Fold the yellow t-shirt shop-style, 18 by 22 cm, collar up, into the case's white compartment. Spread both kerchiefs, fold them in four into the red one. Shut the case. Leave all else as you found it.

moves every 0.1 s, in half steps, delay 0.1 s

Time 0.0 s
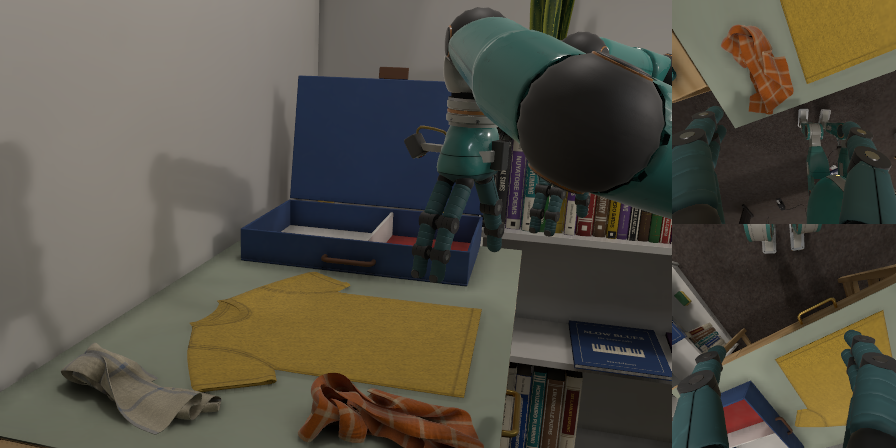C516 R588568510500600500435500424126t500425646i512574647m488574647e643520559 L538565445500600499565500576126t500575645i512426647m488426647e543519371

hold
B503499503
B512497511
B525494523
B537492534
B547490543
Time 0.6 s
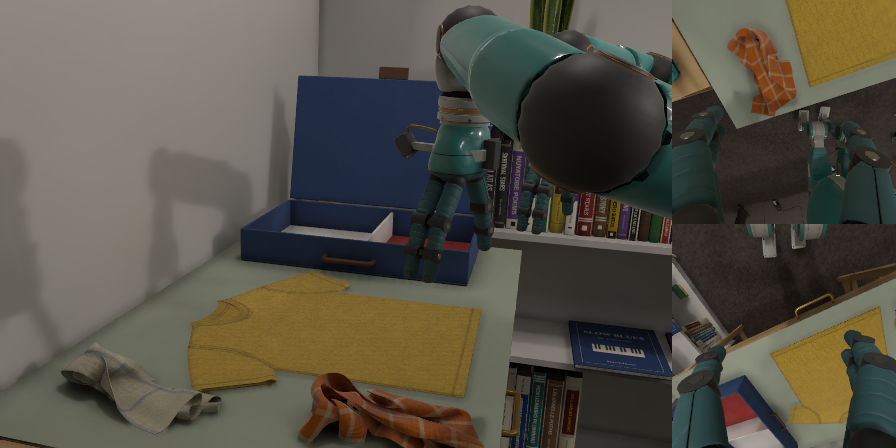C516 R581568512500600501438500421126t500425646i512574647m488574647e636520563 L534565444500600500561500579126t500575645i512426647m488426647e543519371

B554488550
B559487555
B562487558
B562488558
B559488556
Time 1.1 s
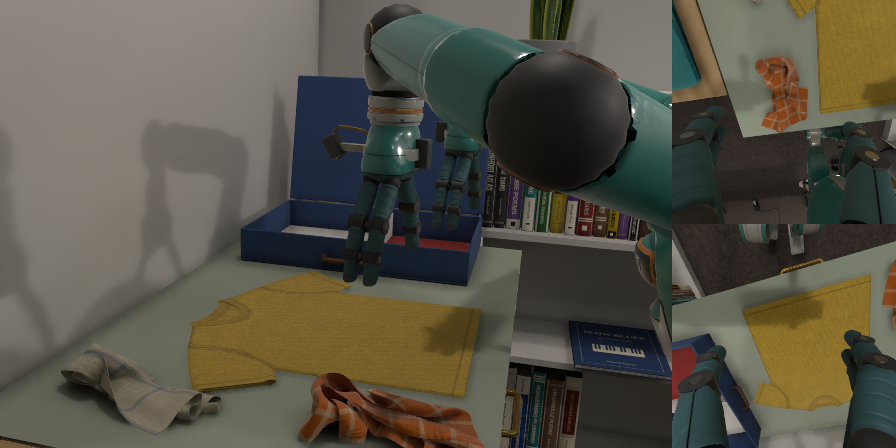C516 R546568517500600500455500411126t500425646i512574647m488574647e592520577 L514565442500600499544500590126t500575645i512426647m488426647e538519371

B554489551
B547490544
B538492535
B527494525
B514496514
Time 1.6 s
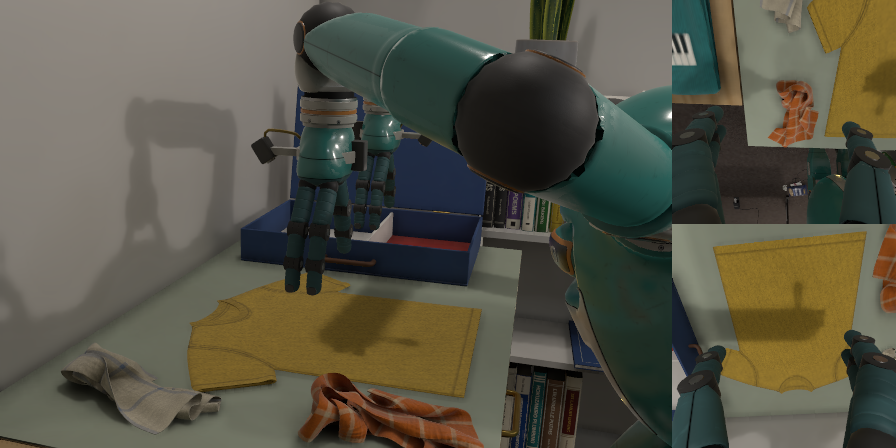C516 R516569515500600500471500404126t500425646i512574647m488574647e549520582 L497565436501600499529500596126t500575645i512426647m488426647e533519370

hold
hold
hold
hold
hold
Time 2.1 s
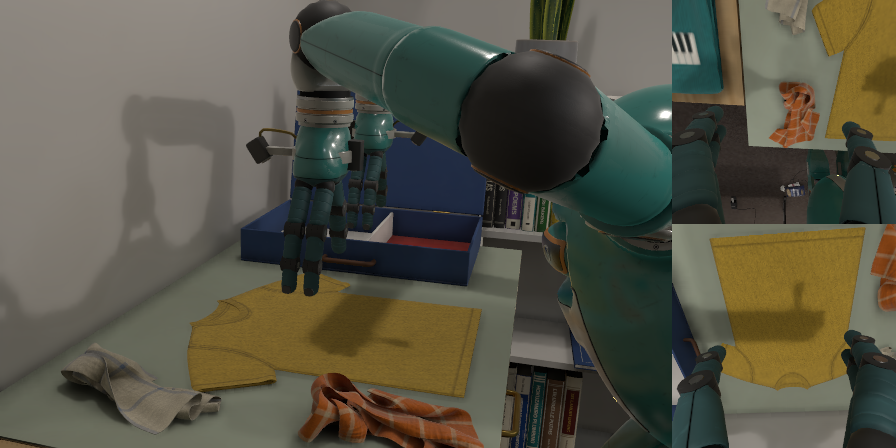C516 R515568515500600501472500404126t500425646i512574647m488574647e544520583 L497565435500600500527500596126t500575645i512426647m488426647e533519370

hold
hold
R505502493t500507500i500493500m500493500 L493502511t500492500i500508500m500508500
R512504486t500512500i500488500m500488500 L485504524t500488500i500512500m500512500
R520508479t500511500i500489500m500489500 L476506537t500489500i500511500m500511500
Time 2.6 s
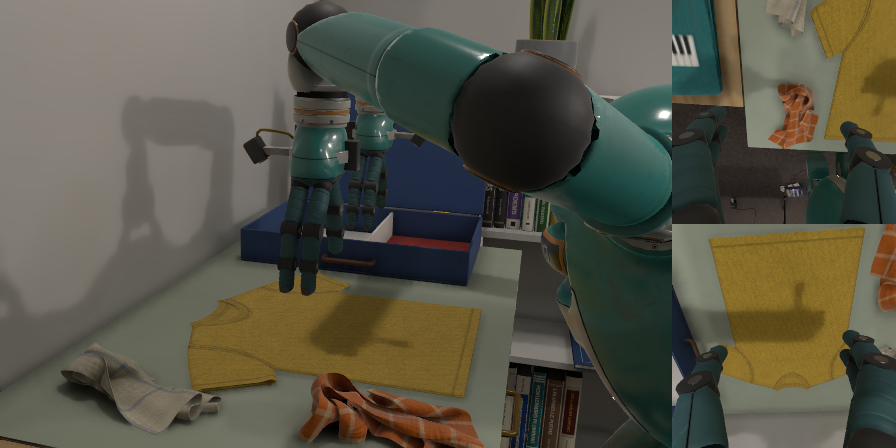C516 R516569513500600501472500404118t500432646i512567647m488567647e543520582 L495565438500600500527500596117t500568646i512434647m488434647e530519372

R525510475t500509499i500490499m500490499 L472508548t500491500i500511500m500511500
R530512470t500507500i500489500m500489500 L467510555t500493500i500511500m500511500
R532516466t500506500i500489500m500489500 L463514561t500494500i500511500m500511500
R532518466t500506500i500488500m500488500 L461518561t500494500i500511500m500511500
R530520468t500507500i500489500m500489500 L463520559t500494500i500511500m500511500
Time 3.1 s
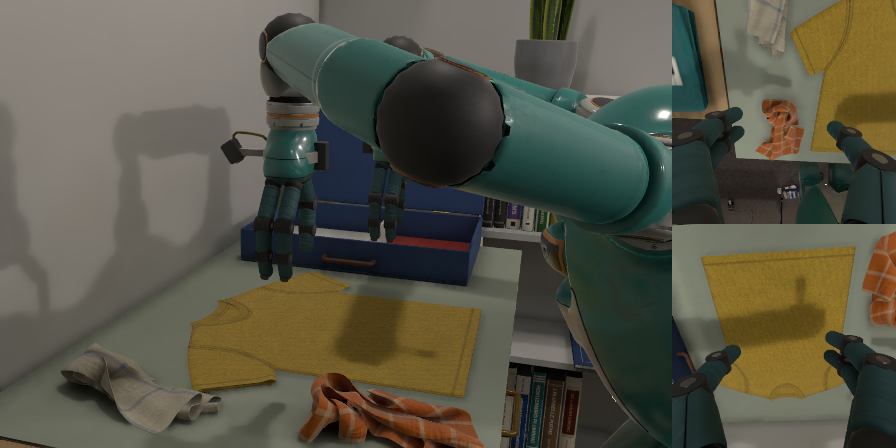C516 R523572506500600501472501404092t500443646i512552647m488552647e541520578 L487568451501600499527501596092t500557646i512448647m488448647e520521382

R528522468t500507500i500489500m500489500 L465522559t500493500i500511500m500511500
R528524468t500508500i500488500m500488500 L465524557t500492500i500511500m500511500e466508553
R527526470t500509500i500488500m500488500 L465526555t500491500i500512500m500512500e470506552
R525526473t500509500i500495500m500495500 L465526555502502502500t500491500i500506500m500506500
R525526473t500509500i500495500m500495500 L467528555t500491500i500505500m500505500
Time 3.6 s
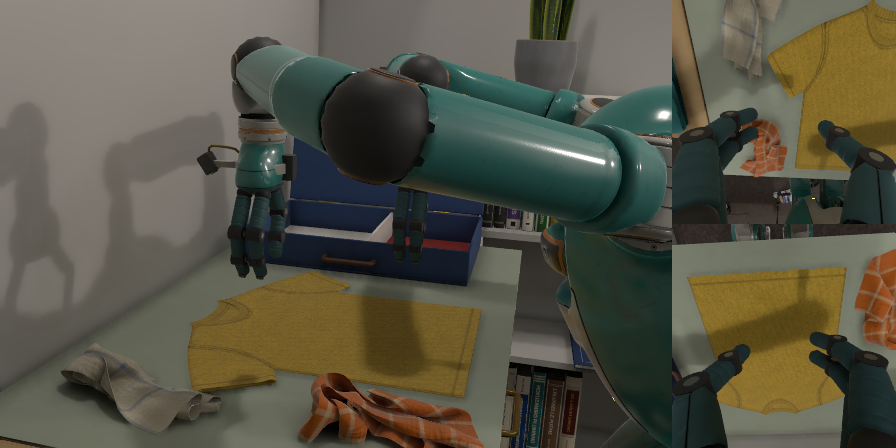C516 R530578497500600501472501404063t500455646i512535647m488535647e538522572 L478575467501600499527500596064t500546646i512465647m488465647e509524397

R523528473t500510500i500496500m500496500 L466532553t500491500i500504500m500504500
R521530475t500502499i500497499m500497499e491506477 L466532551t500500499i500502499m500502499
R521532475t500512498i500488498m500488498 L468532550t500492498i500509498m500509498
R519530475498502500500t500505500i500499500m500499500 L470532550t500496500i500501500m500501500
R517530478t500511498i500493499m500493499 L470534548t500495500
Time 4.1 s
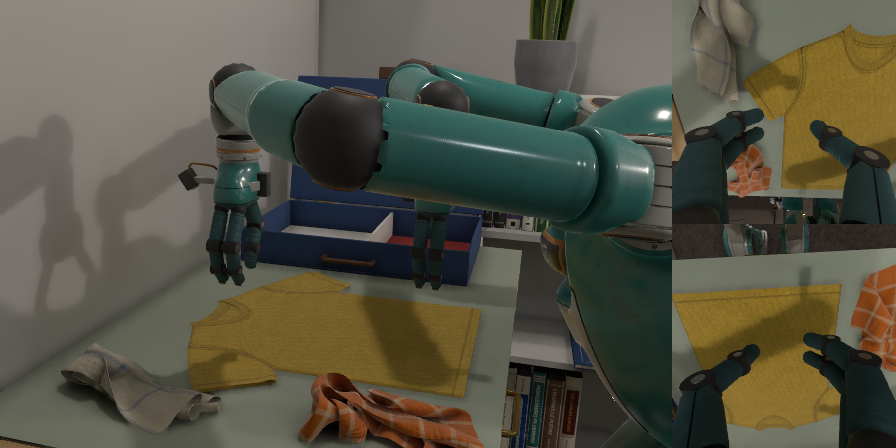C516 R536587490500600501472501404042t500467645i512527646m488527646e535525565 L469583482500600500528500596047t500536645i512472646m488472646e503528412

R516532480t500500501i500505501m500505501 L470536546t500496500i500501500m500501500
R516534480 L470536546t500498500i500499500m500499500
R514536480 L471538544i500499500m500499500
R514538480i500502500m500502500 L471542542
R512540480t500499500 L471548542
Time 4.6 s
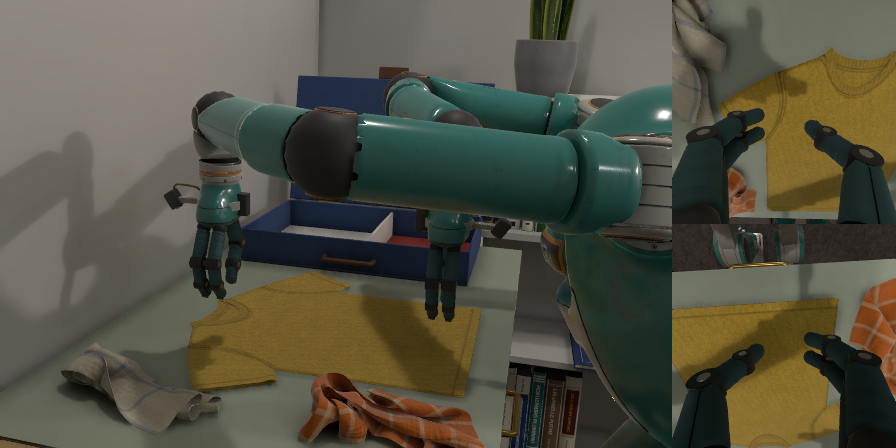C516 R540596485500600500472500404044t500469646i512530647m488530647e533530559 L461594494500600500528500596044t500532645i512470646m488470646e499534427

R510542483 L473552540
R508542487 L476550535
R507538489 L481544529
R505530491 L487534522
R503520494 L490524515
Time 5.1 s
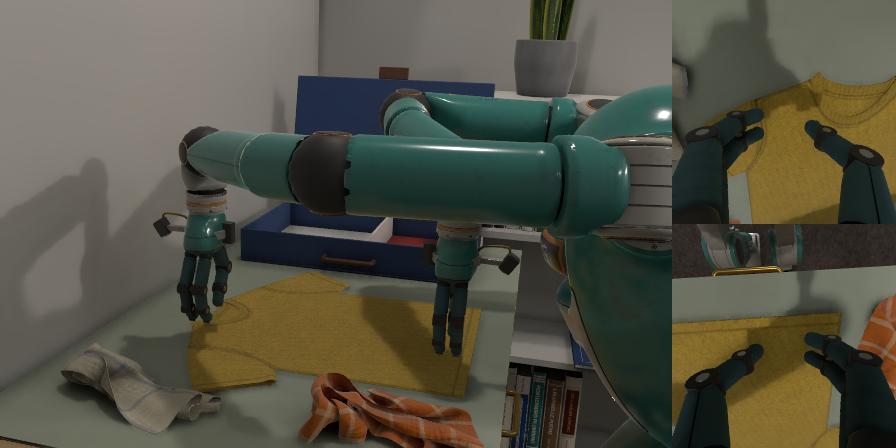C516 R543607481500600500472500404045t500468646i512530647m488530647e531537554 L455607504500600500528500596045t500532645i512470646m488470646e500542442

R501510496 L493512509
hold
hold
hold
R500506500 L500506500
R500514500 L500514500
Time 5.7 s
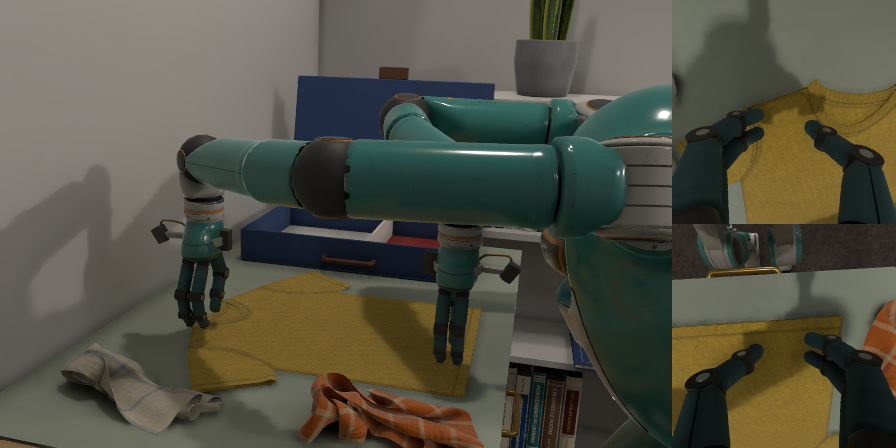C516 R543609480499600500472500404045t500468646i512530647m488530647e531539553 L454609505500600500528500596045t500532645i512470646m488470646e500544445

R500518500500500498500 L500520500
R500520500 L500520500
R500520502e500504498 L500518500
R500516502e500504500 L500516500
R500508500e500500500 L500510500
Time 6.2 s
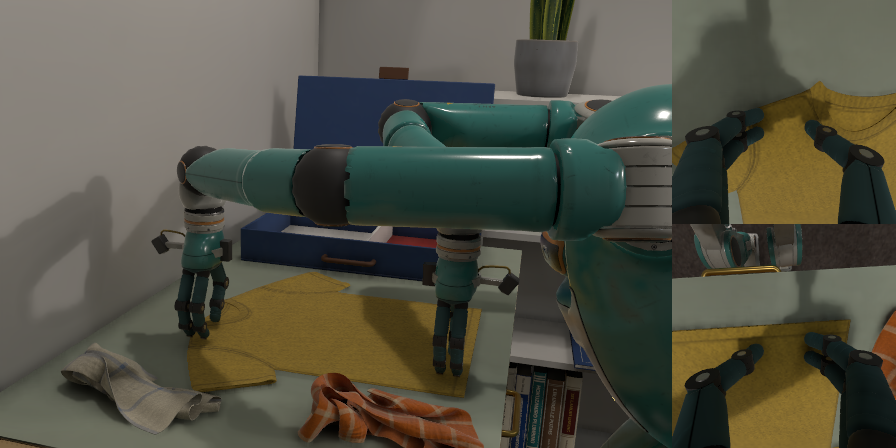C516 R543614480500600500472500404045t500468646i512530647m488530647e531541553 L454613505500600500528500596045t500532645i512470646m488470646e500546446

Re500500500
hold
hold
R500504500 L500502500
R500506500 L500504500
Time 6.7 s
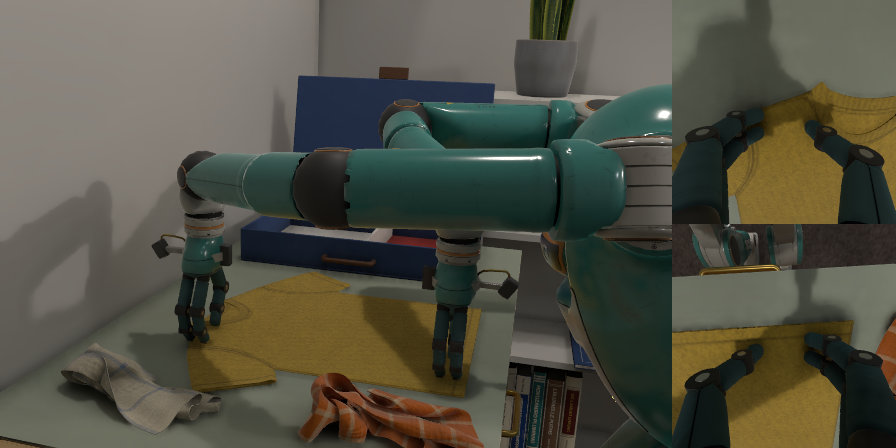C516 R543615480500600500472500404045t500468646i512530646m488530646e531542552 L454615505500600500528500596045t500532645i512470646m488470646e501547446

L500504500
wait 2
Rm500501501 L500504500
R500504500 L500506500
Ri500501501
hold
Rm500502500
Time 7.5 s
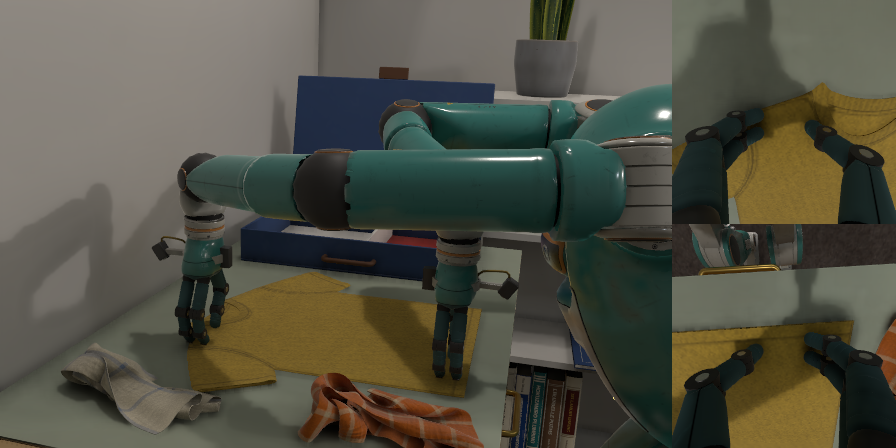C516 R543615480500600500472500404045t500468646i512530647m488530647e531542552 L454615505500600500528500596045t500532645i512470646m488470646e501547446

hold
R500504500t500505500i500496500m500496500 Lt500496500i500504500m500503500
Ri500495500 Lt500495500i500505500m500504500
Rt500505500i500494500m500495500
Rt500505500i500494500m500495500 Lt500495500i500505500m500504500
Rt500505500i500494500m500495500 Lt500495500i500505500m500504500
Rt500505500i500495500m500495500 Lt500495500i500505500m500504500
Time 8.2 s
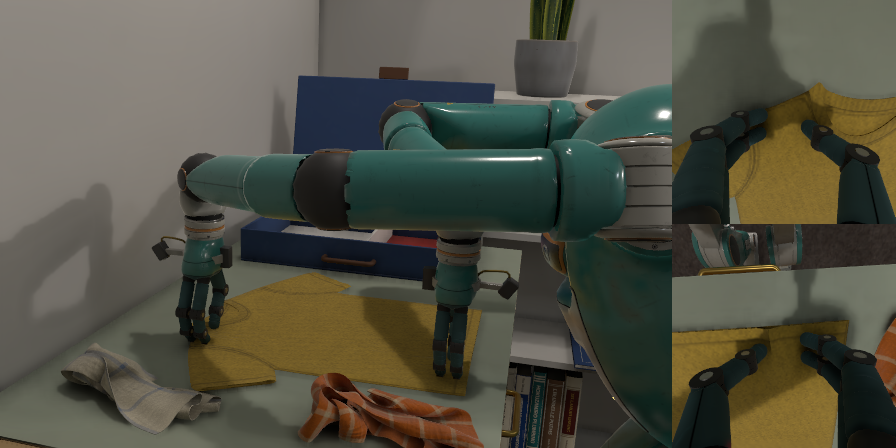C516 R543615480500600500472500404034t500474646i512524647m488525647e531542552 L454615505500600500528500596035t500526645i512475646m488474646e501547446

Rt500505500i500495500m500495500 Lt500495500i500505500m500504500
Rt500505500i500495500m500495500 Lt500495500i500505500m500504500
Rt500505500i500495500m500495500 Lt500495500i500505500m500504501
Rt500505500i500495500m500495500 Lt500495500i500505500
Rt500505500i500495500m500495500 Lt500495500i500505500m500504500
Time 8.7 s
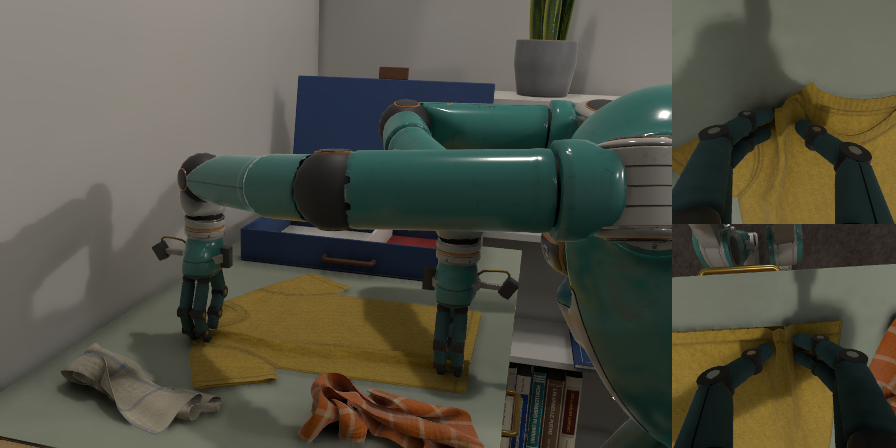C516 R543615480500600500472500404021t500480646i512518647m488519646e531542552 L454615505500600500528500596023t500520645i512481647m488479646e501547446

Rt500505500i500495500m500495500 Lt500495500i500505500m500505500
Rt500505500i500495500m500495500 Lt500495500i500505500
Rt500505500i500495500m500495500 Lt500495500i500505500m500504500
Rt500505500i500495500m500495500 Lt500495500i500505500m500504500
Rt500505500i500495500m500495500 Lt500495500i500505500m500504500
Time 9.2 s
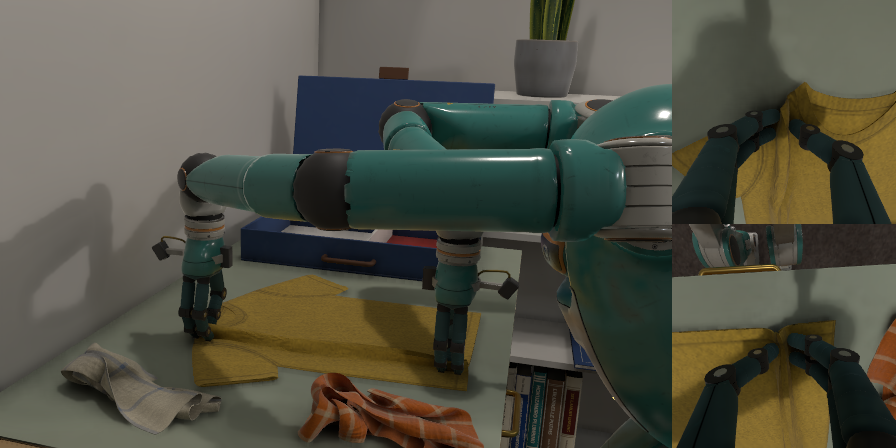C516 R543615480500600500472500404008t500487646i512511647m488512647e531542552 L454615505500600500528500596010t500513645i512488647m488484646e501547446

Rt500505500i500494500m500495500 Lt500495500i500505500m500504500
Rt500505500i500494500m500495500 Lt500495500i500506500m500504500
Rt500501500i500494500m500494500 Lt500497500i500506499m500504500
Rt500501499i500493499m500494499 Lt500500499i500507499m500505500
Ri500497499m500493499 Li500503499m500506500
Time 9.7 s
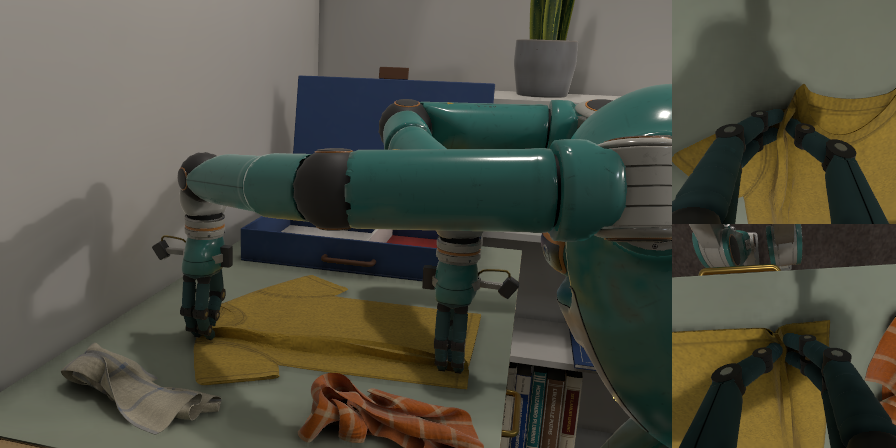C516 R543614480500600500472500404001t500490647i512507648m488508648e531541552 L454615505500600500528500596002t500509646i512492648m488488647e501547446

Rt500509496i500493496m500494497 Lt500499499m500506500
Rt500521490i500484492m500486493 Lm500506500
Rt500531482i500476487m500478487 Lt500498499m500507499
Rt500533480i500475485m500476486 Lt500492497i500508497m500506497
Lt500480490i500517492m500514493
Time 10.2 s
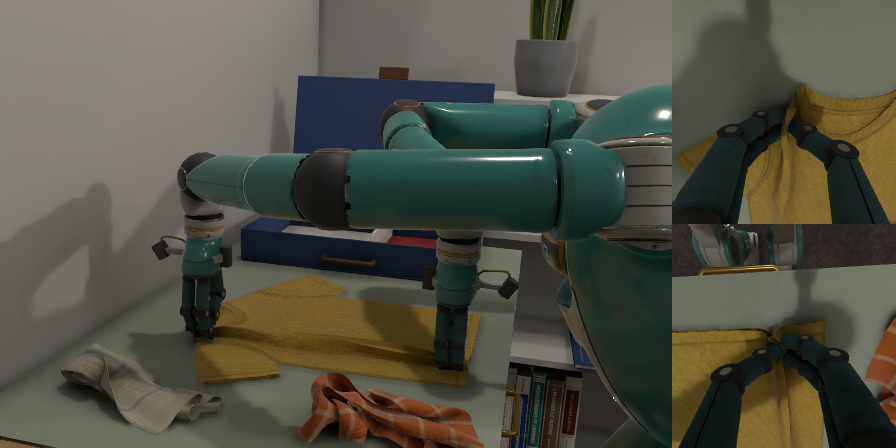C516 R543615480500600500472500404000t500490646i512504647m488505647e531542552 L454615505500600500528500596002t500512646i512493648m488493648e501547446

Rt500531480 Lt500470482i500525486m500521487
Lt500468480i500526485m500524486
hold
Lm500523487
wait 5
L500506500498500500500
hold
R500504500498500500500
hold
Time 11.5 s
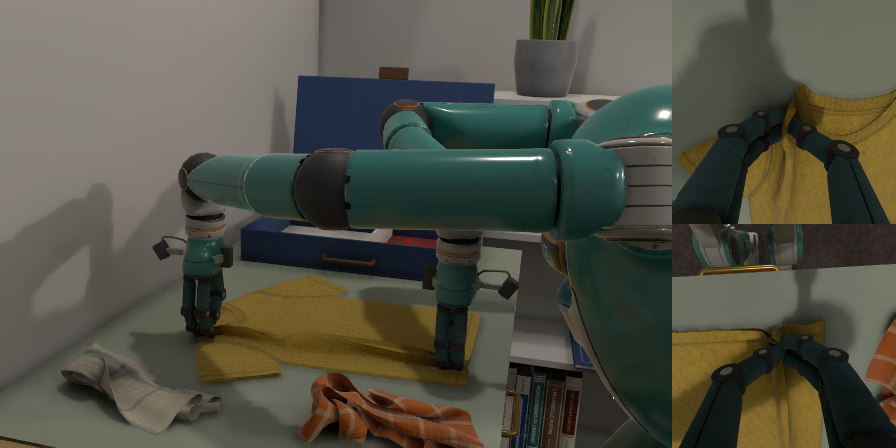C516 R543615480500600500472500404000t500491646i512504647m488505647e531542552 L454615505500600499528501596000t500511646i512494647m488494646e501547446

hold
hold
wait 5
R500492500 L500492500
R500478502 L500478500
R500464502502498500500 L500464502
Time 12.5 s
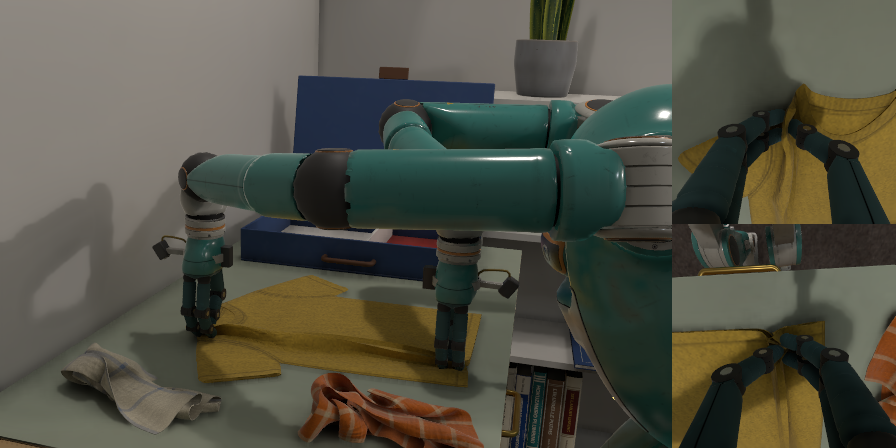C516 R543613480500600499472499404000t500491645i512503647m488505647e531540553 L454614505500600499528501596000t500511646i512494647m488494646e500546446

R502458502 L500456502502498500500
R502456504500498500500 L500456502502496500500
R501456506500496500500 L500456502500496500500
R503458512500494500500 L502456502500496500500
R506458515500494500500 L502458502500494498500
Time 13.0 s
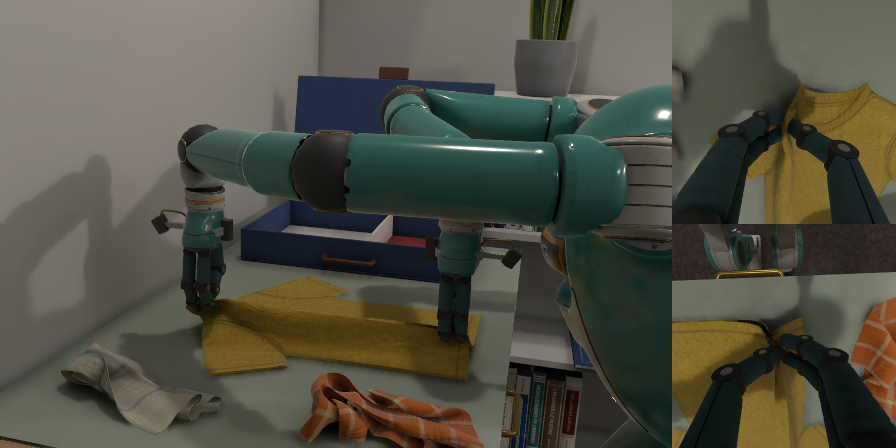C516 R543603481500600500474500403000t500491645i512503647m488505647e531535554 L454604506500600500526500597000t500511646i512494647m488494646e500541446

R506458519500494500500 L502458502500494498500
R507462521502496500500 L504462501500496500500
R508468519502496500500 L504466499500496500500
R506474517 L504474499500496500500
R505486509500498500500 L502486500
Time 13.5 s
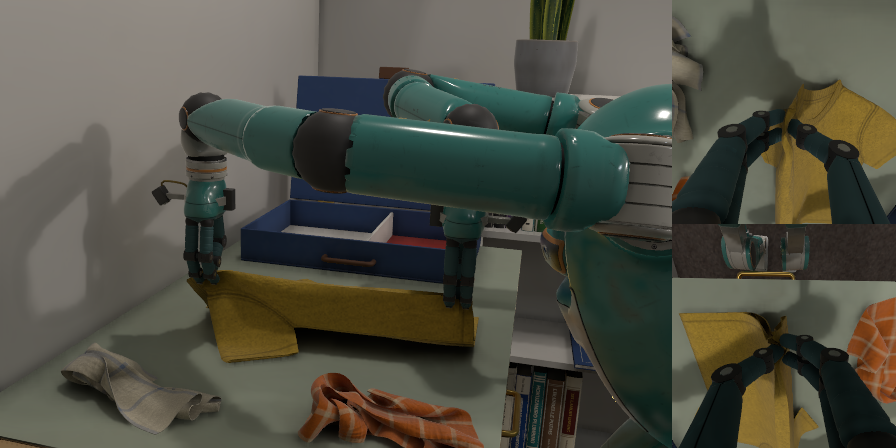C516 R545592486500600500479500402000t500491645i512503647m488505647e533529559 L455593506500600500522500598000t500511646i512494647m488494646e500536445

R501496504 L500496500
R500500500
hold
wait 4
R503494506500498500500 L500494500500496500500
R505486511500496500500 L502486498500494500500
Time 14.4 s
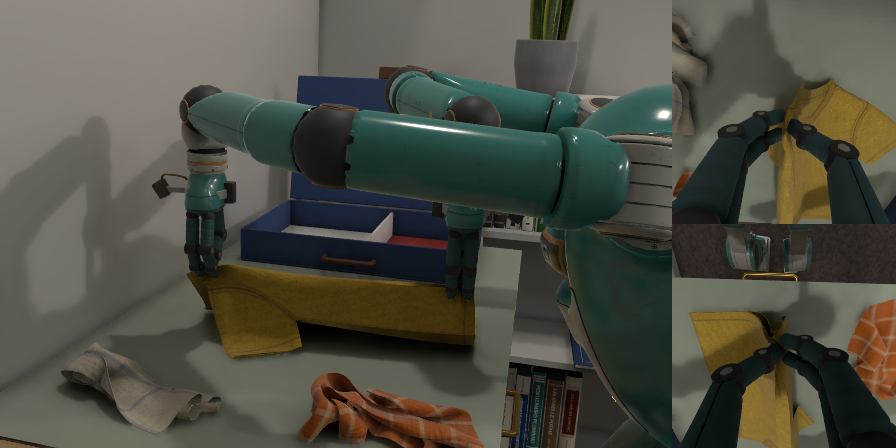C516 R546590487500600500480500402000t500491645i512503647m488505647e533527561 L455591506500600500521500598000t500511646i512494647m488494646e501535445

R508478517500492500500 L503476496500494500500
R509472523500490500500 L503472494500492500500
R509466527500490500500e513474527 L505468493500488500500
R512462531500488500500 L507462491500486500500
R516458534500486500500 L511456489500486500500
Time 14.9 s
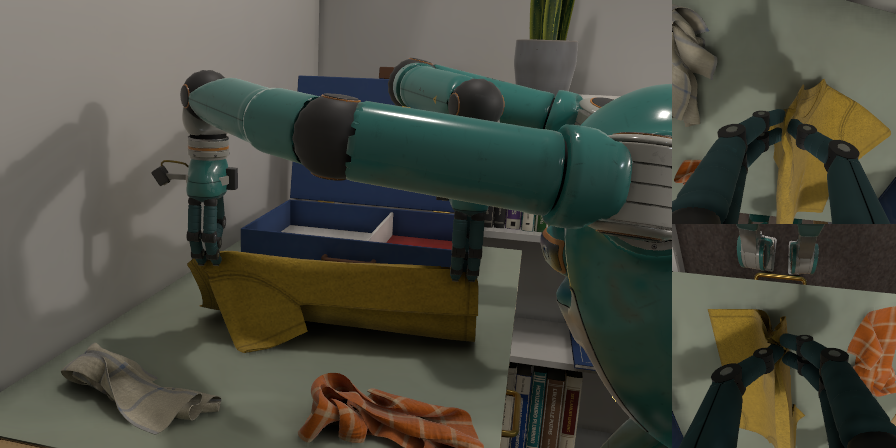C516 R548584492500600500487500401000t500491645i512503647m488504647e536523566 L456585505500600500513500599000t500511646i512494647m488494646e501532444

R517456538500484500500 L513456488500484498500
R515456540502482500500 L514454486500484498500
R515456540502482498500 L516456486500484500500
R513458541500484498500 L518458484500484500500
R513460541500484500500 L518460484500482500500
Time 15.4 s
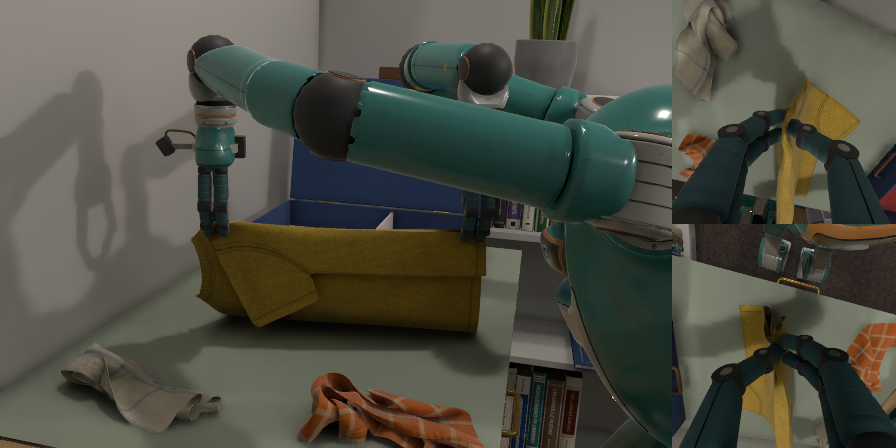C516 R552572503500600500502500400000t500492645i512503647m488504647e541518577 L460573501500600500498500600000t500511646i512494647m488494646e501525439

R513464541502482500500 L518462484500480500500
R511464539502480500500m500477486 L522464483500480498500
R511466539500480500500 L524464481500480498500e507474475
R511466543500478500500 L528466478500480500500
R511466543502478500500e533488536 L531466476500478500500
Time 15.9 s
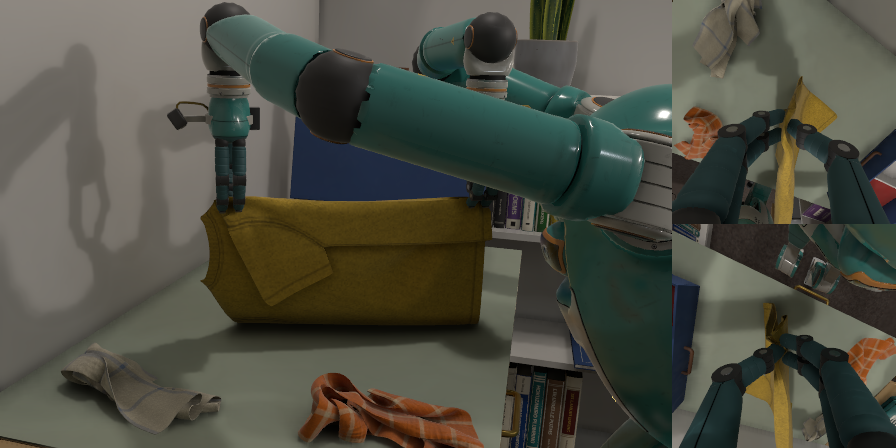C516 R556562514500600500519500402000t500492645i512503646m488504647e549515587 L465563497500600500480500598000t500511646i512494647m488494646e502519432

R511468543502478500500 L533468474500478498500
R511470543502478500500 L537470471500478498500
R509470543500478500500 L539470471500478500500
R509470541500480500500 L541470471500478500500i500526485
R511472539502480500500 L543472472500478498500
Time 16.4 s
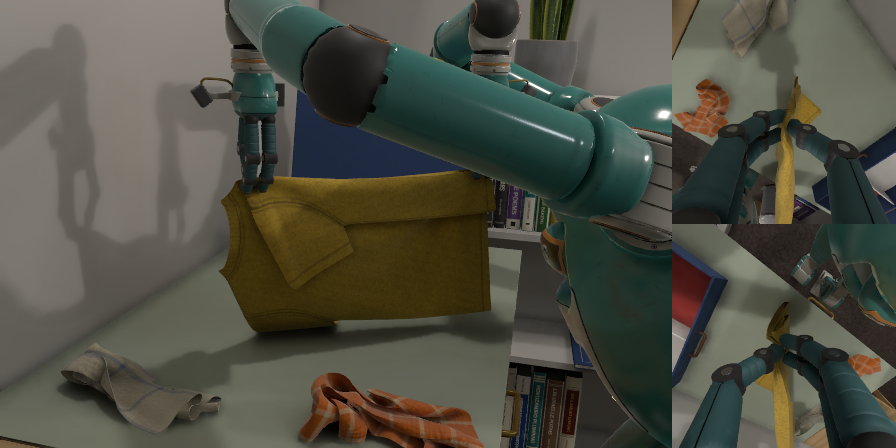C516 R559552527500600499541500409000t500492645i512503646m488504646e560514600 L475553488499600500459500591000t500511646i512494647m488494646e505513419

R511474539502478500500 L545472472500478498500
R509474537502478498500e540492531 L545472472500480498500
R508474535500478498500e548484528 L547474474500480500500e522470465
R508474531500478500500e539490523 L548476478500478500500e524464467
R508476529502478502500e527498519 L548476480500478498500
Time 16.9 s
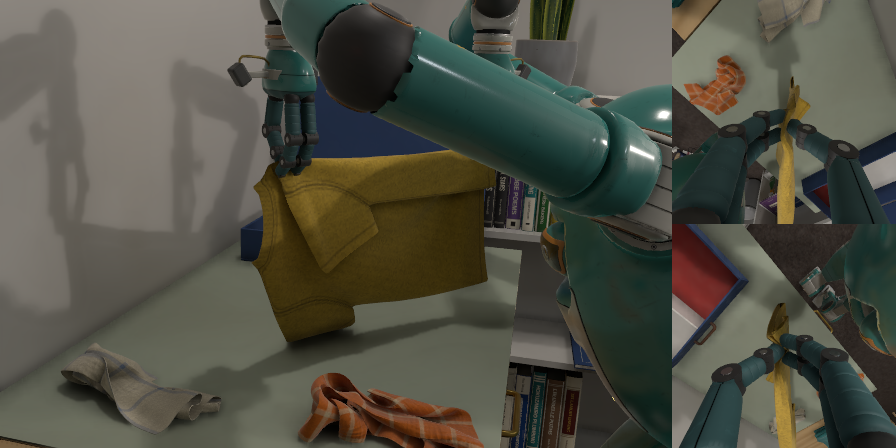C516 R562545536500600500557500418000t500492645i512503646m488504646e568513606 L487546482500600500443500582000t500511646i512495647m488494646e508509412

R505476528502478500500e526494513 L548478480500478498500
R507478523502480500500e532488514 L550478482500480498500
R507478521500482500500e530490512 L551476486500482498500
R508478519500482500500e522496511 L553478485500482498500
R506478519500482500500e521494507 L553480485500482500500
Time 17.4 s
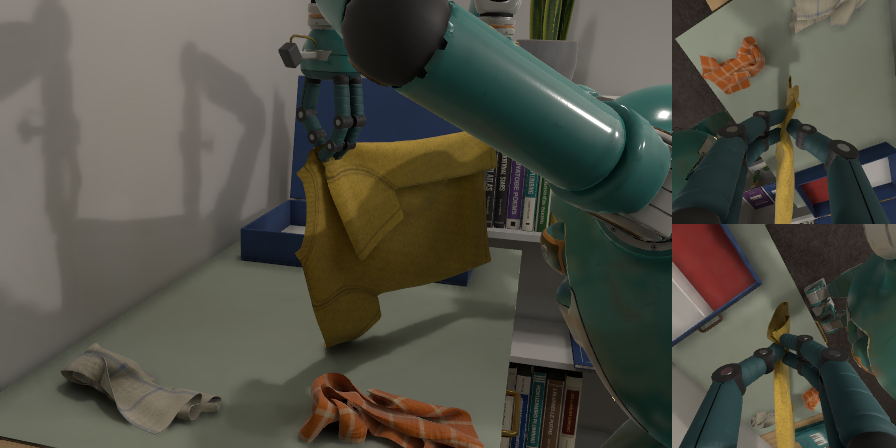C516 R564539543500600500572500431000t500492645i512503646m488504646e577511610 L500540476500600500428500569000t500510645i512495647m488494646e513503405

R506478517502482500500e523490507 L553480485500482500500
R508480517502482500500e523492509 L555480485500482498500
R508480517500480500500e523494509 L557480485500482498500
R510482515500480500500e521496509 L557480485500480500500
R510482515500482500500e517496504 L558482483500480500500
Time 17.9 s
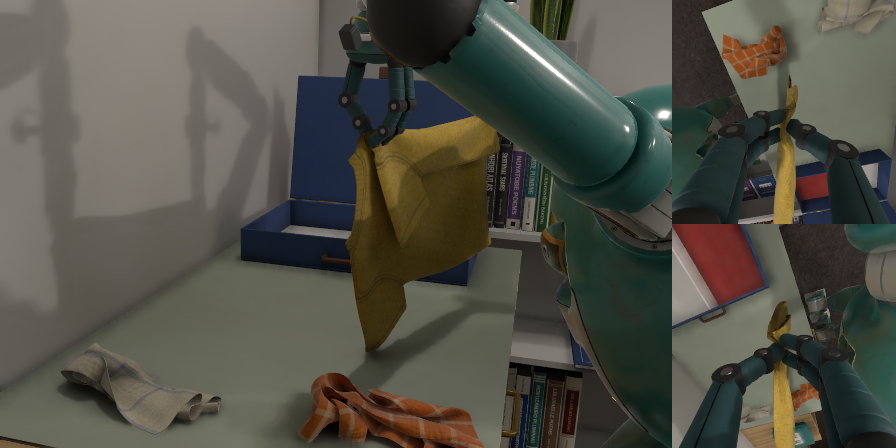C516 R566533548500600500584500445000t500492645i512503646m488504646e583509612 L515534472500600500417500556000t500510645i512495647m488494646e518499400

R508482513500482500500e512496502 L558482483500482498500
R507482511500482500500e516492502 L558484483500482498500
R509484509500482500500e523488503 L559484485500484498500
R509486507500484500500e522486501 L557486485500484498500
R507488505500486500500e520488501 L551488486500486500500e511492495
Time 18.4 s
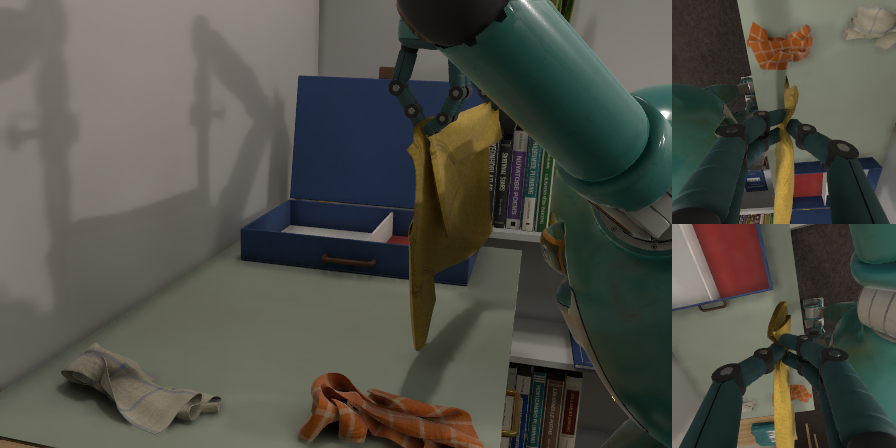C516 R568528551500600500592500460000t500492645i512503646m488504646e588507613 L531529467500600500408500540000t500510645i512495647m488494646e524495395

R504490503502488500500e516490500 L543490489500488500500e502500500
R502492504502490500500e512490498 L535492490500490498500e496502502
R502494502500492500500e508494501 L527494493500492498500e496502502
R502496500500494500500e506496501 L521496493498494498500e497500504
R502498500500496500500 L512498497
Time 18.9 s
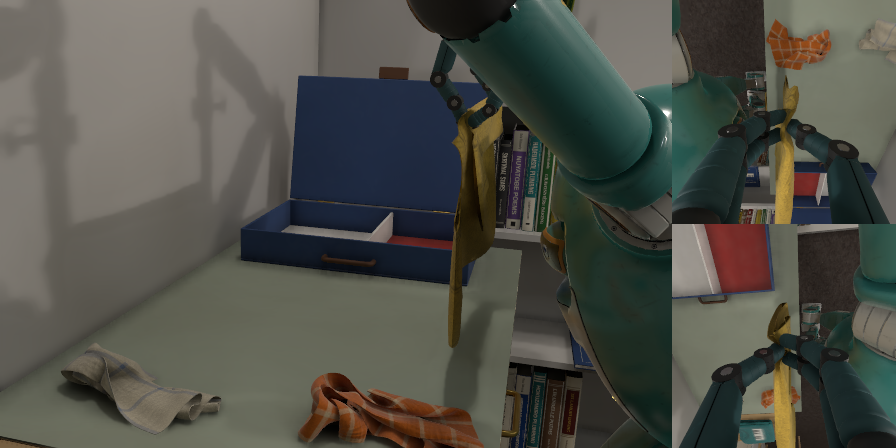C516 R569526552500600500595500470000t500492645i512503646m488504646e592504613 L542526464500600500405500530000t500510645i512495647m488494646e525494395

L504500499500498500500
hold
hold
hold
hold
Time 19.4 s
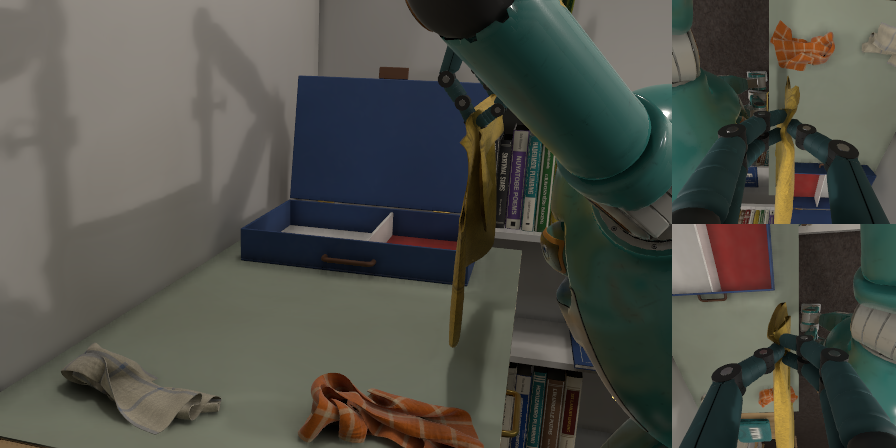C516 R570525552500600500596500472000t500492645i512503646m488504646e592504613 L544526464500600500404500528000t500510645i512495647m488494646e525494395

hold
hold
hold
hold
hold
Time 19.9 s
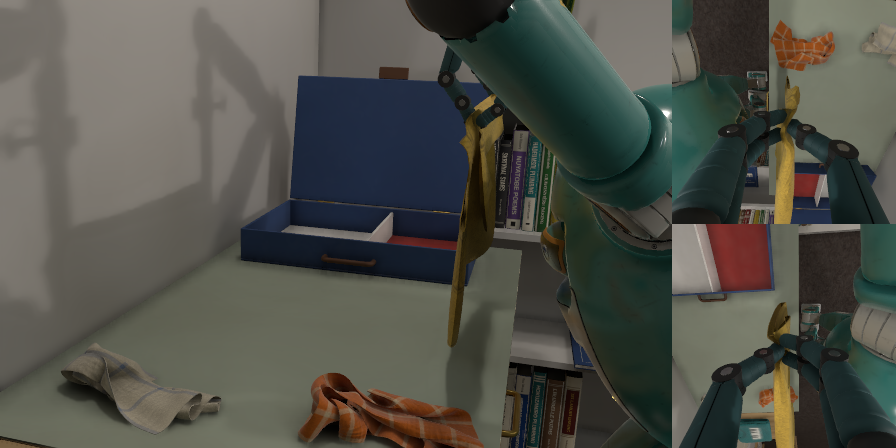C516 R570525552500600500596500472000t500492645i512503646m488504646e592504613 L544526464500600500404500528000t500510645i512495647m488494646e525494395

hold
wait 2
R500506500 L498506500
R498514502 L498516500
R496522502 L496522501
R494528503 L494526501
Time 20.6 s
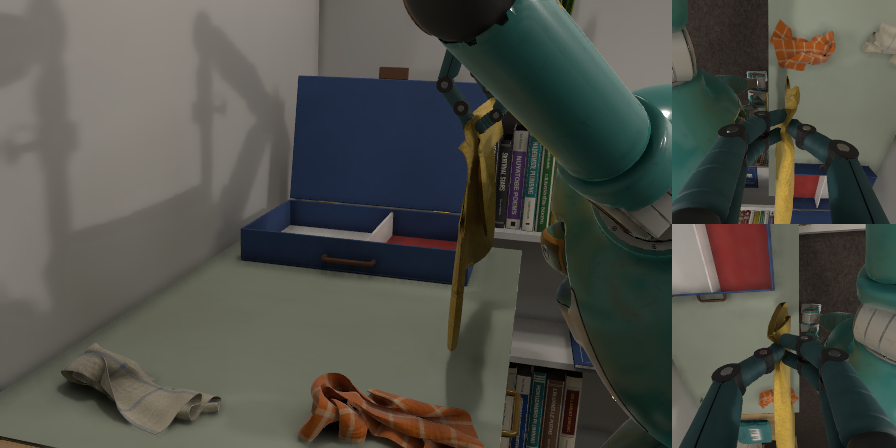C516 R569528553500600500596500472000t500492645i512503646m488504646e593505614 L543529464500600500404500528000t500510645i512495647m488494646e524495394

R490530503 L490530503
R484532504 L485532506
R475532507500500498500 L475532507500500498500
R467532510 L465532508
R459532511498500498500 L457532511500500498500
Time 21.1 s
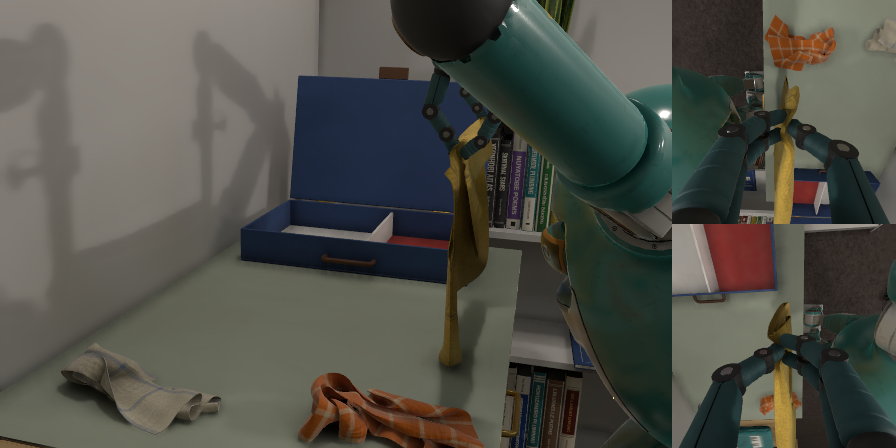C516 R565536554501600500596499472000t500492645i512503646m488504646e593508615 L539537465501600500404501528000t500510645i512495647m488494646e522498394

R455530512498500498500 L455530514500500498500
R455532514499500496500 L457532513499500496500
R459534511499500496500e488512502 L459534511
R461534511499500496500e490510501 L461534511498500496500
R463536511498500496500 L461536511498500496500
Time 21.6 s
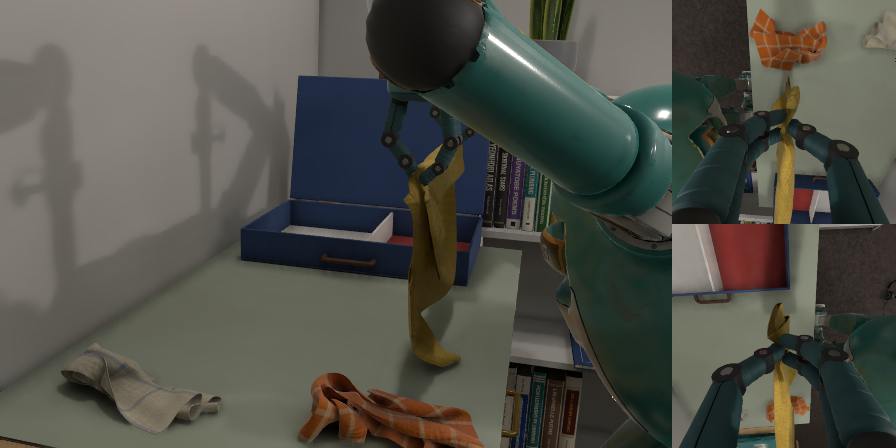C516 R553545557504600499596495472000t500492645i512503646m488504646e590513616 L527546469504600499404504528000t500510645i512495647m488494646e518504395

R463538511498500496500 L461536511499500496500
R463536511499500496500 L463536511499500496500
R463536511499500496500 L465536508499500496500
R463536511499500496500 L463536511499500496500e489514509
R463538511498500496500 L463538511497500494500
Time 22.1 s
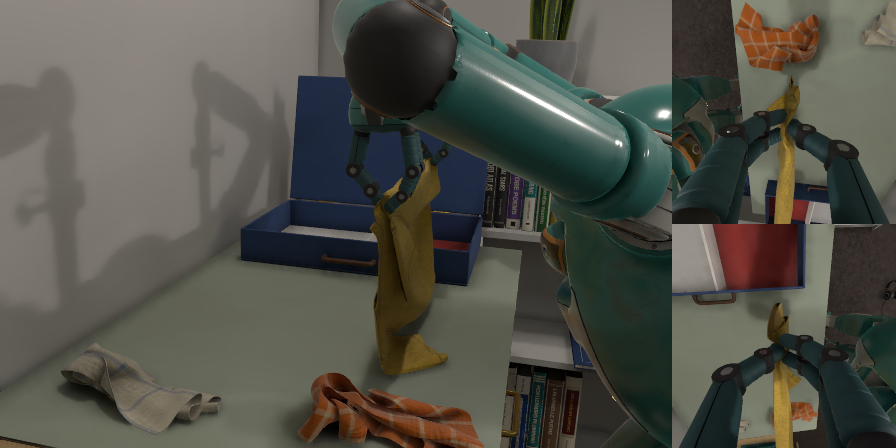C516 R543555560509600497595490472000t500492645i512503646m488504646e585517616 L517556471509600498405509528000t500510645i512495647m488494646e513510398

R463538511498498496500 L463536511497500494500
R463536511499500494500 L463538511499500496500
R463536511499500494500 L463536509499500496500
R463538511499500496500 L463538509499500496500
R463538511498500496500 L463536511499500496500
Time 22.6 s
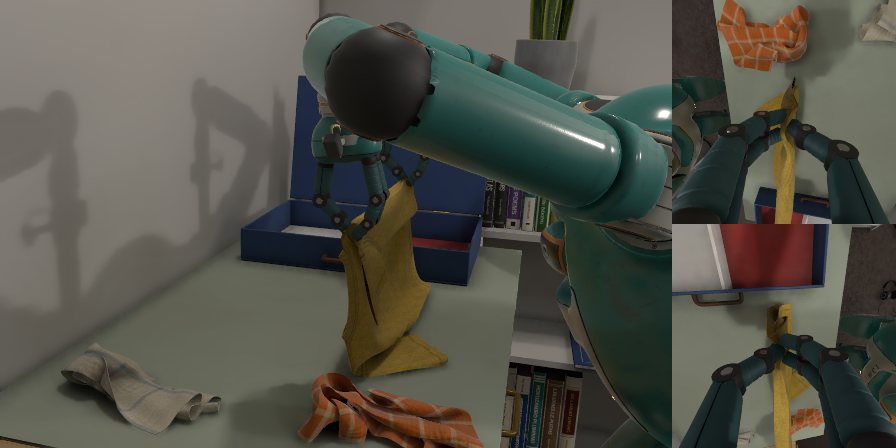C516 R532567564515599496595485472000t500492645i512503646m488504646e578524615 L506568475515599496405515528000t500510645i512495647m488494646e509516402

R463536511497500494500 L463536511497500494500
R463536511e477514491 L463538511497500494500
R463538509499500496500e479510491 L461538511499500496500
R465538510499500494500 L463536511499500496500
R463536511499500494500 L463536509497500494500
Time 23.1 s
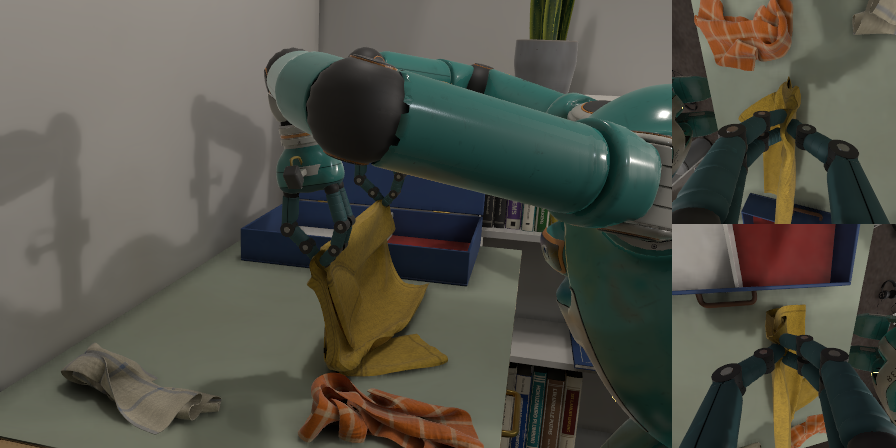C516 R523576566519598494594480472000t500492645i512503646m488504646e573527613 L497577477519598494406520528000t500510645i512495647m488494646e506521406

R463536511498500496500 L463536511497500494500
R463538511498500496500 L463536511499500494500e489518526
R463536511499500494500 L463536511499498496500t500470481e489516528
R463536511499500494500 L463536511499498496500e489520528
R463538511499500496500 L463538511499500496500e489520528
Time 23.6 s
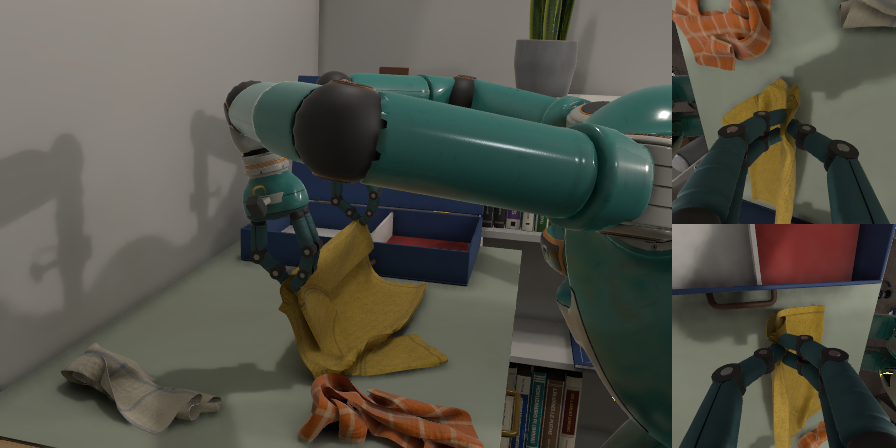C516 R513586569525597493593474473000t500492645i512503646m488504646e565533609 L487587480525597493407526527000t500510645i512495647m488494646e502527414

R463538511498500496500 L461538509499500496500
R463536511498500496500 L461536511498500496500
R463536511499500496500 L463536511498500496500
R463538511499500496500 L463536511499500496500
R461536511499500496500 L461536511499500496500
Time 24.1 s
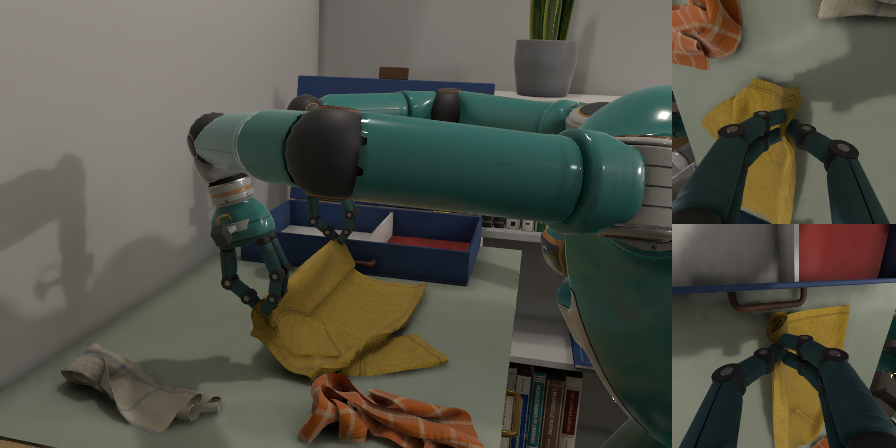C516 R502597572530595491591469473000t500492645i512503646m488504646e555540602 L476598484530595491409531527000t500510645i512495647m488494646e500535425

R461536511499500496500 L461536511499500496500
R463536511499500496500 L461536511499500496500
R463536511 L463534509
R467532508 L467532508498500500500
R471528508500500500500 L471528508
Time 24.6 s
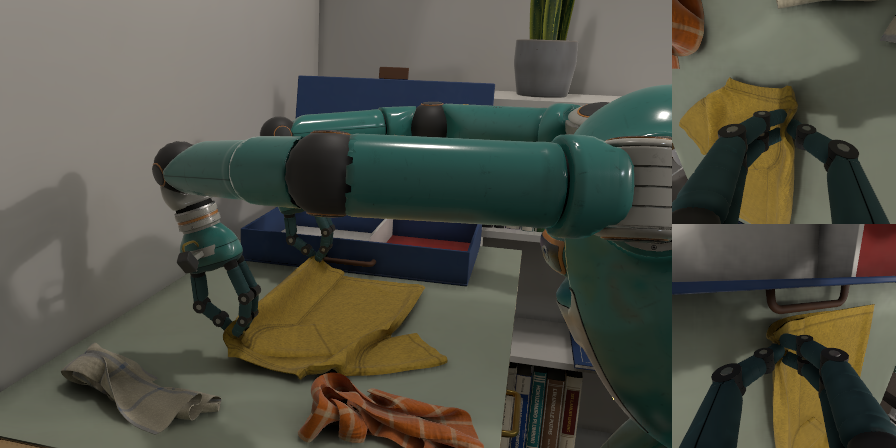C516 R492607575533594490590466473000t500492645i512503646m488504646e547546592 L466608486533594490410534526000t500510645i512495647m488494646e499542438

R475522507 L475522509
R478520505 L477520507
R484516504 L482516504
R488512503 L488512503
L494506501
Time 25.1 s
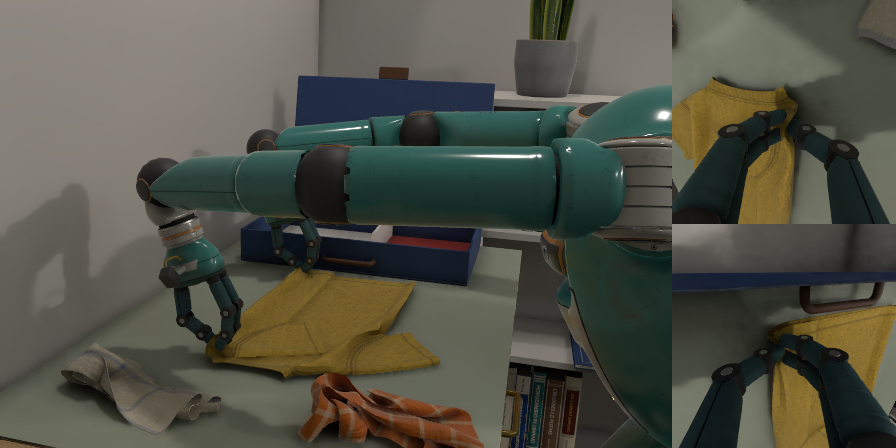C516 R487611577533594490590466473000t500492645i512503646m488504646e543549586 L461612488533594490410534526000t500510645i512495647m488494646e501546447

L498502500
hold
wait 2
R498498500t500529481i500477486m500478487 L498498500i500525486
Rt500519488i500487492m500488492 L498496500t500481488i500514491m500513492
R498496500t500497497i500508498m500508498 Lt500502497i500493498m500493498
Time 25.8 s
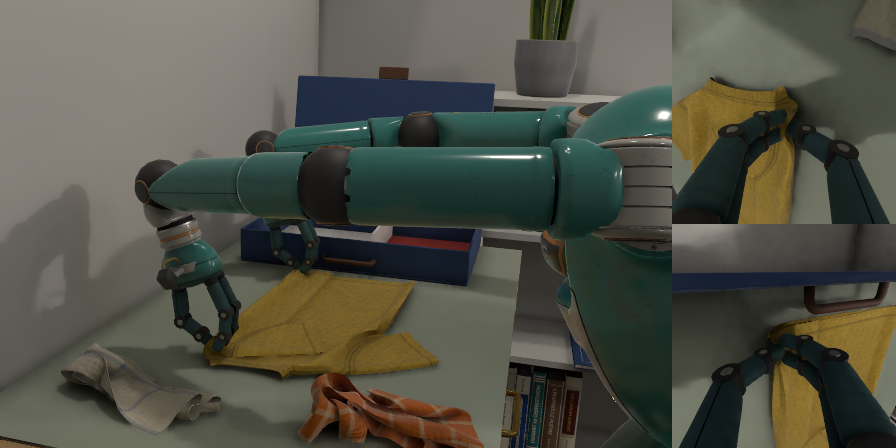C516 R487612577533594490590466473000t500492645i512503646m488504646e542549585 L461613488533594490410534526000t500510645i512495647m488494646e501547449

Rt500481500i500522500m500522500 L500496500t500517500i500479500m500480500
R498496500t500477502i500525501m500524501 L500496500t500520501i500476501m500477501
R498496500t500480502 L498496500t500518502
R500496500t500492501i500509501m500508501 L498496500t500507501i500492500m500492501
R500496500i500502500m500502500 L498496502m500498500
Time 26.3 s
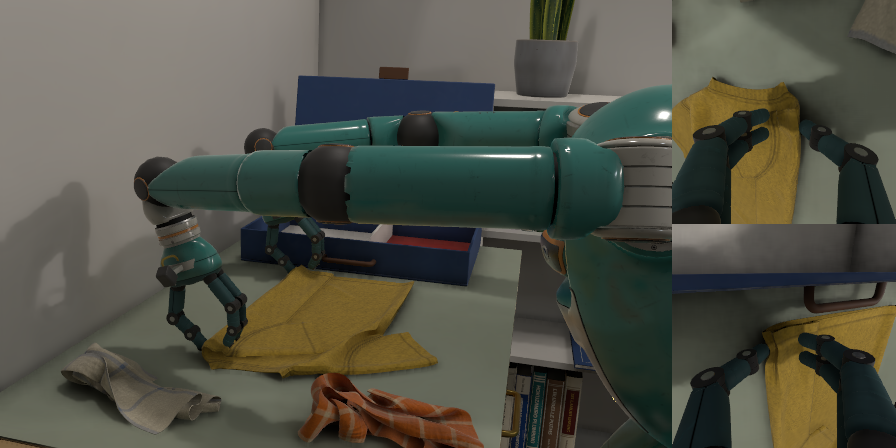C516 R486611577533594491590466473037t500472645i512526647m488527646e542549584 L460612488533594490410534526037t500528645i512474647m488474646e501546449

R498496500t500501500 L500496502
R498496500m500499500 L500496502
R498496500 L498496500
L498496500
R500498500
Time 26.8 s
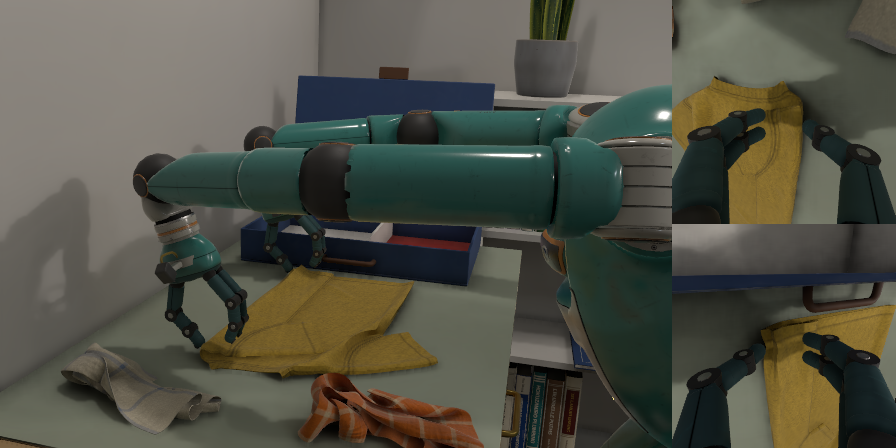C516 R486610577533594490590466473041t500471646i512528647m488528647e541548584 L460611488533594490410534526041t500529646i512472646m488472646e501546450

hold
hold
hold
R498478500501500506500 L500480500502500504500
R498454500503500512500e518466532 L500456500503500512500
R504436499504500516500e528454545 L504436499504500516500
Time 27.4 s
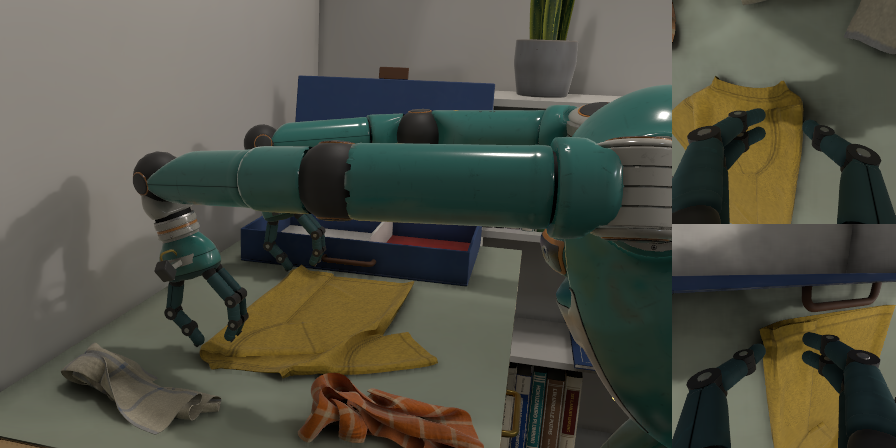C516 R486608577531594491591467473040t500471646i512528647m488528647e542547585 L460609488532594491409533527041t500529646i512472646m488472646e501545448

R512430497504500516500 L514428498506500517500
R526430495504500516500 L531428494506500515500
R543432489504500514500 L551428492504500514500
R559440485503500512500 L569436489503500512500
R566446482503500512500 L579442488503500512500
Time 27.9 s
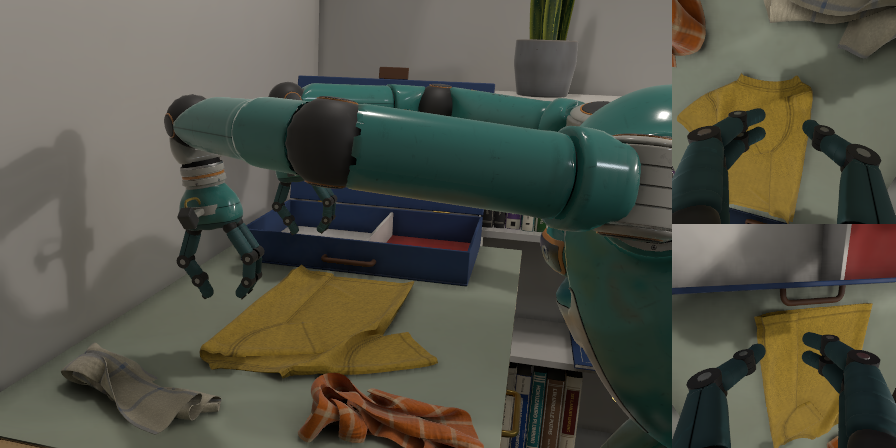C516 R491590576517598495594482472040t500471646i512528647m488528647e553536599 L466591487517598495405518528041t500529646i512472646m488472646e500530428

R566454480503500512500 L581452488503500510500
R564462480503500510500e551472534 L579462490503500508500
R562470482501500508500e550470530 L580468492503502508500
R564472482501500506500e548476526 L582472492501502506500
R566476482501498506500 L584476491501500506500e517472472
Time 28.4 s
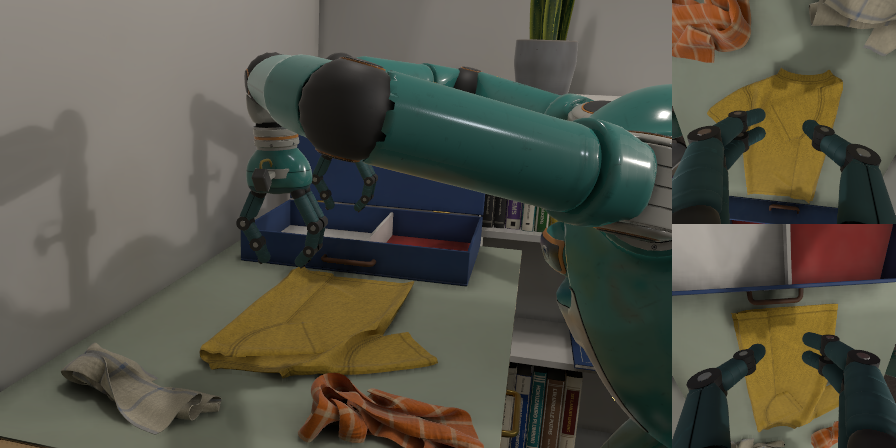C516 R508578571506600498596494471040t500471646i512528647m488528647e568528611 L487578484506600498404506528041t500529646i512472646m488472646e504521412

R564480482503498506500 L584482491503500506500
R555486485503500506500 L572488495503500506500
R541494489501500504500 L552496495
R521498493 L528498498500500500500
hold
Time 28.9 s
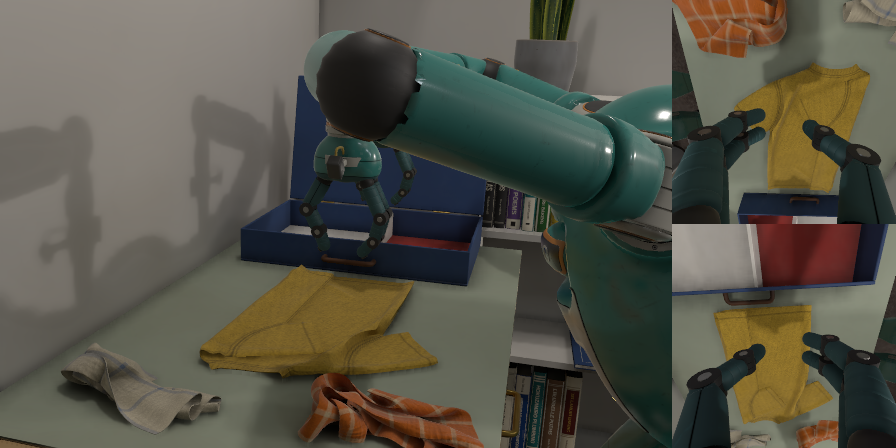C516 R523573566500600500596500472040t500471646i512528647m488528647e579524616 L506573482500600500404500528041t500529646i512472646m488472646e507516406

hold
hold
R508514499t500504500i500496500m500497500 L519514504t500496500i500504500m500504500
R516530496t500507499i500495499m500495499 L539528509t500496499i500503500m500502500
R522544495t500503500i500497500m500497500 L552542512t500487496i500510498m500509498
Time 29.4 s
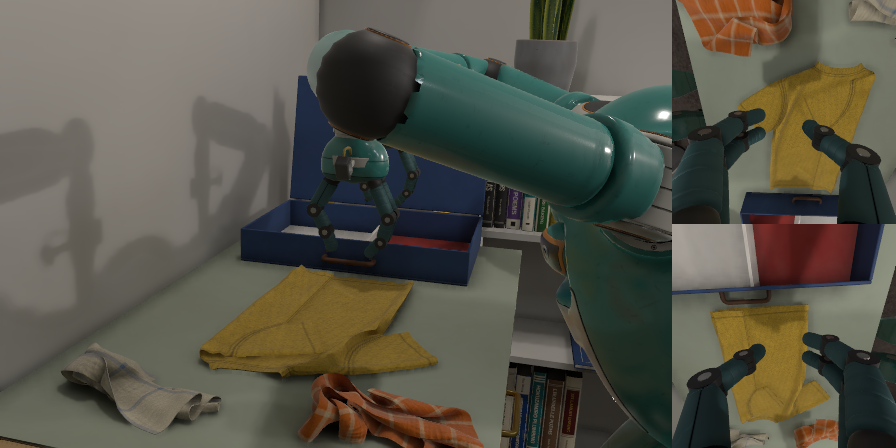C516 R525574566500600500596500472039t500471646i512528647m488527647e579525616 L509574483500600500404500528039t500529646i512472646m488472646e507516406

R526554495t500508498i500494499m500494499 L558552513t500496499i500502500m500502500
R526558495t500499500i500500501m500500501 L556558511t500491498i500507499m500507499
R522560495i500501500 L552560510t500505502i500497501m500498501e487518528
R519562494t500496501 L546564510500500500500e486522532
R519562494i500501500m500501500 L539564509e486528532
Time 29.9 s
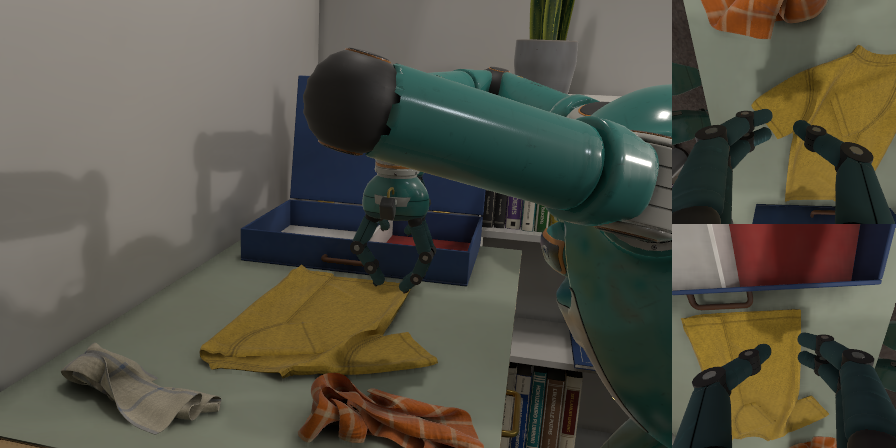C516 R531589564500600500596500472030t500476645i512523647m488523647e582529618 L524588485500600500404500528023t500519644i512479646m488479646e504520412

R515564494 L533568508t500503501e485534528
R514564496 L527570507
R512558497 L521564503
R508546497 L512550502
R504526499 L506528501
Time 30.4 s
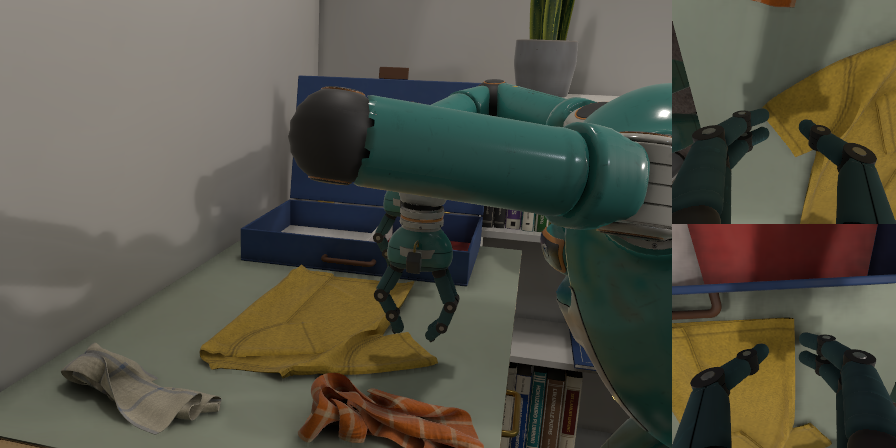C516 R535606563500600500596500472033t500474645i512525647m488524647e583536619 L532607487500600500404500528033t500525646i512476646m488476646e501530421

hold
hold
hold
R498506500 L500504500
R498510500 L500510498
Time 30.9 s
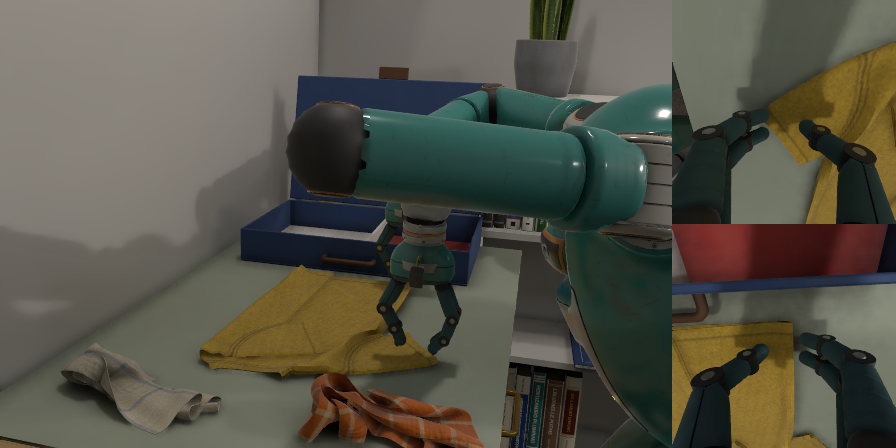C516 R536610563500600500596500472033t500474645i512525647m488524647e582537619 L533611487500600500404500528033t500525646i512476646m488476646e500533422

R498514502 L498514498
R498514502 L498514498500500498500
R498516502 L500514498
R500516502 L500514498
R500514502 L500512498
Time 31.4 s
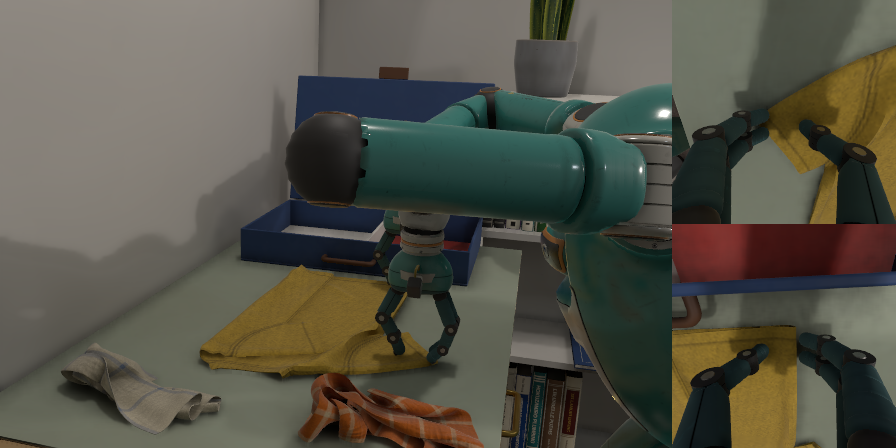C516 R535613563500600500596500472033t500474645i512525647m488524647e582539619 L533614487501600500404501528033t500525646i512476646m488476646e500535421

R498510502 L500510500
R498506502 L500506500
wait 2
R498504502t500503501i500495500m500495500 Lt500495500i500505500m500504500
R494504503
R494504503t500504501i500495500m500495500 Li500505500
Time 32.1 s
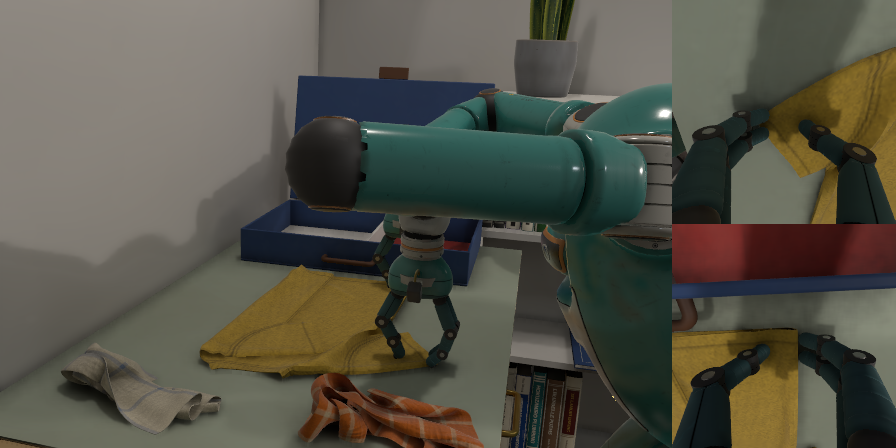C516 R535615564499600500596501472028t500477645i512523647m488522647e582540619 L533615487500600500404500528029t500523645i512478647m488477646e500536421

R494504503t500504500i500495500m500495500 Lt500495500i500505500m500504501
R494504503t500504500i500495500m500495500 L502504498498500498500i500505500
R494504503t500504500i500495500m500495500 Lt500496500i500505500m500504500
R494504503t500503501i500495500m500494500 L500506500t500495500i500505500m500505500
R494504503t500503501i500495500m500494500 Li500505500m500505500
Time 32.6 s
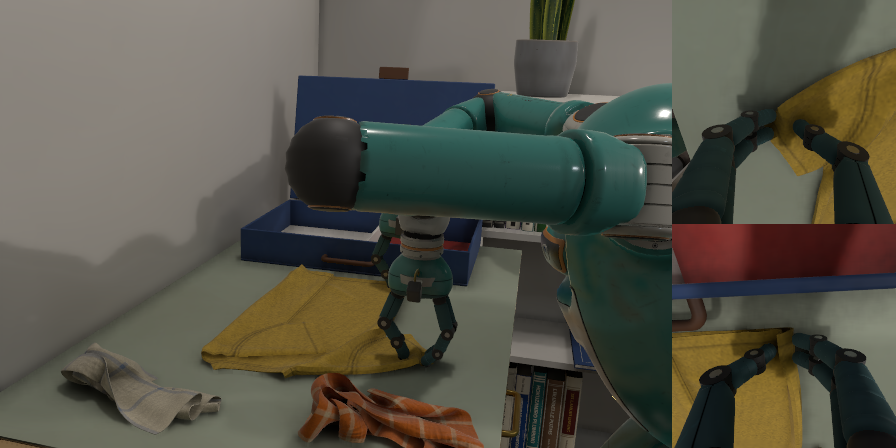C516 R533615564500600500596500472015t500484645i512516647m488516647e581540619 L533615487501600500404501528018t500518645i512484647m488482646e500536421

R496504502t500503501i500495500m500494500 Lt500496500i500505500
R496504502t500504501i500495500m500494500 Lt500496500i500505500m500504500
R494504503t500504501i500495500m500494500 Lt500496500i500505500m500504500
Rt500504501i500495500m500494500 Lt500496500i500505500m500504500
R498506500t500504500i500495500m500494499 Lt500496501i500505500m500504501
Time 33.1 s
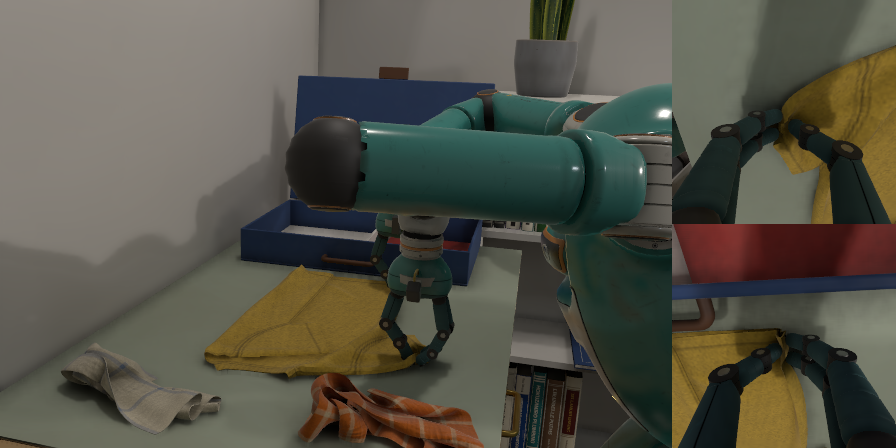C516 R531615565500600500596500472001t500490645i512509647m488508647e581540619 L533615487501600500404501528006t500513645i512491647m488488646e500536421

Ri500494500m500493499 Lt500496501i500506500m500504501
Rt500500499i500493500 Lt500496500i500506499m500504500
Rt500506497i500494497m500493497 Lm500505500
Rt500518491i500486492m500484492 Lt500499499i500504499m500505500
Rt500529484i500478487m500477487 Lm500505500
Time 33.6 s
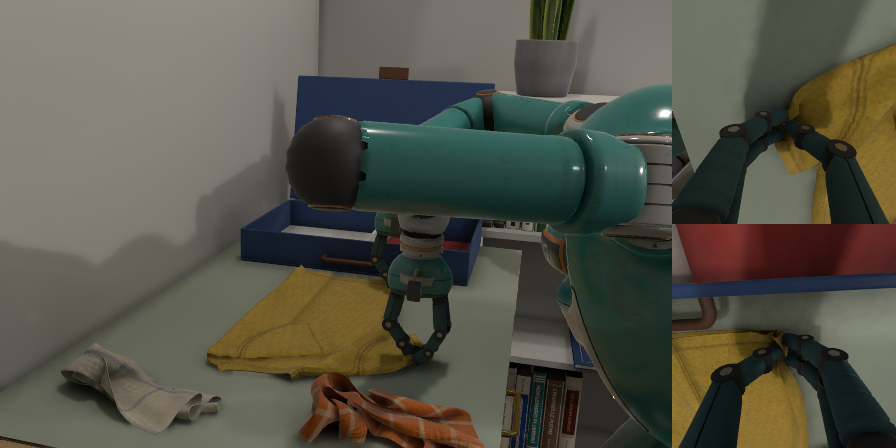C516 R531615565500600500596500472000t500491646i512505648m488505648e580540619 L533615487501600500404501528000t500509646i512496647m488493647e500536421

Rt500531480i500476485m500474484 Lm500506500
Ri500476486m500475485 L500506498t500488495i500510495m500508496
Lt500476487i500518490m500516491
Lt500468480i500524485m500522486
hold
L500504500
R500502502500502498500 L500496500
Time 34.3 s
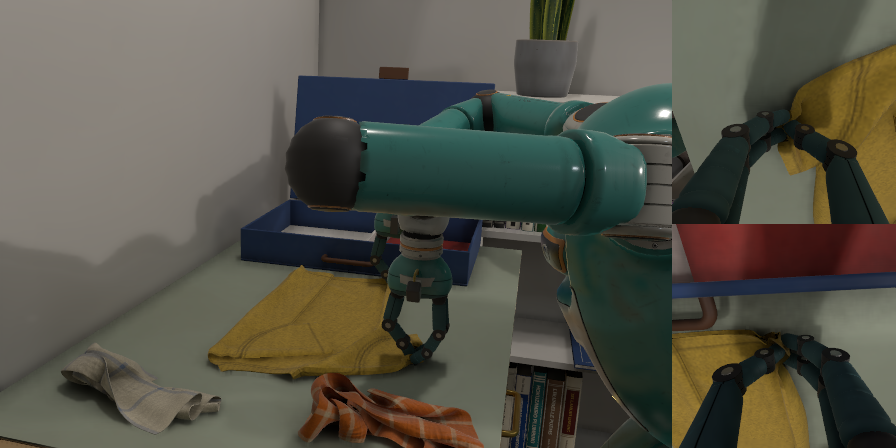C516 R531615565500600500596500472000t500493645i512504647m488504647e580540619 L533615487501600500404501528000t500508645i512498646m488496646e500536421

R500498502499502496500 L498486500500500498500e502482500
R500494500499500496500e496490499 L496472501499500496500e503476494
R498488500497500494500 L492462503499500494500e505476493
R494484503497500492500 L486458504497500494500
R494486501497500492500 L480456504497500494500
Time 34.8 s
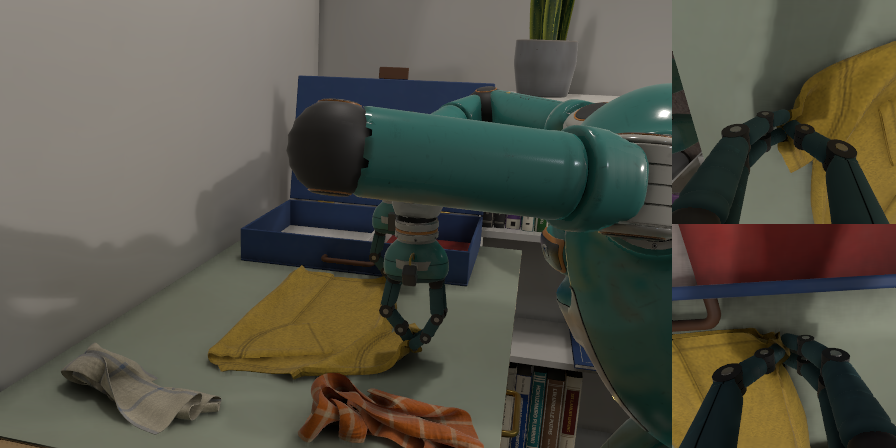C516 R531613565504600499596496472000t500493645i512504647m488504647e580539618 L531608487504600499404504528000t500508645i512498646m488496646e500532420

R492488501499500492500 L473456507499500492500
R490488503499500492500 L465458510499500492500
R490490503497500492500 L459462511497500492500
R490490503497500492500 L457466511497500492500
R488492503499500492500 L455470514497500494500
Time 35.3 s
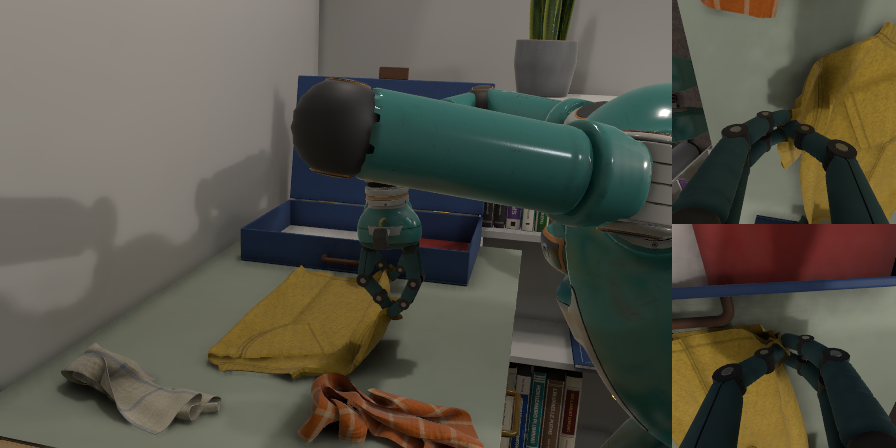C516 R529610566511599497595489472000t500493645i512504647m488504647e577538617 L523597490511599497405512528000t500508645i512499646m488496646e502527418

R486492504499500494500 L451476514499500494500
R486494504497500494500 L449480514499500494500
R486494504497500494500 L449484514497500492500
R486496504499500494500 L449488514497500494500
R486496504499500492500t500529481 L447492515499500494500
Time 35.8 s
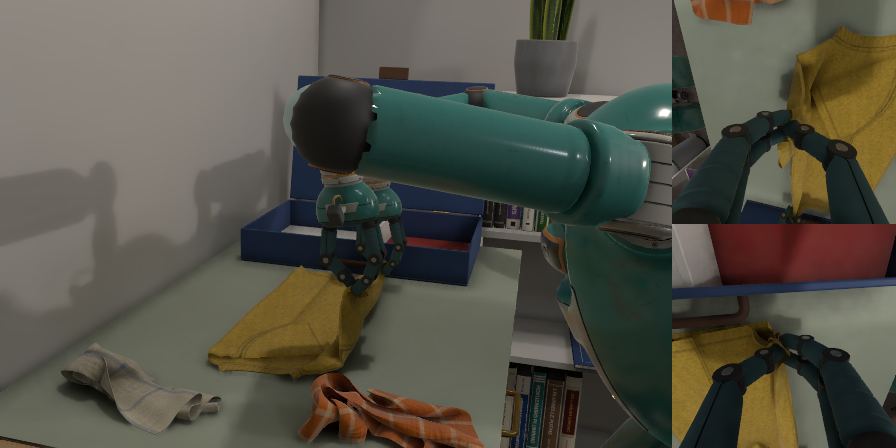C516 R525607567518598495594482472000t500493645i512504647m488504647e573539615 L508591494518598495406519528000t500508645i512499646m488496646e501526421

R486498504497500492500 L447496515499500494500
R486500504497500494500 L447500515497500494500
R487500506499500494500 L447502515497500494500
R486500504499500494500 L447506515497500494500
R486502504497500492500 L447510515499500494500
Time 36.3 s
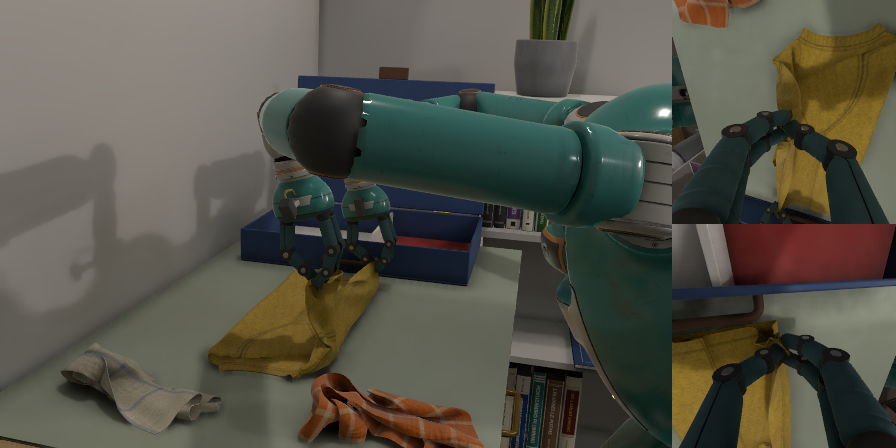C516 R522607568523597493593476472000t500493645i512504647m488504647e570540613 L495591498524597493407525527000t500508645i512499646m488496646e500529427

R486502504497500492500 L447514515499500494500
R486504504499500494500 L449520514497500494500
R488506503499500494500 L451526514497500494500
R488508503497500492500 L453532512497500494500
R488510503497500492500 L457536511499500492500
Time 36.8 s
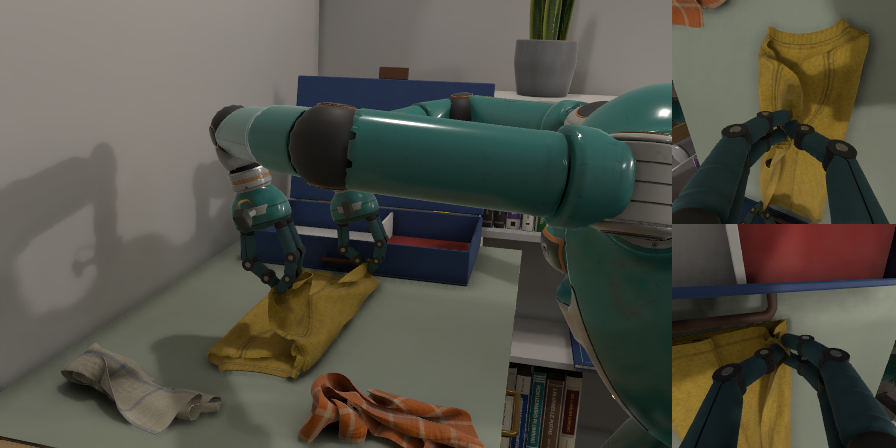C516 R518608569530595491591469473000t500493645i512504647m488504647e566542611 L482596502530595491409532527000t500508645i512499646m488496646e500534439

R490512503499500492500 L465540510499500492500
R494512503499500492500 L473542507497500494500
R496510501497500492500 L480542504497500494500
R496510501497500492500 L486538504497500494500
R498508500 L492530503498500496500
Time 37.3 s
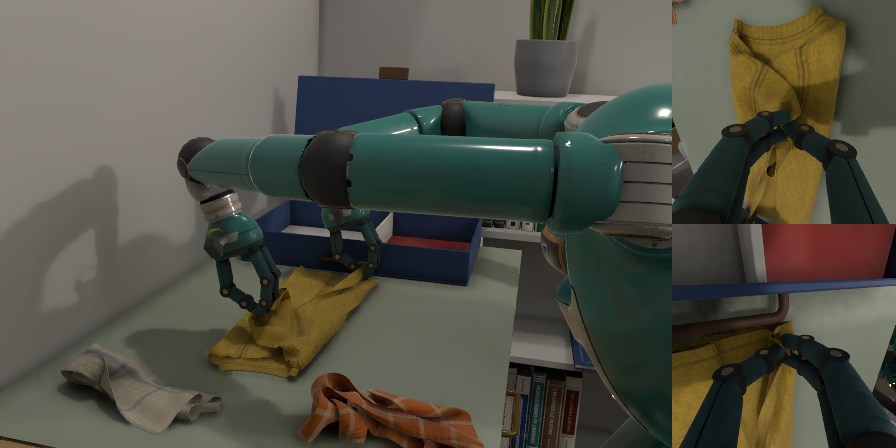C516 R516611569537592489588461474000t500493645i512504647m488504647e562544608 L474607504538592489412539526000t500508645i512499646m488496646e502543453

R498506500499498496500 L496522501
L498514500500500500500
R500500500500500500500
hold
L500498500
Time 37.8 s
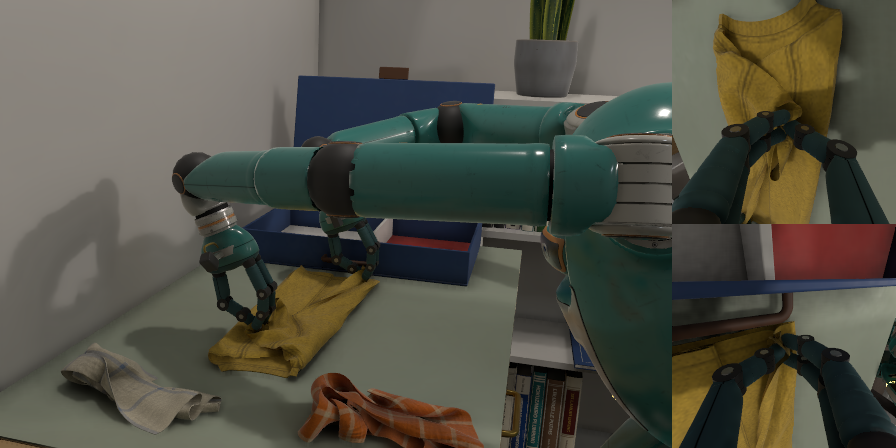C516 R516612569539591489588459475000t500493645i512504647m488504647e560546606 L474611504539591488412541526000t500508645i512499646m488496646e504547458

hold
hold
R502500500 L504492499
R504498499 L512484497500500502500
R506496499 L519474494501498504500
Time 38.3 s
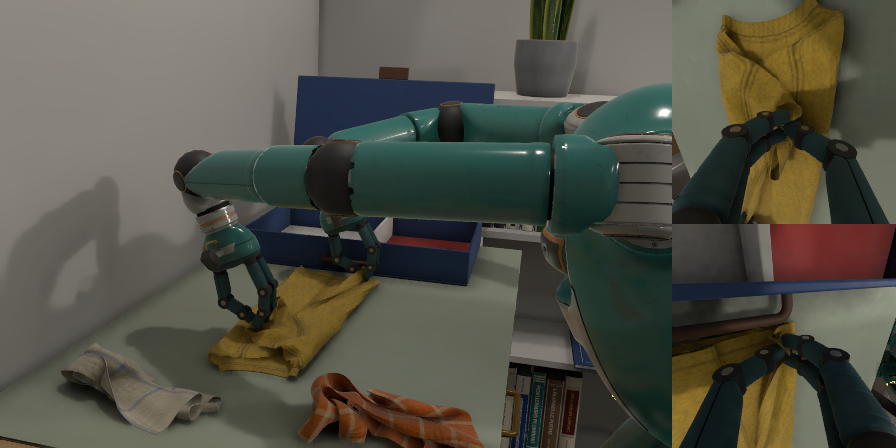C516 R516612569539591489588459474000t500493645i512504647m488504647e561546607 L474610504538592488412540526000t500508645i512499646m488496646e504546457

R508494497 L525470493503498506500
R508494497 L529470492503500506500
R508496497 L533474490501500506500e492472449
R510498497 L537480489501500504500e494474454
R512498498 L541486489502500504500e495478458
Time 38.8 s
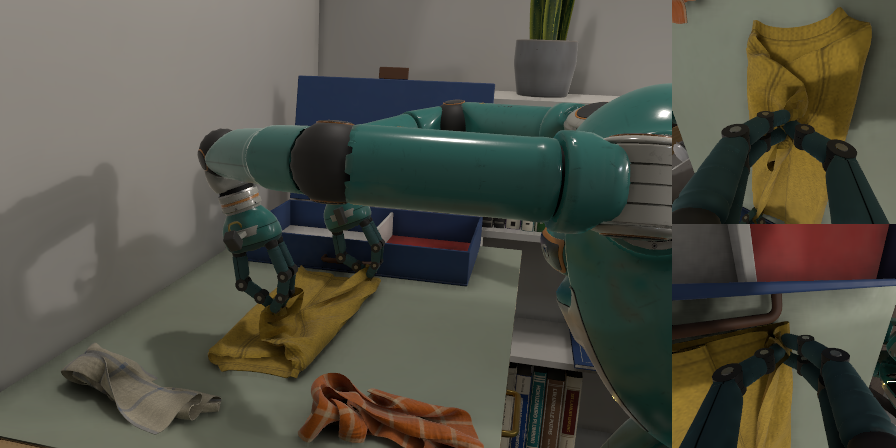C516 R519611568539591489588459475000t500493645i512504647m488504647e562545608 L482603502533594490410534526000t500508645i512499646m488496646e500539443

R512496498 L547488488502500504500
R512498497 L551490486
R510498497 L549492486500500502500
R510500497 L543494489501500504500
R506500497500500498500 L527500493
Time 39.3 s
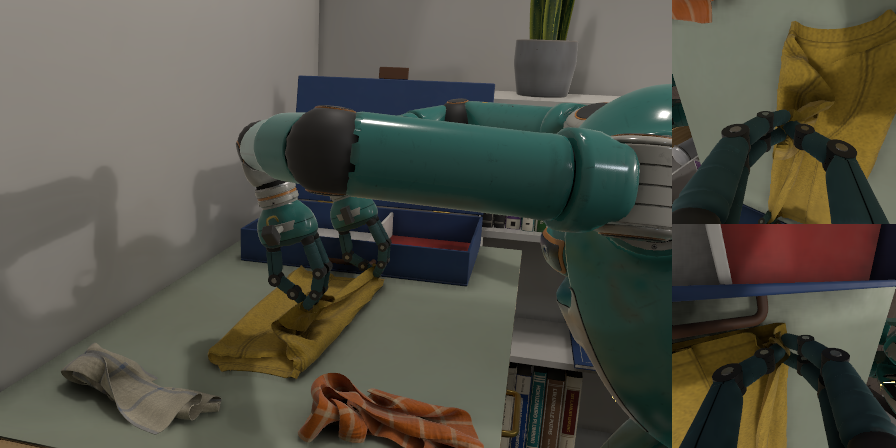C516 R522610568539591489588459474000t500493645i512504647m488504647e564545609 L494600498530595491409531527000t500508645i512499646m488496646e499534432

R502502500 L510508497500500498500
R498504500500500498500 L494526501499500492500
R496506501499500496500 L484540504497500488500
R494508501 L477540507497500488500
R494508503498500496500 L475534507497500490500
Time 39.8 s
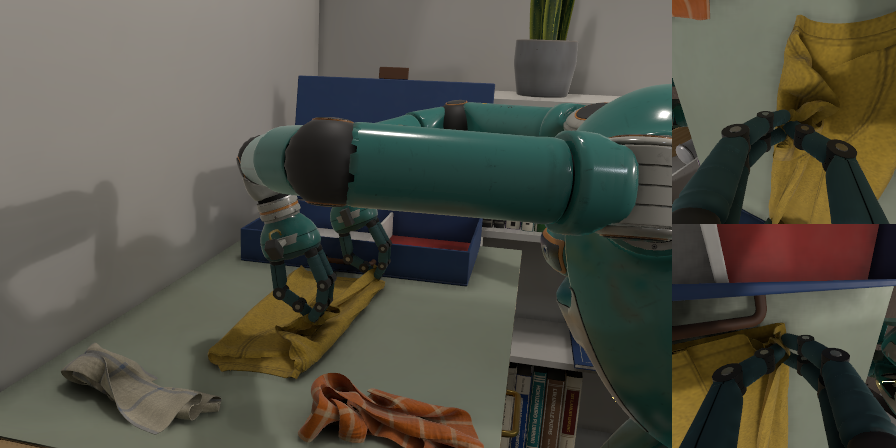C516 R522611568541590488587457475000t500493645i512504647m488504647e563545609 L495606498534593490410536526000t500508645i512499646m488496646e499537432

R494506503e493498495 L479524507499500492500
R496504501500500498500 L484516504
L490508501500500498500
L496502501
hold
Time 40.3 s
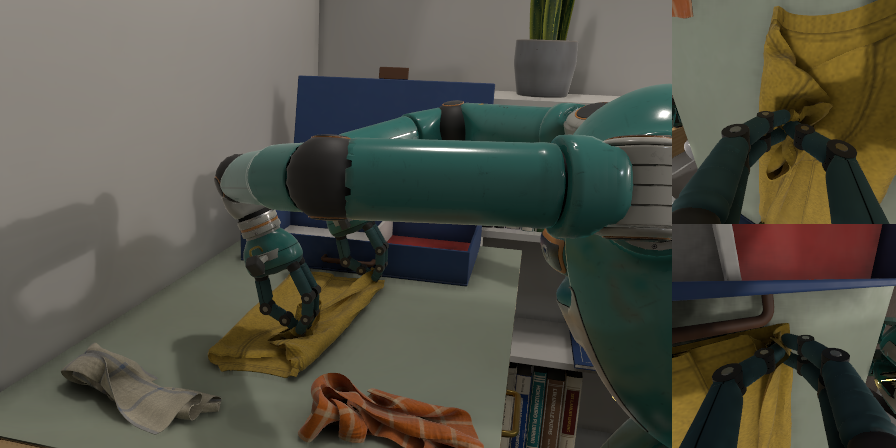C516 R521612568543590488586456475000t500493645i512504647m488504647e562546608 L490610499540591489413541526000t500508645i512499646m488496646e499542438

hold
hold
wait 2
R500498500500500502500 L506490499501500504500
R502498500501500504500 L512478497501500506500
R504496499503500506500 L520464496503500510500
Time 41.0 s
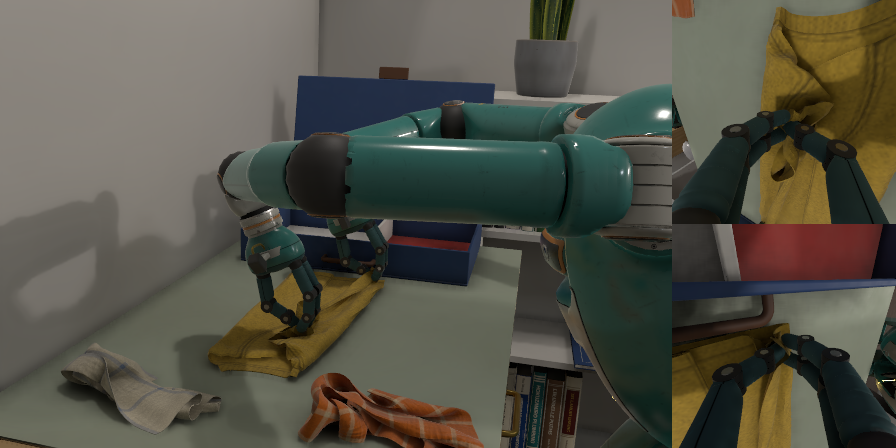C516 R521612568542590488586456475000t500493645i512504647m488504647e562545608 L491609499538592489412539526000t500508645i512499646m488496646e499542437

R508494499503500508500 L525458493503500512500
R508494497501500508500 L529460490503500512500
R508496497501500508500 L533468492503500512500
R508496499503500510500 L535478492503500512500
R508496497503500510500 L537488489504500514500
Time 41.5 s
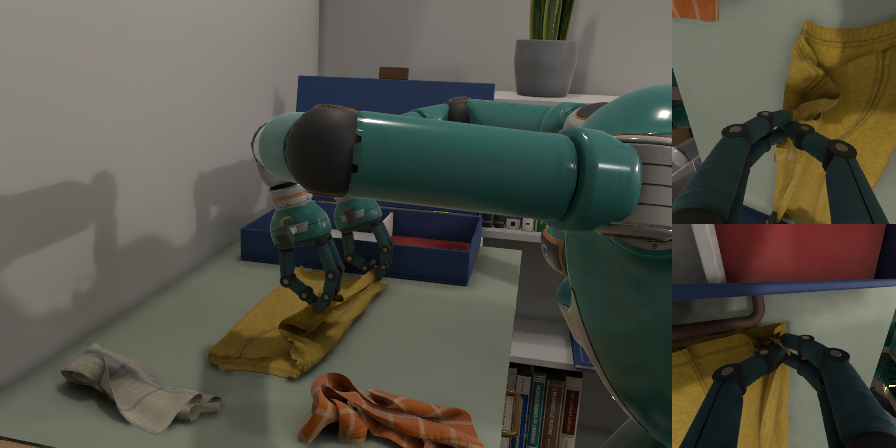C516 R522611568535593490589463474000t500493645i512504647m488504647e565544610 L498599497527596492408528527000t500508645i512499646m488496646e499534429

R508498497501500508500 L541496487504500514500
R508500499501500508500 L545500486503500512500
R510500499503500508500 L547502488503500512500
R510498497503500508500 L549504488503500512500e502486484
R510498497503500510500 L547506486503500510500e504486485
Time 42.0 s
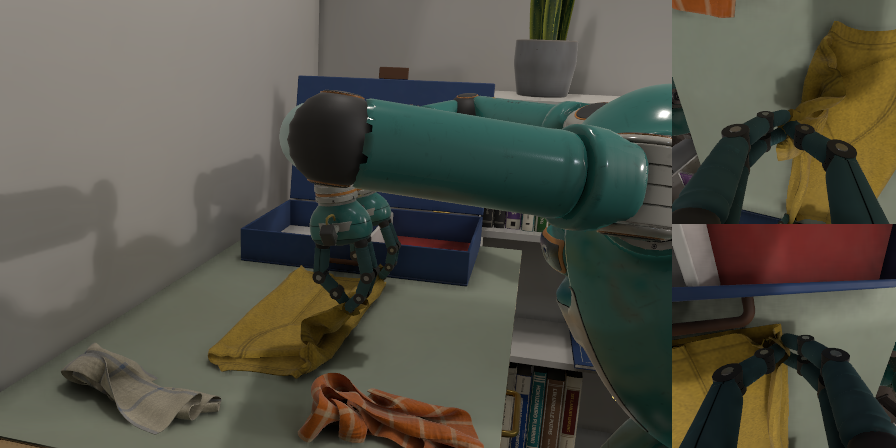C516 R525610567527596492592471473000t500493645i512504647m488504647e569542613 L510599494515599496405515528000t500508645i512499646m488496646e501530421

R510500497503500510500 L543510487503500510500e505488489
R508502497501500508500 L539518489501500510500e499500494
R508500497501500508500 L537522489501500510500e500506498
R506500499503500510500 L533528492503500510500e498506502
R510506499503500508500 L529536490503500508500
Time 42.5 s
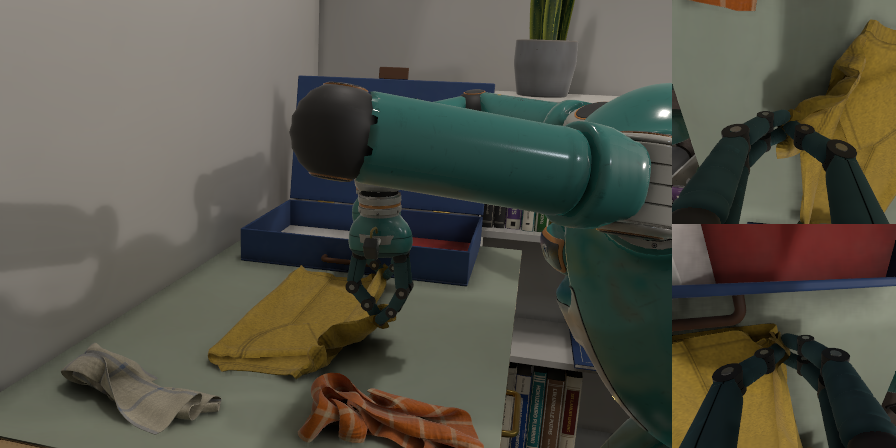C516 R527610566519598494594480473000t500493645i512504647m488504647e573540615 L521603490505600499404505528000t500508645i512499646m488496646e501528419

R506500499501500506500 L522528495503500506500
R504502499501502504500 L516524496501500504500
L508512499
R500500500500500502500
hold
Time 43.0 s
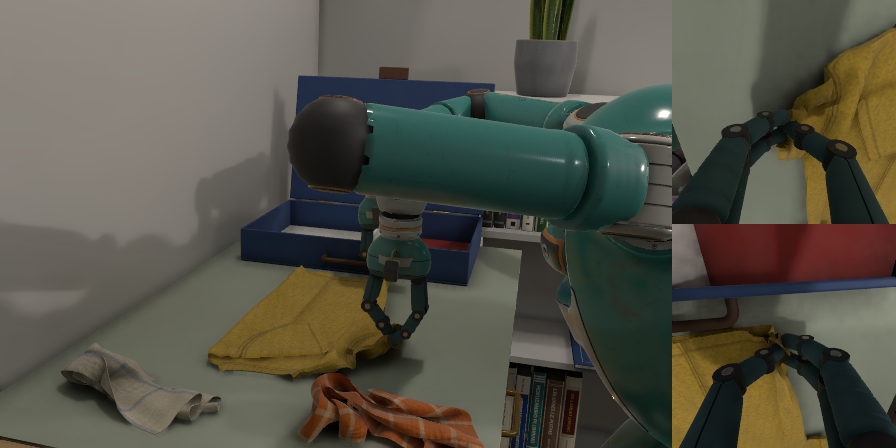C516 R528611566514599495595485472000t500493645i512504647m488504647e575540616 L525609489500600500404500528000t500508645i512499646m488496646e501531420

hold
hold
R500500500500500498500 L494494501500500498500
L486488504499500496500
R496500501499500496500 L476482505497500494500
R494500501499500494500 L471478508497500492500
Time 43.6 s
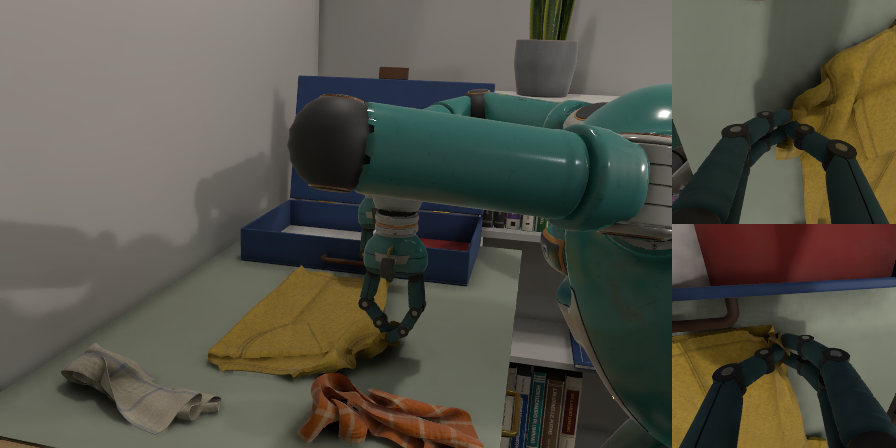C516 R528611566515599495595484472000t500493645i512504647m488504647e575540616 L524608489502600500404502529000t500508645i512499646m488496646e501530419

R494500501499500492500 L467480510499500490500
R494500503497500492500 L465484510498500488500
R494500503497500492500 L461488509497500488500
R494500501497500490500 L461488511497500488500
R494500501497500490500 L461492511496500486500
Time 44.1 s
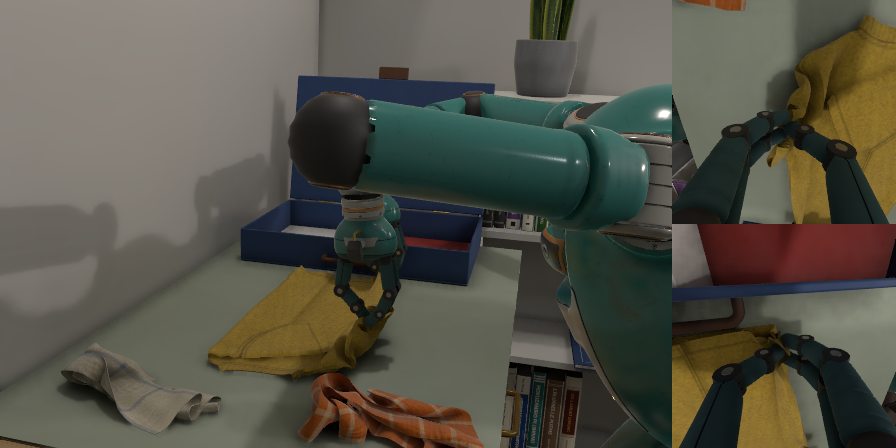C516 R526611566522597494593478472000t500493645i512504647m488504647e572541615 L515603492511599497405512528000t500508645i512499646m488496646e501530419

R492500503497500490500 L459496509496500486500
R492500503497500490500 L459500509496500486500
R492502503499500490500 L459504511496500486500
R492502501499500490500 L461510511496500486500
R492502501497500488500 L461514511497500488500
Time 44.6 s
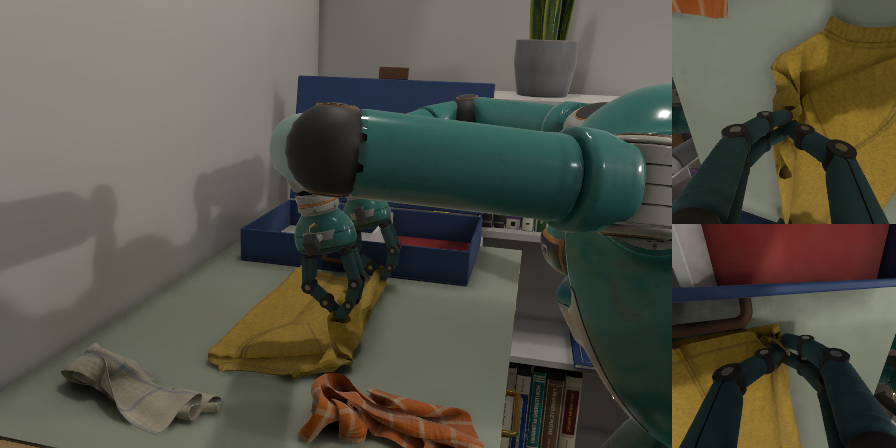C516 R524611567531595491591468473000t500493645i512504647m488504647e568543612 L504602495525597493407526528000t500508645i512499646m488496646e500533424

R490504503497500488500 L463518509497500488500
R490504503497498490500 L465520508494500487500
R490504503497500490500 L467522508494500487500
R492504503497500490500 L469524508497500488500
R494504501499500492500 L476522505499500492500
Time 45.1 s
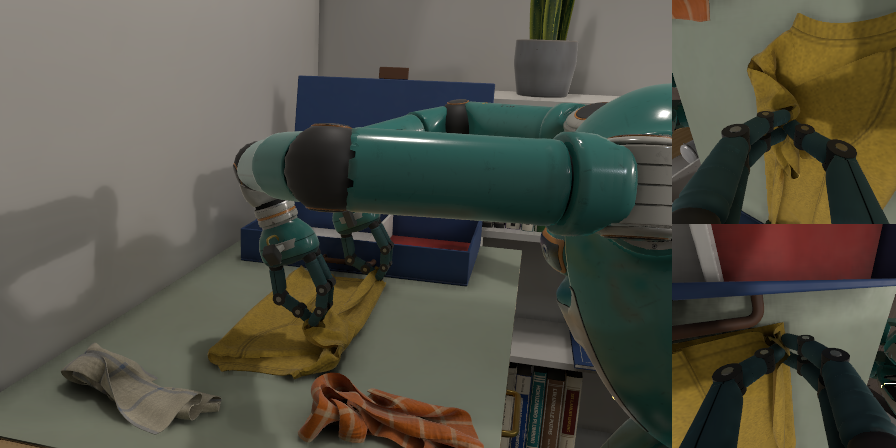C516 R522611568540591488587458474000t500493645i512504647m488504647e564545609 L495607497537592489411538526000t500508645i512499646m488496646e499539434

R496504501499500494500 L484516504499500494500
L492508501
hold
R500500500
hold
Lt500471482i500522487m500522487
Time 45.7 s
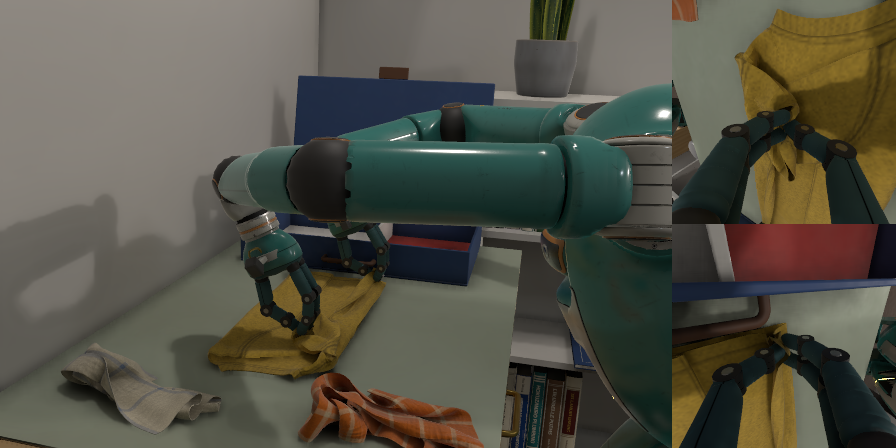C516 R521612568544589487585454475000t500493645i512504647m488504647e562547608 L491610498541590488414543526000t500508645i512499646m488496646e499543438

R498498500501500504500t500519488i500486491m500485490 L498498502500500502500t500480488i500513492m500513492
R496498501503500508500t500500497i500503497m500503497e507488505 L494498503501500506500t500499497i500494498m500496498
R494498503503500510500t500486501i500516500m500516500e509486507 L494498501501500508500t500513500i500481500m500483500
R494498503503500510500t500482502i500518501m500518501 L494498501503500510500t500517501i500479501m500482501
R494498501503500510500t500483502i500516502m500517501 L494498503503500510500t500516502i500482502m500484502
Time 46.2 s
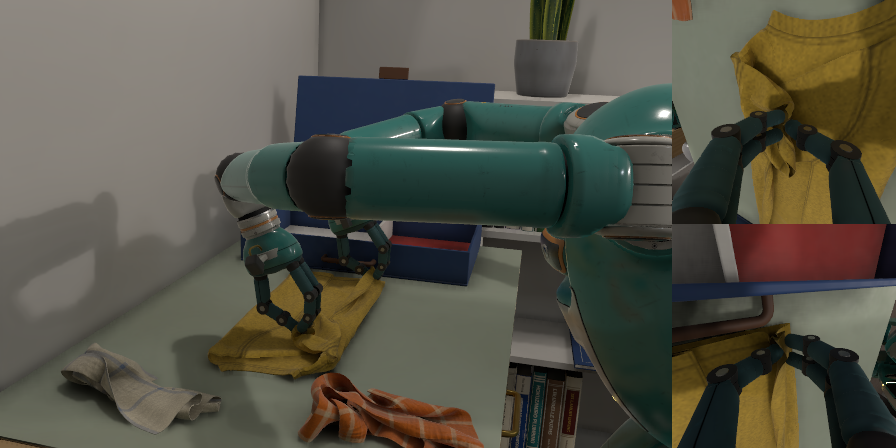C516 R520612568539591489588459474008t500487644i512512645m488512646e563545608 L490610498537592489412539526008t500514644i512489645m488488645e499542437

R494496501503500510500t500493501i500507501m500507500 L492498503503500508500t500506501i500492501m500493501
R494498503502500512500t500499500i500501500 L490500501501500508500i500498500m500498500
R492498503502500512500m500499500 L486500504501500508500e502488498
R490498503503500510500 L486498504503500510500i500501500
R488498502503500510500 L484498504503500510500
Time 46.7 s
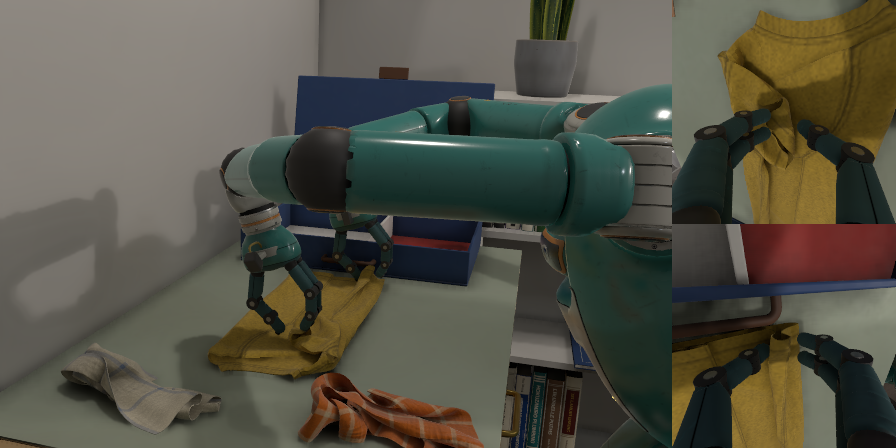C516 R518611569530595491591469473029t500476646i512522647m488522647e565543610 L487610499530595491409531527029t500523646i512477646m488478647e499540436

R486498504503500510500 L480498504503500508500
R485498506503500510500 L479498507503500508500
R483498506503500510500 L477498509501500508500
R482498504503500510500 L477500507501500510500
R482498504503500510500 L475500507503500510500
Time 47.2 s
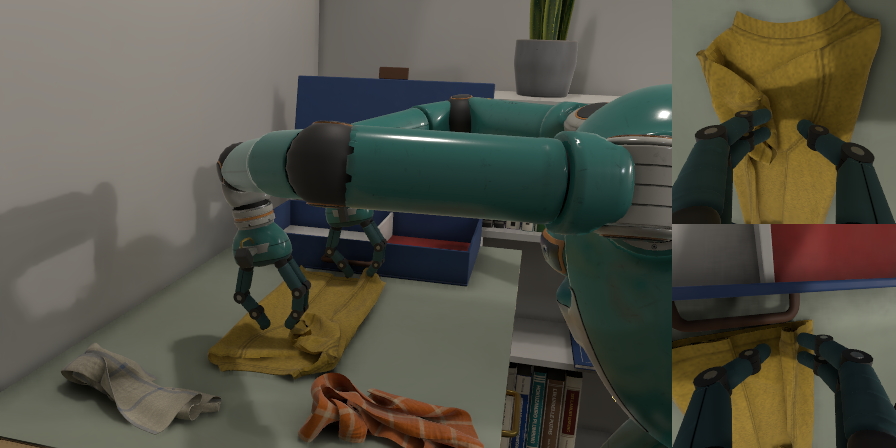C516 R514611570521598494594478472029t500477645i512522647m488522647e566543611 L481609501522597493407523528029t500523646i512478647m488478646e499539437

R481498506503500512500 L474498505503500508500
R483498506502500512500 L477498507503500508500
R483498506501500510500 L479498507503500508500
R484488504503500508500 L481488506501500510500
R484474502503500506500 L484476504501500510500
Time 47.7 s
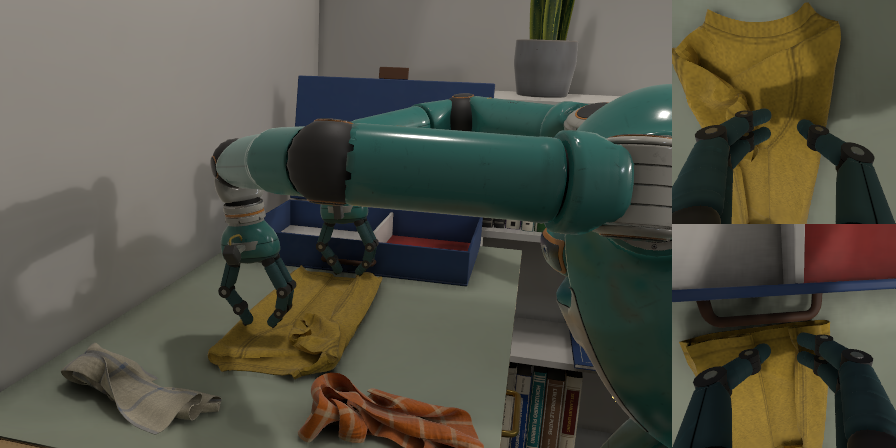C516 R509610572512599496595488472029t500477645i512522647m488522647e566542611 L475609503515599496405515528029t500523646i512478647m488478646e499538438

R494458501501500506500e506474503 L496460501503500508500
R506446499501500506500 L506446497503500508500
R518434496503500506500 L518432496503500508500
R523424493503500506500 L524424495503500506500
R523420493503500506500 L525422493501500506500
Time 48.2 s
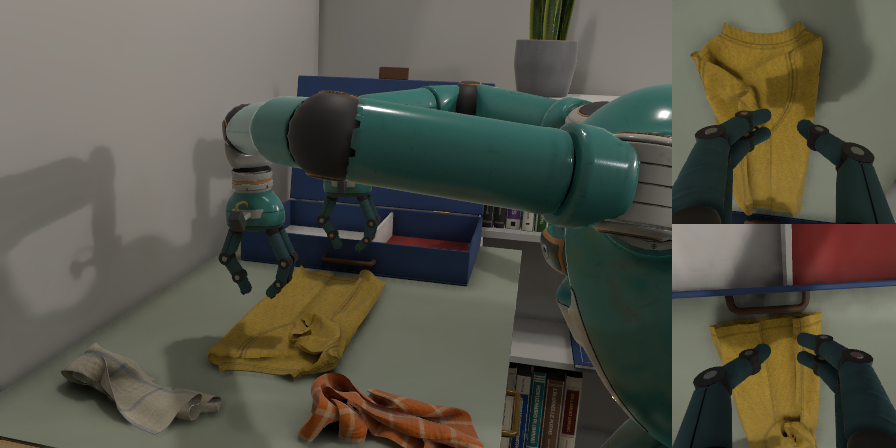C516 R510596571506600498596494472028t500477645i512522647m488522647e569536612 L475595503507600498404507529029t500523646i512478647m488478646e500531434

R525422493503500506500 L527422493501500508500
R525430493501500506500 L525430493503500508500
R524444495501500506500e521472505 L523444493503500506500
R514468496e512480502 L514468496e507476491
hold
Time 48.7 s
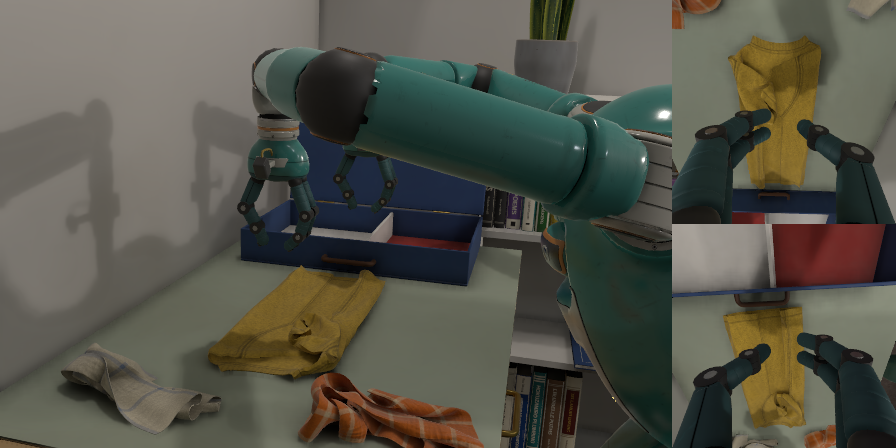C516 R516577570499600500596501472028t500477645i512522647m488522647e575527614 L482577501500600500404500528029t500523646i512478647m488478646e502520428

L500500500
hold
L502502500t500504500i500496500m500496500
L504512501501500504500t500513500i500487500m500488500
L508524501501500508500t500520500i500480500m500480500
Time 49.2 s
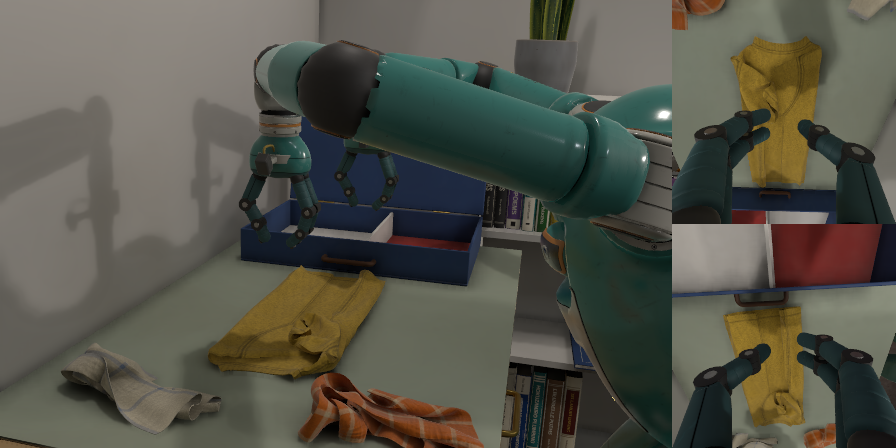C516 R516577569500600500596500472028t500477645i512522647m488522647e575526614 L482577501500600500404500528032t500525646i512476647m488476647e502518427

L514536498501500510500i500483500
L518542498503500512500
L518546498506500513500
L516546500504500514500
L514548498504498514500
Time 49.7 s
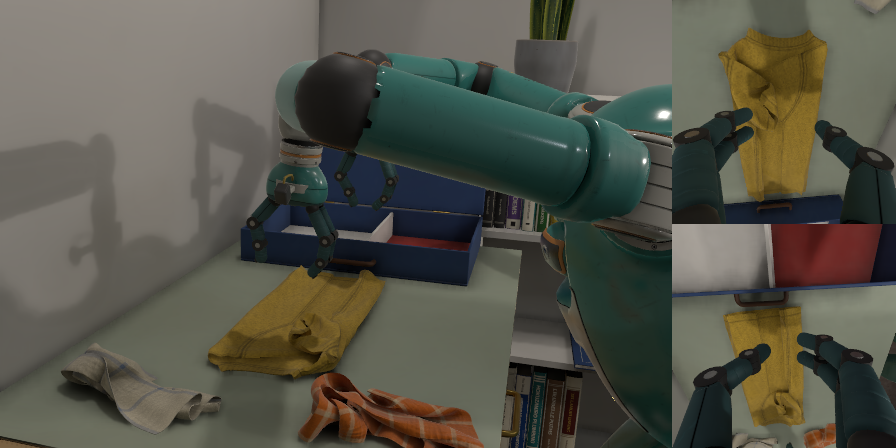C516 R516577569500600500596500472028t500477645i512522647m488522647e575526614 L486587501489599503405488528069t500544646i512458647m488458647e502521424

L512548498503498512500
L512548497503500510500
L512548497503502508500
L510548497503500506500e498512500
L510546497501500506500e497514504
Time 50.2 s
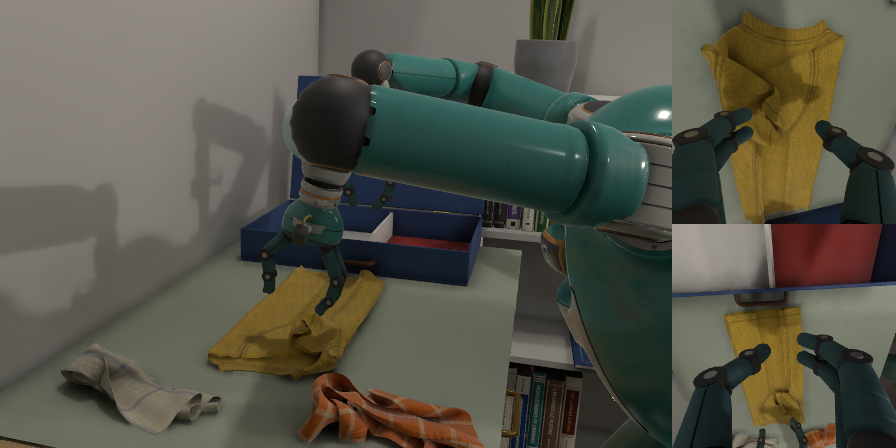C516 R516577569500600500596500472028t500477645i512522647m488522647e575526614 L489600500480598506406479528069t500544646i512457647m488457646e501526422

L508538499
L504528499501500504500
L502520498
hold
hold
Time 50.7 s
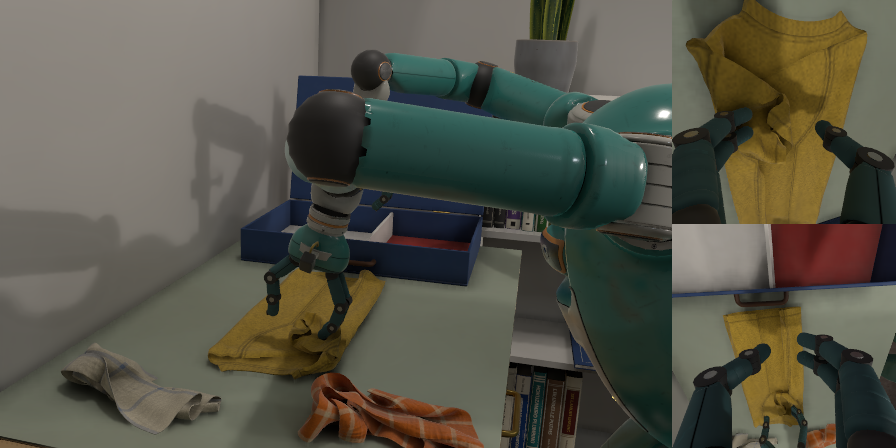C516 R516577569500600500596500472028t500477645i512522647m488522647e575526614 L490608500476597507407475527069t500544646i512457647m488457646e500530423

hold
L494500503
L486502504
L481502506
L475502507
L469504508
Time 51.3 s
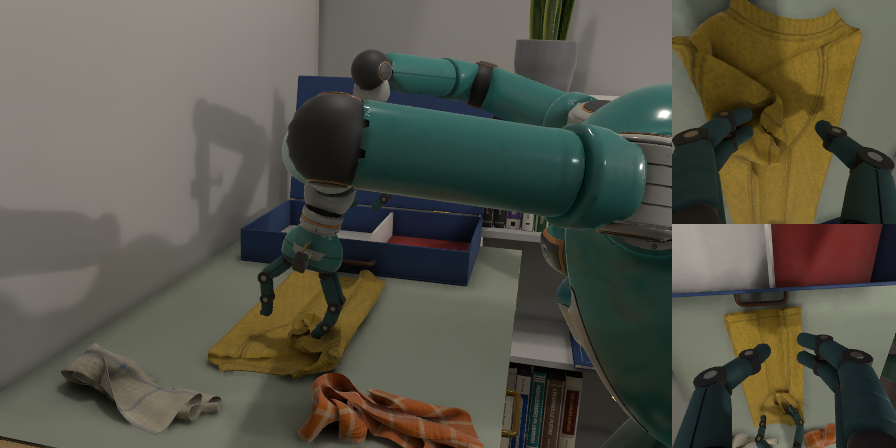C516 R516577569500600500596500472028t500477645i512522647m488522647e575526614 L487609501476597507407475528069t500544646i512457647m488457646e500530423

L465504508
L463502511
L463502513
L463502511
L463502509
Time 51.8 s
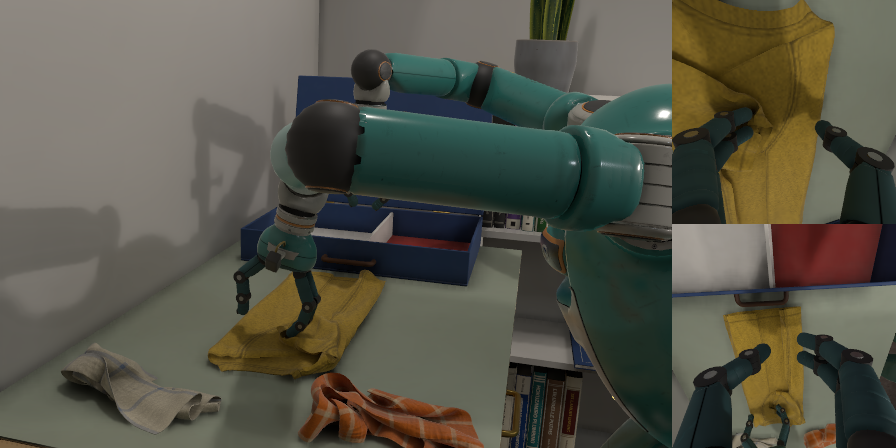C516 R516577569500600500596500472028t500477645i512522647m488522647e575526614 L477610504476597507407475528069t500544646i512457647m488457646e500532426

L463502511
L463502511
L461502511e500502516
L461502511e500502518
L461500511e500504518
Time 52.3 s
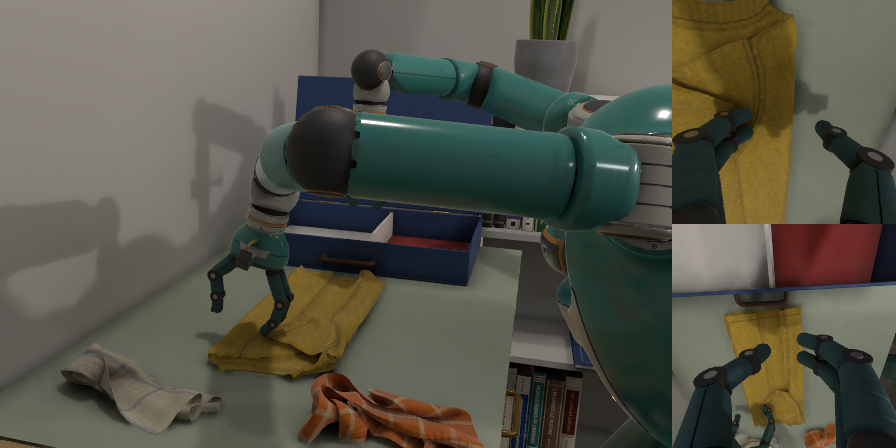C516 R516577569500600500596500472028t500477645i512522647m488522647e575526614 L467610507476597507407475528069t500544646i512457647m488457646e499534431

L463500511
L469494508
L473486507
L479474507
L484464504
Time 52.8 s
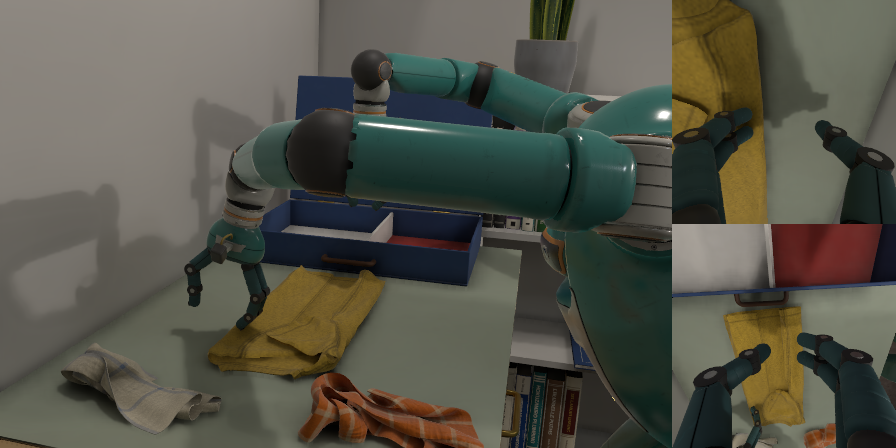C516 R516577569500600500596500472028t500477645i512522647m488522647e575526614 L458608509476597506407475528069t500544646i512457647m488457646e499535436

L492462503500500498500
L498464500499500494500
L504466499499500492500
L506464499499500494500
L510464499497500494500
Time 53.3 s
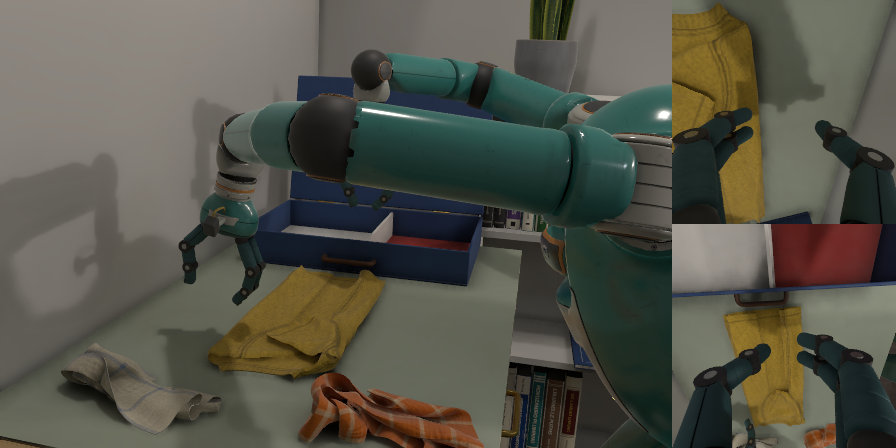C516 R516577569500600500596500472028t500477645i512522647m488522647e575526614 L457598509480598506406479528069t500544646i512457647m488457646e500532437

L514466498497500494500
L518468498499500494500
L518472496499500496500
L516478496499500496500
L514484496
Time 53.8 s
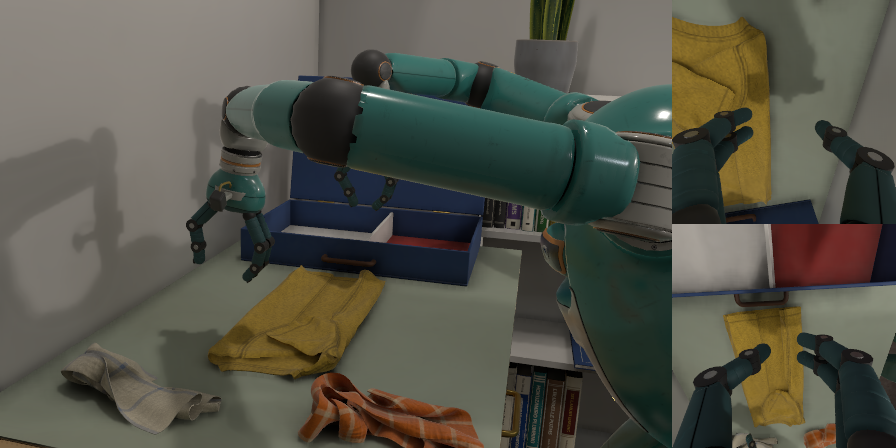C516 R516577569500600500596500472028t500477645i512522647m488522647e575526614 L461590509485599505405484528069t500544646i512457647m488457646e500527436

L508492499
hold
hold
B500500499
B501502491
B503504476
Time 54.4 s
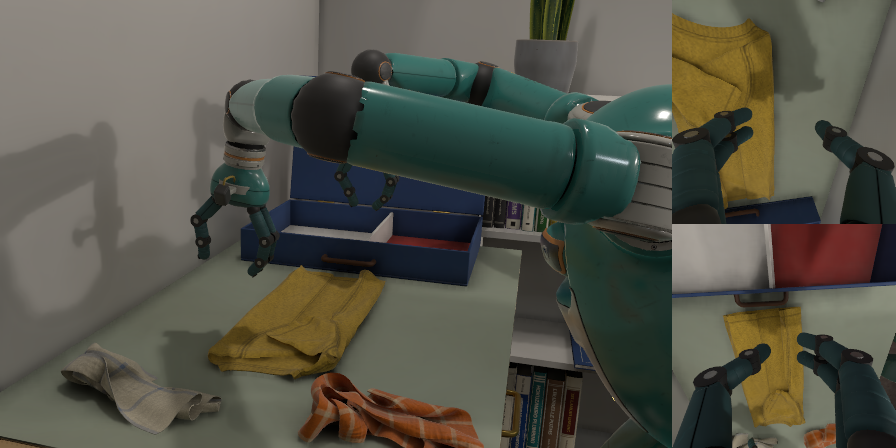C516 R516577570500600500596500471028t500477645i512522647m488522647e575526614 L463588509486599505405485528069t500544646i512457647m488457646e501526436

B505507459
B507509445
B509511437
B509511434
B509511436
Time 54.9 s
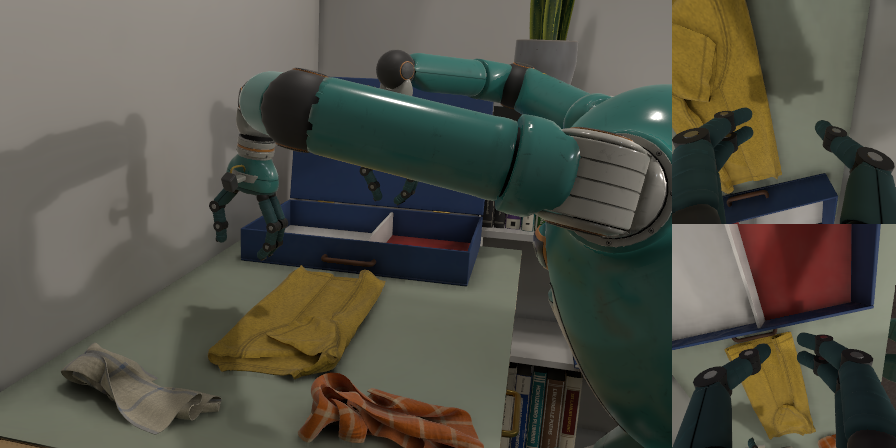C516 R530577584500600500589500454028t500477645i512522647m488522647e593526617 L466588534487599507412485545069t500544646i512457647m488457646e491526453

B508510442
B506508454
B504505470
B502502487
hold
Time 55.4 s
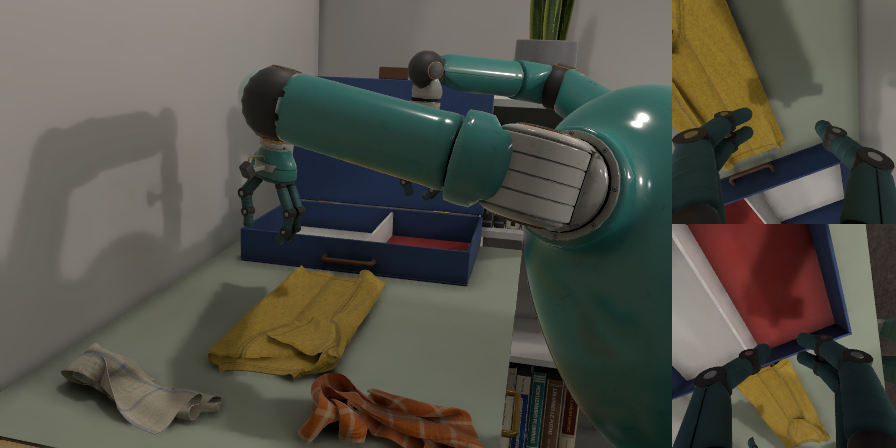C516 R544577595500600500580500440028t500477645i512522647m488522647e615526616 L473588557488599509421485560069t500544646i512457647m488457646e483526475

hold
hold
hold
R498500496500504500500t500497500i500503500m500504500 L502500500500504500500t500497500i500503500m500503500
R495500491500510500500t500495500i500505500m500505500 L502500502498508500500t500488500i500512500m500512500
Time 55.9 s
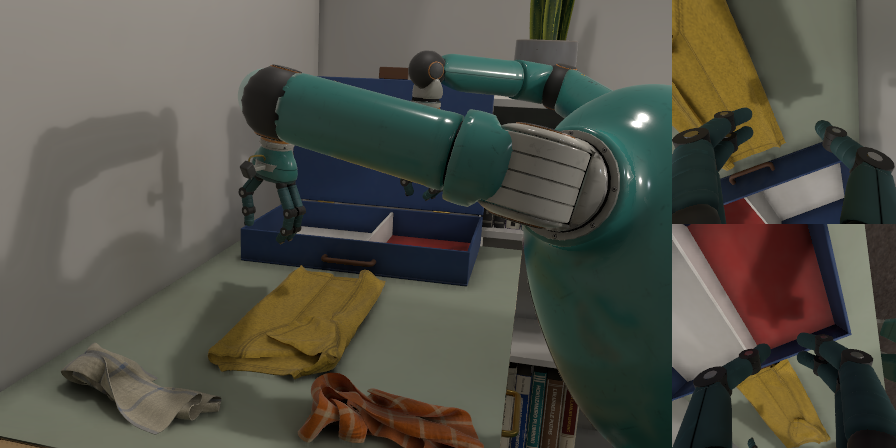C516 R544577595500600500580500439029t500477645i512522647m488522647e615526616 L473588557488599509421485560069t500544646i512457647m488457646e483526475

R492500483500516500500 L504500503498512498500m500512500
R489502479500522500500 L507500505498516498500t500488500i500512500m500512500
R487502477500526500500 L509500505498518498500t500495499i500503499m500503499
R485502476500528500500 L509500505496520499500t500485496i500511498m500511498
R483502474500530500500 L509502507496522499500t500496500i500503500m500502500
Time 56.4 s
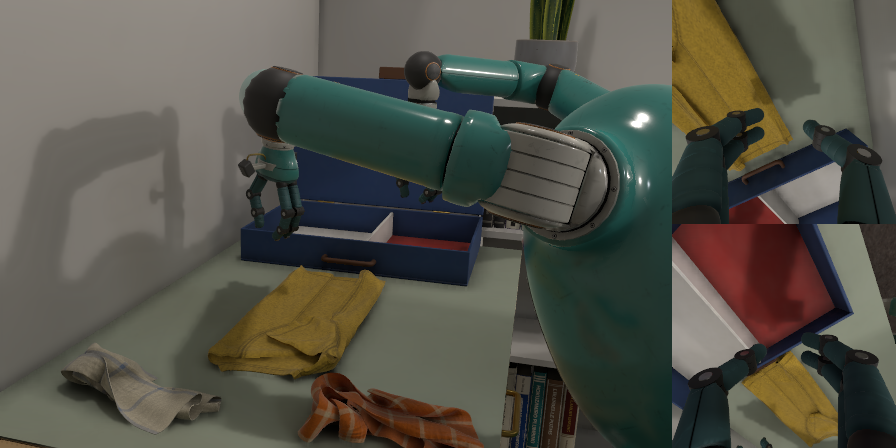C516 R541577590500600500567500426038t500472646i512527647m488527647e612526616 L475588557491599509430487570042t500529645i512470646m488470646e483526476

R483504474500530500500 L509502509496522499500t500489497i500510498m500509498
R483506474500530500500 L509502509498522498500t500505502i500498501m500498501
R483506474498530500500 L511500509498522498500m500498501
R483506476498530500500 L509502511496520499500
R483508476500528500500e477496493 L509502511496520499500
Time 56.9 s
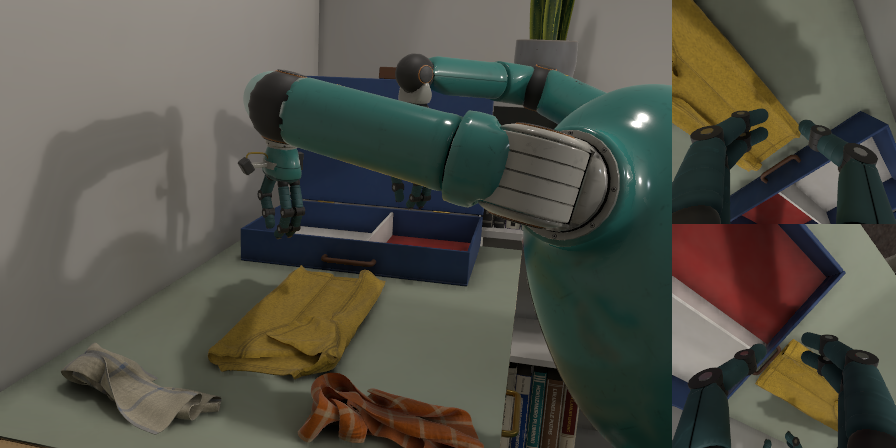C516 R536579583500600500543500410038t500472646i512527647m488527647e605527614 L477589560494600507446491584035t500526645i512474646m488474646e484528479

R483510476500528500500e475494491 L509502511496522499500
R481508476500530500500 L509502511496522499500
R481510476500530500500 L512502513498522496500
R481512476500530500500 L512504513498522496500
R481510476500528500500 L510504513496520499500
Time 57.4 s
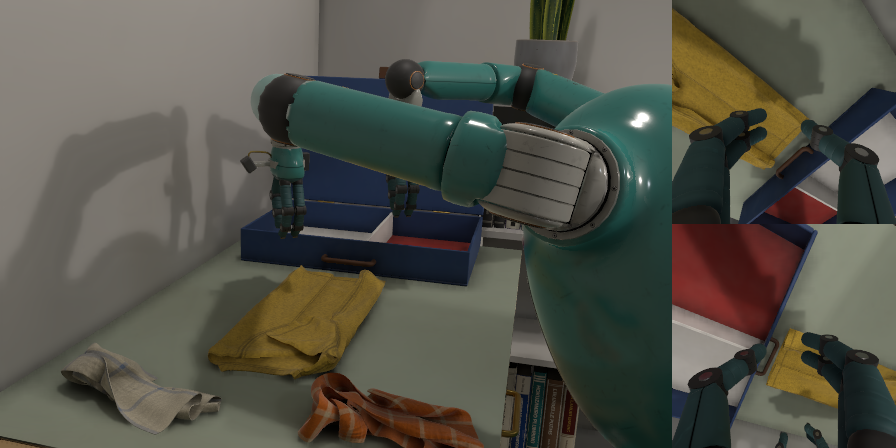C516 R531581576500600500516500401038t500472646i512527647m488527647e598527612 L480589563498600504464495593037t500528646i512473647m488473647e487529484

R481512478500528500500 L510504513496520499500
R481514478500530500500 L510504513498522498500
R481514476498530500500 L510506515498522498500
R481514476498530500500 L510506515498522498500
R481518478500530500500 L512508515498522500500
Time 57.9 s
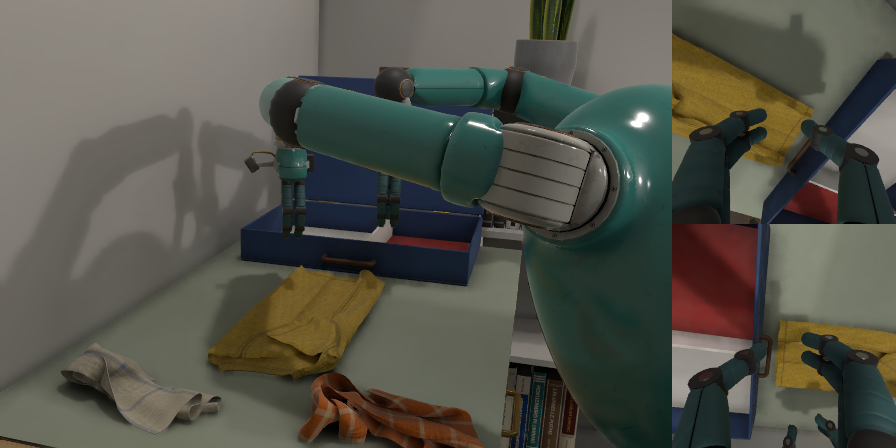C516 R526585570500600500488500401038t500472646i512527647m488527647e590528609 L483591566500600501484499599037t500528646i512473647m488473647e490530490

R481528478500528500500 L512516515498522500500
R479538478500528500500e474510487 L512526517498522500500
R481544480500526500500 L508530517500522500500
R482542484500522500500 L508530515500520500500
R486536488500518500500 L507526511500514500500
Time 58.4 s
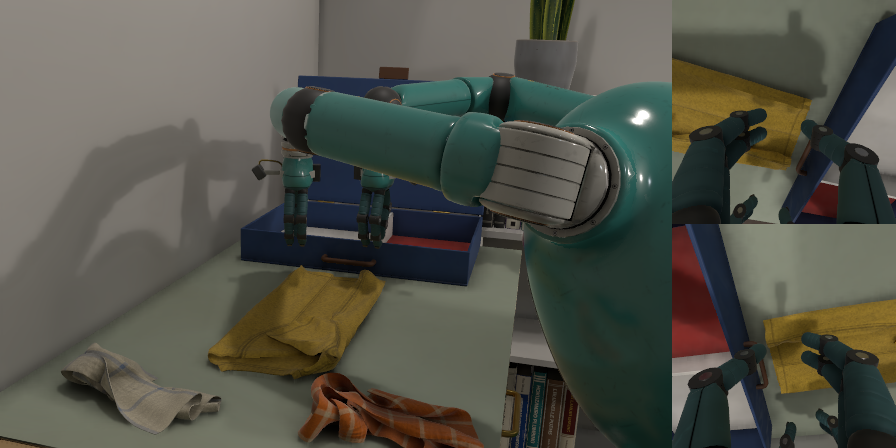C516 R521594564501600500463500407038t500472646i512527647m488527647e583531606 L486596571500600500505500600037t500528646i512473647m488473647e494533495

R491524491500514502500 L505518507500510500500
R495512495 L502510504
hold
L500498500
hold
hold
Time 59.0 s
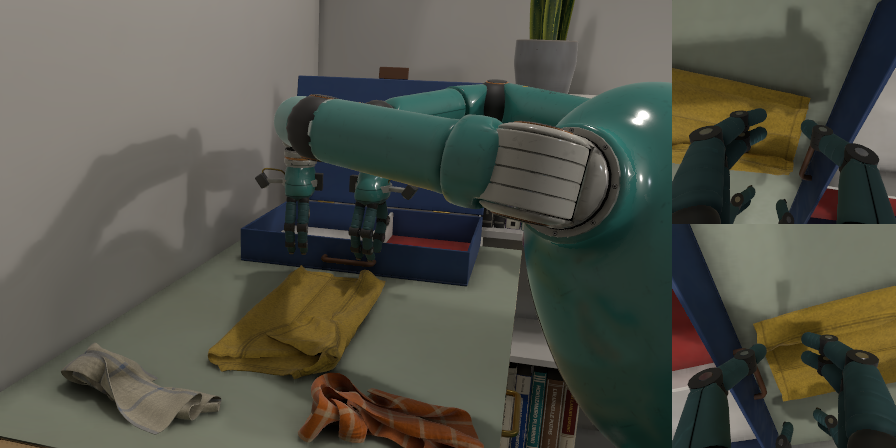C516 R519598563500600500456500410038t500472646i512527647m488527647e580534605 L487600572500600499511501599037t500528646i512473647m488473647e495536497

hold
R502506504 L500506502
R503516506 L501514504
R503524506498500500500 L501522506
R501526506 L501526506
R501528508 L501528506
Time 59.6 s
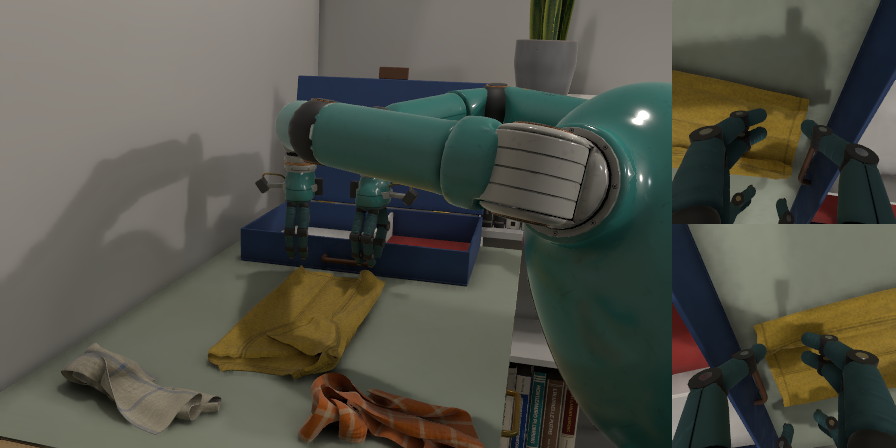C516 R519603564500600499456499410038t500472646i512527647m488527647e581537606 L488604573500600499511500599037t500528646i512473647m488473647e496538498

R501528506 L501528504
R502528502 L500528502498500502500
R500528500 L500528500
R500528500 L500528500500500500500
R500528500 L498528500
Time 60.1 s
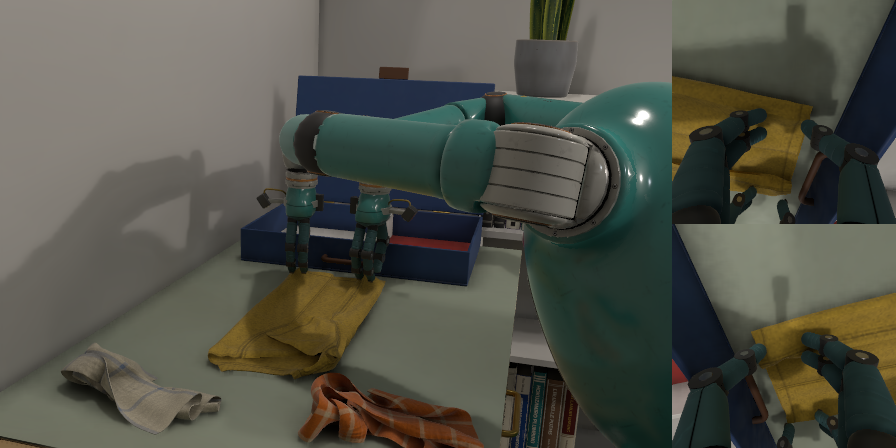C516 R520610565500600499456499410038t500472646i512527647m488527647e581540606 L488611573499600499511501599037t500528646i512473647m488473647e498542500

R500524500 L498524500
R500518500 L500518500
R500510500 L500512500
R500506500
Re500496502 Lt500501500
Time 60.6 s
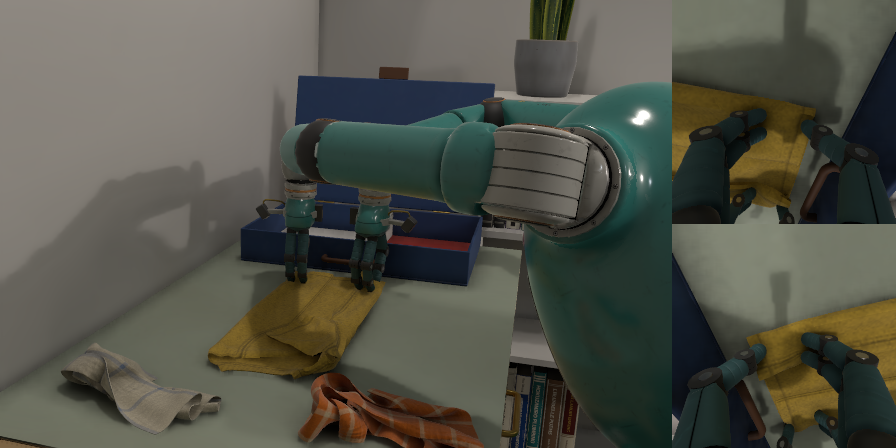C516 R519614564499600499456499410038t500472646i512527646m488526646e581543606 L487615574500600499511501599037t500528646i512473647m488473646e498545500

hold
hold
R500504500t500504500i500497500m500497500 L500504498t500496500i500504500m500503500
R498504496t500505500i500496500m500496500 L499504496t500495500i500505500m500504500
R497504494t500505500i500496500 L499506494t500495500m500504500
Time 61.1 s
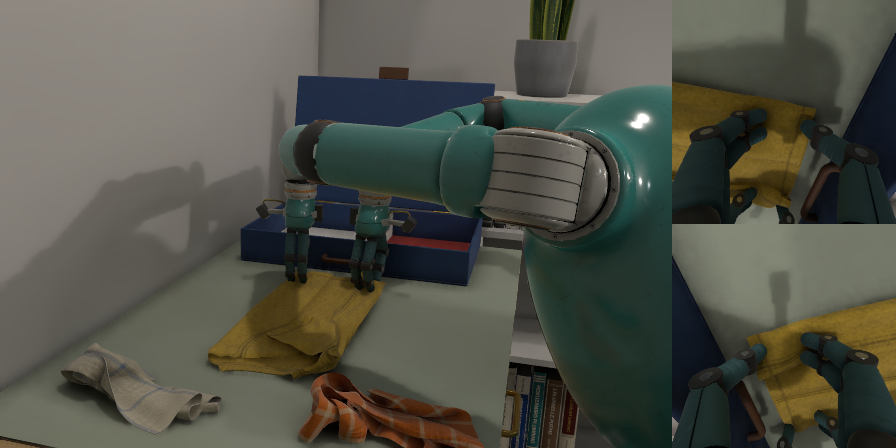C516 R519614564499600499456499410035t500473645i512526646m488525646e581543606 L487615573500600499511501599035t500526645i512474647m488474646e498545500

R497504494t500505500i500496500m500496500 L499506492t500495500i500505500m500504500
R498504496t500505500i500496501m500496501 L499504492t500495500i500505500m500504500
R497504494t500505500i500496501 L499504492t500495500i500505500m500504501
R497504494t500505500i500496501m500496501 L499506492t500495500i500505500m500503501
R497504494t500505500i500495500m500496500 L499506492t500495500i500505500m500504500
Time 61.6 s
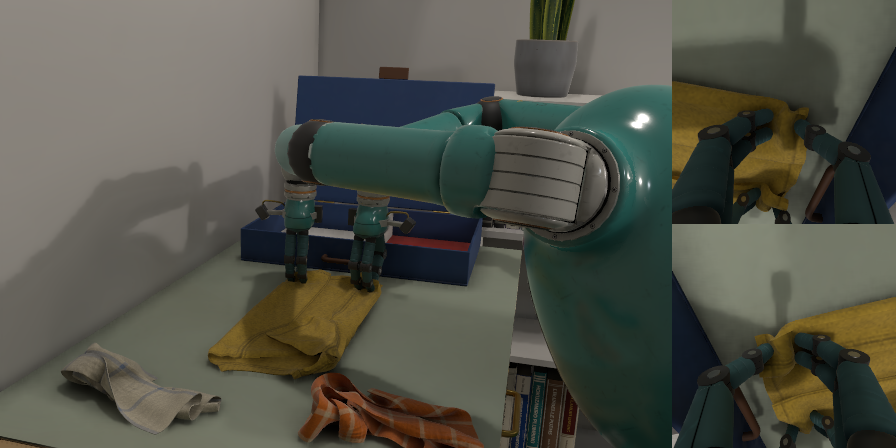C516 R519614563499600499456499410021t500480646i512519646m488519646e580543605 L487615572500600499511501599021t500519645i512481646m488481646e496545498

R497506494t500505500i500495500m500496500 L499506492t500495500i500505500m500504500
R497506494t500505500i500495500m500496500 L499506492t500495500i500505500m500504500
R498504496t500505500m500496501 L499506492t500495500i500505500m500504501
R498504496t500505500i500496501m500496501 L499506492t500495500i500505500m500503501
R498506496t500506499i500496500m500496500 L499506492t500495500i500505500m500504501
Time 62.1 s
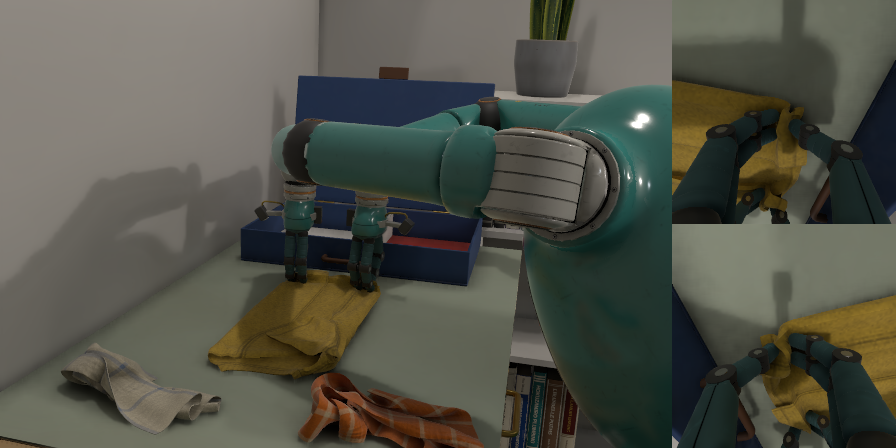C516 R518614561499600499456499410009t500487646i512513646m488512646e578543604 L487615570500600499511501599009t500513646i512487647m488487646e494544496

R498506496t500506499i500495500m500495500 Lt500494500i500505500m500505500
Rt500502499i500495500m500495500 L499506496t500499499i500506500m500506500
Ri500495500m500495500 Li500506500m500506500
Ri500494500m500494500 Li500507499m500507499
Ri500494499m500494499 L500508498i500508499m500507499
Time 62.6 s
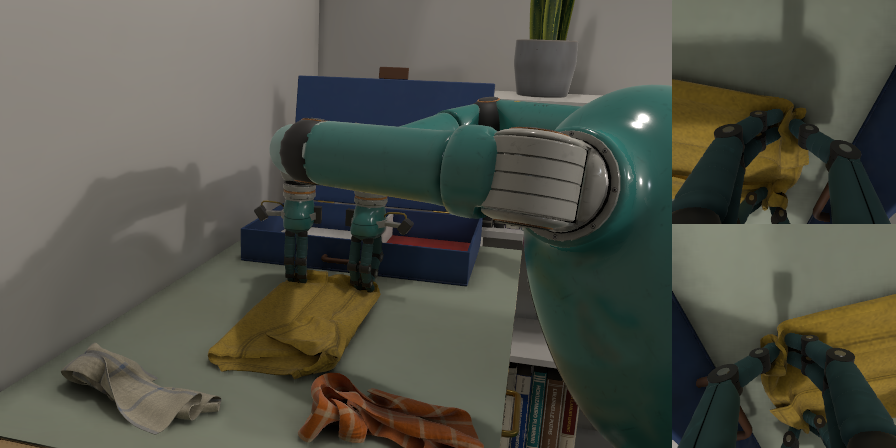C516 R517614560499600499456499410004t500487646i512508647m488508647e578543603 L487615569500600499511501599006t500514646i512492648m488491648e493544495

Rt500502499i500493499m500498499 Li500503499m500503499
Rt500509496i500494497m500494497 Lt500485494i500511495m500511495
Rt500521490i500485493m500485493 Lt500474487i500519489m500519490
Rt500531482i500478487m500477487 Lt500467480i500525485m500525485
Rt500532480i500476486m500475486 Lt500469481m500525486
Rt500531481
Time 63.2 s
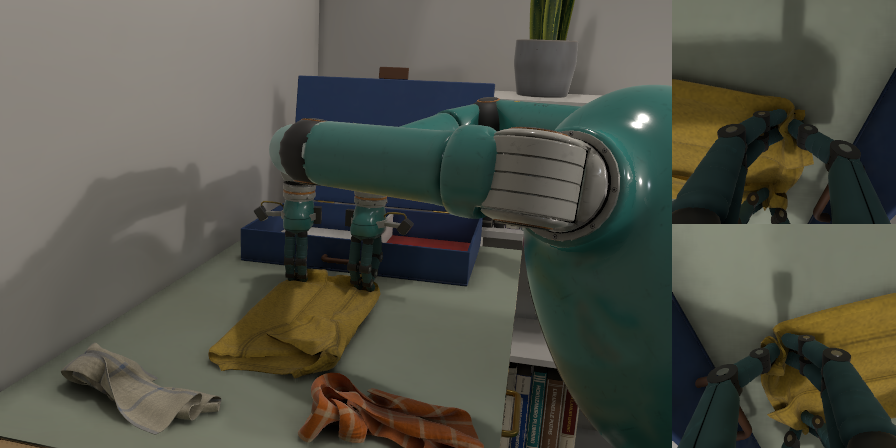C516 R517614560499600499456499410000t500488645i512505647m488506646e578543603 L487615569500600499511501599000t500512645i512495647m488494646e493544495

Ri500478487 Lm500524487
Rt500528483m500476487
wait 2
R500496500 L500496500
R500482498502500498500 L500484498502502498500
R499468494504498498500 L499468494504502498500
R499458490506498499500 L498456488506502499500
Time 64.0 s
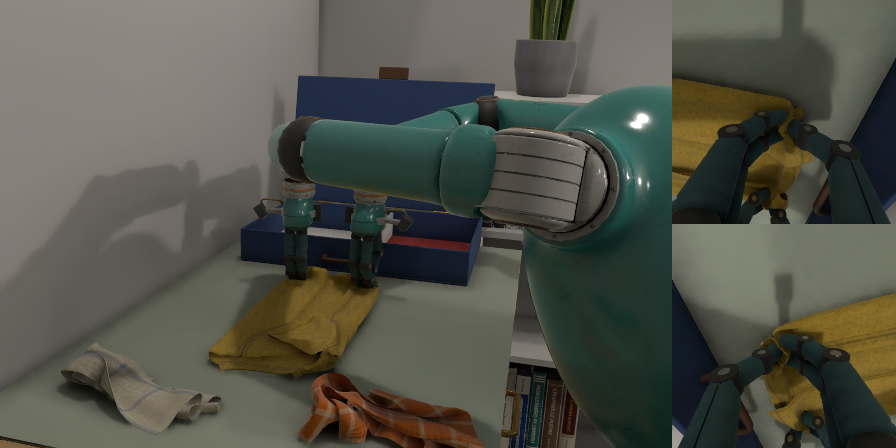C516 R517612560500600500456500410000t500491644i512504646m488506646e577542603 L487613569500600500512500599000t500511645i512495647m488494646e492543494

R496454484506498499500 L498452486506502499500
R496456482506498497500 L496456482506504499500
R495458478504496498500e482468482 L493460479
R493460473504496498500 L493460473504502498500
R492464469504498498500 L494462469504502498500
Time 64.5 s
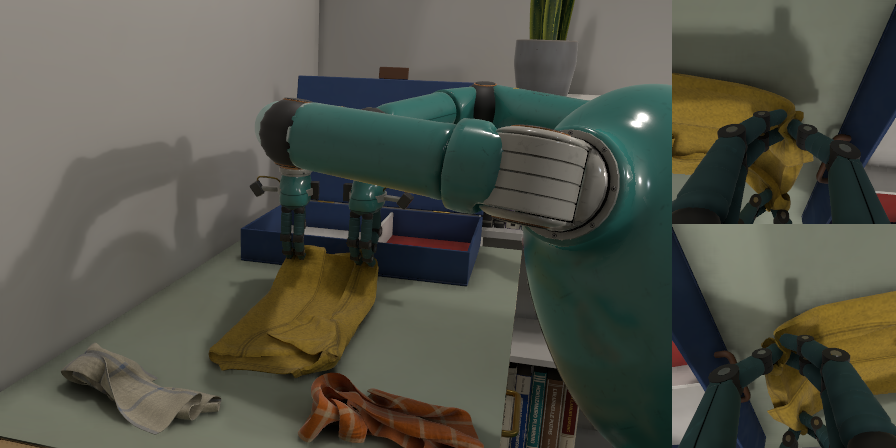C516 R516600555501600505459505409000t500491644i512504646m488506646e574535600 L486601564501600505514495599000t500511645i512495647m488494646e487537486

R492468467504498498500 L492468465504502499500
R490468465504498499500 L492468465504502499500
R491472463504498499500 L492470465504502498500
R492478467 L492478467504502498500
R493484473502498498500 L493486473502502500500
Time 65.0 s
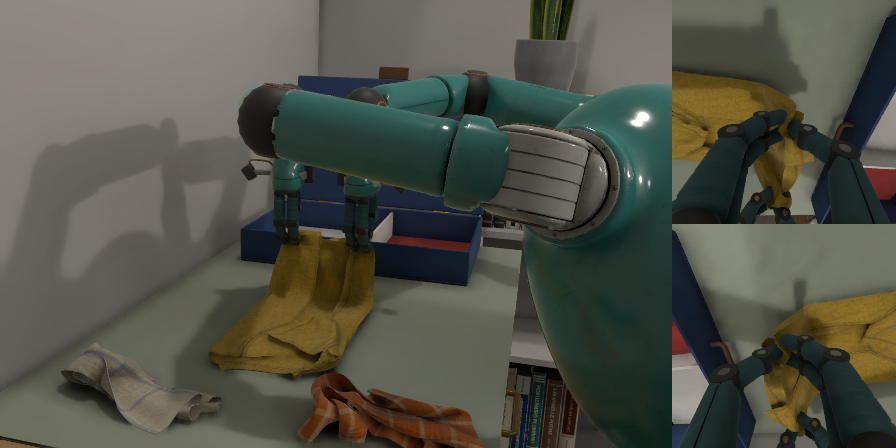C516 R514591546502600508460509409000t500491644i512504646m488506646e567530593 L483592555502600509516491598000t500511645i512495647m488494646e481531475

R496490484 L496492484
L499496494
hold
hold
hold
hold
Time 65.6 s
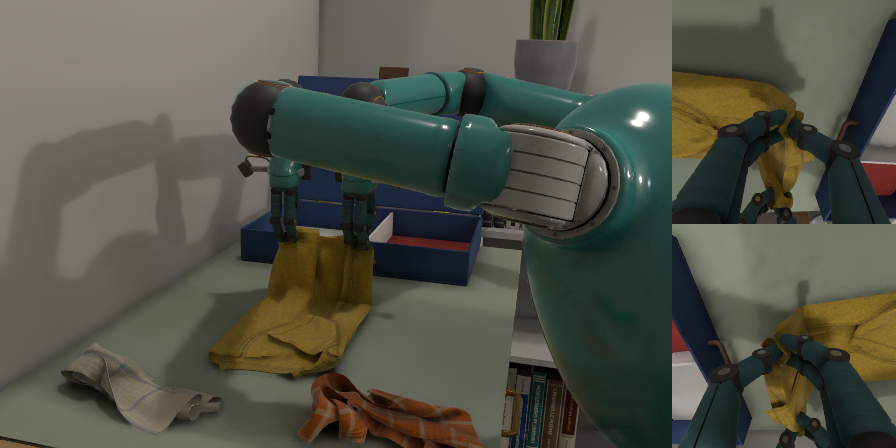C516 R513589543503600509461510408000t500491644i512504646m488506646e564529590 L483590552503600509517490598000t500511645i512495647m488494646e480530470

hold
R499496492502500500500 L497496492
R496492482 L496492482502502500500
R492488471502498500500 L492486471504502499500
R491484463504498499500 L491484463504502499500
R489484457504498499500e485494480 L489486457504502498500e490486451
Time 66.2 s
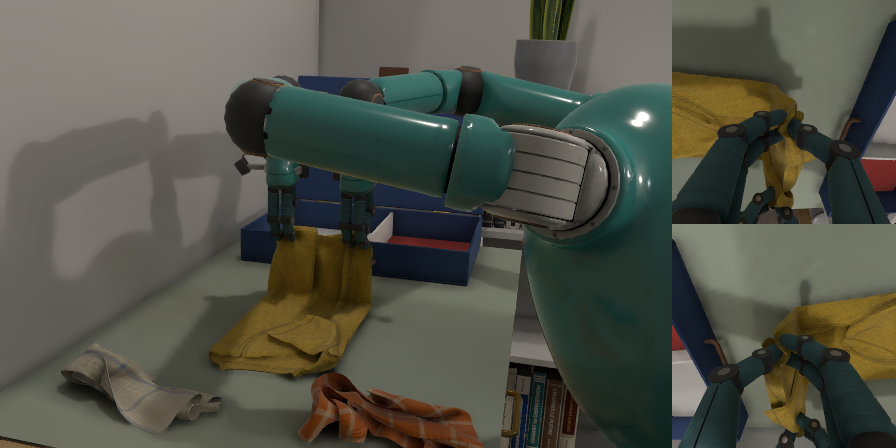C516 R512587538503599511462512408000t500491644i512504646m488506646e561527585 L481588546503599511518488598000t500511645i512495646m488495646e478529463

R488488453504498498500e472486457 L488488453504502498500e492490471
R488490449504498498500 L488490449504502499500e491494445
R487492447504498499500 L487492447504502499500e492496440
R488494449504498499500 L488494449504502499500e495498442
R488498451504498498500 L488498449504504499500e497500444
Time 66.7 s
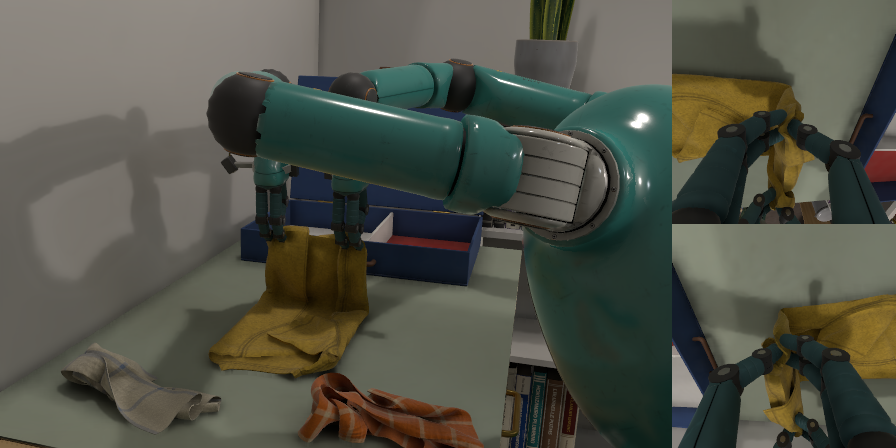C516 R509584525504599514464515408000t500491644i512503646m488506646e555525576 L478585534504599514519485597000t500511645i512495646m488495646e476527451

R488502449504496498500 L488500449504504499500e499500444
R487506447504496499500 L488504449504502498500e501500445
R486508449504498499500 L488508449504502499500e503502445
R488512451504498499500 L488512449504502499500e505502447
R488514451504498499500 L488514451504502499500
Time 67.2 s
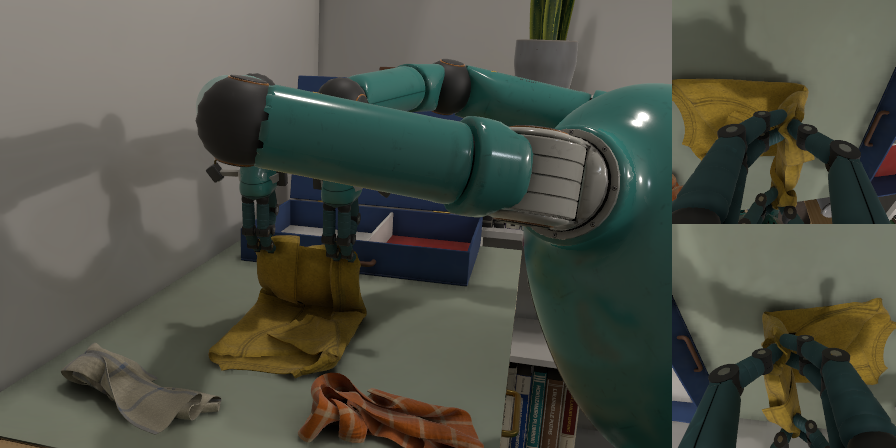C516 R505586510505598518467519408000t500491644i512503646m488506646e548525558 L474586519505598519522481596000t500511645i512495646m488495646e476527432

R488518451504498499500 L488518453504502499500
R488524453504498498500 L488524455504504499500
R491528457504496498500 L489528457504504499500
R491532461504496498500 L491532461506502499500
R491536463506496499500 L491536463506502499500
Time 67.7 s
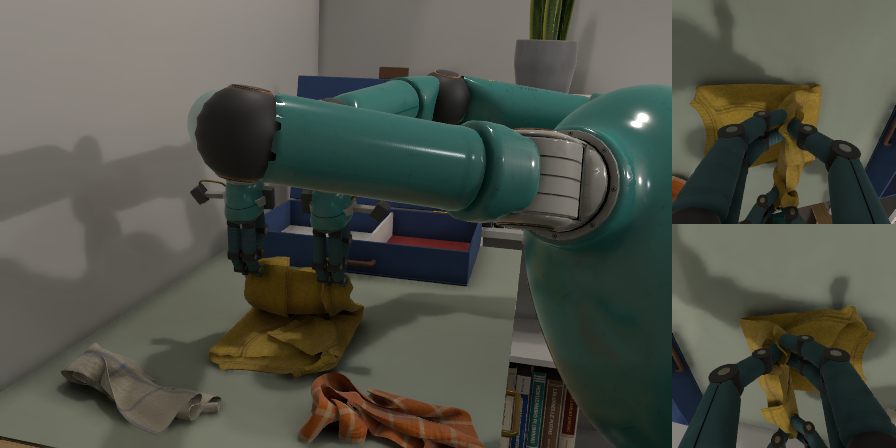C516 R502592499507597522469523408000t500491644i512503646m488506646e545529546 L471592508506597522524477594000t500511645i512495646m488495646e478529421

R492542469506498499500 L492540469504504499500
R493544475504498498500 L493544475504504499500
R496544482504496498500 L494544483506502499500
R496540486504496499500 L497540488506502499500
R499534492504498499500 L499532492
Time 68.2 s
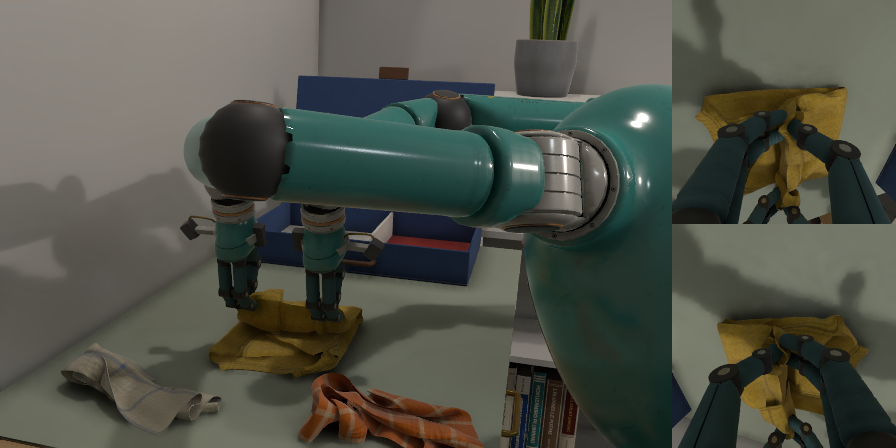C516 R500603492508596527472528408000t500491644i512503646m488506646e544536534 L469604501508596527526472592000t500511645i512496646m488495646e481532413

R499524496 L499524496502502500500
R500512498 L500512500
L500504500
hold
hold
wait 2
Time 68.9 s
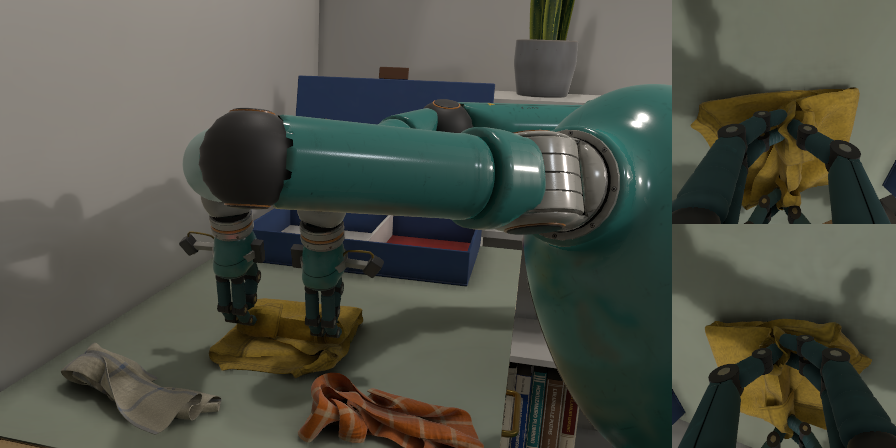C516 R500607491508596528473529408000t500491644i512503646m488506646e544540531 L469608501508596528527471592000t500511645i512496646m488495646e481534412

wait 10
R497504494 L497502494
R497506490 L497506488
R496506486 L496506486
R496506486 L497506488
L497504492
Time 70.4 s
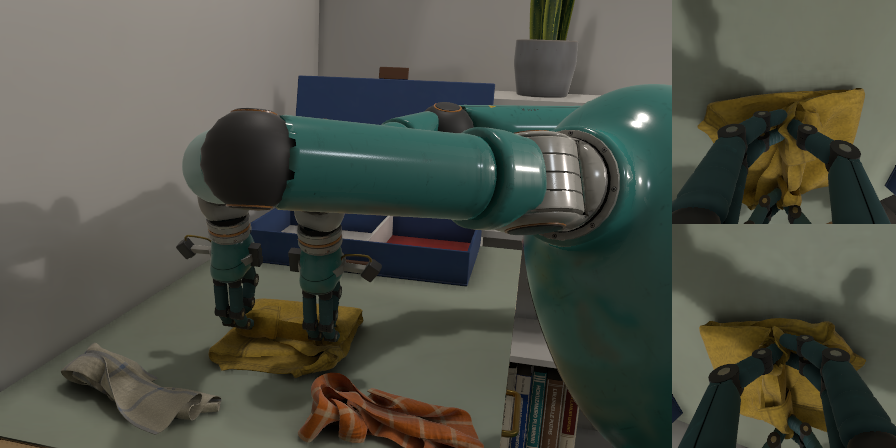C516 R499608489508596528473529408000t500491644i512503646m488506646e544540528 L468609498508596528527470592000t500511645i512496646m488495646e481533411

hold
hold
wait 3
R500500498496500501500t500524485i500482489m500480489 L500500498496500501500t500474485i500520489m500519489
R499498496494500501500t500508494i500499496m500497496 L499498496492500503500t500490494i500503496m500503496
R499498496492500501500t500488500i500518500m500515500 L499498496492500503500t500510500i500484500m500484500
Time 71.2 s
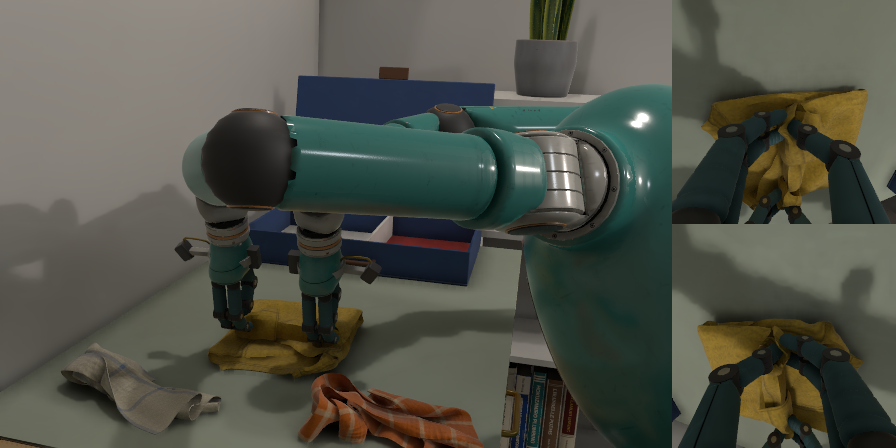C516 R499609489508596527473528408000t500491644i512503646m488506646e544541528 L468609497508596527527472592000t500511645i512495646m488495646e482533410

R497498494490500501500t500480502i500524502m500522501e498494512 L499498496492500501500t500518501i500477501m500478501
R497500494490500503500t500477502i500525502m500523501 L497500494492500501500t500521502i500476501m500478501
R497498492492500503500t500487501i500513501m500513500 L497500492490500503500t500512501i500487501m500487501
R497498490492500503500t500496500i500504500m500504500 L497498490490500503500t500504500m500496500
R497498488492500503500t500501500 L497498488492500503500i500500499
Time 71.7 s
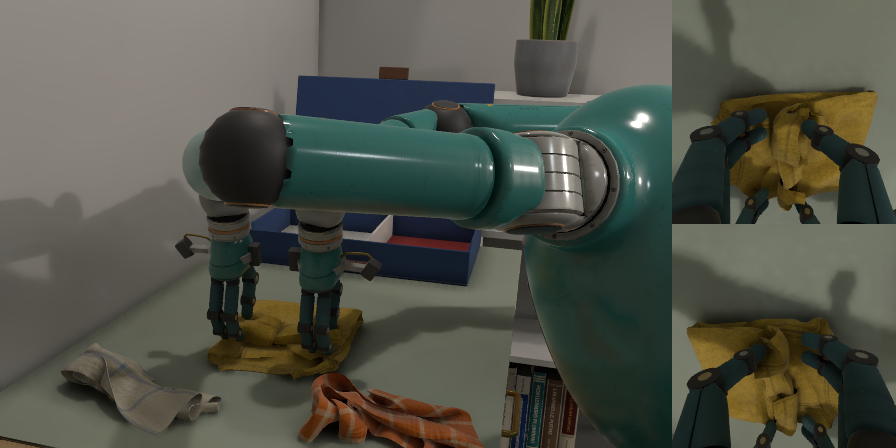C516 R498608487506598519472520406041t500470645i512528647m488528646e544540531 L468609496506598519528480594041t500529646i512472647m488472647e481533412

R496500486492500501500t500503500i500497500m500498500 L496500486492500503500t500499500i500501500e501488504
R496500482490500501500t500508499i500494499m500494499 L496500484492500501500e500492502
R496498480490500503500t500511497i500491498m500492498 L496498482492500501500e502494498
R494498481492500503500t500498500i500502500m500501500 L495500478490500503500
R493498479492500503500m500504501 L493498477490500503500
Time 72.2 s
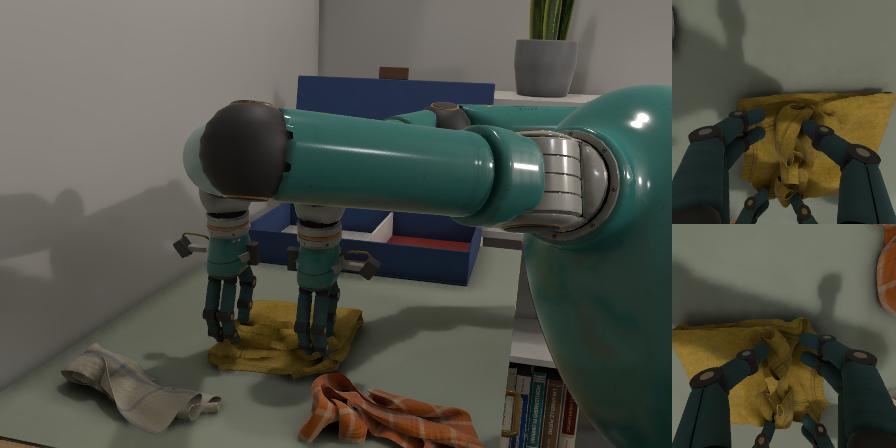C516 R497608482503599511472511405027t500478644i512522645m488523645e544541531 L466608491503599511528488595040t500529646i512472647m488471647e481531412

R493498477492500503500t500493502 L493498477492500501500
R493498477490500503500 L493498477492500503500
R493500477490500503500 L493500477490500503500
R494500481492500501500 L495500478490500503500
R496498480492500501500 L496496482492500501500
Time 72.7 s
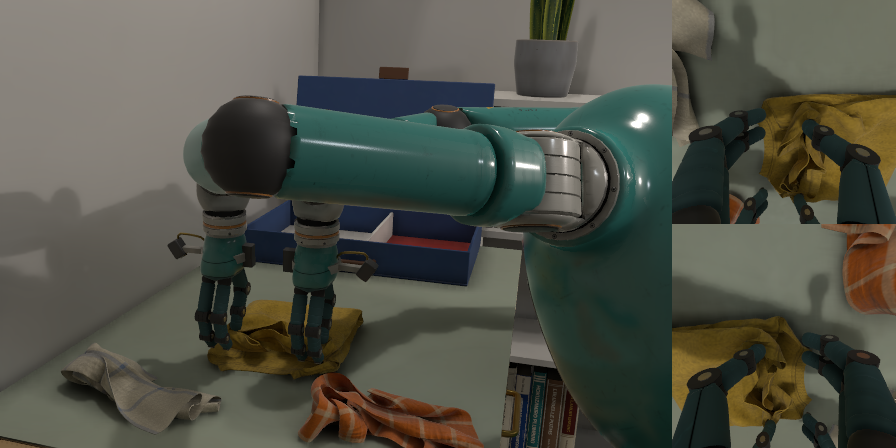C516 R495608476501600504472504404040t500471646i512528646m488528646e544542530 L464608485501600504529496596040t500529646i512472647m488471647e481531411

R496486484 L496486484
R497472488 L497472490
R500458498 L500458498
R503448512e500466518 L503448512
R508440531e499456538 L510440529
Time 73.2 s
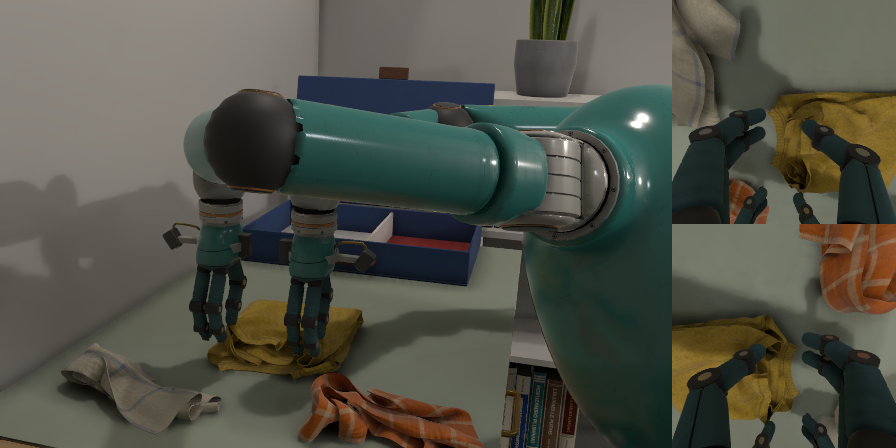C516 R494602472500600500472500404040t500471646i512528646m488528646e544540528 L463602482500600500529500596040t500529646i512472647m488471647e483529409

R512438545 L514438545
R518442560 L518444560
R521448572500500500500 L519450572
R522460578 L522460578
R522470576 L522470576e485490570
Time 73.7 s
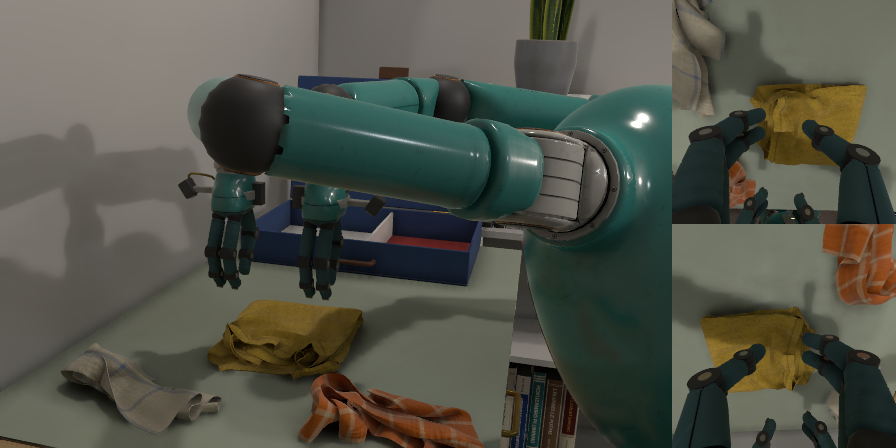C516 R498586486500600500472500404040t500471646i512528646m488528646e545529545 L467587495500600500529500596040t500529646i512472647m488471647e479526420

R518480562 L516482562
R514490547 L512490547
R507498525 L507496525
R501500508
hold
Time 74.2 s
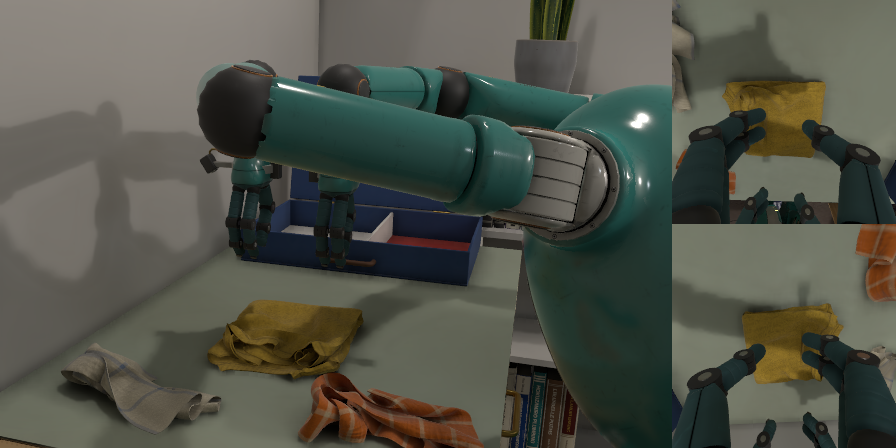C516 R503582501500600500472500404040t500471646i512528646m488528646e548527560 L472582510500600500529500596040t500529646i512472647m488471647e477525434

hold
R502506512498500500500 L503506510498500500500
R503512524e510500529 L505512524
R505518536496500502500 L508518535496500502500
R505524542494500503500 L509522541494500503500
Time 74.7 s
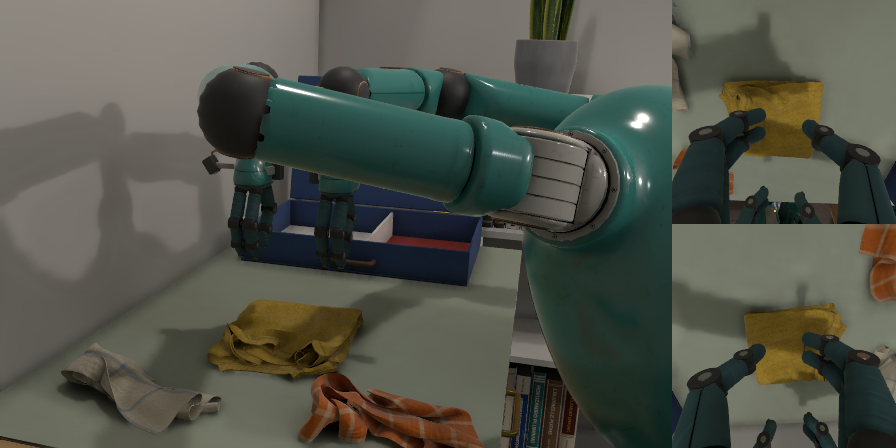C516 R503583503500600499472499404040t500471646i512528646m488528646e549528563 L472583512500600499528501596040t500529646i512472647m488471647e476526436

R506530544494500501500 L511526543494500501500
R507532541494500501500 L509530539494500501500
R506532535494500503500 L508534533494500503500
R504534532494500503500 L508536529494500503500
R503536524494500501500 L505536526496500502500
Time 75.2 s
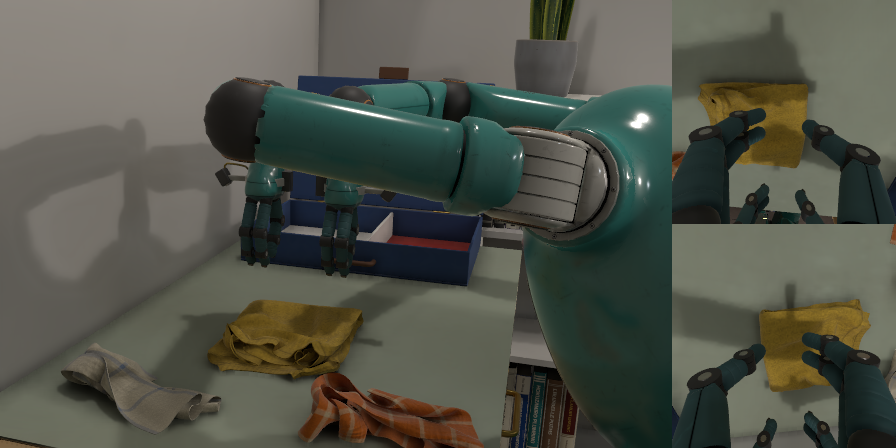C516 R505591514498600494472493404040t500471646i512528646m488528646e553534575 L475591522498600493528507596040t500529646i512472647m488471647e476529450

R504538520494500501500 L505536522496500501500
R504538516 L504538516496500501500
R503540512 L503542512
R501542508 L501546508e501512510
R501546506 L501548506e501514508
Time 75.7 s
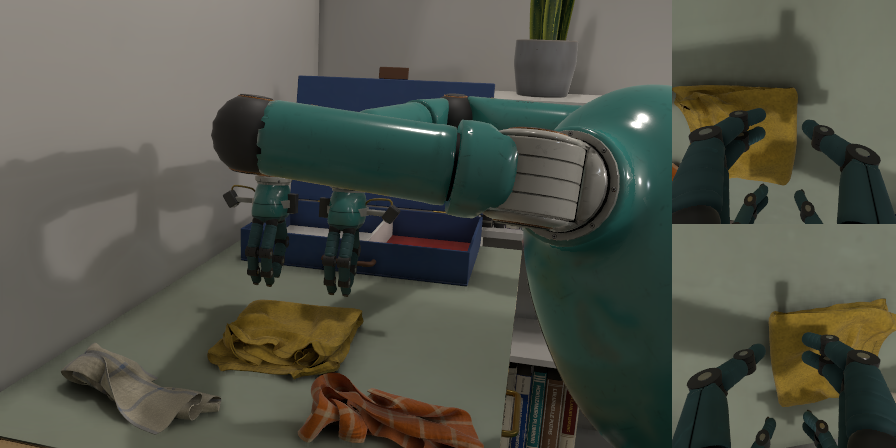C516 R506601519497599490472489405040t500471646i512528646m488528646e556541581 L477601528497599489528511595040t500529646i512472647m488471647e476534458

R501546504 L500546502e499524510
R502546502 L500546500e499526506
R500534498 L500536500
R500524498 L500524500
R500514500 L500514500
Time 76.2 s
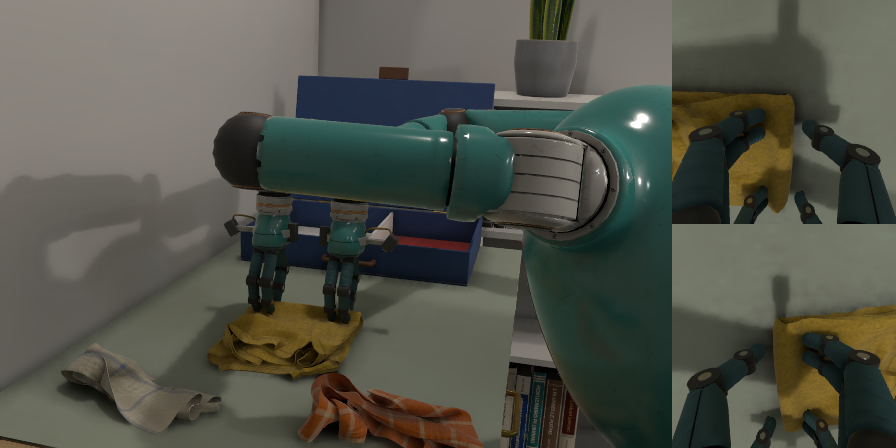C516 R506613520497599490472489405040t500471646i512528646m488528646e557548581 L477614528497599490528511595040t500529646i512472647m488472647e476540460

hold
hold
R500504498498500500500t500504500i500497501m500497501 L500504498498500500500t500495500i500505500m500504500
R499504496496500501500t500505500i500496501m500496501 L499502494496500501500m500505500
R497504494496500501500t500505500i500496500m500495500 L499502494496500501500t500495500i500505500m500505500
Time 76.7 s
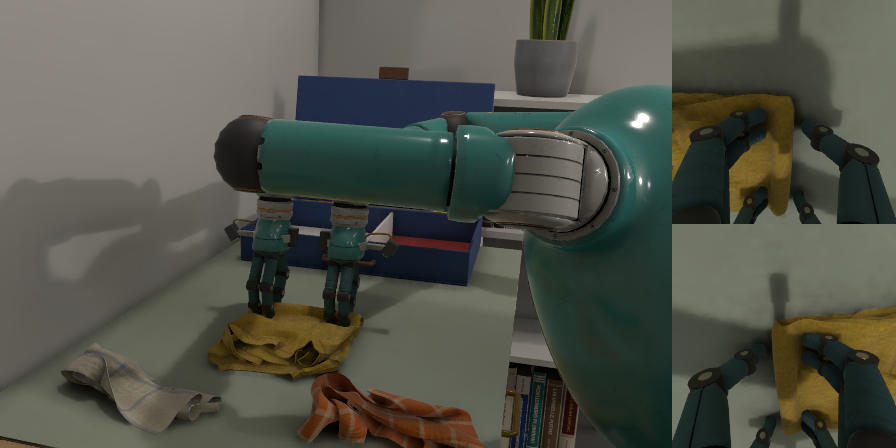C516 R506614519496599488472488405036t500473646i512526646m488526647e557548582 L477615528496599488528512595036t500527646i512474647m488473646e476540460

R497504494t500505500i500495500m500495500 L499504494496500501500t500495500i500505500m500505500
R499504494498502500500t500505500i500495500m500495500e500496500 L499504494t500495500i500505500m500505500
R499504496496502501500t500505500m500495500 L497502494496500501500t500495500i500505500m500504500
R498504496496500501500t500505500i500496501m500495500 L497502494t500495500i500505500m500504500
R498504496496500501500t500505500i500496500m500495500 L499504494496500501500t500495500i500505500m500504500
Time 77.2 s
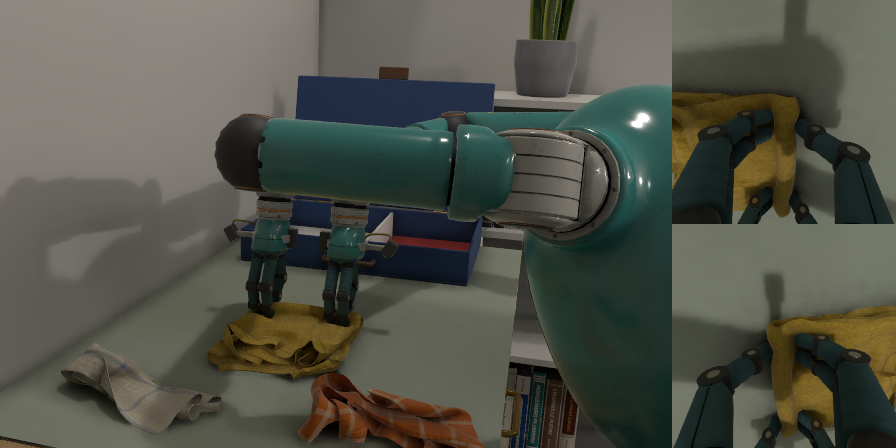C516 R505614518495599484472484405021t500481646i512519646m488518646e557549582 L476615526495599485528516595021t500519646i512481647m488480646e476540461

R499504494496500501500t500505500i500496500m500495500 L499504494496500501500t500495500i500505500m500504501
R499504494t500505500i500496500m500495500 L499502494496500501500t500494500i500505500m500504501
R498504496498500500500t500506499i500496500m500495500 L499502494496500501500t500494500i500506500m500504500
R498504496496500501500t500506499m500495500 L499504494496500501500t500494500i500506500m500506500
Rt500506499i500496500m500495500 Lt500494500i500506500m500506500
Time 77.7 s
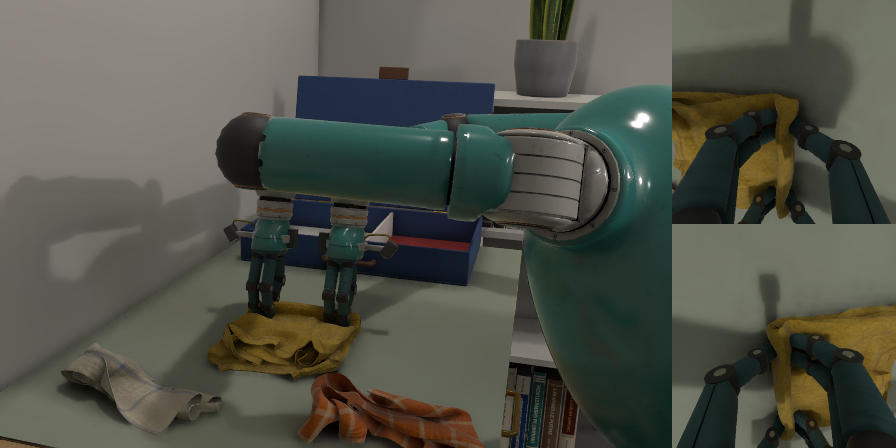C516 R505614516495598481473481406011t500485646i512514646m488513647e557549582 L476614525494598482528519594010t500512646i512486647m488485647e476540462

R500504498t500501500i500496501m500495500 Lt500496499i500507499
Rm500494500 Lt500499499i500508499m500507499
Ri500495500m500494499 Li500503499m500508499
Ri500494500m500493499 L500506498t500496499i500504499m500503499
Ri500494500m500498499 Lt500484493i500512495m500511495
Ri500498499m500498499 Lt500473486i500521490m500519490
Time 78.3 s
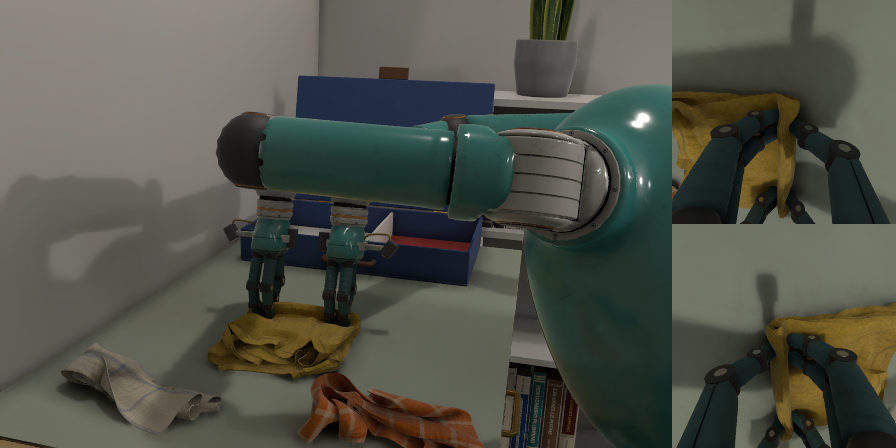C516 R505614516494598480473479406009t500484647i512510648m488509648e558550583 L476614525494598481528520594007t500512647i512488648m488488648e476539462

Rt500516494i500490495m500489495 Lt500468479i500527485m500525486
Rt500527486i500481490m500480490 Lt500470481i500526486
Rt500533480i500475486m500474486
Ri500476487 Lm500524488
hold
Rt500530482
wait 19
R500494498502500500500 L499494494
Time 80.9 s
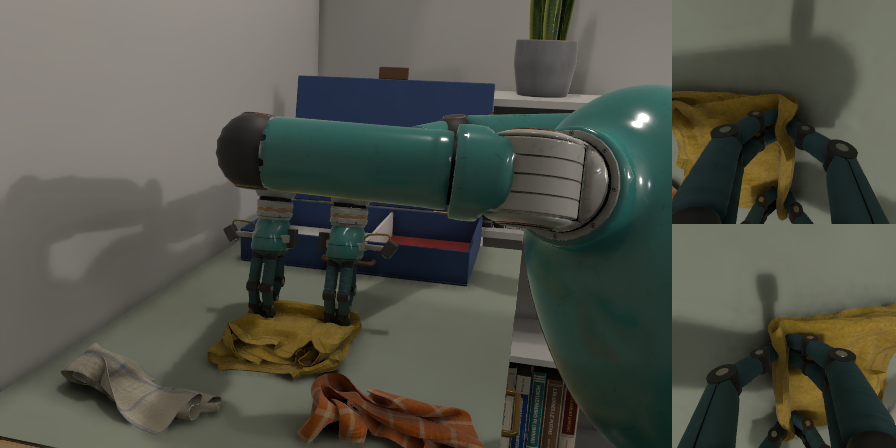C516 R505614516494598480473480406003t500488645i512508646m488509647e558550583 L476614525494598481528520594002t500509645i512489647m488490646e476539462

R497482494 L497482490502500500500
R496468486504500499500 L496468486504500499500
R496454482506500497500 L496454484504500498500
R496446482506500497500 L496446482504500498500
R496442484 L496442482506500499500
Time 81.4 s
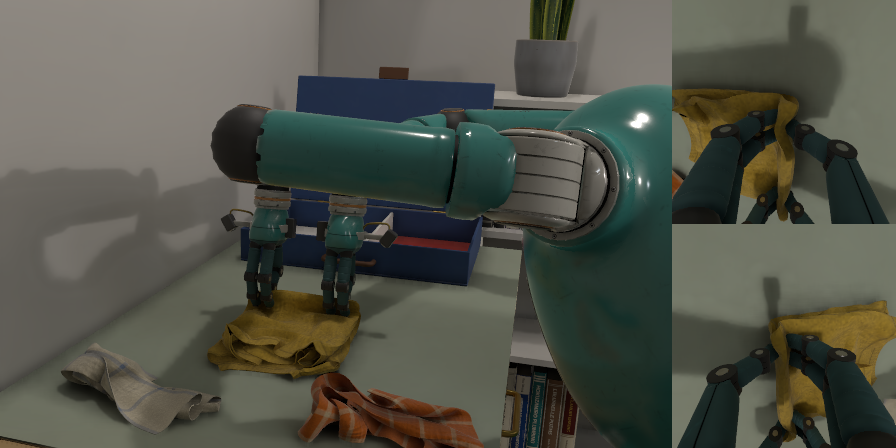C516 R504606513495599484472483405003t500488645i512508646m488508647e555544579 L475606522495598483528517594002t500508645i512490647m488490646e475535456

R496442484506500499500 L496440482506500499500
R496442484508500499500e487454473 L494440485506500497500
R496440482506500497500 L496440484506500497500
R494440485506500497500 L496442484506500497500
R496440486508500497500 L496440486506500497500
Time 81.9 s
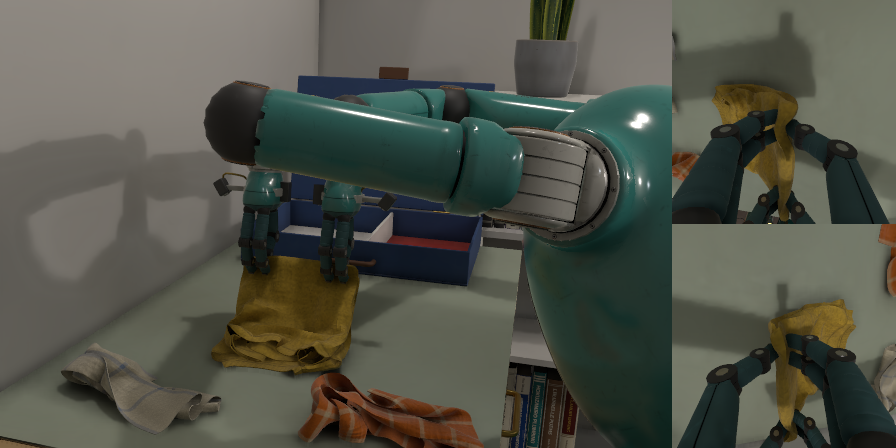C516 R503589509497599489472488405003t500488645i512508646m488508647e552533572 L474590517497599489528511595002t500509645i512490647m488490646e476528447

R497440488508500497500 L496440486506500497500e505472475
R497442488506500499500 L499440490506500499500e505472479
R497442492506500499500 L499442492506500499500e506476481
R499440496508500497500 L499442496508500497500e506476485
R500440500510500497500 L500440498508500497500
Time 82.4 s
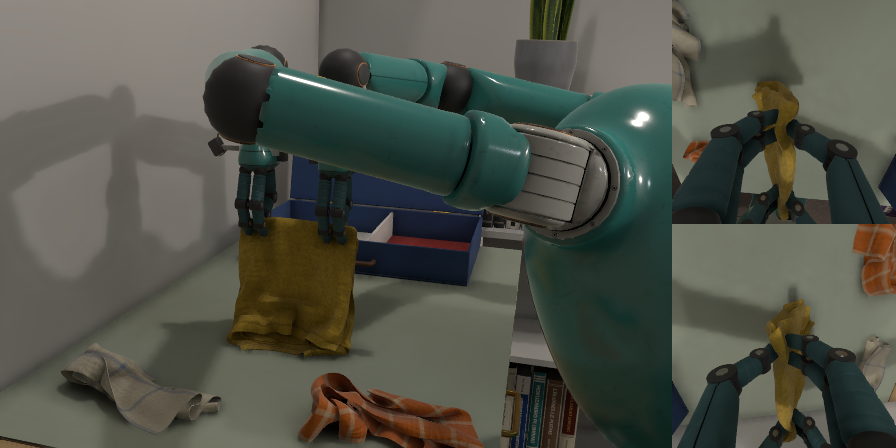C516 R502575506498600494472494404003t500488645i512508646m488508647e551525566 L473575515498600494529506596002t500509645i512490647m488490646e477522442

R500440502510500497500 L500438502510500497500
R501442504510500497500 L501440504510500497500
R501440506510500497500 L501440506510500497500
R503442506510500499500 L501442508508500497500
R503444508510500499500 L503444508508500497500
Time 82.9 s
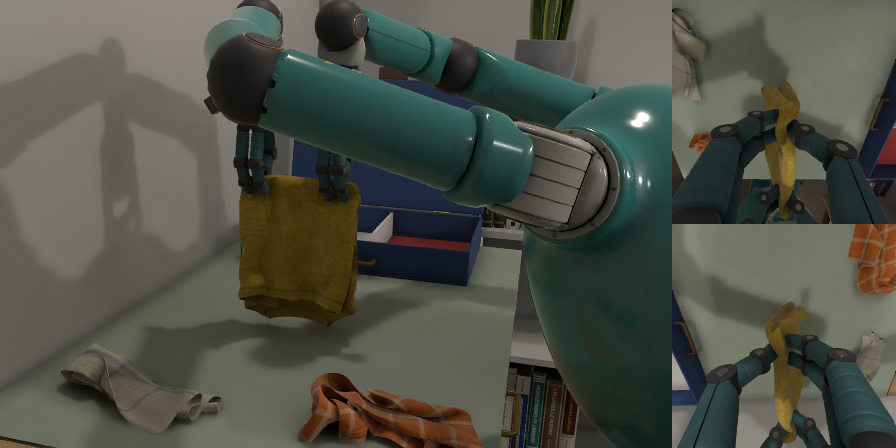C516 R502558507501600503472503404003t500488645i512508646m488508646e551515559 L473559516501600503529497596001t500509645i512490647m488490646e478516440

R503450510508500497500e510464481 L503450510508500499500
R503460510506500497500e510466485 L503460508506500499500
R501472508506500499500e508474487 L503472508504500498500
R501486504e505486493 L501484506
Re502494498
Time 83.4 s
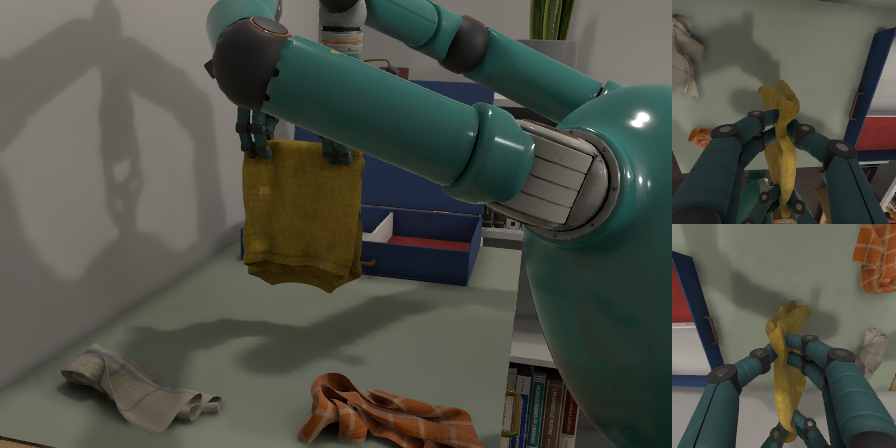C516 R503546509503600509472510405003t500488645i512508646m488508646e553506555 L474546518503600509528491595001t500509645i512490647m488490646e479513441

hold
hold
hold
hold
hold
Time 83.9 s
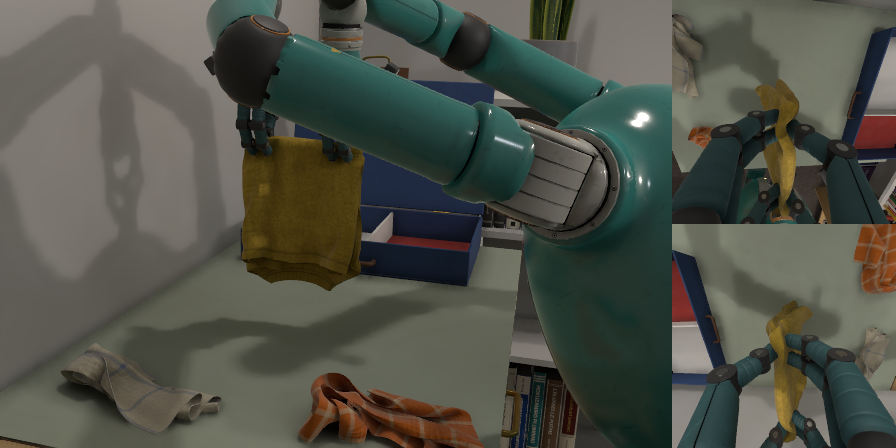C516 R503545510503599510472510405003t500488645i512508646m488508646e553505554 L474546518503600509528490595001t500509645i512490647m488490646e480512441

hold
hold
hold
hold
hold
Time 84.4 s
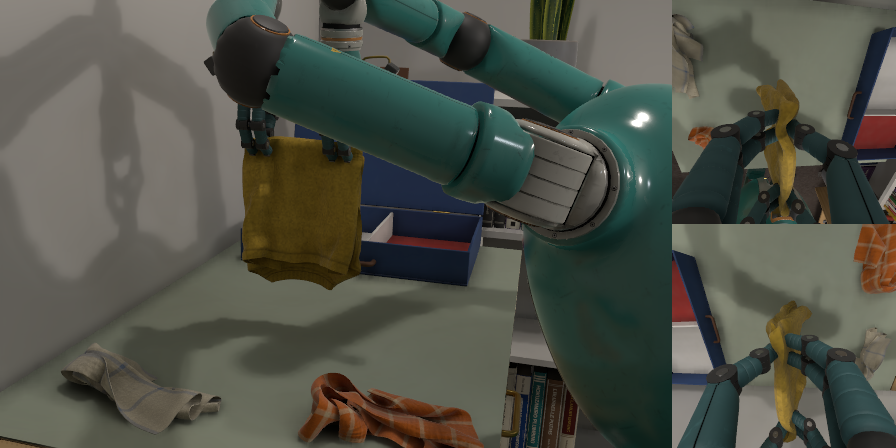C516 R503545510503599510472510405003t500488645i512508646m488508646e553505554 L474546518503600509528491595001t500509645i512490647m488490646e480512441

hold
R501490504504500498500 L500492502506500499500
R501482508510500497500 L503482506512500498500
R503476510514500496500 L503476510514500496500
R503476510516500496500 L503474512514500496500
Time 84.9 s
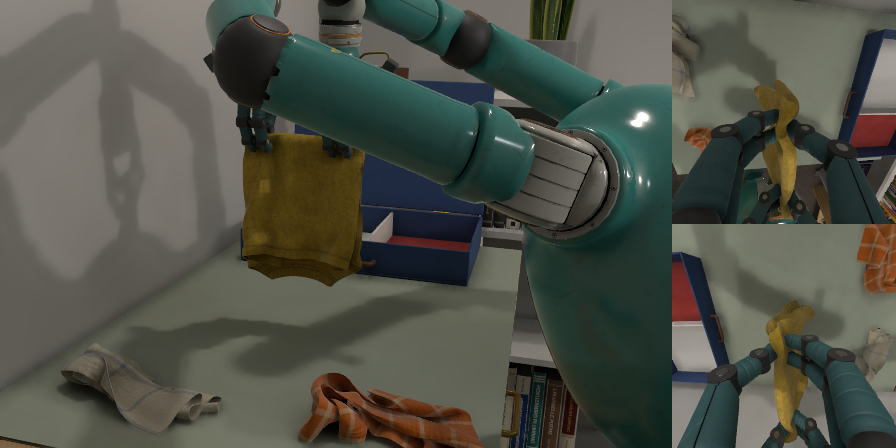C516 R503543511504599514472515405003t500488645i512508646m488508646e554503551 L474543519504599514528485595001t500509645i512490647m488490646e480512440

R501476510514500496500 L503476510514500496500
R501480508512500497500i500477488e507482475 L501480508512500497500
R503488506e508482487 L501488506508500497500
hold
hold
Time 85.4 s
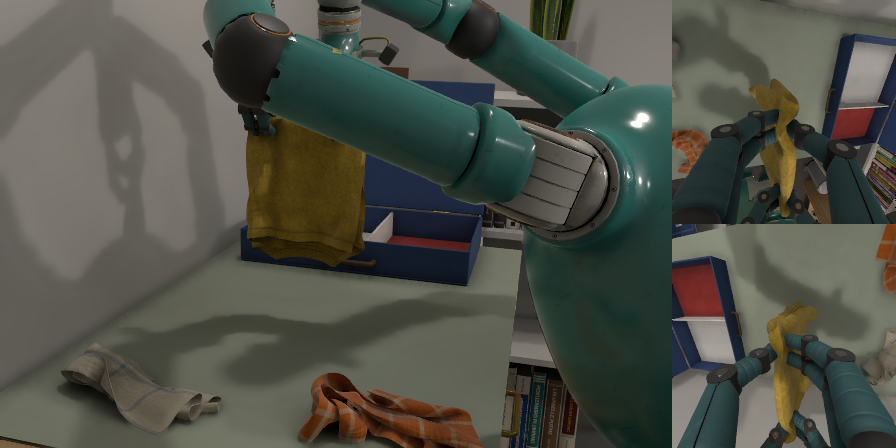C516 R504538513507597523472524407003t500487646i512507646m488508646e555500547 L475538522507597524528475593001t500509645i512490647m488490646e480512439

hold
L500500498
hold
hold
hold
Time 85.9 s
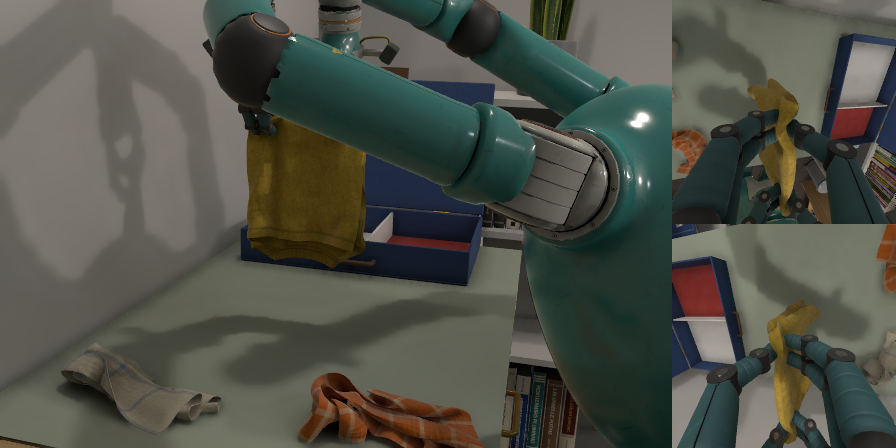C516 R504538513507597523472524407003t500487646i512507646m488508646e555500547 L475538522507597524528475593001t500509645i512490647m488490646e480512439

B502497498
B505492495
B509486491
B513480488
B516475484
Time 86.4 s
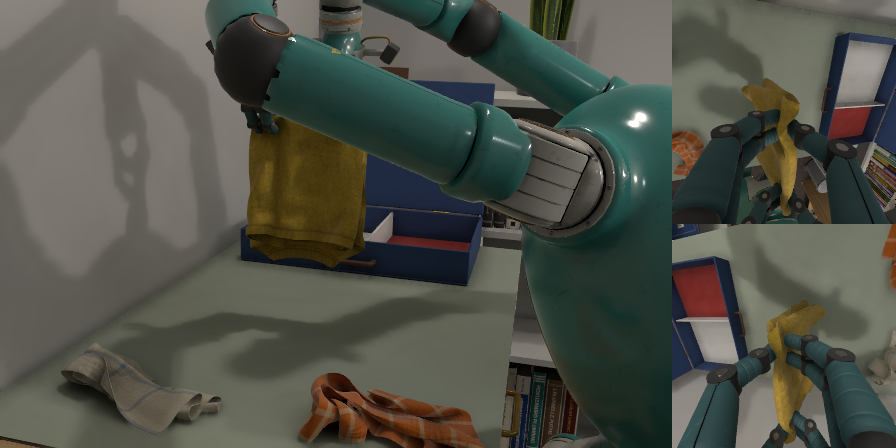C516 R505538518507597523471524407003t500487646i512507646m488508646e556500551 L476538527508597524529475592001t500509645i512490647m488490646e480512444

B519470481
R500500502 B521467480
B522466479
B523465478
B522465477
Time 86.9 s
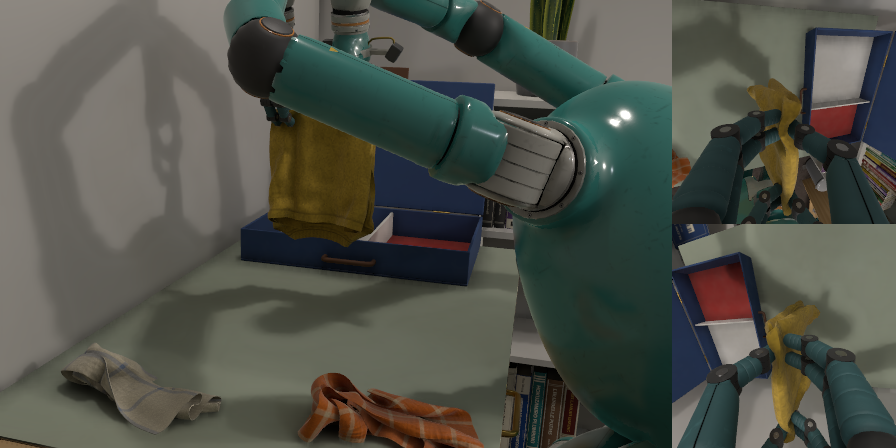C516 R510538545509597522465524410003t500487646i512507646m488508646e563500574 L481538556509597523535475590001t500508645i512490647m488490646e479512473

B521466478
B520468480
R500500498502500500500 B519471482
B516476484
B512481488
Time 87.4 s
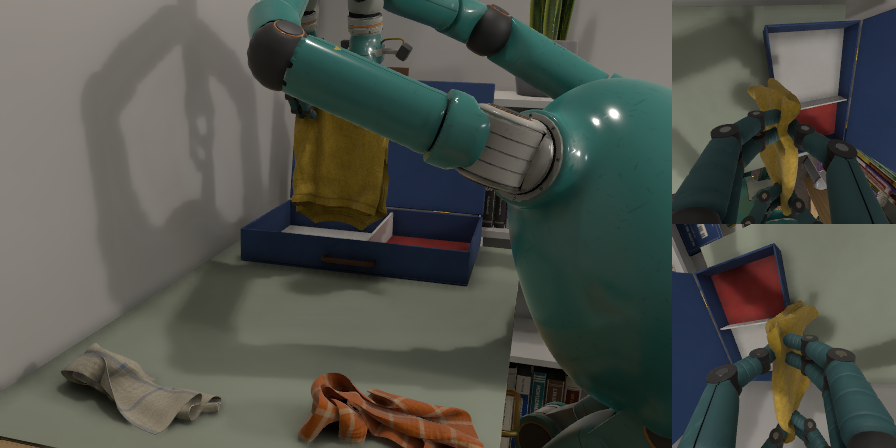C516 R517538574511597522458524413003t500487646i512507646m488508646e573500599 L490538587511597522542475587001t500508645i512490647m488490646e481512504

B508487492
B505493495
hold
hold
hold
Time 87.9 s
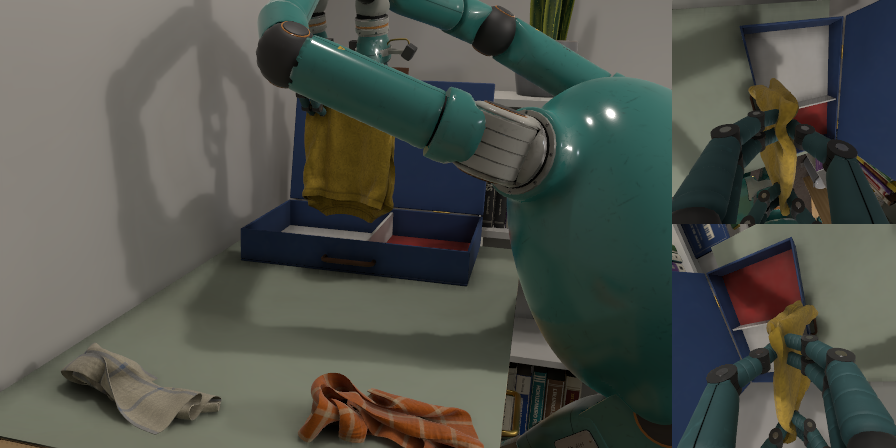C516 R520538584511597522455525414003t500487646i512507646m488508646e577500607 L494538598512597522545475586001t500508645i512490647m488491646e483512516

hold
hold
hold
hold
hold
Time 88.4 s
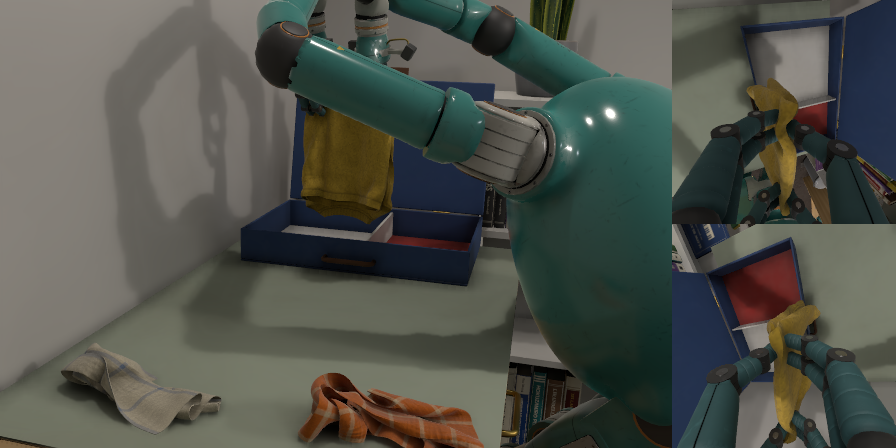C516 R520538584512597522455525414003t500487646i512507646m488508646e577500607 L493538598512597522545475586001t500508645i512490647m488491646e482512515

hold
hold
hold
hold
hold
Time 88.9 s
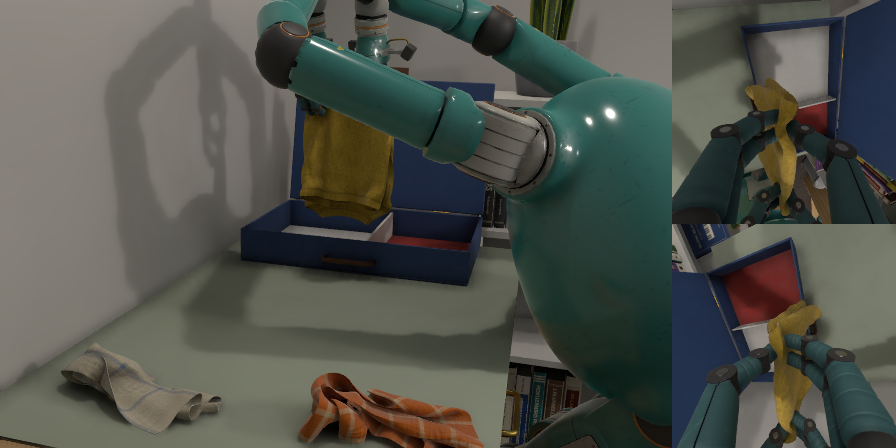C516 R520538584512597522455525414003t500487646i512507646m488508646e577500607 L493538598512597522545475586001t500508645i512490647m488491646e482512515

R493500509502498500500 L491500507502498500500
R484500520506496497500 L482500514506496497500
R476502531508496497500 L473500524508496497500
R469502540510494497500 L466500533510494497500
R468502546512492497500e488504469 L464500537512492497500
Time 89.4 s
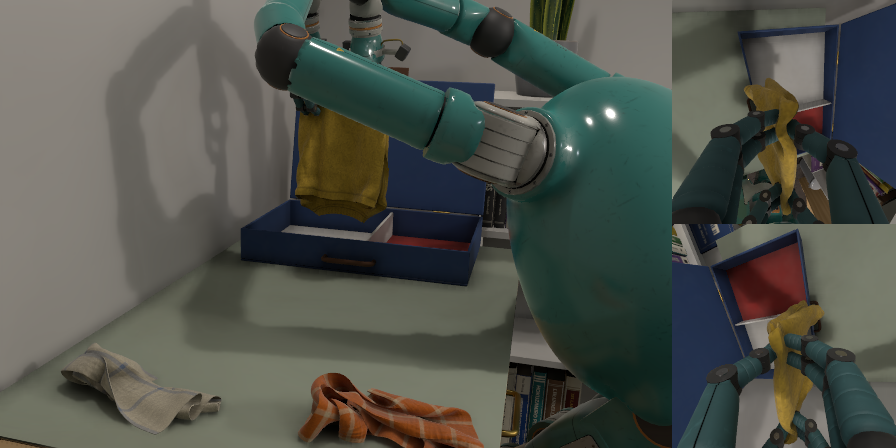C516 R517538588512596525458528414003t500487646i512507646m488508646e575501604 L490538601512596525543472586001t500508645i512490647m488491646e482513517

R470502548511492495500e489504463 L465500539512492497500
R472502548512492497500 L469502538512492497500
R474502548512492497500 L473502540511492495500
R480502547514492496500 L475500541511492495500
R484504546514492496500 L479502541512492497500
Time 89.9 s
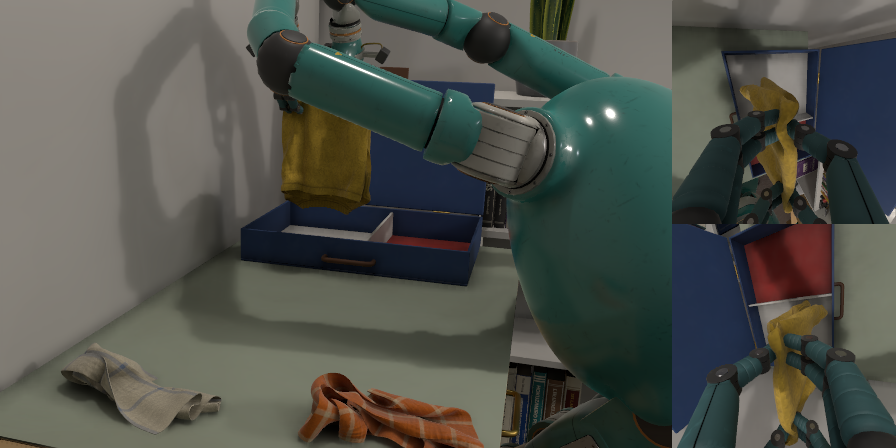C516 R509538603514592537466539415003t500487646i512507646m488507646e571505595 L481539613515592537534460585001t500508645i512490646m488491646e483516523

R488504546512492497500 L487502538514492496500
R491504543511492495500 L491502537514492496500
R499504542513492494500t500531481 L497502539512492497500
R503504542514492496500 L503504538512492497500
R509506543512494497500 L507506537512494497500
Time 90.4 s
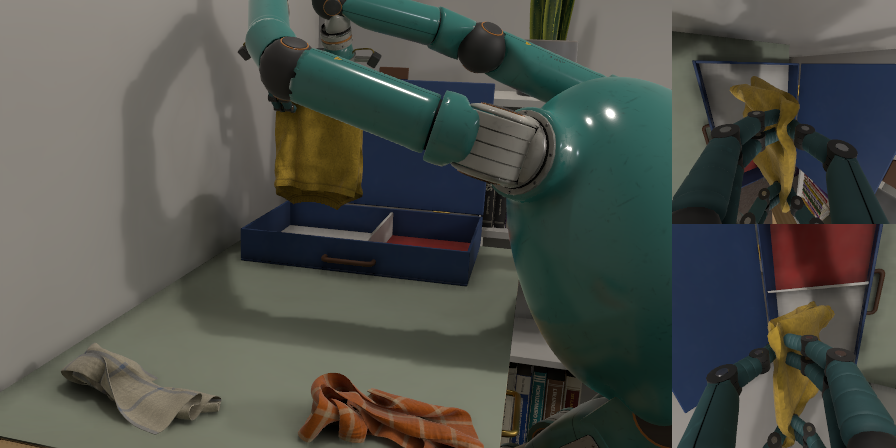C516 R507539614515587547474549417003t500487646i512507646m488507646e570507595 L478539623515587547527451583001t500508645i512490646m488491646e483518527

R511512541512498497500 L509512537512498497500
R511518541512500497500 L511518539514500496500
R511524541512500497500e512496535 L511524543514500496500
R513526541512500497500 L511526543512500497500
R513528537510500499500 L511526539510500497500
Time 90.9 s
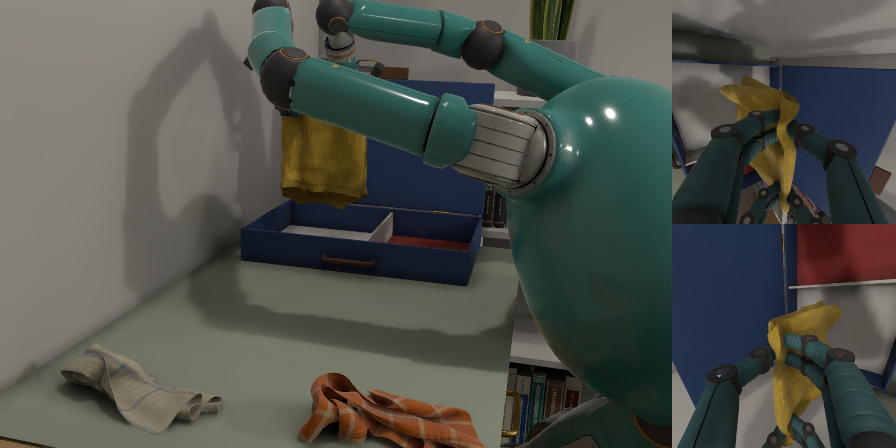C516 R510544627517580558478560423003t500487646i512507646m488507646e573506607 L481544635517580558523440577001t500508645i512490646m488491646e483523531

R510524529508500499500 L508522531508500497500
R505516522506500497500 L505516522508500499500
R503508510 L503508512
hold
hold
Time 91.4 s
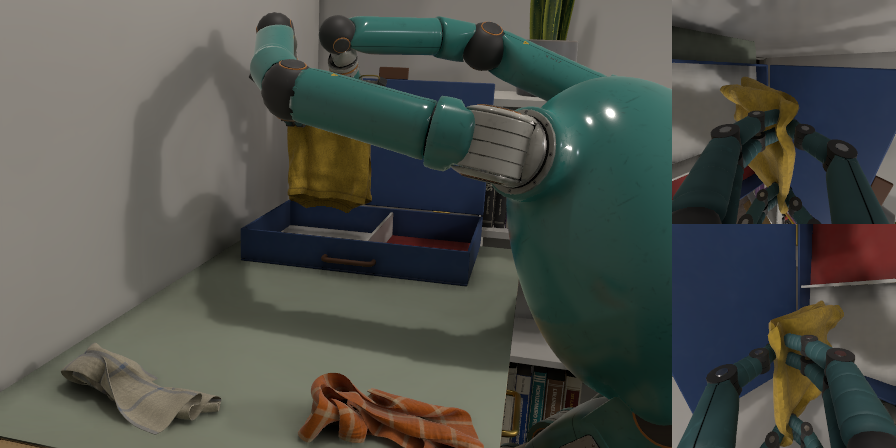C516 R512548633518577562479564426003t500487646i512507646m488507646e574507611 L483549641518576562522435573001t500508645i512490646m488491646e483526533

Rm500477488
hold
hold
hold
hold
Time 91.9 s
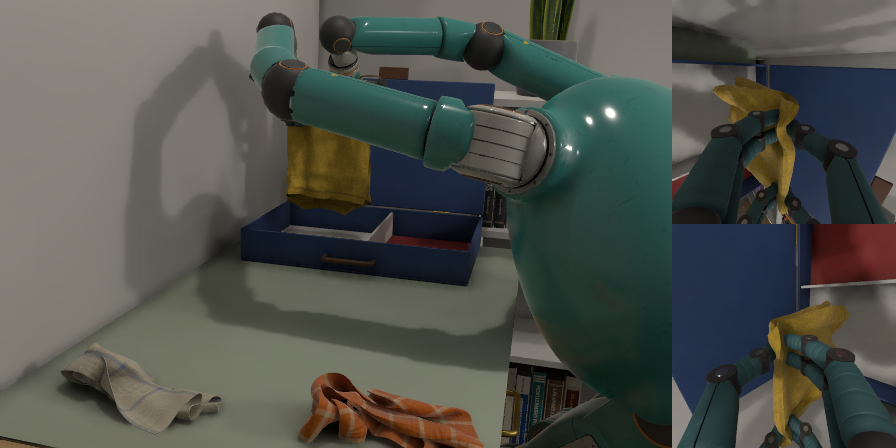C516 R512548633518577562479564426003t500487646i512507646m488507646e574507611 L483548642518576562522435573001t500508645i512490646m488491646e483526533

hold
hold
hold
hold
hold
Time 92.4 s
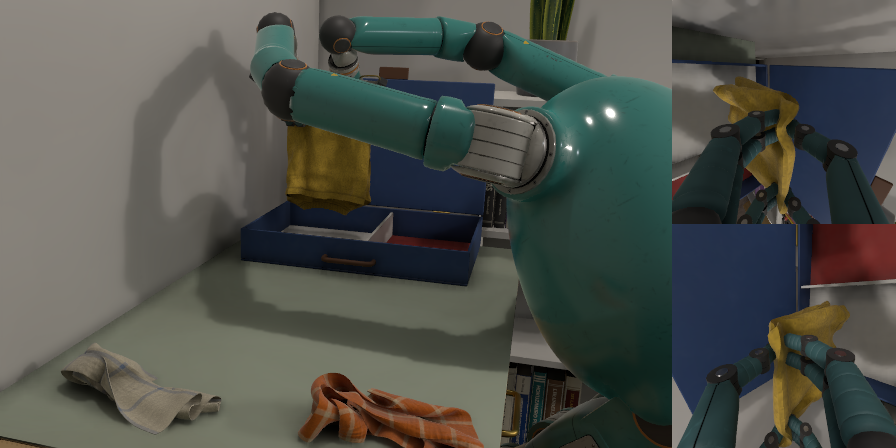C516 R512548633518577562479564426003t500487646i512507646m488507646e574507611 L483548642518576562522435573001t500508645i512490646m488491646e483526533

hold
hold
hold
hold
hold
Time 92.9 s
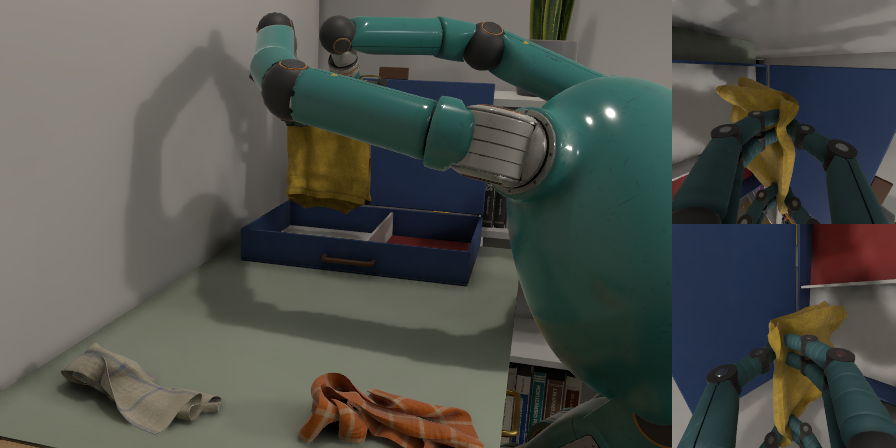C516 R512548633518577562479564426003t500487646i512507646m488507646e574507611 L483548642518576562522435573001t500508645i512490646m488491646e483526533

hold
hold
hold
hold
hold
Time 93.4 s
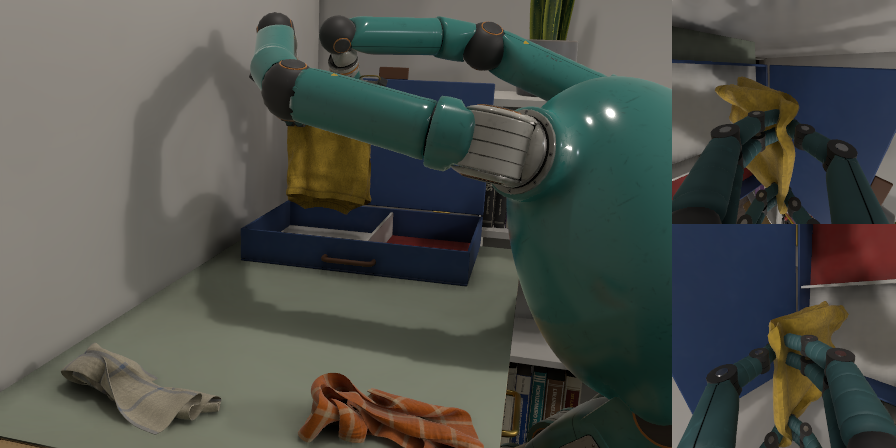C516 R512548633518577562479564426003t500487646i512507646m488507646e574507611 L483548642518576562522435573001t500508645i512490646m488491646e483526533

R501504506502500500500 L501504506
R503510512504500499500 L503510512502500498500
R506516519506500499500 L506516517504500498500
R507518523506500499500 L507518523506500499500
R507520525506500497500 L507520527508500499500
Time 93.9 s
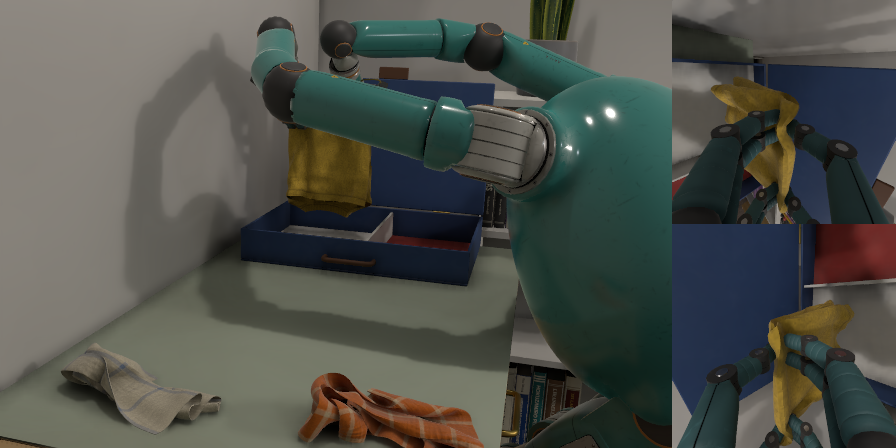C516 R513551636519575564479567428003t500487646i512507645m488507646e575508614 L484551644519575563521434572001t500508645i512490646m488491646e483528535

R509520527506500497500 L507522527506500497500
R509520527506500499500 L507518527506498497500
R510518529506500499500 L508516529506498499500
R510516533 L510518531504500499500
R510514535502500498500e510500517 L510516535
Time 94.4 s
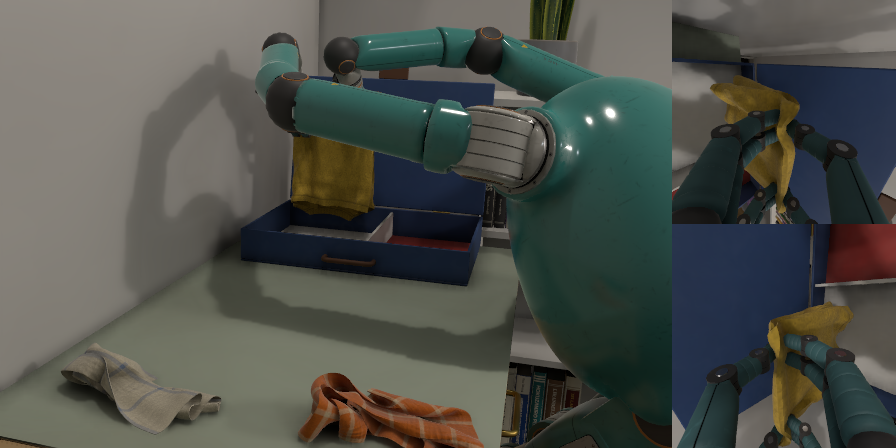C516 R515555643520571567480570432003t500487646i512507645m488507646e577509619 L486555651520571567520430568001t500508645i512490646m488491646e484531539

R510514535 L508514535502500500500
R508514529502500500500 L508514531
R505518522 L505516522502500500500
R503522512502500500500 L503520512502500500500
R502526502 L500526502
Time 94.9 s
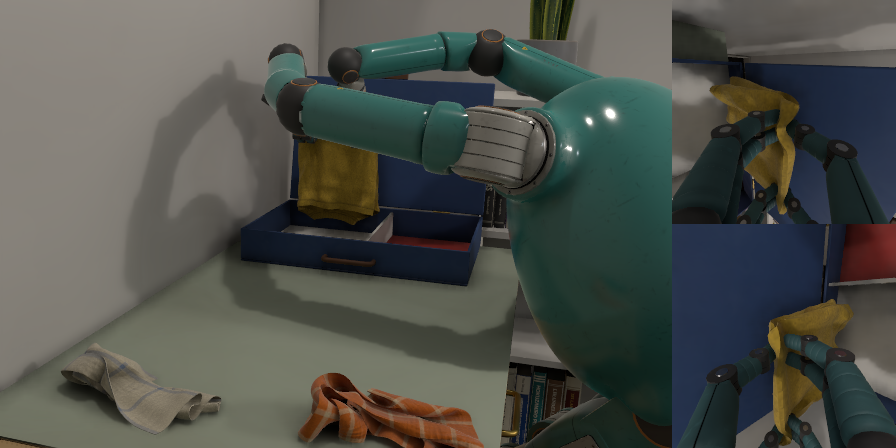C516 R517560651520570568480571433003t500487646i512507645m488507646e579511623 L489560660520570568520429567001t500508645i512490646m488491646e488534546

R499528496 L499530496
R497526492 L497526492e492508487
R497522490 L497520492e493504491
R499512494 L498510496e497502492
L500504498
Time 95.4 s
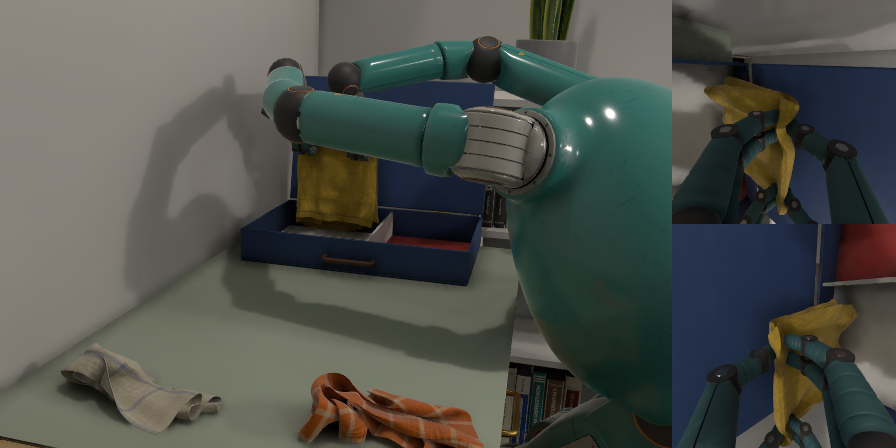C516 R517566651520570569481572433003t500487646i512507645m488507646e578514624 L488567659520570569520428567001t500508645i512490646m488491646e486537544

hold
hold
hold
hold
hold
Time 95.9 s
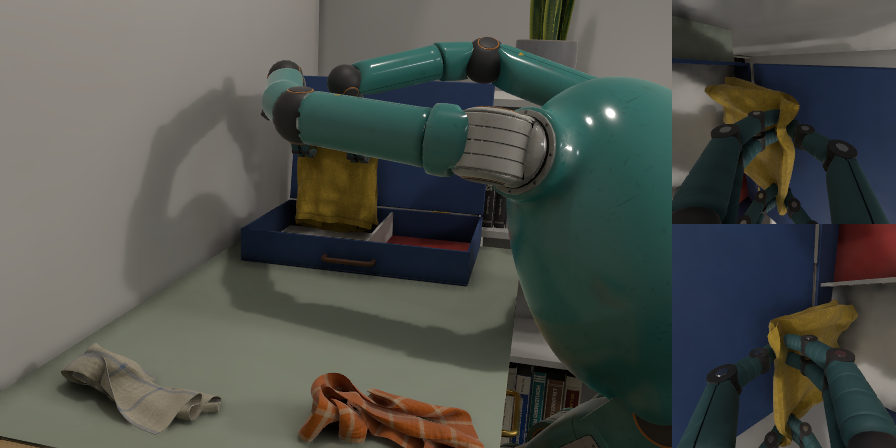C516 R517567650520570569481572433003t500487646i512507645m488507646e578514624 L488567659520570569520428567001t500508645i512490646m488491646e486537544

hold
hold
hold
hold
hold
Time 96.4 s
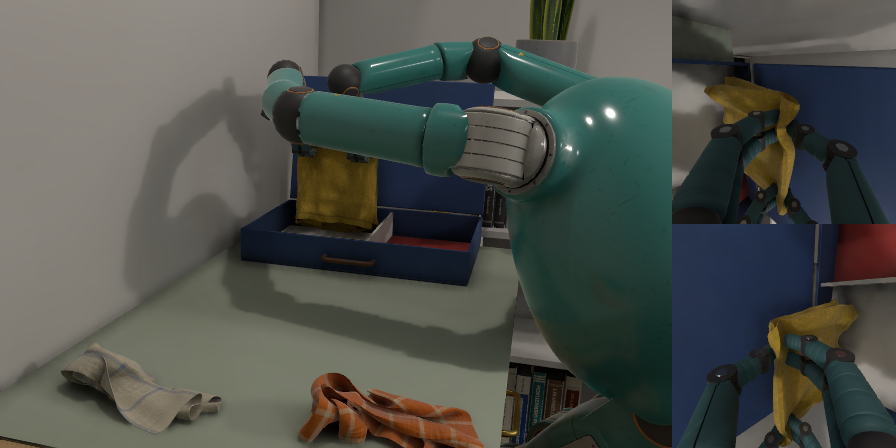C516 R517567650520570569480572433003t500487646i512507645m488507646e578514624 L488567659520570569520428567001t500508645i512490646m488491646e486537544

hold
R499506496 L498506496
R499514492498500500500 L497514492498500500500
R497522488496500501500 L497522488496500501500
R496526484494500501500 L496526484494500501500
R493526477492500503500 L493528477492500501500
R492526471492500503500 L493526473492500503500
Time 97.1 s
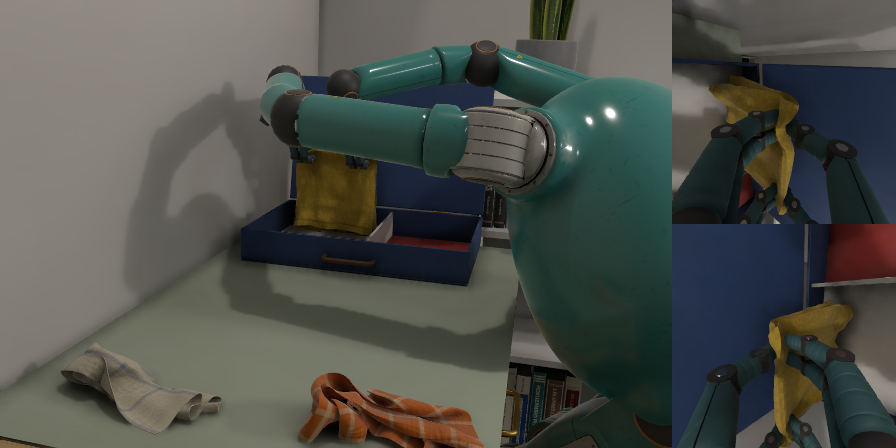C516 R517571648520572567480570431003t500487646i512507645m488507646e577516624 L488571656520572567520430569001t500508645i512490646m488491646e485538542

R492526469492500503500 L490526469492500503500
R490524467492500501500 L490524467490500501500
R490524467490500501500 L490524465490500501500
R492524465490500503500e493508491 L492524465490500503500
R492524467490500503500e493504489 L490524465490500503500
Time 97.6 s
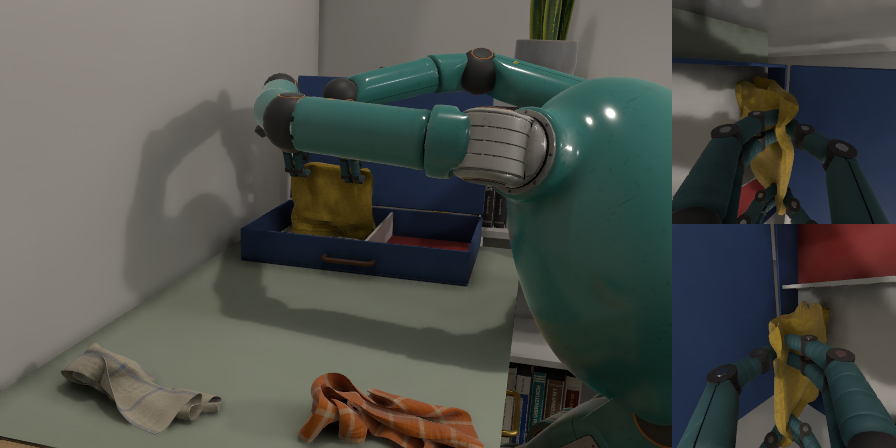C516 R514578639518577561479563426003t500487646i512507645m488507646e575520622 L485578648518577561522437574001t500508645i512490646m488490646e483539537

R490522467488500503500 L490524467488500503500
R490524467486500504500 L490524469486500504500
R492524467486500504500 L492524469486500504500
R492524467486500504500 L492524467486500504500
R490522467486500504500 L490524467486500504500
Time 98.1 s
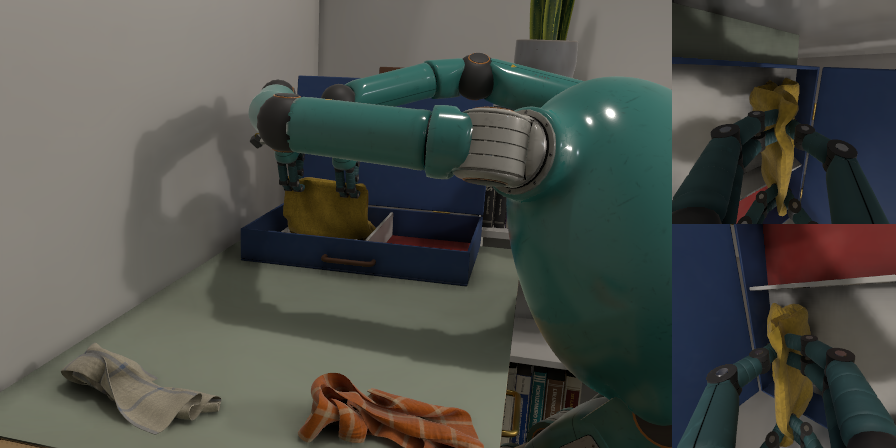C516 R511585630515584552476554419003t500487646i512507646m488507646e573523620 L482585639515584552524446581001t500508645i512490646m488490646e481539533

R490524467488500503500 L490522467488500503500
R492524467488500503500 L492524467488500502500
R492522467486500504500 L492524467486500502500
R490522467484500504500 L490522467484500504500
R490524467482500504500 L490522467483500506500
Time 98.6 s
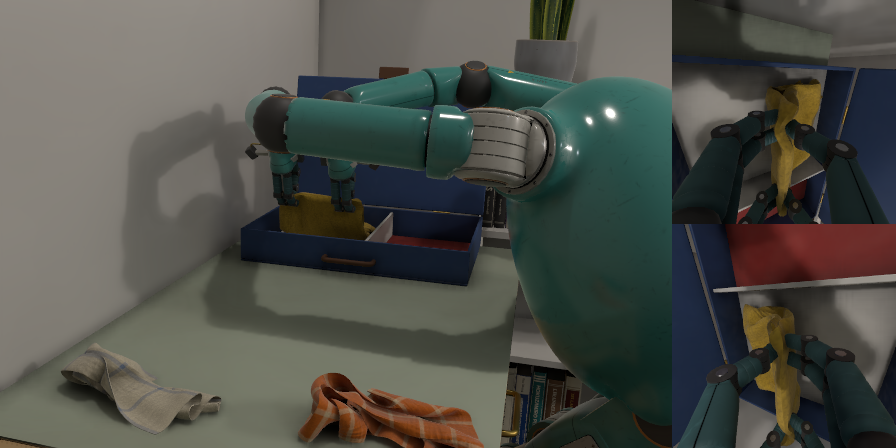C516 R509591621512590541475543413003t500487646i512507646m488507646e572527619 L480592629512590541525457586001t500508645i512490646m488490646e480539529

R492522467483500506500 L490522467482500504500
R492520467485500506500 L490522467484500504500
R492520467484500504500m500476487 L492522467484500504500
R490520469484500504500 L492520469484500504500
R491518473486500504500 L493518475486500504500
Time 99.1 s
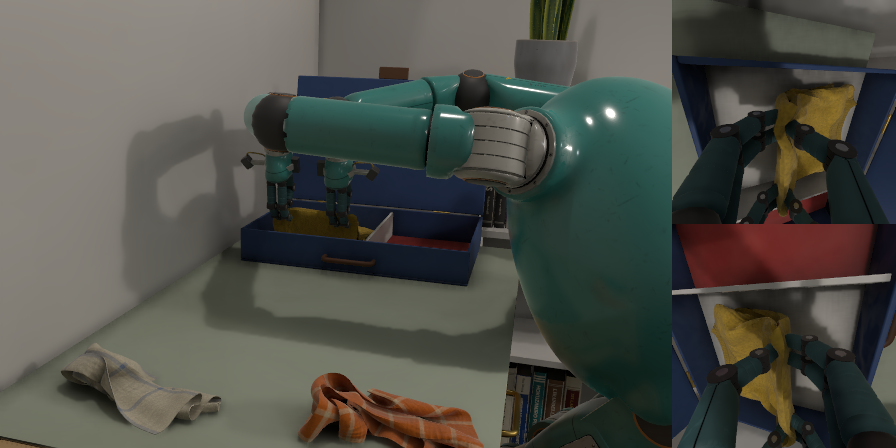C516 R506598610508596526473527407003t500488645i512508646m488508646e571532620 L476599619508596526527473592001t500508645i512490646m488490646e480538528

R494514481490500503500 L494512481490500503500
R496508486494500503500 L496508486492500503500
R499504492 L497504492
R500502498498500500500 L500502498
R500500500
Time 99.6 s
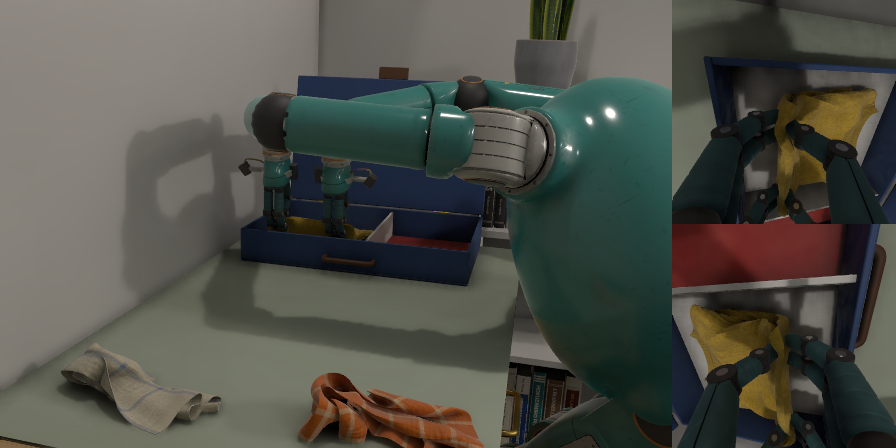C516 R504601606506598520472520406003t500488645i512508646m488508646e571534620 L475601615505598519528480594001t500508645i512490647m488490646e480538528

hold
hold
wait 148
R497500494 L497500494
R497498488e492492487 L497498488
R494496483 L494498483
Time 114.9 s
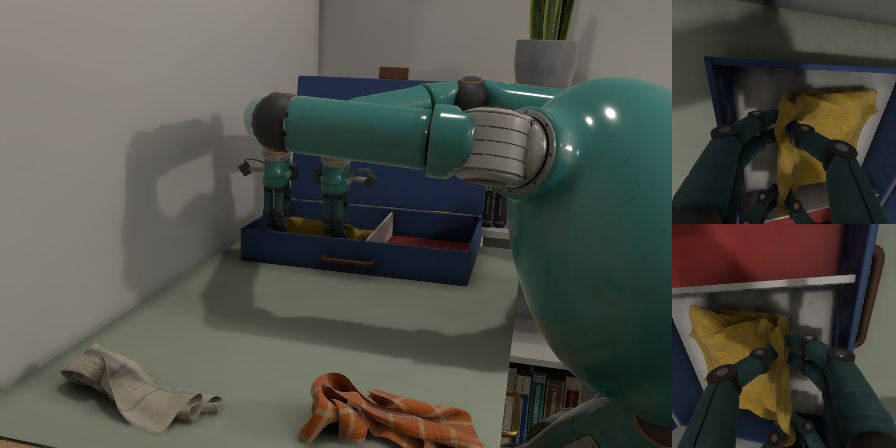C516 R504601605506598519472520406003t500488645i512508646m488508646e570533618 L475601614505598519528480594001t500508645i512490647m488490647e479538527

R494496483 L494496483
R496498482 L496496484
R496496486 L496496486
L497498490
hold
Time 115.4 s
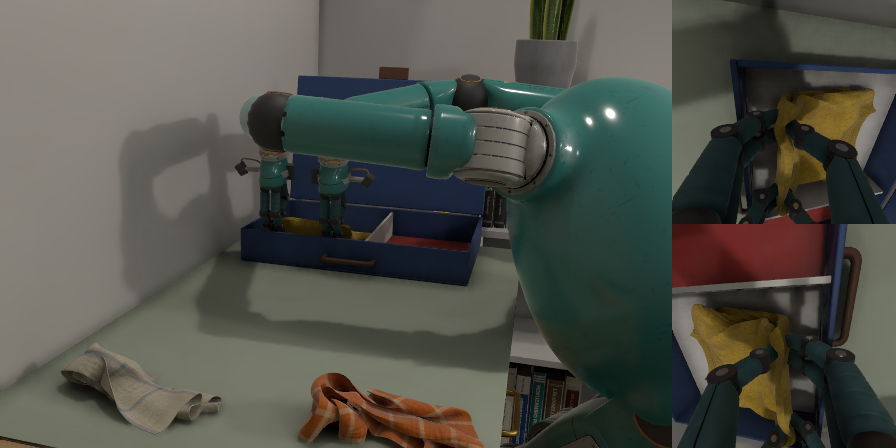C516 R503600601506598519472520406003t500488645i512508646m488508646e569533616 L474600610505598519528480594001t500508645i512490647m488490647e478537523

hold
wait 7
R500498500t500528483i500479489m500478488 Lt500474483i500523488m500522488
R500496500498500500500t500514492i500492495m500491495 L500498502498500500500t500488492i500510494m500509494
R500496500t500494499i500511500m500510500 L500496502t500510499i500491499m500491499
R500496500498500500500t500484500i500520500m500520500 L500496500498500500500t500520501i500483500m500482500
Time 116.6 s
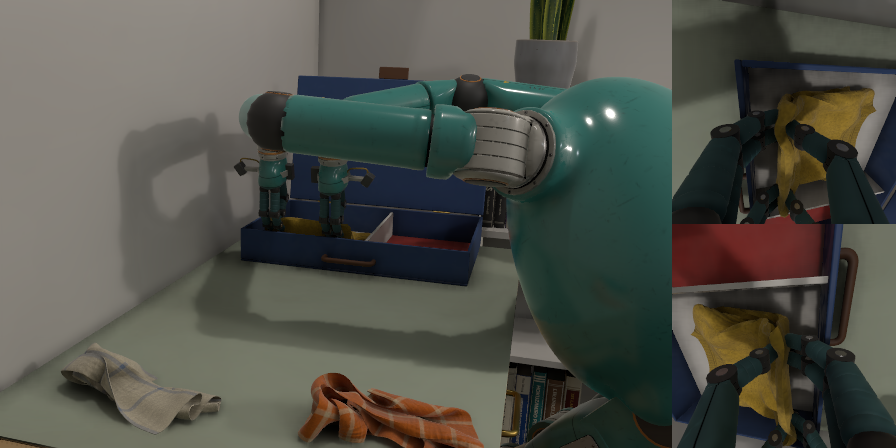C516 R502599601506598519472519406003t500488645i512508646m488508646e569533616 L473600610505598519528481594002t500508644i512490647m488490646e478537523

R500496500498500500500t500482501i500521501m500521501 L500496500498500500500t500522502i500481501m500481501
R500496500498500500500t500486501i500514501m500515500 L500496500496500501500i500487501m500487501
R500496500498500502500t500495500i500505500m500505500 L500496502t500506500i500495500m500495500
R500496500496500502500m500502500 L500496502t500501500m500499500
Rt500501500 L500496500498500500500t500499500m500501500
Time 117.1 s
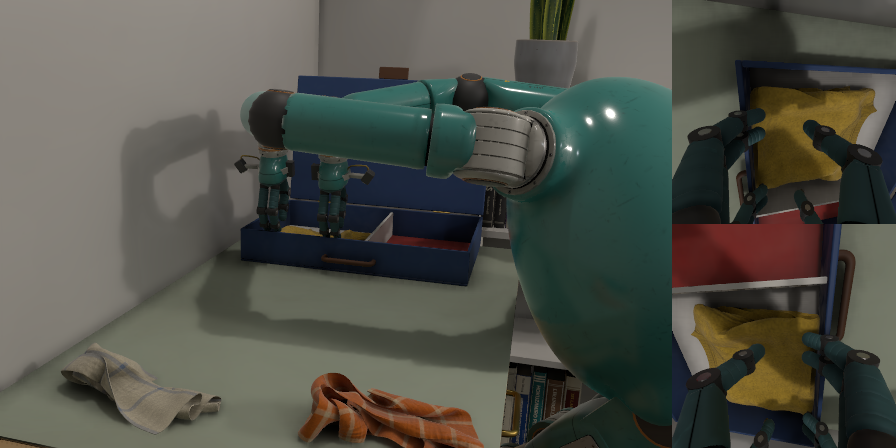C516 R503598601505598517472517405041t500470645i512528646m488528646e569532617 L473599610505599516528483594042t500531645i512471647m488471646e479536525

R500498502 L500496500
R500496500498500500500m500499500 L502496500498500500500t500499500
R500496500 L500496500498500502500
R500498500
hold
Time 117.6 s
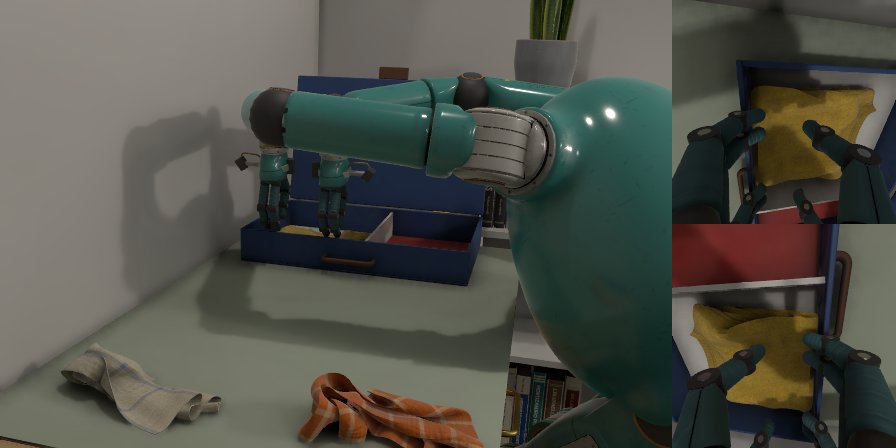C516 R503598601504599515472515405040t500471645i512528646m488528646e570532618 L473598610504599515528485595041t500529645i512472646m488472646e479536526

hold
R502478500496500501500 L502478500496500501500e503484508
R506454497494500501500 L504452499494500501500e505472511
R510440497492500503500 L506436497492500501500e507466509
R514436496492500503500 L507436495492500501500
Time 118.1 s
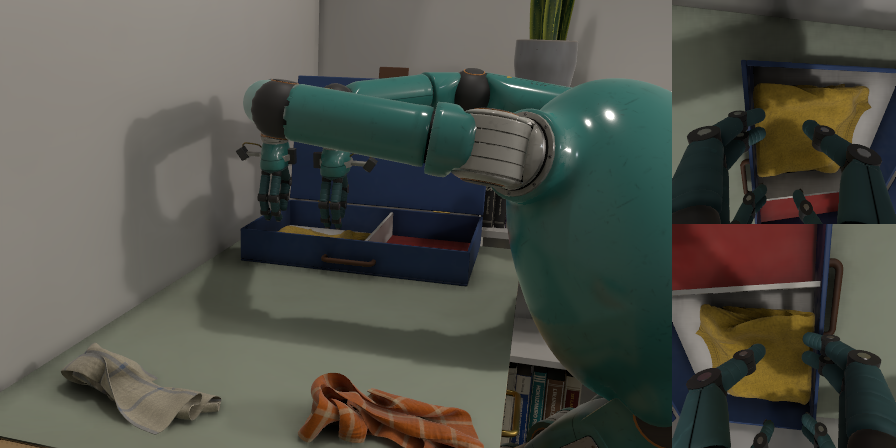C516 R503591601503599512472512405040t500471645i512528646m488528646e571530619 L474591610503599512528488595041t500529645i512472646m488472646e480533527

R522438495490500503500 L511438491490500503500
R527442493488500502500 L517442488486500504500
R531446494488500502500 L520446485486500504500
R531456492490500503500 L518458486490500503500
R520474496494500503500 L511476491494500501500
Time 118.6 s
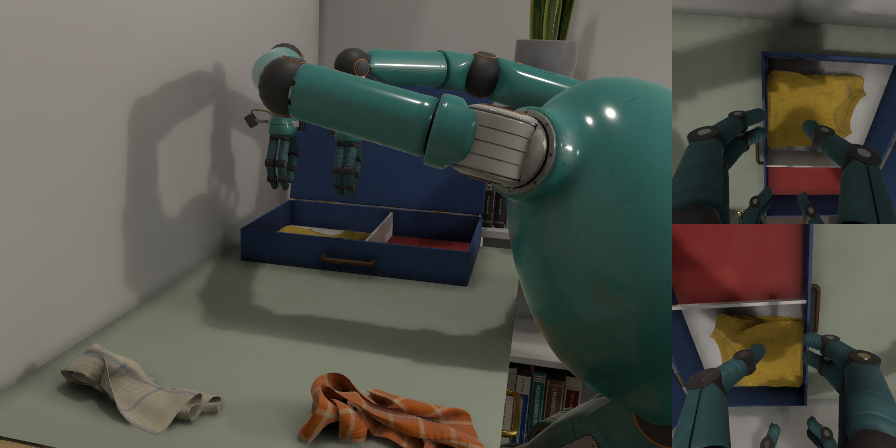C516 R510575599500600502472502404040t500471645i512528646m488528646e577522627 L478575606500600502528498596041t500529645i512472646m488472646e482524530

Re504490503 L503492496
hold
hold
R502500498 L502500504500496500500t500505500i500496500m500495500
R505498495 L505500505500490500500t500513500i500487500m500487500
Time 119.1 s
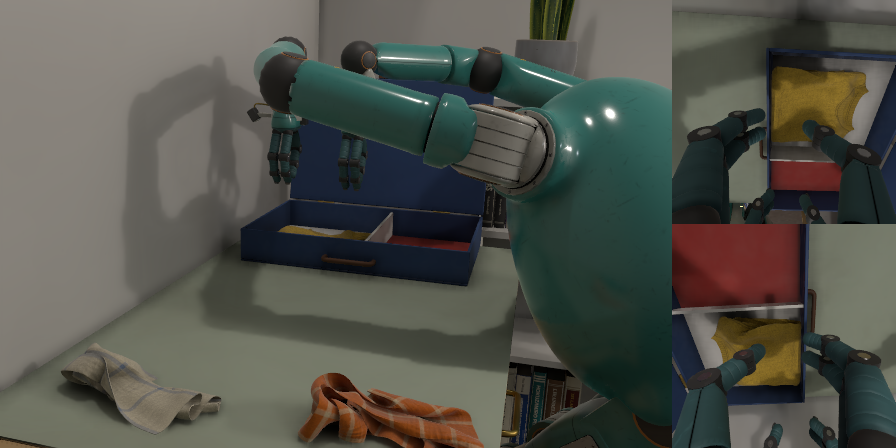C516 R512573598500600500472500404040t500471645i512528646m488528646e579519629 L479573606500600500527500596042t500530645i512471646m488471646e482523530

R509498493 L507500509500484500500t500521500i500479500m500479500
R513496490 L508500513500480500500t500525500i500474500m500474500
R515494490 L510502517500476500500t500524500i500473500m500473500
R515494490 L512502517500474500500t500524500i500477500m500477500
R515494490 L514502518500472500500
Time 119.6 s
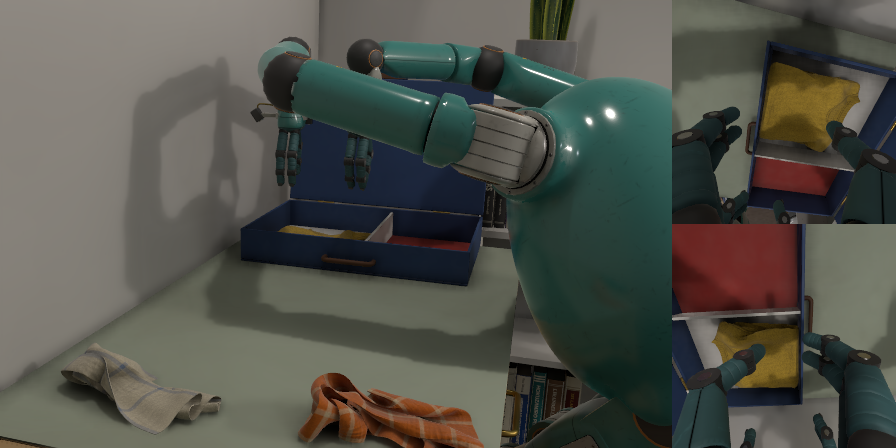C516 R515572596500600501472500404040t500471645i512528646m488528646e581518631 L481573609500600500508500600111t500564646i512436647m488436647e484523534

R517494488 L514502518500470500500i500490499m500490499
R517496488 L514500518500470500500t500506499
R515496488 L515500520500472500500t500503500
R515494488 L515502520500472500500
R515494490 L513502521500470500500
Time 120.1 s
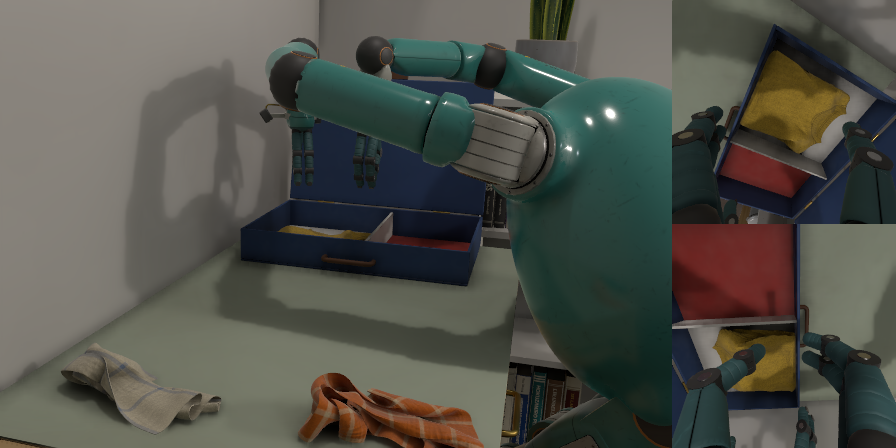C516 R519571592500600500472500404040t500471645i512528646m488528646e582517632 L485574614500600500480500598126t500576645i512426646m488426646e486523539

R515496490 L513502521502470500500e510490517
R513498490 L513502521502472500500e510492517
R513496490 L514502518500472500500
R513496492e504492501 L514504518500470498500
R511496493e504492501 L513504521500470498500
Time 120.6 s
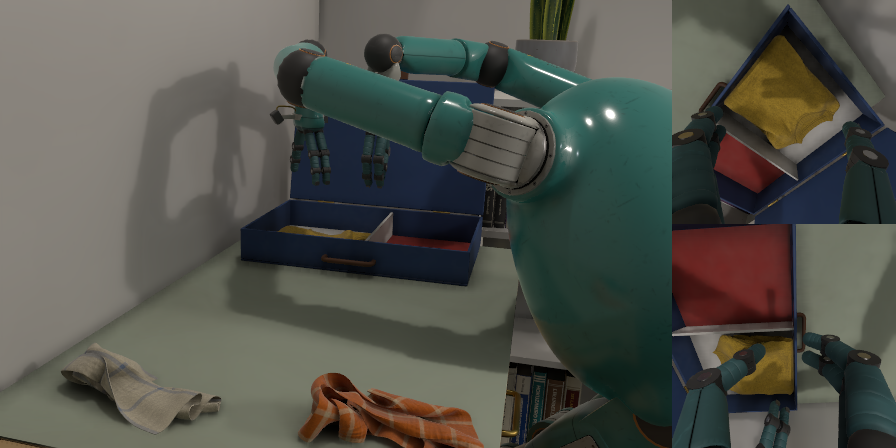C516 R523570590500600500472500404040t500471645i512528646m488528646e583516633 L489574619500600500456500590126t500575646i512426646m488426646e488522543

R511498493e504492501 L513506521500472500500
R513498492 L513506523500472500500
R511498493 L513508523500472500500
R511498493 L513510523500470500500
R511498493 L513512521500470500500
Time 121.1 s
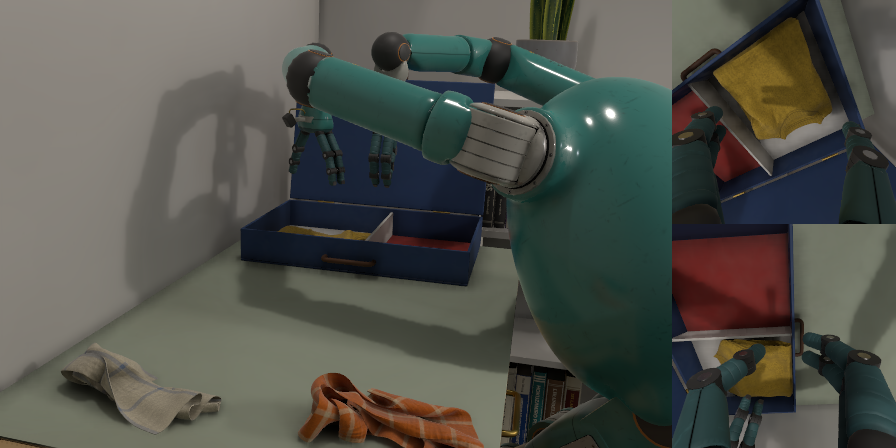C516 R526569588500600500472500404040t500471645i512528646m488528646e585514634 L493577626500600500431500572126t500575646i512426646m488426646e492522550

R511498493 L513514521500472500500
R509498493 L513516521500472500500
R509498495 L513518523500470500500
R509498495 L513518523500470500500
R509498495 L513518523500472500500
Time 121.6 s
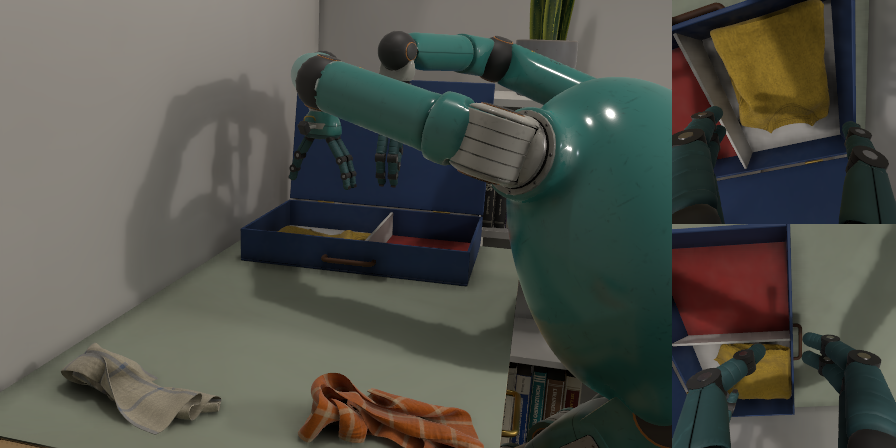C516 R529569586500600500472500404040t500471645i512528646m488528646e585514634 L496580631500600500415500553126t500575646i512426646m488426646e495524554

R509500495 L511518523500472500500
R507500495 L511518521500476500500
R506500497 L510516517500480500500
R504500498 L507512511500484500500
R504500498 L505508509500488500500
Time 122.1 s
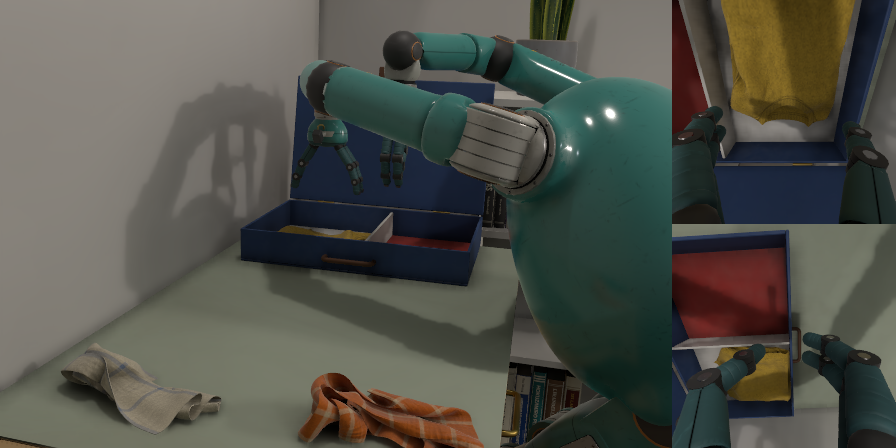C516 R531568585500600500472500404040t500471645i512528646m488528646e586513635 L499585636500600500405500532126t500575646i512426646m488426646e499527560

hold
hold
hold
Lt500514492i500487494m500487495
Lt500517489i500480489m500481489
Li500481490m500481489
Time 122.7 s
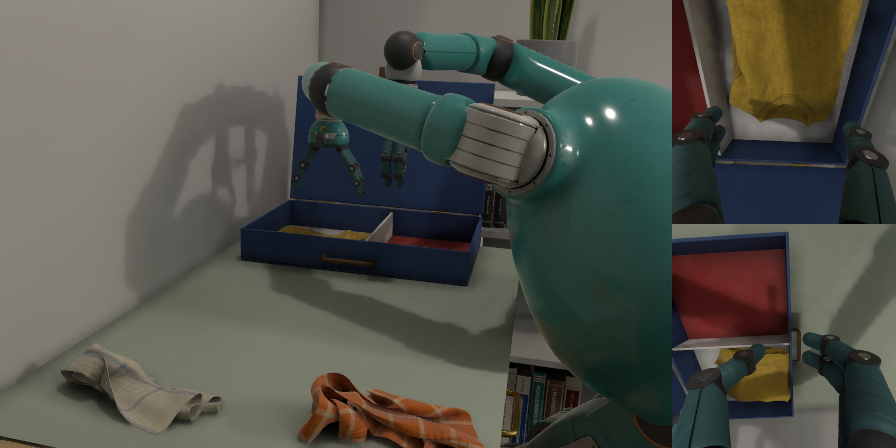C516 R531568585500600500472500404040t500471645i512528646m488528646e586513635 L499586637500600500404500529126t500578644i512423645m488423645e500527561

Li500488492
hold
Li500498498
Li500494495
hold
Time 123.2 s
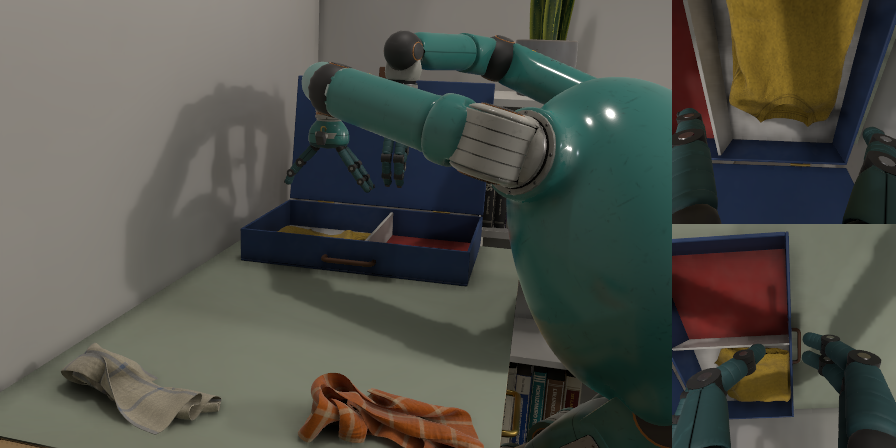C516 R531568585500600500472500404040t500471645i512528646m488528646e586513635 L499586637500600500404500529126t500593635i512407637m488404635e500527561

Li500494495
Li500497497
hold
hold
L502506500502500502500i500496496
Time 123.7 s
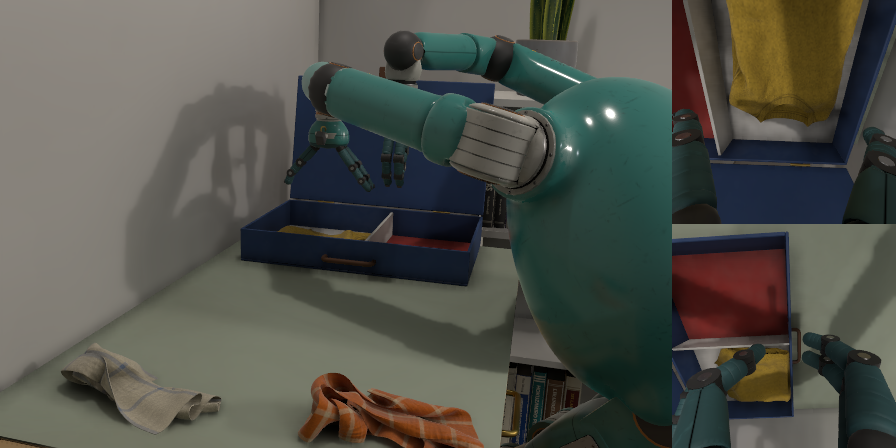C516 R531568585500600500472500404040t500471645i512528646m488528646e586513635 L499586637500600500404500529126t500593635i512405635m488404635e500527561

L506514499503500506500
L508520499501498510500
L510524499503498512500
L510528499503500512500
L510530499503500512500
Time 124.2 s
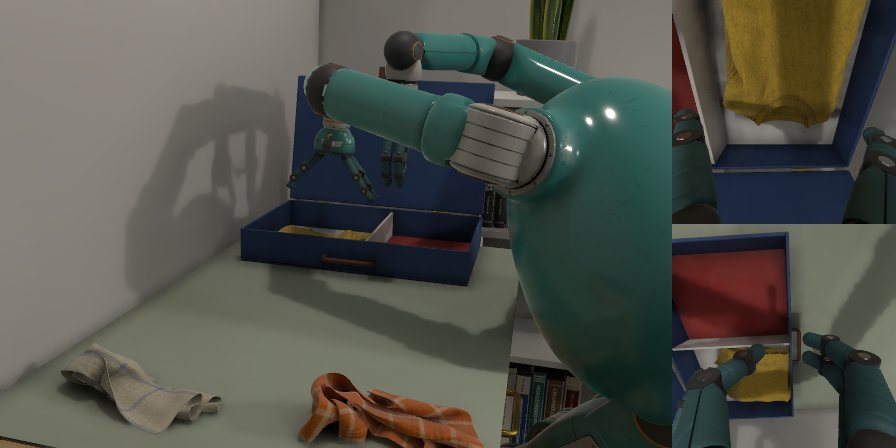C516 R531568585500600500472500404040t500471645i512528646m488528646e586513635 L501590637492600502404492528126t500593635i512405635m488404635e499527560

L510530499503500512500
L508532499503500512500
L508534497501500510500
L508534499501500506500
L504534499
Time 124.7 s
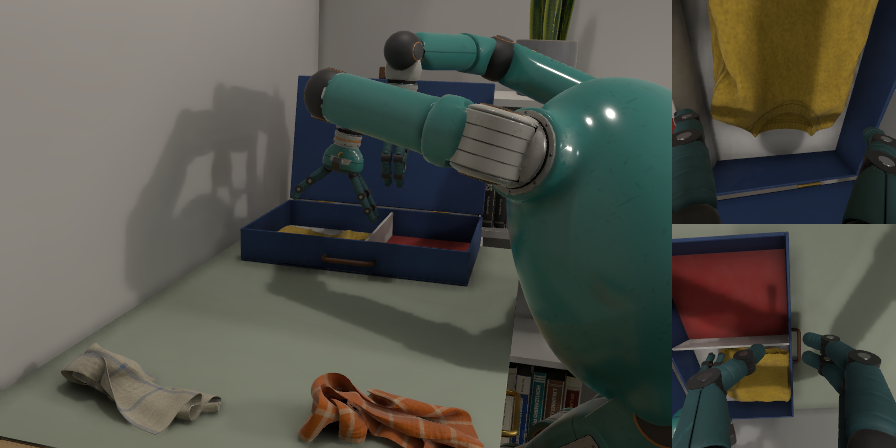C516 R531568585500600500472500404040t500471645i512528646m488528646e586513635 L503599636482598505406482528126t500593635i512405635m488404635e498529560

L502536500
L502538498
L500536500
L500528500
L500520500
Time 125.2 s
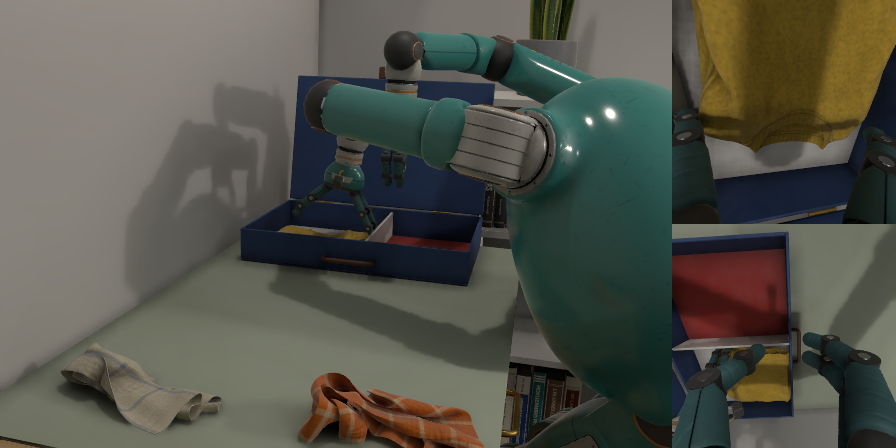C516 R531568585500600500472500404040t500471645i512528646m488528646e586513635 L504609636482598505406481528126t500593635i512405635m488404635e498534561

L500510500
L500504500
hold
hold
L496500501
L492500503
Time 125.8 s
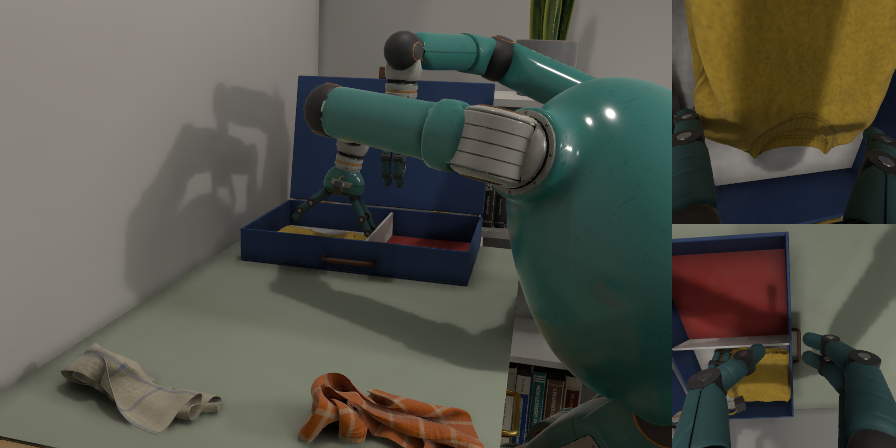C516 R531568585500600500472500404040t500471645i512528646m488528646e586513635 L504611636482598505406481528126t500593635i512405635m488404635e499536561

L488500503
L486500504
L486500504
L486500504
L486500504
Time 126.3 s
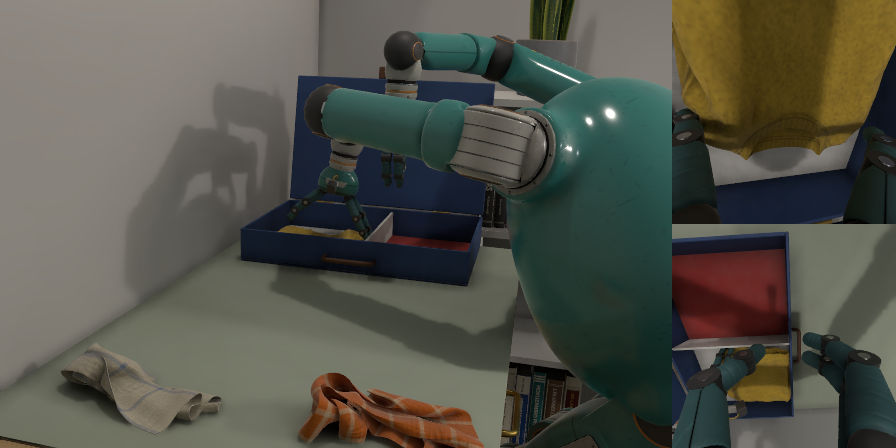C516 R531568585500600500472500404040t500471645i512528646m488528646e586513635 L500611637482598505406481528126t500593635i512405635m488404635e499536561

L486500504
L488500503
L488500503
hold
hold
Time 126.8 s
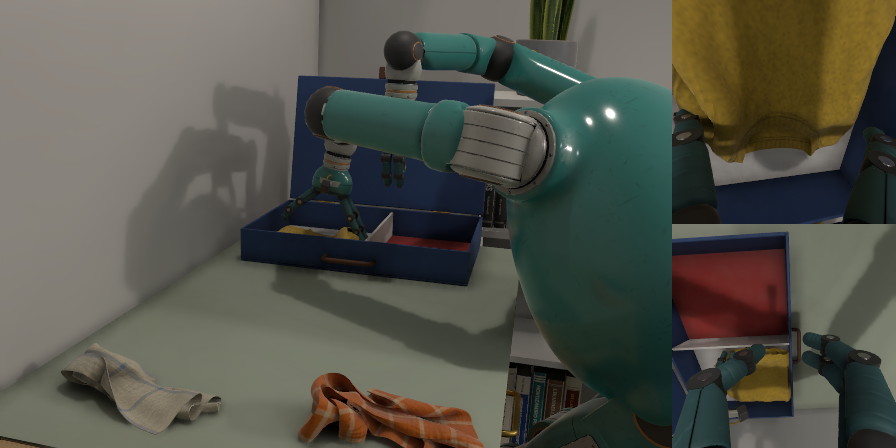C516 R531568585500600500472500404040t500471645i512528646m488528646e586513635 L497611638482598505406481528126t500593635i512405635m488404635e499537561

hold
L515496494
L529488488
L524470481
L511456476
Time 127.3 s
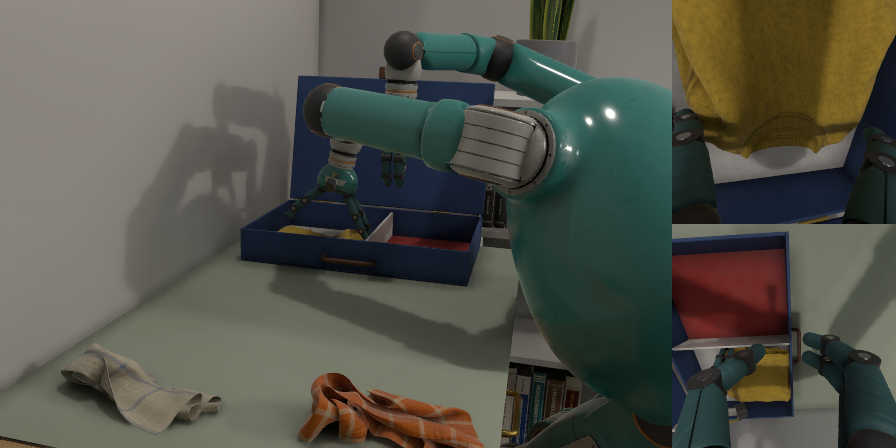C516 R531568585500600500472500404040t500471645i512528646m488528646e586513635 L501608636482598505406481528126t500593635i512405635m488404635e498534560

L501446474500500498500
L496444472499500496500e482462470
L492444471497500494500e486462471
L490448469497500492500
L488450467497500492500
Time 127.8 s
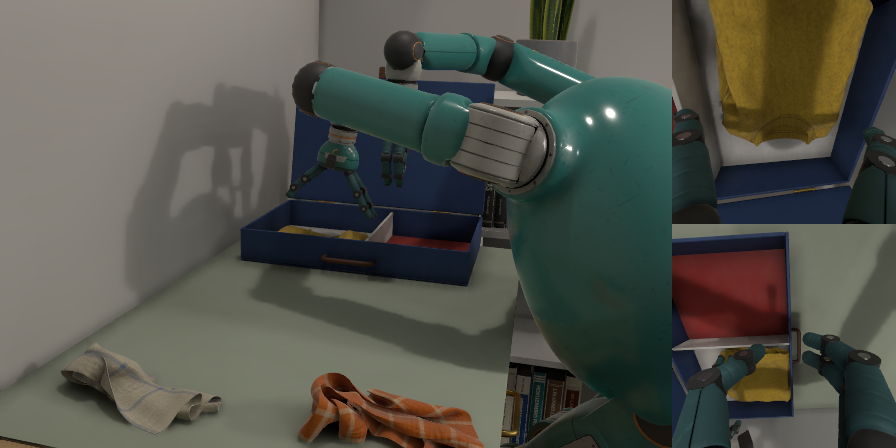C516 R531568585500600500472500404040t500471645i512528646m488528646e586513635 L500594629485599505405484528126t500593635i512405635m488404635e494527553

L486452466497500492500
L486458470499500494500
L487470475499500496500
L492484485
L498494496498500498500
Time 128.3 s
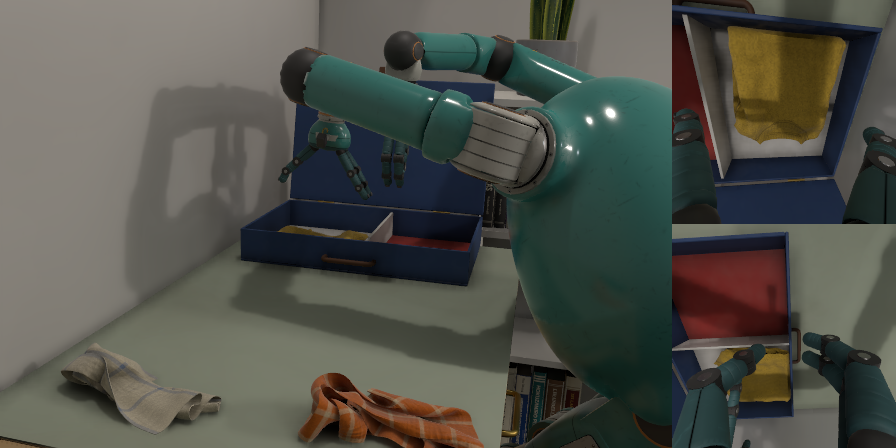C516 R531568585500600500472500404040t500471645i512528646m488528646e586513635 L497584621490599504405489528126t500593635i512405635m488404635e489521545

hold
hold
L504512499501500504500
L506526501503500508500
L508538503503500512500
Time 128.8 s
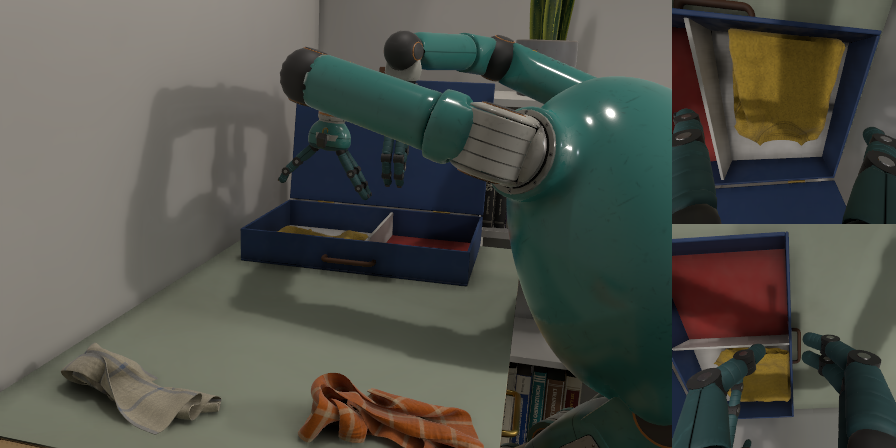C516 R531568585500600500472500404040t500471645i512528646m488528646e586513635 L497585621489599503405488528126t500593635i512405635m488404635e489521544

L506542503504500514500
L506544501504500516500
L506544501504500516500
L506544499503500512500
L504544499503500508500
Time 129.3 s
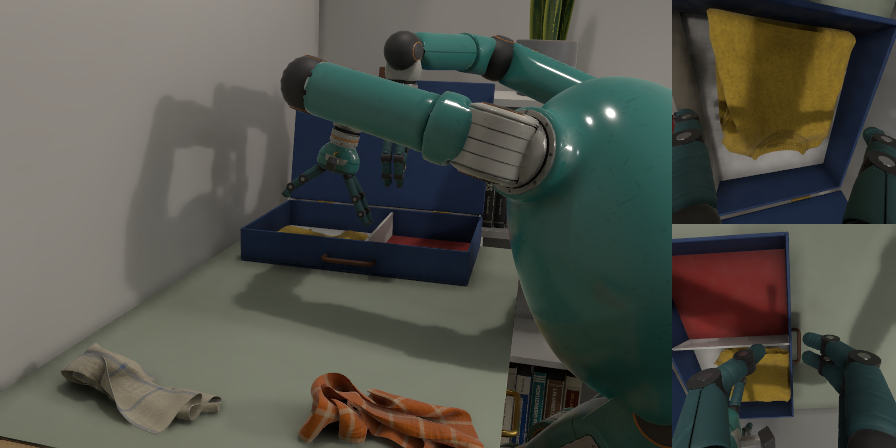C516 R531568585500600500472500404040t500471645i512528646m488528646e586513635 L499596622476597507407475527126t500593635i512405635m488404635e489524546

L502546500
L502544500
L500538500
L500528500
L500516500e503502506
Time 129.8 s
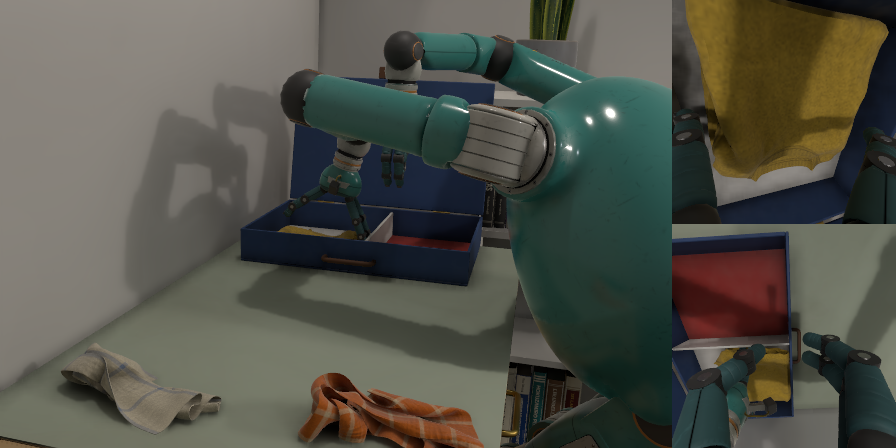C516 R531568585500600500472500404040t500471645i512528646m488528646e586513635 L499608622473596508408472527126t500593635i512405635m488404635e489530548

hold
hold
hold
L494500501
L488500503
L483500506
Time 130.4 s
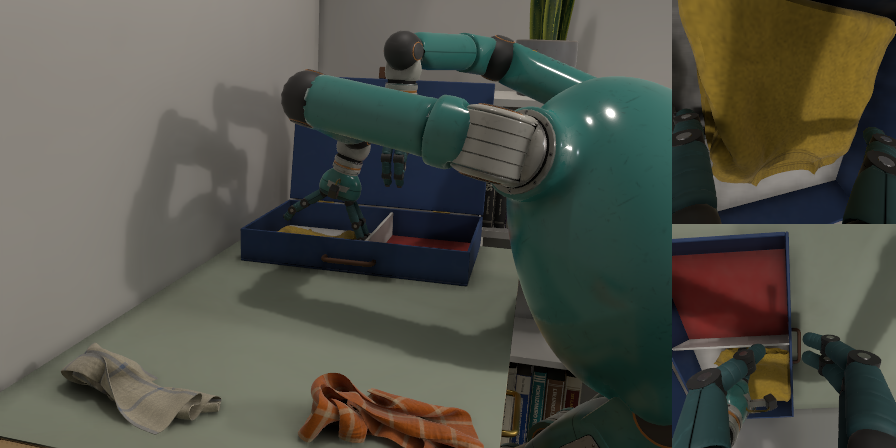C516 R531568585500600500472500404040t500471645i512528646m488528646e586513635 L499609622473596508408472527126t500593635i512405635m488404635e490530548

L481500508
L477500513
L478500519
L483500526
L490500532
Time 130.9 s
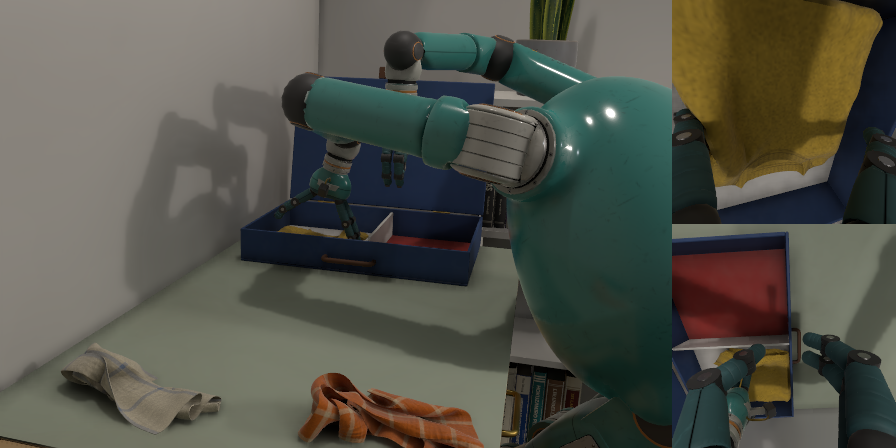C516 R531568585500600500472500404040t500471645i512528646m488528646e586513635 L493609625474596508408473527126t500593635i512405635m488404634e490531549

L496500535
L503500536
L505500536
L505500536
L505500536
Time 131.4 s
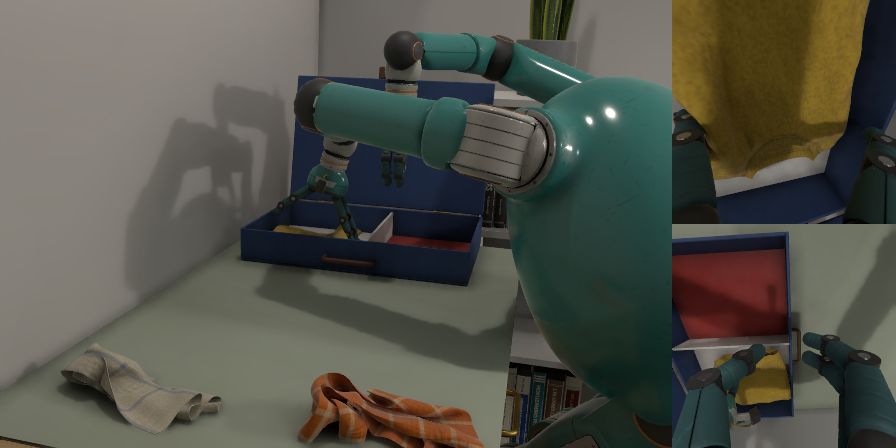C516 R531568585500600500472500404040t500471645i512528646m488528646e586513635 L493609634474596508408473527126t500593635i512405635m488404634e495534557

L508498533
L519498524
L528496513
L527490503
L522484497
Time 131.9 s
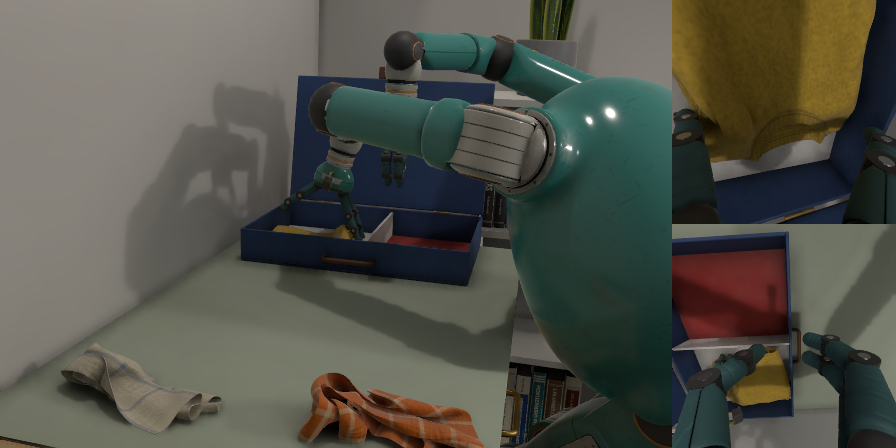C516 R531568585500600500472500404040t500471645i512528646m488528646e586513635 L497608641474596508408472527126t500593635i512405635m488404634e501535563

L515476490
L508470487
L504466483
L502464482
L500468482500500498500
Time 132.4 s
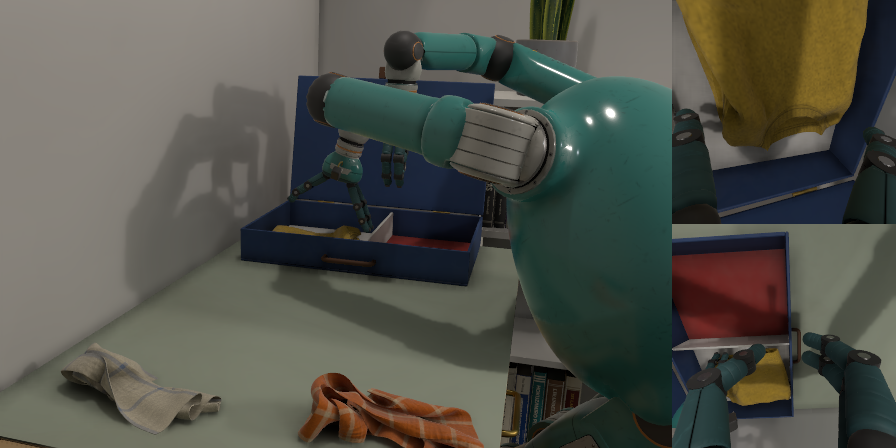C516 R531568585500600500472500404040t500471645i512528646m488528646e586513635 L500602638473596508408472527126t500593635i512405635m488404634e499531561

L496470484497500494500
L496472482497500492500
L496472480497500494500
L495474478497500494500
L493474479499500492500
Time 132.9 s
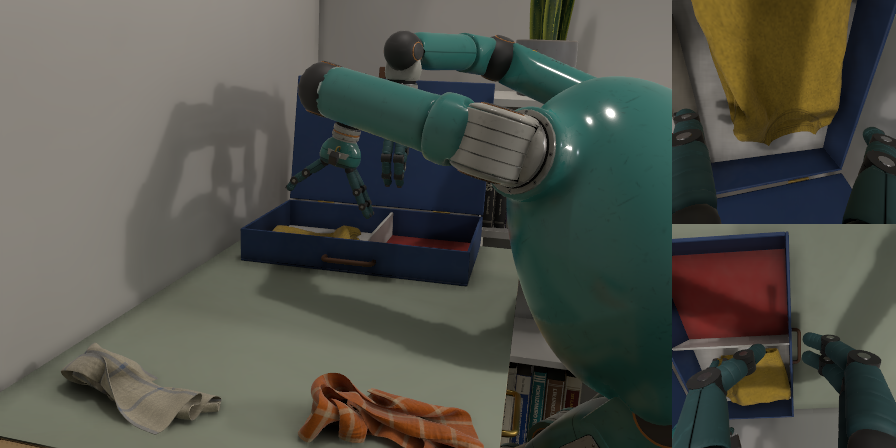C516 R531568585500600500472500404040t500471645i512528646m488528646e586513635 L500593633477597507407476527126t500593635i512405635m488404634e496526556

L493476477499500492500
L493476475497500492500
L493476475497500494500
L493476475497500494500
L493478473497500492500
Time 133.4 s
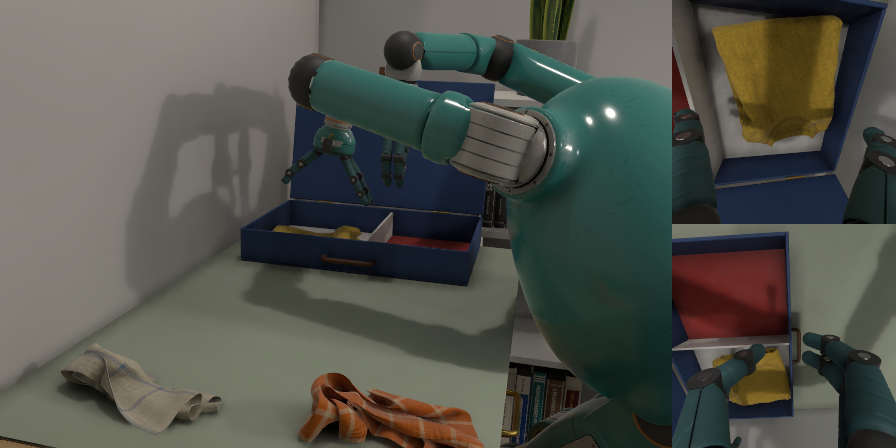C516 R531568585500600500472500404040t500471645i512528646m488528646e586513635 L498587627484599505405483528126t500593635i512405635m488404634e492523550

L493482473
L493486477499500494500e491484475
L494488481499500494500e494486483
L494490485e495494489
L497492488498500498500e495502493
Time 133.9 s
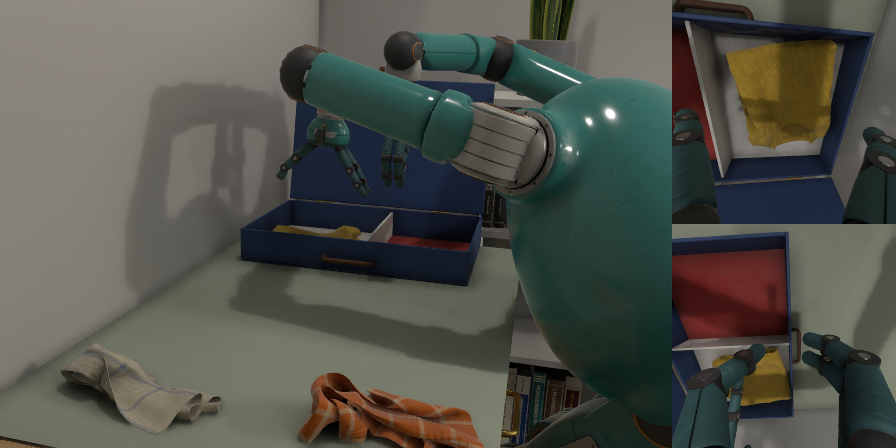C516 R531568585500600500472500404040t500471645i512528646m488528646e586513635 L496582620490599503405489528126t500593635i512405635m488404634e489520543

Le497500494
hold
hold
L498510486502500504500
L498522470503500508500
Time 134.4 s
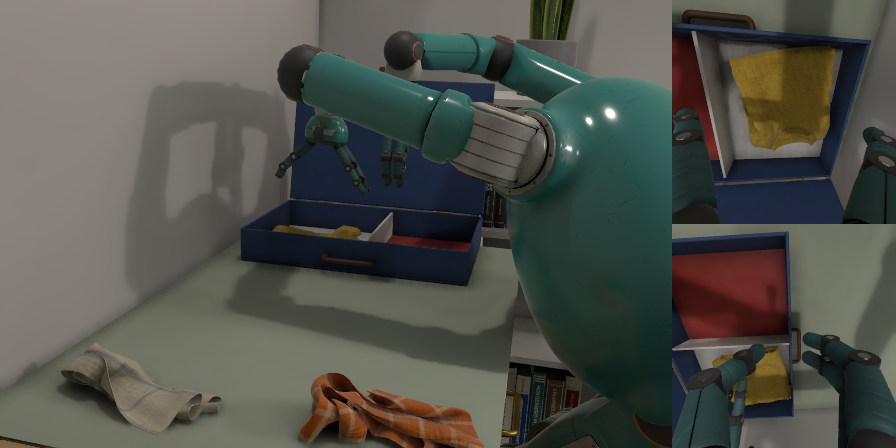C516 R531568585500600500472500404040t500471645i512528646m488528646e586513635 L495581619490599503405490528126t500593635i512405635m488404634e488520542

L497532460503500512500
L497538460504500514500
L499544464504500514500
L500548470504500514500
L499548478503500512500
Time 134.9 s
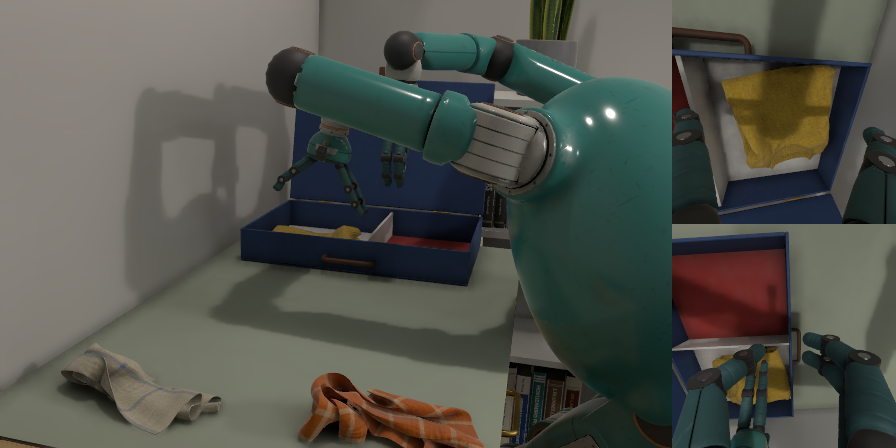C516 R531568585500600500472500404040t500471645i512528646m488528646e586513635 L494590609480598506406479528126t500593635i512405635m488404634e484521534

L500550486501500508500
L501552492
L501554494e499516506
L499548496e499514504
R500500500 L500538500
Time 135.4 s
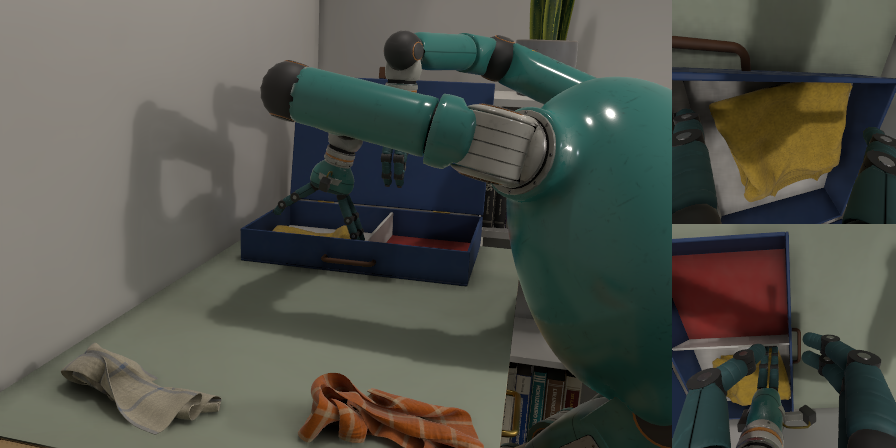C516 R531568585500600500472500404040t500471645i512528646m488528646e586513635 L494604606474596508408473527126t500593635i512405635m488404634e483526533

L500522500
L500506500
hold
hold
L496500502
L490500503
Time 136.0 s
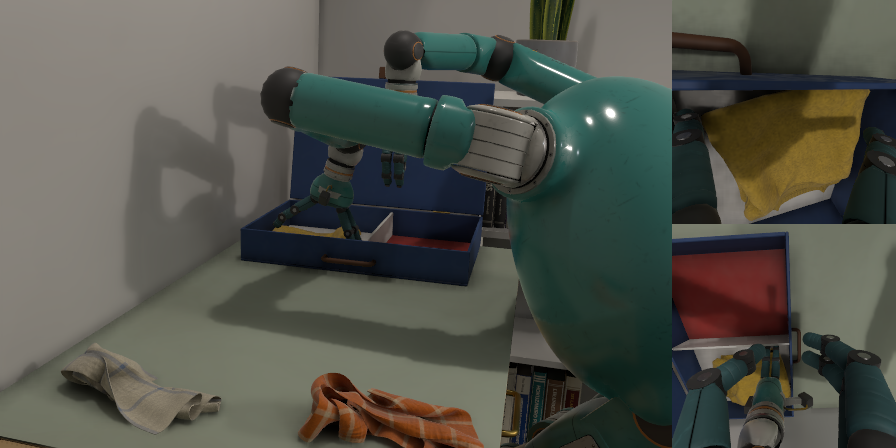C516 R531568585500600500472500404040t500471645i512528646m488528646e586513635 L494609605474596508408473527126t500593635i512405635m488404634e482529534

L486500504
L484500504
L484500504
L484500504
L484500504
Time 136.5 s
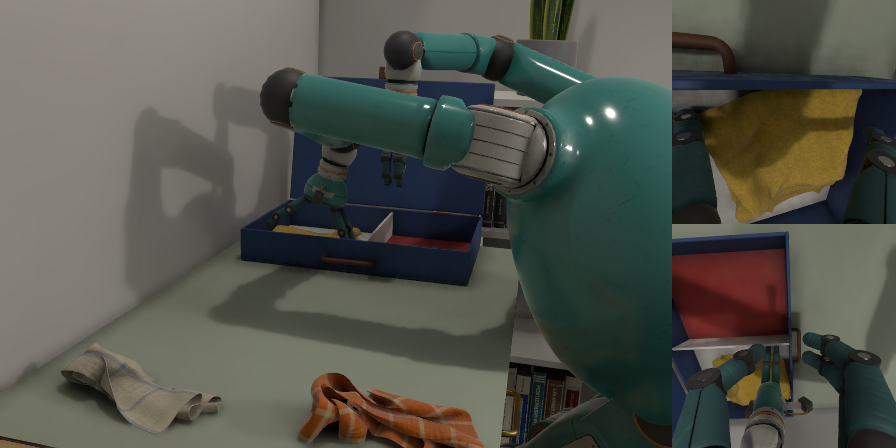C516 R531568585500600500472500404040t500471645i512528646m488528646e586513635 L491609606474596508408473527126t500593635i512405635m488404634e482529533

L484500504
L486500504
L488500503
hold
hold
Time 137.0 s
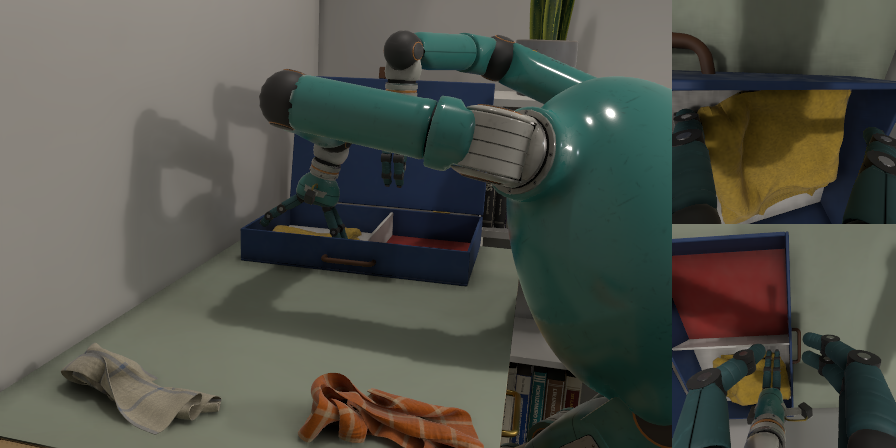C516 R531568585500600500472500404040t500471645i512528646m488528646e586513635 L487609607474596508408473527126t500593635i512405635m488404634e482530533

hold
L516494496
L529484492
L526466495
L514450498
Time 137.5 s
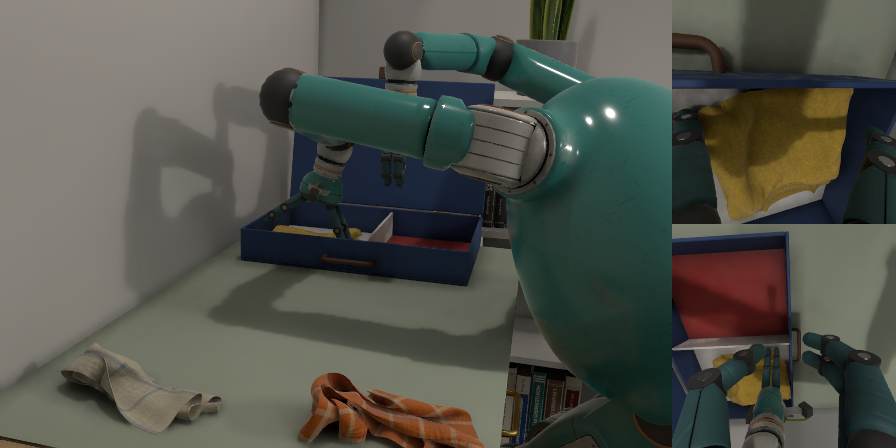C516 R531568585500600500472500404040t500471645i512528646m488528646e586513635 L490607607474596508408473528126t500593635i512405635m488404634e482529533

L506438501500500498500
L502436504499500496500
L501436506497500490500
L501436508496500486500e508472503
L501438510496500484500
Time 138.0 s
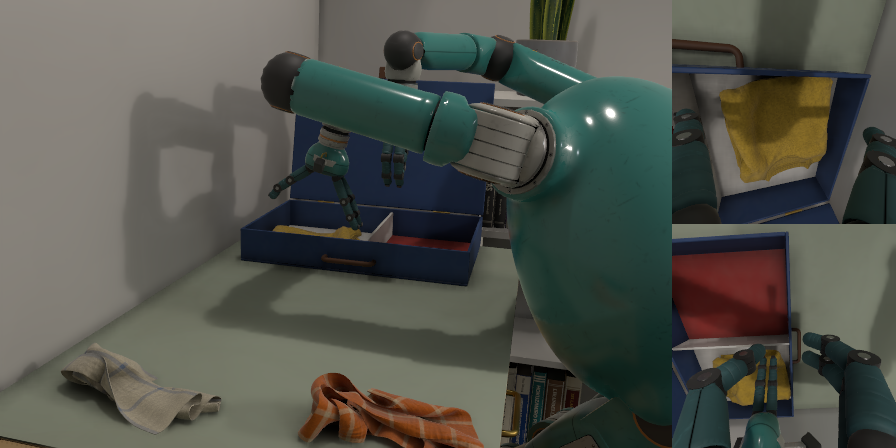C516 R531568585500600500472500404040t500471645i512528646m488528646e586513635 L492591607477597507407476528126t500593635i512405635m488404634e483522531

L502440512496500484500
L502448512496500486500
L503460512497500490500
L503478506
L500492502
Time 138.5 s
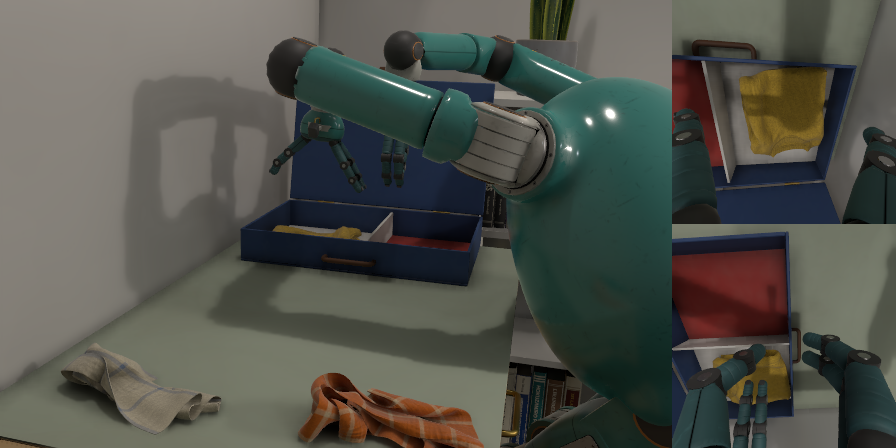C516 R531568585500600500472500404040t500471645i512528646m488528646e586513635 L493577610490599503405489528126t500593635i512405635m488404634e485517533

L498500500500500500500
hold
L500500500
B498502502
B496506507
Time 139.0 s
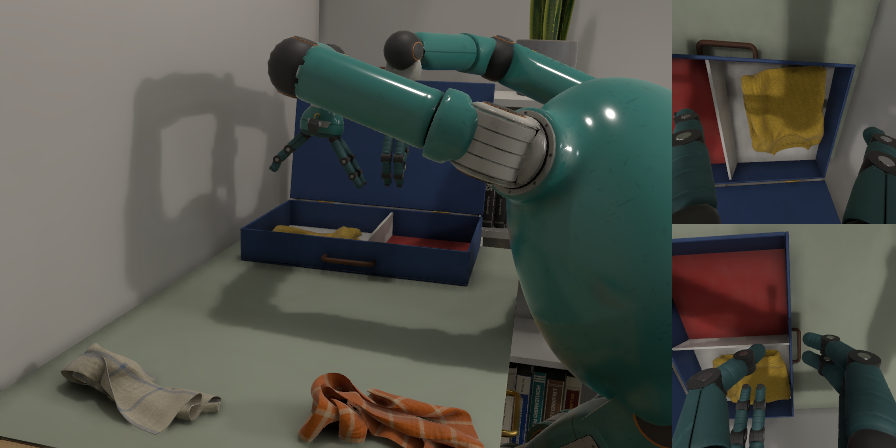C516 R531568585500600500472500404040t500471645i512528646m488528646e586513635 L493576610490599503405490528126t500593635i512405635m488404634e485517533

B493511512
B490515516
B487519520
B484523525
B482526529
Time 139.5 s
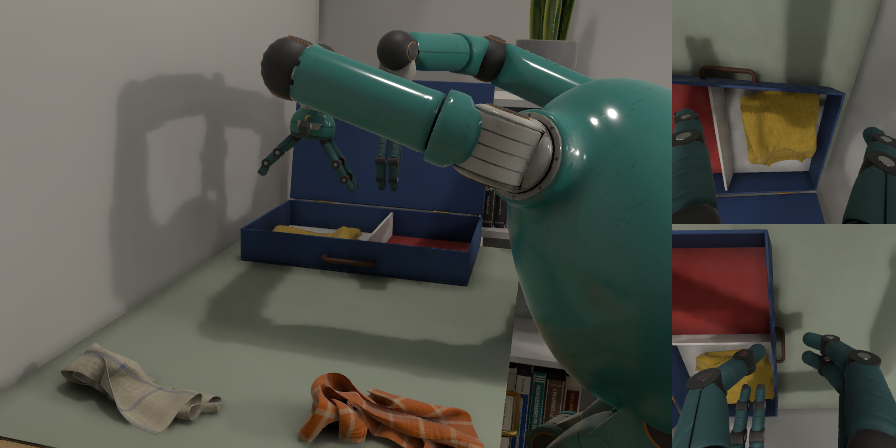C516 R526568571500600500477500403040t500471645i512528646m488528646e577513622 L486576594490599502403490523126t500593635i512405635m488404634e483517514

B480528532
B478531535
B477533537
B475535539
B474536540
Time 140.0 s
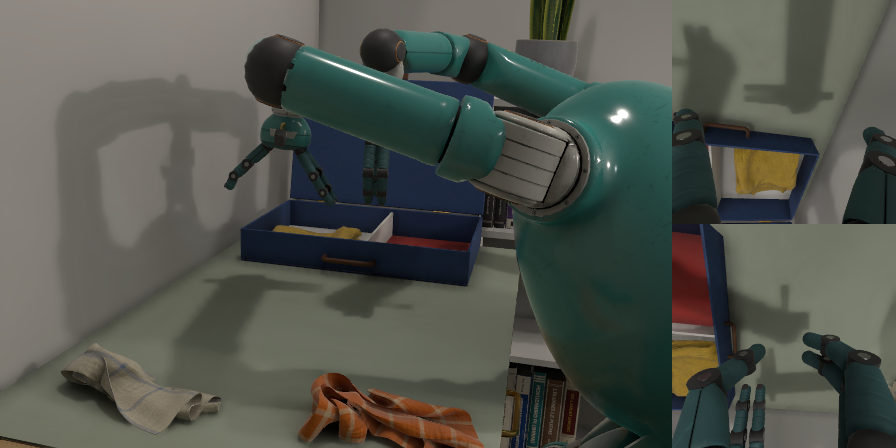C516 R518568542500600500489500401040t500471645i512528646m488528646e564513601 L476576561490599501401490511126t500593635i512405635m488404634e482517484

B474536541
B474536541
B474537541
B475536540
B475534539
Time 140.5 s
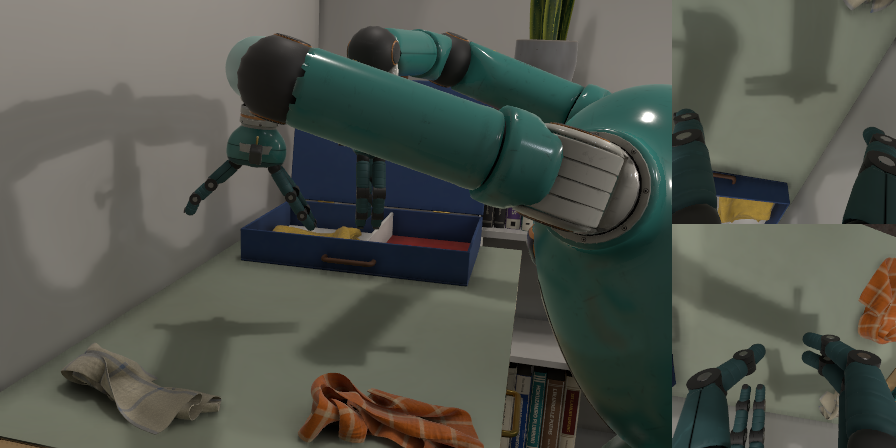C516 R512568498500600500506500400040t500471645i512528646m488528646e546513561 L468576510490599500401490494126t500593635i512405635m488404634e488517430

B477532537
B479530534
B481528530
B483525527
B485521524
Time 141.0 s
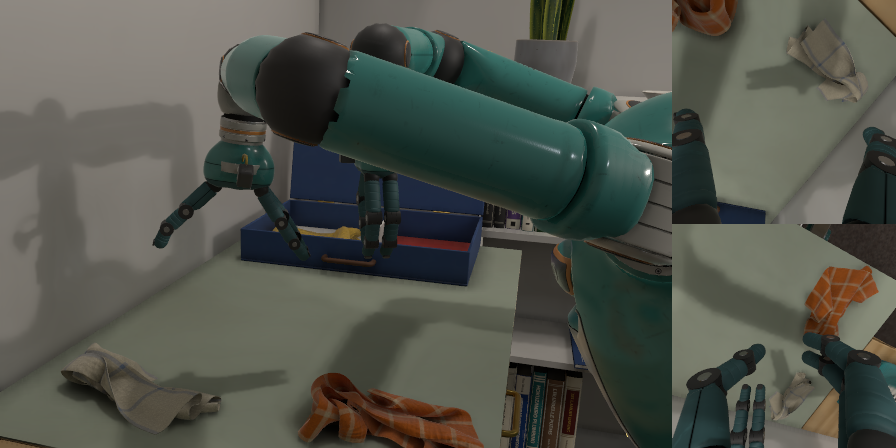C516 R513568468500600500518500402040t500471645i512528646m488528646e540513537 L468576473490599499402490482126t500593635i512405635m488404634e495517401

B488517519
B491513514
B494509510
B497505506
hold
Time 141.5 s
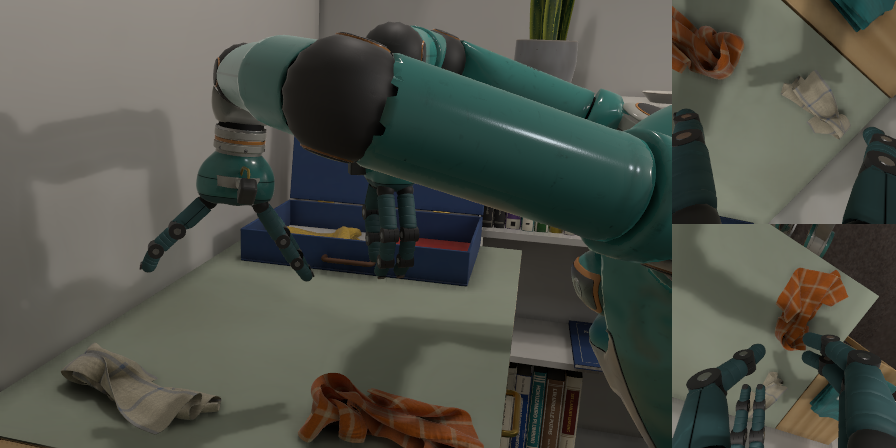C516 R515568450500600500524500403040t500471645i512528646m488528646e538513522 L470576453490599498403490476126t500593635i512405635m488404634e502517383

hold
hold
hold
hold
hold
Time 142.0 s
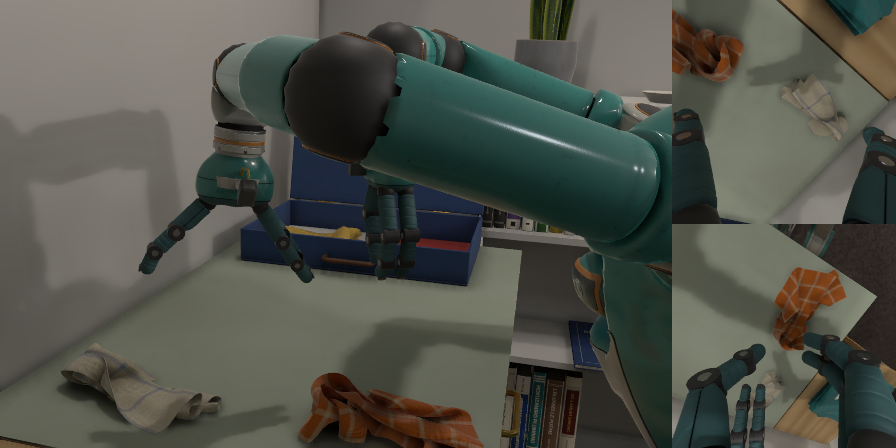C516 R515568450500600500525500403040t500471645i512528646m488528646e537513521 L470576452490599498404490476126t500593635i512405635m488404634e502517382

Le494522499
Le490538497
Le490538499
Le492532501
Rt500505500i500496500m500495500 L500500498500502500500t500478510i500529511m500530512e494526501
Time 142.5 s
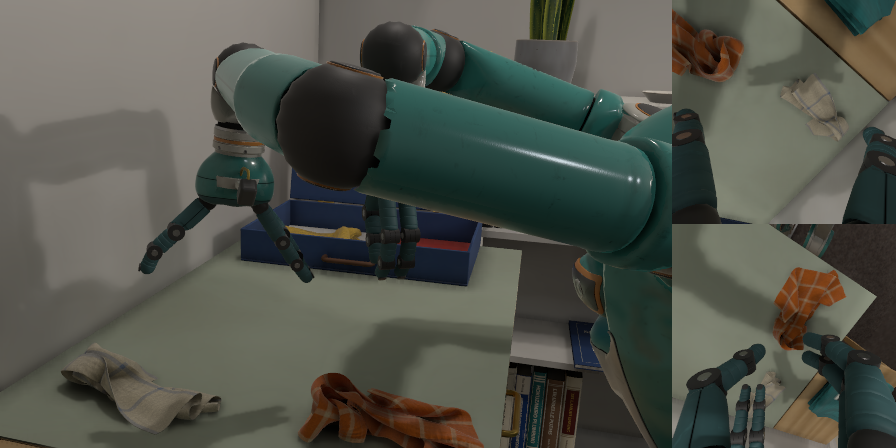C516 R515568450500600500525500403040t500471645i512528646m488528646e537513521 L470576452490599498404490476126t500593635i512405635m488404634e501523382

R500502502 L501498492500506500500t500471511i500533511m500534512e499516490
R502504502t500505500i500496500m500495500 L502496484500510500500t500475508i500529508e502504484
R502506502500498500500t500501500i500500501m500499500 L503496479500514498500t500485503i500514501m500517502
R504510503t500505498i500496499m500496499 L505498477498516496500i500512500m500514501
R504510503500496500500t500501500i500498500m500499500 L506496471498520496500i500512500m500513500
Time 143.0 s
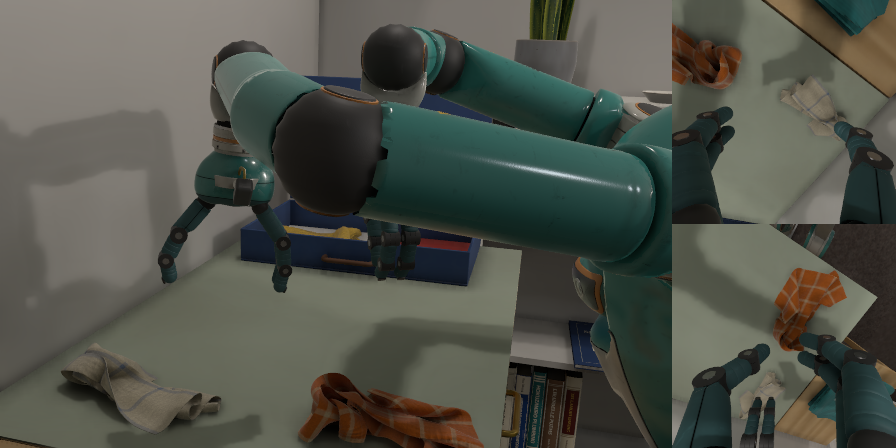C516 R516569450500600500525500403031t500476645i512525647m488523646e537513522 L470575449491600499402491483109t500564645i512438647m488438646e501526379

R504512503t500504499i500497499m500497499 L508496469500524498500t500497500i500512500m500512500
R504512503500498500500t500508498i500494498m500494498 L510496465499526496500t500496499i500512500m500512500
R505512505500496500500t500500501i500499500m500499500 L512496464499528496500t500494499i500512500m500512500
R505514505t500496501m500503501 L514496466499528496500t500491500i500512500m500512500
R504516503500498498500 L516498466499526496500t500489500i500512500m500512500
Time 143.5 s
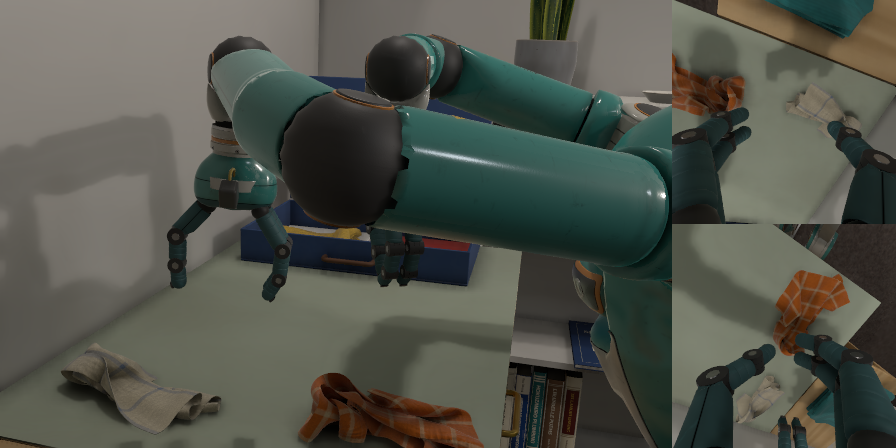C516 R517572451500600500528500404020t500482644i512520645m488518645e537515523 L472574441494600500400494505084t500557645i512456647m488457647e503526370

R504516503498496498500i500501501 L518498465499526496500t500488500i500512500m500512500
R504514503 L518498467499528496500t500489500i500512500m500512500
R506514503500496500500 L518498467498528496500t500490500i500512500m500511500
R506516501 L520500469498526496500t500488500i500505500m500505500
R504518501500496500500 L520500469499526496500t500488500i500505500m500504500
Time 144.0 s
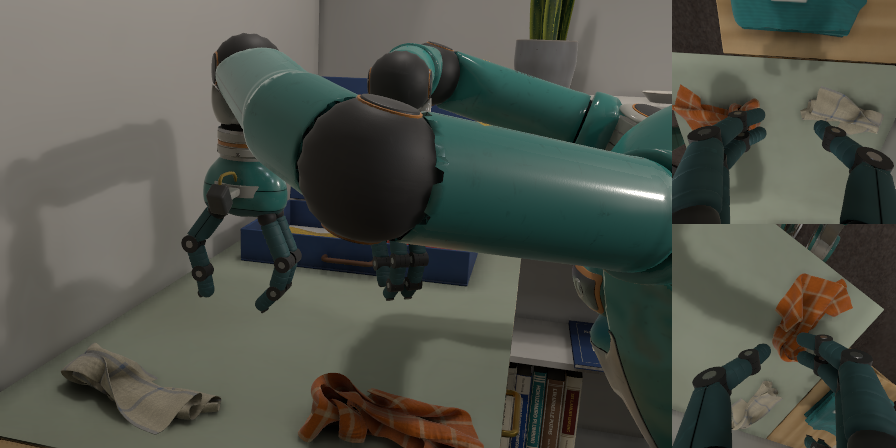C516 R518576452500600499531499405028t500477645i512522647m488522646e537518525 L477573432497600500405497531050t500541646i512473647m488474647e506526361

R504518501 L523500471499528496500t500488500
R504516501500498500500 L523500473499528496500t500497500
R506516501500498500500 L525500473498526496500t500490497i500510497m500509497
R506518499500496500500 L527500472498526498500t500495500i500501500m500501500
R506518499 L529502474500528500500t500490497i500506498m500506498
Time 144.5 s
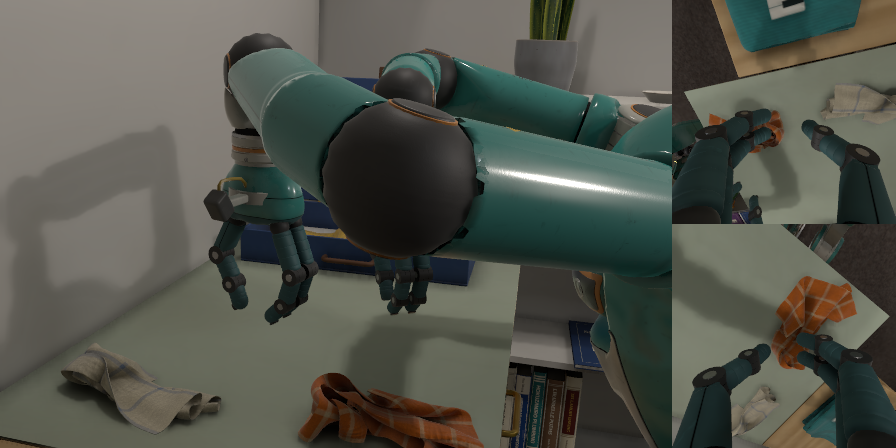C516 R520582452500600499534499406028t500477645i512522647m488522646e536521526 L484573423501600499417501556027t500525644i512482645m488482645e511526352

R506518499500498500500 L531506472500528500500t500501501i500496501m500496501
R506518499500496500500 L533506472500528498500t500501501
R508520499 L535506471500528498500
R508520499500498500500e500502502 L537508471500526500500m500498501
R506520499500498500500 L539508473500526500500e530488470
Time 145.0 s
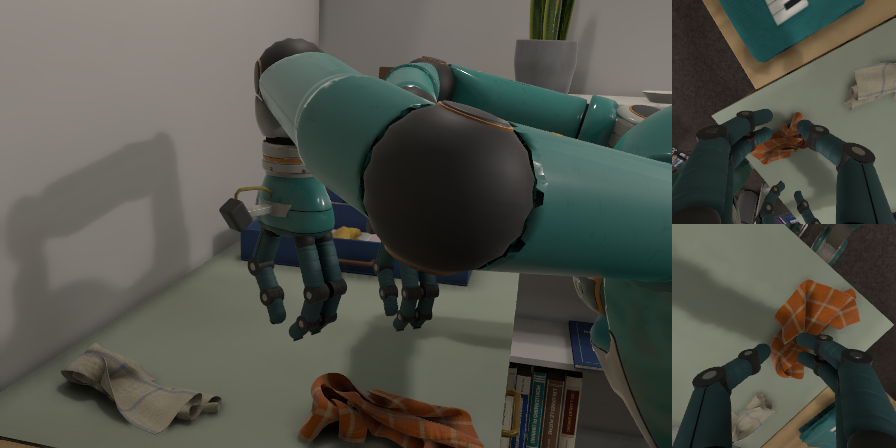C516 R522587452500600499537499407028t500477645i512522647m488522646e535523526 L493575415501600499435501576027t500523645i512479646m488479646e518526343

R506520499500498500500 L539508475500528500500
R506520499500496500500 L539508477500528500500
R504524499 L540512479498528498500
R504522499500498500500 L540510481498528500500
R504524499498498500500 L538510483500526500500
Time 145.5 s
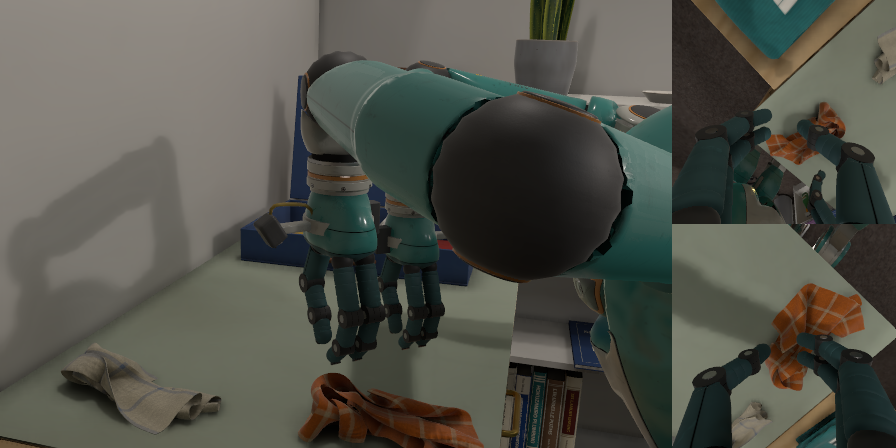C516 R523592452500600500539499408028t500477645i512522647m488522646e535525526 L502577409500600499454501589028t500523645i512479646m488478647e525524337

R502524500 L538508485500526500500
R500524500500498500500 L539510489500528498500
R500524500 L537512493500528498500
R498524500 L536514495500526500500
R500524500 L536514495500526500500
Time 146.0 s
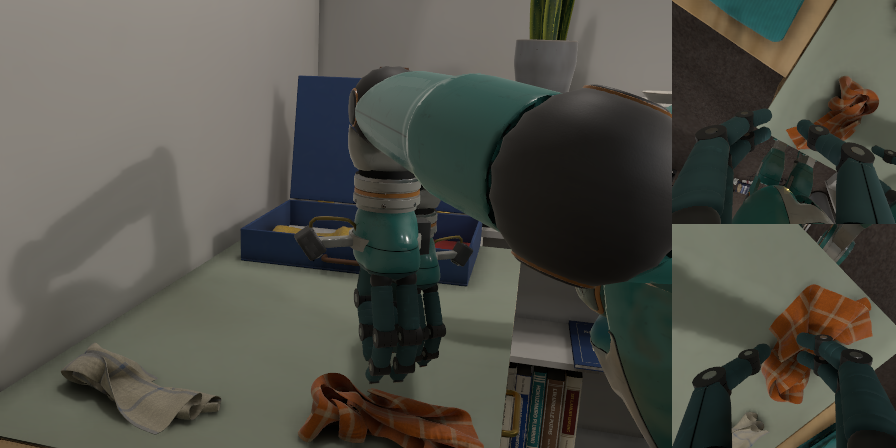C516 R523599452500600499540499408028t500477645i512522647m488522646e534529526 L513580405500600499479501598028t500523645i512479646m488478647e531523332

R500520500 L530512498500522500500
R500516500 L522508499498518500500e496522497
R500514500 L518508500498516500500e486542500
R500512500 L517508504496516499500e465574508
R500508500e500502500 L511504507498512500500e452608520
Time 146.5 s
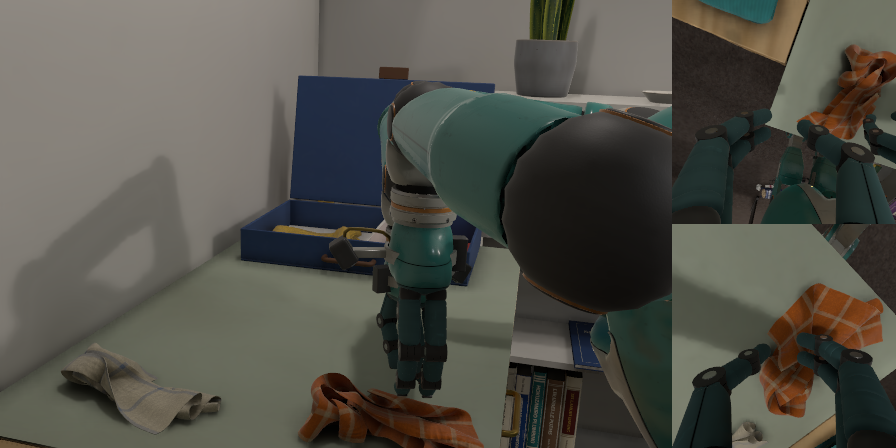C516 R523604452500600499540499408028t500477645i512522647m488522646e534532525 L521583405500600499498501600028t500523645i512479646m488478647e532527331

R498506500 L506502499502504500500e464626521
L501502494502498500500e485580512
Le496528502
R502500500
hold
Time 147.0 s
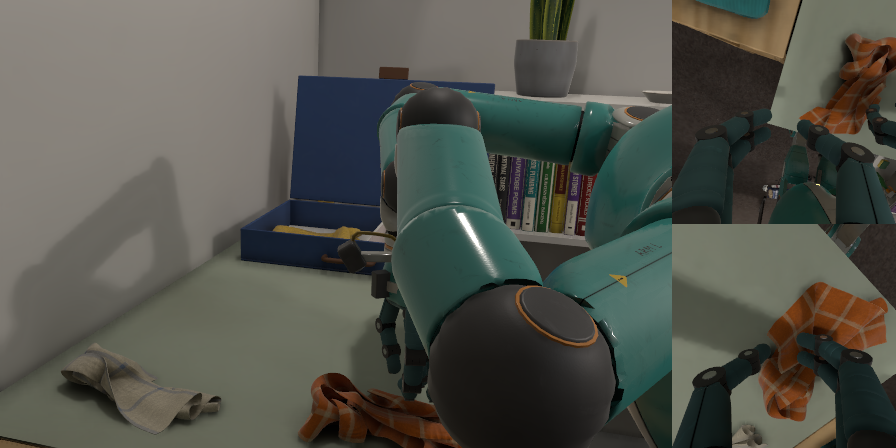C516 R523605452500600499540499408028t500477645i512522647m488522646e534533525 L522583404500600499502501600028t500523645i512479646m488478647e525548334

hold
R500502500
R500508500
R502516500
R502522500
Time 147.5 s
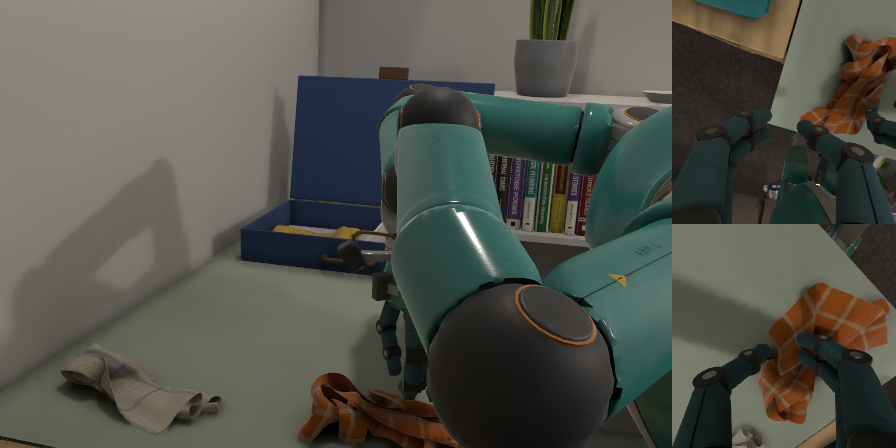C516 R523606452500600499540499408028t500477645i512522647m488522646e534533525 L522583405500600499502501600028t500523645i512479646m488478647e525548334

R502526500
R502528500
R502526500
R502522500
R500520500
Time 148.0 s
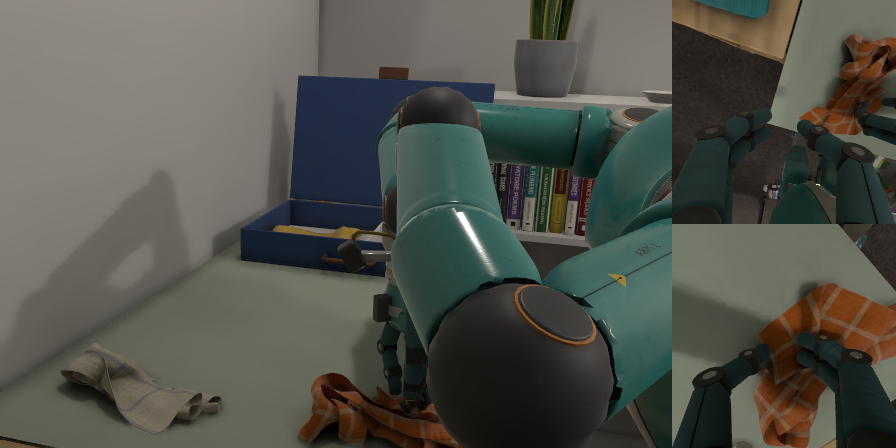C516 R524614452500600499540499408028t500477645i512522647m488522646e533538524 L522583405500600499502501600028t500523645i512479646m488478647e525548334

R500512500
hold
L500500500
hold
Rt500503500i500497500m500497501
R502504500t500504500i500496500
R502504498i500496500m500496500 L500500500
R501506496t500504500i500496500m500496500
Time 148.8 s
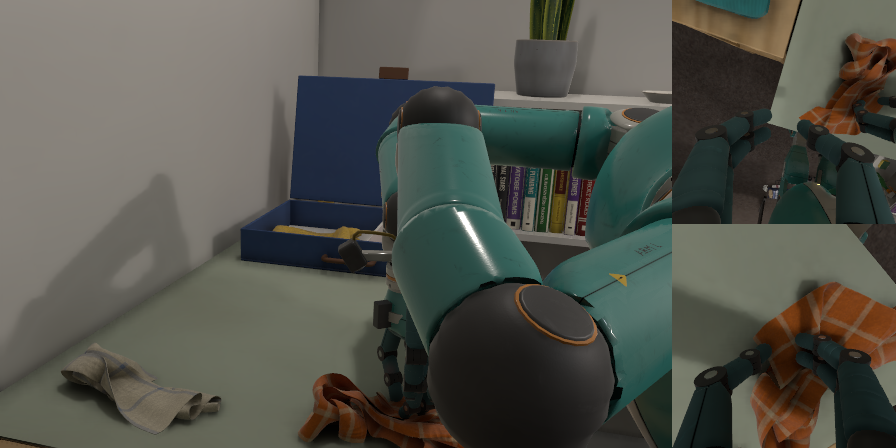C516 R524615451500600498540499409023t500479645i512519646m488520646e533539524 L522583405500600499502501600028t500523645i512479646m488478647e525548334

R501506496t500504500i500496500m500496500
R502504498t500504501i500496501m500497501
R502504498t500504501i500496501m500497501
R503504496t500505500i500496500m500496500
R503506496t500506500i500495500m500496500
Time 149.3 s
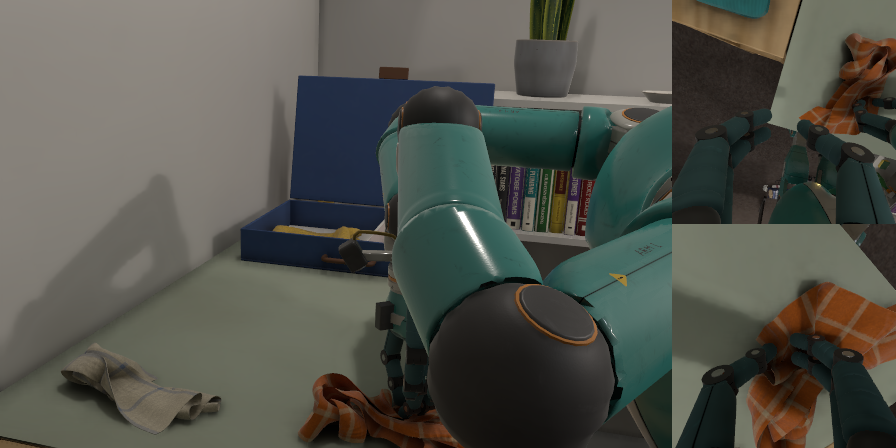C516 R525615450500600499540499408013t500484646i512514647m488515646e533539523 L522583405500600499502501600028t500523645i512479646m488478647e525548334

R503506496t500506500i500495500m500496501
Rt500505500i500495500m500496501
R502506498t500506499i500495500m500496500
Rt500506499i500495500m500495500
Ri500495500
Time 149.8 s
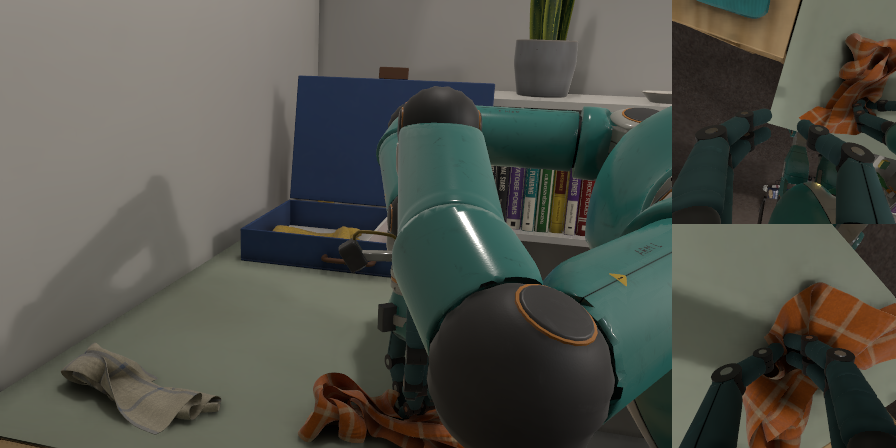C516 R525615449500600499540499409000t500491646i512507646m488509646e532539522 L522583405500600499502501600028t500523645i512479646m488478647e525548334

Rt500501499i500495500m500495500
Rt500503498i500498499m500499499
Rt500515493i500490495m500490496
Rt500526486i500482490m500482491
Rt500532479i500476486m500476487
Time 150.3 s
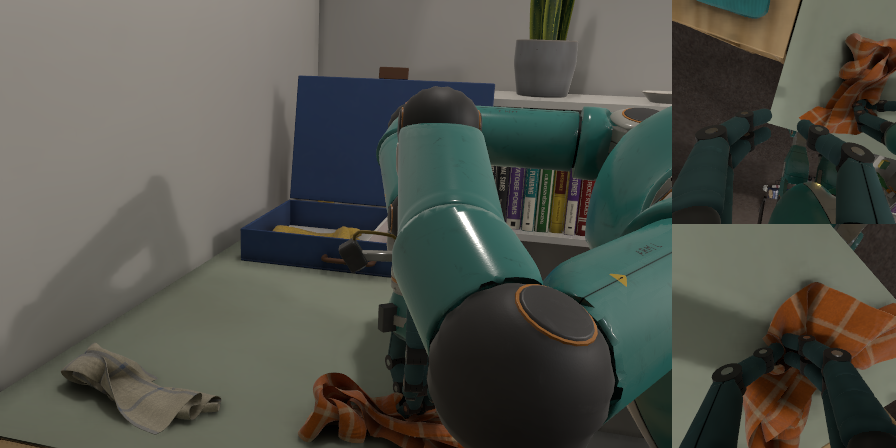C516 R525615449500600499540499409000t500492646i512505647m488506646e532539522 L522583405500600499502501600028t500523645i512479646m488478647e525548334

hold
Rm500479488
Rt500529481
R502500504
R506482513500506500500
R509462523500512500500
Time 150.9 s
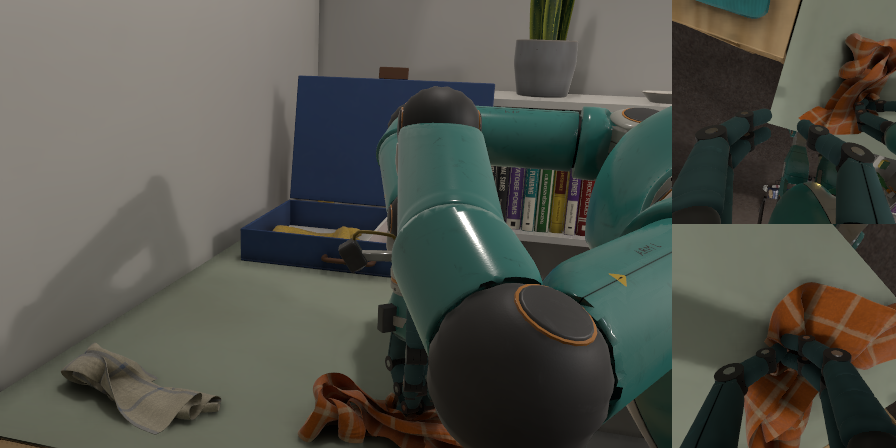C516 R525614449500600499540499408000t500496645i512505646m488500644e533538523 L522583405500600499502501600028t500523645i512479646m488478647e525548334

R512454533500518500500t500525483m500489494e510464535
R513458539500522498500e513466541
R513466543500526498500i500476487m500490494e516474544
R511474543502528500500e515482540
R511482539502528500500e514486534
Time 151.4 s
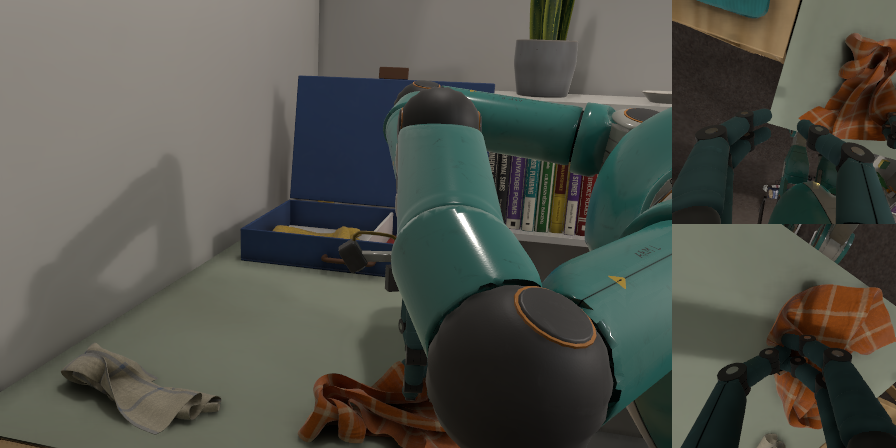C516 R528605458500600499523499403000t500499643i512505646m488495641e536532532 L522583405500600499502501600028t500523645i512479646m488478647e525548334

R510488533500526498500e514490530
R509490527500526500500e513490527
R509494523500528500500e511488523
R506496517500524500500e510492517
R505498511500518498500
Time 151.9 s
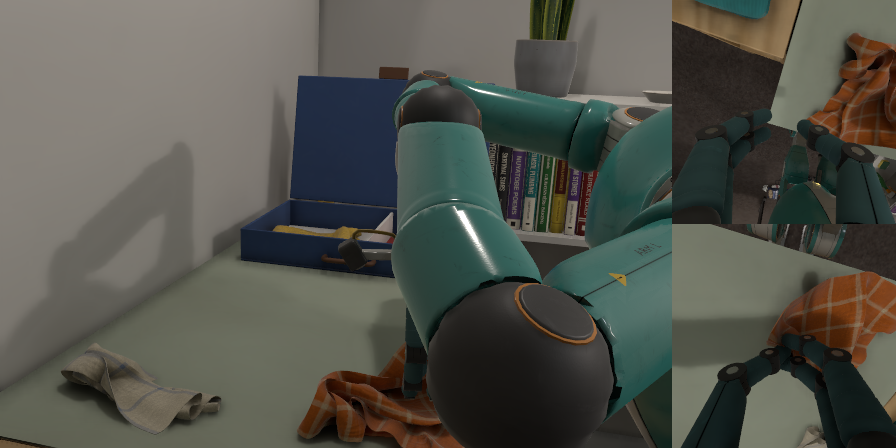C516 R531601467499600499498499400000t500499643i512506646m488495641e539528540 L522583405500600499502501600028t500523645i512479646m488478647e525548334

R503498506500510498500
hold
hold
hold
hold
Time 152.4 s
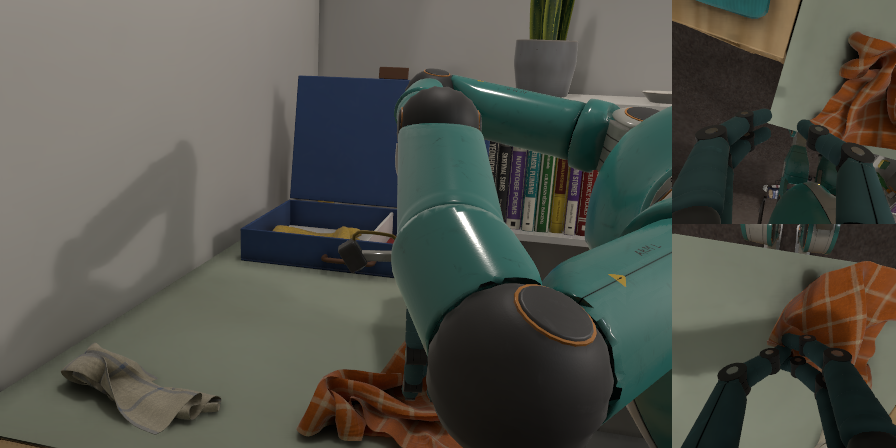C516 R532601468500600499489499401000t500499643i512506646m488495641e540528542 L522583405500600499502501600028t500523645i512479646m488478647e525548334

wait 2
R498500496 L499500496 B500498500
R497500494 L497500494 B500496500
R497500492 L495500493 B499495500
R495500489 L495500489 B499494500
R494500485 L494500485 B499492500
R492500483 L492500485e515500490 B499491500
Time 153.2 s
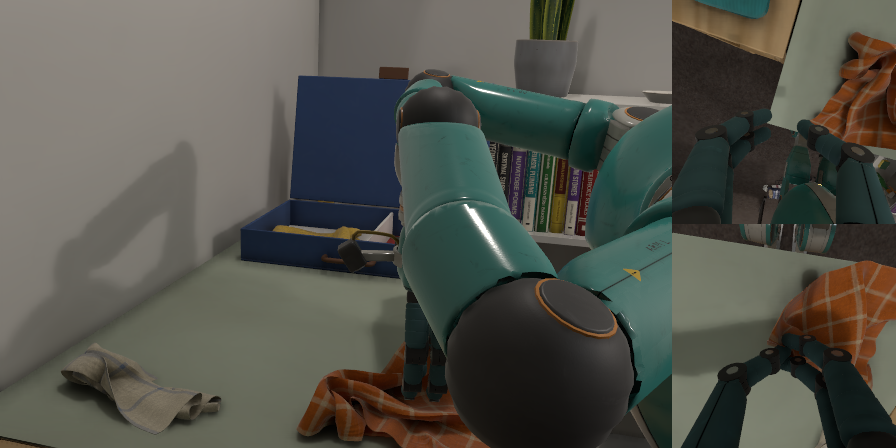C516 R532601468500600499489499401000t500499643i512506646m488495641e540528542 L522583405500600499502501600028t500523645i512479646m488478647e528547334

R490500483 L492498483 B498490500
R491500479 L491500479 B498488501
R491500475500502502500 L491500477500502500500 B498487501
R489500475 L487498477 B498486500
R487500475500500500500 L487500475 B498486500
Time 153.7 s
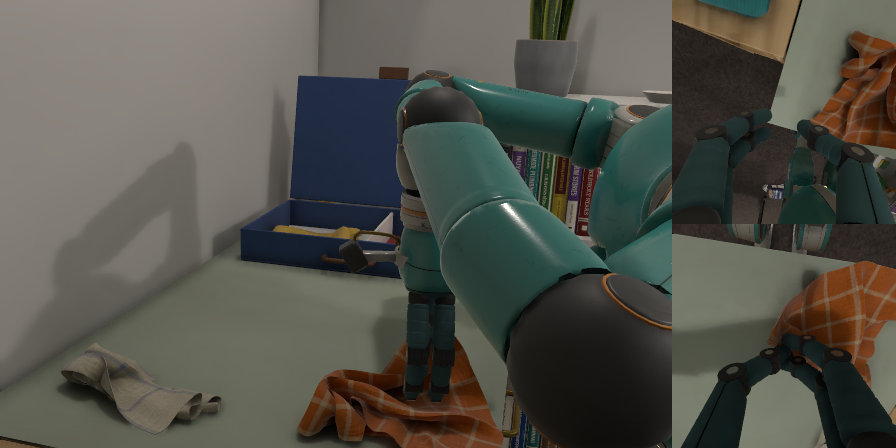C516 R532601468500600499489499401000t500499643i512506646m488495641e540529542 L522583404500600499503501600028t500523645i512479646m488478647e538547335

R489500473 L487500473 B498485501
R486500471 L486500471 B498484501
R486500471 L486500471 B498484500
R486500471 L487500473 B497484500
R486500470 L486500471 B497484500
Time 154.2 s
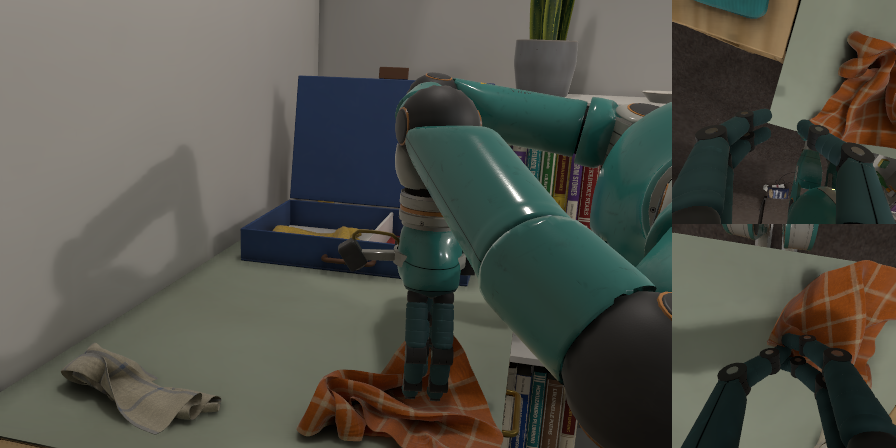C516 R532601468500600499489499401000t500499643i512506646m488495641e541530542 L522583404500600500502500600028t500523645i512479646m488478647e545551339

R488500469 L486498471498502500500 B498484501
R486500471 L487498473 B498484501
R487500473e496496472 L487500473e515510492 B498485500
R489500473 L489500473e519502490 B498485500
R489500475 L489500475e517498490 B498486501
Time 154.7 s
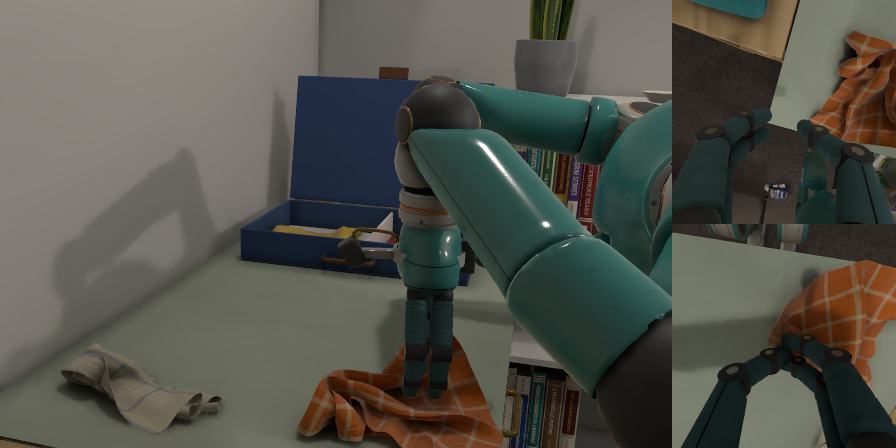C516 R532601468500600499489499401000t500499643i512506646m488495641e543530541 L522583405500600499502501600028t500523645i512479646m488478647e553555345

R489500477 L487500479e513498492 B498487501
R489500479 L489500479e511500495 B498488500
R492500481 L492500481e509502495 B498490500
R494500483 L492500485e511500493 B499491500
R494500485 L492500487e506498497 B499492500
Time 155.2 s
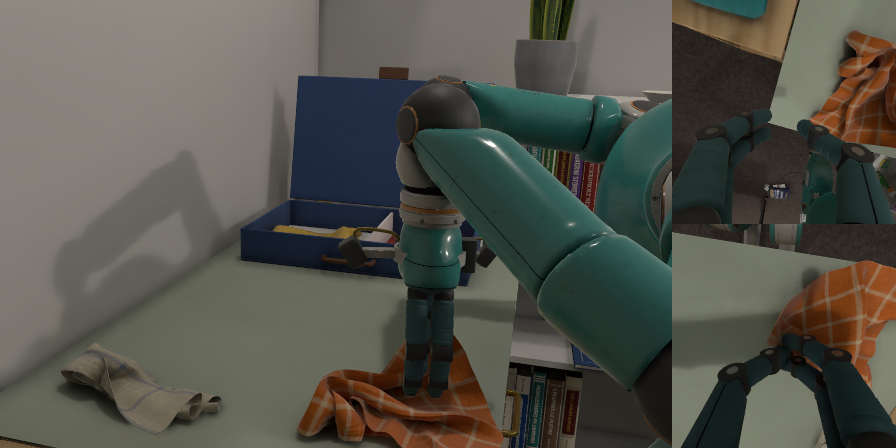C516 R532601468500600499489499401000t500499643i512506646m488495641e545531541 L523583405500600499502501600028t500523645i512479646m488478647e561555350

R495500489 L493500489e506498497 B499494500
R497502492 L497500490e506500497 B499495500
R497500492 Le502500500
L498500498 B500498500
L498500498
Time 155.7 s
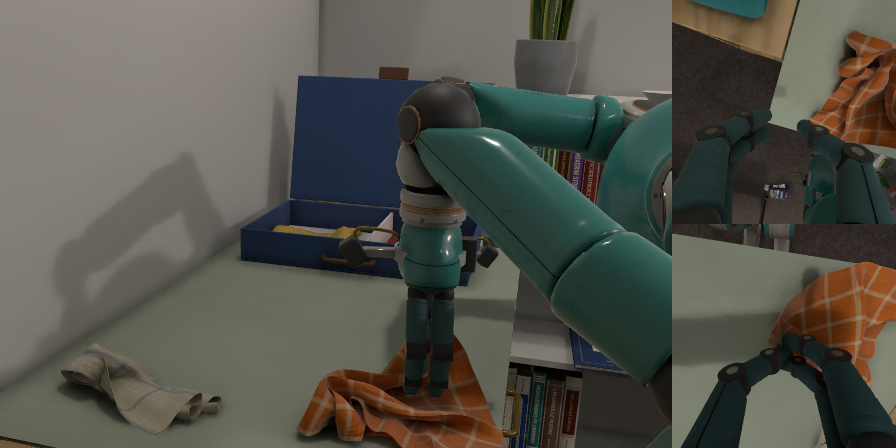C516 R532601468500600499490499401000t500499643i512506646m488495641e546531541 L523583405500600499502501600028t500523645i512479646m488478647e563555351

hold
hold
L502502502
L514510518500496500500e505476495
L527518537500492500500e509454491
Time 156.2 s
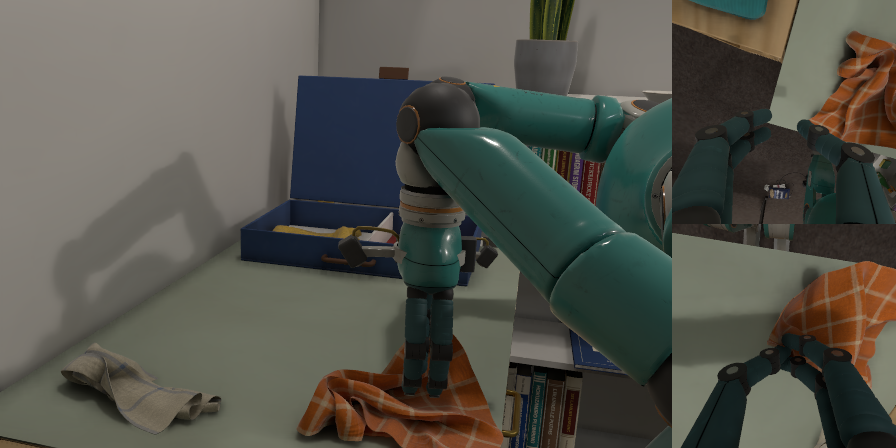C516 R532601468500600499489499401000t500499643i512506646m488495641e546531541 L523583405500600499502501600028t500523645i512479646m488478647e563555351

L536528548500490500500e507440493
L543536555502488500500e500436502
L547544557502488500500e493440507
L547546555502488500500e484444514
L533538538502490500500
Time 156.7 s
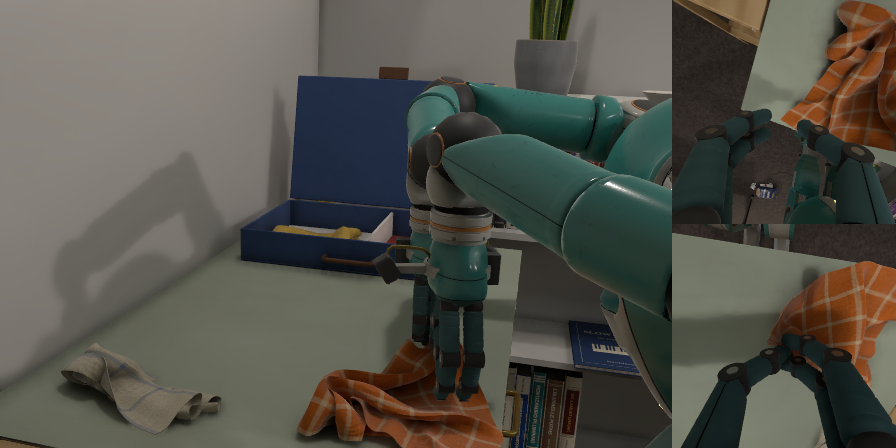C516 R532601468500600499489499401000t500499643i512506646m488495641e546531541 L534593419500600498491502600028t500523645i512479646m488478647e562536352

L517530520502492500500e493460511
L510528513e496446517
L509528511500496500500e492446519
L509534511502498498500e488466520
L505546507e484476520
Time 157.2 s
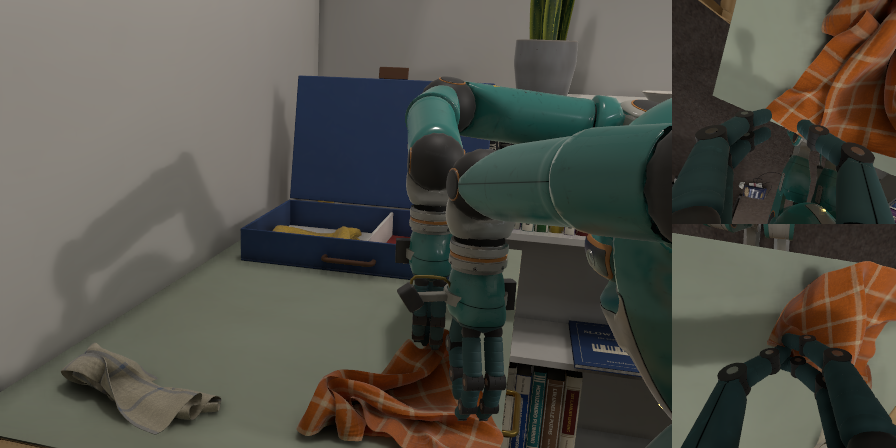C516 R532601468500600499489499401000t500499643i512506646m488495641e546531541 L538600424500600498485502599028t500523645i512479646m488478647e560525356

L500544502e484484516
hold
L500504500
hold
hold
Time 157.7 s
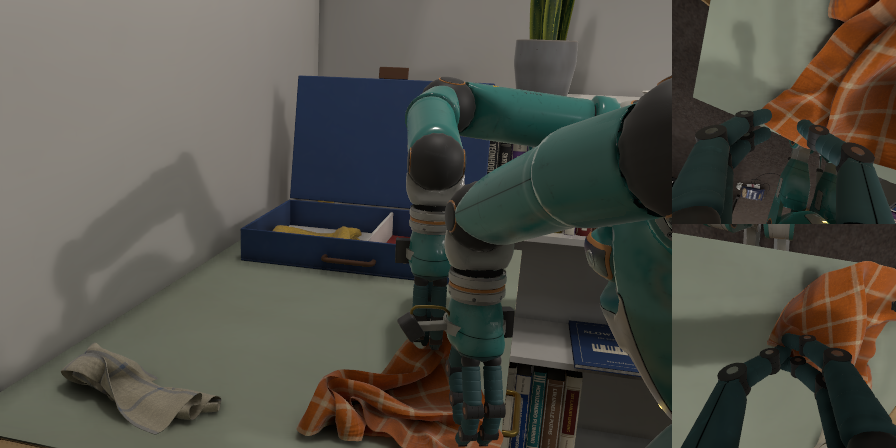C516 R532601468500600499489499401000t500499643i512506646m488495641e546531541 L539608425501600499485501599028t500523645i512479646m488478647e557521359

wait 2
L500500502
Le496502501
hold
L500502500
L500500502
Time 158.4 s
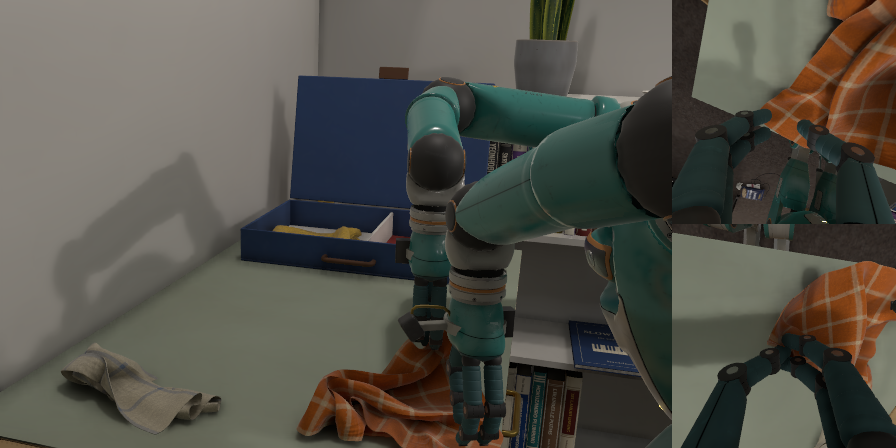C516 R532601468500600499489499401000t500499643i512506646m488495641e546531541 L539608425501600499485501599028t500523645i512479646m488478647e557521359

Le500506498
L500500502
L500502502502502500500
hold
hold
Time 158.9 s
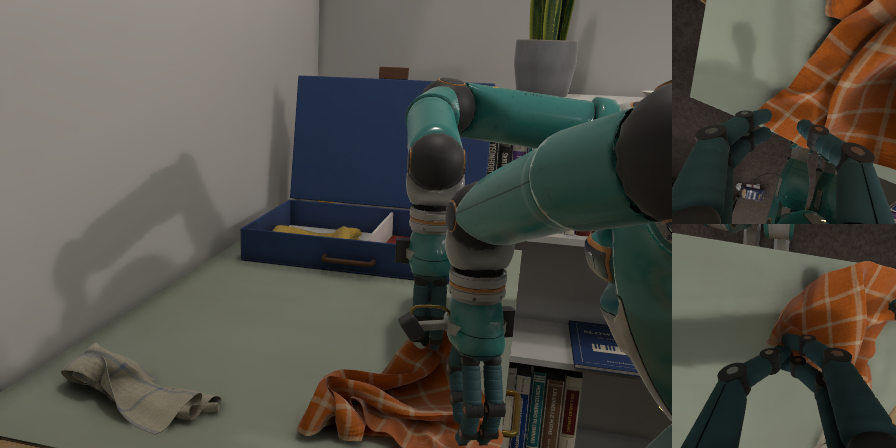C516 R532601468500600499489499401000t500499643i512506646m488495641e546531541 L539608425500600500485500599028t500523645i512479646m488478647e557522359

L502508498
L501518496498498500500
L499524494
L499524496
L499524496
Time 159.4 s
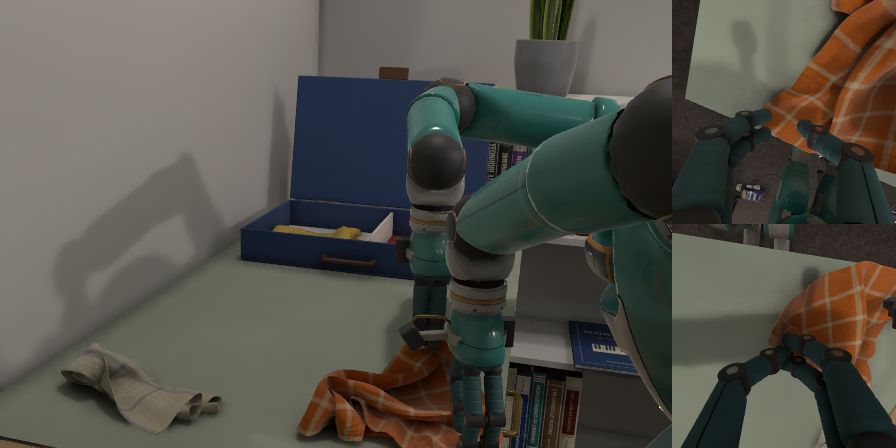C516 R532601468500600499489499401000t500499643i512506646m488495641e546531541 L539611425500600499485501599028t500523645i512479646m488478647e556521360

L499520496
L499512496
hold
hold
Lt500496500i500504500m500505500
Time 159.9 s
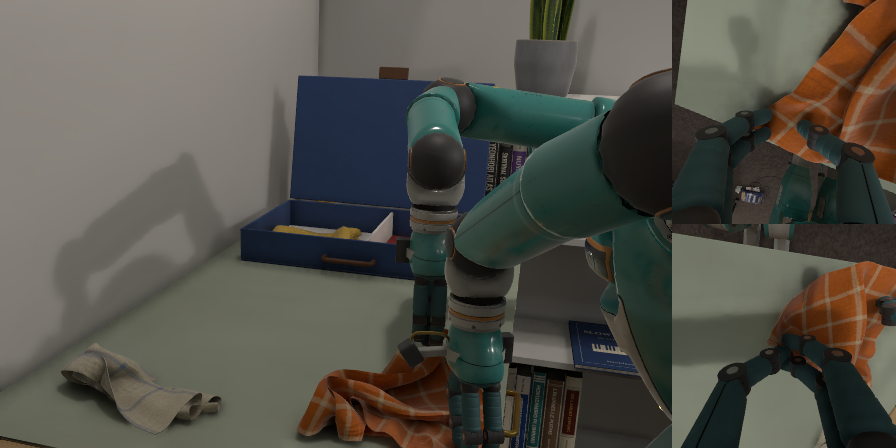C516 R532601468500600499489499401000t500499643i512506646m488495641e546531541 L539615424500600499485501599028t500523645i512479646m488478647e555521361

hold
Li500504500m500505500
Lt500496500i500504500m500505500
Li500504500m500505500
Lt500497500i500504500
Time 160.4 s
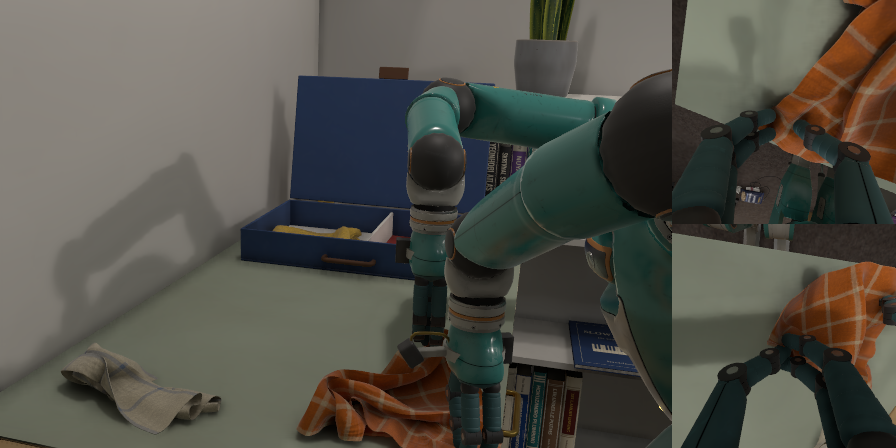C516 R532601468500600499489499401000t500499643i512506646m488495641e546532541 L539615424500600499485501599016t500517645i512484646m488485646e555521361

Lt500497500i500504500m500504500
Lt500497501i500504501m500504501
Lt500497501i500504501m500504501
Lt500497500i500504500m500504500
Lt500496500i500505500m500505500
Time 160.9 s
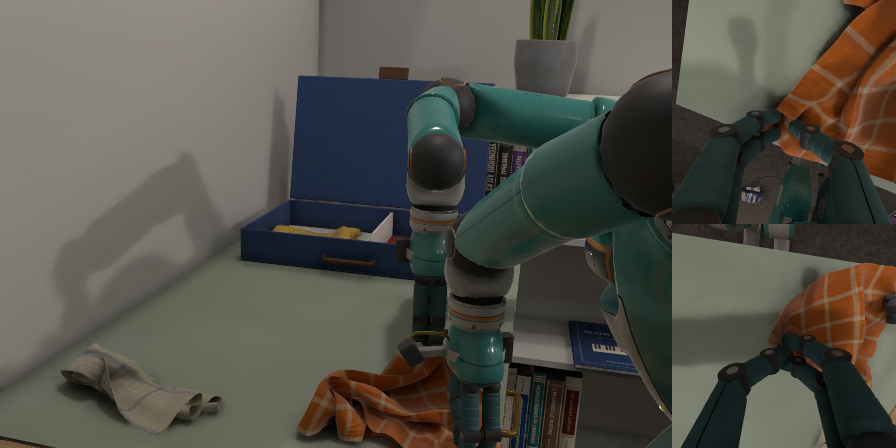C516 R532601468500600499489499401000t500499643i512506646m488495641e546531541 L539615424500600499485501599007t500514645i512489647m488490647e555521361

Lt500496500i500505500m500505500
Lt500496500i500505500m500505500
Lt500496500i500505500m500505500
Lt500496500i500505500m500505500
Lt500496500i500504500
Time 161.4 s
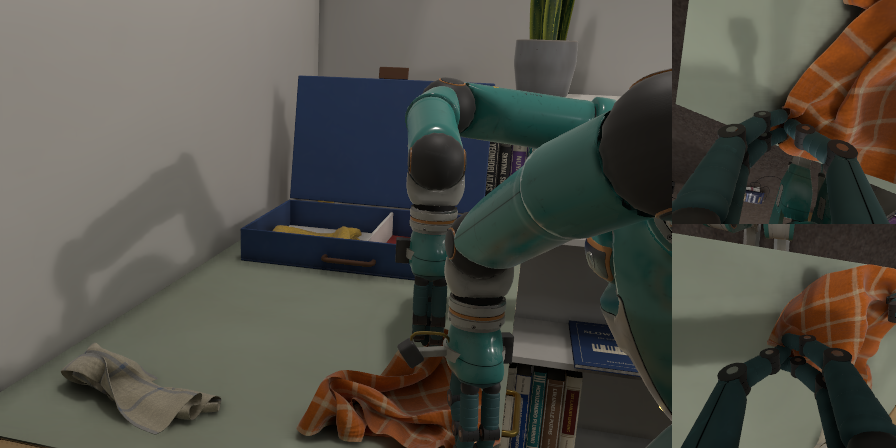C516 R532601468500600499489499401000t500499643i512506646m488495641e546532541 L539615424500600499485501599000t500509645i512496647m488497647e555521361

Lt500498499i500502499m500502499
Lt500492497i500507497m500506497
Lt500487494i500511495m500510495
Lt500486494i500512495m500511495
Lt500487494
Li500511495
hold
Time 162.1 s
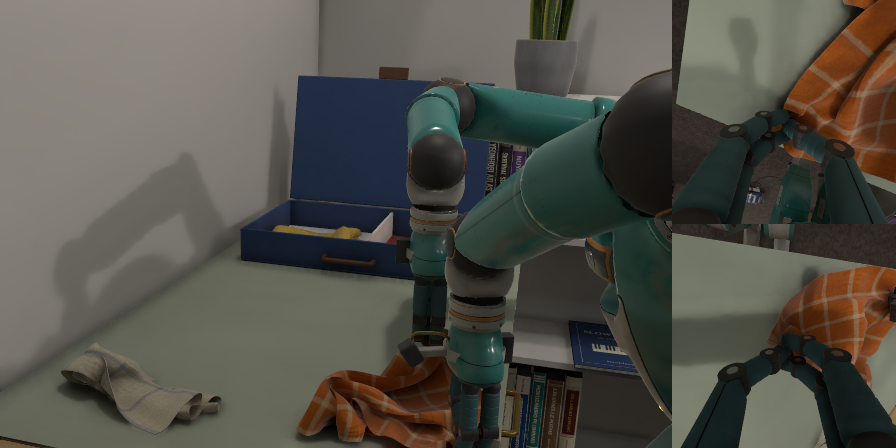C516 R532601468500600499489499401000t500499643i512506646m488495641e546532541 L539615424500600499485501599000t500507645i512497647m488502645e555521361

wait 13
L498494500
L494482503
L493470505
L493464505
L491464505
L491466505
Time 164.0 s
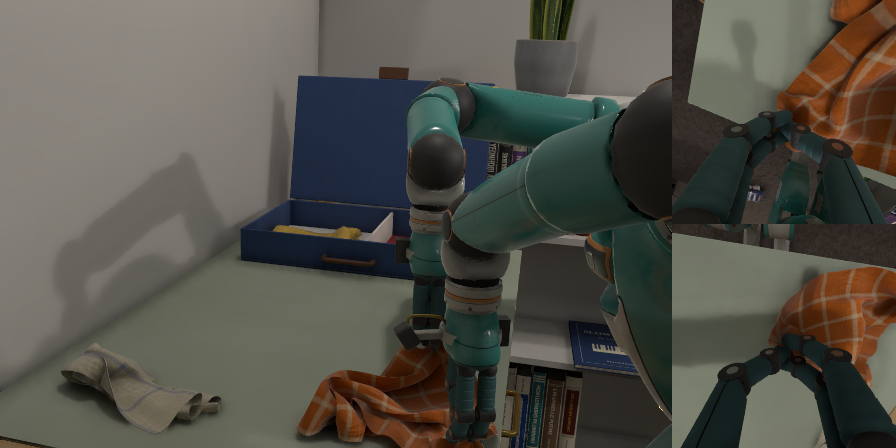C516 R532601468500600499489499401000t500499643i512506646m488495641e546531541 L537609425500600499485501599000t500504644i512501645m488502645e556522360

L491470505
L493474505
L497484504
hold
L500500500
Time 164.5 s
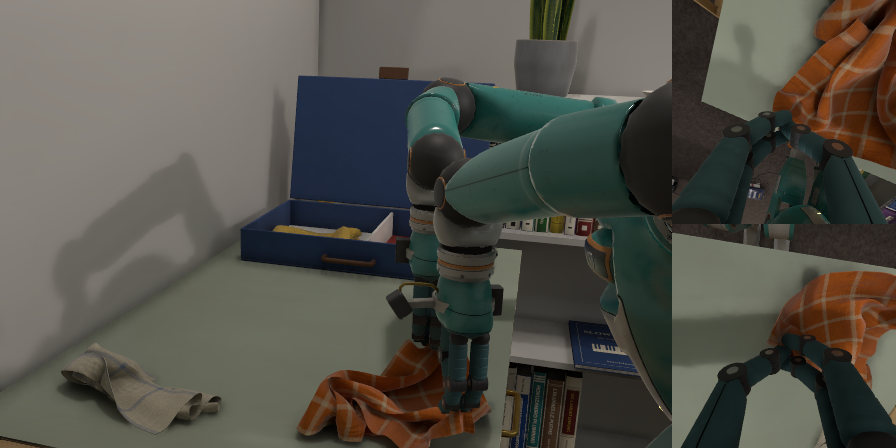C516 R532601468500600499489499401000t500499643i512506646m488495641e546531541 L535602426500600499485501599000t500504644i512501645m488502645e557521359

hold
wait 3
L498500498
L496498497498498500500
L493498495
L489496495500498502500
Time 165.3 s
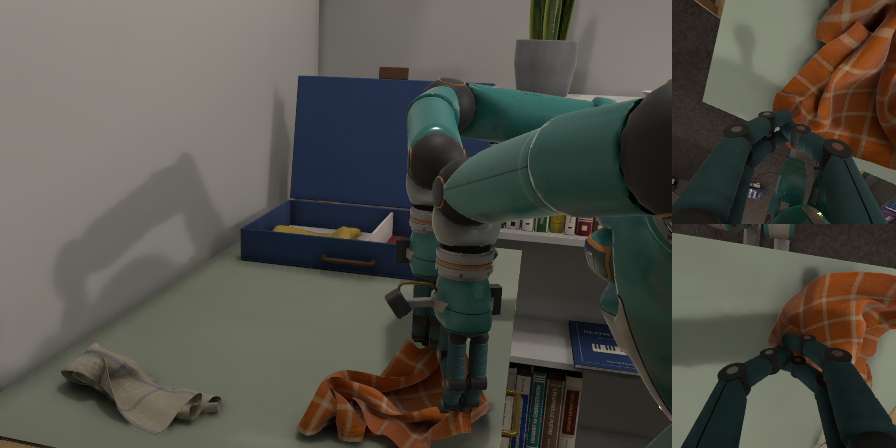C516 R532601468500600499489499401000t500499643i512506646m488495641e546531541 L535602425500600499484501599000t500504644i512501645m488502645e557521359

L487494494500496502500
L485492492498496502500
L483492492498496502500
L483492490501496504500
L481492490501496504500
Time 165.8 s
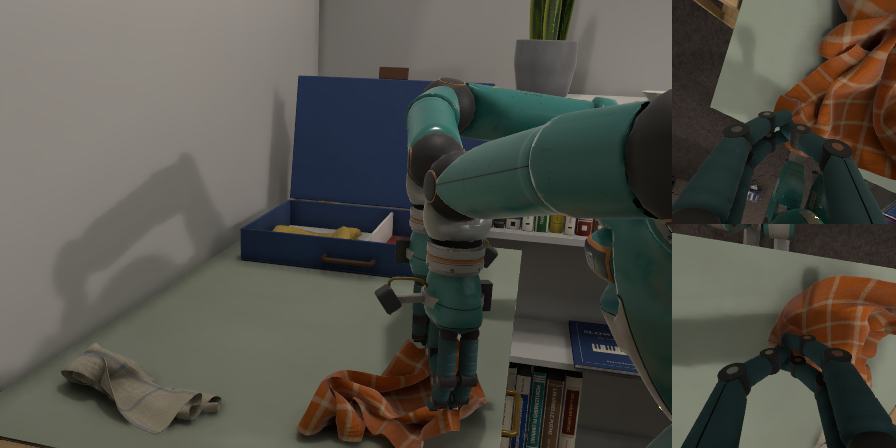C516 R532601468500600499489499401000t500499643i512506646m488495641e546531541 L531600424499600498481502598000t500504644i512501645m488502645e558522358

L479490491500494502500
L479490493500494502500e499512492
L479490493500496502500e499518492
L475488495500496502500e493522495
L473486495502496500500e494518497
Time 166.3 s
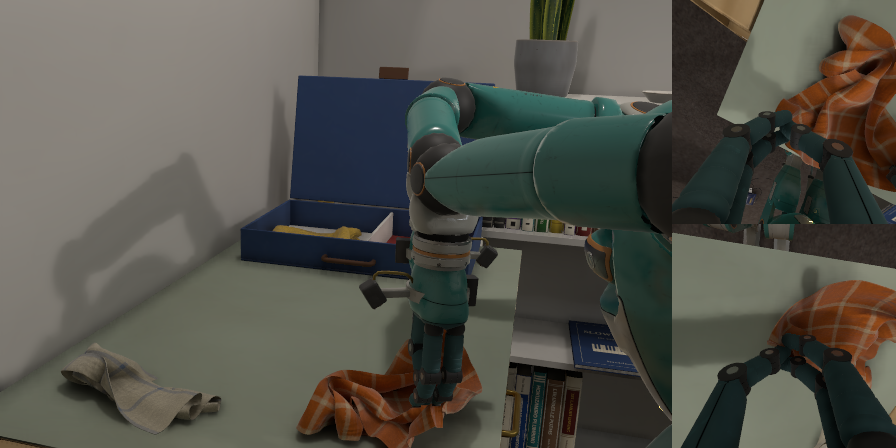C516 R532601468500600499489499401000t500499643i512506646m488495641e546532541 L526598422497600499477501597000t500504644i512501645m488502645e559525356

L475486497e494514499
L480488499502498500500e494516499
L480490503e490518499
L480488504
L481488506502500500500e485516506
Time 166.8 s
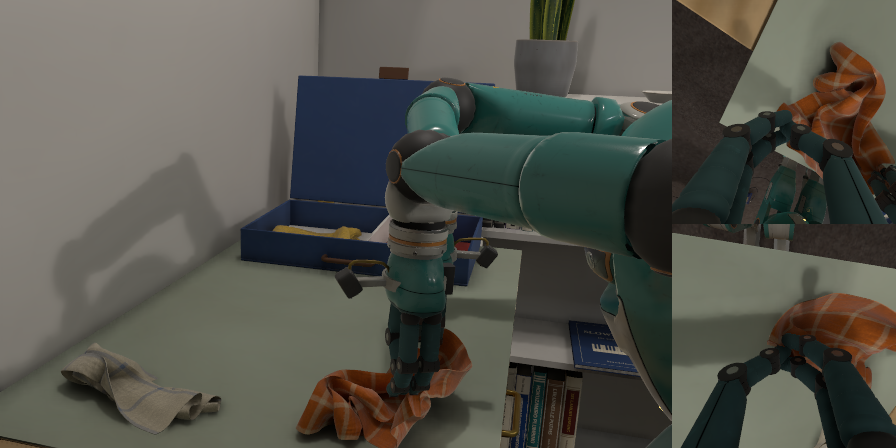C516 R532601468500600499489499401000t500499643i512506646m488495641e546531541 L519595422498600500476499597000t500504644i512501645m488502645e556531356

L483488508502502498500e485512506
L483488508e483508508
L483488510500504500500e483506508
L483488512e481510508
L485486512500504498500e481508508
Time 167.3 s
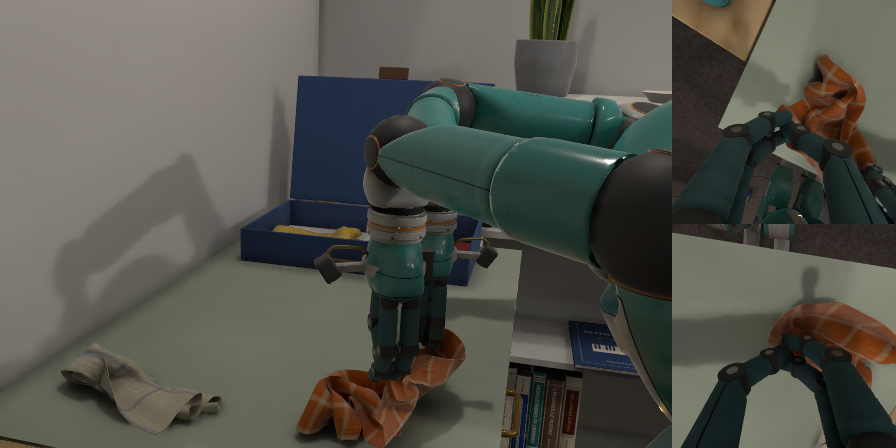C516 R532601468500600499489499401000t500499643i512506646m488495641e546531541 L515591425499600501479499598000t500504644i512501645m488502645e551534359

L487488510500504498500e483504510
L487488510500504500500e485502510
L491488511500504500500e485498512
L491488509498504498500e485496510
L493490507e487496510
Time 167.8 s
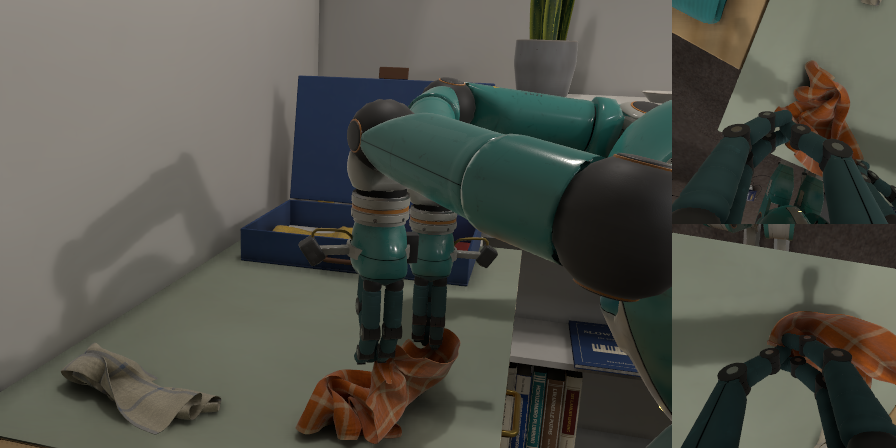C516 R532601468500600499489499401000t500499643i512506646m488495641e546532541 L512588428500600501482499598000t500504644i512501645m488502645e548534361

L493492507498502500500e491500505
L495494505e494500503
L497494504500502500500e495498505
L498496502
hold
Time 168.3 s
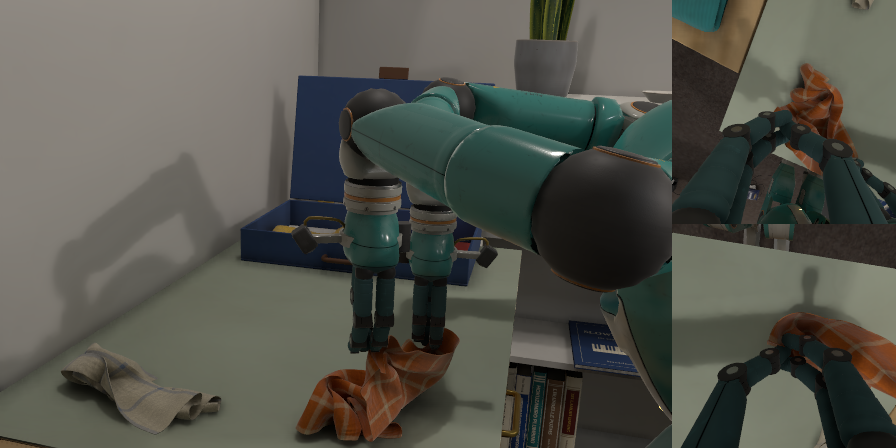C516 R532601468500600499489499401000t500499643i512506646m488495641e546531541 L510586429500600499484501599000t500504644i512501645m488502645e545534363

hold
L500500500
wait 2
R498496502500502500500 L500496502
R497488506500504500500 L499492504
R493480511500508500500 L495486507500498500500
R490474515500510500500i500475486 L493480509500496500500
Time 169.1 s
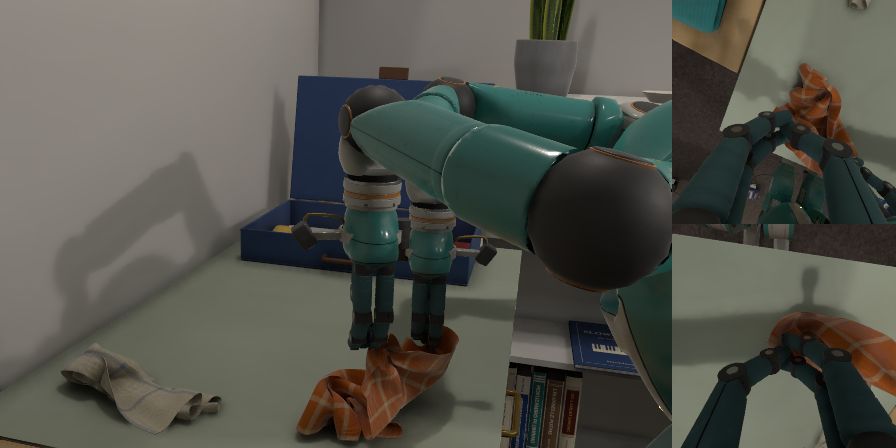C516 R532600469500600499488499401000t500499643i512506646m488495641e546531542 L510585430500600499485501599000t500504644i512501645m488502645e544534363

R488468518500512500500 L493476511500496500500
R487462522500514500500 L492474513500496500500
R485458526500516500500 L490470515500494500500
R482454531500518500500 L488468520500494500500
R482454533500520500500 L489466522500494500500e475498525
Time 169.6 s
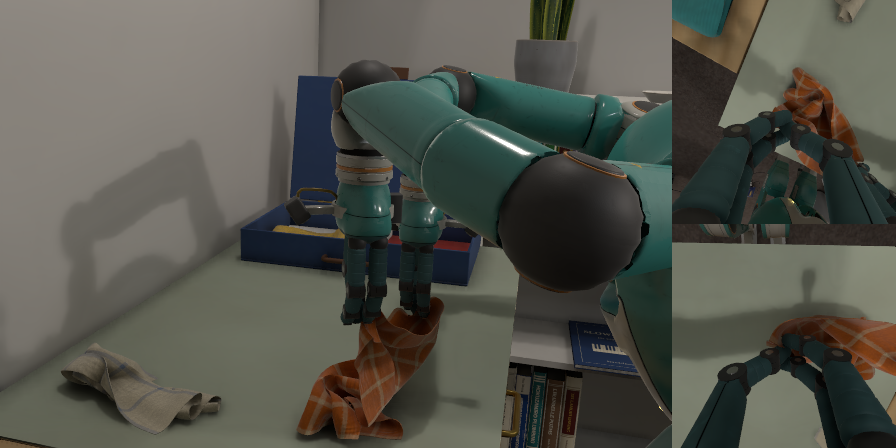C516 R528590474499600499476499403000t500499643i512506646m488495641e547526547 L508578433500600499481501598000t500504644i512501645m488502645e540536367

R482454533500520500500 L489468522500494500500e479484525
R484454532500520498500 L489468524500494500500e479484525
R482456535502518500500 L489468524500494500500e479482527
R482458535502518500500 L489470524500496500500e483478524
R482458535500518500500 L487468526500494500500e483478524
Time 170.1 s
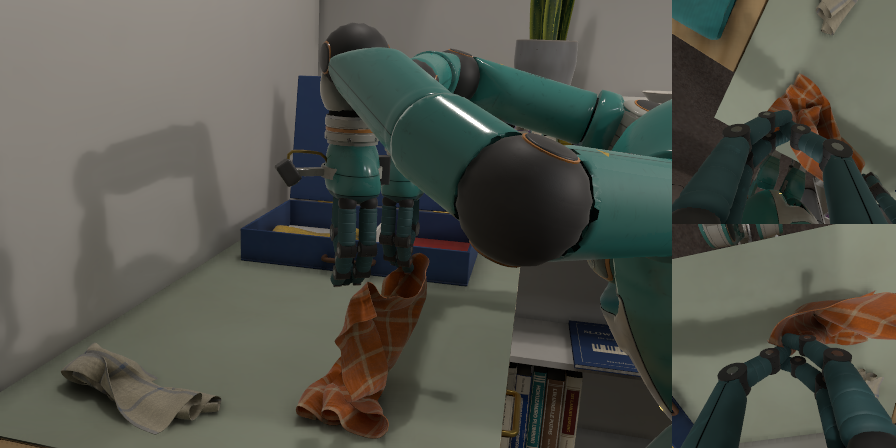C516 R524578483499600499459499409000t500499643i512506646m488495641e550519554 L505569439500600499475501597000t500504644i512501645m488502645e533533374

R484458536500516500500 L487468528500494500500e481478529
R483458538500516500500 L488470530500494500500e483476528
R485460538500516500500 L490470530502496500500t500499500i500499500m500497500e485476528
R485458538500514500500 L490466532502496500500e486474530
R485458540500514500500 L488468534500494500500t500499500i500499500e486472532
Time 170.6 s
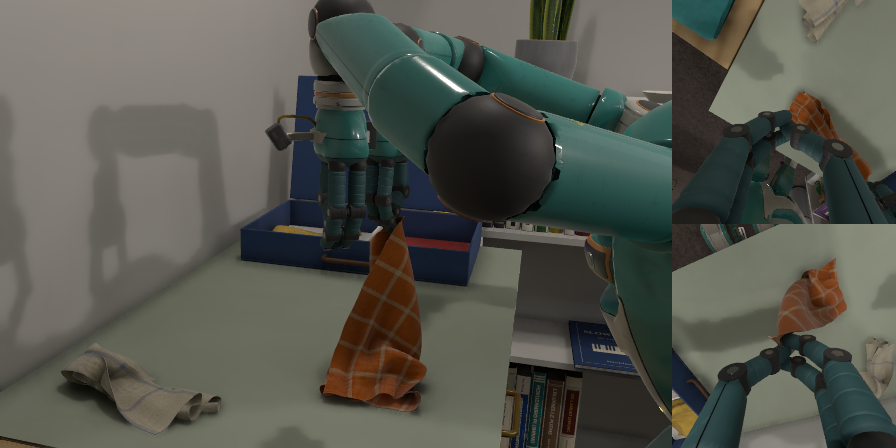C516 R519566493499600499445499416000t500499643i512506647m488495641e553514560 L501561447500600499471501596000t500504644i512500646m488501645e529526381

R485460542500514500500 L486470536500494500500t500502500i500498500m500497501e486472534
R483460542500516500500 L487468538500496500500e488468536
R483460542502516500500 L489468538500496500500e490468535
R485462544502514500500 L489470540502494500500t500501500e491470537
R486464546500514500500 L487474540502494500500e493470537
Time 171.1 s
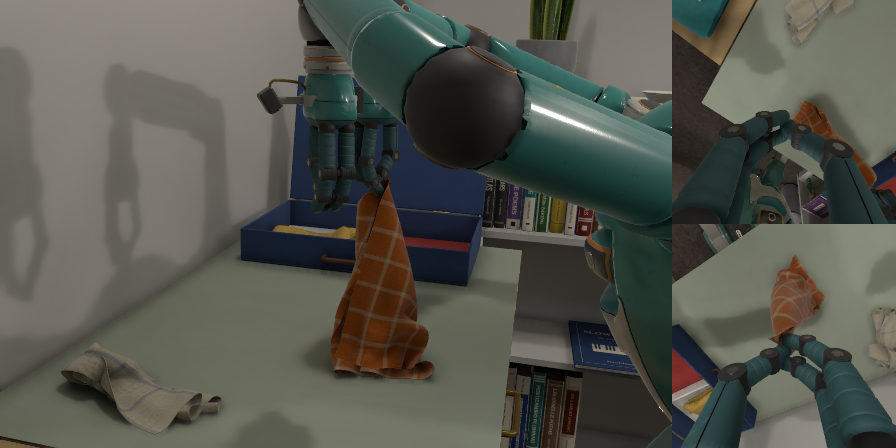C516 R515555505499600499434499425000t500499643i512506647m488495641e557510566 L498552457501600498466502594000t500504644i512498646m488499645e525518391

R483468544500514500500 L487474542500496500500e493468541
R481470545500516500500 L487476542500496500500t500502500e495468543
R484472546500516500500 L485478542500494502500e497468543
R484474548500514502500 L485480542500494502500e499472540
R482476547502512504500 L485480544502496504500e499474540
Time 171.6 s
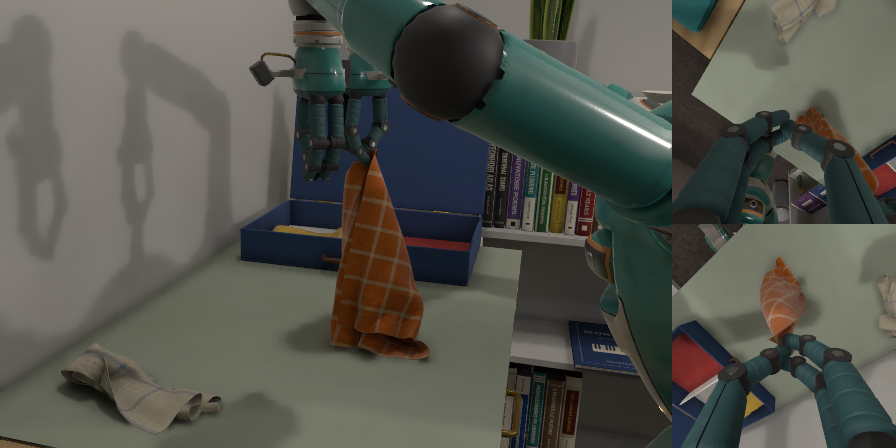C516 R511546517499600499424499435000t500499643i512506647m488495641e561507571 L495545468501600498461502592000t500505644i512498645m488499645e524509403

R482480549503510506500 L485482542503496506500t500502500m500497500e499482536
R482480549503508508500 L483482544503496508500
R482482551503510508500m500489493 L482484549503496508500m500496501
R480484551501510508500 L482486549503496508500
R480484553501508508500e516490518 L482486551505494509500
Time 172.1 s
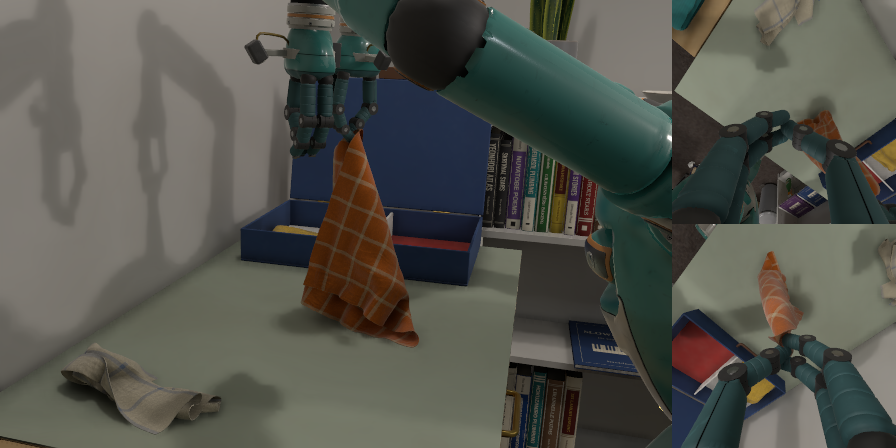C516 R506540531494600501418496443000t500499643i512506647m488495641e564505575 L490540480496600500458498591000t500505643i512498645m488499644e523505414

R480484551503508508500 L482486549505494509500
R482486549503508508500 L484488546503496508500
R483492544503508506500 L485492542503498506500
R485494538501506504500 L486494536503498506500
R488494530501506504500 L487496528m500501500
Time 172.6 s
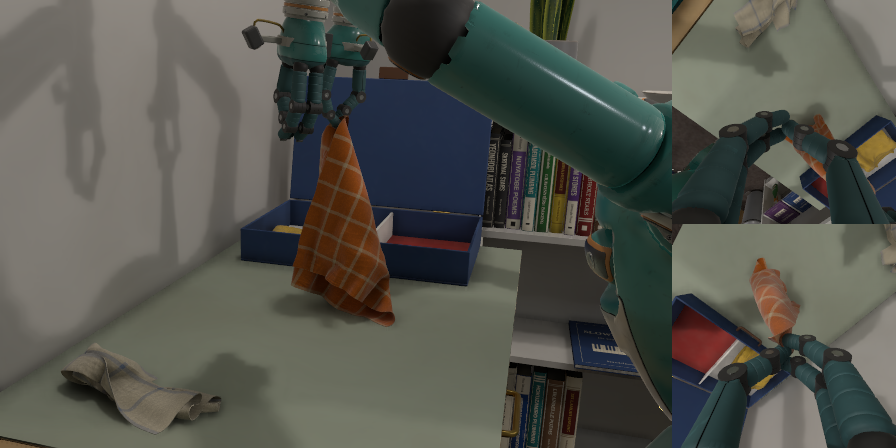C516 R501537545488599504414491449000t500499643i512506647m488495641e568504580 L486537494489599503454492589000t500506643i512498645m488495646e522503426

R493496521501504504500 L491496521501498504500
R496498513 L496498515
hold
hold
hold
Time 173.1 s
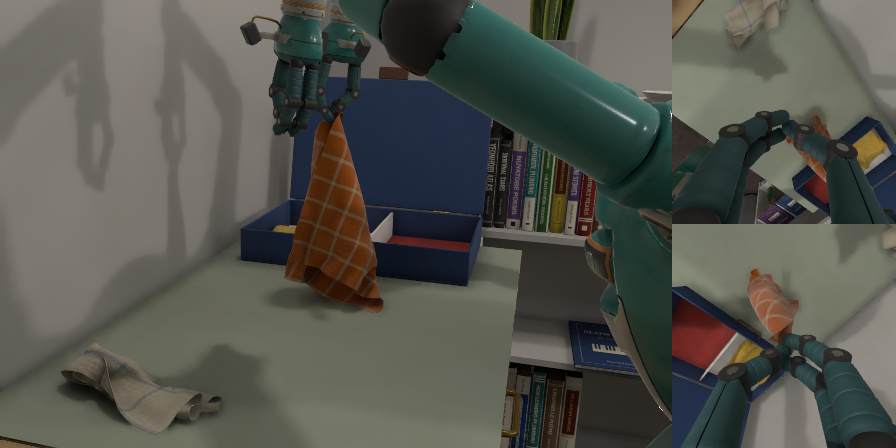C516 R499536550486599504413489451000t500500643i512506647m488495641e568504581 L484536499486599504453490588000t500506643i512497646m488496646e523502431

Lm500501500
hold
hold
hold
hold
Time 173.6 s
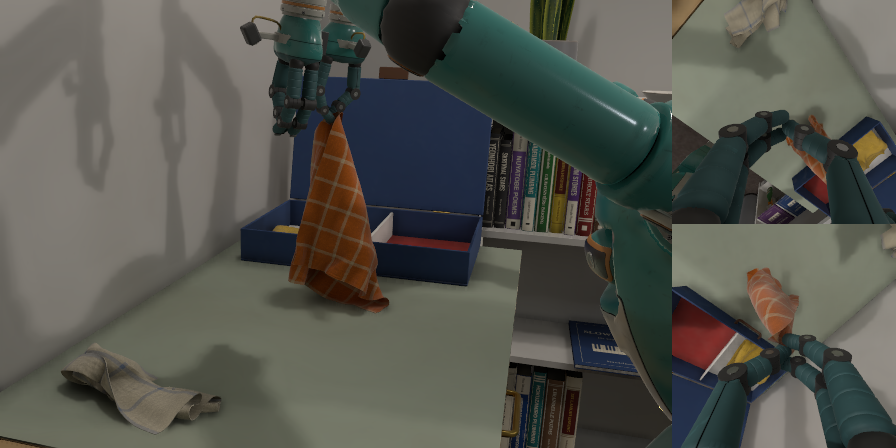C516 R499536550486599504413489451000t500500643i512506647m488495641e568504581 L484536499486599504453490588000t500507643i512497646m488496646e523503431

Lt500499500i500501500
Lm500501500
Lm500502500
hold
Lt500499500m500502499
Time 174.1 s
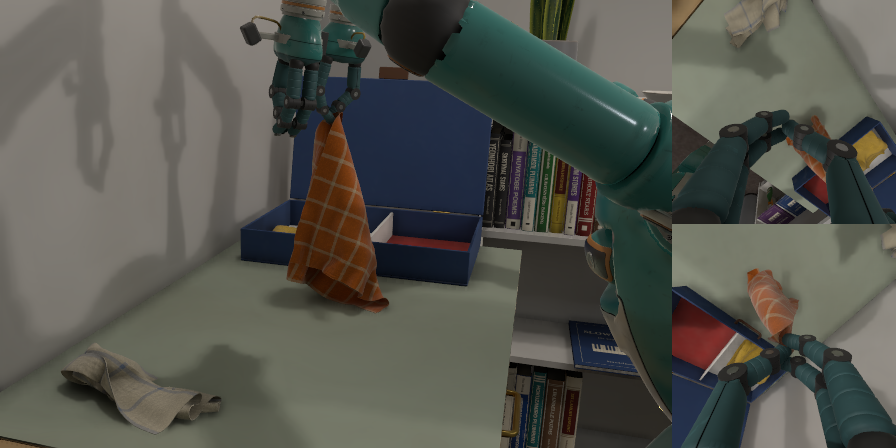C516 R499536550486599504413489451000t500500643i512506647m488495641e568504581 L484536499486599504453490588000t500506644i512498646m488497646e523503431

hold
hold
hold
hold
Lt500499500
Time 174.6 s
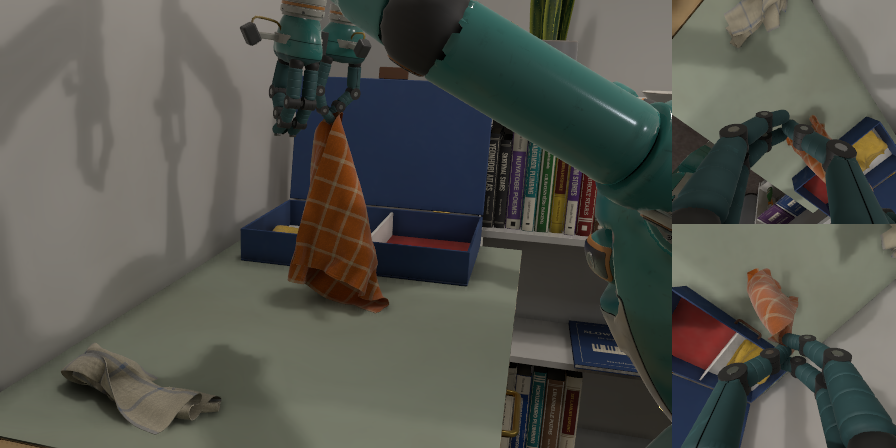C516 R499536550486599504413489451000t500500643i512506647m488495641e568504581 L484536499486599504453490588000t500506644i512498646m488497646e523503431

hold
hold
hold
hold
L500502500502500500500
L502506500504500498500t500506501i500494501m500494501
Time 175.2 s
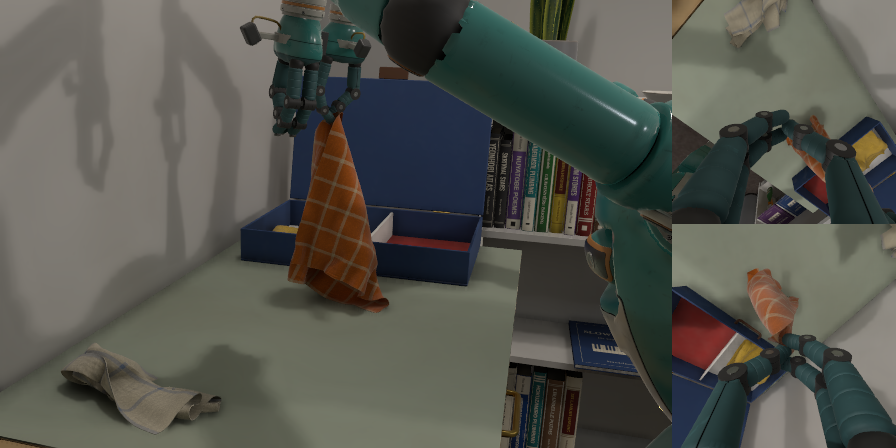C516 R499536550486599504413489451000t500500643i512506647m488495641e568504581 L484536499486599504453490588000t500506644i512498646m488497646e523503431

L502510498503500496500t500526504i500474504m500474504
L502512498503500496500t500539503i500460502m500459502
L504512498505500495500t500540500i500459500m500458499
L503514496507500495500t500527497i500470497m500471497
L503516496507500495500
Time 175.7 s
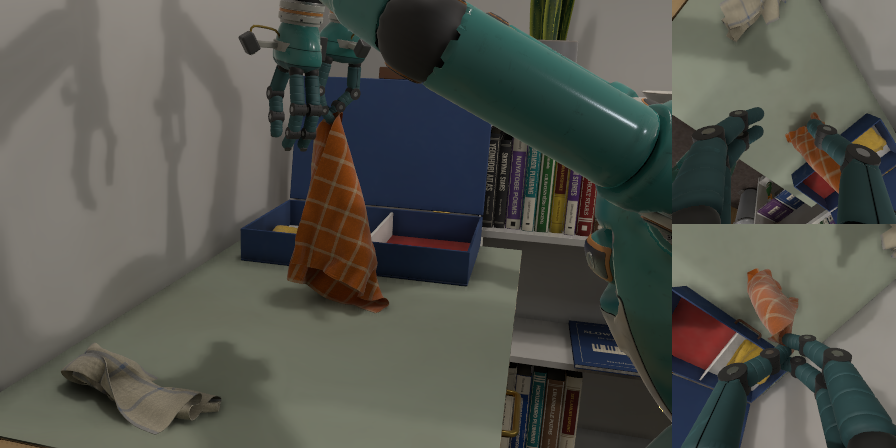C516 R499536550486599504413489451000t500500643i512506647m488495641e568504581 L484539498489599508453488588061t500541648i512463649m488462649e522504429

L504516498505500493500t500505499
L504514498505500493500
L502514498505502495500
L501514496507502495500
L503516496507500493500
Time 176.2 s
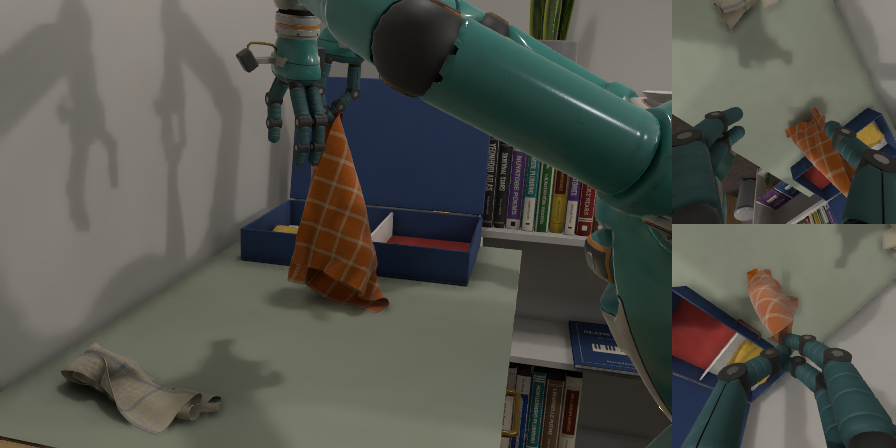C516 R499536550486599504413489451000t500500643i512506647m488495641e568504581 L485543498494599513453486587090t500554645i512447647m488447647e520508424

L504516498505500493500
L504514498505500495500
L504514498505500495500
R500500500 L503516496507502495500
L504516498507502495500
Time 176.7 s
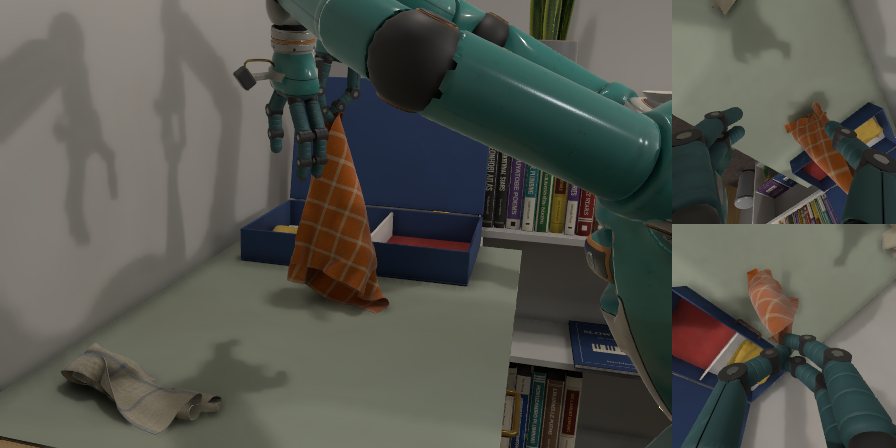C516 R499536550486599504413489451000t500500643i512506647m488495641e568504581 L486547497500598519452483586090t500555645i512447647m488447647e519511420

L502516498505500493500
L502514498505500493500
L504514498505500495500
L504514498505500495500
L501512496505500495500
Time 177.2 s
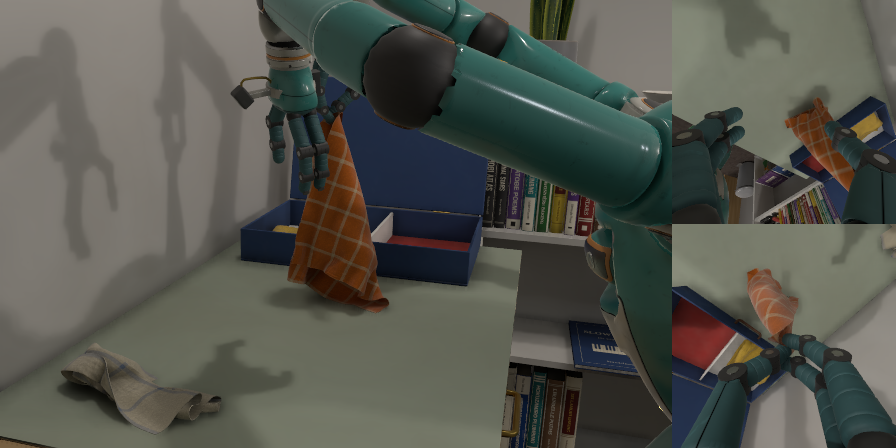C516 R499536550486599504413489451000t500500643i512506647m488495641e568504581 L487551496505597525452481585090t500555645i512447647m488447647e518514417

L502510498505502495500
L502508500
L502504500
hold
hold
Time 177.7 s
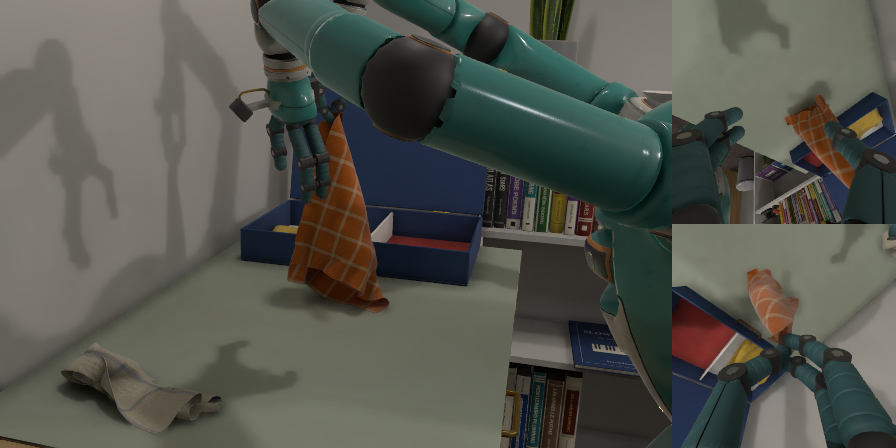C516 R499536550486599504413489451000t500500643i512506647m488495641e568504581 L488553496508596528452479585090t500555645i512447647m488447647e518517414

hold
R502496500 L500502500502496498500t500489500i500509500m500508500
R502492500502496502500 L502504500503494496500t500486500i500512500m500512500
R504486498502492504500 L504506498503494496500i500512500m500512500
R506482497502490504500 L504508498505492493500i500512500m500512500
R506478497504488503500 L504508498507488493500t500497500i500505500m500505500
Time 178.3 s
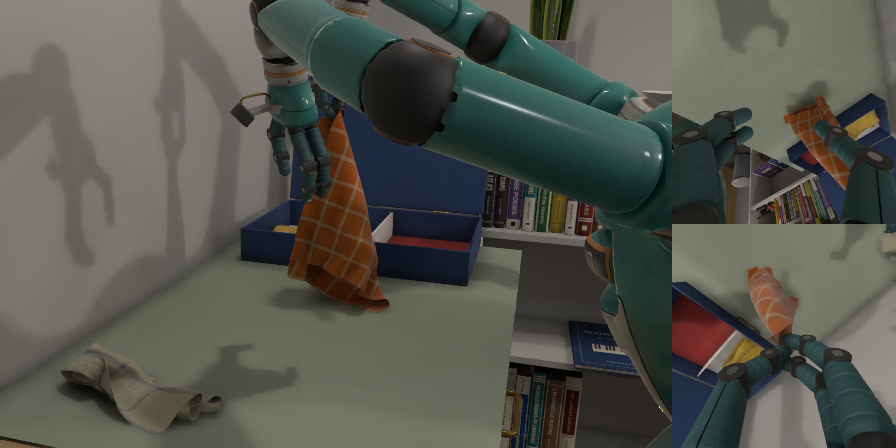C516 R499534549484599505415489448000t500500643i512506647m488495641e569503581 L489554496510595530448479583066t500542645i512458646m488459647e518517413

R507474495504486503500 L506510497507486491500t500497500i500505500m500505500
R509472495504484503500 L508510497509486491500t500496500i500504500m500504500e503506477
R510474497504484503500 L505512495509486491500t500495500i500504500m500504500e505504475
R507474495506484503500 L505512495509484489500t500499500i500501500m500501500
R507474495507484505500 L506510497511484489500t500493499i500505499m500505499
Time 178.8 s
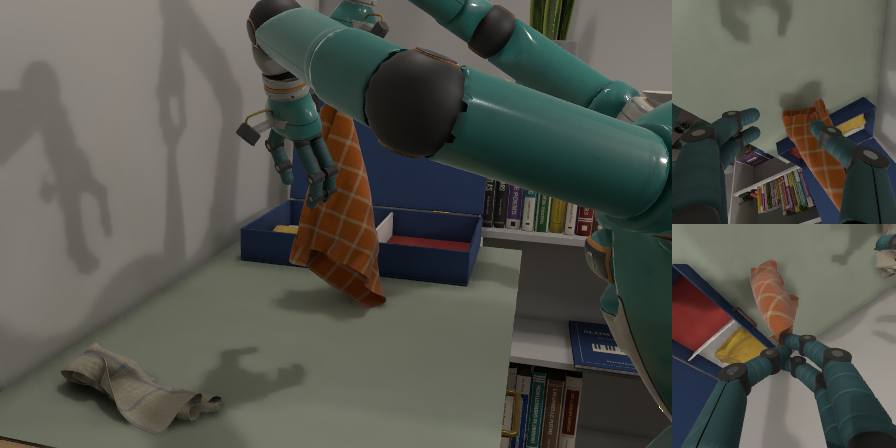C516 R501527549480598507424489436000t500500643i512506647m488495641e571501581 L490557495513591539435478573054t500537646i512466647m488466647e518519408

R507478495505484505500 L508510497511484489500t500498500i500501500m500501500
R510480497505482505500 L506510497509484489500t500494499i500505499m500505499
R508482497504482503500 L506510497509486489500t500501500i500499500m500499500
R508484497506484503500e512488502 L506510497509486491500
R507488495506484503500 L506510497509486491500i500498501
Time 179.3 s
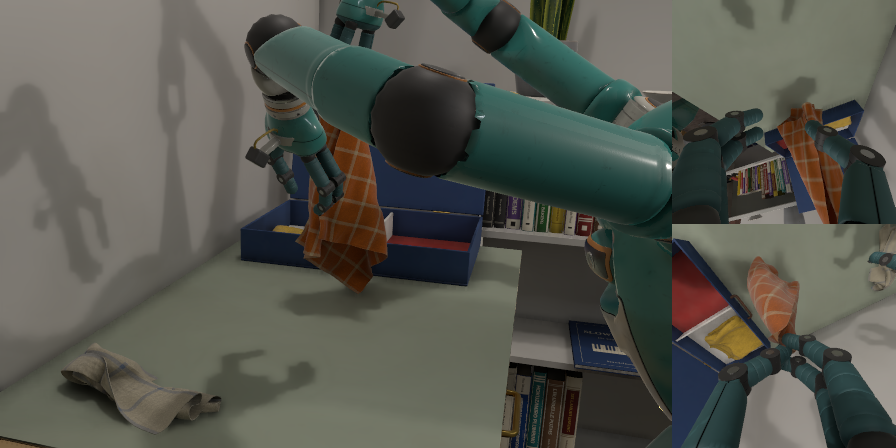C516 R503521547474596508436489424000t500500643i512506647m488495641e573498581 L492560494516586549423480561047t500533645i512469646m488469646e520523401

R509490495504482503500 L506508497509486489500
R508494497506482503500 L504510498507488491500
R506494497506482501500 L504508499507492493500
R507494495506480499500 L506508497507494491500
R507496495508480499500 L506508497507496491500
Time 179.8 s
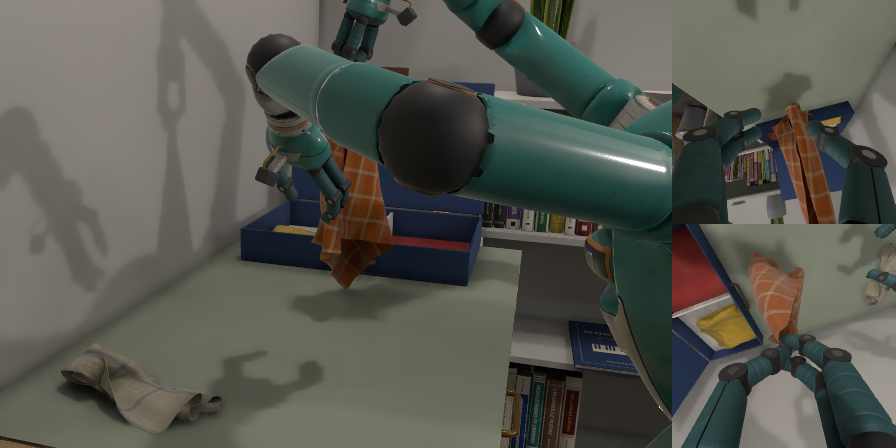C516 R506519546471595509452493413000t500500643i512506647m488495641e575497583 L494562494518580557415483550050t500534645i512467647m488467646e521526395

R508496497508480501500 L504508499507494493500
R508494497508480501500 L504508499507494493500
R508494497508480499500 L506506499505494491500
R508496497508480499500 L504508499505494491500
R506498497506482501500 L504508499507494493500
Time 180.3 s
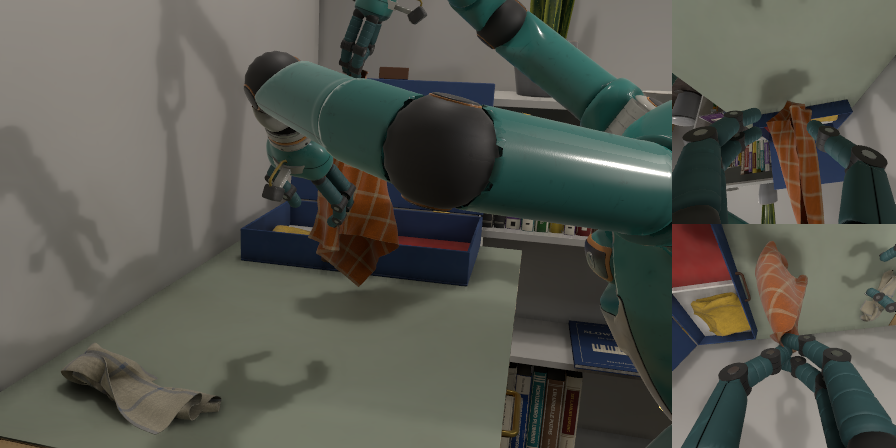C516 R508517545469594510469500405000t500500643i512505646m488495641e575496583 L495564494520575563411487544050t500534645i512467647m488467646e522528392

R506498497506482501500 L504508499507494493500
R508496497508480499500 L504508499507494491500
R508496497508480499500 L504506501507494491500
R508496497508480501500e508494503 L506506501505494491500
R508498497508480501500 L506506501505494493500
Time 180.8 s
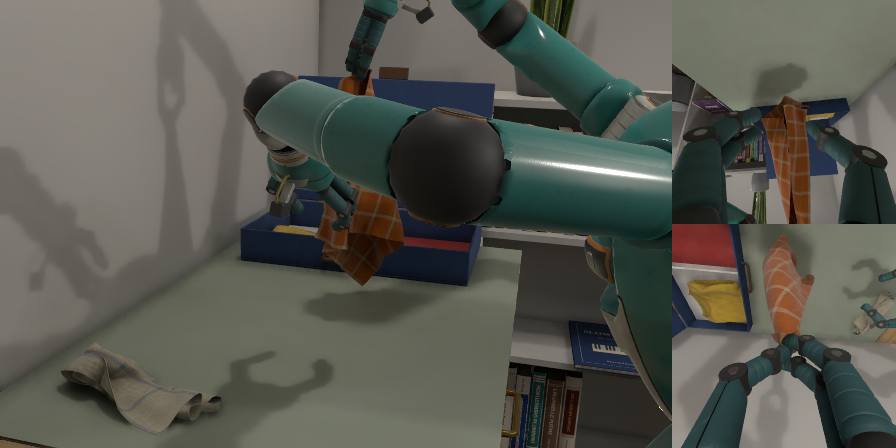C516 R509517544467594511485506401000t500501643i512505646m488495641e576497584 L496566494522570568408491539050t500534645i512467647m488467646e523530390

R508498497506480499500 L504506499507496493500
R506498497506480499500 L502506500507494491500
R506498497508480499500 L502508502507494491500
R506498497508482501500 L504506501507494493500
R506500497508482501500 L504506501505494493500
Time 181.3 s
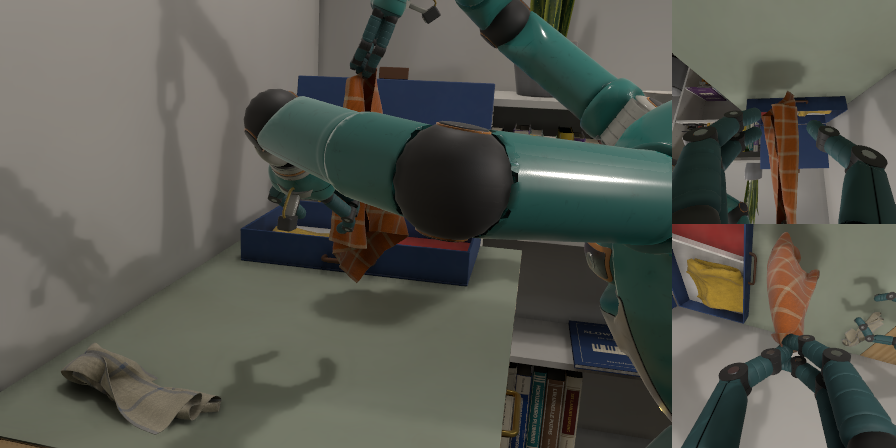C516 R511516544465593511504513401000t500501642i512505646m488495641e577496585 L497568495523564574406496533050t500534645i512467647m488467646e524533387

R506500499506482499500 L504504501505496493500
R506500499506486499500 L502504502505496493500
R504500498504488499500 L502504502503496496500
R504500498504490499500 L502502500504498498500
R502500500502492500500 L502500500502498498500
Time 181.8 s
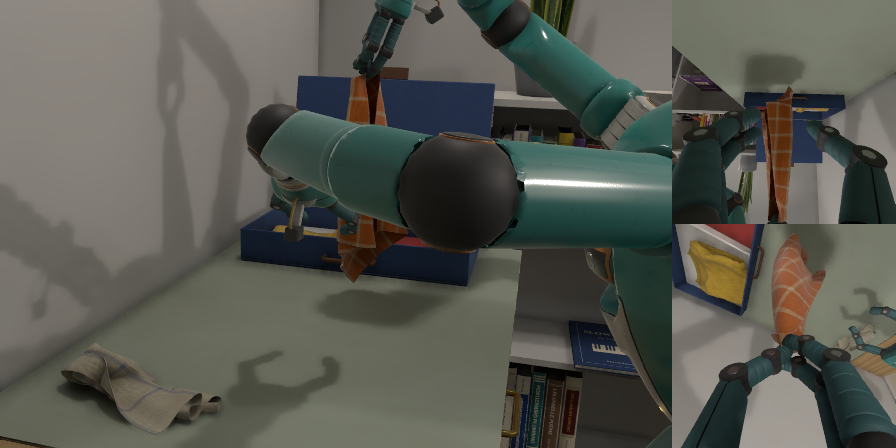C516 R512516543463592511518519403000t500501642i512505646m488495641e578496586 L498569495523559577404499529050t500534645i512467647m488467646e525535385

hold
hold
hold
hold
hold
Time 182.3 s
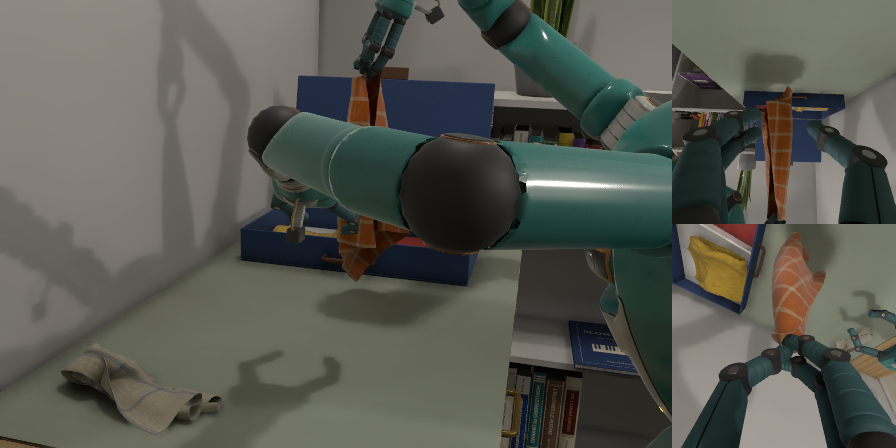C516 R512516543463592511520519404000t500501642i512505646m488495641e578497586 L498569495523559578404500529050t500534645i512467647m488467646e525535385

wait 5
R498500500500502502500
R494500501498506502500 L498500498
R488500503498508500500 L498498496498502502500
R486500504496508501500 L498496496499504504500
R484500504494510503500 L498496496497504504500
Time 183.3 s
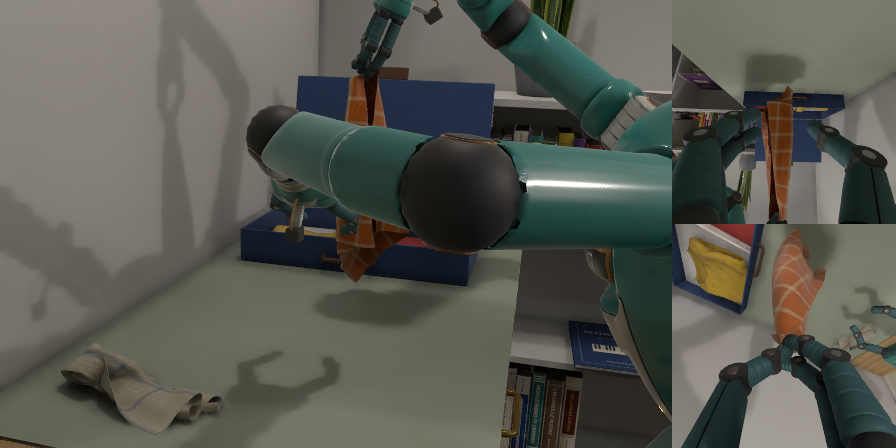C516 R511516544463592511516518403000t500501642i512505646m488495641e578497586 L498568495523559577404499529050t500534645i512467647m488467646e525535385

R481500506494514503500 L496496497497502504500
R479500507494516503500 L495496495497504506500
R477500507494516503500e495494491 L495496493497504506500
R473500507492518503500 L495494495495504507500
R471500508492520503500 L495494495495504507500
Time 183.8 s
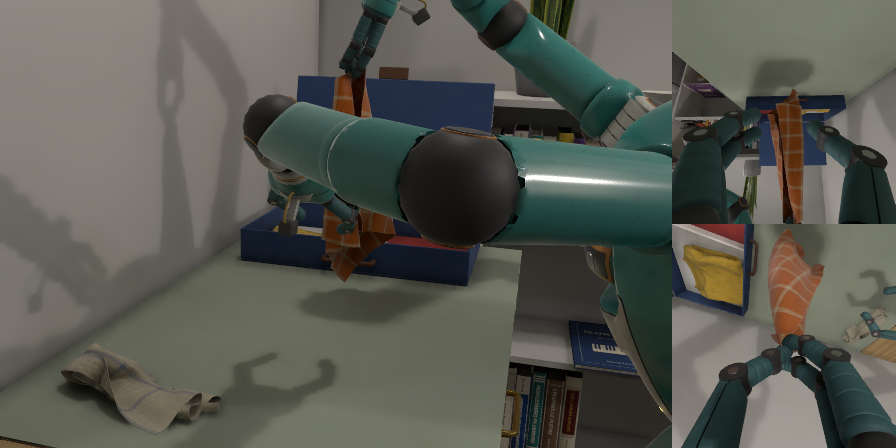C516 R506516545462592511503513401000t500501642i512505646m488495641e576497584 L497567493523563575406495533050t500534645i512467647m488467646e525533385

R469500510492520503500 L493496495495506509500
R469500510493520505500 L493496495495506509500
R469500508493520505500 L495496495495506507500
R469500508492520503500 L495498495495504507500
R467500508490520503500 L493498495495506509500
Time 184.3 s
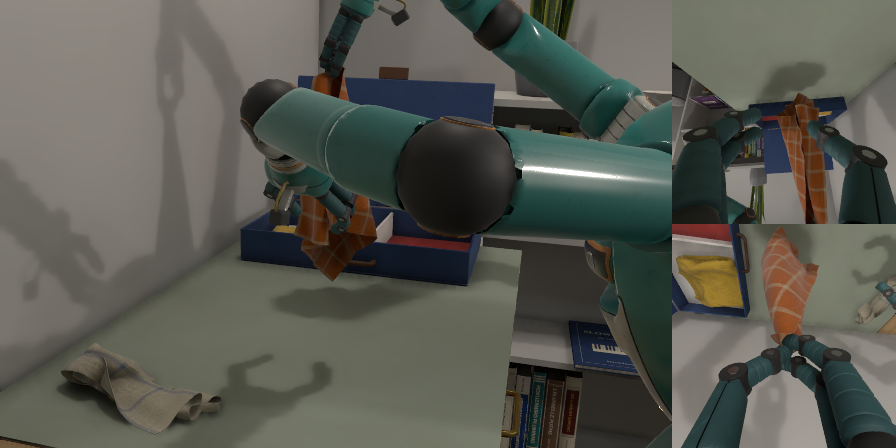C516 R497516548461591512482505402000t500501642i512505647m488495641e572497580 L495566491522568570408490538050t500534645i512467647m488467646e524531387

R465502510491520505500 L494498497493508511500
R463502511493520505500 L494498497493510511500
R459502511493520505500 L496500497492512513500
R457504511491520505500 L494500497492512513500
R457506513491522505500 L494500497492510513500
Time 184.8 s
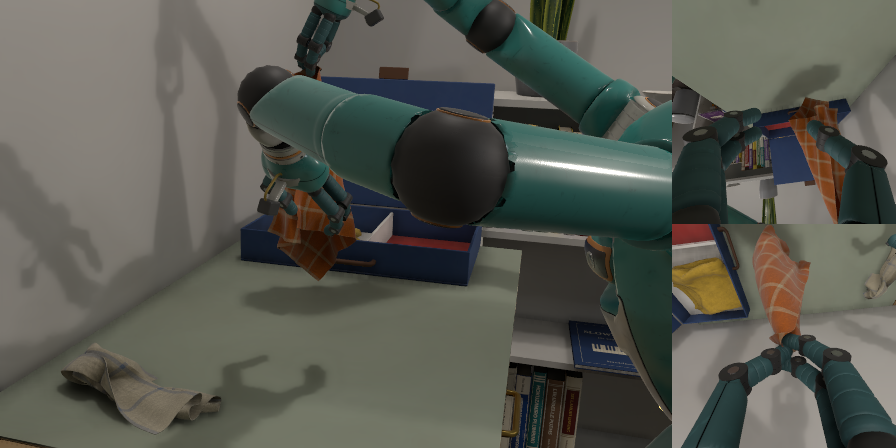C516 R487516550460591512466497406000t500501643i512506647m488495641e568498576 L494566490520574564413484546050t500534645i512467647m488467646e523530389

R459508513493522505500 L496500497491510511500
R465510508493520505500e487502477 L496500497492512513500
R475512507491520505500e493500489 L494500499492512513500
R484514504493518505500 L494500501492512513500
R500528500494512503500 L494502503489512511500
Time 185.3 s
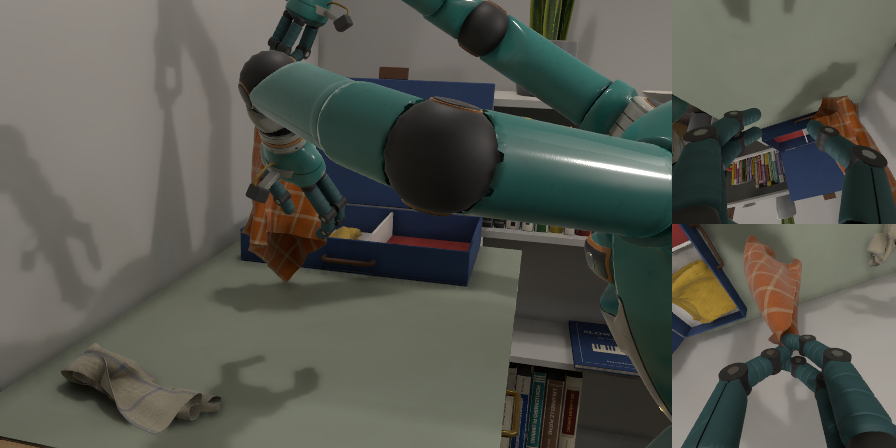C516 R477519554458590512447487416000t500501643i512506647m488495641e564500570 L492566489517581556421477557050t500534645i512467647m488467646e522528393

R514544496 L492504503489512511500
R524552495 L492506503489514511500
R529554492500500498500 L495506505489514511500
R531550492499500496500 L495506505491514509500
R531546492498500496500 L495506505493512509500
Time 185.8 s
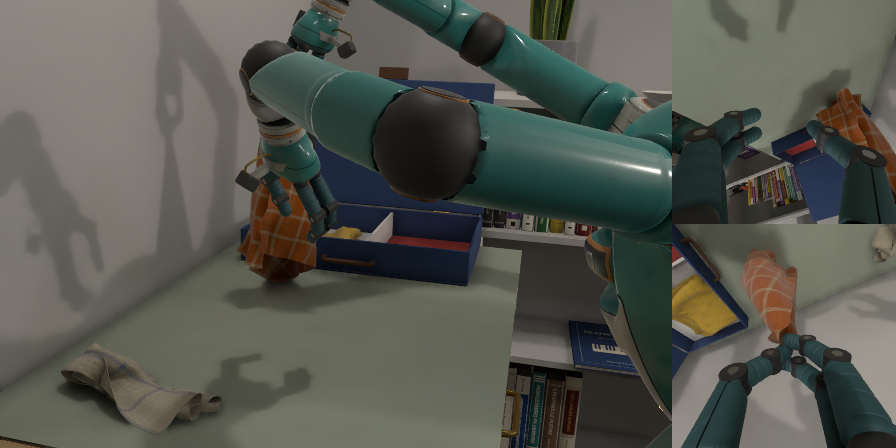C516 R481530552458590512444485419000t500501643i512506647m488495641e566505579 L490568490514587546431475568050t500534645i512467647m488467646e520527398

R519528494 L496504502495508505500
hold
L500500500500500500500
R500498500500500498500
hold
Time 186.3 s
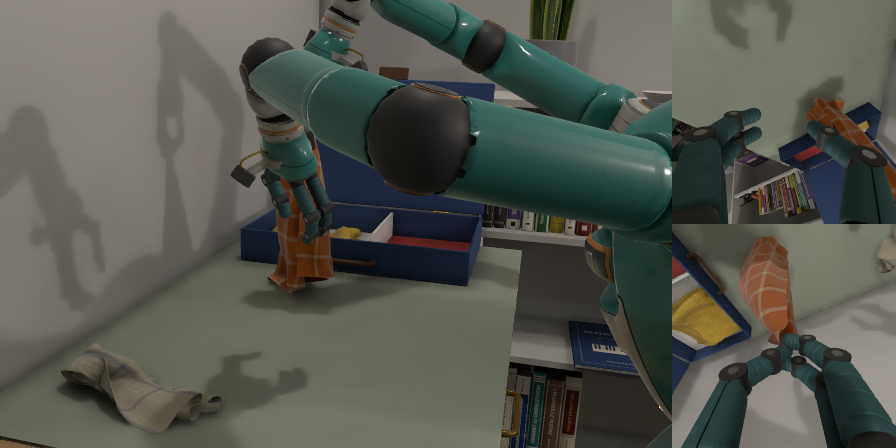C516 R485536551460591512444485419000t500501643i512506647m488495641e568507583 L489568490514590542436475573050t500534645i512467647m488467646e519526400

hold
hold
hold
hold
R518520496500500498500 L498502502497506504500
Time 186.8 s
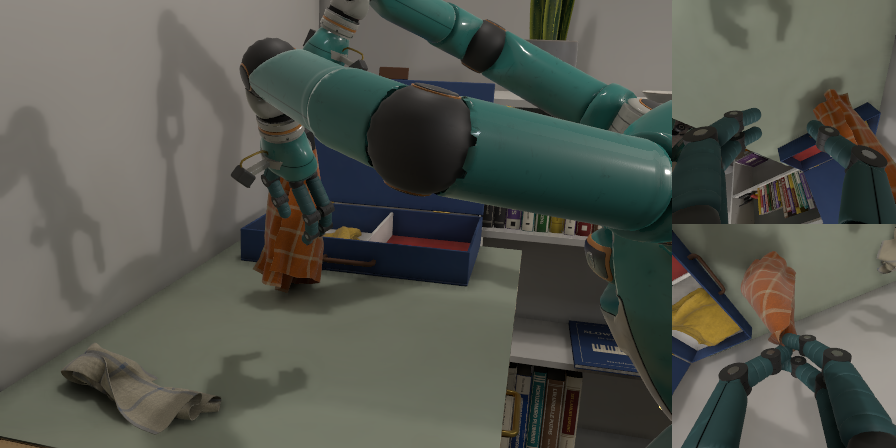C516 R485536551461591512444486419000t500501643i512506647m488495641e568507583 L489568490514590542436475573050t500534645i512467647m488467646e519526400

R533538490499500496500e515508524 L495504505493512507500
R539544489498500496500e517506526 L495504507493514509500
R541544489498500496500 L497504506493514509500
R543544489499500494500 L497506506493514509500e496490519
R543542489499500494500 L495506509493514509500
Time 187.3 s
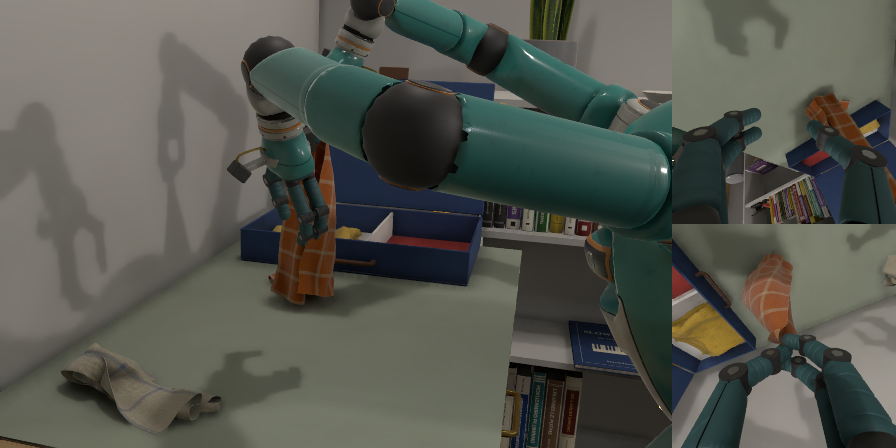C516 R493545549463592511443486419000t500501643i512506647m488495641e571509588 L488569491512592536445475580050t500534645i512467647m488467646e518526404

R543542489497500494500 L497506508491514509500
R543542489 L497506508491514509500
R541542489497500494500 L497506506493514507500
R541544489499500492500 L497506508493516507500
R539542489499500492500 L497508508493516507500
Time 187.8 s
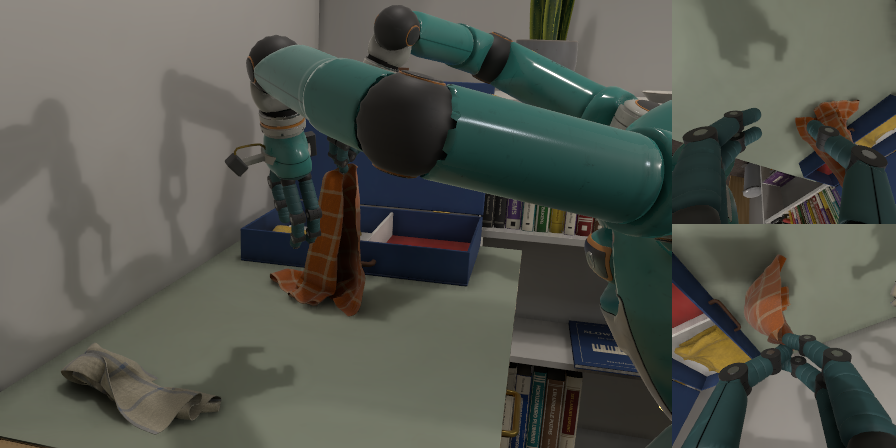C516 R506558545468594509443488419000t500501643i512506647m488495641e575513595 L487571494509596528460478589050t500534645i512467647m488467646e516524411

R539542489497500492500 L499508508493514505500
R541542487497500492500 L499508508493514505500
R541542489497500492500 L497508510493516507500
R541542489497500492500e507508509 L497508510493516507500
R541542489497500492500 L499510510493514505500
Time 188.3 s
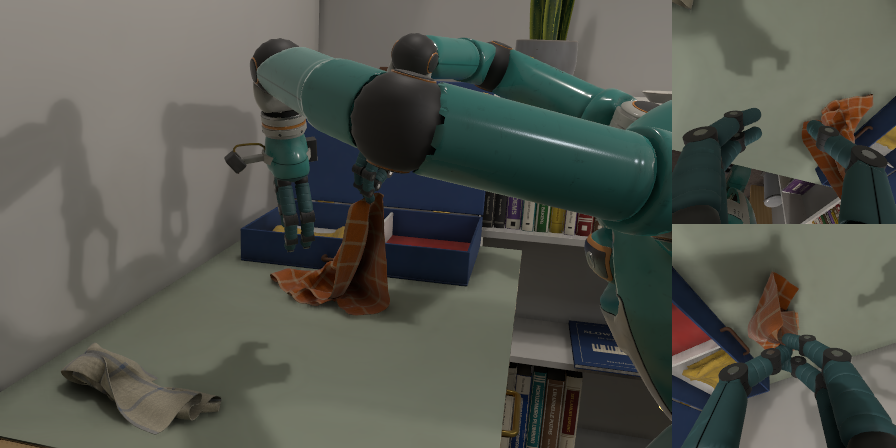C516 R516569542473596508442491419000t500501643i512506647m488495641e576517597 L487573496507598520474482595050t500534645i512467647m488467646e515524415

R541542489499500492500 L500510512491514505500
R541542489499500492500 L500508512491514505500
R539542489497500492500 L500508512493516505500
R539542489497500492500 L498508512493516505500
R541542489497500492500 L498506512493516505500
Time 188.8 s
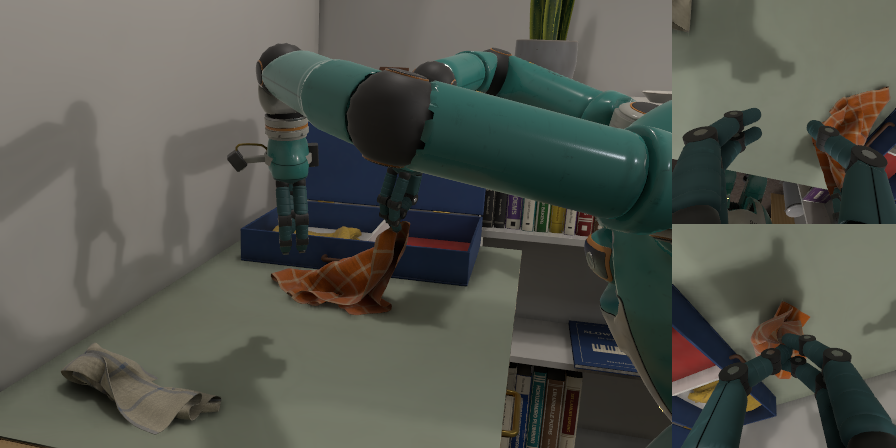C516 R529582539480598506442493419000t500501643i512506647m488495641e577521600 L486576499504599511490489599050t500534645i512467647m488467646e515524424

R539540489497500492500 L498506514493514505500
R537538489497500492500 L498508512492514503500
R533536490497500494500e498510500 L498506512492514503500
R529532490499500494500e498504502 L498504512494512503500
R527526491499500494500e496510501 L500504512496510502500
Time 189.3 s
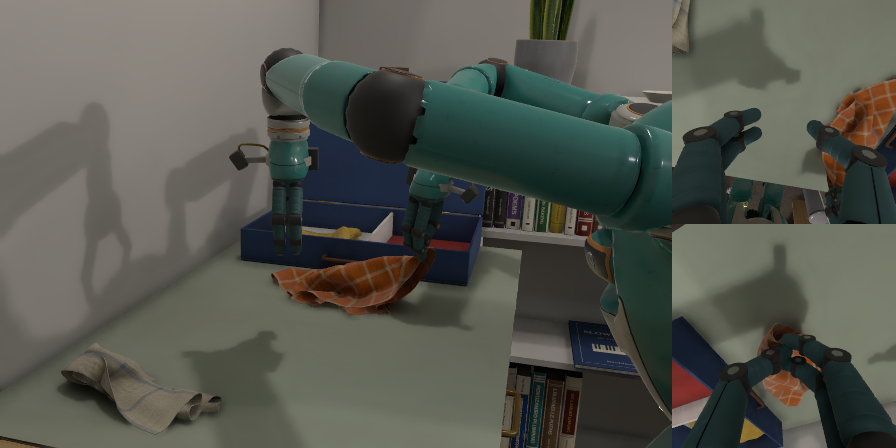C516 R538591536486599504441495419000t500501643i512506647m488495641e577524601 L486578502502600504503496600050t500534645i512467647m488467646e515524429

R523524493e499512504 L499504508496508502500
R520520496498500496500 L499502508496506502500
R516516496 L499502506496506501500
R512512497 L499502504496506501500
R506506497500500498500
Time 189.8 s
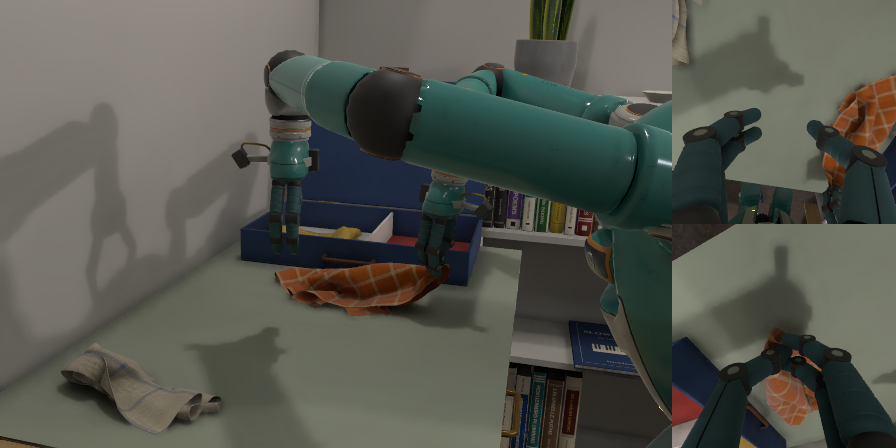C516 R544597534490599503441496419000t500501643i512506647m488495641e576527601 L486578504501600500510500599050t500534645i512467647m488467646e515524434

L500500502
hold
hold
L511508509500502500500
L523516519500504500500
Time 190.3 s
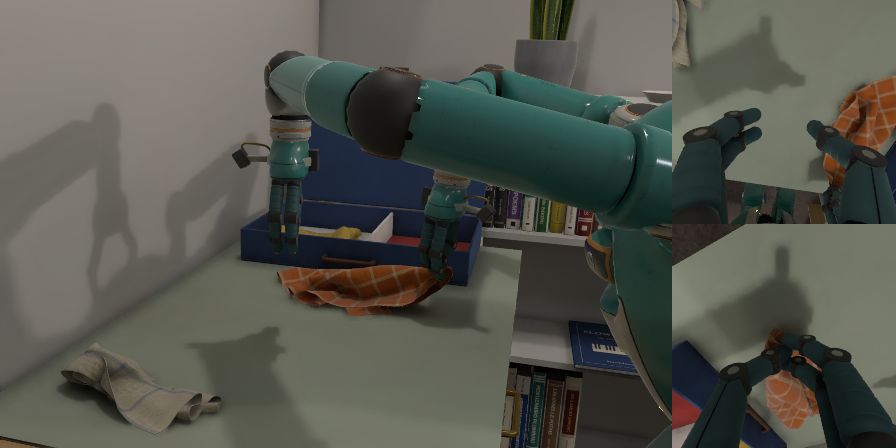C516 R545598534490600503441497419000t500501643i512506646m488495641e576527601 L486579505500600500512500599050t500534645i512467647m488467646e515524435

L532524530500508500500
L539530535500510500500
L541536535498510500500
L536538532498508500500
L536540532500510500500
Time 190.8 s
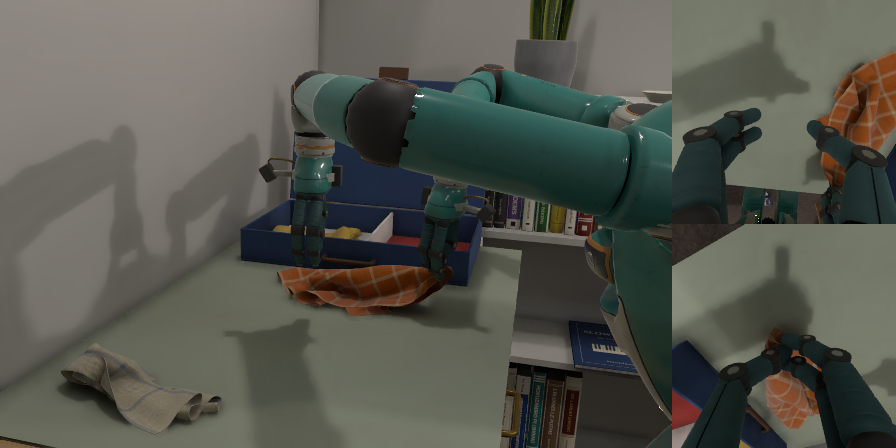C516 R545598534490600503441497419000t500501643i512506646m488495641e576527601 L495586513500600499520501598050t500534645i512467647m488467646e515527439

L534540530500510500500
L530544527500508500500
L529546525500506500500e503516520
L527550525
R500502500 L525550523500504500500
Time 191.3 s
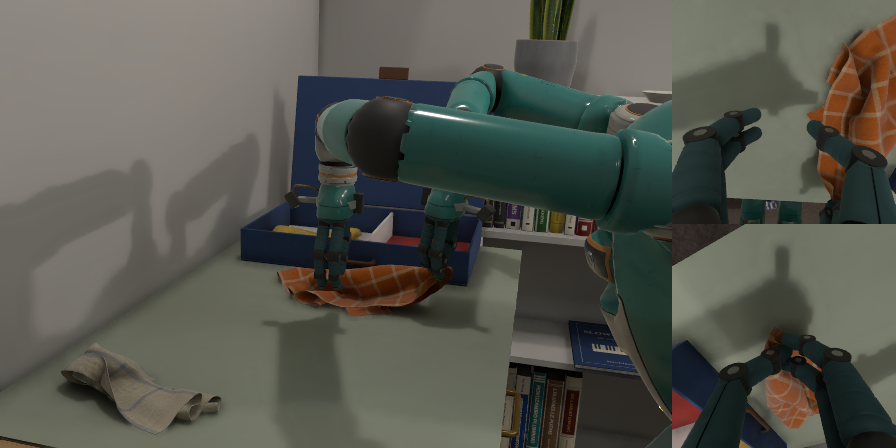C516 R545598534490599503441497419000t500501643i512506646m488495641e576527601 L505600521500600499527501596050t500534645i512467647m488467646e516533447

L520546516
L513534510
L507518505
hold
hold
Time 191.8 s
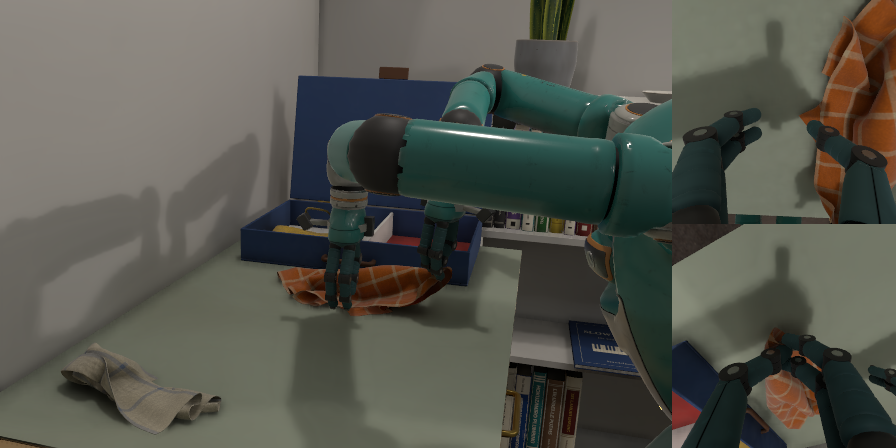C516 R545598534490600503441497419000t500501643i512506646m488495641e576527601 L508607524500600498528502596050t500534645i512467647m488467646e516538450

hold
L502510502500502500500
L504520501498502500500
L504526501496500501500
L504526503
L504526503496500502500
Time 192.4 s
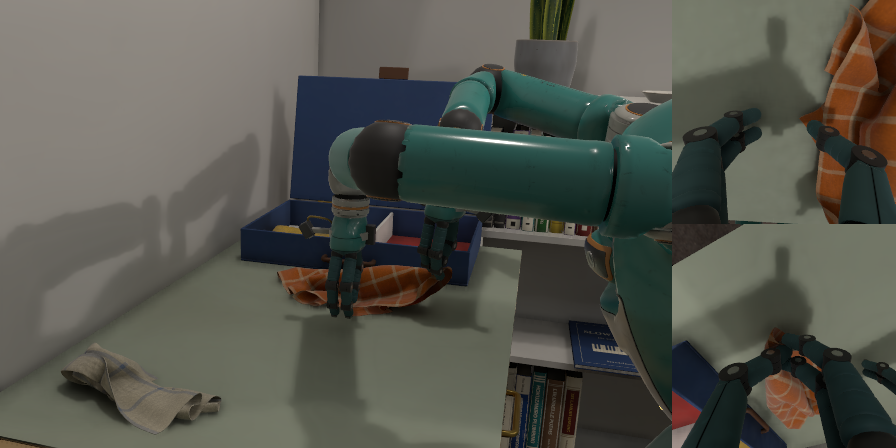C516 R545598534490600503441497419000t500501643i512506646m488495641e576527601 L509612524500600497529503596050t500534645i512467647m488467646e516540451

L504522501
L502514500498500500500
hold
hold
L499502496t500500501
L497502490
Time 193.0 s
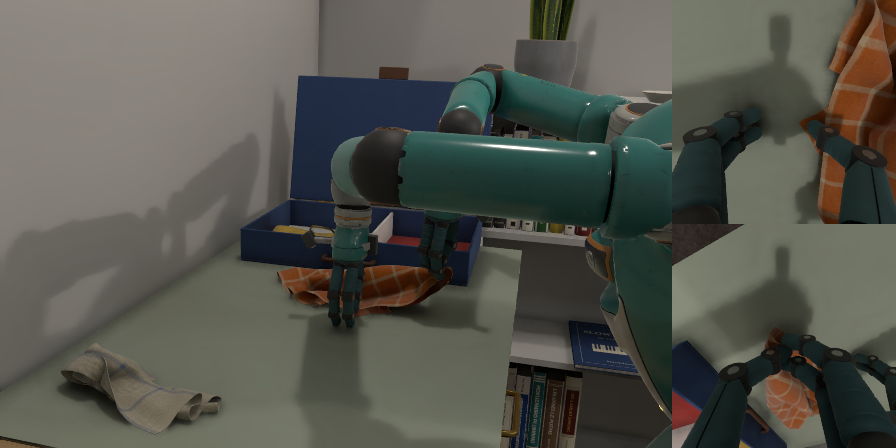C516 R545598534490600503441497419000t500501643i512506646m488495641e576527601 L510615524499600495529505596050t500534645i512467647m488467646e517542453

L496502484
L493502479
L493502479
L493502479t500498500
L495502478
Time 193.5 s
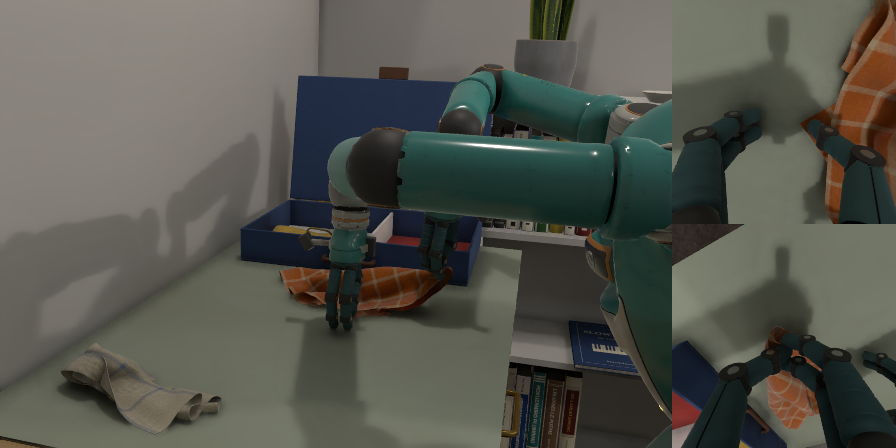C516 R545598534490600503441497419000t500501643i512506646m488495641e576527601 L508615520499600496529505596051t500535646i512467647m488467646e515541448

L495502478
L493502479
L493502479
L493502479
L494502481
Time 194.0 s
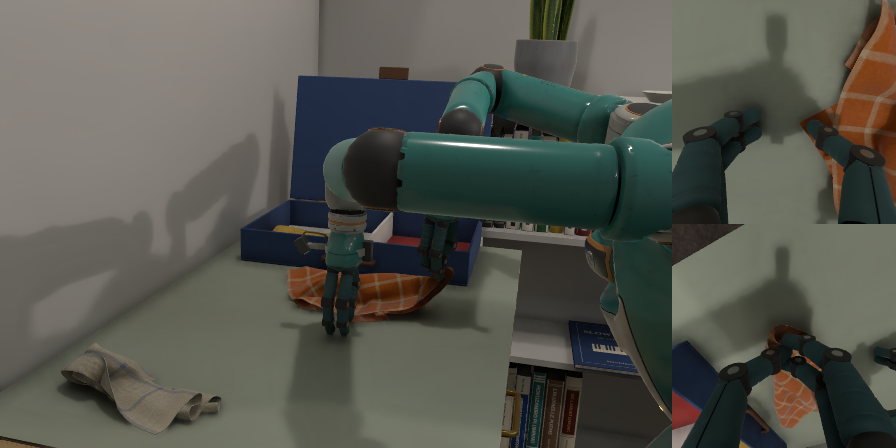C516 R545598534490600503441497419000t500501643i512506646m488495641e576527601 L507615515499600496529505596050t500534646i512467647m488467646e514541443

L494502483
L496502486t500499499
hold
hold
hold
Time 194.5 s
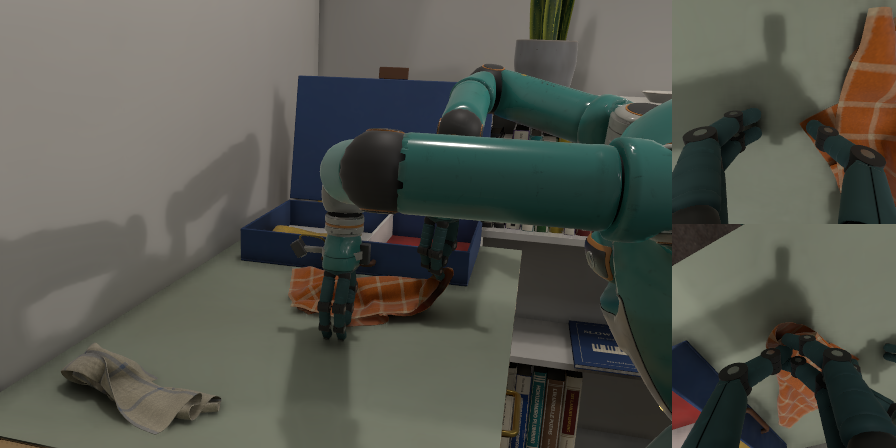C516 R545598534490600503441497419000t500501643i512506646m488495641e576527601 L506615511499600495529505596049t500534645i512467647m488467646e514541440

hold
L499484504
L499466508
L502464518502500500500t500500501
L507472525504500499500t500501501
L510482533504500499500
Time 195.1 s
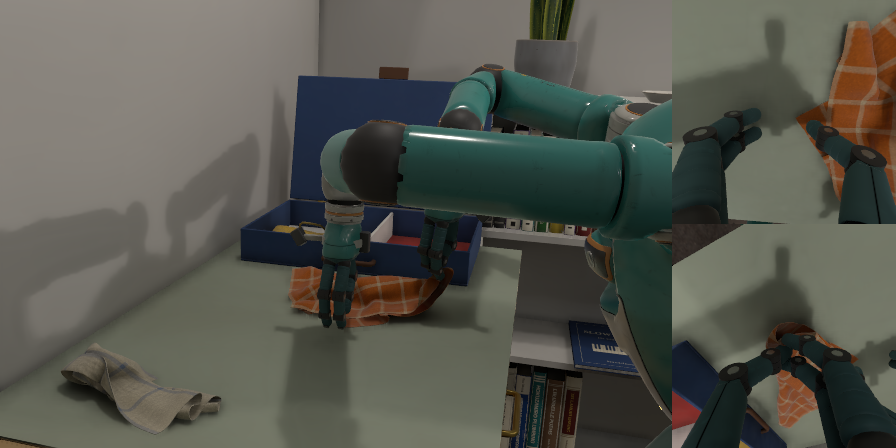C516 R545598534490600503441497419000t500501643i512506646m488495641e576527601 L506609514499600496529504596049t500534645i512467647m488467646e514538442

L509488537504500499500
L505494526
L503498510502500500500
hold
hold
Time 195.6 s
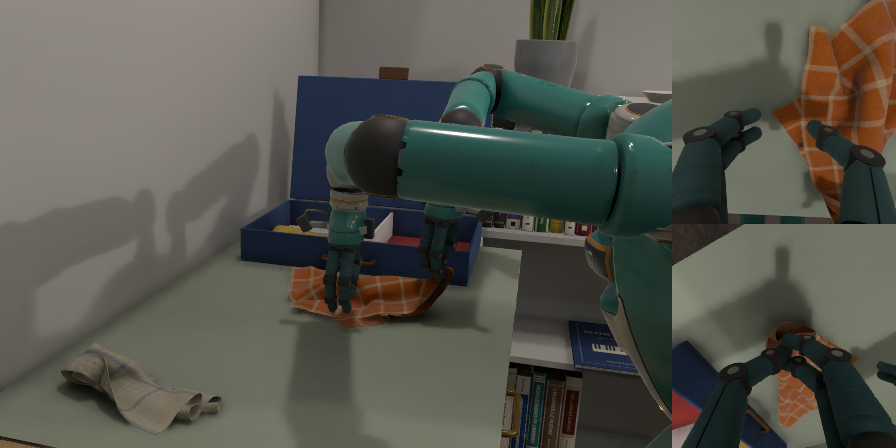C516 R545598534490600503441497419000t500501643i512506646m488495641e576527601 L508607520499600499529501596050t500534646i512467647m488467646e515538446

L499506494t500496500i500503500m500503501
L499510490t500493499i500505499m500504500
L498512486t500497500i500503500m500503500
L500514486t500493498i500506499m500505499
L500518488t500501500i500500501m500501500
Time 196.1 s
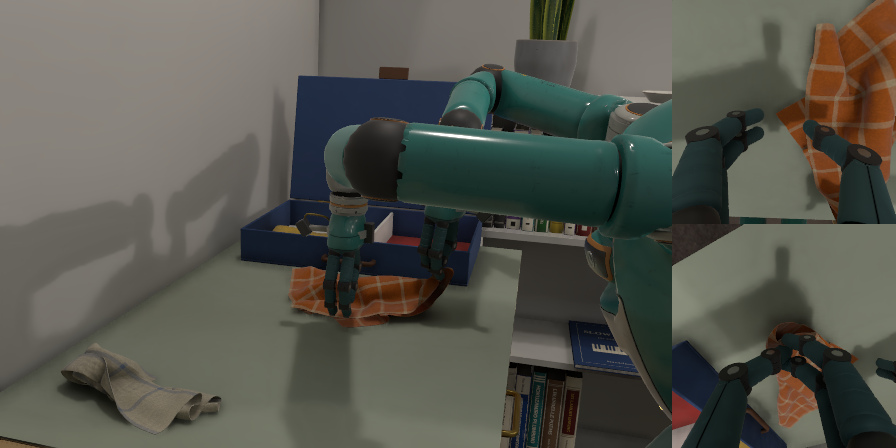C516 R545598534490600503441497419000t500501643i512506646m488495641e576527601 L508609518499600499528501596042t500530645i512470646m488470646e514538444

L501520492i500499500e499502494
L502522498m500498501
L501522504m500499500
L503516508m500499500
L504504514
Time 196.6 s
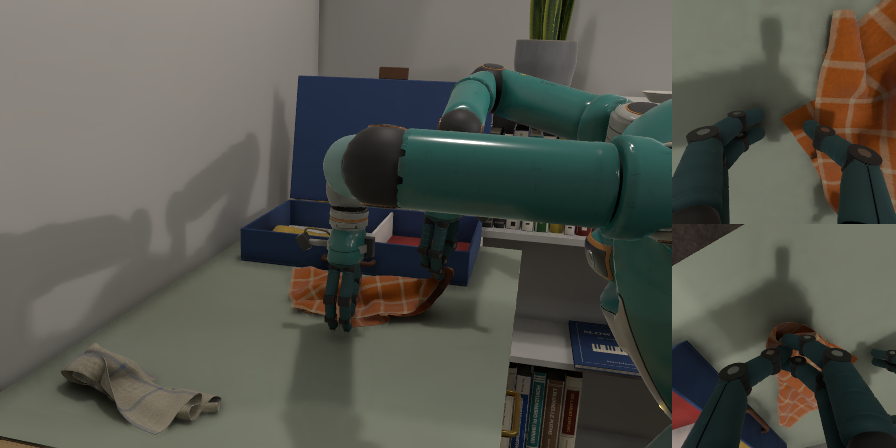C516 R545598534490600503441497419000t500501643i512506646m488495641e576527601 L508614517499600499529501596042t500530645i512471647m488471647e514540443

L507500521
L509500523
L507500523
L505500522
L506500517
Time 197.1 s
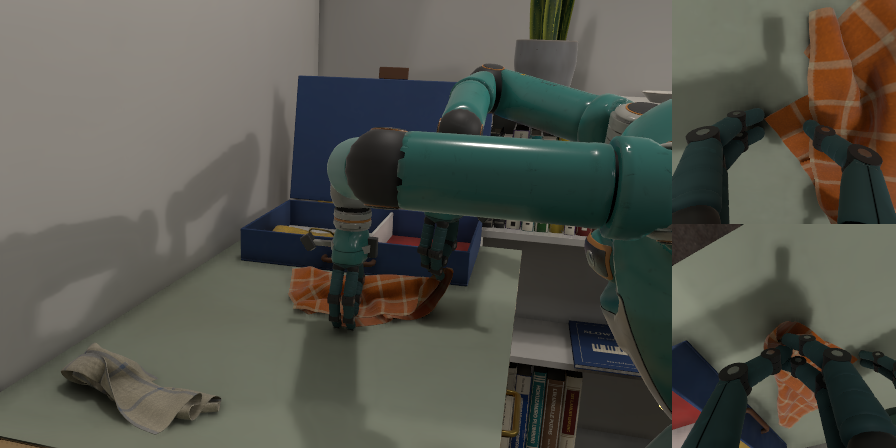C516 R545598534491600503441497419000t500501643i512506646m488495641e576527601 L510615522499600499529501596043t500530645i512470646m488471647e515541448

L503500512
L501500506
hold
hold
L503500506
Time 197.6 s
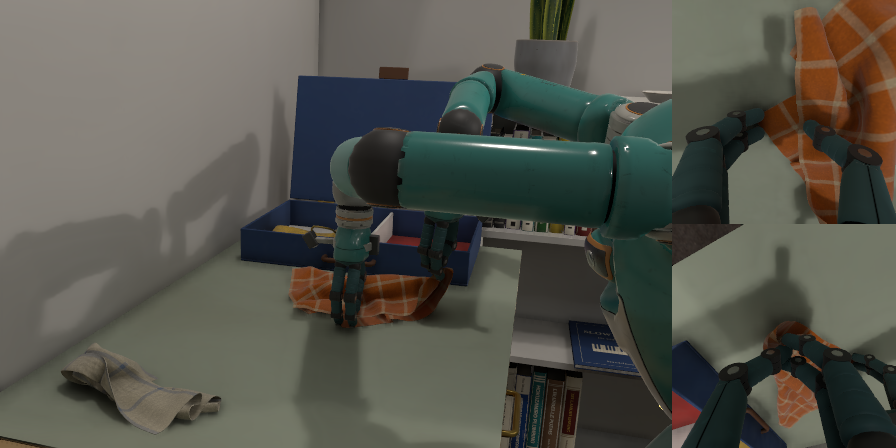C516 R545598534490600503441497419000t500501643i512506646m488495641e576527601 L510615525499600499529501596043t500530645i512470646m488471647e516542451

L504498514502500498500
L504498516
L503500512502500500500
L503504506502500500500
L501506504502500500500
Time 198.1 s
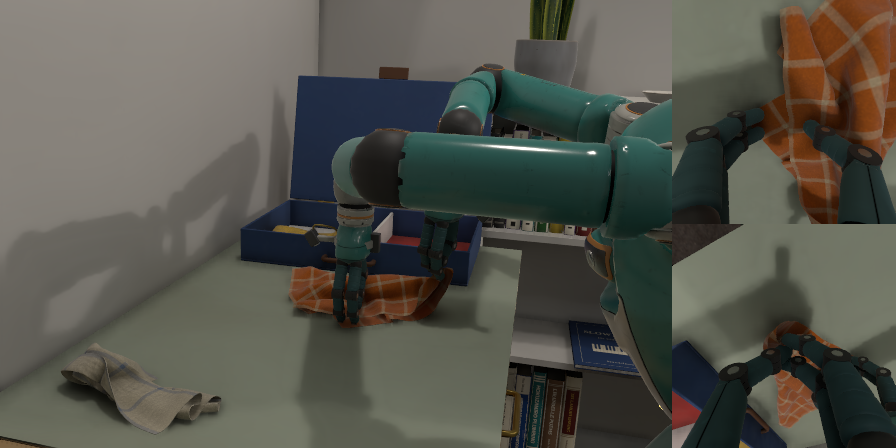C516 R545598534490600503441497419000t500501643i512506646m488495641e576527601 L511615528500600500529500596043t500530645i512470646m488471647e517542453

L500506502
hold
hold
Lt500509500i500491500m500491500
Lt500517500i500480500m500480500
Lt500516500i500477499m500477499
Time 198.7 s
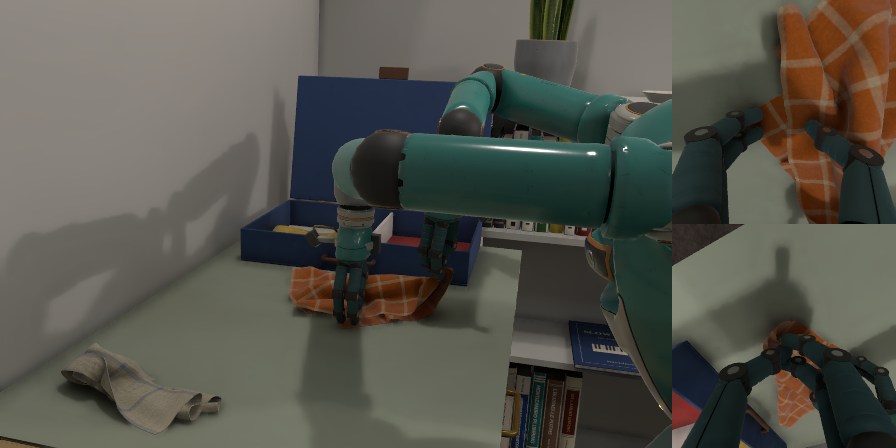C516 R545598534490600503441497419000t500501643i512506646m488495641e576527601 L512615528500600501529499596051t500535645i512467646m488467646e517542453

Li500480499m500479499
Li500487499m500486499
hold
Lt500498500i500498500m500498500
Lt500492500i500509501m500509501
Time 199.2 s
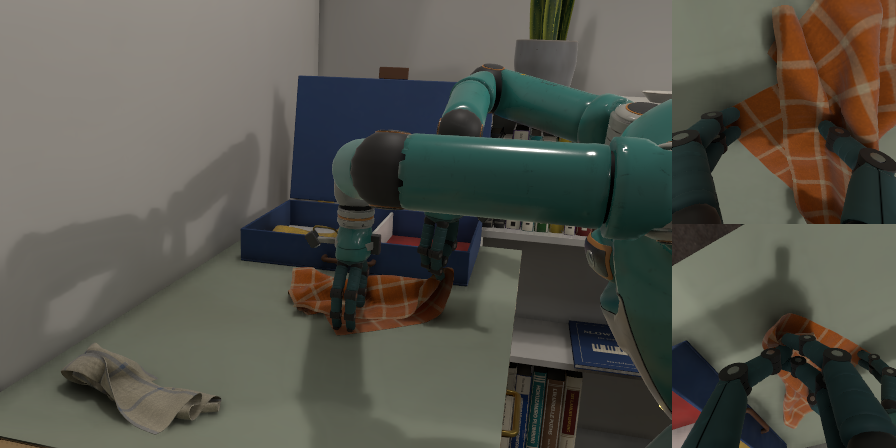C516 R545598534490600503441497419000t500501643i512506646m488495641e576527601 L512616528500600500529499596087t500547645i512444646m488443646e517542453

Lt500484499i500517501m500517501
Lt500476496i500524500m500525500
Lt500474494i500525499m500525499
Lt500513501i500499500m500499500
Lt500525503i500486500m500487500
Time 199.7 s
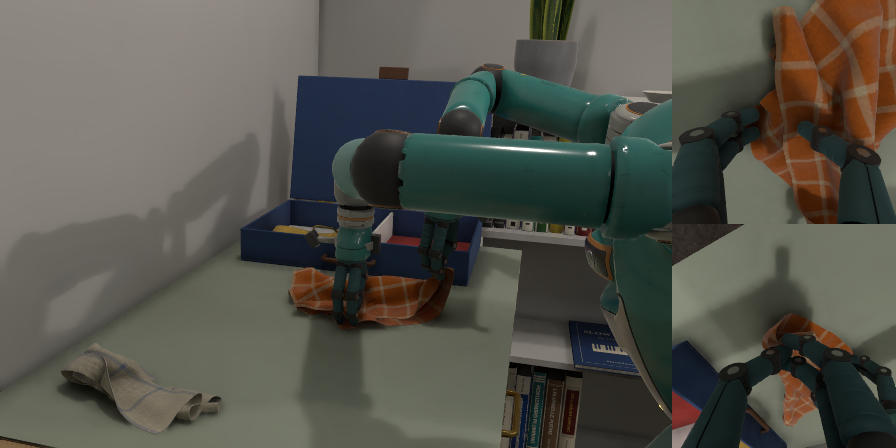C516 R545598534490600503441497419000t500501643i512506646m488495641e576527601 L511616528500600500529500596039t500523642i512468646m488467646e517542453

Li500481501m500481501
Li500484500m500485500
Li500489500m500490500
hold
Li500497500
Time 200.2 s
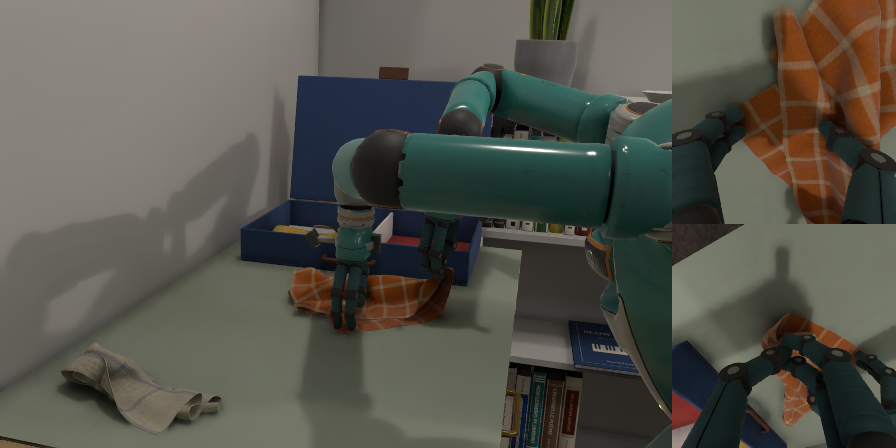C516 R545598534490600503441497419000t500501643i512506646m488495641e576527601 L512615528500600500529500596083t500548645i512447646m488448646e517542453

Li500501500m500499500
Li500502500m500501500
Li500503500m500503500
Li500504500m500504500
Li500505500m500504500
L500500500i500506500m500505500
L500494500i500506501m500505501
L500490498500500500500
L498484496i500502500
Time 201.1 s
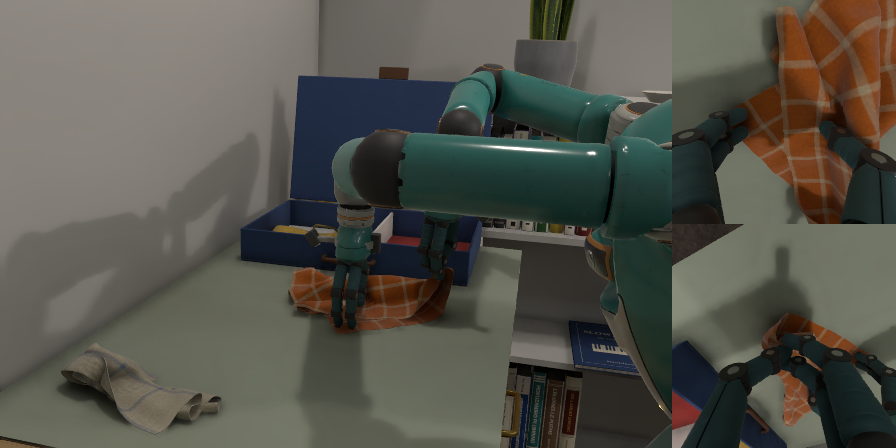C516 R545598534491600503441497419000t500501643i512506646m488495641e576527601 L511615528500600500529500596079t500548645i512453646m488452646e517542453

L497484494498500500500i500499500
L499486492i500499500m500499500
L499488490m500499500
L497490488
L497492488498500500500
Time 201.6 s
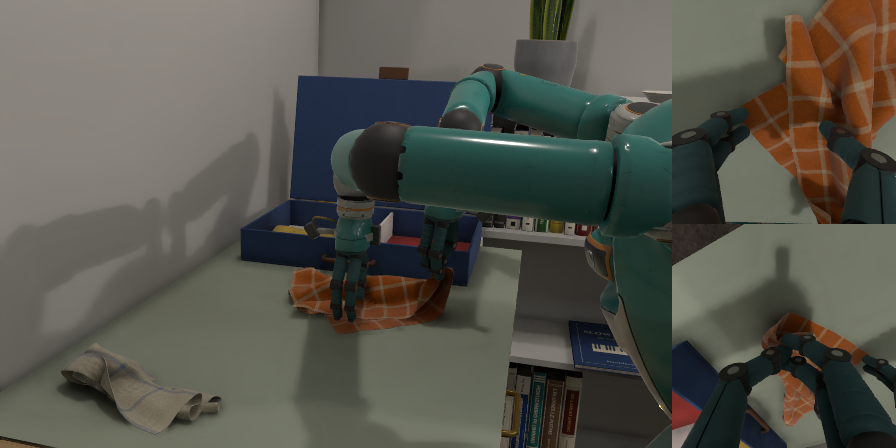C516 R545598534490600503441497419000t500501643i512506646m488495641e576527601 L511611526500600499529501596078t500548645i512453647m488453647e516540451

L497492488
L496494486
L494496485
L494496485
L496498486
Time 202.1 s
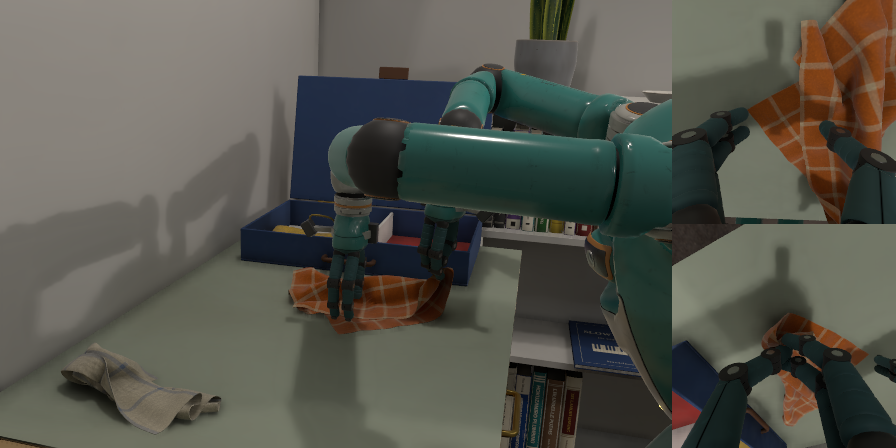C516 R545598534490600503441497419000t500501643i512506646m488495641e576527601 L510610522500600499529501596078t500548645i512453647m488453647e516539448

L499500490
L499500496
hold
hold
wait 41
L500502498500506500500
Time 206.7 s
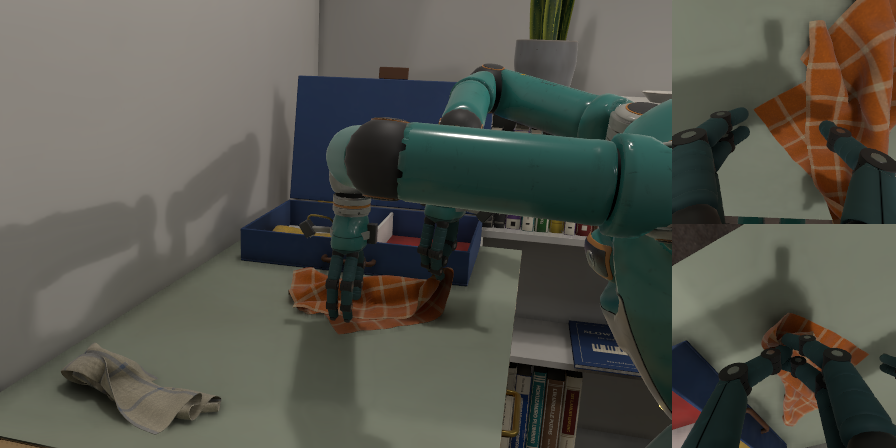C516 R545598534490600503441497419000t500501643i512506646m488495641e576527601 L509609520500600498529502596078t500548645i512453647m488453647e515538446

L499502494500512500500
L499506492502516500500
L501510492502518500500
L501514494500518500500
L499518496500518500500
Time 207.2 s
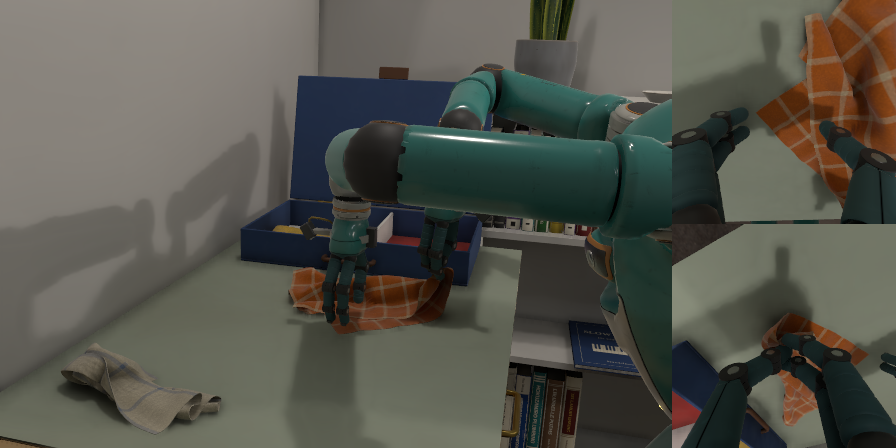C516 R545598534490600503441497419000t500501643i512506646m488495641e576527601 L509611519500600499539501592078t500548645i512453647m488453647e515539444

L500524500500512500500
L500528500500506500500
L500520500
hold
hold
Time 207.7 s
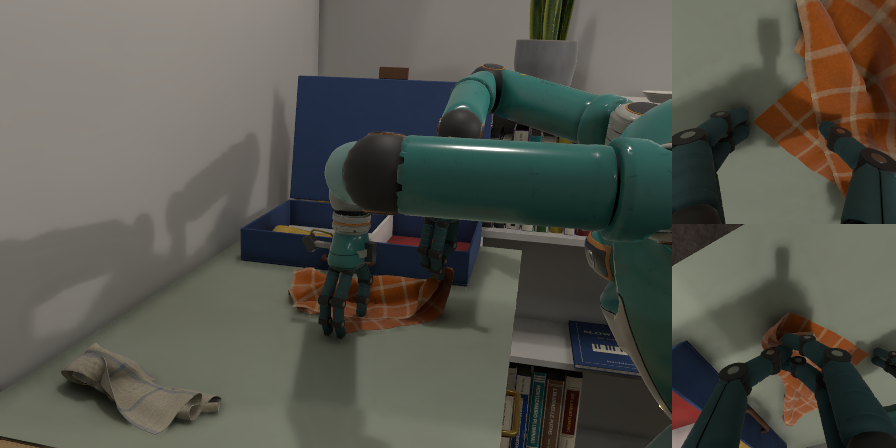C516 R545598534490600503441497419000t500501643i512506646m488495641e576527601 L509616519500600499548501588078t500548645i512453647m488453647e515542445

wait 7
Lt500499501
hold
Lt500498501i500501500m500502500
L500506498t500495500i500505500m500505500
Lt500496500
Li500505500m500505500
Lt500497500i500505500m500505500
Li500505500m500505500
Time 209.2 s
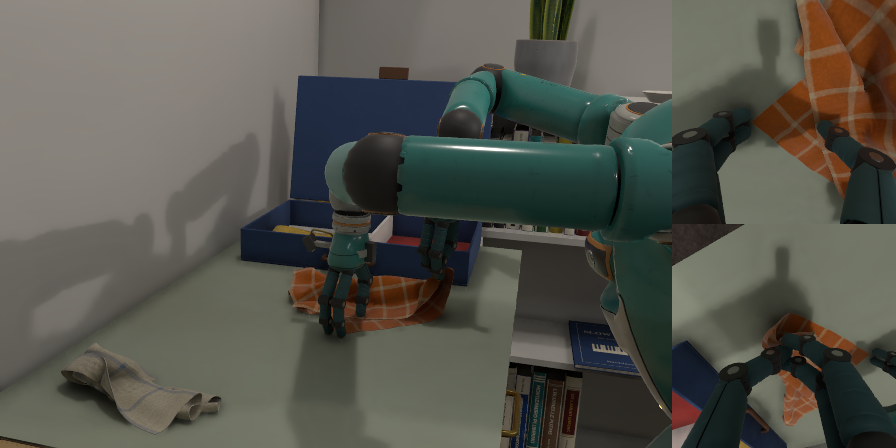C516 R545598534490600503441497419000t500501643i512506646m488495641e576527601 L509616519500600500548500588073t500546646i512457647m488456647e514542444

Lt500496500i500505500m500505500
Lt500495500i500505500m500505500
Li500505500m500505500
Lt500495500i500505500m500505500
Lt500495500i500505500m500505500
Lt500495500i500505500m500505500
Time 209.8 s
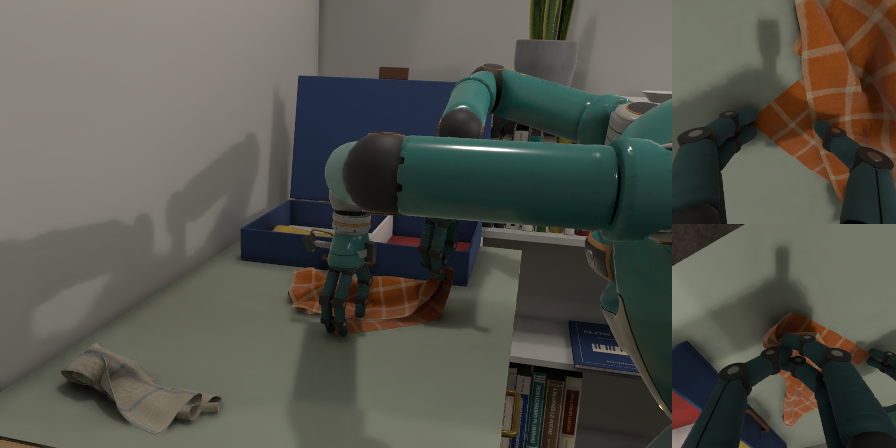C516 R545598534490600503441497419000t500501643i512506646m488495641e576527601 L509616519500600500548500588063t500543646i512463646m488462646e514542444

Lt500495500i500505500m500505500
Lt500495500i500505500m500505500
Lt500495500i500505500m500505500
Lt500495500i500505500m500505500
Lt500495500i500505500m500505500
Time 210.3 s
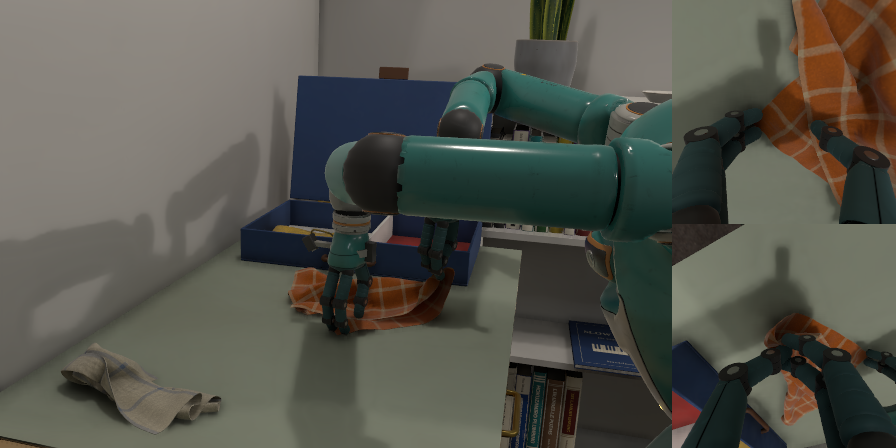C516 R545598534490600503441497419000t500501643i512506646m488495641e576527601 L509616519500600500548500588053t500538646i512469647m488468647e514542444

Lt500495500i500505500m500505500
Lt500495500i500505500m500505500
Lt500495500i500505500m500505500
Lt500495500i500505500m500505500
Lt500495500i500505500m500505500
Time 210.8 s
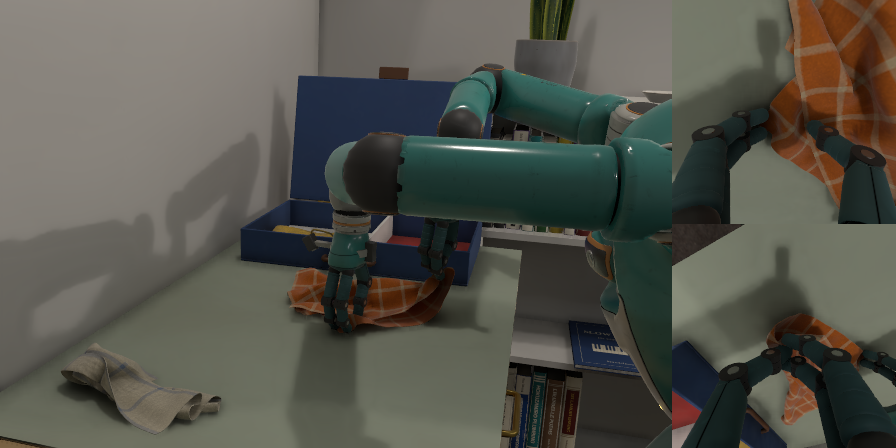C516 R545598534490600503441497419000t500501643i512506646m488495641e576527601 L509616519500600500548500588041t500533646i512477647m488475647e514542444

Lt500495500i500505500m500505500
Lt500495500i500505500m500505500
Lt500495500i500505500m500505500
Lt500495500i500505500m500505500
Lt500495500i500505500m500505500
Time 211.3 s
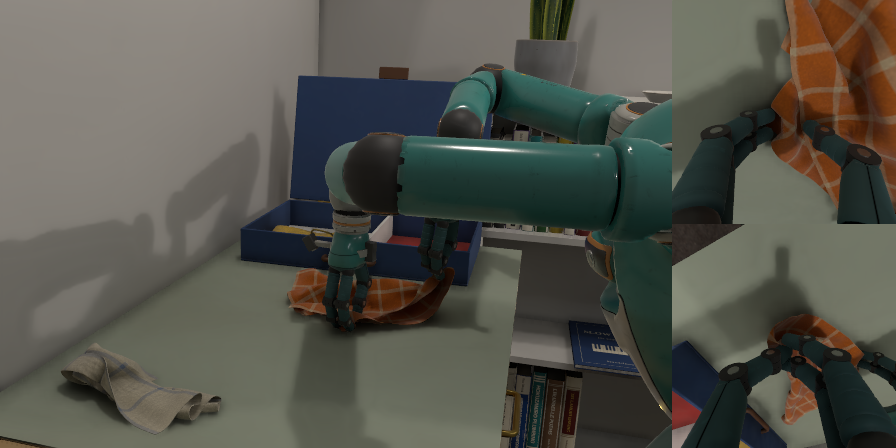C516 R545598534490599503441497419000t500501643i512506646m488495641e576527601 L510616519500600500548500588030t500530646i512483647m488481647e514542444

Lt500495500i500505500m500505500
Lt500495500i500505500m500505500
Lt500495500i500505500m500505500
Lt500495500i500505500m500505500
Lt500495500i500505500m500505500
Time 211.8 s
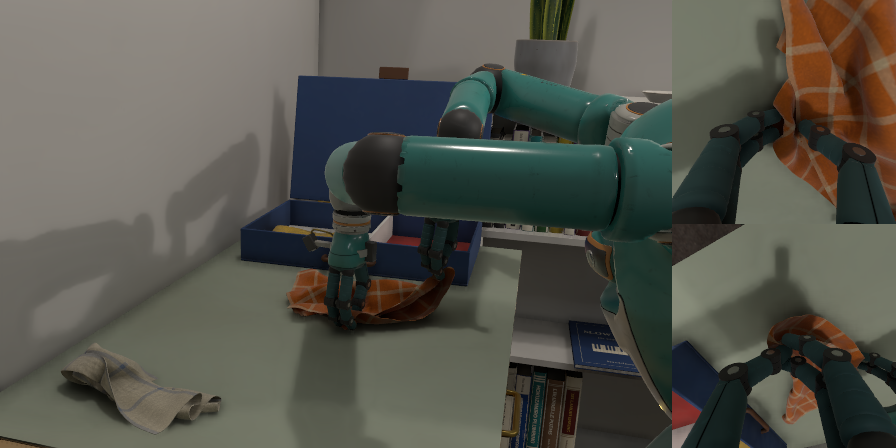C516 R545598534490599503441497419000t500501643i512506646m488495641e576527601 L510616519500600500548500588017t500524646i512491647m488489647e514542444

Lt500495500i500505500m500505500
Lt500495500i500505500m500505500
Lt500495500i500506500m500505500
Lt500495500m500505500
Lt500495500m500505500
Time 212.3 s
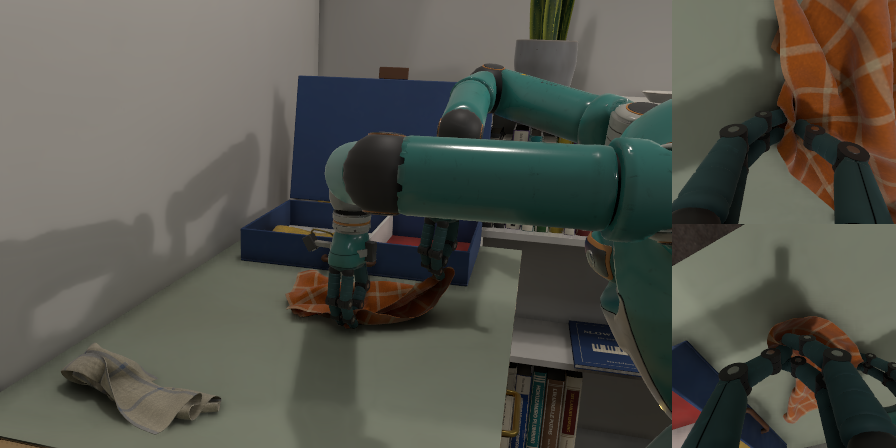C516 R545598534490599503441497419000t500501643i512506646m488495641e576527601 L509615519500600500548500588005t500519645i512497647m488495647e514542444

Lt500495500
Lt500498499i500503499m500502499
Lt500486494i500512494m500511494
Lt500476488i500520489m500519489
Lt500472484i500523486m500522487
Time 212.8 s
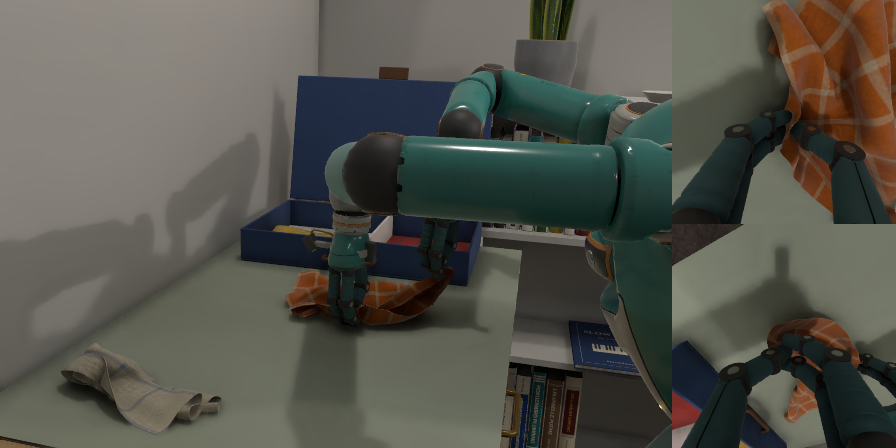C516 R545598534490599503441497419000t500501643i512506647m488495641e576527601 L509616519500600500548500588000t500513644i512501646m488502645e514542444

Li500522486
hold
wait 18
L498494496498494500500
L499480494498488500500
L501468492500486500500
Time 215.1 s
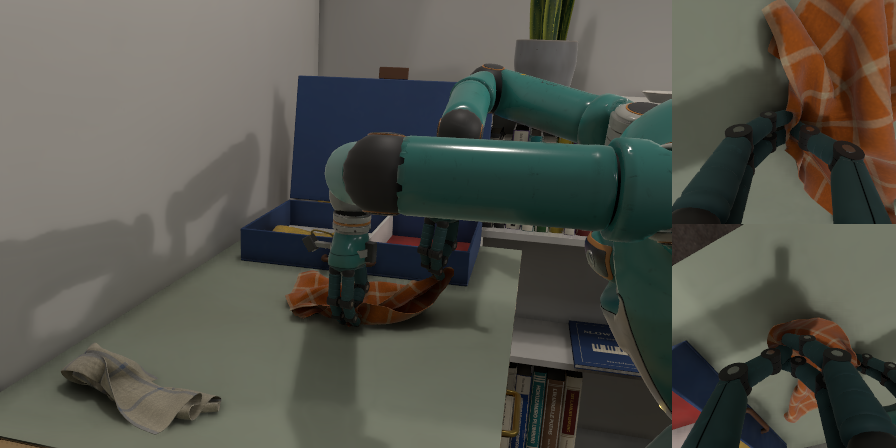C516 R545598534490599503441497419000t500501643i512506647m488495641e576527601 L509615518500600499547501588000t500513644i512501646m488503645e514542444

L501462490500482500500
L502460488498478500500
L504460485498476500500
L506462483500476500500
L508462481500474500500e499472478
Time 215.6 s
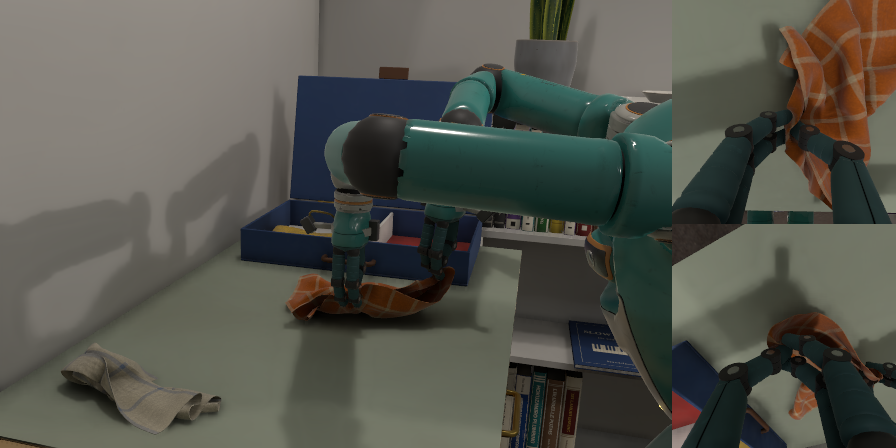C516 R545598534490600503441497419000t500501643i512506646m488495641e576527601 L510606515500600498530501595000t500512644i512501646m488503645e514536441

L509464477500474500500e499472480
L511468476500476500500e501472474
L509472479500478500500e499478478
L508478483500482500500
L505490489498490498500m500519488
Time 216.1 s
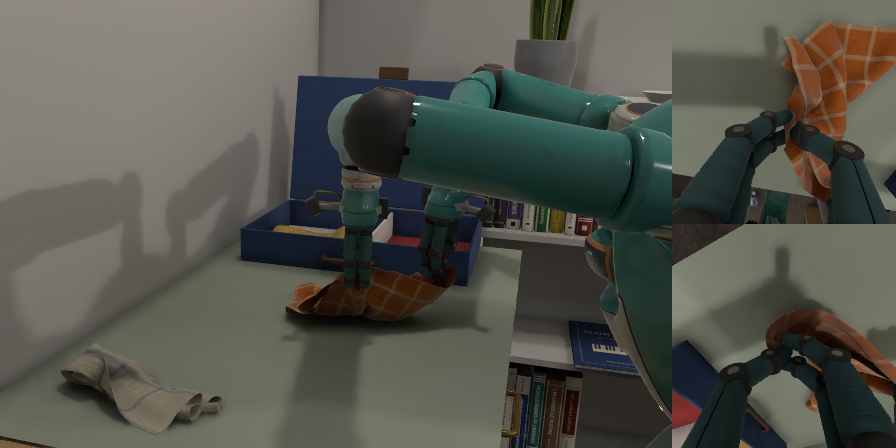C516 R545598534490599503441497419000t500501643i512506647m488495641e576527601 L512596510499600499507501600000t500512644i512501646m488503645e514529434

L501494496
hold
hold
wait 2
L495512505500510500500
L491522509500518500500
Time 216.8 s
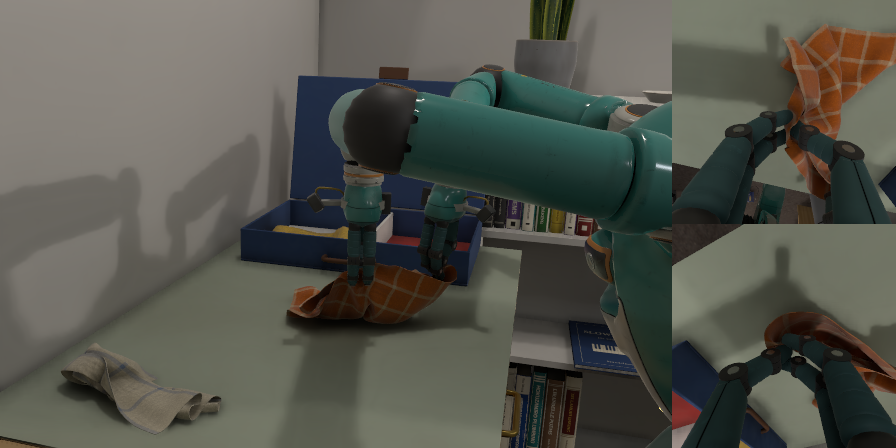C516 R545598534490600503441497419000t500501643i512506647m488495641e576527601 L513595508500600498503502600000t500512644i512501646m488503645e514528433

L487532512500524500500
L488538514502528500500
L488542516502530500500
L490544515500530502500
L492546515500528502500
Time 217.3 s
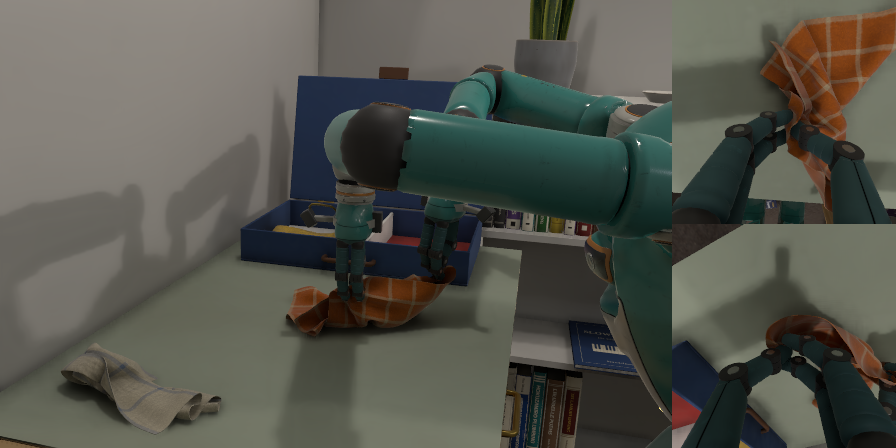C516 R545598534490600503441497419000t500501643i512506647m488495641e576527601 L510605512500600499528501596000t500512644i512502646m488503645e514536438

L494546515500526500500
L494542513502522500500
L498536512502518500500
L499522506
hold
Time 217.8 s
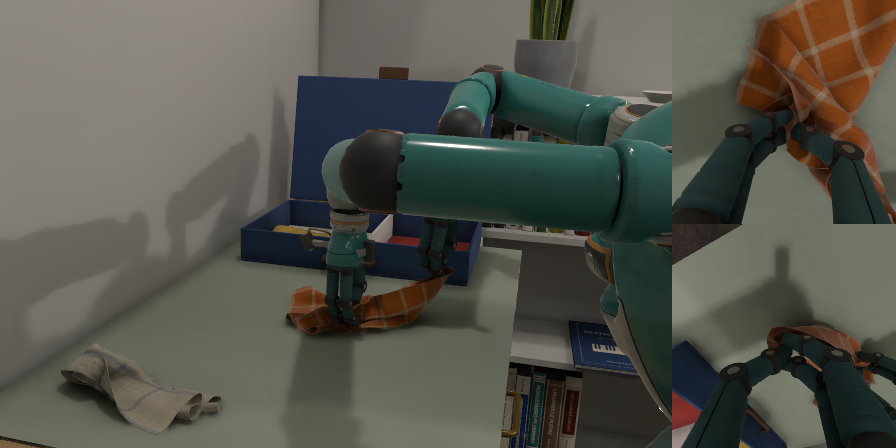C516 R545598534490599503441497419000t500501643i512506647m488495641e576527601 L508615515500600500547500588000t500512644i512502646m488503645e514541441

hold
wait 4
L498506498498500500500t500479488i500516490m500513491
Lt500502500i500489501m500487502
Lt500531503i500461503m500459504
Lt500540503i500447501m500452504
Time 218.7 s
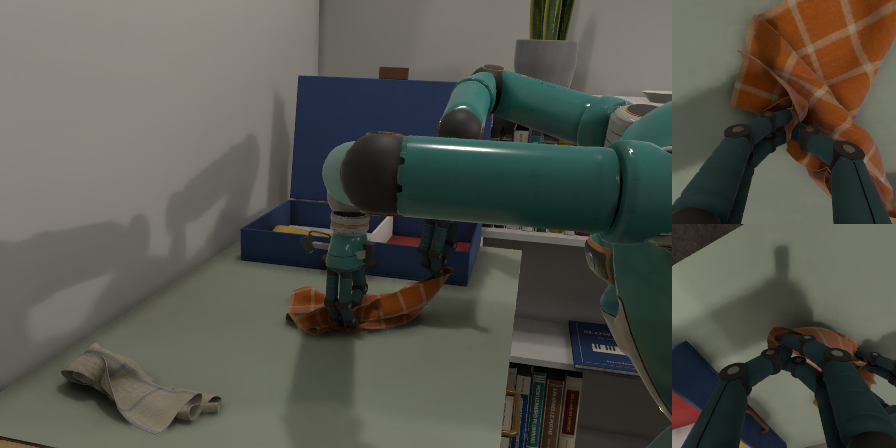C516 R545598534490599503441497419000t500501643i512506647m488495641e576527601 L509615516500600499548501588000t500512643i512500646m488501644e514542442

Lt500544500i500446499m500460501
Lt500535496i500456495m500468496
Lt500526495i500468493m500480496
L502504500i500494499m500484497
Lt500506498i500508502m500491498
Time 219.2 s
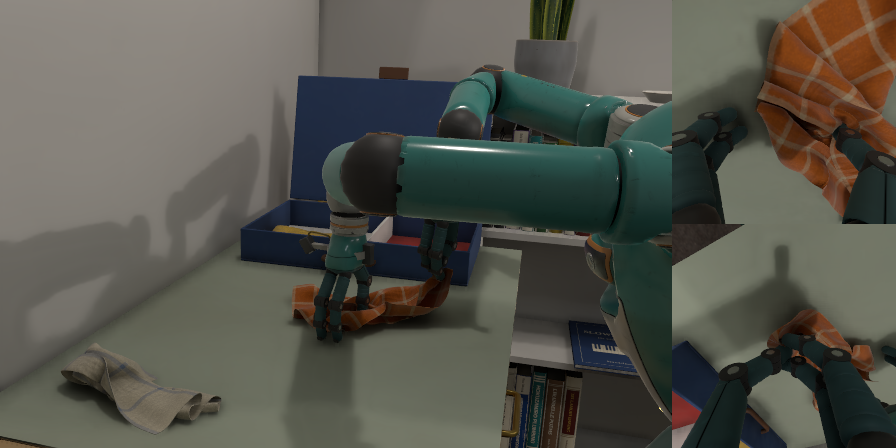C516 R545598534491600503441497419000t500501643i512506647m488495641e576527601 L508616516500600499548501588104t500564643i512437644m488447646e514542442

Lt500498500i500512503m500501500
Lt500488503i500509502m500506501
Lt500487503
Lt500489503m500504501
Lt500492502
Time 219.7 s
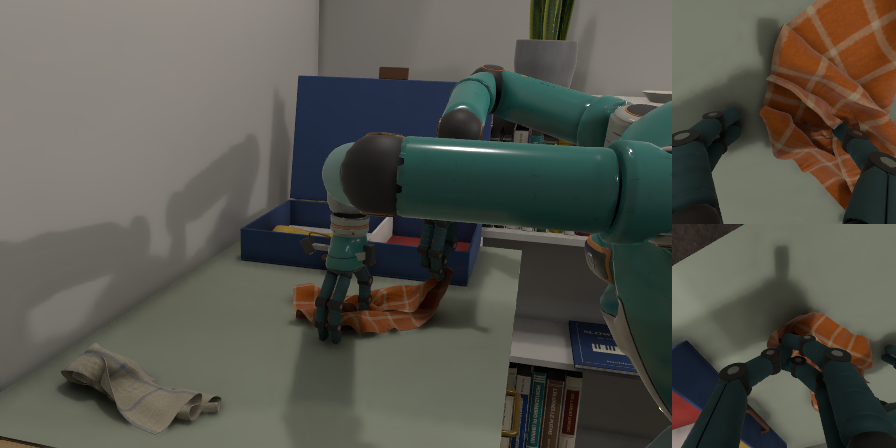C516 R545598534490600503441497419000t500501643i512506647m488495641e576527601 L509616516500600499548501588099t500561644i512446646m488445646e514542442

R500500500 Lt500493501
Lt500494501
Lt500495500
hold
L498498498
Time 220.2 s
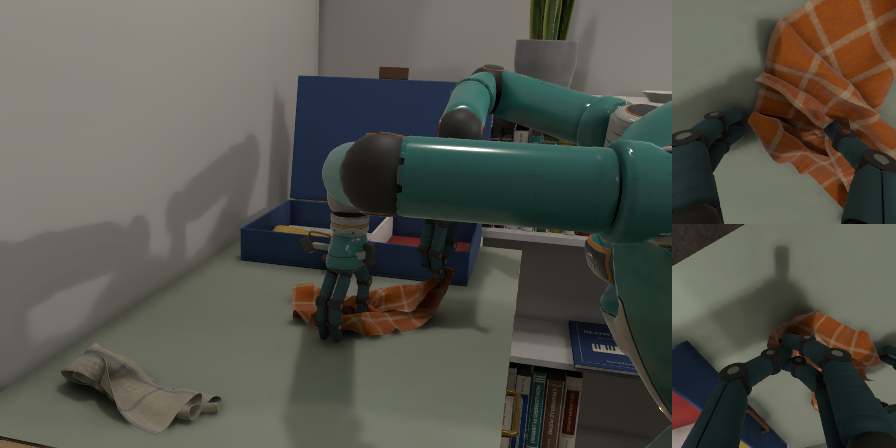C516 R545598534490600503441497419000t500501643i512506647m488495641e576527601 L509616516500600500548500588090t500553645i512447646m488446646e514542441

L498488498
L500478500
L502472502t500502500
L500470502t500503500
L500472500
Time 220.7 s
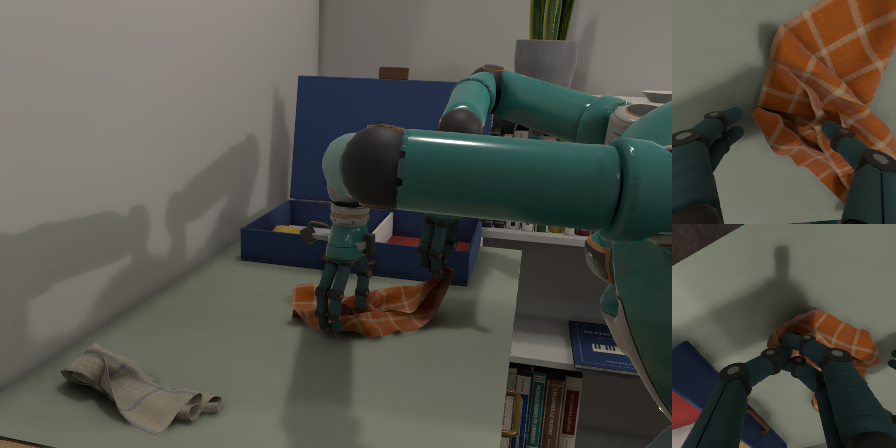C516 R545598534490600503441497419000t500501643i512506647m488495641e576527601 L508611516500600499548501588088t500552645i512447646m488446646e514540441

L500480500
hold
L500498500
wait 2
Lt500492500i500508500m500509500
L502500498500498500500t500488500i500513500m500513500
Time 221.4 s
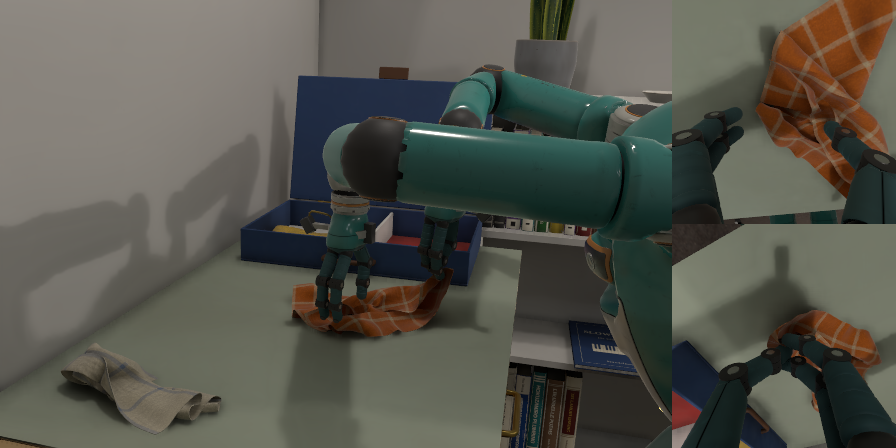C516 R545598534490600503441497419000t500501643i512506647m488495641e576527601 L508607516500600499548501588090t500554645i512447646m488447646e514537441

L503502496500496500500t500489500i500513500m500513500
L503502496500496500500i500512500m500513500
L501502494500494500500t500496500i500512500m500512500
L501502494500494500500t500496500i500512500m500512500
L503502494500494500500t500491500i500511500m500510500
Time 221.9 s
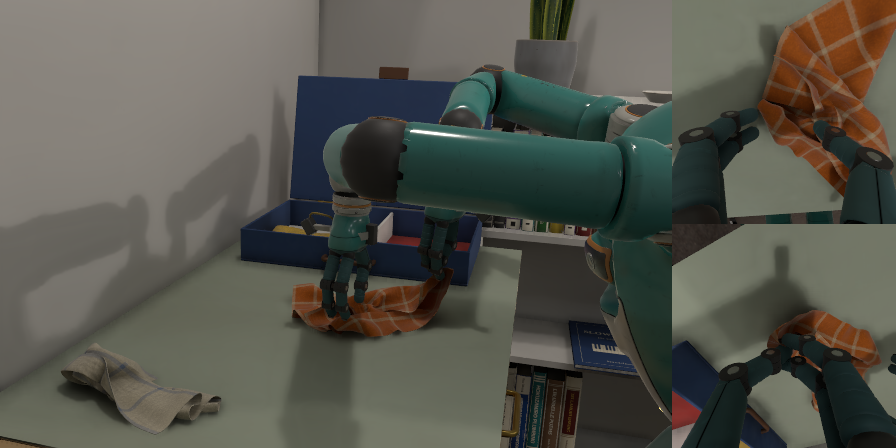C516 R545598534490600503441497419000t500501643i512506647m488495641e576527601 L509608514500600499544501590058t500541645i512466646m488466646e514537440

L503502496500494500500t500488500i500505500m500505500
L503502494500494500500t500489500i500504500m500504500
L503502494500494500500t500493499i500507499m500507499
L503502494500494500500t500498500i500501500m500502500
L503502494500496500500t500493498i500505499m500504499
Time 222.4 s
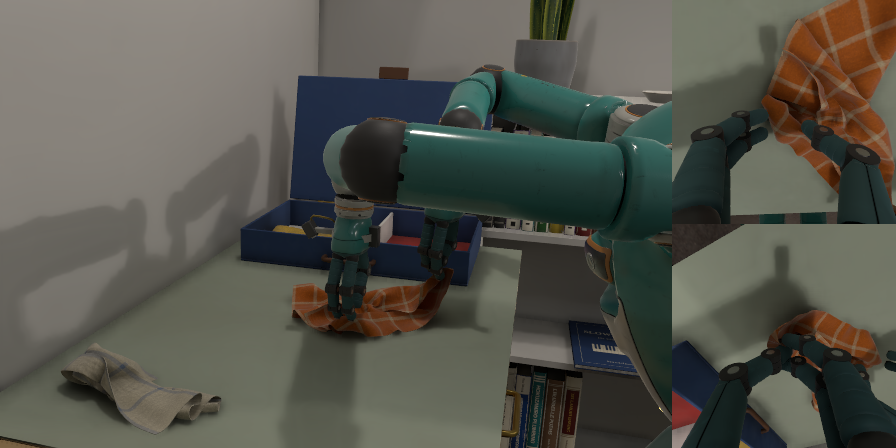C516 R545598534490600503441497419000t500501643i512506647m488495641e576527601 L510608513500600499539501592035t500528645i512476646m488476646e513537438

L503502494500496500500t500499501i500498501m500498501
L503502494500494500500
L503502496500494500500t500502501
L503502496500494500500m500499500
L503502494500494500500i500499500
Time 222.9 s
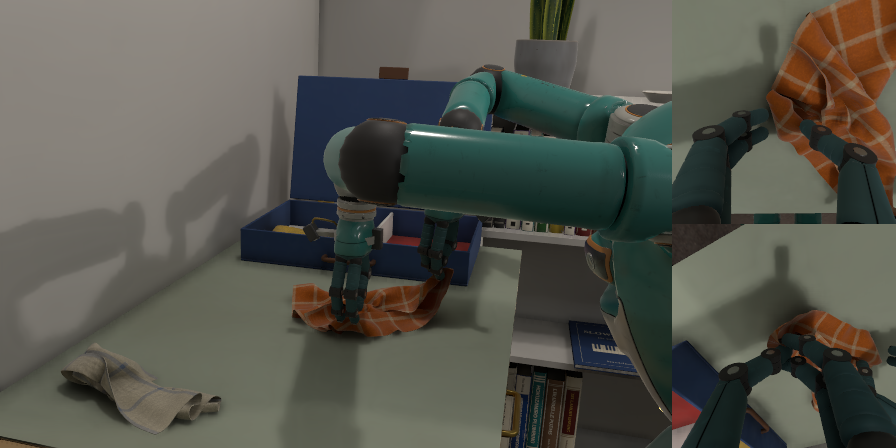C516 R545598534490600503441497419000t500501643i512506647m488495641e576527601 L511609511500600499534501594034t500526646i512475647m488475647e513537437

L503500494500494500500
L503500496500494500500
L503502496
L501502496500496500500
L501502496
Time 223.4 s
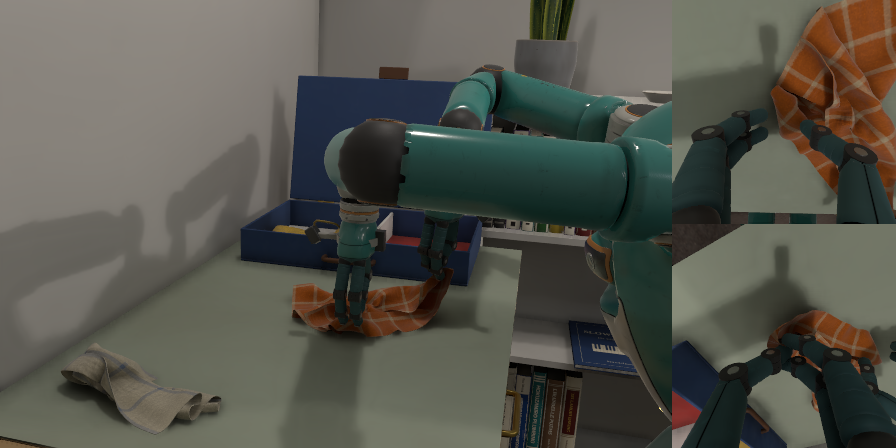C516 R545598534490600503441497419000t500501643i512506646m488495641e576527601 L512609510500600499530501595035t500526646i512474647m488475647e513537435

hold
hold
hold
L500508500e501500504
L500518500e501502504
L500524500
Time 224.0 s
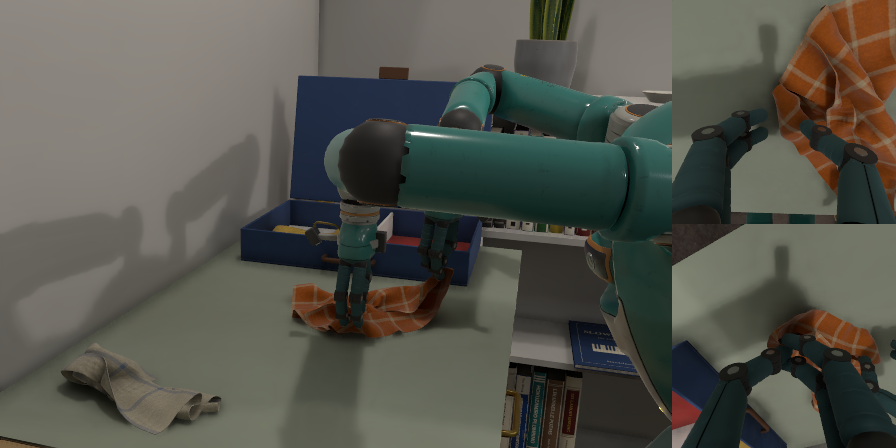C516 R545598534490600503441497419000t500501643i512506647m488495641e576527601 L512610509500600499529501596035t500526646i512474647m488475647e513537435

L500526500
L500522500
L500520500
L500512500
hold
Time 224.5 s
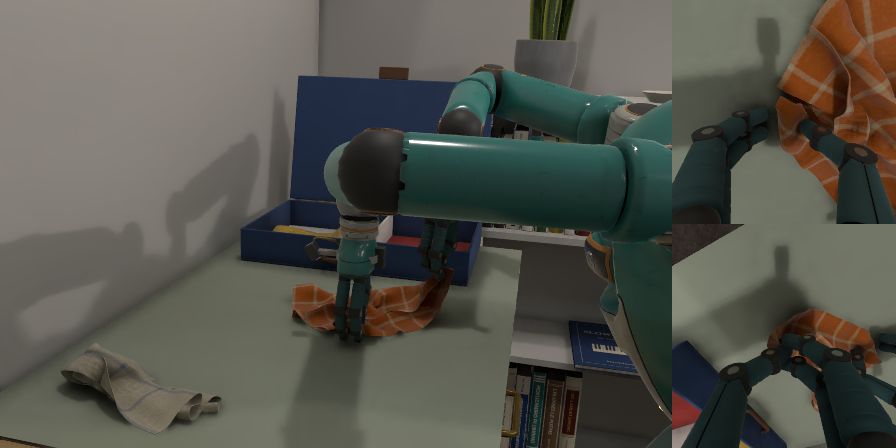C516 R545598534490600503441497419000t500501643i512506647m488495641e576527601 L512616509500600500529501596034t500526645i512474647m488475647e513540435

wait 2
Lt500496501i500506500m500505500
L500508500
L500508502t500496500m500505500
L500508500t500495500i500506500m500505500
L500508500t500495500i500505500m500505500
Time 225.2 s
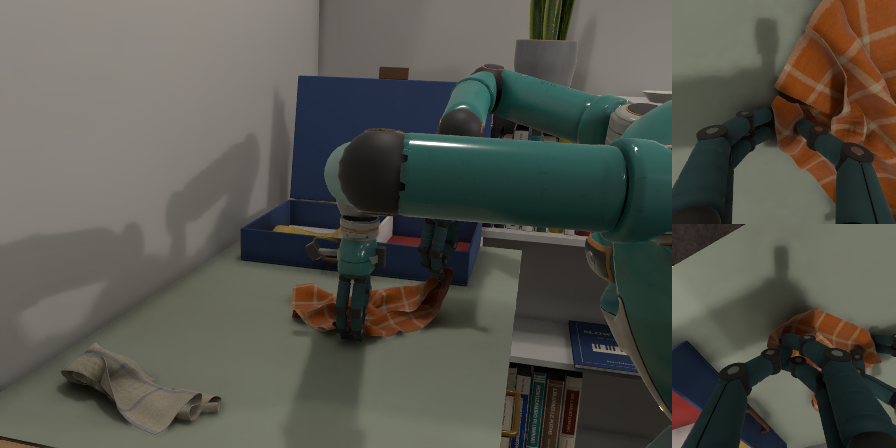C516 R545598534490599503441497419000t500501643i512506647m488495641e576527601 L512615510500600500529500596027t500523646i512479647m488479647e513540436

Li500506500m500505500
L500508500t500495500i500506500m500505500
L500508500i500506500m500505500
L502508500t500496500i500506500m500505500
Lt500496500i500506499m500505500
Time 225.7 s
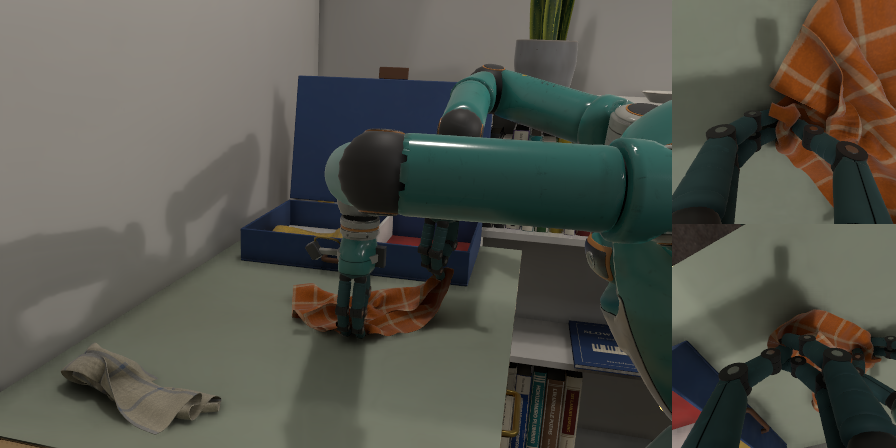C516 R545598534490600503441497419000t500501643i512506646m488495641e576527601 L512615511500600500529500596013t500517645i512487647m488486647e513540436

L500508500t500496501i500506500m500505500
L500508500t500496501i500506500m500505500
Lt500496500i500505500m500505500
Lt500501500i500506500m500506500
L499508496t500501500i500506500m500506500
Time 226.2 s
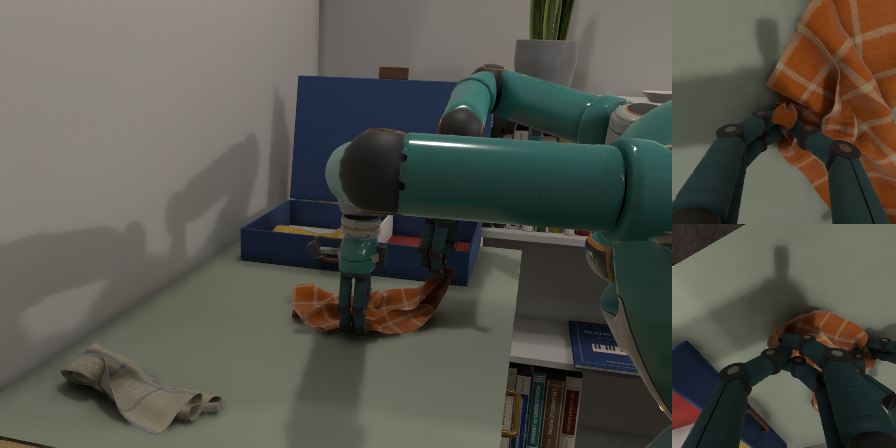C516 R545598534490599503441497419000t500501643i512506647m488495641e576527601 L512615512499600500529500596001t500512646i512494647m488493647e513540437

Li500505499m500506499
Lt500488495i500509495m500509495
Lt500477488i500517490m500516490
Lt500469481i500523485m500521486
Lt500471482m500521487
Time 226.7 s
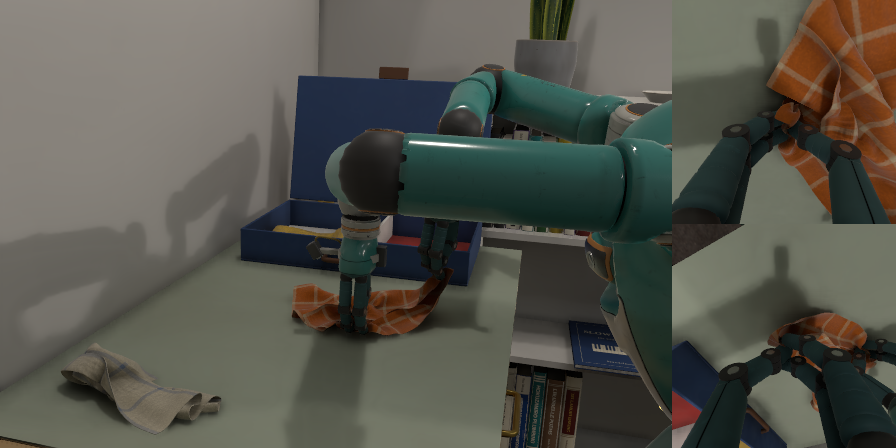C516 R545598534490600503441497419000t500501643i512506647m488495641e576527601 L512616512499600500529500596000t500511644i512499646m488498646e513540437

L500506498t500471483
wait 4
L499496496498498498500
L499484492
L499472492500496500500
L501464494500494502500
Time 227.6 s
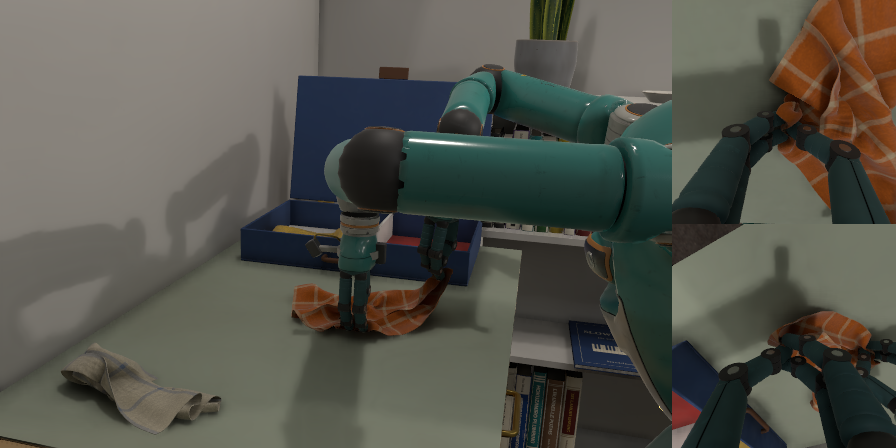C516 R545598534491600503441497419000t500501643i512506647m488495641e576527601 L512614510500600499528501596000t500510644i512499646m488498646e513540437

L501462494498490500500
L501462492498488500500
L503462492500484500500
L503462492500484500500
L505462491500482498500
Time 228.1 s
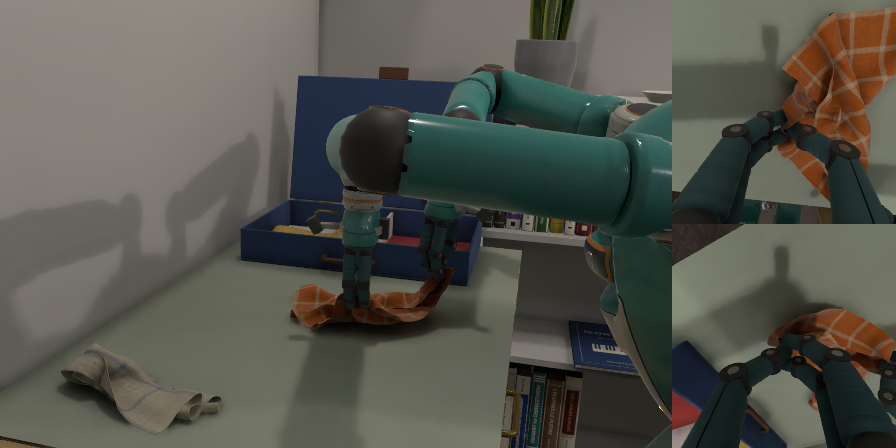C516 R545598534490600503441497419000t500501643i512506646m488495641e576527601 L513602508500600499515501599000t500510644i512499646m488498646e513533433

L503464492500482498500
L503468494500486500500
L503476496500488500500
L502486498
hold
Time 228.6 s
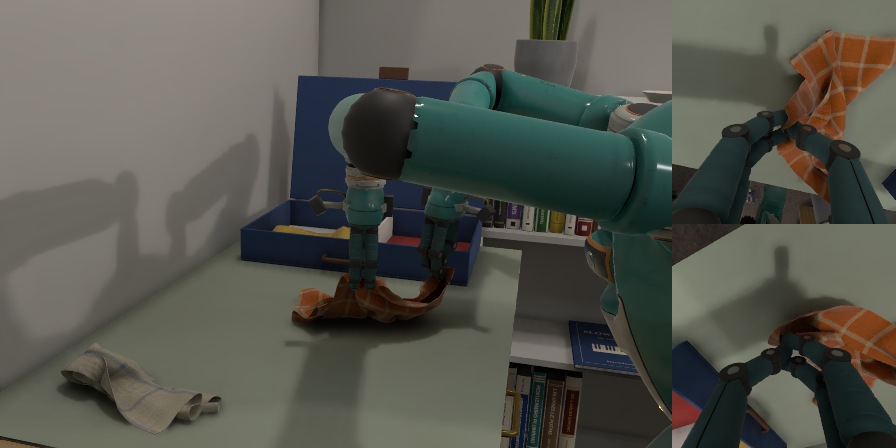C516 R545598534490600503441497419000t500501643i512506646m488495641e576527601 L513595507500600499503501600000t500510644i512499646m488498646e514529431

hold
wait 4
R494492503500502500500 L498494498500498500500
R486484504498504498500 L495484495500496500500
R477474507498506496500 L493474493500492500500
R471466508498508496500 L491468491500490500500
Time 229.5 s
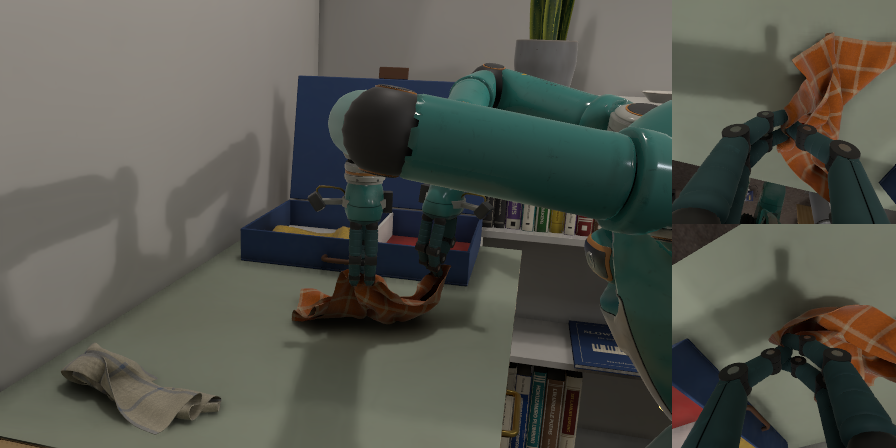C516 R543596534492600502439497420000t500501643i512506646m488495641e577526601 L513592506500600499501501600000t500510644i512499646m488498646e514527430

R467458508499510496500 L489462491500490500500
R467456510499512496500 L489458491500488500500e505474493
R467456510498512496500 L489456491500488500500e507470491
R467456510498510496500 L489458491500488500500
R469456510498510496500 L489458491500488500500
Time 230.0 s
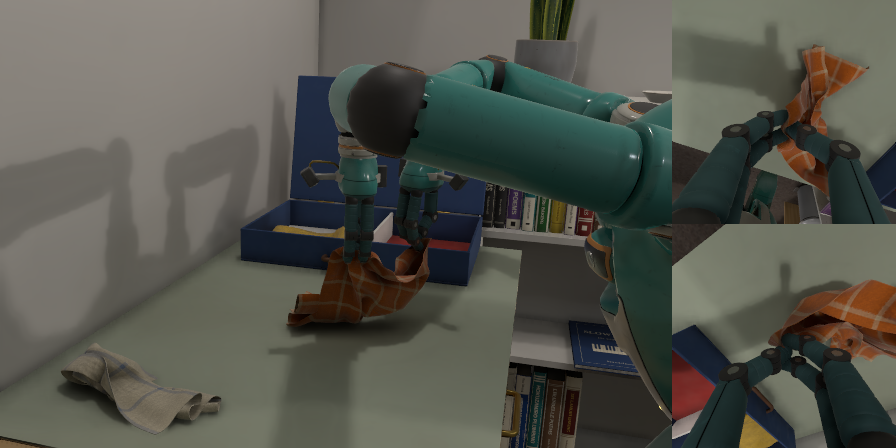C516 R535586537495600501432497426000t500501643i512506647m488495641e576522600 L510583504500600499491501600000t500510644i512499646m488498646e515522428

R469454508498510496500 L489456493500488500500
R471454508498512496500e494478487 L489456495500490500500
R471454508500512498500 L489456495500490502500
R473454507500510502500 L489456495501488504500
R473454507501510506500 L490458497503490506500
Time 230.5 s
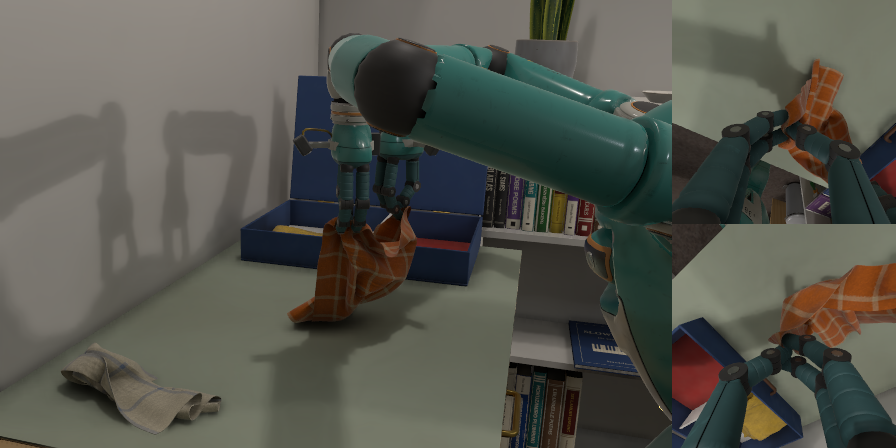C516 R527573539498600500425499434000t500501643i512506647m488495641e575518597 L507571502500600499480501598000t500510644i512499646m488498646e517517427

R475452507501512506500 L490456497503490508500
R475450507503512508500 L490454497503490508500
R474450505503510508500 L490454497503490508500
R476450505501510508500 L490456497503490506500
R476452505501512506500 L490454499503490506500
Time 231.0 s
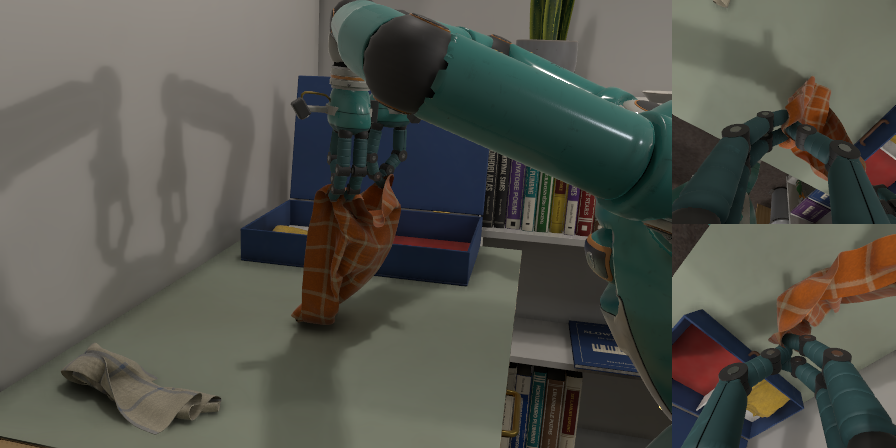C516 R519558541492600501419494442000t500501643i512506647m488495641e574512593 L504557501493600502470496595000t500510644i512499646m488498646e519510426

R476450505503512506500e500474484 L490454501503490508500
R480452504503510506500e500474484 L492456501503492508500
R482456504501508506500e500480488 L492460499503492506500
R486466504501508506500 L492468501502492504500
R490476503501506504500 L494480501502494504500
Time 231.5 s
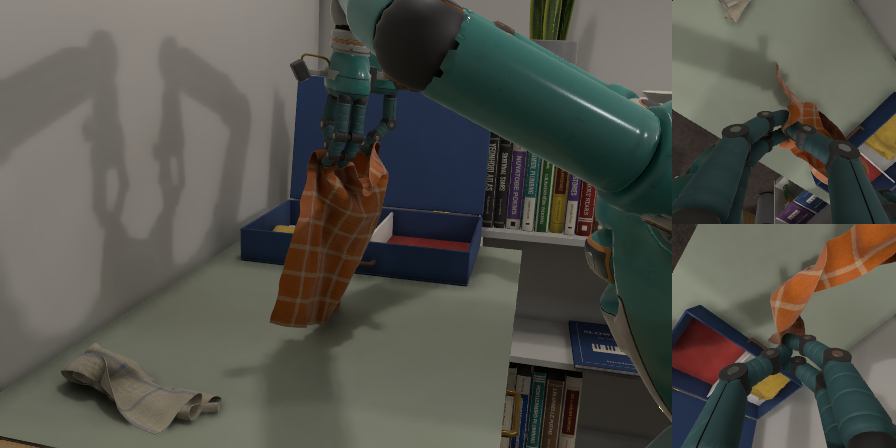C516 R514547542487599503414491449000t500501643i512506647m488495641e574507590 L501546501487599503463492593000t500510644i512499646m488498646e521505426

R494488501 L498488500
L500496500
hold
hold
hold
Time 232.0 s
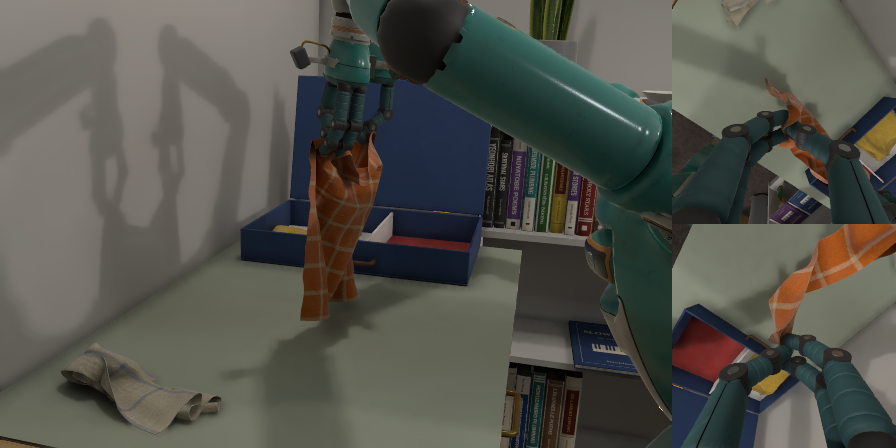C516 R512543543486599504413489452000t500501643i512506647m488495641e574506589 L500543502486599504461490591000t500510644i512499646m488498646e522504426

hold
hold
hold
hold
hold
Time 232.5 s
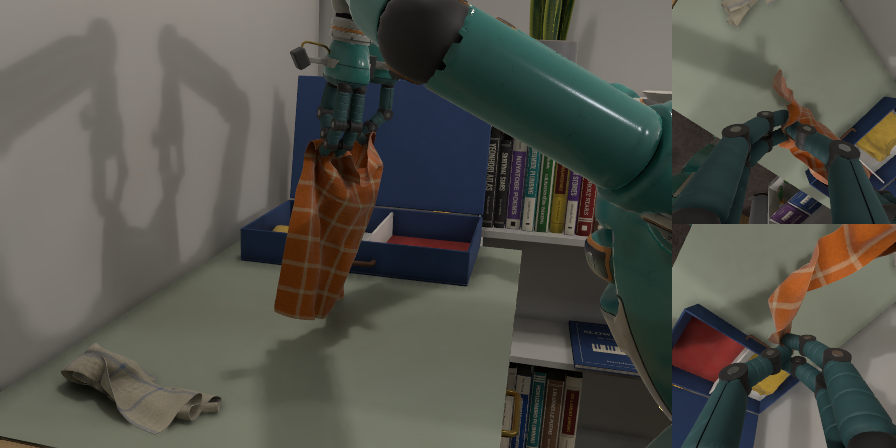C516 R512543543486599504413489452000t500501643i512506647m488495641e574506589 L500544502486599504461490591000t500510644i512499646m488498646e522504426

hold
hold
hold
hold
hold
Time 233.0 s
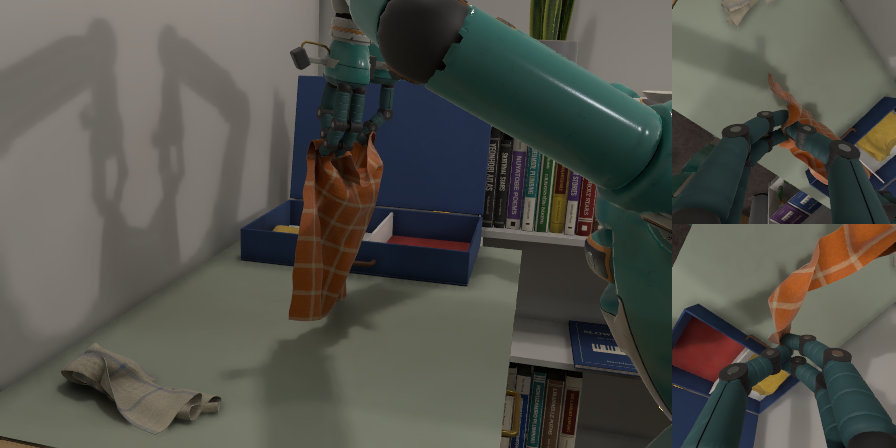C516 R512543543486599504413489452000t500501643i512506647m488495641e574506589 L500544502486599504461490591000t500510644i512499646m488498646e522504426

hold
hold
hold
hold
hold
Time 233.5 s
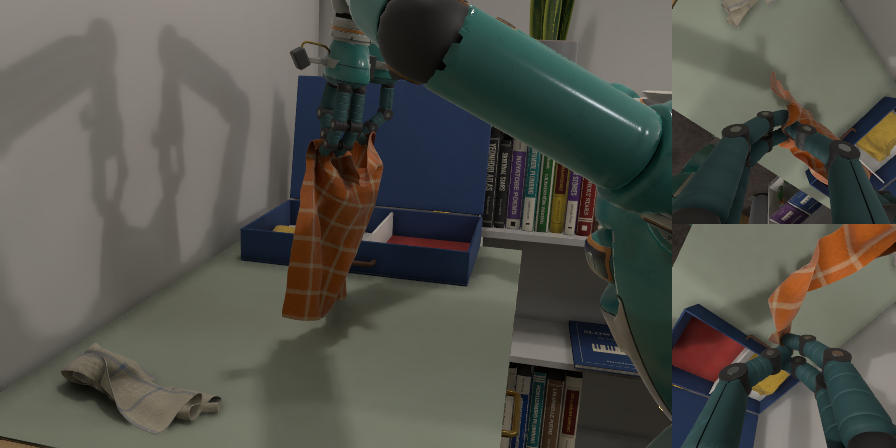C516 R512543543486599504413489452000t500501643i512506647m488495641e574506589 L500544502486599504461490591000t500510644i512499646m488498646e522504426

hold
hold
hold
hold
hold
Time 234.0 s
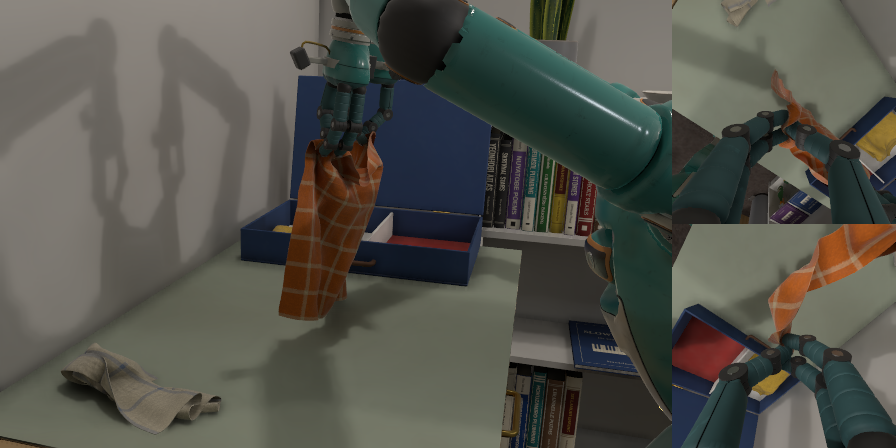C516 R512543543486599504413489452000t500501643i512506647m488495641e574506589 L500544502486599504461490591000t500510644i512499646m488498646e522504426

hold
hold
hold
hold
hold
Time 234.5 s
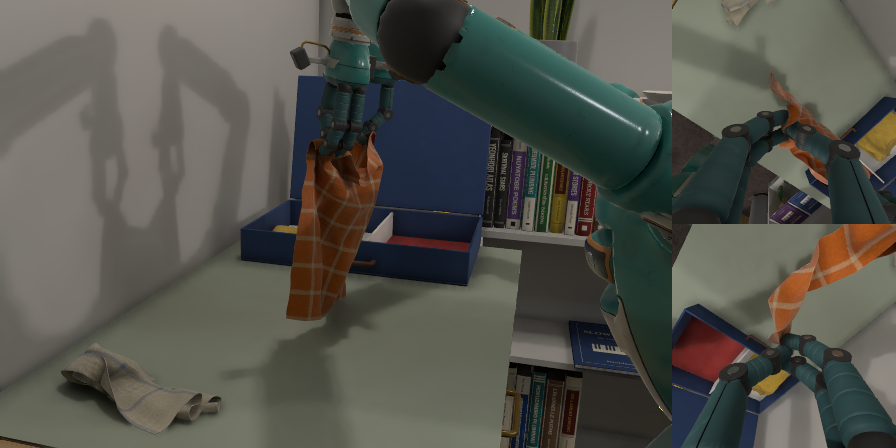C516 R512543543486599504413489452000t500501643i512506647m488495641e574506589 L500544502486599504461490591000t500510644i512499646m488498646e522504426

hold
hold
R501500504 L499500496500498500500
R503500506 L497500494500496500500
R503500508 L497500492500494500500
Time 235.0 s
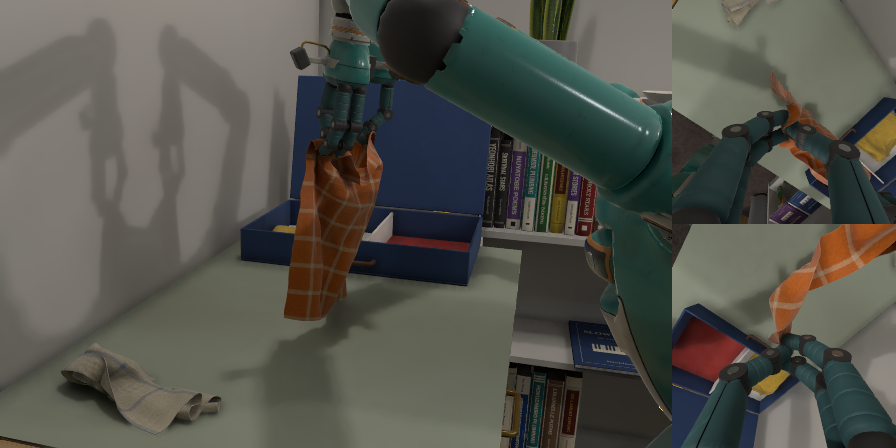C516 R512543543486599504413489452000t500501643i512506647m488495641e574506589 L500544501486599504460490591000t500510644i512499646m488498646e522504426

R503500510 L497500490502494500500
R501500510 L497500490502494500500
R501498510 L497500490500494500500
R503498508 L499500492500494500500
R503500508 L499498494500494500500
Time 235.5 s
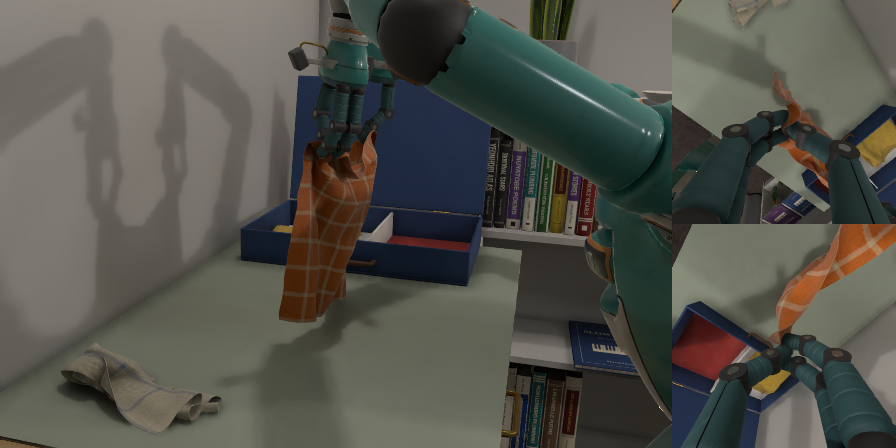C516 R513543546486599504413489452000t500501643i512506647m488495641e575506591 L499544499485599504455490589000t500510644i512499646m488498646e522504424

L499498496
L500500498
hold
hold
hold
hold
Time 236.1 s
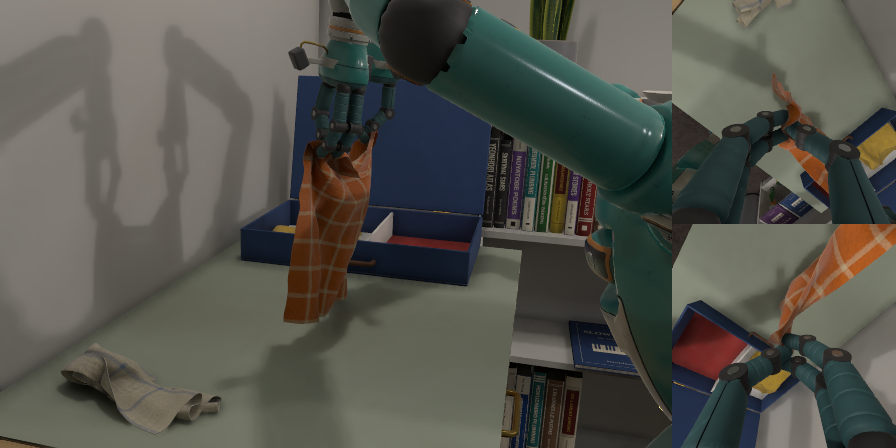C516 R513543546486599504413489452000t500501643i512506647m488495641e576506591 L499544498485599504453490588000t500510644i512499646m488498646e522504423

hold
hold
hold
hold
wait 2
R492500503500500502500 L492500503
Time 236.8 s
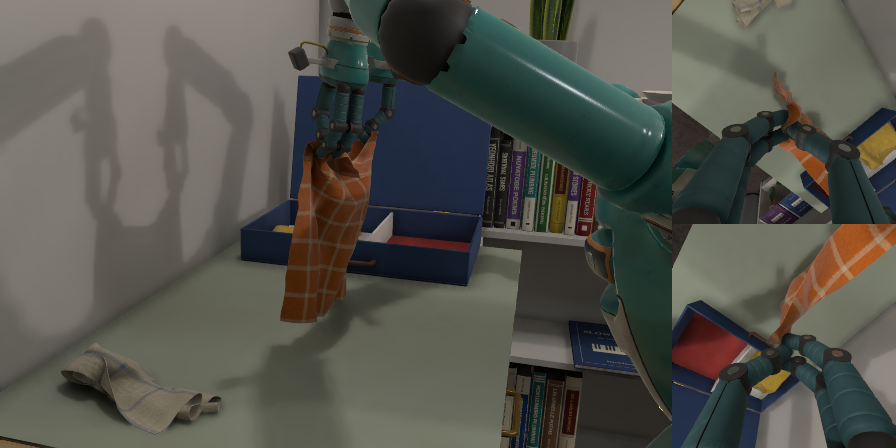C516 R513543546486599504413489452000t500501643i512506647m488495641e576506591 L499544498485599504453490588000t500510644i512499646m488498646e522504423

R484500504502500504500 L482500504502500502500
R475500507502500504500 L474500505502500504500
R469500508501500506500 L469500506503500506500
R463502511501500508500 L465502510501500508500
R459500513503502510500 L459502511501500510500e501498510
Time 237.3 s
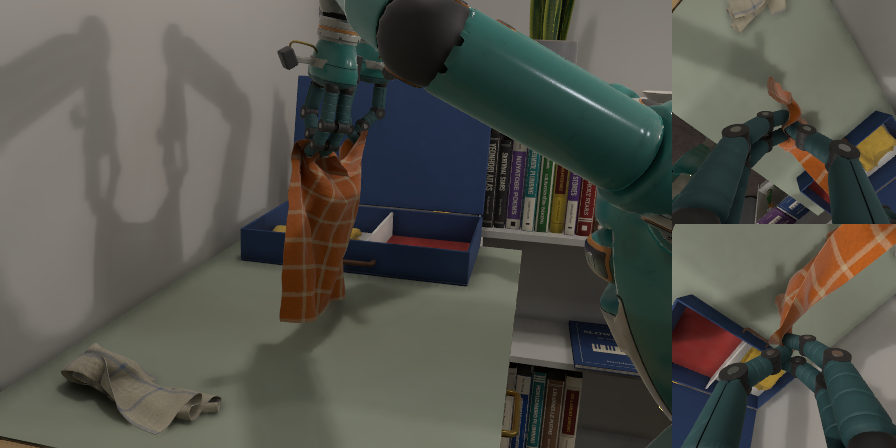C516 R508543548483598505414487451000t500501643i512506647m488495641e574507590 L494544499483598505453487588000t500510644i512499646m488498646e521505424

R453502514503502510500 L451500512503500510500
R447502513503500510500i500474486 L445500513503500512500
R443502515503500512500e486500484 L443504515503500512500
R441502515503500512500 L443504515503500512500
R444500517503500512500 L443504515503500512500
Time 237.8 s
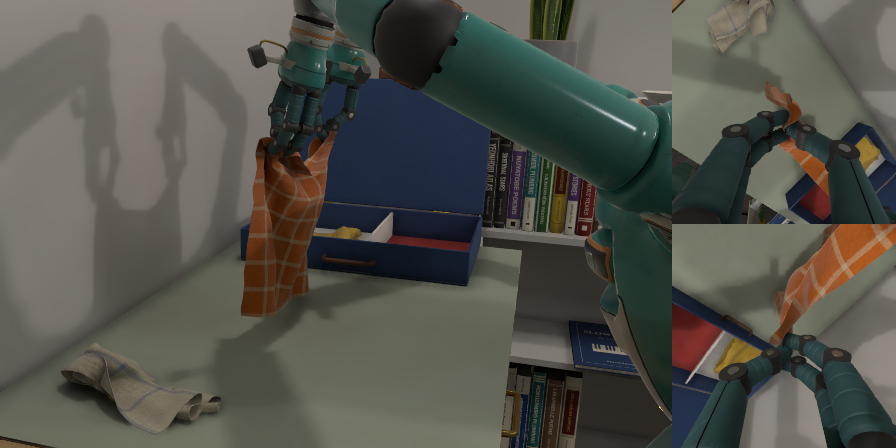C516 R493544552473596508415480451000t500501643i512506647m488495641e569508585 L479544503473596508455480587000t500510644i512499646m488498646e521506430

R442504517503500512500 L441504515503500512500
R438506518502500512500 L436506518503500512500
R432508519502500512500 L432508521503500512500
R432514519503500512500 L434514520503500510500
R439520516503500510500 L440520518503500510500
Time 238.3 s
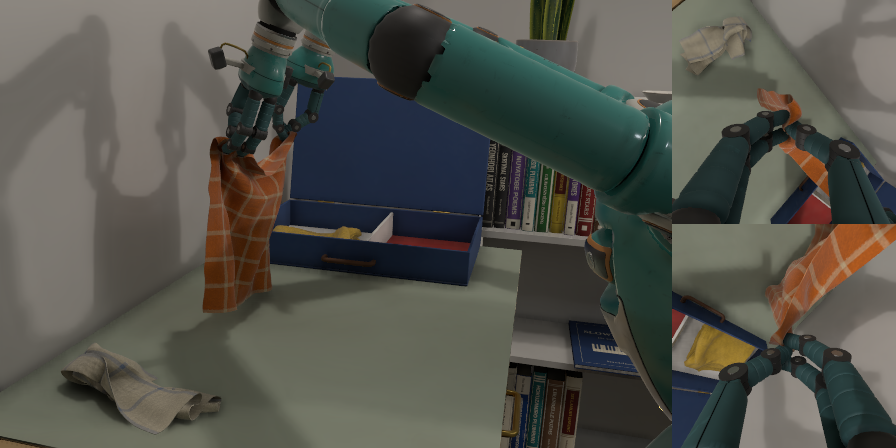C516 R478545557465593510417474451000t500501643i512506647m488495641e564511580 L463546508465593510457474587000t500510644i512499646m488498646e520509437

R461526511503500510500e487510490 L459526511503500510500
R484532504 L482530504501500508500
R508540499501500504500 L508542497
R525550493 L525550493
R537546489500500498500 L537546489500500498500
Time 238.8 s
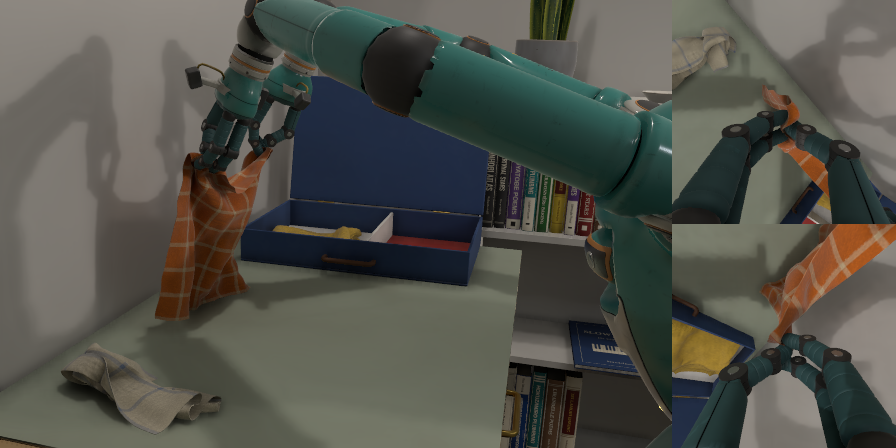C516 R469553559459590512419470450000t500501643i512506647m488495641e561515579 L455554510459590512459470586000t500510644i512499646m488498646e518514440

R545538486498500496500 L545538486499498496500
R551530486497500494500 L551532486499500494500
R551528488 L551528486499500494500e500494468
R533518492499500496500 L533518490e501492480
Le499498496
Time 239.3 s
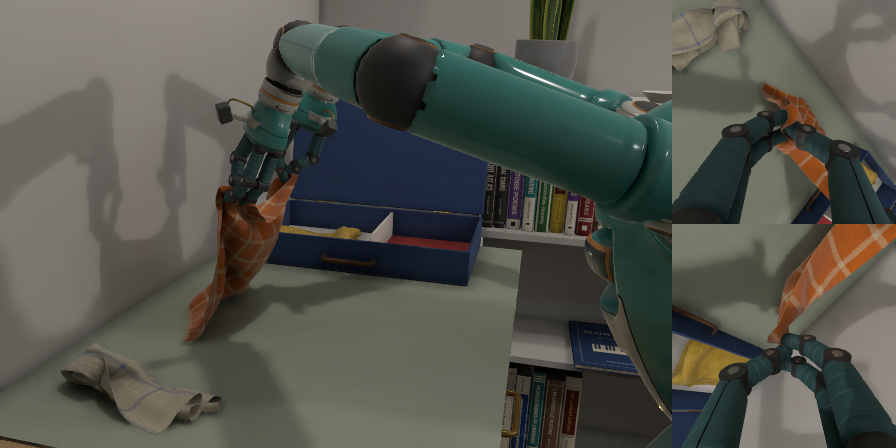C516 R482564555461591511418471450000t500501643i512506647m488495641e567518589 L468564506461592511458472586000t500510644i512499646m488498646e517515428

hold
hold
hold
hold
hold
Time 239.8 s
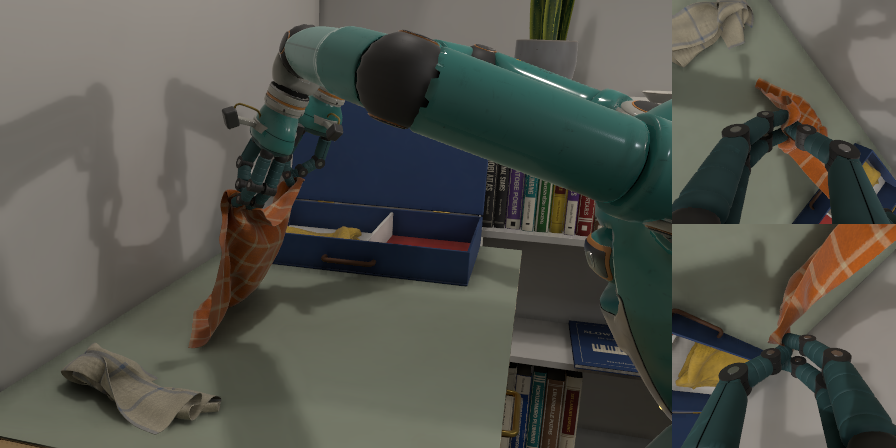C516 R483564555462592511418472450000t500501643i512506647m488495641e567518589 L469565506462592511458472586000t500510644i512499646m488498646e517515428

R521514493500500498500 L520514496499500496500
R541528487498500496500e516498518 L541530489497500494500
R549536488497500494500 L549536486497500494500
R549536488497500492500 L549536486499500494500
R547538486497500492500 L547536486499500494500
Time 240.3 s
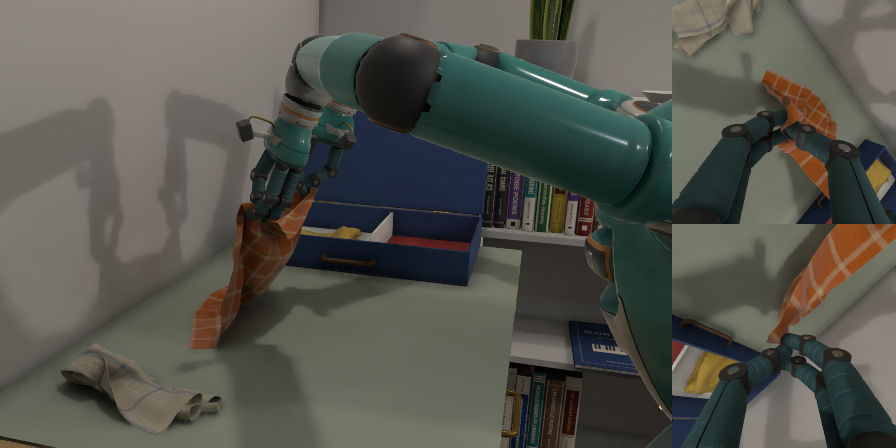C516 R490569553464593510417474450000t500501643i512506647m488495641e570518592 L476570504465593510457474587000t500510644i512499646m488498646e517516425

R545536486499500494500 L545538486497500494500
R545536488499500494500 L545538488497500492500
R547538488497500492500 L545538488497500492500
R545540486497500492500 L545540486499500492500
R545540486497500494500 L545540486499500492500
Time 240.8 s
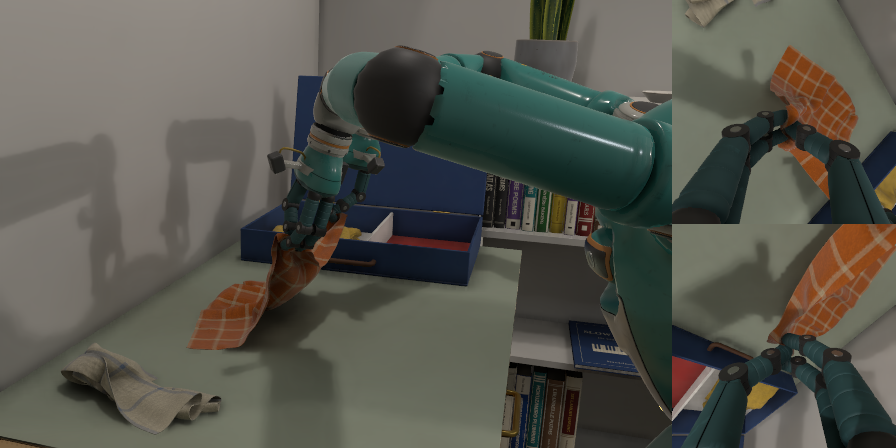C516 R503579549470595509416478451000t500501643i512506647m488495641e573521597 L488580501470595509456478587000t500510644i512499646m488498646e516519420

R545540486497500492500 L545540486497500492500
R543538489497500490500e505506505 L543540489497500492500
R541540489499500490500 L541540489497500490500
R541542489499500490500 L541542487497500488500e498512496
R541544489497500488500 L541542489497500488500e498510498
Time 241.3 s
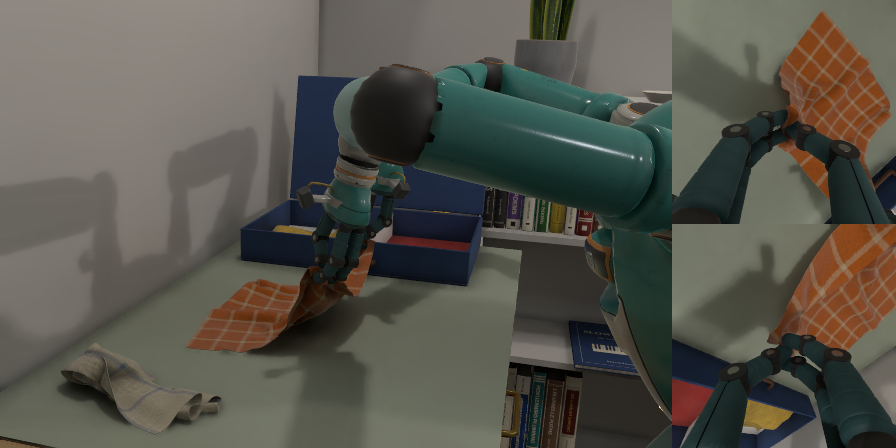C516 R516592545478597507414484451000t500501643i512506647m488495641e575525599 L502592496478597506454484588000t500510644i512499646m488498646e515524417

R541544489497500488500 L541542489497500490500
R543542489497502490500 L541544489497500490500
R541540487497500490500 L541542489499500490500
R541540489497500490500 L541540489497500490500
R539538489497500490500 L539538487497500490500
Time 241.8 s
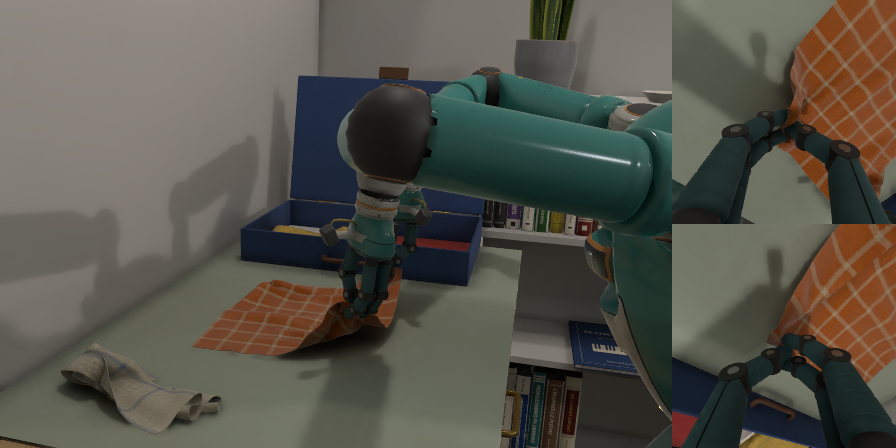C516 R526602542486599504413490452000t500501643i512506647m488495641e575529600 L512603493487599504453490588000t500510644i512499646m488498646e514528417

R537534489497500488500 L537534489497500488500
R535528490497500488500 L533528490497500488500
R531522492497500490500 L529522492497500490500
R523518493497500490500 L525518493499500490500
R519516494497500492500e498500498 L521516493499500492500
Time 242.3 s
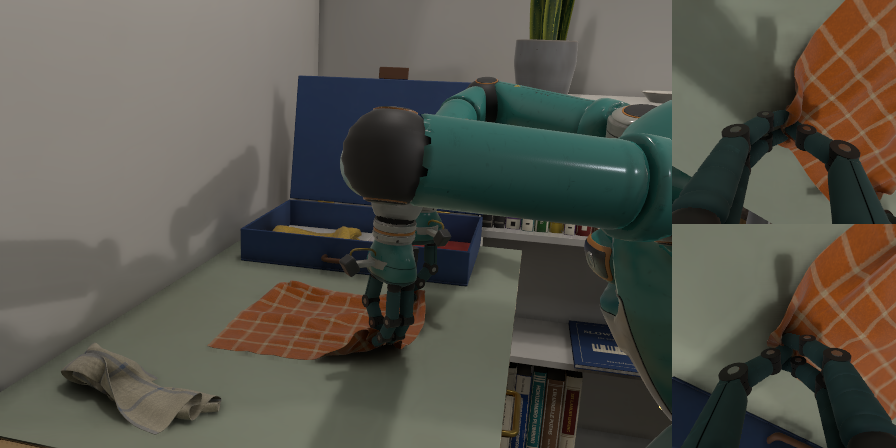C516 R536611539496600501412497452000t500501643i512506647m488495641e575534601 L522611490496600501453497588000t500510644i512499646m488498646e514533417

R516512496497500494500e498502496 L514512496497500494500
L508506499
R502502500 Le500492502
hold
hold
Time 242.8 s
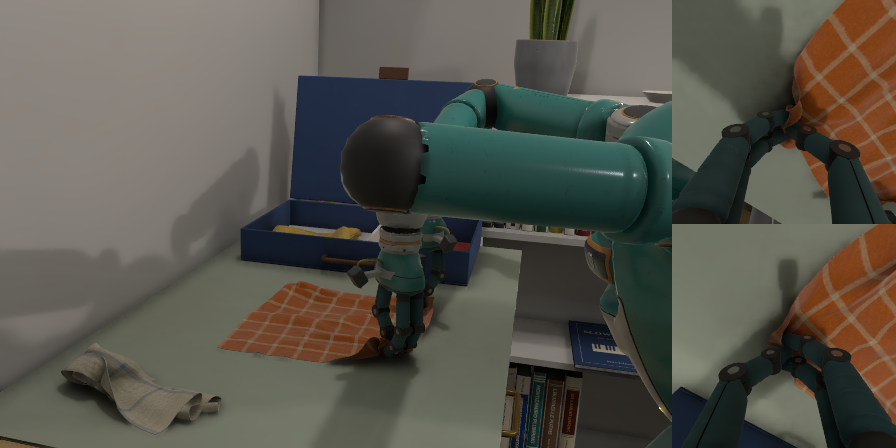C516 R539613539500600500412500452000t500501643i512506647m488495641e575534601 L525614489500600499453501588000t500510644i512499646m488498646e514534417

hold
hold
R502500502t500518487i500479488m500493495 L502500498t500476486i500518489m500517490
R504500503t500499497i500497496m500510502 L503500496t500494496i500499497m500498498
R506500503t500479502i500519500m500530505 L503502494t500516501i500478500m500477501
R506502503t500467503i500527500m500536505 L503502494t500525502i500472501m500474502
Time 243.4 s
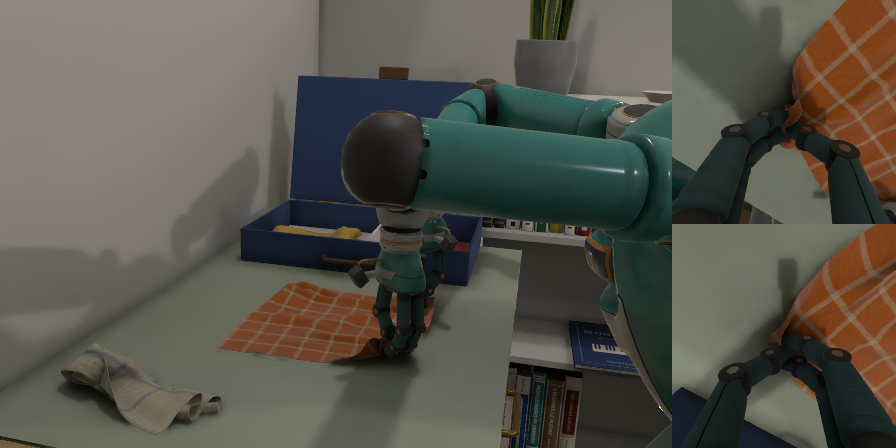C516 R540613539500600500412500452000t500500642i512506646m488497641e575534601 L526614489500600499453501588000t500509644i512498646m488498645e514534417

R504502503t500463504i500529500 L501500494t500527502i500471501m500471501
R504500503t500479502i500516500 L501500496t500514500i500483500m500484500
R506500503t500493500i500505500 L503500496t500504500
R506500503 L503500494i500498500m500498500
R506500503t500501500 L503500494
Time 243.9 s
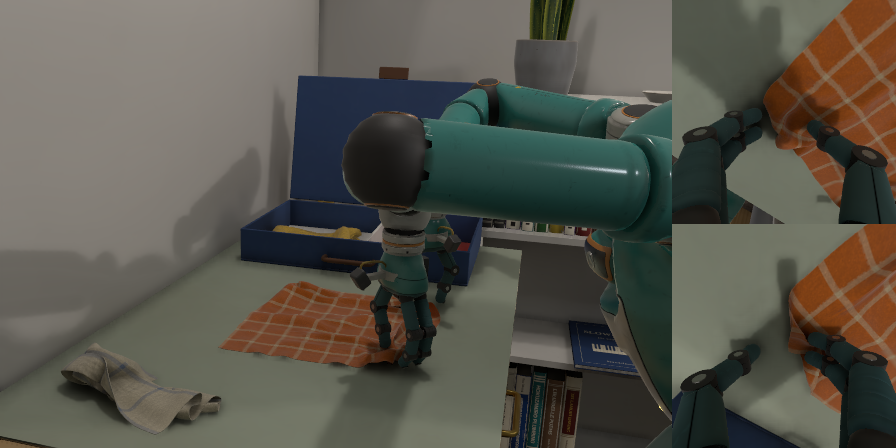C516 R541614540500600500412500452051t500465645i512534646m488531646e576534602 L526614487500600499453501588050t500535645i512467646m488467646e514534416

R506500503 L503500494
R504500503 L503500496
R504500503 L503500496
R506500503 L503500494
L503500494
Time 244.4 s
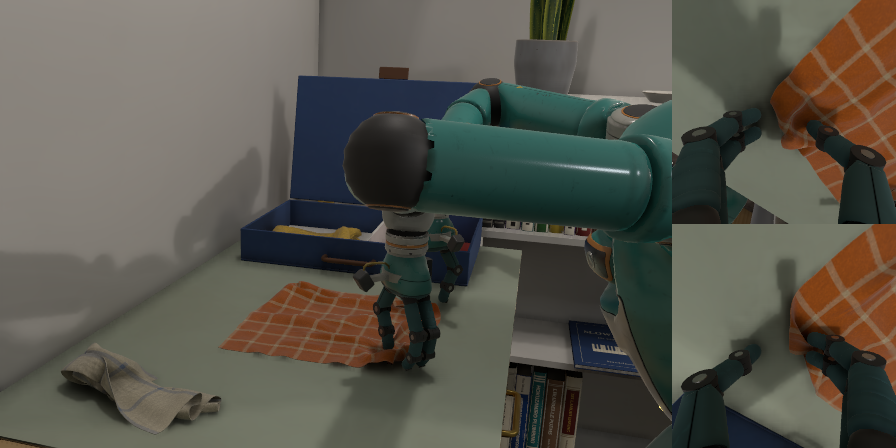C516 R543614541500600500412500452050t500466645i512533646m488532646e578534603 L527614486500600499453501588050t500534645i512467646m488467646e514534414

R504500501 L503500496
R506500503 L501500496
R506500503 L501500494
R504500503 L503500494
R502500502
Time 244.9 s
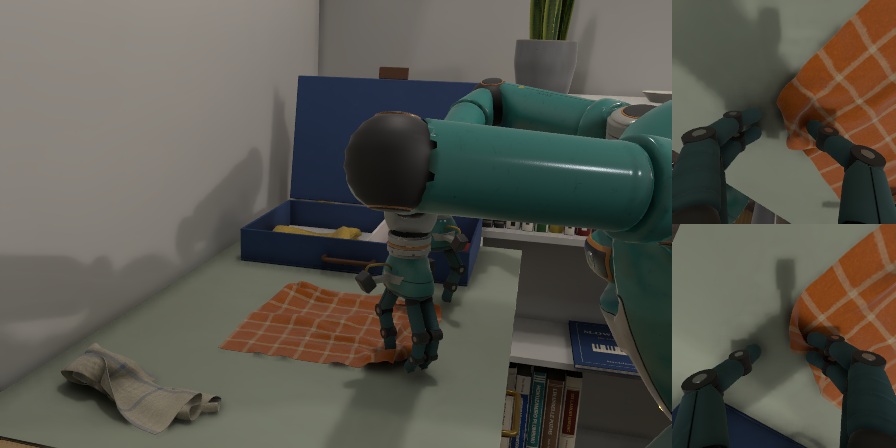C516 R545614541500600500412500452050t500466645i512533646m488532646e579534604 L528614484500600499453501588050t500534646i512467646m488467646e514534413

R502500502 L502500498
R506498503 L503500494
R513498508 L508498487
R517496510 L510496483
R519494510 L512494480
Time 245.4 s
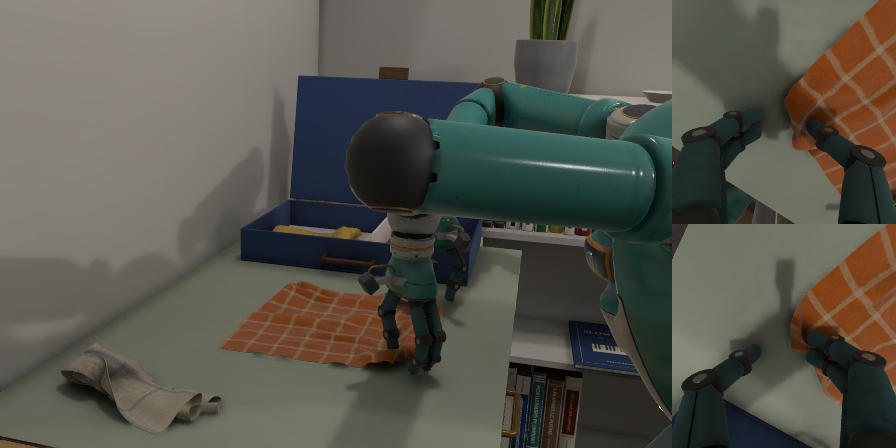C516 R547613543500600500412500452050t500466645i512533646m488532646e582533606 L529614482500600499453501588050t500534646i512467646m488467646e515533410

R520488512 L512488480
R517480510502500500500 L510480483
R513470508 L506470487
R511462505 L505462491
R504458503 L503458496
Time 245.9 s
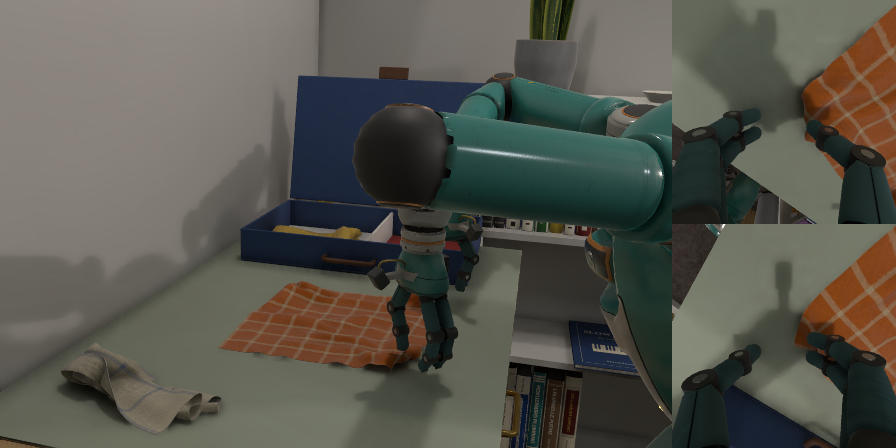C516 R551608545500600500412500452050t500466645i512533646m488532646e587530609 L532608477500600500453501588050t500534646i512467646m488467646e517529405

R502458500 L502460500
R500474500 L500474502
R500492500 L500492500500500500500
hold
L500500500
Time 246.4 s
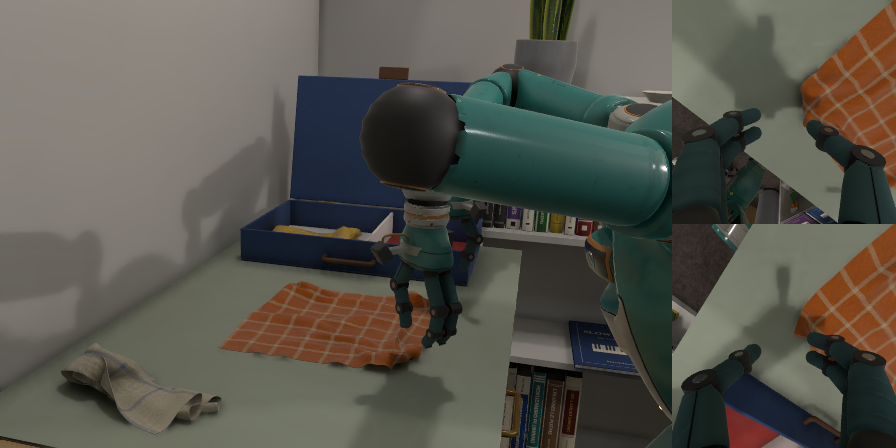C516 R552601545500600500412500452050t500466645i512533646m488532646e588527609 L532602477500600500452501588050t500534646i512467646m488467646e517527405

hold
R498498500500496500500 L498496500500498500500
R496494501500492500500 L496494501
R494488501500488500500 L492492499500496500500
R492486501500484500500 L492490499500494500500
R490484501500480500500e502486500 L490486501500492500500
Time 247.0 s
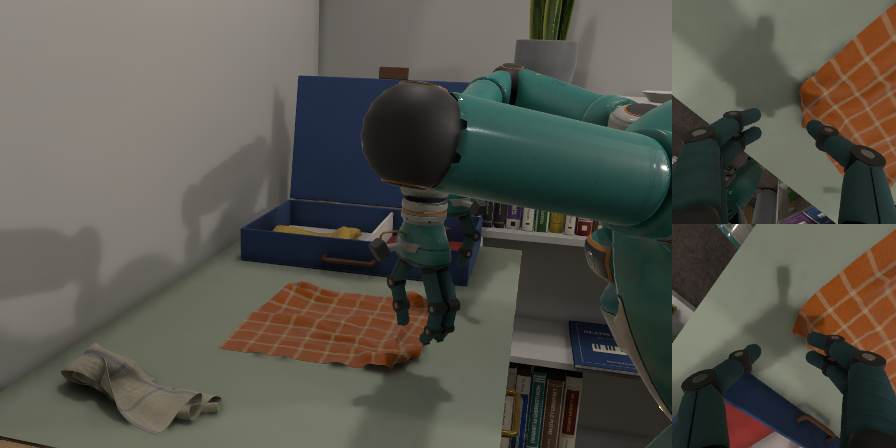C516 R551599545500600500416500446050t500466645i512533646m488532646e588527609 L531600477500600499450501587050t500534646i512467646m488467646e518526404

R488482502500476500500 L488484502500492500500
R486480504500474500500 L488484502500492500500
R486480502500470500500 L488482500500490500500e506482497
R486478502500470502500 L486482502500490500500e504486498
R486478502500470500500 L484482502500490500500e502494498
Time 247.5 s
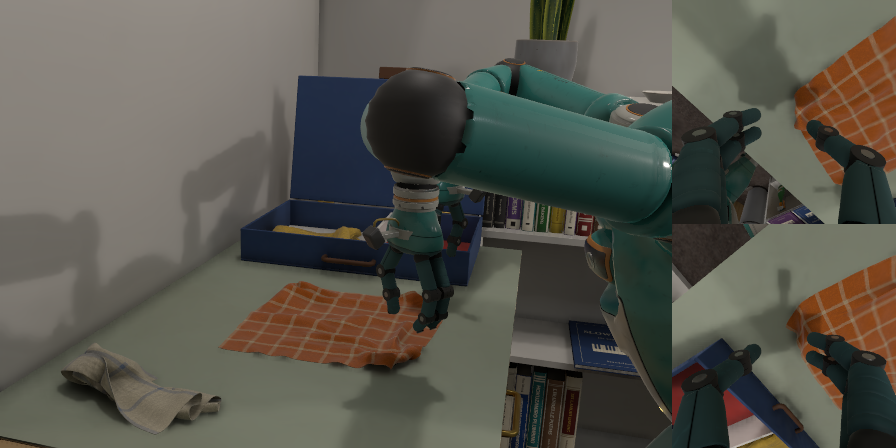C516 R547593546500600500434500425050t500466645i512533646m488532646e588524608 L527595477500600500443500582050t500534646i512467646m488467646e519523403

R484478504500470500500 L484482502500490500500e502494498
R484482502500470500500 L484484502500490500500e504488498
R486482502500470500500 L486484502500490500500e502494500
R484482502500470500500 L486484502500490500500e502494500
R484482502500468500500 L484486502500490500500
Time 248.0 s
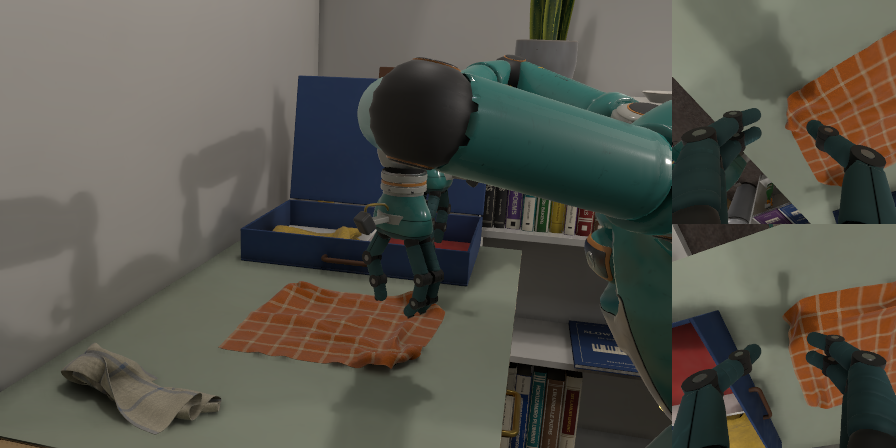C516 R543588547500600500455500411050t500466645i512533646m488532646e587523607 L524591478500600500436501577050t500534646i512467646m488467646e519521403

R484486504500468500500 L484486504500490500500
R484486504500470500500 L484486504500490500500
R484488502500470500500 L484488504500490500500
R484490502500470500500 L484490504500490500500
R484492502500470500500 L484490504500490500500
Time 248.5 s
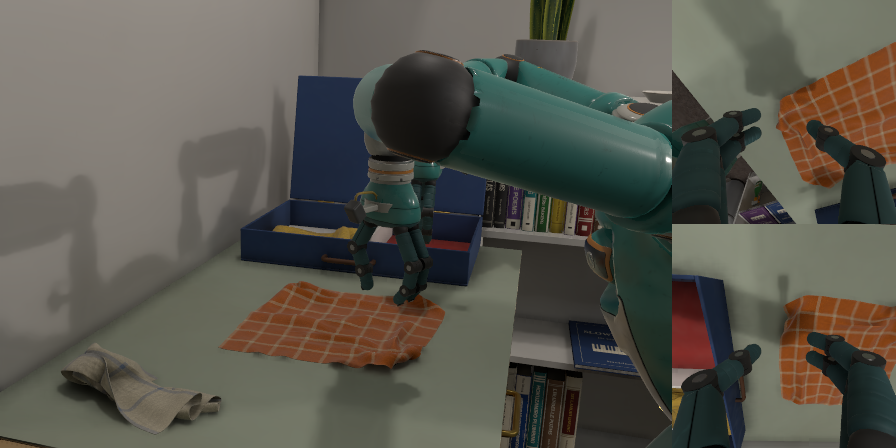C516 R539584547500600500483500401050t500466645i512533646m488532646e585522606 L519587479500600500429501570050t500534646i512467646m488467646e519520403

R484492502500470502500 L484490504500490500500
R484494502500470502500 L484492504500490500500
R484494502500470500500e493496495 L487492506500490500500
R484496502500470500500e493492493 L485492506500490502500
R484496504500470500500e493498495 L485492506500490502500
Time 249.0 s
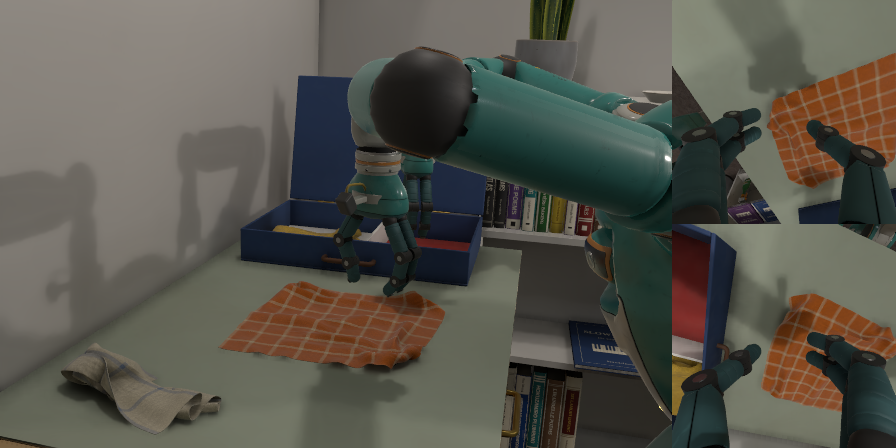C516 R534582548500600500515500401050t500466645i512533646m488532646e583522605 L515585480500600500422500562050t500534646i512467646m488467646e519519405

R484496504500470500500 L485494506500490500500
R482496502500470500500 L485494506500490500500
R484496502500468500500 L485494506500490500500
R484496502500470500500 L485492506500490500500
R482496502500470502500 L485492506500490500500
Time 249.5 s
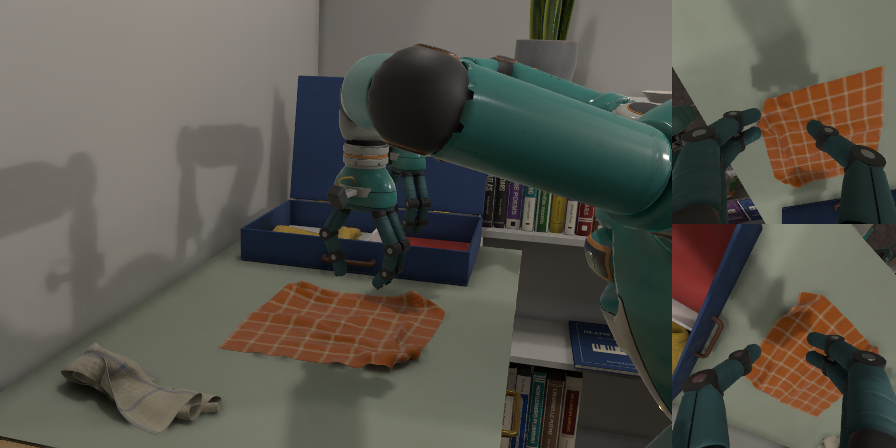C516 R530581549500600500540500408050t500466645i512533646m488532646e581523604 L511583482500600500417500555050t500534646i512467646m488467646e519519406

R482496504500470502500 L485494508500490500500
R484496504500470500500 L485494508500490500500
R482496502500470500500 L485494508500490500500
R482498502500470500500 L483494508500490500500
R482498502500470500500 L483496508500490500500
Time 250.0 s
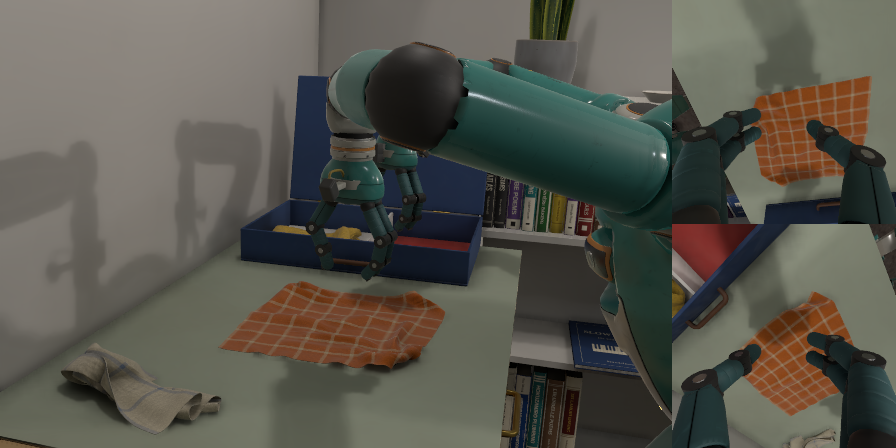C516 R526580550500600500564500424050t500466645i512533646m488532646e579524602 L507581484500600499412500547050t500534646i512467646m488467646e518518409

R482498502500470502500e491496491 L485496508500490500500
R482498502500468502500 L485496508500488500500
R482496504500470500500 L485496508500488500500
R482498504500470500500 L483498508500490500500
R484500502500470500500 L485498510500492500500
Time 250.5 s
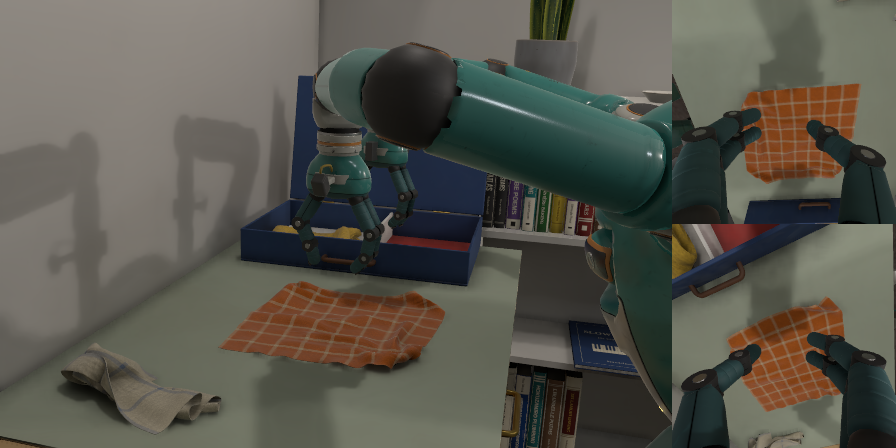C516 R521580550500600500584500445050t500466645i512533646m488532646e577525600 L502580486500600499407501537050t500534646i512467646m488467646e518518412

R486500502502472500500 L485498510500492502500
R486498502500476502500 L487498508500492502500
R488498502500480502500 L489500505500492500500
R488500503500484500500 L493500505500494500500
R490500501500486500500 L493500505500496500500
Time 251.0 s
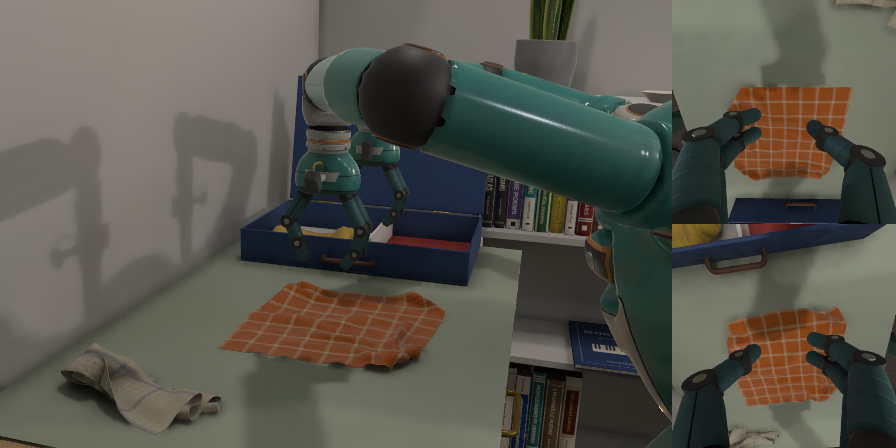C516 R517579551500600500594500466050t500466645i512533646m488532646e574526599 L499580488500600499405500530050t500534646i512467646m488467646e517519415

R494500501500490500500 L495500505
L498500502500498500500
hold
hold
R500504500t500496500i500504500m500505500 L500504500t500504500i500496500m500496500
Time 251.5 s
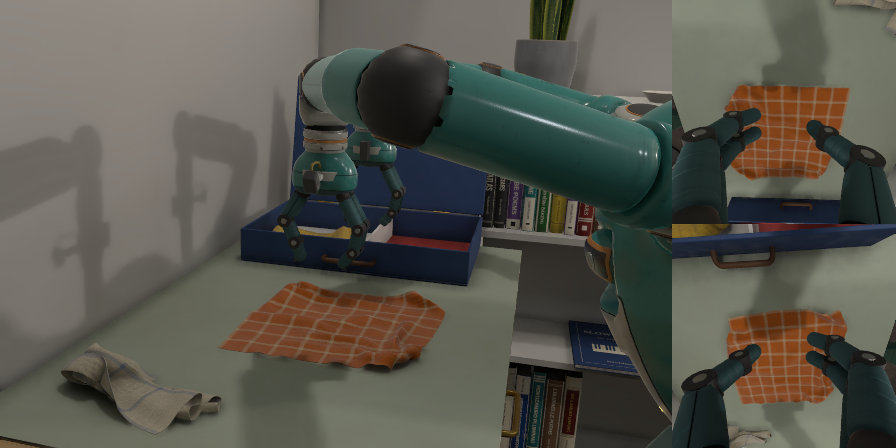C516 R516580551500600500596500472050t500466645i512533646m488532646e574526598 L498580489500600499404500528050t500534646i512467646m488467646e517519416

R500510500t500487500i500513500m500514500 L500508500t500513500i500487500m500487500
R500516498t500480500i500521500m500521500 L500516500t500521500i500479500m500479500
R500520498t500478500i500525500m500526500 L500520500t500523500i500475500m500475500e500502498
R498522498t500473500i500527500m500522501 L500522500t500526500i500476500m500473500
R498522498t500478500i500522500m500518501 L500522502t500523500i500483501m500478500
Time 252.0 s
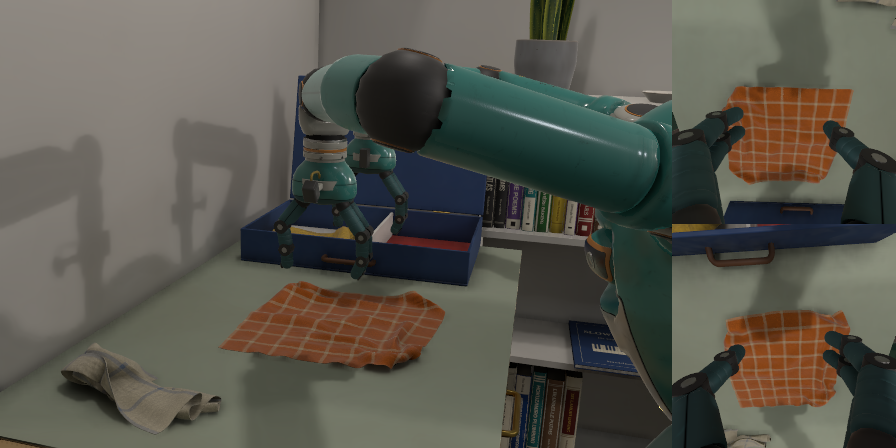C516 R516583551500600500596500471096t500444646i512557647m488557647e573528599 L498583489500600500404500528096t500557646i512444647m488444647e517520416

R500524498t500485499i500513499m500512500 L500526500t500514499i500488500m500487499
R500524498m500508499 L500526500i500492499
R500524498e500502500 L502526502i500496499
R500524498 L502524502
R500524498 L500524500
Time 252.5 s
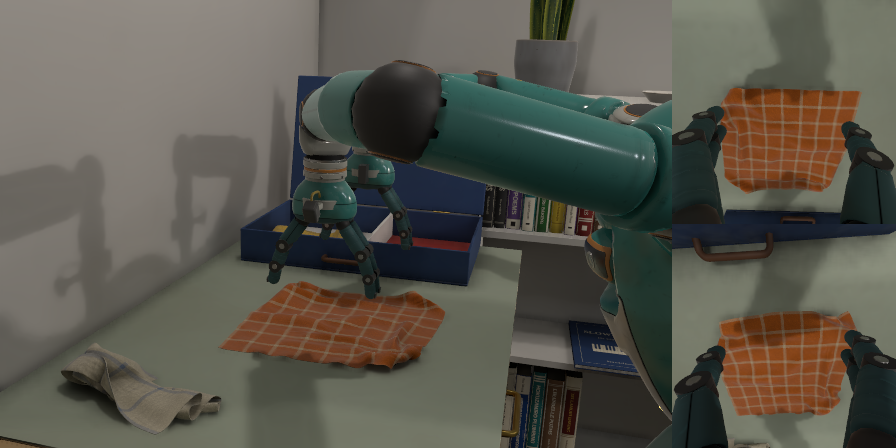C516 R516590551500600500596500472126t500424645i512574646m488573647e573530599 L498590489500600499404500528126t500574645i512427647m488426646e516522416

R500526498 L500524500
R498524498t500501500 L500526500
R498524498 L500526500
R500524498 L500524500
R500524500 L500524500
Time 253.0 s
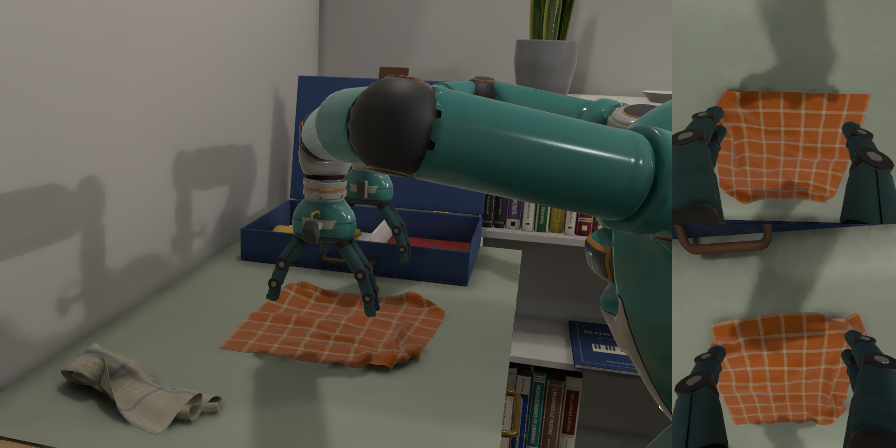C516 R515597550500600500596500471126t500425645i512574646m488574647e572534598 L498598489500600500404500529126t500575645i512426646m488426646e515526416

R500526500 L500526500
R500526498 L500524502
R500524498 L500524502
R498524498 L500524500
R498524498 L502524500
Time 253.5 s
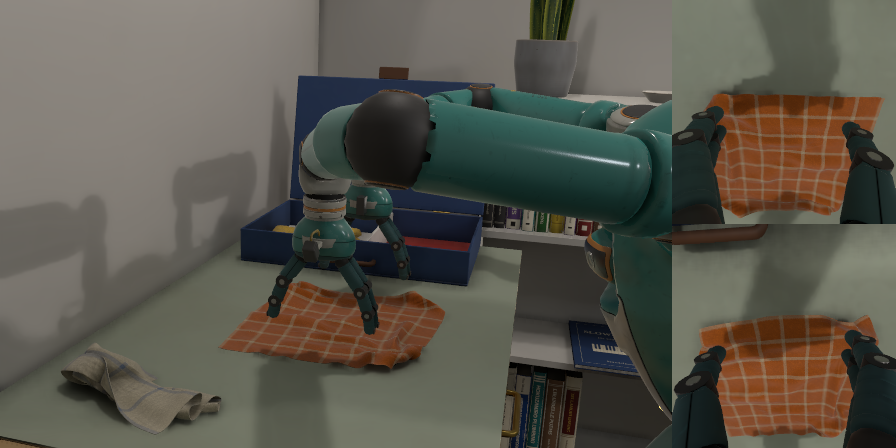C516 R515603550500600500596500472126t500425645i512574646m488574647e571536598 L498604490500600500404500529126t500575645i512426646m488426646e514529417

R500524498 L500524500
R500522498 L500524500
R500520498 L500522500
R498516498 L500516500
R498510500 L500510500
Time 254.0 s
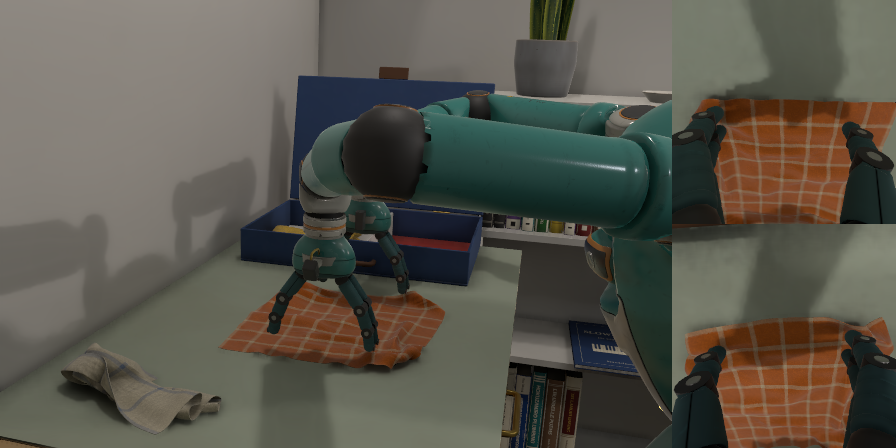C516 R515609549500600500596500472126t500425645i512574646m488574647e571540598 L499610490500600500404500529126t500575645i512426646m488426646e514532417

R500504500
L500502500
hold
hold
R500504500 L500504500
R500508500 L500508500
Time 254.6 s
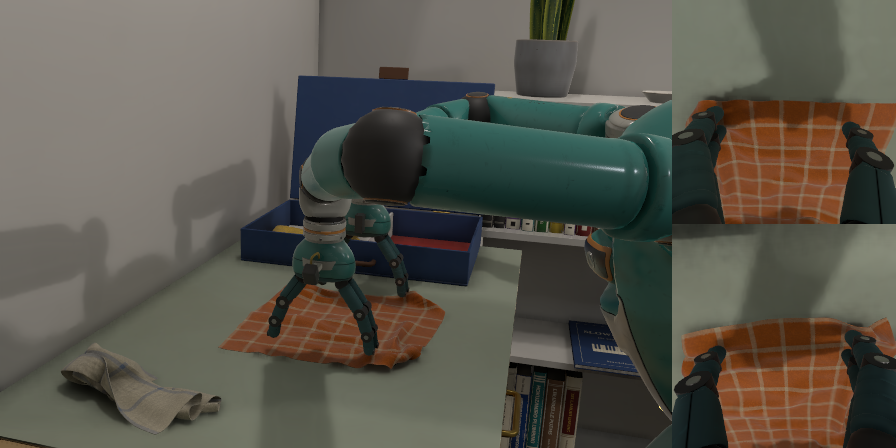C516 R515610549500600500596500472126t500425645i512574646m488574647e570540598 L499611490500600500404500529126t500575645i512426646m488426646e514533418

R500512500 L500510500e500496502
R500512500 L500512500
R500512500 L500510500
R500512500 L500512500
R500512500e500500500 L500512500
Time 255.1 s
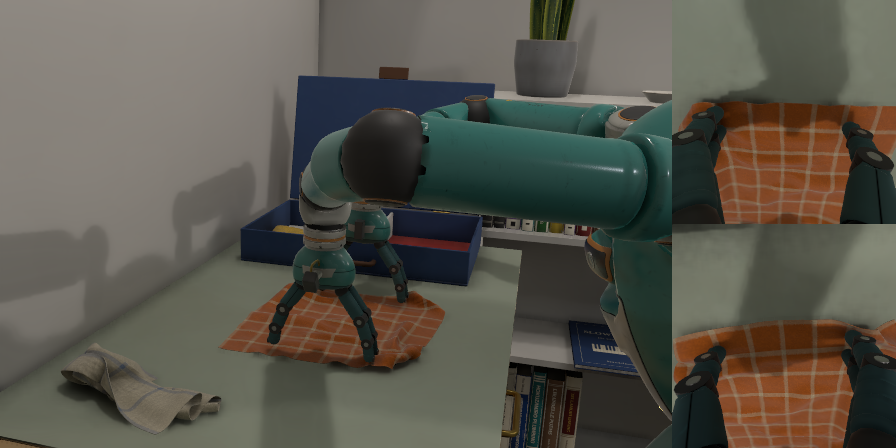C516 R515613549500600500596500472126t500425645i512574646m488574647e570542598 L499614490500600500404500529126t500575645i512426646m488426646e514533418

R500508500e500498500 L500510500
R500504500e500498500
hold
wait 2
R500502500 L500502500
R500504500 L500506500
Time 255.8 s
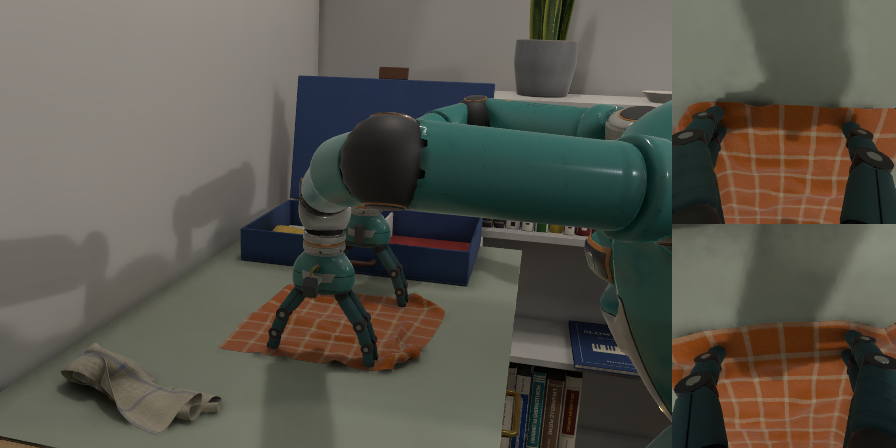C516 R515615549500600500596500472126t500425645i512574646m488574647e570542597 L499616490500600500404500529126t500575645i512426646m488426646e513534418

hold
hold
R500504502 L500504498
R501504506 Li500500501
R501504508 L499504496m500500501
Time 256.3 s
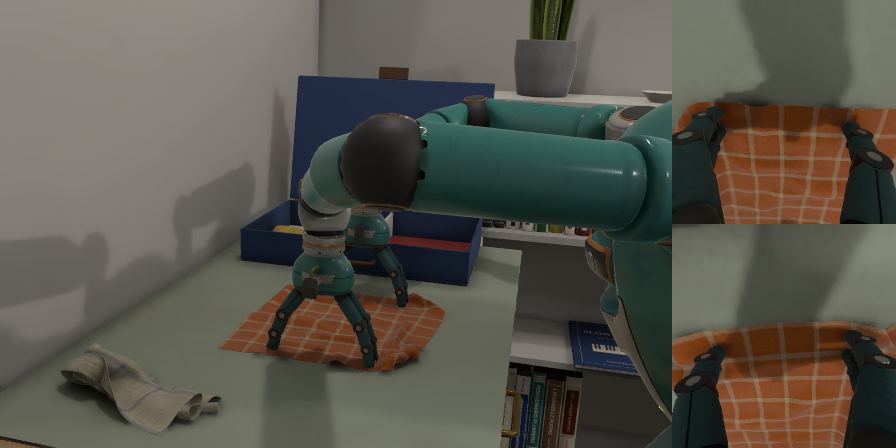C516 R515615549500600500596500472126t500425645i512574646m488574646e570542597 L498616490500600500404500529126t500575645i512426646m488426646e513535419

R503504508t500500501i500499501 L499504494
R503502508 L499504494t500500501m500501501
R501502508 L499504494i500502501
R501504508 L497504494
R503504506 L497504494i500502500m500502500
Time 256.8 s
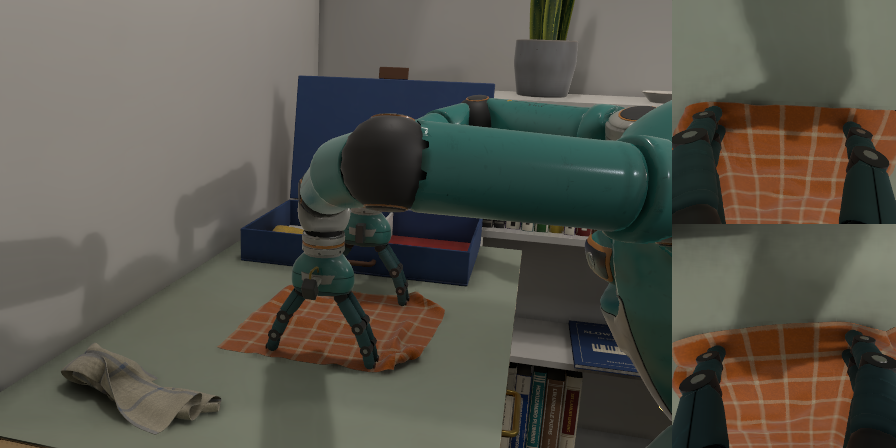C516 R515615551500600500596500472126t500424646i512575647m488574646e571542598 L498616489500600500404500529126t500576646i512425647m488425647e513535418

R503504506 L497504494i500503500
R501504508i500498500 Lt500498500
R501504506
Rt500501500
hold
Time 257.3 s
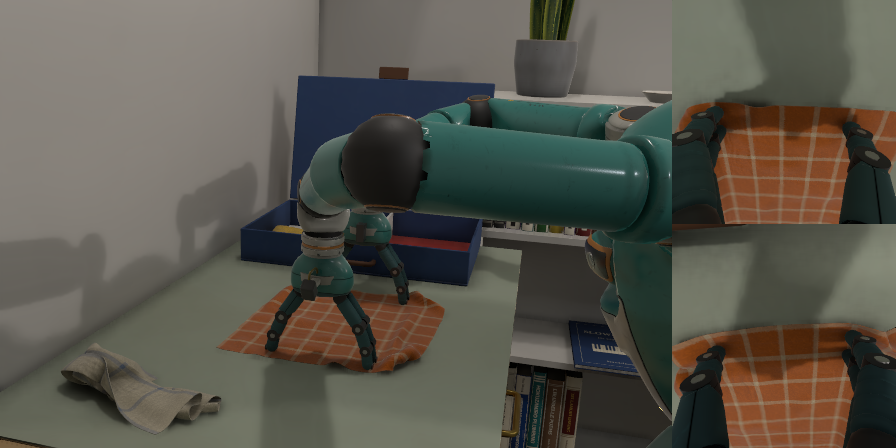C516 R516615552500600500596500472126t500424645i512574646m488574646e572542599 L498616488500600500404500529126t500575645i512426646m488426646e514535417

Li500502501
R500502502i500498501 L500502498
R500496502 L500496498
R500488502 L500488498t500499501
R500482500i500500501 L500482500i500500501
R500482498i500501500 L500482500t500501500i500499500m500499500
R500488498 L500488500
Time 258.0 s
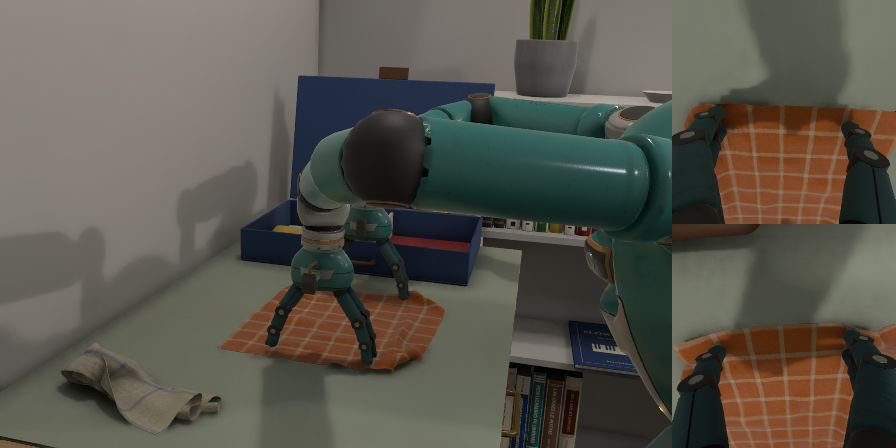C516 R516612553500600500596500472126t500425646i512573647m488574646e572541599 L498613488500600500404500529126t500574646i512427647m488427647e514533417

R500496500
hold
Li500499500
Rt500504500i500496500m500495500 Lt500496500i500503500m500505500
R500498500t500512500i500489500m500487500 L500498500t500488500i500512500m500513500
R500494500i500489500m500488500 L500494500
R500490500t500510499i500490499m500489499 L500490500t500490499i500510499m500511499
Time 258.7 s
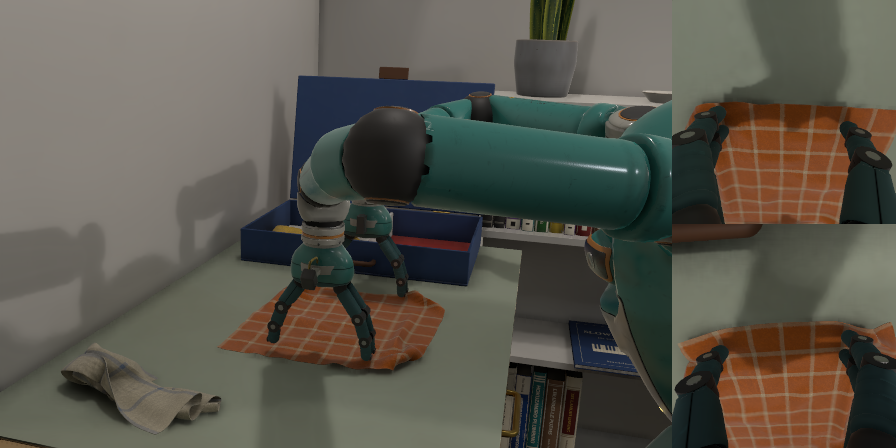C516 R516611552500600500596500472121t500430646i512568647m488568647e572540599 L498612488500600500404500529122t500570646i512431647m488432647e514533416

R500488500t500507499i500490499m500489500 L500488500t500493499i500510499m500511499
R500486500t500506500i500490500m500488500 L500488500t500494500i500511500m500512500
R500486500t500506500i500489500m500487500 L500488502t500494500i500512500m500513500
R500488498t500506500i500488500m500488500 L500488502t500494500i500512500m500513500
R500490498t500508500i500489500m500488500 L500488502t500492500i500512500m500513500
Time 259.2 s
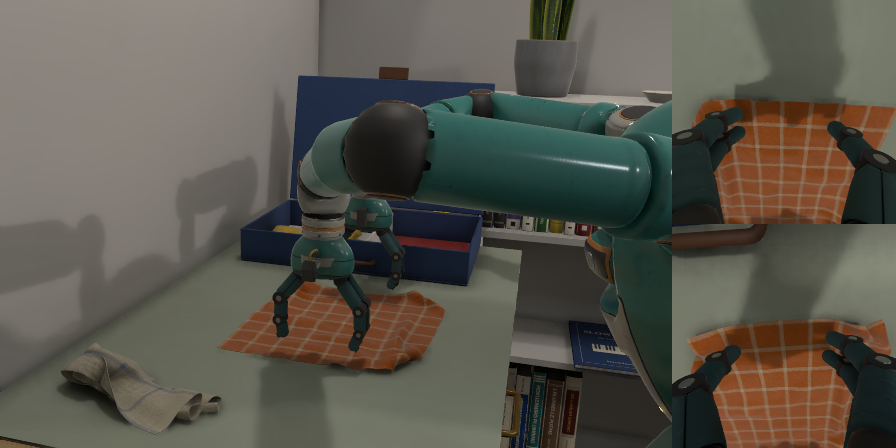C516 R516608552500600500596500472090t500443646i512552647m488549647e573539600 L498609488500600500404500529091t500557646i512449647m488450646e514531416

R500490500t500508500i500488500m500488500 L500490502t500492500i500512500m500512500
R500492500t500509500i500489500m500495500 L500492502t500491500i500511500m500505500
R500494498t500509500i500495500m500495500 L500492502t500491500i500505500m500505500
R500494498t500509500i500495500m500497500 L500492502t500491500i500504500
R500494498t500510500m500497500 Lt500490500
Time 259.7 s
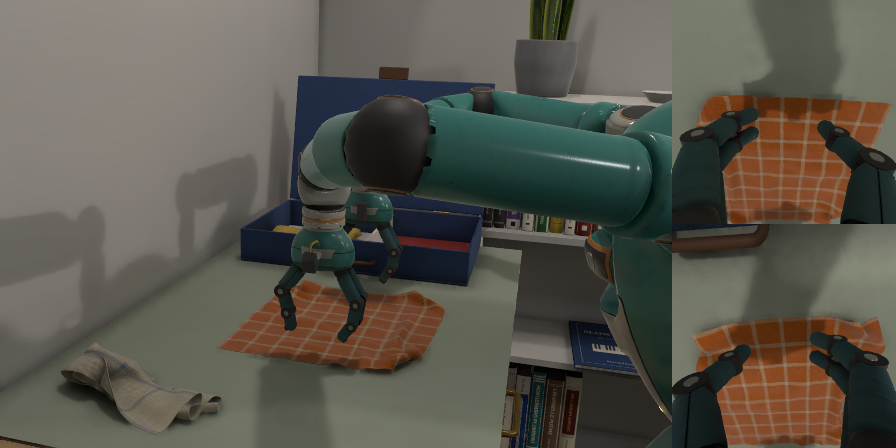C516 R516606552500600500596500472064t500455646i512536647m488536647e573538600 L498606488500600500404500529064t500545646i512465647m488464646e514530416

R500494500t500503500i500495500m500496500 L500496502t500497500i500505500m500504500
R500496498t500513498i500488498m500488498 L502496502t500488498i500512498m500512498
R498496498t500502500i500498500m500499500 L502496502t500498500i500502500m500501500
Rt500502500i500503500 L500498502t500498500i500497500
R500498498 L500498502m500494501
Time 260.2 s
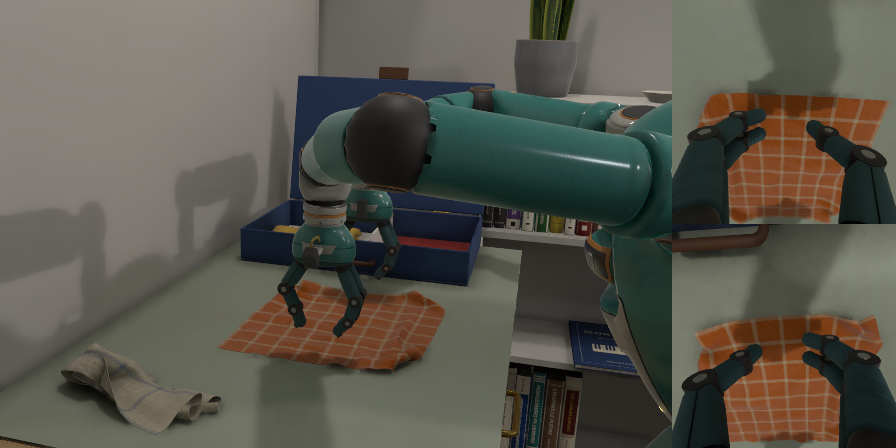C516 R516604552500600500596500472042t500468645i512527646m488528646e572537599 L498605489500600500404500529043t500533645i512473646m488473646e514530416

Rt500499500m500503500
R500500498 L500500502
Rm500501500 L501502504
R498504498 L501504504
R500506498 L501506504
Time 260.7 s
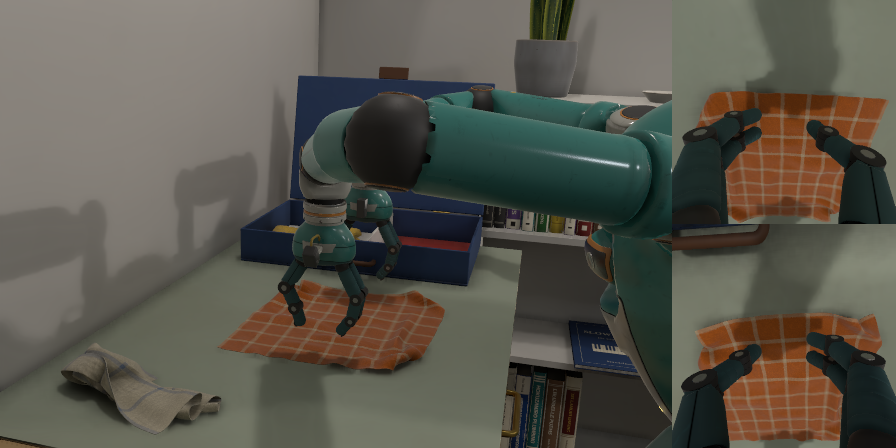C516 R515604551500600500596500472050t500466645i512533646m488533646e572537599 L498605490500600500404500529050t500534645i512468646m488467646e514530417

R500508498 L501508504
R500508498 L502508504
R500508498 L500506502
R500506498 L500506502
R500504498
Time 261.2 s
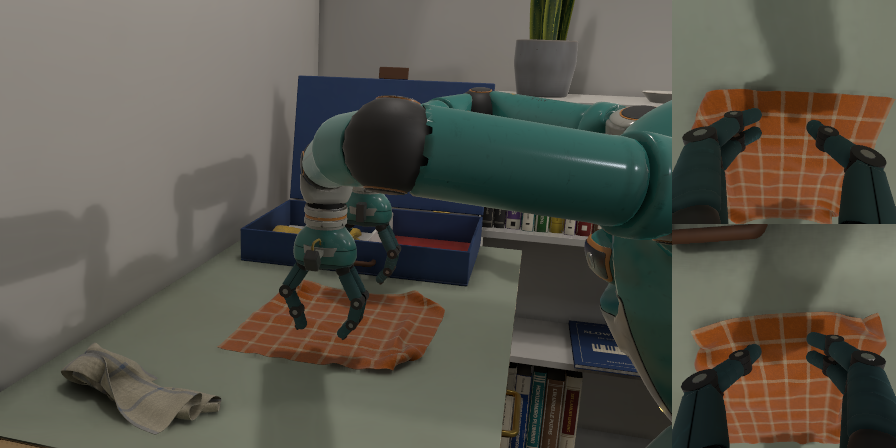C516 R515606551500600500596500472050t500466645i512533646m488533646e572538599 L499607490500600500404500529050t500534645i512468646m488467646e514530418

L500502500
hold
hold
R498512500 L500512500
R496522502e500504500 L500524500
R496530502 L500530500
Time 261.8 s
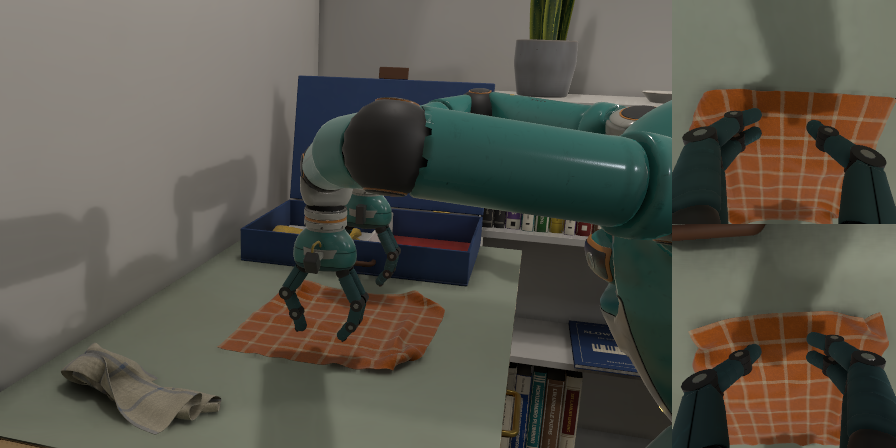C516 R515607550500600500596500472050t500466645i512533646m488533646e571539598 L499608491500600500404500529050t500534645i512468646m488467646e514531418

R496530501 L500530500
R498530500 L500530500
R496524502 L500526500
R498514502 L500516500
hold
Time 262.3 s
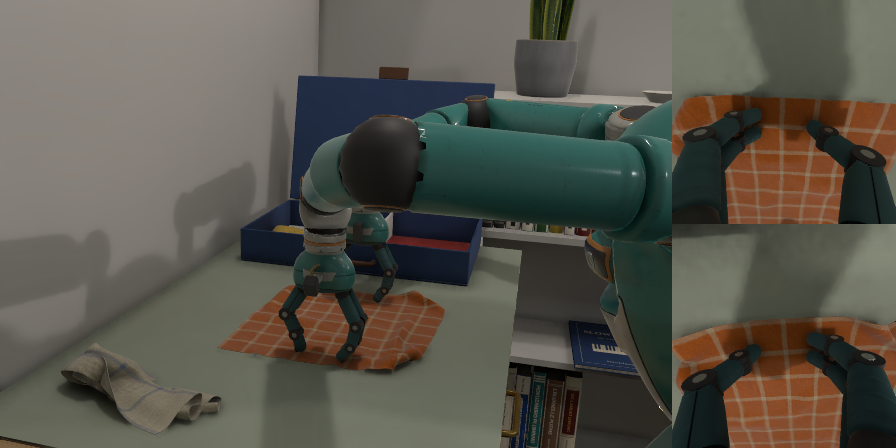C516 R514615551500600500596500472050t500466645i512533646m488533646e570542598 L499616491500600500404500529050t500534645i512468646m488467646e513535419

Li500499501
hold
Lm500500501
Rt500504500i500496500m500496500 Lt500496500i500503501m500503501
Lt500495500i500504500m500504500
Rt500505500m500495500 Lt500495500i500505500m500505500
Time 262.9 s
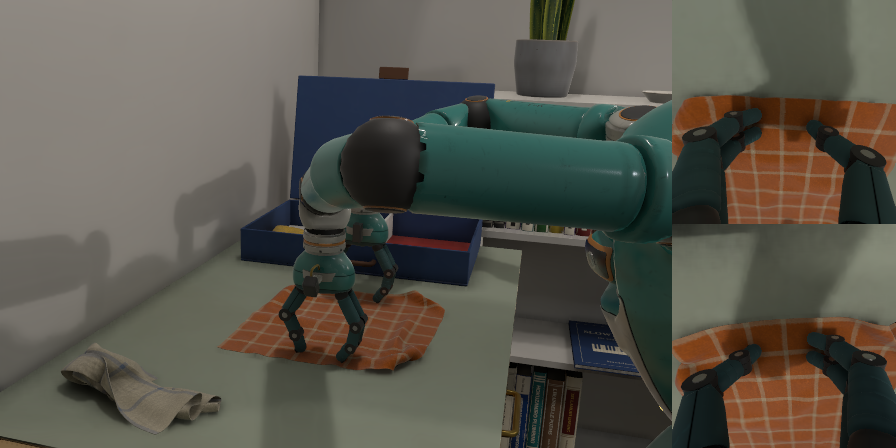C516 R514615551500600500596500472049t500466645i512533646m488533646e570542598 L499616491501600499404501529049t500533645i512468646m488467646e513535419

Rt500505500i500496500m500496500 Lt500495500m500505500
Ri500496500m500496500 Lt500495500i500504500m500504500
Rt500504500m500496500 Lt500495500i500504500m500504500
Rt500504500i500496500m500496500 Lt500495500m500504500
Rt500504500m500496500 Lt500495500i500504501m500504501
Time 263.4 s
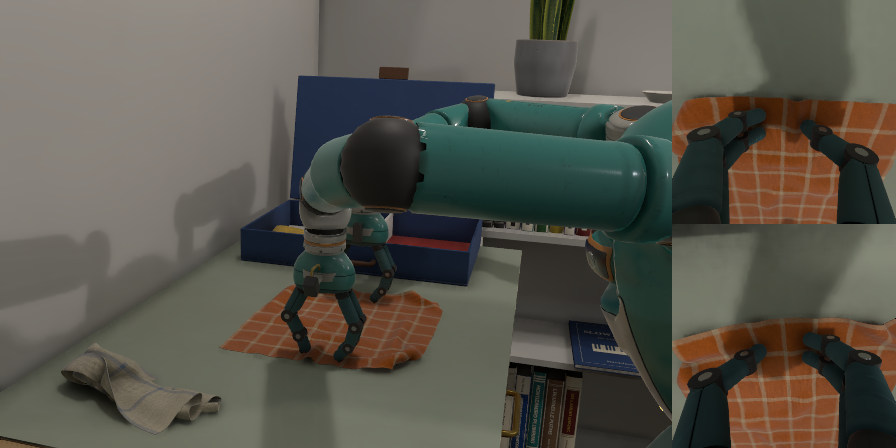C516 R514615551500600500596500472038t500472645i512528646m488527646e570542598 L499616491500600500404500529037t500527646i512472646m488472646e513535419

Rt500504500i500496500m500496500 Lt500495500m500504501
Rt500504500m500496500 Lt500495500i500504501m500504501
Rt500504501i500496501m500496501 Lt500495500i500504500m500505500
Rt500504501m500496501 Lt500495500i500505500m500505500
Rt500504500i500496500m500496500 Lt500495500i500505500m500505500
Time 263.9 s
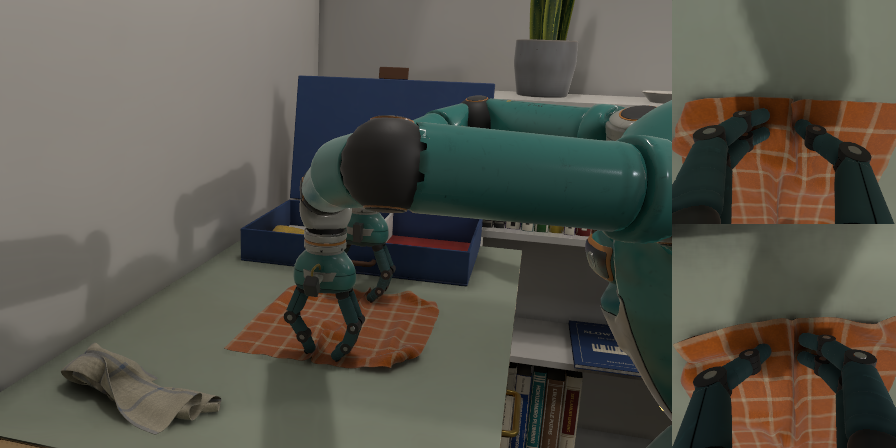C516 R514615551500600500596500472028t500478645i512524646m488522646e570542598 L499616491500600500404500529026t500520646i512477646m488477647e513535419

Rt500506500i500495500m500495500 Lt500495500m500505500
Rt500506500i500495500m500495500 Lt500495500i500504500m500505500
Rt500505500i500496500m500495500 Lt500494499i500504500m500505500
Rt500505500i500496500m500495500 Li500504500m500504500
Rt500505500i500496500m500495500 Lt500495500i500504501m500504501
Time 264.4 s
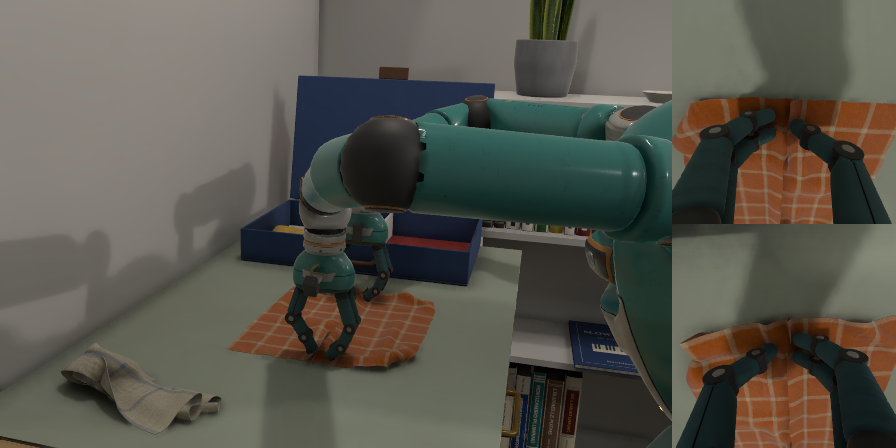C516 R514615551499600500596501472014t500485645i512517646m488515647e570542598 L499616491500600500404500529012t500513645i512483646m488485646e513535419

Rt500505500i500496500m500495500 Lt500496500m500504500
Rt500505500i500496500m500495500 Lt500496501i500504501m500504501
Rt500505500i500496500m500495500 Lt500495500i500504500m500505500
Rt500504500i500496500m500495500 Lt500495500i500504500
Rt500504500i500496500m500495500 Lt500494500i500505500m500505500
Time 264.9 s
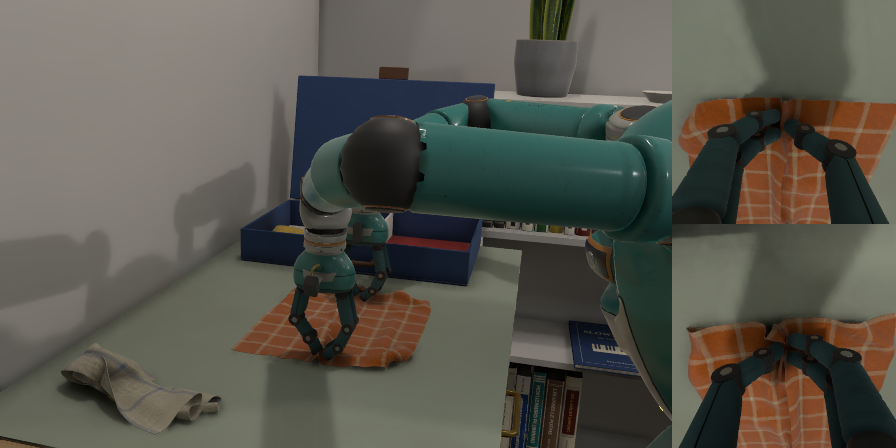C516 R514615551499600500596501472001t500492645i512512646m488509647e570542598 L499616491500600500404500529002t500508646i512489646m488490647e513535419

Rt500501500i500496500m500495500 Lt500494500m500505500
Rt500500499i500495500m500497500 Li500505500m500506500
Ri500494500m500499500 Lt500497499i500506500m500507499
Rt500501499i500494499m500500499 Li500507499m500502498
Rt500501500i500494500 Lt500497498i500508499m500502499
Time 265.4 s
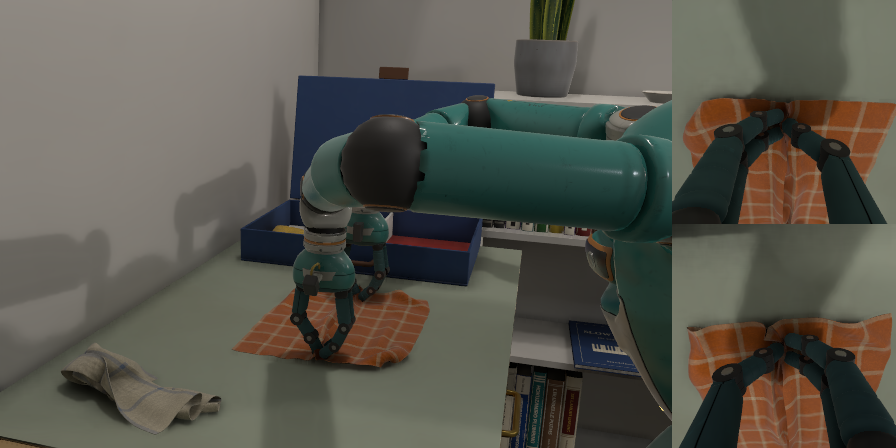C516 R514615551500600500596500472000t500491646i512508647m488507647e570542598 L499615491499600500404499529000t500506647i512492648m488493648e513535419

Rt500501500i500494500 Lt500489495i500506497m500508497
Rt500511495i500492496m500490496 Lt500478488i500514492m500517492
Rt500523487i500484491m500480491 Lt500468480i500522487m500525487
Rt500531480i500477486m500474486 Lt500466478i500525486m500527485
Lt500467478
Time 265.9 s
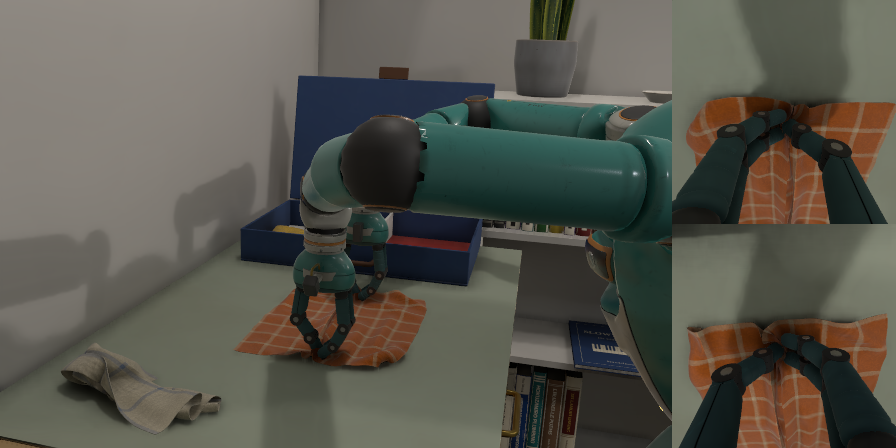C516 R514615551500600500596500472000t500492645i512505647m488506646e570542598 L498615491499600500404499529000t500506646i512495647m488494647e513535419

Li500524486
Rm500477487
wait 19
R500498502 L502502498
R500490502 L502492498
R500476502 L500478500
R500464500 L498464500
R498458500 L496458501
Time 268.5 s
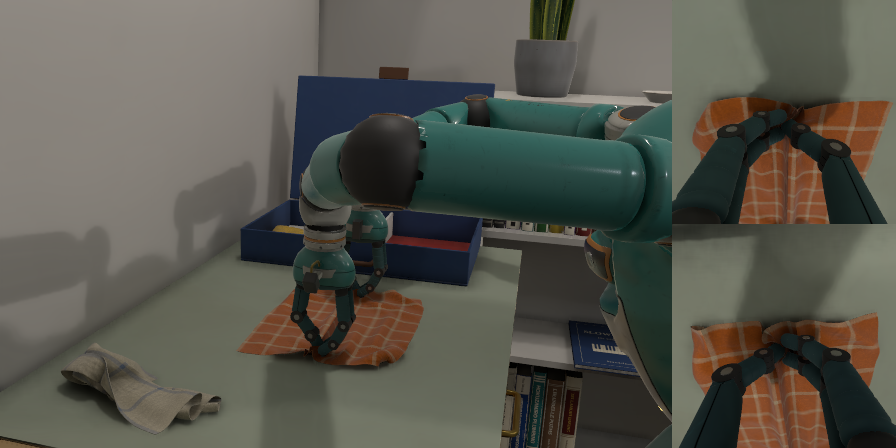C516 R514612551500600500596500472000t500492645i512505646m488505646e571541598 L499613491500600500404500529000t500505646i512495647m488494647e513534419

R498454502 L496456501e504470498
R498452502 L496452501
R498450502 L496450502
R499452504 L498452502
R497452506 L497450504
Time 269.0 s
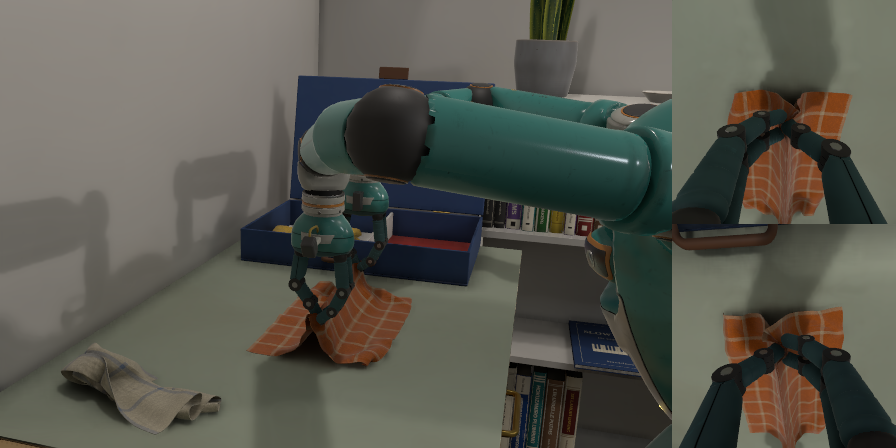C516 R513600551500600500596500472000t500492645i512505646m488505646e571535598 L498601491500600500404500529000t500505646i512495647m488494647e514527418

R497452506e502472500 L497450504
R497454506 L497454506
R495456509 L495458507
R493458511 L493458509
R490460515 L487460512
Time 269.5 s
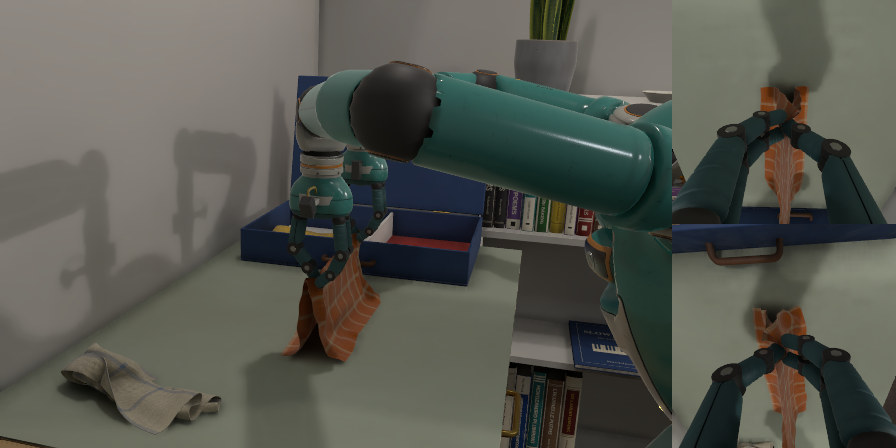C516 R512587553500600500596500472000t500492645i512505646m488505646e572529598 L497588493500600500404500529000t500505646i512495647m488494647e516522419

R482460518 L482460516
R477462523 L475462523
R471466528 L471466526
R467474528 L467474526
R467482526 L465482527
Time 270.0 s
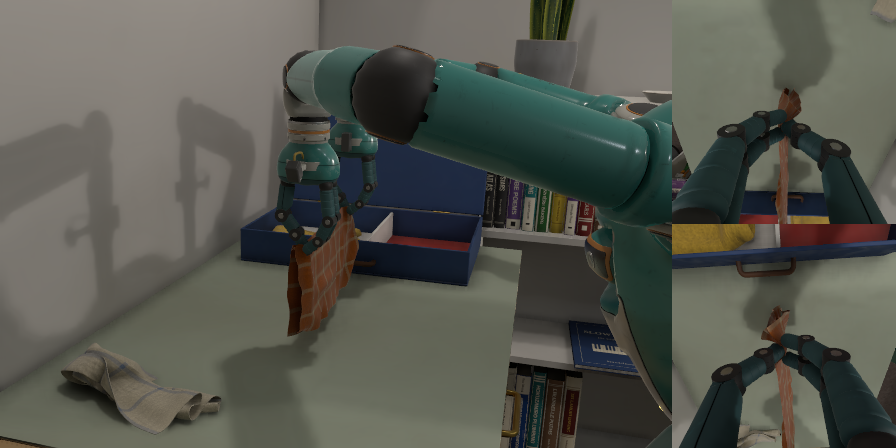C516 R507576558500600500596500472000t500492645i512505646m488505646e571526596 L491577498500600499404500528000t500505646i512495647m488494647e516519426

R467492524 L465492525
R465500525e484496482 L463498523
R461502523 L460502521
R458500521 L460502521
R460500521 L460500519
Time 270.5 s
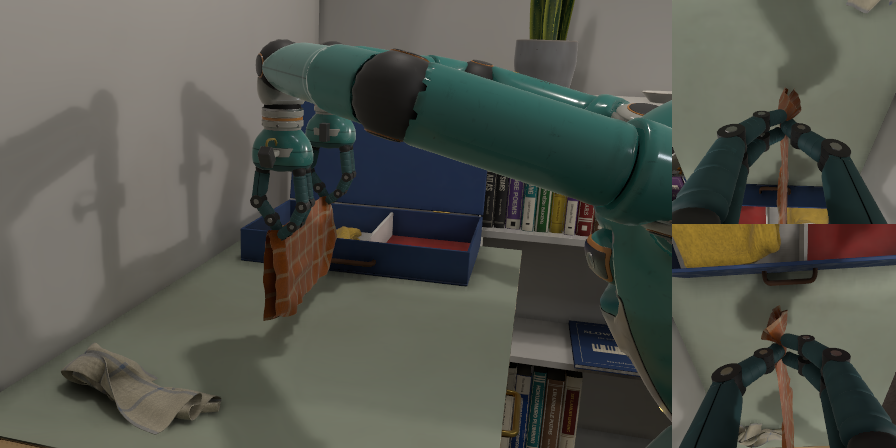C516 R498574565500600500596500472000t500492645i512505646m488505646e567525591 L482575505500600499404501528000t500505646i512495647m488494647e516520438

R466500518 L464500517
R471500514 L471500514
R479502511 L479500509
R489502505 L488500503
hold
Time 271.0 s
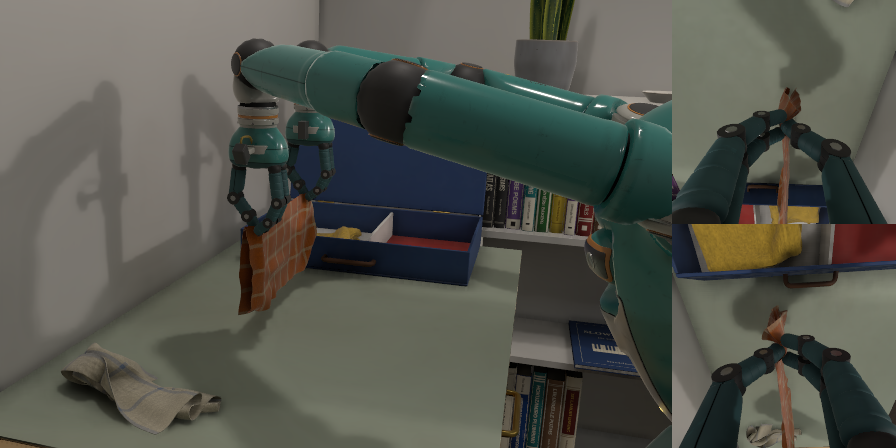C516 R489574569500600500596500471000t500492645i512505646m488505646e561526585 L473575509500600499404501529000t500505646i512495647m488494647e518523449

L498500500
hold
hold
hold
hold
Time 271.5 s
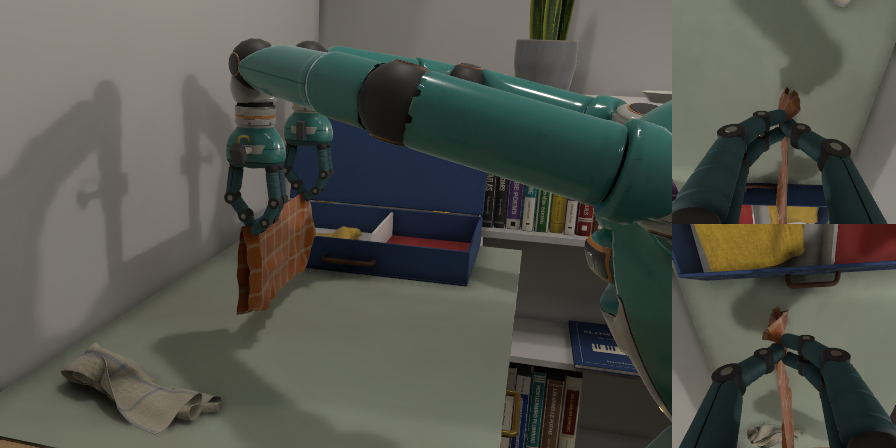C516 R489574570500600500596500472000t500492645i512505646m488505646e561526584 L473575510500600499404500528000t500505646i512495647m488494647e518523450

hold
hold
hold
hold
hold
hold
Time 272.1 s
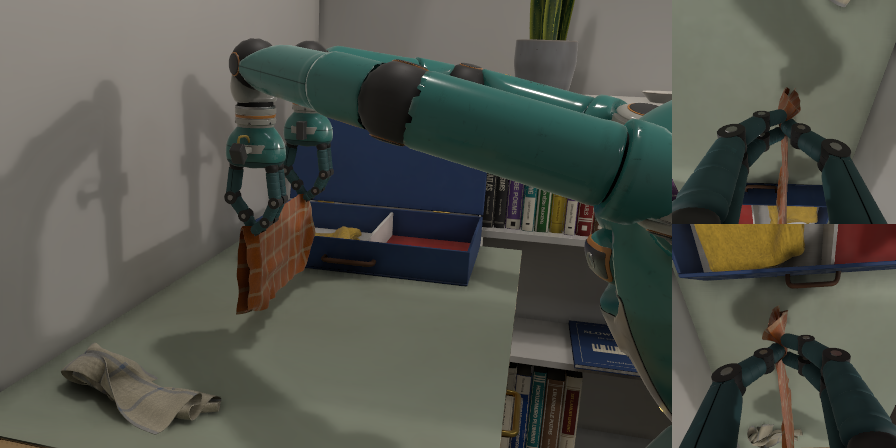C516 R489574569500600500596500472000t500492645i512505646m488505646e561526584 L473575510500600499404500528000t500505646i512495647m488494647e518523450

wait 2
R500506502 L500508500
R500516502 L502518500
R502526500 L502526498
R504530499 L504530498
R508534499 L508536497
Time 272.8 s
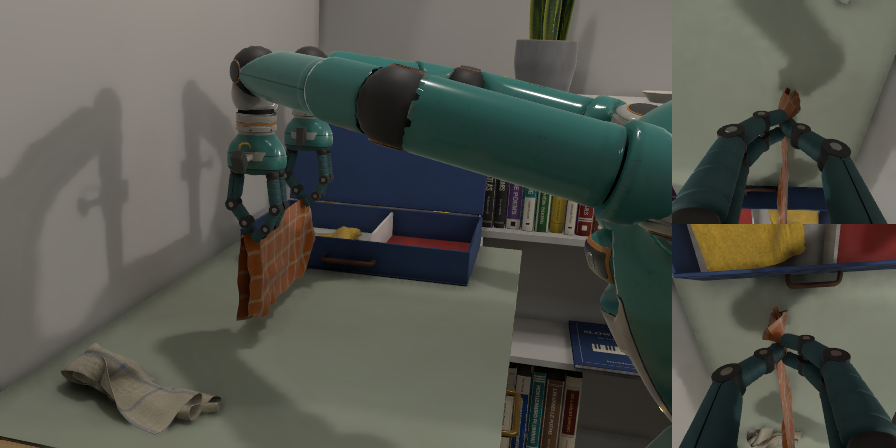C516 R489577570500600500596500471000t500492645i512505646m488505646e561528585 L473578509500600499404500528000t500505646i512495647m488494647e518524449

R512536497 L509538495
R517534494e515510520 L517534494
R526532495e517506526 L525532493e492500467
R531530492e519506526 L529530490
R531530492 L531528490
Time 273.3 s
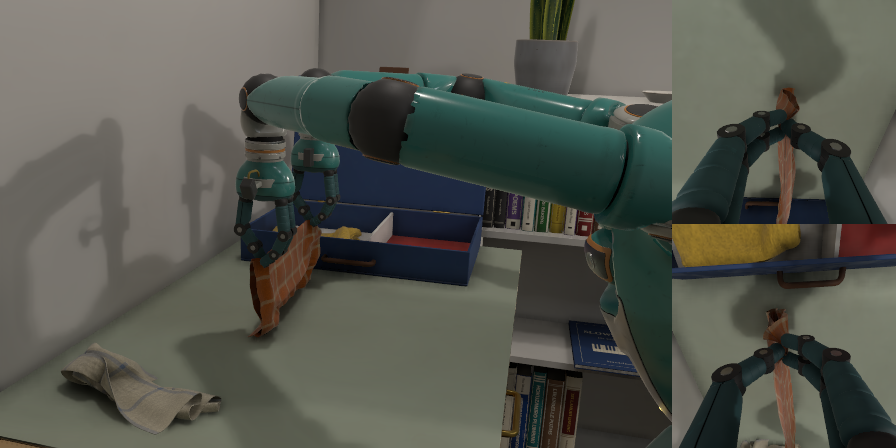C516 R494587568500600500596500472000t500492645i512505646m488505646e565532591 L478588508500600499404500529000t500505646i512495647m488494647e515527442

R531532492 L531530490
R529528492 L529528492
R531528492 L531530490
R531528492 L531530490
R531528492 L529528490
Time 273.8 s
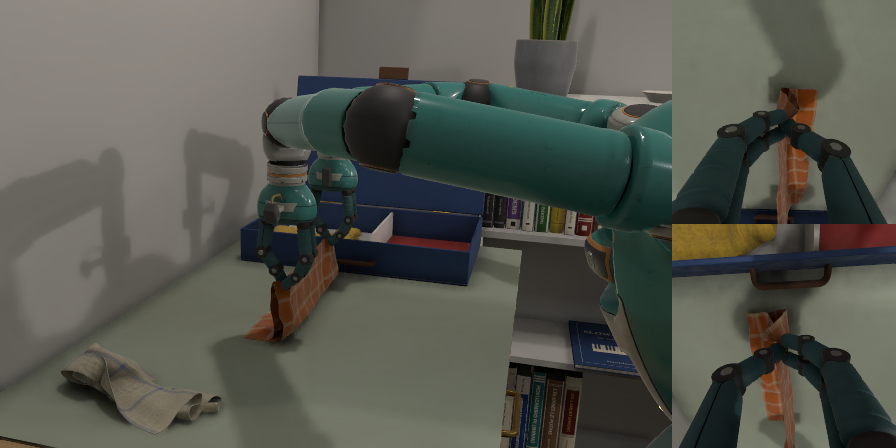C516 R501595566500600500596500472000t500492645i512505646m488505646e569534596 L485596506500600499404500529000t500505646i512495647m488494647e514529436

R531528492 L529528490
R529526492 L531528490
R531528492 L531528490
R531528492 L531526490
R531528492 L531526490
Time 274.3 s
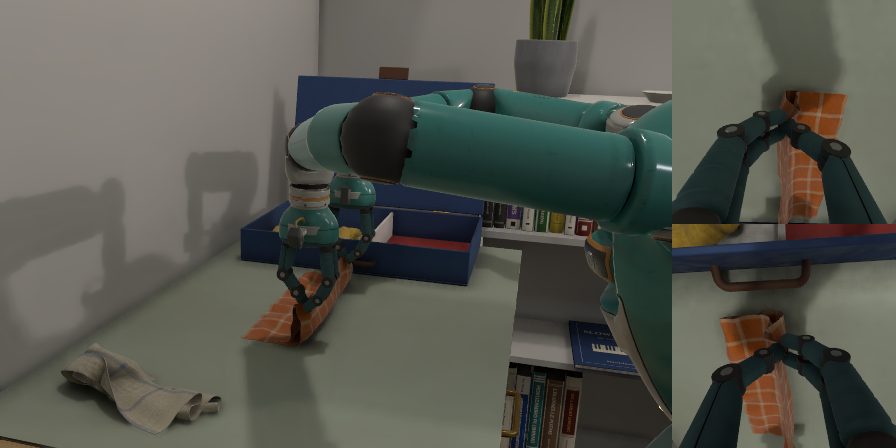C516 R510602563500600500596500472000t500492645i512505646m488505646e574537601 L493603503500600500404500529000t500505646i512495647m488494647e513531431

R531526492e516500512 L531528492
R533526492 L533528490
R533526492 L533526490
R533526492 L533526490
R529518492 L529520492
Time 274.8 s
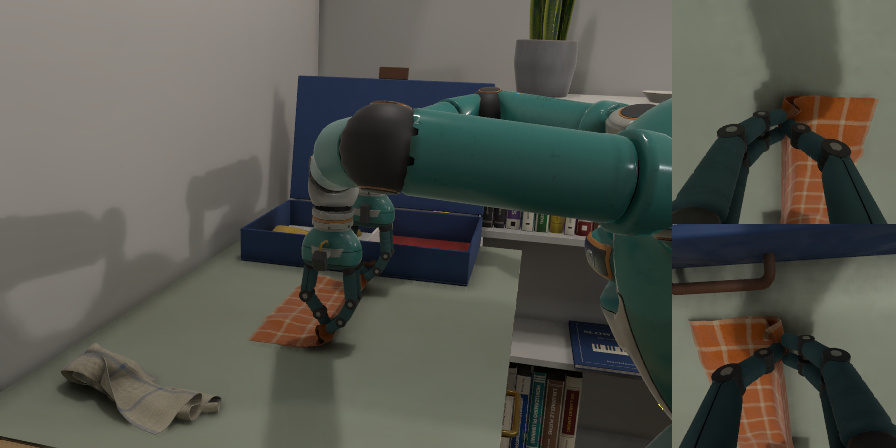C516 R519610561500600500596500472000t500492645i512505646m488505646e579539605 L503611500500600500404500529000t500505646i512495647m488494647e513533427

R527516493 L527514491
R523512493 L523510493
R518506496 L516508496
L508504497
hold
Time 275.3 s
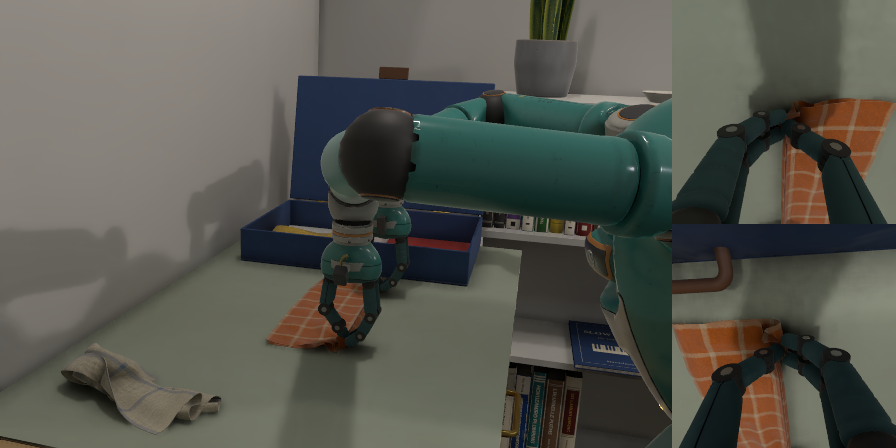C516 R525613559500600500596500472000t500492645i512505646m488505646e581540606 L509615499500600500404500529000t500505646i512495647m488494647e513534426

hold
hold
R504500499t500525484i500481489m500481489 L502500500t500472481i500520488m500522487
R506500499t500508494i500497496m500497497 L506500497t500491492i500504495m500505495e500494502
R506500499t500487500i500516500m500516500 L506500497t500515499i500484500m500485499e500494502
R506500499t500479501i500523501m500523501 L506500497t500524500i500478501m500478500e500498500
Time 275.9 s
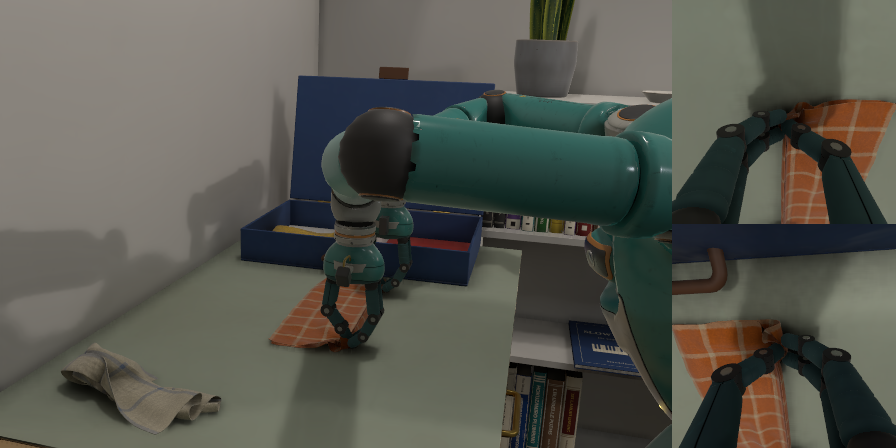C516 R526614559500600500596500472000t500492645i512505646m488505646e581540606 L510615498500600500404500529000t500505646i512494646m488494647e513533426

R506498497t500477502i500524502m500524502e502492502 L506498497t500527501i500477502m500476501e502496498
R506500497t500487501i500513501m500513501 L508500499t500514501i500487501m500487501
R506500497t500496500 L506500499t500504500i500495500
R508502497 L506502499
R506500497 L506500499m500501500
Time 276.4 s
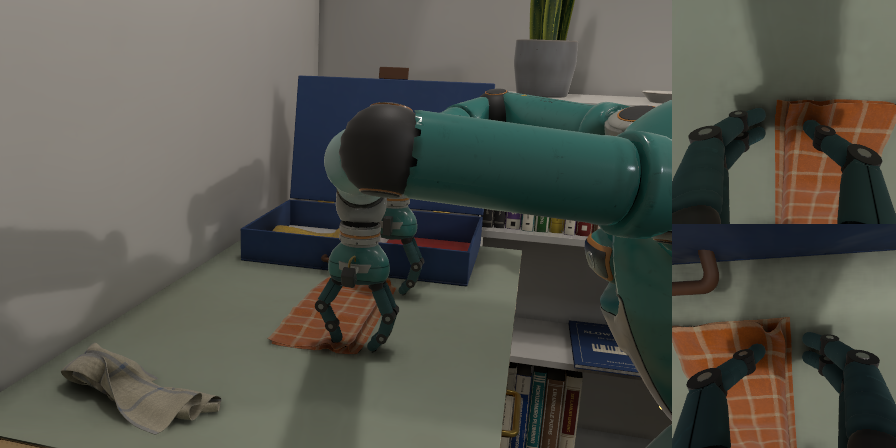C516 R528614558500600500596500472041t500470646i512528647m488528647e582539607 L512615498500600500404500529042t500530646i512472647m488471647e513533425

R506500497m500499500 L508500499
R506500499 L506498497
R506500499 L506498497
R506498497 L506500499i500501500
R506500497 L506500499
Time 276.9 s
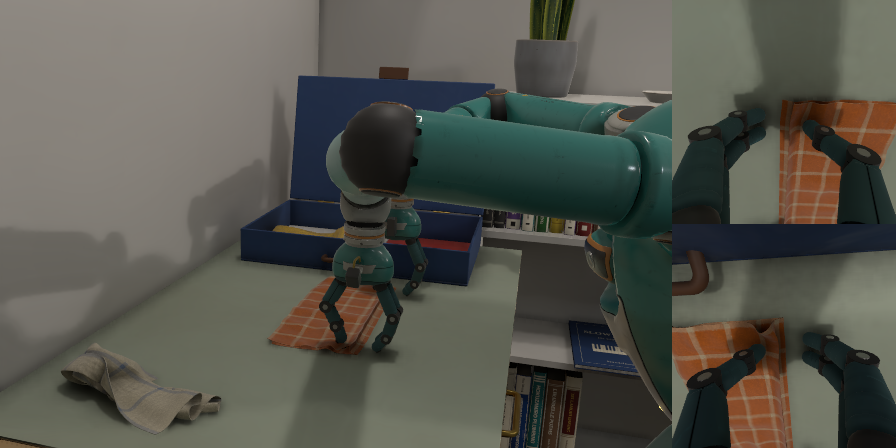C516 R529614558500600500596500472040t500471645i512528647m488528647e583539607 L513614497500600500404500529041t500530646i512471647m488472647e513532425

R504500499
L502500500
R508498497 L508498497
R516496496 L516498496
R520494496 L520496496
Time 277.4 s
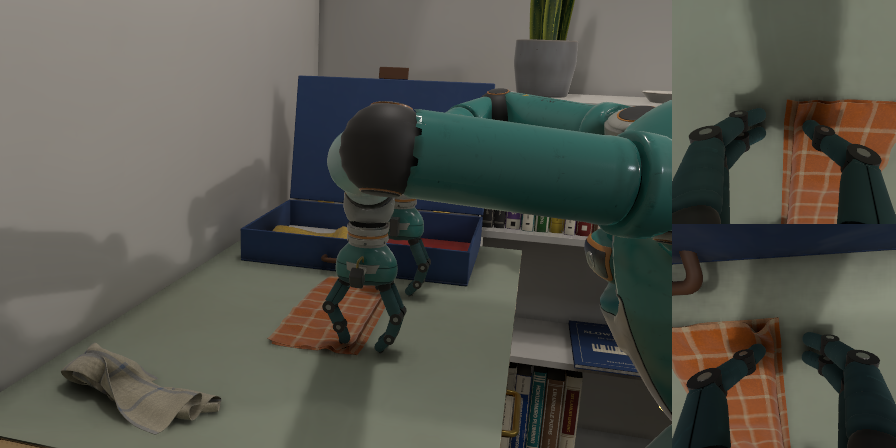C516 R531613557500600500596500472040t500471645i512528647m488528647e583539608 L515614497500600500404500529040t500530646i512472647m488472647e513532424

R521496493 L521494493
R521496493 L521494493
R522492495 L521494493
R520488496 L519488494
R517482494 L518482496
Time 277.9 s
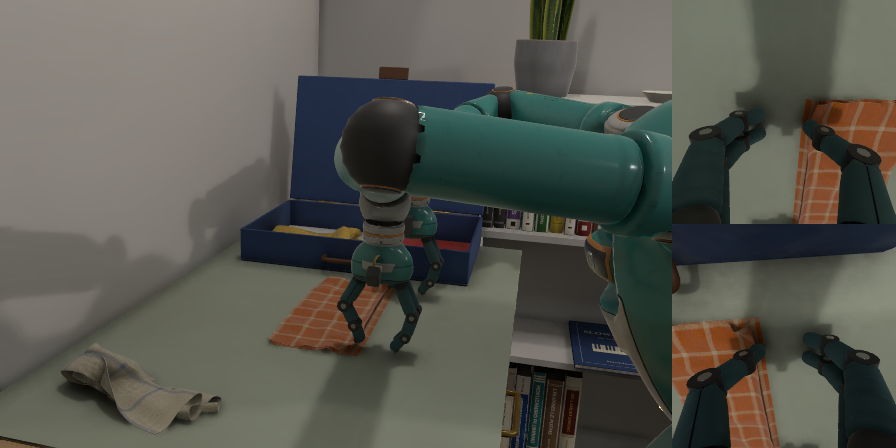C516 R537612556500600500596500472040t500471645i512528647m488528647e586538609 L520613495500600500404500529040t500530646i512472647m488472647e513531423

R512470497 L514470498
R506460499 L508460499
R500450500 L500450500
R496450501e504472498 L496448501e504486498
R496468501 L496468501e505476495
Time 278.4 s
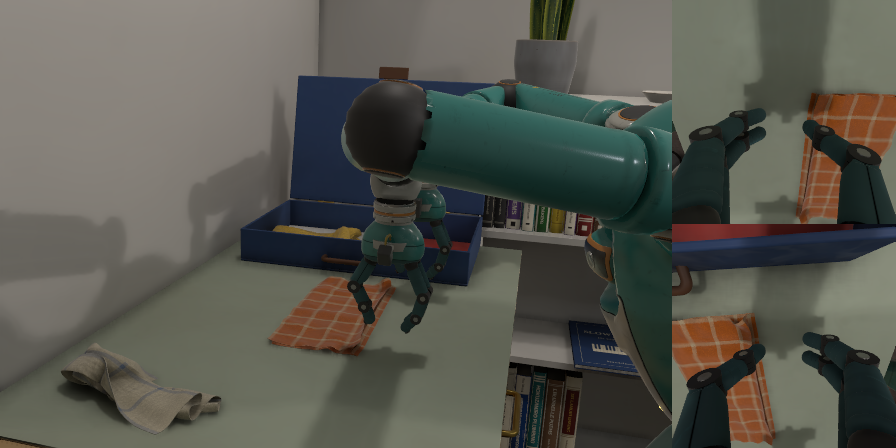C516 R539603555500600500596500472040t500471645i512528647m488528647e588534610 L523604494500600500404500529040t500530646i512472647m488472647e514526421

L498490500e504480503
Le500498502
R500500500
hold
R500500500
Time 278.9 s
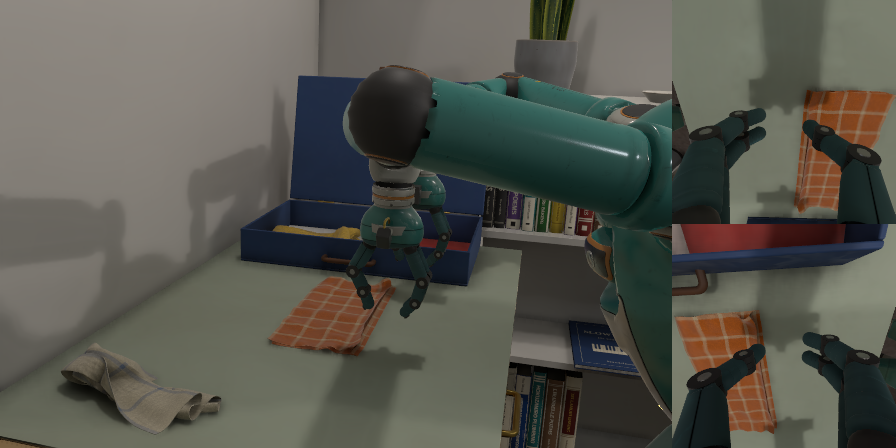C516 R539599555500600500596500471040t500471645i512528647m488528647e589531610 L522599495500600500404500529040t500530646i512472647m488472647e515524421

R500498498500504500500 L496498502500504500500
R498498496500508500500 L493496505500510500500
R495496493500514500500 L487496510500516500500
R495494491500520500500 L485494512500520500500
R495494489500524500500 L482494514500524500500
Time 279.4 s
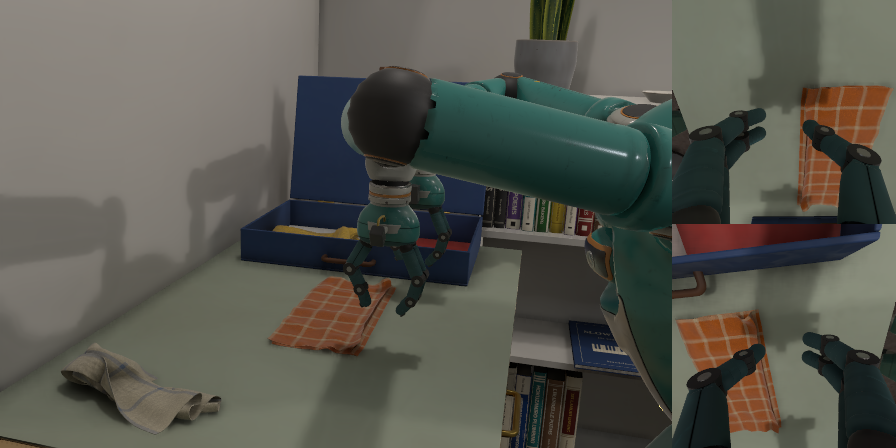C516 R538598554500600500593500464040t500471645i512528647m488528647e587531609 L520599496500600500407500537040t500530646i512472647m488472647e515524422

R495496489500528500500 L478494515500526500500
R492496487500528500500 L476494517500528500500
R490494485500528500500 L478494519500530500500
R490496485500530500500 L478494521500530500500
R490496485500530500500 L478494521500528500500
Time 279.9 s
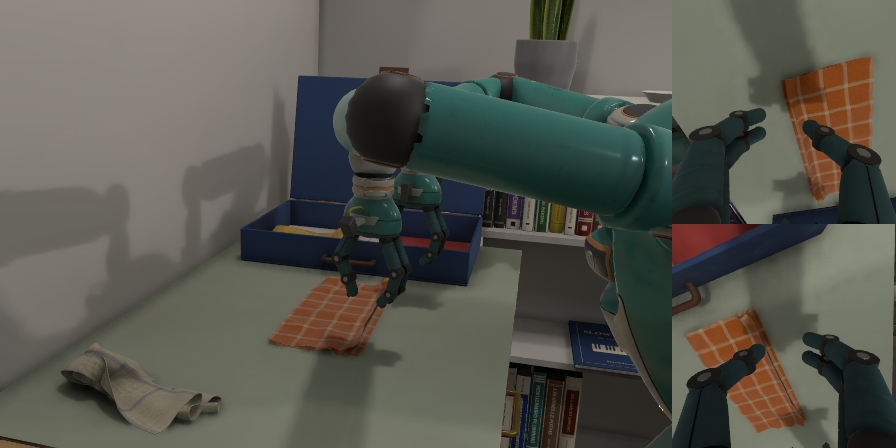C516 R536597551500600500582500443040t500471645i512528647m488528647e584531607 L515597500500600499418501558040t500530646i512472647m488472647e514525425

R490496487500530500500 L478496521500528502500
R490498485500528500500 L478498521502528502500
R490498483500528500500 L479498523502530500500
R488498485500530500500 L479498523500530500500e501502524
R488500485500530500500e484494488 L481498523500530500500e502502528
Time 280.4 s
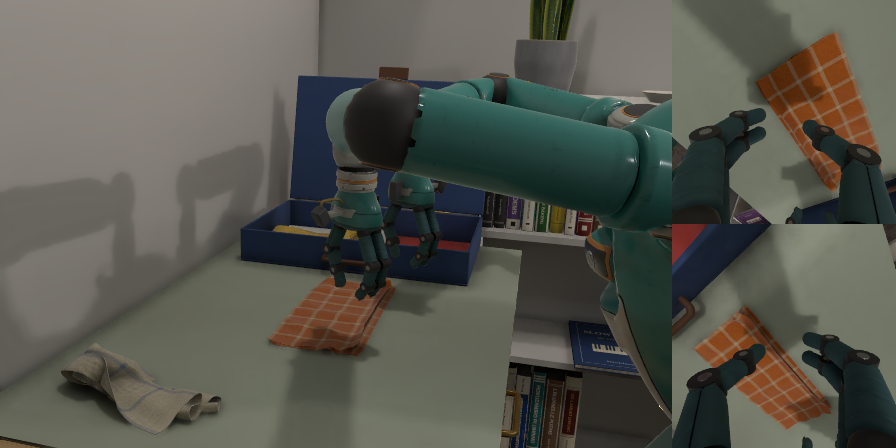C516 R533596547500600500563500423040t500471645i512528647m488528647e580531605 L509596506500600500437500578040t500530646i512472647m488472647e514527431

R488502483500530500500 L481500525500528500500e501506526
R486500484498528502500 L481502525500528500500e501506526
R486502484498528502500 L479502525500530500500
R486502484500530500500 L481500529502530500500
R486504484500530500500 L481504529502528500500
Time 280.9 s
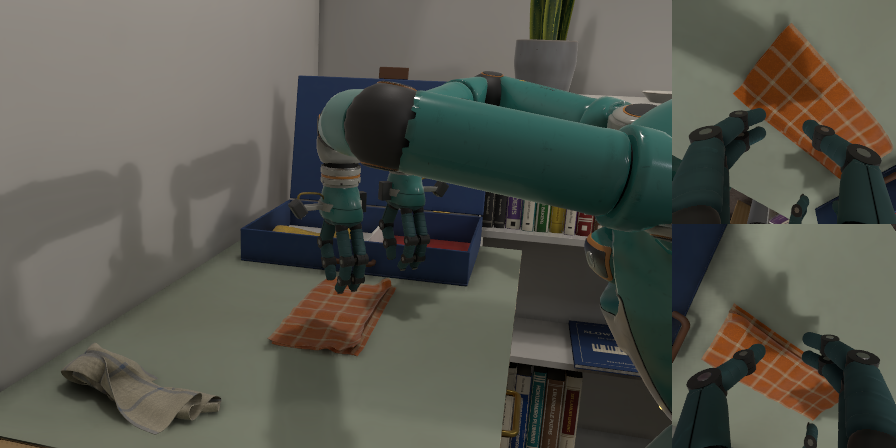C516 R530596542499600500540500408040t500471645i512528647m488528647e576531601 L504596513501600499461501592040t500530646i512472647m488472647e515528438

R484504484500528502500 L481504529500528500500
R482504482500528502500 L483506528500530500500
R480504482500530500500 L484506530500530500500
R482506482500530500500 L482506531500528500500
R482506482498528502500 L482508533502528500500
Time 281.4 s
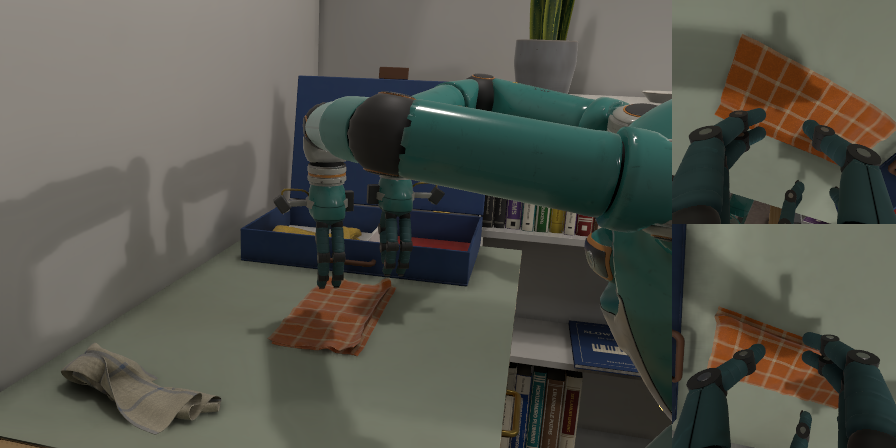C516 R524597537499600501510501400040t500471645i512528647m488528647e569532596 L499598522502600499490501600040t500530646i512472647m488472647e516532450

R480506482498528502500e484496482 L484508534502530500500
R478506483500528500500e484498482 L484508534500530500500
R480508482500528500500e481504480 L484508532500528500500
R482508484500526502500 L486508530500524500500
R484506486500522502500 L489508526500522500500
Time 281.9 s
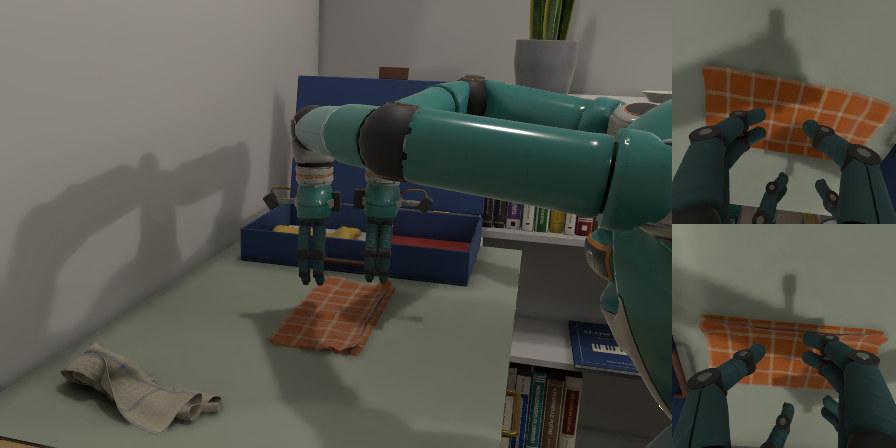C516 R519599532498600501483500401040t500471645i512528647m488528647e565533591 L495600531503600499517501598040t500530646i512472647m488472647e521537462

R487502490500516502500 L493504521502516500500
R491504493500510500500 L496506515502512500500
R494504497500506500500
R498502498 L498500502
hold
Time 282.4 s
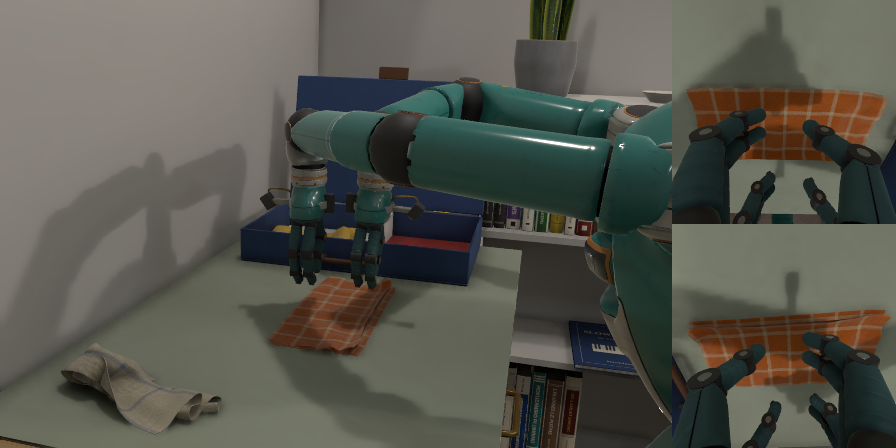C516 R516600530497600501472500404040t500471645i512528647m488528647e563533589 L493601535503600499529500596040t500530646i512472647m488472647e523538467

hold
hold
R500500498 L500500498
R499500496 L499500494 B501500498
R499500492500498500500 L499502492500498500500 B501500496
R499500490 L497502488 B501500495
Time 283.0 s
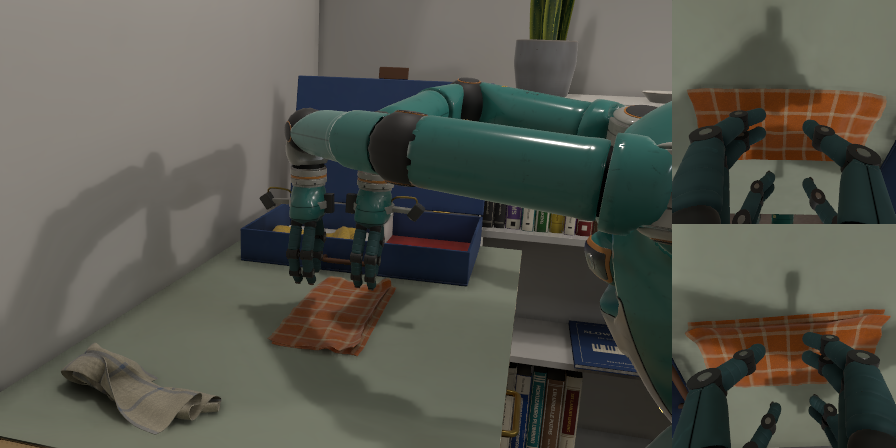C516 R516600530497600501472500404040t500471645i512528647m488528647e563533589 L493601535503600499529500596040t500530646i512472647m488472647e522538466

R498500488500496500500 L498500484498498500500 B501499494
R498500484 L498498482500496500500 B502499492
R496500482500496500500 L497500480500496500500 B503499490
R496500480500496500500 L495500476500496500500 B503499489
R495500478500496500500 L495500472500496500500 B503499488
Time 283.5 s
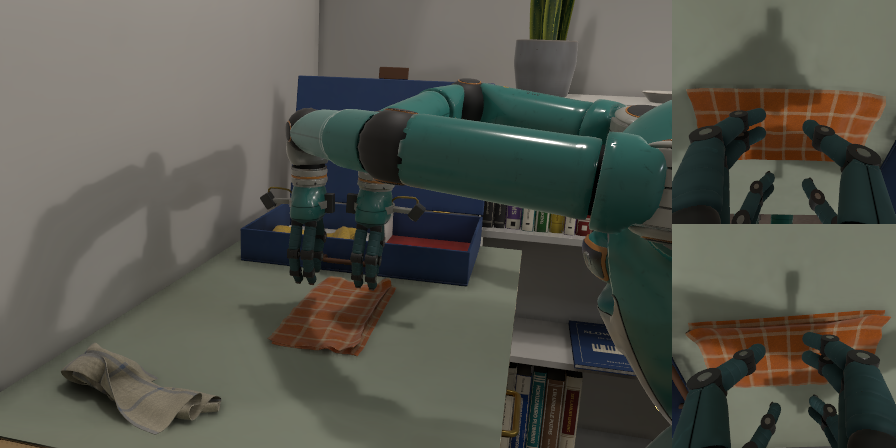C516 R516600530497600501472500404040t500471645i512528647m488528647e563534588 L493601535503600499528500596040t500530646i512472647m488472647e519537465

R497498474500494500500 L496500470500494500500 B503499487
R496498470498494500500 L496500466500494500500 B503499486
R496500470498494500500 L495500464500494500500 B504499485
R496502468500494500500 L495500462500492500500 B504499483
R494500467500492500500e482492472 L493502461500492500500 B504499482
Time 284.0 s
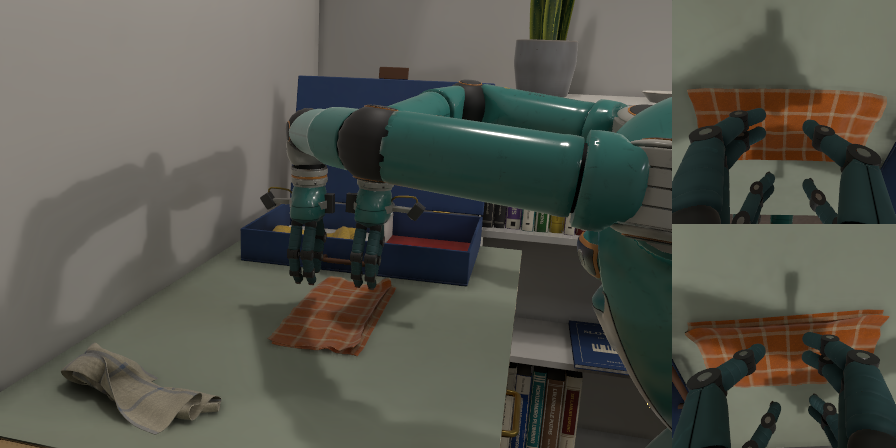C516 R516600530497600501472500404040t500471645i512528647m488528647e564534588 L493601535503600499529500596040t500530646i512472647m488472647e512536462

R495500464500492500500e482494472 L495502458500494498500 B505499481
R495500462500492500500 L494500456500492498500 B505499481
R495504462500492500500 L494502454498492500500 B505498480
R495500458500492500500 L494498452498492500500 B505498479
R495498458500492500500 L494498450500492500500 B505498478
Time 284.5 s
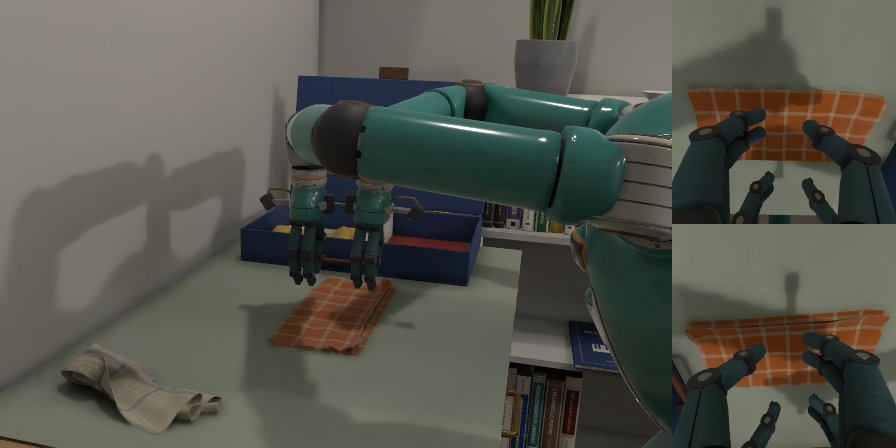C516 R516600530497600501472500404040t500471645i512528647m488528647e564534587 L493601534503600499528500596040t500530646i512472647m488472647e505535461

R493498457500490500500 L492500449500490500500 B506498477
R493500457500490500500 L493500448500490500500 B506498477
R494500456500492500500 L493500448500490500500e491486447 B506499476
R494500454500490500500 L493500446500492500500 B506499476
R494500452500490500500 L493500446500492498500 B506498476
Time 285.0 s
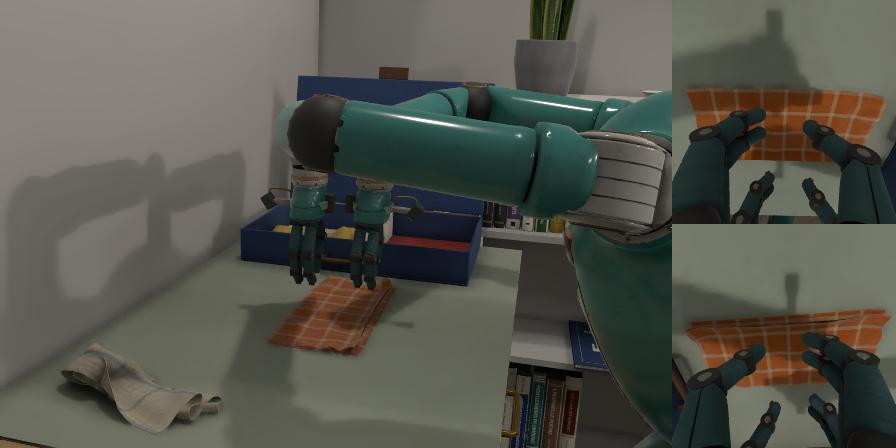C516 R516600530497600501472500404040t500471645i512528647m488528647e566535586 L493601535502600499528500596040t500530646i512472647m488472647e496532460

R494500454500490500500e481492464 L493502446500490498500 B506498476
R494500454500490500500 L493500446500490500500 B506498475
R494500452500490502500 L491500445500490500500 B506498475
R494502452498490500500 L491502445498490500500 B506498475
R492500455498492500500 L493500446498490500500 B506498476
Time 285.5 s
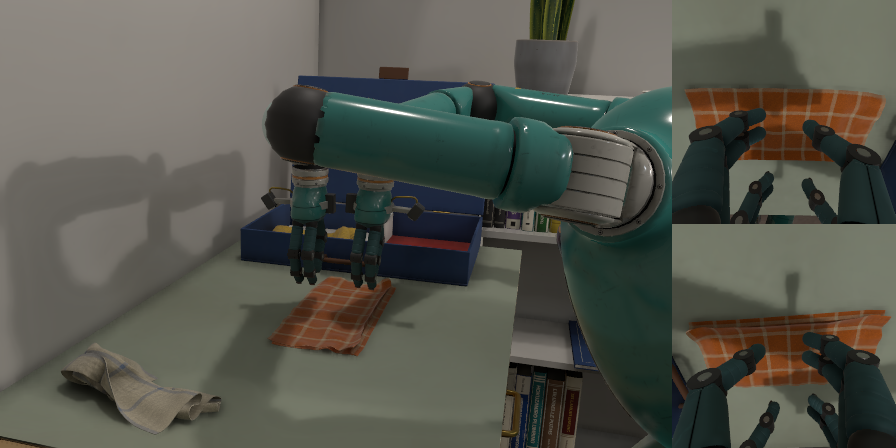C516 R516600530497600501472501404040t500471645i512528647m488528647e568535585 L493601535503600499529500596040t500530646i512472647m488472647e491531460

R494500454500492500500 L493500446500490500500 B506498476
R494500454500490500500 L493500446500490500500 B506498476
R492500455500490500500 L493500446500492500500 B506498476
R493500457500490500500 L493500448500492498500 B505499477
R495498458500492500500 L494500450500492498500 B505499478
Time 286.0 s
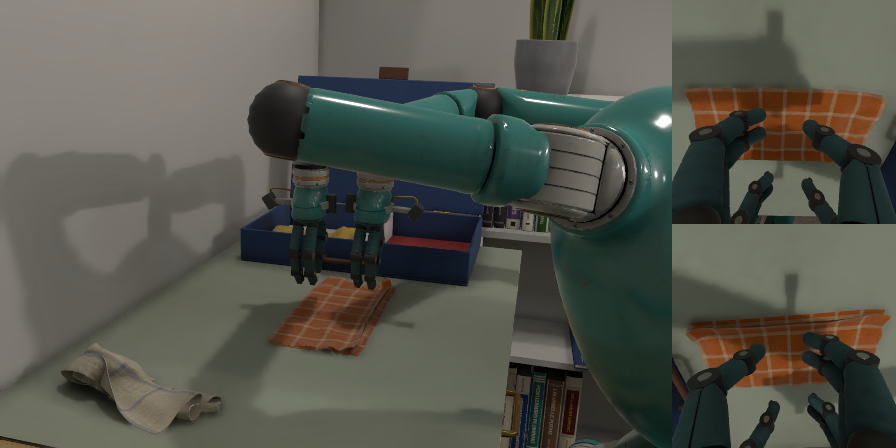C516 R516600531497600501472500404040t500471645i512528647m488528647e570536584 L493601535502600499529500596040t500530646i512472647m488472647e486530461

R495498458500492500500 L494500452500492500500 B505498479
R495500460500492500500 L494500454498490500500 B505498479
R495502462500492502500 L494500456498490500500 B505498480
R495500464500492502500 L493500457500492500500 B505499481
R495500464500492500500e491494475 L493500459500494500500 B505499482
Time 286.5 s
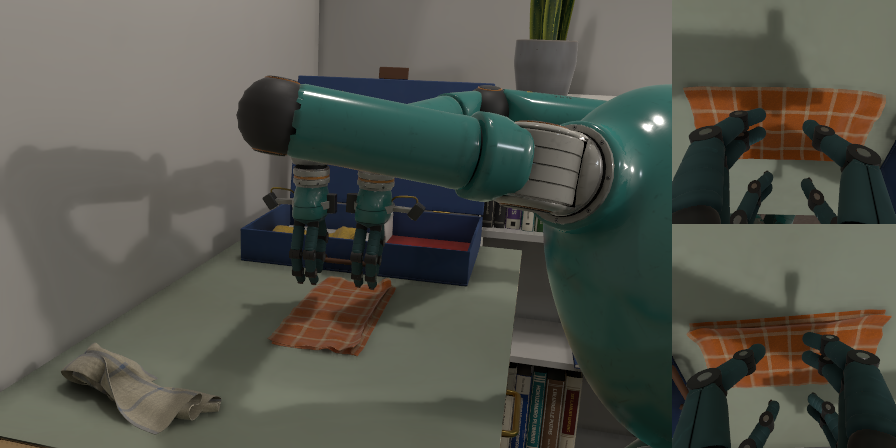C516 R516600531497600501471500404040t500471645i512528647m488528647e572536582 L494601535503600499528500596040t500530646i512472647m488472647e482529462

R494500467500494500500 L495500462500494500500 B504499482
R494500470500494500500 L495500464500494500500 B504499483
R496500472500494500500 L496498466500494500500 B504499485
R497500474500494500500 L494500470500494500500 B504499487
R497500476500494500500 L495502472 B503499488
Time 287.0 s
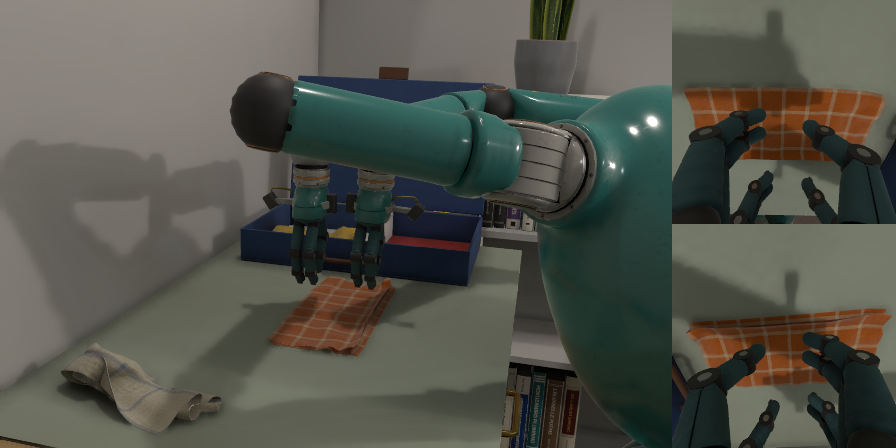C516 R516600531497600501471500404040t500471645i512528647m488528647e573536580 L493601535503600499529500596040t500530646i512472647m488472647e481528462

R497498478 L497500474500496500500 B502499488
R497500480500496500500 L497500478500496500500 B502499490
R498500484 L498500482500496500500 B502499491
R496500486500498500500 L498500484 B502499493
R498500488500498500500 L498500488500498500500 B502500494
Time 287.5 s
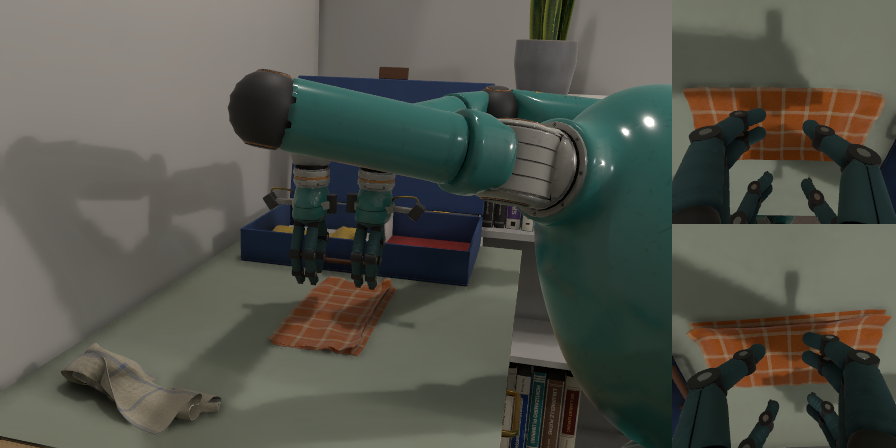C516 R517600531497600501471500404040t500471645i512528647m488528647e575536579 L493601536503600499529500596040t500530646i512472647m488472647e480527462

R499500492 L499500490 B501500496
R498500496500498500500 L497500492500498500500 B501500497
R500500498
hold
hold
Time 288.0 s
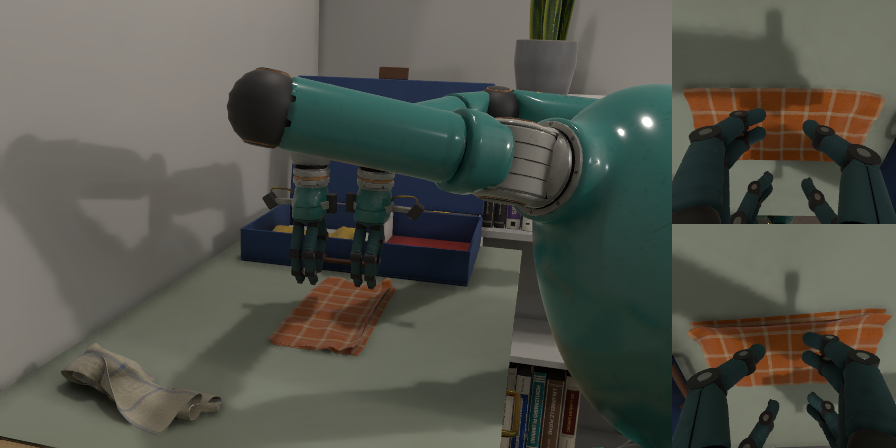C516 R516600531497600501472500404040t500471645i512528647m488528647e575536578 L493601536503600499529500596040t500530646i512472647m488472647e480526462

R498514498 L498512500
R498528498 L498526500
R496536499500500498500 L496536502
R496536499 L496536502500498502500
R496536497 L496534502
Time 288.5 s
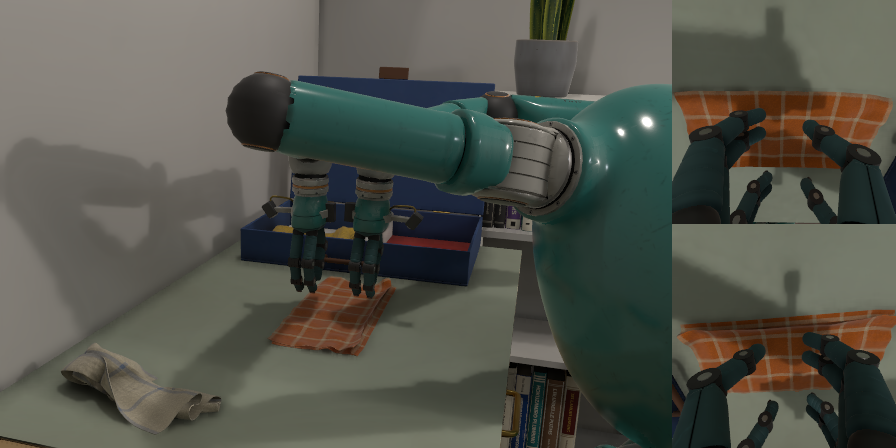C516 R516605531498600501471501404040t500471645i512528647m488528647e574539577 L493606536503600499529500596040t500530646i512472647m488472647e479528463

R496532499 L498530502
R498518498 L498518500
R500506500498500500500
L500500500
hold
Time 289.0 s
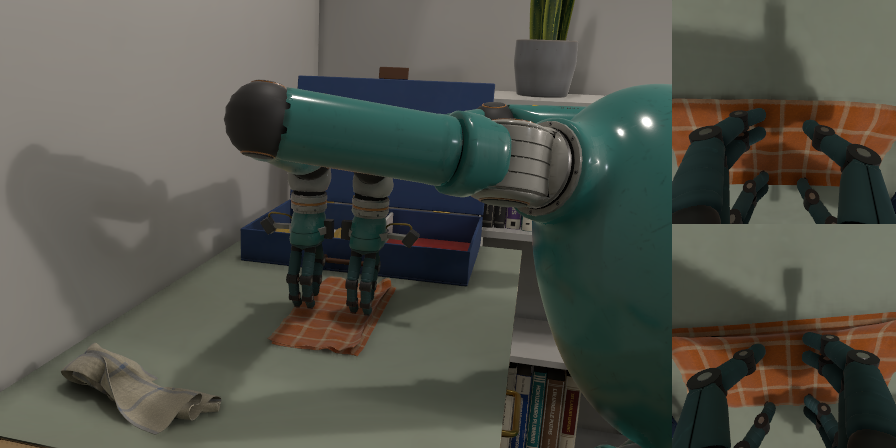C516 R515611531498600500471500404040t500471645i512528647m488528647e574544577 L492612536502600500528500596040t500530646i512472647m488472647e479530465

hold
R500504500 L500504500
R500508500 L500510500
R500512500 L498512500
R500514500 L500512500
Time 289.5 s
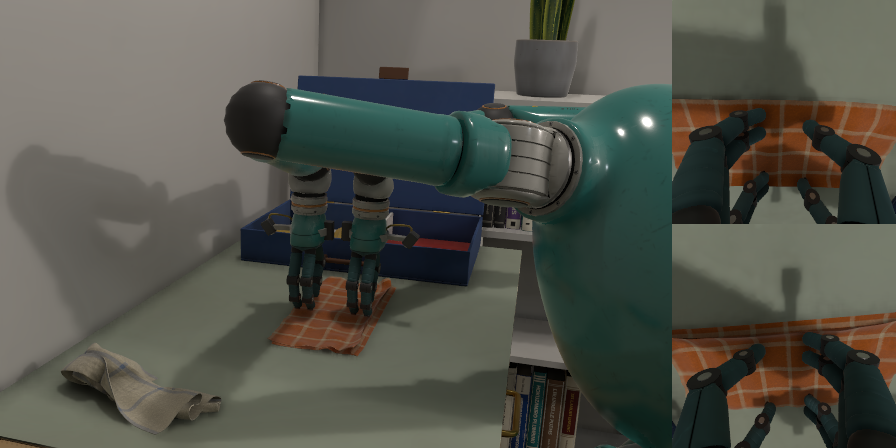C516 R515613530498600500472500404040t500471645i512528647m488528647e574544577 L492614536502600500528500596040t500530646i512472647m488472647e478531465

R500514500 L500514500
R500512500 L500512500
L500506500
L500506500i500499500
Ri500499500
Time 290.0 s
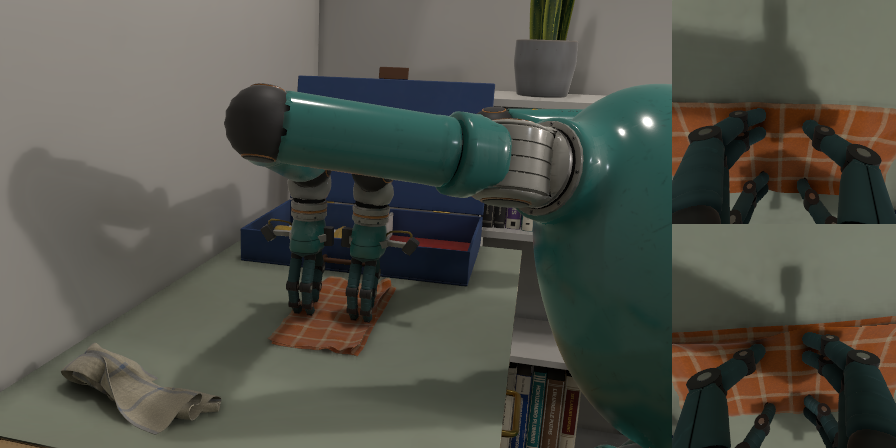C516 R515615530498600500472500404040t500471645i512528647m488528647e574546576 L492615536502600499528500596040t500530646i512473646m488472647e478532466

R500506500
Rt500504500i500496500m500495500 Lt500496500i500503501m500504500
Rt500505500i500495500 Lt500495500i500504501m500505500
Ri500495500m500495500 Lt500495500
Rt500505500i500495500m500495500 Lt500495500i500505500m500505500
Rt500505500i500495500m500495500 Lt500495500i500505500m500505500
Ri500495500m500495500 Lt500495500m500505500
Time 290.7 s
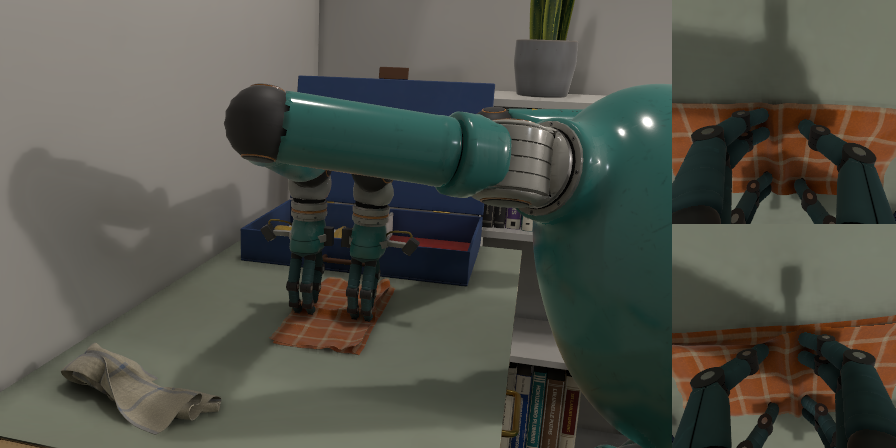C516 R515615530498600500471500404031t500475645i512523646m488522647e574546576 L492615536501600499528500596031t500524646i512476646m488477647e478532466

Rt500504500i500496500m500494500 Lt500495500i500504500m500505500
Rt500504500i500496500m500495500 Lt500495500i500504500m500505500
Rt500504500i500496500m500494499 Lt500495500i500504501m500505500
Rt500504501i500496501m500494500 Lt500495500i500504501m500505500
Rt500504500i500496500m500495500 Lt500495500i500504500m500505500
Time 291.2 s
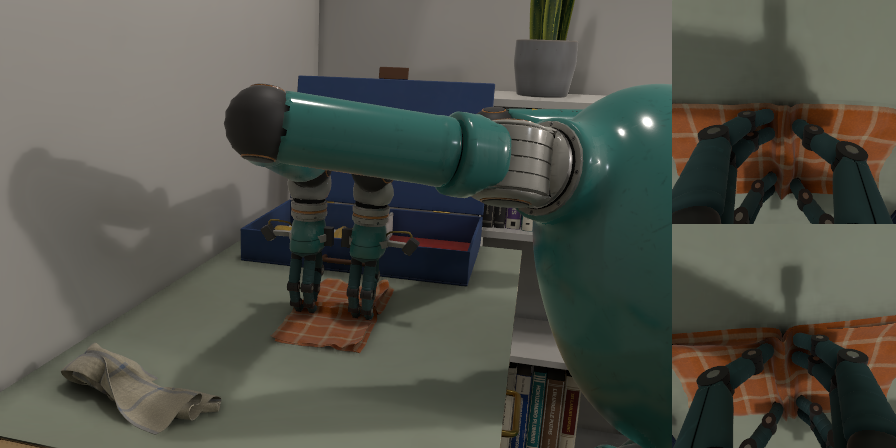C516 R515615530498600500471500404019t500481645i512517646m488515647e574546576 L492615536502600500528500596018t500517645i512482646m488483647e478532466

Rt500504500i500496500m500495500 Lt500495500i500504500m500505500
Rt500505500i500495500m500495500 Lt500495500i500504500m500505500
Rm500495500 Lt500495500i500504501m500505500
Rt500504500i500496500m500495500 Lt500495500i500504501m500505500
Rt500505500i500495500m500494500 Lt500494500i500504501m500506500
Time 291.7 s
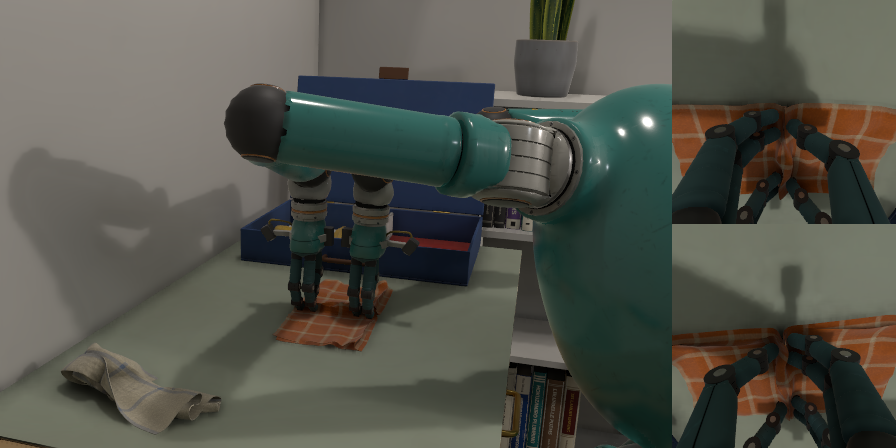C516 R515615530498600500471500404007t500486645i512512647m488509647e574546576 L492615536502600500528500596006t500511646i512487646m488489647e478532466

Rt500505500i500495500m500494500 Lt500499500i500505500m500506500
Rt500500499i500495500m500493499 Lt500500499i500506500m500507499
Rt500500499i500494499 Li500507500m500508499
Rt500500499i500494499m500497499 Li500507500
Ri500494499 L500508500t500491497i500505498m500506497
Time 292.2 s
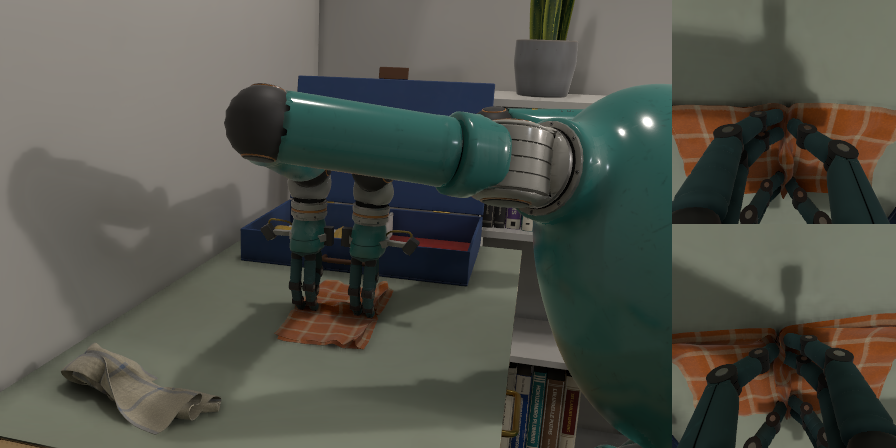C516 R515614530498600500472500404002t500486646i512507647m488503647e574546576 L492615536502600500528500596003t500512647i512492647m488494648e478531466

Rt500501500i500494500 Lt500478490i500513493m500515492
Rt500507498i500495498m500494498 Lt500468482i500521488m500523487
Rt500519491i500487493m500485492 Lt500466479i500524486m500526485
Rt500529483i500479487m500477486
Rt500531481i500477486m500475485
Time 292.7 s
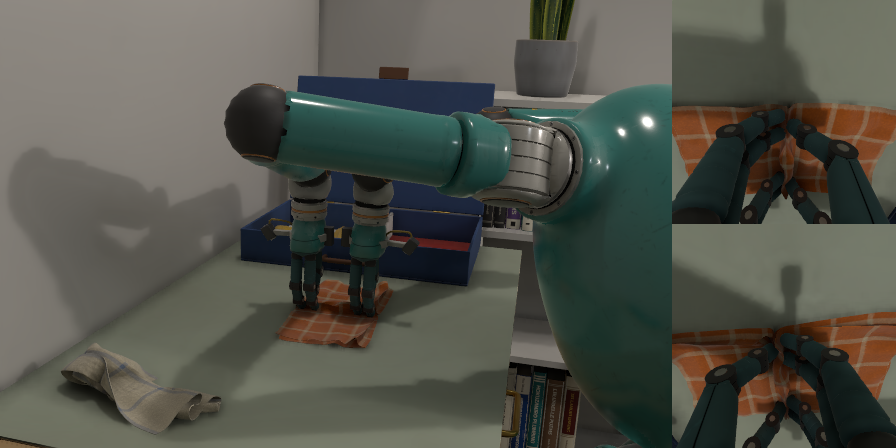C516 R515615530498600500471499404000t500486646i512504647m488502647e574546576 L492615536502600500528499596000t500511646i512493647m488495648e478531466

R500506502
Rt500530482
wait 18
R502496502 L498498498
R502486502 L498488498
R502472500 L498474500
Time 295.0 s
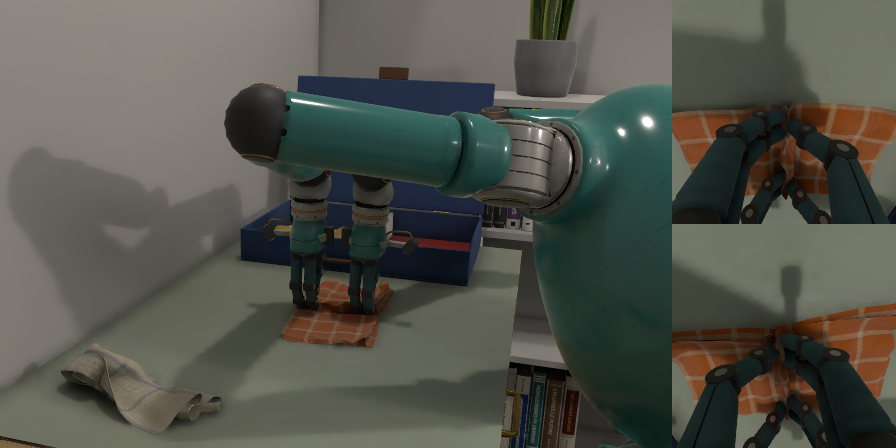C516 R515614530498600500472500404000t500487645i512503646m488502647e574545576 L492615536502600500528500596000t500511646i512494647m488495647e478531466

R502462498e502472504 L498462500
R504454499e500466502 L498454500
R504450499502500500500 L498448500
R502448500 L498446500500500498500
R502446500 L498446500
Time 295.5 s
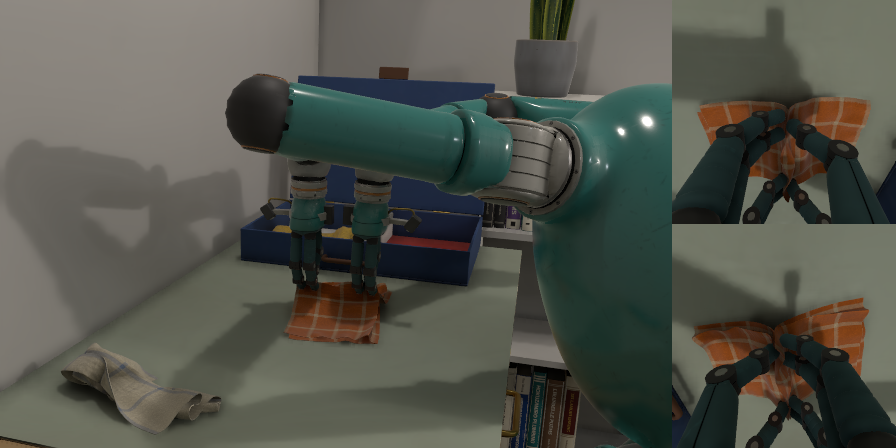C516 R515604530497600501472500404000t500487645i512503646m488502647e574538577 L492605536502600500528500596000t500511646i512494647m488495648e479528463

R502444502 L498446502502500500500
R504446501502500498500 L500446502
R504448501 L502446502
R502448502502500500500 L500448502502500500500
R503450506502500500500e503466496 L501450504e501496496
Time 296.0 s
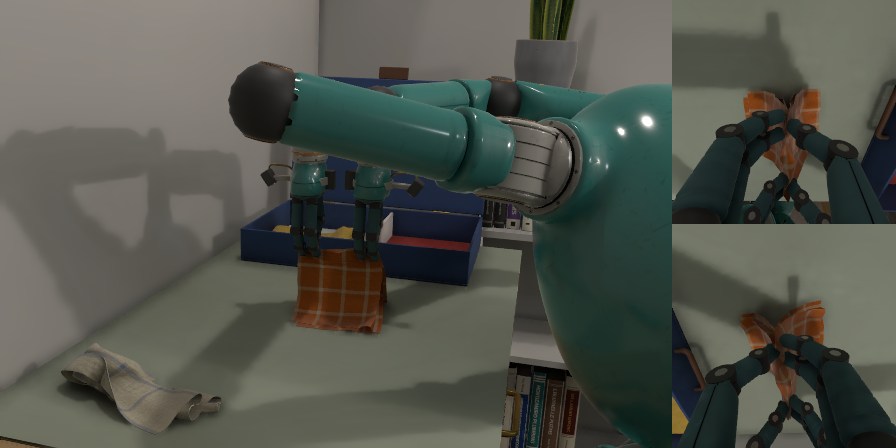C516 R516588531498600502472501404000t500487645i512503646m488502647e575529577 L493588537503600501529498596000t500511646i512494647m488495648e481524461

R505450507504500498500 L503450508502500500500e504482501
R512452513504500498500 L510450513504500499500
R514452518504500499500 L513448521504498499500
R519454526504500499500 L515454526504498498500
R520454530504500498500 L518456530504500498500
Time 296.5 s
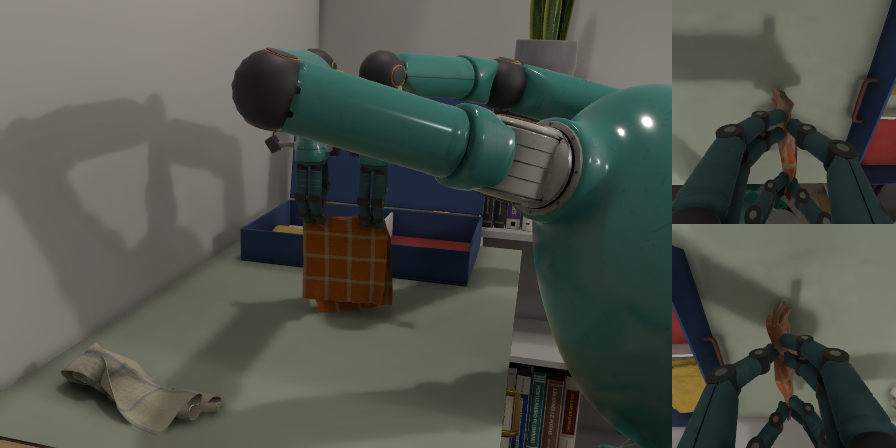C516 R518576534499600505472504404000t500487645i512503646m488502647e577523578 L495576539503600504528496596000t500511646i512494647m488495648e481521462

R522462531506500497500 L522462531504500499500
R524470531 L522470533504500499500
R524476533504500499500 L521476536506500499500
R523480537506502497500e521480526 L521478538
R525482539 L523482541504500498500
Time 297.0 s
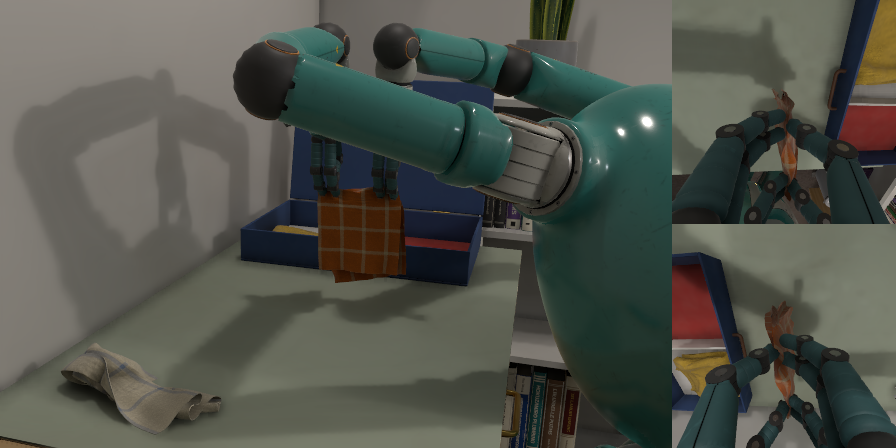C516 R524566542499600509472508404000t500487645i512503646m488502647e581517584 L500567548505600508528491596000t500511646i512494647m488495648e481518470

R527484541504500498500 L526484543504500498500
R525488541504500498500 L523488541504500499500
R525492537504500499500 L521492538504500499500
R520496530 L516496532e504492528
R513500521502500498500 L513498525502498500500
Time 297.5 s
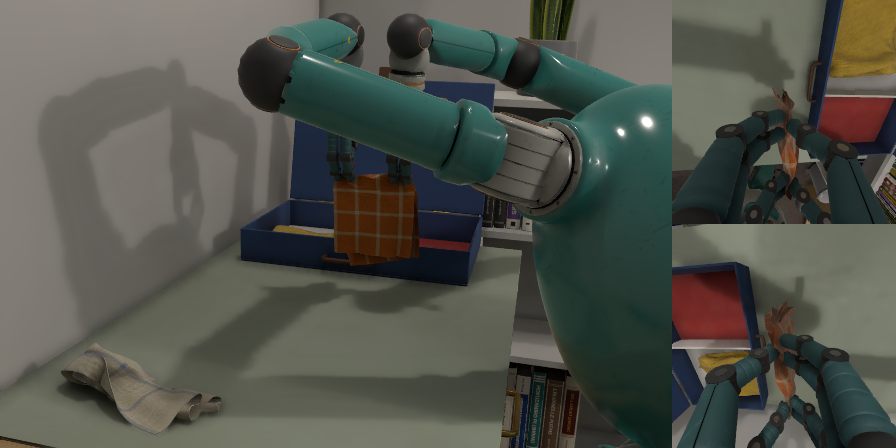C516 R531562554501599513472512405000t500487645i512503646m488502647e589514594 L508562560506599511528488595000t500511646i512494647m488495648e481517482

R507500511 L506500513
L501502504502500500500
hold
hold
hold
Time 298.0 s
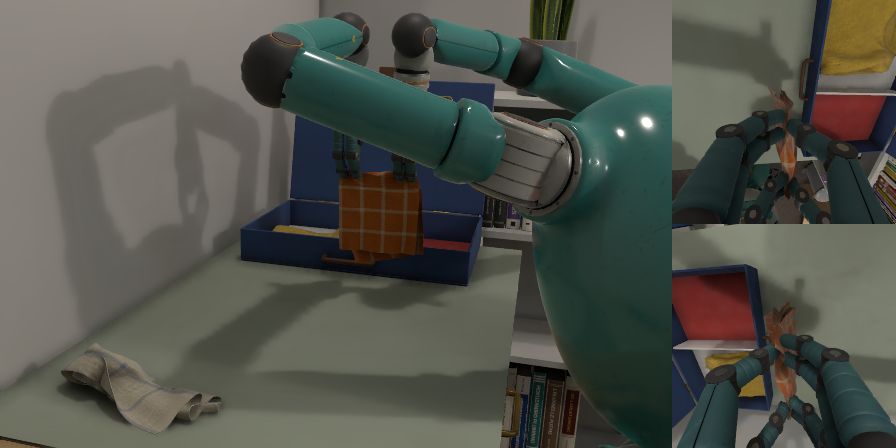C516 R533561556502599513472513405000t500487645i512503646m488502647e589514595 L509562562506599512528487595000t500511646i512494647m488495648e481516484

hold
hold
hold
hold
hold
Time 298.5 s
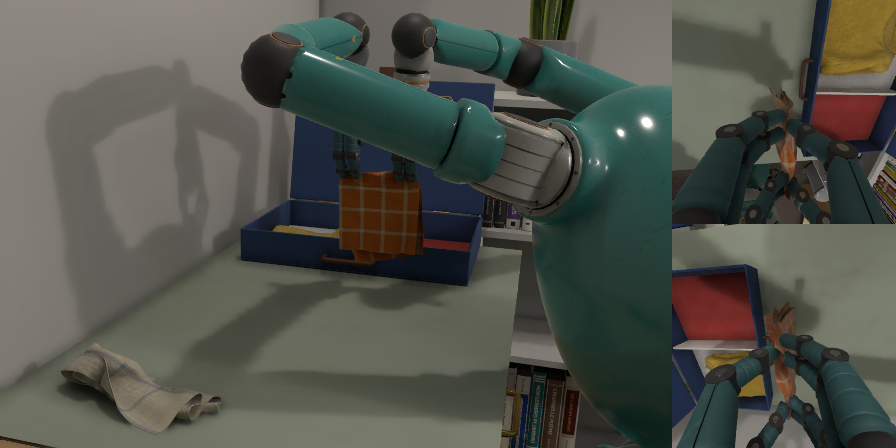C516 R533561556502599513472513405000t500487645i512503646m488502647e589514595 L509562562506599512528487595000t500511646i512494647m488495648e481516484

hold
hold
R507500507 L503500510
R514500518502500500500e514492514 L510500519
R520500532e525482521 L518498532502500500500
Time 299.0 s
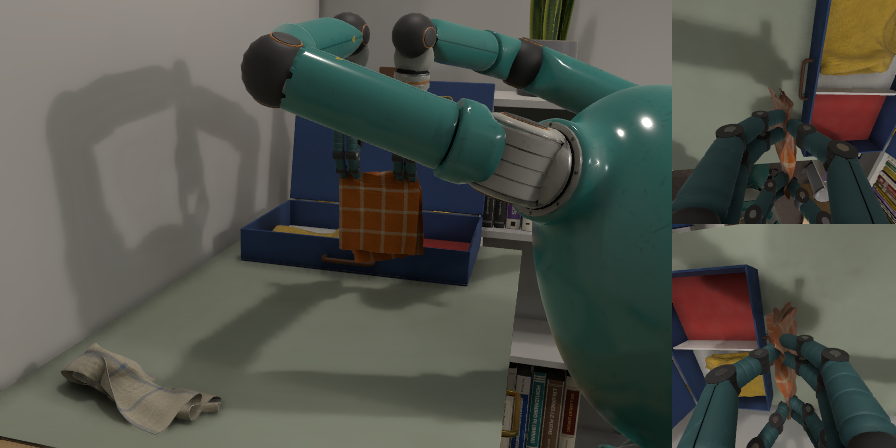C516 R533561557502599513472513405000t500487645i512503646m488502647e590514595 L510562562506599512528487595000t500511646i512494647m488495648e481516484

R527498539504500499500e536474526 L523498541504500499500
R532496546e538482531 L526498549504498499500
R535496554504502498500e541490535 L529498555504498499500
R536498558504502498500 L530498559504500499500
R533498556504500498500 L528498561506500499500
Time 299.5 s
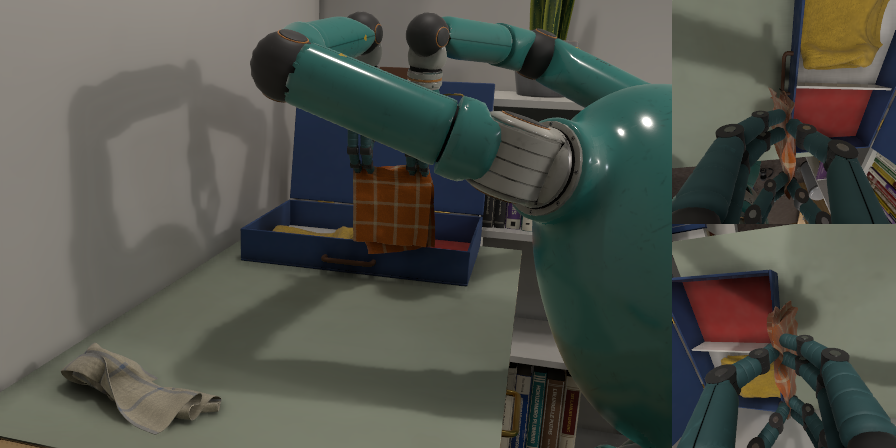C516 R540561568502599516472516405000t500487645i512503646m488502647e599510603 L517561574507599514527484595000t500511646i512494647m488495648e483515496

R533500556504500498500 L528498559
R534500558506500497500 L526500559506500499500
R532500559 L524502561
R530500559504500499500 L524502561504498499500
R530502561506500497500e545492523 L524502561504498499500
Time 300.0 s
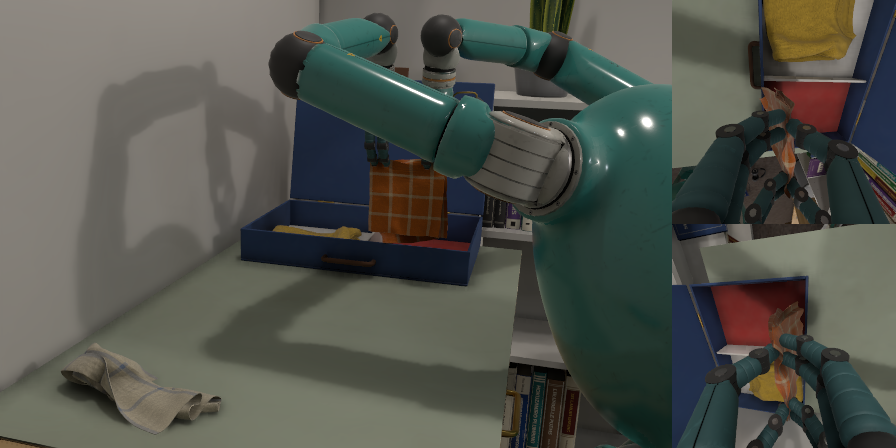C516 R549560583503598520472520406000t500487645i512503646m488502647e610511612 L525561589508598518528480594000t500511646i512494647m488495648e489515511

R530502561506500497500e548478516 L522502564506498499500
R530502561504502498500e546484516 L522502564506498499500
R528502563504502498500e545496519 L520504564506500499500
R528506563504500498500 L520506564
R526506561504500499500 L518506562504498499500
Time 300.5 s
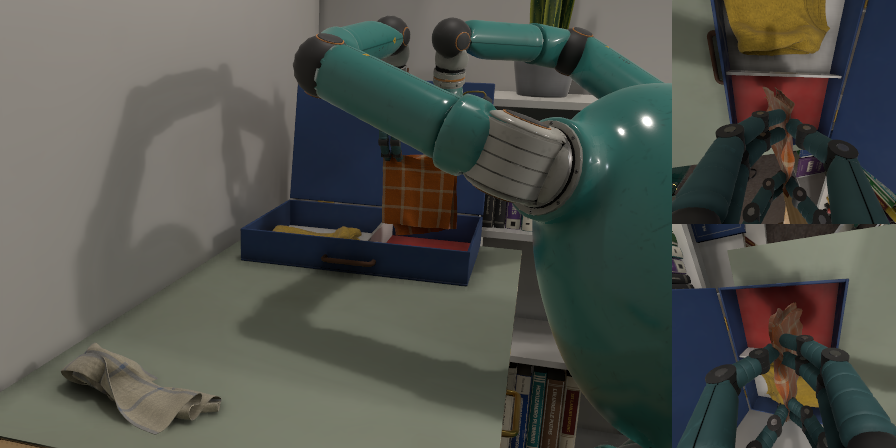C516 R556561600504597523472523407000t500487645i512503646m488502647e622509617 L533561606509597522527476593000t500511646i512494647m488495648e497516524

R526506561506500499500 L516504562506498499500
R524506561 L514508563
R522516566502502498500 L514516567
R523526570502502498500 L515526569502498500500
R522534560 L512534561
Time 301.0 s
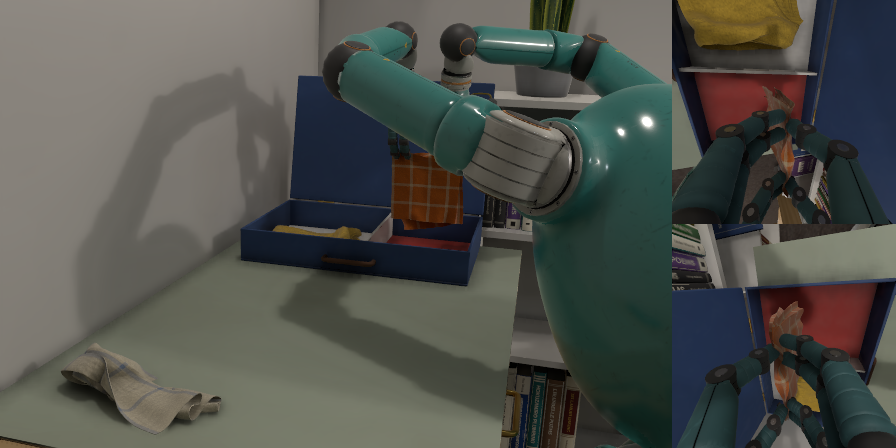C516 R562563617505596526472526408000t500487645i512503646m488502647e631512622 L539563623510596524527474593000t500511646i512494647m488495648e508519538

R516538544e521514509 L506540546502500502500
R509542525 L499546526
R505544511500500500500 L496548513500498502500
R504542503498500500500 L495542505498498502500
R504534501 L492532503
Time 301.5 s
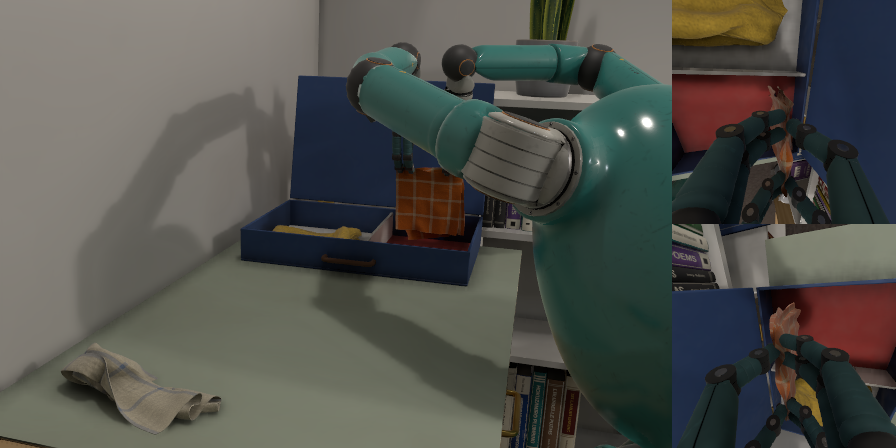C516 R565573627505596526473527408000t500487645i512503646m488502647e636517625 L542574633510596525527473592000t500511646i512494647m488495648e517525545

R502518502 L492520501
R502508500
hold
hold
hold
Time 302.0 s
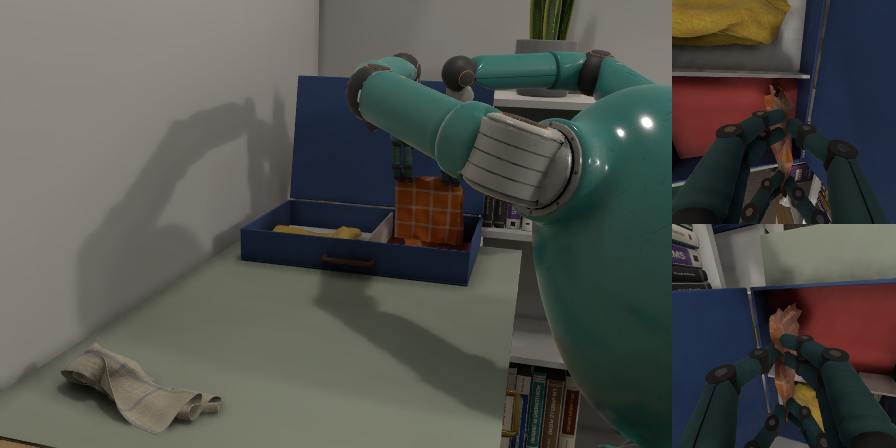C516 R565577627505597526473526407000t500487645i512503646m488502647e636519625 L543578633510597524527474593000t500511646i512494647m488495648e516527546

hold
hold
hold
hold
hold
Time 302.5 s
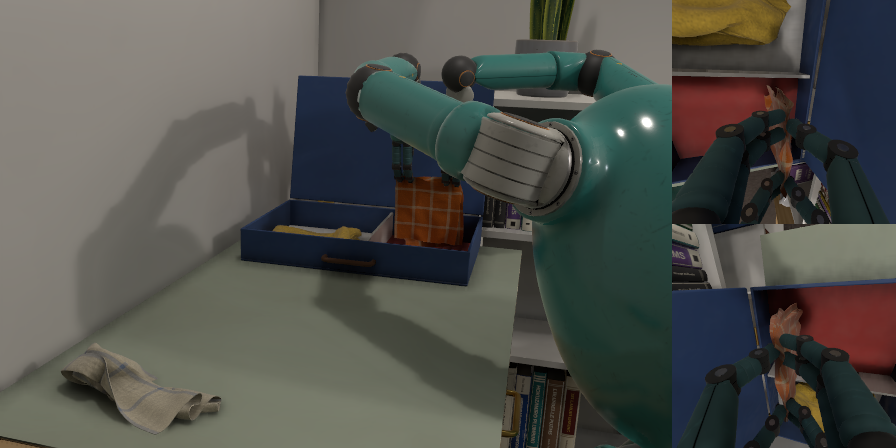C516 R565577627505597526473526407000t500487645i512503646m488502647e636519625 L543578633510597524527474593000t500511646i512494647m488495648e516527546

hold
hold
hold
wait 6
R505506509498502500500 L497508508498498500500
R506510515496502501500 L500512514496498501500
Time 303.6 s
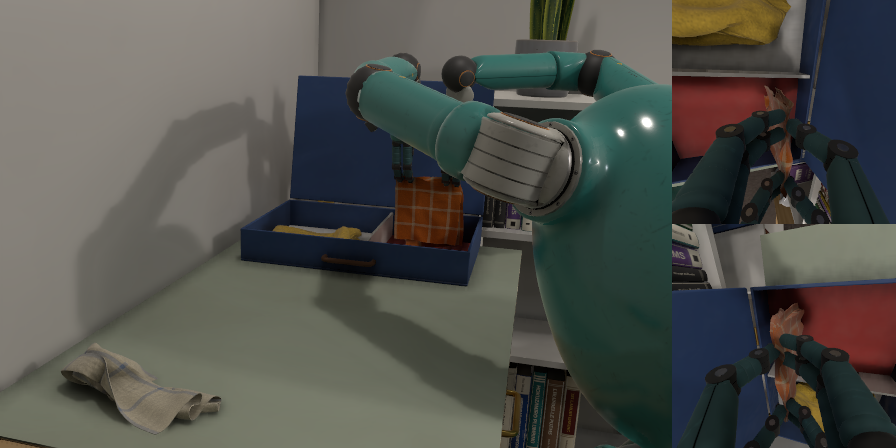C516 R565577627505597526473526407000t500487645i512503646m488502647e636519625 L543578633510597524527474593000t500511646i512494647m488495648e516527546

R505516511496500501500 L499518510494500503500
R502522500496500501500 L496522499494500503500
R496526484496500501500 L492528485
R493526473 L487528473
R492524469 L486526468
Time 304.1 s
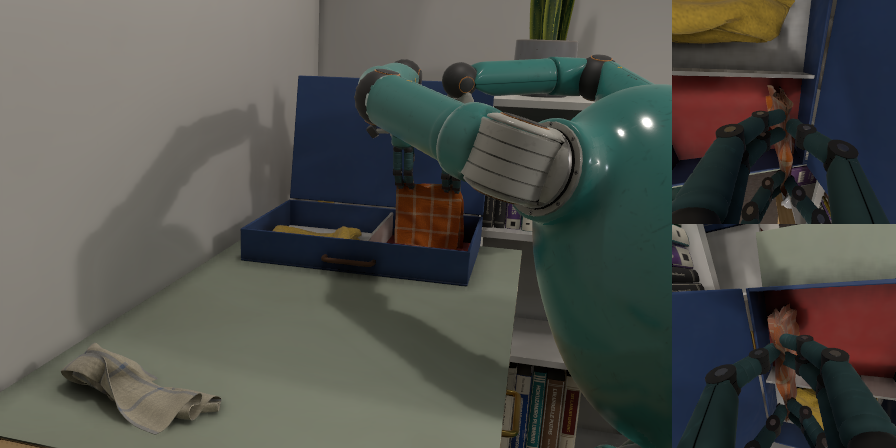C516 R566582626504598522472522406000t500487645i512503646m488502647e636522626 L543583633509597521527478594000t500511646i512494647m488495648e517530547

R492524469 L486526466
R492526469498502500500 L486526470496498501500e471500479
R492526471494502501500 L486528471494498503500
R495528472494500501500 L489530473494500503500
R495530472494500501500 L488532471494500501500
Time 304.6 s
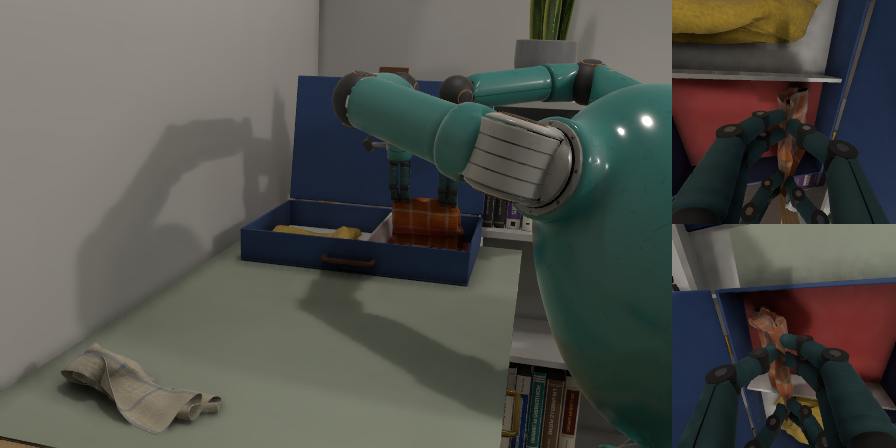C516 R563588619503598520472520406000t500487645i512503646m488502647e633524626 L540588625508598519527480594000t500511646i512494647m488495648e510530542

R493530473494500501500 L487530473494500501500
R493530473494500501500 L487532473494500503500
R495530474494500501500e490510499 L489534473494500503500
R495532474494500503500 L489532475494498503500
R495532474494500503500 L489532475494498503500
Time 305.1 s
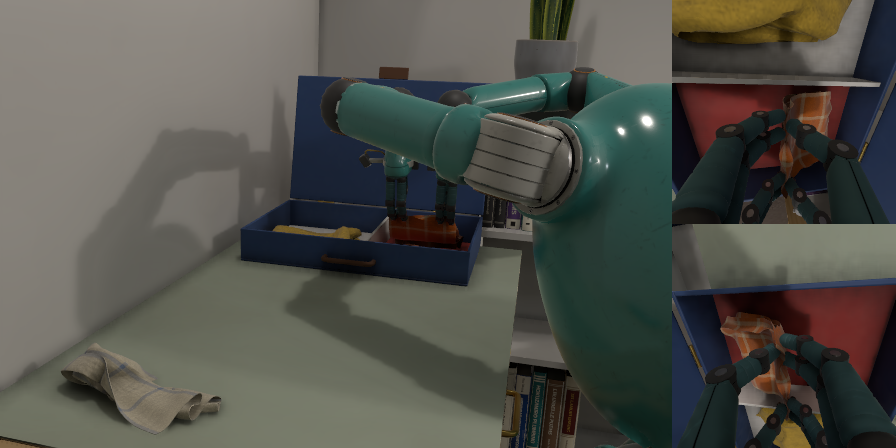C516 R561596612502599515472515405000t500487645i512503646m488502647e630528626 L538597618507599514528485595000t500511646i512494647m488495648e506532539

R495532474492500501500 L489534475492500501500
R495532474492500501500 L489534475492500501500
R493532475492500501500 L489534475492500503500
R493532475492500503500 L489532475492500503500
R495530474492502503500 L489532473490500503500
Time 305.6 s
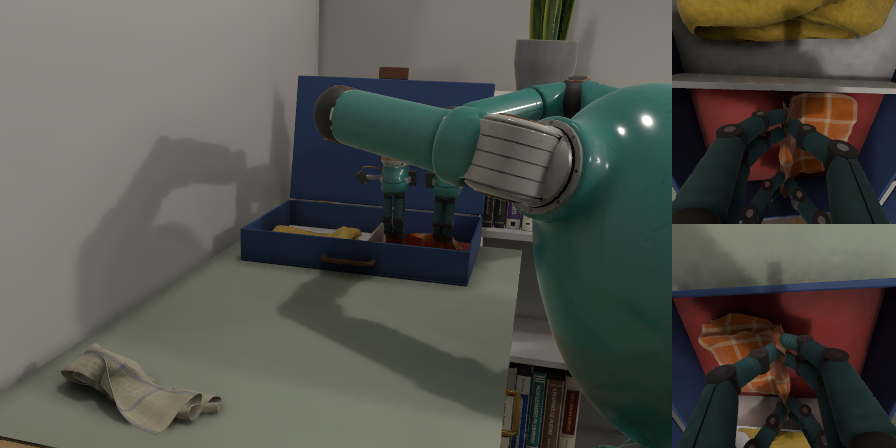C516 R559604605500600509472509404000t500487645i512503646m488502647e628533626 L536605611505600508528491595000t500511646i512494647m488495648e503536537

R495528474492502503500 L489530475490500503500
R495524476492500501500 L489526477492498503500
R496518480492500501500 L490520481494498503500
R496512486494500501500 L492514487494500503500
L495508493
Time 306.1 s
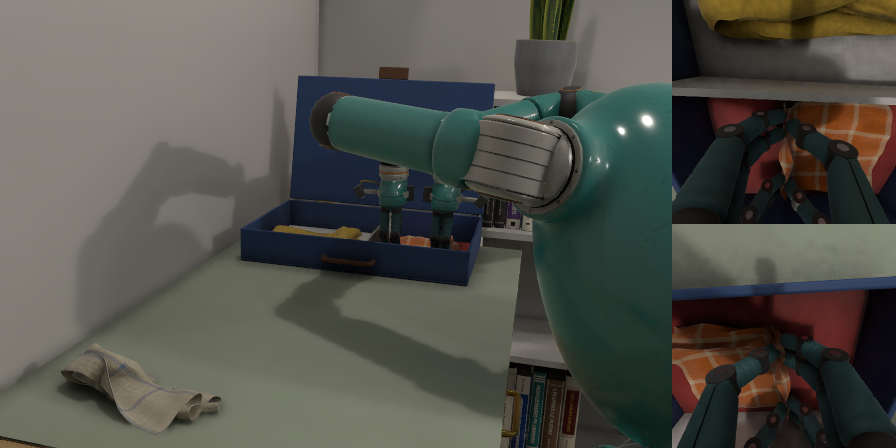C516 R557610599498600502472502404000t500487645i512503646m488502647e626538626 L534611605503600501528498596000t500511646i512494647m488495648e502538536

R502506498
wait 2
R502502500
Rt500529483i500478487 Lt500468480
R502502498t500522489i500486492m500485491 L496504497t500477486i500516491m500517490
R501502494t500506497i500502498m500502497 L495504495t500494495i500500497m500500496
R499502494t500494500i500514500m500515499 L493502493t500507499i500489500m500488499
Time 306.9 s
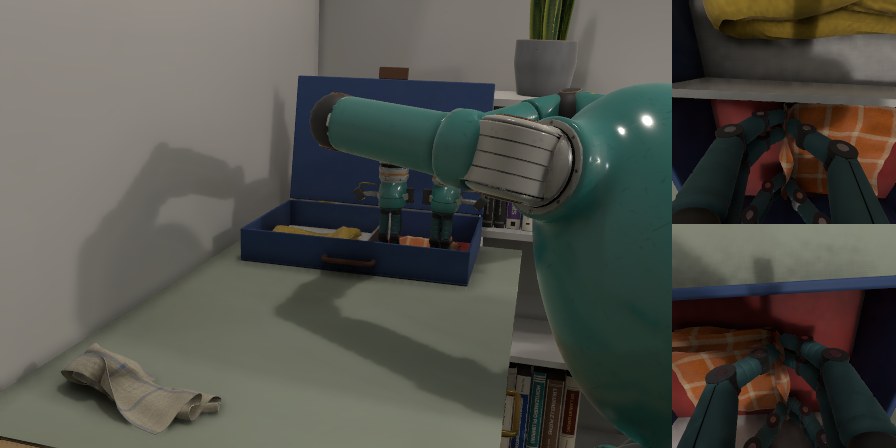C516 R557611598498600501472500404000t500487645i512503646m488502647e626539626 L534612604502600500529500596000t500511646i512493647m488495648e502538536

R499502494t500492501i500515501m500516500 Lt500510500i500488500m500487499
R499502494t500490502i500514501m500515501 L497502494t500511502i500489501m500487501
R497502494t500495501i500506501m500507501 L499502492t500505501i500495501m500494501
R497500494t500499500i500501500m500502500 L499502492i500499500
R497500494m500499500 L499502494m500501500
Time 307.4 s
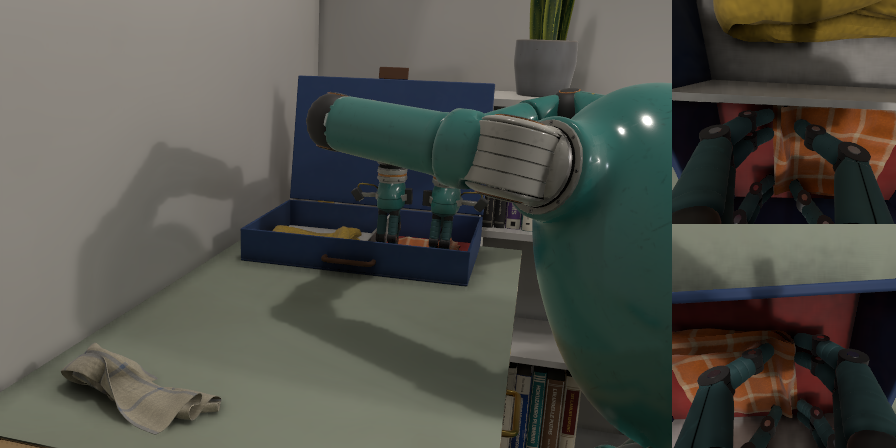C516 R557611596498600501472500404023t500480646i512519647m488519646e625539626 L533612602502600500528500596022t500520646i512481647m488481646e500538535

Lm500501500
R498500498 L500500498
R497496494 L499496494
R497492488e492492497 L497492488
R496486486e496486499 L496486486
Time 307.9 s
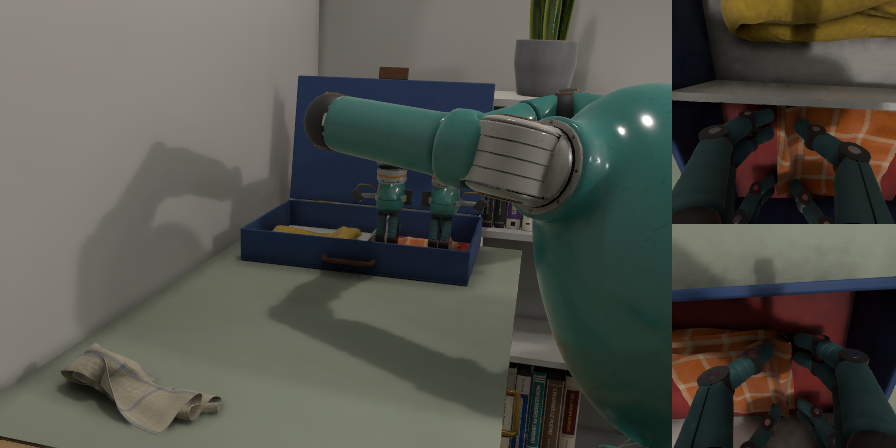C516 R556611595498600501472500404022t500480645i512519647m488518646e624539626 L533612601502600499528500596022t500520646i512481646m488481647e500538534

R498480486e494486497 L496480486
R496470486e498482498 L497470488
R496466486e496478497 L496466484
R494456485 L496454484
R494446483 L496446482
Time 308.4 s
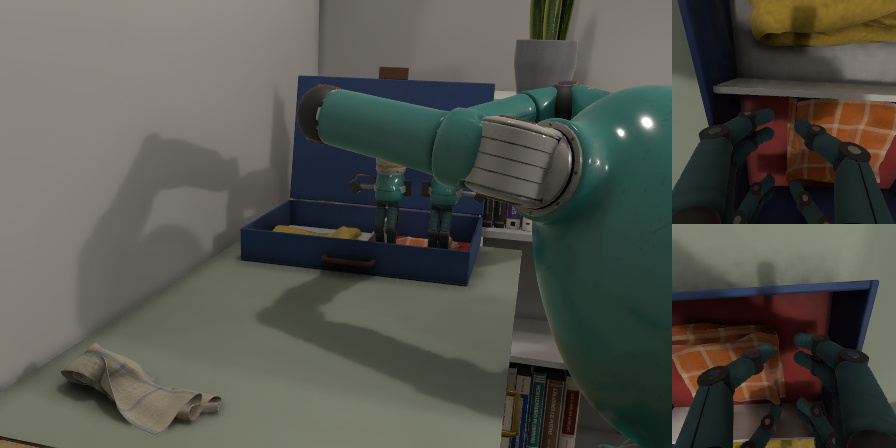C516 R555605591498600501472500404021t500480645i512519647m488518646e622534625 L532606597502600500528500596022t500520646i512481646m488481647e497534530

R496436482 L496438482
R496432482 L496434482
R496436486 L498434484e496460480
R497446490 L497444488
R497468494 L497466494
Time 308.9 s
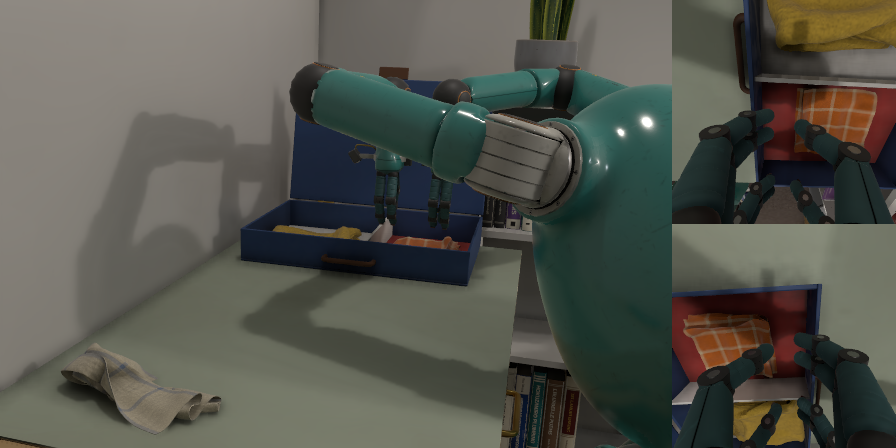C516 R554588587498600501472500404021t500480645i512519647m488518646e620526623 L530589593502600500528500596022t500520646i512481646m488481647e494525525

hold
R500500500
R500500500
hold
B500501506
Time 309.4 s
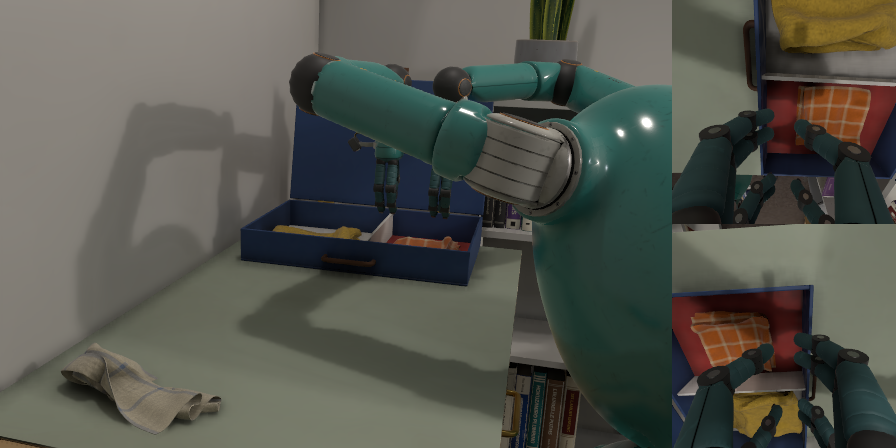C516 R554584586498600501471500404021t500480645i512519647m488518646e620524622 L530585592502600499528500596022t500520646i512481646m488481647e494523524

B499503517
B497505529
B496507540
B495509549
B495510558
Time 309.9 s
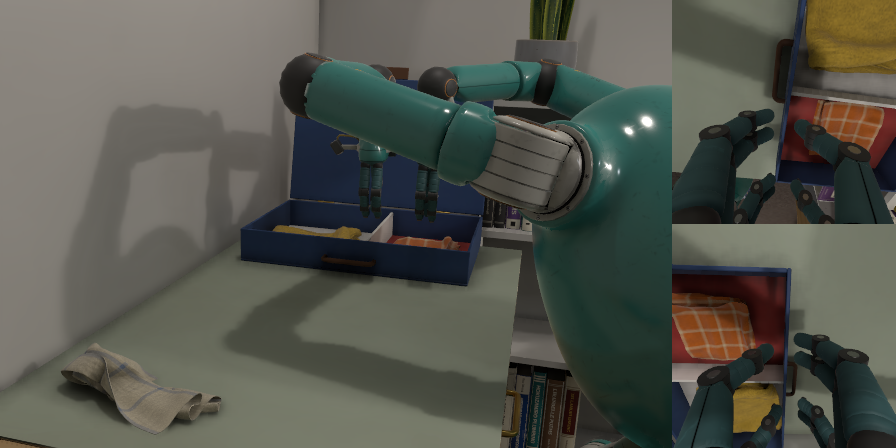C516 R544584577498600501481500402021t500480645i512519647m488518646e609524620 L520585580502600500518500598022t500520646i512481646m488481647e491523512

B494511566
B493512572
B493513575
B493513577
B492513577
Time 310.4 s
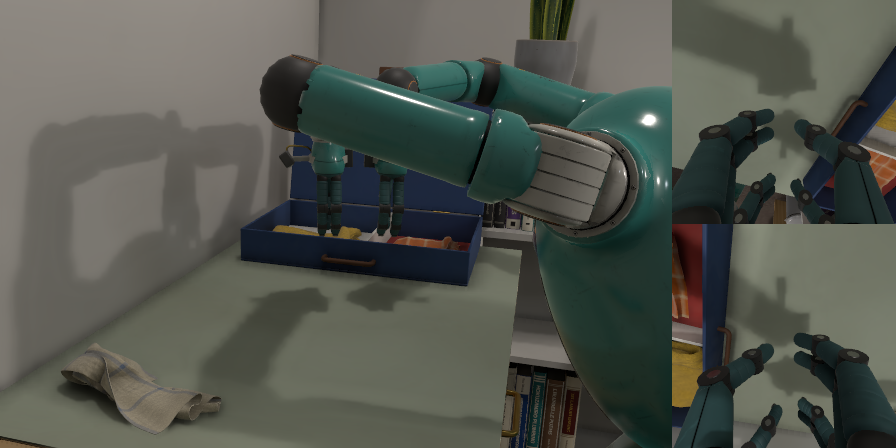C516 R522584547498600500507500400021t500480645i512519647m488518646e575524606 L498585544502600500492500600022t500520646i512481646m488481647e488523473

B492513575
B493513571
B494511566
B495510559
B496508549
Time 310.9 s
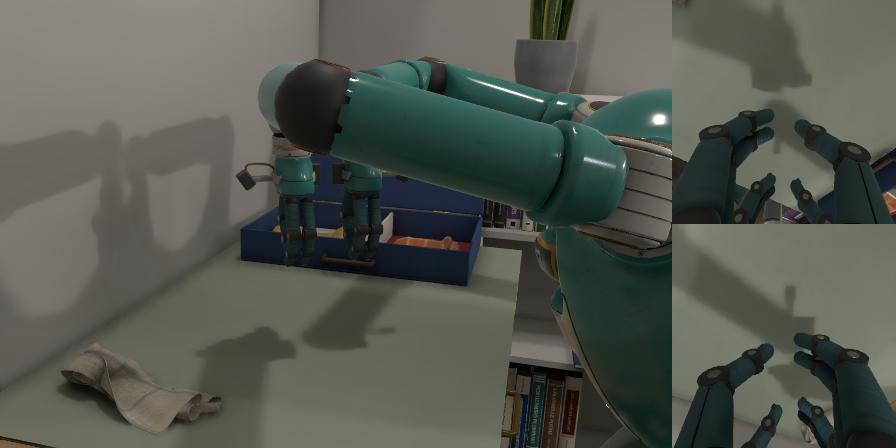C516 R508584509498600500536500407021t500480645i512519647m488518646e539524578 L486585499502600501464500593022t500520646i512481646m488481647e499523424

B497507539
B497505529
B498503517
hold
hold
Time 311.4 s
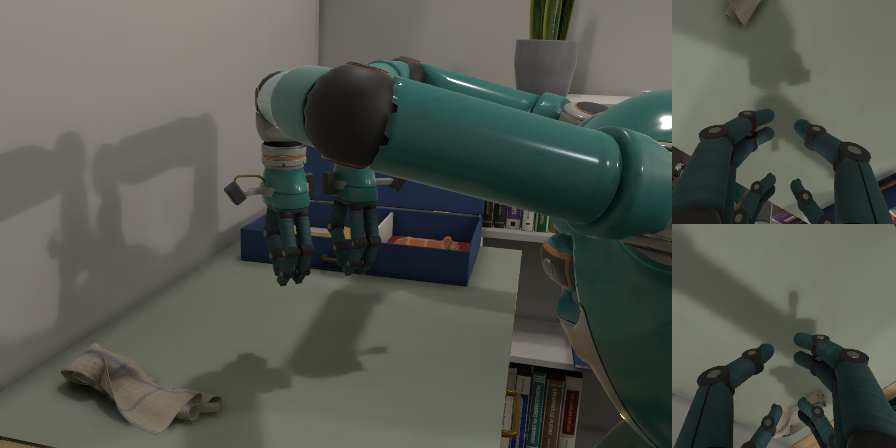C516 R507584496498600499544500410021t500480645i512519647m488518646e531524568 L485585484502600501455500589022t500520646i512481646m488481647e505523411

hold
hold
hold
R496500499t500494500i500506500m500507500 L486498488500496500500t500506500i500494500m500494500
R491502495t500488500i500512500m500512500 L470496473500492500500t500511500i500488500m500488500
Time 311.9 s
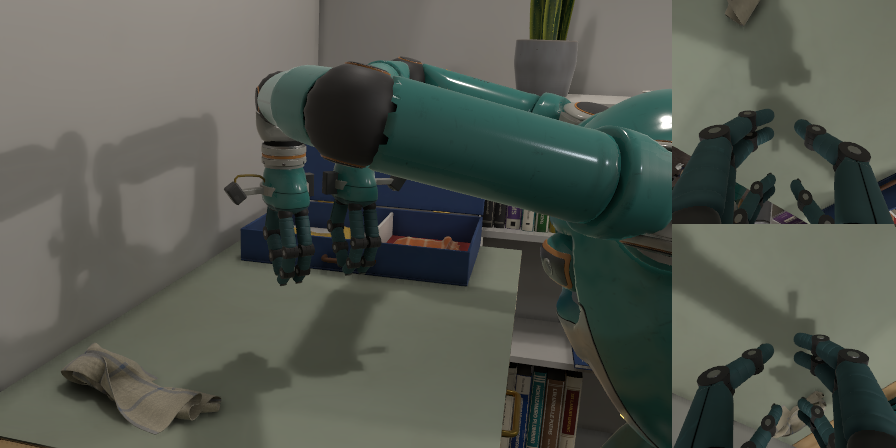C516 R506584497498600499544500410023t500479645i512520647m488520646e531524568 L484584484502600501455500589024t500521646i512480646m488480647e505523411

R487504492 L457496459500488500500
R481504490502500498500 L450496452498484502500
R477504491 L443496451498484502500
R474506489 L443496451498484502500t500501500
R470506490500498500500 L443498451500482502500
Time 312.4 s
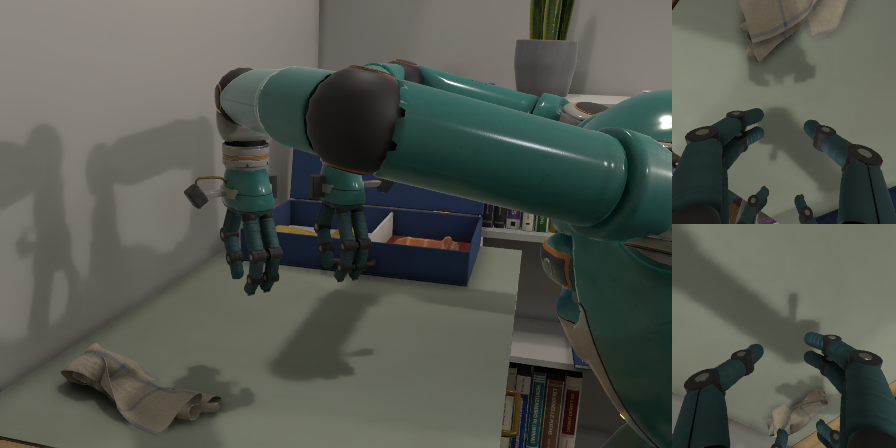C516 R502585494499600500544500410045t500468645i512530647m488530646e529525565 L471583473501600500444500583044t500531646i512470647m488470647e506523406

R468506490498498502500 L443500451500482502500
R466508488497500508500 L443502449498480500500
R462508489496500515500 L443504451498476500500
R458508489494500519500 L444508453500476500500
R454508488494500519500 L444510455500476500500
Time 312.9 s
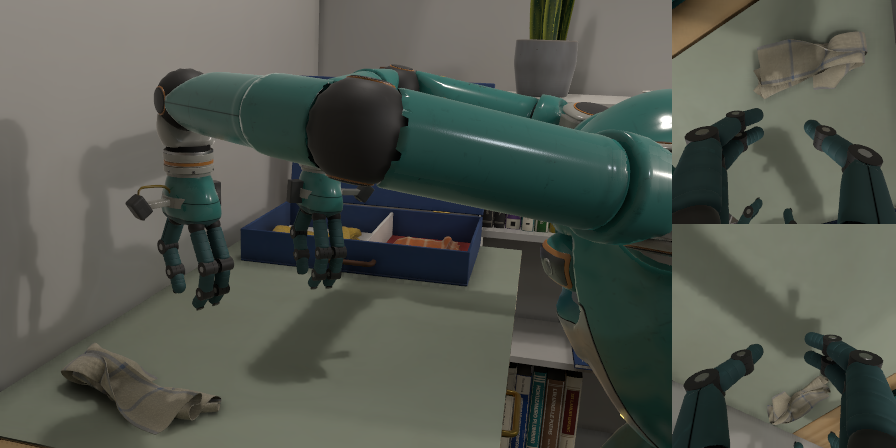C516 R492587491492600498545502411045t500468645i512531647m488530646e527527561 L456584460500600500429500570045t500531646i512469647m488470647e506525402

R458508489494500515500 L453510462500480502500
R467506492496500513500e500500498 L466508470500484502500
R481502496 L482504482
hold
hold
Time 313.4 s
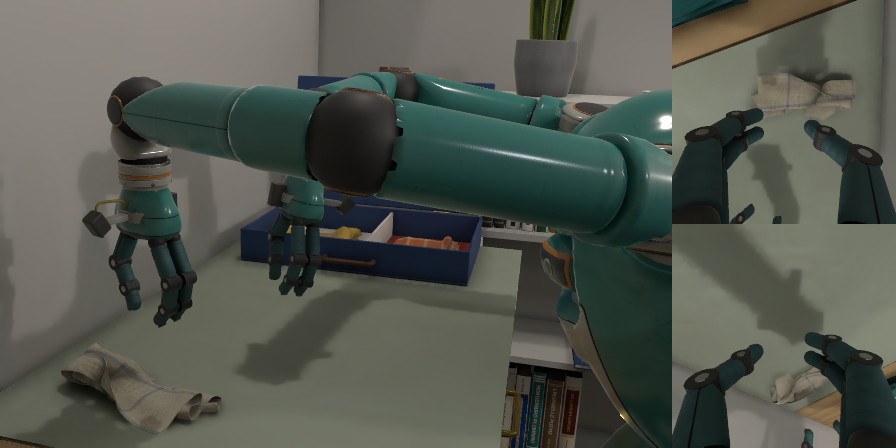C516 R483588489481598494545503411045t500468645i512531647m488530646e527528560 L446586452500600500420500560045t500531646i512469647m488470647e505528403

hold
hold
hold
B500500503
B501501514
B503502530
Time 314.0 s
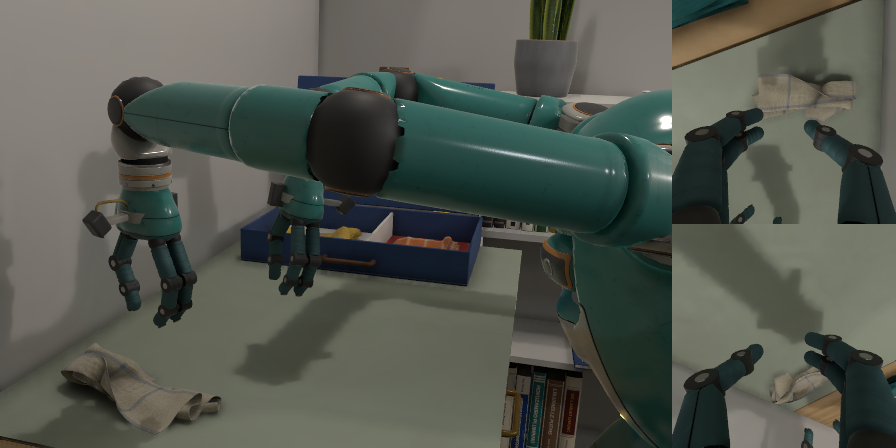C516 R483588488481598494545503411045t500468645i512531647m488530646e526528560 L447586451500600500419500559045t500531646i512469647m488470647e505528403

B504503545
L498500498 B504504557
B505504565
B505504569
B505505569
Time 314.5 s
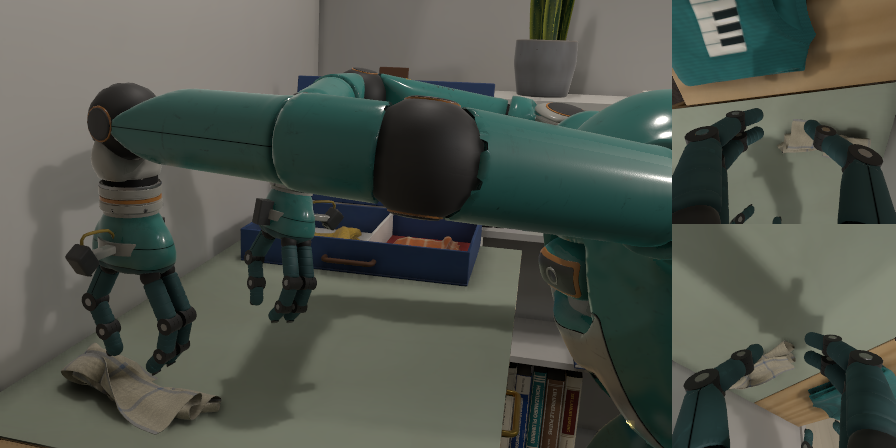C516 R481588460483598490562503422045t500468645i512531647m488530646e510528541 L452586415500600500409500542045t500531646i512469647m488470647e517528383

B505505566
B505504558
B504503548
B502502535
L500500502 B501501520
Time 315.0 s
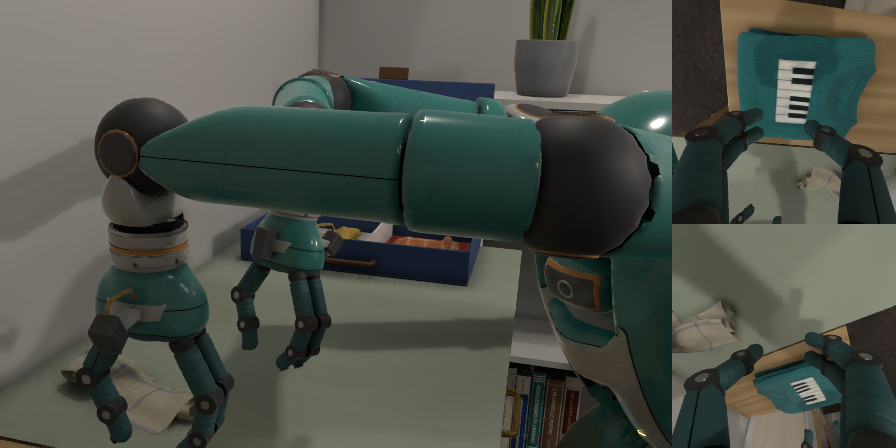C516 R484588428485598487578503437045t500468645i512531647m488530646e495528512 L466586379500600500402500521045t500531646i512469647m488469647e538528360

hold
hold
hold
hold
hold
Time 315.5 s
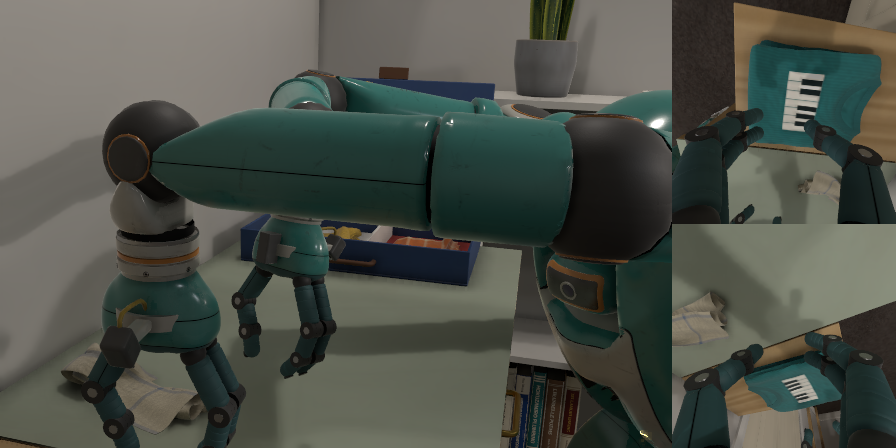C516 R485588426486598487579503439045t500468645i512531647m488530646e493528508 L468586376500600500402500519045t500531646i512469647m488469647e542528358

R477502509502500498500i500499500 L509502511500506500500
R452504520505498495500t500508498i500493498m500494499 L519504526500512500500
R433506529509498493500t500503500i500497500m500497500 L527506537500518500500
R423510532511496493500t500508498i500494499m500494499 L532508544500522500500
R423514532511496493500t500517495i500486497m500486497 L536508546500524500500
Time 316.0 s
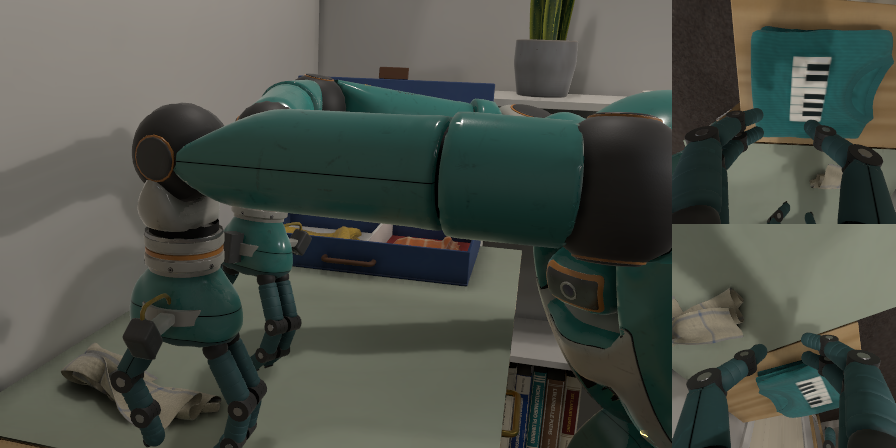C516 R474589430490599491580503440037t500473645i512527646m488527646e493530509 L472587382500600500404500529045t500531646i512469647m488469647e543527355

R429514529509498493500t500503500i500497500m500498500 L536508546500524500500
R437516524507498495500t500495502i500503501m500503501 L534508548500524500500
R442520519505498495500m500507502 L532508548500526498500
R446522519505500495500 L533508550500528498500
R452524516 L533508550500528500500
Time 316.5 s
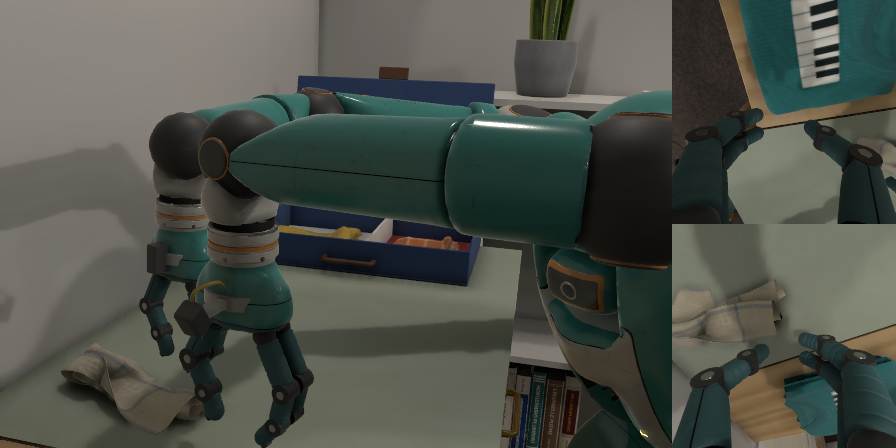C516 R456594438497600498581502442033t500474645i512524646m488525646e493535505 L482589395500600500414500551045t500531646i512469647m488469647e546527353

R455530514502500498500 L535506550500528500500
R461532511501500496500 L532506548502528500500
R471528510 L525506541502524500500
R481520506 L520506532500518498500
R490512501500500500500 L510502519500510498500
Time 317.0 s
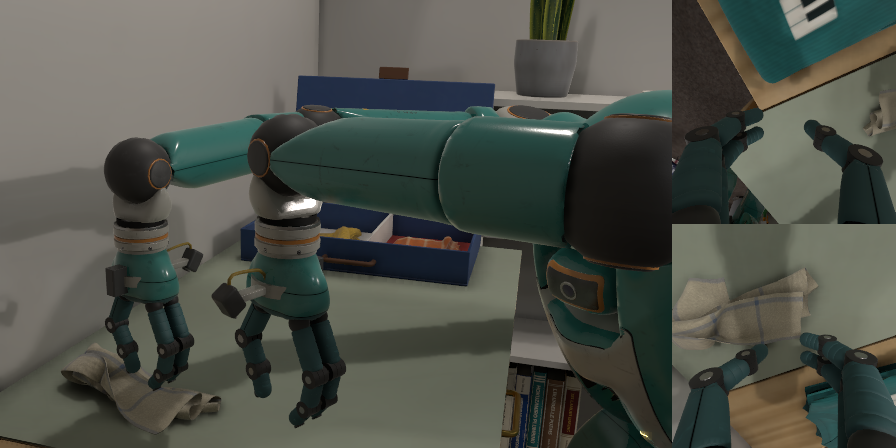C516 R446601441500600500581500442035t500474645i512525646m488526646e494540499 L490591407500600500429500570045t500531646i512469647m488469647e545527354

L503500506
hold
hold
R500512500
R500524500e500506498
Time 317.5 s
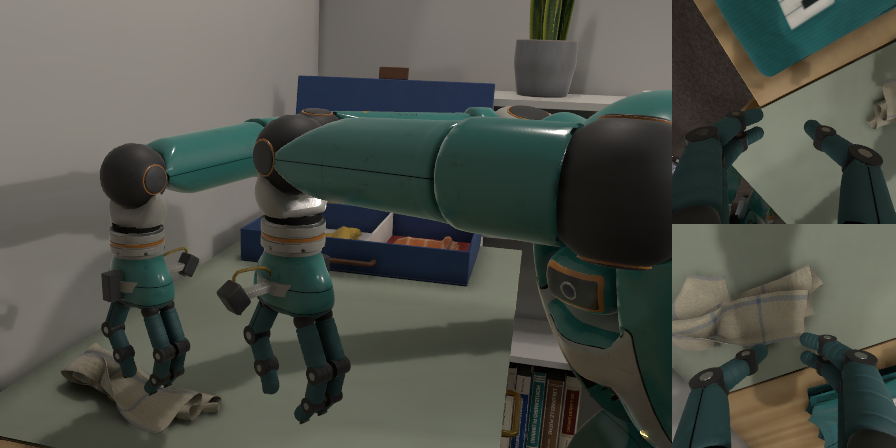C516 R445602441500600500581500442035t500474645i512525646m488526646e494541498 L491591409500600500431500572045t500531646i512469647m488469647e544527354

R500532498e501510496
R500532498
R500532498
R498528500
R500516500
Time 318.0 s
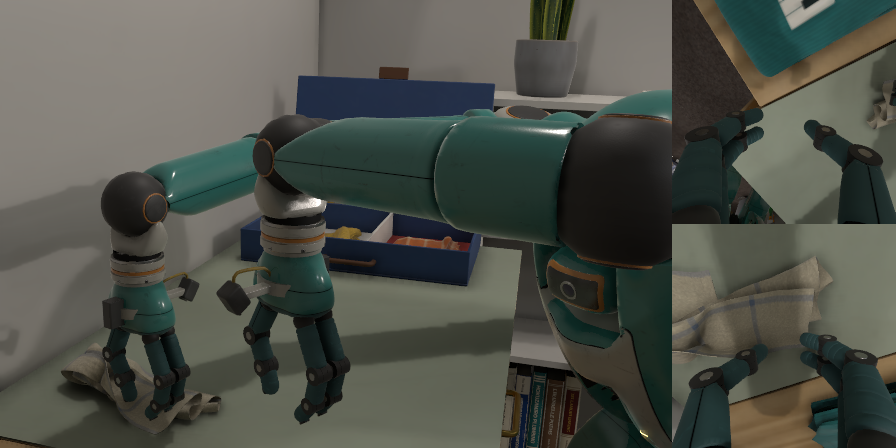C516 R445611441500600500581500442035t500474645i512525646m488526646e494545497 L491591409500600500431500572045t500531646i512469647m488469647e544527354

hold
R500500500
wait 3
R500504500
R500508500
R500512500
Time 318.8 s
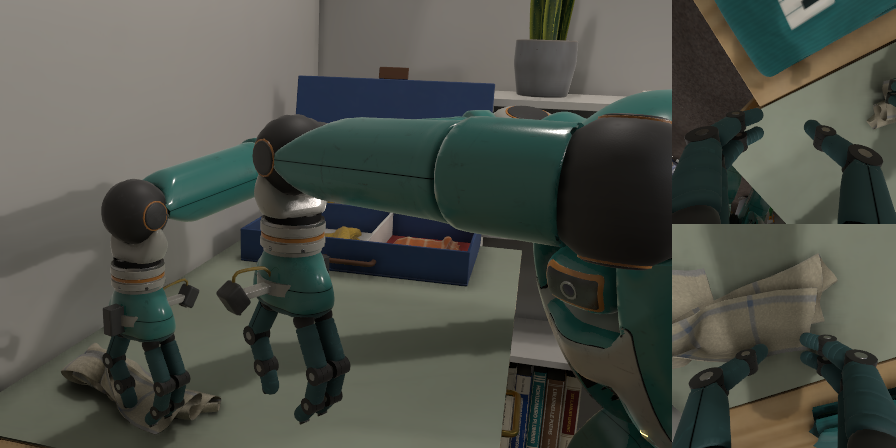C516 R445612441500600500581500442035t500474645i512525646m488526646e494546497 L491591409500600500431500572045t500531646i512469647m488469647e544527354

R500512500
R500510500
R500508498
R500508500
Rt500499501i500501501
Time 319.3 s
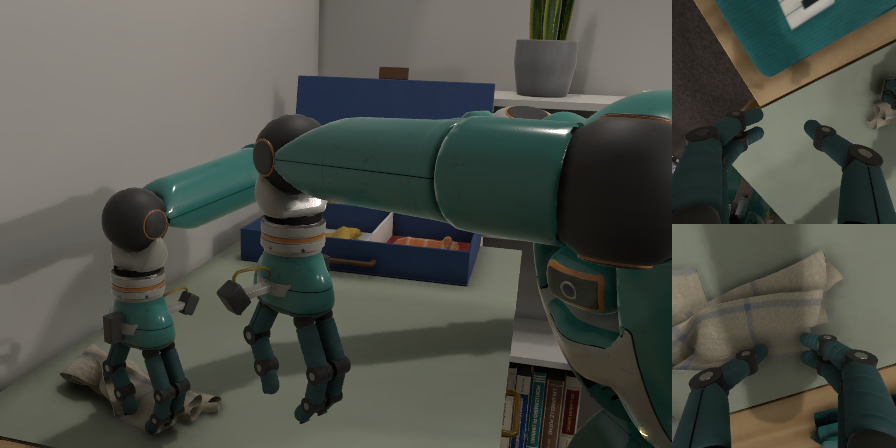C516 R445614441500600500581500442035t500474645i512525646m488526646e494547496 L491591409500600500431500572045t500531646i512469647m488469647e544527354

hold
hold
R500508498t500504500i500496500m500496500
R499508496
R499508496t500505500i500496500m500496500
R498508496t500504500i500496500m500496500
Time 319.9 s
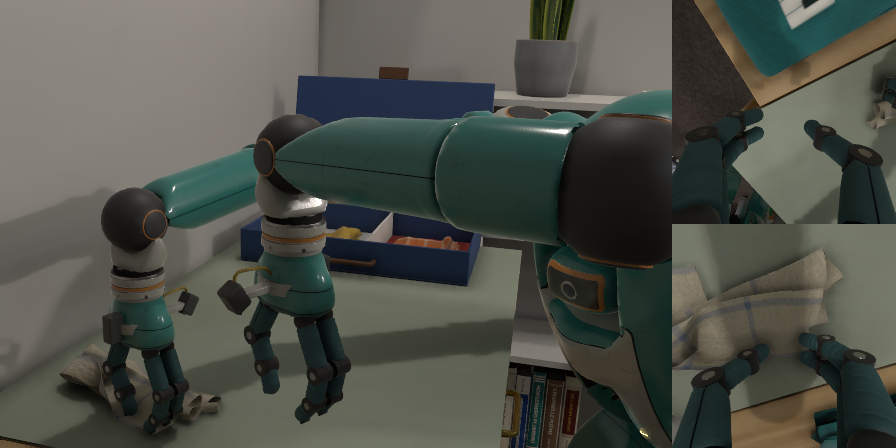C516 R445614441500600500581500442030t500476645i512523646m488524646e495547496 L491591409500600500431500572045t500531646i512469647m488469647e544527354

R498508496t500504500i500496500m500496500
R498508496t500504500i500496500m500496500
R499508494t500504501i500496501m500496501
R499508494t500503501m500496501
R499508496t500504501i500496501m500496501
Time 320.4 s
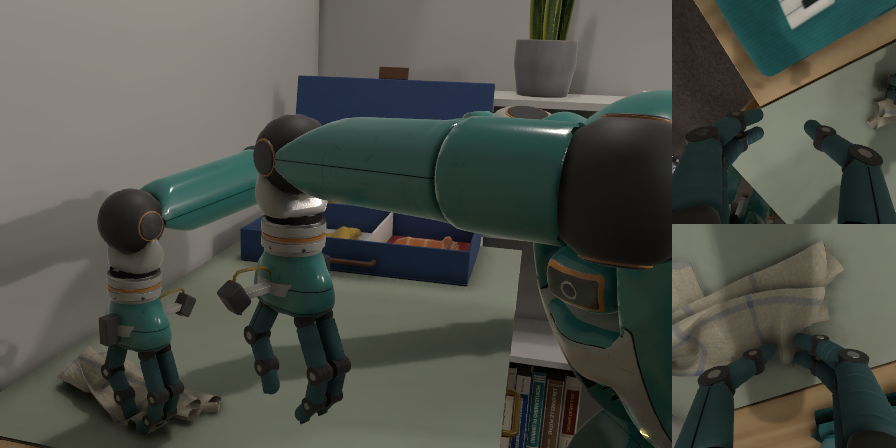C516 R444614440500600500581500442018t500482645i512517646m488518646e495548493 L491591409500600500431500572045t500531646i512469647m488469647e544527354

R498508496t500505500i500495500m500495500
R498508496t500505500i500495500m500494500
R498508496t500505500i500495500m500494500
R499508496t500504500i500496500m500495500
Rt500504500i500496500m500495500
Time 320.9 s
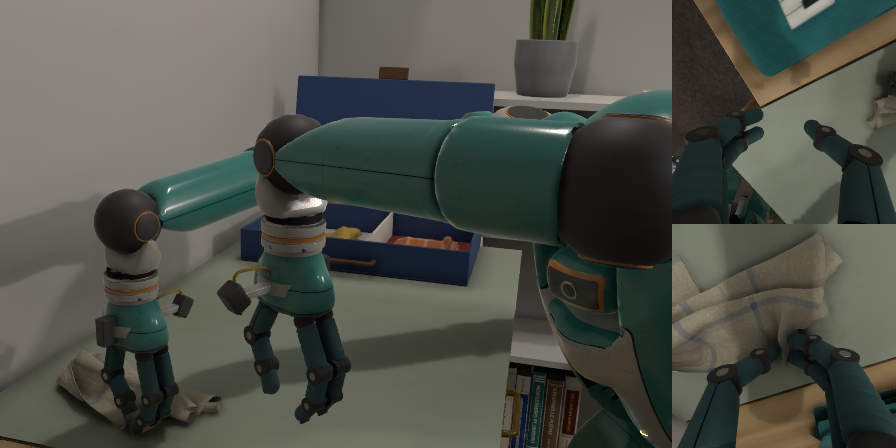C516 R443614438500600500581500442003t500490645i512510646m488509647e496548491 L491591409500600500431500572045t500531646i512469647m488469647e544527354

Rt500504500i500496500m500495500
R500508500t500504500i500496500m500495500
Rt500504500i500495500m500495500
Rt500499500i500495500m500494500
Ri500494499
Rt500507497i500495498m500494497
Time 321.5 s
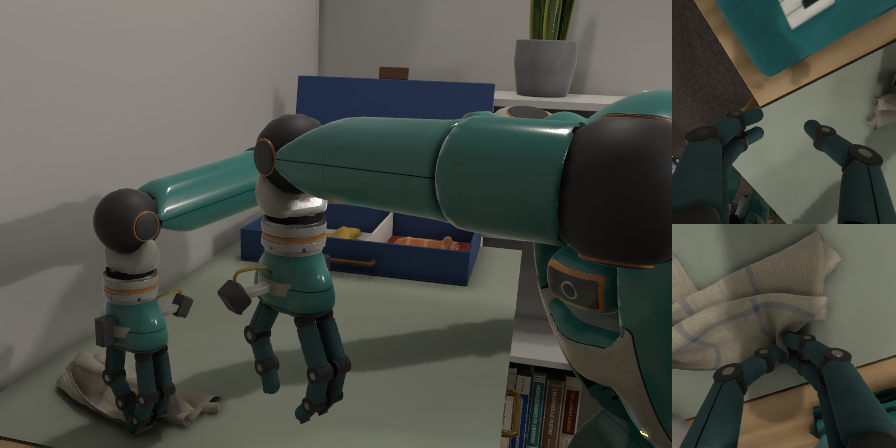C516 R444614438500600500581500442000t500491646i512506647m488504648e496548491 L491591409500600500431500572045t500531646i512469647m488469647e544527354

Rt500520490i500487493m500486492
Rt500530483i500479488m500479487
Rt500532479i500476486m500476485
Rt500531480
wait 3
R500500500 L498500502
R500492500
R500478500 L497500504
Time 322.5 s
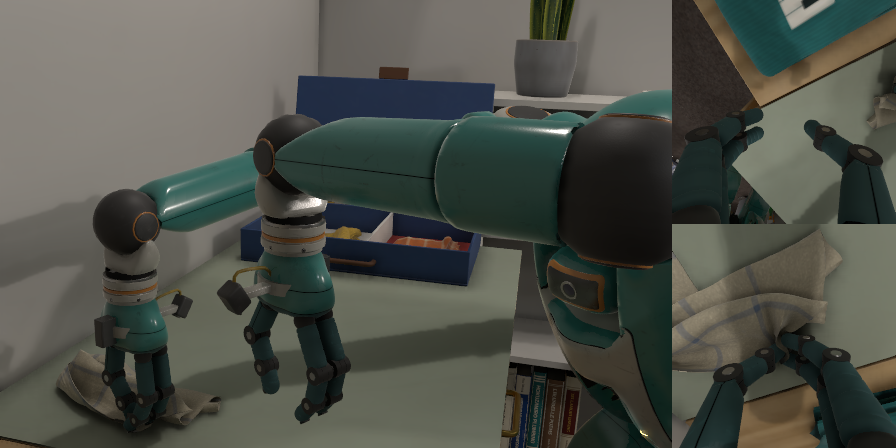C516 R444614438500600500581500442000t500493645i512505647m488502646e496548490 L491591409500600500431500572045t500531646i512469647m488469647e544527354

R500466502 L497500506
R501458504498498500500 L497500508
R501456508496498501500 L495500511500498500500
R504454518494498501500e486468550 L496500513
R507454527492498503500e482466569 L496500513500498500500e491494509
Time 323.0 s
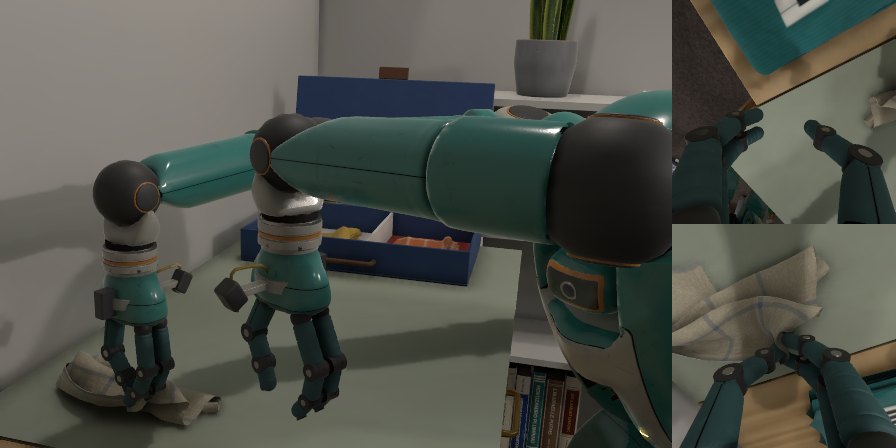C516 R444605439499600499582500443000t500493645i512505647m488502646e495543494 L490591411500600500431500572045t500531646i512469647m488469647e543527356

R510456535490496503500e486470578 L496500515500496500500e496492513
R513462539490496501500 L496500515
R513470543492498501500 L494500515500496500500
R515480542492498501500 L494502515500496500500
R516484544490498503500 L494500517500496500500
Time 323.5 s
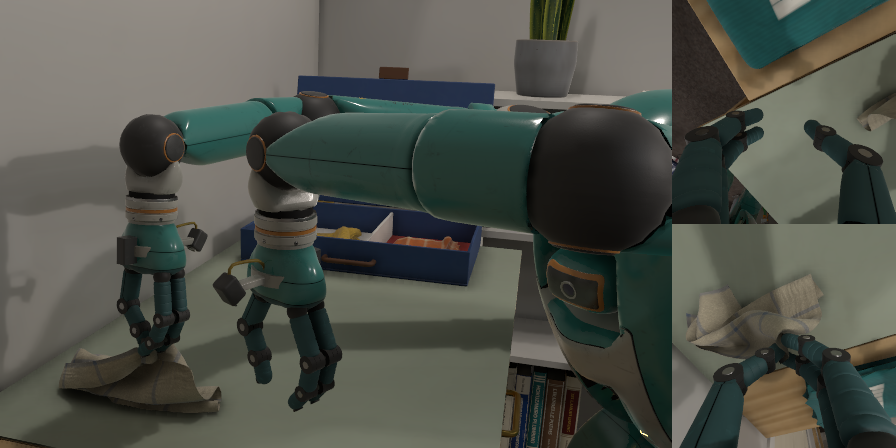C516 R447594449497599490583497445000t500493645i512505647m488502646e492536518 L489591415500600500428500570045t500531646i512469647m488469647e540527360

R518486546490498503500m500477486 L496500519500496500500
R520486548492498501500 L496500519500496500500
R520488550492498501500 L494500519500496500500
R521490552492498503500 L492500519500496500500
R521492552492498503500e519492570 L494500519500496500500
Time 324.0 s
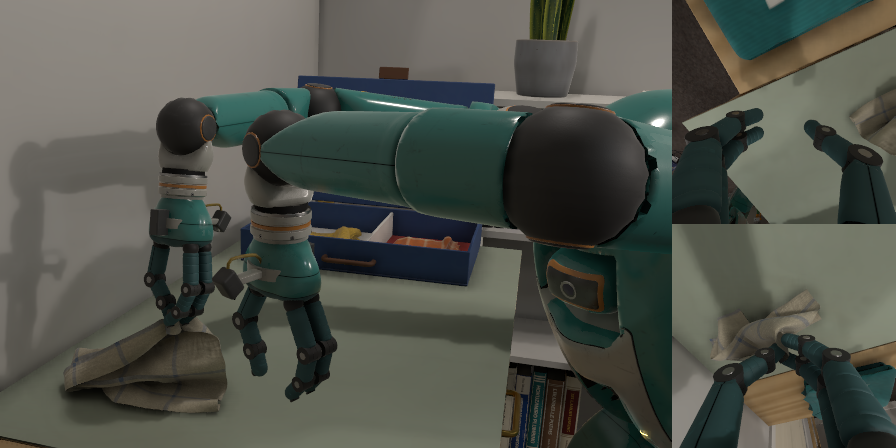C516 R452590462494598482585495447000t500493645i512505647m488502646e494534539 L487591420500600500426500567045t500531646i512469647m488469647e537527364

R521496552492496501500e522490566 L494500517500496502500
R520498548492496501500 L494500515500496502500
R520502548492498503500 L494498513500496500500
R520510548492498503500 L494502513500496498500
R518512546492496503500 L494500513500496500500
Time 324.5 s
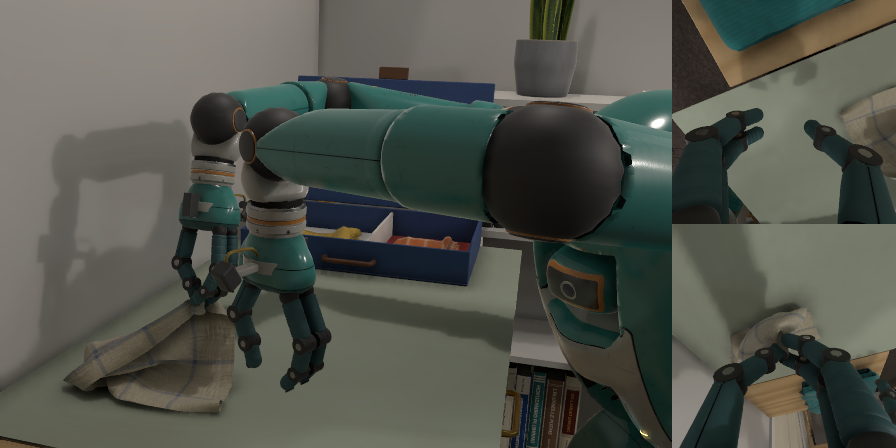C516 R458590475492596474586494449000t500493645i512505647m488502646e501533557 L486591424500600500423500564045t500531646i512469647m488469647e535527367

R520516546492496501500 L494500513500496500500
R520520546492498501500 L493500511500496500500
R520522546492498503500 L493500511500496500500
R520522546492496503500 L493500511500496500500
R520522546492496503500 L493500511500496500500
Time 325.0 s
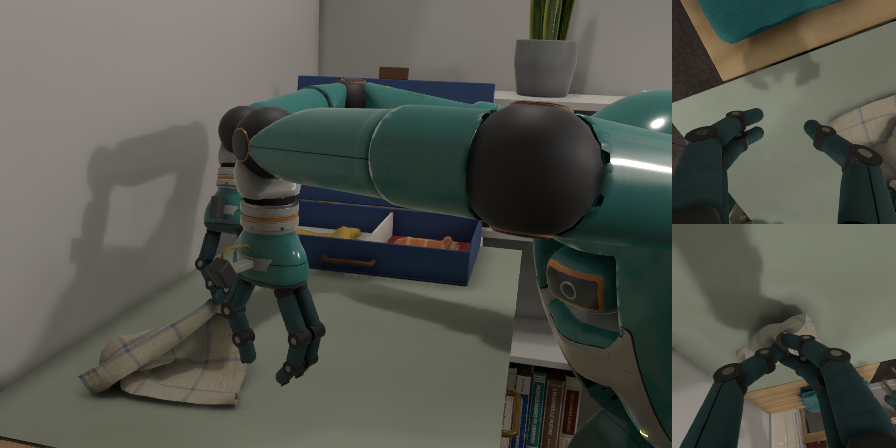C516 R463595487490594468587492452000t500493645i512505647m488502646e509534568 L484591427500600500421500561045t500531646i512469647m488469647e534527370

R520522544492498503500 L492500513500496500500
R520522544492498503500 L492500513500496500500
R518522544494496503500 L491500511
R517522540496496502500 L489500511500496502500
R516520534496498502500 L489500511
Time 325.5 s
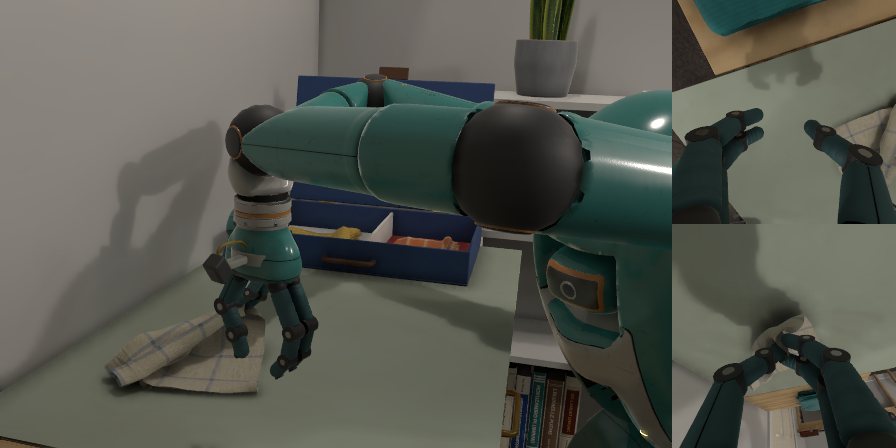C516 R468600499488591461589492455000t500493645i512505647m488502646e520532579 L482591430500600500419500559045t500531646i512469647m488469647e532527373

R514516529496498502500 L493500509500498500500
R509512523 L495500505
R506508515 L495500505500498500500
R503504508
hold
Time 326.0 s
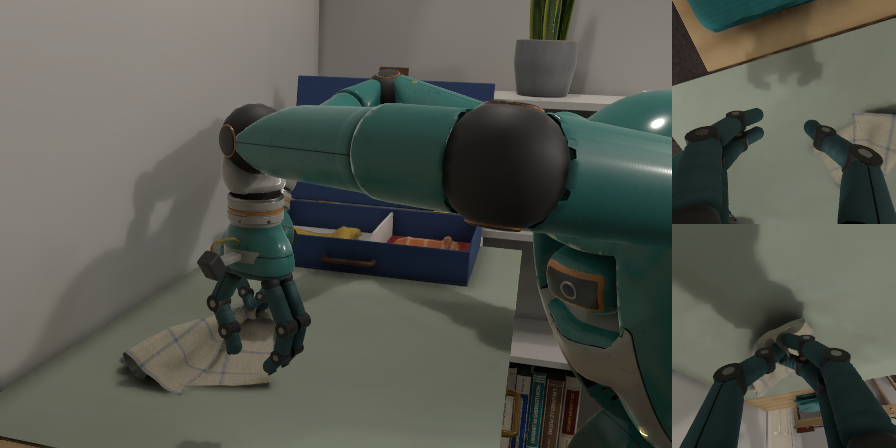C516 R471604506487590459590493457000t500493645i512505647m488502646e526530584 L480591433500600500417500556045t500531646i512469647m488469647e531528376

hold
hold
R500500500 L481500523500496500500t500499500i500501500m500501500
L462500549500492500500t500491498i500506499m500507499
L452500565500492500500t500496500i500503500m500504500
L450500567500490500500t500492498i500506499m500506499
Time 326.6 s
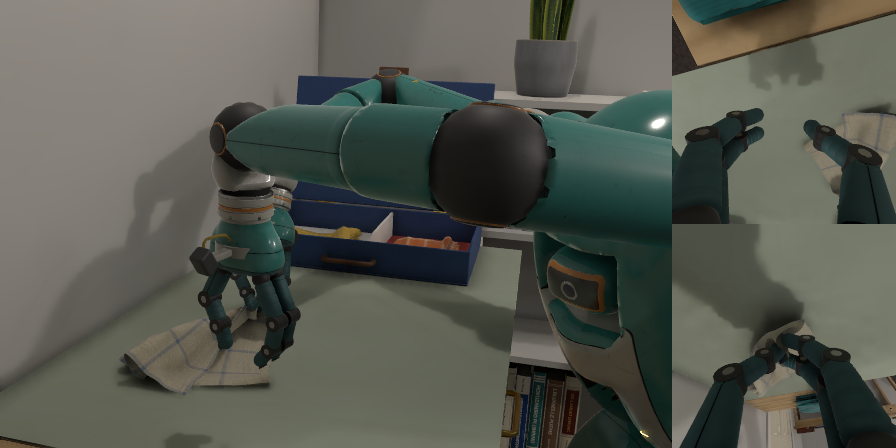C516 R472604506488590459590493457000t500493645i512505647m488502646e526530584 L476591438500600500416500554041t500529645i512471646m488471647e528529383

L451500563500490500500t500484495i500513497m500513497
L456500554500492502500t500502500i500501500m500500501
L474500532t500507502i500497501m500496501
L491498511t500510503
Lm500497500
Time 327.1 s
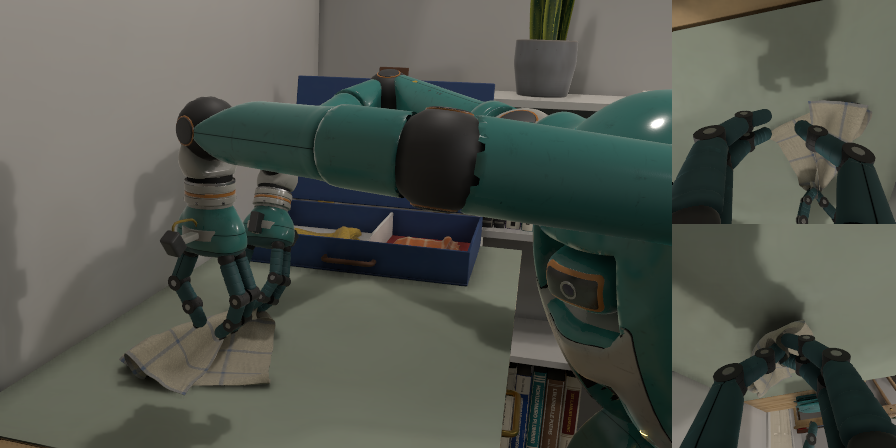C516 R471605506488590459590493457000t500493645i512505647m488502646e526530584 L465591453500600500412500548029t500523644i512477646m488477646e524532406

hold
L500500498
R500502498498498500500 L499500496500498500500 B500500499
R497500494 L501500494 B500500498
R497500490500498500500 L501502492 B499500496
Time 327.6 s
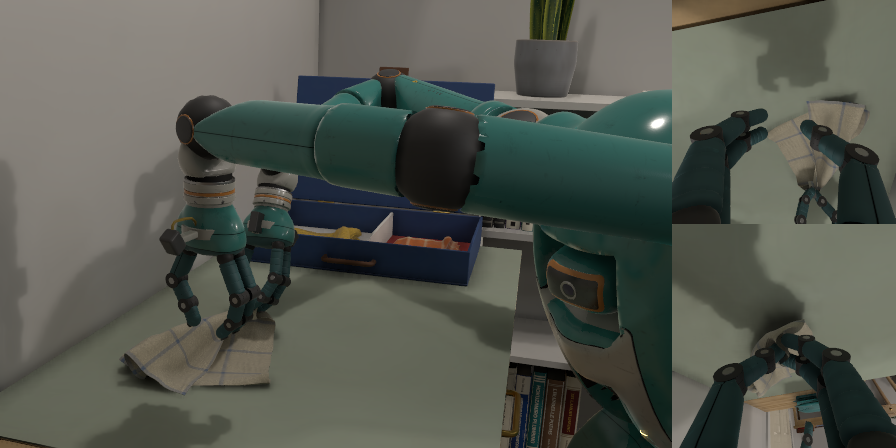C516 R471605506488590458590492457000t500493645i512505647m488502646e526531584 L465591453500600500412500547036t500527645i512474646m488474646e524531405

R496500486 L500502488500498500500 B499500494
R496500484500498500500 L500500484500496500500 B499499493
R494500481500496500500 L499498478500496500500 B499499491
R491500479500494500500 L501500476500496500500 B499500490
R491500475500494500500 L501500474500496500500 B498500488
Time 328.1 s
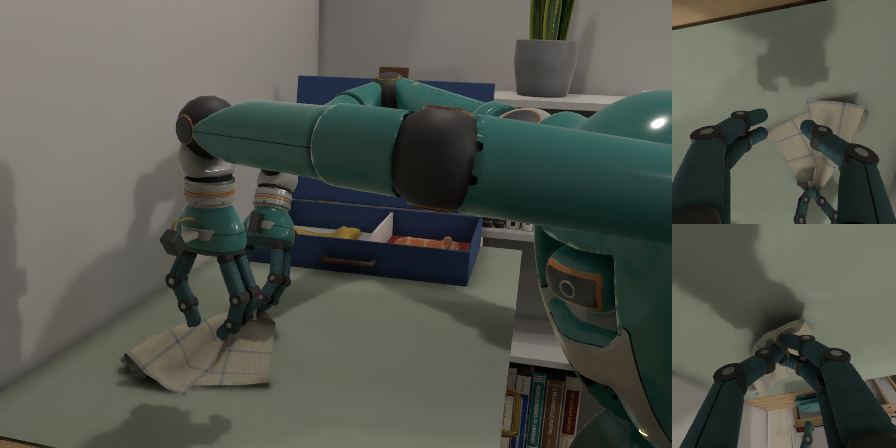C516 R471605506488590458590492457000t500493645i512505647m488502646e526532584 L465591453500600500412500547036t500527645i512474646m488474646e523531404

R490498471500496500500 L500500470500494500500 B498500487
R490500469500494500500e475506481 L502500468500494500500 B498499486
R488500467500494500500e471504475 L502502466500494498500 B498499485
R487500463500494500500 L501502462500492498500 B498499483
R489500459500492500500 L501500460500492500500 B498500481
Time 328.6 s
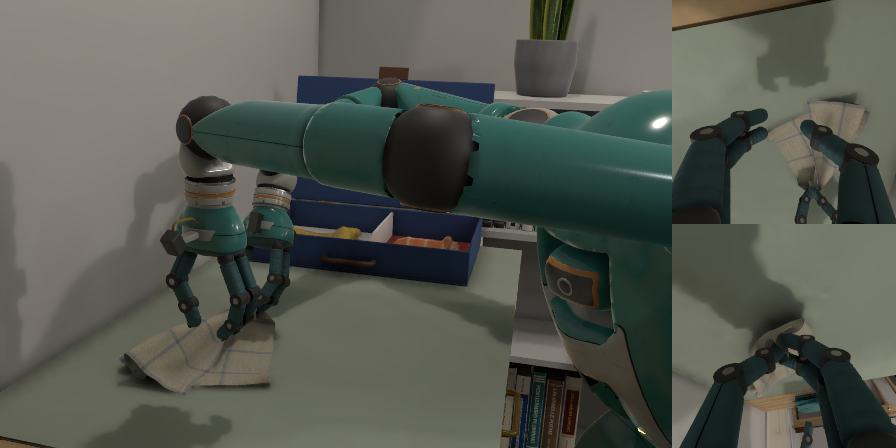C516 R471605506488590458590492457000t500493645i512505647m488502646e526535585 L465591452500600500412500547036t500527645i512474646m488474646e521530401

R487500459500492500500 L501500458500492500500 B497500481
R484500456500492502500 L502500453500492500500 B497499480
R484500456500492502500 L502500453500492500500 B497499479
R484500454500492500500 L502500451500492500500 B497499478
R484500452500490500500 L502500449500490500500 B497499478
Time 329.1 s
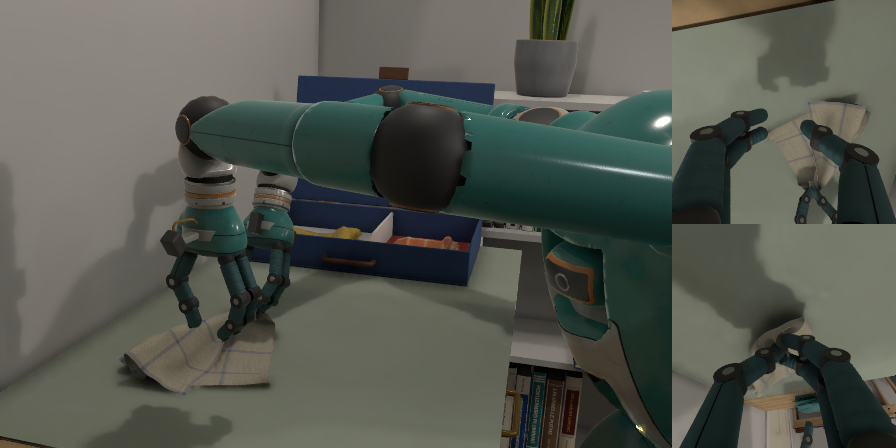C516 R471605505487590459590493457000t500493645i512505647m488502646e527538584 L465591452500600500412500547036t500527645i512474646m488474646e519530399

R486500449498490500500 L501500447500490500500 B497499477
R483500448498490500500 L501500447500490500500 B497499476
R483500448500490500500 L503500447500492500500 B497500476
R483498448500490500500e465504460 L503500447500490500500e510490454 B497500476
R483500448500492500500 L501500445500490500500 B497499476
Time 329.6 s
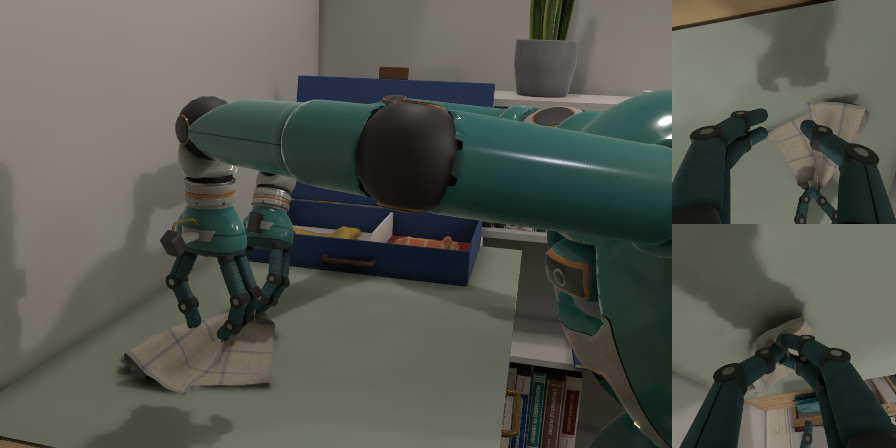C516 R471605505488590458590492458000t500493645i512505647m488502646e529542583 L465591452500600500412500547036t500527645i512474646m488474646e516529395

R483500448500492500500 L501498445500490500500 B496499476
R482500450500490500500 L501500447500490498500 B496499476
R483498448500490502500 L503500445500490498500 B497499476
R483500448500490502500 L503500445500490500500 B497499476
R484502450500490500500 L501502447500490500500 B497499476
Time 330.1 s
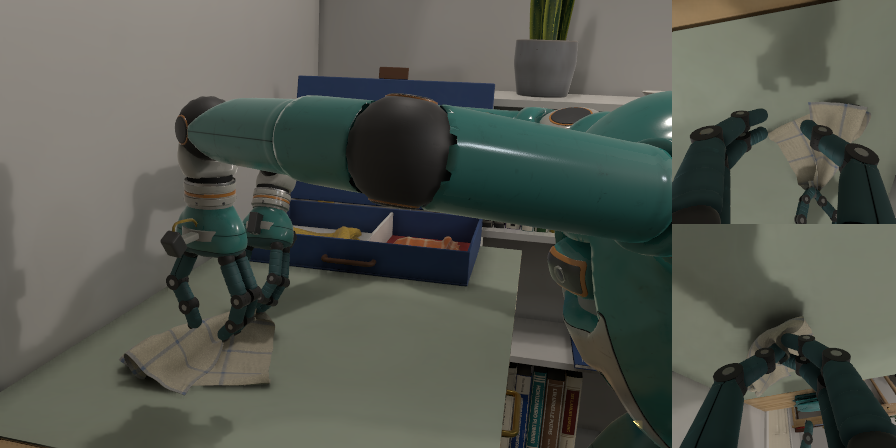C516 R471604505488590458590493458000t500493645i512505647m488502646e532544581 L465591452500600500412500547036t500527645i512474646m488474646e514528393

R484500450500490500500e470502455 L502500449500492500500 B497499476
R484498452500492500500 L502498451500492500500 B497499477
R484500454500492500500 L502500451500492500500 B497499479
R486500455500492500500 L502502453500490500500 B497500479
R487500457500492500500 L502500455500492500500 B497500480
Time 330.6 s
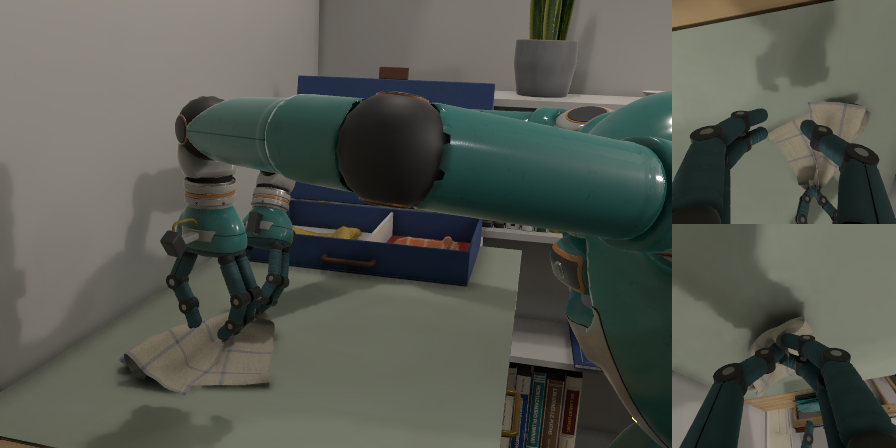C516 R471605505488590458590493458000t500493645i512505647m488502646e535546577 L465591452500600500412500547036t500527645i512474646m488474646e512528392

R487500457500492500500 L500500456500492500500 B497499481
R487500461500492500500 L501500460500492500500 B498499482
R488500465500494502500 L501500464500494500500 B498499483
R488500465500494502500 L502500466500494500500 B498500484
R490500467498494500500e484498470 L502500468498494500500 B498500486
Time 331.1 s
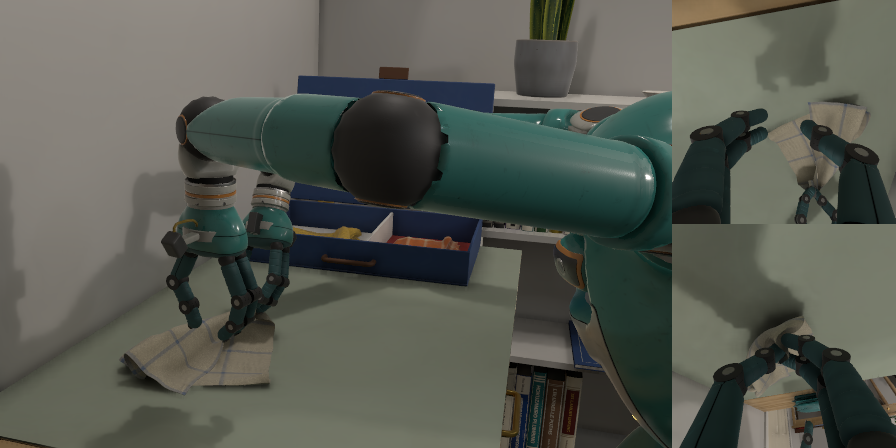C516 R471605505488590459590493458000t500493645i512505647m488502646e538548573 L465591452500600500412500547036t500527645i512474646m488474646e511527391

R490500471498494500500 L500500470500494500500 B498500487
R491502477500496500500 L501502474500496498500 B498499488
R493500479500496500500 L501500478500496498500 B499499489
R494498483 L502498482500496500500 B499500491
R496500484500498500500 L500500486 B499500493
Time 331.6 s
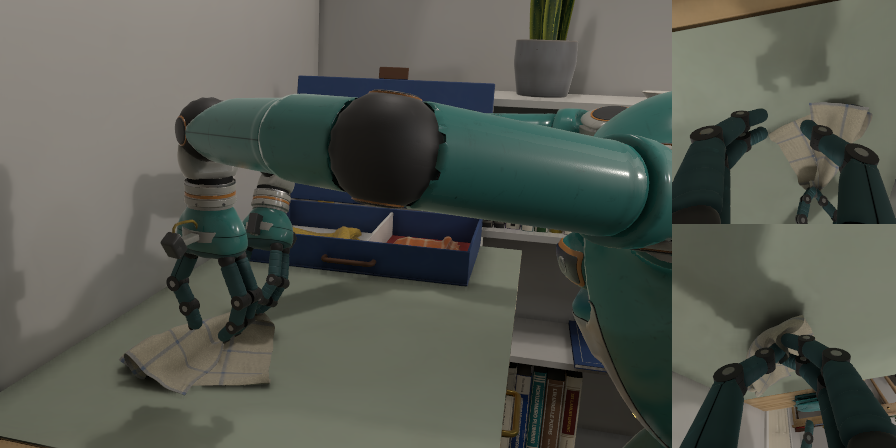C516 R471605505488590458590493458000t500493645i512505647m488502646e541548570 L465591451500600500412500547036t500527645i512474646m488474646e511527391

R496500486500498500500 L498500488500498500500 B499500495
R497500490500498500500 L499500492 B499500496
L499500496
L502500498
R500500500
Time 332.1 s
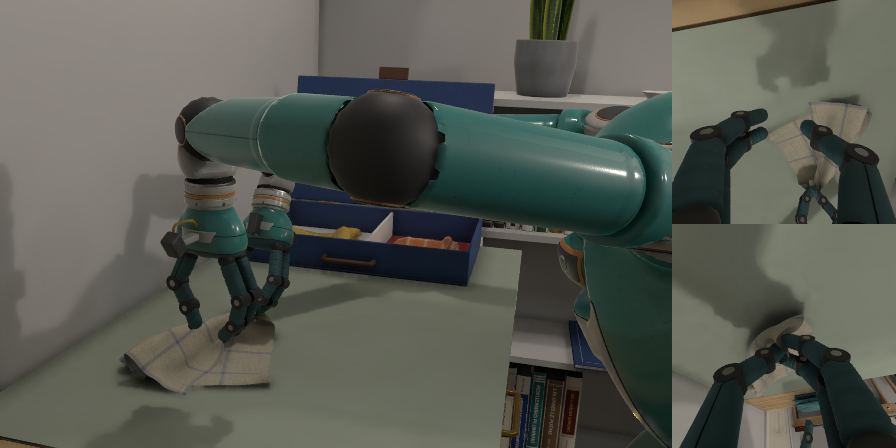C516 R471605505488590458590493458000t500493645i512505647m488502646e542548569 L465591451500600500412500547036t500527645i512474646m488474646e510527390

L500500500
hold
hold
L496502501500506500500
L492506503500514500500
L488512503500522500500
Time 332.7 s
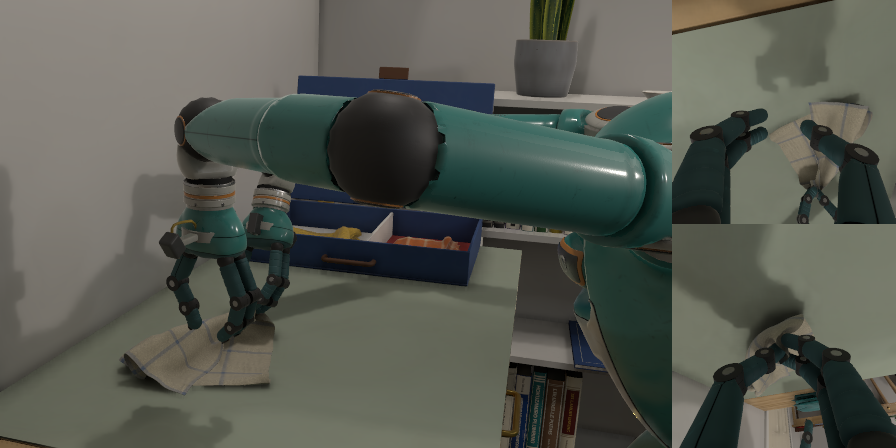C516 R471605504488590458590493458000t500493645i512505647m488502646e542548569 L465591451500600500413500550036t500527645i512474646m488474646e510527390

L486516504500526500500
L486522504500526500500
L486526504500526502500
L488528503500528502500
L486530504500528500500
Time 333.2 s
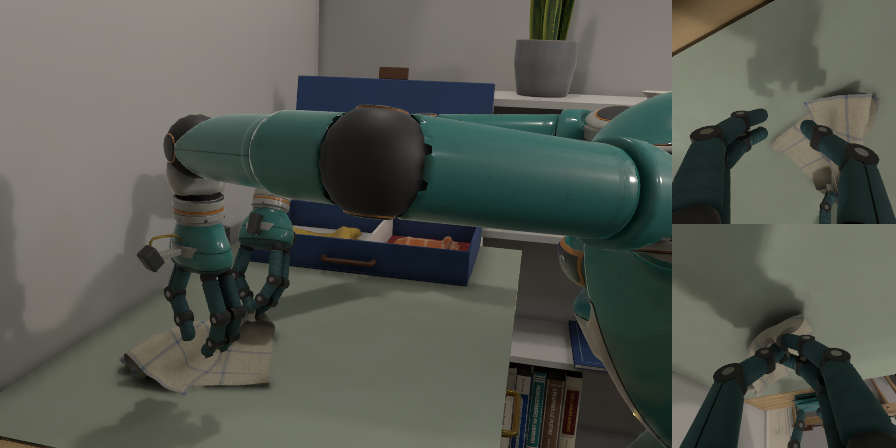C516 R471605504488590458590493458000t500493645i512505647m488502646e542548569 L461597452500600500428500569036t500527645i512474646m488474646e509530393

L486534504500526500500
L487536506500526500500
L487542506500526502500
L487544506500526502500
L491542505498522500500
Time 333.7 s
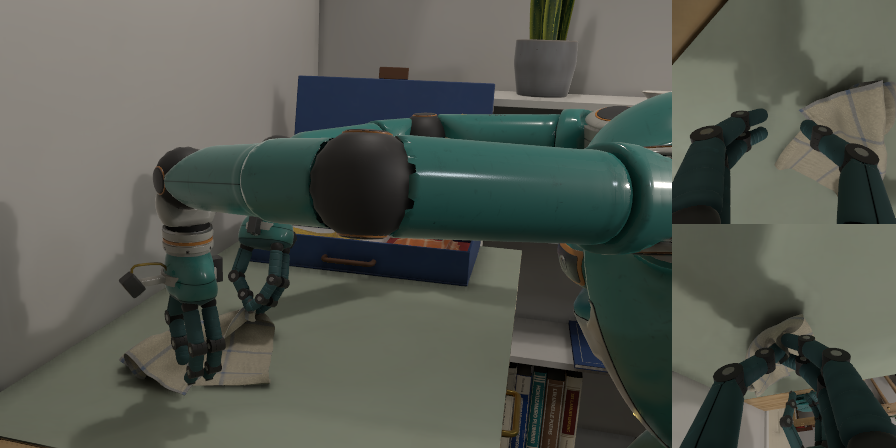C516 R471605504488590458590493458000t500493645i512505647m488502646e542548569 L458607454500600500447500585036t500527645i512474646m488474646e507536396

L493532505500516500500
L497520504500510500500
L498506500
hold
hold
L500504500
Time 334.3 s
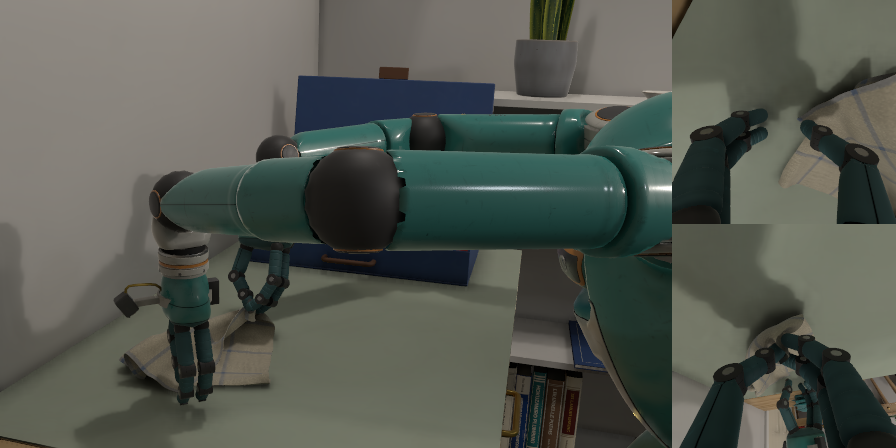C516 R471605504488590458590493458000t500493645i512505647m488502646e542548569 L456613455500600500457500590036t500527645i512474646m488474646e506540399

L500508500
L500510500
L500510500
L500510500
L500510500
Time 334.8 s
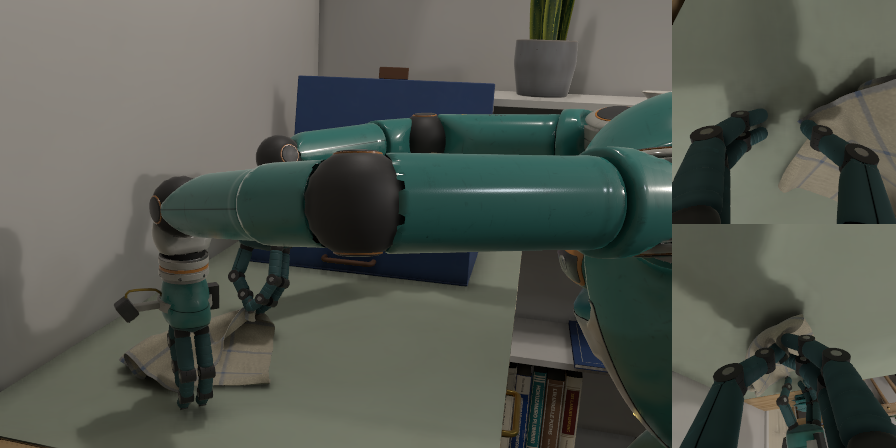C516 R471605504488590458590493458000t500493645i512505647m488502646e542548569 L456615455500600500457500590036t500527645i512474646m488474646e506541399

hold
hold
R499500496 L501504496
R501500492500502500500 L505502491
R500502486502502498500 L506502485
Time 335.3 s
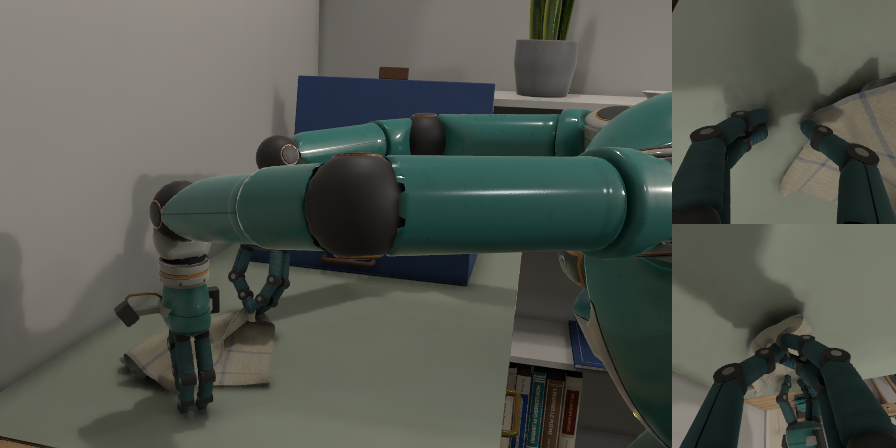C516 R471605504488590458590493458000t500493645i512505647m488502646e541548569 L457616454500600500457500590036t500527645i512474646m488475646e506541399

R502502484502502498500 L506502483
R502502482502504498500 L506502483
R502502484 L508502483
R500502484502502498500 L508502481
R500502484502504498500 L508502481
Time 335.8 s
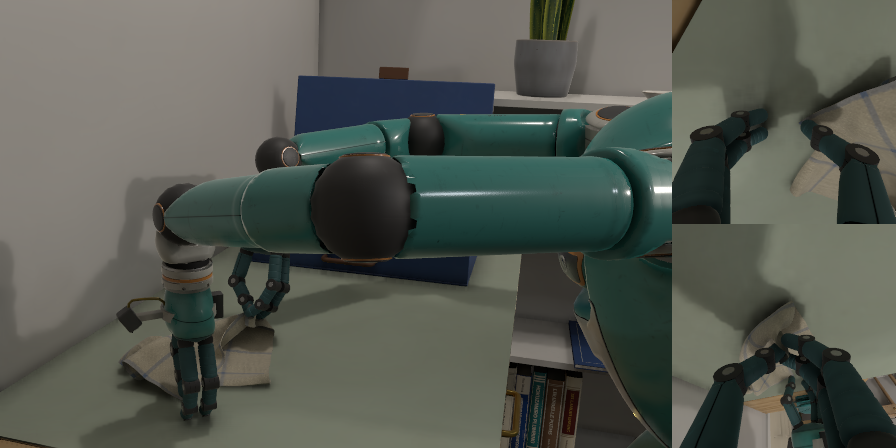C516 R472605500488591460589492455000t500493645i512505647m488502646e540548566 L458616450500600500457500590036t500527645i512474646m488475646e507540395

R502500482502504498500 L508502481m500499501
R502500482 L508502481
R502502484502502498500 L506502483
R502502484502504498500 L506504483t500499501
R502502482502504498500 L508504483m500497501e508490485
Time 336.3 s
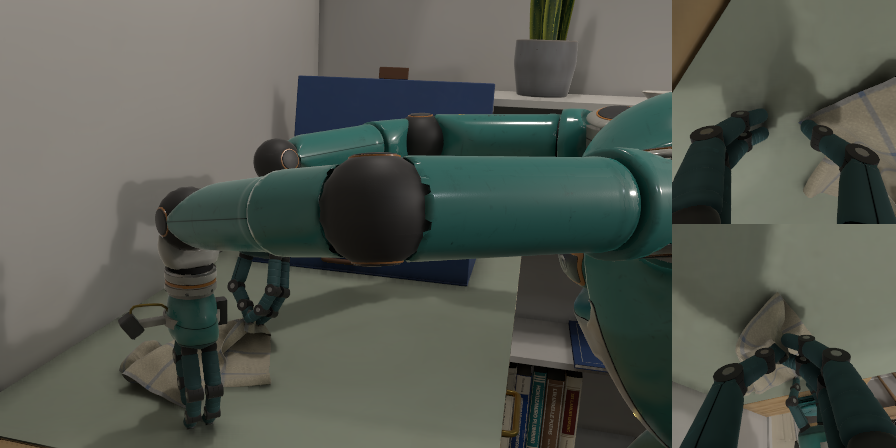C516 R472606495489592461587490452000t500493645i512505647m488502646e539548562 L460616445500600500457500590036t500527645i512474646m488476646e509540390

R500502484 L508504481
R500502488500502498500 L506504483t500499500
R501502490 L505504489
R499500494500502500500 L503504494m500497500
hold
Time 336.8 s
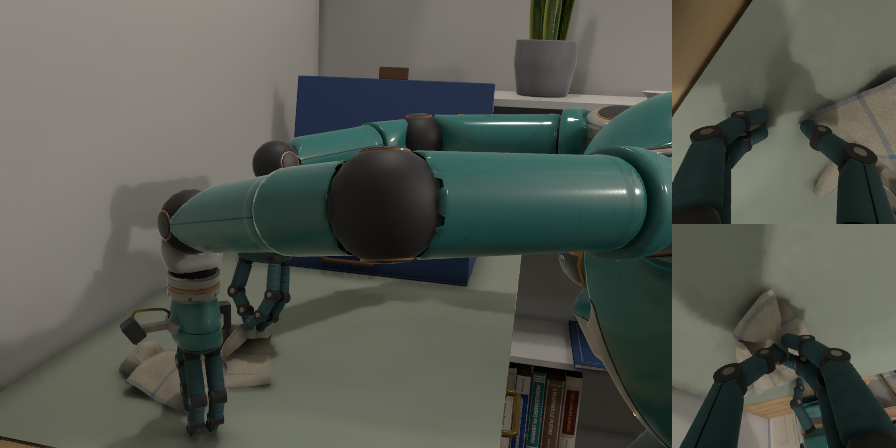C516 R472606491489592462586490450000t500493645i512505647m488502646e538548559 L462616442500600500457500590036t500527646i512474646m488475647e511538387

hold
Lt500500499
L500502498
L500492498m500499500
L498480500
L495474509m500501500
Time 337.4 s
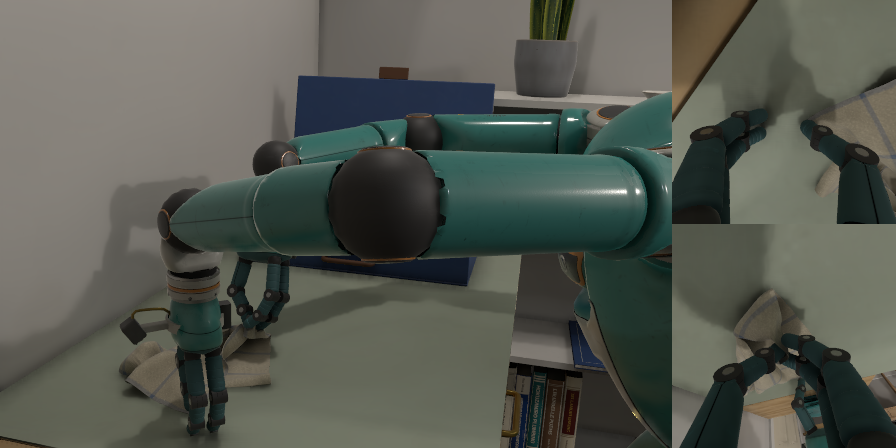C516 R472606491489592462586490450000t500493645i512505647m488502646e538548559 L462615441500600500457500590037t500527645i512474646m488472647e511538386

L492476519500502500500
L488482530
L484488536500502500500m500501500
L482496536
L484500534500504500500
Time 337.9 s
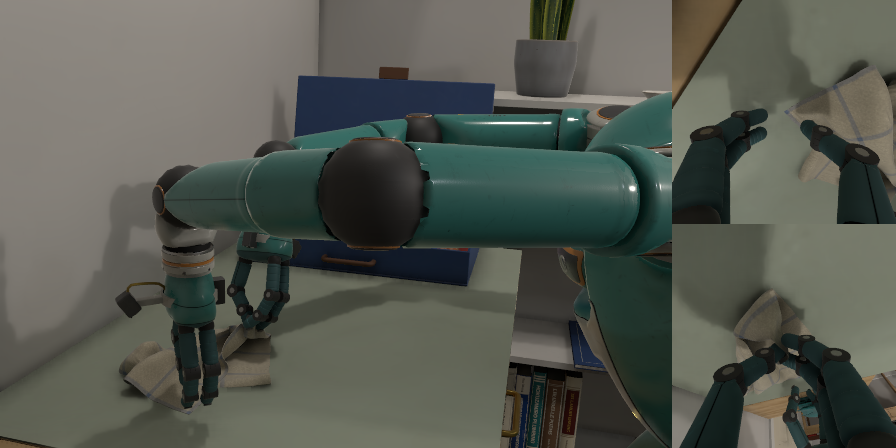C516 R472606491489592462586490450000t500493645i512505647m488502646e538548559 L459610448500600500458500591036t500527645i512474646m488473647e509537391

L486502530
L489504526
L494504515
hold
hold
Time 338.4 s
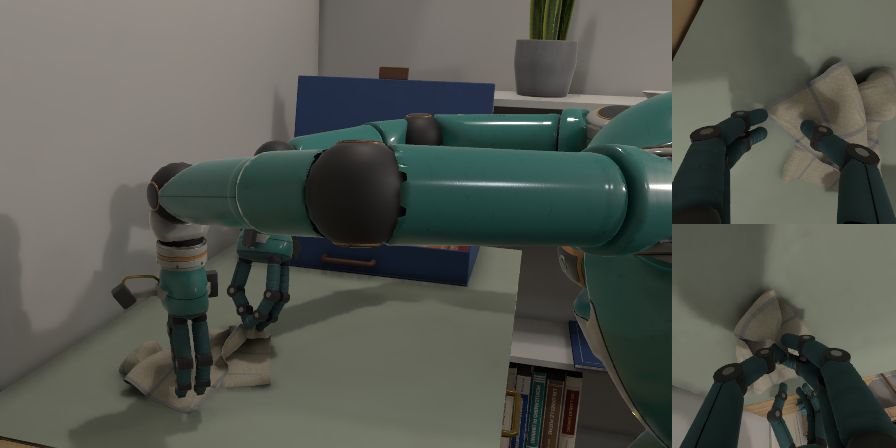C516 R472606491489592462586490450000t500493645i512505647m488502646e538548559 L456610455500600500460500591036t500527645i512474646m488474647e506538399

hold
L496502501500492500500
L492504503500482500500
L490504503500474500500
L488504503500470500500
L489506505500470500500
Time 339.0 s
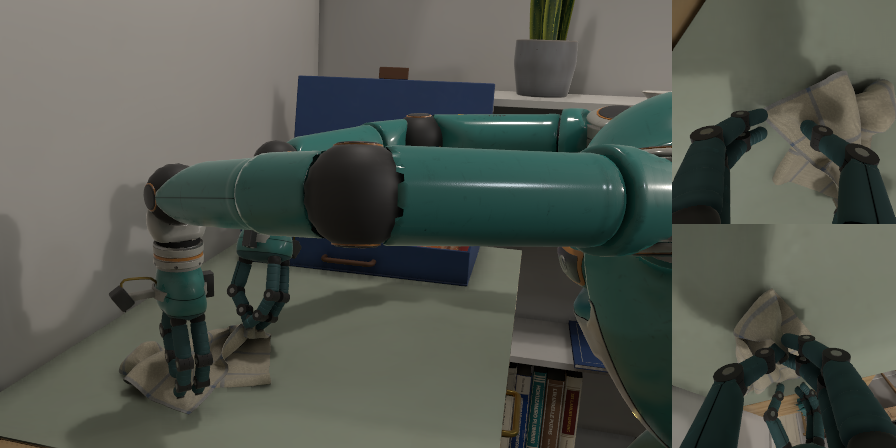C516 R472606491489592462586490450000t500493645i512505647m488502646e538548559 L455611455500600500449500586036t500527645i512474646m488474647e505539400

L489506505500470500500
L490506503500474500500
L492504503500478500500
L496502502500486500500
hold
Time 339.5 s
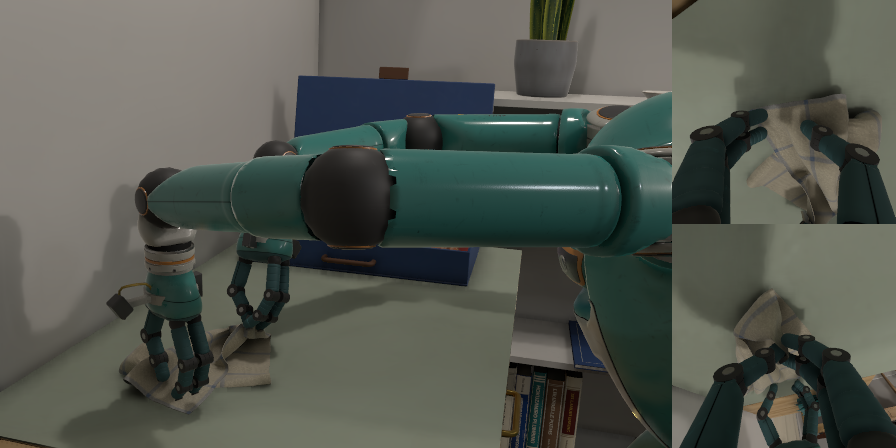C516 R472606491489592462586490450000t500493645i512505647m488502646e538548559 L452612456500600500429500570036t500527645i512474646m488474647e504540403

hold
L500504500
L498510500
L500514500
L500514500
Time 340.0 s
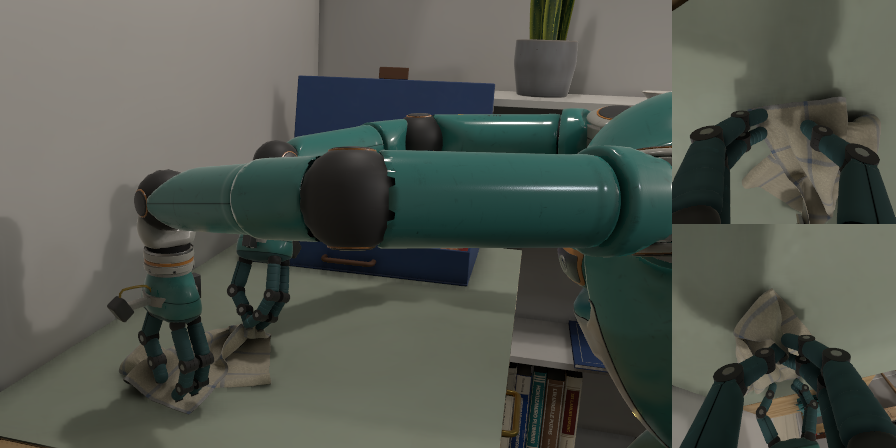C516 R472606491489592462586490450000t500493645i512505647m488502646e538548559 L452613456500600500427500568036t500527645i512474646m488474647e504541404

L500512500
L500510500
L500506500
L500506500
hold
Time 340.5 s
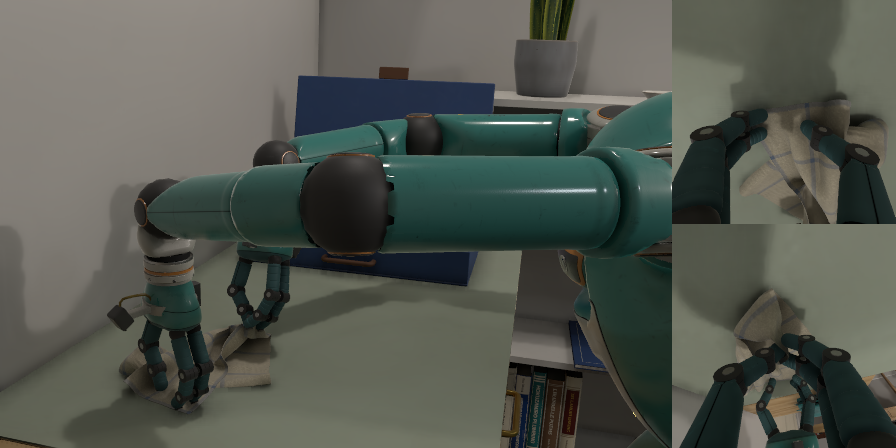C516 R472606491489592462586490450000t500493645i512505647m488502646e538547559 L452616456500600500427500569036t500527645i512474646m488474646e504542404

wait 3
Lt500496500i500504500m500505500
L500506498
Lt500496500i500504500
L499504496t500496500i500504500m500504500
L499504496t500496501i500504501m500504501
L499504496t500496501i500504501m500504501
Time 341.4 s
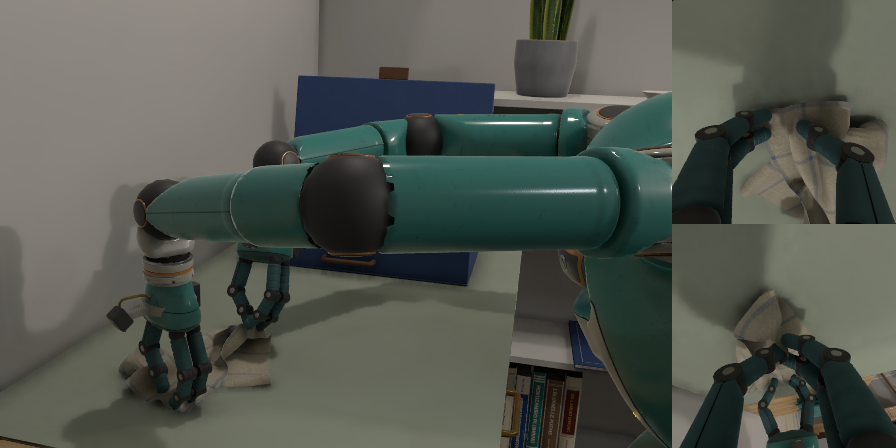C516 R472606491489592462586490450000t500493645i512505647m488502646e538548559 L452616456500600500427500569026t500522645i512479646m488479646e504542404

Lt500496500i500504500m500504500
L499506496t500494500i500505500m500505500
L501506496t500494500i500505500m500505500
L501506496t500495500i500505500m500505500
L501506496t500495500i500505500m500505500
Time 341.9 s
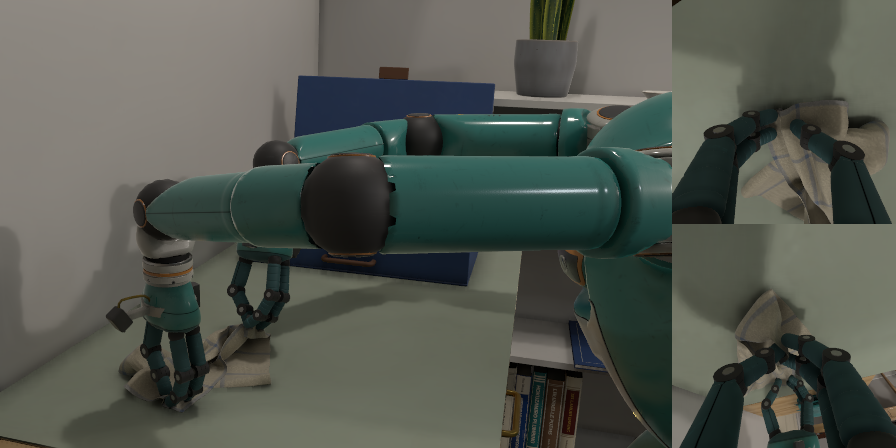C516 R472606491489592462586490450000t500493645i512505647m488502646e538548559 L452616455500600500427500569011t500514646i512486646m488486646e505542403

L499506494500500500500t500495500i500505500m500505500
Lt500495500i500505500m500505500
Lt500495500i500505500m500505500
L501506496t500495500i500505500m500505500
Lt500495500i500505500m500505500
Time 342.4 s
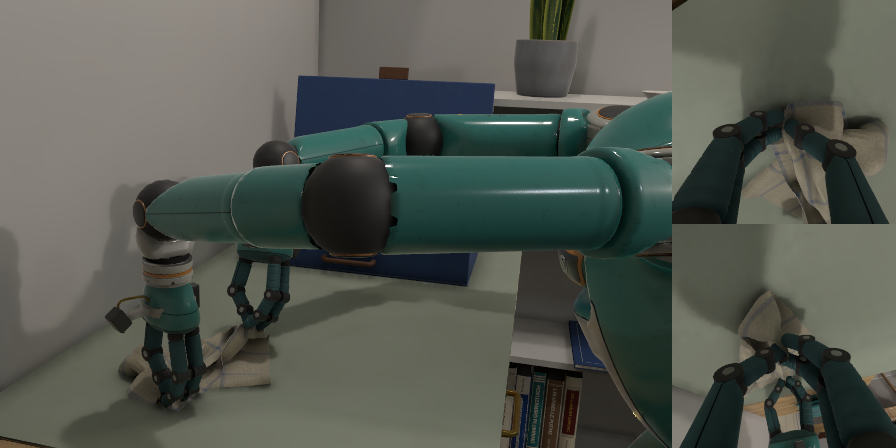C516 R472606491489592462586490450000t500493645i512505647m488502646e538548559 L451616455500600500427499569000t500508646i512492647m488491647e505542402

Lt500499500i500506500m500506500
Li500507499m500507499
Lt500490496i500507497m500507497
Lt500478489i500515492m500515492
Lt500468480i500523486m500523486
Lt500468478i500524485m500524486
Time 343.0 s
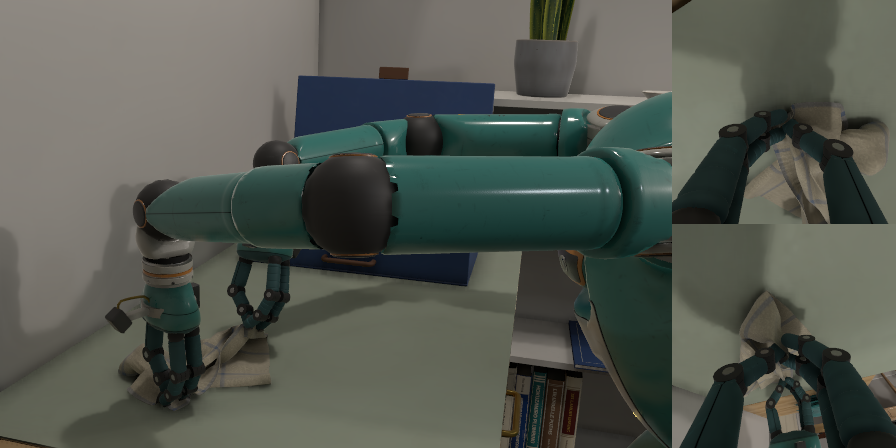C516 R472606491489592462586490450000t500493645i512505647m488502646e538548559 L451616454500600500427499569000t500506646i512495647m488495646e505542402

Lt500469479m500523487
Li500524486
hold
R500500500502500500500 L500504500
R500496502504498499500 L502496500
R498488502504496499500 L502484500
R499480504508494501500 L502468500
R499474508510492501500 L502458502
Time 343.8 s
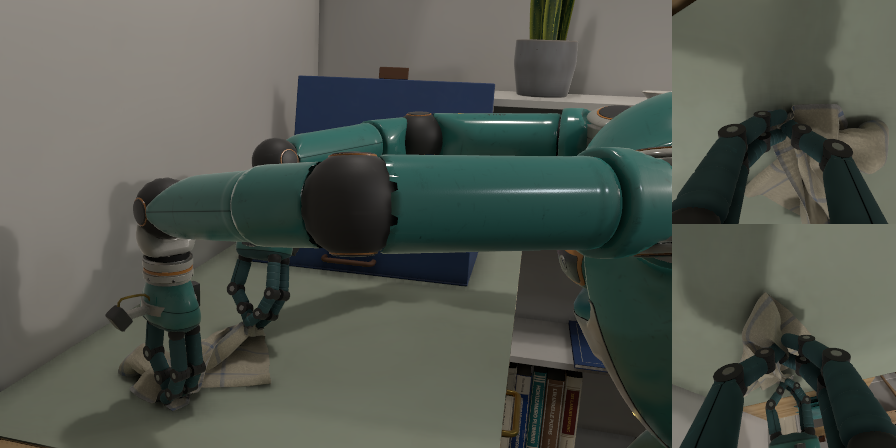C516 R472604492490593465587491451000t500493645i512505647m488502646e537545558 L452613454500600500427500569000t500505645i512495647m488496646e505540401

R501468510512490500500 L504450503e503472496
R502460512512488502500e499464492 L507446505500500502500e503466492
R506456515513486506500e505458505 L509444507501498506500
R506450519511486509500 L511442511503498508500
R509450523511486509500 L516448514503498506500
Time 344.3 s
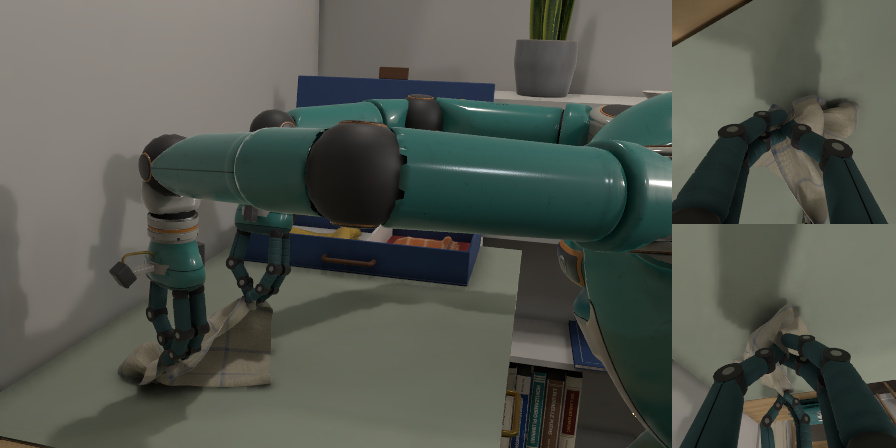C516 R473595495490596473591498459000t500493645i512505647m488502646e537538557 L453601455497600501427498568000t500505645i512495647m488496646e506533400

R509444523511486511500 L519446520503498508500
R509444525511488511500 L519446522503498508500
R511444527511488509500 L521448524501498508500
R511446527509486509500 L521450526501498508500
R512448529509486511500e517462524 L519452526503498508500
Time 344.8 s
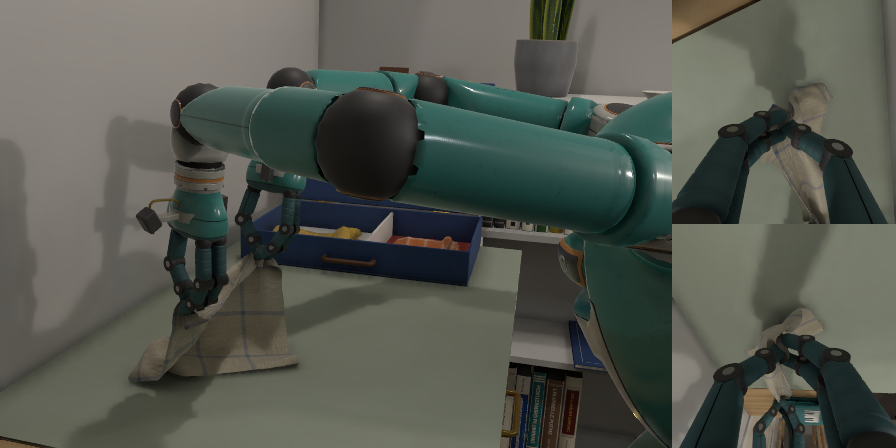C516 R475580502484597482595510471000t500493645i512505647m488502646e540529562 L458586461490599503426491567000t500505645i512495647m488496646e508527397

R512450531509486509500 L520452528503498508500
R512452531511488507500 L520452528503498506500
R514452532511488507500 L520452532503498506500e505470509
R516454534509488509500 L522454533503498508500
R517454536509488509500 L525456535503498508500
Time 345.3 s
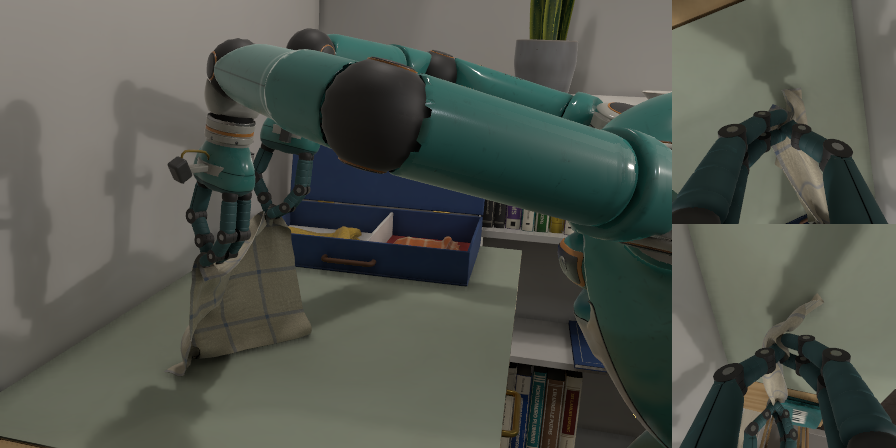C516 R478567510478597489597520485000t500493645i512505647m488502646e545520568 L463573468483598505426484565000t500505645i512495647m488496646e509520398

R517456536509488507500 L525458535503498506500
R517458538509488507500 L523458537503498508500
R519460540509488507500 L521460540503496508500t500470480
R517464542509488507500 L519464542503496508500
R515468542509486507500e530482530 L517466542503498508500
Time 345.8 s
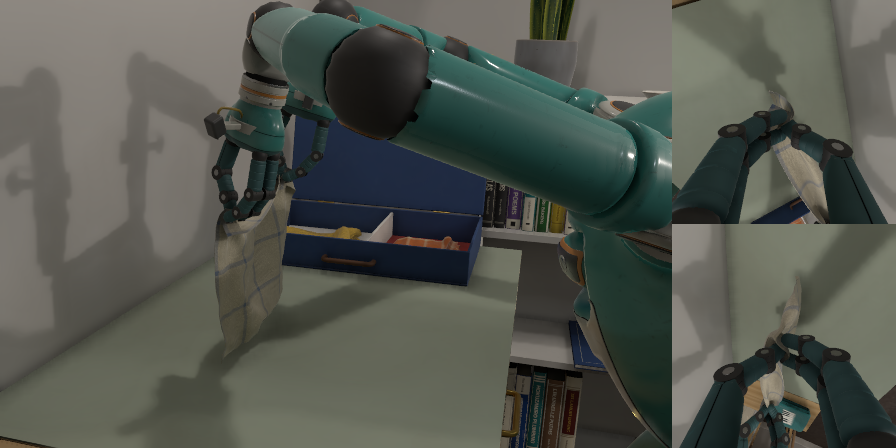C516 R483555521472596494596528498000t500493645i512505647m488502646e551514576 L469561478475597507425476562000t500505645i512495647m488496646e510514403

R515472542513484508500 L515472542503500506500
R513476541515482508500 L513476543503500506500
R511482539515484506500 L511482541501498506500
R510488535513486504500 L511486537501500506500
R507492527511488505500 L507492527
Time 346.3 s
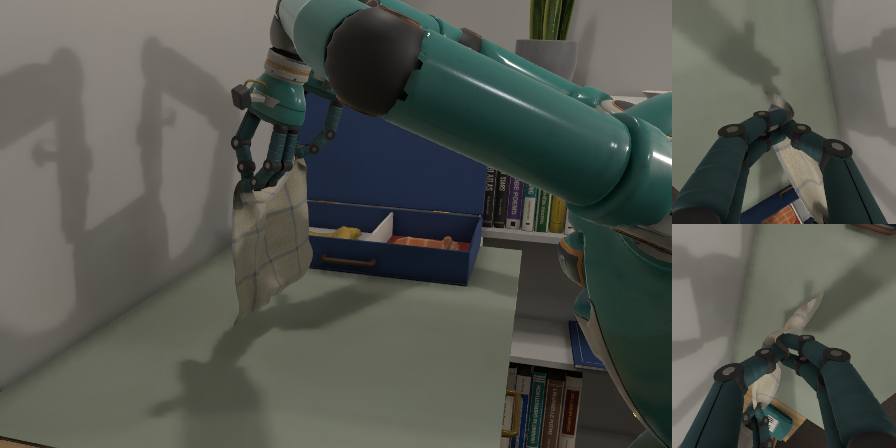C516 R487547532465594500593534515000t500494645i512505647m488502646e558511584 L473553490469595509426470561000t500505645i512495647m488496646e509510412

R506494519508490503500 L506494519502500504500
R503496510 L503498510
hold
R500500500
hold
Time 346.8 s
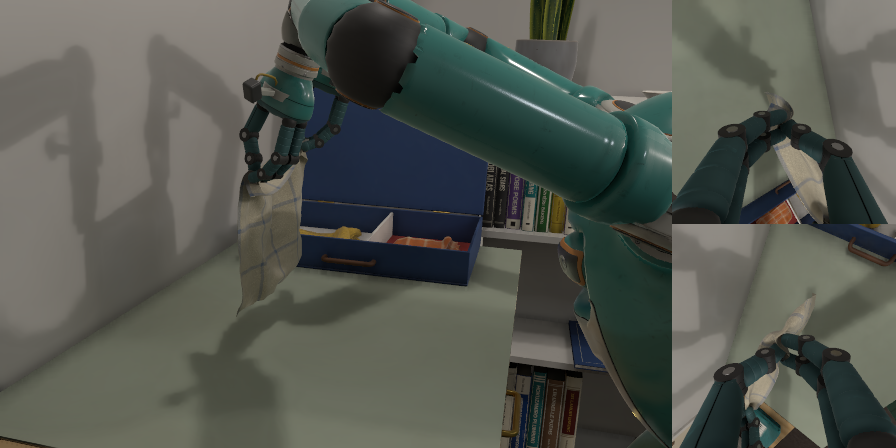C516 R488546537463593503590535524000t500494645i512505647m488502646e561511586 L475552495467594510427468560000t500505645i512495647m488496646e509510415

hold
hold
hold
hold
hold
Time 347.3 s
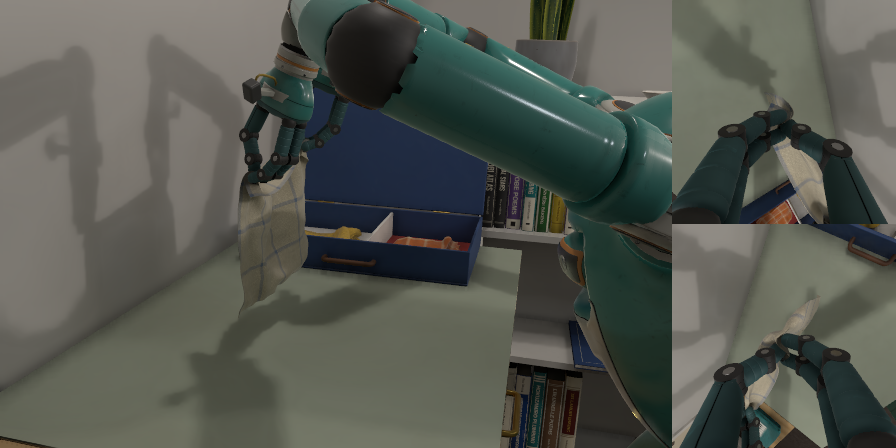C516 R488546537463593503591535524000t500494645i512505647m488502646e561511586 L475552494467594510427468560000t500505645i512495647m488496646e509510415

hold
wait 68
R498500500 L498500500
R490500503504496501500 L490500503
R481502508506494501500 L480500504500498502500
R473504511510492501500 L472504505501498504500
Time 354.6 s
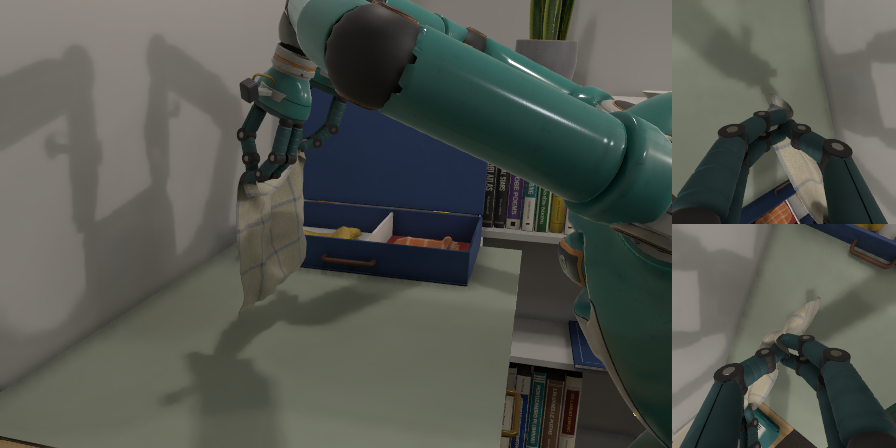C516 R487546537463593504590535526000t500494645i512505647m488502646e561511586 L473552495467594510427468560000t500505645i512495647m488496646e509510415

R467506512512488502500 L467506508503498506500
R465508512514486502500 L463508509503496508500
R465514512517486504500e488500485 L465514508503496510500
R471528510513490504500e491506493 L471528508503498508500e496510502
R480538504507494505500e494512501 L478540505503500506500
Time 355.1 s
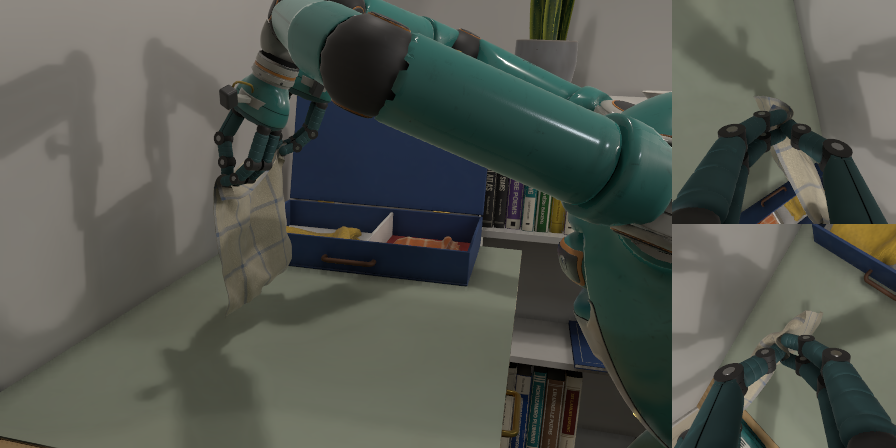C516 R478549541460591511586533540000t500494645i512505646m488502646e557511582 L464555497461591511428462557000t500505645i512495647m488496646e508512418

R496544501 L494544501502500504500
R514546496 L510546497
R527542493500500498500 L523540493500500500500
R535540492499500496500 L529538490498500498500
R539536491499500496500 L531532492499500496500
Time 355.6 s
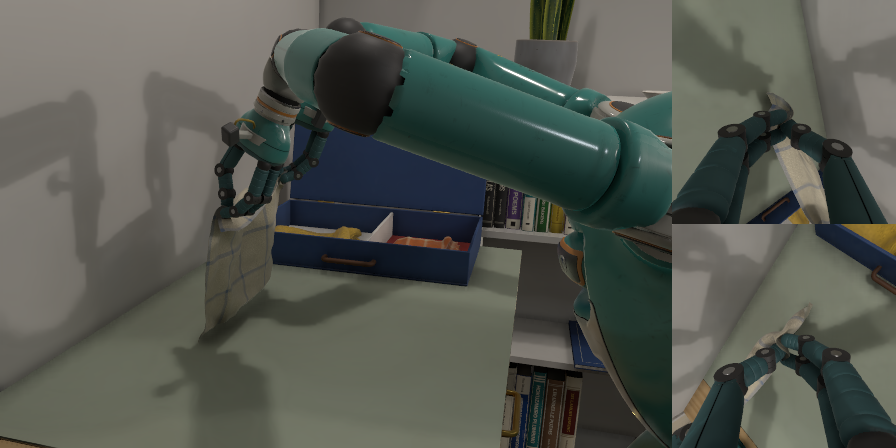C516 R480560540459591512585532542000t500494645i512505646m488502646e557516585 L466567497459590512428460557000t500505645i512495647m488496646e507516416

R539534489499500496500 L533530492499500494500
R539532489498500496500 L535530490
R541534489497500494500 L535530490498500496500
R539534489499500494500 L533528492497500494500
R537536489499500494500 L531530492497500492500
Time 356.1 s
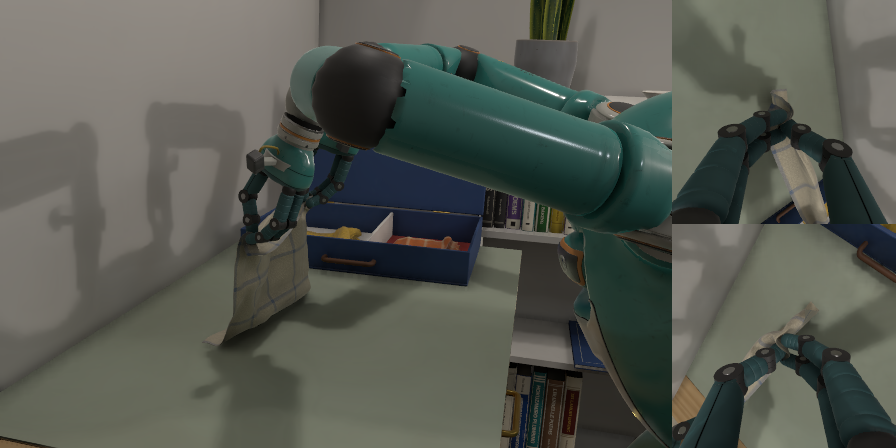C516 R491570537463592511586530542000t500494645i512505646m488502646e559519589 L475575494462592511427463558000t500505645i512495647m488496646e506519412

R537536489497500492500 L531534490499500492500
R537536489497500490500e505506507 L533534490499500492500e499508492
R535536490499500492500 L533532490497500492500e499504496
R535536490499500494500 L533532490497498492500e499504496
R535538490497500492500 L533534492497500492500e498510498
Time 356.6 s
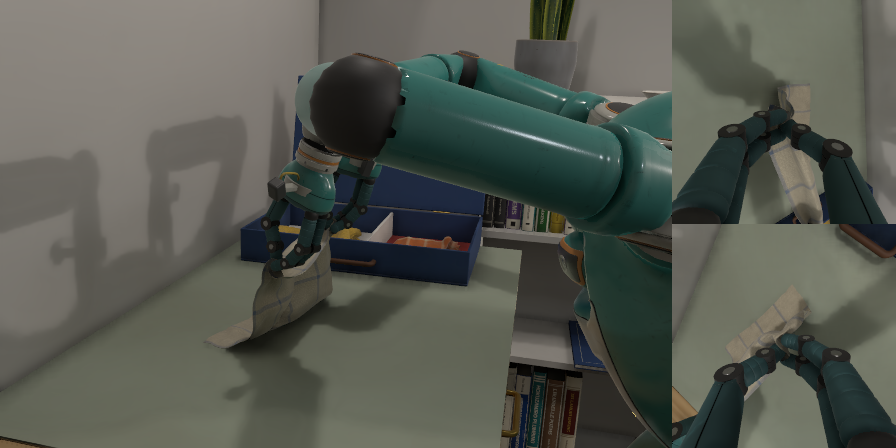C516 R501580534469594510588525541000t500494645i512505646m488502646e560521591 L484584491469595509425470558000t500505645i512495647m488496646e506521410

R535538490497500492500 L531534492497500492500
R535536492497500492500 L531534492499500492500
R535536492497500490500 L531534490499500492500
R535538490497500490500 L531534490497500490500
R535540490499500490500 L531534492497500490500
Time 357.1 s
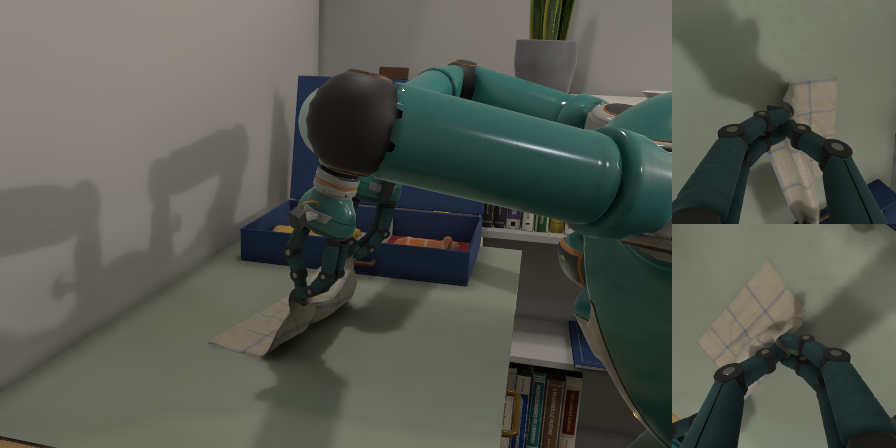C516 R511590531476597507589519540000t500494645i512505646m488502646e561525593 L493593488476597507422476558000t500505645i512495647m488496646e505524409

R535540490498500488500 L531534492497500490500
R533538490497500488500 L531536492497500488500
R533538490497500490500 L531534492497500488500
R535538490497498490500 L531534490497500490500
R535536490497498488500 L531534490497500490500
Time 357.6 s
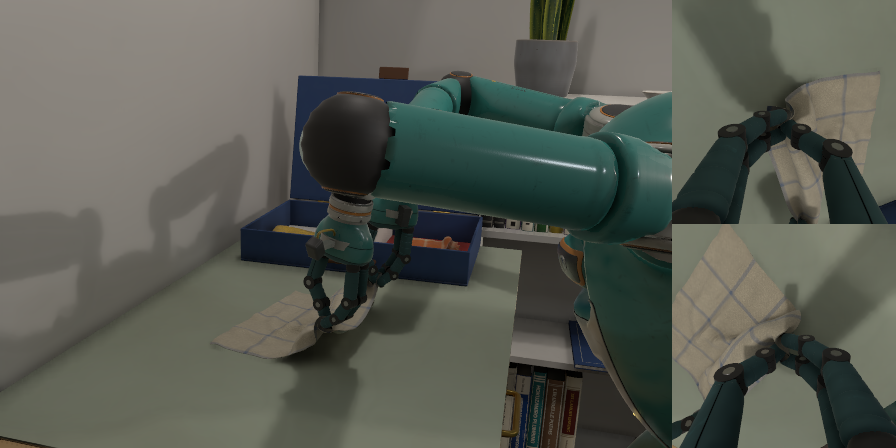C516 R522602528486599504591511540000t500494645i512505646m488502646e560532593 L503604486486599504420487559000t500505645i512495647m488496646e504530409

R535534490497500488500e498514502 L533534492498500488500
R535532490497500488500e496510497 L533530492498500488500
R533530492497500488500 L531528492497500488500e498508500
R529524492497500490500 L527524493497500490500
R525520493497500492500 L521518493497500492500
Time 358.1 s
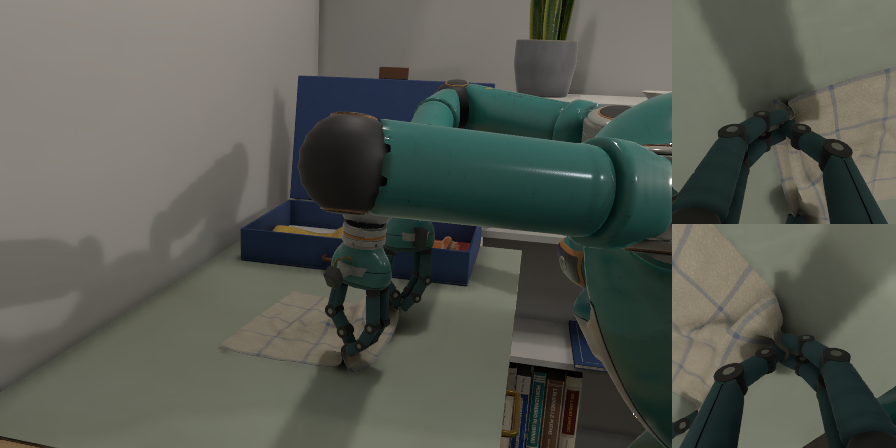C516 R530610525496600501591504540000t500494645i512505646m488501646e559535593 L511611483495600502419495559000t500505645i512495647m488496646e504534409

R519516494499500492500 L517516494497500492500
R514510496499500494500 L514510496499500494500
R508506499 L508506499
hold
L500500500
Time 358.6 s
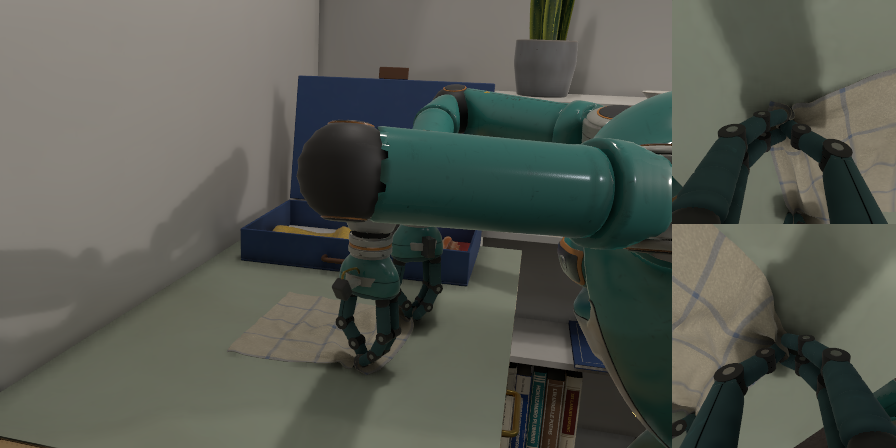C516 R535613524500600500592500540000t500494645i512505646m488501646e559537593 L514614482500600500419500559000t500505645i512495647m488496646e504535409

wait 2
R500504500 L500504500
R500508500 L500508500
R500510500 L500508500
R500508500 L500508500
hold
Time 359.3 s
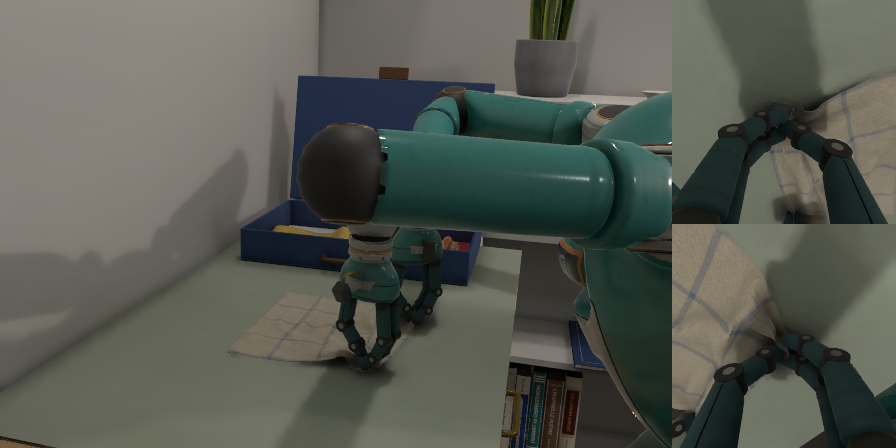C516 R535615524500600500592500540000t500494645i512505646m488501646e558538593 L514615482500600500419500559000t500505645i512495647m488496646e503536410

hold
R500502502t500529481i500477487m500479487 L502504498t500471480i500524486m500521487
R502502504t500519488i500487492m500489493 L503504496t500482488i500514492m500512493
R505502505t500497497i500506498m500509499 L503504496t500504497i500494498m500493499
R505502505t500481500i500519500m500522501 L505504495t500520500i500481500m500479501
R503502506t500478501i500521501m500525502 L505504495t500523502i500478501m500476502
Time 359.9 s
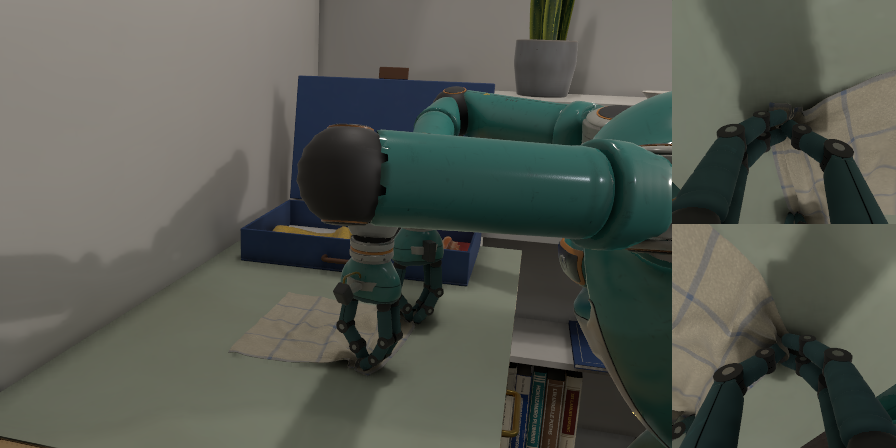C516 R535615525500600500592500540000t500494644i512507646m488502645e559538593 L515616482500600501419500559000t500505644i512495646m488496645e503536409

R503500506t500481502m500520501 L503502496t500520502i500479501m500477501
R505500505t500491501 L503502496t500510501i500484501m500482501
R505500505t500498500i500505500m500506500 L505504495t500505500i500488500m500486500
R503500506m500500501 L506504497t500503500i500492501m500490501
R503502506t500503499i500499500m500498500 L506504497t500496499i500502500m500501500
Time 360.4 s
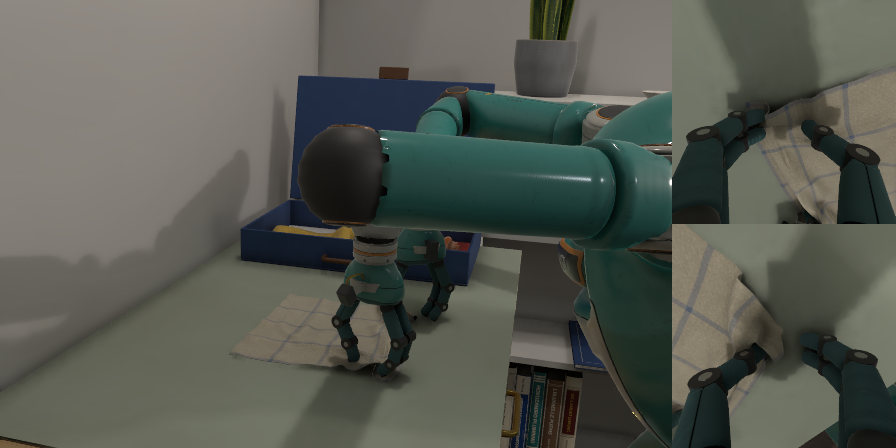C516 R536615526500600500592500540038t500472645i512526646m488528646e560538595 L516615481500600500419500559041t500529645i512471646m488471646e504536408

R503502506t500507498i500494499m500494499 L505504495t500485496i500512499m500512499
R503502506t500512497i500490498m500491498 L505504495t500475491i500521495m500521496
R503500506t500511497i500490498m500492498 L503504496t500474489i500522494m500522494
R505500505t500495502i500504501m500503501 L503502496t500511504i500495502m500495502
Rt500491503i500507502
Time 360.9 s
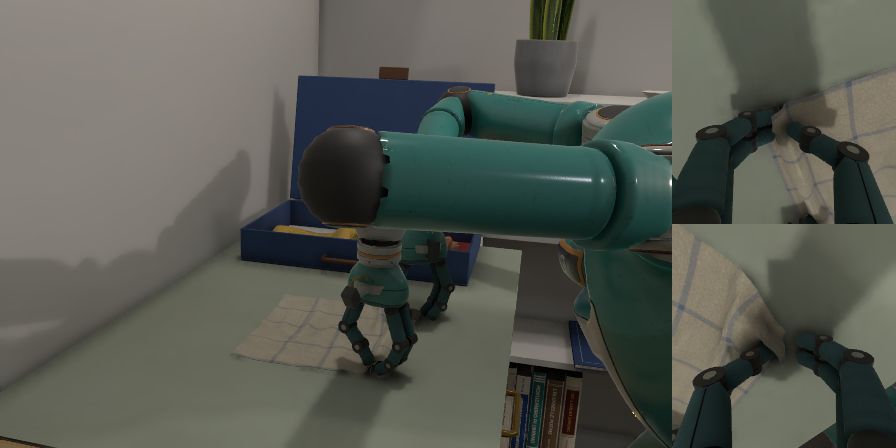C516 R537615528500600500592500540021t500482643i512519645m488520645e562538596 L517616480500600500419500559003t500507638i512487642m488487642e504537408

R500498502 L502498500
R500494500i500504501 L502494500i500491502m500492502
R500488500 L500490500t500505501i500494502m500494502
R500478500 L500480500t500502500i500497501m500497501
R500470500 L500470500i500500501m500499500
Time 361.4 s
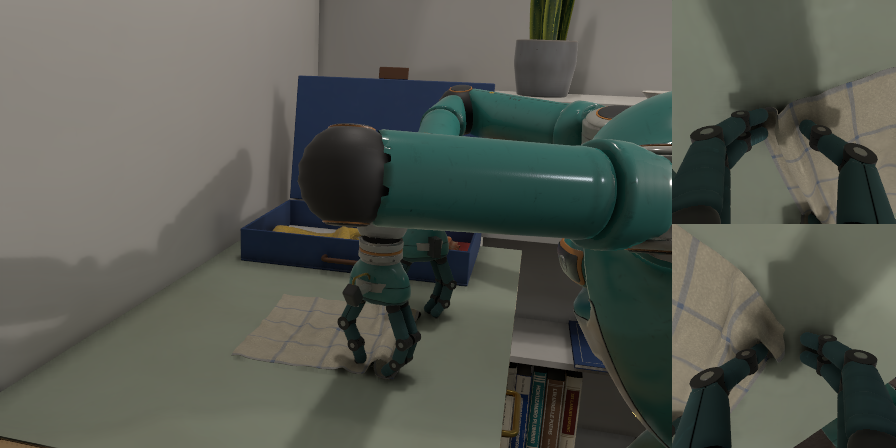C516 R538614528500600500592500540036t500473646i512526647m488526647e562537596 L518615480500600500419500559036t500526646i512474647m488474647e504536408

R500464500 L500462500i500501500m500501500
R500462500 L500460500
R500474500 L500474500i500501499m500501500
hold
L500500500
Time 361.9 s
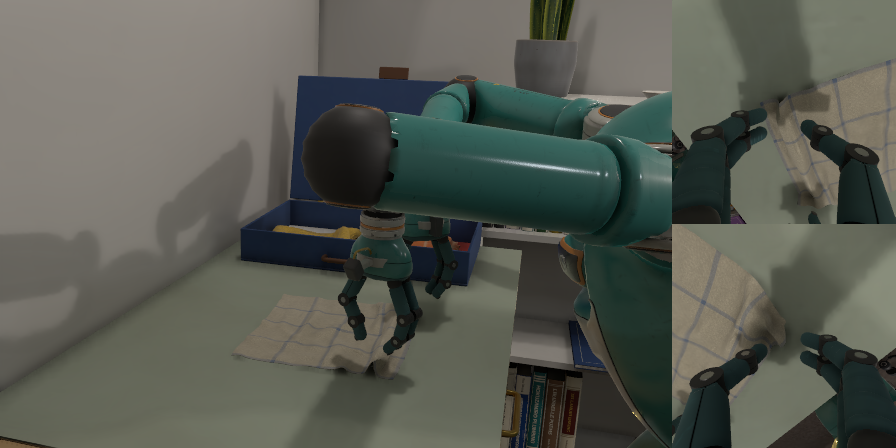C516 R538605528500600500592500540036t500473646i512526647m488526647e564532597 L518606480500600500419500559037t500527645i512474647m488473647e505531406

hold
R498500498500502500500
R495500495500508500500 L500500500500496500500
R491500491500514500500 L500500500500492500500
R486500488500522500500 L500502500500488500500
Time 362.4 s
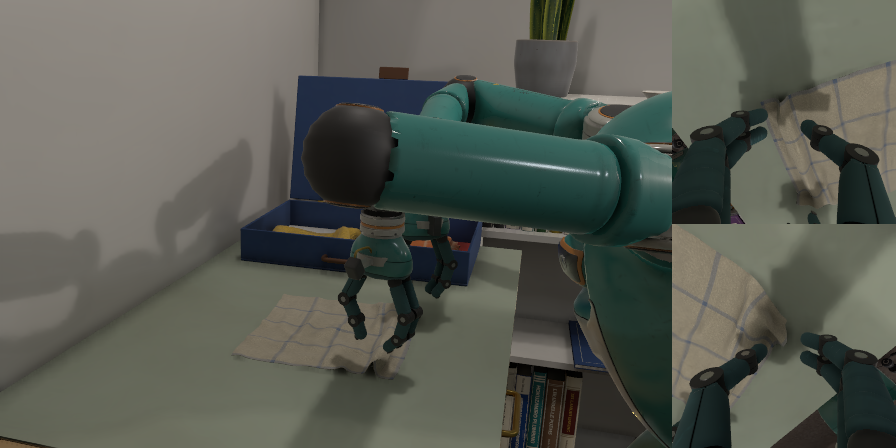C516 R537605528500600500593500537036t500473646i512526647m488526647e563532596 L518606480500600500418500557037t500527645i512474646m488474647e505531406

R482500486500528500500 L500502502500486500500
R482500484500530500500 L500504502500486500500
R484500484500530500500 L500504500500484500500e499494504
R484502484500530500500e484496484 L500504500500484500500
R484502486500530500500 L500504500500486500500
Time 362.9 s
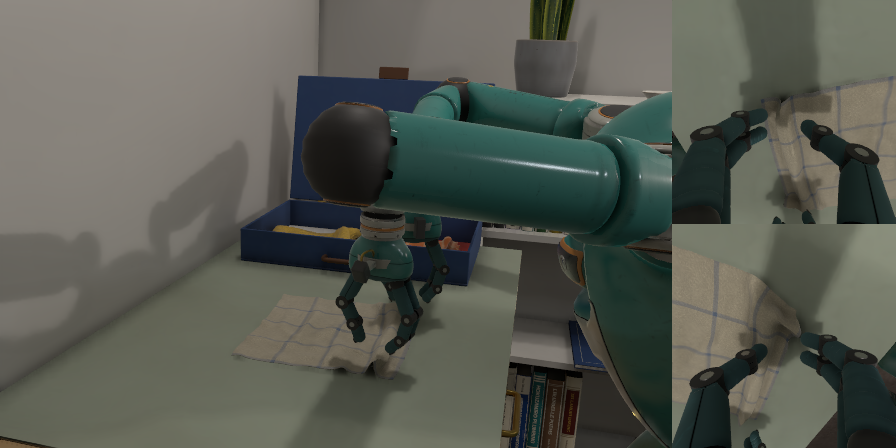C516 R532605524500600500599500511036t500473646i512526647m488526647e559533593 L518607480500600500411500546037t500527645i512474646m488474647e505531407

R484506486500530500500 L500508500500486500500
R484512486500530500500 L500512502500486500500
R486516486500528500500 L500514502500486500500
R486520488500528500500 L500518500500486500500
R489520489500524500500 L500518500500488500500
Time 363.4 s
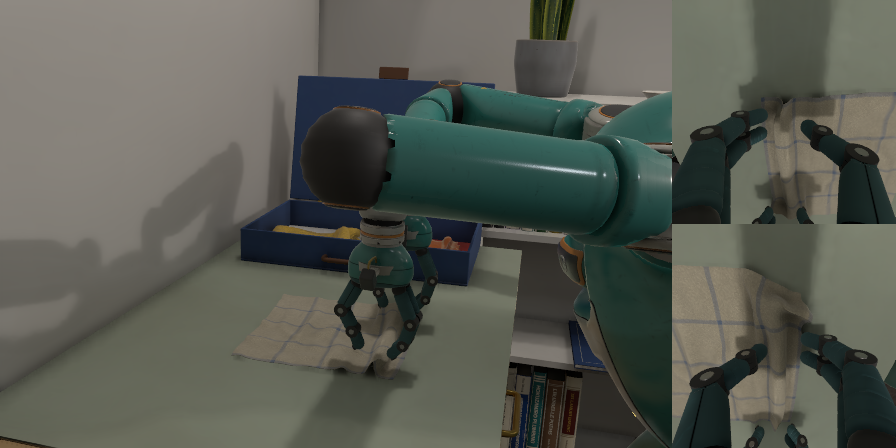C516 R528608520500600500599500483036t500473646i512526647m488526647e555534588 L518610480500600500406500533037t500527645i512474646m488474647e504532408

R491516491500518500500 L502514500500492500500
R495508495500510500500 L502508500500496500500
L500502500
hold
hold
R500506500 L500504500
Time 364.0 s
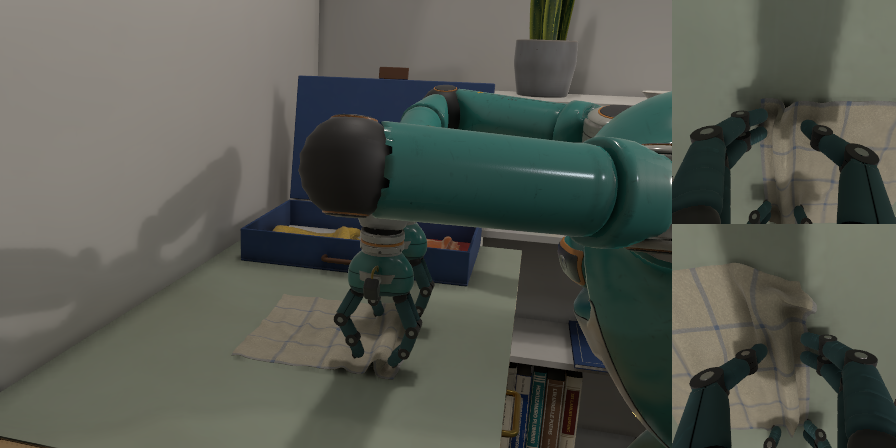C516 R527611518500600500596500472036t500473646i512526647m488526647e553537586 L518612480500600500404500528037t500527645i512474646m488474647e504534408

R500512500 L500510500
R500514500 L500514500
R500514500 L500514500
R500514500 L500512500
R500512500 L500510500
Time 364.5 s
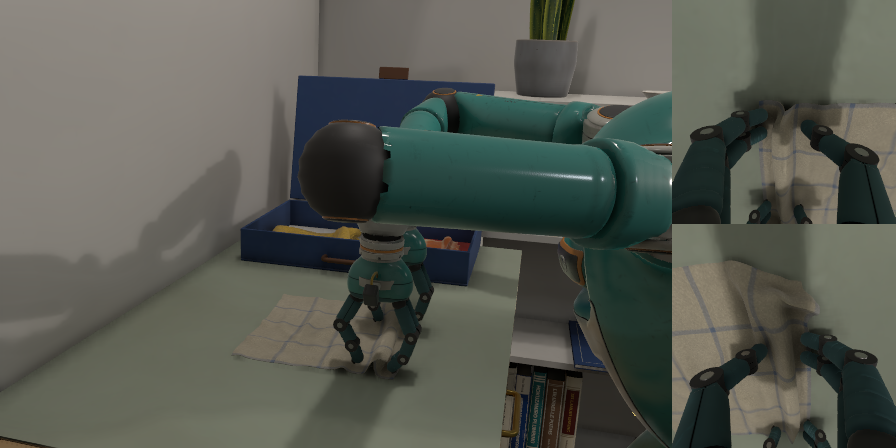C516 R527613518500600500596500472036t500473646i512526647m488526647e552539586 L518615480500600500404500528037t500527645i512474646m488474647e504535408

R500508500 L500506500
hold
hold
R502504500t500491500i500509500m500509500 L502504500t500508500i500489500m500490500
R504504499t500487500i500513500m500514500 L504504499t500513500i500484500m500485500
R504504499t500486500i500514500m500515500 L506504499t500514500i500483500m500483500
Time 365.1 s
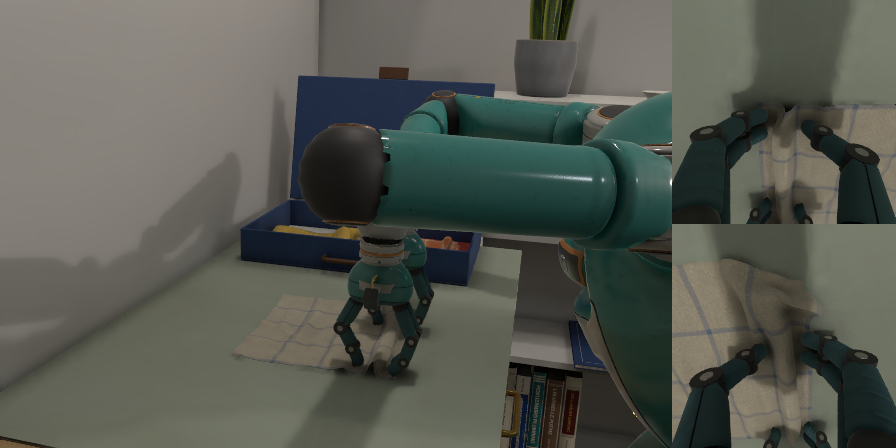C516 R527615518500600500596500472038t500472646i512527646m488527646e552539586 L518615480500600500404500528039t500529645i512473646m488473646e504536408

R506504499t500489499i500511500m500512500 L506504497t500507500i500486500m500486500
R506504499i500508500 L506504497t500501500m500490500
R506502499t500498499i500503500m500503500 L506504497i500496500m500497500
R506502499t500511500i500492500m500492500 L506504497t500493499i500506500m500507500
R506502499t500524497i500482498m500482498 L508504497t500487498i500514500m500514500
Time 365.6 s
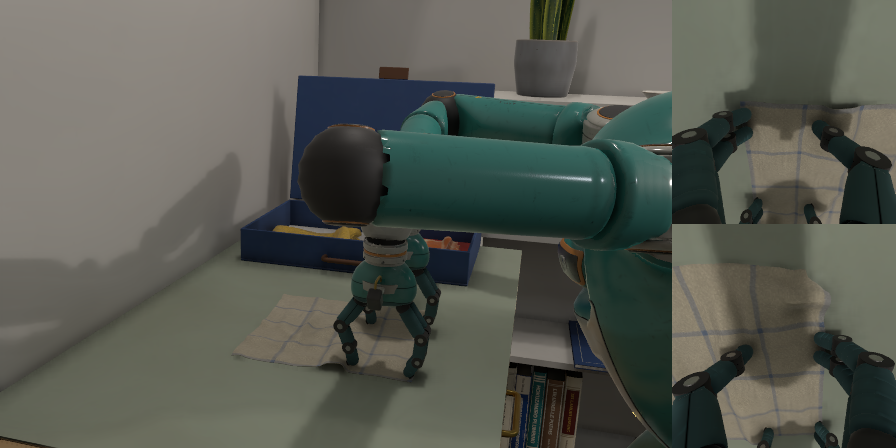C516 R528615518500600500596500472067t500457645i512541646m488541646e552540586 L519616480500600500404500528066t500540645i512456646m488457646e504536408

R504502499t500533492i500474495m500474495 L506504497t500481496i500518498m500518498
R504502499t500526492i500478495m500478495 L504504498t500487498i500515499m500514499
Rt500513497i500486498m500486498 Lt500511502i500494501m500493501
Rt500477507i500517504m500516504 L502500500i500487502m500487502
R500492500t500472508i500522505m500522505 L500494500i500485502m500484502
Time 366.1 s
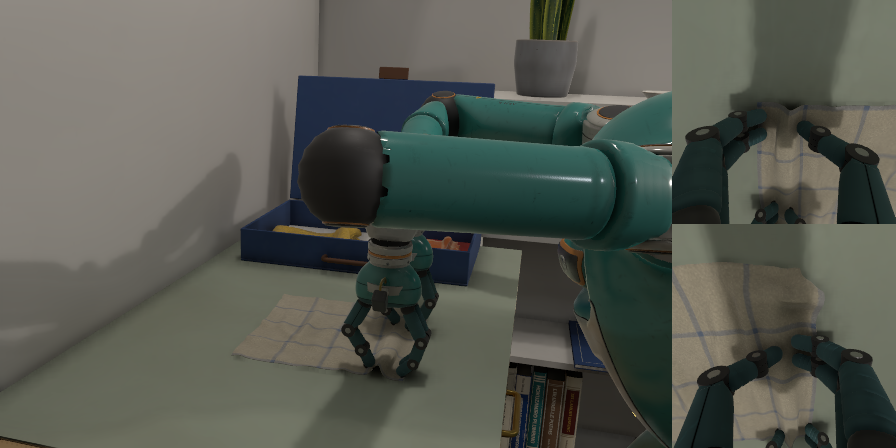C516 R529615518500600500596500472006t500491638i512514642m488515642e552540586 L521616479500600500404500528035t500525643i512473645m488473645e504536408

R500484500i500520503 L500488500i500489501m500488501
R500472500e502476500 L500474500i500496500m500496500
R500466500t500496500 L500466500i500502500m500502500
R500478500 L500478500i500504500m500504500
L500492500m500504500
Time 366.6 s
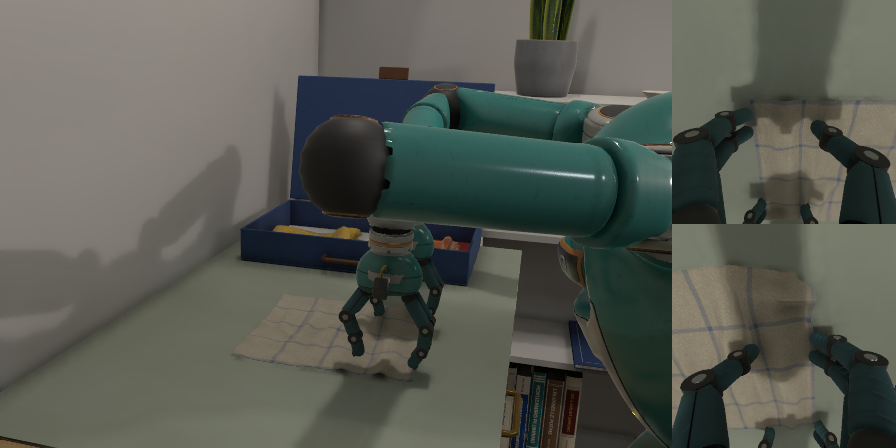C516 R529610518500600500596500472056t500463646i512536647m488536647e553536586 L521611479500600500404500528064t500539646i512458647m488458647e504534407

hold
L500500500
R500498502t500504500i500496500m500495500 L498498500t500496500i500504500m500504500
R495486511t500505500i500495500 L490488503t500489500i500512500m500512500
R490474519t500505500i500495500m500495500 L481476506t500492499i500506499m500506499
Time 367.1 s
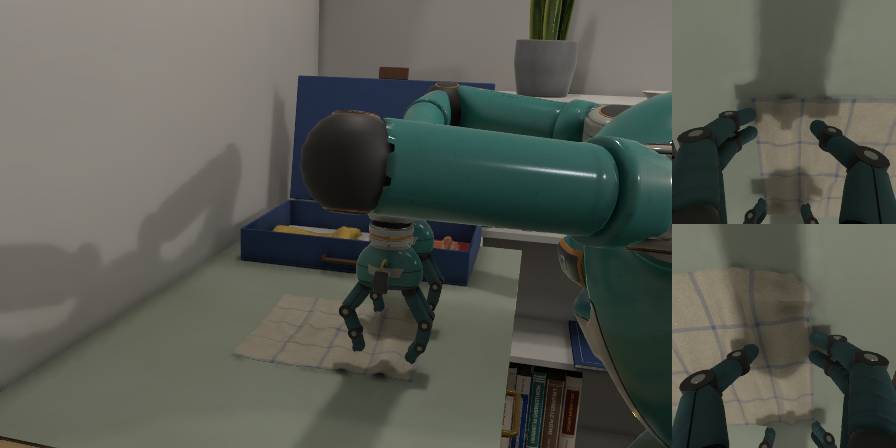C516 R529609518500600500596500472054t500464646i512535647m488534647e553535587 L521609479500600500404500528057t500537646i512463647m488463647e504533407

R483468528t500505500i500495500m500495500 L473470509t500498500i500502500m500502500
R480466535t500505500i500495500m500495500e513490510 L467468510t500498500i500502500m500502500e502478502
R476470537t500504499i500497500m500496499e521484522 L463472511t500486497i500511498m500511498
R474480537t500513497i500491498m500490498e520486518 L463480511t500497500i500503500m500503500
R468490536t500504499i500497499m500497499e516494516 L463488513t500493499i500506499m500506499
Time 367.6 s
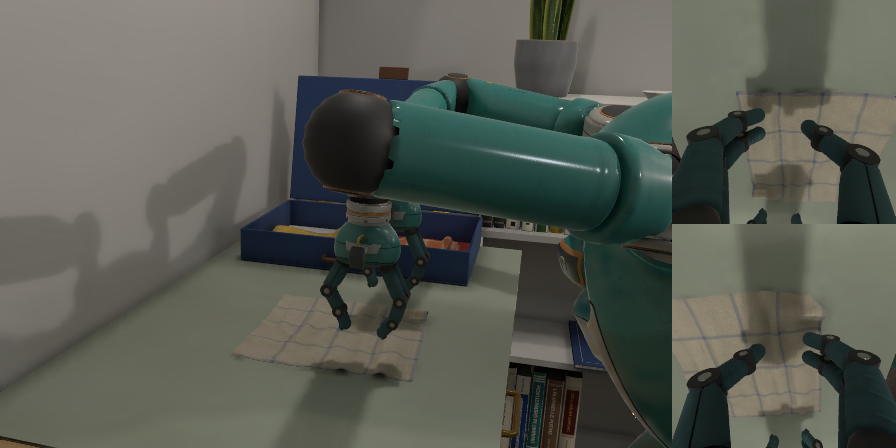C516 R524600527500600500596500472039t500471645i512528647m488527646e558531591 L512602482500600500404500528033t500524644i512474646m488474646e505529408

R466500535t500499501i500500501m500501501e512500513 L463498513t500505501i500498501m500498501
R464500535i500503501m500504501 L461500513t500504501
R462502533 L461500511
R463502529 L467500510
R471502522500500502500t500499500 L475500509
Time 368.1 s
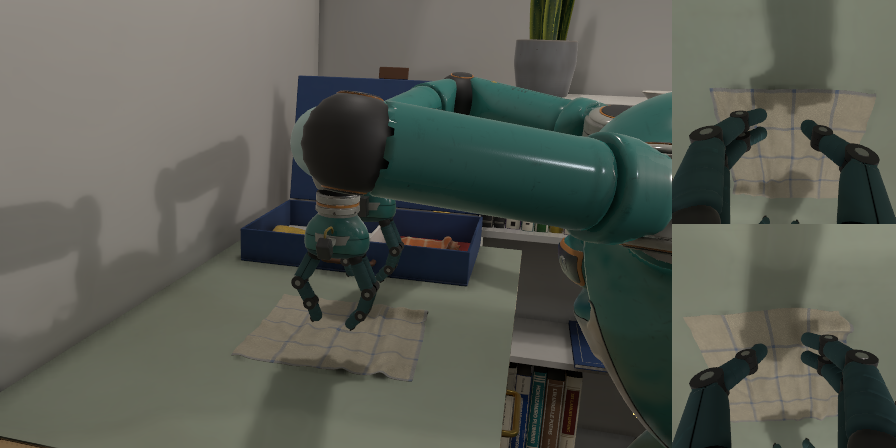C516 R514600536501600500596499472037t500473646i512527647m488527647e560531594 L502601485500600500404500528038t500528645i512473647m488473647e504529410

R483502512 L487500506
hold
hold
R500500500
R500502500 L500502500
R498512500500498500500 L500514500500498500500
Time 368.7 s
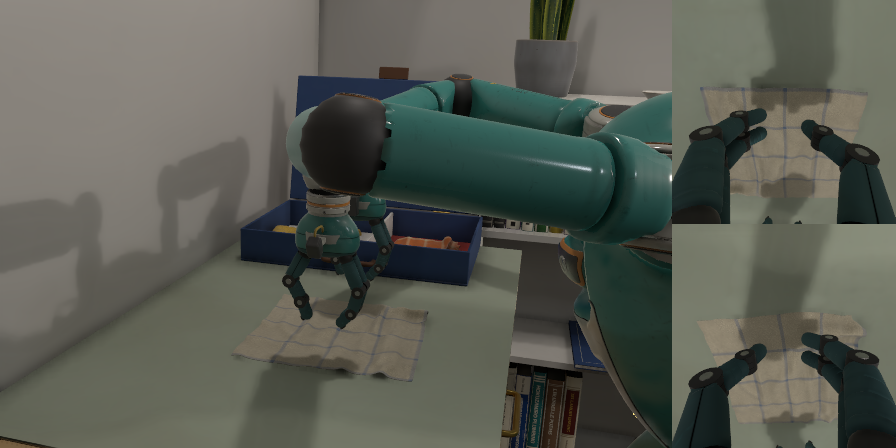C516 R511600538500600500596500472038t500472646i512527647m488527647e560532594 L499601487500600500404500528038t500528646i512473647m488473647e504530412

R498526500500494500500 L500528498
R498536500500494500500 L500536498500496500500
R498538502500494500500 L500538500
R498536502500494500500 L500534500500498500500
R498532502500494500500 L500530498500498500500
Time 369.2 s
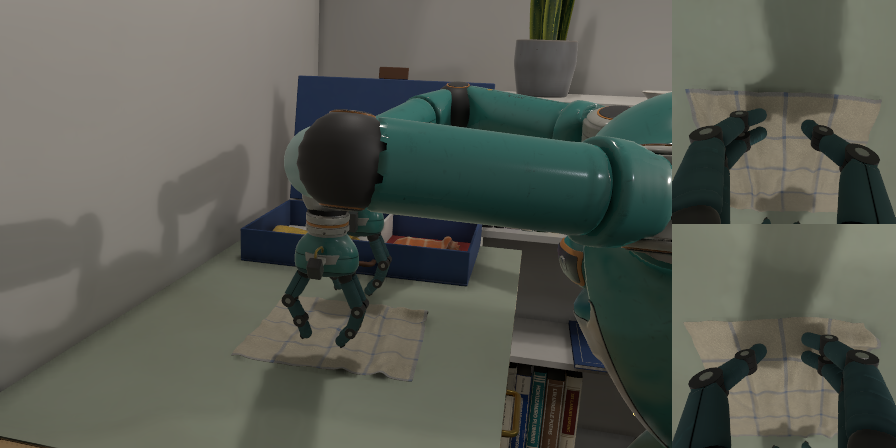C516 R511608539500600500597500477038t500472646i512527647m488527647e560536594 L500609486500600500403500526038t500528646i512473647m488473647e503533412

R498518500 L502518498
L500506500
hold
hold
R500506500e500496500 L500506500
R500510500 L500510500
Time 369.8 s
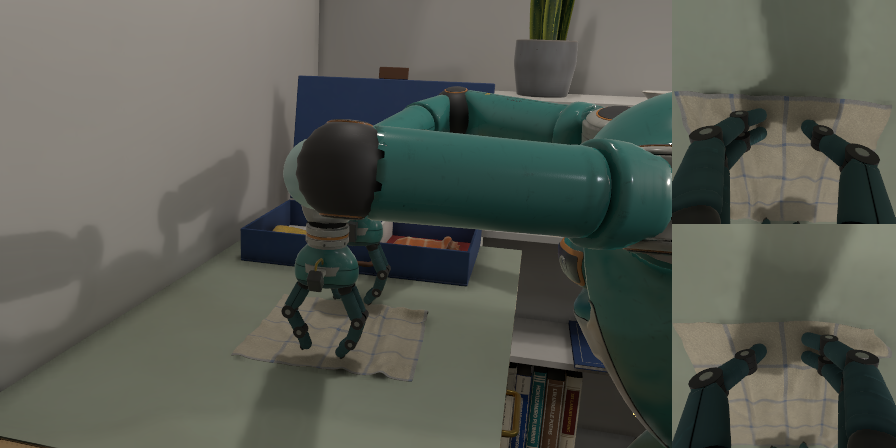C516 R511611539500600500598500479038t500472646i512527647m488527647e559538593 L500612486500600500403500525038t500528646i512473647m488473647e503536412

R500512500 L500514500
R500514500 L500514500
R500514500 L500514500500498500500
R500512500 L500510500
L500506500
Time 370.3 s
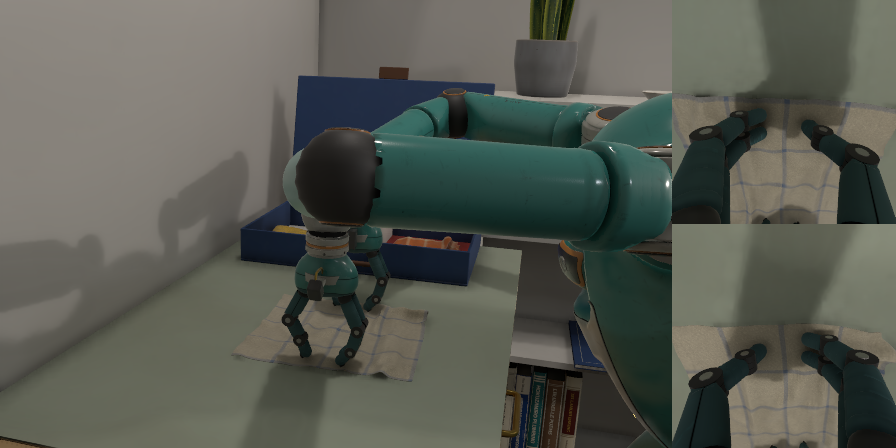C516 R511615539500600500598500479038t500472646i512527647m488527647e559539593 L500615486500600500403500525038t500528646i512473646m488473647e503538412

hold
hold
Rt500505500i500496501m500496501 Lt500495500i500504500m500505500
Rm500496500
Rt500505500i500496500m500495500 Lt500495500i500504500
Rt500506500i500495500m500495500 Lt500495500i500504500m500505500
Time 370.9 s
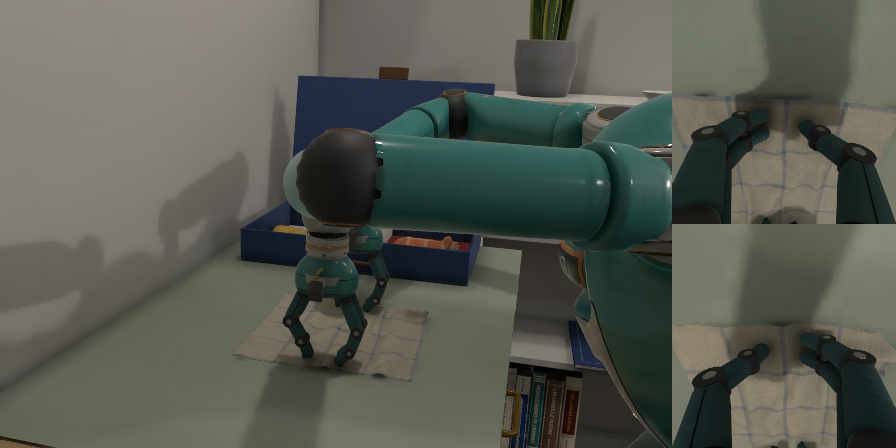C516 R511615539500600500598500479031t500476646i512525647m488524647e559539593 L500616486500600500403500525031t500524645i512476646m488477646e503538413

Rt500505500i500495500m500495500 Lt500495500i500504500
Rt500506500m500495500 Lt500495500m500504500
Rt500506500i500495500m500495500 Lt500495500i500504500m500504500
Rt500506500m500495500 Lt500495500m500504500
Rt500506500i500496500m500495500 Lt500495500i500503500m500504500
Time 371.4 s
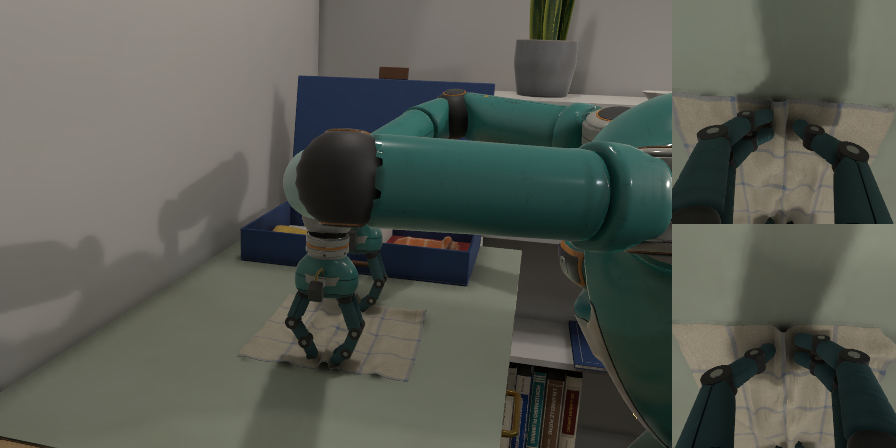C516 R510615539500600500598500479018t500483646i512518646m488517647e559539593 L500616486500600500403500525019t500518645i512481646m488482646e503538412

Rt500506499i500496500m500495500 Lt500496500i500503500m500504500
Rt500506499i500496500m500495500 Lt500496500i500503500m500504500
Rt500506500i500496500m500495500 Lt500496501i500503501m500504501
Ri500496500m500496500 Lt500496501i500503501m500504501
Rt500504500i500496500m500496500 Lt500496500i500504500m500504500
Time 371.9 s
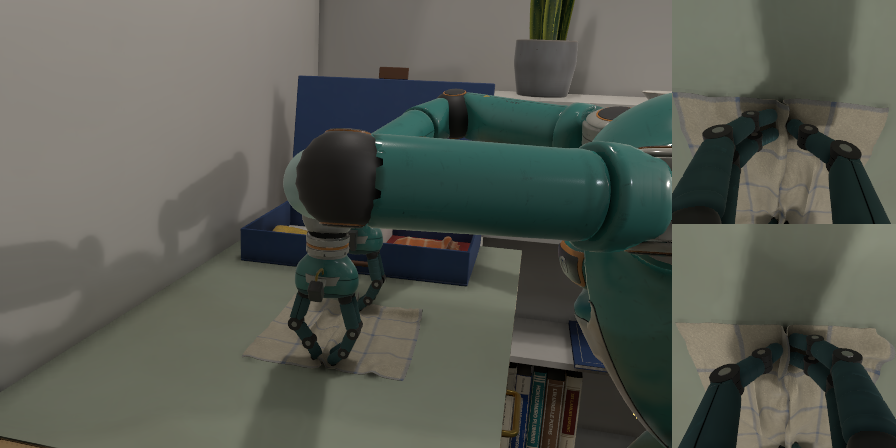C516 R511615539500600500598500479004t500491645i512513646m488510646e559539593 L500615486500600500403500525008t500511646i512485646m488488647e503538412

Rt500505500i500496500m500495500 Lt500494500i500505500m500506500
Rt500505500i500496500m500495500 Li500505500m500506500
Rt500505500i500496500m500495500 Lt500500499i500505500m500506500
Rt500505499i500496500m500494499 Lt500501499i500505500m500507499
Ri500496500m500493499 Li500505500m500502499
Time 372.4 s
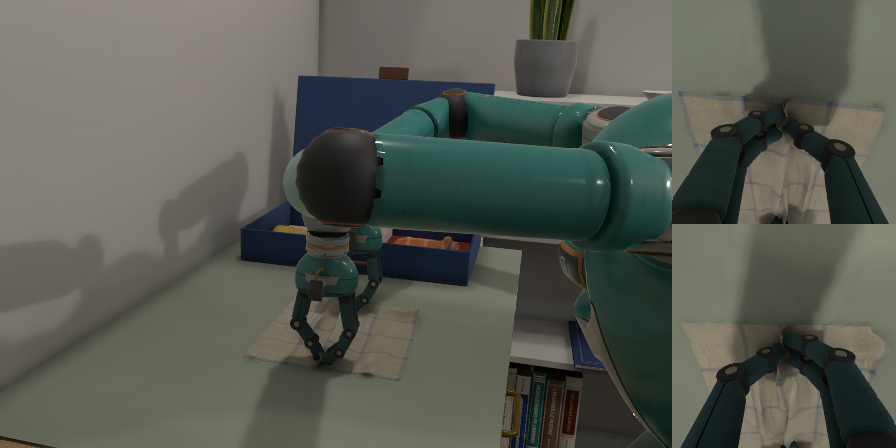C516 R510614539499600500598501479000t500494647i512508646m488507648e559539593 L500615486500600500403500525001t500509646i512491647m488492647e503538412

Rt500503499i500495500m500498499 Li500505500
Ri500494500 Li500506500
Ri500494500
Rt500515493i500491495m500488495 Lt500494498i500504498m500504498
Rt500526485i500482490m500479490 Lt500482492i500512494m500514494
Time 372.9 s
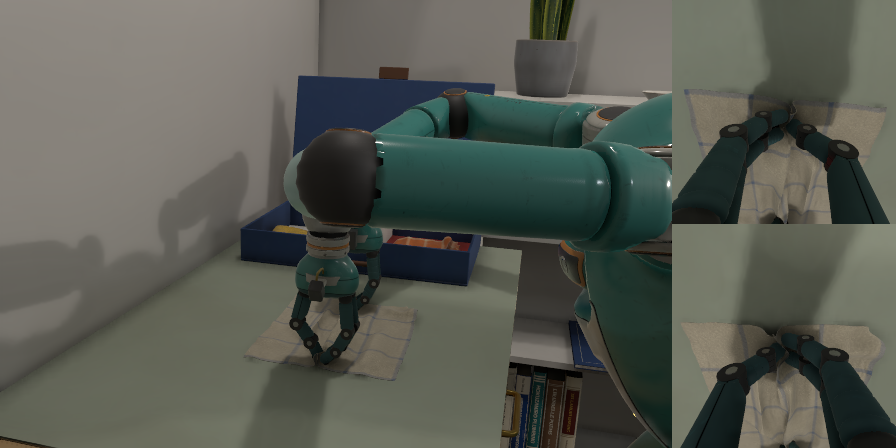C516 R511614539500600500598501479000t500493647i512505648m488507647e559539593 L500615486500600500403500525000t500511646i512497647m488493647e503538412

Rt500534477i500476485m500473485 Lt500473484i500519489m500521489
Lt500470481i500522486m500523487
Li500523486
hold
Rt500532478
Lt500472482
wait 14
R502500502 L500498498
R502490502 L500488498
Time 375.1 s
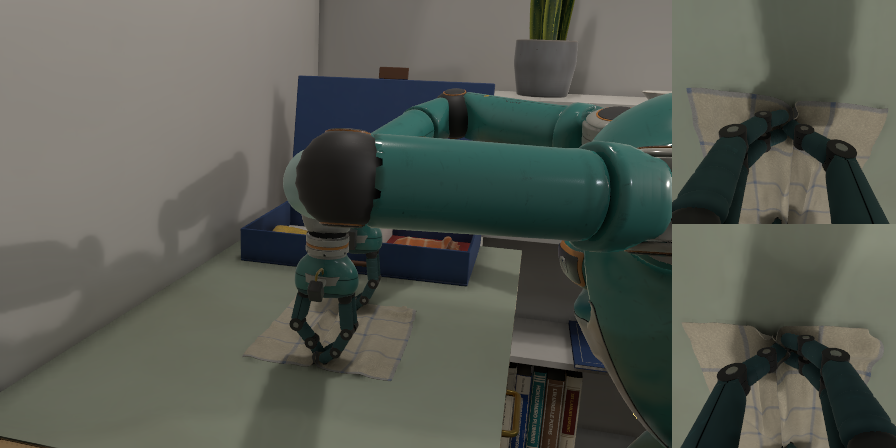C516 R511615539500600500598500479000t500495646i512505647m488506647e559539593 L500615486500600500403500524000t500507644i512497646m488497645e503538412

R500476500 L498476500
R500464500 L498466500
R500458500 L498458500e503472496
R498454502 L498454502500502500500
R497452504500502500500 L497452504
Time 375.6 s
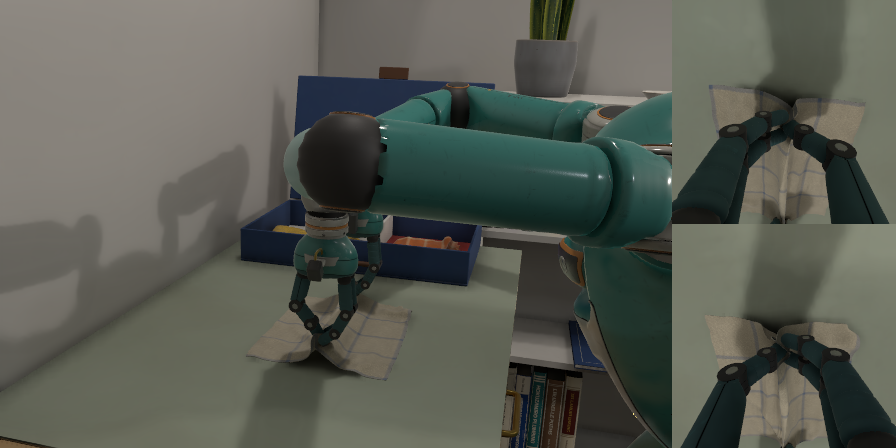C516 R510606539500600500598500479000t500495646i512505647m488506647e559536594 L499607486500600500403500525000t500507644i512497646m488497645e503534412

R497452504 L497452504
R497450506500504500500 L495450507
R497452508e506474499 L493452507500502500500
R495456511500502498500e506474499 L493456511
R494460513500502498500 L494460513
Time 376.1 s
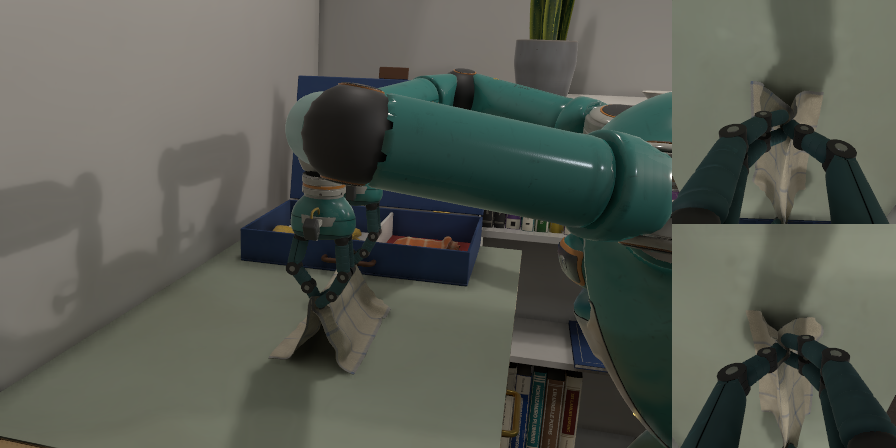C516 R510593541500600500597500476000t500495646i512505647m488506647e561529594 L498594488500600500403500526000t500507644i512497646m488497645e504527412

R492464517500504500500 L490462515
R491466521 L486466520500502500500
R487466528500502500500 L483468526
R484468532500502500500 L480468533
R480472537 L476470537500502500500
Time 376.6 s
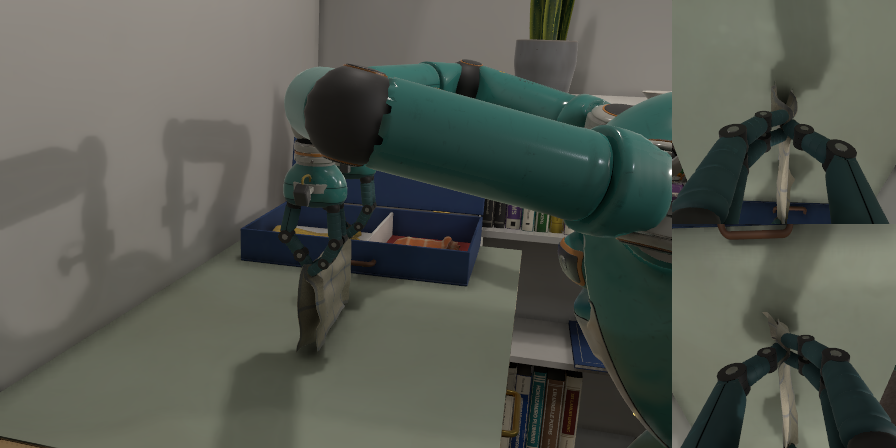C516 R507583546500600500597500474000t500495646i512505647m488506647e563525595 L494584494500600500404500527000t500507644i512497646m488497645e505523417

R479476539500502500500 L475476539
R476482537 L474484537
R474490536502502500500 L472488536
R474496534502502500500 L470494534
R472500532e495496495 L468498532
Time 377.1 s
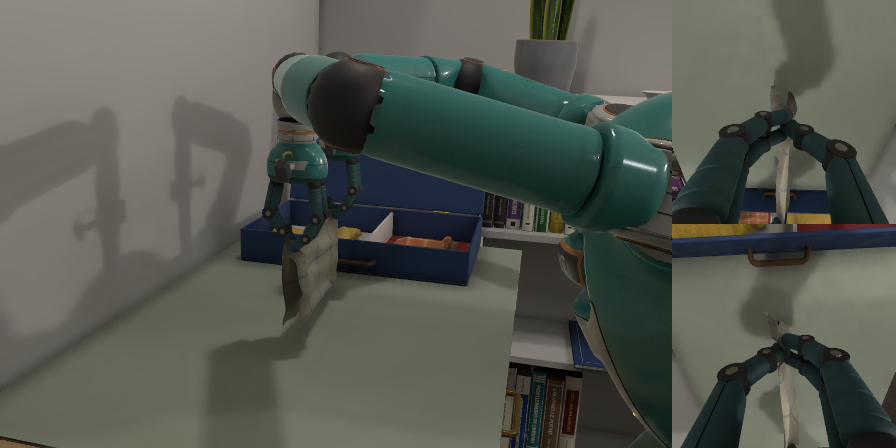C516 R501578556500600500596500472000t500495646i512505647m488506647e564524595 L487579504500600500404500528000t500507644i512497646m488497645e505522429

R468502530 L466500531
R465500529500500502500 L466502531
R467502528 L465502527
R471502524 L469502524500502500500
R478502517 L476500517
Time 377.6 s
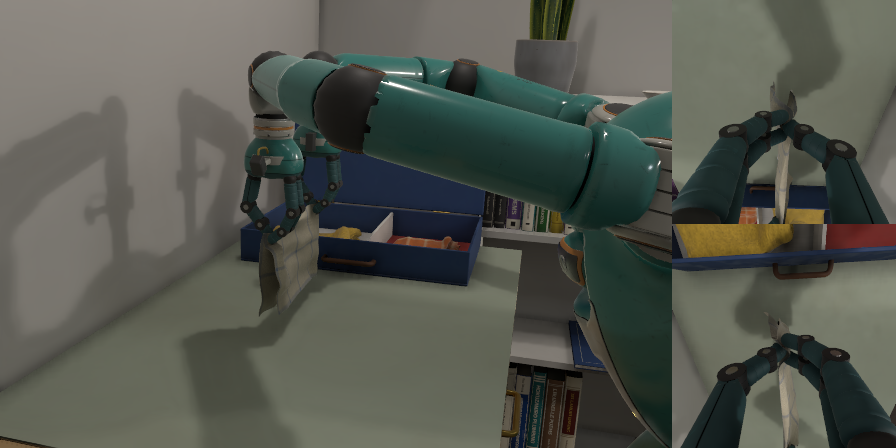C516 R492578565500600500596500472000t500495646i512505647m488506647e561525593 L478579512500600500404500528000t500507644i512497646m488497645e506524441

R483500512 L483500512
R491500507 L491500505
hold
R500500500
hold
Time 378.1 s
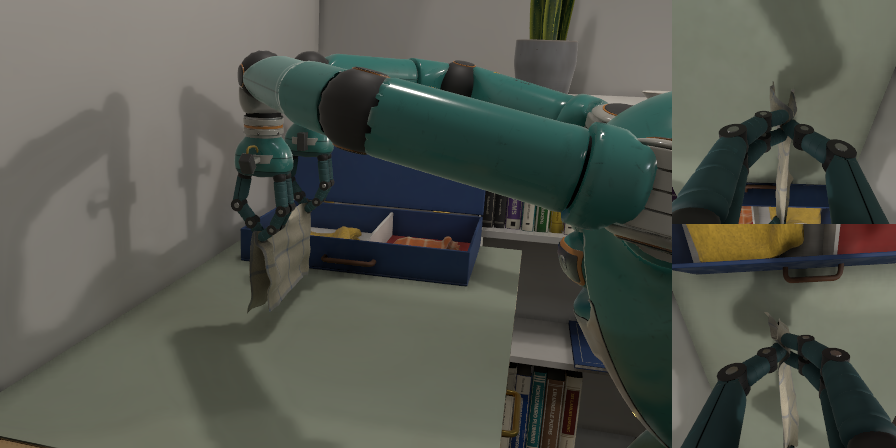C516 R489578567500600500596500472000t500495646i512505647m488506647e559526591 L475579514500600500404500529000t500507644i512497646m488497645e507525446

hold
hold
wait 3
R498506500 L496506502
R494514503 L494514503
R494522503 L494522503
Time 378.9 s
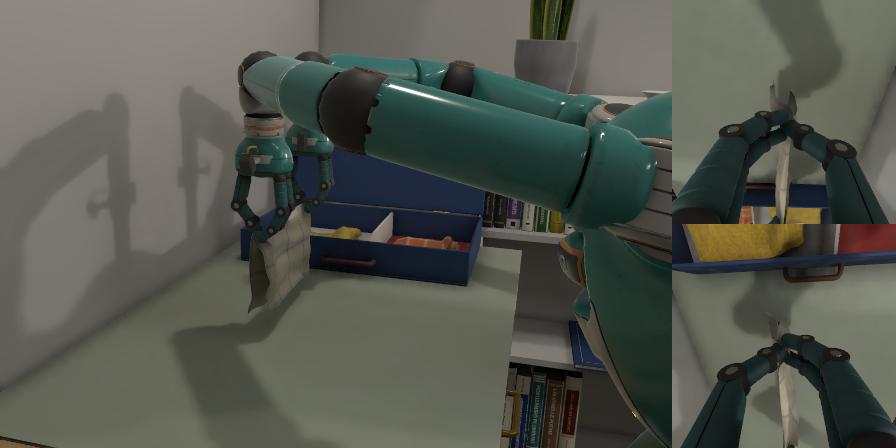C516 R489579567500600500596500472000t500495646i512505647m488506647e559526591 L475579515500600500404500528000t500507644i512497646m488497645e507525446

R496526501 L496526501
R504528498 L504528499
R512528497 L512528497
R522526495 L521526493
R527522493 L527522491
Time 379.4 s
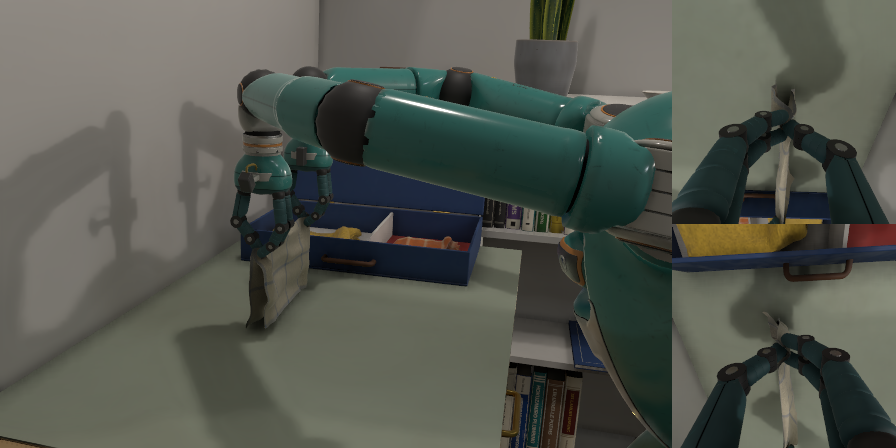C516 R489586567500600500596500472000t500495646i512505647m488506647e559529592 L475586515500600500404500529000t500507644i512497646m488497645e507529445

R531520492e518496516 L529520490
R531520492 L531520492
R529520492 L531520492e496496482
R529522492 L529522492e497498480
R529522492 L527522491
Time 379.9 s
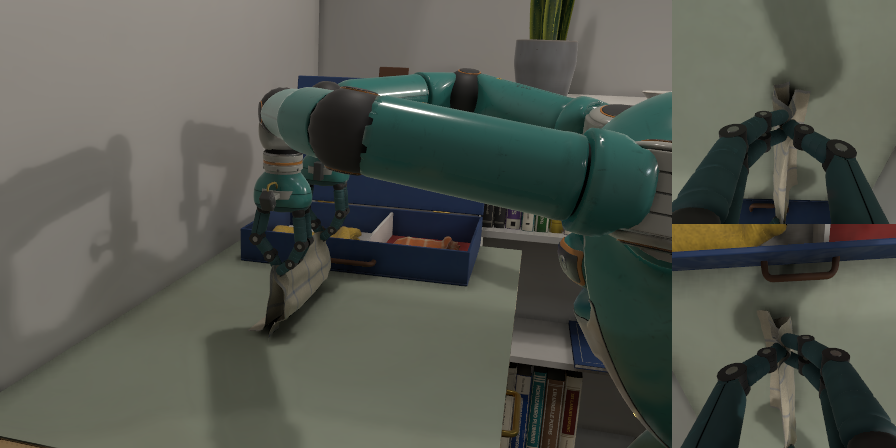C516 R497592564500600500596501472000t500495646i512505647m488506647e564529597 L483592512500600500404500529000t500507644i512497646m488497645e505529439

R527522493 L527524493
R527524491 L527526493
R527526493 L527526493
R527526493 L527524491
R527524493 L527524493
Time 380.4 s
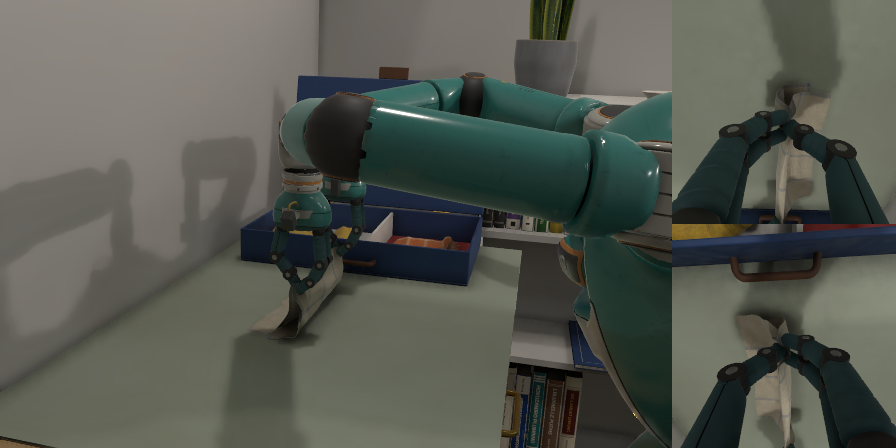C516 R505598562500600500596500472000t500495646i512505647m488506647e568531600 L491599510500600500404500529000t500507644i512497646m488497645e504531435

R527524493 L525526493
R525524493 L525526493
R525524493 L527524493
R527524493 L527524493
R527524493 L527524491
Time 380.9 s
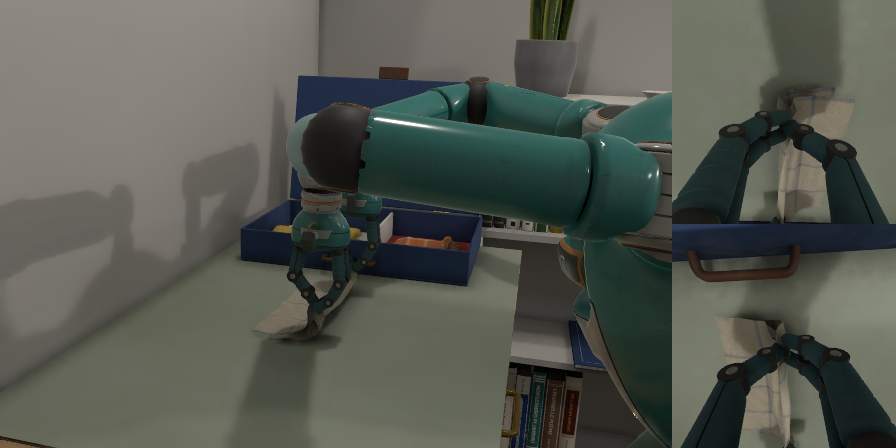C516 R512605560500600500596500472000t500495646i512505647m488506647e572534603 L498606508500600500404500529000t500507644i512497646m488497645e503534433

R527524493 L527524493
R529524492 L527524493
R527522493 L527522493
R525518493e506498503 L525518493
R525512493 L523514493
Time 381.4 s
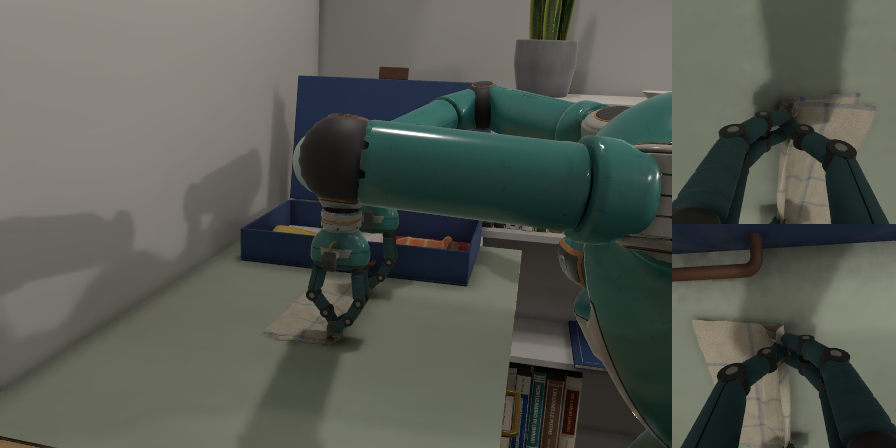C516 R520611558500600500596501472000t500495646i512505647m488506647e575536605 L506612506500600500404500529000t500507644i512497646m488497645e503536431

R519508494 L519508494
R514508496 L513506494
L508504497
R502500500
L500500500
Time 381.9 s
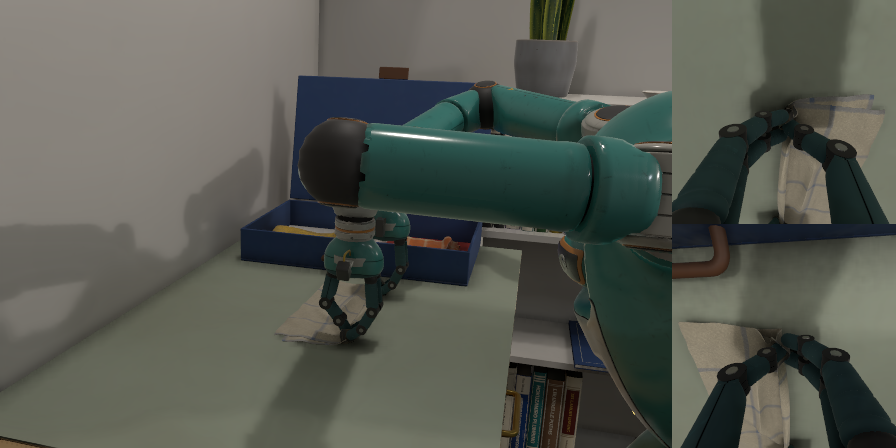C516 R524614556500600500596500472000t500495646i512505647m488506647e576535606 L510614504500600501404500529000t500507644i512497646m488497645e503537430

hold
Lt500473483i500522487m500520489
R502500500t500521486i500486491m500484491 L502500500t500483489i500512492m500511493
R506500499t500498496i500505498m500504498 L506500499t500503498i500493499m500492500
R508500499t500481499i500519500m500518499 L508500497t500518501i500479501m500479502
R506500497t500478500i500522501m500521500 L506500497t500521502i500477501m500477502
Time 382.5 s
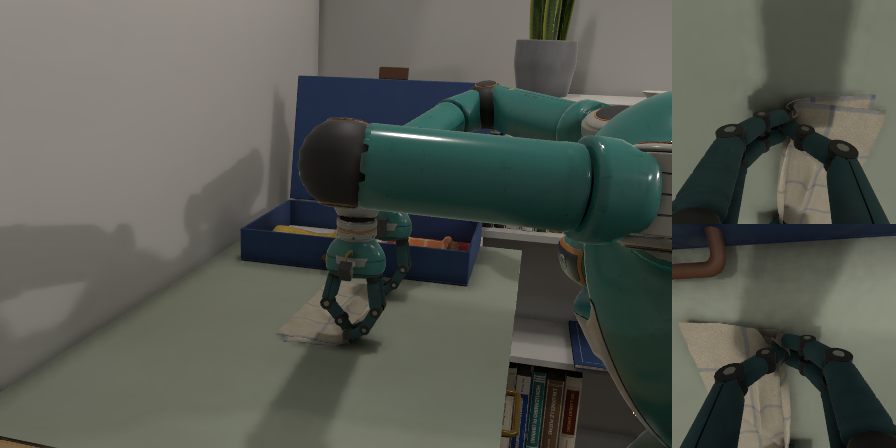C516 R525614556500600500596500472000t500493644i512507645m488507646e577535606 L511614504500600500404500529000t500508643i512494645m488494644e503537430

R506500497t500481501 L506500499500498500500
R506500497t500492500i500508500m500508500 L506500499t500507500i500493500m500493500
R506500499t500498500i500502500m500502500 L506500499t500501500
R506500499 L506500497
R508500497i500499500 L508500497
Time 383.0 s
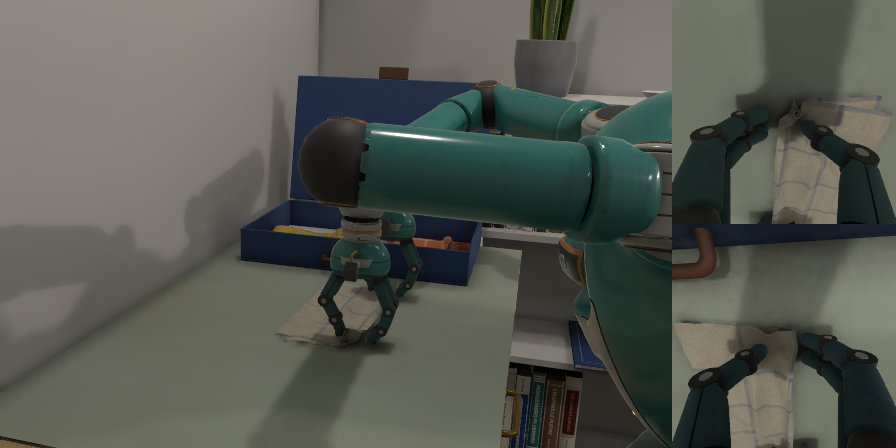C516 R527614556500600500596500472036t500473645i512526647m488526646e578535606 L513614504500600500404500528036t500527645i512474646m488474646e503537430

R508500497 L508500497
R506500499 L506500499
R504500499 L506500499
hold
R504500499 L502500500
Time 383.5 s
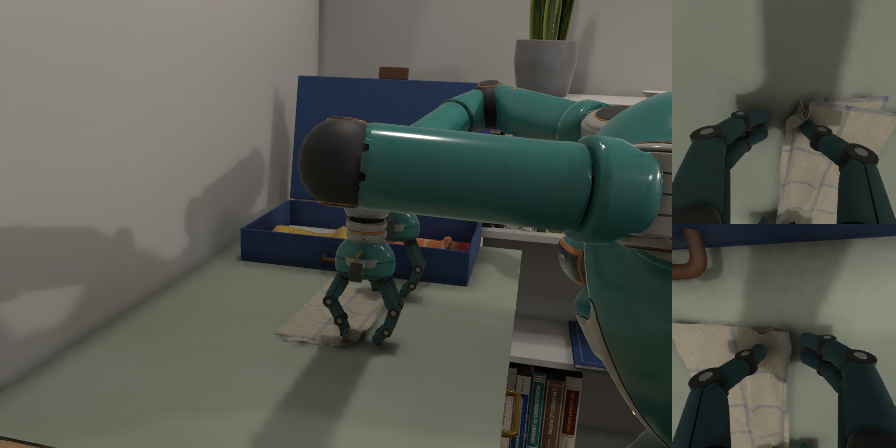C516 R528614555500600500596500472036t500473645i512525647m488526646e578535607 L514614503500600500404500528035t500527645i512474646m488474646e503537430

R510498497 L508500497
R515498494 L516498496
R520496496 L519496494
R522496495 L521496493
R521494493 L522494495
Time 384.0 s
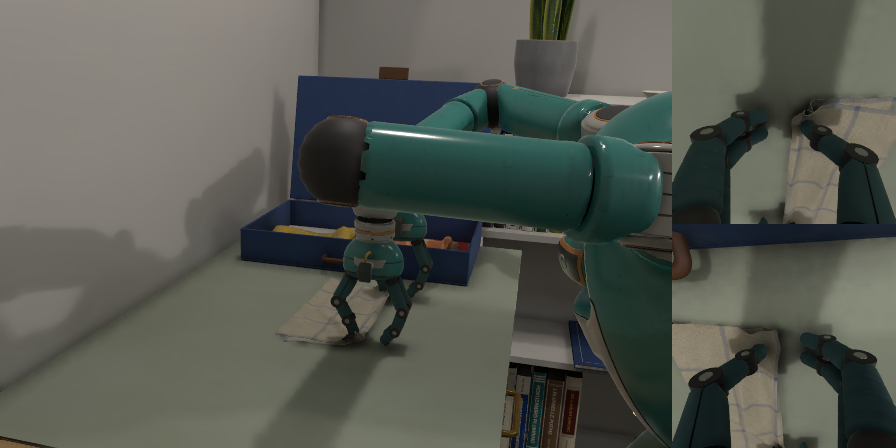C516 R532613554500600500596500472036t500473645i512525647m488526646e580535608 L518614502500600500404500528035t500527645i512474646m488474646e503536429

R521494493 L522492495
R520488496 L519488494
R516480496 L516480496
R510468497 L510468499e502476498
R506458497e510476501 L506458499e503470496
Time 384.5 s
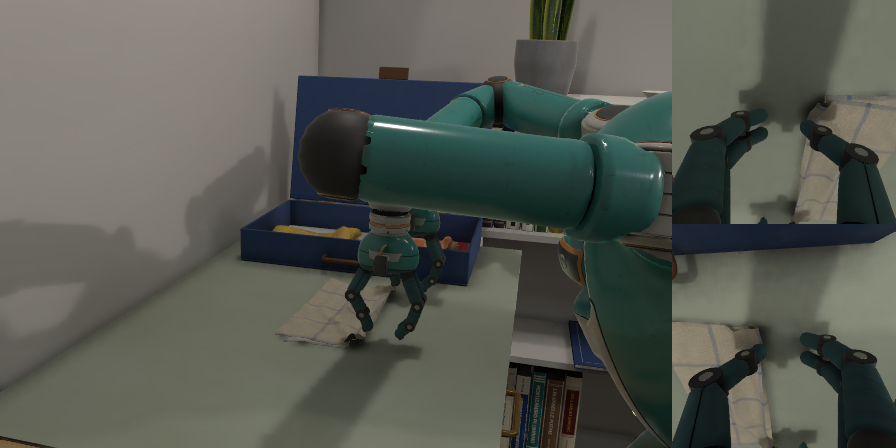C516 R537608553499600500596501472036t500473645i512525647m488526646e583532609 L523609501500600501404500528035t500527645i512474646m488474646e503533429

R500450500 L500450500e503468496
R492448503 L494448501
R494470503 L494470501
R498490500 L496490501
hold
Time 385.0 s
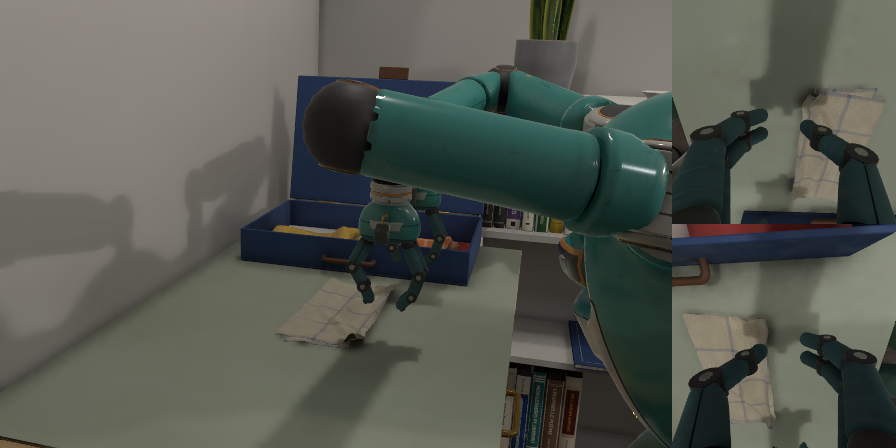C516 R536599553500600500596500472036t500473645i512525647m488526646e585528609 L522599501500600500404500528035t500527645i512474646m488474646e504527428

R498500500
L500500500500502500500
R500500498500504500500 L494500501500506500500
R499500496500510500500 L490498501500510500500
R498498496500516500500 L484496500500514500500
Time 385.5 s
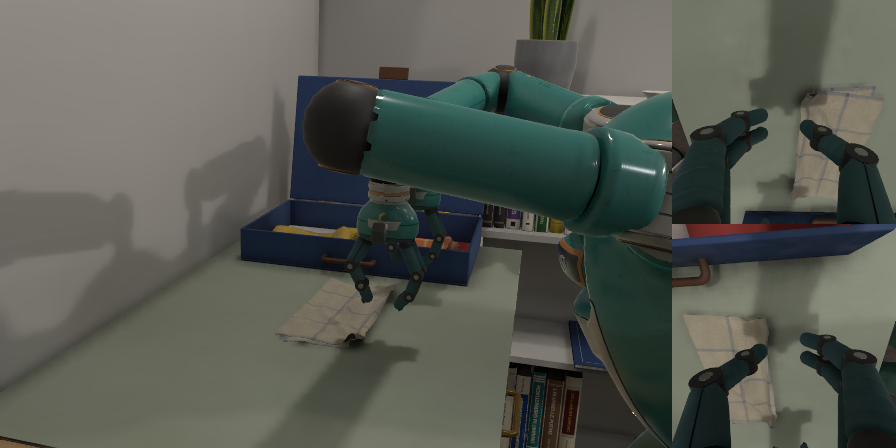C516 R536599553500600500595500470036t500473645i512525647m488526646e584528608 L521599501500600500405500531035t500527645i512474646m488474646e504527428

R497496494500520500500 L478494501500518500500
R497496492500524500500 L472494502500524500500
R495498491500526500500 L470494502500528500500
R493498491500528500500 L470496502500528502500
R493498491500530500500 L470498502500530502500
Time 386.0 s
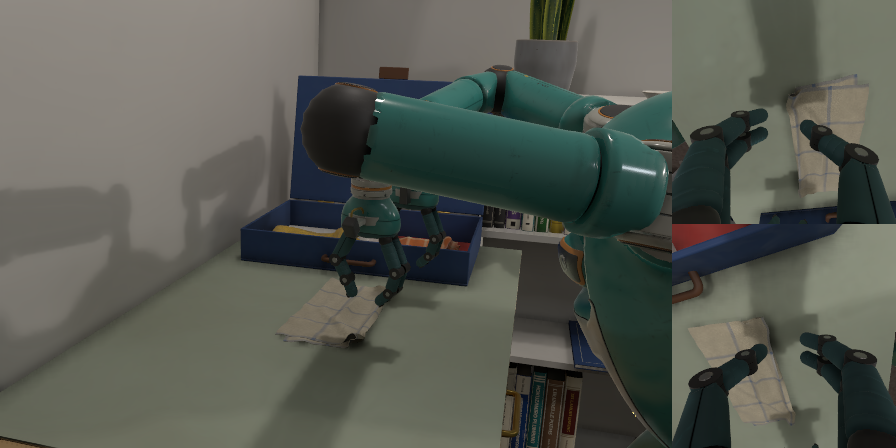C516 R535598551500600500585500448036t500473645i512525647m488526646e582528607 L514598501500600500415500552035t500527645i512474646m488474646e503528426

R495498491500530500500 L470498502500530500500
R493498489500530500500 L470498502500528500500
R493498489500528500500 L470498504500528500500
R491498489500528500500 L470498504500530502500
R491498489500530500500 L470500504500530502500
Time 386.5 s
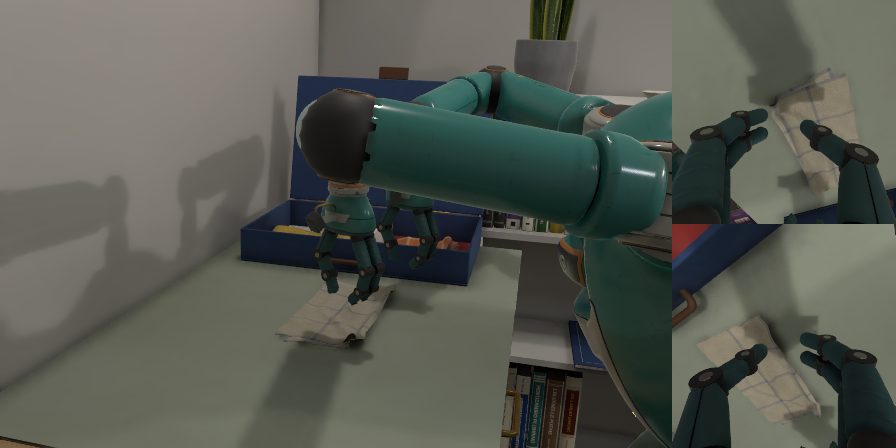C516 R533597548500600500570501428036t500473645i512525647m488526646e579528606 L506597502500600500430500572035t500527645i512474646m488474646e503530426

R491500489498530500500 L470500502500530500500
R491500489498528500500e489492491 L472500502500530500500
R490500487500528498500 L472500504500528500500
R490500487500530498500 L472502504500528502500
R489502489500530500500 L472502504500530502500
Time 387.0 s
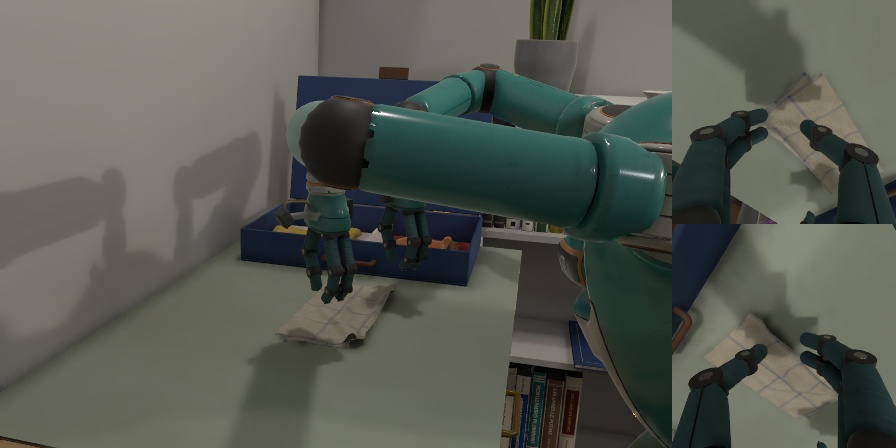C516 R530597544500600500544500410036t500473645i512525647m488526646e574527603 L498597503500600500455500589035t500527645i512474646m488474646e503532427

R489502489500528500500 L472504504500530500500e501498506
R486500488500528500500 L472506504500528500500e501498508
R486500488500530500500 L472508504500528500500e499508510
R486502486500530500500 L472510504500530500500
R484502486500530500500 L472510504500530502500
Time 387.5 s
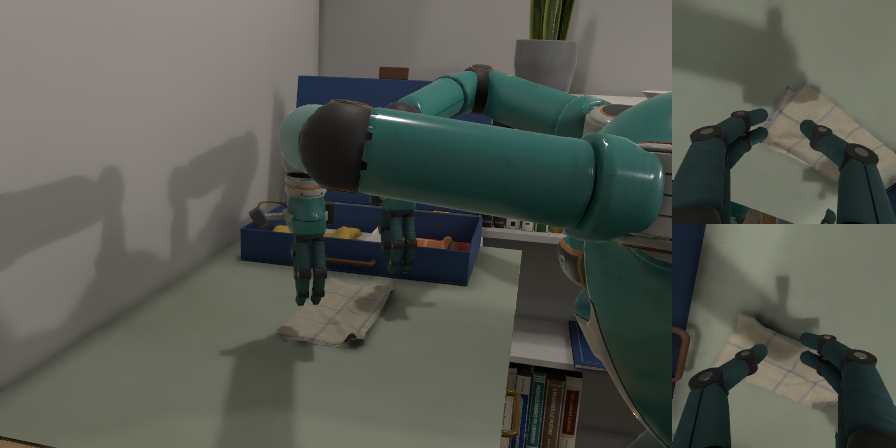C516 R527597541500600500521500402036t500473645i512525647m488526646e571527601 L491599504501600500479500598035t500527645i512474646m488474646e503532429

R482502486500528500500 L474512503500530502500
R482502486500528500500 L476516505500530500500
R482502484500530500500 L476516505500528500500
R484504482500528500500 L478518503500528500500
R484504482500528502500 L480520503500528502500
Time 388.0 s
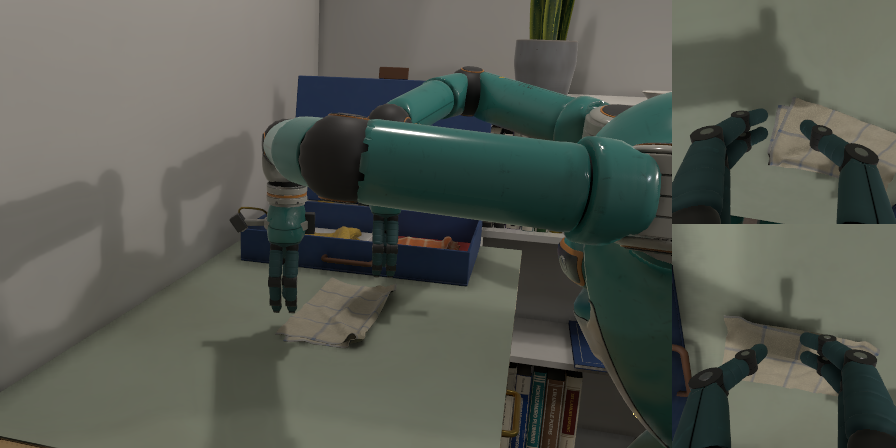C516 R522598537500600500493500400036t500473645i512525647m488526646e566528598 L484603505500600500507500600035t500527645i512474646m488474646e503536432

R484504482500524502500 L484530504500524502500
R486506484500520502500 L488536503500520500500
R488506485500516502500 L492536501500516500500
R493504489500512502500 L494528501500512500500
R497502494500506502500 L496516501
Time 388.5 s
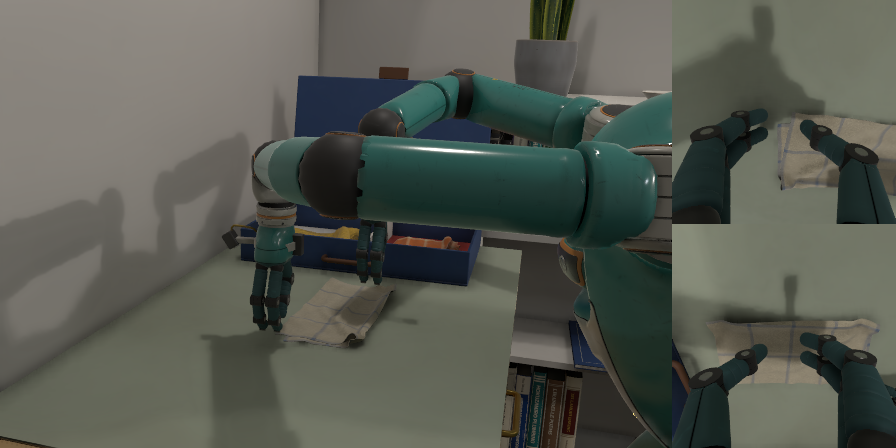C516 R518599533499600500474500404036t500473645i512525647m488526646e561529594 L481611506500600500527500596035t500527645i512474646m488474646e503541434

hold
L500500500
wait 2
L500504500
L500510500
L498512500
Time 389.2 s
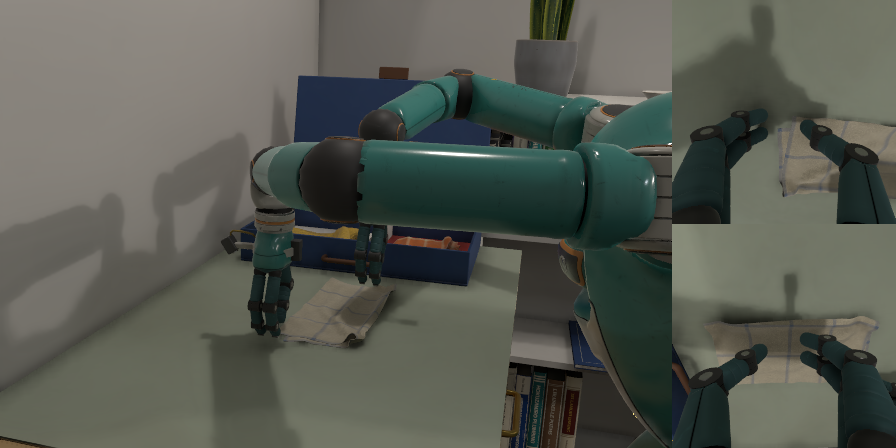C516 R518600533498600501472500404036t500473645i512525647m488526646e560530593 L480613506500600500528500596035t500527645i512474646m488474646e503542434

L498512500
L498512500
L500512500
hold
L500504500
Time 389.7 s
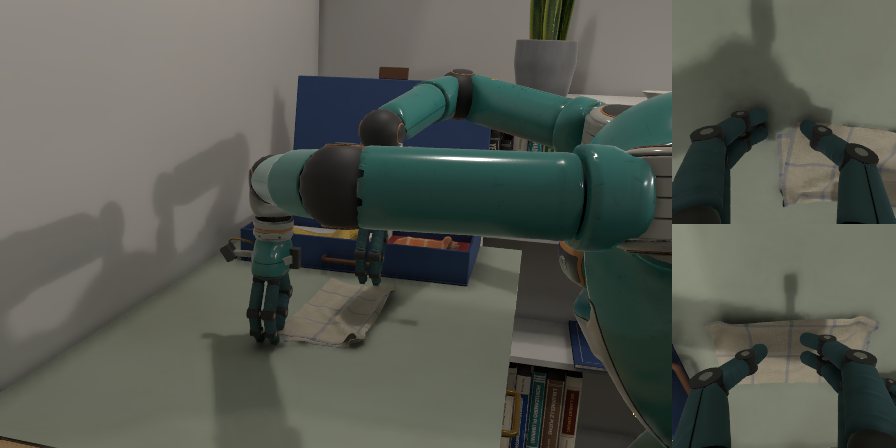C516 R518600533498600501472500404036t500473645i512525647m488526646e560530593 L480616506500600500528500596035t500526645i512474646m488474646e503544435

hold
L500504500500502500500
hold
L500504500500500500500t500501501
Lm500500501
L499504496i500500501
L499504490
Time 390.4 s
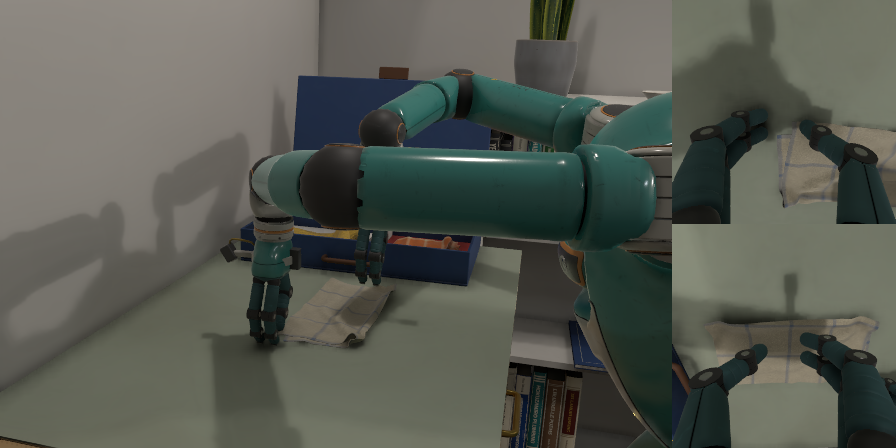C516 R518599533498600501472500404036t500473645i512525647m488526646e560530593 L480616506500600500528500596035t500526645i512474646m488474646e503544435

L498504488
L500504488
L500504488i500499500
L500504488m500498500
L500504488
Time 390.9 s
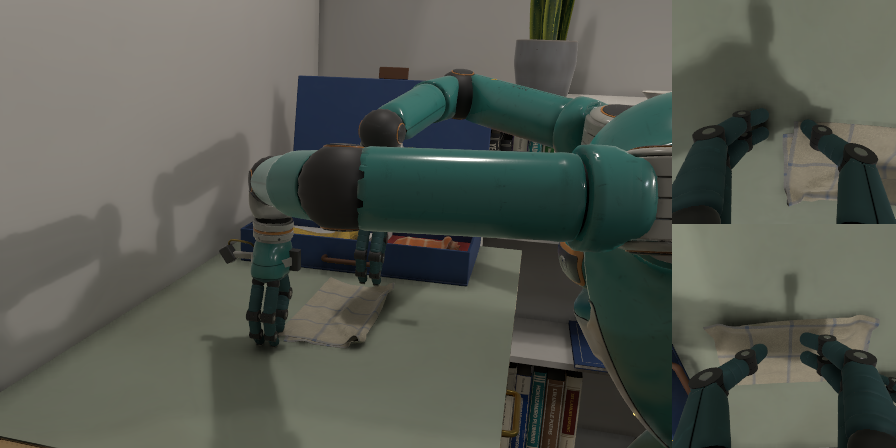C516 R518600533498600501472500404036t500473645i512525647m488526646e560530593 L480616504500600500528500596035t500527646i512475647m488476647e503544432

L502504488
L504504487t500499499
L504504487
hold
hold
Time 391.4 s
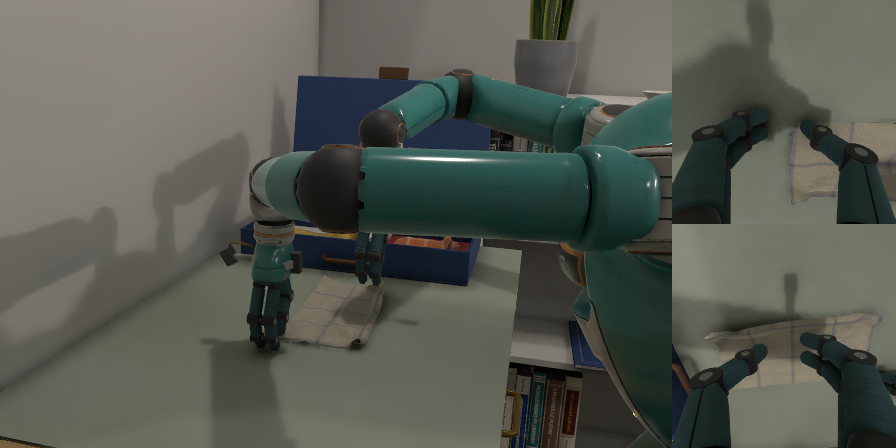C516 R518600533498600501472500404036t500473645i512525647m488526646e560530593 L481616501500600500528500596035t500527645i512475647m488475646e502543429

Li500498500
hold
L500500498
L500484498
L502462502
L509446521i500501500
R500500500 L515446540m500501500
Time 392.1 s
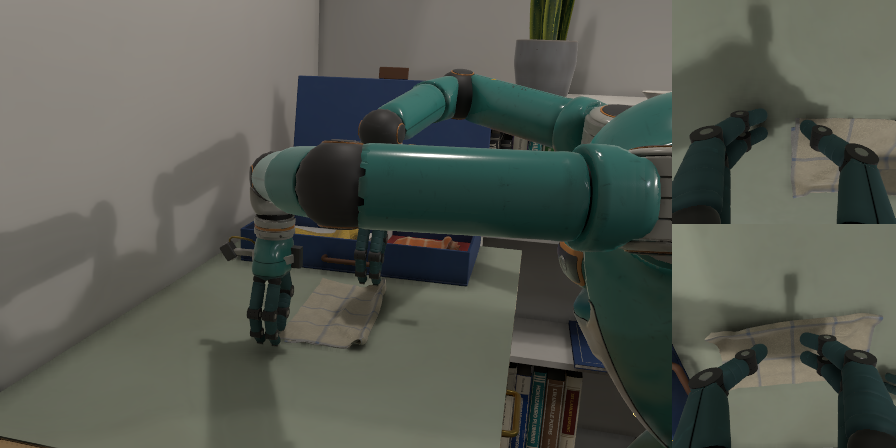C516 R518600533498600501472500404036t500473645i512525647m488526646e560530593 L481612501500600500528500596036t500526645i512474646m488474647e502542429

L521456558
L525470567
L525482571
L525490569500500498500
L525496569
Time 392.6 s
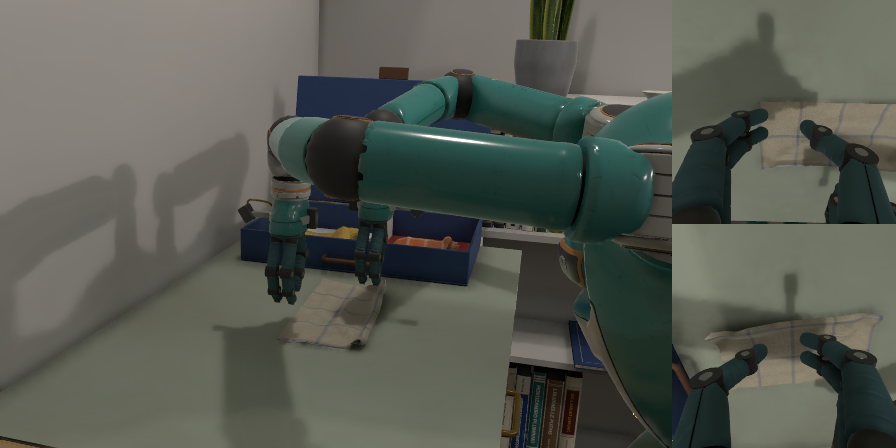C516 R518600533498600501472500404036t500473645i512525647m488526646e560530593 L487602516500600500528500596035t500526645i512475646m488475647e505537442

L525498569
L522498564500500498500
L516498550
L510500529
hold
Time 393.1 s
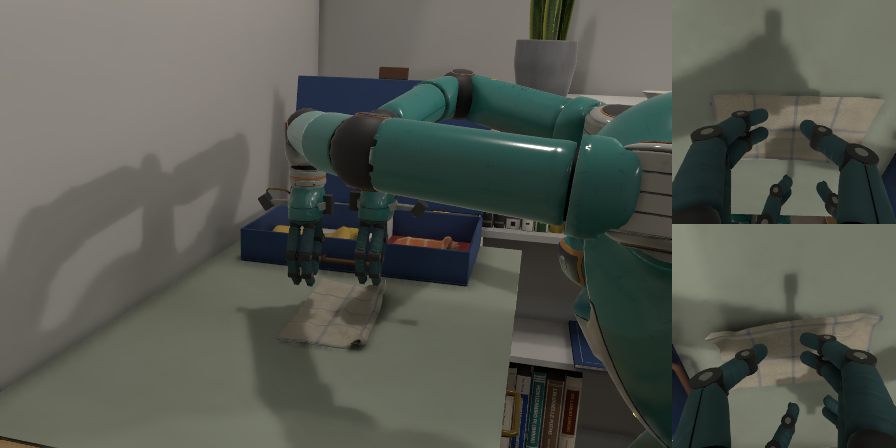C516 R518600533498600501472500404036t500473645i512525647m488526646e560530593 L493601533502600499528500596035t500526645i512475646m488475647e511538460

hold
hold
hold
R500500498 L498500498
R498500496 L497500494 B500500498
R497500492500498500500 L497500490500498500500 B501499496
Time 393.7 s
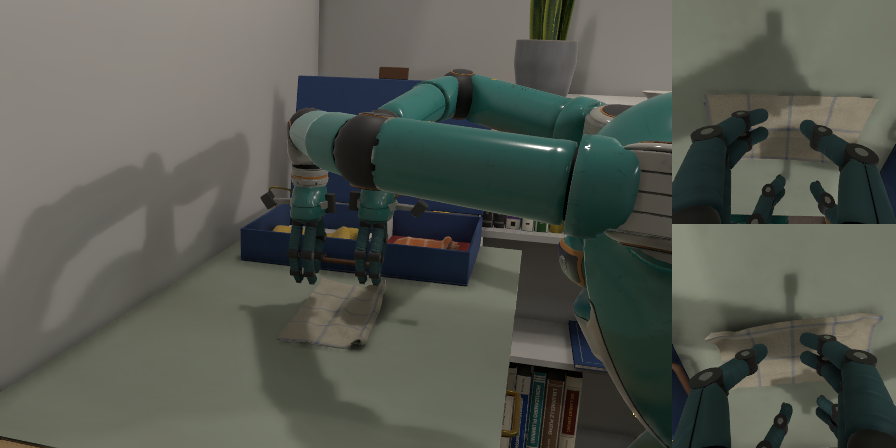C516 R518600532498600501472500404036t500473645i512525647m488526646e560530593 L493601534502600499528500596035t500526645i512475646m488475647e512538461

R497500490e493492491 L498500488 B501499495
R497500488500498500500 L496500486500498500500 B501499494
R496500484500496500500 L496500482500496500500 B501499492
R496500480500496500500 L495500478500496500500 B502498490
R494500481500496500500 L493500477500496500500 B502498489
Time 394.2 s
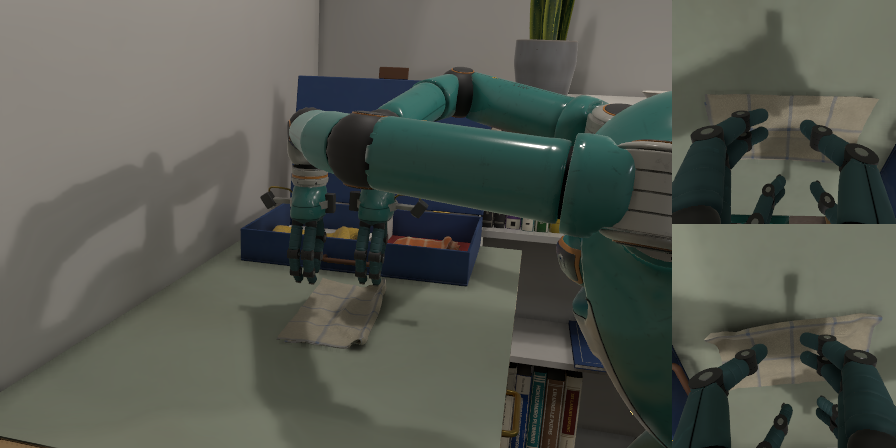C516 R518600532498600501472500404036t500473645i512525647m488526646e560529593 L493601534502600499528500596035t500526645i512475646m488475647e509538460

R491500479500496500500 L493502473500496500500 B502498489
R493500475500494500500 L492500469500494500500 B502498487
R492500471500494500500 L492500467500494500500e488488465 B503497486
R490500471500494500500 L492500467500494500500e487488463 B503497484
R490500469500494500500 L492500465500494500500 B503497483
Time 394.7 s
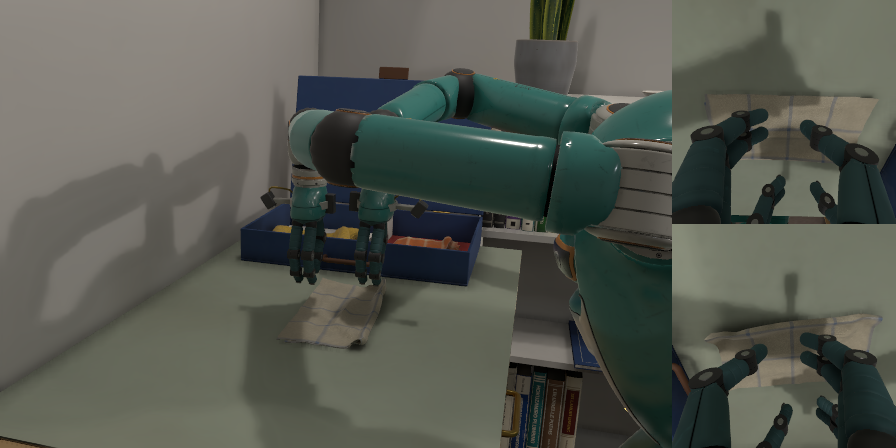C516 R518600532498600501472500404036t500473645i512525647m488526646e560529593 L493601533502600500528500596035t500526645i512475646m488475647e504537459

R492500467500492500500 L491502459500492498500 B503497482
R492498465500492500500 L491498457500492500500 B503497482
R489500463500492500500 L489500457500492500500 B503497481
R489502461500492500500 L488500453500492500500 B504496480
R489502461500492500500 L488500451500492500500 B504496479
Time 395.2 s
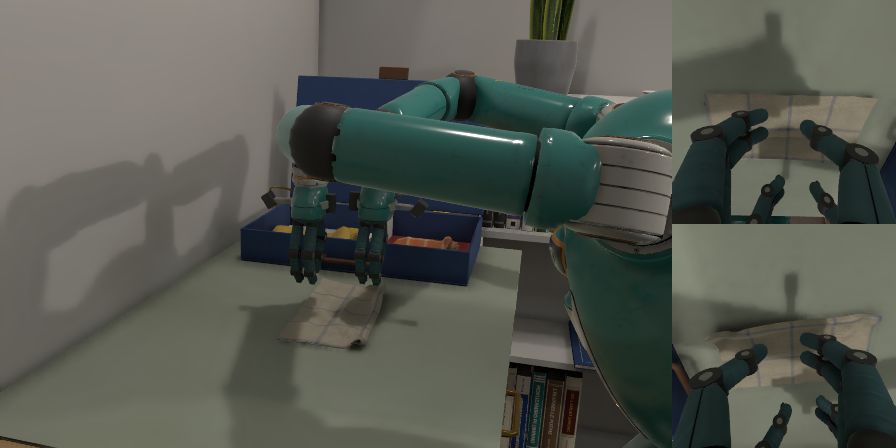C516 R518599532498600501472500404036t500473645i512525647m488526646e561530592 L493601534502600500528500596035t500526645i512475646m488475647e498535458

R489500459498492500500 L488500451498492500500 B504496478
R489500457498492502500e476498469 L490500451498492498500 B504496477
R488500455500490502500e476494467 L489500447500490498500 B504496477
R486500455500490500500 L487500447500490500500 B504496476
R486498455500490500500 L487500447500490500500 B504496476
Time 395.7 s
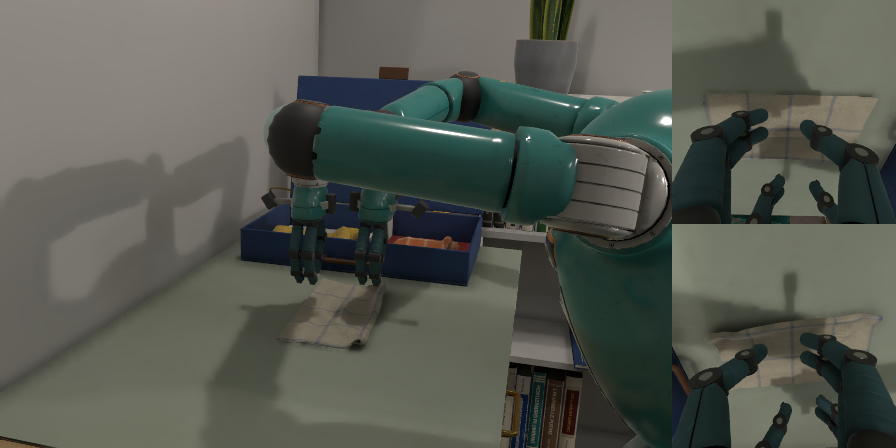C516 R518600532498600501472500404036t500473645i512525647m488526646e563530592 L493601534502600499528500596035t500526645i512475646m488475647e492535458

R488500455500490500500 L489502445500490500500 B504496476
R488500453500490500500 L487500445500490500500 B504495476
R486500453500492500500 L487500445500490500500 B504495475
R486500453500492500500 L487500445498490500500 B505496475
R488500453500490500500 L487500445498492500500 B505496475
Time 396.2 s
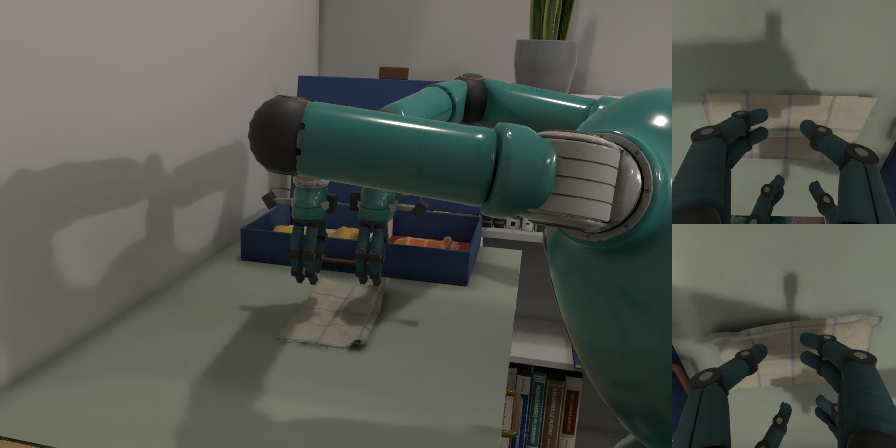C516 R518600533498600501472500404036t500473645i512525647m488526646e565531590 L494601534502600500528499596035t500526645i512475646m488475647e486534458

R486500453500490500500e477498463 L487500443500490498500 B504496476
R486500455498490500500e479494464 L489500445500490498500 B504495476
R488500453498490500500e479498464 L489498447500490500500 B504495476
R488500455500490500500e479502464 L488502449500492500500 B504496476
R489500457500492500500 L488502449500492500500 B504496477
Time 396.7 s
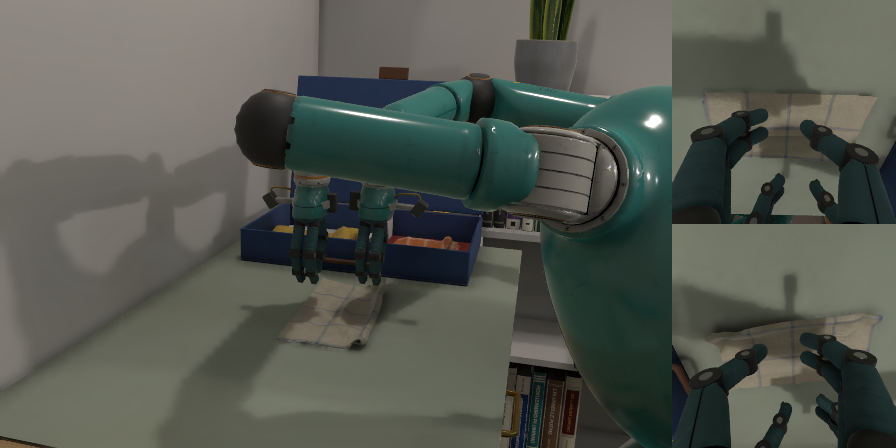C516 R518600533498600500472500404036t500473645i512525647m488526646e568531589 L494601534502600500528500596035t500526645i512475646m488475647e482532459

R489500457500492500500 L488500449500490500500 B504496478
R489500459500490500500 L488498451500490500500 B504496478
R489500459500490500500 L488500453498492500500 B504496478
R489500461500492500500 L490502455498494500500 B504497480
R490500465500494502500 L491500457500492500500 B503497481
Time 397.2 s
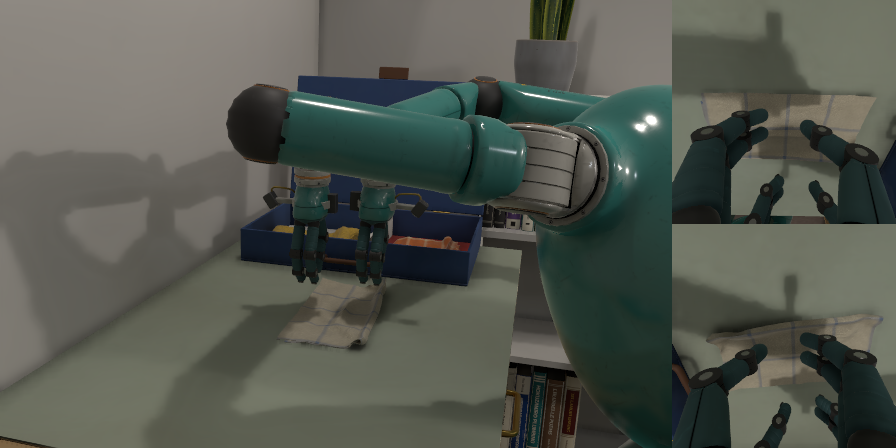C516 R518600533499600501472500404036t500473645i512525647m488526646e571533586 L494601535502600499528500596035t500526645i512475646m488475647e479531461

R490500465500494502500 L489498459500492500500 B503497481
R492500467500492500500 L491500461500494500500 B503497482
R492500469500492500500 L491502463500494500500 B503497483
R490500471500494500500 L492500465500494500500 B503497485
R491500473500494500500 L494498469500494500500 B503497486
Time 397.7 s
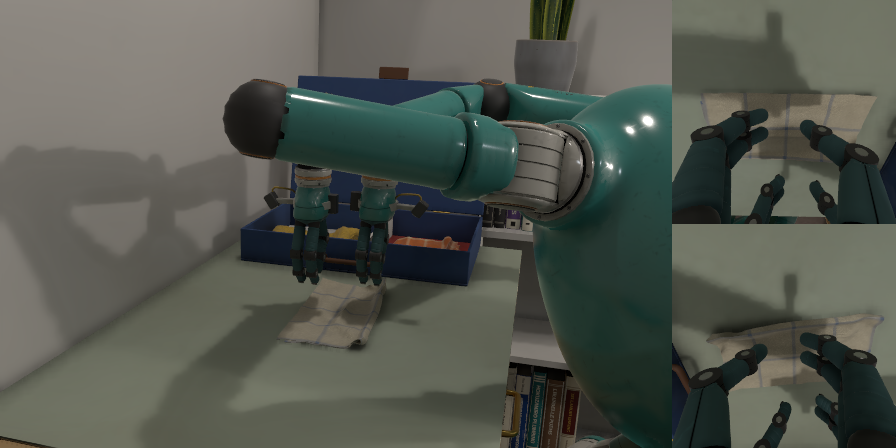C516 R518600533498600501472500404036t500473645i512525647m488526646e573533584 L494601534502600500529500596035t500526645i512475646m488475647e479530461

R493500477 L493500473500494500500 B502497487
R493500479500496500500 L493502475 B502498488
R495500478500496500500 L495500476500496500500 B502498489
R496500482500496500500 L495500478 B502499491
R496500486 L496500482498496498500 B501499492
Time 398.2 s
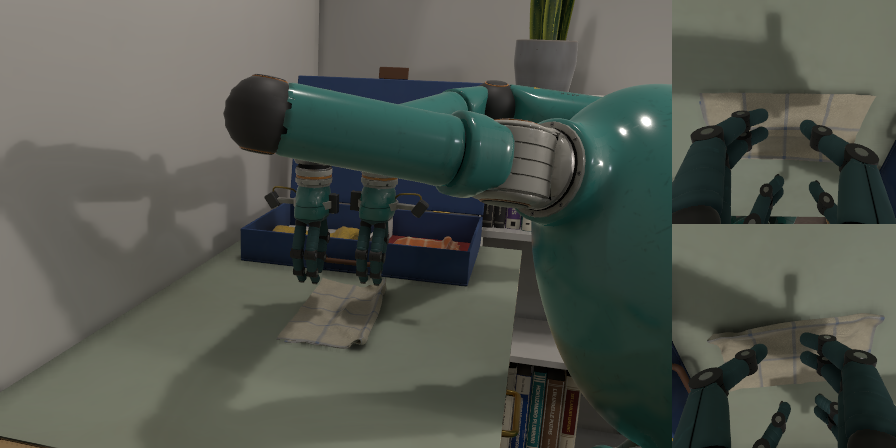C516 R519600533498600501471500404036t500473645i512525647m488526646e575534583 L494601535502600500529500596035t500526645i512475646m488475647e479528461

R495500489500498500500 L496500486 B501499494
R497500490500498500500 L497500490500498500500 B501499495
R499500494 L497500492 B501499497
B500499498
R500500498
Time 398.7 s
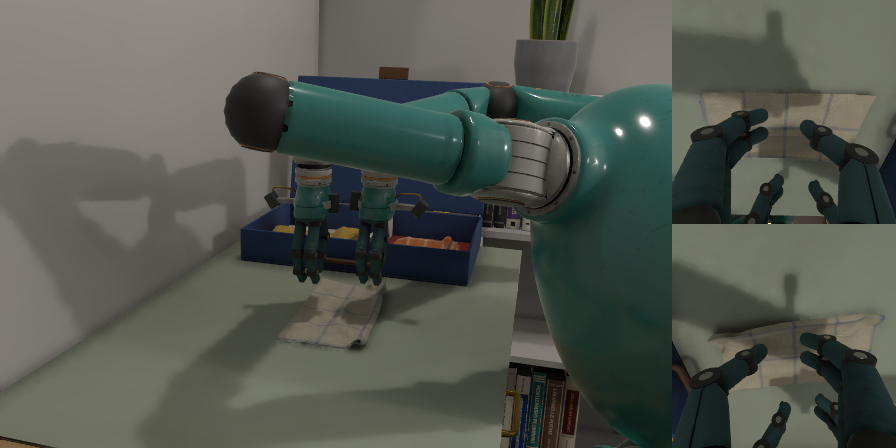C516 R519600533498600501471500404036t500473645i512525647m488526646e576534582 L494601535502600499529500596035t500526645i512475646m488475647e479528462

hold
hold
hold
R498508496t500498500i500503500m500502500 L502508500t500503500i500497500m500497500
R495518493 L502518500
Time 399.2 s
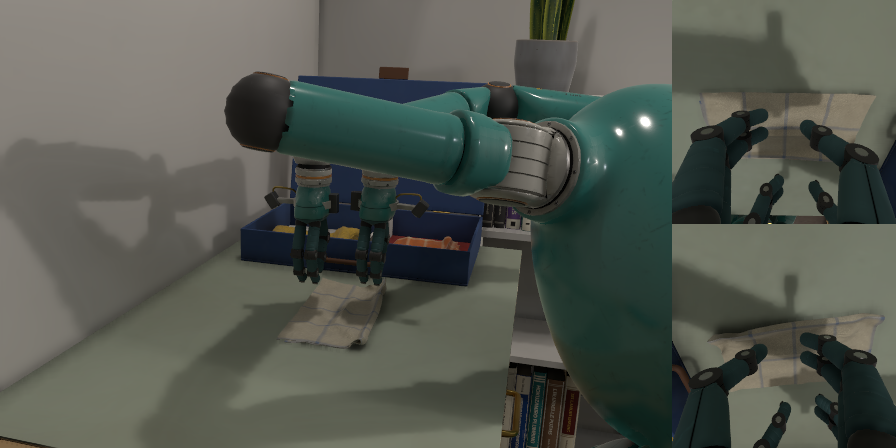C516 R519600533498600501471500404036t500473645i512525647m488526646e576534582 L494601535502600499529500596035t500526645i512475646m488475647e479528462

R493526491 L502524500
R493528491500498502500i500501500 L502526500500498498500
R493528489 L504528501
R493526489 L504528501
R493524491500500502500 L502524500
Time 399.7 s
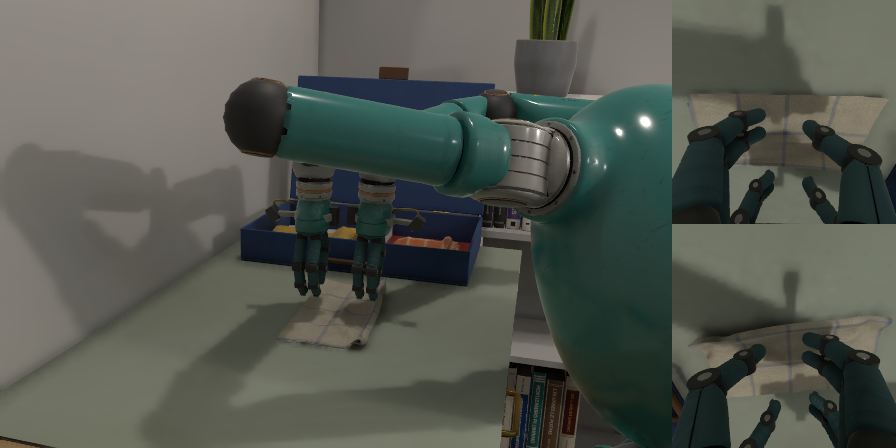C516 R517606531498600501472500404040t500471645i512528647m488528646e574538579 L495607535503600499528500596041t500529645i512472646m488472647e479530463

R493522493 L502520500
R496512497 L502512500
hold
hold
R500506500 L500504500
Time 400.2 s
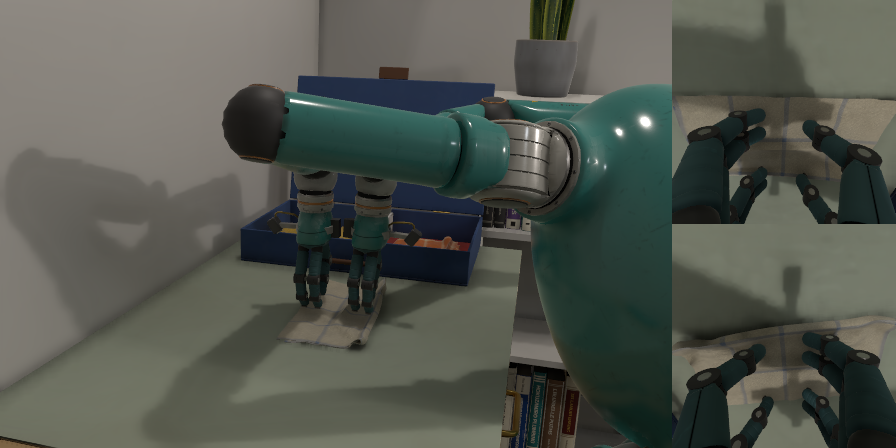C516 R515610529497600501472500404040t500471645i512528647m488528646e573541577 L495612535503600499528500596041t500529645i512472646m488472647e478531464

R500512500 L500510500
R500516500 L500516500
R500516500 L500516500
R500516500 L500514500
R500514500 L498512500
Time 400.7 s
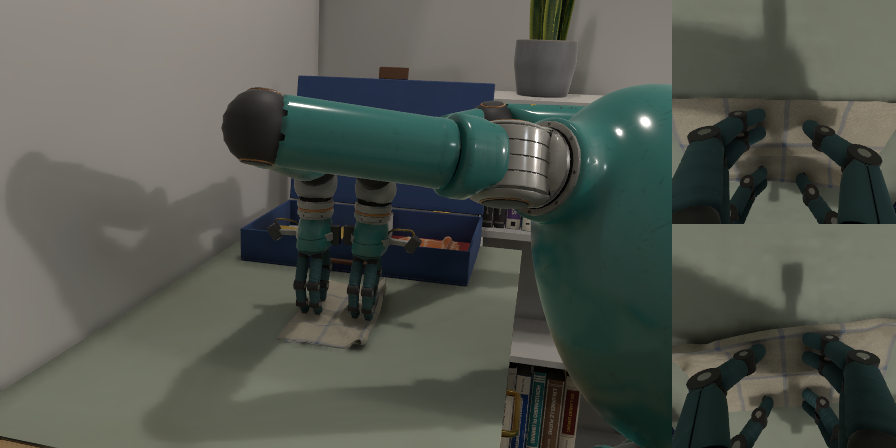C516 R515614529497600501472500404040t500471645i512528647m488528646e573543577 L495615535503600499528500596041t500529645i512472646m488472647e478533465

R500508500 L498508500
hold
Li500500501
L500506502500500498500
hold
hold
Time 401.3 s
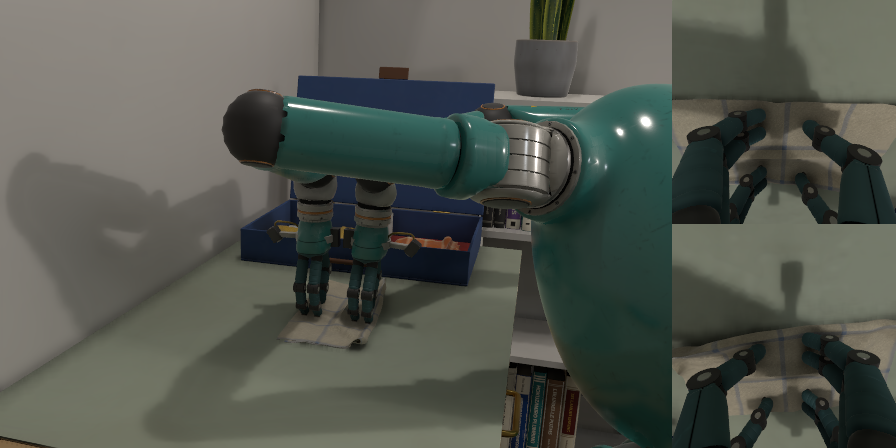C516 R515615529497600501472500404040t500471645i512527646m488528646e573544577 L495615535503600499528500596040t500529645i512472646m488472647e478533465

Rt500503501i500497501m500497501 Lt500497500i500503501m500504500
Rt500504500i500496500m500496500 Lt500496500i500504501m500505500
Rt500505500m500496500 Lm500505500
Rt500505500i500495500m500495500 L500506500t500496500i500504500m500505500
Rt500505500m500495500 Lt500496500i500504500m500505500
Rt500505500i500496500m500495500 Lt500496500i500504500m500505500
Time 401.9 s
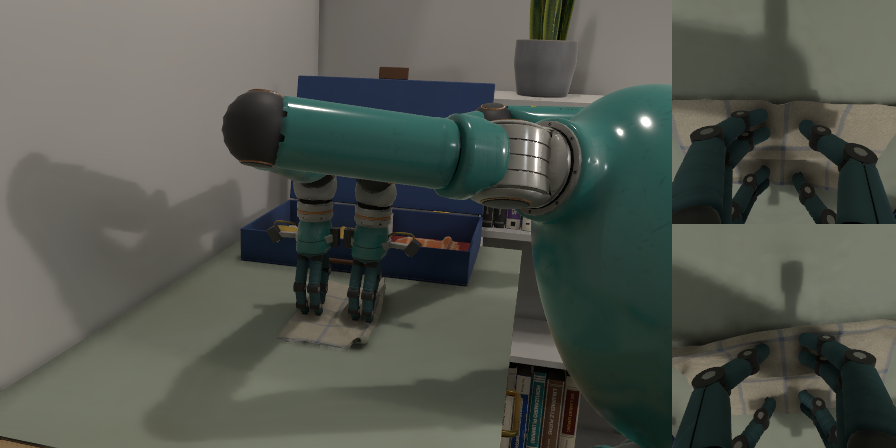C516 R515615529497600501472500404030t500476645i512523646m488523647e573544577 L495615535503600499528501596031t500525645i512475646m488478647e478533465

Rt500505500i500496500m500495500 Lt500496500m500505500
Rt500505500i500496500m500495500 Lt500496500i500503501m500505500
Rt500505500i500496500m500495500 Lt500496500i500503501m500505500
Rt500505500i500496500m500495500 Lt500496500i500503501m500505500
Rt500505500i500496500m500495500 Lt500496501i500503501m500505500
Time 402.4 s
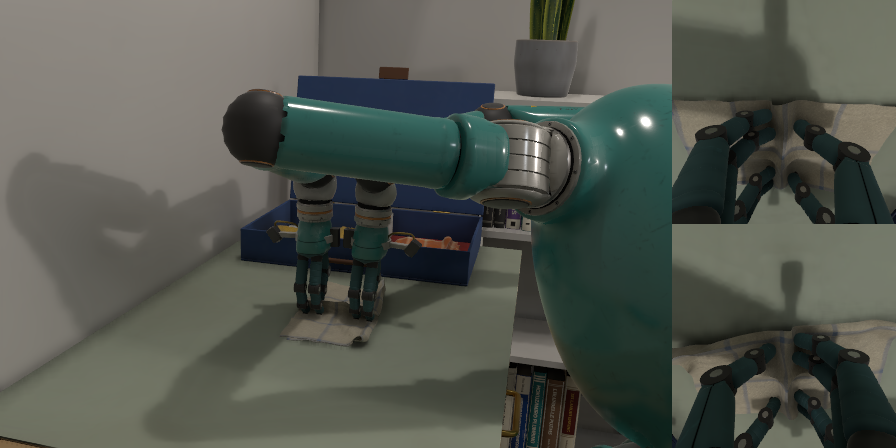C516 R515615529497600501472500404017t500483645i512518646m488516647e573544577 L495615535503600499528500596020t500519645i512480646m488484647e478533465

Rt500504500i500496501m500495500 Lt500496501i500503501m500505500
Rt500504500i500496501m500495500 Lt500495500i500503501m500505500
Rt500504500i500496500m500495500 Lt500494500i500504501m500505500
Rt500505500i500496500m500495500 Lt500494500i500504501m500506500
Rt500505500i500496500m500495500 Lt500495500i500504501m500506500
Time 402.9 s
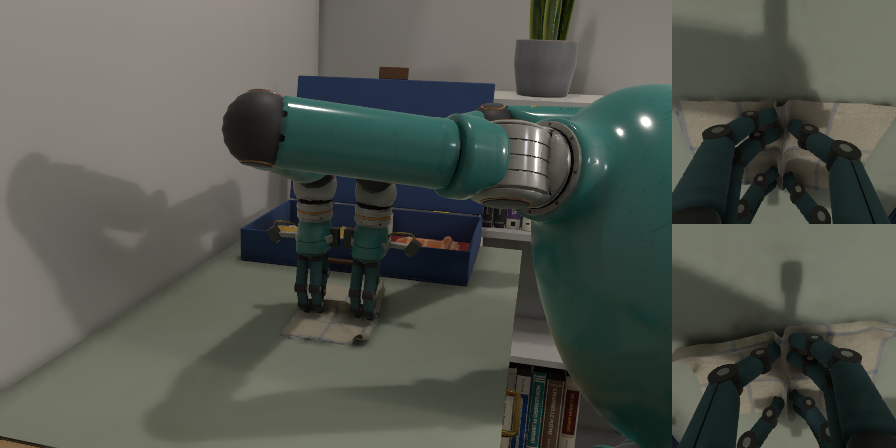C516 R515615529497600501472500404003t500490645i512512646m488509647e573544577 L495615535503600499528500596006t500512646i512485646m488491647e478533465

Rt500505500i500496500m500494500 L500506500t500494499i500504500m500506499
Rt500505500i500496500m500494499 Lt500493499i500505500m500506499
Rt500501500i500495500m500498499 Lt500493499i500505500m500507499
Ri500495500 Lt500499499i500504500
Ri500494500 Li500505500m500502499
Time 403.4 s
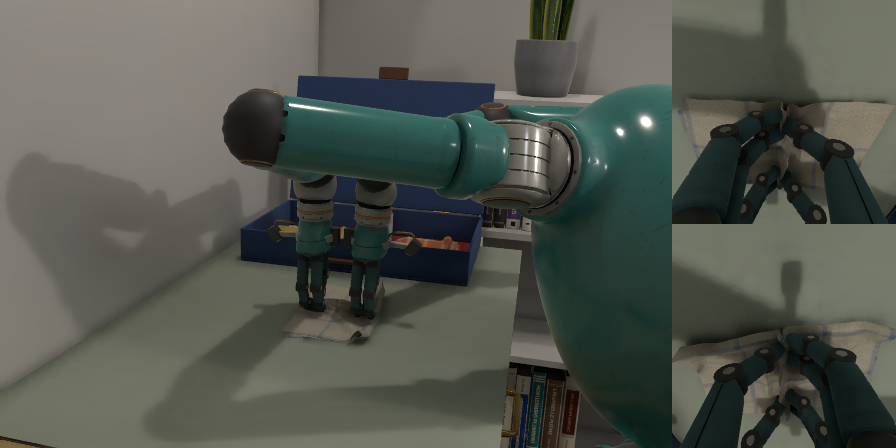C516 R515614529496600501472500404000t500492646i512509647m488507648e573544577 L495615535504600499528500596000t500508647i512490647m488494648e478533465

Rt500503499i500498499m500497499 Li500505500
Rt500514493i500490495m500489495 Li500505500
Rt500525486i500482490m500480490 Li500505500
Rt500532479i500476486m500474485 Lt500487494i500507496m500510495
Lt500476487i500515491m500519490
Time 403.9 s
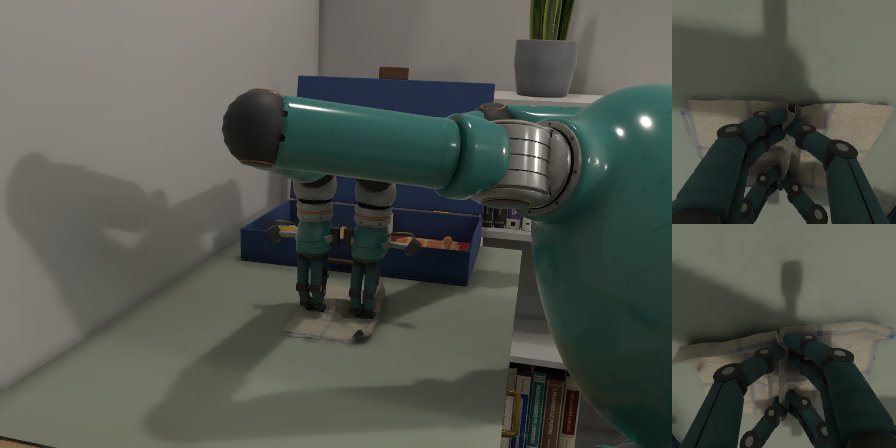C516 R515615529496600501472500404000t500493645i512507646m488507647e573544577 L495615535503600499528500596000t500510646i512495647m488495647e478533465

Ri500477488 Lt500468480i500521487m500525486
Rt500529481m500475486
hold
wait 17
R502496500 L498494498
R504484499 L498484498
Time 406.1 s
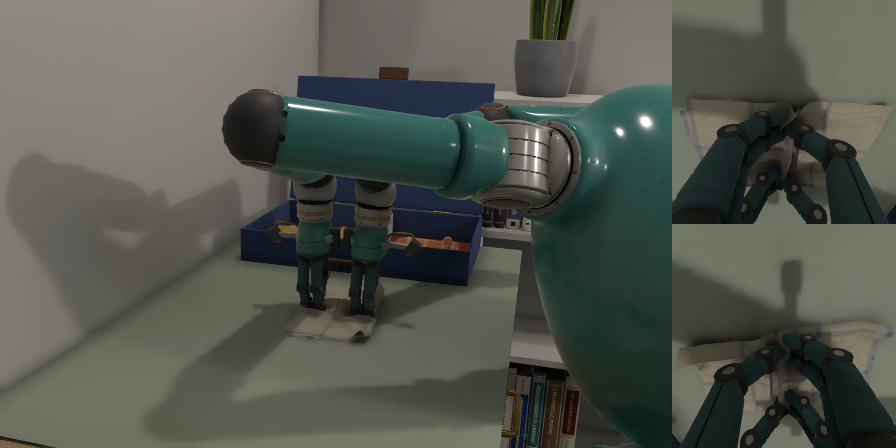C516 R515615529496600501472500404000t500494645i512506646m488507647e573544577 L496615535504600499528500596000t500508645i512497645m488496646e478533465

R504470499e500474502 L498470500
R504458498 L498458502
R502450498 L496450502
R502446500 L496446501
R504444501 L498442500
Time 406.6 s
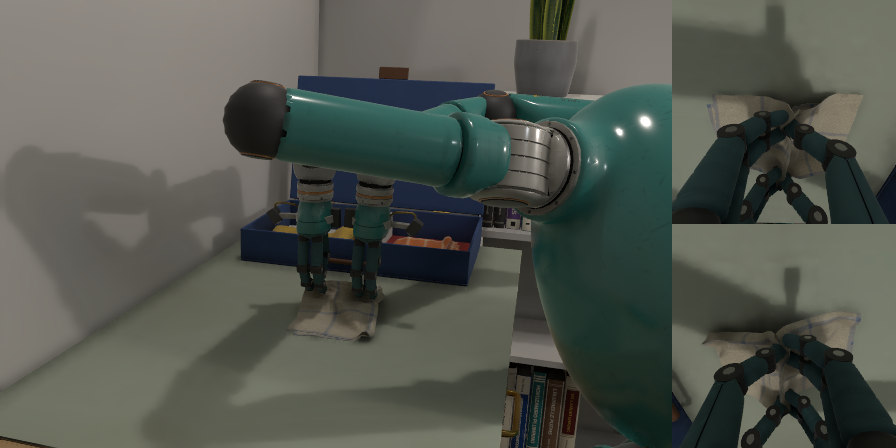C516 R516605529496600501472500404000t500494645i512506646m488507647e574538577 L495606535504600499528500596000t500508645i512497645m488496647e478530463

R504444501502500500500 L498442502502500500500
R504444501 L499442504
R504444501502500498500 L501444504502500500500
R504448503 L501446504
R505448505502500498500e508466497 L501446506502500500500e504482498
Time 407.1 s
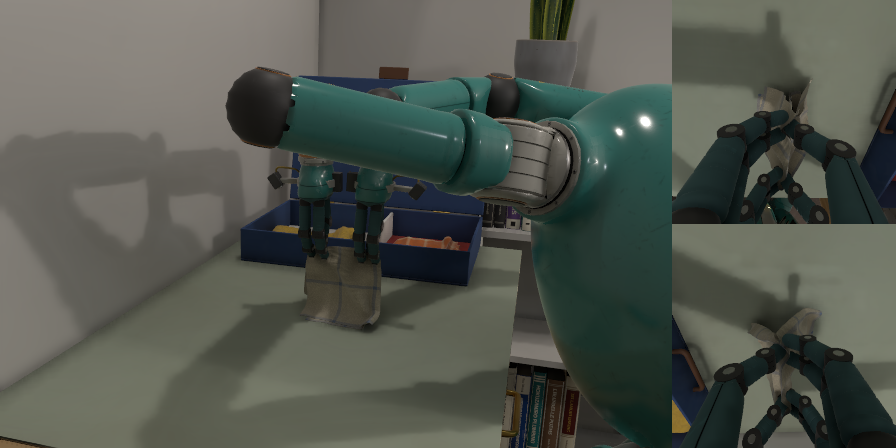C516 R516590530497600502472501404000t500494645i512506646m488506647e574530577 L496591536504600500528499596000t500508645i512497645m488496647e480526461

R507448511504500498500e508462501 L503448512504500499500e504482503
R512450517504500498500 L508448519506500499500
R517452524504500498500 L513450527
R520452532506500499500 L516452532504498499500
R523458535506500499500 L519460536506498499500
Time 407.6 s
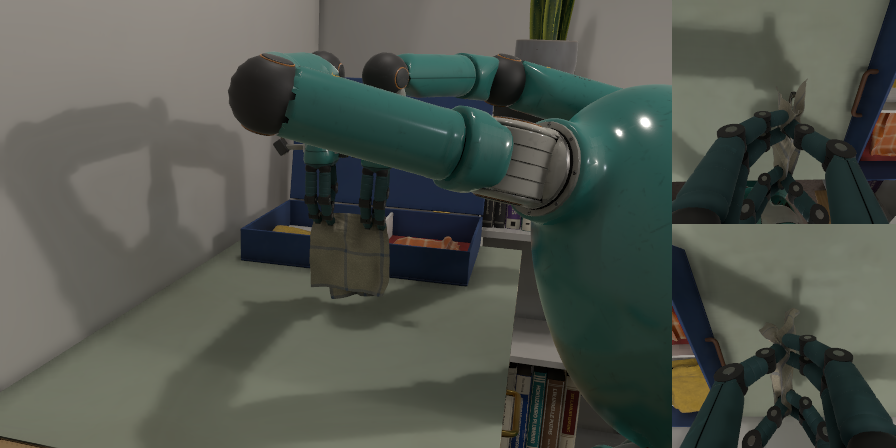C516 R519576535498600506472505404000t500494645i512506646m488506647e577522579 L499577540505600503528495596000t500508645i512497645m488496647e480523463

R525466535506500497500 L519466536506500499500
R525472537 L521470538506500499500
R525476539504500498500 L521474540
R527480541504500498500 L524480543504500499500
R530484543504500498500e526482533 L524482545
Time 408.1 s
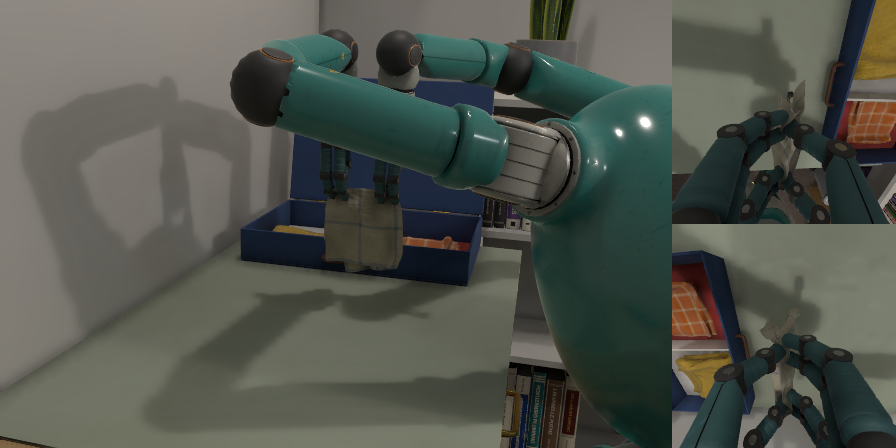C516 R525568545499600510472509404000t500494645i512506646m488507647e582517586 L505569550506600508528491596000t500508645i512497645m488495647e479521472

R530488543504500498500 L524486543504500499500
R527490539504500499500 L523488539506498499500e505488536
R522494531 L518492532e504492528
R517496522502500498500 L511496525502500500500e501500524
R509500511 L506500513e500502512
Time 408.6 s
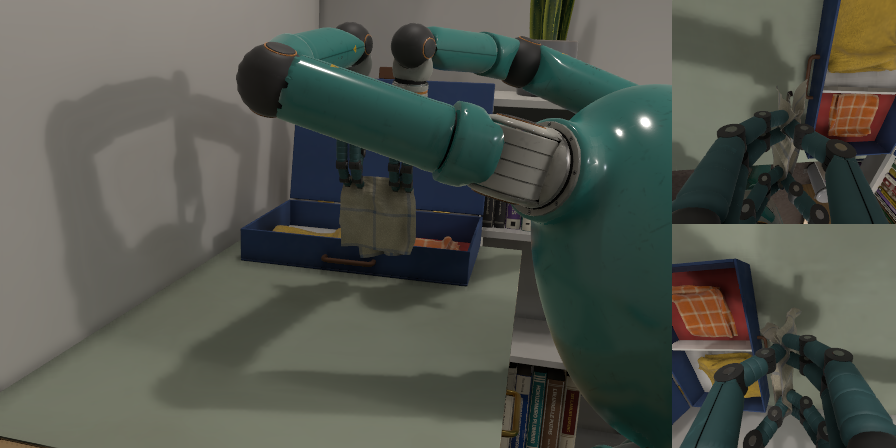C516 R532565555499599513472512405000t500494645i512506646m488506647e589514595 L511566560507599511528488595000t500508645i512497645m488495647e480519483

Le500498502
L498500500
hold
hold
hold
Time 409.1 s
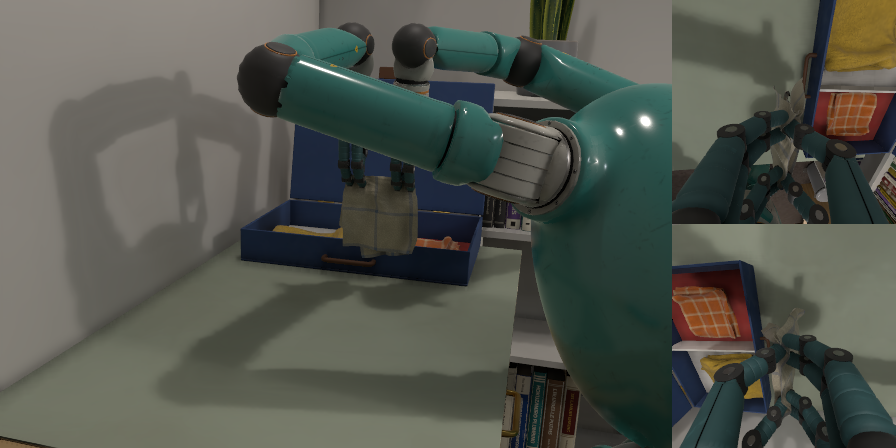C516 R532566556500599513472513405000t500494645i512506646m488507647e589514596 L512566562507599511528488595000t500508645i512497645m488495647e480519485

hold
hold
hold
hold
hold
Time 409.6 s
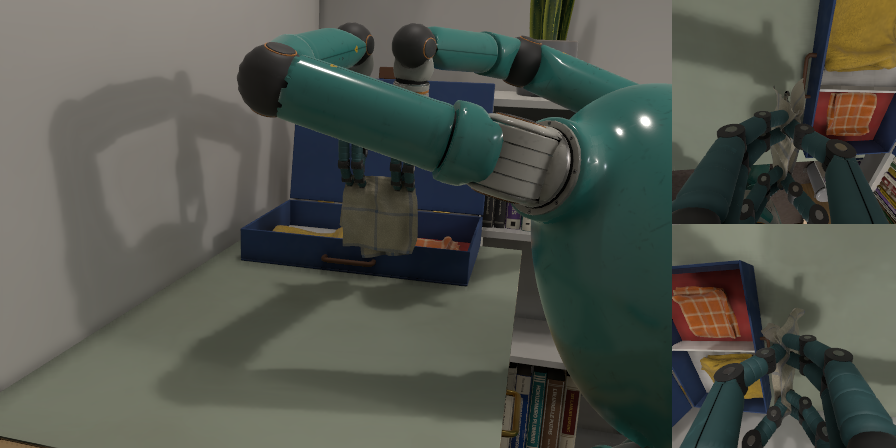C516 R532566556500599513472513405000t500494645i512506646m488506647e589514596 L512566562507599511528488595000t500508645i512497645m488495647e480519485

hold
hold
R509498509 L503498510
R515498520502502500500 L509498521502500500500
R522498531 L516496532
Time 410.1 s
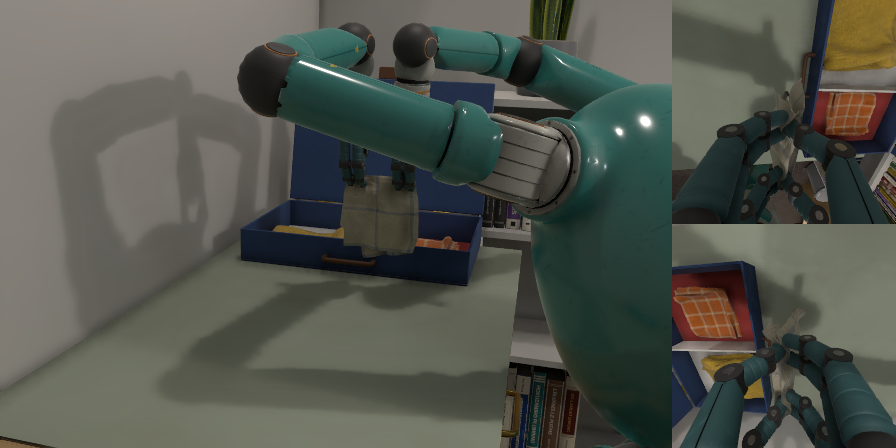C516 R533565557500599513472513405000t500494645i512506646m488507647e590514596 L513566563507599511528487595000t500508645i512497645m488495647e480519486

R527498539502500498500 L521496542
R532498548 L526496549502498500500
R533498554502500500500 L529496555504498499500
R533496556504500499500 L529494557
R533496556 L527496557504500499500
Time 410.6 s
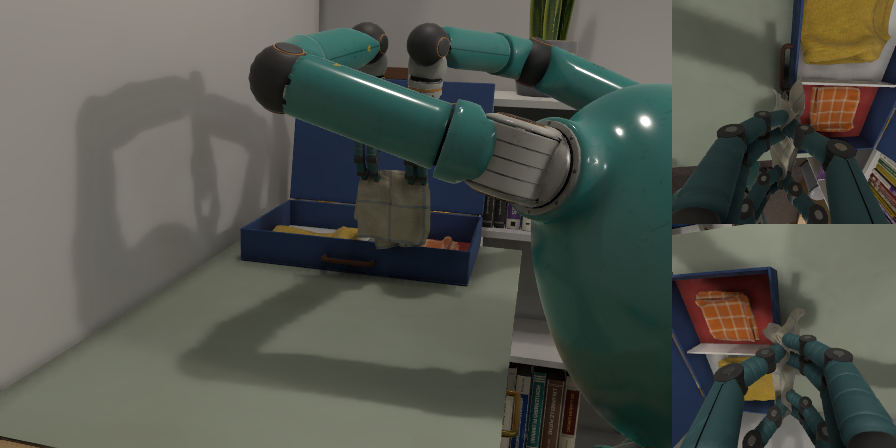C516 R540565569500599515472515405000t500494645i512506646m488506647e598514605 L520566575508599513527486595000t500508645i512497645m488495647e482519498

R534498558502500498500 L526498559e521496554
R532500559502500498500e544498531 L526498559504500499500e525490553
R532500559 L526498559e527494555
R530500559 L524498560
R530502561502500498500 L524498561
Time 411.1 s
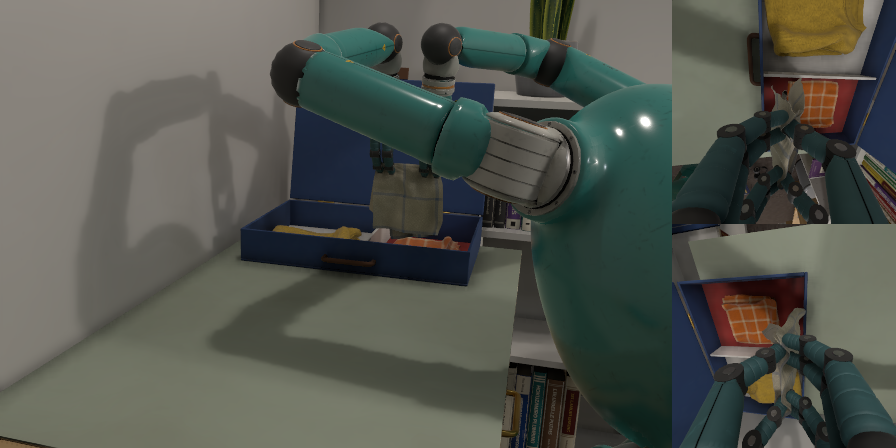C516 R548564585501599517472516405000t500494645i512506646m488507647e609514614 L528565590509599515528484595000t500508645i512497645m488495647e488518513

R530502561 L524500561
R530502561502502500500 L522500562
R528502561 L522500562
R528502561 L522502564502498500500
R528504561 L520502562
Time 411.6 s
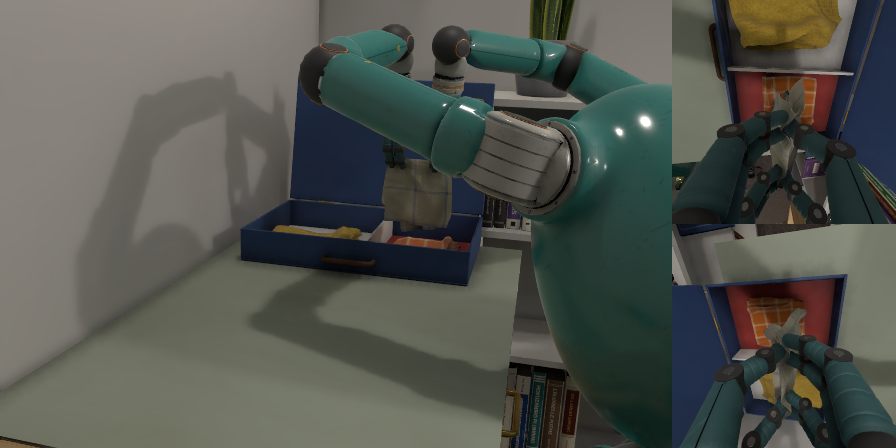C516 R555565601501598517471517406000t500494645i512506646m488506647e621517621 L535566606509599515528484595000t500508645i512497645m488495647e498519528

R526506561e542504515 L518502560
R524506560 L516504561502500502500
R524510561 L516510562
R524520561 L516518564
R522530560498500500500 L514528561498498502500
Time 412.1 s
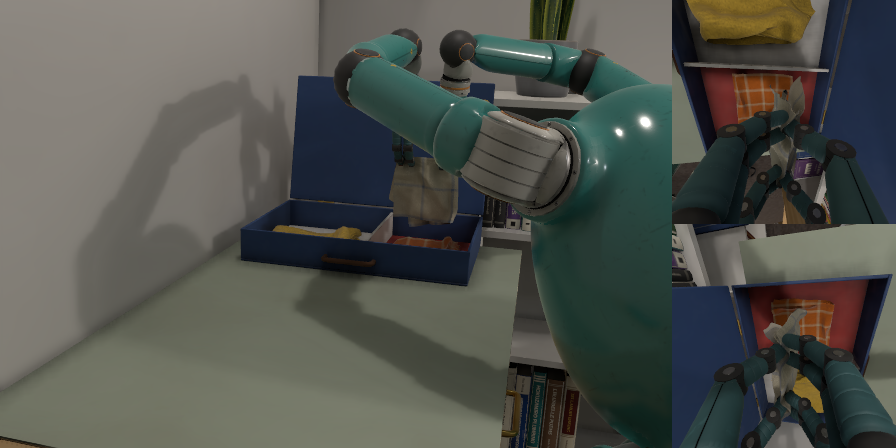C516 R561567617501598517471517406000t500494645i512506646m488507647e631519625 L541568623509598515528483595000t500508645i512497645m488495647e511521541

R521536554 L511534553
R517538540 L507536541
R511538525498500498500 L504538528500500502500
R506534515 L498534516
R505528509500500500500 L495528511
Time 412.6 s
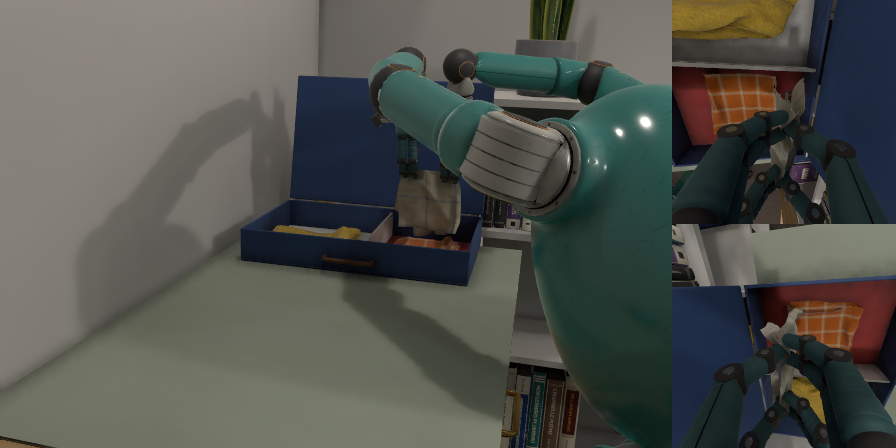C516 R565576627501599515472515405000t500494645i512506646m488506647e638524627 L545577633508599513528485595000t500508645i512497645m488495647e526527551

R504516503 L495514505
hold
R504502499
L494500501498498500500
hold
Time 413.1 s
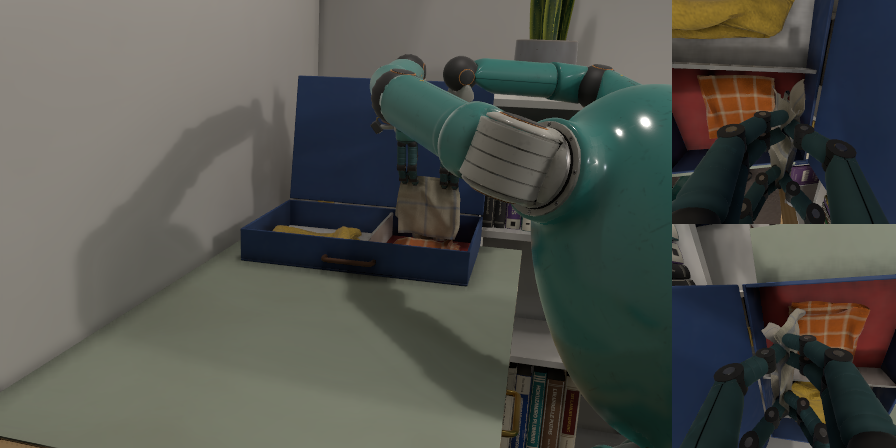C516 R565579628500599516472515405000t500494645i512506646m488507647e639526628 L545580634508599514528485595000t500508645i512497645m488495647e527529552

hold
hold
hold
hold
hold
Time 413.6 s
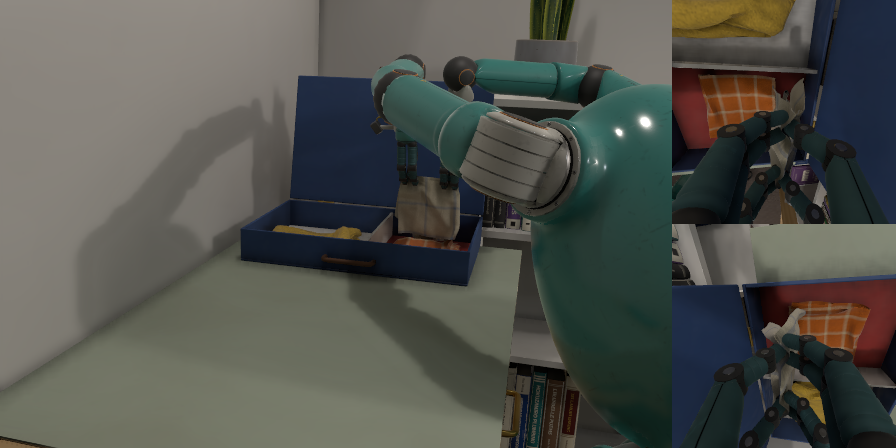C516 R565579628500599516472515405000t500494645i512506646m488507647e639526628 L545580634508599513527486595000t500508645i512497645m488495647e528529552

hold
hold
hold
hold
hold
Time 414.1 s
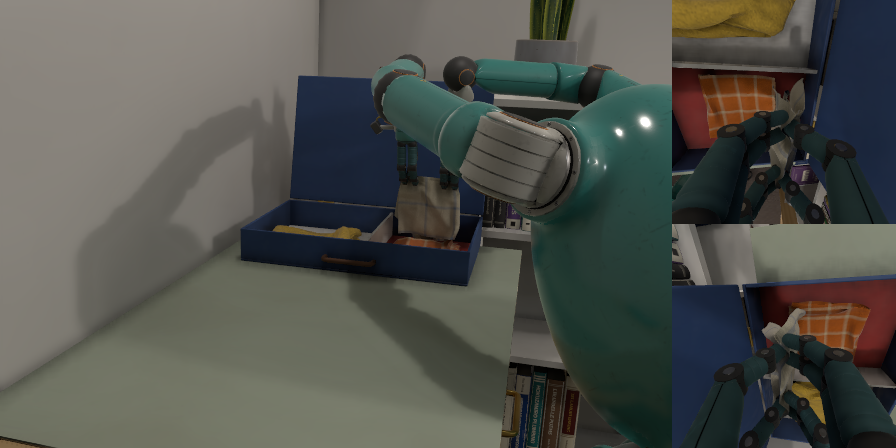C516 R565579628500599516472515405000t500494645i512506646m488507647e639526628 L545580634508599513527486595000t500508645i512497645m488495647e528529552

hold
hold
hold
hold
R501504496 L493502495
R501506490e496496499 L493504491
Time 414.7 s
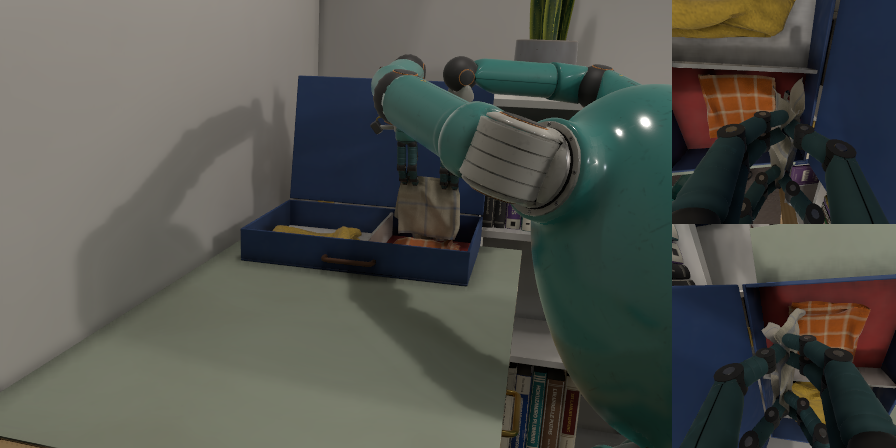C516 R565579628500599516472515405000t500494645i512506646m488507647e639526628 L545580634508599513527486595000t500508645i512497645m488495647e528529552

R498510484e496496499 L490508485502500500500
R497512480 L489512479
R495516476502500498500 L489514475
R495518472 L489516473502498500500
R495518472 L487518473
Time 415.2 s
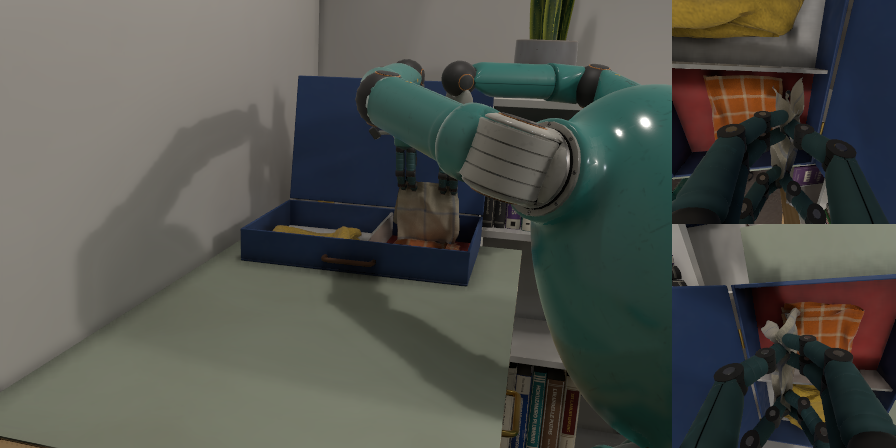C516 R563582623501599516472516405000t500494645i512506646m488506647e636527628 L544583629508599514528484595000t500508645i512497645m488495647e517530547

R495520474 L487518473
R497522474 L489520475
R497524474 L489522477
R497524476 L489522477
R497526478498502500500 L489524477498500502500
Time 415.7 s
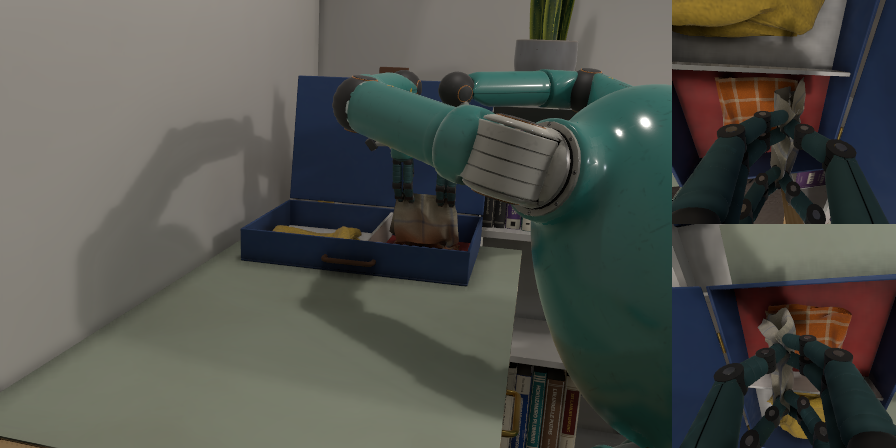C516 R562587617501599517472516405000t500494645i512506646m488506647e633529627 L542588623509599515527484595000t500508645i512497645m488495647e510532543

R497526478 L489526479
R497526478498500500500 L489526479
R495526478498500500500 L489524479498498500500
R497528478496500501500 L489524479496500501500
R497528480496500501500 L490526481494500503500
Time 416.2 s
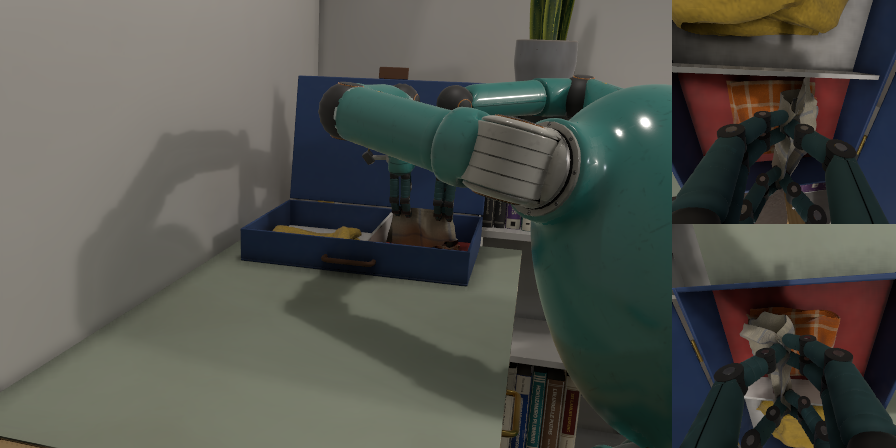C516 R560593611500599515472515405000t500494645i512506646m488506647e630532627 L540594617508599513527485595000t500508645i512497645m488495647e505534539

R497526480496500501500 L490526481
R497526480494500501500 L490526481496498502500
R497528478494500501500e494510499 L489526479494500503500e491504491
R497528478494500501500 L489524479494500503500e493502495
R497524478494500501500 L490522481494500501500e493504495
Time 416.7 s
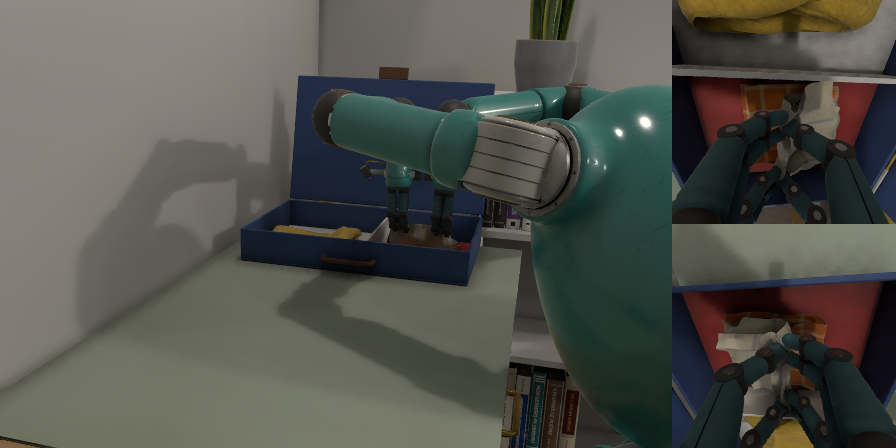C516 R558601606499599511472510405000t500494645i512506646m488507647e628536627 L539602611506599509528490595000t500508645i512497645m488495647e503537538

R495524478492500501500 L489524479492500501500
R495524478492500501500 L489522479492500503500
R497522478492500501500 L489520479492498503500
R497518480492500503500 L490518481492498503500
R498514484492500501500 L492512485494500503500
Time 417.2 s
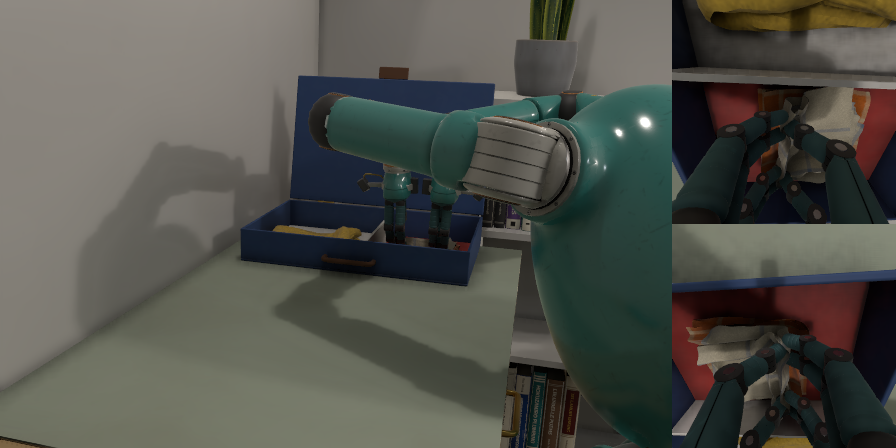C516 R556607600497600504472503404000t500494645i512506646m488506647e626541627 L537608605505600502528497596000t500508645i512497645m488495647e501539536

R500510488494500501500 L493508489494500503500
hold
R504502498
hold
hold
R501502496i500478488 L496500499t500471481i500519489
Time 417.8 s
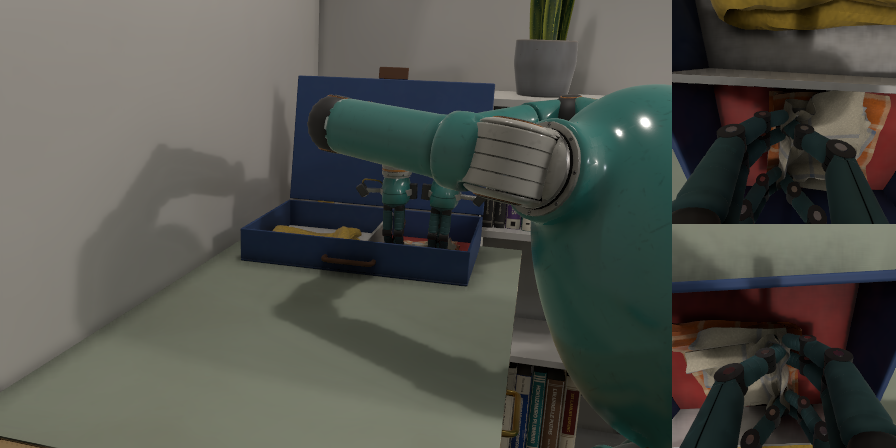C516 R556609598496600501472500404000t500494645i512506646m488507647e626542627 L536610603504600499528500596000t500508645i512497645m488495647e501539536

R501502494t500520488i500486492m500483491 L496500497t500480487i500512493m500516491
R501500494t500502496i500501498m500499497 L493500495t500497496i500497499m500499497
R501500494t500488500i500511500m500511499 L495500495t500510500i500486502m500488500
R501500494t500486501i500513501m500513500 L495498495t500512501i500484502m500485501
R501500494t500485502i500512502m500512501 L497498494t500513502i500486502
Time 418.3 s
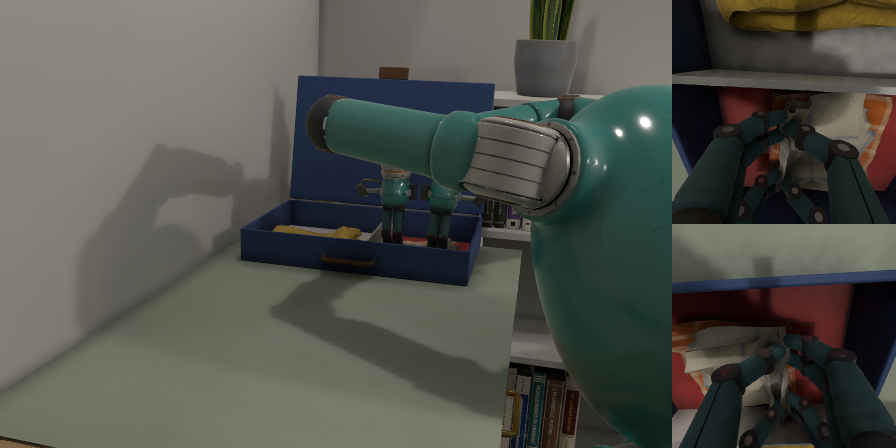C516 R556609596496600501472500404000t500492643i512509645m488508645e625542627 L535610602503600499528500596000t500509643i512493645m488493645e500539535

R499500494t500494501i500505501m500505501 L499500494t500506501i500494501m500494501
R498500496t500499500 L499500494t500501500i500499500
R498500498
R500500498
R499498494 L499498494
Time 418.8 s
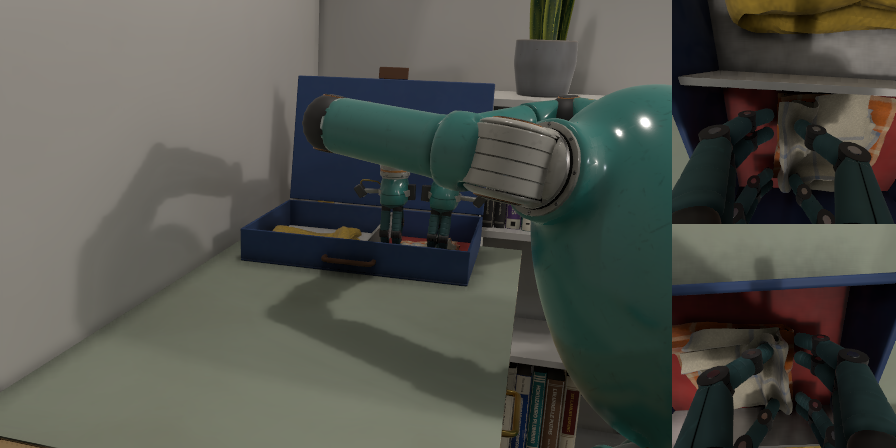C516 R556609595497600501472500404022t500480645i512519647m488519647e625542626 L535610601503600499528500596022t500520645i512481647m488481647e499539534

R497496488 L496496486
R494490485 L496490484
R496484484 L496484484
R496478484 L496478484
R496472484 L496472484
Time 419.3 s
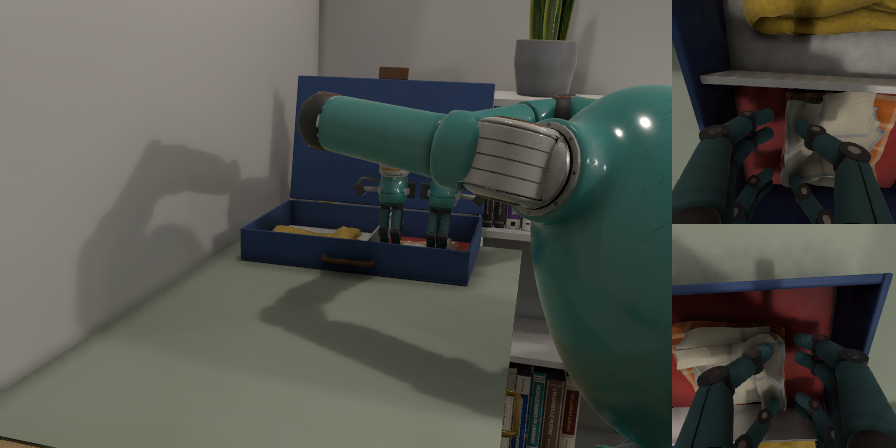C516 R555607592497600501472500404022t500480645i512519647m488519647e623541626 L534607598503600499528500596022t500520645i512481646m488481647e497537532

R496462484 L496462486
R496452486 L496452486
R497446490e491466493 L497446490
R497444494e495466495 L499444492
R499448496e499468496 L499446496
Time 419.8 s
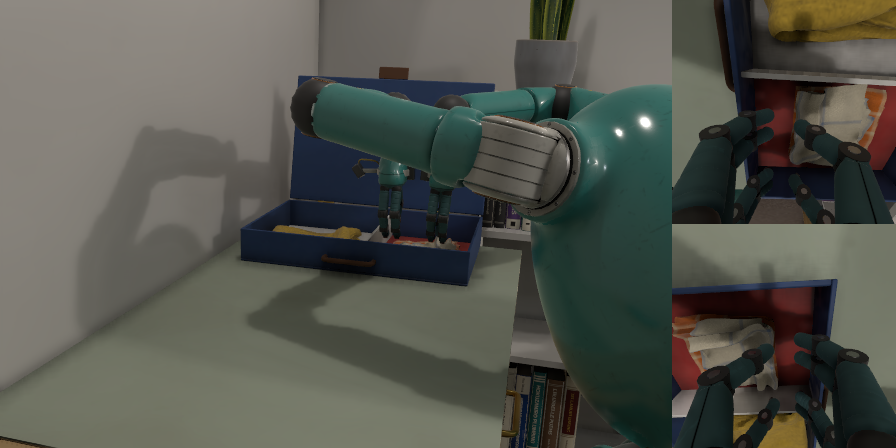C516 R554594588496600501472500404022t500480645i512519647m488519647e620533624 L533595594503600499528500596022t500520645i512481646m488481647e495529528

R500458500 L500456498
R498474500 L500474500
R500492500 L500494500
hold
hold
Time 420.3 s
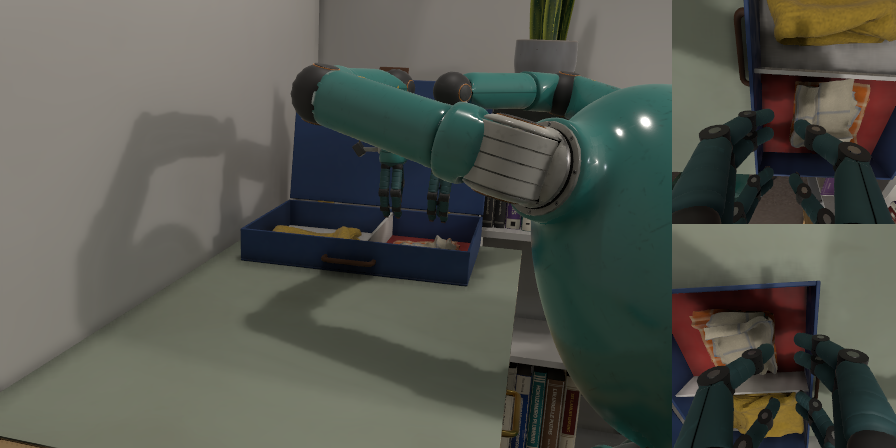C516 R553586588497600501472500404022t500480645i512519647m488519647e621530624 L533587594503600499528500596022t500520645i512481646m488481647e495527527

R499500504 L491496495
R495500507500500498500 L482492488
R491504511 L471486481
R488506514500500498500 L463484478
R486508516500500498500 L459484477500500502500
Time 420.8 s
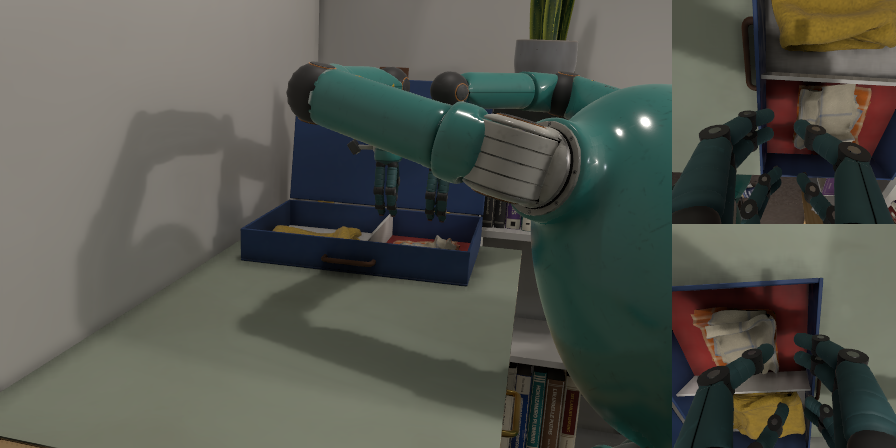C516 R552587590498600501472500404022t500480645i512519647m488519647e620531624 L528585591503600499528500596022t500520645i512481646m488481647e492526522

R484510518500500498500 L461486475
R482510520500500498500 L461486475
R481512523500500498500 L461488475
R479514525500500498500 L461490475500500502500
R477516529 L461492475
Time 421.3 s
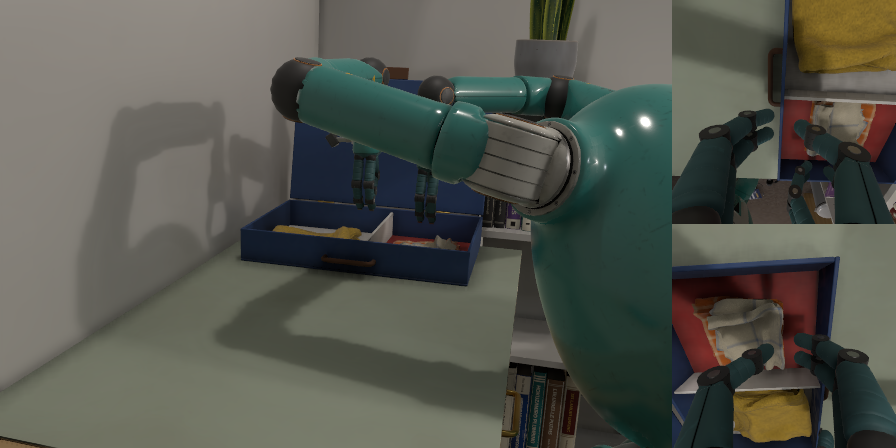C516 R548589595500600500472500404022t500480645i512519647m488519647e617532623 L518581585503600499528500596022t500520645i512481646m488481647e488524515

R474520534 L459492477500500502500
R470526536 L459492477e488492467
R468530536 L461492477500500502500e490488467
R470532536 L465494476
R475536527500500500500 L469496478
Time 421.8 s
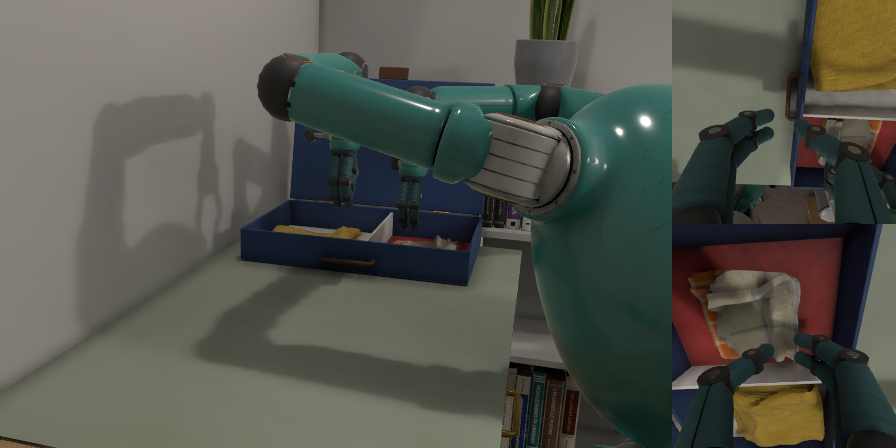C516 R541595604500600500472500404022t500480645i512519647m488519647e613536621 L507579579501600500528500596022t500520645i512481646m488481647e484523506

R482536518 L473498479500500502500
R487542510 L480498482
R493544505 L486500486
R498536502e496512499 L493500491
R501526504
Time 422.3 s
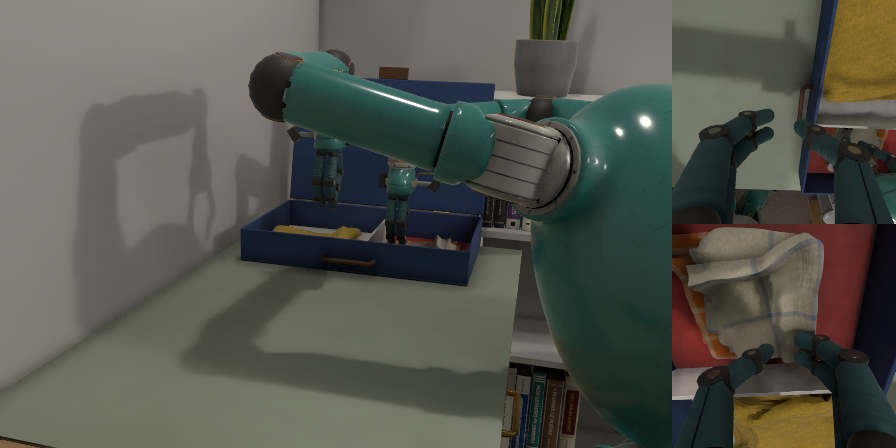C516 R536607608501600500472500404022t500480645i512519647m488519647e610543620 L500579573500600500528500596022t500520645i512481646m488481647e482523499

R501512504
hold
hold
hold
R503500506
R503500512
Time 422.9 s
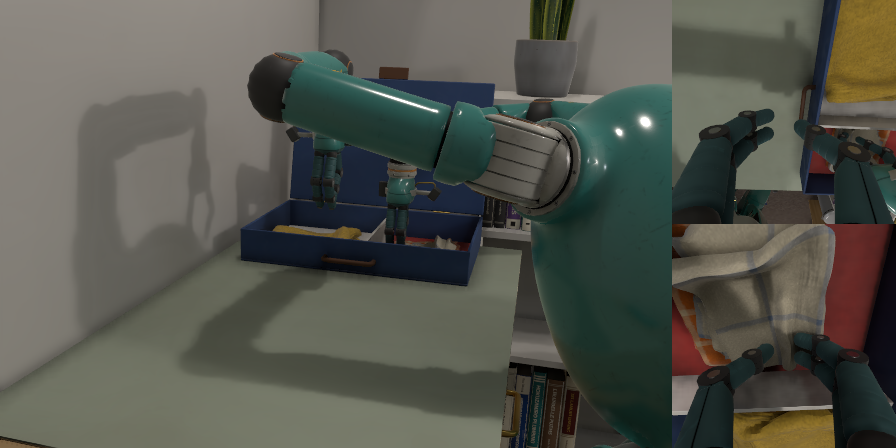C516 R536610609500600500472500404022t500480645i512519647m488519647e610544620 L500578573500600500528500596022t500520645i512481646m488481647e482523499

R506502515
R508502515
R510500515
R510500515
R512500515
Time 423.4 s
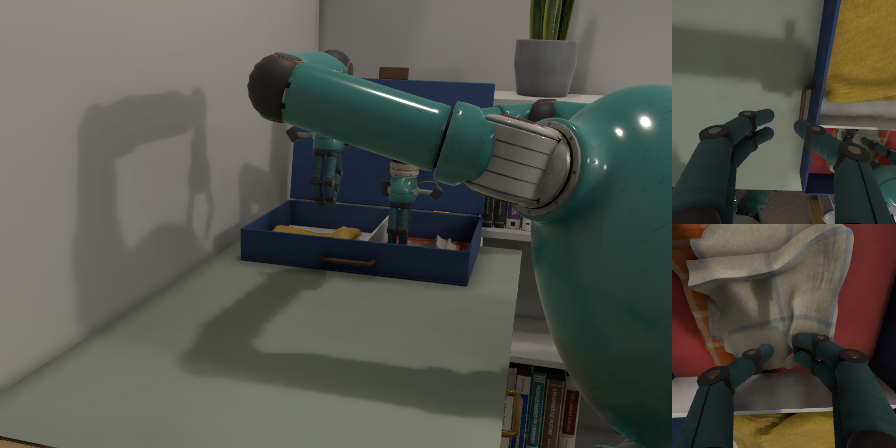C516 R538610613500600500472500404022t500480645i512519647m488519647e612544621 L500578573500600500528500596022t500520645i512481646m488481647e482523499

R512500513
R511500511
R511500509
hold
hold
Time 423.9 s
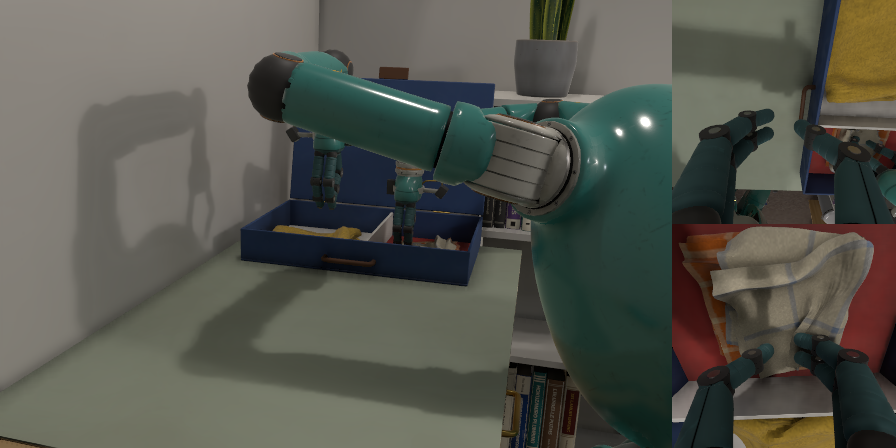C516 R541610616500600500472500404022t500480645i512519647m488519647e615544623 L500578573500600500528500596022t500520645i512481646m488481647e482523499

hold
R496500497
R491500493
R486500488
R486500486
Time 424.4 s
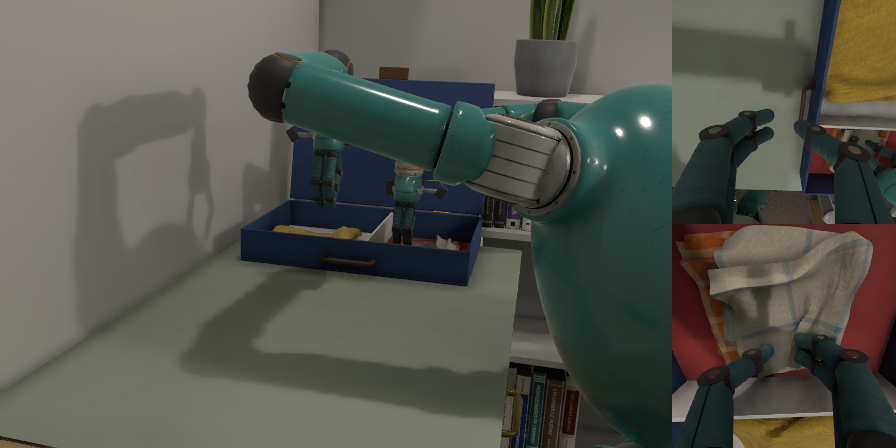C516 R540610615500600500472500404022t500480645i512519647m488519647e614544622 L500578573500600500528500596022t500520645i512481646m488481647e482523499

R486500484
R488500481
R489500479
R491498479
R492494481
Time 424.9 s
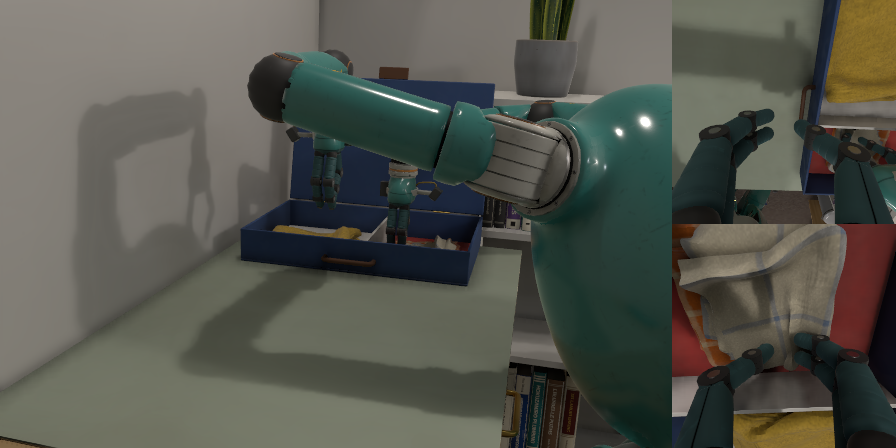C516 R537610609500600500472500404022t500480645i512519647m488519647e610545620 L500578573500600500528500596022t500520645i512481646m488481647e482523499

R492488485
R495484491
R499482496
R502480502e504482501
R504478503
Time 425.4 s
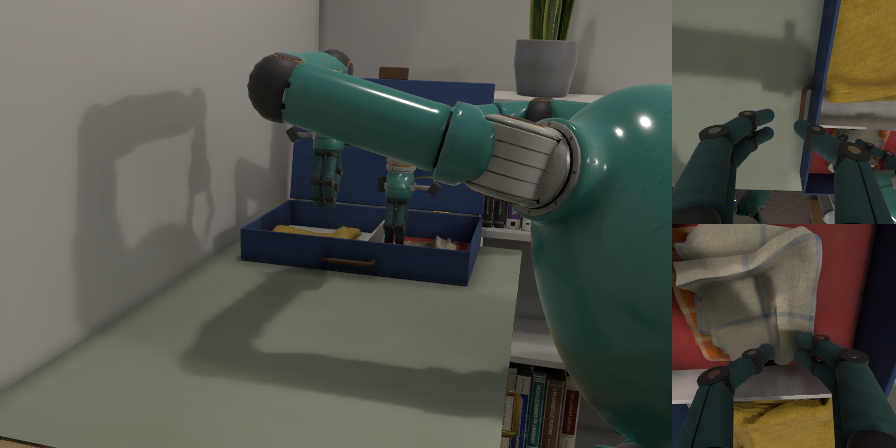C516 R536606607500600500472500404022t500480645i512519647m488519647e609543619 L500578573500600500528500596022t500520645i512481646m488481647e482523499

R504480503
R504486503
R502492502
hold
hold
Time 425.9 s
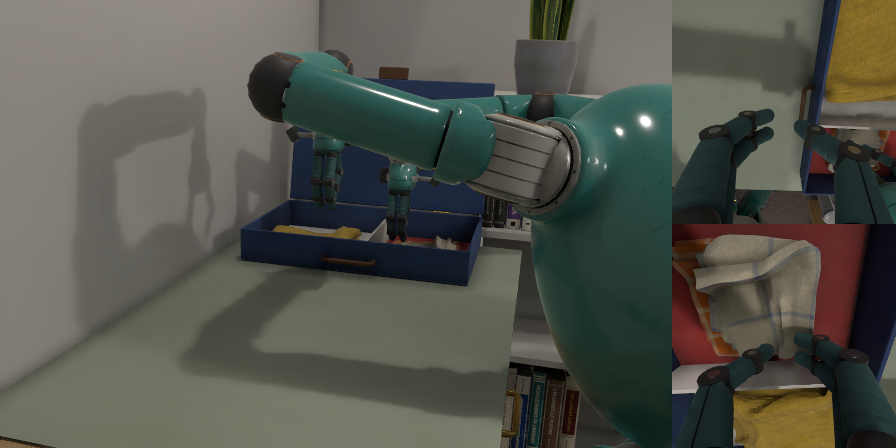C516 R537602608500600500472500404022t500480645i512519647m488519647e610540620 L500578573500600500528500596022t500520645i512481646m488481647e482523499

hold
R500500502t500491500i500508500m500509500
R502496502500502500500t500483500i500517500m500517500
R504494503500504500500t500481500i500519500m500519500
R504492503
R504492503500504500500
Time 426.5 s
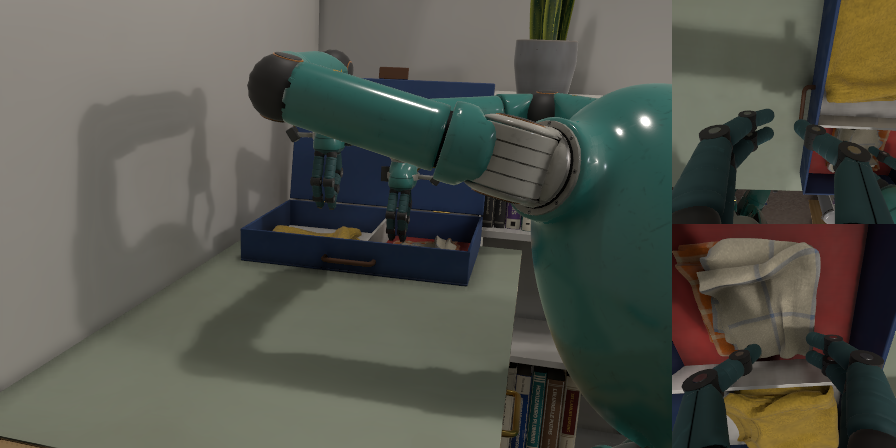C516 R537601608500600500470500405054t500464645i512535647m488535647e611540620 L500578573500600500528500596022t500520645i512481646m488481647e482523499

R504492503500504500500
R505492505500504500500
R504492503500504500500i500501500m500501500
R504492503500504500500
R504492503500504500500
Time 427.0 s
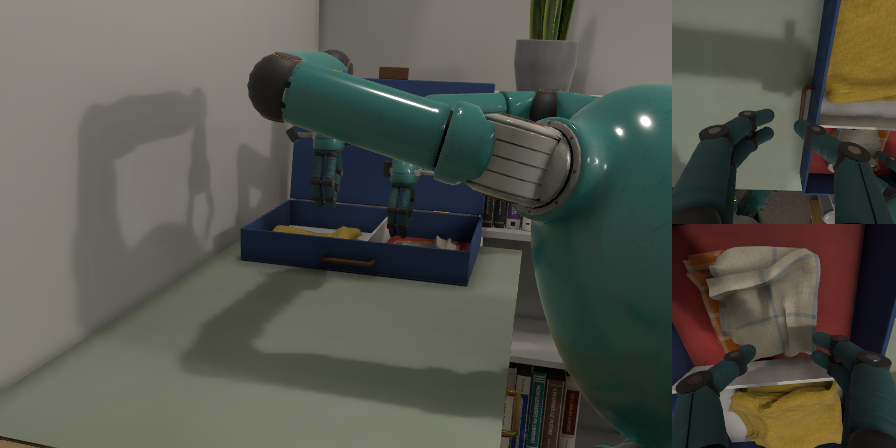C516 R538599609500600500467500406062t500460645i512539647m488539647e612539621 L500578573500600500528500596022t500520645i512481646m488481647e482523499

R504492503500504500500
R504492503500504500500
R504492503500504500500
R504492503500504500500
R502494504
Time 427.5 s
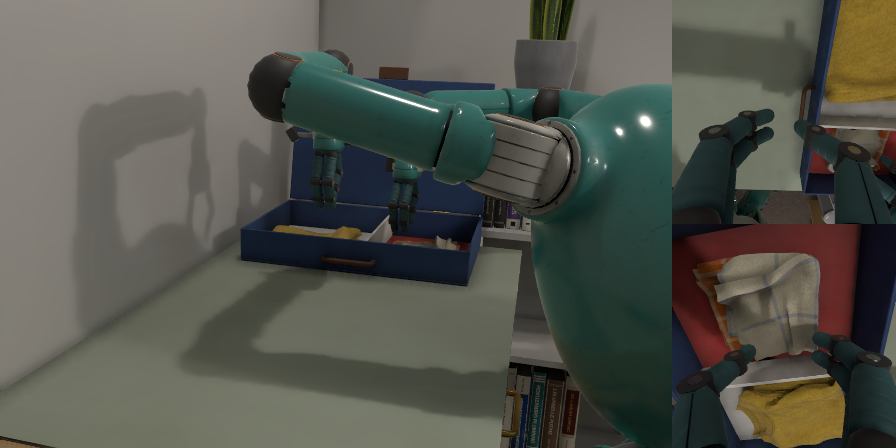C516 R540597610500600500463500407062t500460645i512539647m488539647e613538622 L500578573500600500528500596022t500520645i512481646m488481647e482523499

R502496502500502500500
R500496502
R500498500
hold
hold
R500502500500508500500
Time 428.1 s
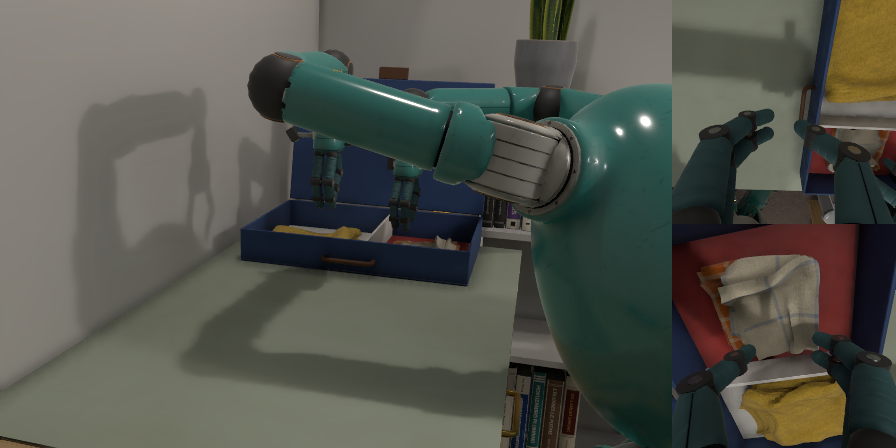C516 R540596611500600500462500408062t500460645i512539647m488539647e614537622 L500578573500600500528500596022t500520645i512481646m488481647e482523499

R502504498500516500500
R502508498500522500500
R502512498500526500500
R502518498498528500500
R502522498498528500500
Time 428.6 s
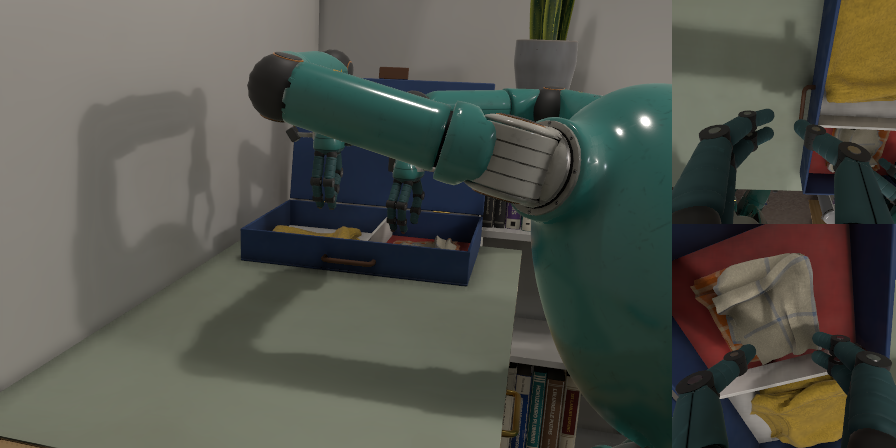C516 R540597610500600500448500415062t500460645i512539647m488539647e614538622 L500578573500600500528500596022t500520645i512481646m488481647e482523499

R502526500500526500500e498506500
R500528500500526500500e500504500
R500534498500524500500
R500536500500518500500
R500524500500510500500
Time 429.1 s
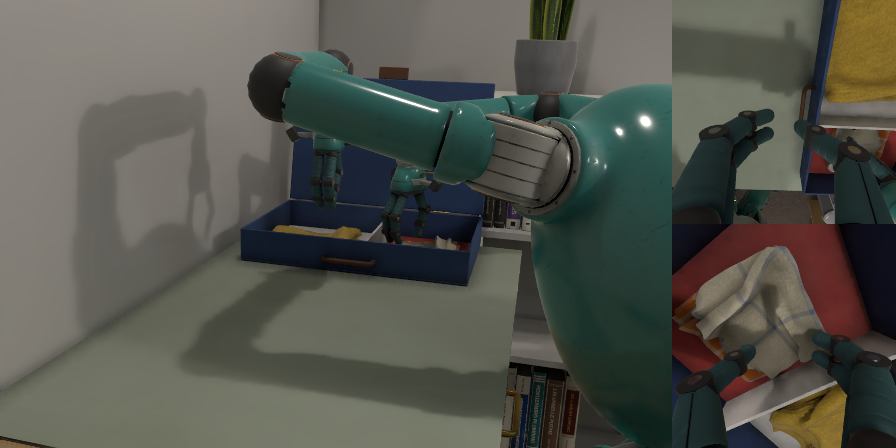C516 R540605610500600500428500430062t500460645i512539647m488539647e614541622 L500578573500600500528500596022t500520645i512481646m488481647e482523499

hold
hold
R500504500
R500508502
R500510500
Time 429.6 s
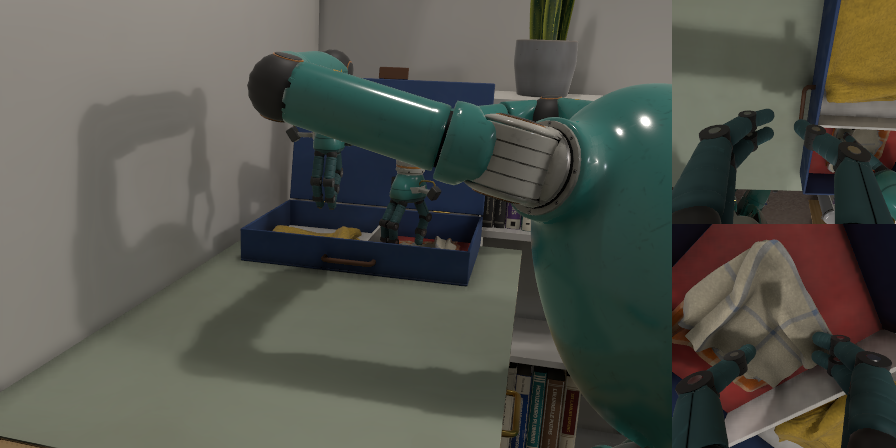C516 R540609610500600500425500433062t500460645i512539647m488539647e614543622 L500578573500600500528500596022t500520645i512481646m488481647e482523499

R500510500
R500510500
R500510500
hold
hold
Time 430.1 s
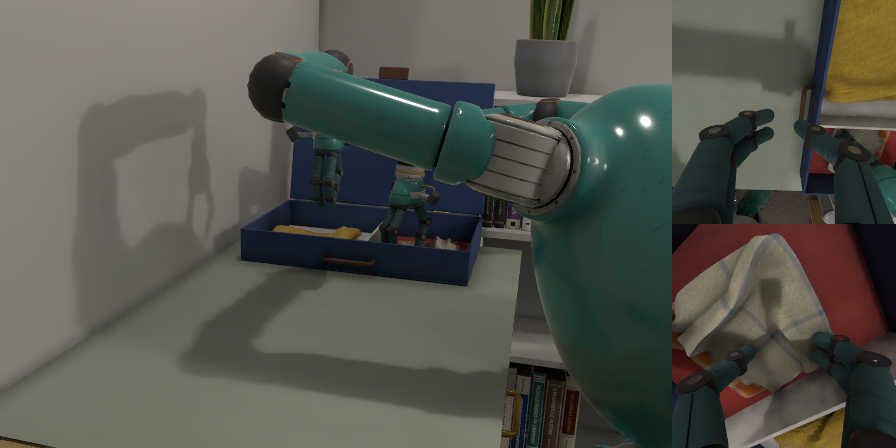C516 R540611610500600500425500433062t500460645i512539647m488539647e614544622 L500578573500600500528500596022t500520645i512481646m488481647e482523499

hold
hold
R500502500
R500504500
hold
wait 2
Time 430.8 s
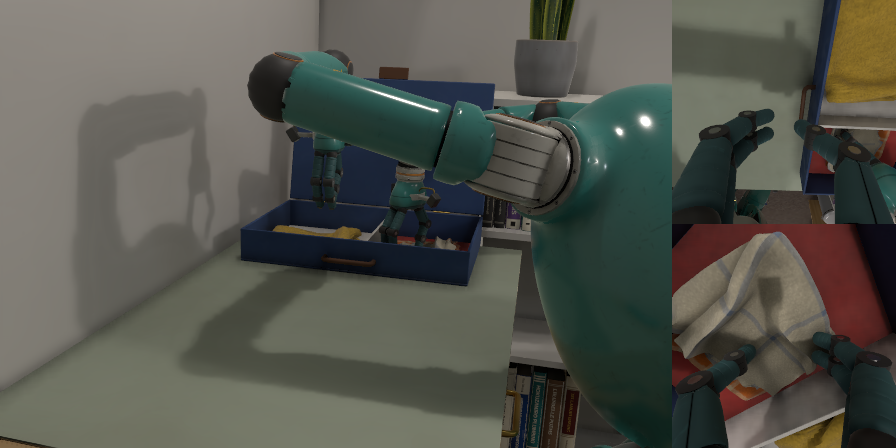C516 R540612610500600500425500433062t500460645i512539647m488539647e614544622 L500578573500600500528500596022t500520645i512481646m488481647e482523499

hold
R500502500
R500504500
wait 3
R500504502
hold
R500504500
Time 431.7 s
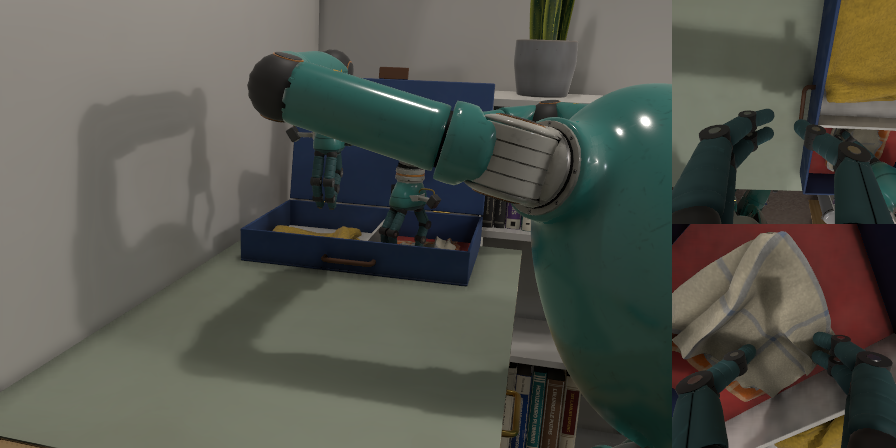C516 R540612610500600500426499433063t500460645i512540647m488539647e614545622 L500578573500600500528500596022t500520645i512481646m488481647e482523499

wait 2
R502504502t500496500i500504500m500505500
R504504503t500491500i500511500m500511500
R504504503i500512500m500513500
R504504503t500493500i500511499m500511499
R504502503t500496500m500508499
R504502503t500497500
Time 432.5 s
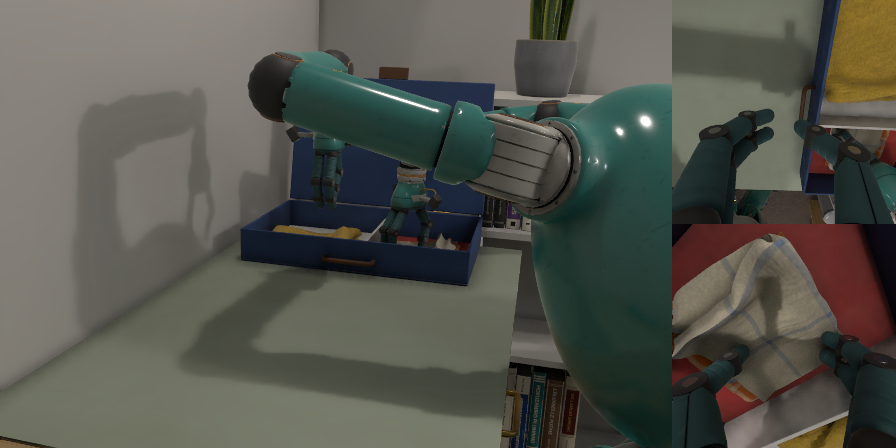C516 R541612611499600500425499433080t500452645i512550646m488549646e615545623 L500578573500600500528500596022t500520645i512481646m488481647e482523499

Ri500502500m500503500
R502502502t500498500i500500501
R502502502t500500501i500499501m500500501
Rt500506500i500494501m500494501
Rt500514500i500488501m500488501
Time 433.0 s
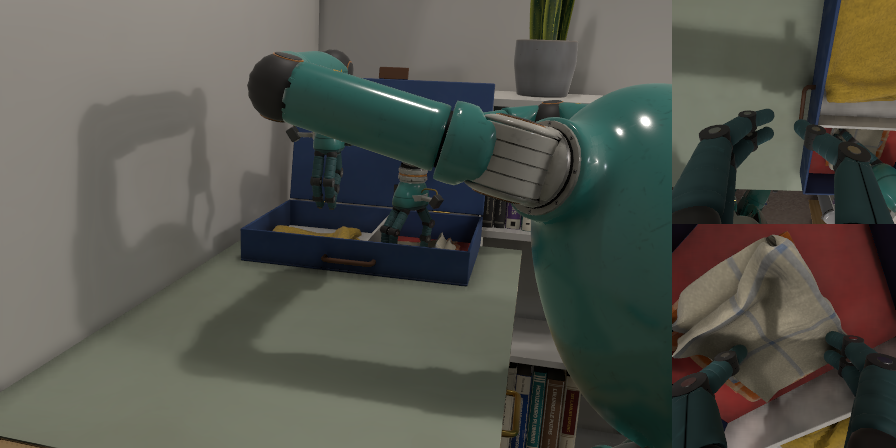C516 R542612611500600500425500433086t500450646i512553646m488553646e616545623 L500578573500600500528500596022t500520645i512481646m488481647e482523499

Rt500522498i500481500m500481500
Rt500521497i500482499m500482499
Rt500515497i500484498m500483498
Rt500509498i500487498m500487498
Rt500504500i500491499m500492499
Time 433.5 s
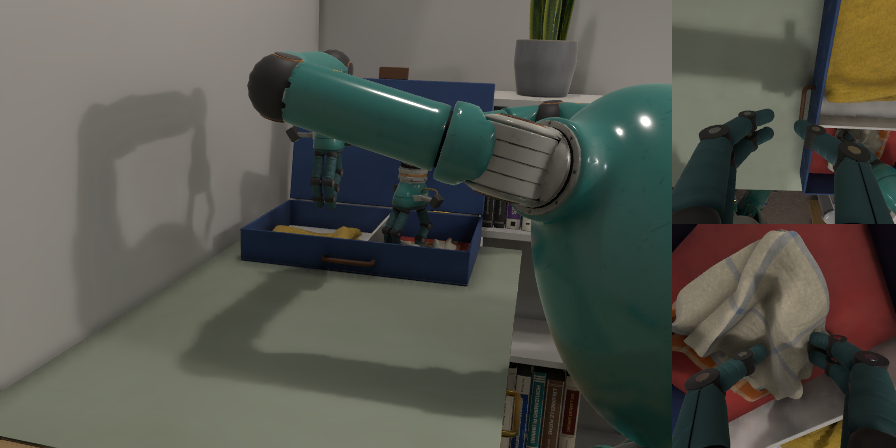C516 R542612611499600500425499433040t500475643i512532646m488531645e616545623 L500578573500600500528500596022t500520645i512481646m488481647e482523499

Rt500501501i500495500m500496500
Rm500498501
Rt500499501i500499501m500499501
Rt500499501m500500501
Rt500498501
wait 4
Ri500500501
Rt500499501m500501501
hold
Rt500484500i500514500m500514500
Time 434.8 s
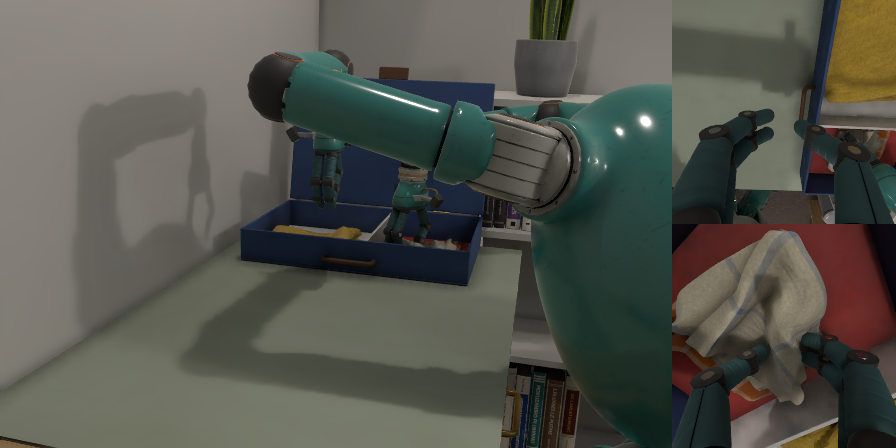C516 R542612611500600500425499433035t500475645i512527647m488527646e616545623 L500578573500600500528500596022t500520645i512481646m488481647e482523499

Rt500478500i500518500m500518500
Ri500517500m500517500
hold
hold
hold
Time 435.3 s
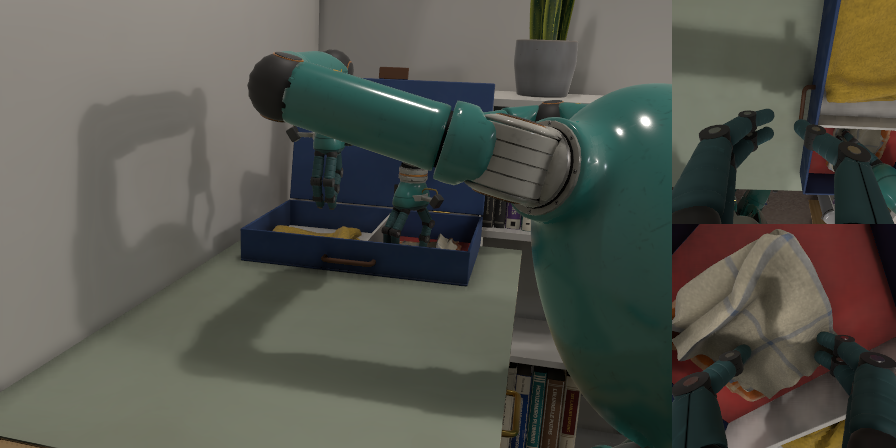C516 R542612612500600500425500433072t500454645i512544647m488543646e616545623 L500578573500600500528500596022t500520645i512481646m488481647e482523499

hold
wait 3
R500480500
R500458500
R504450501500490500500
R510456503500480500500
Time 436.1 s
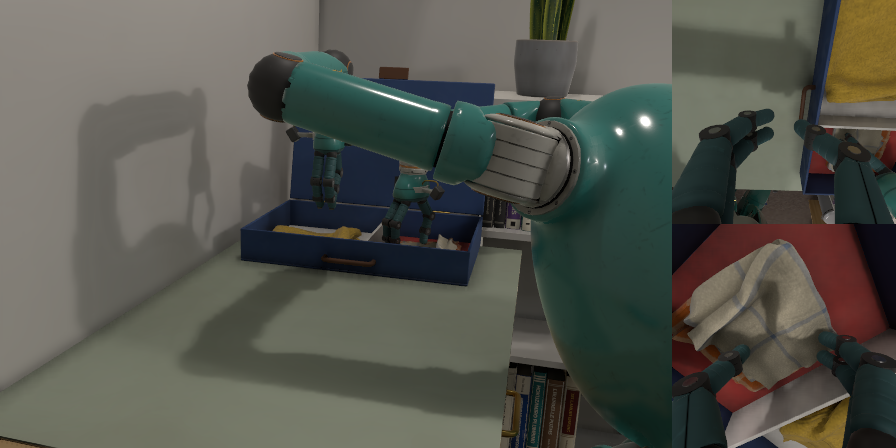C516 R542607612500600500426500433075t500453645i512546647m488545647e616543623 L500578573500600500528500596022t500520645i512481646m488481647e482523499

R515462504500474500500
R521470503500472500500
R521478505500472500500e521480507
R519482504500474500500
R518486502500474500500
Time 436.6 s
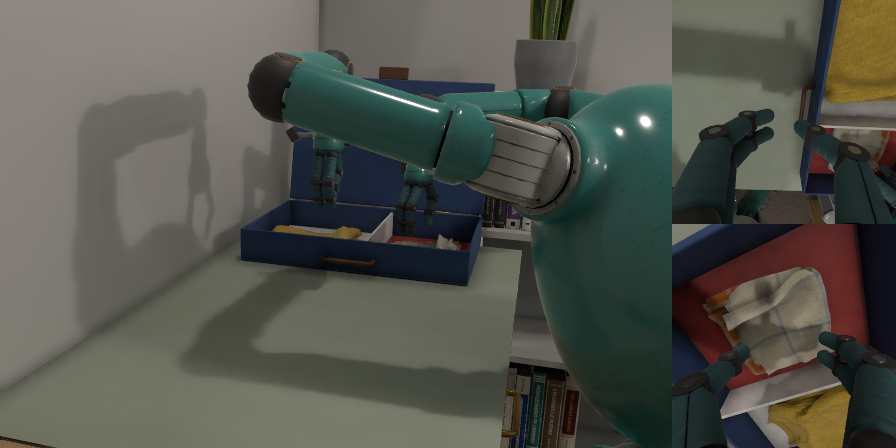C516 R548598613500600500447500415075t500453645i512546647m488545647e621537625 L500578573500600500528500596022t500520645i512481646m488481647e482523499

R516488500500474500500
R514492502500476498500
R510496501500482498500
R506500499500490500500
hold
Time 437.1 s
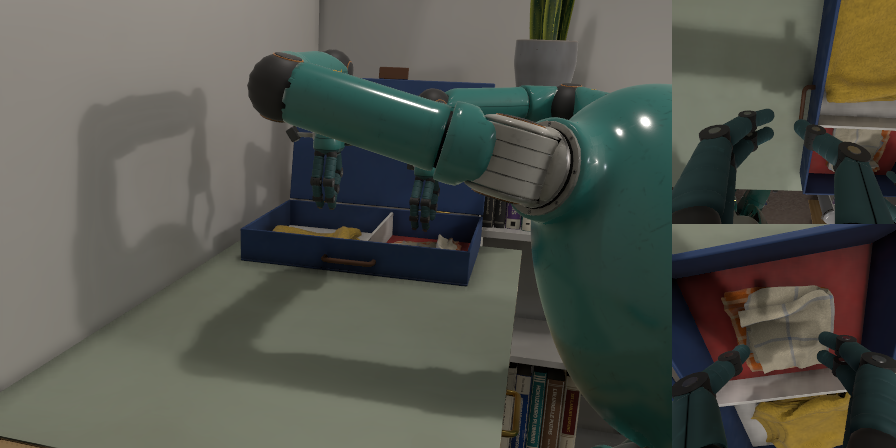C516 R551596613500600500464500407075t500453645i512546647m488545647e624536626 L500578573500600500528500596022t500520645i512481646m488481647e482523499

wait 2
R498502502t500509500i500492500m500492500
R499504506t500513500i500488500m500488500
R499506508t500512500i500488500m500488500
R499508510t500512500i500488500m500488500
R499508510t500503500i500498500m500498500
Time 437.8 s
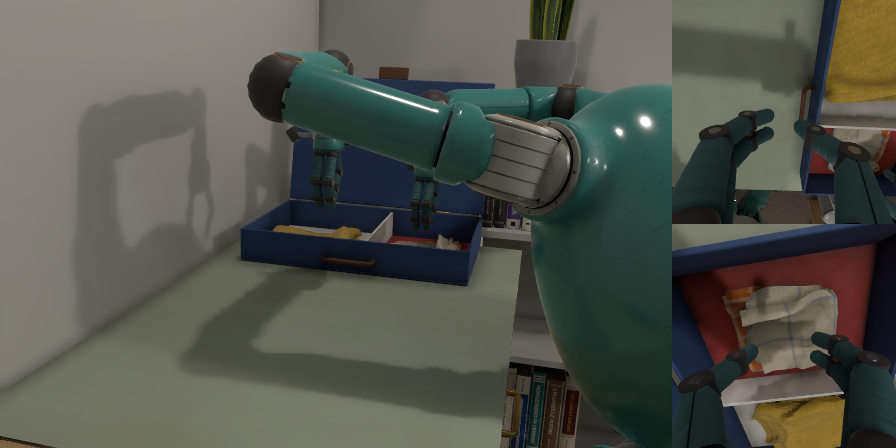C516 R551597614500600500464500407055t500464645i512536647m488536647e624537626 L500578573500600500528500596022t500520645i512481646m488481647e482523499

R501510510t500513497i500490498m500490498
R501510508t500505500i500495500m500495500
R499510508
R499510506t500506499i500494499m500494499
R499512504t500518494i500486496m500486496
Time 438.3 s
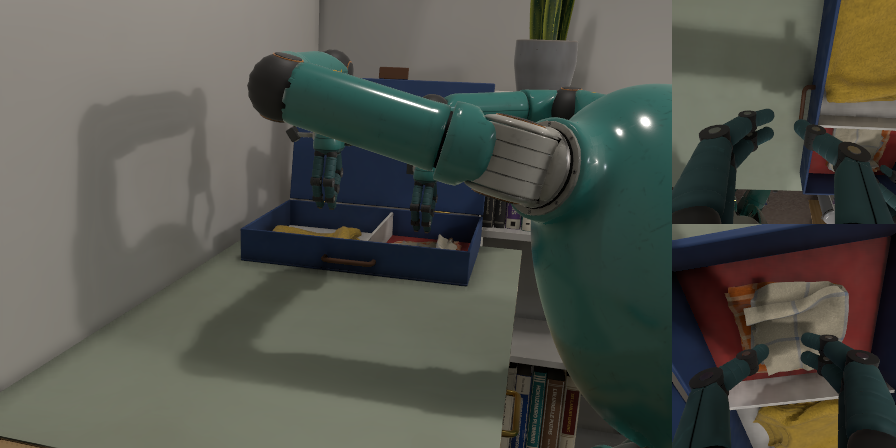C516 R551599616500600500464500407035t500474645i512527646m488526646e625538626 L500578573500600500528500596022t500520645i512481646m488481647e482523499

R499512504t500498500i500500501m500500501
R498512502i500504502m500505502
R498512502t500489504i500507502
R500512502
R500512502m500501500
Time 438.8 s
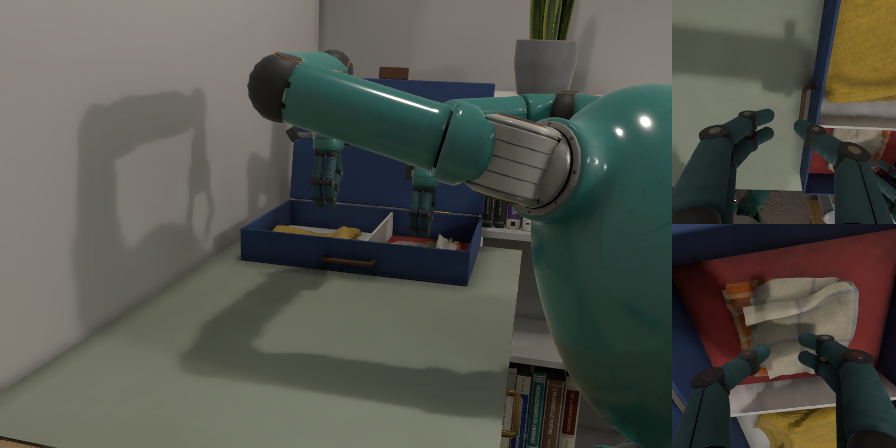C516 R550602617500600500464500407032t500475645i512524647m488524647e624540626 L500578573500600500528500596022t500520645i512481646m488481647e482523499

R500512500
R498510500
R498508500
R500504500
hold
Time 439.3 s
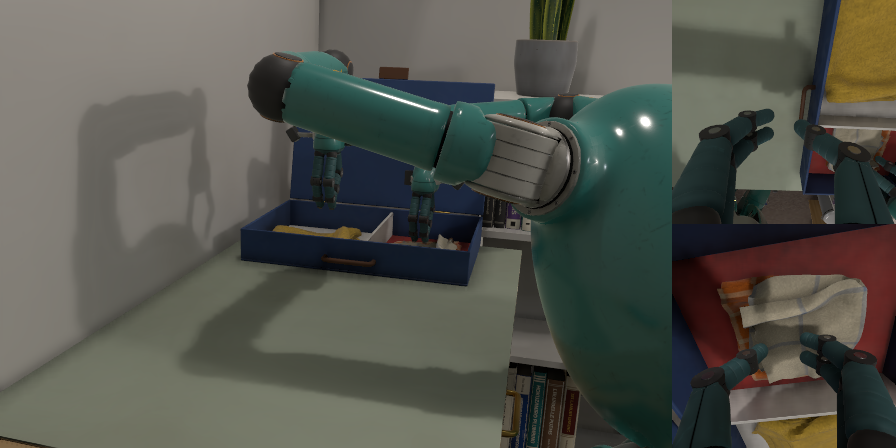C516 R550605618500600500464500407035t500474646i512525647m488525647e624541626 L500578573500600500528500596022t500520645i512481646m488481647e482523499

hold
hold
R500506500
R502510500
R504514499
R506512499
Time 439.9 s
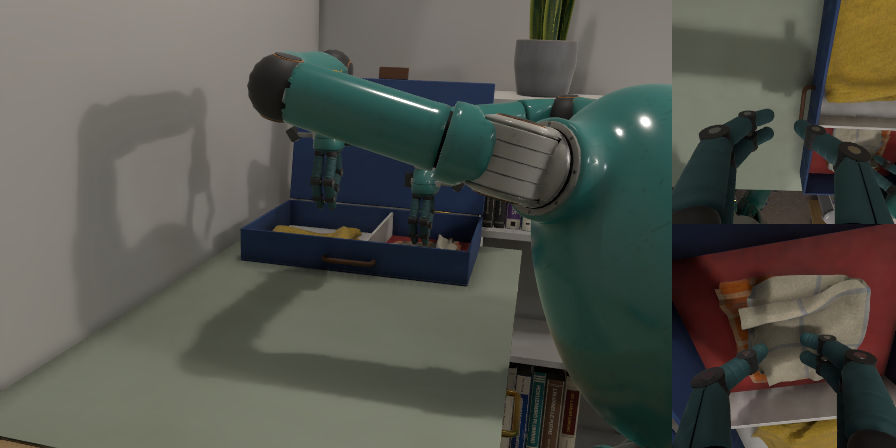C516 R550607618500600500464500407035t500474646i512525647m488525647e624542626 L500578573500600500528500596022t500520645i512481646m488481647e482523499

R514510496
R521506493
R525502493
R525498493
R523498493e521490505
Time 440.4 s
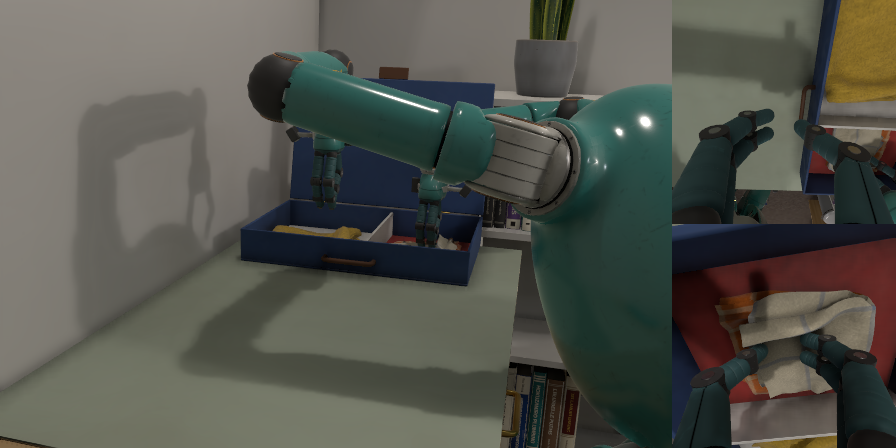C516 R555609616500600500464500407035t500474646i512525647m488525647e628543628 L500578573500600500528500596022t500520645i512481646m488481647e482523499

R524498495
R526498495
R526498495
R522494495
R518488496
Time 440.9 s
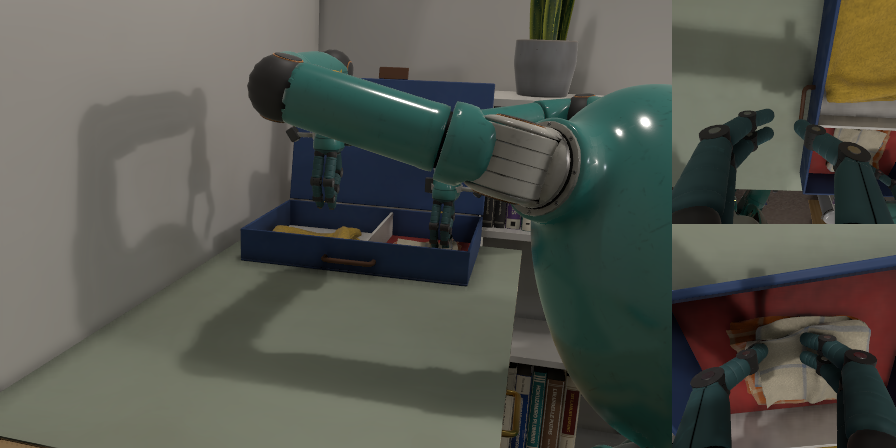C516 R562608615500600500464500407035t500474646i512525647m488525647e635541629 L500578573500600500528500596022t500520645i512481646m488481647e482523499

R512482497
R504478498
R498476498
R494476499
R490478499
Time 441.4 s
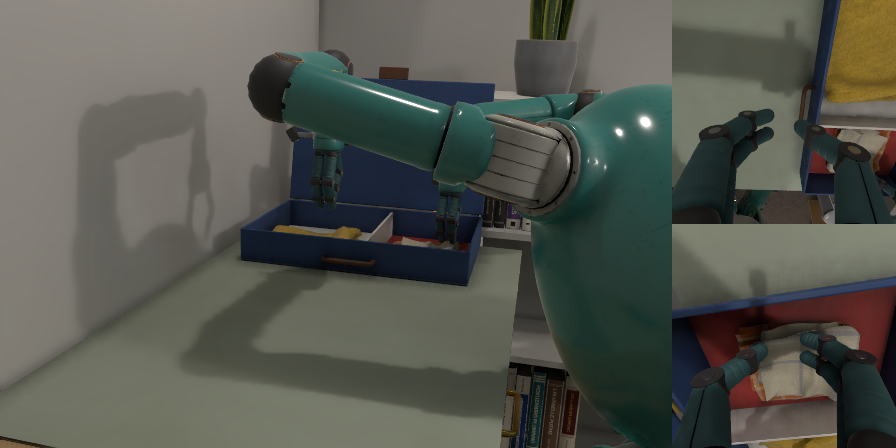C516 R564603614500600500464500407035t500474646i512525647m488525647e637539629 L500578573500600500528500596022t500520645i512481646m488481647e482523499

R488478498
R488478498
R488478498
R488480498
R485482496
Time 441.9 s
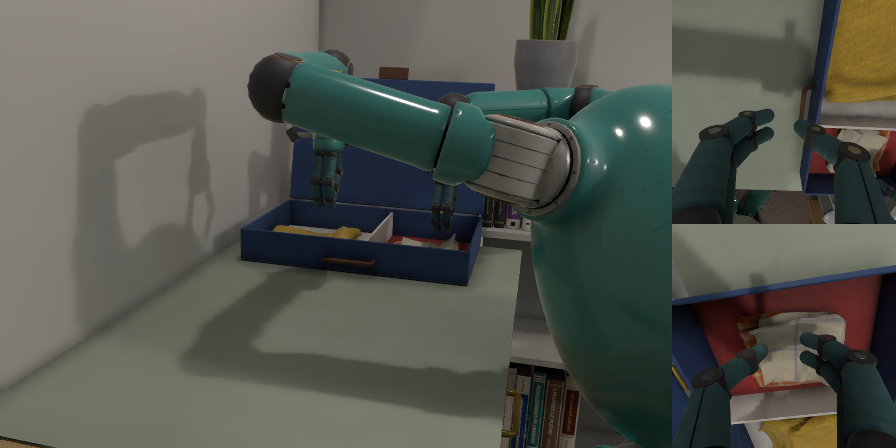C516 R561597613500600500464500407035t500474646i512525647m488525647e634536629 L500578573500600500528500596022t500520645i512481646m488481647e482523499

R483482496
R483482496
R483486496
R485488496
R488490498
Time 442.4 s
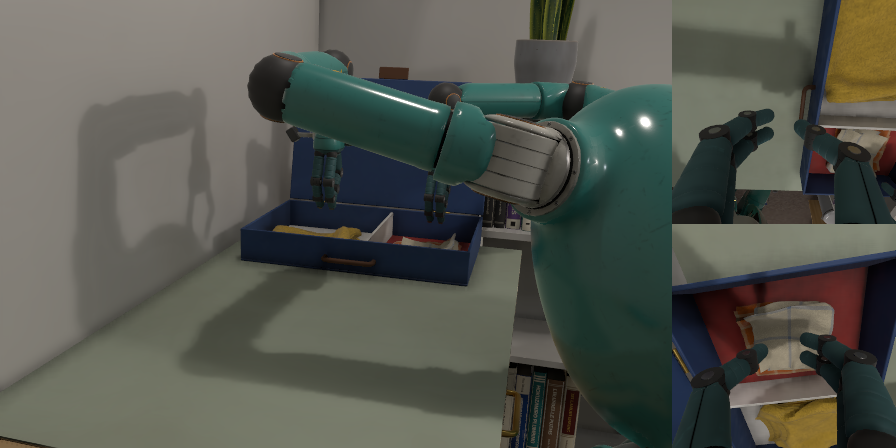C516 R557592612500600499464500407035t500474646i512525647m488525647e630535628 L500578573500600500528500596022t500520645i512481646m488481647e482523499

R492494497e494488497
R496498499e494488497
Re496496499
R500500500
hold
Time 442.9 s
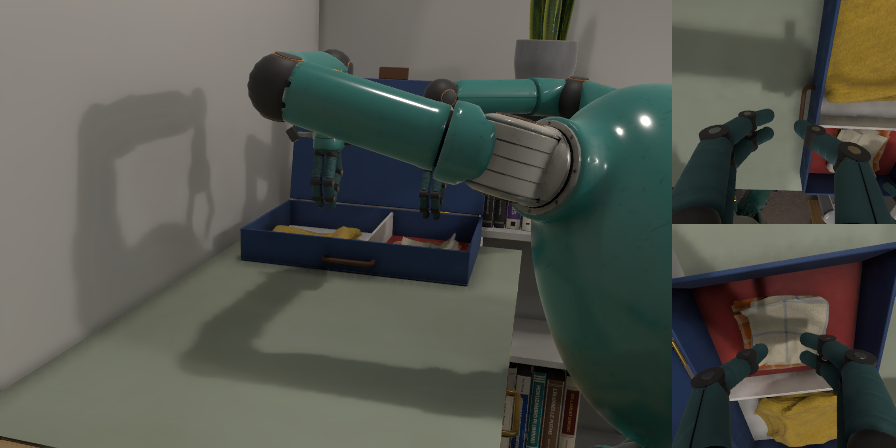C516 R554591612500600500464500407035t500474646i512525647m488525647e628533627 L500578573500600500528500596022t500520645i512481646m488481647e482523499

hold
hold
R498486502502498502500t500495500i500505500m500505500 L494496487500498500500
R497470504504496503500 L488492469500496500500
R493454507504496503500 L479488448500494500500
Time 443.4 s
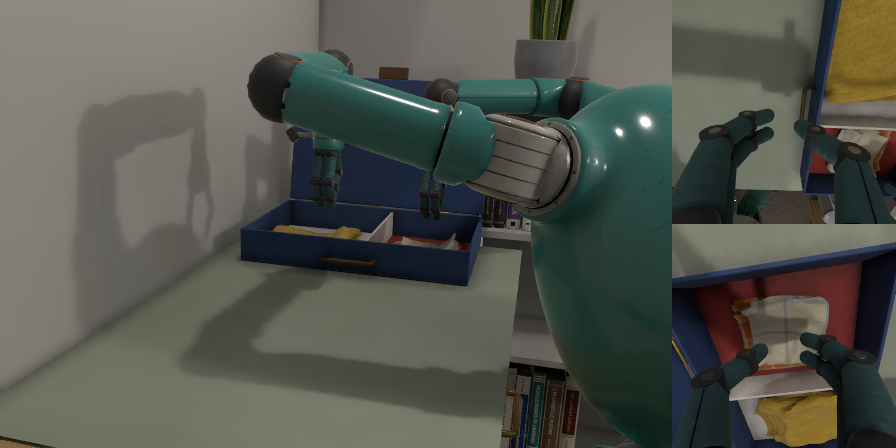C516 R554590612500600500464500407036t500473646i512526647m488526647e628532627 L500578572500600500528500596022t500520645i512481646m488481647e481523498

R491442511507494505500 L474484435500492500500
R490436513507492505500 L473484429500490500500
R490438513507492505500 L473486427500490498500
R490440515509494507500 L474490425500490498500
R488440518509496507500 L476496422498490500500
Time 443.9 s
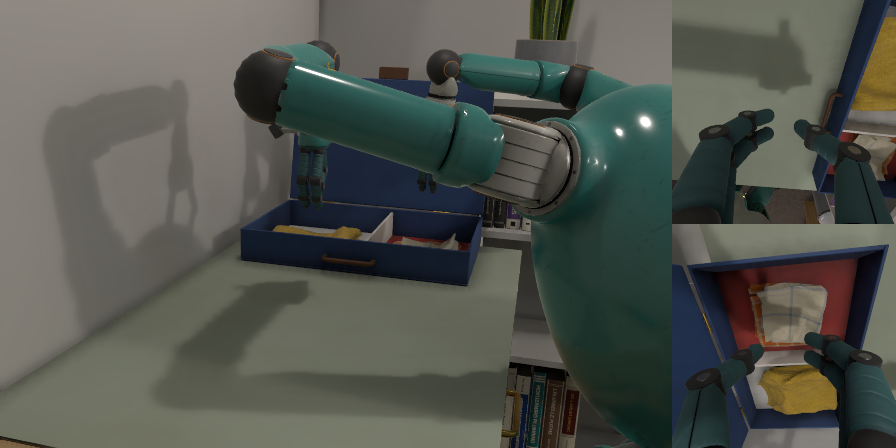C516 R552575615495600505470504405045t500469646i512530647m488530647e628526626 L493574555500600500520500598022t500520645i512481646m488481647e479521480

R490442517507496507500 L478500422498490500500
R490446515507498507500e501468492 L478500424500490500500
R488448520507498507500 L478498424500488500500
R488448520507498507500 L478500424500488500500
R489450522507500507500 L478502422498490500500
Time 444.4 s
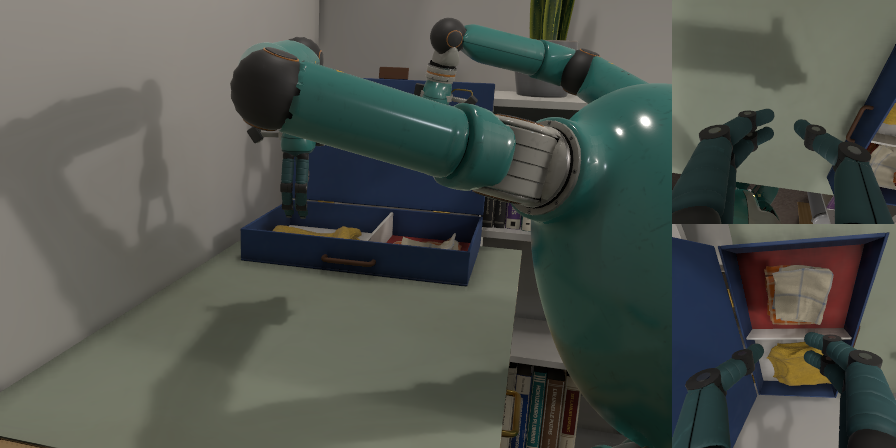C516 R549559620488598512472509404045t500469646i512530647m488530647e628518624 L486573534500600501510499600022t500520645i512481646m488481647e482521458

R489450522507500507500 L478500422498490500500
R489452522507498507500 L480500424500490500500
R487454524509498509500 L478500422500490500500
R487458524509500509500 L478500424498490500500e538504437
R489462522507500507500 L481500428498490500500e537508443
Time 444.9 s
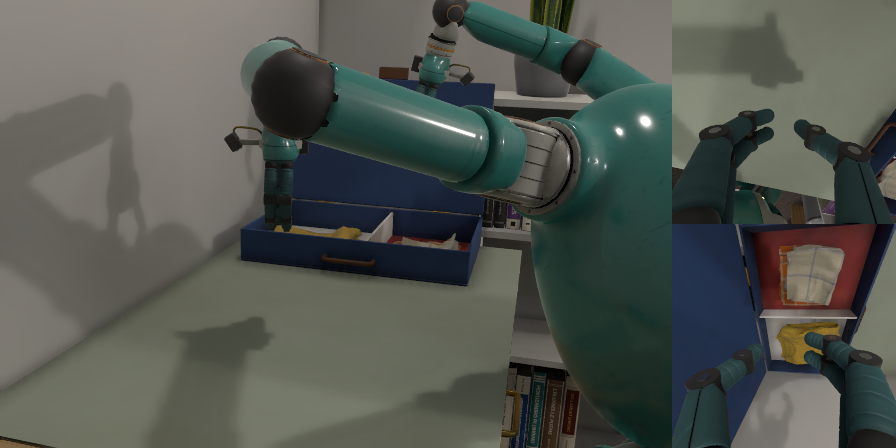C516 R545546626481596519473513405045t500469646i512530647m488530647e627513622 L480573513500600501500499600022t500520645i512481646m488481647e491520437

R490470519505500505500 L485500443500492500500
R494478513504500503500 L489500461500494500500
R497492506502500502500 L493502479
hold
hold
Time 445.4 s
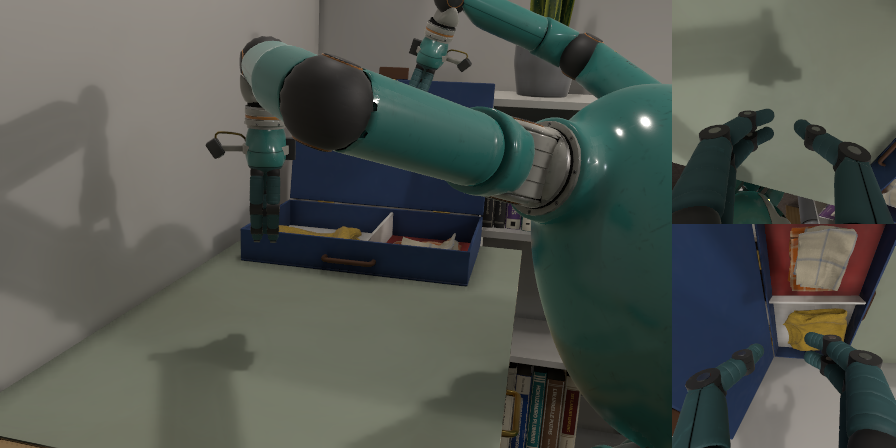C516 R543538630476594523472516405045t500469646i512530647m488530647e626511621 L476573499500600500494500600022t500520645i512481646m488481647e498521427

hold
R497480510504498503500
R493458521507498507500
R490442532509498509500e498476488
R489438540511498509500e498470484
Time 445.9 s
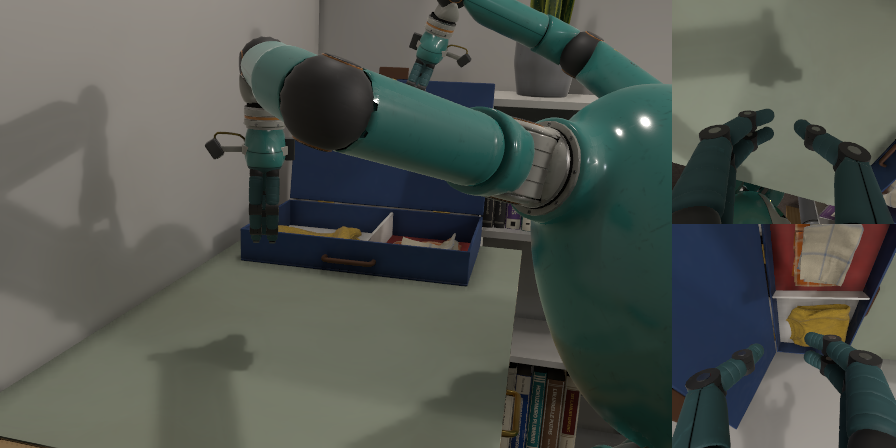C516 R542533634473593526472518406045t500469646i512530647m488530647e626508619 L476573499500600500494500600022t500520645i512481646m488481647e498521427

R492438547513498510500e498476488
R494444551513496510500
R497452555513496510500
R499458559513498510500
R502462564513498508500
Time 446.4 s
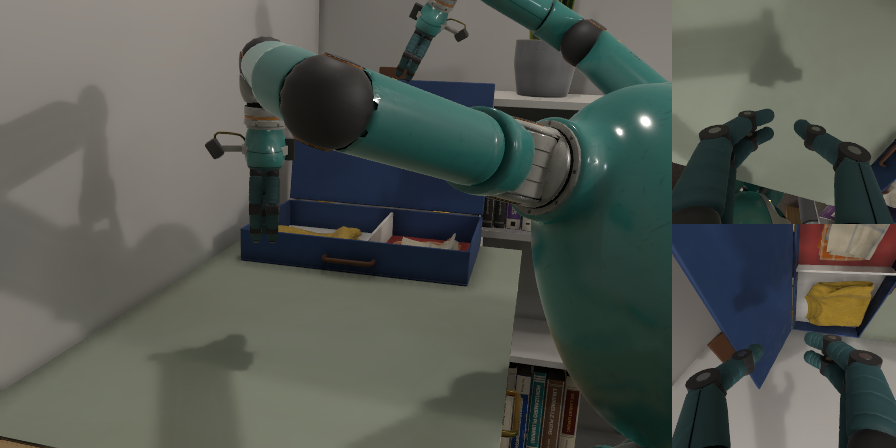C516 R540518646465587534473526407045t500469646i512530647m488530647e626504617 L476573499500600500494500600022t500520645i512481646m488481647e498521427

R502466566513498506500
R504474562511498507500
R504484550509498505500
R504492530
hold
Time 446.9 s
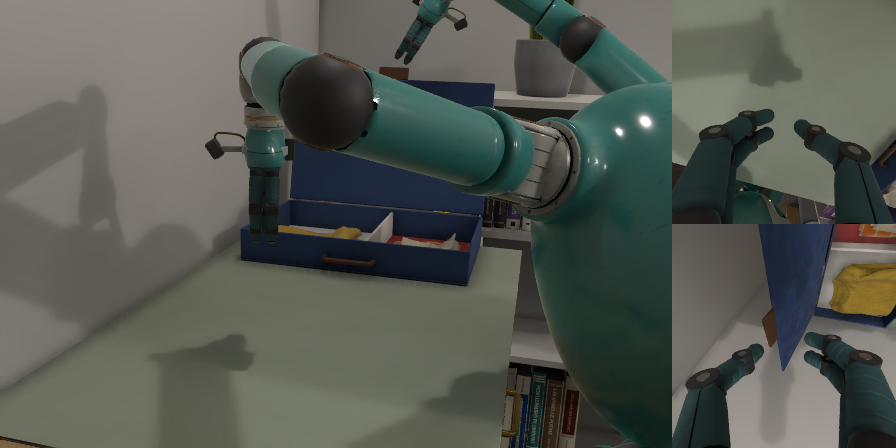C516 R541510663459581542473533410045t500469646i512530647m488530647e625503616 L476574499500600500494500600022t500520645i512481646m488481647e498521427

hold
hold
R499506508t500505500i500496500m500495500
R496512519t500506500i500495500m500494500
R493516525i500495500
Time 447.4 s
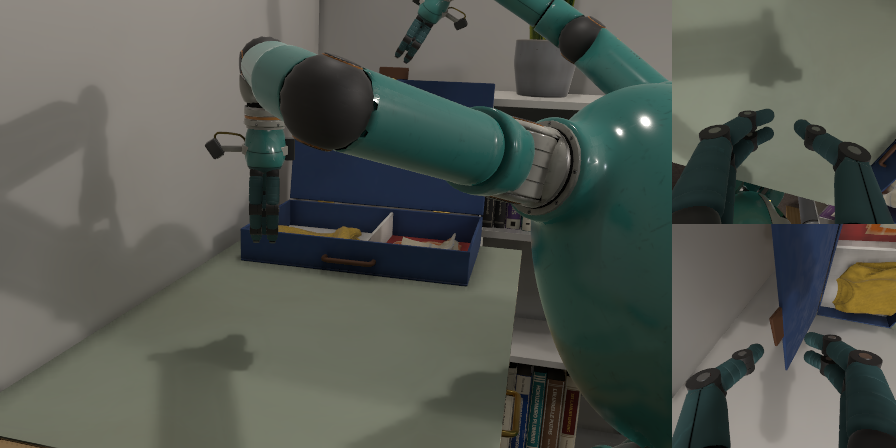C516 R541510664458580543473534410043t500469646i512530647m488529647e624503616 L476573499500600500494500600022t500520645i512481646m488481647e498521427

R493518527t500504499m500497499
R491520523t500509497i500493498m500493498
R490522517t500501500i500499500m500499500
R488524514
R487526512t500496501
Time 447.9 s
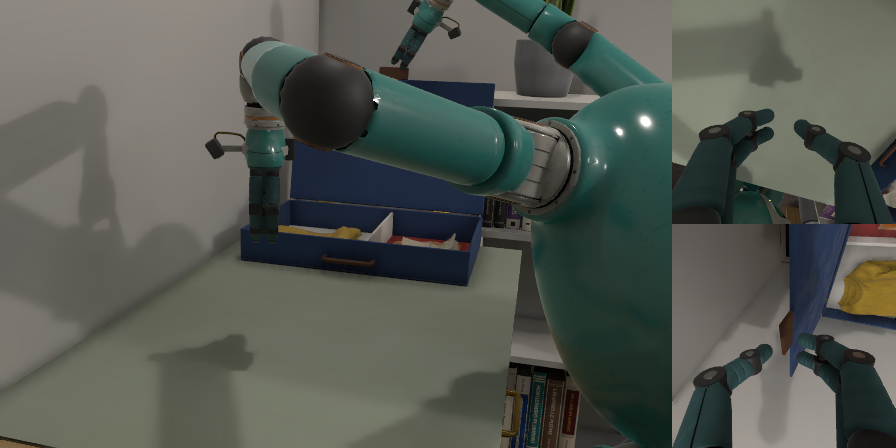C516 R539516671458580542474534410027t500478645i512523646m488522646e620507616 L476573499500600500494500600022t500520645i512481646m488481647e498521427

R487528510i500501500
R487528508m500501500
R486526504
R488520503
R494512503
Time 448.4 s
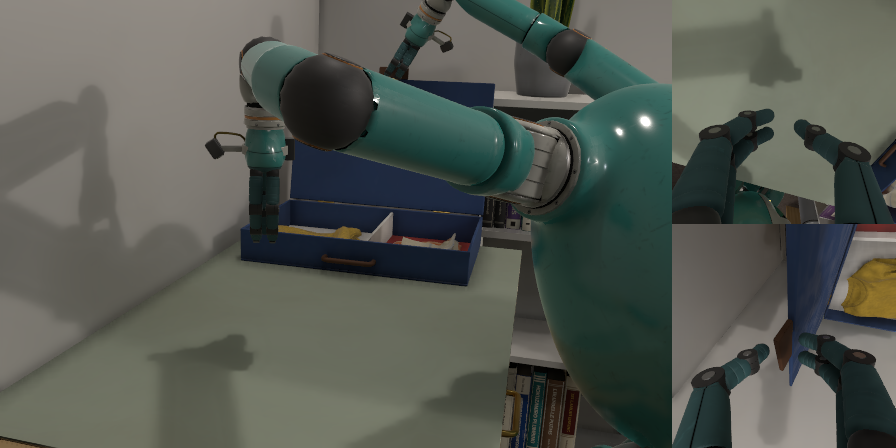C516 R536523673459580542473534410032t500475645i512524646m488524647e619510617 L476573499500600500494500600022t500520645i512481646m488481647e498521427

hold
hold
hold
Rt500504500i500496500m500496500
Rm500495500
Rt500505500i500496500m500495500
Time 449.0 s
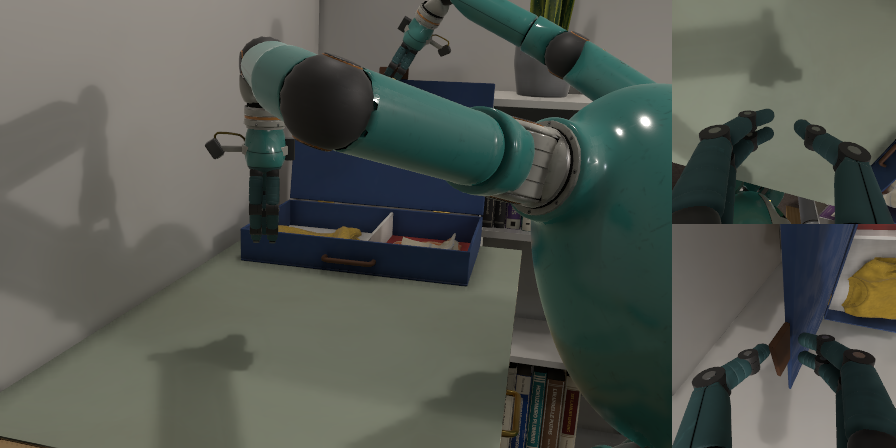C516 R535524673458580543473534410029t500477645i512523646m488522647e619510617 L476573499500600500494500600022t500520645i512481646m488481647e498521427

Rt500504500i500496500m500495500
Rt500501500i500500501m500499500
Rt500506498i500495499m500495499
Rt500514495i500489496m500489496
Rt500518493i500485495m500486495
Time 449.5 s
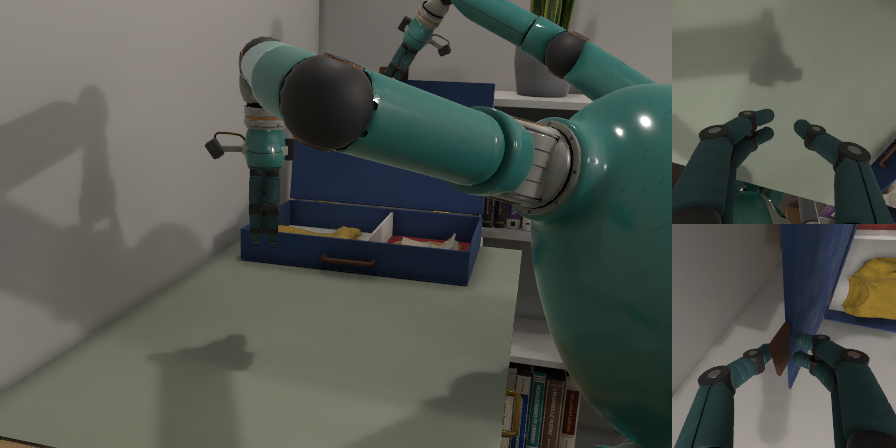C516 R535524673458580543473534410017t500483644i512519646m488516646e619510617 L476573499500600500494500600022t500520645i512481646m488481647e498521427

Rt500511495i500488496m500491496
Rt500492503i500500501m500508503
R500500500t500491504m500510504
Rt500490504i500499501m500510504
Rt500497501m500503501
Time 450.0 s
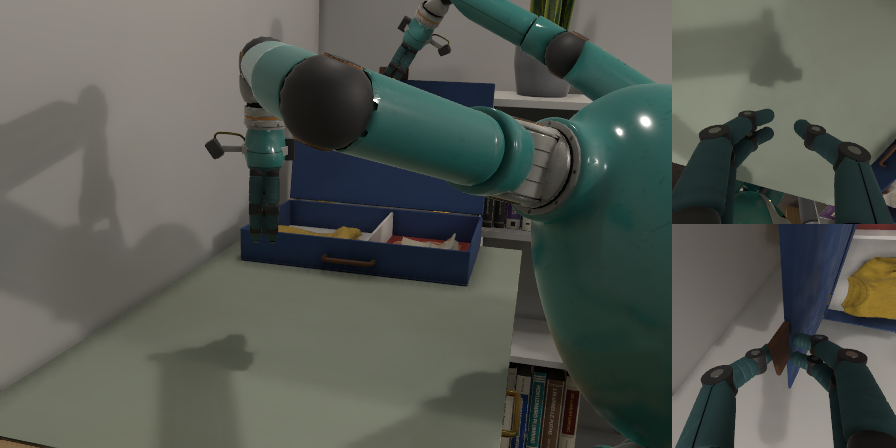C516 R535524673458580542473534410017t500483646i512518647m488516646e618510617 L476573499500600500494500600022t500520645i512481646m488481647e498521427

Rt500501500
Rt500502499
hold
Ri500498500m500499500
R500502500
R497500492502500500500
R494498485502500498500i500498499e503490496
R491496473503500496500i500499499
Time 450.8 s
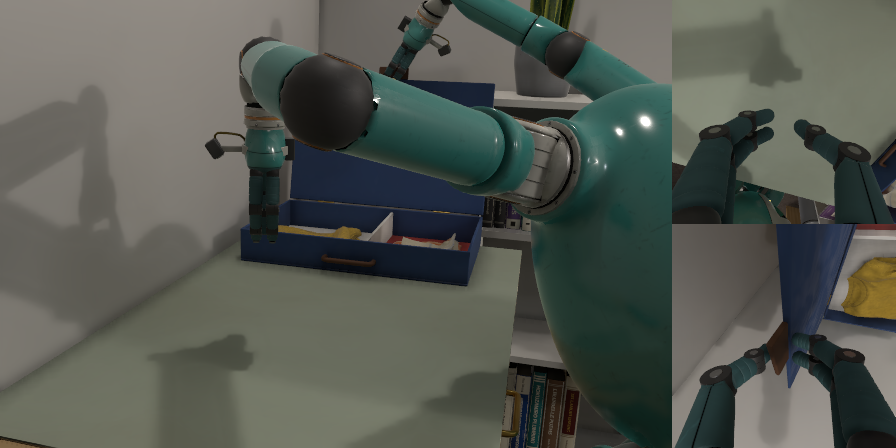C516 R535524672459580543473534410017t500482645i512516647m488517647e619510617 L476573499500600500494500600022t500520645i512481646m488481647e498521427

R487494461503500496500i500501500
R487494457503502496500t500501500
R487496459503502496500
R487498461503500496500
R487500461503500496500
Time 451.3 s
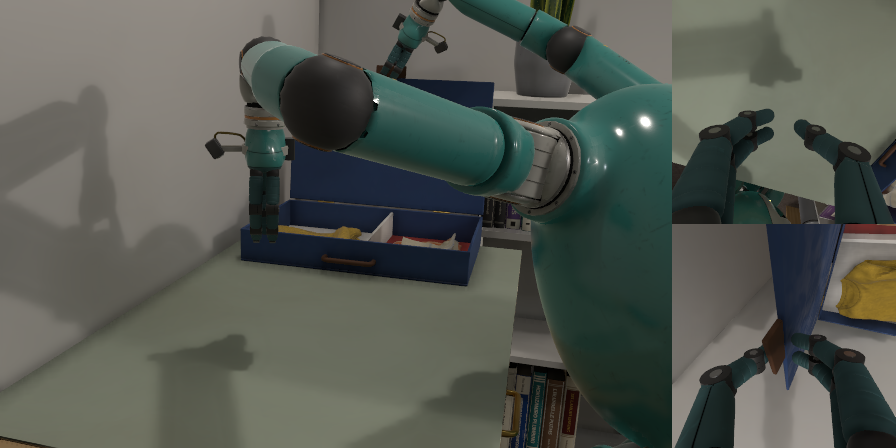C516 R532523662463580546474539412017t500482646i512516647m488517647e618507616 L476573499500600500494500600022t500520645i512481646m488481647e498521427

R489500459503502496500
R489502459501502496500t500501500
R487502459501502496500
R489504461503502496500
R489504461503502496500
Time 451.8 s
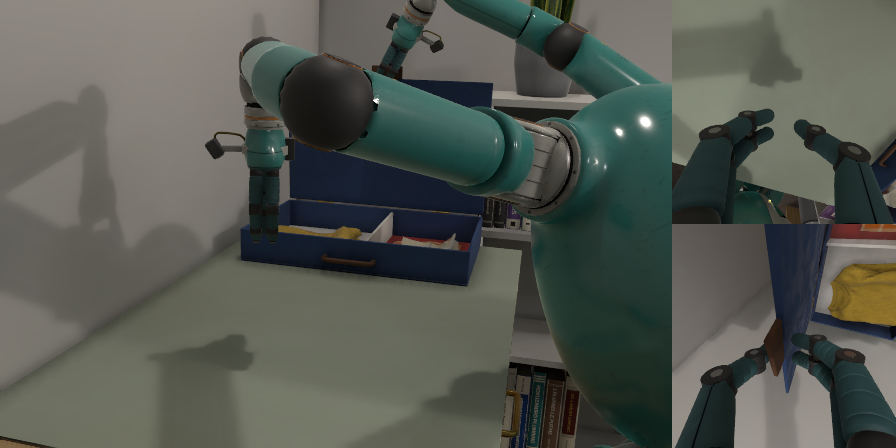C516 R528523651467580549474542413017t500483646i512516647m488517647e615506614 L476573499500600500494500600022t500520645i512481646m488481647e498521427

R489506463503502496500
R490506469503500496500
R493504479501500496500t500499500
R497502490
hold
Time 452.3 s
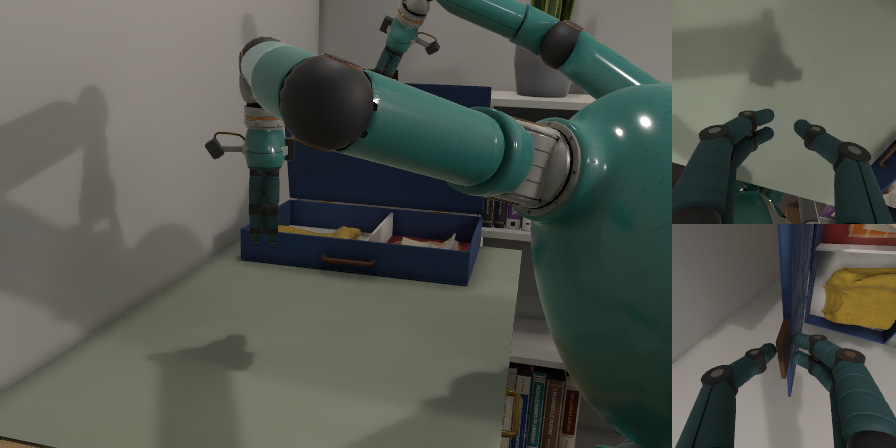C516 R526524644470580552475546415017t500483646i512517647m488517647e613505612 L476573499500600500494500600022t500520645i512481646m488481647e498521427

R500500500
hold
R500500498
R497502492
R496504484502500498500
R493506475504502498500
R490510467503502496500e488492487
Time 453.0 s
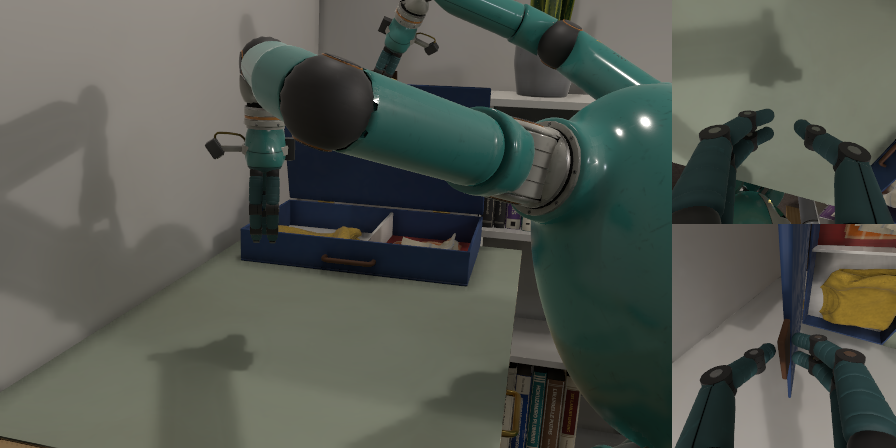C516 R525525641471580552475546415018t500482646i512517647m488517647e611505611 L476573499500600500494500600022t500520645i512481646m488481647e498521427

R489514459503502496500
R486516453503502496500
R486518451503502494500
R486520451505502493500
R486524449505502493500i500499499
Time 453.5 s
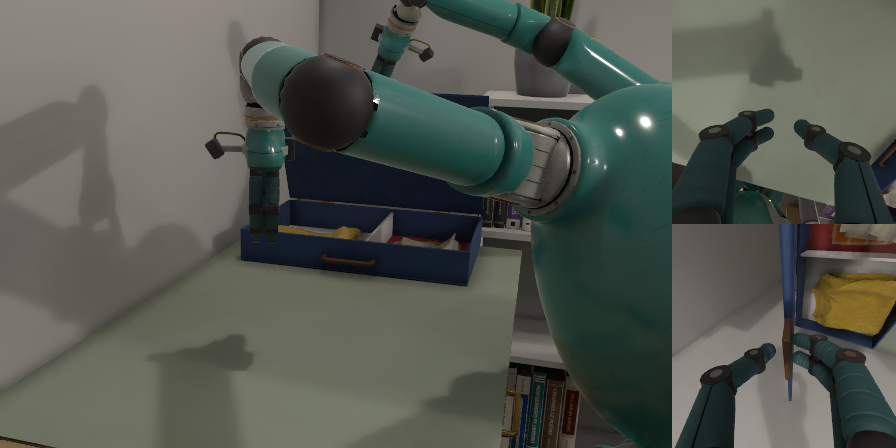C516 R522529630475580555476550417018t500482646i512517647m488517647e607504607 L476573499500600500494500600022t500520645i512481646m488481647e498521427

R486526451505504493500
R486526453503504494500
R486528453503502494500
R486532455505502493500
R486534455505504495500i500498500
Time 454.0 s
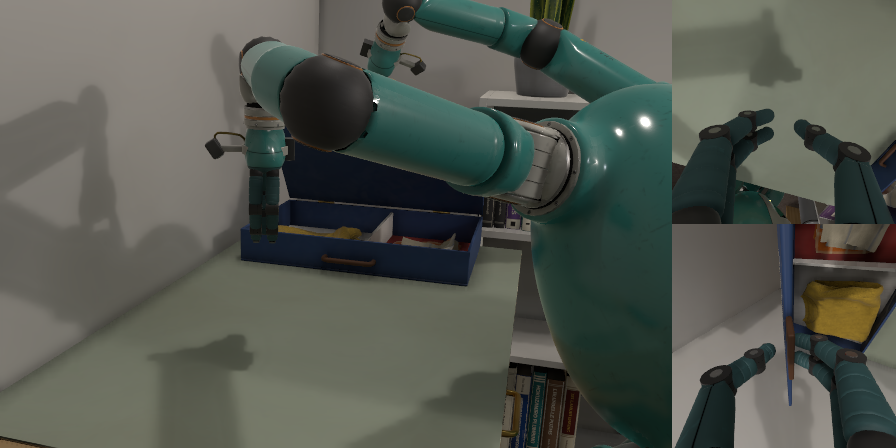C516 R518536616482578560477556420018t500482646i512517646m488517647e598506601 L476573499500600500494500600022t500520645i512481646m488481647e498521427

R489536457505504495500
R489536459505502493500m500499499e472506473
R489538461503502494500
R489538463503504496500
R489542463505504493500
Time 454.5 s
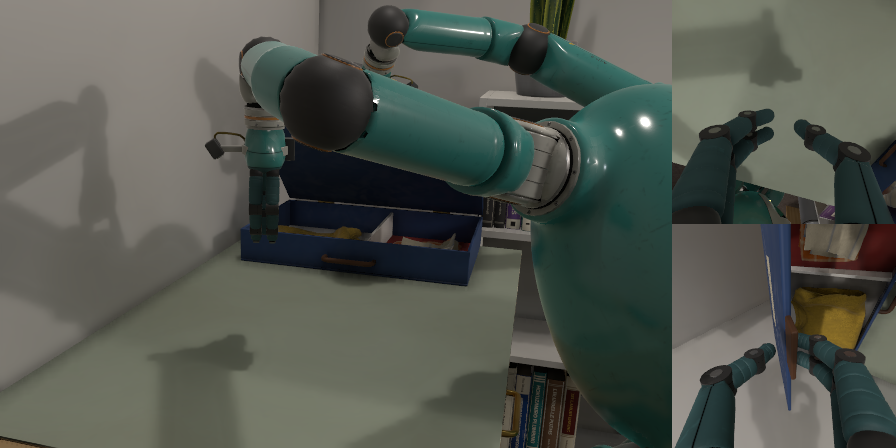C516 R515546605488576564478561424018t500482646i512516647m488517647e590509594 L476573499500600500494500600022t500520645i512481646m488481647e498521427

R490542465505504493500
R490544465505502495500
R490544467505502495500m500498500
R490546469503504494500
R492548471503504494500i500500499m500497499
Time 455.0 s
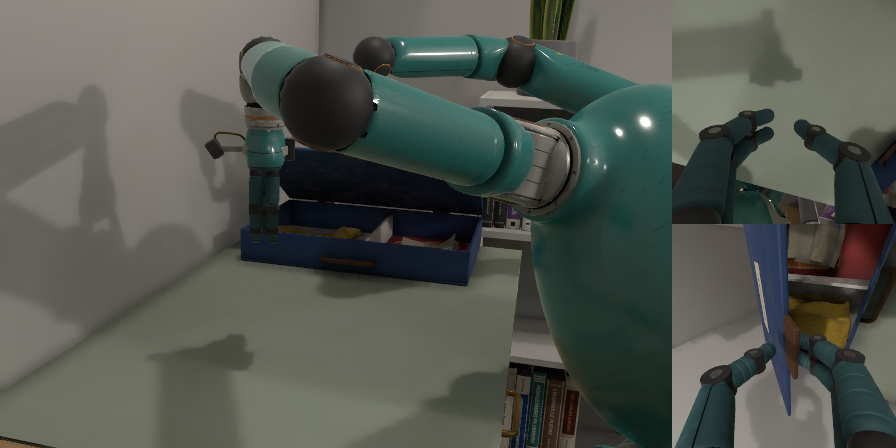C516 R512557596494573568479565427018t500482646i512516647m488518647e584514588 L476573499500600500494500600022t500520645i512481646m488481647e498521427

R493550473505504495500
R493550475505504495500e477516465
R493550477505504495500m500497499e479510460
R493550477505502495500i500500501e479520464
R494552481505502493500e482534470
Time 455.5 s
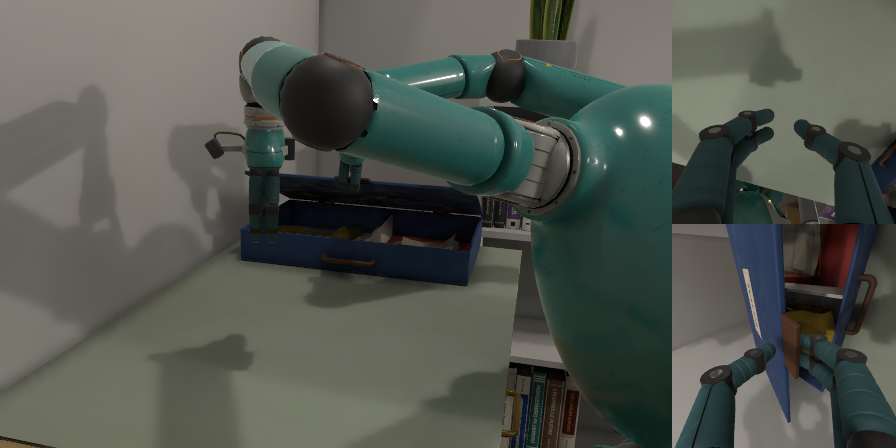C516 R510571589500570571479570432018t500482646i512516646m488517647e577520579 L476573499500600500494500600022t500520645i512481646m488481647e498521427

R496552482503504496500e482534472
R496550484503504496500 L500498500
R496548486505504495500
R497546490505502495500m500497499
R497536492504502498500
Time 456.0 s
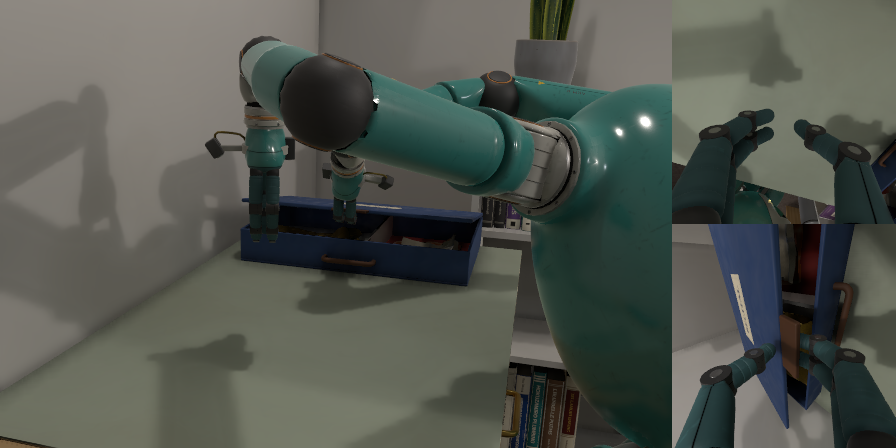C516 R509586585507566575481575436018t500482646i512516647m488517647e572532569 L476573499500600500494500600022t500520645i512481646m488481647e498521427

R499526494502502498500
R499520496
R500510498
Rm500496499
hold
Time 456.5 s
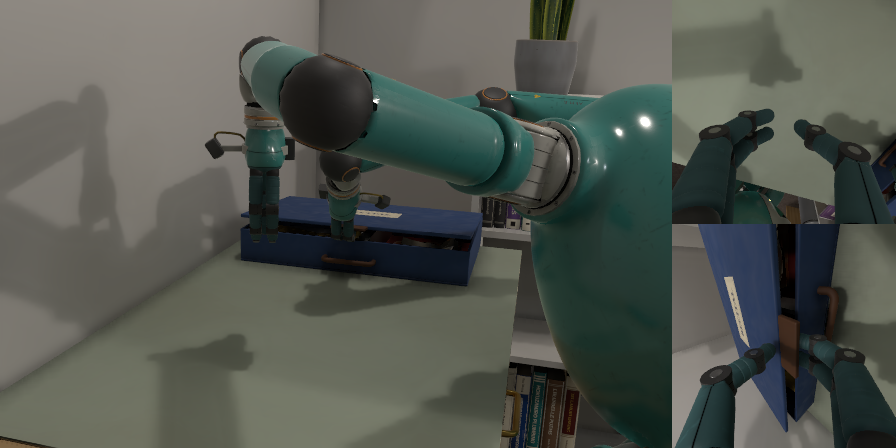C516 R508592584509565576482576437018t500482646i512516647m488517647e571536567 L476573499500600500494500600022t500520645i512481646m488481647e498521427

hold
R500504498502500500500
R500508498
R500512498502502498500
R500514498
R500516498
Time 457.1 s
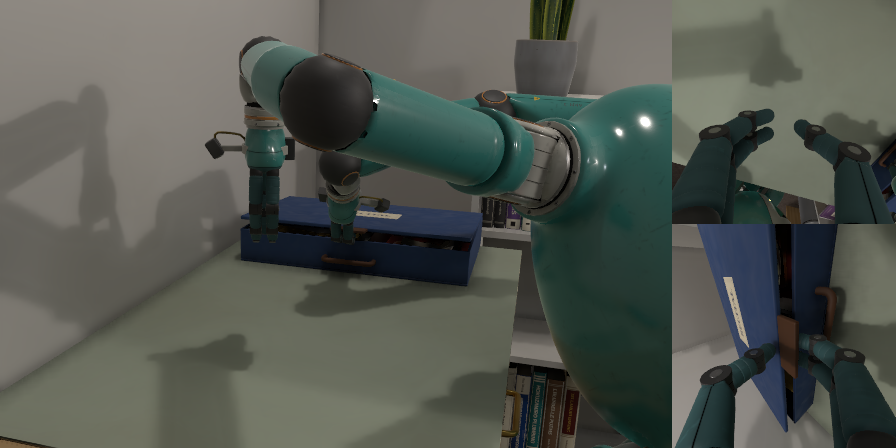C516 R508593584509564576482576438017t500482646i512516647m488516647e570538565 L476573499500600500494500600022t500520645i512481646m488481647e498521427

R500514498
R500514498502502498500m500498499
R500514498
R500516498
R500514500502500500500
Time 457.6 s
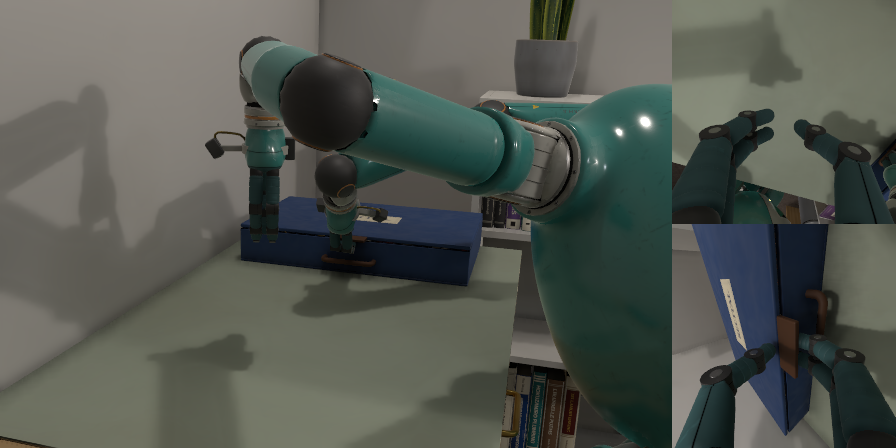C516 R508598583512563577482577439017t500482646i512516647m488516647e570542563 L476573499500600500494500600022t500520645i512481646m488481647e498521427

R500512500m500500499
R498512498t500501500m500502501
Rm500502501
R500508500500500498500
Rt500504499
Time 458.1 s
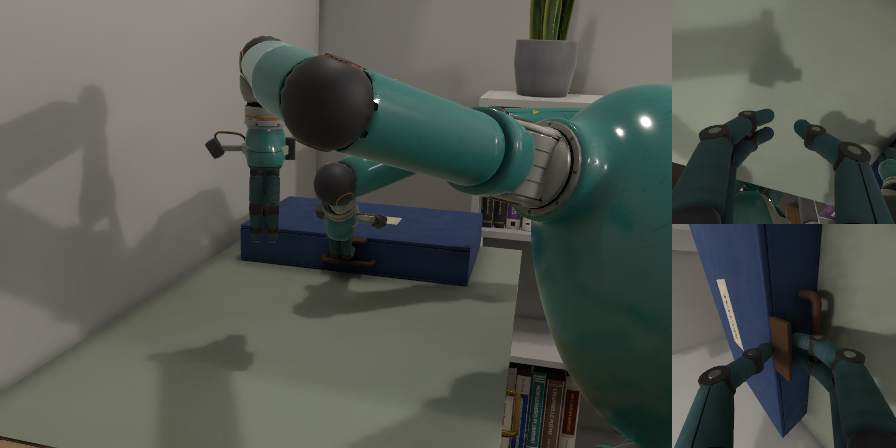C516 R508600583512562578482578440020t500479646i512516647m488516647e569544560 L476573499500600500494500600022t500520645i512481646m488481647e498521427

Rt500505499
R500506502498500500500
R499502496t500506499
R497500490t500506498
R494500481t500506498
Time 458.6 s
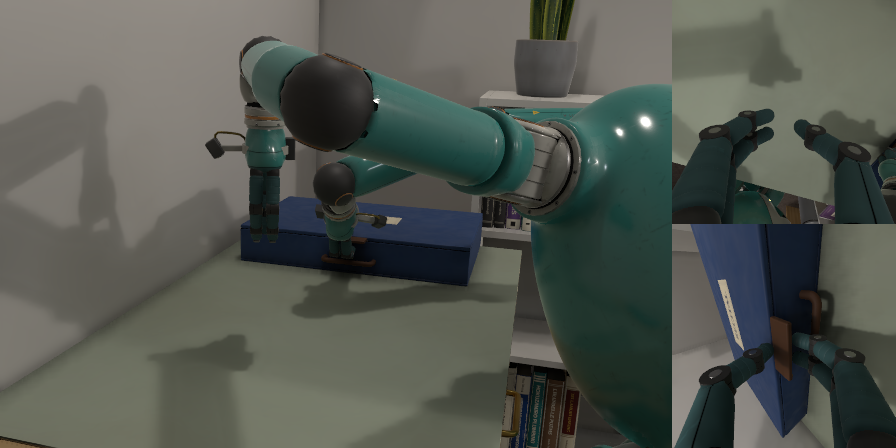C516 R508599583512561578482579441019t500480646i512516647m488516647e569544560 L476573499500600500494500600022t500520645i512481646m488481647e498521427

R493502473t500506498
R495500472
R495500474
R493498477
R493496479
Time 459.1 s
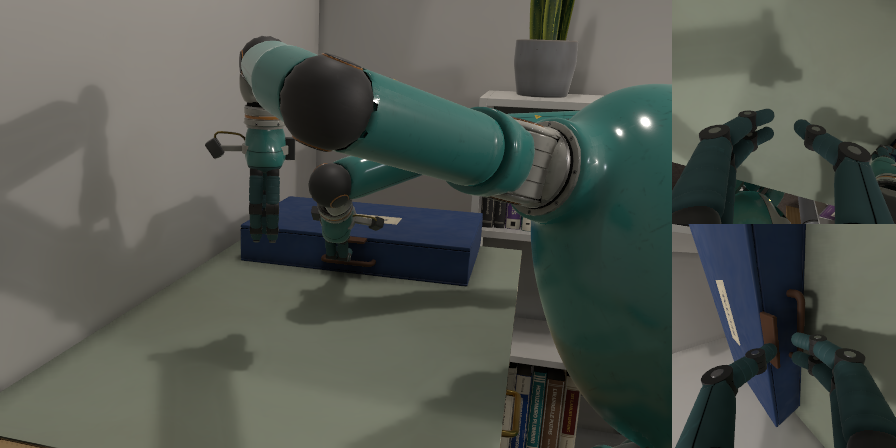C516 R506599576512562578483578440016t500484645i512516647m488516647e569546553 L476573499500600500494500600022t500520645i512481646m488481647e498521427

R494496487t500501500
R498498496t500497501
hold
hold
R500498498498500500500t500491500i500507500m500508500 Lt500509500i500491500m500492499
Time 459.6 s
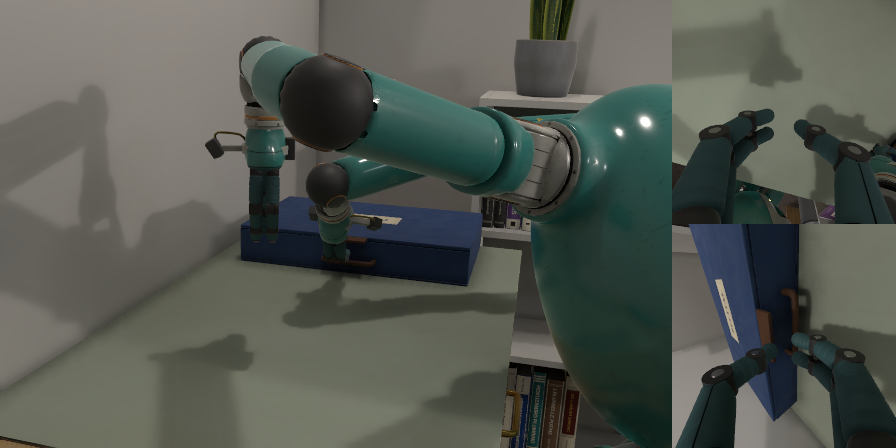C516 R505599574512562577483578440016t500484645i512516647m488516647e569547549 L476573499500600500494500600022t500520645i512481646m488481647e498521427

R501494494t500483500i500516500m500516500 Lt500517500i500483500m500483499
R501490490496500502500t500477500i500523500m500523500 Lt500524500i500476500m500476500
R500488486494500503500t500474500i500527500m500526500 Lt500526500i500473500m500473500
R500484482494500503500t500473500i500528500m500528500 Lt500526500i500472500m500472500
R501482480492500503500t500472499i500528499m500528499 Lt500526500i500476500m500476500
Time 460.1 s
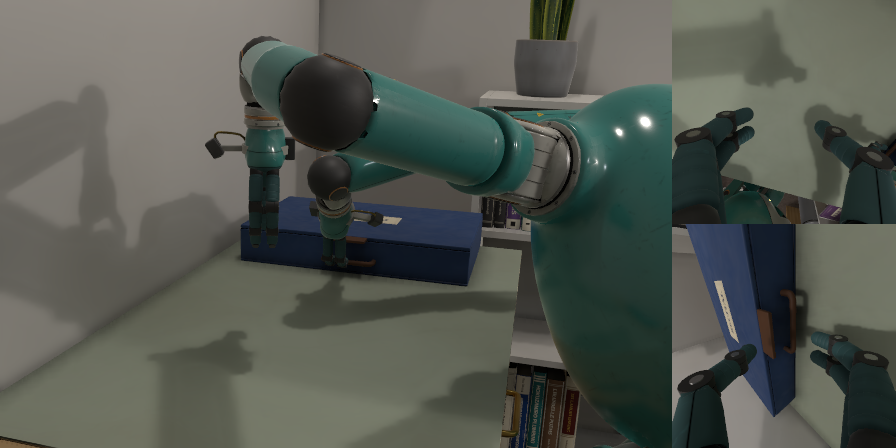C516 R505596571511565575481575437077t500452646i512547648m488546647e569544550 L476573499500600500494500600084t500551646i512450647m488450647e498521427

R503480479490498503500t500472499i500527499m500524500 Lt500524499i500476499m500476499
R503480479490498503500t500482500m500514500 Lt500517499
R505480479492500503500t500490499i500510499m500511499 Lt500507499
R506478481492500503500t500498500e501470510 Lt500502500
R506478483490500503500
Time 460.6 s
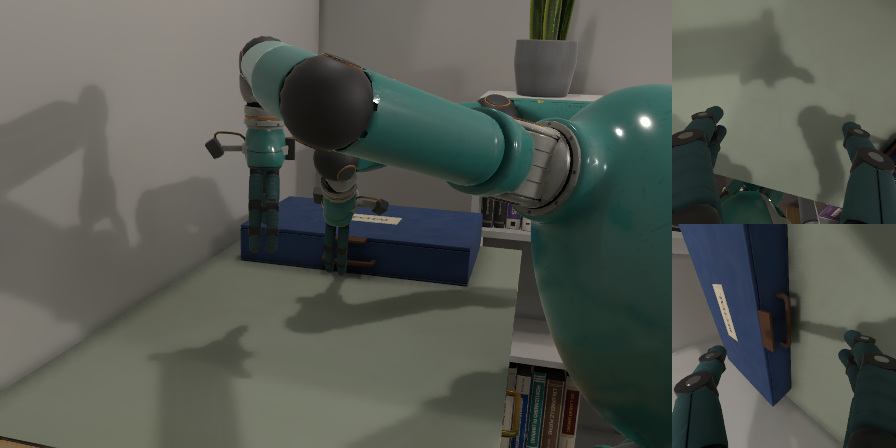C516 R506591565508571570480570432126t500425645i512574646m488572647e569539554 L476573499500600500494500600126t500575645i512426646m488426646e498521427

R508480483490500503500m500501500
R510480483490498503500
R512478482491498505500
R512476484491498505500
R512478484493500505500e508472519
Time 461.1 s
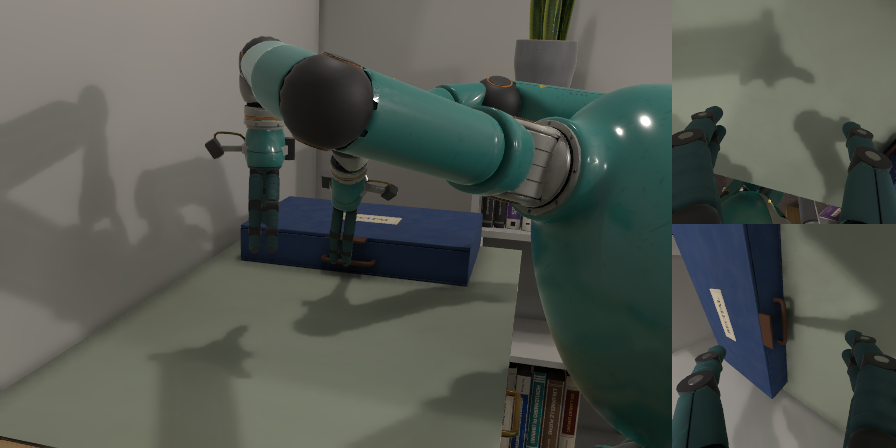C516 R509585560503578563478562425126t500425645i512574646m488574646e570530562 L476573499500600500494500600126t500575645i512426646m488426646e498521427

R514478484492500503500e510466515
R516478484490498503500e510464519
R516478486491498505500
R516478486491500505500
R516478486490500503500
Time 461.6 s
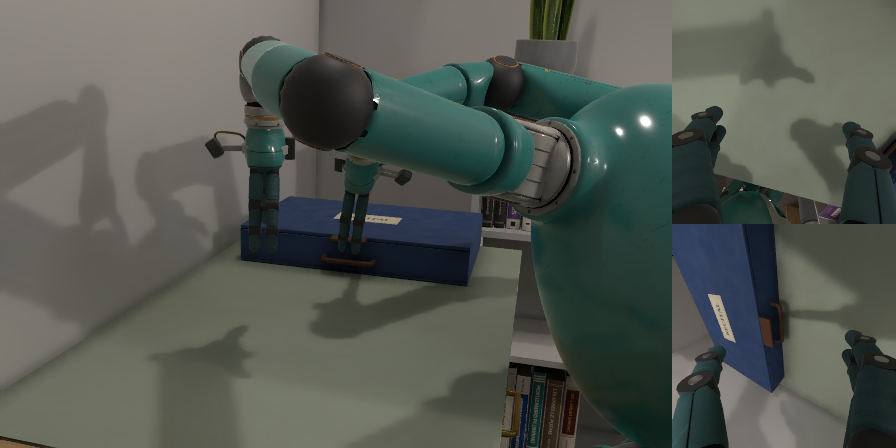C516 R513579556499583556476555420126t500425645i512574646m488574646e573522567 L476573499500600500494500600126t500575645i512426646m488426646e498521427

R516478486490498503500
R518478486491498505500
R518478486493500505500
R517478488493500505500
R517478488490498503500
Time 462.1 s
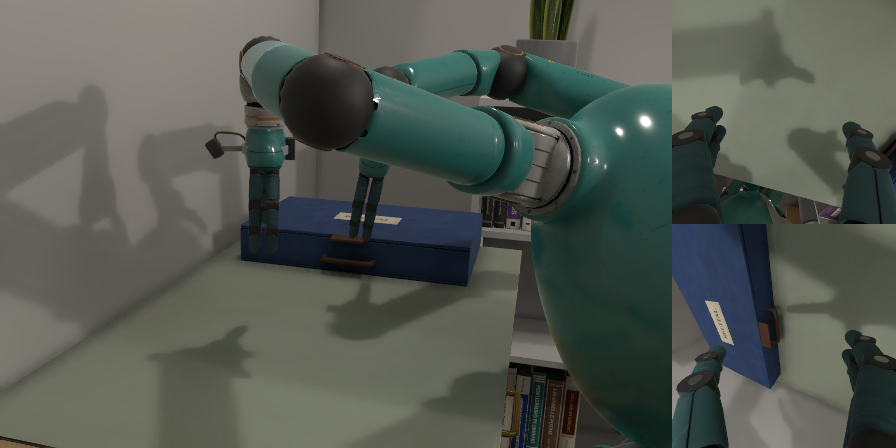C516 R517574552495586550475548416126t500425645i512574646m488574646e575518572 L476573499500600500494500600126t500575645i512426646m488426646e498521427

R519478488492498503500
R519478488493500505500
R517480488493500505500
R517480488492500503500
R519480488494498503500
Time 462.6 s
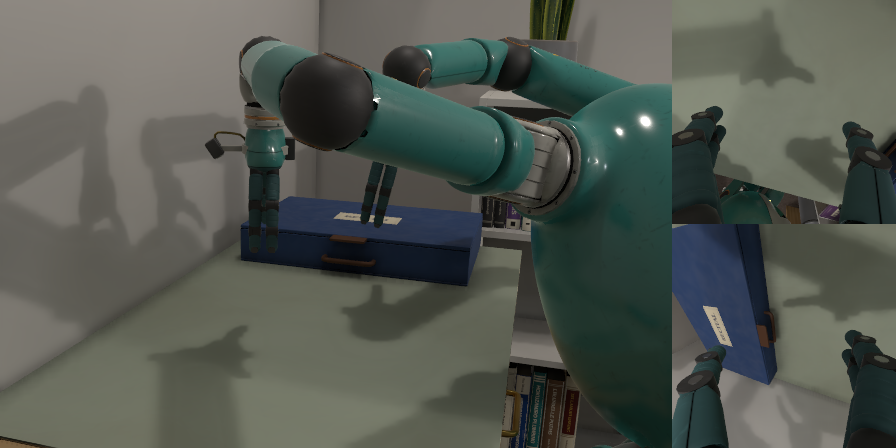C516 R522568548491590544474540412126t500425645i512574646m488574646e578515577 L476573499500600500494500600126t500575645i512426646m488426646e498521427

R519478490494498503500
R519478490494500503500
R519478490495500505500
R517480492495500505500
R517482492494500503500e511484509
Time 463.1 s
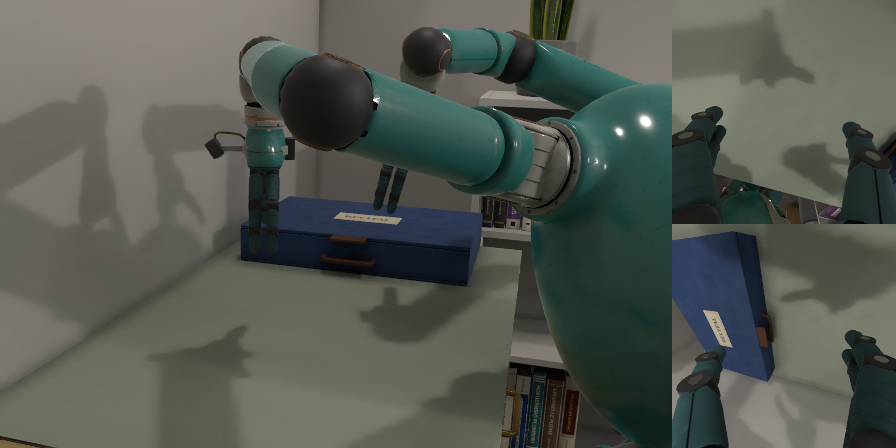C516 R527562545487591539473534410126t500425645i512574646m488574646e581511581 L476573499500600500494500600126t500575645i512426646m488426646e498521427

R515486492494500503500
R511488493
R509490495496498501500
R506492497
R504496499498500500500
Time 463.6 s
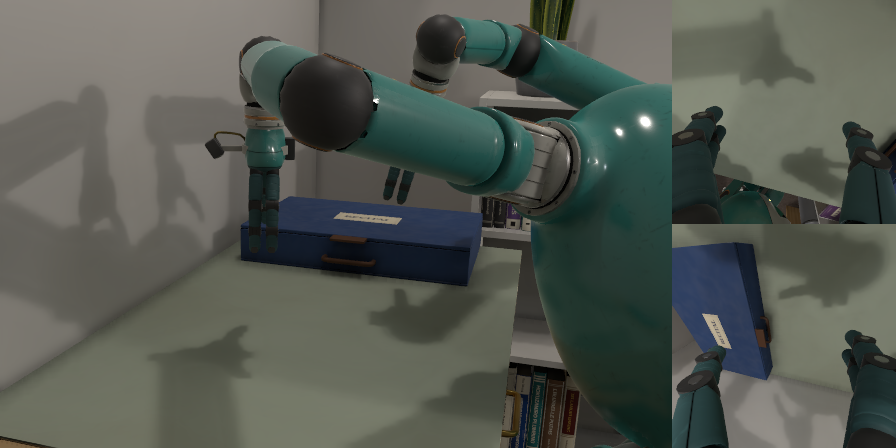C516 R530559543485593534473530408126t500425645i512574646m488574646e584509583 L476573499500600500494500600126t500575645i512426646m488426646e498521427

hold
hold
hold
hold
hold
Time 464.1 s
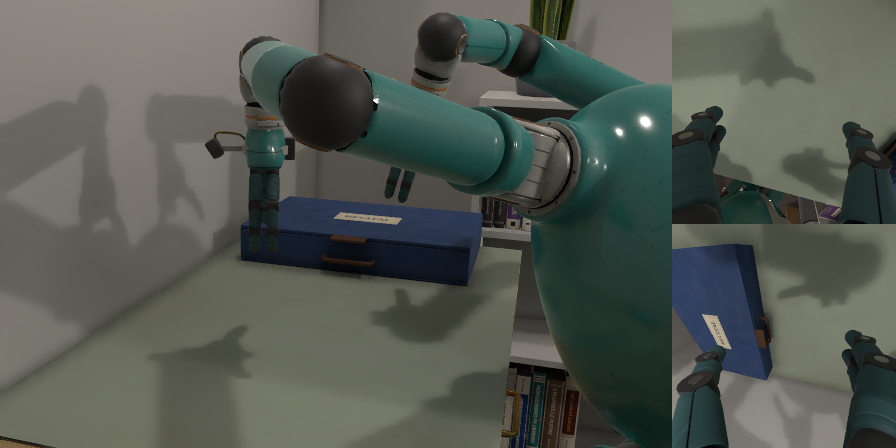C516 R531558543485593534473529408126t500425645i512574646m488574646e584509583 L476573499500600500494500600126t500575645i512426646m488426646e498521427

hold
hold
hold
hold
hold
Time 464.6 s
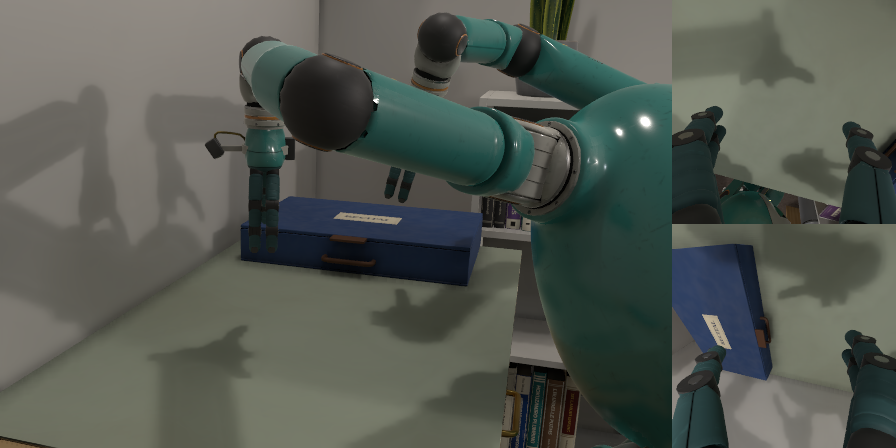C516 R531558543485593534473529408126t500425645i512574646m488574646e584509583 L476573499500600500494500600126t500575645i512426646m488426646e498521427

done
